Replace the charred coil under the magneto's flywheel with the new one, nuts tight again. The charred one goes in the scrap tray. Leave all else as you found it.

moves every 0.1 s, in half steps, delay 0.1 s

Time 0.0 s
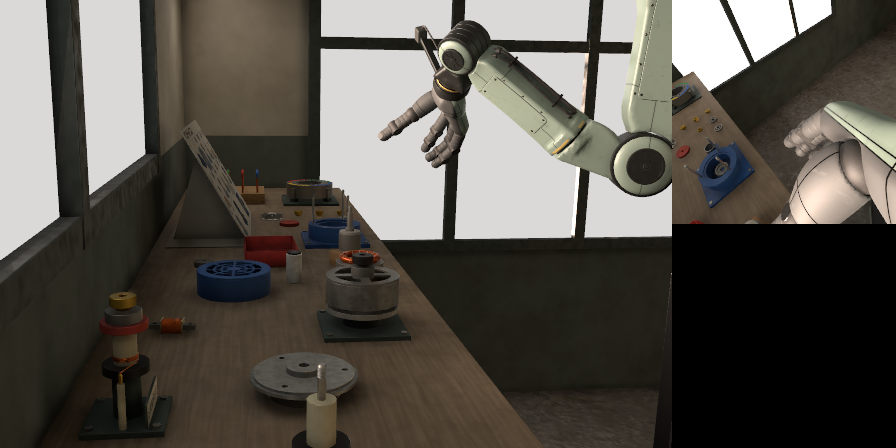C512 R537531608436567538568526568115t519487648i527625649m505626650r484626645e626534547

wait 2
Ri501500500m501500500r500488501
Ri502500500m502500500r500451492
Ri503500500m502500500r502430465
Rm502500500r503440438
Rr504472444
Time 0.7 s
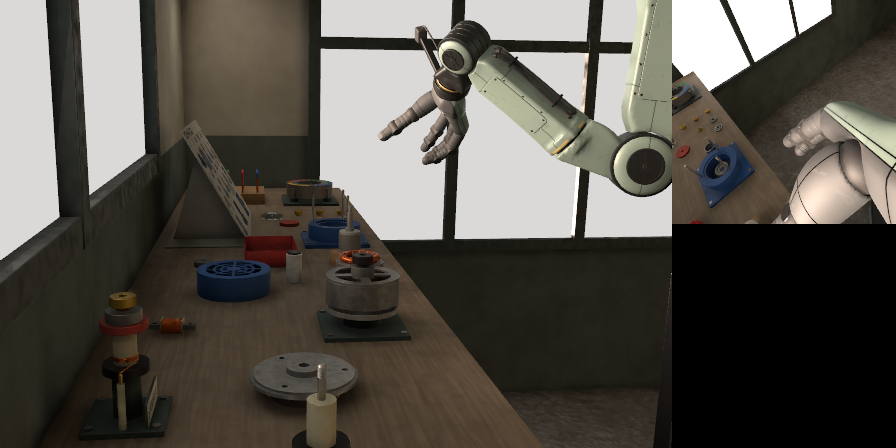C512 R537531608436567538568526568115t519487648i529625649m507626650r483577636e626534547

Rr501494469
hold
Ri500499500
R500500496500498498500t500504501i500494501m500496500r500500499
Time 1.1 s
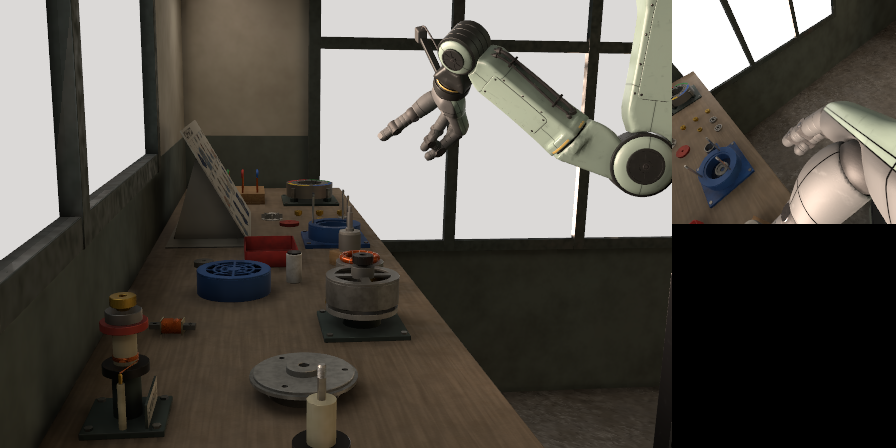C512 R537531608436567538568526568115t519487647i530625649m508626650r486548580e626534547

R497500492502498496500t500507501i500491501m500493500
R492500479505492491500t500510501i500489500m500490500
R486500459506484483500t500510500i500489500m500489500
R480500444508480475500t500510500i500490500m500489500
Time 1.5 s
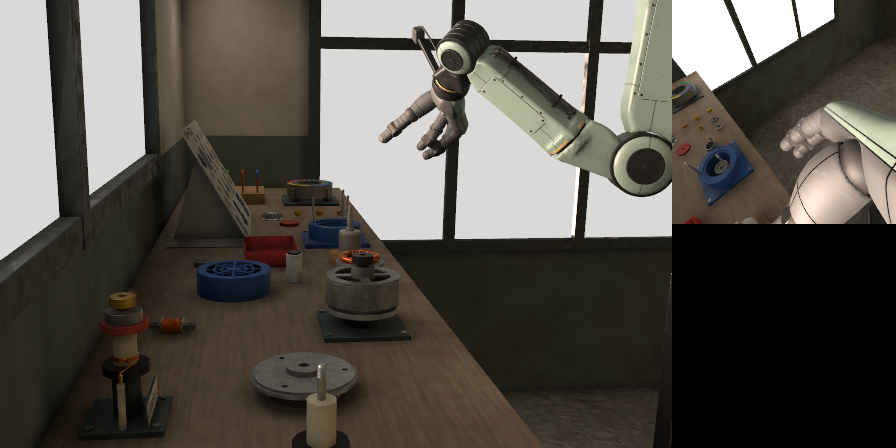C512 R536531605438568538567523571104t520494649i530615650m508619650r486549580e625534547

R478500438509478473500t500510500i500490500m500489500
R478502436509474473500t500511500i500489500m500489500
R477502434507472471500t500511500i501489500m500489500
R477500434505472473500t500511500i501489500m500489500
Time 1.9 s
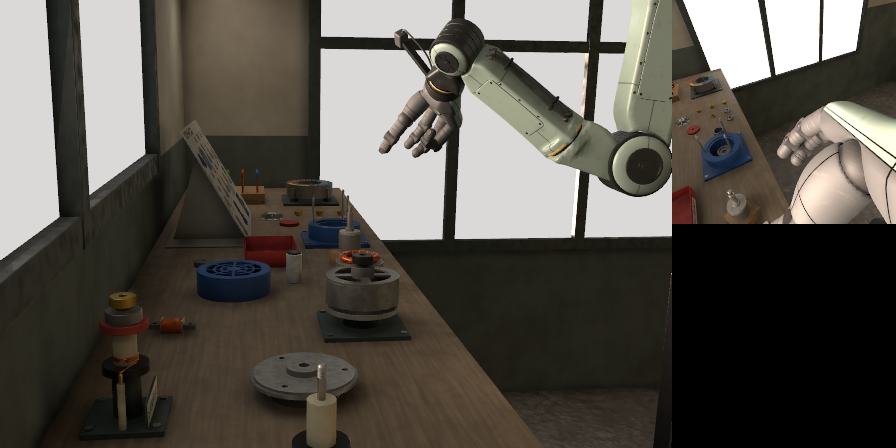C512 R532532591446578533557504582077t520507649i530602650m508605650r486549580e622533546

R476500436505472473500t500510500i500489500m500489500
R476502436505468473500t500510500i500495500m500490500
R477502434505466473500t500508500i500496500m500495500
R477500434504464476500t500502500m500496500
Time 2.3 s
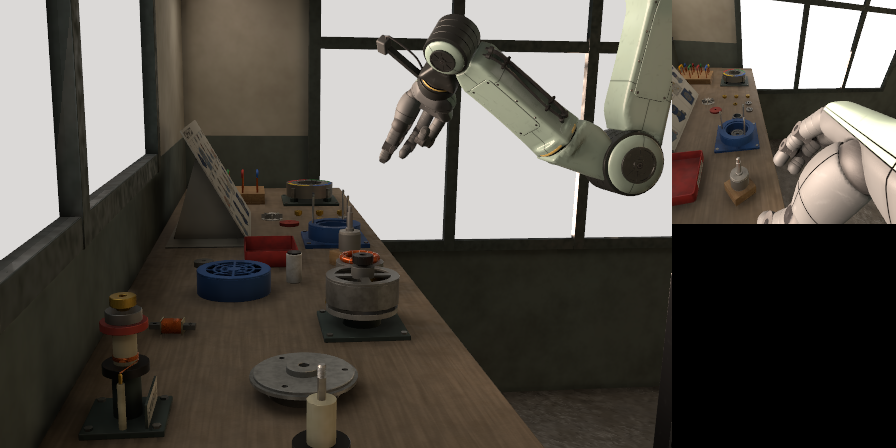C512 R528532576458587526536489593051t520520649i531589650m508591650r486549580e617533544

R478500436502462476500t500503500
R478502436502462476500t500507499i499495499m500495499r500500499
R476502436502462476500t500501500i499500500m501500500r500499500
R476502436500460478500t499500500i500501500m500501500r500500501
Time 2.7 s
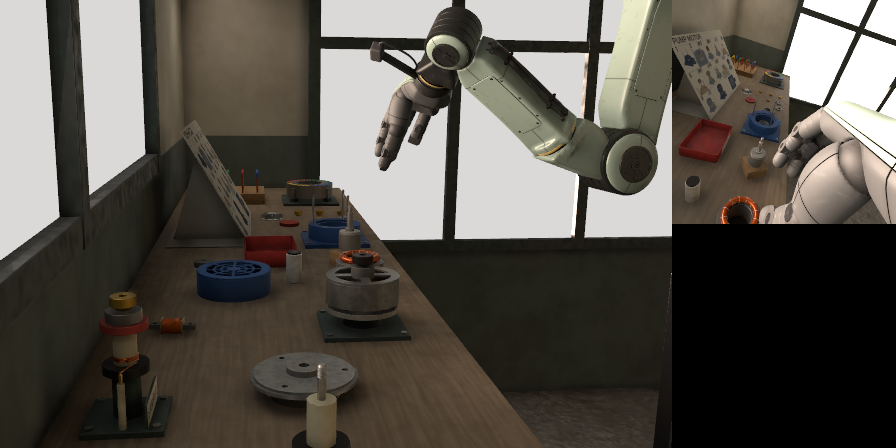C512 R523533561469593519506482598042t520525649i531587650m508587650r486549579e613532541

R475504434498460478500t500498500r500500501
R477510434496464480500t500499500
R478522436494470480500
R476534436492476481500
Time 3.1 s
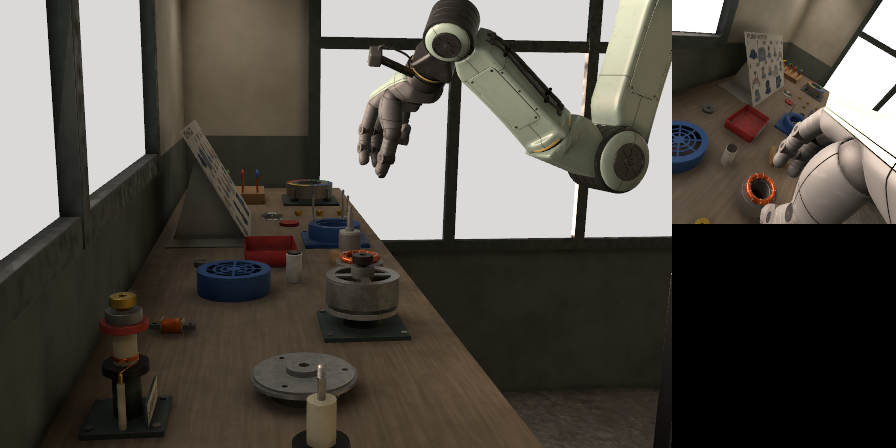C512 R518535544483598510471485595043t519525648i531587650m508587650r486548580e607530537

R476542436492482483500
R478542438490482485500
R480540444491476487500
R486528459493478491500
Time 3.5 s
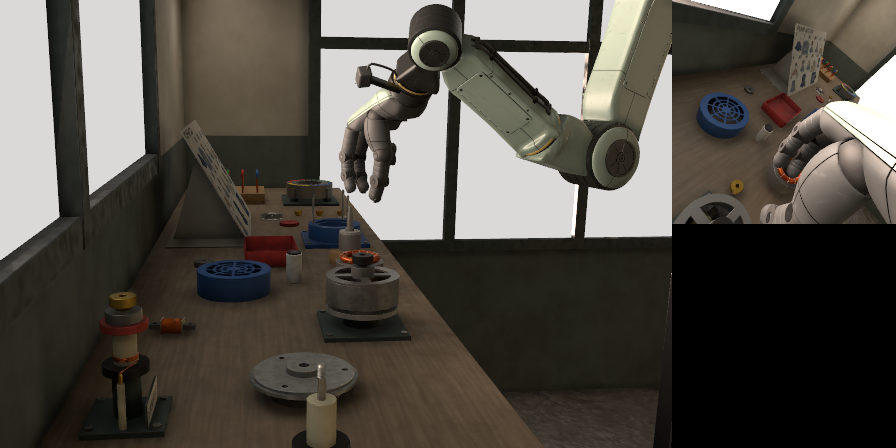C512 R513543531495600504457494590043t519525649i531587650m508587650r486548580e603529534

R494516477495488494500
R497508490496494498500
R498502498498498500500
hold
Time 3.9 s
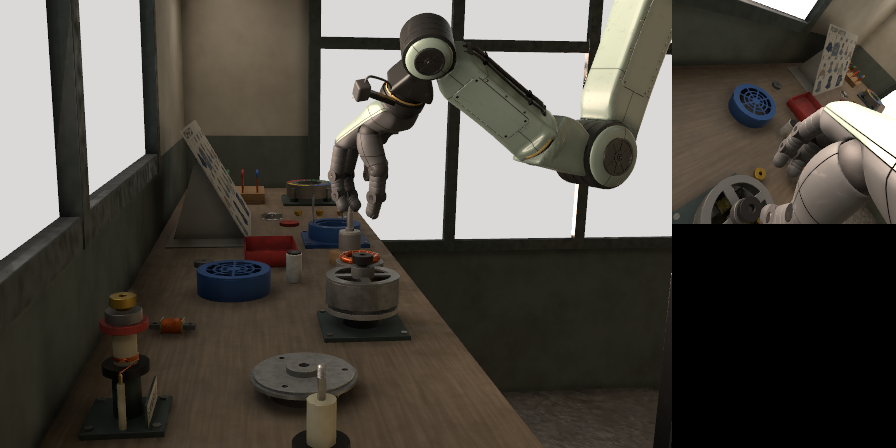C512 R511548525500600500447500585043t519525649i531587650m508587650r486548580e602529533

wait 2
R500502500
R502508500
R502520498
R502530496
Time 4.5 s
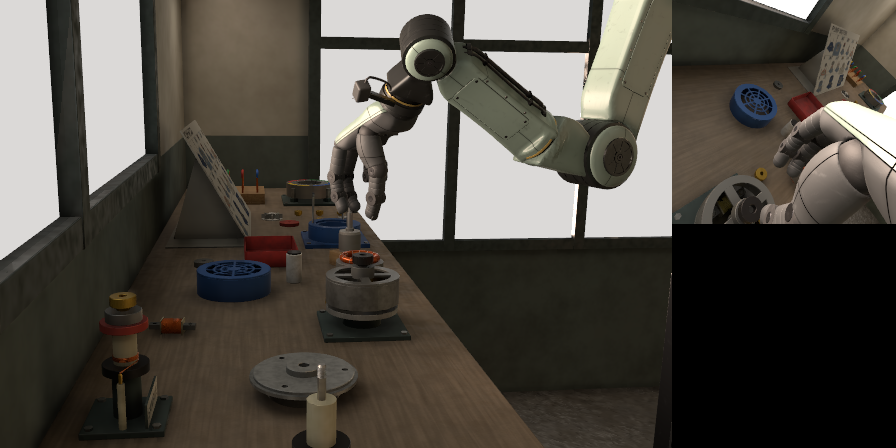C512 R512549525500600500447500585043t519525649i531587650m508587650r486548580e603529533

R504536496500498500500
R504540496
R503542494
R506542495
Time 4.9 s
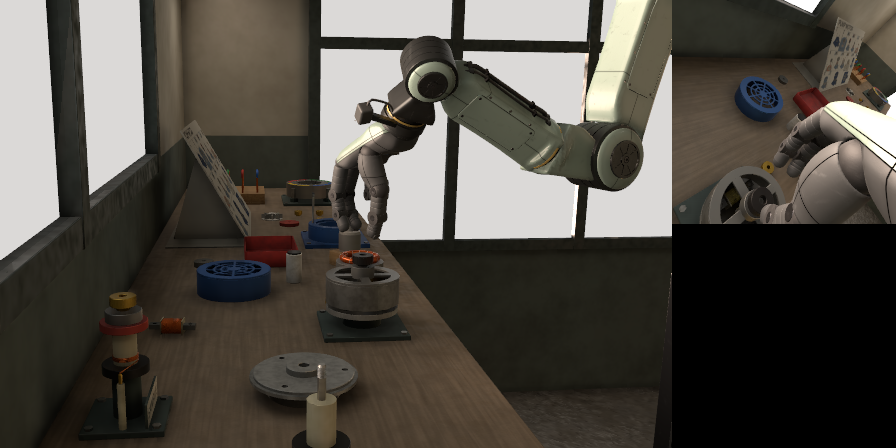C512 R512557524500600500446500584043t519525649i531587650m508587650r486548580e605530534

R504538496500498500500
R502532496
R502522498
R502512498
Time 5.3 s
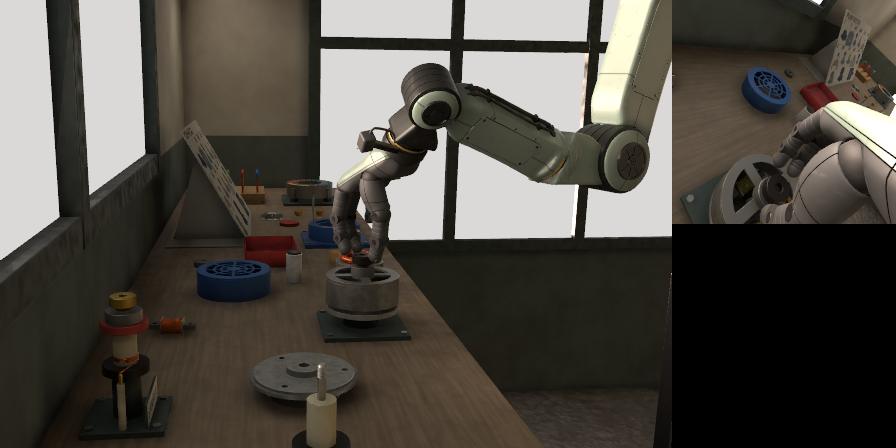C512 R513565523500600500445500584043t519525649i531587650m508587650r486548580e608530535

hold
hold
Rt500501500i500498500m500499500
Rt500505500i500495500m500495500
Rt500508500i500492500m500492500
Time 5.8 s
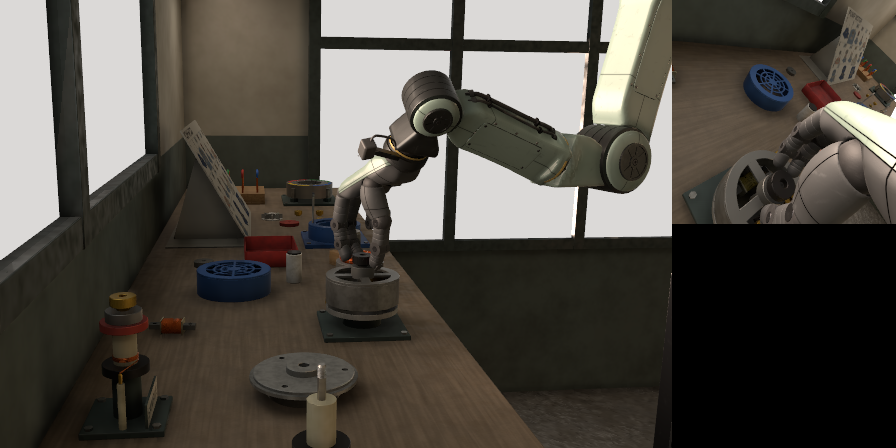C512 R513567522500600500445500584040t519526649i531585650m508586650r486548580e608531535

Rt500511500i500490500m500489500
Rt500511500i500489500m500489500
Rt500499500i500500499m500499499r500500499
Rt501505498i499498498m500497497r500500497
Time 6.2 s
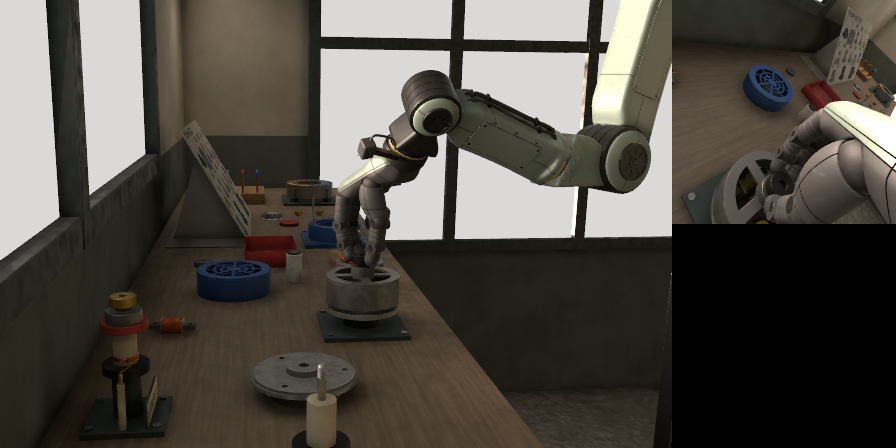C512 R513566523500600500445500584024t519535649i531577650m508580651r486548580e608531535

R502502498t502515494i498495497m500493495r500500496
R502500498500494500500t502521493i498491497m500489495
R502498500500466500500t502518494i499491497r500500496
R502498500500436500500t501517495i499489497m499487496
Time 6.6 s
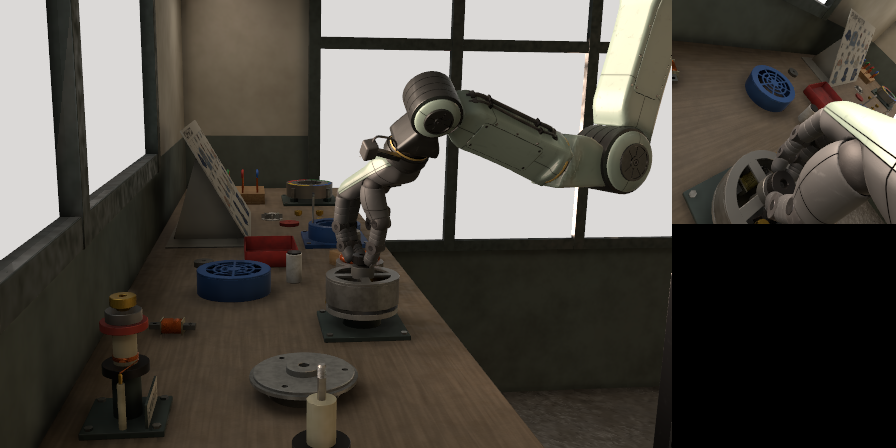C512 R513567523500600500441500581022t520538647i530577649m508580649r487548576e609531536

R502496500498424500500t500516495m500489497r500500497
R502496500498426502500t497517495m500490497r500501497
R500498500500430502500t494518494i498487497r500501497
R502498500500434502500t491518494r500501497
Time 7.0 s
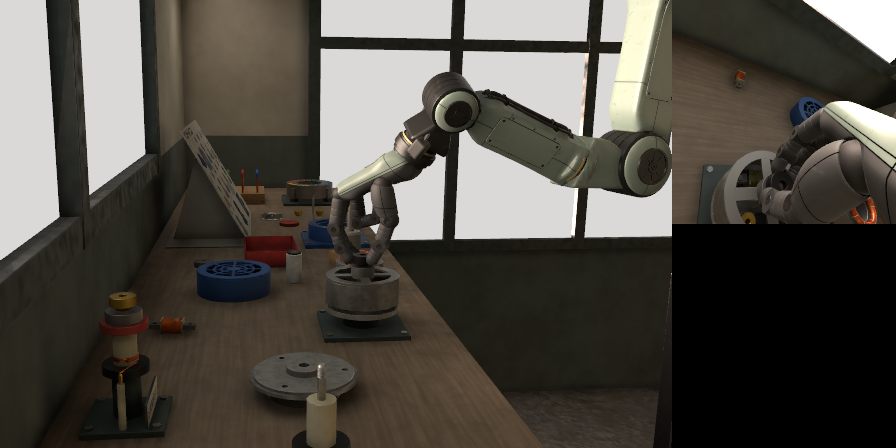C512 R513567523501600500405501532018t529539647i531576649m507577649r486549571e621533543

R502498500498436502500t489517494i499489497r500501497
R500498500498438500500
R500498502500438500500t488517494i499490497m501491497r500501498
R500498504500438502500
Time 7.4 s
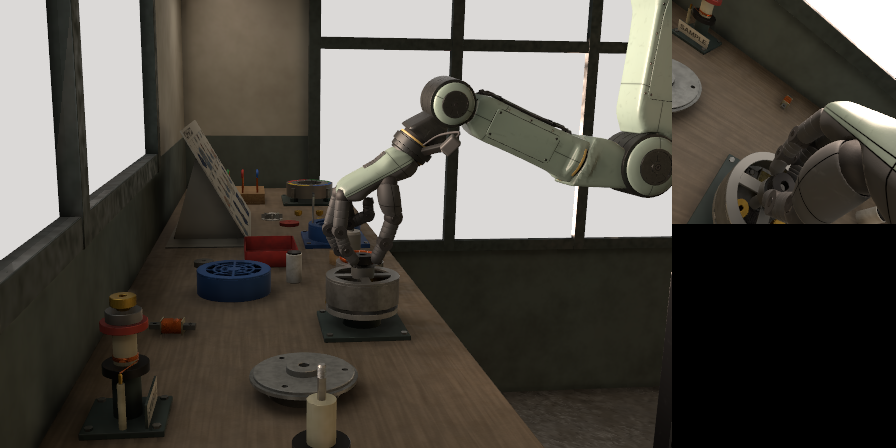C512 R514567522500600500401500485019t522538648i531574649m508579649r486550568e624533545

R499498506498438502500t495518493i498494498m500489496r500501499
R497498506500438500500
R495498507500436500500
R495498507500432500500
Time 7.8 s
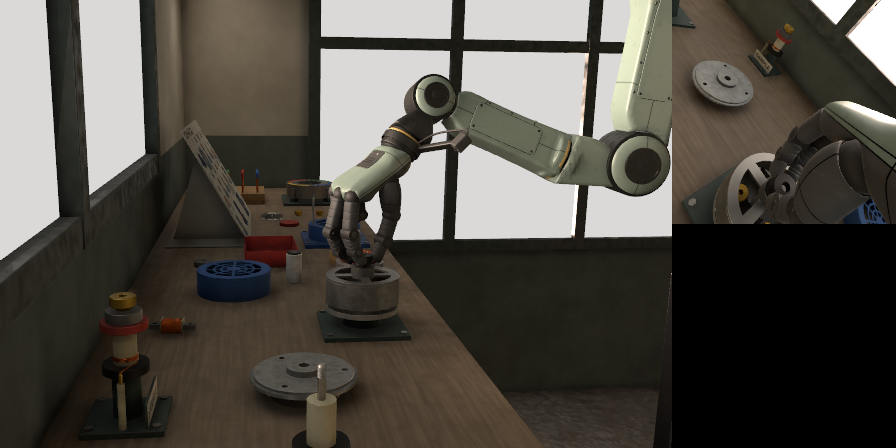C512 R514567523500600500416500446019t519537647i531573649m508579649r486551568e620533546

R492498505500428500500
R490498505500422498500
R490498505500418498500
R490498503500416500500
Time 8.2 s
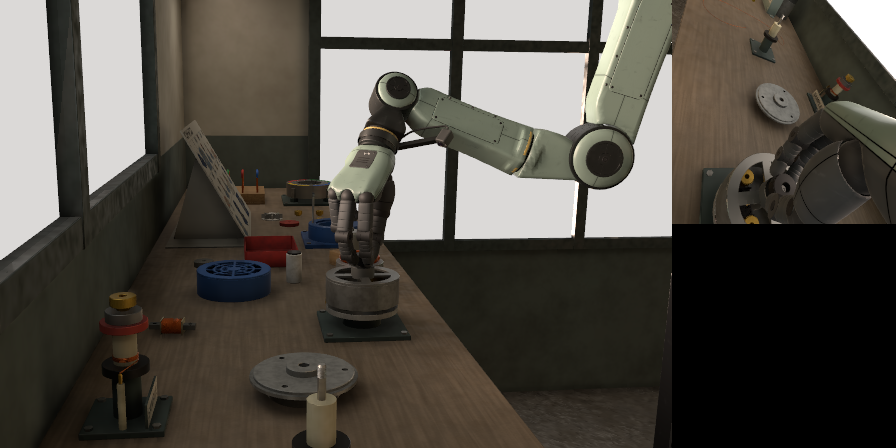C512 R514567523500600500459500409020t519537647i531573649m508578649r486551568e607531548

R488498501500418500500
R488498499500446498500
R490498499
hold
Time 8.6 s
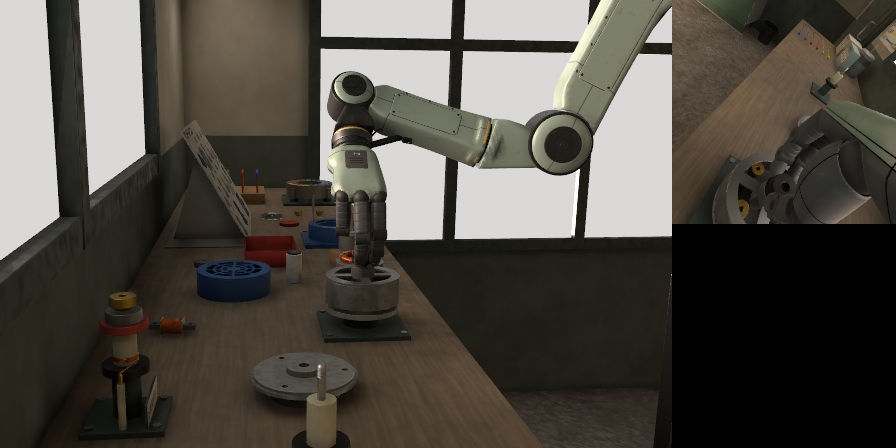C512 R514567524500600500506500400020t520537647i531573649m508578649r486551568e591526549

hold
Rt498511497i499497499m500494498
Rt500501500i500499500m500499500
Rt500499500i500501500m500501500
hold
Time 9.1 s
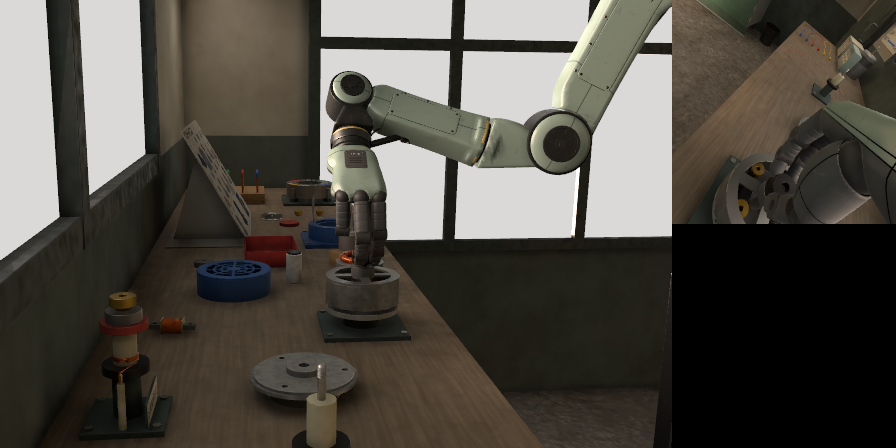C512 R514567524500600500506499400022t522536648i531574649m508579649r486551568e590525549

Rt498500500i500501500m500501500
R496500500500500500500m500502500
Rt498497499i500504500m500505500
Rt497494499i499509500m500506500r500498505
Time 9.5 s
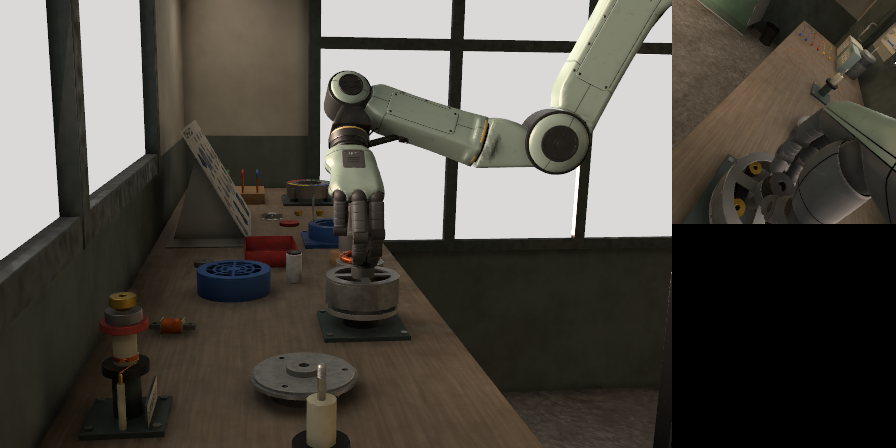C512 R513566524500600499506499400026t522533648i531576649m508580649r486551568e590525549

Rt497493500i499510500r500497508
Ri500506501r500498509
R498500496500502500500t500498501r500499507
R493500491500506500500
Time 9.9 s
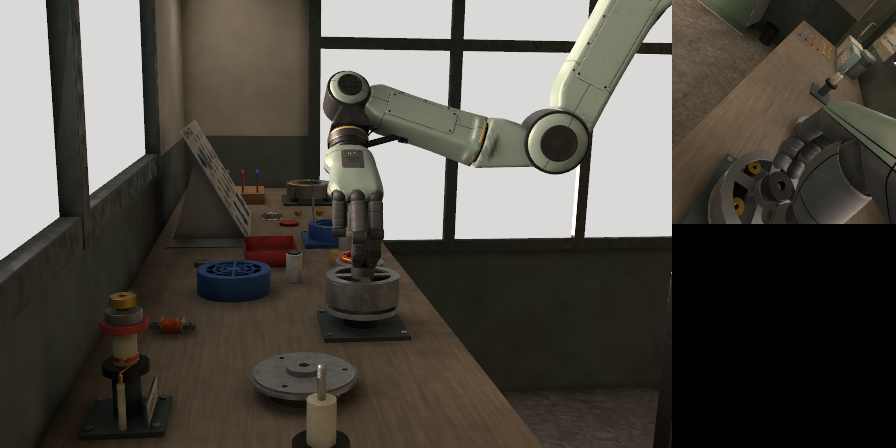C512 R513567524500600499506499400040t519526648i531586650m508586649r486548576e590525549

R490502485500508500500i500499500r500500502
R490502483500508500500r500500501
R490502483500508500500r500500501
R492500485500508500500t500503500
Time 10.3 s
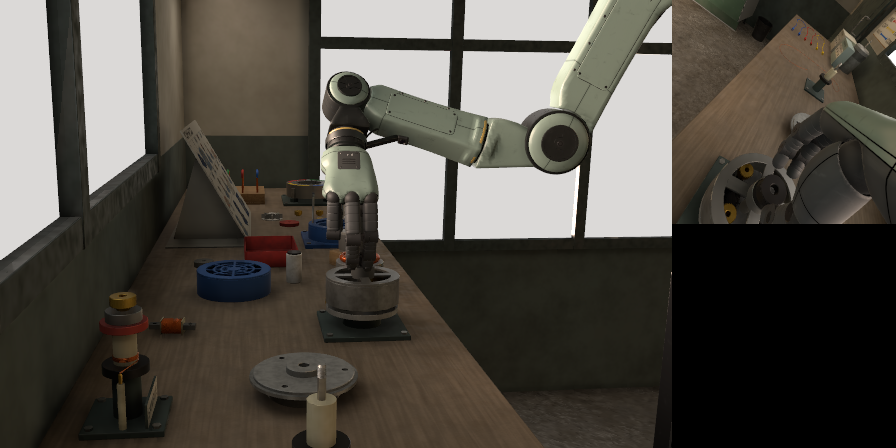C512 R511567521500600500501500400042t519524649i531585650m508586649r486548579e590525548

R493500487500510500500
R493500487500510502500t501507500
R493500487500508502500t501509499
R494500484500508500500t502511499
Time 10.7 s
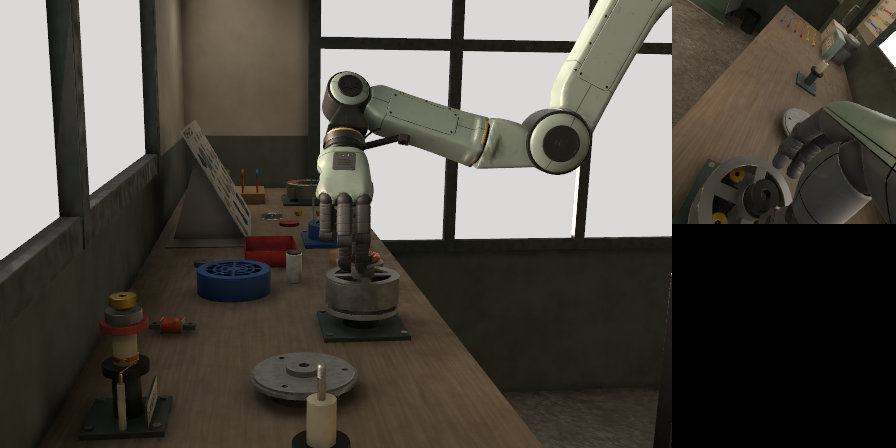C512 R509567519500600500494500400046t518520649i531585650m508586649r486548580e590525547

R496500484500508500500t503512499
R498500484498510500500t505511499
R503500486498510500500t506510499
R505500487500508500500t506507499
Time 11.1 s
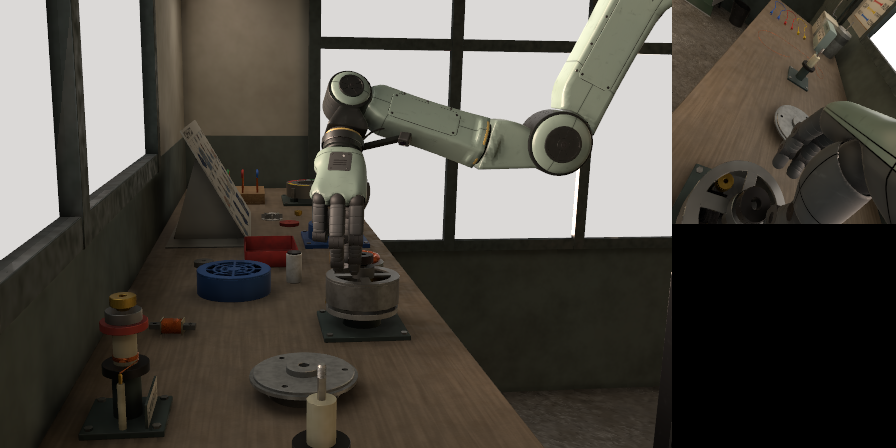C512 R507567516500600500487500401039t516527649i531585650m508586649r486548580e590525547

R505502487500508500500t506505499
R505502489500510498500t506501500
R507500491500510500500t506498500
R507500491500510500500t505496501
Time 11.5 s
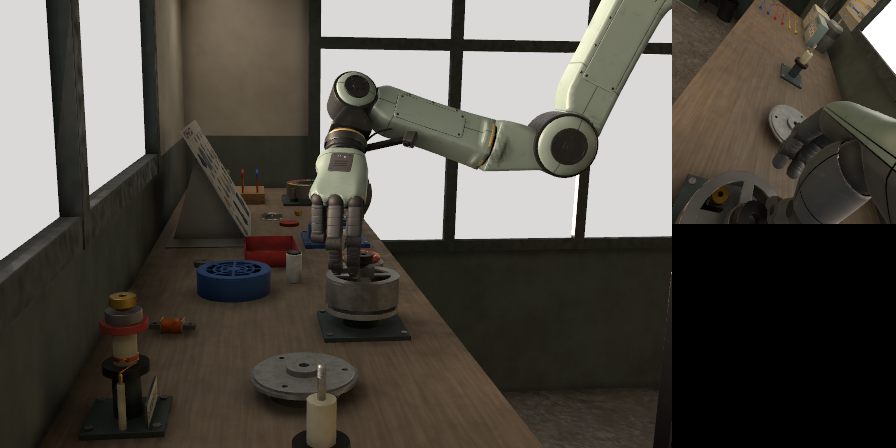C512 R507567513500600500481500402032t519535647i531585650m508586649r486548580e592526546

R509502493500510500500t504494501
R510502495500510500500t502493502
R508500497500510500500t500492501
R508500499500508500500t500492501
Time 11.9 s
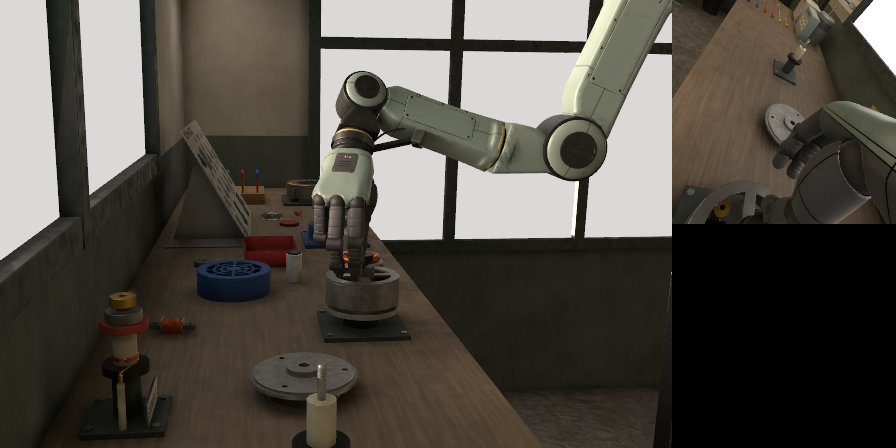C512 R509567511500600500473500404035t523532648i531585650m508586649r486548580e596528545

R508502501500508500500t499492501
R508502501500510500500t499492501
R510502503500510500500t499491501
R511502507500508500500t498491501
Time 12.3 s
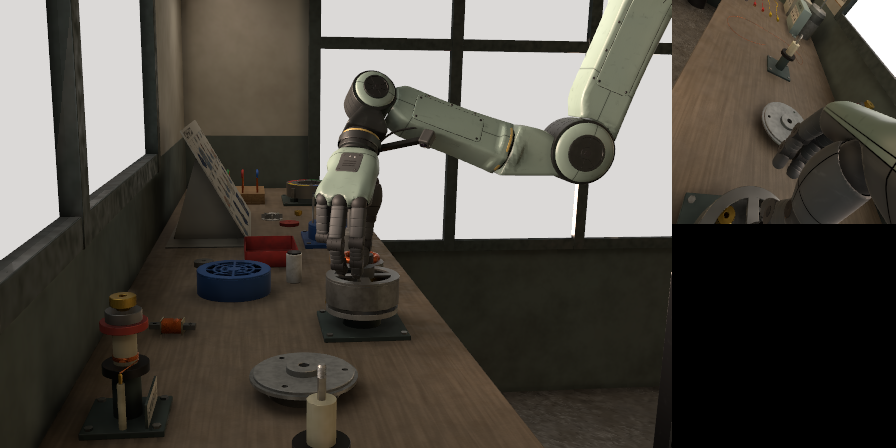C512 R510566511500600500467500405036t522530648i531585650m508586649r486548580e599528545

R511502509500508500500t498491501
R509502509500510500500t498490501
R507502511500510500500t497490501
R507502513500508500500
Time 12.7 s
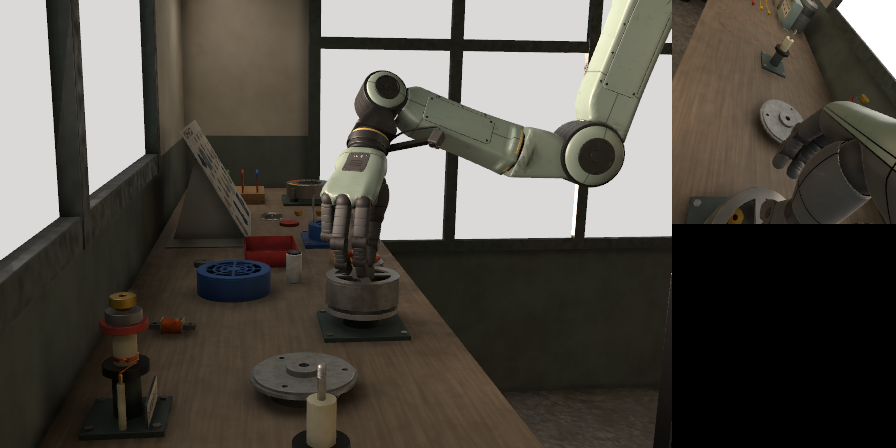C512 R512566511500600500460500408038t522528649i531585650m508586649r486548580e603530545

R506502516500508500500
R502502518498508500500t495491500
R502502518500508500500t494493500
R502502516500508500500t494494500
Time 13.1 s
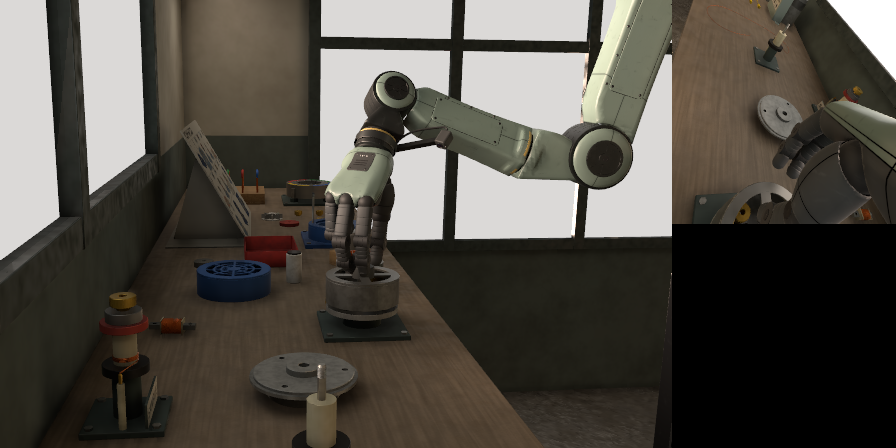C512 R514567513500600500455500411042t522524649i531585650m508586649r486548580e606531546

R497500514500508500500t493497500
R495500515500508500500t494499500
R496500517500508500500t494501499
R496500517500508500500t494503499
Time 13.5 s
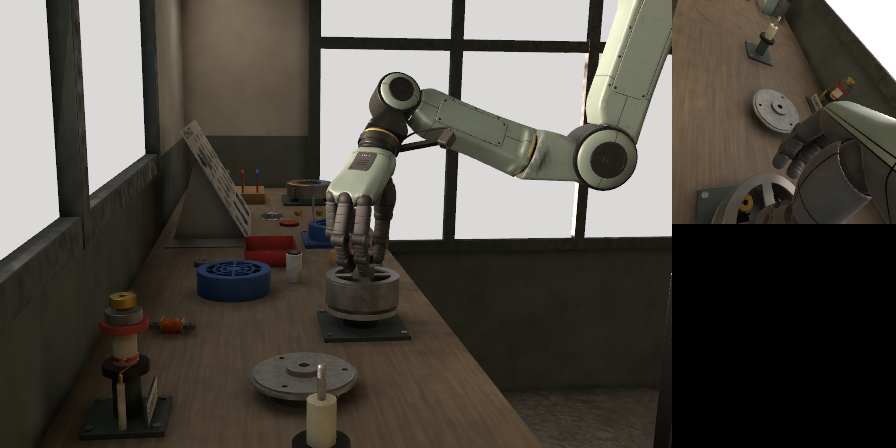C512 R514567516500600500449500414046t520520649i531585650m508586649r486548580e608531546

R493500515500508500500t495504499
R491498513500508500500t496505499
R489498511502508502500t497506499
R489500509502508502500t497506499
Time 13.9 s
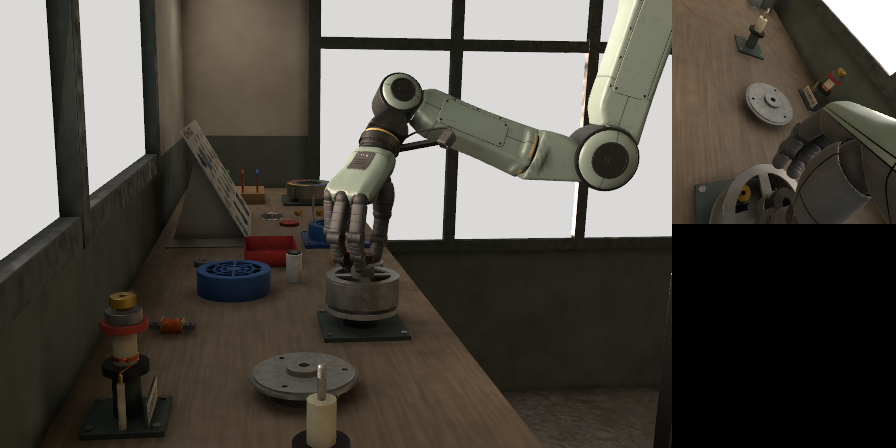C512 R513567519501600499443500418045t518521649i531585650m508586649r486548580e609531547

R489500509500508500500t497507499
R487498507500508500500t498508499
R484498506500508500500t499508499
R484498504500508502500t499509499
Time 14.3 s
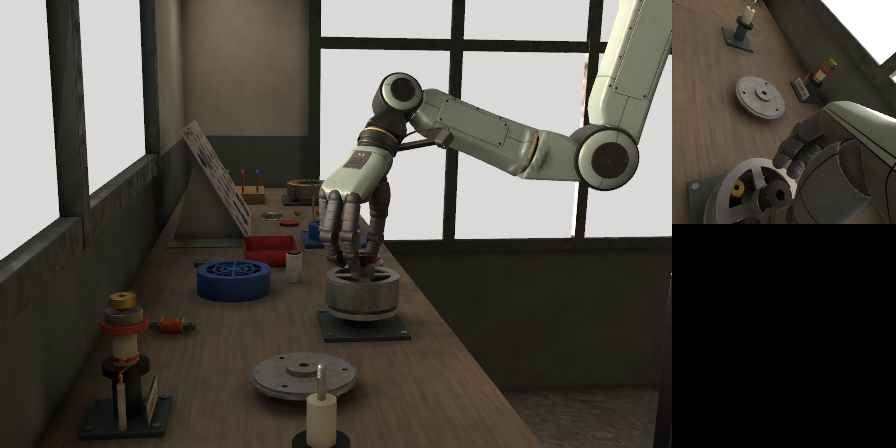C512 R511567521500600500438500422044t517523649i531585650m508586649r486548580e609531547

R484498502500510502500t500510499
R486500499500508500500
R486500497500508500500t502511499
R483498496500508500500t503511499
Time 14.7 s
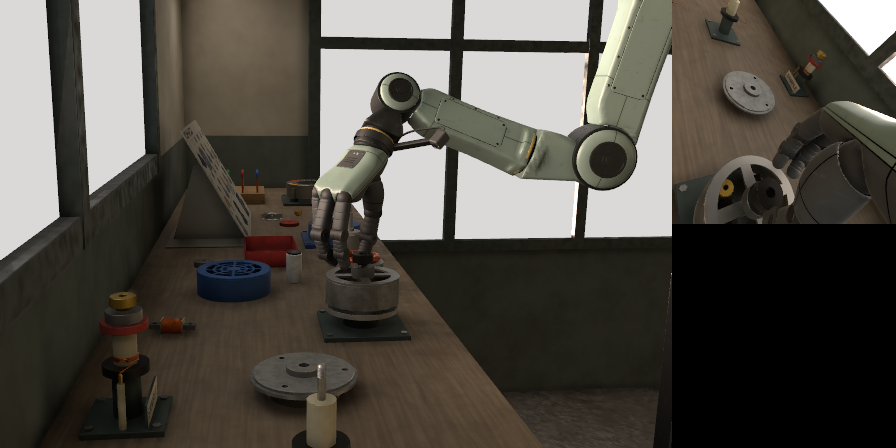C512 R508567523500600500432500427042t515524649i531585650m508586649r486548580e608531547

R485498493500508500500t504511499
R487500491500510502500t505510499
R489500491500510502500t506509499
R491498489500508500500t507507499
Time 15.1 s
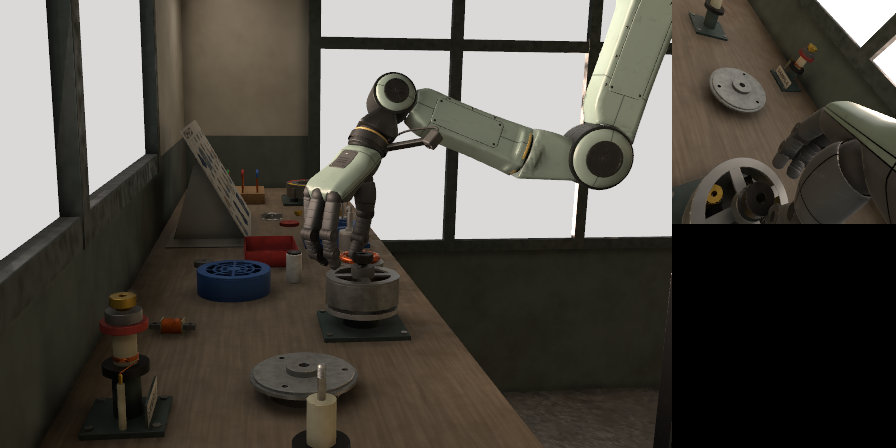C512 R505567522500600500428500431038t515529648i531585650m508586649r486548580e607531546

R491498489500510500500t508505500
R493500489500510500500t509503500
R495500488500510500500t508500500
R497500488500510500500t508497500
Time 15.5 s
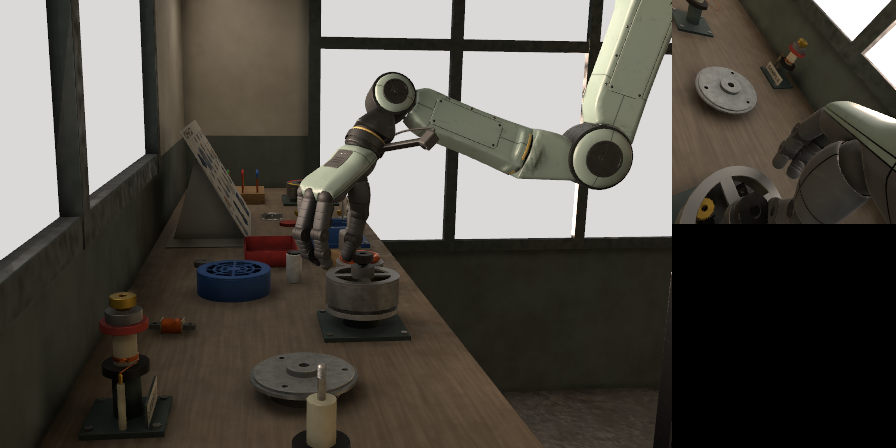C512 R503566521500600500423500436032t517534648i531585650m508586649r486548580e606531546

R501502490t506495501
R503502494500504500500t505493501
R504502498t503492502
Rt503491502
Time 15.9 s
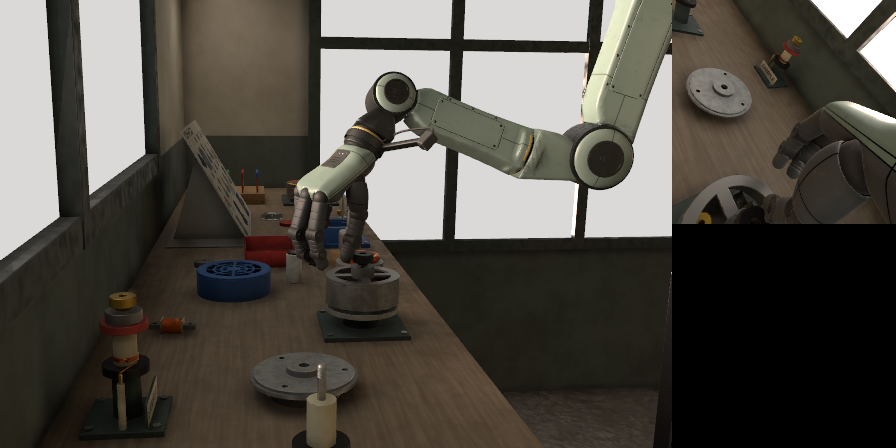C512 R502566519500600500420500440032t522534647i531585650m508586649r486548580e606531545

Rt502490502
Rt502489502
R504504496500504500500t502488501
R505504491500508500500t501487501
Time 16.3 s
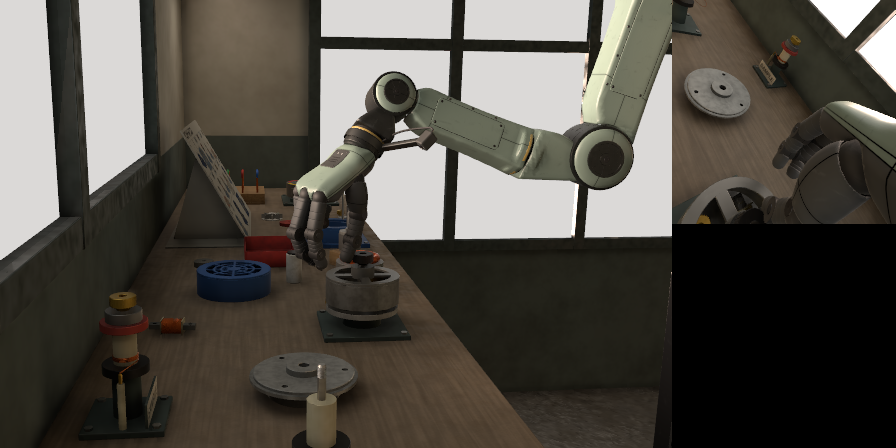C512 R501566518500600500419500441035t521531648i531585650m508586649r486548580e606531545

R507504491500510500500t501487501
R509504493500510500500
R511502493500510498500t503488501
R512504495500510498500t503488501
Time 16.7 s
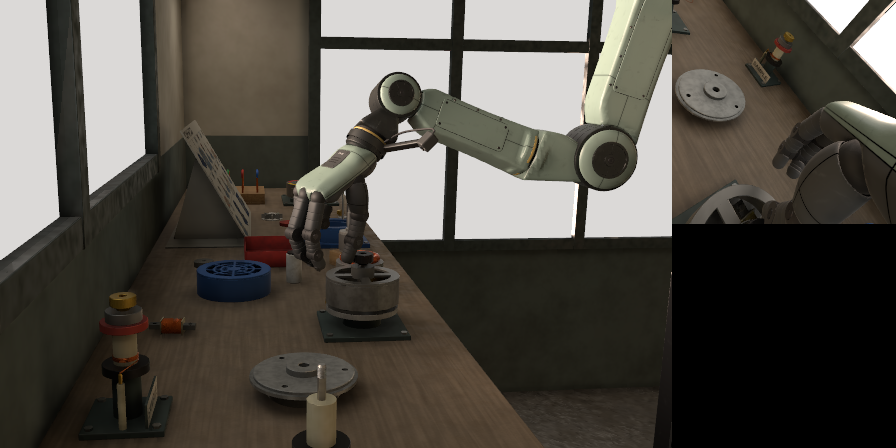C512 R501566516500600500415500447037t520529648i531585650m508586649r486548580e607531544

R512504497500510500500t503487501
R514504499500508500500
R516504498500508500500
R516504500500510500500t499488501
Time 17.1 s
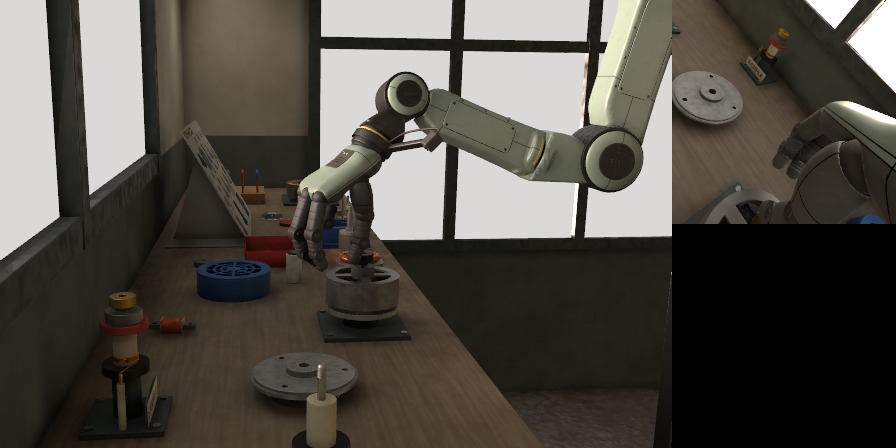C512 R503566515500600500412500452039t523527648i531585650m508586649r486548580e609531544

R514504503500510500500t497489501
R513504505500508500500t495491501
R513504507500508500500t494494501
R513502509500508500500t493496500
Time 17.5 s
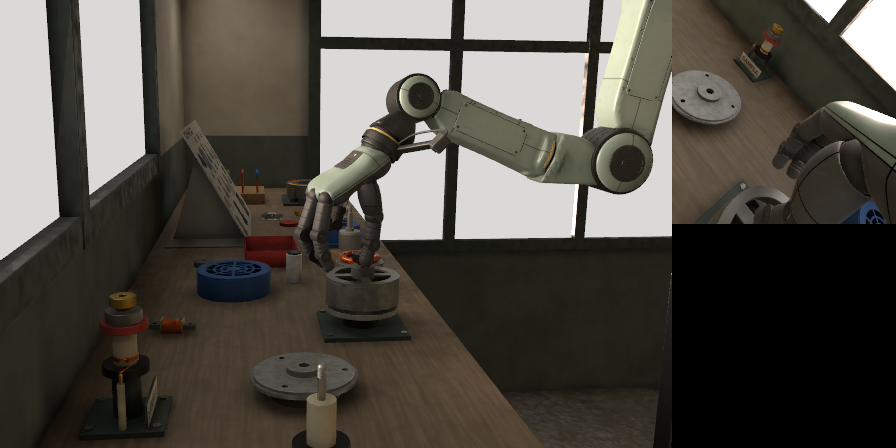C512 R505566515500600500409500458046t524521650i531585650m508586649r486548580e613532544

R511500511500508500500t492499500
R509500509500508500500t493501499
R509500509500508500500t493502499
R509500513500508500500t494503499
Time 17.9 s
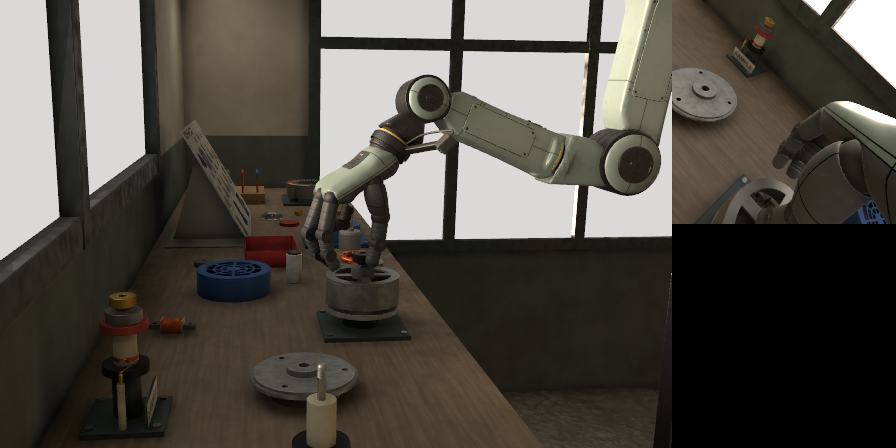C512 R508566516500600499406500466045t521522649i531585650m508586649r486548580e617533544

R507500513500508500500t494502499
R506500516502508500500t494502499
R506500516502508500500t494503499
R504500516500508500500t493503499
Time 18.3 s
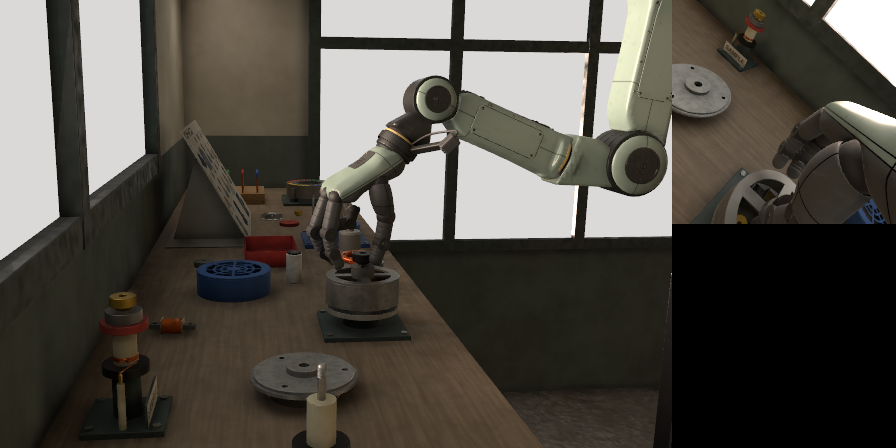C512 R510566518500600500404500471043t520523649i531585650m508586649r486548580e619533544

R502500516500508500500t494504499
R500498516502508500500t495504499
R496498517502508500500t496505499
R493500515500508500500
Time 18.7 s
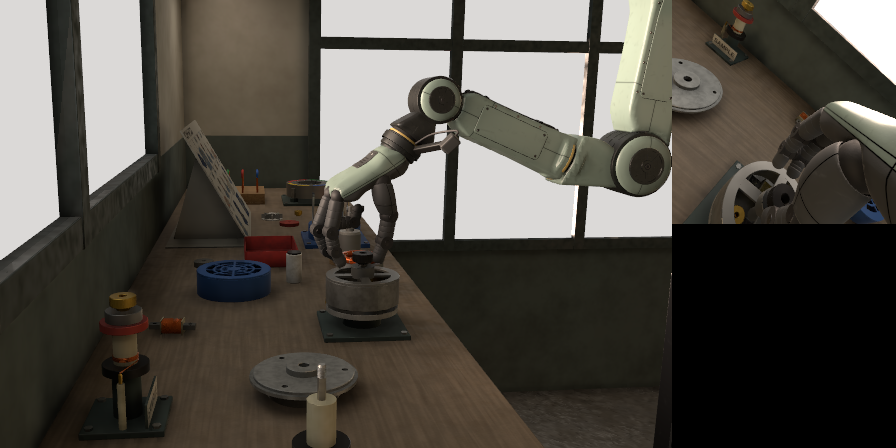C512 R511566522500600500402500479043t517523649i531585650m508586649r486548580e620533545

R493500515500508500500t497506500
R493498515500508502500t498507500
R491498513500508502500t499508499
R489500513500508500500t500508499
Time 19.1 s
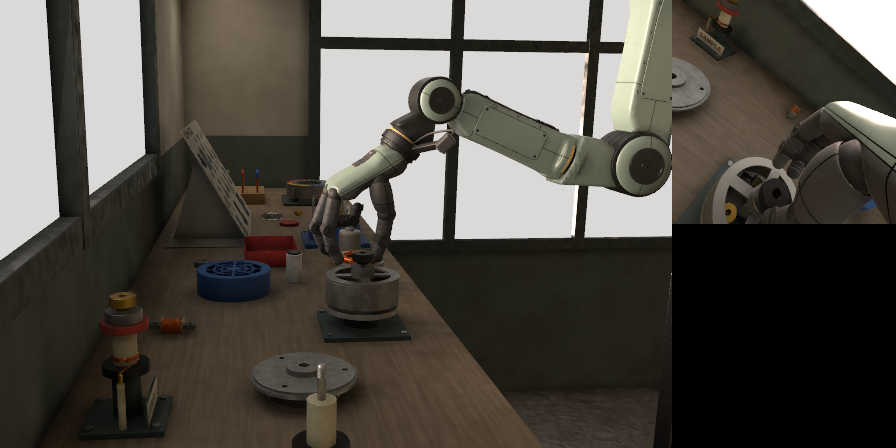C512 R510566524500600499401500485043t516524649i531585650m508586649r486548580e621533545

R487500511500508500500t501509499
R485500510500510500500t502509499
R485498508502510500500t503509499
R484498506502508500500t505509499
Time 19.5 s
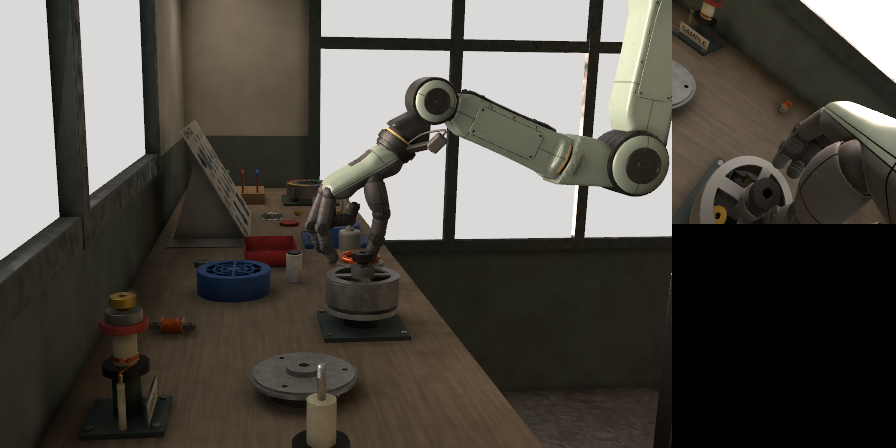C512 R508566527501600500400500492041t515526649i531585650m508586649r486548580e619533545

R484498504500508502500
R486498501500510502500t506508499
R486498499500510500500t507507499
R486500497500510500500t508506499
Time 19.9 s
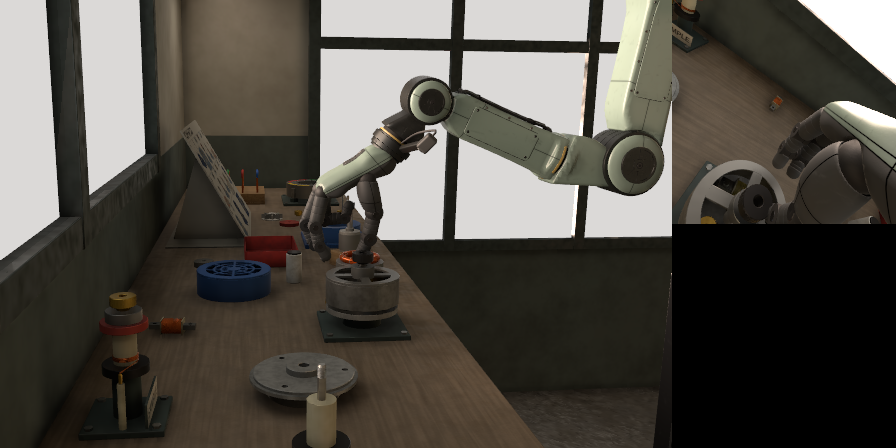C512 R505566528500600500400500498037t515529648i531585650m508586649r486548580e617533544

R485500495500510500500
R487498493500510500500t508503500
R489500491500510500500t508500500
R491502491500508500500t508497501
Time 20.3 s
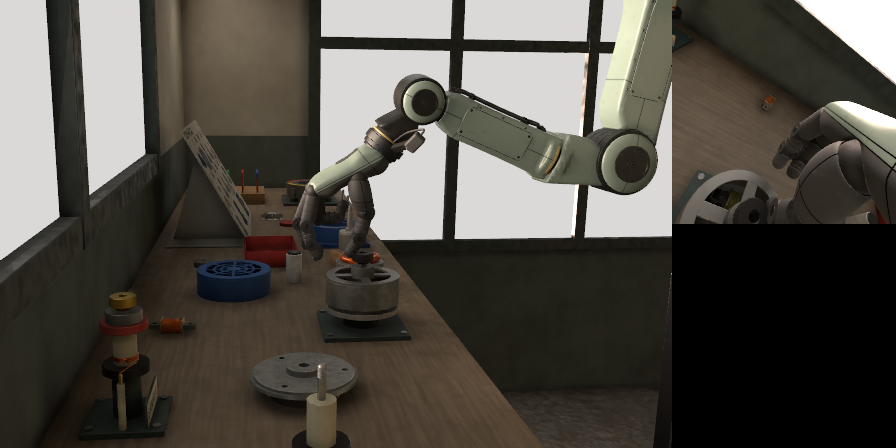C512 R502566528500600500400500505032t518535647i531585650m508586649r486548580e615532544

R493502493500508500500t507494501
R495500492500510500500t505492501
R497502490500510500500t503491501
R499502490500510500500t501491502
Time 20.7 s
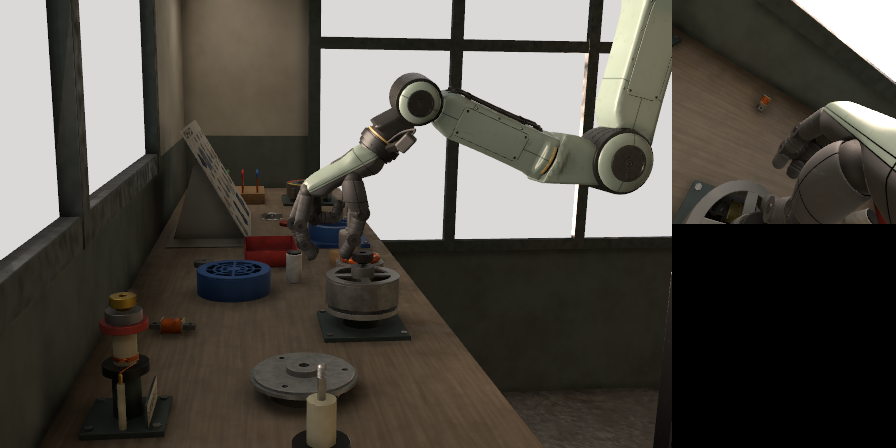C512 R500566526500600500401500512034t523532647i531585650m508586649r486548580e612532543

R501502492500510500500t501491502
R503502492500508500500t500491502
R505504489500508500500t499491501
R507504489500510500500t499491501
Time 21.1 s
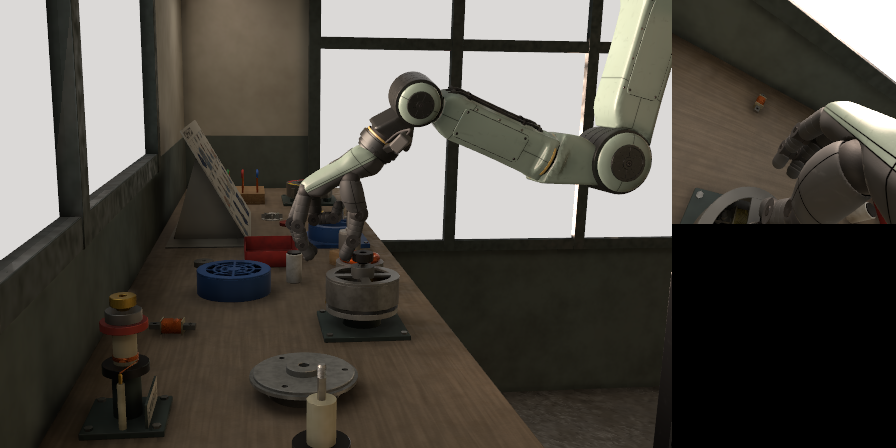C512 R500566525500600499402500518036t523530649i531585650m508586649r486548580e612532542

R509502491500510500500t498490501
R509502493502508500500t497490501
R512504495502508498500
R514504495500508498500t496491500
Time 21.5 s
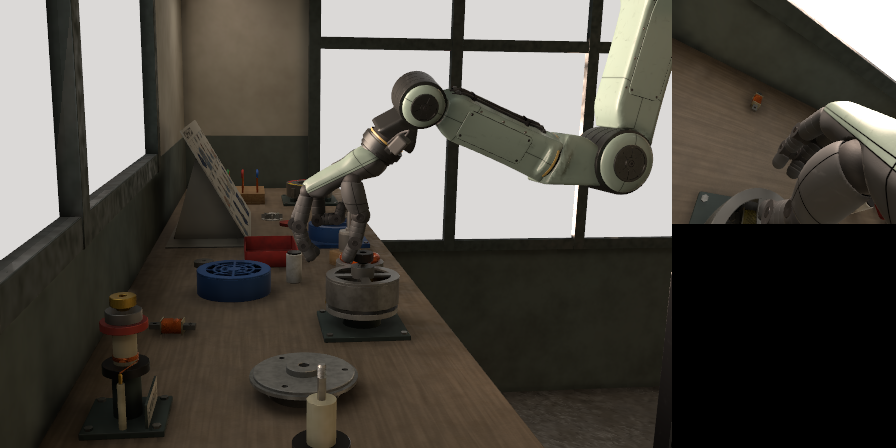C512 R501566522500600500403500526038t523528649i531585650m508586649r486548580e611532541

R514502497500508500500t495491500
R516502498500508500500t494491500
R516502500500508500500t493493500
R516502502500508500500t493495500
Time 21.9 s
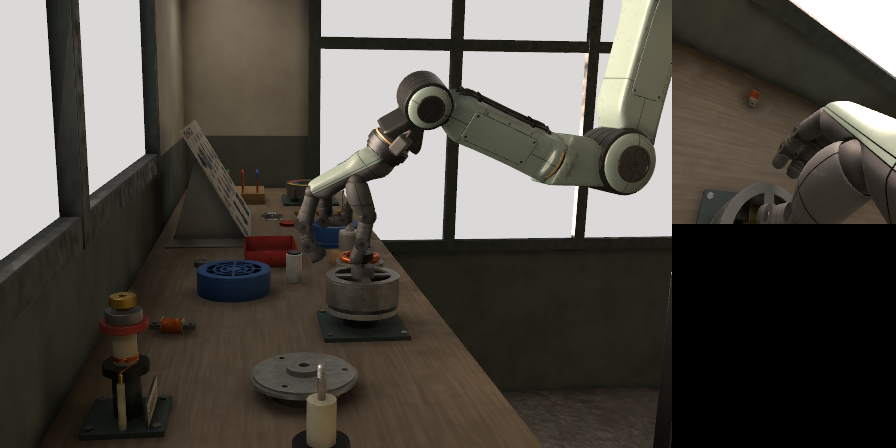C512 R503566521499600499405500532044t522523649i531585650m508586649r486548580e613532541

R516502502502508498500
R512502503502506498500t493498500
R506500503500504500500t494500500
Rt494502500
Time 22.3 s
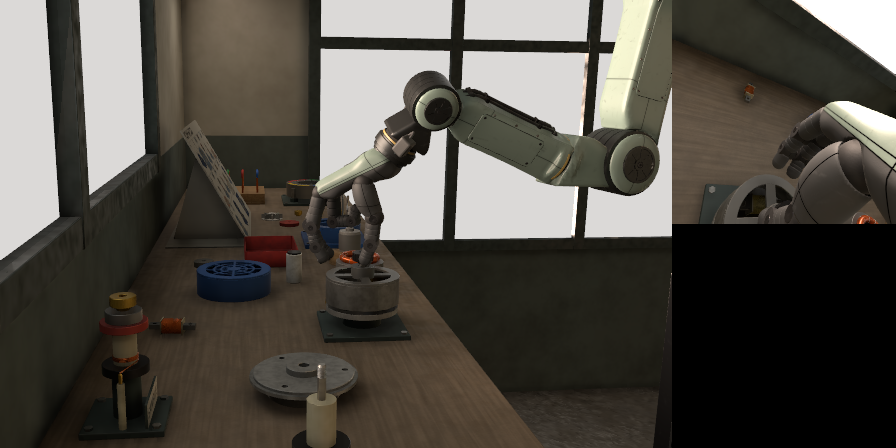C512 R505566521500600500407500537046t519521649i531585650m508586649r486548580e614532541

Rt495503500
Rt495504499
R503502506t495505499
R509502507500504500500t495505499
R511500509500508500500t495505499
R513500509502508498500t495505499
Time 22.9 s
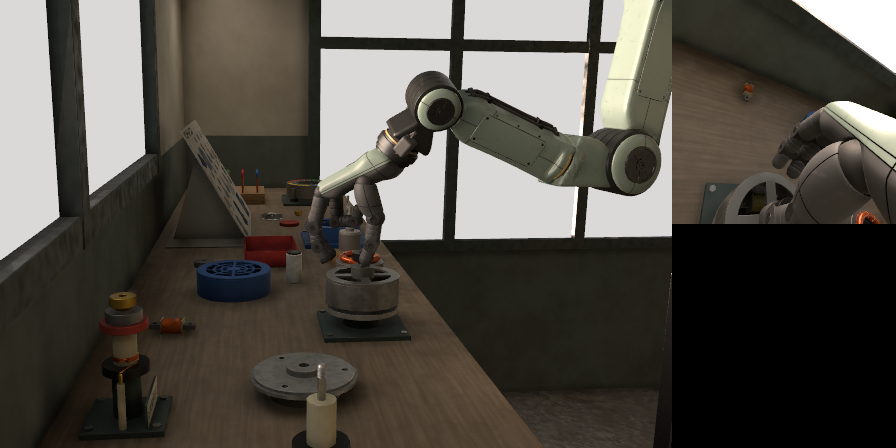C512 R507566521499600499408500539042t520524649i531585650m508586649r486548580e615532541

R513500511502508498500
R511500513500508500500
R510500515500508500500t495504499
R510500517502508500500t494505499
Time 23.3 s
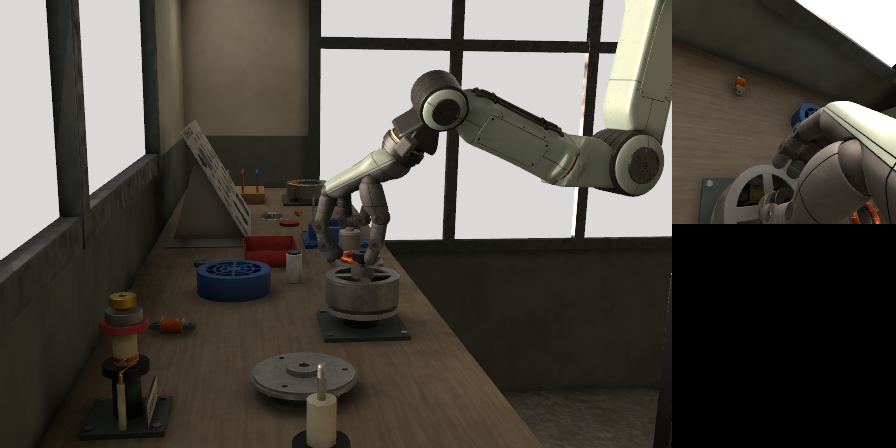C512 R509566523500600499411500545041t520525649i531585650m508586649r486548580e616532541

R508500517502508500500
R506500516500508500500
R502500516500508500500t497507498
R500500516500508500500t499507499
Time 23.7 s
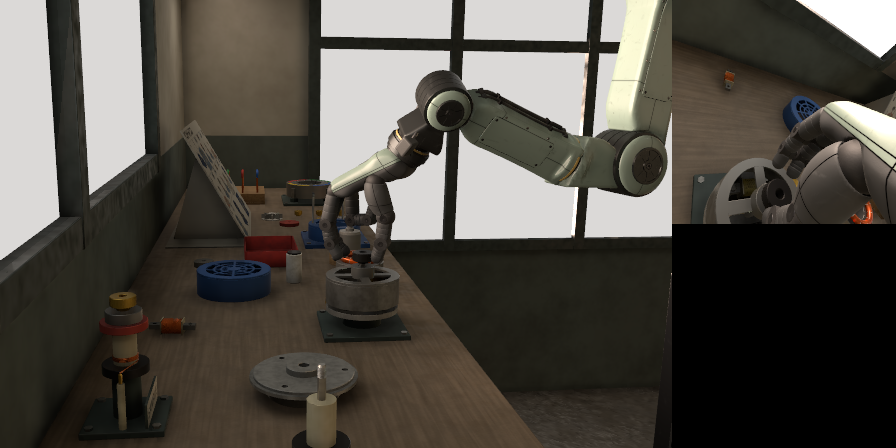C512 R511566525499600499414500550042t516524649i531585650m508586649r486548580e617533542

R500500516500510500500t501508499
R498498516502510500500t502508499
R495498515502508500500t503508499
R493498513500508500500t504508499
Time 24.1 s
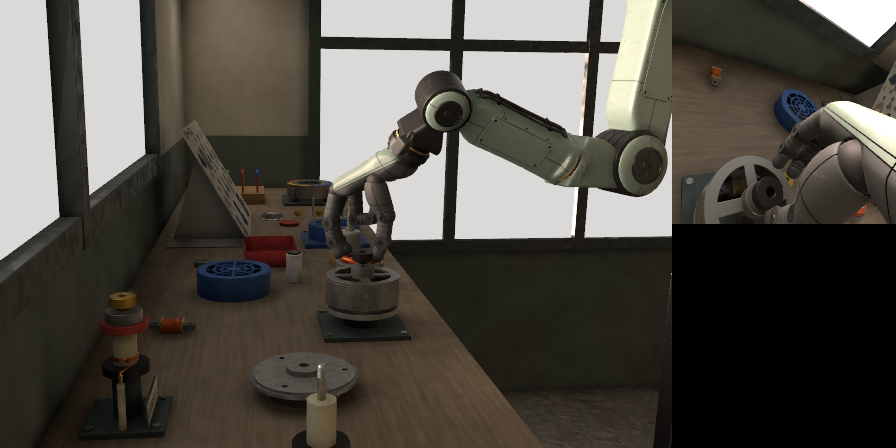C512 R511566528500600500417500556041t515526648i531585650m508586649r486548580e617533542

R493498513500510500500t505508499
R491498513500510500500t506508499
R489500511500510500500t507508499
R487500511500510500500
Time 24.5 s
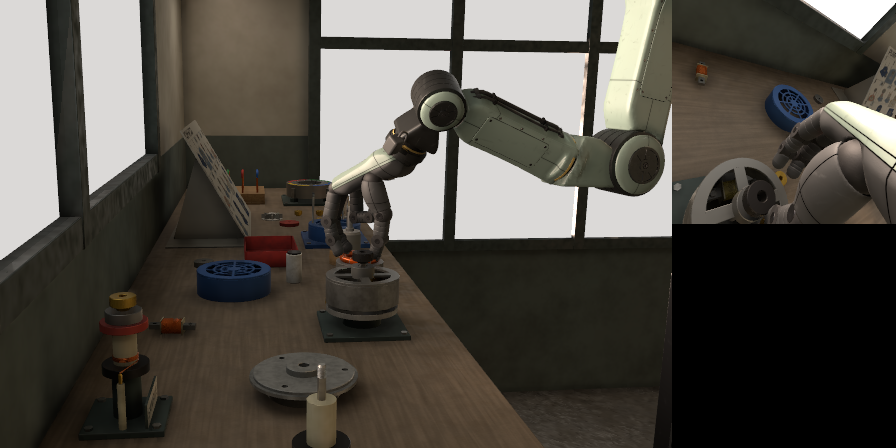C512 R511566531500600500421500562040t515527648i531585650m508586649r486548580e616532541

R487498509500508500500t508507499
R486498505500510500500t508505500
R486498503500510500500t508503500
R486500501500510500500t508500501
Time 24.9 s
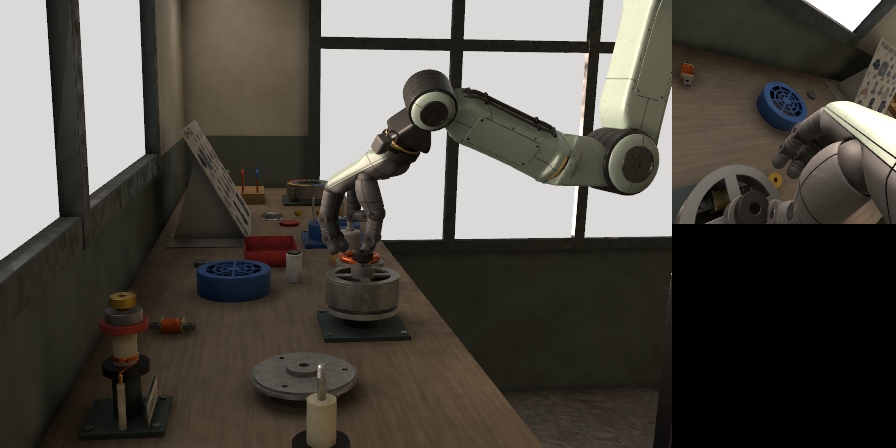C512 R509566533500600500426500567033t517533647i531585650m508586649r486548580e612532541

R488500499500510500500t508497501
R490500497500510500500t507495501
R490502497500510500500t505493501
R491502495500510500500t503492501
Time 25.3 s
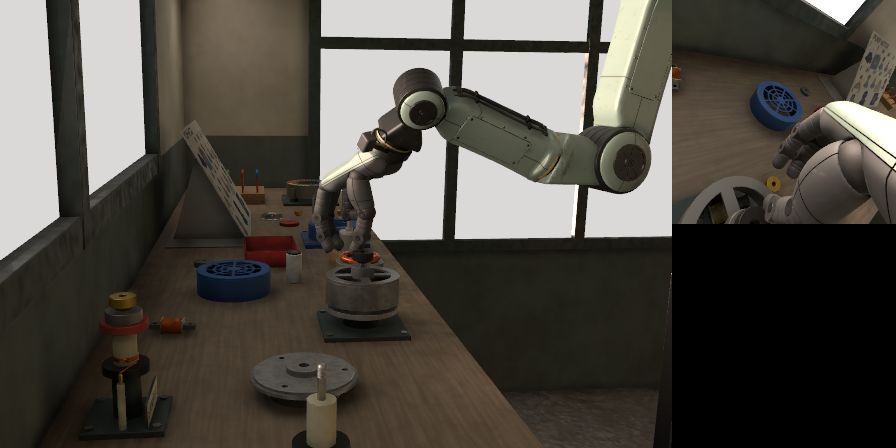C512 R506566534500600499431500572032t523534648i531585650m508586649r486548580e609531540

R493502493502508500500t502491502
R493502493502508500500t501490502
R495502490500510500500t500489502
R497502490500510500500t500489501
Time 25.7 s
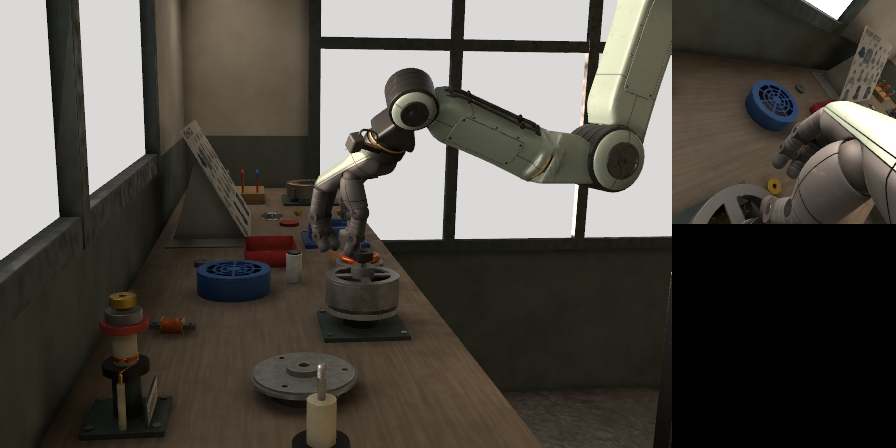C512 R504566533500600500436500577035t523531649i531585650m508586649r486548580e606530538

R499502490500508500500t499489501
R501502488500508500500t498489501
R503502486500508498500t497489501
R505502487502508498500
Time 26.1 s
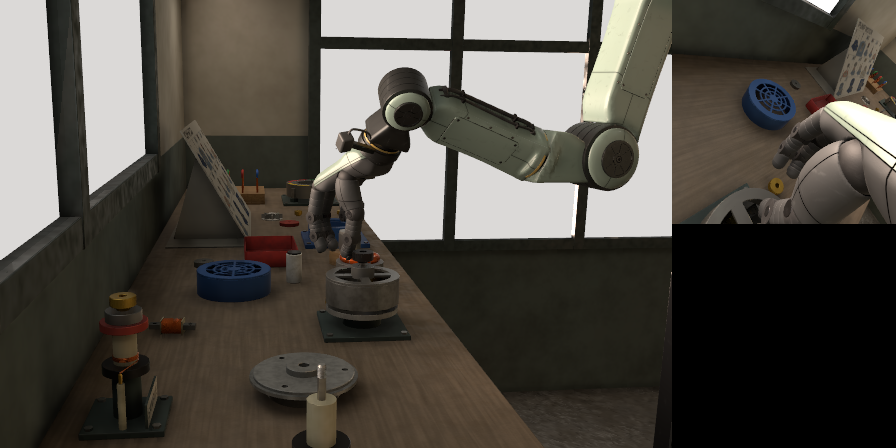C512 R503565532499600499442500581037t523529649i531585650m508586649r486548580e603529537

R507502487502510500500t496489500
R509502487500510500500t495489500
R511502489500508498500t494491500
R513502491500506498500t493494500
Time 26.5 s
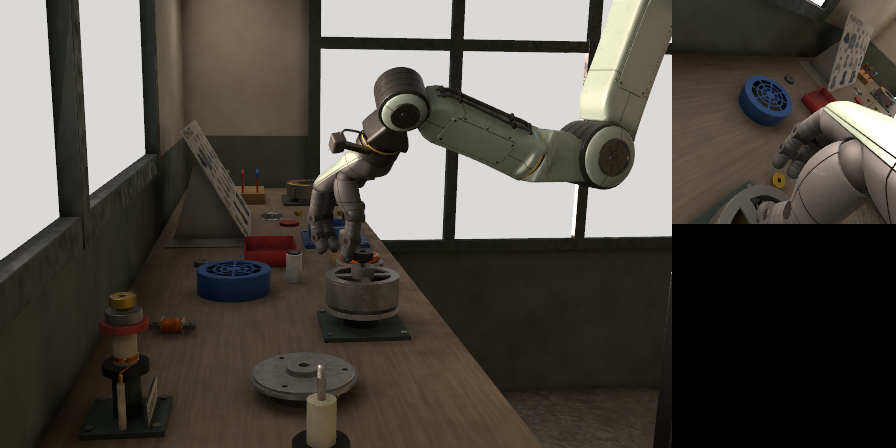C512 R504566529500600500448500585044t523523649i531585650m508586649r486548580e602529535

R511502493500508500500t493497500
R511502493500508500500t493498500
R513500493500508498500t493500500
R516500494500508498500t494502500
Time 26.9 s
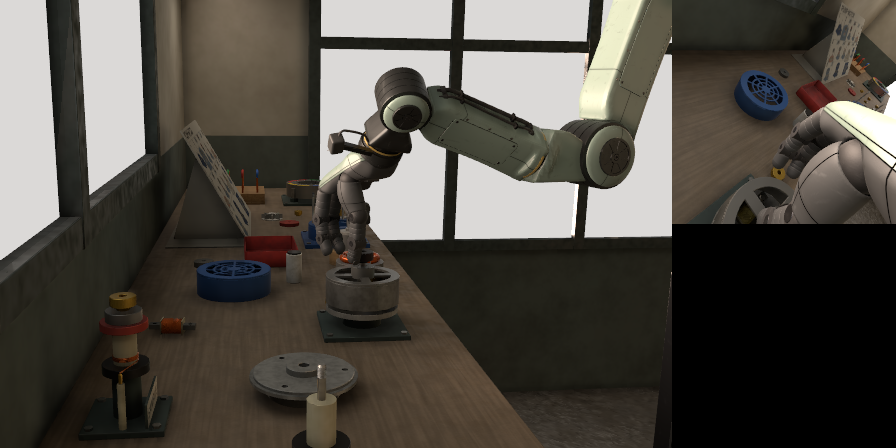C512 R505566527499600499452500588046t520520649i531585650m508586649r486548580e602529534

R516500496500508500500t495503499
R516500496502508500500t496504499
R516500494502508498500t496504499
R517498490500508498500t497505499
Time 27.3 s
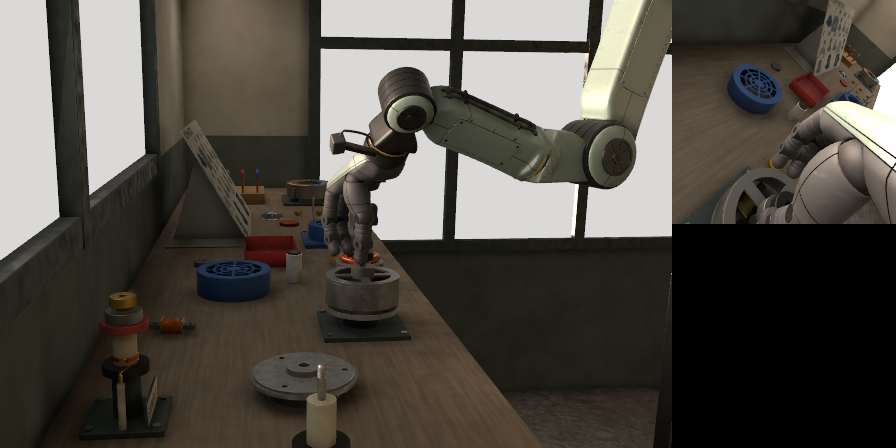C512 R508566526499600500458500591044t518522649i531585650m508586649r486548580e602529533

R517498488500508500500
R519498490500508500500t500504500
R517498492500508498500t503501501
Rt504500501
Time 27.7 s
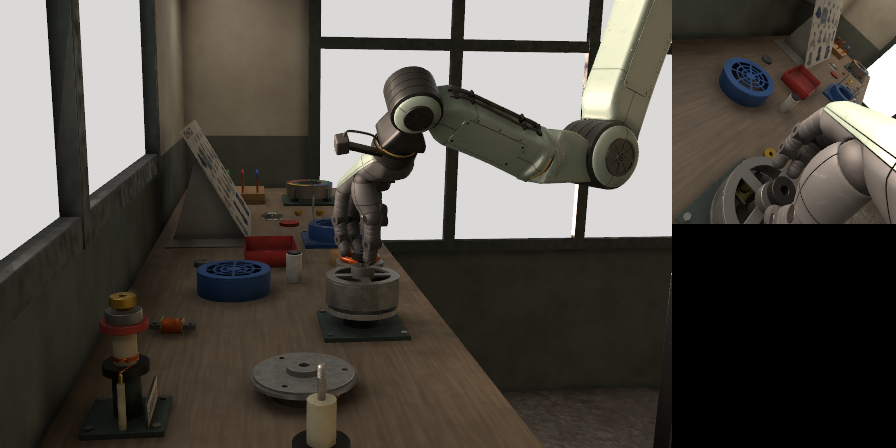C512 R513565523499600500465500594039t516527648i531585650m508586649r486548580e602529532

hold
hold
R500500500
Rt500504500i500496500m500498501
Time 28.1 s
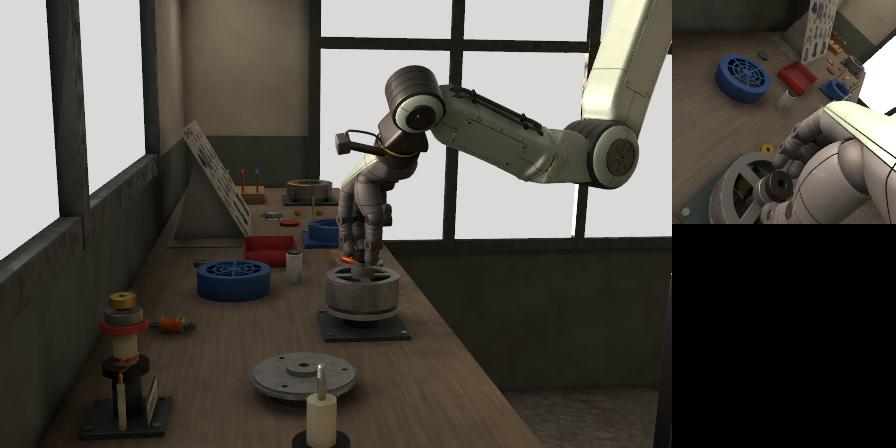C512 R513565523500600500466500594040t519527649i531585650m508586649r486548580e602529532

R500504500500504500500t500508500i500493500m500494501
R500506500500506500500t500511500i500490500m500491501
R500502500500506500500t500508500i500494500m500490500
R500500500500488500500i499500500m500494500
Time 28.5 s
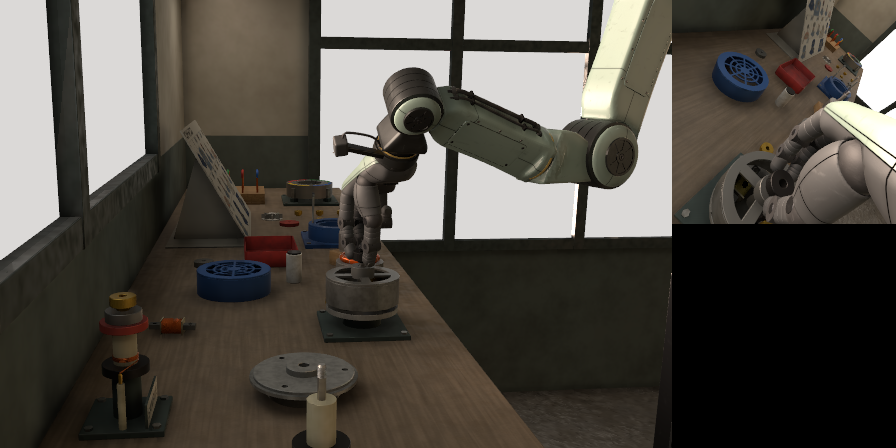C512 R513566523500600500470500595024t519535649i531579651m508578651r486548580e601528532

R502500498500450500500t500503499i499496499m500498499
R502500498498424500500t501508497i499494498m500497497r500500498
R502500500498418502500t501512496i499491498m500494497r500500496
R502500500500420502500t501512496m500493497
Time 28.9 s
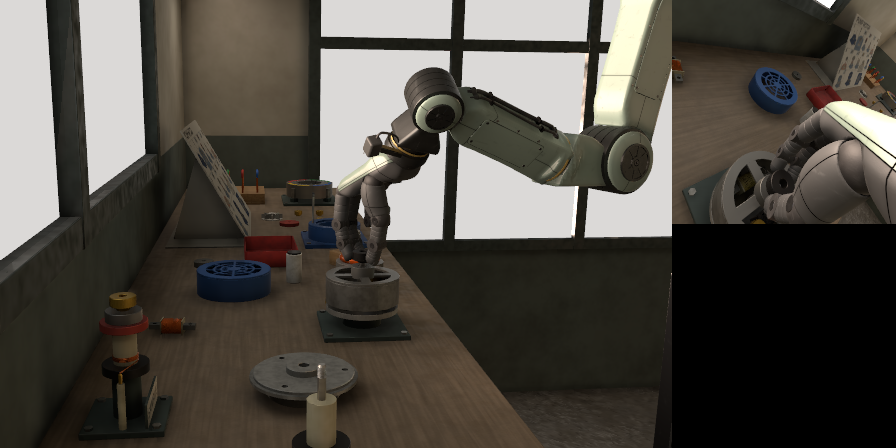C512 R513566523501600500429501570023t520536649i531579650m508578650r486548578e613532539

R502498500500426502500m500494498r500500496
R502498500498430502500i499491498r500500497
R500498500498434502500r500500497
R500498500500438502500r500501497
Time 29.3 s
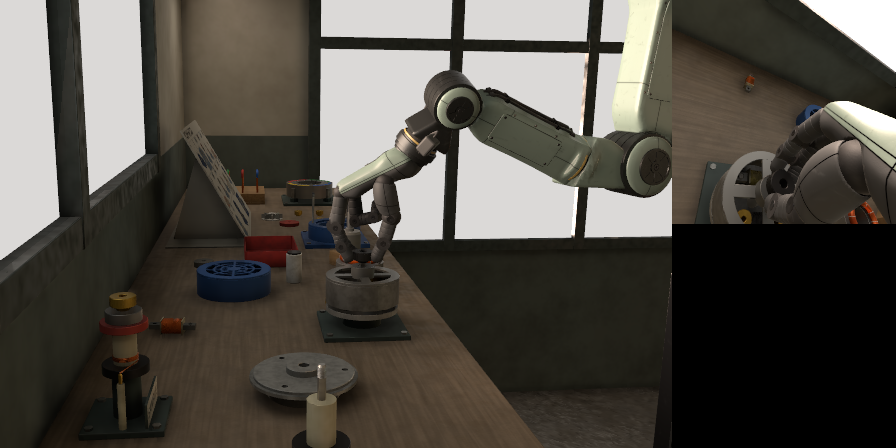C512 R513566523500600500404500529022t520537648i531578650m508578650r487548574e621533543

R502498500500440502500
R500498500500440500500r500501497
R500498500500440500500
R500498500498440500500i498493498r500501497
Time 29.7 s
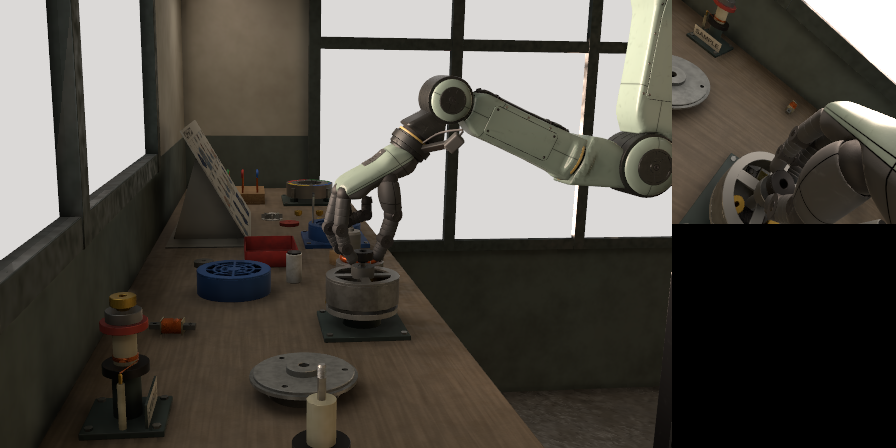C512 R513566523500600500403500476022t520536648i531577650m507577650r486550570e623533545

R500498500498438500500
R500498500500436500500
R500498500500434500500i499493498r500502499
R500498500500430500500
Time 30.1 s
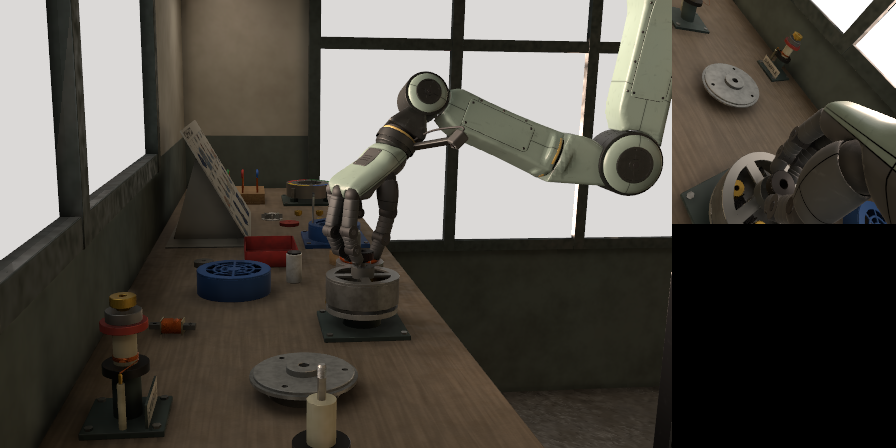C512 R513566524500600500426500433022t520536648i531577650m507577650r486551568e615532547

R500498500500426500500
R500498500500422498500
R500498500500416498500
R498498500500414500500
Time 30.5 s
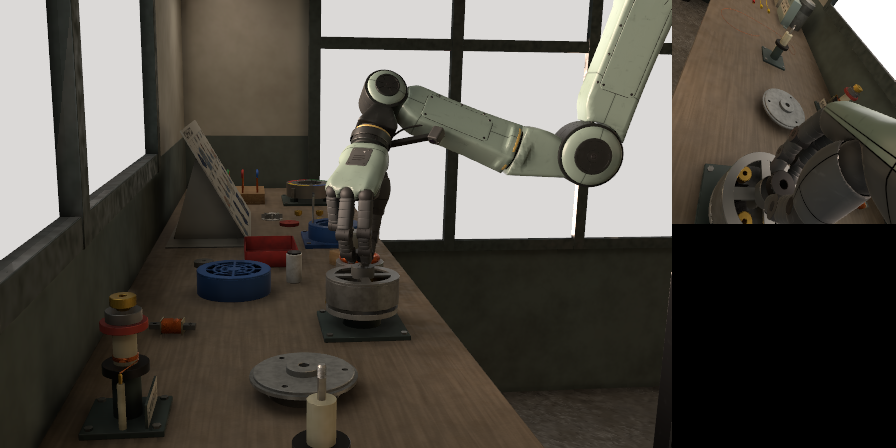C512 R513566524500600500469500405022t520536648i531577650m507577650r486552567e603530548

R498498500500416500500
R500496500502440500500
R500496500502474498500
hold
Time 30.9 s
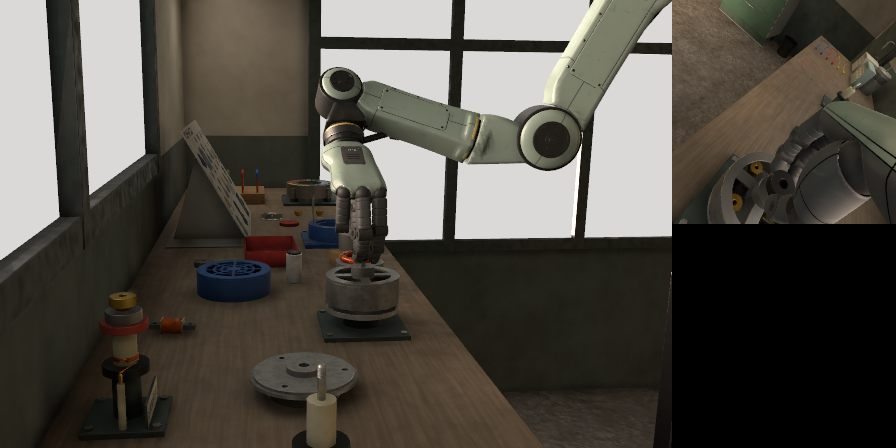C512 R513565524500600500522500402022t520536648i531577650m507577650r486552567e586523549

R500500500500500500500
R500500500
hold
hold
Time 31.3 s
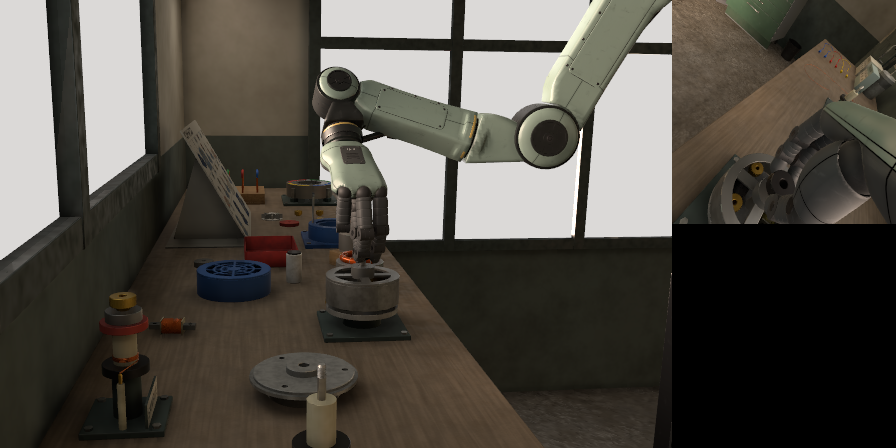C512 R513565524500600500522500402022t520536648i531577650m507577650r486552567e586523549

R500494500
R500486500
R500482500500504500500
R500482500500508500500
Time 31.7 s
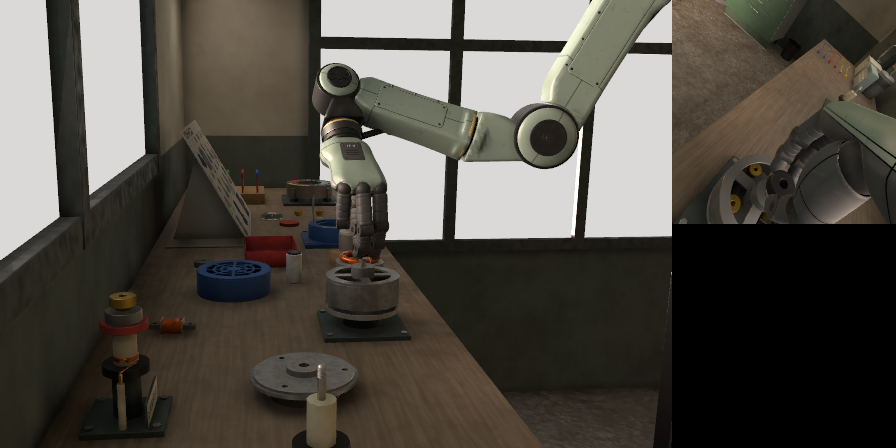C512 R513563524500600500522500402022t520536648i531577650m507577650r486552567e585523549

R502480500500514500500
R500476500500520500500
R500474500500526500500
R502476500500528500500
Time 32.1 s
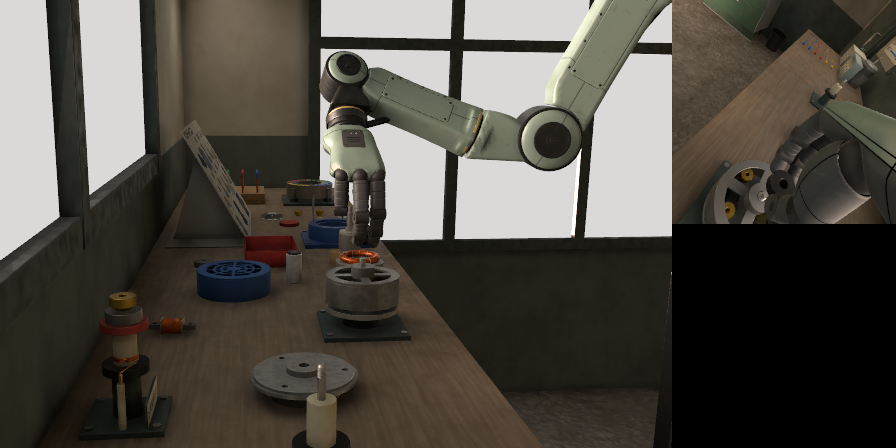C512 R513557524500600500506500400022t520536648i531577650m507577650r486552567e588524549

R502482500500522500500
R500490500500514500500
R500496500t500512497
hold
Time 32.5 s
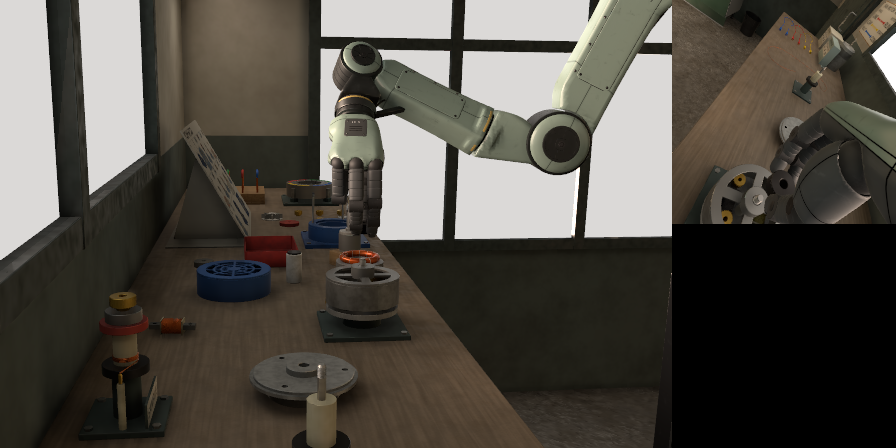C512 R513555524500600500494500400022t519536648i531577650m507577650r486552567e591525549

hold
hold
R502500496500504500500
R503502488500512500500
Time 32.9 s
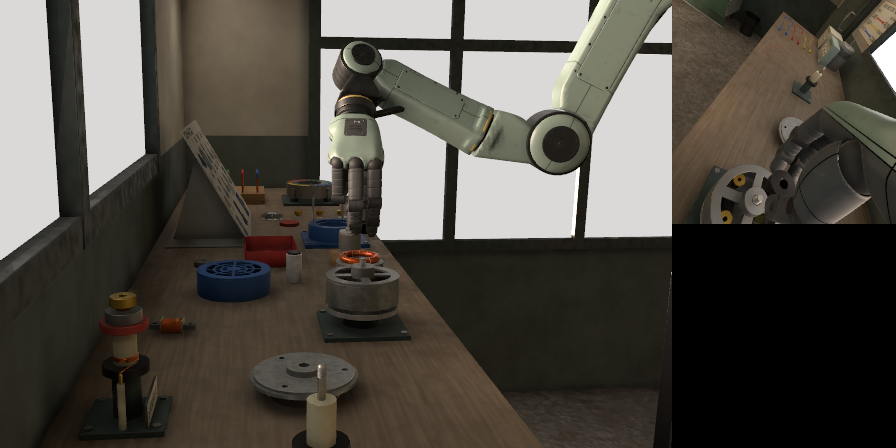C512 R513555524500600500493500400022t519536648i531577650m507577650r486552567e591526549

R509504469500526500500
R515504450500542500500
R520506440500554500500
R524506435500558500500
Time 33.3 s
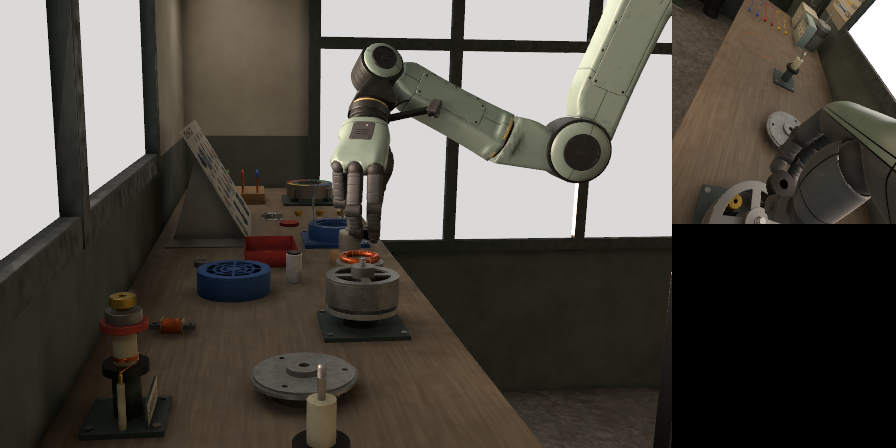C512 R515556516500600500469500405022t519536648i531577650m507577650r486552567e598528547

R525508433500560502500
R527508433498560502500
R528506437498558502500
R528506443500554502500
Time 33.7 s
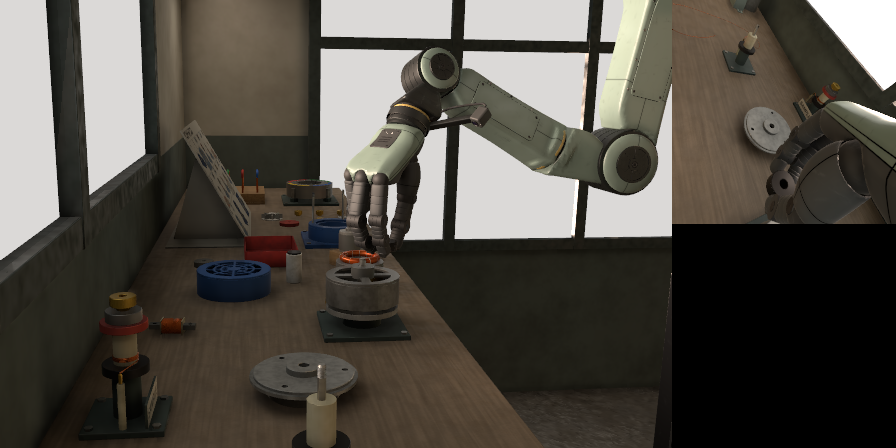C512 R521557501501600500430500429022t519536648i531577650m507577650r486552567e614532543

R525510451498546502500
R522514460498538500500
R514532475500524500500
R505552489500510500500
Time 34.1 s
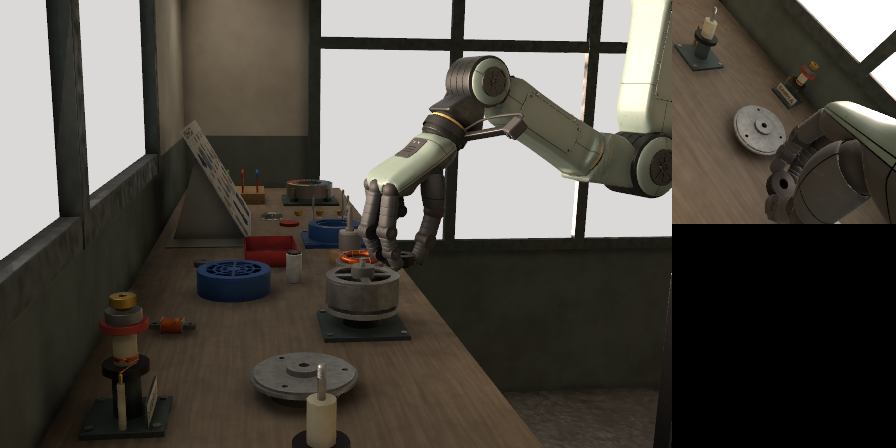C512 R526560491500600500410500455022t519536648i531577650m507577650r486552567e623533543

R502570498
R500580500
R500580500
R502578500
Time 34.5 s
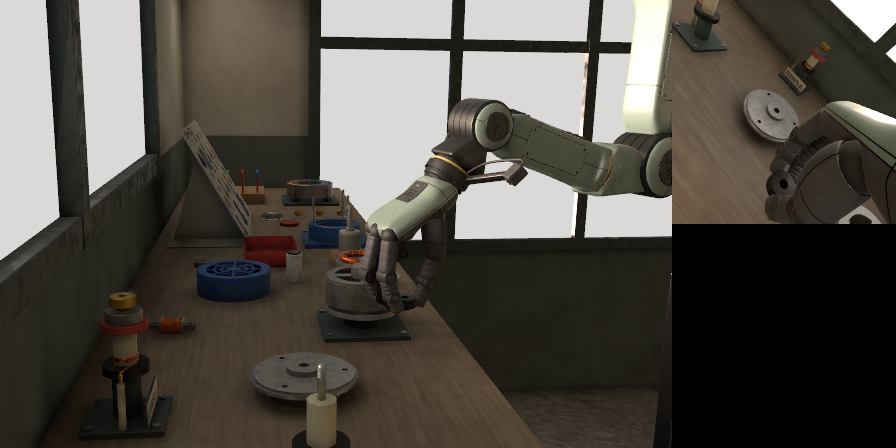C512 R527578490500600500409500458022t519536648i531577650m507577650r486552567e628534545

R502564500
R500546502
R500532502
R500524500
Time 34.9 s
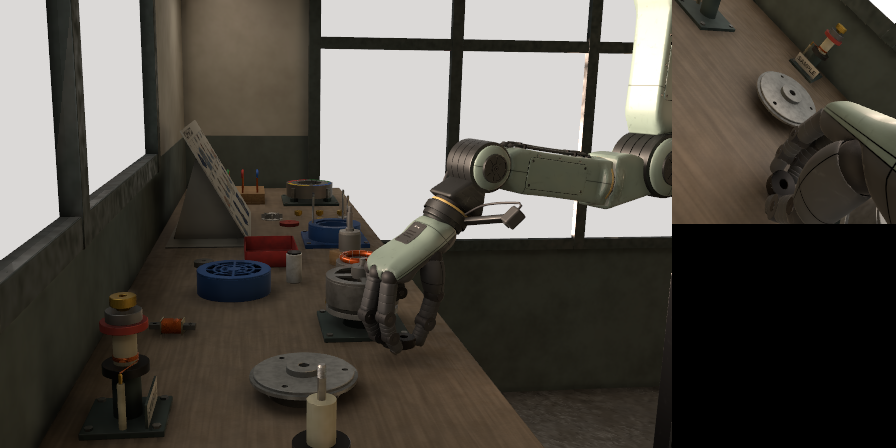C512 R527590490500600500409500457022t519536648i531577650m507577650r486552567e629534545

R500514500
R500508500
hold
R500502500
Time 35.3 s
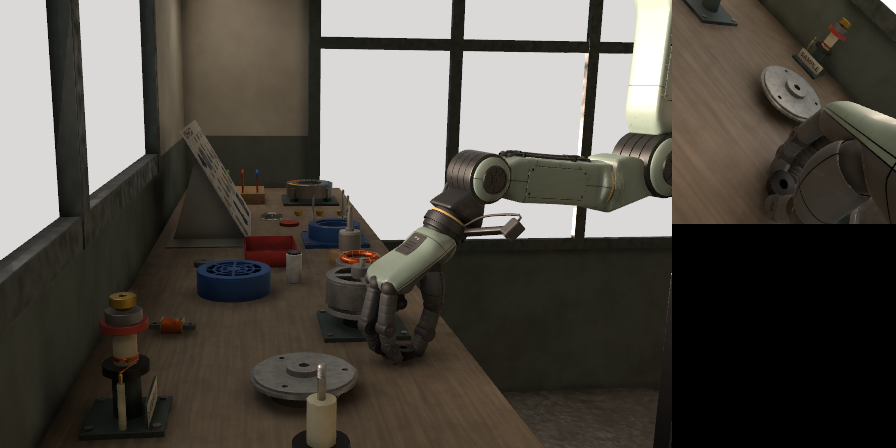C512 R527592490500600500409500457022t519536648i531577650m507577650r486552567e629534545

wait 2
Rt501508498i499495498m500497499
Rt500502500i500499500m500499500
Rt500499500i500501500m500501500
hold
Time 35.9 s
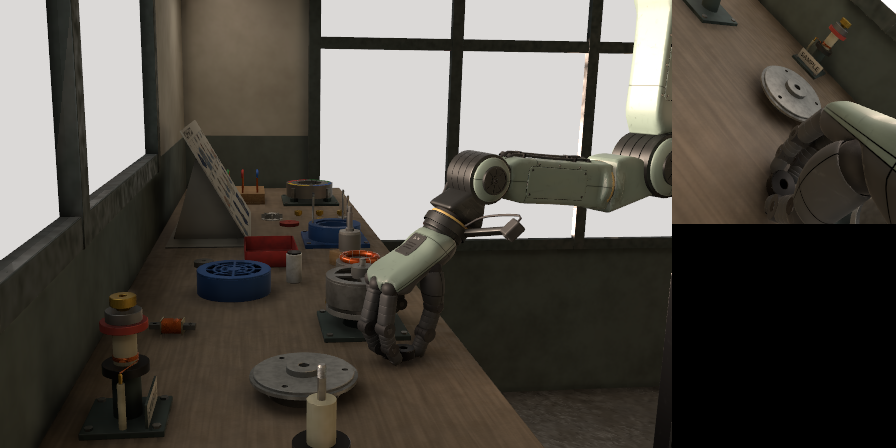C512 R527592490500600500409500457023t519535649i531578650m507578650r486552567e629534545

Rt500499500i500501500m500501500
Rt500499500i500501500m500501500
Rt500496500i500504500m500504500
Rt500491500i499509500m500508500r500498504
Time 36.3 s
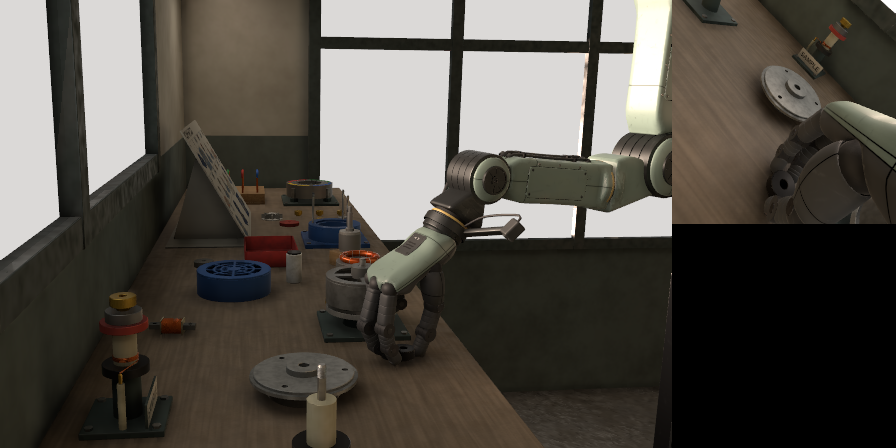C512 R527592490500600500409500457026t519534648i531579650m507579650r486552567e629534545

Rt501488500i499511500m501509500r500497507
Rt501489500i499510500m501505500r500497508
Ri499506499r500498507
Rt500501500r500499505
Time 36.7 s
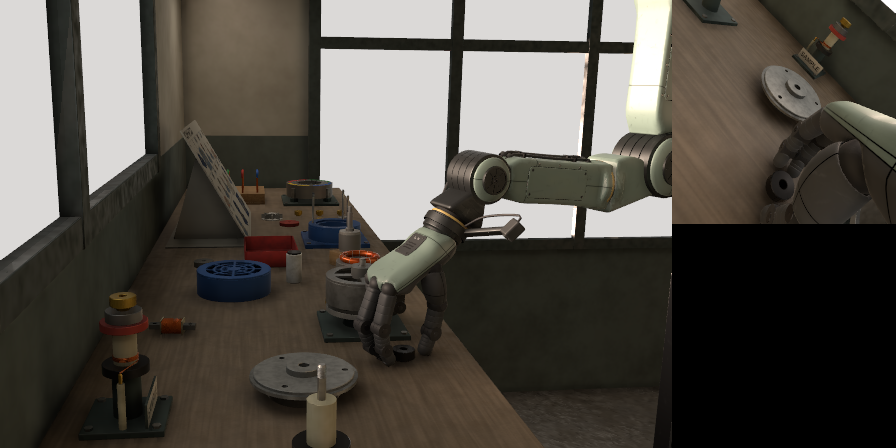C512 R527592490500600500409500457046t520523648i530589650m508587650r487549574e629534545

R500498500t500501500i500502500m500504500
R500492500t500498500m500507499r500500502
R500478500m500505500
R500454500t500498500i501500500
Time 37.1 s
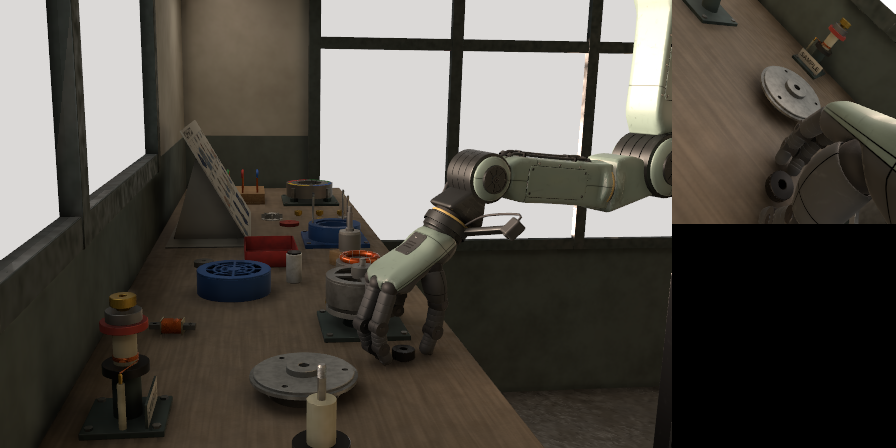C512 R527591490500600500409500457053t520521648i530593650m508592649r487548579e629534546

R500432500
R500418500
R500412500t500497500i500502500m500502500
R498414500t500494500i500506500m500506500
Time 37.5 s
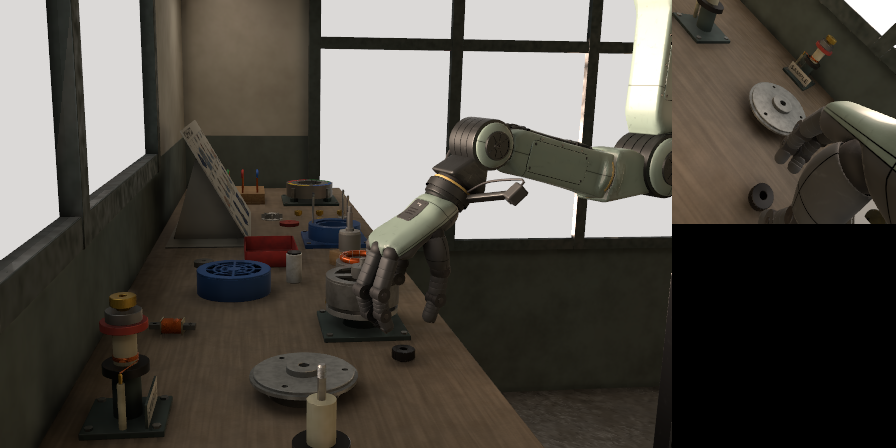C512 R527578490500600500409499458054t520520648i531593650m508593650r487548579e629534545

R496424502500504498500t500491500i500509500m500509500
R489446513500512498500t500489500i500510500m500510500
R481468528500524498500t500491500i500508500m500508500
R471486547498540496500
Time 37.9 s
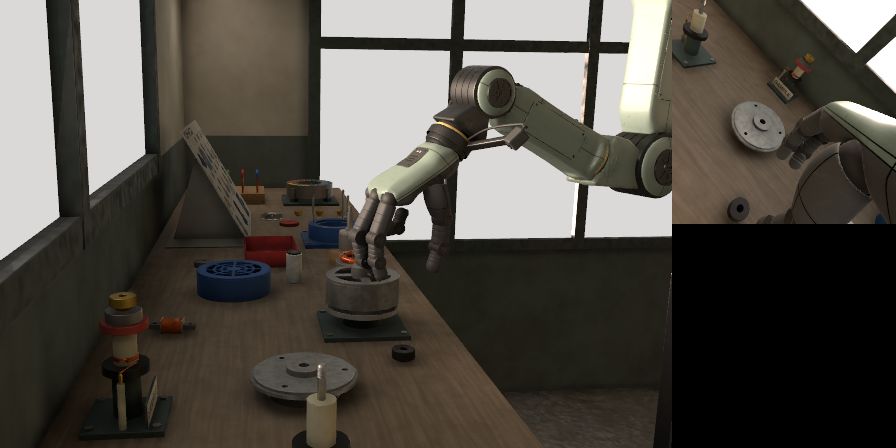C512 R526561492500600500408500462071t519511648i531602650m508602650r487548579e625533543

R460496562497554494500
R459500570499562494500
R461502574501564494500
R463502576501564494500
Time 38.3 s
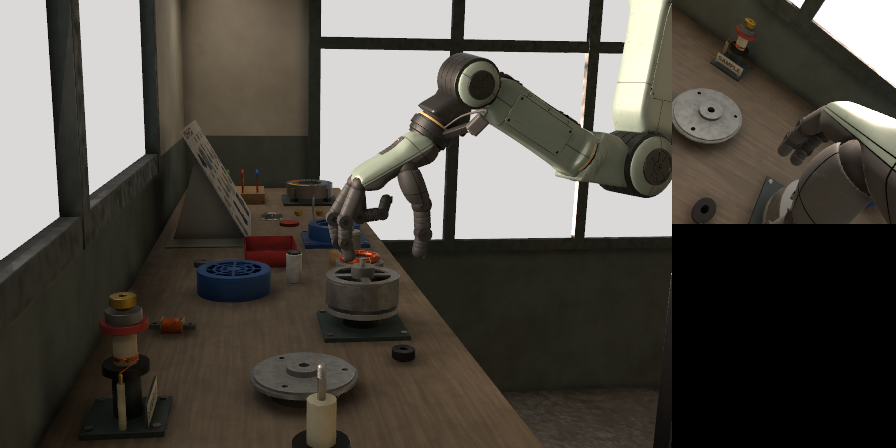C512 R517560506504600497400504506081t519506648i531606650m508606650r487548579e619533541

R465500576501564494500
R471500571502558496500
R478502560504548496500
R488510537504532496500
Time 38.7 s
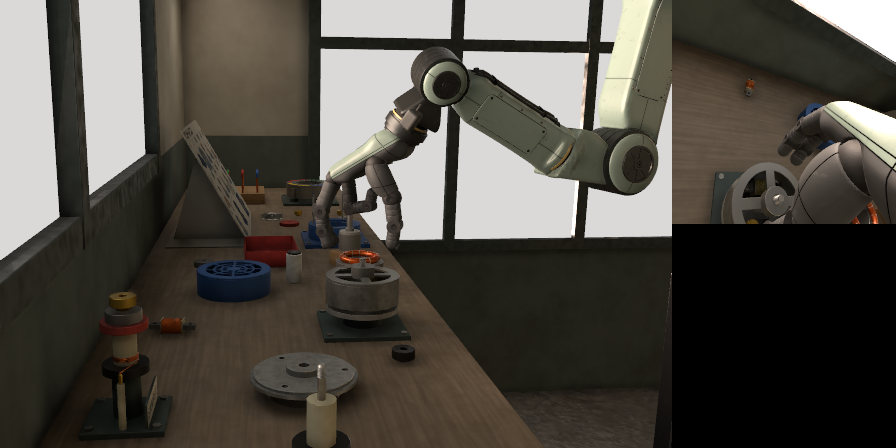C512 R511560521506600494411508545081t519506648i531606650m508606650r487548579e612532540

R494514519502516498500
R499510506502506500500
hold
R500500500
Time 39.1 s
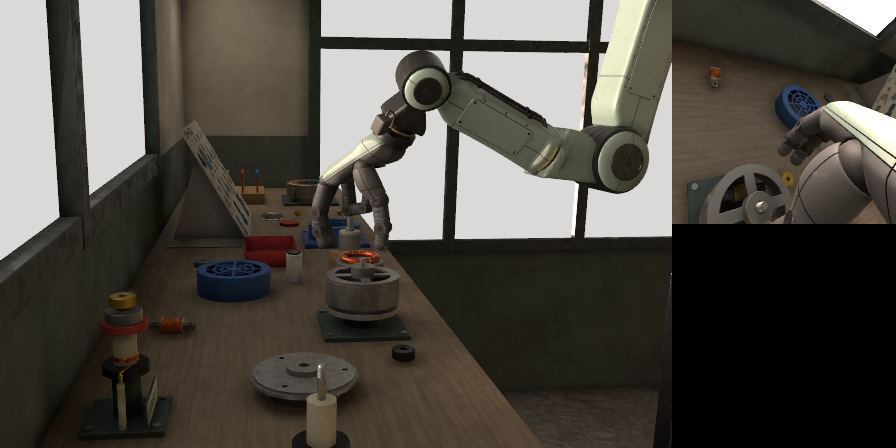C512 R509562526507600494420509559081t519506648i531606650m508606650r487548579e609531540

hold
hold
R500504500
R500510500
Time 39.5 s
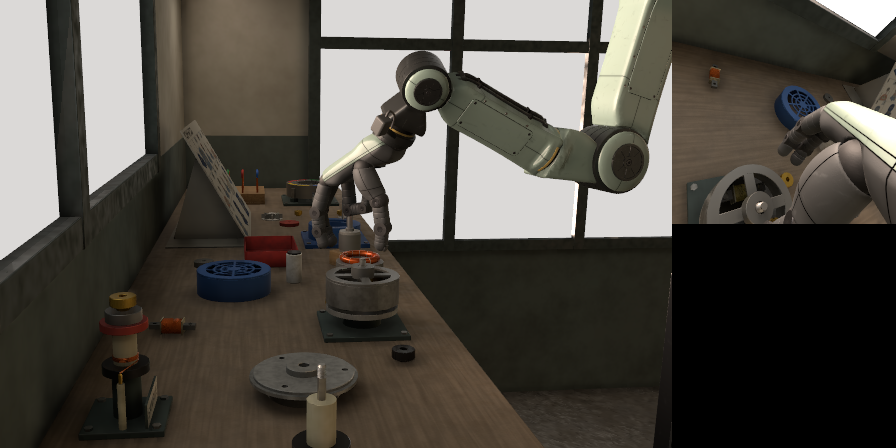C512 R509562526507600495420509559081t519506648i531606650m508606650r487548579e609531540

R500518500
R500528500
R500536500
R500538500
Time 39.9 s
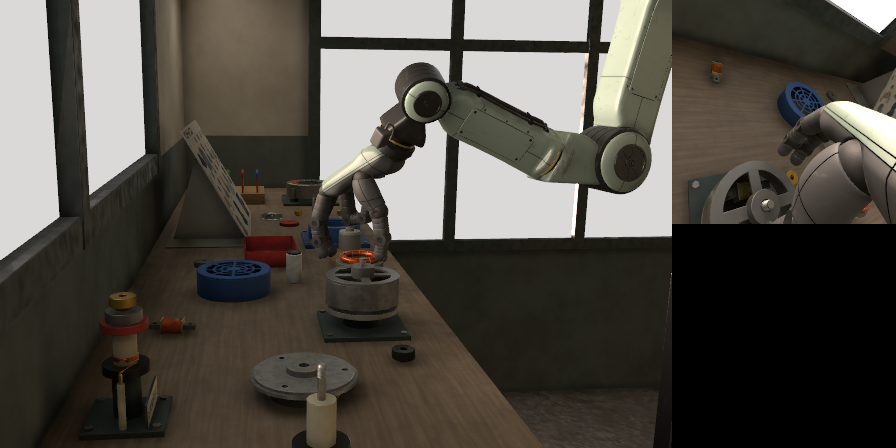C512 R509568526507600495420509559081t519506648i531606650m508606650r487548579e611531540

R500534500
R500528500
R500516500
R500508500
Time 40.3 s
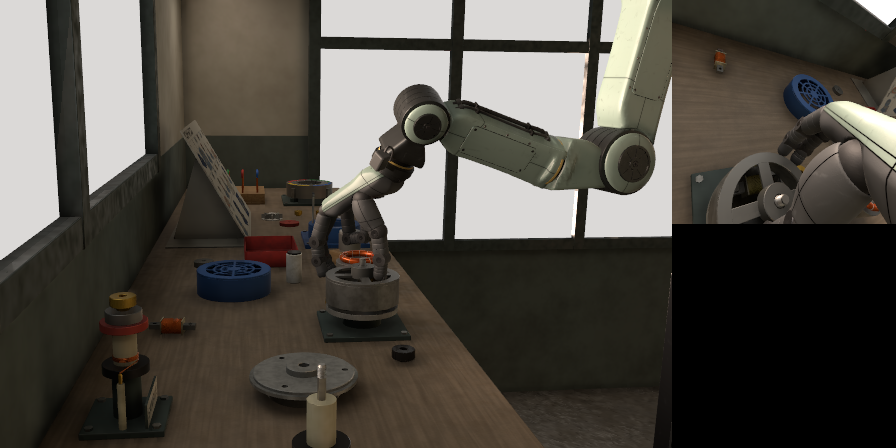C512 R509574526507600495420509559081t519506648i531606650m508606650r487548579e612532540

hold
R500500500
Rt500505500i500497500m500498500
Rt500508500i500494500m500494500
Rt500512500i500491500m500491500
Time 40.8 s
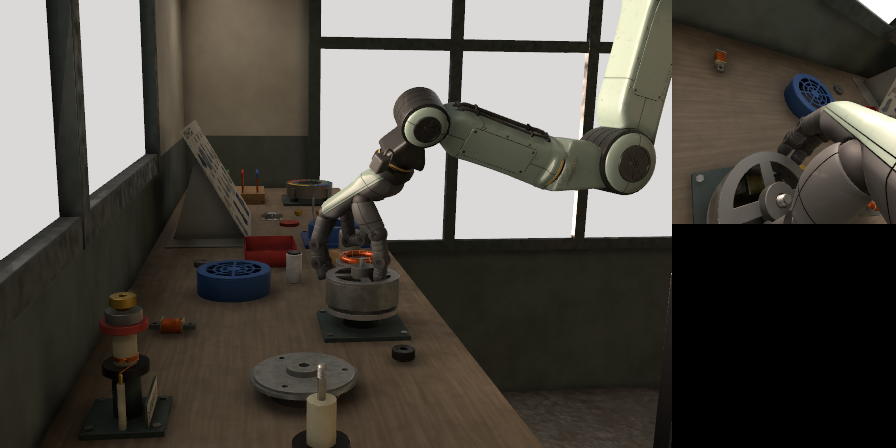C512 R509574526507600495420509559079t519507648i531605650m508605650r487548579e612532540

Rt500513500i500489500m500489500
Rt500506500i499500500m500501500
Rt501513500i499495500m500495499r500500499
Rt502532496i499486499m499486497r500500497
Rt504548489i498476497m499477494r500500496
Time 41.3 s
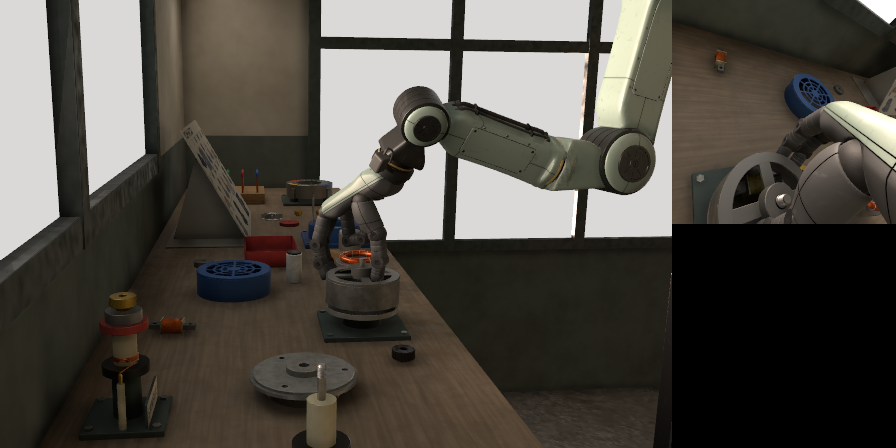C512 R509574526507600494420509559069t519512649i531600650m508600650r487548578e612532540

Rt504549488i498476497m499477494
R500500500t504550487i498474496m499475494r500500497
R498494500r500500497
R498486500r500500497
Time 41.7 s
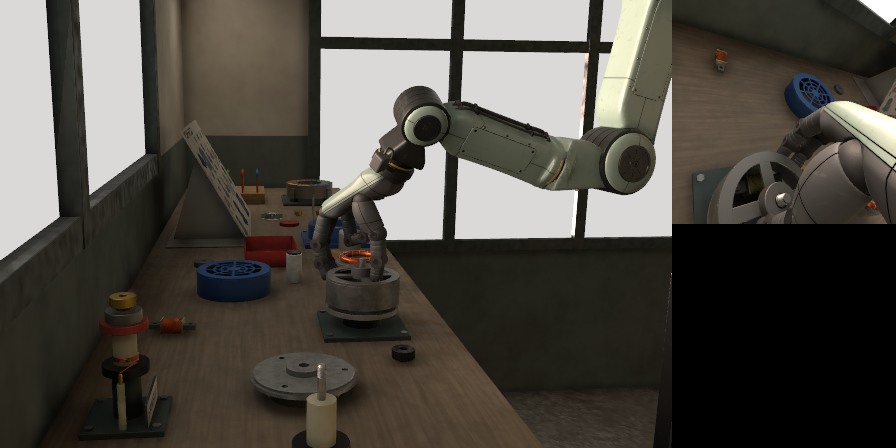C512 R509574526507600494420509559067t519513649i531600650m508599650r487548575e612532540

R498478500r500501497
R500474500m500475493r500501497
R500468500
R500466500r500501497
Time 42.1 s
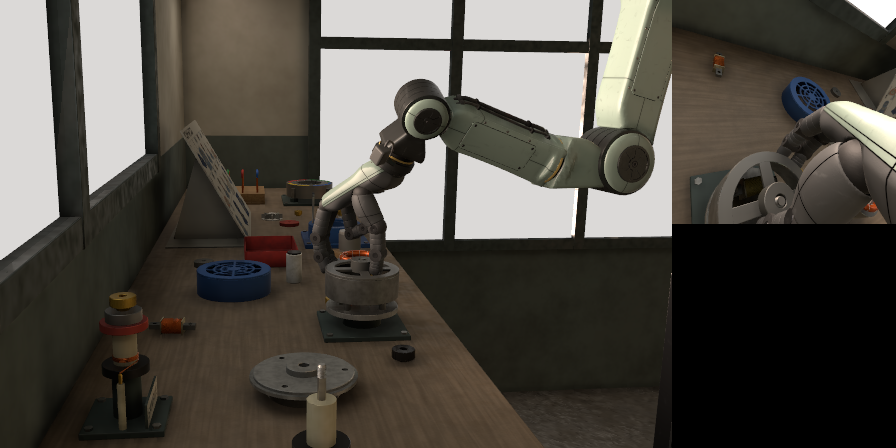C512 R509570526507600495420508559067t519513649i531600650m508599650r487549570e612532540

R500462500
R500450502
R500438500r500502499
R500440500
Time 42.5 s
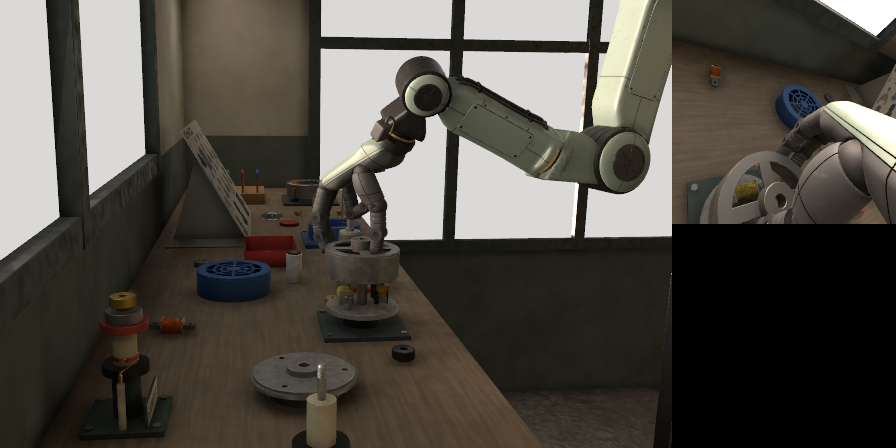C512 R509560526506600495420508559067t519513649i531600650m508599650r487550568e609531539

R500452500
R500468500
R500482502
hold
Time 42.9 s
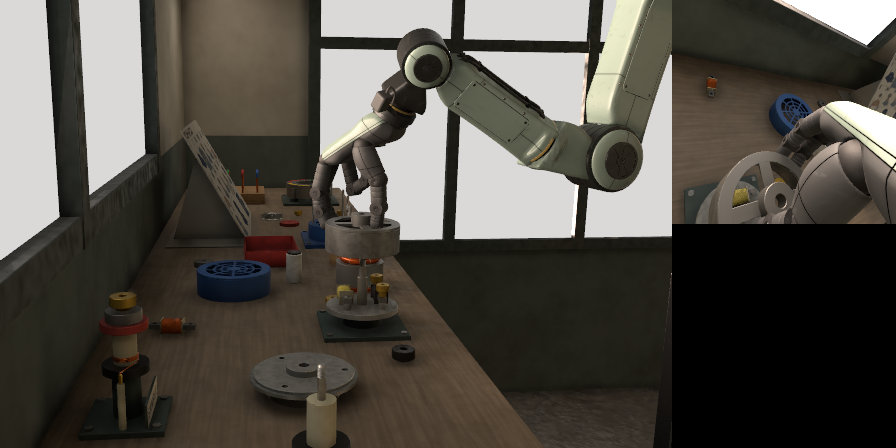C512 R509553526506600495420508559067t519513649i531600650m508599650r486552568e606530539

R502494500
hold
hold
R494494499
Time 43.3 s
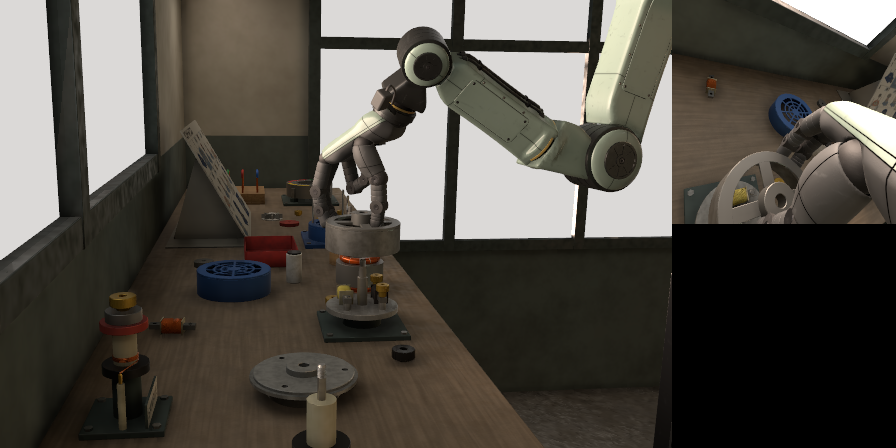C512 R509553526506600495420508559067t519513649i531600650m508599650r486552568e606530538

R481496496
R459496488
R438494480
R421494476
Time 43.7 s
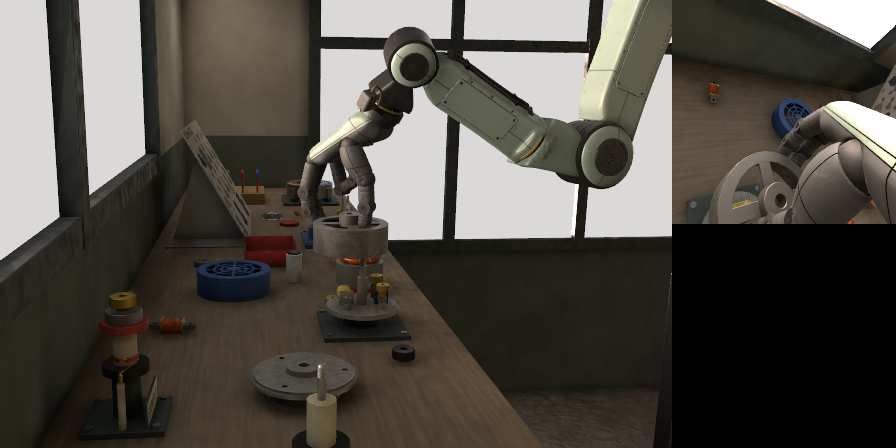C512 R502553525507600495420508559067t519513649i531599650m508599650r486552568e602529537

R415496472
R415496472
R417496474498500500500
R421494476
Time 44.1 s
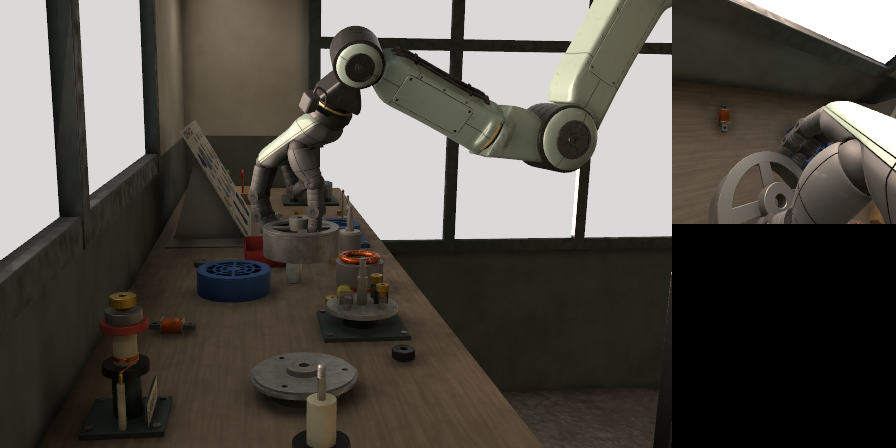C512 R481554518508600495420509559067t519513649i531600650m508599650r486552568e582520531

R430498479
R452514485
R477532492
R494556497
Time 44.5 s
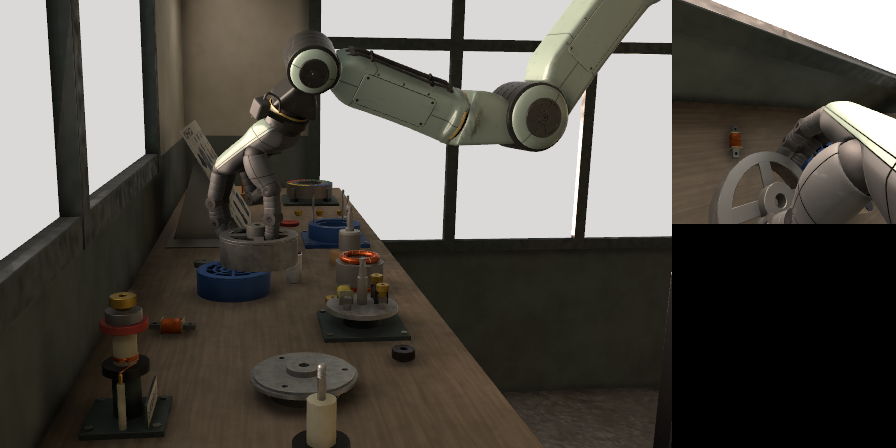C512 R470557514508600495420509559067t519513649i531600650m508599650r486552568e573514528

R500574498
R504582500
R502576500
R502556500
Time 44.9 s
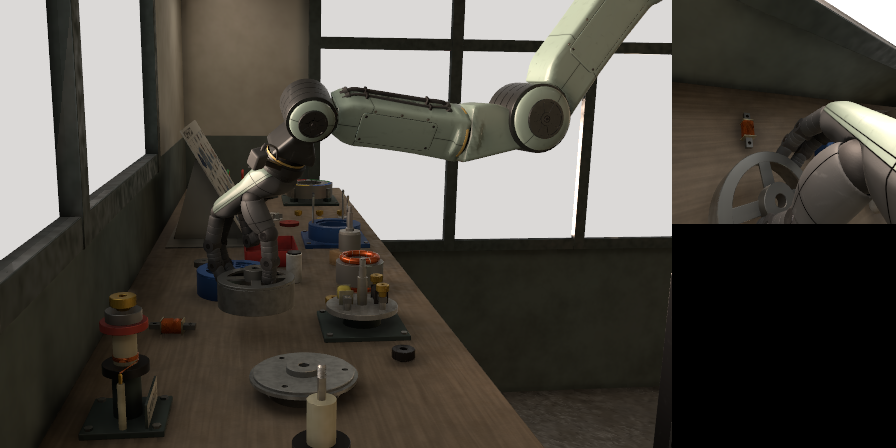C512 R469577514508600495420509559067t519513649i531600650m508599650r486552568e574515529

R502534502
R502522502
R502516500
R502508500
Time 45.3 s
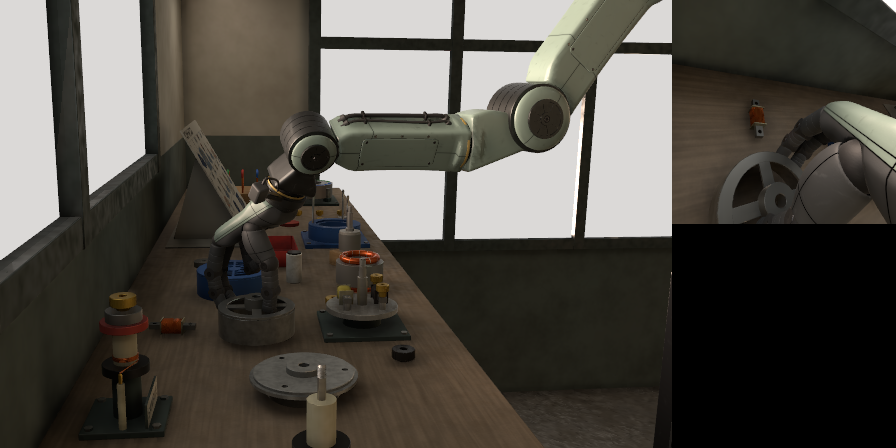C512 R469584514507600495420509559067t519513649i531600650m508599650r486552568e574514528

R500502500
hold
hold
hold
hold
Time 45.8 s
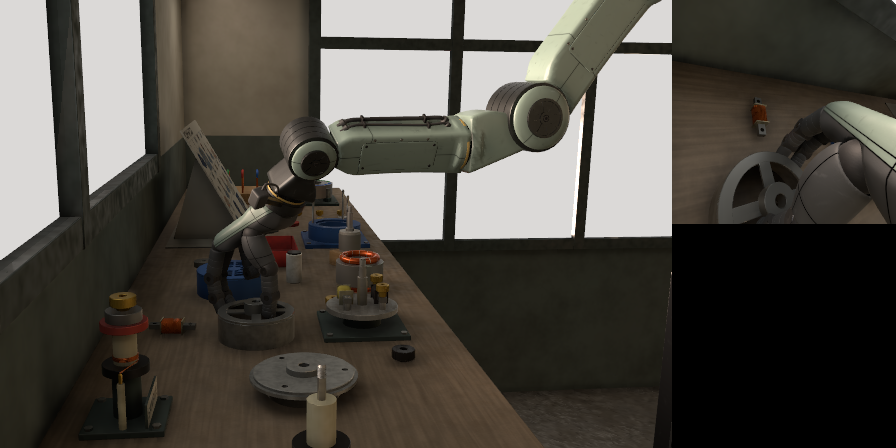C512 R469585514507600494420509559067t519513649i531600650m508599650r486552568e574514528

R502500500t503538492i498480498m500481496
Rt501513499i499493500m500493499
Rt500499500i500501500m500501500
hold
Ri500501500
Rt500501500m500501500
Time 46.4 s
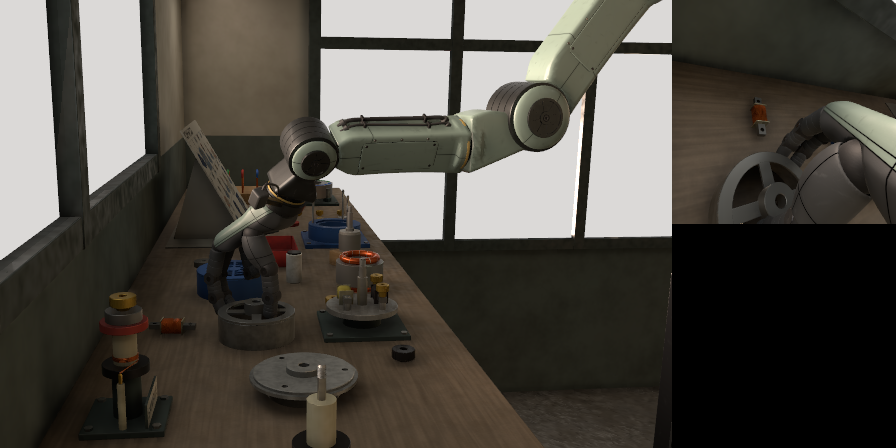C512 R469585514507600494420509559072t519510649i531602650m508601650r486552568e574514528

Rt500498500i500503500m500503500
Rt500494500i500507500m500506500r500499503
Rt500491500i500509500m500508500r500499506
Rt500495500i500505500m500505500r500499506
Rt500499500i500501500m500501500r500499506
R500492500t500502500i500498500m500498500r500499505
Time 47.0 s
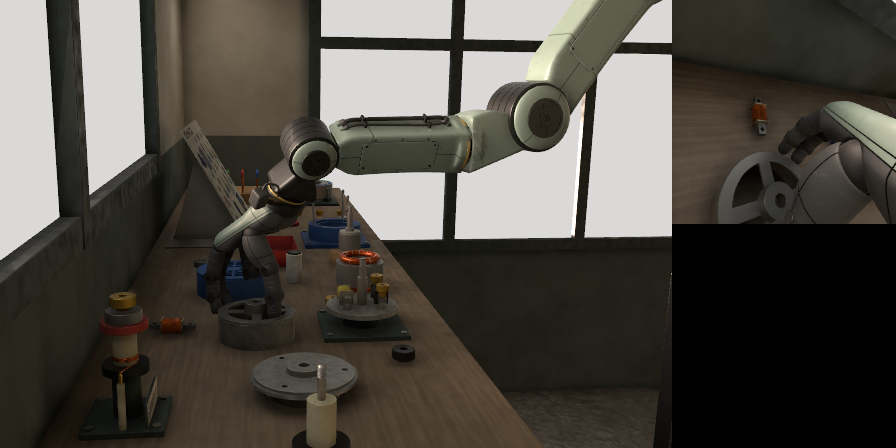C512 R469585514507600494420509559087t519503649i531610650m508609650r487551574e574514528

R502480500i500497500m500497500r500498505
R502456500
R500434500i499500500r500499502
R498420500t500504500i500497500m500496500
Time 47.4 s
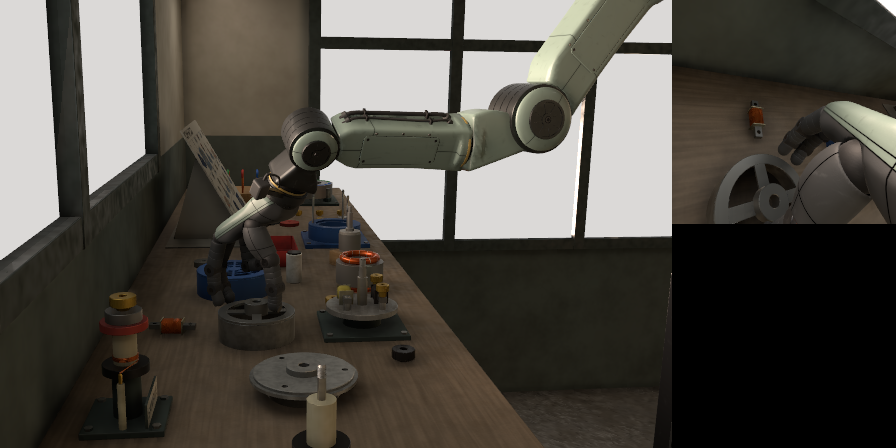C512 R470580514507600494420509559083t519505649i531607650m508607650r487549579e575515529

R502418502t500507500i500494500m500493500
R513436505502504500500t500510500i500490500m500490500
R529458509502510500500t500510500i500490500m500489500
R560480518504518500500t500510500i500489500m500489500
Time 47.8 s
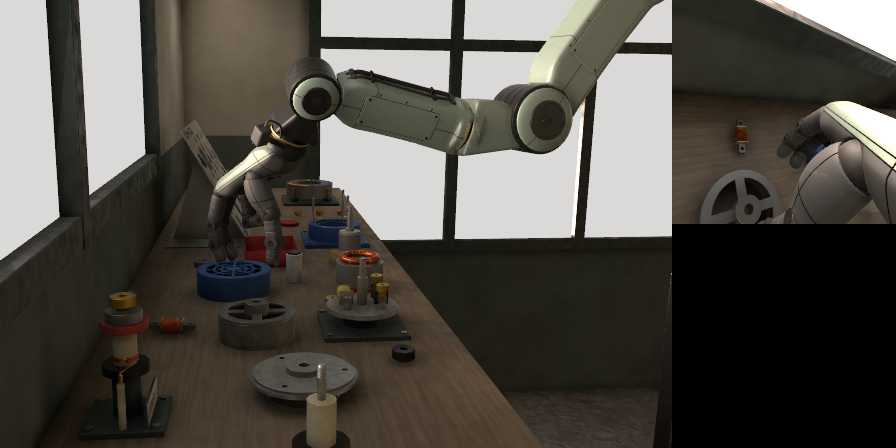C512 R472563515506600495421508561067t519513649i531600650m508598650r487548580e577516529

R585494528504528502500t500509500i500489500m500489500
R600502532504532502500t500509500i500489500m500489500
R606502534504534502500t500509500i500489500m500494500
R606502534506534501500t500510500i500494500m500494500
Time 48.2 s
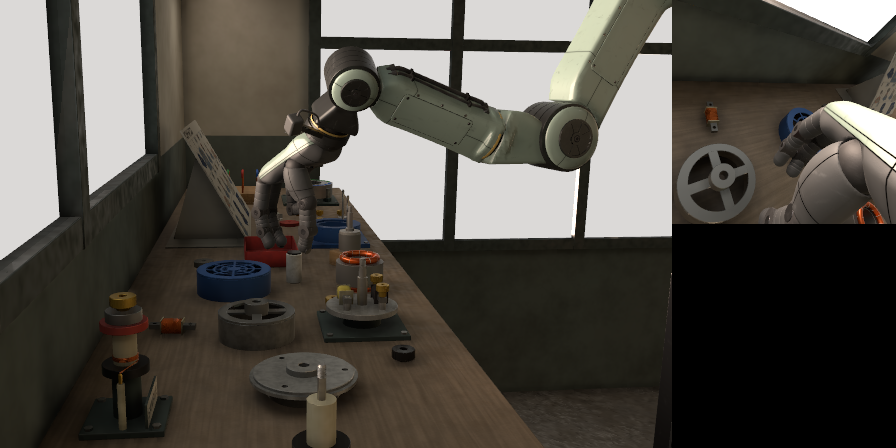C512 R491561521503600496436505576042t519524649i531586650m508584650r487548580e592525532

R604504534506534501500t500504500i500495500
R598504530504532500500t500504500
R587506527504530500500t501506498i499495499m500496498r500500499
R560520520502528500500t500502500i500499500m500499500r500500501
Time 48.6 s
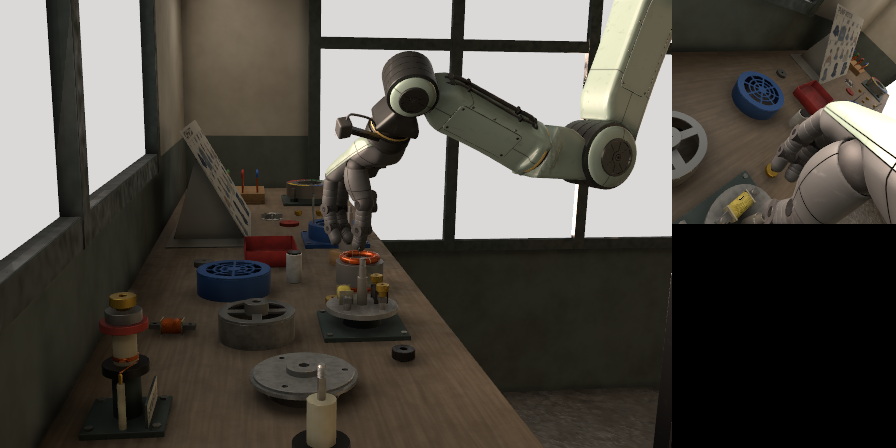C512 R510561527500600498454501589031t519530649i531580650m508580650r487548580e604529535

R531534511502524500500r500500501
R513528505502514498500
Ri500501500
Rr500500499
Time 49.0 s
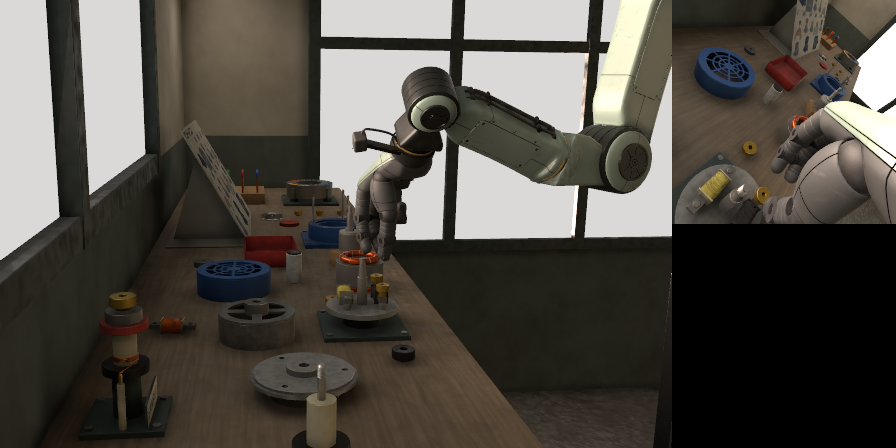C512 R519566530499600500469500595027t519533649i531579650m508579650r487548580e609531536

hold
R500500500
R500504500500502500500
R498510498500506500500
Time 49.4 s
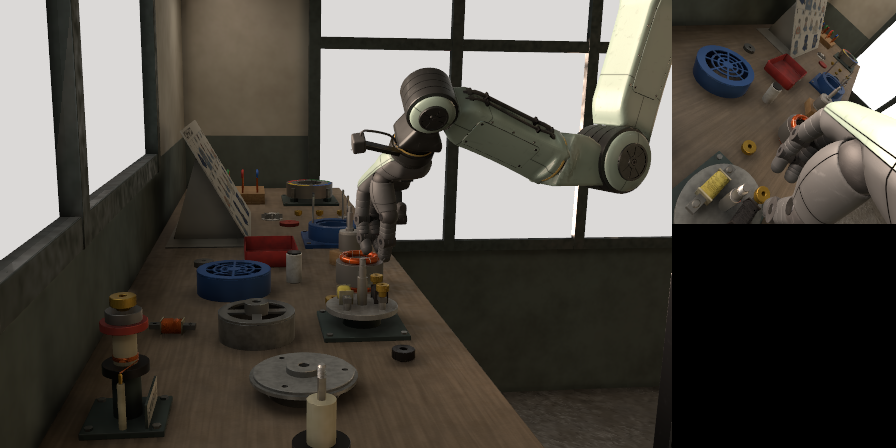C512 R519566530500600500470500595028t519532649i531579650m508579650r487548579e609531536

R498520498500512500500
R500532500500516500500
R500536500500518500500
R500534500500518500500
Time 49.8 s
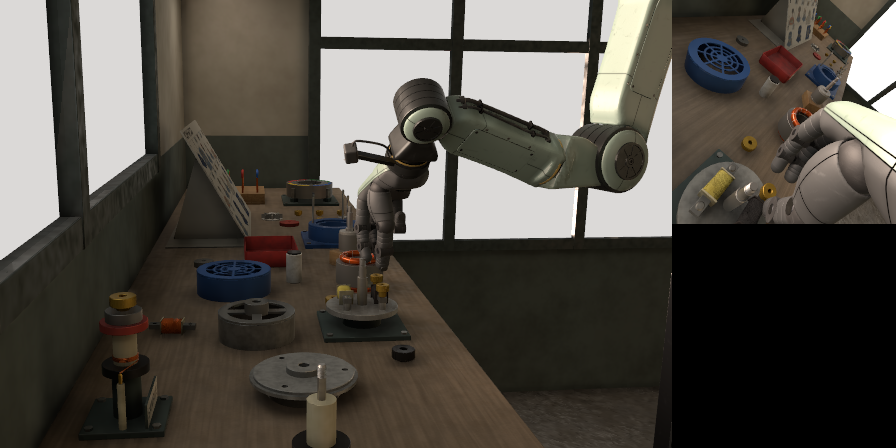C512 R519570530500600500478500597028t519532649i531579650m508579650r487548579e607530536

R500524500500514500500
R500512500500508500500
hold
hold
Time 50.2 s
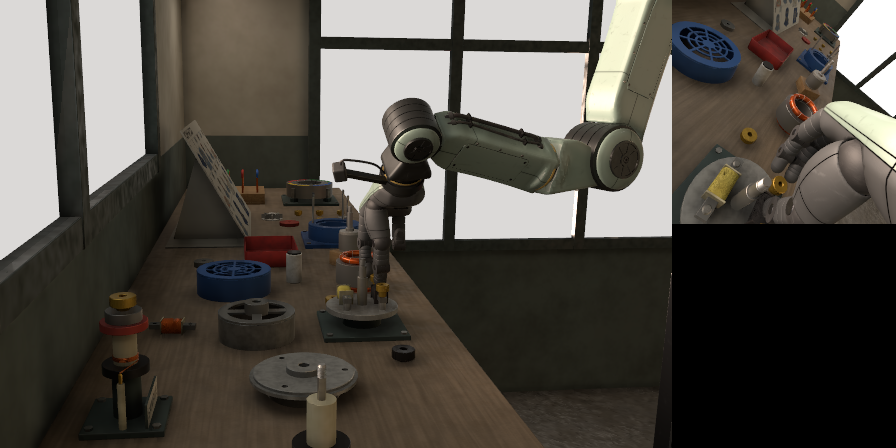C512 R519576530500600500488500599028t519533649i531579650m508579650r487548579e605530535

Rt500503500i500498500m500497500
Rt500506500i500494500m500494500
hold
Rt500506500i500494500m500494500
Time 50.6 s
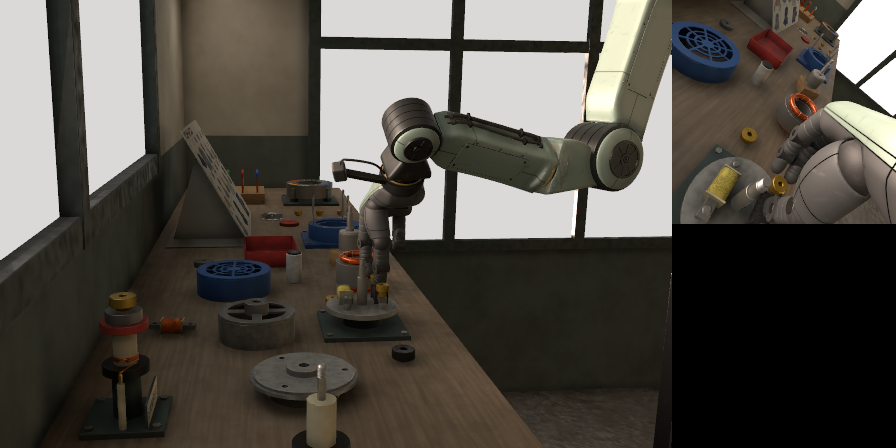C512 R519576530500600500488500599024t519534649i531577650m508577650r487548579e605530535

Rt500503499i500499499m500498499
Rt501507498i499497499m500497498r500500499
R500502500500494500500t501511496i499495498m499495497r500500496
R500500500500466500500t501514496i499493498m499493497
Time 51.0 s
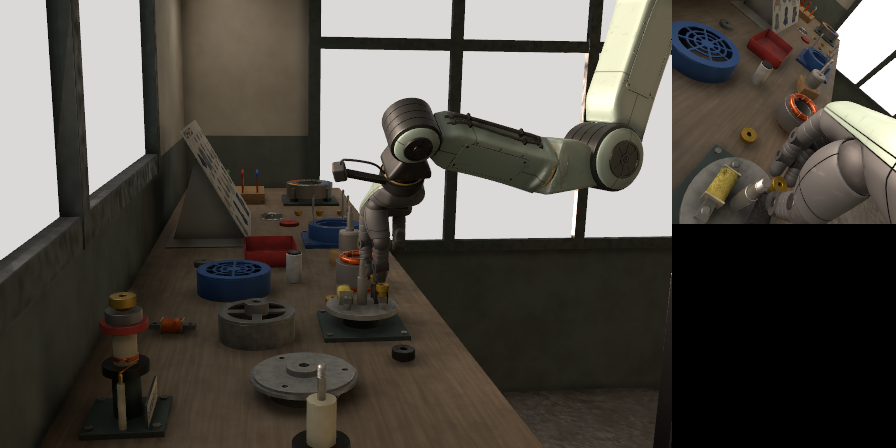C512 R519576530500600500488500599014t520540648i531574650m508573650r487548579e605530535

R502500500500438500500t501512496r500500496
R502498502500424500500t501512496i499493498m500493497r500500497
R502498502500422502500i499493498r500500497
R500498502500426502500t498511497r500501497
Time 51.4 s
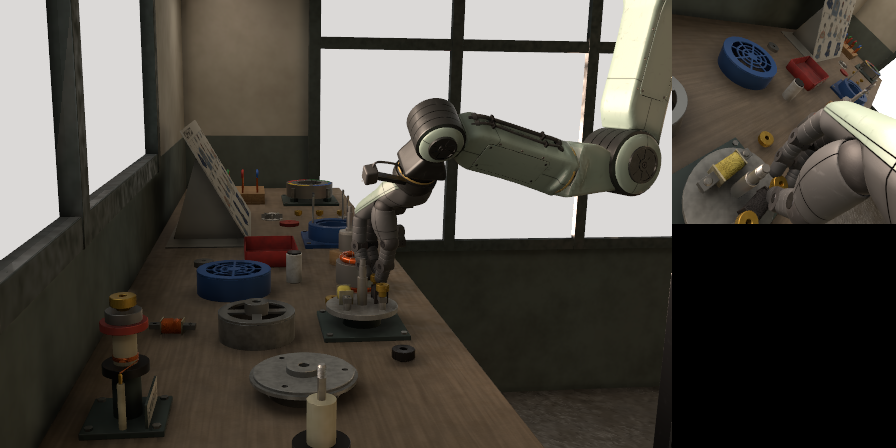C512 R519576530501600500443501582008t522544647i531572649m507570649r487548574e620533542

R500498502500428502500r500501497
R500498502498434502500
R500498502498438502500t498512496m500495498r500501497
R500498500500440502500
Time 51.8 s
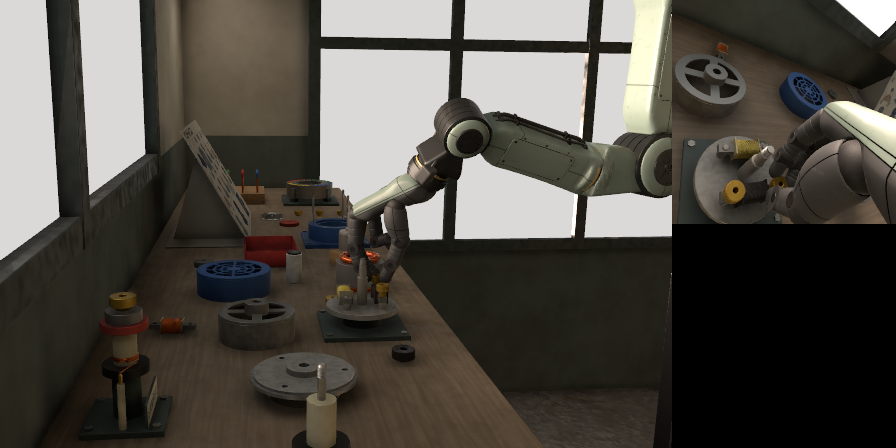C512 R520576531501600500409501542008t521543648i531571649m508570649r487549571e631534546

R498498500500444502500
R498498500498446502500t498511496r500502498
R498498500498456502500
R498498500500478500500
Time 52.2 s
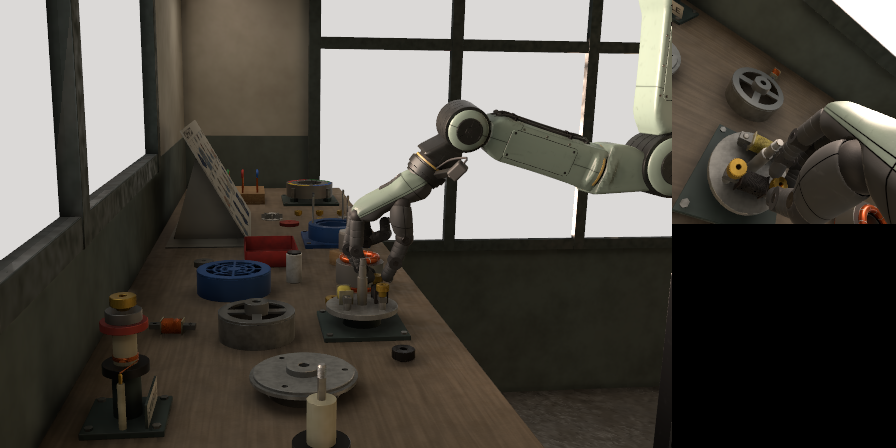C512 R520576531500600500400500500009t521543648i531571649m508571649r487551568e634534547

R498498500500494500500
hold
hold
Rt499508498i499497499m500497499
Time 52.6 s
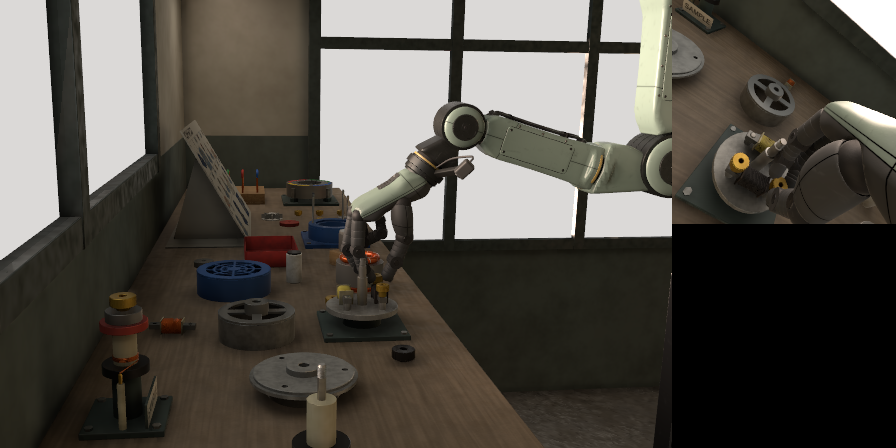C512 R519576531500600499400500494009t520543648i531570649m508570649r487552567e634534547

Rt500501500i500499500m500499500
Rt500499500i500501500m500501500
hold
Rt500500499i500501500m500501500
Rt500500499i500502500m500501500
Rt500497500i500504500m500504500
Ri500504500
Ri500502500
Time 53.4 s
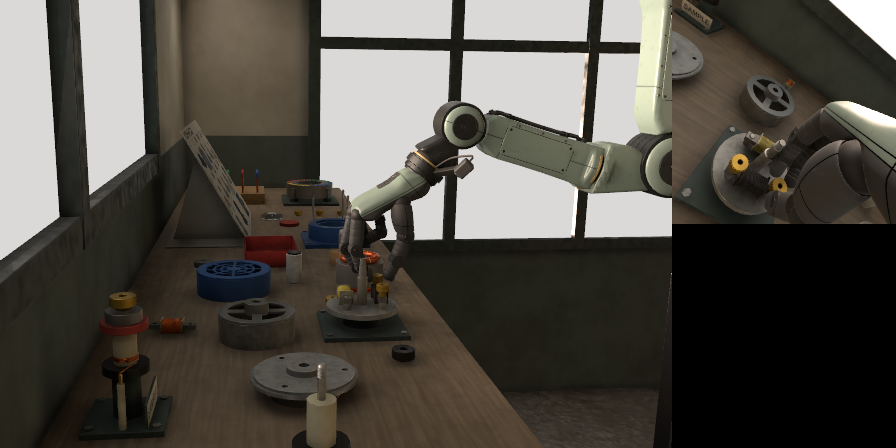C512 R519576531500600499400499494018t521538648i531575649m508575649r487552567e634534547

Rr500499501
R502502500500508500500
R502502500500530500500
R500500498500548500500t499499500i500501500m500501500r500498505
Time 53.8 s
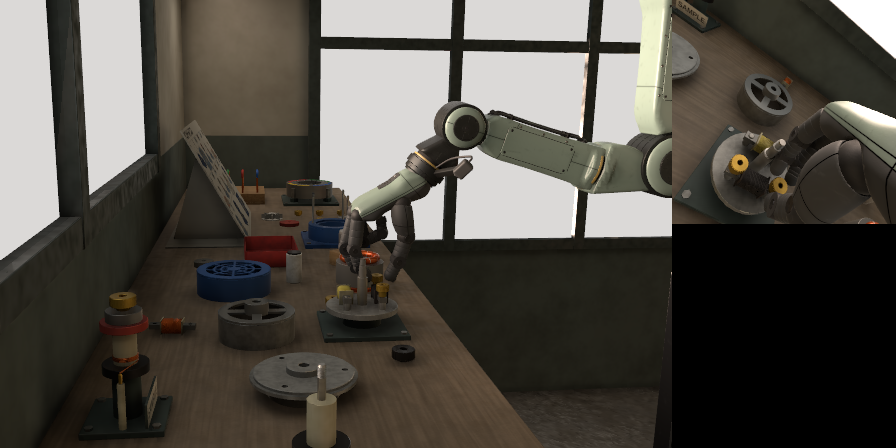C512 R519576531500600499400500500019t521537648i531575649m508575649r487551568e634534547

R500500498500554498500r500499506
R500500498502558498500t499498500r500499506
R498500498502560500500r500499507
R498500498500564500500i500501501m501501501
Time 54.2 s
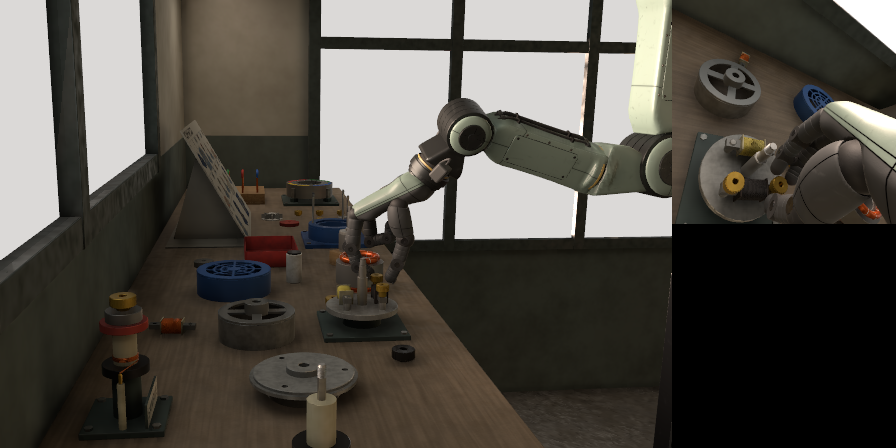C512 R519576531500600500412500547022t520536648i531576649m508576649r487549575e629534546

R500500498500570500500r500499504
R500500498500572498500
R498500498500574498500i500498500m500499500r500500501
R496500498500576498500t500503501i500495500m500495500
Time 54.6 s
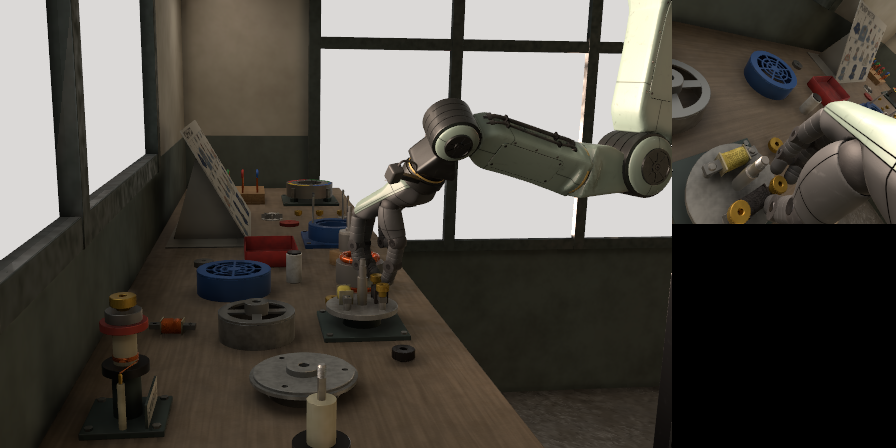C512 R519576530499600499450500587023t520535648i531577650m509577650r487548579e617532540

R498500498500574498500t500504501i500494500m500494500
R498500498502552498500m500495500
R498500500502522498500t500501499i500498499m500498499
R500500500500480498500t500504498i500497499m499497498r500500499
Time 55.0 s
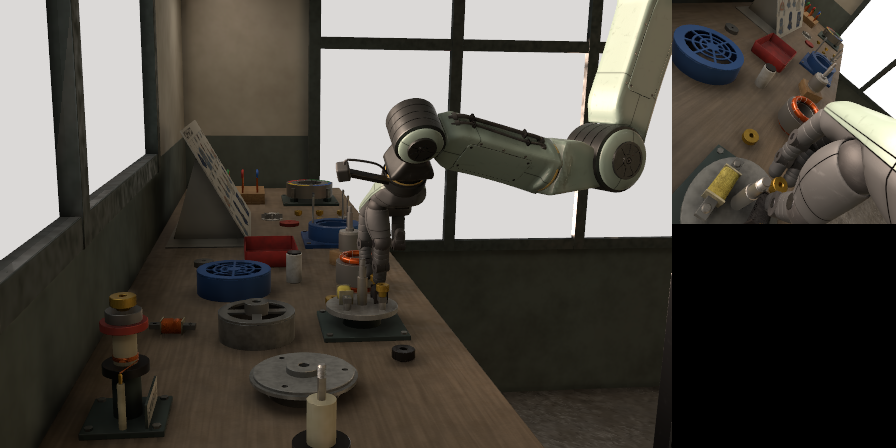C512 R519576530499600500486499599015t519538649i531572651m509573651r487548580e606530535

R502500500498442498500t501508497i499496498m499495497r500500496
R504500500500426500500t501511497i499494498m499494497
R502500500500422500500r500500496
R502500500500424500500m500495498r500500497
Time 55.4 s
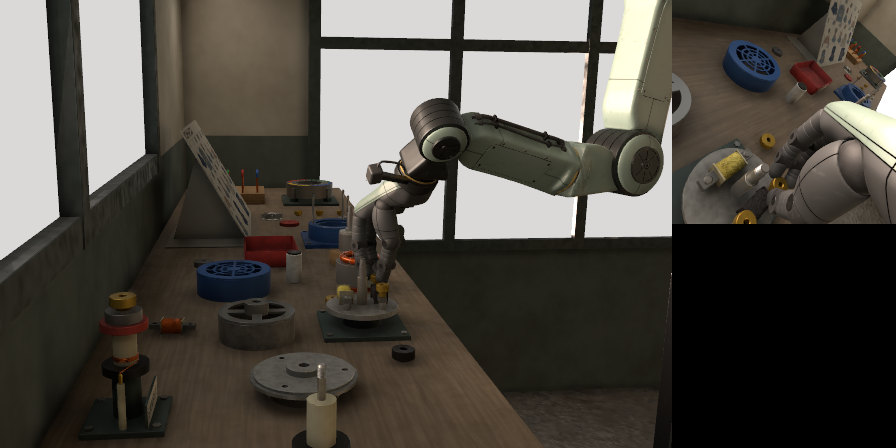C512 R519576530500600500446500584009t520543647i531571650m508572649r487548576e615532539

R502500502500426502500r500500497
R502500502498432502500i499494498r500500497
R502498502498436502500r500501497
R500498502500440502500r500501497
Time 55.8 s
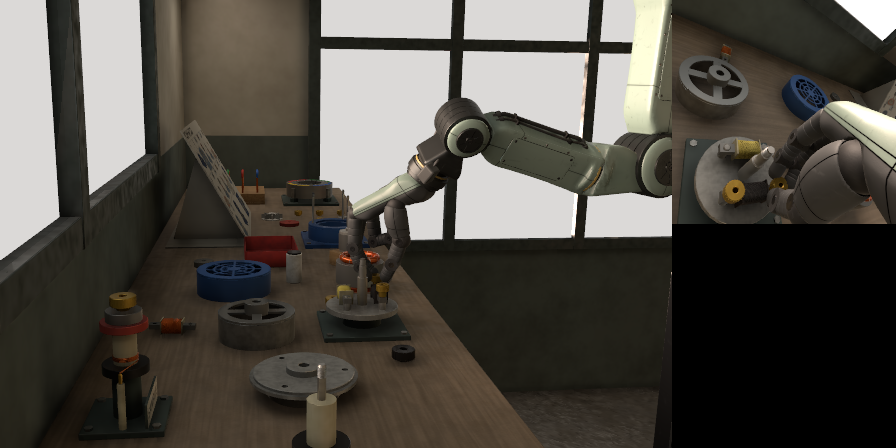C512 R519576531500600500410500544009t520542647i531570649m508571649r487549572e628534545

R500500500500442500500
R500500502498444500500t500509497r500501497
R500498502498452502500t500506498i499496499m500496499r500501499
R500498500500470502500t500502500i500499500m500499500r500500501
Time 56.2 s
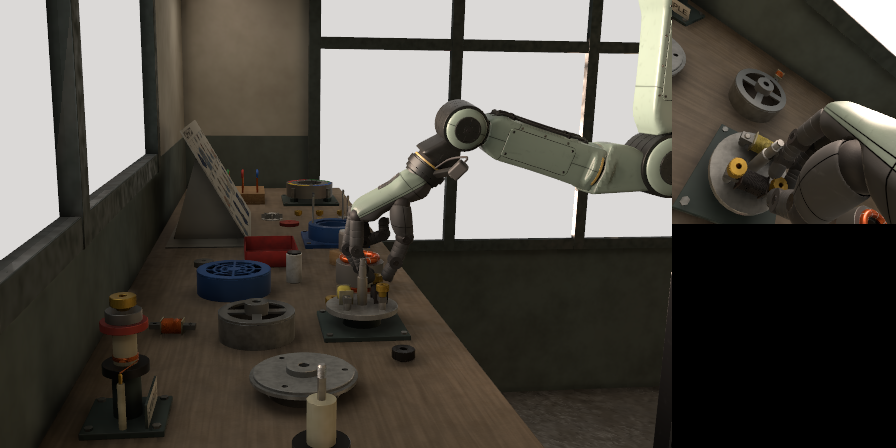C512 R519576531500600500400500502009t520542647i531570649m508571649r487550569e633534547

R500500500500492500500t500499500i500501500m500501500
R500500500498520500500
R500500498500544500500t500499500i500501500m500501500
R500500498500554500500i500501500m500501500
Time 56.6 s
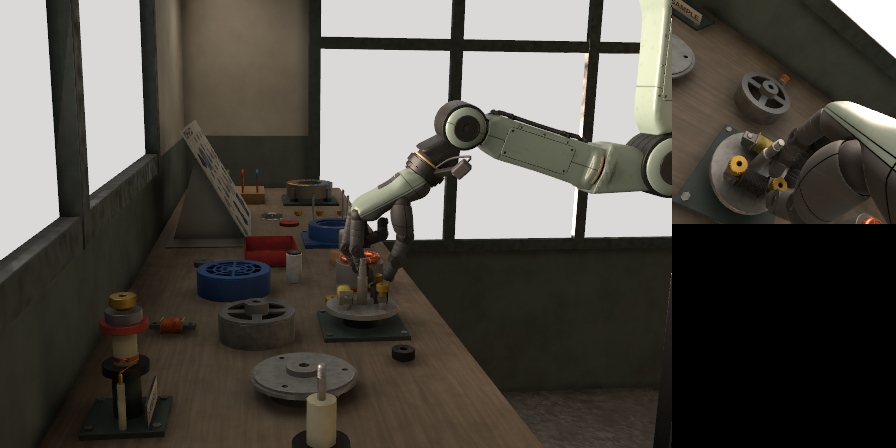C512 R519576531500600500401500510012t520541648i531572650m508573650r487550570e633534547

R500500498500556500500t500497500i500503500m500503500
R500500498500558500500
R500500498500562500500t500499500
R498500498500568498500t500499500i500502500m500501500r500499502
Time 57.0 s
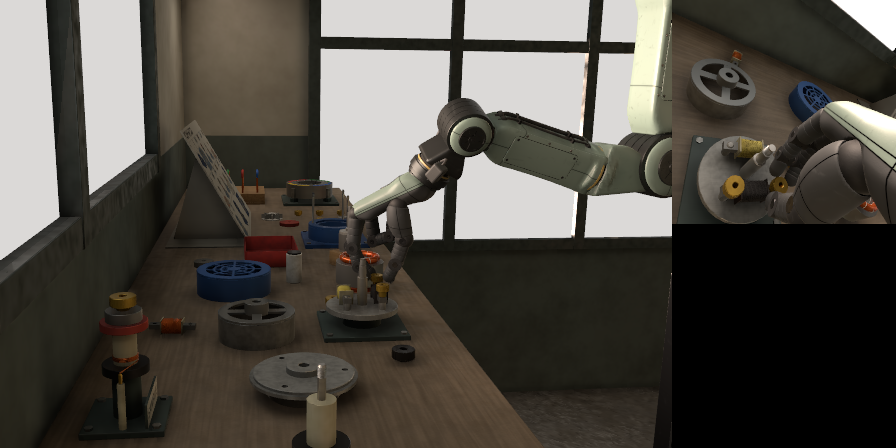C512 R520576531499600499415500553018t520538648i531574650m508575650r487550570e628534545

R498500498500572498500t500499500i500502500m500501500r500499506
R498500498502574498500t500498500m500501500r500499507
R498500498502576498500t500501501i500497500m500497500r500500507
R498500498500578498500t500502501i500496500m500496500
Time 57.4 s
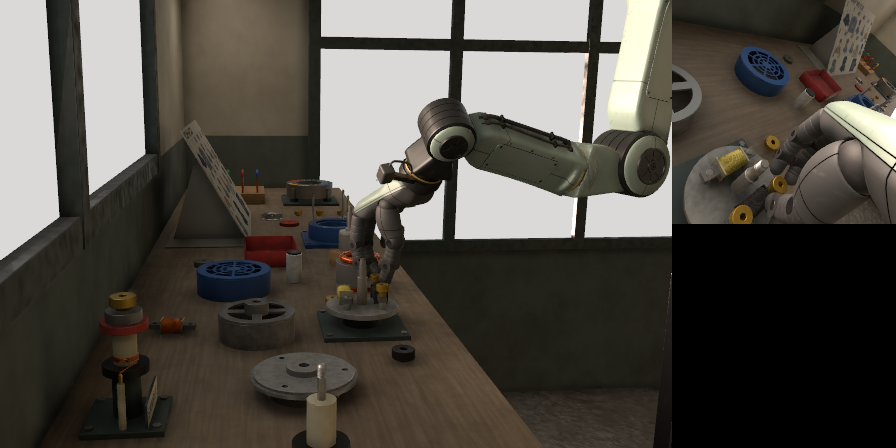C512 R519576530499600500458500591020t520537648i531576650m508576650r487548577e614532539

R498500500500564498500i500496500m500496500
R498500500500534498500t499500500i499500500m501500500r500500501
R500500500500498498500t500503499i499499500m500499499r500500499
R502500500500456498500t501507498i499498499m500497498r500500496
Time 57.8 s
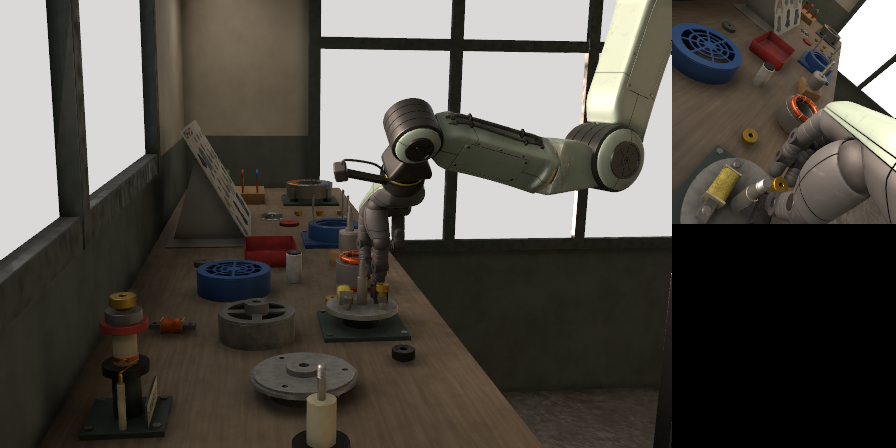C512 R519576530499600500486500599016t519539649i531573650m508574650r487549580e606530535

R502500500500430500500t501511497i499495499m500494498
R504500500500422500500i500495498m500495498r500500496
R502498502500422500500t500509497i500494498m500495498r500500497
R502500502498426502500m500494498r500500497
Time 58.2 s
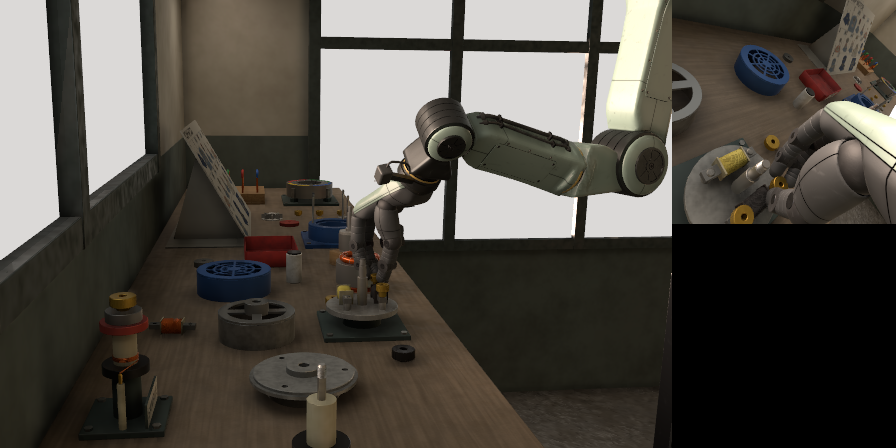C512 R519576530501600500439500579011t521542648i531572650m508572649r487549575e617533540

R502500502498430502500t499509497r500500497
R500498502500434502500r500501497
R500498502500438502500r500501497
R500498502498440502500
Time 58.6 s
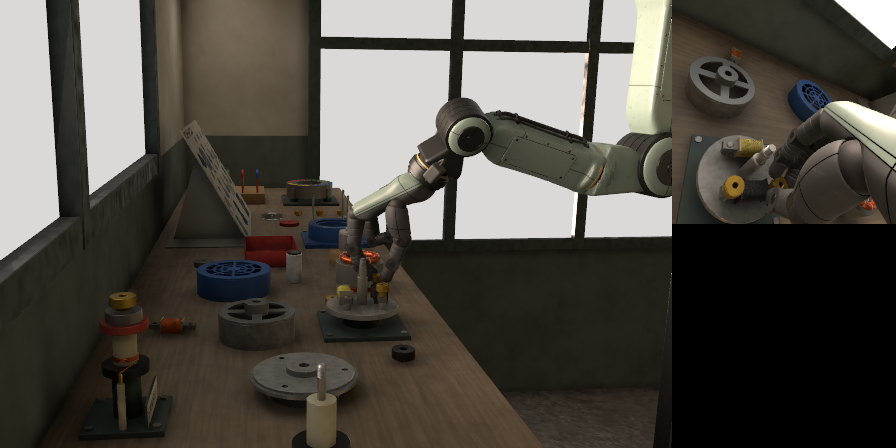C512 R520576531501600500407500538010t521542648i531571649m508572649r487549571e629534546

R500498502498444502500t498509497r500501497
R500498502500448502500t498508497i499497499m499496498
R500498500500462500500t499504499i499499500m500498499r500500499
R498498500500480500500t501500500i500501500m501500500r500499502
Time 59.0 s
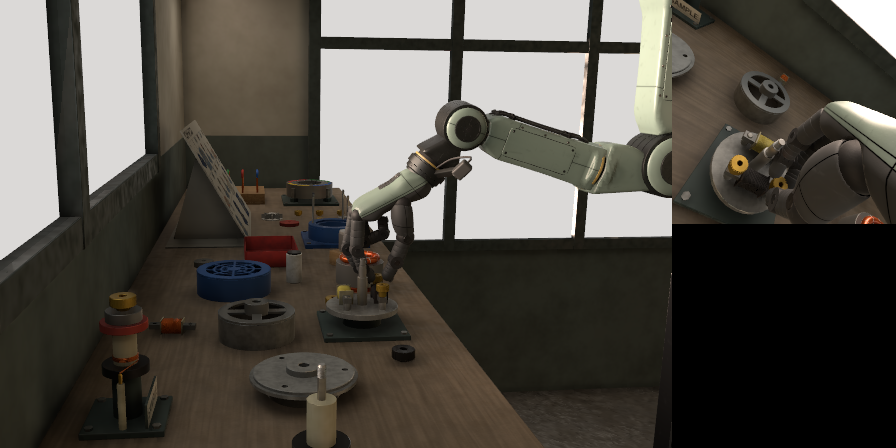C512 R520576531500600500400500497010t521542648i531571649m508571649r487551568e634534547

Rt500499500m501501500
R500500500
Rt499500500i500501500m500502500
Rt499499500i500503500m500503500
Rt499498500
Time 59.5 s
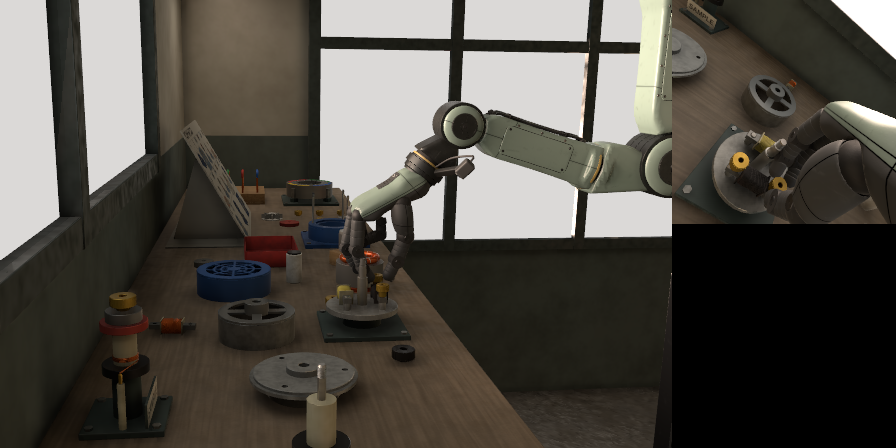C512 R519576531500600500400500492013t522540648i531572649m509573649r487550570e633534547

R500500498500516500500i501503500
R500500498500538500500i501502500
R502500498500550500500t500499500i500501500m499501500r500500503
R500500498500556500500t499498500r500499506
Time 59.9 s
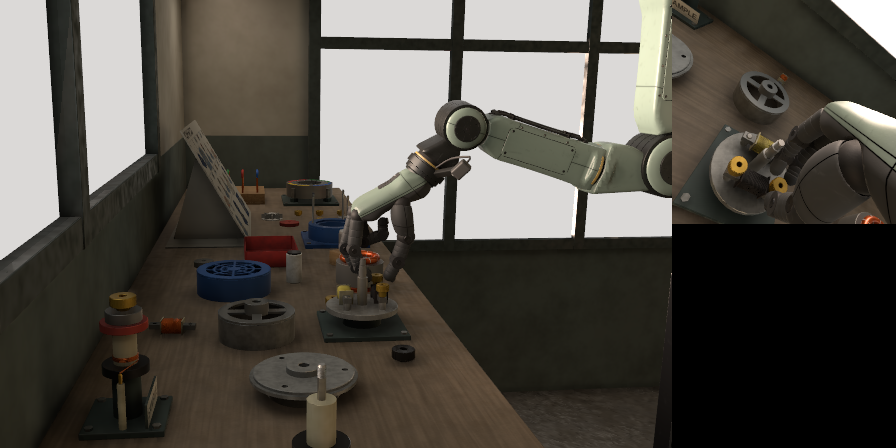C512 R519576531500600500400500506018t521538648i531575649m509575649r487550570e634534547

R500500498500558500500i499501501r500499507
R498500498500560500500t499498501m500501501r500499506
R498500498500564498500
R498500498500570498500m500501500r500500502
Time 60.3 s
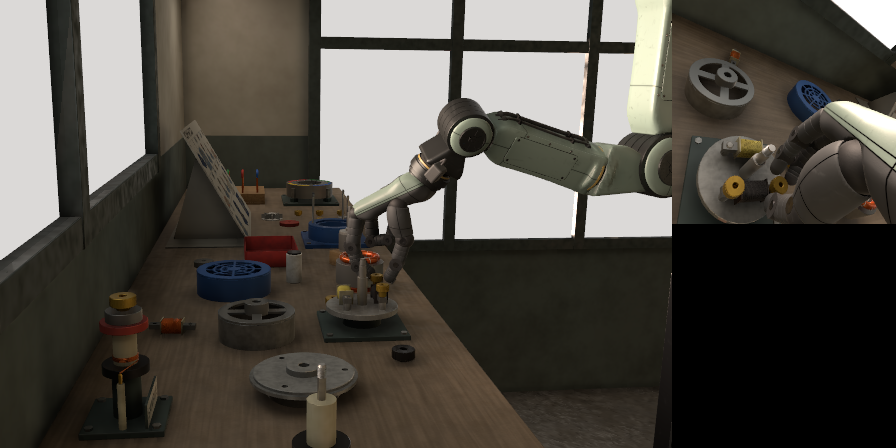C512 R519576531499600500413500549021t520536648i531577650m508576650r487548577e629534546

R498500498500574498500t499499500
R498500498500576498500t499502500i500498500m500498500r500500501
R498500498502576498500t499506500i500495500m500495500
R498500498502572498500i500495500
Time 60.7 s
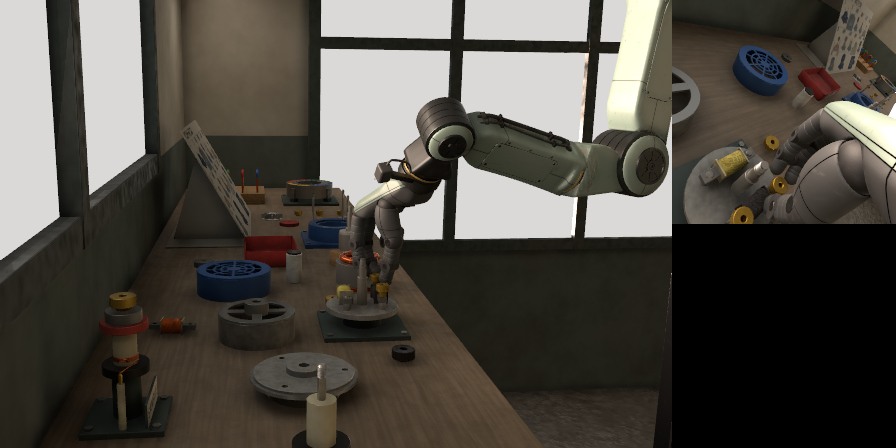C512 R519576530499600499459500591021t519536649i531576650m508576650r487548579e612531538

R500500500500548498500t500501500i500499500m500499500
R500500500500514498500t501503499i500498499m500498499r500500499
R500500500500472498500t501507497i499496498m500496498r500500497
R502500500500438498500t501510497i499495499m500495498r500500496
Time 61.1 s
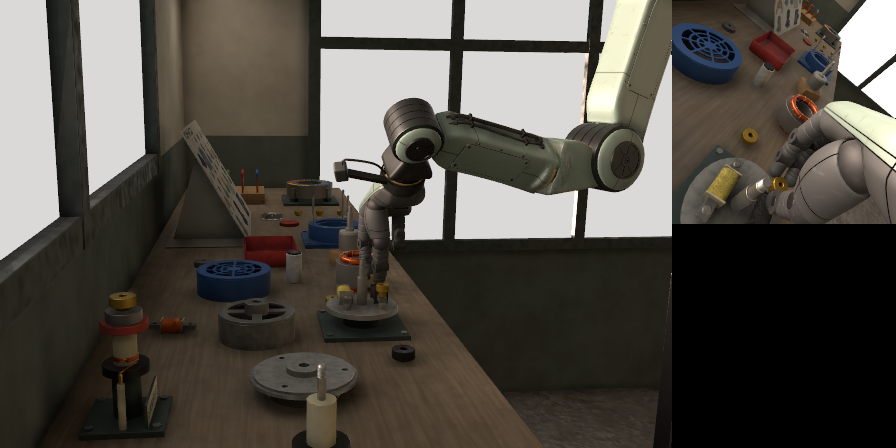C512 R519576530499600500486500599014t519540649i531573650m508574650r487548580e606530535

R504500502500424500500t501507498
R502500502500422502500t500507498i500496499r500500496
R502500502498424502500t500509497i499495498m500496498
R502500502498428500500r500500497
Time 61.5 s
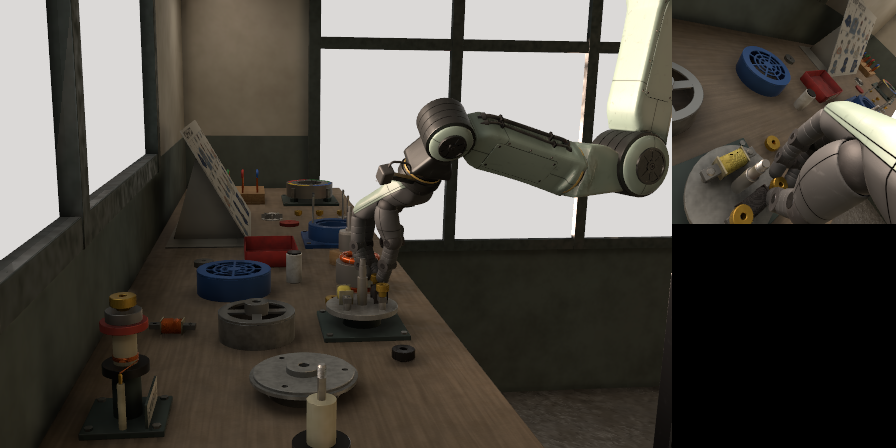C512 R519576530500600500438500578010t521543648i530571650m508572649r487548575e620533542

R500498502500432500500t499510497i499495498m500495498r500501497
R500498502500436502500r500501497
R500498502498440502500
R500498502498444502500r500501497
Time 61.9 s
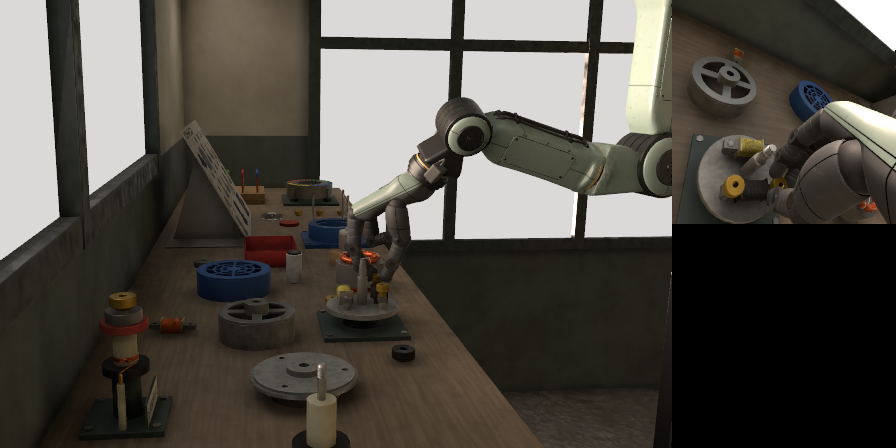C512 R519576531501600500407501536009t520543648i530571649m508572649r487549571e630534546

R500500502498446502500
R500498502500454502500t500506498i500497499m500497499r500500499
R498498500500472500500t500501500i500499500m500499500r500499502
R498500500498498500500t500499500i500501500m500501500
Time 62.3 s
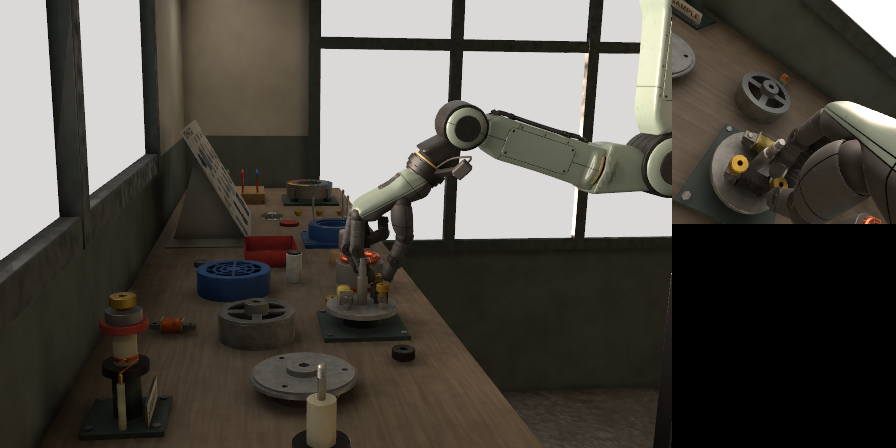C512 R520576531500600500400500497009t520543648i531571649m508572649r487550568e634534547

R500500500498528500500
R500500498500546500500t499500500i500502500m500502500
R500500498502554500500t500499500m500502500
R500500498500558500500t500497500i500503500m500503500
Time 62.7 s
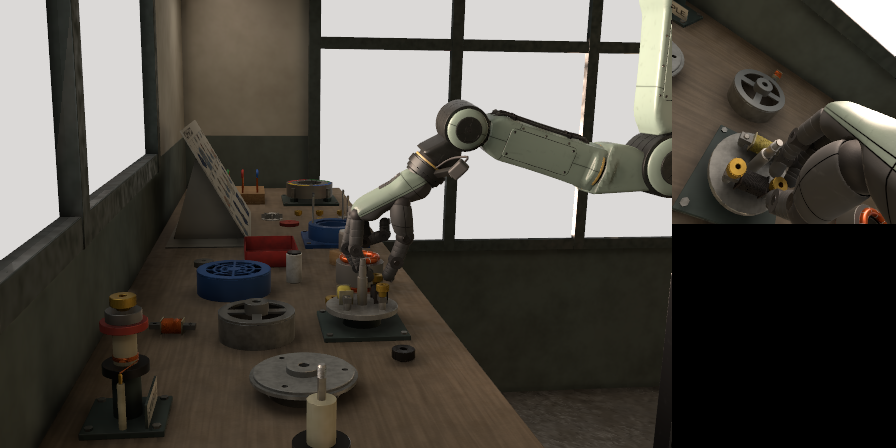C512 R519576531500600499401500512013t520541648i531572649m508573649r487549570e633534547

R500500498500560500500i500503500
R500500498500564498500m500501500
R498500498500568498500t500498500m500501500r500500504
R498500498502572498500t500498500i500501500r500499506
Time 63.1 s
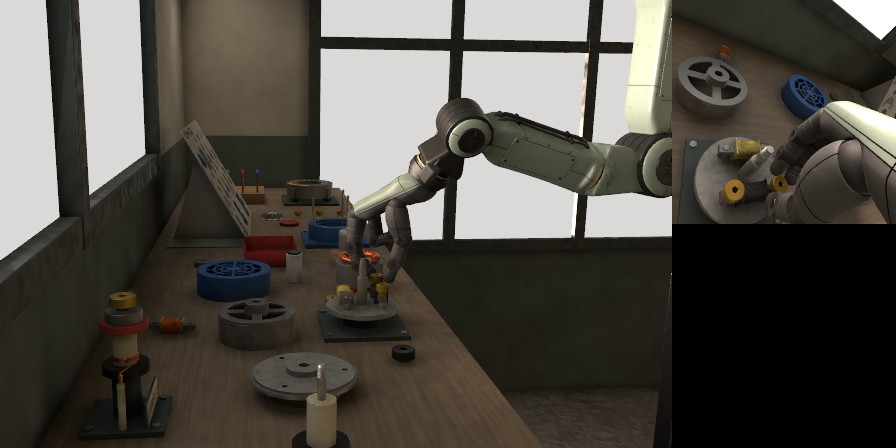C512 R519576531500600499417500556018t520538648i531575649m508576649r487549570e627534545

R498500498502574498500t500499501i500501501r500499509
R498500498500576498500t500503501i500498501m500497501r500500506
R498500500500578498500t500504500i500496500m500496500
R498500500500560498500t500505500i500494500m500495500
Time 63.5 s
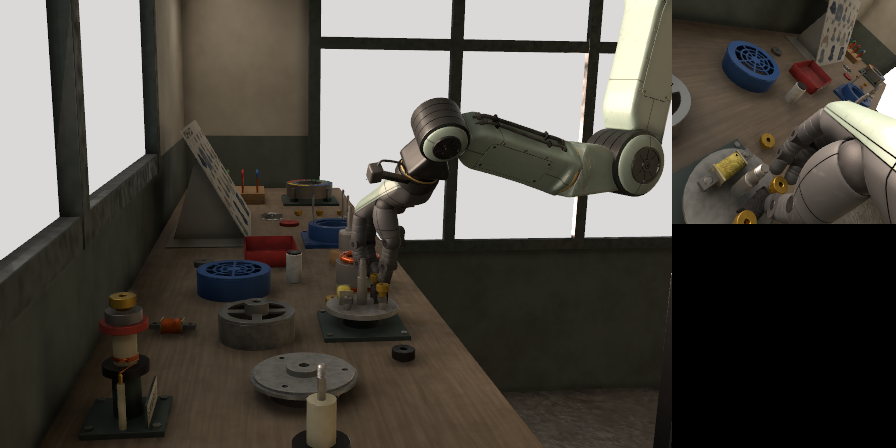C512 R519576530499600499468500595018t520538649i531575650m508575650r487548580e609531537

R500500498500528498500t500503499i500498499m500499499
R502500500500488498500t500506498i499498499m500497499r500500498
R502500500500448498500t501510497i499496498m500496498r500500496
R502500500500428500500t500507498i499497499
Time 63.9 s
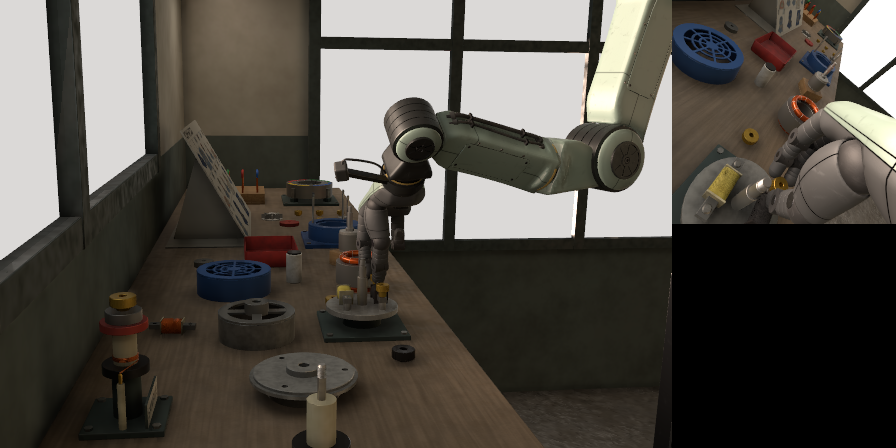C512 R519576530500600500482500598012t520542648i531572650m508574650r487549580e607530536

R502498502500422502500t500508498i499496499r500500496
R502500502500422500500i499495499m499495498r500500497
R502500502500426500500t500510497r500500497
R502500502498432502500r500500497
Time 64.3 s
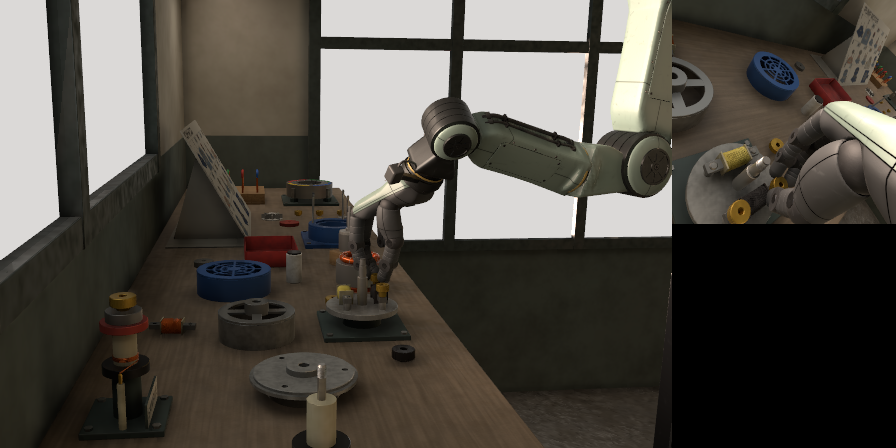C512 R519576530501600500431500572010t520543648i530572650m508573650r487549574e622533543

R502498502498436502500t500511497i500495498m500495498r500501497
R500498502500438502500r500501497
R500500502500442502500
R500500502498444502500r500501497
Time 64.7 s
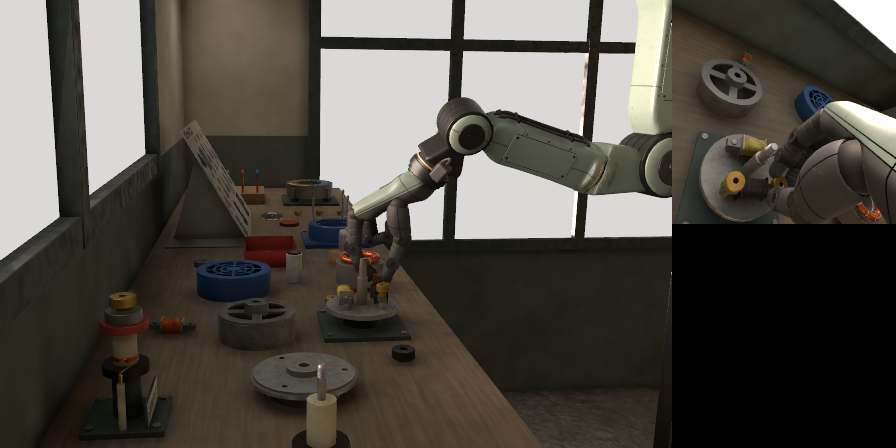C512 R520576531501600500403500525009t520543648i531571649m508573649r487550570e633534547

R498498502498448500500t500508497i499496499r500501498
R498498502500466500500t500503499i500499500m500498500r499500500
R498500500500486502500t500499500i500501500m500501500r500499502
R500500500498514502500
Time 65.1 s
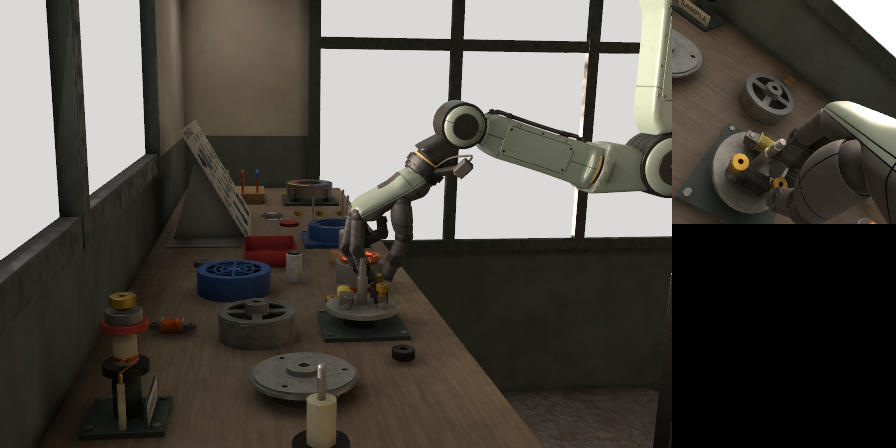C512 R519576531500600500400500493011t520542648i531571650m508572649r486550569e633534547

R500500498498542500500i500501500m500502500
R500500498500552498500t499500500i500501500m500502500
R500500498502556500500t500498500i500503500m500503500
R498500498502560500500t500496500i500504500m500503500
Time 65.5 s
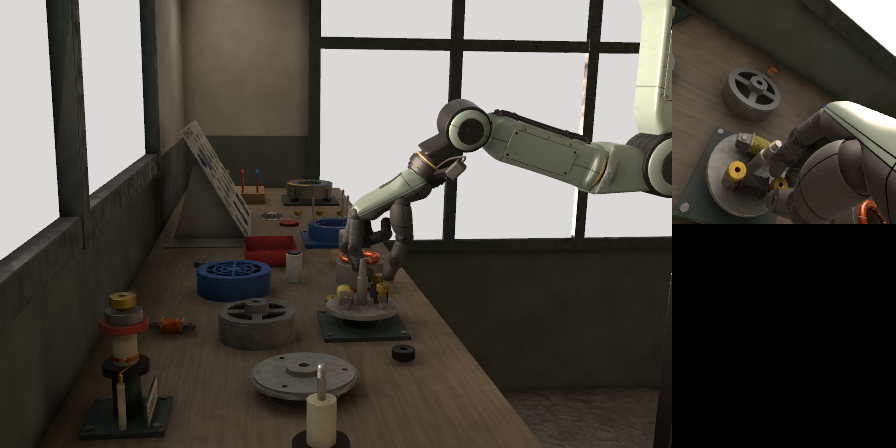C512 R520576531500600499403500524014t519541649i531573649m508575649r487549570e632534547

R498500498500562500500m500501500
R500500498500566498500i500501500r500500501
R500500498500570498500t500498500r500499505
R498500498500574498500t500498500i500501500m500501500r500499507
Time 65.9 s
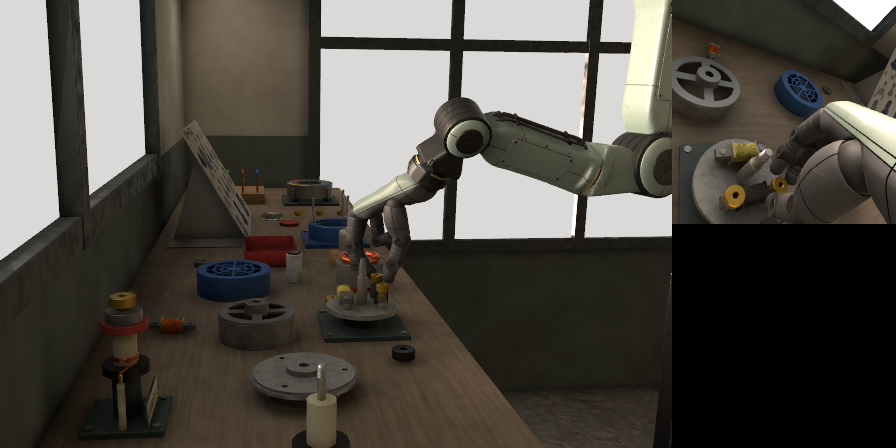C512 R519576530500600499426500567020t519537648i531576649m508576649r487549571e623533543

R498502498502576498500t500502500i500499500m500499500r500499508
R498500498502578498500t500504500i500497500m500496500r500500505
R498500500500568498500
R498500500500540498500t500503500i500497500m500496500
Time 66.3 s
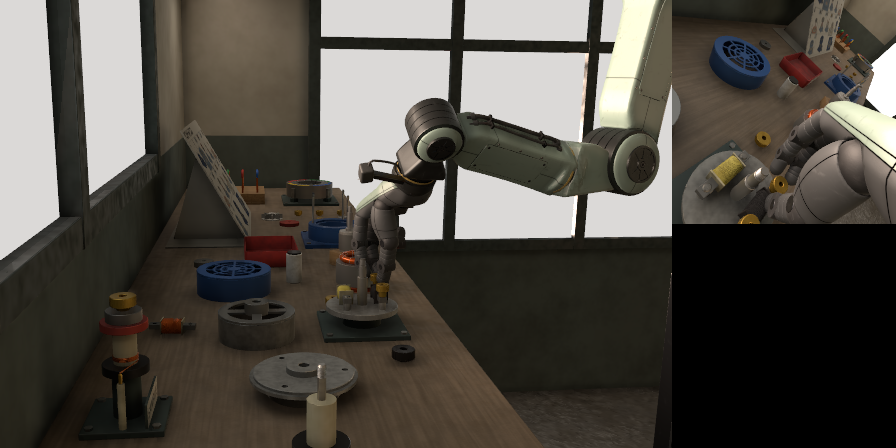C512 R519576530499600500469500595018t519538648i531575649m508575649r487548579e611531537

R500500500500516498500t500499500i500501500m501500500
Rt500503499i499500500m500499499r500500499
Rt501506498i499499499m500497498r500500496
Rt501505499i499498500m500497499
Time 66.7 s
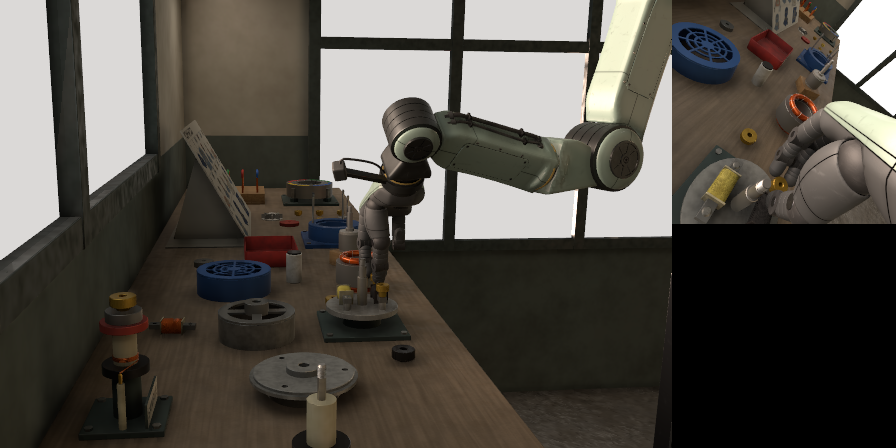C512 R519576530499600500488500599014t520541648i531574649m508574650r487548579e605530535

Rt500503499i500499500r500500496
R500500500500490500500t500504499i500498500m500497499r500500497
R500500500500460500500t500505498r500500497
R502500500500434500500r500500497
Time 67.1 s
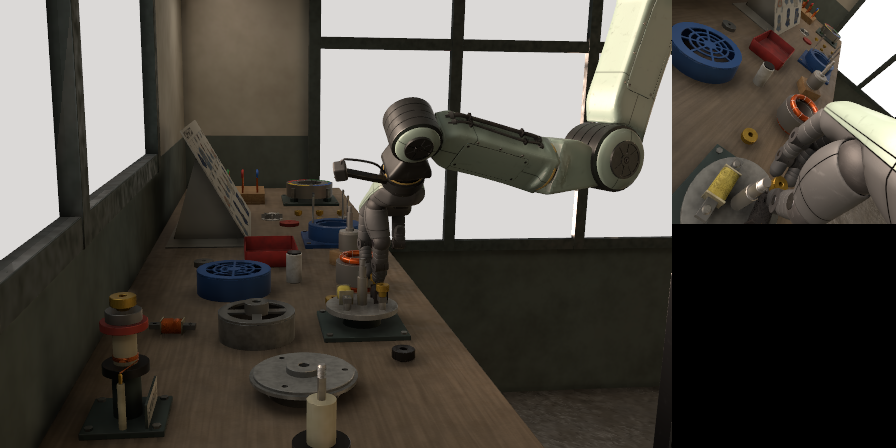C512 R519576530500600500485500599012t520542648i530573650m508573649r487548574e606530535

R502500502500424500500t500506499i500497499m500496499r500501497
R502500502500424500500t500507499i499496499r500501497
R500500502500426502500t500509498m500495499r500501497
R500500502498428502500t500510497i499496499m500495498
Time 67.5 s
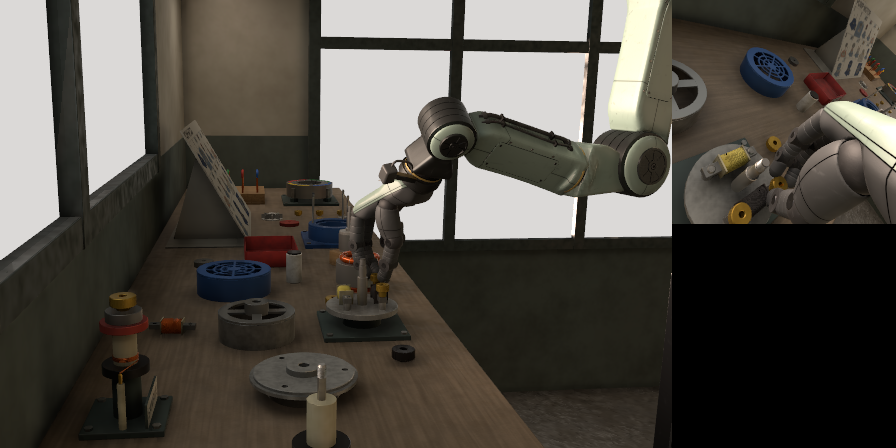C512 R519576530501600500436501576011t520542648i531573649m508573649r487549571e620533542

R502500502498434502500r500501498
R500500502500440502500t500511497i500495499m500494498r500502499
R500500500500442502500
R500500500500444502500
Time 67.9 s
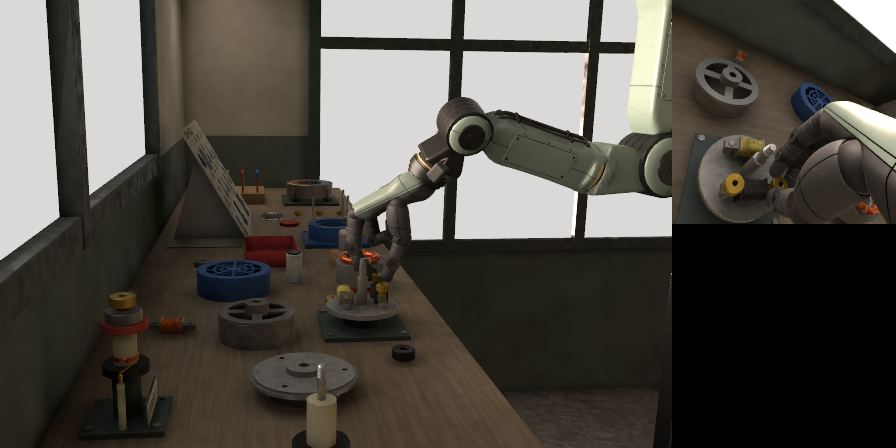C512 R519576531500600500406500534010t520543648i530572649m508572650r487551568e631534546

R500500502500446500500
R500500502498458500500t501506498i499498499m500497498
R498500500498478500500t501500500i499500500m500500499
R500500500500492500500t500499500i500501500m500501500
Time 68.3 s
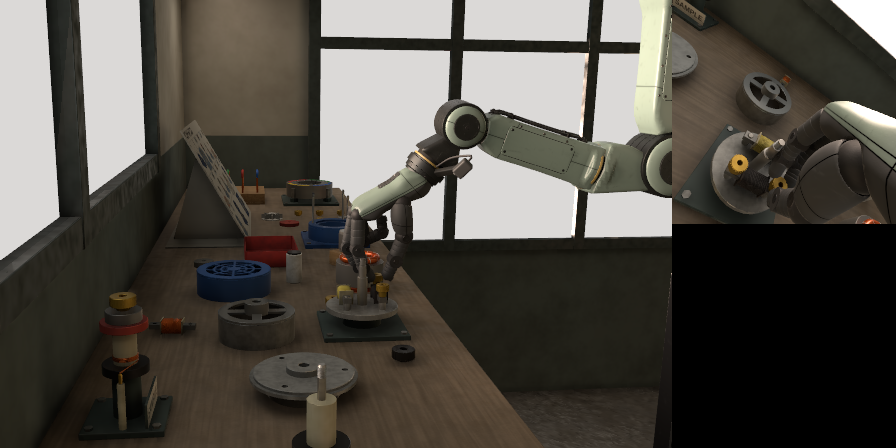C512 R520576531500600500400500496010t519542648i531571650m508572650r487551568e634534547

R500500500
Rt499500500i501501500m500501501
Rt500499500i500502500m500502500
Rt500496500i500505500m500505500
Ri500506500m500504500
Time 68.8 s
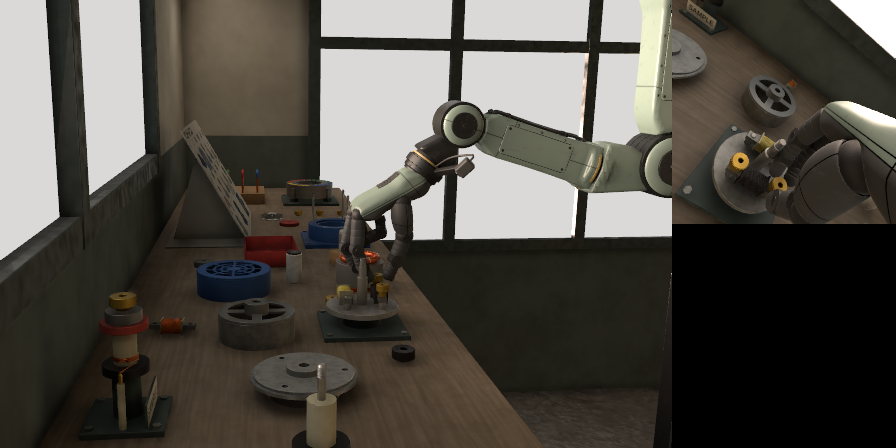C512 R519576531500600500400500492015t520540649i531573650m508575650r487551568e633534547

Ri500504500m500502500
R500500500500502500500
R500500500500520500500m500499500
R500500498500542500500
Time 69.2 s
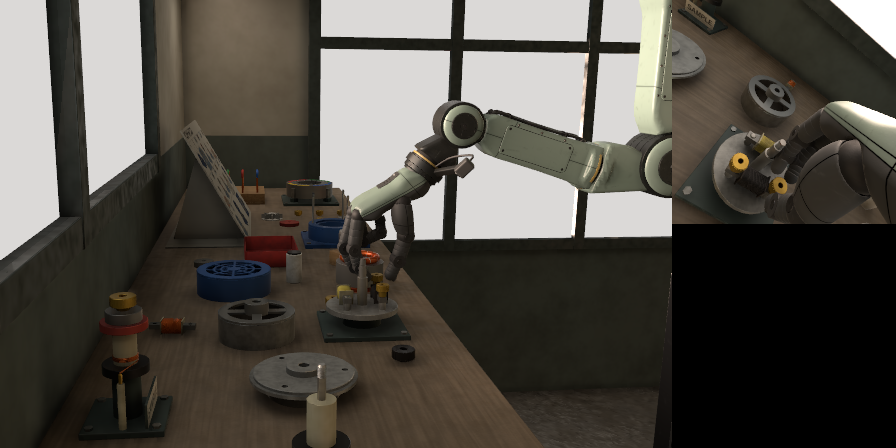C512 R519576531500600499400500495022t520537649i531578650m508578650r487551568e633534547

R500500498500552500500t500499500i500499500r500498505
R500500498500556500500r500499506
R500500498502558500500t500499500r500499506
R498500498502560500500t500499500r500499506
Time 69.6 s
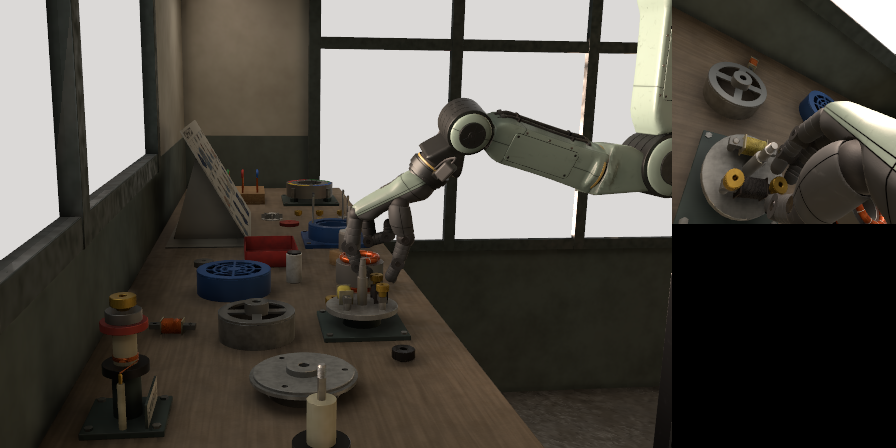C512 R519576531500600500409500541022t519536649i531577650m508577650r487550574e630534546

R500500498500566498500r500498505
R500500498500570498500r500499504
R498500498500574500500
R498500498500578498500t500502500i500499500m500497500r500500501
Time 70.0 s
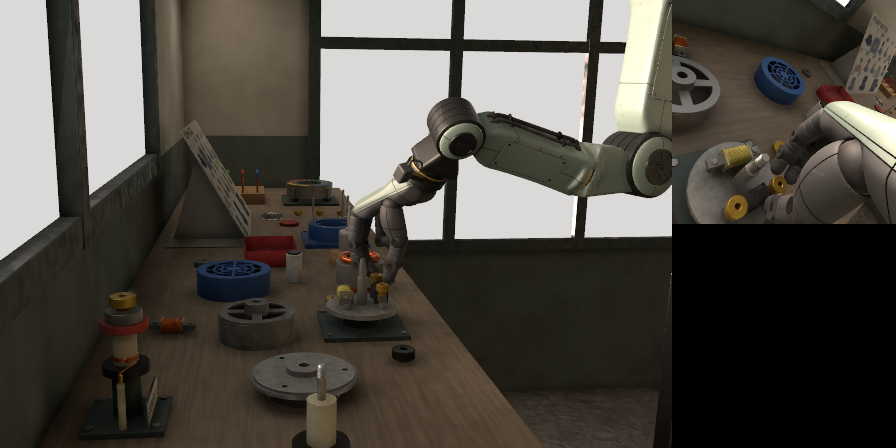C512 R519576531499600499436500577023t519535649i531577650m508577650r487548579e623533543

R498500498500578498500t500505500i500496500m500495500r500500501
R498500498500568498500m500494500
R498500498500540496500t500504500i500496500
R500500500500506496500t500501500i500501500m500498499
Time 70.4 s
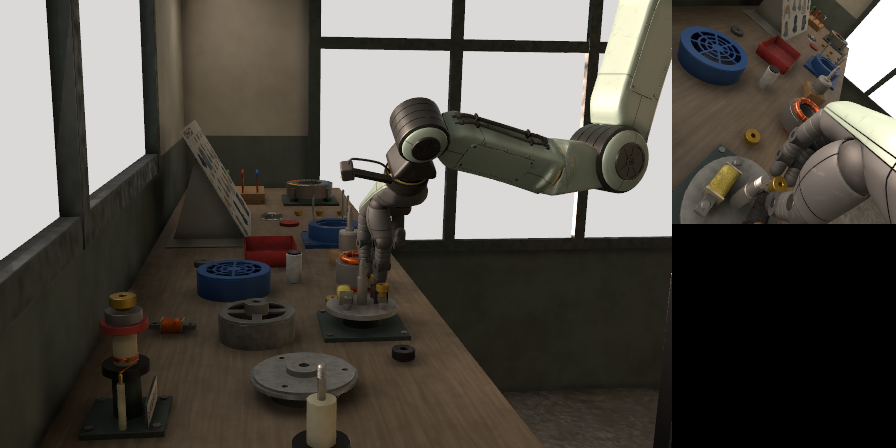C512 R519576530499600500486500599014t520540649i531573650m509573651r487549580e606530535

R502500500500464498500t500503499i500499500m499497498r500500499
R502500500500434500500t501508497i499497499m499495497r500500496
R502500500500422500500t501510497i499496499m499494498
R502500502500422500500i499496498m500494498r500500496
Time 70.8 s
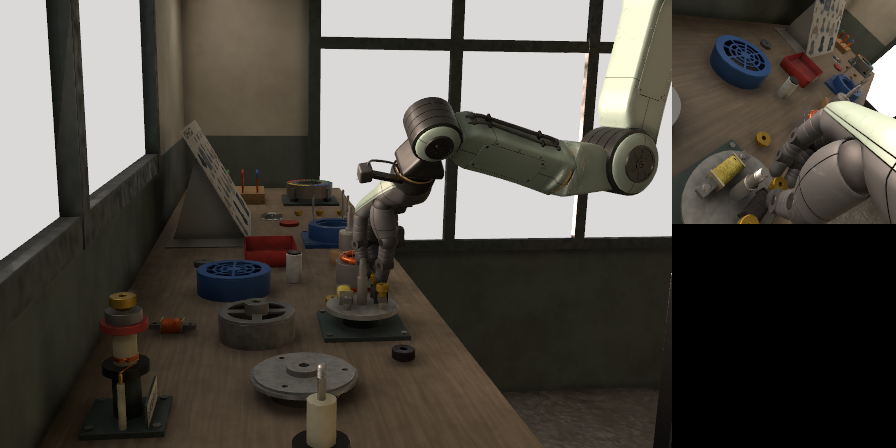C512 R519576530501600500448500585010t521543648i530573650m508572649r487549577e616532540

R500500502498424502500r500500497
R500500502498428502500t498509497i500495498m500495498r500500497
R500498500500434502500r500500497
R500498500500438502500r500501497
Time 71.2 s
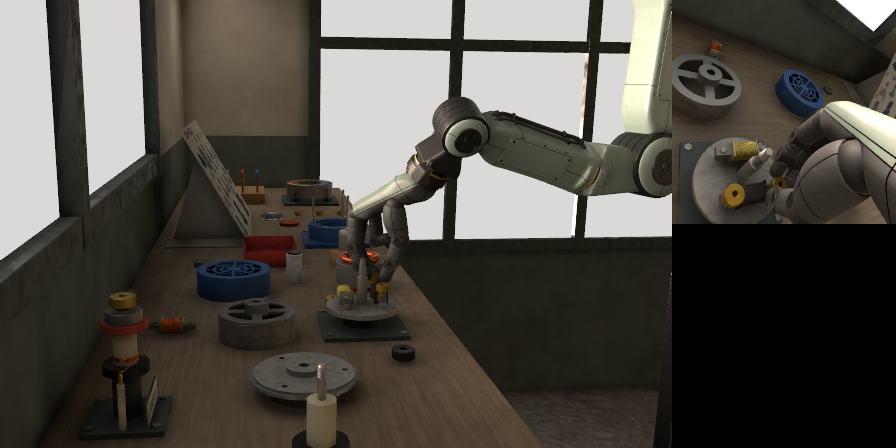C512 R519576531501600500411501545009t521543648i531571649m508570649r487549573e629534546

R500500502498440502500i499496499r500501497
R500500502498444502500
R500498500500446502500r500501497
R498498500500458500500t499504499i500498500m500498499r500500499
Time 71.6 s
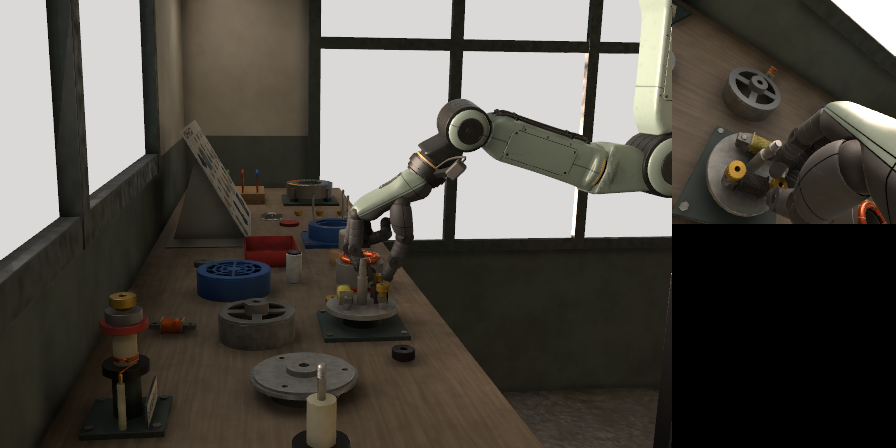C512 R520576531500600500400500502009t521543648i531571649m508570649r487550570e634534547

R498500500500478500500t501500500i501500500m500499500r500500501
R500500500500504500500t500499500i500501500m500501500
R500500498500532500500
R500500498500550500500t499500500i500502500m500502500
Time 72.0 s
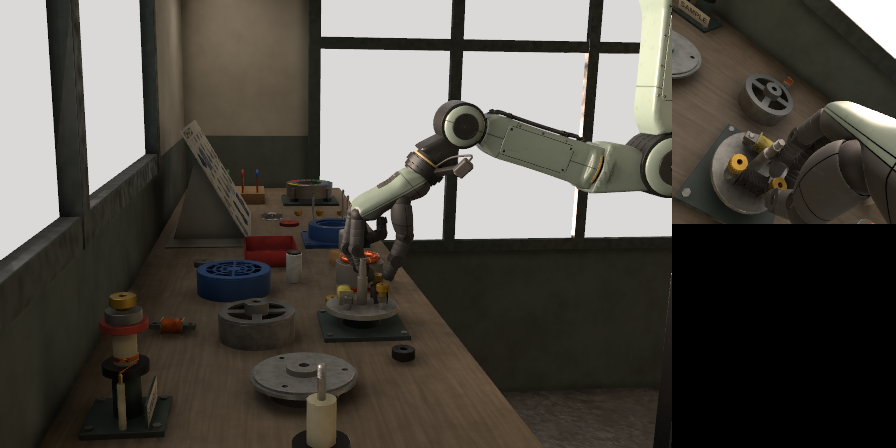C512 R519576531500600500400500504012t521540648i531572649m507572650r487550570e633534547

R500500498500558500500t500500499m500502500
R500500498500560500500t500498500i500503500m500503500
R500500498500562500500
R500502498502566498500i500501500
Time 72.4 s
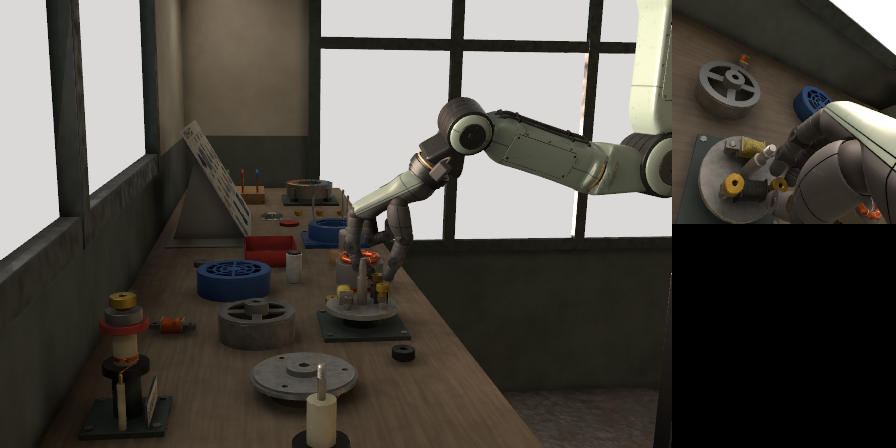C512 R519576531499600499412500548017t520539648i531575649m508575650r487550570e629534546

R500500498502568498500i500499500m500501500r500499502
R498500498500572498500t500498500i500500501m500502500r500499505
R498500500500578498500t499500501i500502501m501499500r500499509
R498500500502578498500t499503501i500498501m501495500
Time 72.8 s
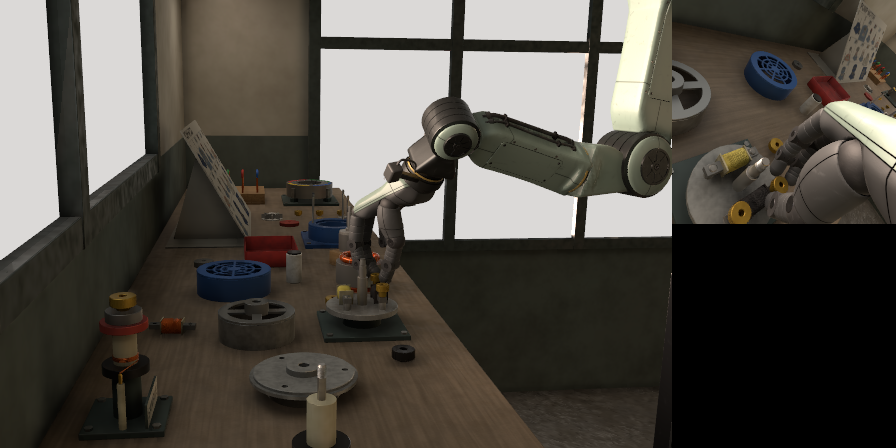C512 R519576530499600499445501583019t520538648i531575650m508576650r487549574e620533542

R498500498502574498500i500495500
R500500500500550498500t500501500i500497500m500499500
Rt501503498i499500499m499498498r500500499
R502500500500476498500t500501500i500499500m499496499r500499500
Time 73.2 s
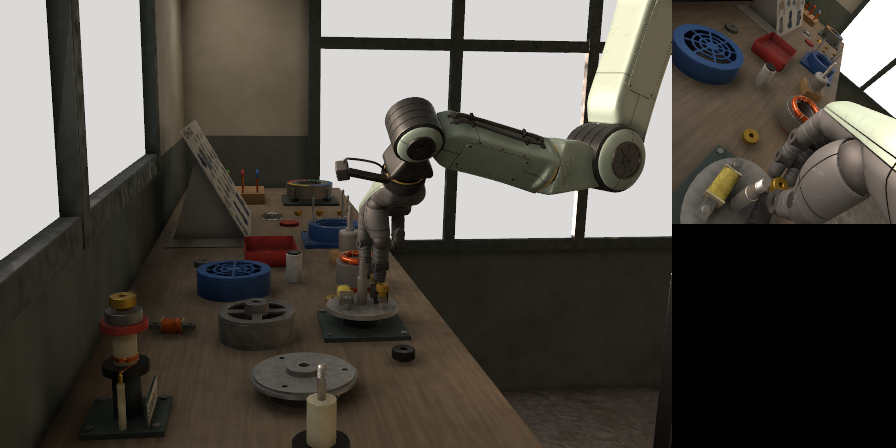C512 R519576530499600499486500599014t519540649i531572650m509574650r487549580e606530535

R502500500502440498500t500503499i500498500m500497499
R502498500500426500500t500507499i500496500m500496499r500500498
R502500500500422502500t501511497i499494498m500495498r500500496
R502500502500424502500t501512497i499494498m500494498
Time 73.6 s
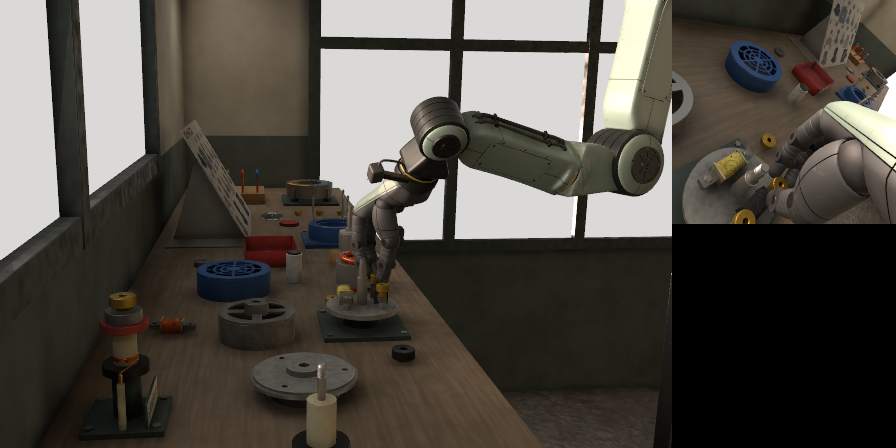C512 R519576530500600500439500579010t520542648i531571650m508572650r487548577e619533541

R502500502500428500500t501510497r500500496
R500500502498432502500m500495498r500500497
R500500502498438502500t500508498i499496499m500496498r500500497
R500500502500440502500t500507498i499497499m500497498r500501497
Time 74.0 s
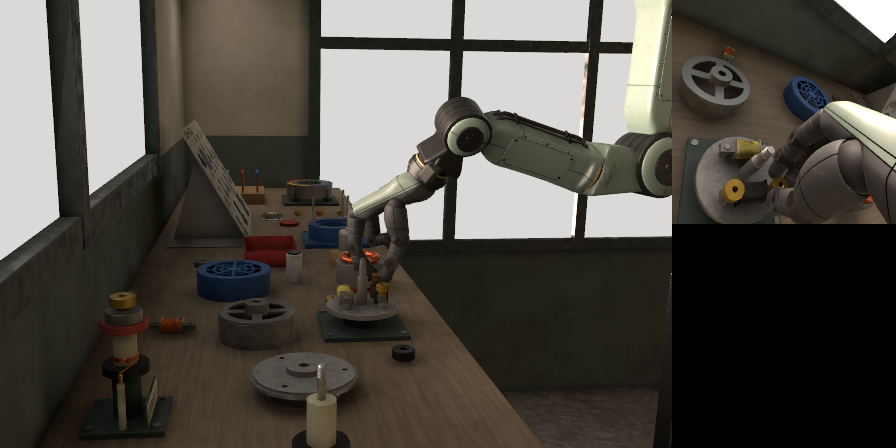C512 R519576531500600500407500538010t520543649i531571650m508572650r487548573e630534546

R500500500500444502500t500506498r500501497
R500500500500446500500t500505498i499498499m500498499r500501497
R500498502500452500500t500503499i500499499r500500499
R500498502498472500500t500501500i500499500m500499500r500500501
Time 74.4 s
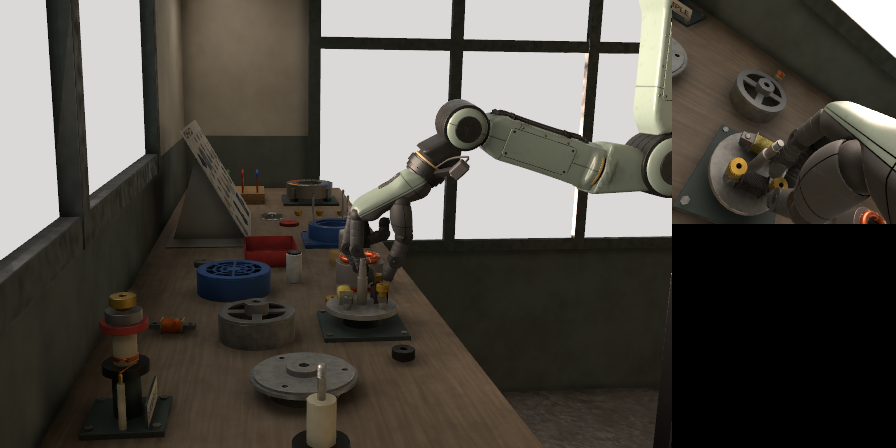C512 R519576531500600500400500501011t519542648i530571650m508572650r487549570e633534547

R500500500498496500500t500500501i500500501m500501500
R500500498500524500500i500501500
R500500498500546500500t500500499m500501500
R500500498500556500500t500499499i500502499m500501499
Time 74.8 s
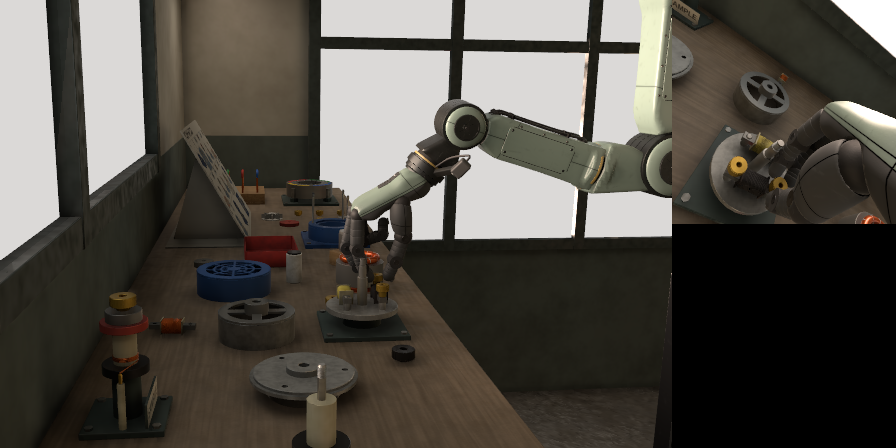C512 R519576531500600499400500506013t520541649i531572650m508574650r487549571e633534547

R500500498502558500500t500496499i500504500m500504500
R500500498502560500500t500494500i500504500m500505500r500499504
R500500500500564500500t500496500m500503500r500499506
R498500500500568500500r500500506
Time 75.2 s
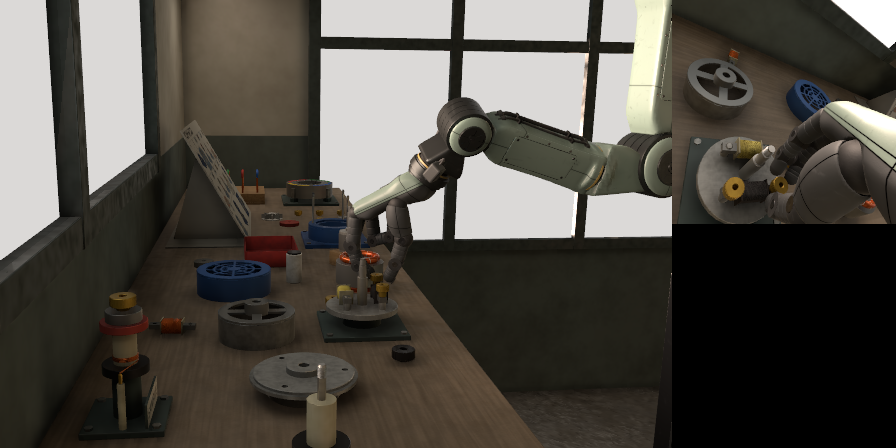C512 R519575531499600499417500556022t519536648i531576650m508578650r487548575e628534545

R498500498500572498500m500499500r500500504
R498500498500574498500m500501500r500500503
R498500498502576498500t500504500i500497500m500497500
R498500498502578496500i500496500m500496500
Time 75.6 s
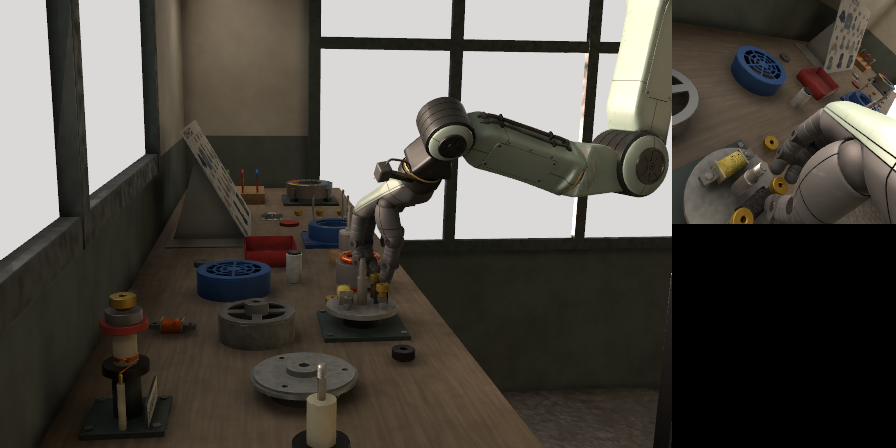C512 R519576530499600499454500589022t519536648i531577650m508578649r487548579e617533541

R500500498500560498500i500496500
R500500500500530498500t500503500i500496500m500496500
Rt500501500i499500500m500499500
Rt500504499i499499499m500498499r500500498
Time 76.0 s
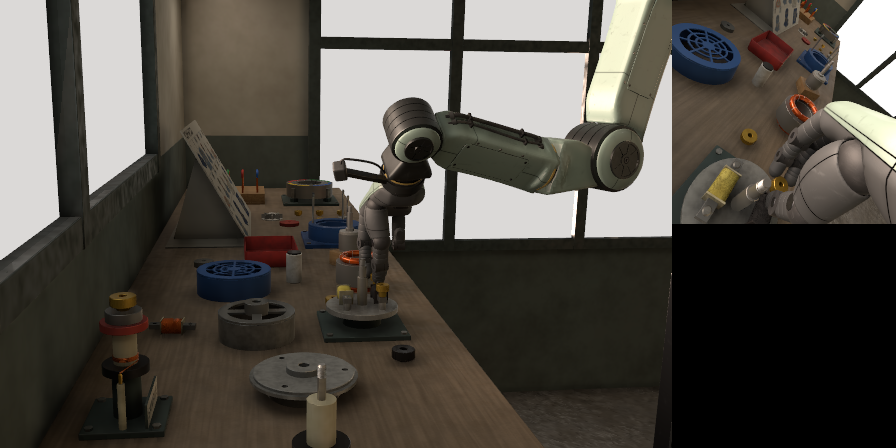C512 R519576530499600500488500599014t520540648i531572650m508574650r487548580e605530535

Rt501508497i499497498m500496498r500500496
Rt501510497i500495499m500495498
Ri500494499r500500496
R500500500500480500500r500500497
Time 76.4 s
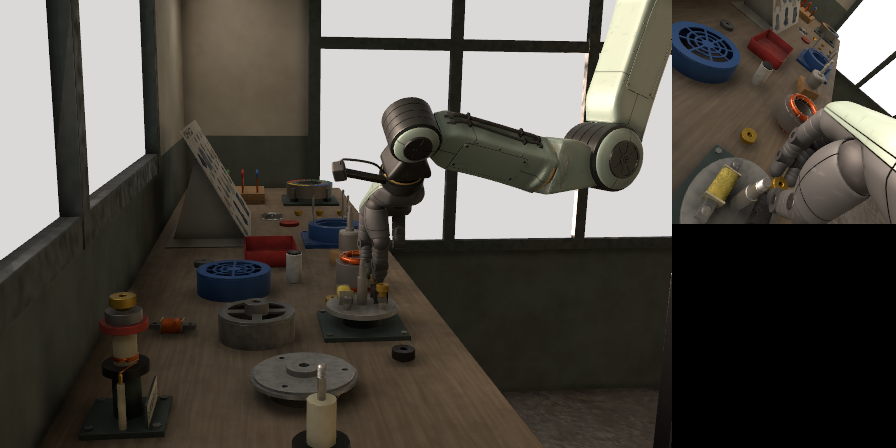C512 R519576530500600500488500599011t520543648i531572650m508573649r487548575e605530535

R502500500500448500500t500509498i499494498m499495498r500500497
R502500500500428500500m499494498r500501497
R502500502500422500500r500501497
R502500502498422502500
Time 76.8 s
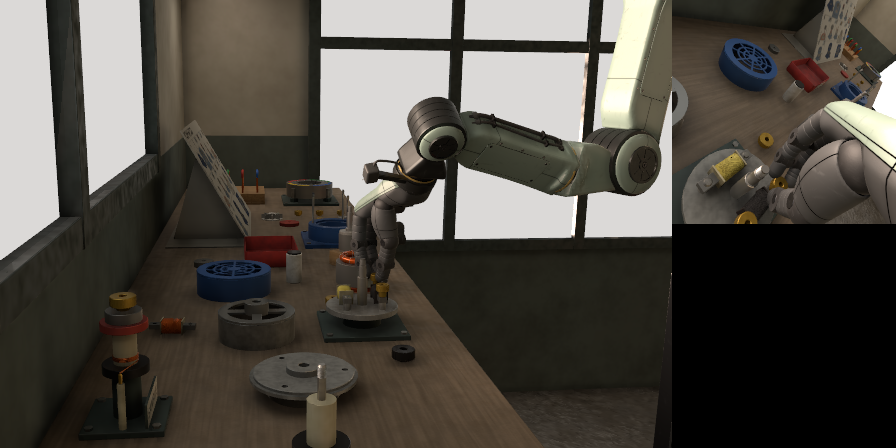C512 R519576530501600500449500586010t520543648i531571649m508572649r487549572e614532539

R502500502498426502500t501509497m500496498r500501497
R502500502500432502500
R500500502500436502500
R500500502500438502500r500502499
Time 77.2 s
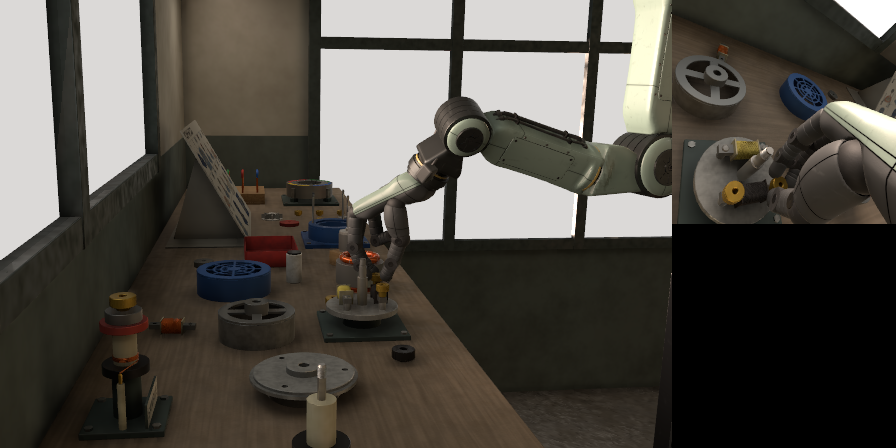C512 R519576531501600500411500546009t520543648i531571649m507572649r487550569e628534545

R500500502498442502500
R500500502498446500500
R498500500500450500500t501507498i499496499m500497499
R498500500500466502500t500503500i500498500m500499500
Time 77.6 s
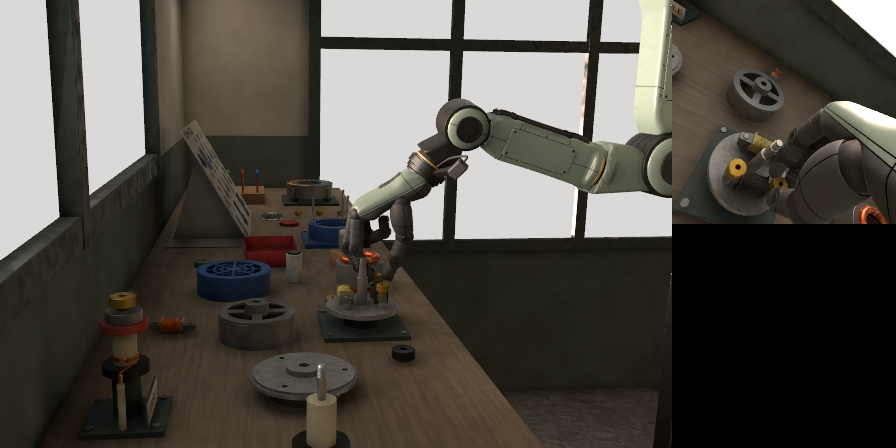C512 R520576531500600500400500504009t520543648i531571649m507572649r487552568e633534547

R500500500500486502500t500500499i500501500m500501500r500499500
R500500500500516500500t500500499
R500500498500542498500i500501500m500501500
R500500498500554500500t500499500i500501500m500501500
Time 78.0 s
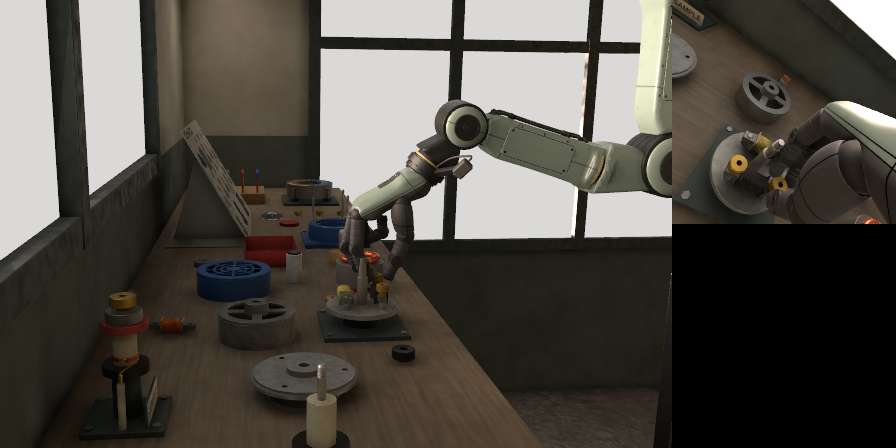C512 R520576531500600500400500504012t520541648i531572650m508573649r487551568e634534547

R500500498500558500500t500498501i500503500m500503500
R500500498500558500500t500497501
R498500498500562500500t500498500
R498500498500566500500t500497500i500502500r500499505
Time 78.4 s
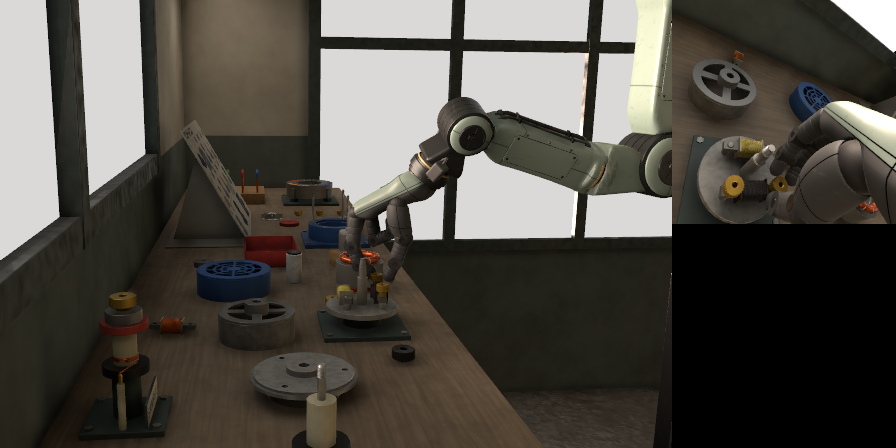C512 R520576531500600499412500547017t520539648i531575650m508576649r487551568e630534546

R498500498500570498500r500497507
R498500498500574498500m501501501r500497508
R498500498502578498500t500502501i500498501m501499501r500499508
R498500498502578498500t500504501i500496501m500496501
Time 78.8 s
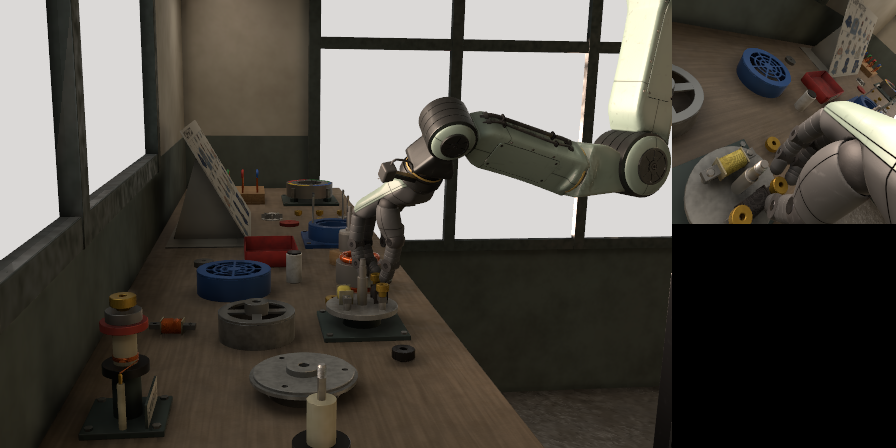C512 R519576530499600499450500587021t519536648i531576650m508576650r487548576e619533541

R498500500500566498500t500504500i500495500m500495500
R500500500500538498500i500497499m500498499
R500500500500502498500t500505498i499497498m500497498r500500498
R502500500500460498500t501509497i499496498m500495497r500500496
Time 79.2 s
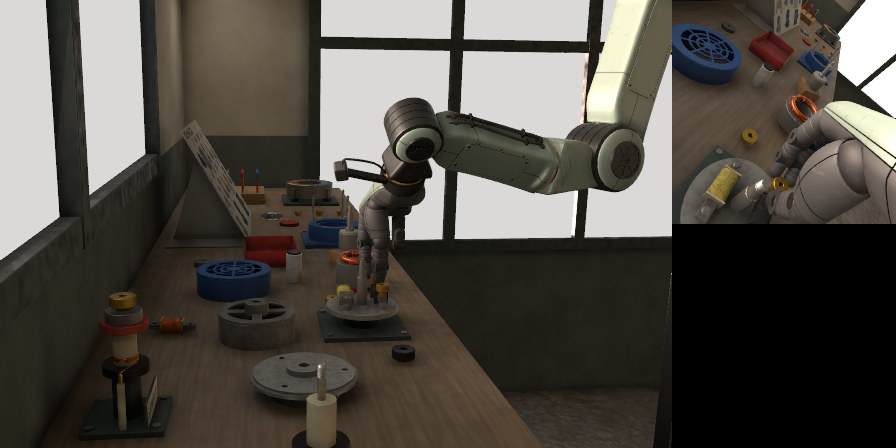C512 R519576530499600500486500599013t520540649i531572650m508574650r487548580e606530535

R502498500500432498500t501510497
R504498500500422500500t500510497i499495499m500495498r500500496
R502498502500422502500r500500497
R502498502500426502500r500500497
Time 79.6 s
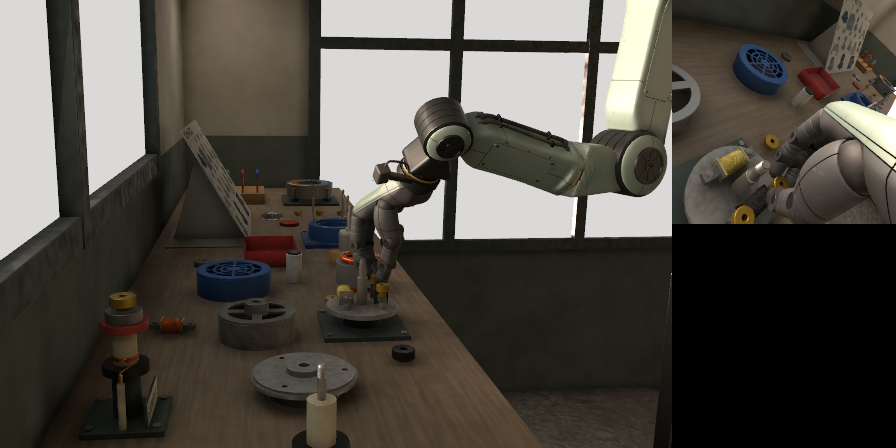C512 R519576530501600500440500580010t521543648i531572649m508573649r487548575e617533540

R502498502498428502500r500500497
R500498502498432502500
R500498502500438502500m499495498r500501497
R500498502500440502500
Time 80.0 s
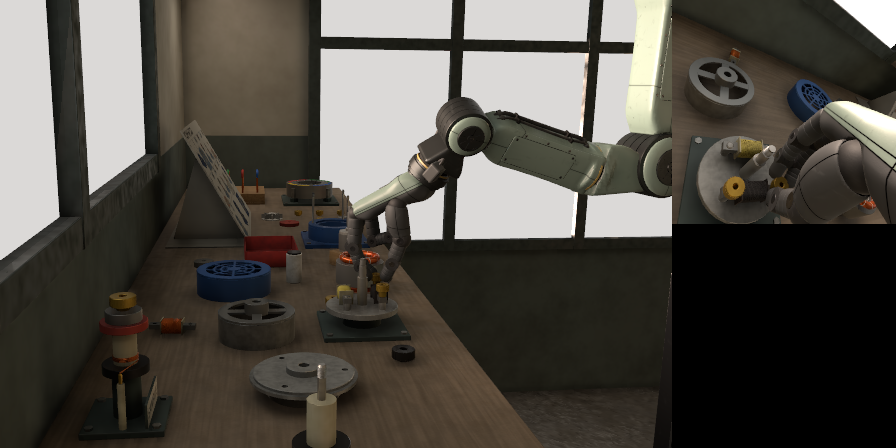C512 R519576530500600500408500539010t521543648i531571649m508573649r487549572e629534546

R500498502500442500500t498510497r500501497
R498498502498446500500t498509498m500496499r500501498
R498498502498460502500t499504499i500498499m500498499r500500499
R498498502500480502500t501500500i500501500m500501500r500499502
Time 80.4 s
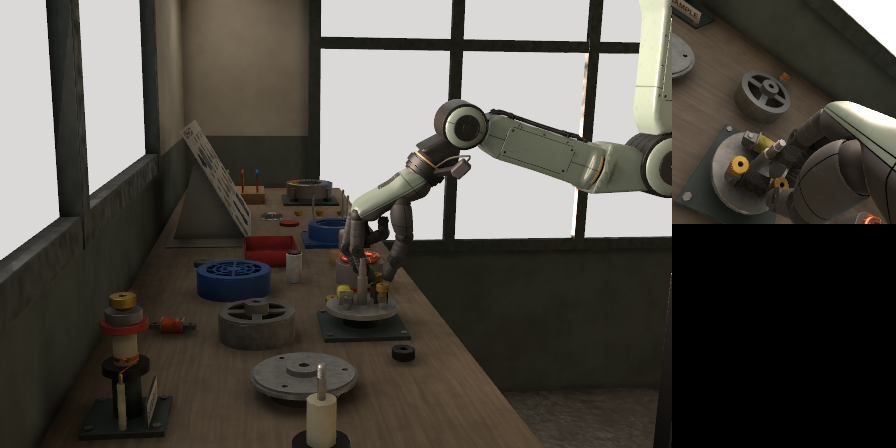C512 R520576531500600500400500495010t521542648i530571649m507572649r487550568e633534547

R500498500500510500500r500499502
R500498500500538500500t500500499i500501500m500502500
R500500500500552500500t499499499i500501500
R500500498500556500500t499498500i500502500m500502500
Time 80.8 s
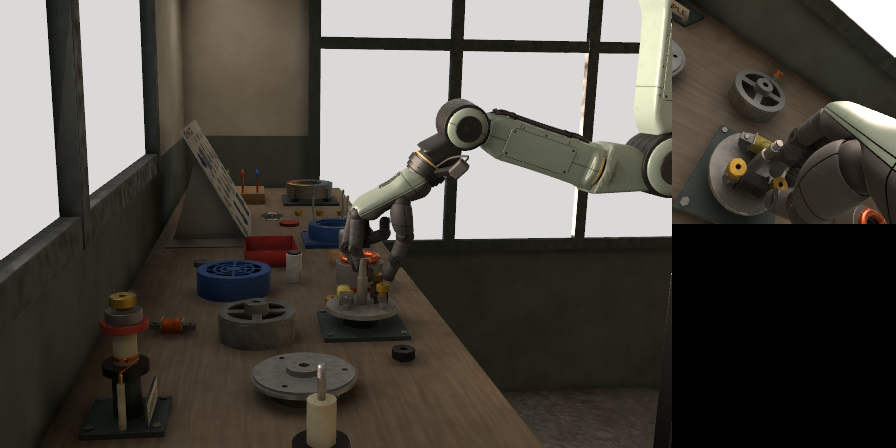C512 R520576531500600500402500517014t521541648i531573650m507574649r487549570e633534547

R498500498500558500500t499497500i500503500m500502500
R498500498500562500500t500498500m500502500
R500500498500566500500t500498500i500502500r500500504
R500500498500570500500t499498500r500499506
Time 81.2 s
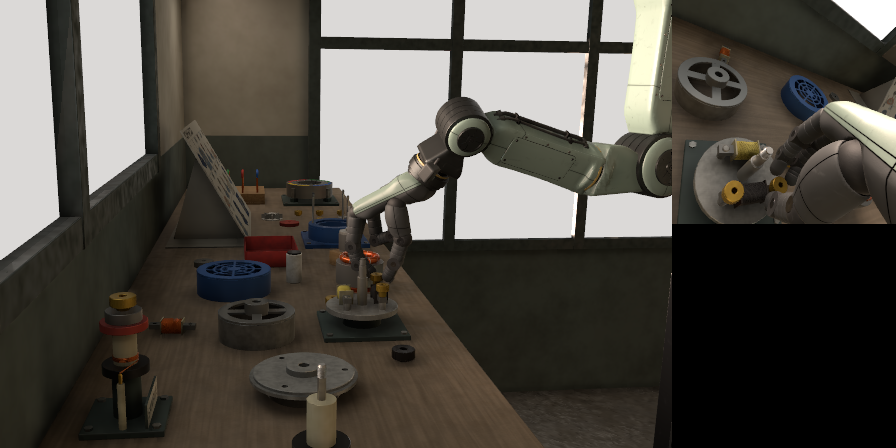C512 R519575531499600499421500561019t521538648i531576650m507576649r487549571e626534545

R498500498500574498500i500501500m501501500r500499507
R498500498500576498500t499500501i500499501m501499501r500500506
R498500498500578498500t499503501i500496501m501496501
R498500498500570496500i500495500
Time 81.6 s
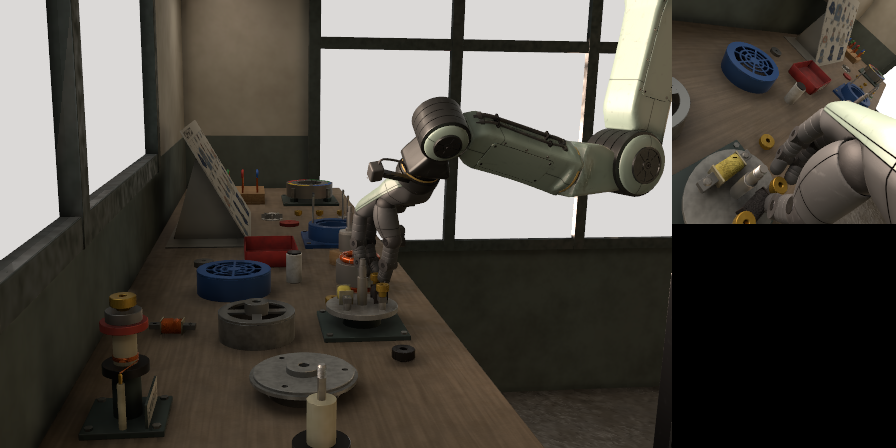C512 R519575530499600499461500592020t520537648i531576650m508576650r487548579e615532540

R498500498500544496500t500501500i500498500m500499500
R500500500500510498500t501504499i500497499m499497499r500500499
R502500500500468498500t501508497i499496498m499495497r500500497
R504500502500436498500t501512496i499494498m499493497r500500496
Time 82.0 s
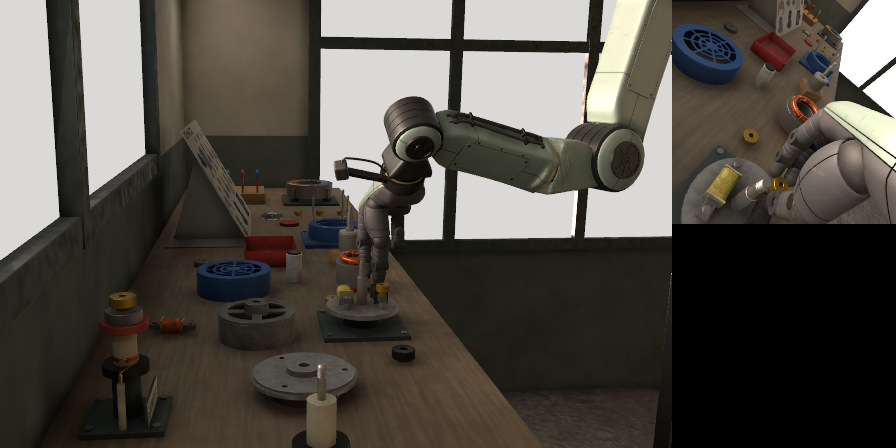C512 R519575530500600500476500597011t520542648i531571650m508573650r487549578e608531536

R504500502500422500500
R502500502500420502500i499495498r500500497
R502500502500424502500i499494498r500500497
R502500502500428502500r500500497
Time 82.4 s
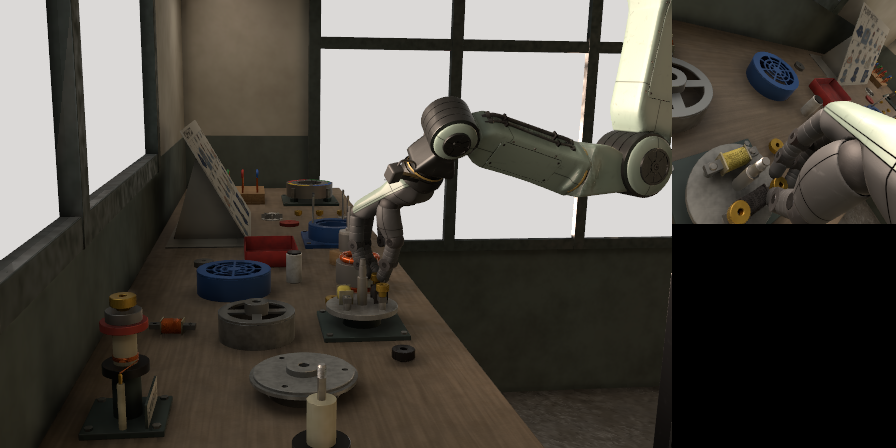C512 R519576530500600500431500573009t521543647i531571649m507572649r487549575e620533542

R502500502500432502500t499508498r500500497
R500498502498436500500i499495499r500501497
R500500502498440500500
R500500502500442502500t499509497r500501497
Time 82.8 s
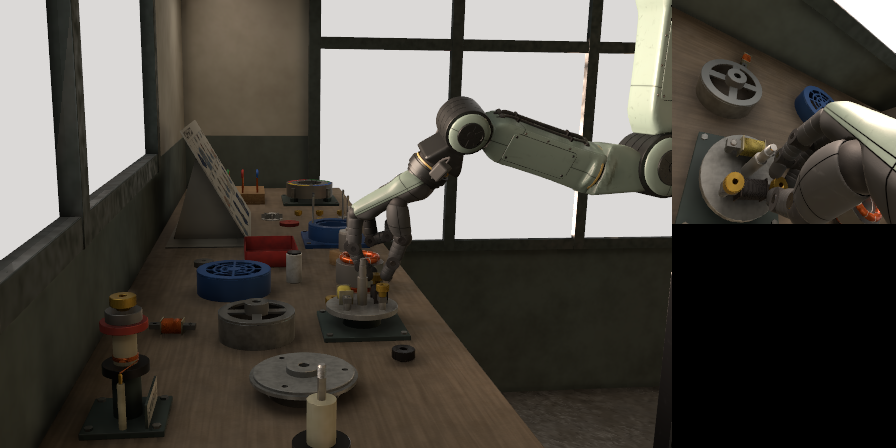C512 R519575531501600500405501530009t520543648i531570649m507571649r487549571e630534546

R500500502500444502500
R500498502498456502500t500505498i500497499m500498499r500500499
R500498502498476502500t500499500i500499500m500499500r500500502
R498500500500490500500i500501500m500501500
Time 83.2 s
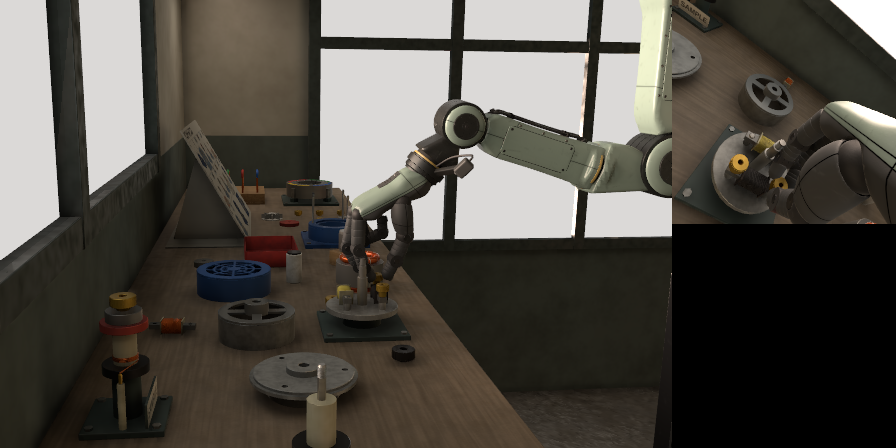C512 R519575531500600500400500493010t521542648i531571650m507571649r487550569e634534547

R500500500
Rt499500500i500502500m500502500
Rt499499500m500502500
Rt500496500i500504500m500504500
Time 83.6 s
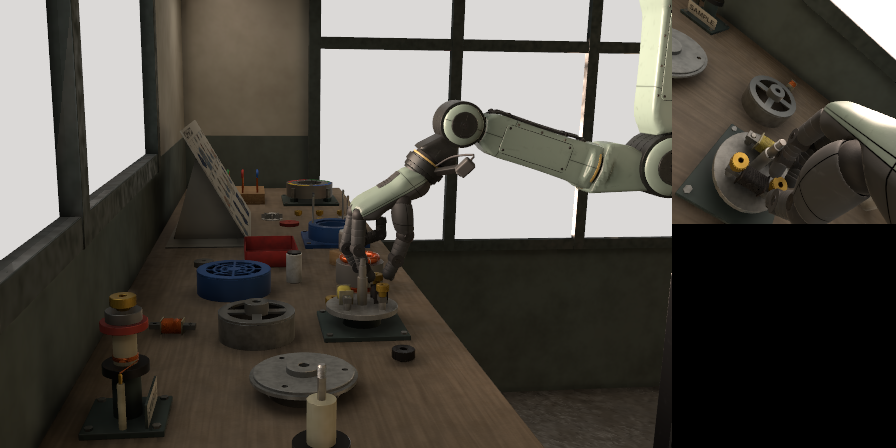C512 R520575531500600500400500492012t520541648i530572650m507573649r487550571e633534547

Rt500497500i500504500m500503500
R500500500500502500500i500504500m500501500
R500500498500520500500
R500500498500542500500r500499501
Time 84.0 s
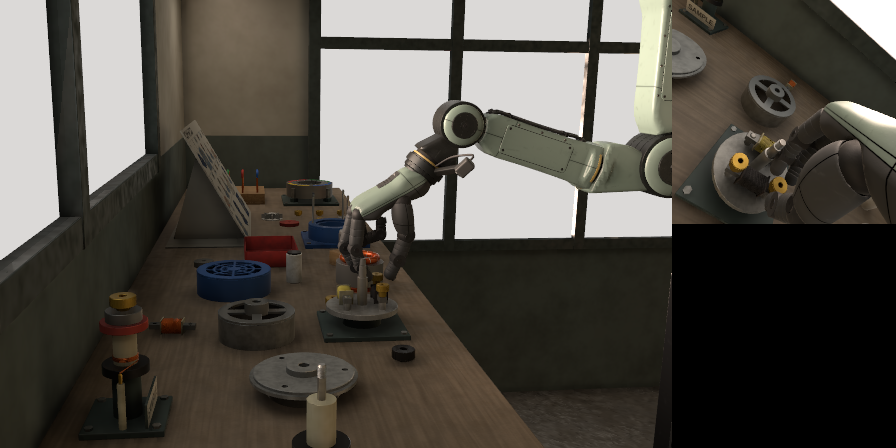C512 R519575531500600500400500495019t520538648i530576650m507576649r487550571e633534547

R500500498500552500500t500498500m500501500r500499504
R500500498500556500500r500499506
R500500498500558500500r500499506
R498500498500562500500m501501500r500500505
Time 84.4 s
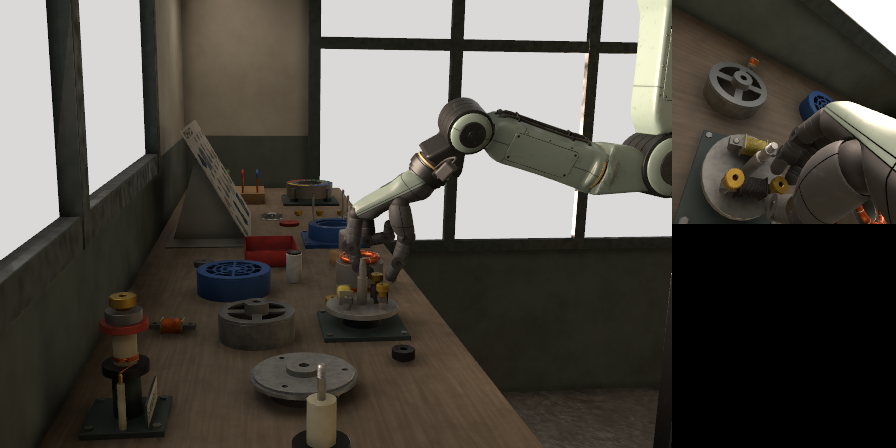C512 R519575531500600499408500540021t520536648i530577650m507577649r487548576e631534546

R498500498500566498500
R498500498500570498500t499499500
R498500498502574498500t499499501
R498500498502576498500t499500501i500498501m500499501
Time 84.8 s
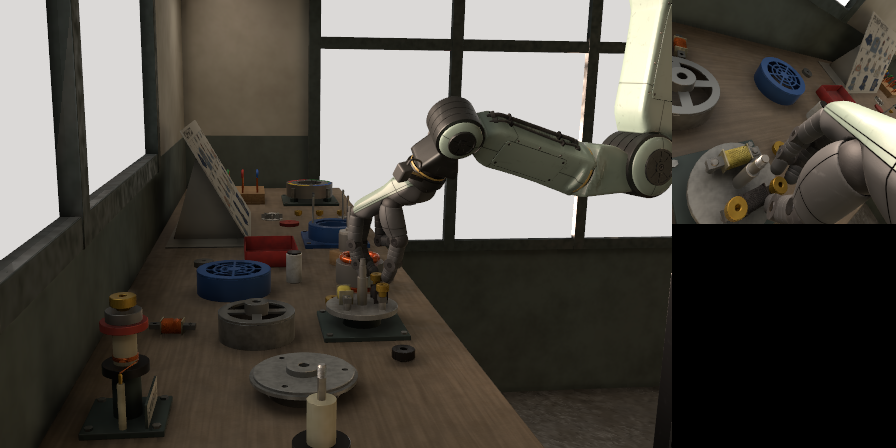C512 R519575531499600500442500582022t519535648i530577650m508577649r487549579e619533541

R498500498500578498500t500504500i500496500m500496500
R498500498500570498500t500505500i500495500m500496500
R500500498500540498500t500505500i500496500m500495500
R500500500500504498500t500501500i500499500m500499500
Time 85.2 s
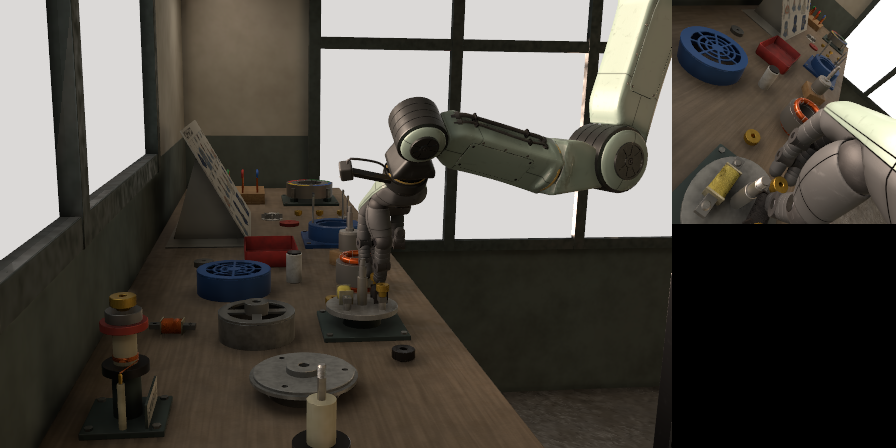C512 R519576530499600500486500599015t519540649i531572650m508574650r487549579e606530535

R502500500500464498500t500503499i500498499m500498499r500500499
R502500500500434500500t501507497i499496498m499496498r500500496
R502500500500424500500t501509497i499495498m499495498
R502500502500422500500i499494498r500500496
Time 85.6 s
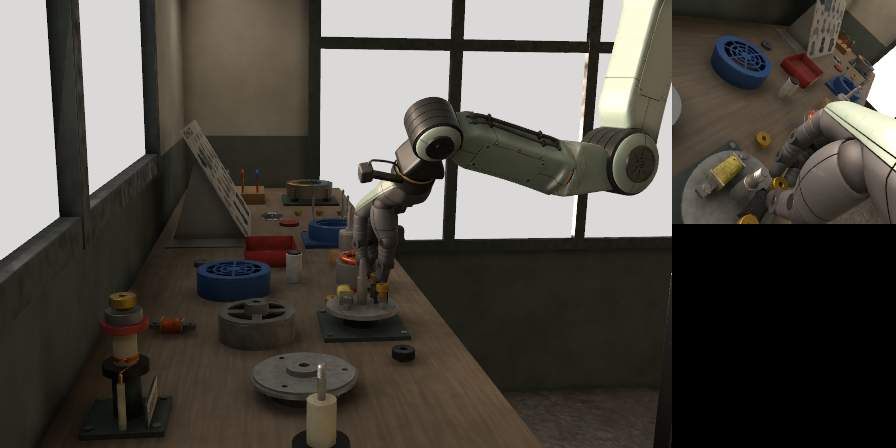C512 R519576530500600500454500589012t520542648i530572650m508573650r487549577e613532538

R502498502500424502500m500496498r500500497
R502498502498428502500t500509497i499494498m500496498r500500497
R502498502498434502500r500500497
R500498502500438502500r500501497
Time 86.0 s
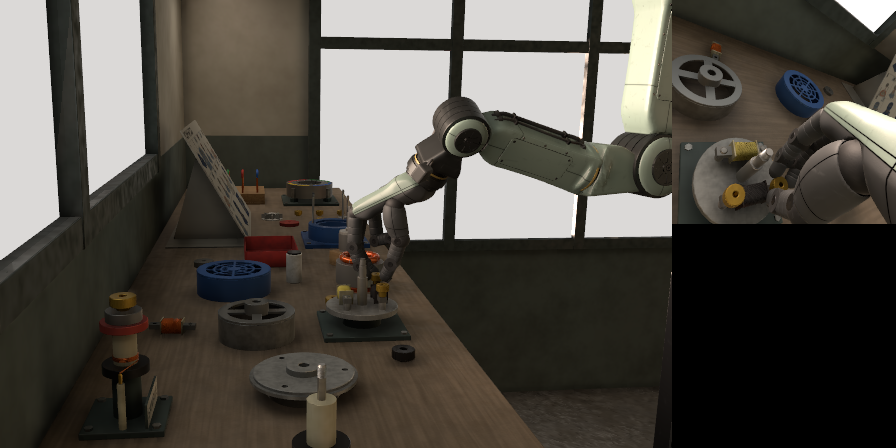C512 R519576531500600500411500545010t520542647i530572650m508572649r487549572e629534546

R500498502500440502500i499494498r500501497
R500498502498442500500
R500498502498446500500t500508498r500501498
R500498502498458502500t500504499i500497499m500498499r500500499
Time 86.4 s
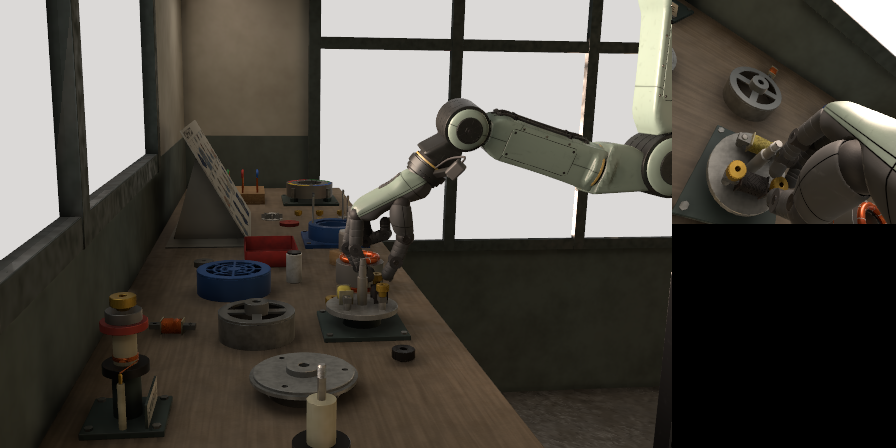C512 R520576531501600500400501507010t520542647i530571649m508572649r487550570e633534547

R500498500498478502500t501500500i500501500m500501500r500500501
R500498500500508500500t500499500
R500498498500536500500i500501500m500501500
R500500498500552500500t500499500i500501500m500501500
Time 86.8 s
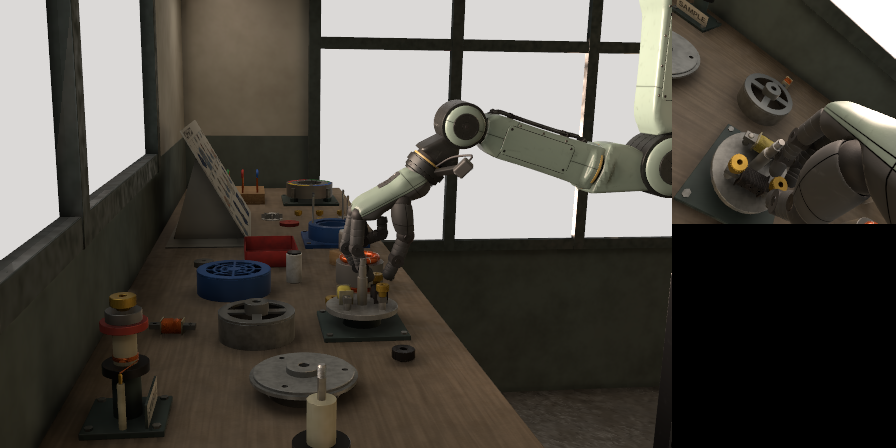C512 R519575531500600500400500506014t520540648i531573650m508574649r487550570e634534547

R500500498500556500500t500499500i500502500m500502500
R500500498500558500500
R498500498500562500500t500498500i500502500r500499502
R498500498500566498500t500497500i500502500m500501500r500499505
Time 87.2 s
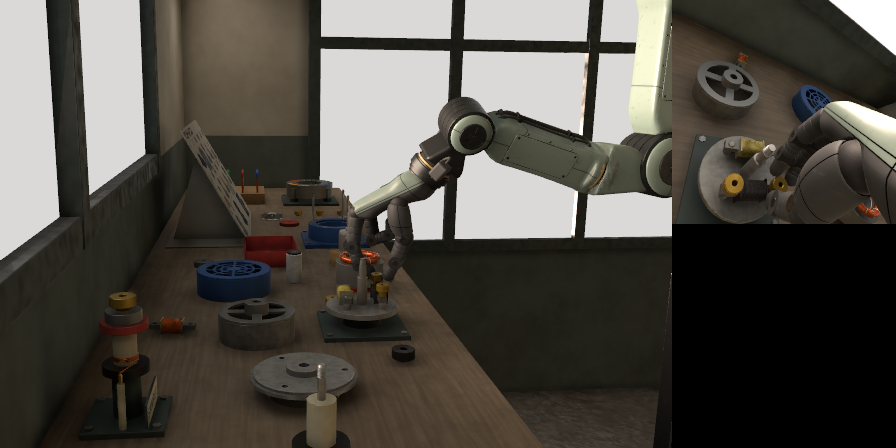C512 R519575531499600499413500549017t520539648i531575650m508575649r487550571e629534546

R498500498500568498500m500501500r500499507
R500502498502572498500t500497501r500499506
R500500498502576498500t499499501i500499501m501499501r500500505
R498500498500578498500t500503501i500496501m501496501r500500503
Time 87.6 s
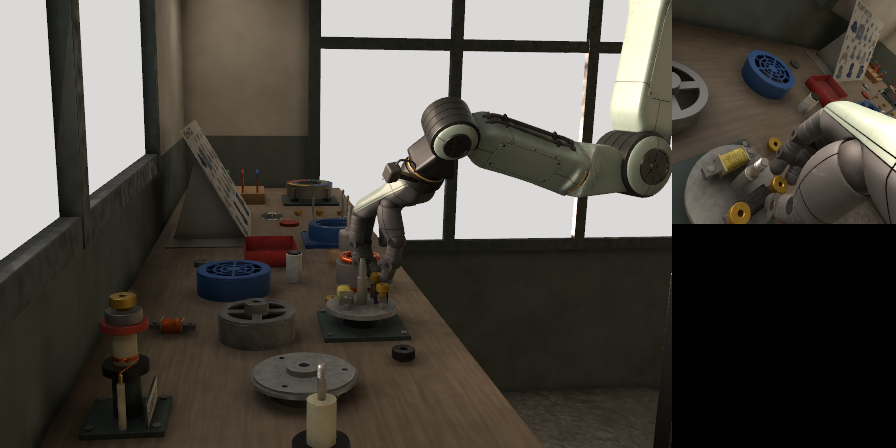C512 R519575530499600500446500584021t520536648i531576650m508576649r487548578e620533542

R496500500500574498500t500505500i500495500
R498500500500548498500t500503500i500498500m500499500
R500500500500514498500t500503499i500497499m499498499r500500499
R502500500500470498500t500506498i499496499m499496498r500500497
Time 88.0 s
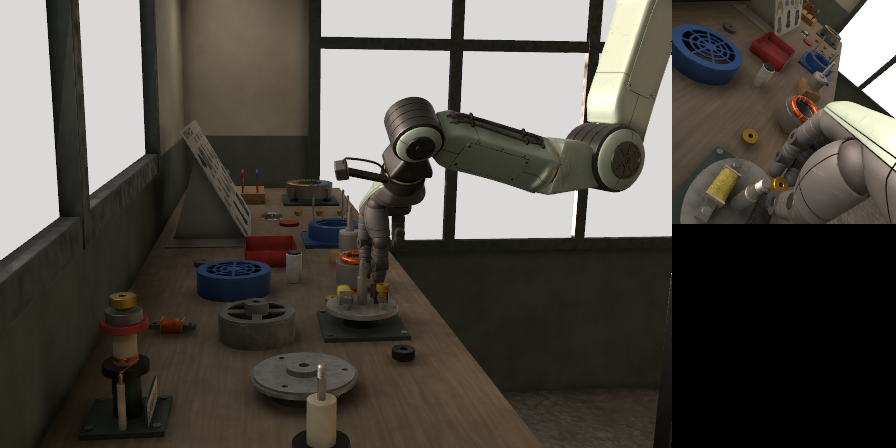C512 R519575530499600500487500599014t520540649i531573650m509574651r487549580e606530535

R504500500500436498500t501509497i499495498m500494497r500500496
R504500500500424500500t500509497i499495498
R502500502500422500500m500495498r500500497
R502498502500424500500i499495498r500500497
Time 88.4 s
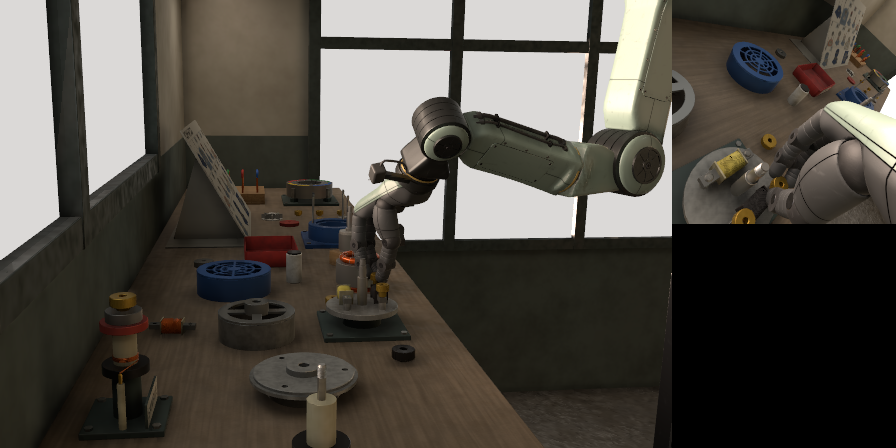C512 R519576530501600500438500579010t521543648i531571650m508572649r487549576e619533542

R502498502500426502500t499509497i499494498r500500497
R500498502498432502500r500500497
R500498502498436502500r500501497
R500498502498440502500
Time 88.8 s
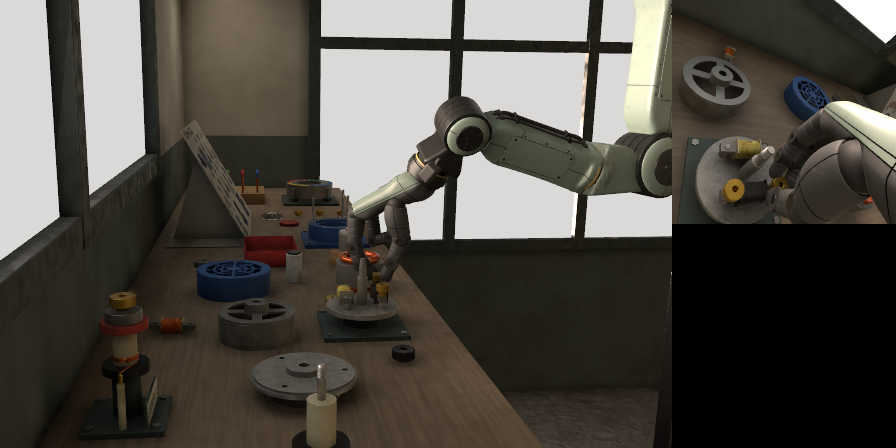C512 R519576531501600500409501542009t521543648i531570649m508571649r487549572e628534545

R500498502500442502500i499495499r500501497
R500498502500444502500
R500498502498454502500t499505499i500497499m500498499r500500499
R500498502498474500500t500501500i500500499m500499500r500500501
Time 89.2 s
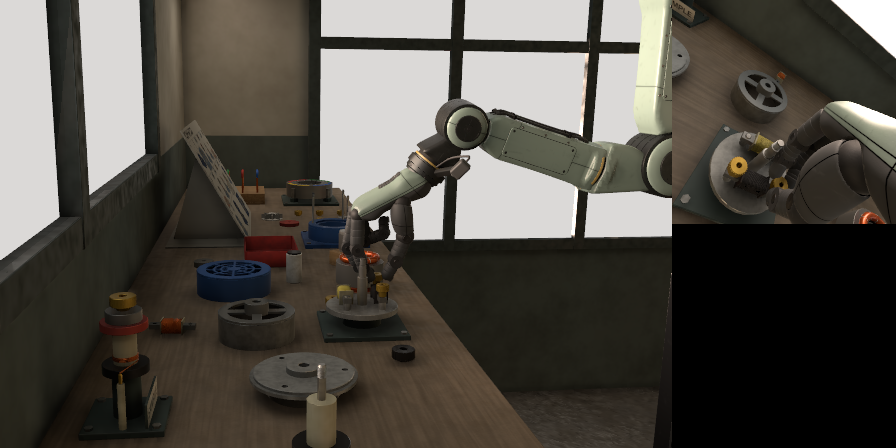C512 R520576531500600500400500496009t521542648i531571650m508571649r487550569e634534547

R500498500500500500500t500499500i500501500m500501500r500500502
R500498498500530500500
R500500498500550500500t500499500i500501500m500502500
R500500498500558500500
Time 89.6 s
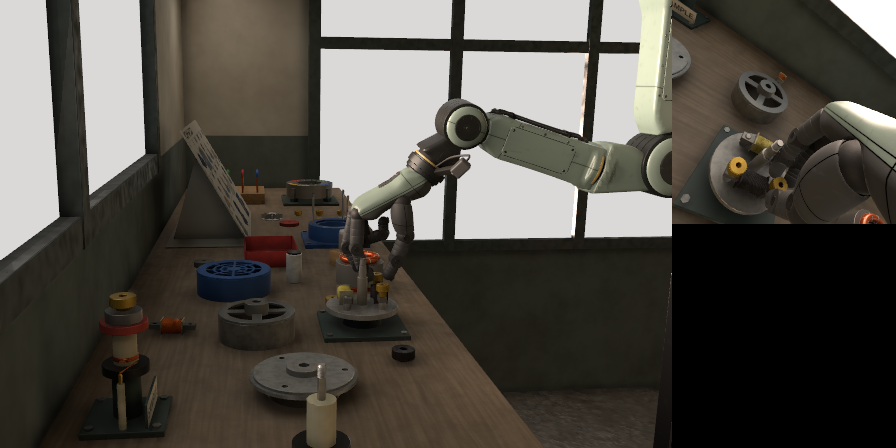C512 R520575531500600500401500514013t521540648i531572650m508573650r487550571e633534547

R500500498500560500500t500498500i500503500m500502500
R498500498500560500500m500502499
R498500498500564500500
R500500498500568498500t500499500m500501500r500499502
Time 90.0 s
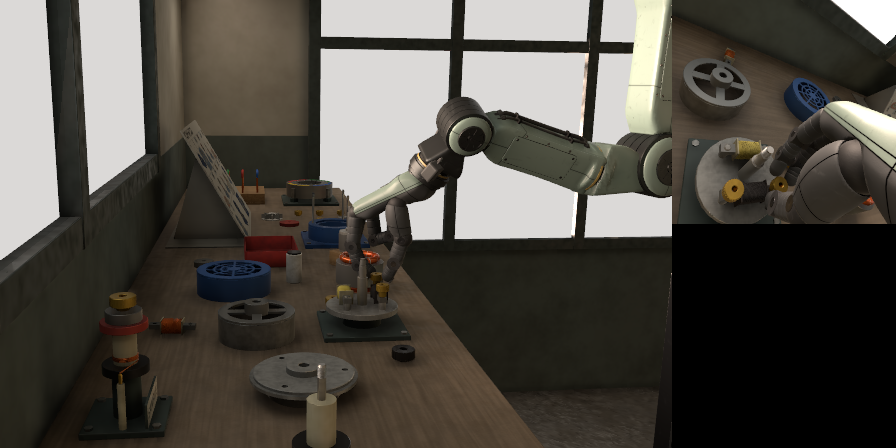C512 R519575531499600499419500558018t521539648i531575650m508576649r487550571e627534545

R500500498500572498500t499498500i500501500m500501501r500499505
R498500498502576498500t499499501i500499500r500499509
R498500498502578498500t499502501i500496500m500497500
R498500498500574498500m500495500
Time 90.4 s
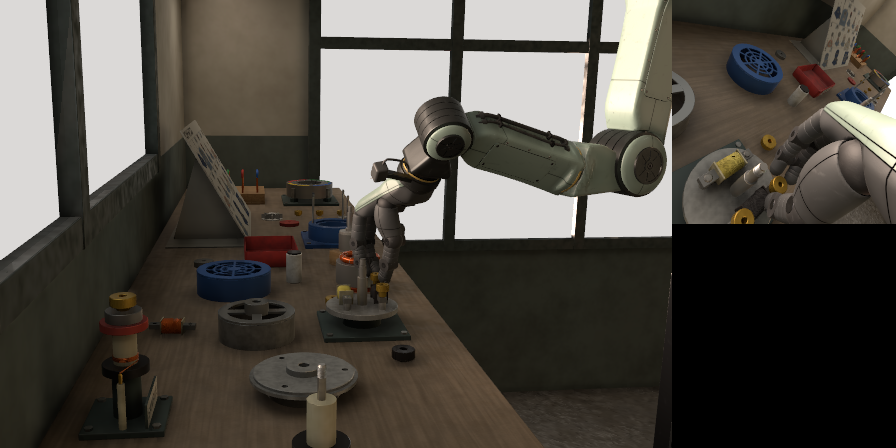C512 R519575530499600500457500590019t520537648i531575650m508577650r487548578e616532540

R498500500500552498500t500504500i500496500m500495500
R500500500500524498500i499500500m500500499
R500500500t500505498i499499499m500499498r500500498
R500500500500502498500t500507497i499497498m500498498r500500496
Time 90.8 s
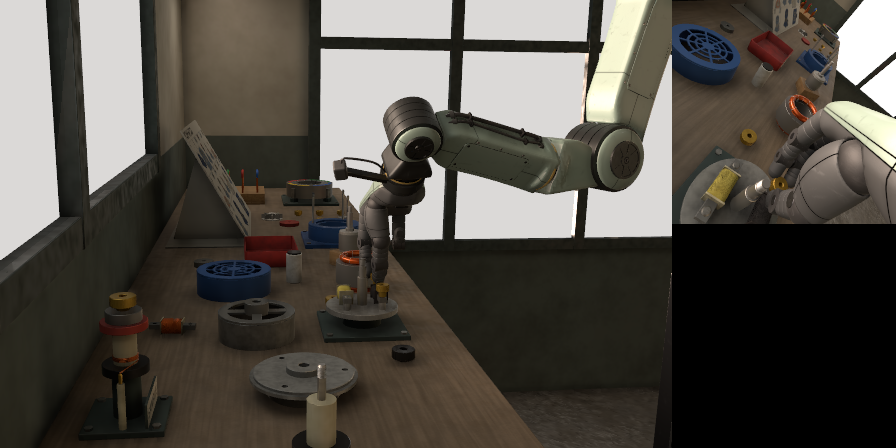C512 R519575530499600500488500599013t520541649i531572650m508574650r487549580e605530535

Rt500505498i500497499
Rt500505498r500500496
R502500500500496500500r500500497
R502500500500472500500r500500497
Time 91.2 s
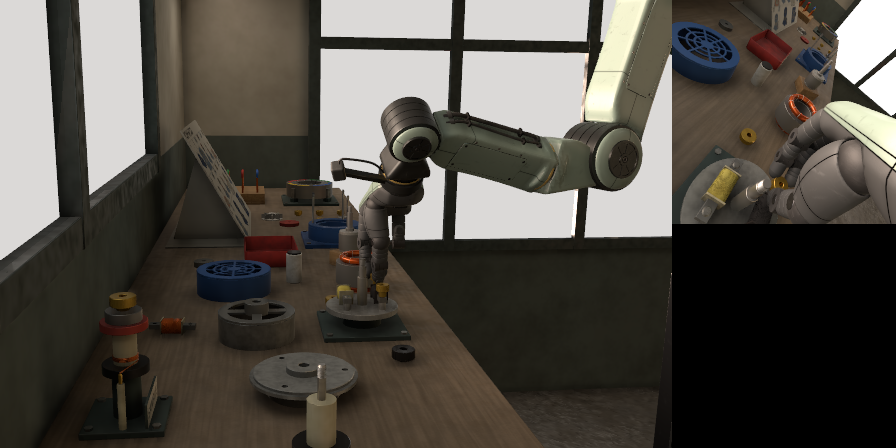C512 R519575530500600500488500599011t520543648i531571649m508573649r487549575e605530535

R502500502500442500500i499497499r500500497
R502498502498426500500t500505499m500498500r500501497
R502498502498422500500t501507499i499496499m500497500r500501497
R502500502500424502500t501508498m500497499r500501497
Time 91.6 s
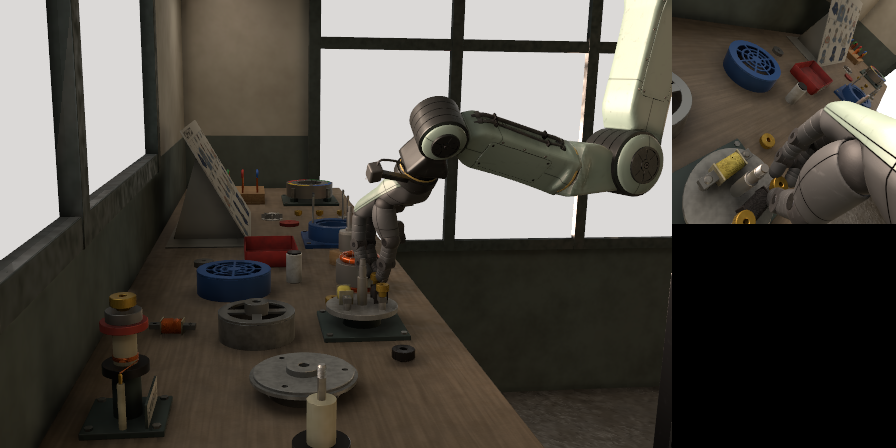C512 R519575530501600500440501580010t520543648i531571649m508572649r487550571e619533541

R502500502500428502500t500509497i499495498r500501497
R500500502500432502500t500510497i499494498m500496498
R500500502498436502500r499501498
R500500502498440502500m500496499r499501499
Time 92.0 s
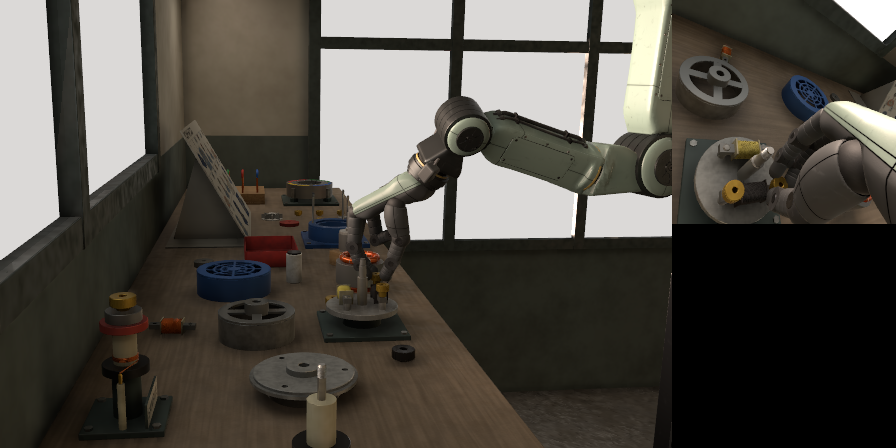C512 R520575531501600500408500538009t520543648i531571649m508572649r487551568e630534546

R500500502498442502500
R500500502500444500500
R498498502500452500500t500506498i499496499m500497499
R498500500498470502500t500501500i500499500m500499500
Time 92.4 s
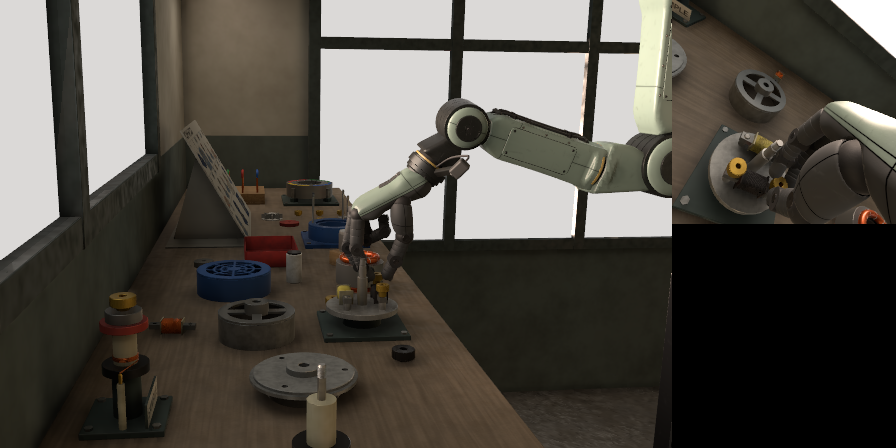C512 R520575531500600500400500501009t520543648i531571649m508572649r486551567e633534547

R498500500498494502500t500499500i500501500m500501500
R500500500500526500500
R500500498500548498500i500502500m500502500
R500500498500556500500t500500499m500502500
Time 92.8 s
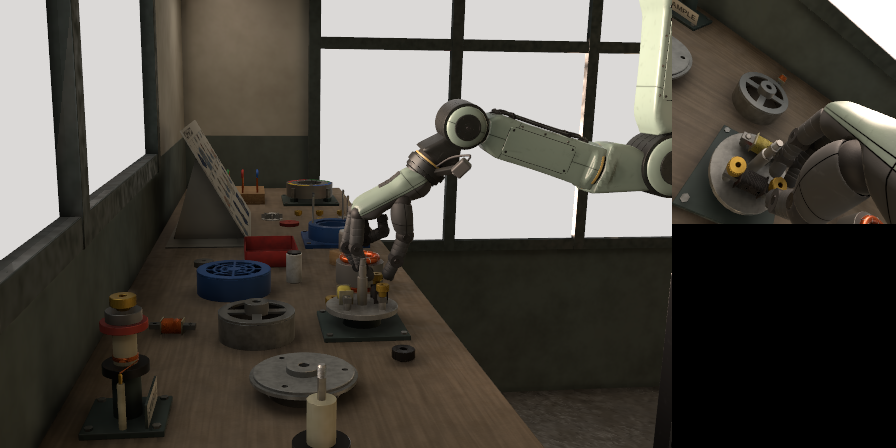C512 R519575531500600499401500512013t520541648i531572650m508573649r486551567e633534547

R500500498500558500500t500497500i500503500m500503500
R500500498500558500500i500503500
R498500498502562498500
R498500498502568498500t500498500r500498505
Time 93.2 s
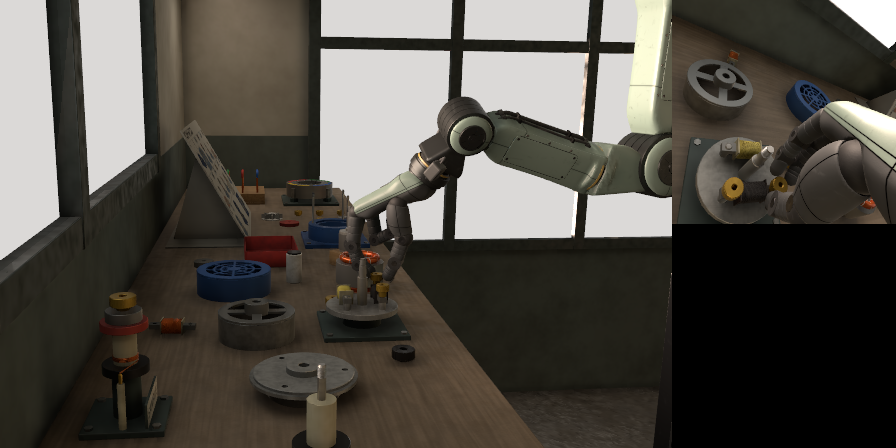C512 R520575531500600499413500550018t520539648i531575650m508576649r486551567e630534546

R498500498500572500500t500497500r501497508
R500502498500576498500t499499501i500501501m500501501r501498510
R500500498500578498500t499503501i500497501m500497501r500499508
R498500498500578498500i500495500m500496500r500500505
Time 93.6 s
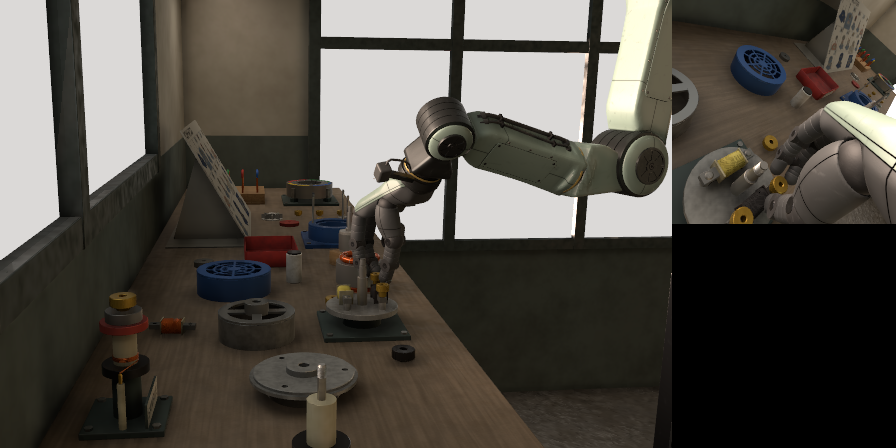C512 R519575530499600499454500589021t520536649i531577650m508577650r487548576e617533541

R498500500500558498500t500505500i500494500m500495500
R498500500500528498500t500504499i500497499m500498499
R500500500500488498500t501507498i499497499m500497499r500500498
R502500500500448498500t501510497i499495498m500495498r500500496
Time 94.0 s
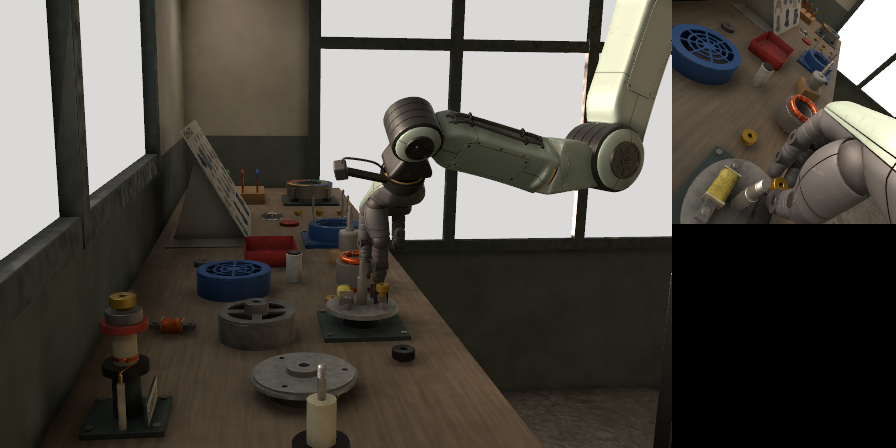C512 R519575530499600500486500599012t519541649i531572650m508574650r487548580e606530535

R502498500500428498500t501510496m500495497
R502498502500422500500t500508497m500495498r500500496
R502500502500422502500t500509497i499495498r500500497
R502498502500426502500r500500497
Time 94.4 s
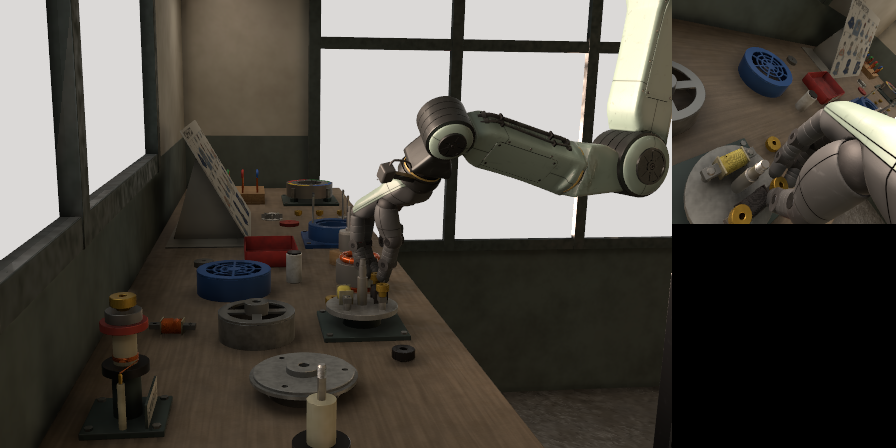C512 R519576530501600500436501577010t520542648i531571650m508573649r487548575e618533541

R502498502498432502500t500510497i499495498m499495498r500501497
R502498502498436502500r500501497
R500498502500438502500
R500498502500442502500m500495498r500501497
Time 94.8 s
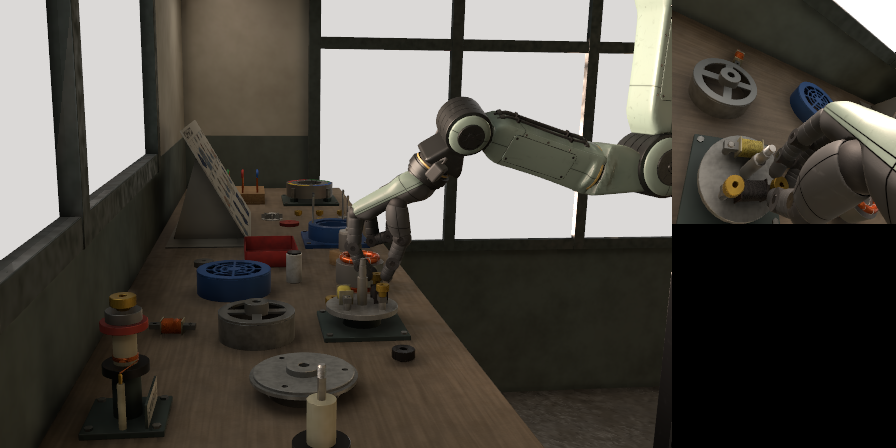C512 R519576531501600500406500535010t520543648i531571649m507572649r487549571e630534546

R500498502498444502500
R500498502498448500500t500508498i499496499m500496499
R500498502500466500500t500503500i500499500m500499500r500500501
Rt500499500i500501500m499500500r500499502
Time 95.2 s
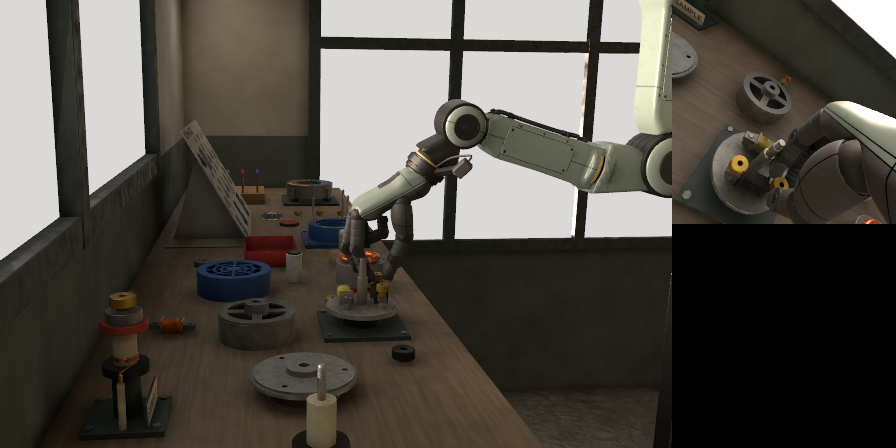C512 R520575531500600500400500494011t520542648i531571650m508572650r487550569e633534547

R500498500498518500500m500501500
R500498498498544500500t500499499
R500500498500554500500i500501500m500502500
R500500498500558500500t500497500i500503500m500503500
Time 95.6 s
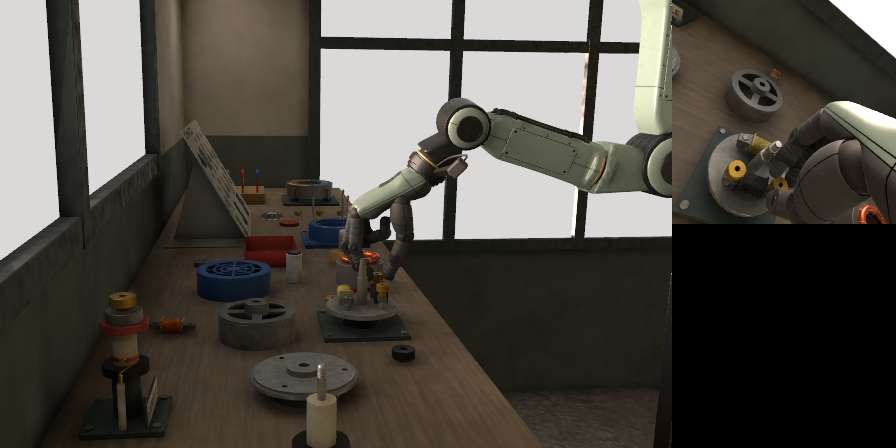C512 R520575531500600499401500515013t520541648i531572650m507574650r487549571e633534547

R498500498500560500500
R498500498502562500500
R500502498502566498500t500498500i500501500r500500503
R500500498500572498500t500498500i500501500r500499506
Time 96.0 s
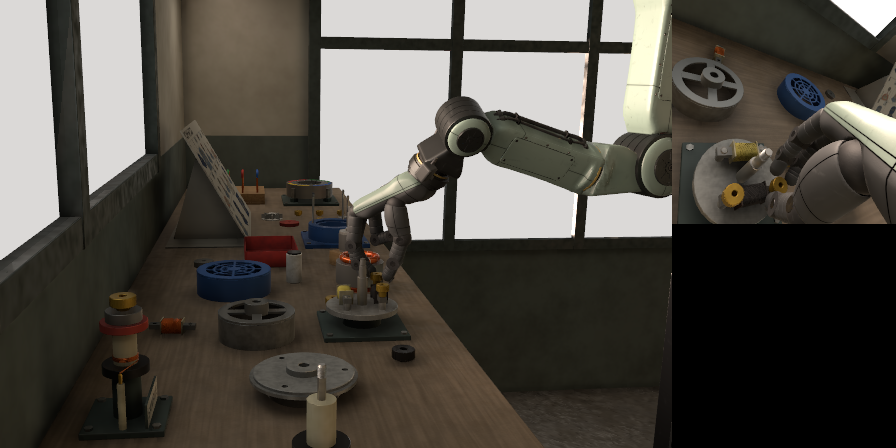C512 R519575530500600500423500564019t520538648i531575650m507576650r487549571e625533544

R498500498500576498500t500498501m501501500r500499507
R498500498500576498500t500502501i500498501m501497500r500499506
R498500498500576498500t500504500i500496500m501495500r500500504
R498500500500564498500t500505500i500495500m500495500
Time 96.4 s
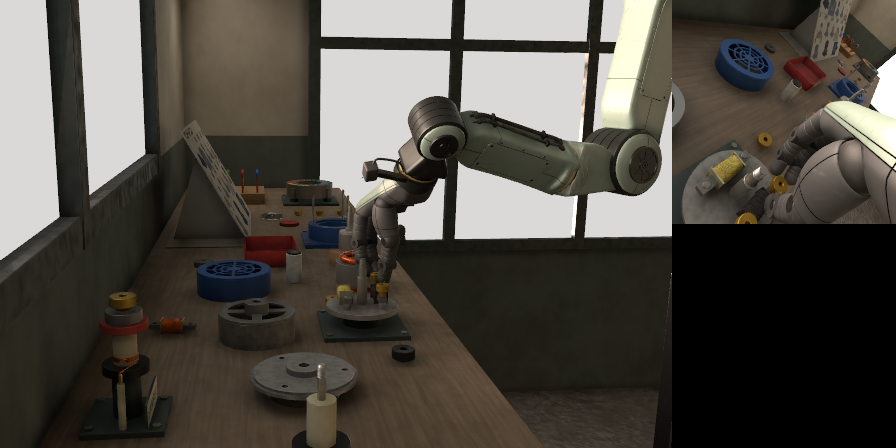C512 R519575530499600500472500596017t520538649i531574650m508574650r487548579e610531537

R498500500500536498500t500503499i500498499m500499499
R500500500500498498500t500505498i499498499m499498498r500500498
R502500500500456498500t501509497i499496498m499496497r500500496
R504500500500430500500t501510497m500494498
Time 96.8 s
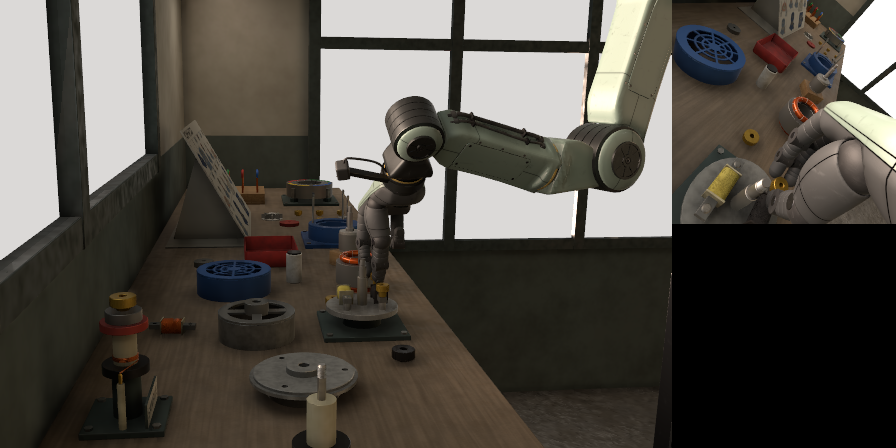C512 R519575530500600500472500596011t520542648i530572649m508573649r487548578e609531537

R504500502500422500500r500500496
R502498502500422500500t499508498i499496499r500500497
R502498502500424502500r500500497
R502500502500428502500t497509497r500501497
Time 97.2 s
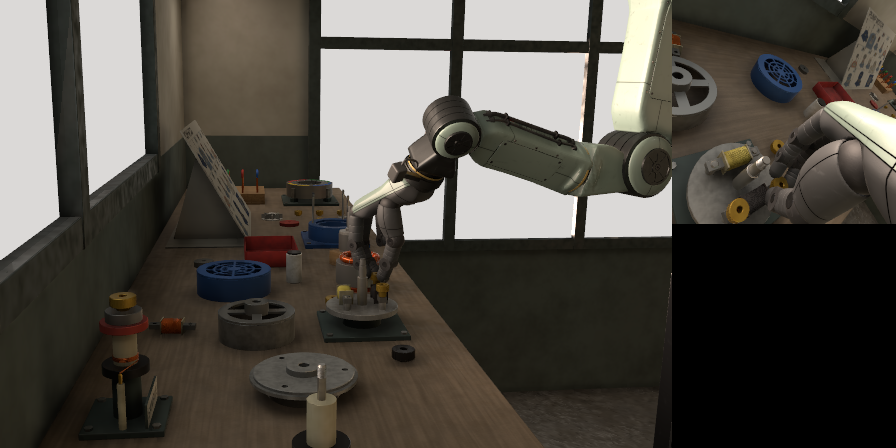C512 R519575530501600500428501570010t522543648i530571649m508572649r487548574e621533542

R502500502498434502500r500501497
R500498502498438502500
R500498502500440502500r500501497
R500500504500442502500
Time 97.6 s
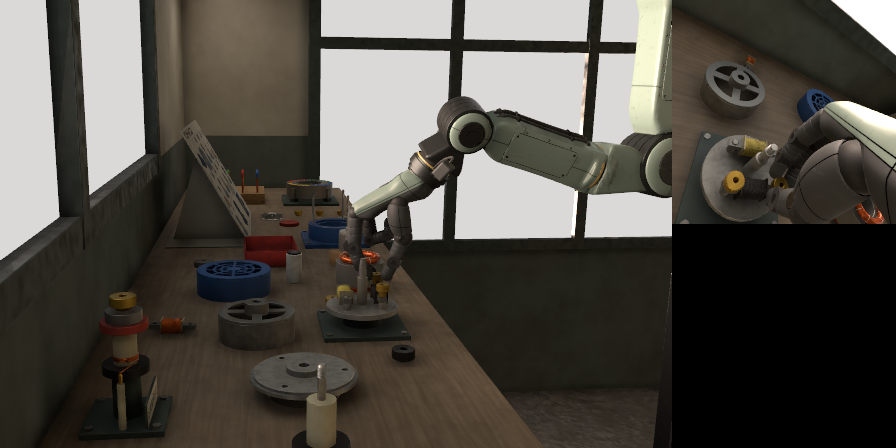C512 R520575530500600500402500521010t521543648i530571649m508573649r487550570e632534547

R498498504498446502500t498507498i500497499m500496498
R498498502498462500500t499503499i500499499m500499499r500500501
R498498502500480500500t500500499i500501500m500501500r500499502
Rt500499500
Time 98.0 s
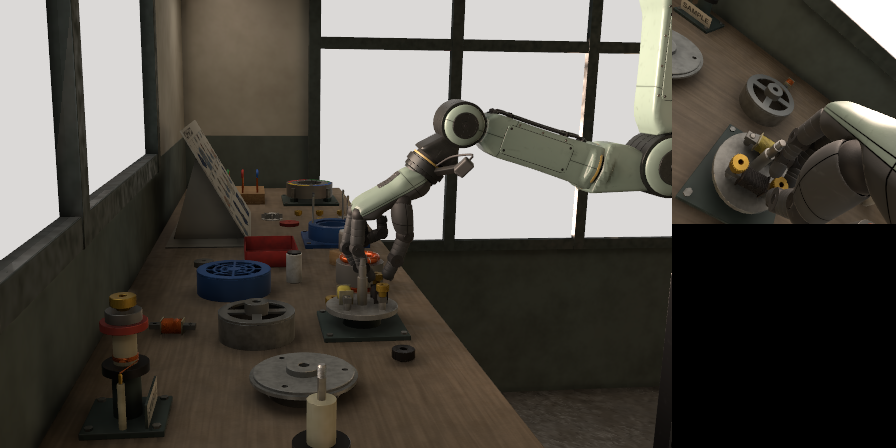C512 R520575531500600500400500494011t521542648i530572649m508573649r487550569e633534547

Ri500501500m500501500
R500500500t500499500i500501500m500502500
Rt500498500i500503500m500503500
Ri500503500
R500500500500518500500i500503500
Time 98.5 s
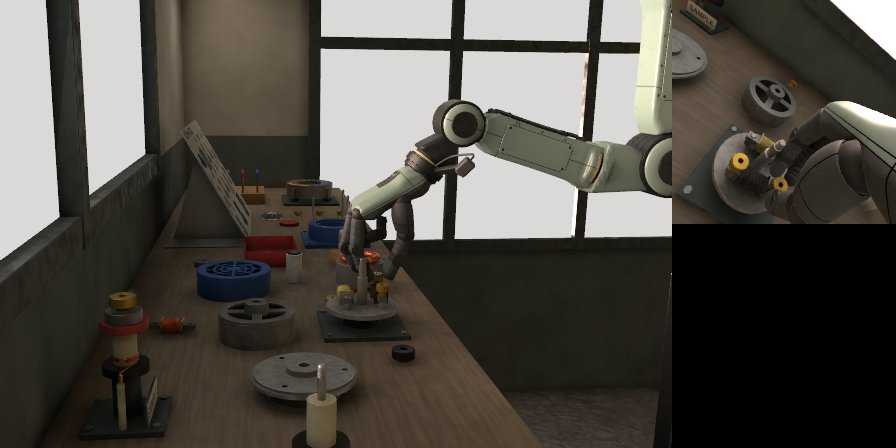C512 R519575531500600500400500492016t521539648i530574649m508576649r487549571e633534547

R500500498500542500500i500501500
R500500496500554500500t499498500r500500504
R500500498500558500500i500501501r500499506
R500500498500558500500t499497501r500499507
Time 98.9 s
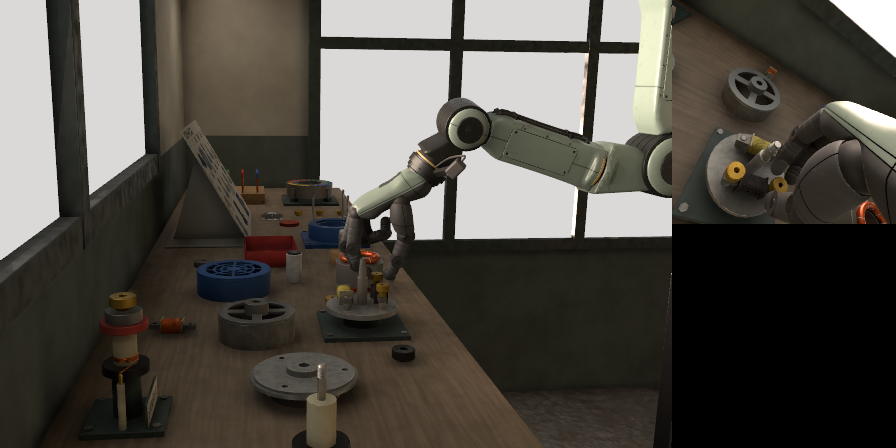C512 R519575531500600500402500519019t521538648i530576649m508576649r487549571e633534547

R500500498500562500500
R500500498500566498500r500500503
R498500498500570498500m500501500
R498500498502574498500t499500500
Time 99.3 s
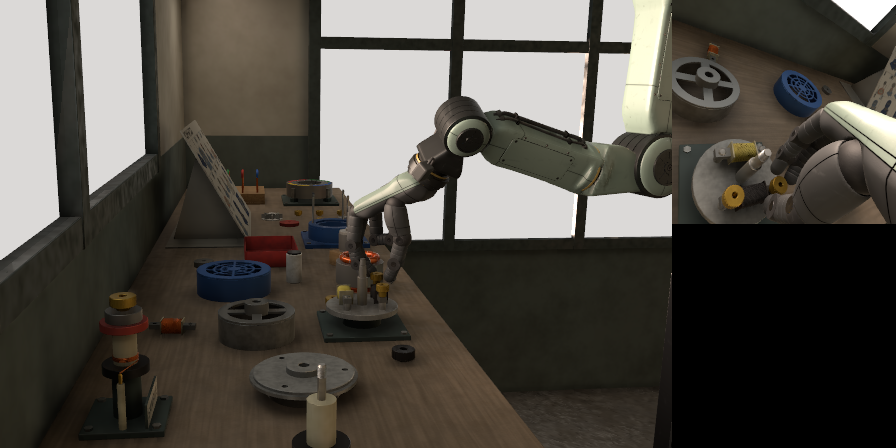C512 R519575530500600499426500567022t520535649i530577650m508576649r487548579e622533543

R498500498502576498500t499503500i500497500m500498501r500500501
R498500498500578498500t499506500i500495500m500496501
R498500498500568498500i500494500m500495500
R498500498500540498500t500502499i500498499m500498499
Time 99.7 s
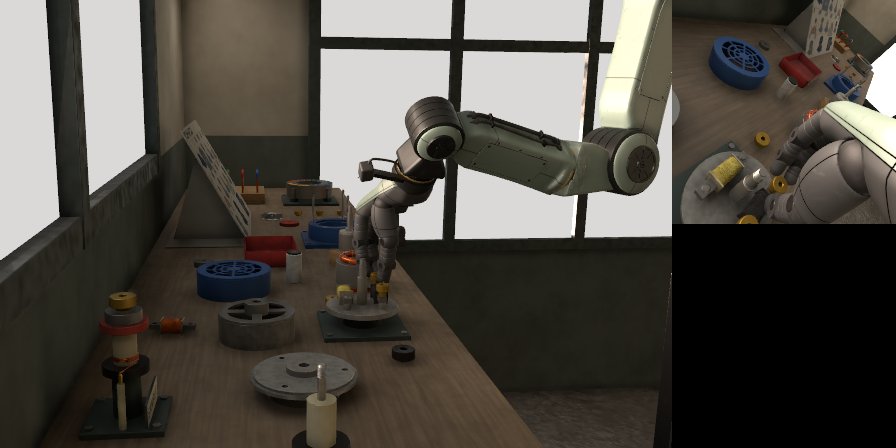C512 R519575530499600500476500597016t519539649i530574650m508574650r487548580e607530536

R500500500500506498500t501505499i500497499m500497499r500500498
R502500500500464498500t501509497i500496498m500495498r500500496
R502500500500434498500t501510497i499495499
R504498502500424500500m499495498r500500496
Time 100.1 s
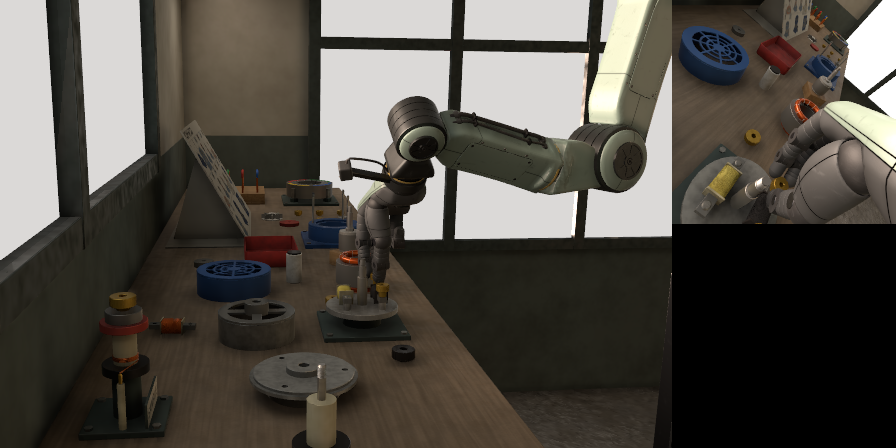C512 R519575530500600500475500597011t520542648i531571649m508573650r487548578e609531536

R502498502500422502500t500509497i499495498m499494497r500500497
R500500502500424502500r500500497
R502500502498428502500i499494498m500495498r500501497
R502498502498434502500t499510497r500501497
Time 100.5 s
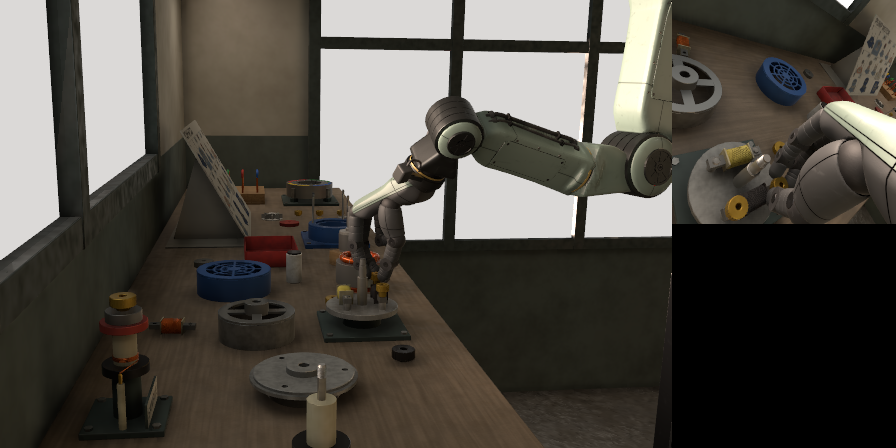C512 R519575530501600500421500561009t521543648i531571649m508572649r487548573e627534545

R500498502500438502500
R500498502500442502500r500501497
R500498502498444500500
R500498502498444500500t499509497r500501498
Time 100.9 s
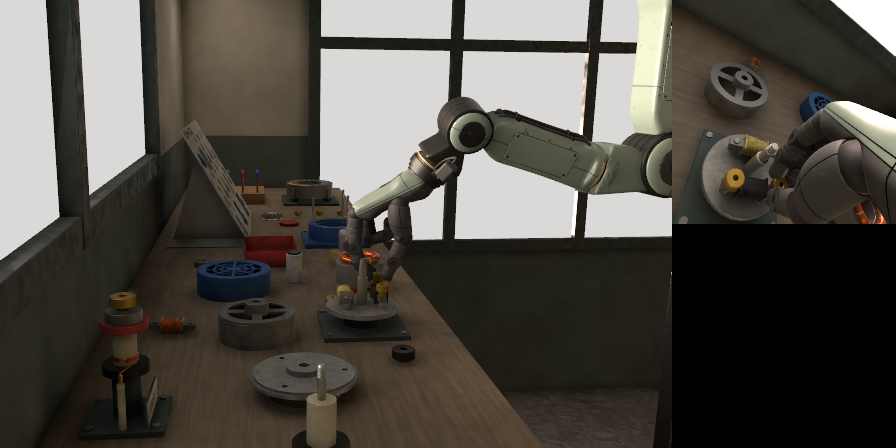C512 R520575531500600500403500523009t520543648i530570649m508572649r487549570e632534547

R498498502498458502500t500504499i500498499m500498499r500500501
R498498502500478502500t501500500i500501500m500500499
R500498500500506500500t500499500m500501500
R500500498498536500500i500501500
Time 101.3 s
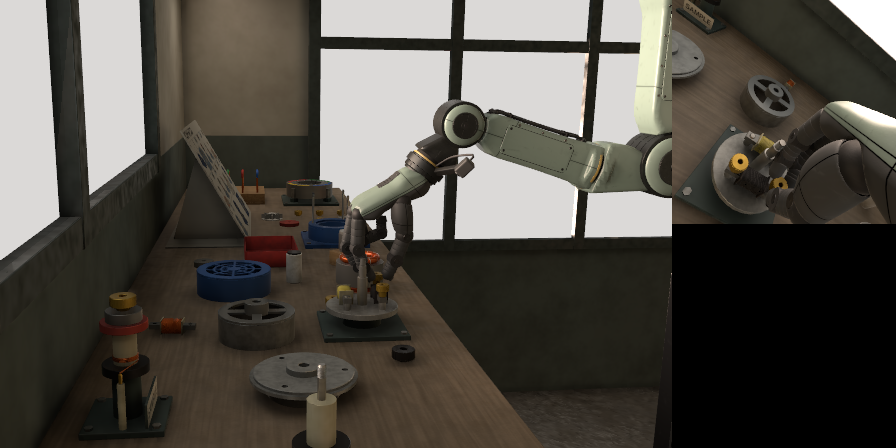C512 R519575531500600500400500492010t521542648i531571649m508572649r487550570e633534547

R500500498500552500500t499500500i500501500m500502501
R500500498500558500500t500499500i500502500m500502500
R500500498500560500500t500497500i500504500m500504500
R498500500500560500500
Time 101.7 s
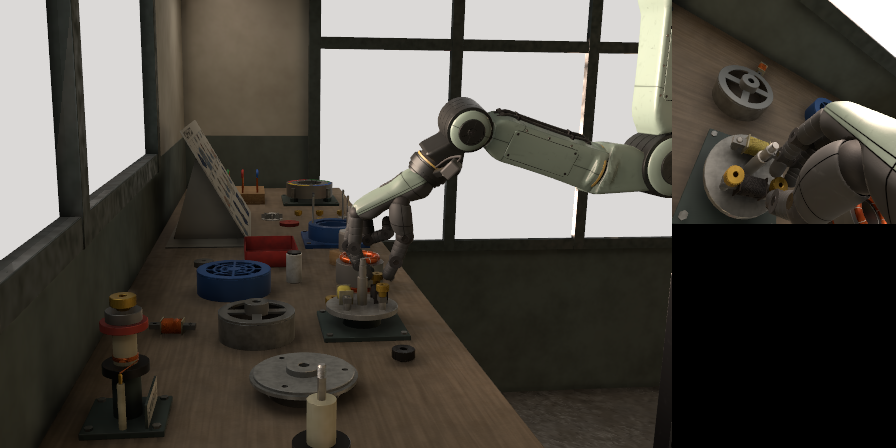C512 R519575531500600499406500533015t520540648i531573649m508574650r487550570e631534546

R498500498500564498500m500502500r500499501
R498500498500570498500t500498500r500499505
R500502498502574498500t500498500r500499507
R500500498500576498500t500501500m500499500r500499508
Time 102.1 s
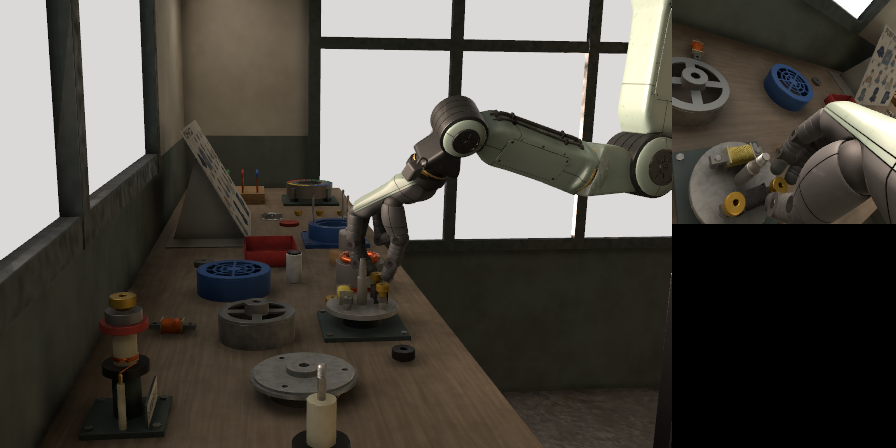C512 R519575531499600499429500571020t520538648i531576649m508577649r487549572e623533543

R498500498500578498500t500504500i500497500m500496500
R498500498500572498500t500504500
R498500498500546498500t500503500i500497500m500496500
R500500500500514498500i500496500m500501500
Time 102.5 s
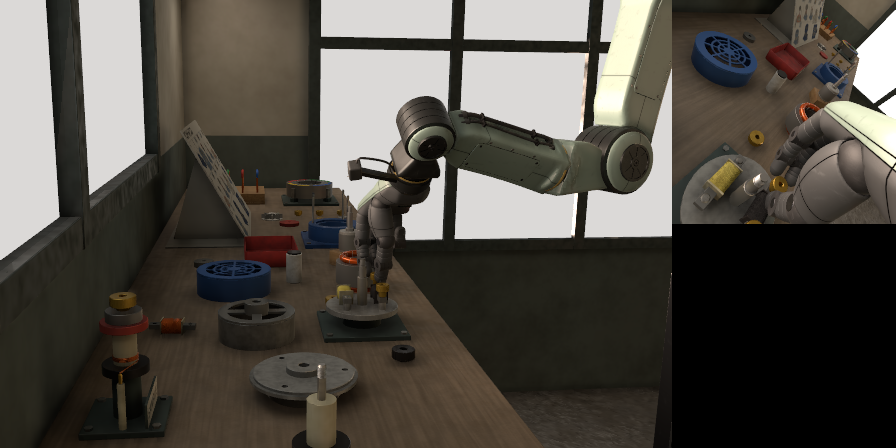C512 R519575530499600500483500599015t520540648i531574649m508574650r487548579e606530535

R502500500500472498500i500501500m500499499
R502500500500438498500t500505499i500499500m500497499r500501497
R502500502500424500500t500507498i499498499m500496499r500500496
R502500502500422500500t500508498i499496499m500496499
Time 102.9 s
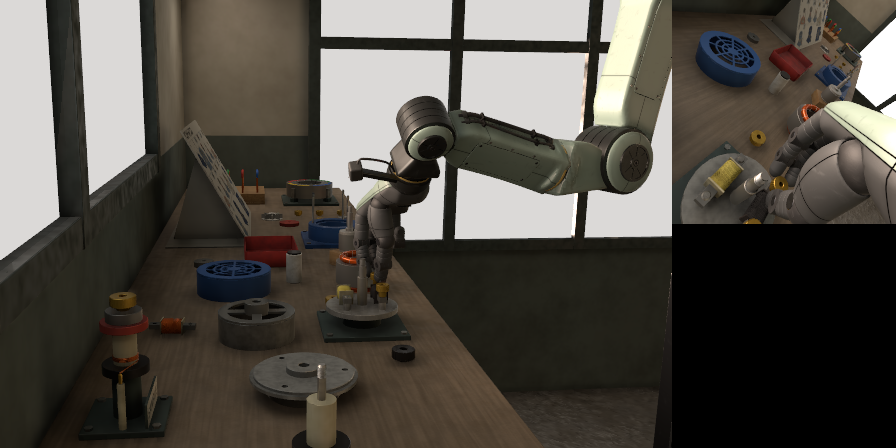C512 R519575530500600500464500593013t520541648i531574650m508574649r487548579e612531538

R502500502500424500500t500508497m500496498r500500497
R500500502500428502500t500509497m500496498r500500497
R500500502498432502500t500510497i499494498m500494498r500500497
R500498502498436502500t499510497m500495499r500501497
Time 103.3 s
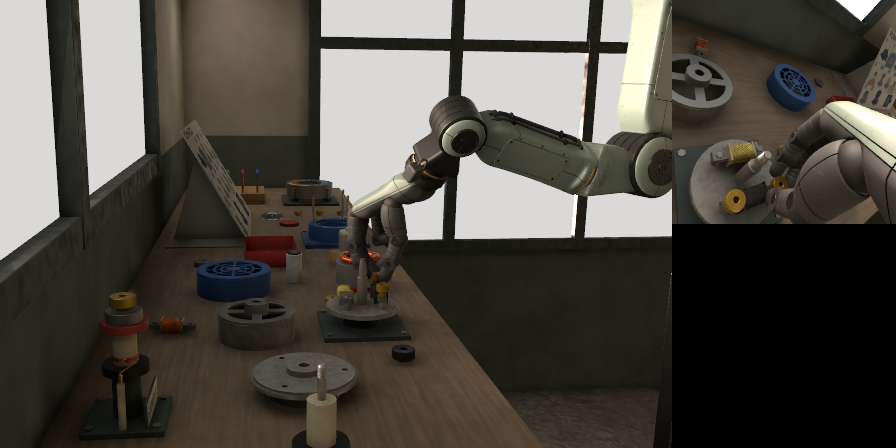C512 R519575530501600500415501553011t521542648i530573650m508572649r487548574e628534546

R500498502498440502500r500501497
R500500502500444502500i500496499r500501497
R500500502500446502500
R498498502498454500500t499506498i500498499m500498499
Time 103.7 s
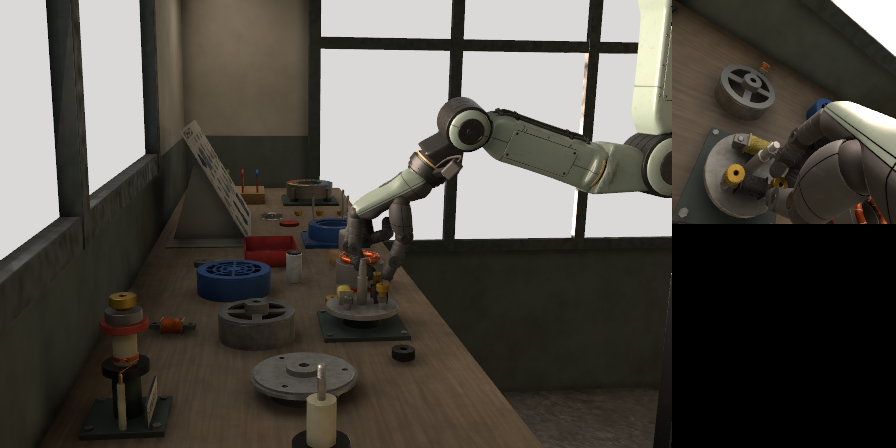C512 R520575531500600500401500515010t521543648i530572649m508571649r487549570e633534547

R498498500498474500500t500501500i499500500m500499500r500500501
R498500500500490500500t500499500i499501500m500501500
hold
Rt499500500i500502500m500502500r500500501
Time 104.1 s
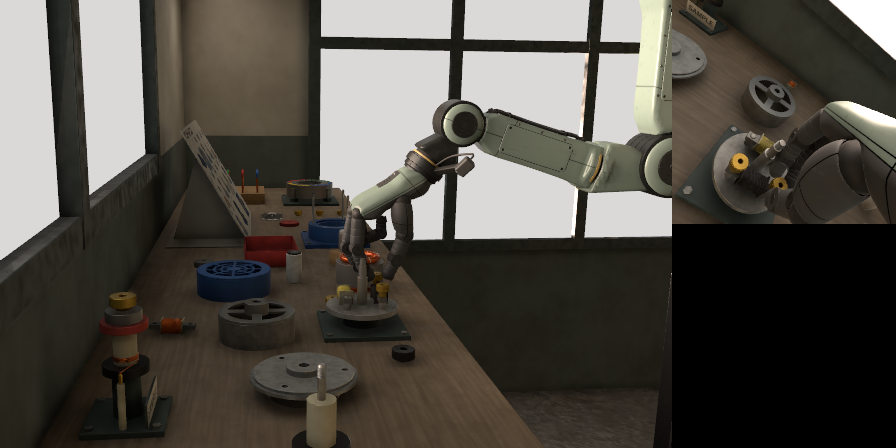C512 R519575531500600500400500492012t522541648i530572649m508572650r487550570e633534547

Rt499500500m500502500
R500500500t499498500i500504500m500503500
Rt500498499
Ri500501500
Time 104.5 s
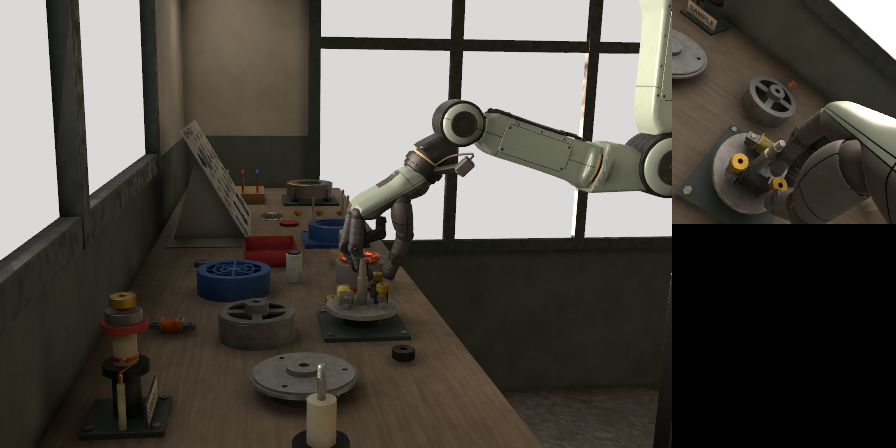C512 R519575531500600500400500492016t521540648i530575649m508574650r487550571e633534547

R500500500500512500500t499498500m500502500r500499503
R500500500500536500500r500499504
R502500498500552500500t499498501i501500500r500499505
R502502498500556500500i501501500r500500505
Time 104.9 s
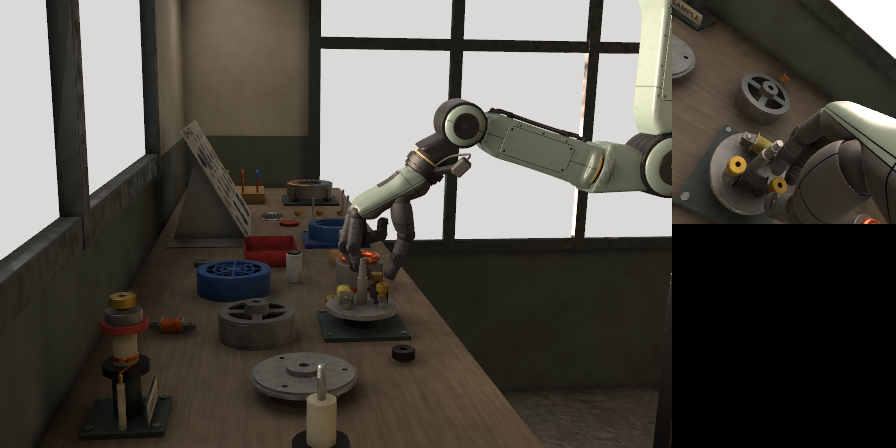C512 R519575531500600500400500505020t521537648i530576649m508576650r487549574e633534547

R500502498500558500500t499499500r500500504
R498500498500560500500i500501501
R498500498502564500500
R498500498502568498500t500499500r500500501
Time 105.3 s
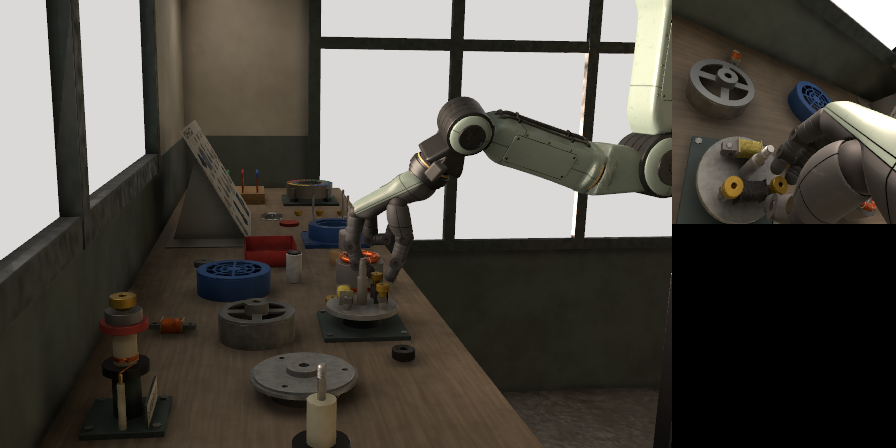C512 R519575531500600499415500553022t520536648i531577650m508577650r487548579e627534545

R500502496500574498500
R498502496500576498500t500501500i500498499m500499500
R498502498500578498500t500504500i500494499m500496500
R498500500500574498500i500495500
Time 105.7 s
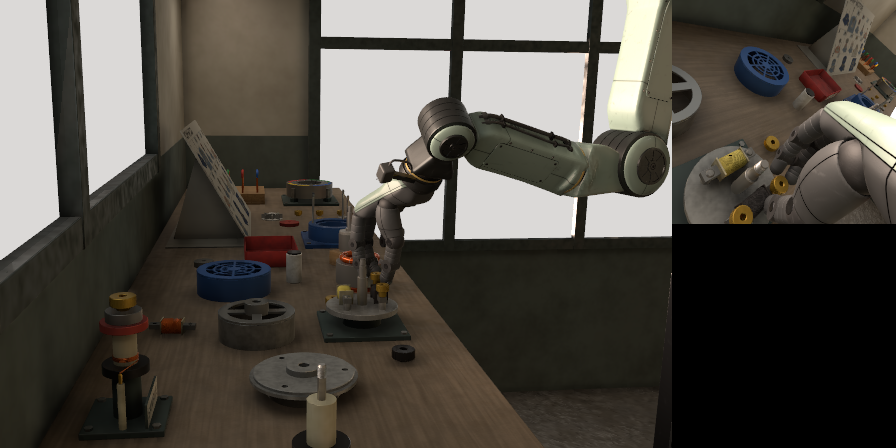C512 R519576530499600500451500587022t520535648i531577650m508577650r487548580e616532540

R498500500500550498500t500504500m500496500
R500500500t500503500i500498500m500497500
R502500500500476498500t500501499i500499499m500499499
R502500500500440498500t500505499i499498499m500498499r500500497
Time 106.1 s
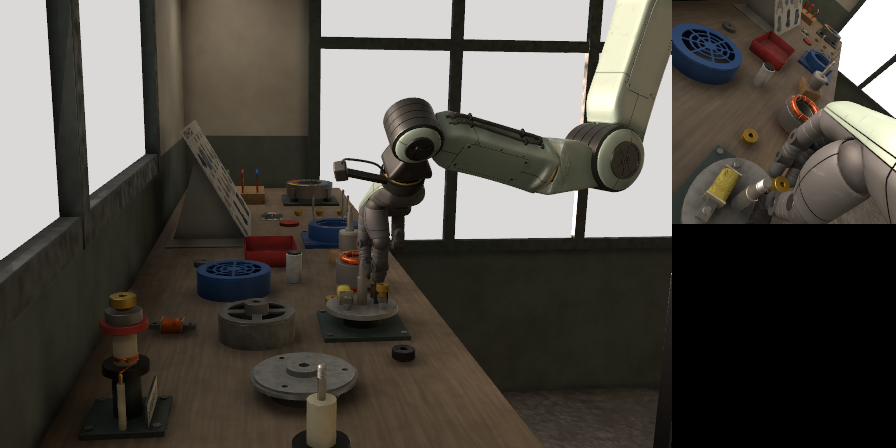C512 R519576530499600500487500599013t520540648i531572650m508573650r487548580e606530535

R504500500500424500500t501509497i499496498m500496497r500500496
R502498500500422502500m500496498
R502498502500424502500t500508497i499494498m500495498r500500496
R500498502500428502500
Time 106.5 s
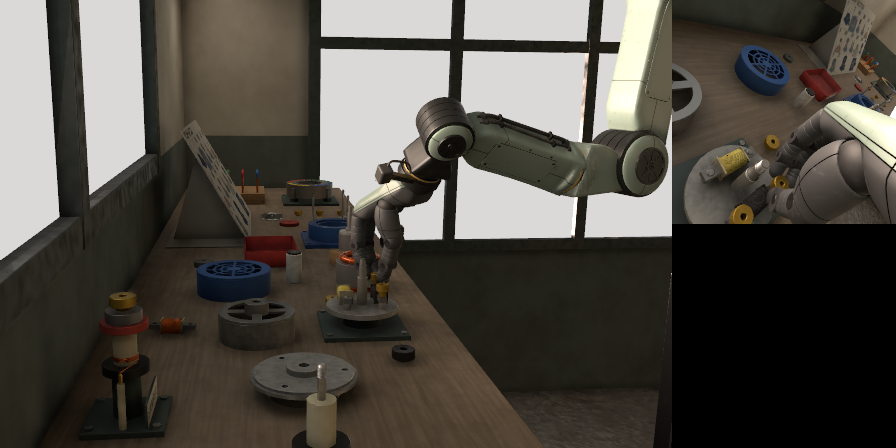C512 R519576530500600500439500579010t520543647i531572649m508572649r487548576e619533541

R500498502498432502500r500500497
R500498502498436500500t500508498r500501497
R500498502500440502500r500501497
R500498500500444502500
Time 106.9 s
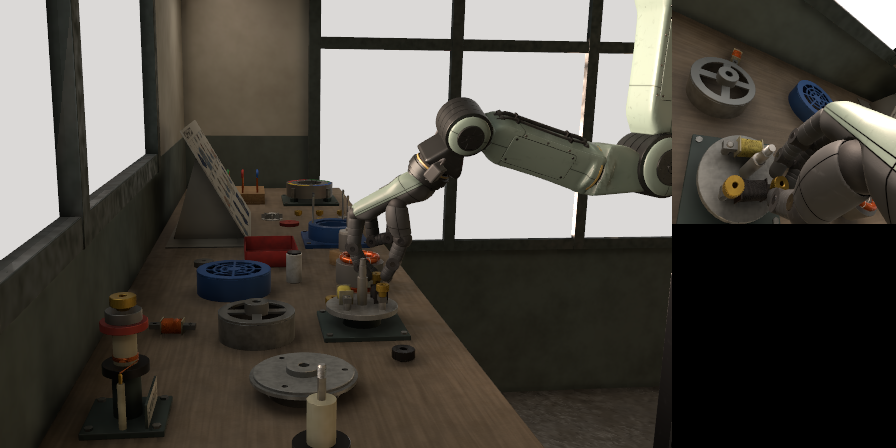C512 R519576531501600500407501537009t520543647i530571649m508571649r487549572e630534546

R500498502498444500500r500501497
R500496502498452500500
R500494500500472502500
R500494500500490502500r500502499
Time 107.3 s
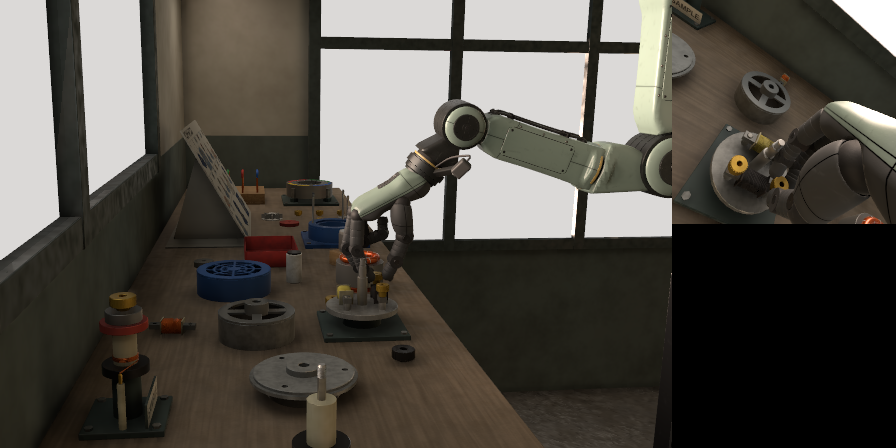C512 R520576531501600500400501497009t520542648i530571649m508571649r487550569e633534547

hold
hold
Rt500506498i500497499m500498499
Rt500501500i500499500m500499500r500499500
R500496500500498500500t500499500i500501500m500501500
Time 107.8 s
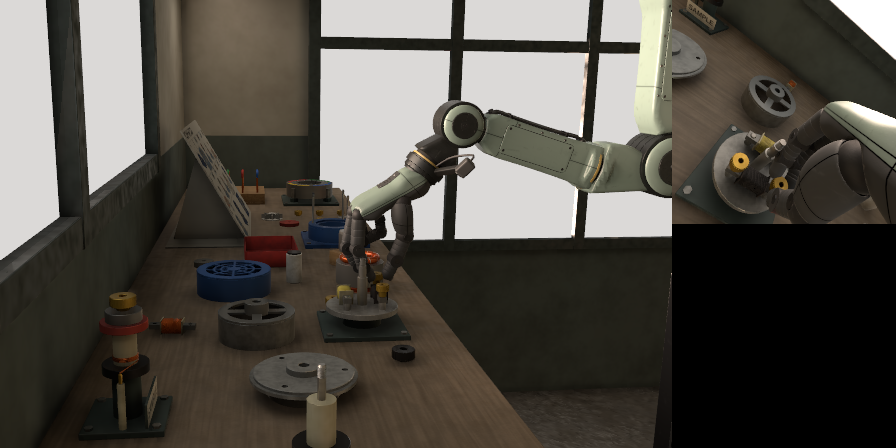C512 R519575531500600500400500492010t520542648i531571649m508571649r487552568e634534547

hold
Rt500499500i500501500m500501500
Ri500502500m500502500
Rt500498500i500503500m500503500
Ri500503500
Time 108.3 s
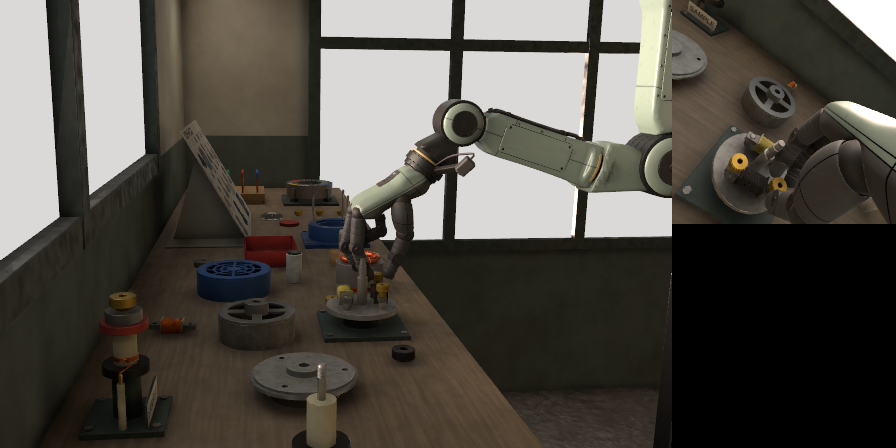C512 R519575531500600500400500491014t520540648i530573649m508573649r487551568e633534547

Ri500503500
hold
R500500500500510500500i500500499
R500502500500532500500i500499500
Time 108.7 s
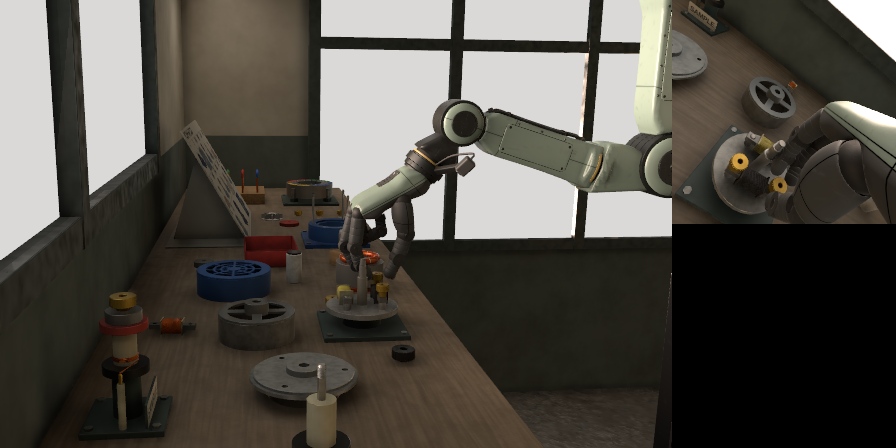C512 R519575531500600500400500492018t520538648i530576649m508575649r487551568e633534547

R500502498500548500500t500499500r500499504
R500500498500556500500t500498500i500501501m500501500r500498507
R500500498500558500500t500497501r500497508
R500500498500560500500m500502501r500499507
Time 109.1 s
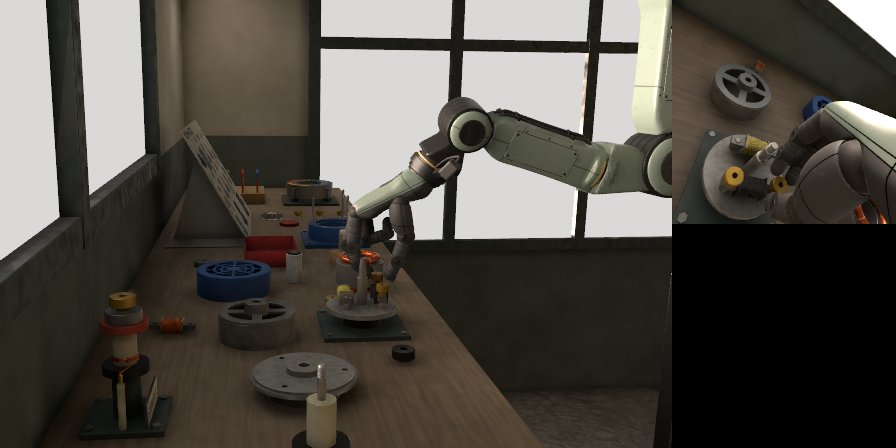C512 R519575531500600499406500535020t520537648i530576650m508576649r487549574e631534546

R500502498500564498500i500501500r500500505
R498502498500568498500r500500503
R498502498502572498500
R498502498502576498500t500502500m500499500r500500501
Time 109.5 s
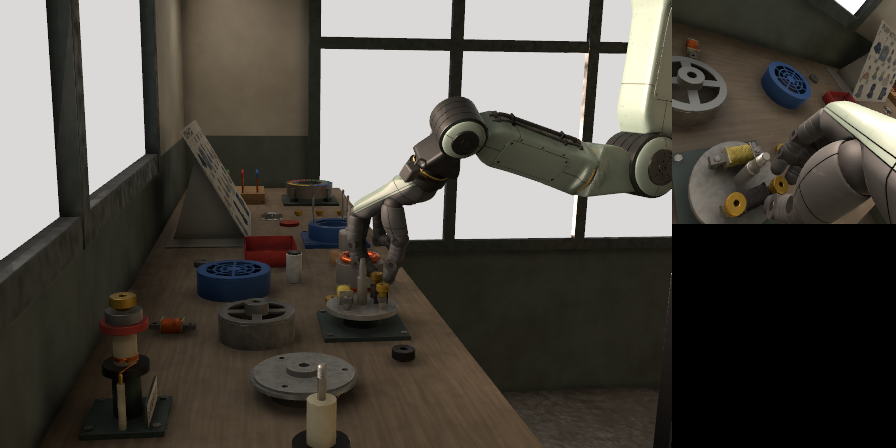C512 R519576531499600499431500572022t520535649i530577650m508577650r487548579e624533544

R498500498500576498500t500505500i500497501m500496500
R498500498500576498500t500506500m500495500
R498500498500556498500i500495500m500495500
R500500500500526498500t500503499i500498499m500499499
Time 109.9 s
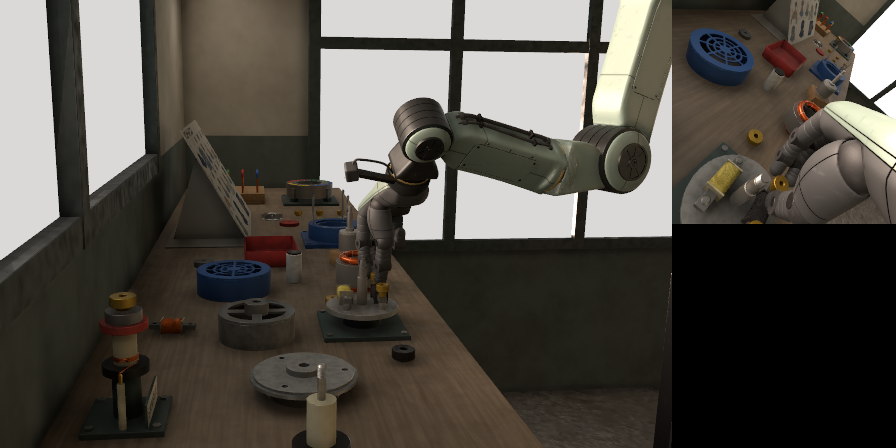C512 R519576530499600500484500599014t520541649i530574650m508574651r487549580e606530535

R502500500500484498500t500505498i500497499m500497498r500500498
R502500500500444498500t500508497i500497499m500496498r500500496
R502498502500426500500
R502498502500422502500t500507498i499496499r500500496
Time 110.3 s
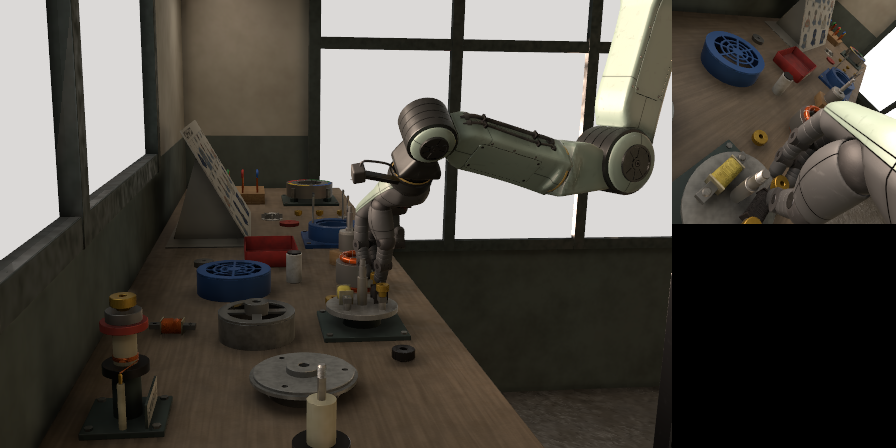C512 R519576530500600500454500589011t520543648i531572650m508573650r487549576e615532539

R502498502500424502500t500509497i499495498m500495498r500500497
R500498502500428500500r500500497
R500498502498432500500r500501497
R502500502498436502500t501509498m500494498r500501497
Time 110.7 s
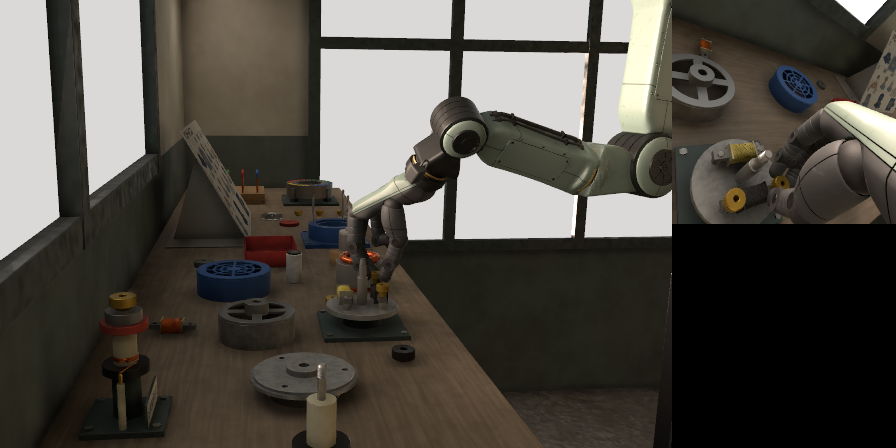C512 R519576531501600500414501551010t519543648i531571649m508573650r487549573e628534545

R500500502498438502500r500501497
R500498502498442502500r500501497
R500498502500444502500
R500498500500448502500t502511497i499495499r500501498
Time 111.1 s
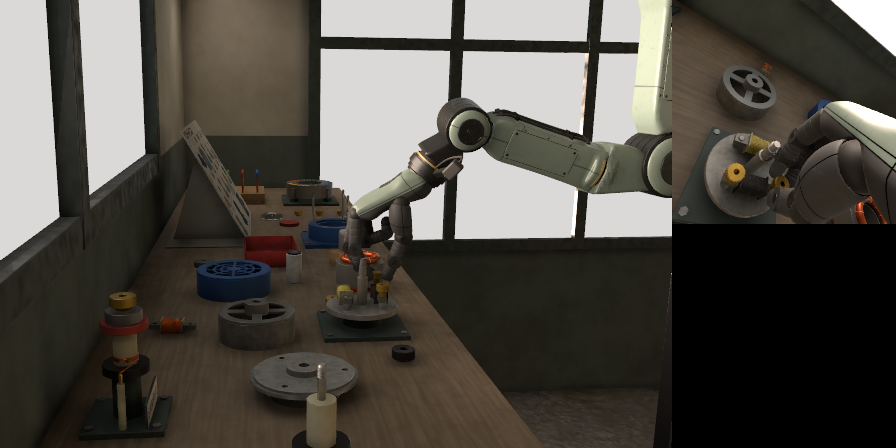C512 R520575531500600500400500507010t519543648i531571649m508572650r487550569e633534547

R500498500498468500500
R500498502498488500500
R500498500500496500500t501508498i499496499r500501499
Rt501506498i500497499m500496498
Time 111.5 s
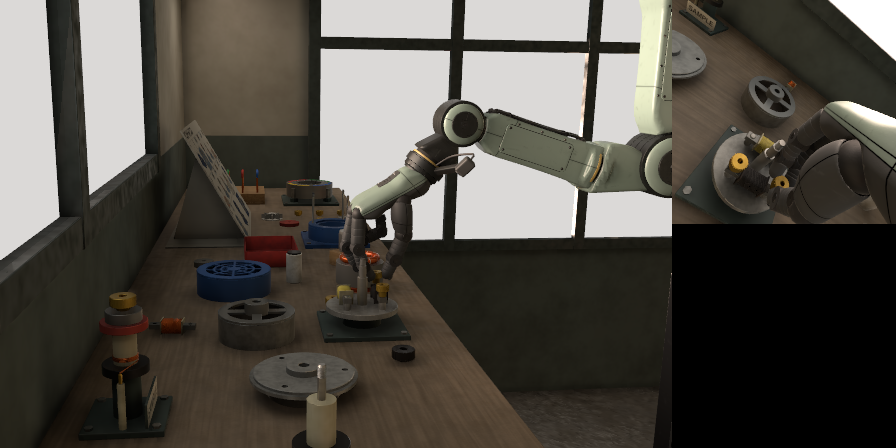C512 R520575531500600500400500492009t520543648i530571650m508572650r487551568e633534547

hold
Rt501506498
Rt501509497i499496499m500495498
R500496498t501510497
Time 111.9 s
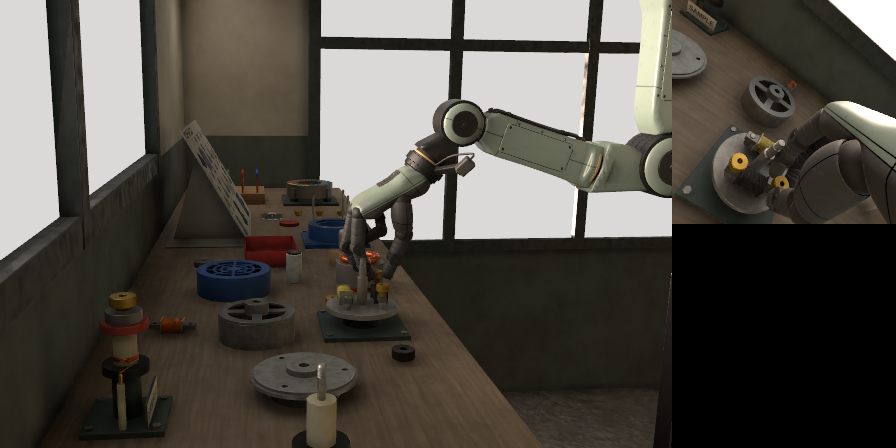C512 R519575531500600500400500492010t520543648i531571650m508572650r487552567e633534547

R500490498t501511497i499495499m500494498
R500480500t501509497i499496498m500495498
R500472500t501511497i499495498m500494498
R500468500t501508498i499496499m500495498
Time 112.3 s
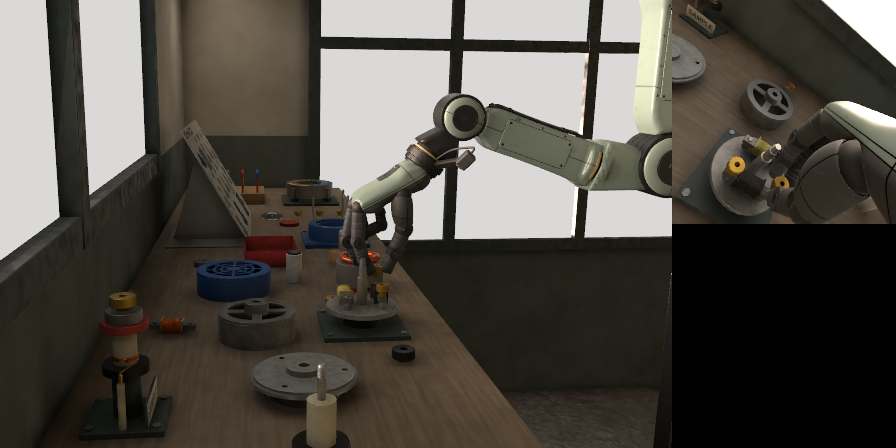C512 R520571531500600500400500492009t520543648i530571649m508572650r487552567e633534546

R500470500t501507498i500497499m500496498
R500482500
hold
hold
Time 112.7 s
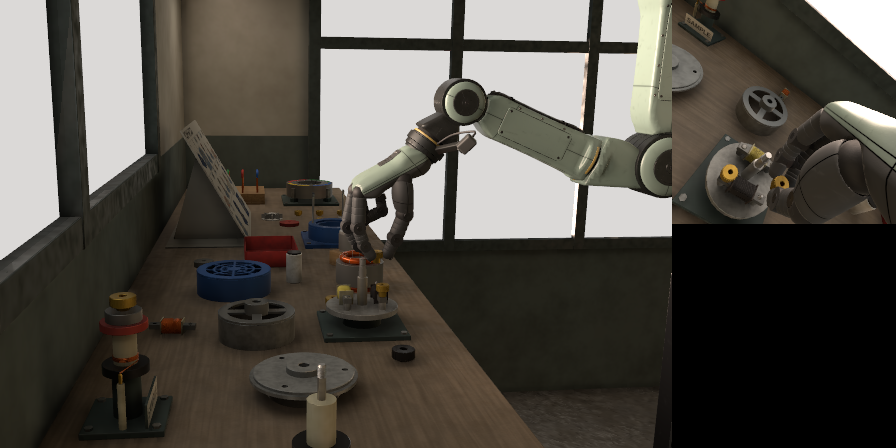C512 R520567531500600500400500492010t520543648i531571649m508573650r487552567e631534546

R500478502
R501460506
R506470521500496500500
R512490543500492500500t502507498
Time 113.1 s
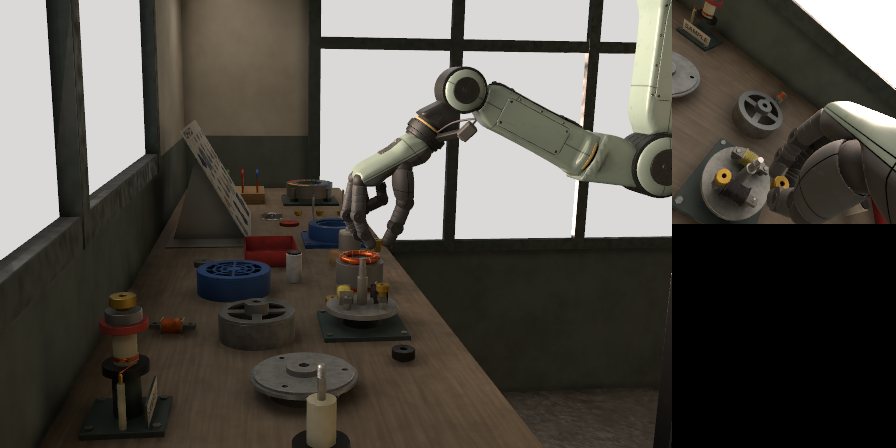C512 R520561533500600500400500490010t520543648i531571649m508573650r487552567e630534546

R521498568500488500500m499495498
R526500584500484498500t502509497i499496499
R526502576500486498500t501510497i499495499m499494498
R522506556500490500500t501511497
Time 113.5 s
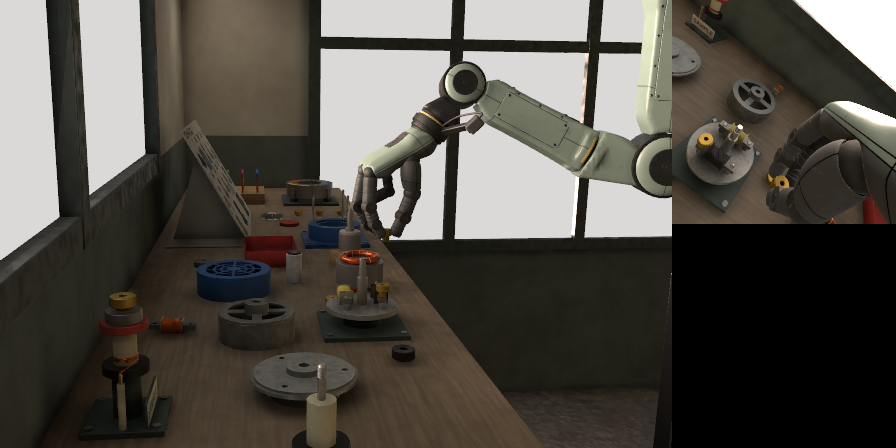C512 R525561548500600499402500481009t521543648i531572650m508572649r487552567e633534546

R513520531i499494498
R505540512
R502560502502500500500t501508497i499495498m500496498
R500576500t501506498i499496499m500497499
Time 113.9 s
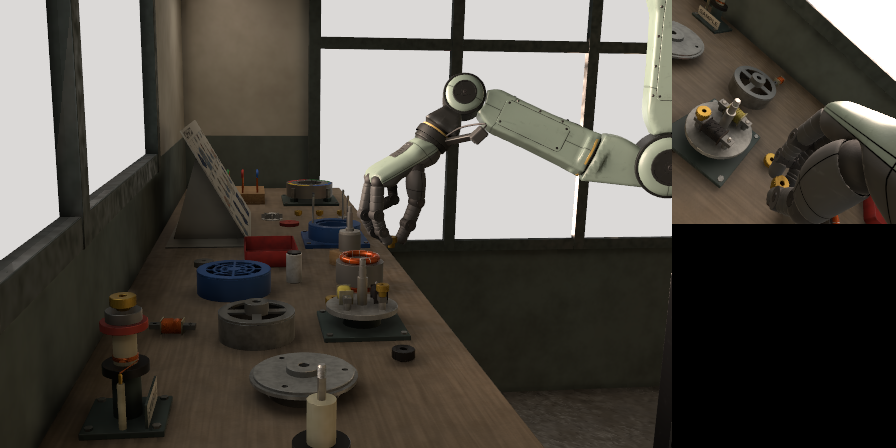C512 R527568553500600499402500478009t520544648i531571650m507572650r487552567e635534545

R500580500t501507498
R500576500t501510497i499495498m500495498
R500558500i498494498
R500538500t502511497m500494498
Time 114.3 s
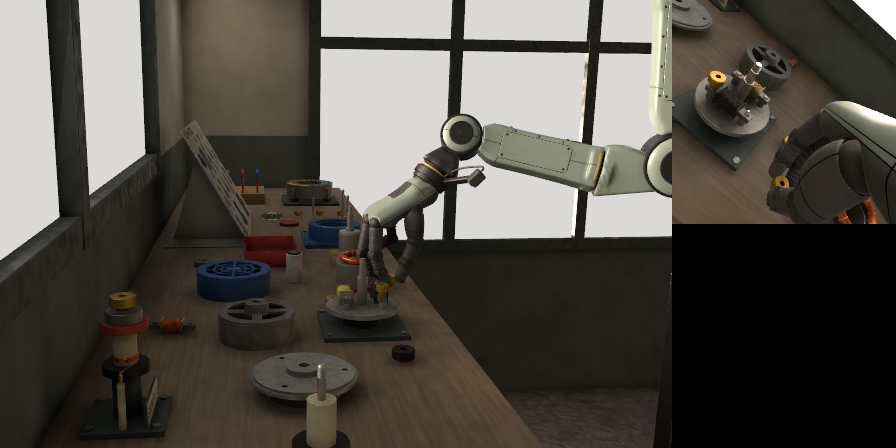C512 R527585554500600500402500478009t520543648i531571649m507572650r487552567e638533544

R500526500
R500520500t501507498i499496499m500497499
R500512500
R500508498t501506498
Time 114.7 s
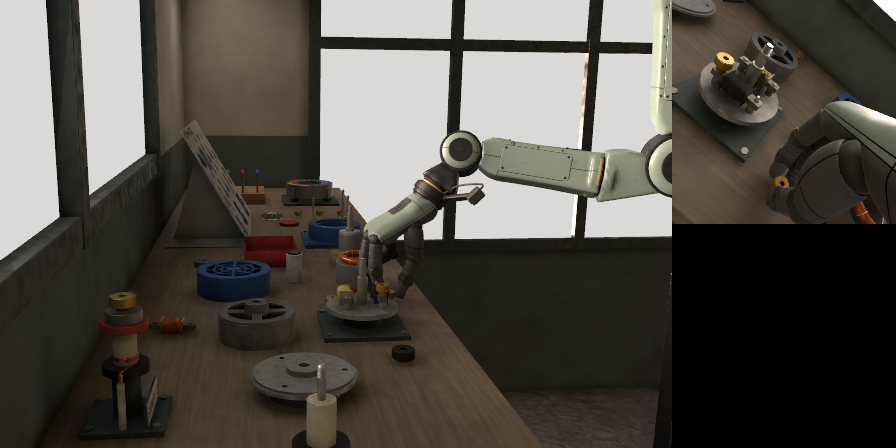C512 R527590554500600500402500478009t520543648i530572650m507572650r487552567e639533544

hold
R500500500
hold
Rt501507498
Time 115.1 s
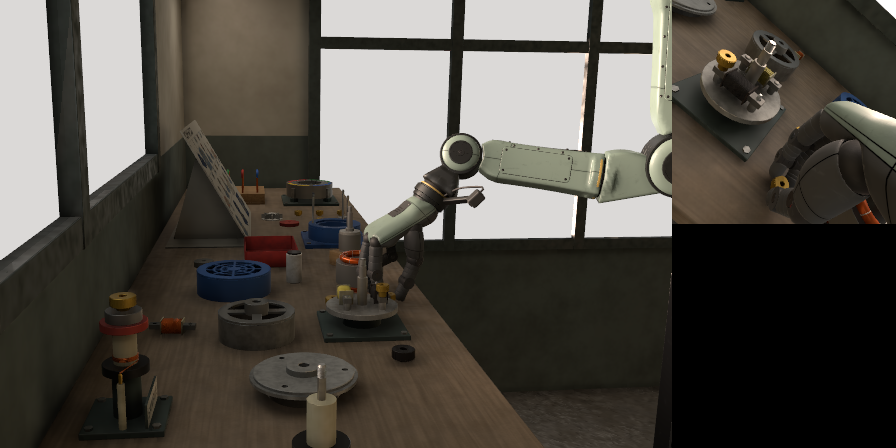C512 R527591553500600500402500478010t520543648i530571650m507572650r487552567e639533544

Rt500506499i500497499
Rt500502500i500499500m500499500
Rt500499500i500501500m500501500
hold
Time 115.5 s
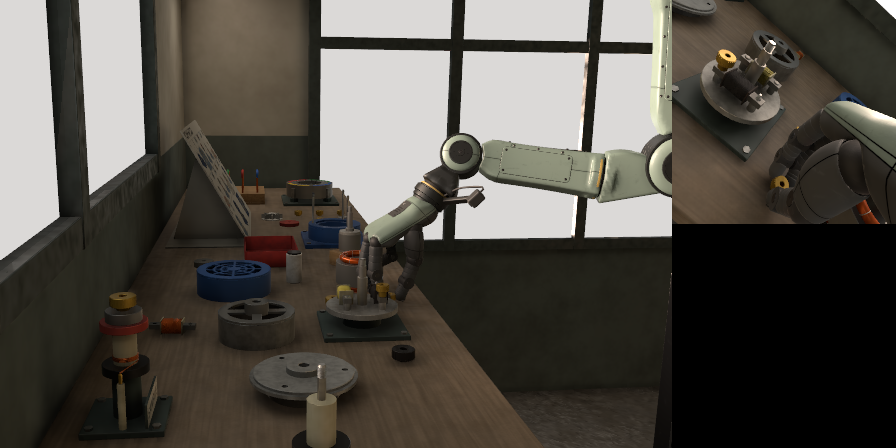C512 R527591553500600500402500478010t520542649i531572650m507572650r487552567e639533544

Ri500501500m500501500
Rt500499500i500501500m500501500
Rt500497500i500503500m500504500
Rt500492500i500508500m500508500r500498504
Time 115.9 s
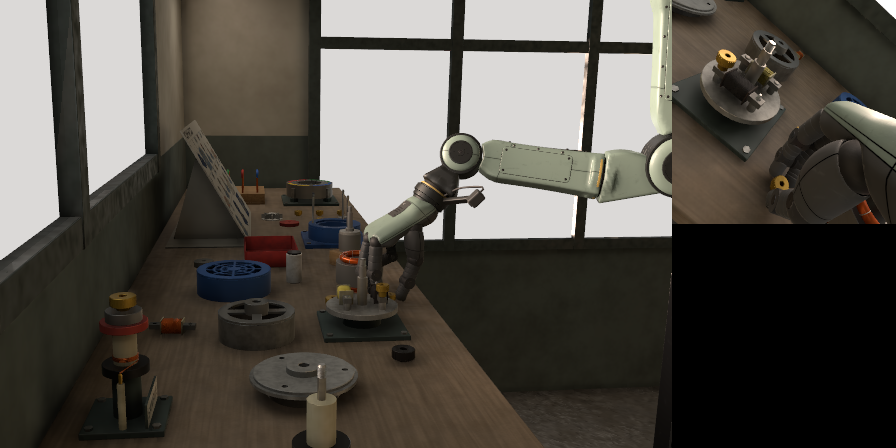C512 R527591553500600500402500478013t520541649i531573650m507573650r487552567e639533544

Ri500506500m500506500r500497507
Rm501503500r500497509
Rr500499507
Rr500500505
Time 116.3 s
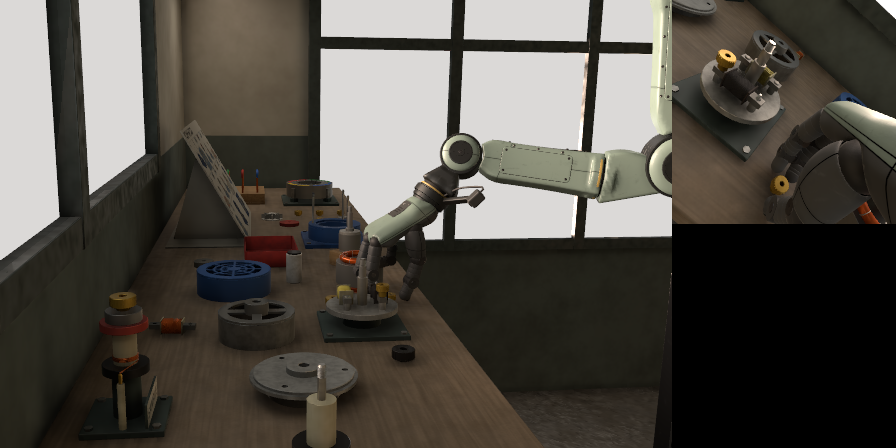C512 R527591553500600500402500478027t520534648i531580650m508580650r487548576e639533544

R500498500r500500503
R500494500r500500502
R500486500
R500464500r500500501
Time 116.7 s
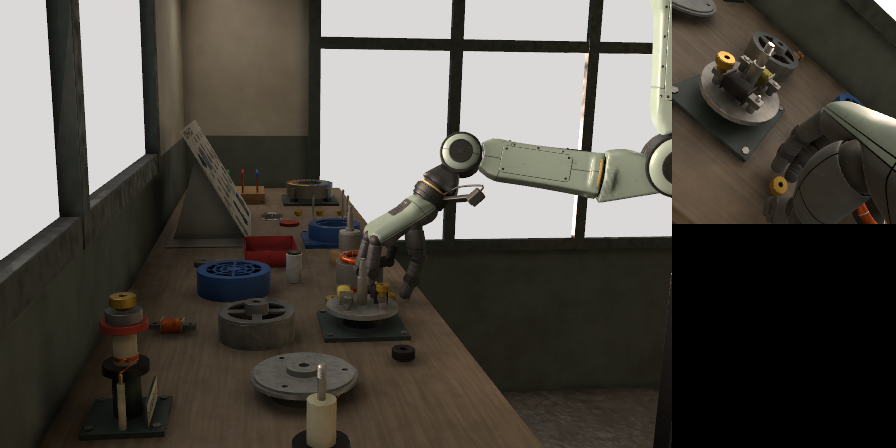C512 R527589553499600500402499478027t520533648i531580650m508580650r487549579e639533544

R500442500
R500426500
R500420500
R500422500
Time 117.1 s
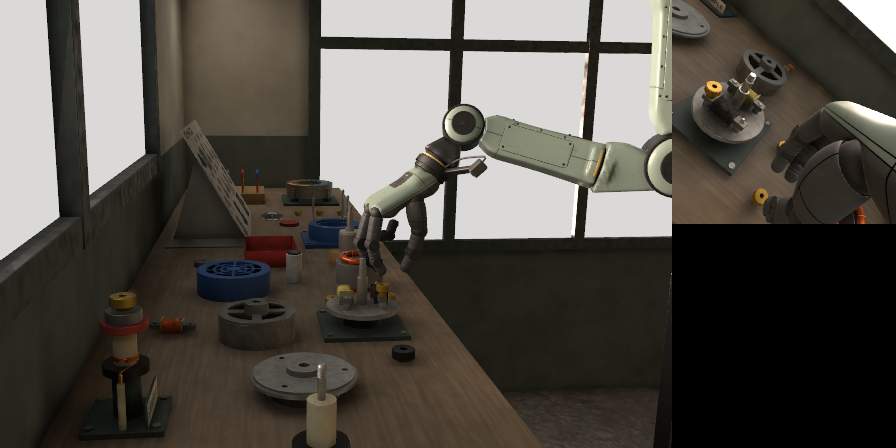C512 R527576553499600500402499478027t520533648i531580650m508580650r487549580e638533544

R500428498
R494446484
R489466467500502498500
R484484439500504498500
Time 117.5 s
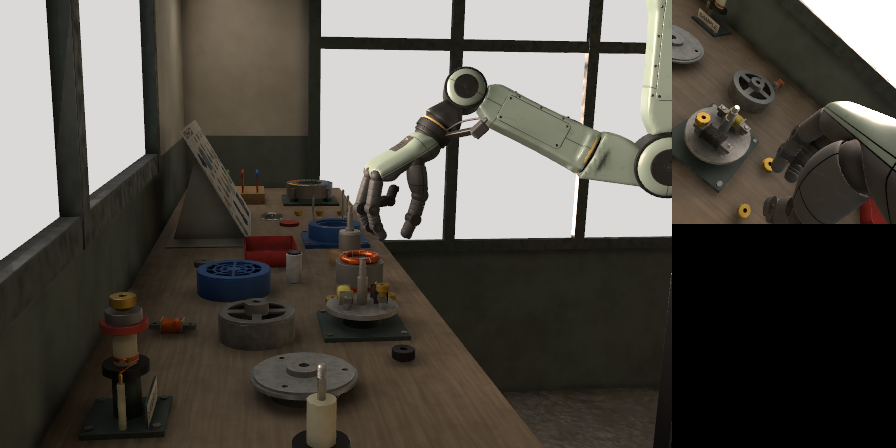C512 R526562551499600500402499478027t520533648i531580650m508580650r487549580e635534545

R481496415500504500500
R482500405500504500500
R484500403498504500500
R489500411498504500500
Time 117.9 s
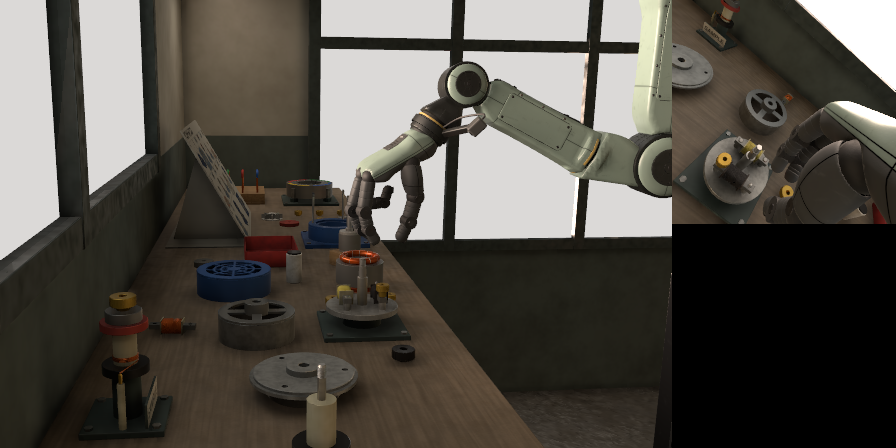C512 R522561530500600500402500482027t520533648i531580650m508580650r487549580e631534546

R494502424498504500500
R497518450
R500532476
R501524492
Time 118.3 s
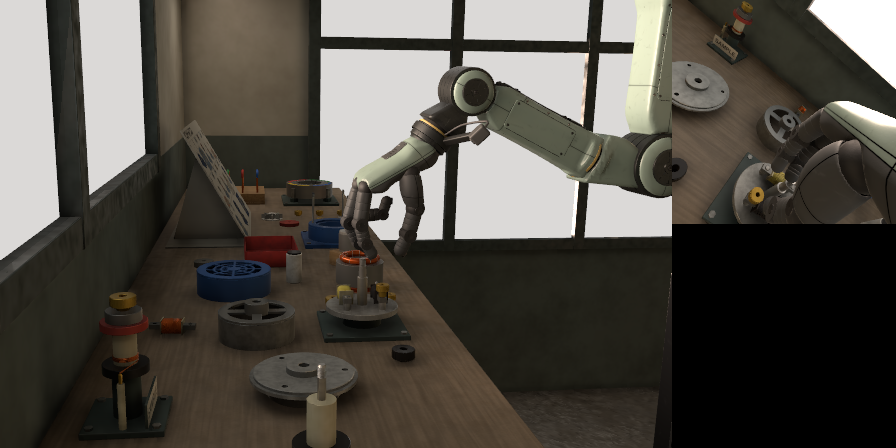C512 R521564518500600500401500484027t520533648i531580650m508580650r487549580e629534546

hold
R500500500500502502500
hold
R500500500500500500500
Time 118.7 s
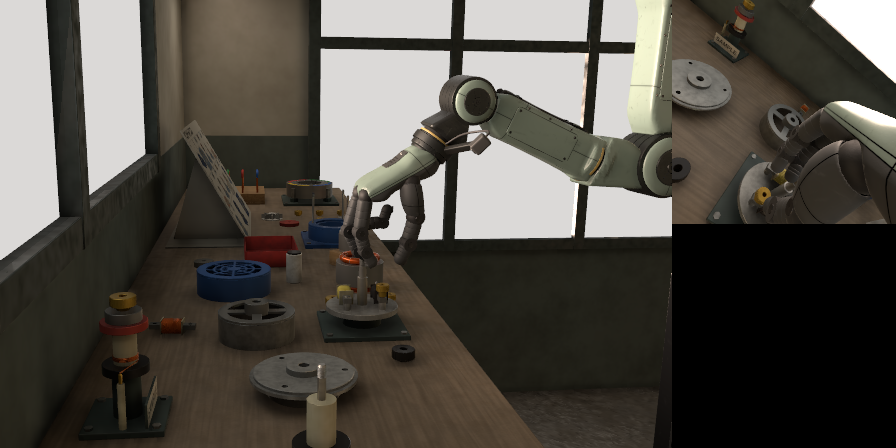C512 R521566518500600500401500485027t520533648i531580650m508580650r487549580e630534546

hold
R500504500
R500510500
R500520500
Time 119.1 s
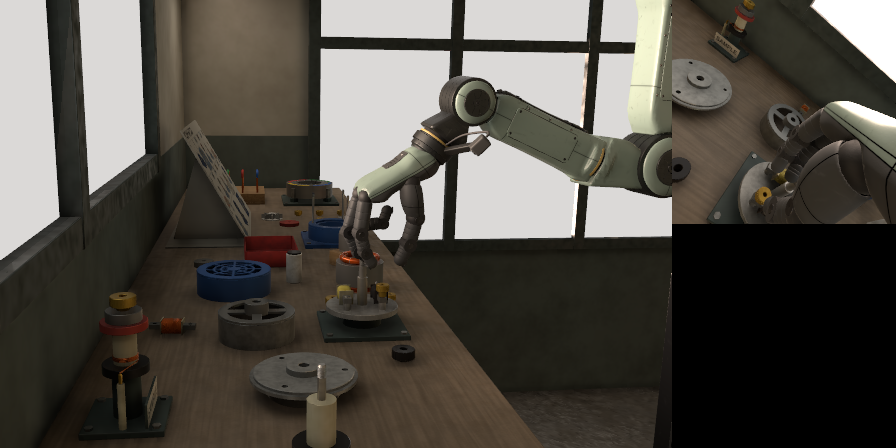C512 R521567518500600500401500485027t520533648i531580650m508580650r487549580e631534546

R500532500
R500536500
R500534500
R500524500
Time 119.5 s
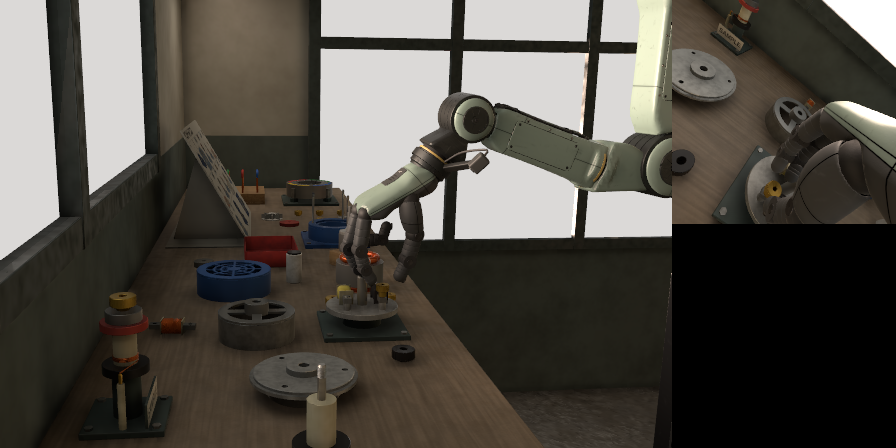C512 R521573518500600500401500485027t520533648i531580650m508580650r487549580e632534547

R500512500
R500504500
hold
R500500500
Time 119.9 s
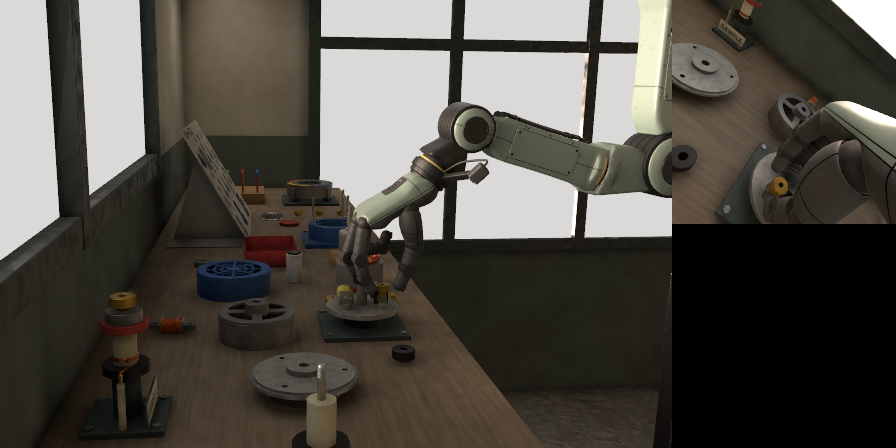C512 R521576518500600500401500485027t520533648i531580650m508580650r487549580e633534547

Rt500501500i500498500m500498500
Rt500504500i500495500m500495500
Ri500495500m500495500
Rt499504500i500495500m500495500
Rt499503500i500495500m500495500
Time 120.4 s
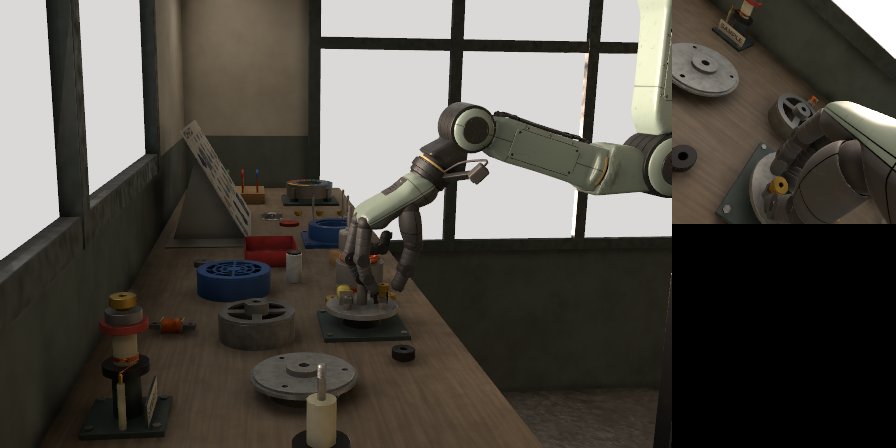C512 R521576518500600500401500485019t520537648i531575650m508575650r487549580e633534547

Rt500503500i500496500
Rt500504500m500499500
Rt500502499i500498499m500498498
Rt501507497i499496498m499495497r500500497
Rt501513495i499493497m499492496r500500496
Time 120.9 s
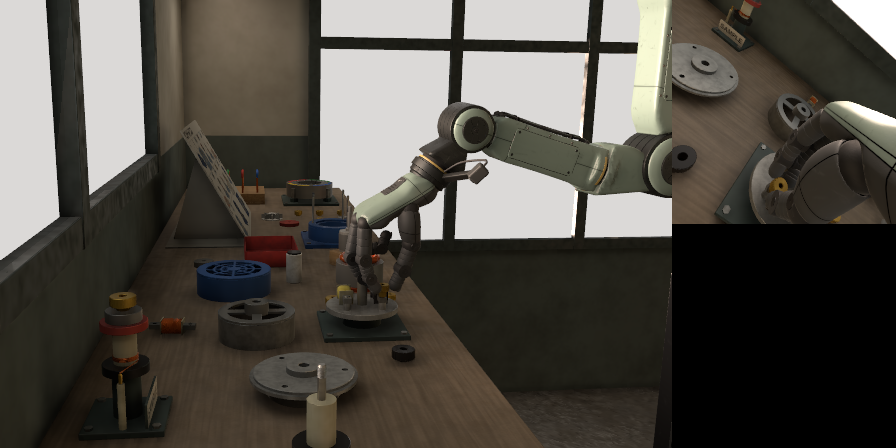C512 R521576518500600500401500485013t519540648i531571650m508573650r487549580e633534547

R500500500500496500500t501513496
R500498500500476500500r500500497
R500498502500456500500r500500497
R498498502500448500500r500500497
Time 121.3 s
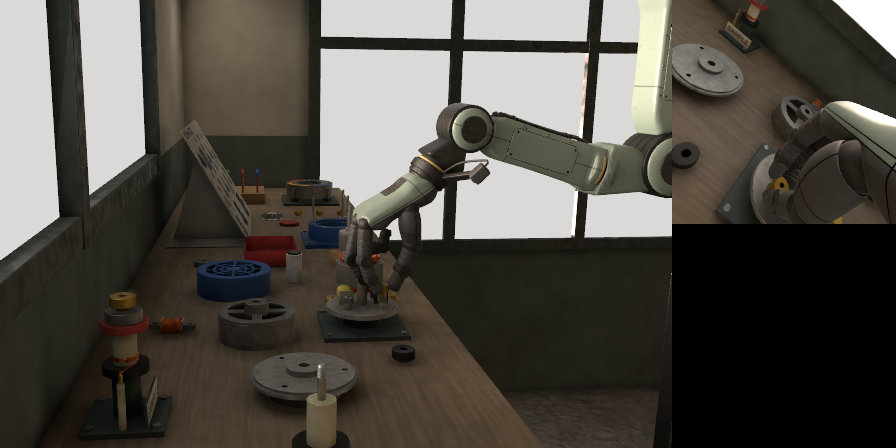C512 R521576518500600500404500472009t520542647i531570649m508571649r487549575e632534546

R498498502500444500500r500500497
R498498500500440500500t499512496i498494498m500494498r500501497
R498498500500440500500
R500498500500436500500t496512496m500496499r500501497
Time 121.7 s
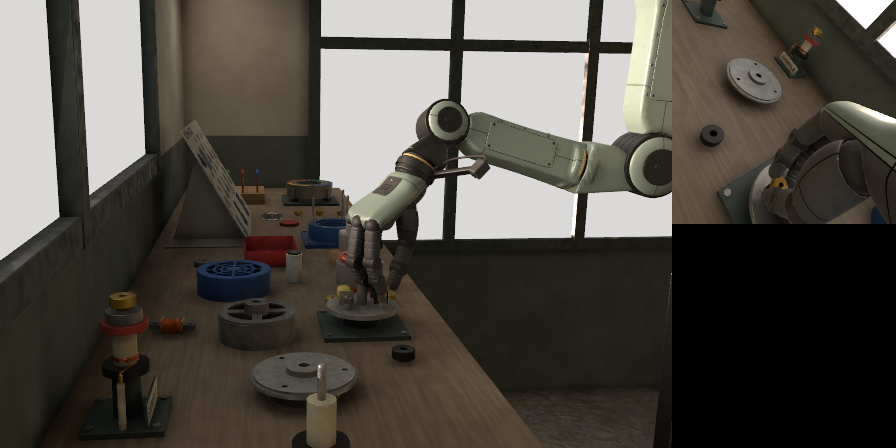C512 R521576518500600500425500434008t523542647i530570649m507569648r487549571e624533546

R500498500500428500500
R498498500500422498500
R496498500500416498500r500501498
R496498500500412498500
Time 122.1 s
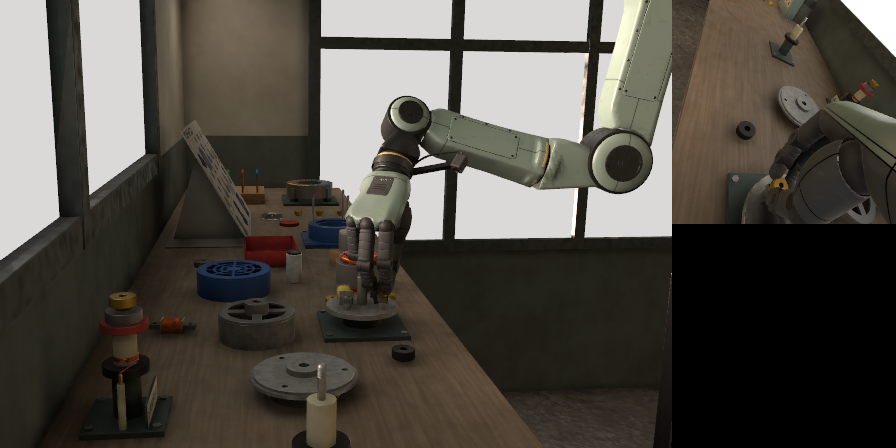C512 R521576518499600500473500404008t521542648i530570649m507570649r487550569e607531547

R496498500502410500500
R498498498502424500500
R498498498500460498500t496511496r500501500
hold
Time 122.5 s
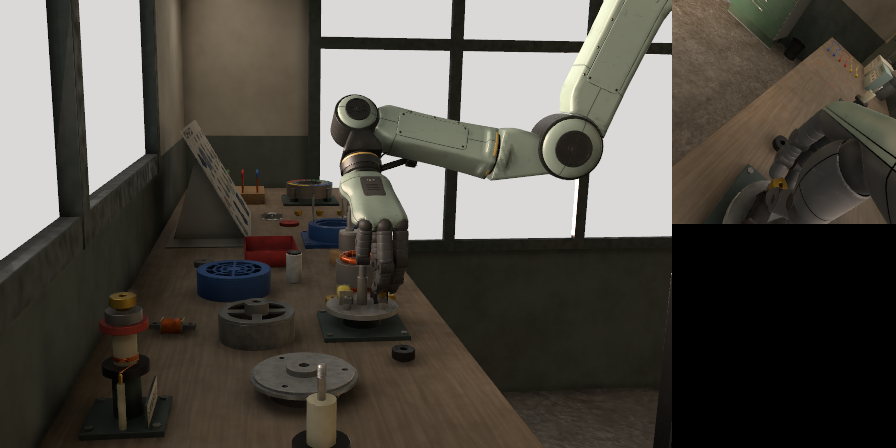C512 R520576518499600499532500405008t521542648i530570649m507569649r487551567e591526546

hold
Rt497510497i500495499
Rt499504499i500498499m500498499
Rt501500500i500501500m500500499
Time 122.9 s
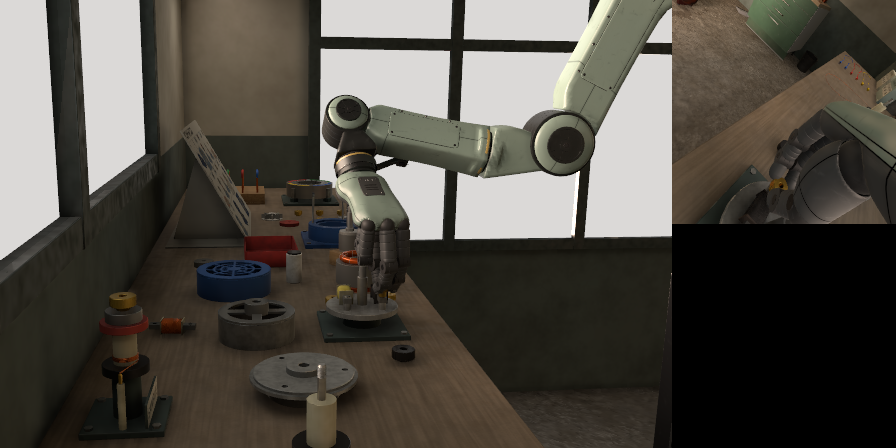C512 R520576518500600499533499406009t520542648i531570649m507570649r487552567e591525546

Rt501500500m500501500
Rt500499500i499501500m500501500
Ri499501500m500501500
Rt500498500i500502500m500503500
Rt500497500i500503500m500503500
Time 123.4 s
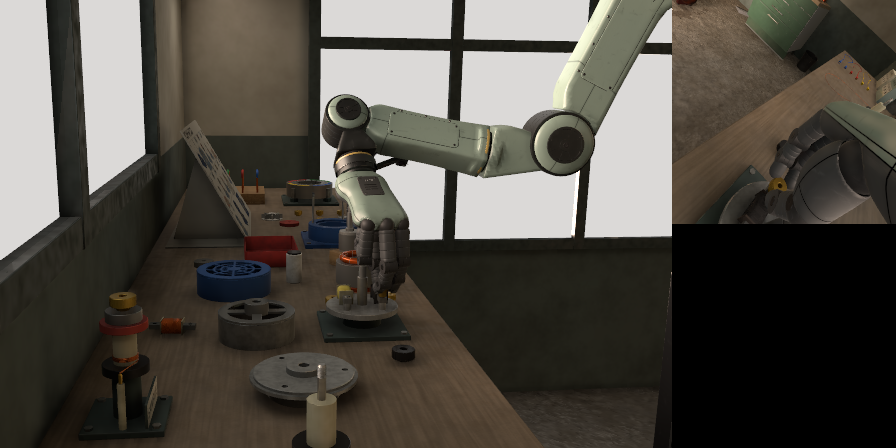C512 R520576518500600499533499406013t521540648i530572649m507571649r487552567e591525546

Rt500498499
Rt500499500r500499501
R500500500500502500500t499499500i500501500m500503500r500498505
R502500500500530500500t499498501i500501500r500497508
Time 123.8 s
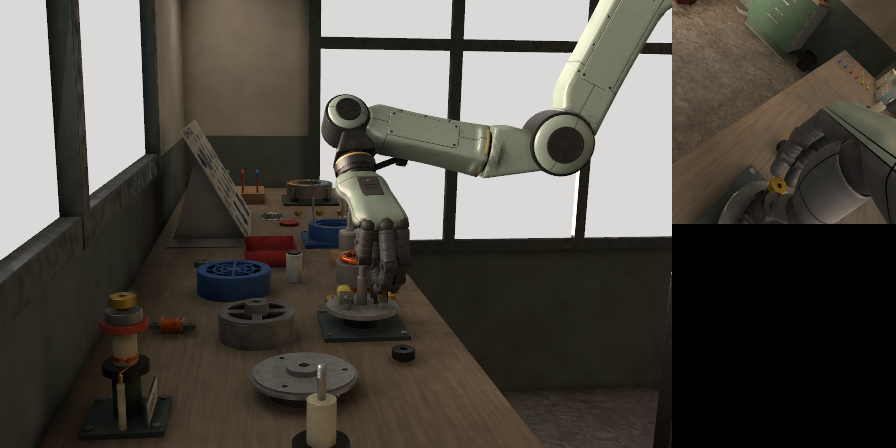C512 R520576518500600499533499406018t521538647i530575649m507574649r487552567e591525546

R502500500500568500500i501502501r500497508
R504500502500586500500r500499507
R504500502500588500500m501500500
R502500500500586500500
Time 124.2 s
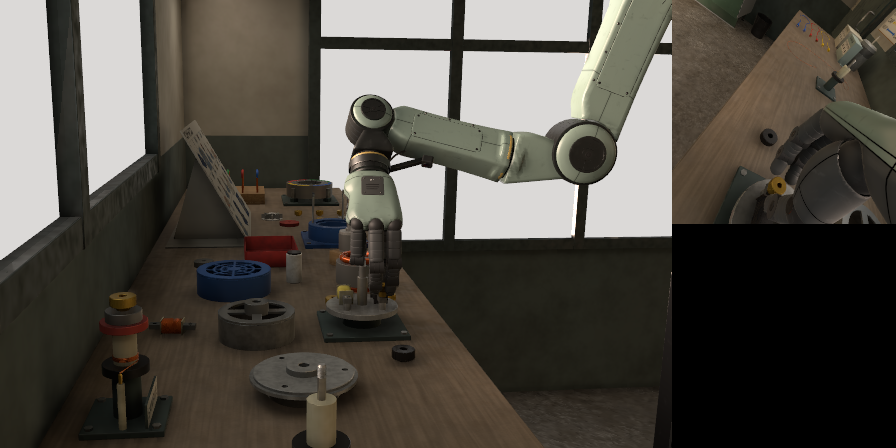C512 R520576518500600500491500400022t520536648i531577650m507577649r487548577e603530547

R502500498500582502500r500500501
R502500498500574502500r500500501
R502500500500566502500
R502500500500562502500i500498499
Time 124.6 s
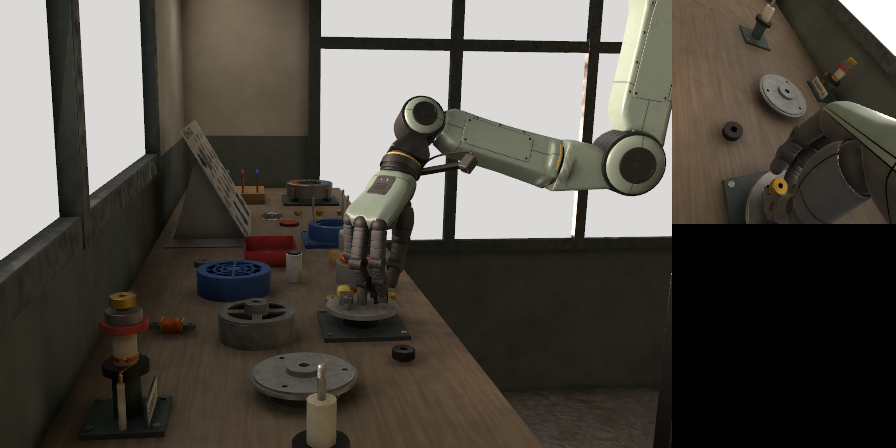C512 R521576518501600500430500429022t520536648i531577650m508577649r487548579e624533546

R502500498500560502500t500503500i500495499m500497500
R500500498500558500500t500504500i500494500m500496500
R500500498500554500500t500504500m500496500
R500500498502546502500t500504500m500496500
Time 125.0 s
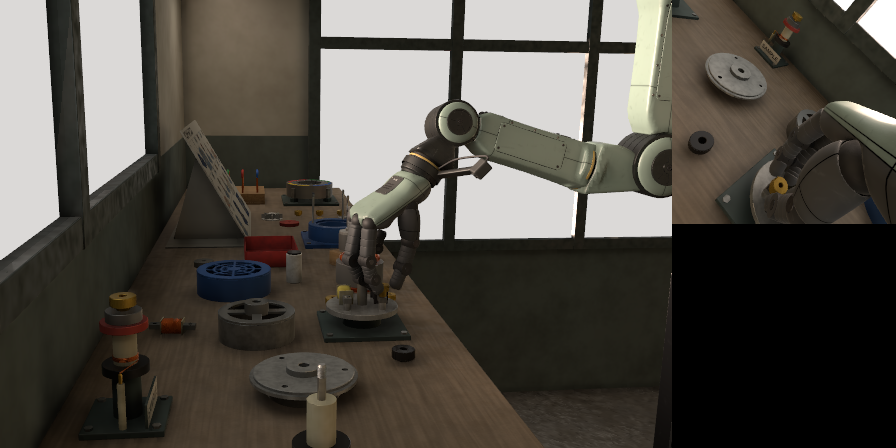C512 R521576518501600499406500467015t520538648i531572650m508574650r487548580e632534546

R502500500502528502500t500502500m500499500
R502500500500502500500t500506498i499497499m500497499r500500498
R500502500500472500500t501509497i499495498m499495498r500500496
R500500500500452500500t501507498m499496498
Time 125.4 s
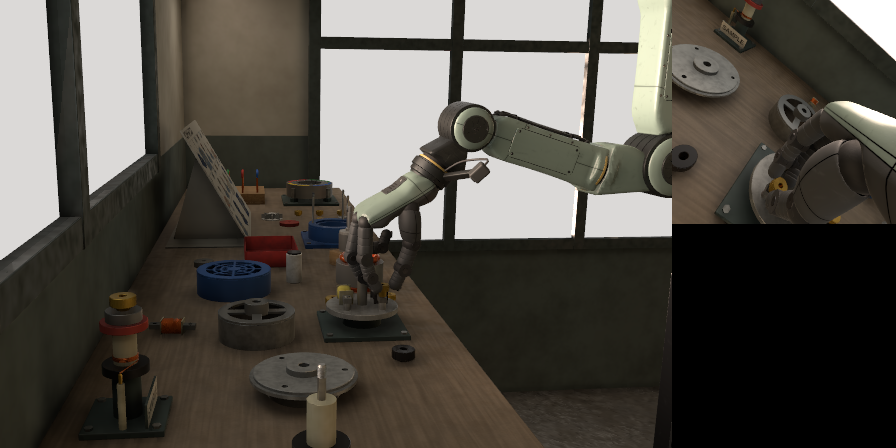C512 R521576517500600500402500479011t520541648i531571650m508572650r487548579e632534547

R500500502500444500500t501507498m500496498r500500496
R498500502500442500500t500508497i499495498m500496498r500500497
R498500502500442500500t500509497r500500497
R498500500500440500500m500496498r500501497
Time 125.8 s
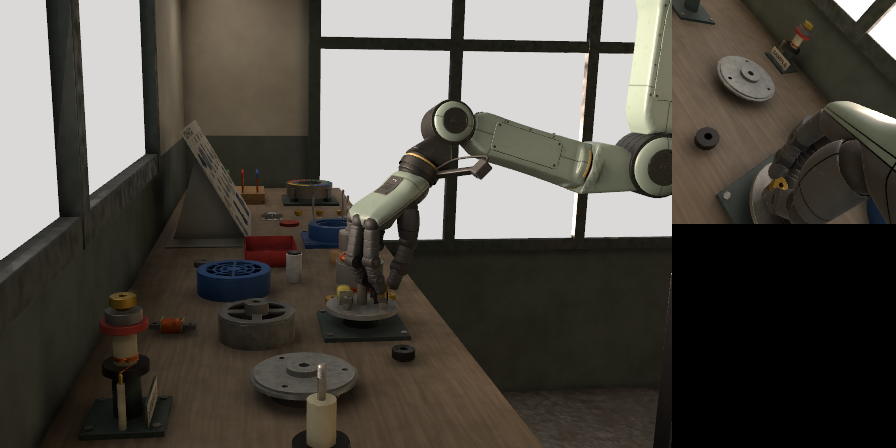C512 R521576518500600500420500440009t521542648i531570649m508571649r487548574e626534546

R498498500500432498500t499509498r500501497
R498498502500426498500m500496499r500501497
R498500500500422500500r500501497
R498500500500416500500
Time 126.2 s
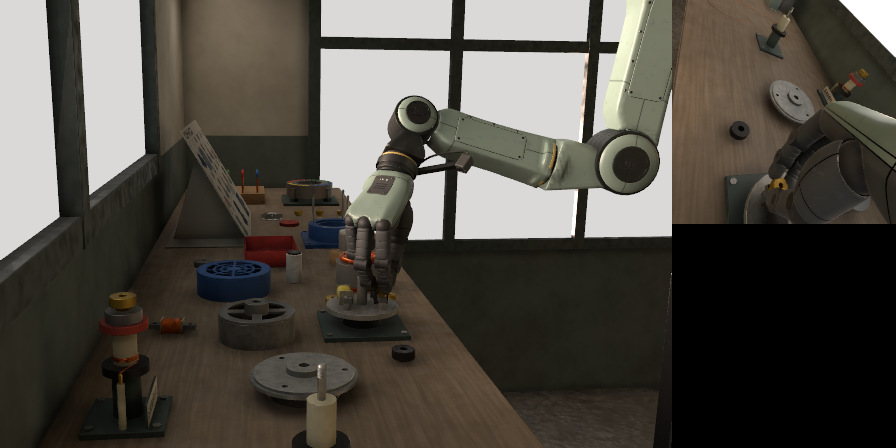C512 R521576518499600500462500408009t521542648i531570649m508571649r487550570e611532547

R496500500502410498500
R496500500502410498500r500501499
R496498498500432498500t499504498i499498499m500498499
R498498498500466498500t500499500i500499500m500499500r500500501
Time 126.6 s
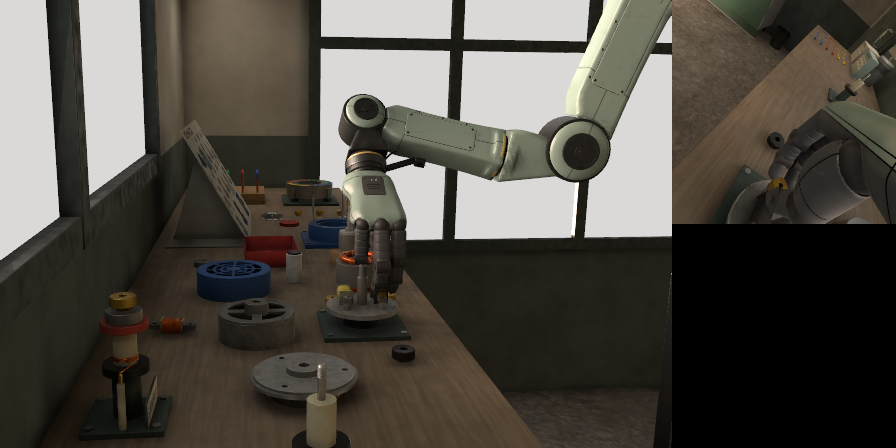C512 R520576518499600500520500402009t521542648i531570649m508571649r487550568e595527547

R500500498502514500500i500501500m500501500r500499501
R500500500502560500500t499499500
R502500500500584500500m500502500
R504500500500590500500t500498500i500501500m500502500
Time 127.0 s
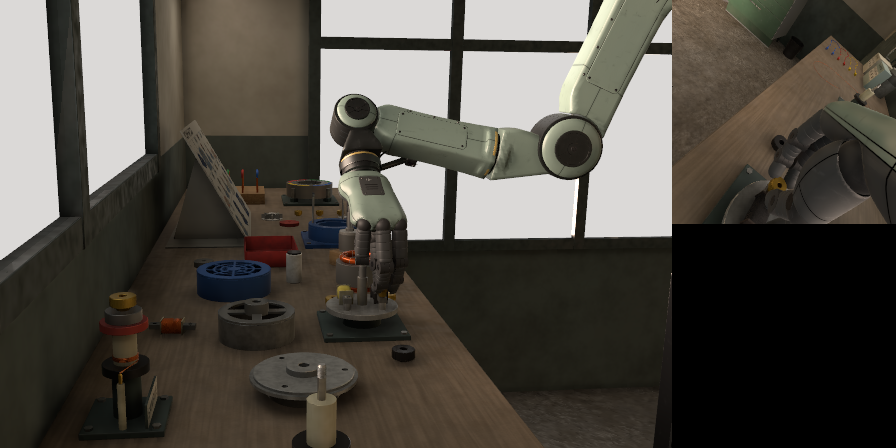C512 R520576518500600500514500401012t520540648i531571650m508572649r487550569e596528547

R502500500500588500500t501496500i500503500m500504500
R502502500500580500500i500504500
R502502498500574502500t500498500r500500501
R502500498500568502500t499499500m500501500r500499506
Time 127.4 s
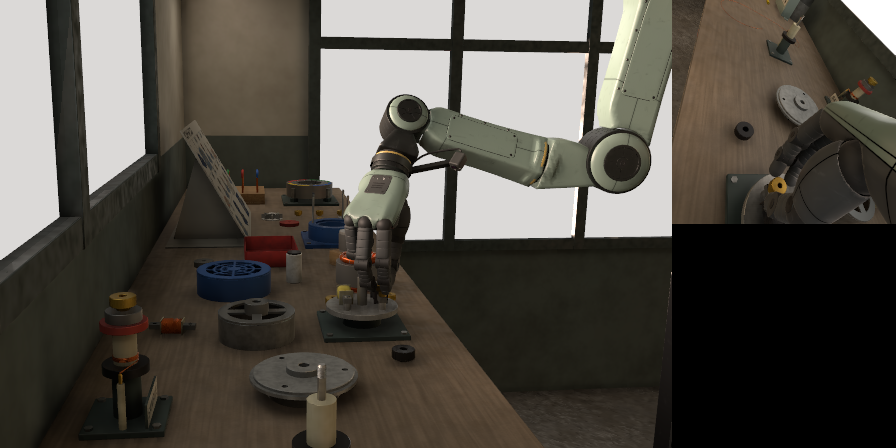C512 R521576518501600500444500417020t521536648i531575649m508576649r487550569e620533546

R502500500500564502500i500501500m500501500r500499507
R502502500500562500500t499502500i500498500m500498500r500499509
R502502498500558500500t499504500i500496500m500496500
R502500498502554502500
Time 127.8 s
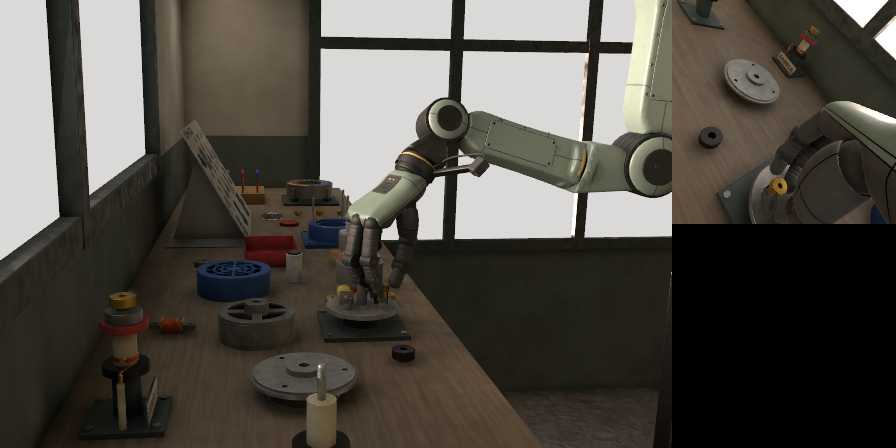C512 R521576518501600499411500454019t520537648i531575650m508575649r487549578e630534546

R502500498502550502500t500503500i500496500m500496500
R500502498500534500500t500499500i499501500m501500500
R500502500500512500500t501503499i499499499m500499499r500500499
R500500502502480500500t501508498i499498499m500497498r500500496
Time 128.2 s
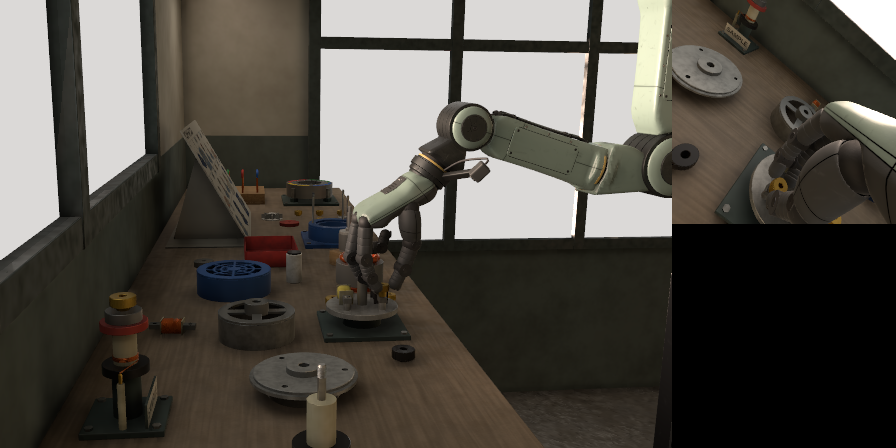C512 R521576517500600499401500483013t519540648i531571650m508573650r487549580e632534547

R500500500502456500500t501506498
R500500500500446500500t500503499i500498500m500498499r500500496
R500500502498442500500t500504498m500498499r500500497
R498500502500442500500t500506498i500497499m500497499r500500497
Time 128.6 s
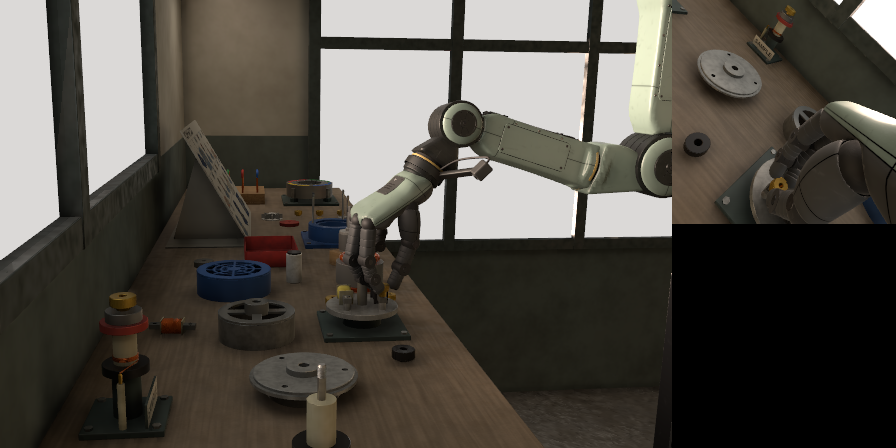C512 R521576518500600500412500452011t520542647i530571649m508572649r487549575e629534546

R498500500500440500500t500507498m500496499r500500497
R498500500500436500500t500508498i499496499r500501497
R498500500500430498500i499497499r500501497
R498500500500424498500t500509498i499496499m500496499r500501497
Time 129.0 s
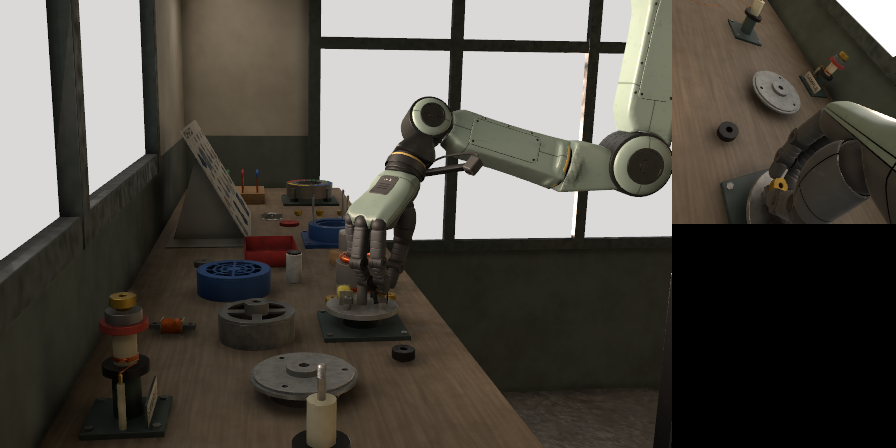C512 R521576518499600500444500417010t520542647i530570649m508571649r487549571e616533546

R498500500500416498500r500501497
R498500500502410500500
R498500500502410500500t500510497r500502499
R498500498500422498500t500506498i500497499m500497499r500501500
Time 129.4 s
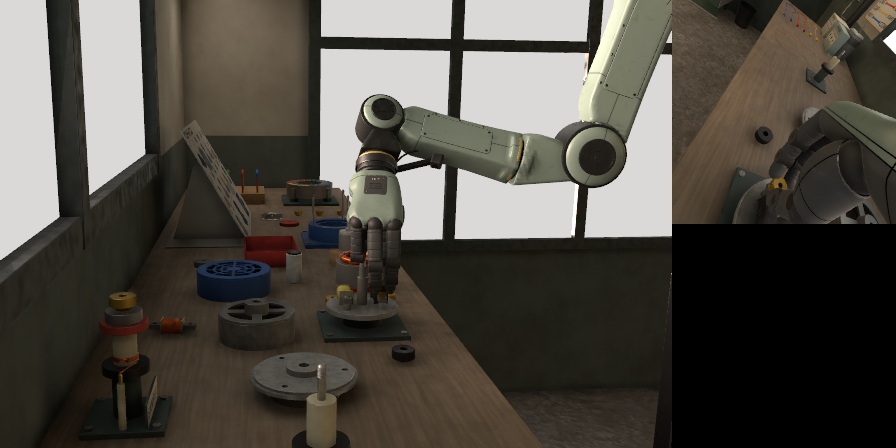C512 R521576518499600500498500400010t520542648i530570649m508571649r487550568e602529547

R498500498500456498500t500501500i500499500m500499500r500500501
R498500498502484498500t500499500i500501500m500501500r500499501
hold
Rt499499500i500501500m500501500
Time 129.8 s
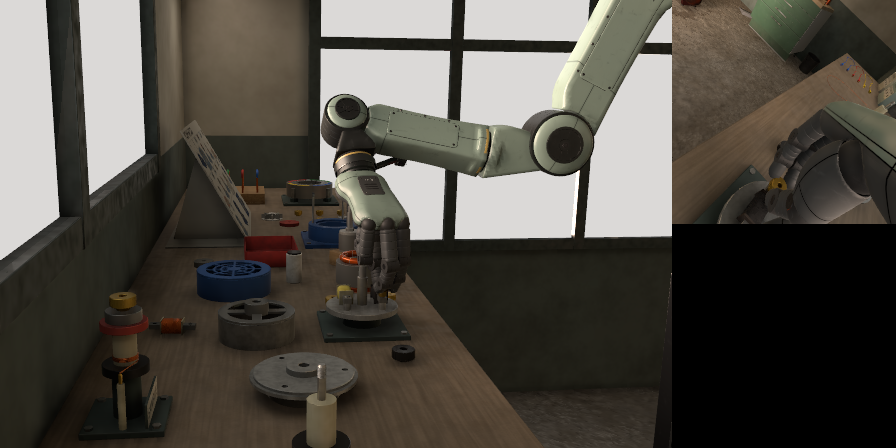C512 R520576518500600499536499407011t521541648i531571650m508572650r487551568e590525546

Rt499499500i500501500m500502500
Rt499497500i500503500m500504500
Rm500503500
R502500500500510500500
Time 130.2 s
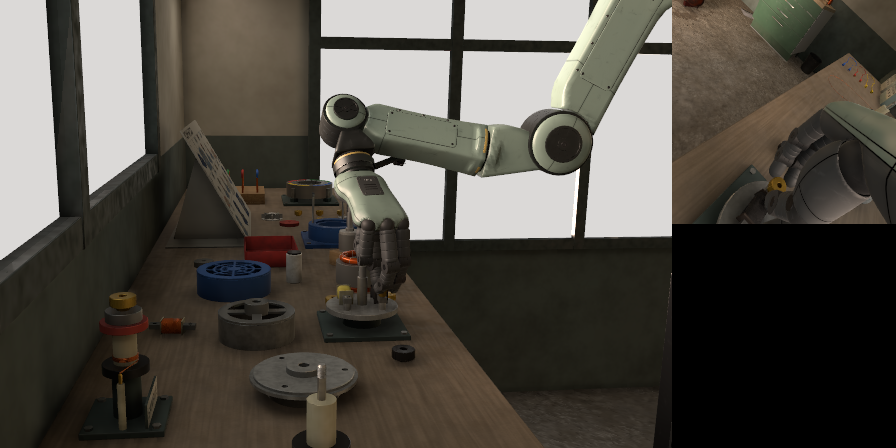C512 R520576518500600500536500407017t520538648i531574649m508575649r487551569e590525546

R502500502500542500500i500502500m500501500r500498505
R502500502500574500500t499499500m500501500r500498507
R504500500500588500500t499498500m500501500r500498508
R504500500500590502500i500501500r500500506
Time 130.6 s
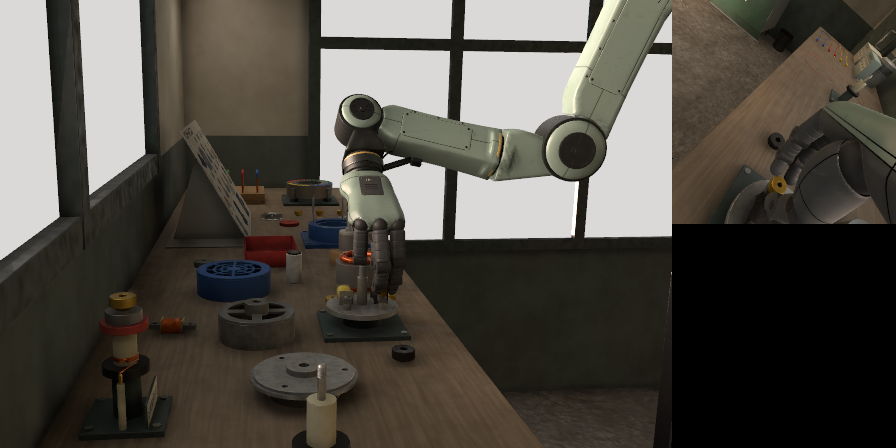C512 R520576518501600500497500400020t520537648i531576649m508576649r487549574e603530547

R502500500500586502500r500500504
R502500498498578502500
R502500498500572502500
R502500500500566502500
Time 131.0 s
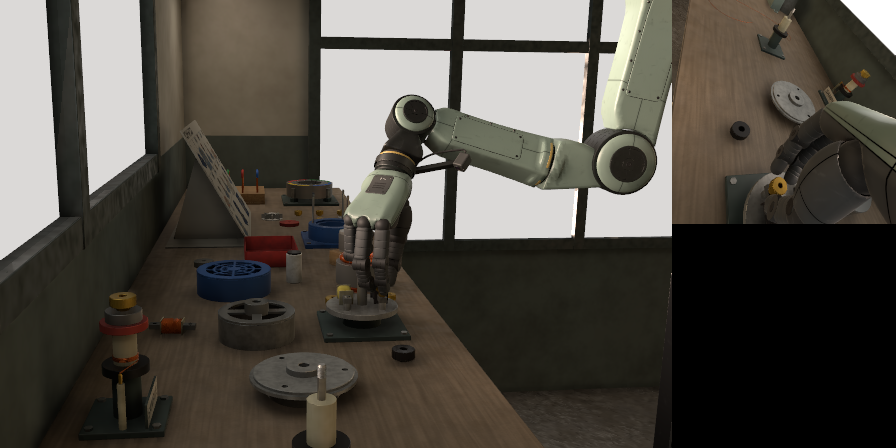C512 R521576518501600500438500421022t519535648i531577649m508577650r487548579e622533546

R502500500500564502500
R500500498500560500500t500503500i500497500m500496500
R500500498500556502500
R500500498500554502500i500497500m500495500
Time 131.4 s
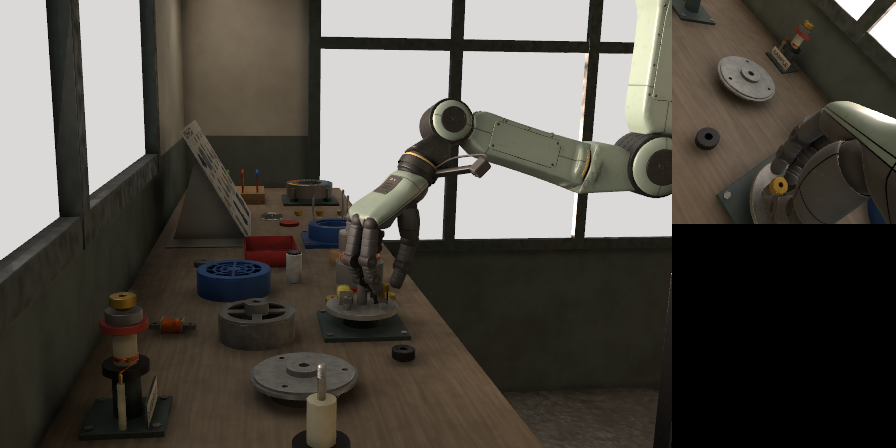C512 R521576518501600499409500459019t519537648i531575650m508575650r487548579e631534546

R500500498500542500500t500503500i500496500
R502500500500524500500t500502501m500501500
R502500500502496500500t500502501m500501500
R500500500502466500500t500499500i500501500m500498499
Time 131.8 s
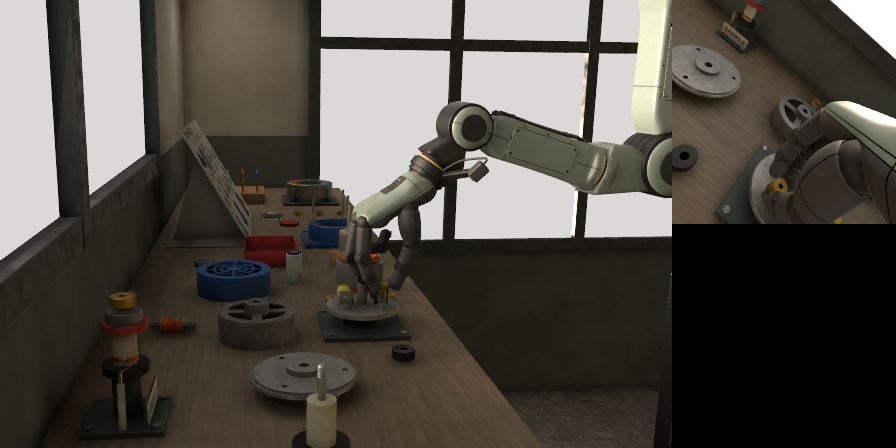C512 R521576518500600499401500483014t520540649i531572650m508573650r487548579e632534547

R498500502500450500500t500503499i499499500m500495499r500500499
R500500502500446500500t501508497i499497499m499494498r500500496
R500500500500442500500t501510497i499495499m499494498
R500500500500440500500i499495498r500500496
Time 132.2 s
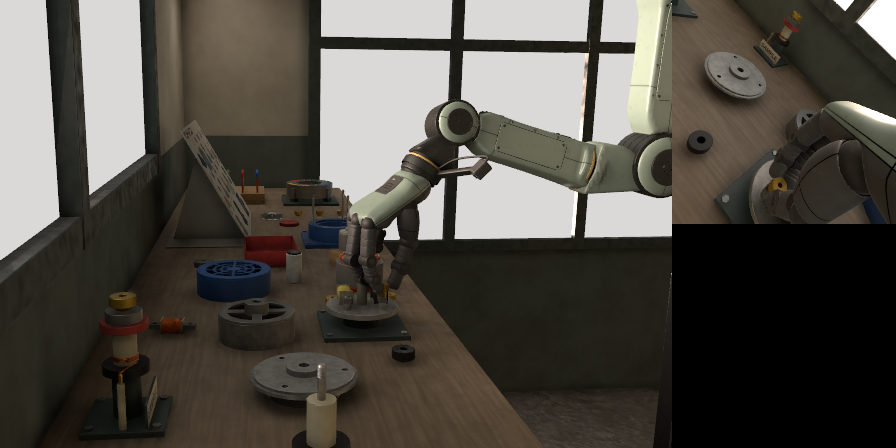C512 R521576518500600500412500453012t520541648i530572650m508571650r487548578e629534546

R500500500500438500500t500510497i499494498m500494498r500500497
R498500500500432498500m500494498r500500497
R498500502500426498500r500501497
R498500502500420500500r500501497
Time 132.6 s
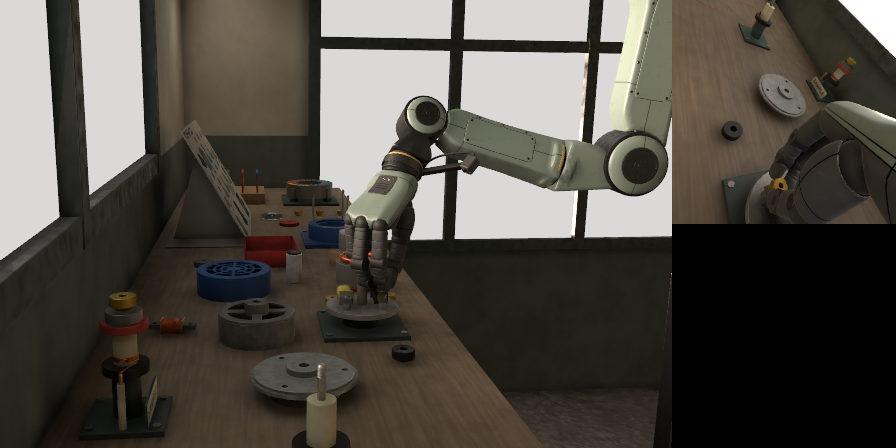C512 R521576518500600500445500417010t520542648i530570649m508570649r487548573e618533546

R498500500500414500500
R498500500500410498500r500501497
R496500500500412498500t501508498i500496499m500495498
R498500500502440498500t500503499i500498499m500498499r500500499
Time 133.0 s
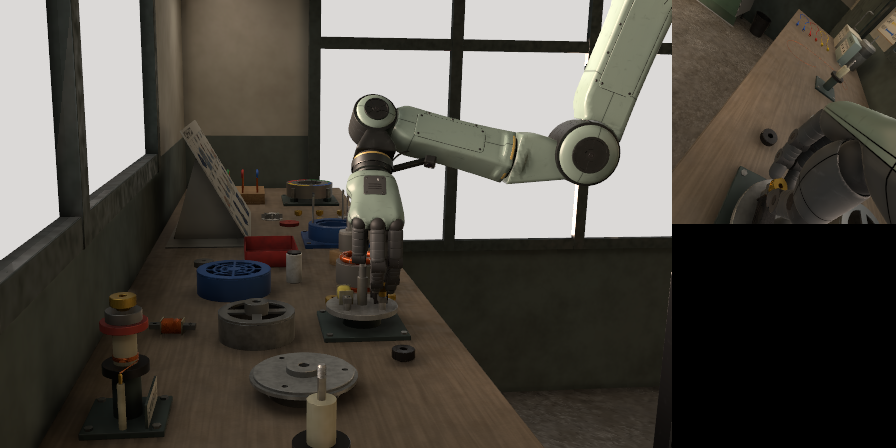C512 R520576518499600499516499401009t520542648i530570649m508570649r487550569e594527547

R498498498502476500500t499500500i499500500m500501500r500499502
R500500500502524500500t499499500i499501500
R502500500500568500500
R502500500500588500500t500499500i500501500m500501500
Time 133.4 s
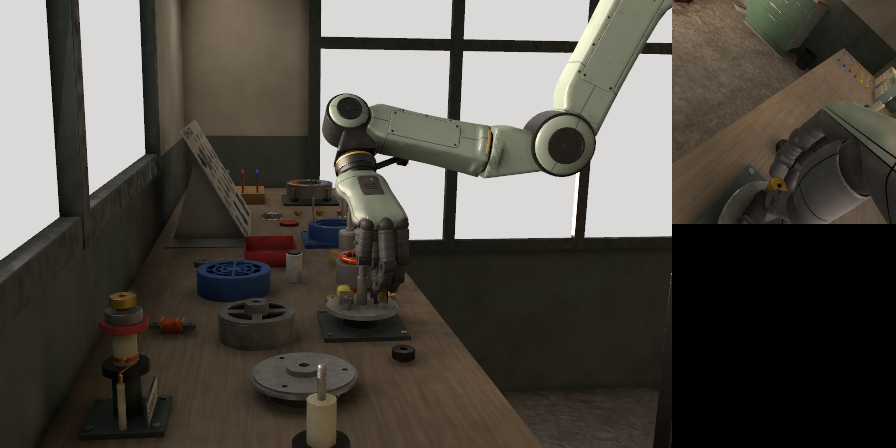C512 R520576518500600500526500403012t520540648i530572650m508571650r487549570e593526546

R502500500500590500500t500498500i500502500m500503500
R502500500500586500500t501496500i500503500m500504500
R502502500500580502500
R502502500500574502500t500498500m500503500r500500503
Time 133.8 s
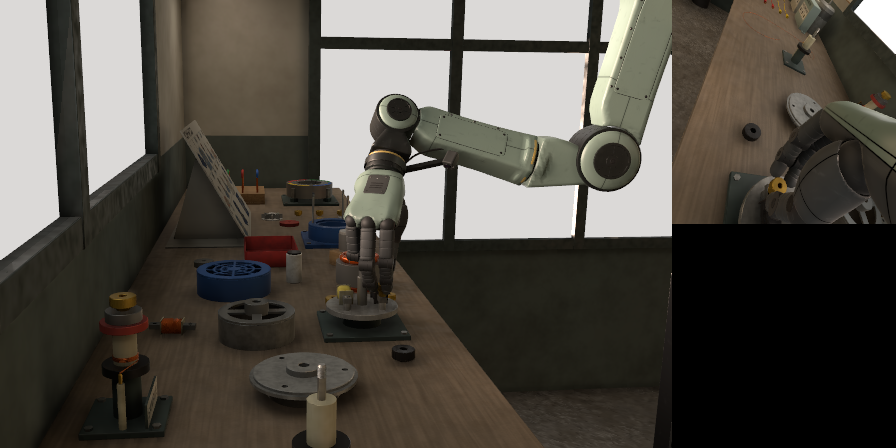C512 R521576518501600500460500408017t519538648i530574650m508574650r487549571e612532547

R502500500500566502500i500501500r500499506
R502500498500564502500i501501500r500499507
R502500498500562502500t500503500i501497500m500496500r500500506
R502500498502556502500t500504500
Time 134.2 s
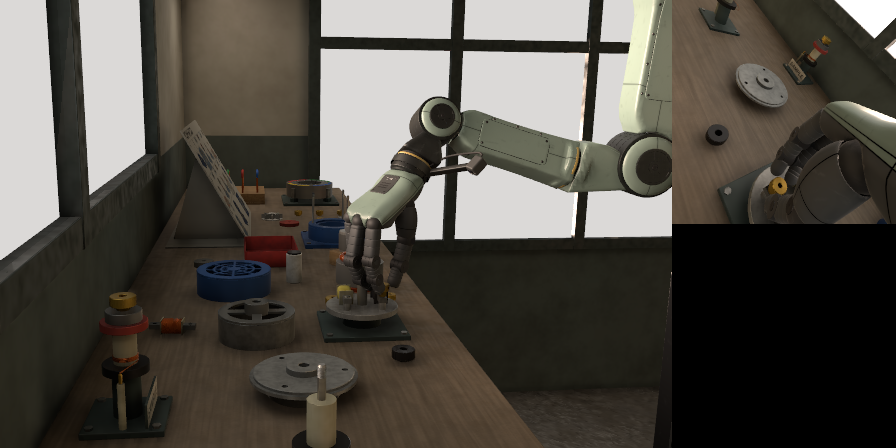C512 R521576518500600499416500446021t519536648i531576650m508577650r487548577e629534546

R502502498502554500500i500496500m500495500r500500502
R500500500500548500500t500503500i500497500
R500500500500530500500t500501500i499500500m500499499
R500500500500506500500t500504499i499499500m500498499r500500498
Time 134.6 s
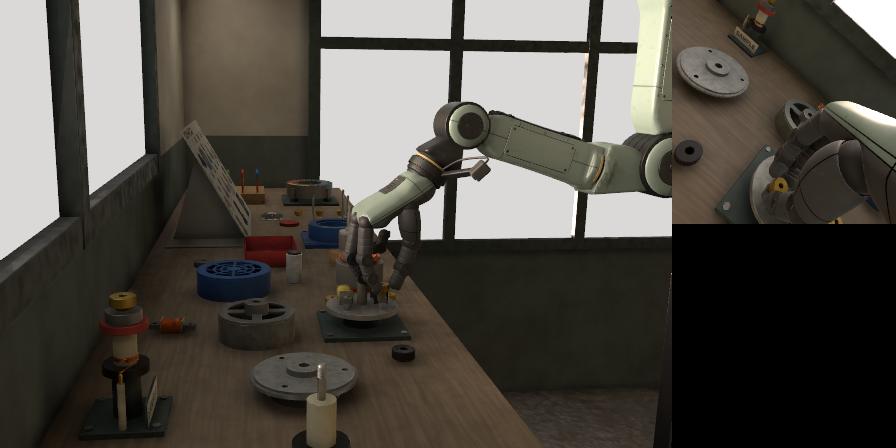C512 R521576518500600499402500482013t520540648i531572650m508572650r487548580e632534547

R500500500500476502500t501508498i499497499m500496498r500500496
R500500500500452502500t501506498i500497499m500497499
R500500502500444500500t500506498m500497498r500500496
R498500502500444500500t500506498i500497499m500496499r500500497
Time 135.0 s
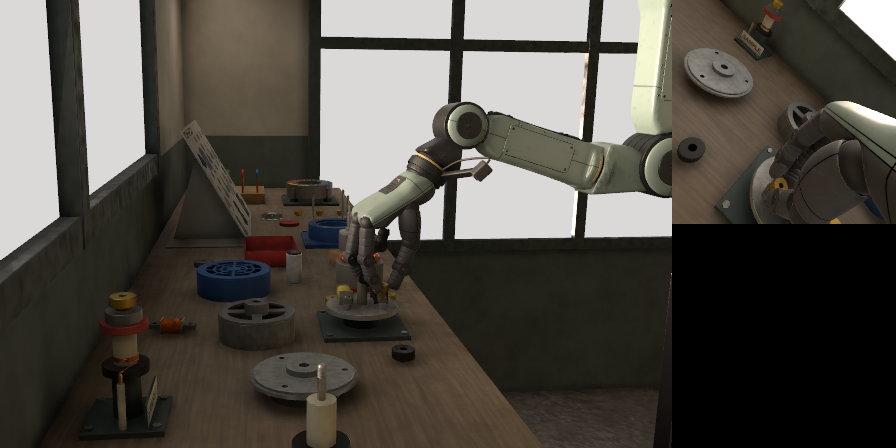C512 R521576518500600500408499460010t520542648i530571650m508572649r487548576e630534546

R498500500500442500500t500507497i499496498m500496498r500500497
R498500500500438500500r500500497
R498500500500434500500t500509498i499495499m500495499r500501497
R498498500502428498500m500496499r500501497
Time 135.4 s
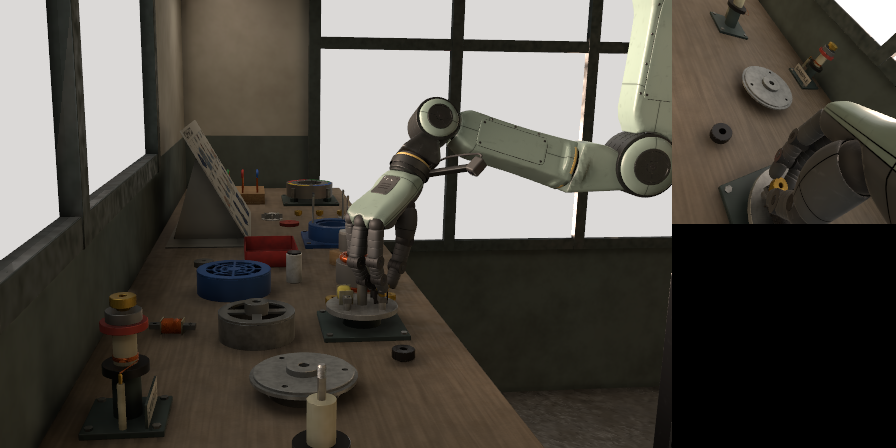C512 R521576518499600500431499427010t520542647i530570649m508571649r487548573e623533546

R498498500502422498500r500501497
R498500500500416498500t500510497m500495498
R498500500500410498500t500511497r500501498
R496500500500408500500
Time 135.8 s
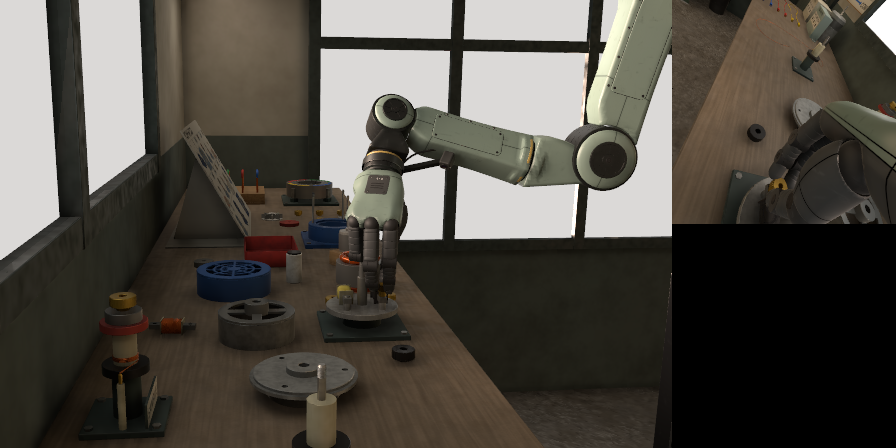C512 R521576518499600500484500401009t520542648i530570650m508570649r487550569e606530547

R498500500500430498500t500505498i500497499m500497499
R498500498502464498500t500499500i500499500m499500500r500499501
R500500498502508500500i499500500m500501500
R502500500502556500500t499499500i499501500
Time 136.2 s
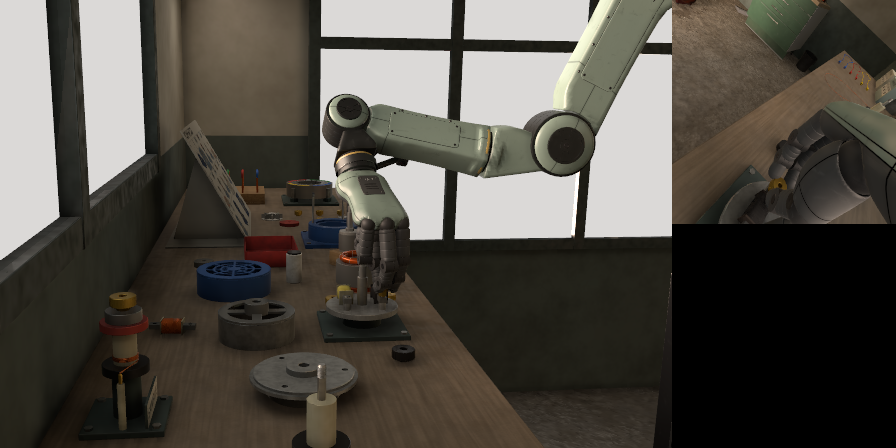C512 R520575518500600500533500406011t521541648i531571650m507571650r487550568e592526546

R502500502500584498500t499499500m500502500
R502500500500590500500t500499500i500501500m500502500
R502502500500586502500t500496500i500504500m500504500
R502502500500580502500i500504499
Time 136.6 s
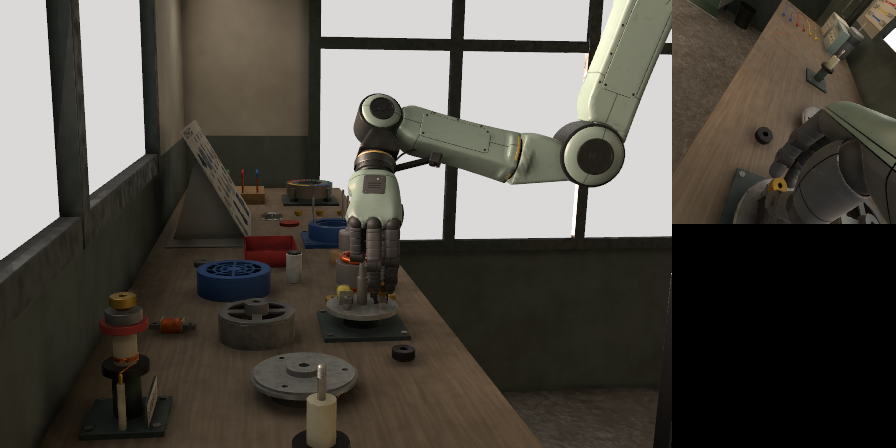C512 R521575518501600500480500402014t520539648i530572650m508573650r487549569e606531547

R502502500500576500500t500498500r500500501
R502500498500568500500t500499500i500502500r500499505
R502500498500564502500m500501500r500499507
R502502498500562502500t499502501m500498500r500499509
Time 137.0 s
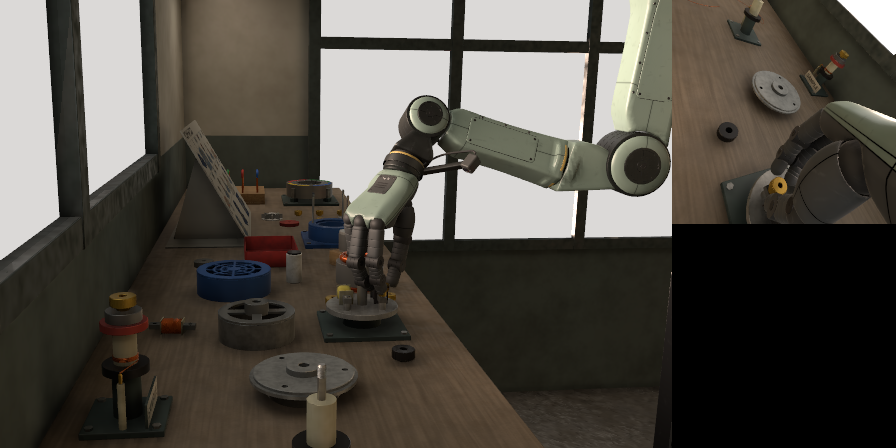C512 R521575518501600499425500434021t520536648i530577649m508576650r487549572e626534546

R502502498502558502500t499504500i500496500m500495500
R502500498502554500500
R502500498500552500500t500504500i500496500m500496500
R500502500500536500500t501500500i500501500m500499500
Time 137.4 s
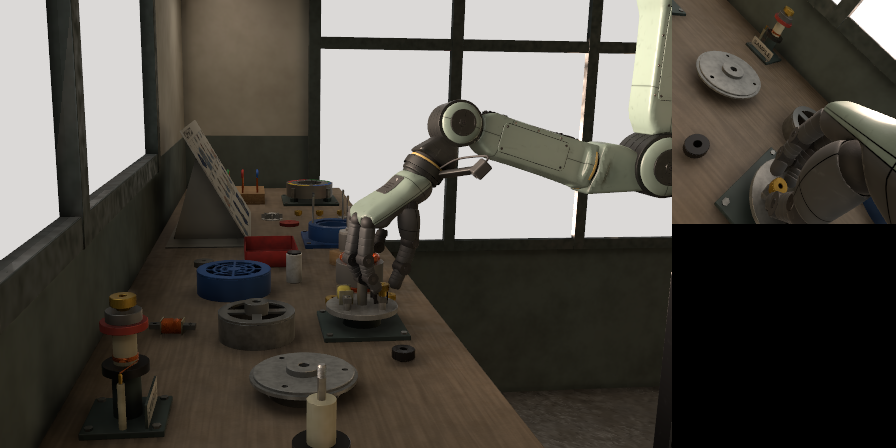C512 R521575518500600499405500468015t519539648i530574650m508573650r487548579e631534546

R500502500502516500500t501504499i500499500m500498499r500501499
Rt501508497i500497499m500496498r500500497
Rt500505498i500498499m500497498r500500496
Rt500503499m500497499
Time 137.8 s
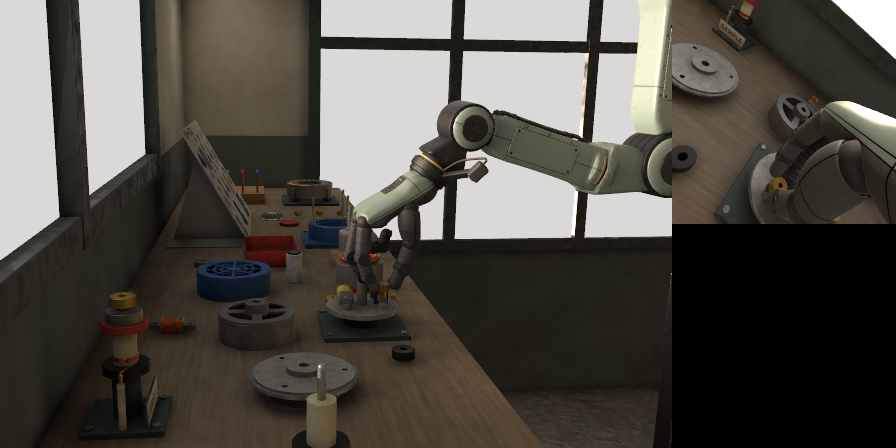C512 R521576518500600500401500485011t520542648i530572650m508572650r487548578e632534547

Rt500504499i500499500m500497499r500500497
R500498500500498500500t501507499i500498500m500496499r500500497
R500498500500480500500r500500497
R500500500500456500500i499498499r500501497
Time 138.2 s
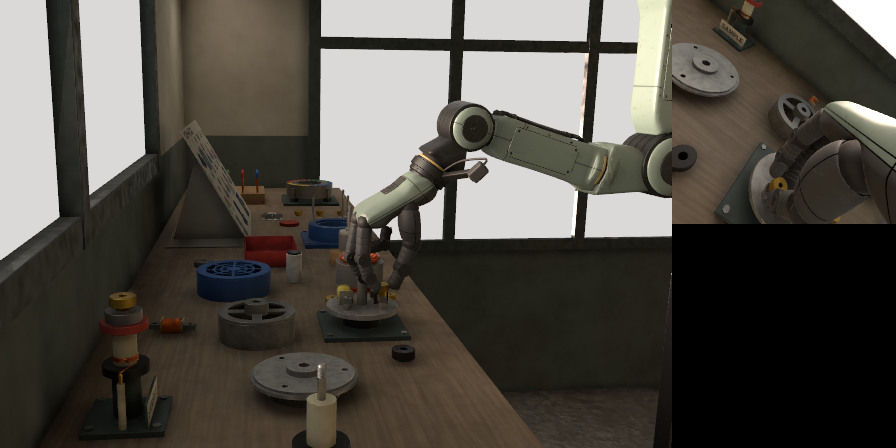C512 R521576518500600500401500484011t520542648i531572649m508571650r487548574e632534547

R500500500498446500500t500508498i499497499m500495498r500501497
R500500500498444500500t500509497i499496499m500494498r500501497
R500500500500442500500t500511497r500501497
R498500500500440500500
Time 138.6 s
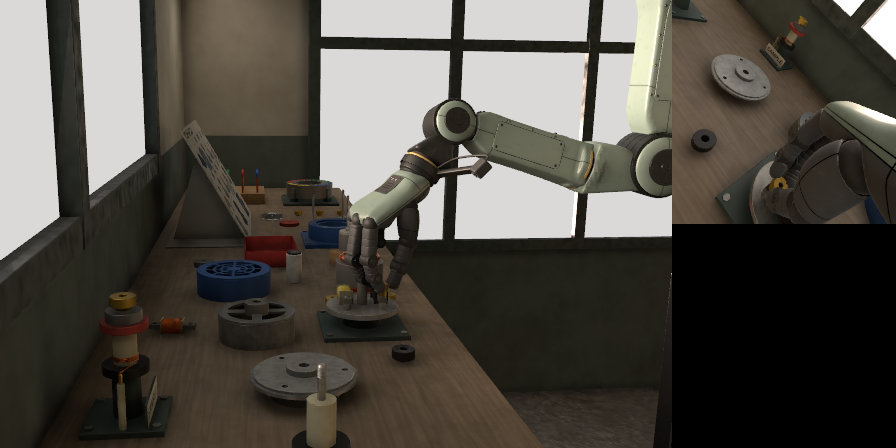C512 R521576518500600500414500448010t520542648i530571649m508571650r487549570e629534546

R498500500500436500500r500502499
R498500500500430500500r499502499
R498500500500424500500
R498502500500416498500t500509497i500497499
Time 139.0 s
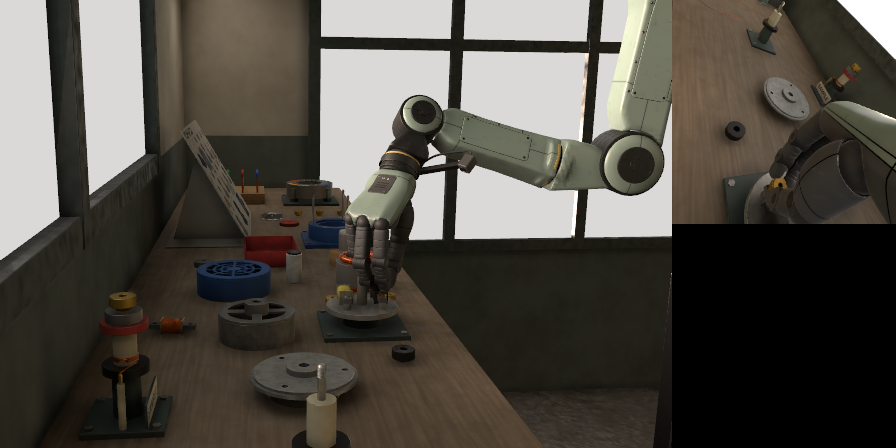C512 R521575518499600500450499414009t520542648i530571649m508570650r487551568e617533546

R498502500502412498500m500495498
R498500498502410498500t499508497i500498499m500496498
R498500498500420498500t499505499m500497499
R498500498500452498500t500501500i499500500m500499500
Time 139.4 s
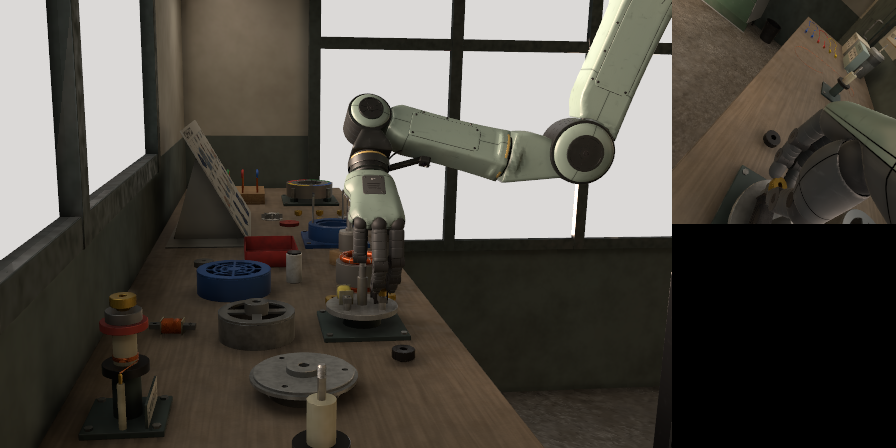C512 R520575518499600499522500402010t520542648i531571649m508570650r486552567e592526546

R500500498502482500500t500500501i500501500m500501500
Rt499500500
Rt499500500i500501500m500502500
Rt499499499i500501500
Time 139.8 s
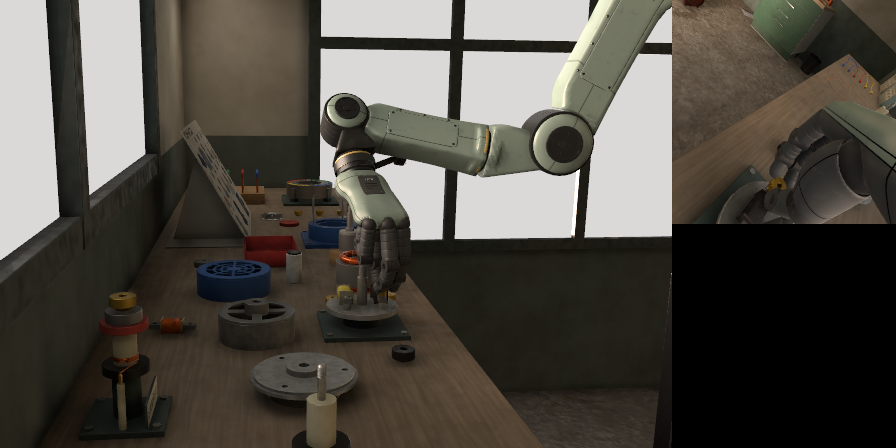C512 R520575518499600500536500407012t521540649i531572649m508571650r486552567e590525546

Rt499497499i500504500m500505500
Rt499496499i500504500
Rt500497500i500503500
R500500502500518500500t500498500m500502500r500498505
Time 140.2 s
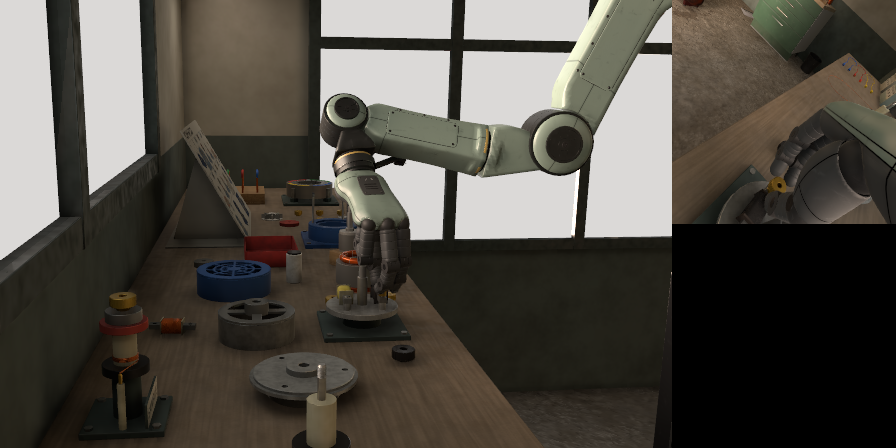C512 R520576518500600500536500407020t520537648i530576649m508576650r486552567e590525546

R500500502500554500500r501497508
R502500500500582500500i500500501r501497508
R504500500500590500500r500499506
R504500500498588500500r500500504
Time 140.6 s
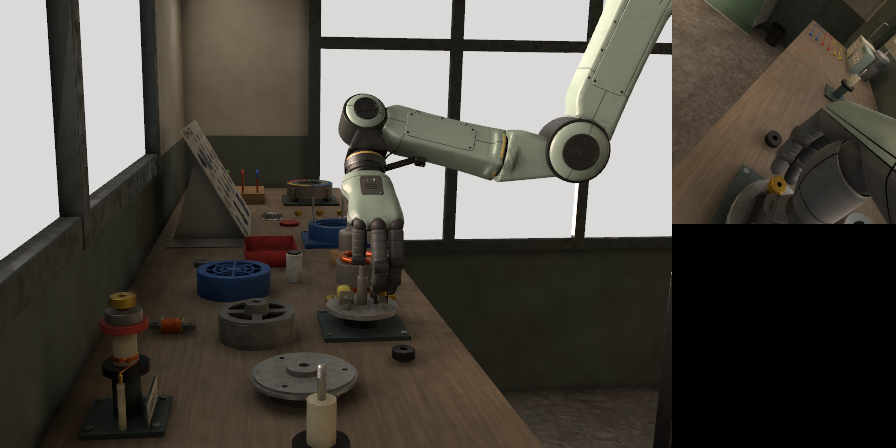C512 R520576518500600500500500400022t520536648i531577650m508577650r487549575e600529547

R502500500498582502500t499499501r500500503
R502500500500576502500
R502500498500570502500r500500501
R502500498500566502500
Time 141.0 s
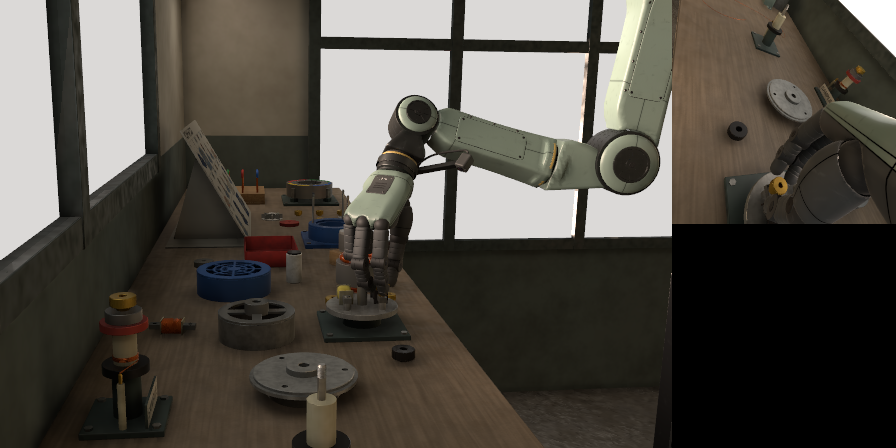C512 R521576518501600500440500420023t520535649i531577650m508577650r487548579e619533546

R502500498500562502500t500504500i500497500m500498500
R500500498500558500500t500507500i500494500m500495500
R500498498500556500500m500495500
R500498498502554502500t500502499i500498499m500499499
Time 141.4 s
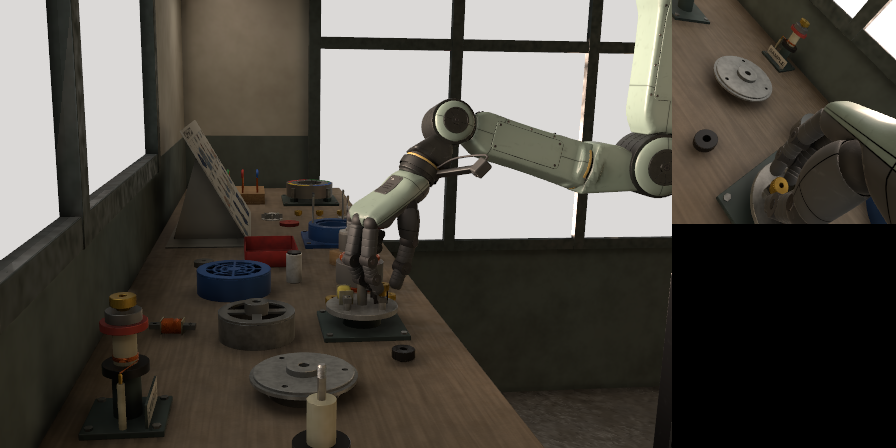C512 R521576518501600499408500462015t519539649i531573650m508574650r487549579e631534546

R500500500502538502500t500501500i500499500m500497500
R500500500500516500500t500501500i500499500m500496500
R500500500500486500500t500503499i500499500m500499500
R500500500500460500500t501508497i499497498m500498498r500500498
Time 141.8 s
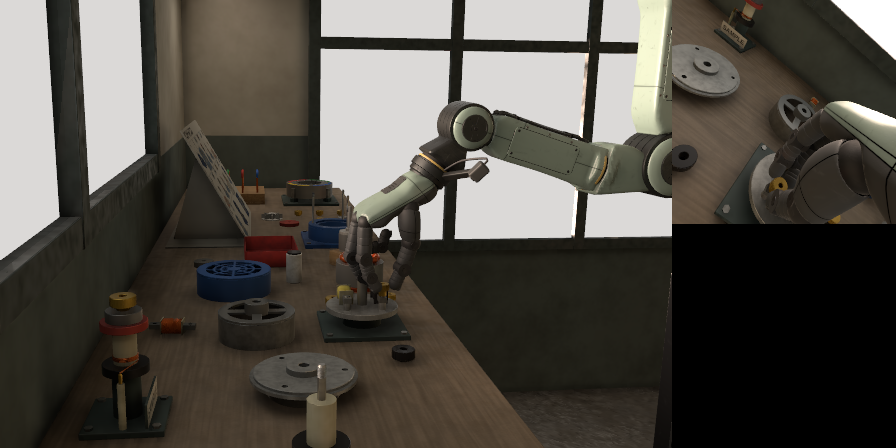C512 R521575518500600500401500484012t519540649i531572650m508573650r487549579e632534547

R500500502500448500500t501509497i499496498m500498498r500500496
R500500502500444500500t501507498
R498500500500442500500t500510497i499495498m500496498r500500497
R498500500500440500500t500510497r500500497
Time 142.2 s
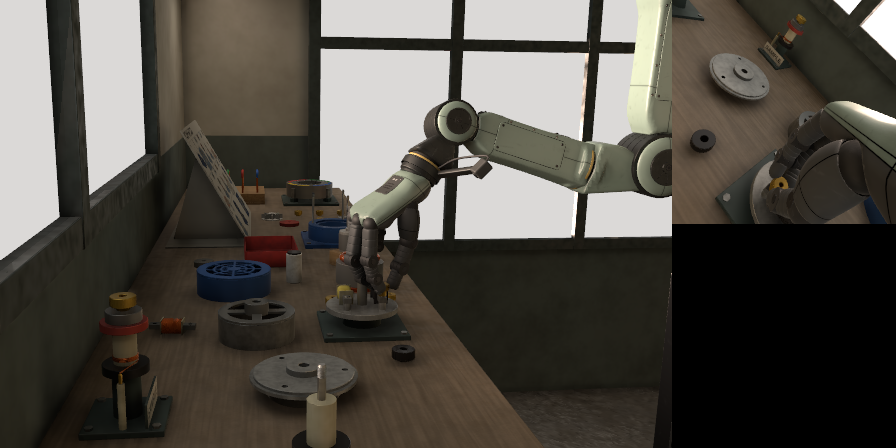C512 R521576518500600500413500450010t520543648i530571649m508572649r487549576e629534546

R498498500500436500500t500511497r500500497
R498498500500430500500r500501497
R498498500500424498500r500501497
R496500500500418498500
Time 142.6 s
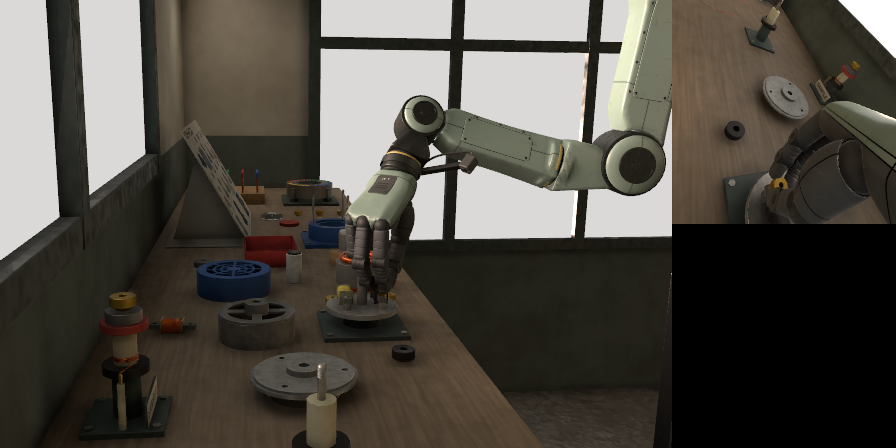C512 R521576518499600500448500414009t520543648i530570649m508572649r487549572e617533546

R496500500500412498500r500501497
R496498498500410500500
R496498498500418500500t500507498i500496499m500497499
R498498498500448498500t500502500i500499500m500499500r500500501
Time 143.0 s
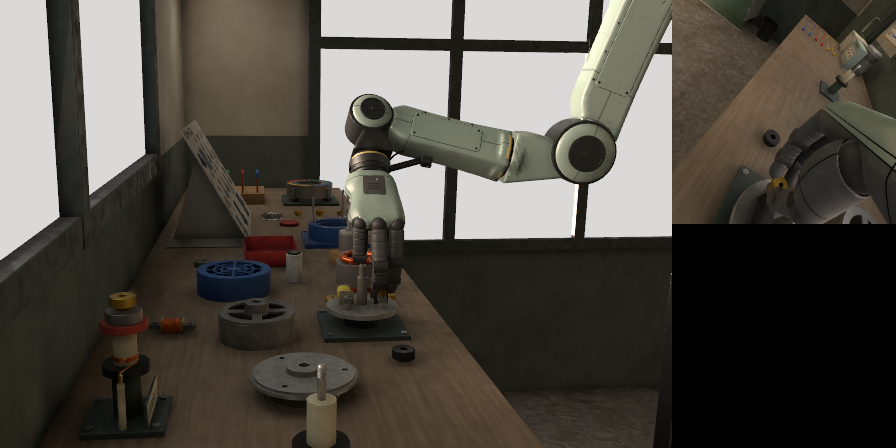C512 R520576518499600500512500401009t520543648i530571649m508572649r487550569e597528547

R500498498502488498500t500499500i499500500m500501500r500499502
R500500498502538498500i499501500
R502500498502576500500t499499500m500501500
R504500500500588500500i500501500m500502500
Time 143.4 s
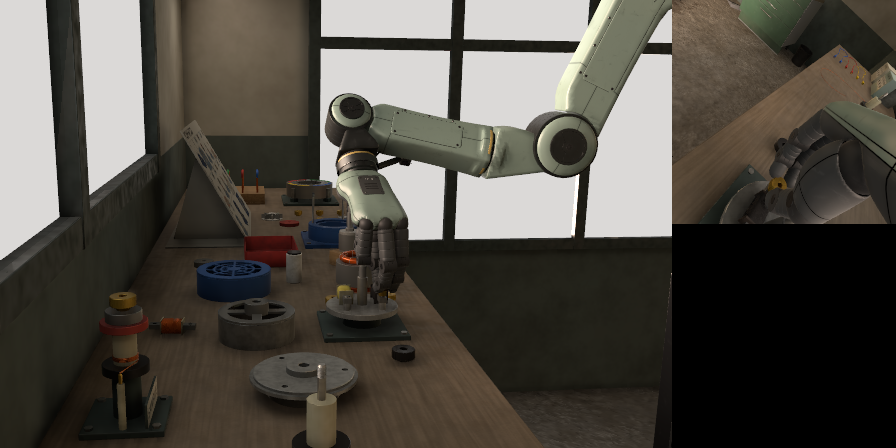C512 R520576518500600500513500401013t520541649i530572650m508573649r487550571e599528547

R504500500498588500500t500497500i500503500m500504500
R502502500500584500500i500503499m500503500
R502502498500578500500t500498499m500501500
R502500498500572502500t500497499i500501500r500499504
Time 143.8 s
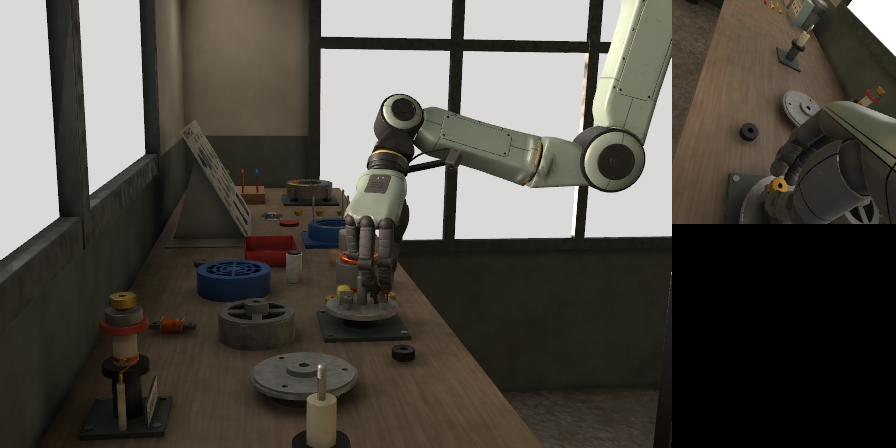C512 R521575518501600500456500410018t520538649i530575649m508576649r487550571e613532547

R502500500502566502500t500498500m500501501r500499506
R502502500502562502500t500500501i501503501m500501501r500499508
R502502498500560502500t500503501i501499501m500497501
R502500498500556500500t500505500i500497501m500495500
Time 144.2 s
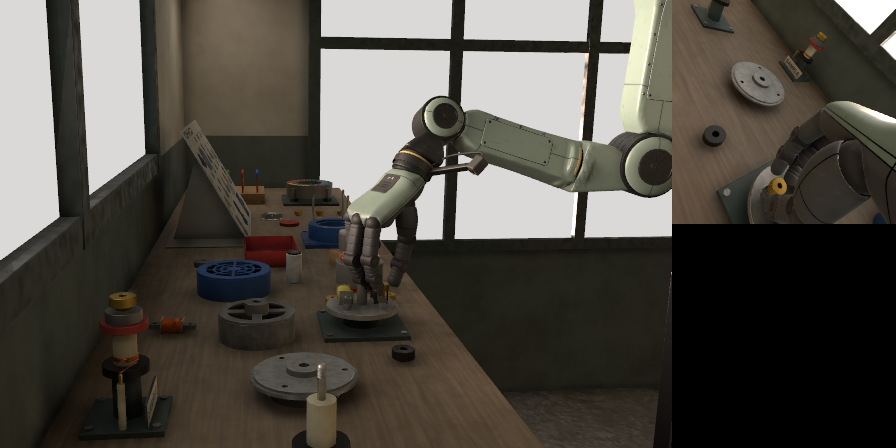C512 R521575518500600500417500444021t519536649i530576649m508577650r487548576e627534546

R502500498500554500500t500505500m500494500
R500502500502544502500t500501500i500499500m500499500
R500502500502524500500t500504499i500499499m500498499
R500500500500496500500t501509497i500497498m499496497r500500497
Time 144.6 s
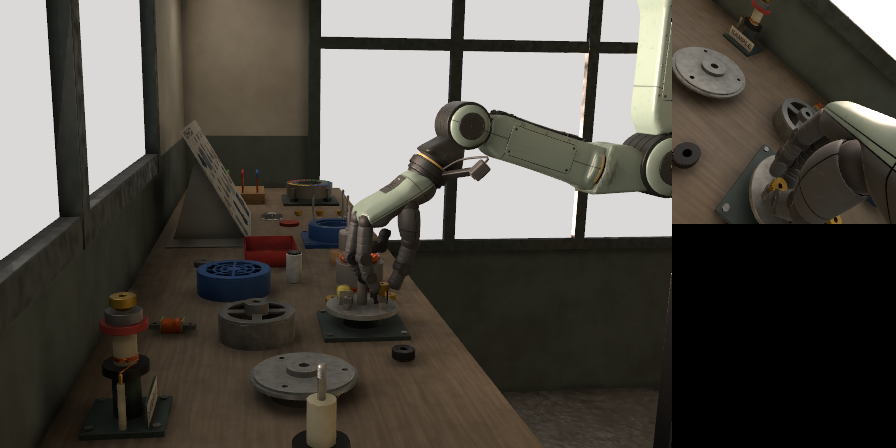C512 R521576518500600500401500483014t520540649i531574650m508573650r487548579e632534547

R500500500500466500500t501510496i499496498r500500496
R500500500500450500500t501507497
R498498500500444500500t500508498m500496499r500500497
R498498500500442500500t500509498i500497500r500500497
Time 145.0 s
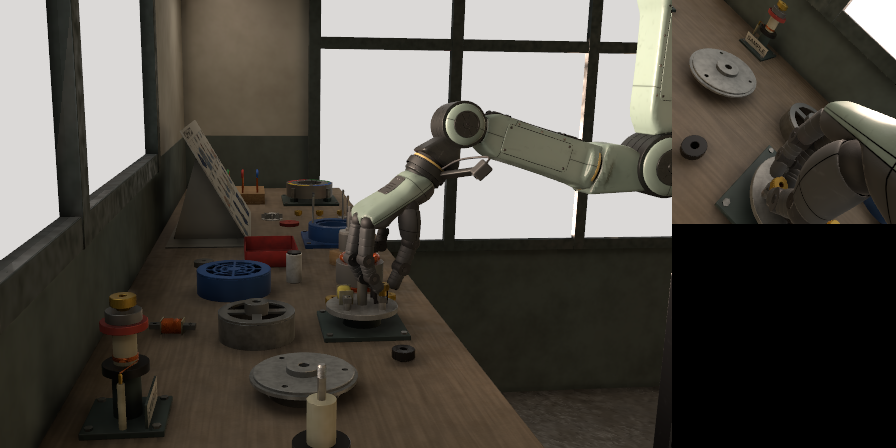C512 R521576518500600500409500458010t520543648i530572649m507572649r487548576e629534546

R498498500500440500500r500500497
R498500500500438500500t500510497i500496499m500495498r500501497
R498500500500432500500t499511497r500501497
R498500500500426498500r500501497
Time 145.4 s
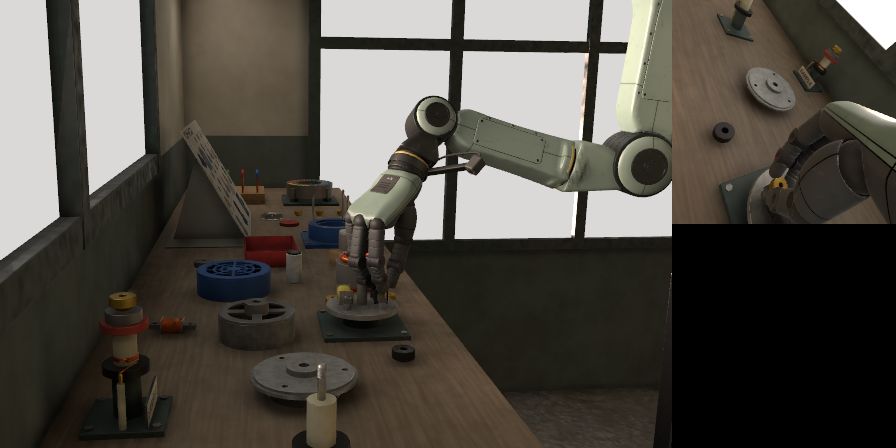C512 R521576518499600500439500421009t520543648i531571649m508571649r487549572e618533546

R498500500500420498500
R496500500500414498500m500495498r500501498
R496500498500410498500
R498500498500412498500t499509497m500496498r500501499
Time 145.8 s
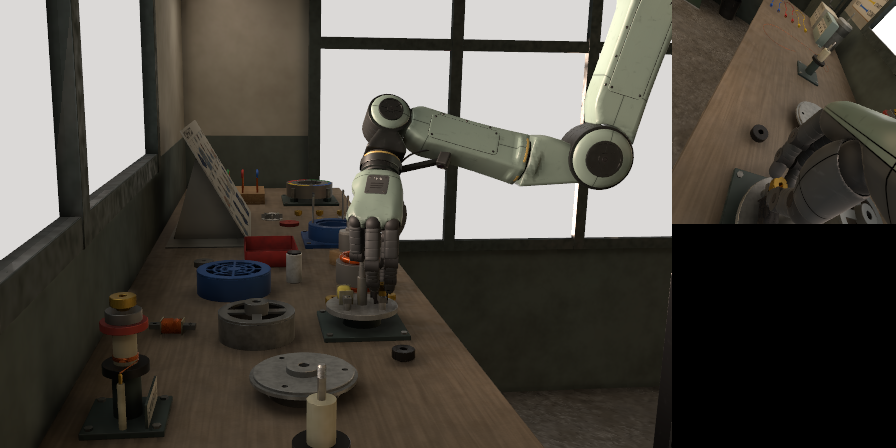C512 R520576518499600500498500400009t520543648i531571649m508571649r487550569e599528547

R498500498502438498500t500504499i500499500m500498500
R498500498502474498500t500499500i499500500m500501500r500499501
R500498498500524500500i500501500
R502500498500568500500t499499500m500501500
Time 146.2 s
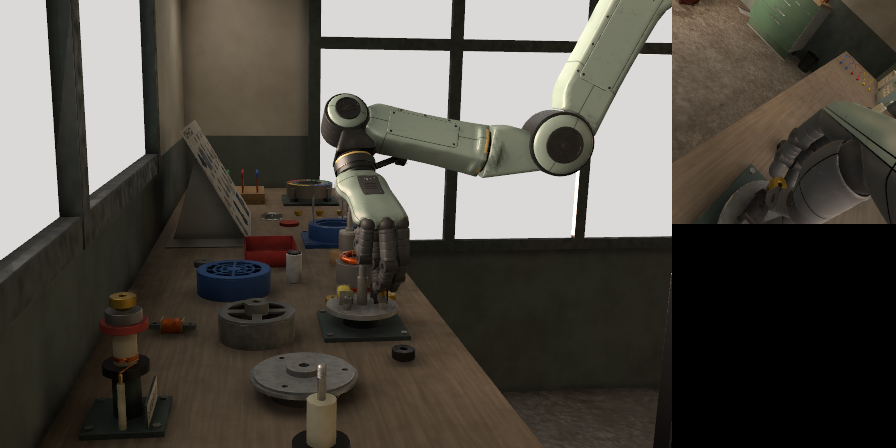C512 R520575518500600499534500406010t521542649i531572649m508571650r487550568e590525546

R504502500502586498500i500501500m500502500
R504502500500590498500t500498500i500502500m500503500
R504500500500586500500t501497500i500504500m500504500
R504500500500580502500t501497499i500503500
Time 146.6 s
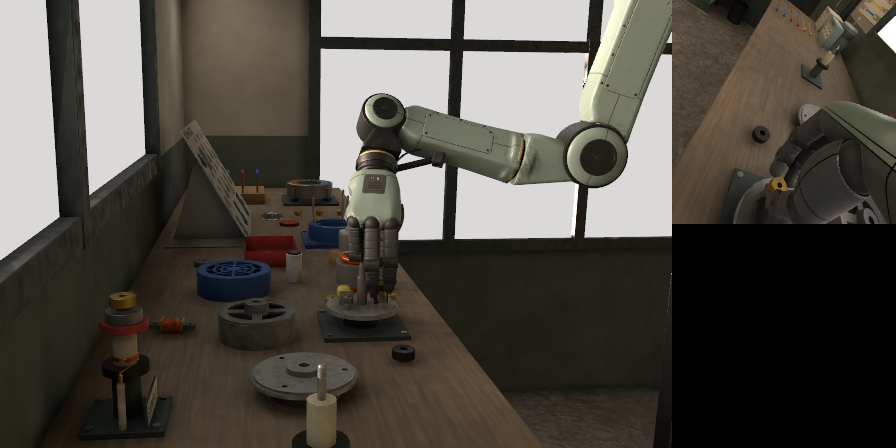C512 R520575518501600500468500405016t520539649i531574649m508574649r487549569e612532547

R502502498500574502500t500497500i500501500r500500503
R504502498500568500500m500501500r500499506
R502502500502564500500r500499507
R502502500502562502500t499503500i500499501m500497500r500499508
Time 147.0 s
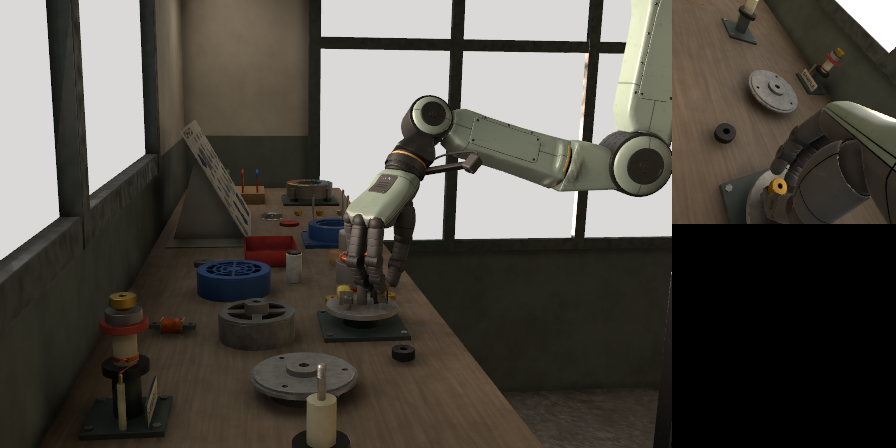C512 R521575518501600499427500432021t520536649i531576649m508576650r487549572e624533546

R502500498500558502500t499505500i500497501m500496500r500500505
R502500498500556500500t500505500m500496500
R500500498500548500500t500501500i500499500m501500500
R500502500502528502500t500504499i499498499m500498499r500500499
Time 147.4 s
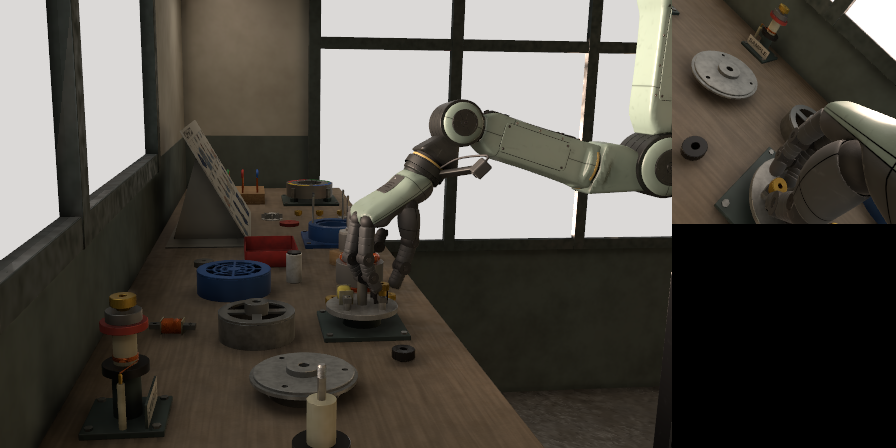C512 R521575518500600499404500471015t519540649i531574650m508573650r487548580e631534546

R500502500502512500500t501509497i499496498m500496498r500500496
R500500500500504500500t501512496i499494498m499494498
Rt501507498i500496499m500496499r500500496
Rr500500497
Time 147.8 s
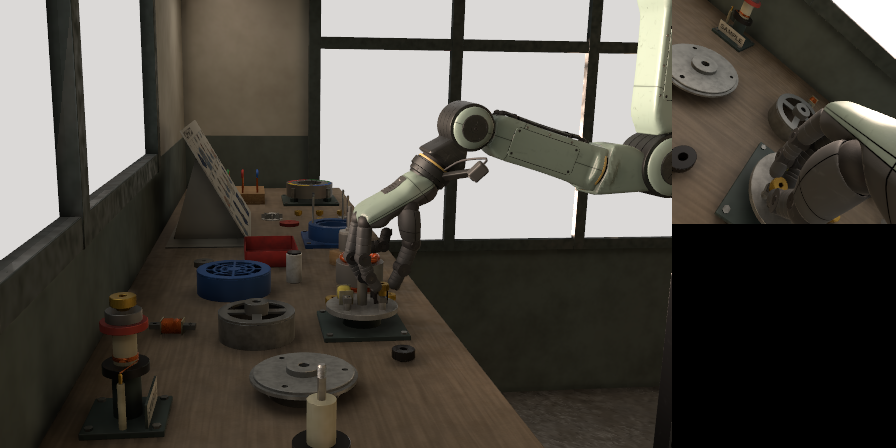C512 R521576518500600500401500485010t519542648i530572649m508572649r487548576e632534547

Rt501507498r500500497
R500500500500492500500r500501497
R500500500500472500500t501508498m500496499r500501497
R500500500500454500500r500501497
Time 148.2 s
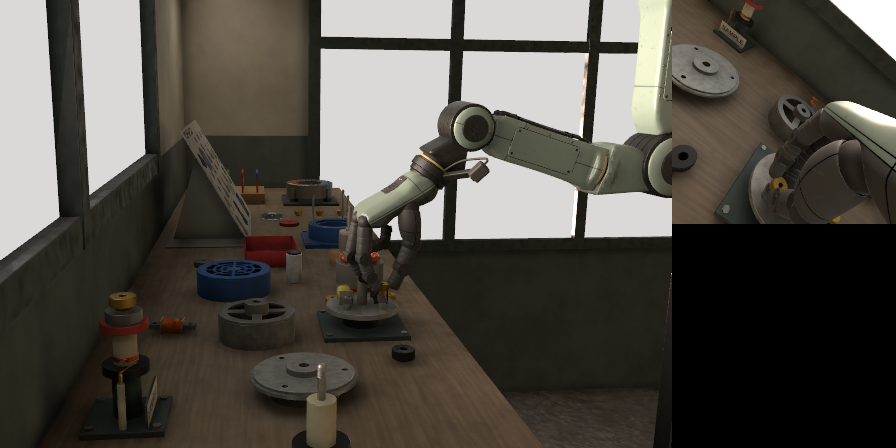C512 R521576518500600500402500482010t520542648i531571649m508572649r487549573e633534547

R500500500500446500500t500509497i499496499m500496498r500501497
R498500500500442500500t500511497m500495498r500501497
R498500500500440500500r500501498
R498500500500440500500r500502499
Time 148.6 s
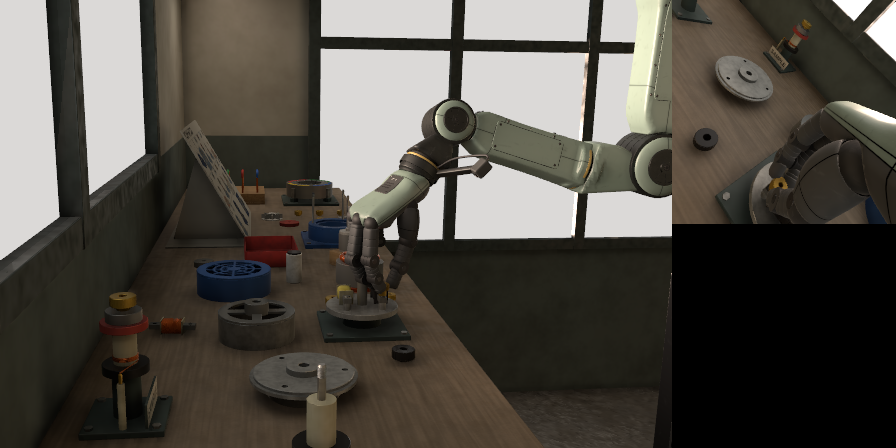C512 R521575518500600500416500445009t520542648i530571649m508571649r487550569e628534546

R498500500500436498500
R498500500500428498500
R498500500500422498500
R498500500500416500500
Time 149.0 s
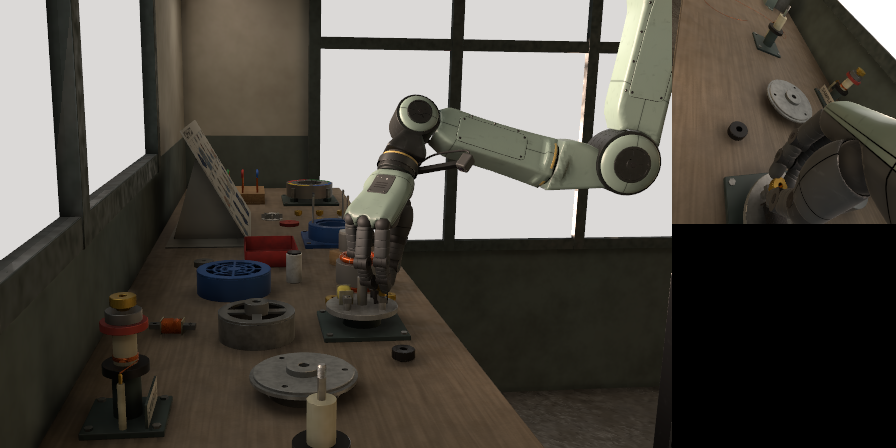C512 R521575518499600500454499411009t520542648i530571649m508571649r487552568e615532547

R498500500502410500500
R498500498502408498500
R498500498500428498500t500505498i500498499m500498499
R498500498500464498500t500499500i500499500m500499500
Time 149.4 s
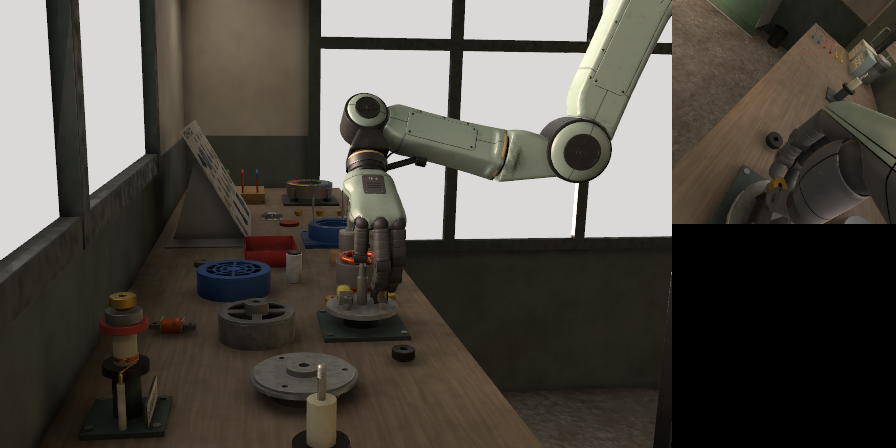C512 R520575518499600499526500403009t521542648i530571649m508571649r487552568e592526546

R500500498502510498500i500501500m500501500
R502500500502556498500t499499500
R504502500502582500500i500501500m500502500
R504502500500590500500t500499500i500501500m500502500
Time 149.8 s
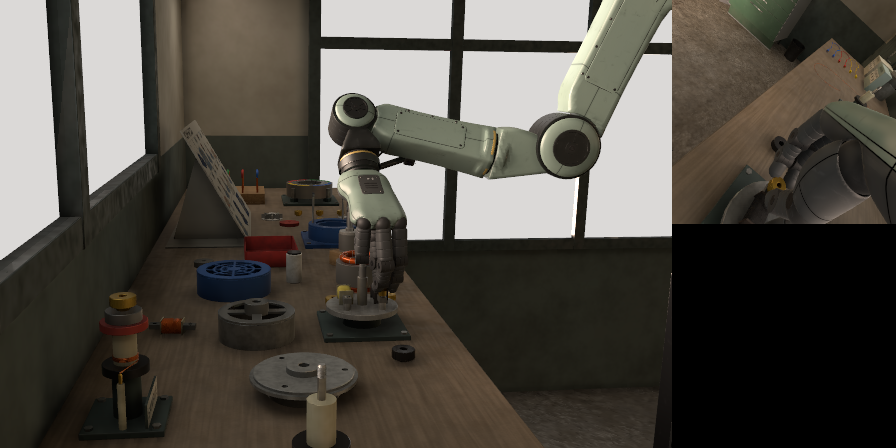C512 R520575518500600500507500400013t520540649i531573650m508572649r487552568e601529547

R504500500500588500500t500497500i499504500m500505500
R502500500500582500500t500497500m500503500
R502502498500576502500t500497500i500502500m500502500r500499501
R502502498500570502500t500498500m500501500r500498505
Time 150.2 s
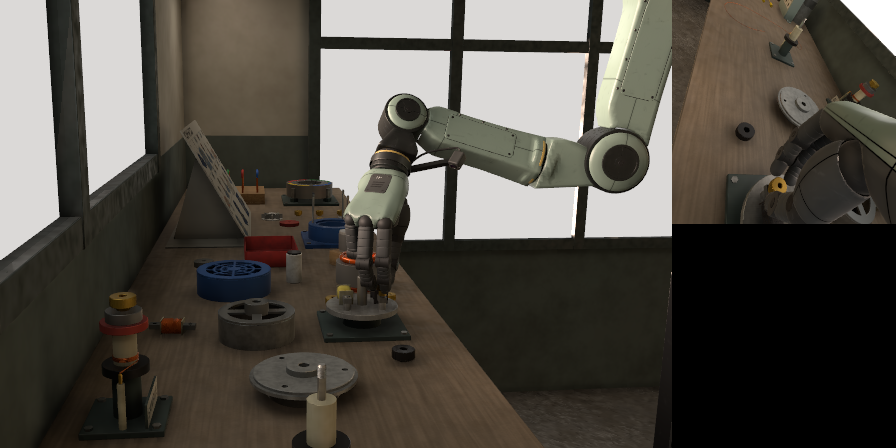C512 R521575518501600499445500417020t520537649i530576650m508576649r487552568e619533546

R502500500500564500500i501500500r500497508
R502500500502562500500t500503500i500499500m500498500r500497511
R502502498502558502500t500505500i500496500m500496500
R502502498500556502500m500496500r500500504
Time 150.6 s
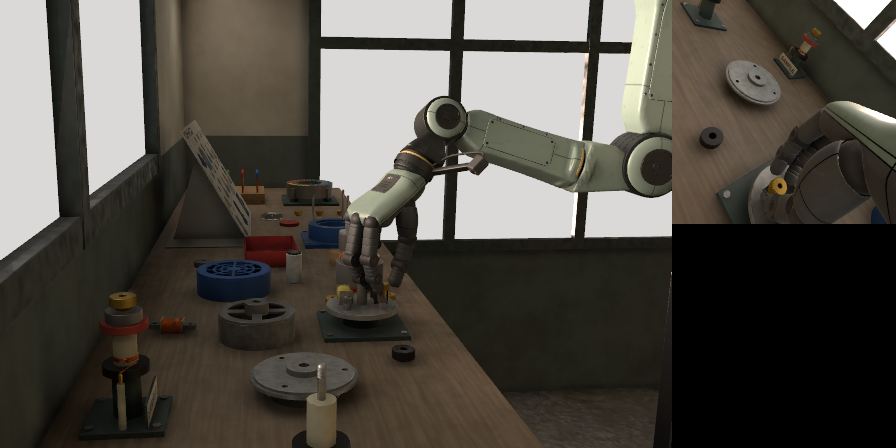C512 R521575518501600499414500448021t520536649i531576650m508576649r487549576e628534546

R502500498500552502500t499503500i500496500m500496500
R502500500502534500500i499500500m500499500
R500500500502514500500t500506498i499499499m499497498r500500497
R500500500500484500500t501509497i499497499m499496498r500500496
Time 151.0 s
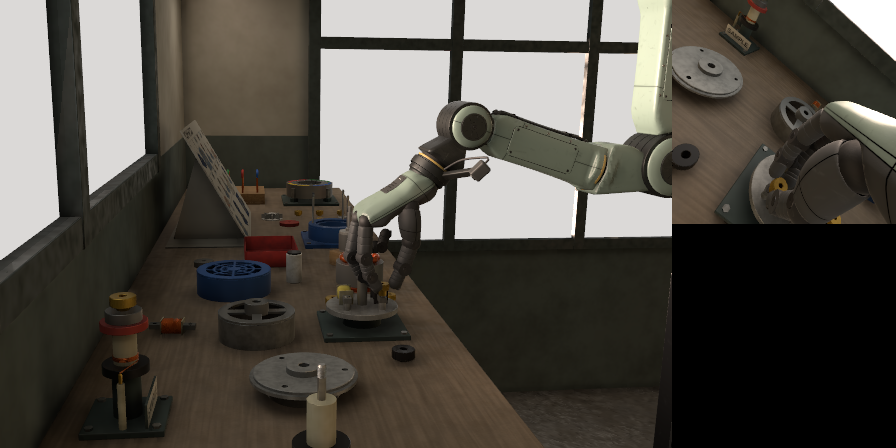C512 R521575517500600500402500482013t519541649i531572650m509573650r487549580e632534547

R500500500500458500500t501507498i500498499
R498500502500448500500t501507498i500497499m500496499r500500496
R498500502500442500500t500508498i500496499m500496499
R498500500500440500500t499509497m500496499r500500497
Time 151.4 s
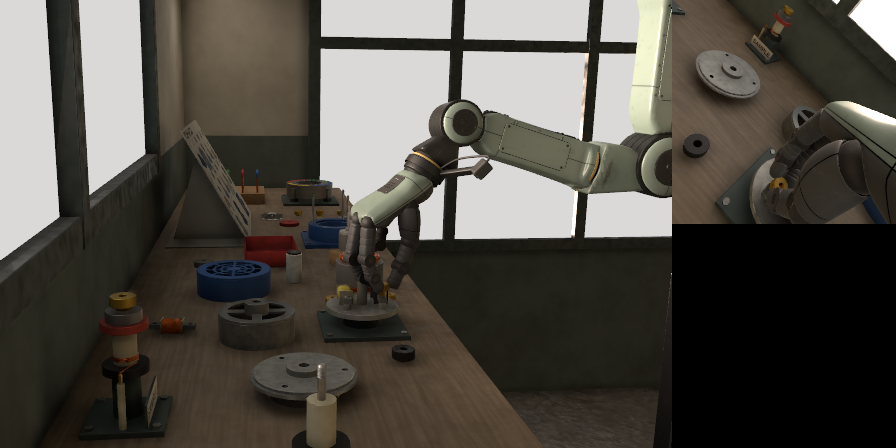C512 R521575518500600500411500454010t521543648i530572649m508572649r487549575e628534546

R498500500500438500500t499510497i499495499r500501497
R498500500500434500500m500496498r500501497
R498500500500428498500r500501497
R498500500500422498500r500501497
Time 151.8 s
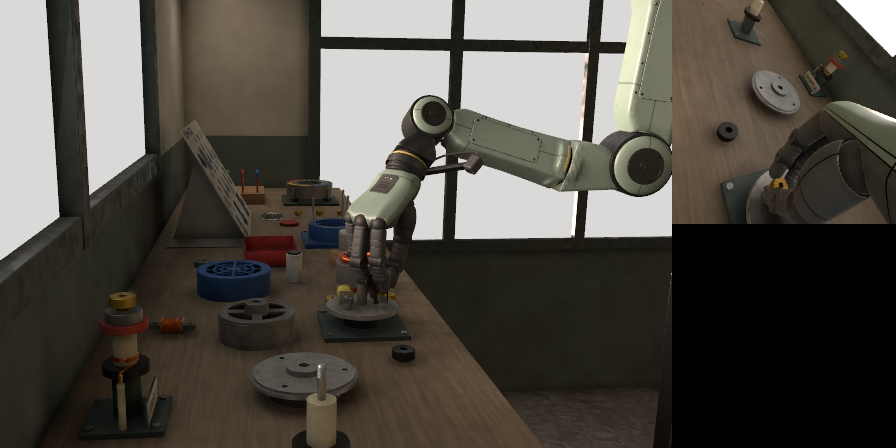C512 R521575518499600500439500421009t520543648i530571649m508571649r487549571e620533546

R496500500500416498500
R496500500500412498500
R496500498500410498500m500496499r500501499
R498500498500422498500t499506498i500498499m500498499
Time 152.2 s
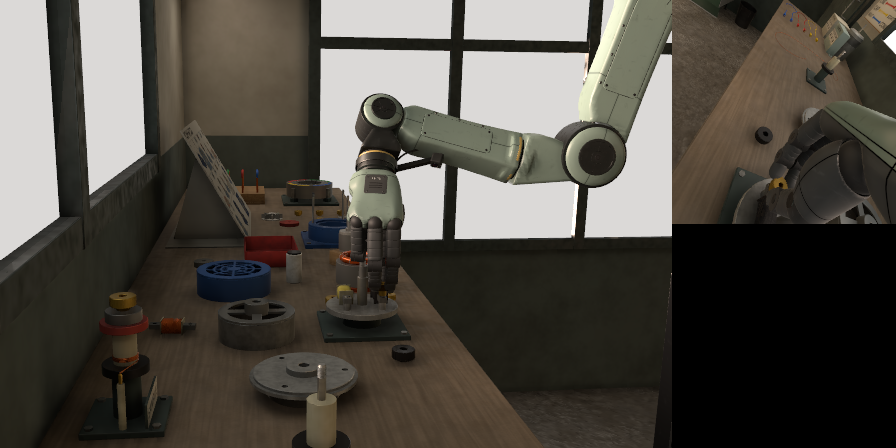C512 R521575518499600500498500400009t520543648i530571649m508571649r487550569e601529547

R498500498500456498500t500501500i500499500m500499500r500500501
R500500498502498500500t500499500i500501500m500501500r500499501
R502500498502546500500
R502500500502580498500t499499500i500501500m500502500
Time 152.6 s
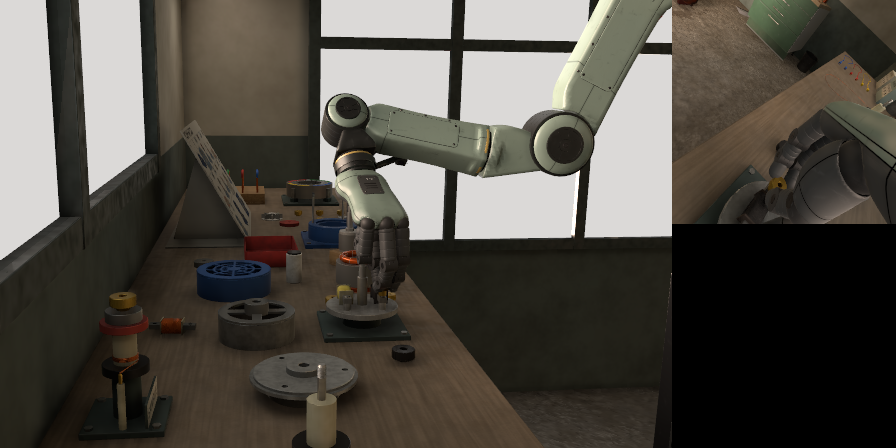C512 R520575518499600499531500405011t521541648i531572650m508571649r487551569e592526546

R502500500500590500500i500501500
R502502500500588500500t500497500i499503500m500503500
R504502500500584500500i499503500
R504500498500578502500
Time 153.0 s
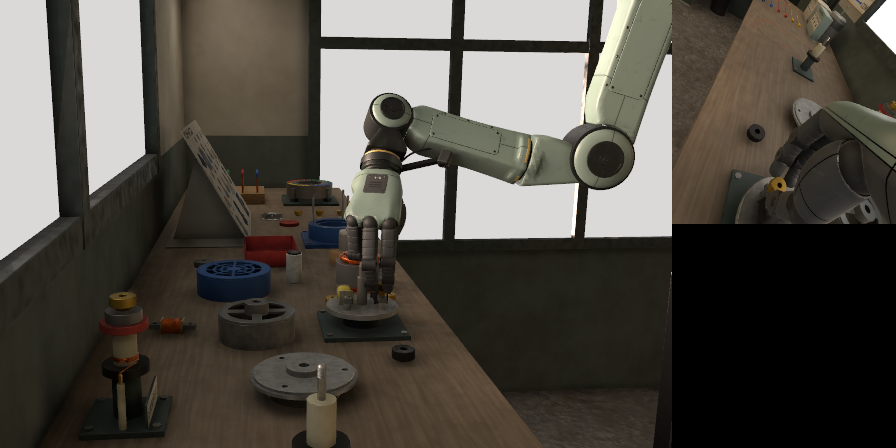C512 R520575518501600500461500408016t520539648i530574650m508574649r487550569e614532547

R504500498500570502500t500498500i501501500m500502500r500499504
R502502500500564502500t500498500i501501500r500499507
R502502500500562500500t500501500i501499500m500499500r500499510
R502500498500560500500t500504500i500496500m500496500r500499507
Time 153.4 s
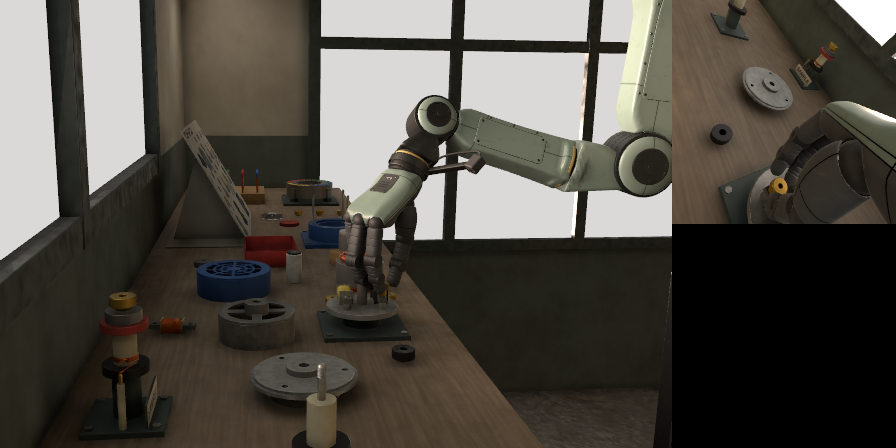C512 R521575518500600499419500441021t520536648i531576650m508576649r487549574e628534546

R500500498502556502500
R500502498502554502500t500504500i500496500m500496500
R502500498500540500500i500499500m500499500
R502500500500518500500t500507498i500497499m500498499r500501497
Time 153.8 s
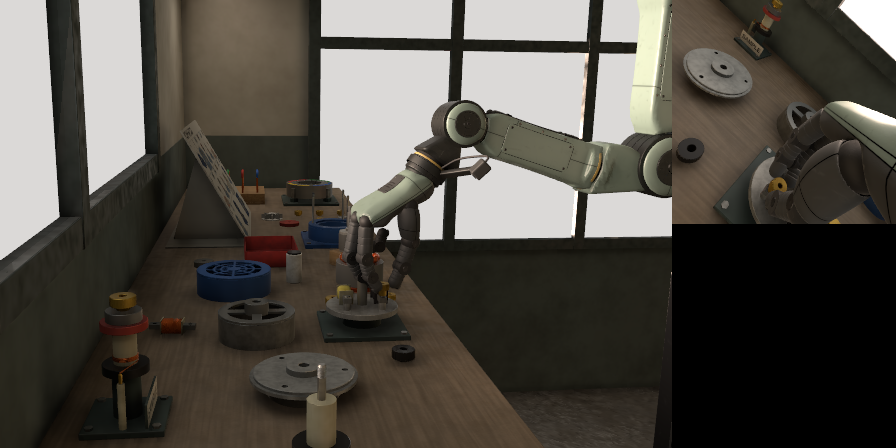C512 R521575518500600500403500476013t520540648i531572650m508572649r487548579e632534547

R500502500502490500500t501511496i499495498m500495497r500500496
R500500500500462500500t501507498i499497499m500496498
R498500502500448500500i499497499m500496499r500500497
R498500502500444500500t500507498i499496499m500495499r500500497
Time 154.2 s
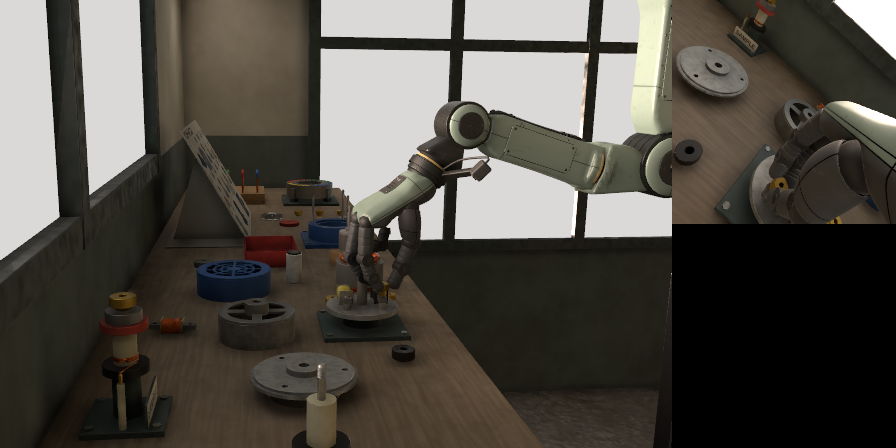C512 R521575518500600500406500465010t520543648i530571649m508572649r487548576e630534546

R500500500500440500500t500509498r500500497
R498500500500438500500t499510497i499495499r500501497
R498500502500434500500m500496498r500501497
R498500500500430500500r500501497
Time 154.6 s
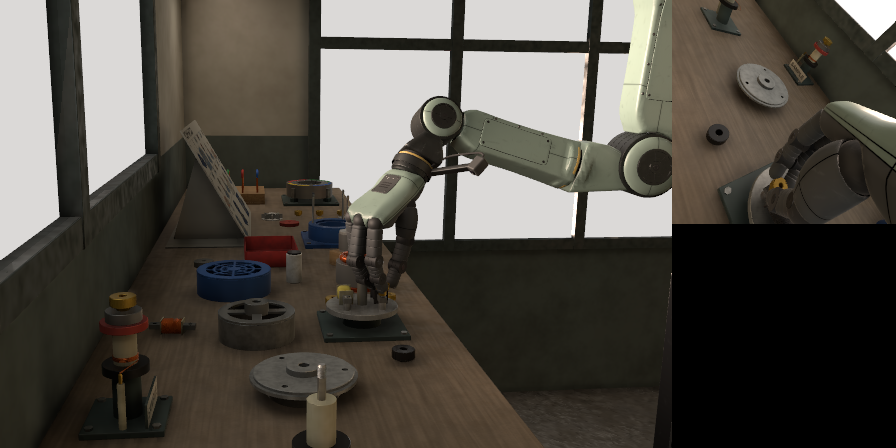C512 R521575518500600500427500431009t521542648i530570649m508571649r487549572e624533546

R498500500500426498500r500501497
R498500500500418498500
R496500500500412498500
R496500500500410498500r500502499
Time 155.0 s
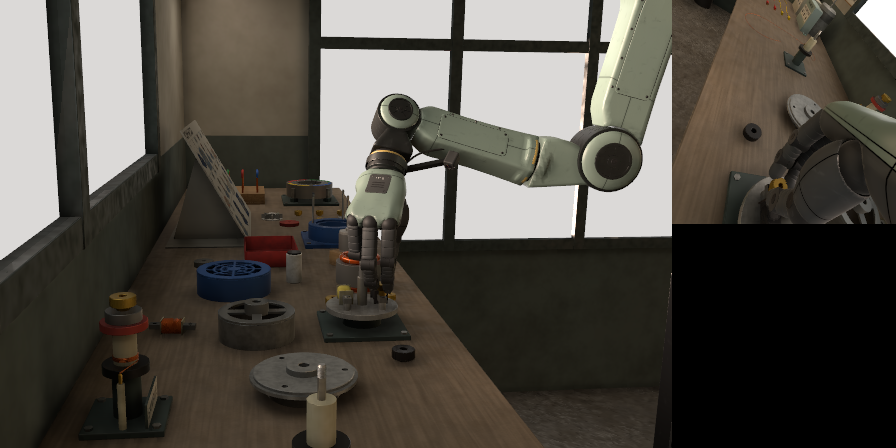C512 R521575518499600500486500401009t520542648i530570650m508571649r487550569e602530547

R498500498502418500500t499507498i500497499m500497499r500501499
R498500498502448500500t500502500i500499500m500499500r500499500
R498500498500480498500t500499500i500501500m500501500r500499501
hold
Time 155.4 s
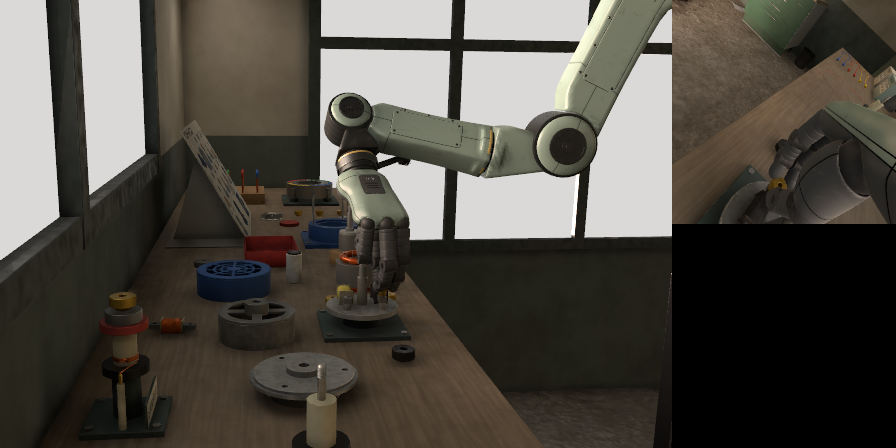C512 R520575518499600499534500406010t521542648i531571650m508571649r487551568e591526546

R500500500502500500500t499499500m500501500
Ri500501500m500502500
Rt499497500i500503500m500504500
Rt500497500i499504500m500504500
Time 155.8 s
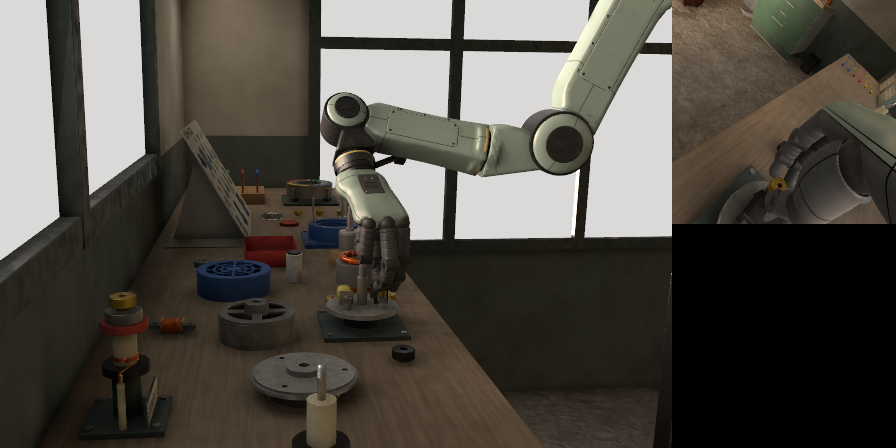C512 R520575518499600500535500407014t521540649i530573650m508573649r487551569e590525546

Rm500502500
R500502500500502500500t500498500i500502500m500501500r500499504
R502502500500532500500t499498500m500501500r500499506
R502500500500568498500r500499507
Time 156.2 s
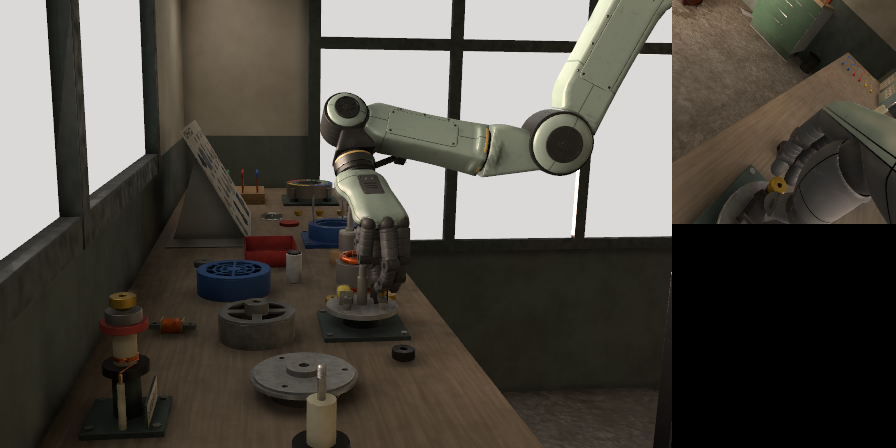C512 R520575518500600500532500405020t520537649i530576650m508576649r487550571e593526546

R504498500500586500500r500499506
R504498500500590502500r500499505
R504500500500586502500
R502500500500580502500
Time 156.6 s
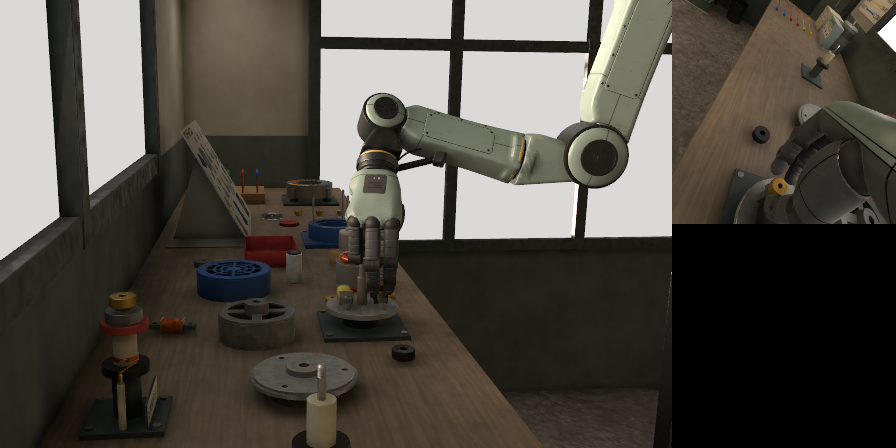C512 R521575518500600500476500403022t520536649i530577650m508577649r487549578e607531547

R500500498498574502500
R500500498498568502500
R502500500500564500500
R502500500500560500500t500503500i501497500m500498500
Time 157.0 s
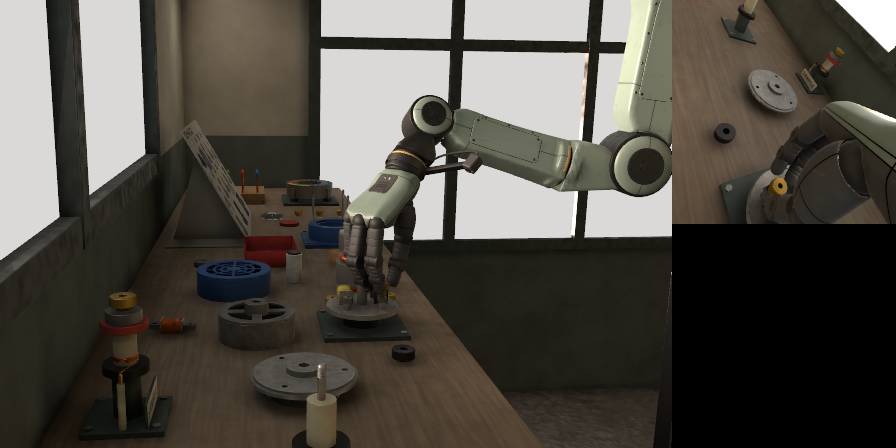C512 R521575518501600499423500437022t520536649i530577650m508577649r487548579e626534546

R500500498502556502500t500505500i501495500m500496500
R500500498502556502500i500495500
R500500498500548502500t500504500i500496500m500496500
R502500498500528502500t500502499m500499500
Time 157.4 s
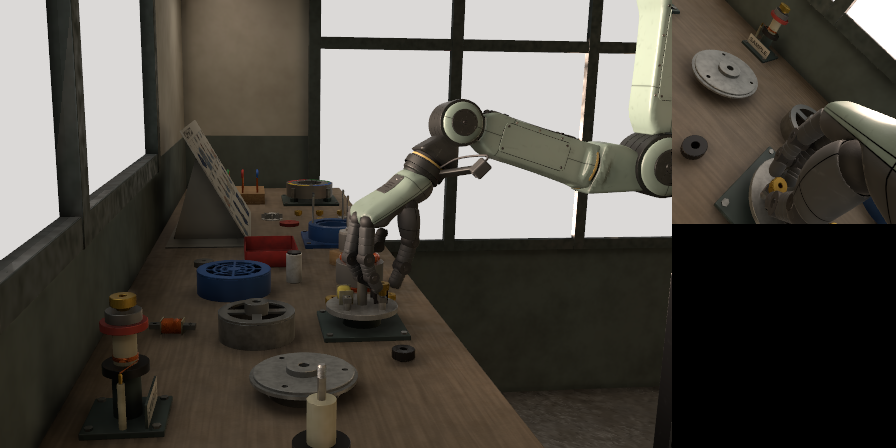C512 R521575518500600500404500471014t520540649i531572650m508573649r487548579e631534546

R500500500500506500500t500506498i499497499m500498499r500500498
R500500500500476500500t501510497i499495498m500496498r500500496
R500500500500454500500t501508498i499496498
R498500502500446500500r500500496
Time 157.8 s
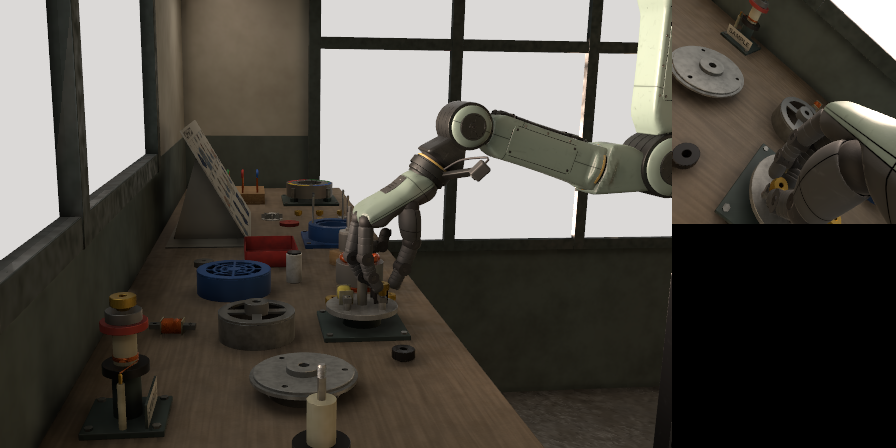C512 R521575518500600500403500475010t520542648i531570650m508572649r487548577e632534547

R498500502500442500500t500508498i499496499r500500497
R498498500500438500500t500509497m500496499r500500497
R498500500500436500500r500501497
R498500502500432500500t500510497i499494498m500495498r500501497
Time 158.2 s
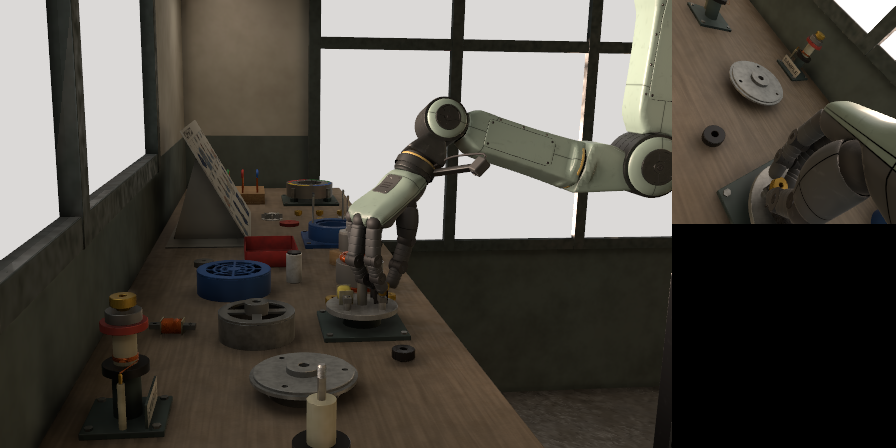C512 R521575518499600500427500431009t520542648i530570650m508571649r487549573e623533546

R498500500500428498500
R496500500500422498500r500501497
R496500500500414498500
R496500500500410498500
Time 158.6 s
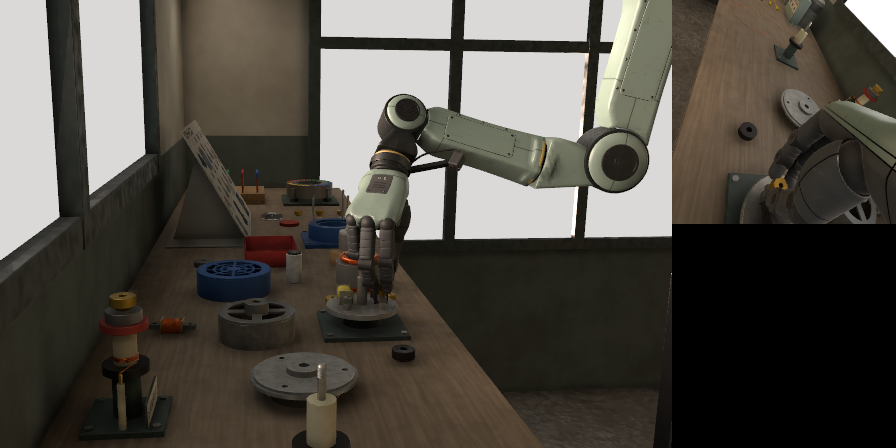C512 R521575518499600500477500403009t521542648i531570649m508571649r487550569e605530547

R496500500500410498500t499510497i499495499m500497499r500501499
R498498498500432498500t500505499i500498500m500498500
R498498498502466498500t500499500i500499500m500499500r500500501
R500500498502512500500i500500499m500501500r500499501
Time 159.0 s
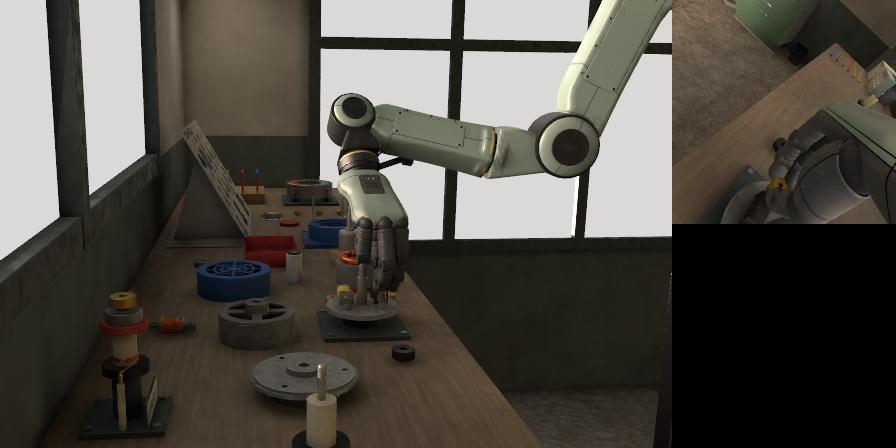C512 R520575518500600499531499405009t521542648i531570650m508571649r487551568e592526546

R502500500502560500500i499501499
R502500500500584500500t499499500m500502500
R502500500498590500500t500499500i500502500m500502500
R502500500500588500500t500497500i500503500m500503500
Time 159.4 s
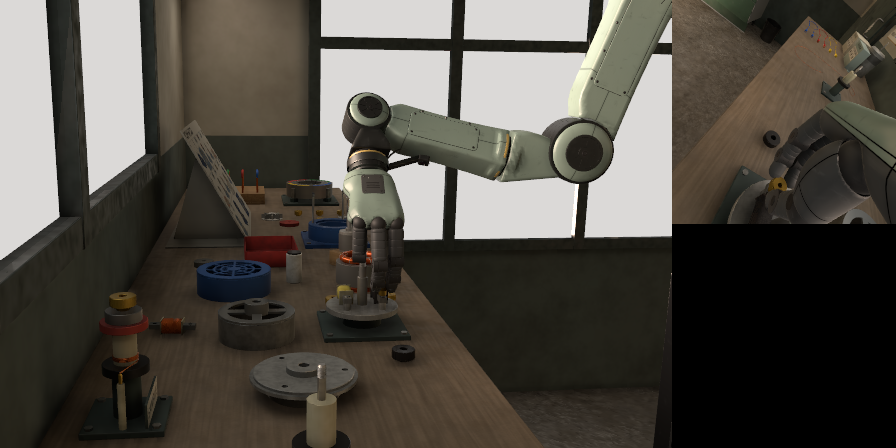C512 R520575518500600500497500400013t520540648i531572649m508572649r487550569e601529547

R502502500500580500500t501497500i500503500
R502502498500574502500t500498500i500503500r500500501
R504500498500568502500t500498500m500501500r500499505
R504500500500564502500t499499500m500502500r500499507
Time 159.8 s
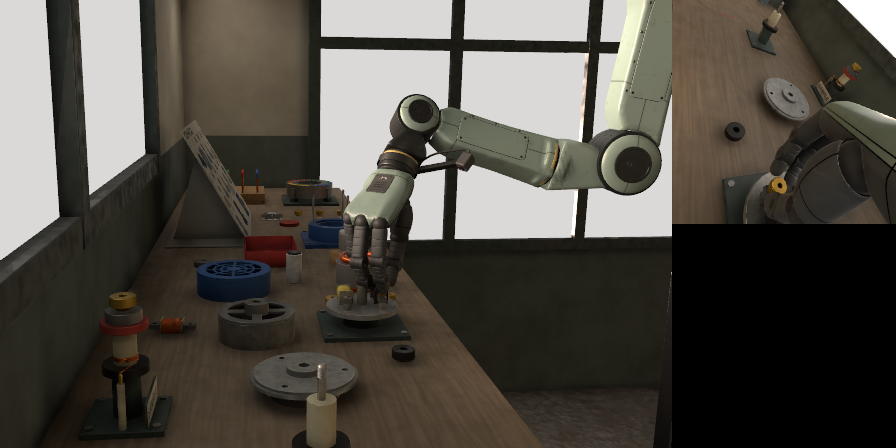C512 R521575518500600499433500426019t520537648i531576650m508575649r487550569e623533546

R502502500500562500500t499502500i500498500m500498500r500499509
R502502498502558500500t499504500i500496500m500496500
R500502498502554500500
R500500498500550502500t500504500i500496500m500501500
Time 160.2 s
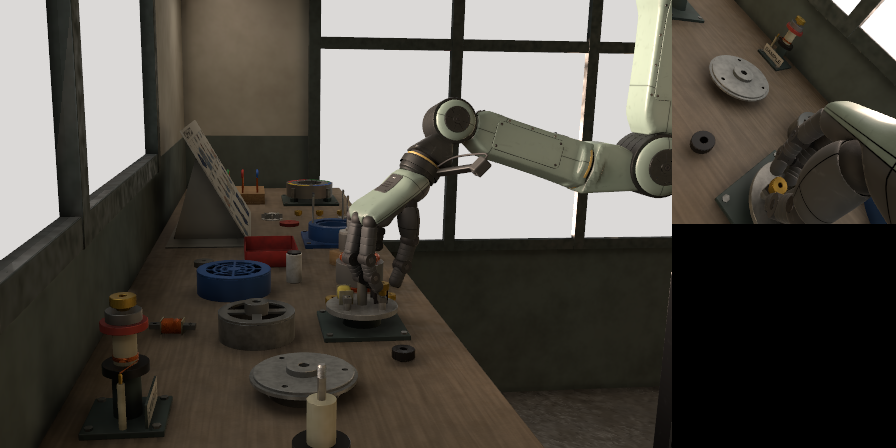C512 R521575518501600499409500459017t520538648i531574650m508574649r487549578e630534546

R502500498500534502500t500501500i500501500m500500499
Rt501506498i499499499m500498499r500500498
R500500500502480500500t501510496i499497498m500494498r500500496
R498502502502456500500t501505498i500498499m500497499
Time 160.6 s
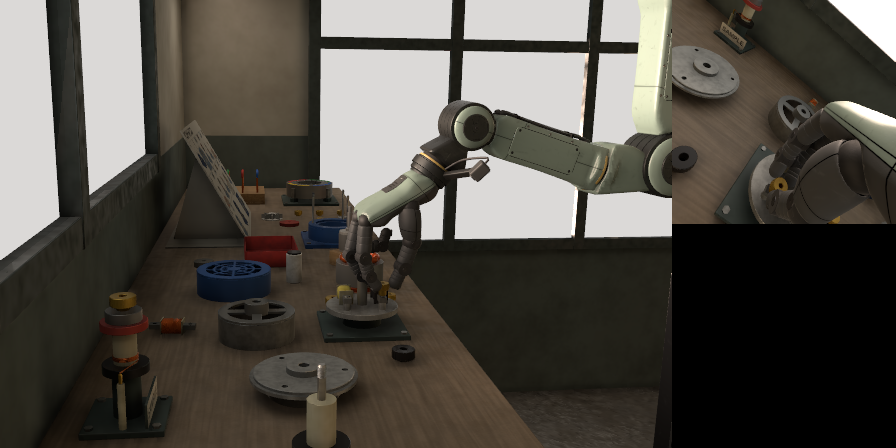C512 R521575517499600499401499484013t520541648i531572649m508574649r487549579e633534547

R498500502500446500500t500503499m500497499r500500497
R500500502500442498500t499505499m500497499r500500497
R500500500500440498500t499507498i499498500r500500497
R498500500498438500500t499508498i499497500m500496499r500501497
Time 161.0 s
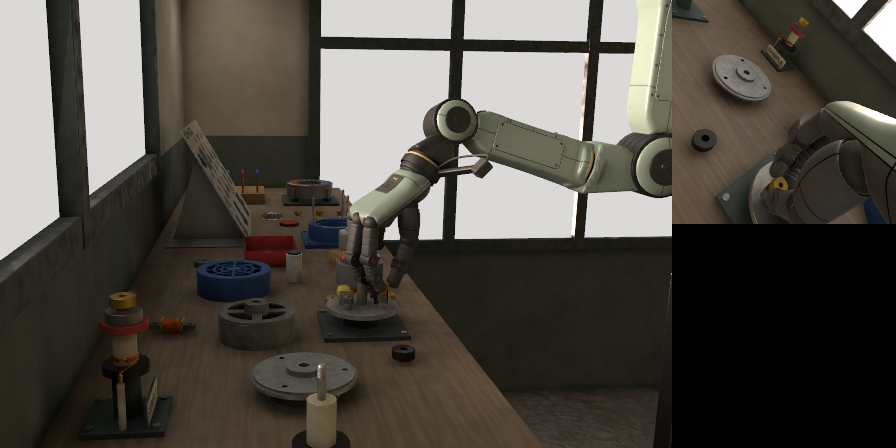C512 R521575518500600500418500443011t521542648i531572649m508572649r487549574e626534546

R498500500498432500500m500495499r500501497
R498500500500428500500t499509497i500497499r500501497
R498500500502424498500i500496499r500501497
R496502500502416498500t499510497m499495498
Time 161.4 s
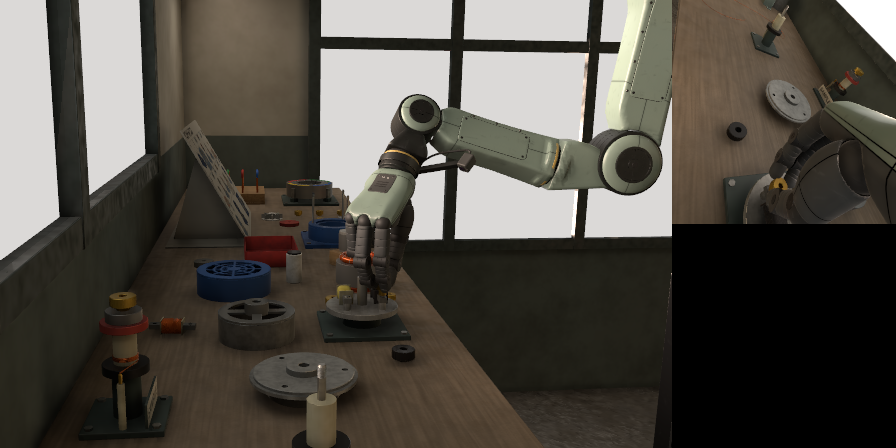C512 R521575518499600500452499412010t520542648i530571649m508572649r487550570e616533546

R496502500500410498500r500501498
R496500500500410498500
R498500498500426498500t500505499i499498499m500498499
R498500498500460498500t499500500i500499500m501500500r500500501
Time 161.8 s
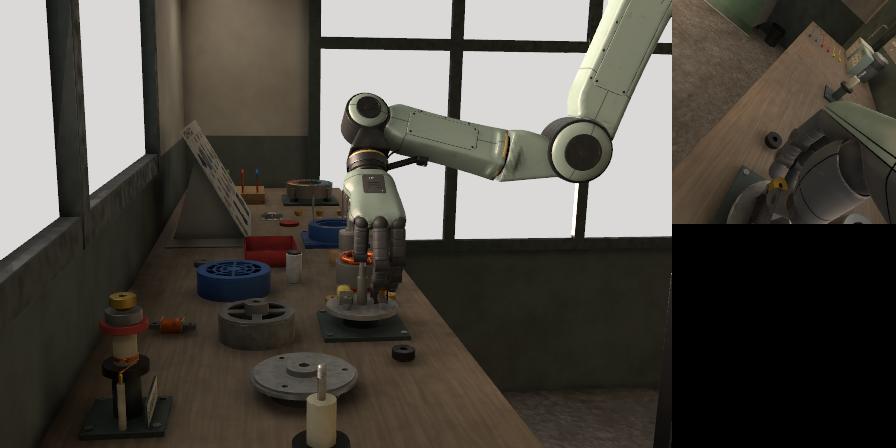C512 R520575518499600499524500403009t520543648i531571649m507571649r487551568e592526546

R500500498502504498500t500499500i500501500m501501500
R502500498502550500500m500501500
R502502500500580500500t500499500i500501500m500502500
R504502500500590500500t500499500i500501500
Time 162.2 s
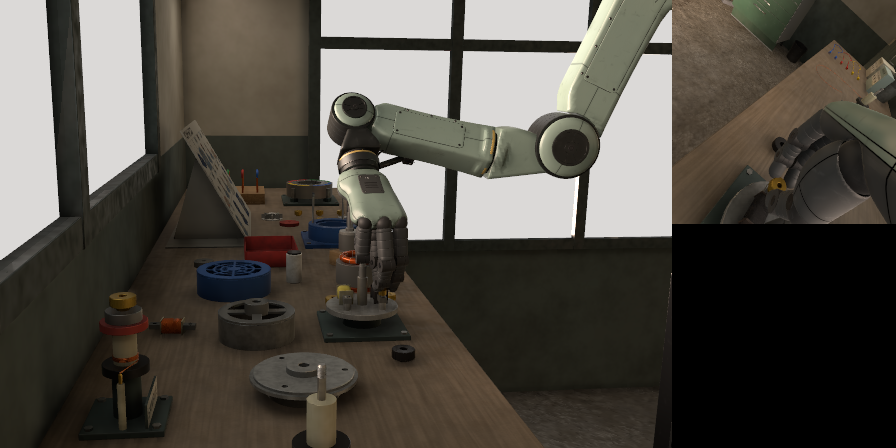C512 R520575518500600500517500402012t520540648i531572649m508572649r487551569e595527547

R502500500500590500500t500498500i500503500m500503500
R502500500500584500500t500498499
R502502498500576500500t500499500m500502500r500499501
R502502498500570502500t500498500i500502500m500502500r500498505
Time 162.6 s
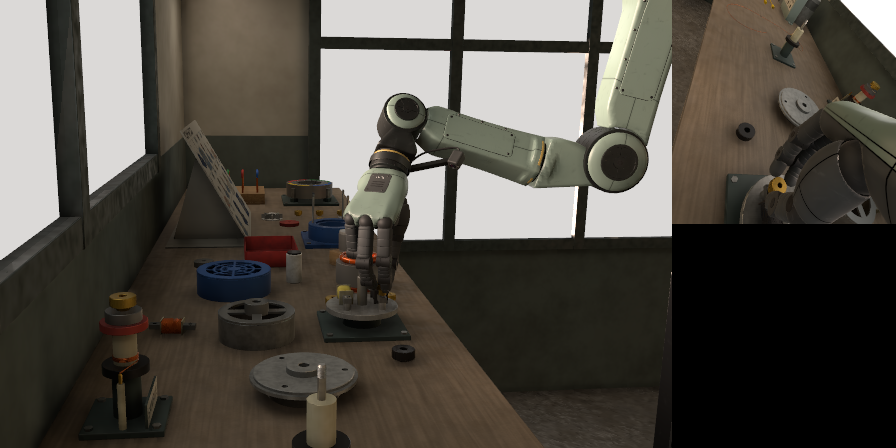C512 R521575518501600500452500412017t520539648i531574649m508575649r487551569e615532547

R502500500500566502500t500498501r500498508
R502500500502562502500t500500501i500499501m500499501r500498510
R502500498502558502500t500503501i500497501m500496501
R502500498500556502500t500504500i500496500r500500503
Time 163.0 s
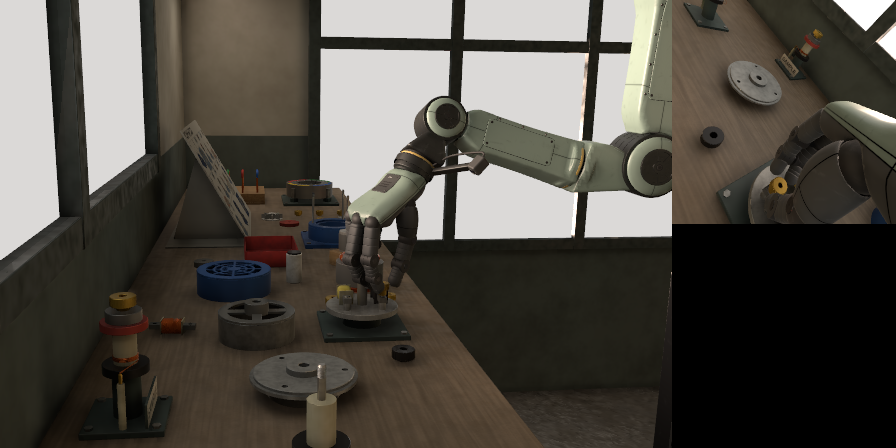C512 R521575518500600500412500452020t520537649i531576650m508576650r487548578e630534546

R500500498500554500500t500501500i500498500m500499500
R500500498500538500500t500505499i499496499m500497499r500500499
R500500500500518502500t500509498i499495499m500495498r500500496
Rt501513496i499493498m500494497
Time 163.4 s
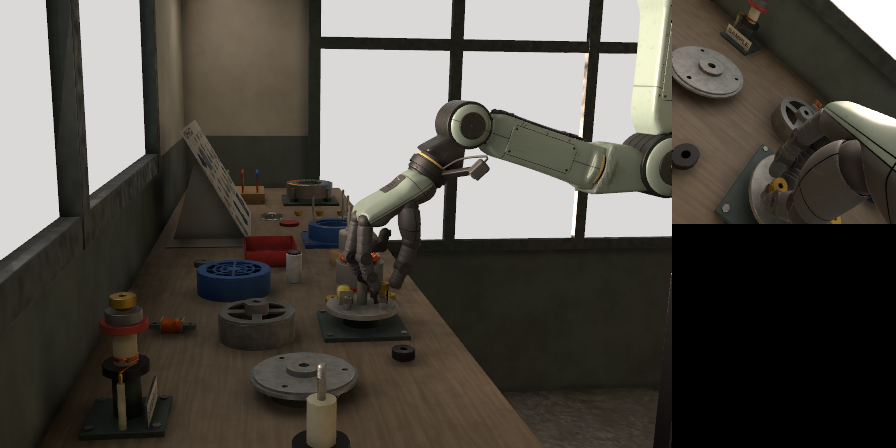C512 R521575517500600499401500483012t520541648i531571650m508573650r487548579e633534547

R500500500t501509497i499496498m500496498r500500496
Rt501509497i499495498m500495498r500500497
Rr500500497
Rt501510497r500500497
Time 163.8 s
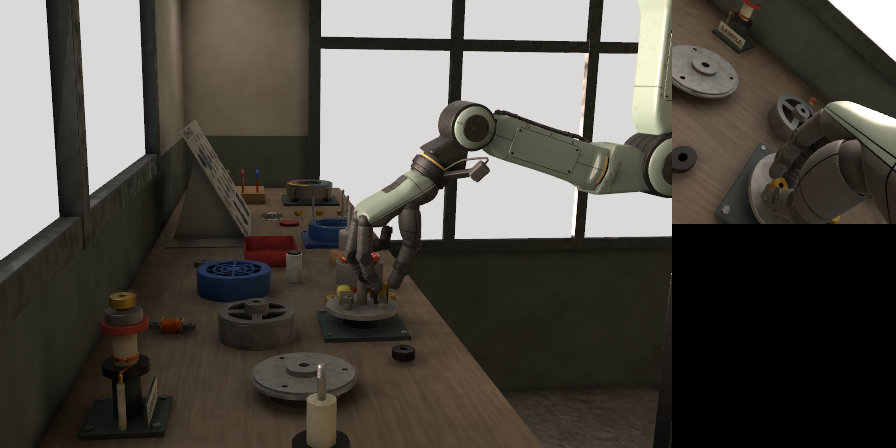C512 R521575518499600499401499484010t520542648i530570649m508572649r487548575e633534547

R500500500500482500500r500501497
R500500500500458500500m499495498r500501497
R500500502500448500500t500511497i499494499r500501497
R498500502500444500500
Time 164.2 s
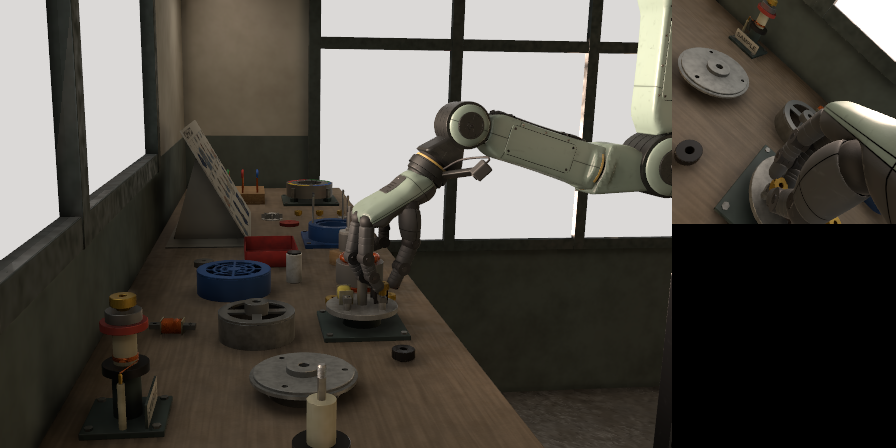C512 R521575518500600500405499469009t520542648i530570649m508571649r487549571e632534546

R498500500500440500500r500501498
R498500500500438500500
R498500502500434498500
R498500502500430498500t500510497i499496498m500496499r500502499
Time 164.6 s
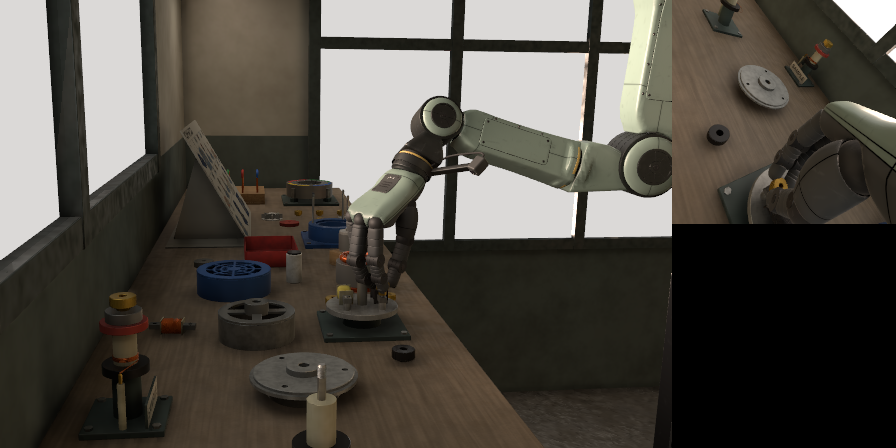C512 R521575518499600500428499430009t520542648i530570650m508571649r487550568e624533546

R498500500502424500500t500508497m500497499
R496500500502416500500t500508498
R496500500500412498500
R496500500500410498500t500511497i500495499m500496499
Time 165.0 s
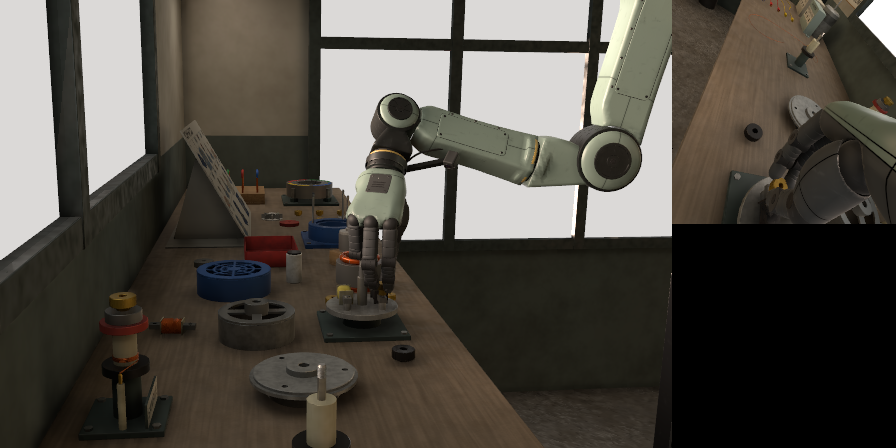C512 R521575518499600500480500402009t520542648i530570649m508571649r487552567e607531547

R496500498500420498500t500507498i500496499m500497499
R498500498502452498500t500501500i500499500m500499500
R500500498502494498500t499499500i499500500m500501500
R500500500502542498500t499499500i499501500
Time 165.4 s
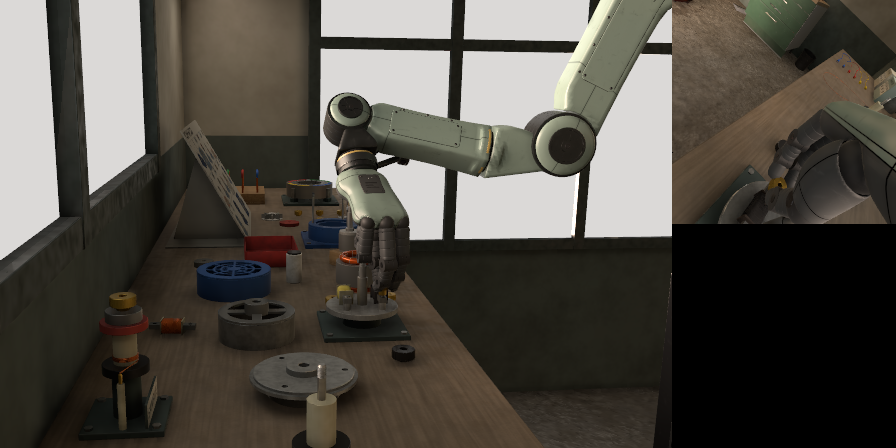C512 R520575518499600499534500406009t521542648i531571650m508571650r487552567e591526546

R502502500500578498500t499499500m500502500
R502502500500590500500t500499500i500501500m500502500
R502500500500588500500t500496500i500504500m500504500
R502500500500584502500t500496499i500504499
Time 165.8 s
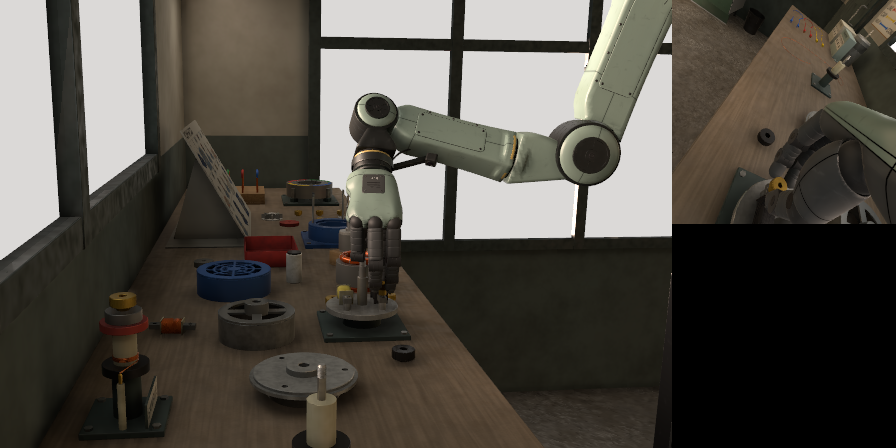C512 R520575518501600500478500403014t520539649i531573650m508573650r487552567e609531547

R504502498500578502500
R504502498500570500500t500498500m500502500r500498505
R502500500500566500500r500496508
R502500498502562502500t499500501i500501501m500499500r500497512
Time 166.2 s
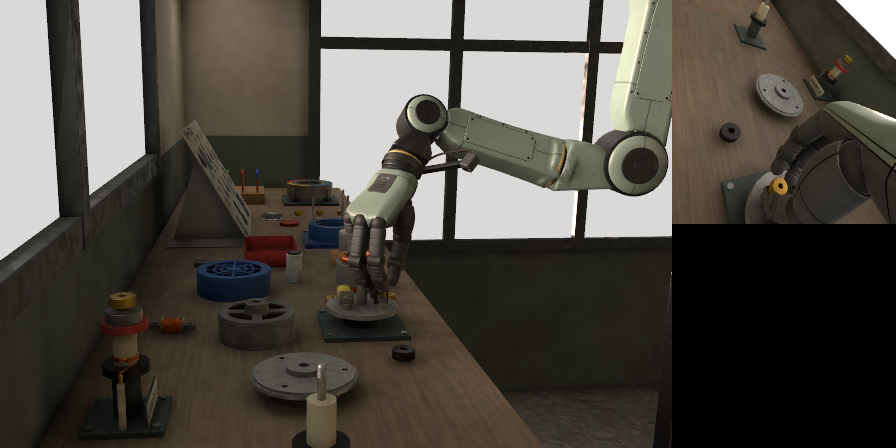C512 R521575518501600499432500427021t520536648i530576649m508576650r487552568e622533546

R502500498502558502500t499504500i500497501m500495500
R502500498500556502500t499505500
R502502498500554500500t500505500i500494500m501496500
R500502498500542500500t500501499i500499499m500500499
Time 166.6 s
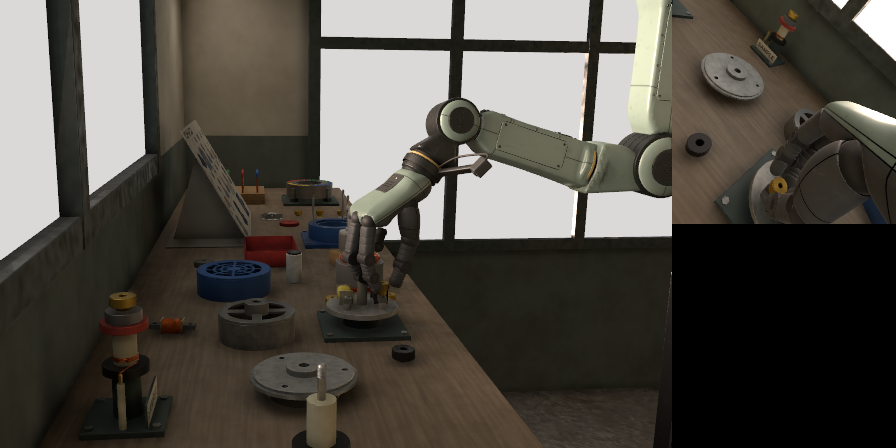C512 R521575518500600499406500465016t519538649i531575650m508573650r487548580e631534546

R500500500500522500500t501504499i500498499m500498499r500500498
R502500500502492500500t501509497i499497498m500496498r500500496
R500500500502464500500t501508498
R498500502500450500500t500505499r500500496
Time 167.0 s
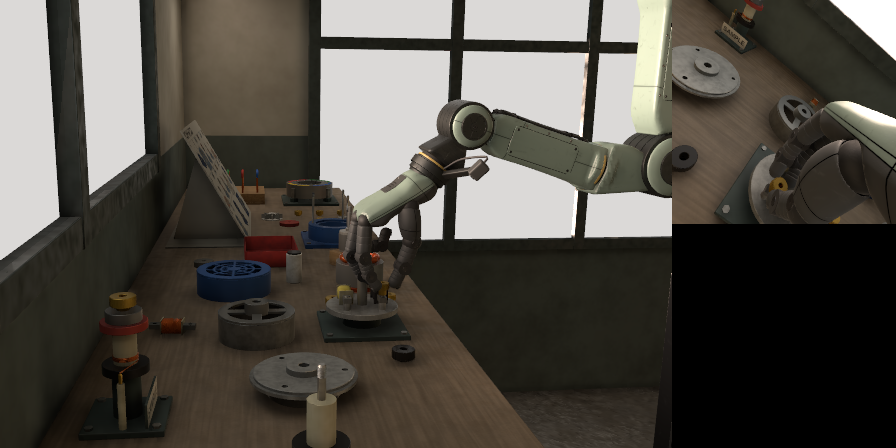C512 R521575518500600500402500480011t520542648i530572649m508572649r487549578e632534547

R498500502500444500500t500506498m500496498r500500497
R500500500500440500500t500508498i500497500r500500497
R500500500500438500500t500509497i500496499m499495498r500500497
R498500500500434500500r500501497
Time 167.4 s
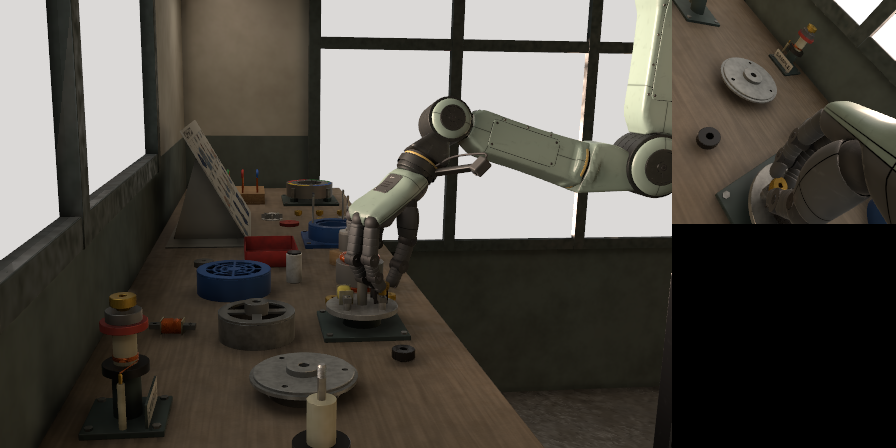C512 R521575518500600500419500442010t520542648i530571649m508571649r487549574e627534546

R498500500500430500500t500509497i499496499r500501497
R498500500500426498500r500501497
R496500500500418498500
R496500500500412498500r500501498
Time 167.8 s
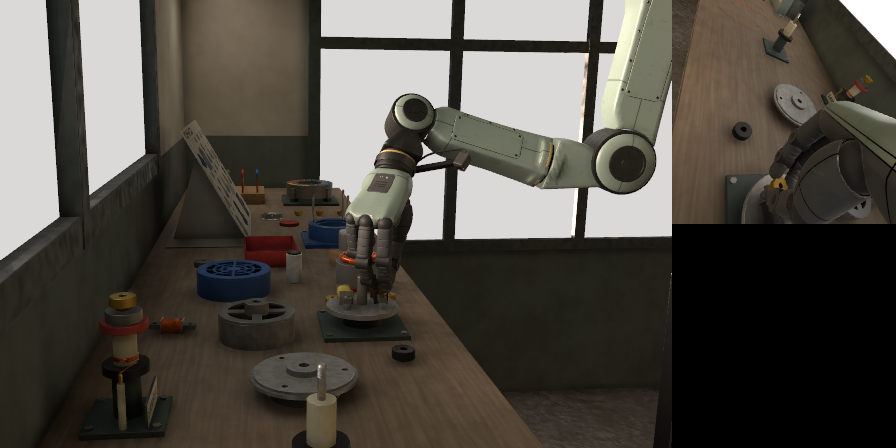C512 R521575518499600500460500408009t520542648i530571649m507571649r487550570e613532547

R496500500500410498500
R498500498500416498500t499507498i500497499m500497499
R498500498502446498500t500502500i500499500m500499500
R498500498502478500500t500499500i500501500m500501500r500499501
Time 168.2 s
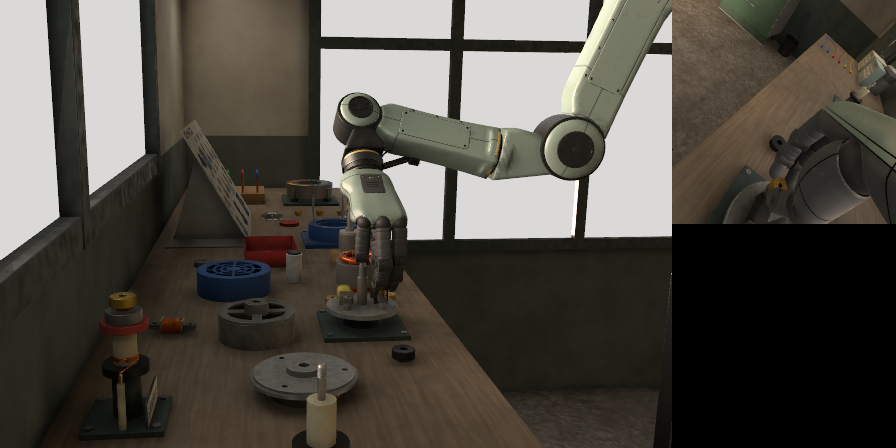C512 R520575518499600499526499403009t521542648i530571649m507571649r487551568e593526547

R500500498500494500500
Rt499499500i500501500m500501500
Rt499499500i500501500m500502500
Rt499498500i500503500m500503500
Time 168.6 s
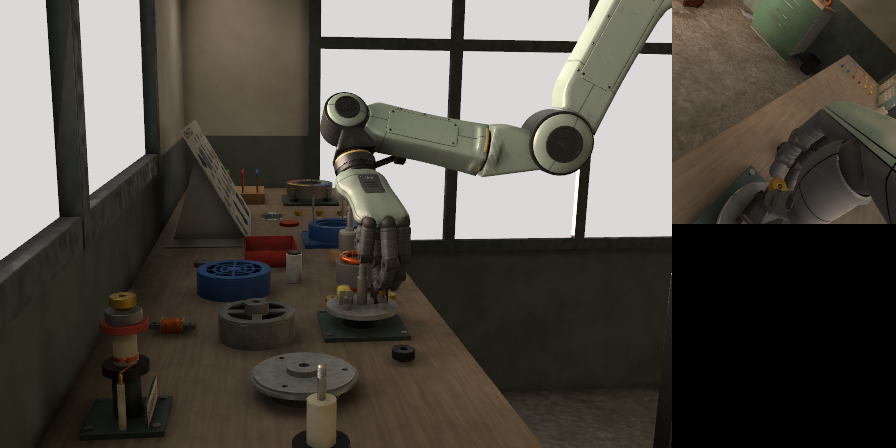C512 R520575518500600499536499407013t521540648i530572650m507571649r487550569e590525546

hold
R500500500502512500500
R502500502502546500500t500499500i500501500m500502500r500499504
R504502502500578500500t499498500i500501500r500499507
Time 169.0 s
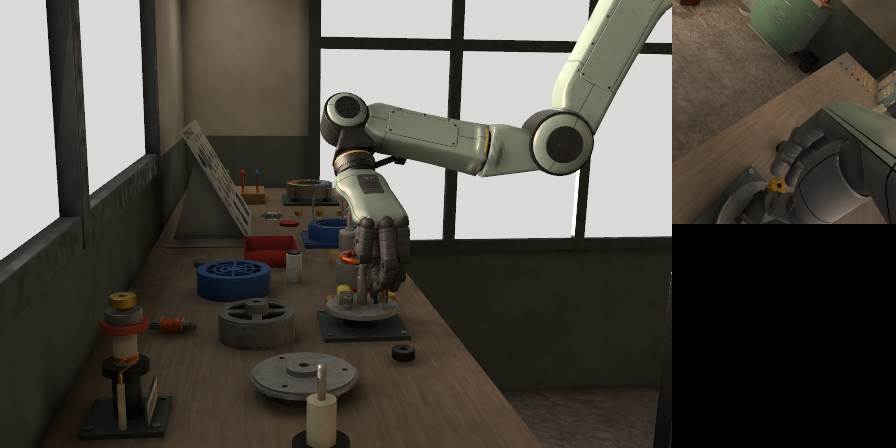C512 R520575518500600500532500405017t520538648i530575650m507574649r487550569e591525546

R504502500498590500500i500502500m501502501r500499507
R504500500500590500500t499498500r500500506
R502500500500584502500t500498501r500500504
R500502498500580502500
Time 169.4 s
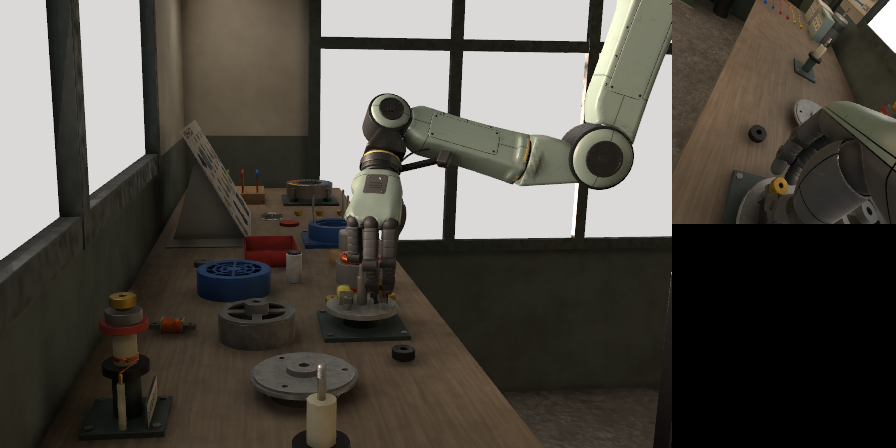C512 R521575518501600500469500405021t520537648i530577650m508576650r487548577e609531547

R502502498500574502500
R502500500500566502500r500500501
R502500500500562502500t500503500m500498500
R500500498500560502500t500506499i500496500m500495500
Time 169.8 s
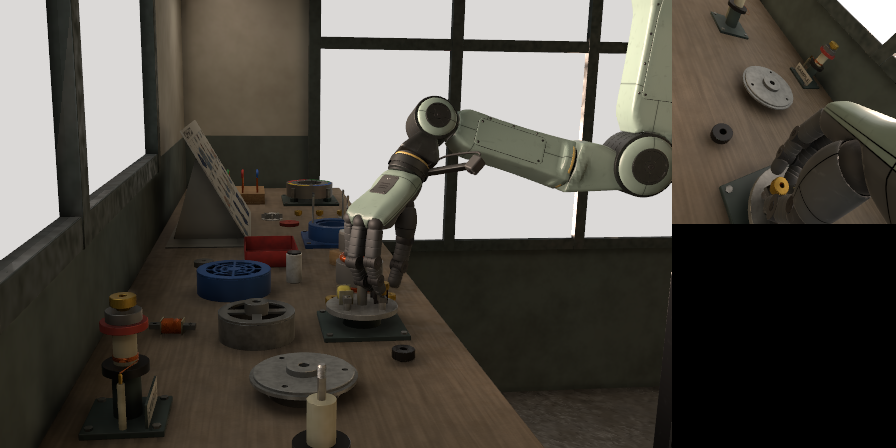C512 R521575518501600500419500441023t520535649i530577650m508577650r487548579e628534546

R500500498500556502500
R500500498500554502500t500504500m500496500
R502500498500540500500t499500500m500499500
R502500500500518500500t500503499m500498499r500500499
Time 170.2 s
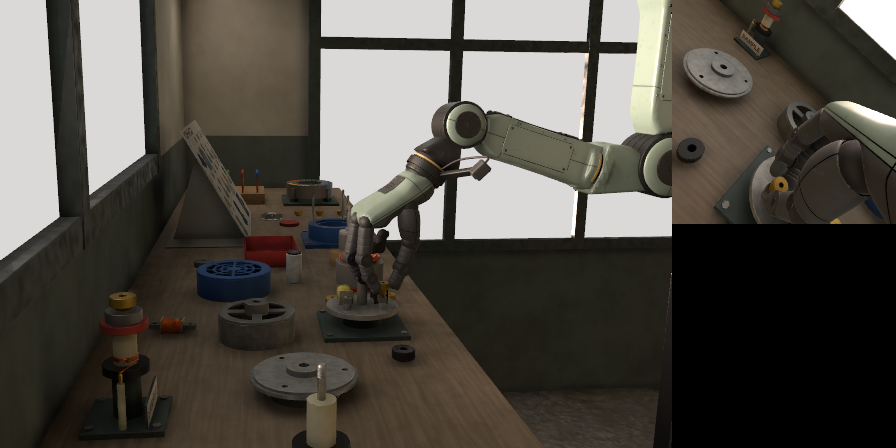C512 R521576518500600499403500476014t520540648i530573650m508573650r487548580e632534547

R500502500502490500500t501508497i500497499m499495497r500500496
R500502500502462500500
R500500502500448500500t500504499i500499500m500497499r500500496
R498498502500444500500t500504499i500499500m500497499r500500497
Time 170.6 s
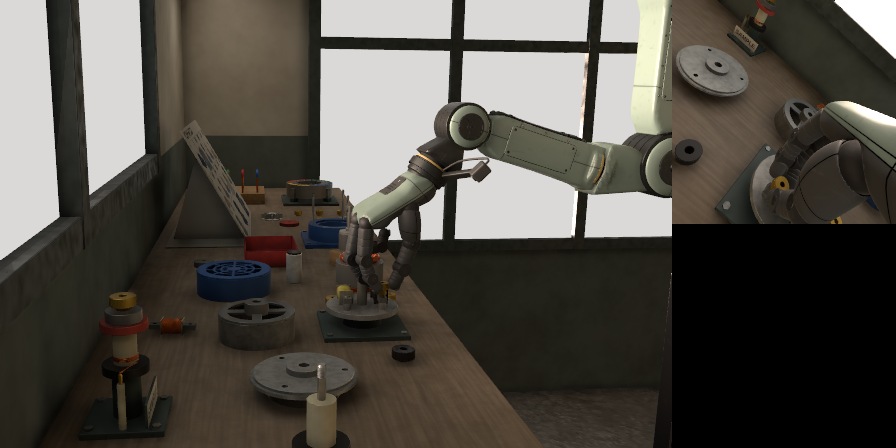C512 R521576518500600500404500471010t520542648i530572649m508572649r487549576e632534546

R498498500500442500500t499505498i499498499m500496499r500500497
R498498500500440500500t499507498i499497499r500500497
R498498500500436500500t499509497m500496498r500501497
R498500500500430500500r500501497
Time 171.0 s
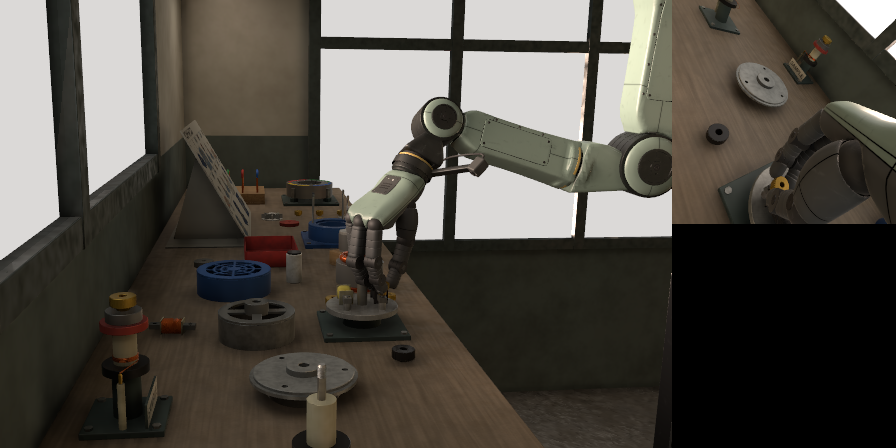C512 R521576518500600500427500432010t520542648i530571649m508571649r487549573e624533546

R498498500500426498500i500497499m500495498r500501497
R498498500500420498500r500501497
R496498500500412498500
R496498500500410498500
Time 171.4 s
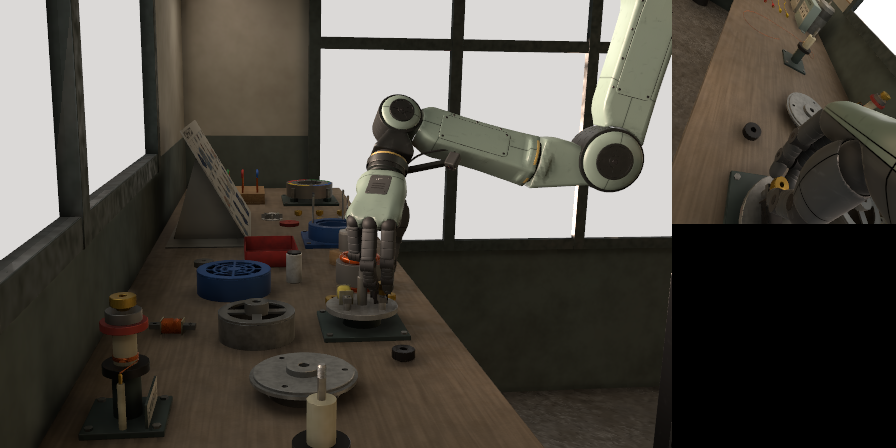C512 R521576518499600500476500403009t520542647i530571649m508571649r487550569e608531547

R498498498500416498500r500502499
R498496498500446500500
R498494498502476500500
hold
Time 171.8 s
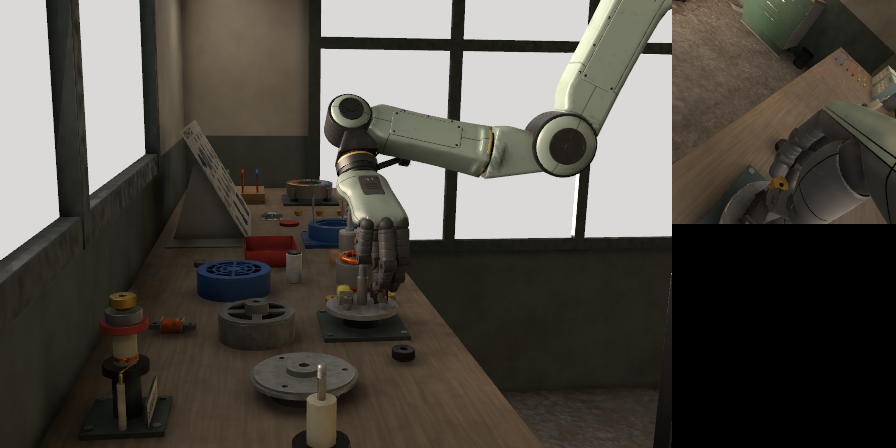C512 R520576518499600499534499406009t521542647i531571649m508570649r487552567e590525546

hold
Rt498509498m500496499
hold
Rt498507498m500497499
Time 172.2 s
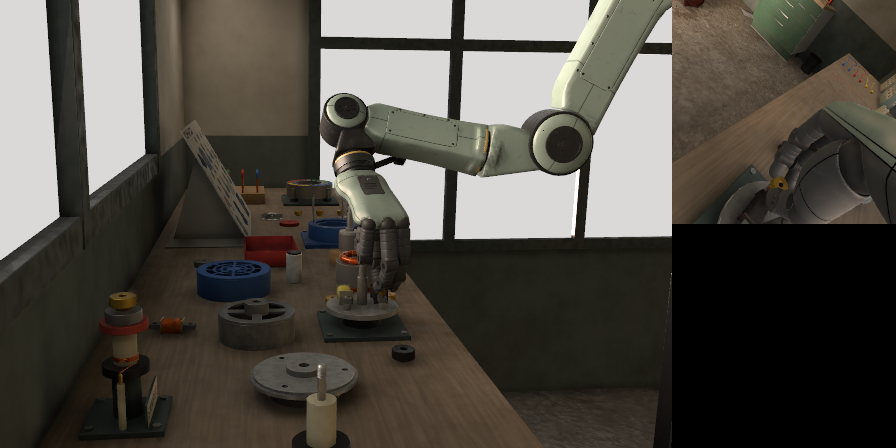C512 R520575518500600500536500407009t521542648i531571649m508570650r487552567e590525546

Rt499502499i500499500m500499499
Rt500500499i500501500m500500499
Rt500499500m500501500
Ri500501500m500501500
Rt500499500i500501500m500502500
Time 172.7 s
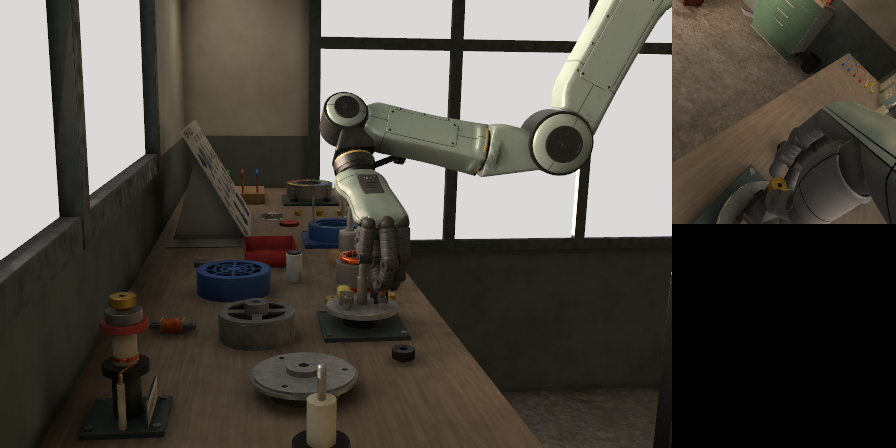C512 R520575518500600500536500407012t521541648i531573649m508571649r487552567e590525546

Rt500498500i500502500m500503500
Rt500498499i500502500m500502500
Rm500502500r500500501
Rt500498500i500501500m500503500r500498505
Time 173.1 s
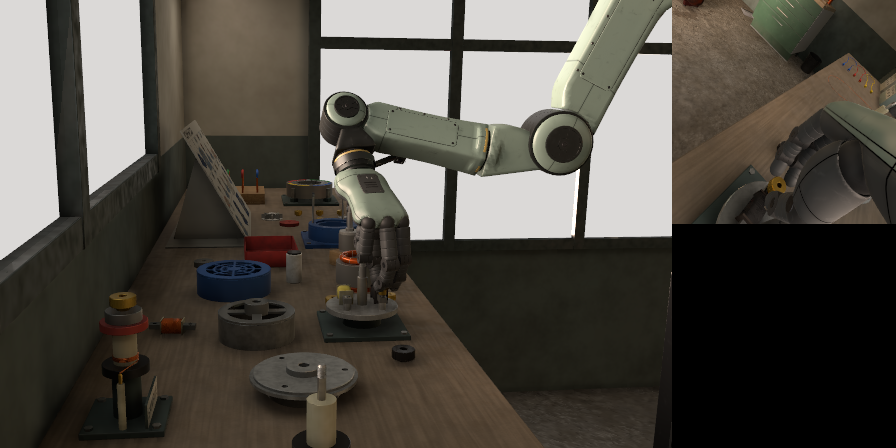C512 R520575518500600500536500407017t520539648i531575649m508574649r487552567e590525546

R502500500500506500500t499498501i500501500r500498506
R502502500500538500500t499498501i500502500r500499506
R502502502500574500500t499498501i500502501r500499506
R504500502498588500500r500499506
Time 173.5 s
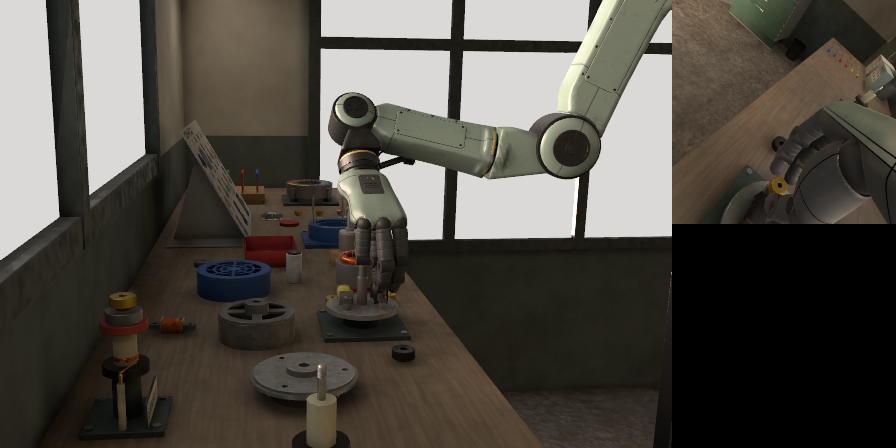C512 R520575518500600500516500401021t520536648i531576649m508577650r487550574e593527546

R504500500498590500500r500498505
R502500498500586500500
R502502498500582502500
R502502498500576502500
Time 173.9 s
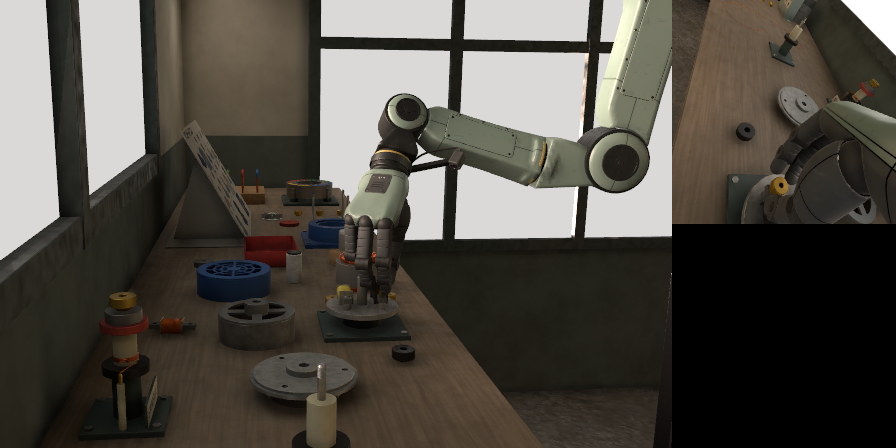C512 R521576518501600500444500417023t519535649i531577650m508577650r487548580e618533546

R502500500500568502500
R500498500500562502500t500502500i500498500
R500500498500560502500t500505500i500495500m500496500
R500502498500556502500t500505500i500494500
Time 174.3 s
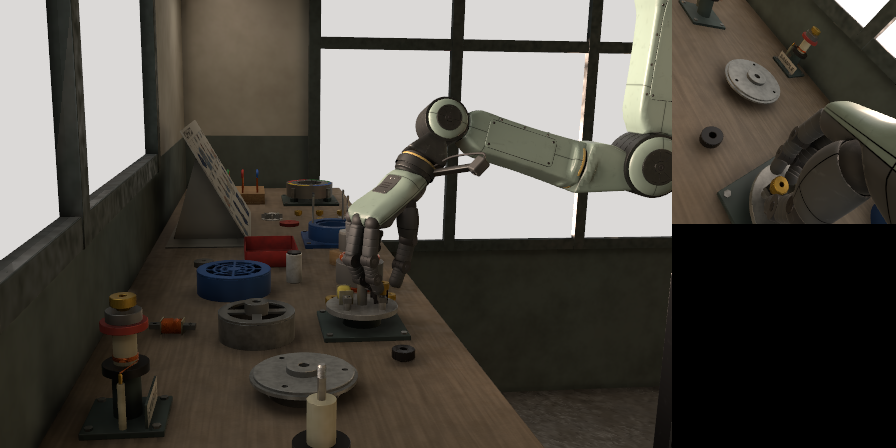C512 R521575518501600499411500454020t519537649i531575650m508576650r487548580e629534546

R502502498500554502500t500505500i500495500m500496500
R500500498500544502500t500501499i500498499m501500500
R500500500502524500500t500505498i499497498m500498499r500500499
R500500500502496500500t501509497i499495498m500496498r500500496
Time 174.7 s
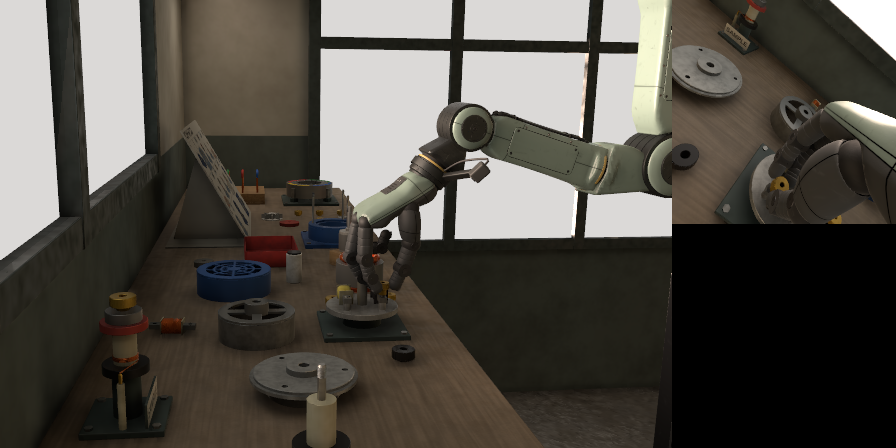C512 R521576518500600500401500484012t519541648i531571650m508574650r487548579e633534547

R500500500500466500500t501510497m499495498
R500498502500450500500i499495499r500500496
R498498502500444500500t501510498i499495499r500500497
R498498500500442500500i499494498r500500497
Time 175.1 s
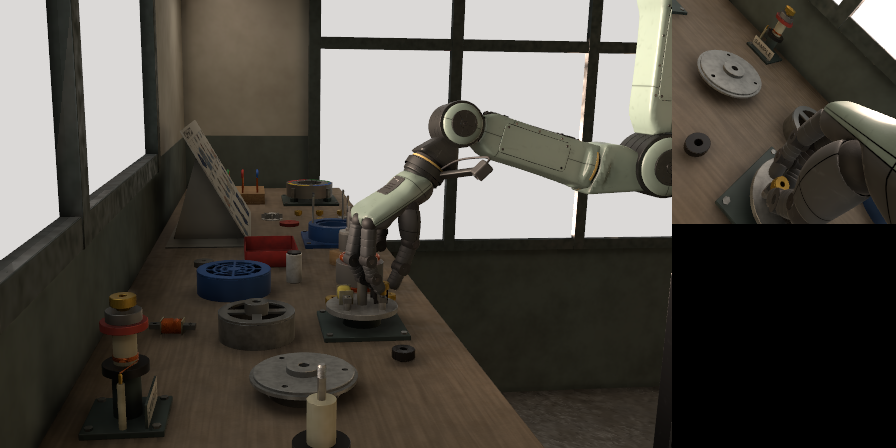C512 R521576518500600500409500458009t520543648i531570650m508572649r487548575e631534546

R498498500500440500500t500510497r500500497
R498500502500438500500i499494498m500496499r500501497
R498500502500432498500
R496498500500426498500r500501497
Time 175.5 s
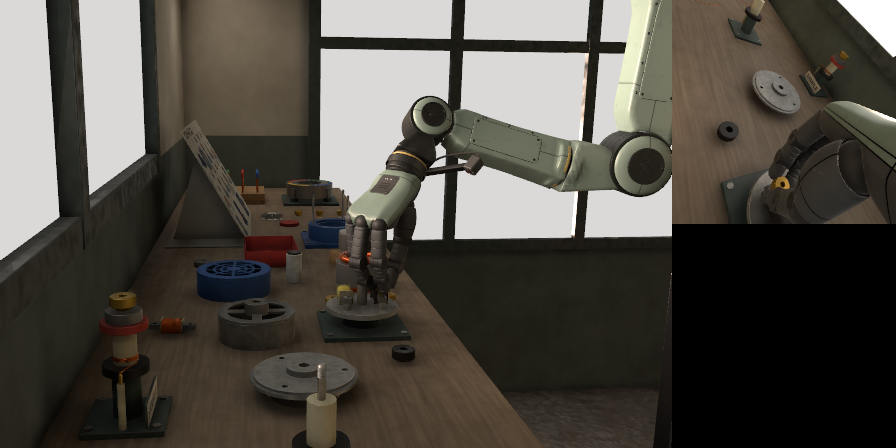C512 R521576518499600500439500421009t520543648i531570649m508572649r487549571e622533546

R496498500500420498500
R496498500500414498500
R496498500500410498500m500495498r500502498
R498498498500410498500
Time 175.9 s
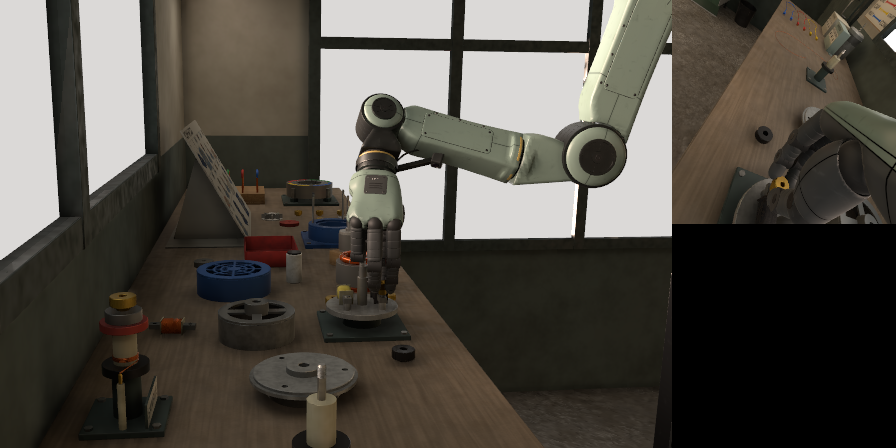C512 R520576518499600500507500400009t520543648i531570650m508572650r487550568e599528547

R498496498500438498500
R498496498500472498500
hold
hold
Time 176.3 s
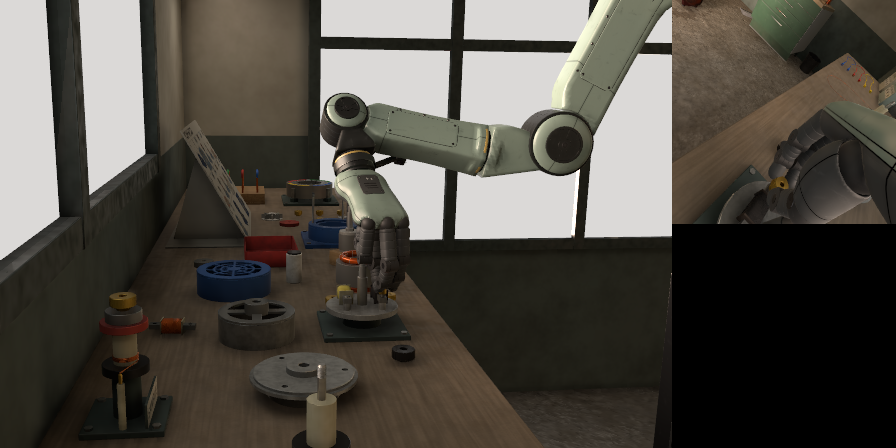C512 R520575518500600499536500407009t520543648i531570650m508572649r487551567e590525546

R500498500t500509498m500497499
Rt499506498i499496499m500498499
hold
R500496500
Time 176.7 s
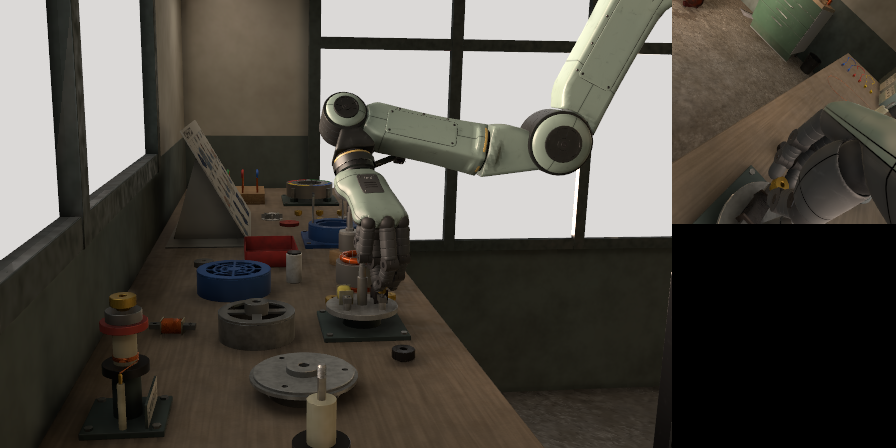C512 R520575518500600500535500406009t519543648i531570650m508572650r487551567e590525546

R500490500
R500484500
R500482500500502500500
R502478500500510500500
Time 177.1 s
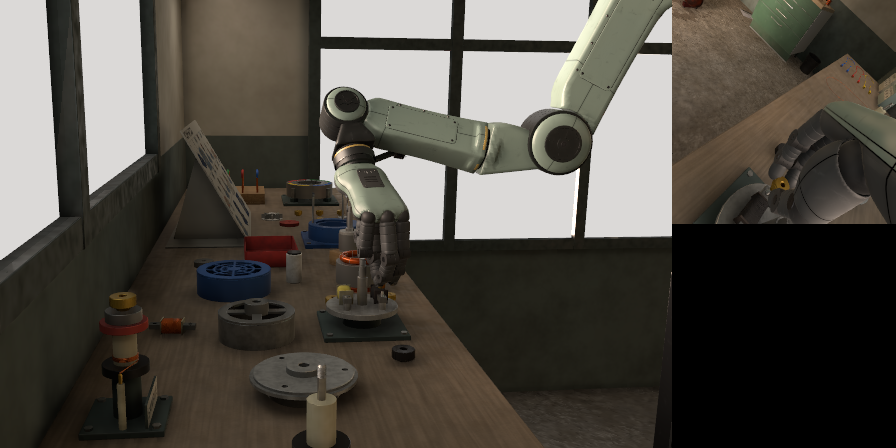C512 R520572518500600500535500406009t518543648i531570650m508572650r487551567e590525546

R502474500500520500500
R502478500500520500500
R500484500500514500500
hold
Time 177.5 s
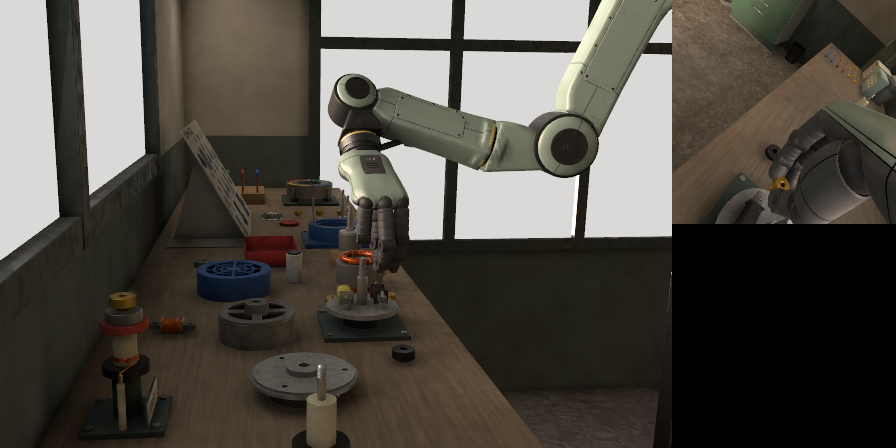C512 R520567518500600500522500402009t518543648i531570650m508572650r487551567e593526547

hold
R500500500
hold
R500498500
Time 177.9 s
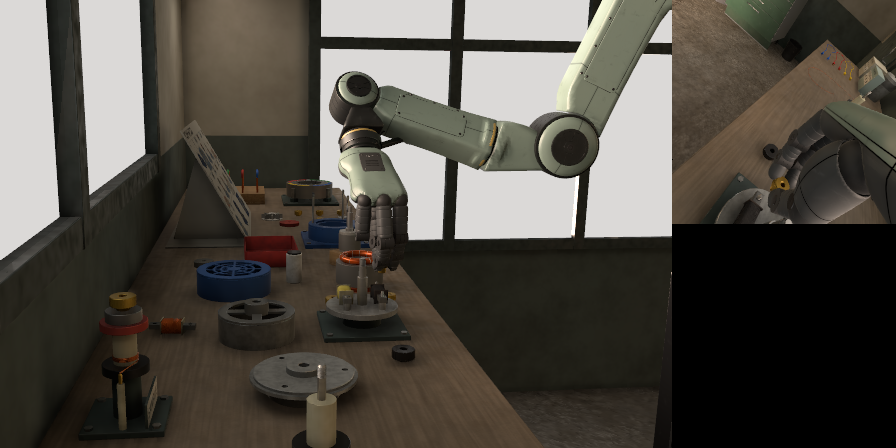C512 R520567518500600500522500402009t518543648i531570650m508572650r487551567e593526547

R500482500500502500500
R502462498
R502468484500510500500t502506499m500496499
R507486465500524500500
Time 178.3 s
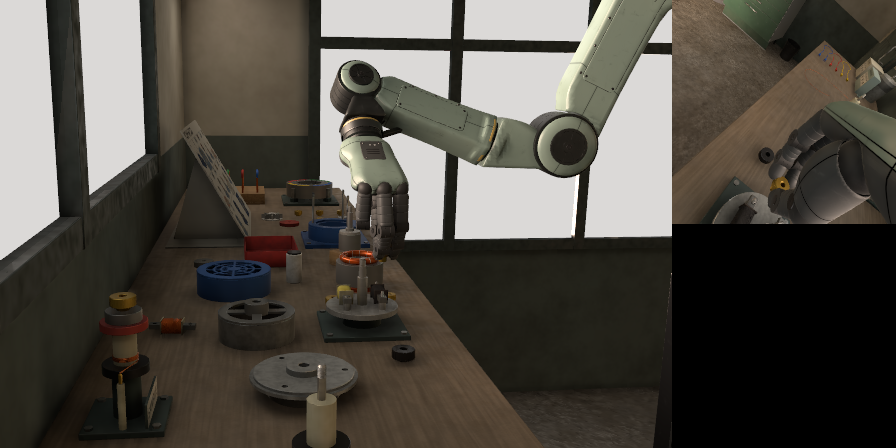C512 R520562517500600500520500402009t518543648i531570650m508572650r487551567e592526547

R512498442500540500500
R519500424500552500500t501508497i499495498m500497498
R524500417500558500500t500509497
R528500415498562500500
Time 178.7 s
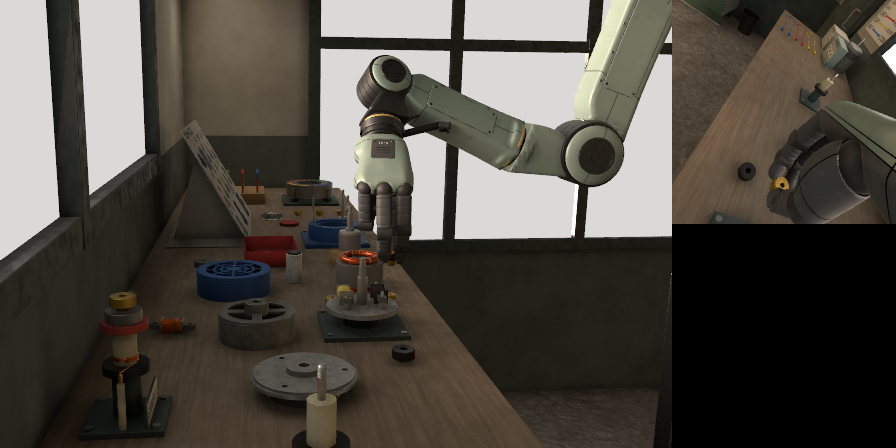C512 R523561504500600501487501401009t519542648i530569650m508572649r487551567e601529544

R530500421498560502500t501510497i499495498m500496498
R531500427498556502500i499494498
R531500431498552502500
R532502437498550502500t501510497
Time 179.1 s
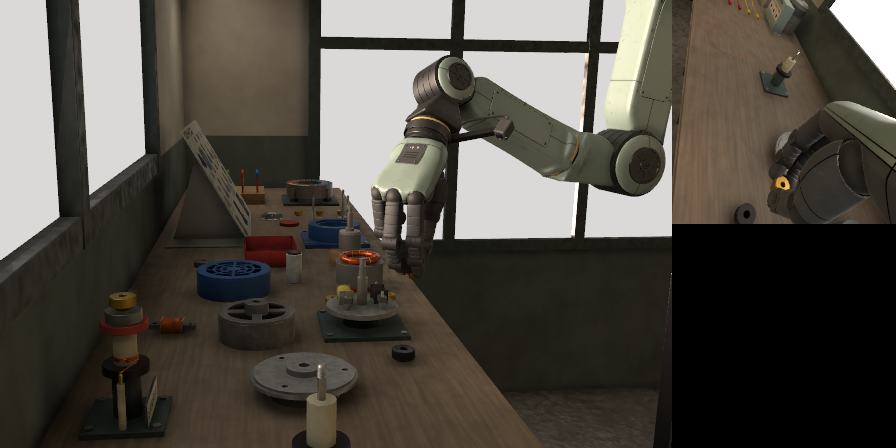C512 R531561484500600501441501419009t519543648i531569649m508572649r487551567e619533542

R525512451498540500500
R515530470498522500500
R507552487500510500500
R502570496t501508498i499495499m500497499
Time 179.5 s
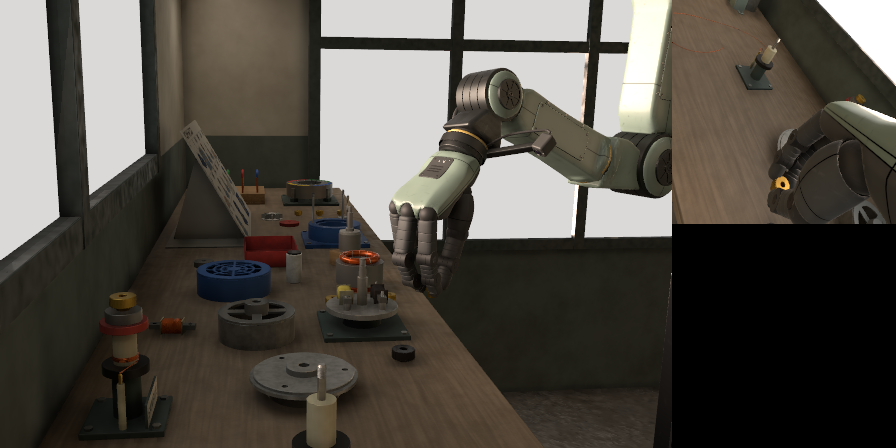C512 R535566477500600500426500433009t519543648i531569649m508572649r487551567e624533542

R500578500t501510498m500496499
R500580502
R500568502
R500548500t501508497
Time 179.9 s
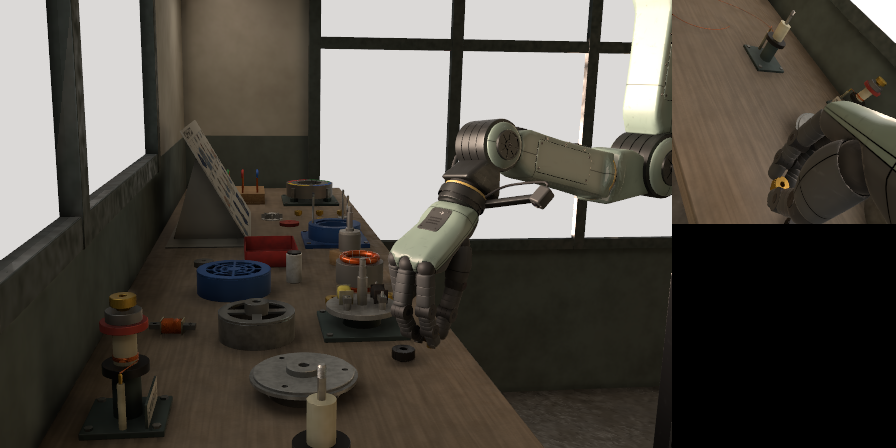C512 R535583477501600501425501434009t519543648i531570650m508572650r487551567e627534544

R500532500t501505498i499496498m500497499
R500522500t500502499i499497499m500499500
R500516500t500501499i499498499r500499502
R500510500t501505499i499497499m500498499
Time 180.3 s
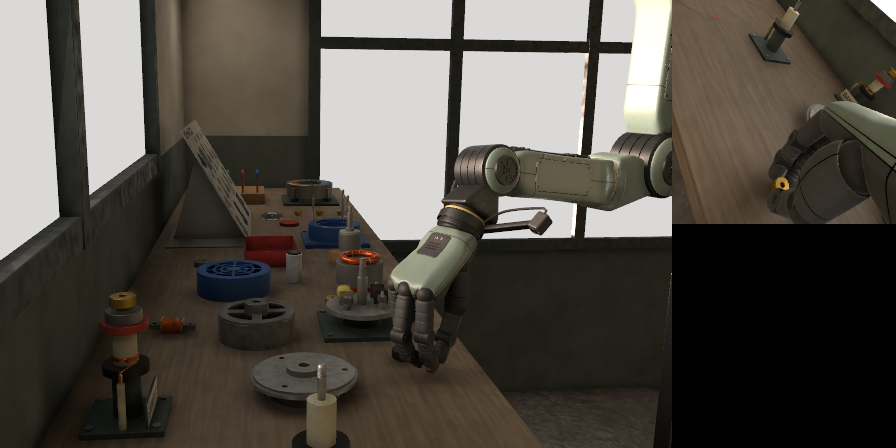C512 R535590477500600500425500433010t519542648i530570650m508572650r487551568e628534544

Rt501507498m500497498r500500501
R500502502t501508498i500496499
Rr499501499
hold
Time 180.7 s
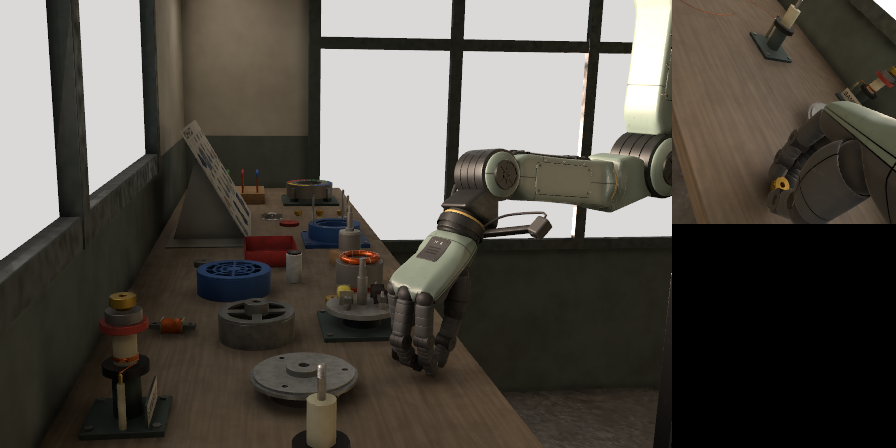C512 R535591477500600500425500433009t519542648i531569650m508572649r487551569e628534544

hold
Rt500503499i499498499m500499500
Rt500499500i499500500m500499500r501500500
Ri500501500m500501500
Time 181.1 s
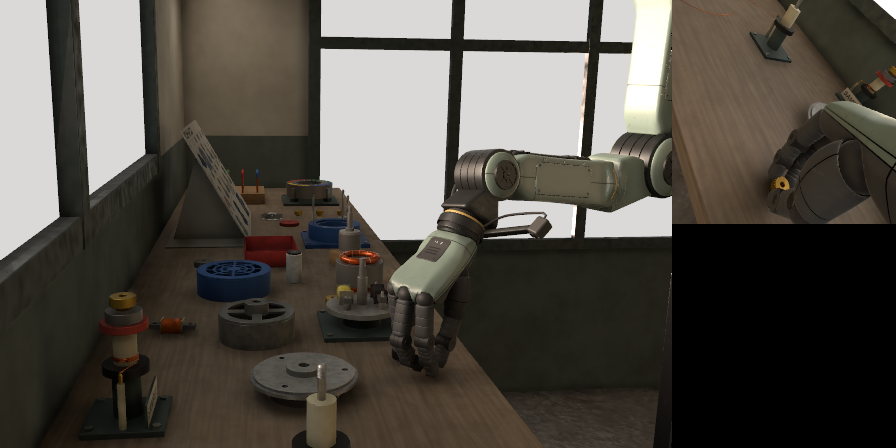C512 R535591477500600500425500433010t519542648i531570650m508572649r486552568e628534544

hold
Rt500499500i500501500m500502500
Ri500502500m500502500
Rt500495500i500506500m500506500r500499501
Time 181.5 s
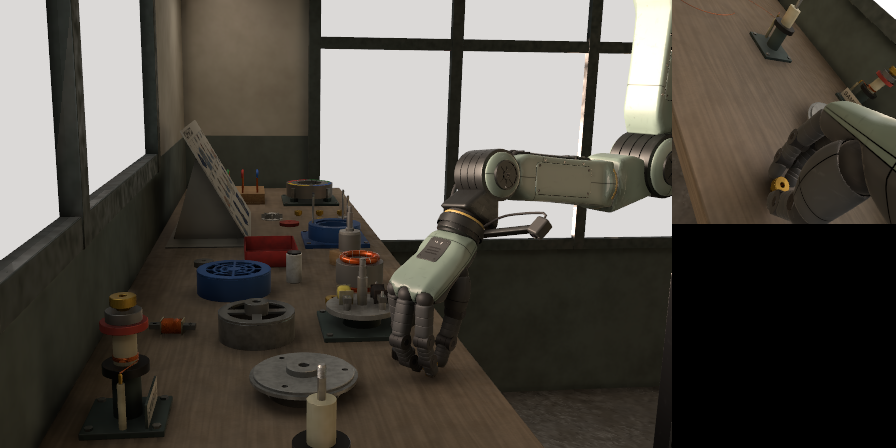C512 R535591477500600500425500433014t519540648i531571650m508574649r487552568e628534544

Rt501494500i500508500m500506500r500498505
Rt501494500r500497508
Rm500501500r500498508
Rr500499506
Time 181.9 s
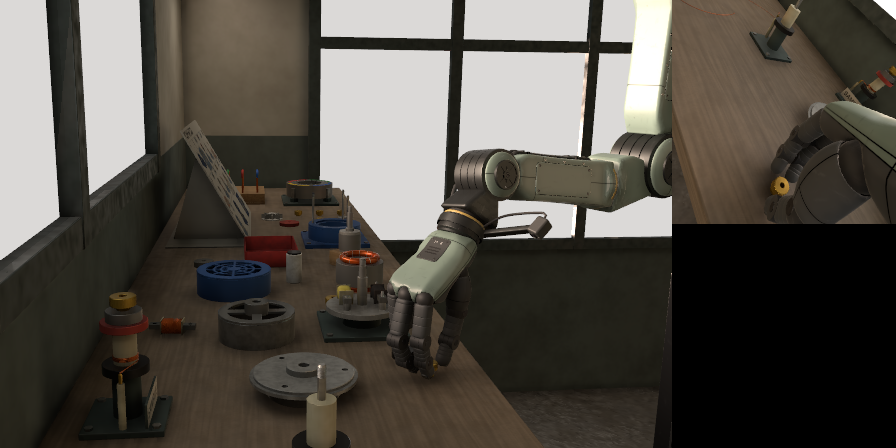C512 R535591477500600500425500433026t519534648i531579650m508580649r487549574e628534544

hold
R502496500r500500502
R502490500
R500472500
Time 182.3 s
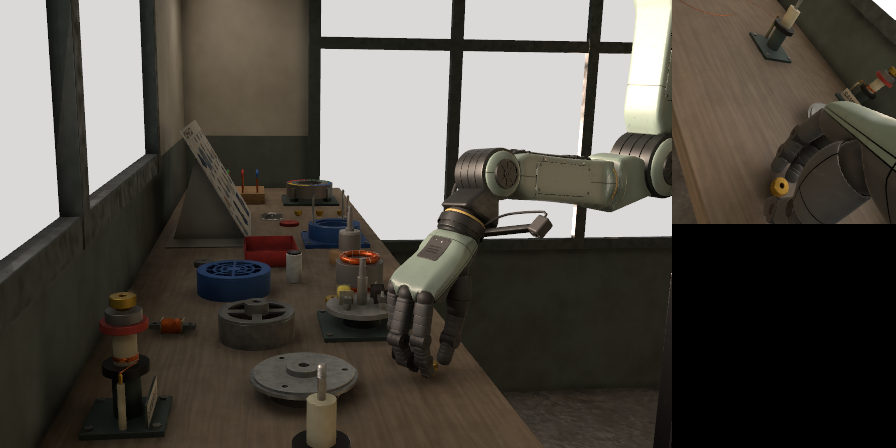C512 R535590477500600500425500433027t519533648i531579650m508580649r487548579e628534545

R500446500
R500428500
R500418500
R498416500
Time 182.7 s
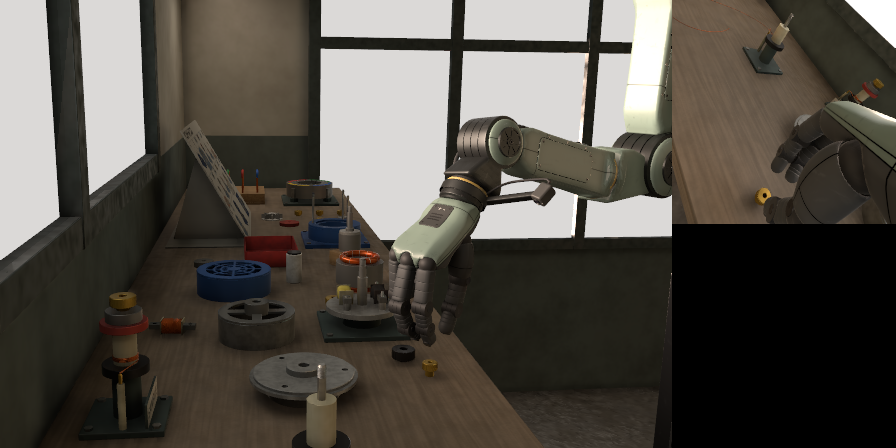C512 R535577477500600500425500433027t519533648i531579650m508580649r487548579e627534544

R498422500
R500438500
R500464500
R500484498
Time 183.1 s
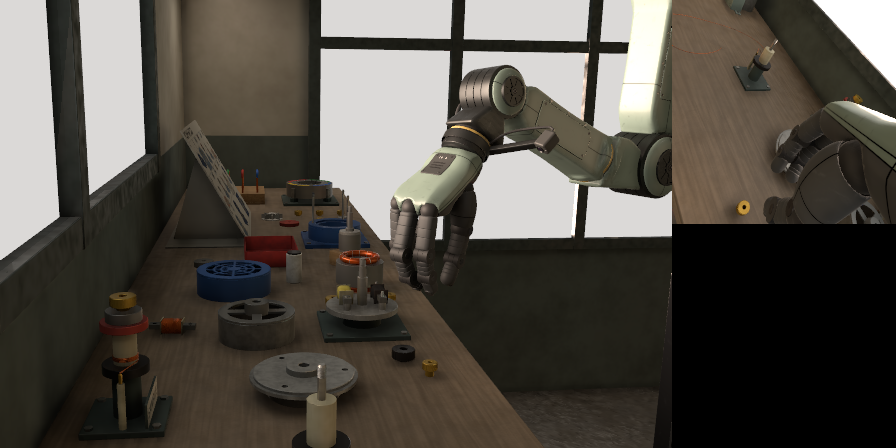C512 R535562477500600500425500433027t519533648i531579650m508580649r487548579e624533542

hold
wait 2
Rt500498501i500503501m500499500
Rt500489503i499514503m499491495
Rt500473503i495530503m499478474
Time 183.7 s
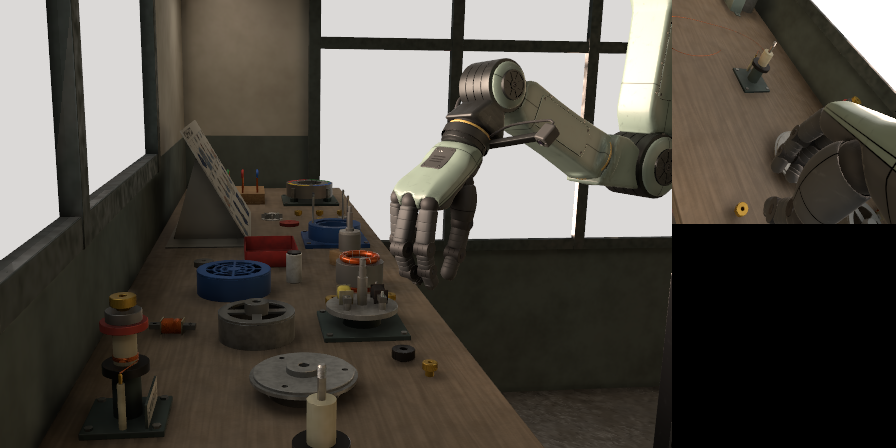C512 R535561477500600500425500433028t519533648i531580650m508579649r487548579e623533542

Rt500463500i491537499m499476455
Rt500465496i492530495m498483454
Rm500494468
Ri497509497m501498489
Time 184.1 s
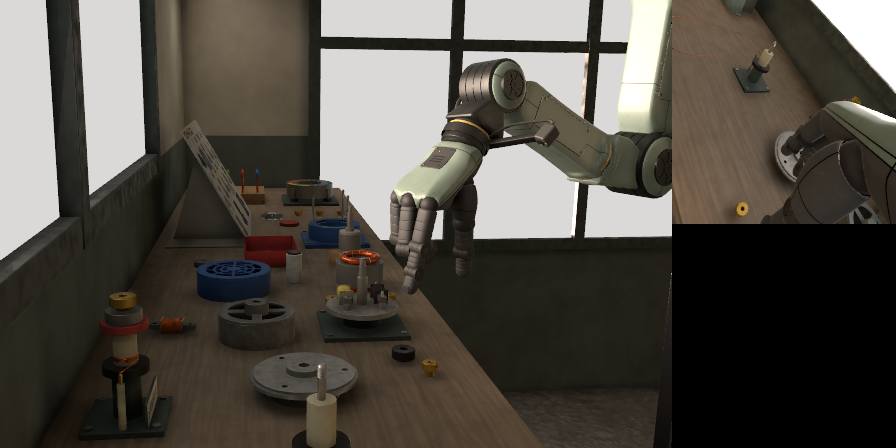C512 R535561477500600500425500433069t519497650i524616651m506553606r487548579e623533542

Ri497505498m501500494
Rm501500496
Rt501502501i499499500
R498500502498502502500t501509502i500496501
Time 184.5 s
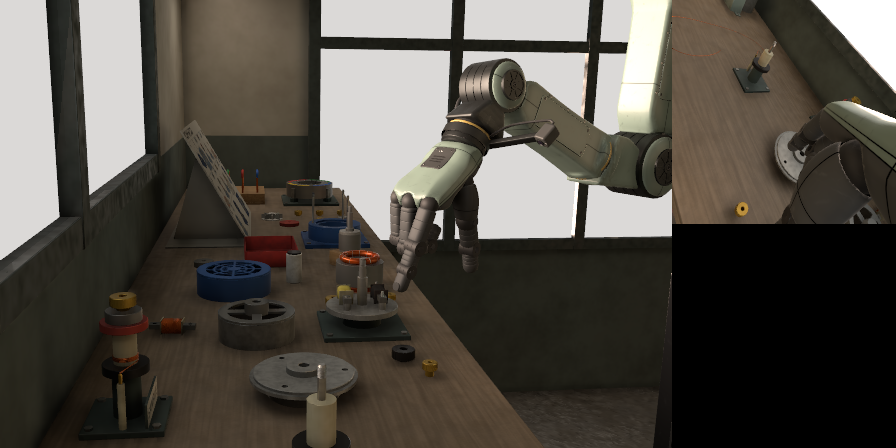C512 R535561477500600500425500433082t519487647i520623649m507552591r487548579e623533542

R499500506498506502500t500512501i500494500
R500500516499518506500t500513501i500493500
R499500526497534510500t500510499i500492499
R500502536495546515500t500503500i500497500
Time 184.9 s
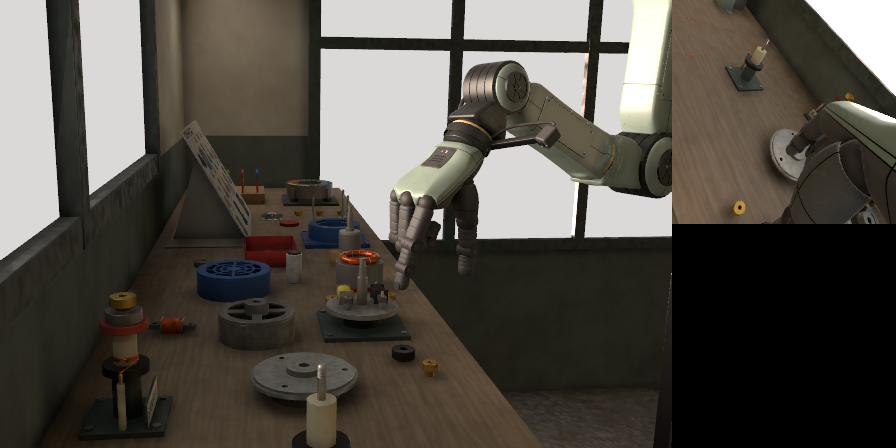C512 R534561479498600499421498439065t520499649i520614650m508552590r487548579e626533543

R498502540494552517500t500503500i500496500
R496502543492556517500t500503500i500498500
R496504545490556517500t500508500i500493500m500500498r500500499
R496504545490556517500t500501500i499500500m500501500r500500501
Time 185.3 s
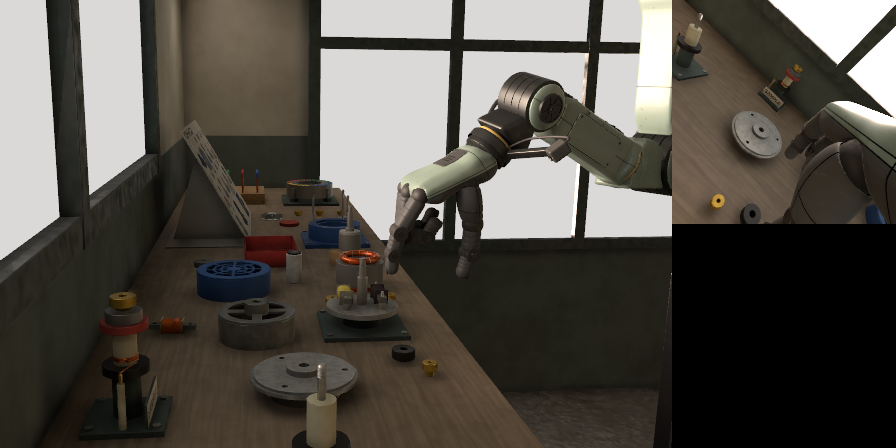C512 R533561489484599497404484479056t520505649i520608650m508552590r487548579e638533551

R496504543487556515500t500501500i500498500m500500501
R498504542483554516500t500497500i500501500m500500501r500500501
R496504545483554516500
R496504545481554516500t499498500
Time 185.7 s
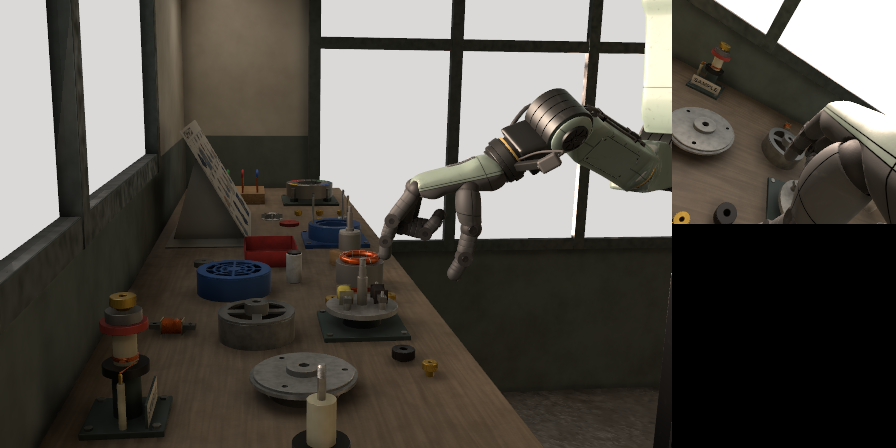C512 R532562498470595495407472523054t520507649i520606650m508552590r487548580e641533555

R496506543480554516500
R496506545477552514500
R496506543475552513500
R496506543473552513500
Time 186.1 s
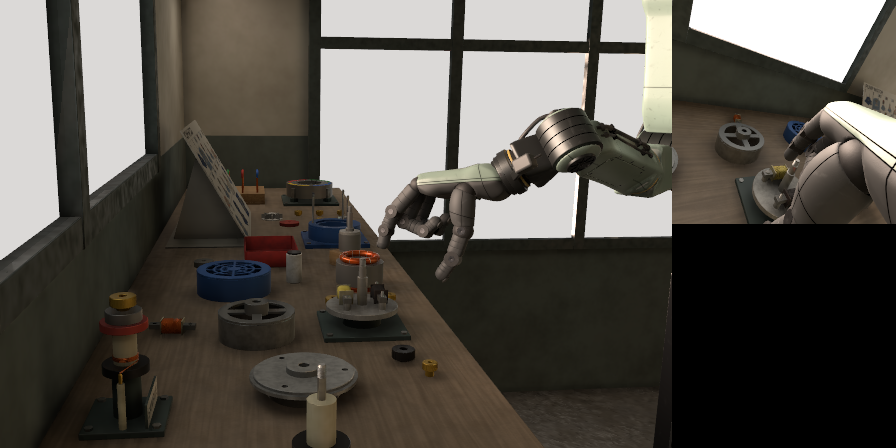C512 R530563508457590493428470563055t519505649i520607650m508552590r487548580e640533555

R496504543471550515500
R496508545471548513500
R496512545469548513500
R496526541469544511500
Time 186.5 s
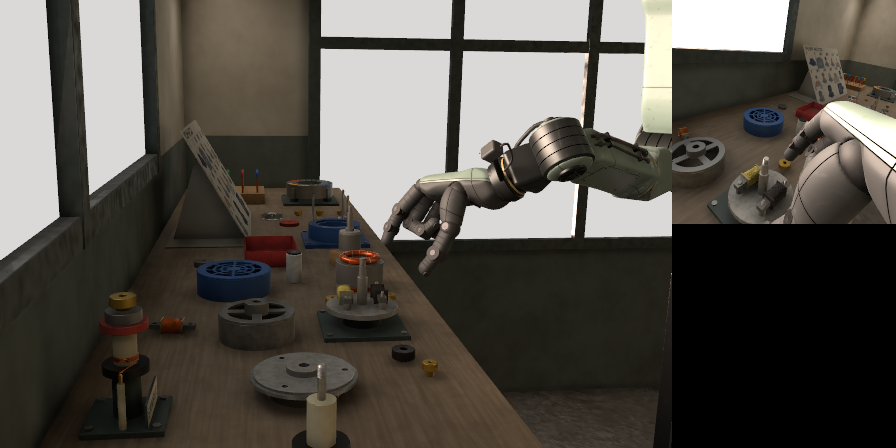C512 R529563517446584492456480587055t519505649i520607650m508552590r487548580e640533554

R496546537471540511500
R497548528479530508500
R498534516486516503500
R501516506494506501500
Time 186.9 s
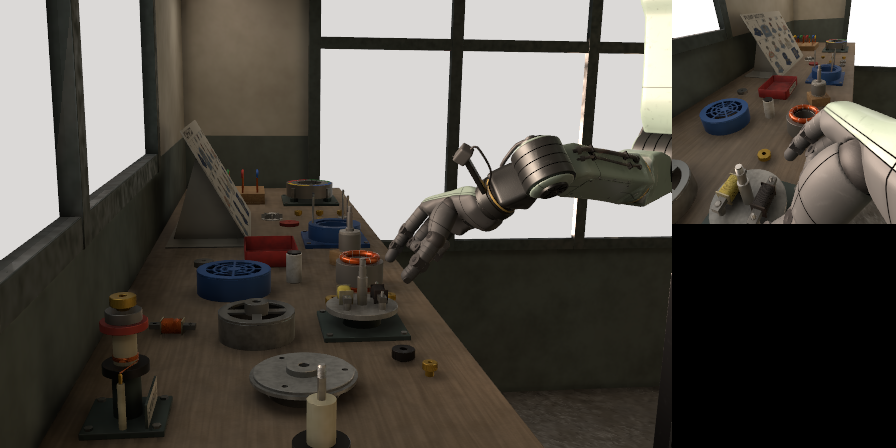C512 R528572525437577492486499599055t519505649i520607650m508552590r487548580e639533553

R502506502
R500500500500500500500
hold
hold
hold
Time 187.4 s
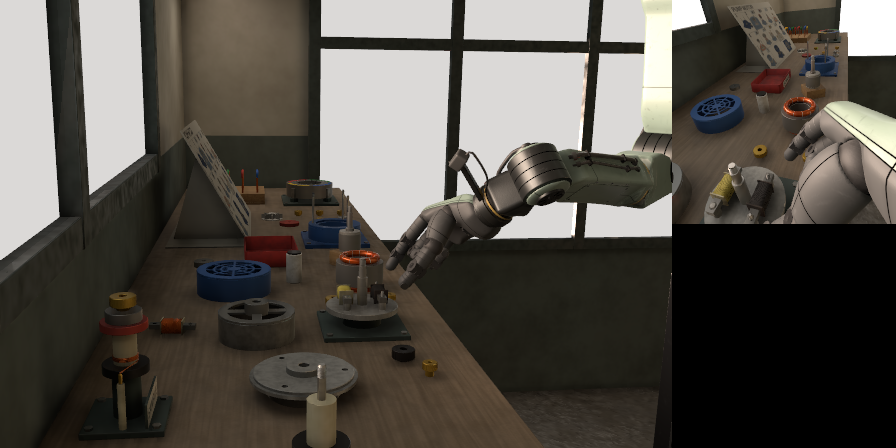C512 R528574526436577491488501599055t519505649i520607650m508552590r487548580e639533553

R498504498
R494508499
R486516497
R478526496
R474530497
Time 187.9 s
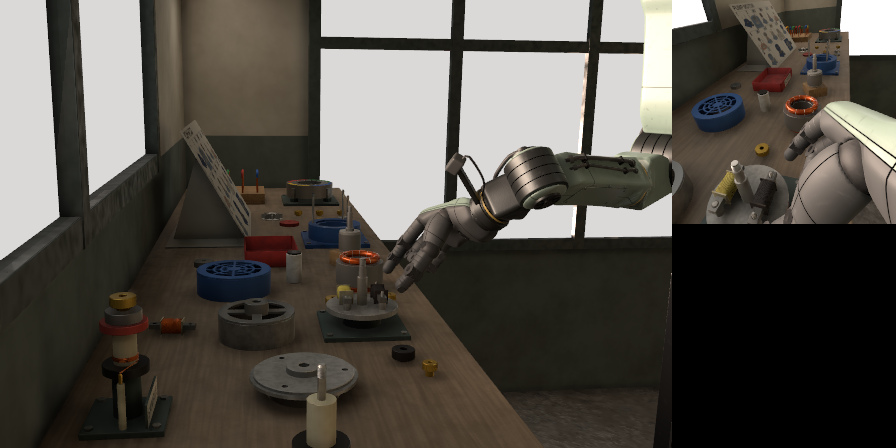C512 R525576525436577492488501599055t519505649i520607650m508552590r487548580e637533551

R476528496
R484520498
R492510499
hold
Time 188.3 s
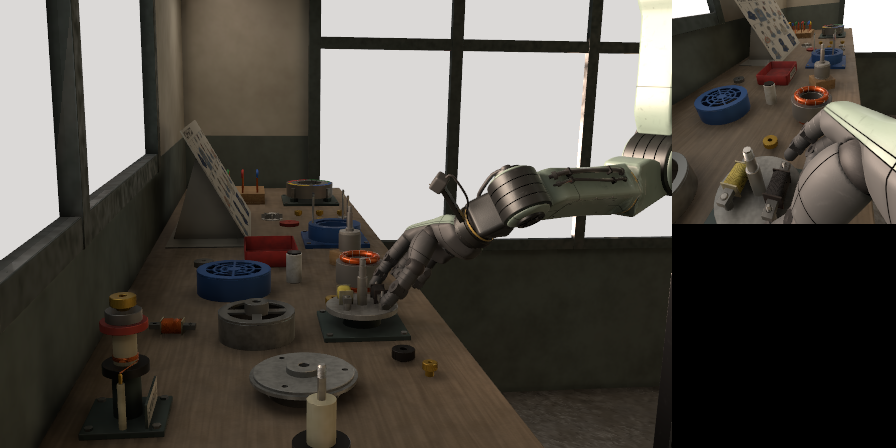C512 R521582525436577492488501599055t519505649i520607650m508552590r487548580e634534549

hold
Rt500501500
Rt500505500i500496500
Rt500508500i500493500
Rt500510500i500490500
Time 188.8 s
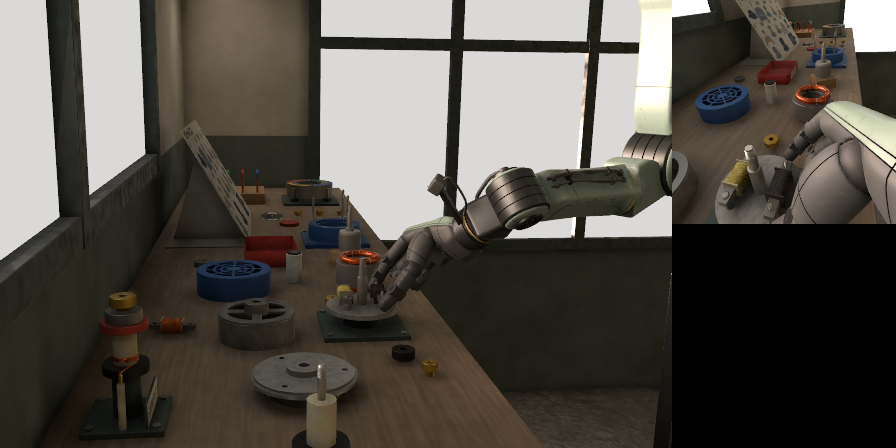C512 R521582525436577491488501599052t519508649i520605650m508552590r487548580e634534549

Rt500510500i500490500
Rt500503500i500498500m500500499r500500499
Rt501507499i501493499m500500497r500500497
Rt501514499i502487499m500500496r500500496
Rm500500496
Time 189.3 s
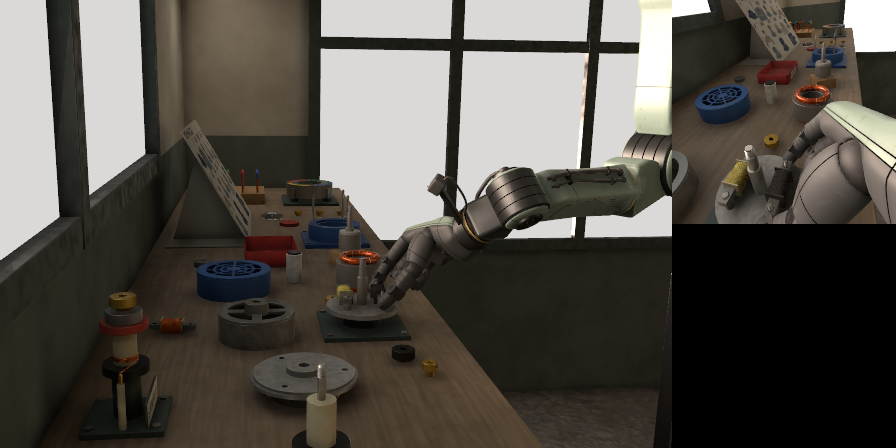C512 R521582525436577491488501599043t520514649i520599650m508553588r487548578e634534549

R500498500t500517498i501483498m500500496r500500496
R500494500m500500496
R500486500t501516498m500500496r500500497
R500478502m500500496r500501497
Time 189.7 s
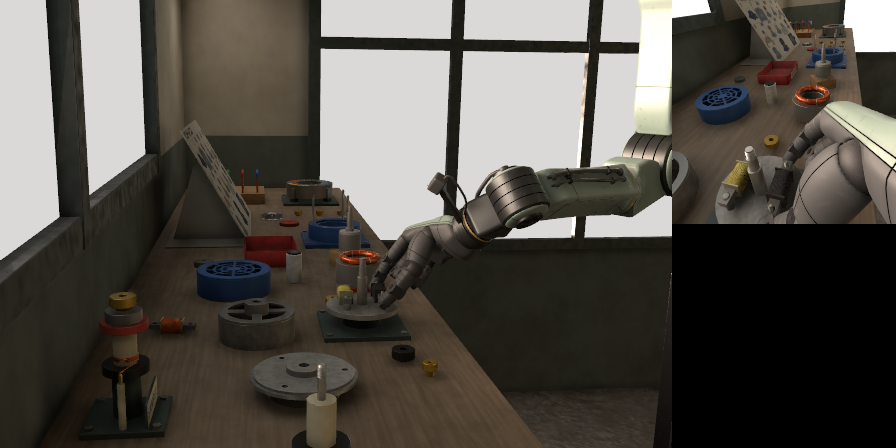C512 R521581525436577491488501599042t519515649i519598650m508553582r487548574e634534549

R500476502
R502476500i502484499m500500497r500501497
R502484500m500500497r500501497
R500492500
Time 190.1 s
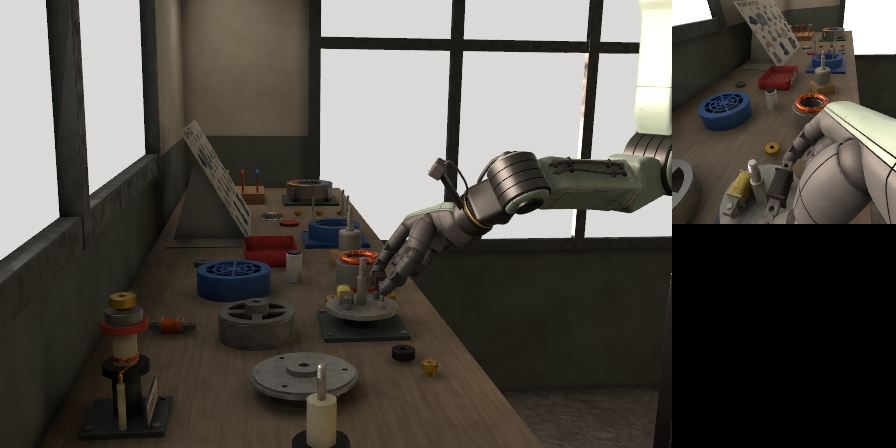C512 R521576525436577491487501599042t519515648i519598650m508553578r487550570e635534549

R498496500t502516499m500501498r500501498
hold
hold
R502500500
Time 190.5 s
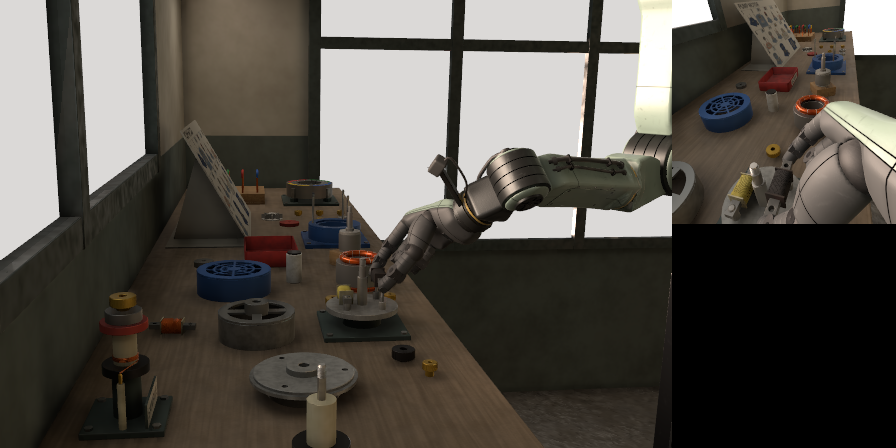C512 R521576525436577491488501599042t519514649i519598650m508554576r487551568e634534549

hold
hold
R500488500
R500472500
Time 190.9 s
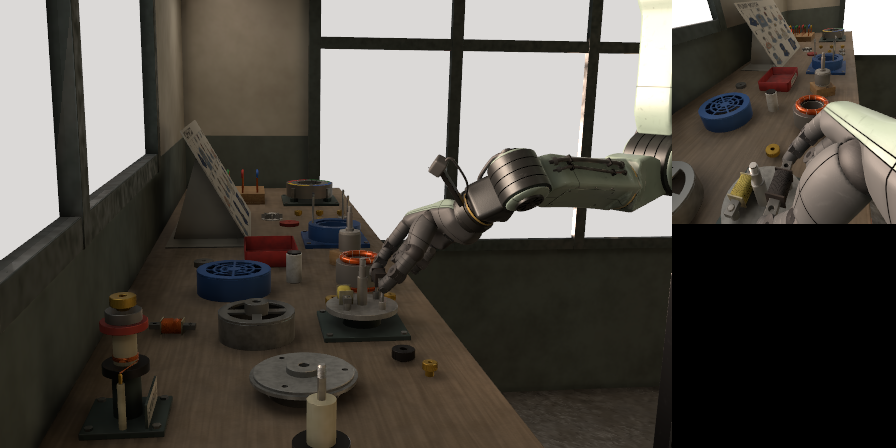C512 R521575525436577492488501599042t519514649i519598650m508554576r487551568e635534549

R500450500
R496434504
R488448521
R476472541
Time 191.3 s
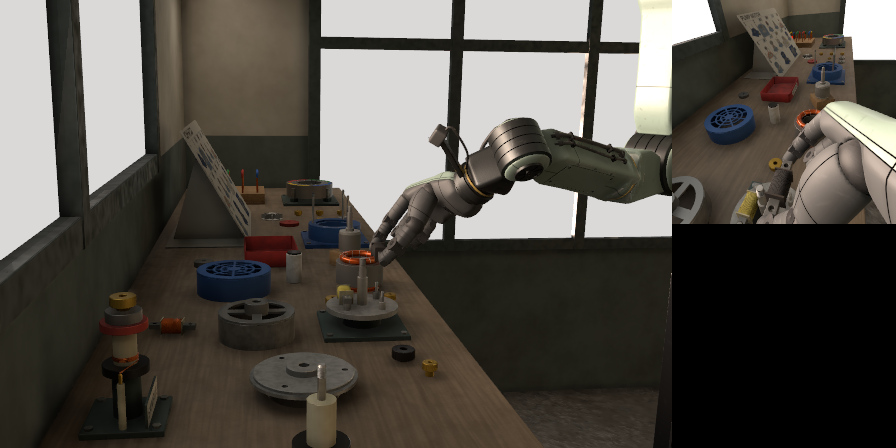C512 R520563527436577491487501599042t519514649i519598650m508554576r487551568e634534548

R458488566502500498500
R446496588502500496500
R441500598502500496500
R440500601502500496500
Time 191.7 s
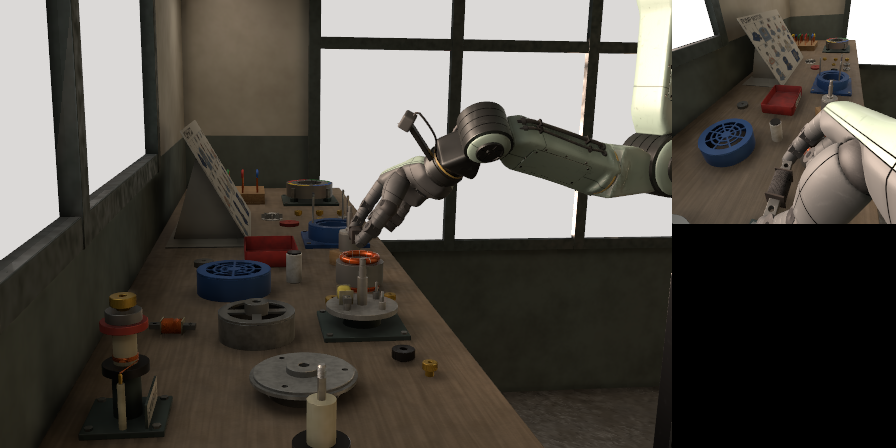C512 R509562544439579491487501599042t519514649i519598650m508554576r487551568e631534546

R440498602502502496500
R438498605502502496500
R438498607502500496500
R440500606502500496500
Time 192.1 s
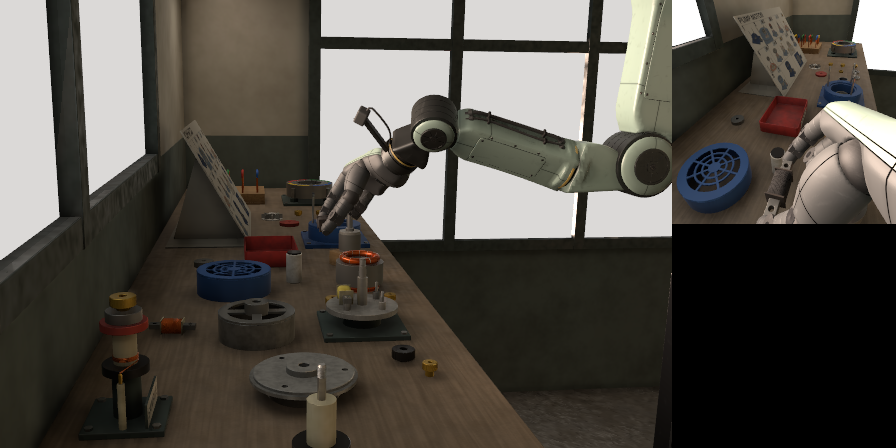C512 R495562568442581491486501599042t519514649i519598650m508554576r487551568e620533546

R440500606504502496500
R440498606504502496500
R440498606502500496500
R442498606502500496500
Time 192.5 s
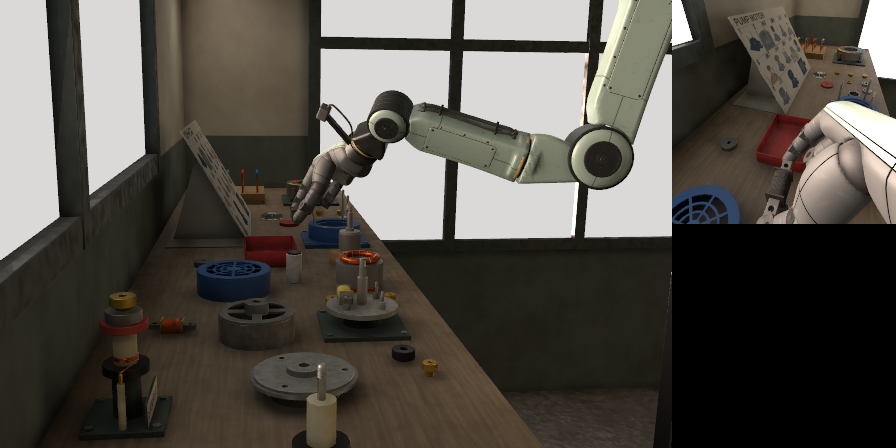C512 R483562588445583492486501599042t519514649i519598650m508554576r487551568e608531549

R442498604
R444498604502500496500
R446498604501500494500
R446498600502502496500
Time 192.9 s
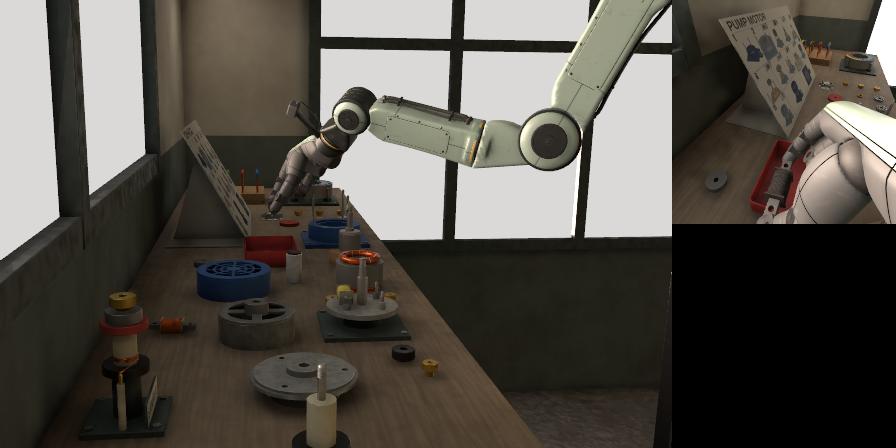C512 R469562615449585491486501599042t519514649i519598650m508554576r487551568e587523562

R456504583502502498500
R468510560502500498500
R481528534
R493550511
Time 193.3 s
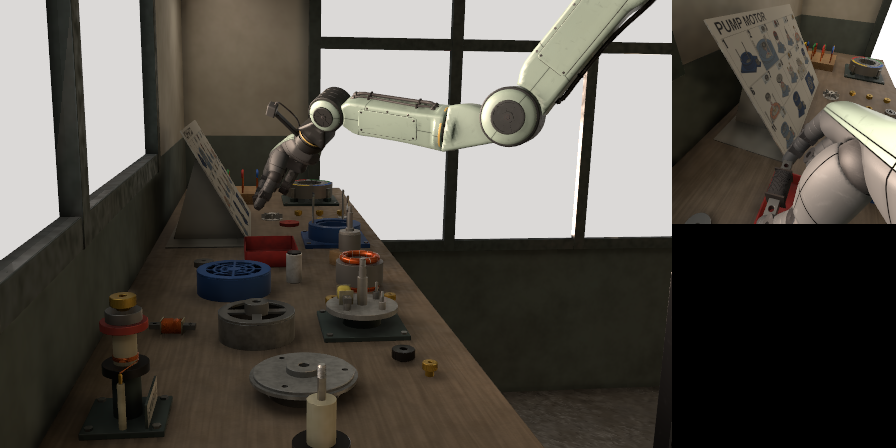C512 R462564629450586492486501599042t519515649i519598650m508554576r487551568e578516569

R500572500
R500580498
R500574496
R500562496
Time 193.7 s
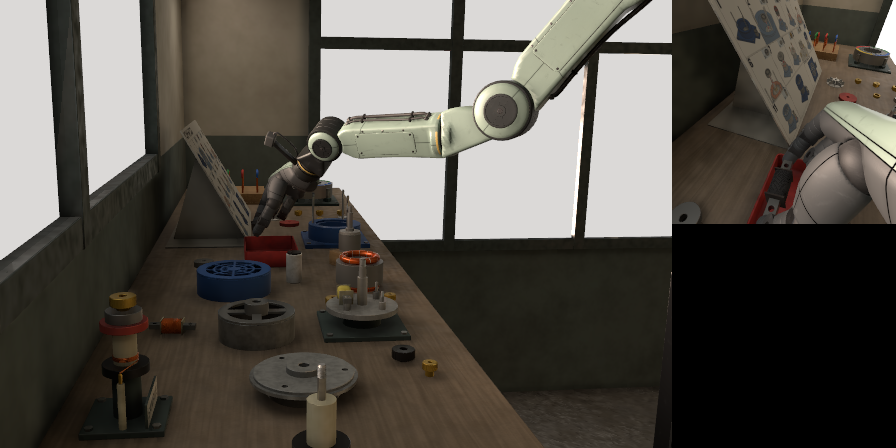C512 R461582629450586492486501599042t519514649i519598650m508554576r487551568e575513571

R500544498
R502528498
R502520498
R500520500
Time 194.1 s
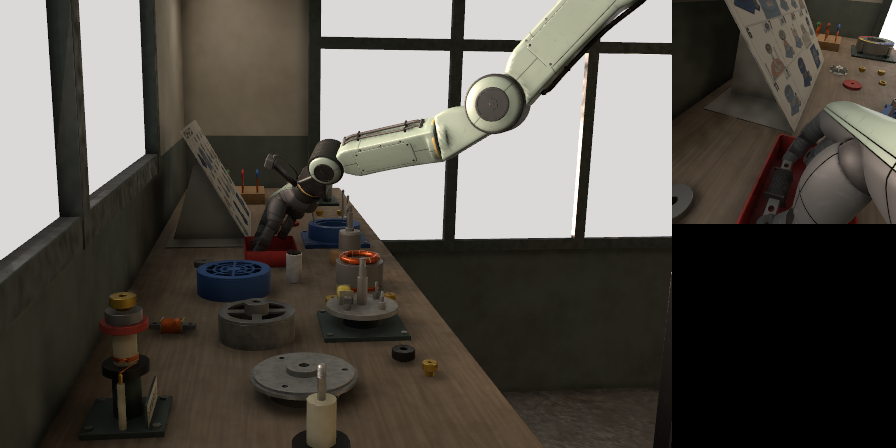C512 R461589629450586492486501599042t519514649i519598650m508554576r487551568e572511572

R500516500
R500510500
hold
hold
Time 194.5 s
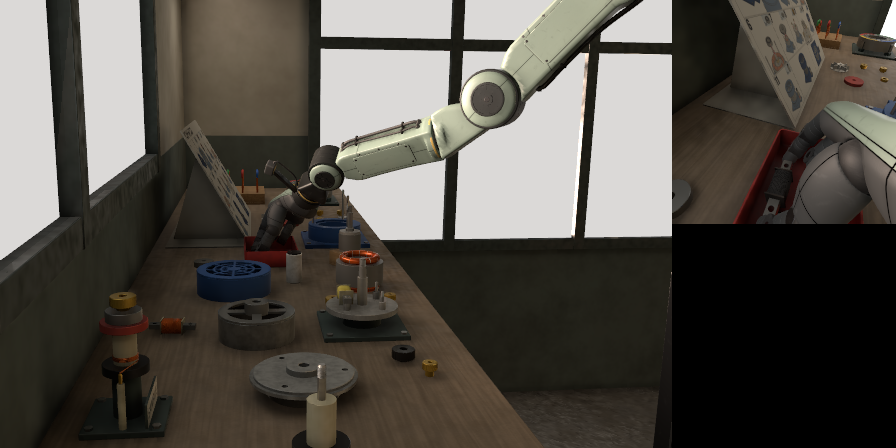C512 R461591629450586492486501599042t520514649i520598650m508554576r487551568e570509573

hold
Rt500510499i501490499r500501500
R502506498t500502500i500498500r500501500
Rt500499500i500501500r500499500
Rr500499500
Rt500499500i500501500
Ri500501500
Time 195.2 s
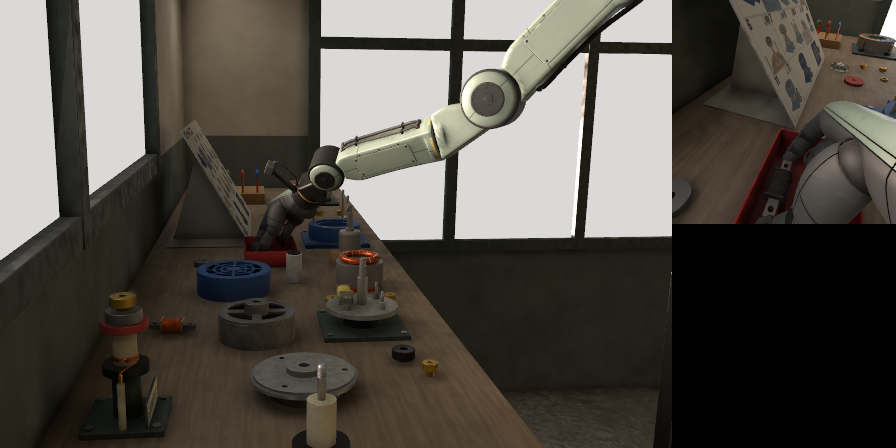C512 R461591629450586492486501599045t520513649i520599650m508554576r487550568e570509573

Rt500496500i500505500
Rt499494500i500507500m500499505r500499505
Ri500507500m500500507r500499506
Rt498495500i499505500m500501508r500499507
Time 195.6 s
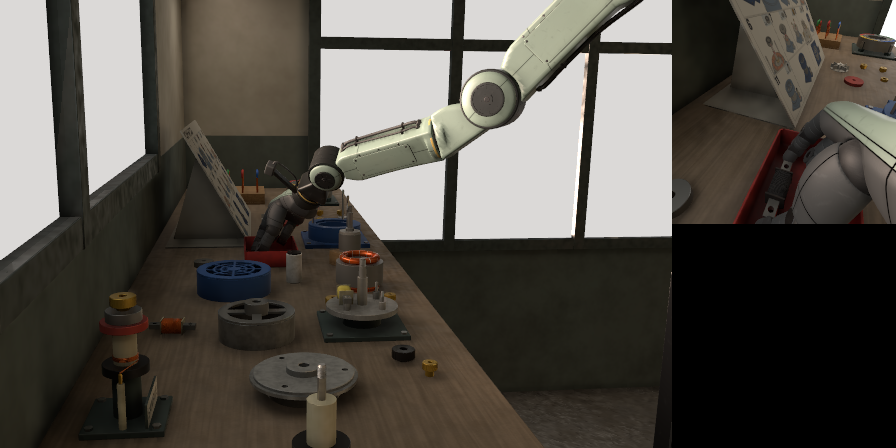C512 R461591629450586492486500599049t521510649i520602650m508553577r487550569e570509573

R502502500i499503500m500500507r500499507
R502496500t498498500m500499507r500499506
R502482500t499503500i500497500
R500456500t501511500i501490500m500499500r500500499
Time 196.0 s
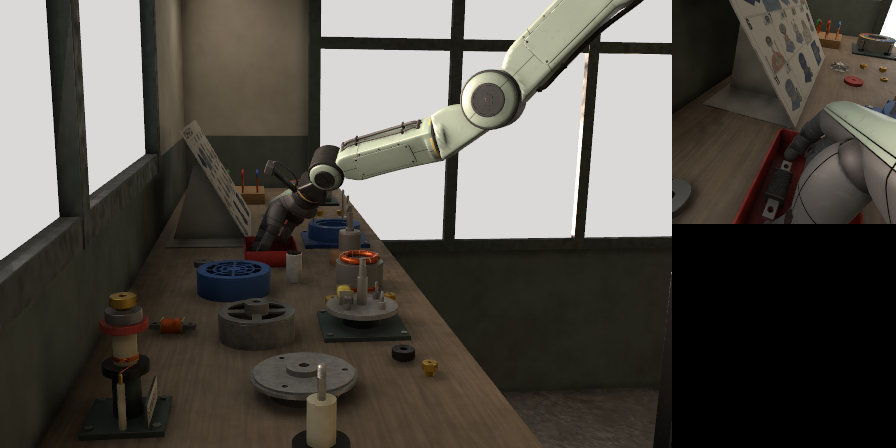C512 R461591629450586492486501599055t519506649i519607650m508553587r487548578e570510573

R502434500t501516499i501485500m500500496r500500496
R500420500t501499500i500501500m500500501r500500501
R500418500i500506500
R500418500t500490500i500509500
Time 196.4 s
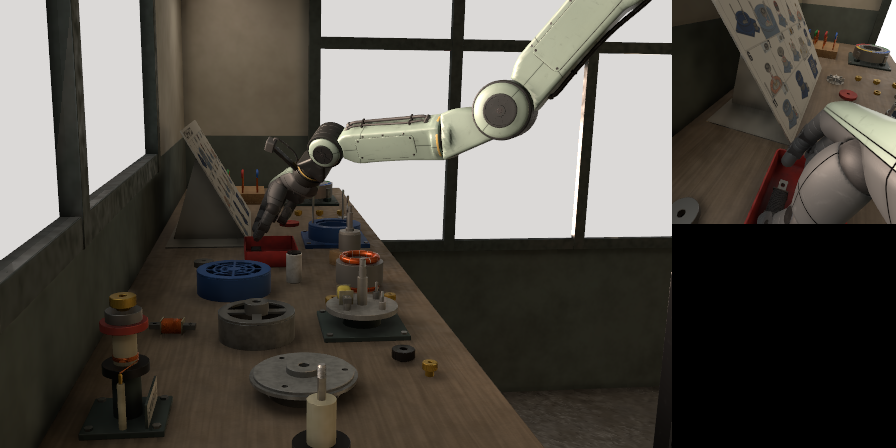C512 R462578629450586493486501599038t520517649i520596650m508552587r487548577e576514570

R500426496500498498500t500494500i500505500
R494440484500494498500t500495500i500504500
R488460465502486496500t500497500
R481478434501474494500
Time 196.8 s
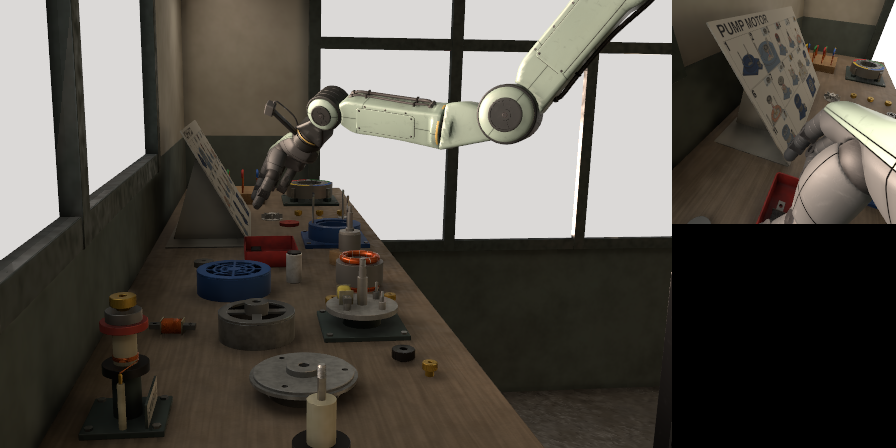C512 R461562628451587491484501599054t520506649i520606650m508552590r487548580e577515569

R475488408501464494500
R473492394499458494500
R473492388497454494500
R471492386497454494500
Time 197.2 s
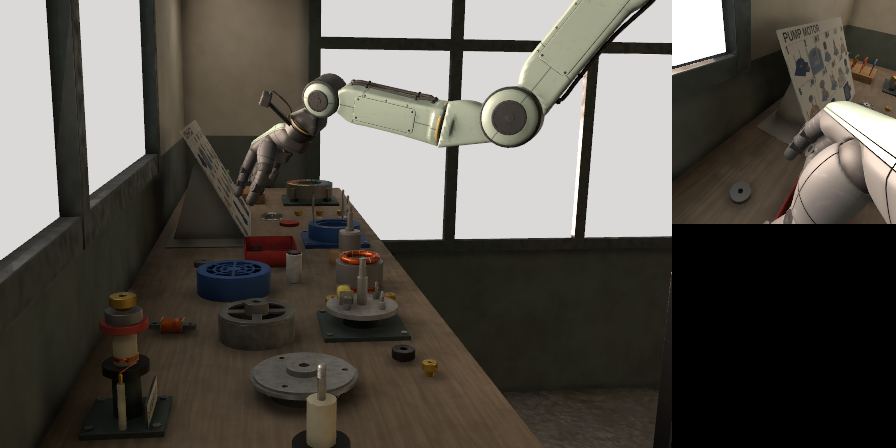C512 R457558608459589481460501592056t520505649i520607650m508552590r487548580e577516565

R471490386496454496500
R471492386494454499500
R471492386492454501500
R471490386490454503500
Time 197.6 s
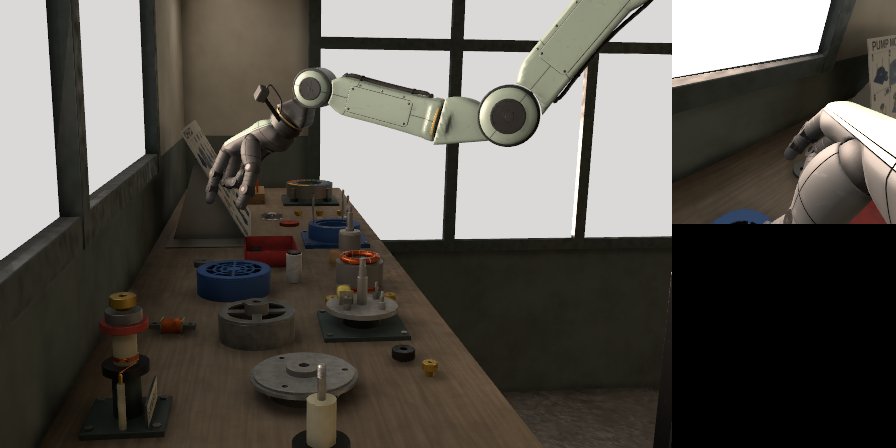C512 R451556582471590467431504572056t520505649i520607650m508552590r487548580e574515561

R471492388488454505500
R471494386486454505500
R471492386485456508500
R471492388485458510500
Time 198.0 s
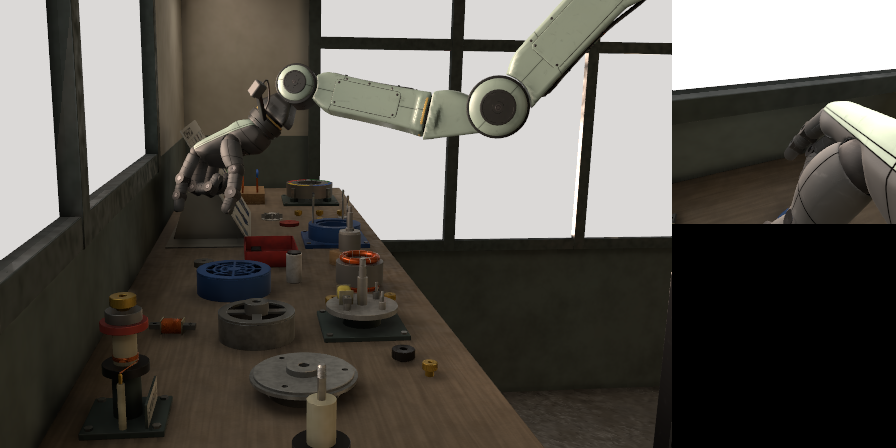C512 R444554553485585450408507539056t520505649i520607650m508552590r487548580e566509558

R471492392485460510500
R474492400483464510500
R478494420485472510500
R487498451491482507500
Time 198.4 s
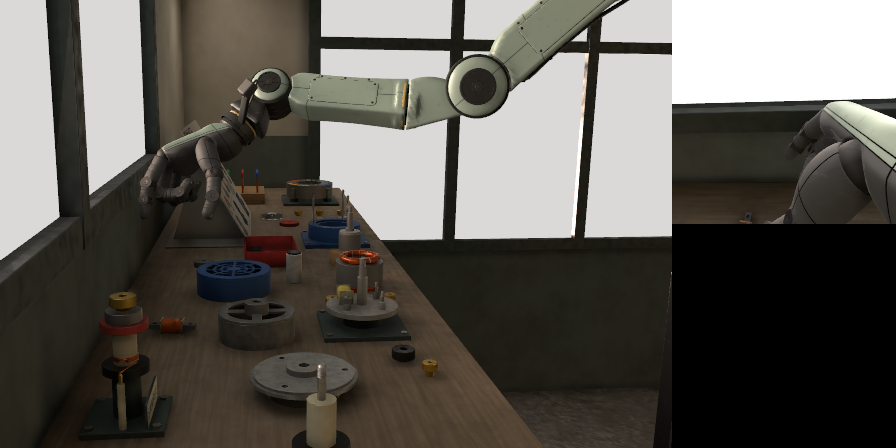C512 R439552529496578438400502509056t520505649i520607650m508552590r487548580e556500555

R494498479494492505500
R499500494
R500500498
hold
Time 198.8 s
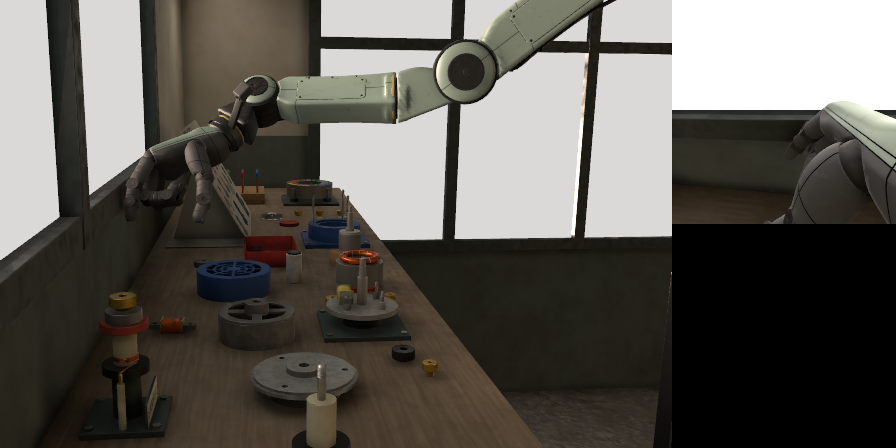C512 R438552524498576435400500503056t520505649i520607650m508552590r487548580e554498555

hold
R500502502
R500510502e500510500
R500524500e500526500
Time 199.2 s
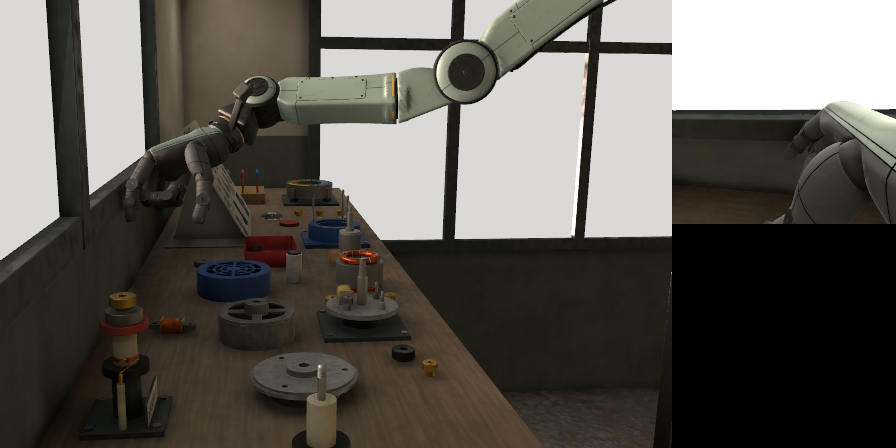C512 R438553524497576435400500504056t520505649i520607650m508552590r487548580e554499555

R500538500e500538500
R500548500e498538500
R500550500e496534500
R500540500e498534500
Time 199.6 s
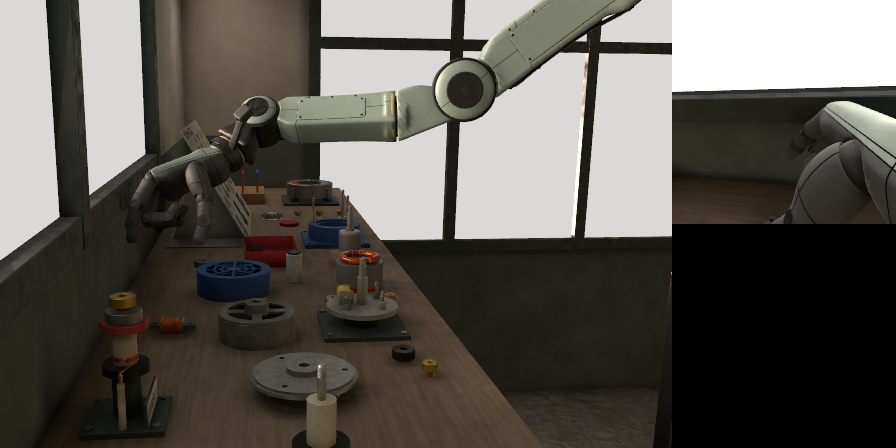C512 R438563524498576435400500504056t520505649i520607650m508552590r487548580e554507555

R500534500e500536500
R500532500e500538500
R500534500e500538500
R500536500e500538500
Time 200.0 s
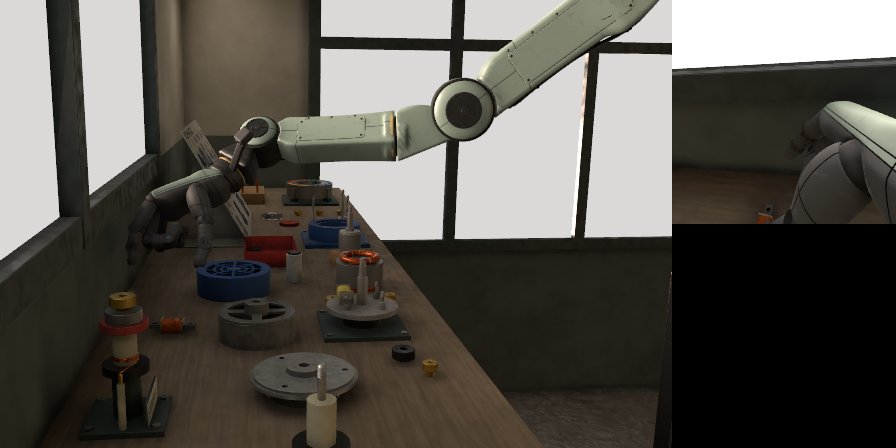C512 R438570524497576435400500504056t520505649i520607650m508552590r487548580e554513555

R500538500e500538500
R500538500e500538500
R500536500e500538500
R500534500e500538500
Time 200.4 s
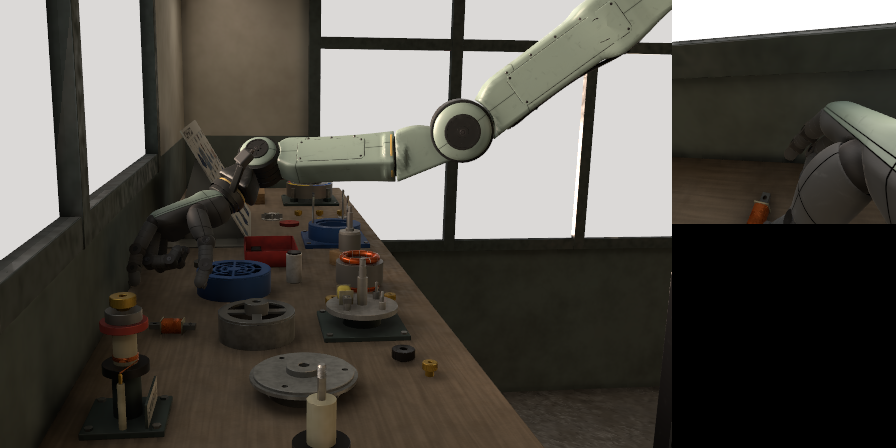C512 R438580524497576435400500504056t520505649i520607650m508552590r487548580e554524555

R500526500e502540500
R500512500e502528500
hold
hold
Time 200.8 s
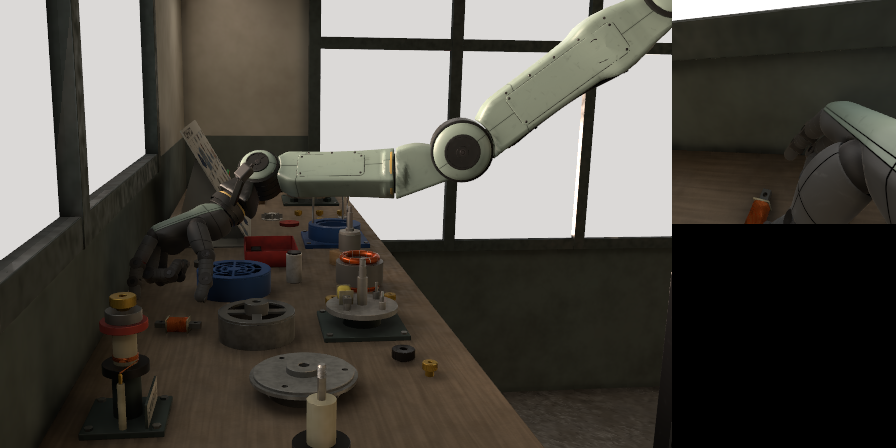C512 R437583524497576435400500504056t520505649i520607650m508552590r487548580e554529555

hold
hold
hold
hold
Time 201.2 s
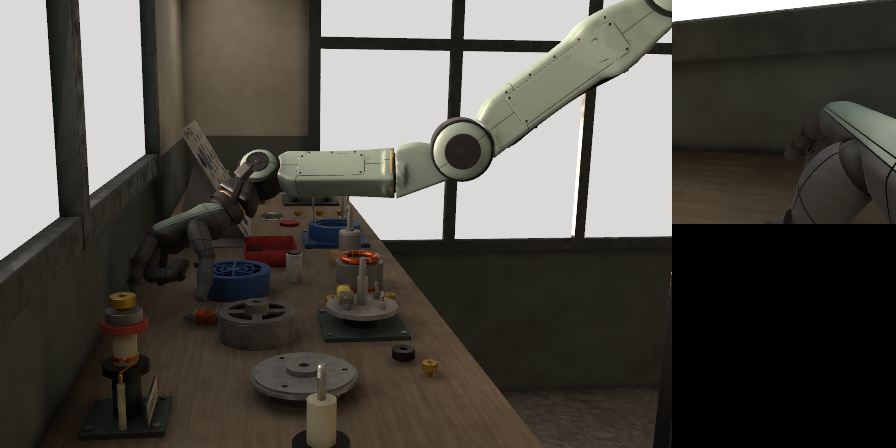C512 R438583524497576435400500504056t520505649i520607650m508552590r487548580e554529555

R511500505504498500500t500502500i500499500
R523498512510498499500
R538496520514496501500t500507500i500494500m500500498r500500498
R549492525518494500500t500501500i500498500m500500499r499500500
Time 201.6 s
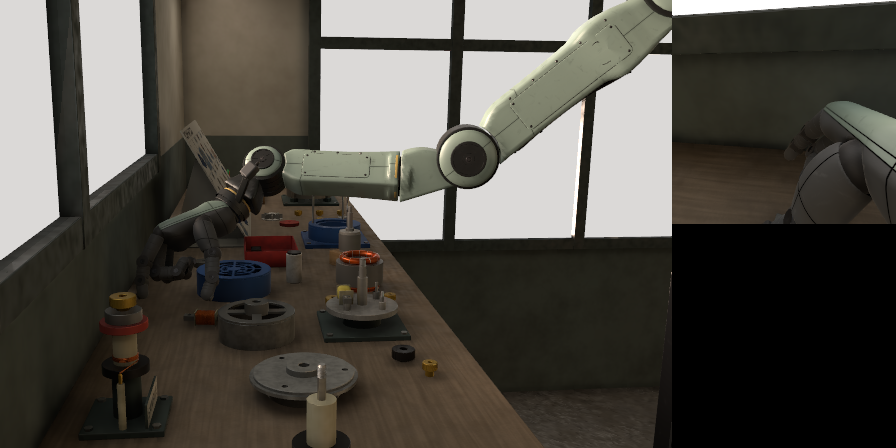C512 R441583526498579439400500503054t520507649i520607650m508552590r487548580e557532555

R549494525518494498500t500499500m500500501
R538496520514494499500m500500501r500500501
R523498514510496499500
hold
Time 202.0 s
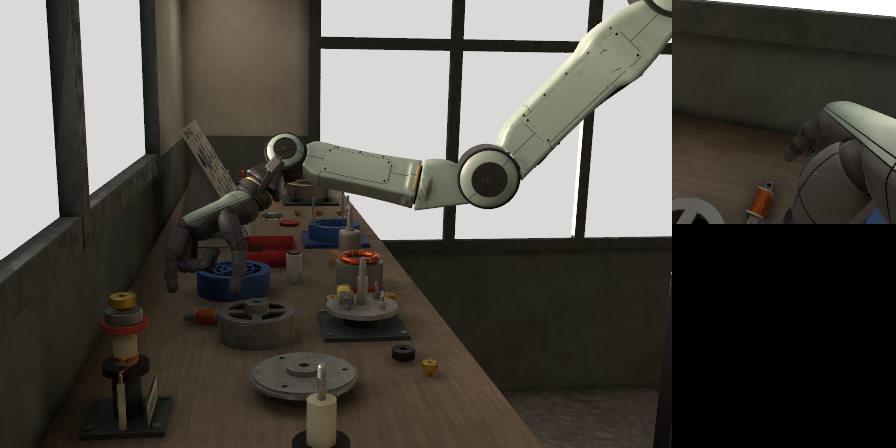C512 R451582532500587450400499499052t520507649i520605650m508552590r486548580e566541555

hold
hold
R504508496500504500500t500501500
R505516491500508500500t500503500i500498500
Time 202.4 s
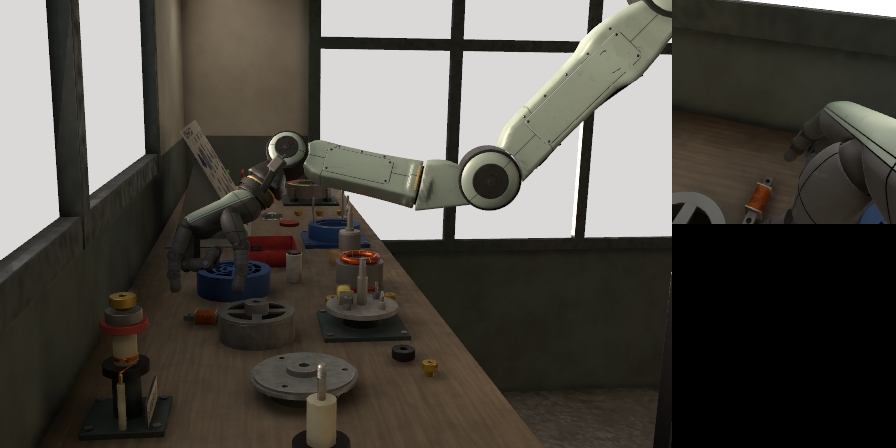C512 R451582532500587450400500500053t520507649i520605650m508552590r487548580e567542554

R505518489t500508500i500493500m500500498r500500498
R501516490t500501500i500499500m500501500r500500501
R499524488m500500501r500500501
R500528484m500500501r500500501
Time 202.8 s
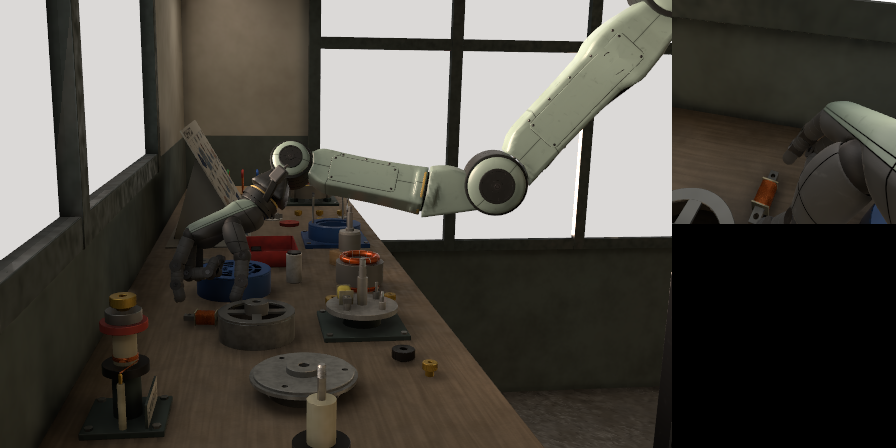C512 R452587529499587450400500502048t520510649i520602650m508553589r487548580e568543553

R500528482
R500524484
R499516492
R500508496
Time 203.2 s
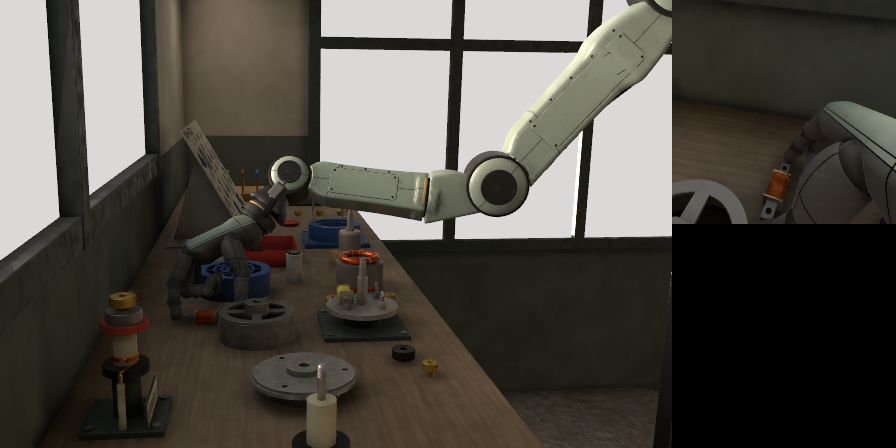C512 R452592526499587450400500502050t520509649i520603650m508553590r487548580e568543552

hold
Rt500502500i500499500
Rt500506500i500496500
Rt500509500i500492500
Rt500501500i499496500
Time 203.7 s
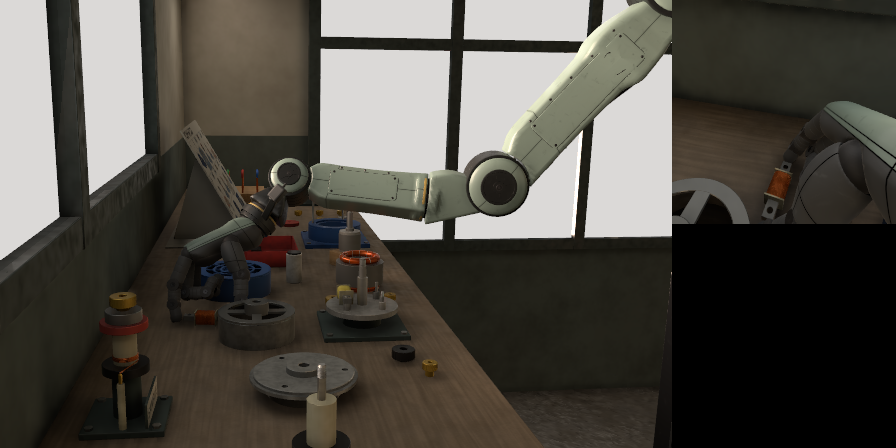C512 R452592526499587450400500502049t519510649i520602650m508553590r487548580e568543551

R500502500t500504500i500497500m500500499r500500499
Rt500509500i501492500m500500496r500500497
Rt500516499i501486499r500500496
Ri501487499m500500496
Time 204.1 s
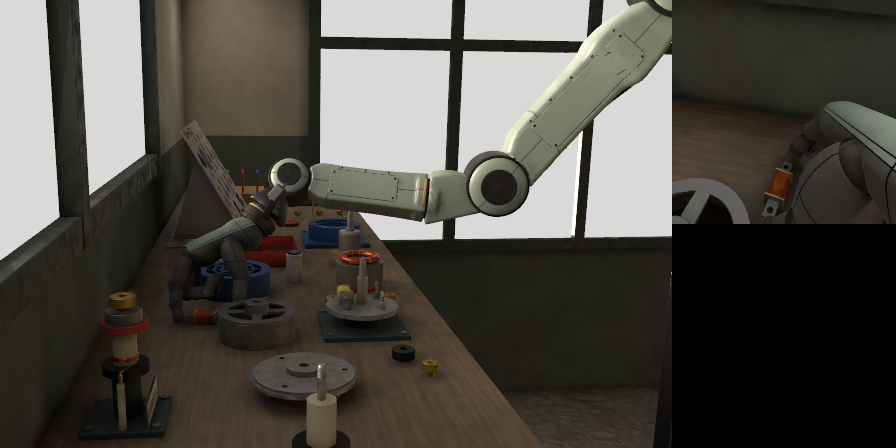C512 R452592526499587450400500502043t520513649i520598650m508553587r487548578e568543551

R500500500t500518498i501485498m500500496r500500496
R500486502m500500496
R498468504m500500496r500500497
R498458504i502484498m500500496r500501497
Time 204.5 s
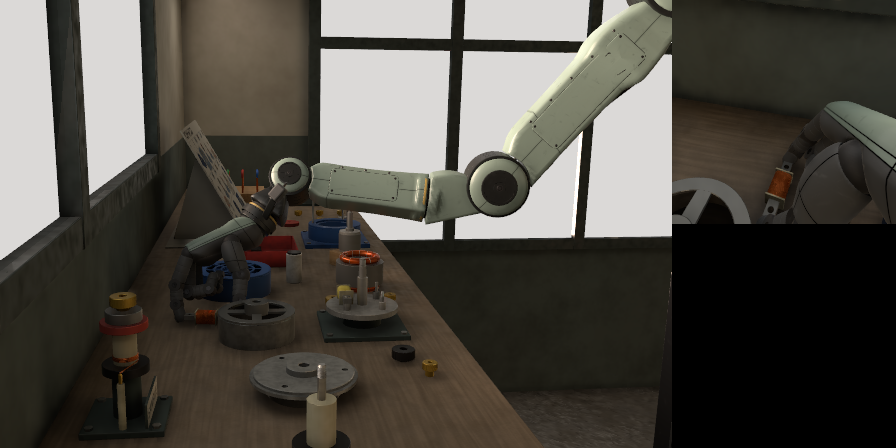C512 R452591526499587450400500502042t519514649i519598650m508553583r487548574e568543551

R500460504
R500476502m500500497r500501497
Rm500501497r500501497
R500500500
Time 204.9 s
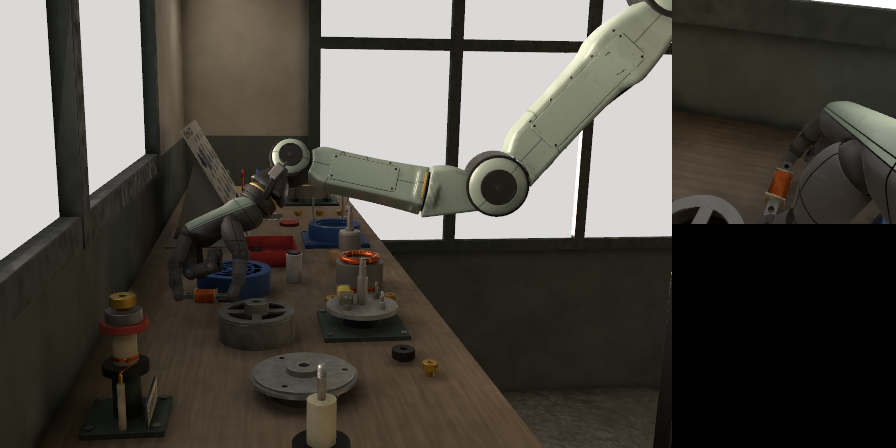C512 R452584527499587450400500502042t519514649i520598650m508553579r487549571e568543552

hold
Rm500501499r500502499
R500490500e500494500
R500478500e500480500
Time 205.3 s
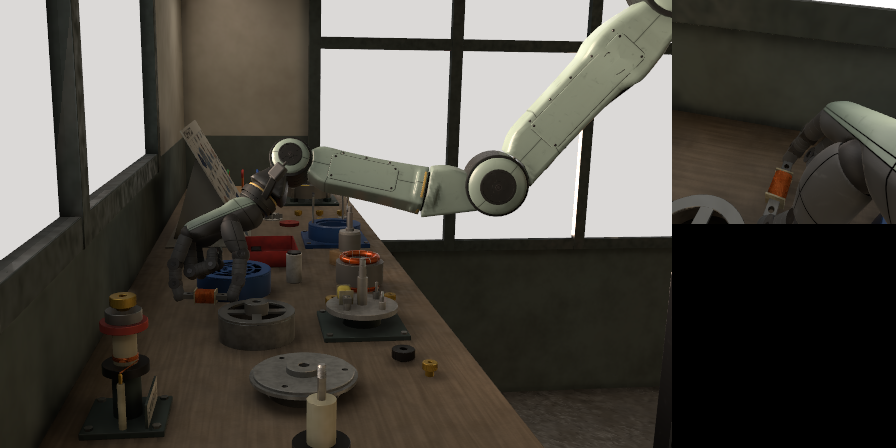C512 R452584527499587450400500502042t519514649i520598650m508554576r487551568e568543552

R500464500e500466500
R500454500e500460500
R502448500e500460500
R500452500e500460500
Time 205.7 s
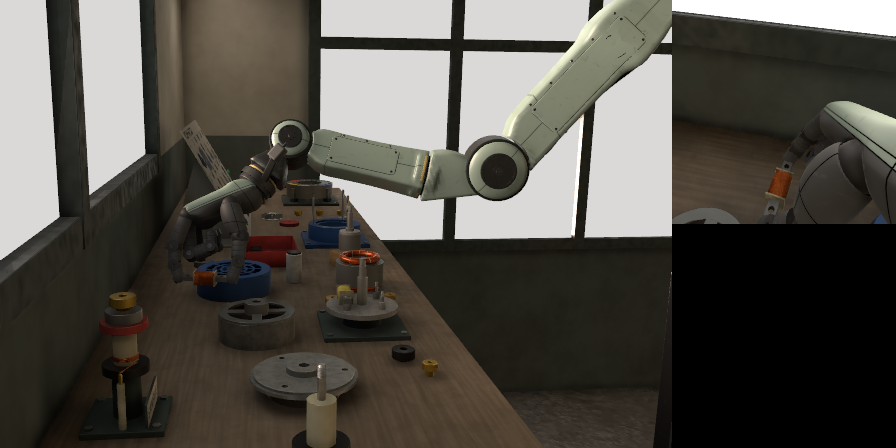C512 R452573527499587450400500502043t519514649i520598650m508555576r487552568e568534552

R500460500e500460500
R500464500e500460500
R500462500e500460500
R500458500e500460500
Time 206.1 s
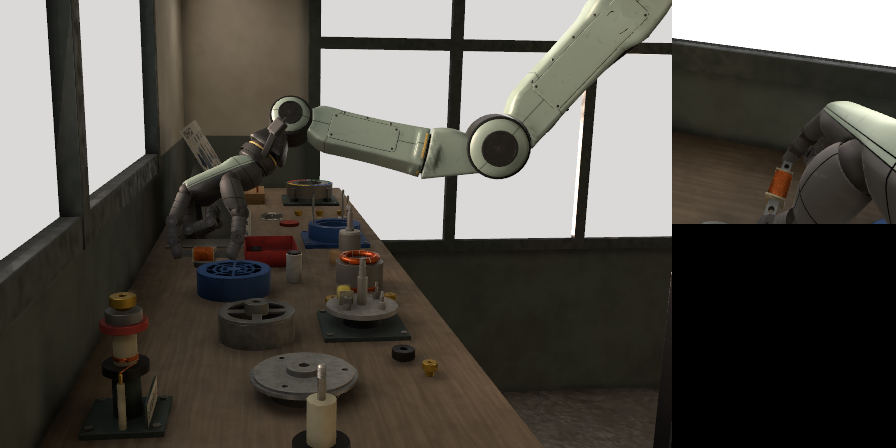C512 R452565527499587450400500502043t519514649i520598650m508555576r487552568e568525552

R500458500e500460500
R500460500e500460500
R500462500e500462500
R500466500e502464500
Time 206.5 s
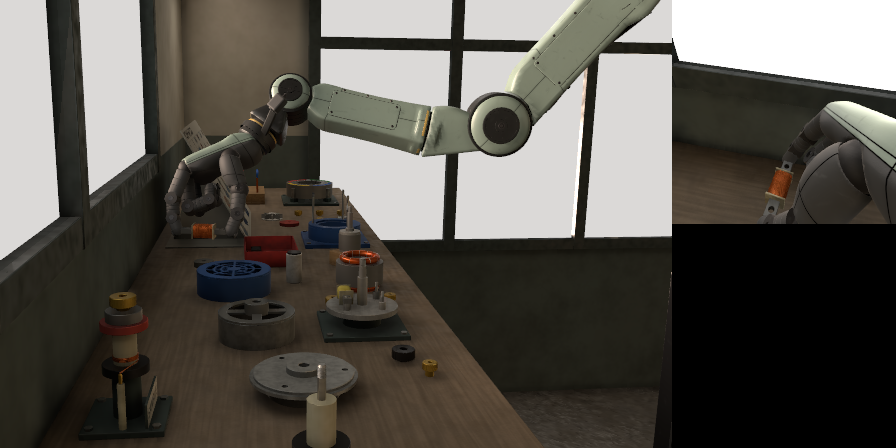C512 R452557527499587450400500502043t519514649i520598650m508555576r487552568e568519552

R502476502e502464500
R502490502
R500498500
hold
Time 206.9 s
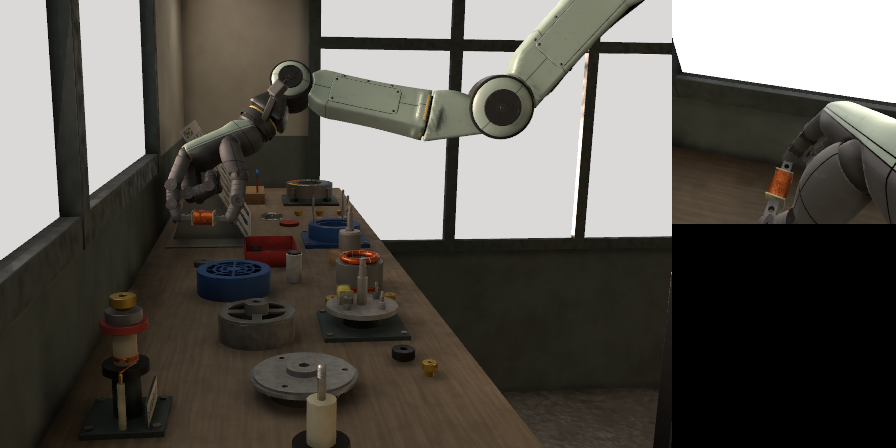C512 R452553527499587450400500502043t519514649i520598650m508555576r487552568e568512552

hold
hold
R508498499500504500500
R518500498502510498500
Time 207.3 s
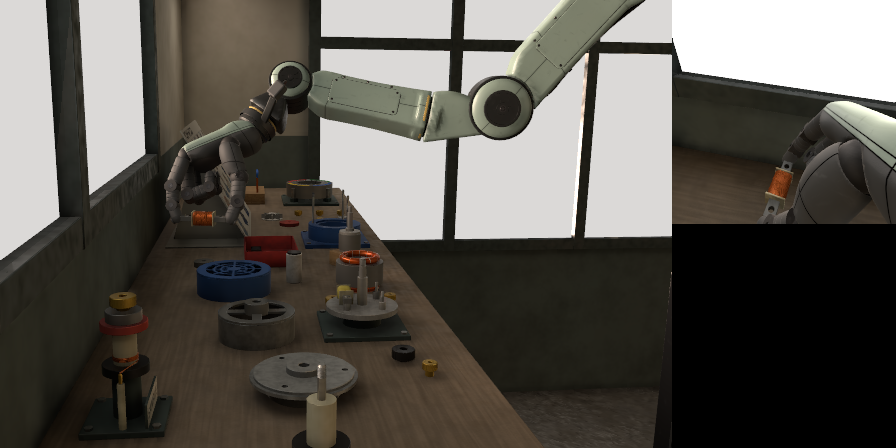C512 R452553527498587450400500503043t519514649i520598650m508555576r487552568e569513552

R540504496506522495500
R556504496510532497500
R572506495512538497500
R584506492510546495500
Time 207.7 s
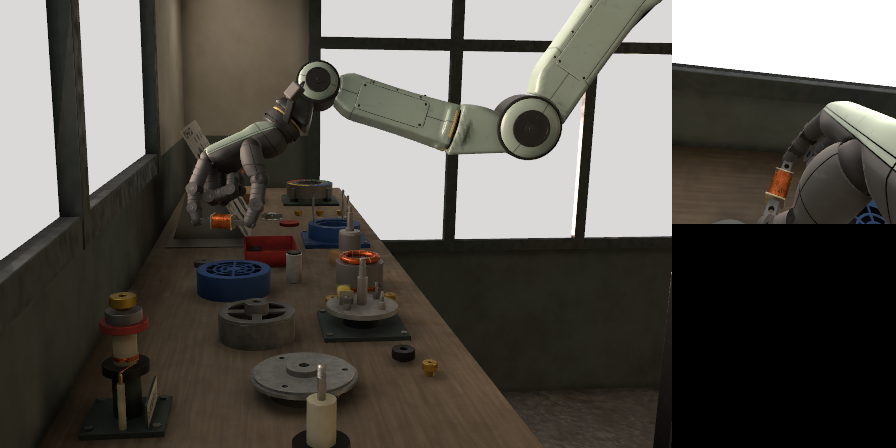C512 R461554527492589456402502522043t519515649i520598650m508555576r487552568e578519548

R590510493508552495500
R592510495508552497500
R592510493506554499500
R592512493504554502500
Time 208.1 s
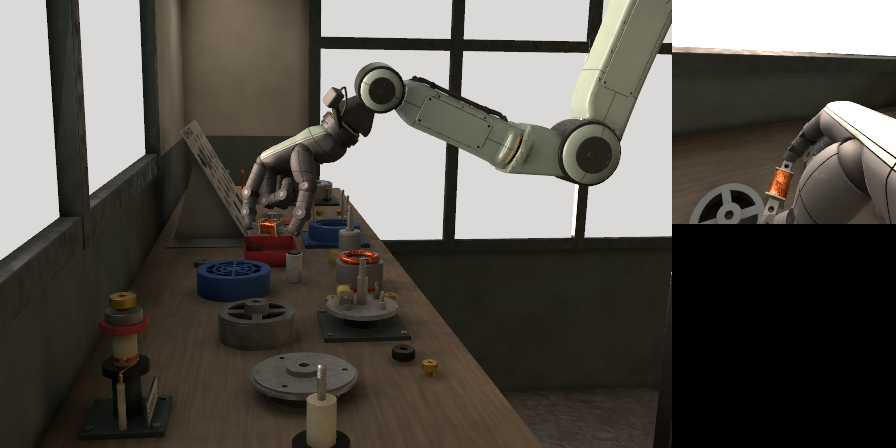C512 R481556526478592467418501558043t519515649i520598650m508555576r487552568e599529543

R594512493502554502500
R594512493500554504500
R594512495499554506500
R594512495497554506500t502516498i501484499
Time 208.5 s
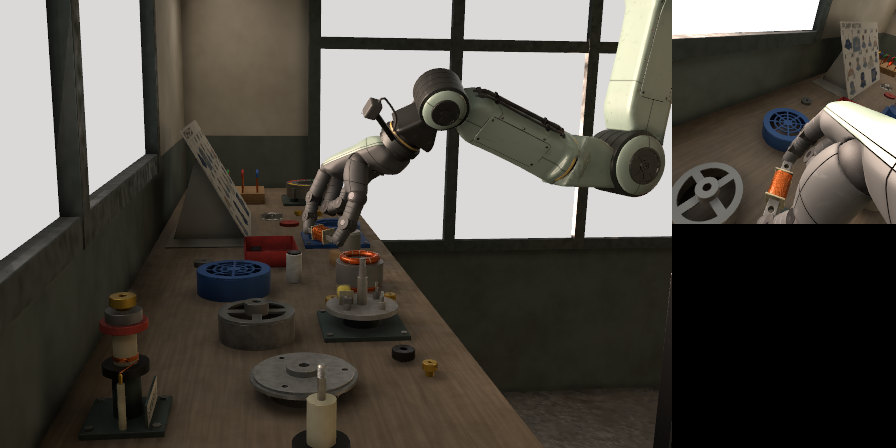C512 R503559525461590482454498589043t519515649i520598650m508555576r487552568e620533542

R586516495495550509500
R576522494495544509500
R556538496495532507500
R530562497496518502500
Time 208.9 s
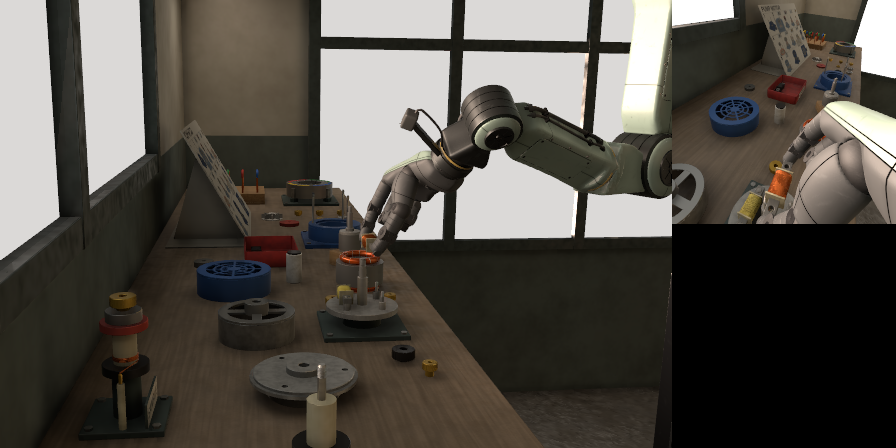C512 R518562525451587492483499599043t520515648i519598650m508555576r487552568e626534543

R510566499
R502550500
R502526500
R502508500
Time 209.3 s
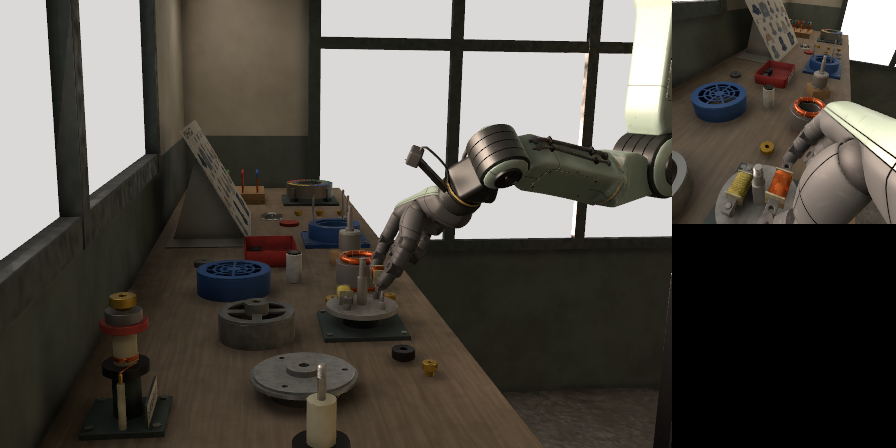C512 R521575525450587494488500599042t520515648i519598650m508555576r487552568e628534545

hold
hold
R500502500500498500500
R502506500500496500500
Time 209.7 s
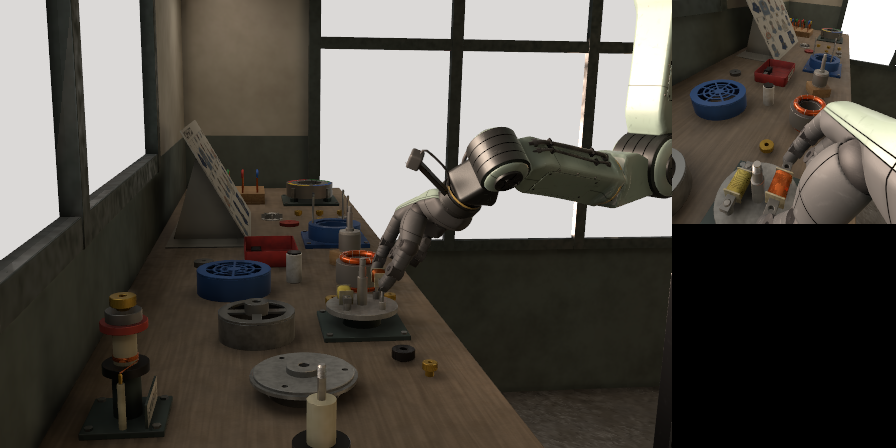C512 R521575524450587493488500599042t520515648i519598650m508555576r487552568e628534545

R502510500
R500510500
R500510500
R500508500
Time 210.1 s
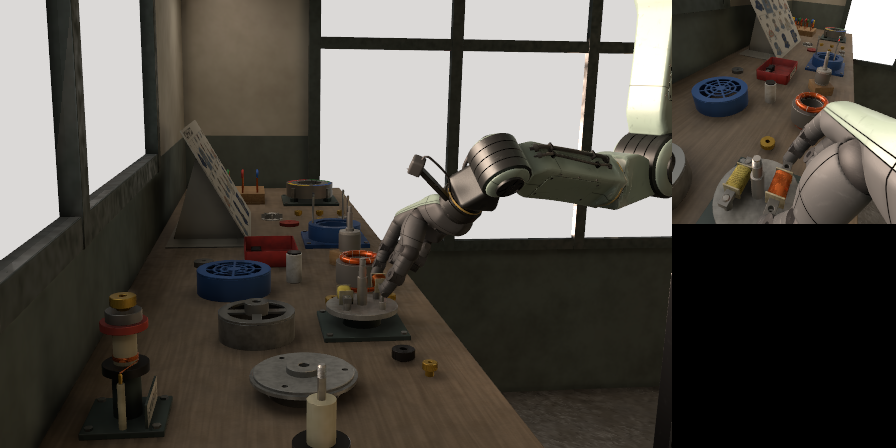C512 R521578524451587493486500599042t520515648i519598650m508555576r487552568e629534545

R500504500
hold
hold
R500506500
R500512500
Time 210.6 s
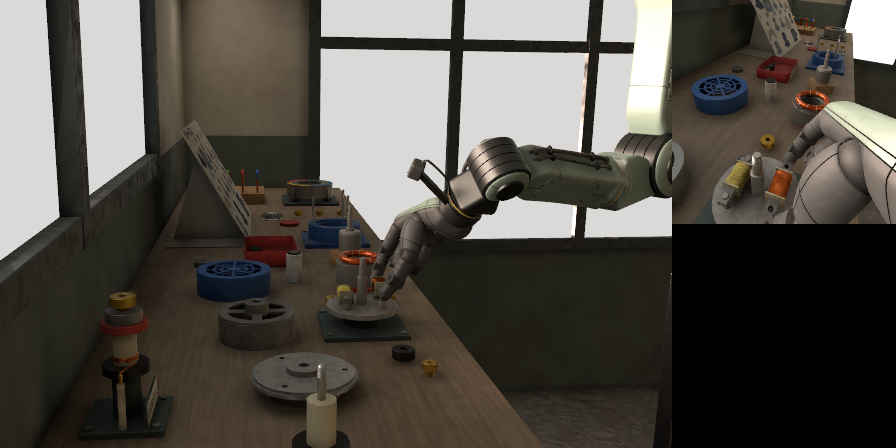C512 R521578524450587493486500599042t520515648i519598650m508555576r487552568e629534545

R500514500
R502514500
Rt500516499
hold
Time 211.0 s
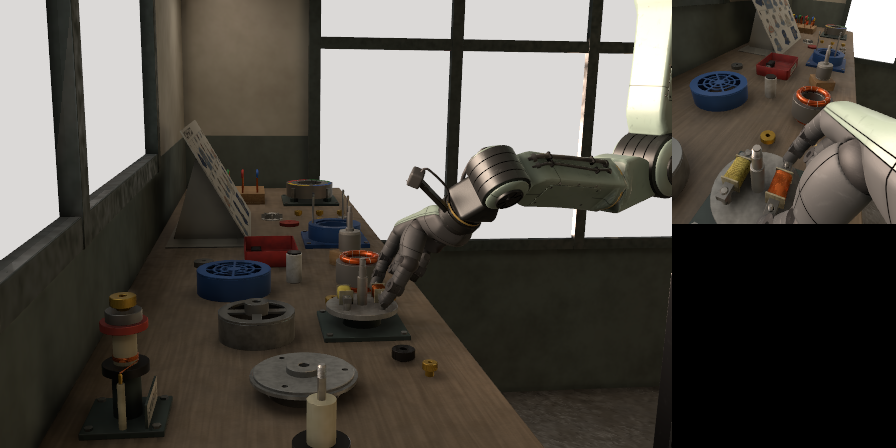C512 R521582524450587493486500599043t520515648i519598650m508555576r487552568e629534545

R500500500
hold
R500502500t500512499i502487499
Rt500504500i500496500
Rt500499500i500501500
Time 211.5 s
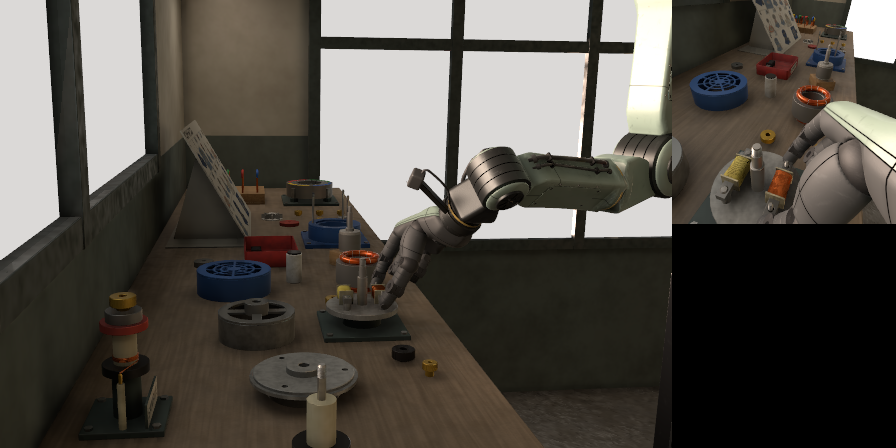C512 R521582524450587493486500599043t519515649i519598650m508555576r487552568e629534545

hold
Rt500499500i500501500
R500500500
Rt500497500i500503500
Rt500493500i500507500m500499504r500498503
Rt500492500i500508500m500498508r500499506
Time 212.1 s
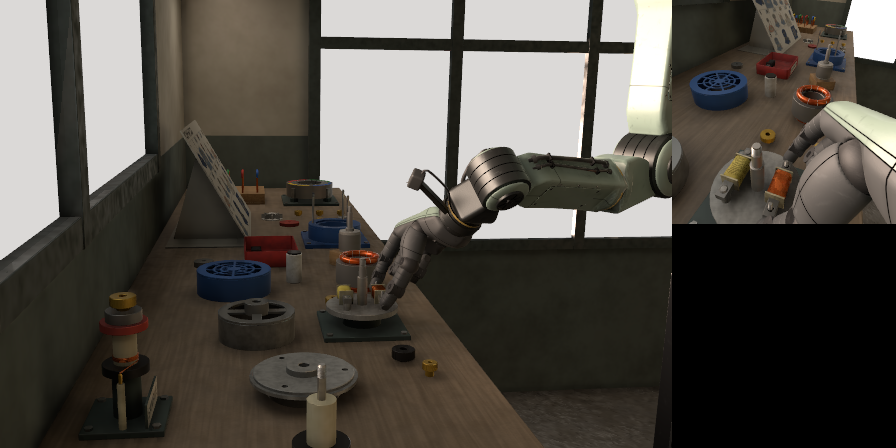C512 R521582524451587493486500599048t519511649i519602650m508555576r487552568e629534545

Rt500495500i500504500m500498509r500499506
R500498500m500499508r500499507
R504492502m500500506r500498505
R510484501r500498505
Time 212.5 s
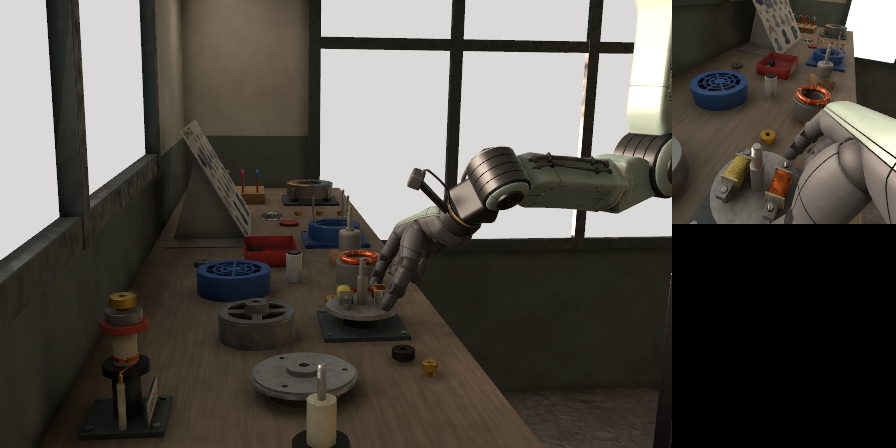C512 R521581524451587493486500599056t519505649i519607650m508552586r487550576e629534545

R518466502
R522450504m500500501
R518434502
R510428501
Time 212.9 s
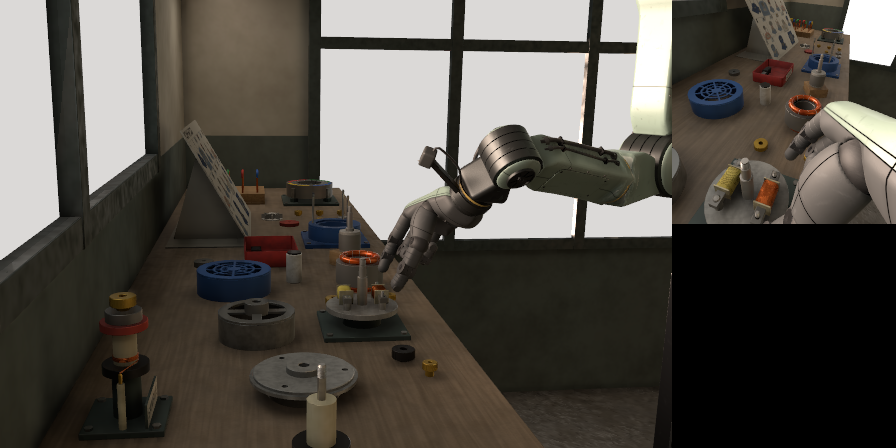C512 R525570525450587493486501599056t519505649i519607650m508552589r487548579e632534547

R502442502
R498464500
R498482500
hold
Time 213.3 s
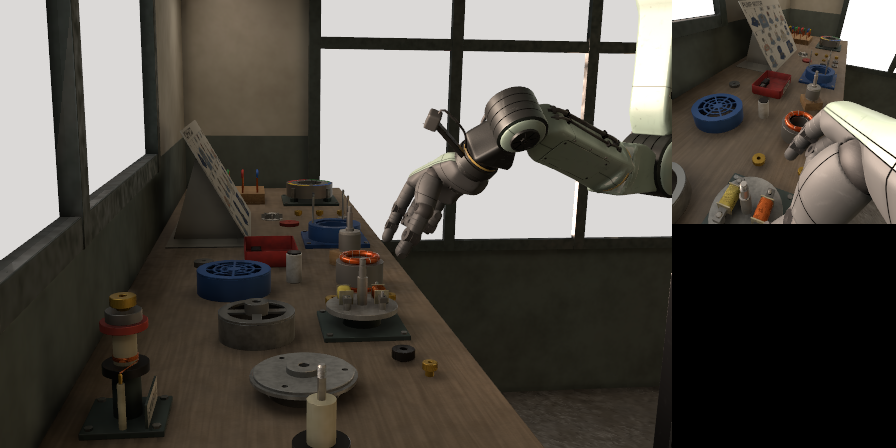C512 R526561525451587493486501599056t519505649i519607650m508552589r487548579e631534547

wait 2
Ri501501500m500500501
Rt500496501i503505501m499501514
Rt500489500i507512500m498517540
Rt500485499i507514500m499544555
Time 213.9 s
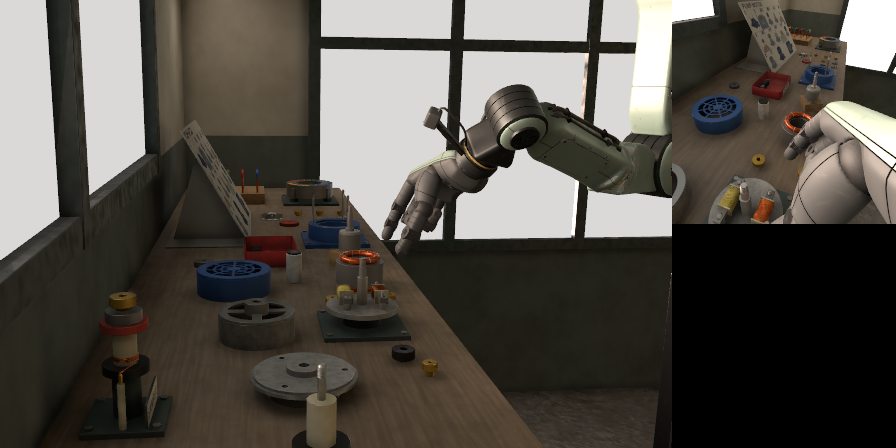C512 R526561525451587493486500599058t519504649i520609650m508552593r487548579e631534546

Rt500487498i508510499m501569543
Ri505507499m502551520
Rm502531502
Rm501512500
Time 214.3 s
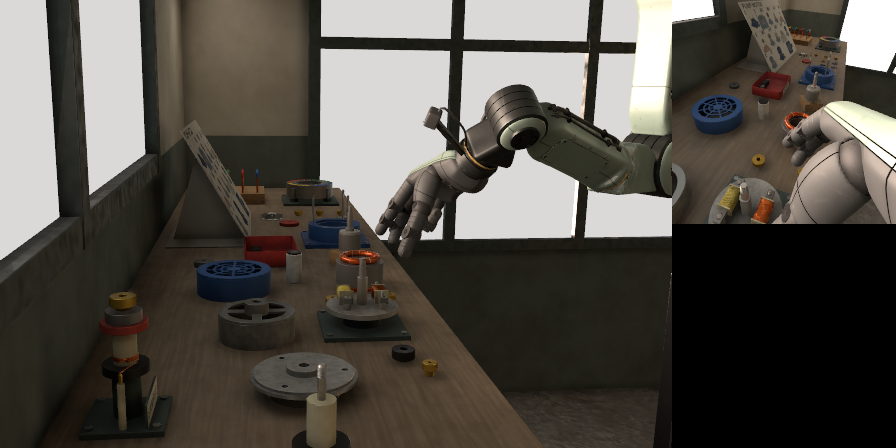C512 R526561525450587493486500599112t519488648i530624649m507614650r487548579e631534546

Rm500507500
hold
R500500498502498500500t500507501i500494501m500494500
R499500494504494500500t500511501i500490501m500490500
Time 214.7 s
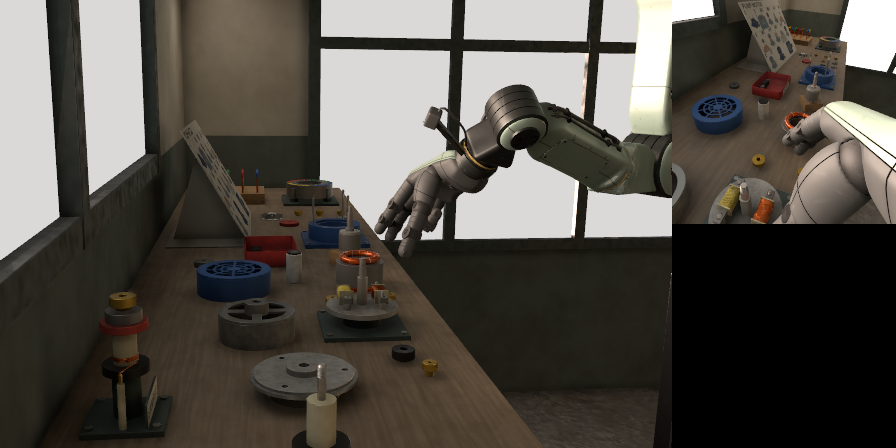C512 R526561525451587493486500599115t519488648i530626649m508625650r487548579e631534546

R500500484510484497500t500513501i500489501m500489500
R499500472517468492500t500511500i501490500m500489500
R500500462523456492500t500511500i501490500m500490500
R500498456527450491500t500511500i500490500m500489500
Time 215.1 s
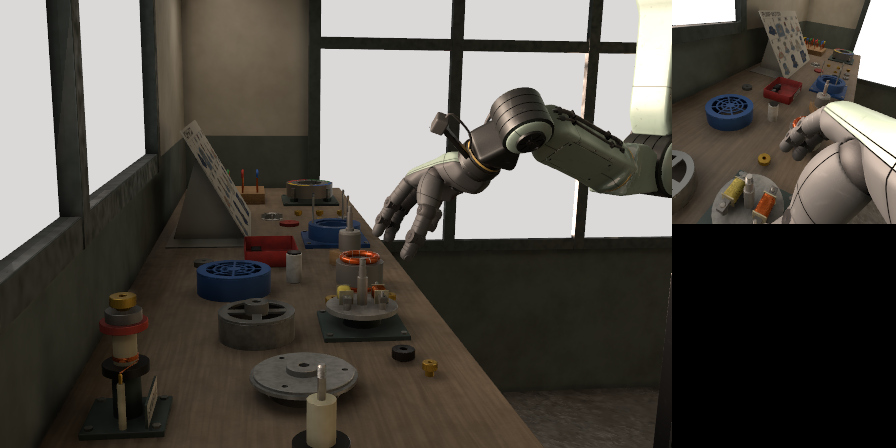C512 R526561521454589493472493596093t519501649i530613650m508613650r487548579e632534547

R501498452525446489500t500511500i500490500m500489500
R501500454523444490500t500511500i500490500m500489500
R502500456523442490500t500509500i500489500m500489500
R504500455521442490500t500509500i500489500m500489500
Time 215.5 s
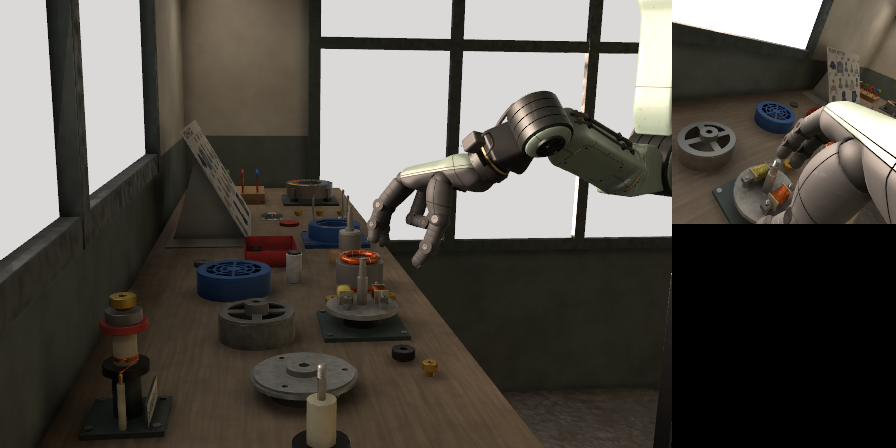C512 R526561511464593495436479574066t519515649i531600650m508599650r487548579e634534549

R505498453519442488500t500508500i500489500m500489500
R505498453517442488500t500509500i500489500m500489500
R506500455515442488500t500509500i500494500m500494500
R508500457515440488500t500503500i500494500m500494500
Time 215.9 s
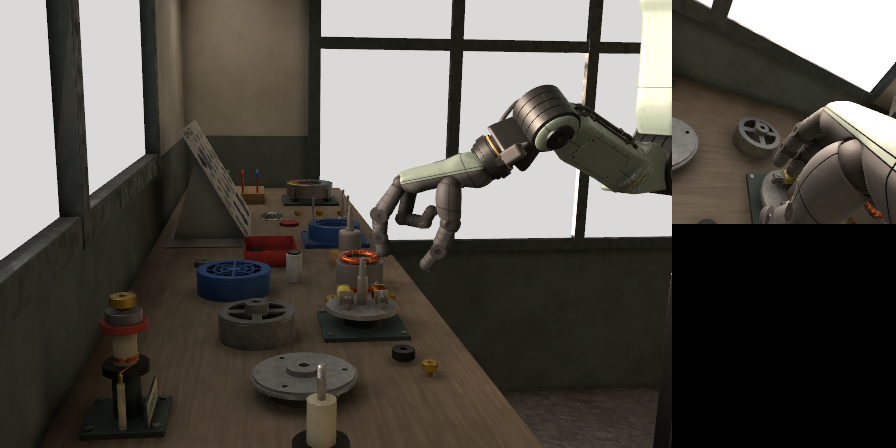C512 R528561500476597497407478529039t519526649i531584650m508584650r487548580e636534550

R508500457513440487500t500504500i500496500
R508500457511440487500t500501499i500497499m500498499
R508498457509440487500t501507499i499496499m500497499r500500499
R510498457507440485500t500502500i500499500m500499500r500500501
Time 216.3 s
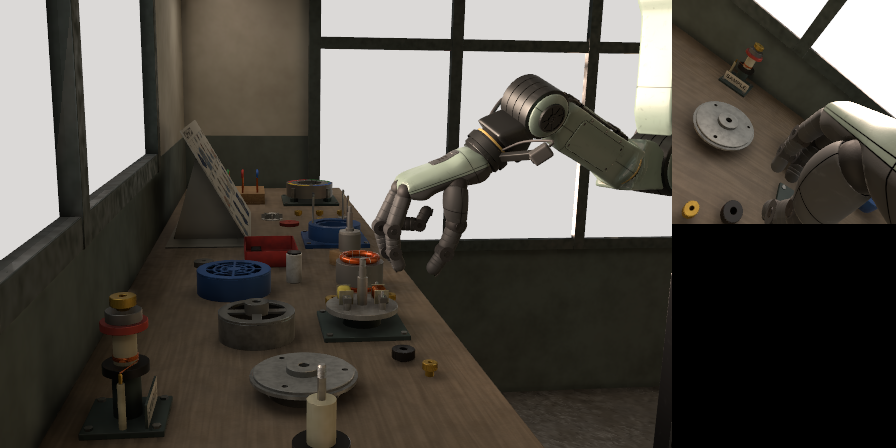C512 R530561490487599499403487482030t519531649i531579650m508580650r487548579e633534548

R512504459505442485500t500504500i500498500m500498500r500500499
R510508461503444486500t499499500i500501500m500501500r500500501
R509526469501454488500t500499500i500501500
R506550479499470492500
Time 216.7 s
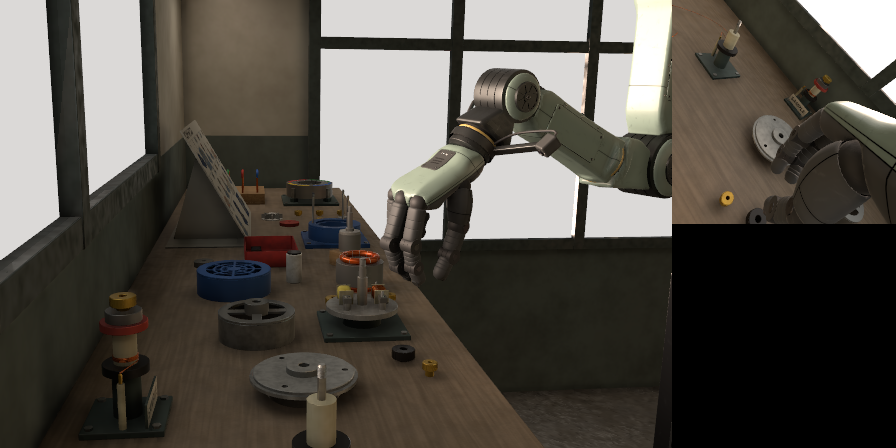C512 R533562482496600500416497445025t520534648i531578650m508578650r487548579e628534544

R503566490500484496500
R502570496500494498500
R502560500
R500538502
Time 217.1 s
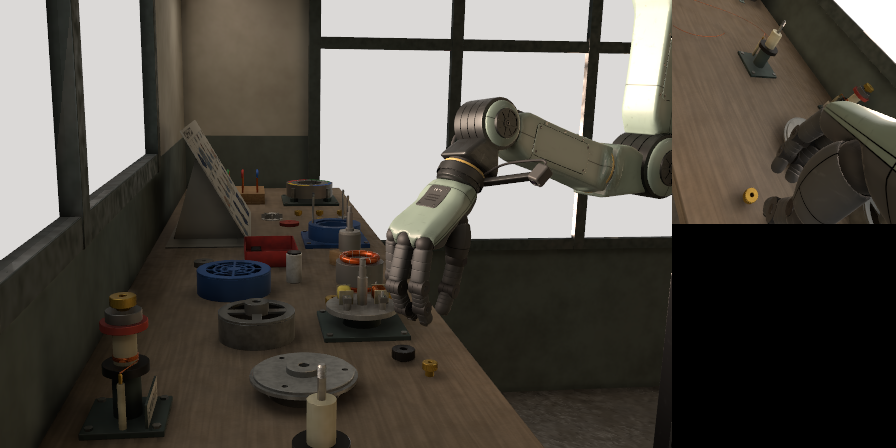C512 R534576479500600501426500433027t520533648i531579650m508579649r487548580e627534544

R500516502
hold
hold
R500500500
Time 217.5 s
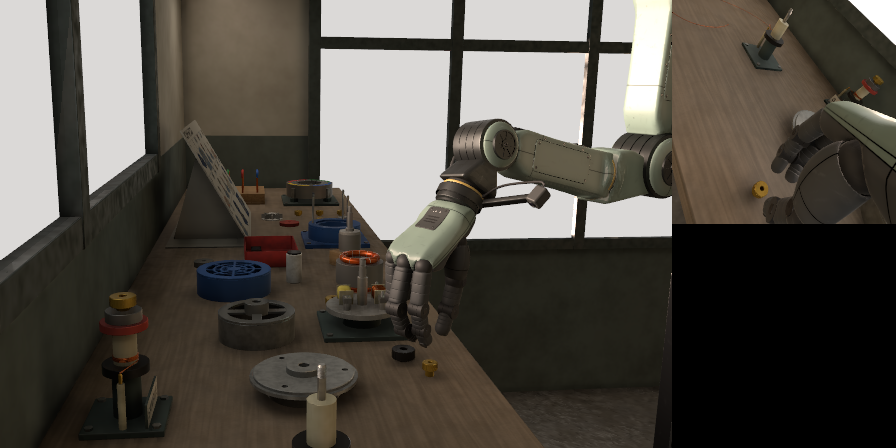C512 R534581479500600500426500433027t520533648i531579650m508579649r487548580e628534545

hold
R502508496
R503520490
R503530488
R501536494
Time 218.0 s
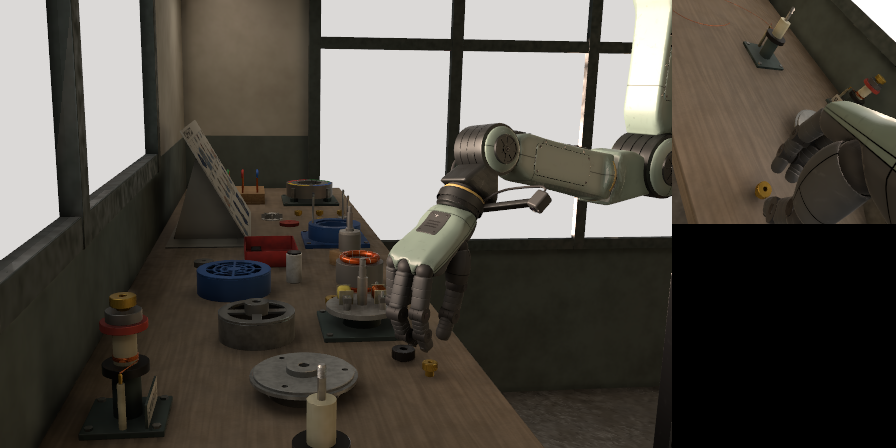C512 R534583478500600500426500433027t520533648i531579650m508579649r487548580e628534545

R500534498
R500524500
R500514500
hold
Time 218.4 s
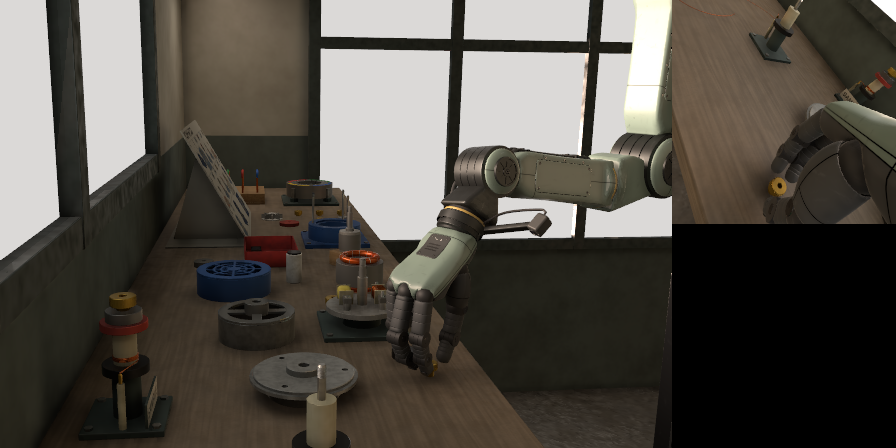C512 R534590477500600500426500433027t520533648i531579650m508579649r487548580e628534544

hold
Rt500501500i500499500m500499500
Rt500504500i500495500m500496500
hold
Rt500504500i500495500m500496500
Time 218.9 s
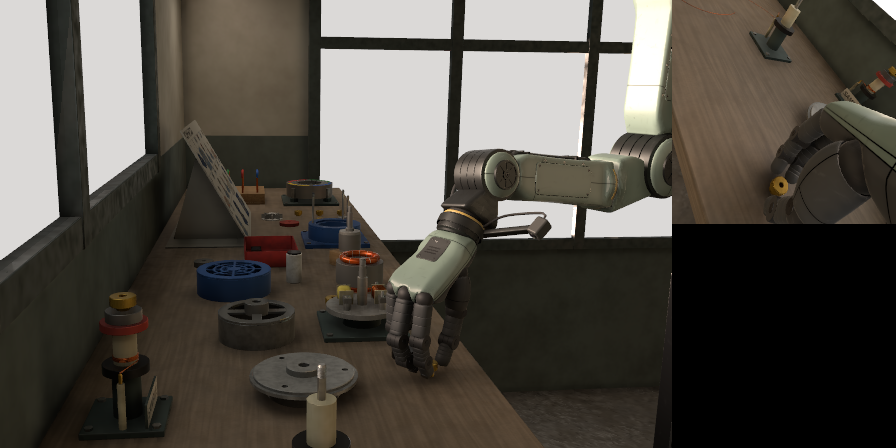C512 R534591477500600500426500433023t520535648i531576650m508577649r487548580e628534544

Rt500504500i500495500m500496500
Rm500496500
Rt500503500m500496500
Rm500499500r500500499
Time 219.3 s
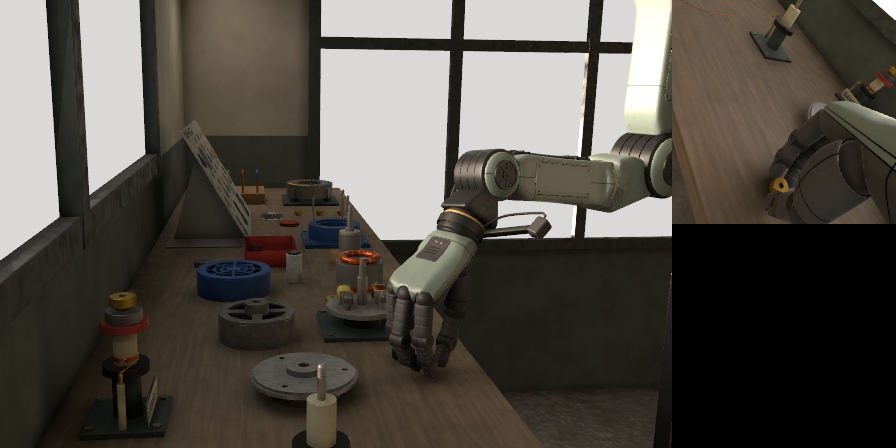C512 R534591477500600500426500433013t520539648i531571650m508572650r487548580e628534544

Rt500505498i500497499m500498499r500500497
Rt500509497i499495498m500497498r500500496
R500498500t500509497i499495498m500496498
R500486500i499495499r500500496
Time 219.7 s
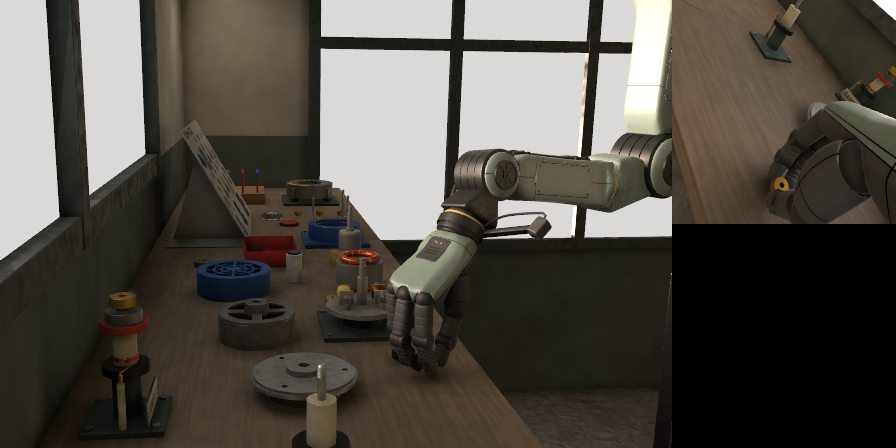C512 R534591477500600500426500433010t520542648i531570649m508571649r487548577e628534544

R500472500t501508498
R500466500m500496499r500500497
R502468500t501509497i499495498r500501497
R500480500i499494498m500495498r500501497
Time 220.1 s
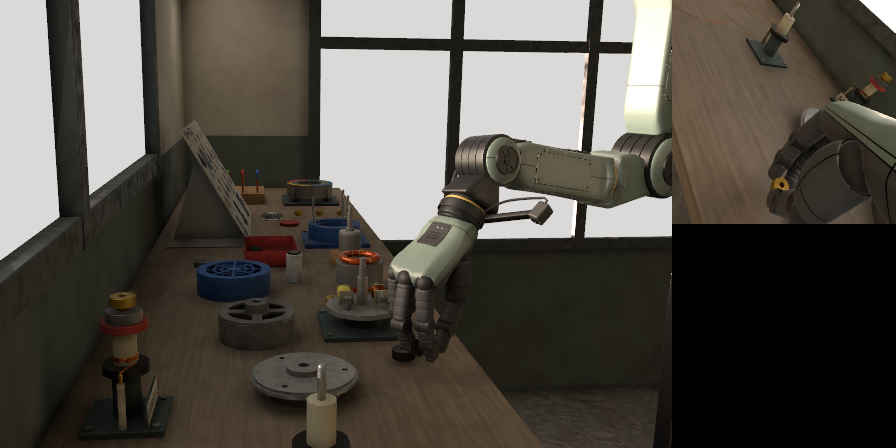C512 R534585477500600500425500433009t520542648i531570650m508571649r487548573e628534544

Rt501510498r500501497
Rr500501497
R500500500
R500498500
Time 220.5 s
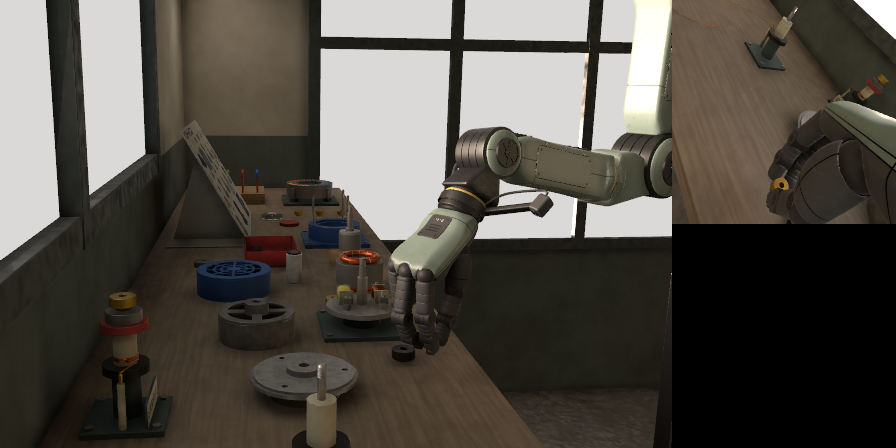C512 R534583477500600500426500433009t520542648i531569650m508571649r487550569e628534544

R500492500t501509497i499495498r500502499
R500482500t501508498m500496499
R500460500t501507498i499496499m500497499
R500436500
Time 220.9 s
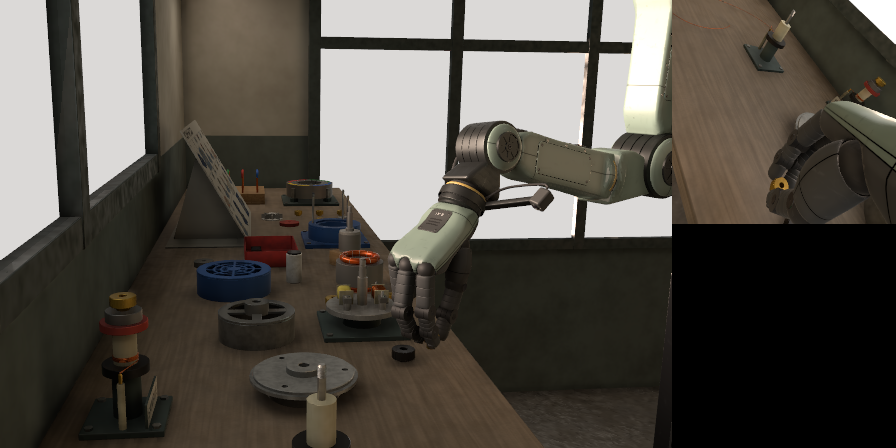C512 R535580477500600500426500433009t520542648i531569650m508571649r487552568e627534544

R500424500t501507498
R498424504500498500500t501506498
R492444517500490498500t500505499i499497499m500498499
R483468532500478498500t500504499
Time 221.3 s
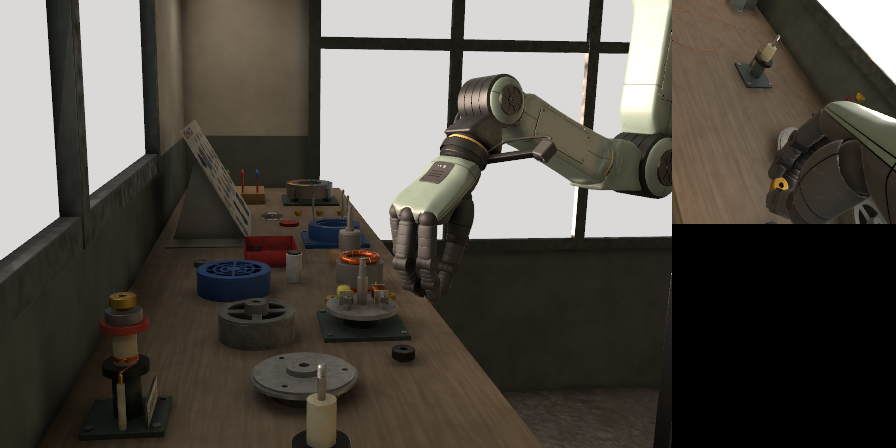C512 R534564478499600500427499432010t520541648i531569650m508571649r487552568e625534543

R473486553500466500500t500505499r500499501
R467496570500458500500i500497499
R466500580500452498500
R465500588502448500500
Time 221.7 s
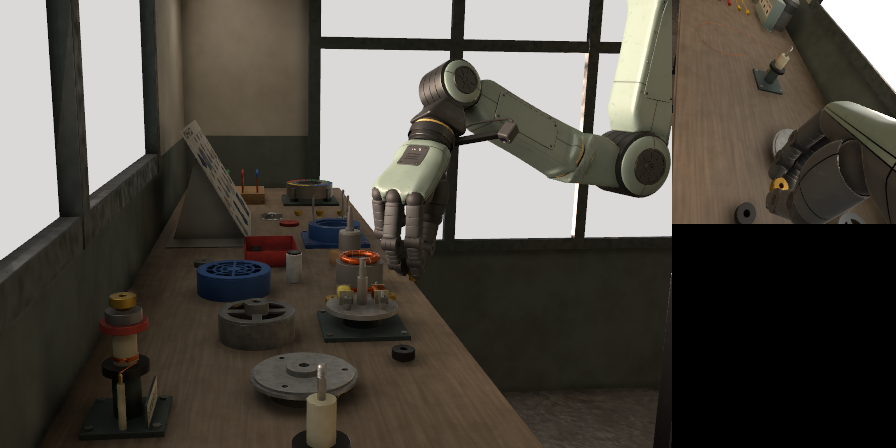C512 R528561491499600499448499414010t520541649i531569650m508571649r487551569e619533542

R467500592502446500500t501504498
R473500595502444498500i499498499r500500501
R479510587502442500500
R486532562502440500500t500507498i499497499m499497499
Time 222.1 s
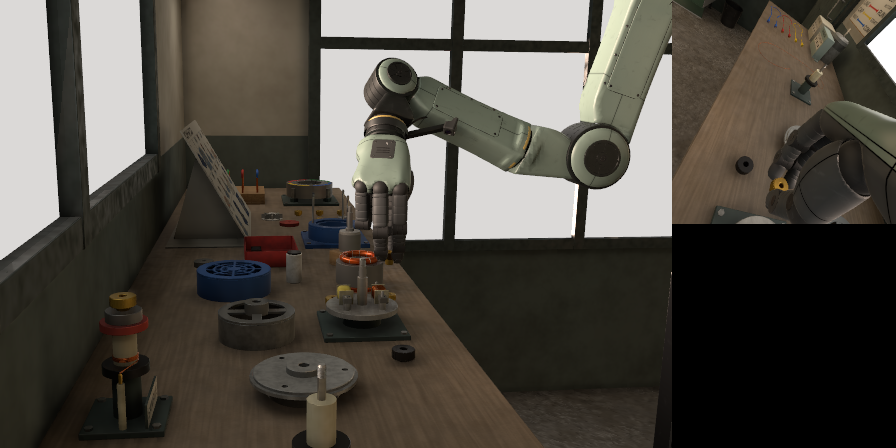C512 R521562514499600499494499400010t520541648i531570650m508571649r487551569e601529546

R493544535502452498500t501511497i499494498m499496498
R497540512m500495498r500500499
R500530502504502500500
R502522500502512500500r500501498
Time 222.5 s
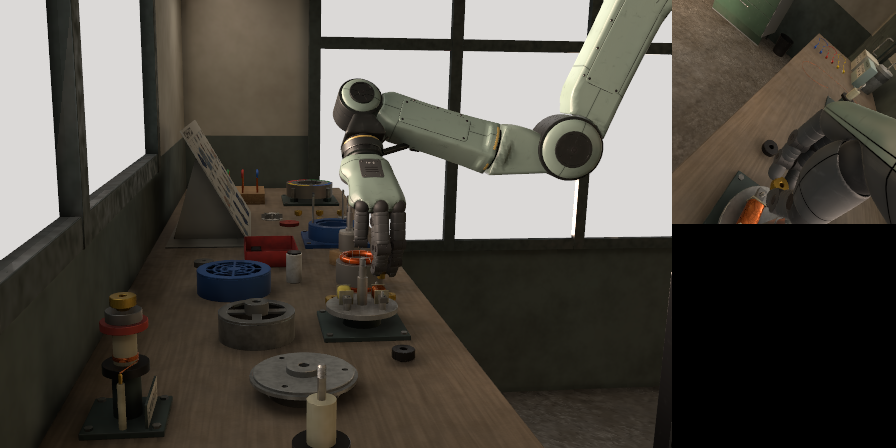C512 R520570518500600499515499401009t520542648i531569650m508570649r487551569e595527547

R502514500500514500500
hold
hold
hold
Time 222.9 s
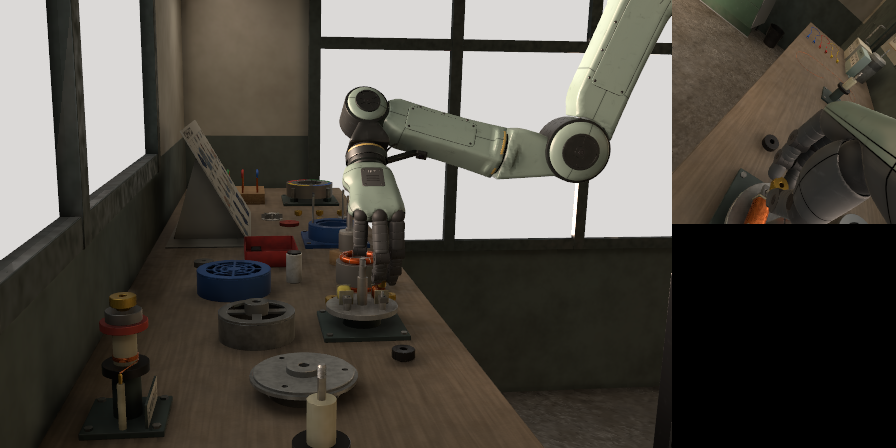C512 R520573518500600500508499400009t520542648i531569650m508571649r487552568e597528547

R500500500
R500502500500506502500t501513496i499493497m499494497
R502504500500516502500t501514496i499492497
R504506500500528500500
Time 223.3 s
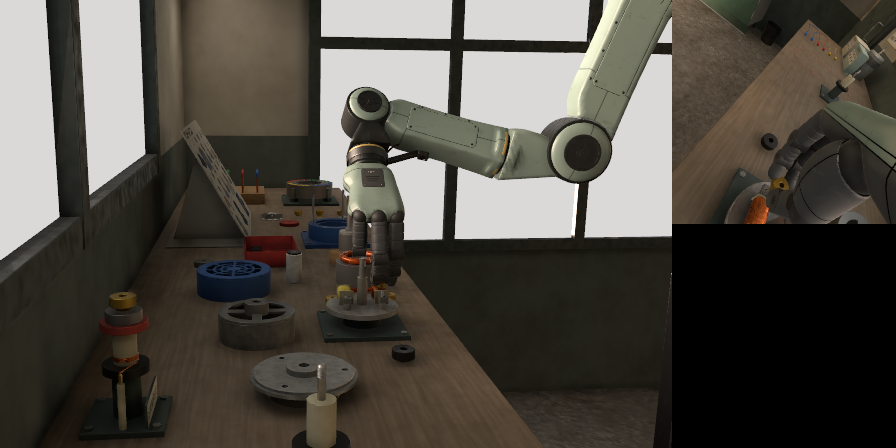C512 R520573518499600500502500400008t520542648i531569649m508570649r487552568e600529547

R504506500500542500500m500494498
R502504500500550500500i498493498
R502504500500550500500
R500506500500550500500
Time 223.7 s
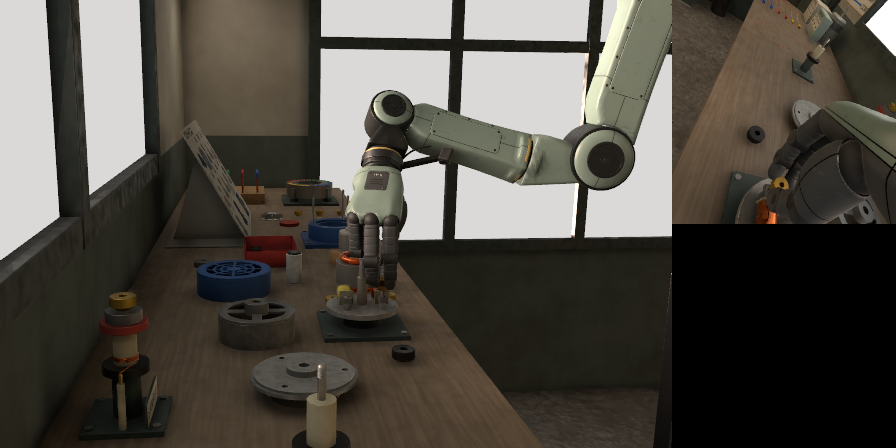C512 R521574518500600500467500405008t520542648i531569650m508570649r487552568e610532547

R500506500500550502500t501512497m500494498
R502506498500550502500t501510497i499493498m500495498
R502506498500550500500t500509497i499494498
R502504500500552500500t500508497i499495498m500497498
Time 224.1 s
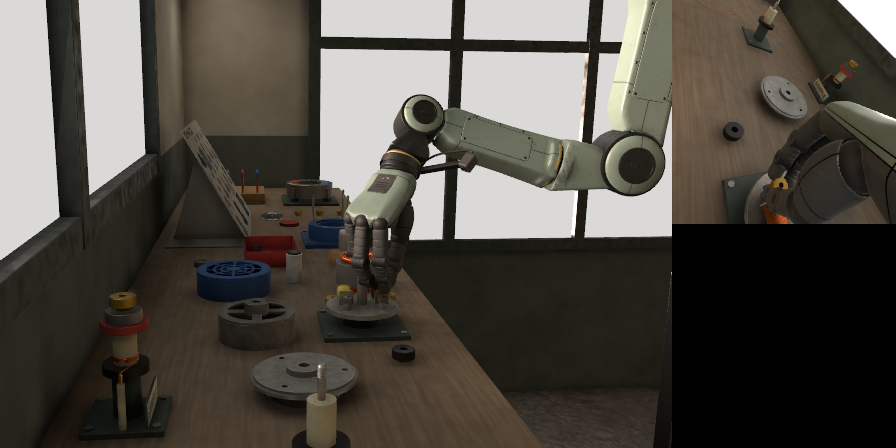C512 R521576518500600500437500422009t520542648i531569650m508571649r487552568e619533546

R502502500500554502500t501506498i499497499m500498499
R502502500500558502500m500497499
R500502500500556500500t502509497i499495498m499495498
R500502500500554500500t502512496i498493497m499493497
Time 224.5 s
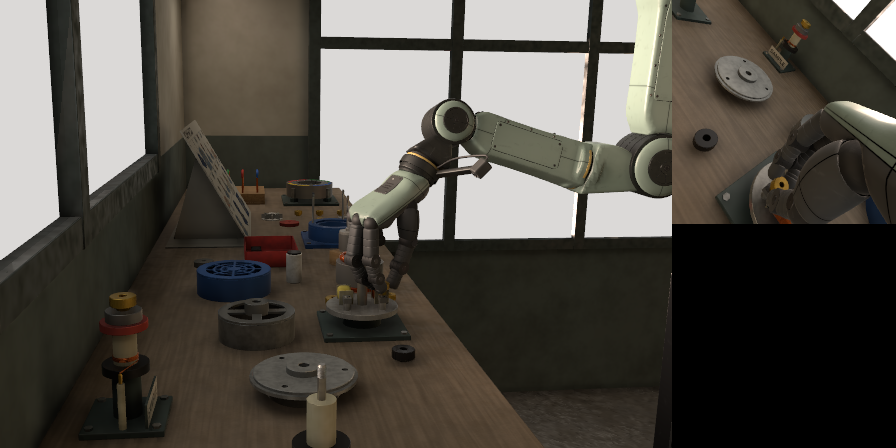C512 R521576518500600500410500456009t520542648i531569650m508571649r487552568e629534546

R500502500500548500500t502513496
R500500500500526500500t502514496i498492498
R500500500502508500500
hold
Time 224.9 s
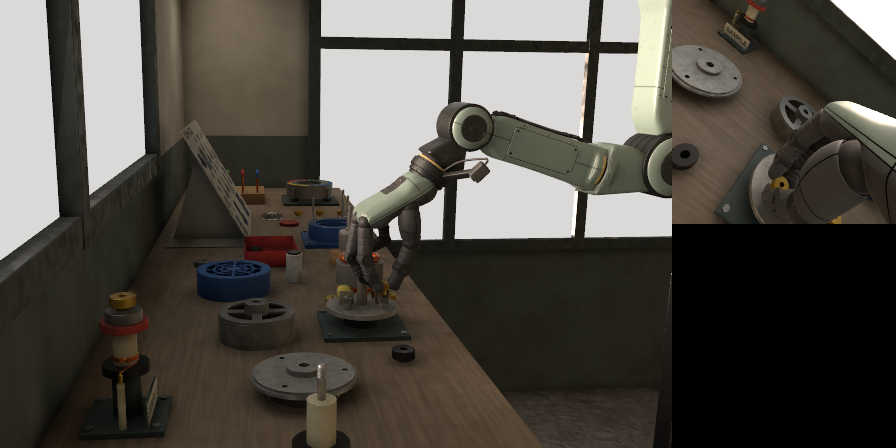C512 R521576518500600500402500482008t520542648i531569650m508570649r487552568e632534547

Rt501513496m500494498
Rt501508498i499495498m500496499
Rt500502500i500499500m500499500
Rt500499500i500501500m500500499
Rm500501500
Ri500501500
Rt500499500i500501500m500501500
Rt500496500i500504500m500504500
Rt500495500i499505500m500505500
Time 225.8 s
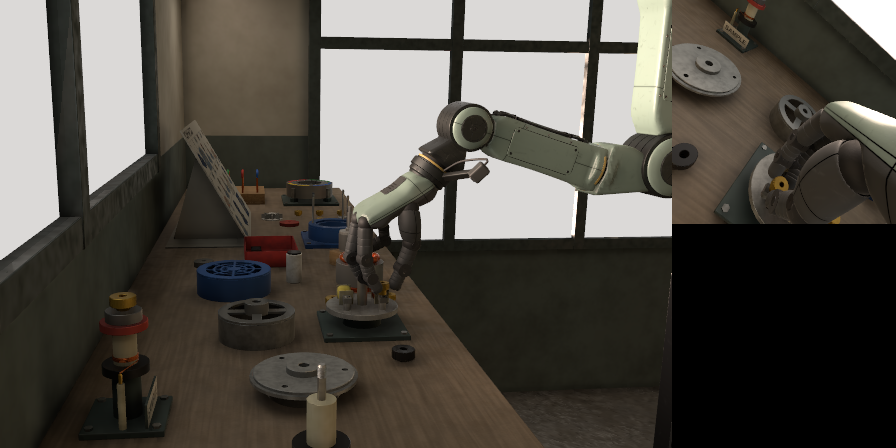C512 R521576518500600500402500482014t520539648i531572650m508573649r487552568e632534547

Rt500497500
Ri500504500m500501500r500498504
R500500500500492500500r500499506
R500500500500472500500t500499500i500501499m500500501r500499506
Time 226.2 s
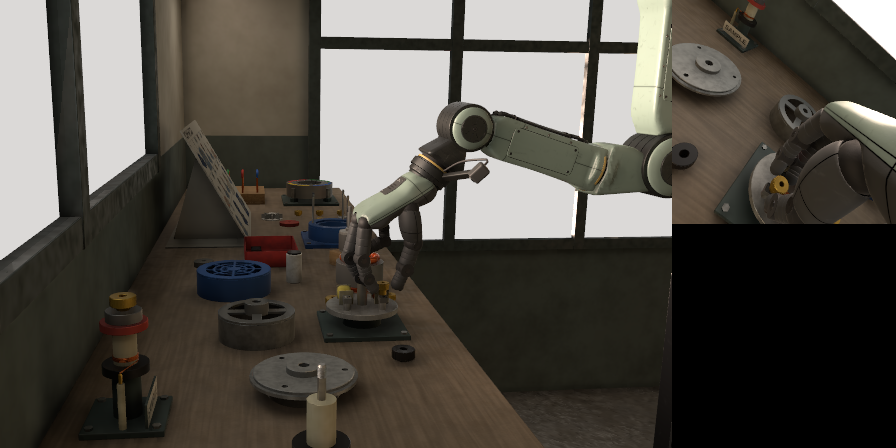C512 R521576518500600500402500479021t520536648i531577650m508576649r487550571e632534547

R498498502500454500500r500499507
R498496502500446500500
R498498502498444500500i500500501m500501500r500498505
R498500502500442500500
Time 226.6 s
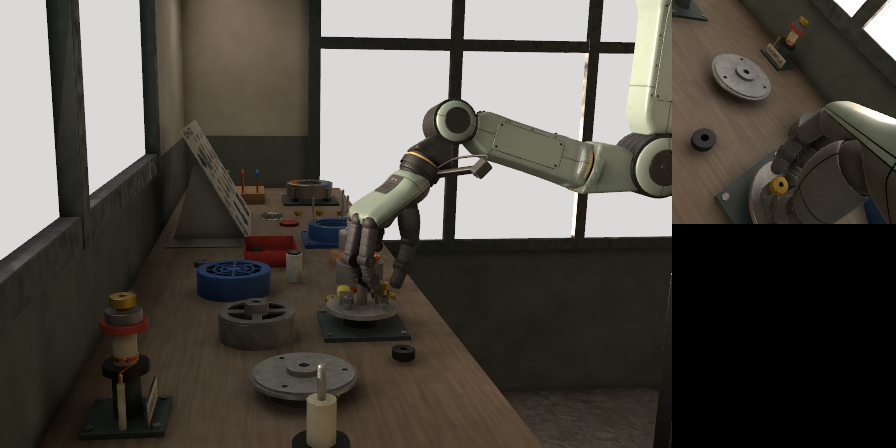C512 R521575518500600500414500448022t520536648i530577649m508577650r487549577e629534546

R500500502500438500500
R498500500500432498500
R498500500500426498500
R496500502500420500500
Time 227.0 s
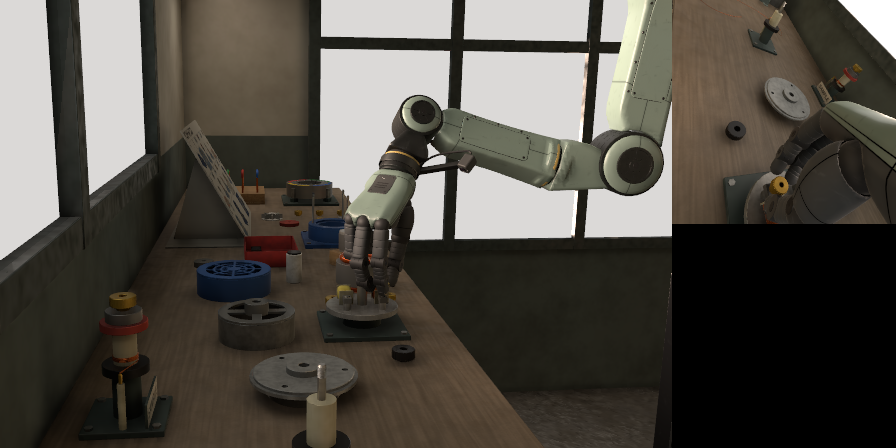C512 R521576518499600500450500413023t520535648i531577650m508577650r487548580e618533546

R496500500500414500500i500498500m500499500
R498500500502412498500t500503501i500494500m500495500
R498500500502412498500i500494500
R498498500502436498500t500504500m500495499
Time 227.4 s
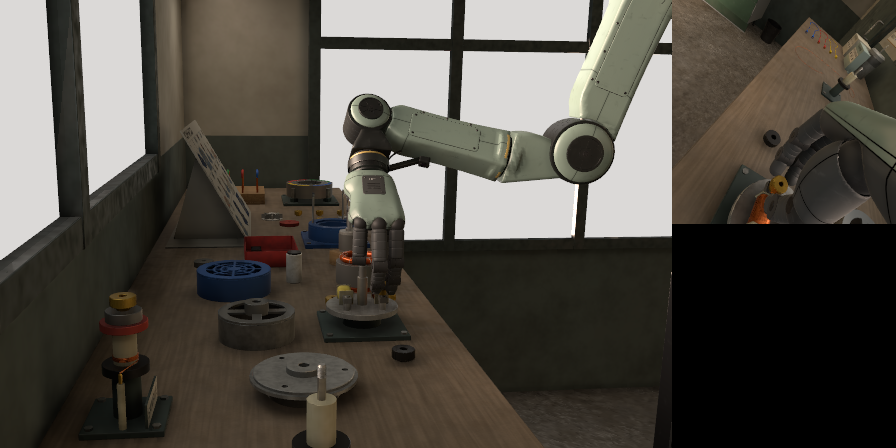C512 R520576518499600500514500401019t520536649i531574651m508575650r487548580e599529547

R500498498502472498500t500502499i500497499m500499499
R502500500500518498500t500505498i499495498m500498499r500500499
R502500502500564498500t500508498i499494498m500497499r500500496
R502500502500586500500t501511497i499493498m500496498
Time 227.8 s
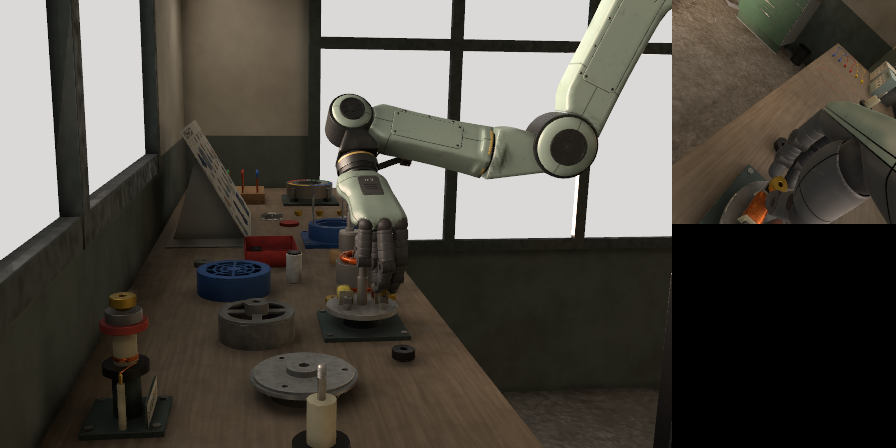C512 R520576518500600500512500401011t519541648i531571650m508571649r487548578e596528547

R502500500500590502500r500500496
R502500500500586502500i499492497m500495498r500500497
R502498500500582500500r500500497
R502498498500576500500r500501497
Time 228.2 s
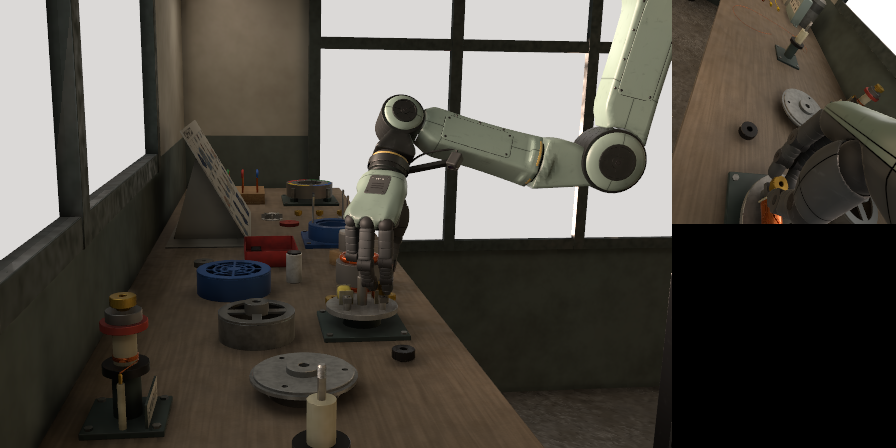C512 R521576518501600500455500411009t519542648i531570650m508570649r487548574e612532547

R502498498500568502500t502509497i498493498r500501497
R502498500500564502500
R502498500500560502500r500501497
R502500498502556502500
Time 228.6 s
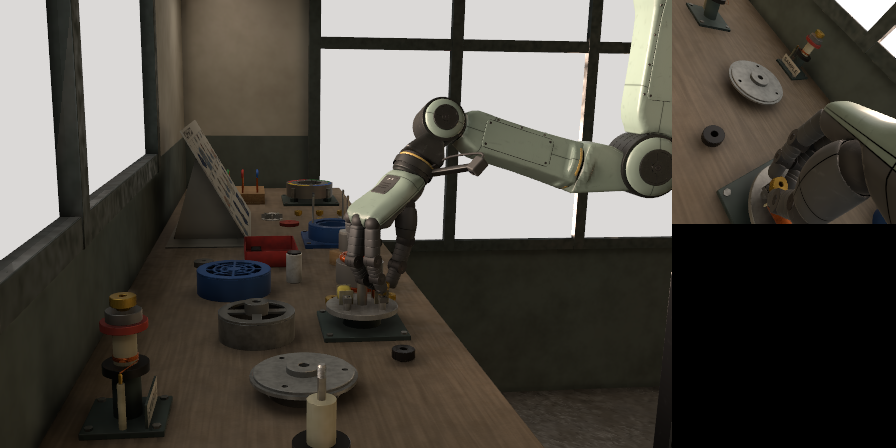C512 R521576518501600499416500446009t519542648i531570650m508570649r487549571e626534546

R500500498502556502500
R500498498500548502500t502506498i499495498m500497499
R500498498500530500500t500502500i500499500m500499500r500500501
R500498500502506500500t500501500i500501500m500501500
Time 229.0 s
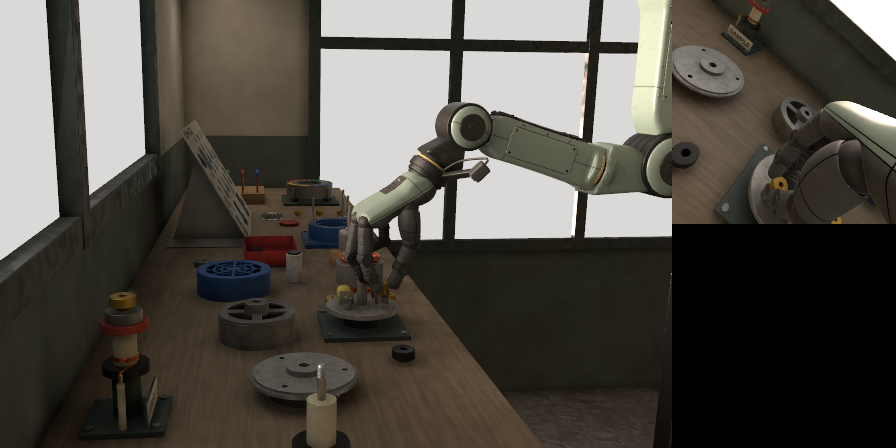C512 R521576518500600499401500483010t519541648i531570650m508570649r487550569e632534547

R500500500502474500500t500499500i500501500m500501500
R500500500500452500500i500501500m500501500
R500500502500446500500t500499500i500501500m500502500
R500500502500442500500t500497500i500504500m500504500
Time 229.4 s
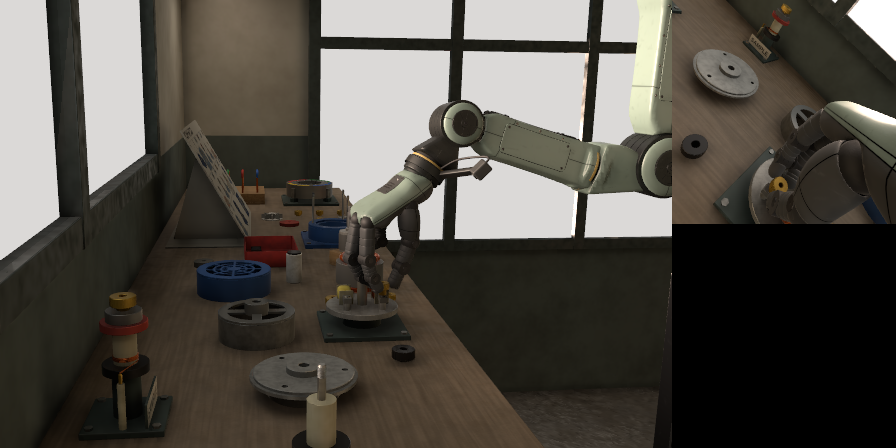C512 R521576518500600500411500455013t519540648i531572650m508572649r487550570e630534546

R500500500500440500500m500505500
R498500500500438498500
R498500502500432498500i500503500r500499504
R498500502500426500500t500499501r500499506
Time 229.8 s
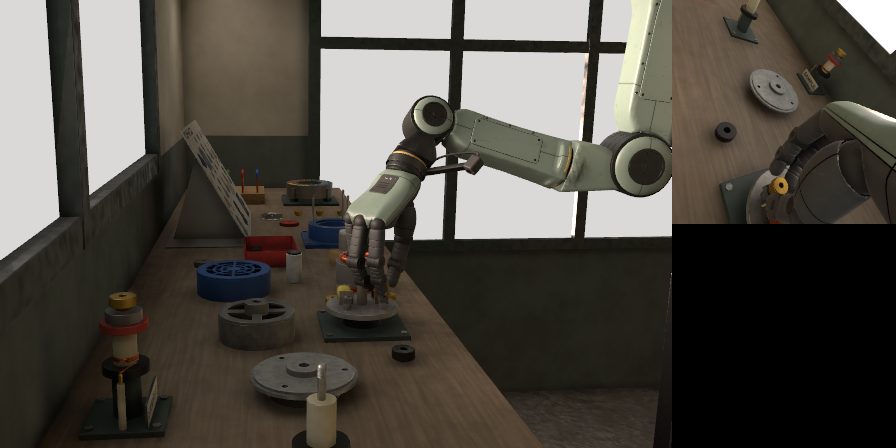C512 R521576518500600500443500418020t519537648i531576650m508576649r487550570e619533546

R498500502500422500500r500499507
R498500502500416498500i500499500m500501501r500499507
R496500500502410498500t501503500i500495500m500497501
R496500500502410498500t501506500i500494500m500496501
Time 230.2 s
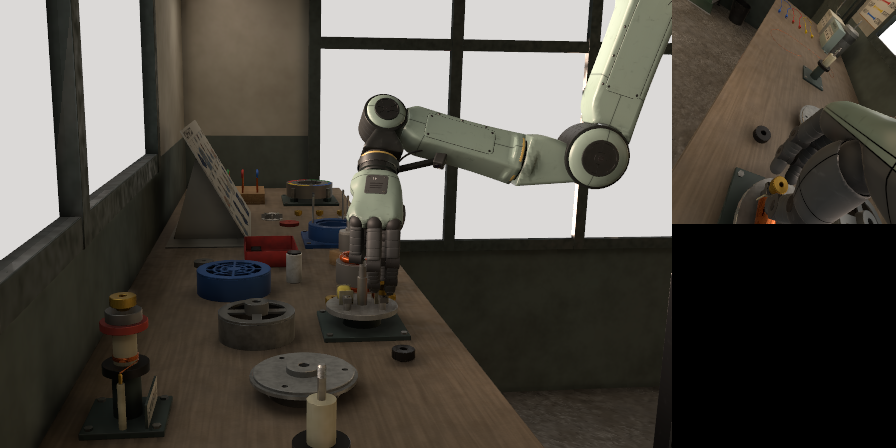C512 R520576518499600500504500400020t519537649i531576650m508577650r487548579e600529547

R498500498502432498500i499495500m500495500
R500500498502466498500t500502499i499499499m500499499
R502498502500514498500t500504498i499497498m500499498r500501498
R502500502500560498500t500501500i500497500m500498500r500501500
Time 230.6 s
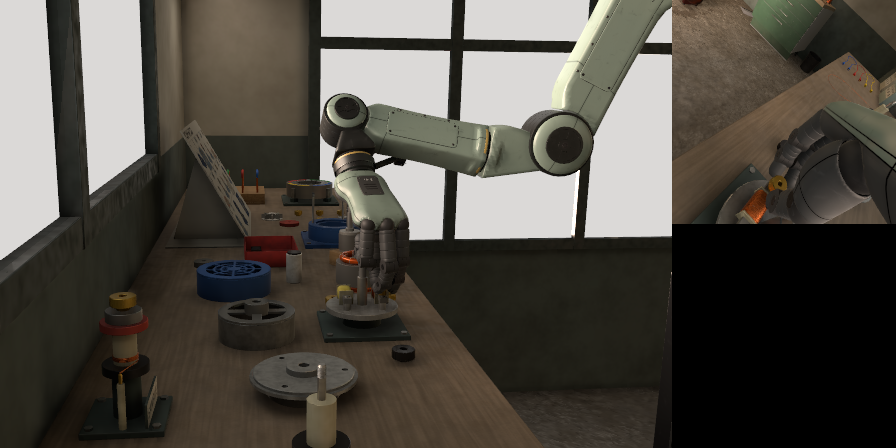C512 R520576518500600500529500404013t519541648i531573650m508573649r487548580e592526546

R504500502500584500500t500503500i500497500m500498500
R504500500500590500500t501507499i499495499m500497500r500500498
R502500500500588500500t502512496i499493497m500495497r500500496
R502500500500584502500t502510497i499495498m500495498
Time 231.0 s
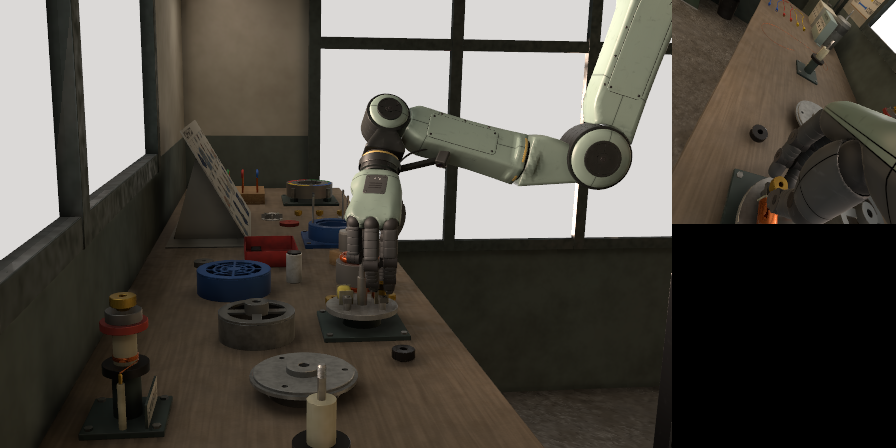C512 R521576518501600500464500407010t519542648i531571650m508571649r487549577e611532547

R502500498500578502500t502508498m500497499r500500497
R502500498500570502500t502509497m500496498r500500497
R500500498500564502500t502510497i499495498r500500497
R500500498500560502500r500500497
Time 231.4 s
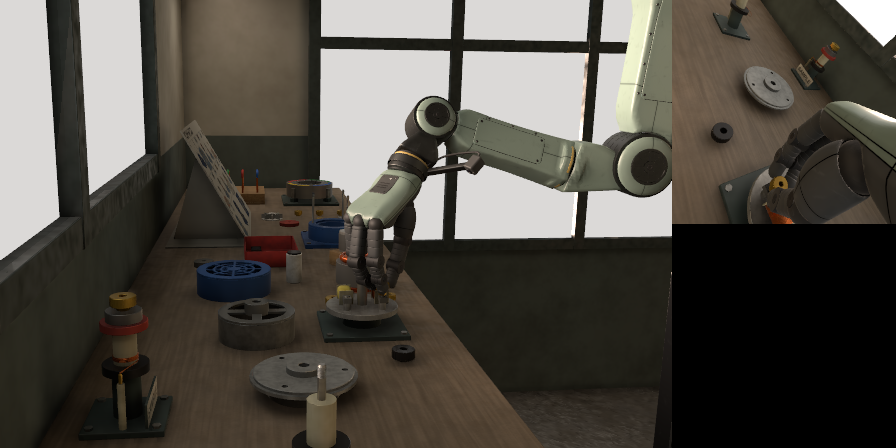C512 R521576518500600500424500435009t519543648i531571650m508571649r487549574e623534546

R500500498500558502500r500501497
R500500498502556500500t502511497r500501497
R500498498502550500500t501508498i499496499m500497499r500500498
R500498498500530502500t500502500i500499500m500499500r500499501
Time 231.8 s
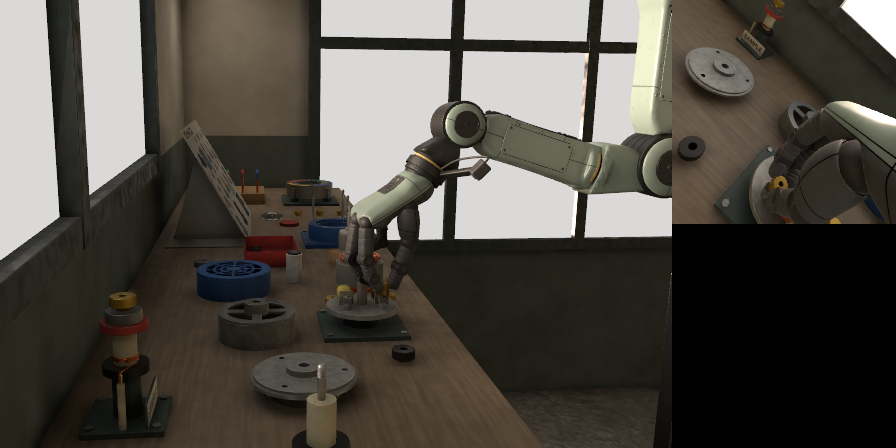C512 R521576518501600500403501474009t519543648i531571649m508571649r487550570e631534546

R500500498500512502500t500499500i500501500m500501500r500499502
hold
R500500500t501500500i500501500m500501500
Rt501499500i500501500m500501500
Rt501497500i500504500m500504500
Rt500496500i500504500
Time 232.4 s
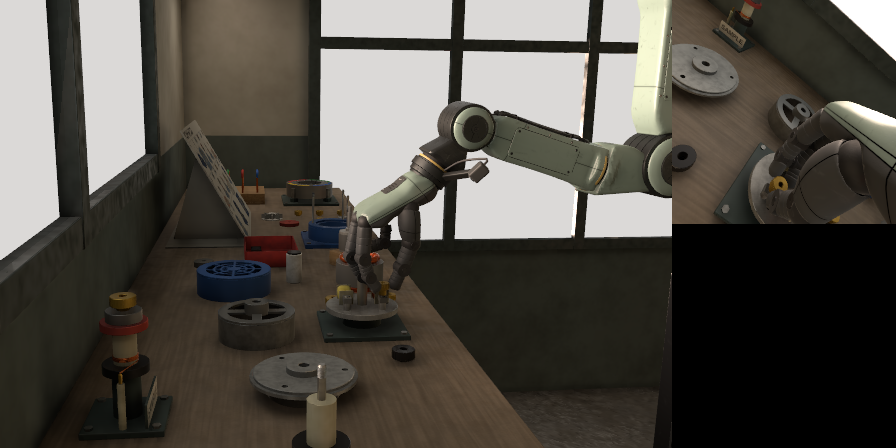C512 R521576518500600500401500484013t519540649i531573650m508572649r487549572e633534547

R500500500500498500500m500502500
R500500500500480500500m500501500r500500504
R500500500500458500500t500499500r500500506
R498500502500448500500t500499500r500500506
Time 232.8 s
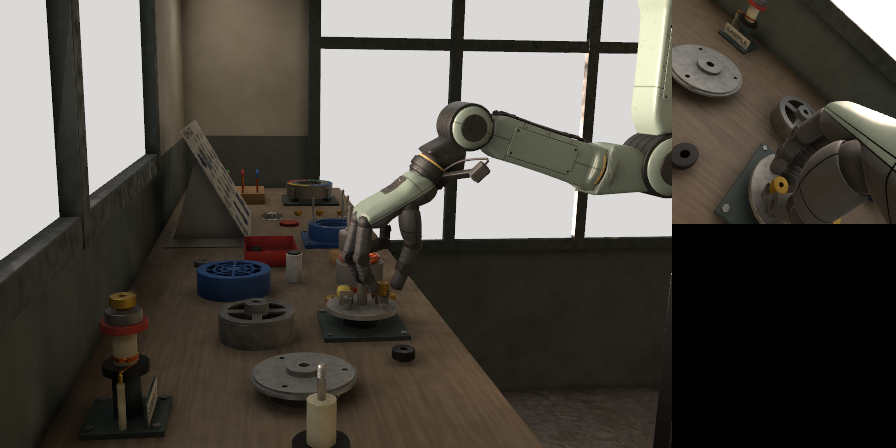C512 R521576518500600500403500477020t519537649i531577650m508576649r487549573e632534547

R498500502500444500500i499500500m500501501r500500504
R500500502500440500500t500499500
R500500502500438500500
R498500502500434498500
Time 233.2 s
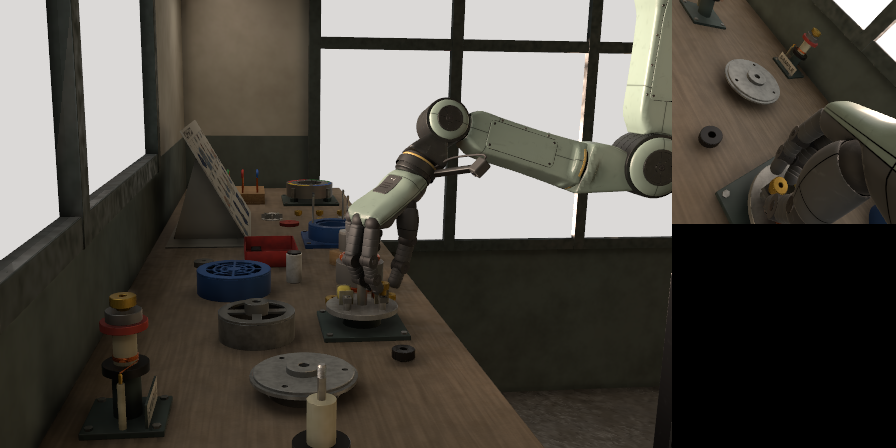C512 R521576518499600500421499439022t519536649i531577650m508577650r487549579e626534546

R498500500500428498500r500500501
R498500500500422498500
R498500502502416498500
R496500500502412500500t500503500i500498500m500497500
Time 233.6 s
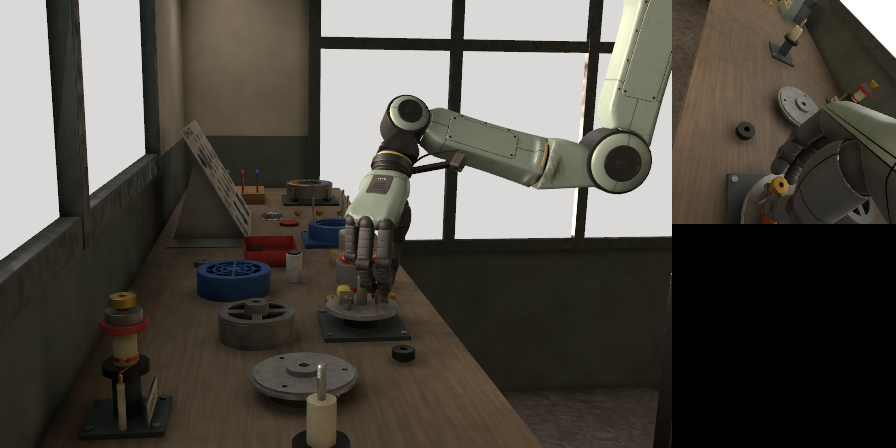C512 R521576518499600500473500404022t519535649i530577650m508577650r487549580e606531547

R496500500500410498500t500505500i500496500m500494500
R498500500500422498500t500505500
R500498498502456498500t500504500i500496500
R502500500502500498500t500502499i500499499m500499499r500500499
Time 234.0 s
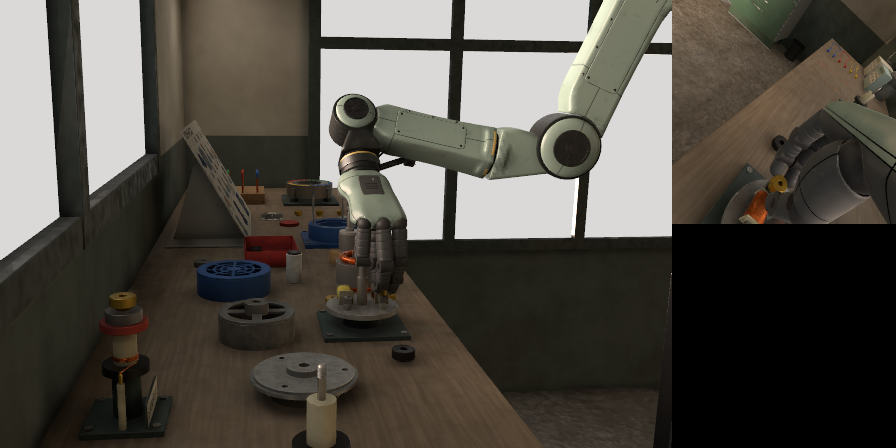C512 R520576518499600499530500404015t519539649i531574650m508572650r487549580e592526546

R502500502500548500500t501505498i500498499m500498498r500500497
R504500502500580500500t501507498i499497499m500497498r500500496
R504500500500590500500t501507498
R502500500500588500500t501507498i499496499m500496499r500500497
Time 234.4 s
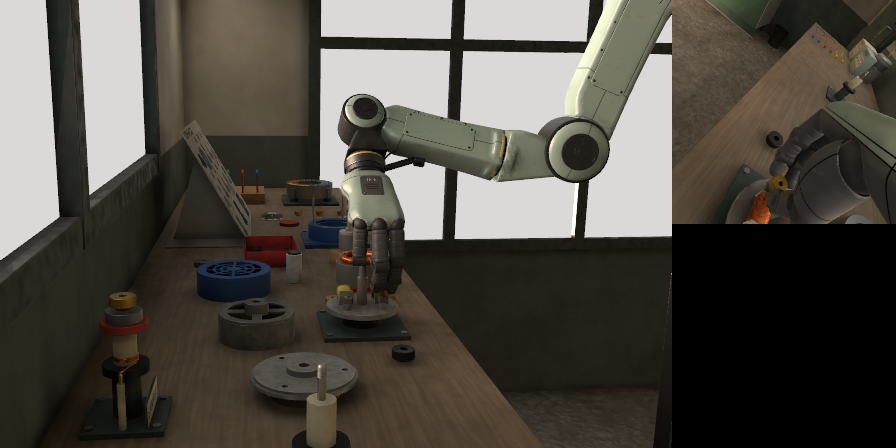C512 R520576518500600500502500400011t519542648i531573650m508571649r487549577e600529547

R502498500500584500500t502508497i499496498m499496498r500500497
R502498498500580502500r500500497
R502498498500574502500t502509497i499494498m500495498r500500497
R502498498500566502500r500501497
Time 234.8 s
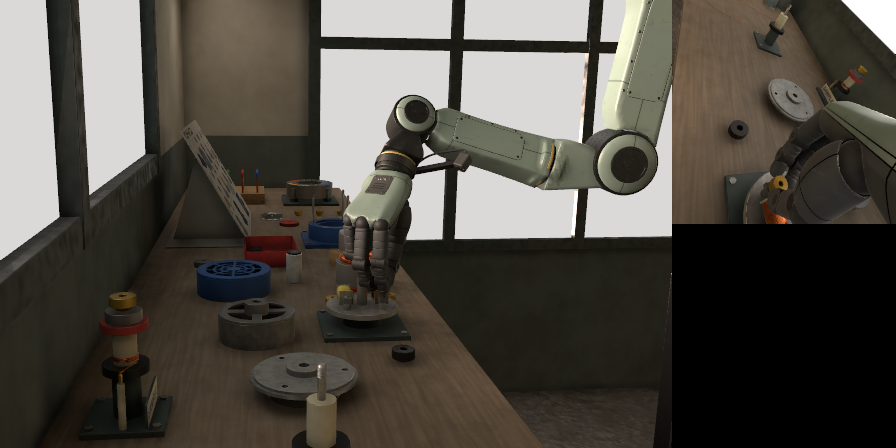C512 R521576518501600500436501423010t519542647i530573649m507570649r487549573e622533546

R502498498500562502500r500501497
R502498498500560502500r500501497
R502498498500558502500
R500498498500554502500t501508498i500496499r500501498
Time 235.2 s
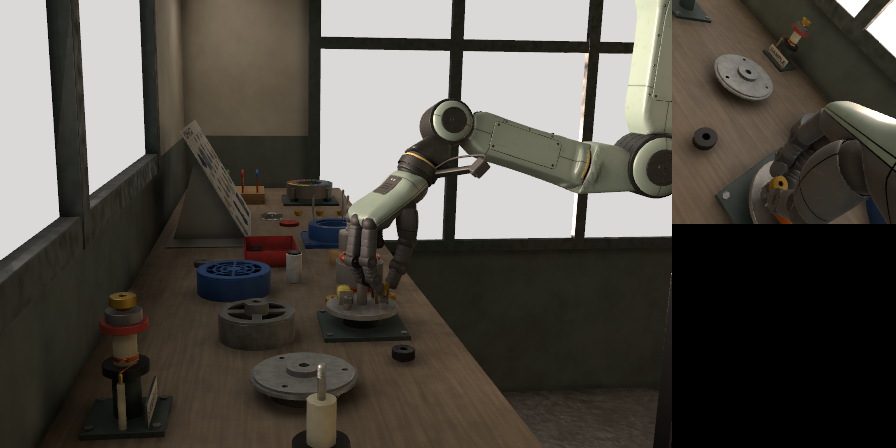C512 R521576518501600500410501456010t520543647i530572649m508570649r487550570e629534546

R500498498500538502500t500503499i500498499m500498499r500501500
R500498498500518502500t500499500i499500500m500501500r500500501
R500498498502488500500i499501500
R500498500502460500500i500501500m500501500r500499501
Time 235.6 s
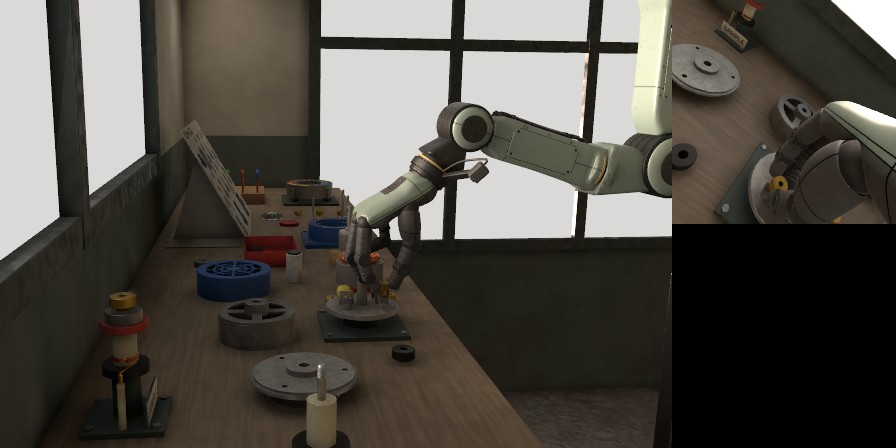C512 R521576518500600499401500483011t519541648i531573649m508571649r487551569e633534547

R500500500500448500500t501500500i500501500m500501500
R500500500500444500500t500498500i500502500m500502500
R500500502500440500500m500502500
R498500500500438500500i500501500m500502500
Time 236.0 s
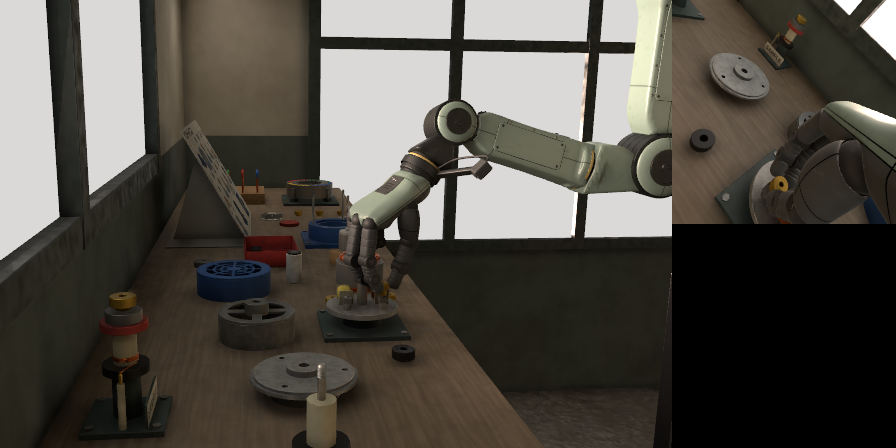C512 R521576518500600500414500449014t520540648i530574649m508572649r487550570e629534546

R498500500500434498500i500499500
R498500502500428498500i500499500m500501500r500500501
R498500502500424500500t500499500i501500500m500502500r500499505
R498500502500418500500t500498500i501502500m500502500r500499507
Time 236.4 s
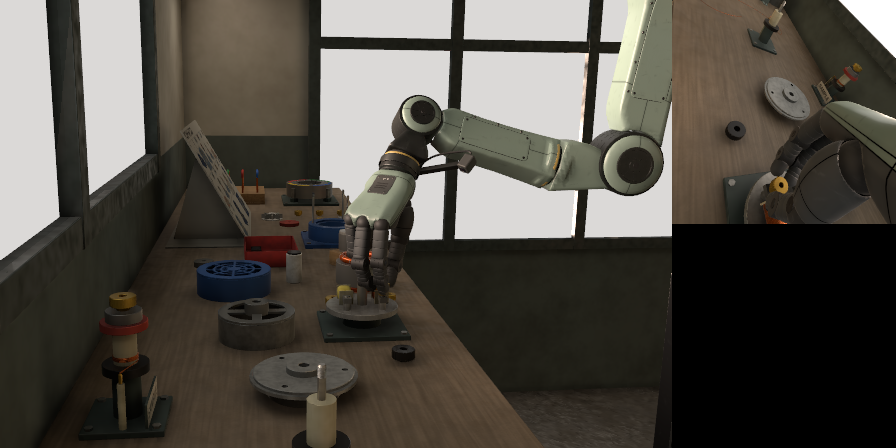C512 R521576518499600500457500410017t519539648i530574649m508575649r487550570e612532547

R498500500502412498500t500500501i500500501m500498501r500499508
R496500500502410498500t500502501i500497501m500496501
R496500500500420498500r500500503
R498498498500452498500t500501500i500499500m500499500
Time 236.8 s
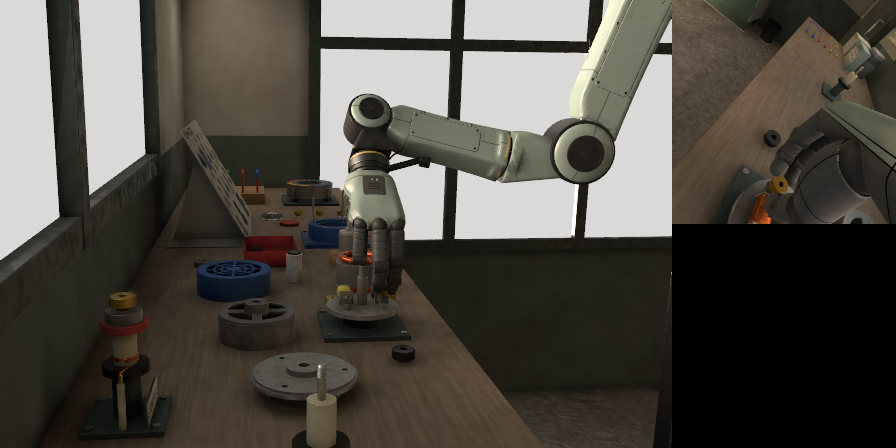C512 R520576518499600500514500401017t519538649i531575650m508574650r487548579e597528547

R500498500502494498500t500504499i499498499m500498499r500500499
R502500502502542498500t501508497i499496498m500496498r500500496
R504500502500578500500t501510497i499494498m499495498
R504500500500590500500r500500496
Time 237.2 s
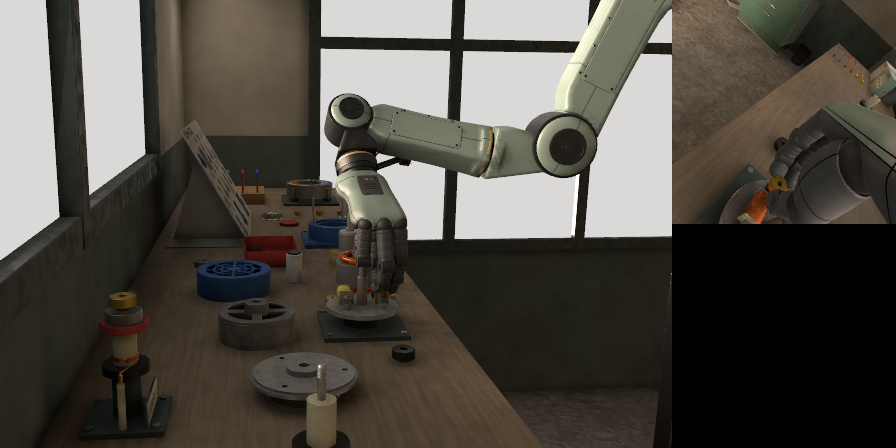C512 R520576518500600500521500402011t519542648i530573650m508571650r487549578e594527547

R504500500500590500500t502508497m500496498r500500497
R502500500500586502500r500500497
R502500498500580502500t502509497i499494498m500496498r500500497
R504498498500572502500r500501497
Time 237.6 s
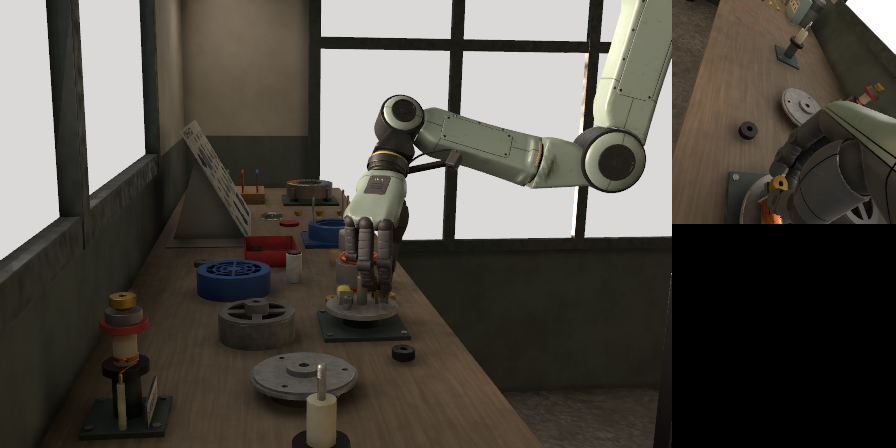C512 R520576518501600500455500411010t519542647i531572650m508570649r487549573e614532547

R502498498500566502500r500501497
R502498498500564502500
R502498498500560502500i499495499r500501497
R502498498500556502500
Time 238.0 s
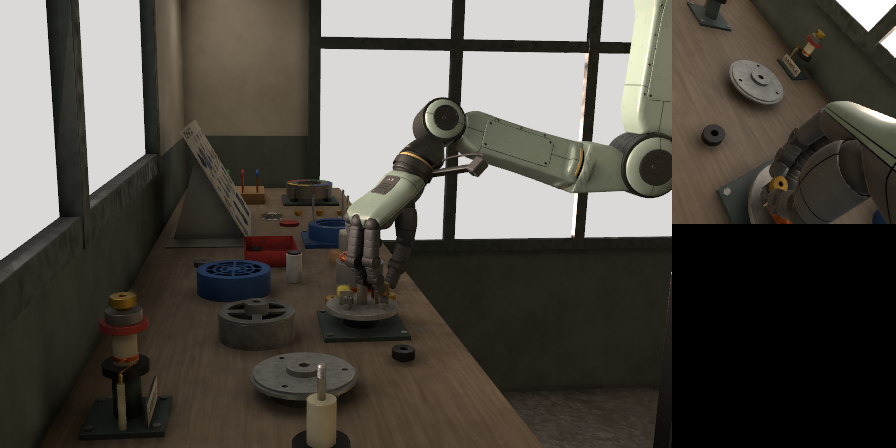C512 R521576518500600500413500451009t519542647i530572649m508570649r487550570e630534546

R500498498500554500500t502509498
R500498498502540500500t501504499i500498499m500498499r500500501
R500498498502520502500t500499500i500500499m500501500r500499502
R500500498500490502500i500501500
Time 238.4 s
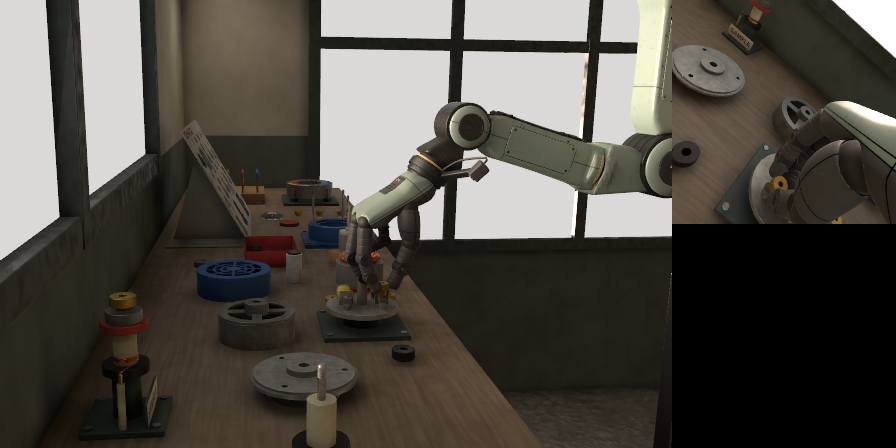C512 R521576518500600500402500483010t519542648i531572650m508570649r487550568e632534547

R500500500500462500500m500501500
R500500502500448500500t500499500i500502500m500501500
R498500500500444500500t500498500i500502500m500502500
R498500500500442500500i500502500m500503500
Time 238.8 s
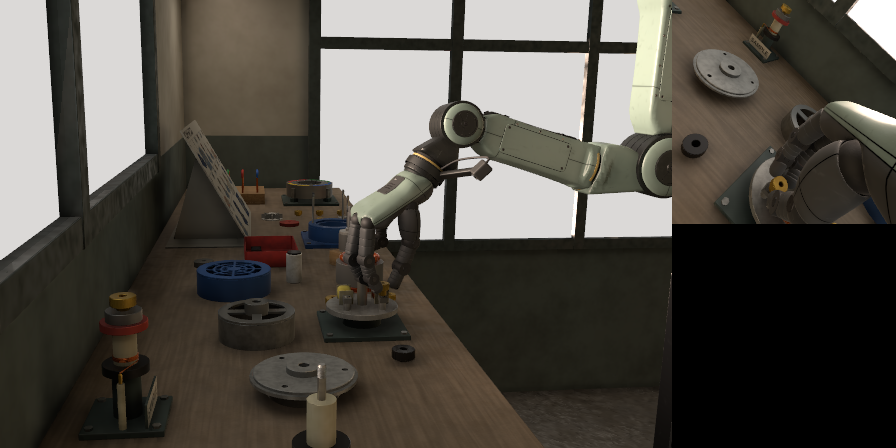C512 R521576518500600500411500455013t519540648i531574650m508572649r487549570e629534546

R498500500500438500500
R500500502500434500500m500501500
R500500502500430498500m500501500r500500501
R498500502502426498500t500499500i500501500m500502500r500499504
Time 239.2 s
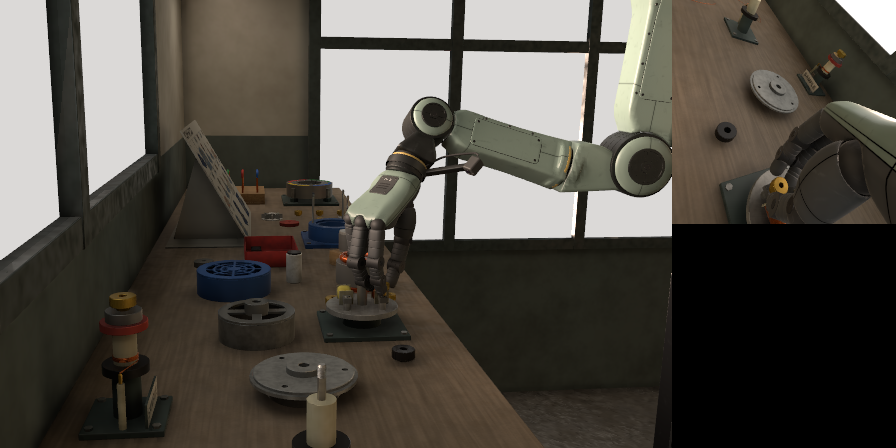C512 R521576518499600500437499422017t519539648i531575650m508574649r487549570e621533546

R496500502502418500500t500498501r500499507
R498500500500412498500t501499501i500498500m500499501r500499509
R498500500500410498500t501502501i500496500m500497501
R498498500502418498500t501504500i500496500m500496500
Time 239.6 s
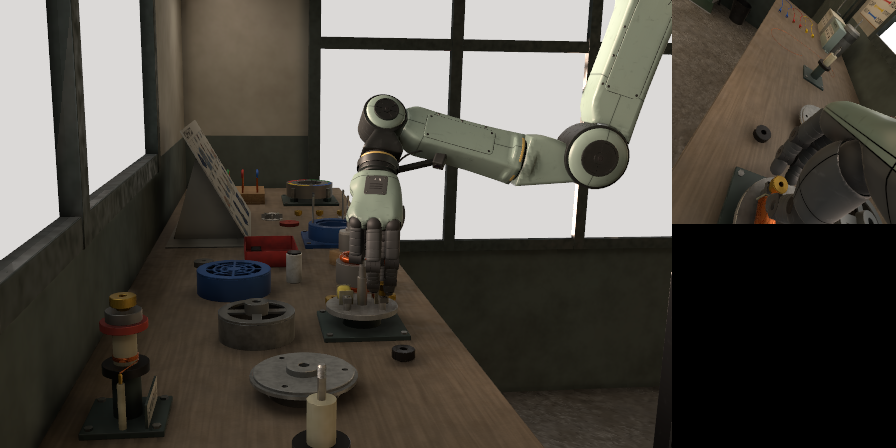C512 R520576518499600500495500400019t519537648i531576650m508576649r487548577e602530547

R498498500502448498500t500501500i500499500m500499500
R500500498502480498500t500503499i500499499m500499499r500500499
Rt501507498i499497499m500497499r500500496
Rt501511497i499495498m500496498
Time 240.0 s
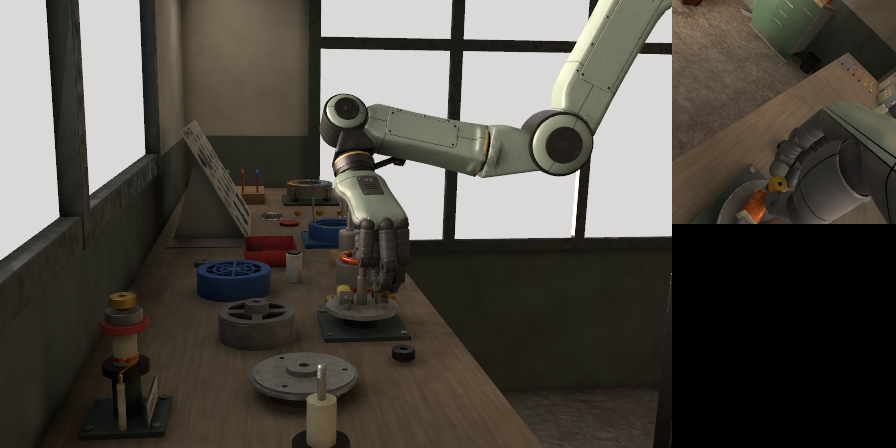C512 R520576518500600500536500407014t520540648i531573650m508573650r487548580e590525546

R500500502500500500500t501506498i499497499m500498499r500500496
Rt501504499r500500497
Rt501505498i500496499m500498499r500500497
R500500500500508500500r500500497
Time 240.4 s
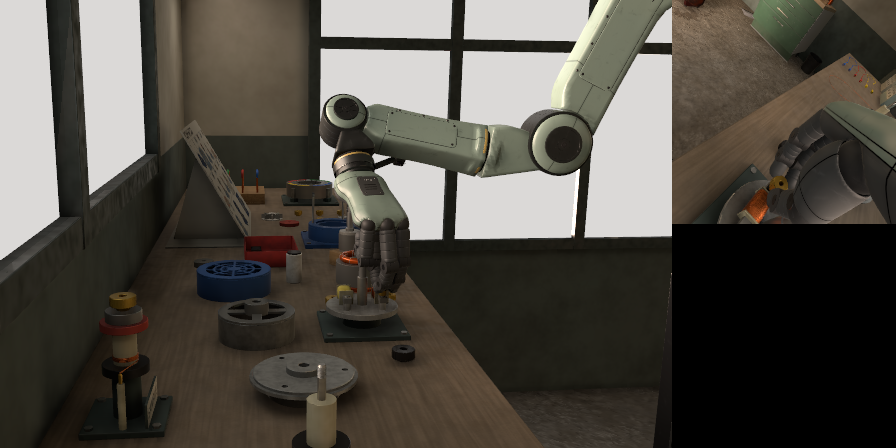C512 R520576518500600500536500407011t520542648i530572649m508571649r487548574e590525546

R502500500500542500500r500501497
R502500500500576500500r500501497
R502498500500590500500t501507498r500501497
R504498500500590500500t501508498i499496499m500497499
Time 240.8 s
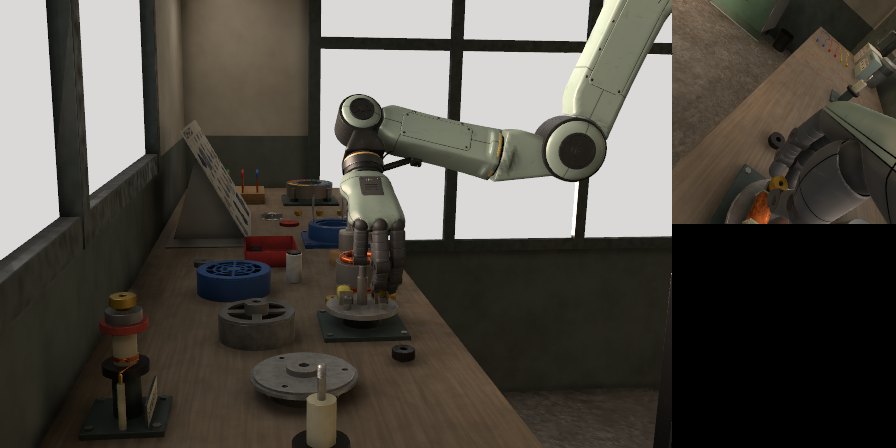C512 R520576518500600500506500400010t519542647i531572649m508571648r487549571e598529547

R502500500500586502500t502509498i499495499r500501498
R502500498500580502500r500502499
R502500498500572502500m500496499
R502500498500566502500t502509497r499502499
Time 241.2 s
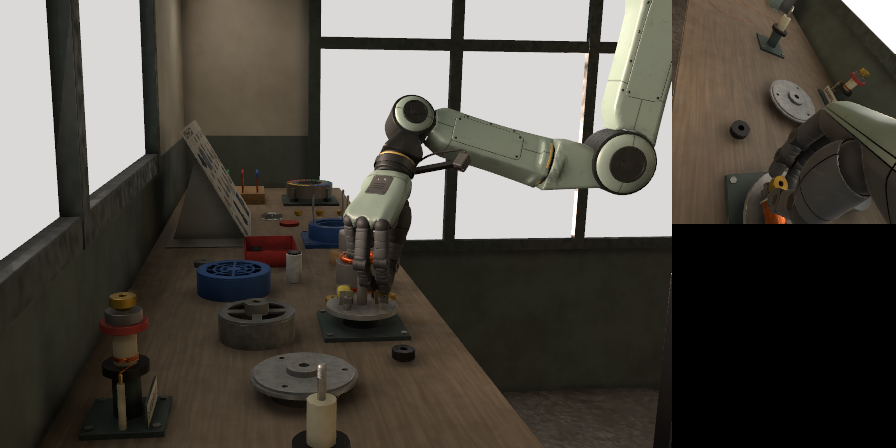C512 R521576518501600500437501422009t519543648i531571649m508571648r487551568e621533546

R502500498500564502500i499495498
R500500498500560502500t502510497
R500500498500556502500
R500500498500554502500t503509498
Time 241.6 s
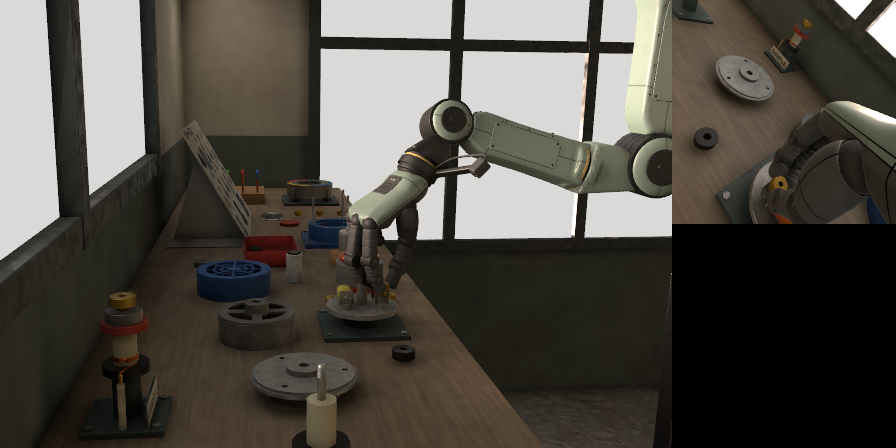C512 R521576518500600499411500455009t519543647i531571649m508570649r486552567e629534546

R500500498502540500500t501504499i499498499m500498499
R500500498502520500500t500500499i500500501m500501500
R500500498500508500500t500499500i500501500
Rm500501500
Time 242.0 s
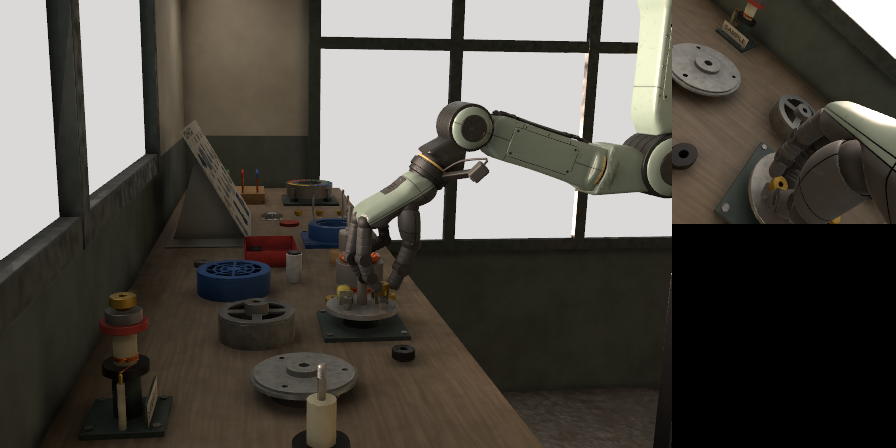C512 R521576518500600500401500483010t519542648i531571649m508571649r486552567e632534547

Rt500499500i500501499m500501500
Ri500502500m500502500
Rt500497500i500503500m500503500
R500500500500498500500t500498500m500503500
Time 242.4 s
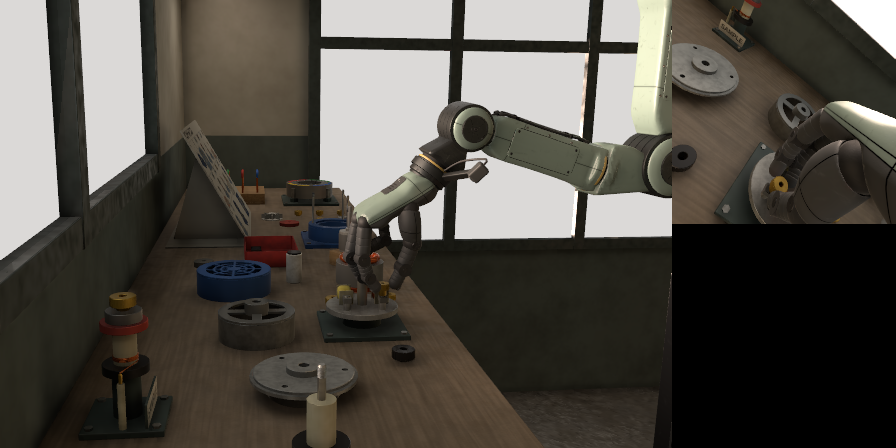C512 R521576518500600500401500484015t518540648i531574649m508573649r486552567e632534547

R500500500500480500500t501498500r500499502
R500500502500458500500t501498500i500501500m500502500r500498506
R498500502500448500500t501498501i500501501m500502501
R498500502500444500500t500498501i500501501r500499506
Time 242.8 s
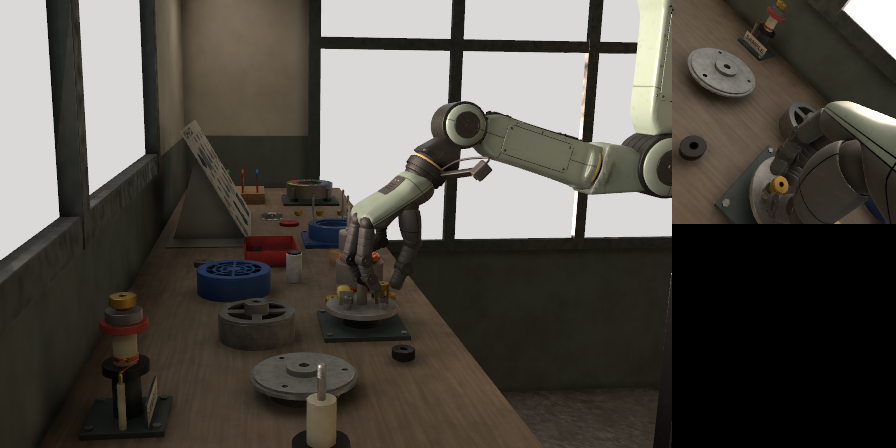C512 R521576518500600500407500464019t519537648i531575649m508576649r486551571e631534546

R500500502500440500500r501499506
R498500500500440500500t500499500i499501500r501499505
R498500500500436500500r500499504
R498500502500428500500r500499502
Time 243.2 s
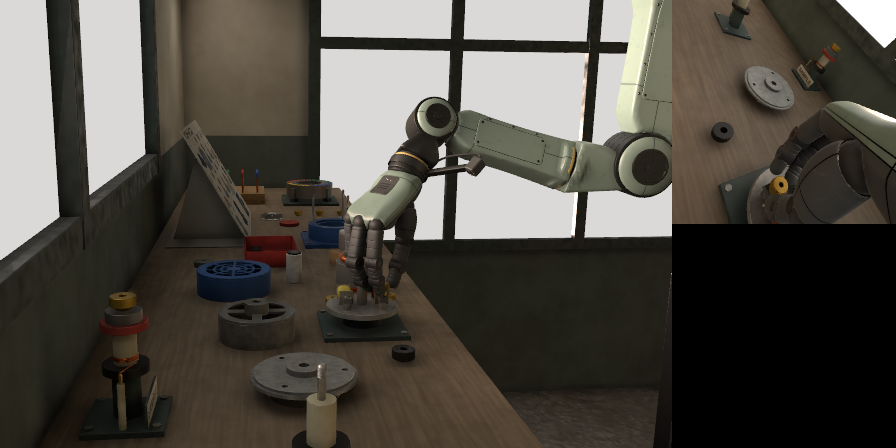C512 R521576518499600500433500426022t519535649i531577650m508577650r487549578e624534546

R498500502500422498500
R498500500500418498500
R498498500502412498500t500502500i500497500m500497500
R498500500502410498500t500504500i500495500m500495500
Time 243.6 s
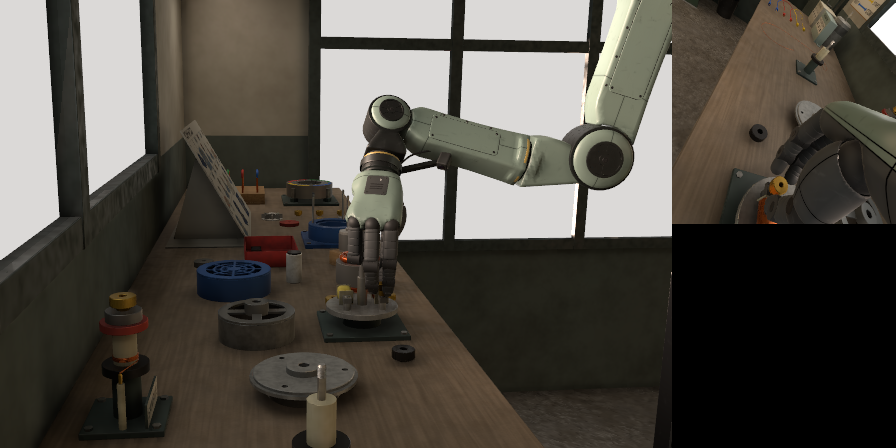C512 R521576518499600500488500401023t519535648i530577650m508577650r487548580e607531547

R498500500500420498500t500504500i500495500m500495500
R498498500500452498500t500504500i500496500m500496500
R500500500502494498500t500499500i500499500m500499500
R502500500502542500500t500503499i500497499m500498499r500500499
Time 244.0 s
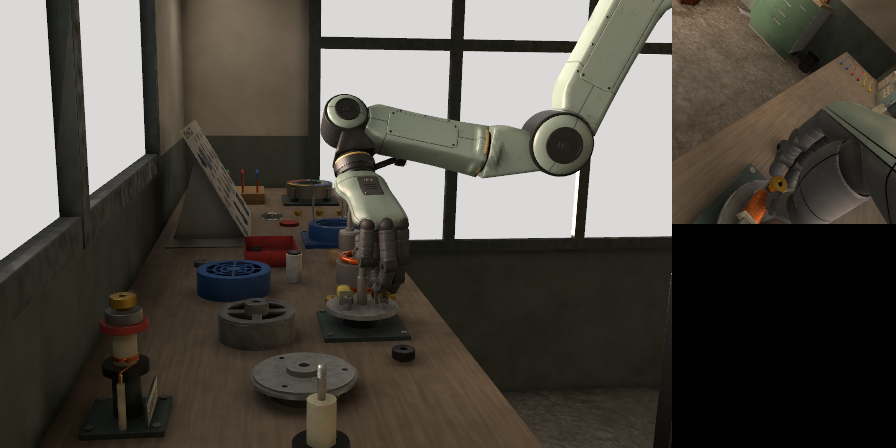C512 R520576518500600499534500406013t519540648i531573651m508572650r487548580e591525546

R504500502500578500500t501507498i499495498m500497498r500500496
R504500502500590500500t501511497i499494498m500495498
R502500500500590500500r500500496
R502500500500584502500i499494498m500494497r500500497
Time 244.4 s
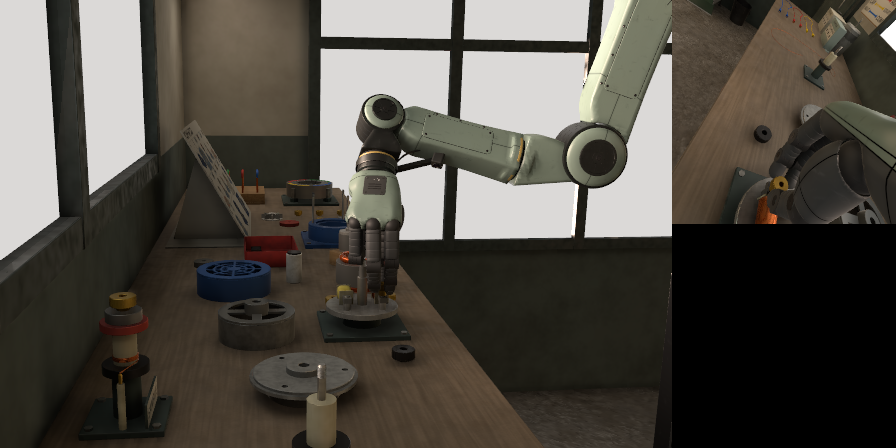C512 R521576518501600500478500403010t519542648i531571650m508571649r487548576e604530547

R502500500500580502500r500500497
R502498498500572502500t501509498i499494498m499494498r500501497
R502498498500566502500m499495498r500501497
R502500500500562502500
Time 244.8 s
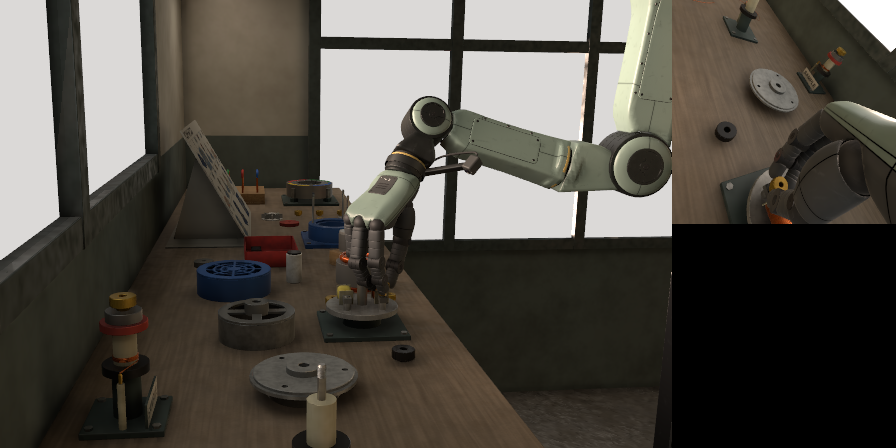C512 R521576518500600500427500431009t519542648i531571650m508570649r487549572e622533546

R500500500500560502500t502509497r500501497
R500498498500556502500
R500498498500554500500t501508497r500501498
R500500498500540500500t500504499i500498499m500498499r500500501
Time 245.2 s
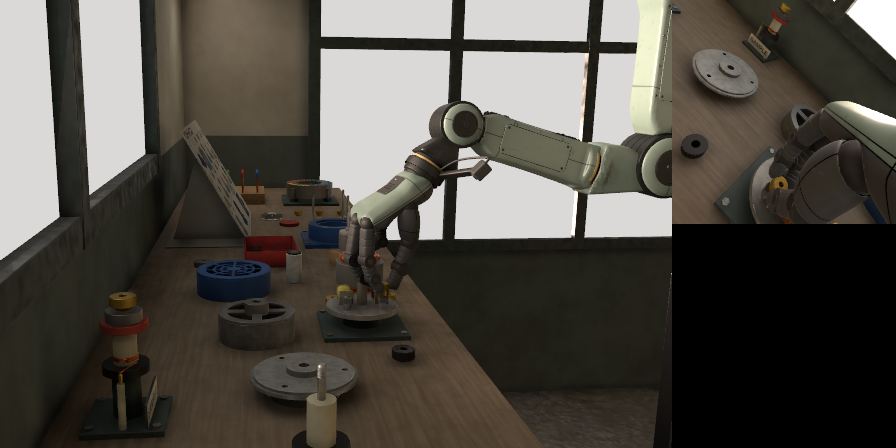C512 R521576518500600500405500470009t520542648i531571650m507570649r487550569e631534546

R500500500500518502500t500500501i500501500m500501500r500499502
R500498500502490500500
R500500500502462500500t500499500i500501500m500501500
R498500502500448500500i500501500m500501500
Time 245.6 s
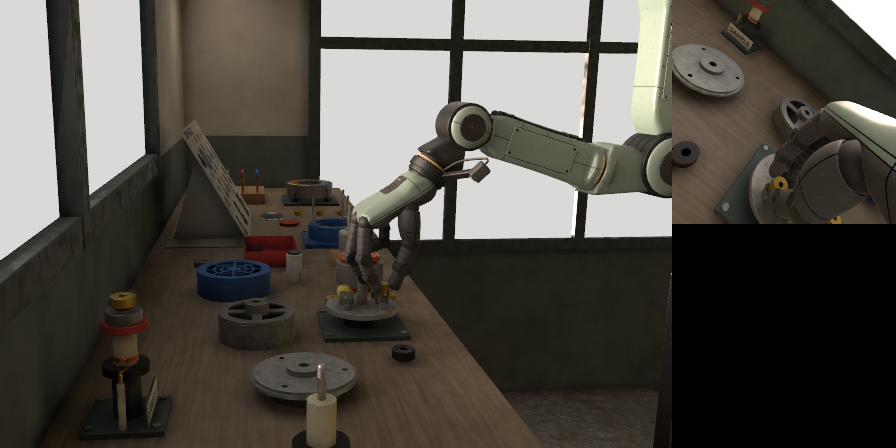C512 R521576518500600500403500475012t519541649i531572650m508571649r487549571e632534547

R498500502500444500500t500498499i500502500m500502500
R500500500500442500500t500496499i500504500m500504500
R500500500500440500500
R500500502500438498500t500498500i500502500r500500501
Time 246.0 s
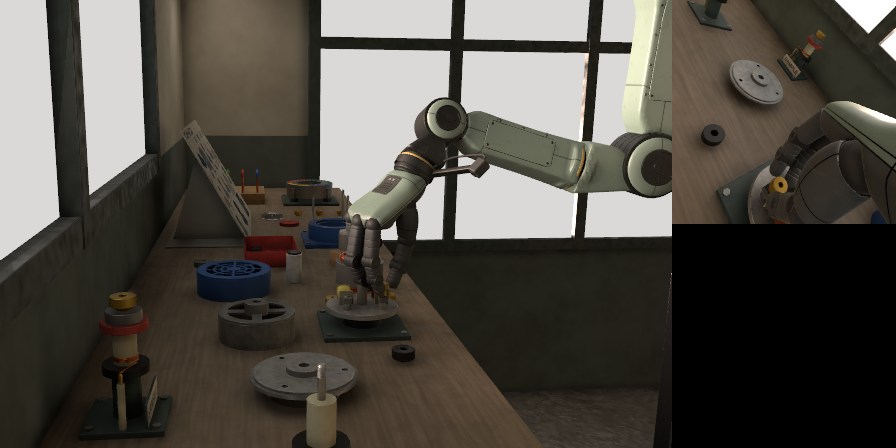C512 R521576518499600500427500432019t519537648i531576650m508575649r487549571e624534546

R498500502500432498500t500499501i500501500m500502500r500499505
R496500502500426498500t500499501r500499507
R496500500500418498500r500499506
R498500500500412498500t500501500i500499500m501499500r500500505
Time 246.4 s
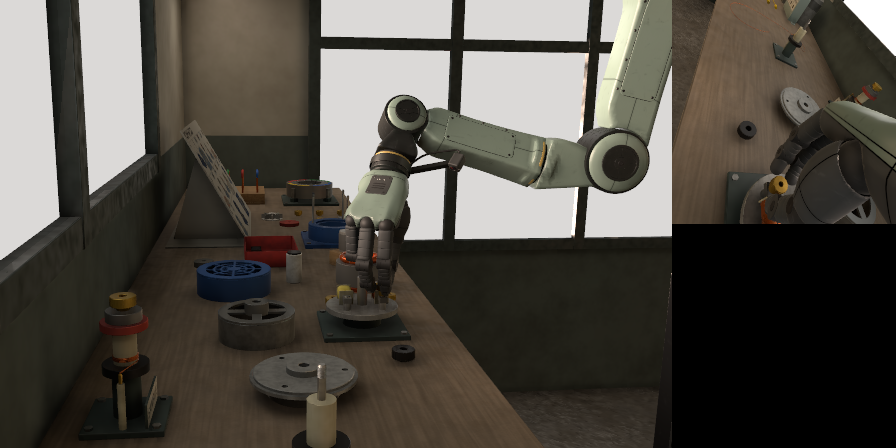C512 R520576518499600500476500403022t519536649i531577650m508577649r487548577e608531547

R498500500500410498500t500505500i500496500m501496500
R498500500500416498500
R498500500502446498500t500504500i500496500m500496500
R500500500502484498500t500501500i499499500m500499500
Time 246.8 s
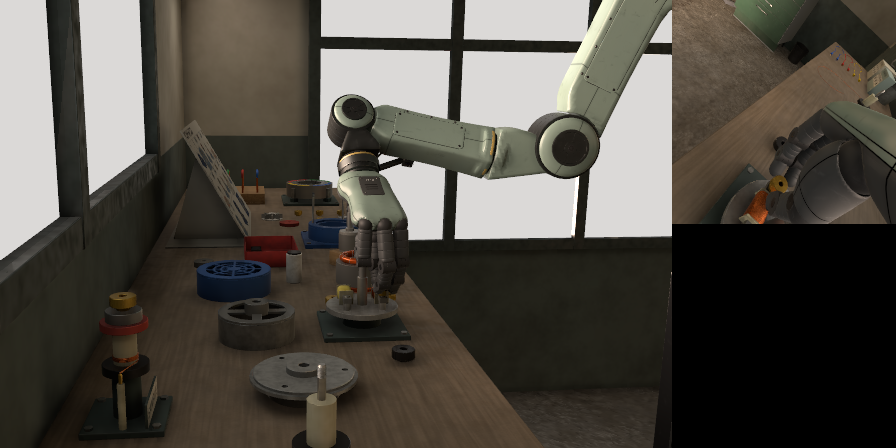C512 R520576518499600499531500405014t519540649i531574650m509573649r487548580e593526547

R502500500500532500500t501504498i499498499m500499499r500500498
R504500500500572500500t501508497i499496498m499497498r500500496
R504500500500588500500t501507498i499496499
R502500500500590500500t501507498r500500496
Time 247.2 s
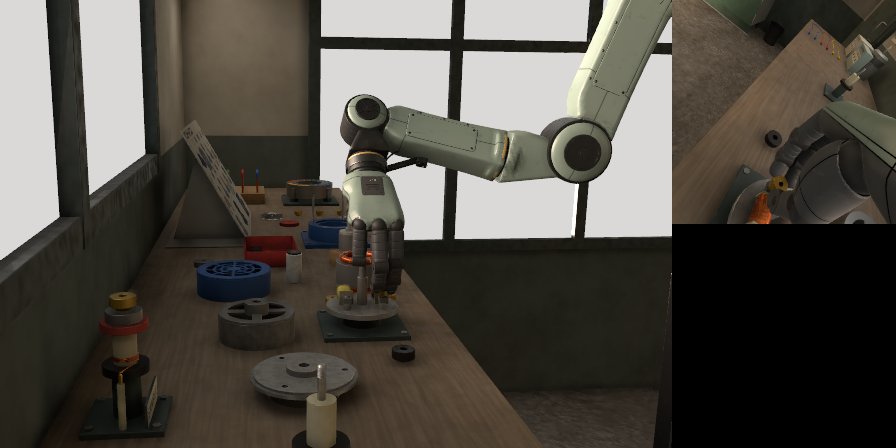C512 R520576518500600500499500400011t519542647i531572649m508572649r487548577e598528547

R502498500500588500500t502508498i499496499m500497499r500500497
R502498498500582502500i499495498r500500497
R502500498500574502500t502509497r500501497
R502498498500566502500m500497499r500501497
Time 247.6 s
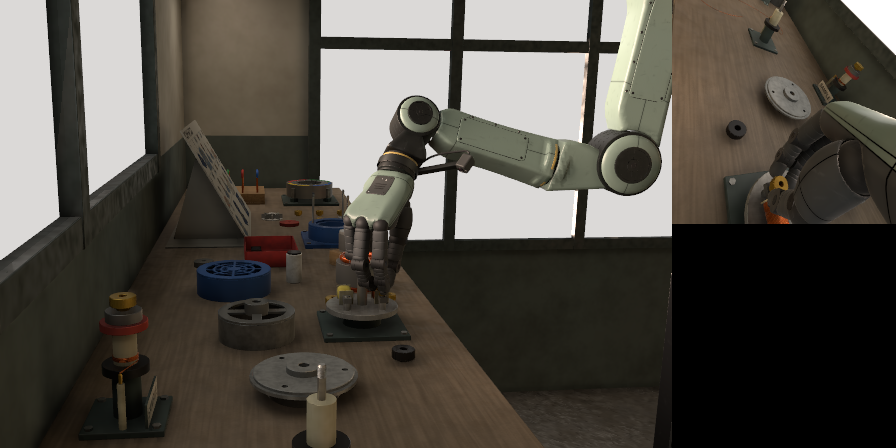C512 R521576518501600500433500425010t519543647i530572649m508571648r487549573e621533546

R500498498500564502500t502509498r500501497
R500498498500560502500r500501497
R500498498500556502500r500501497
R500500498500556502500
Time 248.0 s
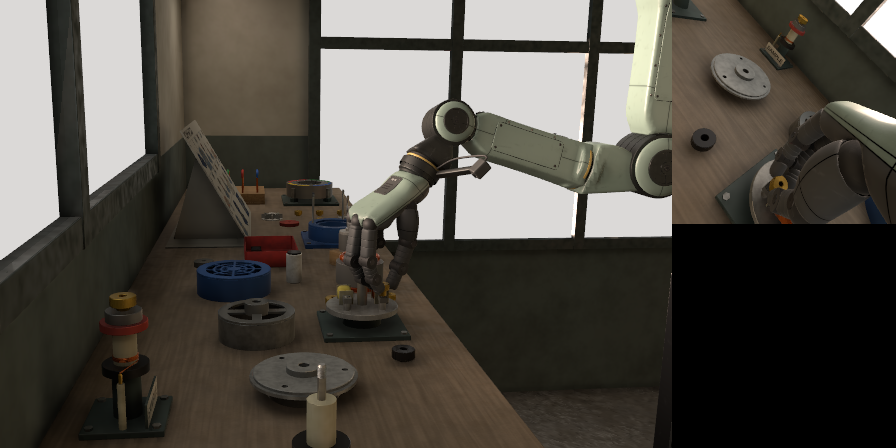C512 R521576518500600500407500463010t519543648i530572649m508571648r487550569e631534546

R500498498500544502500t501505499i500497500m500498500r500501500
R500498498500522500500t500500499i500501500m500501500r500499502
R498500498500496500500t500499500
R498500500502468500500r500499501
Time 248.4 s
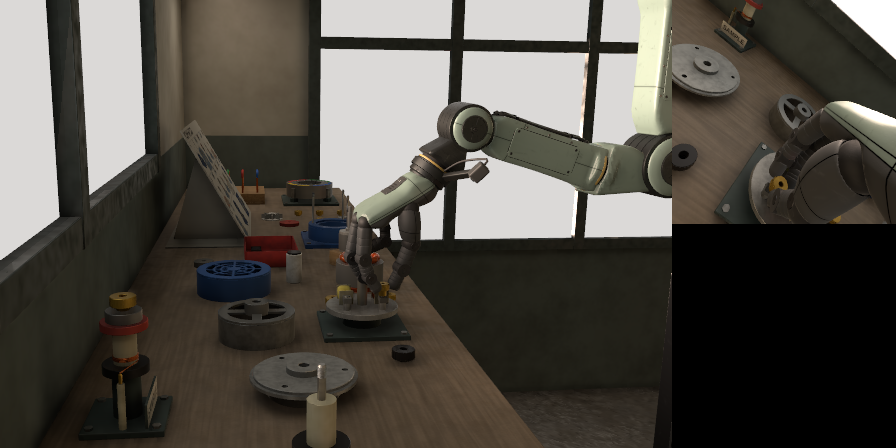C512 R521576518500600499402500482012t519541648i531573650m508572649r487550569e633534547

R500500502502450500500t501500500i500501500m500501500
R500500502500444500500t500499500i500502500m500502500
R500500502500442500500t500498500i500503500m500503500
R498500500500440500500i500502500m500503500
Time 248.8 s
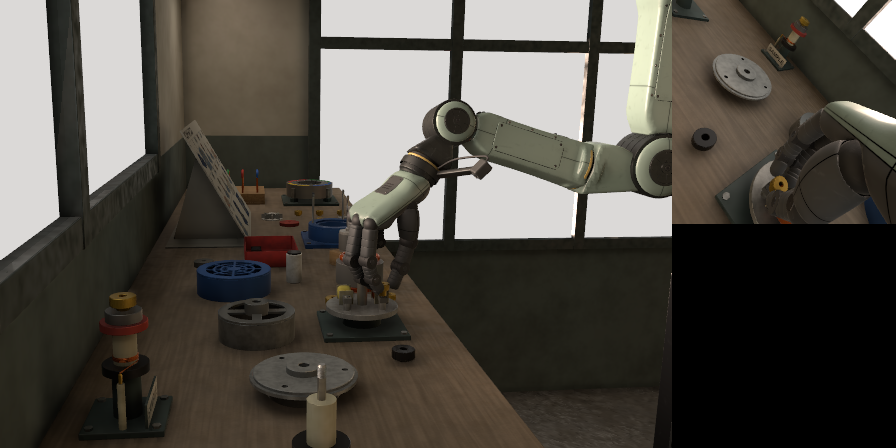C512 R521576518499600500418500442016t519539648i530575649m508574649r487550570e627534546

R498500500500438498500i500501500
R498500502500432498500t500498500r500499505
R498500502500426500500t500497501m500501501r500499507
R498500502500420498500i500501501m500501501r500499507
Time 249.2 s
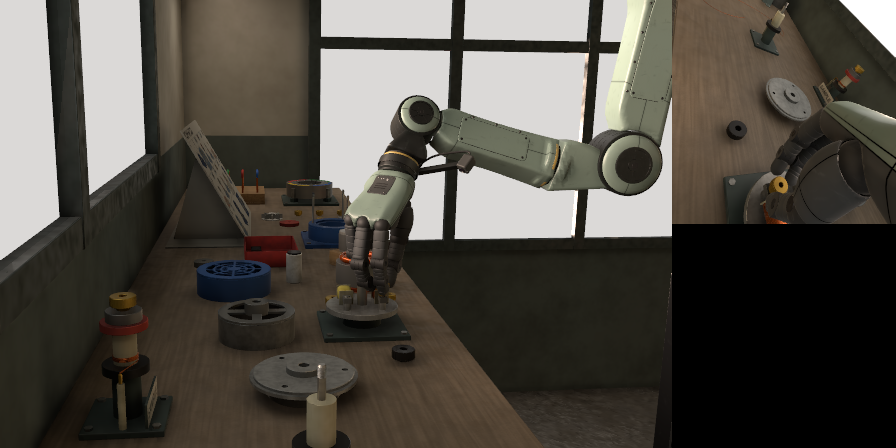C512 R521576518499600500458500409019t519537648i530576649m508576649r487549574e614532547

R498500500500414498500t501500500r500500506
R496500500500412498500t501505500i500498501m500497501
R498500500502412498500t500506500i500495500m500496500
R498500500502438498500i500494500m500495500
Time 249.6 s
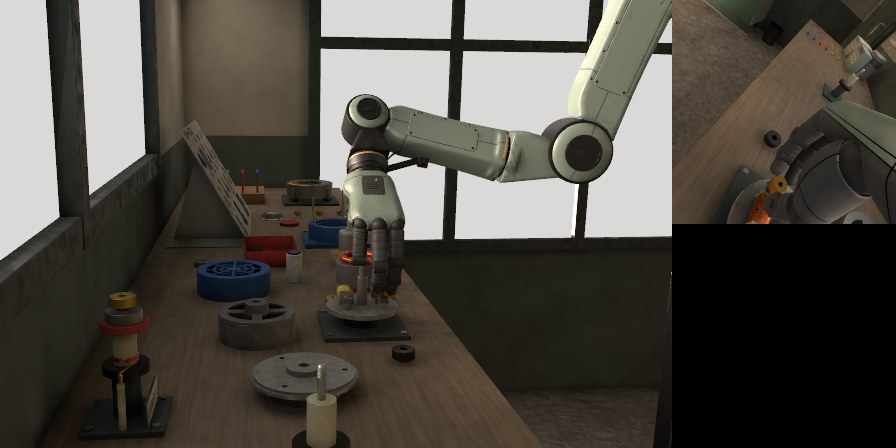C512 R520576518499600500516500401018t520539649i530576650m508575650r487548580e599529547

R500500498502472498500t500503499i500497499m500498499
Rt500506498i500496499m500497499r500500497
Rt501508497i499495498r500500496
Rt501506498i499497499
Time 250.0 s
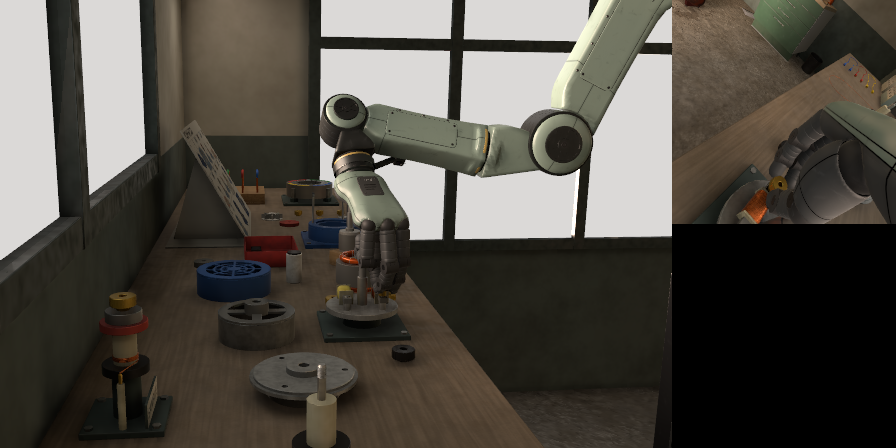C512 R520576518500600500536500407010t519542648i531572650m508571649r487549577e590525546

R500500500t501507498i499497499m500498499r500500496
R500500500500502500500
R502500500500532500500t501508498i500496499m500497499r500500497
R502500500500568500500i500495499r500501497
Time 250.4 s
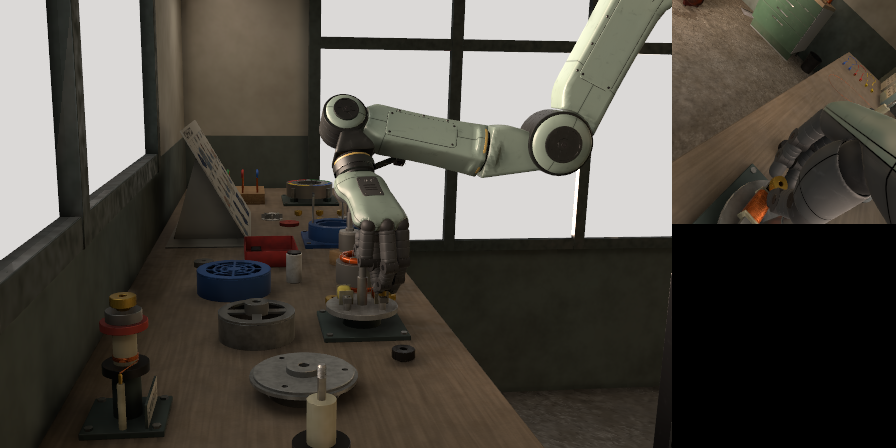C512 R520576518500600500532500405010t519542648i530572650m508571649r487549574e590525546

R502500500500586500500t501509498m500497499r500501497
R504500500500590502500t502510497i499495498m500496498r500501497
R504500500500588502500t502511497r500501497
R502500498498582502500t503509497r500501497
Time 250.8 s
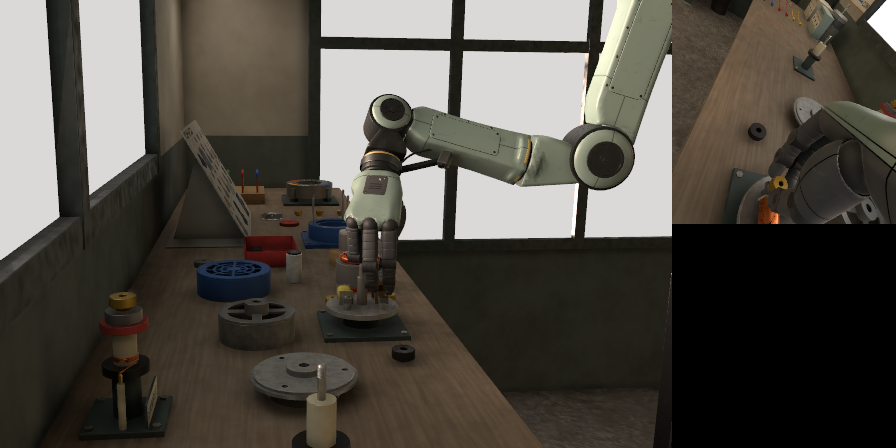C512 R521576518501600501468501405009t518543648i531571650m508571649r487550570e607531547

R502500498498576502500t503510497r500501498
R502500498500568502500t503511497r500501499
R502500498500564502500
R500500498500560502500i499495499
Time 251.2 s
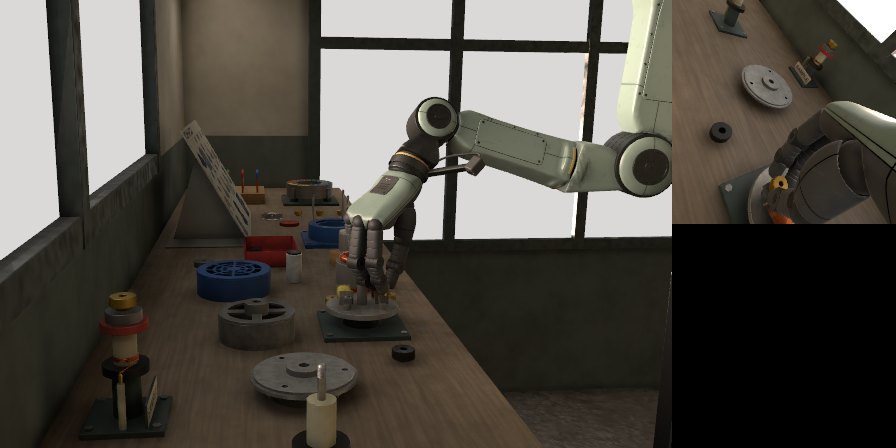C512 R521576518500600500419500442009t519543648i531571649m508570649r487551568e627534546

R500498496500556502500
R500500496500556500500
R500500498500548500500t502507498i499497499m500497499
R500500498502528502500t500501500i500500499m500499500
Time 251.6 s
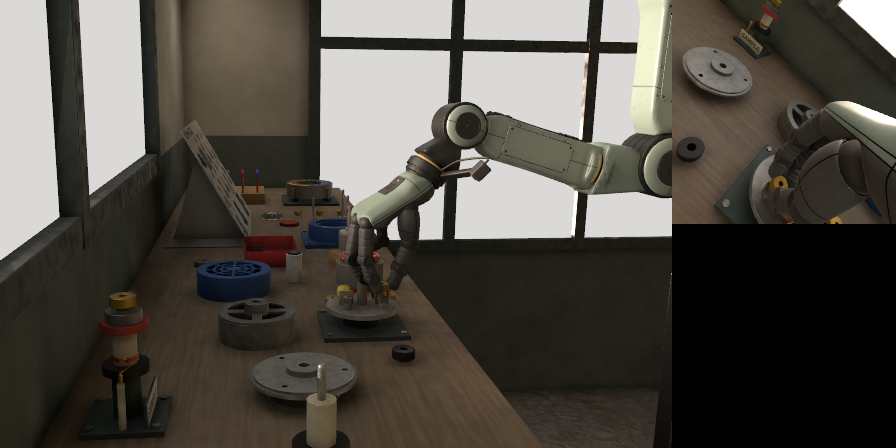C512 R521576518500600499402500479009t519543648i531571650m508571649r487551568e632534547

R498500498502502502500t500499500i500501500m500501500
R498500500500472500500i500501500
R500500500500452500500t501500499i500501500m500501499
R500500500500446500500t500499500i500502500m500502500
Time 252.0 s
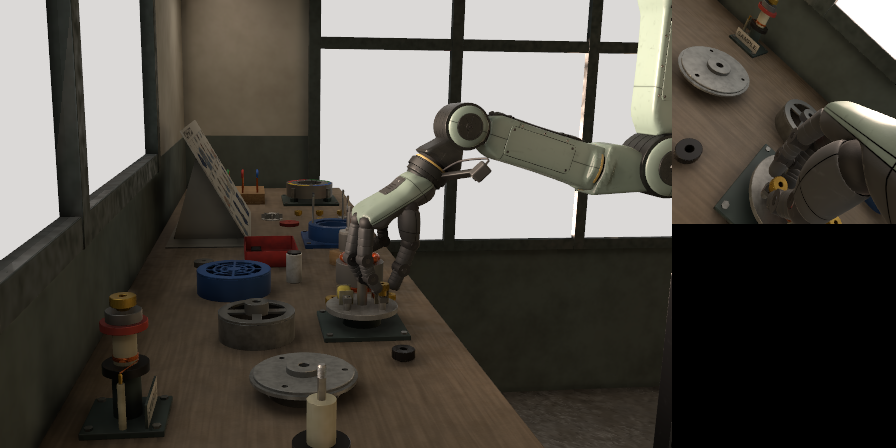C512 R521576518500600500407500464012t519541648i531573650m508572649r487551568e631534546

R498500500500442500500t500496500i500504500m500505500
R498500502500440500500m500505500
R498500502500440500500t500496500i500502500
R498500502500434498500m500500501r500499504
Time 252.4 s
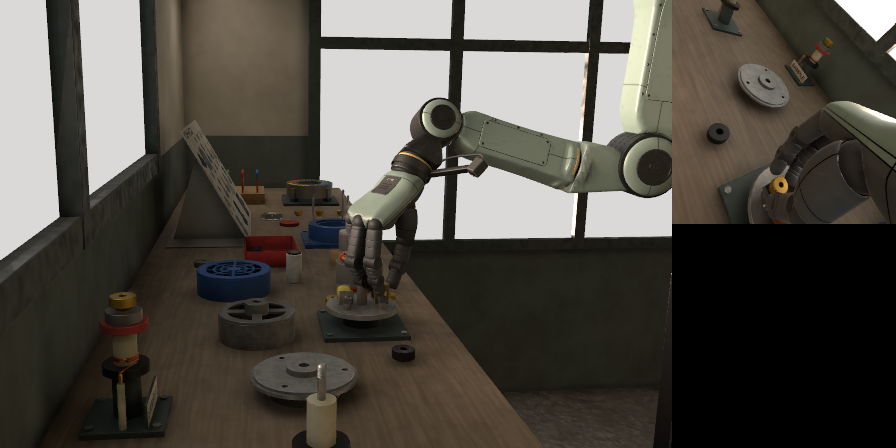C512 R521576518499600500428499431020t519537648i531576650m508576649r487551568e625534546

R498500502502428498500m500500501r500499506
R498500500502422500500r500499506
R498500500500414498500r500498509
R498500500500410498500t501504500i500497500m500497500
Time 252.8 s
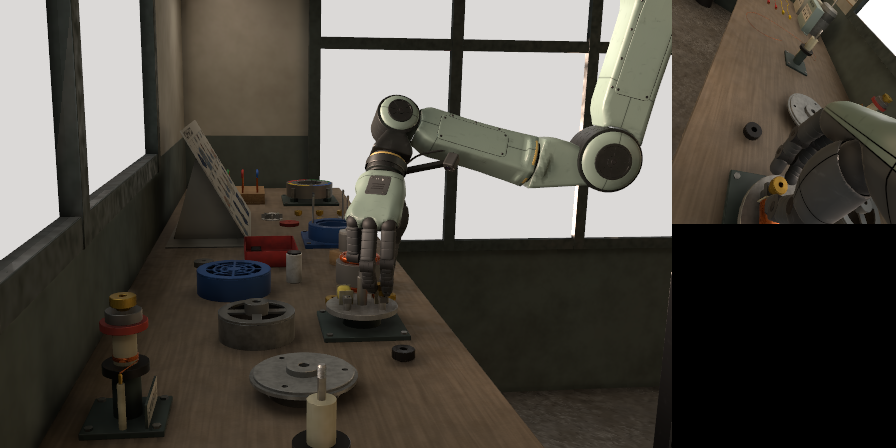C512 R521576518499600500486500401022t519536648i531576650m508577650r487549575e605530547

R496500500502410498500i500496500m500496500
R498500500502432498500t500504500i499496500m500496500
R500500500500466498500t500499500i499500500m501500500
R502500500500514498500t500503499i499499499m500499499r500500499
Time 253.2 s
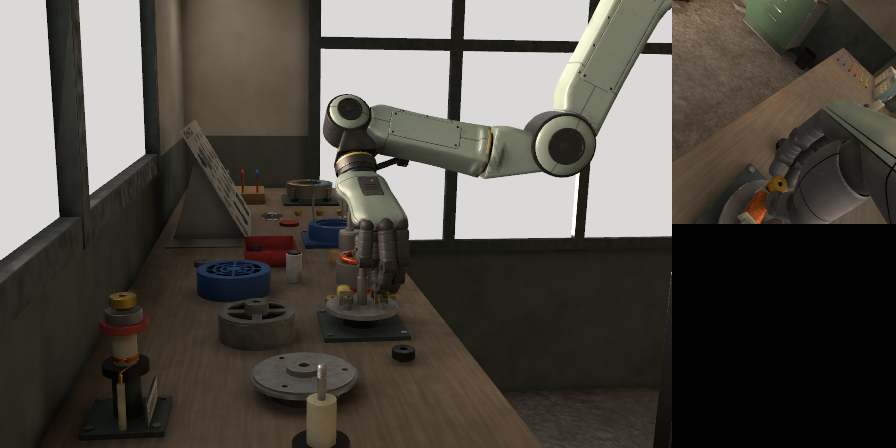C512 R520576518499600499534500406014t520540648i531573650m508573650r487548580e591526546

R502500500502560500500t500507498i499496499m500498499r500500496
R504500502502584500500t501511497i499494498m499495498
R504500502500590500500r500500496
R502500500498588500500t502509498i499494499m500496499r500500497
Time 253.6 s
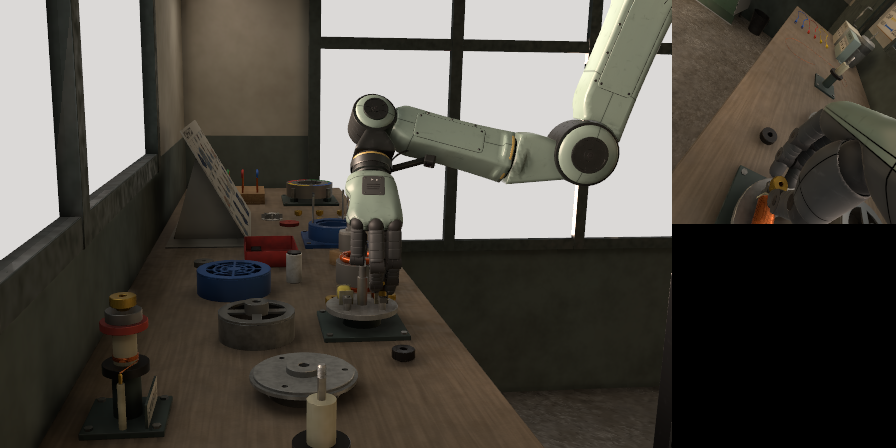C512 R521576518501600500480500402010t519543647i530572649m508571649r487548576e606531547

R502500498500584502500r500500497
R502500498500578502500r500500497
R502500498500570502500t502510497i499493498m500496499r500501497
R502500498500564502500t502511497r500501497
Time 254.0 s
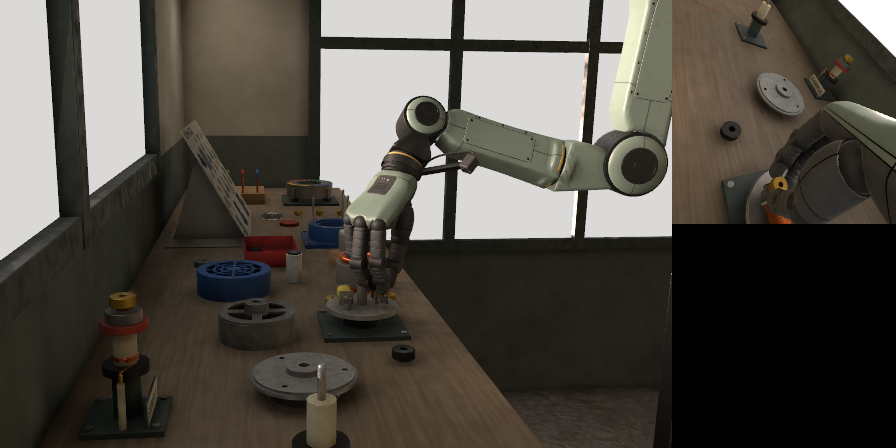C512 R521576518501600500428500431010t519542648i530572650m508571649r487549572e623534546

R500500498500560502500
R500500498500558500500m500495498r500501497
R502500498502556500500
R500500498502550502500t502508498i500496499m500497499r500501499
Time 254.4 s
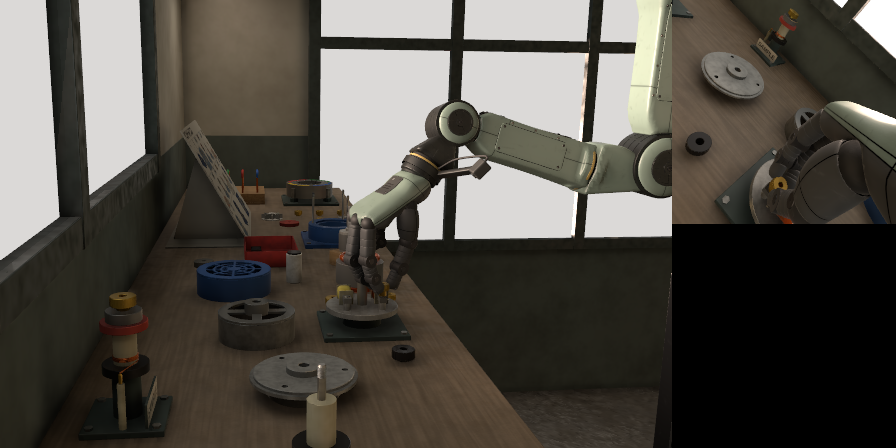C512 R521576518501600499406500465009t519542648i530571650m508570649r487550569e630534546

R500500498500530502500t500502500i500499500m500499500r500500501
R500500500500508500500t500499500i500501500m500501500r500499502
R500502500502478500500
R500502500502454500500i499501500m500501500
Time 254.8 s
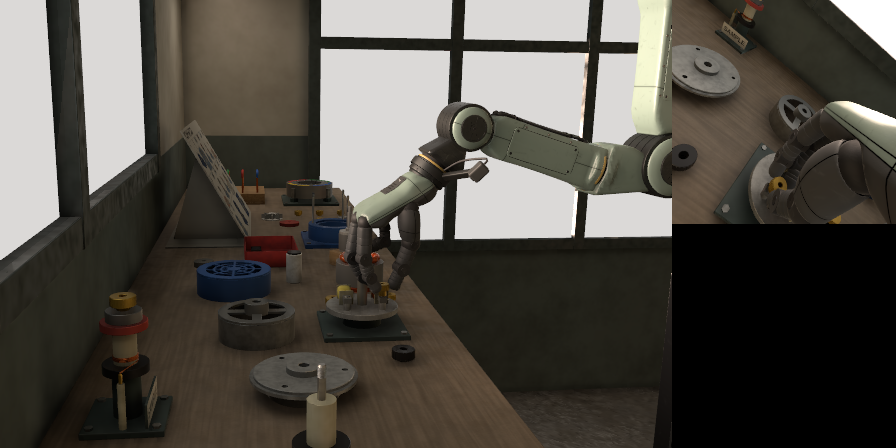C512 R521576518500600500403500476012t519541648i531573650m508571649r487549570e632534547

R500500500500446500500t500499500i500501500m500501500
R500500500500444500500t500497500i500504500m500504500
R498500502500442500500t500496500m500505500
R498500502500440500500m500505500
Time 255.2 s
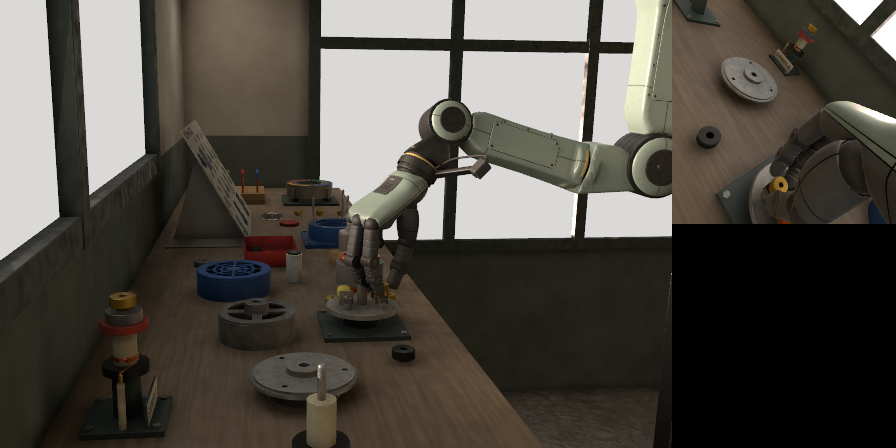C512 R521576518500600500419500442017t519539648i530575650m508574649r487549570e628534546

R498500502500434500500m500502500r500500503
R498500502500428498500r500499506
R498500500502422498500t500499500r500499507
R498500500502416500500r500499506
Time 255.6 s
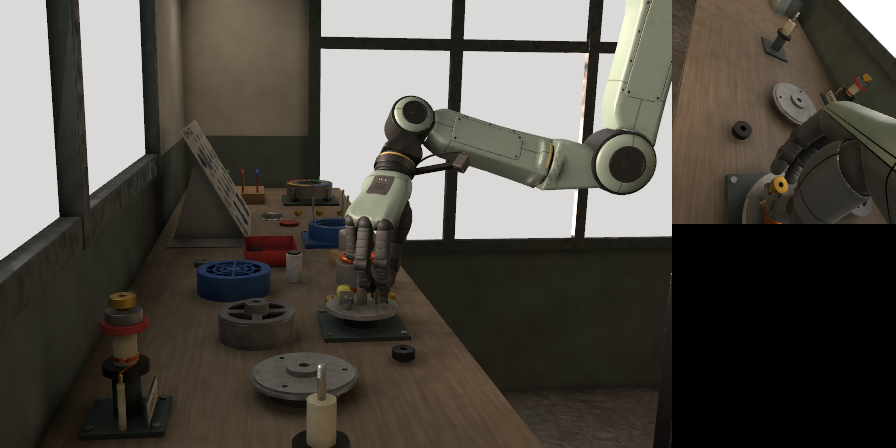C512 R521576518499600500460500409021t519536648i530577650m508577649r487549574e616533547

R498500500500412498500t501503501i500496500m500498501r500500504
R496500500500410498500i500494500m500496501
R496500500502426498500t500504500m500495500
R498502500502460498500i500498499m500498499
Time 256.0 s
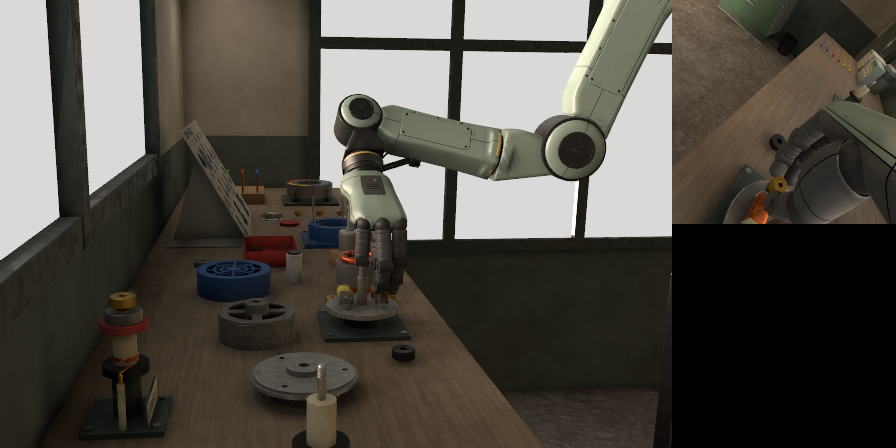C512 R520576518499600499525500403016t520539649i531573651m508575650r487548579e595527547

R500502500502504498500t500505498i500497498m500498498r500500499
R502500502502552500500t500509497i499495498m500497498r500500496
R504500502500582500500t501507498m500498499
R504500500498590500500t501507498i499495499m500498499r500500496
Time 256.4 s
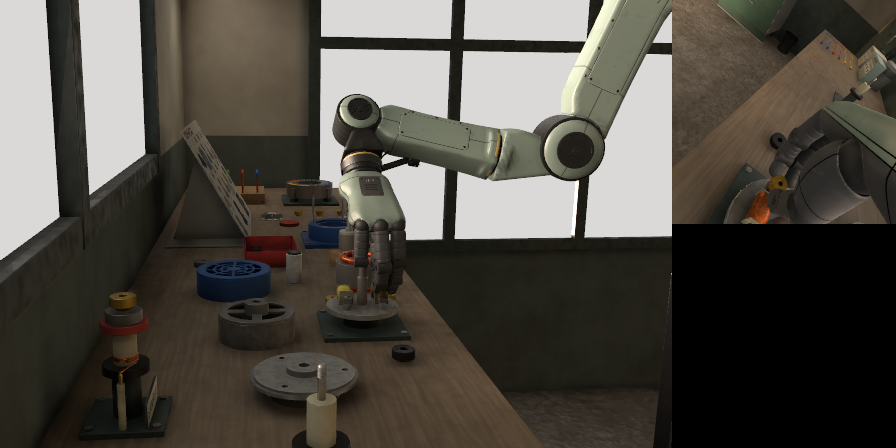C512 R520576518500600500500500400010t519543648i531572650m508572649r487548576e600529547

R502500498500588500500t502508498i499494498m500497499r500500497
R502500498500582502500t503509497r500500497
R502500498500576502500r500500497
R502500498500570502500t503510497m499497499r500501497
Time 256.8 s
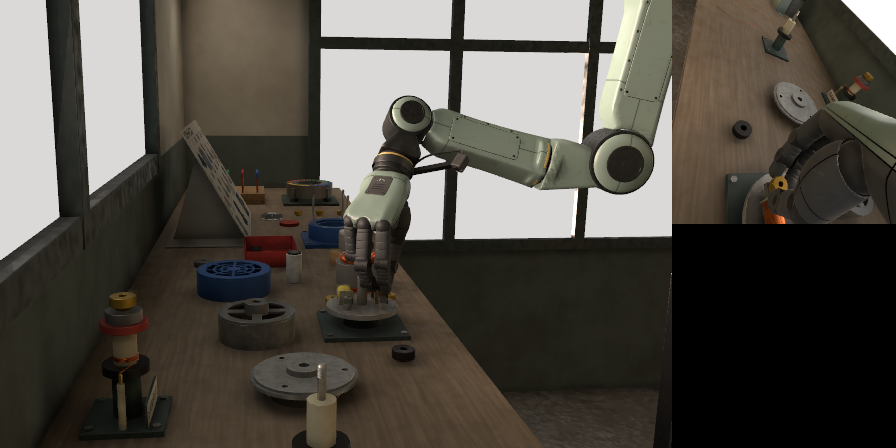C512 R521576518501600500441500420010t519542648i531571649m508571648r487548573e619533546

R502500498500564502500r500501497
R502498498500562502500r500501497
R502500498500560502500
R500500498500556502500i499494498r500501498
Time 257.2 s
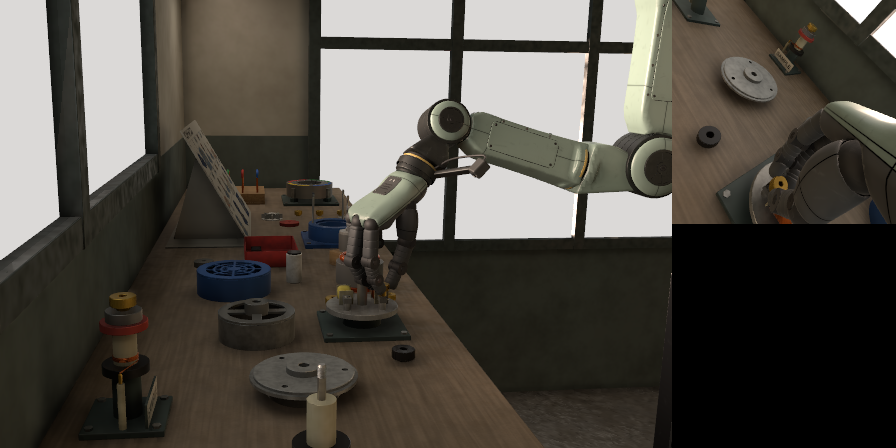C512 R521576518500600499413500452009t519543648i531572649m507571648r487550569e628534546

R500498498502554500500t502508498i499495499
R500498498502538500500t501503499i500498499m500499499r500501500
R500500498500518502500t500499500i499500500m500501500r500499501
Ri500501500r500499501
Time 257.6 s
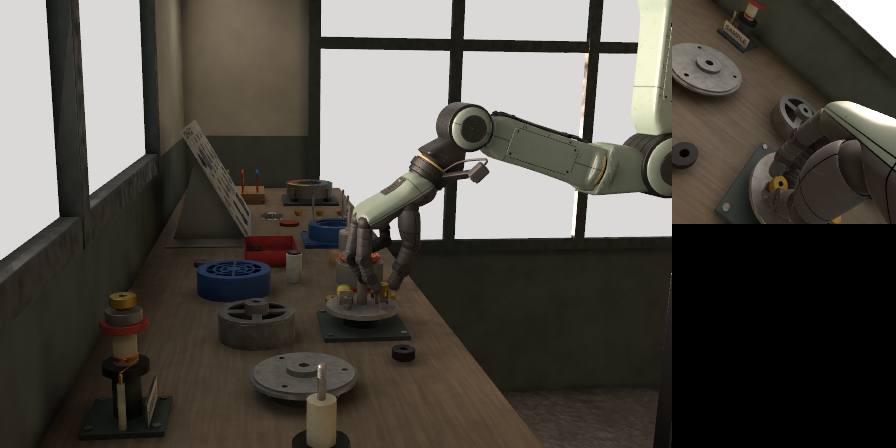C512 R521576518500600500401500483010t519542648i531572649m507571648r487551568e632534547

Rm500501500
Rt501500500i500501500m500501500
Rt501498500i500503500m500503500
Rt501497500m500503500
R500500500500496500500
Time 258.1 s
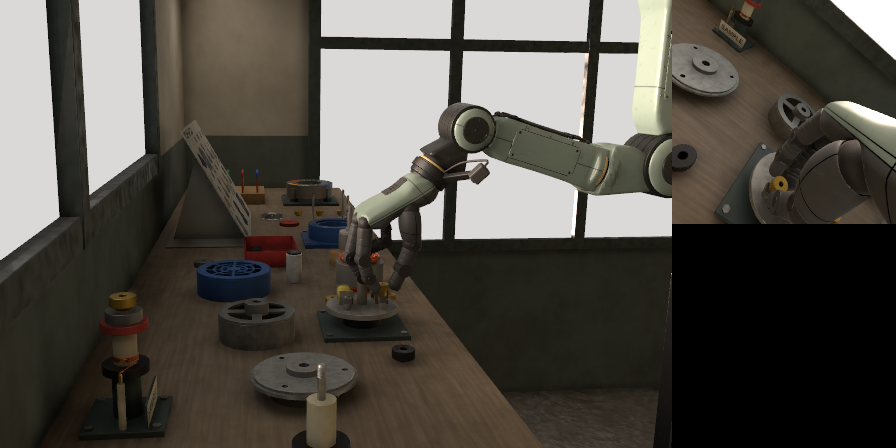C512 R521576518499600500401499484015t519540648i531574650m508573648r487550569e633534547

R500500500500478500500t500499500
R498500500500456498500t500499500m500500501r500499504
R498500502500446500500t500498501i500501500m500501501r500499507
R498500502500444500500r500499507
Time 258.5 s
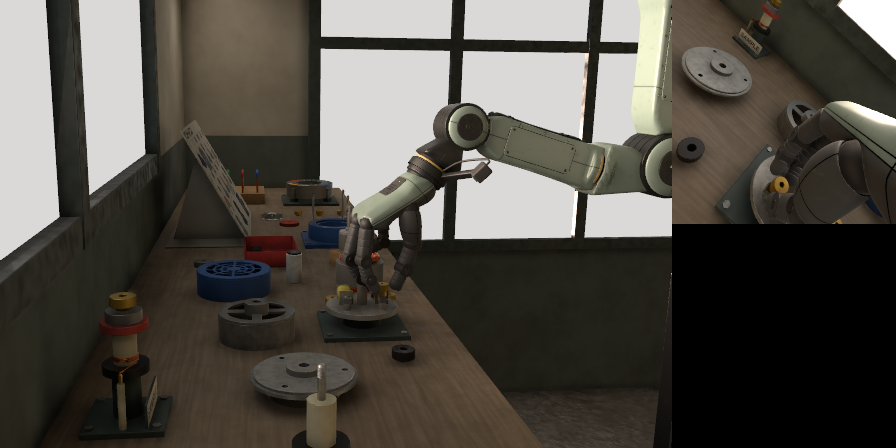C512 R521576518500600500408500462018t519538648i531576650m508575649r487549571e630534546

R500500502500442500500t500498500m501502500r500500506
R500498502500440500500t500499500r500500504
R498500502500436498500r500500503
R498500500500430498500
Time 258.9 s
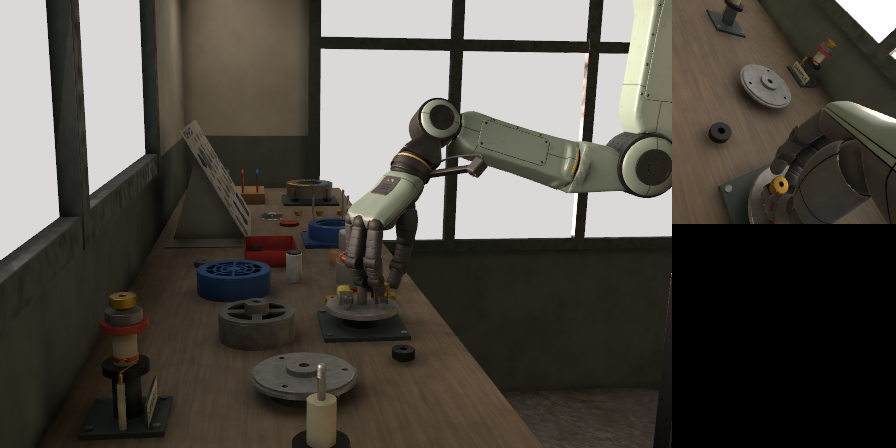C512 R521576518499600500429499429022t519536648i531577650m508577649r487548578e624534546

R498500500500422500500
R496500502502416500500
R496500500502412498500t500502500i500498500m500498500
R498500500502410498500t500504500i500496500m500496500
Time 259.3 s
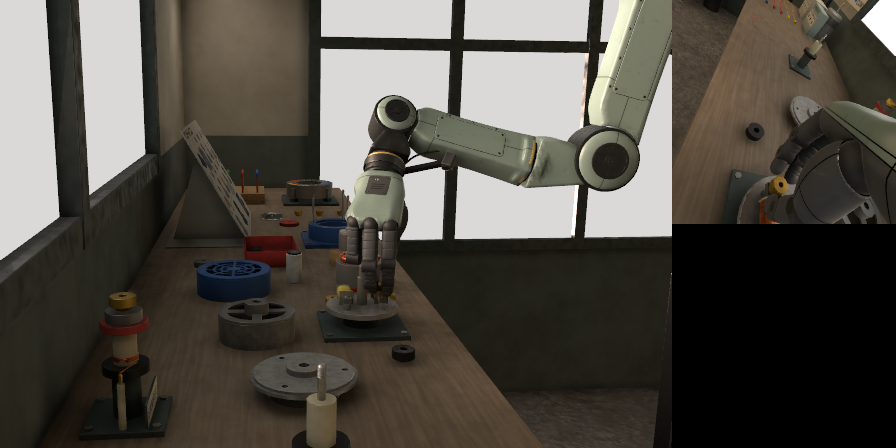C512 R520576518499600500481500402022t519536648i531577650m509577649r487548579e607531547

R498500500500422498500t500504500i500495500
R498500498500456498500t500504500i500495500m500496500
R500500500502500498500t500499500i499500500m500501500
R504502502502548498500t500503499i499498499m499500500r500500499
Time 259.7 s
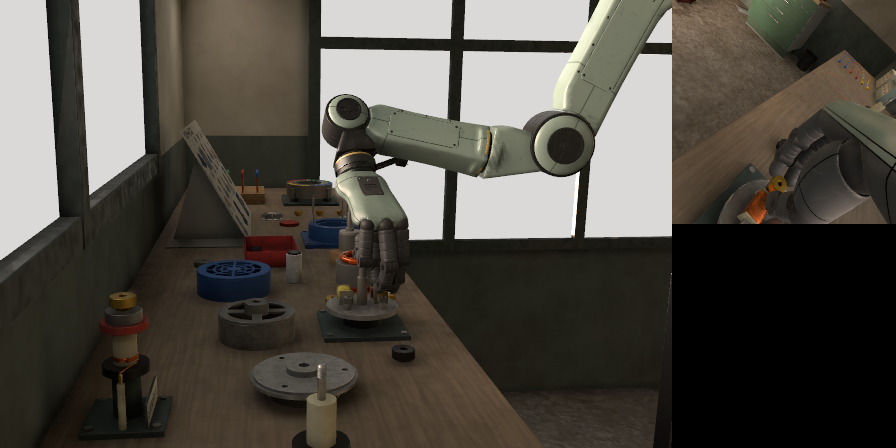C512 R520576518499600500534500406013t520540648i531573650m508573649r487548580e591526546

R504502502500580500500t501507498i499497498m499498499r500500496
R502500500500590500500t501508498i499496499
R502500498500588500500t501508498i499496499m500497499r500500496
R502500498500582502500i499495499m500497499r500500497
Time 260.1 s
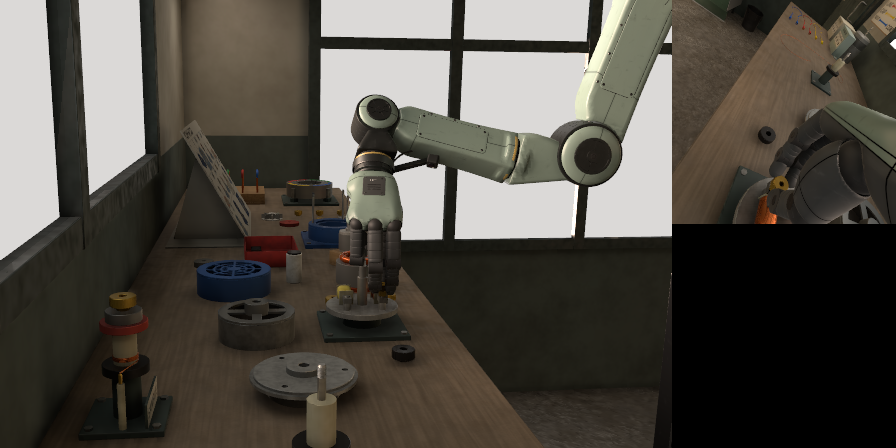C512 R521576518501600500484500401011t520542648i531572649m508573649r487548576e605530547

R500500498500576502500t501508497r500500497
R500500498500570502500t501510497i499494498m500496498r500500497
R500500500500566502500m500496499r500501497
R500500498500562502500r500501497
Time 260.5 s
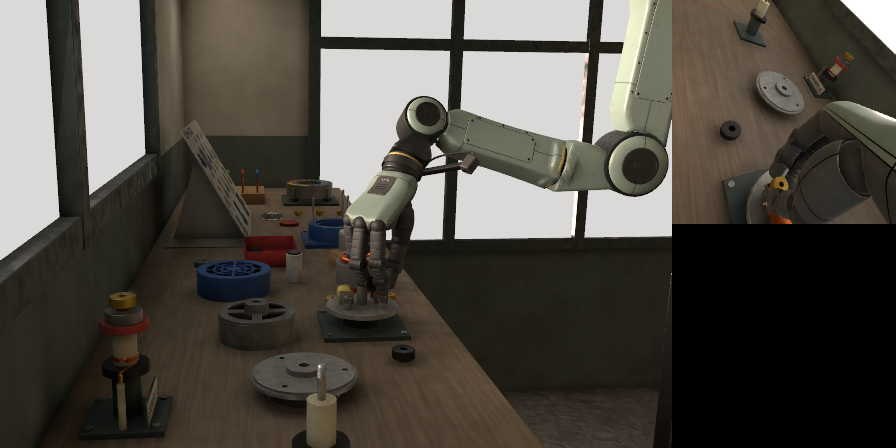C512 R521576518501600500432501427010t519542648i530571650m508571649r487548573e622533546

R500500498500558502500
R500498498500556502500m500497499r500501498
R500500498500554502500t501509498i499495499
R500500500500540500500t500504499i500498500m500499500
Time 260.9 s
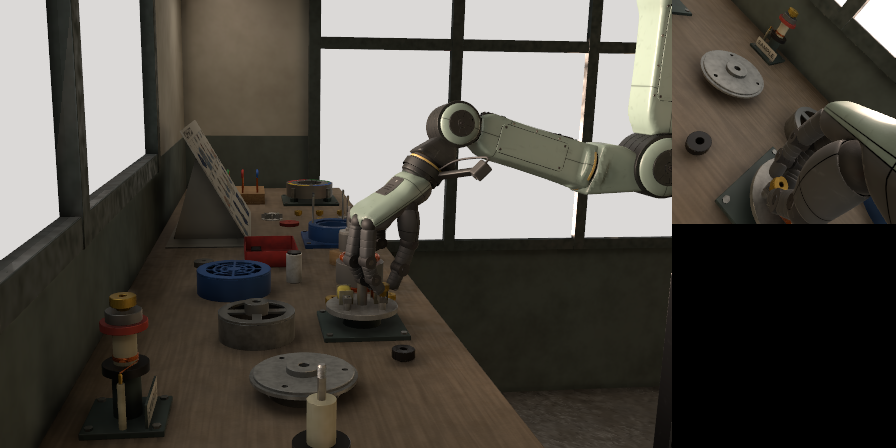C512 R521576518500600500404500470010t519542648i530571649m508571649r487550569e632534547

R500500500500520500500t500500499i500501500m500501500r500499501
R498500500500490500500t500499500
R500500502500462500500
R500500502500448500500t500499500i500501500m500501500
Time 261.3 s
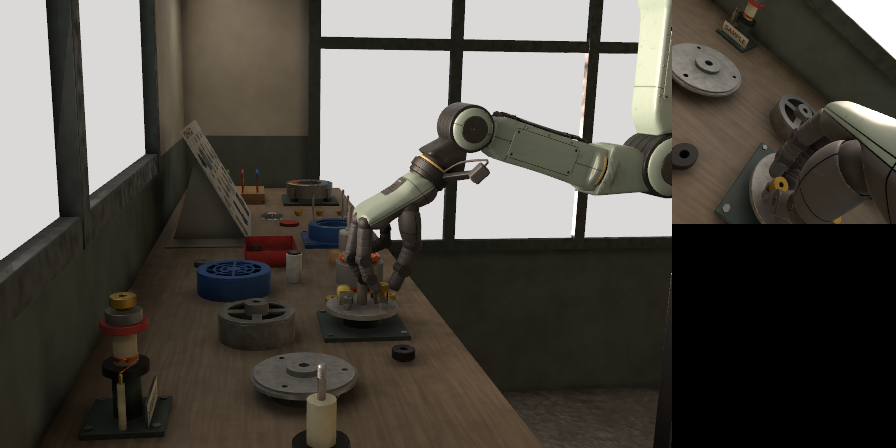C512 R521576518500600500403500475013t519540648i531572650m508572649r487549570e632534546

R500500502500444500500t500498500i500502500m500502500
R498500500500442500500i500503500m500503500
R498500500500440500500
R498500502500436498500t500499500m500502500r500500502
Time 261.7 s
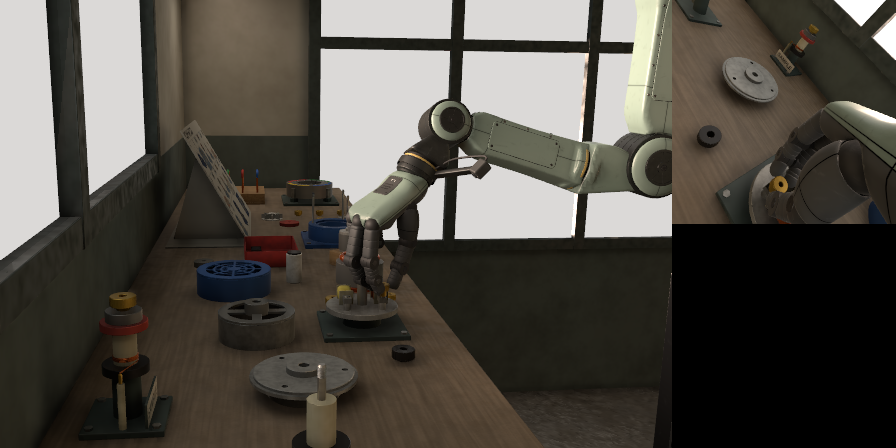C512 R521576518499600500419500441016t519539648i531574650m508574649r487549570e627534546

R498500502500430498500t500498500r500500504
R498500500500426500500i500501500m500501500r500499506
R498500500500420498500t500498500m500501500r500499506
R498500500502412498500t500500501i500499501m500500501r500500506
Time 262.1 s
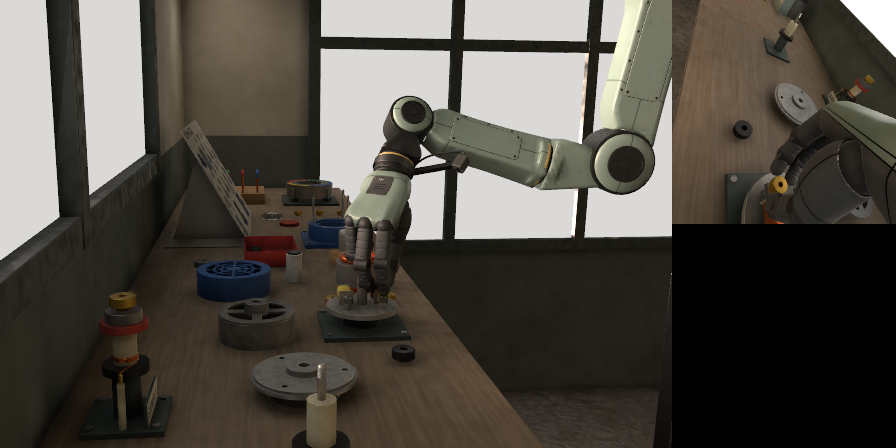C512 R521576518499600500468500405020t519537648i531576650m508576649r487548575e608531547

R498500500502410498500t500503501i500496501m500496501
R498500500500416498500i500495500
R498500500500446498500t500502500i500498499m500498500
R500502500502484498500t500503499i500496499m500499499r500500499
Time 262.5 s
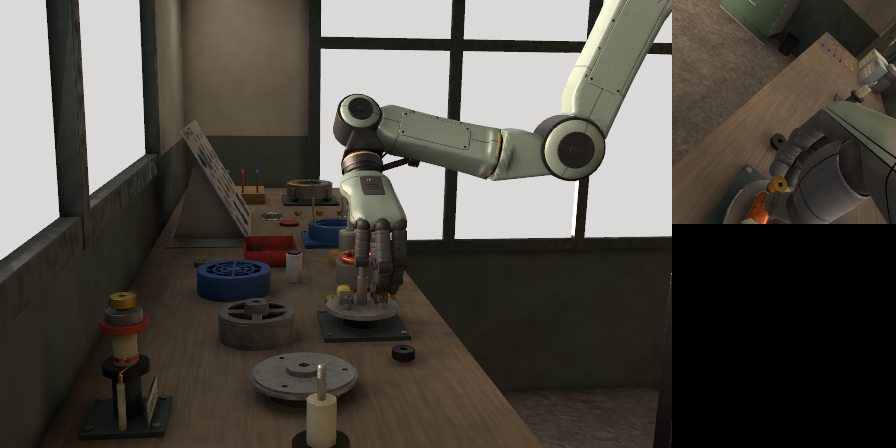C512 R520576518499600499531500405015t520539649i531573651m508573650r487549580e591526546

R502502500502532498500t500507497i499495498m500497498r500500497
R504502500500572500500t501512497i499492498m500495498r500500496
R504500502500588500500
R502500500500590500500r500500497
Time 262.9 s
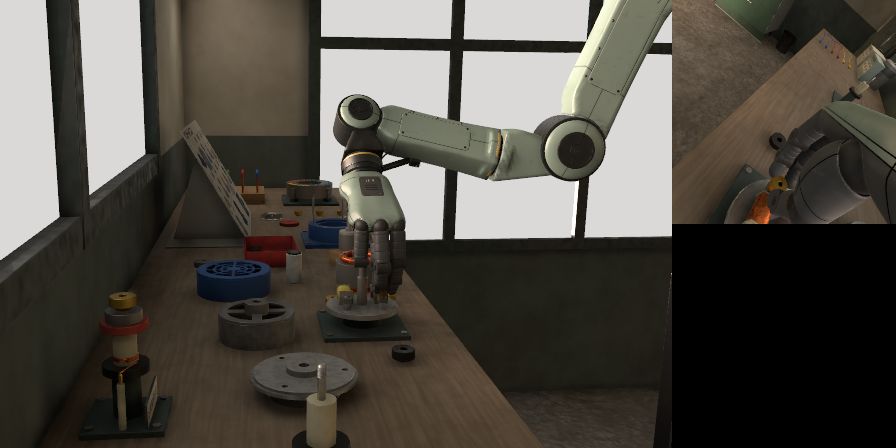C512 R520576518500600500508500400010t519542648i531572650m508571649r487549577e598528547

R502502498500586502500t503510497i499493498m500495498r500500497
R502500498500580502500i498492498r500500497
R502500498498574502500r500501497
R502500498500566502500t503511497r500501497
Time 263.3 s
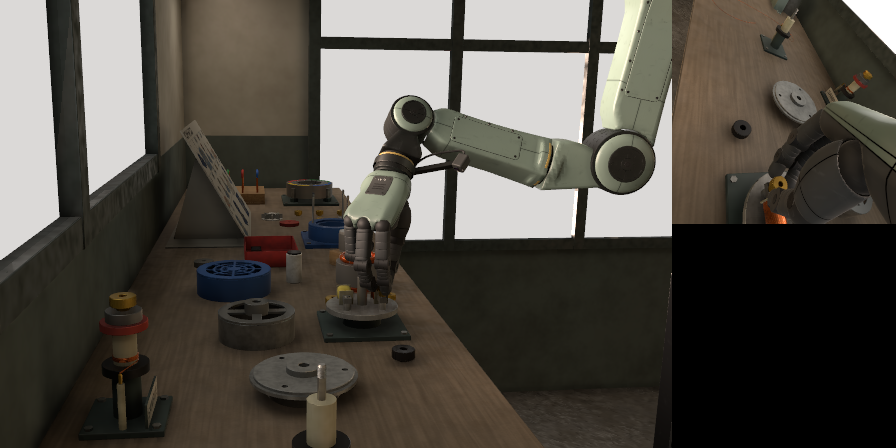C512 R521576518501600500439500420009t519542648i531571650m508570649r487549573e621533546

R502500498500562502500
R502500498500560502500t503510497i499493498r500501497
R502500498500558500500i499494498m500497499
R500500498500556500500t502509498
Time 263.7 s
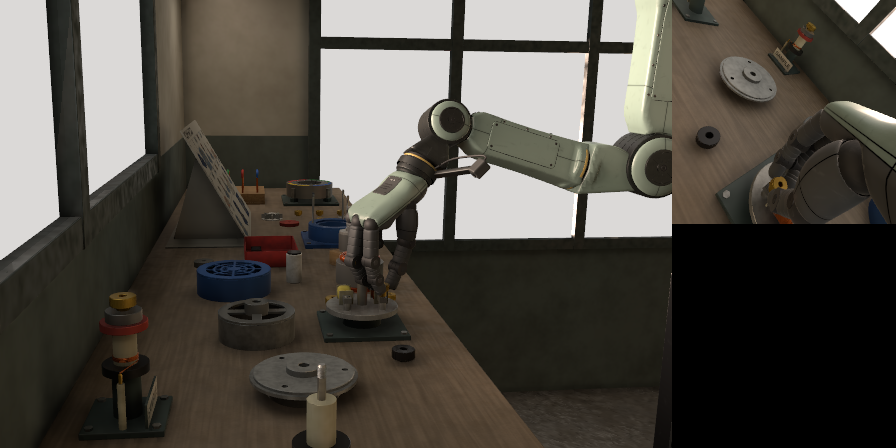C512 R521576518500600500410500457009t519542648i531571650m508570649r487550569e631534546

R500500498500546502500t501505499i499497499m500498500
R500500498502526502500t500501500i500499500m500499500r500500501
R500500498502500500500t500500499i500501500m500501500
R500502500500470500500t501500500i500501500
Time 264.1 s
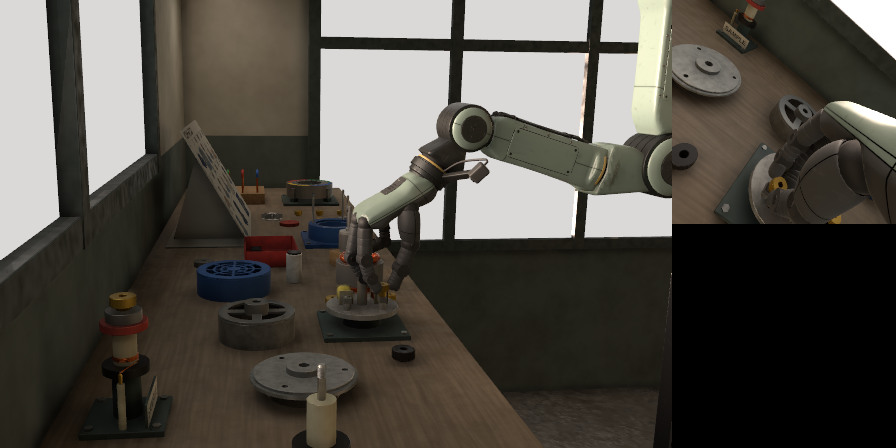C512 R521576518500600500401500483010t519542649i531571650m508571650r487550569e632534547

R500502502500452500500t501499500i500501500m500501500
R500500500500446500500i500502500m500502500
R500500500500442500500t500496500i500505500m500505500
R498500502500440500500t500495499m500506499
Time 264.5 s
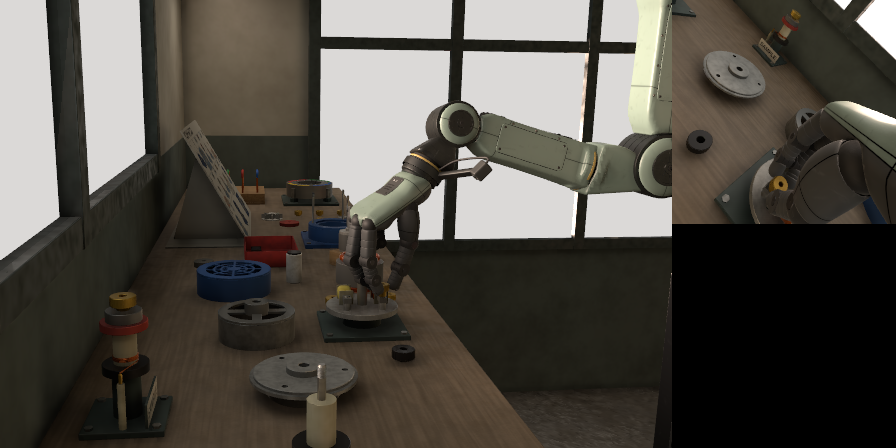C512 R521576518500600500414500449014t519540649i531573650m508573649r487551569e628534546

R498500502500438500500t500497500i500503500
R498500502500432500500i500501500m500501500r500499504
R498500502500428498500t500499501r500499506
R496500500502422498500m500499501r500498507
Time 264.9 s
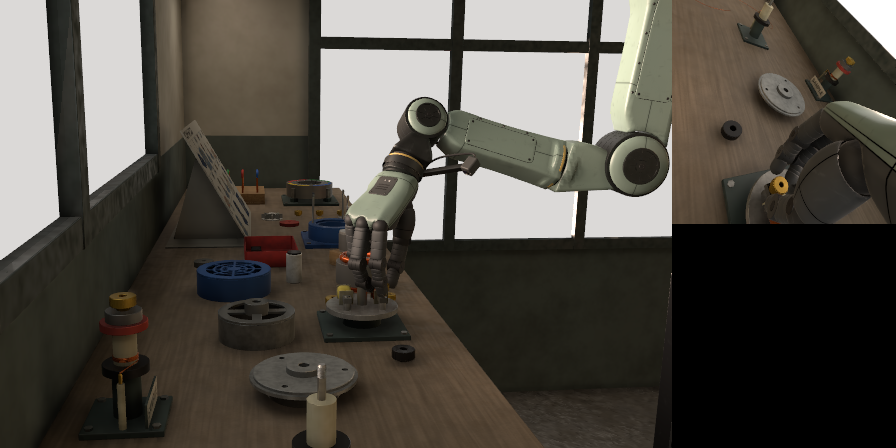C512 R521576518499600500444499417022t519536648i531577650m508577649r487550570e619533546

R496500500502414498500t500501500i500498500m500501501r500499507
R496502500500410498500t500504500i500494500m500498501
R496502500500410498500t499505500i500493499m500496500
R498502500500436498500t499504500m500495500
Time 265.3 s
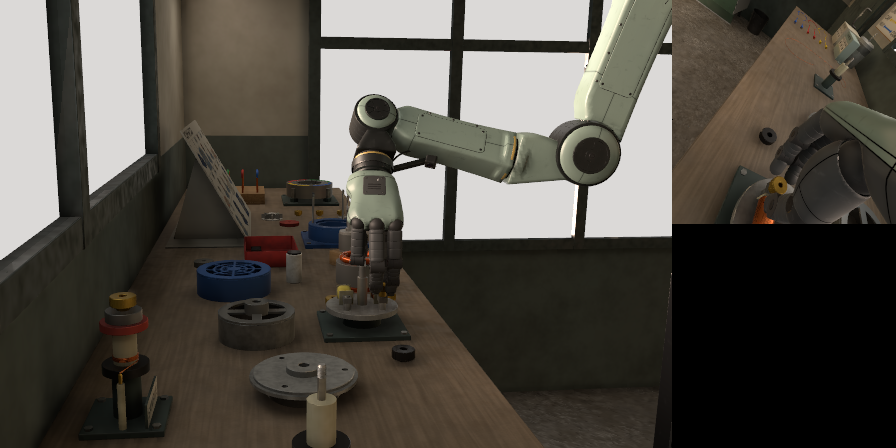C512 R520576518499600500514500401018t521538649i531574651m508576650r487548579e594527547

R500502500502470498500t499500500m500499500
Rt500503499i499497499m500499499r500500499
Rt500507497i499494498m500498498r500500496
R500502500500500500500t501511497i498493498m500496498
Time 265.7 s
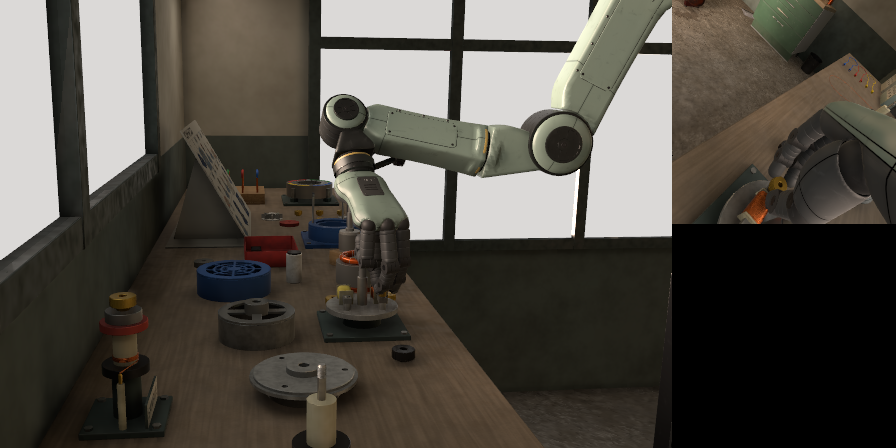C512 R520576518500600500536500407013t520540649i531572650m508573650r487549580e590525546

Rr500500496
R500500500500502500500m500496499r500500497
R500500500500528500500i499493498r500500497
R500500500500566500500i499492498r500500497
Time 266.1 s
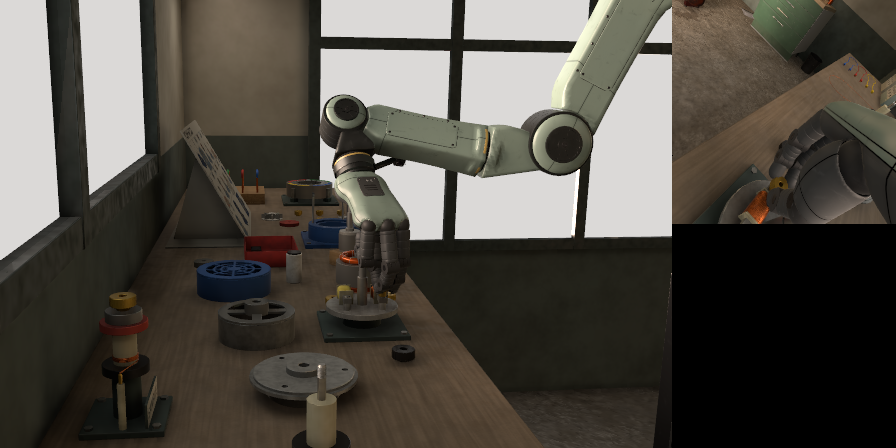C512 R520576518500600500533500405009t520543648i530571650m508572649r487549574e592526546

R502500500500586500500t501510497r500501497
R502502500500590502500
R500502500500586502500t502510497r500501497
R500500500500580502500
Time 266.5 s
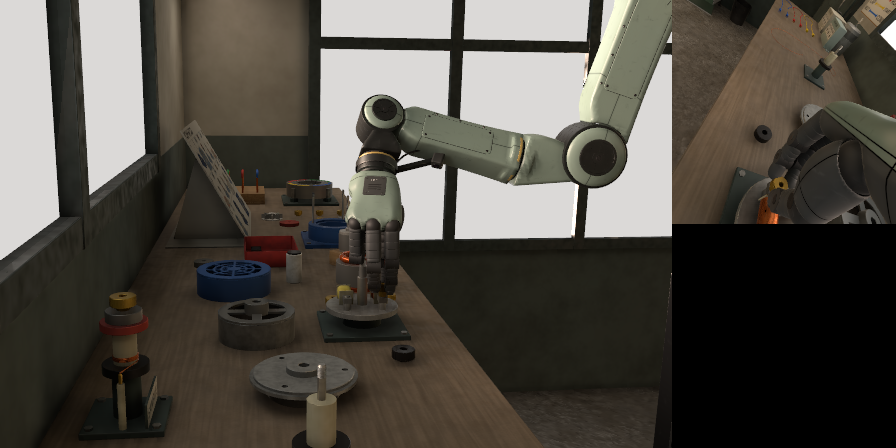C512 R521576518500600500470500405009t518543648i531570650m508572649r487550571e612532547

R500500498500574502500
R500502498500568502500r500501498
R500500500500564502500
R500500500500560502500
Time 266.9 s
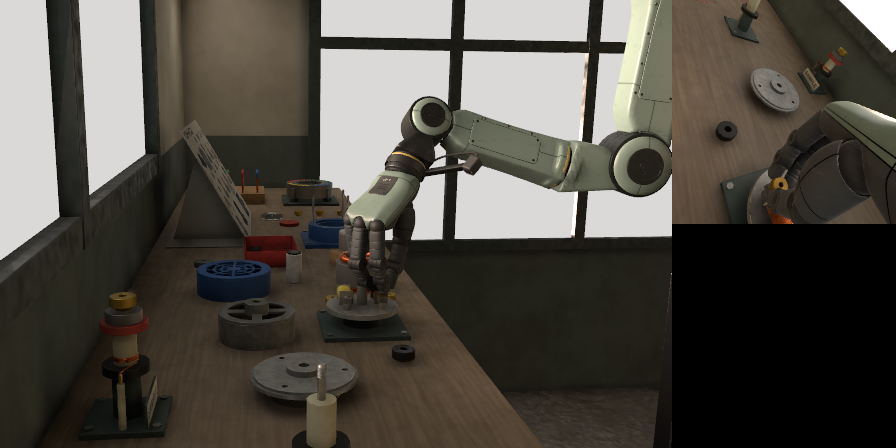C512 R521576518500600500428500431009t519542648i531569650m508571649r487550569e623534546

R500502498500556500500
R500500500500554500500
R500500500500550502500t502507498i499496498m500498499r500501500
R500500500500532502500t501502500i500499500m500499500r500501500
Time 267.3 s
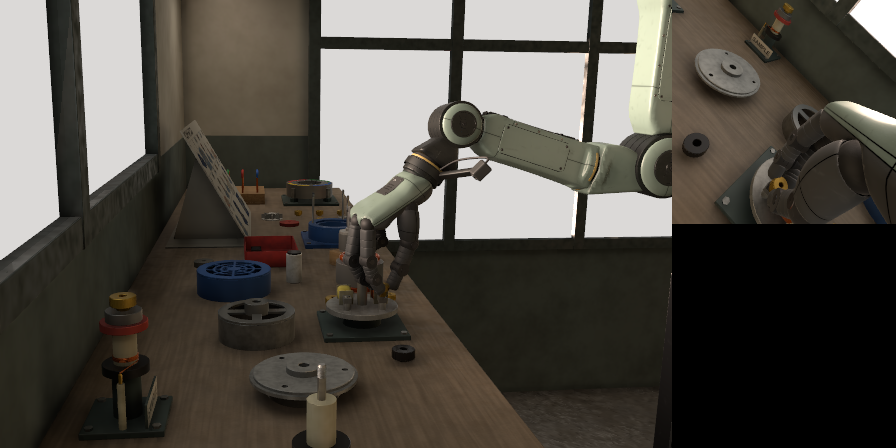C512 R521576518500600500405500469009t519542648i531569650m508571649r487551567e631534546

R500500500500508500500t500499500i500501500m500501500r500499500
R500502500500478500500r500499500
R500502502500456500500t500499500i500501500m500501500
R498500502500446498500i500501500m500502500
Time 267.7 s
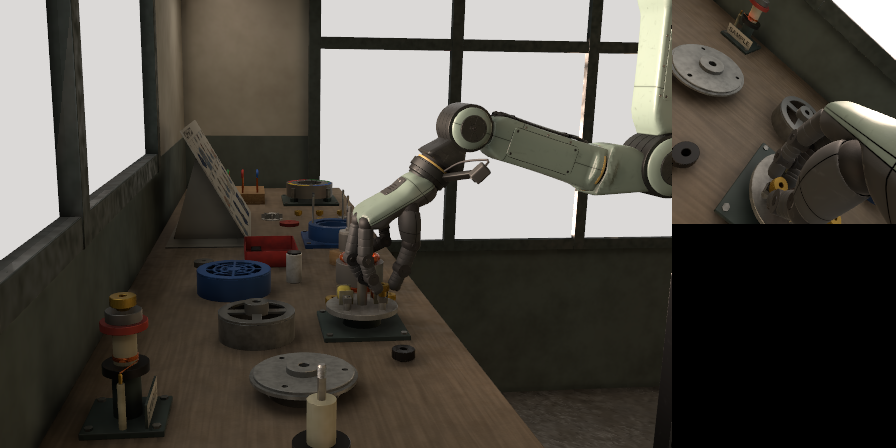C512 R521576518499600500403499475012t519541648i531571650m508572649r487551567e632534547

R498500500500442498500t500497500i500503500m500504500
R500500500500442500500t500496500i499504500m500505500
R500500502500440500500t500496499m500503500
R498500502500434500500t500498500i500503500r500499504
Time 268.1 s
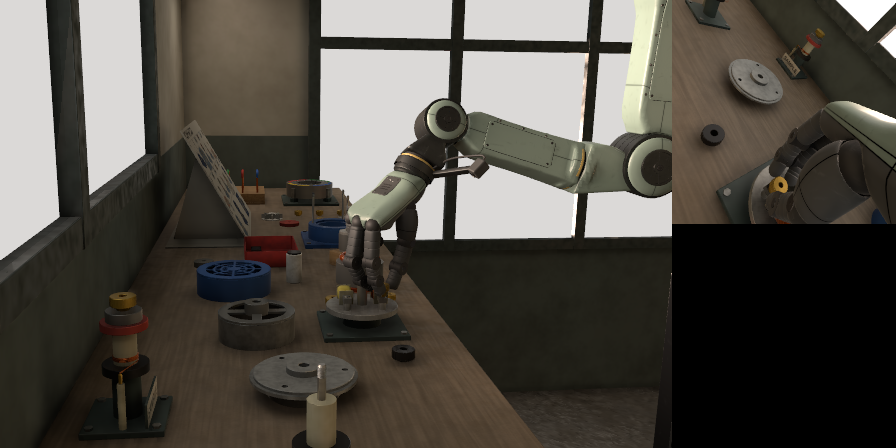C512 R521576518500600500422500437018t519538648i531574650m508576649r487551567e626534546

R498500502500428498500r500499506
R498500500500424498500m500500501r500498509
R496500500500416498500r500499507
R496502500500410498500t500502501i500496500m500498501r500499506
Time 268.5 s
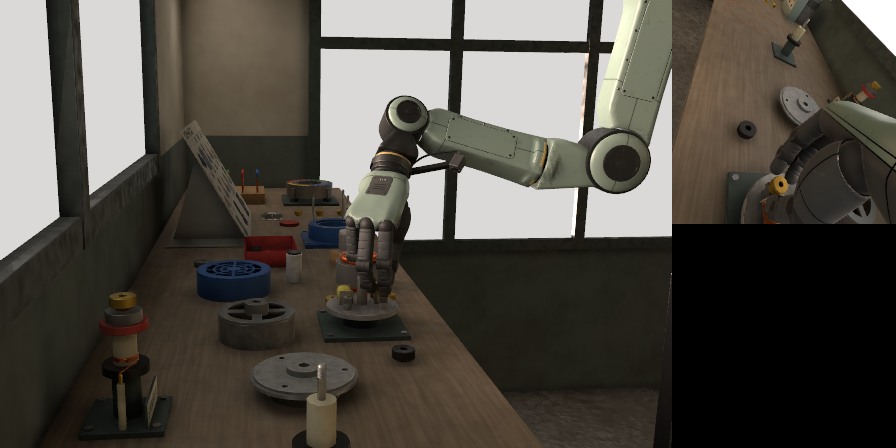C512 R521576518499600500467500406022t519536648i531577650m508577649r487549573e611532547

R498502500500410498500t500504500i500494500m500495500
R498502500502426498500t499504500m500495500
R498502498502460498500t499501499i500498499m500498499
R500502500500504498500t500505499i499497499m500498499r500501499
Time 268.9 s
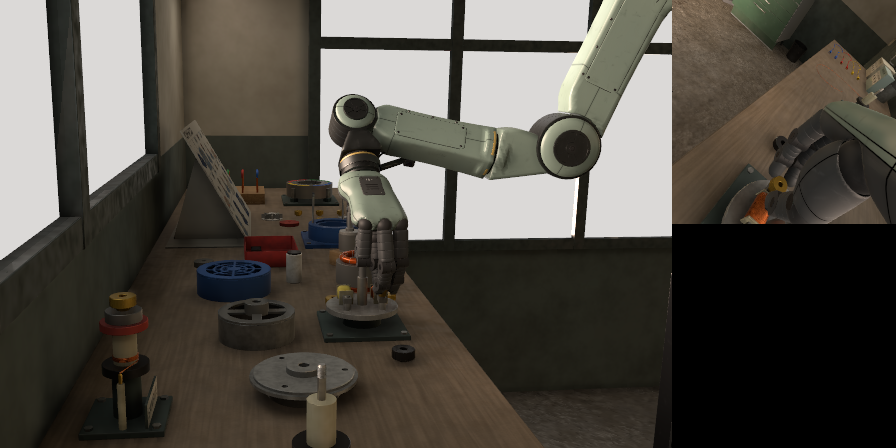C512 R520576518499600500533500406013t520540648i531573651m508573650r487548579e590525546

R502502502500552500500t500509497i499495498m500497498r500500496
R504502502500582500500t501510497i499494498m500496498
R504502500500590500500t502509498i499493498r500500496
R502500498500588500500r500500497
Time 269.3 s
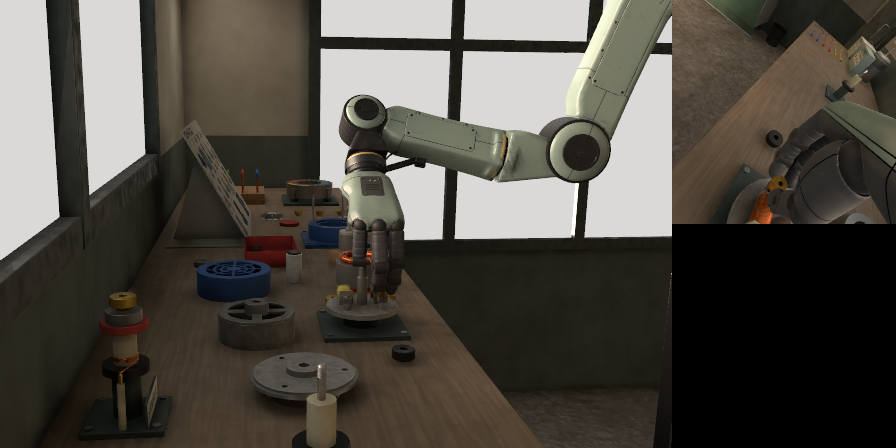C512 R520576518500600500492500400009t518543647i531572650m508571649r487548576e605531547

R502500498500584500500t503509498m499496499r500500497
R502500498500578502500t503510497i498494498r500501497
R502500498500572502500m500496499r500501497
R502500498500566502500
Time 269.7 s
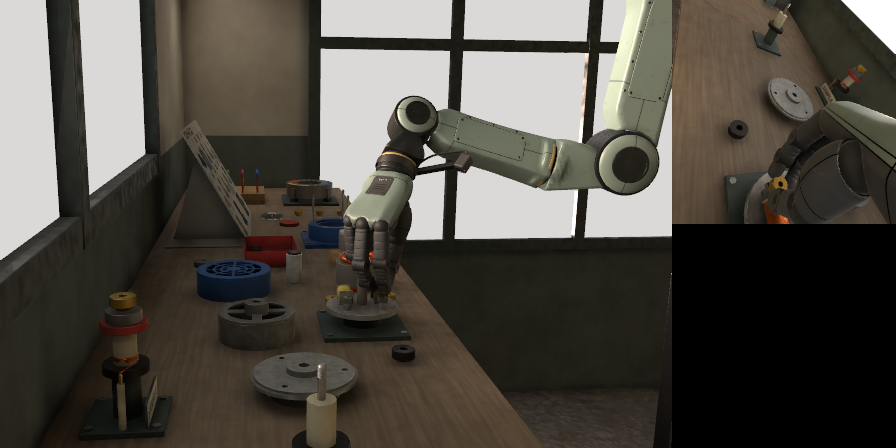C512 R521576518501600500441500419009t518543648i531571650m508570649r487549572e619533546

R500500498500562502500i499493498r500501497
R500500498500558502500
R500500498500556502500
R500500498500554500500t502509498i499495499r500501499
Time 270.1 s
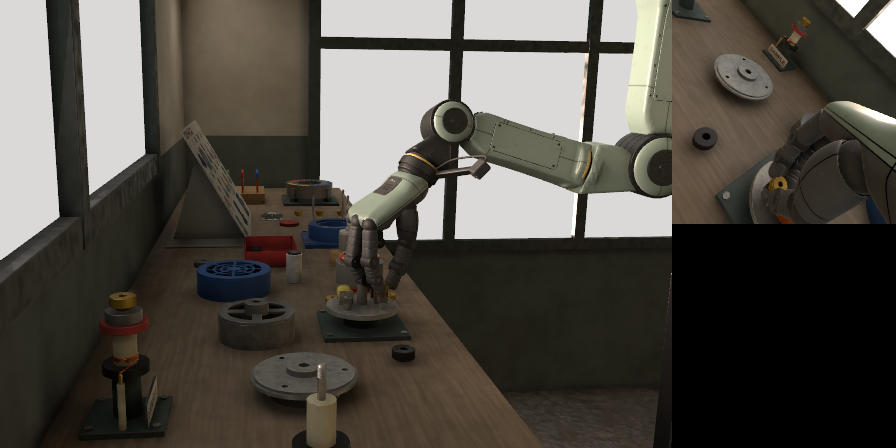C512 R521576518500600500410500456009t519543648i531571650m508570649r487550569e630534546

R500500498500538500500t501504499i499498499m500499499
R500500498500518502500t500499500i500501500m500501500r500500501
R500500498500488502500r500499501
R500500500502460500500i500501500m500501500
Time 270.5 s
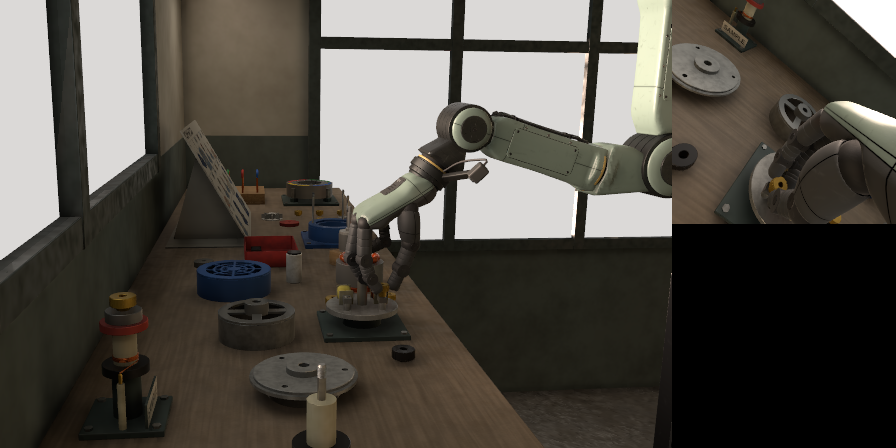C512 R521576518500600500402500482011t518541648i531571650m508571649r487551569e633534547

R500500502502446500500t501499500i500501500m500501500
R498502502500444500500t500498500i500503500m500503500
R498500500498442500500t500496500i500504500m500504500
R500500500500440498500m500504500
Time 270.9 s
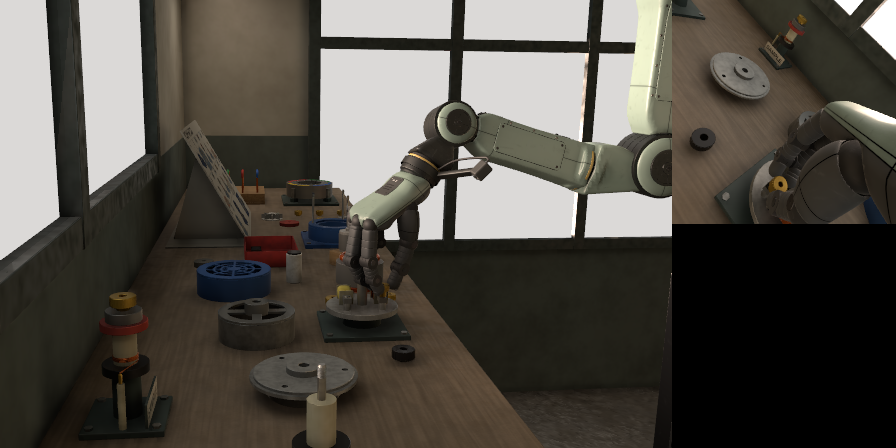C512 R521576518499600500417500445015t519539648i531574650m508574649r487550569e627534546

R500500502500436498500m500502500r500500501
R498500502500430500500r500499505
R496500502500424500500t501499501m500500501r500499507
R496500500502418498500r500499507
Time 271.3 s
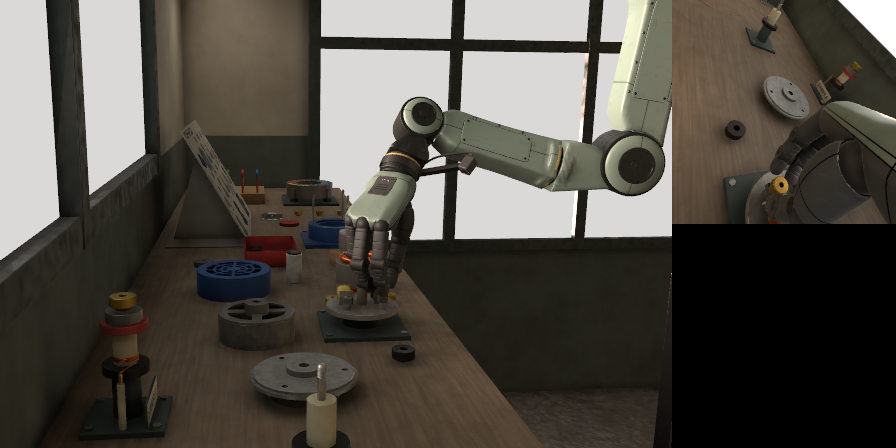C512 R521576518499600500455499410020t519537648i531576650m508576649r487549572e613532547

R498502500502412498500t500501501i499497500r500499506
R498502500500410498500t499504500i499495500m500496500
R496502500500418498500t498505500i500494500m500495500
R498502500500450498500m500495500
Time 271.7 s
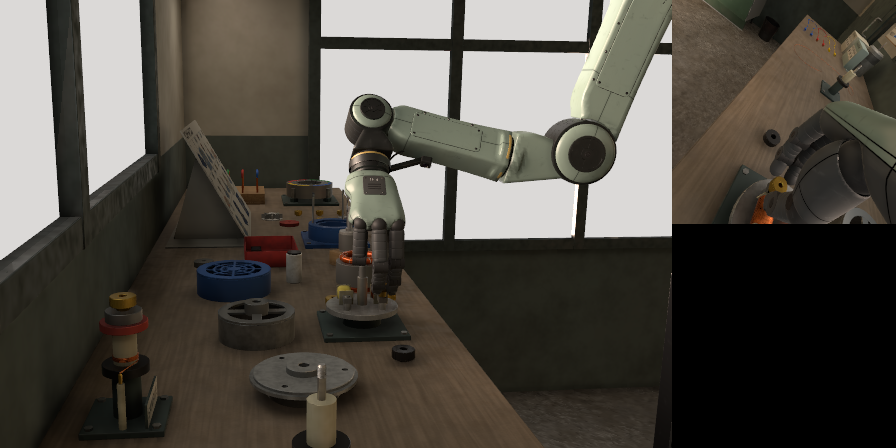C512 R520576518499600500513500401017t521539649i531574650m508576650r487548579e597528547

R500502500502490498500t499502499i500498499m500500499
R502504500502538498500t500507497i499497498m500499498r500501497
R502504500500574500500t501509497i499495498m500498498r500500496
R504502500500588500500
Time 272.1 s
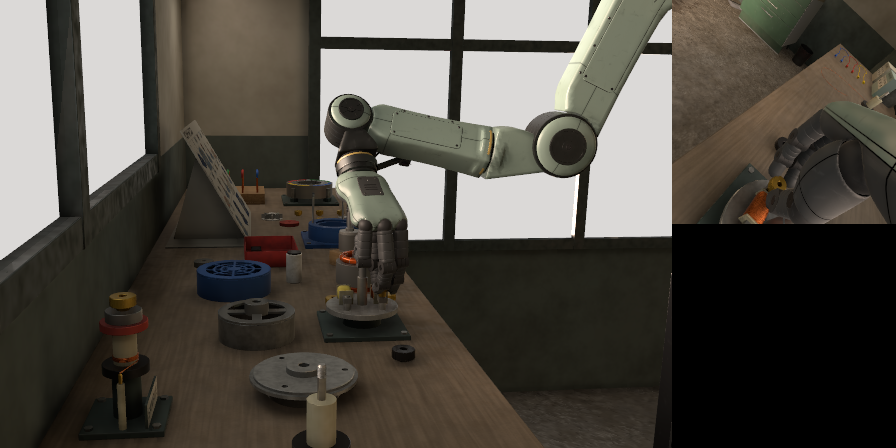C512 R520576518500600500522500402011t519542648i531572650m508572649r487548579e594527547

R504502500500590500500t502509497i499495498m499497499r500500497
R502502498500586500500t503509497r500500497
R502500498500580502500t503510497i498494498m500496499r500500497
R502500498500574502500r500501497
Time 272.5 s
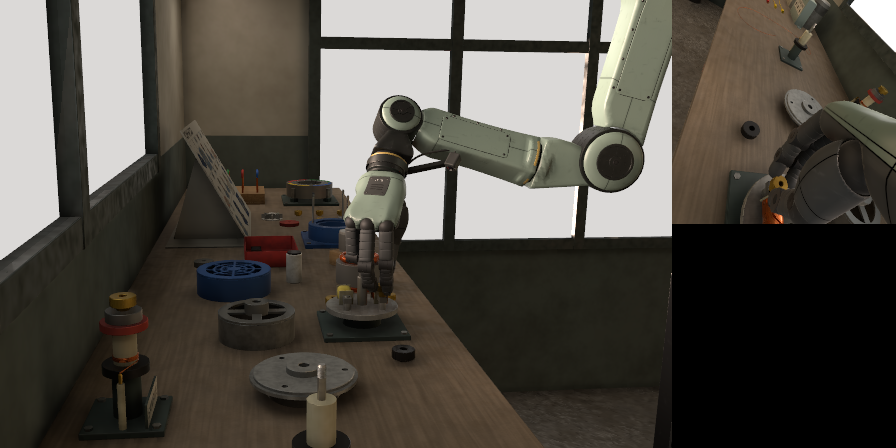C512 R521576518501600500457501410009t519543648i531571649m508571648r487548574e613532547

R502500498500568502500r500501497
R500500498500564502500
R500500498500560502500r500501497
R500500498500556502500
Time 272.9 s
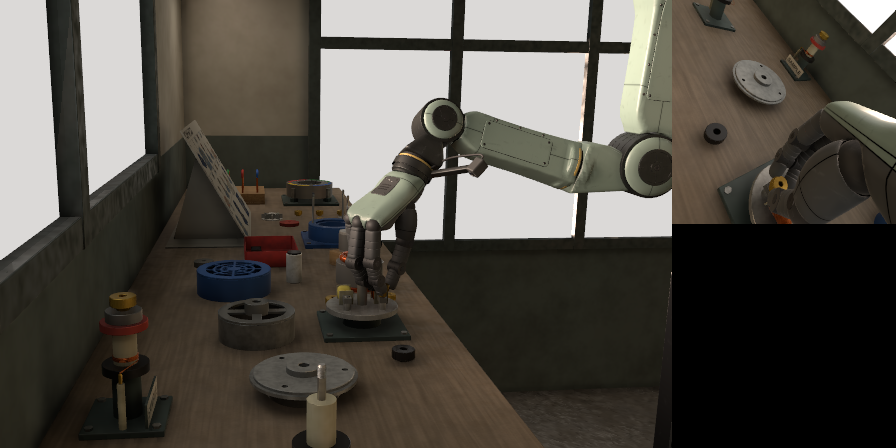C512 R521576518501600500414501449009t519543648i530571649m508571649r487549570e629534546

R500500498500556502500
R500500498500544502500t501505499i500497500m500499500
R500500498500524500500t500501500i500501500m500500501r500499501
R500500498500510500500t500499500m500501500
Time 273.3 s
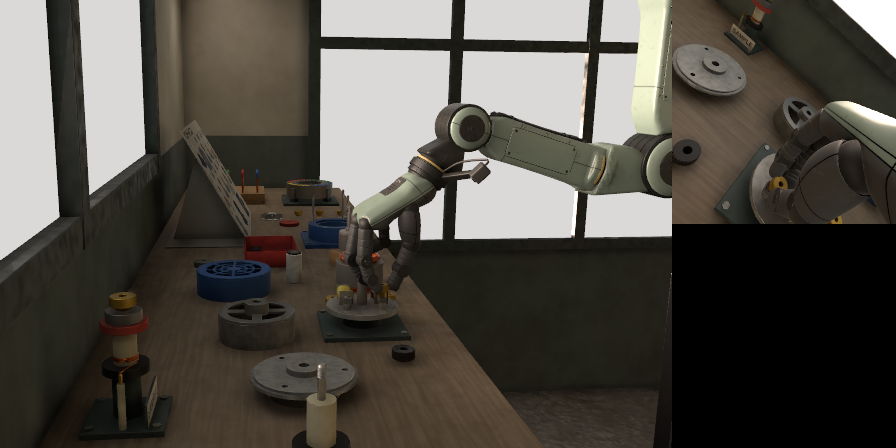C512 R521576518500600500402500480009t519543648i531571650m508571649r487550568e633534547

hold
Rt501499500i500501500m500501500
Ri500502500m500502500
Rt501497500i500504500m500504500
Ri500503500
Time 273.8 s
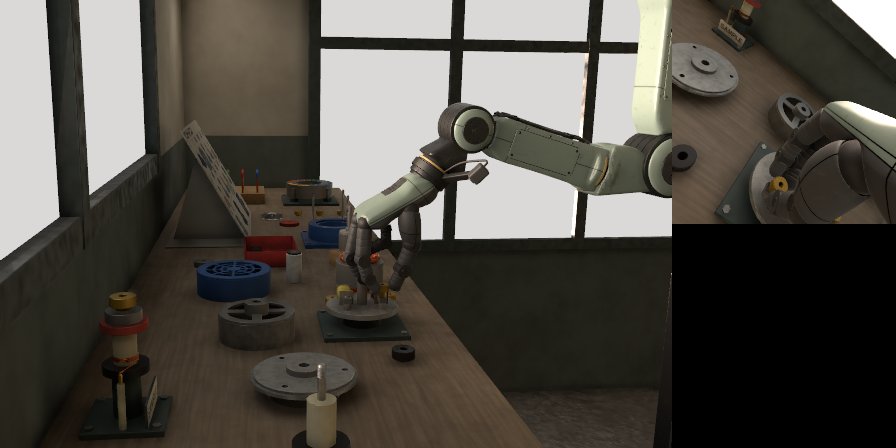C512 R521576518500600500401500485013t519540648i531573650m508573649r487549569e633534547

R500500500500498500500i500501500m500502500r500500502
R500500500500482500500t500498500i500501500r500499506
R498500502500460500500t500498500m500501500r500499507
R498500502500448500500m500501501r500500507
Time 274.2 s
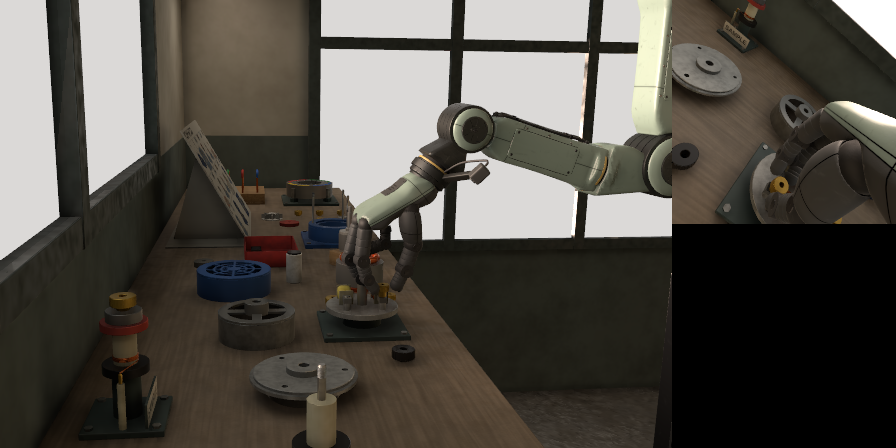C512 R521576518500600500402500479019t519538648i531576650m508576649r487549572e633534547

R500500502500446500500
R500500502500442500500
R498500502500440500500r500500501
R498500500500438500500t500499501r500500501
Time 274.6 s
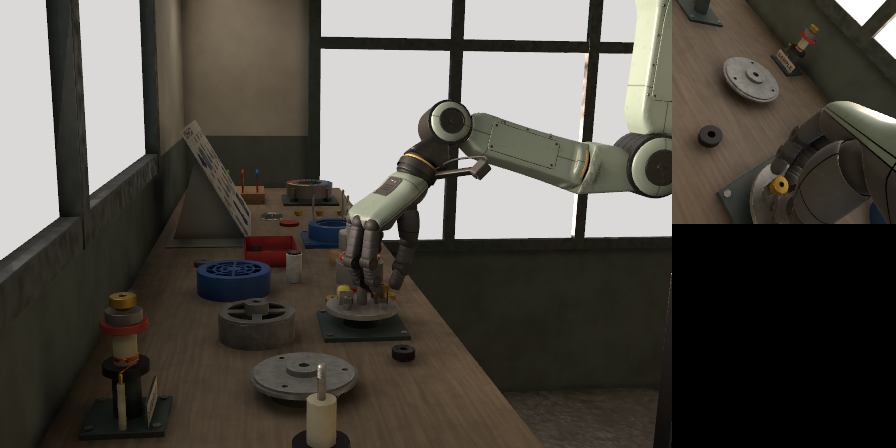C512 R521576518499600500423499436022t519536648i531577650m508577650r487549578e624534546

R498500500500432498500
R498500502500426498500
R496500502502418500500
R494500501502412500500t498502499m500498500
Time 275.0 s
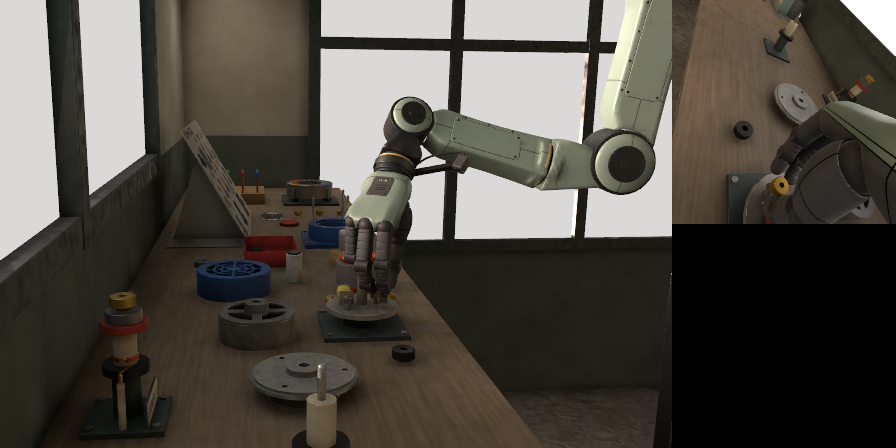C512 R521576518500600500460499408024t522534649i531577650m508577650r487549579e613532547

R492500501500410498500t495502499i500496500m500495500
R490500501500414500500m500495500
R488498499500444500500t489500500i500496500m500500499
R488498497500484500500i500501500m500498499
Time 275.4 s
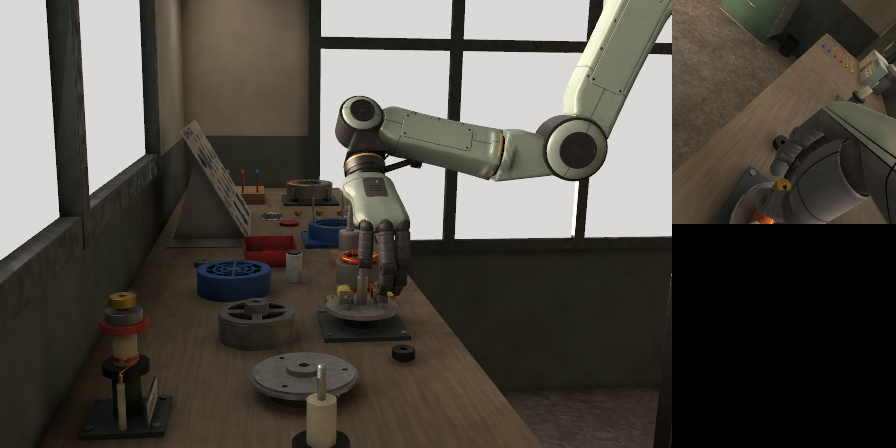C512 R522576518500600500531500405018t535537648i531573650m508574651r487549579e592526546

R490500497502532502500t485502500i499500500m500496499
R490500499502570502500t486506498i499498499m500494498r500500497
R492500499500588502500t488511497i499495498m499492497r500500496
R496500498500590502500t490511497i500496499
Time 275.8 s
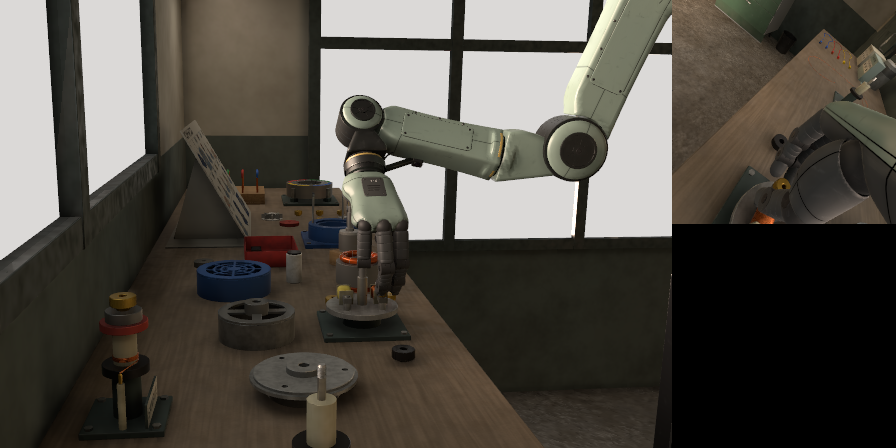C512 R521576518501600500508500400018t531537649i530573649m508574650r487549579e598528547

R498500500500586502500i500497499r500500497
R498500500500580504500t494508498m500494498r500500497
R498500500500574504500t498506498i500497499m500494498r500500497
R498500502500568502500r500501497
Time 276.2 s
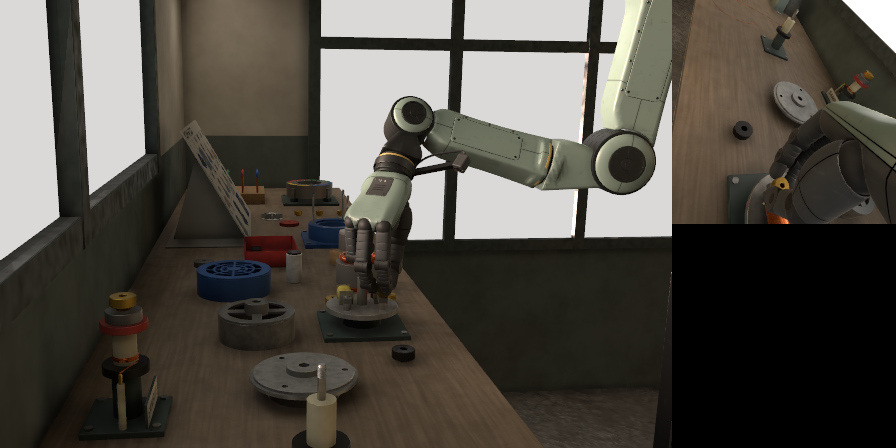C512 R521576518501600500445500416009t523543647i530570648m508572649r487549574e618533546

R498500502500562502500m500493498r500501497
R498500500500560502500r500501497
R500500500500558500500
R500500500500554500500t501508498i499497500r500501498
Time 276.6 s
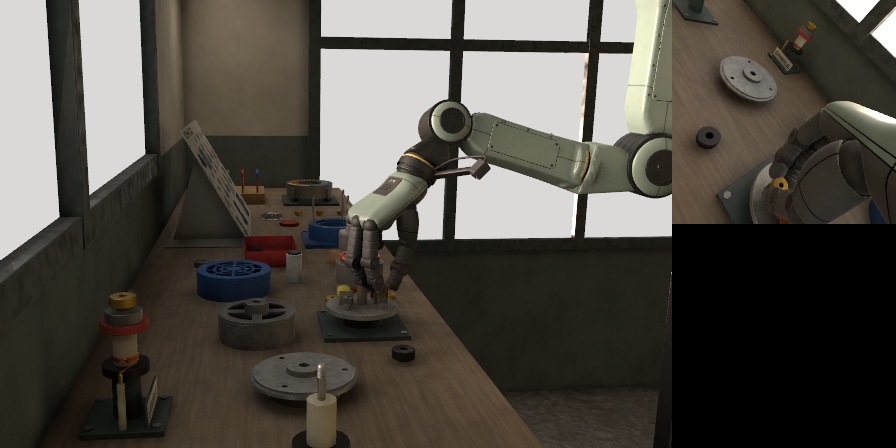C512 R521576518500600500412500453009t522542647i531570648m508570650r487550570e629534546

R500500500500544502500t501505499i499498500m500497499
R500500500500526502500t501501500i500500499m500499500r500500501
R500500500502510500500t501500500i500501500m500500499
Rt501499500i500501500m500501500
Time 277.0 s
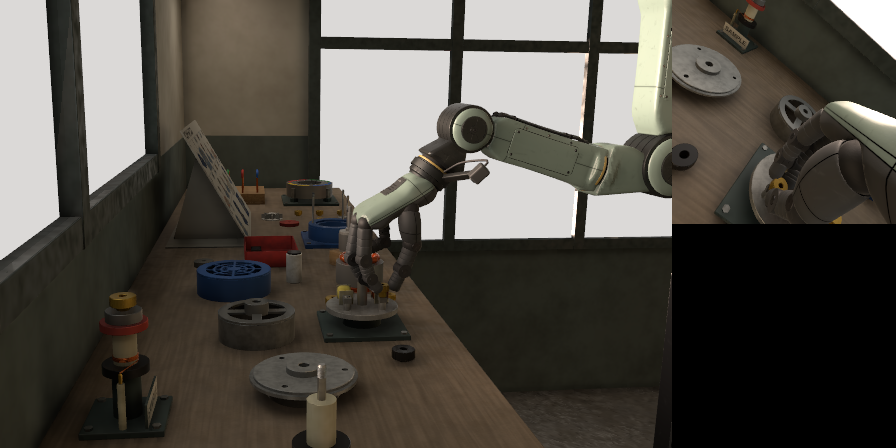C512 R521576518499600499401499483011t521541648i530570649m508571650r487551569e633534547

Ri500501500m500501499
Rt500499500i500501500m500501500
Rt500499500i500502500m500502500
R500500500500490500500m500501500
R500502502500468500500
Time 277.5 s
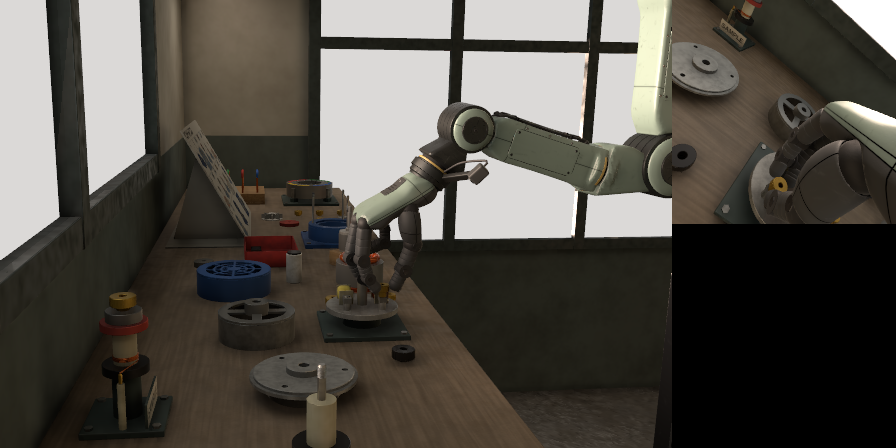C512 R521576518500600500401500484014t522539648i531572649m508573650r487550570e632534547

R500500502500452500500t499499500i500501500m500502500r500499503
R500500502500446500500m500503500r500499504
R500500500500442498500m500503500
R498500500500440498500t499498501i500502501r500499504
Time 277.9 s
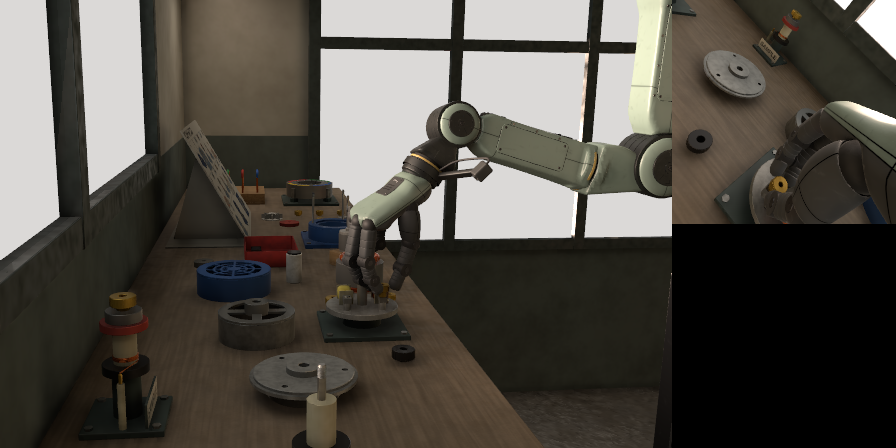C512 R521576518500600501414500448017t521538648i531574649m508575650r487549573e628534546

R498500502498438500500r500499504
R498500502498434500500t499498501i500502501m500501500r500499504
R498500502500428498500r500500503
R496500502502420498500t499499500i500501500
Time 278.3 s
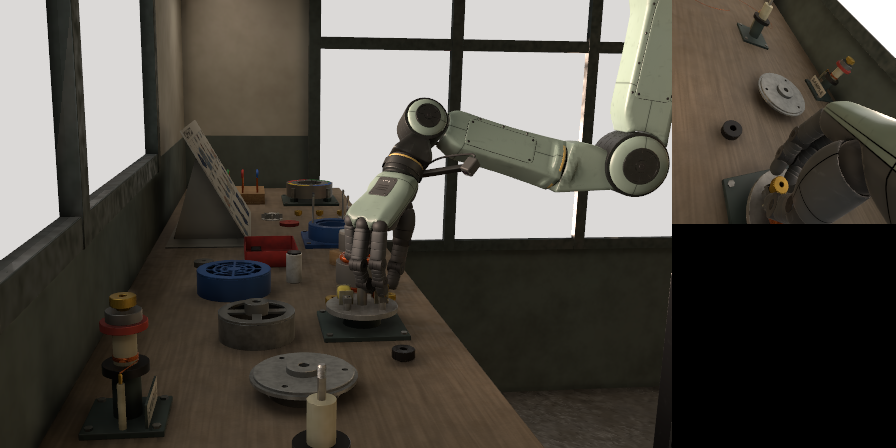C512 R521576518499600500444499417021t521536649i531576650m508577650r487548577e619533546

R496500500502414500500t498501500i500499500m500499500r500500502
R494500501500410500500i500495500m500496500
R490500501500410500500m500495500
R488498499500434500500i500495500m500498500
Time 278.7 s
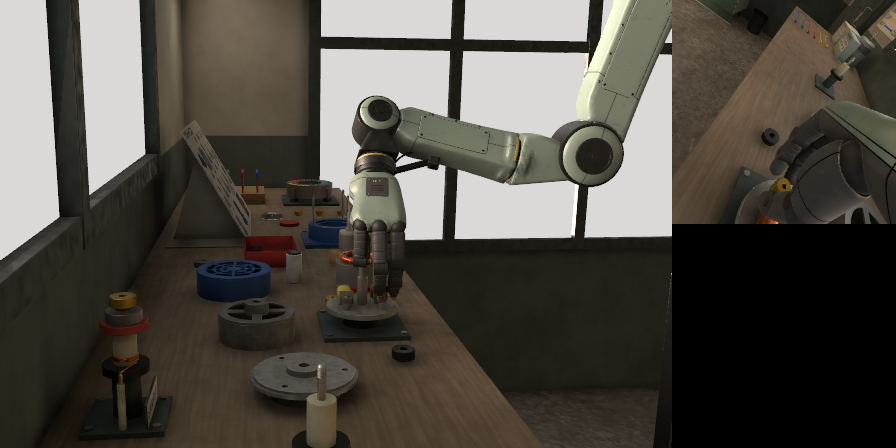C512 R522576518500600500505500400021t529536649i531575650m508576650r487548580e600529547

R488498497500470500500t487503499i500500499m500499499r500500499
R488500497502518500500t486508498i499498499m499497498r500500497
R490500497502562502500t487514496i499496498m499494497r500500496
R494500499500584502500t488515496i499494498m499492497r500500496
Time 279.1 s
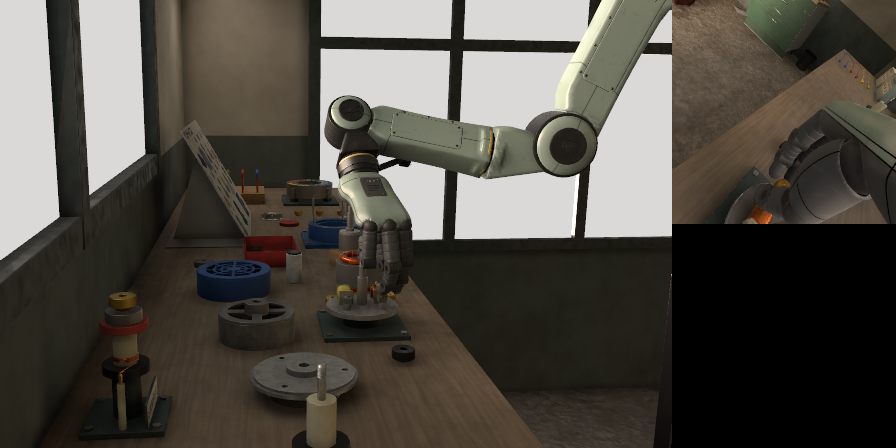C512 R521576518501600500527500404014t534540648i531571649m508575650r487548579e593526546

R498502498500590502500t493512496i499494498m500492497r500500496
R498500498500588502500t497511497r500500497
R496500500500582502500t498511496r500500497
R496500500500576502500r500501497
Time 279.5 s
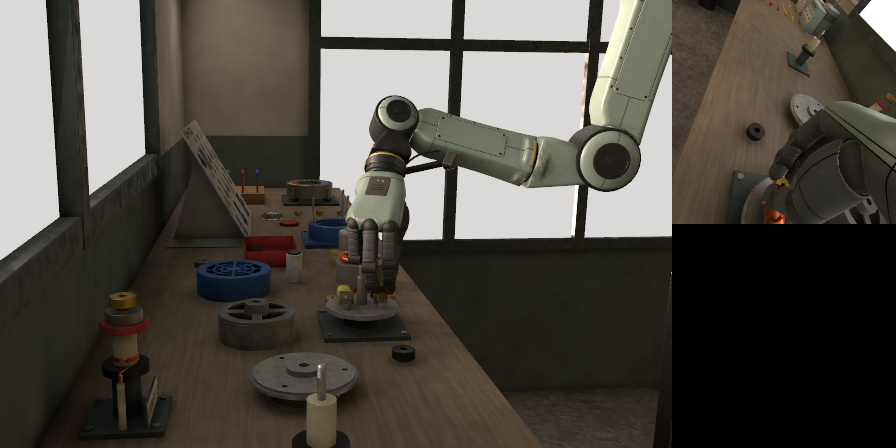C512 R521576518501600500456500410006t524545647i530568649m508573649r487548573e616533546

R496500500500570502500t499512496i499495499m500492498r500501497
R496500500500566502500r500501497
R496500500500562502500
R496502502502560502500t500514495i499495498m499491496r500501498
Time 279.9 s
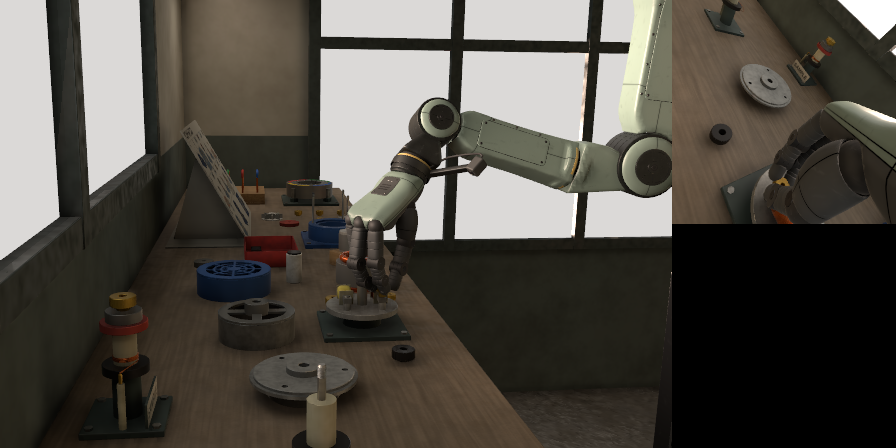C512 R521576517501600499420500439006t524545647i530568649m508573650r487549570e626534546

R498502502502558502500
R498500502500552502500
R498500504500530502500t502514496r499502499
hold
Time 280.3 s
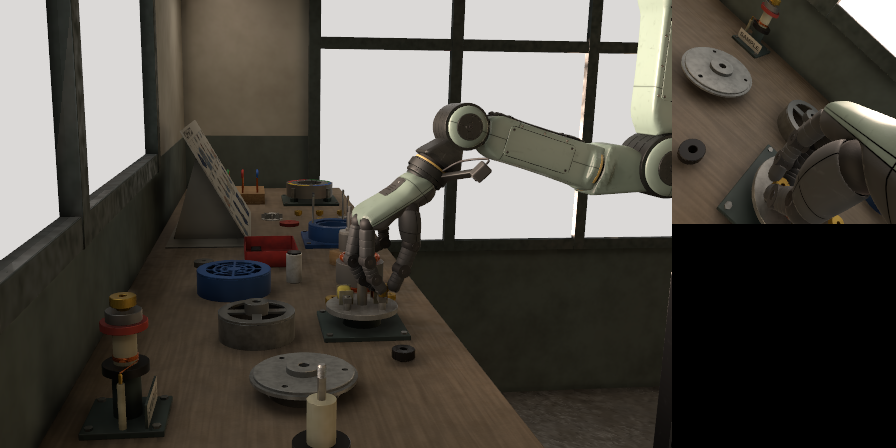C512 R521576517500600499402500480006t524545647i530567649m508573649r487550568e632534547

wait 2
Rt502510497i499497499m500493498
Rt500503499i500499500m500498499
Rt500499500i500501500m500501500
hold
Rt500499500i500501500m500501500
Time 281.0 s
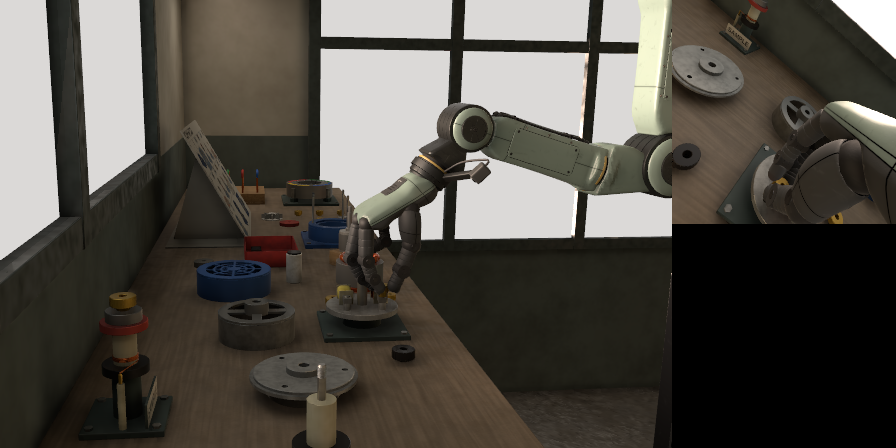C512 R521576517500600499402500481009t525543648i531569649m508574650r486552567e633534547

Ri500501500m500501500
Rt499497500i500504500m500503500
Rt499496500i499505500m500504500
Rt499496500m500502500
Rt500498500i499502500m500499500
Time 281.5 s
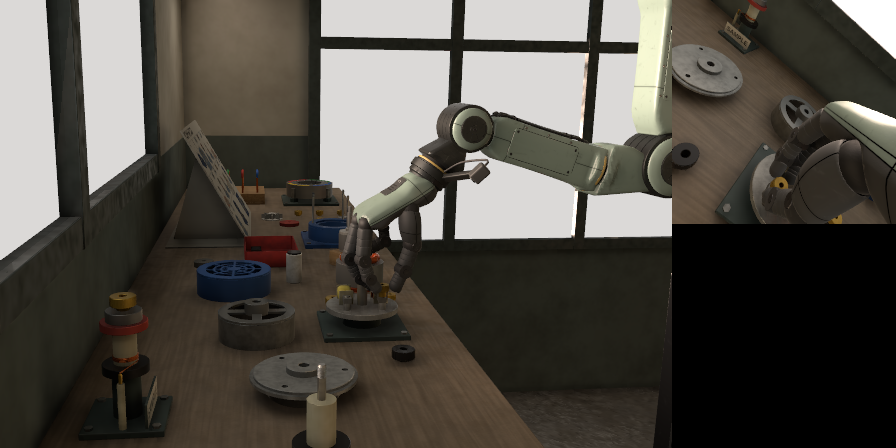C512 R521576518500600500402500481017t524539648i530574649m508578650r486552567e633534547

R500500500500496500500
R500500500500476500500t500501500i501499500
R500500500500456500500
R498500502500446500500t500499500r500499501
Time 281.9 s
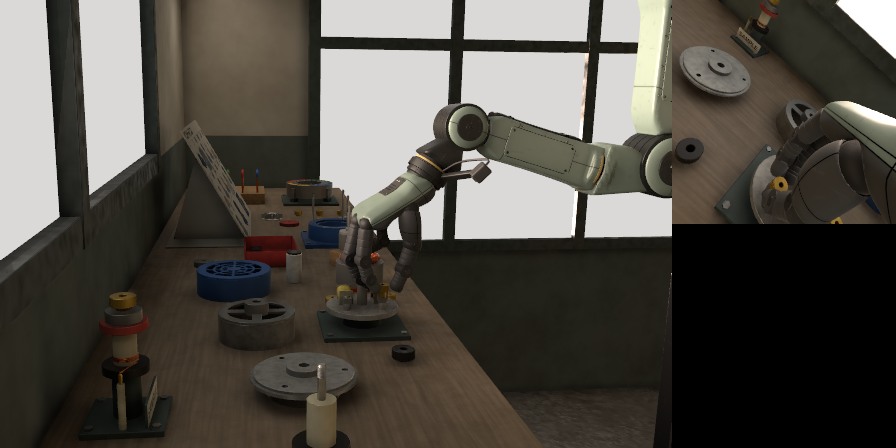C512 R521576518500600500407500464016t524539648i531573649m508576650r486552567e631534546

R498500502500444500500t499498500i500501500r500498503
R498500502500442500500t497497500i500502500m500501500r501497507
R500500502500438500500t496498500i500503501r501498507
R498500502500432500500t497498500r500499507
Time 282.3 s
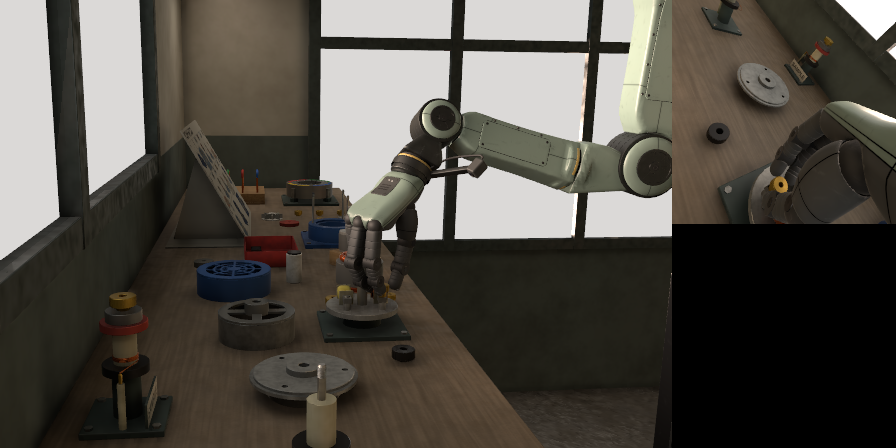C512 R521576518499600500428499431019t523537648i531575649m508576650r486549572e625534546

R498500502502426498500t498499500r500500505
R498500500502420498500i500501500r500500504
R496500500500414500500t498499500i500499500
R494500501500412500500i500496500m500496500
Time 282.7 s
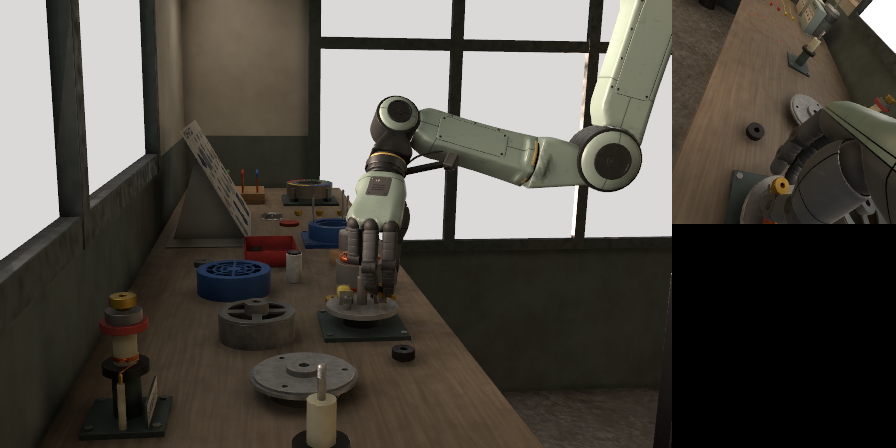C512 R521576518499600500479500402023t525535649i531577650m508577650r487549579e610532547

R490500501500412500500i500495500m500495500
R488500499500432500500t490498500i500495500m500495500
R488500499502466500500t488499500i500500499m500500499
R488500499502512500500t486504499i499498499m500498498r500500498
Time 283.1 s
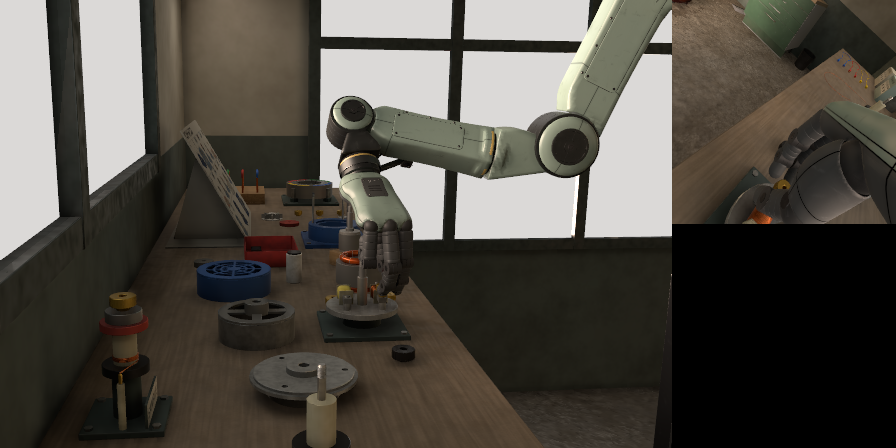C512 R522576518500600499533499406016t535537647i531571650m508573650r487549579e592526546

R490500499500558502500t486510498i499496498m500495497r500500496
R492500499500584502500t488514496i499494498m500492497
R494500499500590502500r500500497
R498500500500588502500t497509497i499494498m499492497r500500497
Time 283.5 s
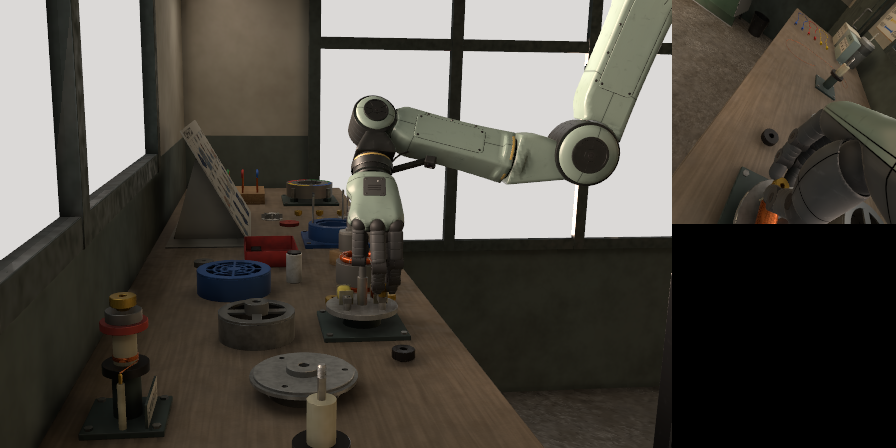C512 R521576518501600500480500402009t524543646i530569648m508573649r487549575e606531547

R498500500500584502500i499495499r500500497
R496500500500578502500t499510497r500500497
R496500500500570502500t501511497i499496499m500492497r500501497
R496500502502566502500t503512497r500501497
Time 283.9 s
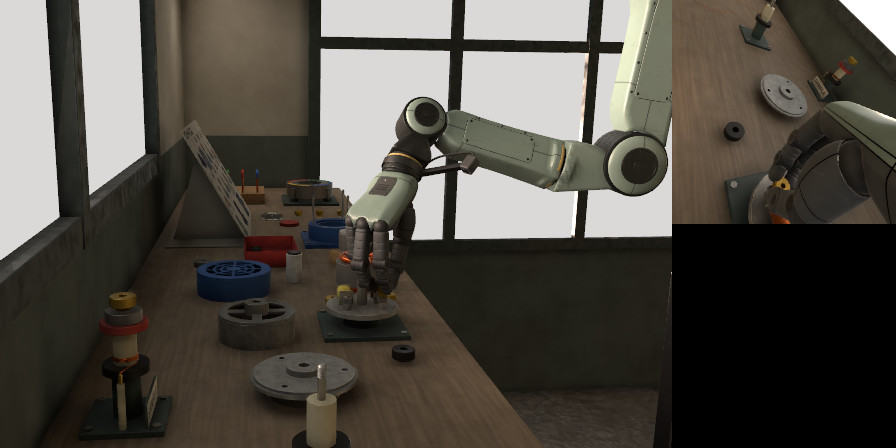C512 R521576518501600499434500425007t521543646i530566648m508573649r487549572e620533546

R496500502502564502500t504512497m500490497r500501497
R496500502500560502500r500501497
R496500504500558502500t505512496i499497499m499488496
R496500504502554502500t505513496r500502499
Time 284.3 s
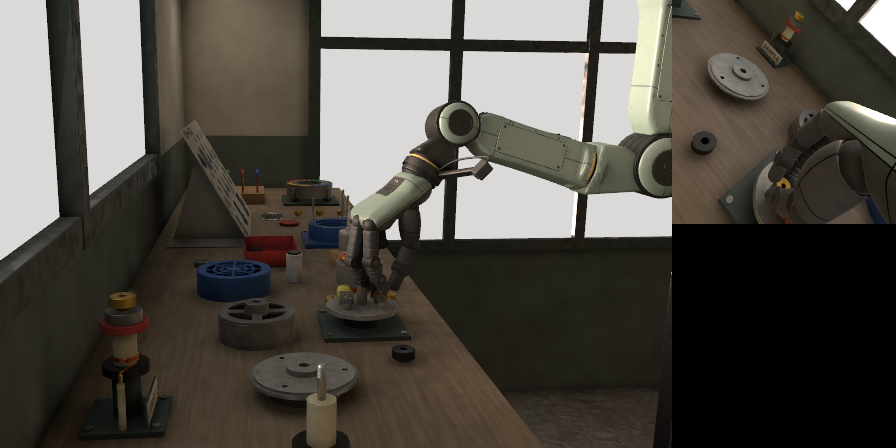C512 R521576517501600499408500462007t521544647i530565648m509574650r487550568e630534546

R496500504502534502500
R497500506
Rt502512496i500499500m499486495
hold
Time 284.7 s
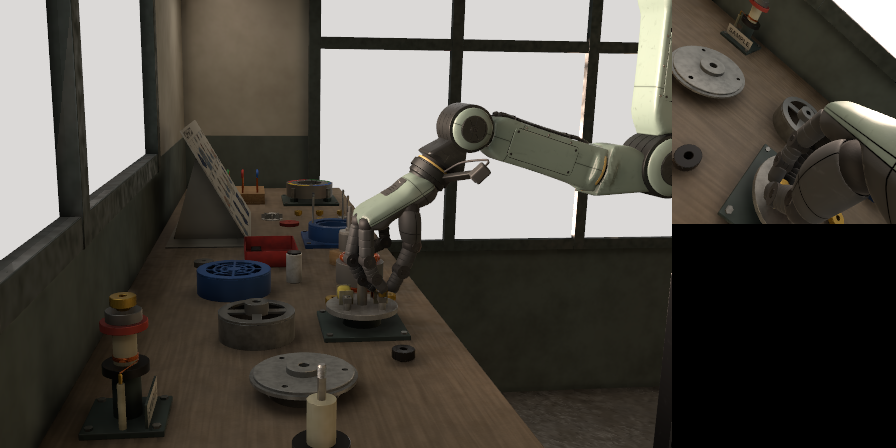C512 R521576516500600500402500480003t526546647i530564648m508574650r487552568e632534547

Rt500508497m499490496
Rt500503499m500497499
Rt499500500i499500500m500501500
Rt499499500i500501500
Ri500502500m500501500
Rt500499500
Rt500497500i500504500m500502499
Rt497492501i500510501m500504499r500498503
Rt494489502i500514502r500497507
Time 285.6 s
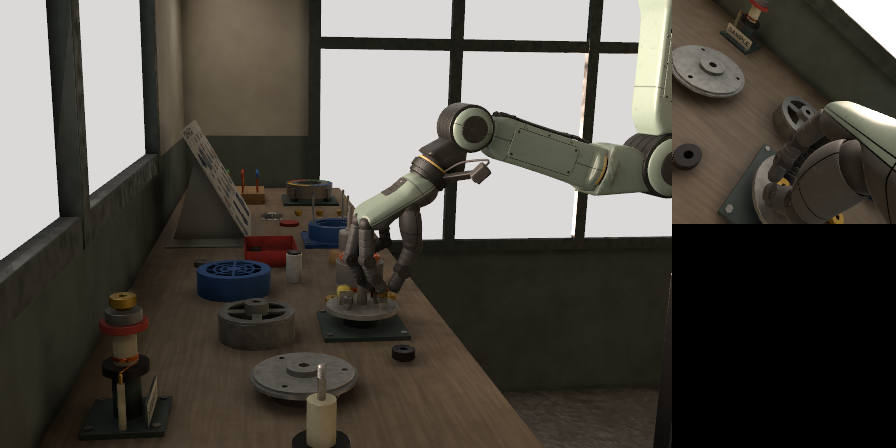C512 R521576517500600500402500481010t527543647i531567648m509577650r487552568e632534547

R498500504500502500500t493490502i499513502m500501500r500497508
Rt496496501i500505501r500498507
R500490500r500499505
R502478500t499500500m500501500
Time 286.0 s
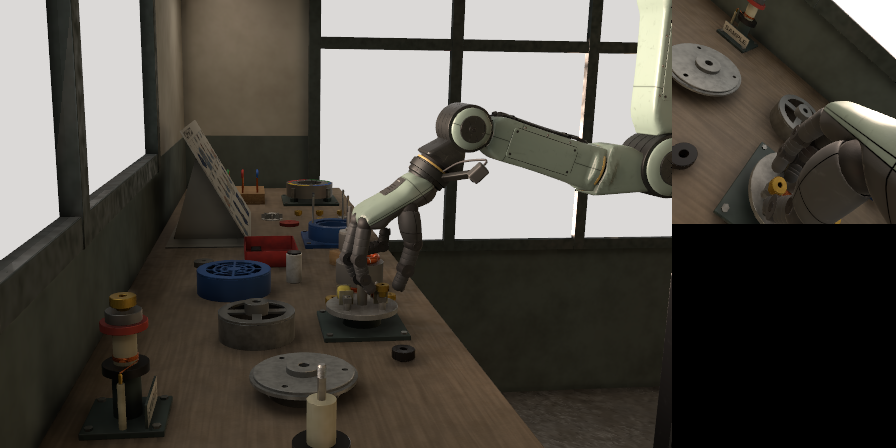C512 R521576518500600500402500482027t520533649i530580650m509579650r487548577e632534547

R500454500r500500502
R500434502
R499442512
R501464528
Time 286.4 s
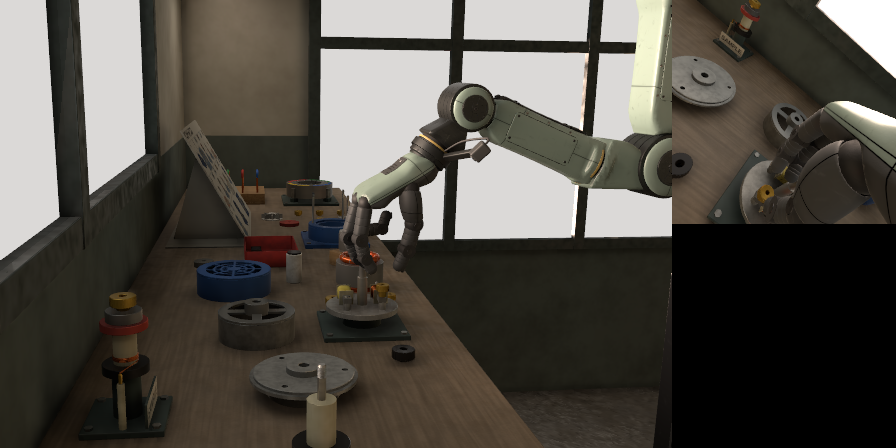C512 R521565518499600500402499482027t519533649i531579650m509580650r487548579e630534546

R503482554500498500500
R506494578500496500500
R509500592
R514502597500498500500
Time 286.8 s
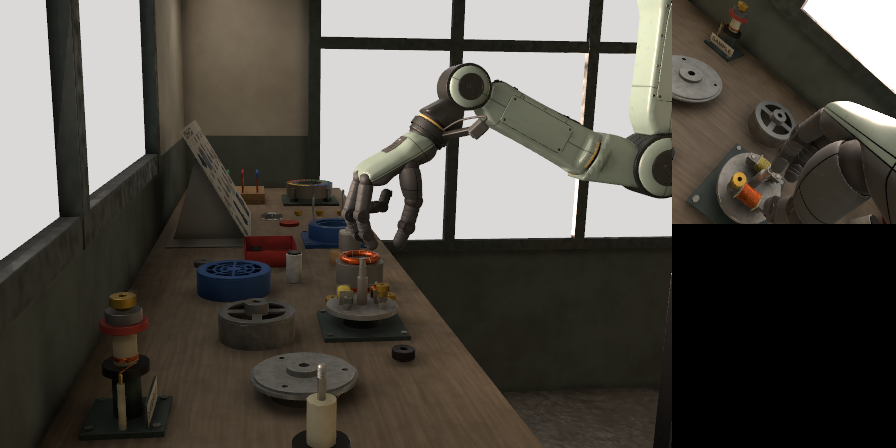C512 R522561532499600499402499480027t519533649i531579650m509580650r487548579e632534546

R518500597502496500500
R521502588
R517510565
R512520539
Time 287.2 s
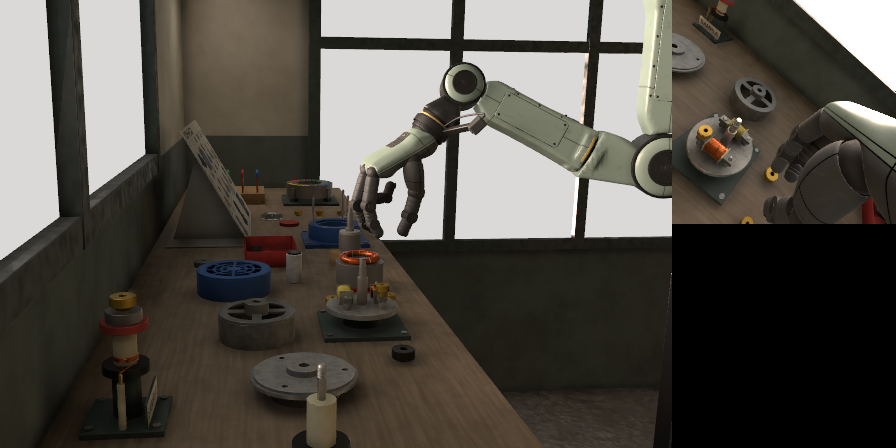C512 R526562552499600499402499478027t519533649i531579650m509580650r487548579e634534546

R506542518
R502564504
R500570500
R500564500500498500500
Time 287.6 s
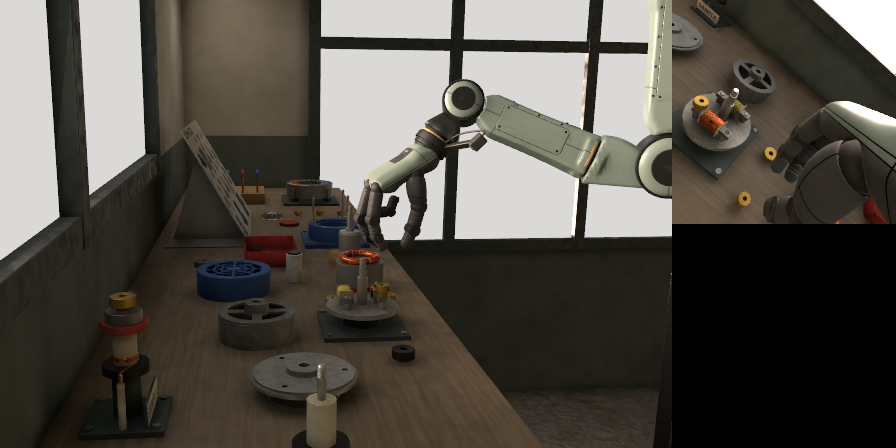C512 R527573556500600500402500478027t519533649i531579650m509580650r487548579e637534545

R500544500
R500522500
R500508500
hold
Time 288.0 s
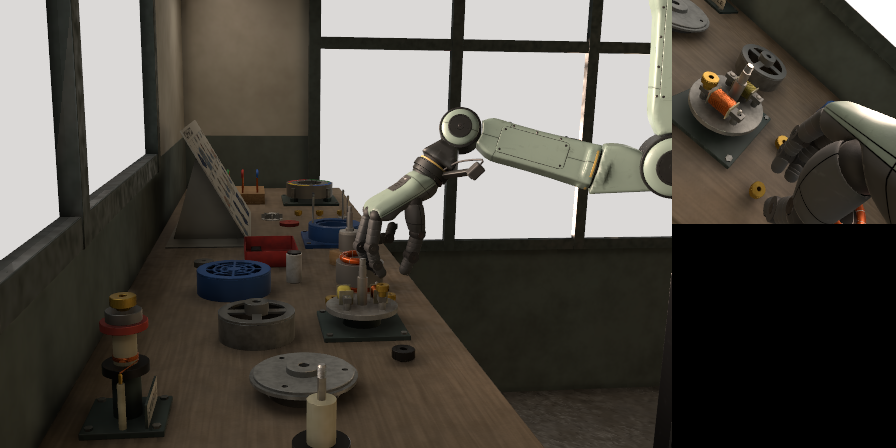C512 R527581556500600500403500477027t519533649i531579650m509580650r487548579e637534544

hold
R499512490
R500526482
R501534486
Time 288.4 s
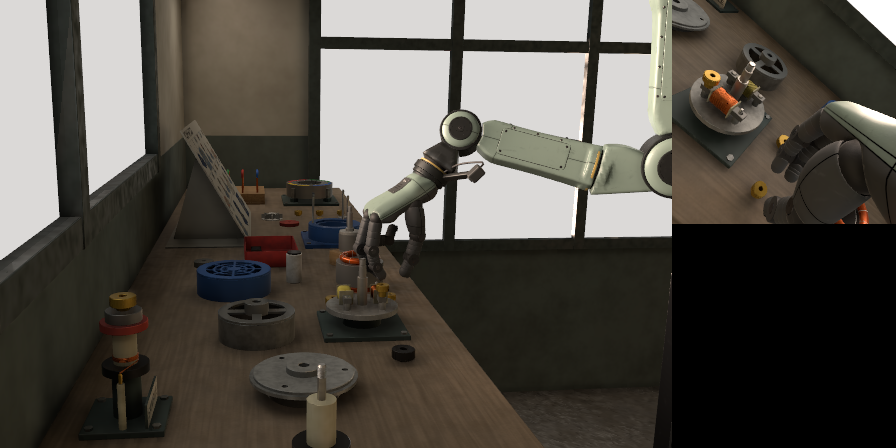C512 R527583555500600500403500477027t519533649i531579650m509580650r487548579e638534544

R499536494
R500530500
R500520500
R500508500
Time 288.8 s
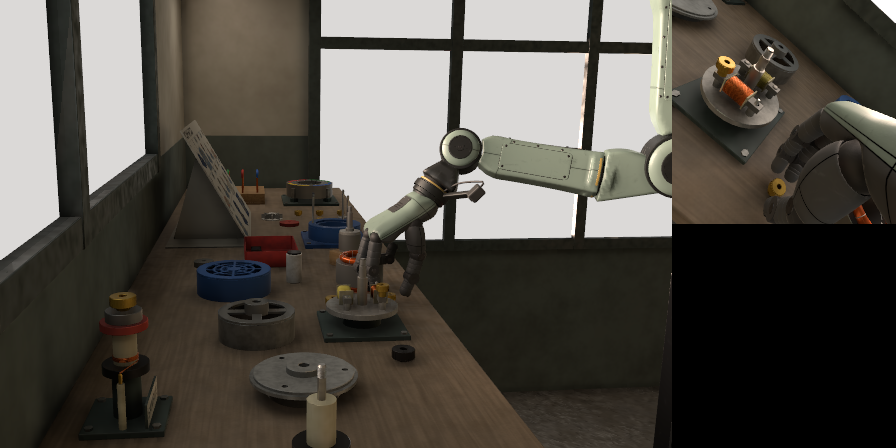C512 R527590553500600500403500477027t519533649i531579650m509580650r487548579e639533544

R500502500
hold
Rt500504500i500497500m500496500
Rt500506500i500495500m500494500
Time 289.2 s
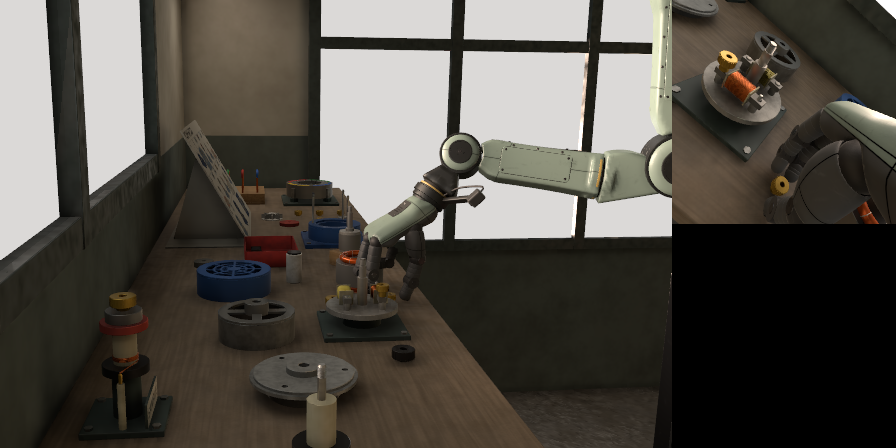C512 R527591553500600500403500477027t519533649i531579650m509580650r487548579e639533544

hold
Rt500505500i500495500m500494500
Rt500501500i501500500m499499500
Rt500505499i500498500m499497499r500500499
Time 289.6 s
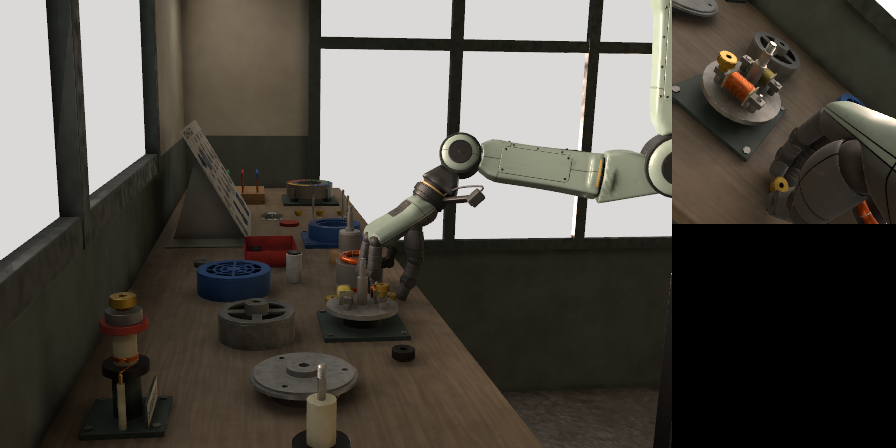C512 R527591553500600500403500477014t519540649i531573650m509573650r487548579e639533544

Rt501508497i499497499m499496498r500500497
Rt500505498i499498499m500497498r500500496
R500492500t500504499i500498499
R500478500t500504499m500497499r500500497
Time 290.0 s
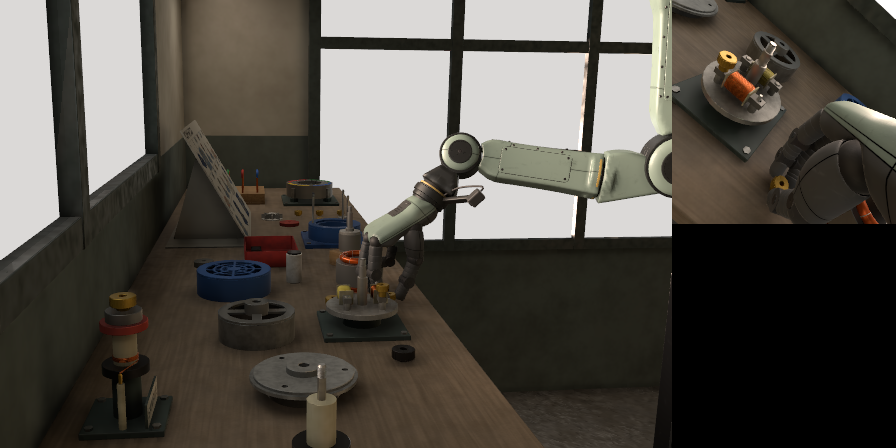C512 R527591553500600500403500477011t520542648i530573649m508572649r487548576e639533544

R500468500t500506498i500497499r500500497
R500466500r500500497
R500474500t500506498i499497499m500496499r500501497
R500488500r500501497
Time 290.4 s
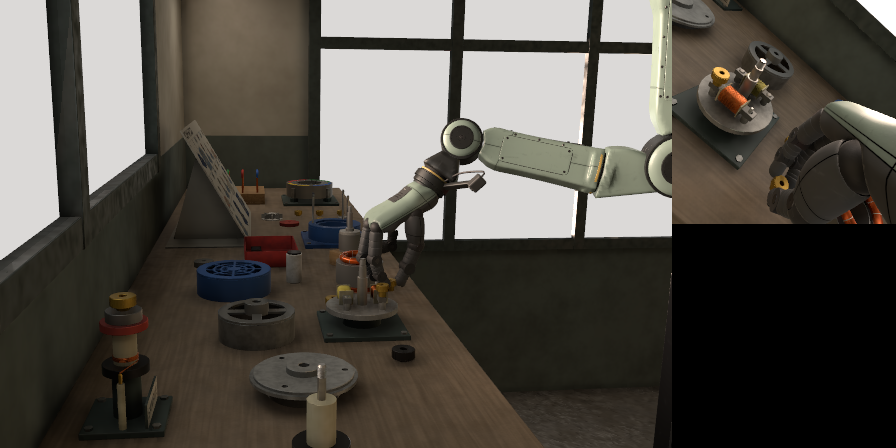C512 R527584553499600500403499477010t520543648i531572649m508572649r487548573e639533544

Rt501506498i499497499r500501497
Rt501507498i499496499r500501497
Rm500496498
R500496500r500502498
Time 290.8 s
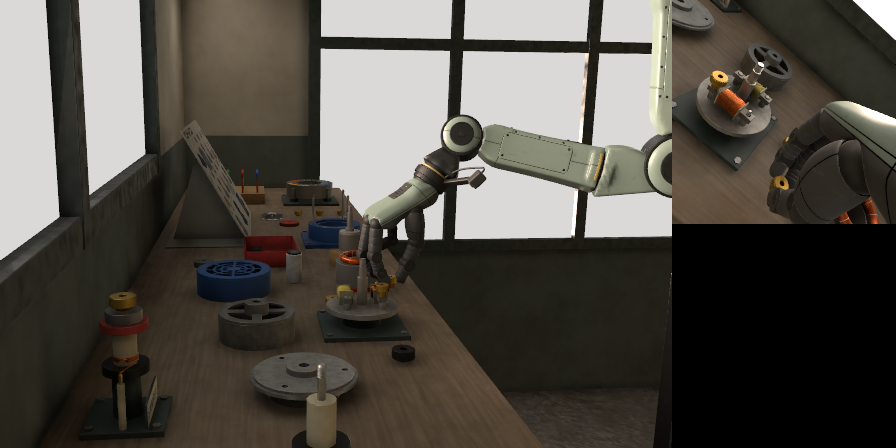C512 R527583553500600500403500477010t520543648i530572649m508571650r487550568e638533544

R500490500
R500476500t500508498
R500454500
R500436500
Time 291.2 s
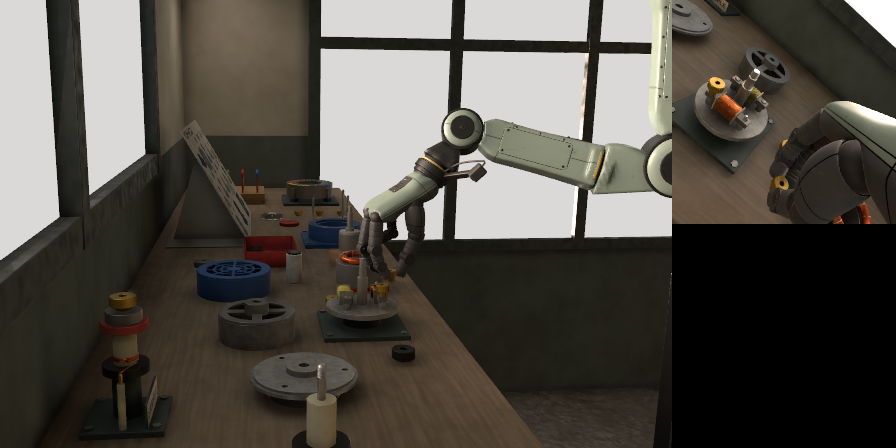C512 R527579553500600500403500477010t520543648i530572649m508571649r487551567e638534544

R500426500t501509498i500496499m500496498
R497432494500502498500t501509497m500495498
R492448485500504498500t501510497i499495499
R484470463500506500500
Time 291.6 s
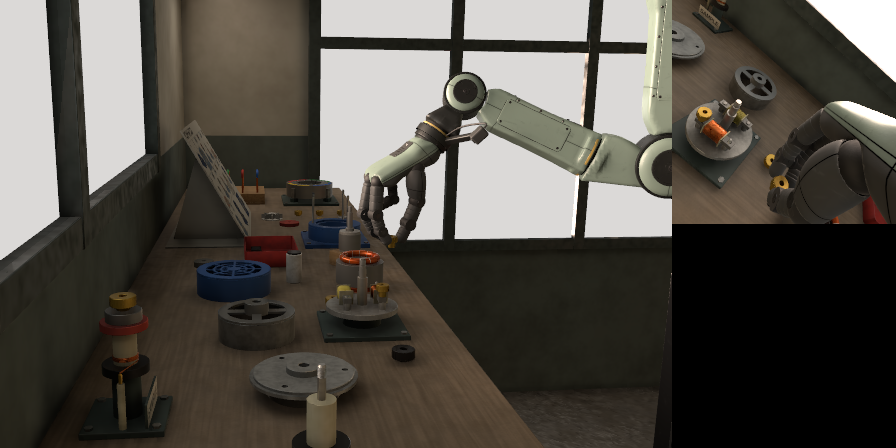C512 R526563552500600500402500479009t520543648i531572649m508571649r487551567e634534546

R476488436500510500500
R472498420500514500500
R474500420500514500500
R482514440498510500500
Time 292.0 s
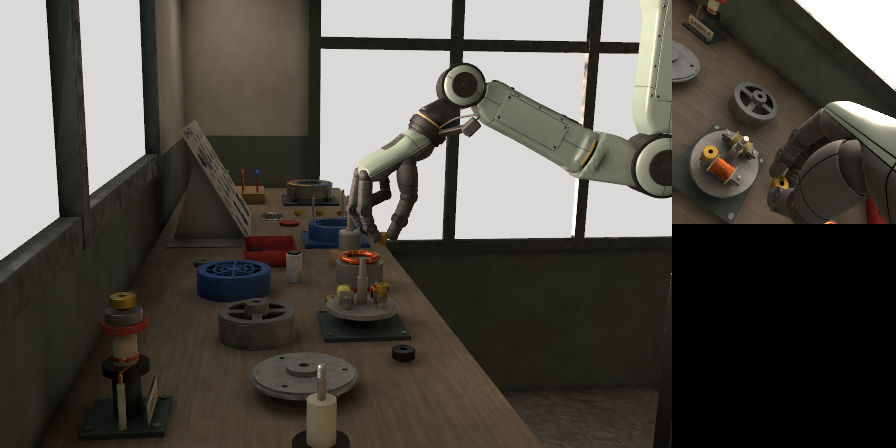C512 R521562538500600500401500487009t520543648i530572650m508571649r487551567e632534546

R490538465498506500500
R496546484498508502500
R502538496500514502500
R502526502500518500500
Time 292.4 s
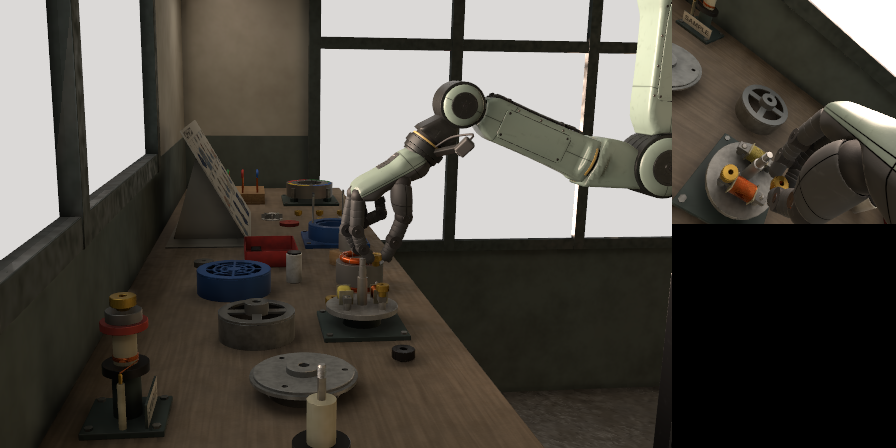C512 R519569531500600500400500494009t520543648i530572650m508571649r487551567e631534546

R500518500500516500500
R500512500500512500500
hold
R500500500
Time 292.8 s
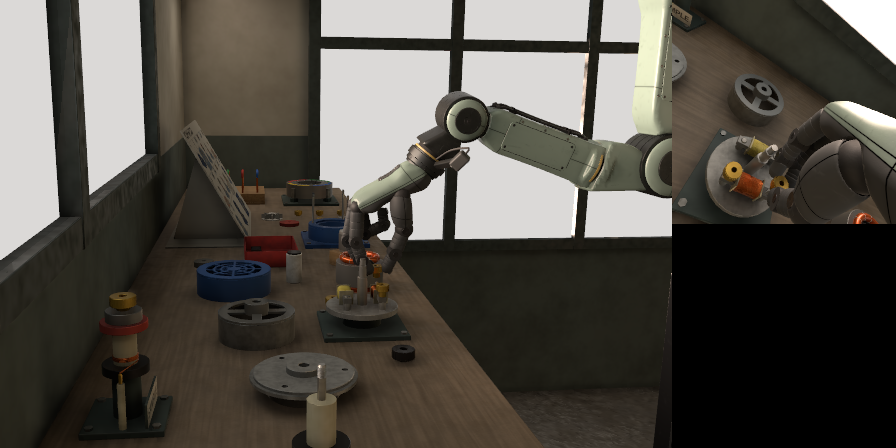C512 R519573531500600500400500505009t520543648i530572650m508571649r487551567e633534547

R500500500500500502500
hold
hold
R500502500500512500500t500512496i499493497m499493497
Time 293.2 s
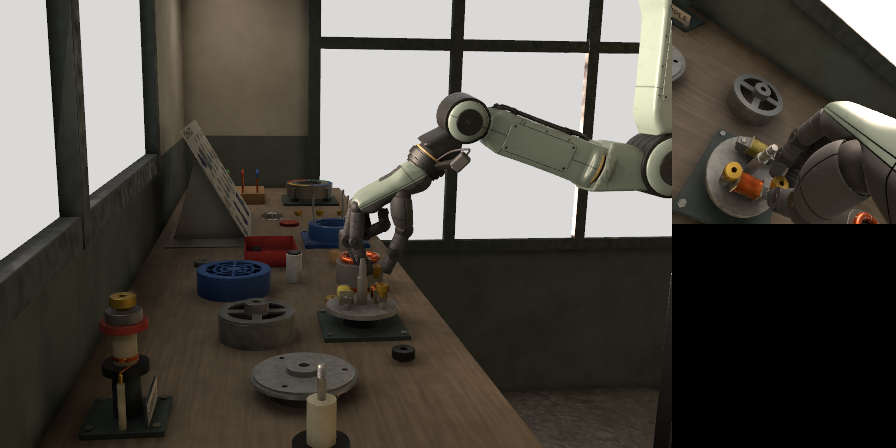C512 R519573531499600500400499505009t520543648i530572650m508571649r487551567e633534547

R500506500500526500500
R500506498500540500500t501513496
R500506498500550498500m500493497
R500508498500558500500
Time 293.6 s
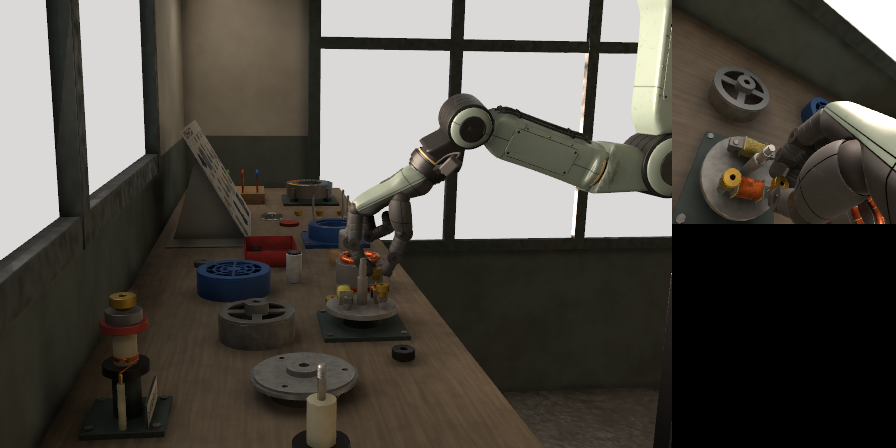C512 R519574531500600500406500534008t519544648i530571649m507571649r487551567e631534546

R500508498500562500500
R498508498500562500500
R498508498500562498500
R498506498500564498500
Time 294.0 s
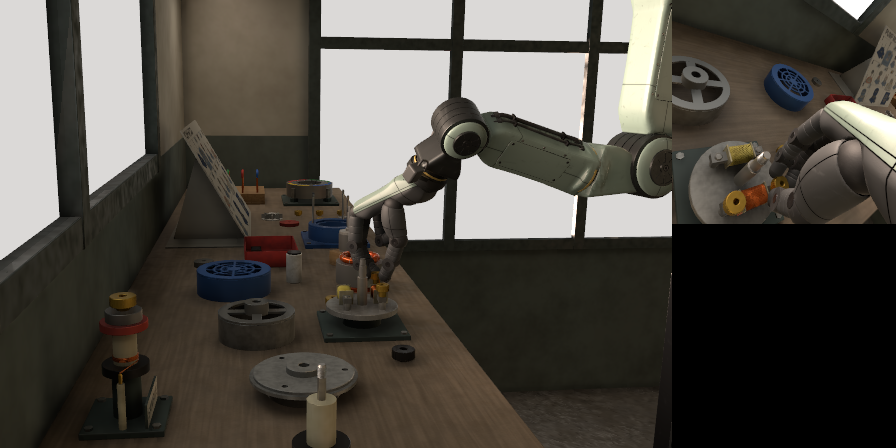C512 R519576530499600500432500574008t519543648i530571649m508571649r487551567e622533543

R498502500500568498500
R498502500500568498500
R498502500500566498500
R498502500500544498500
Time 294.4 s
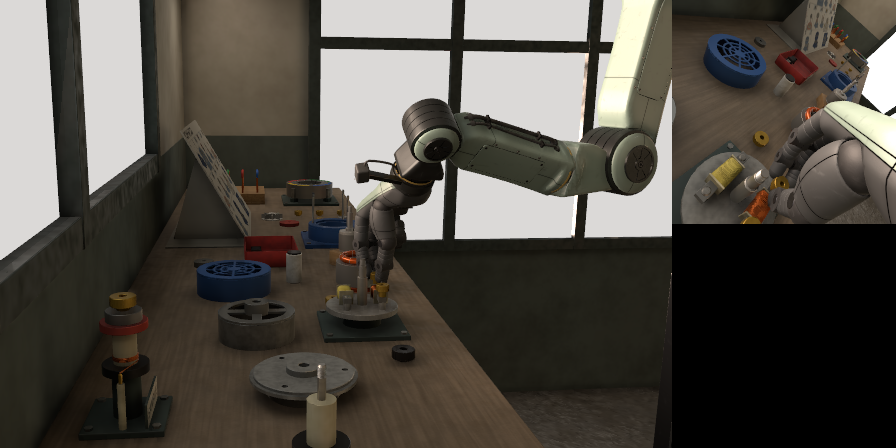C512 R519576530499600500478500598008t519543648i530570649m508571649r487551567e608531536

R498502500500516498500
hold
R500502500500500498500
hold
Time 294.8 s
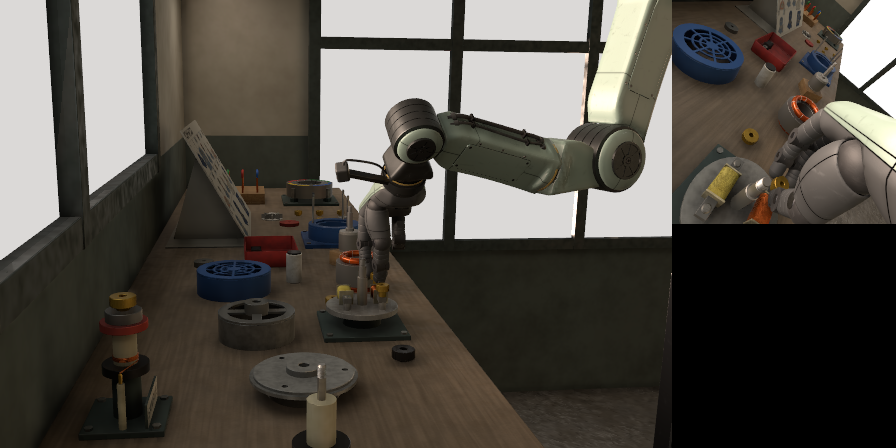C512 R519576530499600500485500599008t518543648i530570649m508571649r487551567e606530535

Rt502512497i499495499m500494498
Rt501505499i500498500m500498500
Rt500499500i500501500m500501500
hold
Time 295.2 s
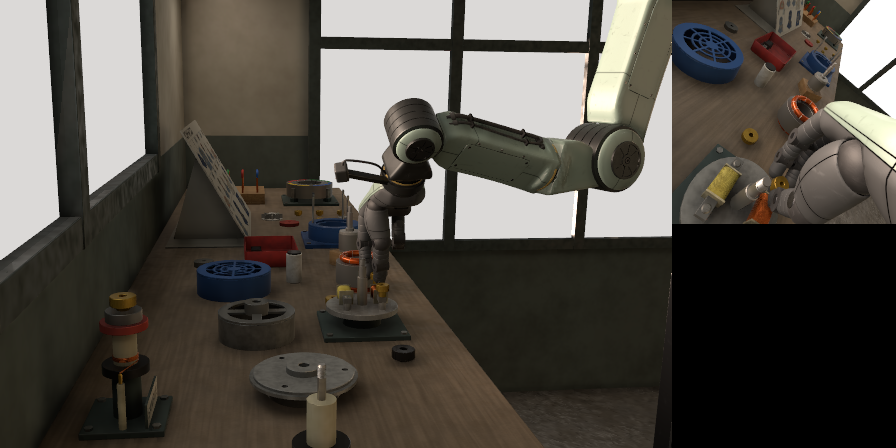C512 R519576530500600500485500599009t518543648i531571649m508571650r487551567e606530535

hold
Rt500499500i500501500m500501500
Rt500498500i500503500m500502500
Rt500496500i500504500m500504500
hold
Rt500496500i500501500m500502500
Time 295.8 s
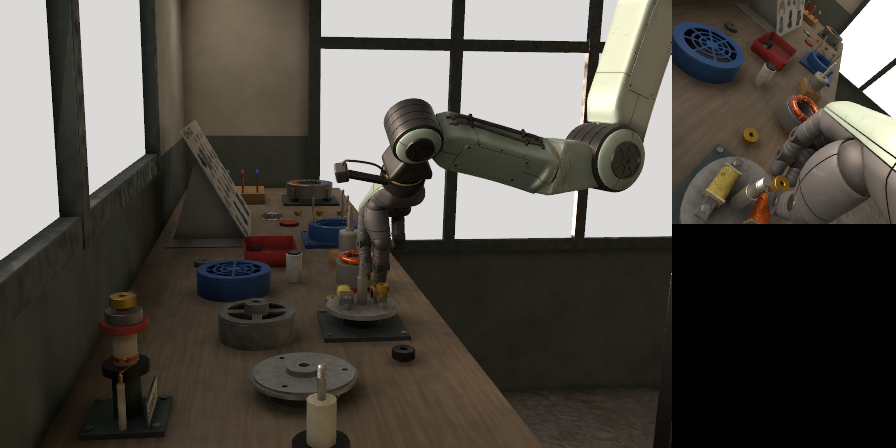C512 R519576530500600500485500599015t518540648i531574649m508574649r487551567e606530535

R500500500500498500500i500498500
R500500500500474500500m500499500
R500496500500442500500i500498500
R504496502500426500500t500499500r500499501
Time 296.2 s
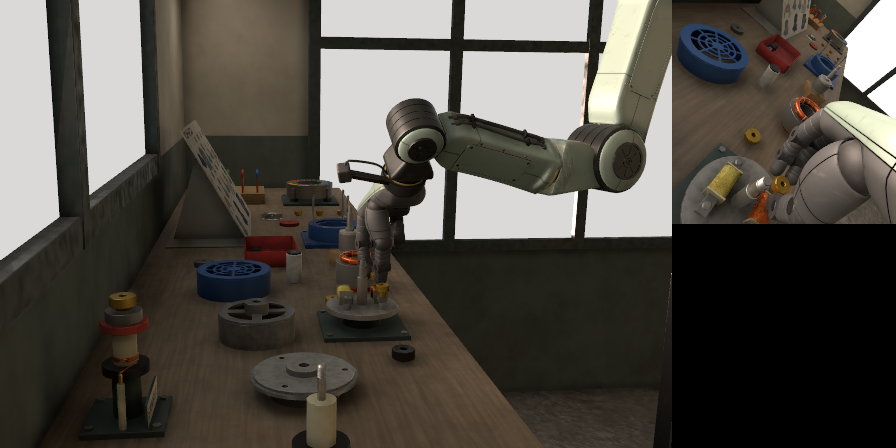C512 R519576530500600500477500597019t518537648i531574649m508576649r487551567e608531536

R504498502500424502500r500499502
R502500502500424502500i500501500m500501500r500498505
R500500502500424502500
R500498502500430502500i500501500
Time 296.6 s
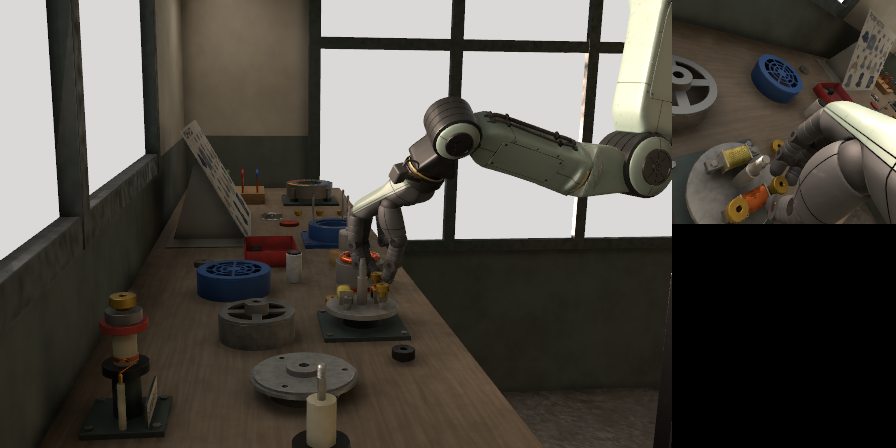C512 R519576531501600500423500564019t518536648i531574649m508575649r487550571e626534545

R502498502498438502500t501499501i500502501r500499504
R500500502498442502500t501500501i500501501m500499501r500499508
R500500502500444502500t501503501i500498501m500497501
R500500502500444500500t501505500i500496500m500496500
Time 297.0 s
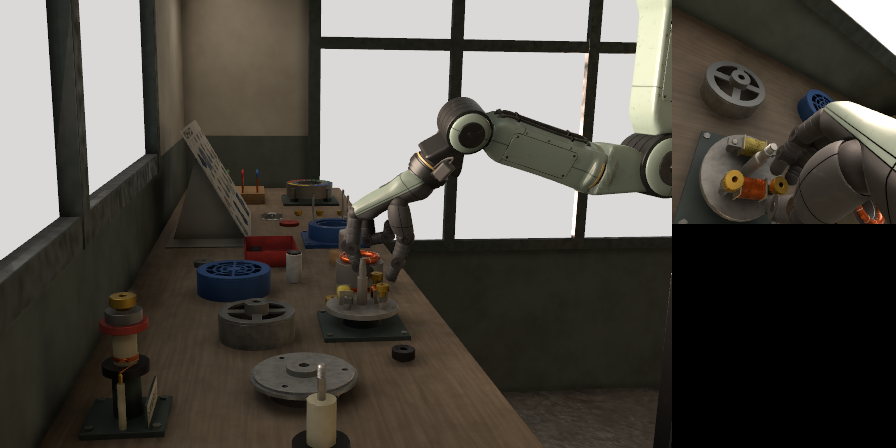C512 R519576531500600500402500521021t519536649i531576650m508576650r487548578e633534547

R498498502498452500500t500503500i500498500m500498500
R500498502498472502500t500505499i500498499m500498499r500500499
R500500500500498502500t501508498i499496499m500496499r500500497
R500500500500528500500t501511497i499495499m500495498r500500496
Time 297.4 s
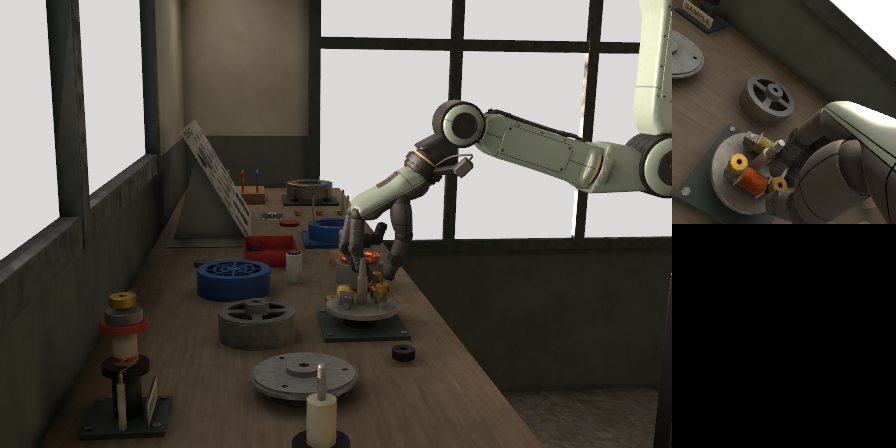C512 R519575531500600500400500492014t519540649i531573650m508573650r487548580e633534547

R500500498500550498500t501508498i499497499m500497499r500500496
R500500498500556500500t501508498i499496499m500497499r500500496
R500500498500558500500t501509498i499495499r500500497
R498500498500560500500t502511496i499494498m500496498r500500497
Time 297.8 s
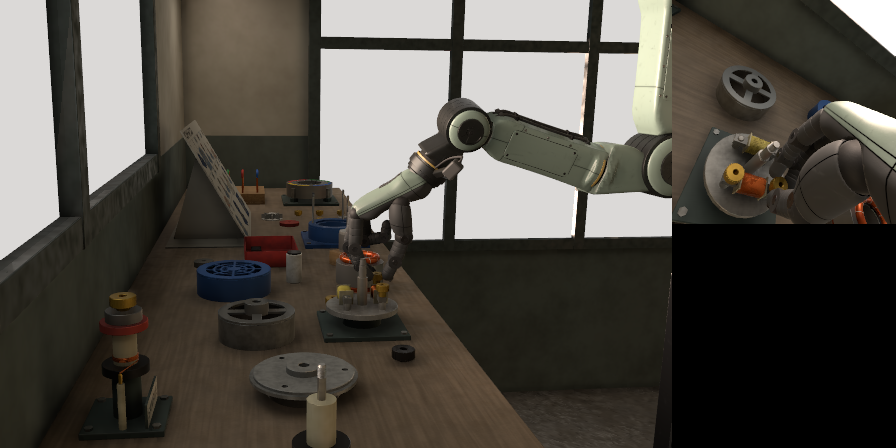C512 R519575531500600500404500529010t519542648i530572650m508571649r487548574e631534546

R498500498502564500500t502511497r500501497
R498500498502570498500i499494498m500495498r500501497
R498500498500574498500r500501497
R498500498500576498500
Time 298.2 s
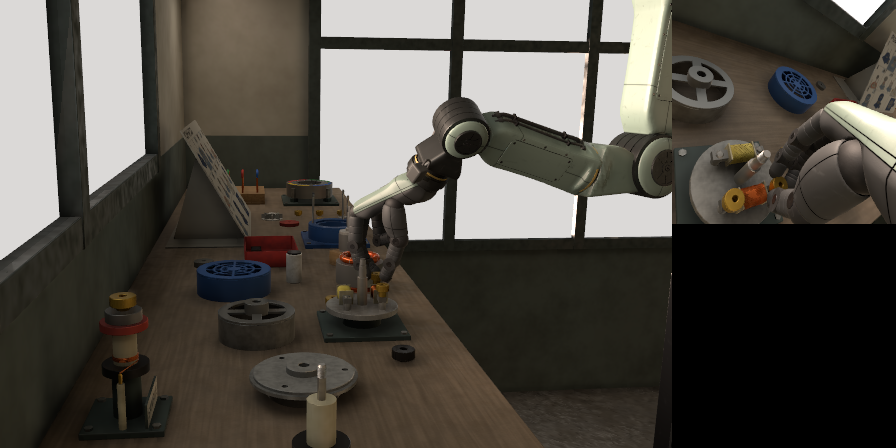C512 R519575531500600500426500567009t519542648i530571649m508570649r487549571e624534544

R498500498500578498500t502512496r500501498
R498500498500578498500t501511497
R498500498502556498500t501505499i500497500m500498500
R498500498502524498500t500499500i500500499m500500499r500499501
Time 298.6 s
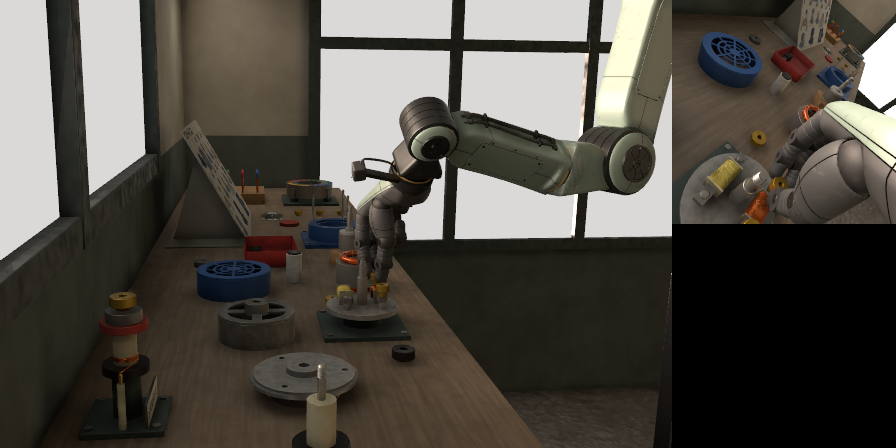C512 R519575530499600500481500598009t519542648i530571650m508570649r487550568e606530535

R500500500500484498500i500501500m500501500
R500500500500446498500t501499500
R500500500500426500500t500499500i500501500m500501500
R502500500500422500500t500498500i500502500m500502500
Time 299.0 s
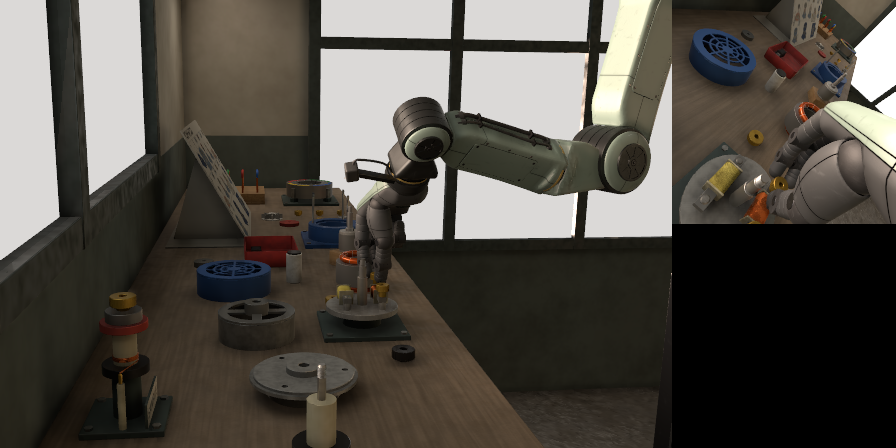C512 R519575530500600500461500592012t519540649i531572650m508572649r487549569e614532539

R502500502498424500500t500495500i500504500m500505500
R500500502498428502500t500496500
R500500502500432502500r500500501
R502502502500436502500t500499500r500499505
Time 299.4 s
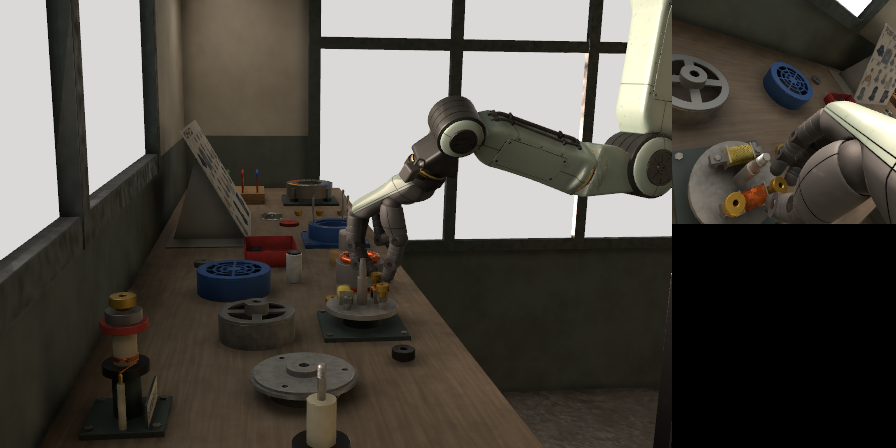C512 R519575531500600500417500555021t519536649i531576650m508576649r487549569e628534545

R502502502498440502500t500502500i500499500r500499510
R502500502498444500500t500505500i500496500m500496500
R500500502500446500500
R498500502500450500500t500504500i500495500
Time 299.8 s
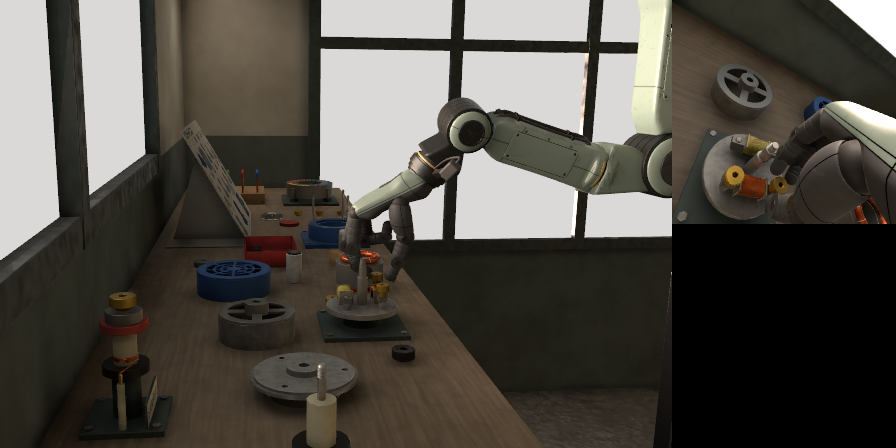C512 R519575531500600500402500518019t519538649i531575650m508576649r487548578e633534547

R500502502500468500500t501500500i501500500m500501500
Rt501504499i500499500m500500499r500500499
R500502498500520500500t501510497i499497499m500497499r500500497
R500500498500544500500t500508497m500497499r500500496
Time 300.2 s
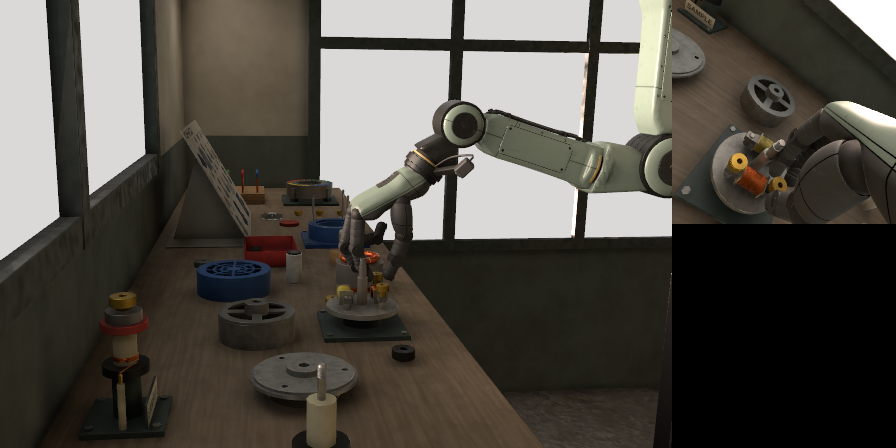C512 R519575531500600500400500495014t520540649i531573650m508574649r487548579e633534547

R500500498500554500500t500506498m500499500
R498500498500560500500t502507498m500498499r500500497
R498500498500560500500t503507498i499497498r500500497
R498500498500562500500t503509498i499496499m500497499r500500497
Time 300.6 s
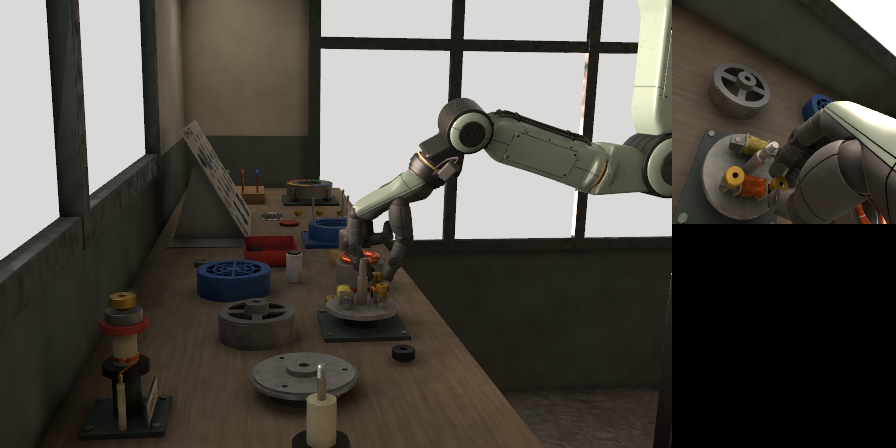C512 R519576531500600500407500537011t519542648i530571650m508572649r487548575e630534546

R498500498500568500500r500501497
R498500498500572500500t502509498i500496499m500496499r500501497
R498500500500576498500t502510497i500495498r500501497
R496500500502578498500m500495498r500501497
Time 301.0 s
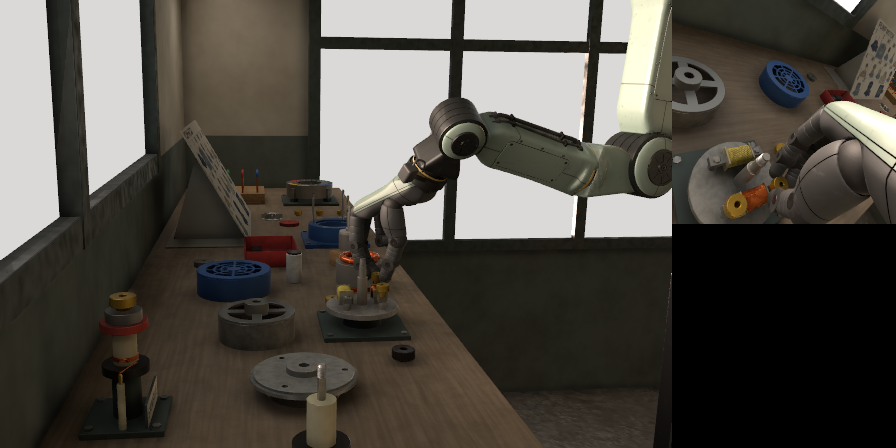C512 R519576530499600499433500574010t519543648i530571650m508572649r487549571e622533543

R496500498502578498500t503510497
R498500500500564498500t502506498i499498499m500497499
R498498500500536498500t501500500i499500500m500499500r500499501
R498498500500514498500t500499500i500501500m500501500r500499502
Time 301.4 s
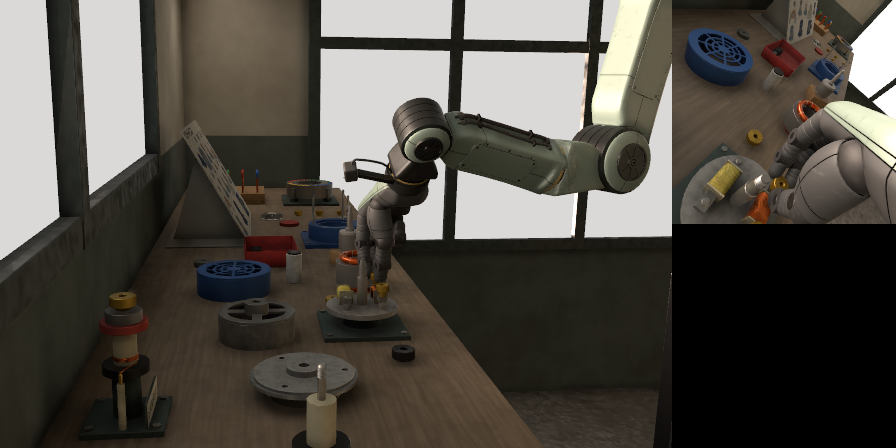C512 R519576530499600500485500599010t518542648i531571649m508572649r487550568e606530535

Ri500501500m500501500
R500500500t501499500i500501500m500501500
Ri500502500m500501500
Rt501497500i500504500m500504500
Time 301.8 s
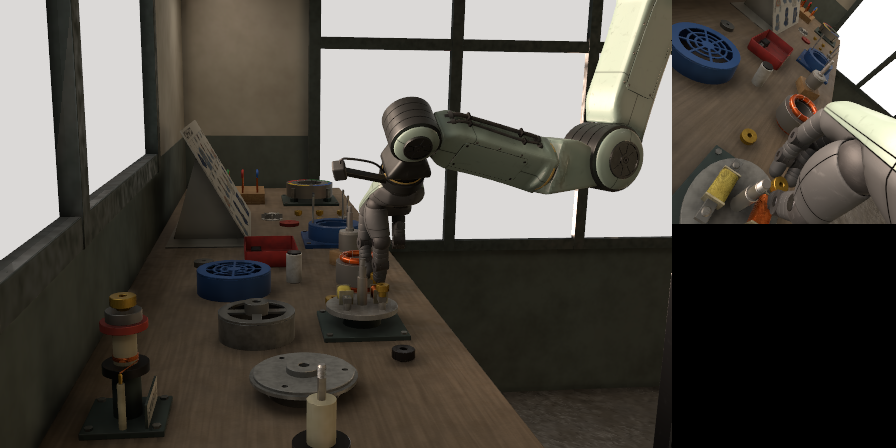C512 R519576530500600500488500599013t518541648i531572649m508573649r487549570e605530535

Ri500503500
R502500500500484500500t500498500
R502500500500454500500t500498500r500500504
R502500502500430500500t500498500i500501500r500499506
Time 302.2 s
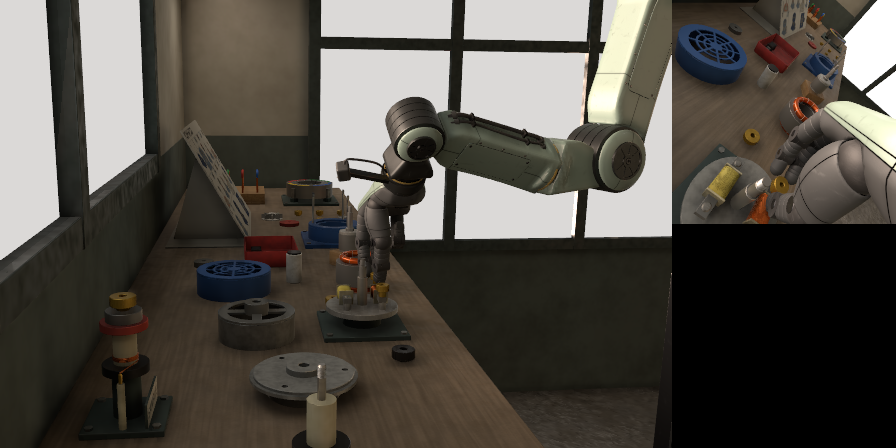C512 R519576530500600500478500598019t519538648i531575649m508577649r487549570e606530535

R504500502500422500500t500498501i500501501m500500501r500499507
R502500502500424502500r500500505
R500500502500426502500t501499500i500501500r500500503
R500500502500430502500t501499500r500500502
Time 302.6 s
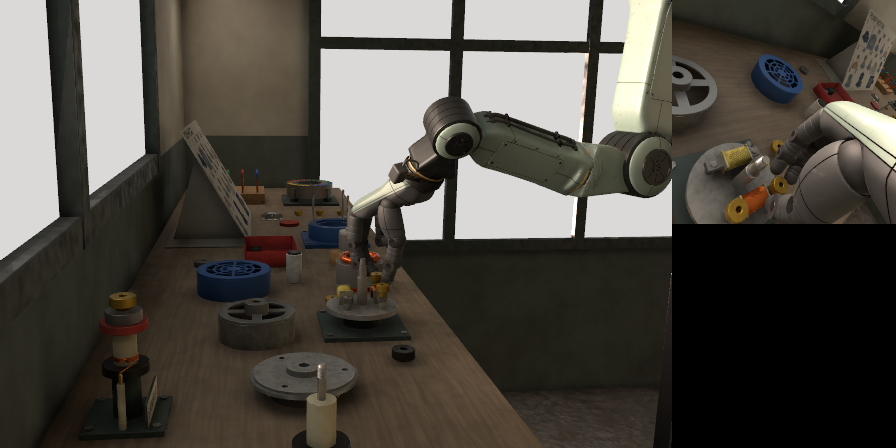C512 R519576531501600500428500569022t519536649i531577650m508577650r487548578e621533542

R502500502500434502500
R502500502498438502500m500499500
R500500500498442502500t500504500i500497500m500496500
R500500502500444500500t500505500m500495500
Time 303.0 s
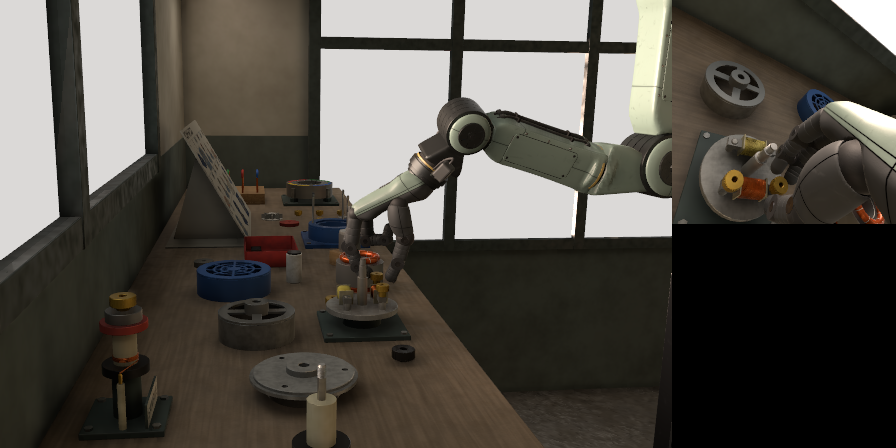C512 R519576531500600500402500521021t520536649i531577650m508576650r487548579e632534547

R500500502500446500500i500496500m500495500
R498498500498462502500t500504500i500496500
R500500500498482502500t500501500i500501501
R502500500500510500500t500505499i499500500m500498499r500500499
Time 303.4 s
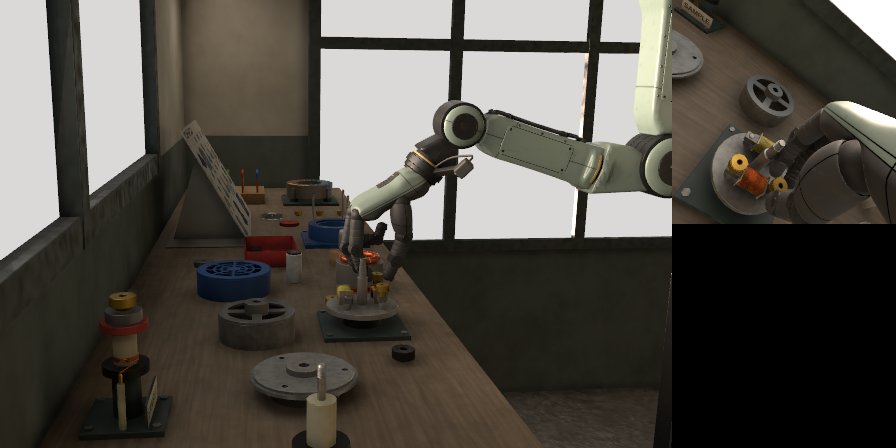C512 R519575531499600500400499493013t520540649i531572650m508571650r487548579e633534547

R500500500500538498500t501508497i499498499m500496498r500500496
R500500498500552500500t501509497
R500500498500556500500t501509497i500496498m499495497r500500496
R498500498500558500500t501510497m499494497r500500497
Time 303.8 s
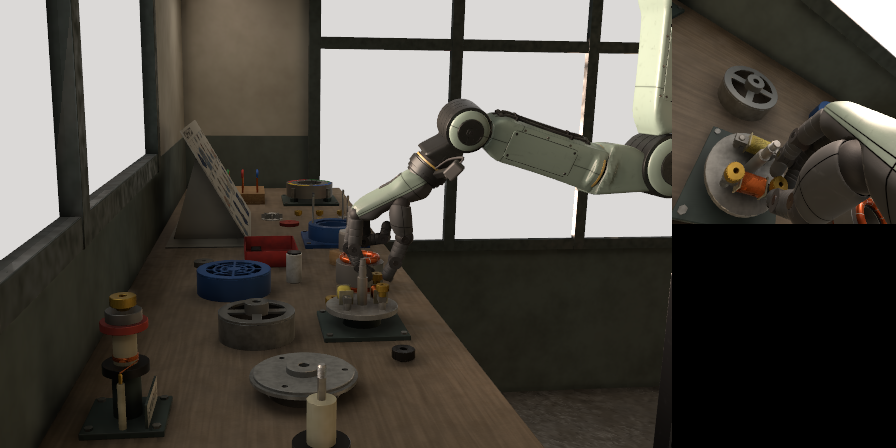C512 R519576531500600500404500527010t520542648i530573649m508571649r487548575e632534547

R498498498500562500500r500500497
R498498498500566500500m500495498r500500497
R498498498502570500500r500501497
R498498498502574498500r500501497
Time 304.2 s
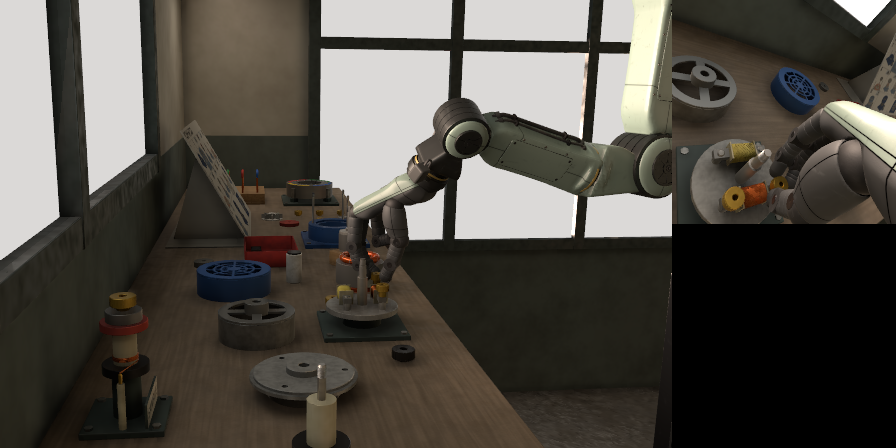C512 R519576531499600499424500565010t520542648i531572649m508570649r487548572e626534545

R496498498500576498500
R496498498500578498500r500501498
R498498498500574498500t501507498i499498500m500496499
R498498498500548498500t500502500i500499500m500499500r499500500
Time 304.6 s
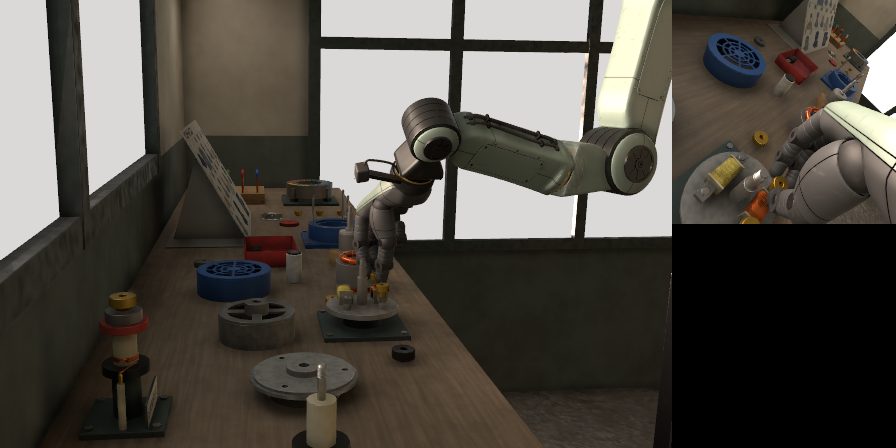C512 R519576530499600499473500596010t520542648i531572649m508570649r487550569e612532538

R498498500502514498500t500499500i500500499m500500499r500499501
R500498500500472500500i500501500m500500499
R500500500500438500500t500499500m500501500
R500500500500424500500t500499500i500502500m500501500
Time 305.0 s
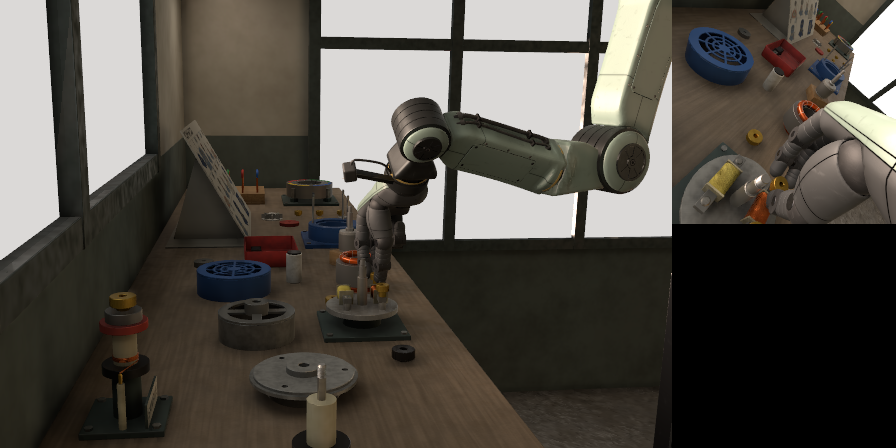C512 R519576530500600500463500593013t520541648i531573649m508572649r487549570e612532538

R502500502500422500500t500497500i500502500m500503500
R500500502500426500500i500501500
R500500500500430502500t500499500m500502500
R502500502500434502500t500498500m500502500r500500503
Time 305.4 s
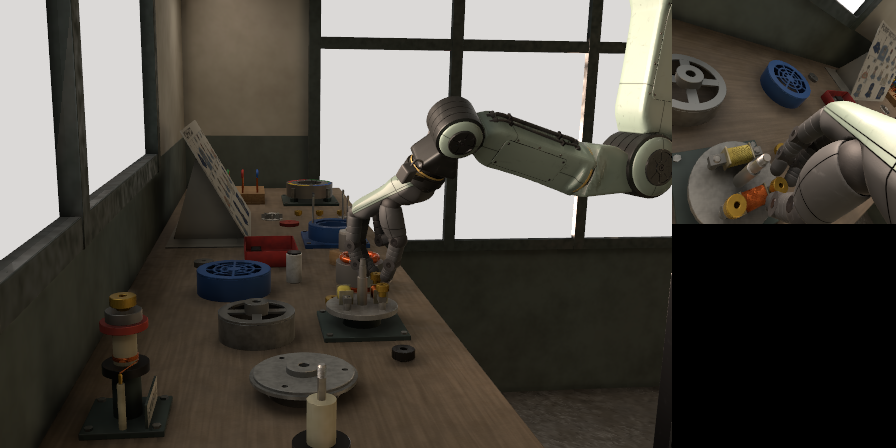C512 R519575531500600500418500558017t519538648i531575649m508574649r487549570e626534545

R504500502498438500500i500501500m500502500r500499506
R502502502498440500500t500501501i500501501m500499501r500499509
R500502502500444502500t500504501i500498501m500497501r500500507
R500502502500446500500m500496501
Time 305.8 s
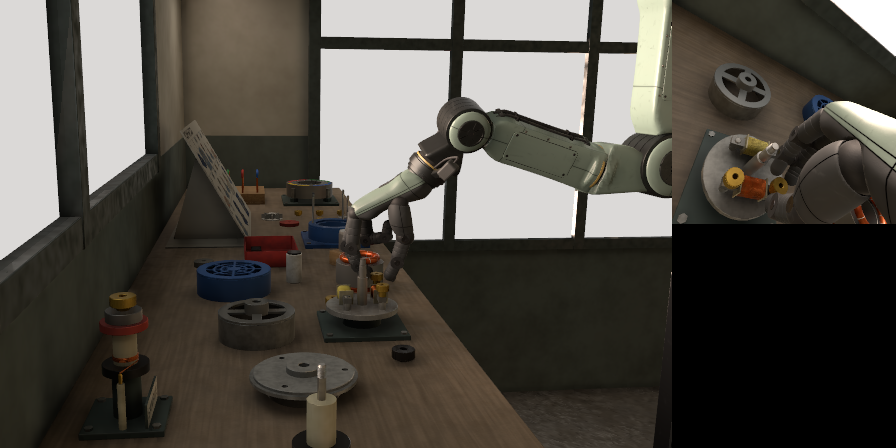C512 R519576531500600501401500515017t519538649i531575650m508574650r487548578e633534547

R500500502498454500500t500503500i500495500m500496500
R500500502498474500500t500504499i500499500m500498499
R500500500500498500500t501509497i500498499m500497498r500500497
R500500500500526500500t501511497i499497499m500497498
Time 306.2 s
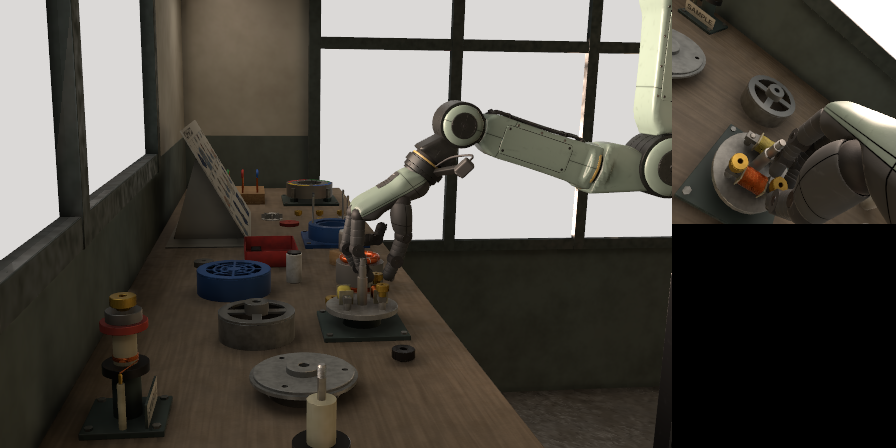C512 R519576531500600500400500494012t520541649i531572650m508572650r487549579e633534547

R500500498500548500500i499497499r500500496
R500500498500556500500t501511496i499496498m500496498r500500497
R498500498500558500500t502511496m500495498r500500497
R498500498500560500500t502512497i499495499m500494498r500500497
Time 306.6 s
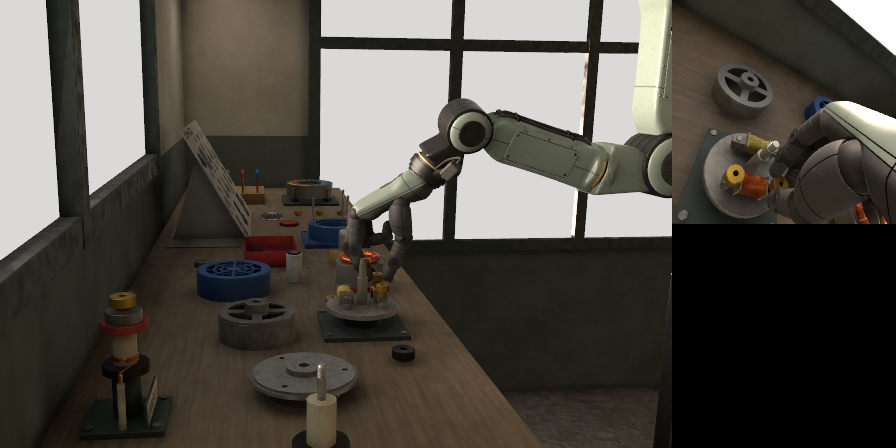C512 R520576531500600499406500533010t519543648i530572649m508572649r487549574e632534546

R498498498502564500500i499495499r500500497
R498498498502568500500r500501497
R498500498500572498500r500501497
R496500500500576498500t503510497i500497499m500496498r500501497
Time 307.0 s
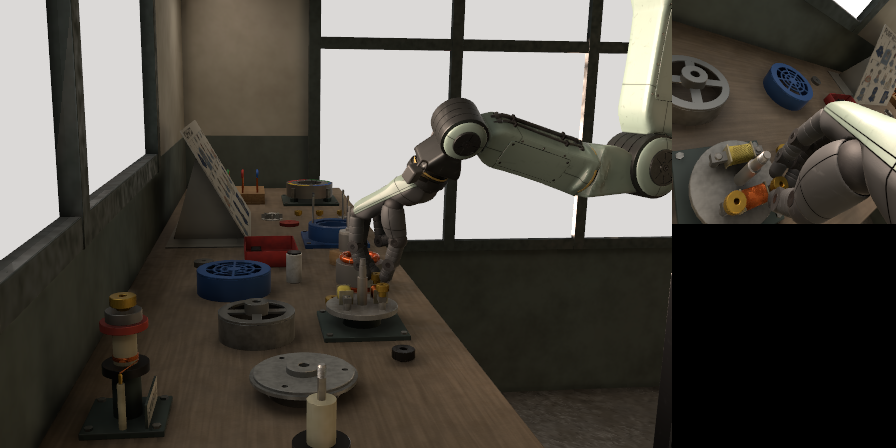C512 R519576530499600500429500571009t518543649i530571650m508571650r487549571e625534544

R496500500500578498500t504508498m500496499
R498500498502578498500t503506498i500499499m500497499r500501498
R498498500502560498500t501503499i499499500m500499500r500501500
R498498500500530498500t499500500i499500500m500499500r500500501
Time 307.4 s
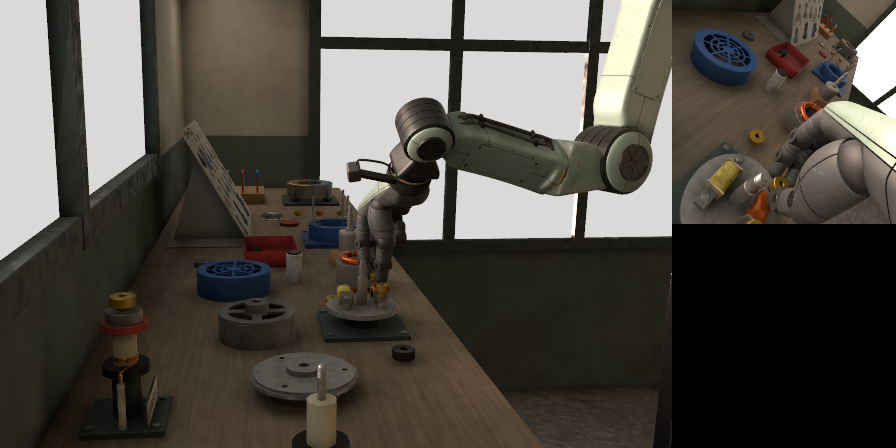C512 R519576530499600500479500598010t519543649i531572649m508572650r487550568e609531537

R500500500500490498500t499500500m500500499
R500500500500450500500t500499500i500501500m500500499r500499501
R502500500500428500500i500501500m500501500
R502500502500422500500t500498500i500502500m500502500
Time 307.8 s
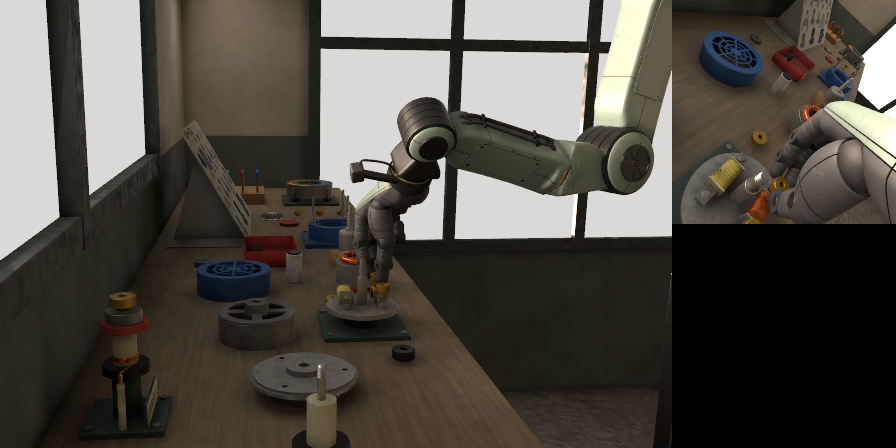C512 R519576530500600500462500592013t518541649i530572650m508573649r487550569e610531537

R500500502500424502500t500494500i500506500m500506500r500500501
R500500502500428502500t501493500m500506500r500499505
R502500502500432500500t502496500m500503500r500499507
R502500502500436502500i501500500m500499500r500499507
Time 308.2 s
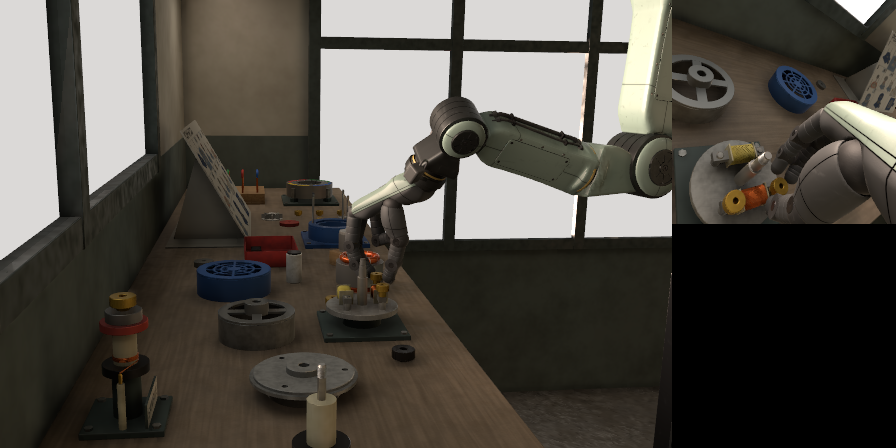C512 R519576531501600500417500556024t518535649i530578650m508579650r487549573e625534544

R502500502498440502500t501503500i501500500m500499500r500500506
R502502502498444500500t500506500i500496500m500496500
R500502502500446500500t500506500i500496500m500495500
R500500502500448500500t500505500i500496500
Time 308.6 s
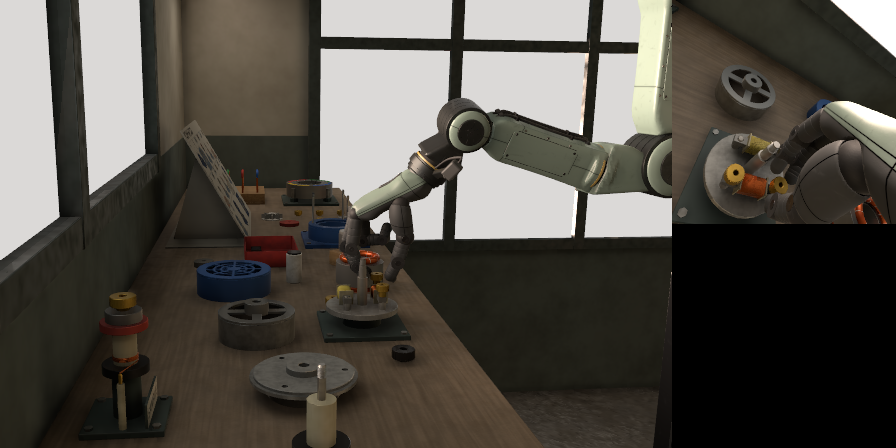C512 R519576531500600500401500514019t519538649i531576650m508576650r487549580e633534547

R500500502498466500500t500501500i500496500m500496500
R500500500498484500500t500502499i499500500m500500499
R500500500500494500500t500507498i499499499m500499499r500500498
Rt501511497i499497499m500497499r500500496
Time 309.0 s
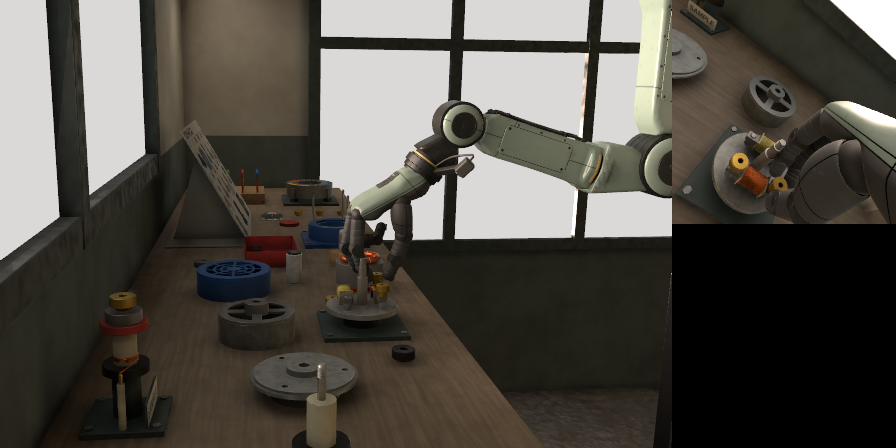C512 R519576531500600500400500491013t520541649i530573650m508572649r487549580e633534547

Rt500508497i500497499m500497499
Rt500506498r500500496
R498500500500502500500t501508498i500497499r500500497
R500500498500522500500t501507498r500500497
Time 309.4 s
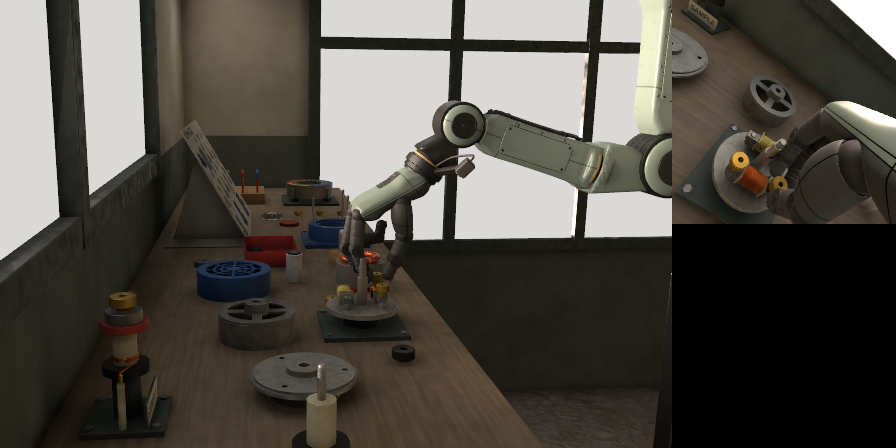C512 R519576531500600500400500491011t519542648i530573649m508571649r487549575e633534547

R500500498500542500500t501508498r500500497
R500500498500552500500t501509497m500497499r500501497
R498500498500558500500t501510497i499496499m500496499r500501497
R498500498500560500500t501511497r500501497
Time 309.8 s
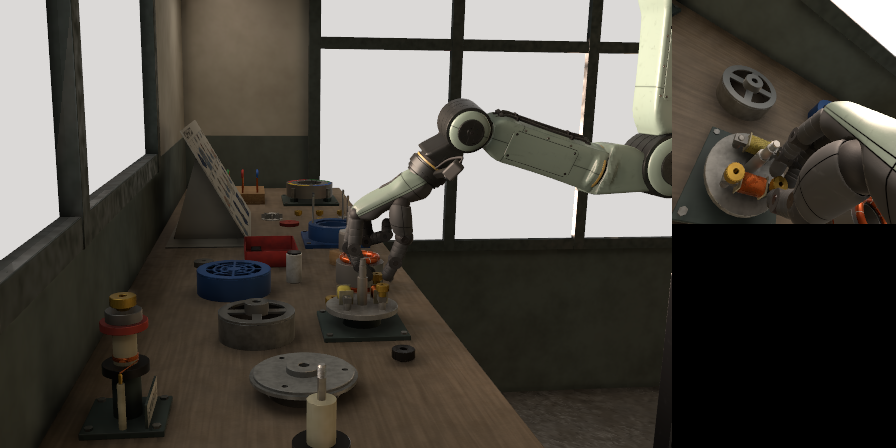C512 R520576531500600500403500524011t519542648i531573649m508572649r487549571e633534547

R498500498500562500500m499496498r500501497
R498500498502566500500
R498500498502570498500r499502499
R498500498500574498500
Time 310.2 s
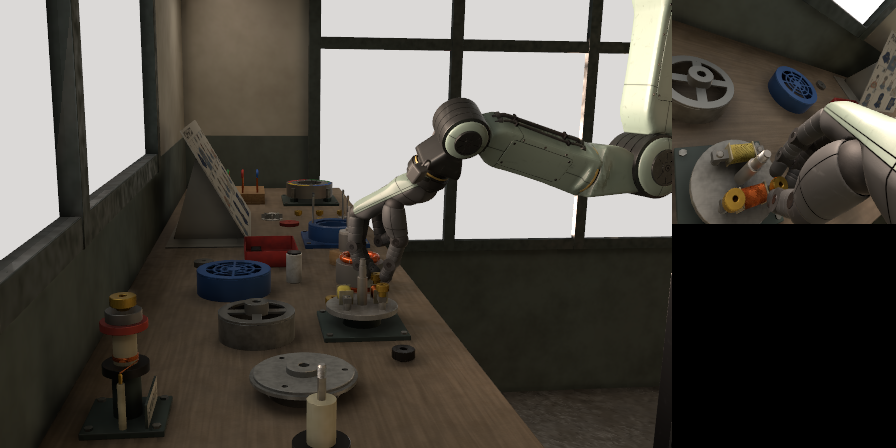C512 R519576531499600500426500567010t519542648i530572649m508571649r487551568e626534544

R496500498500578498500
R496500500500578498500
R498500500502570498500t501506498i500498499m500497499
R498498500502542498500t500502500i500499500m500499500
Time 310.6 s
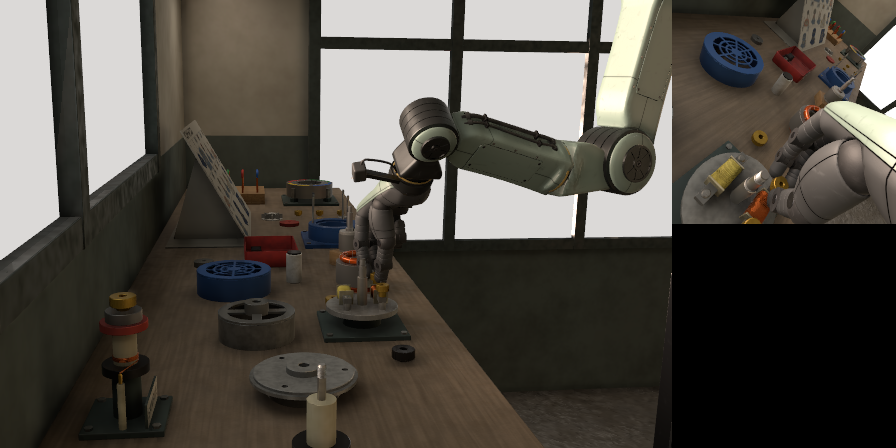C512 R519576530499600499475500597010t519543648i530572649m507571648r486552568e611531537

R498500500500516498500t500499500i500501500m500501500
hold
Rt501499500i500502500m500501500
R500500500i500502500m500501500
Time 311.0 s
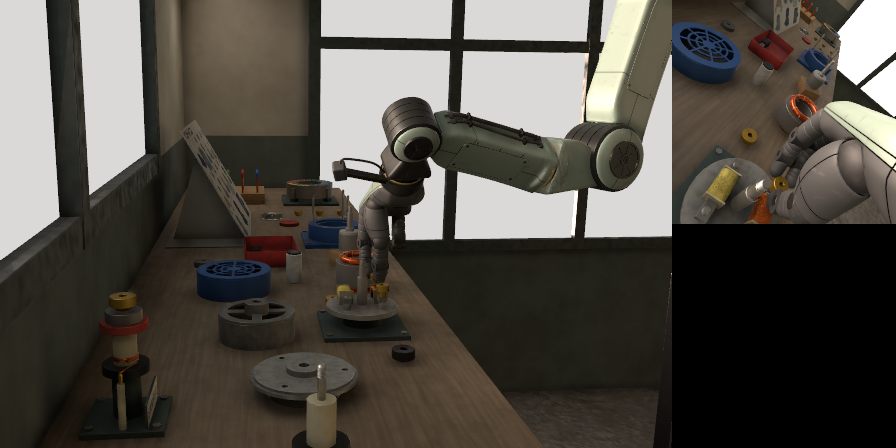C512 R519576530500600500487500599013t519541648i530573649m507573649r486552568e605530535

Rt501497500i500503500m500503500
Rm500503500
Ri500501500
R502500500500488500500t500497500r500498505
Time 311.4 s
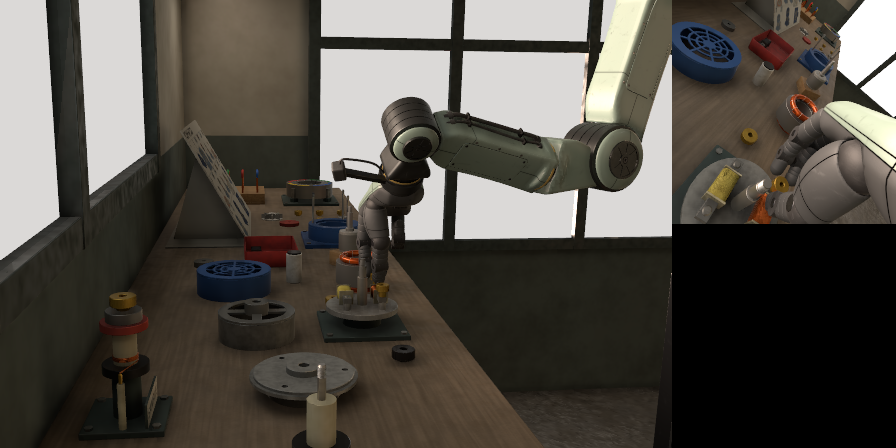C512 R519576530500600500487500599019t520538648i531576649m507576649r486552568e605530535

R502500500500458500500r500499506
R502500502500432500500i500501501m501501501r500499506
R502500502500422502500t500499500r501499506
R502500502500424502500r501498505
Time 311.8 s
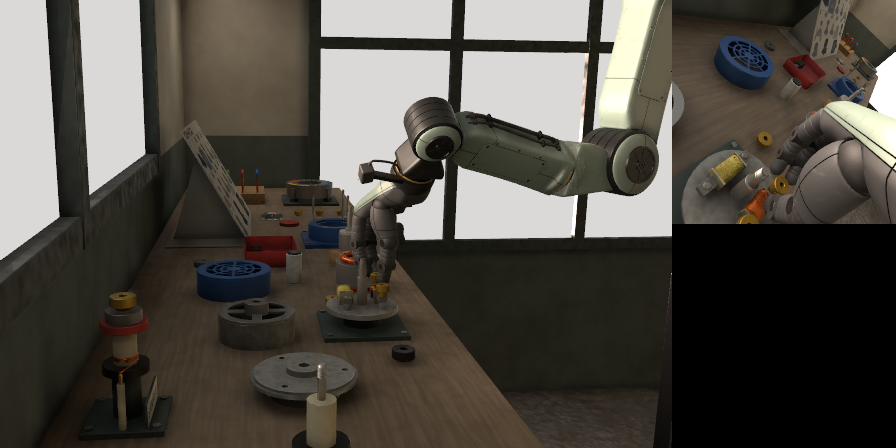C512 R519576530501600500452501588022t519536648i531577650m508577649r486551574e613532538

R502500502500426502500r500498504
R500500502500428502500
R500500502500434502500r500500501
R502500502498438502500r500500501
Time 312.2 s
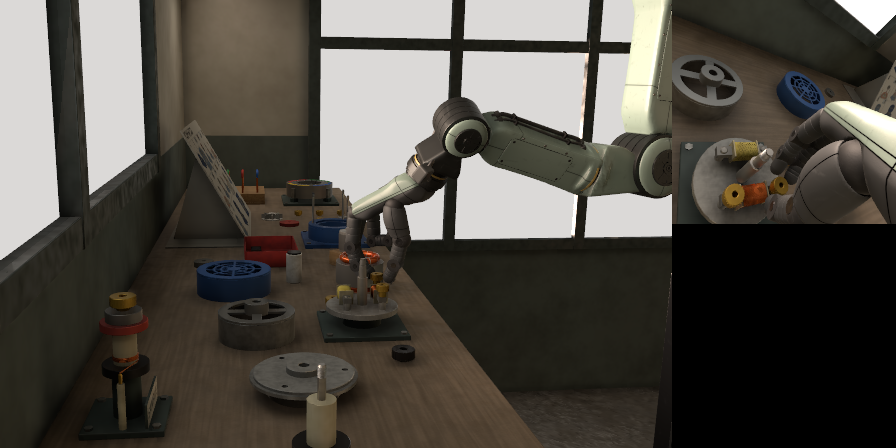C512 R519576531501600500413500549022t519536648i531577650m508577650r486548579e627534545

R502500502498442500500t500503500i500496500m500496500
R500498502500444502500t500504500i500494500m500495500
R498500500500446502500t500504500i500494500m500495500
R498500500498460500500t500504500m500497500
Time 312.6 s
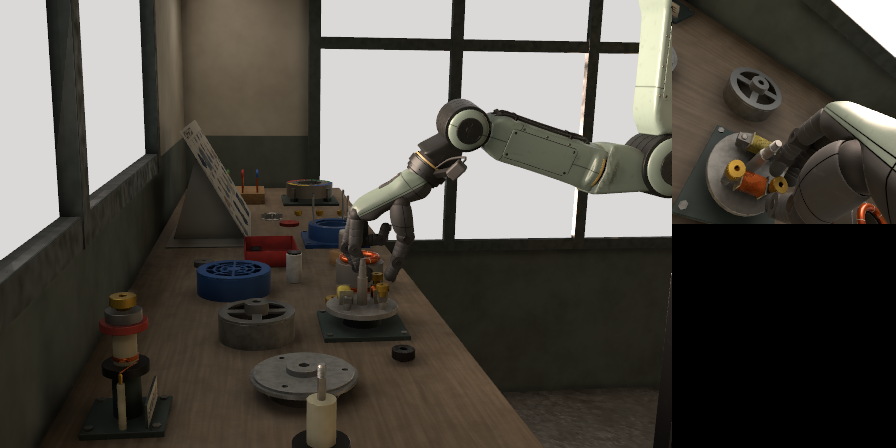C512 R519576531500600500400500501014t520539648i531572650m508573650r486548580e633534547

R500500502498480500500t500501499i500498499m500499499
R500500500500506500500t500506498i499496498m500498498r500500498
R502500500500534500500t501510497i499494498m499496498r500500496
R502500498500550500500t501510497
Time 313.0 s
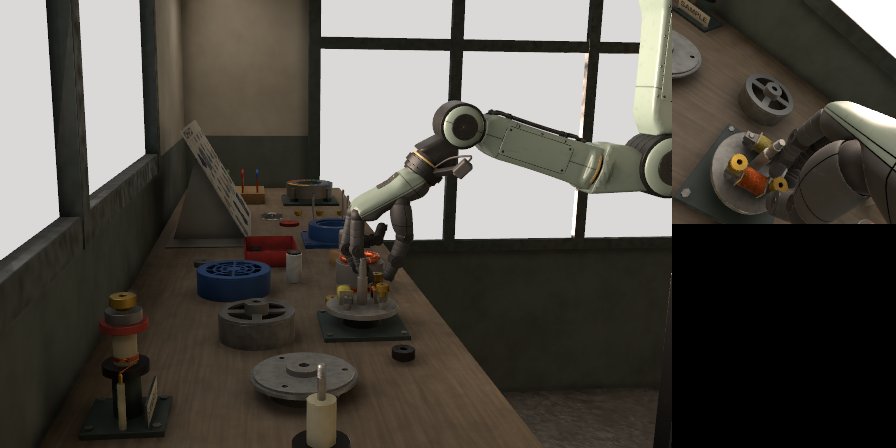C512 R519576531500600500400500499012t519540648i531571650m508572649r486548579e633534547

R500498498500556500500t502510497i499494498m500495498r500500496
R500498498500560500500i499493498m500494498r500500497
R500500498500562500500r500500497
R498500498502564500500r500501497
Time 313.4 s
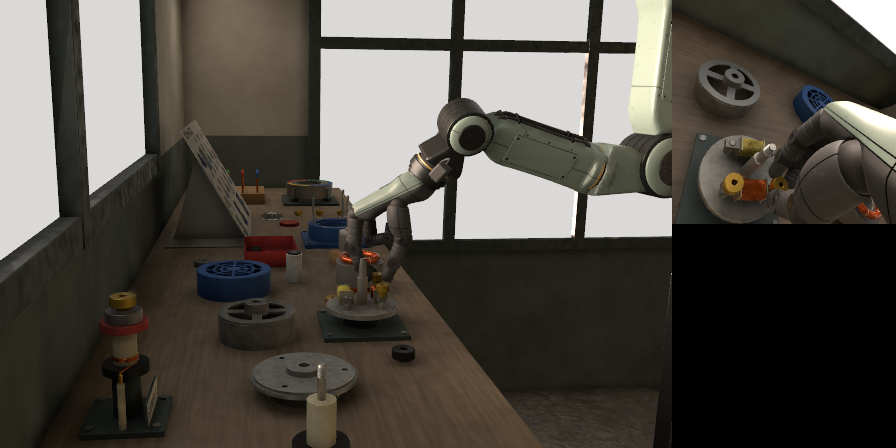C512 R519576531499600499412500548010t520541648i531571650m508571649r486548573e629534546

R498498498502568498500m500495498r500501497
R500498498500572498500
R498500498500576500500r500501497
R498500498500578498500
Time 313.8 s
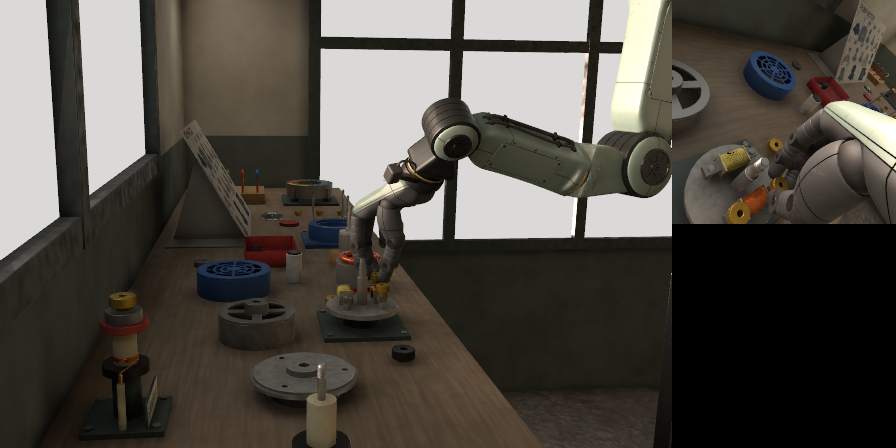C512 R519576531499600500451500587010t520541648i531570650m508570649r486550570e616533540

R498498498500574498500t500508498i499496499m500497499
R498498498500550498500t500503499i500498499m500499499r500500501
Rt500499500i500501500m500501500r500499502
R500500498500476498500
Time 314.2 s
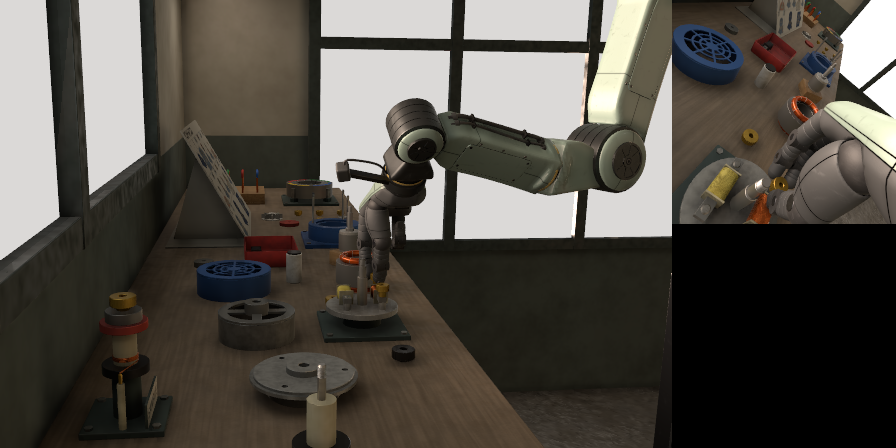C512 R519576531499600500486500599012t519540648i531571650m508572649r486550570e606530535

R500500500500440498500t501499500i500501500
R502500500500424500500i500501500m500501500
R502500500500422500500t500497500i500503500m500502500
R502500502500426500500m500503500
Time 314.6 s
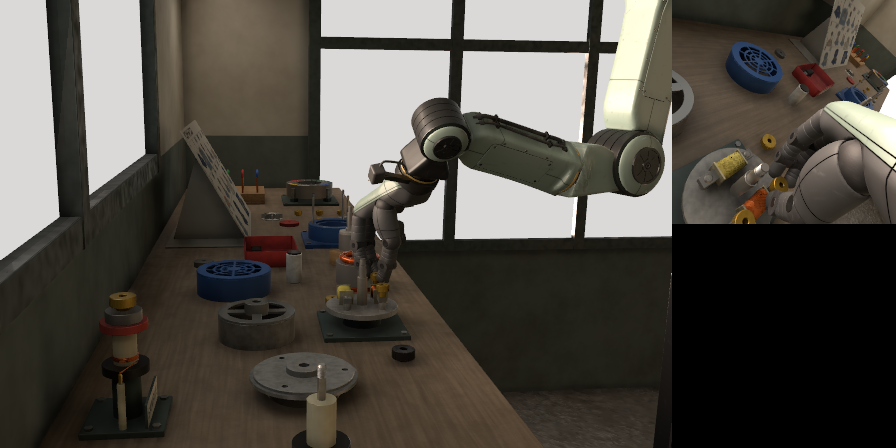C512 R519576531501600500438500579015t520539648i531573650m508573649r486549570e619533541

R500500502498428502500t500499500m500503500
R500500502498432502500i500502500r500500501
R502500502500438502500t500499500i500503500m500502500r500499505
R502502502500442500500t500500501i500497500m500499501r500499509
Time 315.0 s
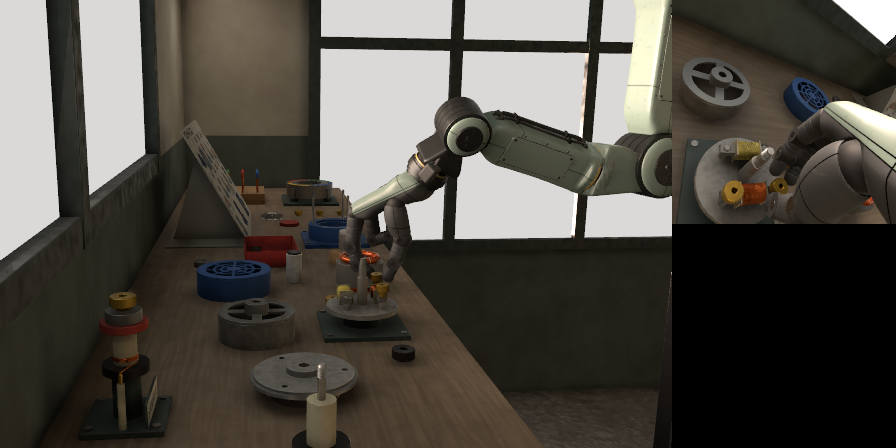C512 R519575531500600500409500542018t520538648i531575650m508576649r486549571e628534546

R500502502498444500500t500502501i500495500m500496501
R500502502498446500500
R500500502500454502500t500502500i499499500m500499500
R500500502500472502500t500504499i499497499m500498499
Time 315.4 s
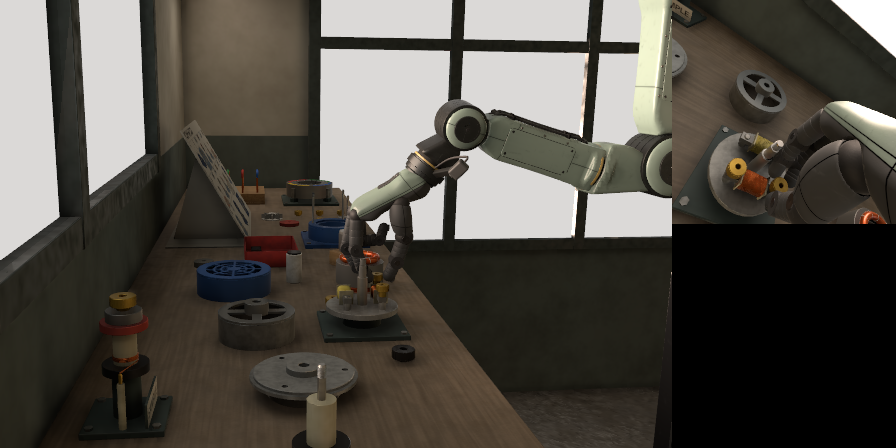C512 R519576531500600500400500497014t520539649i531571650m508573650r486548579e633534547

R502500500500494500500t500509498i499495499m500496498r500500497
R502500500500524498500t500511497i499494498m500494498r500500496
R500500500500546498500i499494498
R500500498500554500500t501511497i499493498m499495498r500500497
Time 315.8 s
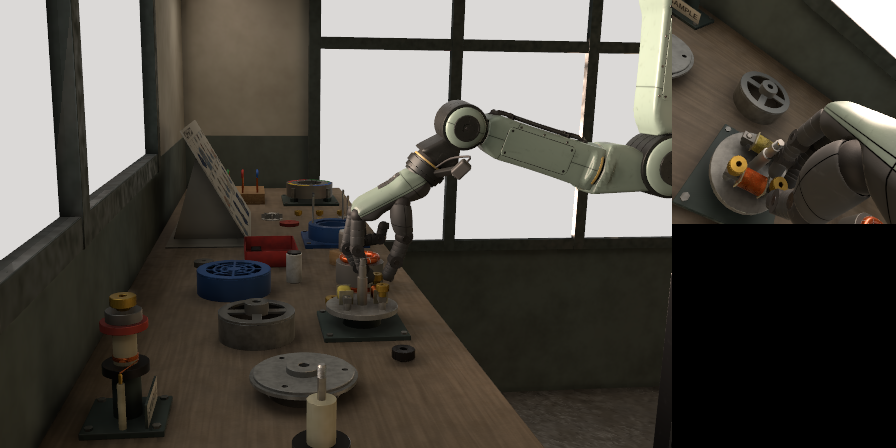C512 R519576531500600500400500506011t519541648i531571650m508571650r486548576e633534547

R500500498500558500500r500500497
R500500498500558500500t503510497r500500497
R500500498500562500500t504509497i499495498m500496498r500501497
R498500498500568500500t504507498r500501497
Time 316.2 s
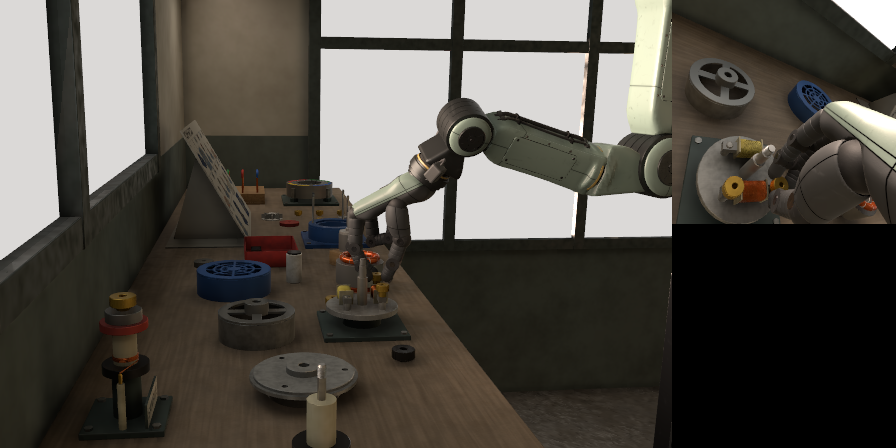C512 R519576531500600499416500554009t518542648i531570650m507571649r486548572e628534545

R498500498500572498500r500501497
R498500498500574498500t503508497r500501497
R498500498500578498500t503509497
R498498498500578498500t503510497r500501498
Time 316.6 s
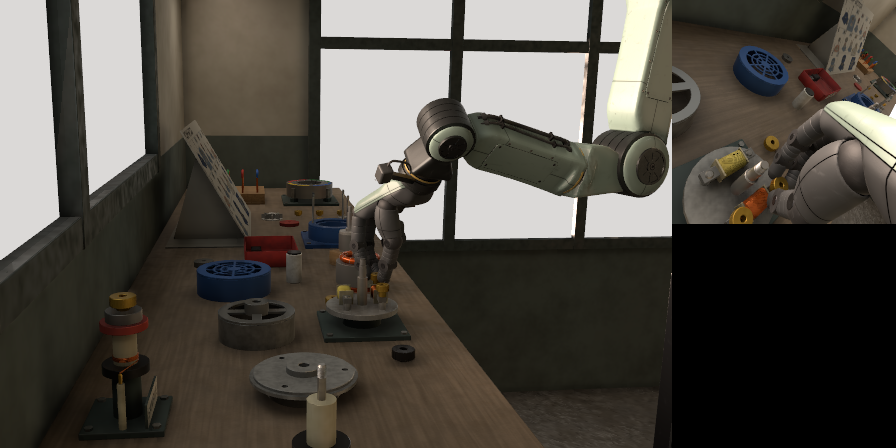C512 R519576531499600499459500591009t519542648i531570650m508570649r486550569e614532539

R498498498500560498500t502505499i499497499m500498499r500501500
R498498498500532498500t500500501i500499500m500499500r500499501
R500498500500494498500t500499500i500501500m500501500
R502500500500452498500t500499500r500499501
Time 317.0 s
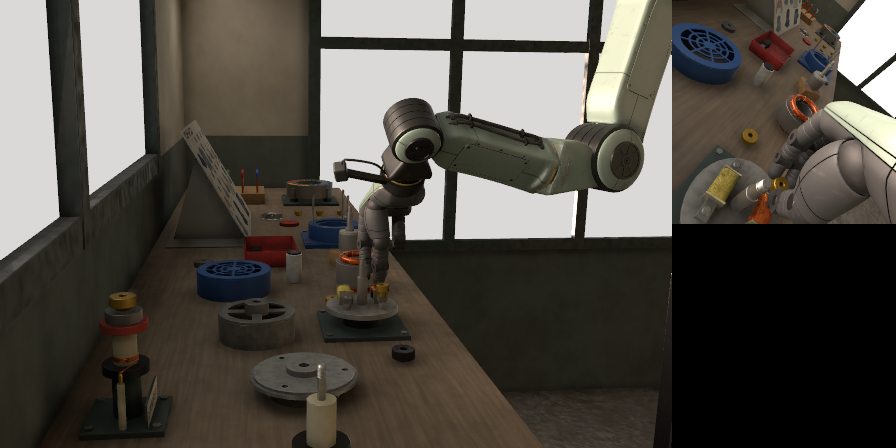C512 R519576530500600500483500598011t519541648i531570650m508572650r486550569e607530536

R502500500500428500500t500499500i500501500
R502500502500422500500t500498500i500501500m500501500
R500500502500424500500t500496500i500504500m500504500
R500500500500426502500t500496500m500504500
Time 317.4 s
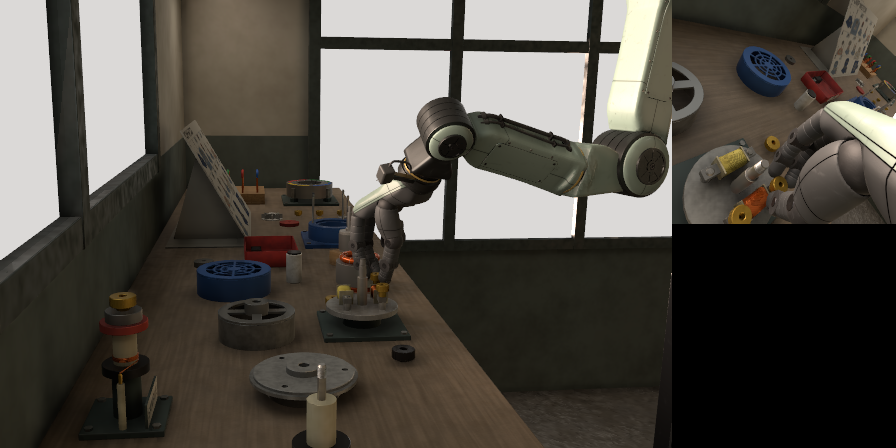C512 R519576531501600500432500573015t519539648i531573650m508573649r486549569e621533542

R502502500498430502500i500503500r500500501
R502500502498436502500i500502500r500499505
R502500502498440502500t501500500i499499500r500499510
R500502502500442500500t501504500i499495500m501497500
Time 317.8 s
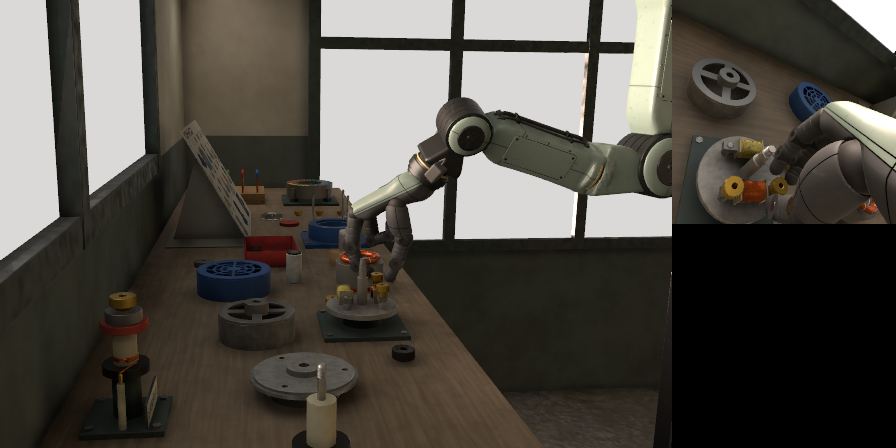C512 R519576531500600500407500536021t519536648i531576650m508576649r486549573e630534546

R500502502500446500500m501496500
R500500502498448500500i500496500
R500498502498462500500t500499500i500499500m500501500
R500500502500482502500t500503499i500497499m499499499r500500499
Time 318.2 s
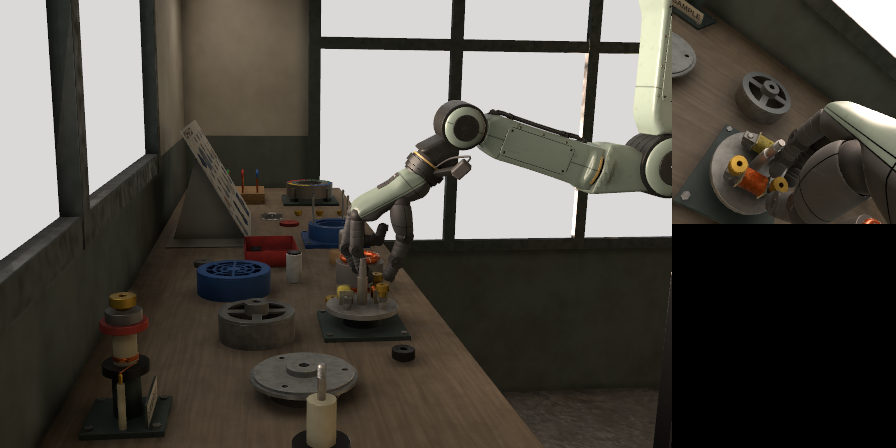C512 R519576531500600500400500494014t520539648i531572650m509573649r486548580e633534547

Rt501508498i499495498m499497499r500500496
Rt500506499i499496499m500498500
Rt500503499r500500496
Rr500500497
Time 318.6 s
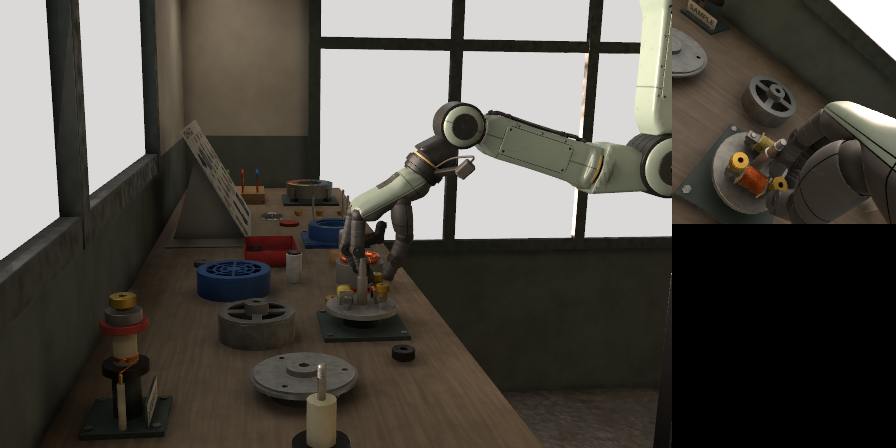C512 R519576531499600500400499492012t519541648i530572650m508572649r486548576e634534547

R500500500t501505499m500499500r500500497
R500500500500518498500t501506498i500495498m500498499r500501497
R500500498500540498500r500501497
R500500498500552500500t501508498i499494498m500497498r500501497
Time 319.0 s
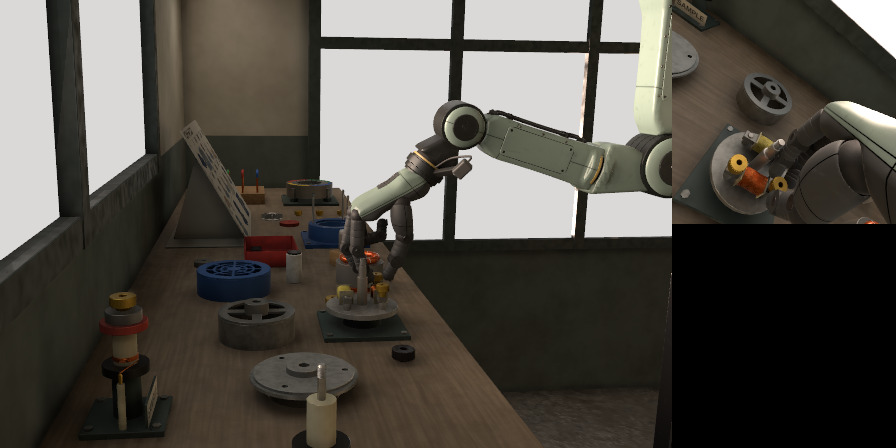C512 R519576531500600500400500502011t519541648i531571650m508571649r486549572e633534547

R500500498500556500500t501509498m500496498r500501497
R500500498500558500500t502510498i499494499
R500500498500562500500i499493498m499496499r500501498
R500500498500566500500t502510497r500502498
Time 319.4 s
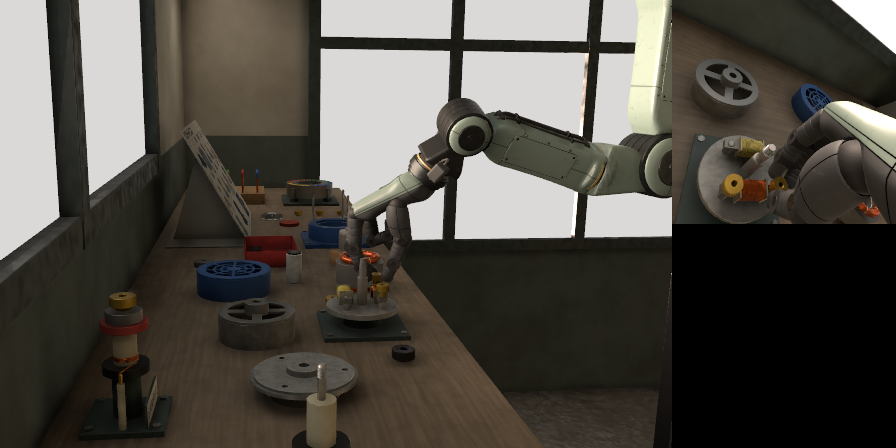C512 R519576531500600499413500550010t519542648i531571650m508571649r486550569e629534546

R498500498500570500500t502510497i498492497m499495498
R498500498500574498500i498493498
R498500498500576498500
R498500498500578498500
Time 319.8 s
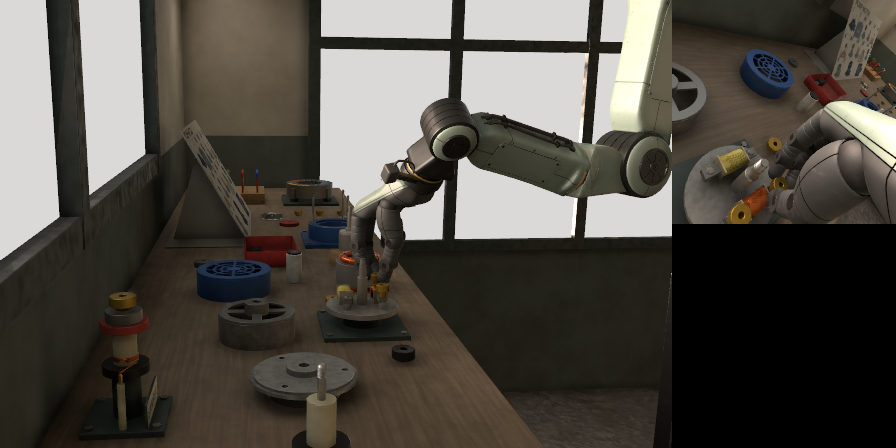C512 R519576531499600499454500589009t519542648i531570650m507570648r486552567e616532540

R498500498500570498500t501507498i499495498m500497499
R498500498502544498500t500502500i500499500m500499500
R498500498500510498500t500499500i500501500m500501500
R500500500500468498500
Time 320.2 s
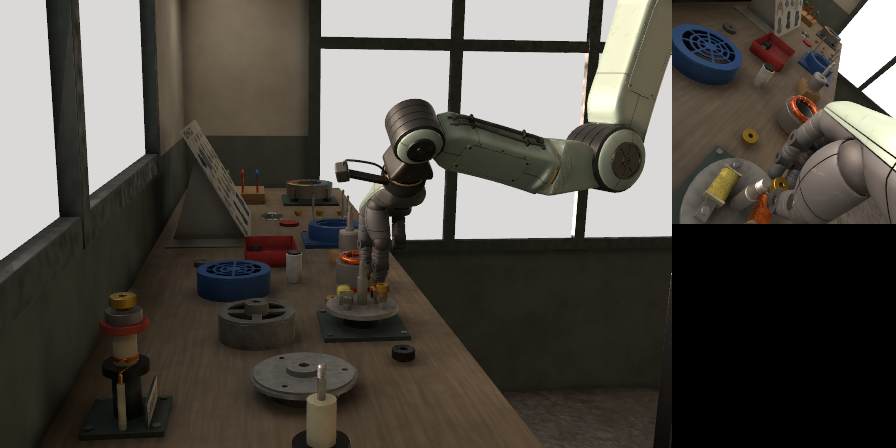C512 R519576530499600501486499599011t519541648i531571650m507571649r486552567e606530535

R502500500500434498500t501499500i500501500m500501500
R502500500500424500500t500499500i500501500m500501500
R502500502500422500500t500496500i500503500m500504500
R502500502498424500500i500504500
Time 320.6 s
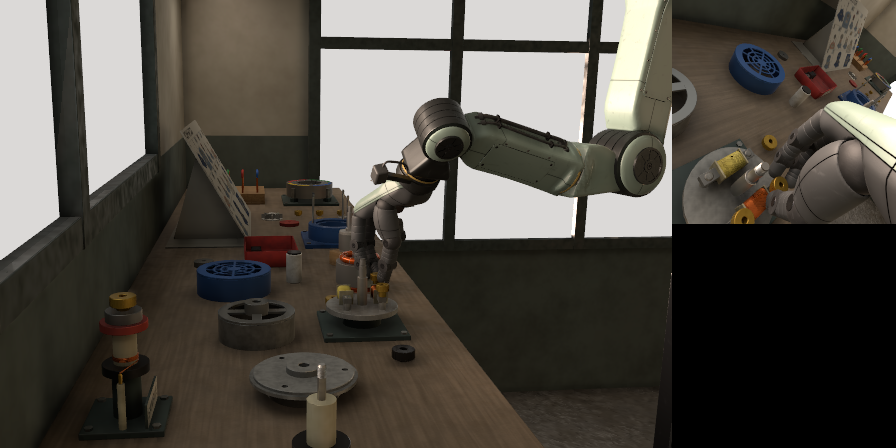C512 R519576531500600501436500577015t519539648i531573650m507573649r486552567e620533542

R502500500498428500500
R500500502500434502500i500503500r500499503
R500502502500438502500r500497507
R502502502498442502500t500502501i500495500m501499501r500496512
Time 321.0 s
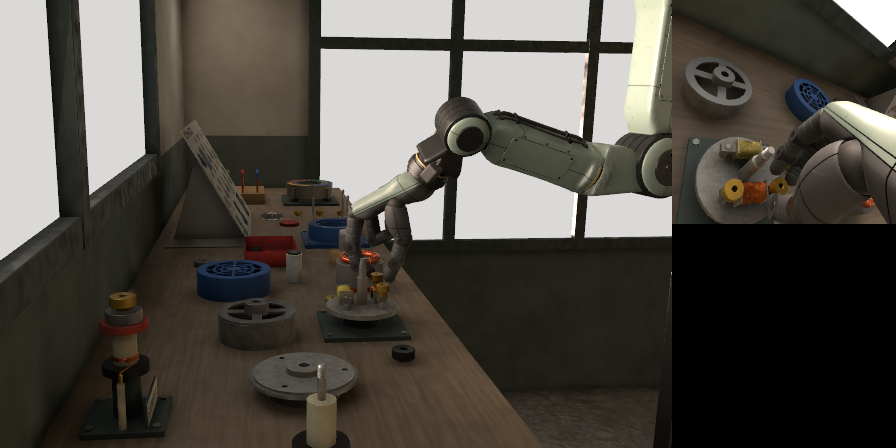C512 R519576531500600501408500540020t519537648i531576650m507576649r486551569e629534546

R500500502498444502500t500503501i500494500m501497501
R500500502498446500500t500504501
R500500502498456500500t500501500i500498499m500499500
R500500502500476500500t500505498i499496498m500499499r500501500
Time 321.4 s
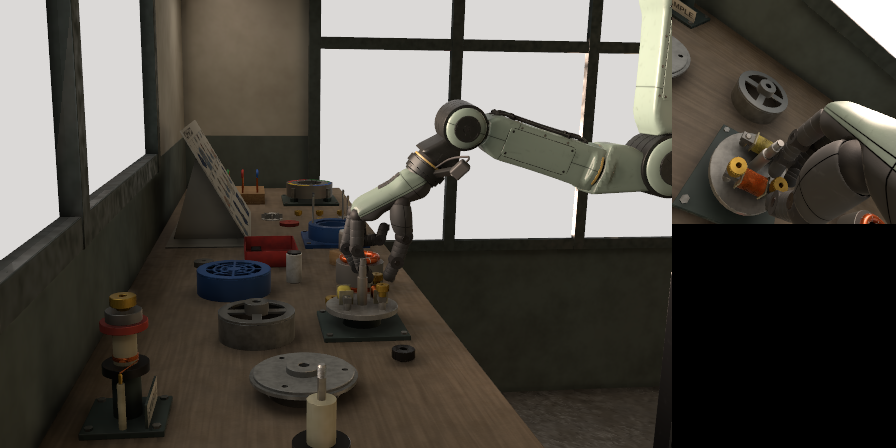C512 R519576531500600500400500499014t519539649i531572651m508573650r486548579e633534547

R500500500500502500500t501509497i499494498m500497498r500500497
R500500498500530500500t501513496i499492498m500495498r500500496
R500500498500548500500t501507498i499495499m500498499
R500500500500554500500t502506499m500499500r500500497
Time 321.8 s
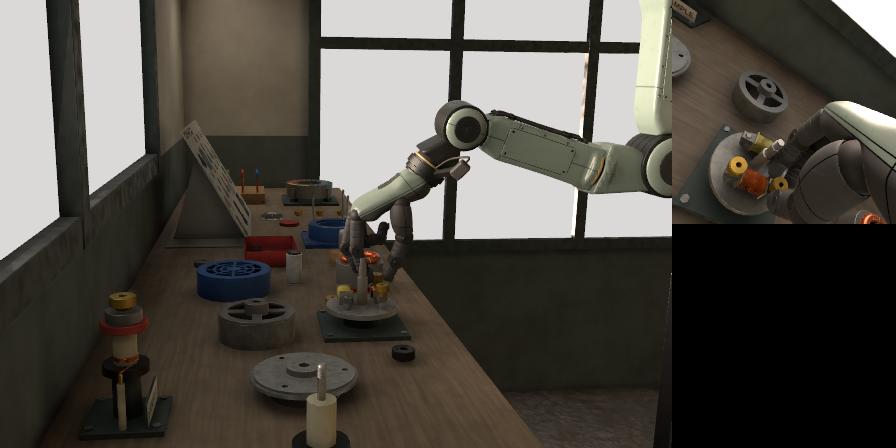C512 R519576531500600500400500508011t519541648i531570650m508572649r486548576e633534547

R500500498500558500500t502507498m500498499r500500497
R500500498500560500500t502509498i499494498m500497499r500500497
R500500498500564500500t502510497i499493498m499496499r500501497
R498500498500568498500t503511497r500501497
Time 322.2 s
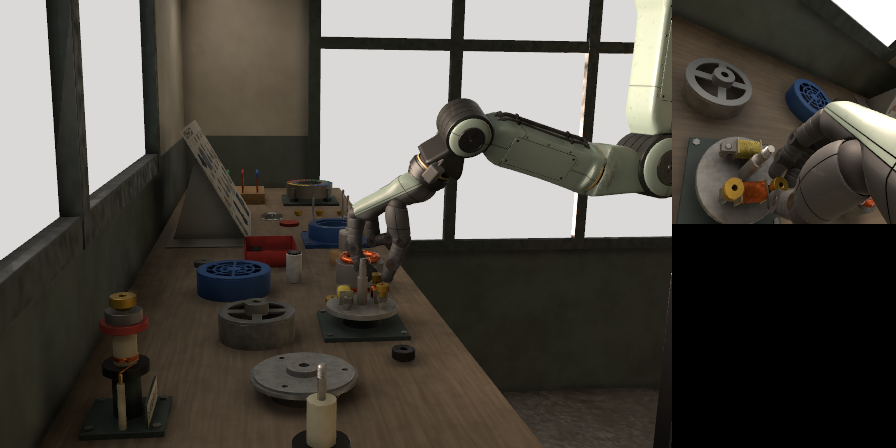C512 R519576531499600500414500551011t519541648i531571650m508572649r486548573e630534546

R498500498500572498500t503511497i498492498m499495499r500501497
R498500498500576498500m500495498r500501497
R498500498500578498500
R498500498500576498500t502510497i499493497m500497498r500501499
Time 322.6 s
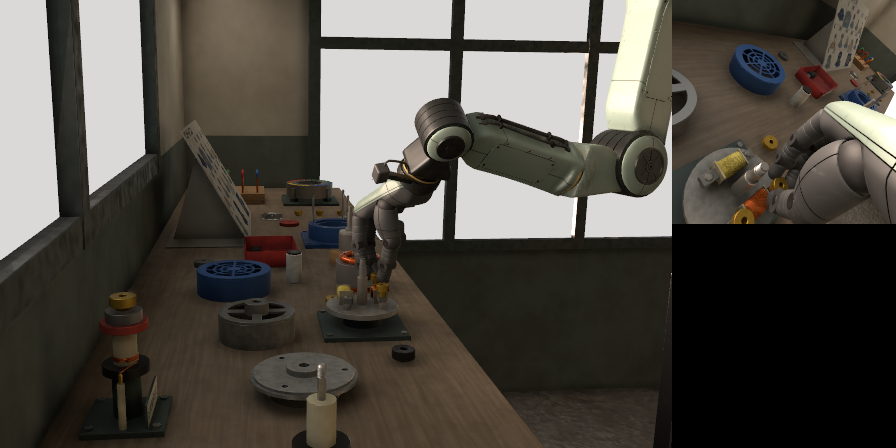C512 R519576531499600499455500589010t519542648i531570650m508571649r486550569e617533540

R498500498500556498500t501504499i500497499m500499500
R500500498500526498500t499500500i500501500m500500501r500499501
R500498500500484498500t500499500m500501500r500499501
R500500500500444498500t500499500i499501500
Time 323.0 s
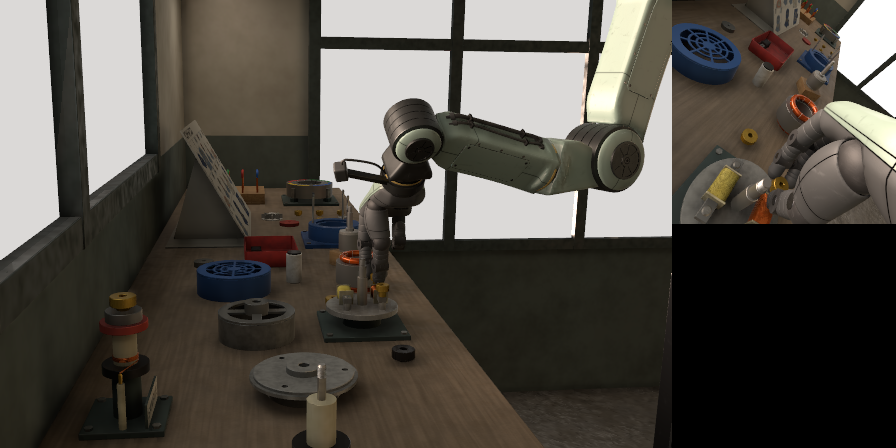C512 R519576530499600500485500599012t519541648i531571650m508572650r486550569e606530535

R502500500500426500500t500499500i500501500m500501499
R504500502500422500500t500498500i500502500m500502500
R502500502500424500500t500495500i500505500m500505500
R500502502500428502500t500496500i500505500
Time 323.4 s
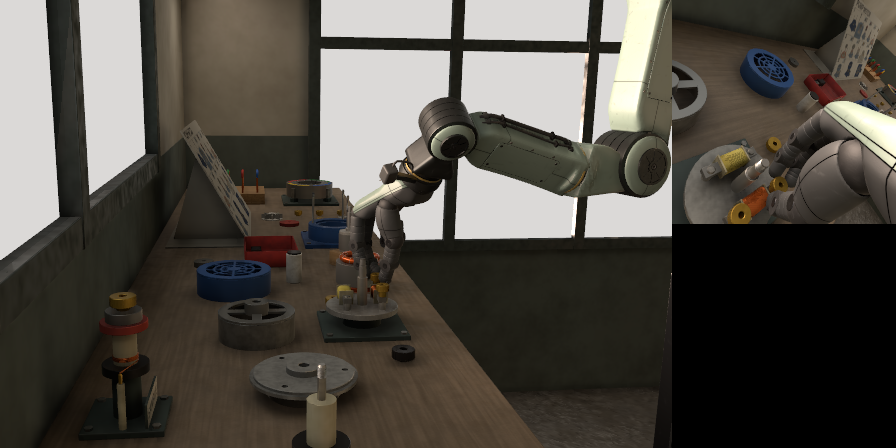C512 R519576531501600500430500571017t519538648i531574650m508575649r486549569e622533543

R500502502498432502500i500503500m500502500r500500501
R502500502498436500500t501499500i500502499r500499505
R502498502500440500500t501502500i500497499m501500500r500499510
R500500502500442502500t501505501i500494500m501497501
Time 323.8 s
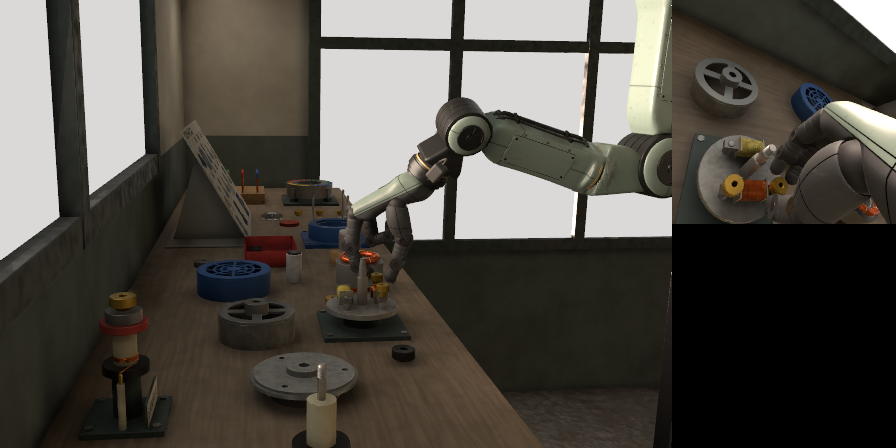C512 R519576531501600500406501534022t519536648i531577650m508577649r486549572e630534546

R500502502498446502500t500504500i500496500
R500500500498450500500t500504500i500496500m500496500
R500500500500466500500i500499500m500499500
R500500502500490500500t500506498i499497499m500498499r500500499
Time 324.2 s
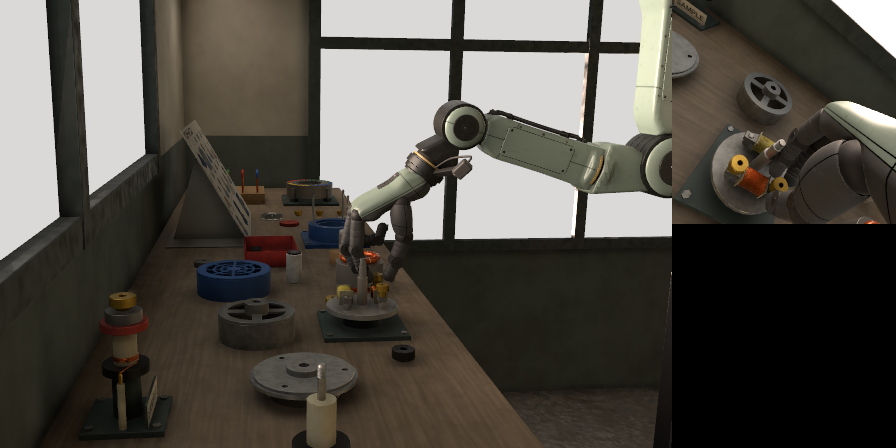C512 R519576531500600500400500493014t520540649i531572650m508573650r486548579e633534547

R500500500498520500500t501511497i499495498m499497498r500500496
R500500500500544500500t501512496i499494498m499496498
R500500498500552500500t501510497r500500496
R498500498500556500500t502510497r500500497
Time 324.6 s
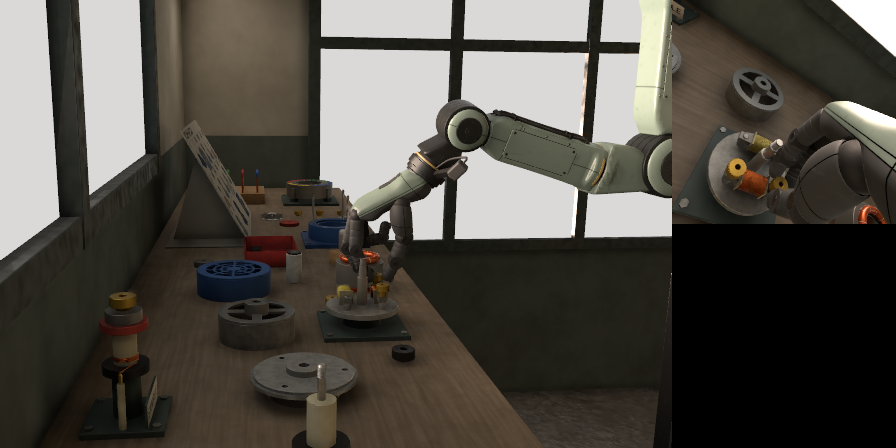C512 R520576531500600500401500514011t519542648i531571650m508572649r486548576e633534547

R498500500500558500500t503510497i499494498m500497499r500500497
R498500500500562500500m500496499r500501497
R498500498502568500500t503511497r500501497
R498500498502572498500m500497499r500501497
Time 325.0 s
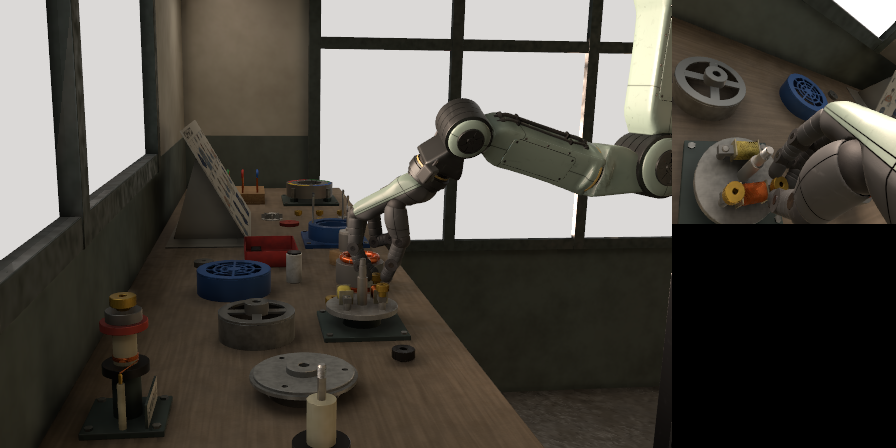C512 R519576531499600500422500563009t518542648i531570649m508571649r486549571e626534544

R498500500500574498500
R498500500500576498500r500501497
R498500500500578498500
R498500500500566498500t502506498i499497499m500498499r500501499
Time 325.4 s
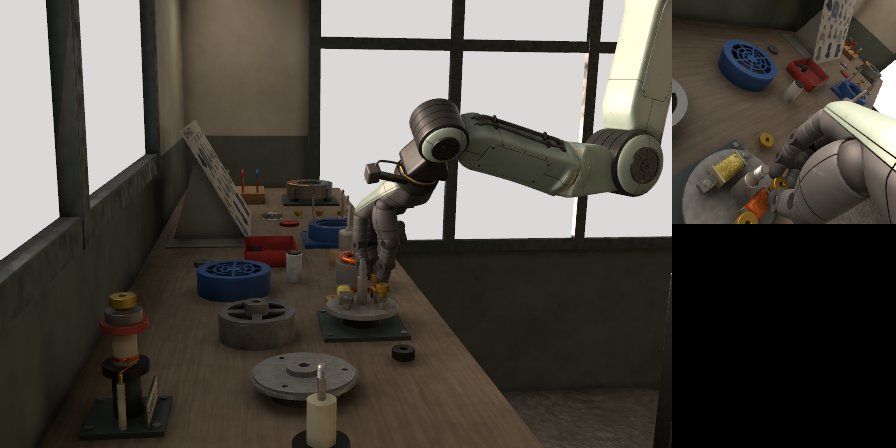C512 R519576530499600500463500593009t518543648i531570649m508571649r486550568e615532539

R498498500500538498500t500501500i500499500m500499500r500499501
R500498500500514498500t500499500i500501500m500501500r500499502
R500500500500504498500
Rt501499500i500501500m500501500
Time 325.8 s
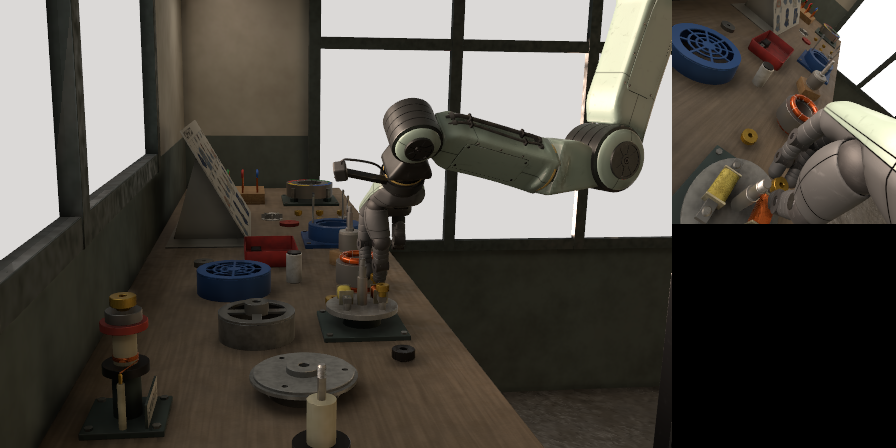C512 R519576530499600500488500599012t518541648i531571650m508573649r486550569e605530535

Rt501499500i500501500m500501500
Rt501496500i500504500m500504500
Rt500497500i500504500
hold
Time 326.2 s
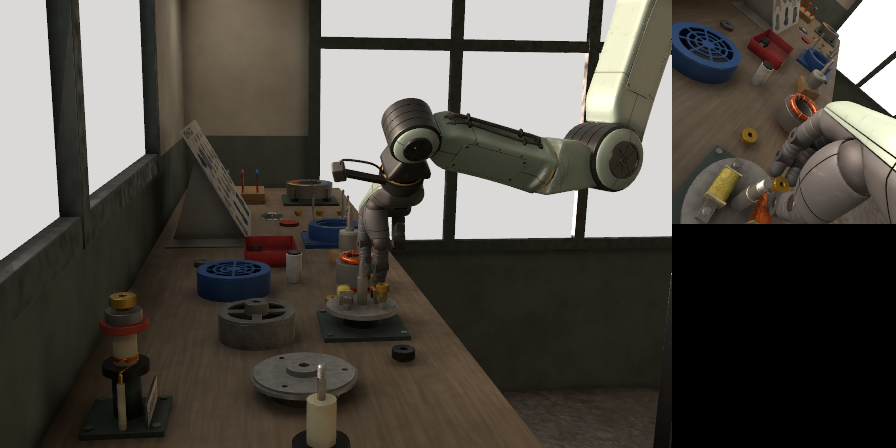C512 R519576530499600500488500599017t518539648i531574649m508575649r486550570e605530535

R502500500500484500500t500498500r500499504
R502500500500452500500t501498500i500501500r500499507
R502500502500430500500r500499507
R502500502500424500500
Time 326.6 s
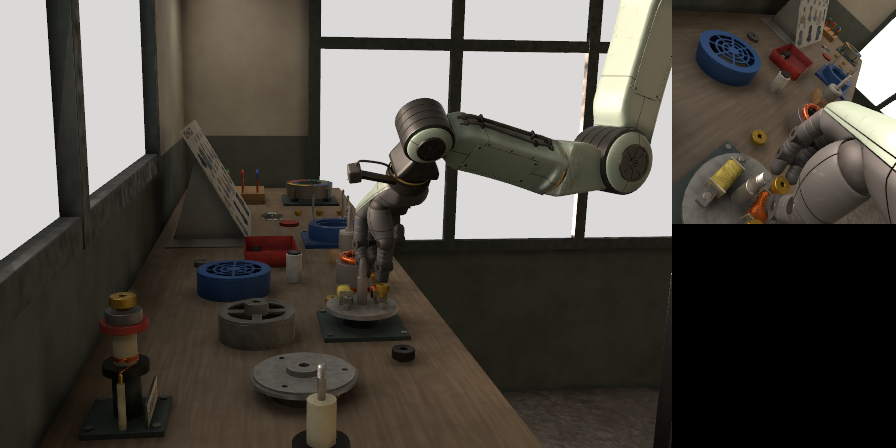C512 R519576530500600500458500591021t519536648i531576650m508577649r486548576e613532539

R502500502500424502500r500500502
R502500502500426502500r500500502
R500500502500428502500
R500500502500434502500m501500501
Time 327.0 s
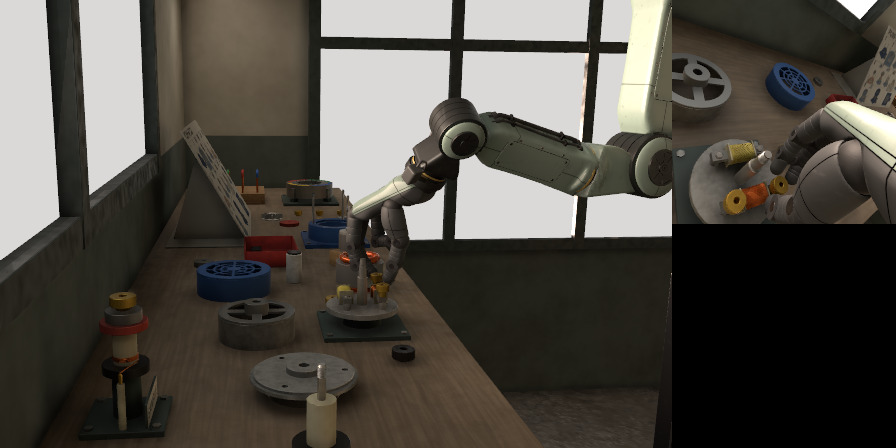C512 R519576531501600500419500559022t519536648i531576650m508577649r486548578e624534544

R502498502498440502500i500501501m501501501r500500501
R500500500498442502500t500503500i500497500m500498500
R500500502500444502500t500504500i500496500m500495500
R500500502500446500500i500494500
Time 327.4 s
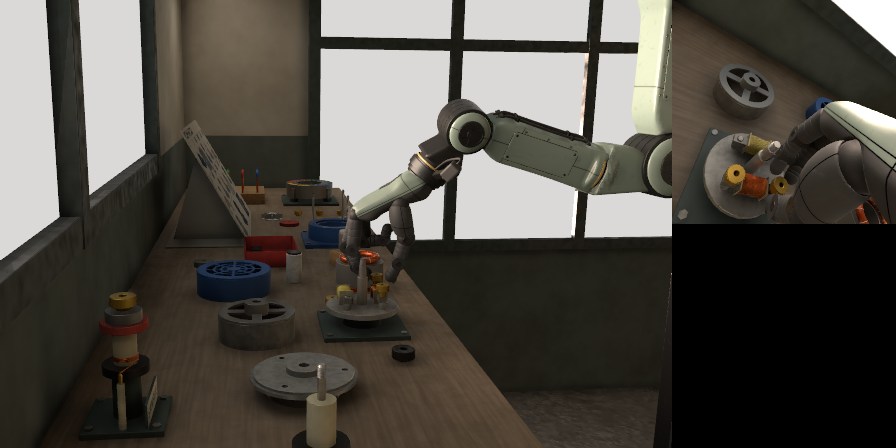C512 R519576531500600500401500516020t519537648i531575650m508576650r486548579e633534547

R500498500500462500500t500503500m500495500
R498500500498482500500t500499500i499499500m500499500
R500500500498510500500t501504499i499498499m500498499r500500499
R502500500500538500500t501508498i499497498m500497498r500500496
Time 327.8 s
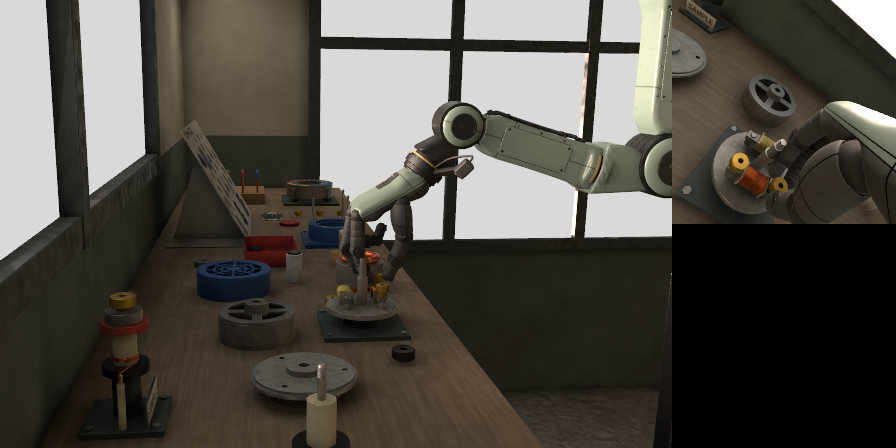C512 R519576531500600499400500497013t519540648i530572650m508572650r486548579e633534547

R500500498500550500500t501506499i500497499
R500500498500556500500t501506499r500500496
R500500498500558500500t501507498i499496499m500497499r500500497
R498500498502560500500t501508497i499495498m499496498r500500497
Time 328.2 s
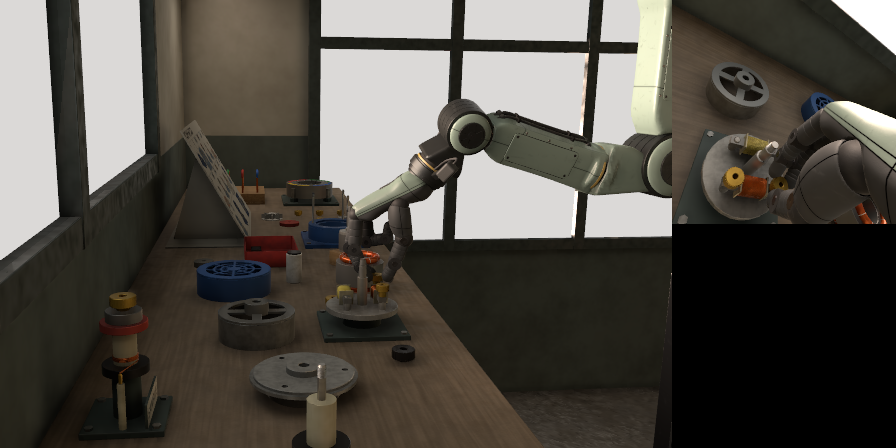C512 R519576531500600499405500533010t519542648i531571650m508571649r486548575e632534547

R498500498502566500500t501509497m499495498r500501497
R498500498500570500500r500501497
R498498498500574498500i499495499r500501497
R498498498500576498500t502510498r500501497
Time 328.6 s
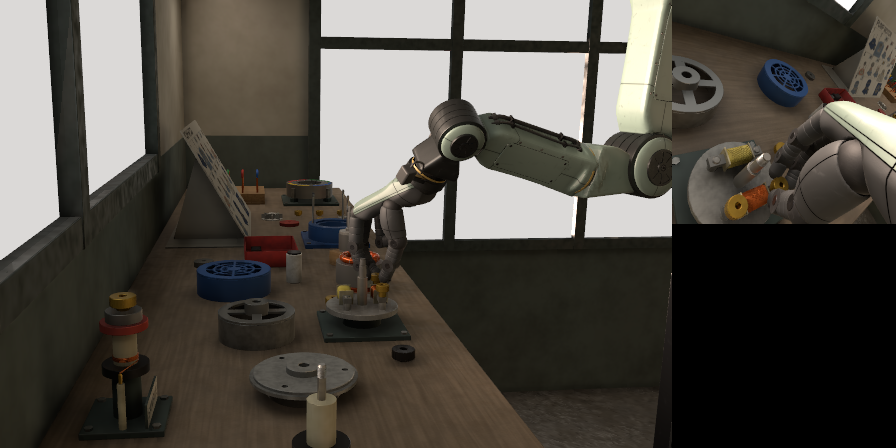C512 R519576531499600499434500575009t519542648i531570649m508571649r486549571e624533543

R498500498500578498500
R498500498500572498500t502507498i499496499m500496499
R498500500502546498500t501502499i500499499m500499499r500500501
Rt500499500i500500499m500500499
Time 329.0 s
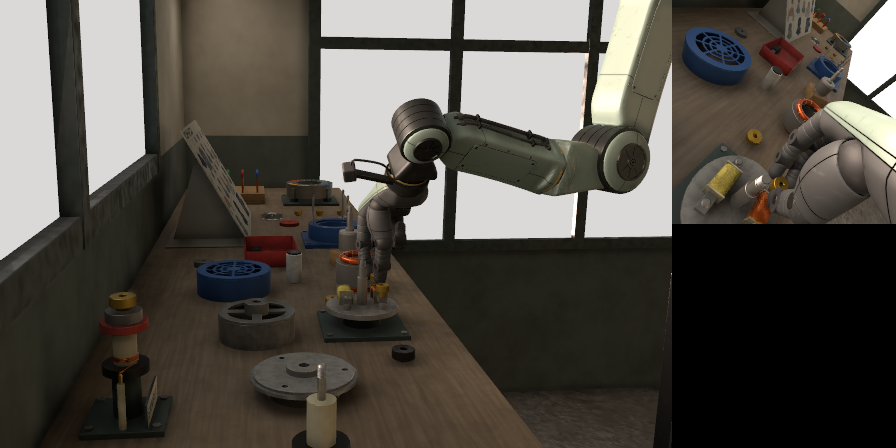C512 R519576530499600500485500599010t519542648i531570650m508571649r486550569e606530535

R500500500500472498500i500501500m500501500
R502500500500436498500t500499500i500501500m500501500
R502500502500424500500i500502500m500501500
R502500502500422500500t500497500i500503500m500503500
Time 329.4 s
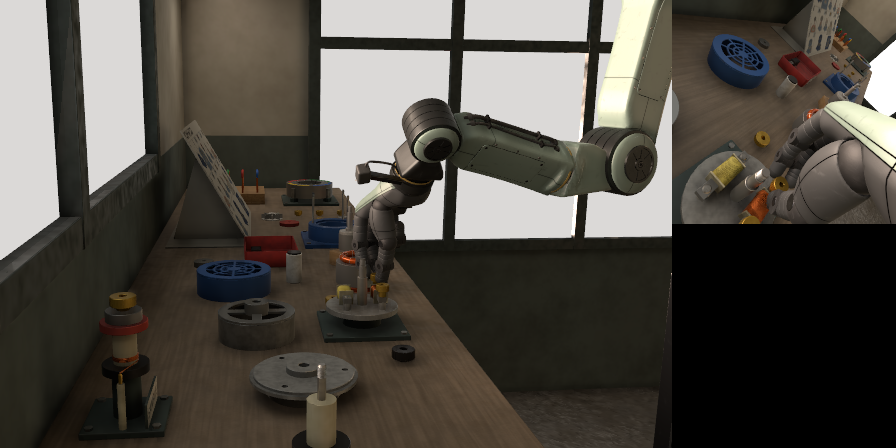C512 R519576530500600500456500590013t519540648i531572650m507572649r486550570e612532538

R502500500500424500500t500497499m500503500
R502500500500428502500
R500500502498434502500t500498500i500502500r500499504
R502500502498438500500m500501500r500499506
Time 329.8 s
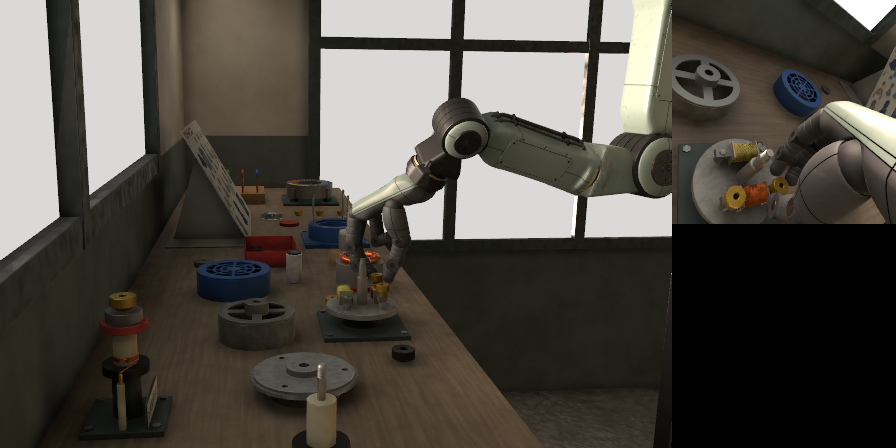C512 R519576531500600500412500547019t519537647i531575649m508575649r486550571e629534546

R502500502500440500500t501499502i500499501m501499501r500499509
R500500502500444502500t501503501i500497501m501497501
R500502502498446502500i500496500
R498500502498454500500t500501500i500498500m500499500
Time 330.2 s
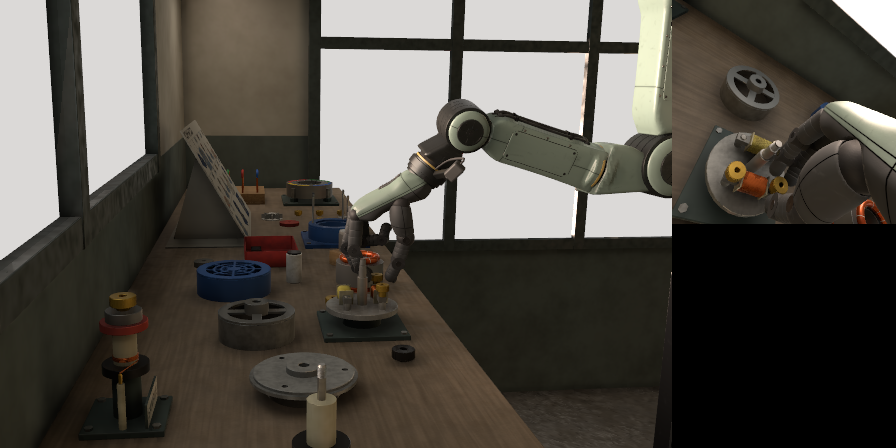C512 R519576531500600500400500504016t519538649i531573650m508573650r486549579e634534547

R500500502500474500500t500505499i500496499m500498499r500500499
R500500500500498500500t501509497i499495498m499496498r500500496
R500500500500526500500t501513497i499493498m499494498
R500500498500546500500t501511497r500500496
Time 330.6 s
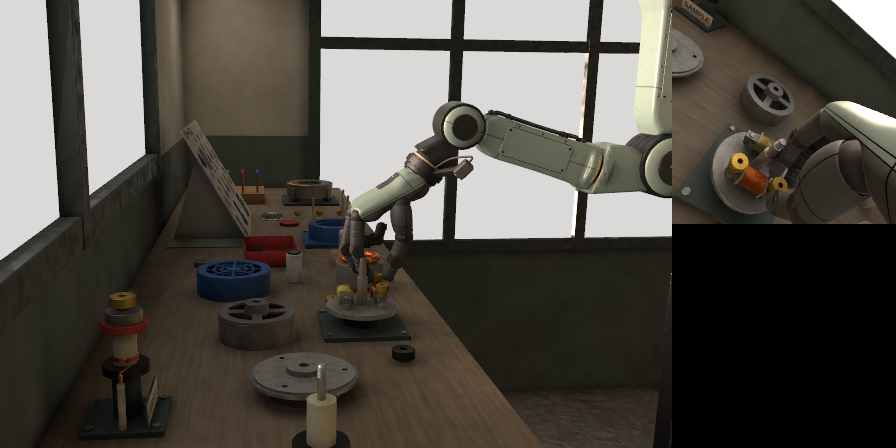C512 R519576531500600500400500497011t519541648i531571650m508571649r486549577e633534547

R500500498500556500500t501509498m500497499r500500497
R500500498500558500500t501510497r500500497
R500500498500560500500r500501497
R498500498500564500500t502511497i499493498m500495498r500501497
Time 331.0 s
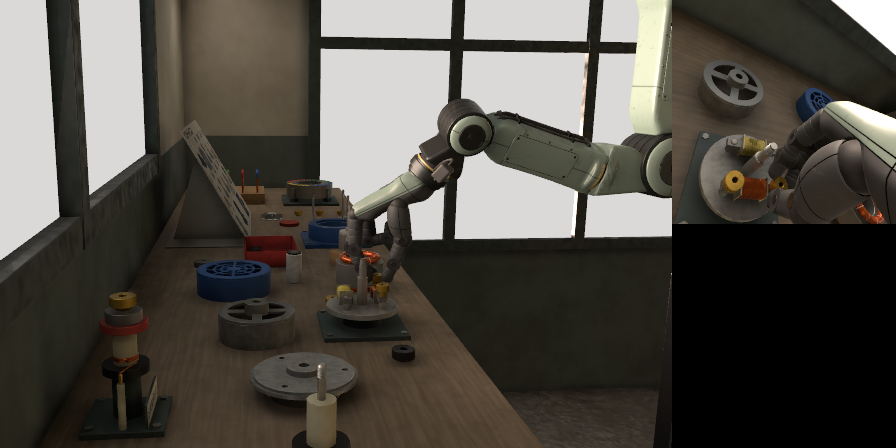C512 R519576531500600500408500539010t519542648i531571650m508571649r486549573e631534546

R498500498500568500500r500501497
R498500498500572498500
R498500498500576498500r500501497
R498500498500578498500
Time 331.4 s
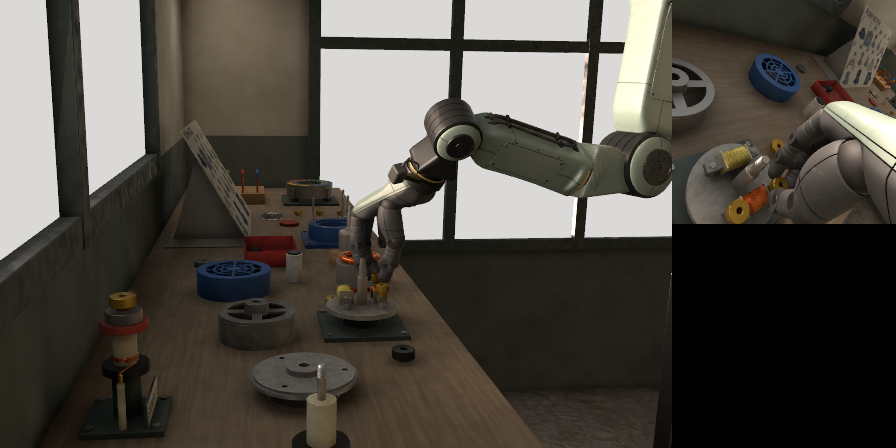C512 R519576531499600499441500581009t519542648i531570650m508570649r486550570e621533542

R498500498502576498500t502510497i499495498r500501498
R498500498502558498500t501505499i499498499m500498499r500500501
R498500498500530498500t500499500i499500500m500499500
R500500500500490498500i500501500m500501500
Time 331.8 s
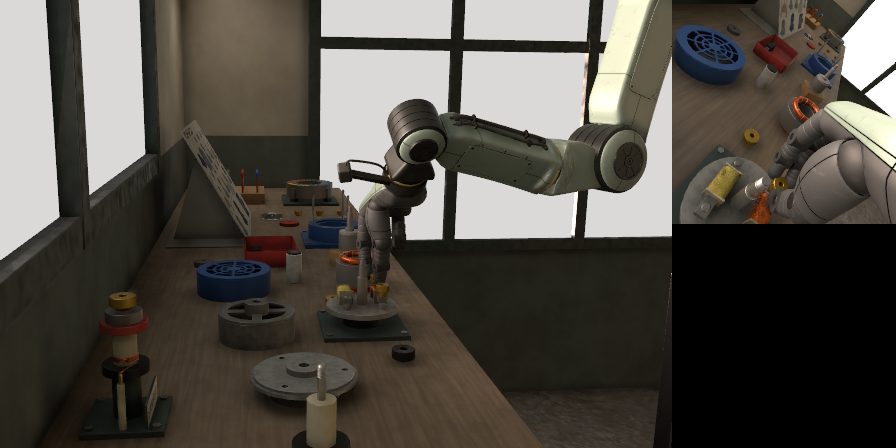C512 R519576530499600500486500599010t519542648i531570650m508571649r486551568e607530536

R500500500500448498500t500499500
R502500500500426498500t500499500i500501500m500501500
R502500502500422500500t500498500i500502500m500502500
R502500502500424502500t500495500i500504500m500505500
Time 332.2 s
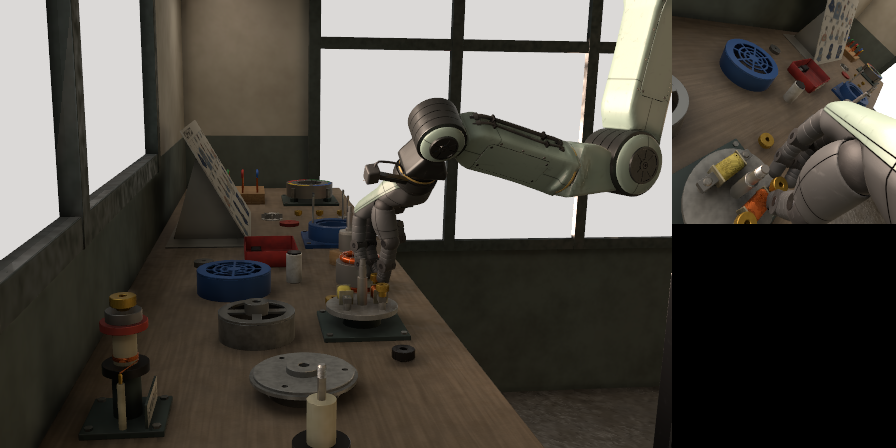C512 R519576530501600500448500586013t519540648i531572650m508572649r486551569e614532539

R500502500500428502500t500496500i500504500
R500502502498432500500i500504500m500502500r500499502
R502500502498436500500r500498506
R502500502500440502500t501501500i500499500r500498510
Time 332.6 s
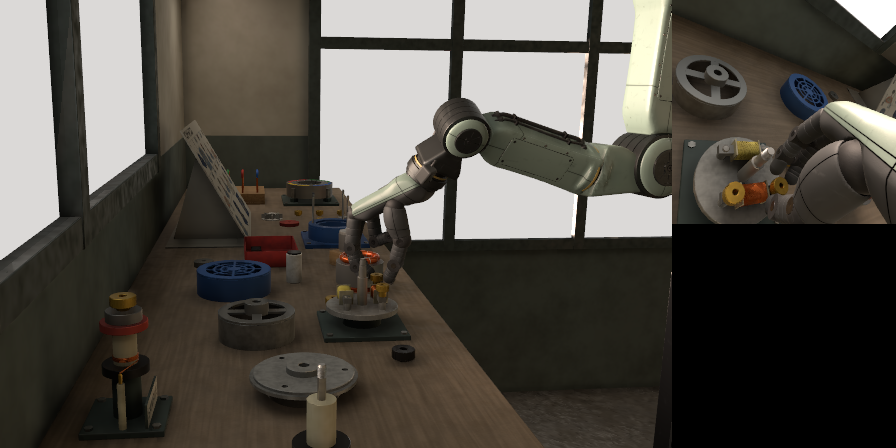C512 R519576531501600500409500540022t519536648i531577650m508576649r486550571e630534546

R500500502500442502500t501505500i500495500m500497500
R500500502498444500500m500496500r500500505
R500500502498450500500i500495500
R500500502500466500500t500499500i499500500m500501500
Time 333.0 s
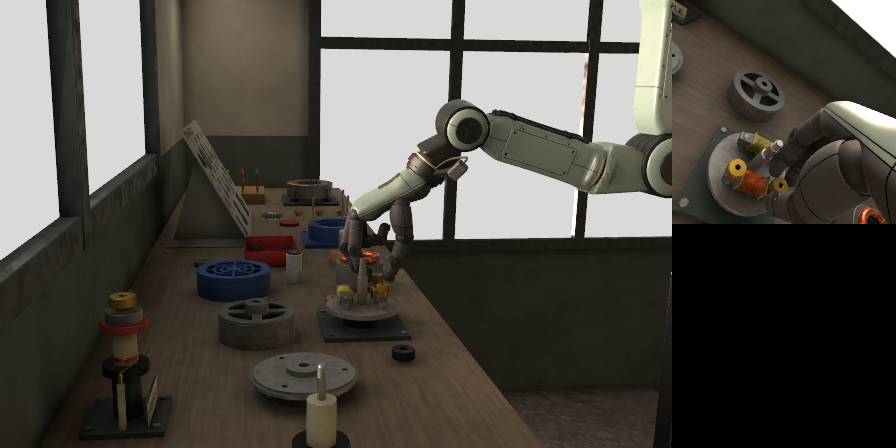C512 R519576531500600500400500503014t520540648i531572650m508573649r486548579e633534547

R500500502500484500500t500504499i499498499m500500499r500500499
R500502500t501509497i499496498m500498498r500500496
Rt500508498m500497499
R500500500500500500500t500503499i500498499m500499500r500500496
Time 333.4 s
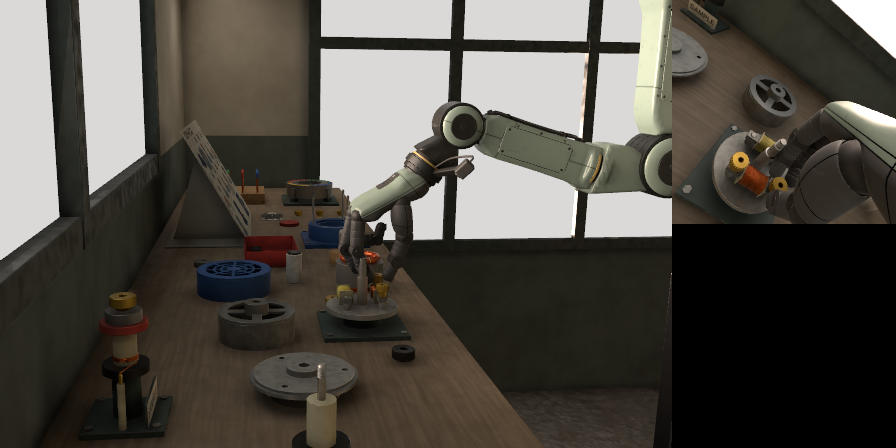C512 R519576531500600500400500491012t520541648i531572649m508572648r486549577e633534547

Rt500503500r500500497
R500500500500502500500t501505499i499496499m500499500r500500497
R500500500500520500500t500503499i499498500m500500501r500501497
R500500498500542500500t500504499i500497500r500501497
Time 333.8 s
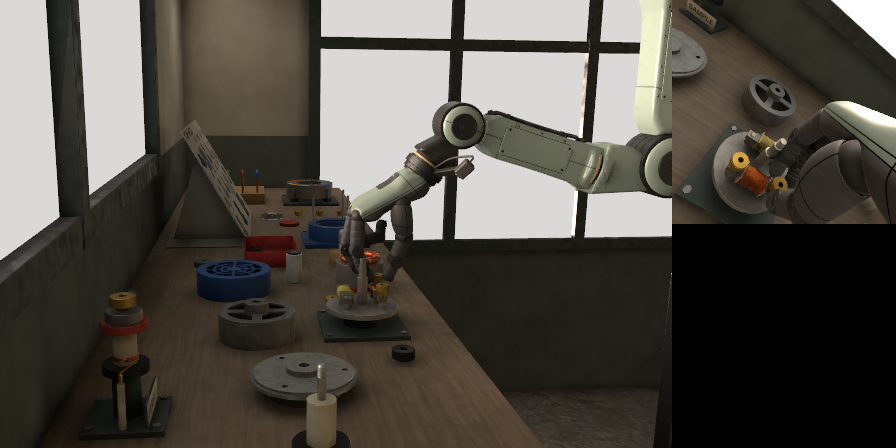C512 R519576531500600500400500494012t520541648i531572649m508572649r486549573e633534547

R500500498500552500500m500499500
R500500498500556500500t502506499i499496499m500498499r500501497
R498500498500560500500t503507498m500497498
R498502498500562500500t503509497i499495498m500496498r500501498
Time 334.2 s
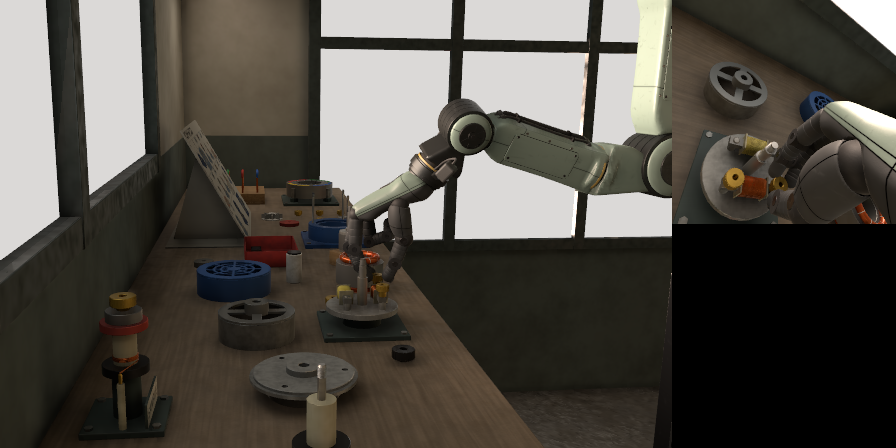C512 R519576531500600499408500540012t519541648i531571650m508572649r486550569e630534546

R500500498500566500500t503510497m500496498r500501498
R498500498500570498500t503510497i499495498
R498500498500574498500r500501499
R498500498502576498500
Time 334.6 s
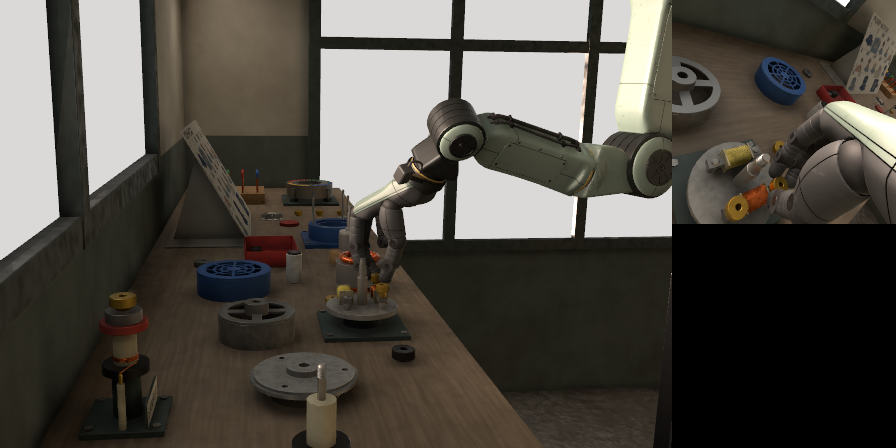C512 R519576531499600499436500577011t519542648i531571649m508572649r486551567e623533543

R496500498500578498500
R498500498500570498500t502506498i499496499m500497499
R498500500500540498500t501501500i500499500m500499500
R498500500500506498500t500499500i500501500m500501500
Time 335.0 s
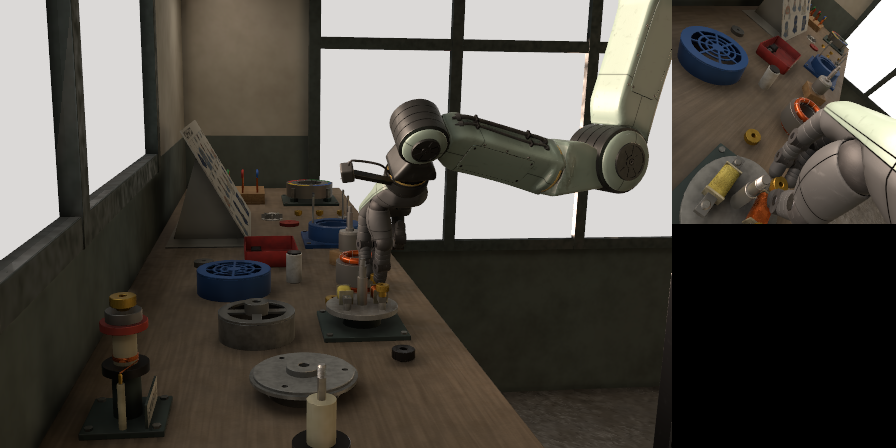C512 R519576530499600500484500599011t519542648i531571650m508572649r486552567e608531536

R500500500500464498500
R502500500500434498500t500499500i500502500m500501500
R504500502500422500500t500499500m500501500
R502500502500422500500t500498500i500502500m500502500
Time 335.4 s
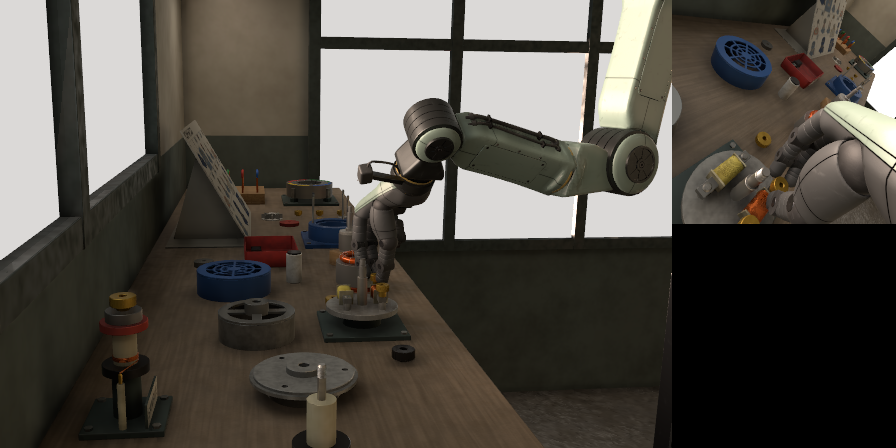C512 R519576530500600500447500585015t519540648i531573650m508574649r486552567e617533540

R502500502500426500500t500498500i500503500m500502500r500499501
R502502502498428502500t500497500r500498506
R500502502498432502500i500502500m500502500r500497508
R500500502500438502500t501498501m500501501r500497508
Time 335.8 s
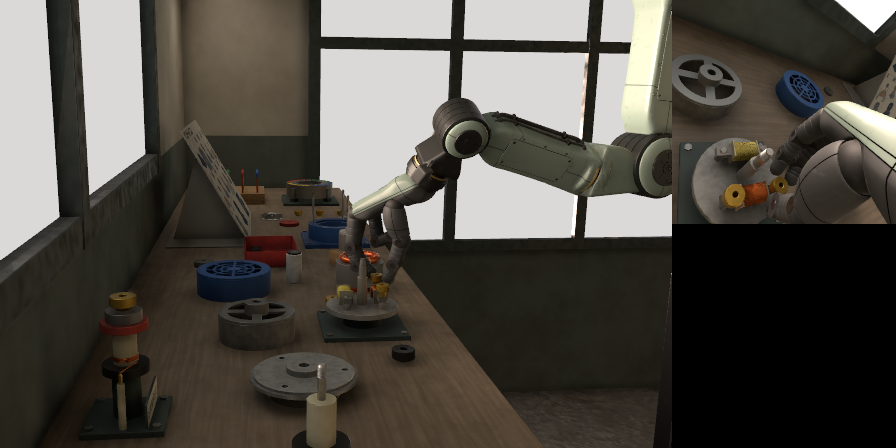C512 R519576531500600500410500545020t519537648i531576650m508576649r486549572e629534546

R502500502500442500500t501502501i500497500m500498501r500499507
R502500500498444500500t501504501m500496501r500500505
R500500500498446502500t500505500i500496500m500495500
R498500502498458502500t500502499i500499500m500499499
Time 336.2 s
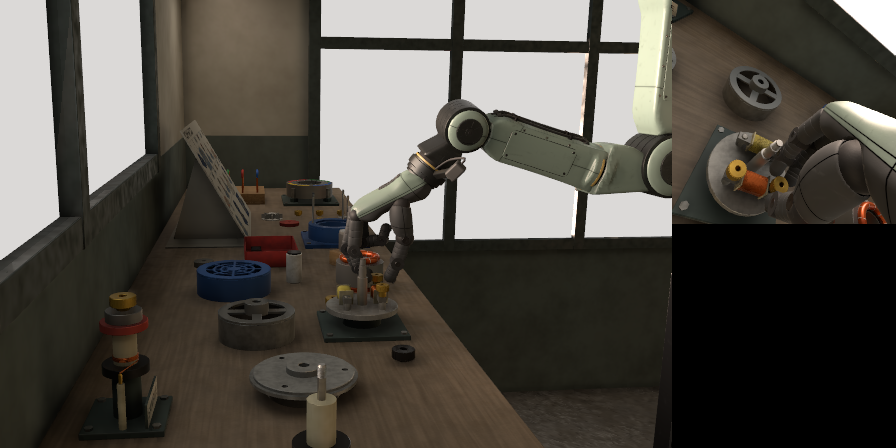C512 R519576531500600500400500502014t520540649i531573650m508573650r486548580e634534547

R500500502500478500500t500506498i500498499m500498498r500500499
R500500500500504500500t501510497i499496499m500496498r500500496
R500500500500532500500t501513496i499495498m500494498
R500498498500548500500m500495499r500500496
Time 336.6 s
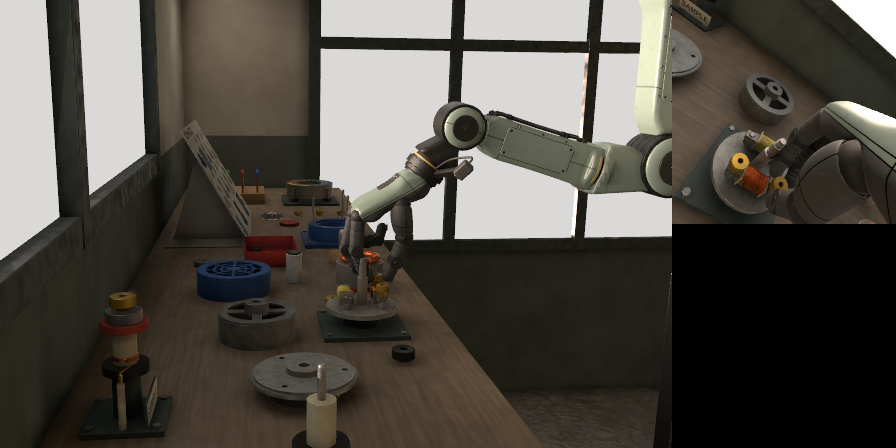C512 R519576531500600500400500499011t520542648i530571649m508571649r486549577e634534547

R498498498500556500500t501511497r500500497
R498500498500560500500i499496499r500500497
R498500498500560500500t502510497r500501497
R498498498500564500500r500501497
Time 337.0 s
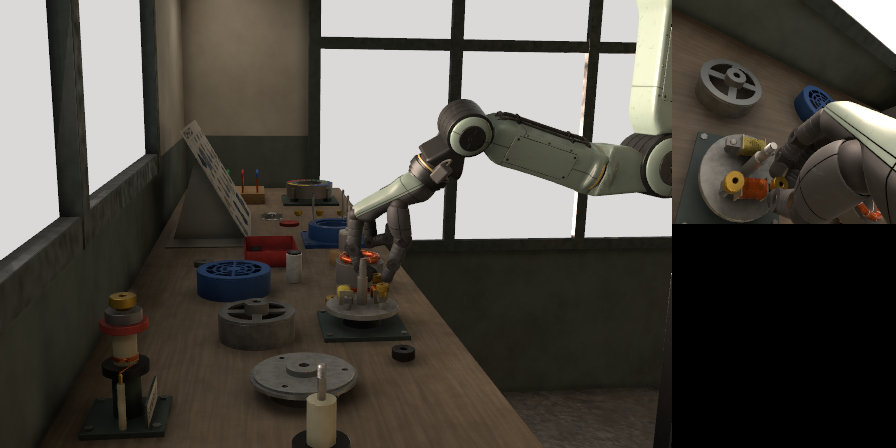C512 R519576531500600500409500541009t519543648i530571649m508571649r486549573e631534546

R498500498500570500500
R498500498500574498500r500501497
R498500498500576498500
R496500498502578498500
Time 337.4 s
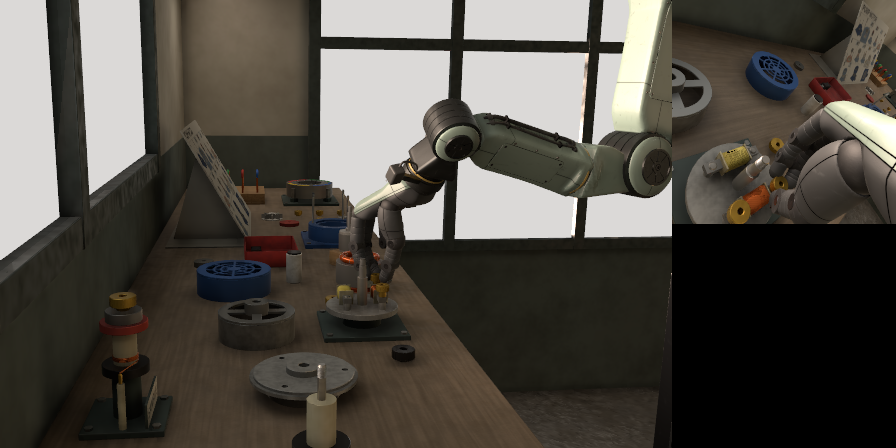C512 R519576531499600499449500586009t514543647i530571649m508571649r486550569e617533540

R496498498502576498500t508509498r500501498
R496498498500554500500t505503500i500498500m500499500r500501500
R494498499500524500500t504499501i500499500m500502501r500500501
R496498498500482500500t505498501i500500499
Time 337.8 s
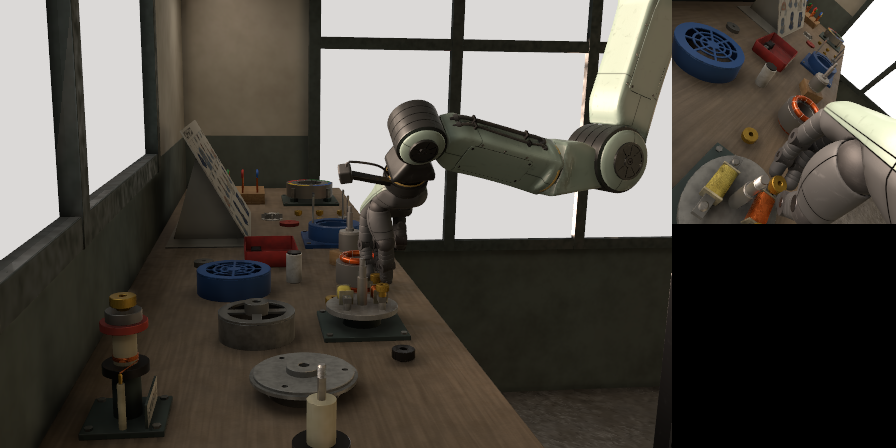C512 R519576531500600500485500599008t509544647i531572650m508569649r486551568e607530536

R496498498498444500500t506497501i500501500m500503501
R498498498498426500500i500501500m500503500
R500500500500422500500t504496500i500502500m500503499
R502502502500424500500t501496500i500503500m500504499
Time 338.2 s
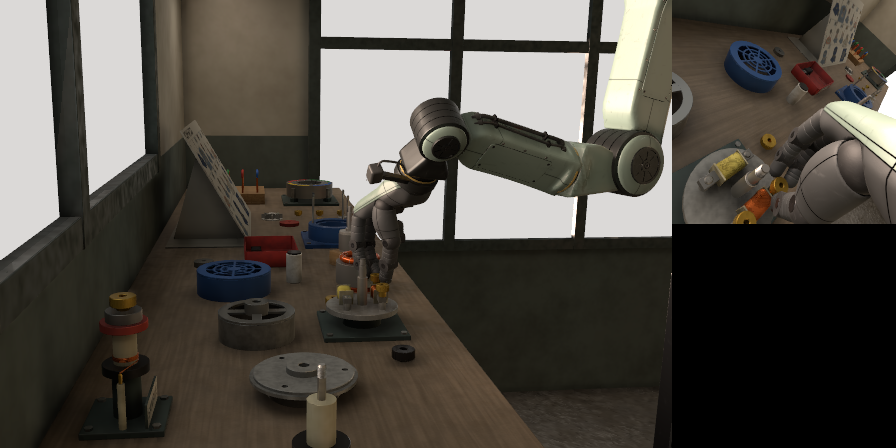C512 R519576530500600500446500584013t514541648i531573649m508573650r486551569e615532539

R502500502500428502500t500497500i500502500m500503500
R502500502500432502500t502498500r500499504
R502500502500438502500t503498501i500501501r500499506
R502500502498440502500t504501501i500500501r500498509
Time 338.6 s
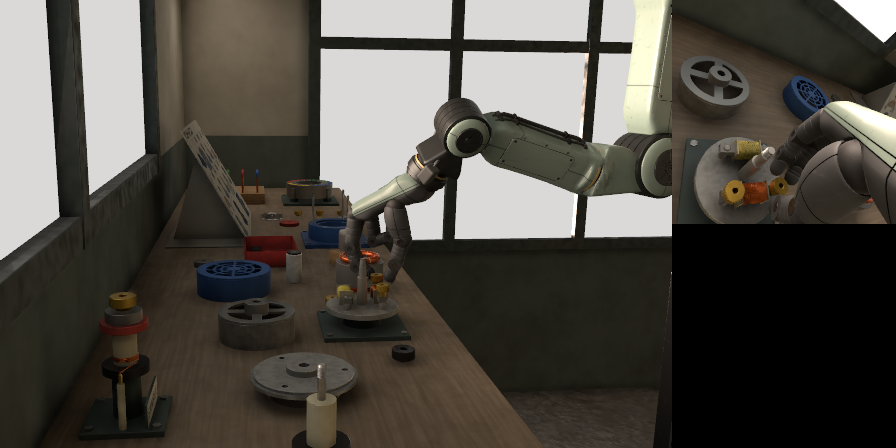C512 R519576531500600501410500543020t516537648i531575649m508576649r486550572e628534545

R502502502498442500500t503503501i500496501m500496501r500499507
R500502502500446500500t502505501i500494500
R500500502500452500500t501504500m500495500
R500500502498470500500t501503499i500497499m500498499
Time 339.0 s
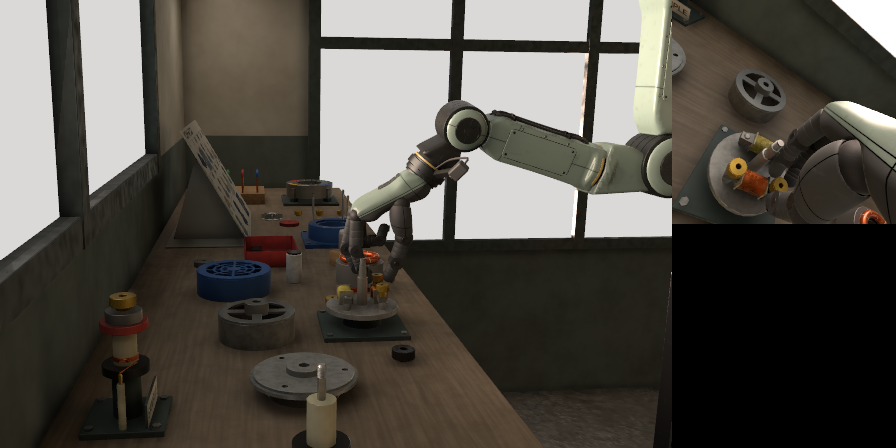C512 R519576531500600500400500497013t519540649i531571650m508572650r486549580e633534547

R500500500498492500500t500502499i500499499m500498499
R500500500500520500500m500499500
R500500500500544500500i500498500
R500500498500554500500t500507498i499496499m500498499r500500498
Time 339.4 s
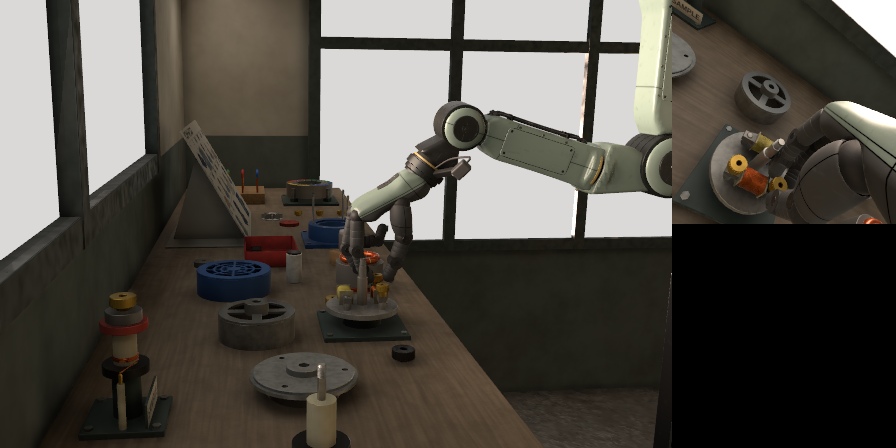C512 R519576531500600499400500510012t519540649i531571650m508571650r486549580e633534547

R500500498500558500500t502511497i499494498m500495498r500500496
R500500498502560500500t502512497m500495497
R500500498502562500500i499494498m500495498r500500496
R498500498500566500500r500500497
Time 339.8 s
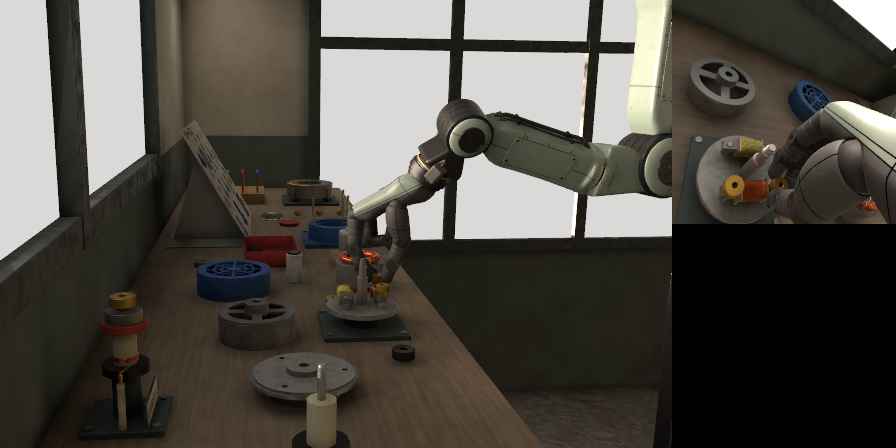C512 R519576531500600500412500548009t519542648i531570650m508571649r486549576e630534546

R498500498500572498500t502509497r500500497
R498500498500574498500t502508498i499496499r500501497
R498500498500576498500t504507498m499497499r500501497
R498500498500578498500t508506499r500501497
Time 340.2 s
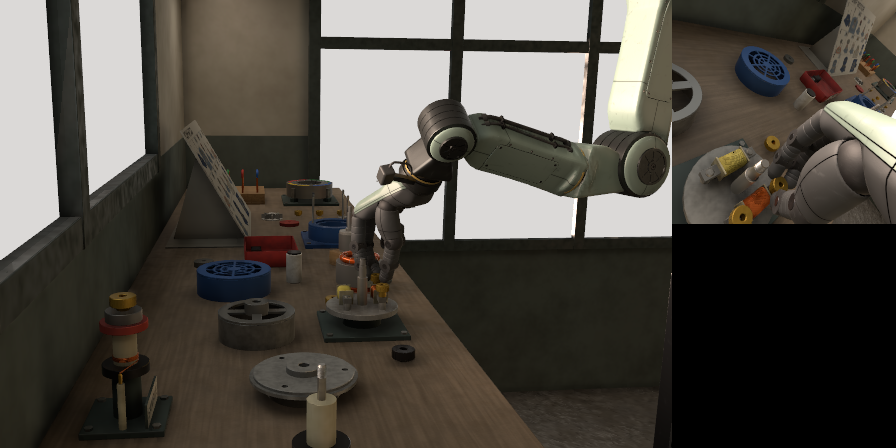C512 R519576531499600500450500587009t514542648i531570650m508571649r486549572e618533541

R496498498500566500500t506503499i499498499m500499499r500500499
R496498496500536500500t504500501i500499500m501501501r500499502
R494498497498514500500t505499501i500500499m501503501
R496500498498504498500t502498501
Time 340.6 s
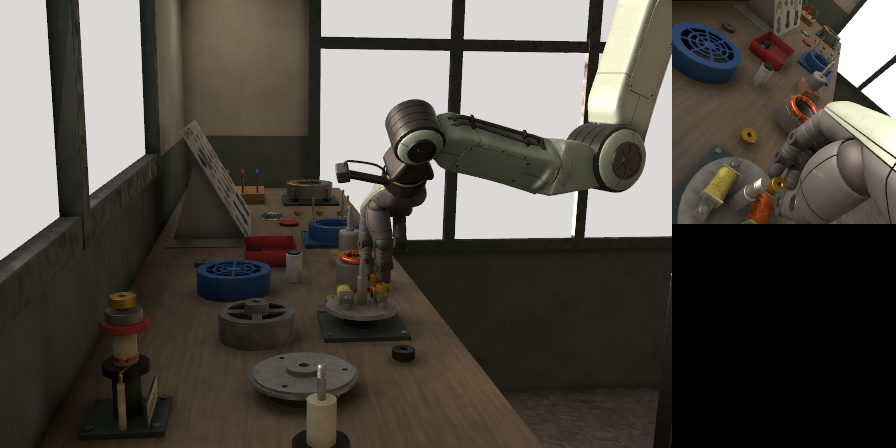C512 R519576531499600500488500599010t513541648i532571650m508571650r486549572e605530535

Rt501498500i500501500m500502500
Rt501498500m500502500
Rt501495500i500504501m500505500
Rt503495500i499505500m500506500r500500503
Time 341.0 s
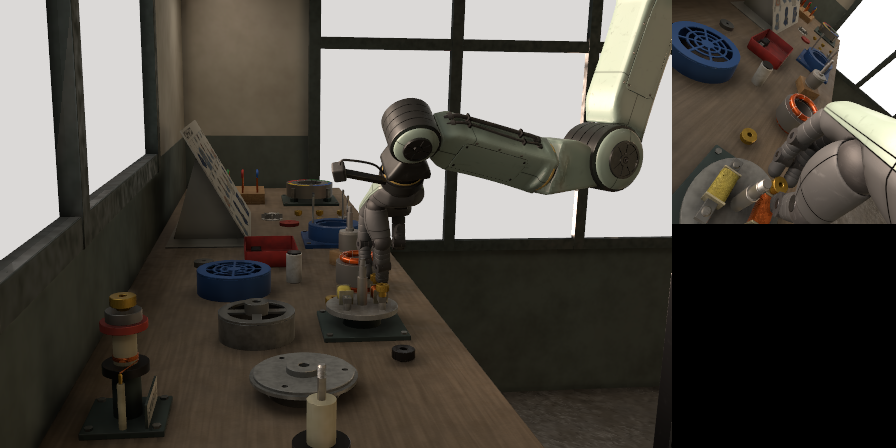C512 R519576530500600500488500599014t514540648i532572650m508573650r486549573e605530535

Rt505495500m500506500r500500505
R502500500500494500500t505496500m500502500r500500505
R502500500500466500500t505497500m500499500r500500504
R502502500500436500500t501500500
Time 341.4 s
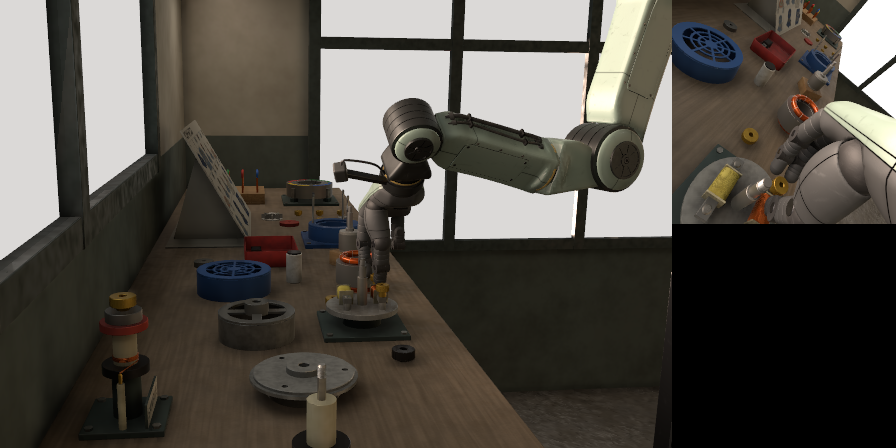C512 R519576530500600500482500598025t519534648i531577650m509579650r486549578e605530535

R502500502500424500500
R504500504500422502500t498501501r500500501
R502500502500424502500t499501501
R500500500500428502500
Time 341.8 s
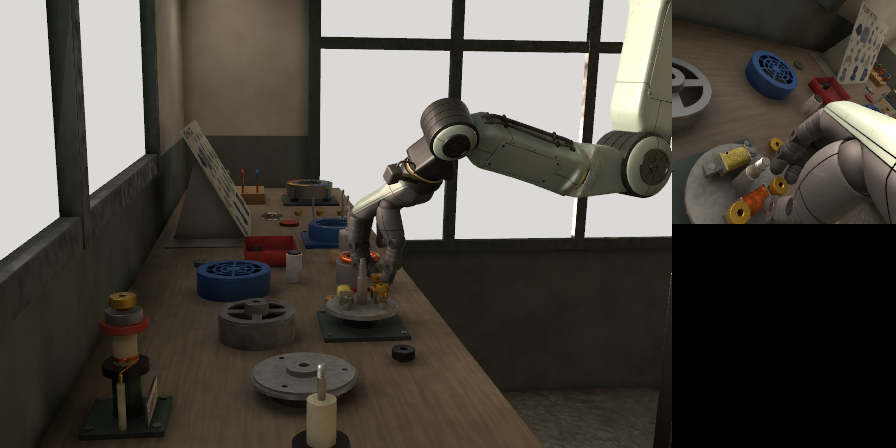C512 R519576531501600500427501568024t520534649i531577650m508577650r486549580e623533543

R500500502500434502500t500501500
R502500502500438502500
R502500502500440502500t500504500i500497500m500498500
R500500502498442502500t500506500i500495500m500495500
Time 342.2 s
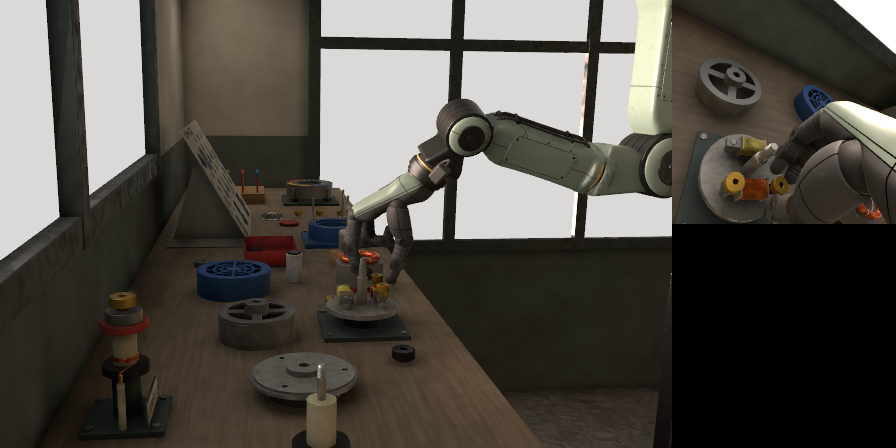C512 R519576531500600501405500531023t520535649i531577650m508577650r486549580e631534546

R500500502498446500500i500495500
R498498502500454500500t500501500i500498500m500498500
R498500502500472502500t500505498i499498499m500499499r500500499
R500500500498498500500t500509497i499496498m499497498r500500497
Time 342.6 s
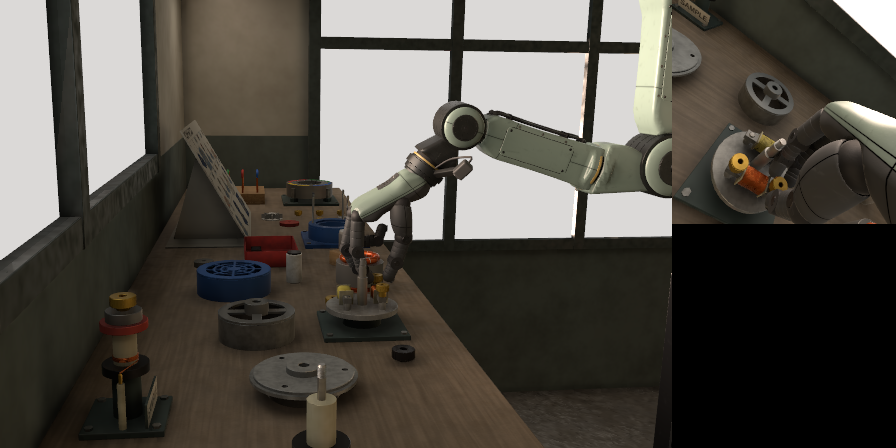C512 R519576531500600500400500494014t520540649i531572650m508573650r486549580e633534547

R502500500498528500500t501514496i499494498m499495498r500500496
R500498498500548500500t501512497
R498498498500554500500r500500497
R498500498500558500500i499494498r500500497
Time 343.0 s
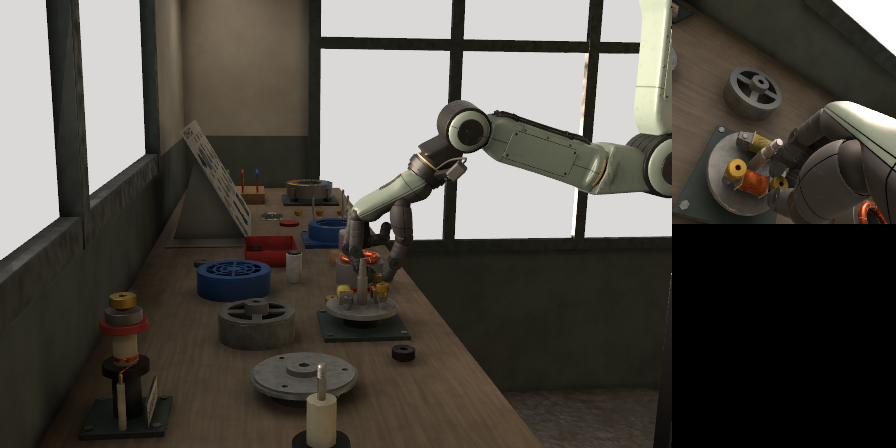C512 R520576531500600500401500517009t519543648i531571649m508571649r486549576e633534547

R498500498502560500500r500500497
R498500498502564500500r500501497
R498500498500568500500r500501497
R498500498500572498500
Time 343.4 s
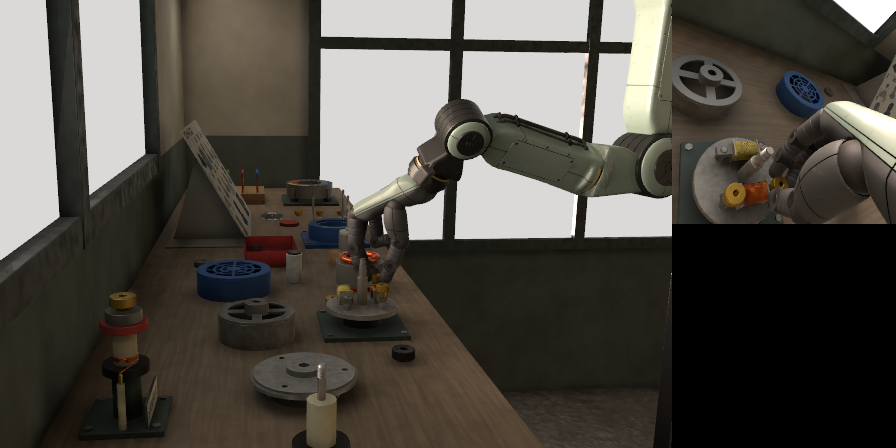C512 R519576531499600500420500561009t519543648i531571649m508571649r486549572e628534545

R496500500500576498500t503511497r500501497
R496500500500578498500
R496500498500578498500t508512497i499494499m500496499r500501498
R496498498502560500500t506505499i499497499m500498499r500499500
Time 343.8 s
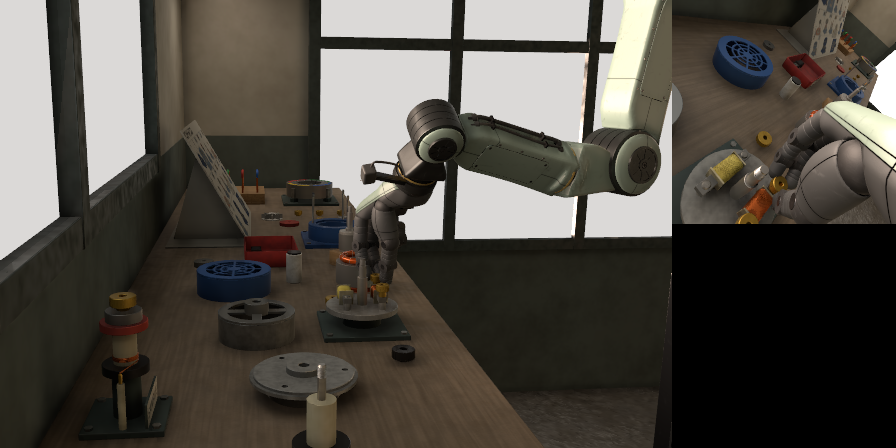C512 R519576531500600499474500596008t511544647i531571649m508570649r486551569e609531537

R496498498502530500500t504499501i500499500m500501501r500499502
R496498498500490500500t505498501i500500499m500503501
R496498498498450498500t506497501i500501500r500500501
R500498498498428500500t506497501m500503500
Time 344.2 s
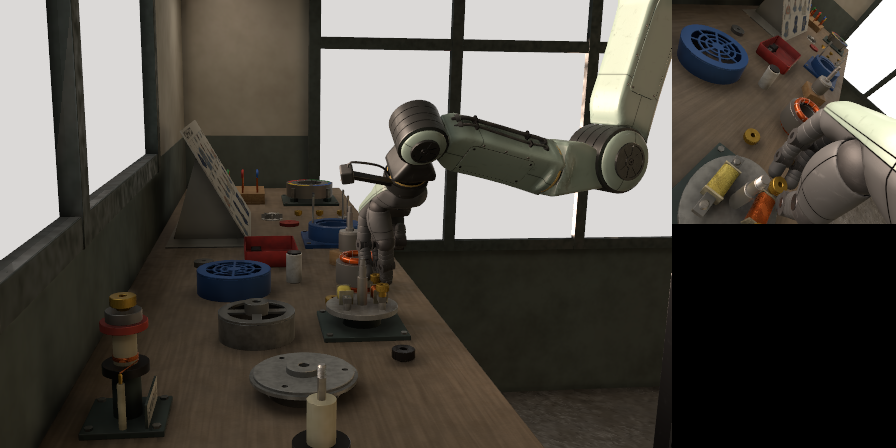C512 R519576531500600500475500597009t510543647i531571649m508571649r486550570e607530536

R500500500500424502500t504497501i500502500m500503500
R502500502500426500500t502495500i500505500m500505499
R502500502500428500500t500496500i500504500
R500502502500430502500t502496500m500502500r500500503
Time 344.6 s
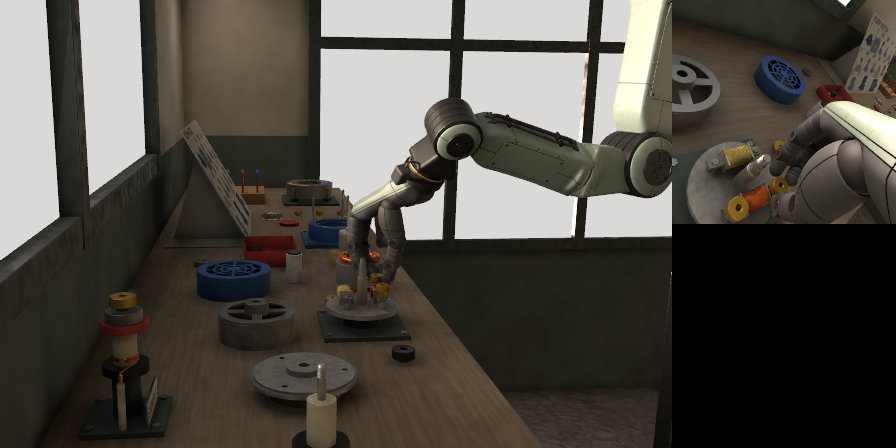C512 R519576531501600500426500567018t515538648i531575649m508576649r486550570e622533543

R502502502498436502500t503498500r500499506
R502500502498440500500t505502500m501502501r500499509
R502500502500442500500t503506500i499497500m501498501
R500502502500446502500t502505500i499496500m500496500
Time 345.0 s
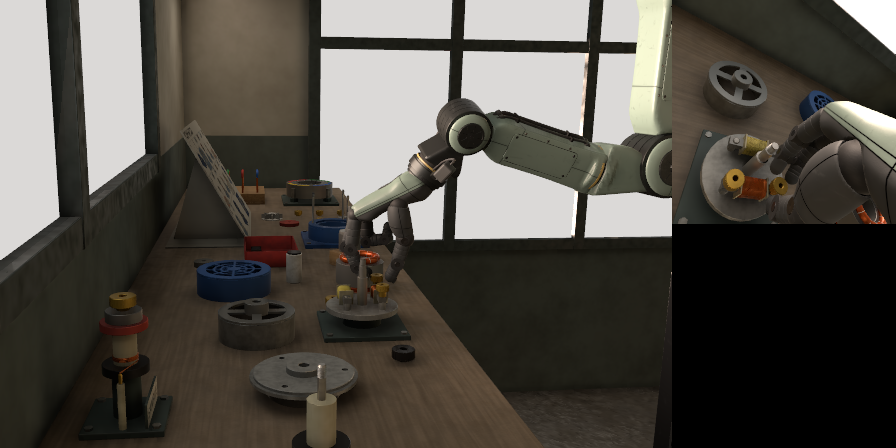C512 R519576531500600500403500524021t518537648i531576650m508578649r486548578e631534546

R500502502498450502500t501504500m500495500
R500500502498464500500t500499500i500496500m500495500
Rt500502499i500501500m500500499
R500500500500516500500t501507498i500499499m500499499r500500498
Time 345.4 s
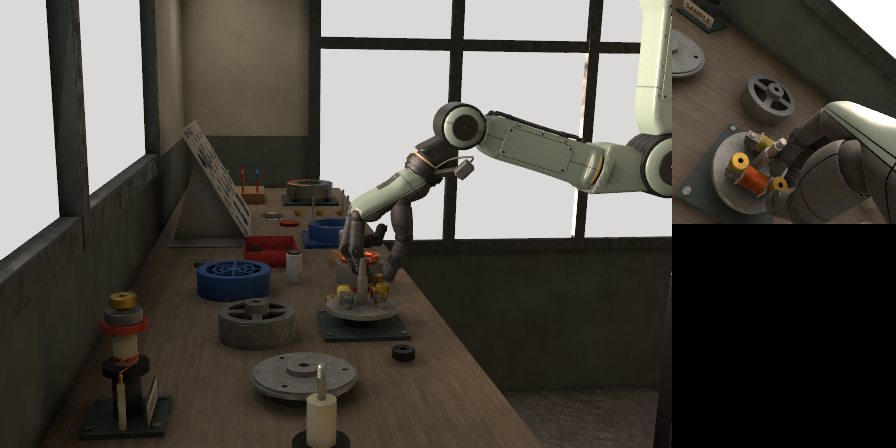C512 R519576531500600500400500492013t519540648i531572650m508572649r486549580e633534547

R500500498500542500500t501509498i500498499m500499499r500500496
R500500498500552500500t501506499m500499500
R498500498500556500500t501506498i499497499r500500496
R498500498500560500500t502507498m500498499r500500497
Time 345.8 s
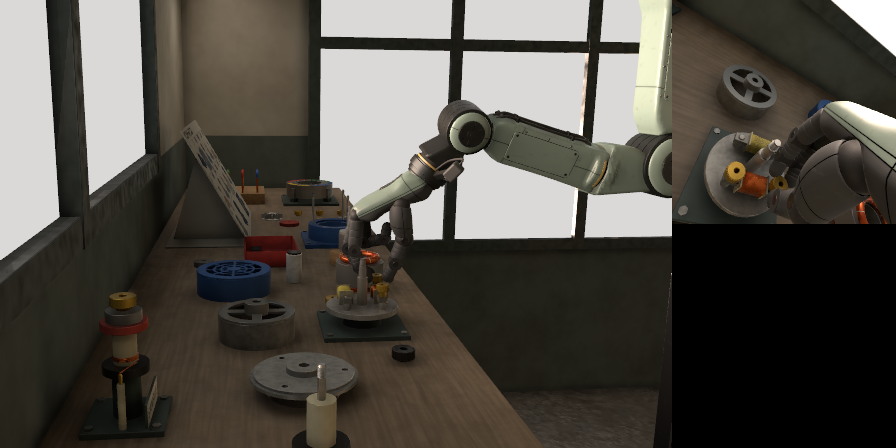C512 R520576531500600500403500523011t519542648i531573649m508573649r486549576e633534547

R498500498500564500500t502509498i499496499m500497499r500500497
R498500498500568500500t502509498r500501497
R498500498502570498500t502510497i499495499m499496499r500501497
R496500498502574498500t502511497i499494499r500501497
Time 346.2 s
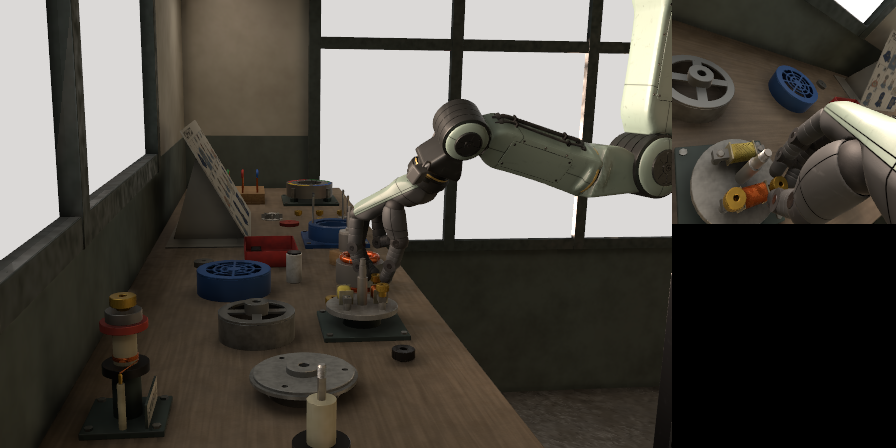C512 R519576531499600499426500567010t519543648i531572649m508572649r486549572e626534545

R496500498500578498500r500501497
R496500498500580498500t506511497i499494498m500496498
R496500498502570500500t507507499i499496499m500497499
R496498498502542500500t505501500i500499500m500501500r500500501
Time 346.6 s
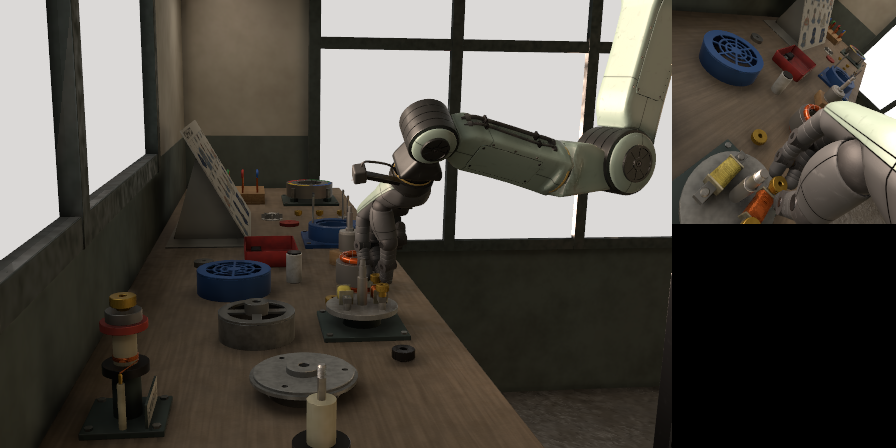C512 R519576531500600500475500597008t511543647i531572650m508570648r486550569e611531538

R496498498500508500500t505498501i500501500r500499502
R496498498500466500500t505497501i500501500m500503501
R496498498500436500500i500501500m500503501
R500498500498424500500t505497501i500502500
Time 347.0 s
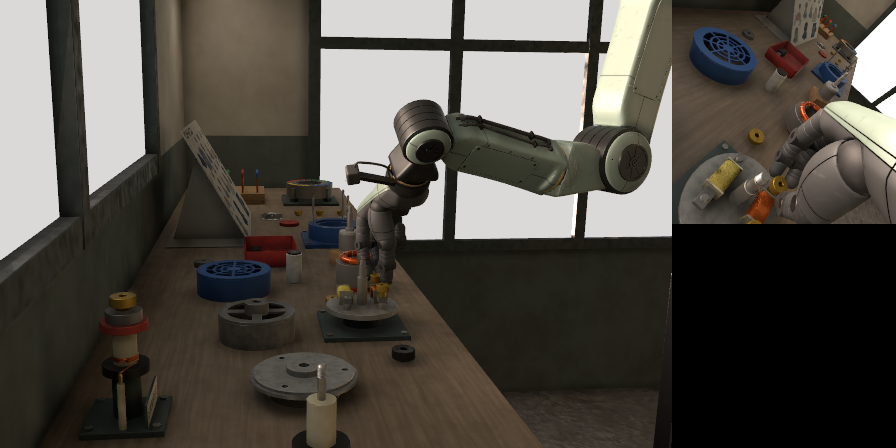C512 R519576531500600500460500592012t512541648i531573650m507573649r486550570e613532538

R502500500498424500500t504495500i500504500m500504500
R502500502500426502500i500503500
R502500502500428502500t501496500m500502500r500500502
R502502502500434502500t502498501r500499505
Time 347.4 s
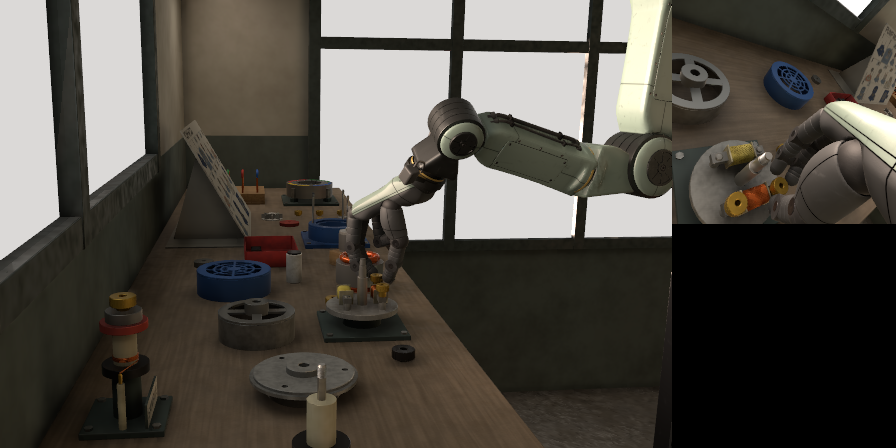C512 R519576531501600500420500561020t515537648i531576650m507576649r486550570e624533544

R502502502500440502500t503499501r500499507
R500500502498442500500t504503501i500497500m501499501r500499507
R500500502498444500500t502505500i500495500m501497501
R500502502500446502500t501506500i500495500m500496500
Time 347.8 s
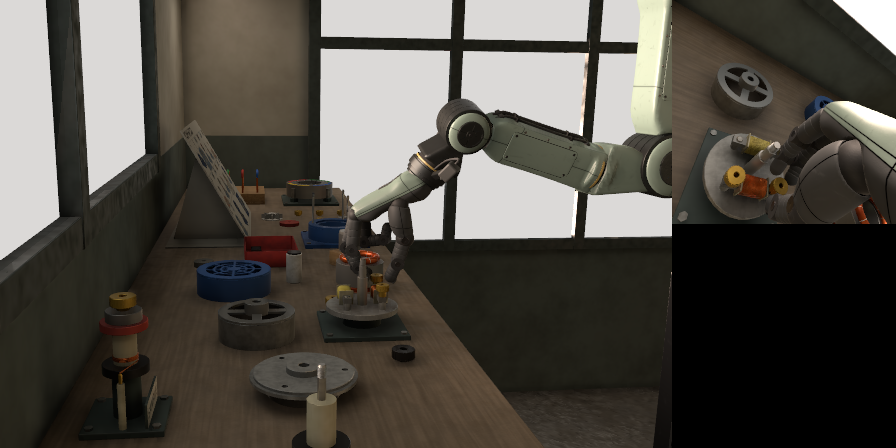C512 R519576531500600500402500518019t519537649i531575650m508576650r486548578e632534547

R500500502500458502500t500502500i500499500m500499500
R500500502498478500500t501505499i500498499m500498499r500500499
R500500502498492500500t501509497i499497498m500497498r500500497
R500500500500498500500r500500496
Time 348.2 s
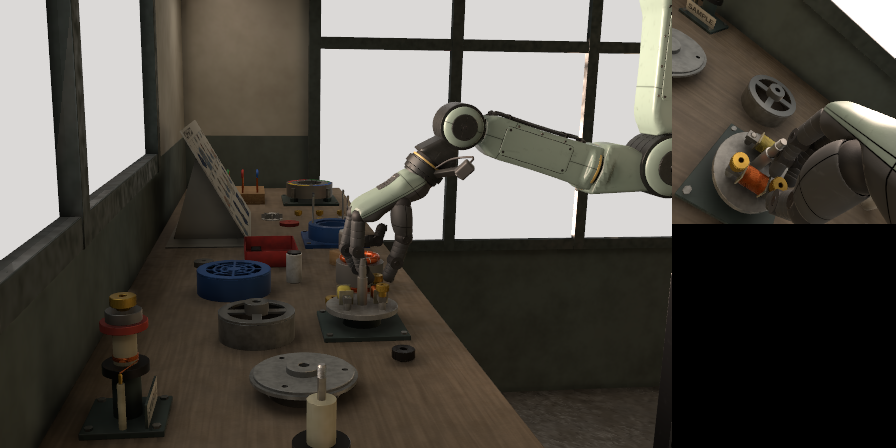C512 R519576531500600500400500492013t520541649i531572650m508573649r486548579e633534547

Rt500509497i499496499m500497499
Rt500510497m500497499r500500497
Rt500511497i499495499r500500497
R498500500500512500500m500497499r500500497
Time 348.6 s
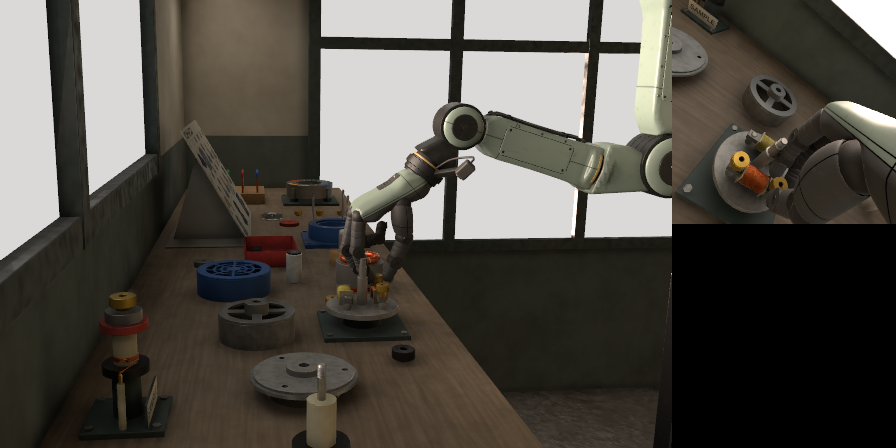C512 R519576531500600500400500491010t520542648i530571649m508571649r486548575e634534547

R500500500500534500500i500495499m500496499r500501497
R500500498500550500500r500501497
R498500498500556500500
R498500498500558500500t502511497i499495498m499495498r500501497
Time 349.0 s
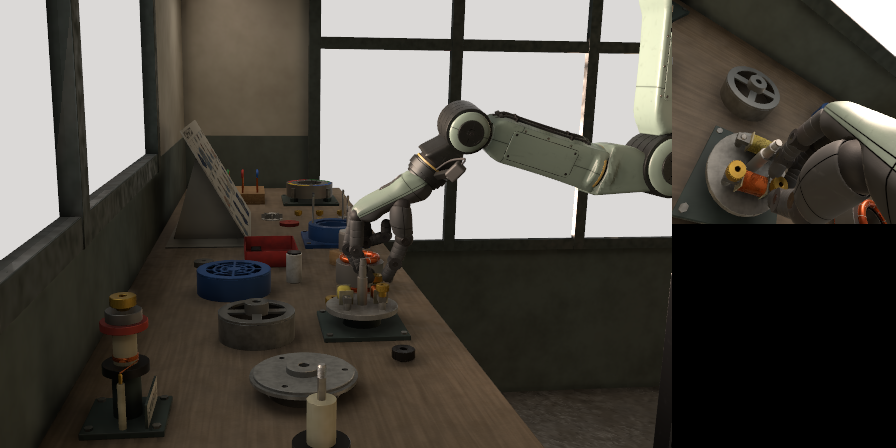C512 R519576531500600500402500520009t518543648i531570650m508571649r486549571e633534547

R498500498500560500500
R498500498500564498500
R498500498502568498500t504512497r500502499
R498500498502574498500
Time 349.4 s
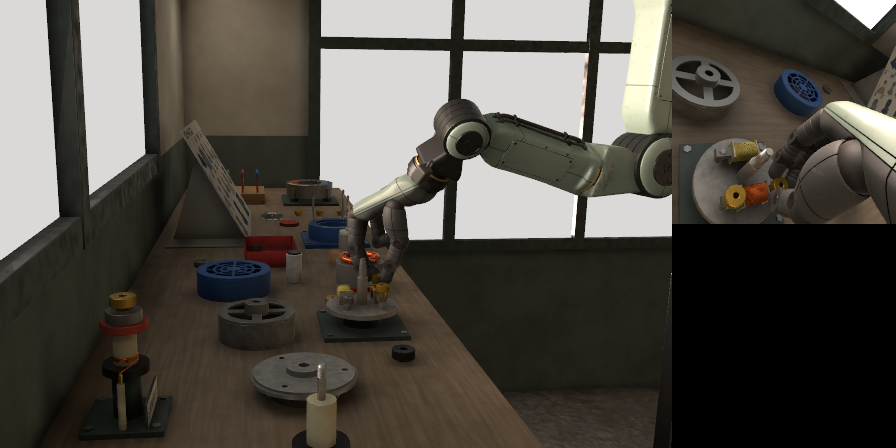C512 R519576531499600500426500568009t518543648i531570649m508571649r486550568e624534544

R498500498500578498500
R498500500500578498500
R496500500500576498500t508509498i499496499m500497499
R496498498500554500500t506503500i499498500m500499500
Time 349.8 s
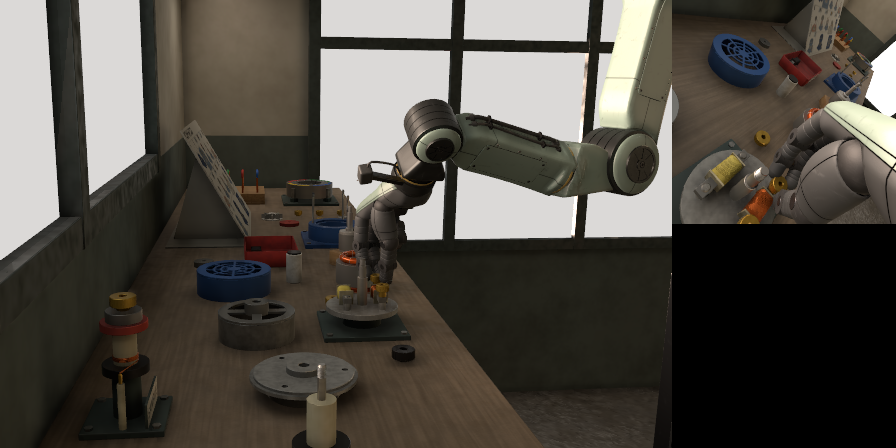C512 R519576531500600500470500595007t511543648i531570649m507570648r486552568e613532538

R496498498500524500500t504499501i500499500m500502501
R496498498500482500500t505498501i500500499
R496500498500444500500t506497501i500501499m500503500
R500500498500426500500
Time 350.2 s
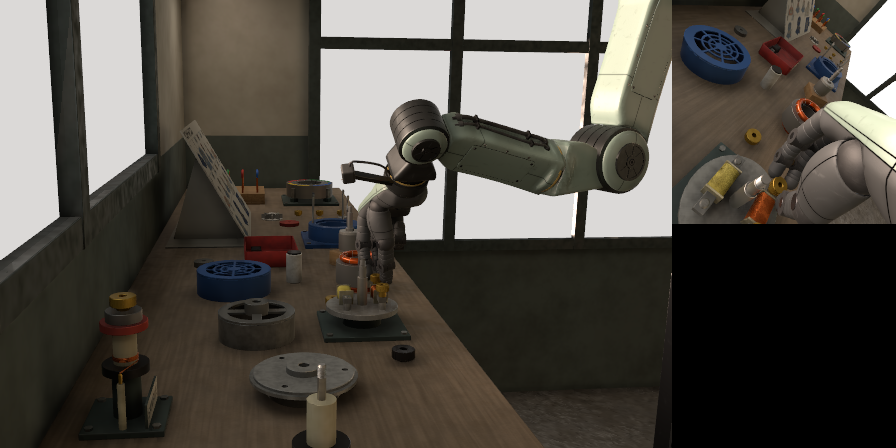C512 R519576531500600500473500596009t510543648i531571649m507571649r486552568e608531536

R502500500500422500500t504497500i500502500m500504500
R502500502500424500500t503493500i500505500m500506500r500499502
R502500502500428502500t503494501i500505501r500498506
R502502502498432502500t504496501m501502501r500499506
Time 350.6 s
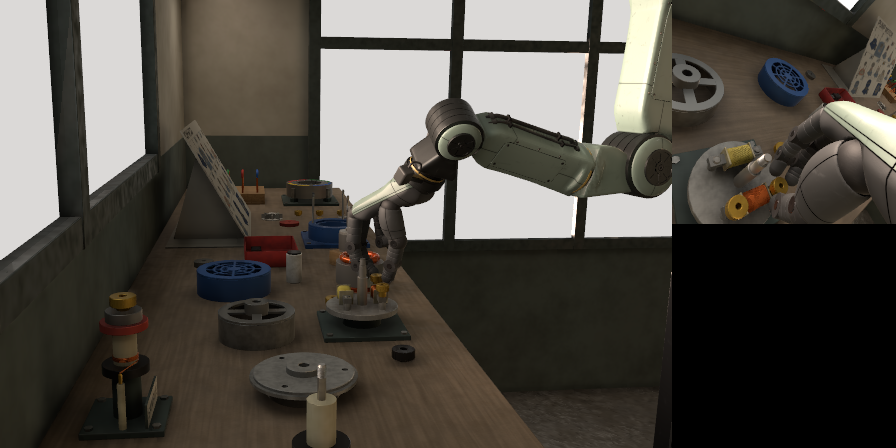C512 R519576531500600501420500560022t516536648i531576649m507577649r486551570e626534544

R502502502498438500500r500499507
R502500502500440500500t502504500i499499500m500500501r500498507
R500500502500444502500t501507500i499495500m500497500
R500502502498446502500m500495500
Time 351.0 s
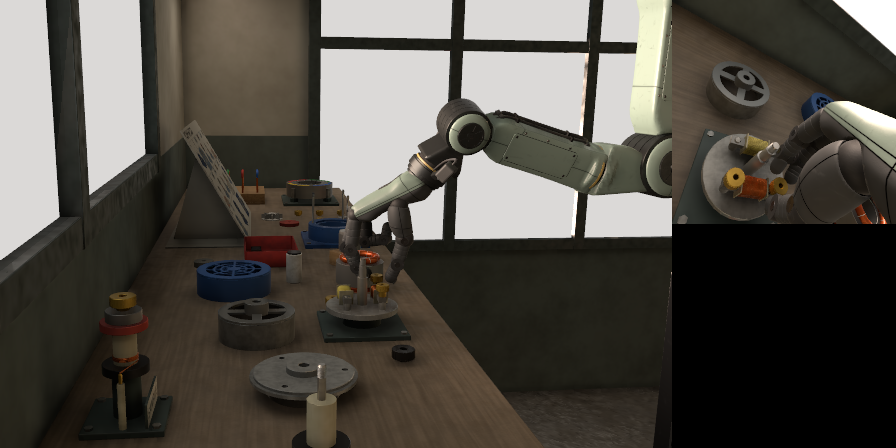C512 R519576531500600501401500517019t519538649i531576650m508577650r487548579e633534547

R500500502498452500500i500495500m500495500
R500500502500470500500i501500500m500499500
R500500500500492500500t501505498i500499499m500500499r500500499
R500502500500520500500t501510497i499497499m500498498r500500497
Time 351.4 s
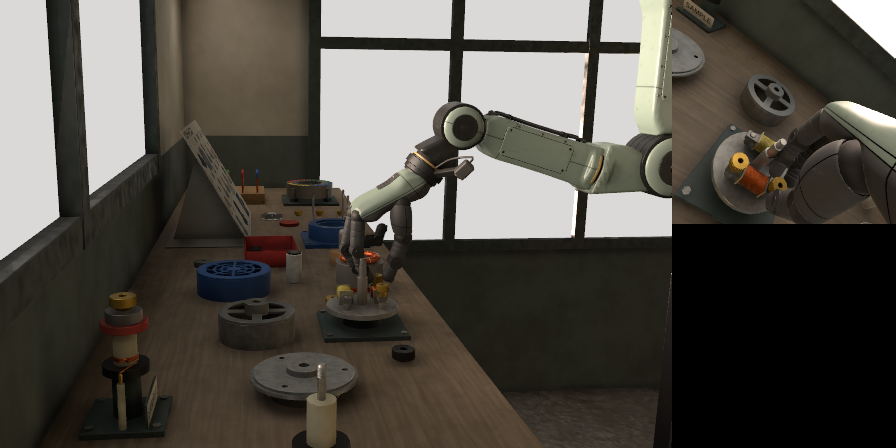C512 R519576531500600500400500493014t519540649i531572650m508573650r486548579e633534547

R500502500500544500500t501513496i499495499m500496498r500500496
R500500498500554500500
R498500498500558500500i499495498m500496499r500500497
R498500498500560500500t502511497i499494498r500500497
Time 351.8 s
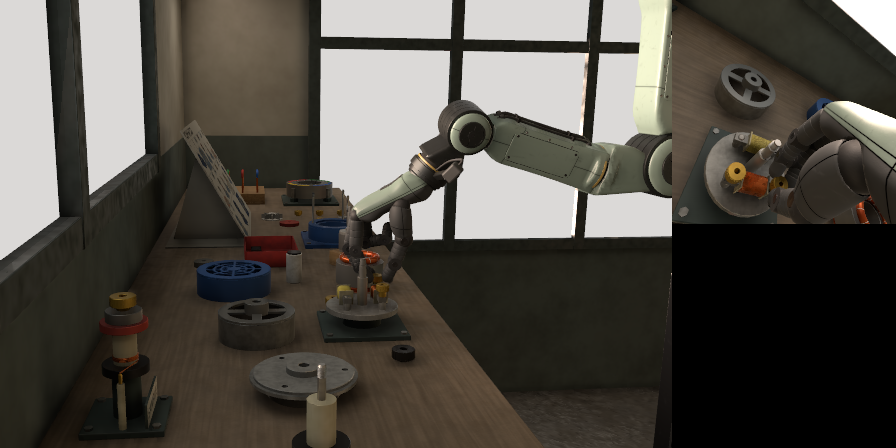C512 R520576531500600500403500525010t519543648i531572650m508572649r487548576e633534547

R498500498500564500500r500500497
R498500498500568500500r500501497
R498500498500572498500t503512496r500501497
R496500498500576498500
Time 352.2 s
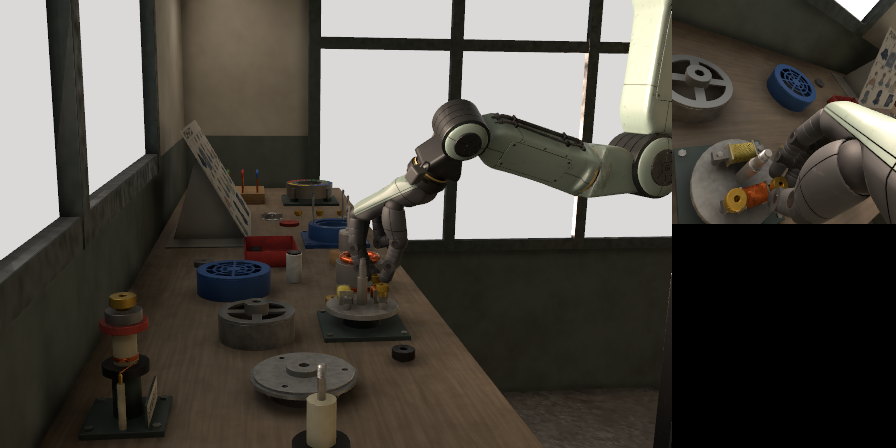C512 R519576531499600499427500568009t518543648i531571649m508572649r486549572e626534544

R496500500502580498500m499496498r500501497
R496500498502580498500t508512496
R496500498502566500500t506506499i499497499m500498499r500500499
R496498498500538500500t504500501i500499500m501501501r500499502
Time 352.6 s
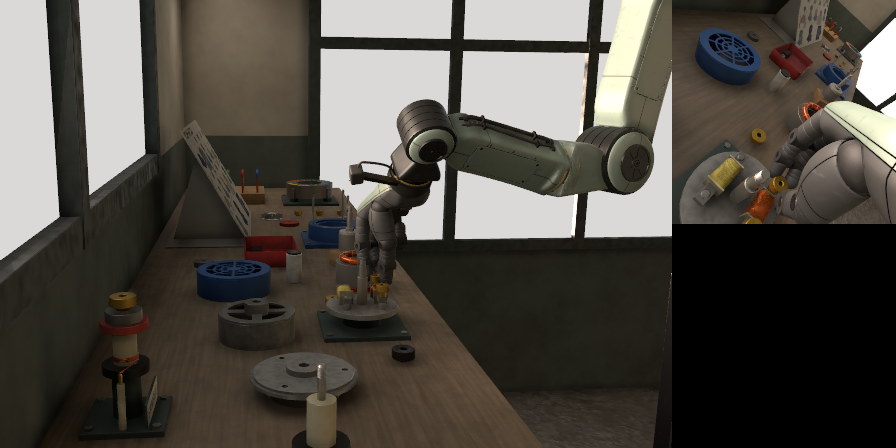C512 R519577530500600500477500597008t510544647i531571649m508571648r486550568e610531537

R496498498500514500500t505498501i500501500m501502501
Rt506497501
Rt507497501i500501500m500502500
Rt506496501i500501500m500502500
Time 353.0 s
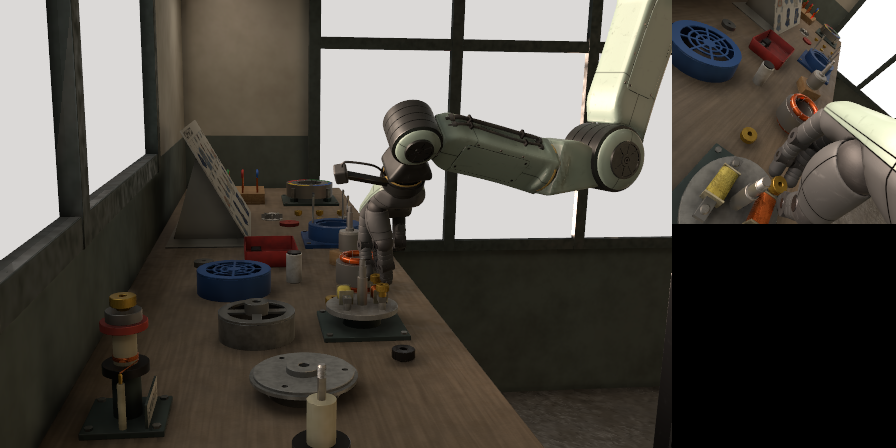C512 R519576531500600500487500599010t508543647i531573650m509573649r486549571e605530535

Rt508493502i499504500m500504500
Rt509492502i499505500m500503500
Rt510492502m500501500
R496498498500492502500t511494502i501500500
R496500498498462502500t512495502i500498500
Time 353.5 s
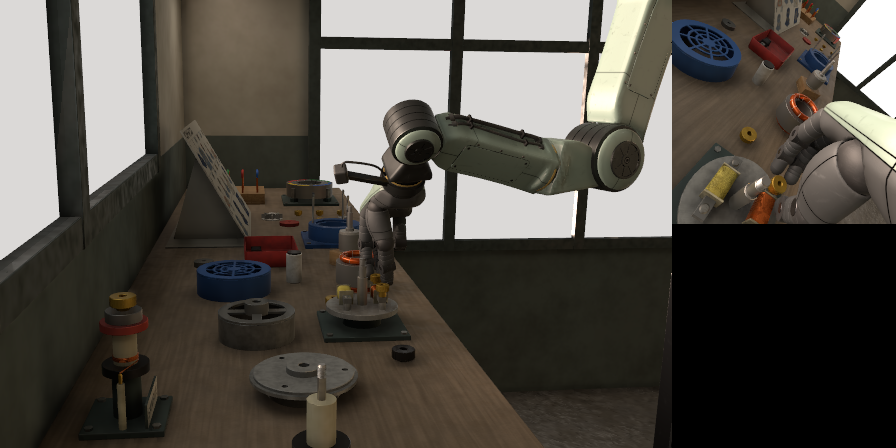C512 R519576531500600500487500599019t509538647i531577650m509576649r486549571e605530535

R496500498498436500500t512496501i500498500
R498498500500426502500t511498501
R500498500500424502500t508500500
R500500502500426502500t505502500
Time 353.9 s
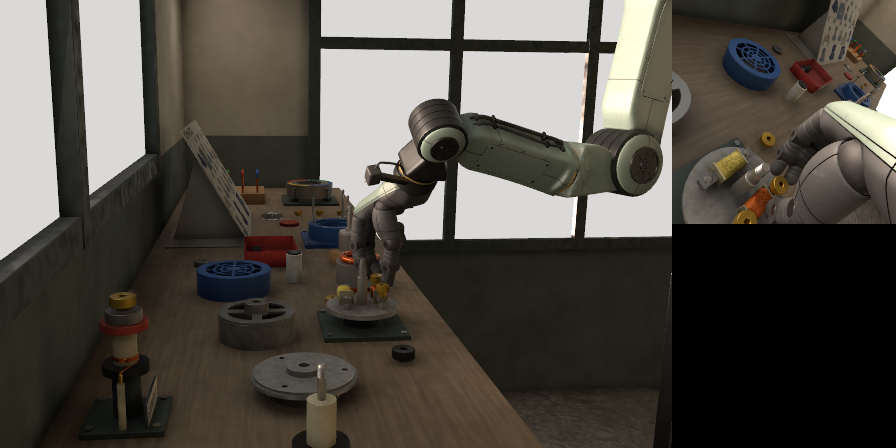C512 R519576531501600500441500581024t520533649i531576650m509576649r486549571e620533542

R502502502500430502500t498502500r500500502
R502500502498436502500t496502500i500501500m500501500r500500505
R502500502498438502500r500499507
R502502502500442500500t499503500i500498500m500498501r500500507
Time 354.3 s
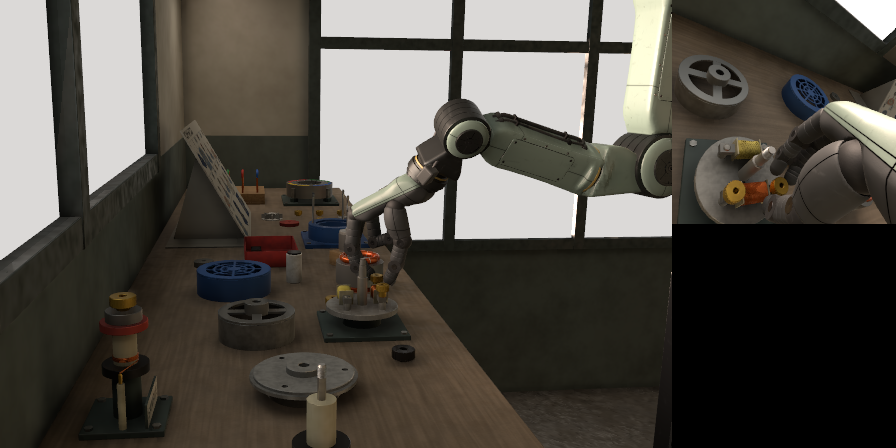C512 R519576531500600500411500545022t520535649i531576650m509576649r486549573e629534546

R502502502500446500500t501505500i500496500m500496501
R500500502500446500500t501505500i500496500
R500500502500458502500t500501500i499500500m500499500
R500500502498476502500t500505499i500498500m499497499r500500499
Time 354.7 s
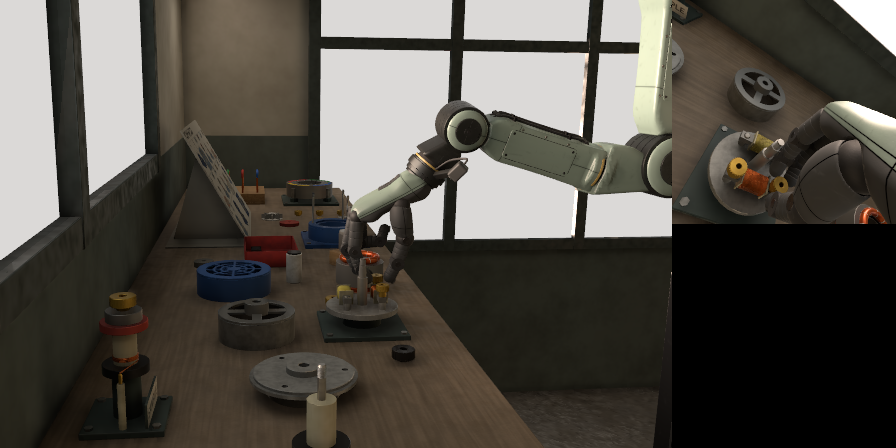C512 R519576531500600500400500502015t519539649i531573650m509573650r486549579e633534547

R500500500498504500500t501511496i499495498m499495497r500500496
R500500500500534498500t502518494i499491497m499491496
R500500498500550500500r500500496
R500500498500554500500r500500497
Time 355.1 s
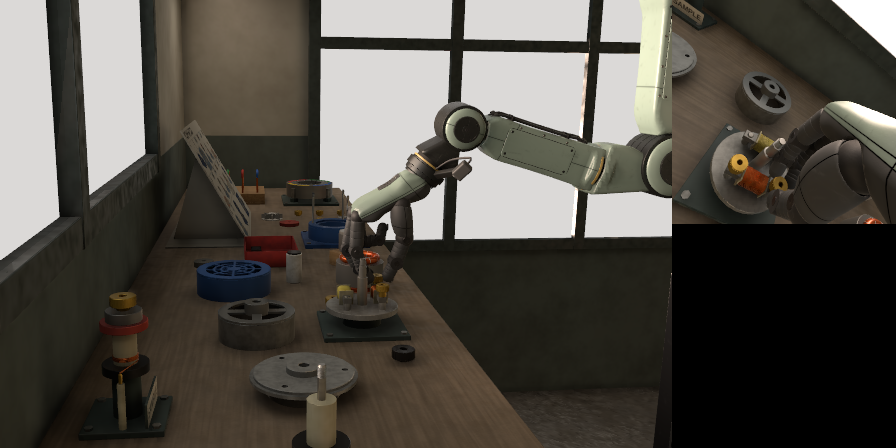C512 R519576531500600500400500504010t519542648i531572649m508571649r486549576e634534547

R500498498500558500500m500494498r500500497
R498500498500560500500r500501497
R498500498500564500500r500501497
R498498498502570498500
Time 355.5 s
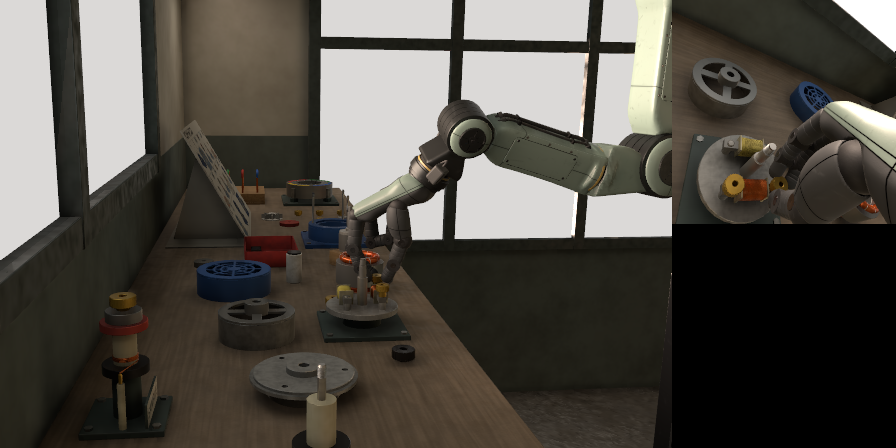C512 R519576531499600499411500546009t517542648i531571649m508570649r486549573e630534546

R498500498502574498500t506515495r500501497
R498500498500576498500
R498498500500578498500
R498498500500576498500t511514496m500492496r500501498
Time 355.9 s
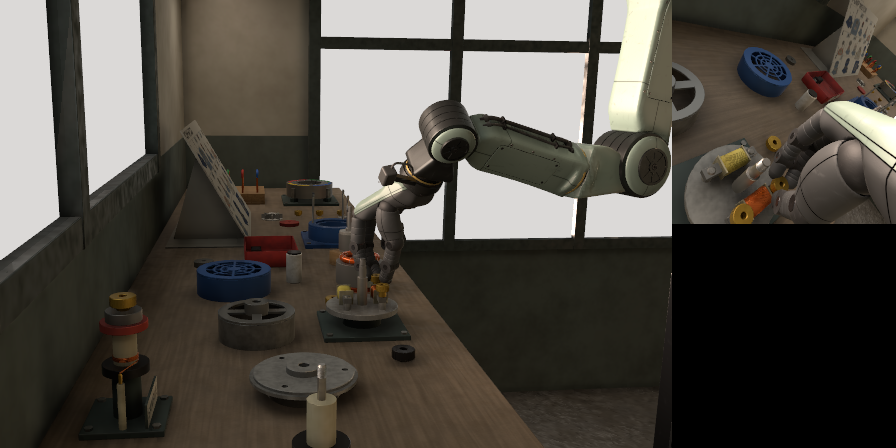C512 R519576530499600500449500586008t513543647i531570649m508571649r486551569e617533540

R498498500500552498500t515515496i498494498m499491496
R498496500500522498500
R500496498500506500500t521514497i498494498m499491496
Ri498491497m500494498
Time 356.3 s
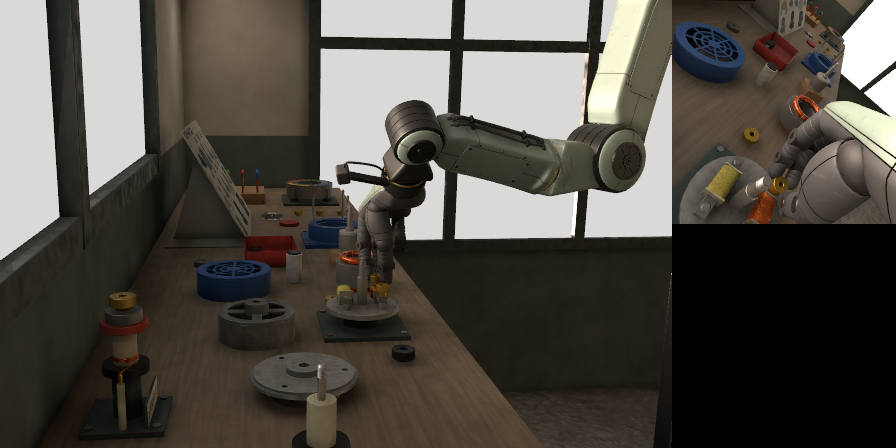C512 R519577531500600500485500599006t509545646i531571649m507568648r486551567e606530535

Rt514512497i498491497m500499500
Rt506505499i499495499m500501501
Rt499499500i500499500m500502501
Ri500500499m500502500
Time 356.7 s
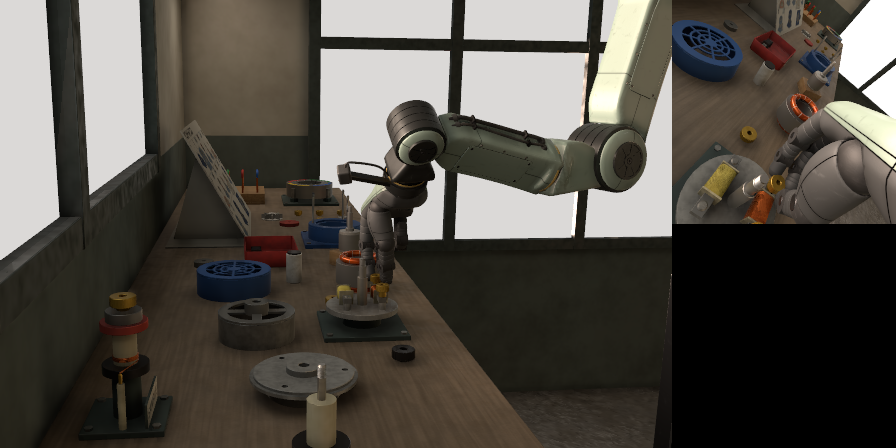C512 R520576531500600500485500599004t511545647i531572650m507564647r486551567e606530535

R494498499t500498500i500501499m500502500
Rt500498500m500503500
Rt500497500i500502500m500504500
Rt500496500i500504500m500506500
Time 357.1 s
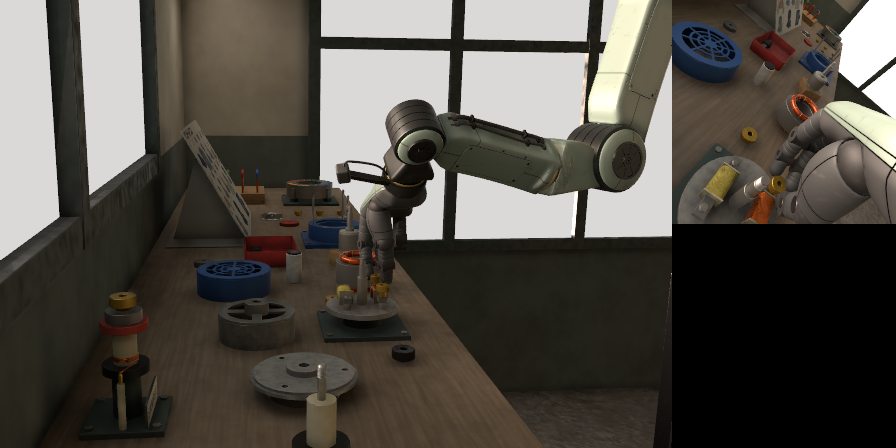C512 R519576531500600500486500599008t510543646i531574649m507567647r486551567e606530535

Ri500503500m500506500
Ri500501500m500504501
R498500500500498500500i500499500m500502501
R500502500500472500500
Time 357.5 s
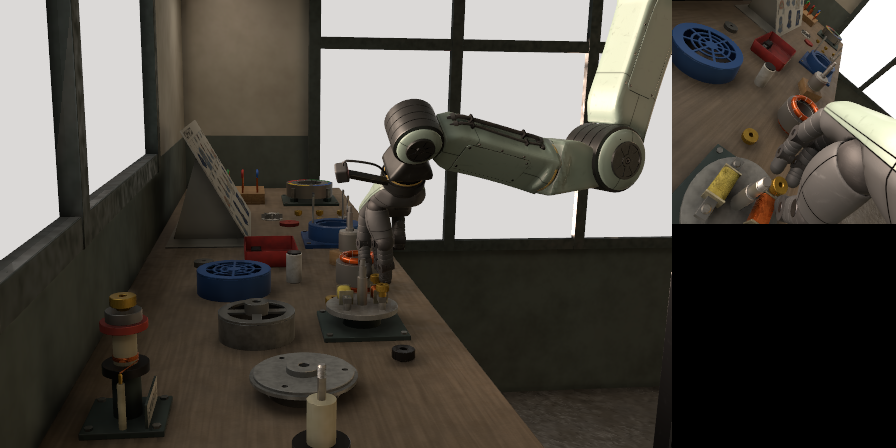C512 R519576530499600500485500599016t510540646i531577649m507573647r486551567e606530535

R502502500500442498500m500499500
R504500502500426500500m500498500
R504500502500424502500
R502500502500426500500
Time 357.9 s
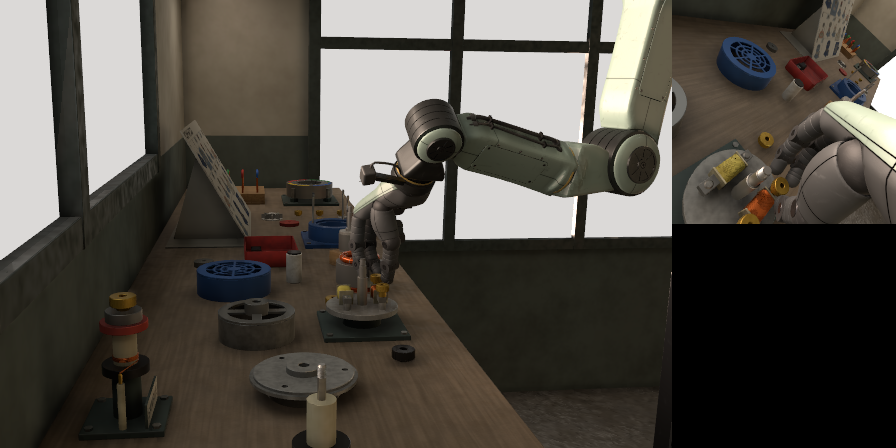C512 R519576530500600500451500587016t510540646i531576649m507573648r486551567e615532540

R502500502500428500500
R502500502498432502500m500499499
R502500502498436502500
R502500502500440502500t510498502i500501501m501504502r500497513
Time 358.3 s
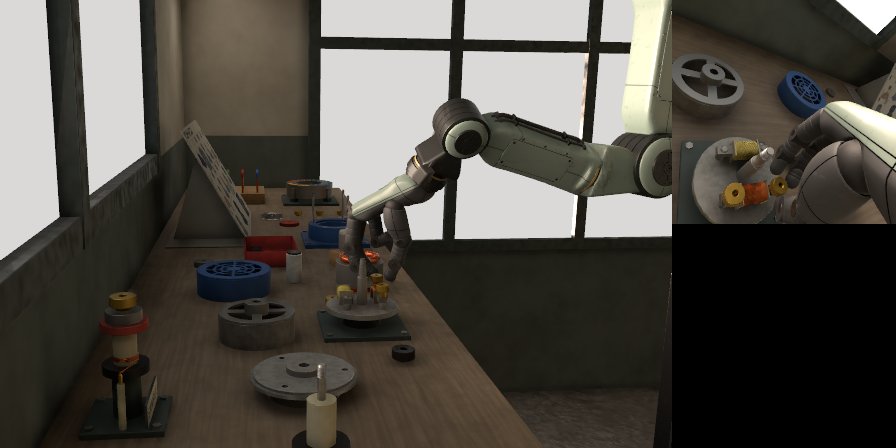C512 R519576531501600500413500548015t510540646i531576649m507572648r486551567e628534545

R500500500500444502500t510501502i500498501m501505503
R500500500500446500500t508502502i500497501
R500500502498452500500t502503501i499495500r500500503
R500500502498470500500t501502499i499498499m500498499
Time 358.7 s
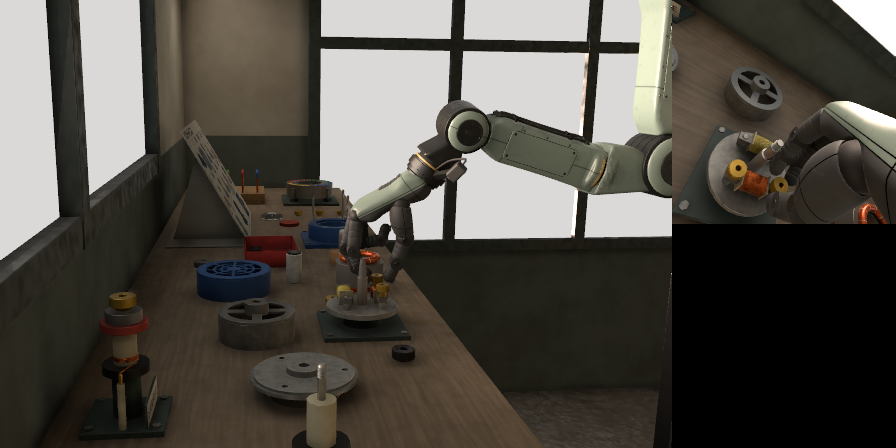C512 R519576531500600500400500501016t519540649i531574650m508576650r486548580e633534547

R500500502500494500500t501508497i499496498m500494498r500500497
R500500500500524500500t501514495i499494498m500492497r500500496
R500500498500546500500t500510497i499496499m500495499
R498500498500554500500r500500496
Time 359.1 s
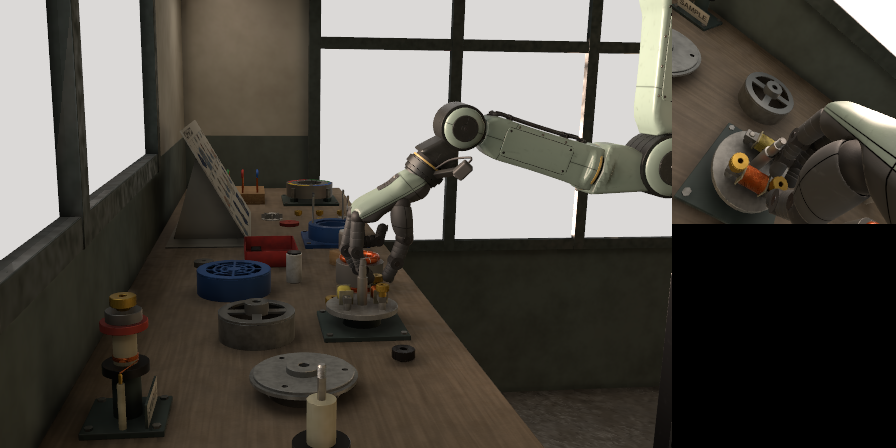C512 R519576531500600500400500501011t520542648i530572649m508572649r487548577e634534547

R498500498500558500500t502510498i499496499m500496499
R498498500500560500500t504512497i499495499m500495498r500500497
R498500500502562500500t505514496i499494498m500494497r500501497
R498500500502568500500t506514495r500501497
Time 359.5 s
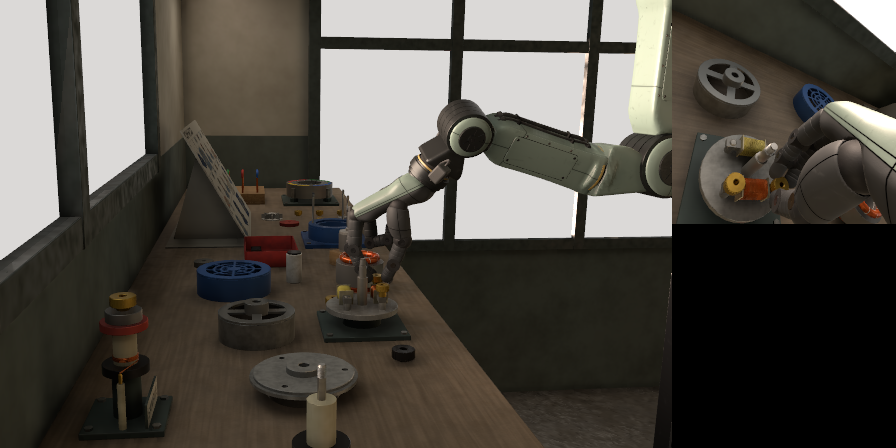C512 R519576531500600499410500543009t517543648i530570649m508572649r487548573e630534546

R498500500500572500500i499495498r500501497
R498500500500576498500t507514495r500501497
R498500500500578498500m499493497
R498498500500580498500t512515496i499495499m499491497r500501498
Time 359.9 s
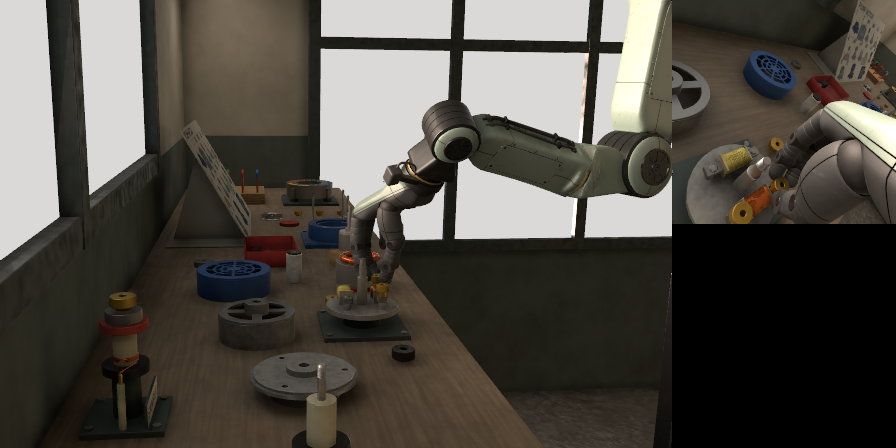C512 R519576530499600499445500584009t513543647i531569649m509573649r486550570e618533541

R498498500500562498500t515515496i499494498r500502499
R496498498500528498500t517515496i498492497m500496499
hold
R496498498500502500500t518512497i498493498m500498499
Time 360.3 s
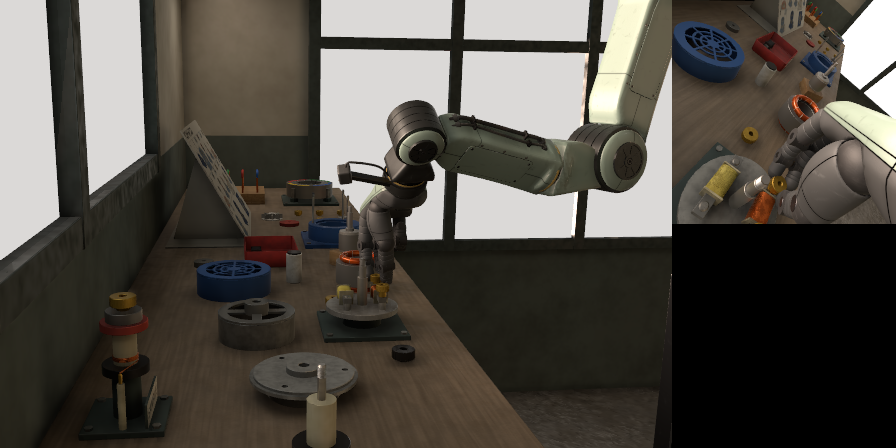C512 R519577531500600500485500599005t510545646i531571649m508568648r486552568e606530535

Rt517510498i498494498
Rt516509498m500499499
Rt508505500i499497499m500499500
Rt500499500i500499500m500499500
Ri500501500m500501500
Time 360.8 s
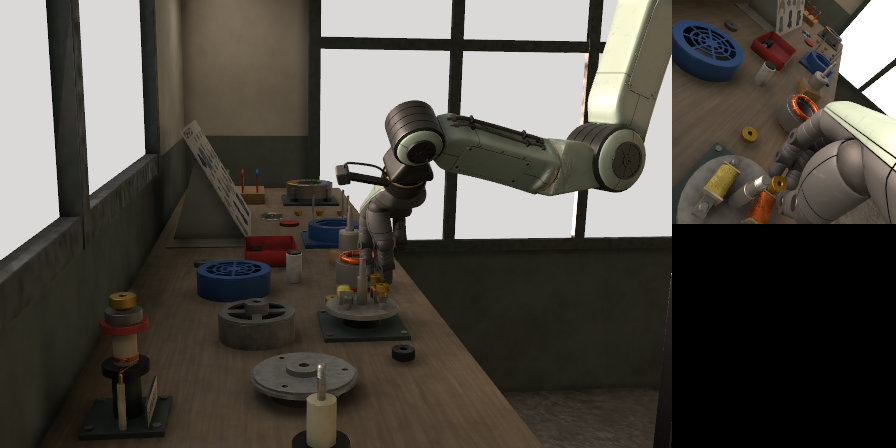C512 R519576531500600501485499599006t509545647i531571650m508569648r486552568e606530535

R496498498
Rt501499500i500502500m500501500
Rt502498500m500501500
Rt502494500i500505500m500505500r500500501
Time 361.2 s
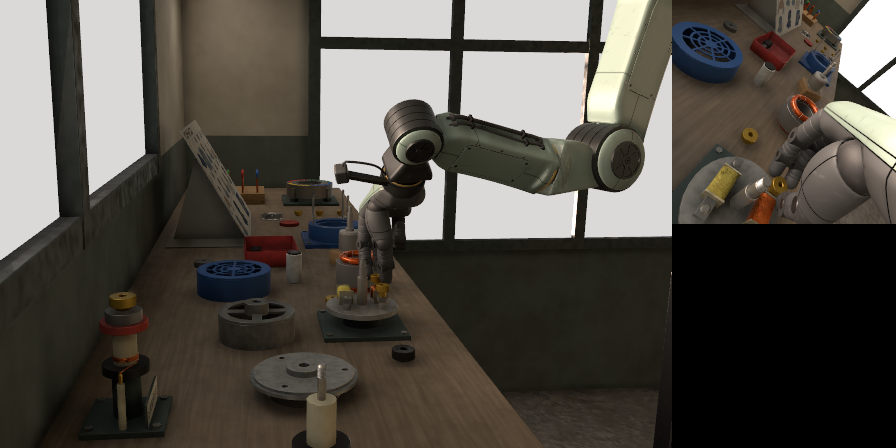C512 R519576531500600500486500599010t509543646i531573650m508571648r486552568e606530535

Rt507490501i500505500m500508500r500498505
Rt508492502m500509501r500499506
Rt507496502i499502500m500504501r500499506
R500494500t504499501m500500501r500499506
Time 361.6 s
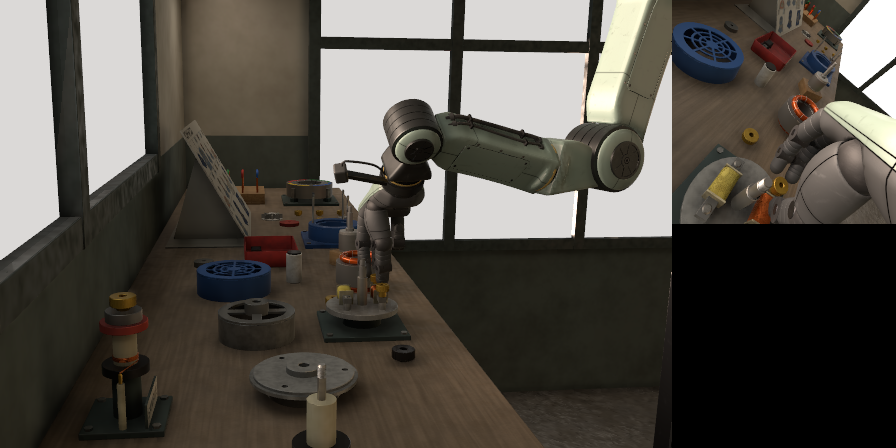C512 R519576530500600500485500599025t516535648i531578650m508579649r486551573e605530535

R500486500t504499501r500498505
R500466500500494500500t502496500i500504500m500503500r500498504
R502442500500482500500t501492500i500507500m500507500
R494438499500480500500t500490500i500510500m500510500
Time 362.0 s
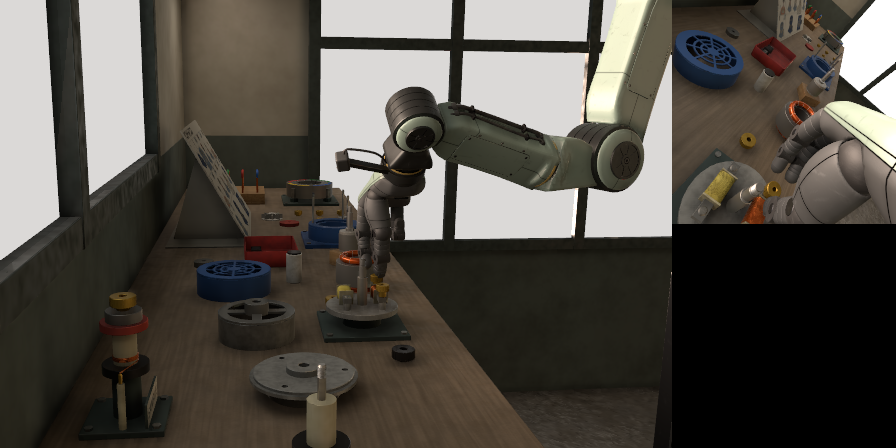C512 R519570530500600500481500598029t520532649i531580650m508580650r487549579e605530535

R481452494500486500500t500489500i500511500m500511500
R458472486498488498500t500489500i500511500m500511500
R432492479498486496500t500488500i500511500m500511500
R411500473498476496500t500488500i500511500m500511500
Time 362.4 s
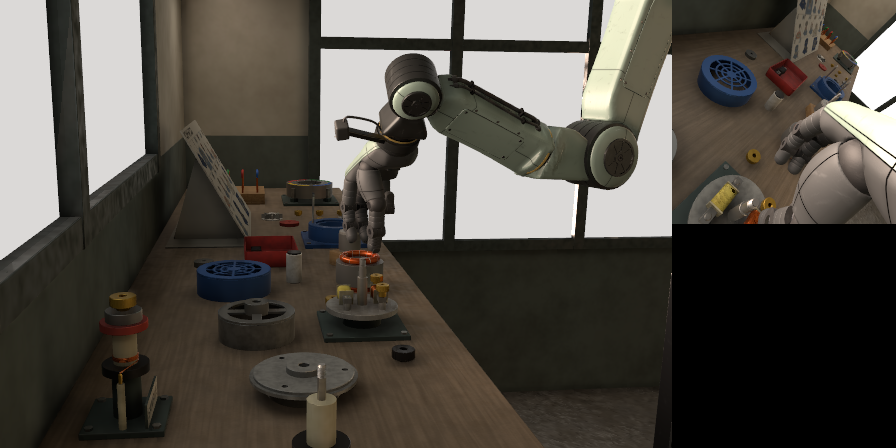C512 R512561528501600499470501595056t520519649i531594650m508594650r487548579e602529534

R404500469496464498500t500489500i500511500m500511500
R404498467496456498500
R402498470496454498500
R402500470494456501500
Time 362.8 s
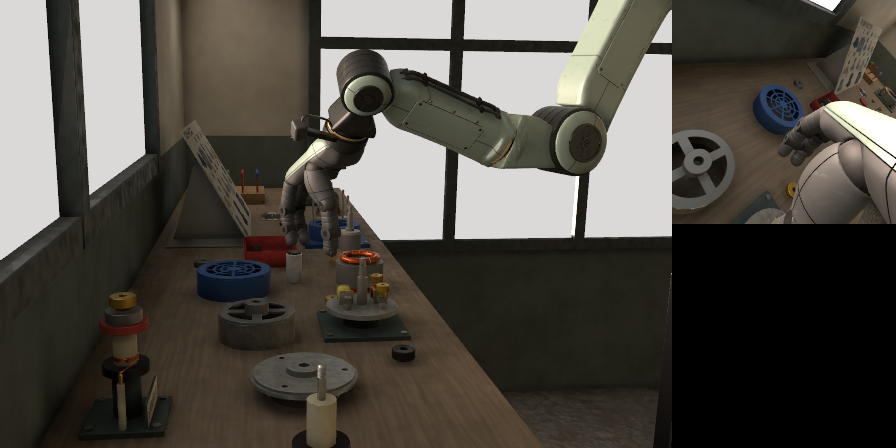C512 R491561521505600498444505583080t519507649i531606650m508606650r487548579e589523530

R404500469494458501500
R421512474494464501500
R444534480494472503500
R467546489496484502500
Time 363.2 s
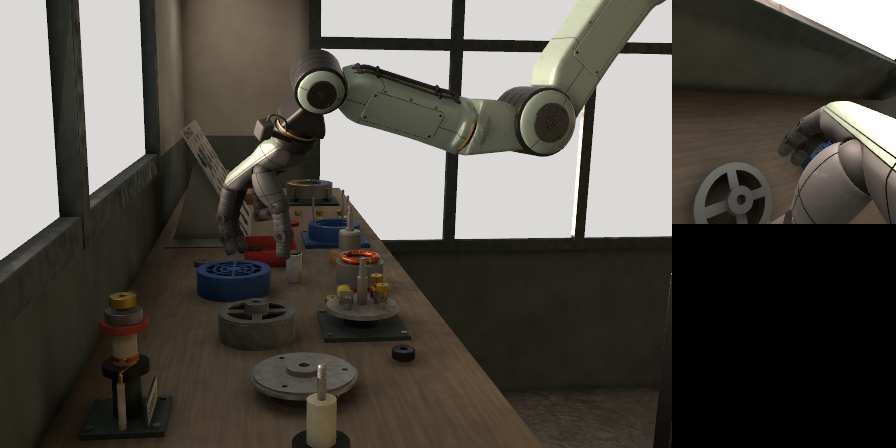C512 R472564515508600496423509563081t520506649i531606650m508606650r487548579e576516528

R487544495498494502500
R498532498
R502516500
hold
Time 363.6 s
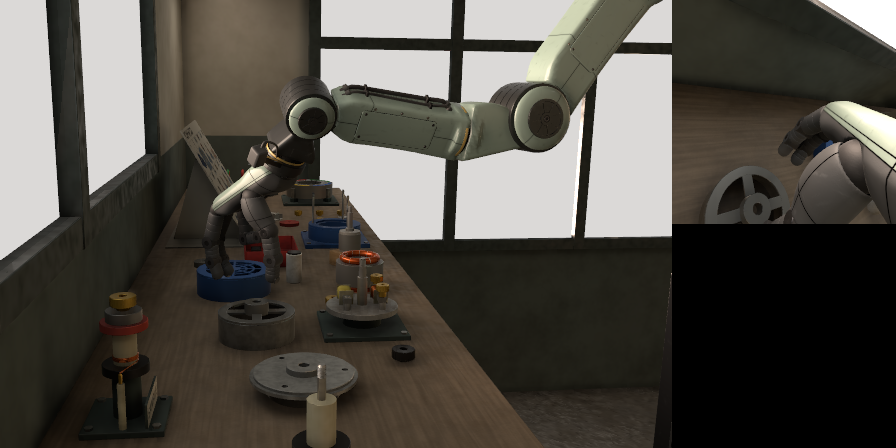C512 R469572514507600495420509559081t520506649i531606650m508606650r487548579e574515529

hold
hold
R500514500500504500500
R500528500500506500500
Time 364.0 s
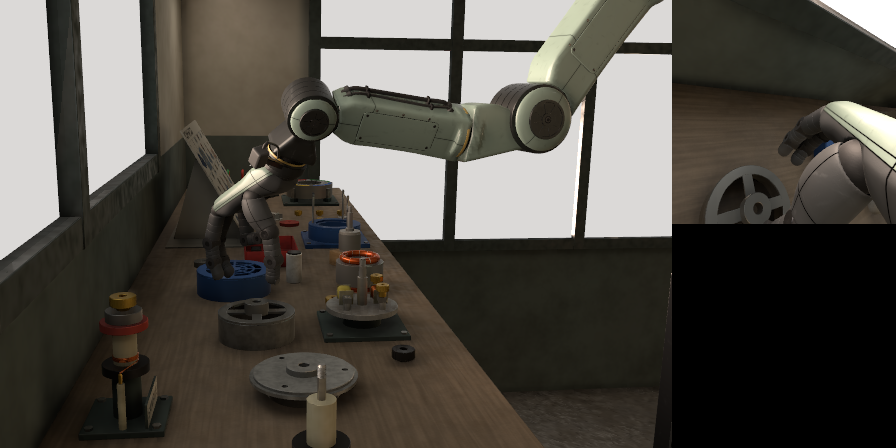C512 R469573514507600495420509560081t520506649i531606650m508606650r487548579e574515528

R500528500500504500500
R500522500
R500526500
R502532500
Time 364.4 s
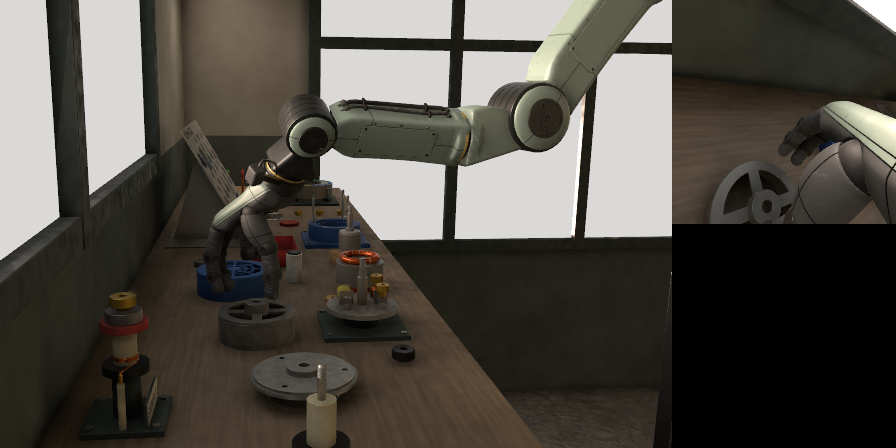C512 R469579514507600495421509561081t520506649i531606650m508606650r487548579e574514528

R500532500
R500528500
R500518500
R500508500
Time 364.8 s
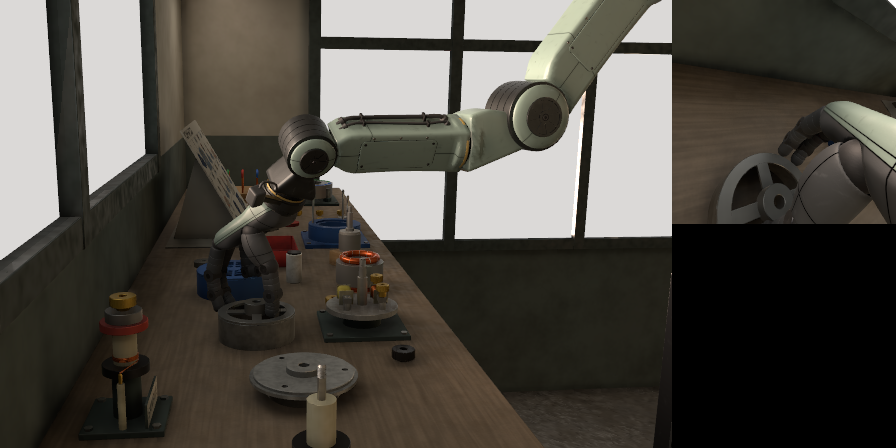C512 R469585514507600495421509561081t520506649i531606650m508606650r487548579e573514528

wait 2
Rt500503500i500498500m500498500
Rt500507500i500494500m500495500
Rt500510500i500491500m500491500
Rt500511500i500489500m500490500
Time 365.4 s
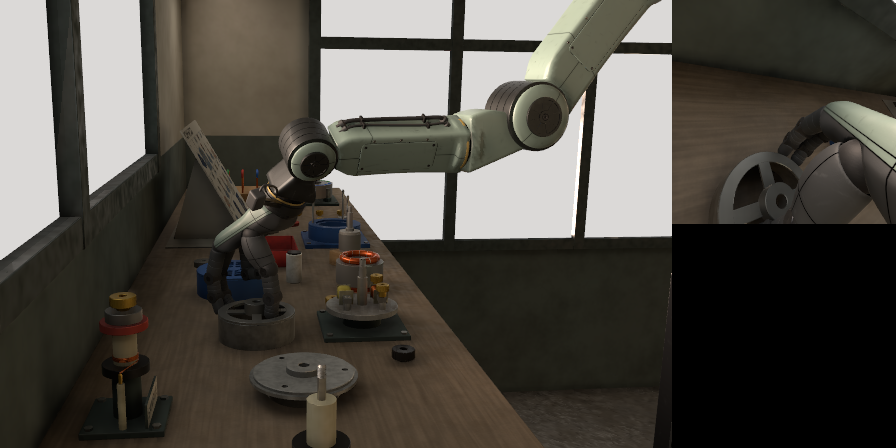C512 R469585514507600495421509561074t520510649i531602650m508603650r487548579e573514528

Rt499500500i500499500m500498500
Rt501517499i499492500m500493499r500500499
Rt502536494i499483499m500485497r500500496
Rt504550488i498476497m499478495
Rr500500496
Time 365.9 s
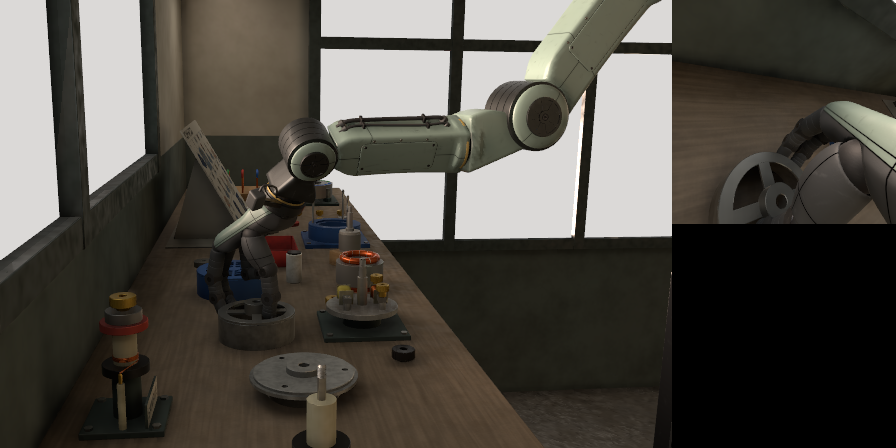C512 R469585514507600495421509561068t520512649i531600650m508600650r487548578e573514528

R500498500t504550487i498473496m499475494r500500497
R500492502r500500497
R500480502r500501497
R498466500
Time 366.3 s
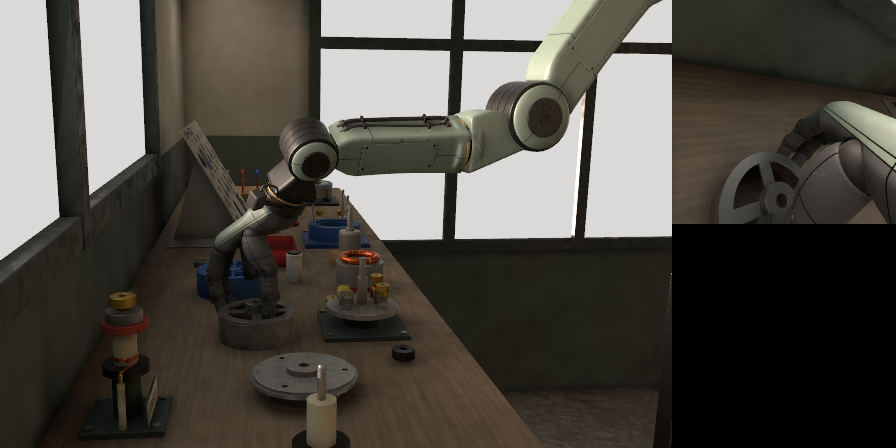C512 R470585514507600495421509561067t520513649i531600650m507600650r487548573e574514528

R498460498r500501497
R502458500
R500468500r500501497
R500480500
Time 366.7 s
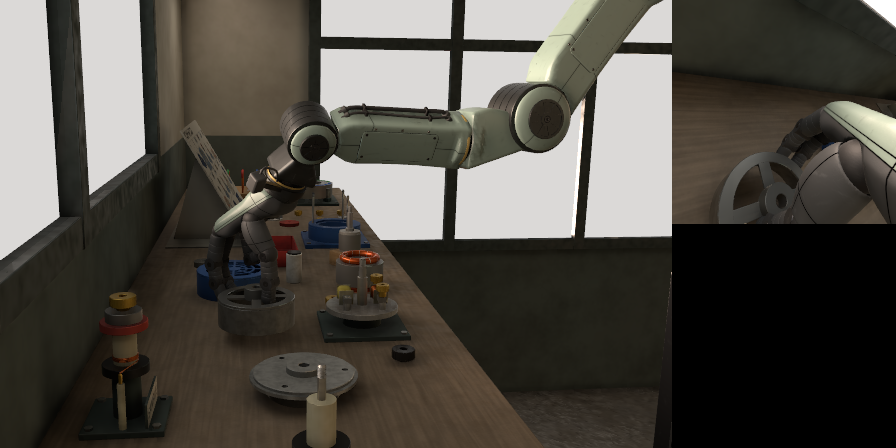C512 R469579514507600495421508561067t520513649i531599650m507600650r487550570e574515528

R500490500
Rr500502499
hold
hold
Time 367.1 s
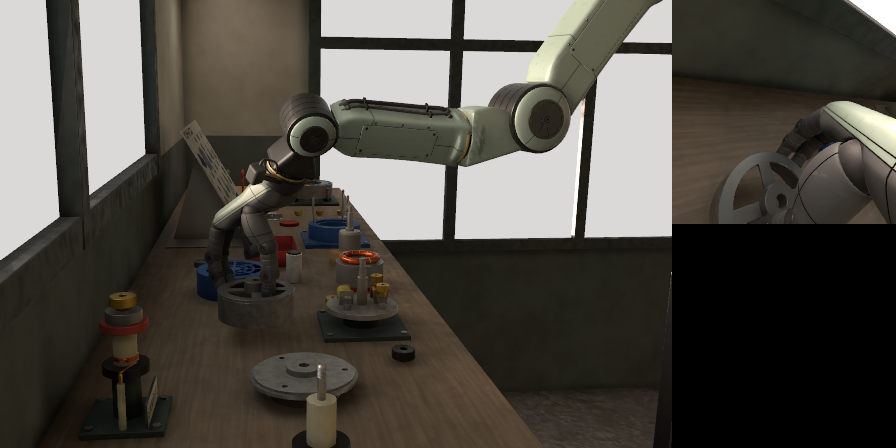C512 R469577514507600495421508561067t520513649i531599650m507600650r486552567e574515528

hold
R500486500
R500476500
R502452500
R502430502
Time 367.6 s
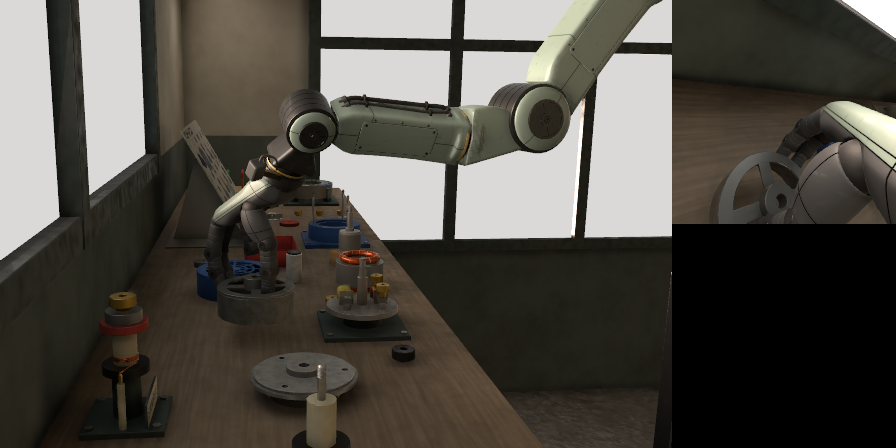C512 R469574514507600495421508561067t520513649i531599650m507600650r486552567e574515528

R500414500
R502412502
R510430503
R523452508
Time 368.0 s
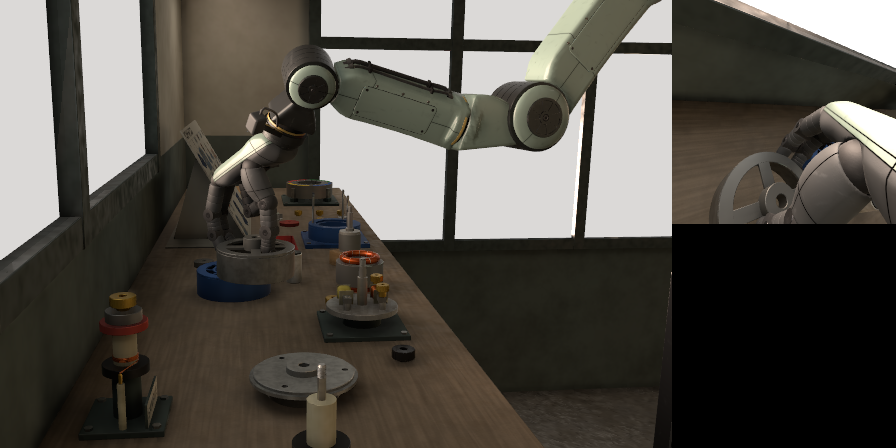C512 R469558514506600495421508561067t520513649i531599650m507600650r486552567e573514528

R548474515
R568488521500498498500
R581494524
R585494526500498498500
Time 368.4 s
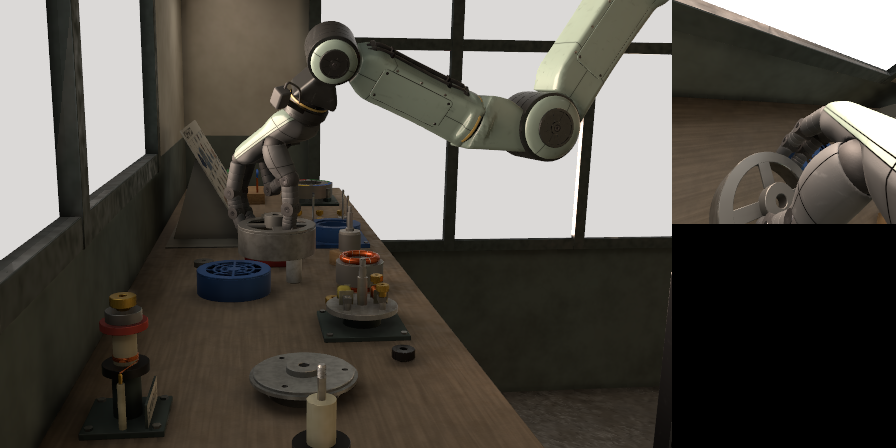C512 R481552518506600495421508561067t520513649i531599650m507600650r486552567e584521531

R587496527500498498500
R585498528500498498500
R579498524500498498500
R568496521
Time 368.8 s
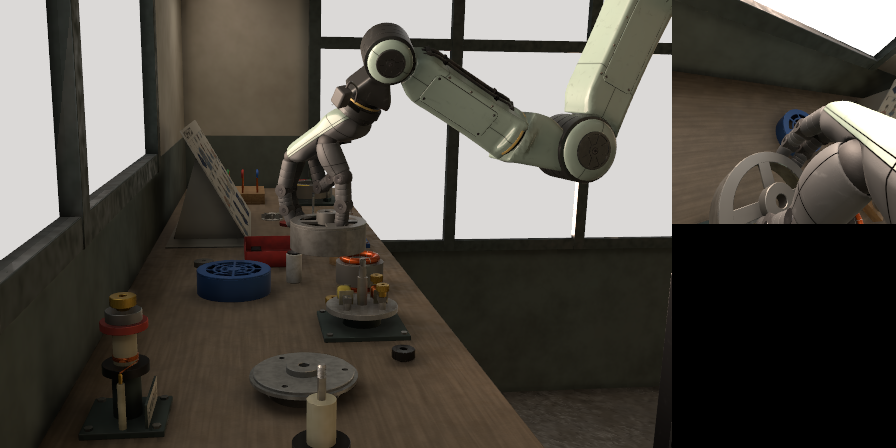C512 R500552524506600495420508560067t520513649i531599650m507600650r486552567e600529537

R546500516
R523510508
R508524503
R502536500
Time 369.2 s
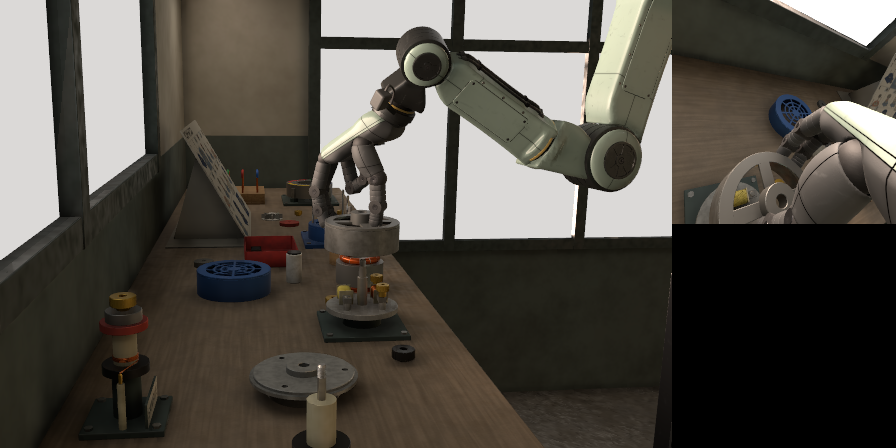C512 R509554526506600495420508559067t520513649i531599650m507600650r486552567e606530538

R500540500
R502538500
R502524500
R500510500
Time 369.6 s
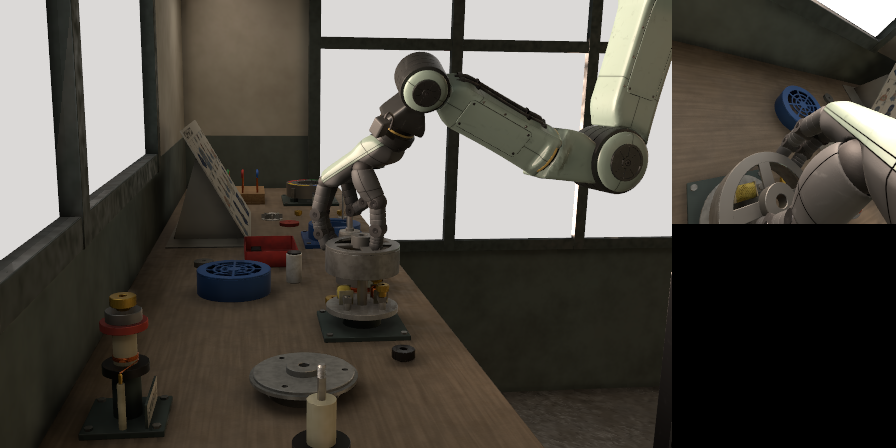C512 R509564526507600495420509559067t520513649i531599650m507600650r486552567e610531540

R500500500
hold
hold
hold
hold
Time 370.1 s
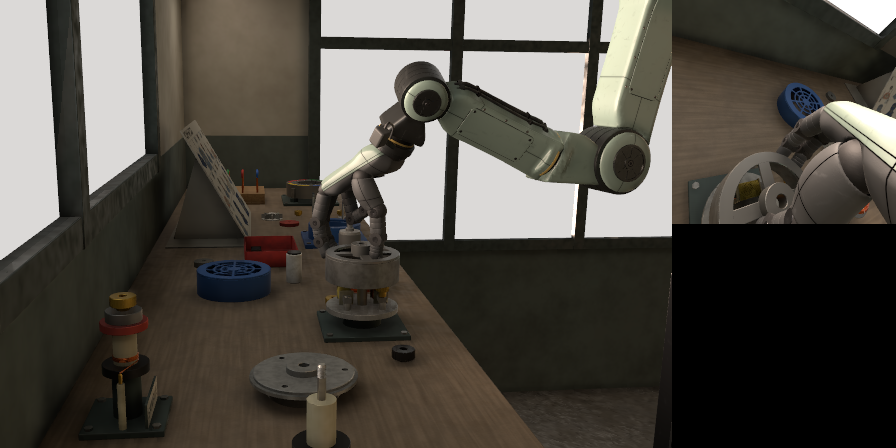C512 R509565526507600495420508559067t520513649i531599650m507600650r486552567e610531540

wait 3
R502496502
R504498502
R502504500
R500510500
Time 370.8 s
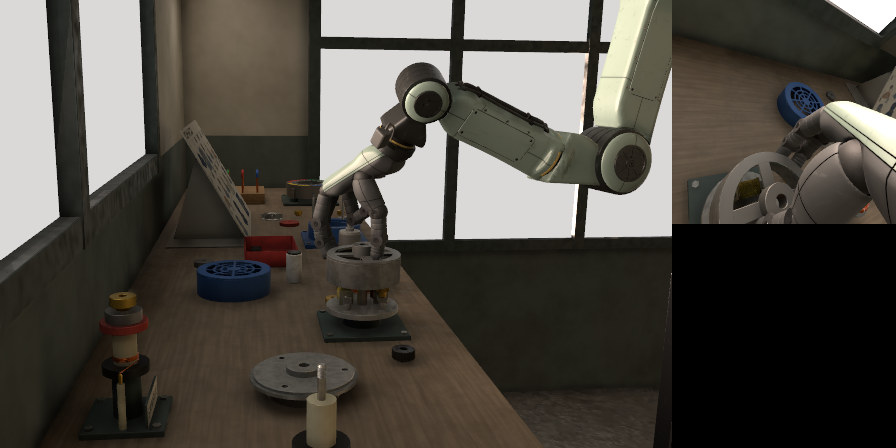C512 R509566526507600495420508559067t520513649i531599650m507600650r486552567e611532540

R502510500
R502504500
R500498500
hold
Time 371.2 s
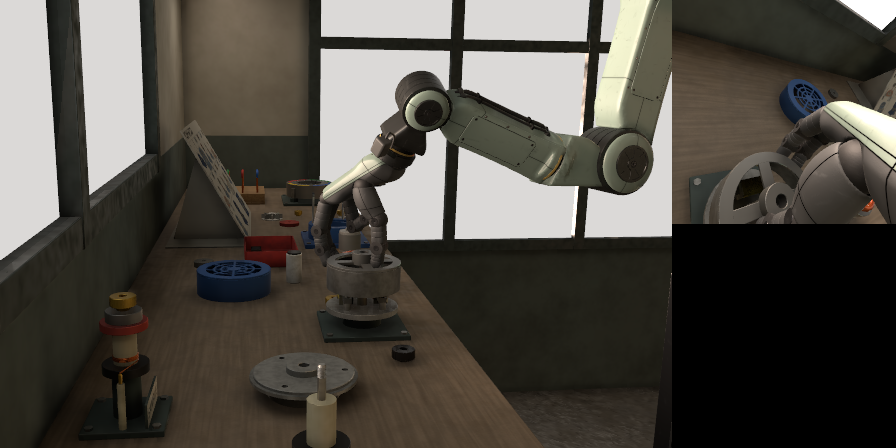C512 R509569526507600495420508559067t520513649i531599650m507600650r486552567e611532540

hold
R500496500
R500500500
R502506500
R502512502
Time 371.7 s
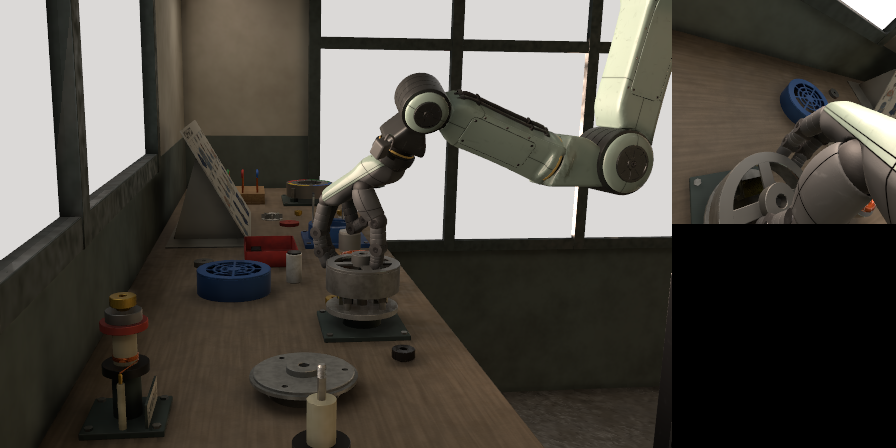C512 R509570526507600495420508559067t520513649i531599650m507600650r486552567e611532540

R502514502t503550486m501476494
R502514500
R502508500
R502502500
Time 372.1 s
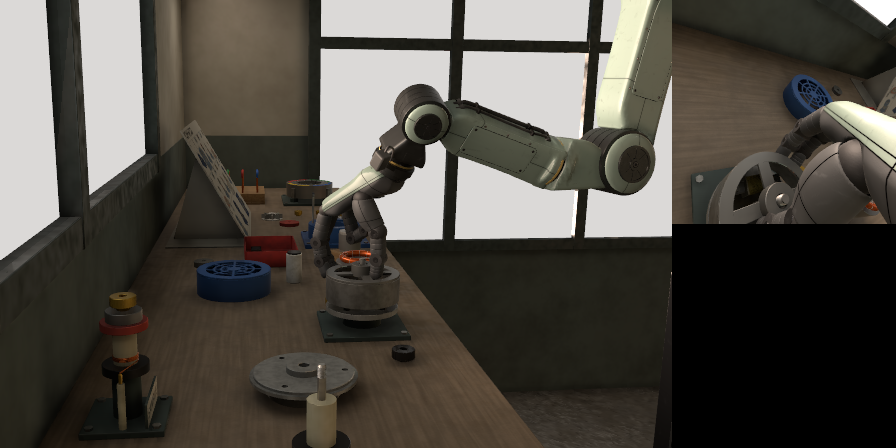C512 R509574526507600495420509559067t519514649i532599650m509600650r486552567e612532540

hold
hold
R500500502500498500500t501526497i498486499m499487498
Rt500499500i500499500m500499500
R502500500i500501500m500501500
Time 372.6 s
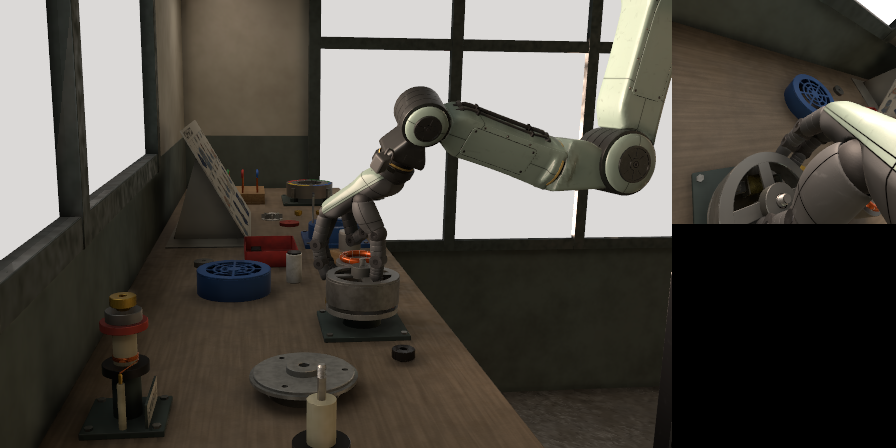C512 R509574526507600495419508559068t519513649i532600650m509600650r486552567e612532540

Ri500501500
Rt500501500i500501500m500501500
Rt500500499
Rt500496500i500504500m500504500r500500501
Rt500491500i499508500m500508500r500498505
Rt500492500i499509500m499510500r500499506
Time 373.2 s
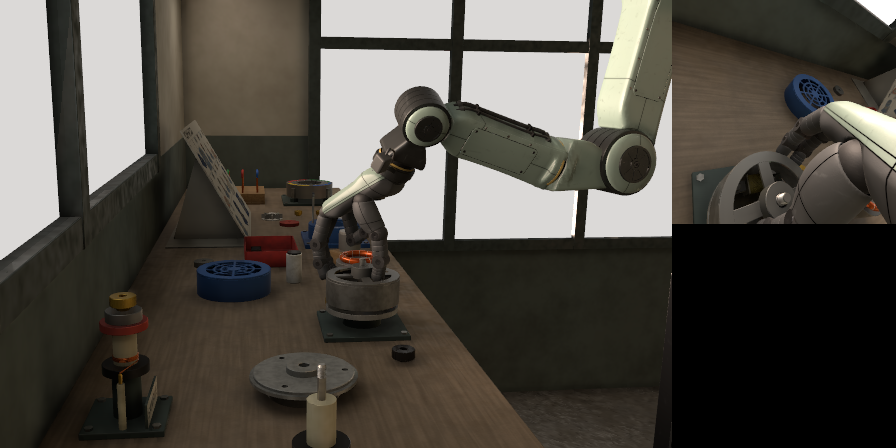C512 R509574526507600495419508559076t519509649i532604650m509604650r486552568e613532540

Rt500497500i499504500m499505500r500499506
R500494500t500501500i499500500m499499500r500499506
R500482500i500497500r500498505
R500462500t500504500i500498500r500498505
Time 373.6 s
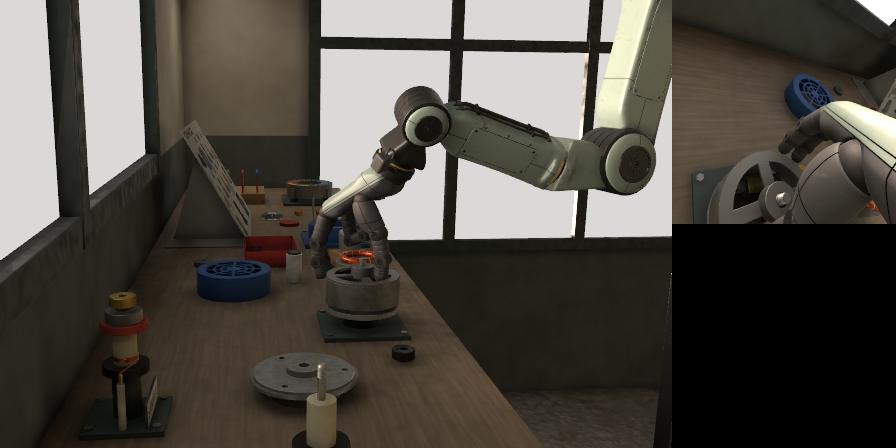C512 R509574526507600495419509559087t519504649i531610650m508611650r487550575e612532540

R502442500t500507500i500496500m500496500
R503442494500492500500t500509500i500493500m500493500
R506464481500480502500t500511500i500490500m500490500
R511486467498466504500t500510500i500489500m500489500
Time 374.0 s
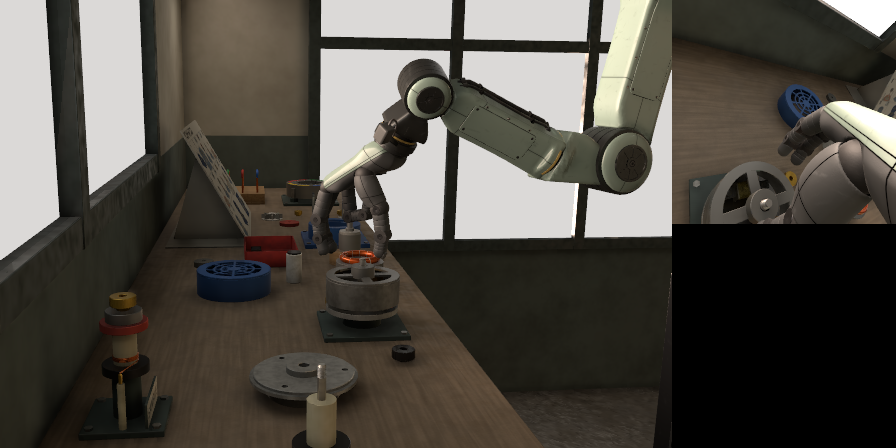C512 R510563526507600495418508557075t519511649i531605650m508606650r487548580e611532540

R518496454498452504500t500510500i500489500m500489500
R523500445498444504500t500507500i500489500m500489500
R524500443499440506500t500503499i500497499m500497499r500500499
R526500443499440506500t501518496i499490498m500490497r500500497
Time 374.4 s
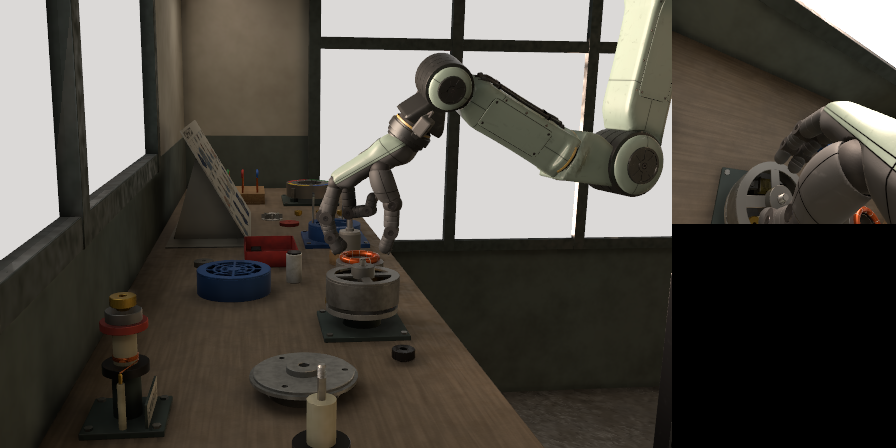C512 R514561515505600497402505520048t519523649i531590650m508590650r487548580e618533542

R528500443498440504500t500499500i500498500m500497500r500500501
R530500443500438504500t500502500i500498500m500497500r500500501
R533500444500438504500t500492502i500502501m500502501
R533502448500442504500t500497501i500501500
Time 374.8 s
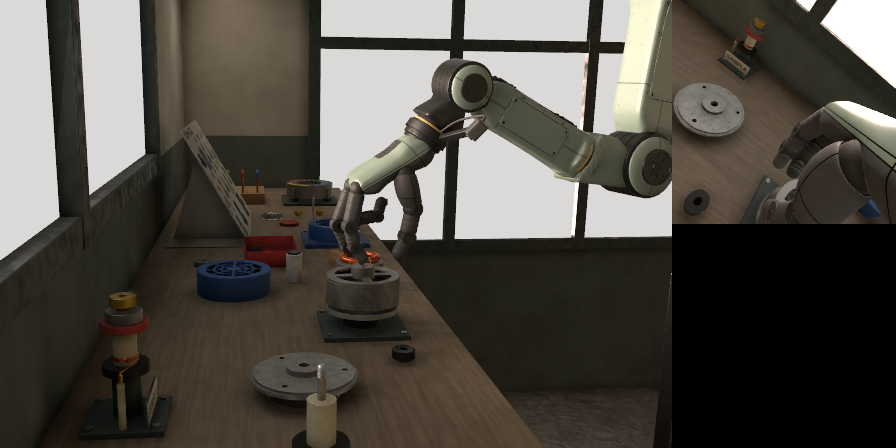C512 R519561503502600499402502478039t520528648i530586650m508586649r487548580e622533543

R530506455498448502500
R523520466498462500500
R512542481500478500500
R505560491500490500500
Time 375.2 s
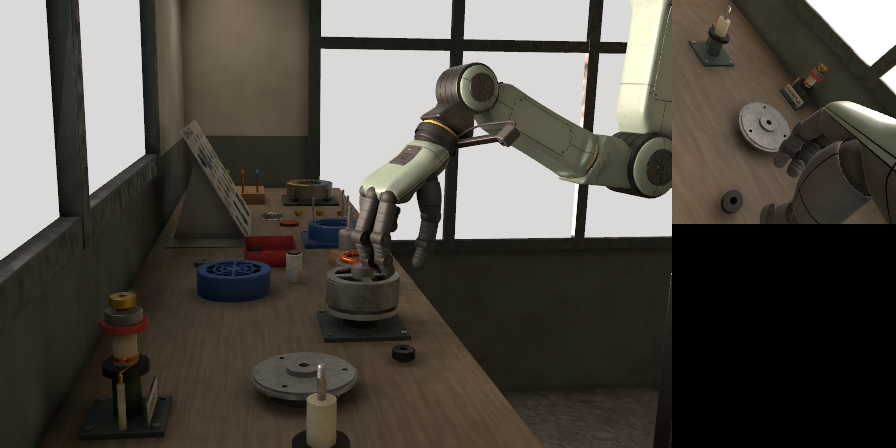C512 R526564493500600500419500442043t519525649i530587650m508587649r487548580e624534544

R502570498
R502560500
R500538502
R500516500
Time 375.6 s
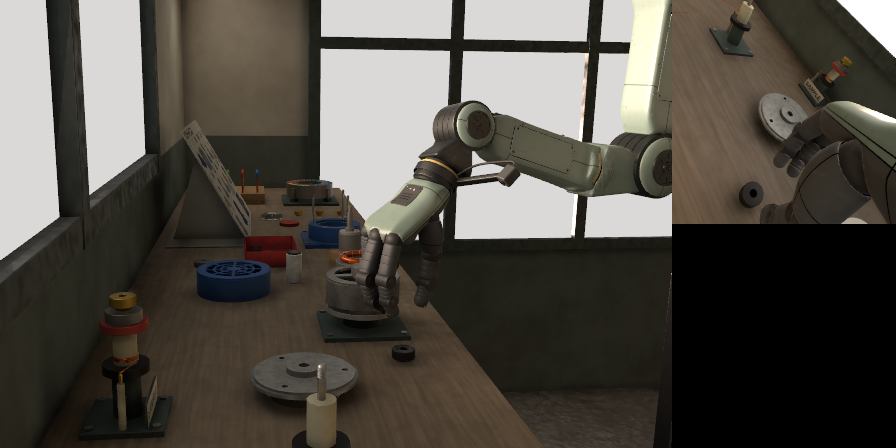C512 R526577492500600500420500440043t519525649i530587650m508587649r487548580e627534545

R500504500
hold
hold
R503516492
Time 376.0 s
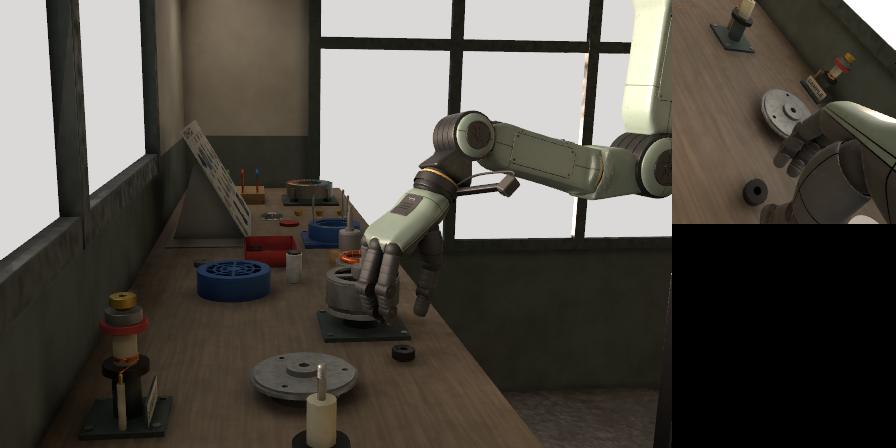C512 R526579493500600500420500440043t519525649i530587650m508587649r487548580e627534545

R507532485
R505534489
R502530496
R500534500
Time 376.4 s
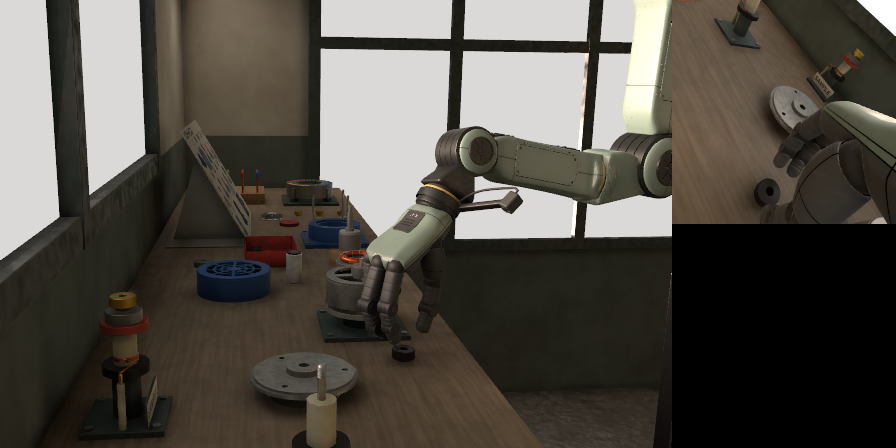C512 R527585490500600500420500440043t519525649i530587650m508587649r487548580e627534545

R500536502
R500526500
R500514500
hold
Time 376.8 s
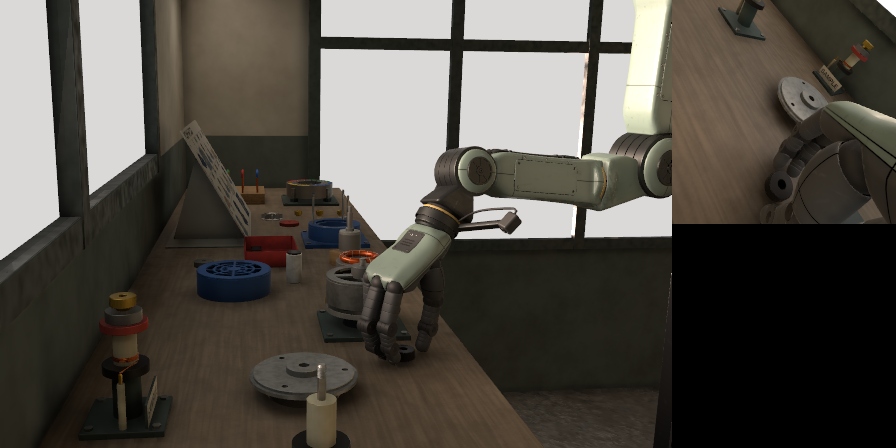C512 R527592490500600500420500440043t519525649i530587650m508587649r487548580e628534545

hold
R500500500t500503500i500499500m500499500
Rt500506500i500496500m500495500
Rt500509500i500492500m500492500
Rt500511500i500490500m500490500
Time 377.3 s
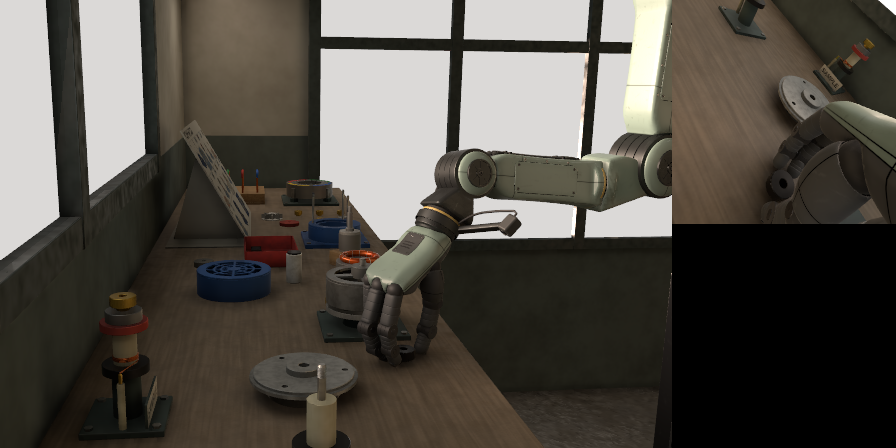C512 R527592490500600500420500440037t520529649i530585650m508584650r487548580e628534545

Rt500510500i500489500m500489500
Rt500502499i500501500m500499500
Rt500506497i500501499m500499498r500500498
Rt501512496i499499498m500497497r500500496
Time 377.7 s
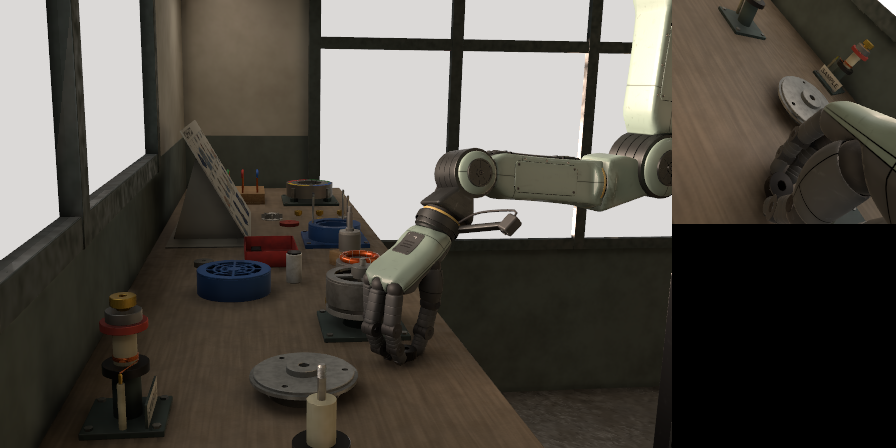C512 R527592490500600500420500440025t520534649i531578650m508578650r487548580e628534545

R500498500i499496499m500495498
R500484500i499495499m500494498r500500496
R500472500r500500497
R500468500m500493498r500500497
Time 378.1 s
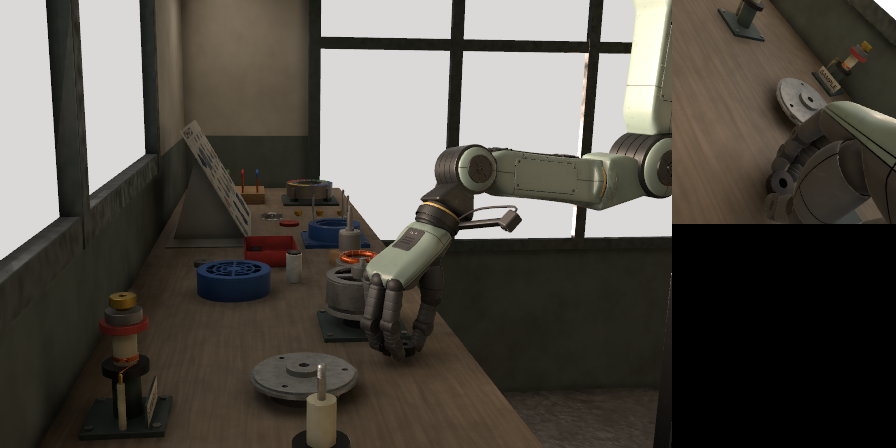C512 R527590490500600500420500440023t520537648i530578649m508579649r487548575e628534545

R500468500r500501497
R500480500
Rr500501497
hold
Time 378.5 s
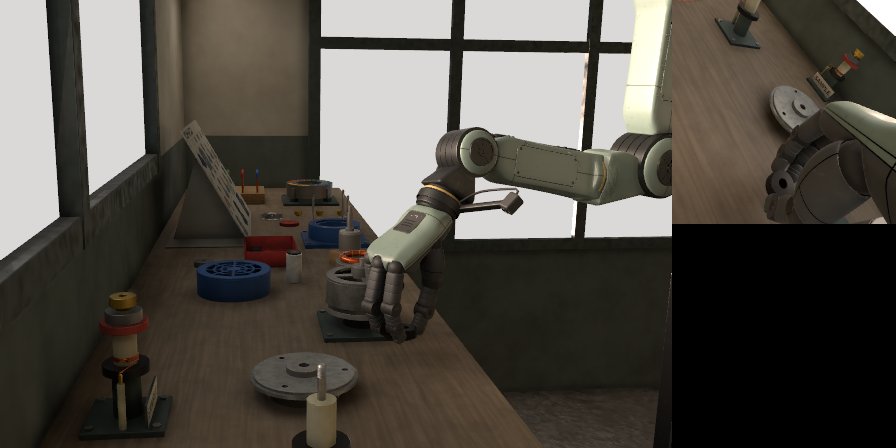C512 R527584490500600500420500440023t520536648i530578649m508579649r487549571e628534545

Rr500501497
hold
hold
Rt500510498r500502499
hold
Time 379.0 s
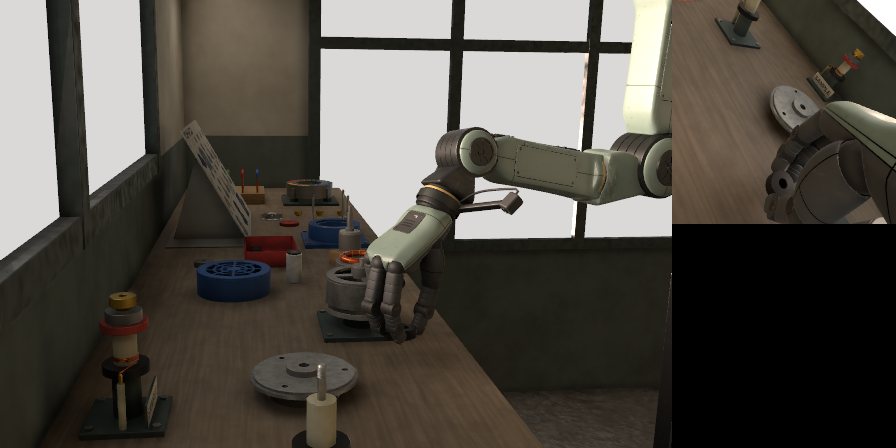C512 R527585490500600500420500440023t520536648i530578649m508579649r487550568e628534545

hold
R500494500
R500482500
R500456500
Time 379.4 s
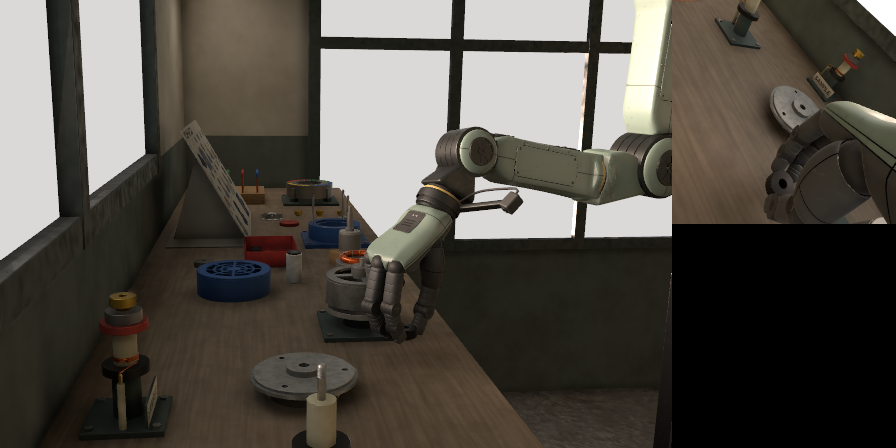C512 R527584490500600500420500440023t520536648i530578649m508579649r487552567e628534545

R500432500
R500418500
R498416500
R495428507500494500500
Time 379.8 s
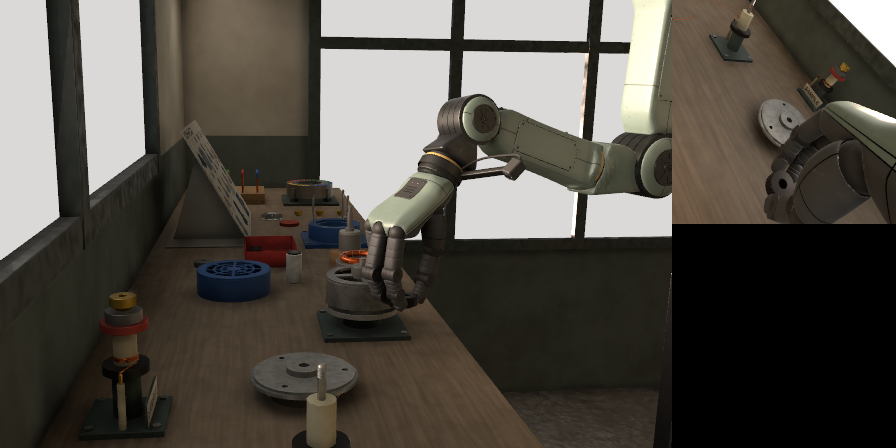C512 R527568490499600500420499440023t520536648i530578649m508579649r487552567e625534544

R491448515500486498500
R479472534500470498500
R469490555500454500500
R467498568500448500500
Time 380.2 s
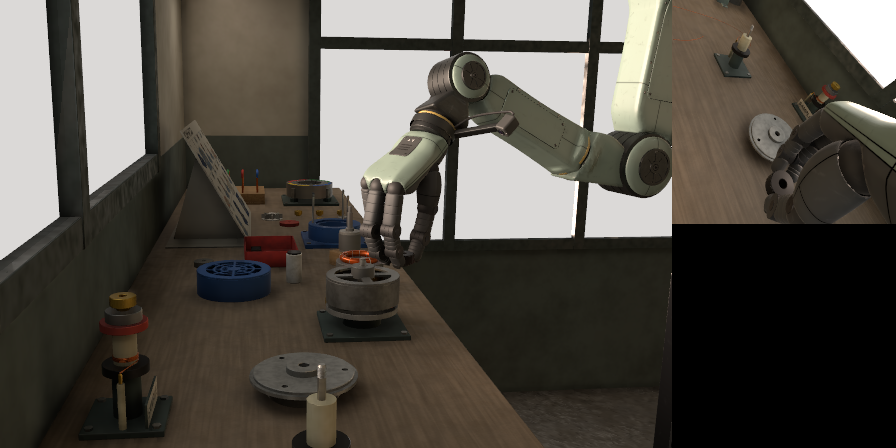C512 R525559494500600500428500430023t520536648i530578649m508579649r487552567e619533543

R467500572502444498500
R467500574502440498500
R470500579500438500500
R475506575500448500500
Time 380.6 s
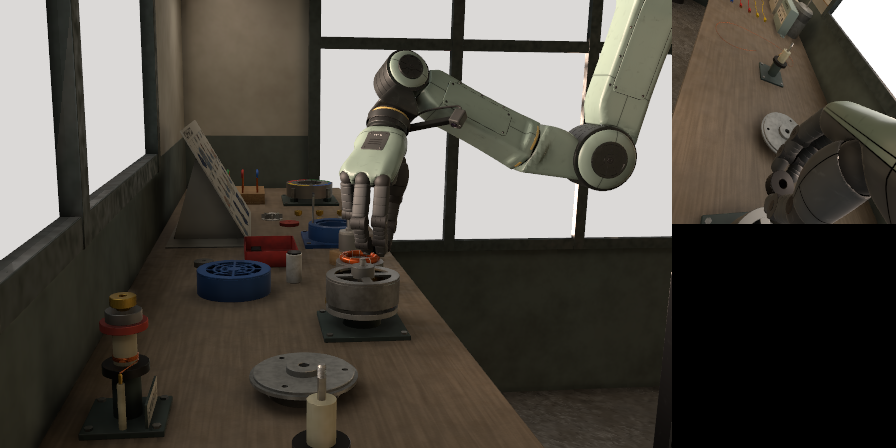C512 R518558510500600500465500406023t520536648i530578649m508579649r487552567e604530545

R480514560502466500500
R488518539
R496518517502504500500
R500514504502508500500
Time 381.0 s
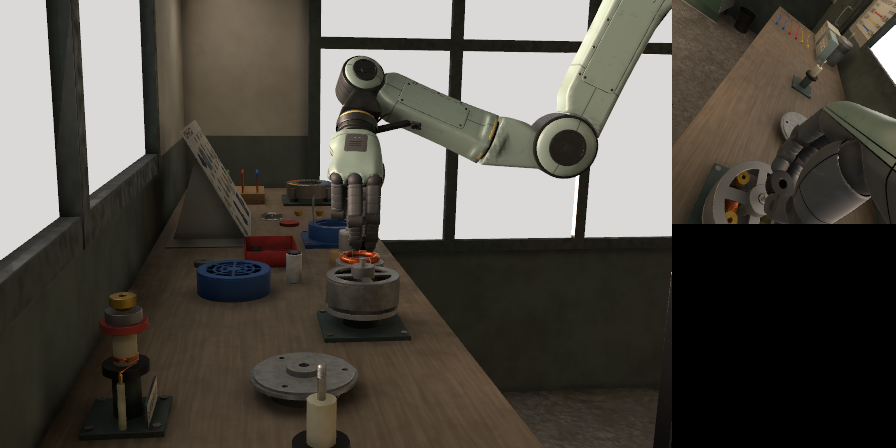C512 R513561524499600499491499400023t520536648i530578649m508579649r487552567e593527549

hold
Rt499510497i500496499
hold
hold
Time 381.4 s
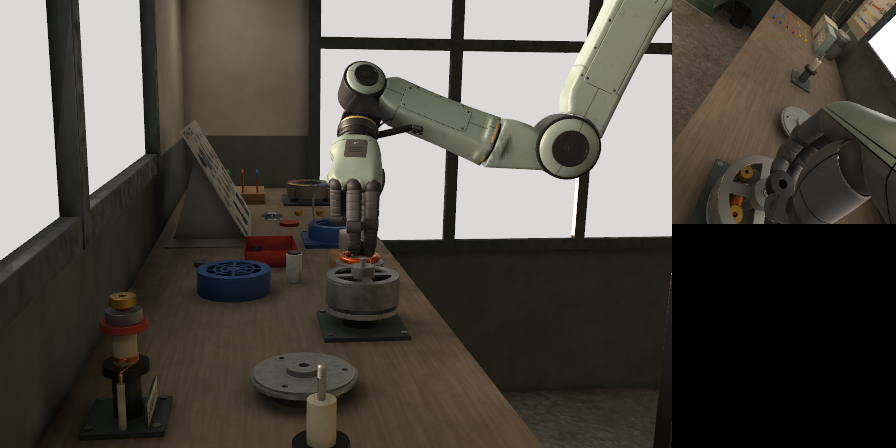C512 R513563524500600500488500401023t520536648i531578649m508579650r487552567e595527549

R502502500500508500500t500512497i499495499m499492497
R502504500500520500500t500513496
R502506500500534500500t501514496i499494499m499491497
R502506500500550500500
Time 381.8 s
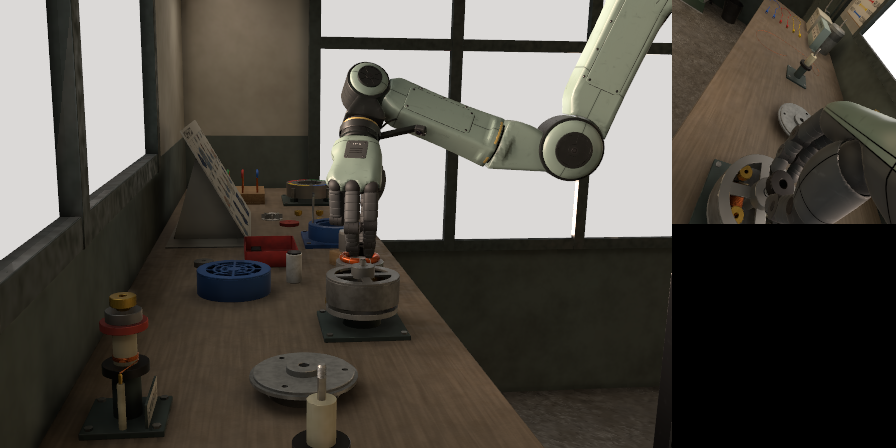C512 R513563524500600500481500402023t519536648i530578649m508579649r487552567e597528549

R502506500500558500500
R502506498500560500500
R502506498500562502500
R502506500500560502500
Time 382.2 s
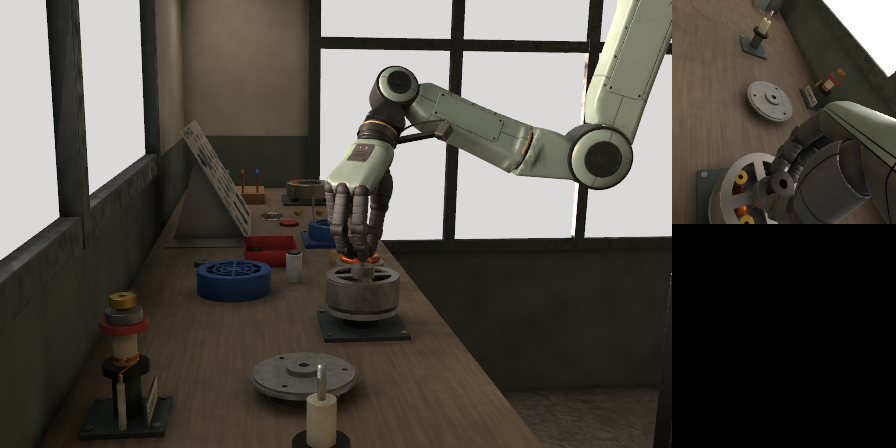C512 R513565524501600500442500418022t519537648i531577650m507579649r487552567e609531548

R500506500500560502500
R500506500500560500500
R502504500500560500500
R500504498500560500500
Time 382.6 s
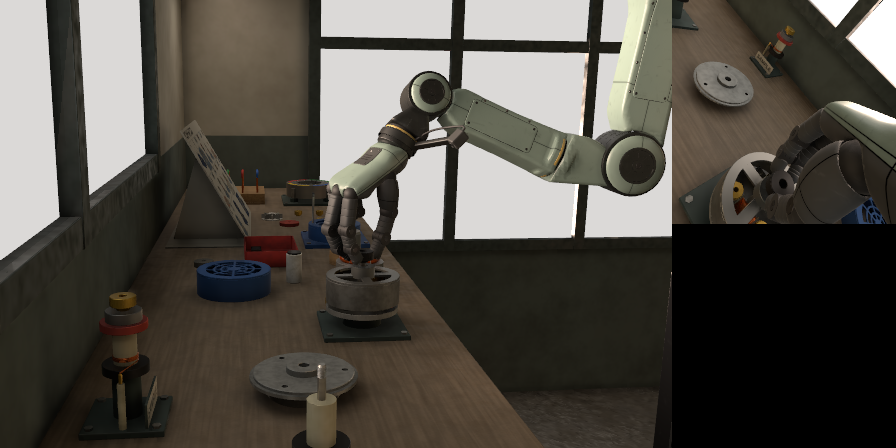C512 R513566524500600500411500454022t519537648i531577650m507578649r487552567e620533546

R500504498502560500500
R500504500502560500500
R500504498500560500500
R500504498500562500500
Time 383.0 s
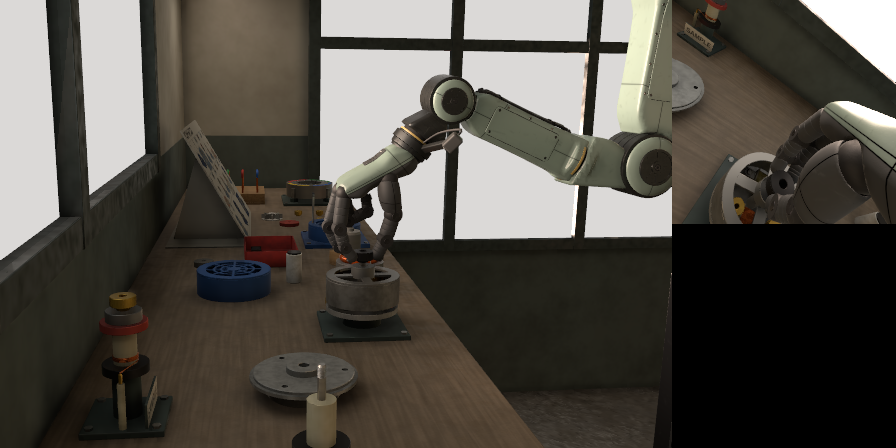C512 R513566523500600499400500504022t519536648i531577650m507578649r487552567e624534545

R500504500502564498500
R500504498502566498500
R500504498500570498500
R498504500500574498500
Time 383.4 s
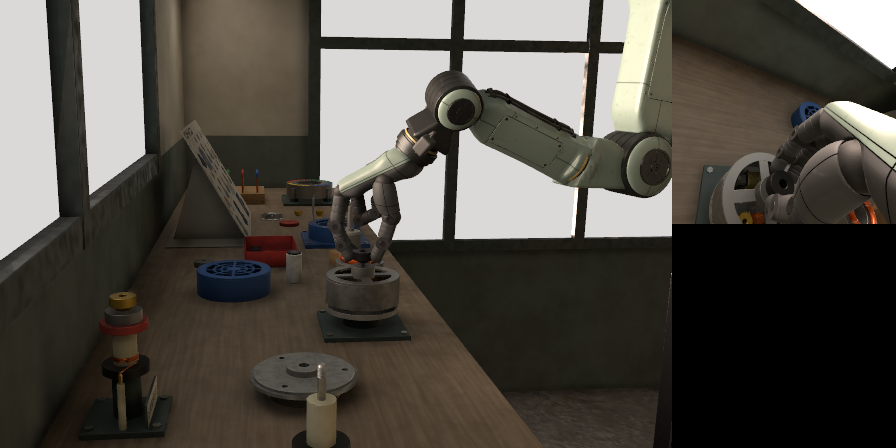C512 R513566523499600500411499546022t519537648i531577650m507578649r487552567e620533542

R498504498500578498500
R498502498500582498500
R498502498500570496500
R500502500502538496500
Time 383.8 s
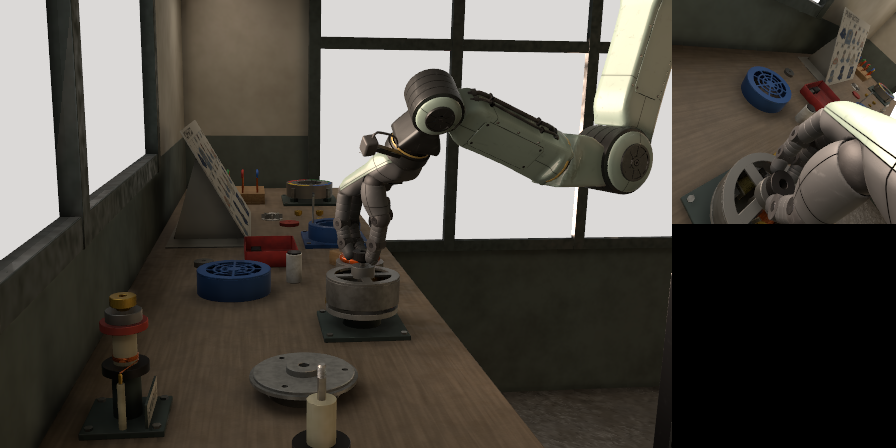C512 R513566523498600500453500588022t518536648i531577650m507578649r487552567e607530535

R500502500
hold
hold
Rt502509498i500497499m500495498
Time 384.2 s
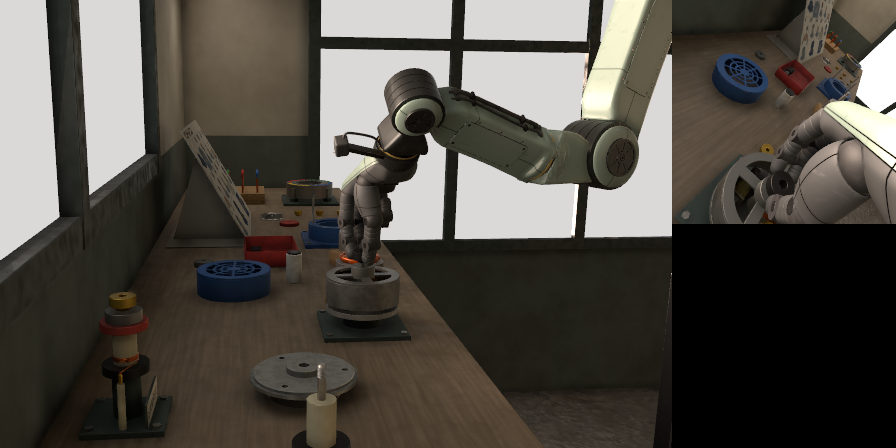C512 R513566523499600501468499595022t518536648i531577650m507578649r487552567e602529532

Rt500502500i500499500m500499500
Rt500499500i500501500m500501500
hold
Rt500499500i500501500m500501500
Ri500501500m500501500
Rt500496500i500505500m500504500
Rt500492500i499508500m500508500r500498505
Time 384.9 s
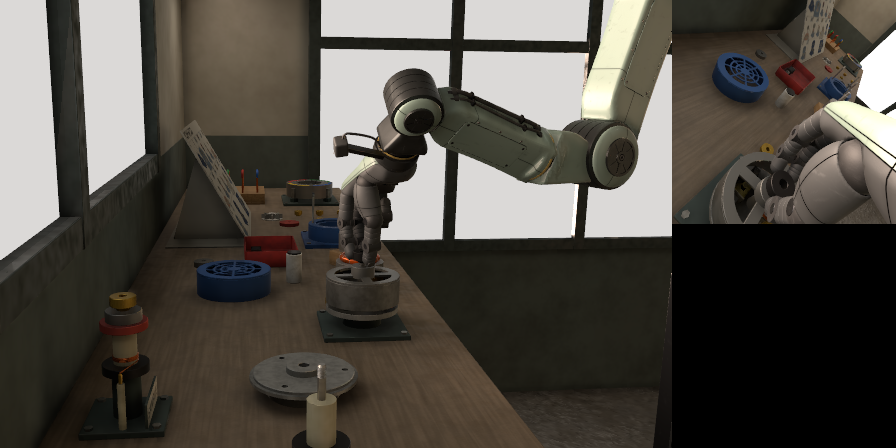C512 R513566523500600500468499595027t518534648i531579650m507580650r487552567e602529532

Rt501493500i500506500m501506500r500499506
Rt501496500m501502500r500499506
Rr500499506
Rr500498505
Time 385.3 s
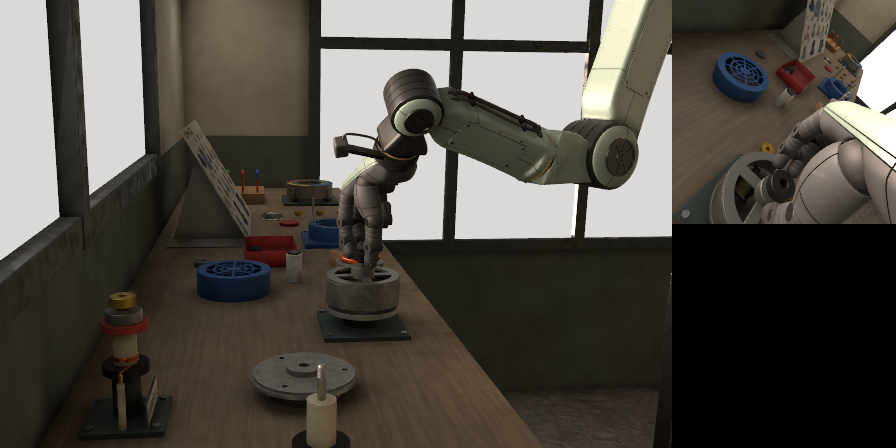C512 R513566523500600500468500595040t519527648i531585650m508587650r487551573e602529532

R496500500r500498505
R488498505500498500500
R485498510
R485500514498496500500
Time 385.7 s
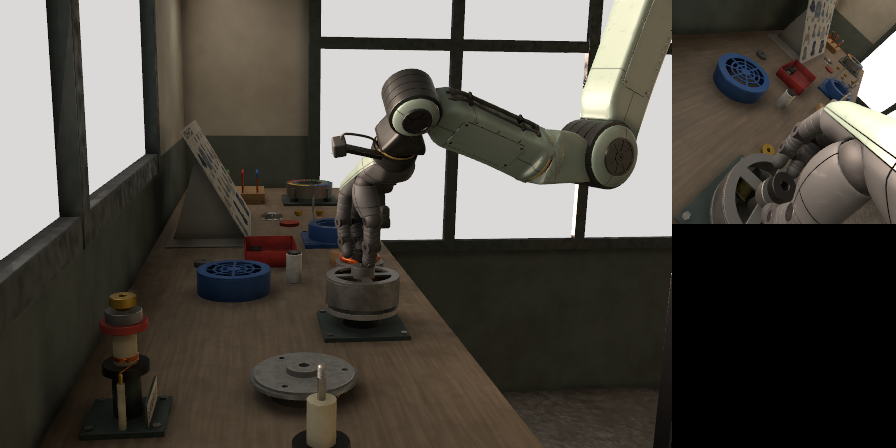C512 R512566524500600500468500595040t519527648i531585650m508586649r487548579e601528532

R485502514
R487500511500496500500
R489500511t501504500
R489502511502498502500t501506500
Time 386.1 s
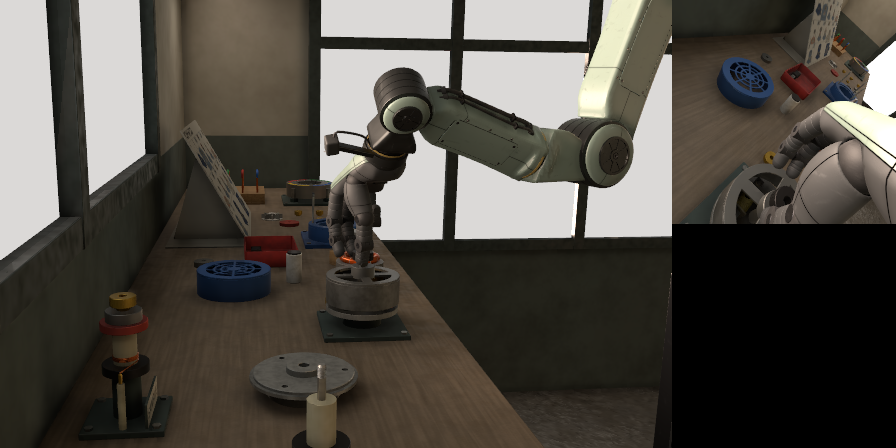C512 R508566526500600499465501593044t519522649i531585650m508586649r487548580e600528533

R489502511502496502500
R491500511500496500500t501509499
R493500513500496500500t500509499
R495502513t499509498
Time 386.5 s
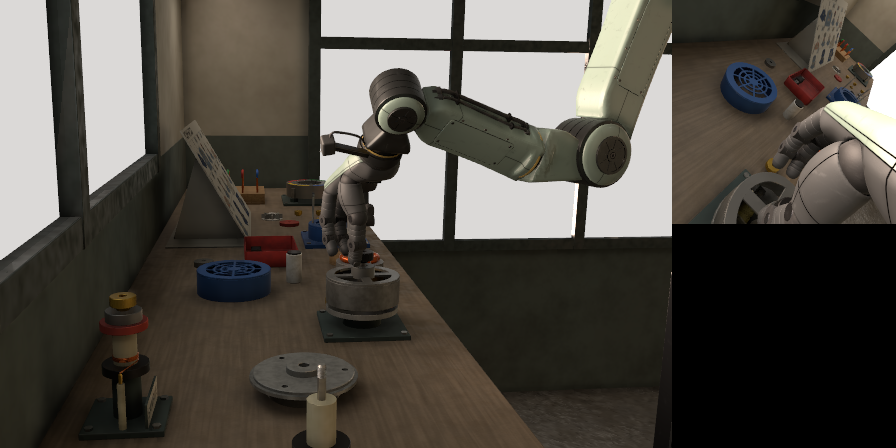C512 R506566528500600500462500593043t522524649i531585650m508586649r487548580e599528533

R497502514500496500500t497508498
R497500514t496507499
R499500514500496500500
R501500514t495503500
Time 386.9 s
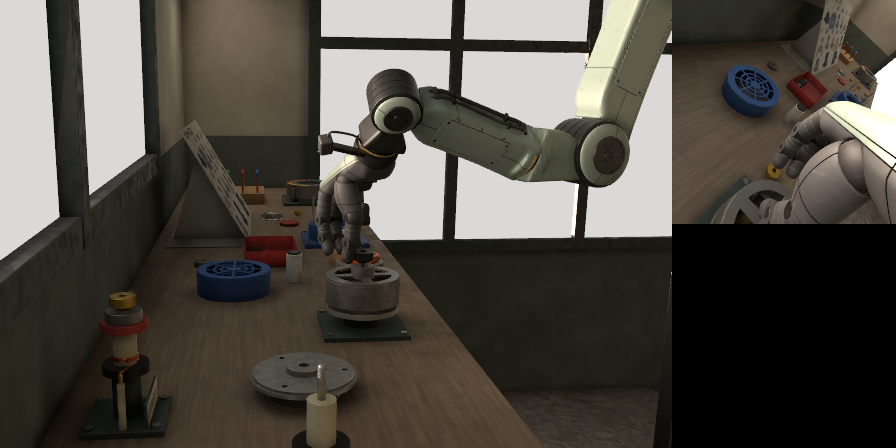C512 R505566530500600499460500592037t523530648i531585650m508586649r487548580e599528534

R503500514502496500500t495500500
R505500512502496500500t494498500
R507502509500496500500t494496500
R507502509500496500500t494495500
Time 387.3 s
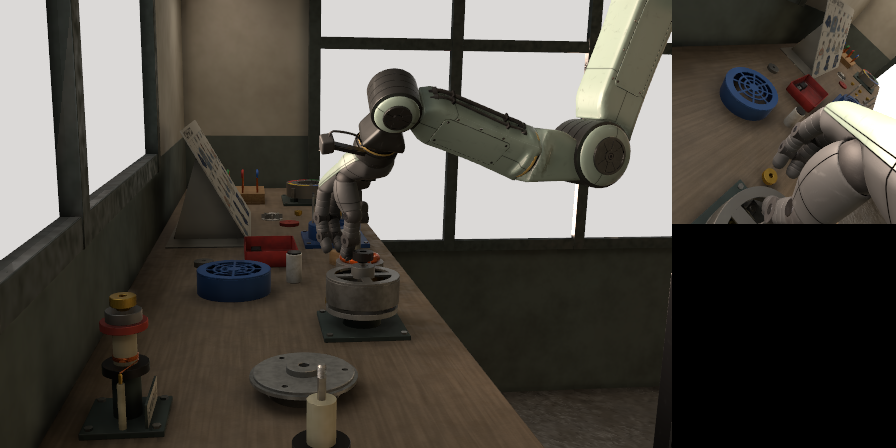C512 R505566532500600500458500591033t521533648i531585650m508586649r487548580e600528535

R509502509500496500500t495494500
R511502507500496500500t496493500
R513502505500494500500t496492500
R512502503t496491501
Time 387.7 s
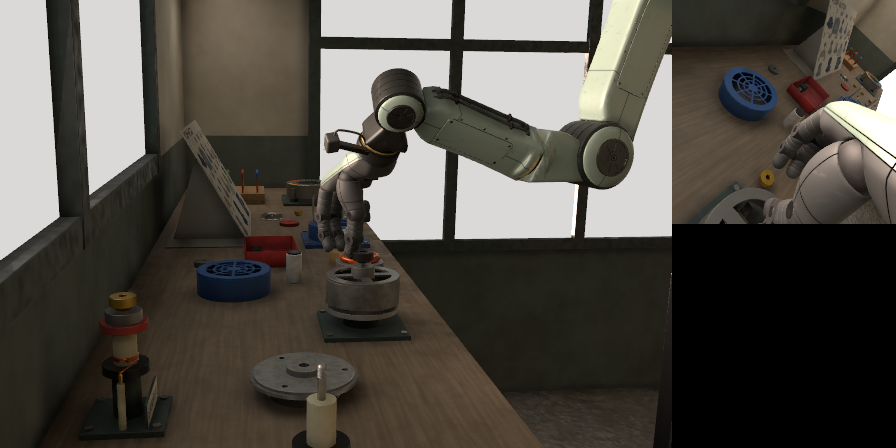C512 R506566535500600500455500589035t519532648i531585650m508586649r487548580e603529537

R512502503500496500500t496490501
R514504501502496500500
R514504497502496500500t498490501
R514504495500494500500t499489501
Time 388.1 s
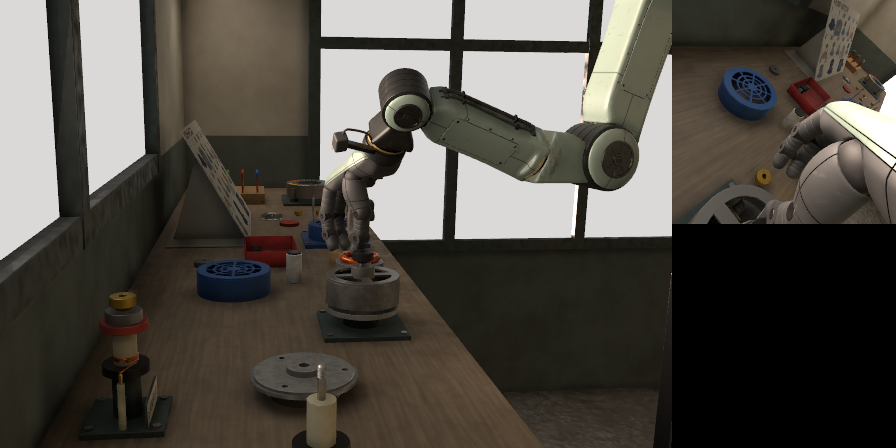C512 R508566536499600500453500588036t517530648i531585650m508586649r487548580e606530538

R513502493t501488502
R513502491500496498500
R511504489502496500500t503488502
R509504487502496500500t505489501
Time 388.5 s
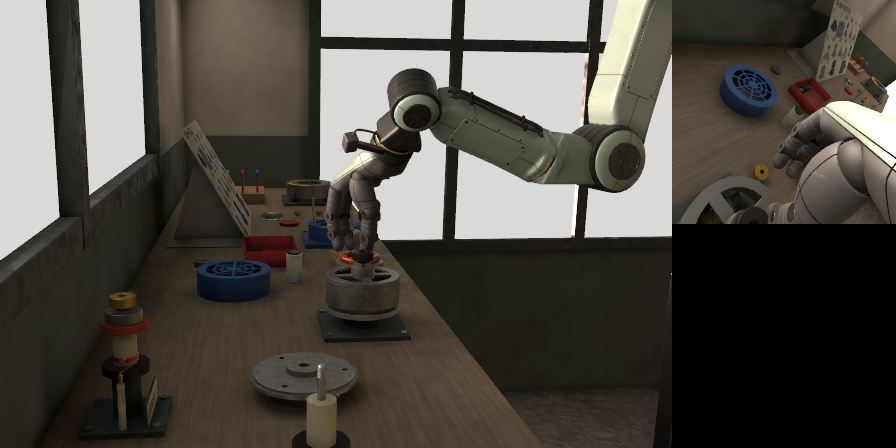C512 R510566535500600499450500587039t514527648i531585650m508586649r487548580e608531538

R509502485500496500500t506491501
R507502485t507493501
R505500485500498500500t508496501
R503500486500496500500t509498501
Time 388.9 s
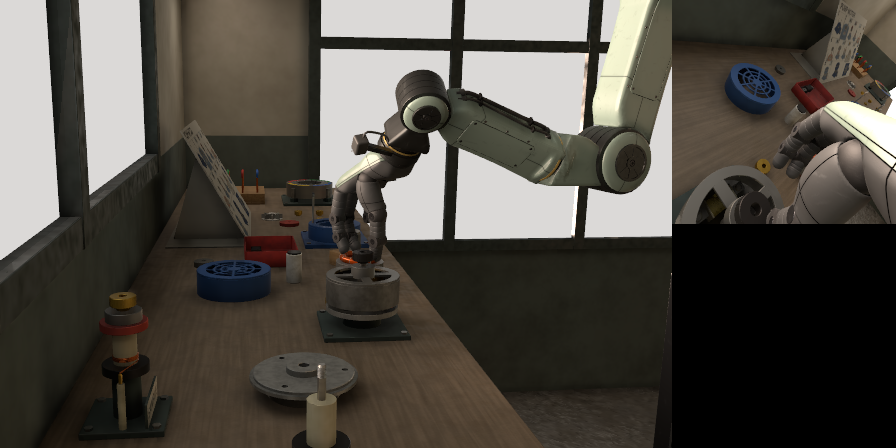C512 R512566533500600500448500585046t515521649i531585650m508586649r487548580e610531538

R501500486t509500500
R501500486500498500500t508502500
R498500484500498500500t508504500
R496500484500498502500t507505500
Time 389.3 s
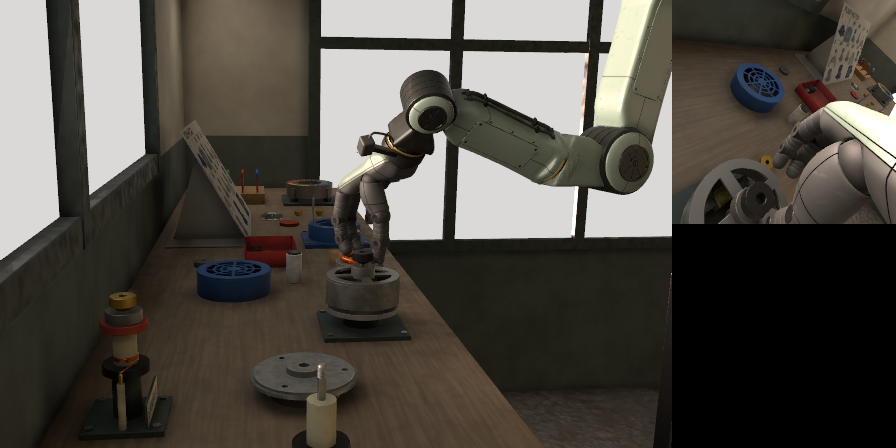C512 R513567531500600500445500584047t519520649i531585650m508586649r487548580e610531538

R495500486500496502500t507506500
R495500488t507507500
R493500489500498500500t506508499
R491498489500498500500t505508499
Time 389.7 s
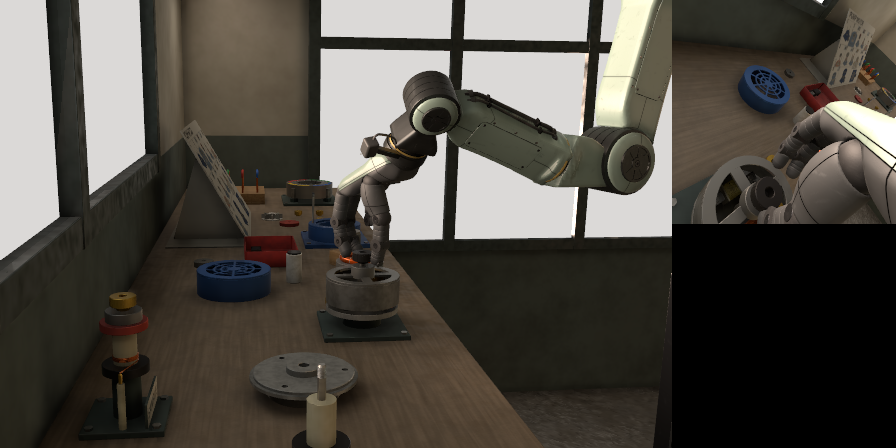C512 R513567528500600500443500582045t520521649i531585650m508586649r487548580e611531538

R489498491500498500500t504509499
R489500493500498500500t503509499
R489500493500496500500t503510499
R487498495t502510498
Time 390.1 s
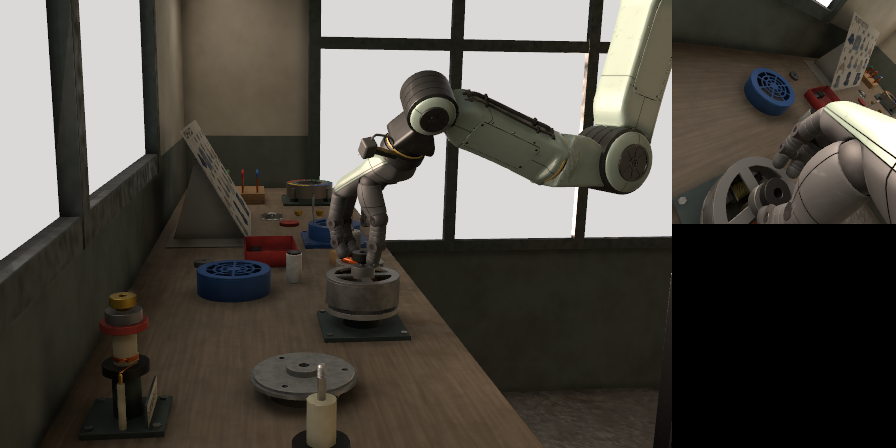C512 R511567526500600500441500580043t522523649i531585650m508586649r487548580e609531537

R486498497500498502500t502510498
R486500499500496502500t501510498
R486500501t500510498
R486498503500498500500t498510499
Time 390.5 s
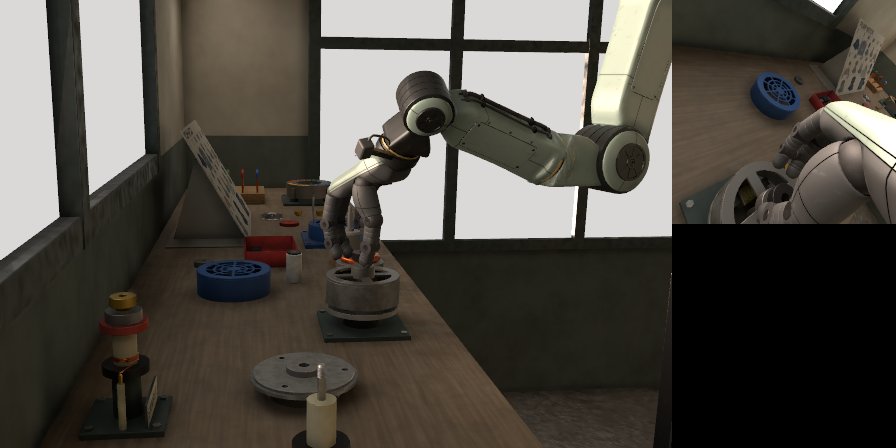C512 R509567525500600500438500579041t523526649i531585650m508586649r487548580e608531536

R486498505500496500500
R489500507t497509499
R489500507500496500500t496508498
R489500509t494506498
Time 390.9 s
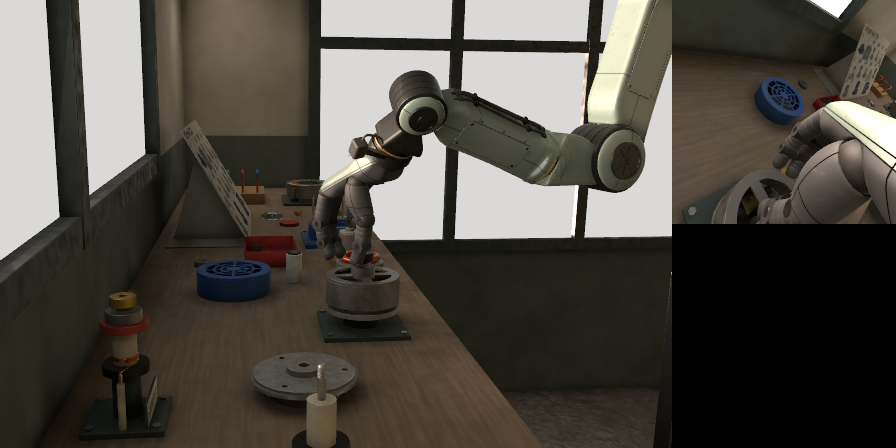C512 R506567525500600500437500578037t524529649i531585650m508586649r487548580e606530536

R491500511500496500500t494504499
R493500511t494502499
R495500511500496500500t494500500
Rt494498500
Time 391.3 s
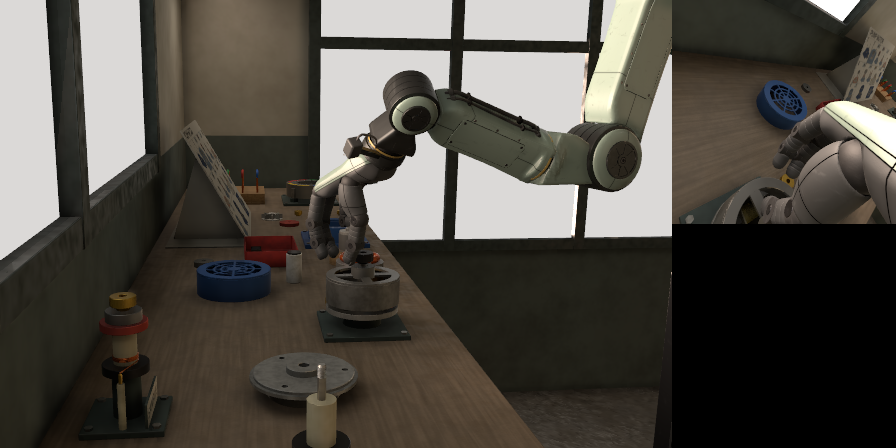C512 R504567526500600500435500576033t521533648i531585650m508586649r487548580e605530536

R502500504t494498500
R504500504500500500500t494497500
Rt493496500
R504500504t493496500
R503500508500498500500t493495500
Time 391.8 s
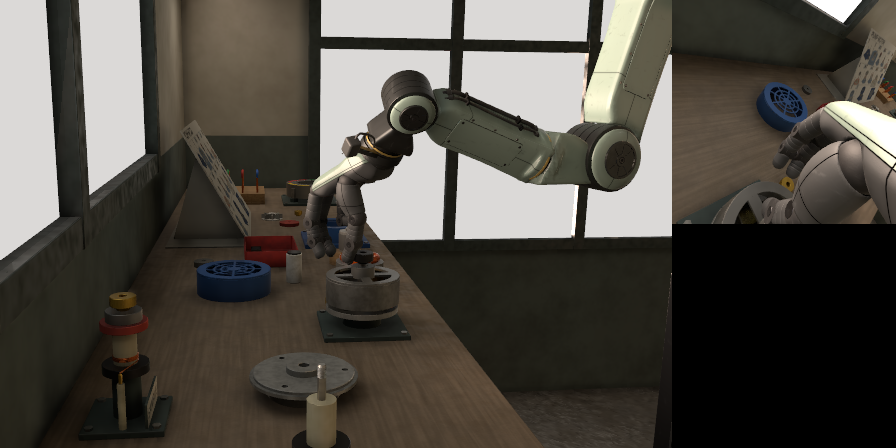C512 R503567527500600500434500575036t521531648i531585650m508586649r487548580e605530537

R501500510500496500500t493495500
R501500512502494500500t492495500
R502502516
R504502516500496498500t491497500
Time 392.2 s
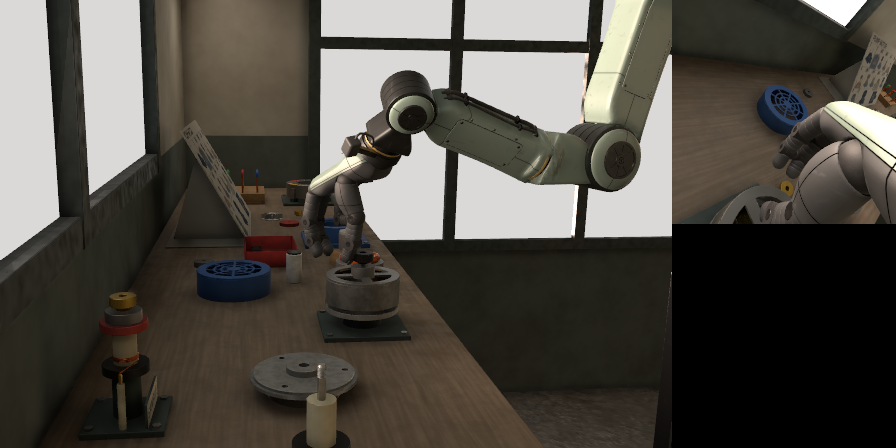C512 R502566528499600500433499574039t521527648i531585650m508586649r487548580e605530537

R508502515500494498500
R509502513
R509502511500496500500t492495500
R511502509500494500500t493493500
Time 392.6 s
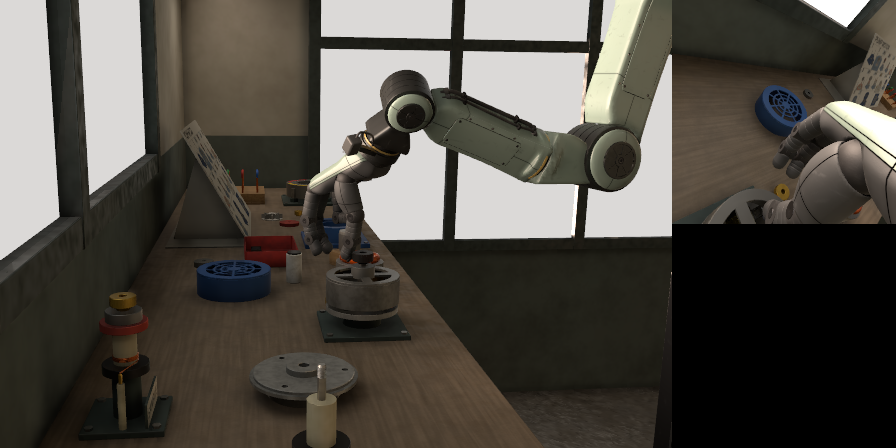C512 R502566532500600500431500572036t517531648i531585650m508586649r487548580e606530538

R513504507t495492501
R513504505502496500500t497491501
R513504505502494500500t499490501
R512504503500494500500t500490501
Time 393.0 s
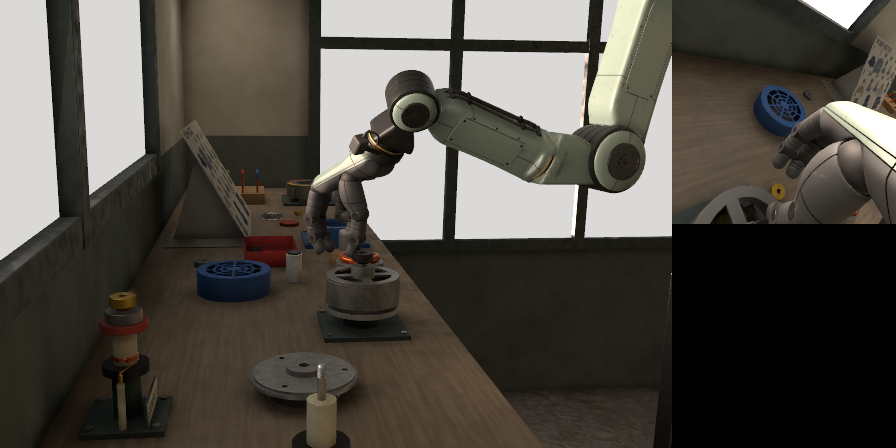C512 R504566533499600500428500570037t514529648i531585650m508586649r487548580e609531539

R514504501t501490501
R514504499500496500500t502490501
R514504497t503489501
R514502495500496500500t504489501
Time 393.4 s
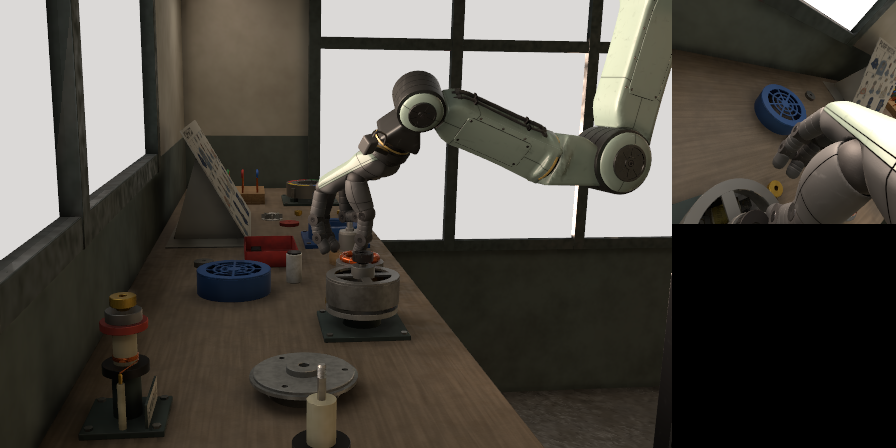C512 R506566534499600500426500568038t514528648i531585650m508586649r487548580e611532540

R513502491t506490501
R513502489500496500500t507491501
R513502489t508492501
R511502487500498500500t508493501
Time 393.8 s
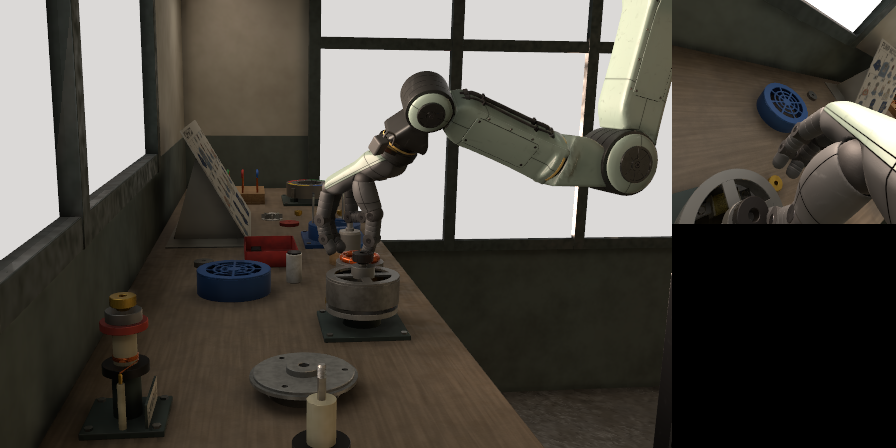C512 R509567533500600500424500565043t516523649i531585650m508586649r487548580e614532541

R509502485500496500500t508495501
R507500485500496500500t509498501
R505500485500498500500t508500500
R503500486500498500500t508502500
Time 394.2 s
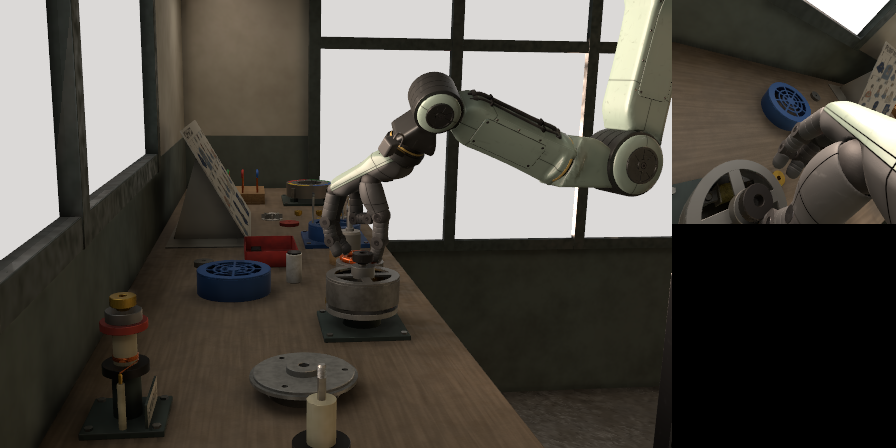C512 R511567531500600500422500563047t518519649i531585650m508586649r487548580e616533541

R503500486500498500500t508504500
R500500484500496500500t507506500
R498500484t506507500
R497500486500498500500t506508499
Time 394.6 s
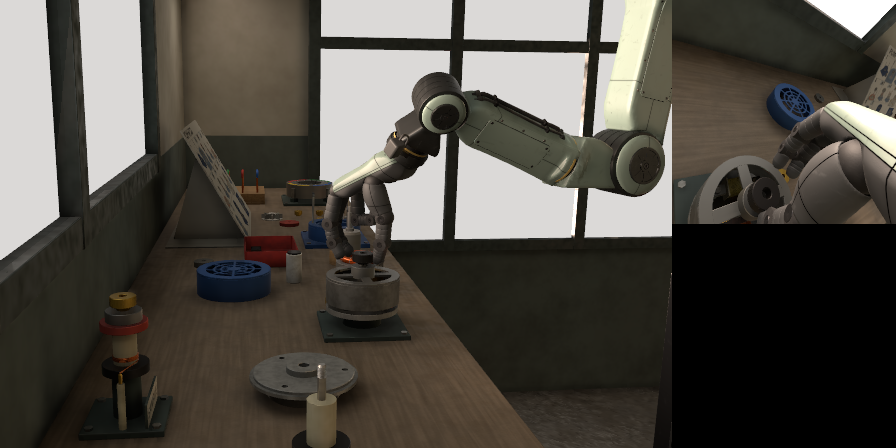C512 R512567529500600500421500561046t520520649i531585650m508586649r487548580e616533541

R495500486500498500500t505508499
R495500486498496502500t505509499
R493498487t504509499
R491498489500498500500t503510499
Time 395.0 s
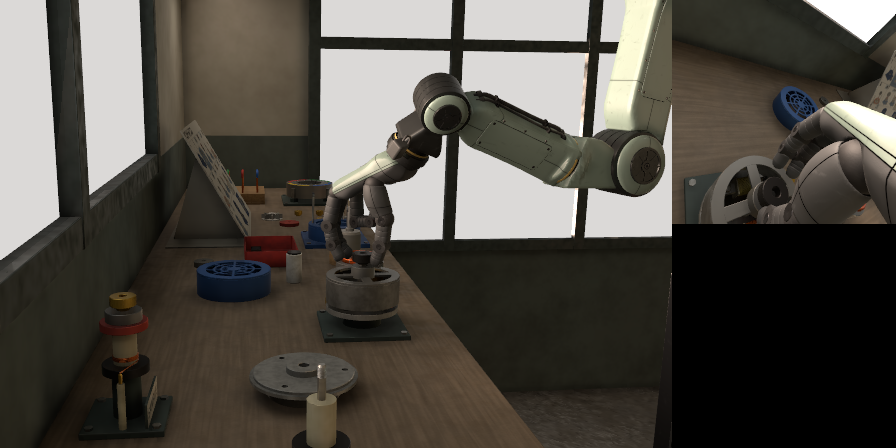C512 R511567526500600500419500559044t522523649i531585650m508586649r487548580e616533541

R489500491500498500500t502510499
R489500493500496500500t502510499
R487498493500496500500t501511498
R485498495
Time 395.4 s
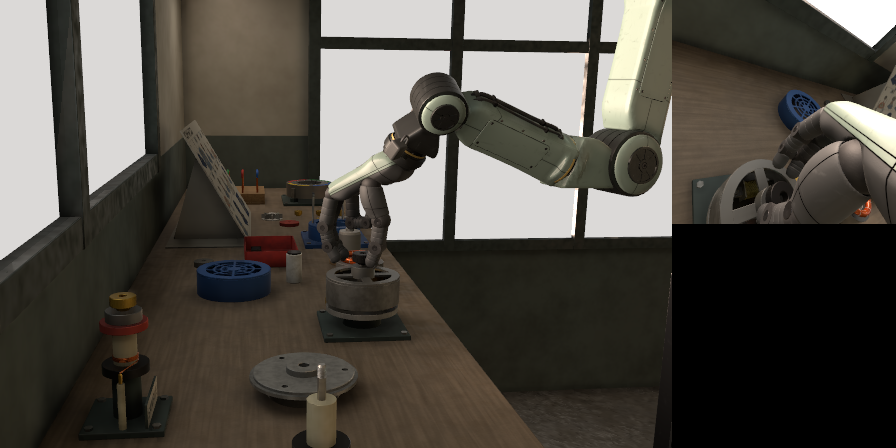C512 R510567524500600500418500557042t523525649i531585650m508586649r487548580e615532540

R486500497500498502500t499510498
R486498499500496502500t498510498
R488498501500496500500t497509499
R488500503500496500500t496508499
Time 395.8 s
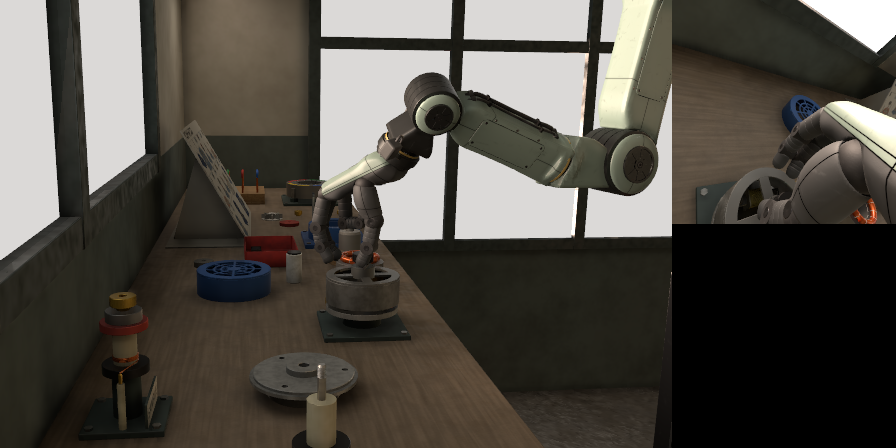C512 R507567523500600500416500555038t524528648i531585650m508586649r487548580e613532539

R486500505500496500500t495506499
R489500507500496500500t494504499
R489500507500496500500t493502499
R489500509500496500500
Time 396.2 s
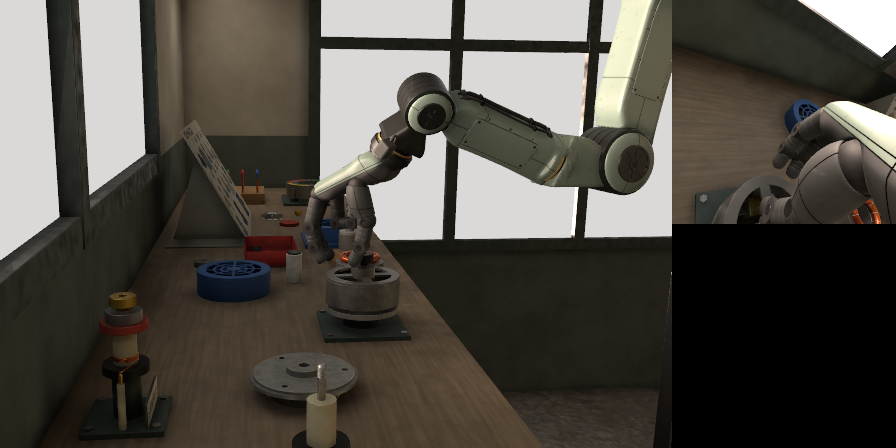C512 R504567523500600500415500552035t522532648i531585650m508586649r487548580e611531539

R491500511t493500499
R495500511500496500500t494499500
R495500511t493498500
R495500513502496500500t493497500
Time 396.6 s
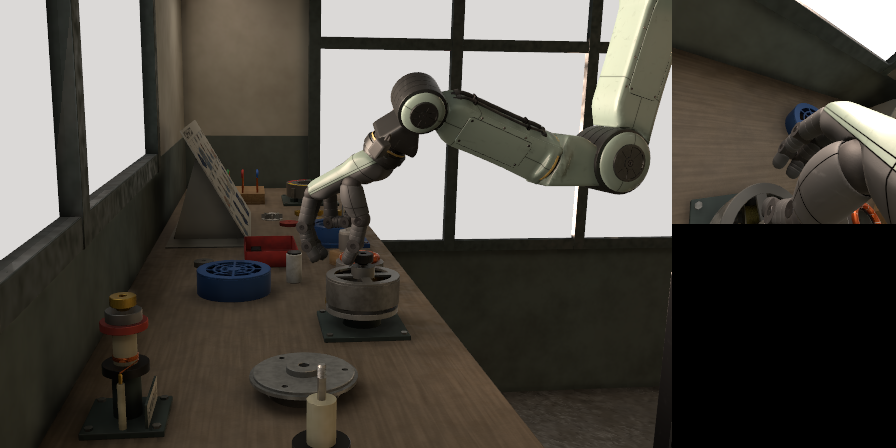C512 R502567524500600499414500550035t521532648i531585650m508586649r487548580e610531539

R497500512502494500500t493496500
R499502512t494495500
R503502512500496500500t495494500
R505502512500496500500
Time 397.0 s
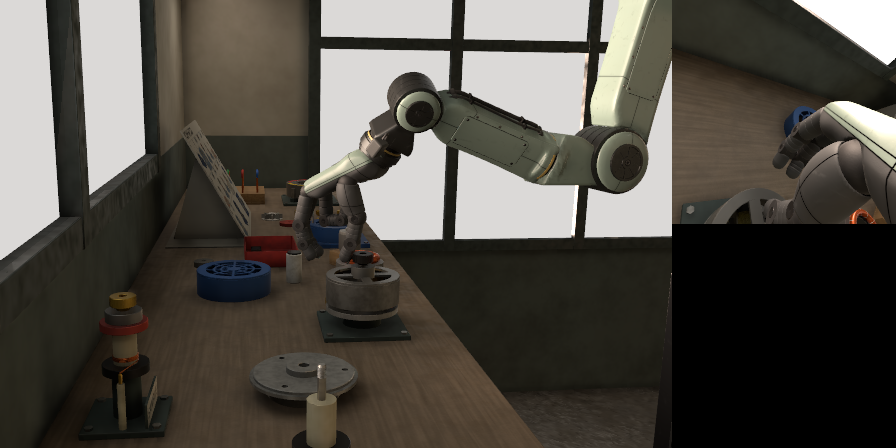C512 R500567527500600500412500548035t518531648i531585650m508586649r487548580e609531540

R505504512500496500500t496493501
R507504511500496500500t496492501
R509504511500496500500t496491501
R511504509500496500500t497491501
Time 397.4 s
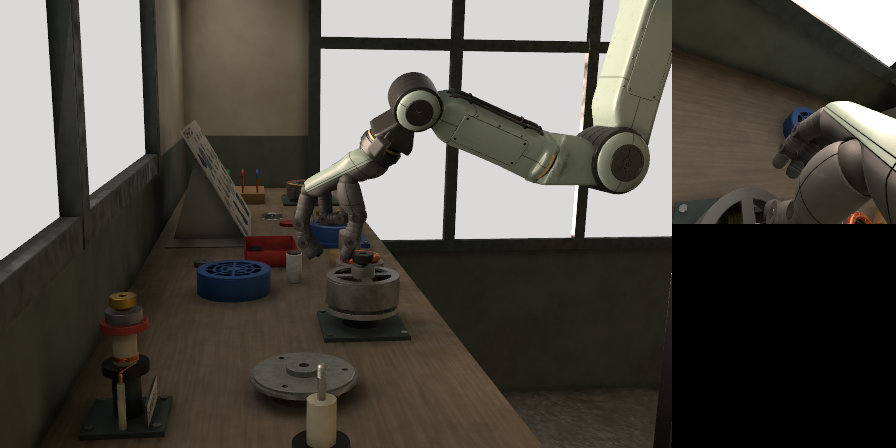C512 R501567529499600500411500546036t518531648i531585650m508586649r487548580e610531541

R511504507500496500500t498490501
R513504505502494500500t499489501
R512504503
R510504501t500489501
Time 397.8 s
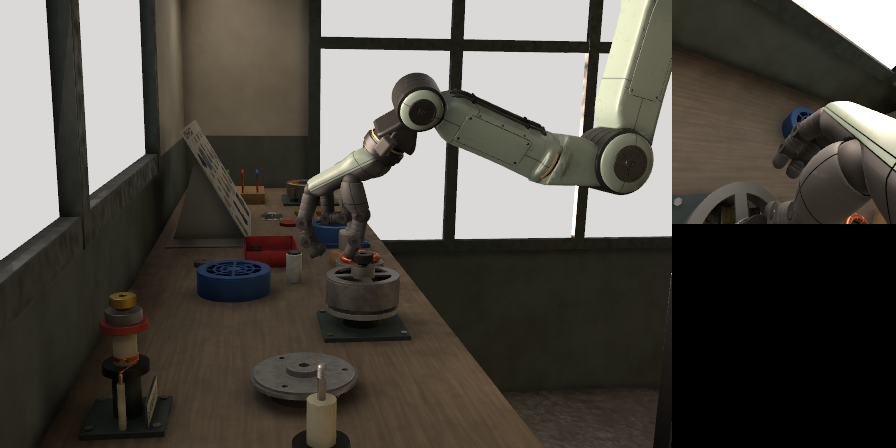C512 R502567531499600500410499543037t516530648i531585650m508586649r487548580e612532542

Rt501488501
Rt502488501
Rt503488501
hold
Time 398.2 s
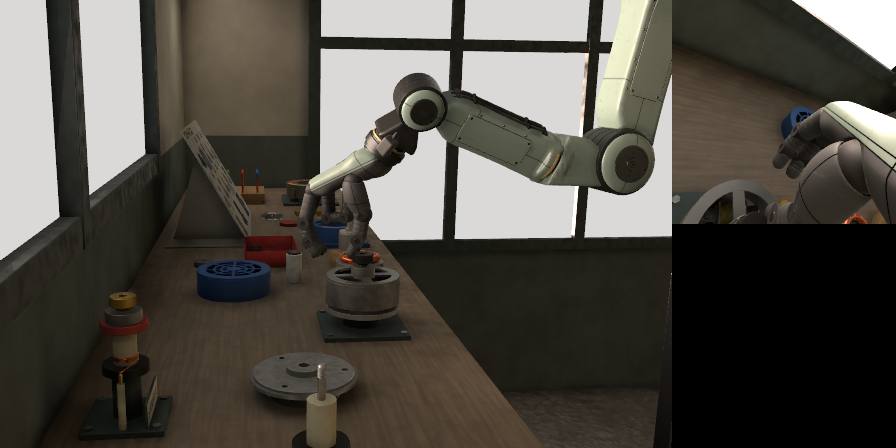C512 R502567531499600500409499542038t516528648i531585650m508586649r487548580e613532542

R508504495t504488501
R512504497500498498500t505488501
R516504496500496498500
R518504494500496500500t505488502
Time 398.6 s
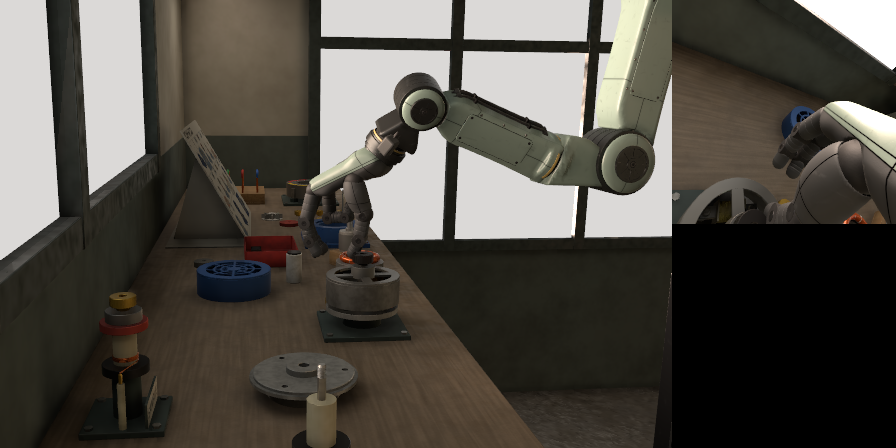C512 R503567532500600500409500541038t517528648i531585650m508586649r487548580e613532542

R517504492t506487502
R517504490500498500500
R515504490500496500500t507490501
R513502489500496500500t508492501
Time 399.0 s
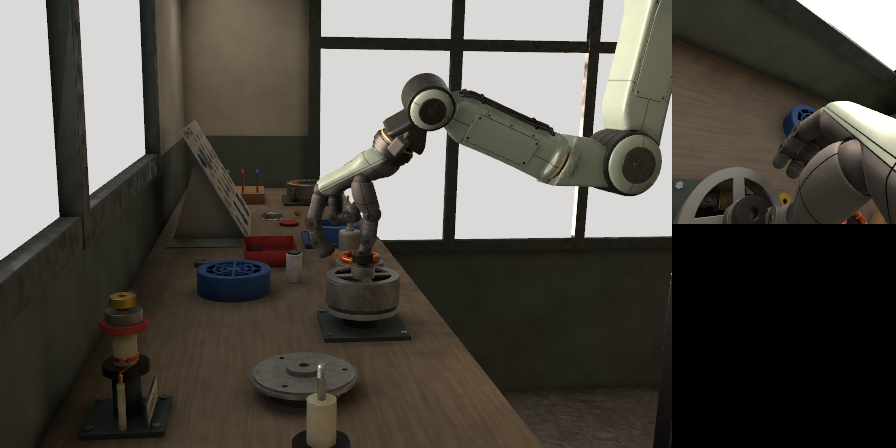C512 R506567532500600500408500538045t516521649i531585650m508586649r487548580e617533543

R511502487500498500500t509496500
R511500487500498500500t509499500
R509500487500498500500t508503500
R507500487500496500500t507506500
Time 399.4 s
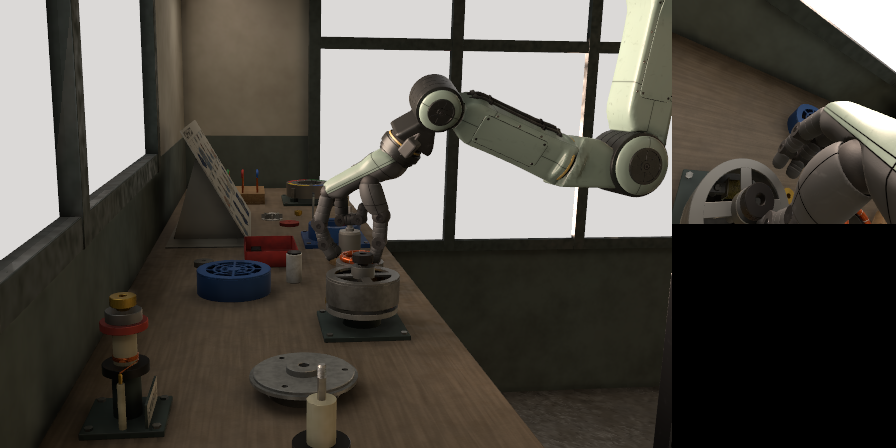C512 R509567530500600500407500536050t520516649i531585650m508586649r487548580e618533543

R505500487t506508500
R505500487498498500500t505509499
R503500486498498500500t504509499
R501500486500498502500t504509499
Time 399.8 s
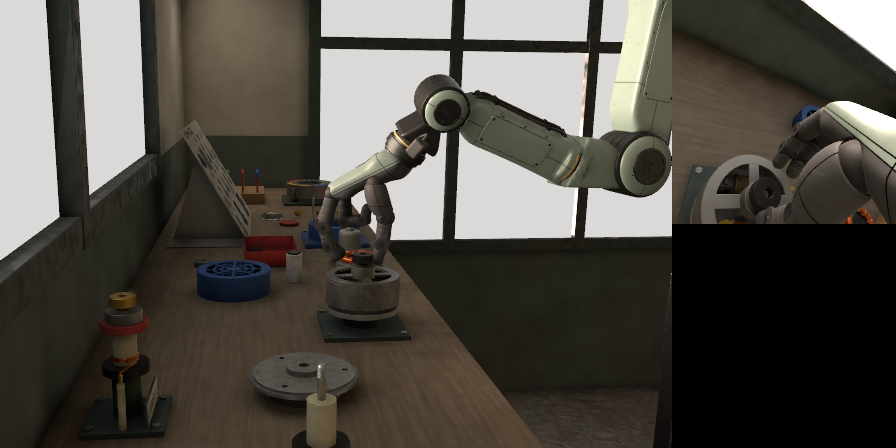C512 R510567527500600500406500533045t521521649i531585650m508586649r487548580e620533543

R499498486500496502500t503509499
R496498484t503510499
R494498484500498500500t503510499
R493498487500496500500t503510499
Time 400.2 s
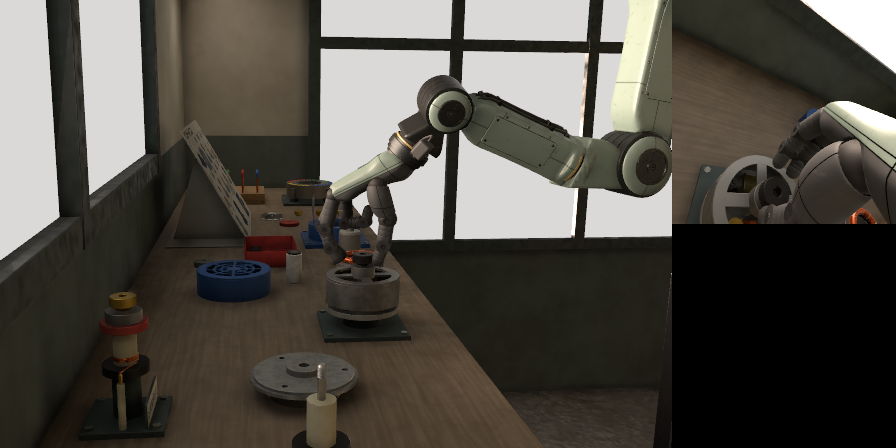C512 R511567525500600500405500531043t521523649i531585650m508586649r487548580e620533543

R491500489
R489500489498498500500t502510498
R489498491500496500500t501511498
R487498493t500511498
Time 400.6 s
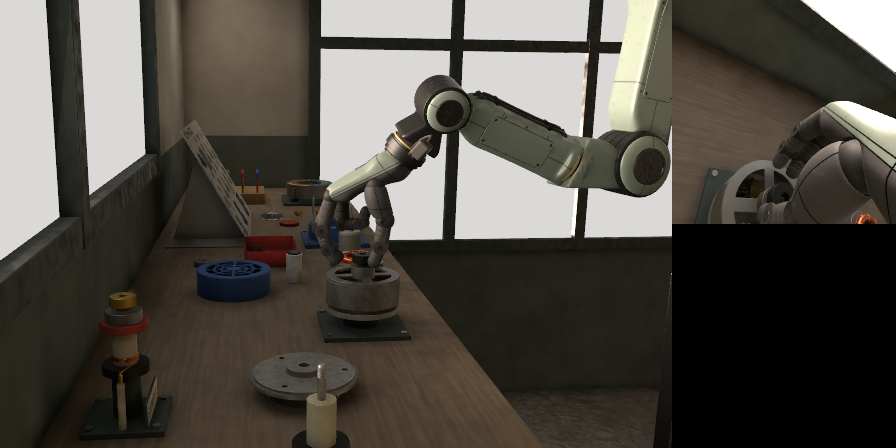C512 R509567522500600500404500528041t523525649i531585650m508586649r487548580e618533543

R487498493500496502500t498510498
R487498495t497511498
R486500497500496500500
R484500500t495508498
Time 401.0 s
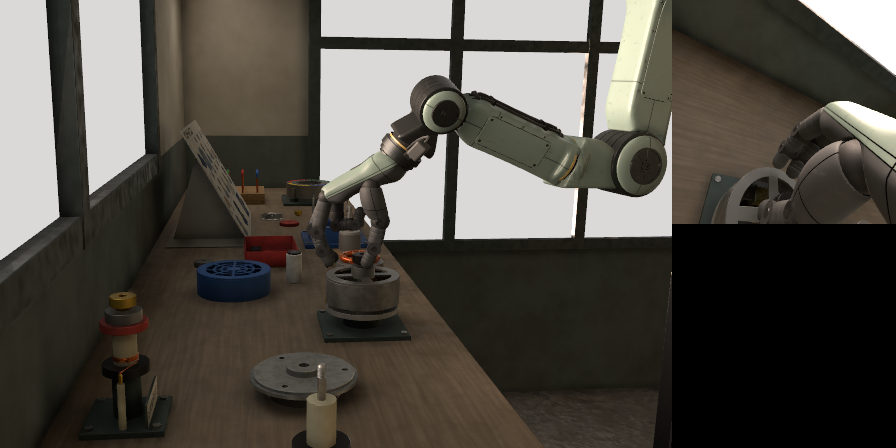C512 R507567521500600500403500525037t524529648i531585650m508586649r487548580e616533542

R486498501500496500500t495507499
R486498503t494505499
R488500505500496500500t494503499
R488500505500496500500t493501499
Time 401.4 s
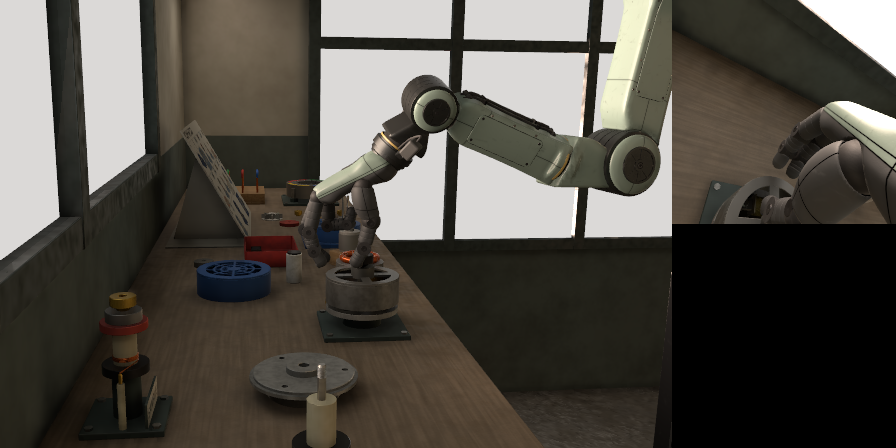C512 R504567521500600500403500523033t522534648i531585650m508586649r487548580e614532541

R489500507500496500500t494498500
R491500509500496500500t494498500
R493500509500496500500t494497500
R493500511500496500500t494496501
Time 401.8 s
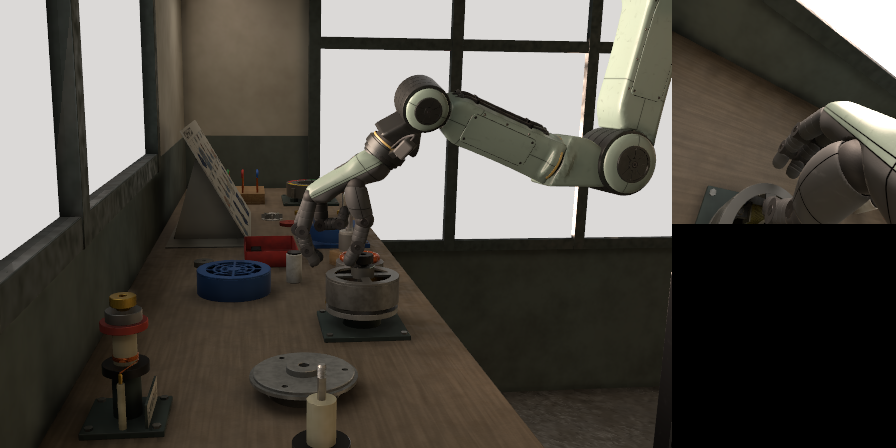C512 R501567521500600500402500520034t520533648i531585650m508586649r487548580e612532541

R495502511500496500500t494494501
R497502512500496500500t495494501
R499502512500496500500t495493500
R501502512500496500500
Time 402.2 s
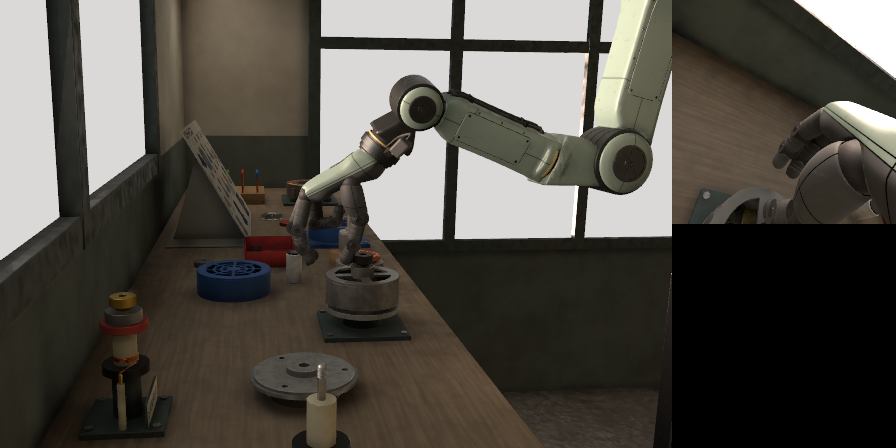C512 R500567523500600500402500518035t519531648i531585650m508586649r487548580e612532542

R501502512502494500500t495492500
R503504512t496492501
R507504511500496500500t497491501
R509504511500496500500t498491501
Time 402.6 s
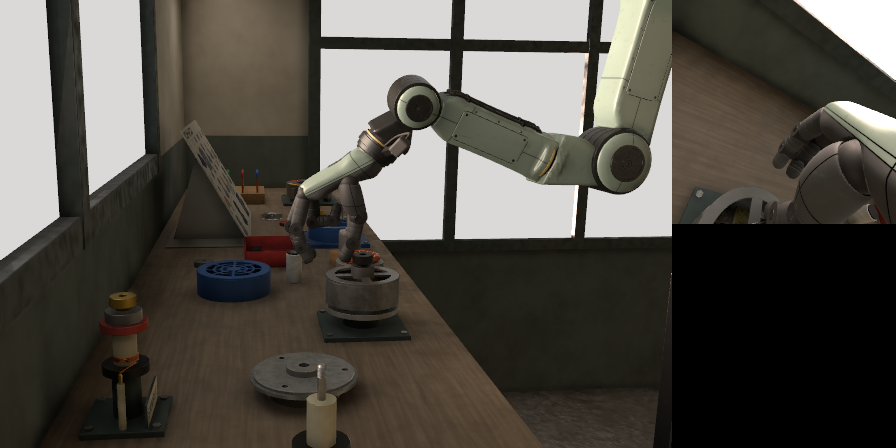C512 R499567526500600500401500515037t517530648i531585650m508586649r487548580e612532542

R511504509500496500500t498490501
R513504509500496500500t499490501
R513504507500496500500t500489501
R515504505500496500500t501489501
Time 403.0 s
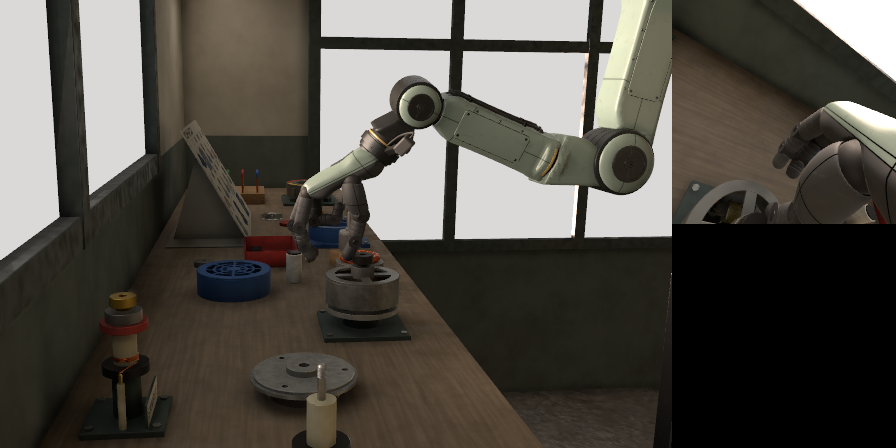C512 R501567528499600500401500513037t516529648i531585650m508586649r487548580e613532543

R514504503500496500500t503489501
R516504500500496500500
R516504498t505491501
R516504498500498498500t506492501
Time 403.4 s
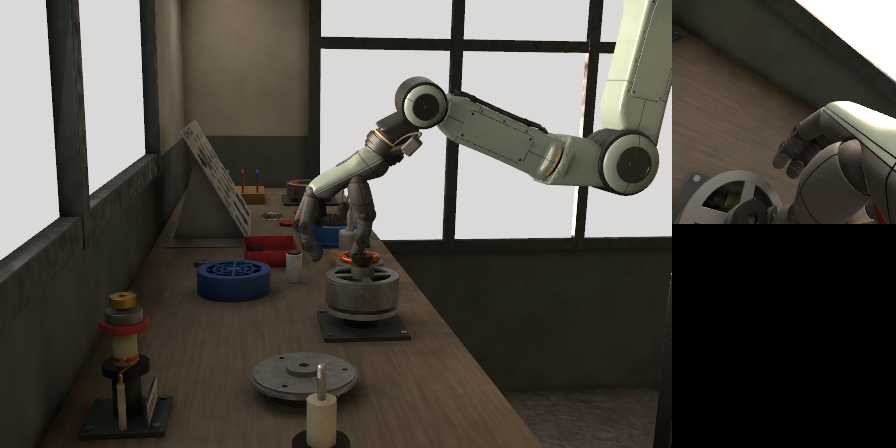C512 R503567529499600500400499509042t515525648i531585650m508586649r487548580e615533544

R516502496500496498500t507494501
R516502494500496500500t508496501
R513502493t508498501
R513500491500498500500t508500501
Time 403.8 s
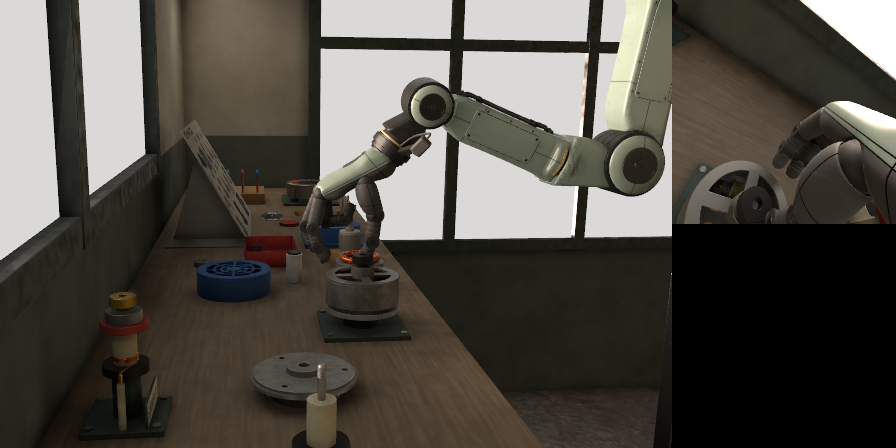C512 R506567529500600500400500506046t517520649i531585650m508586649r487548580e618533544

R511500491500496500500t508502501
R511502489t508503500
R511502489500498500500t507504500
R511500487500496500500t508505499
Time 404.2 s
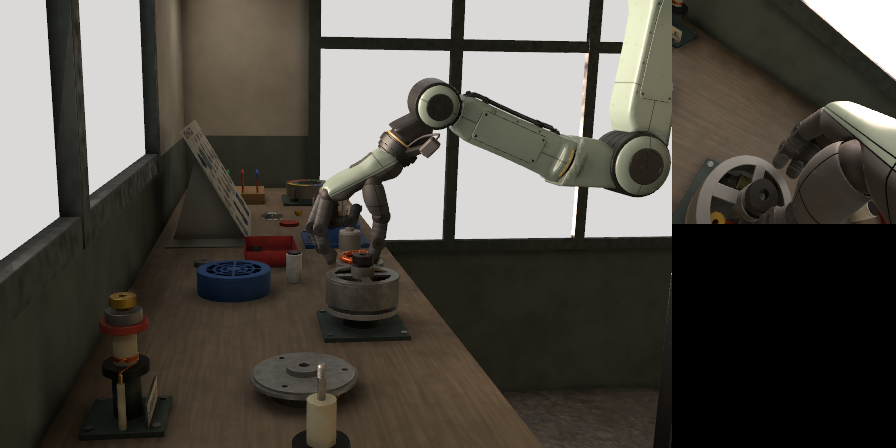C512 R508568528500600500400500504045t518521649i531585650m508586649r487548580e620533545

R507500487t507505499
Rt507505499
Rt507506500
R499498494
Rt507507500
R503498492498500500500t508507499
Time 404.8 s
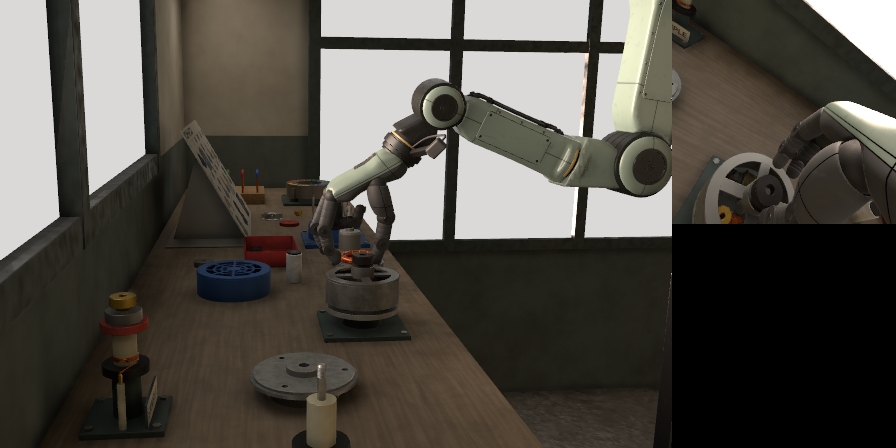C512 R510568527500600501400500502043t519523649i531585650m508586649r487548580e621533545

R509498489498498500500t508508499
R515498486500498500500t507508499
R517498484500498500500t503507499
R513498487500498500500t500504499
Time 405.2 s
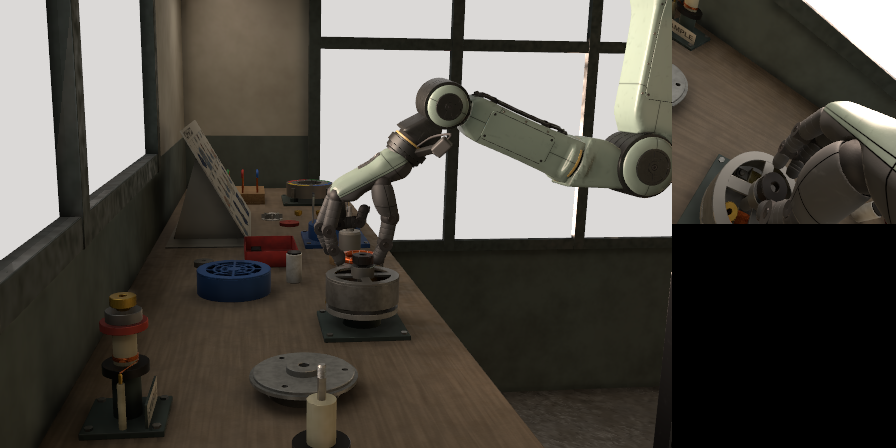C512 R512567525500600500400500501038t525528649i531585650m508586649r487548580e623533545

Rt498501499
Rt495496500
Rt495495500
Rt496496501
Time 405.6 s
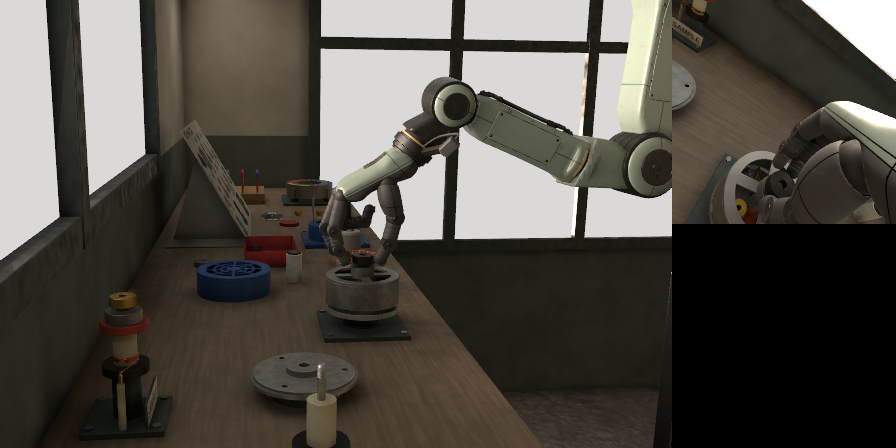C512 R513567523500600500400500500036t523530648i531585650m508586649r487548580e624534545

Rt498501500i500498500m500498500
Rt499506500i500494500m500494500
Rt499509500i500491500m500491500
Rt500510500i500489500m500489500
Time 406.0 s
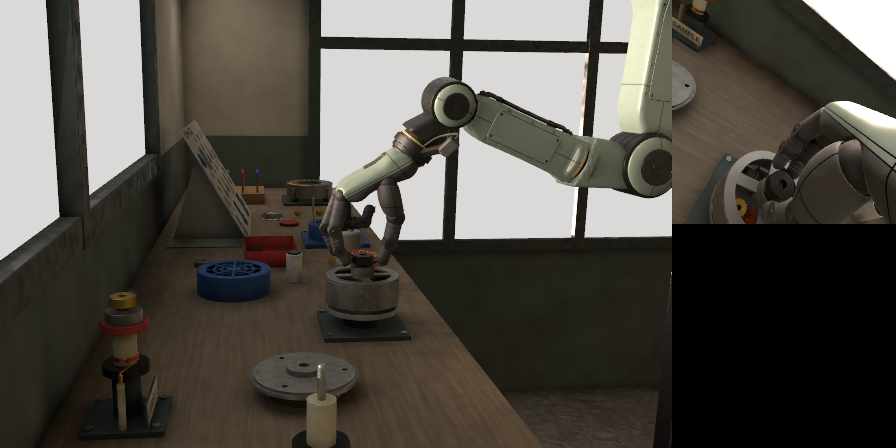C512 R513567523500600500400500500035t520529648i531583650m508583650r487548580e624534545

Rt500500501i499500500m500499500
Rt501507497i499497498m500498498r500500498
Rt502517494i498493497m499494496r500500496
Rt502522492i499489497m499491496
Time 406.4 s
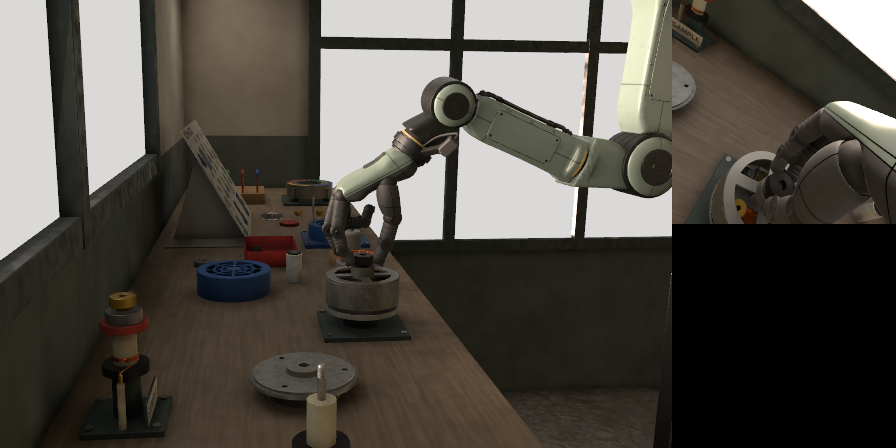C512 R513567524500600500400500500025t520534649i531579650m508578650r487548579e624534545

R500498500500498500500r500500496
R500498500500496500500t502521494i498488497m500490497r500500497
R500498500500508500500r500500497
R500498498500534500500r500501497
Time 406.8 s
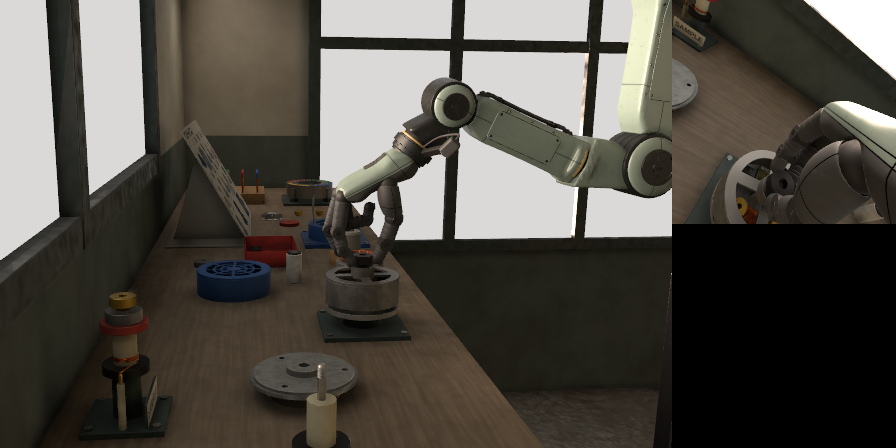C512 R513567524500600500400500499022t519537648i531578650m508577649r487549574e625534545

R500498498500554500500r500501497
R500498500500562500500
R500500500500568500500t506521493m499489496r500501497
R500500500500572500500
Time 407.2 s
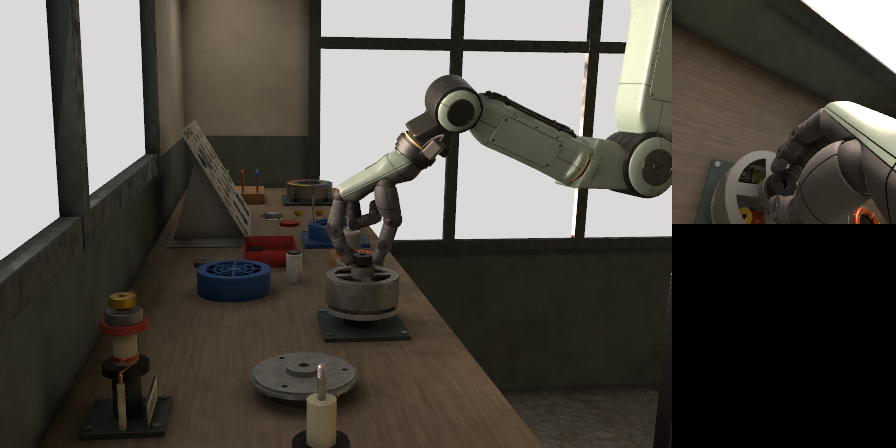C512 R513567523500600500408500539021t515537648i531577649m508578649r487550570e620533542

R498498500500574498500t510521493r500501498
R498498500500578498500
R498500498500582498500t512522493m500488495r500501499
R498498498500574500500
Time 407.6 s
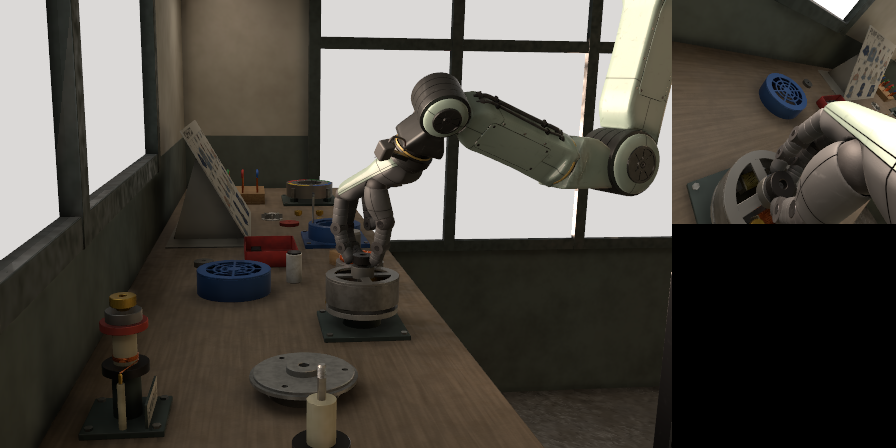C512 R513567523499600500445500583021t512537647i531576649m508578650r487551568e607530535

R498498498502542500500t515522494
hold
R502498502500502498500
hold
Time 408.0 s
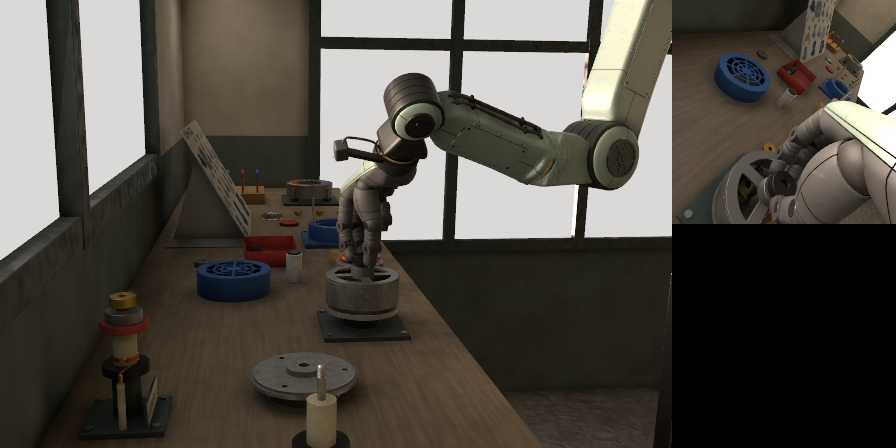C512 R513567523499600501468499595020t515537647i531575649m508579650r487551567e602529532

Rt509514496i498495498m499491496
Rt502503499i500499499m500498499
Rt500499500i500501500m500501500
hold
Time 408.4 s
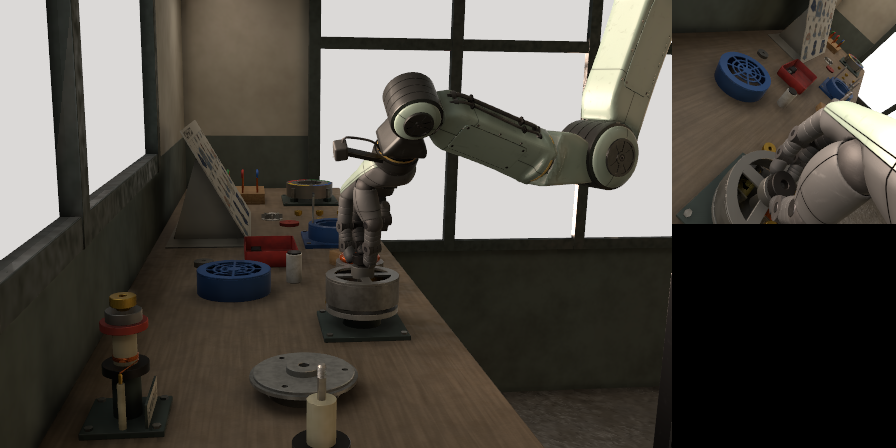C512 R513567523500600501468499595022t514536647i532576649m508580650r487551567e602529532

Ri499501500m500501500
Rt501500500m500501500
R502500500t500497500i500503500m500504500
Rt502492500i500508500m500506500r500498504
Rt504491501i499509501m500504500r500497507
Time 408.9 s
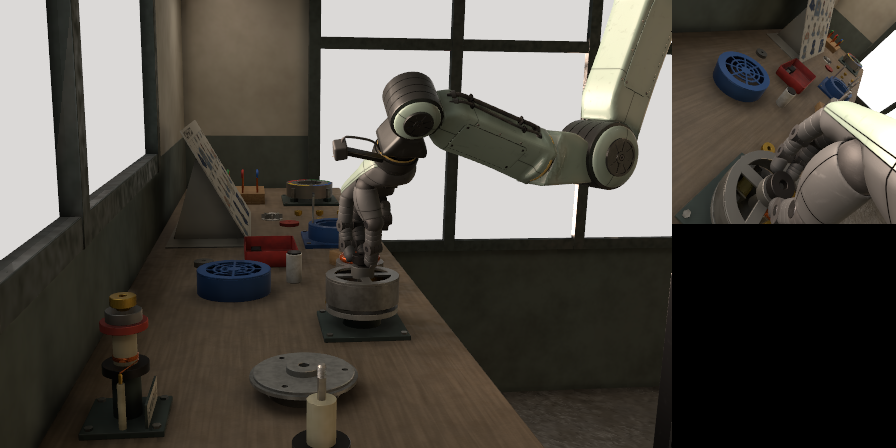C512 R513567523500600501469499595028t514533648i532579649m508583650r487551568e602529532

Rt504495501i499506501r500498509
R500500500498492500500i499501500r500499507
R500500500498464500500i500499500r500500505
R502500500500440500500t501500500
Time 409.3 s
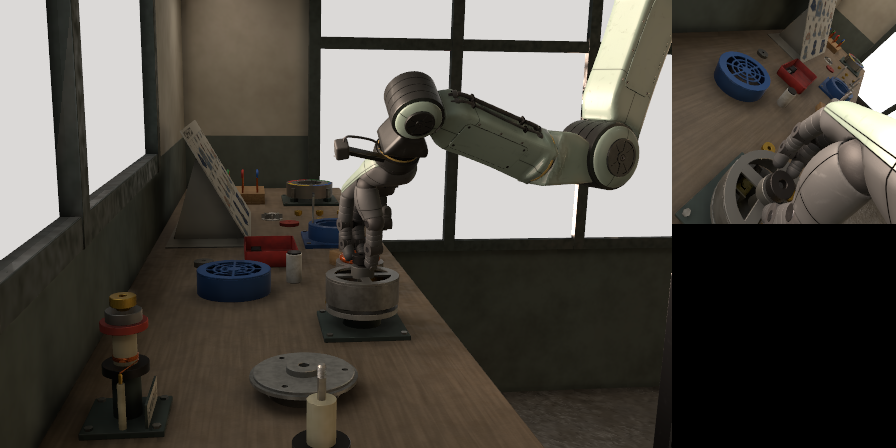C512 R513567523500600500466500594040t518527649i531586650m508586650r487548577e603529533

R502498502500432500500r500500502
R502500502500430502500
R500500502500430502500
R500500502500430502500t500502500i500497500m500497500
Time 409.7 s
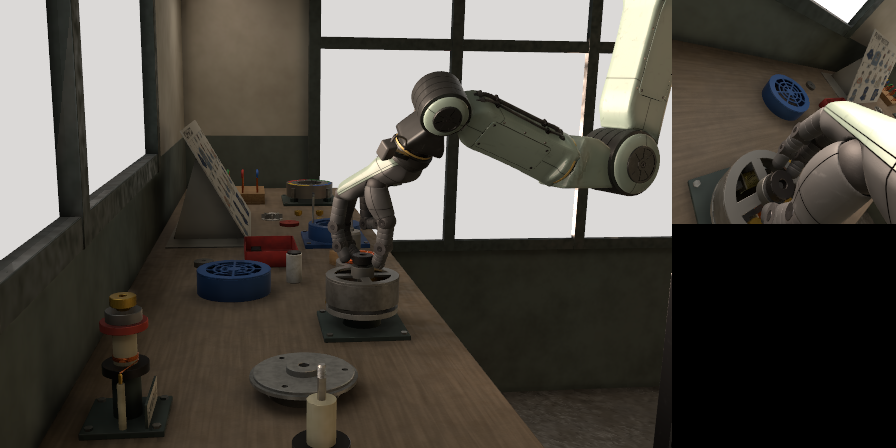C512 R513567523500600500425500567040t519527649i531586650m508586650r487548580e615532539

R500500502500432502500t500506500i500494500m500494500
R502500502498440502500t500509500i500491500m500491500
R500498500498462500500t500511500i500489500m500490500
R500498500500488500500t500509500i500494500m500500499
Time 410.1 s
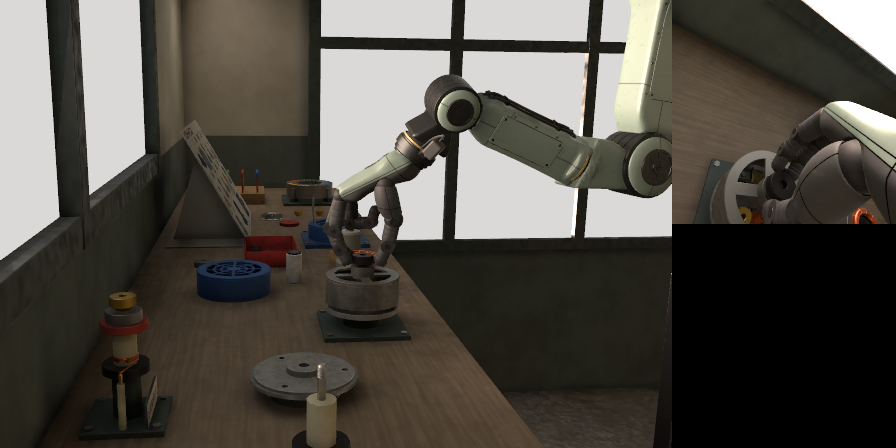C512 R513567523500600500402500522029t519532649i531580650m508580650r487548580e623533544

R500500498500522500500t500499500i500498499m500498499
R500502498500550500500t501509497i499495498m500494497r500500498
R500500498500562500500t503518494i498490497m499488496r500500496
R500500500500568500500t504524492i498488496m499486495
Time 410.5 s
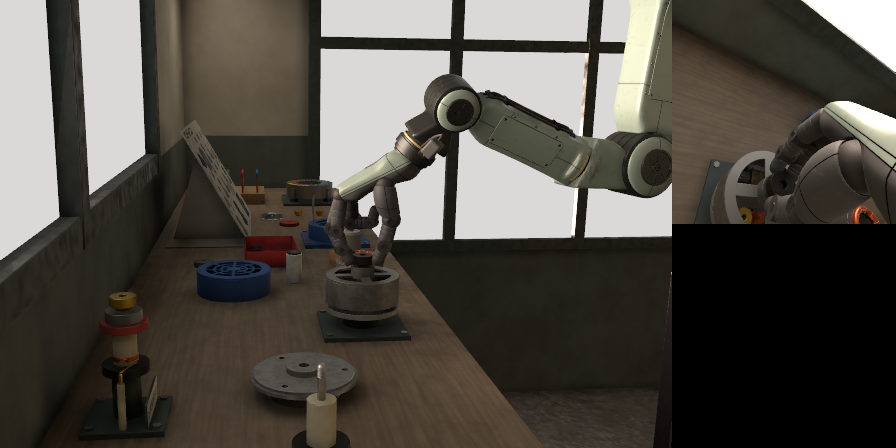C512 R513567523500600500406500534024t519535649i531576650m508579650r487548579e622533543

R500500502500572500500t505520494i498490497m499488496r500500496
R500498502500574500500t509522493i497489496m500487495r500500497
R500498502500574498500t512522493m500486495r500500497
R500498500500572498500t514522493r500501497
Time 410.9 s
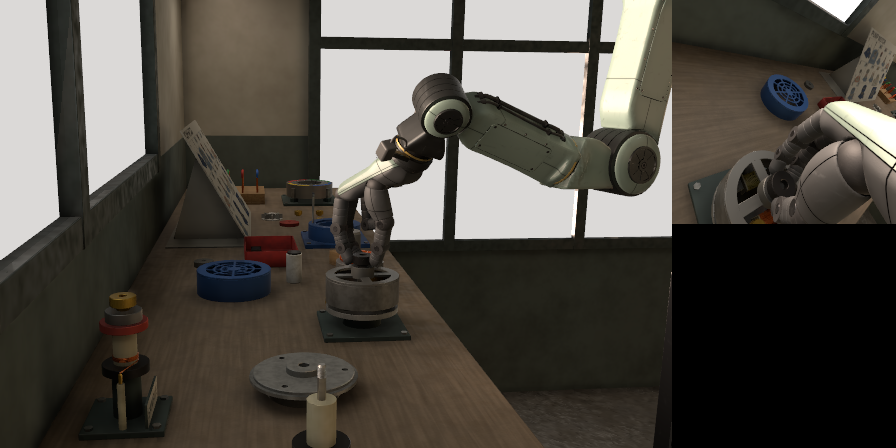C512 R513567523499600499442500582020t511537647i532575650m508578650r487548574e608531536

R500498498502550498500t516523493r500501497
R498498498502522498500
Rt514522493r500501497
hold
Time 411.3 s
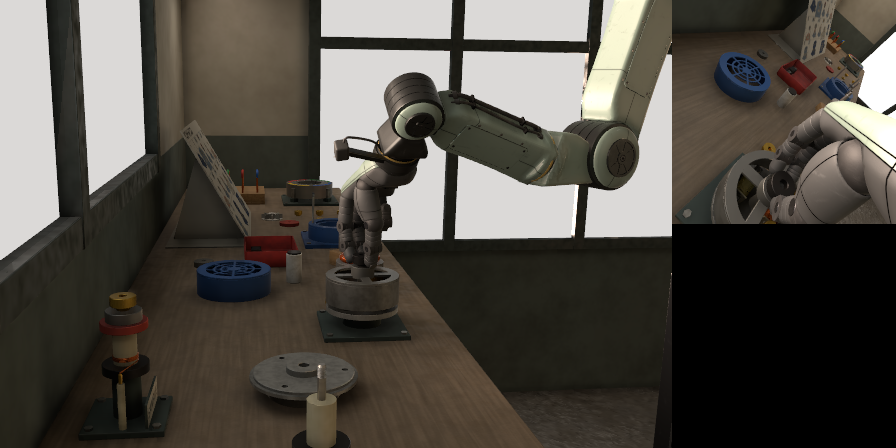C512 R513567523500600501468499595020t514537648i532575650m508578650r487549571e602529532

Rt513520494i497490497m499488495r500501498
Rt506509498i499495499m499495498r500500501
R502498500t499500500i500501500m501500500r500499502
Rt499499500m501500500
Rm501500500
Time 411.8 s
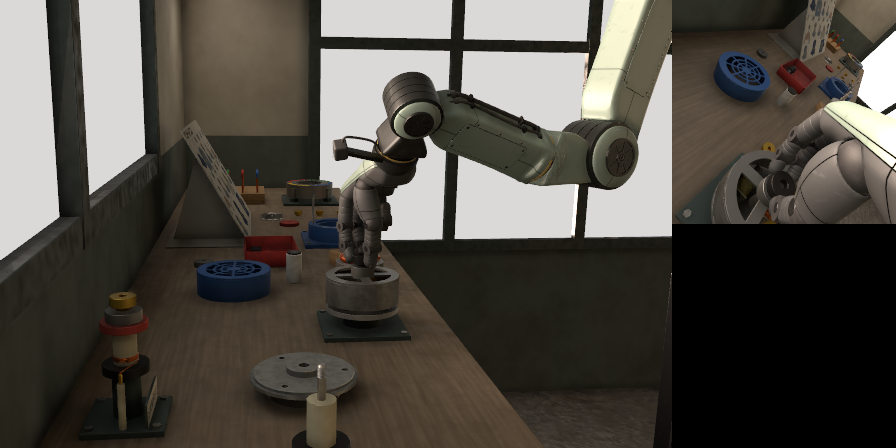C512 R513567523500600500468500595021t514536648i532575650m508579650r487550570e602529532

Rt500499500i499501500m500500499
Rt500499500i499501500m500502500
Rt501494500i499506500m499506500r500500501
Rt503491500i499510499m499509499r500499505
Rt504489500i499514499m499509499r500499507
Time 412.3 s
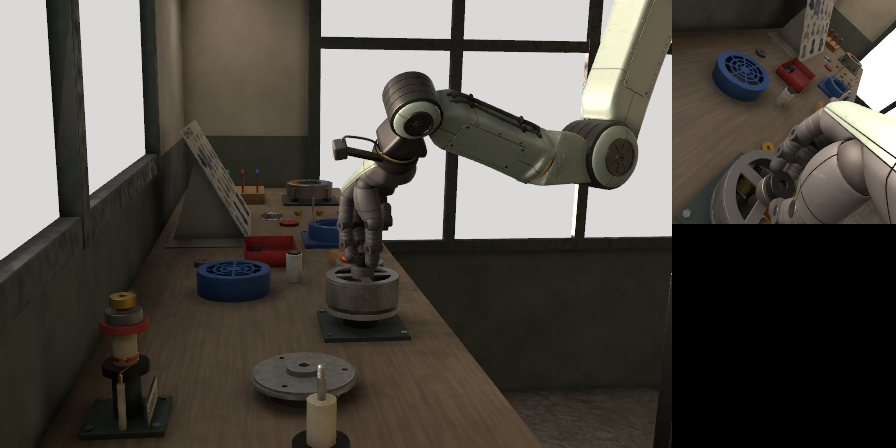C512 R513567523500600500469500595031t514532648i531581650m508583650r487549571e602529532

Rt504493501i499508500m500505500r500499506
Ri500503500r500500504
hold
R500492500t501500500r500500502
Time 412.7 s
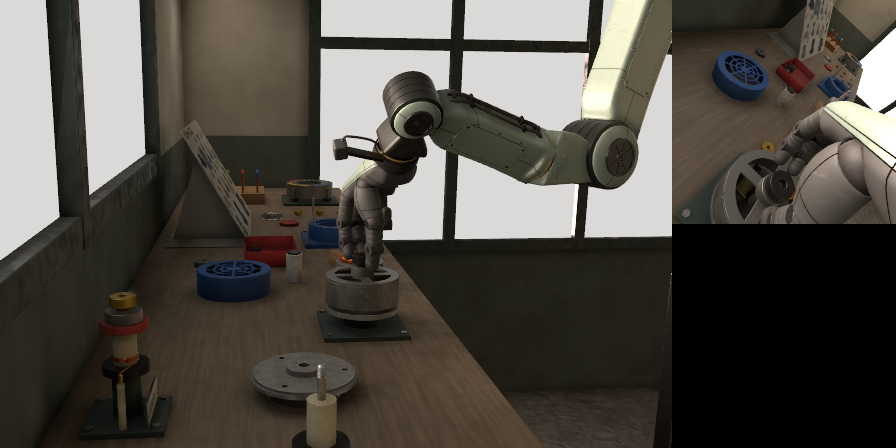C512 R513567523500600500469500595048t518523649i531591649m508590650r487548578e602529532

R500480500i500499501r500500501
R500458500498496500500t501496500i500503501m500503500
R502438498498490502500t501493500i500506501m500507500
R505444491497492508500t500490500i500509500m500510500
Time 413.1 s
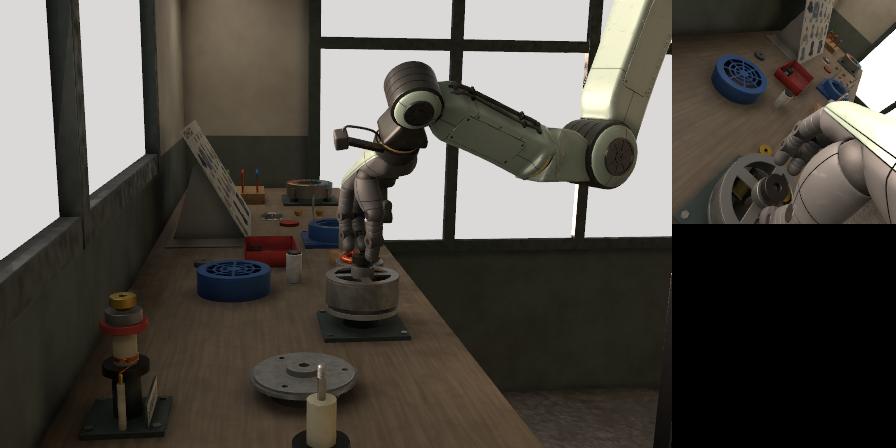C512 R513562523500600500468500595049t519522649i531591650m508591650r487548580e601528532

R510464481493502515500t500491500i500509500m500509500
R515478468488502523500
R520482458483496532500
R523482453481492536500
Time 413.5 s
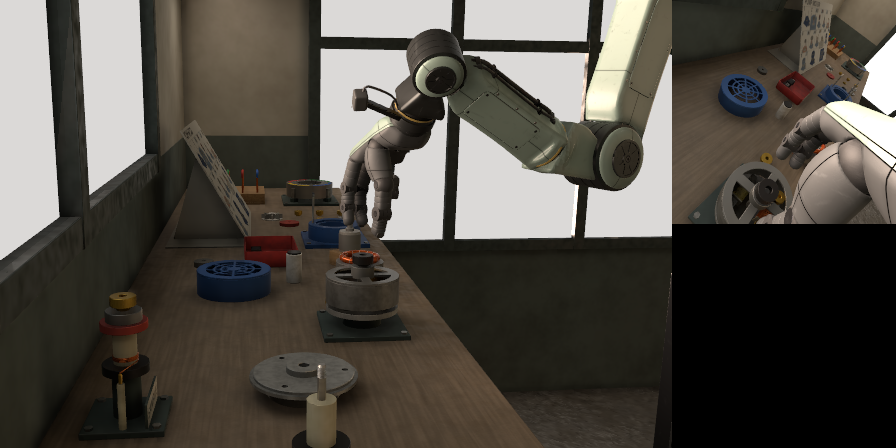C512 R515552517485599492465502594071t519512649i531602650m508602650r487548580e609531533

R525480453482490538500t500499500
R523482451484490538500
R521484452484490538500
R520486456485492536500
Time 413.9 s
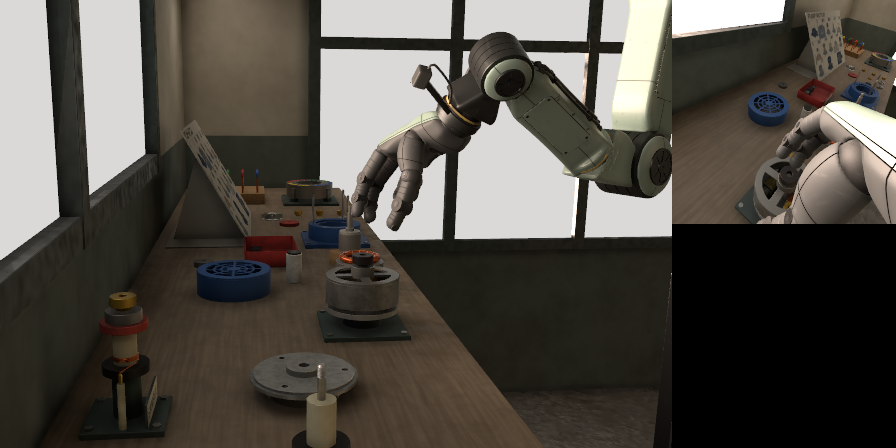C512 R519548507461590480458502591072t519511649i531602650m508602650r487548580e620533538

R518488460487494533500
R511492471490494525500
R507496485493496513500
R501498494
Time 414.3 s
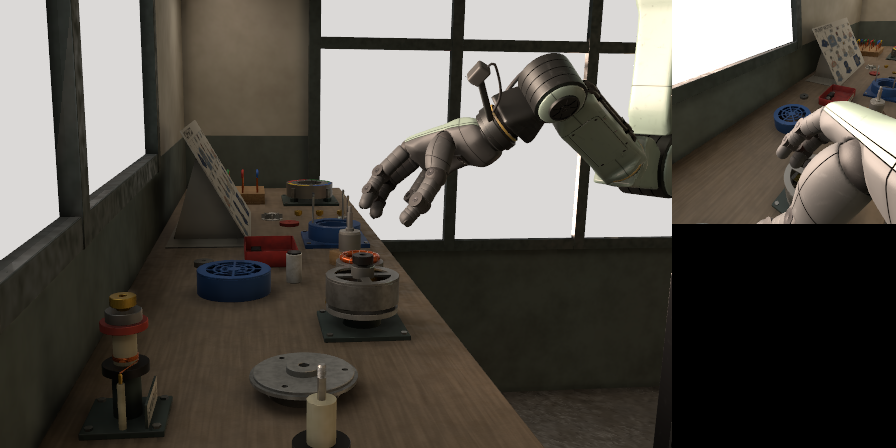C512 R522544498442575469453500588072t519510649i531602650m508602650r487548580e630534546

R500500498
R500500500500500500500
hold
hold
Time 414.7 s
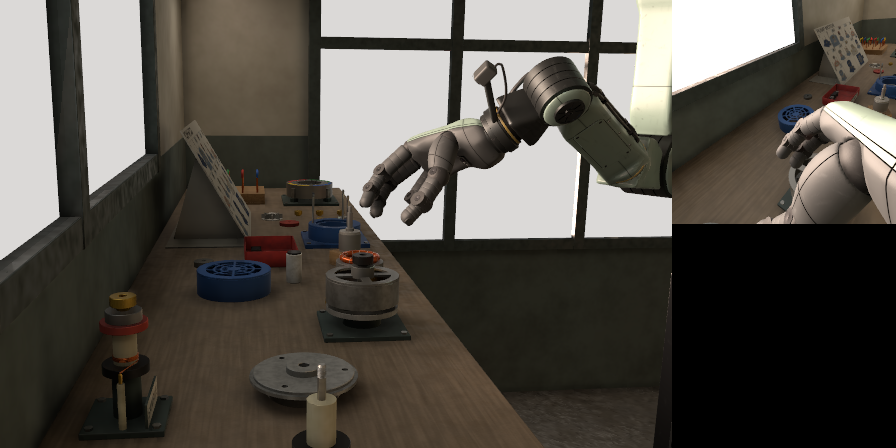C512 R522544497441574468453500588072t519510649i531602650m508602650r487548580e631534546

hold
hold
hold
hold
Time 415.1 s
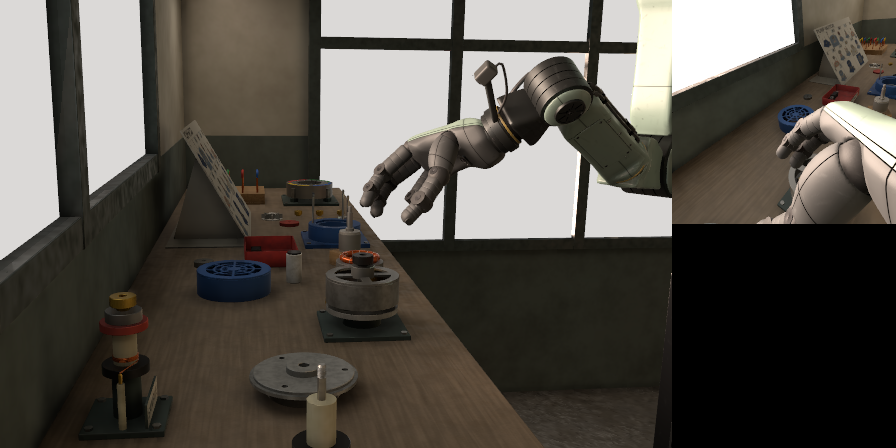C512 R522544497441574468453500588072t519510649i531602650m508602650r487548580e631534546

hold
hold
hold
hold
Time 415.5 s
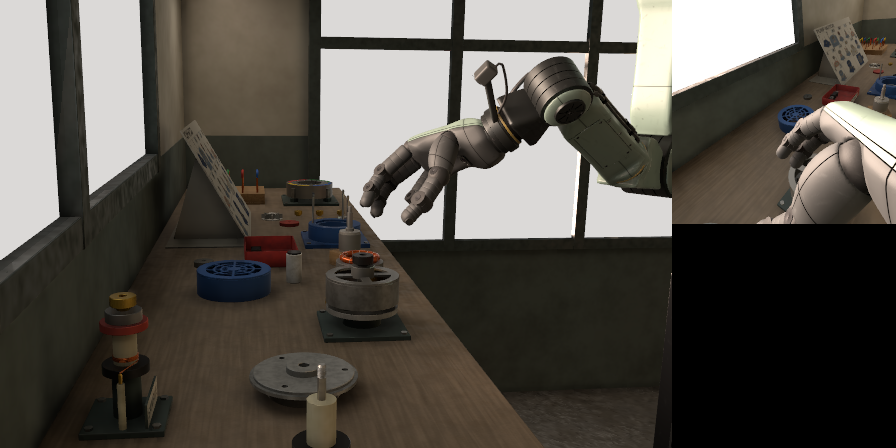C512 R522544497441574468453500588072t519510649i531602650m508602650r487548580e631534546

done
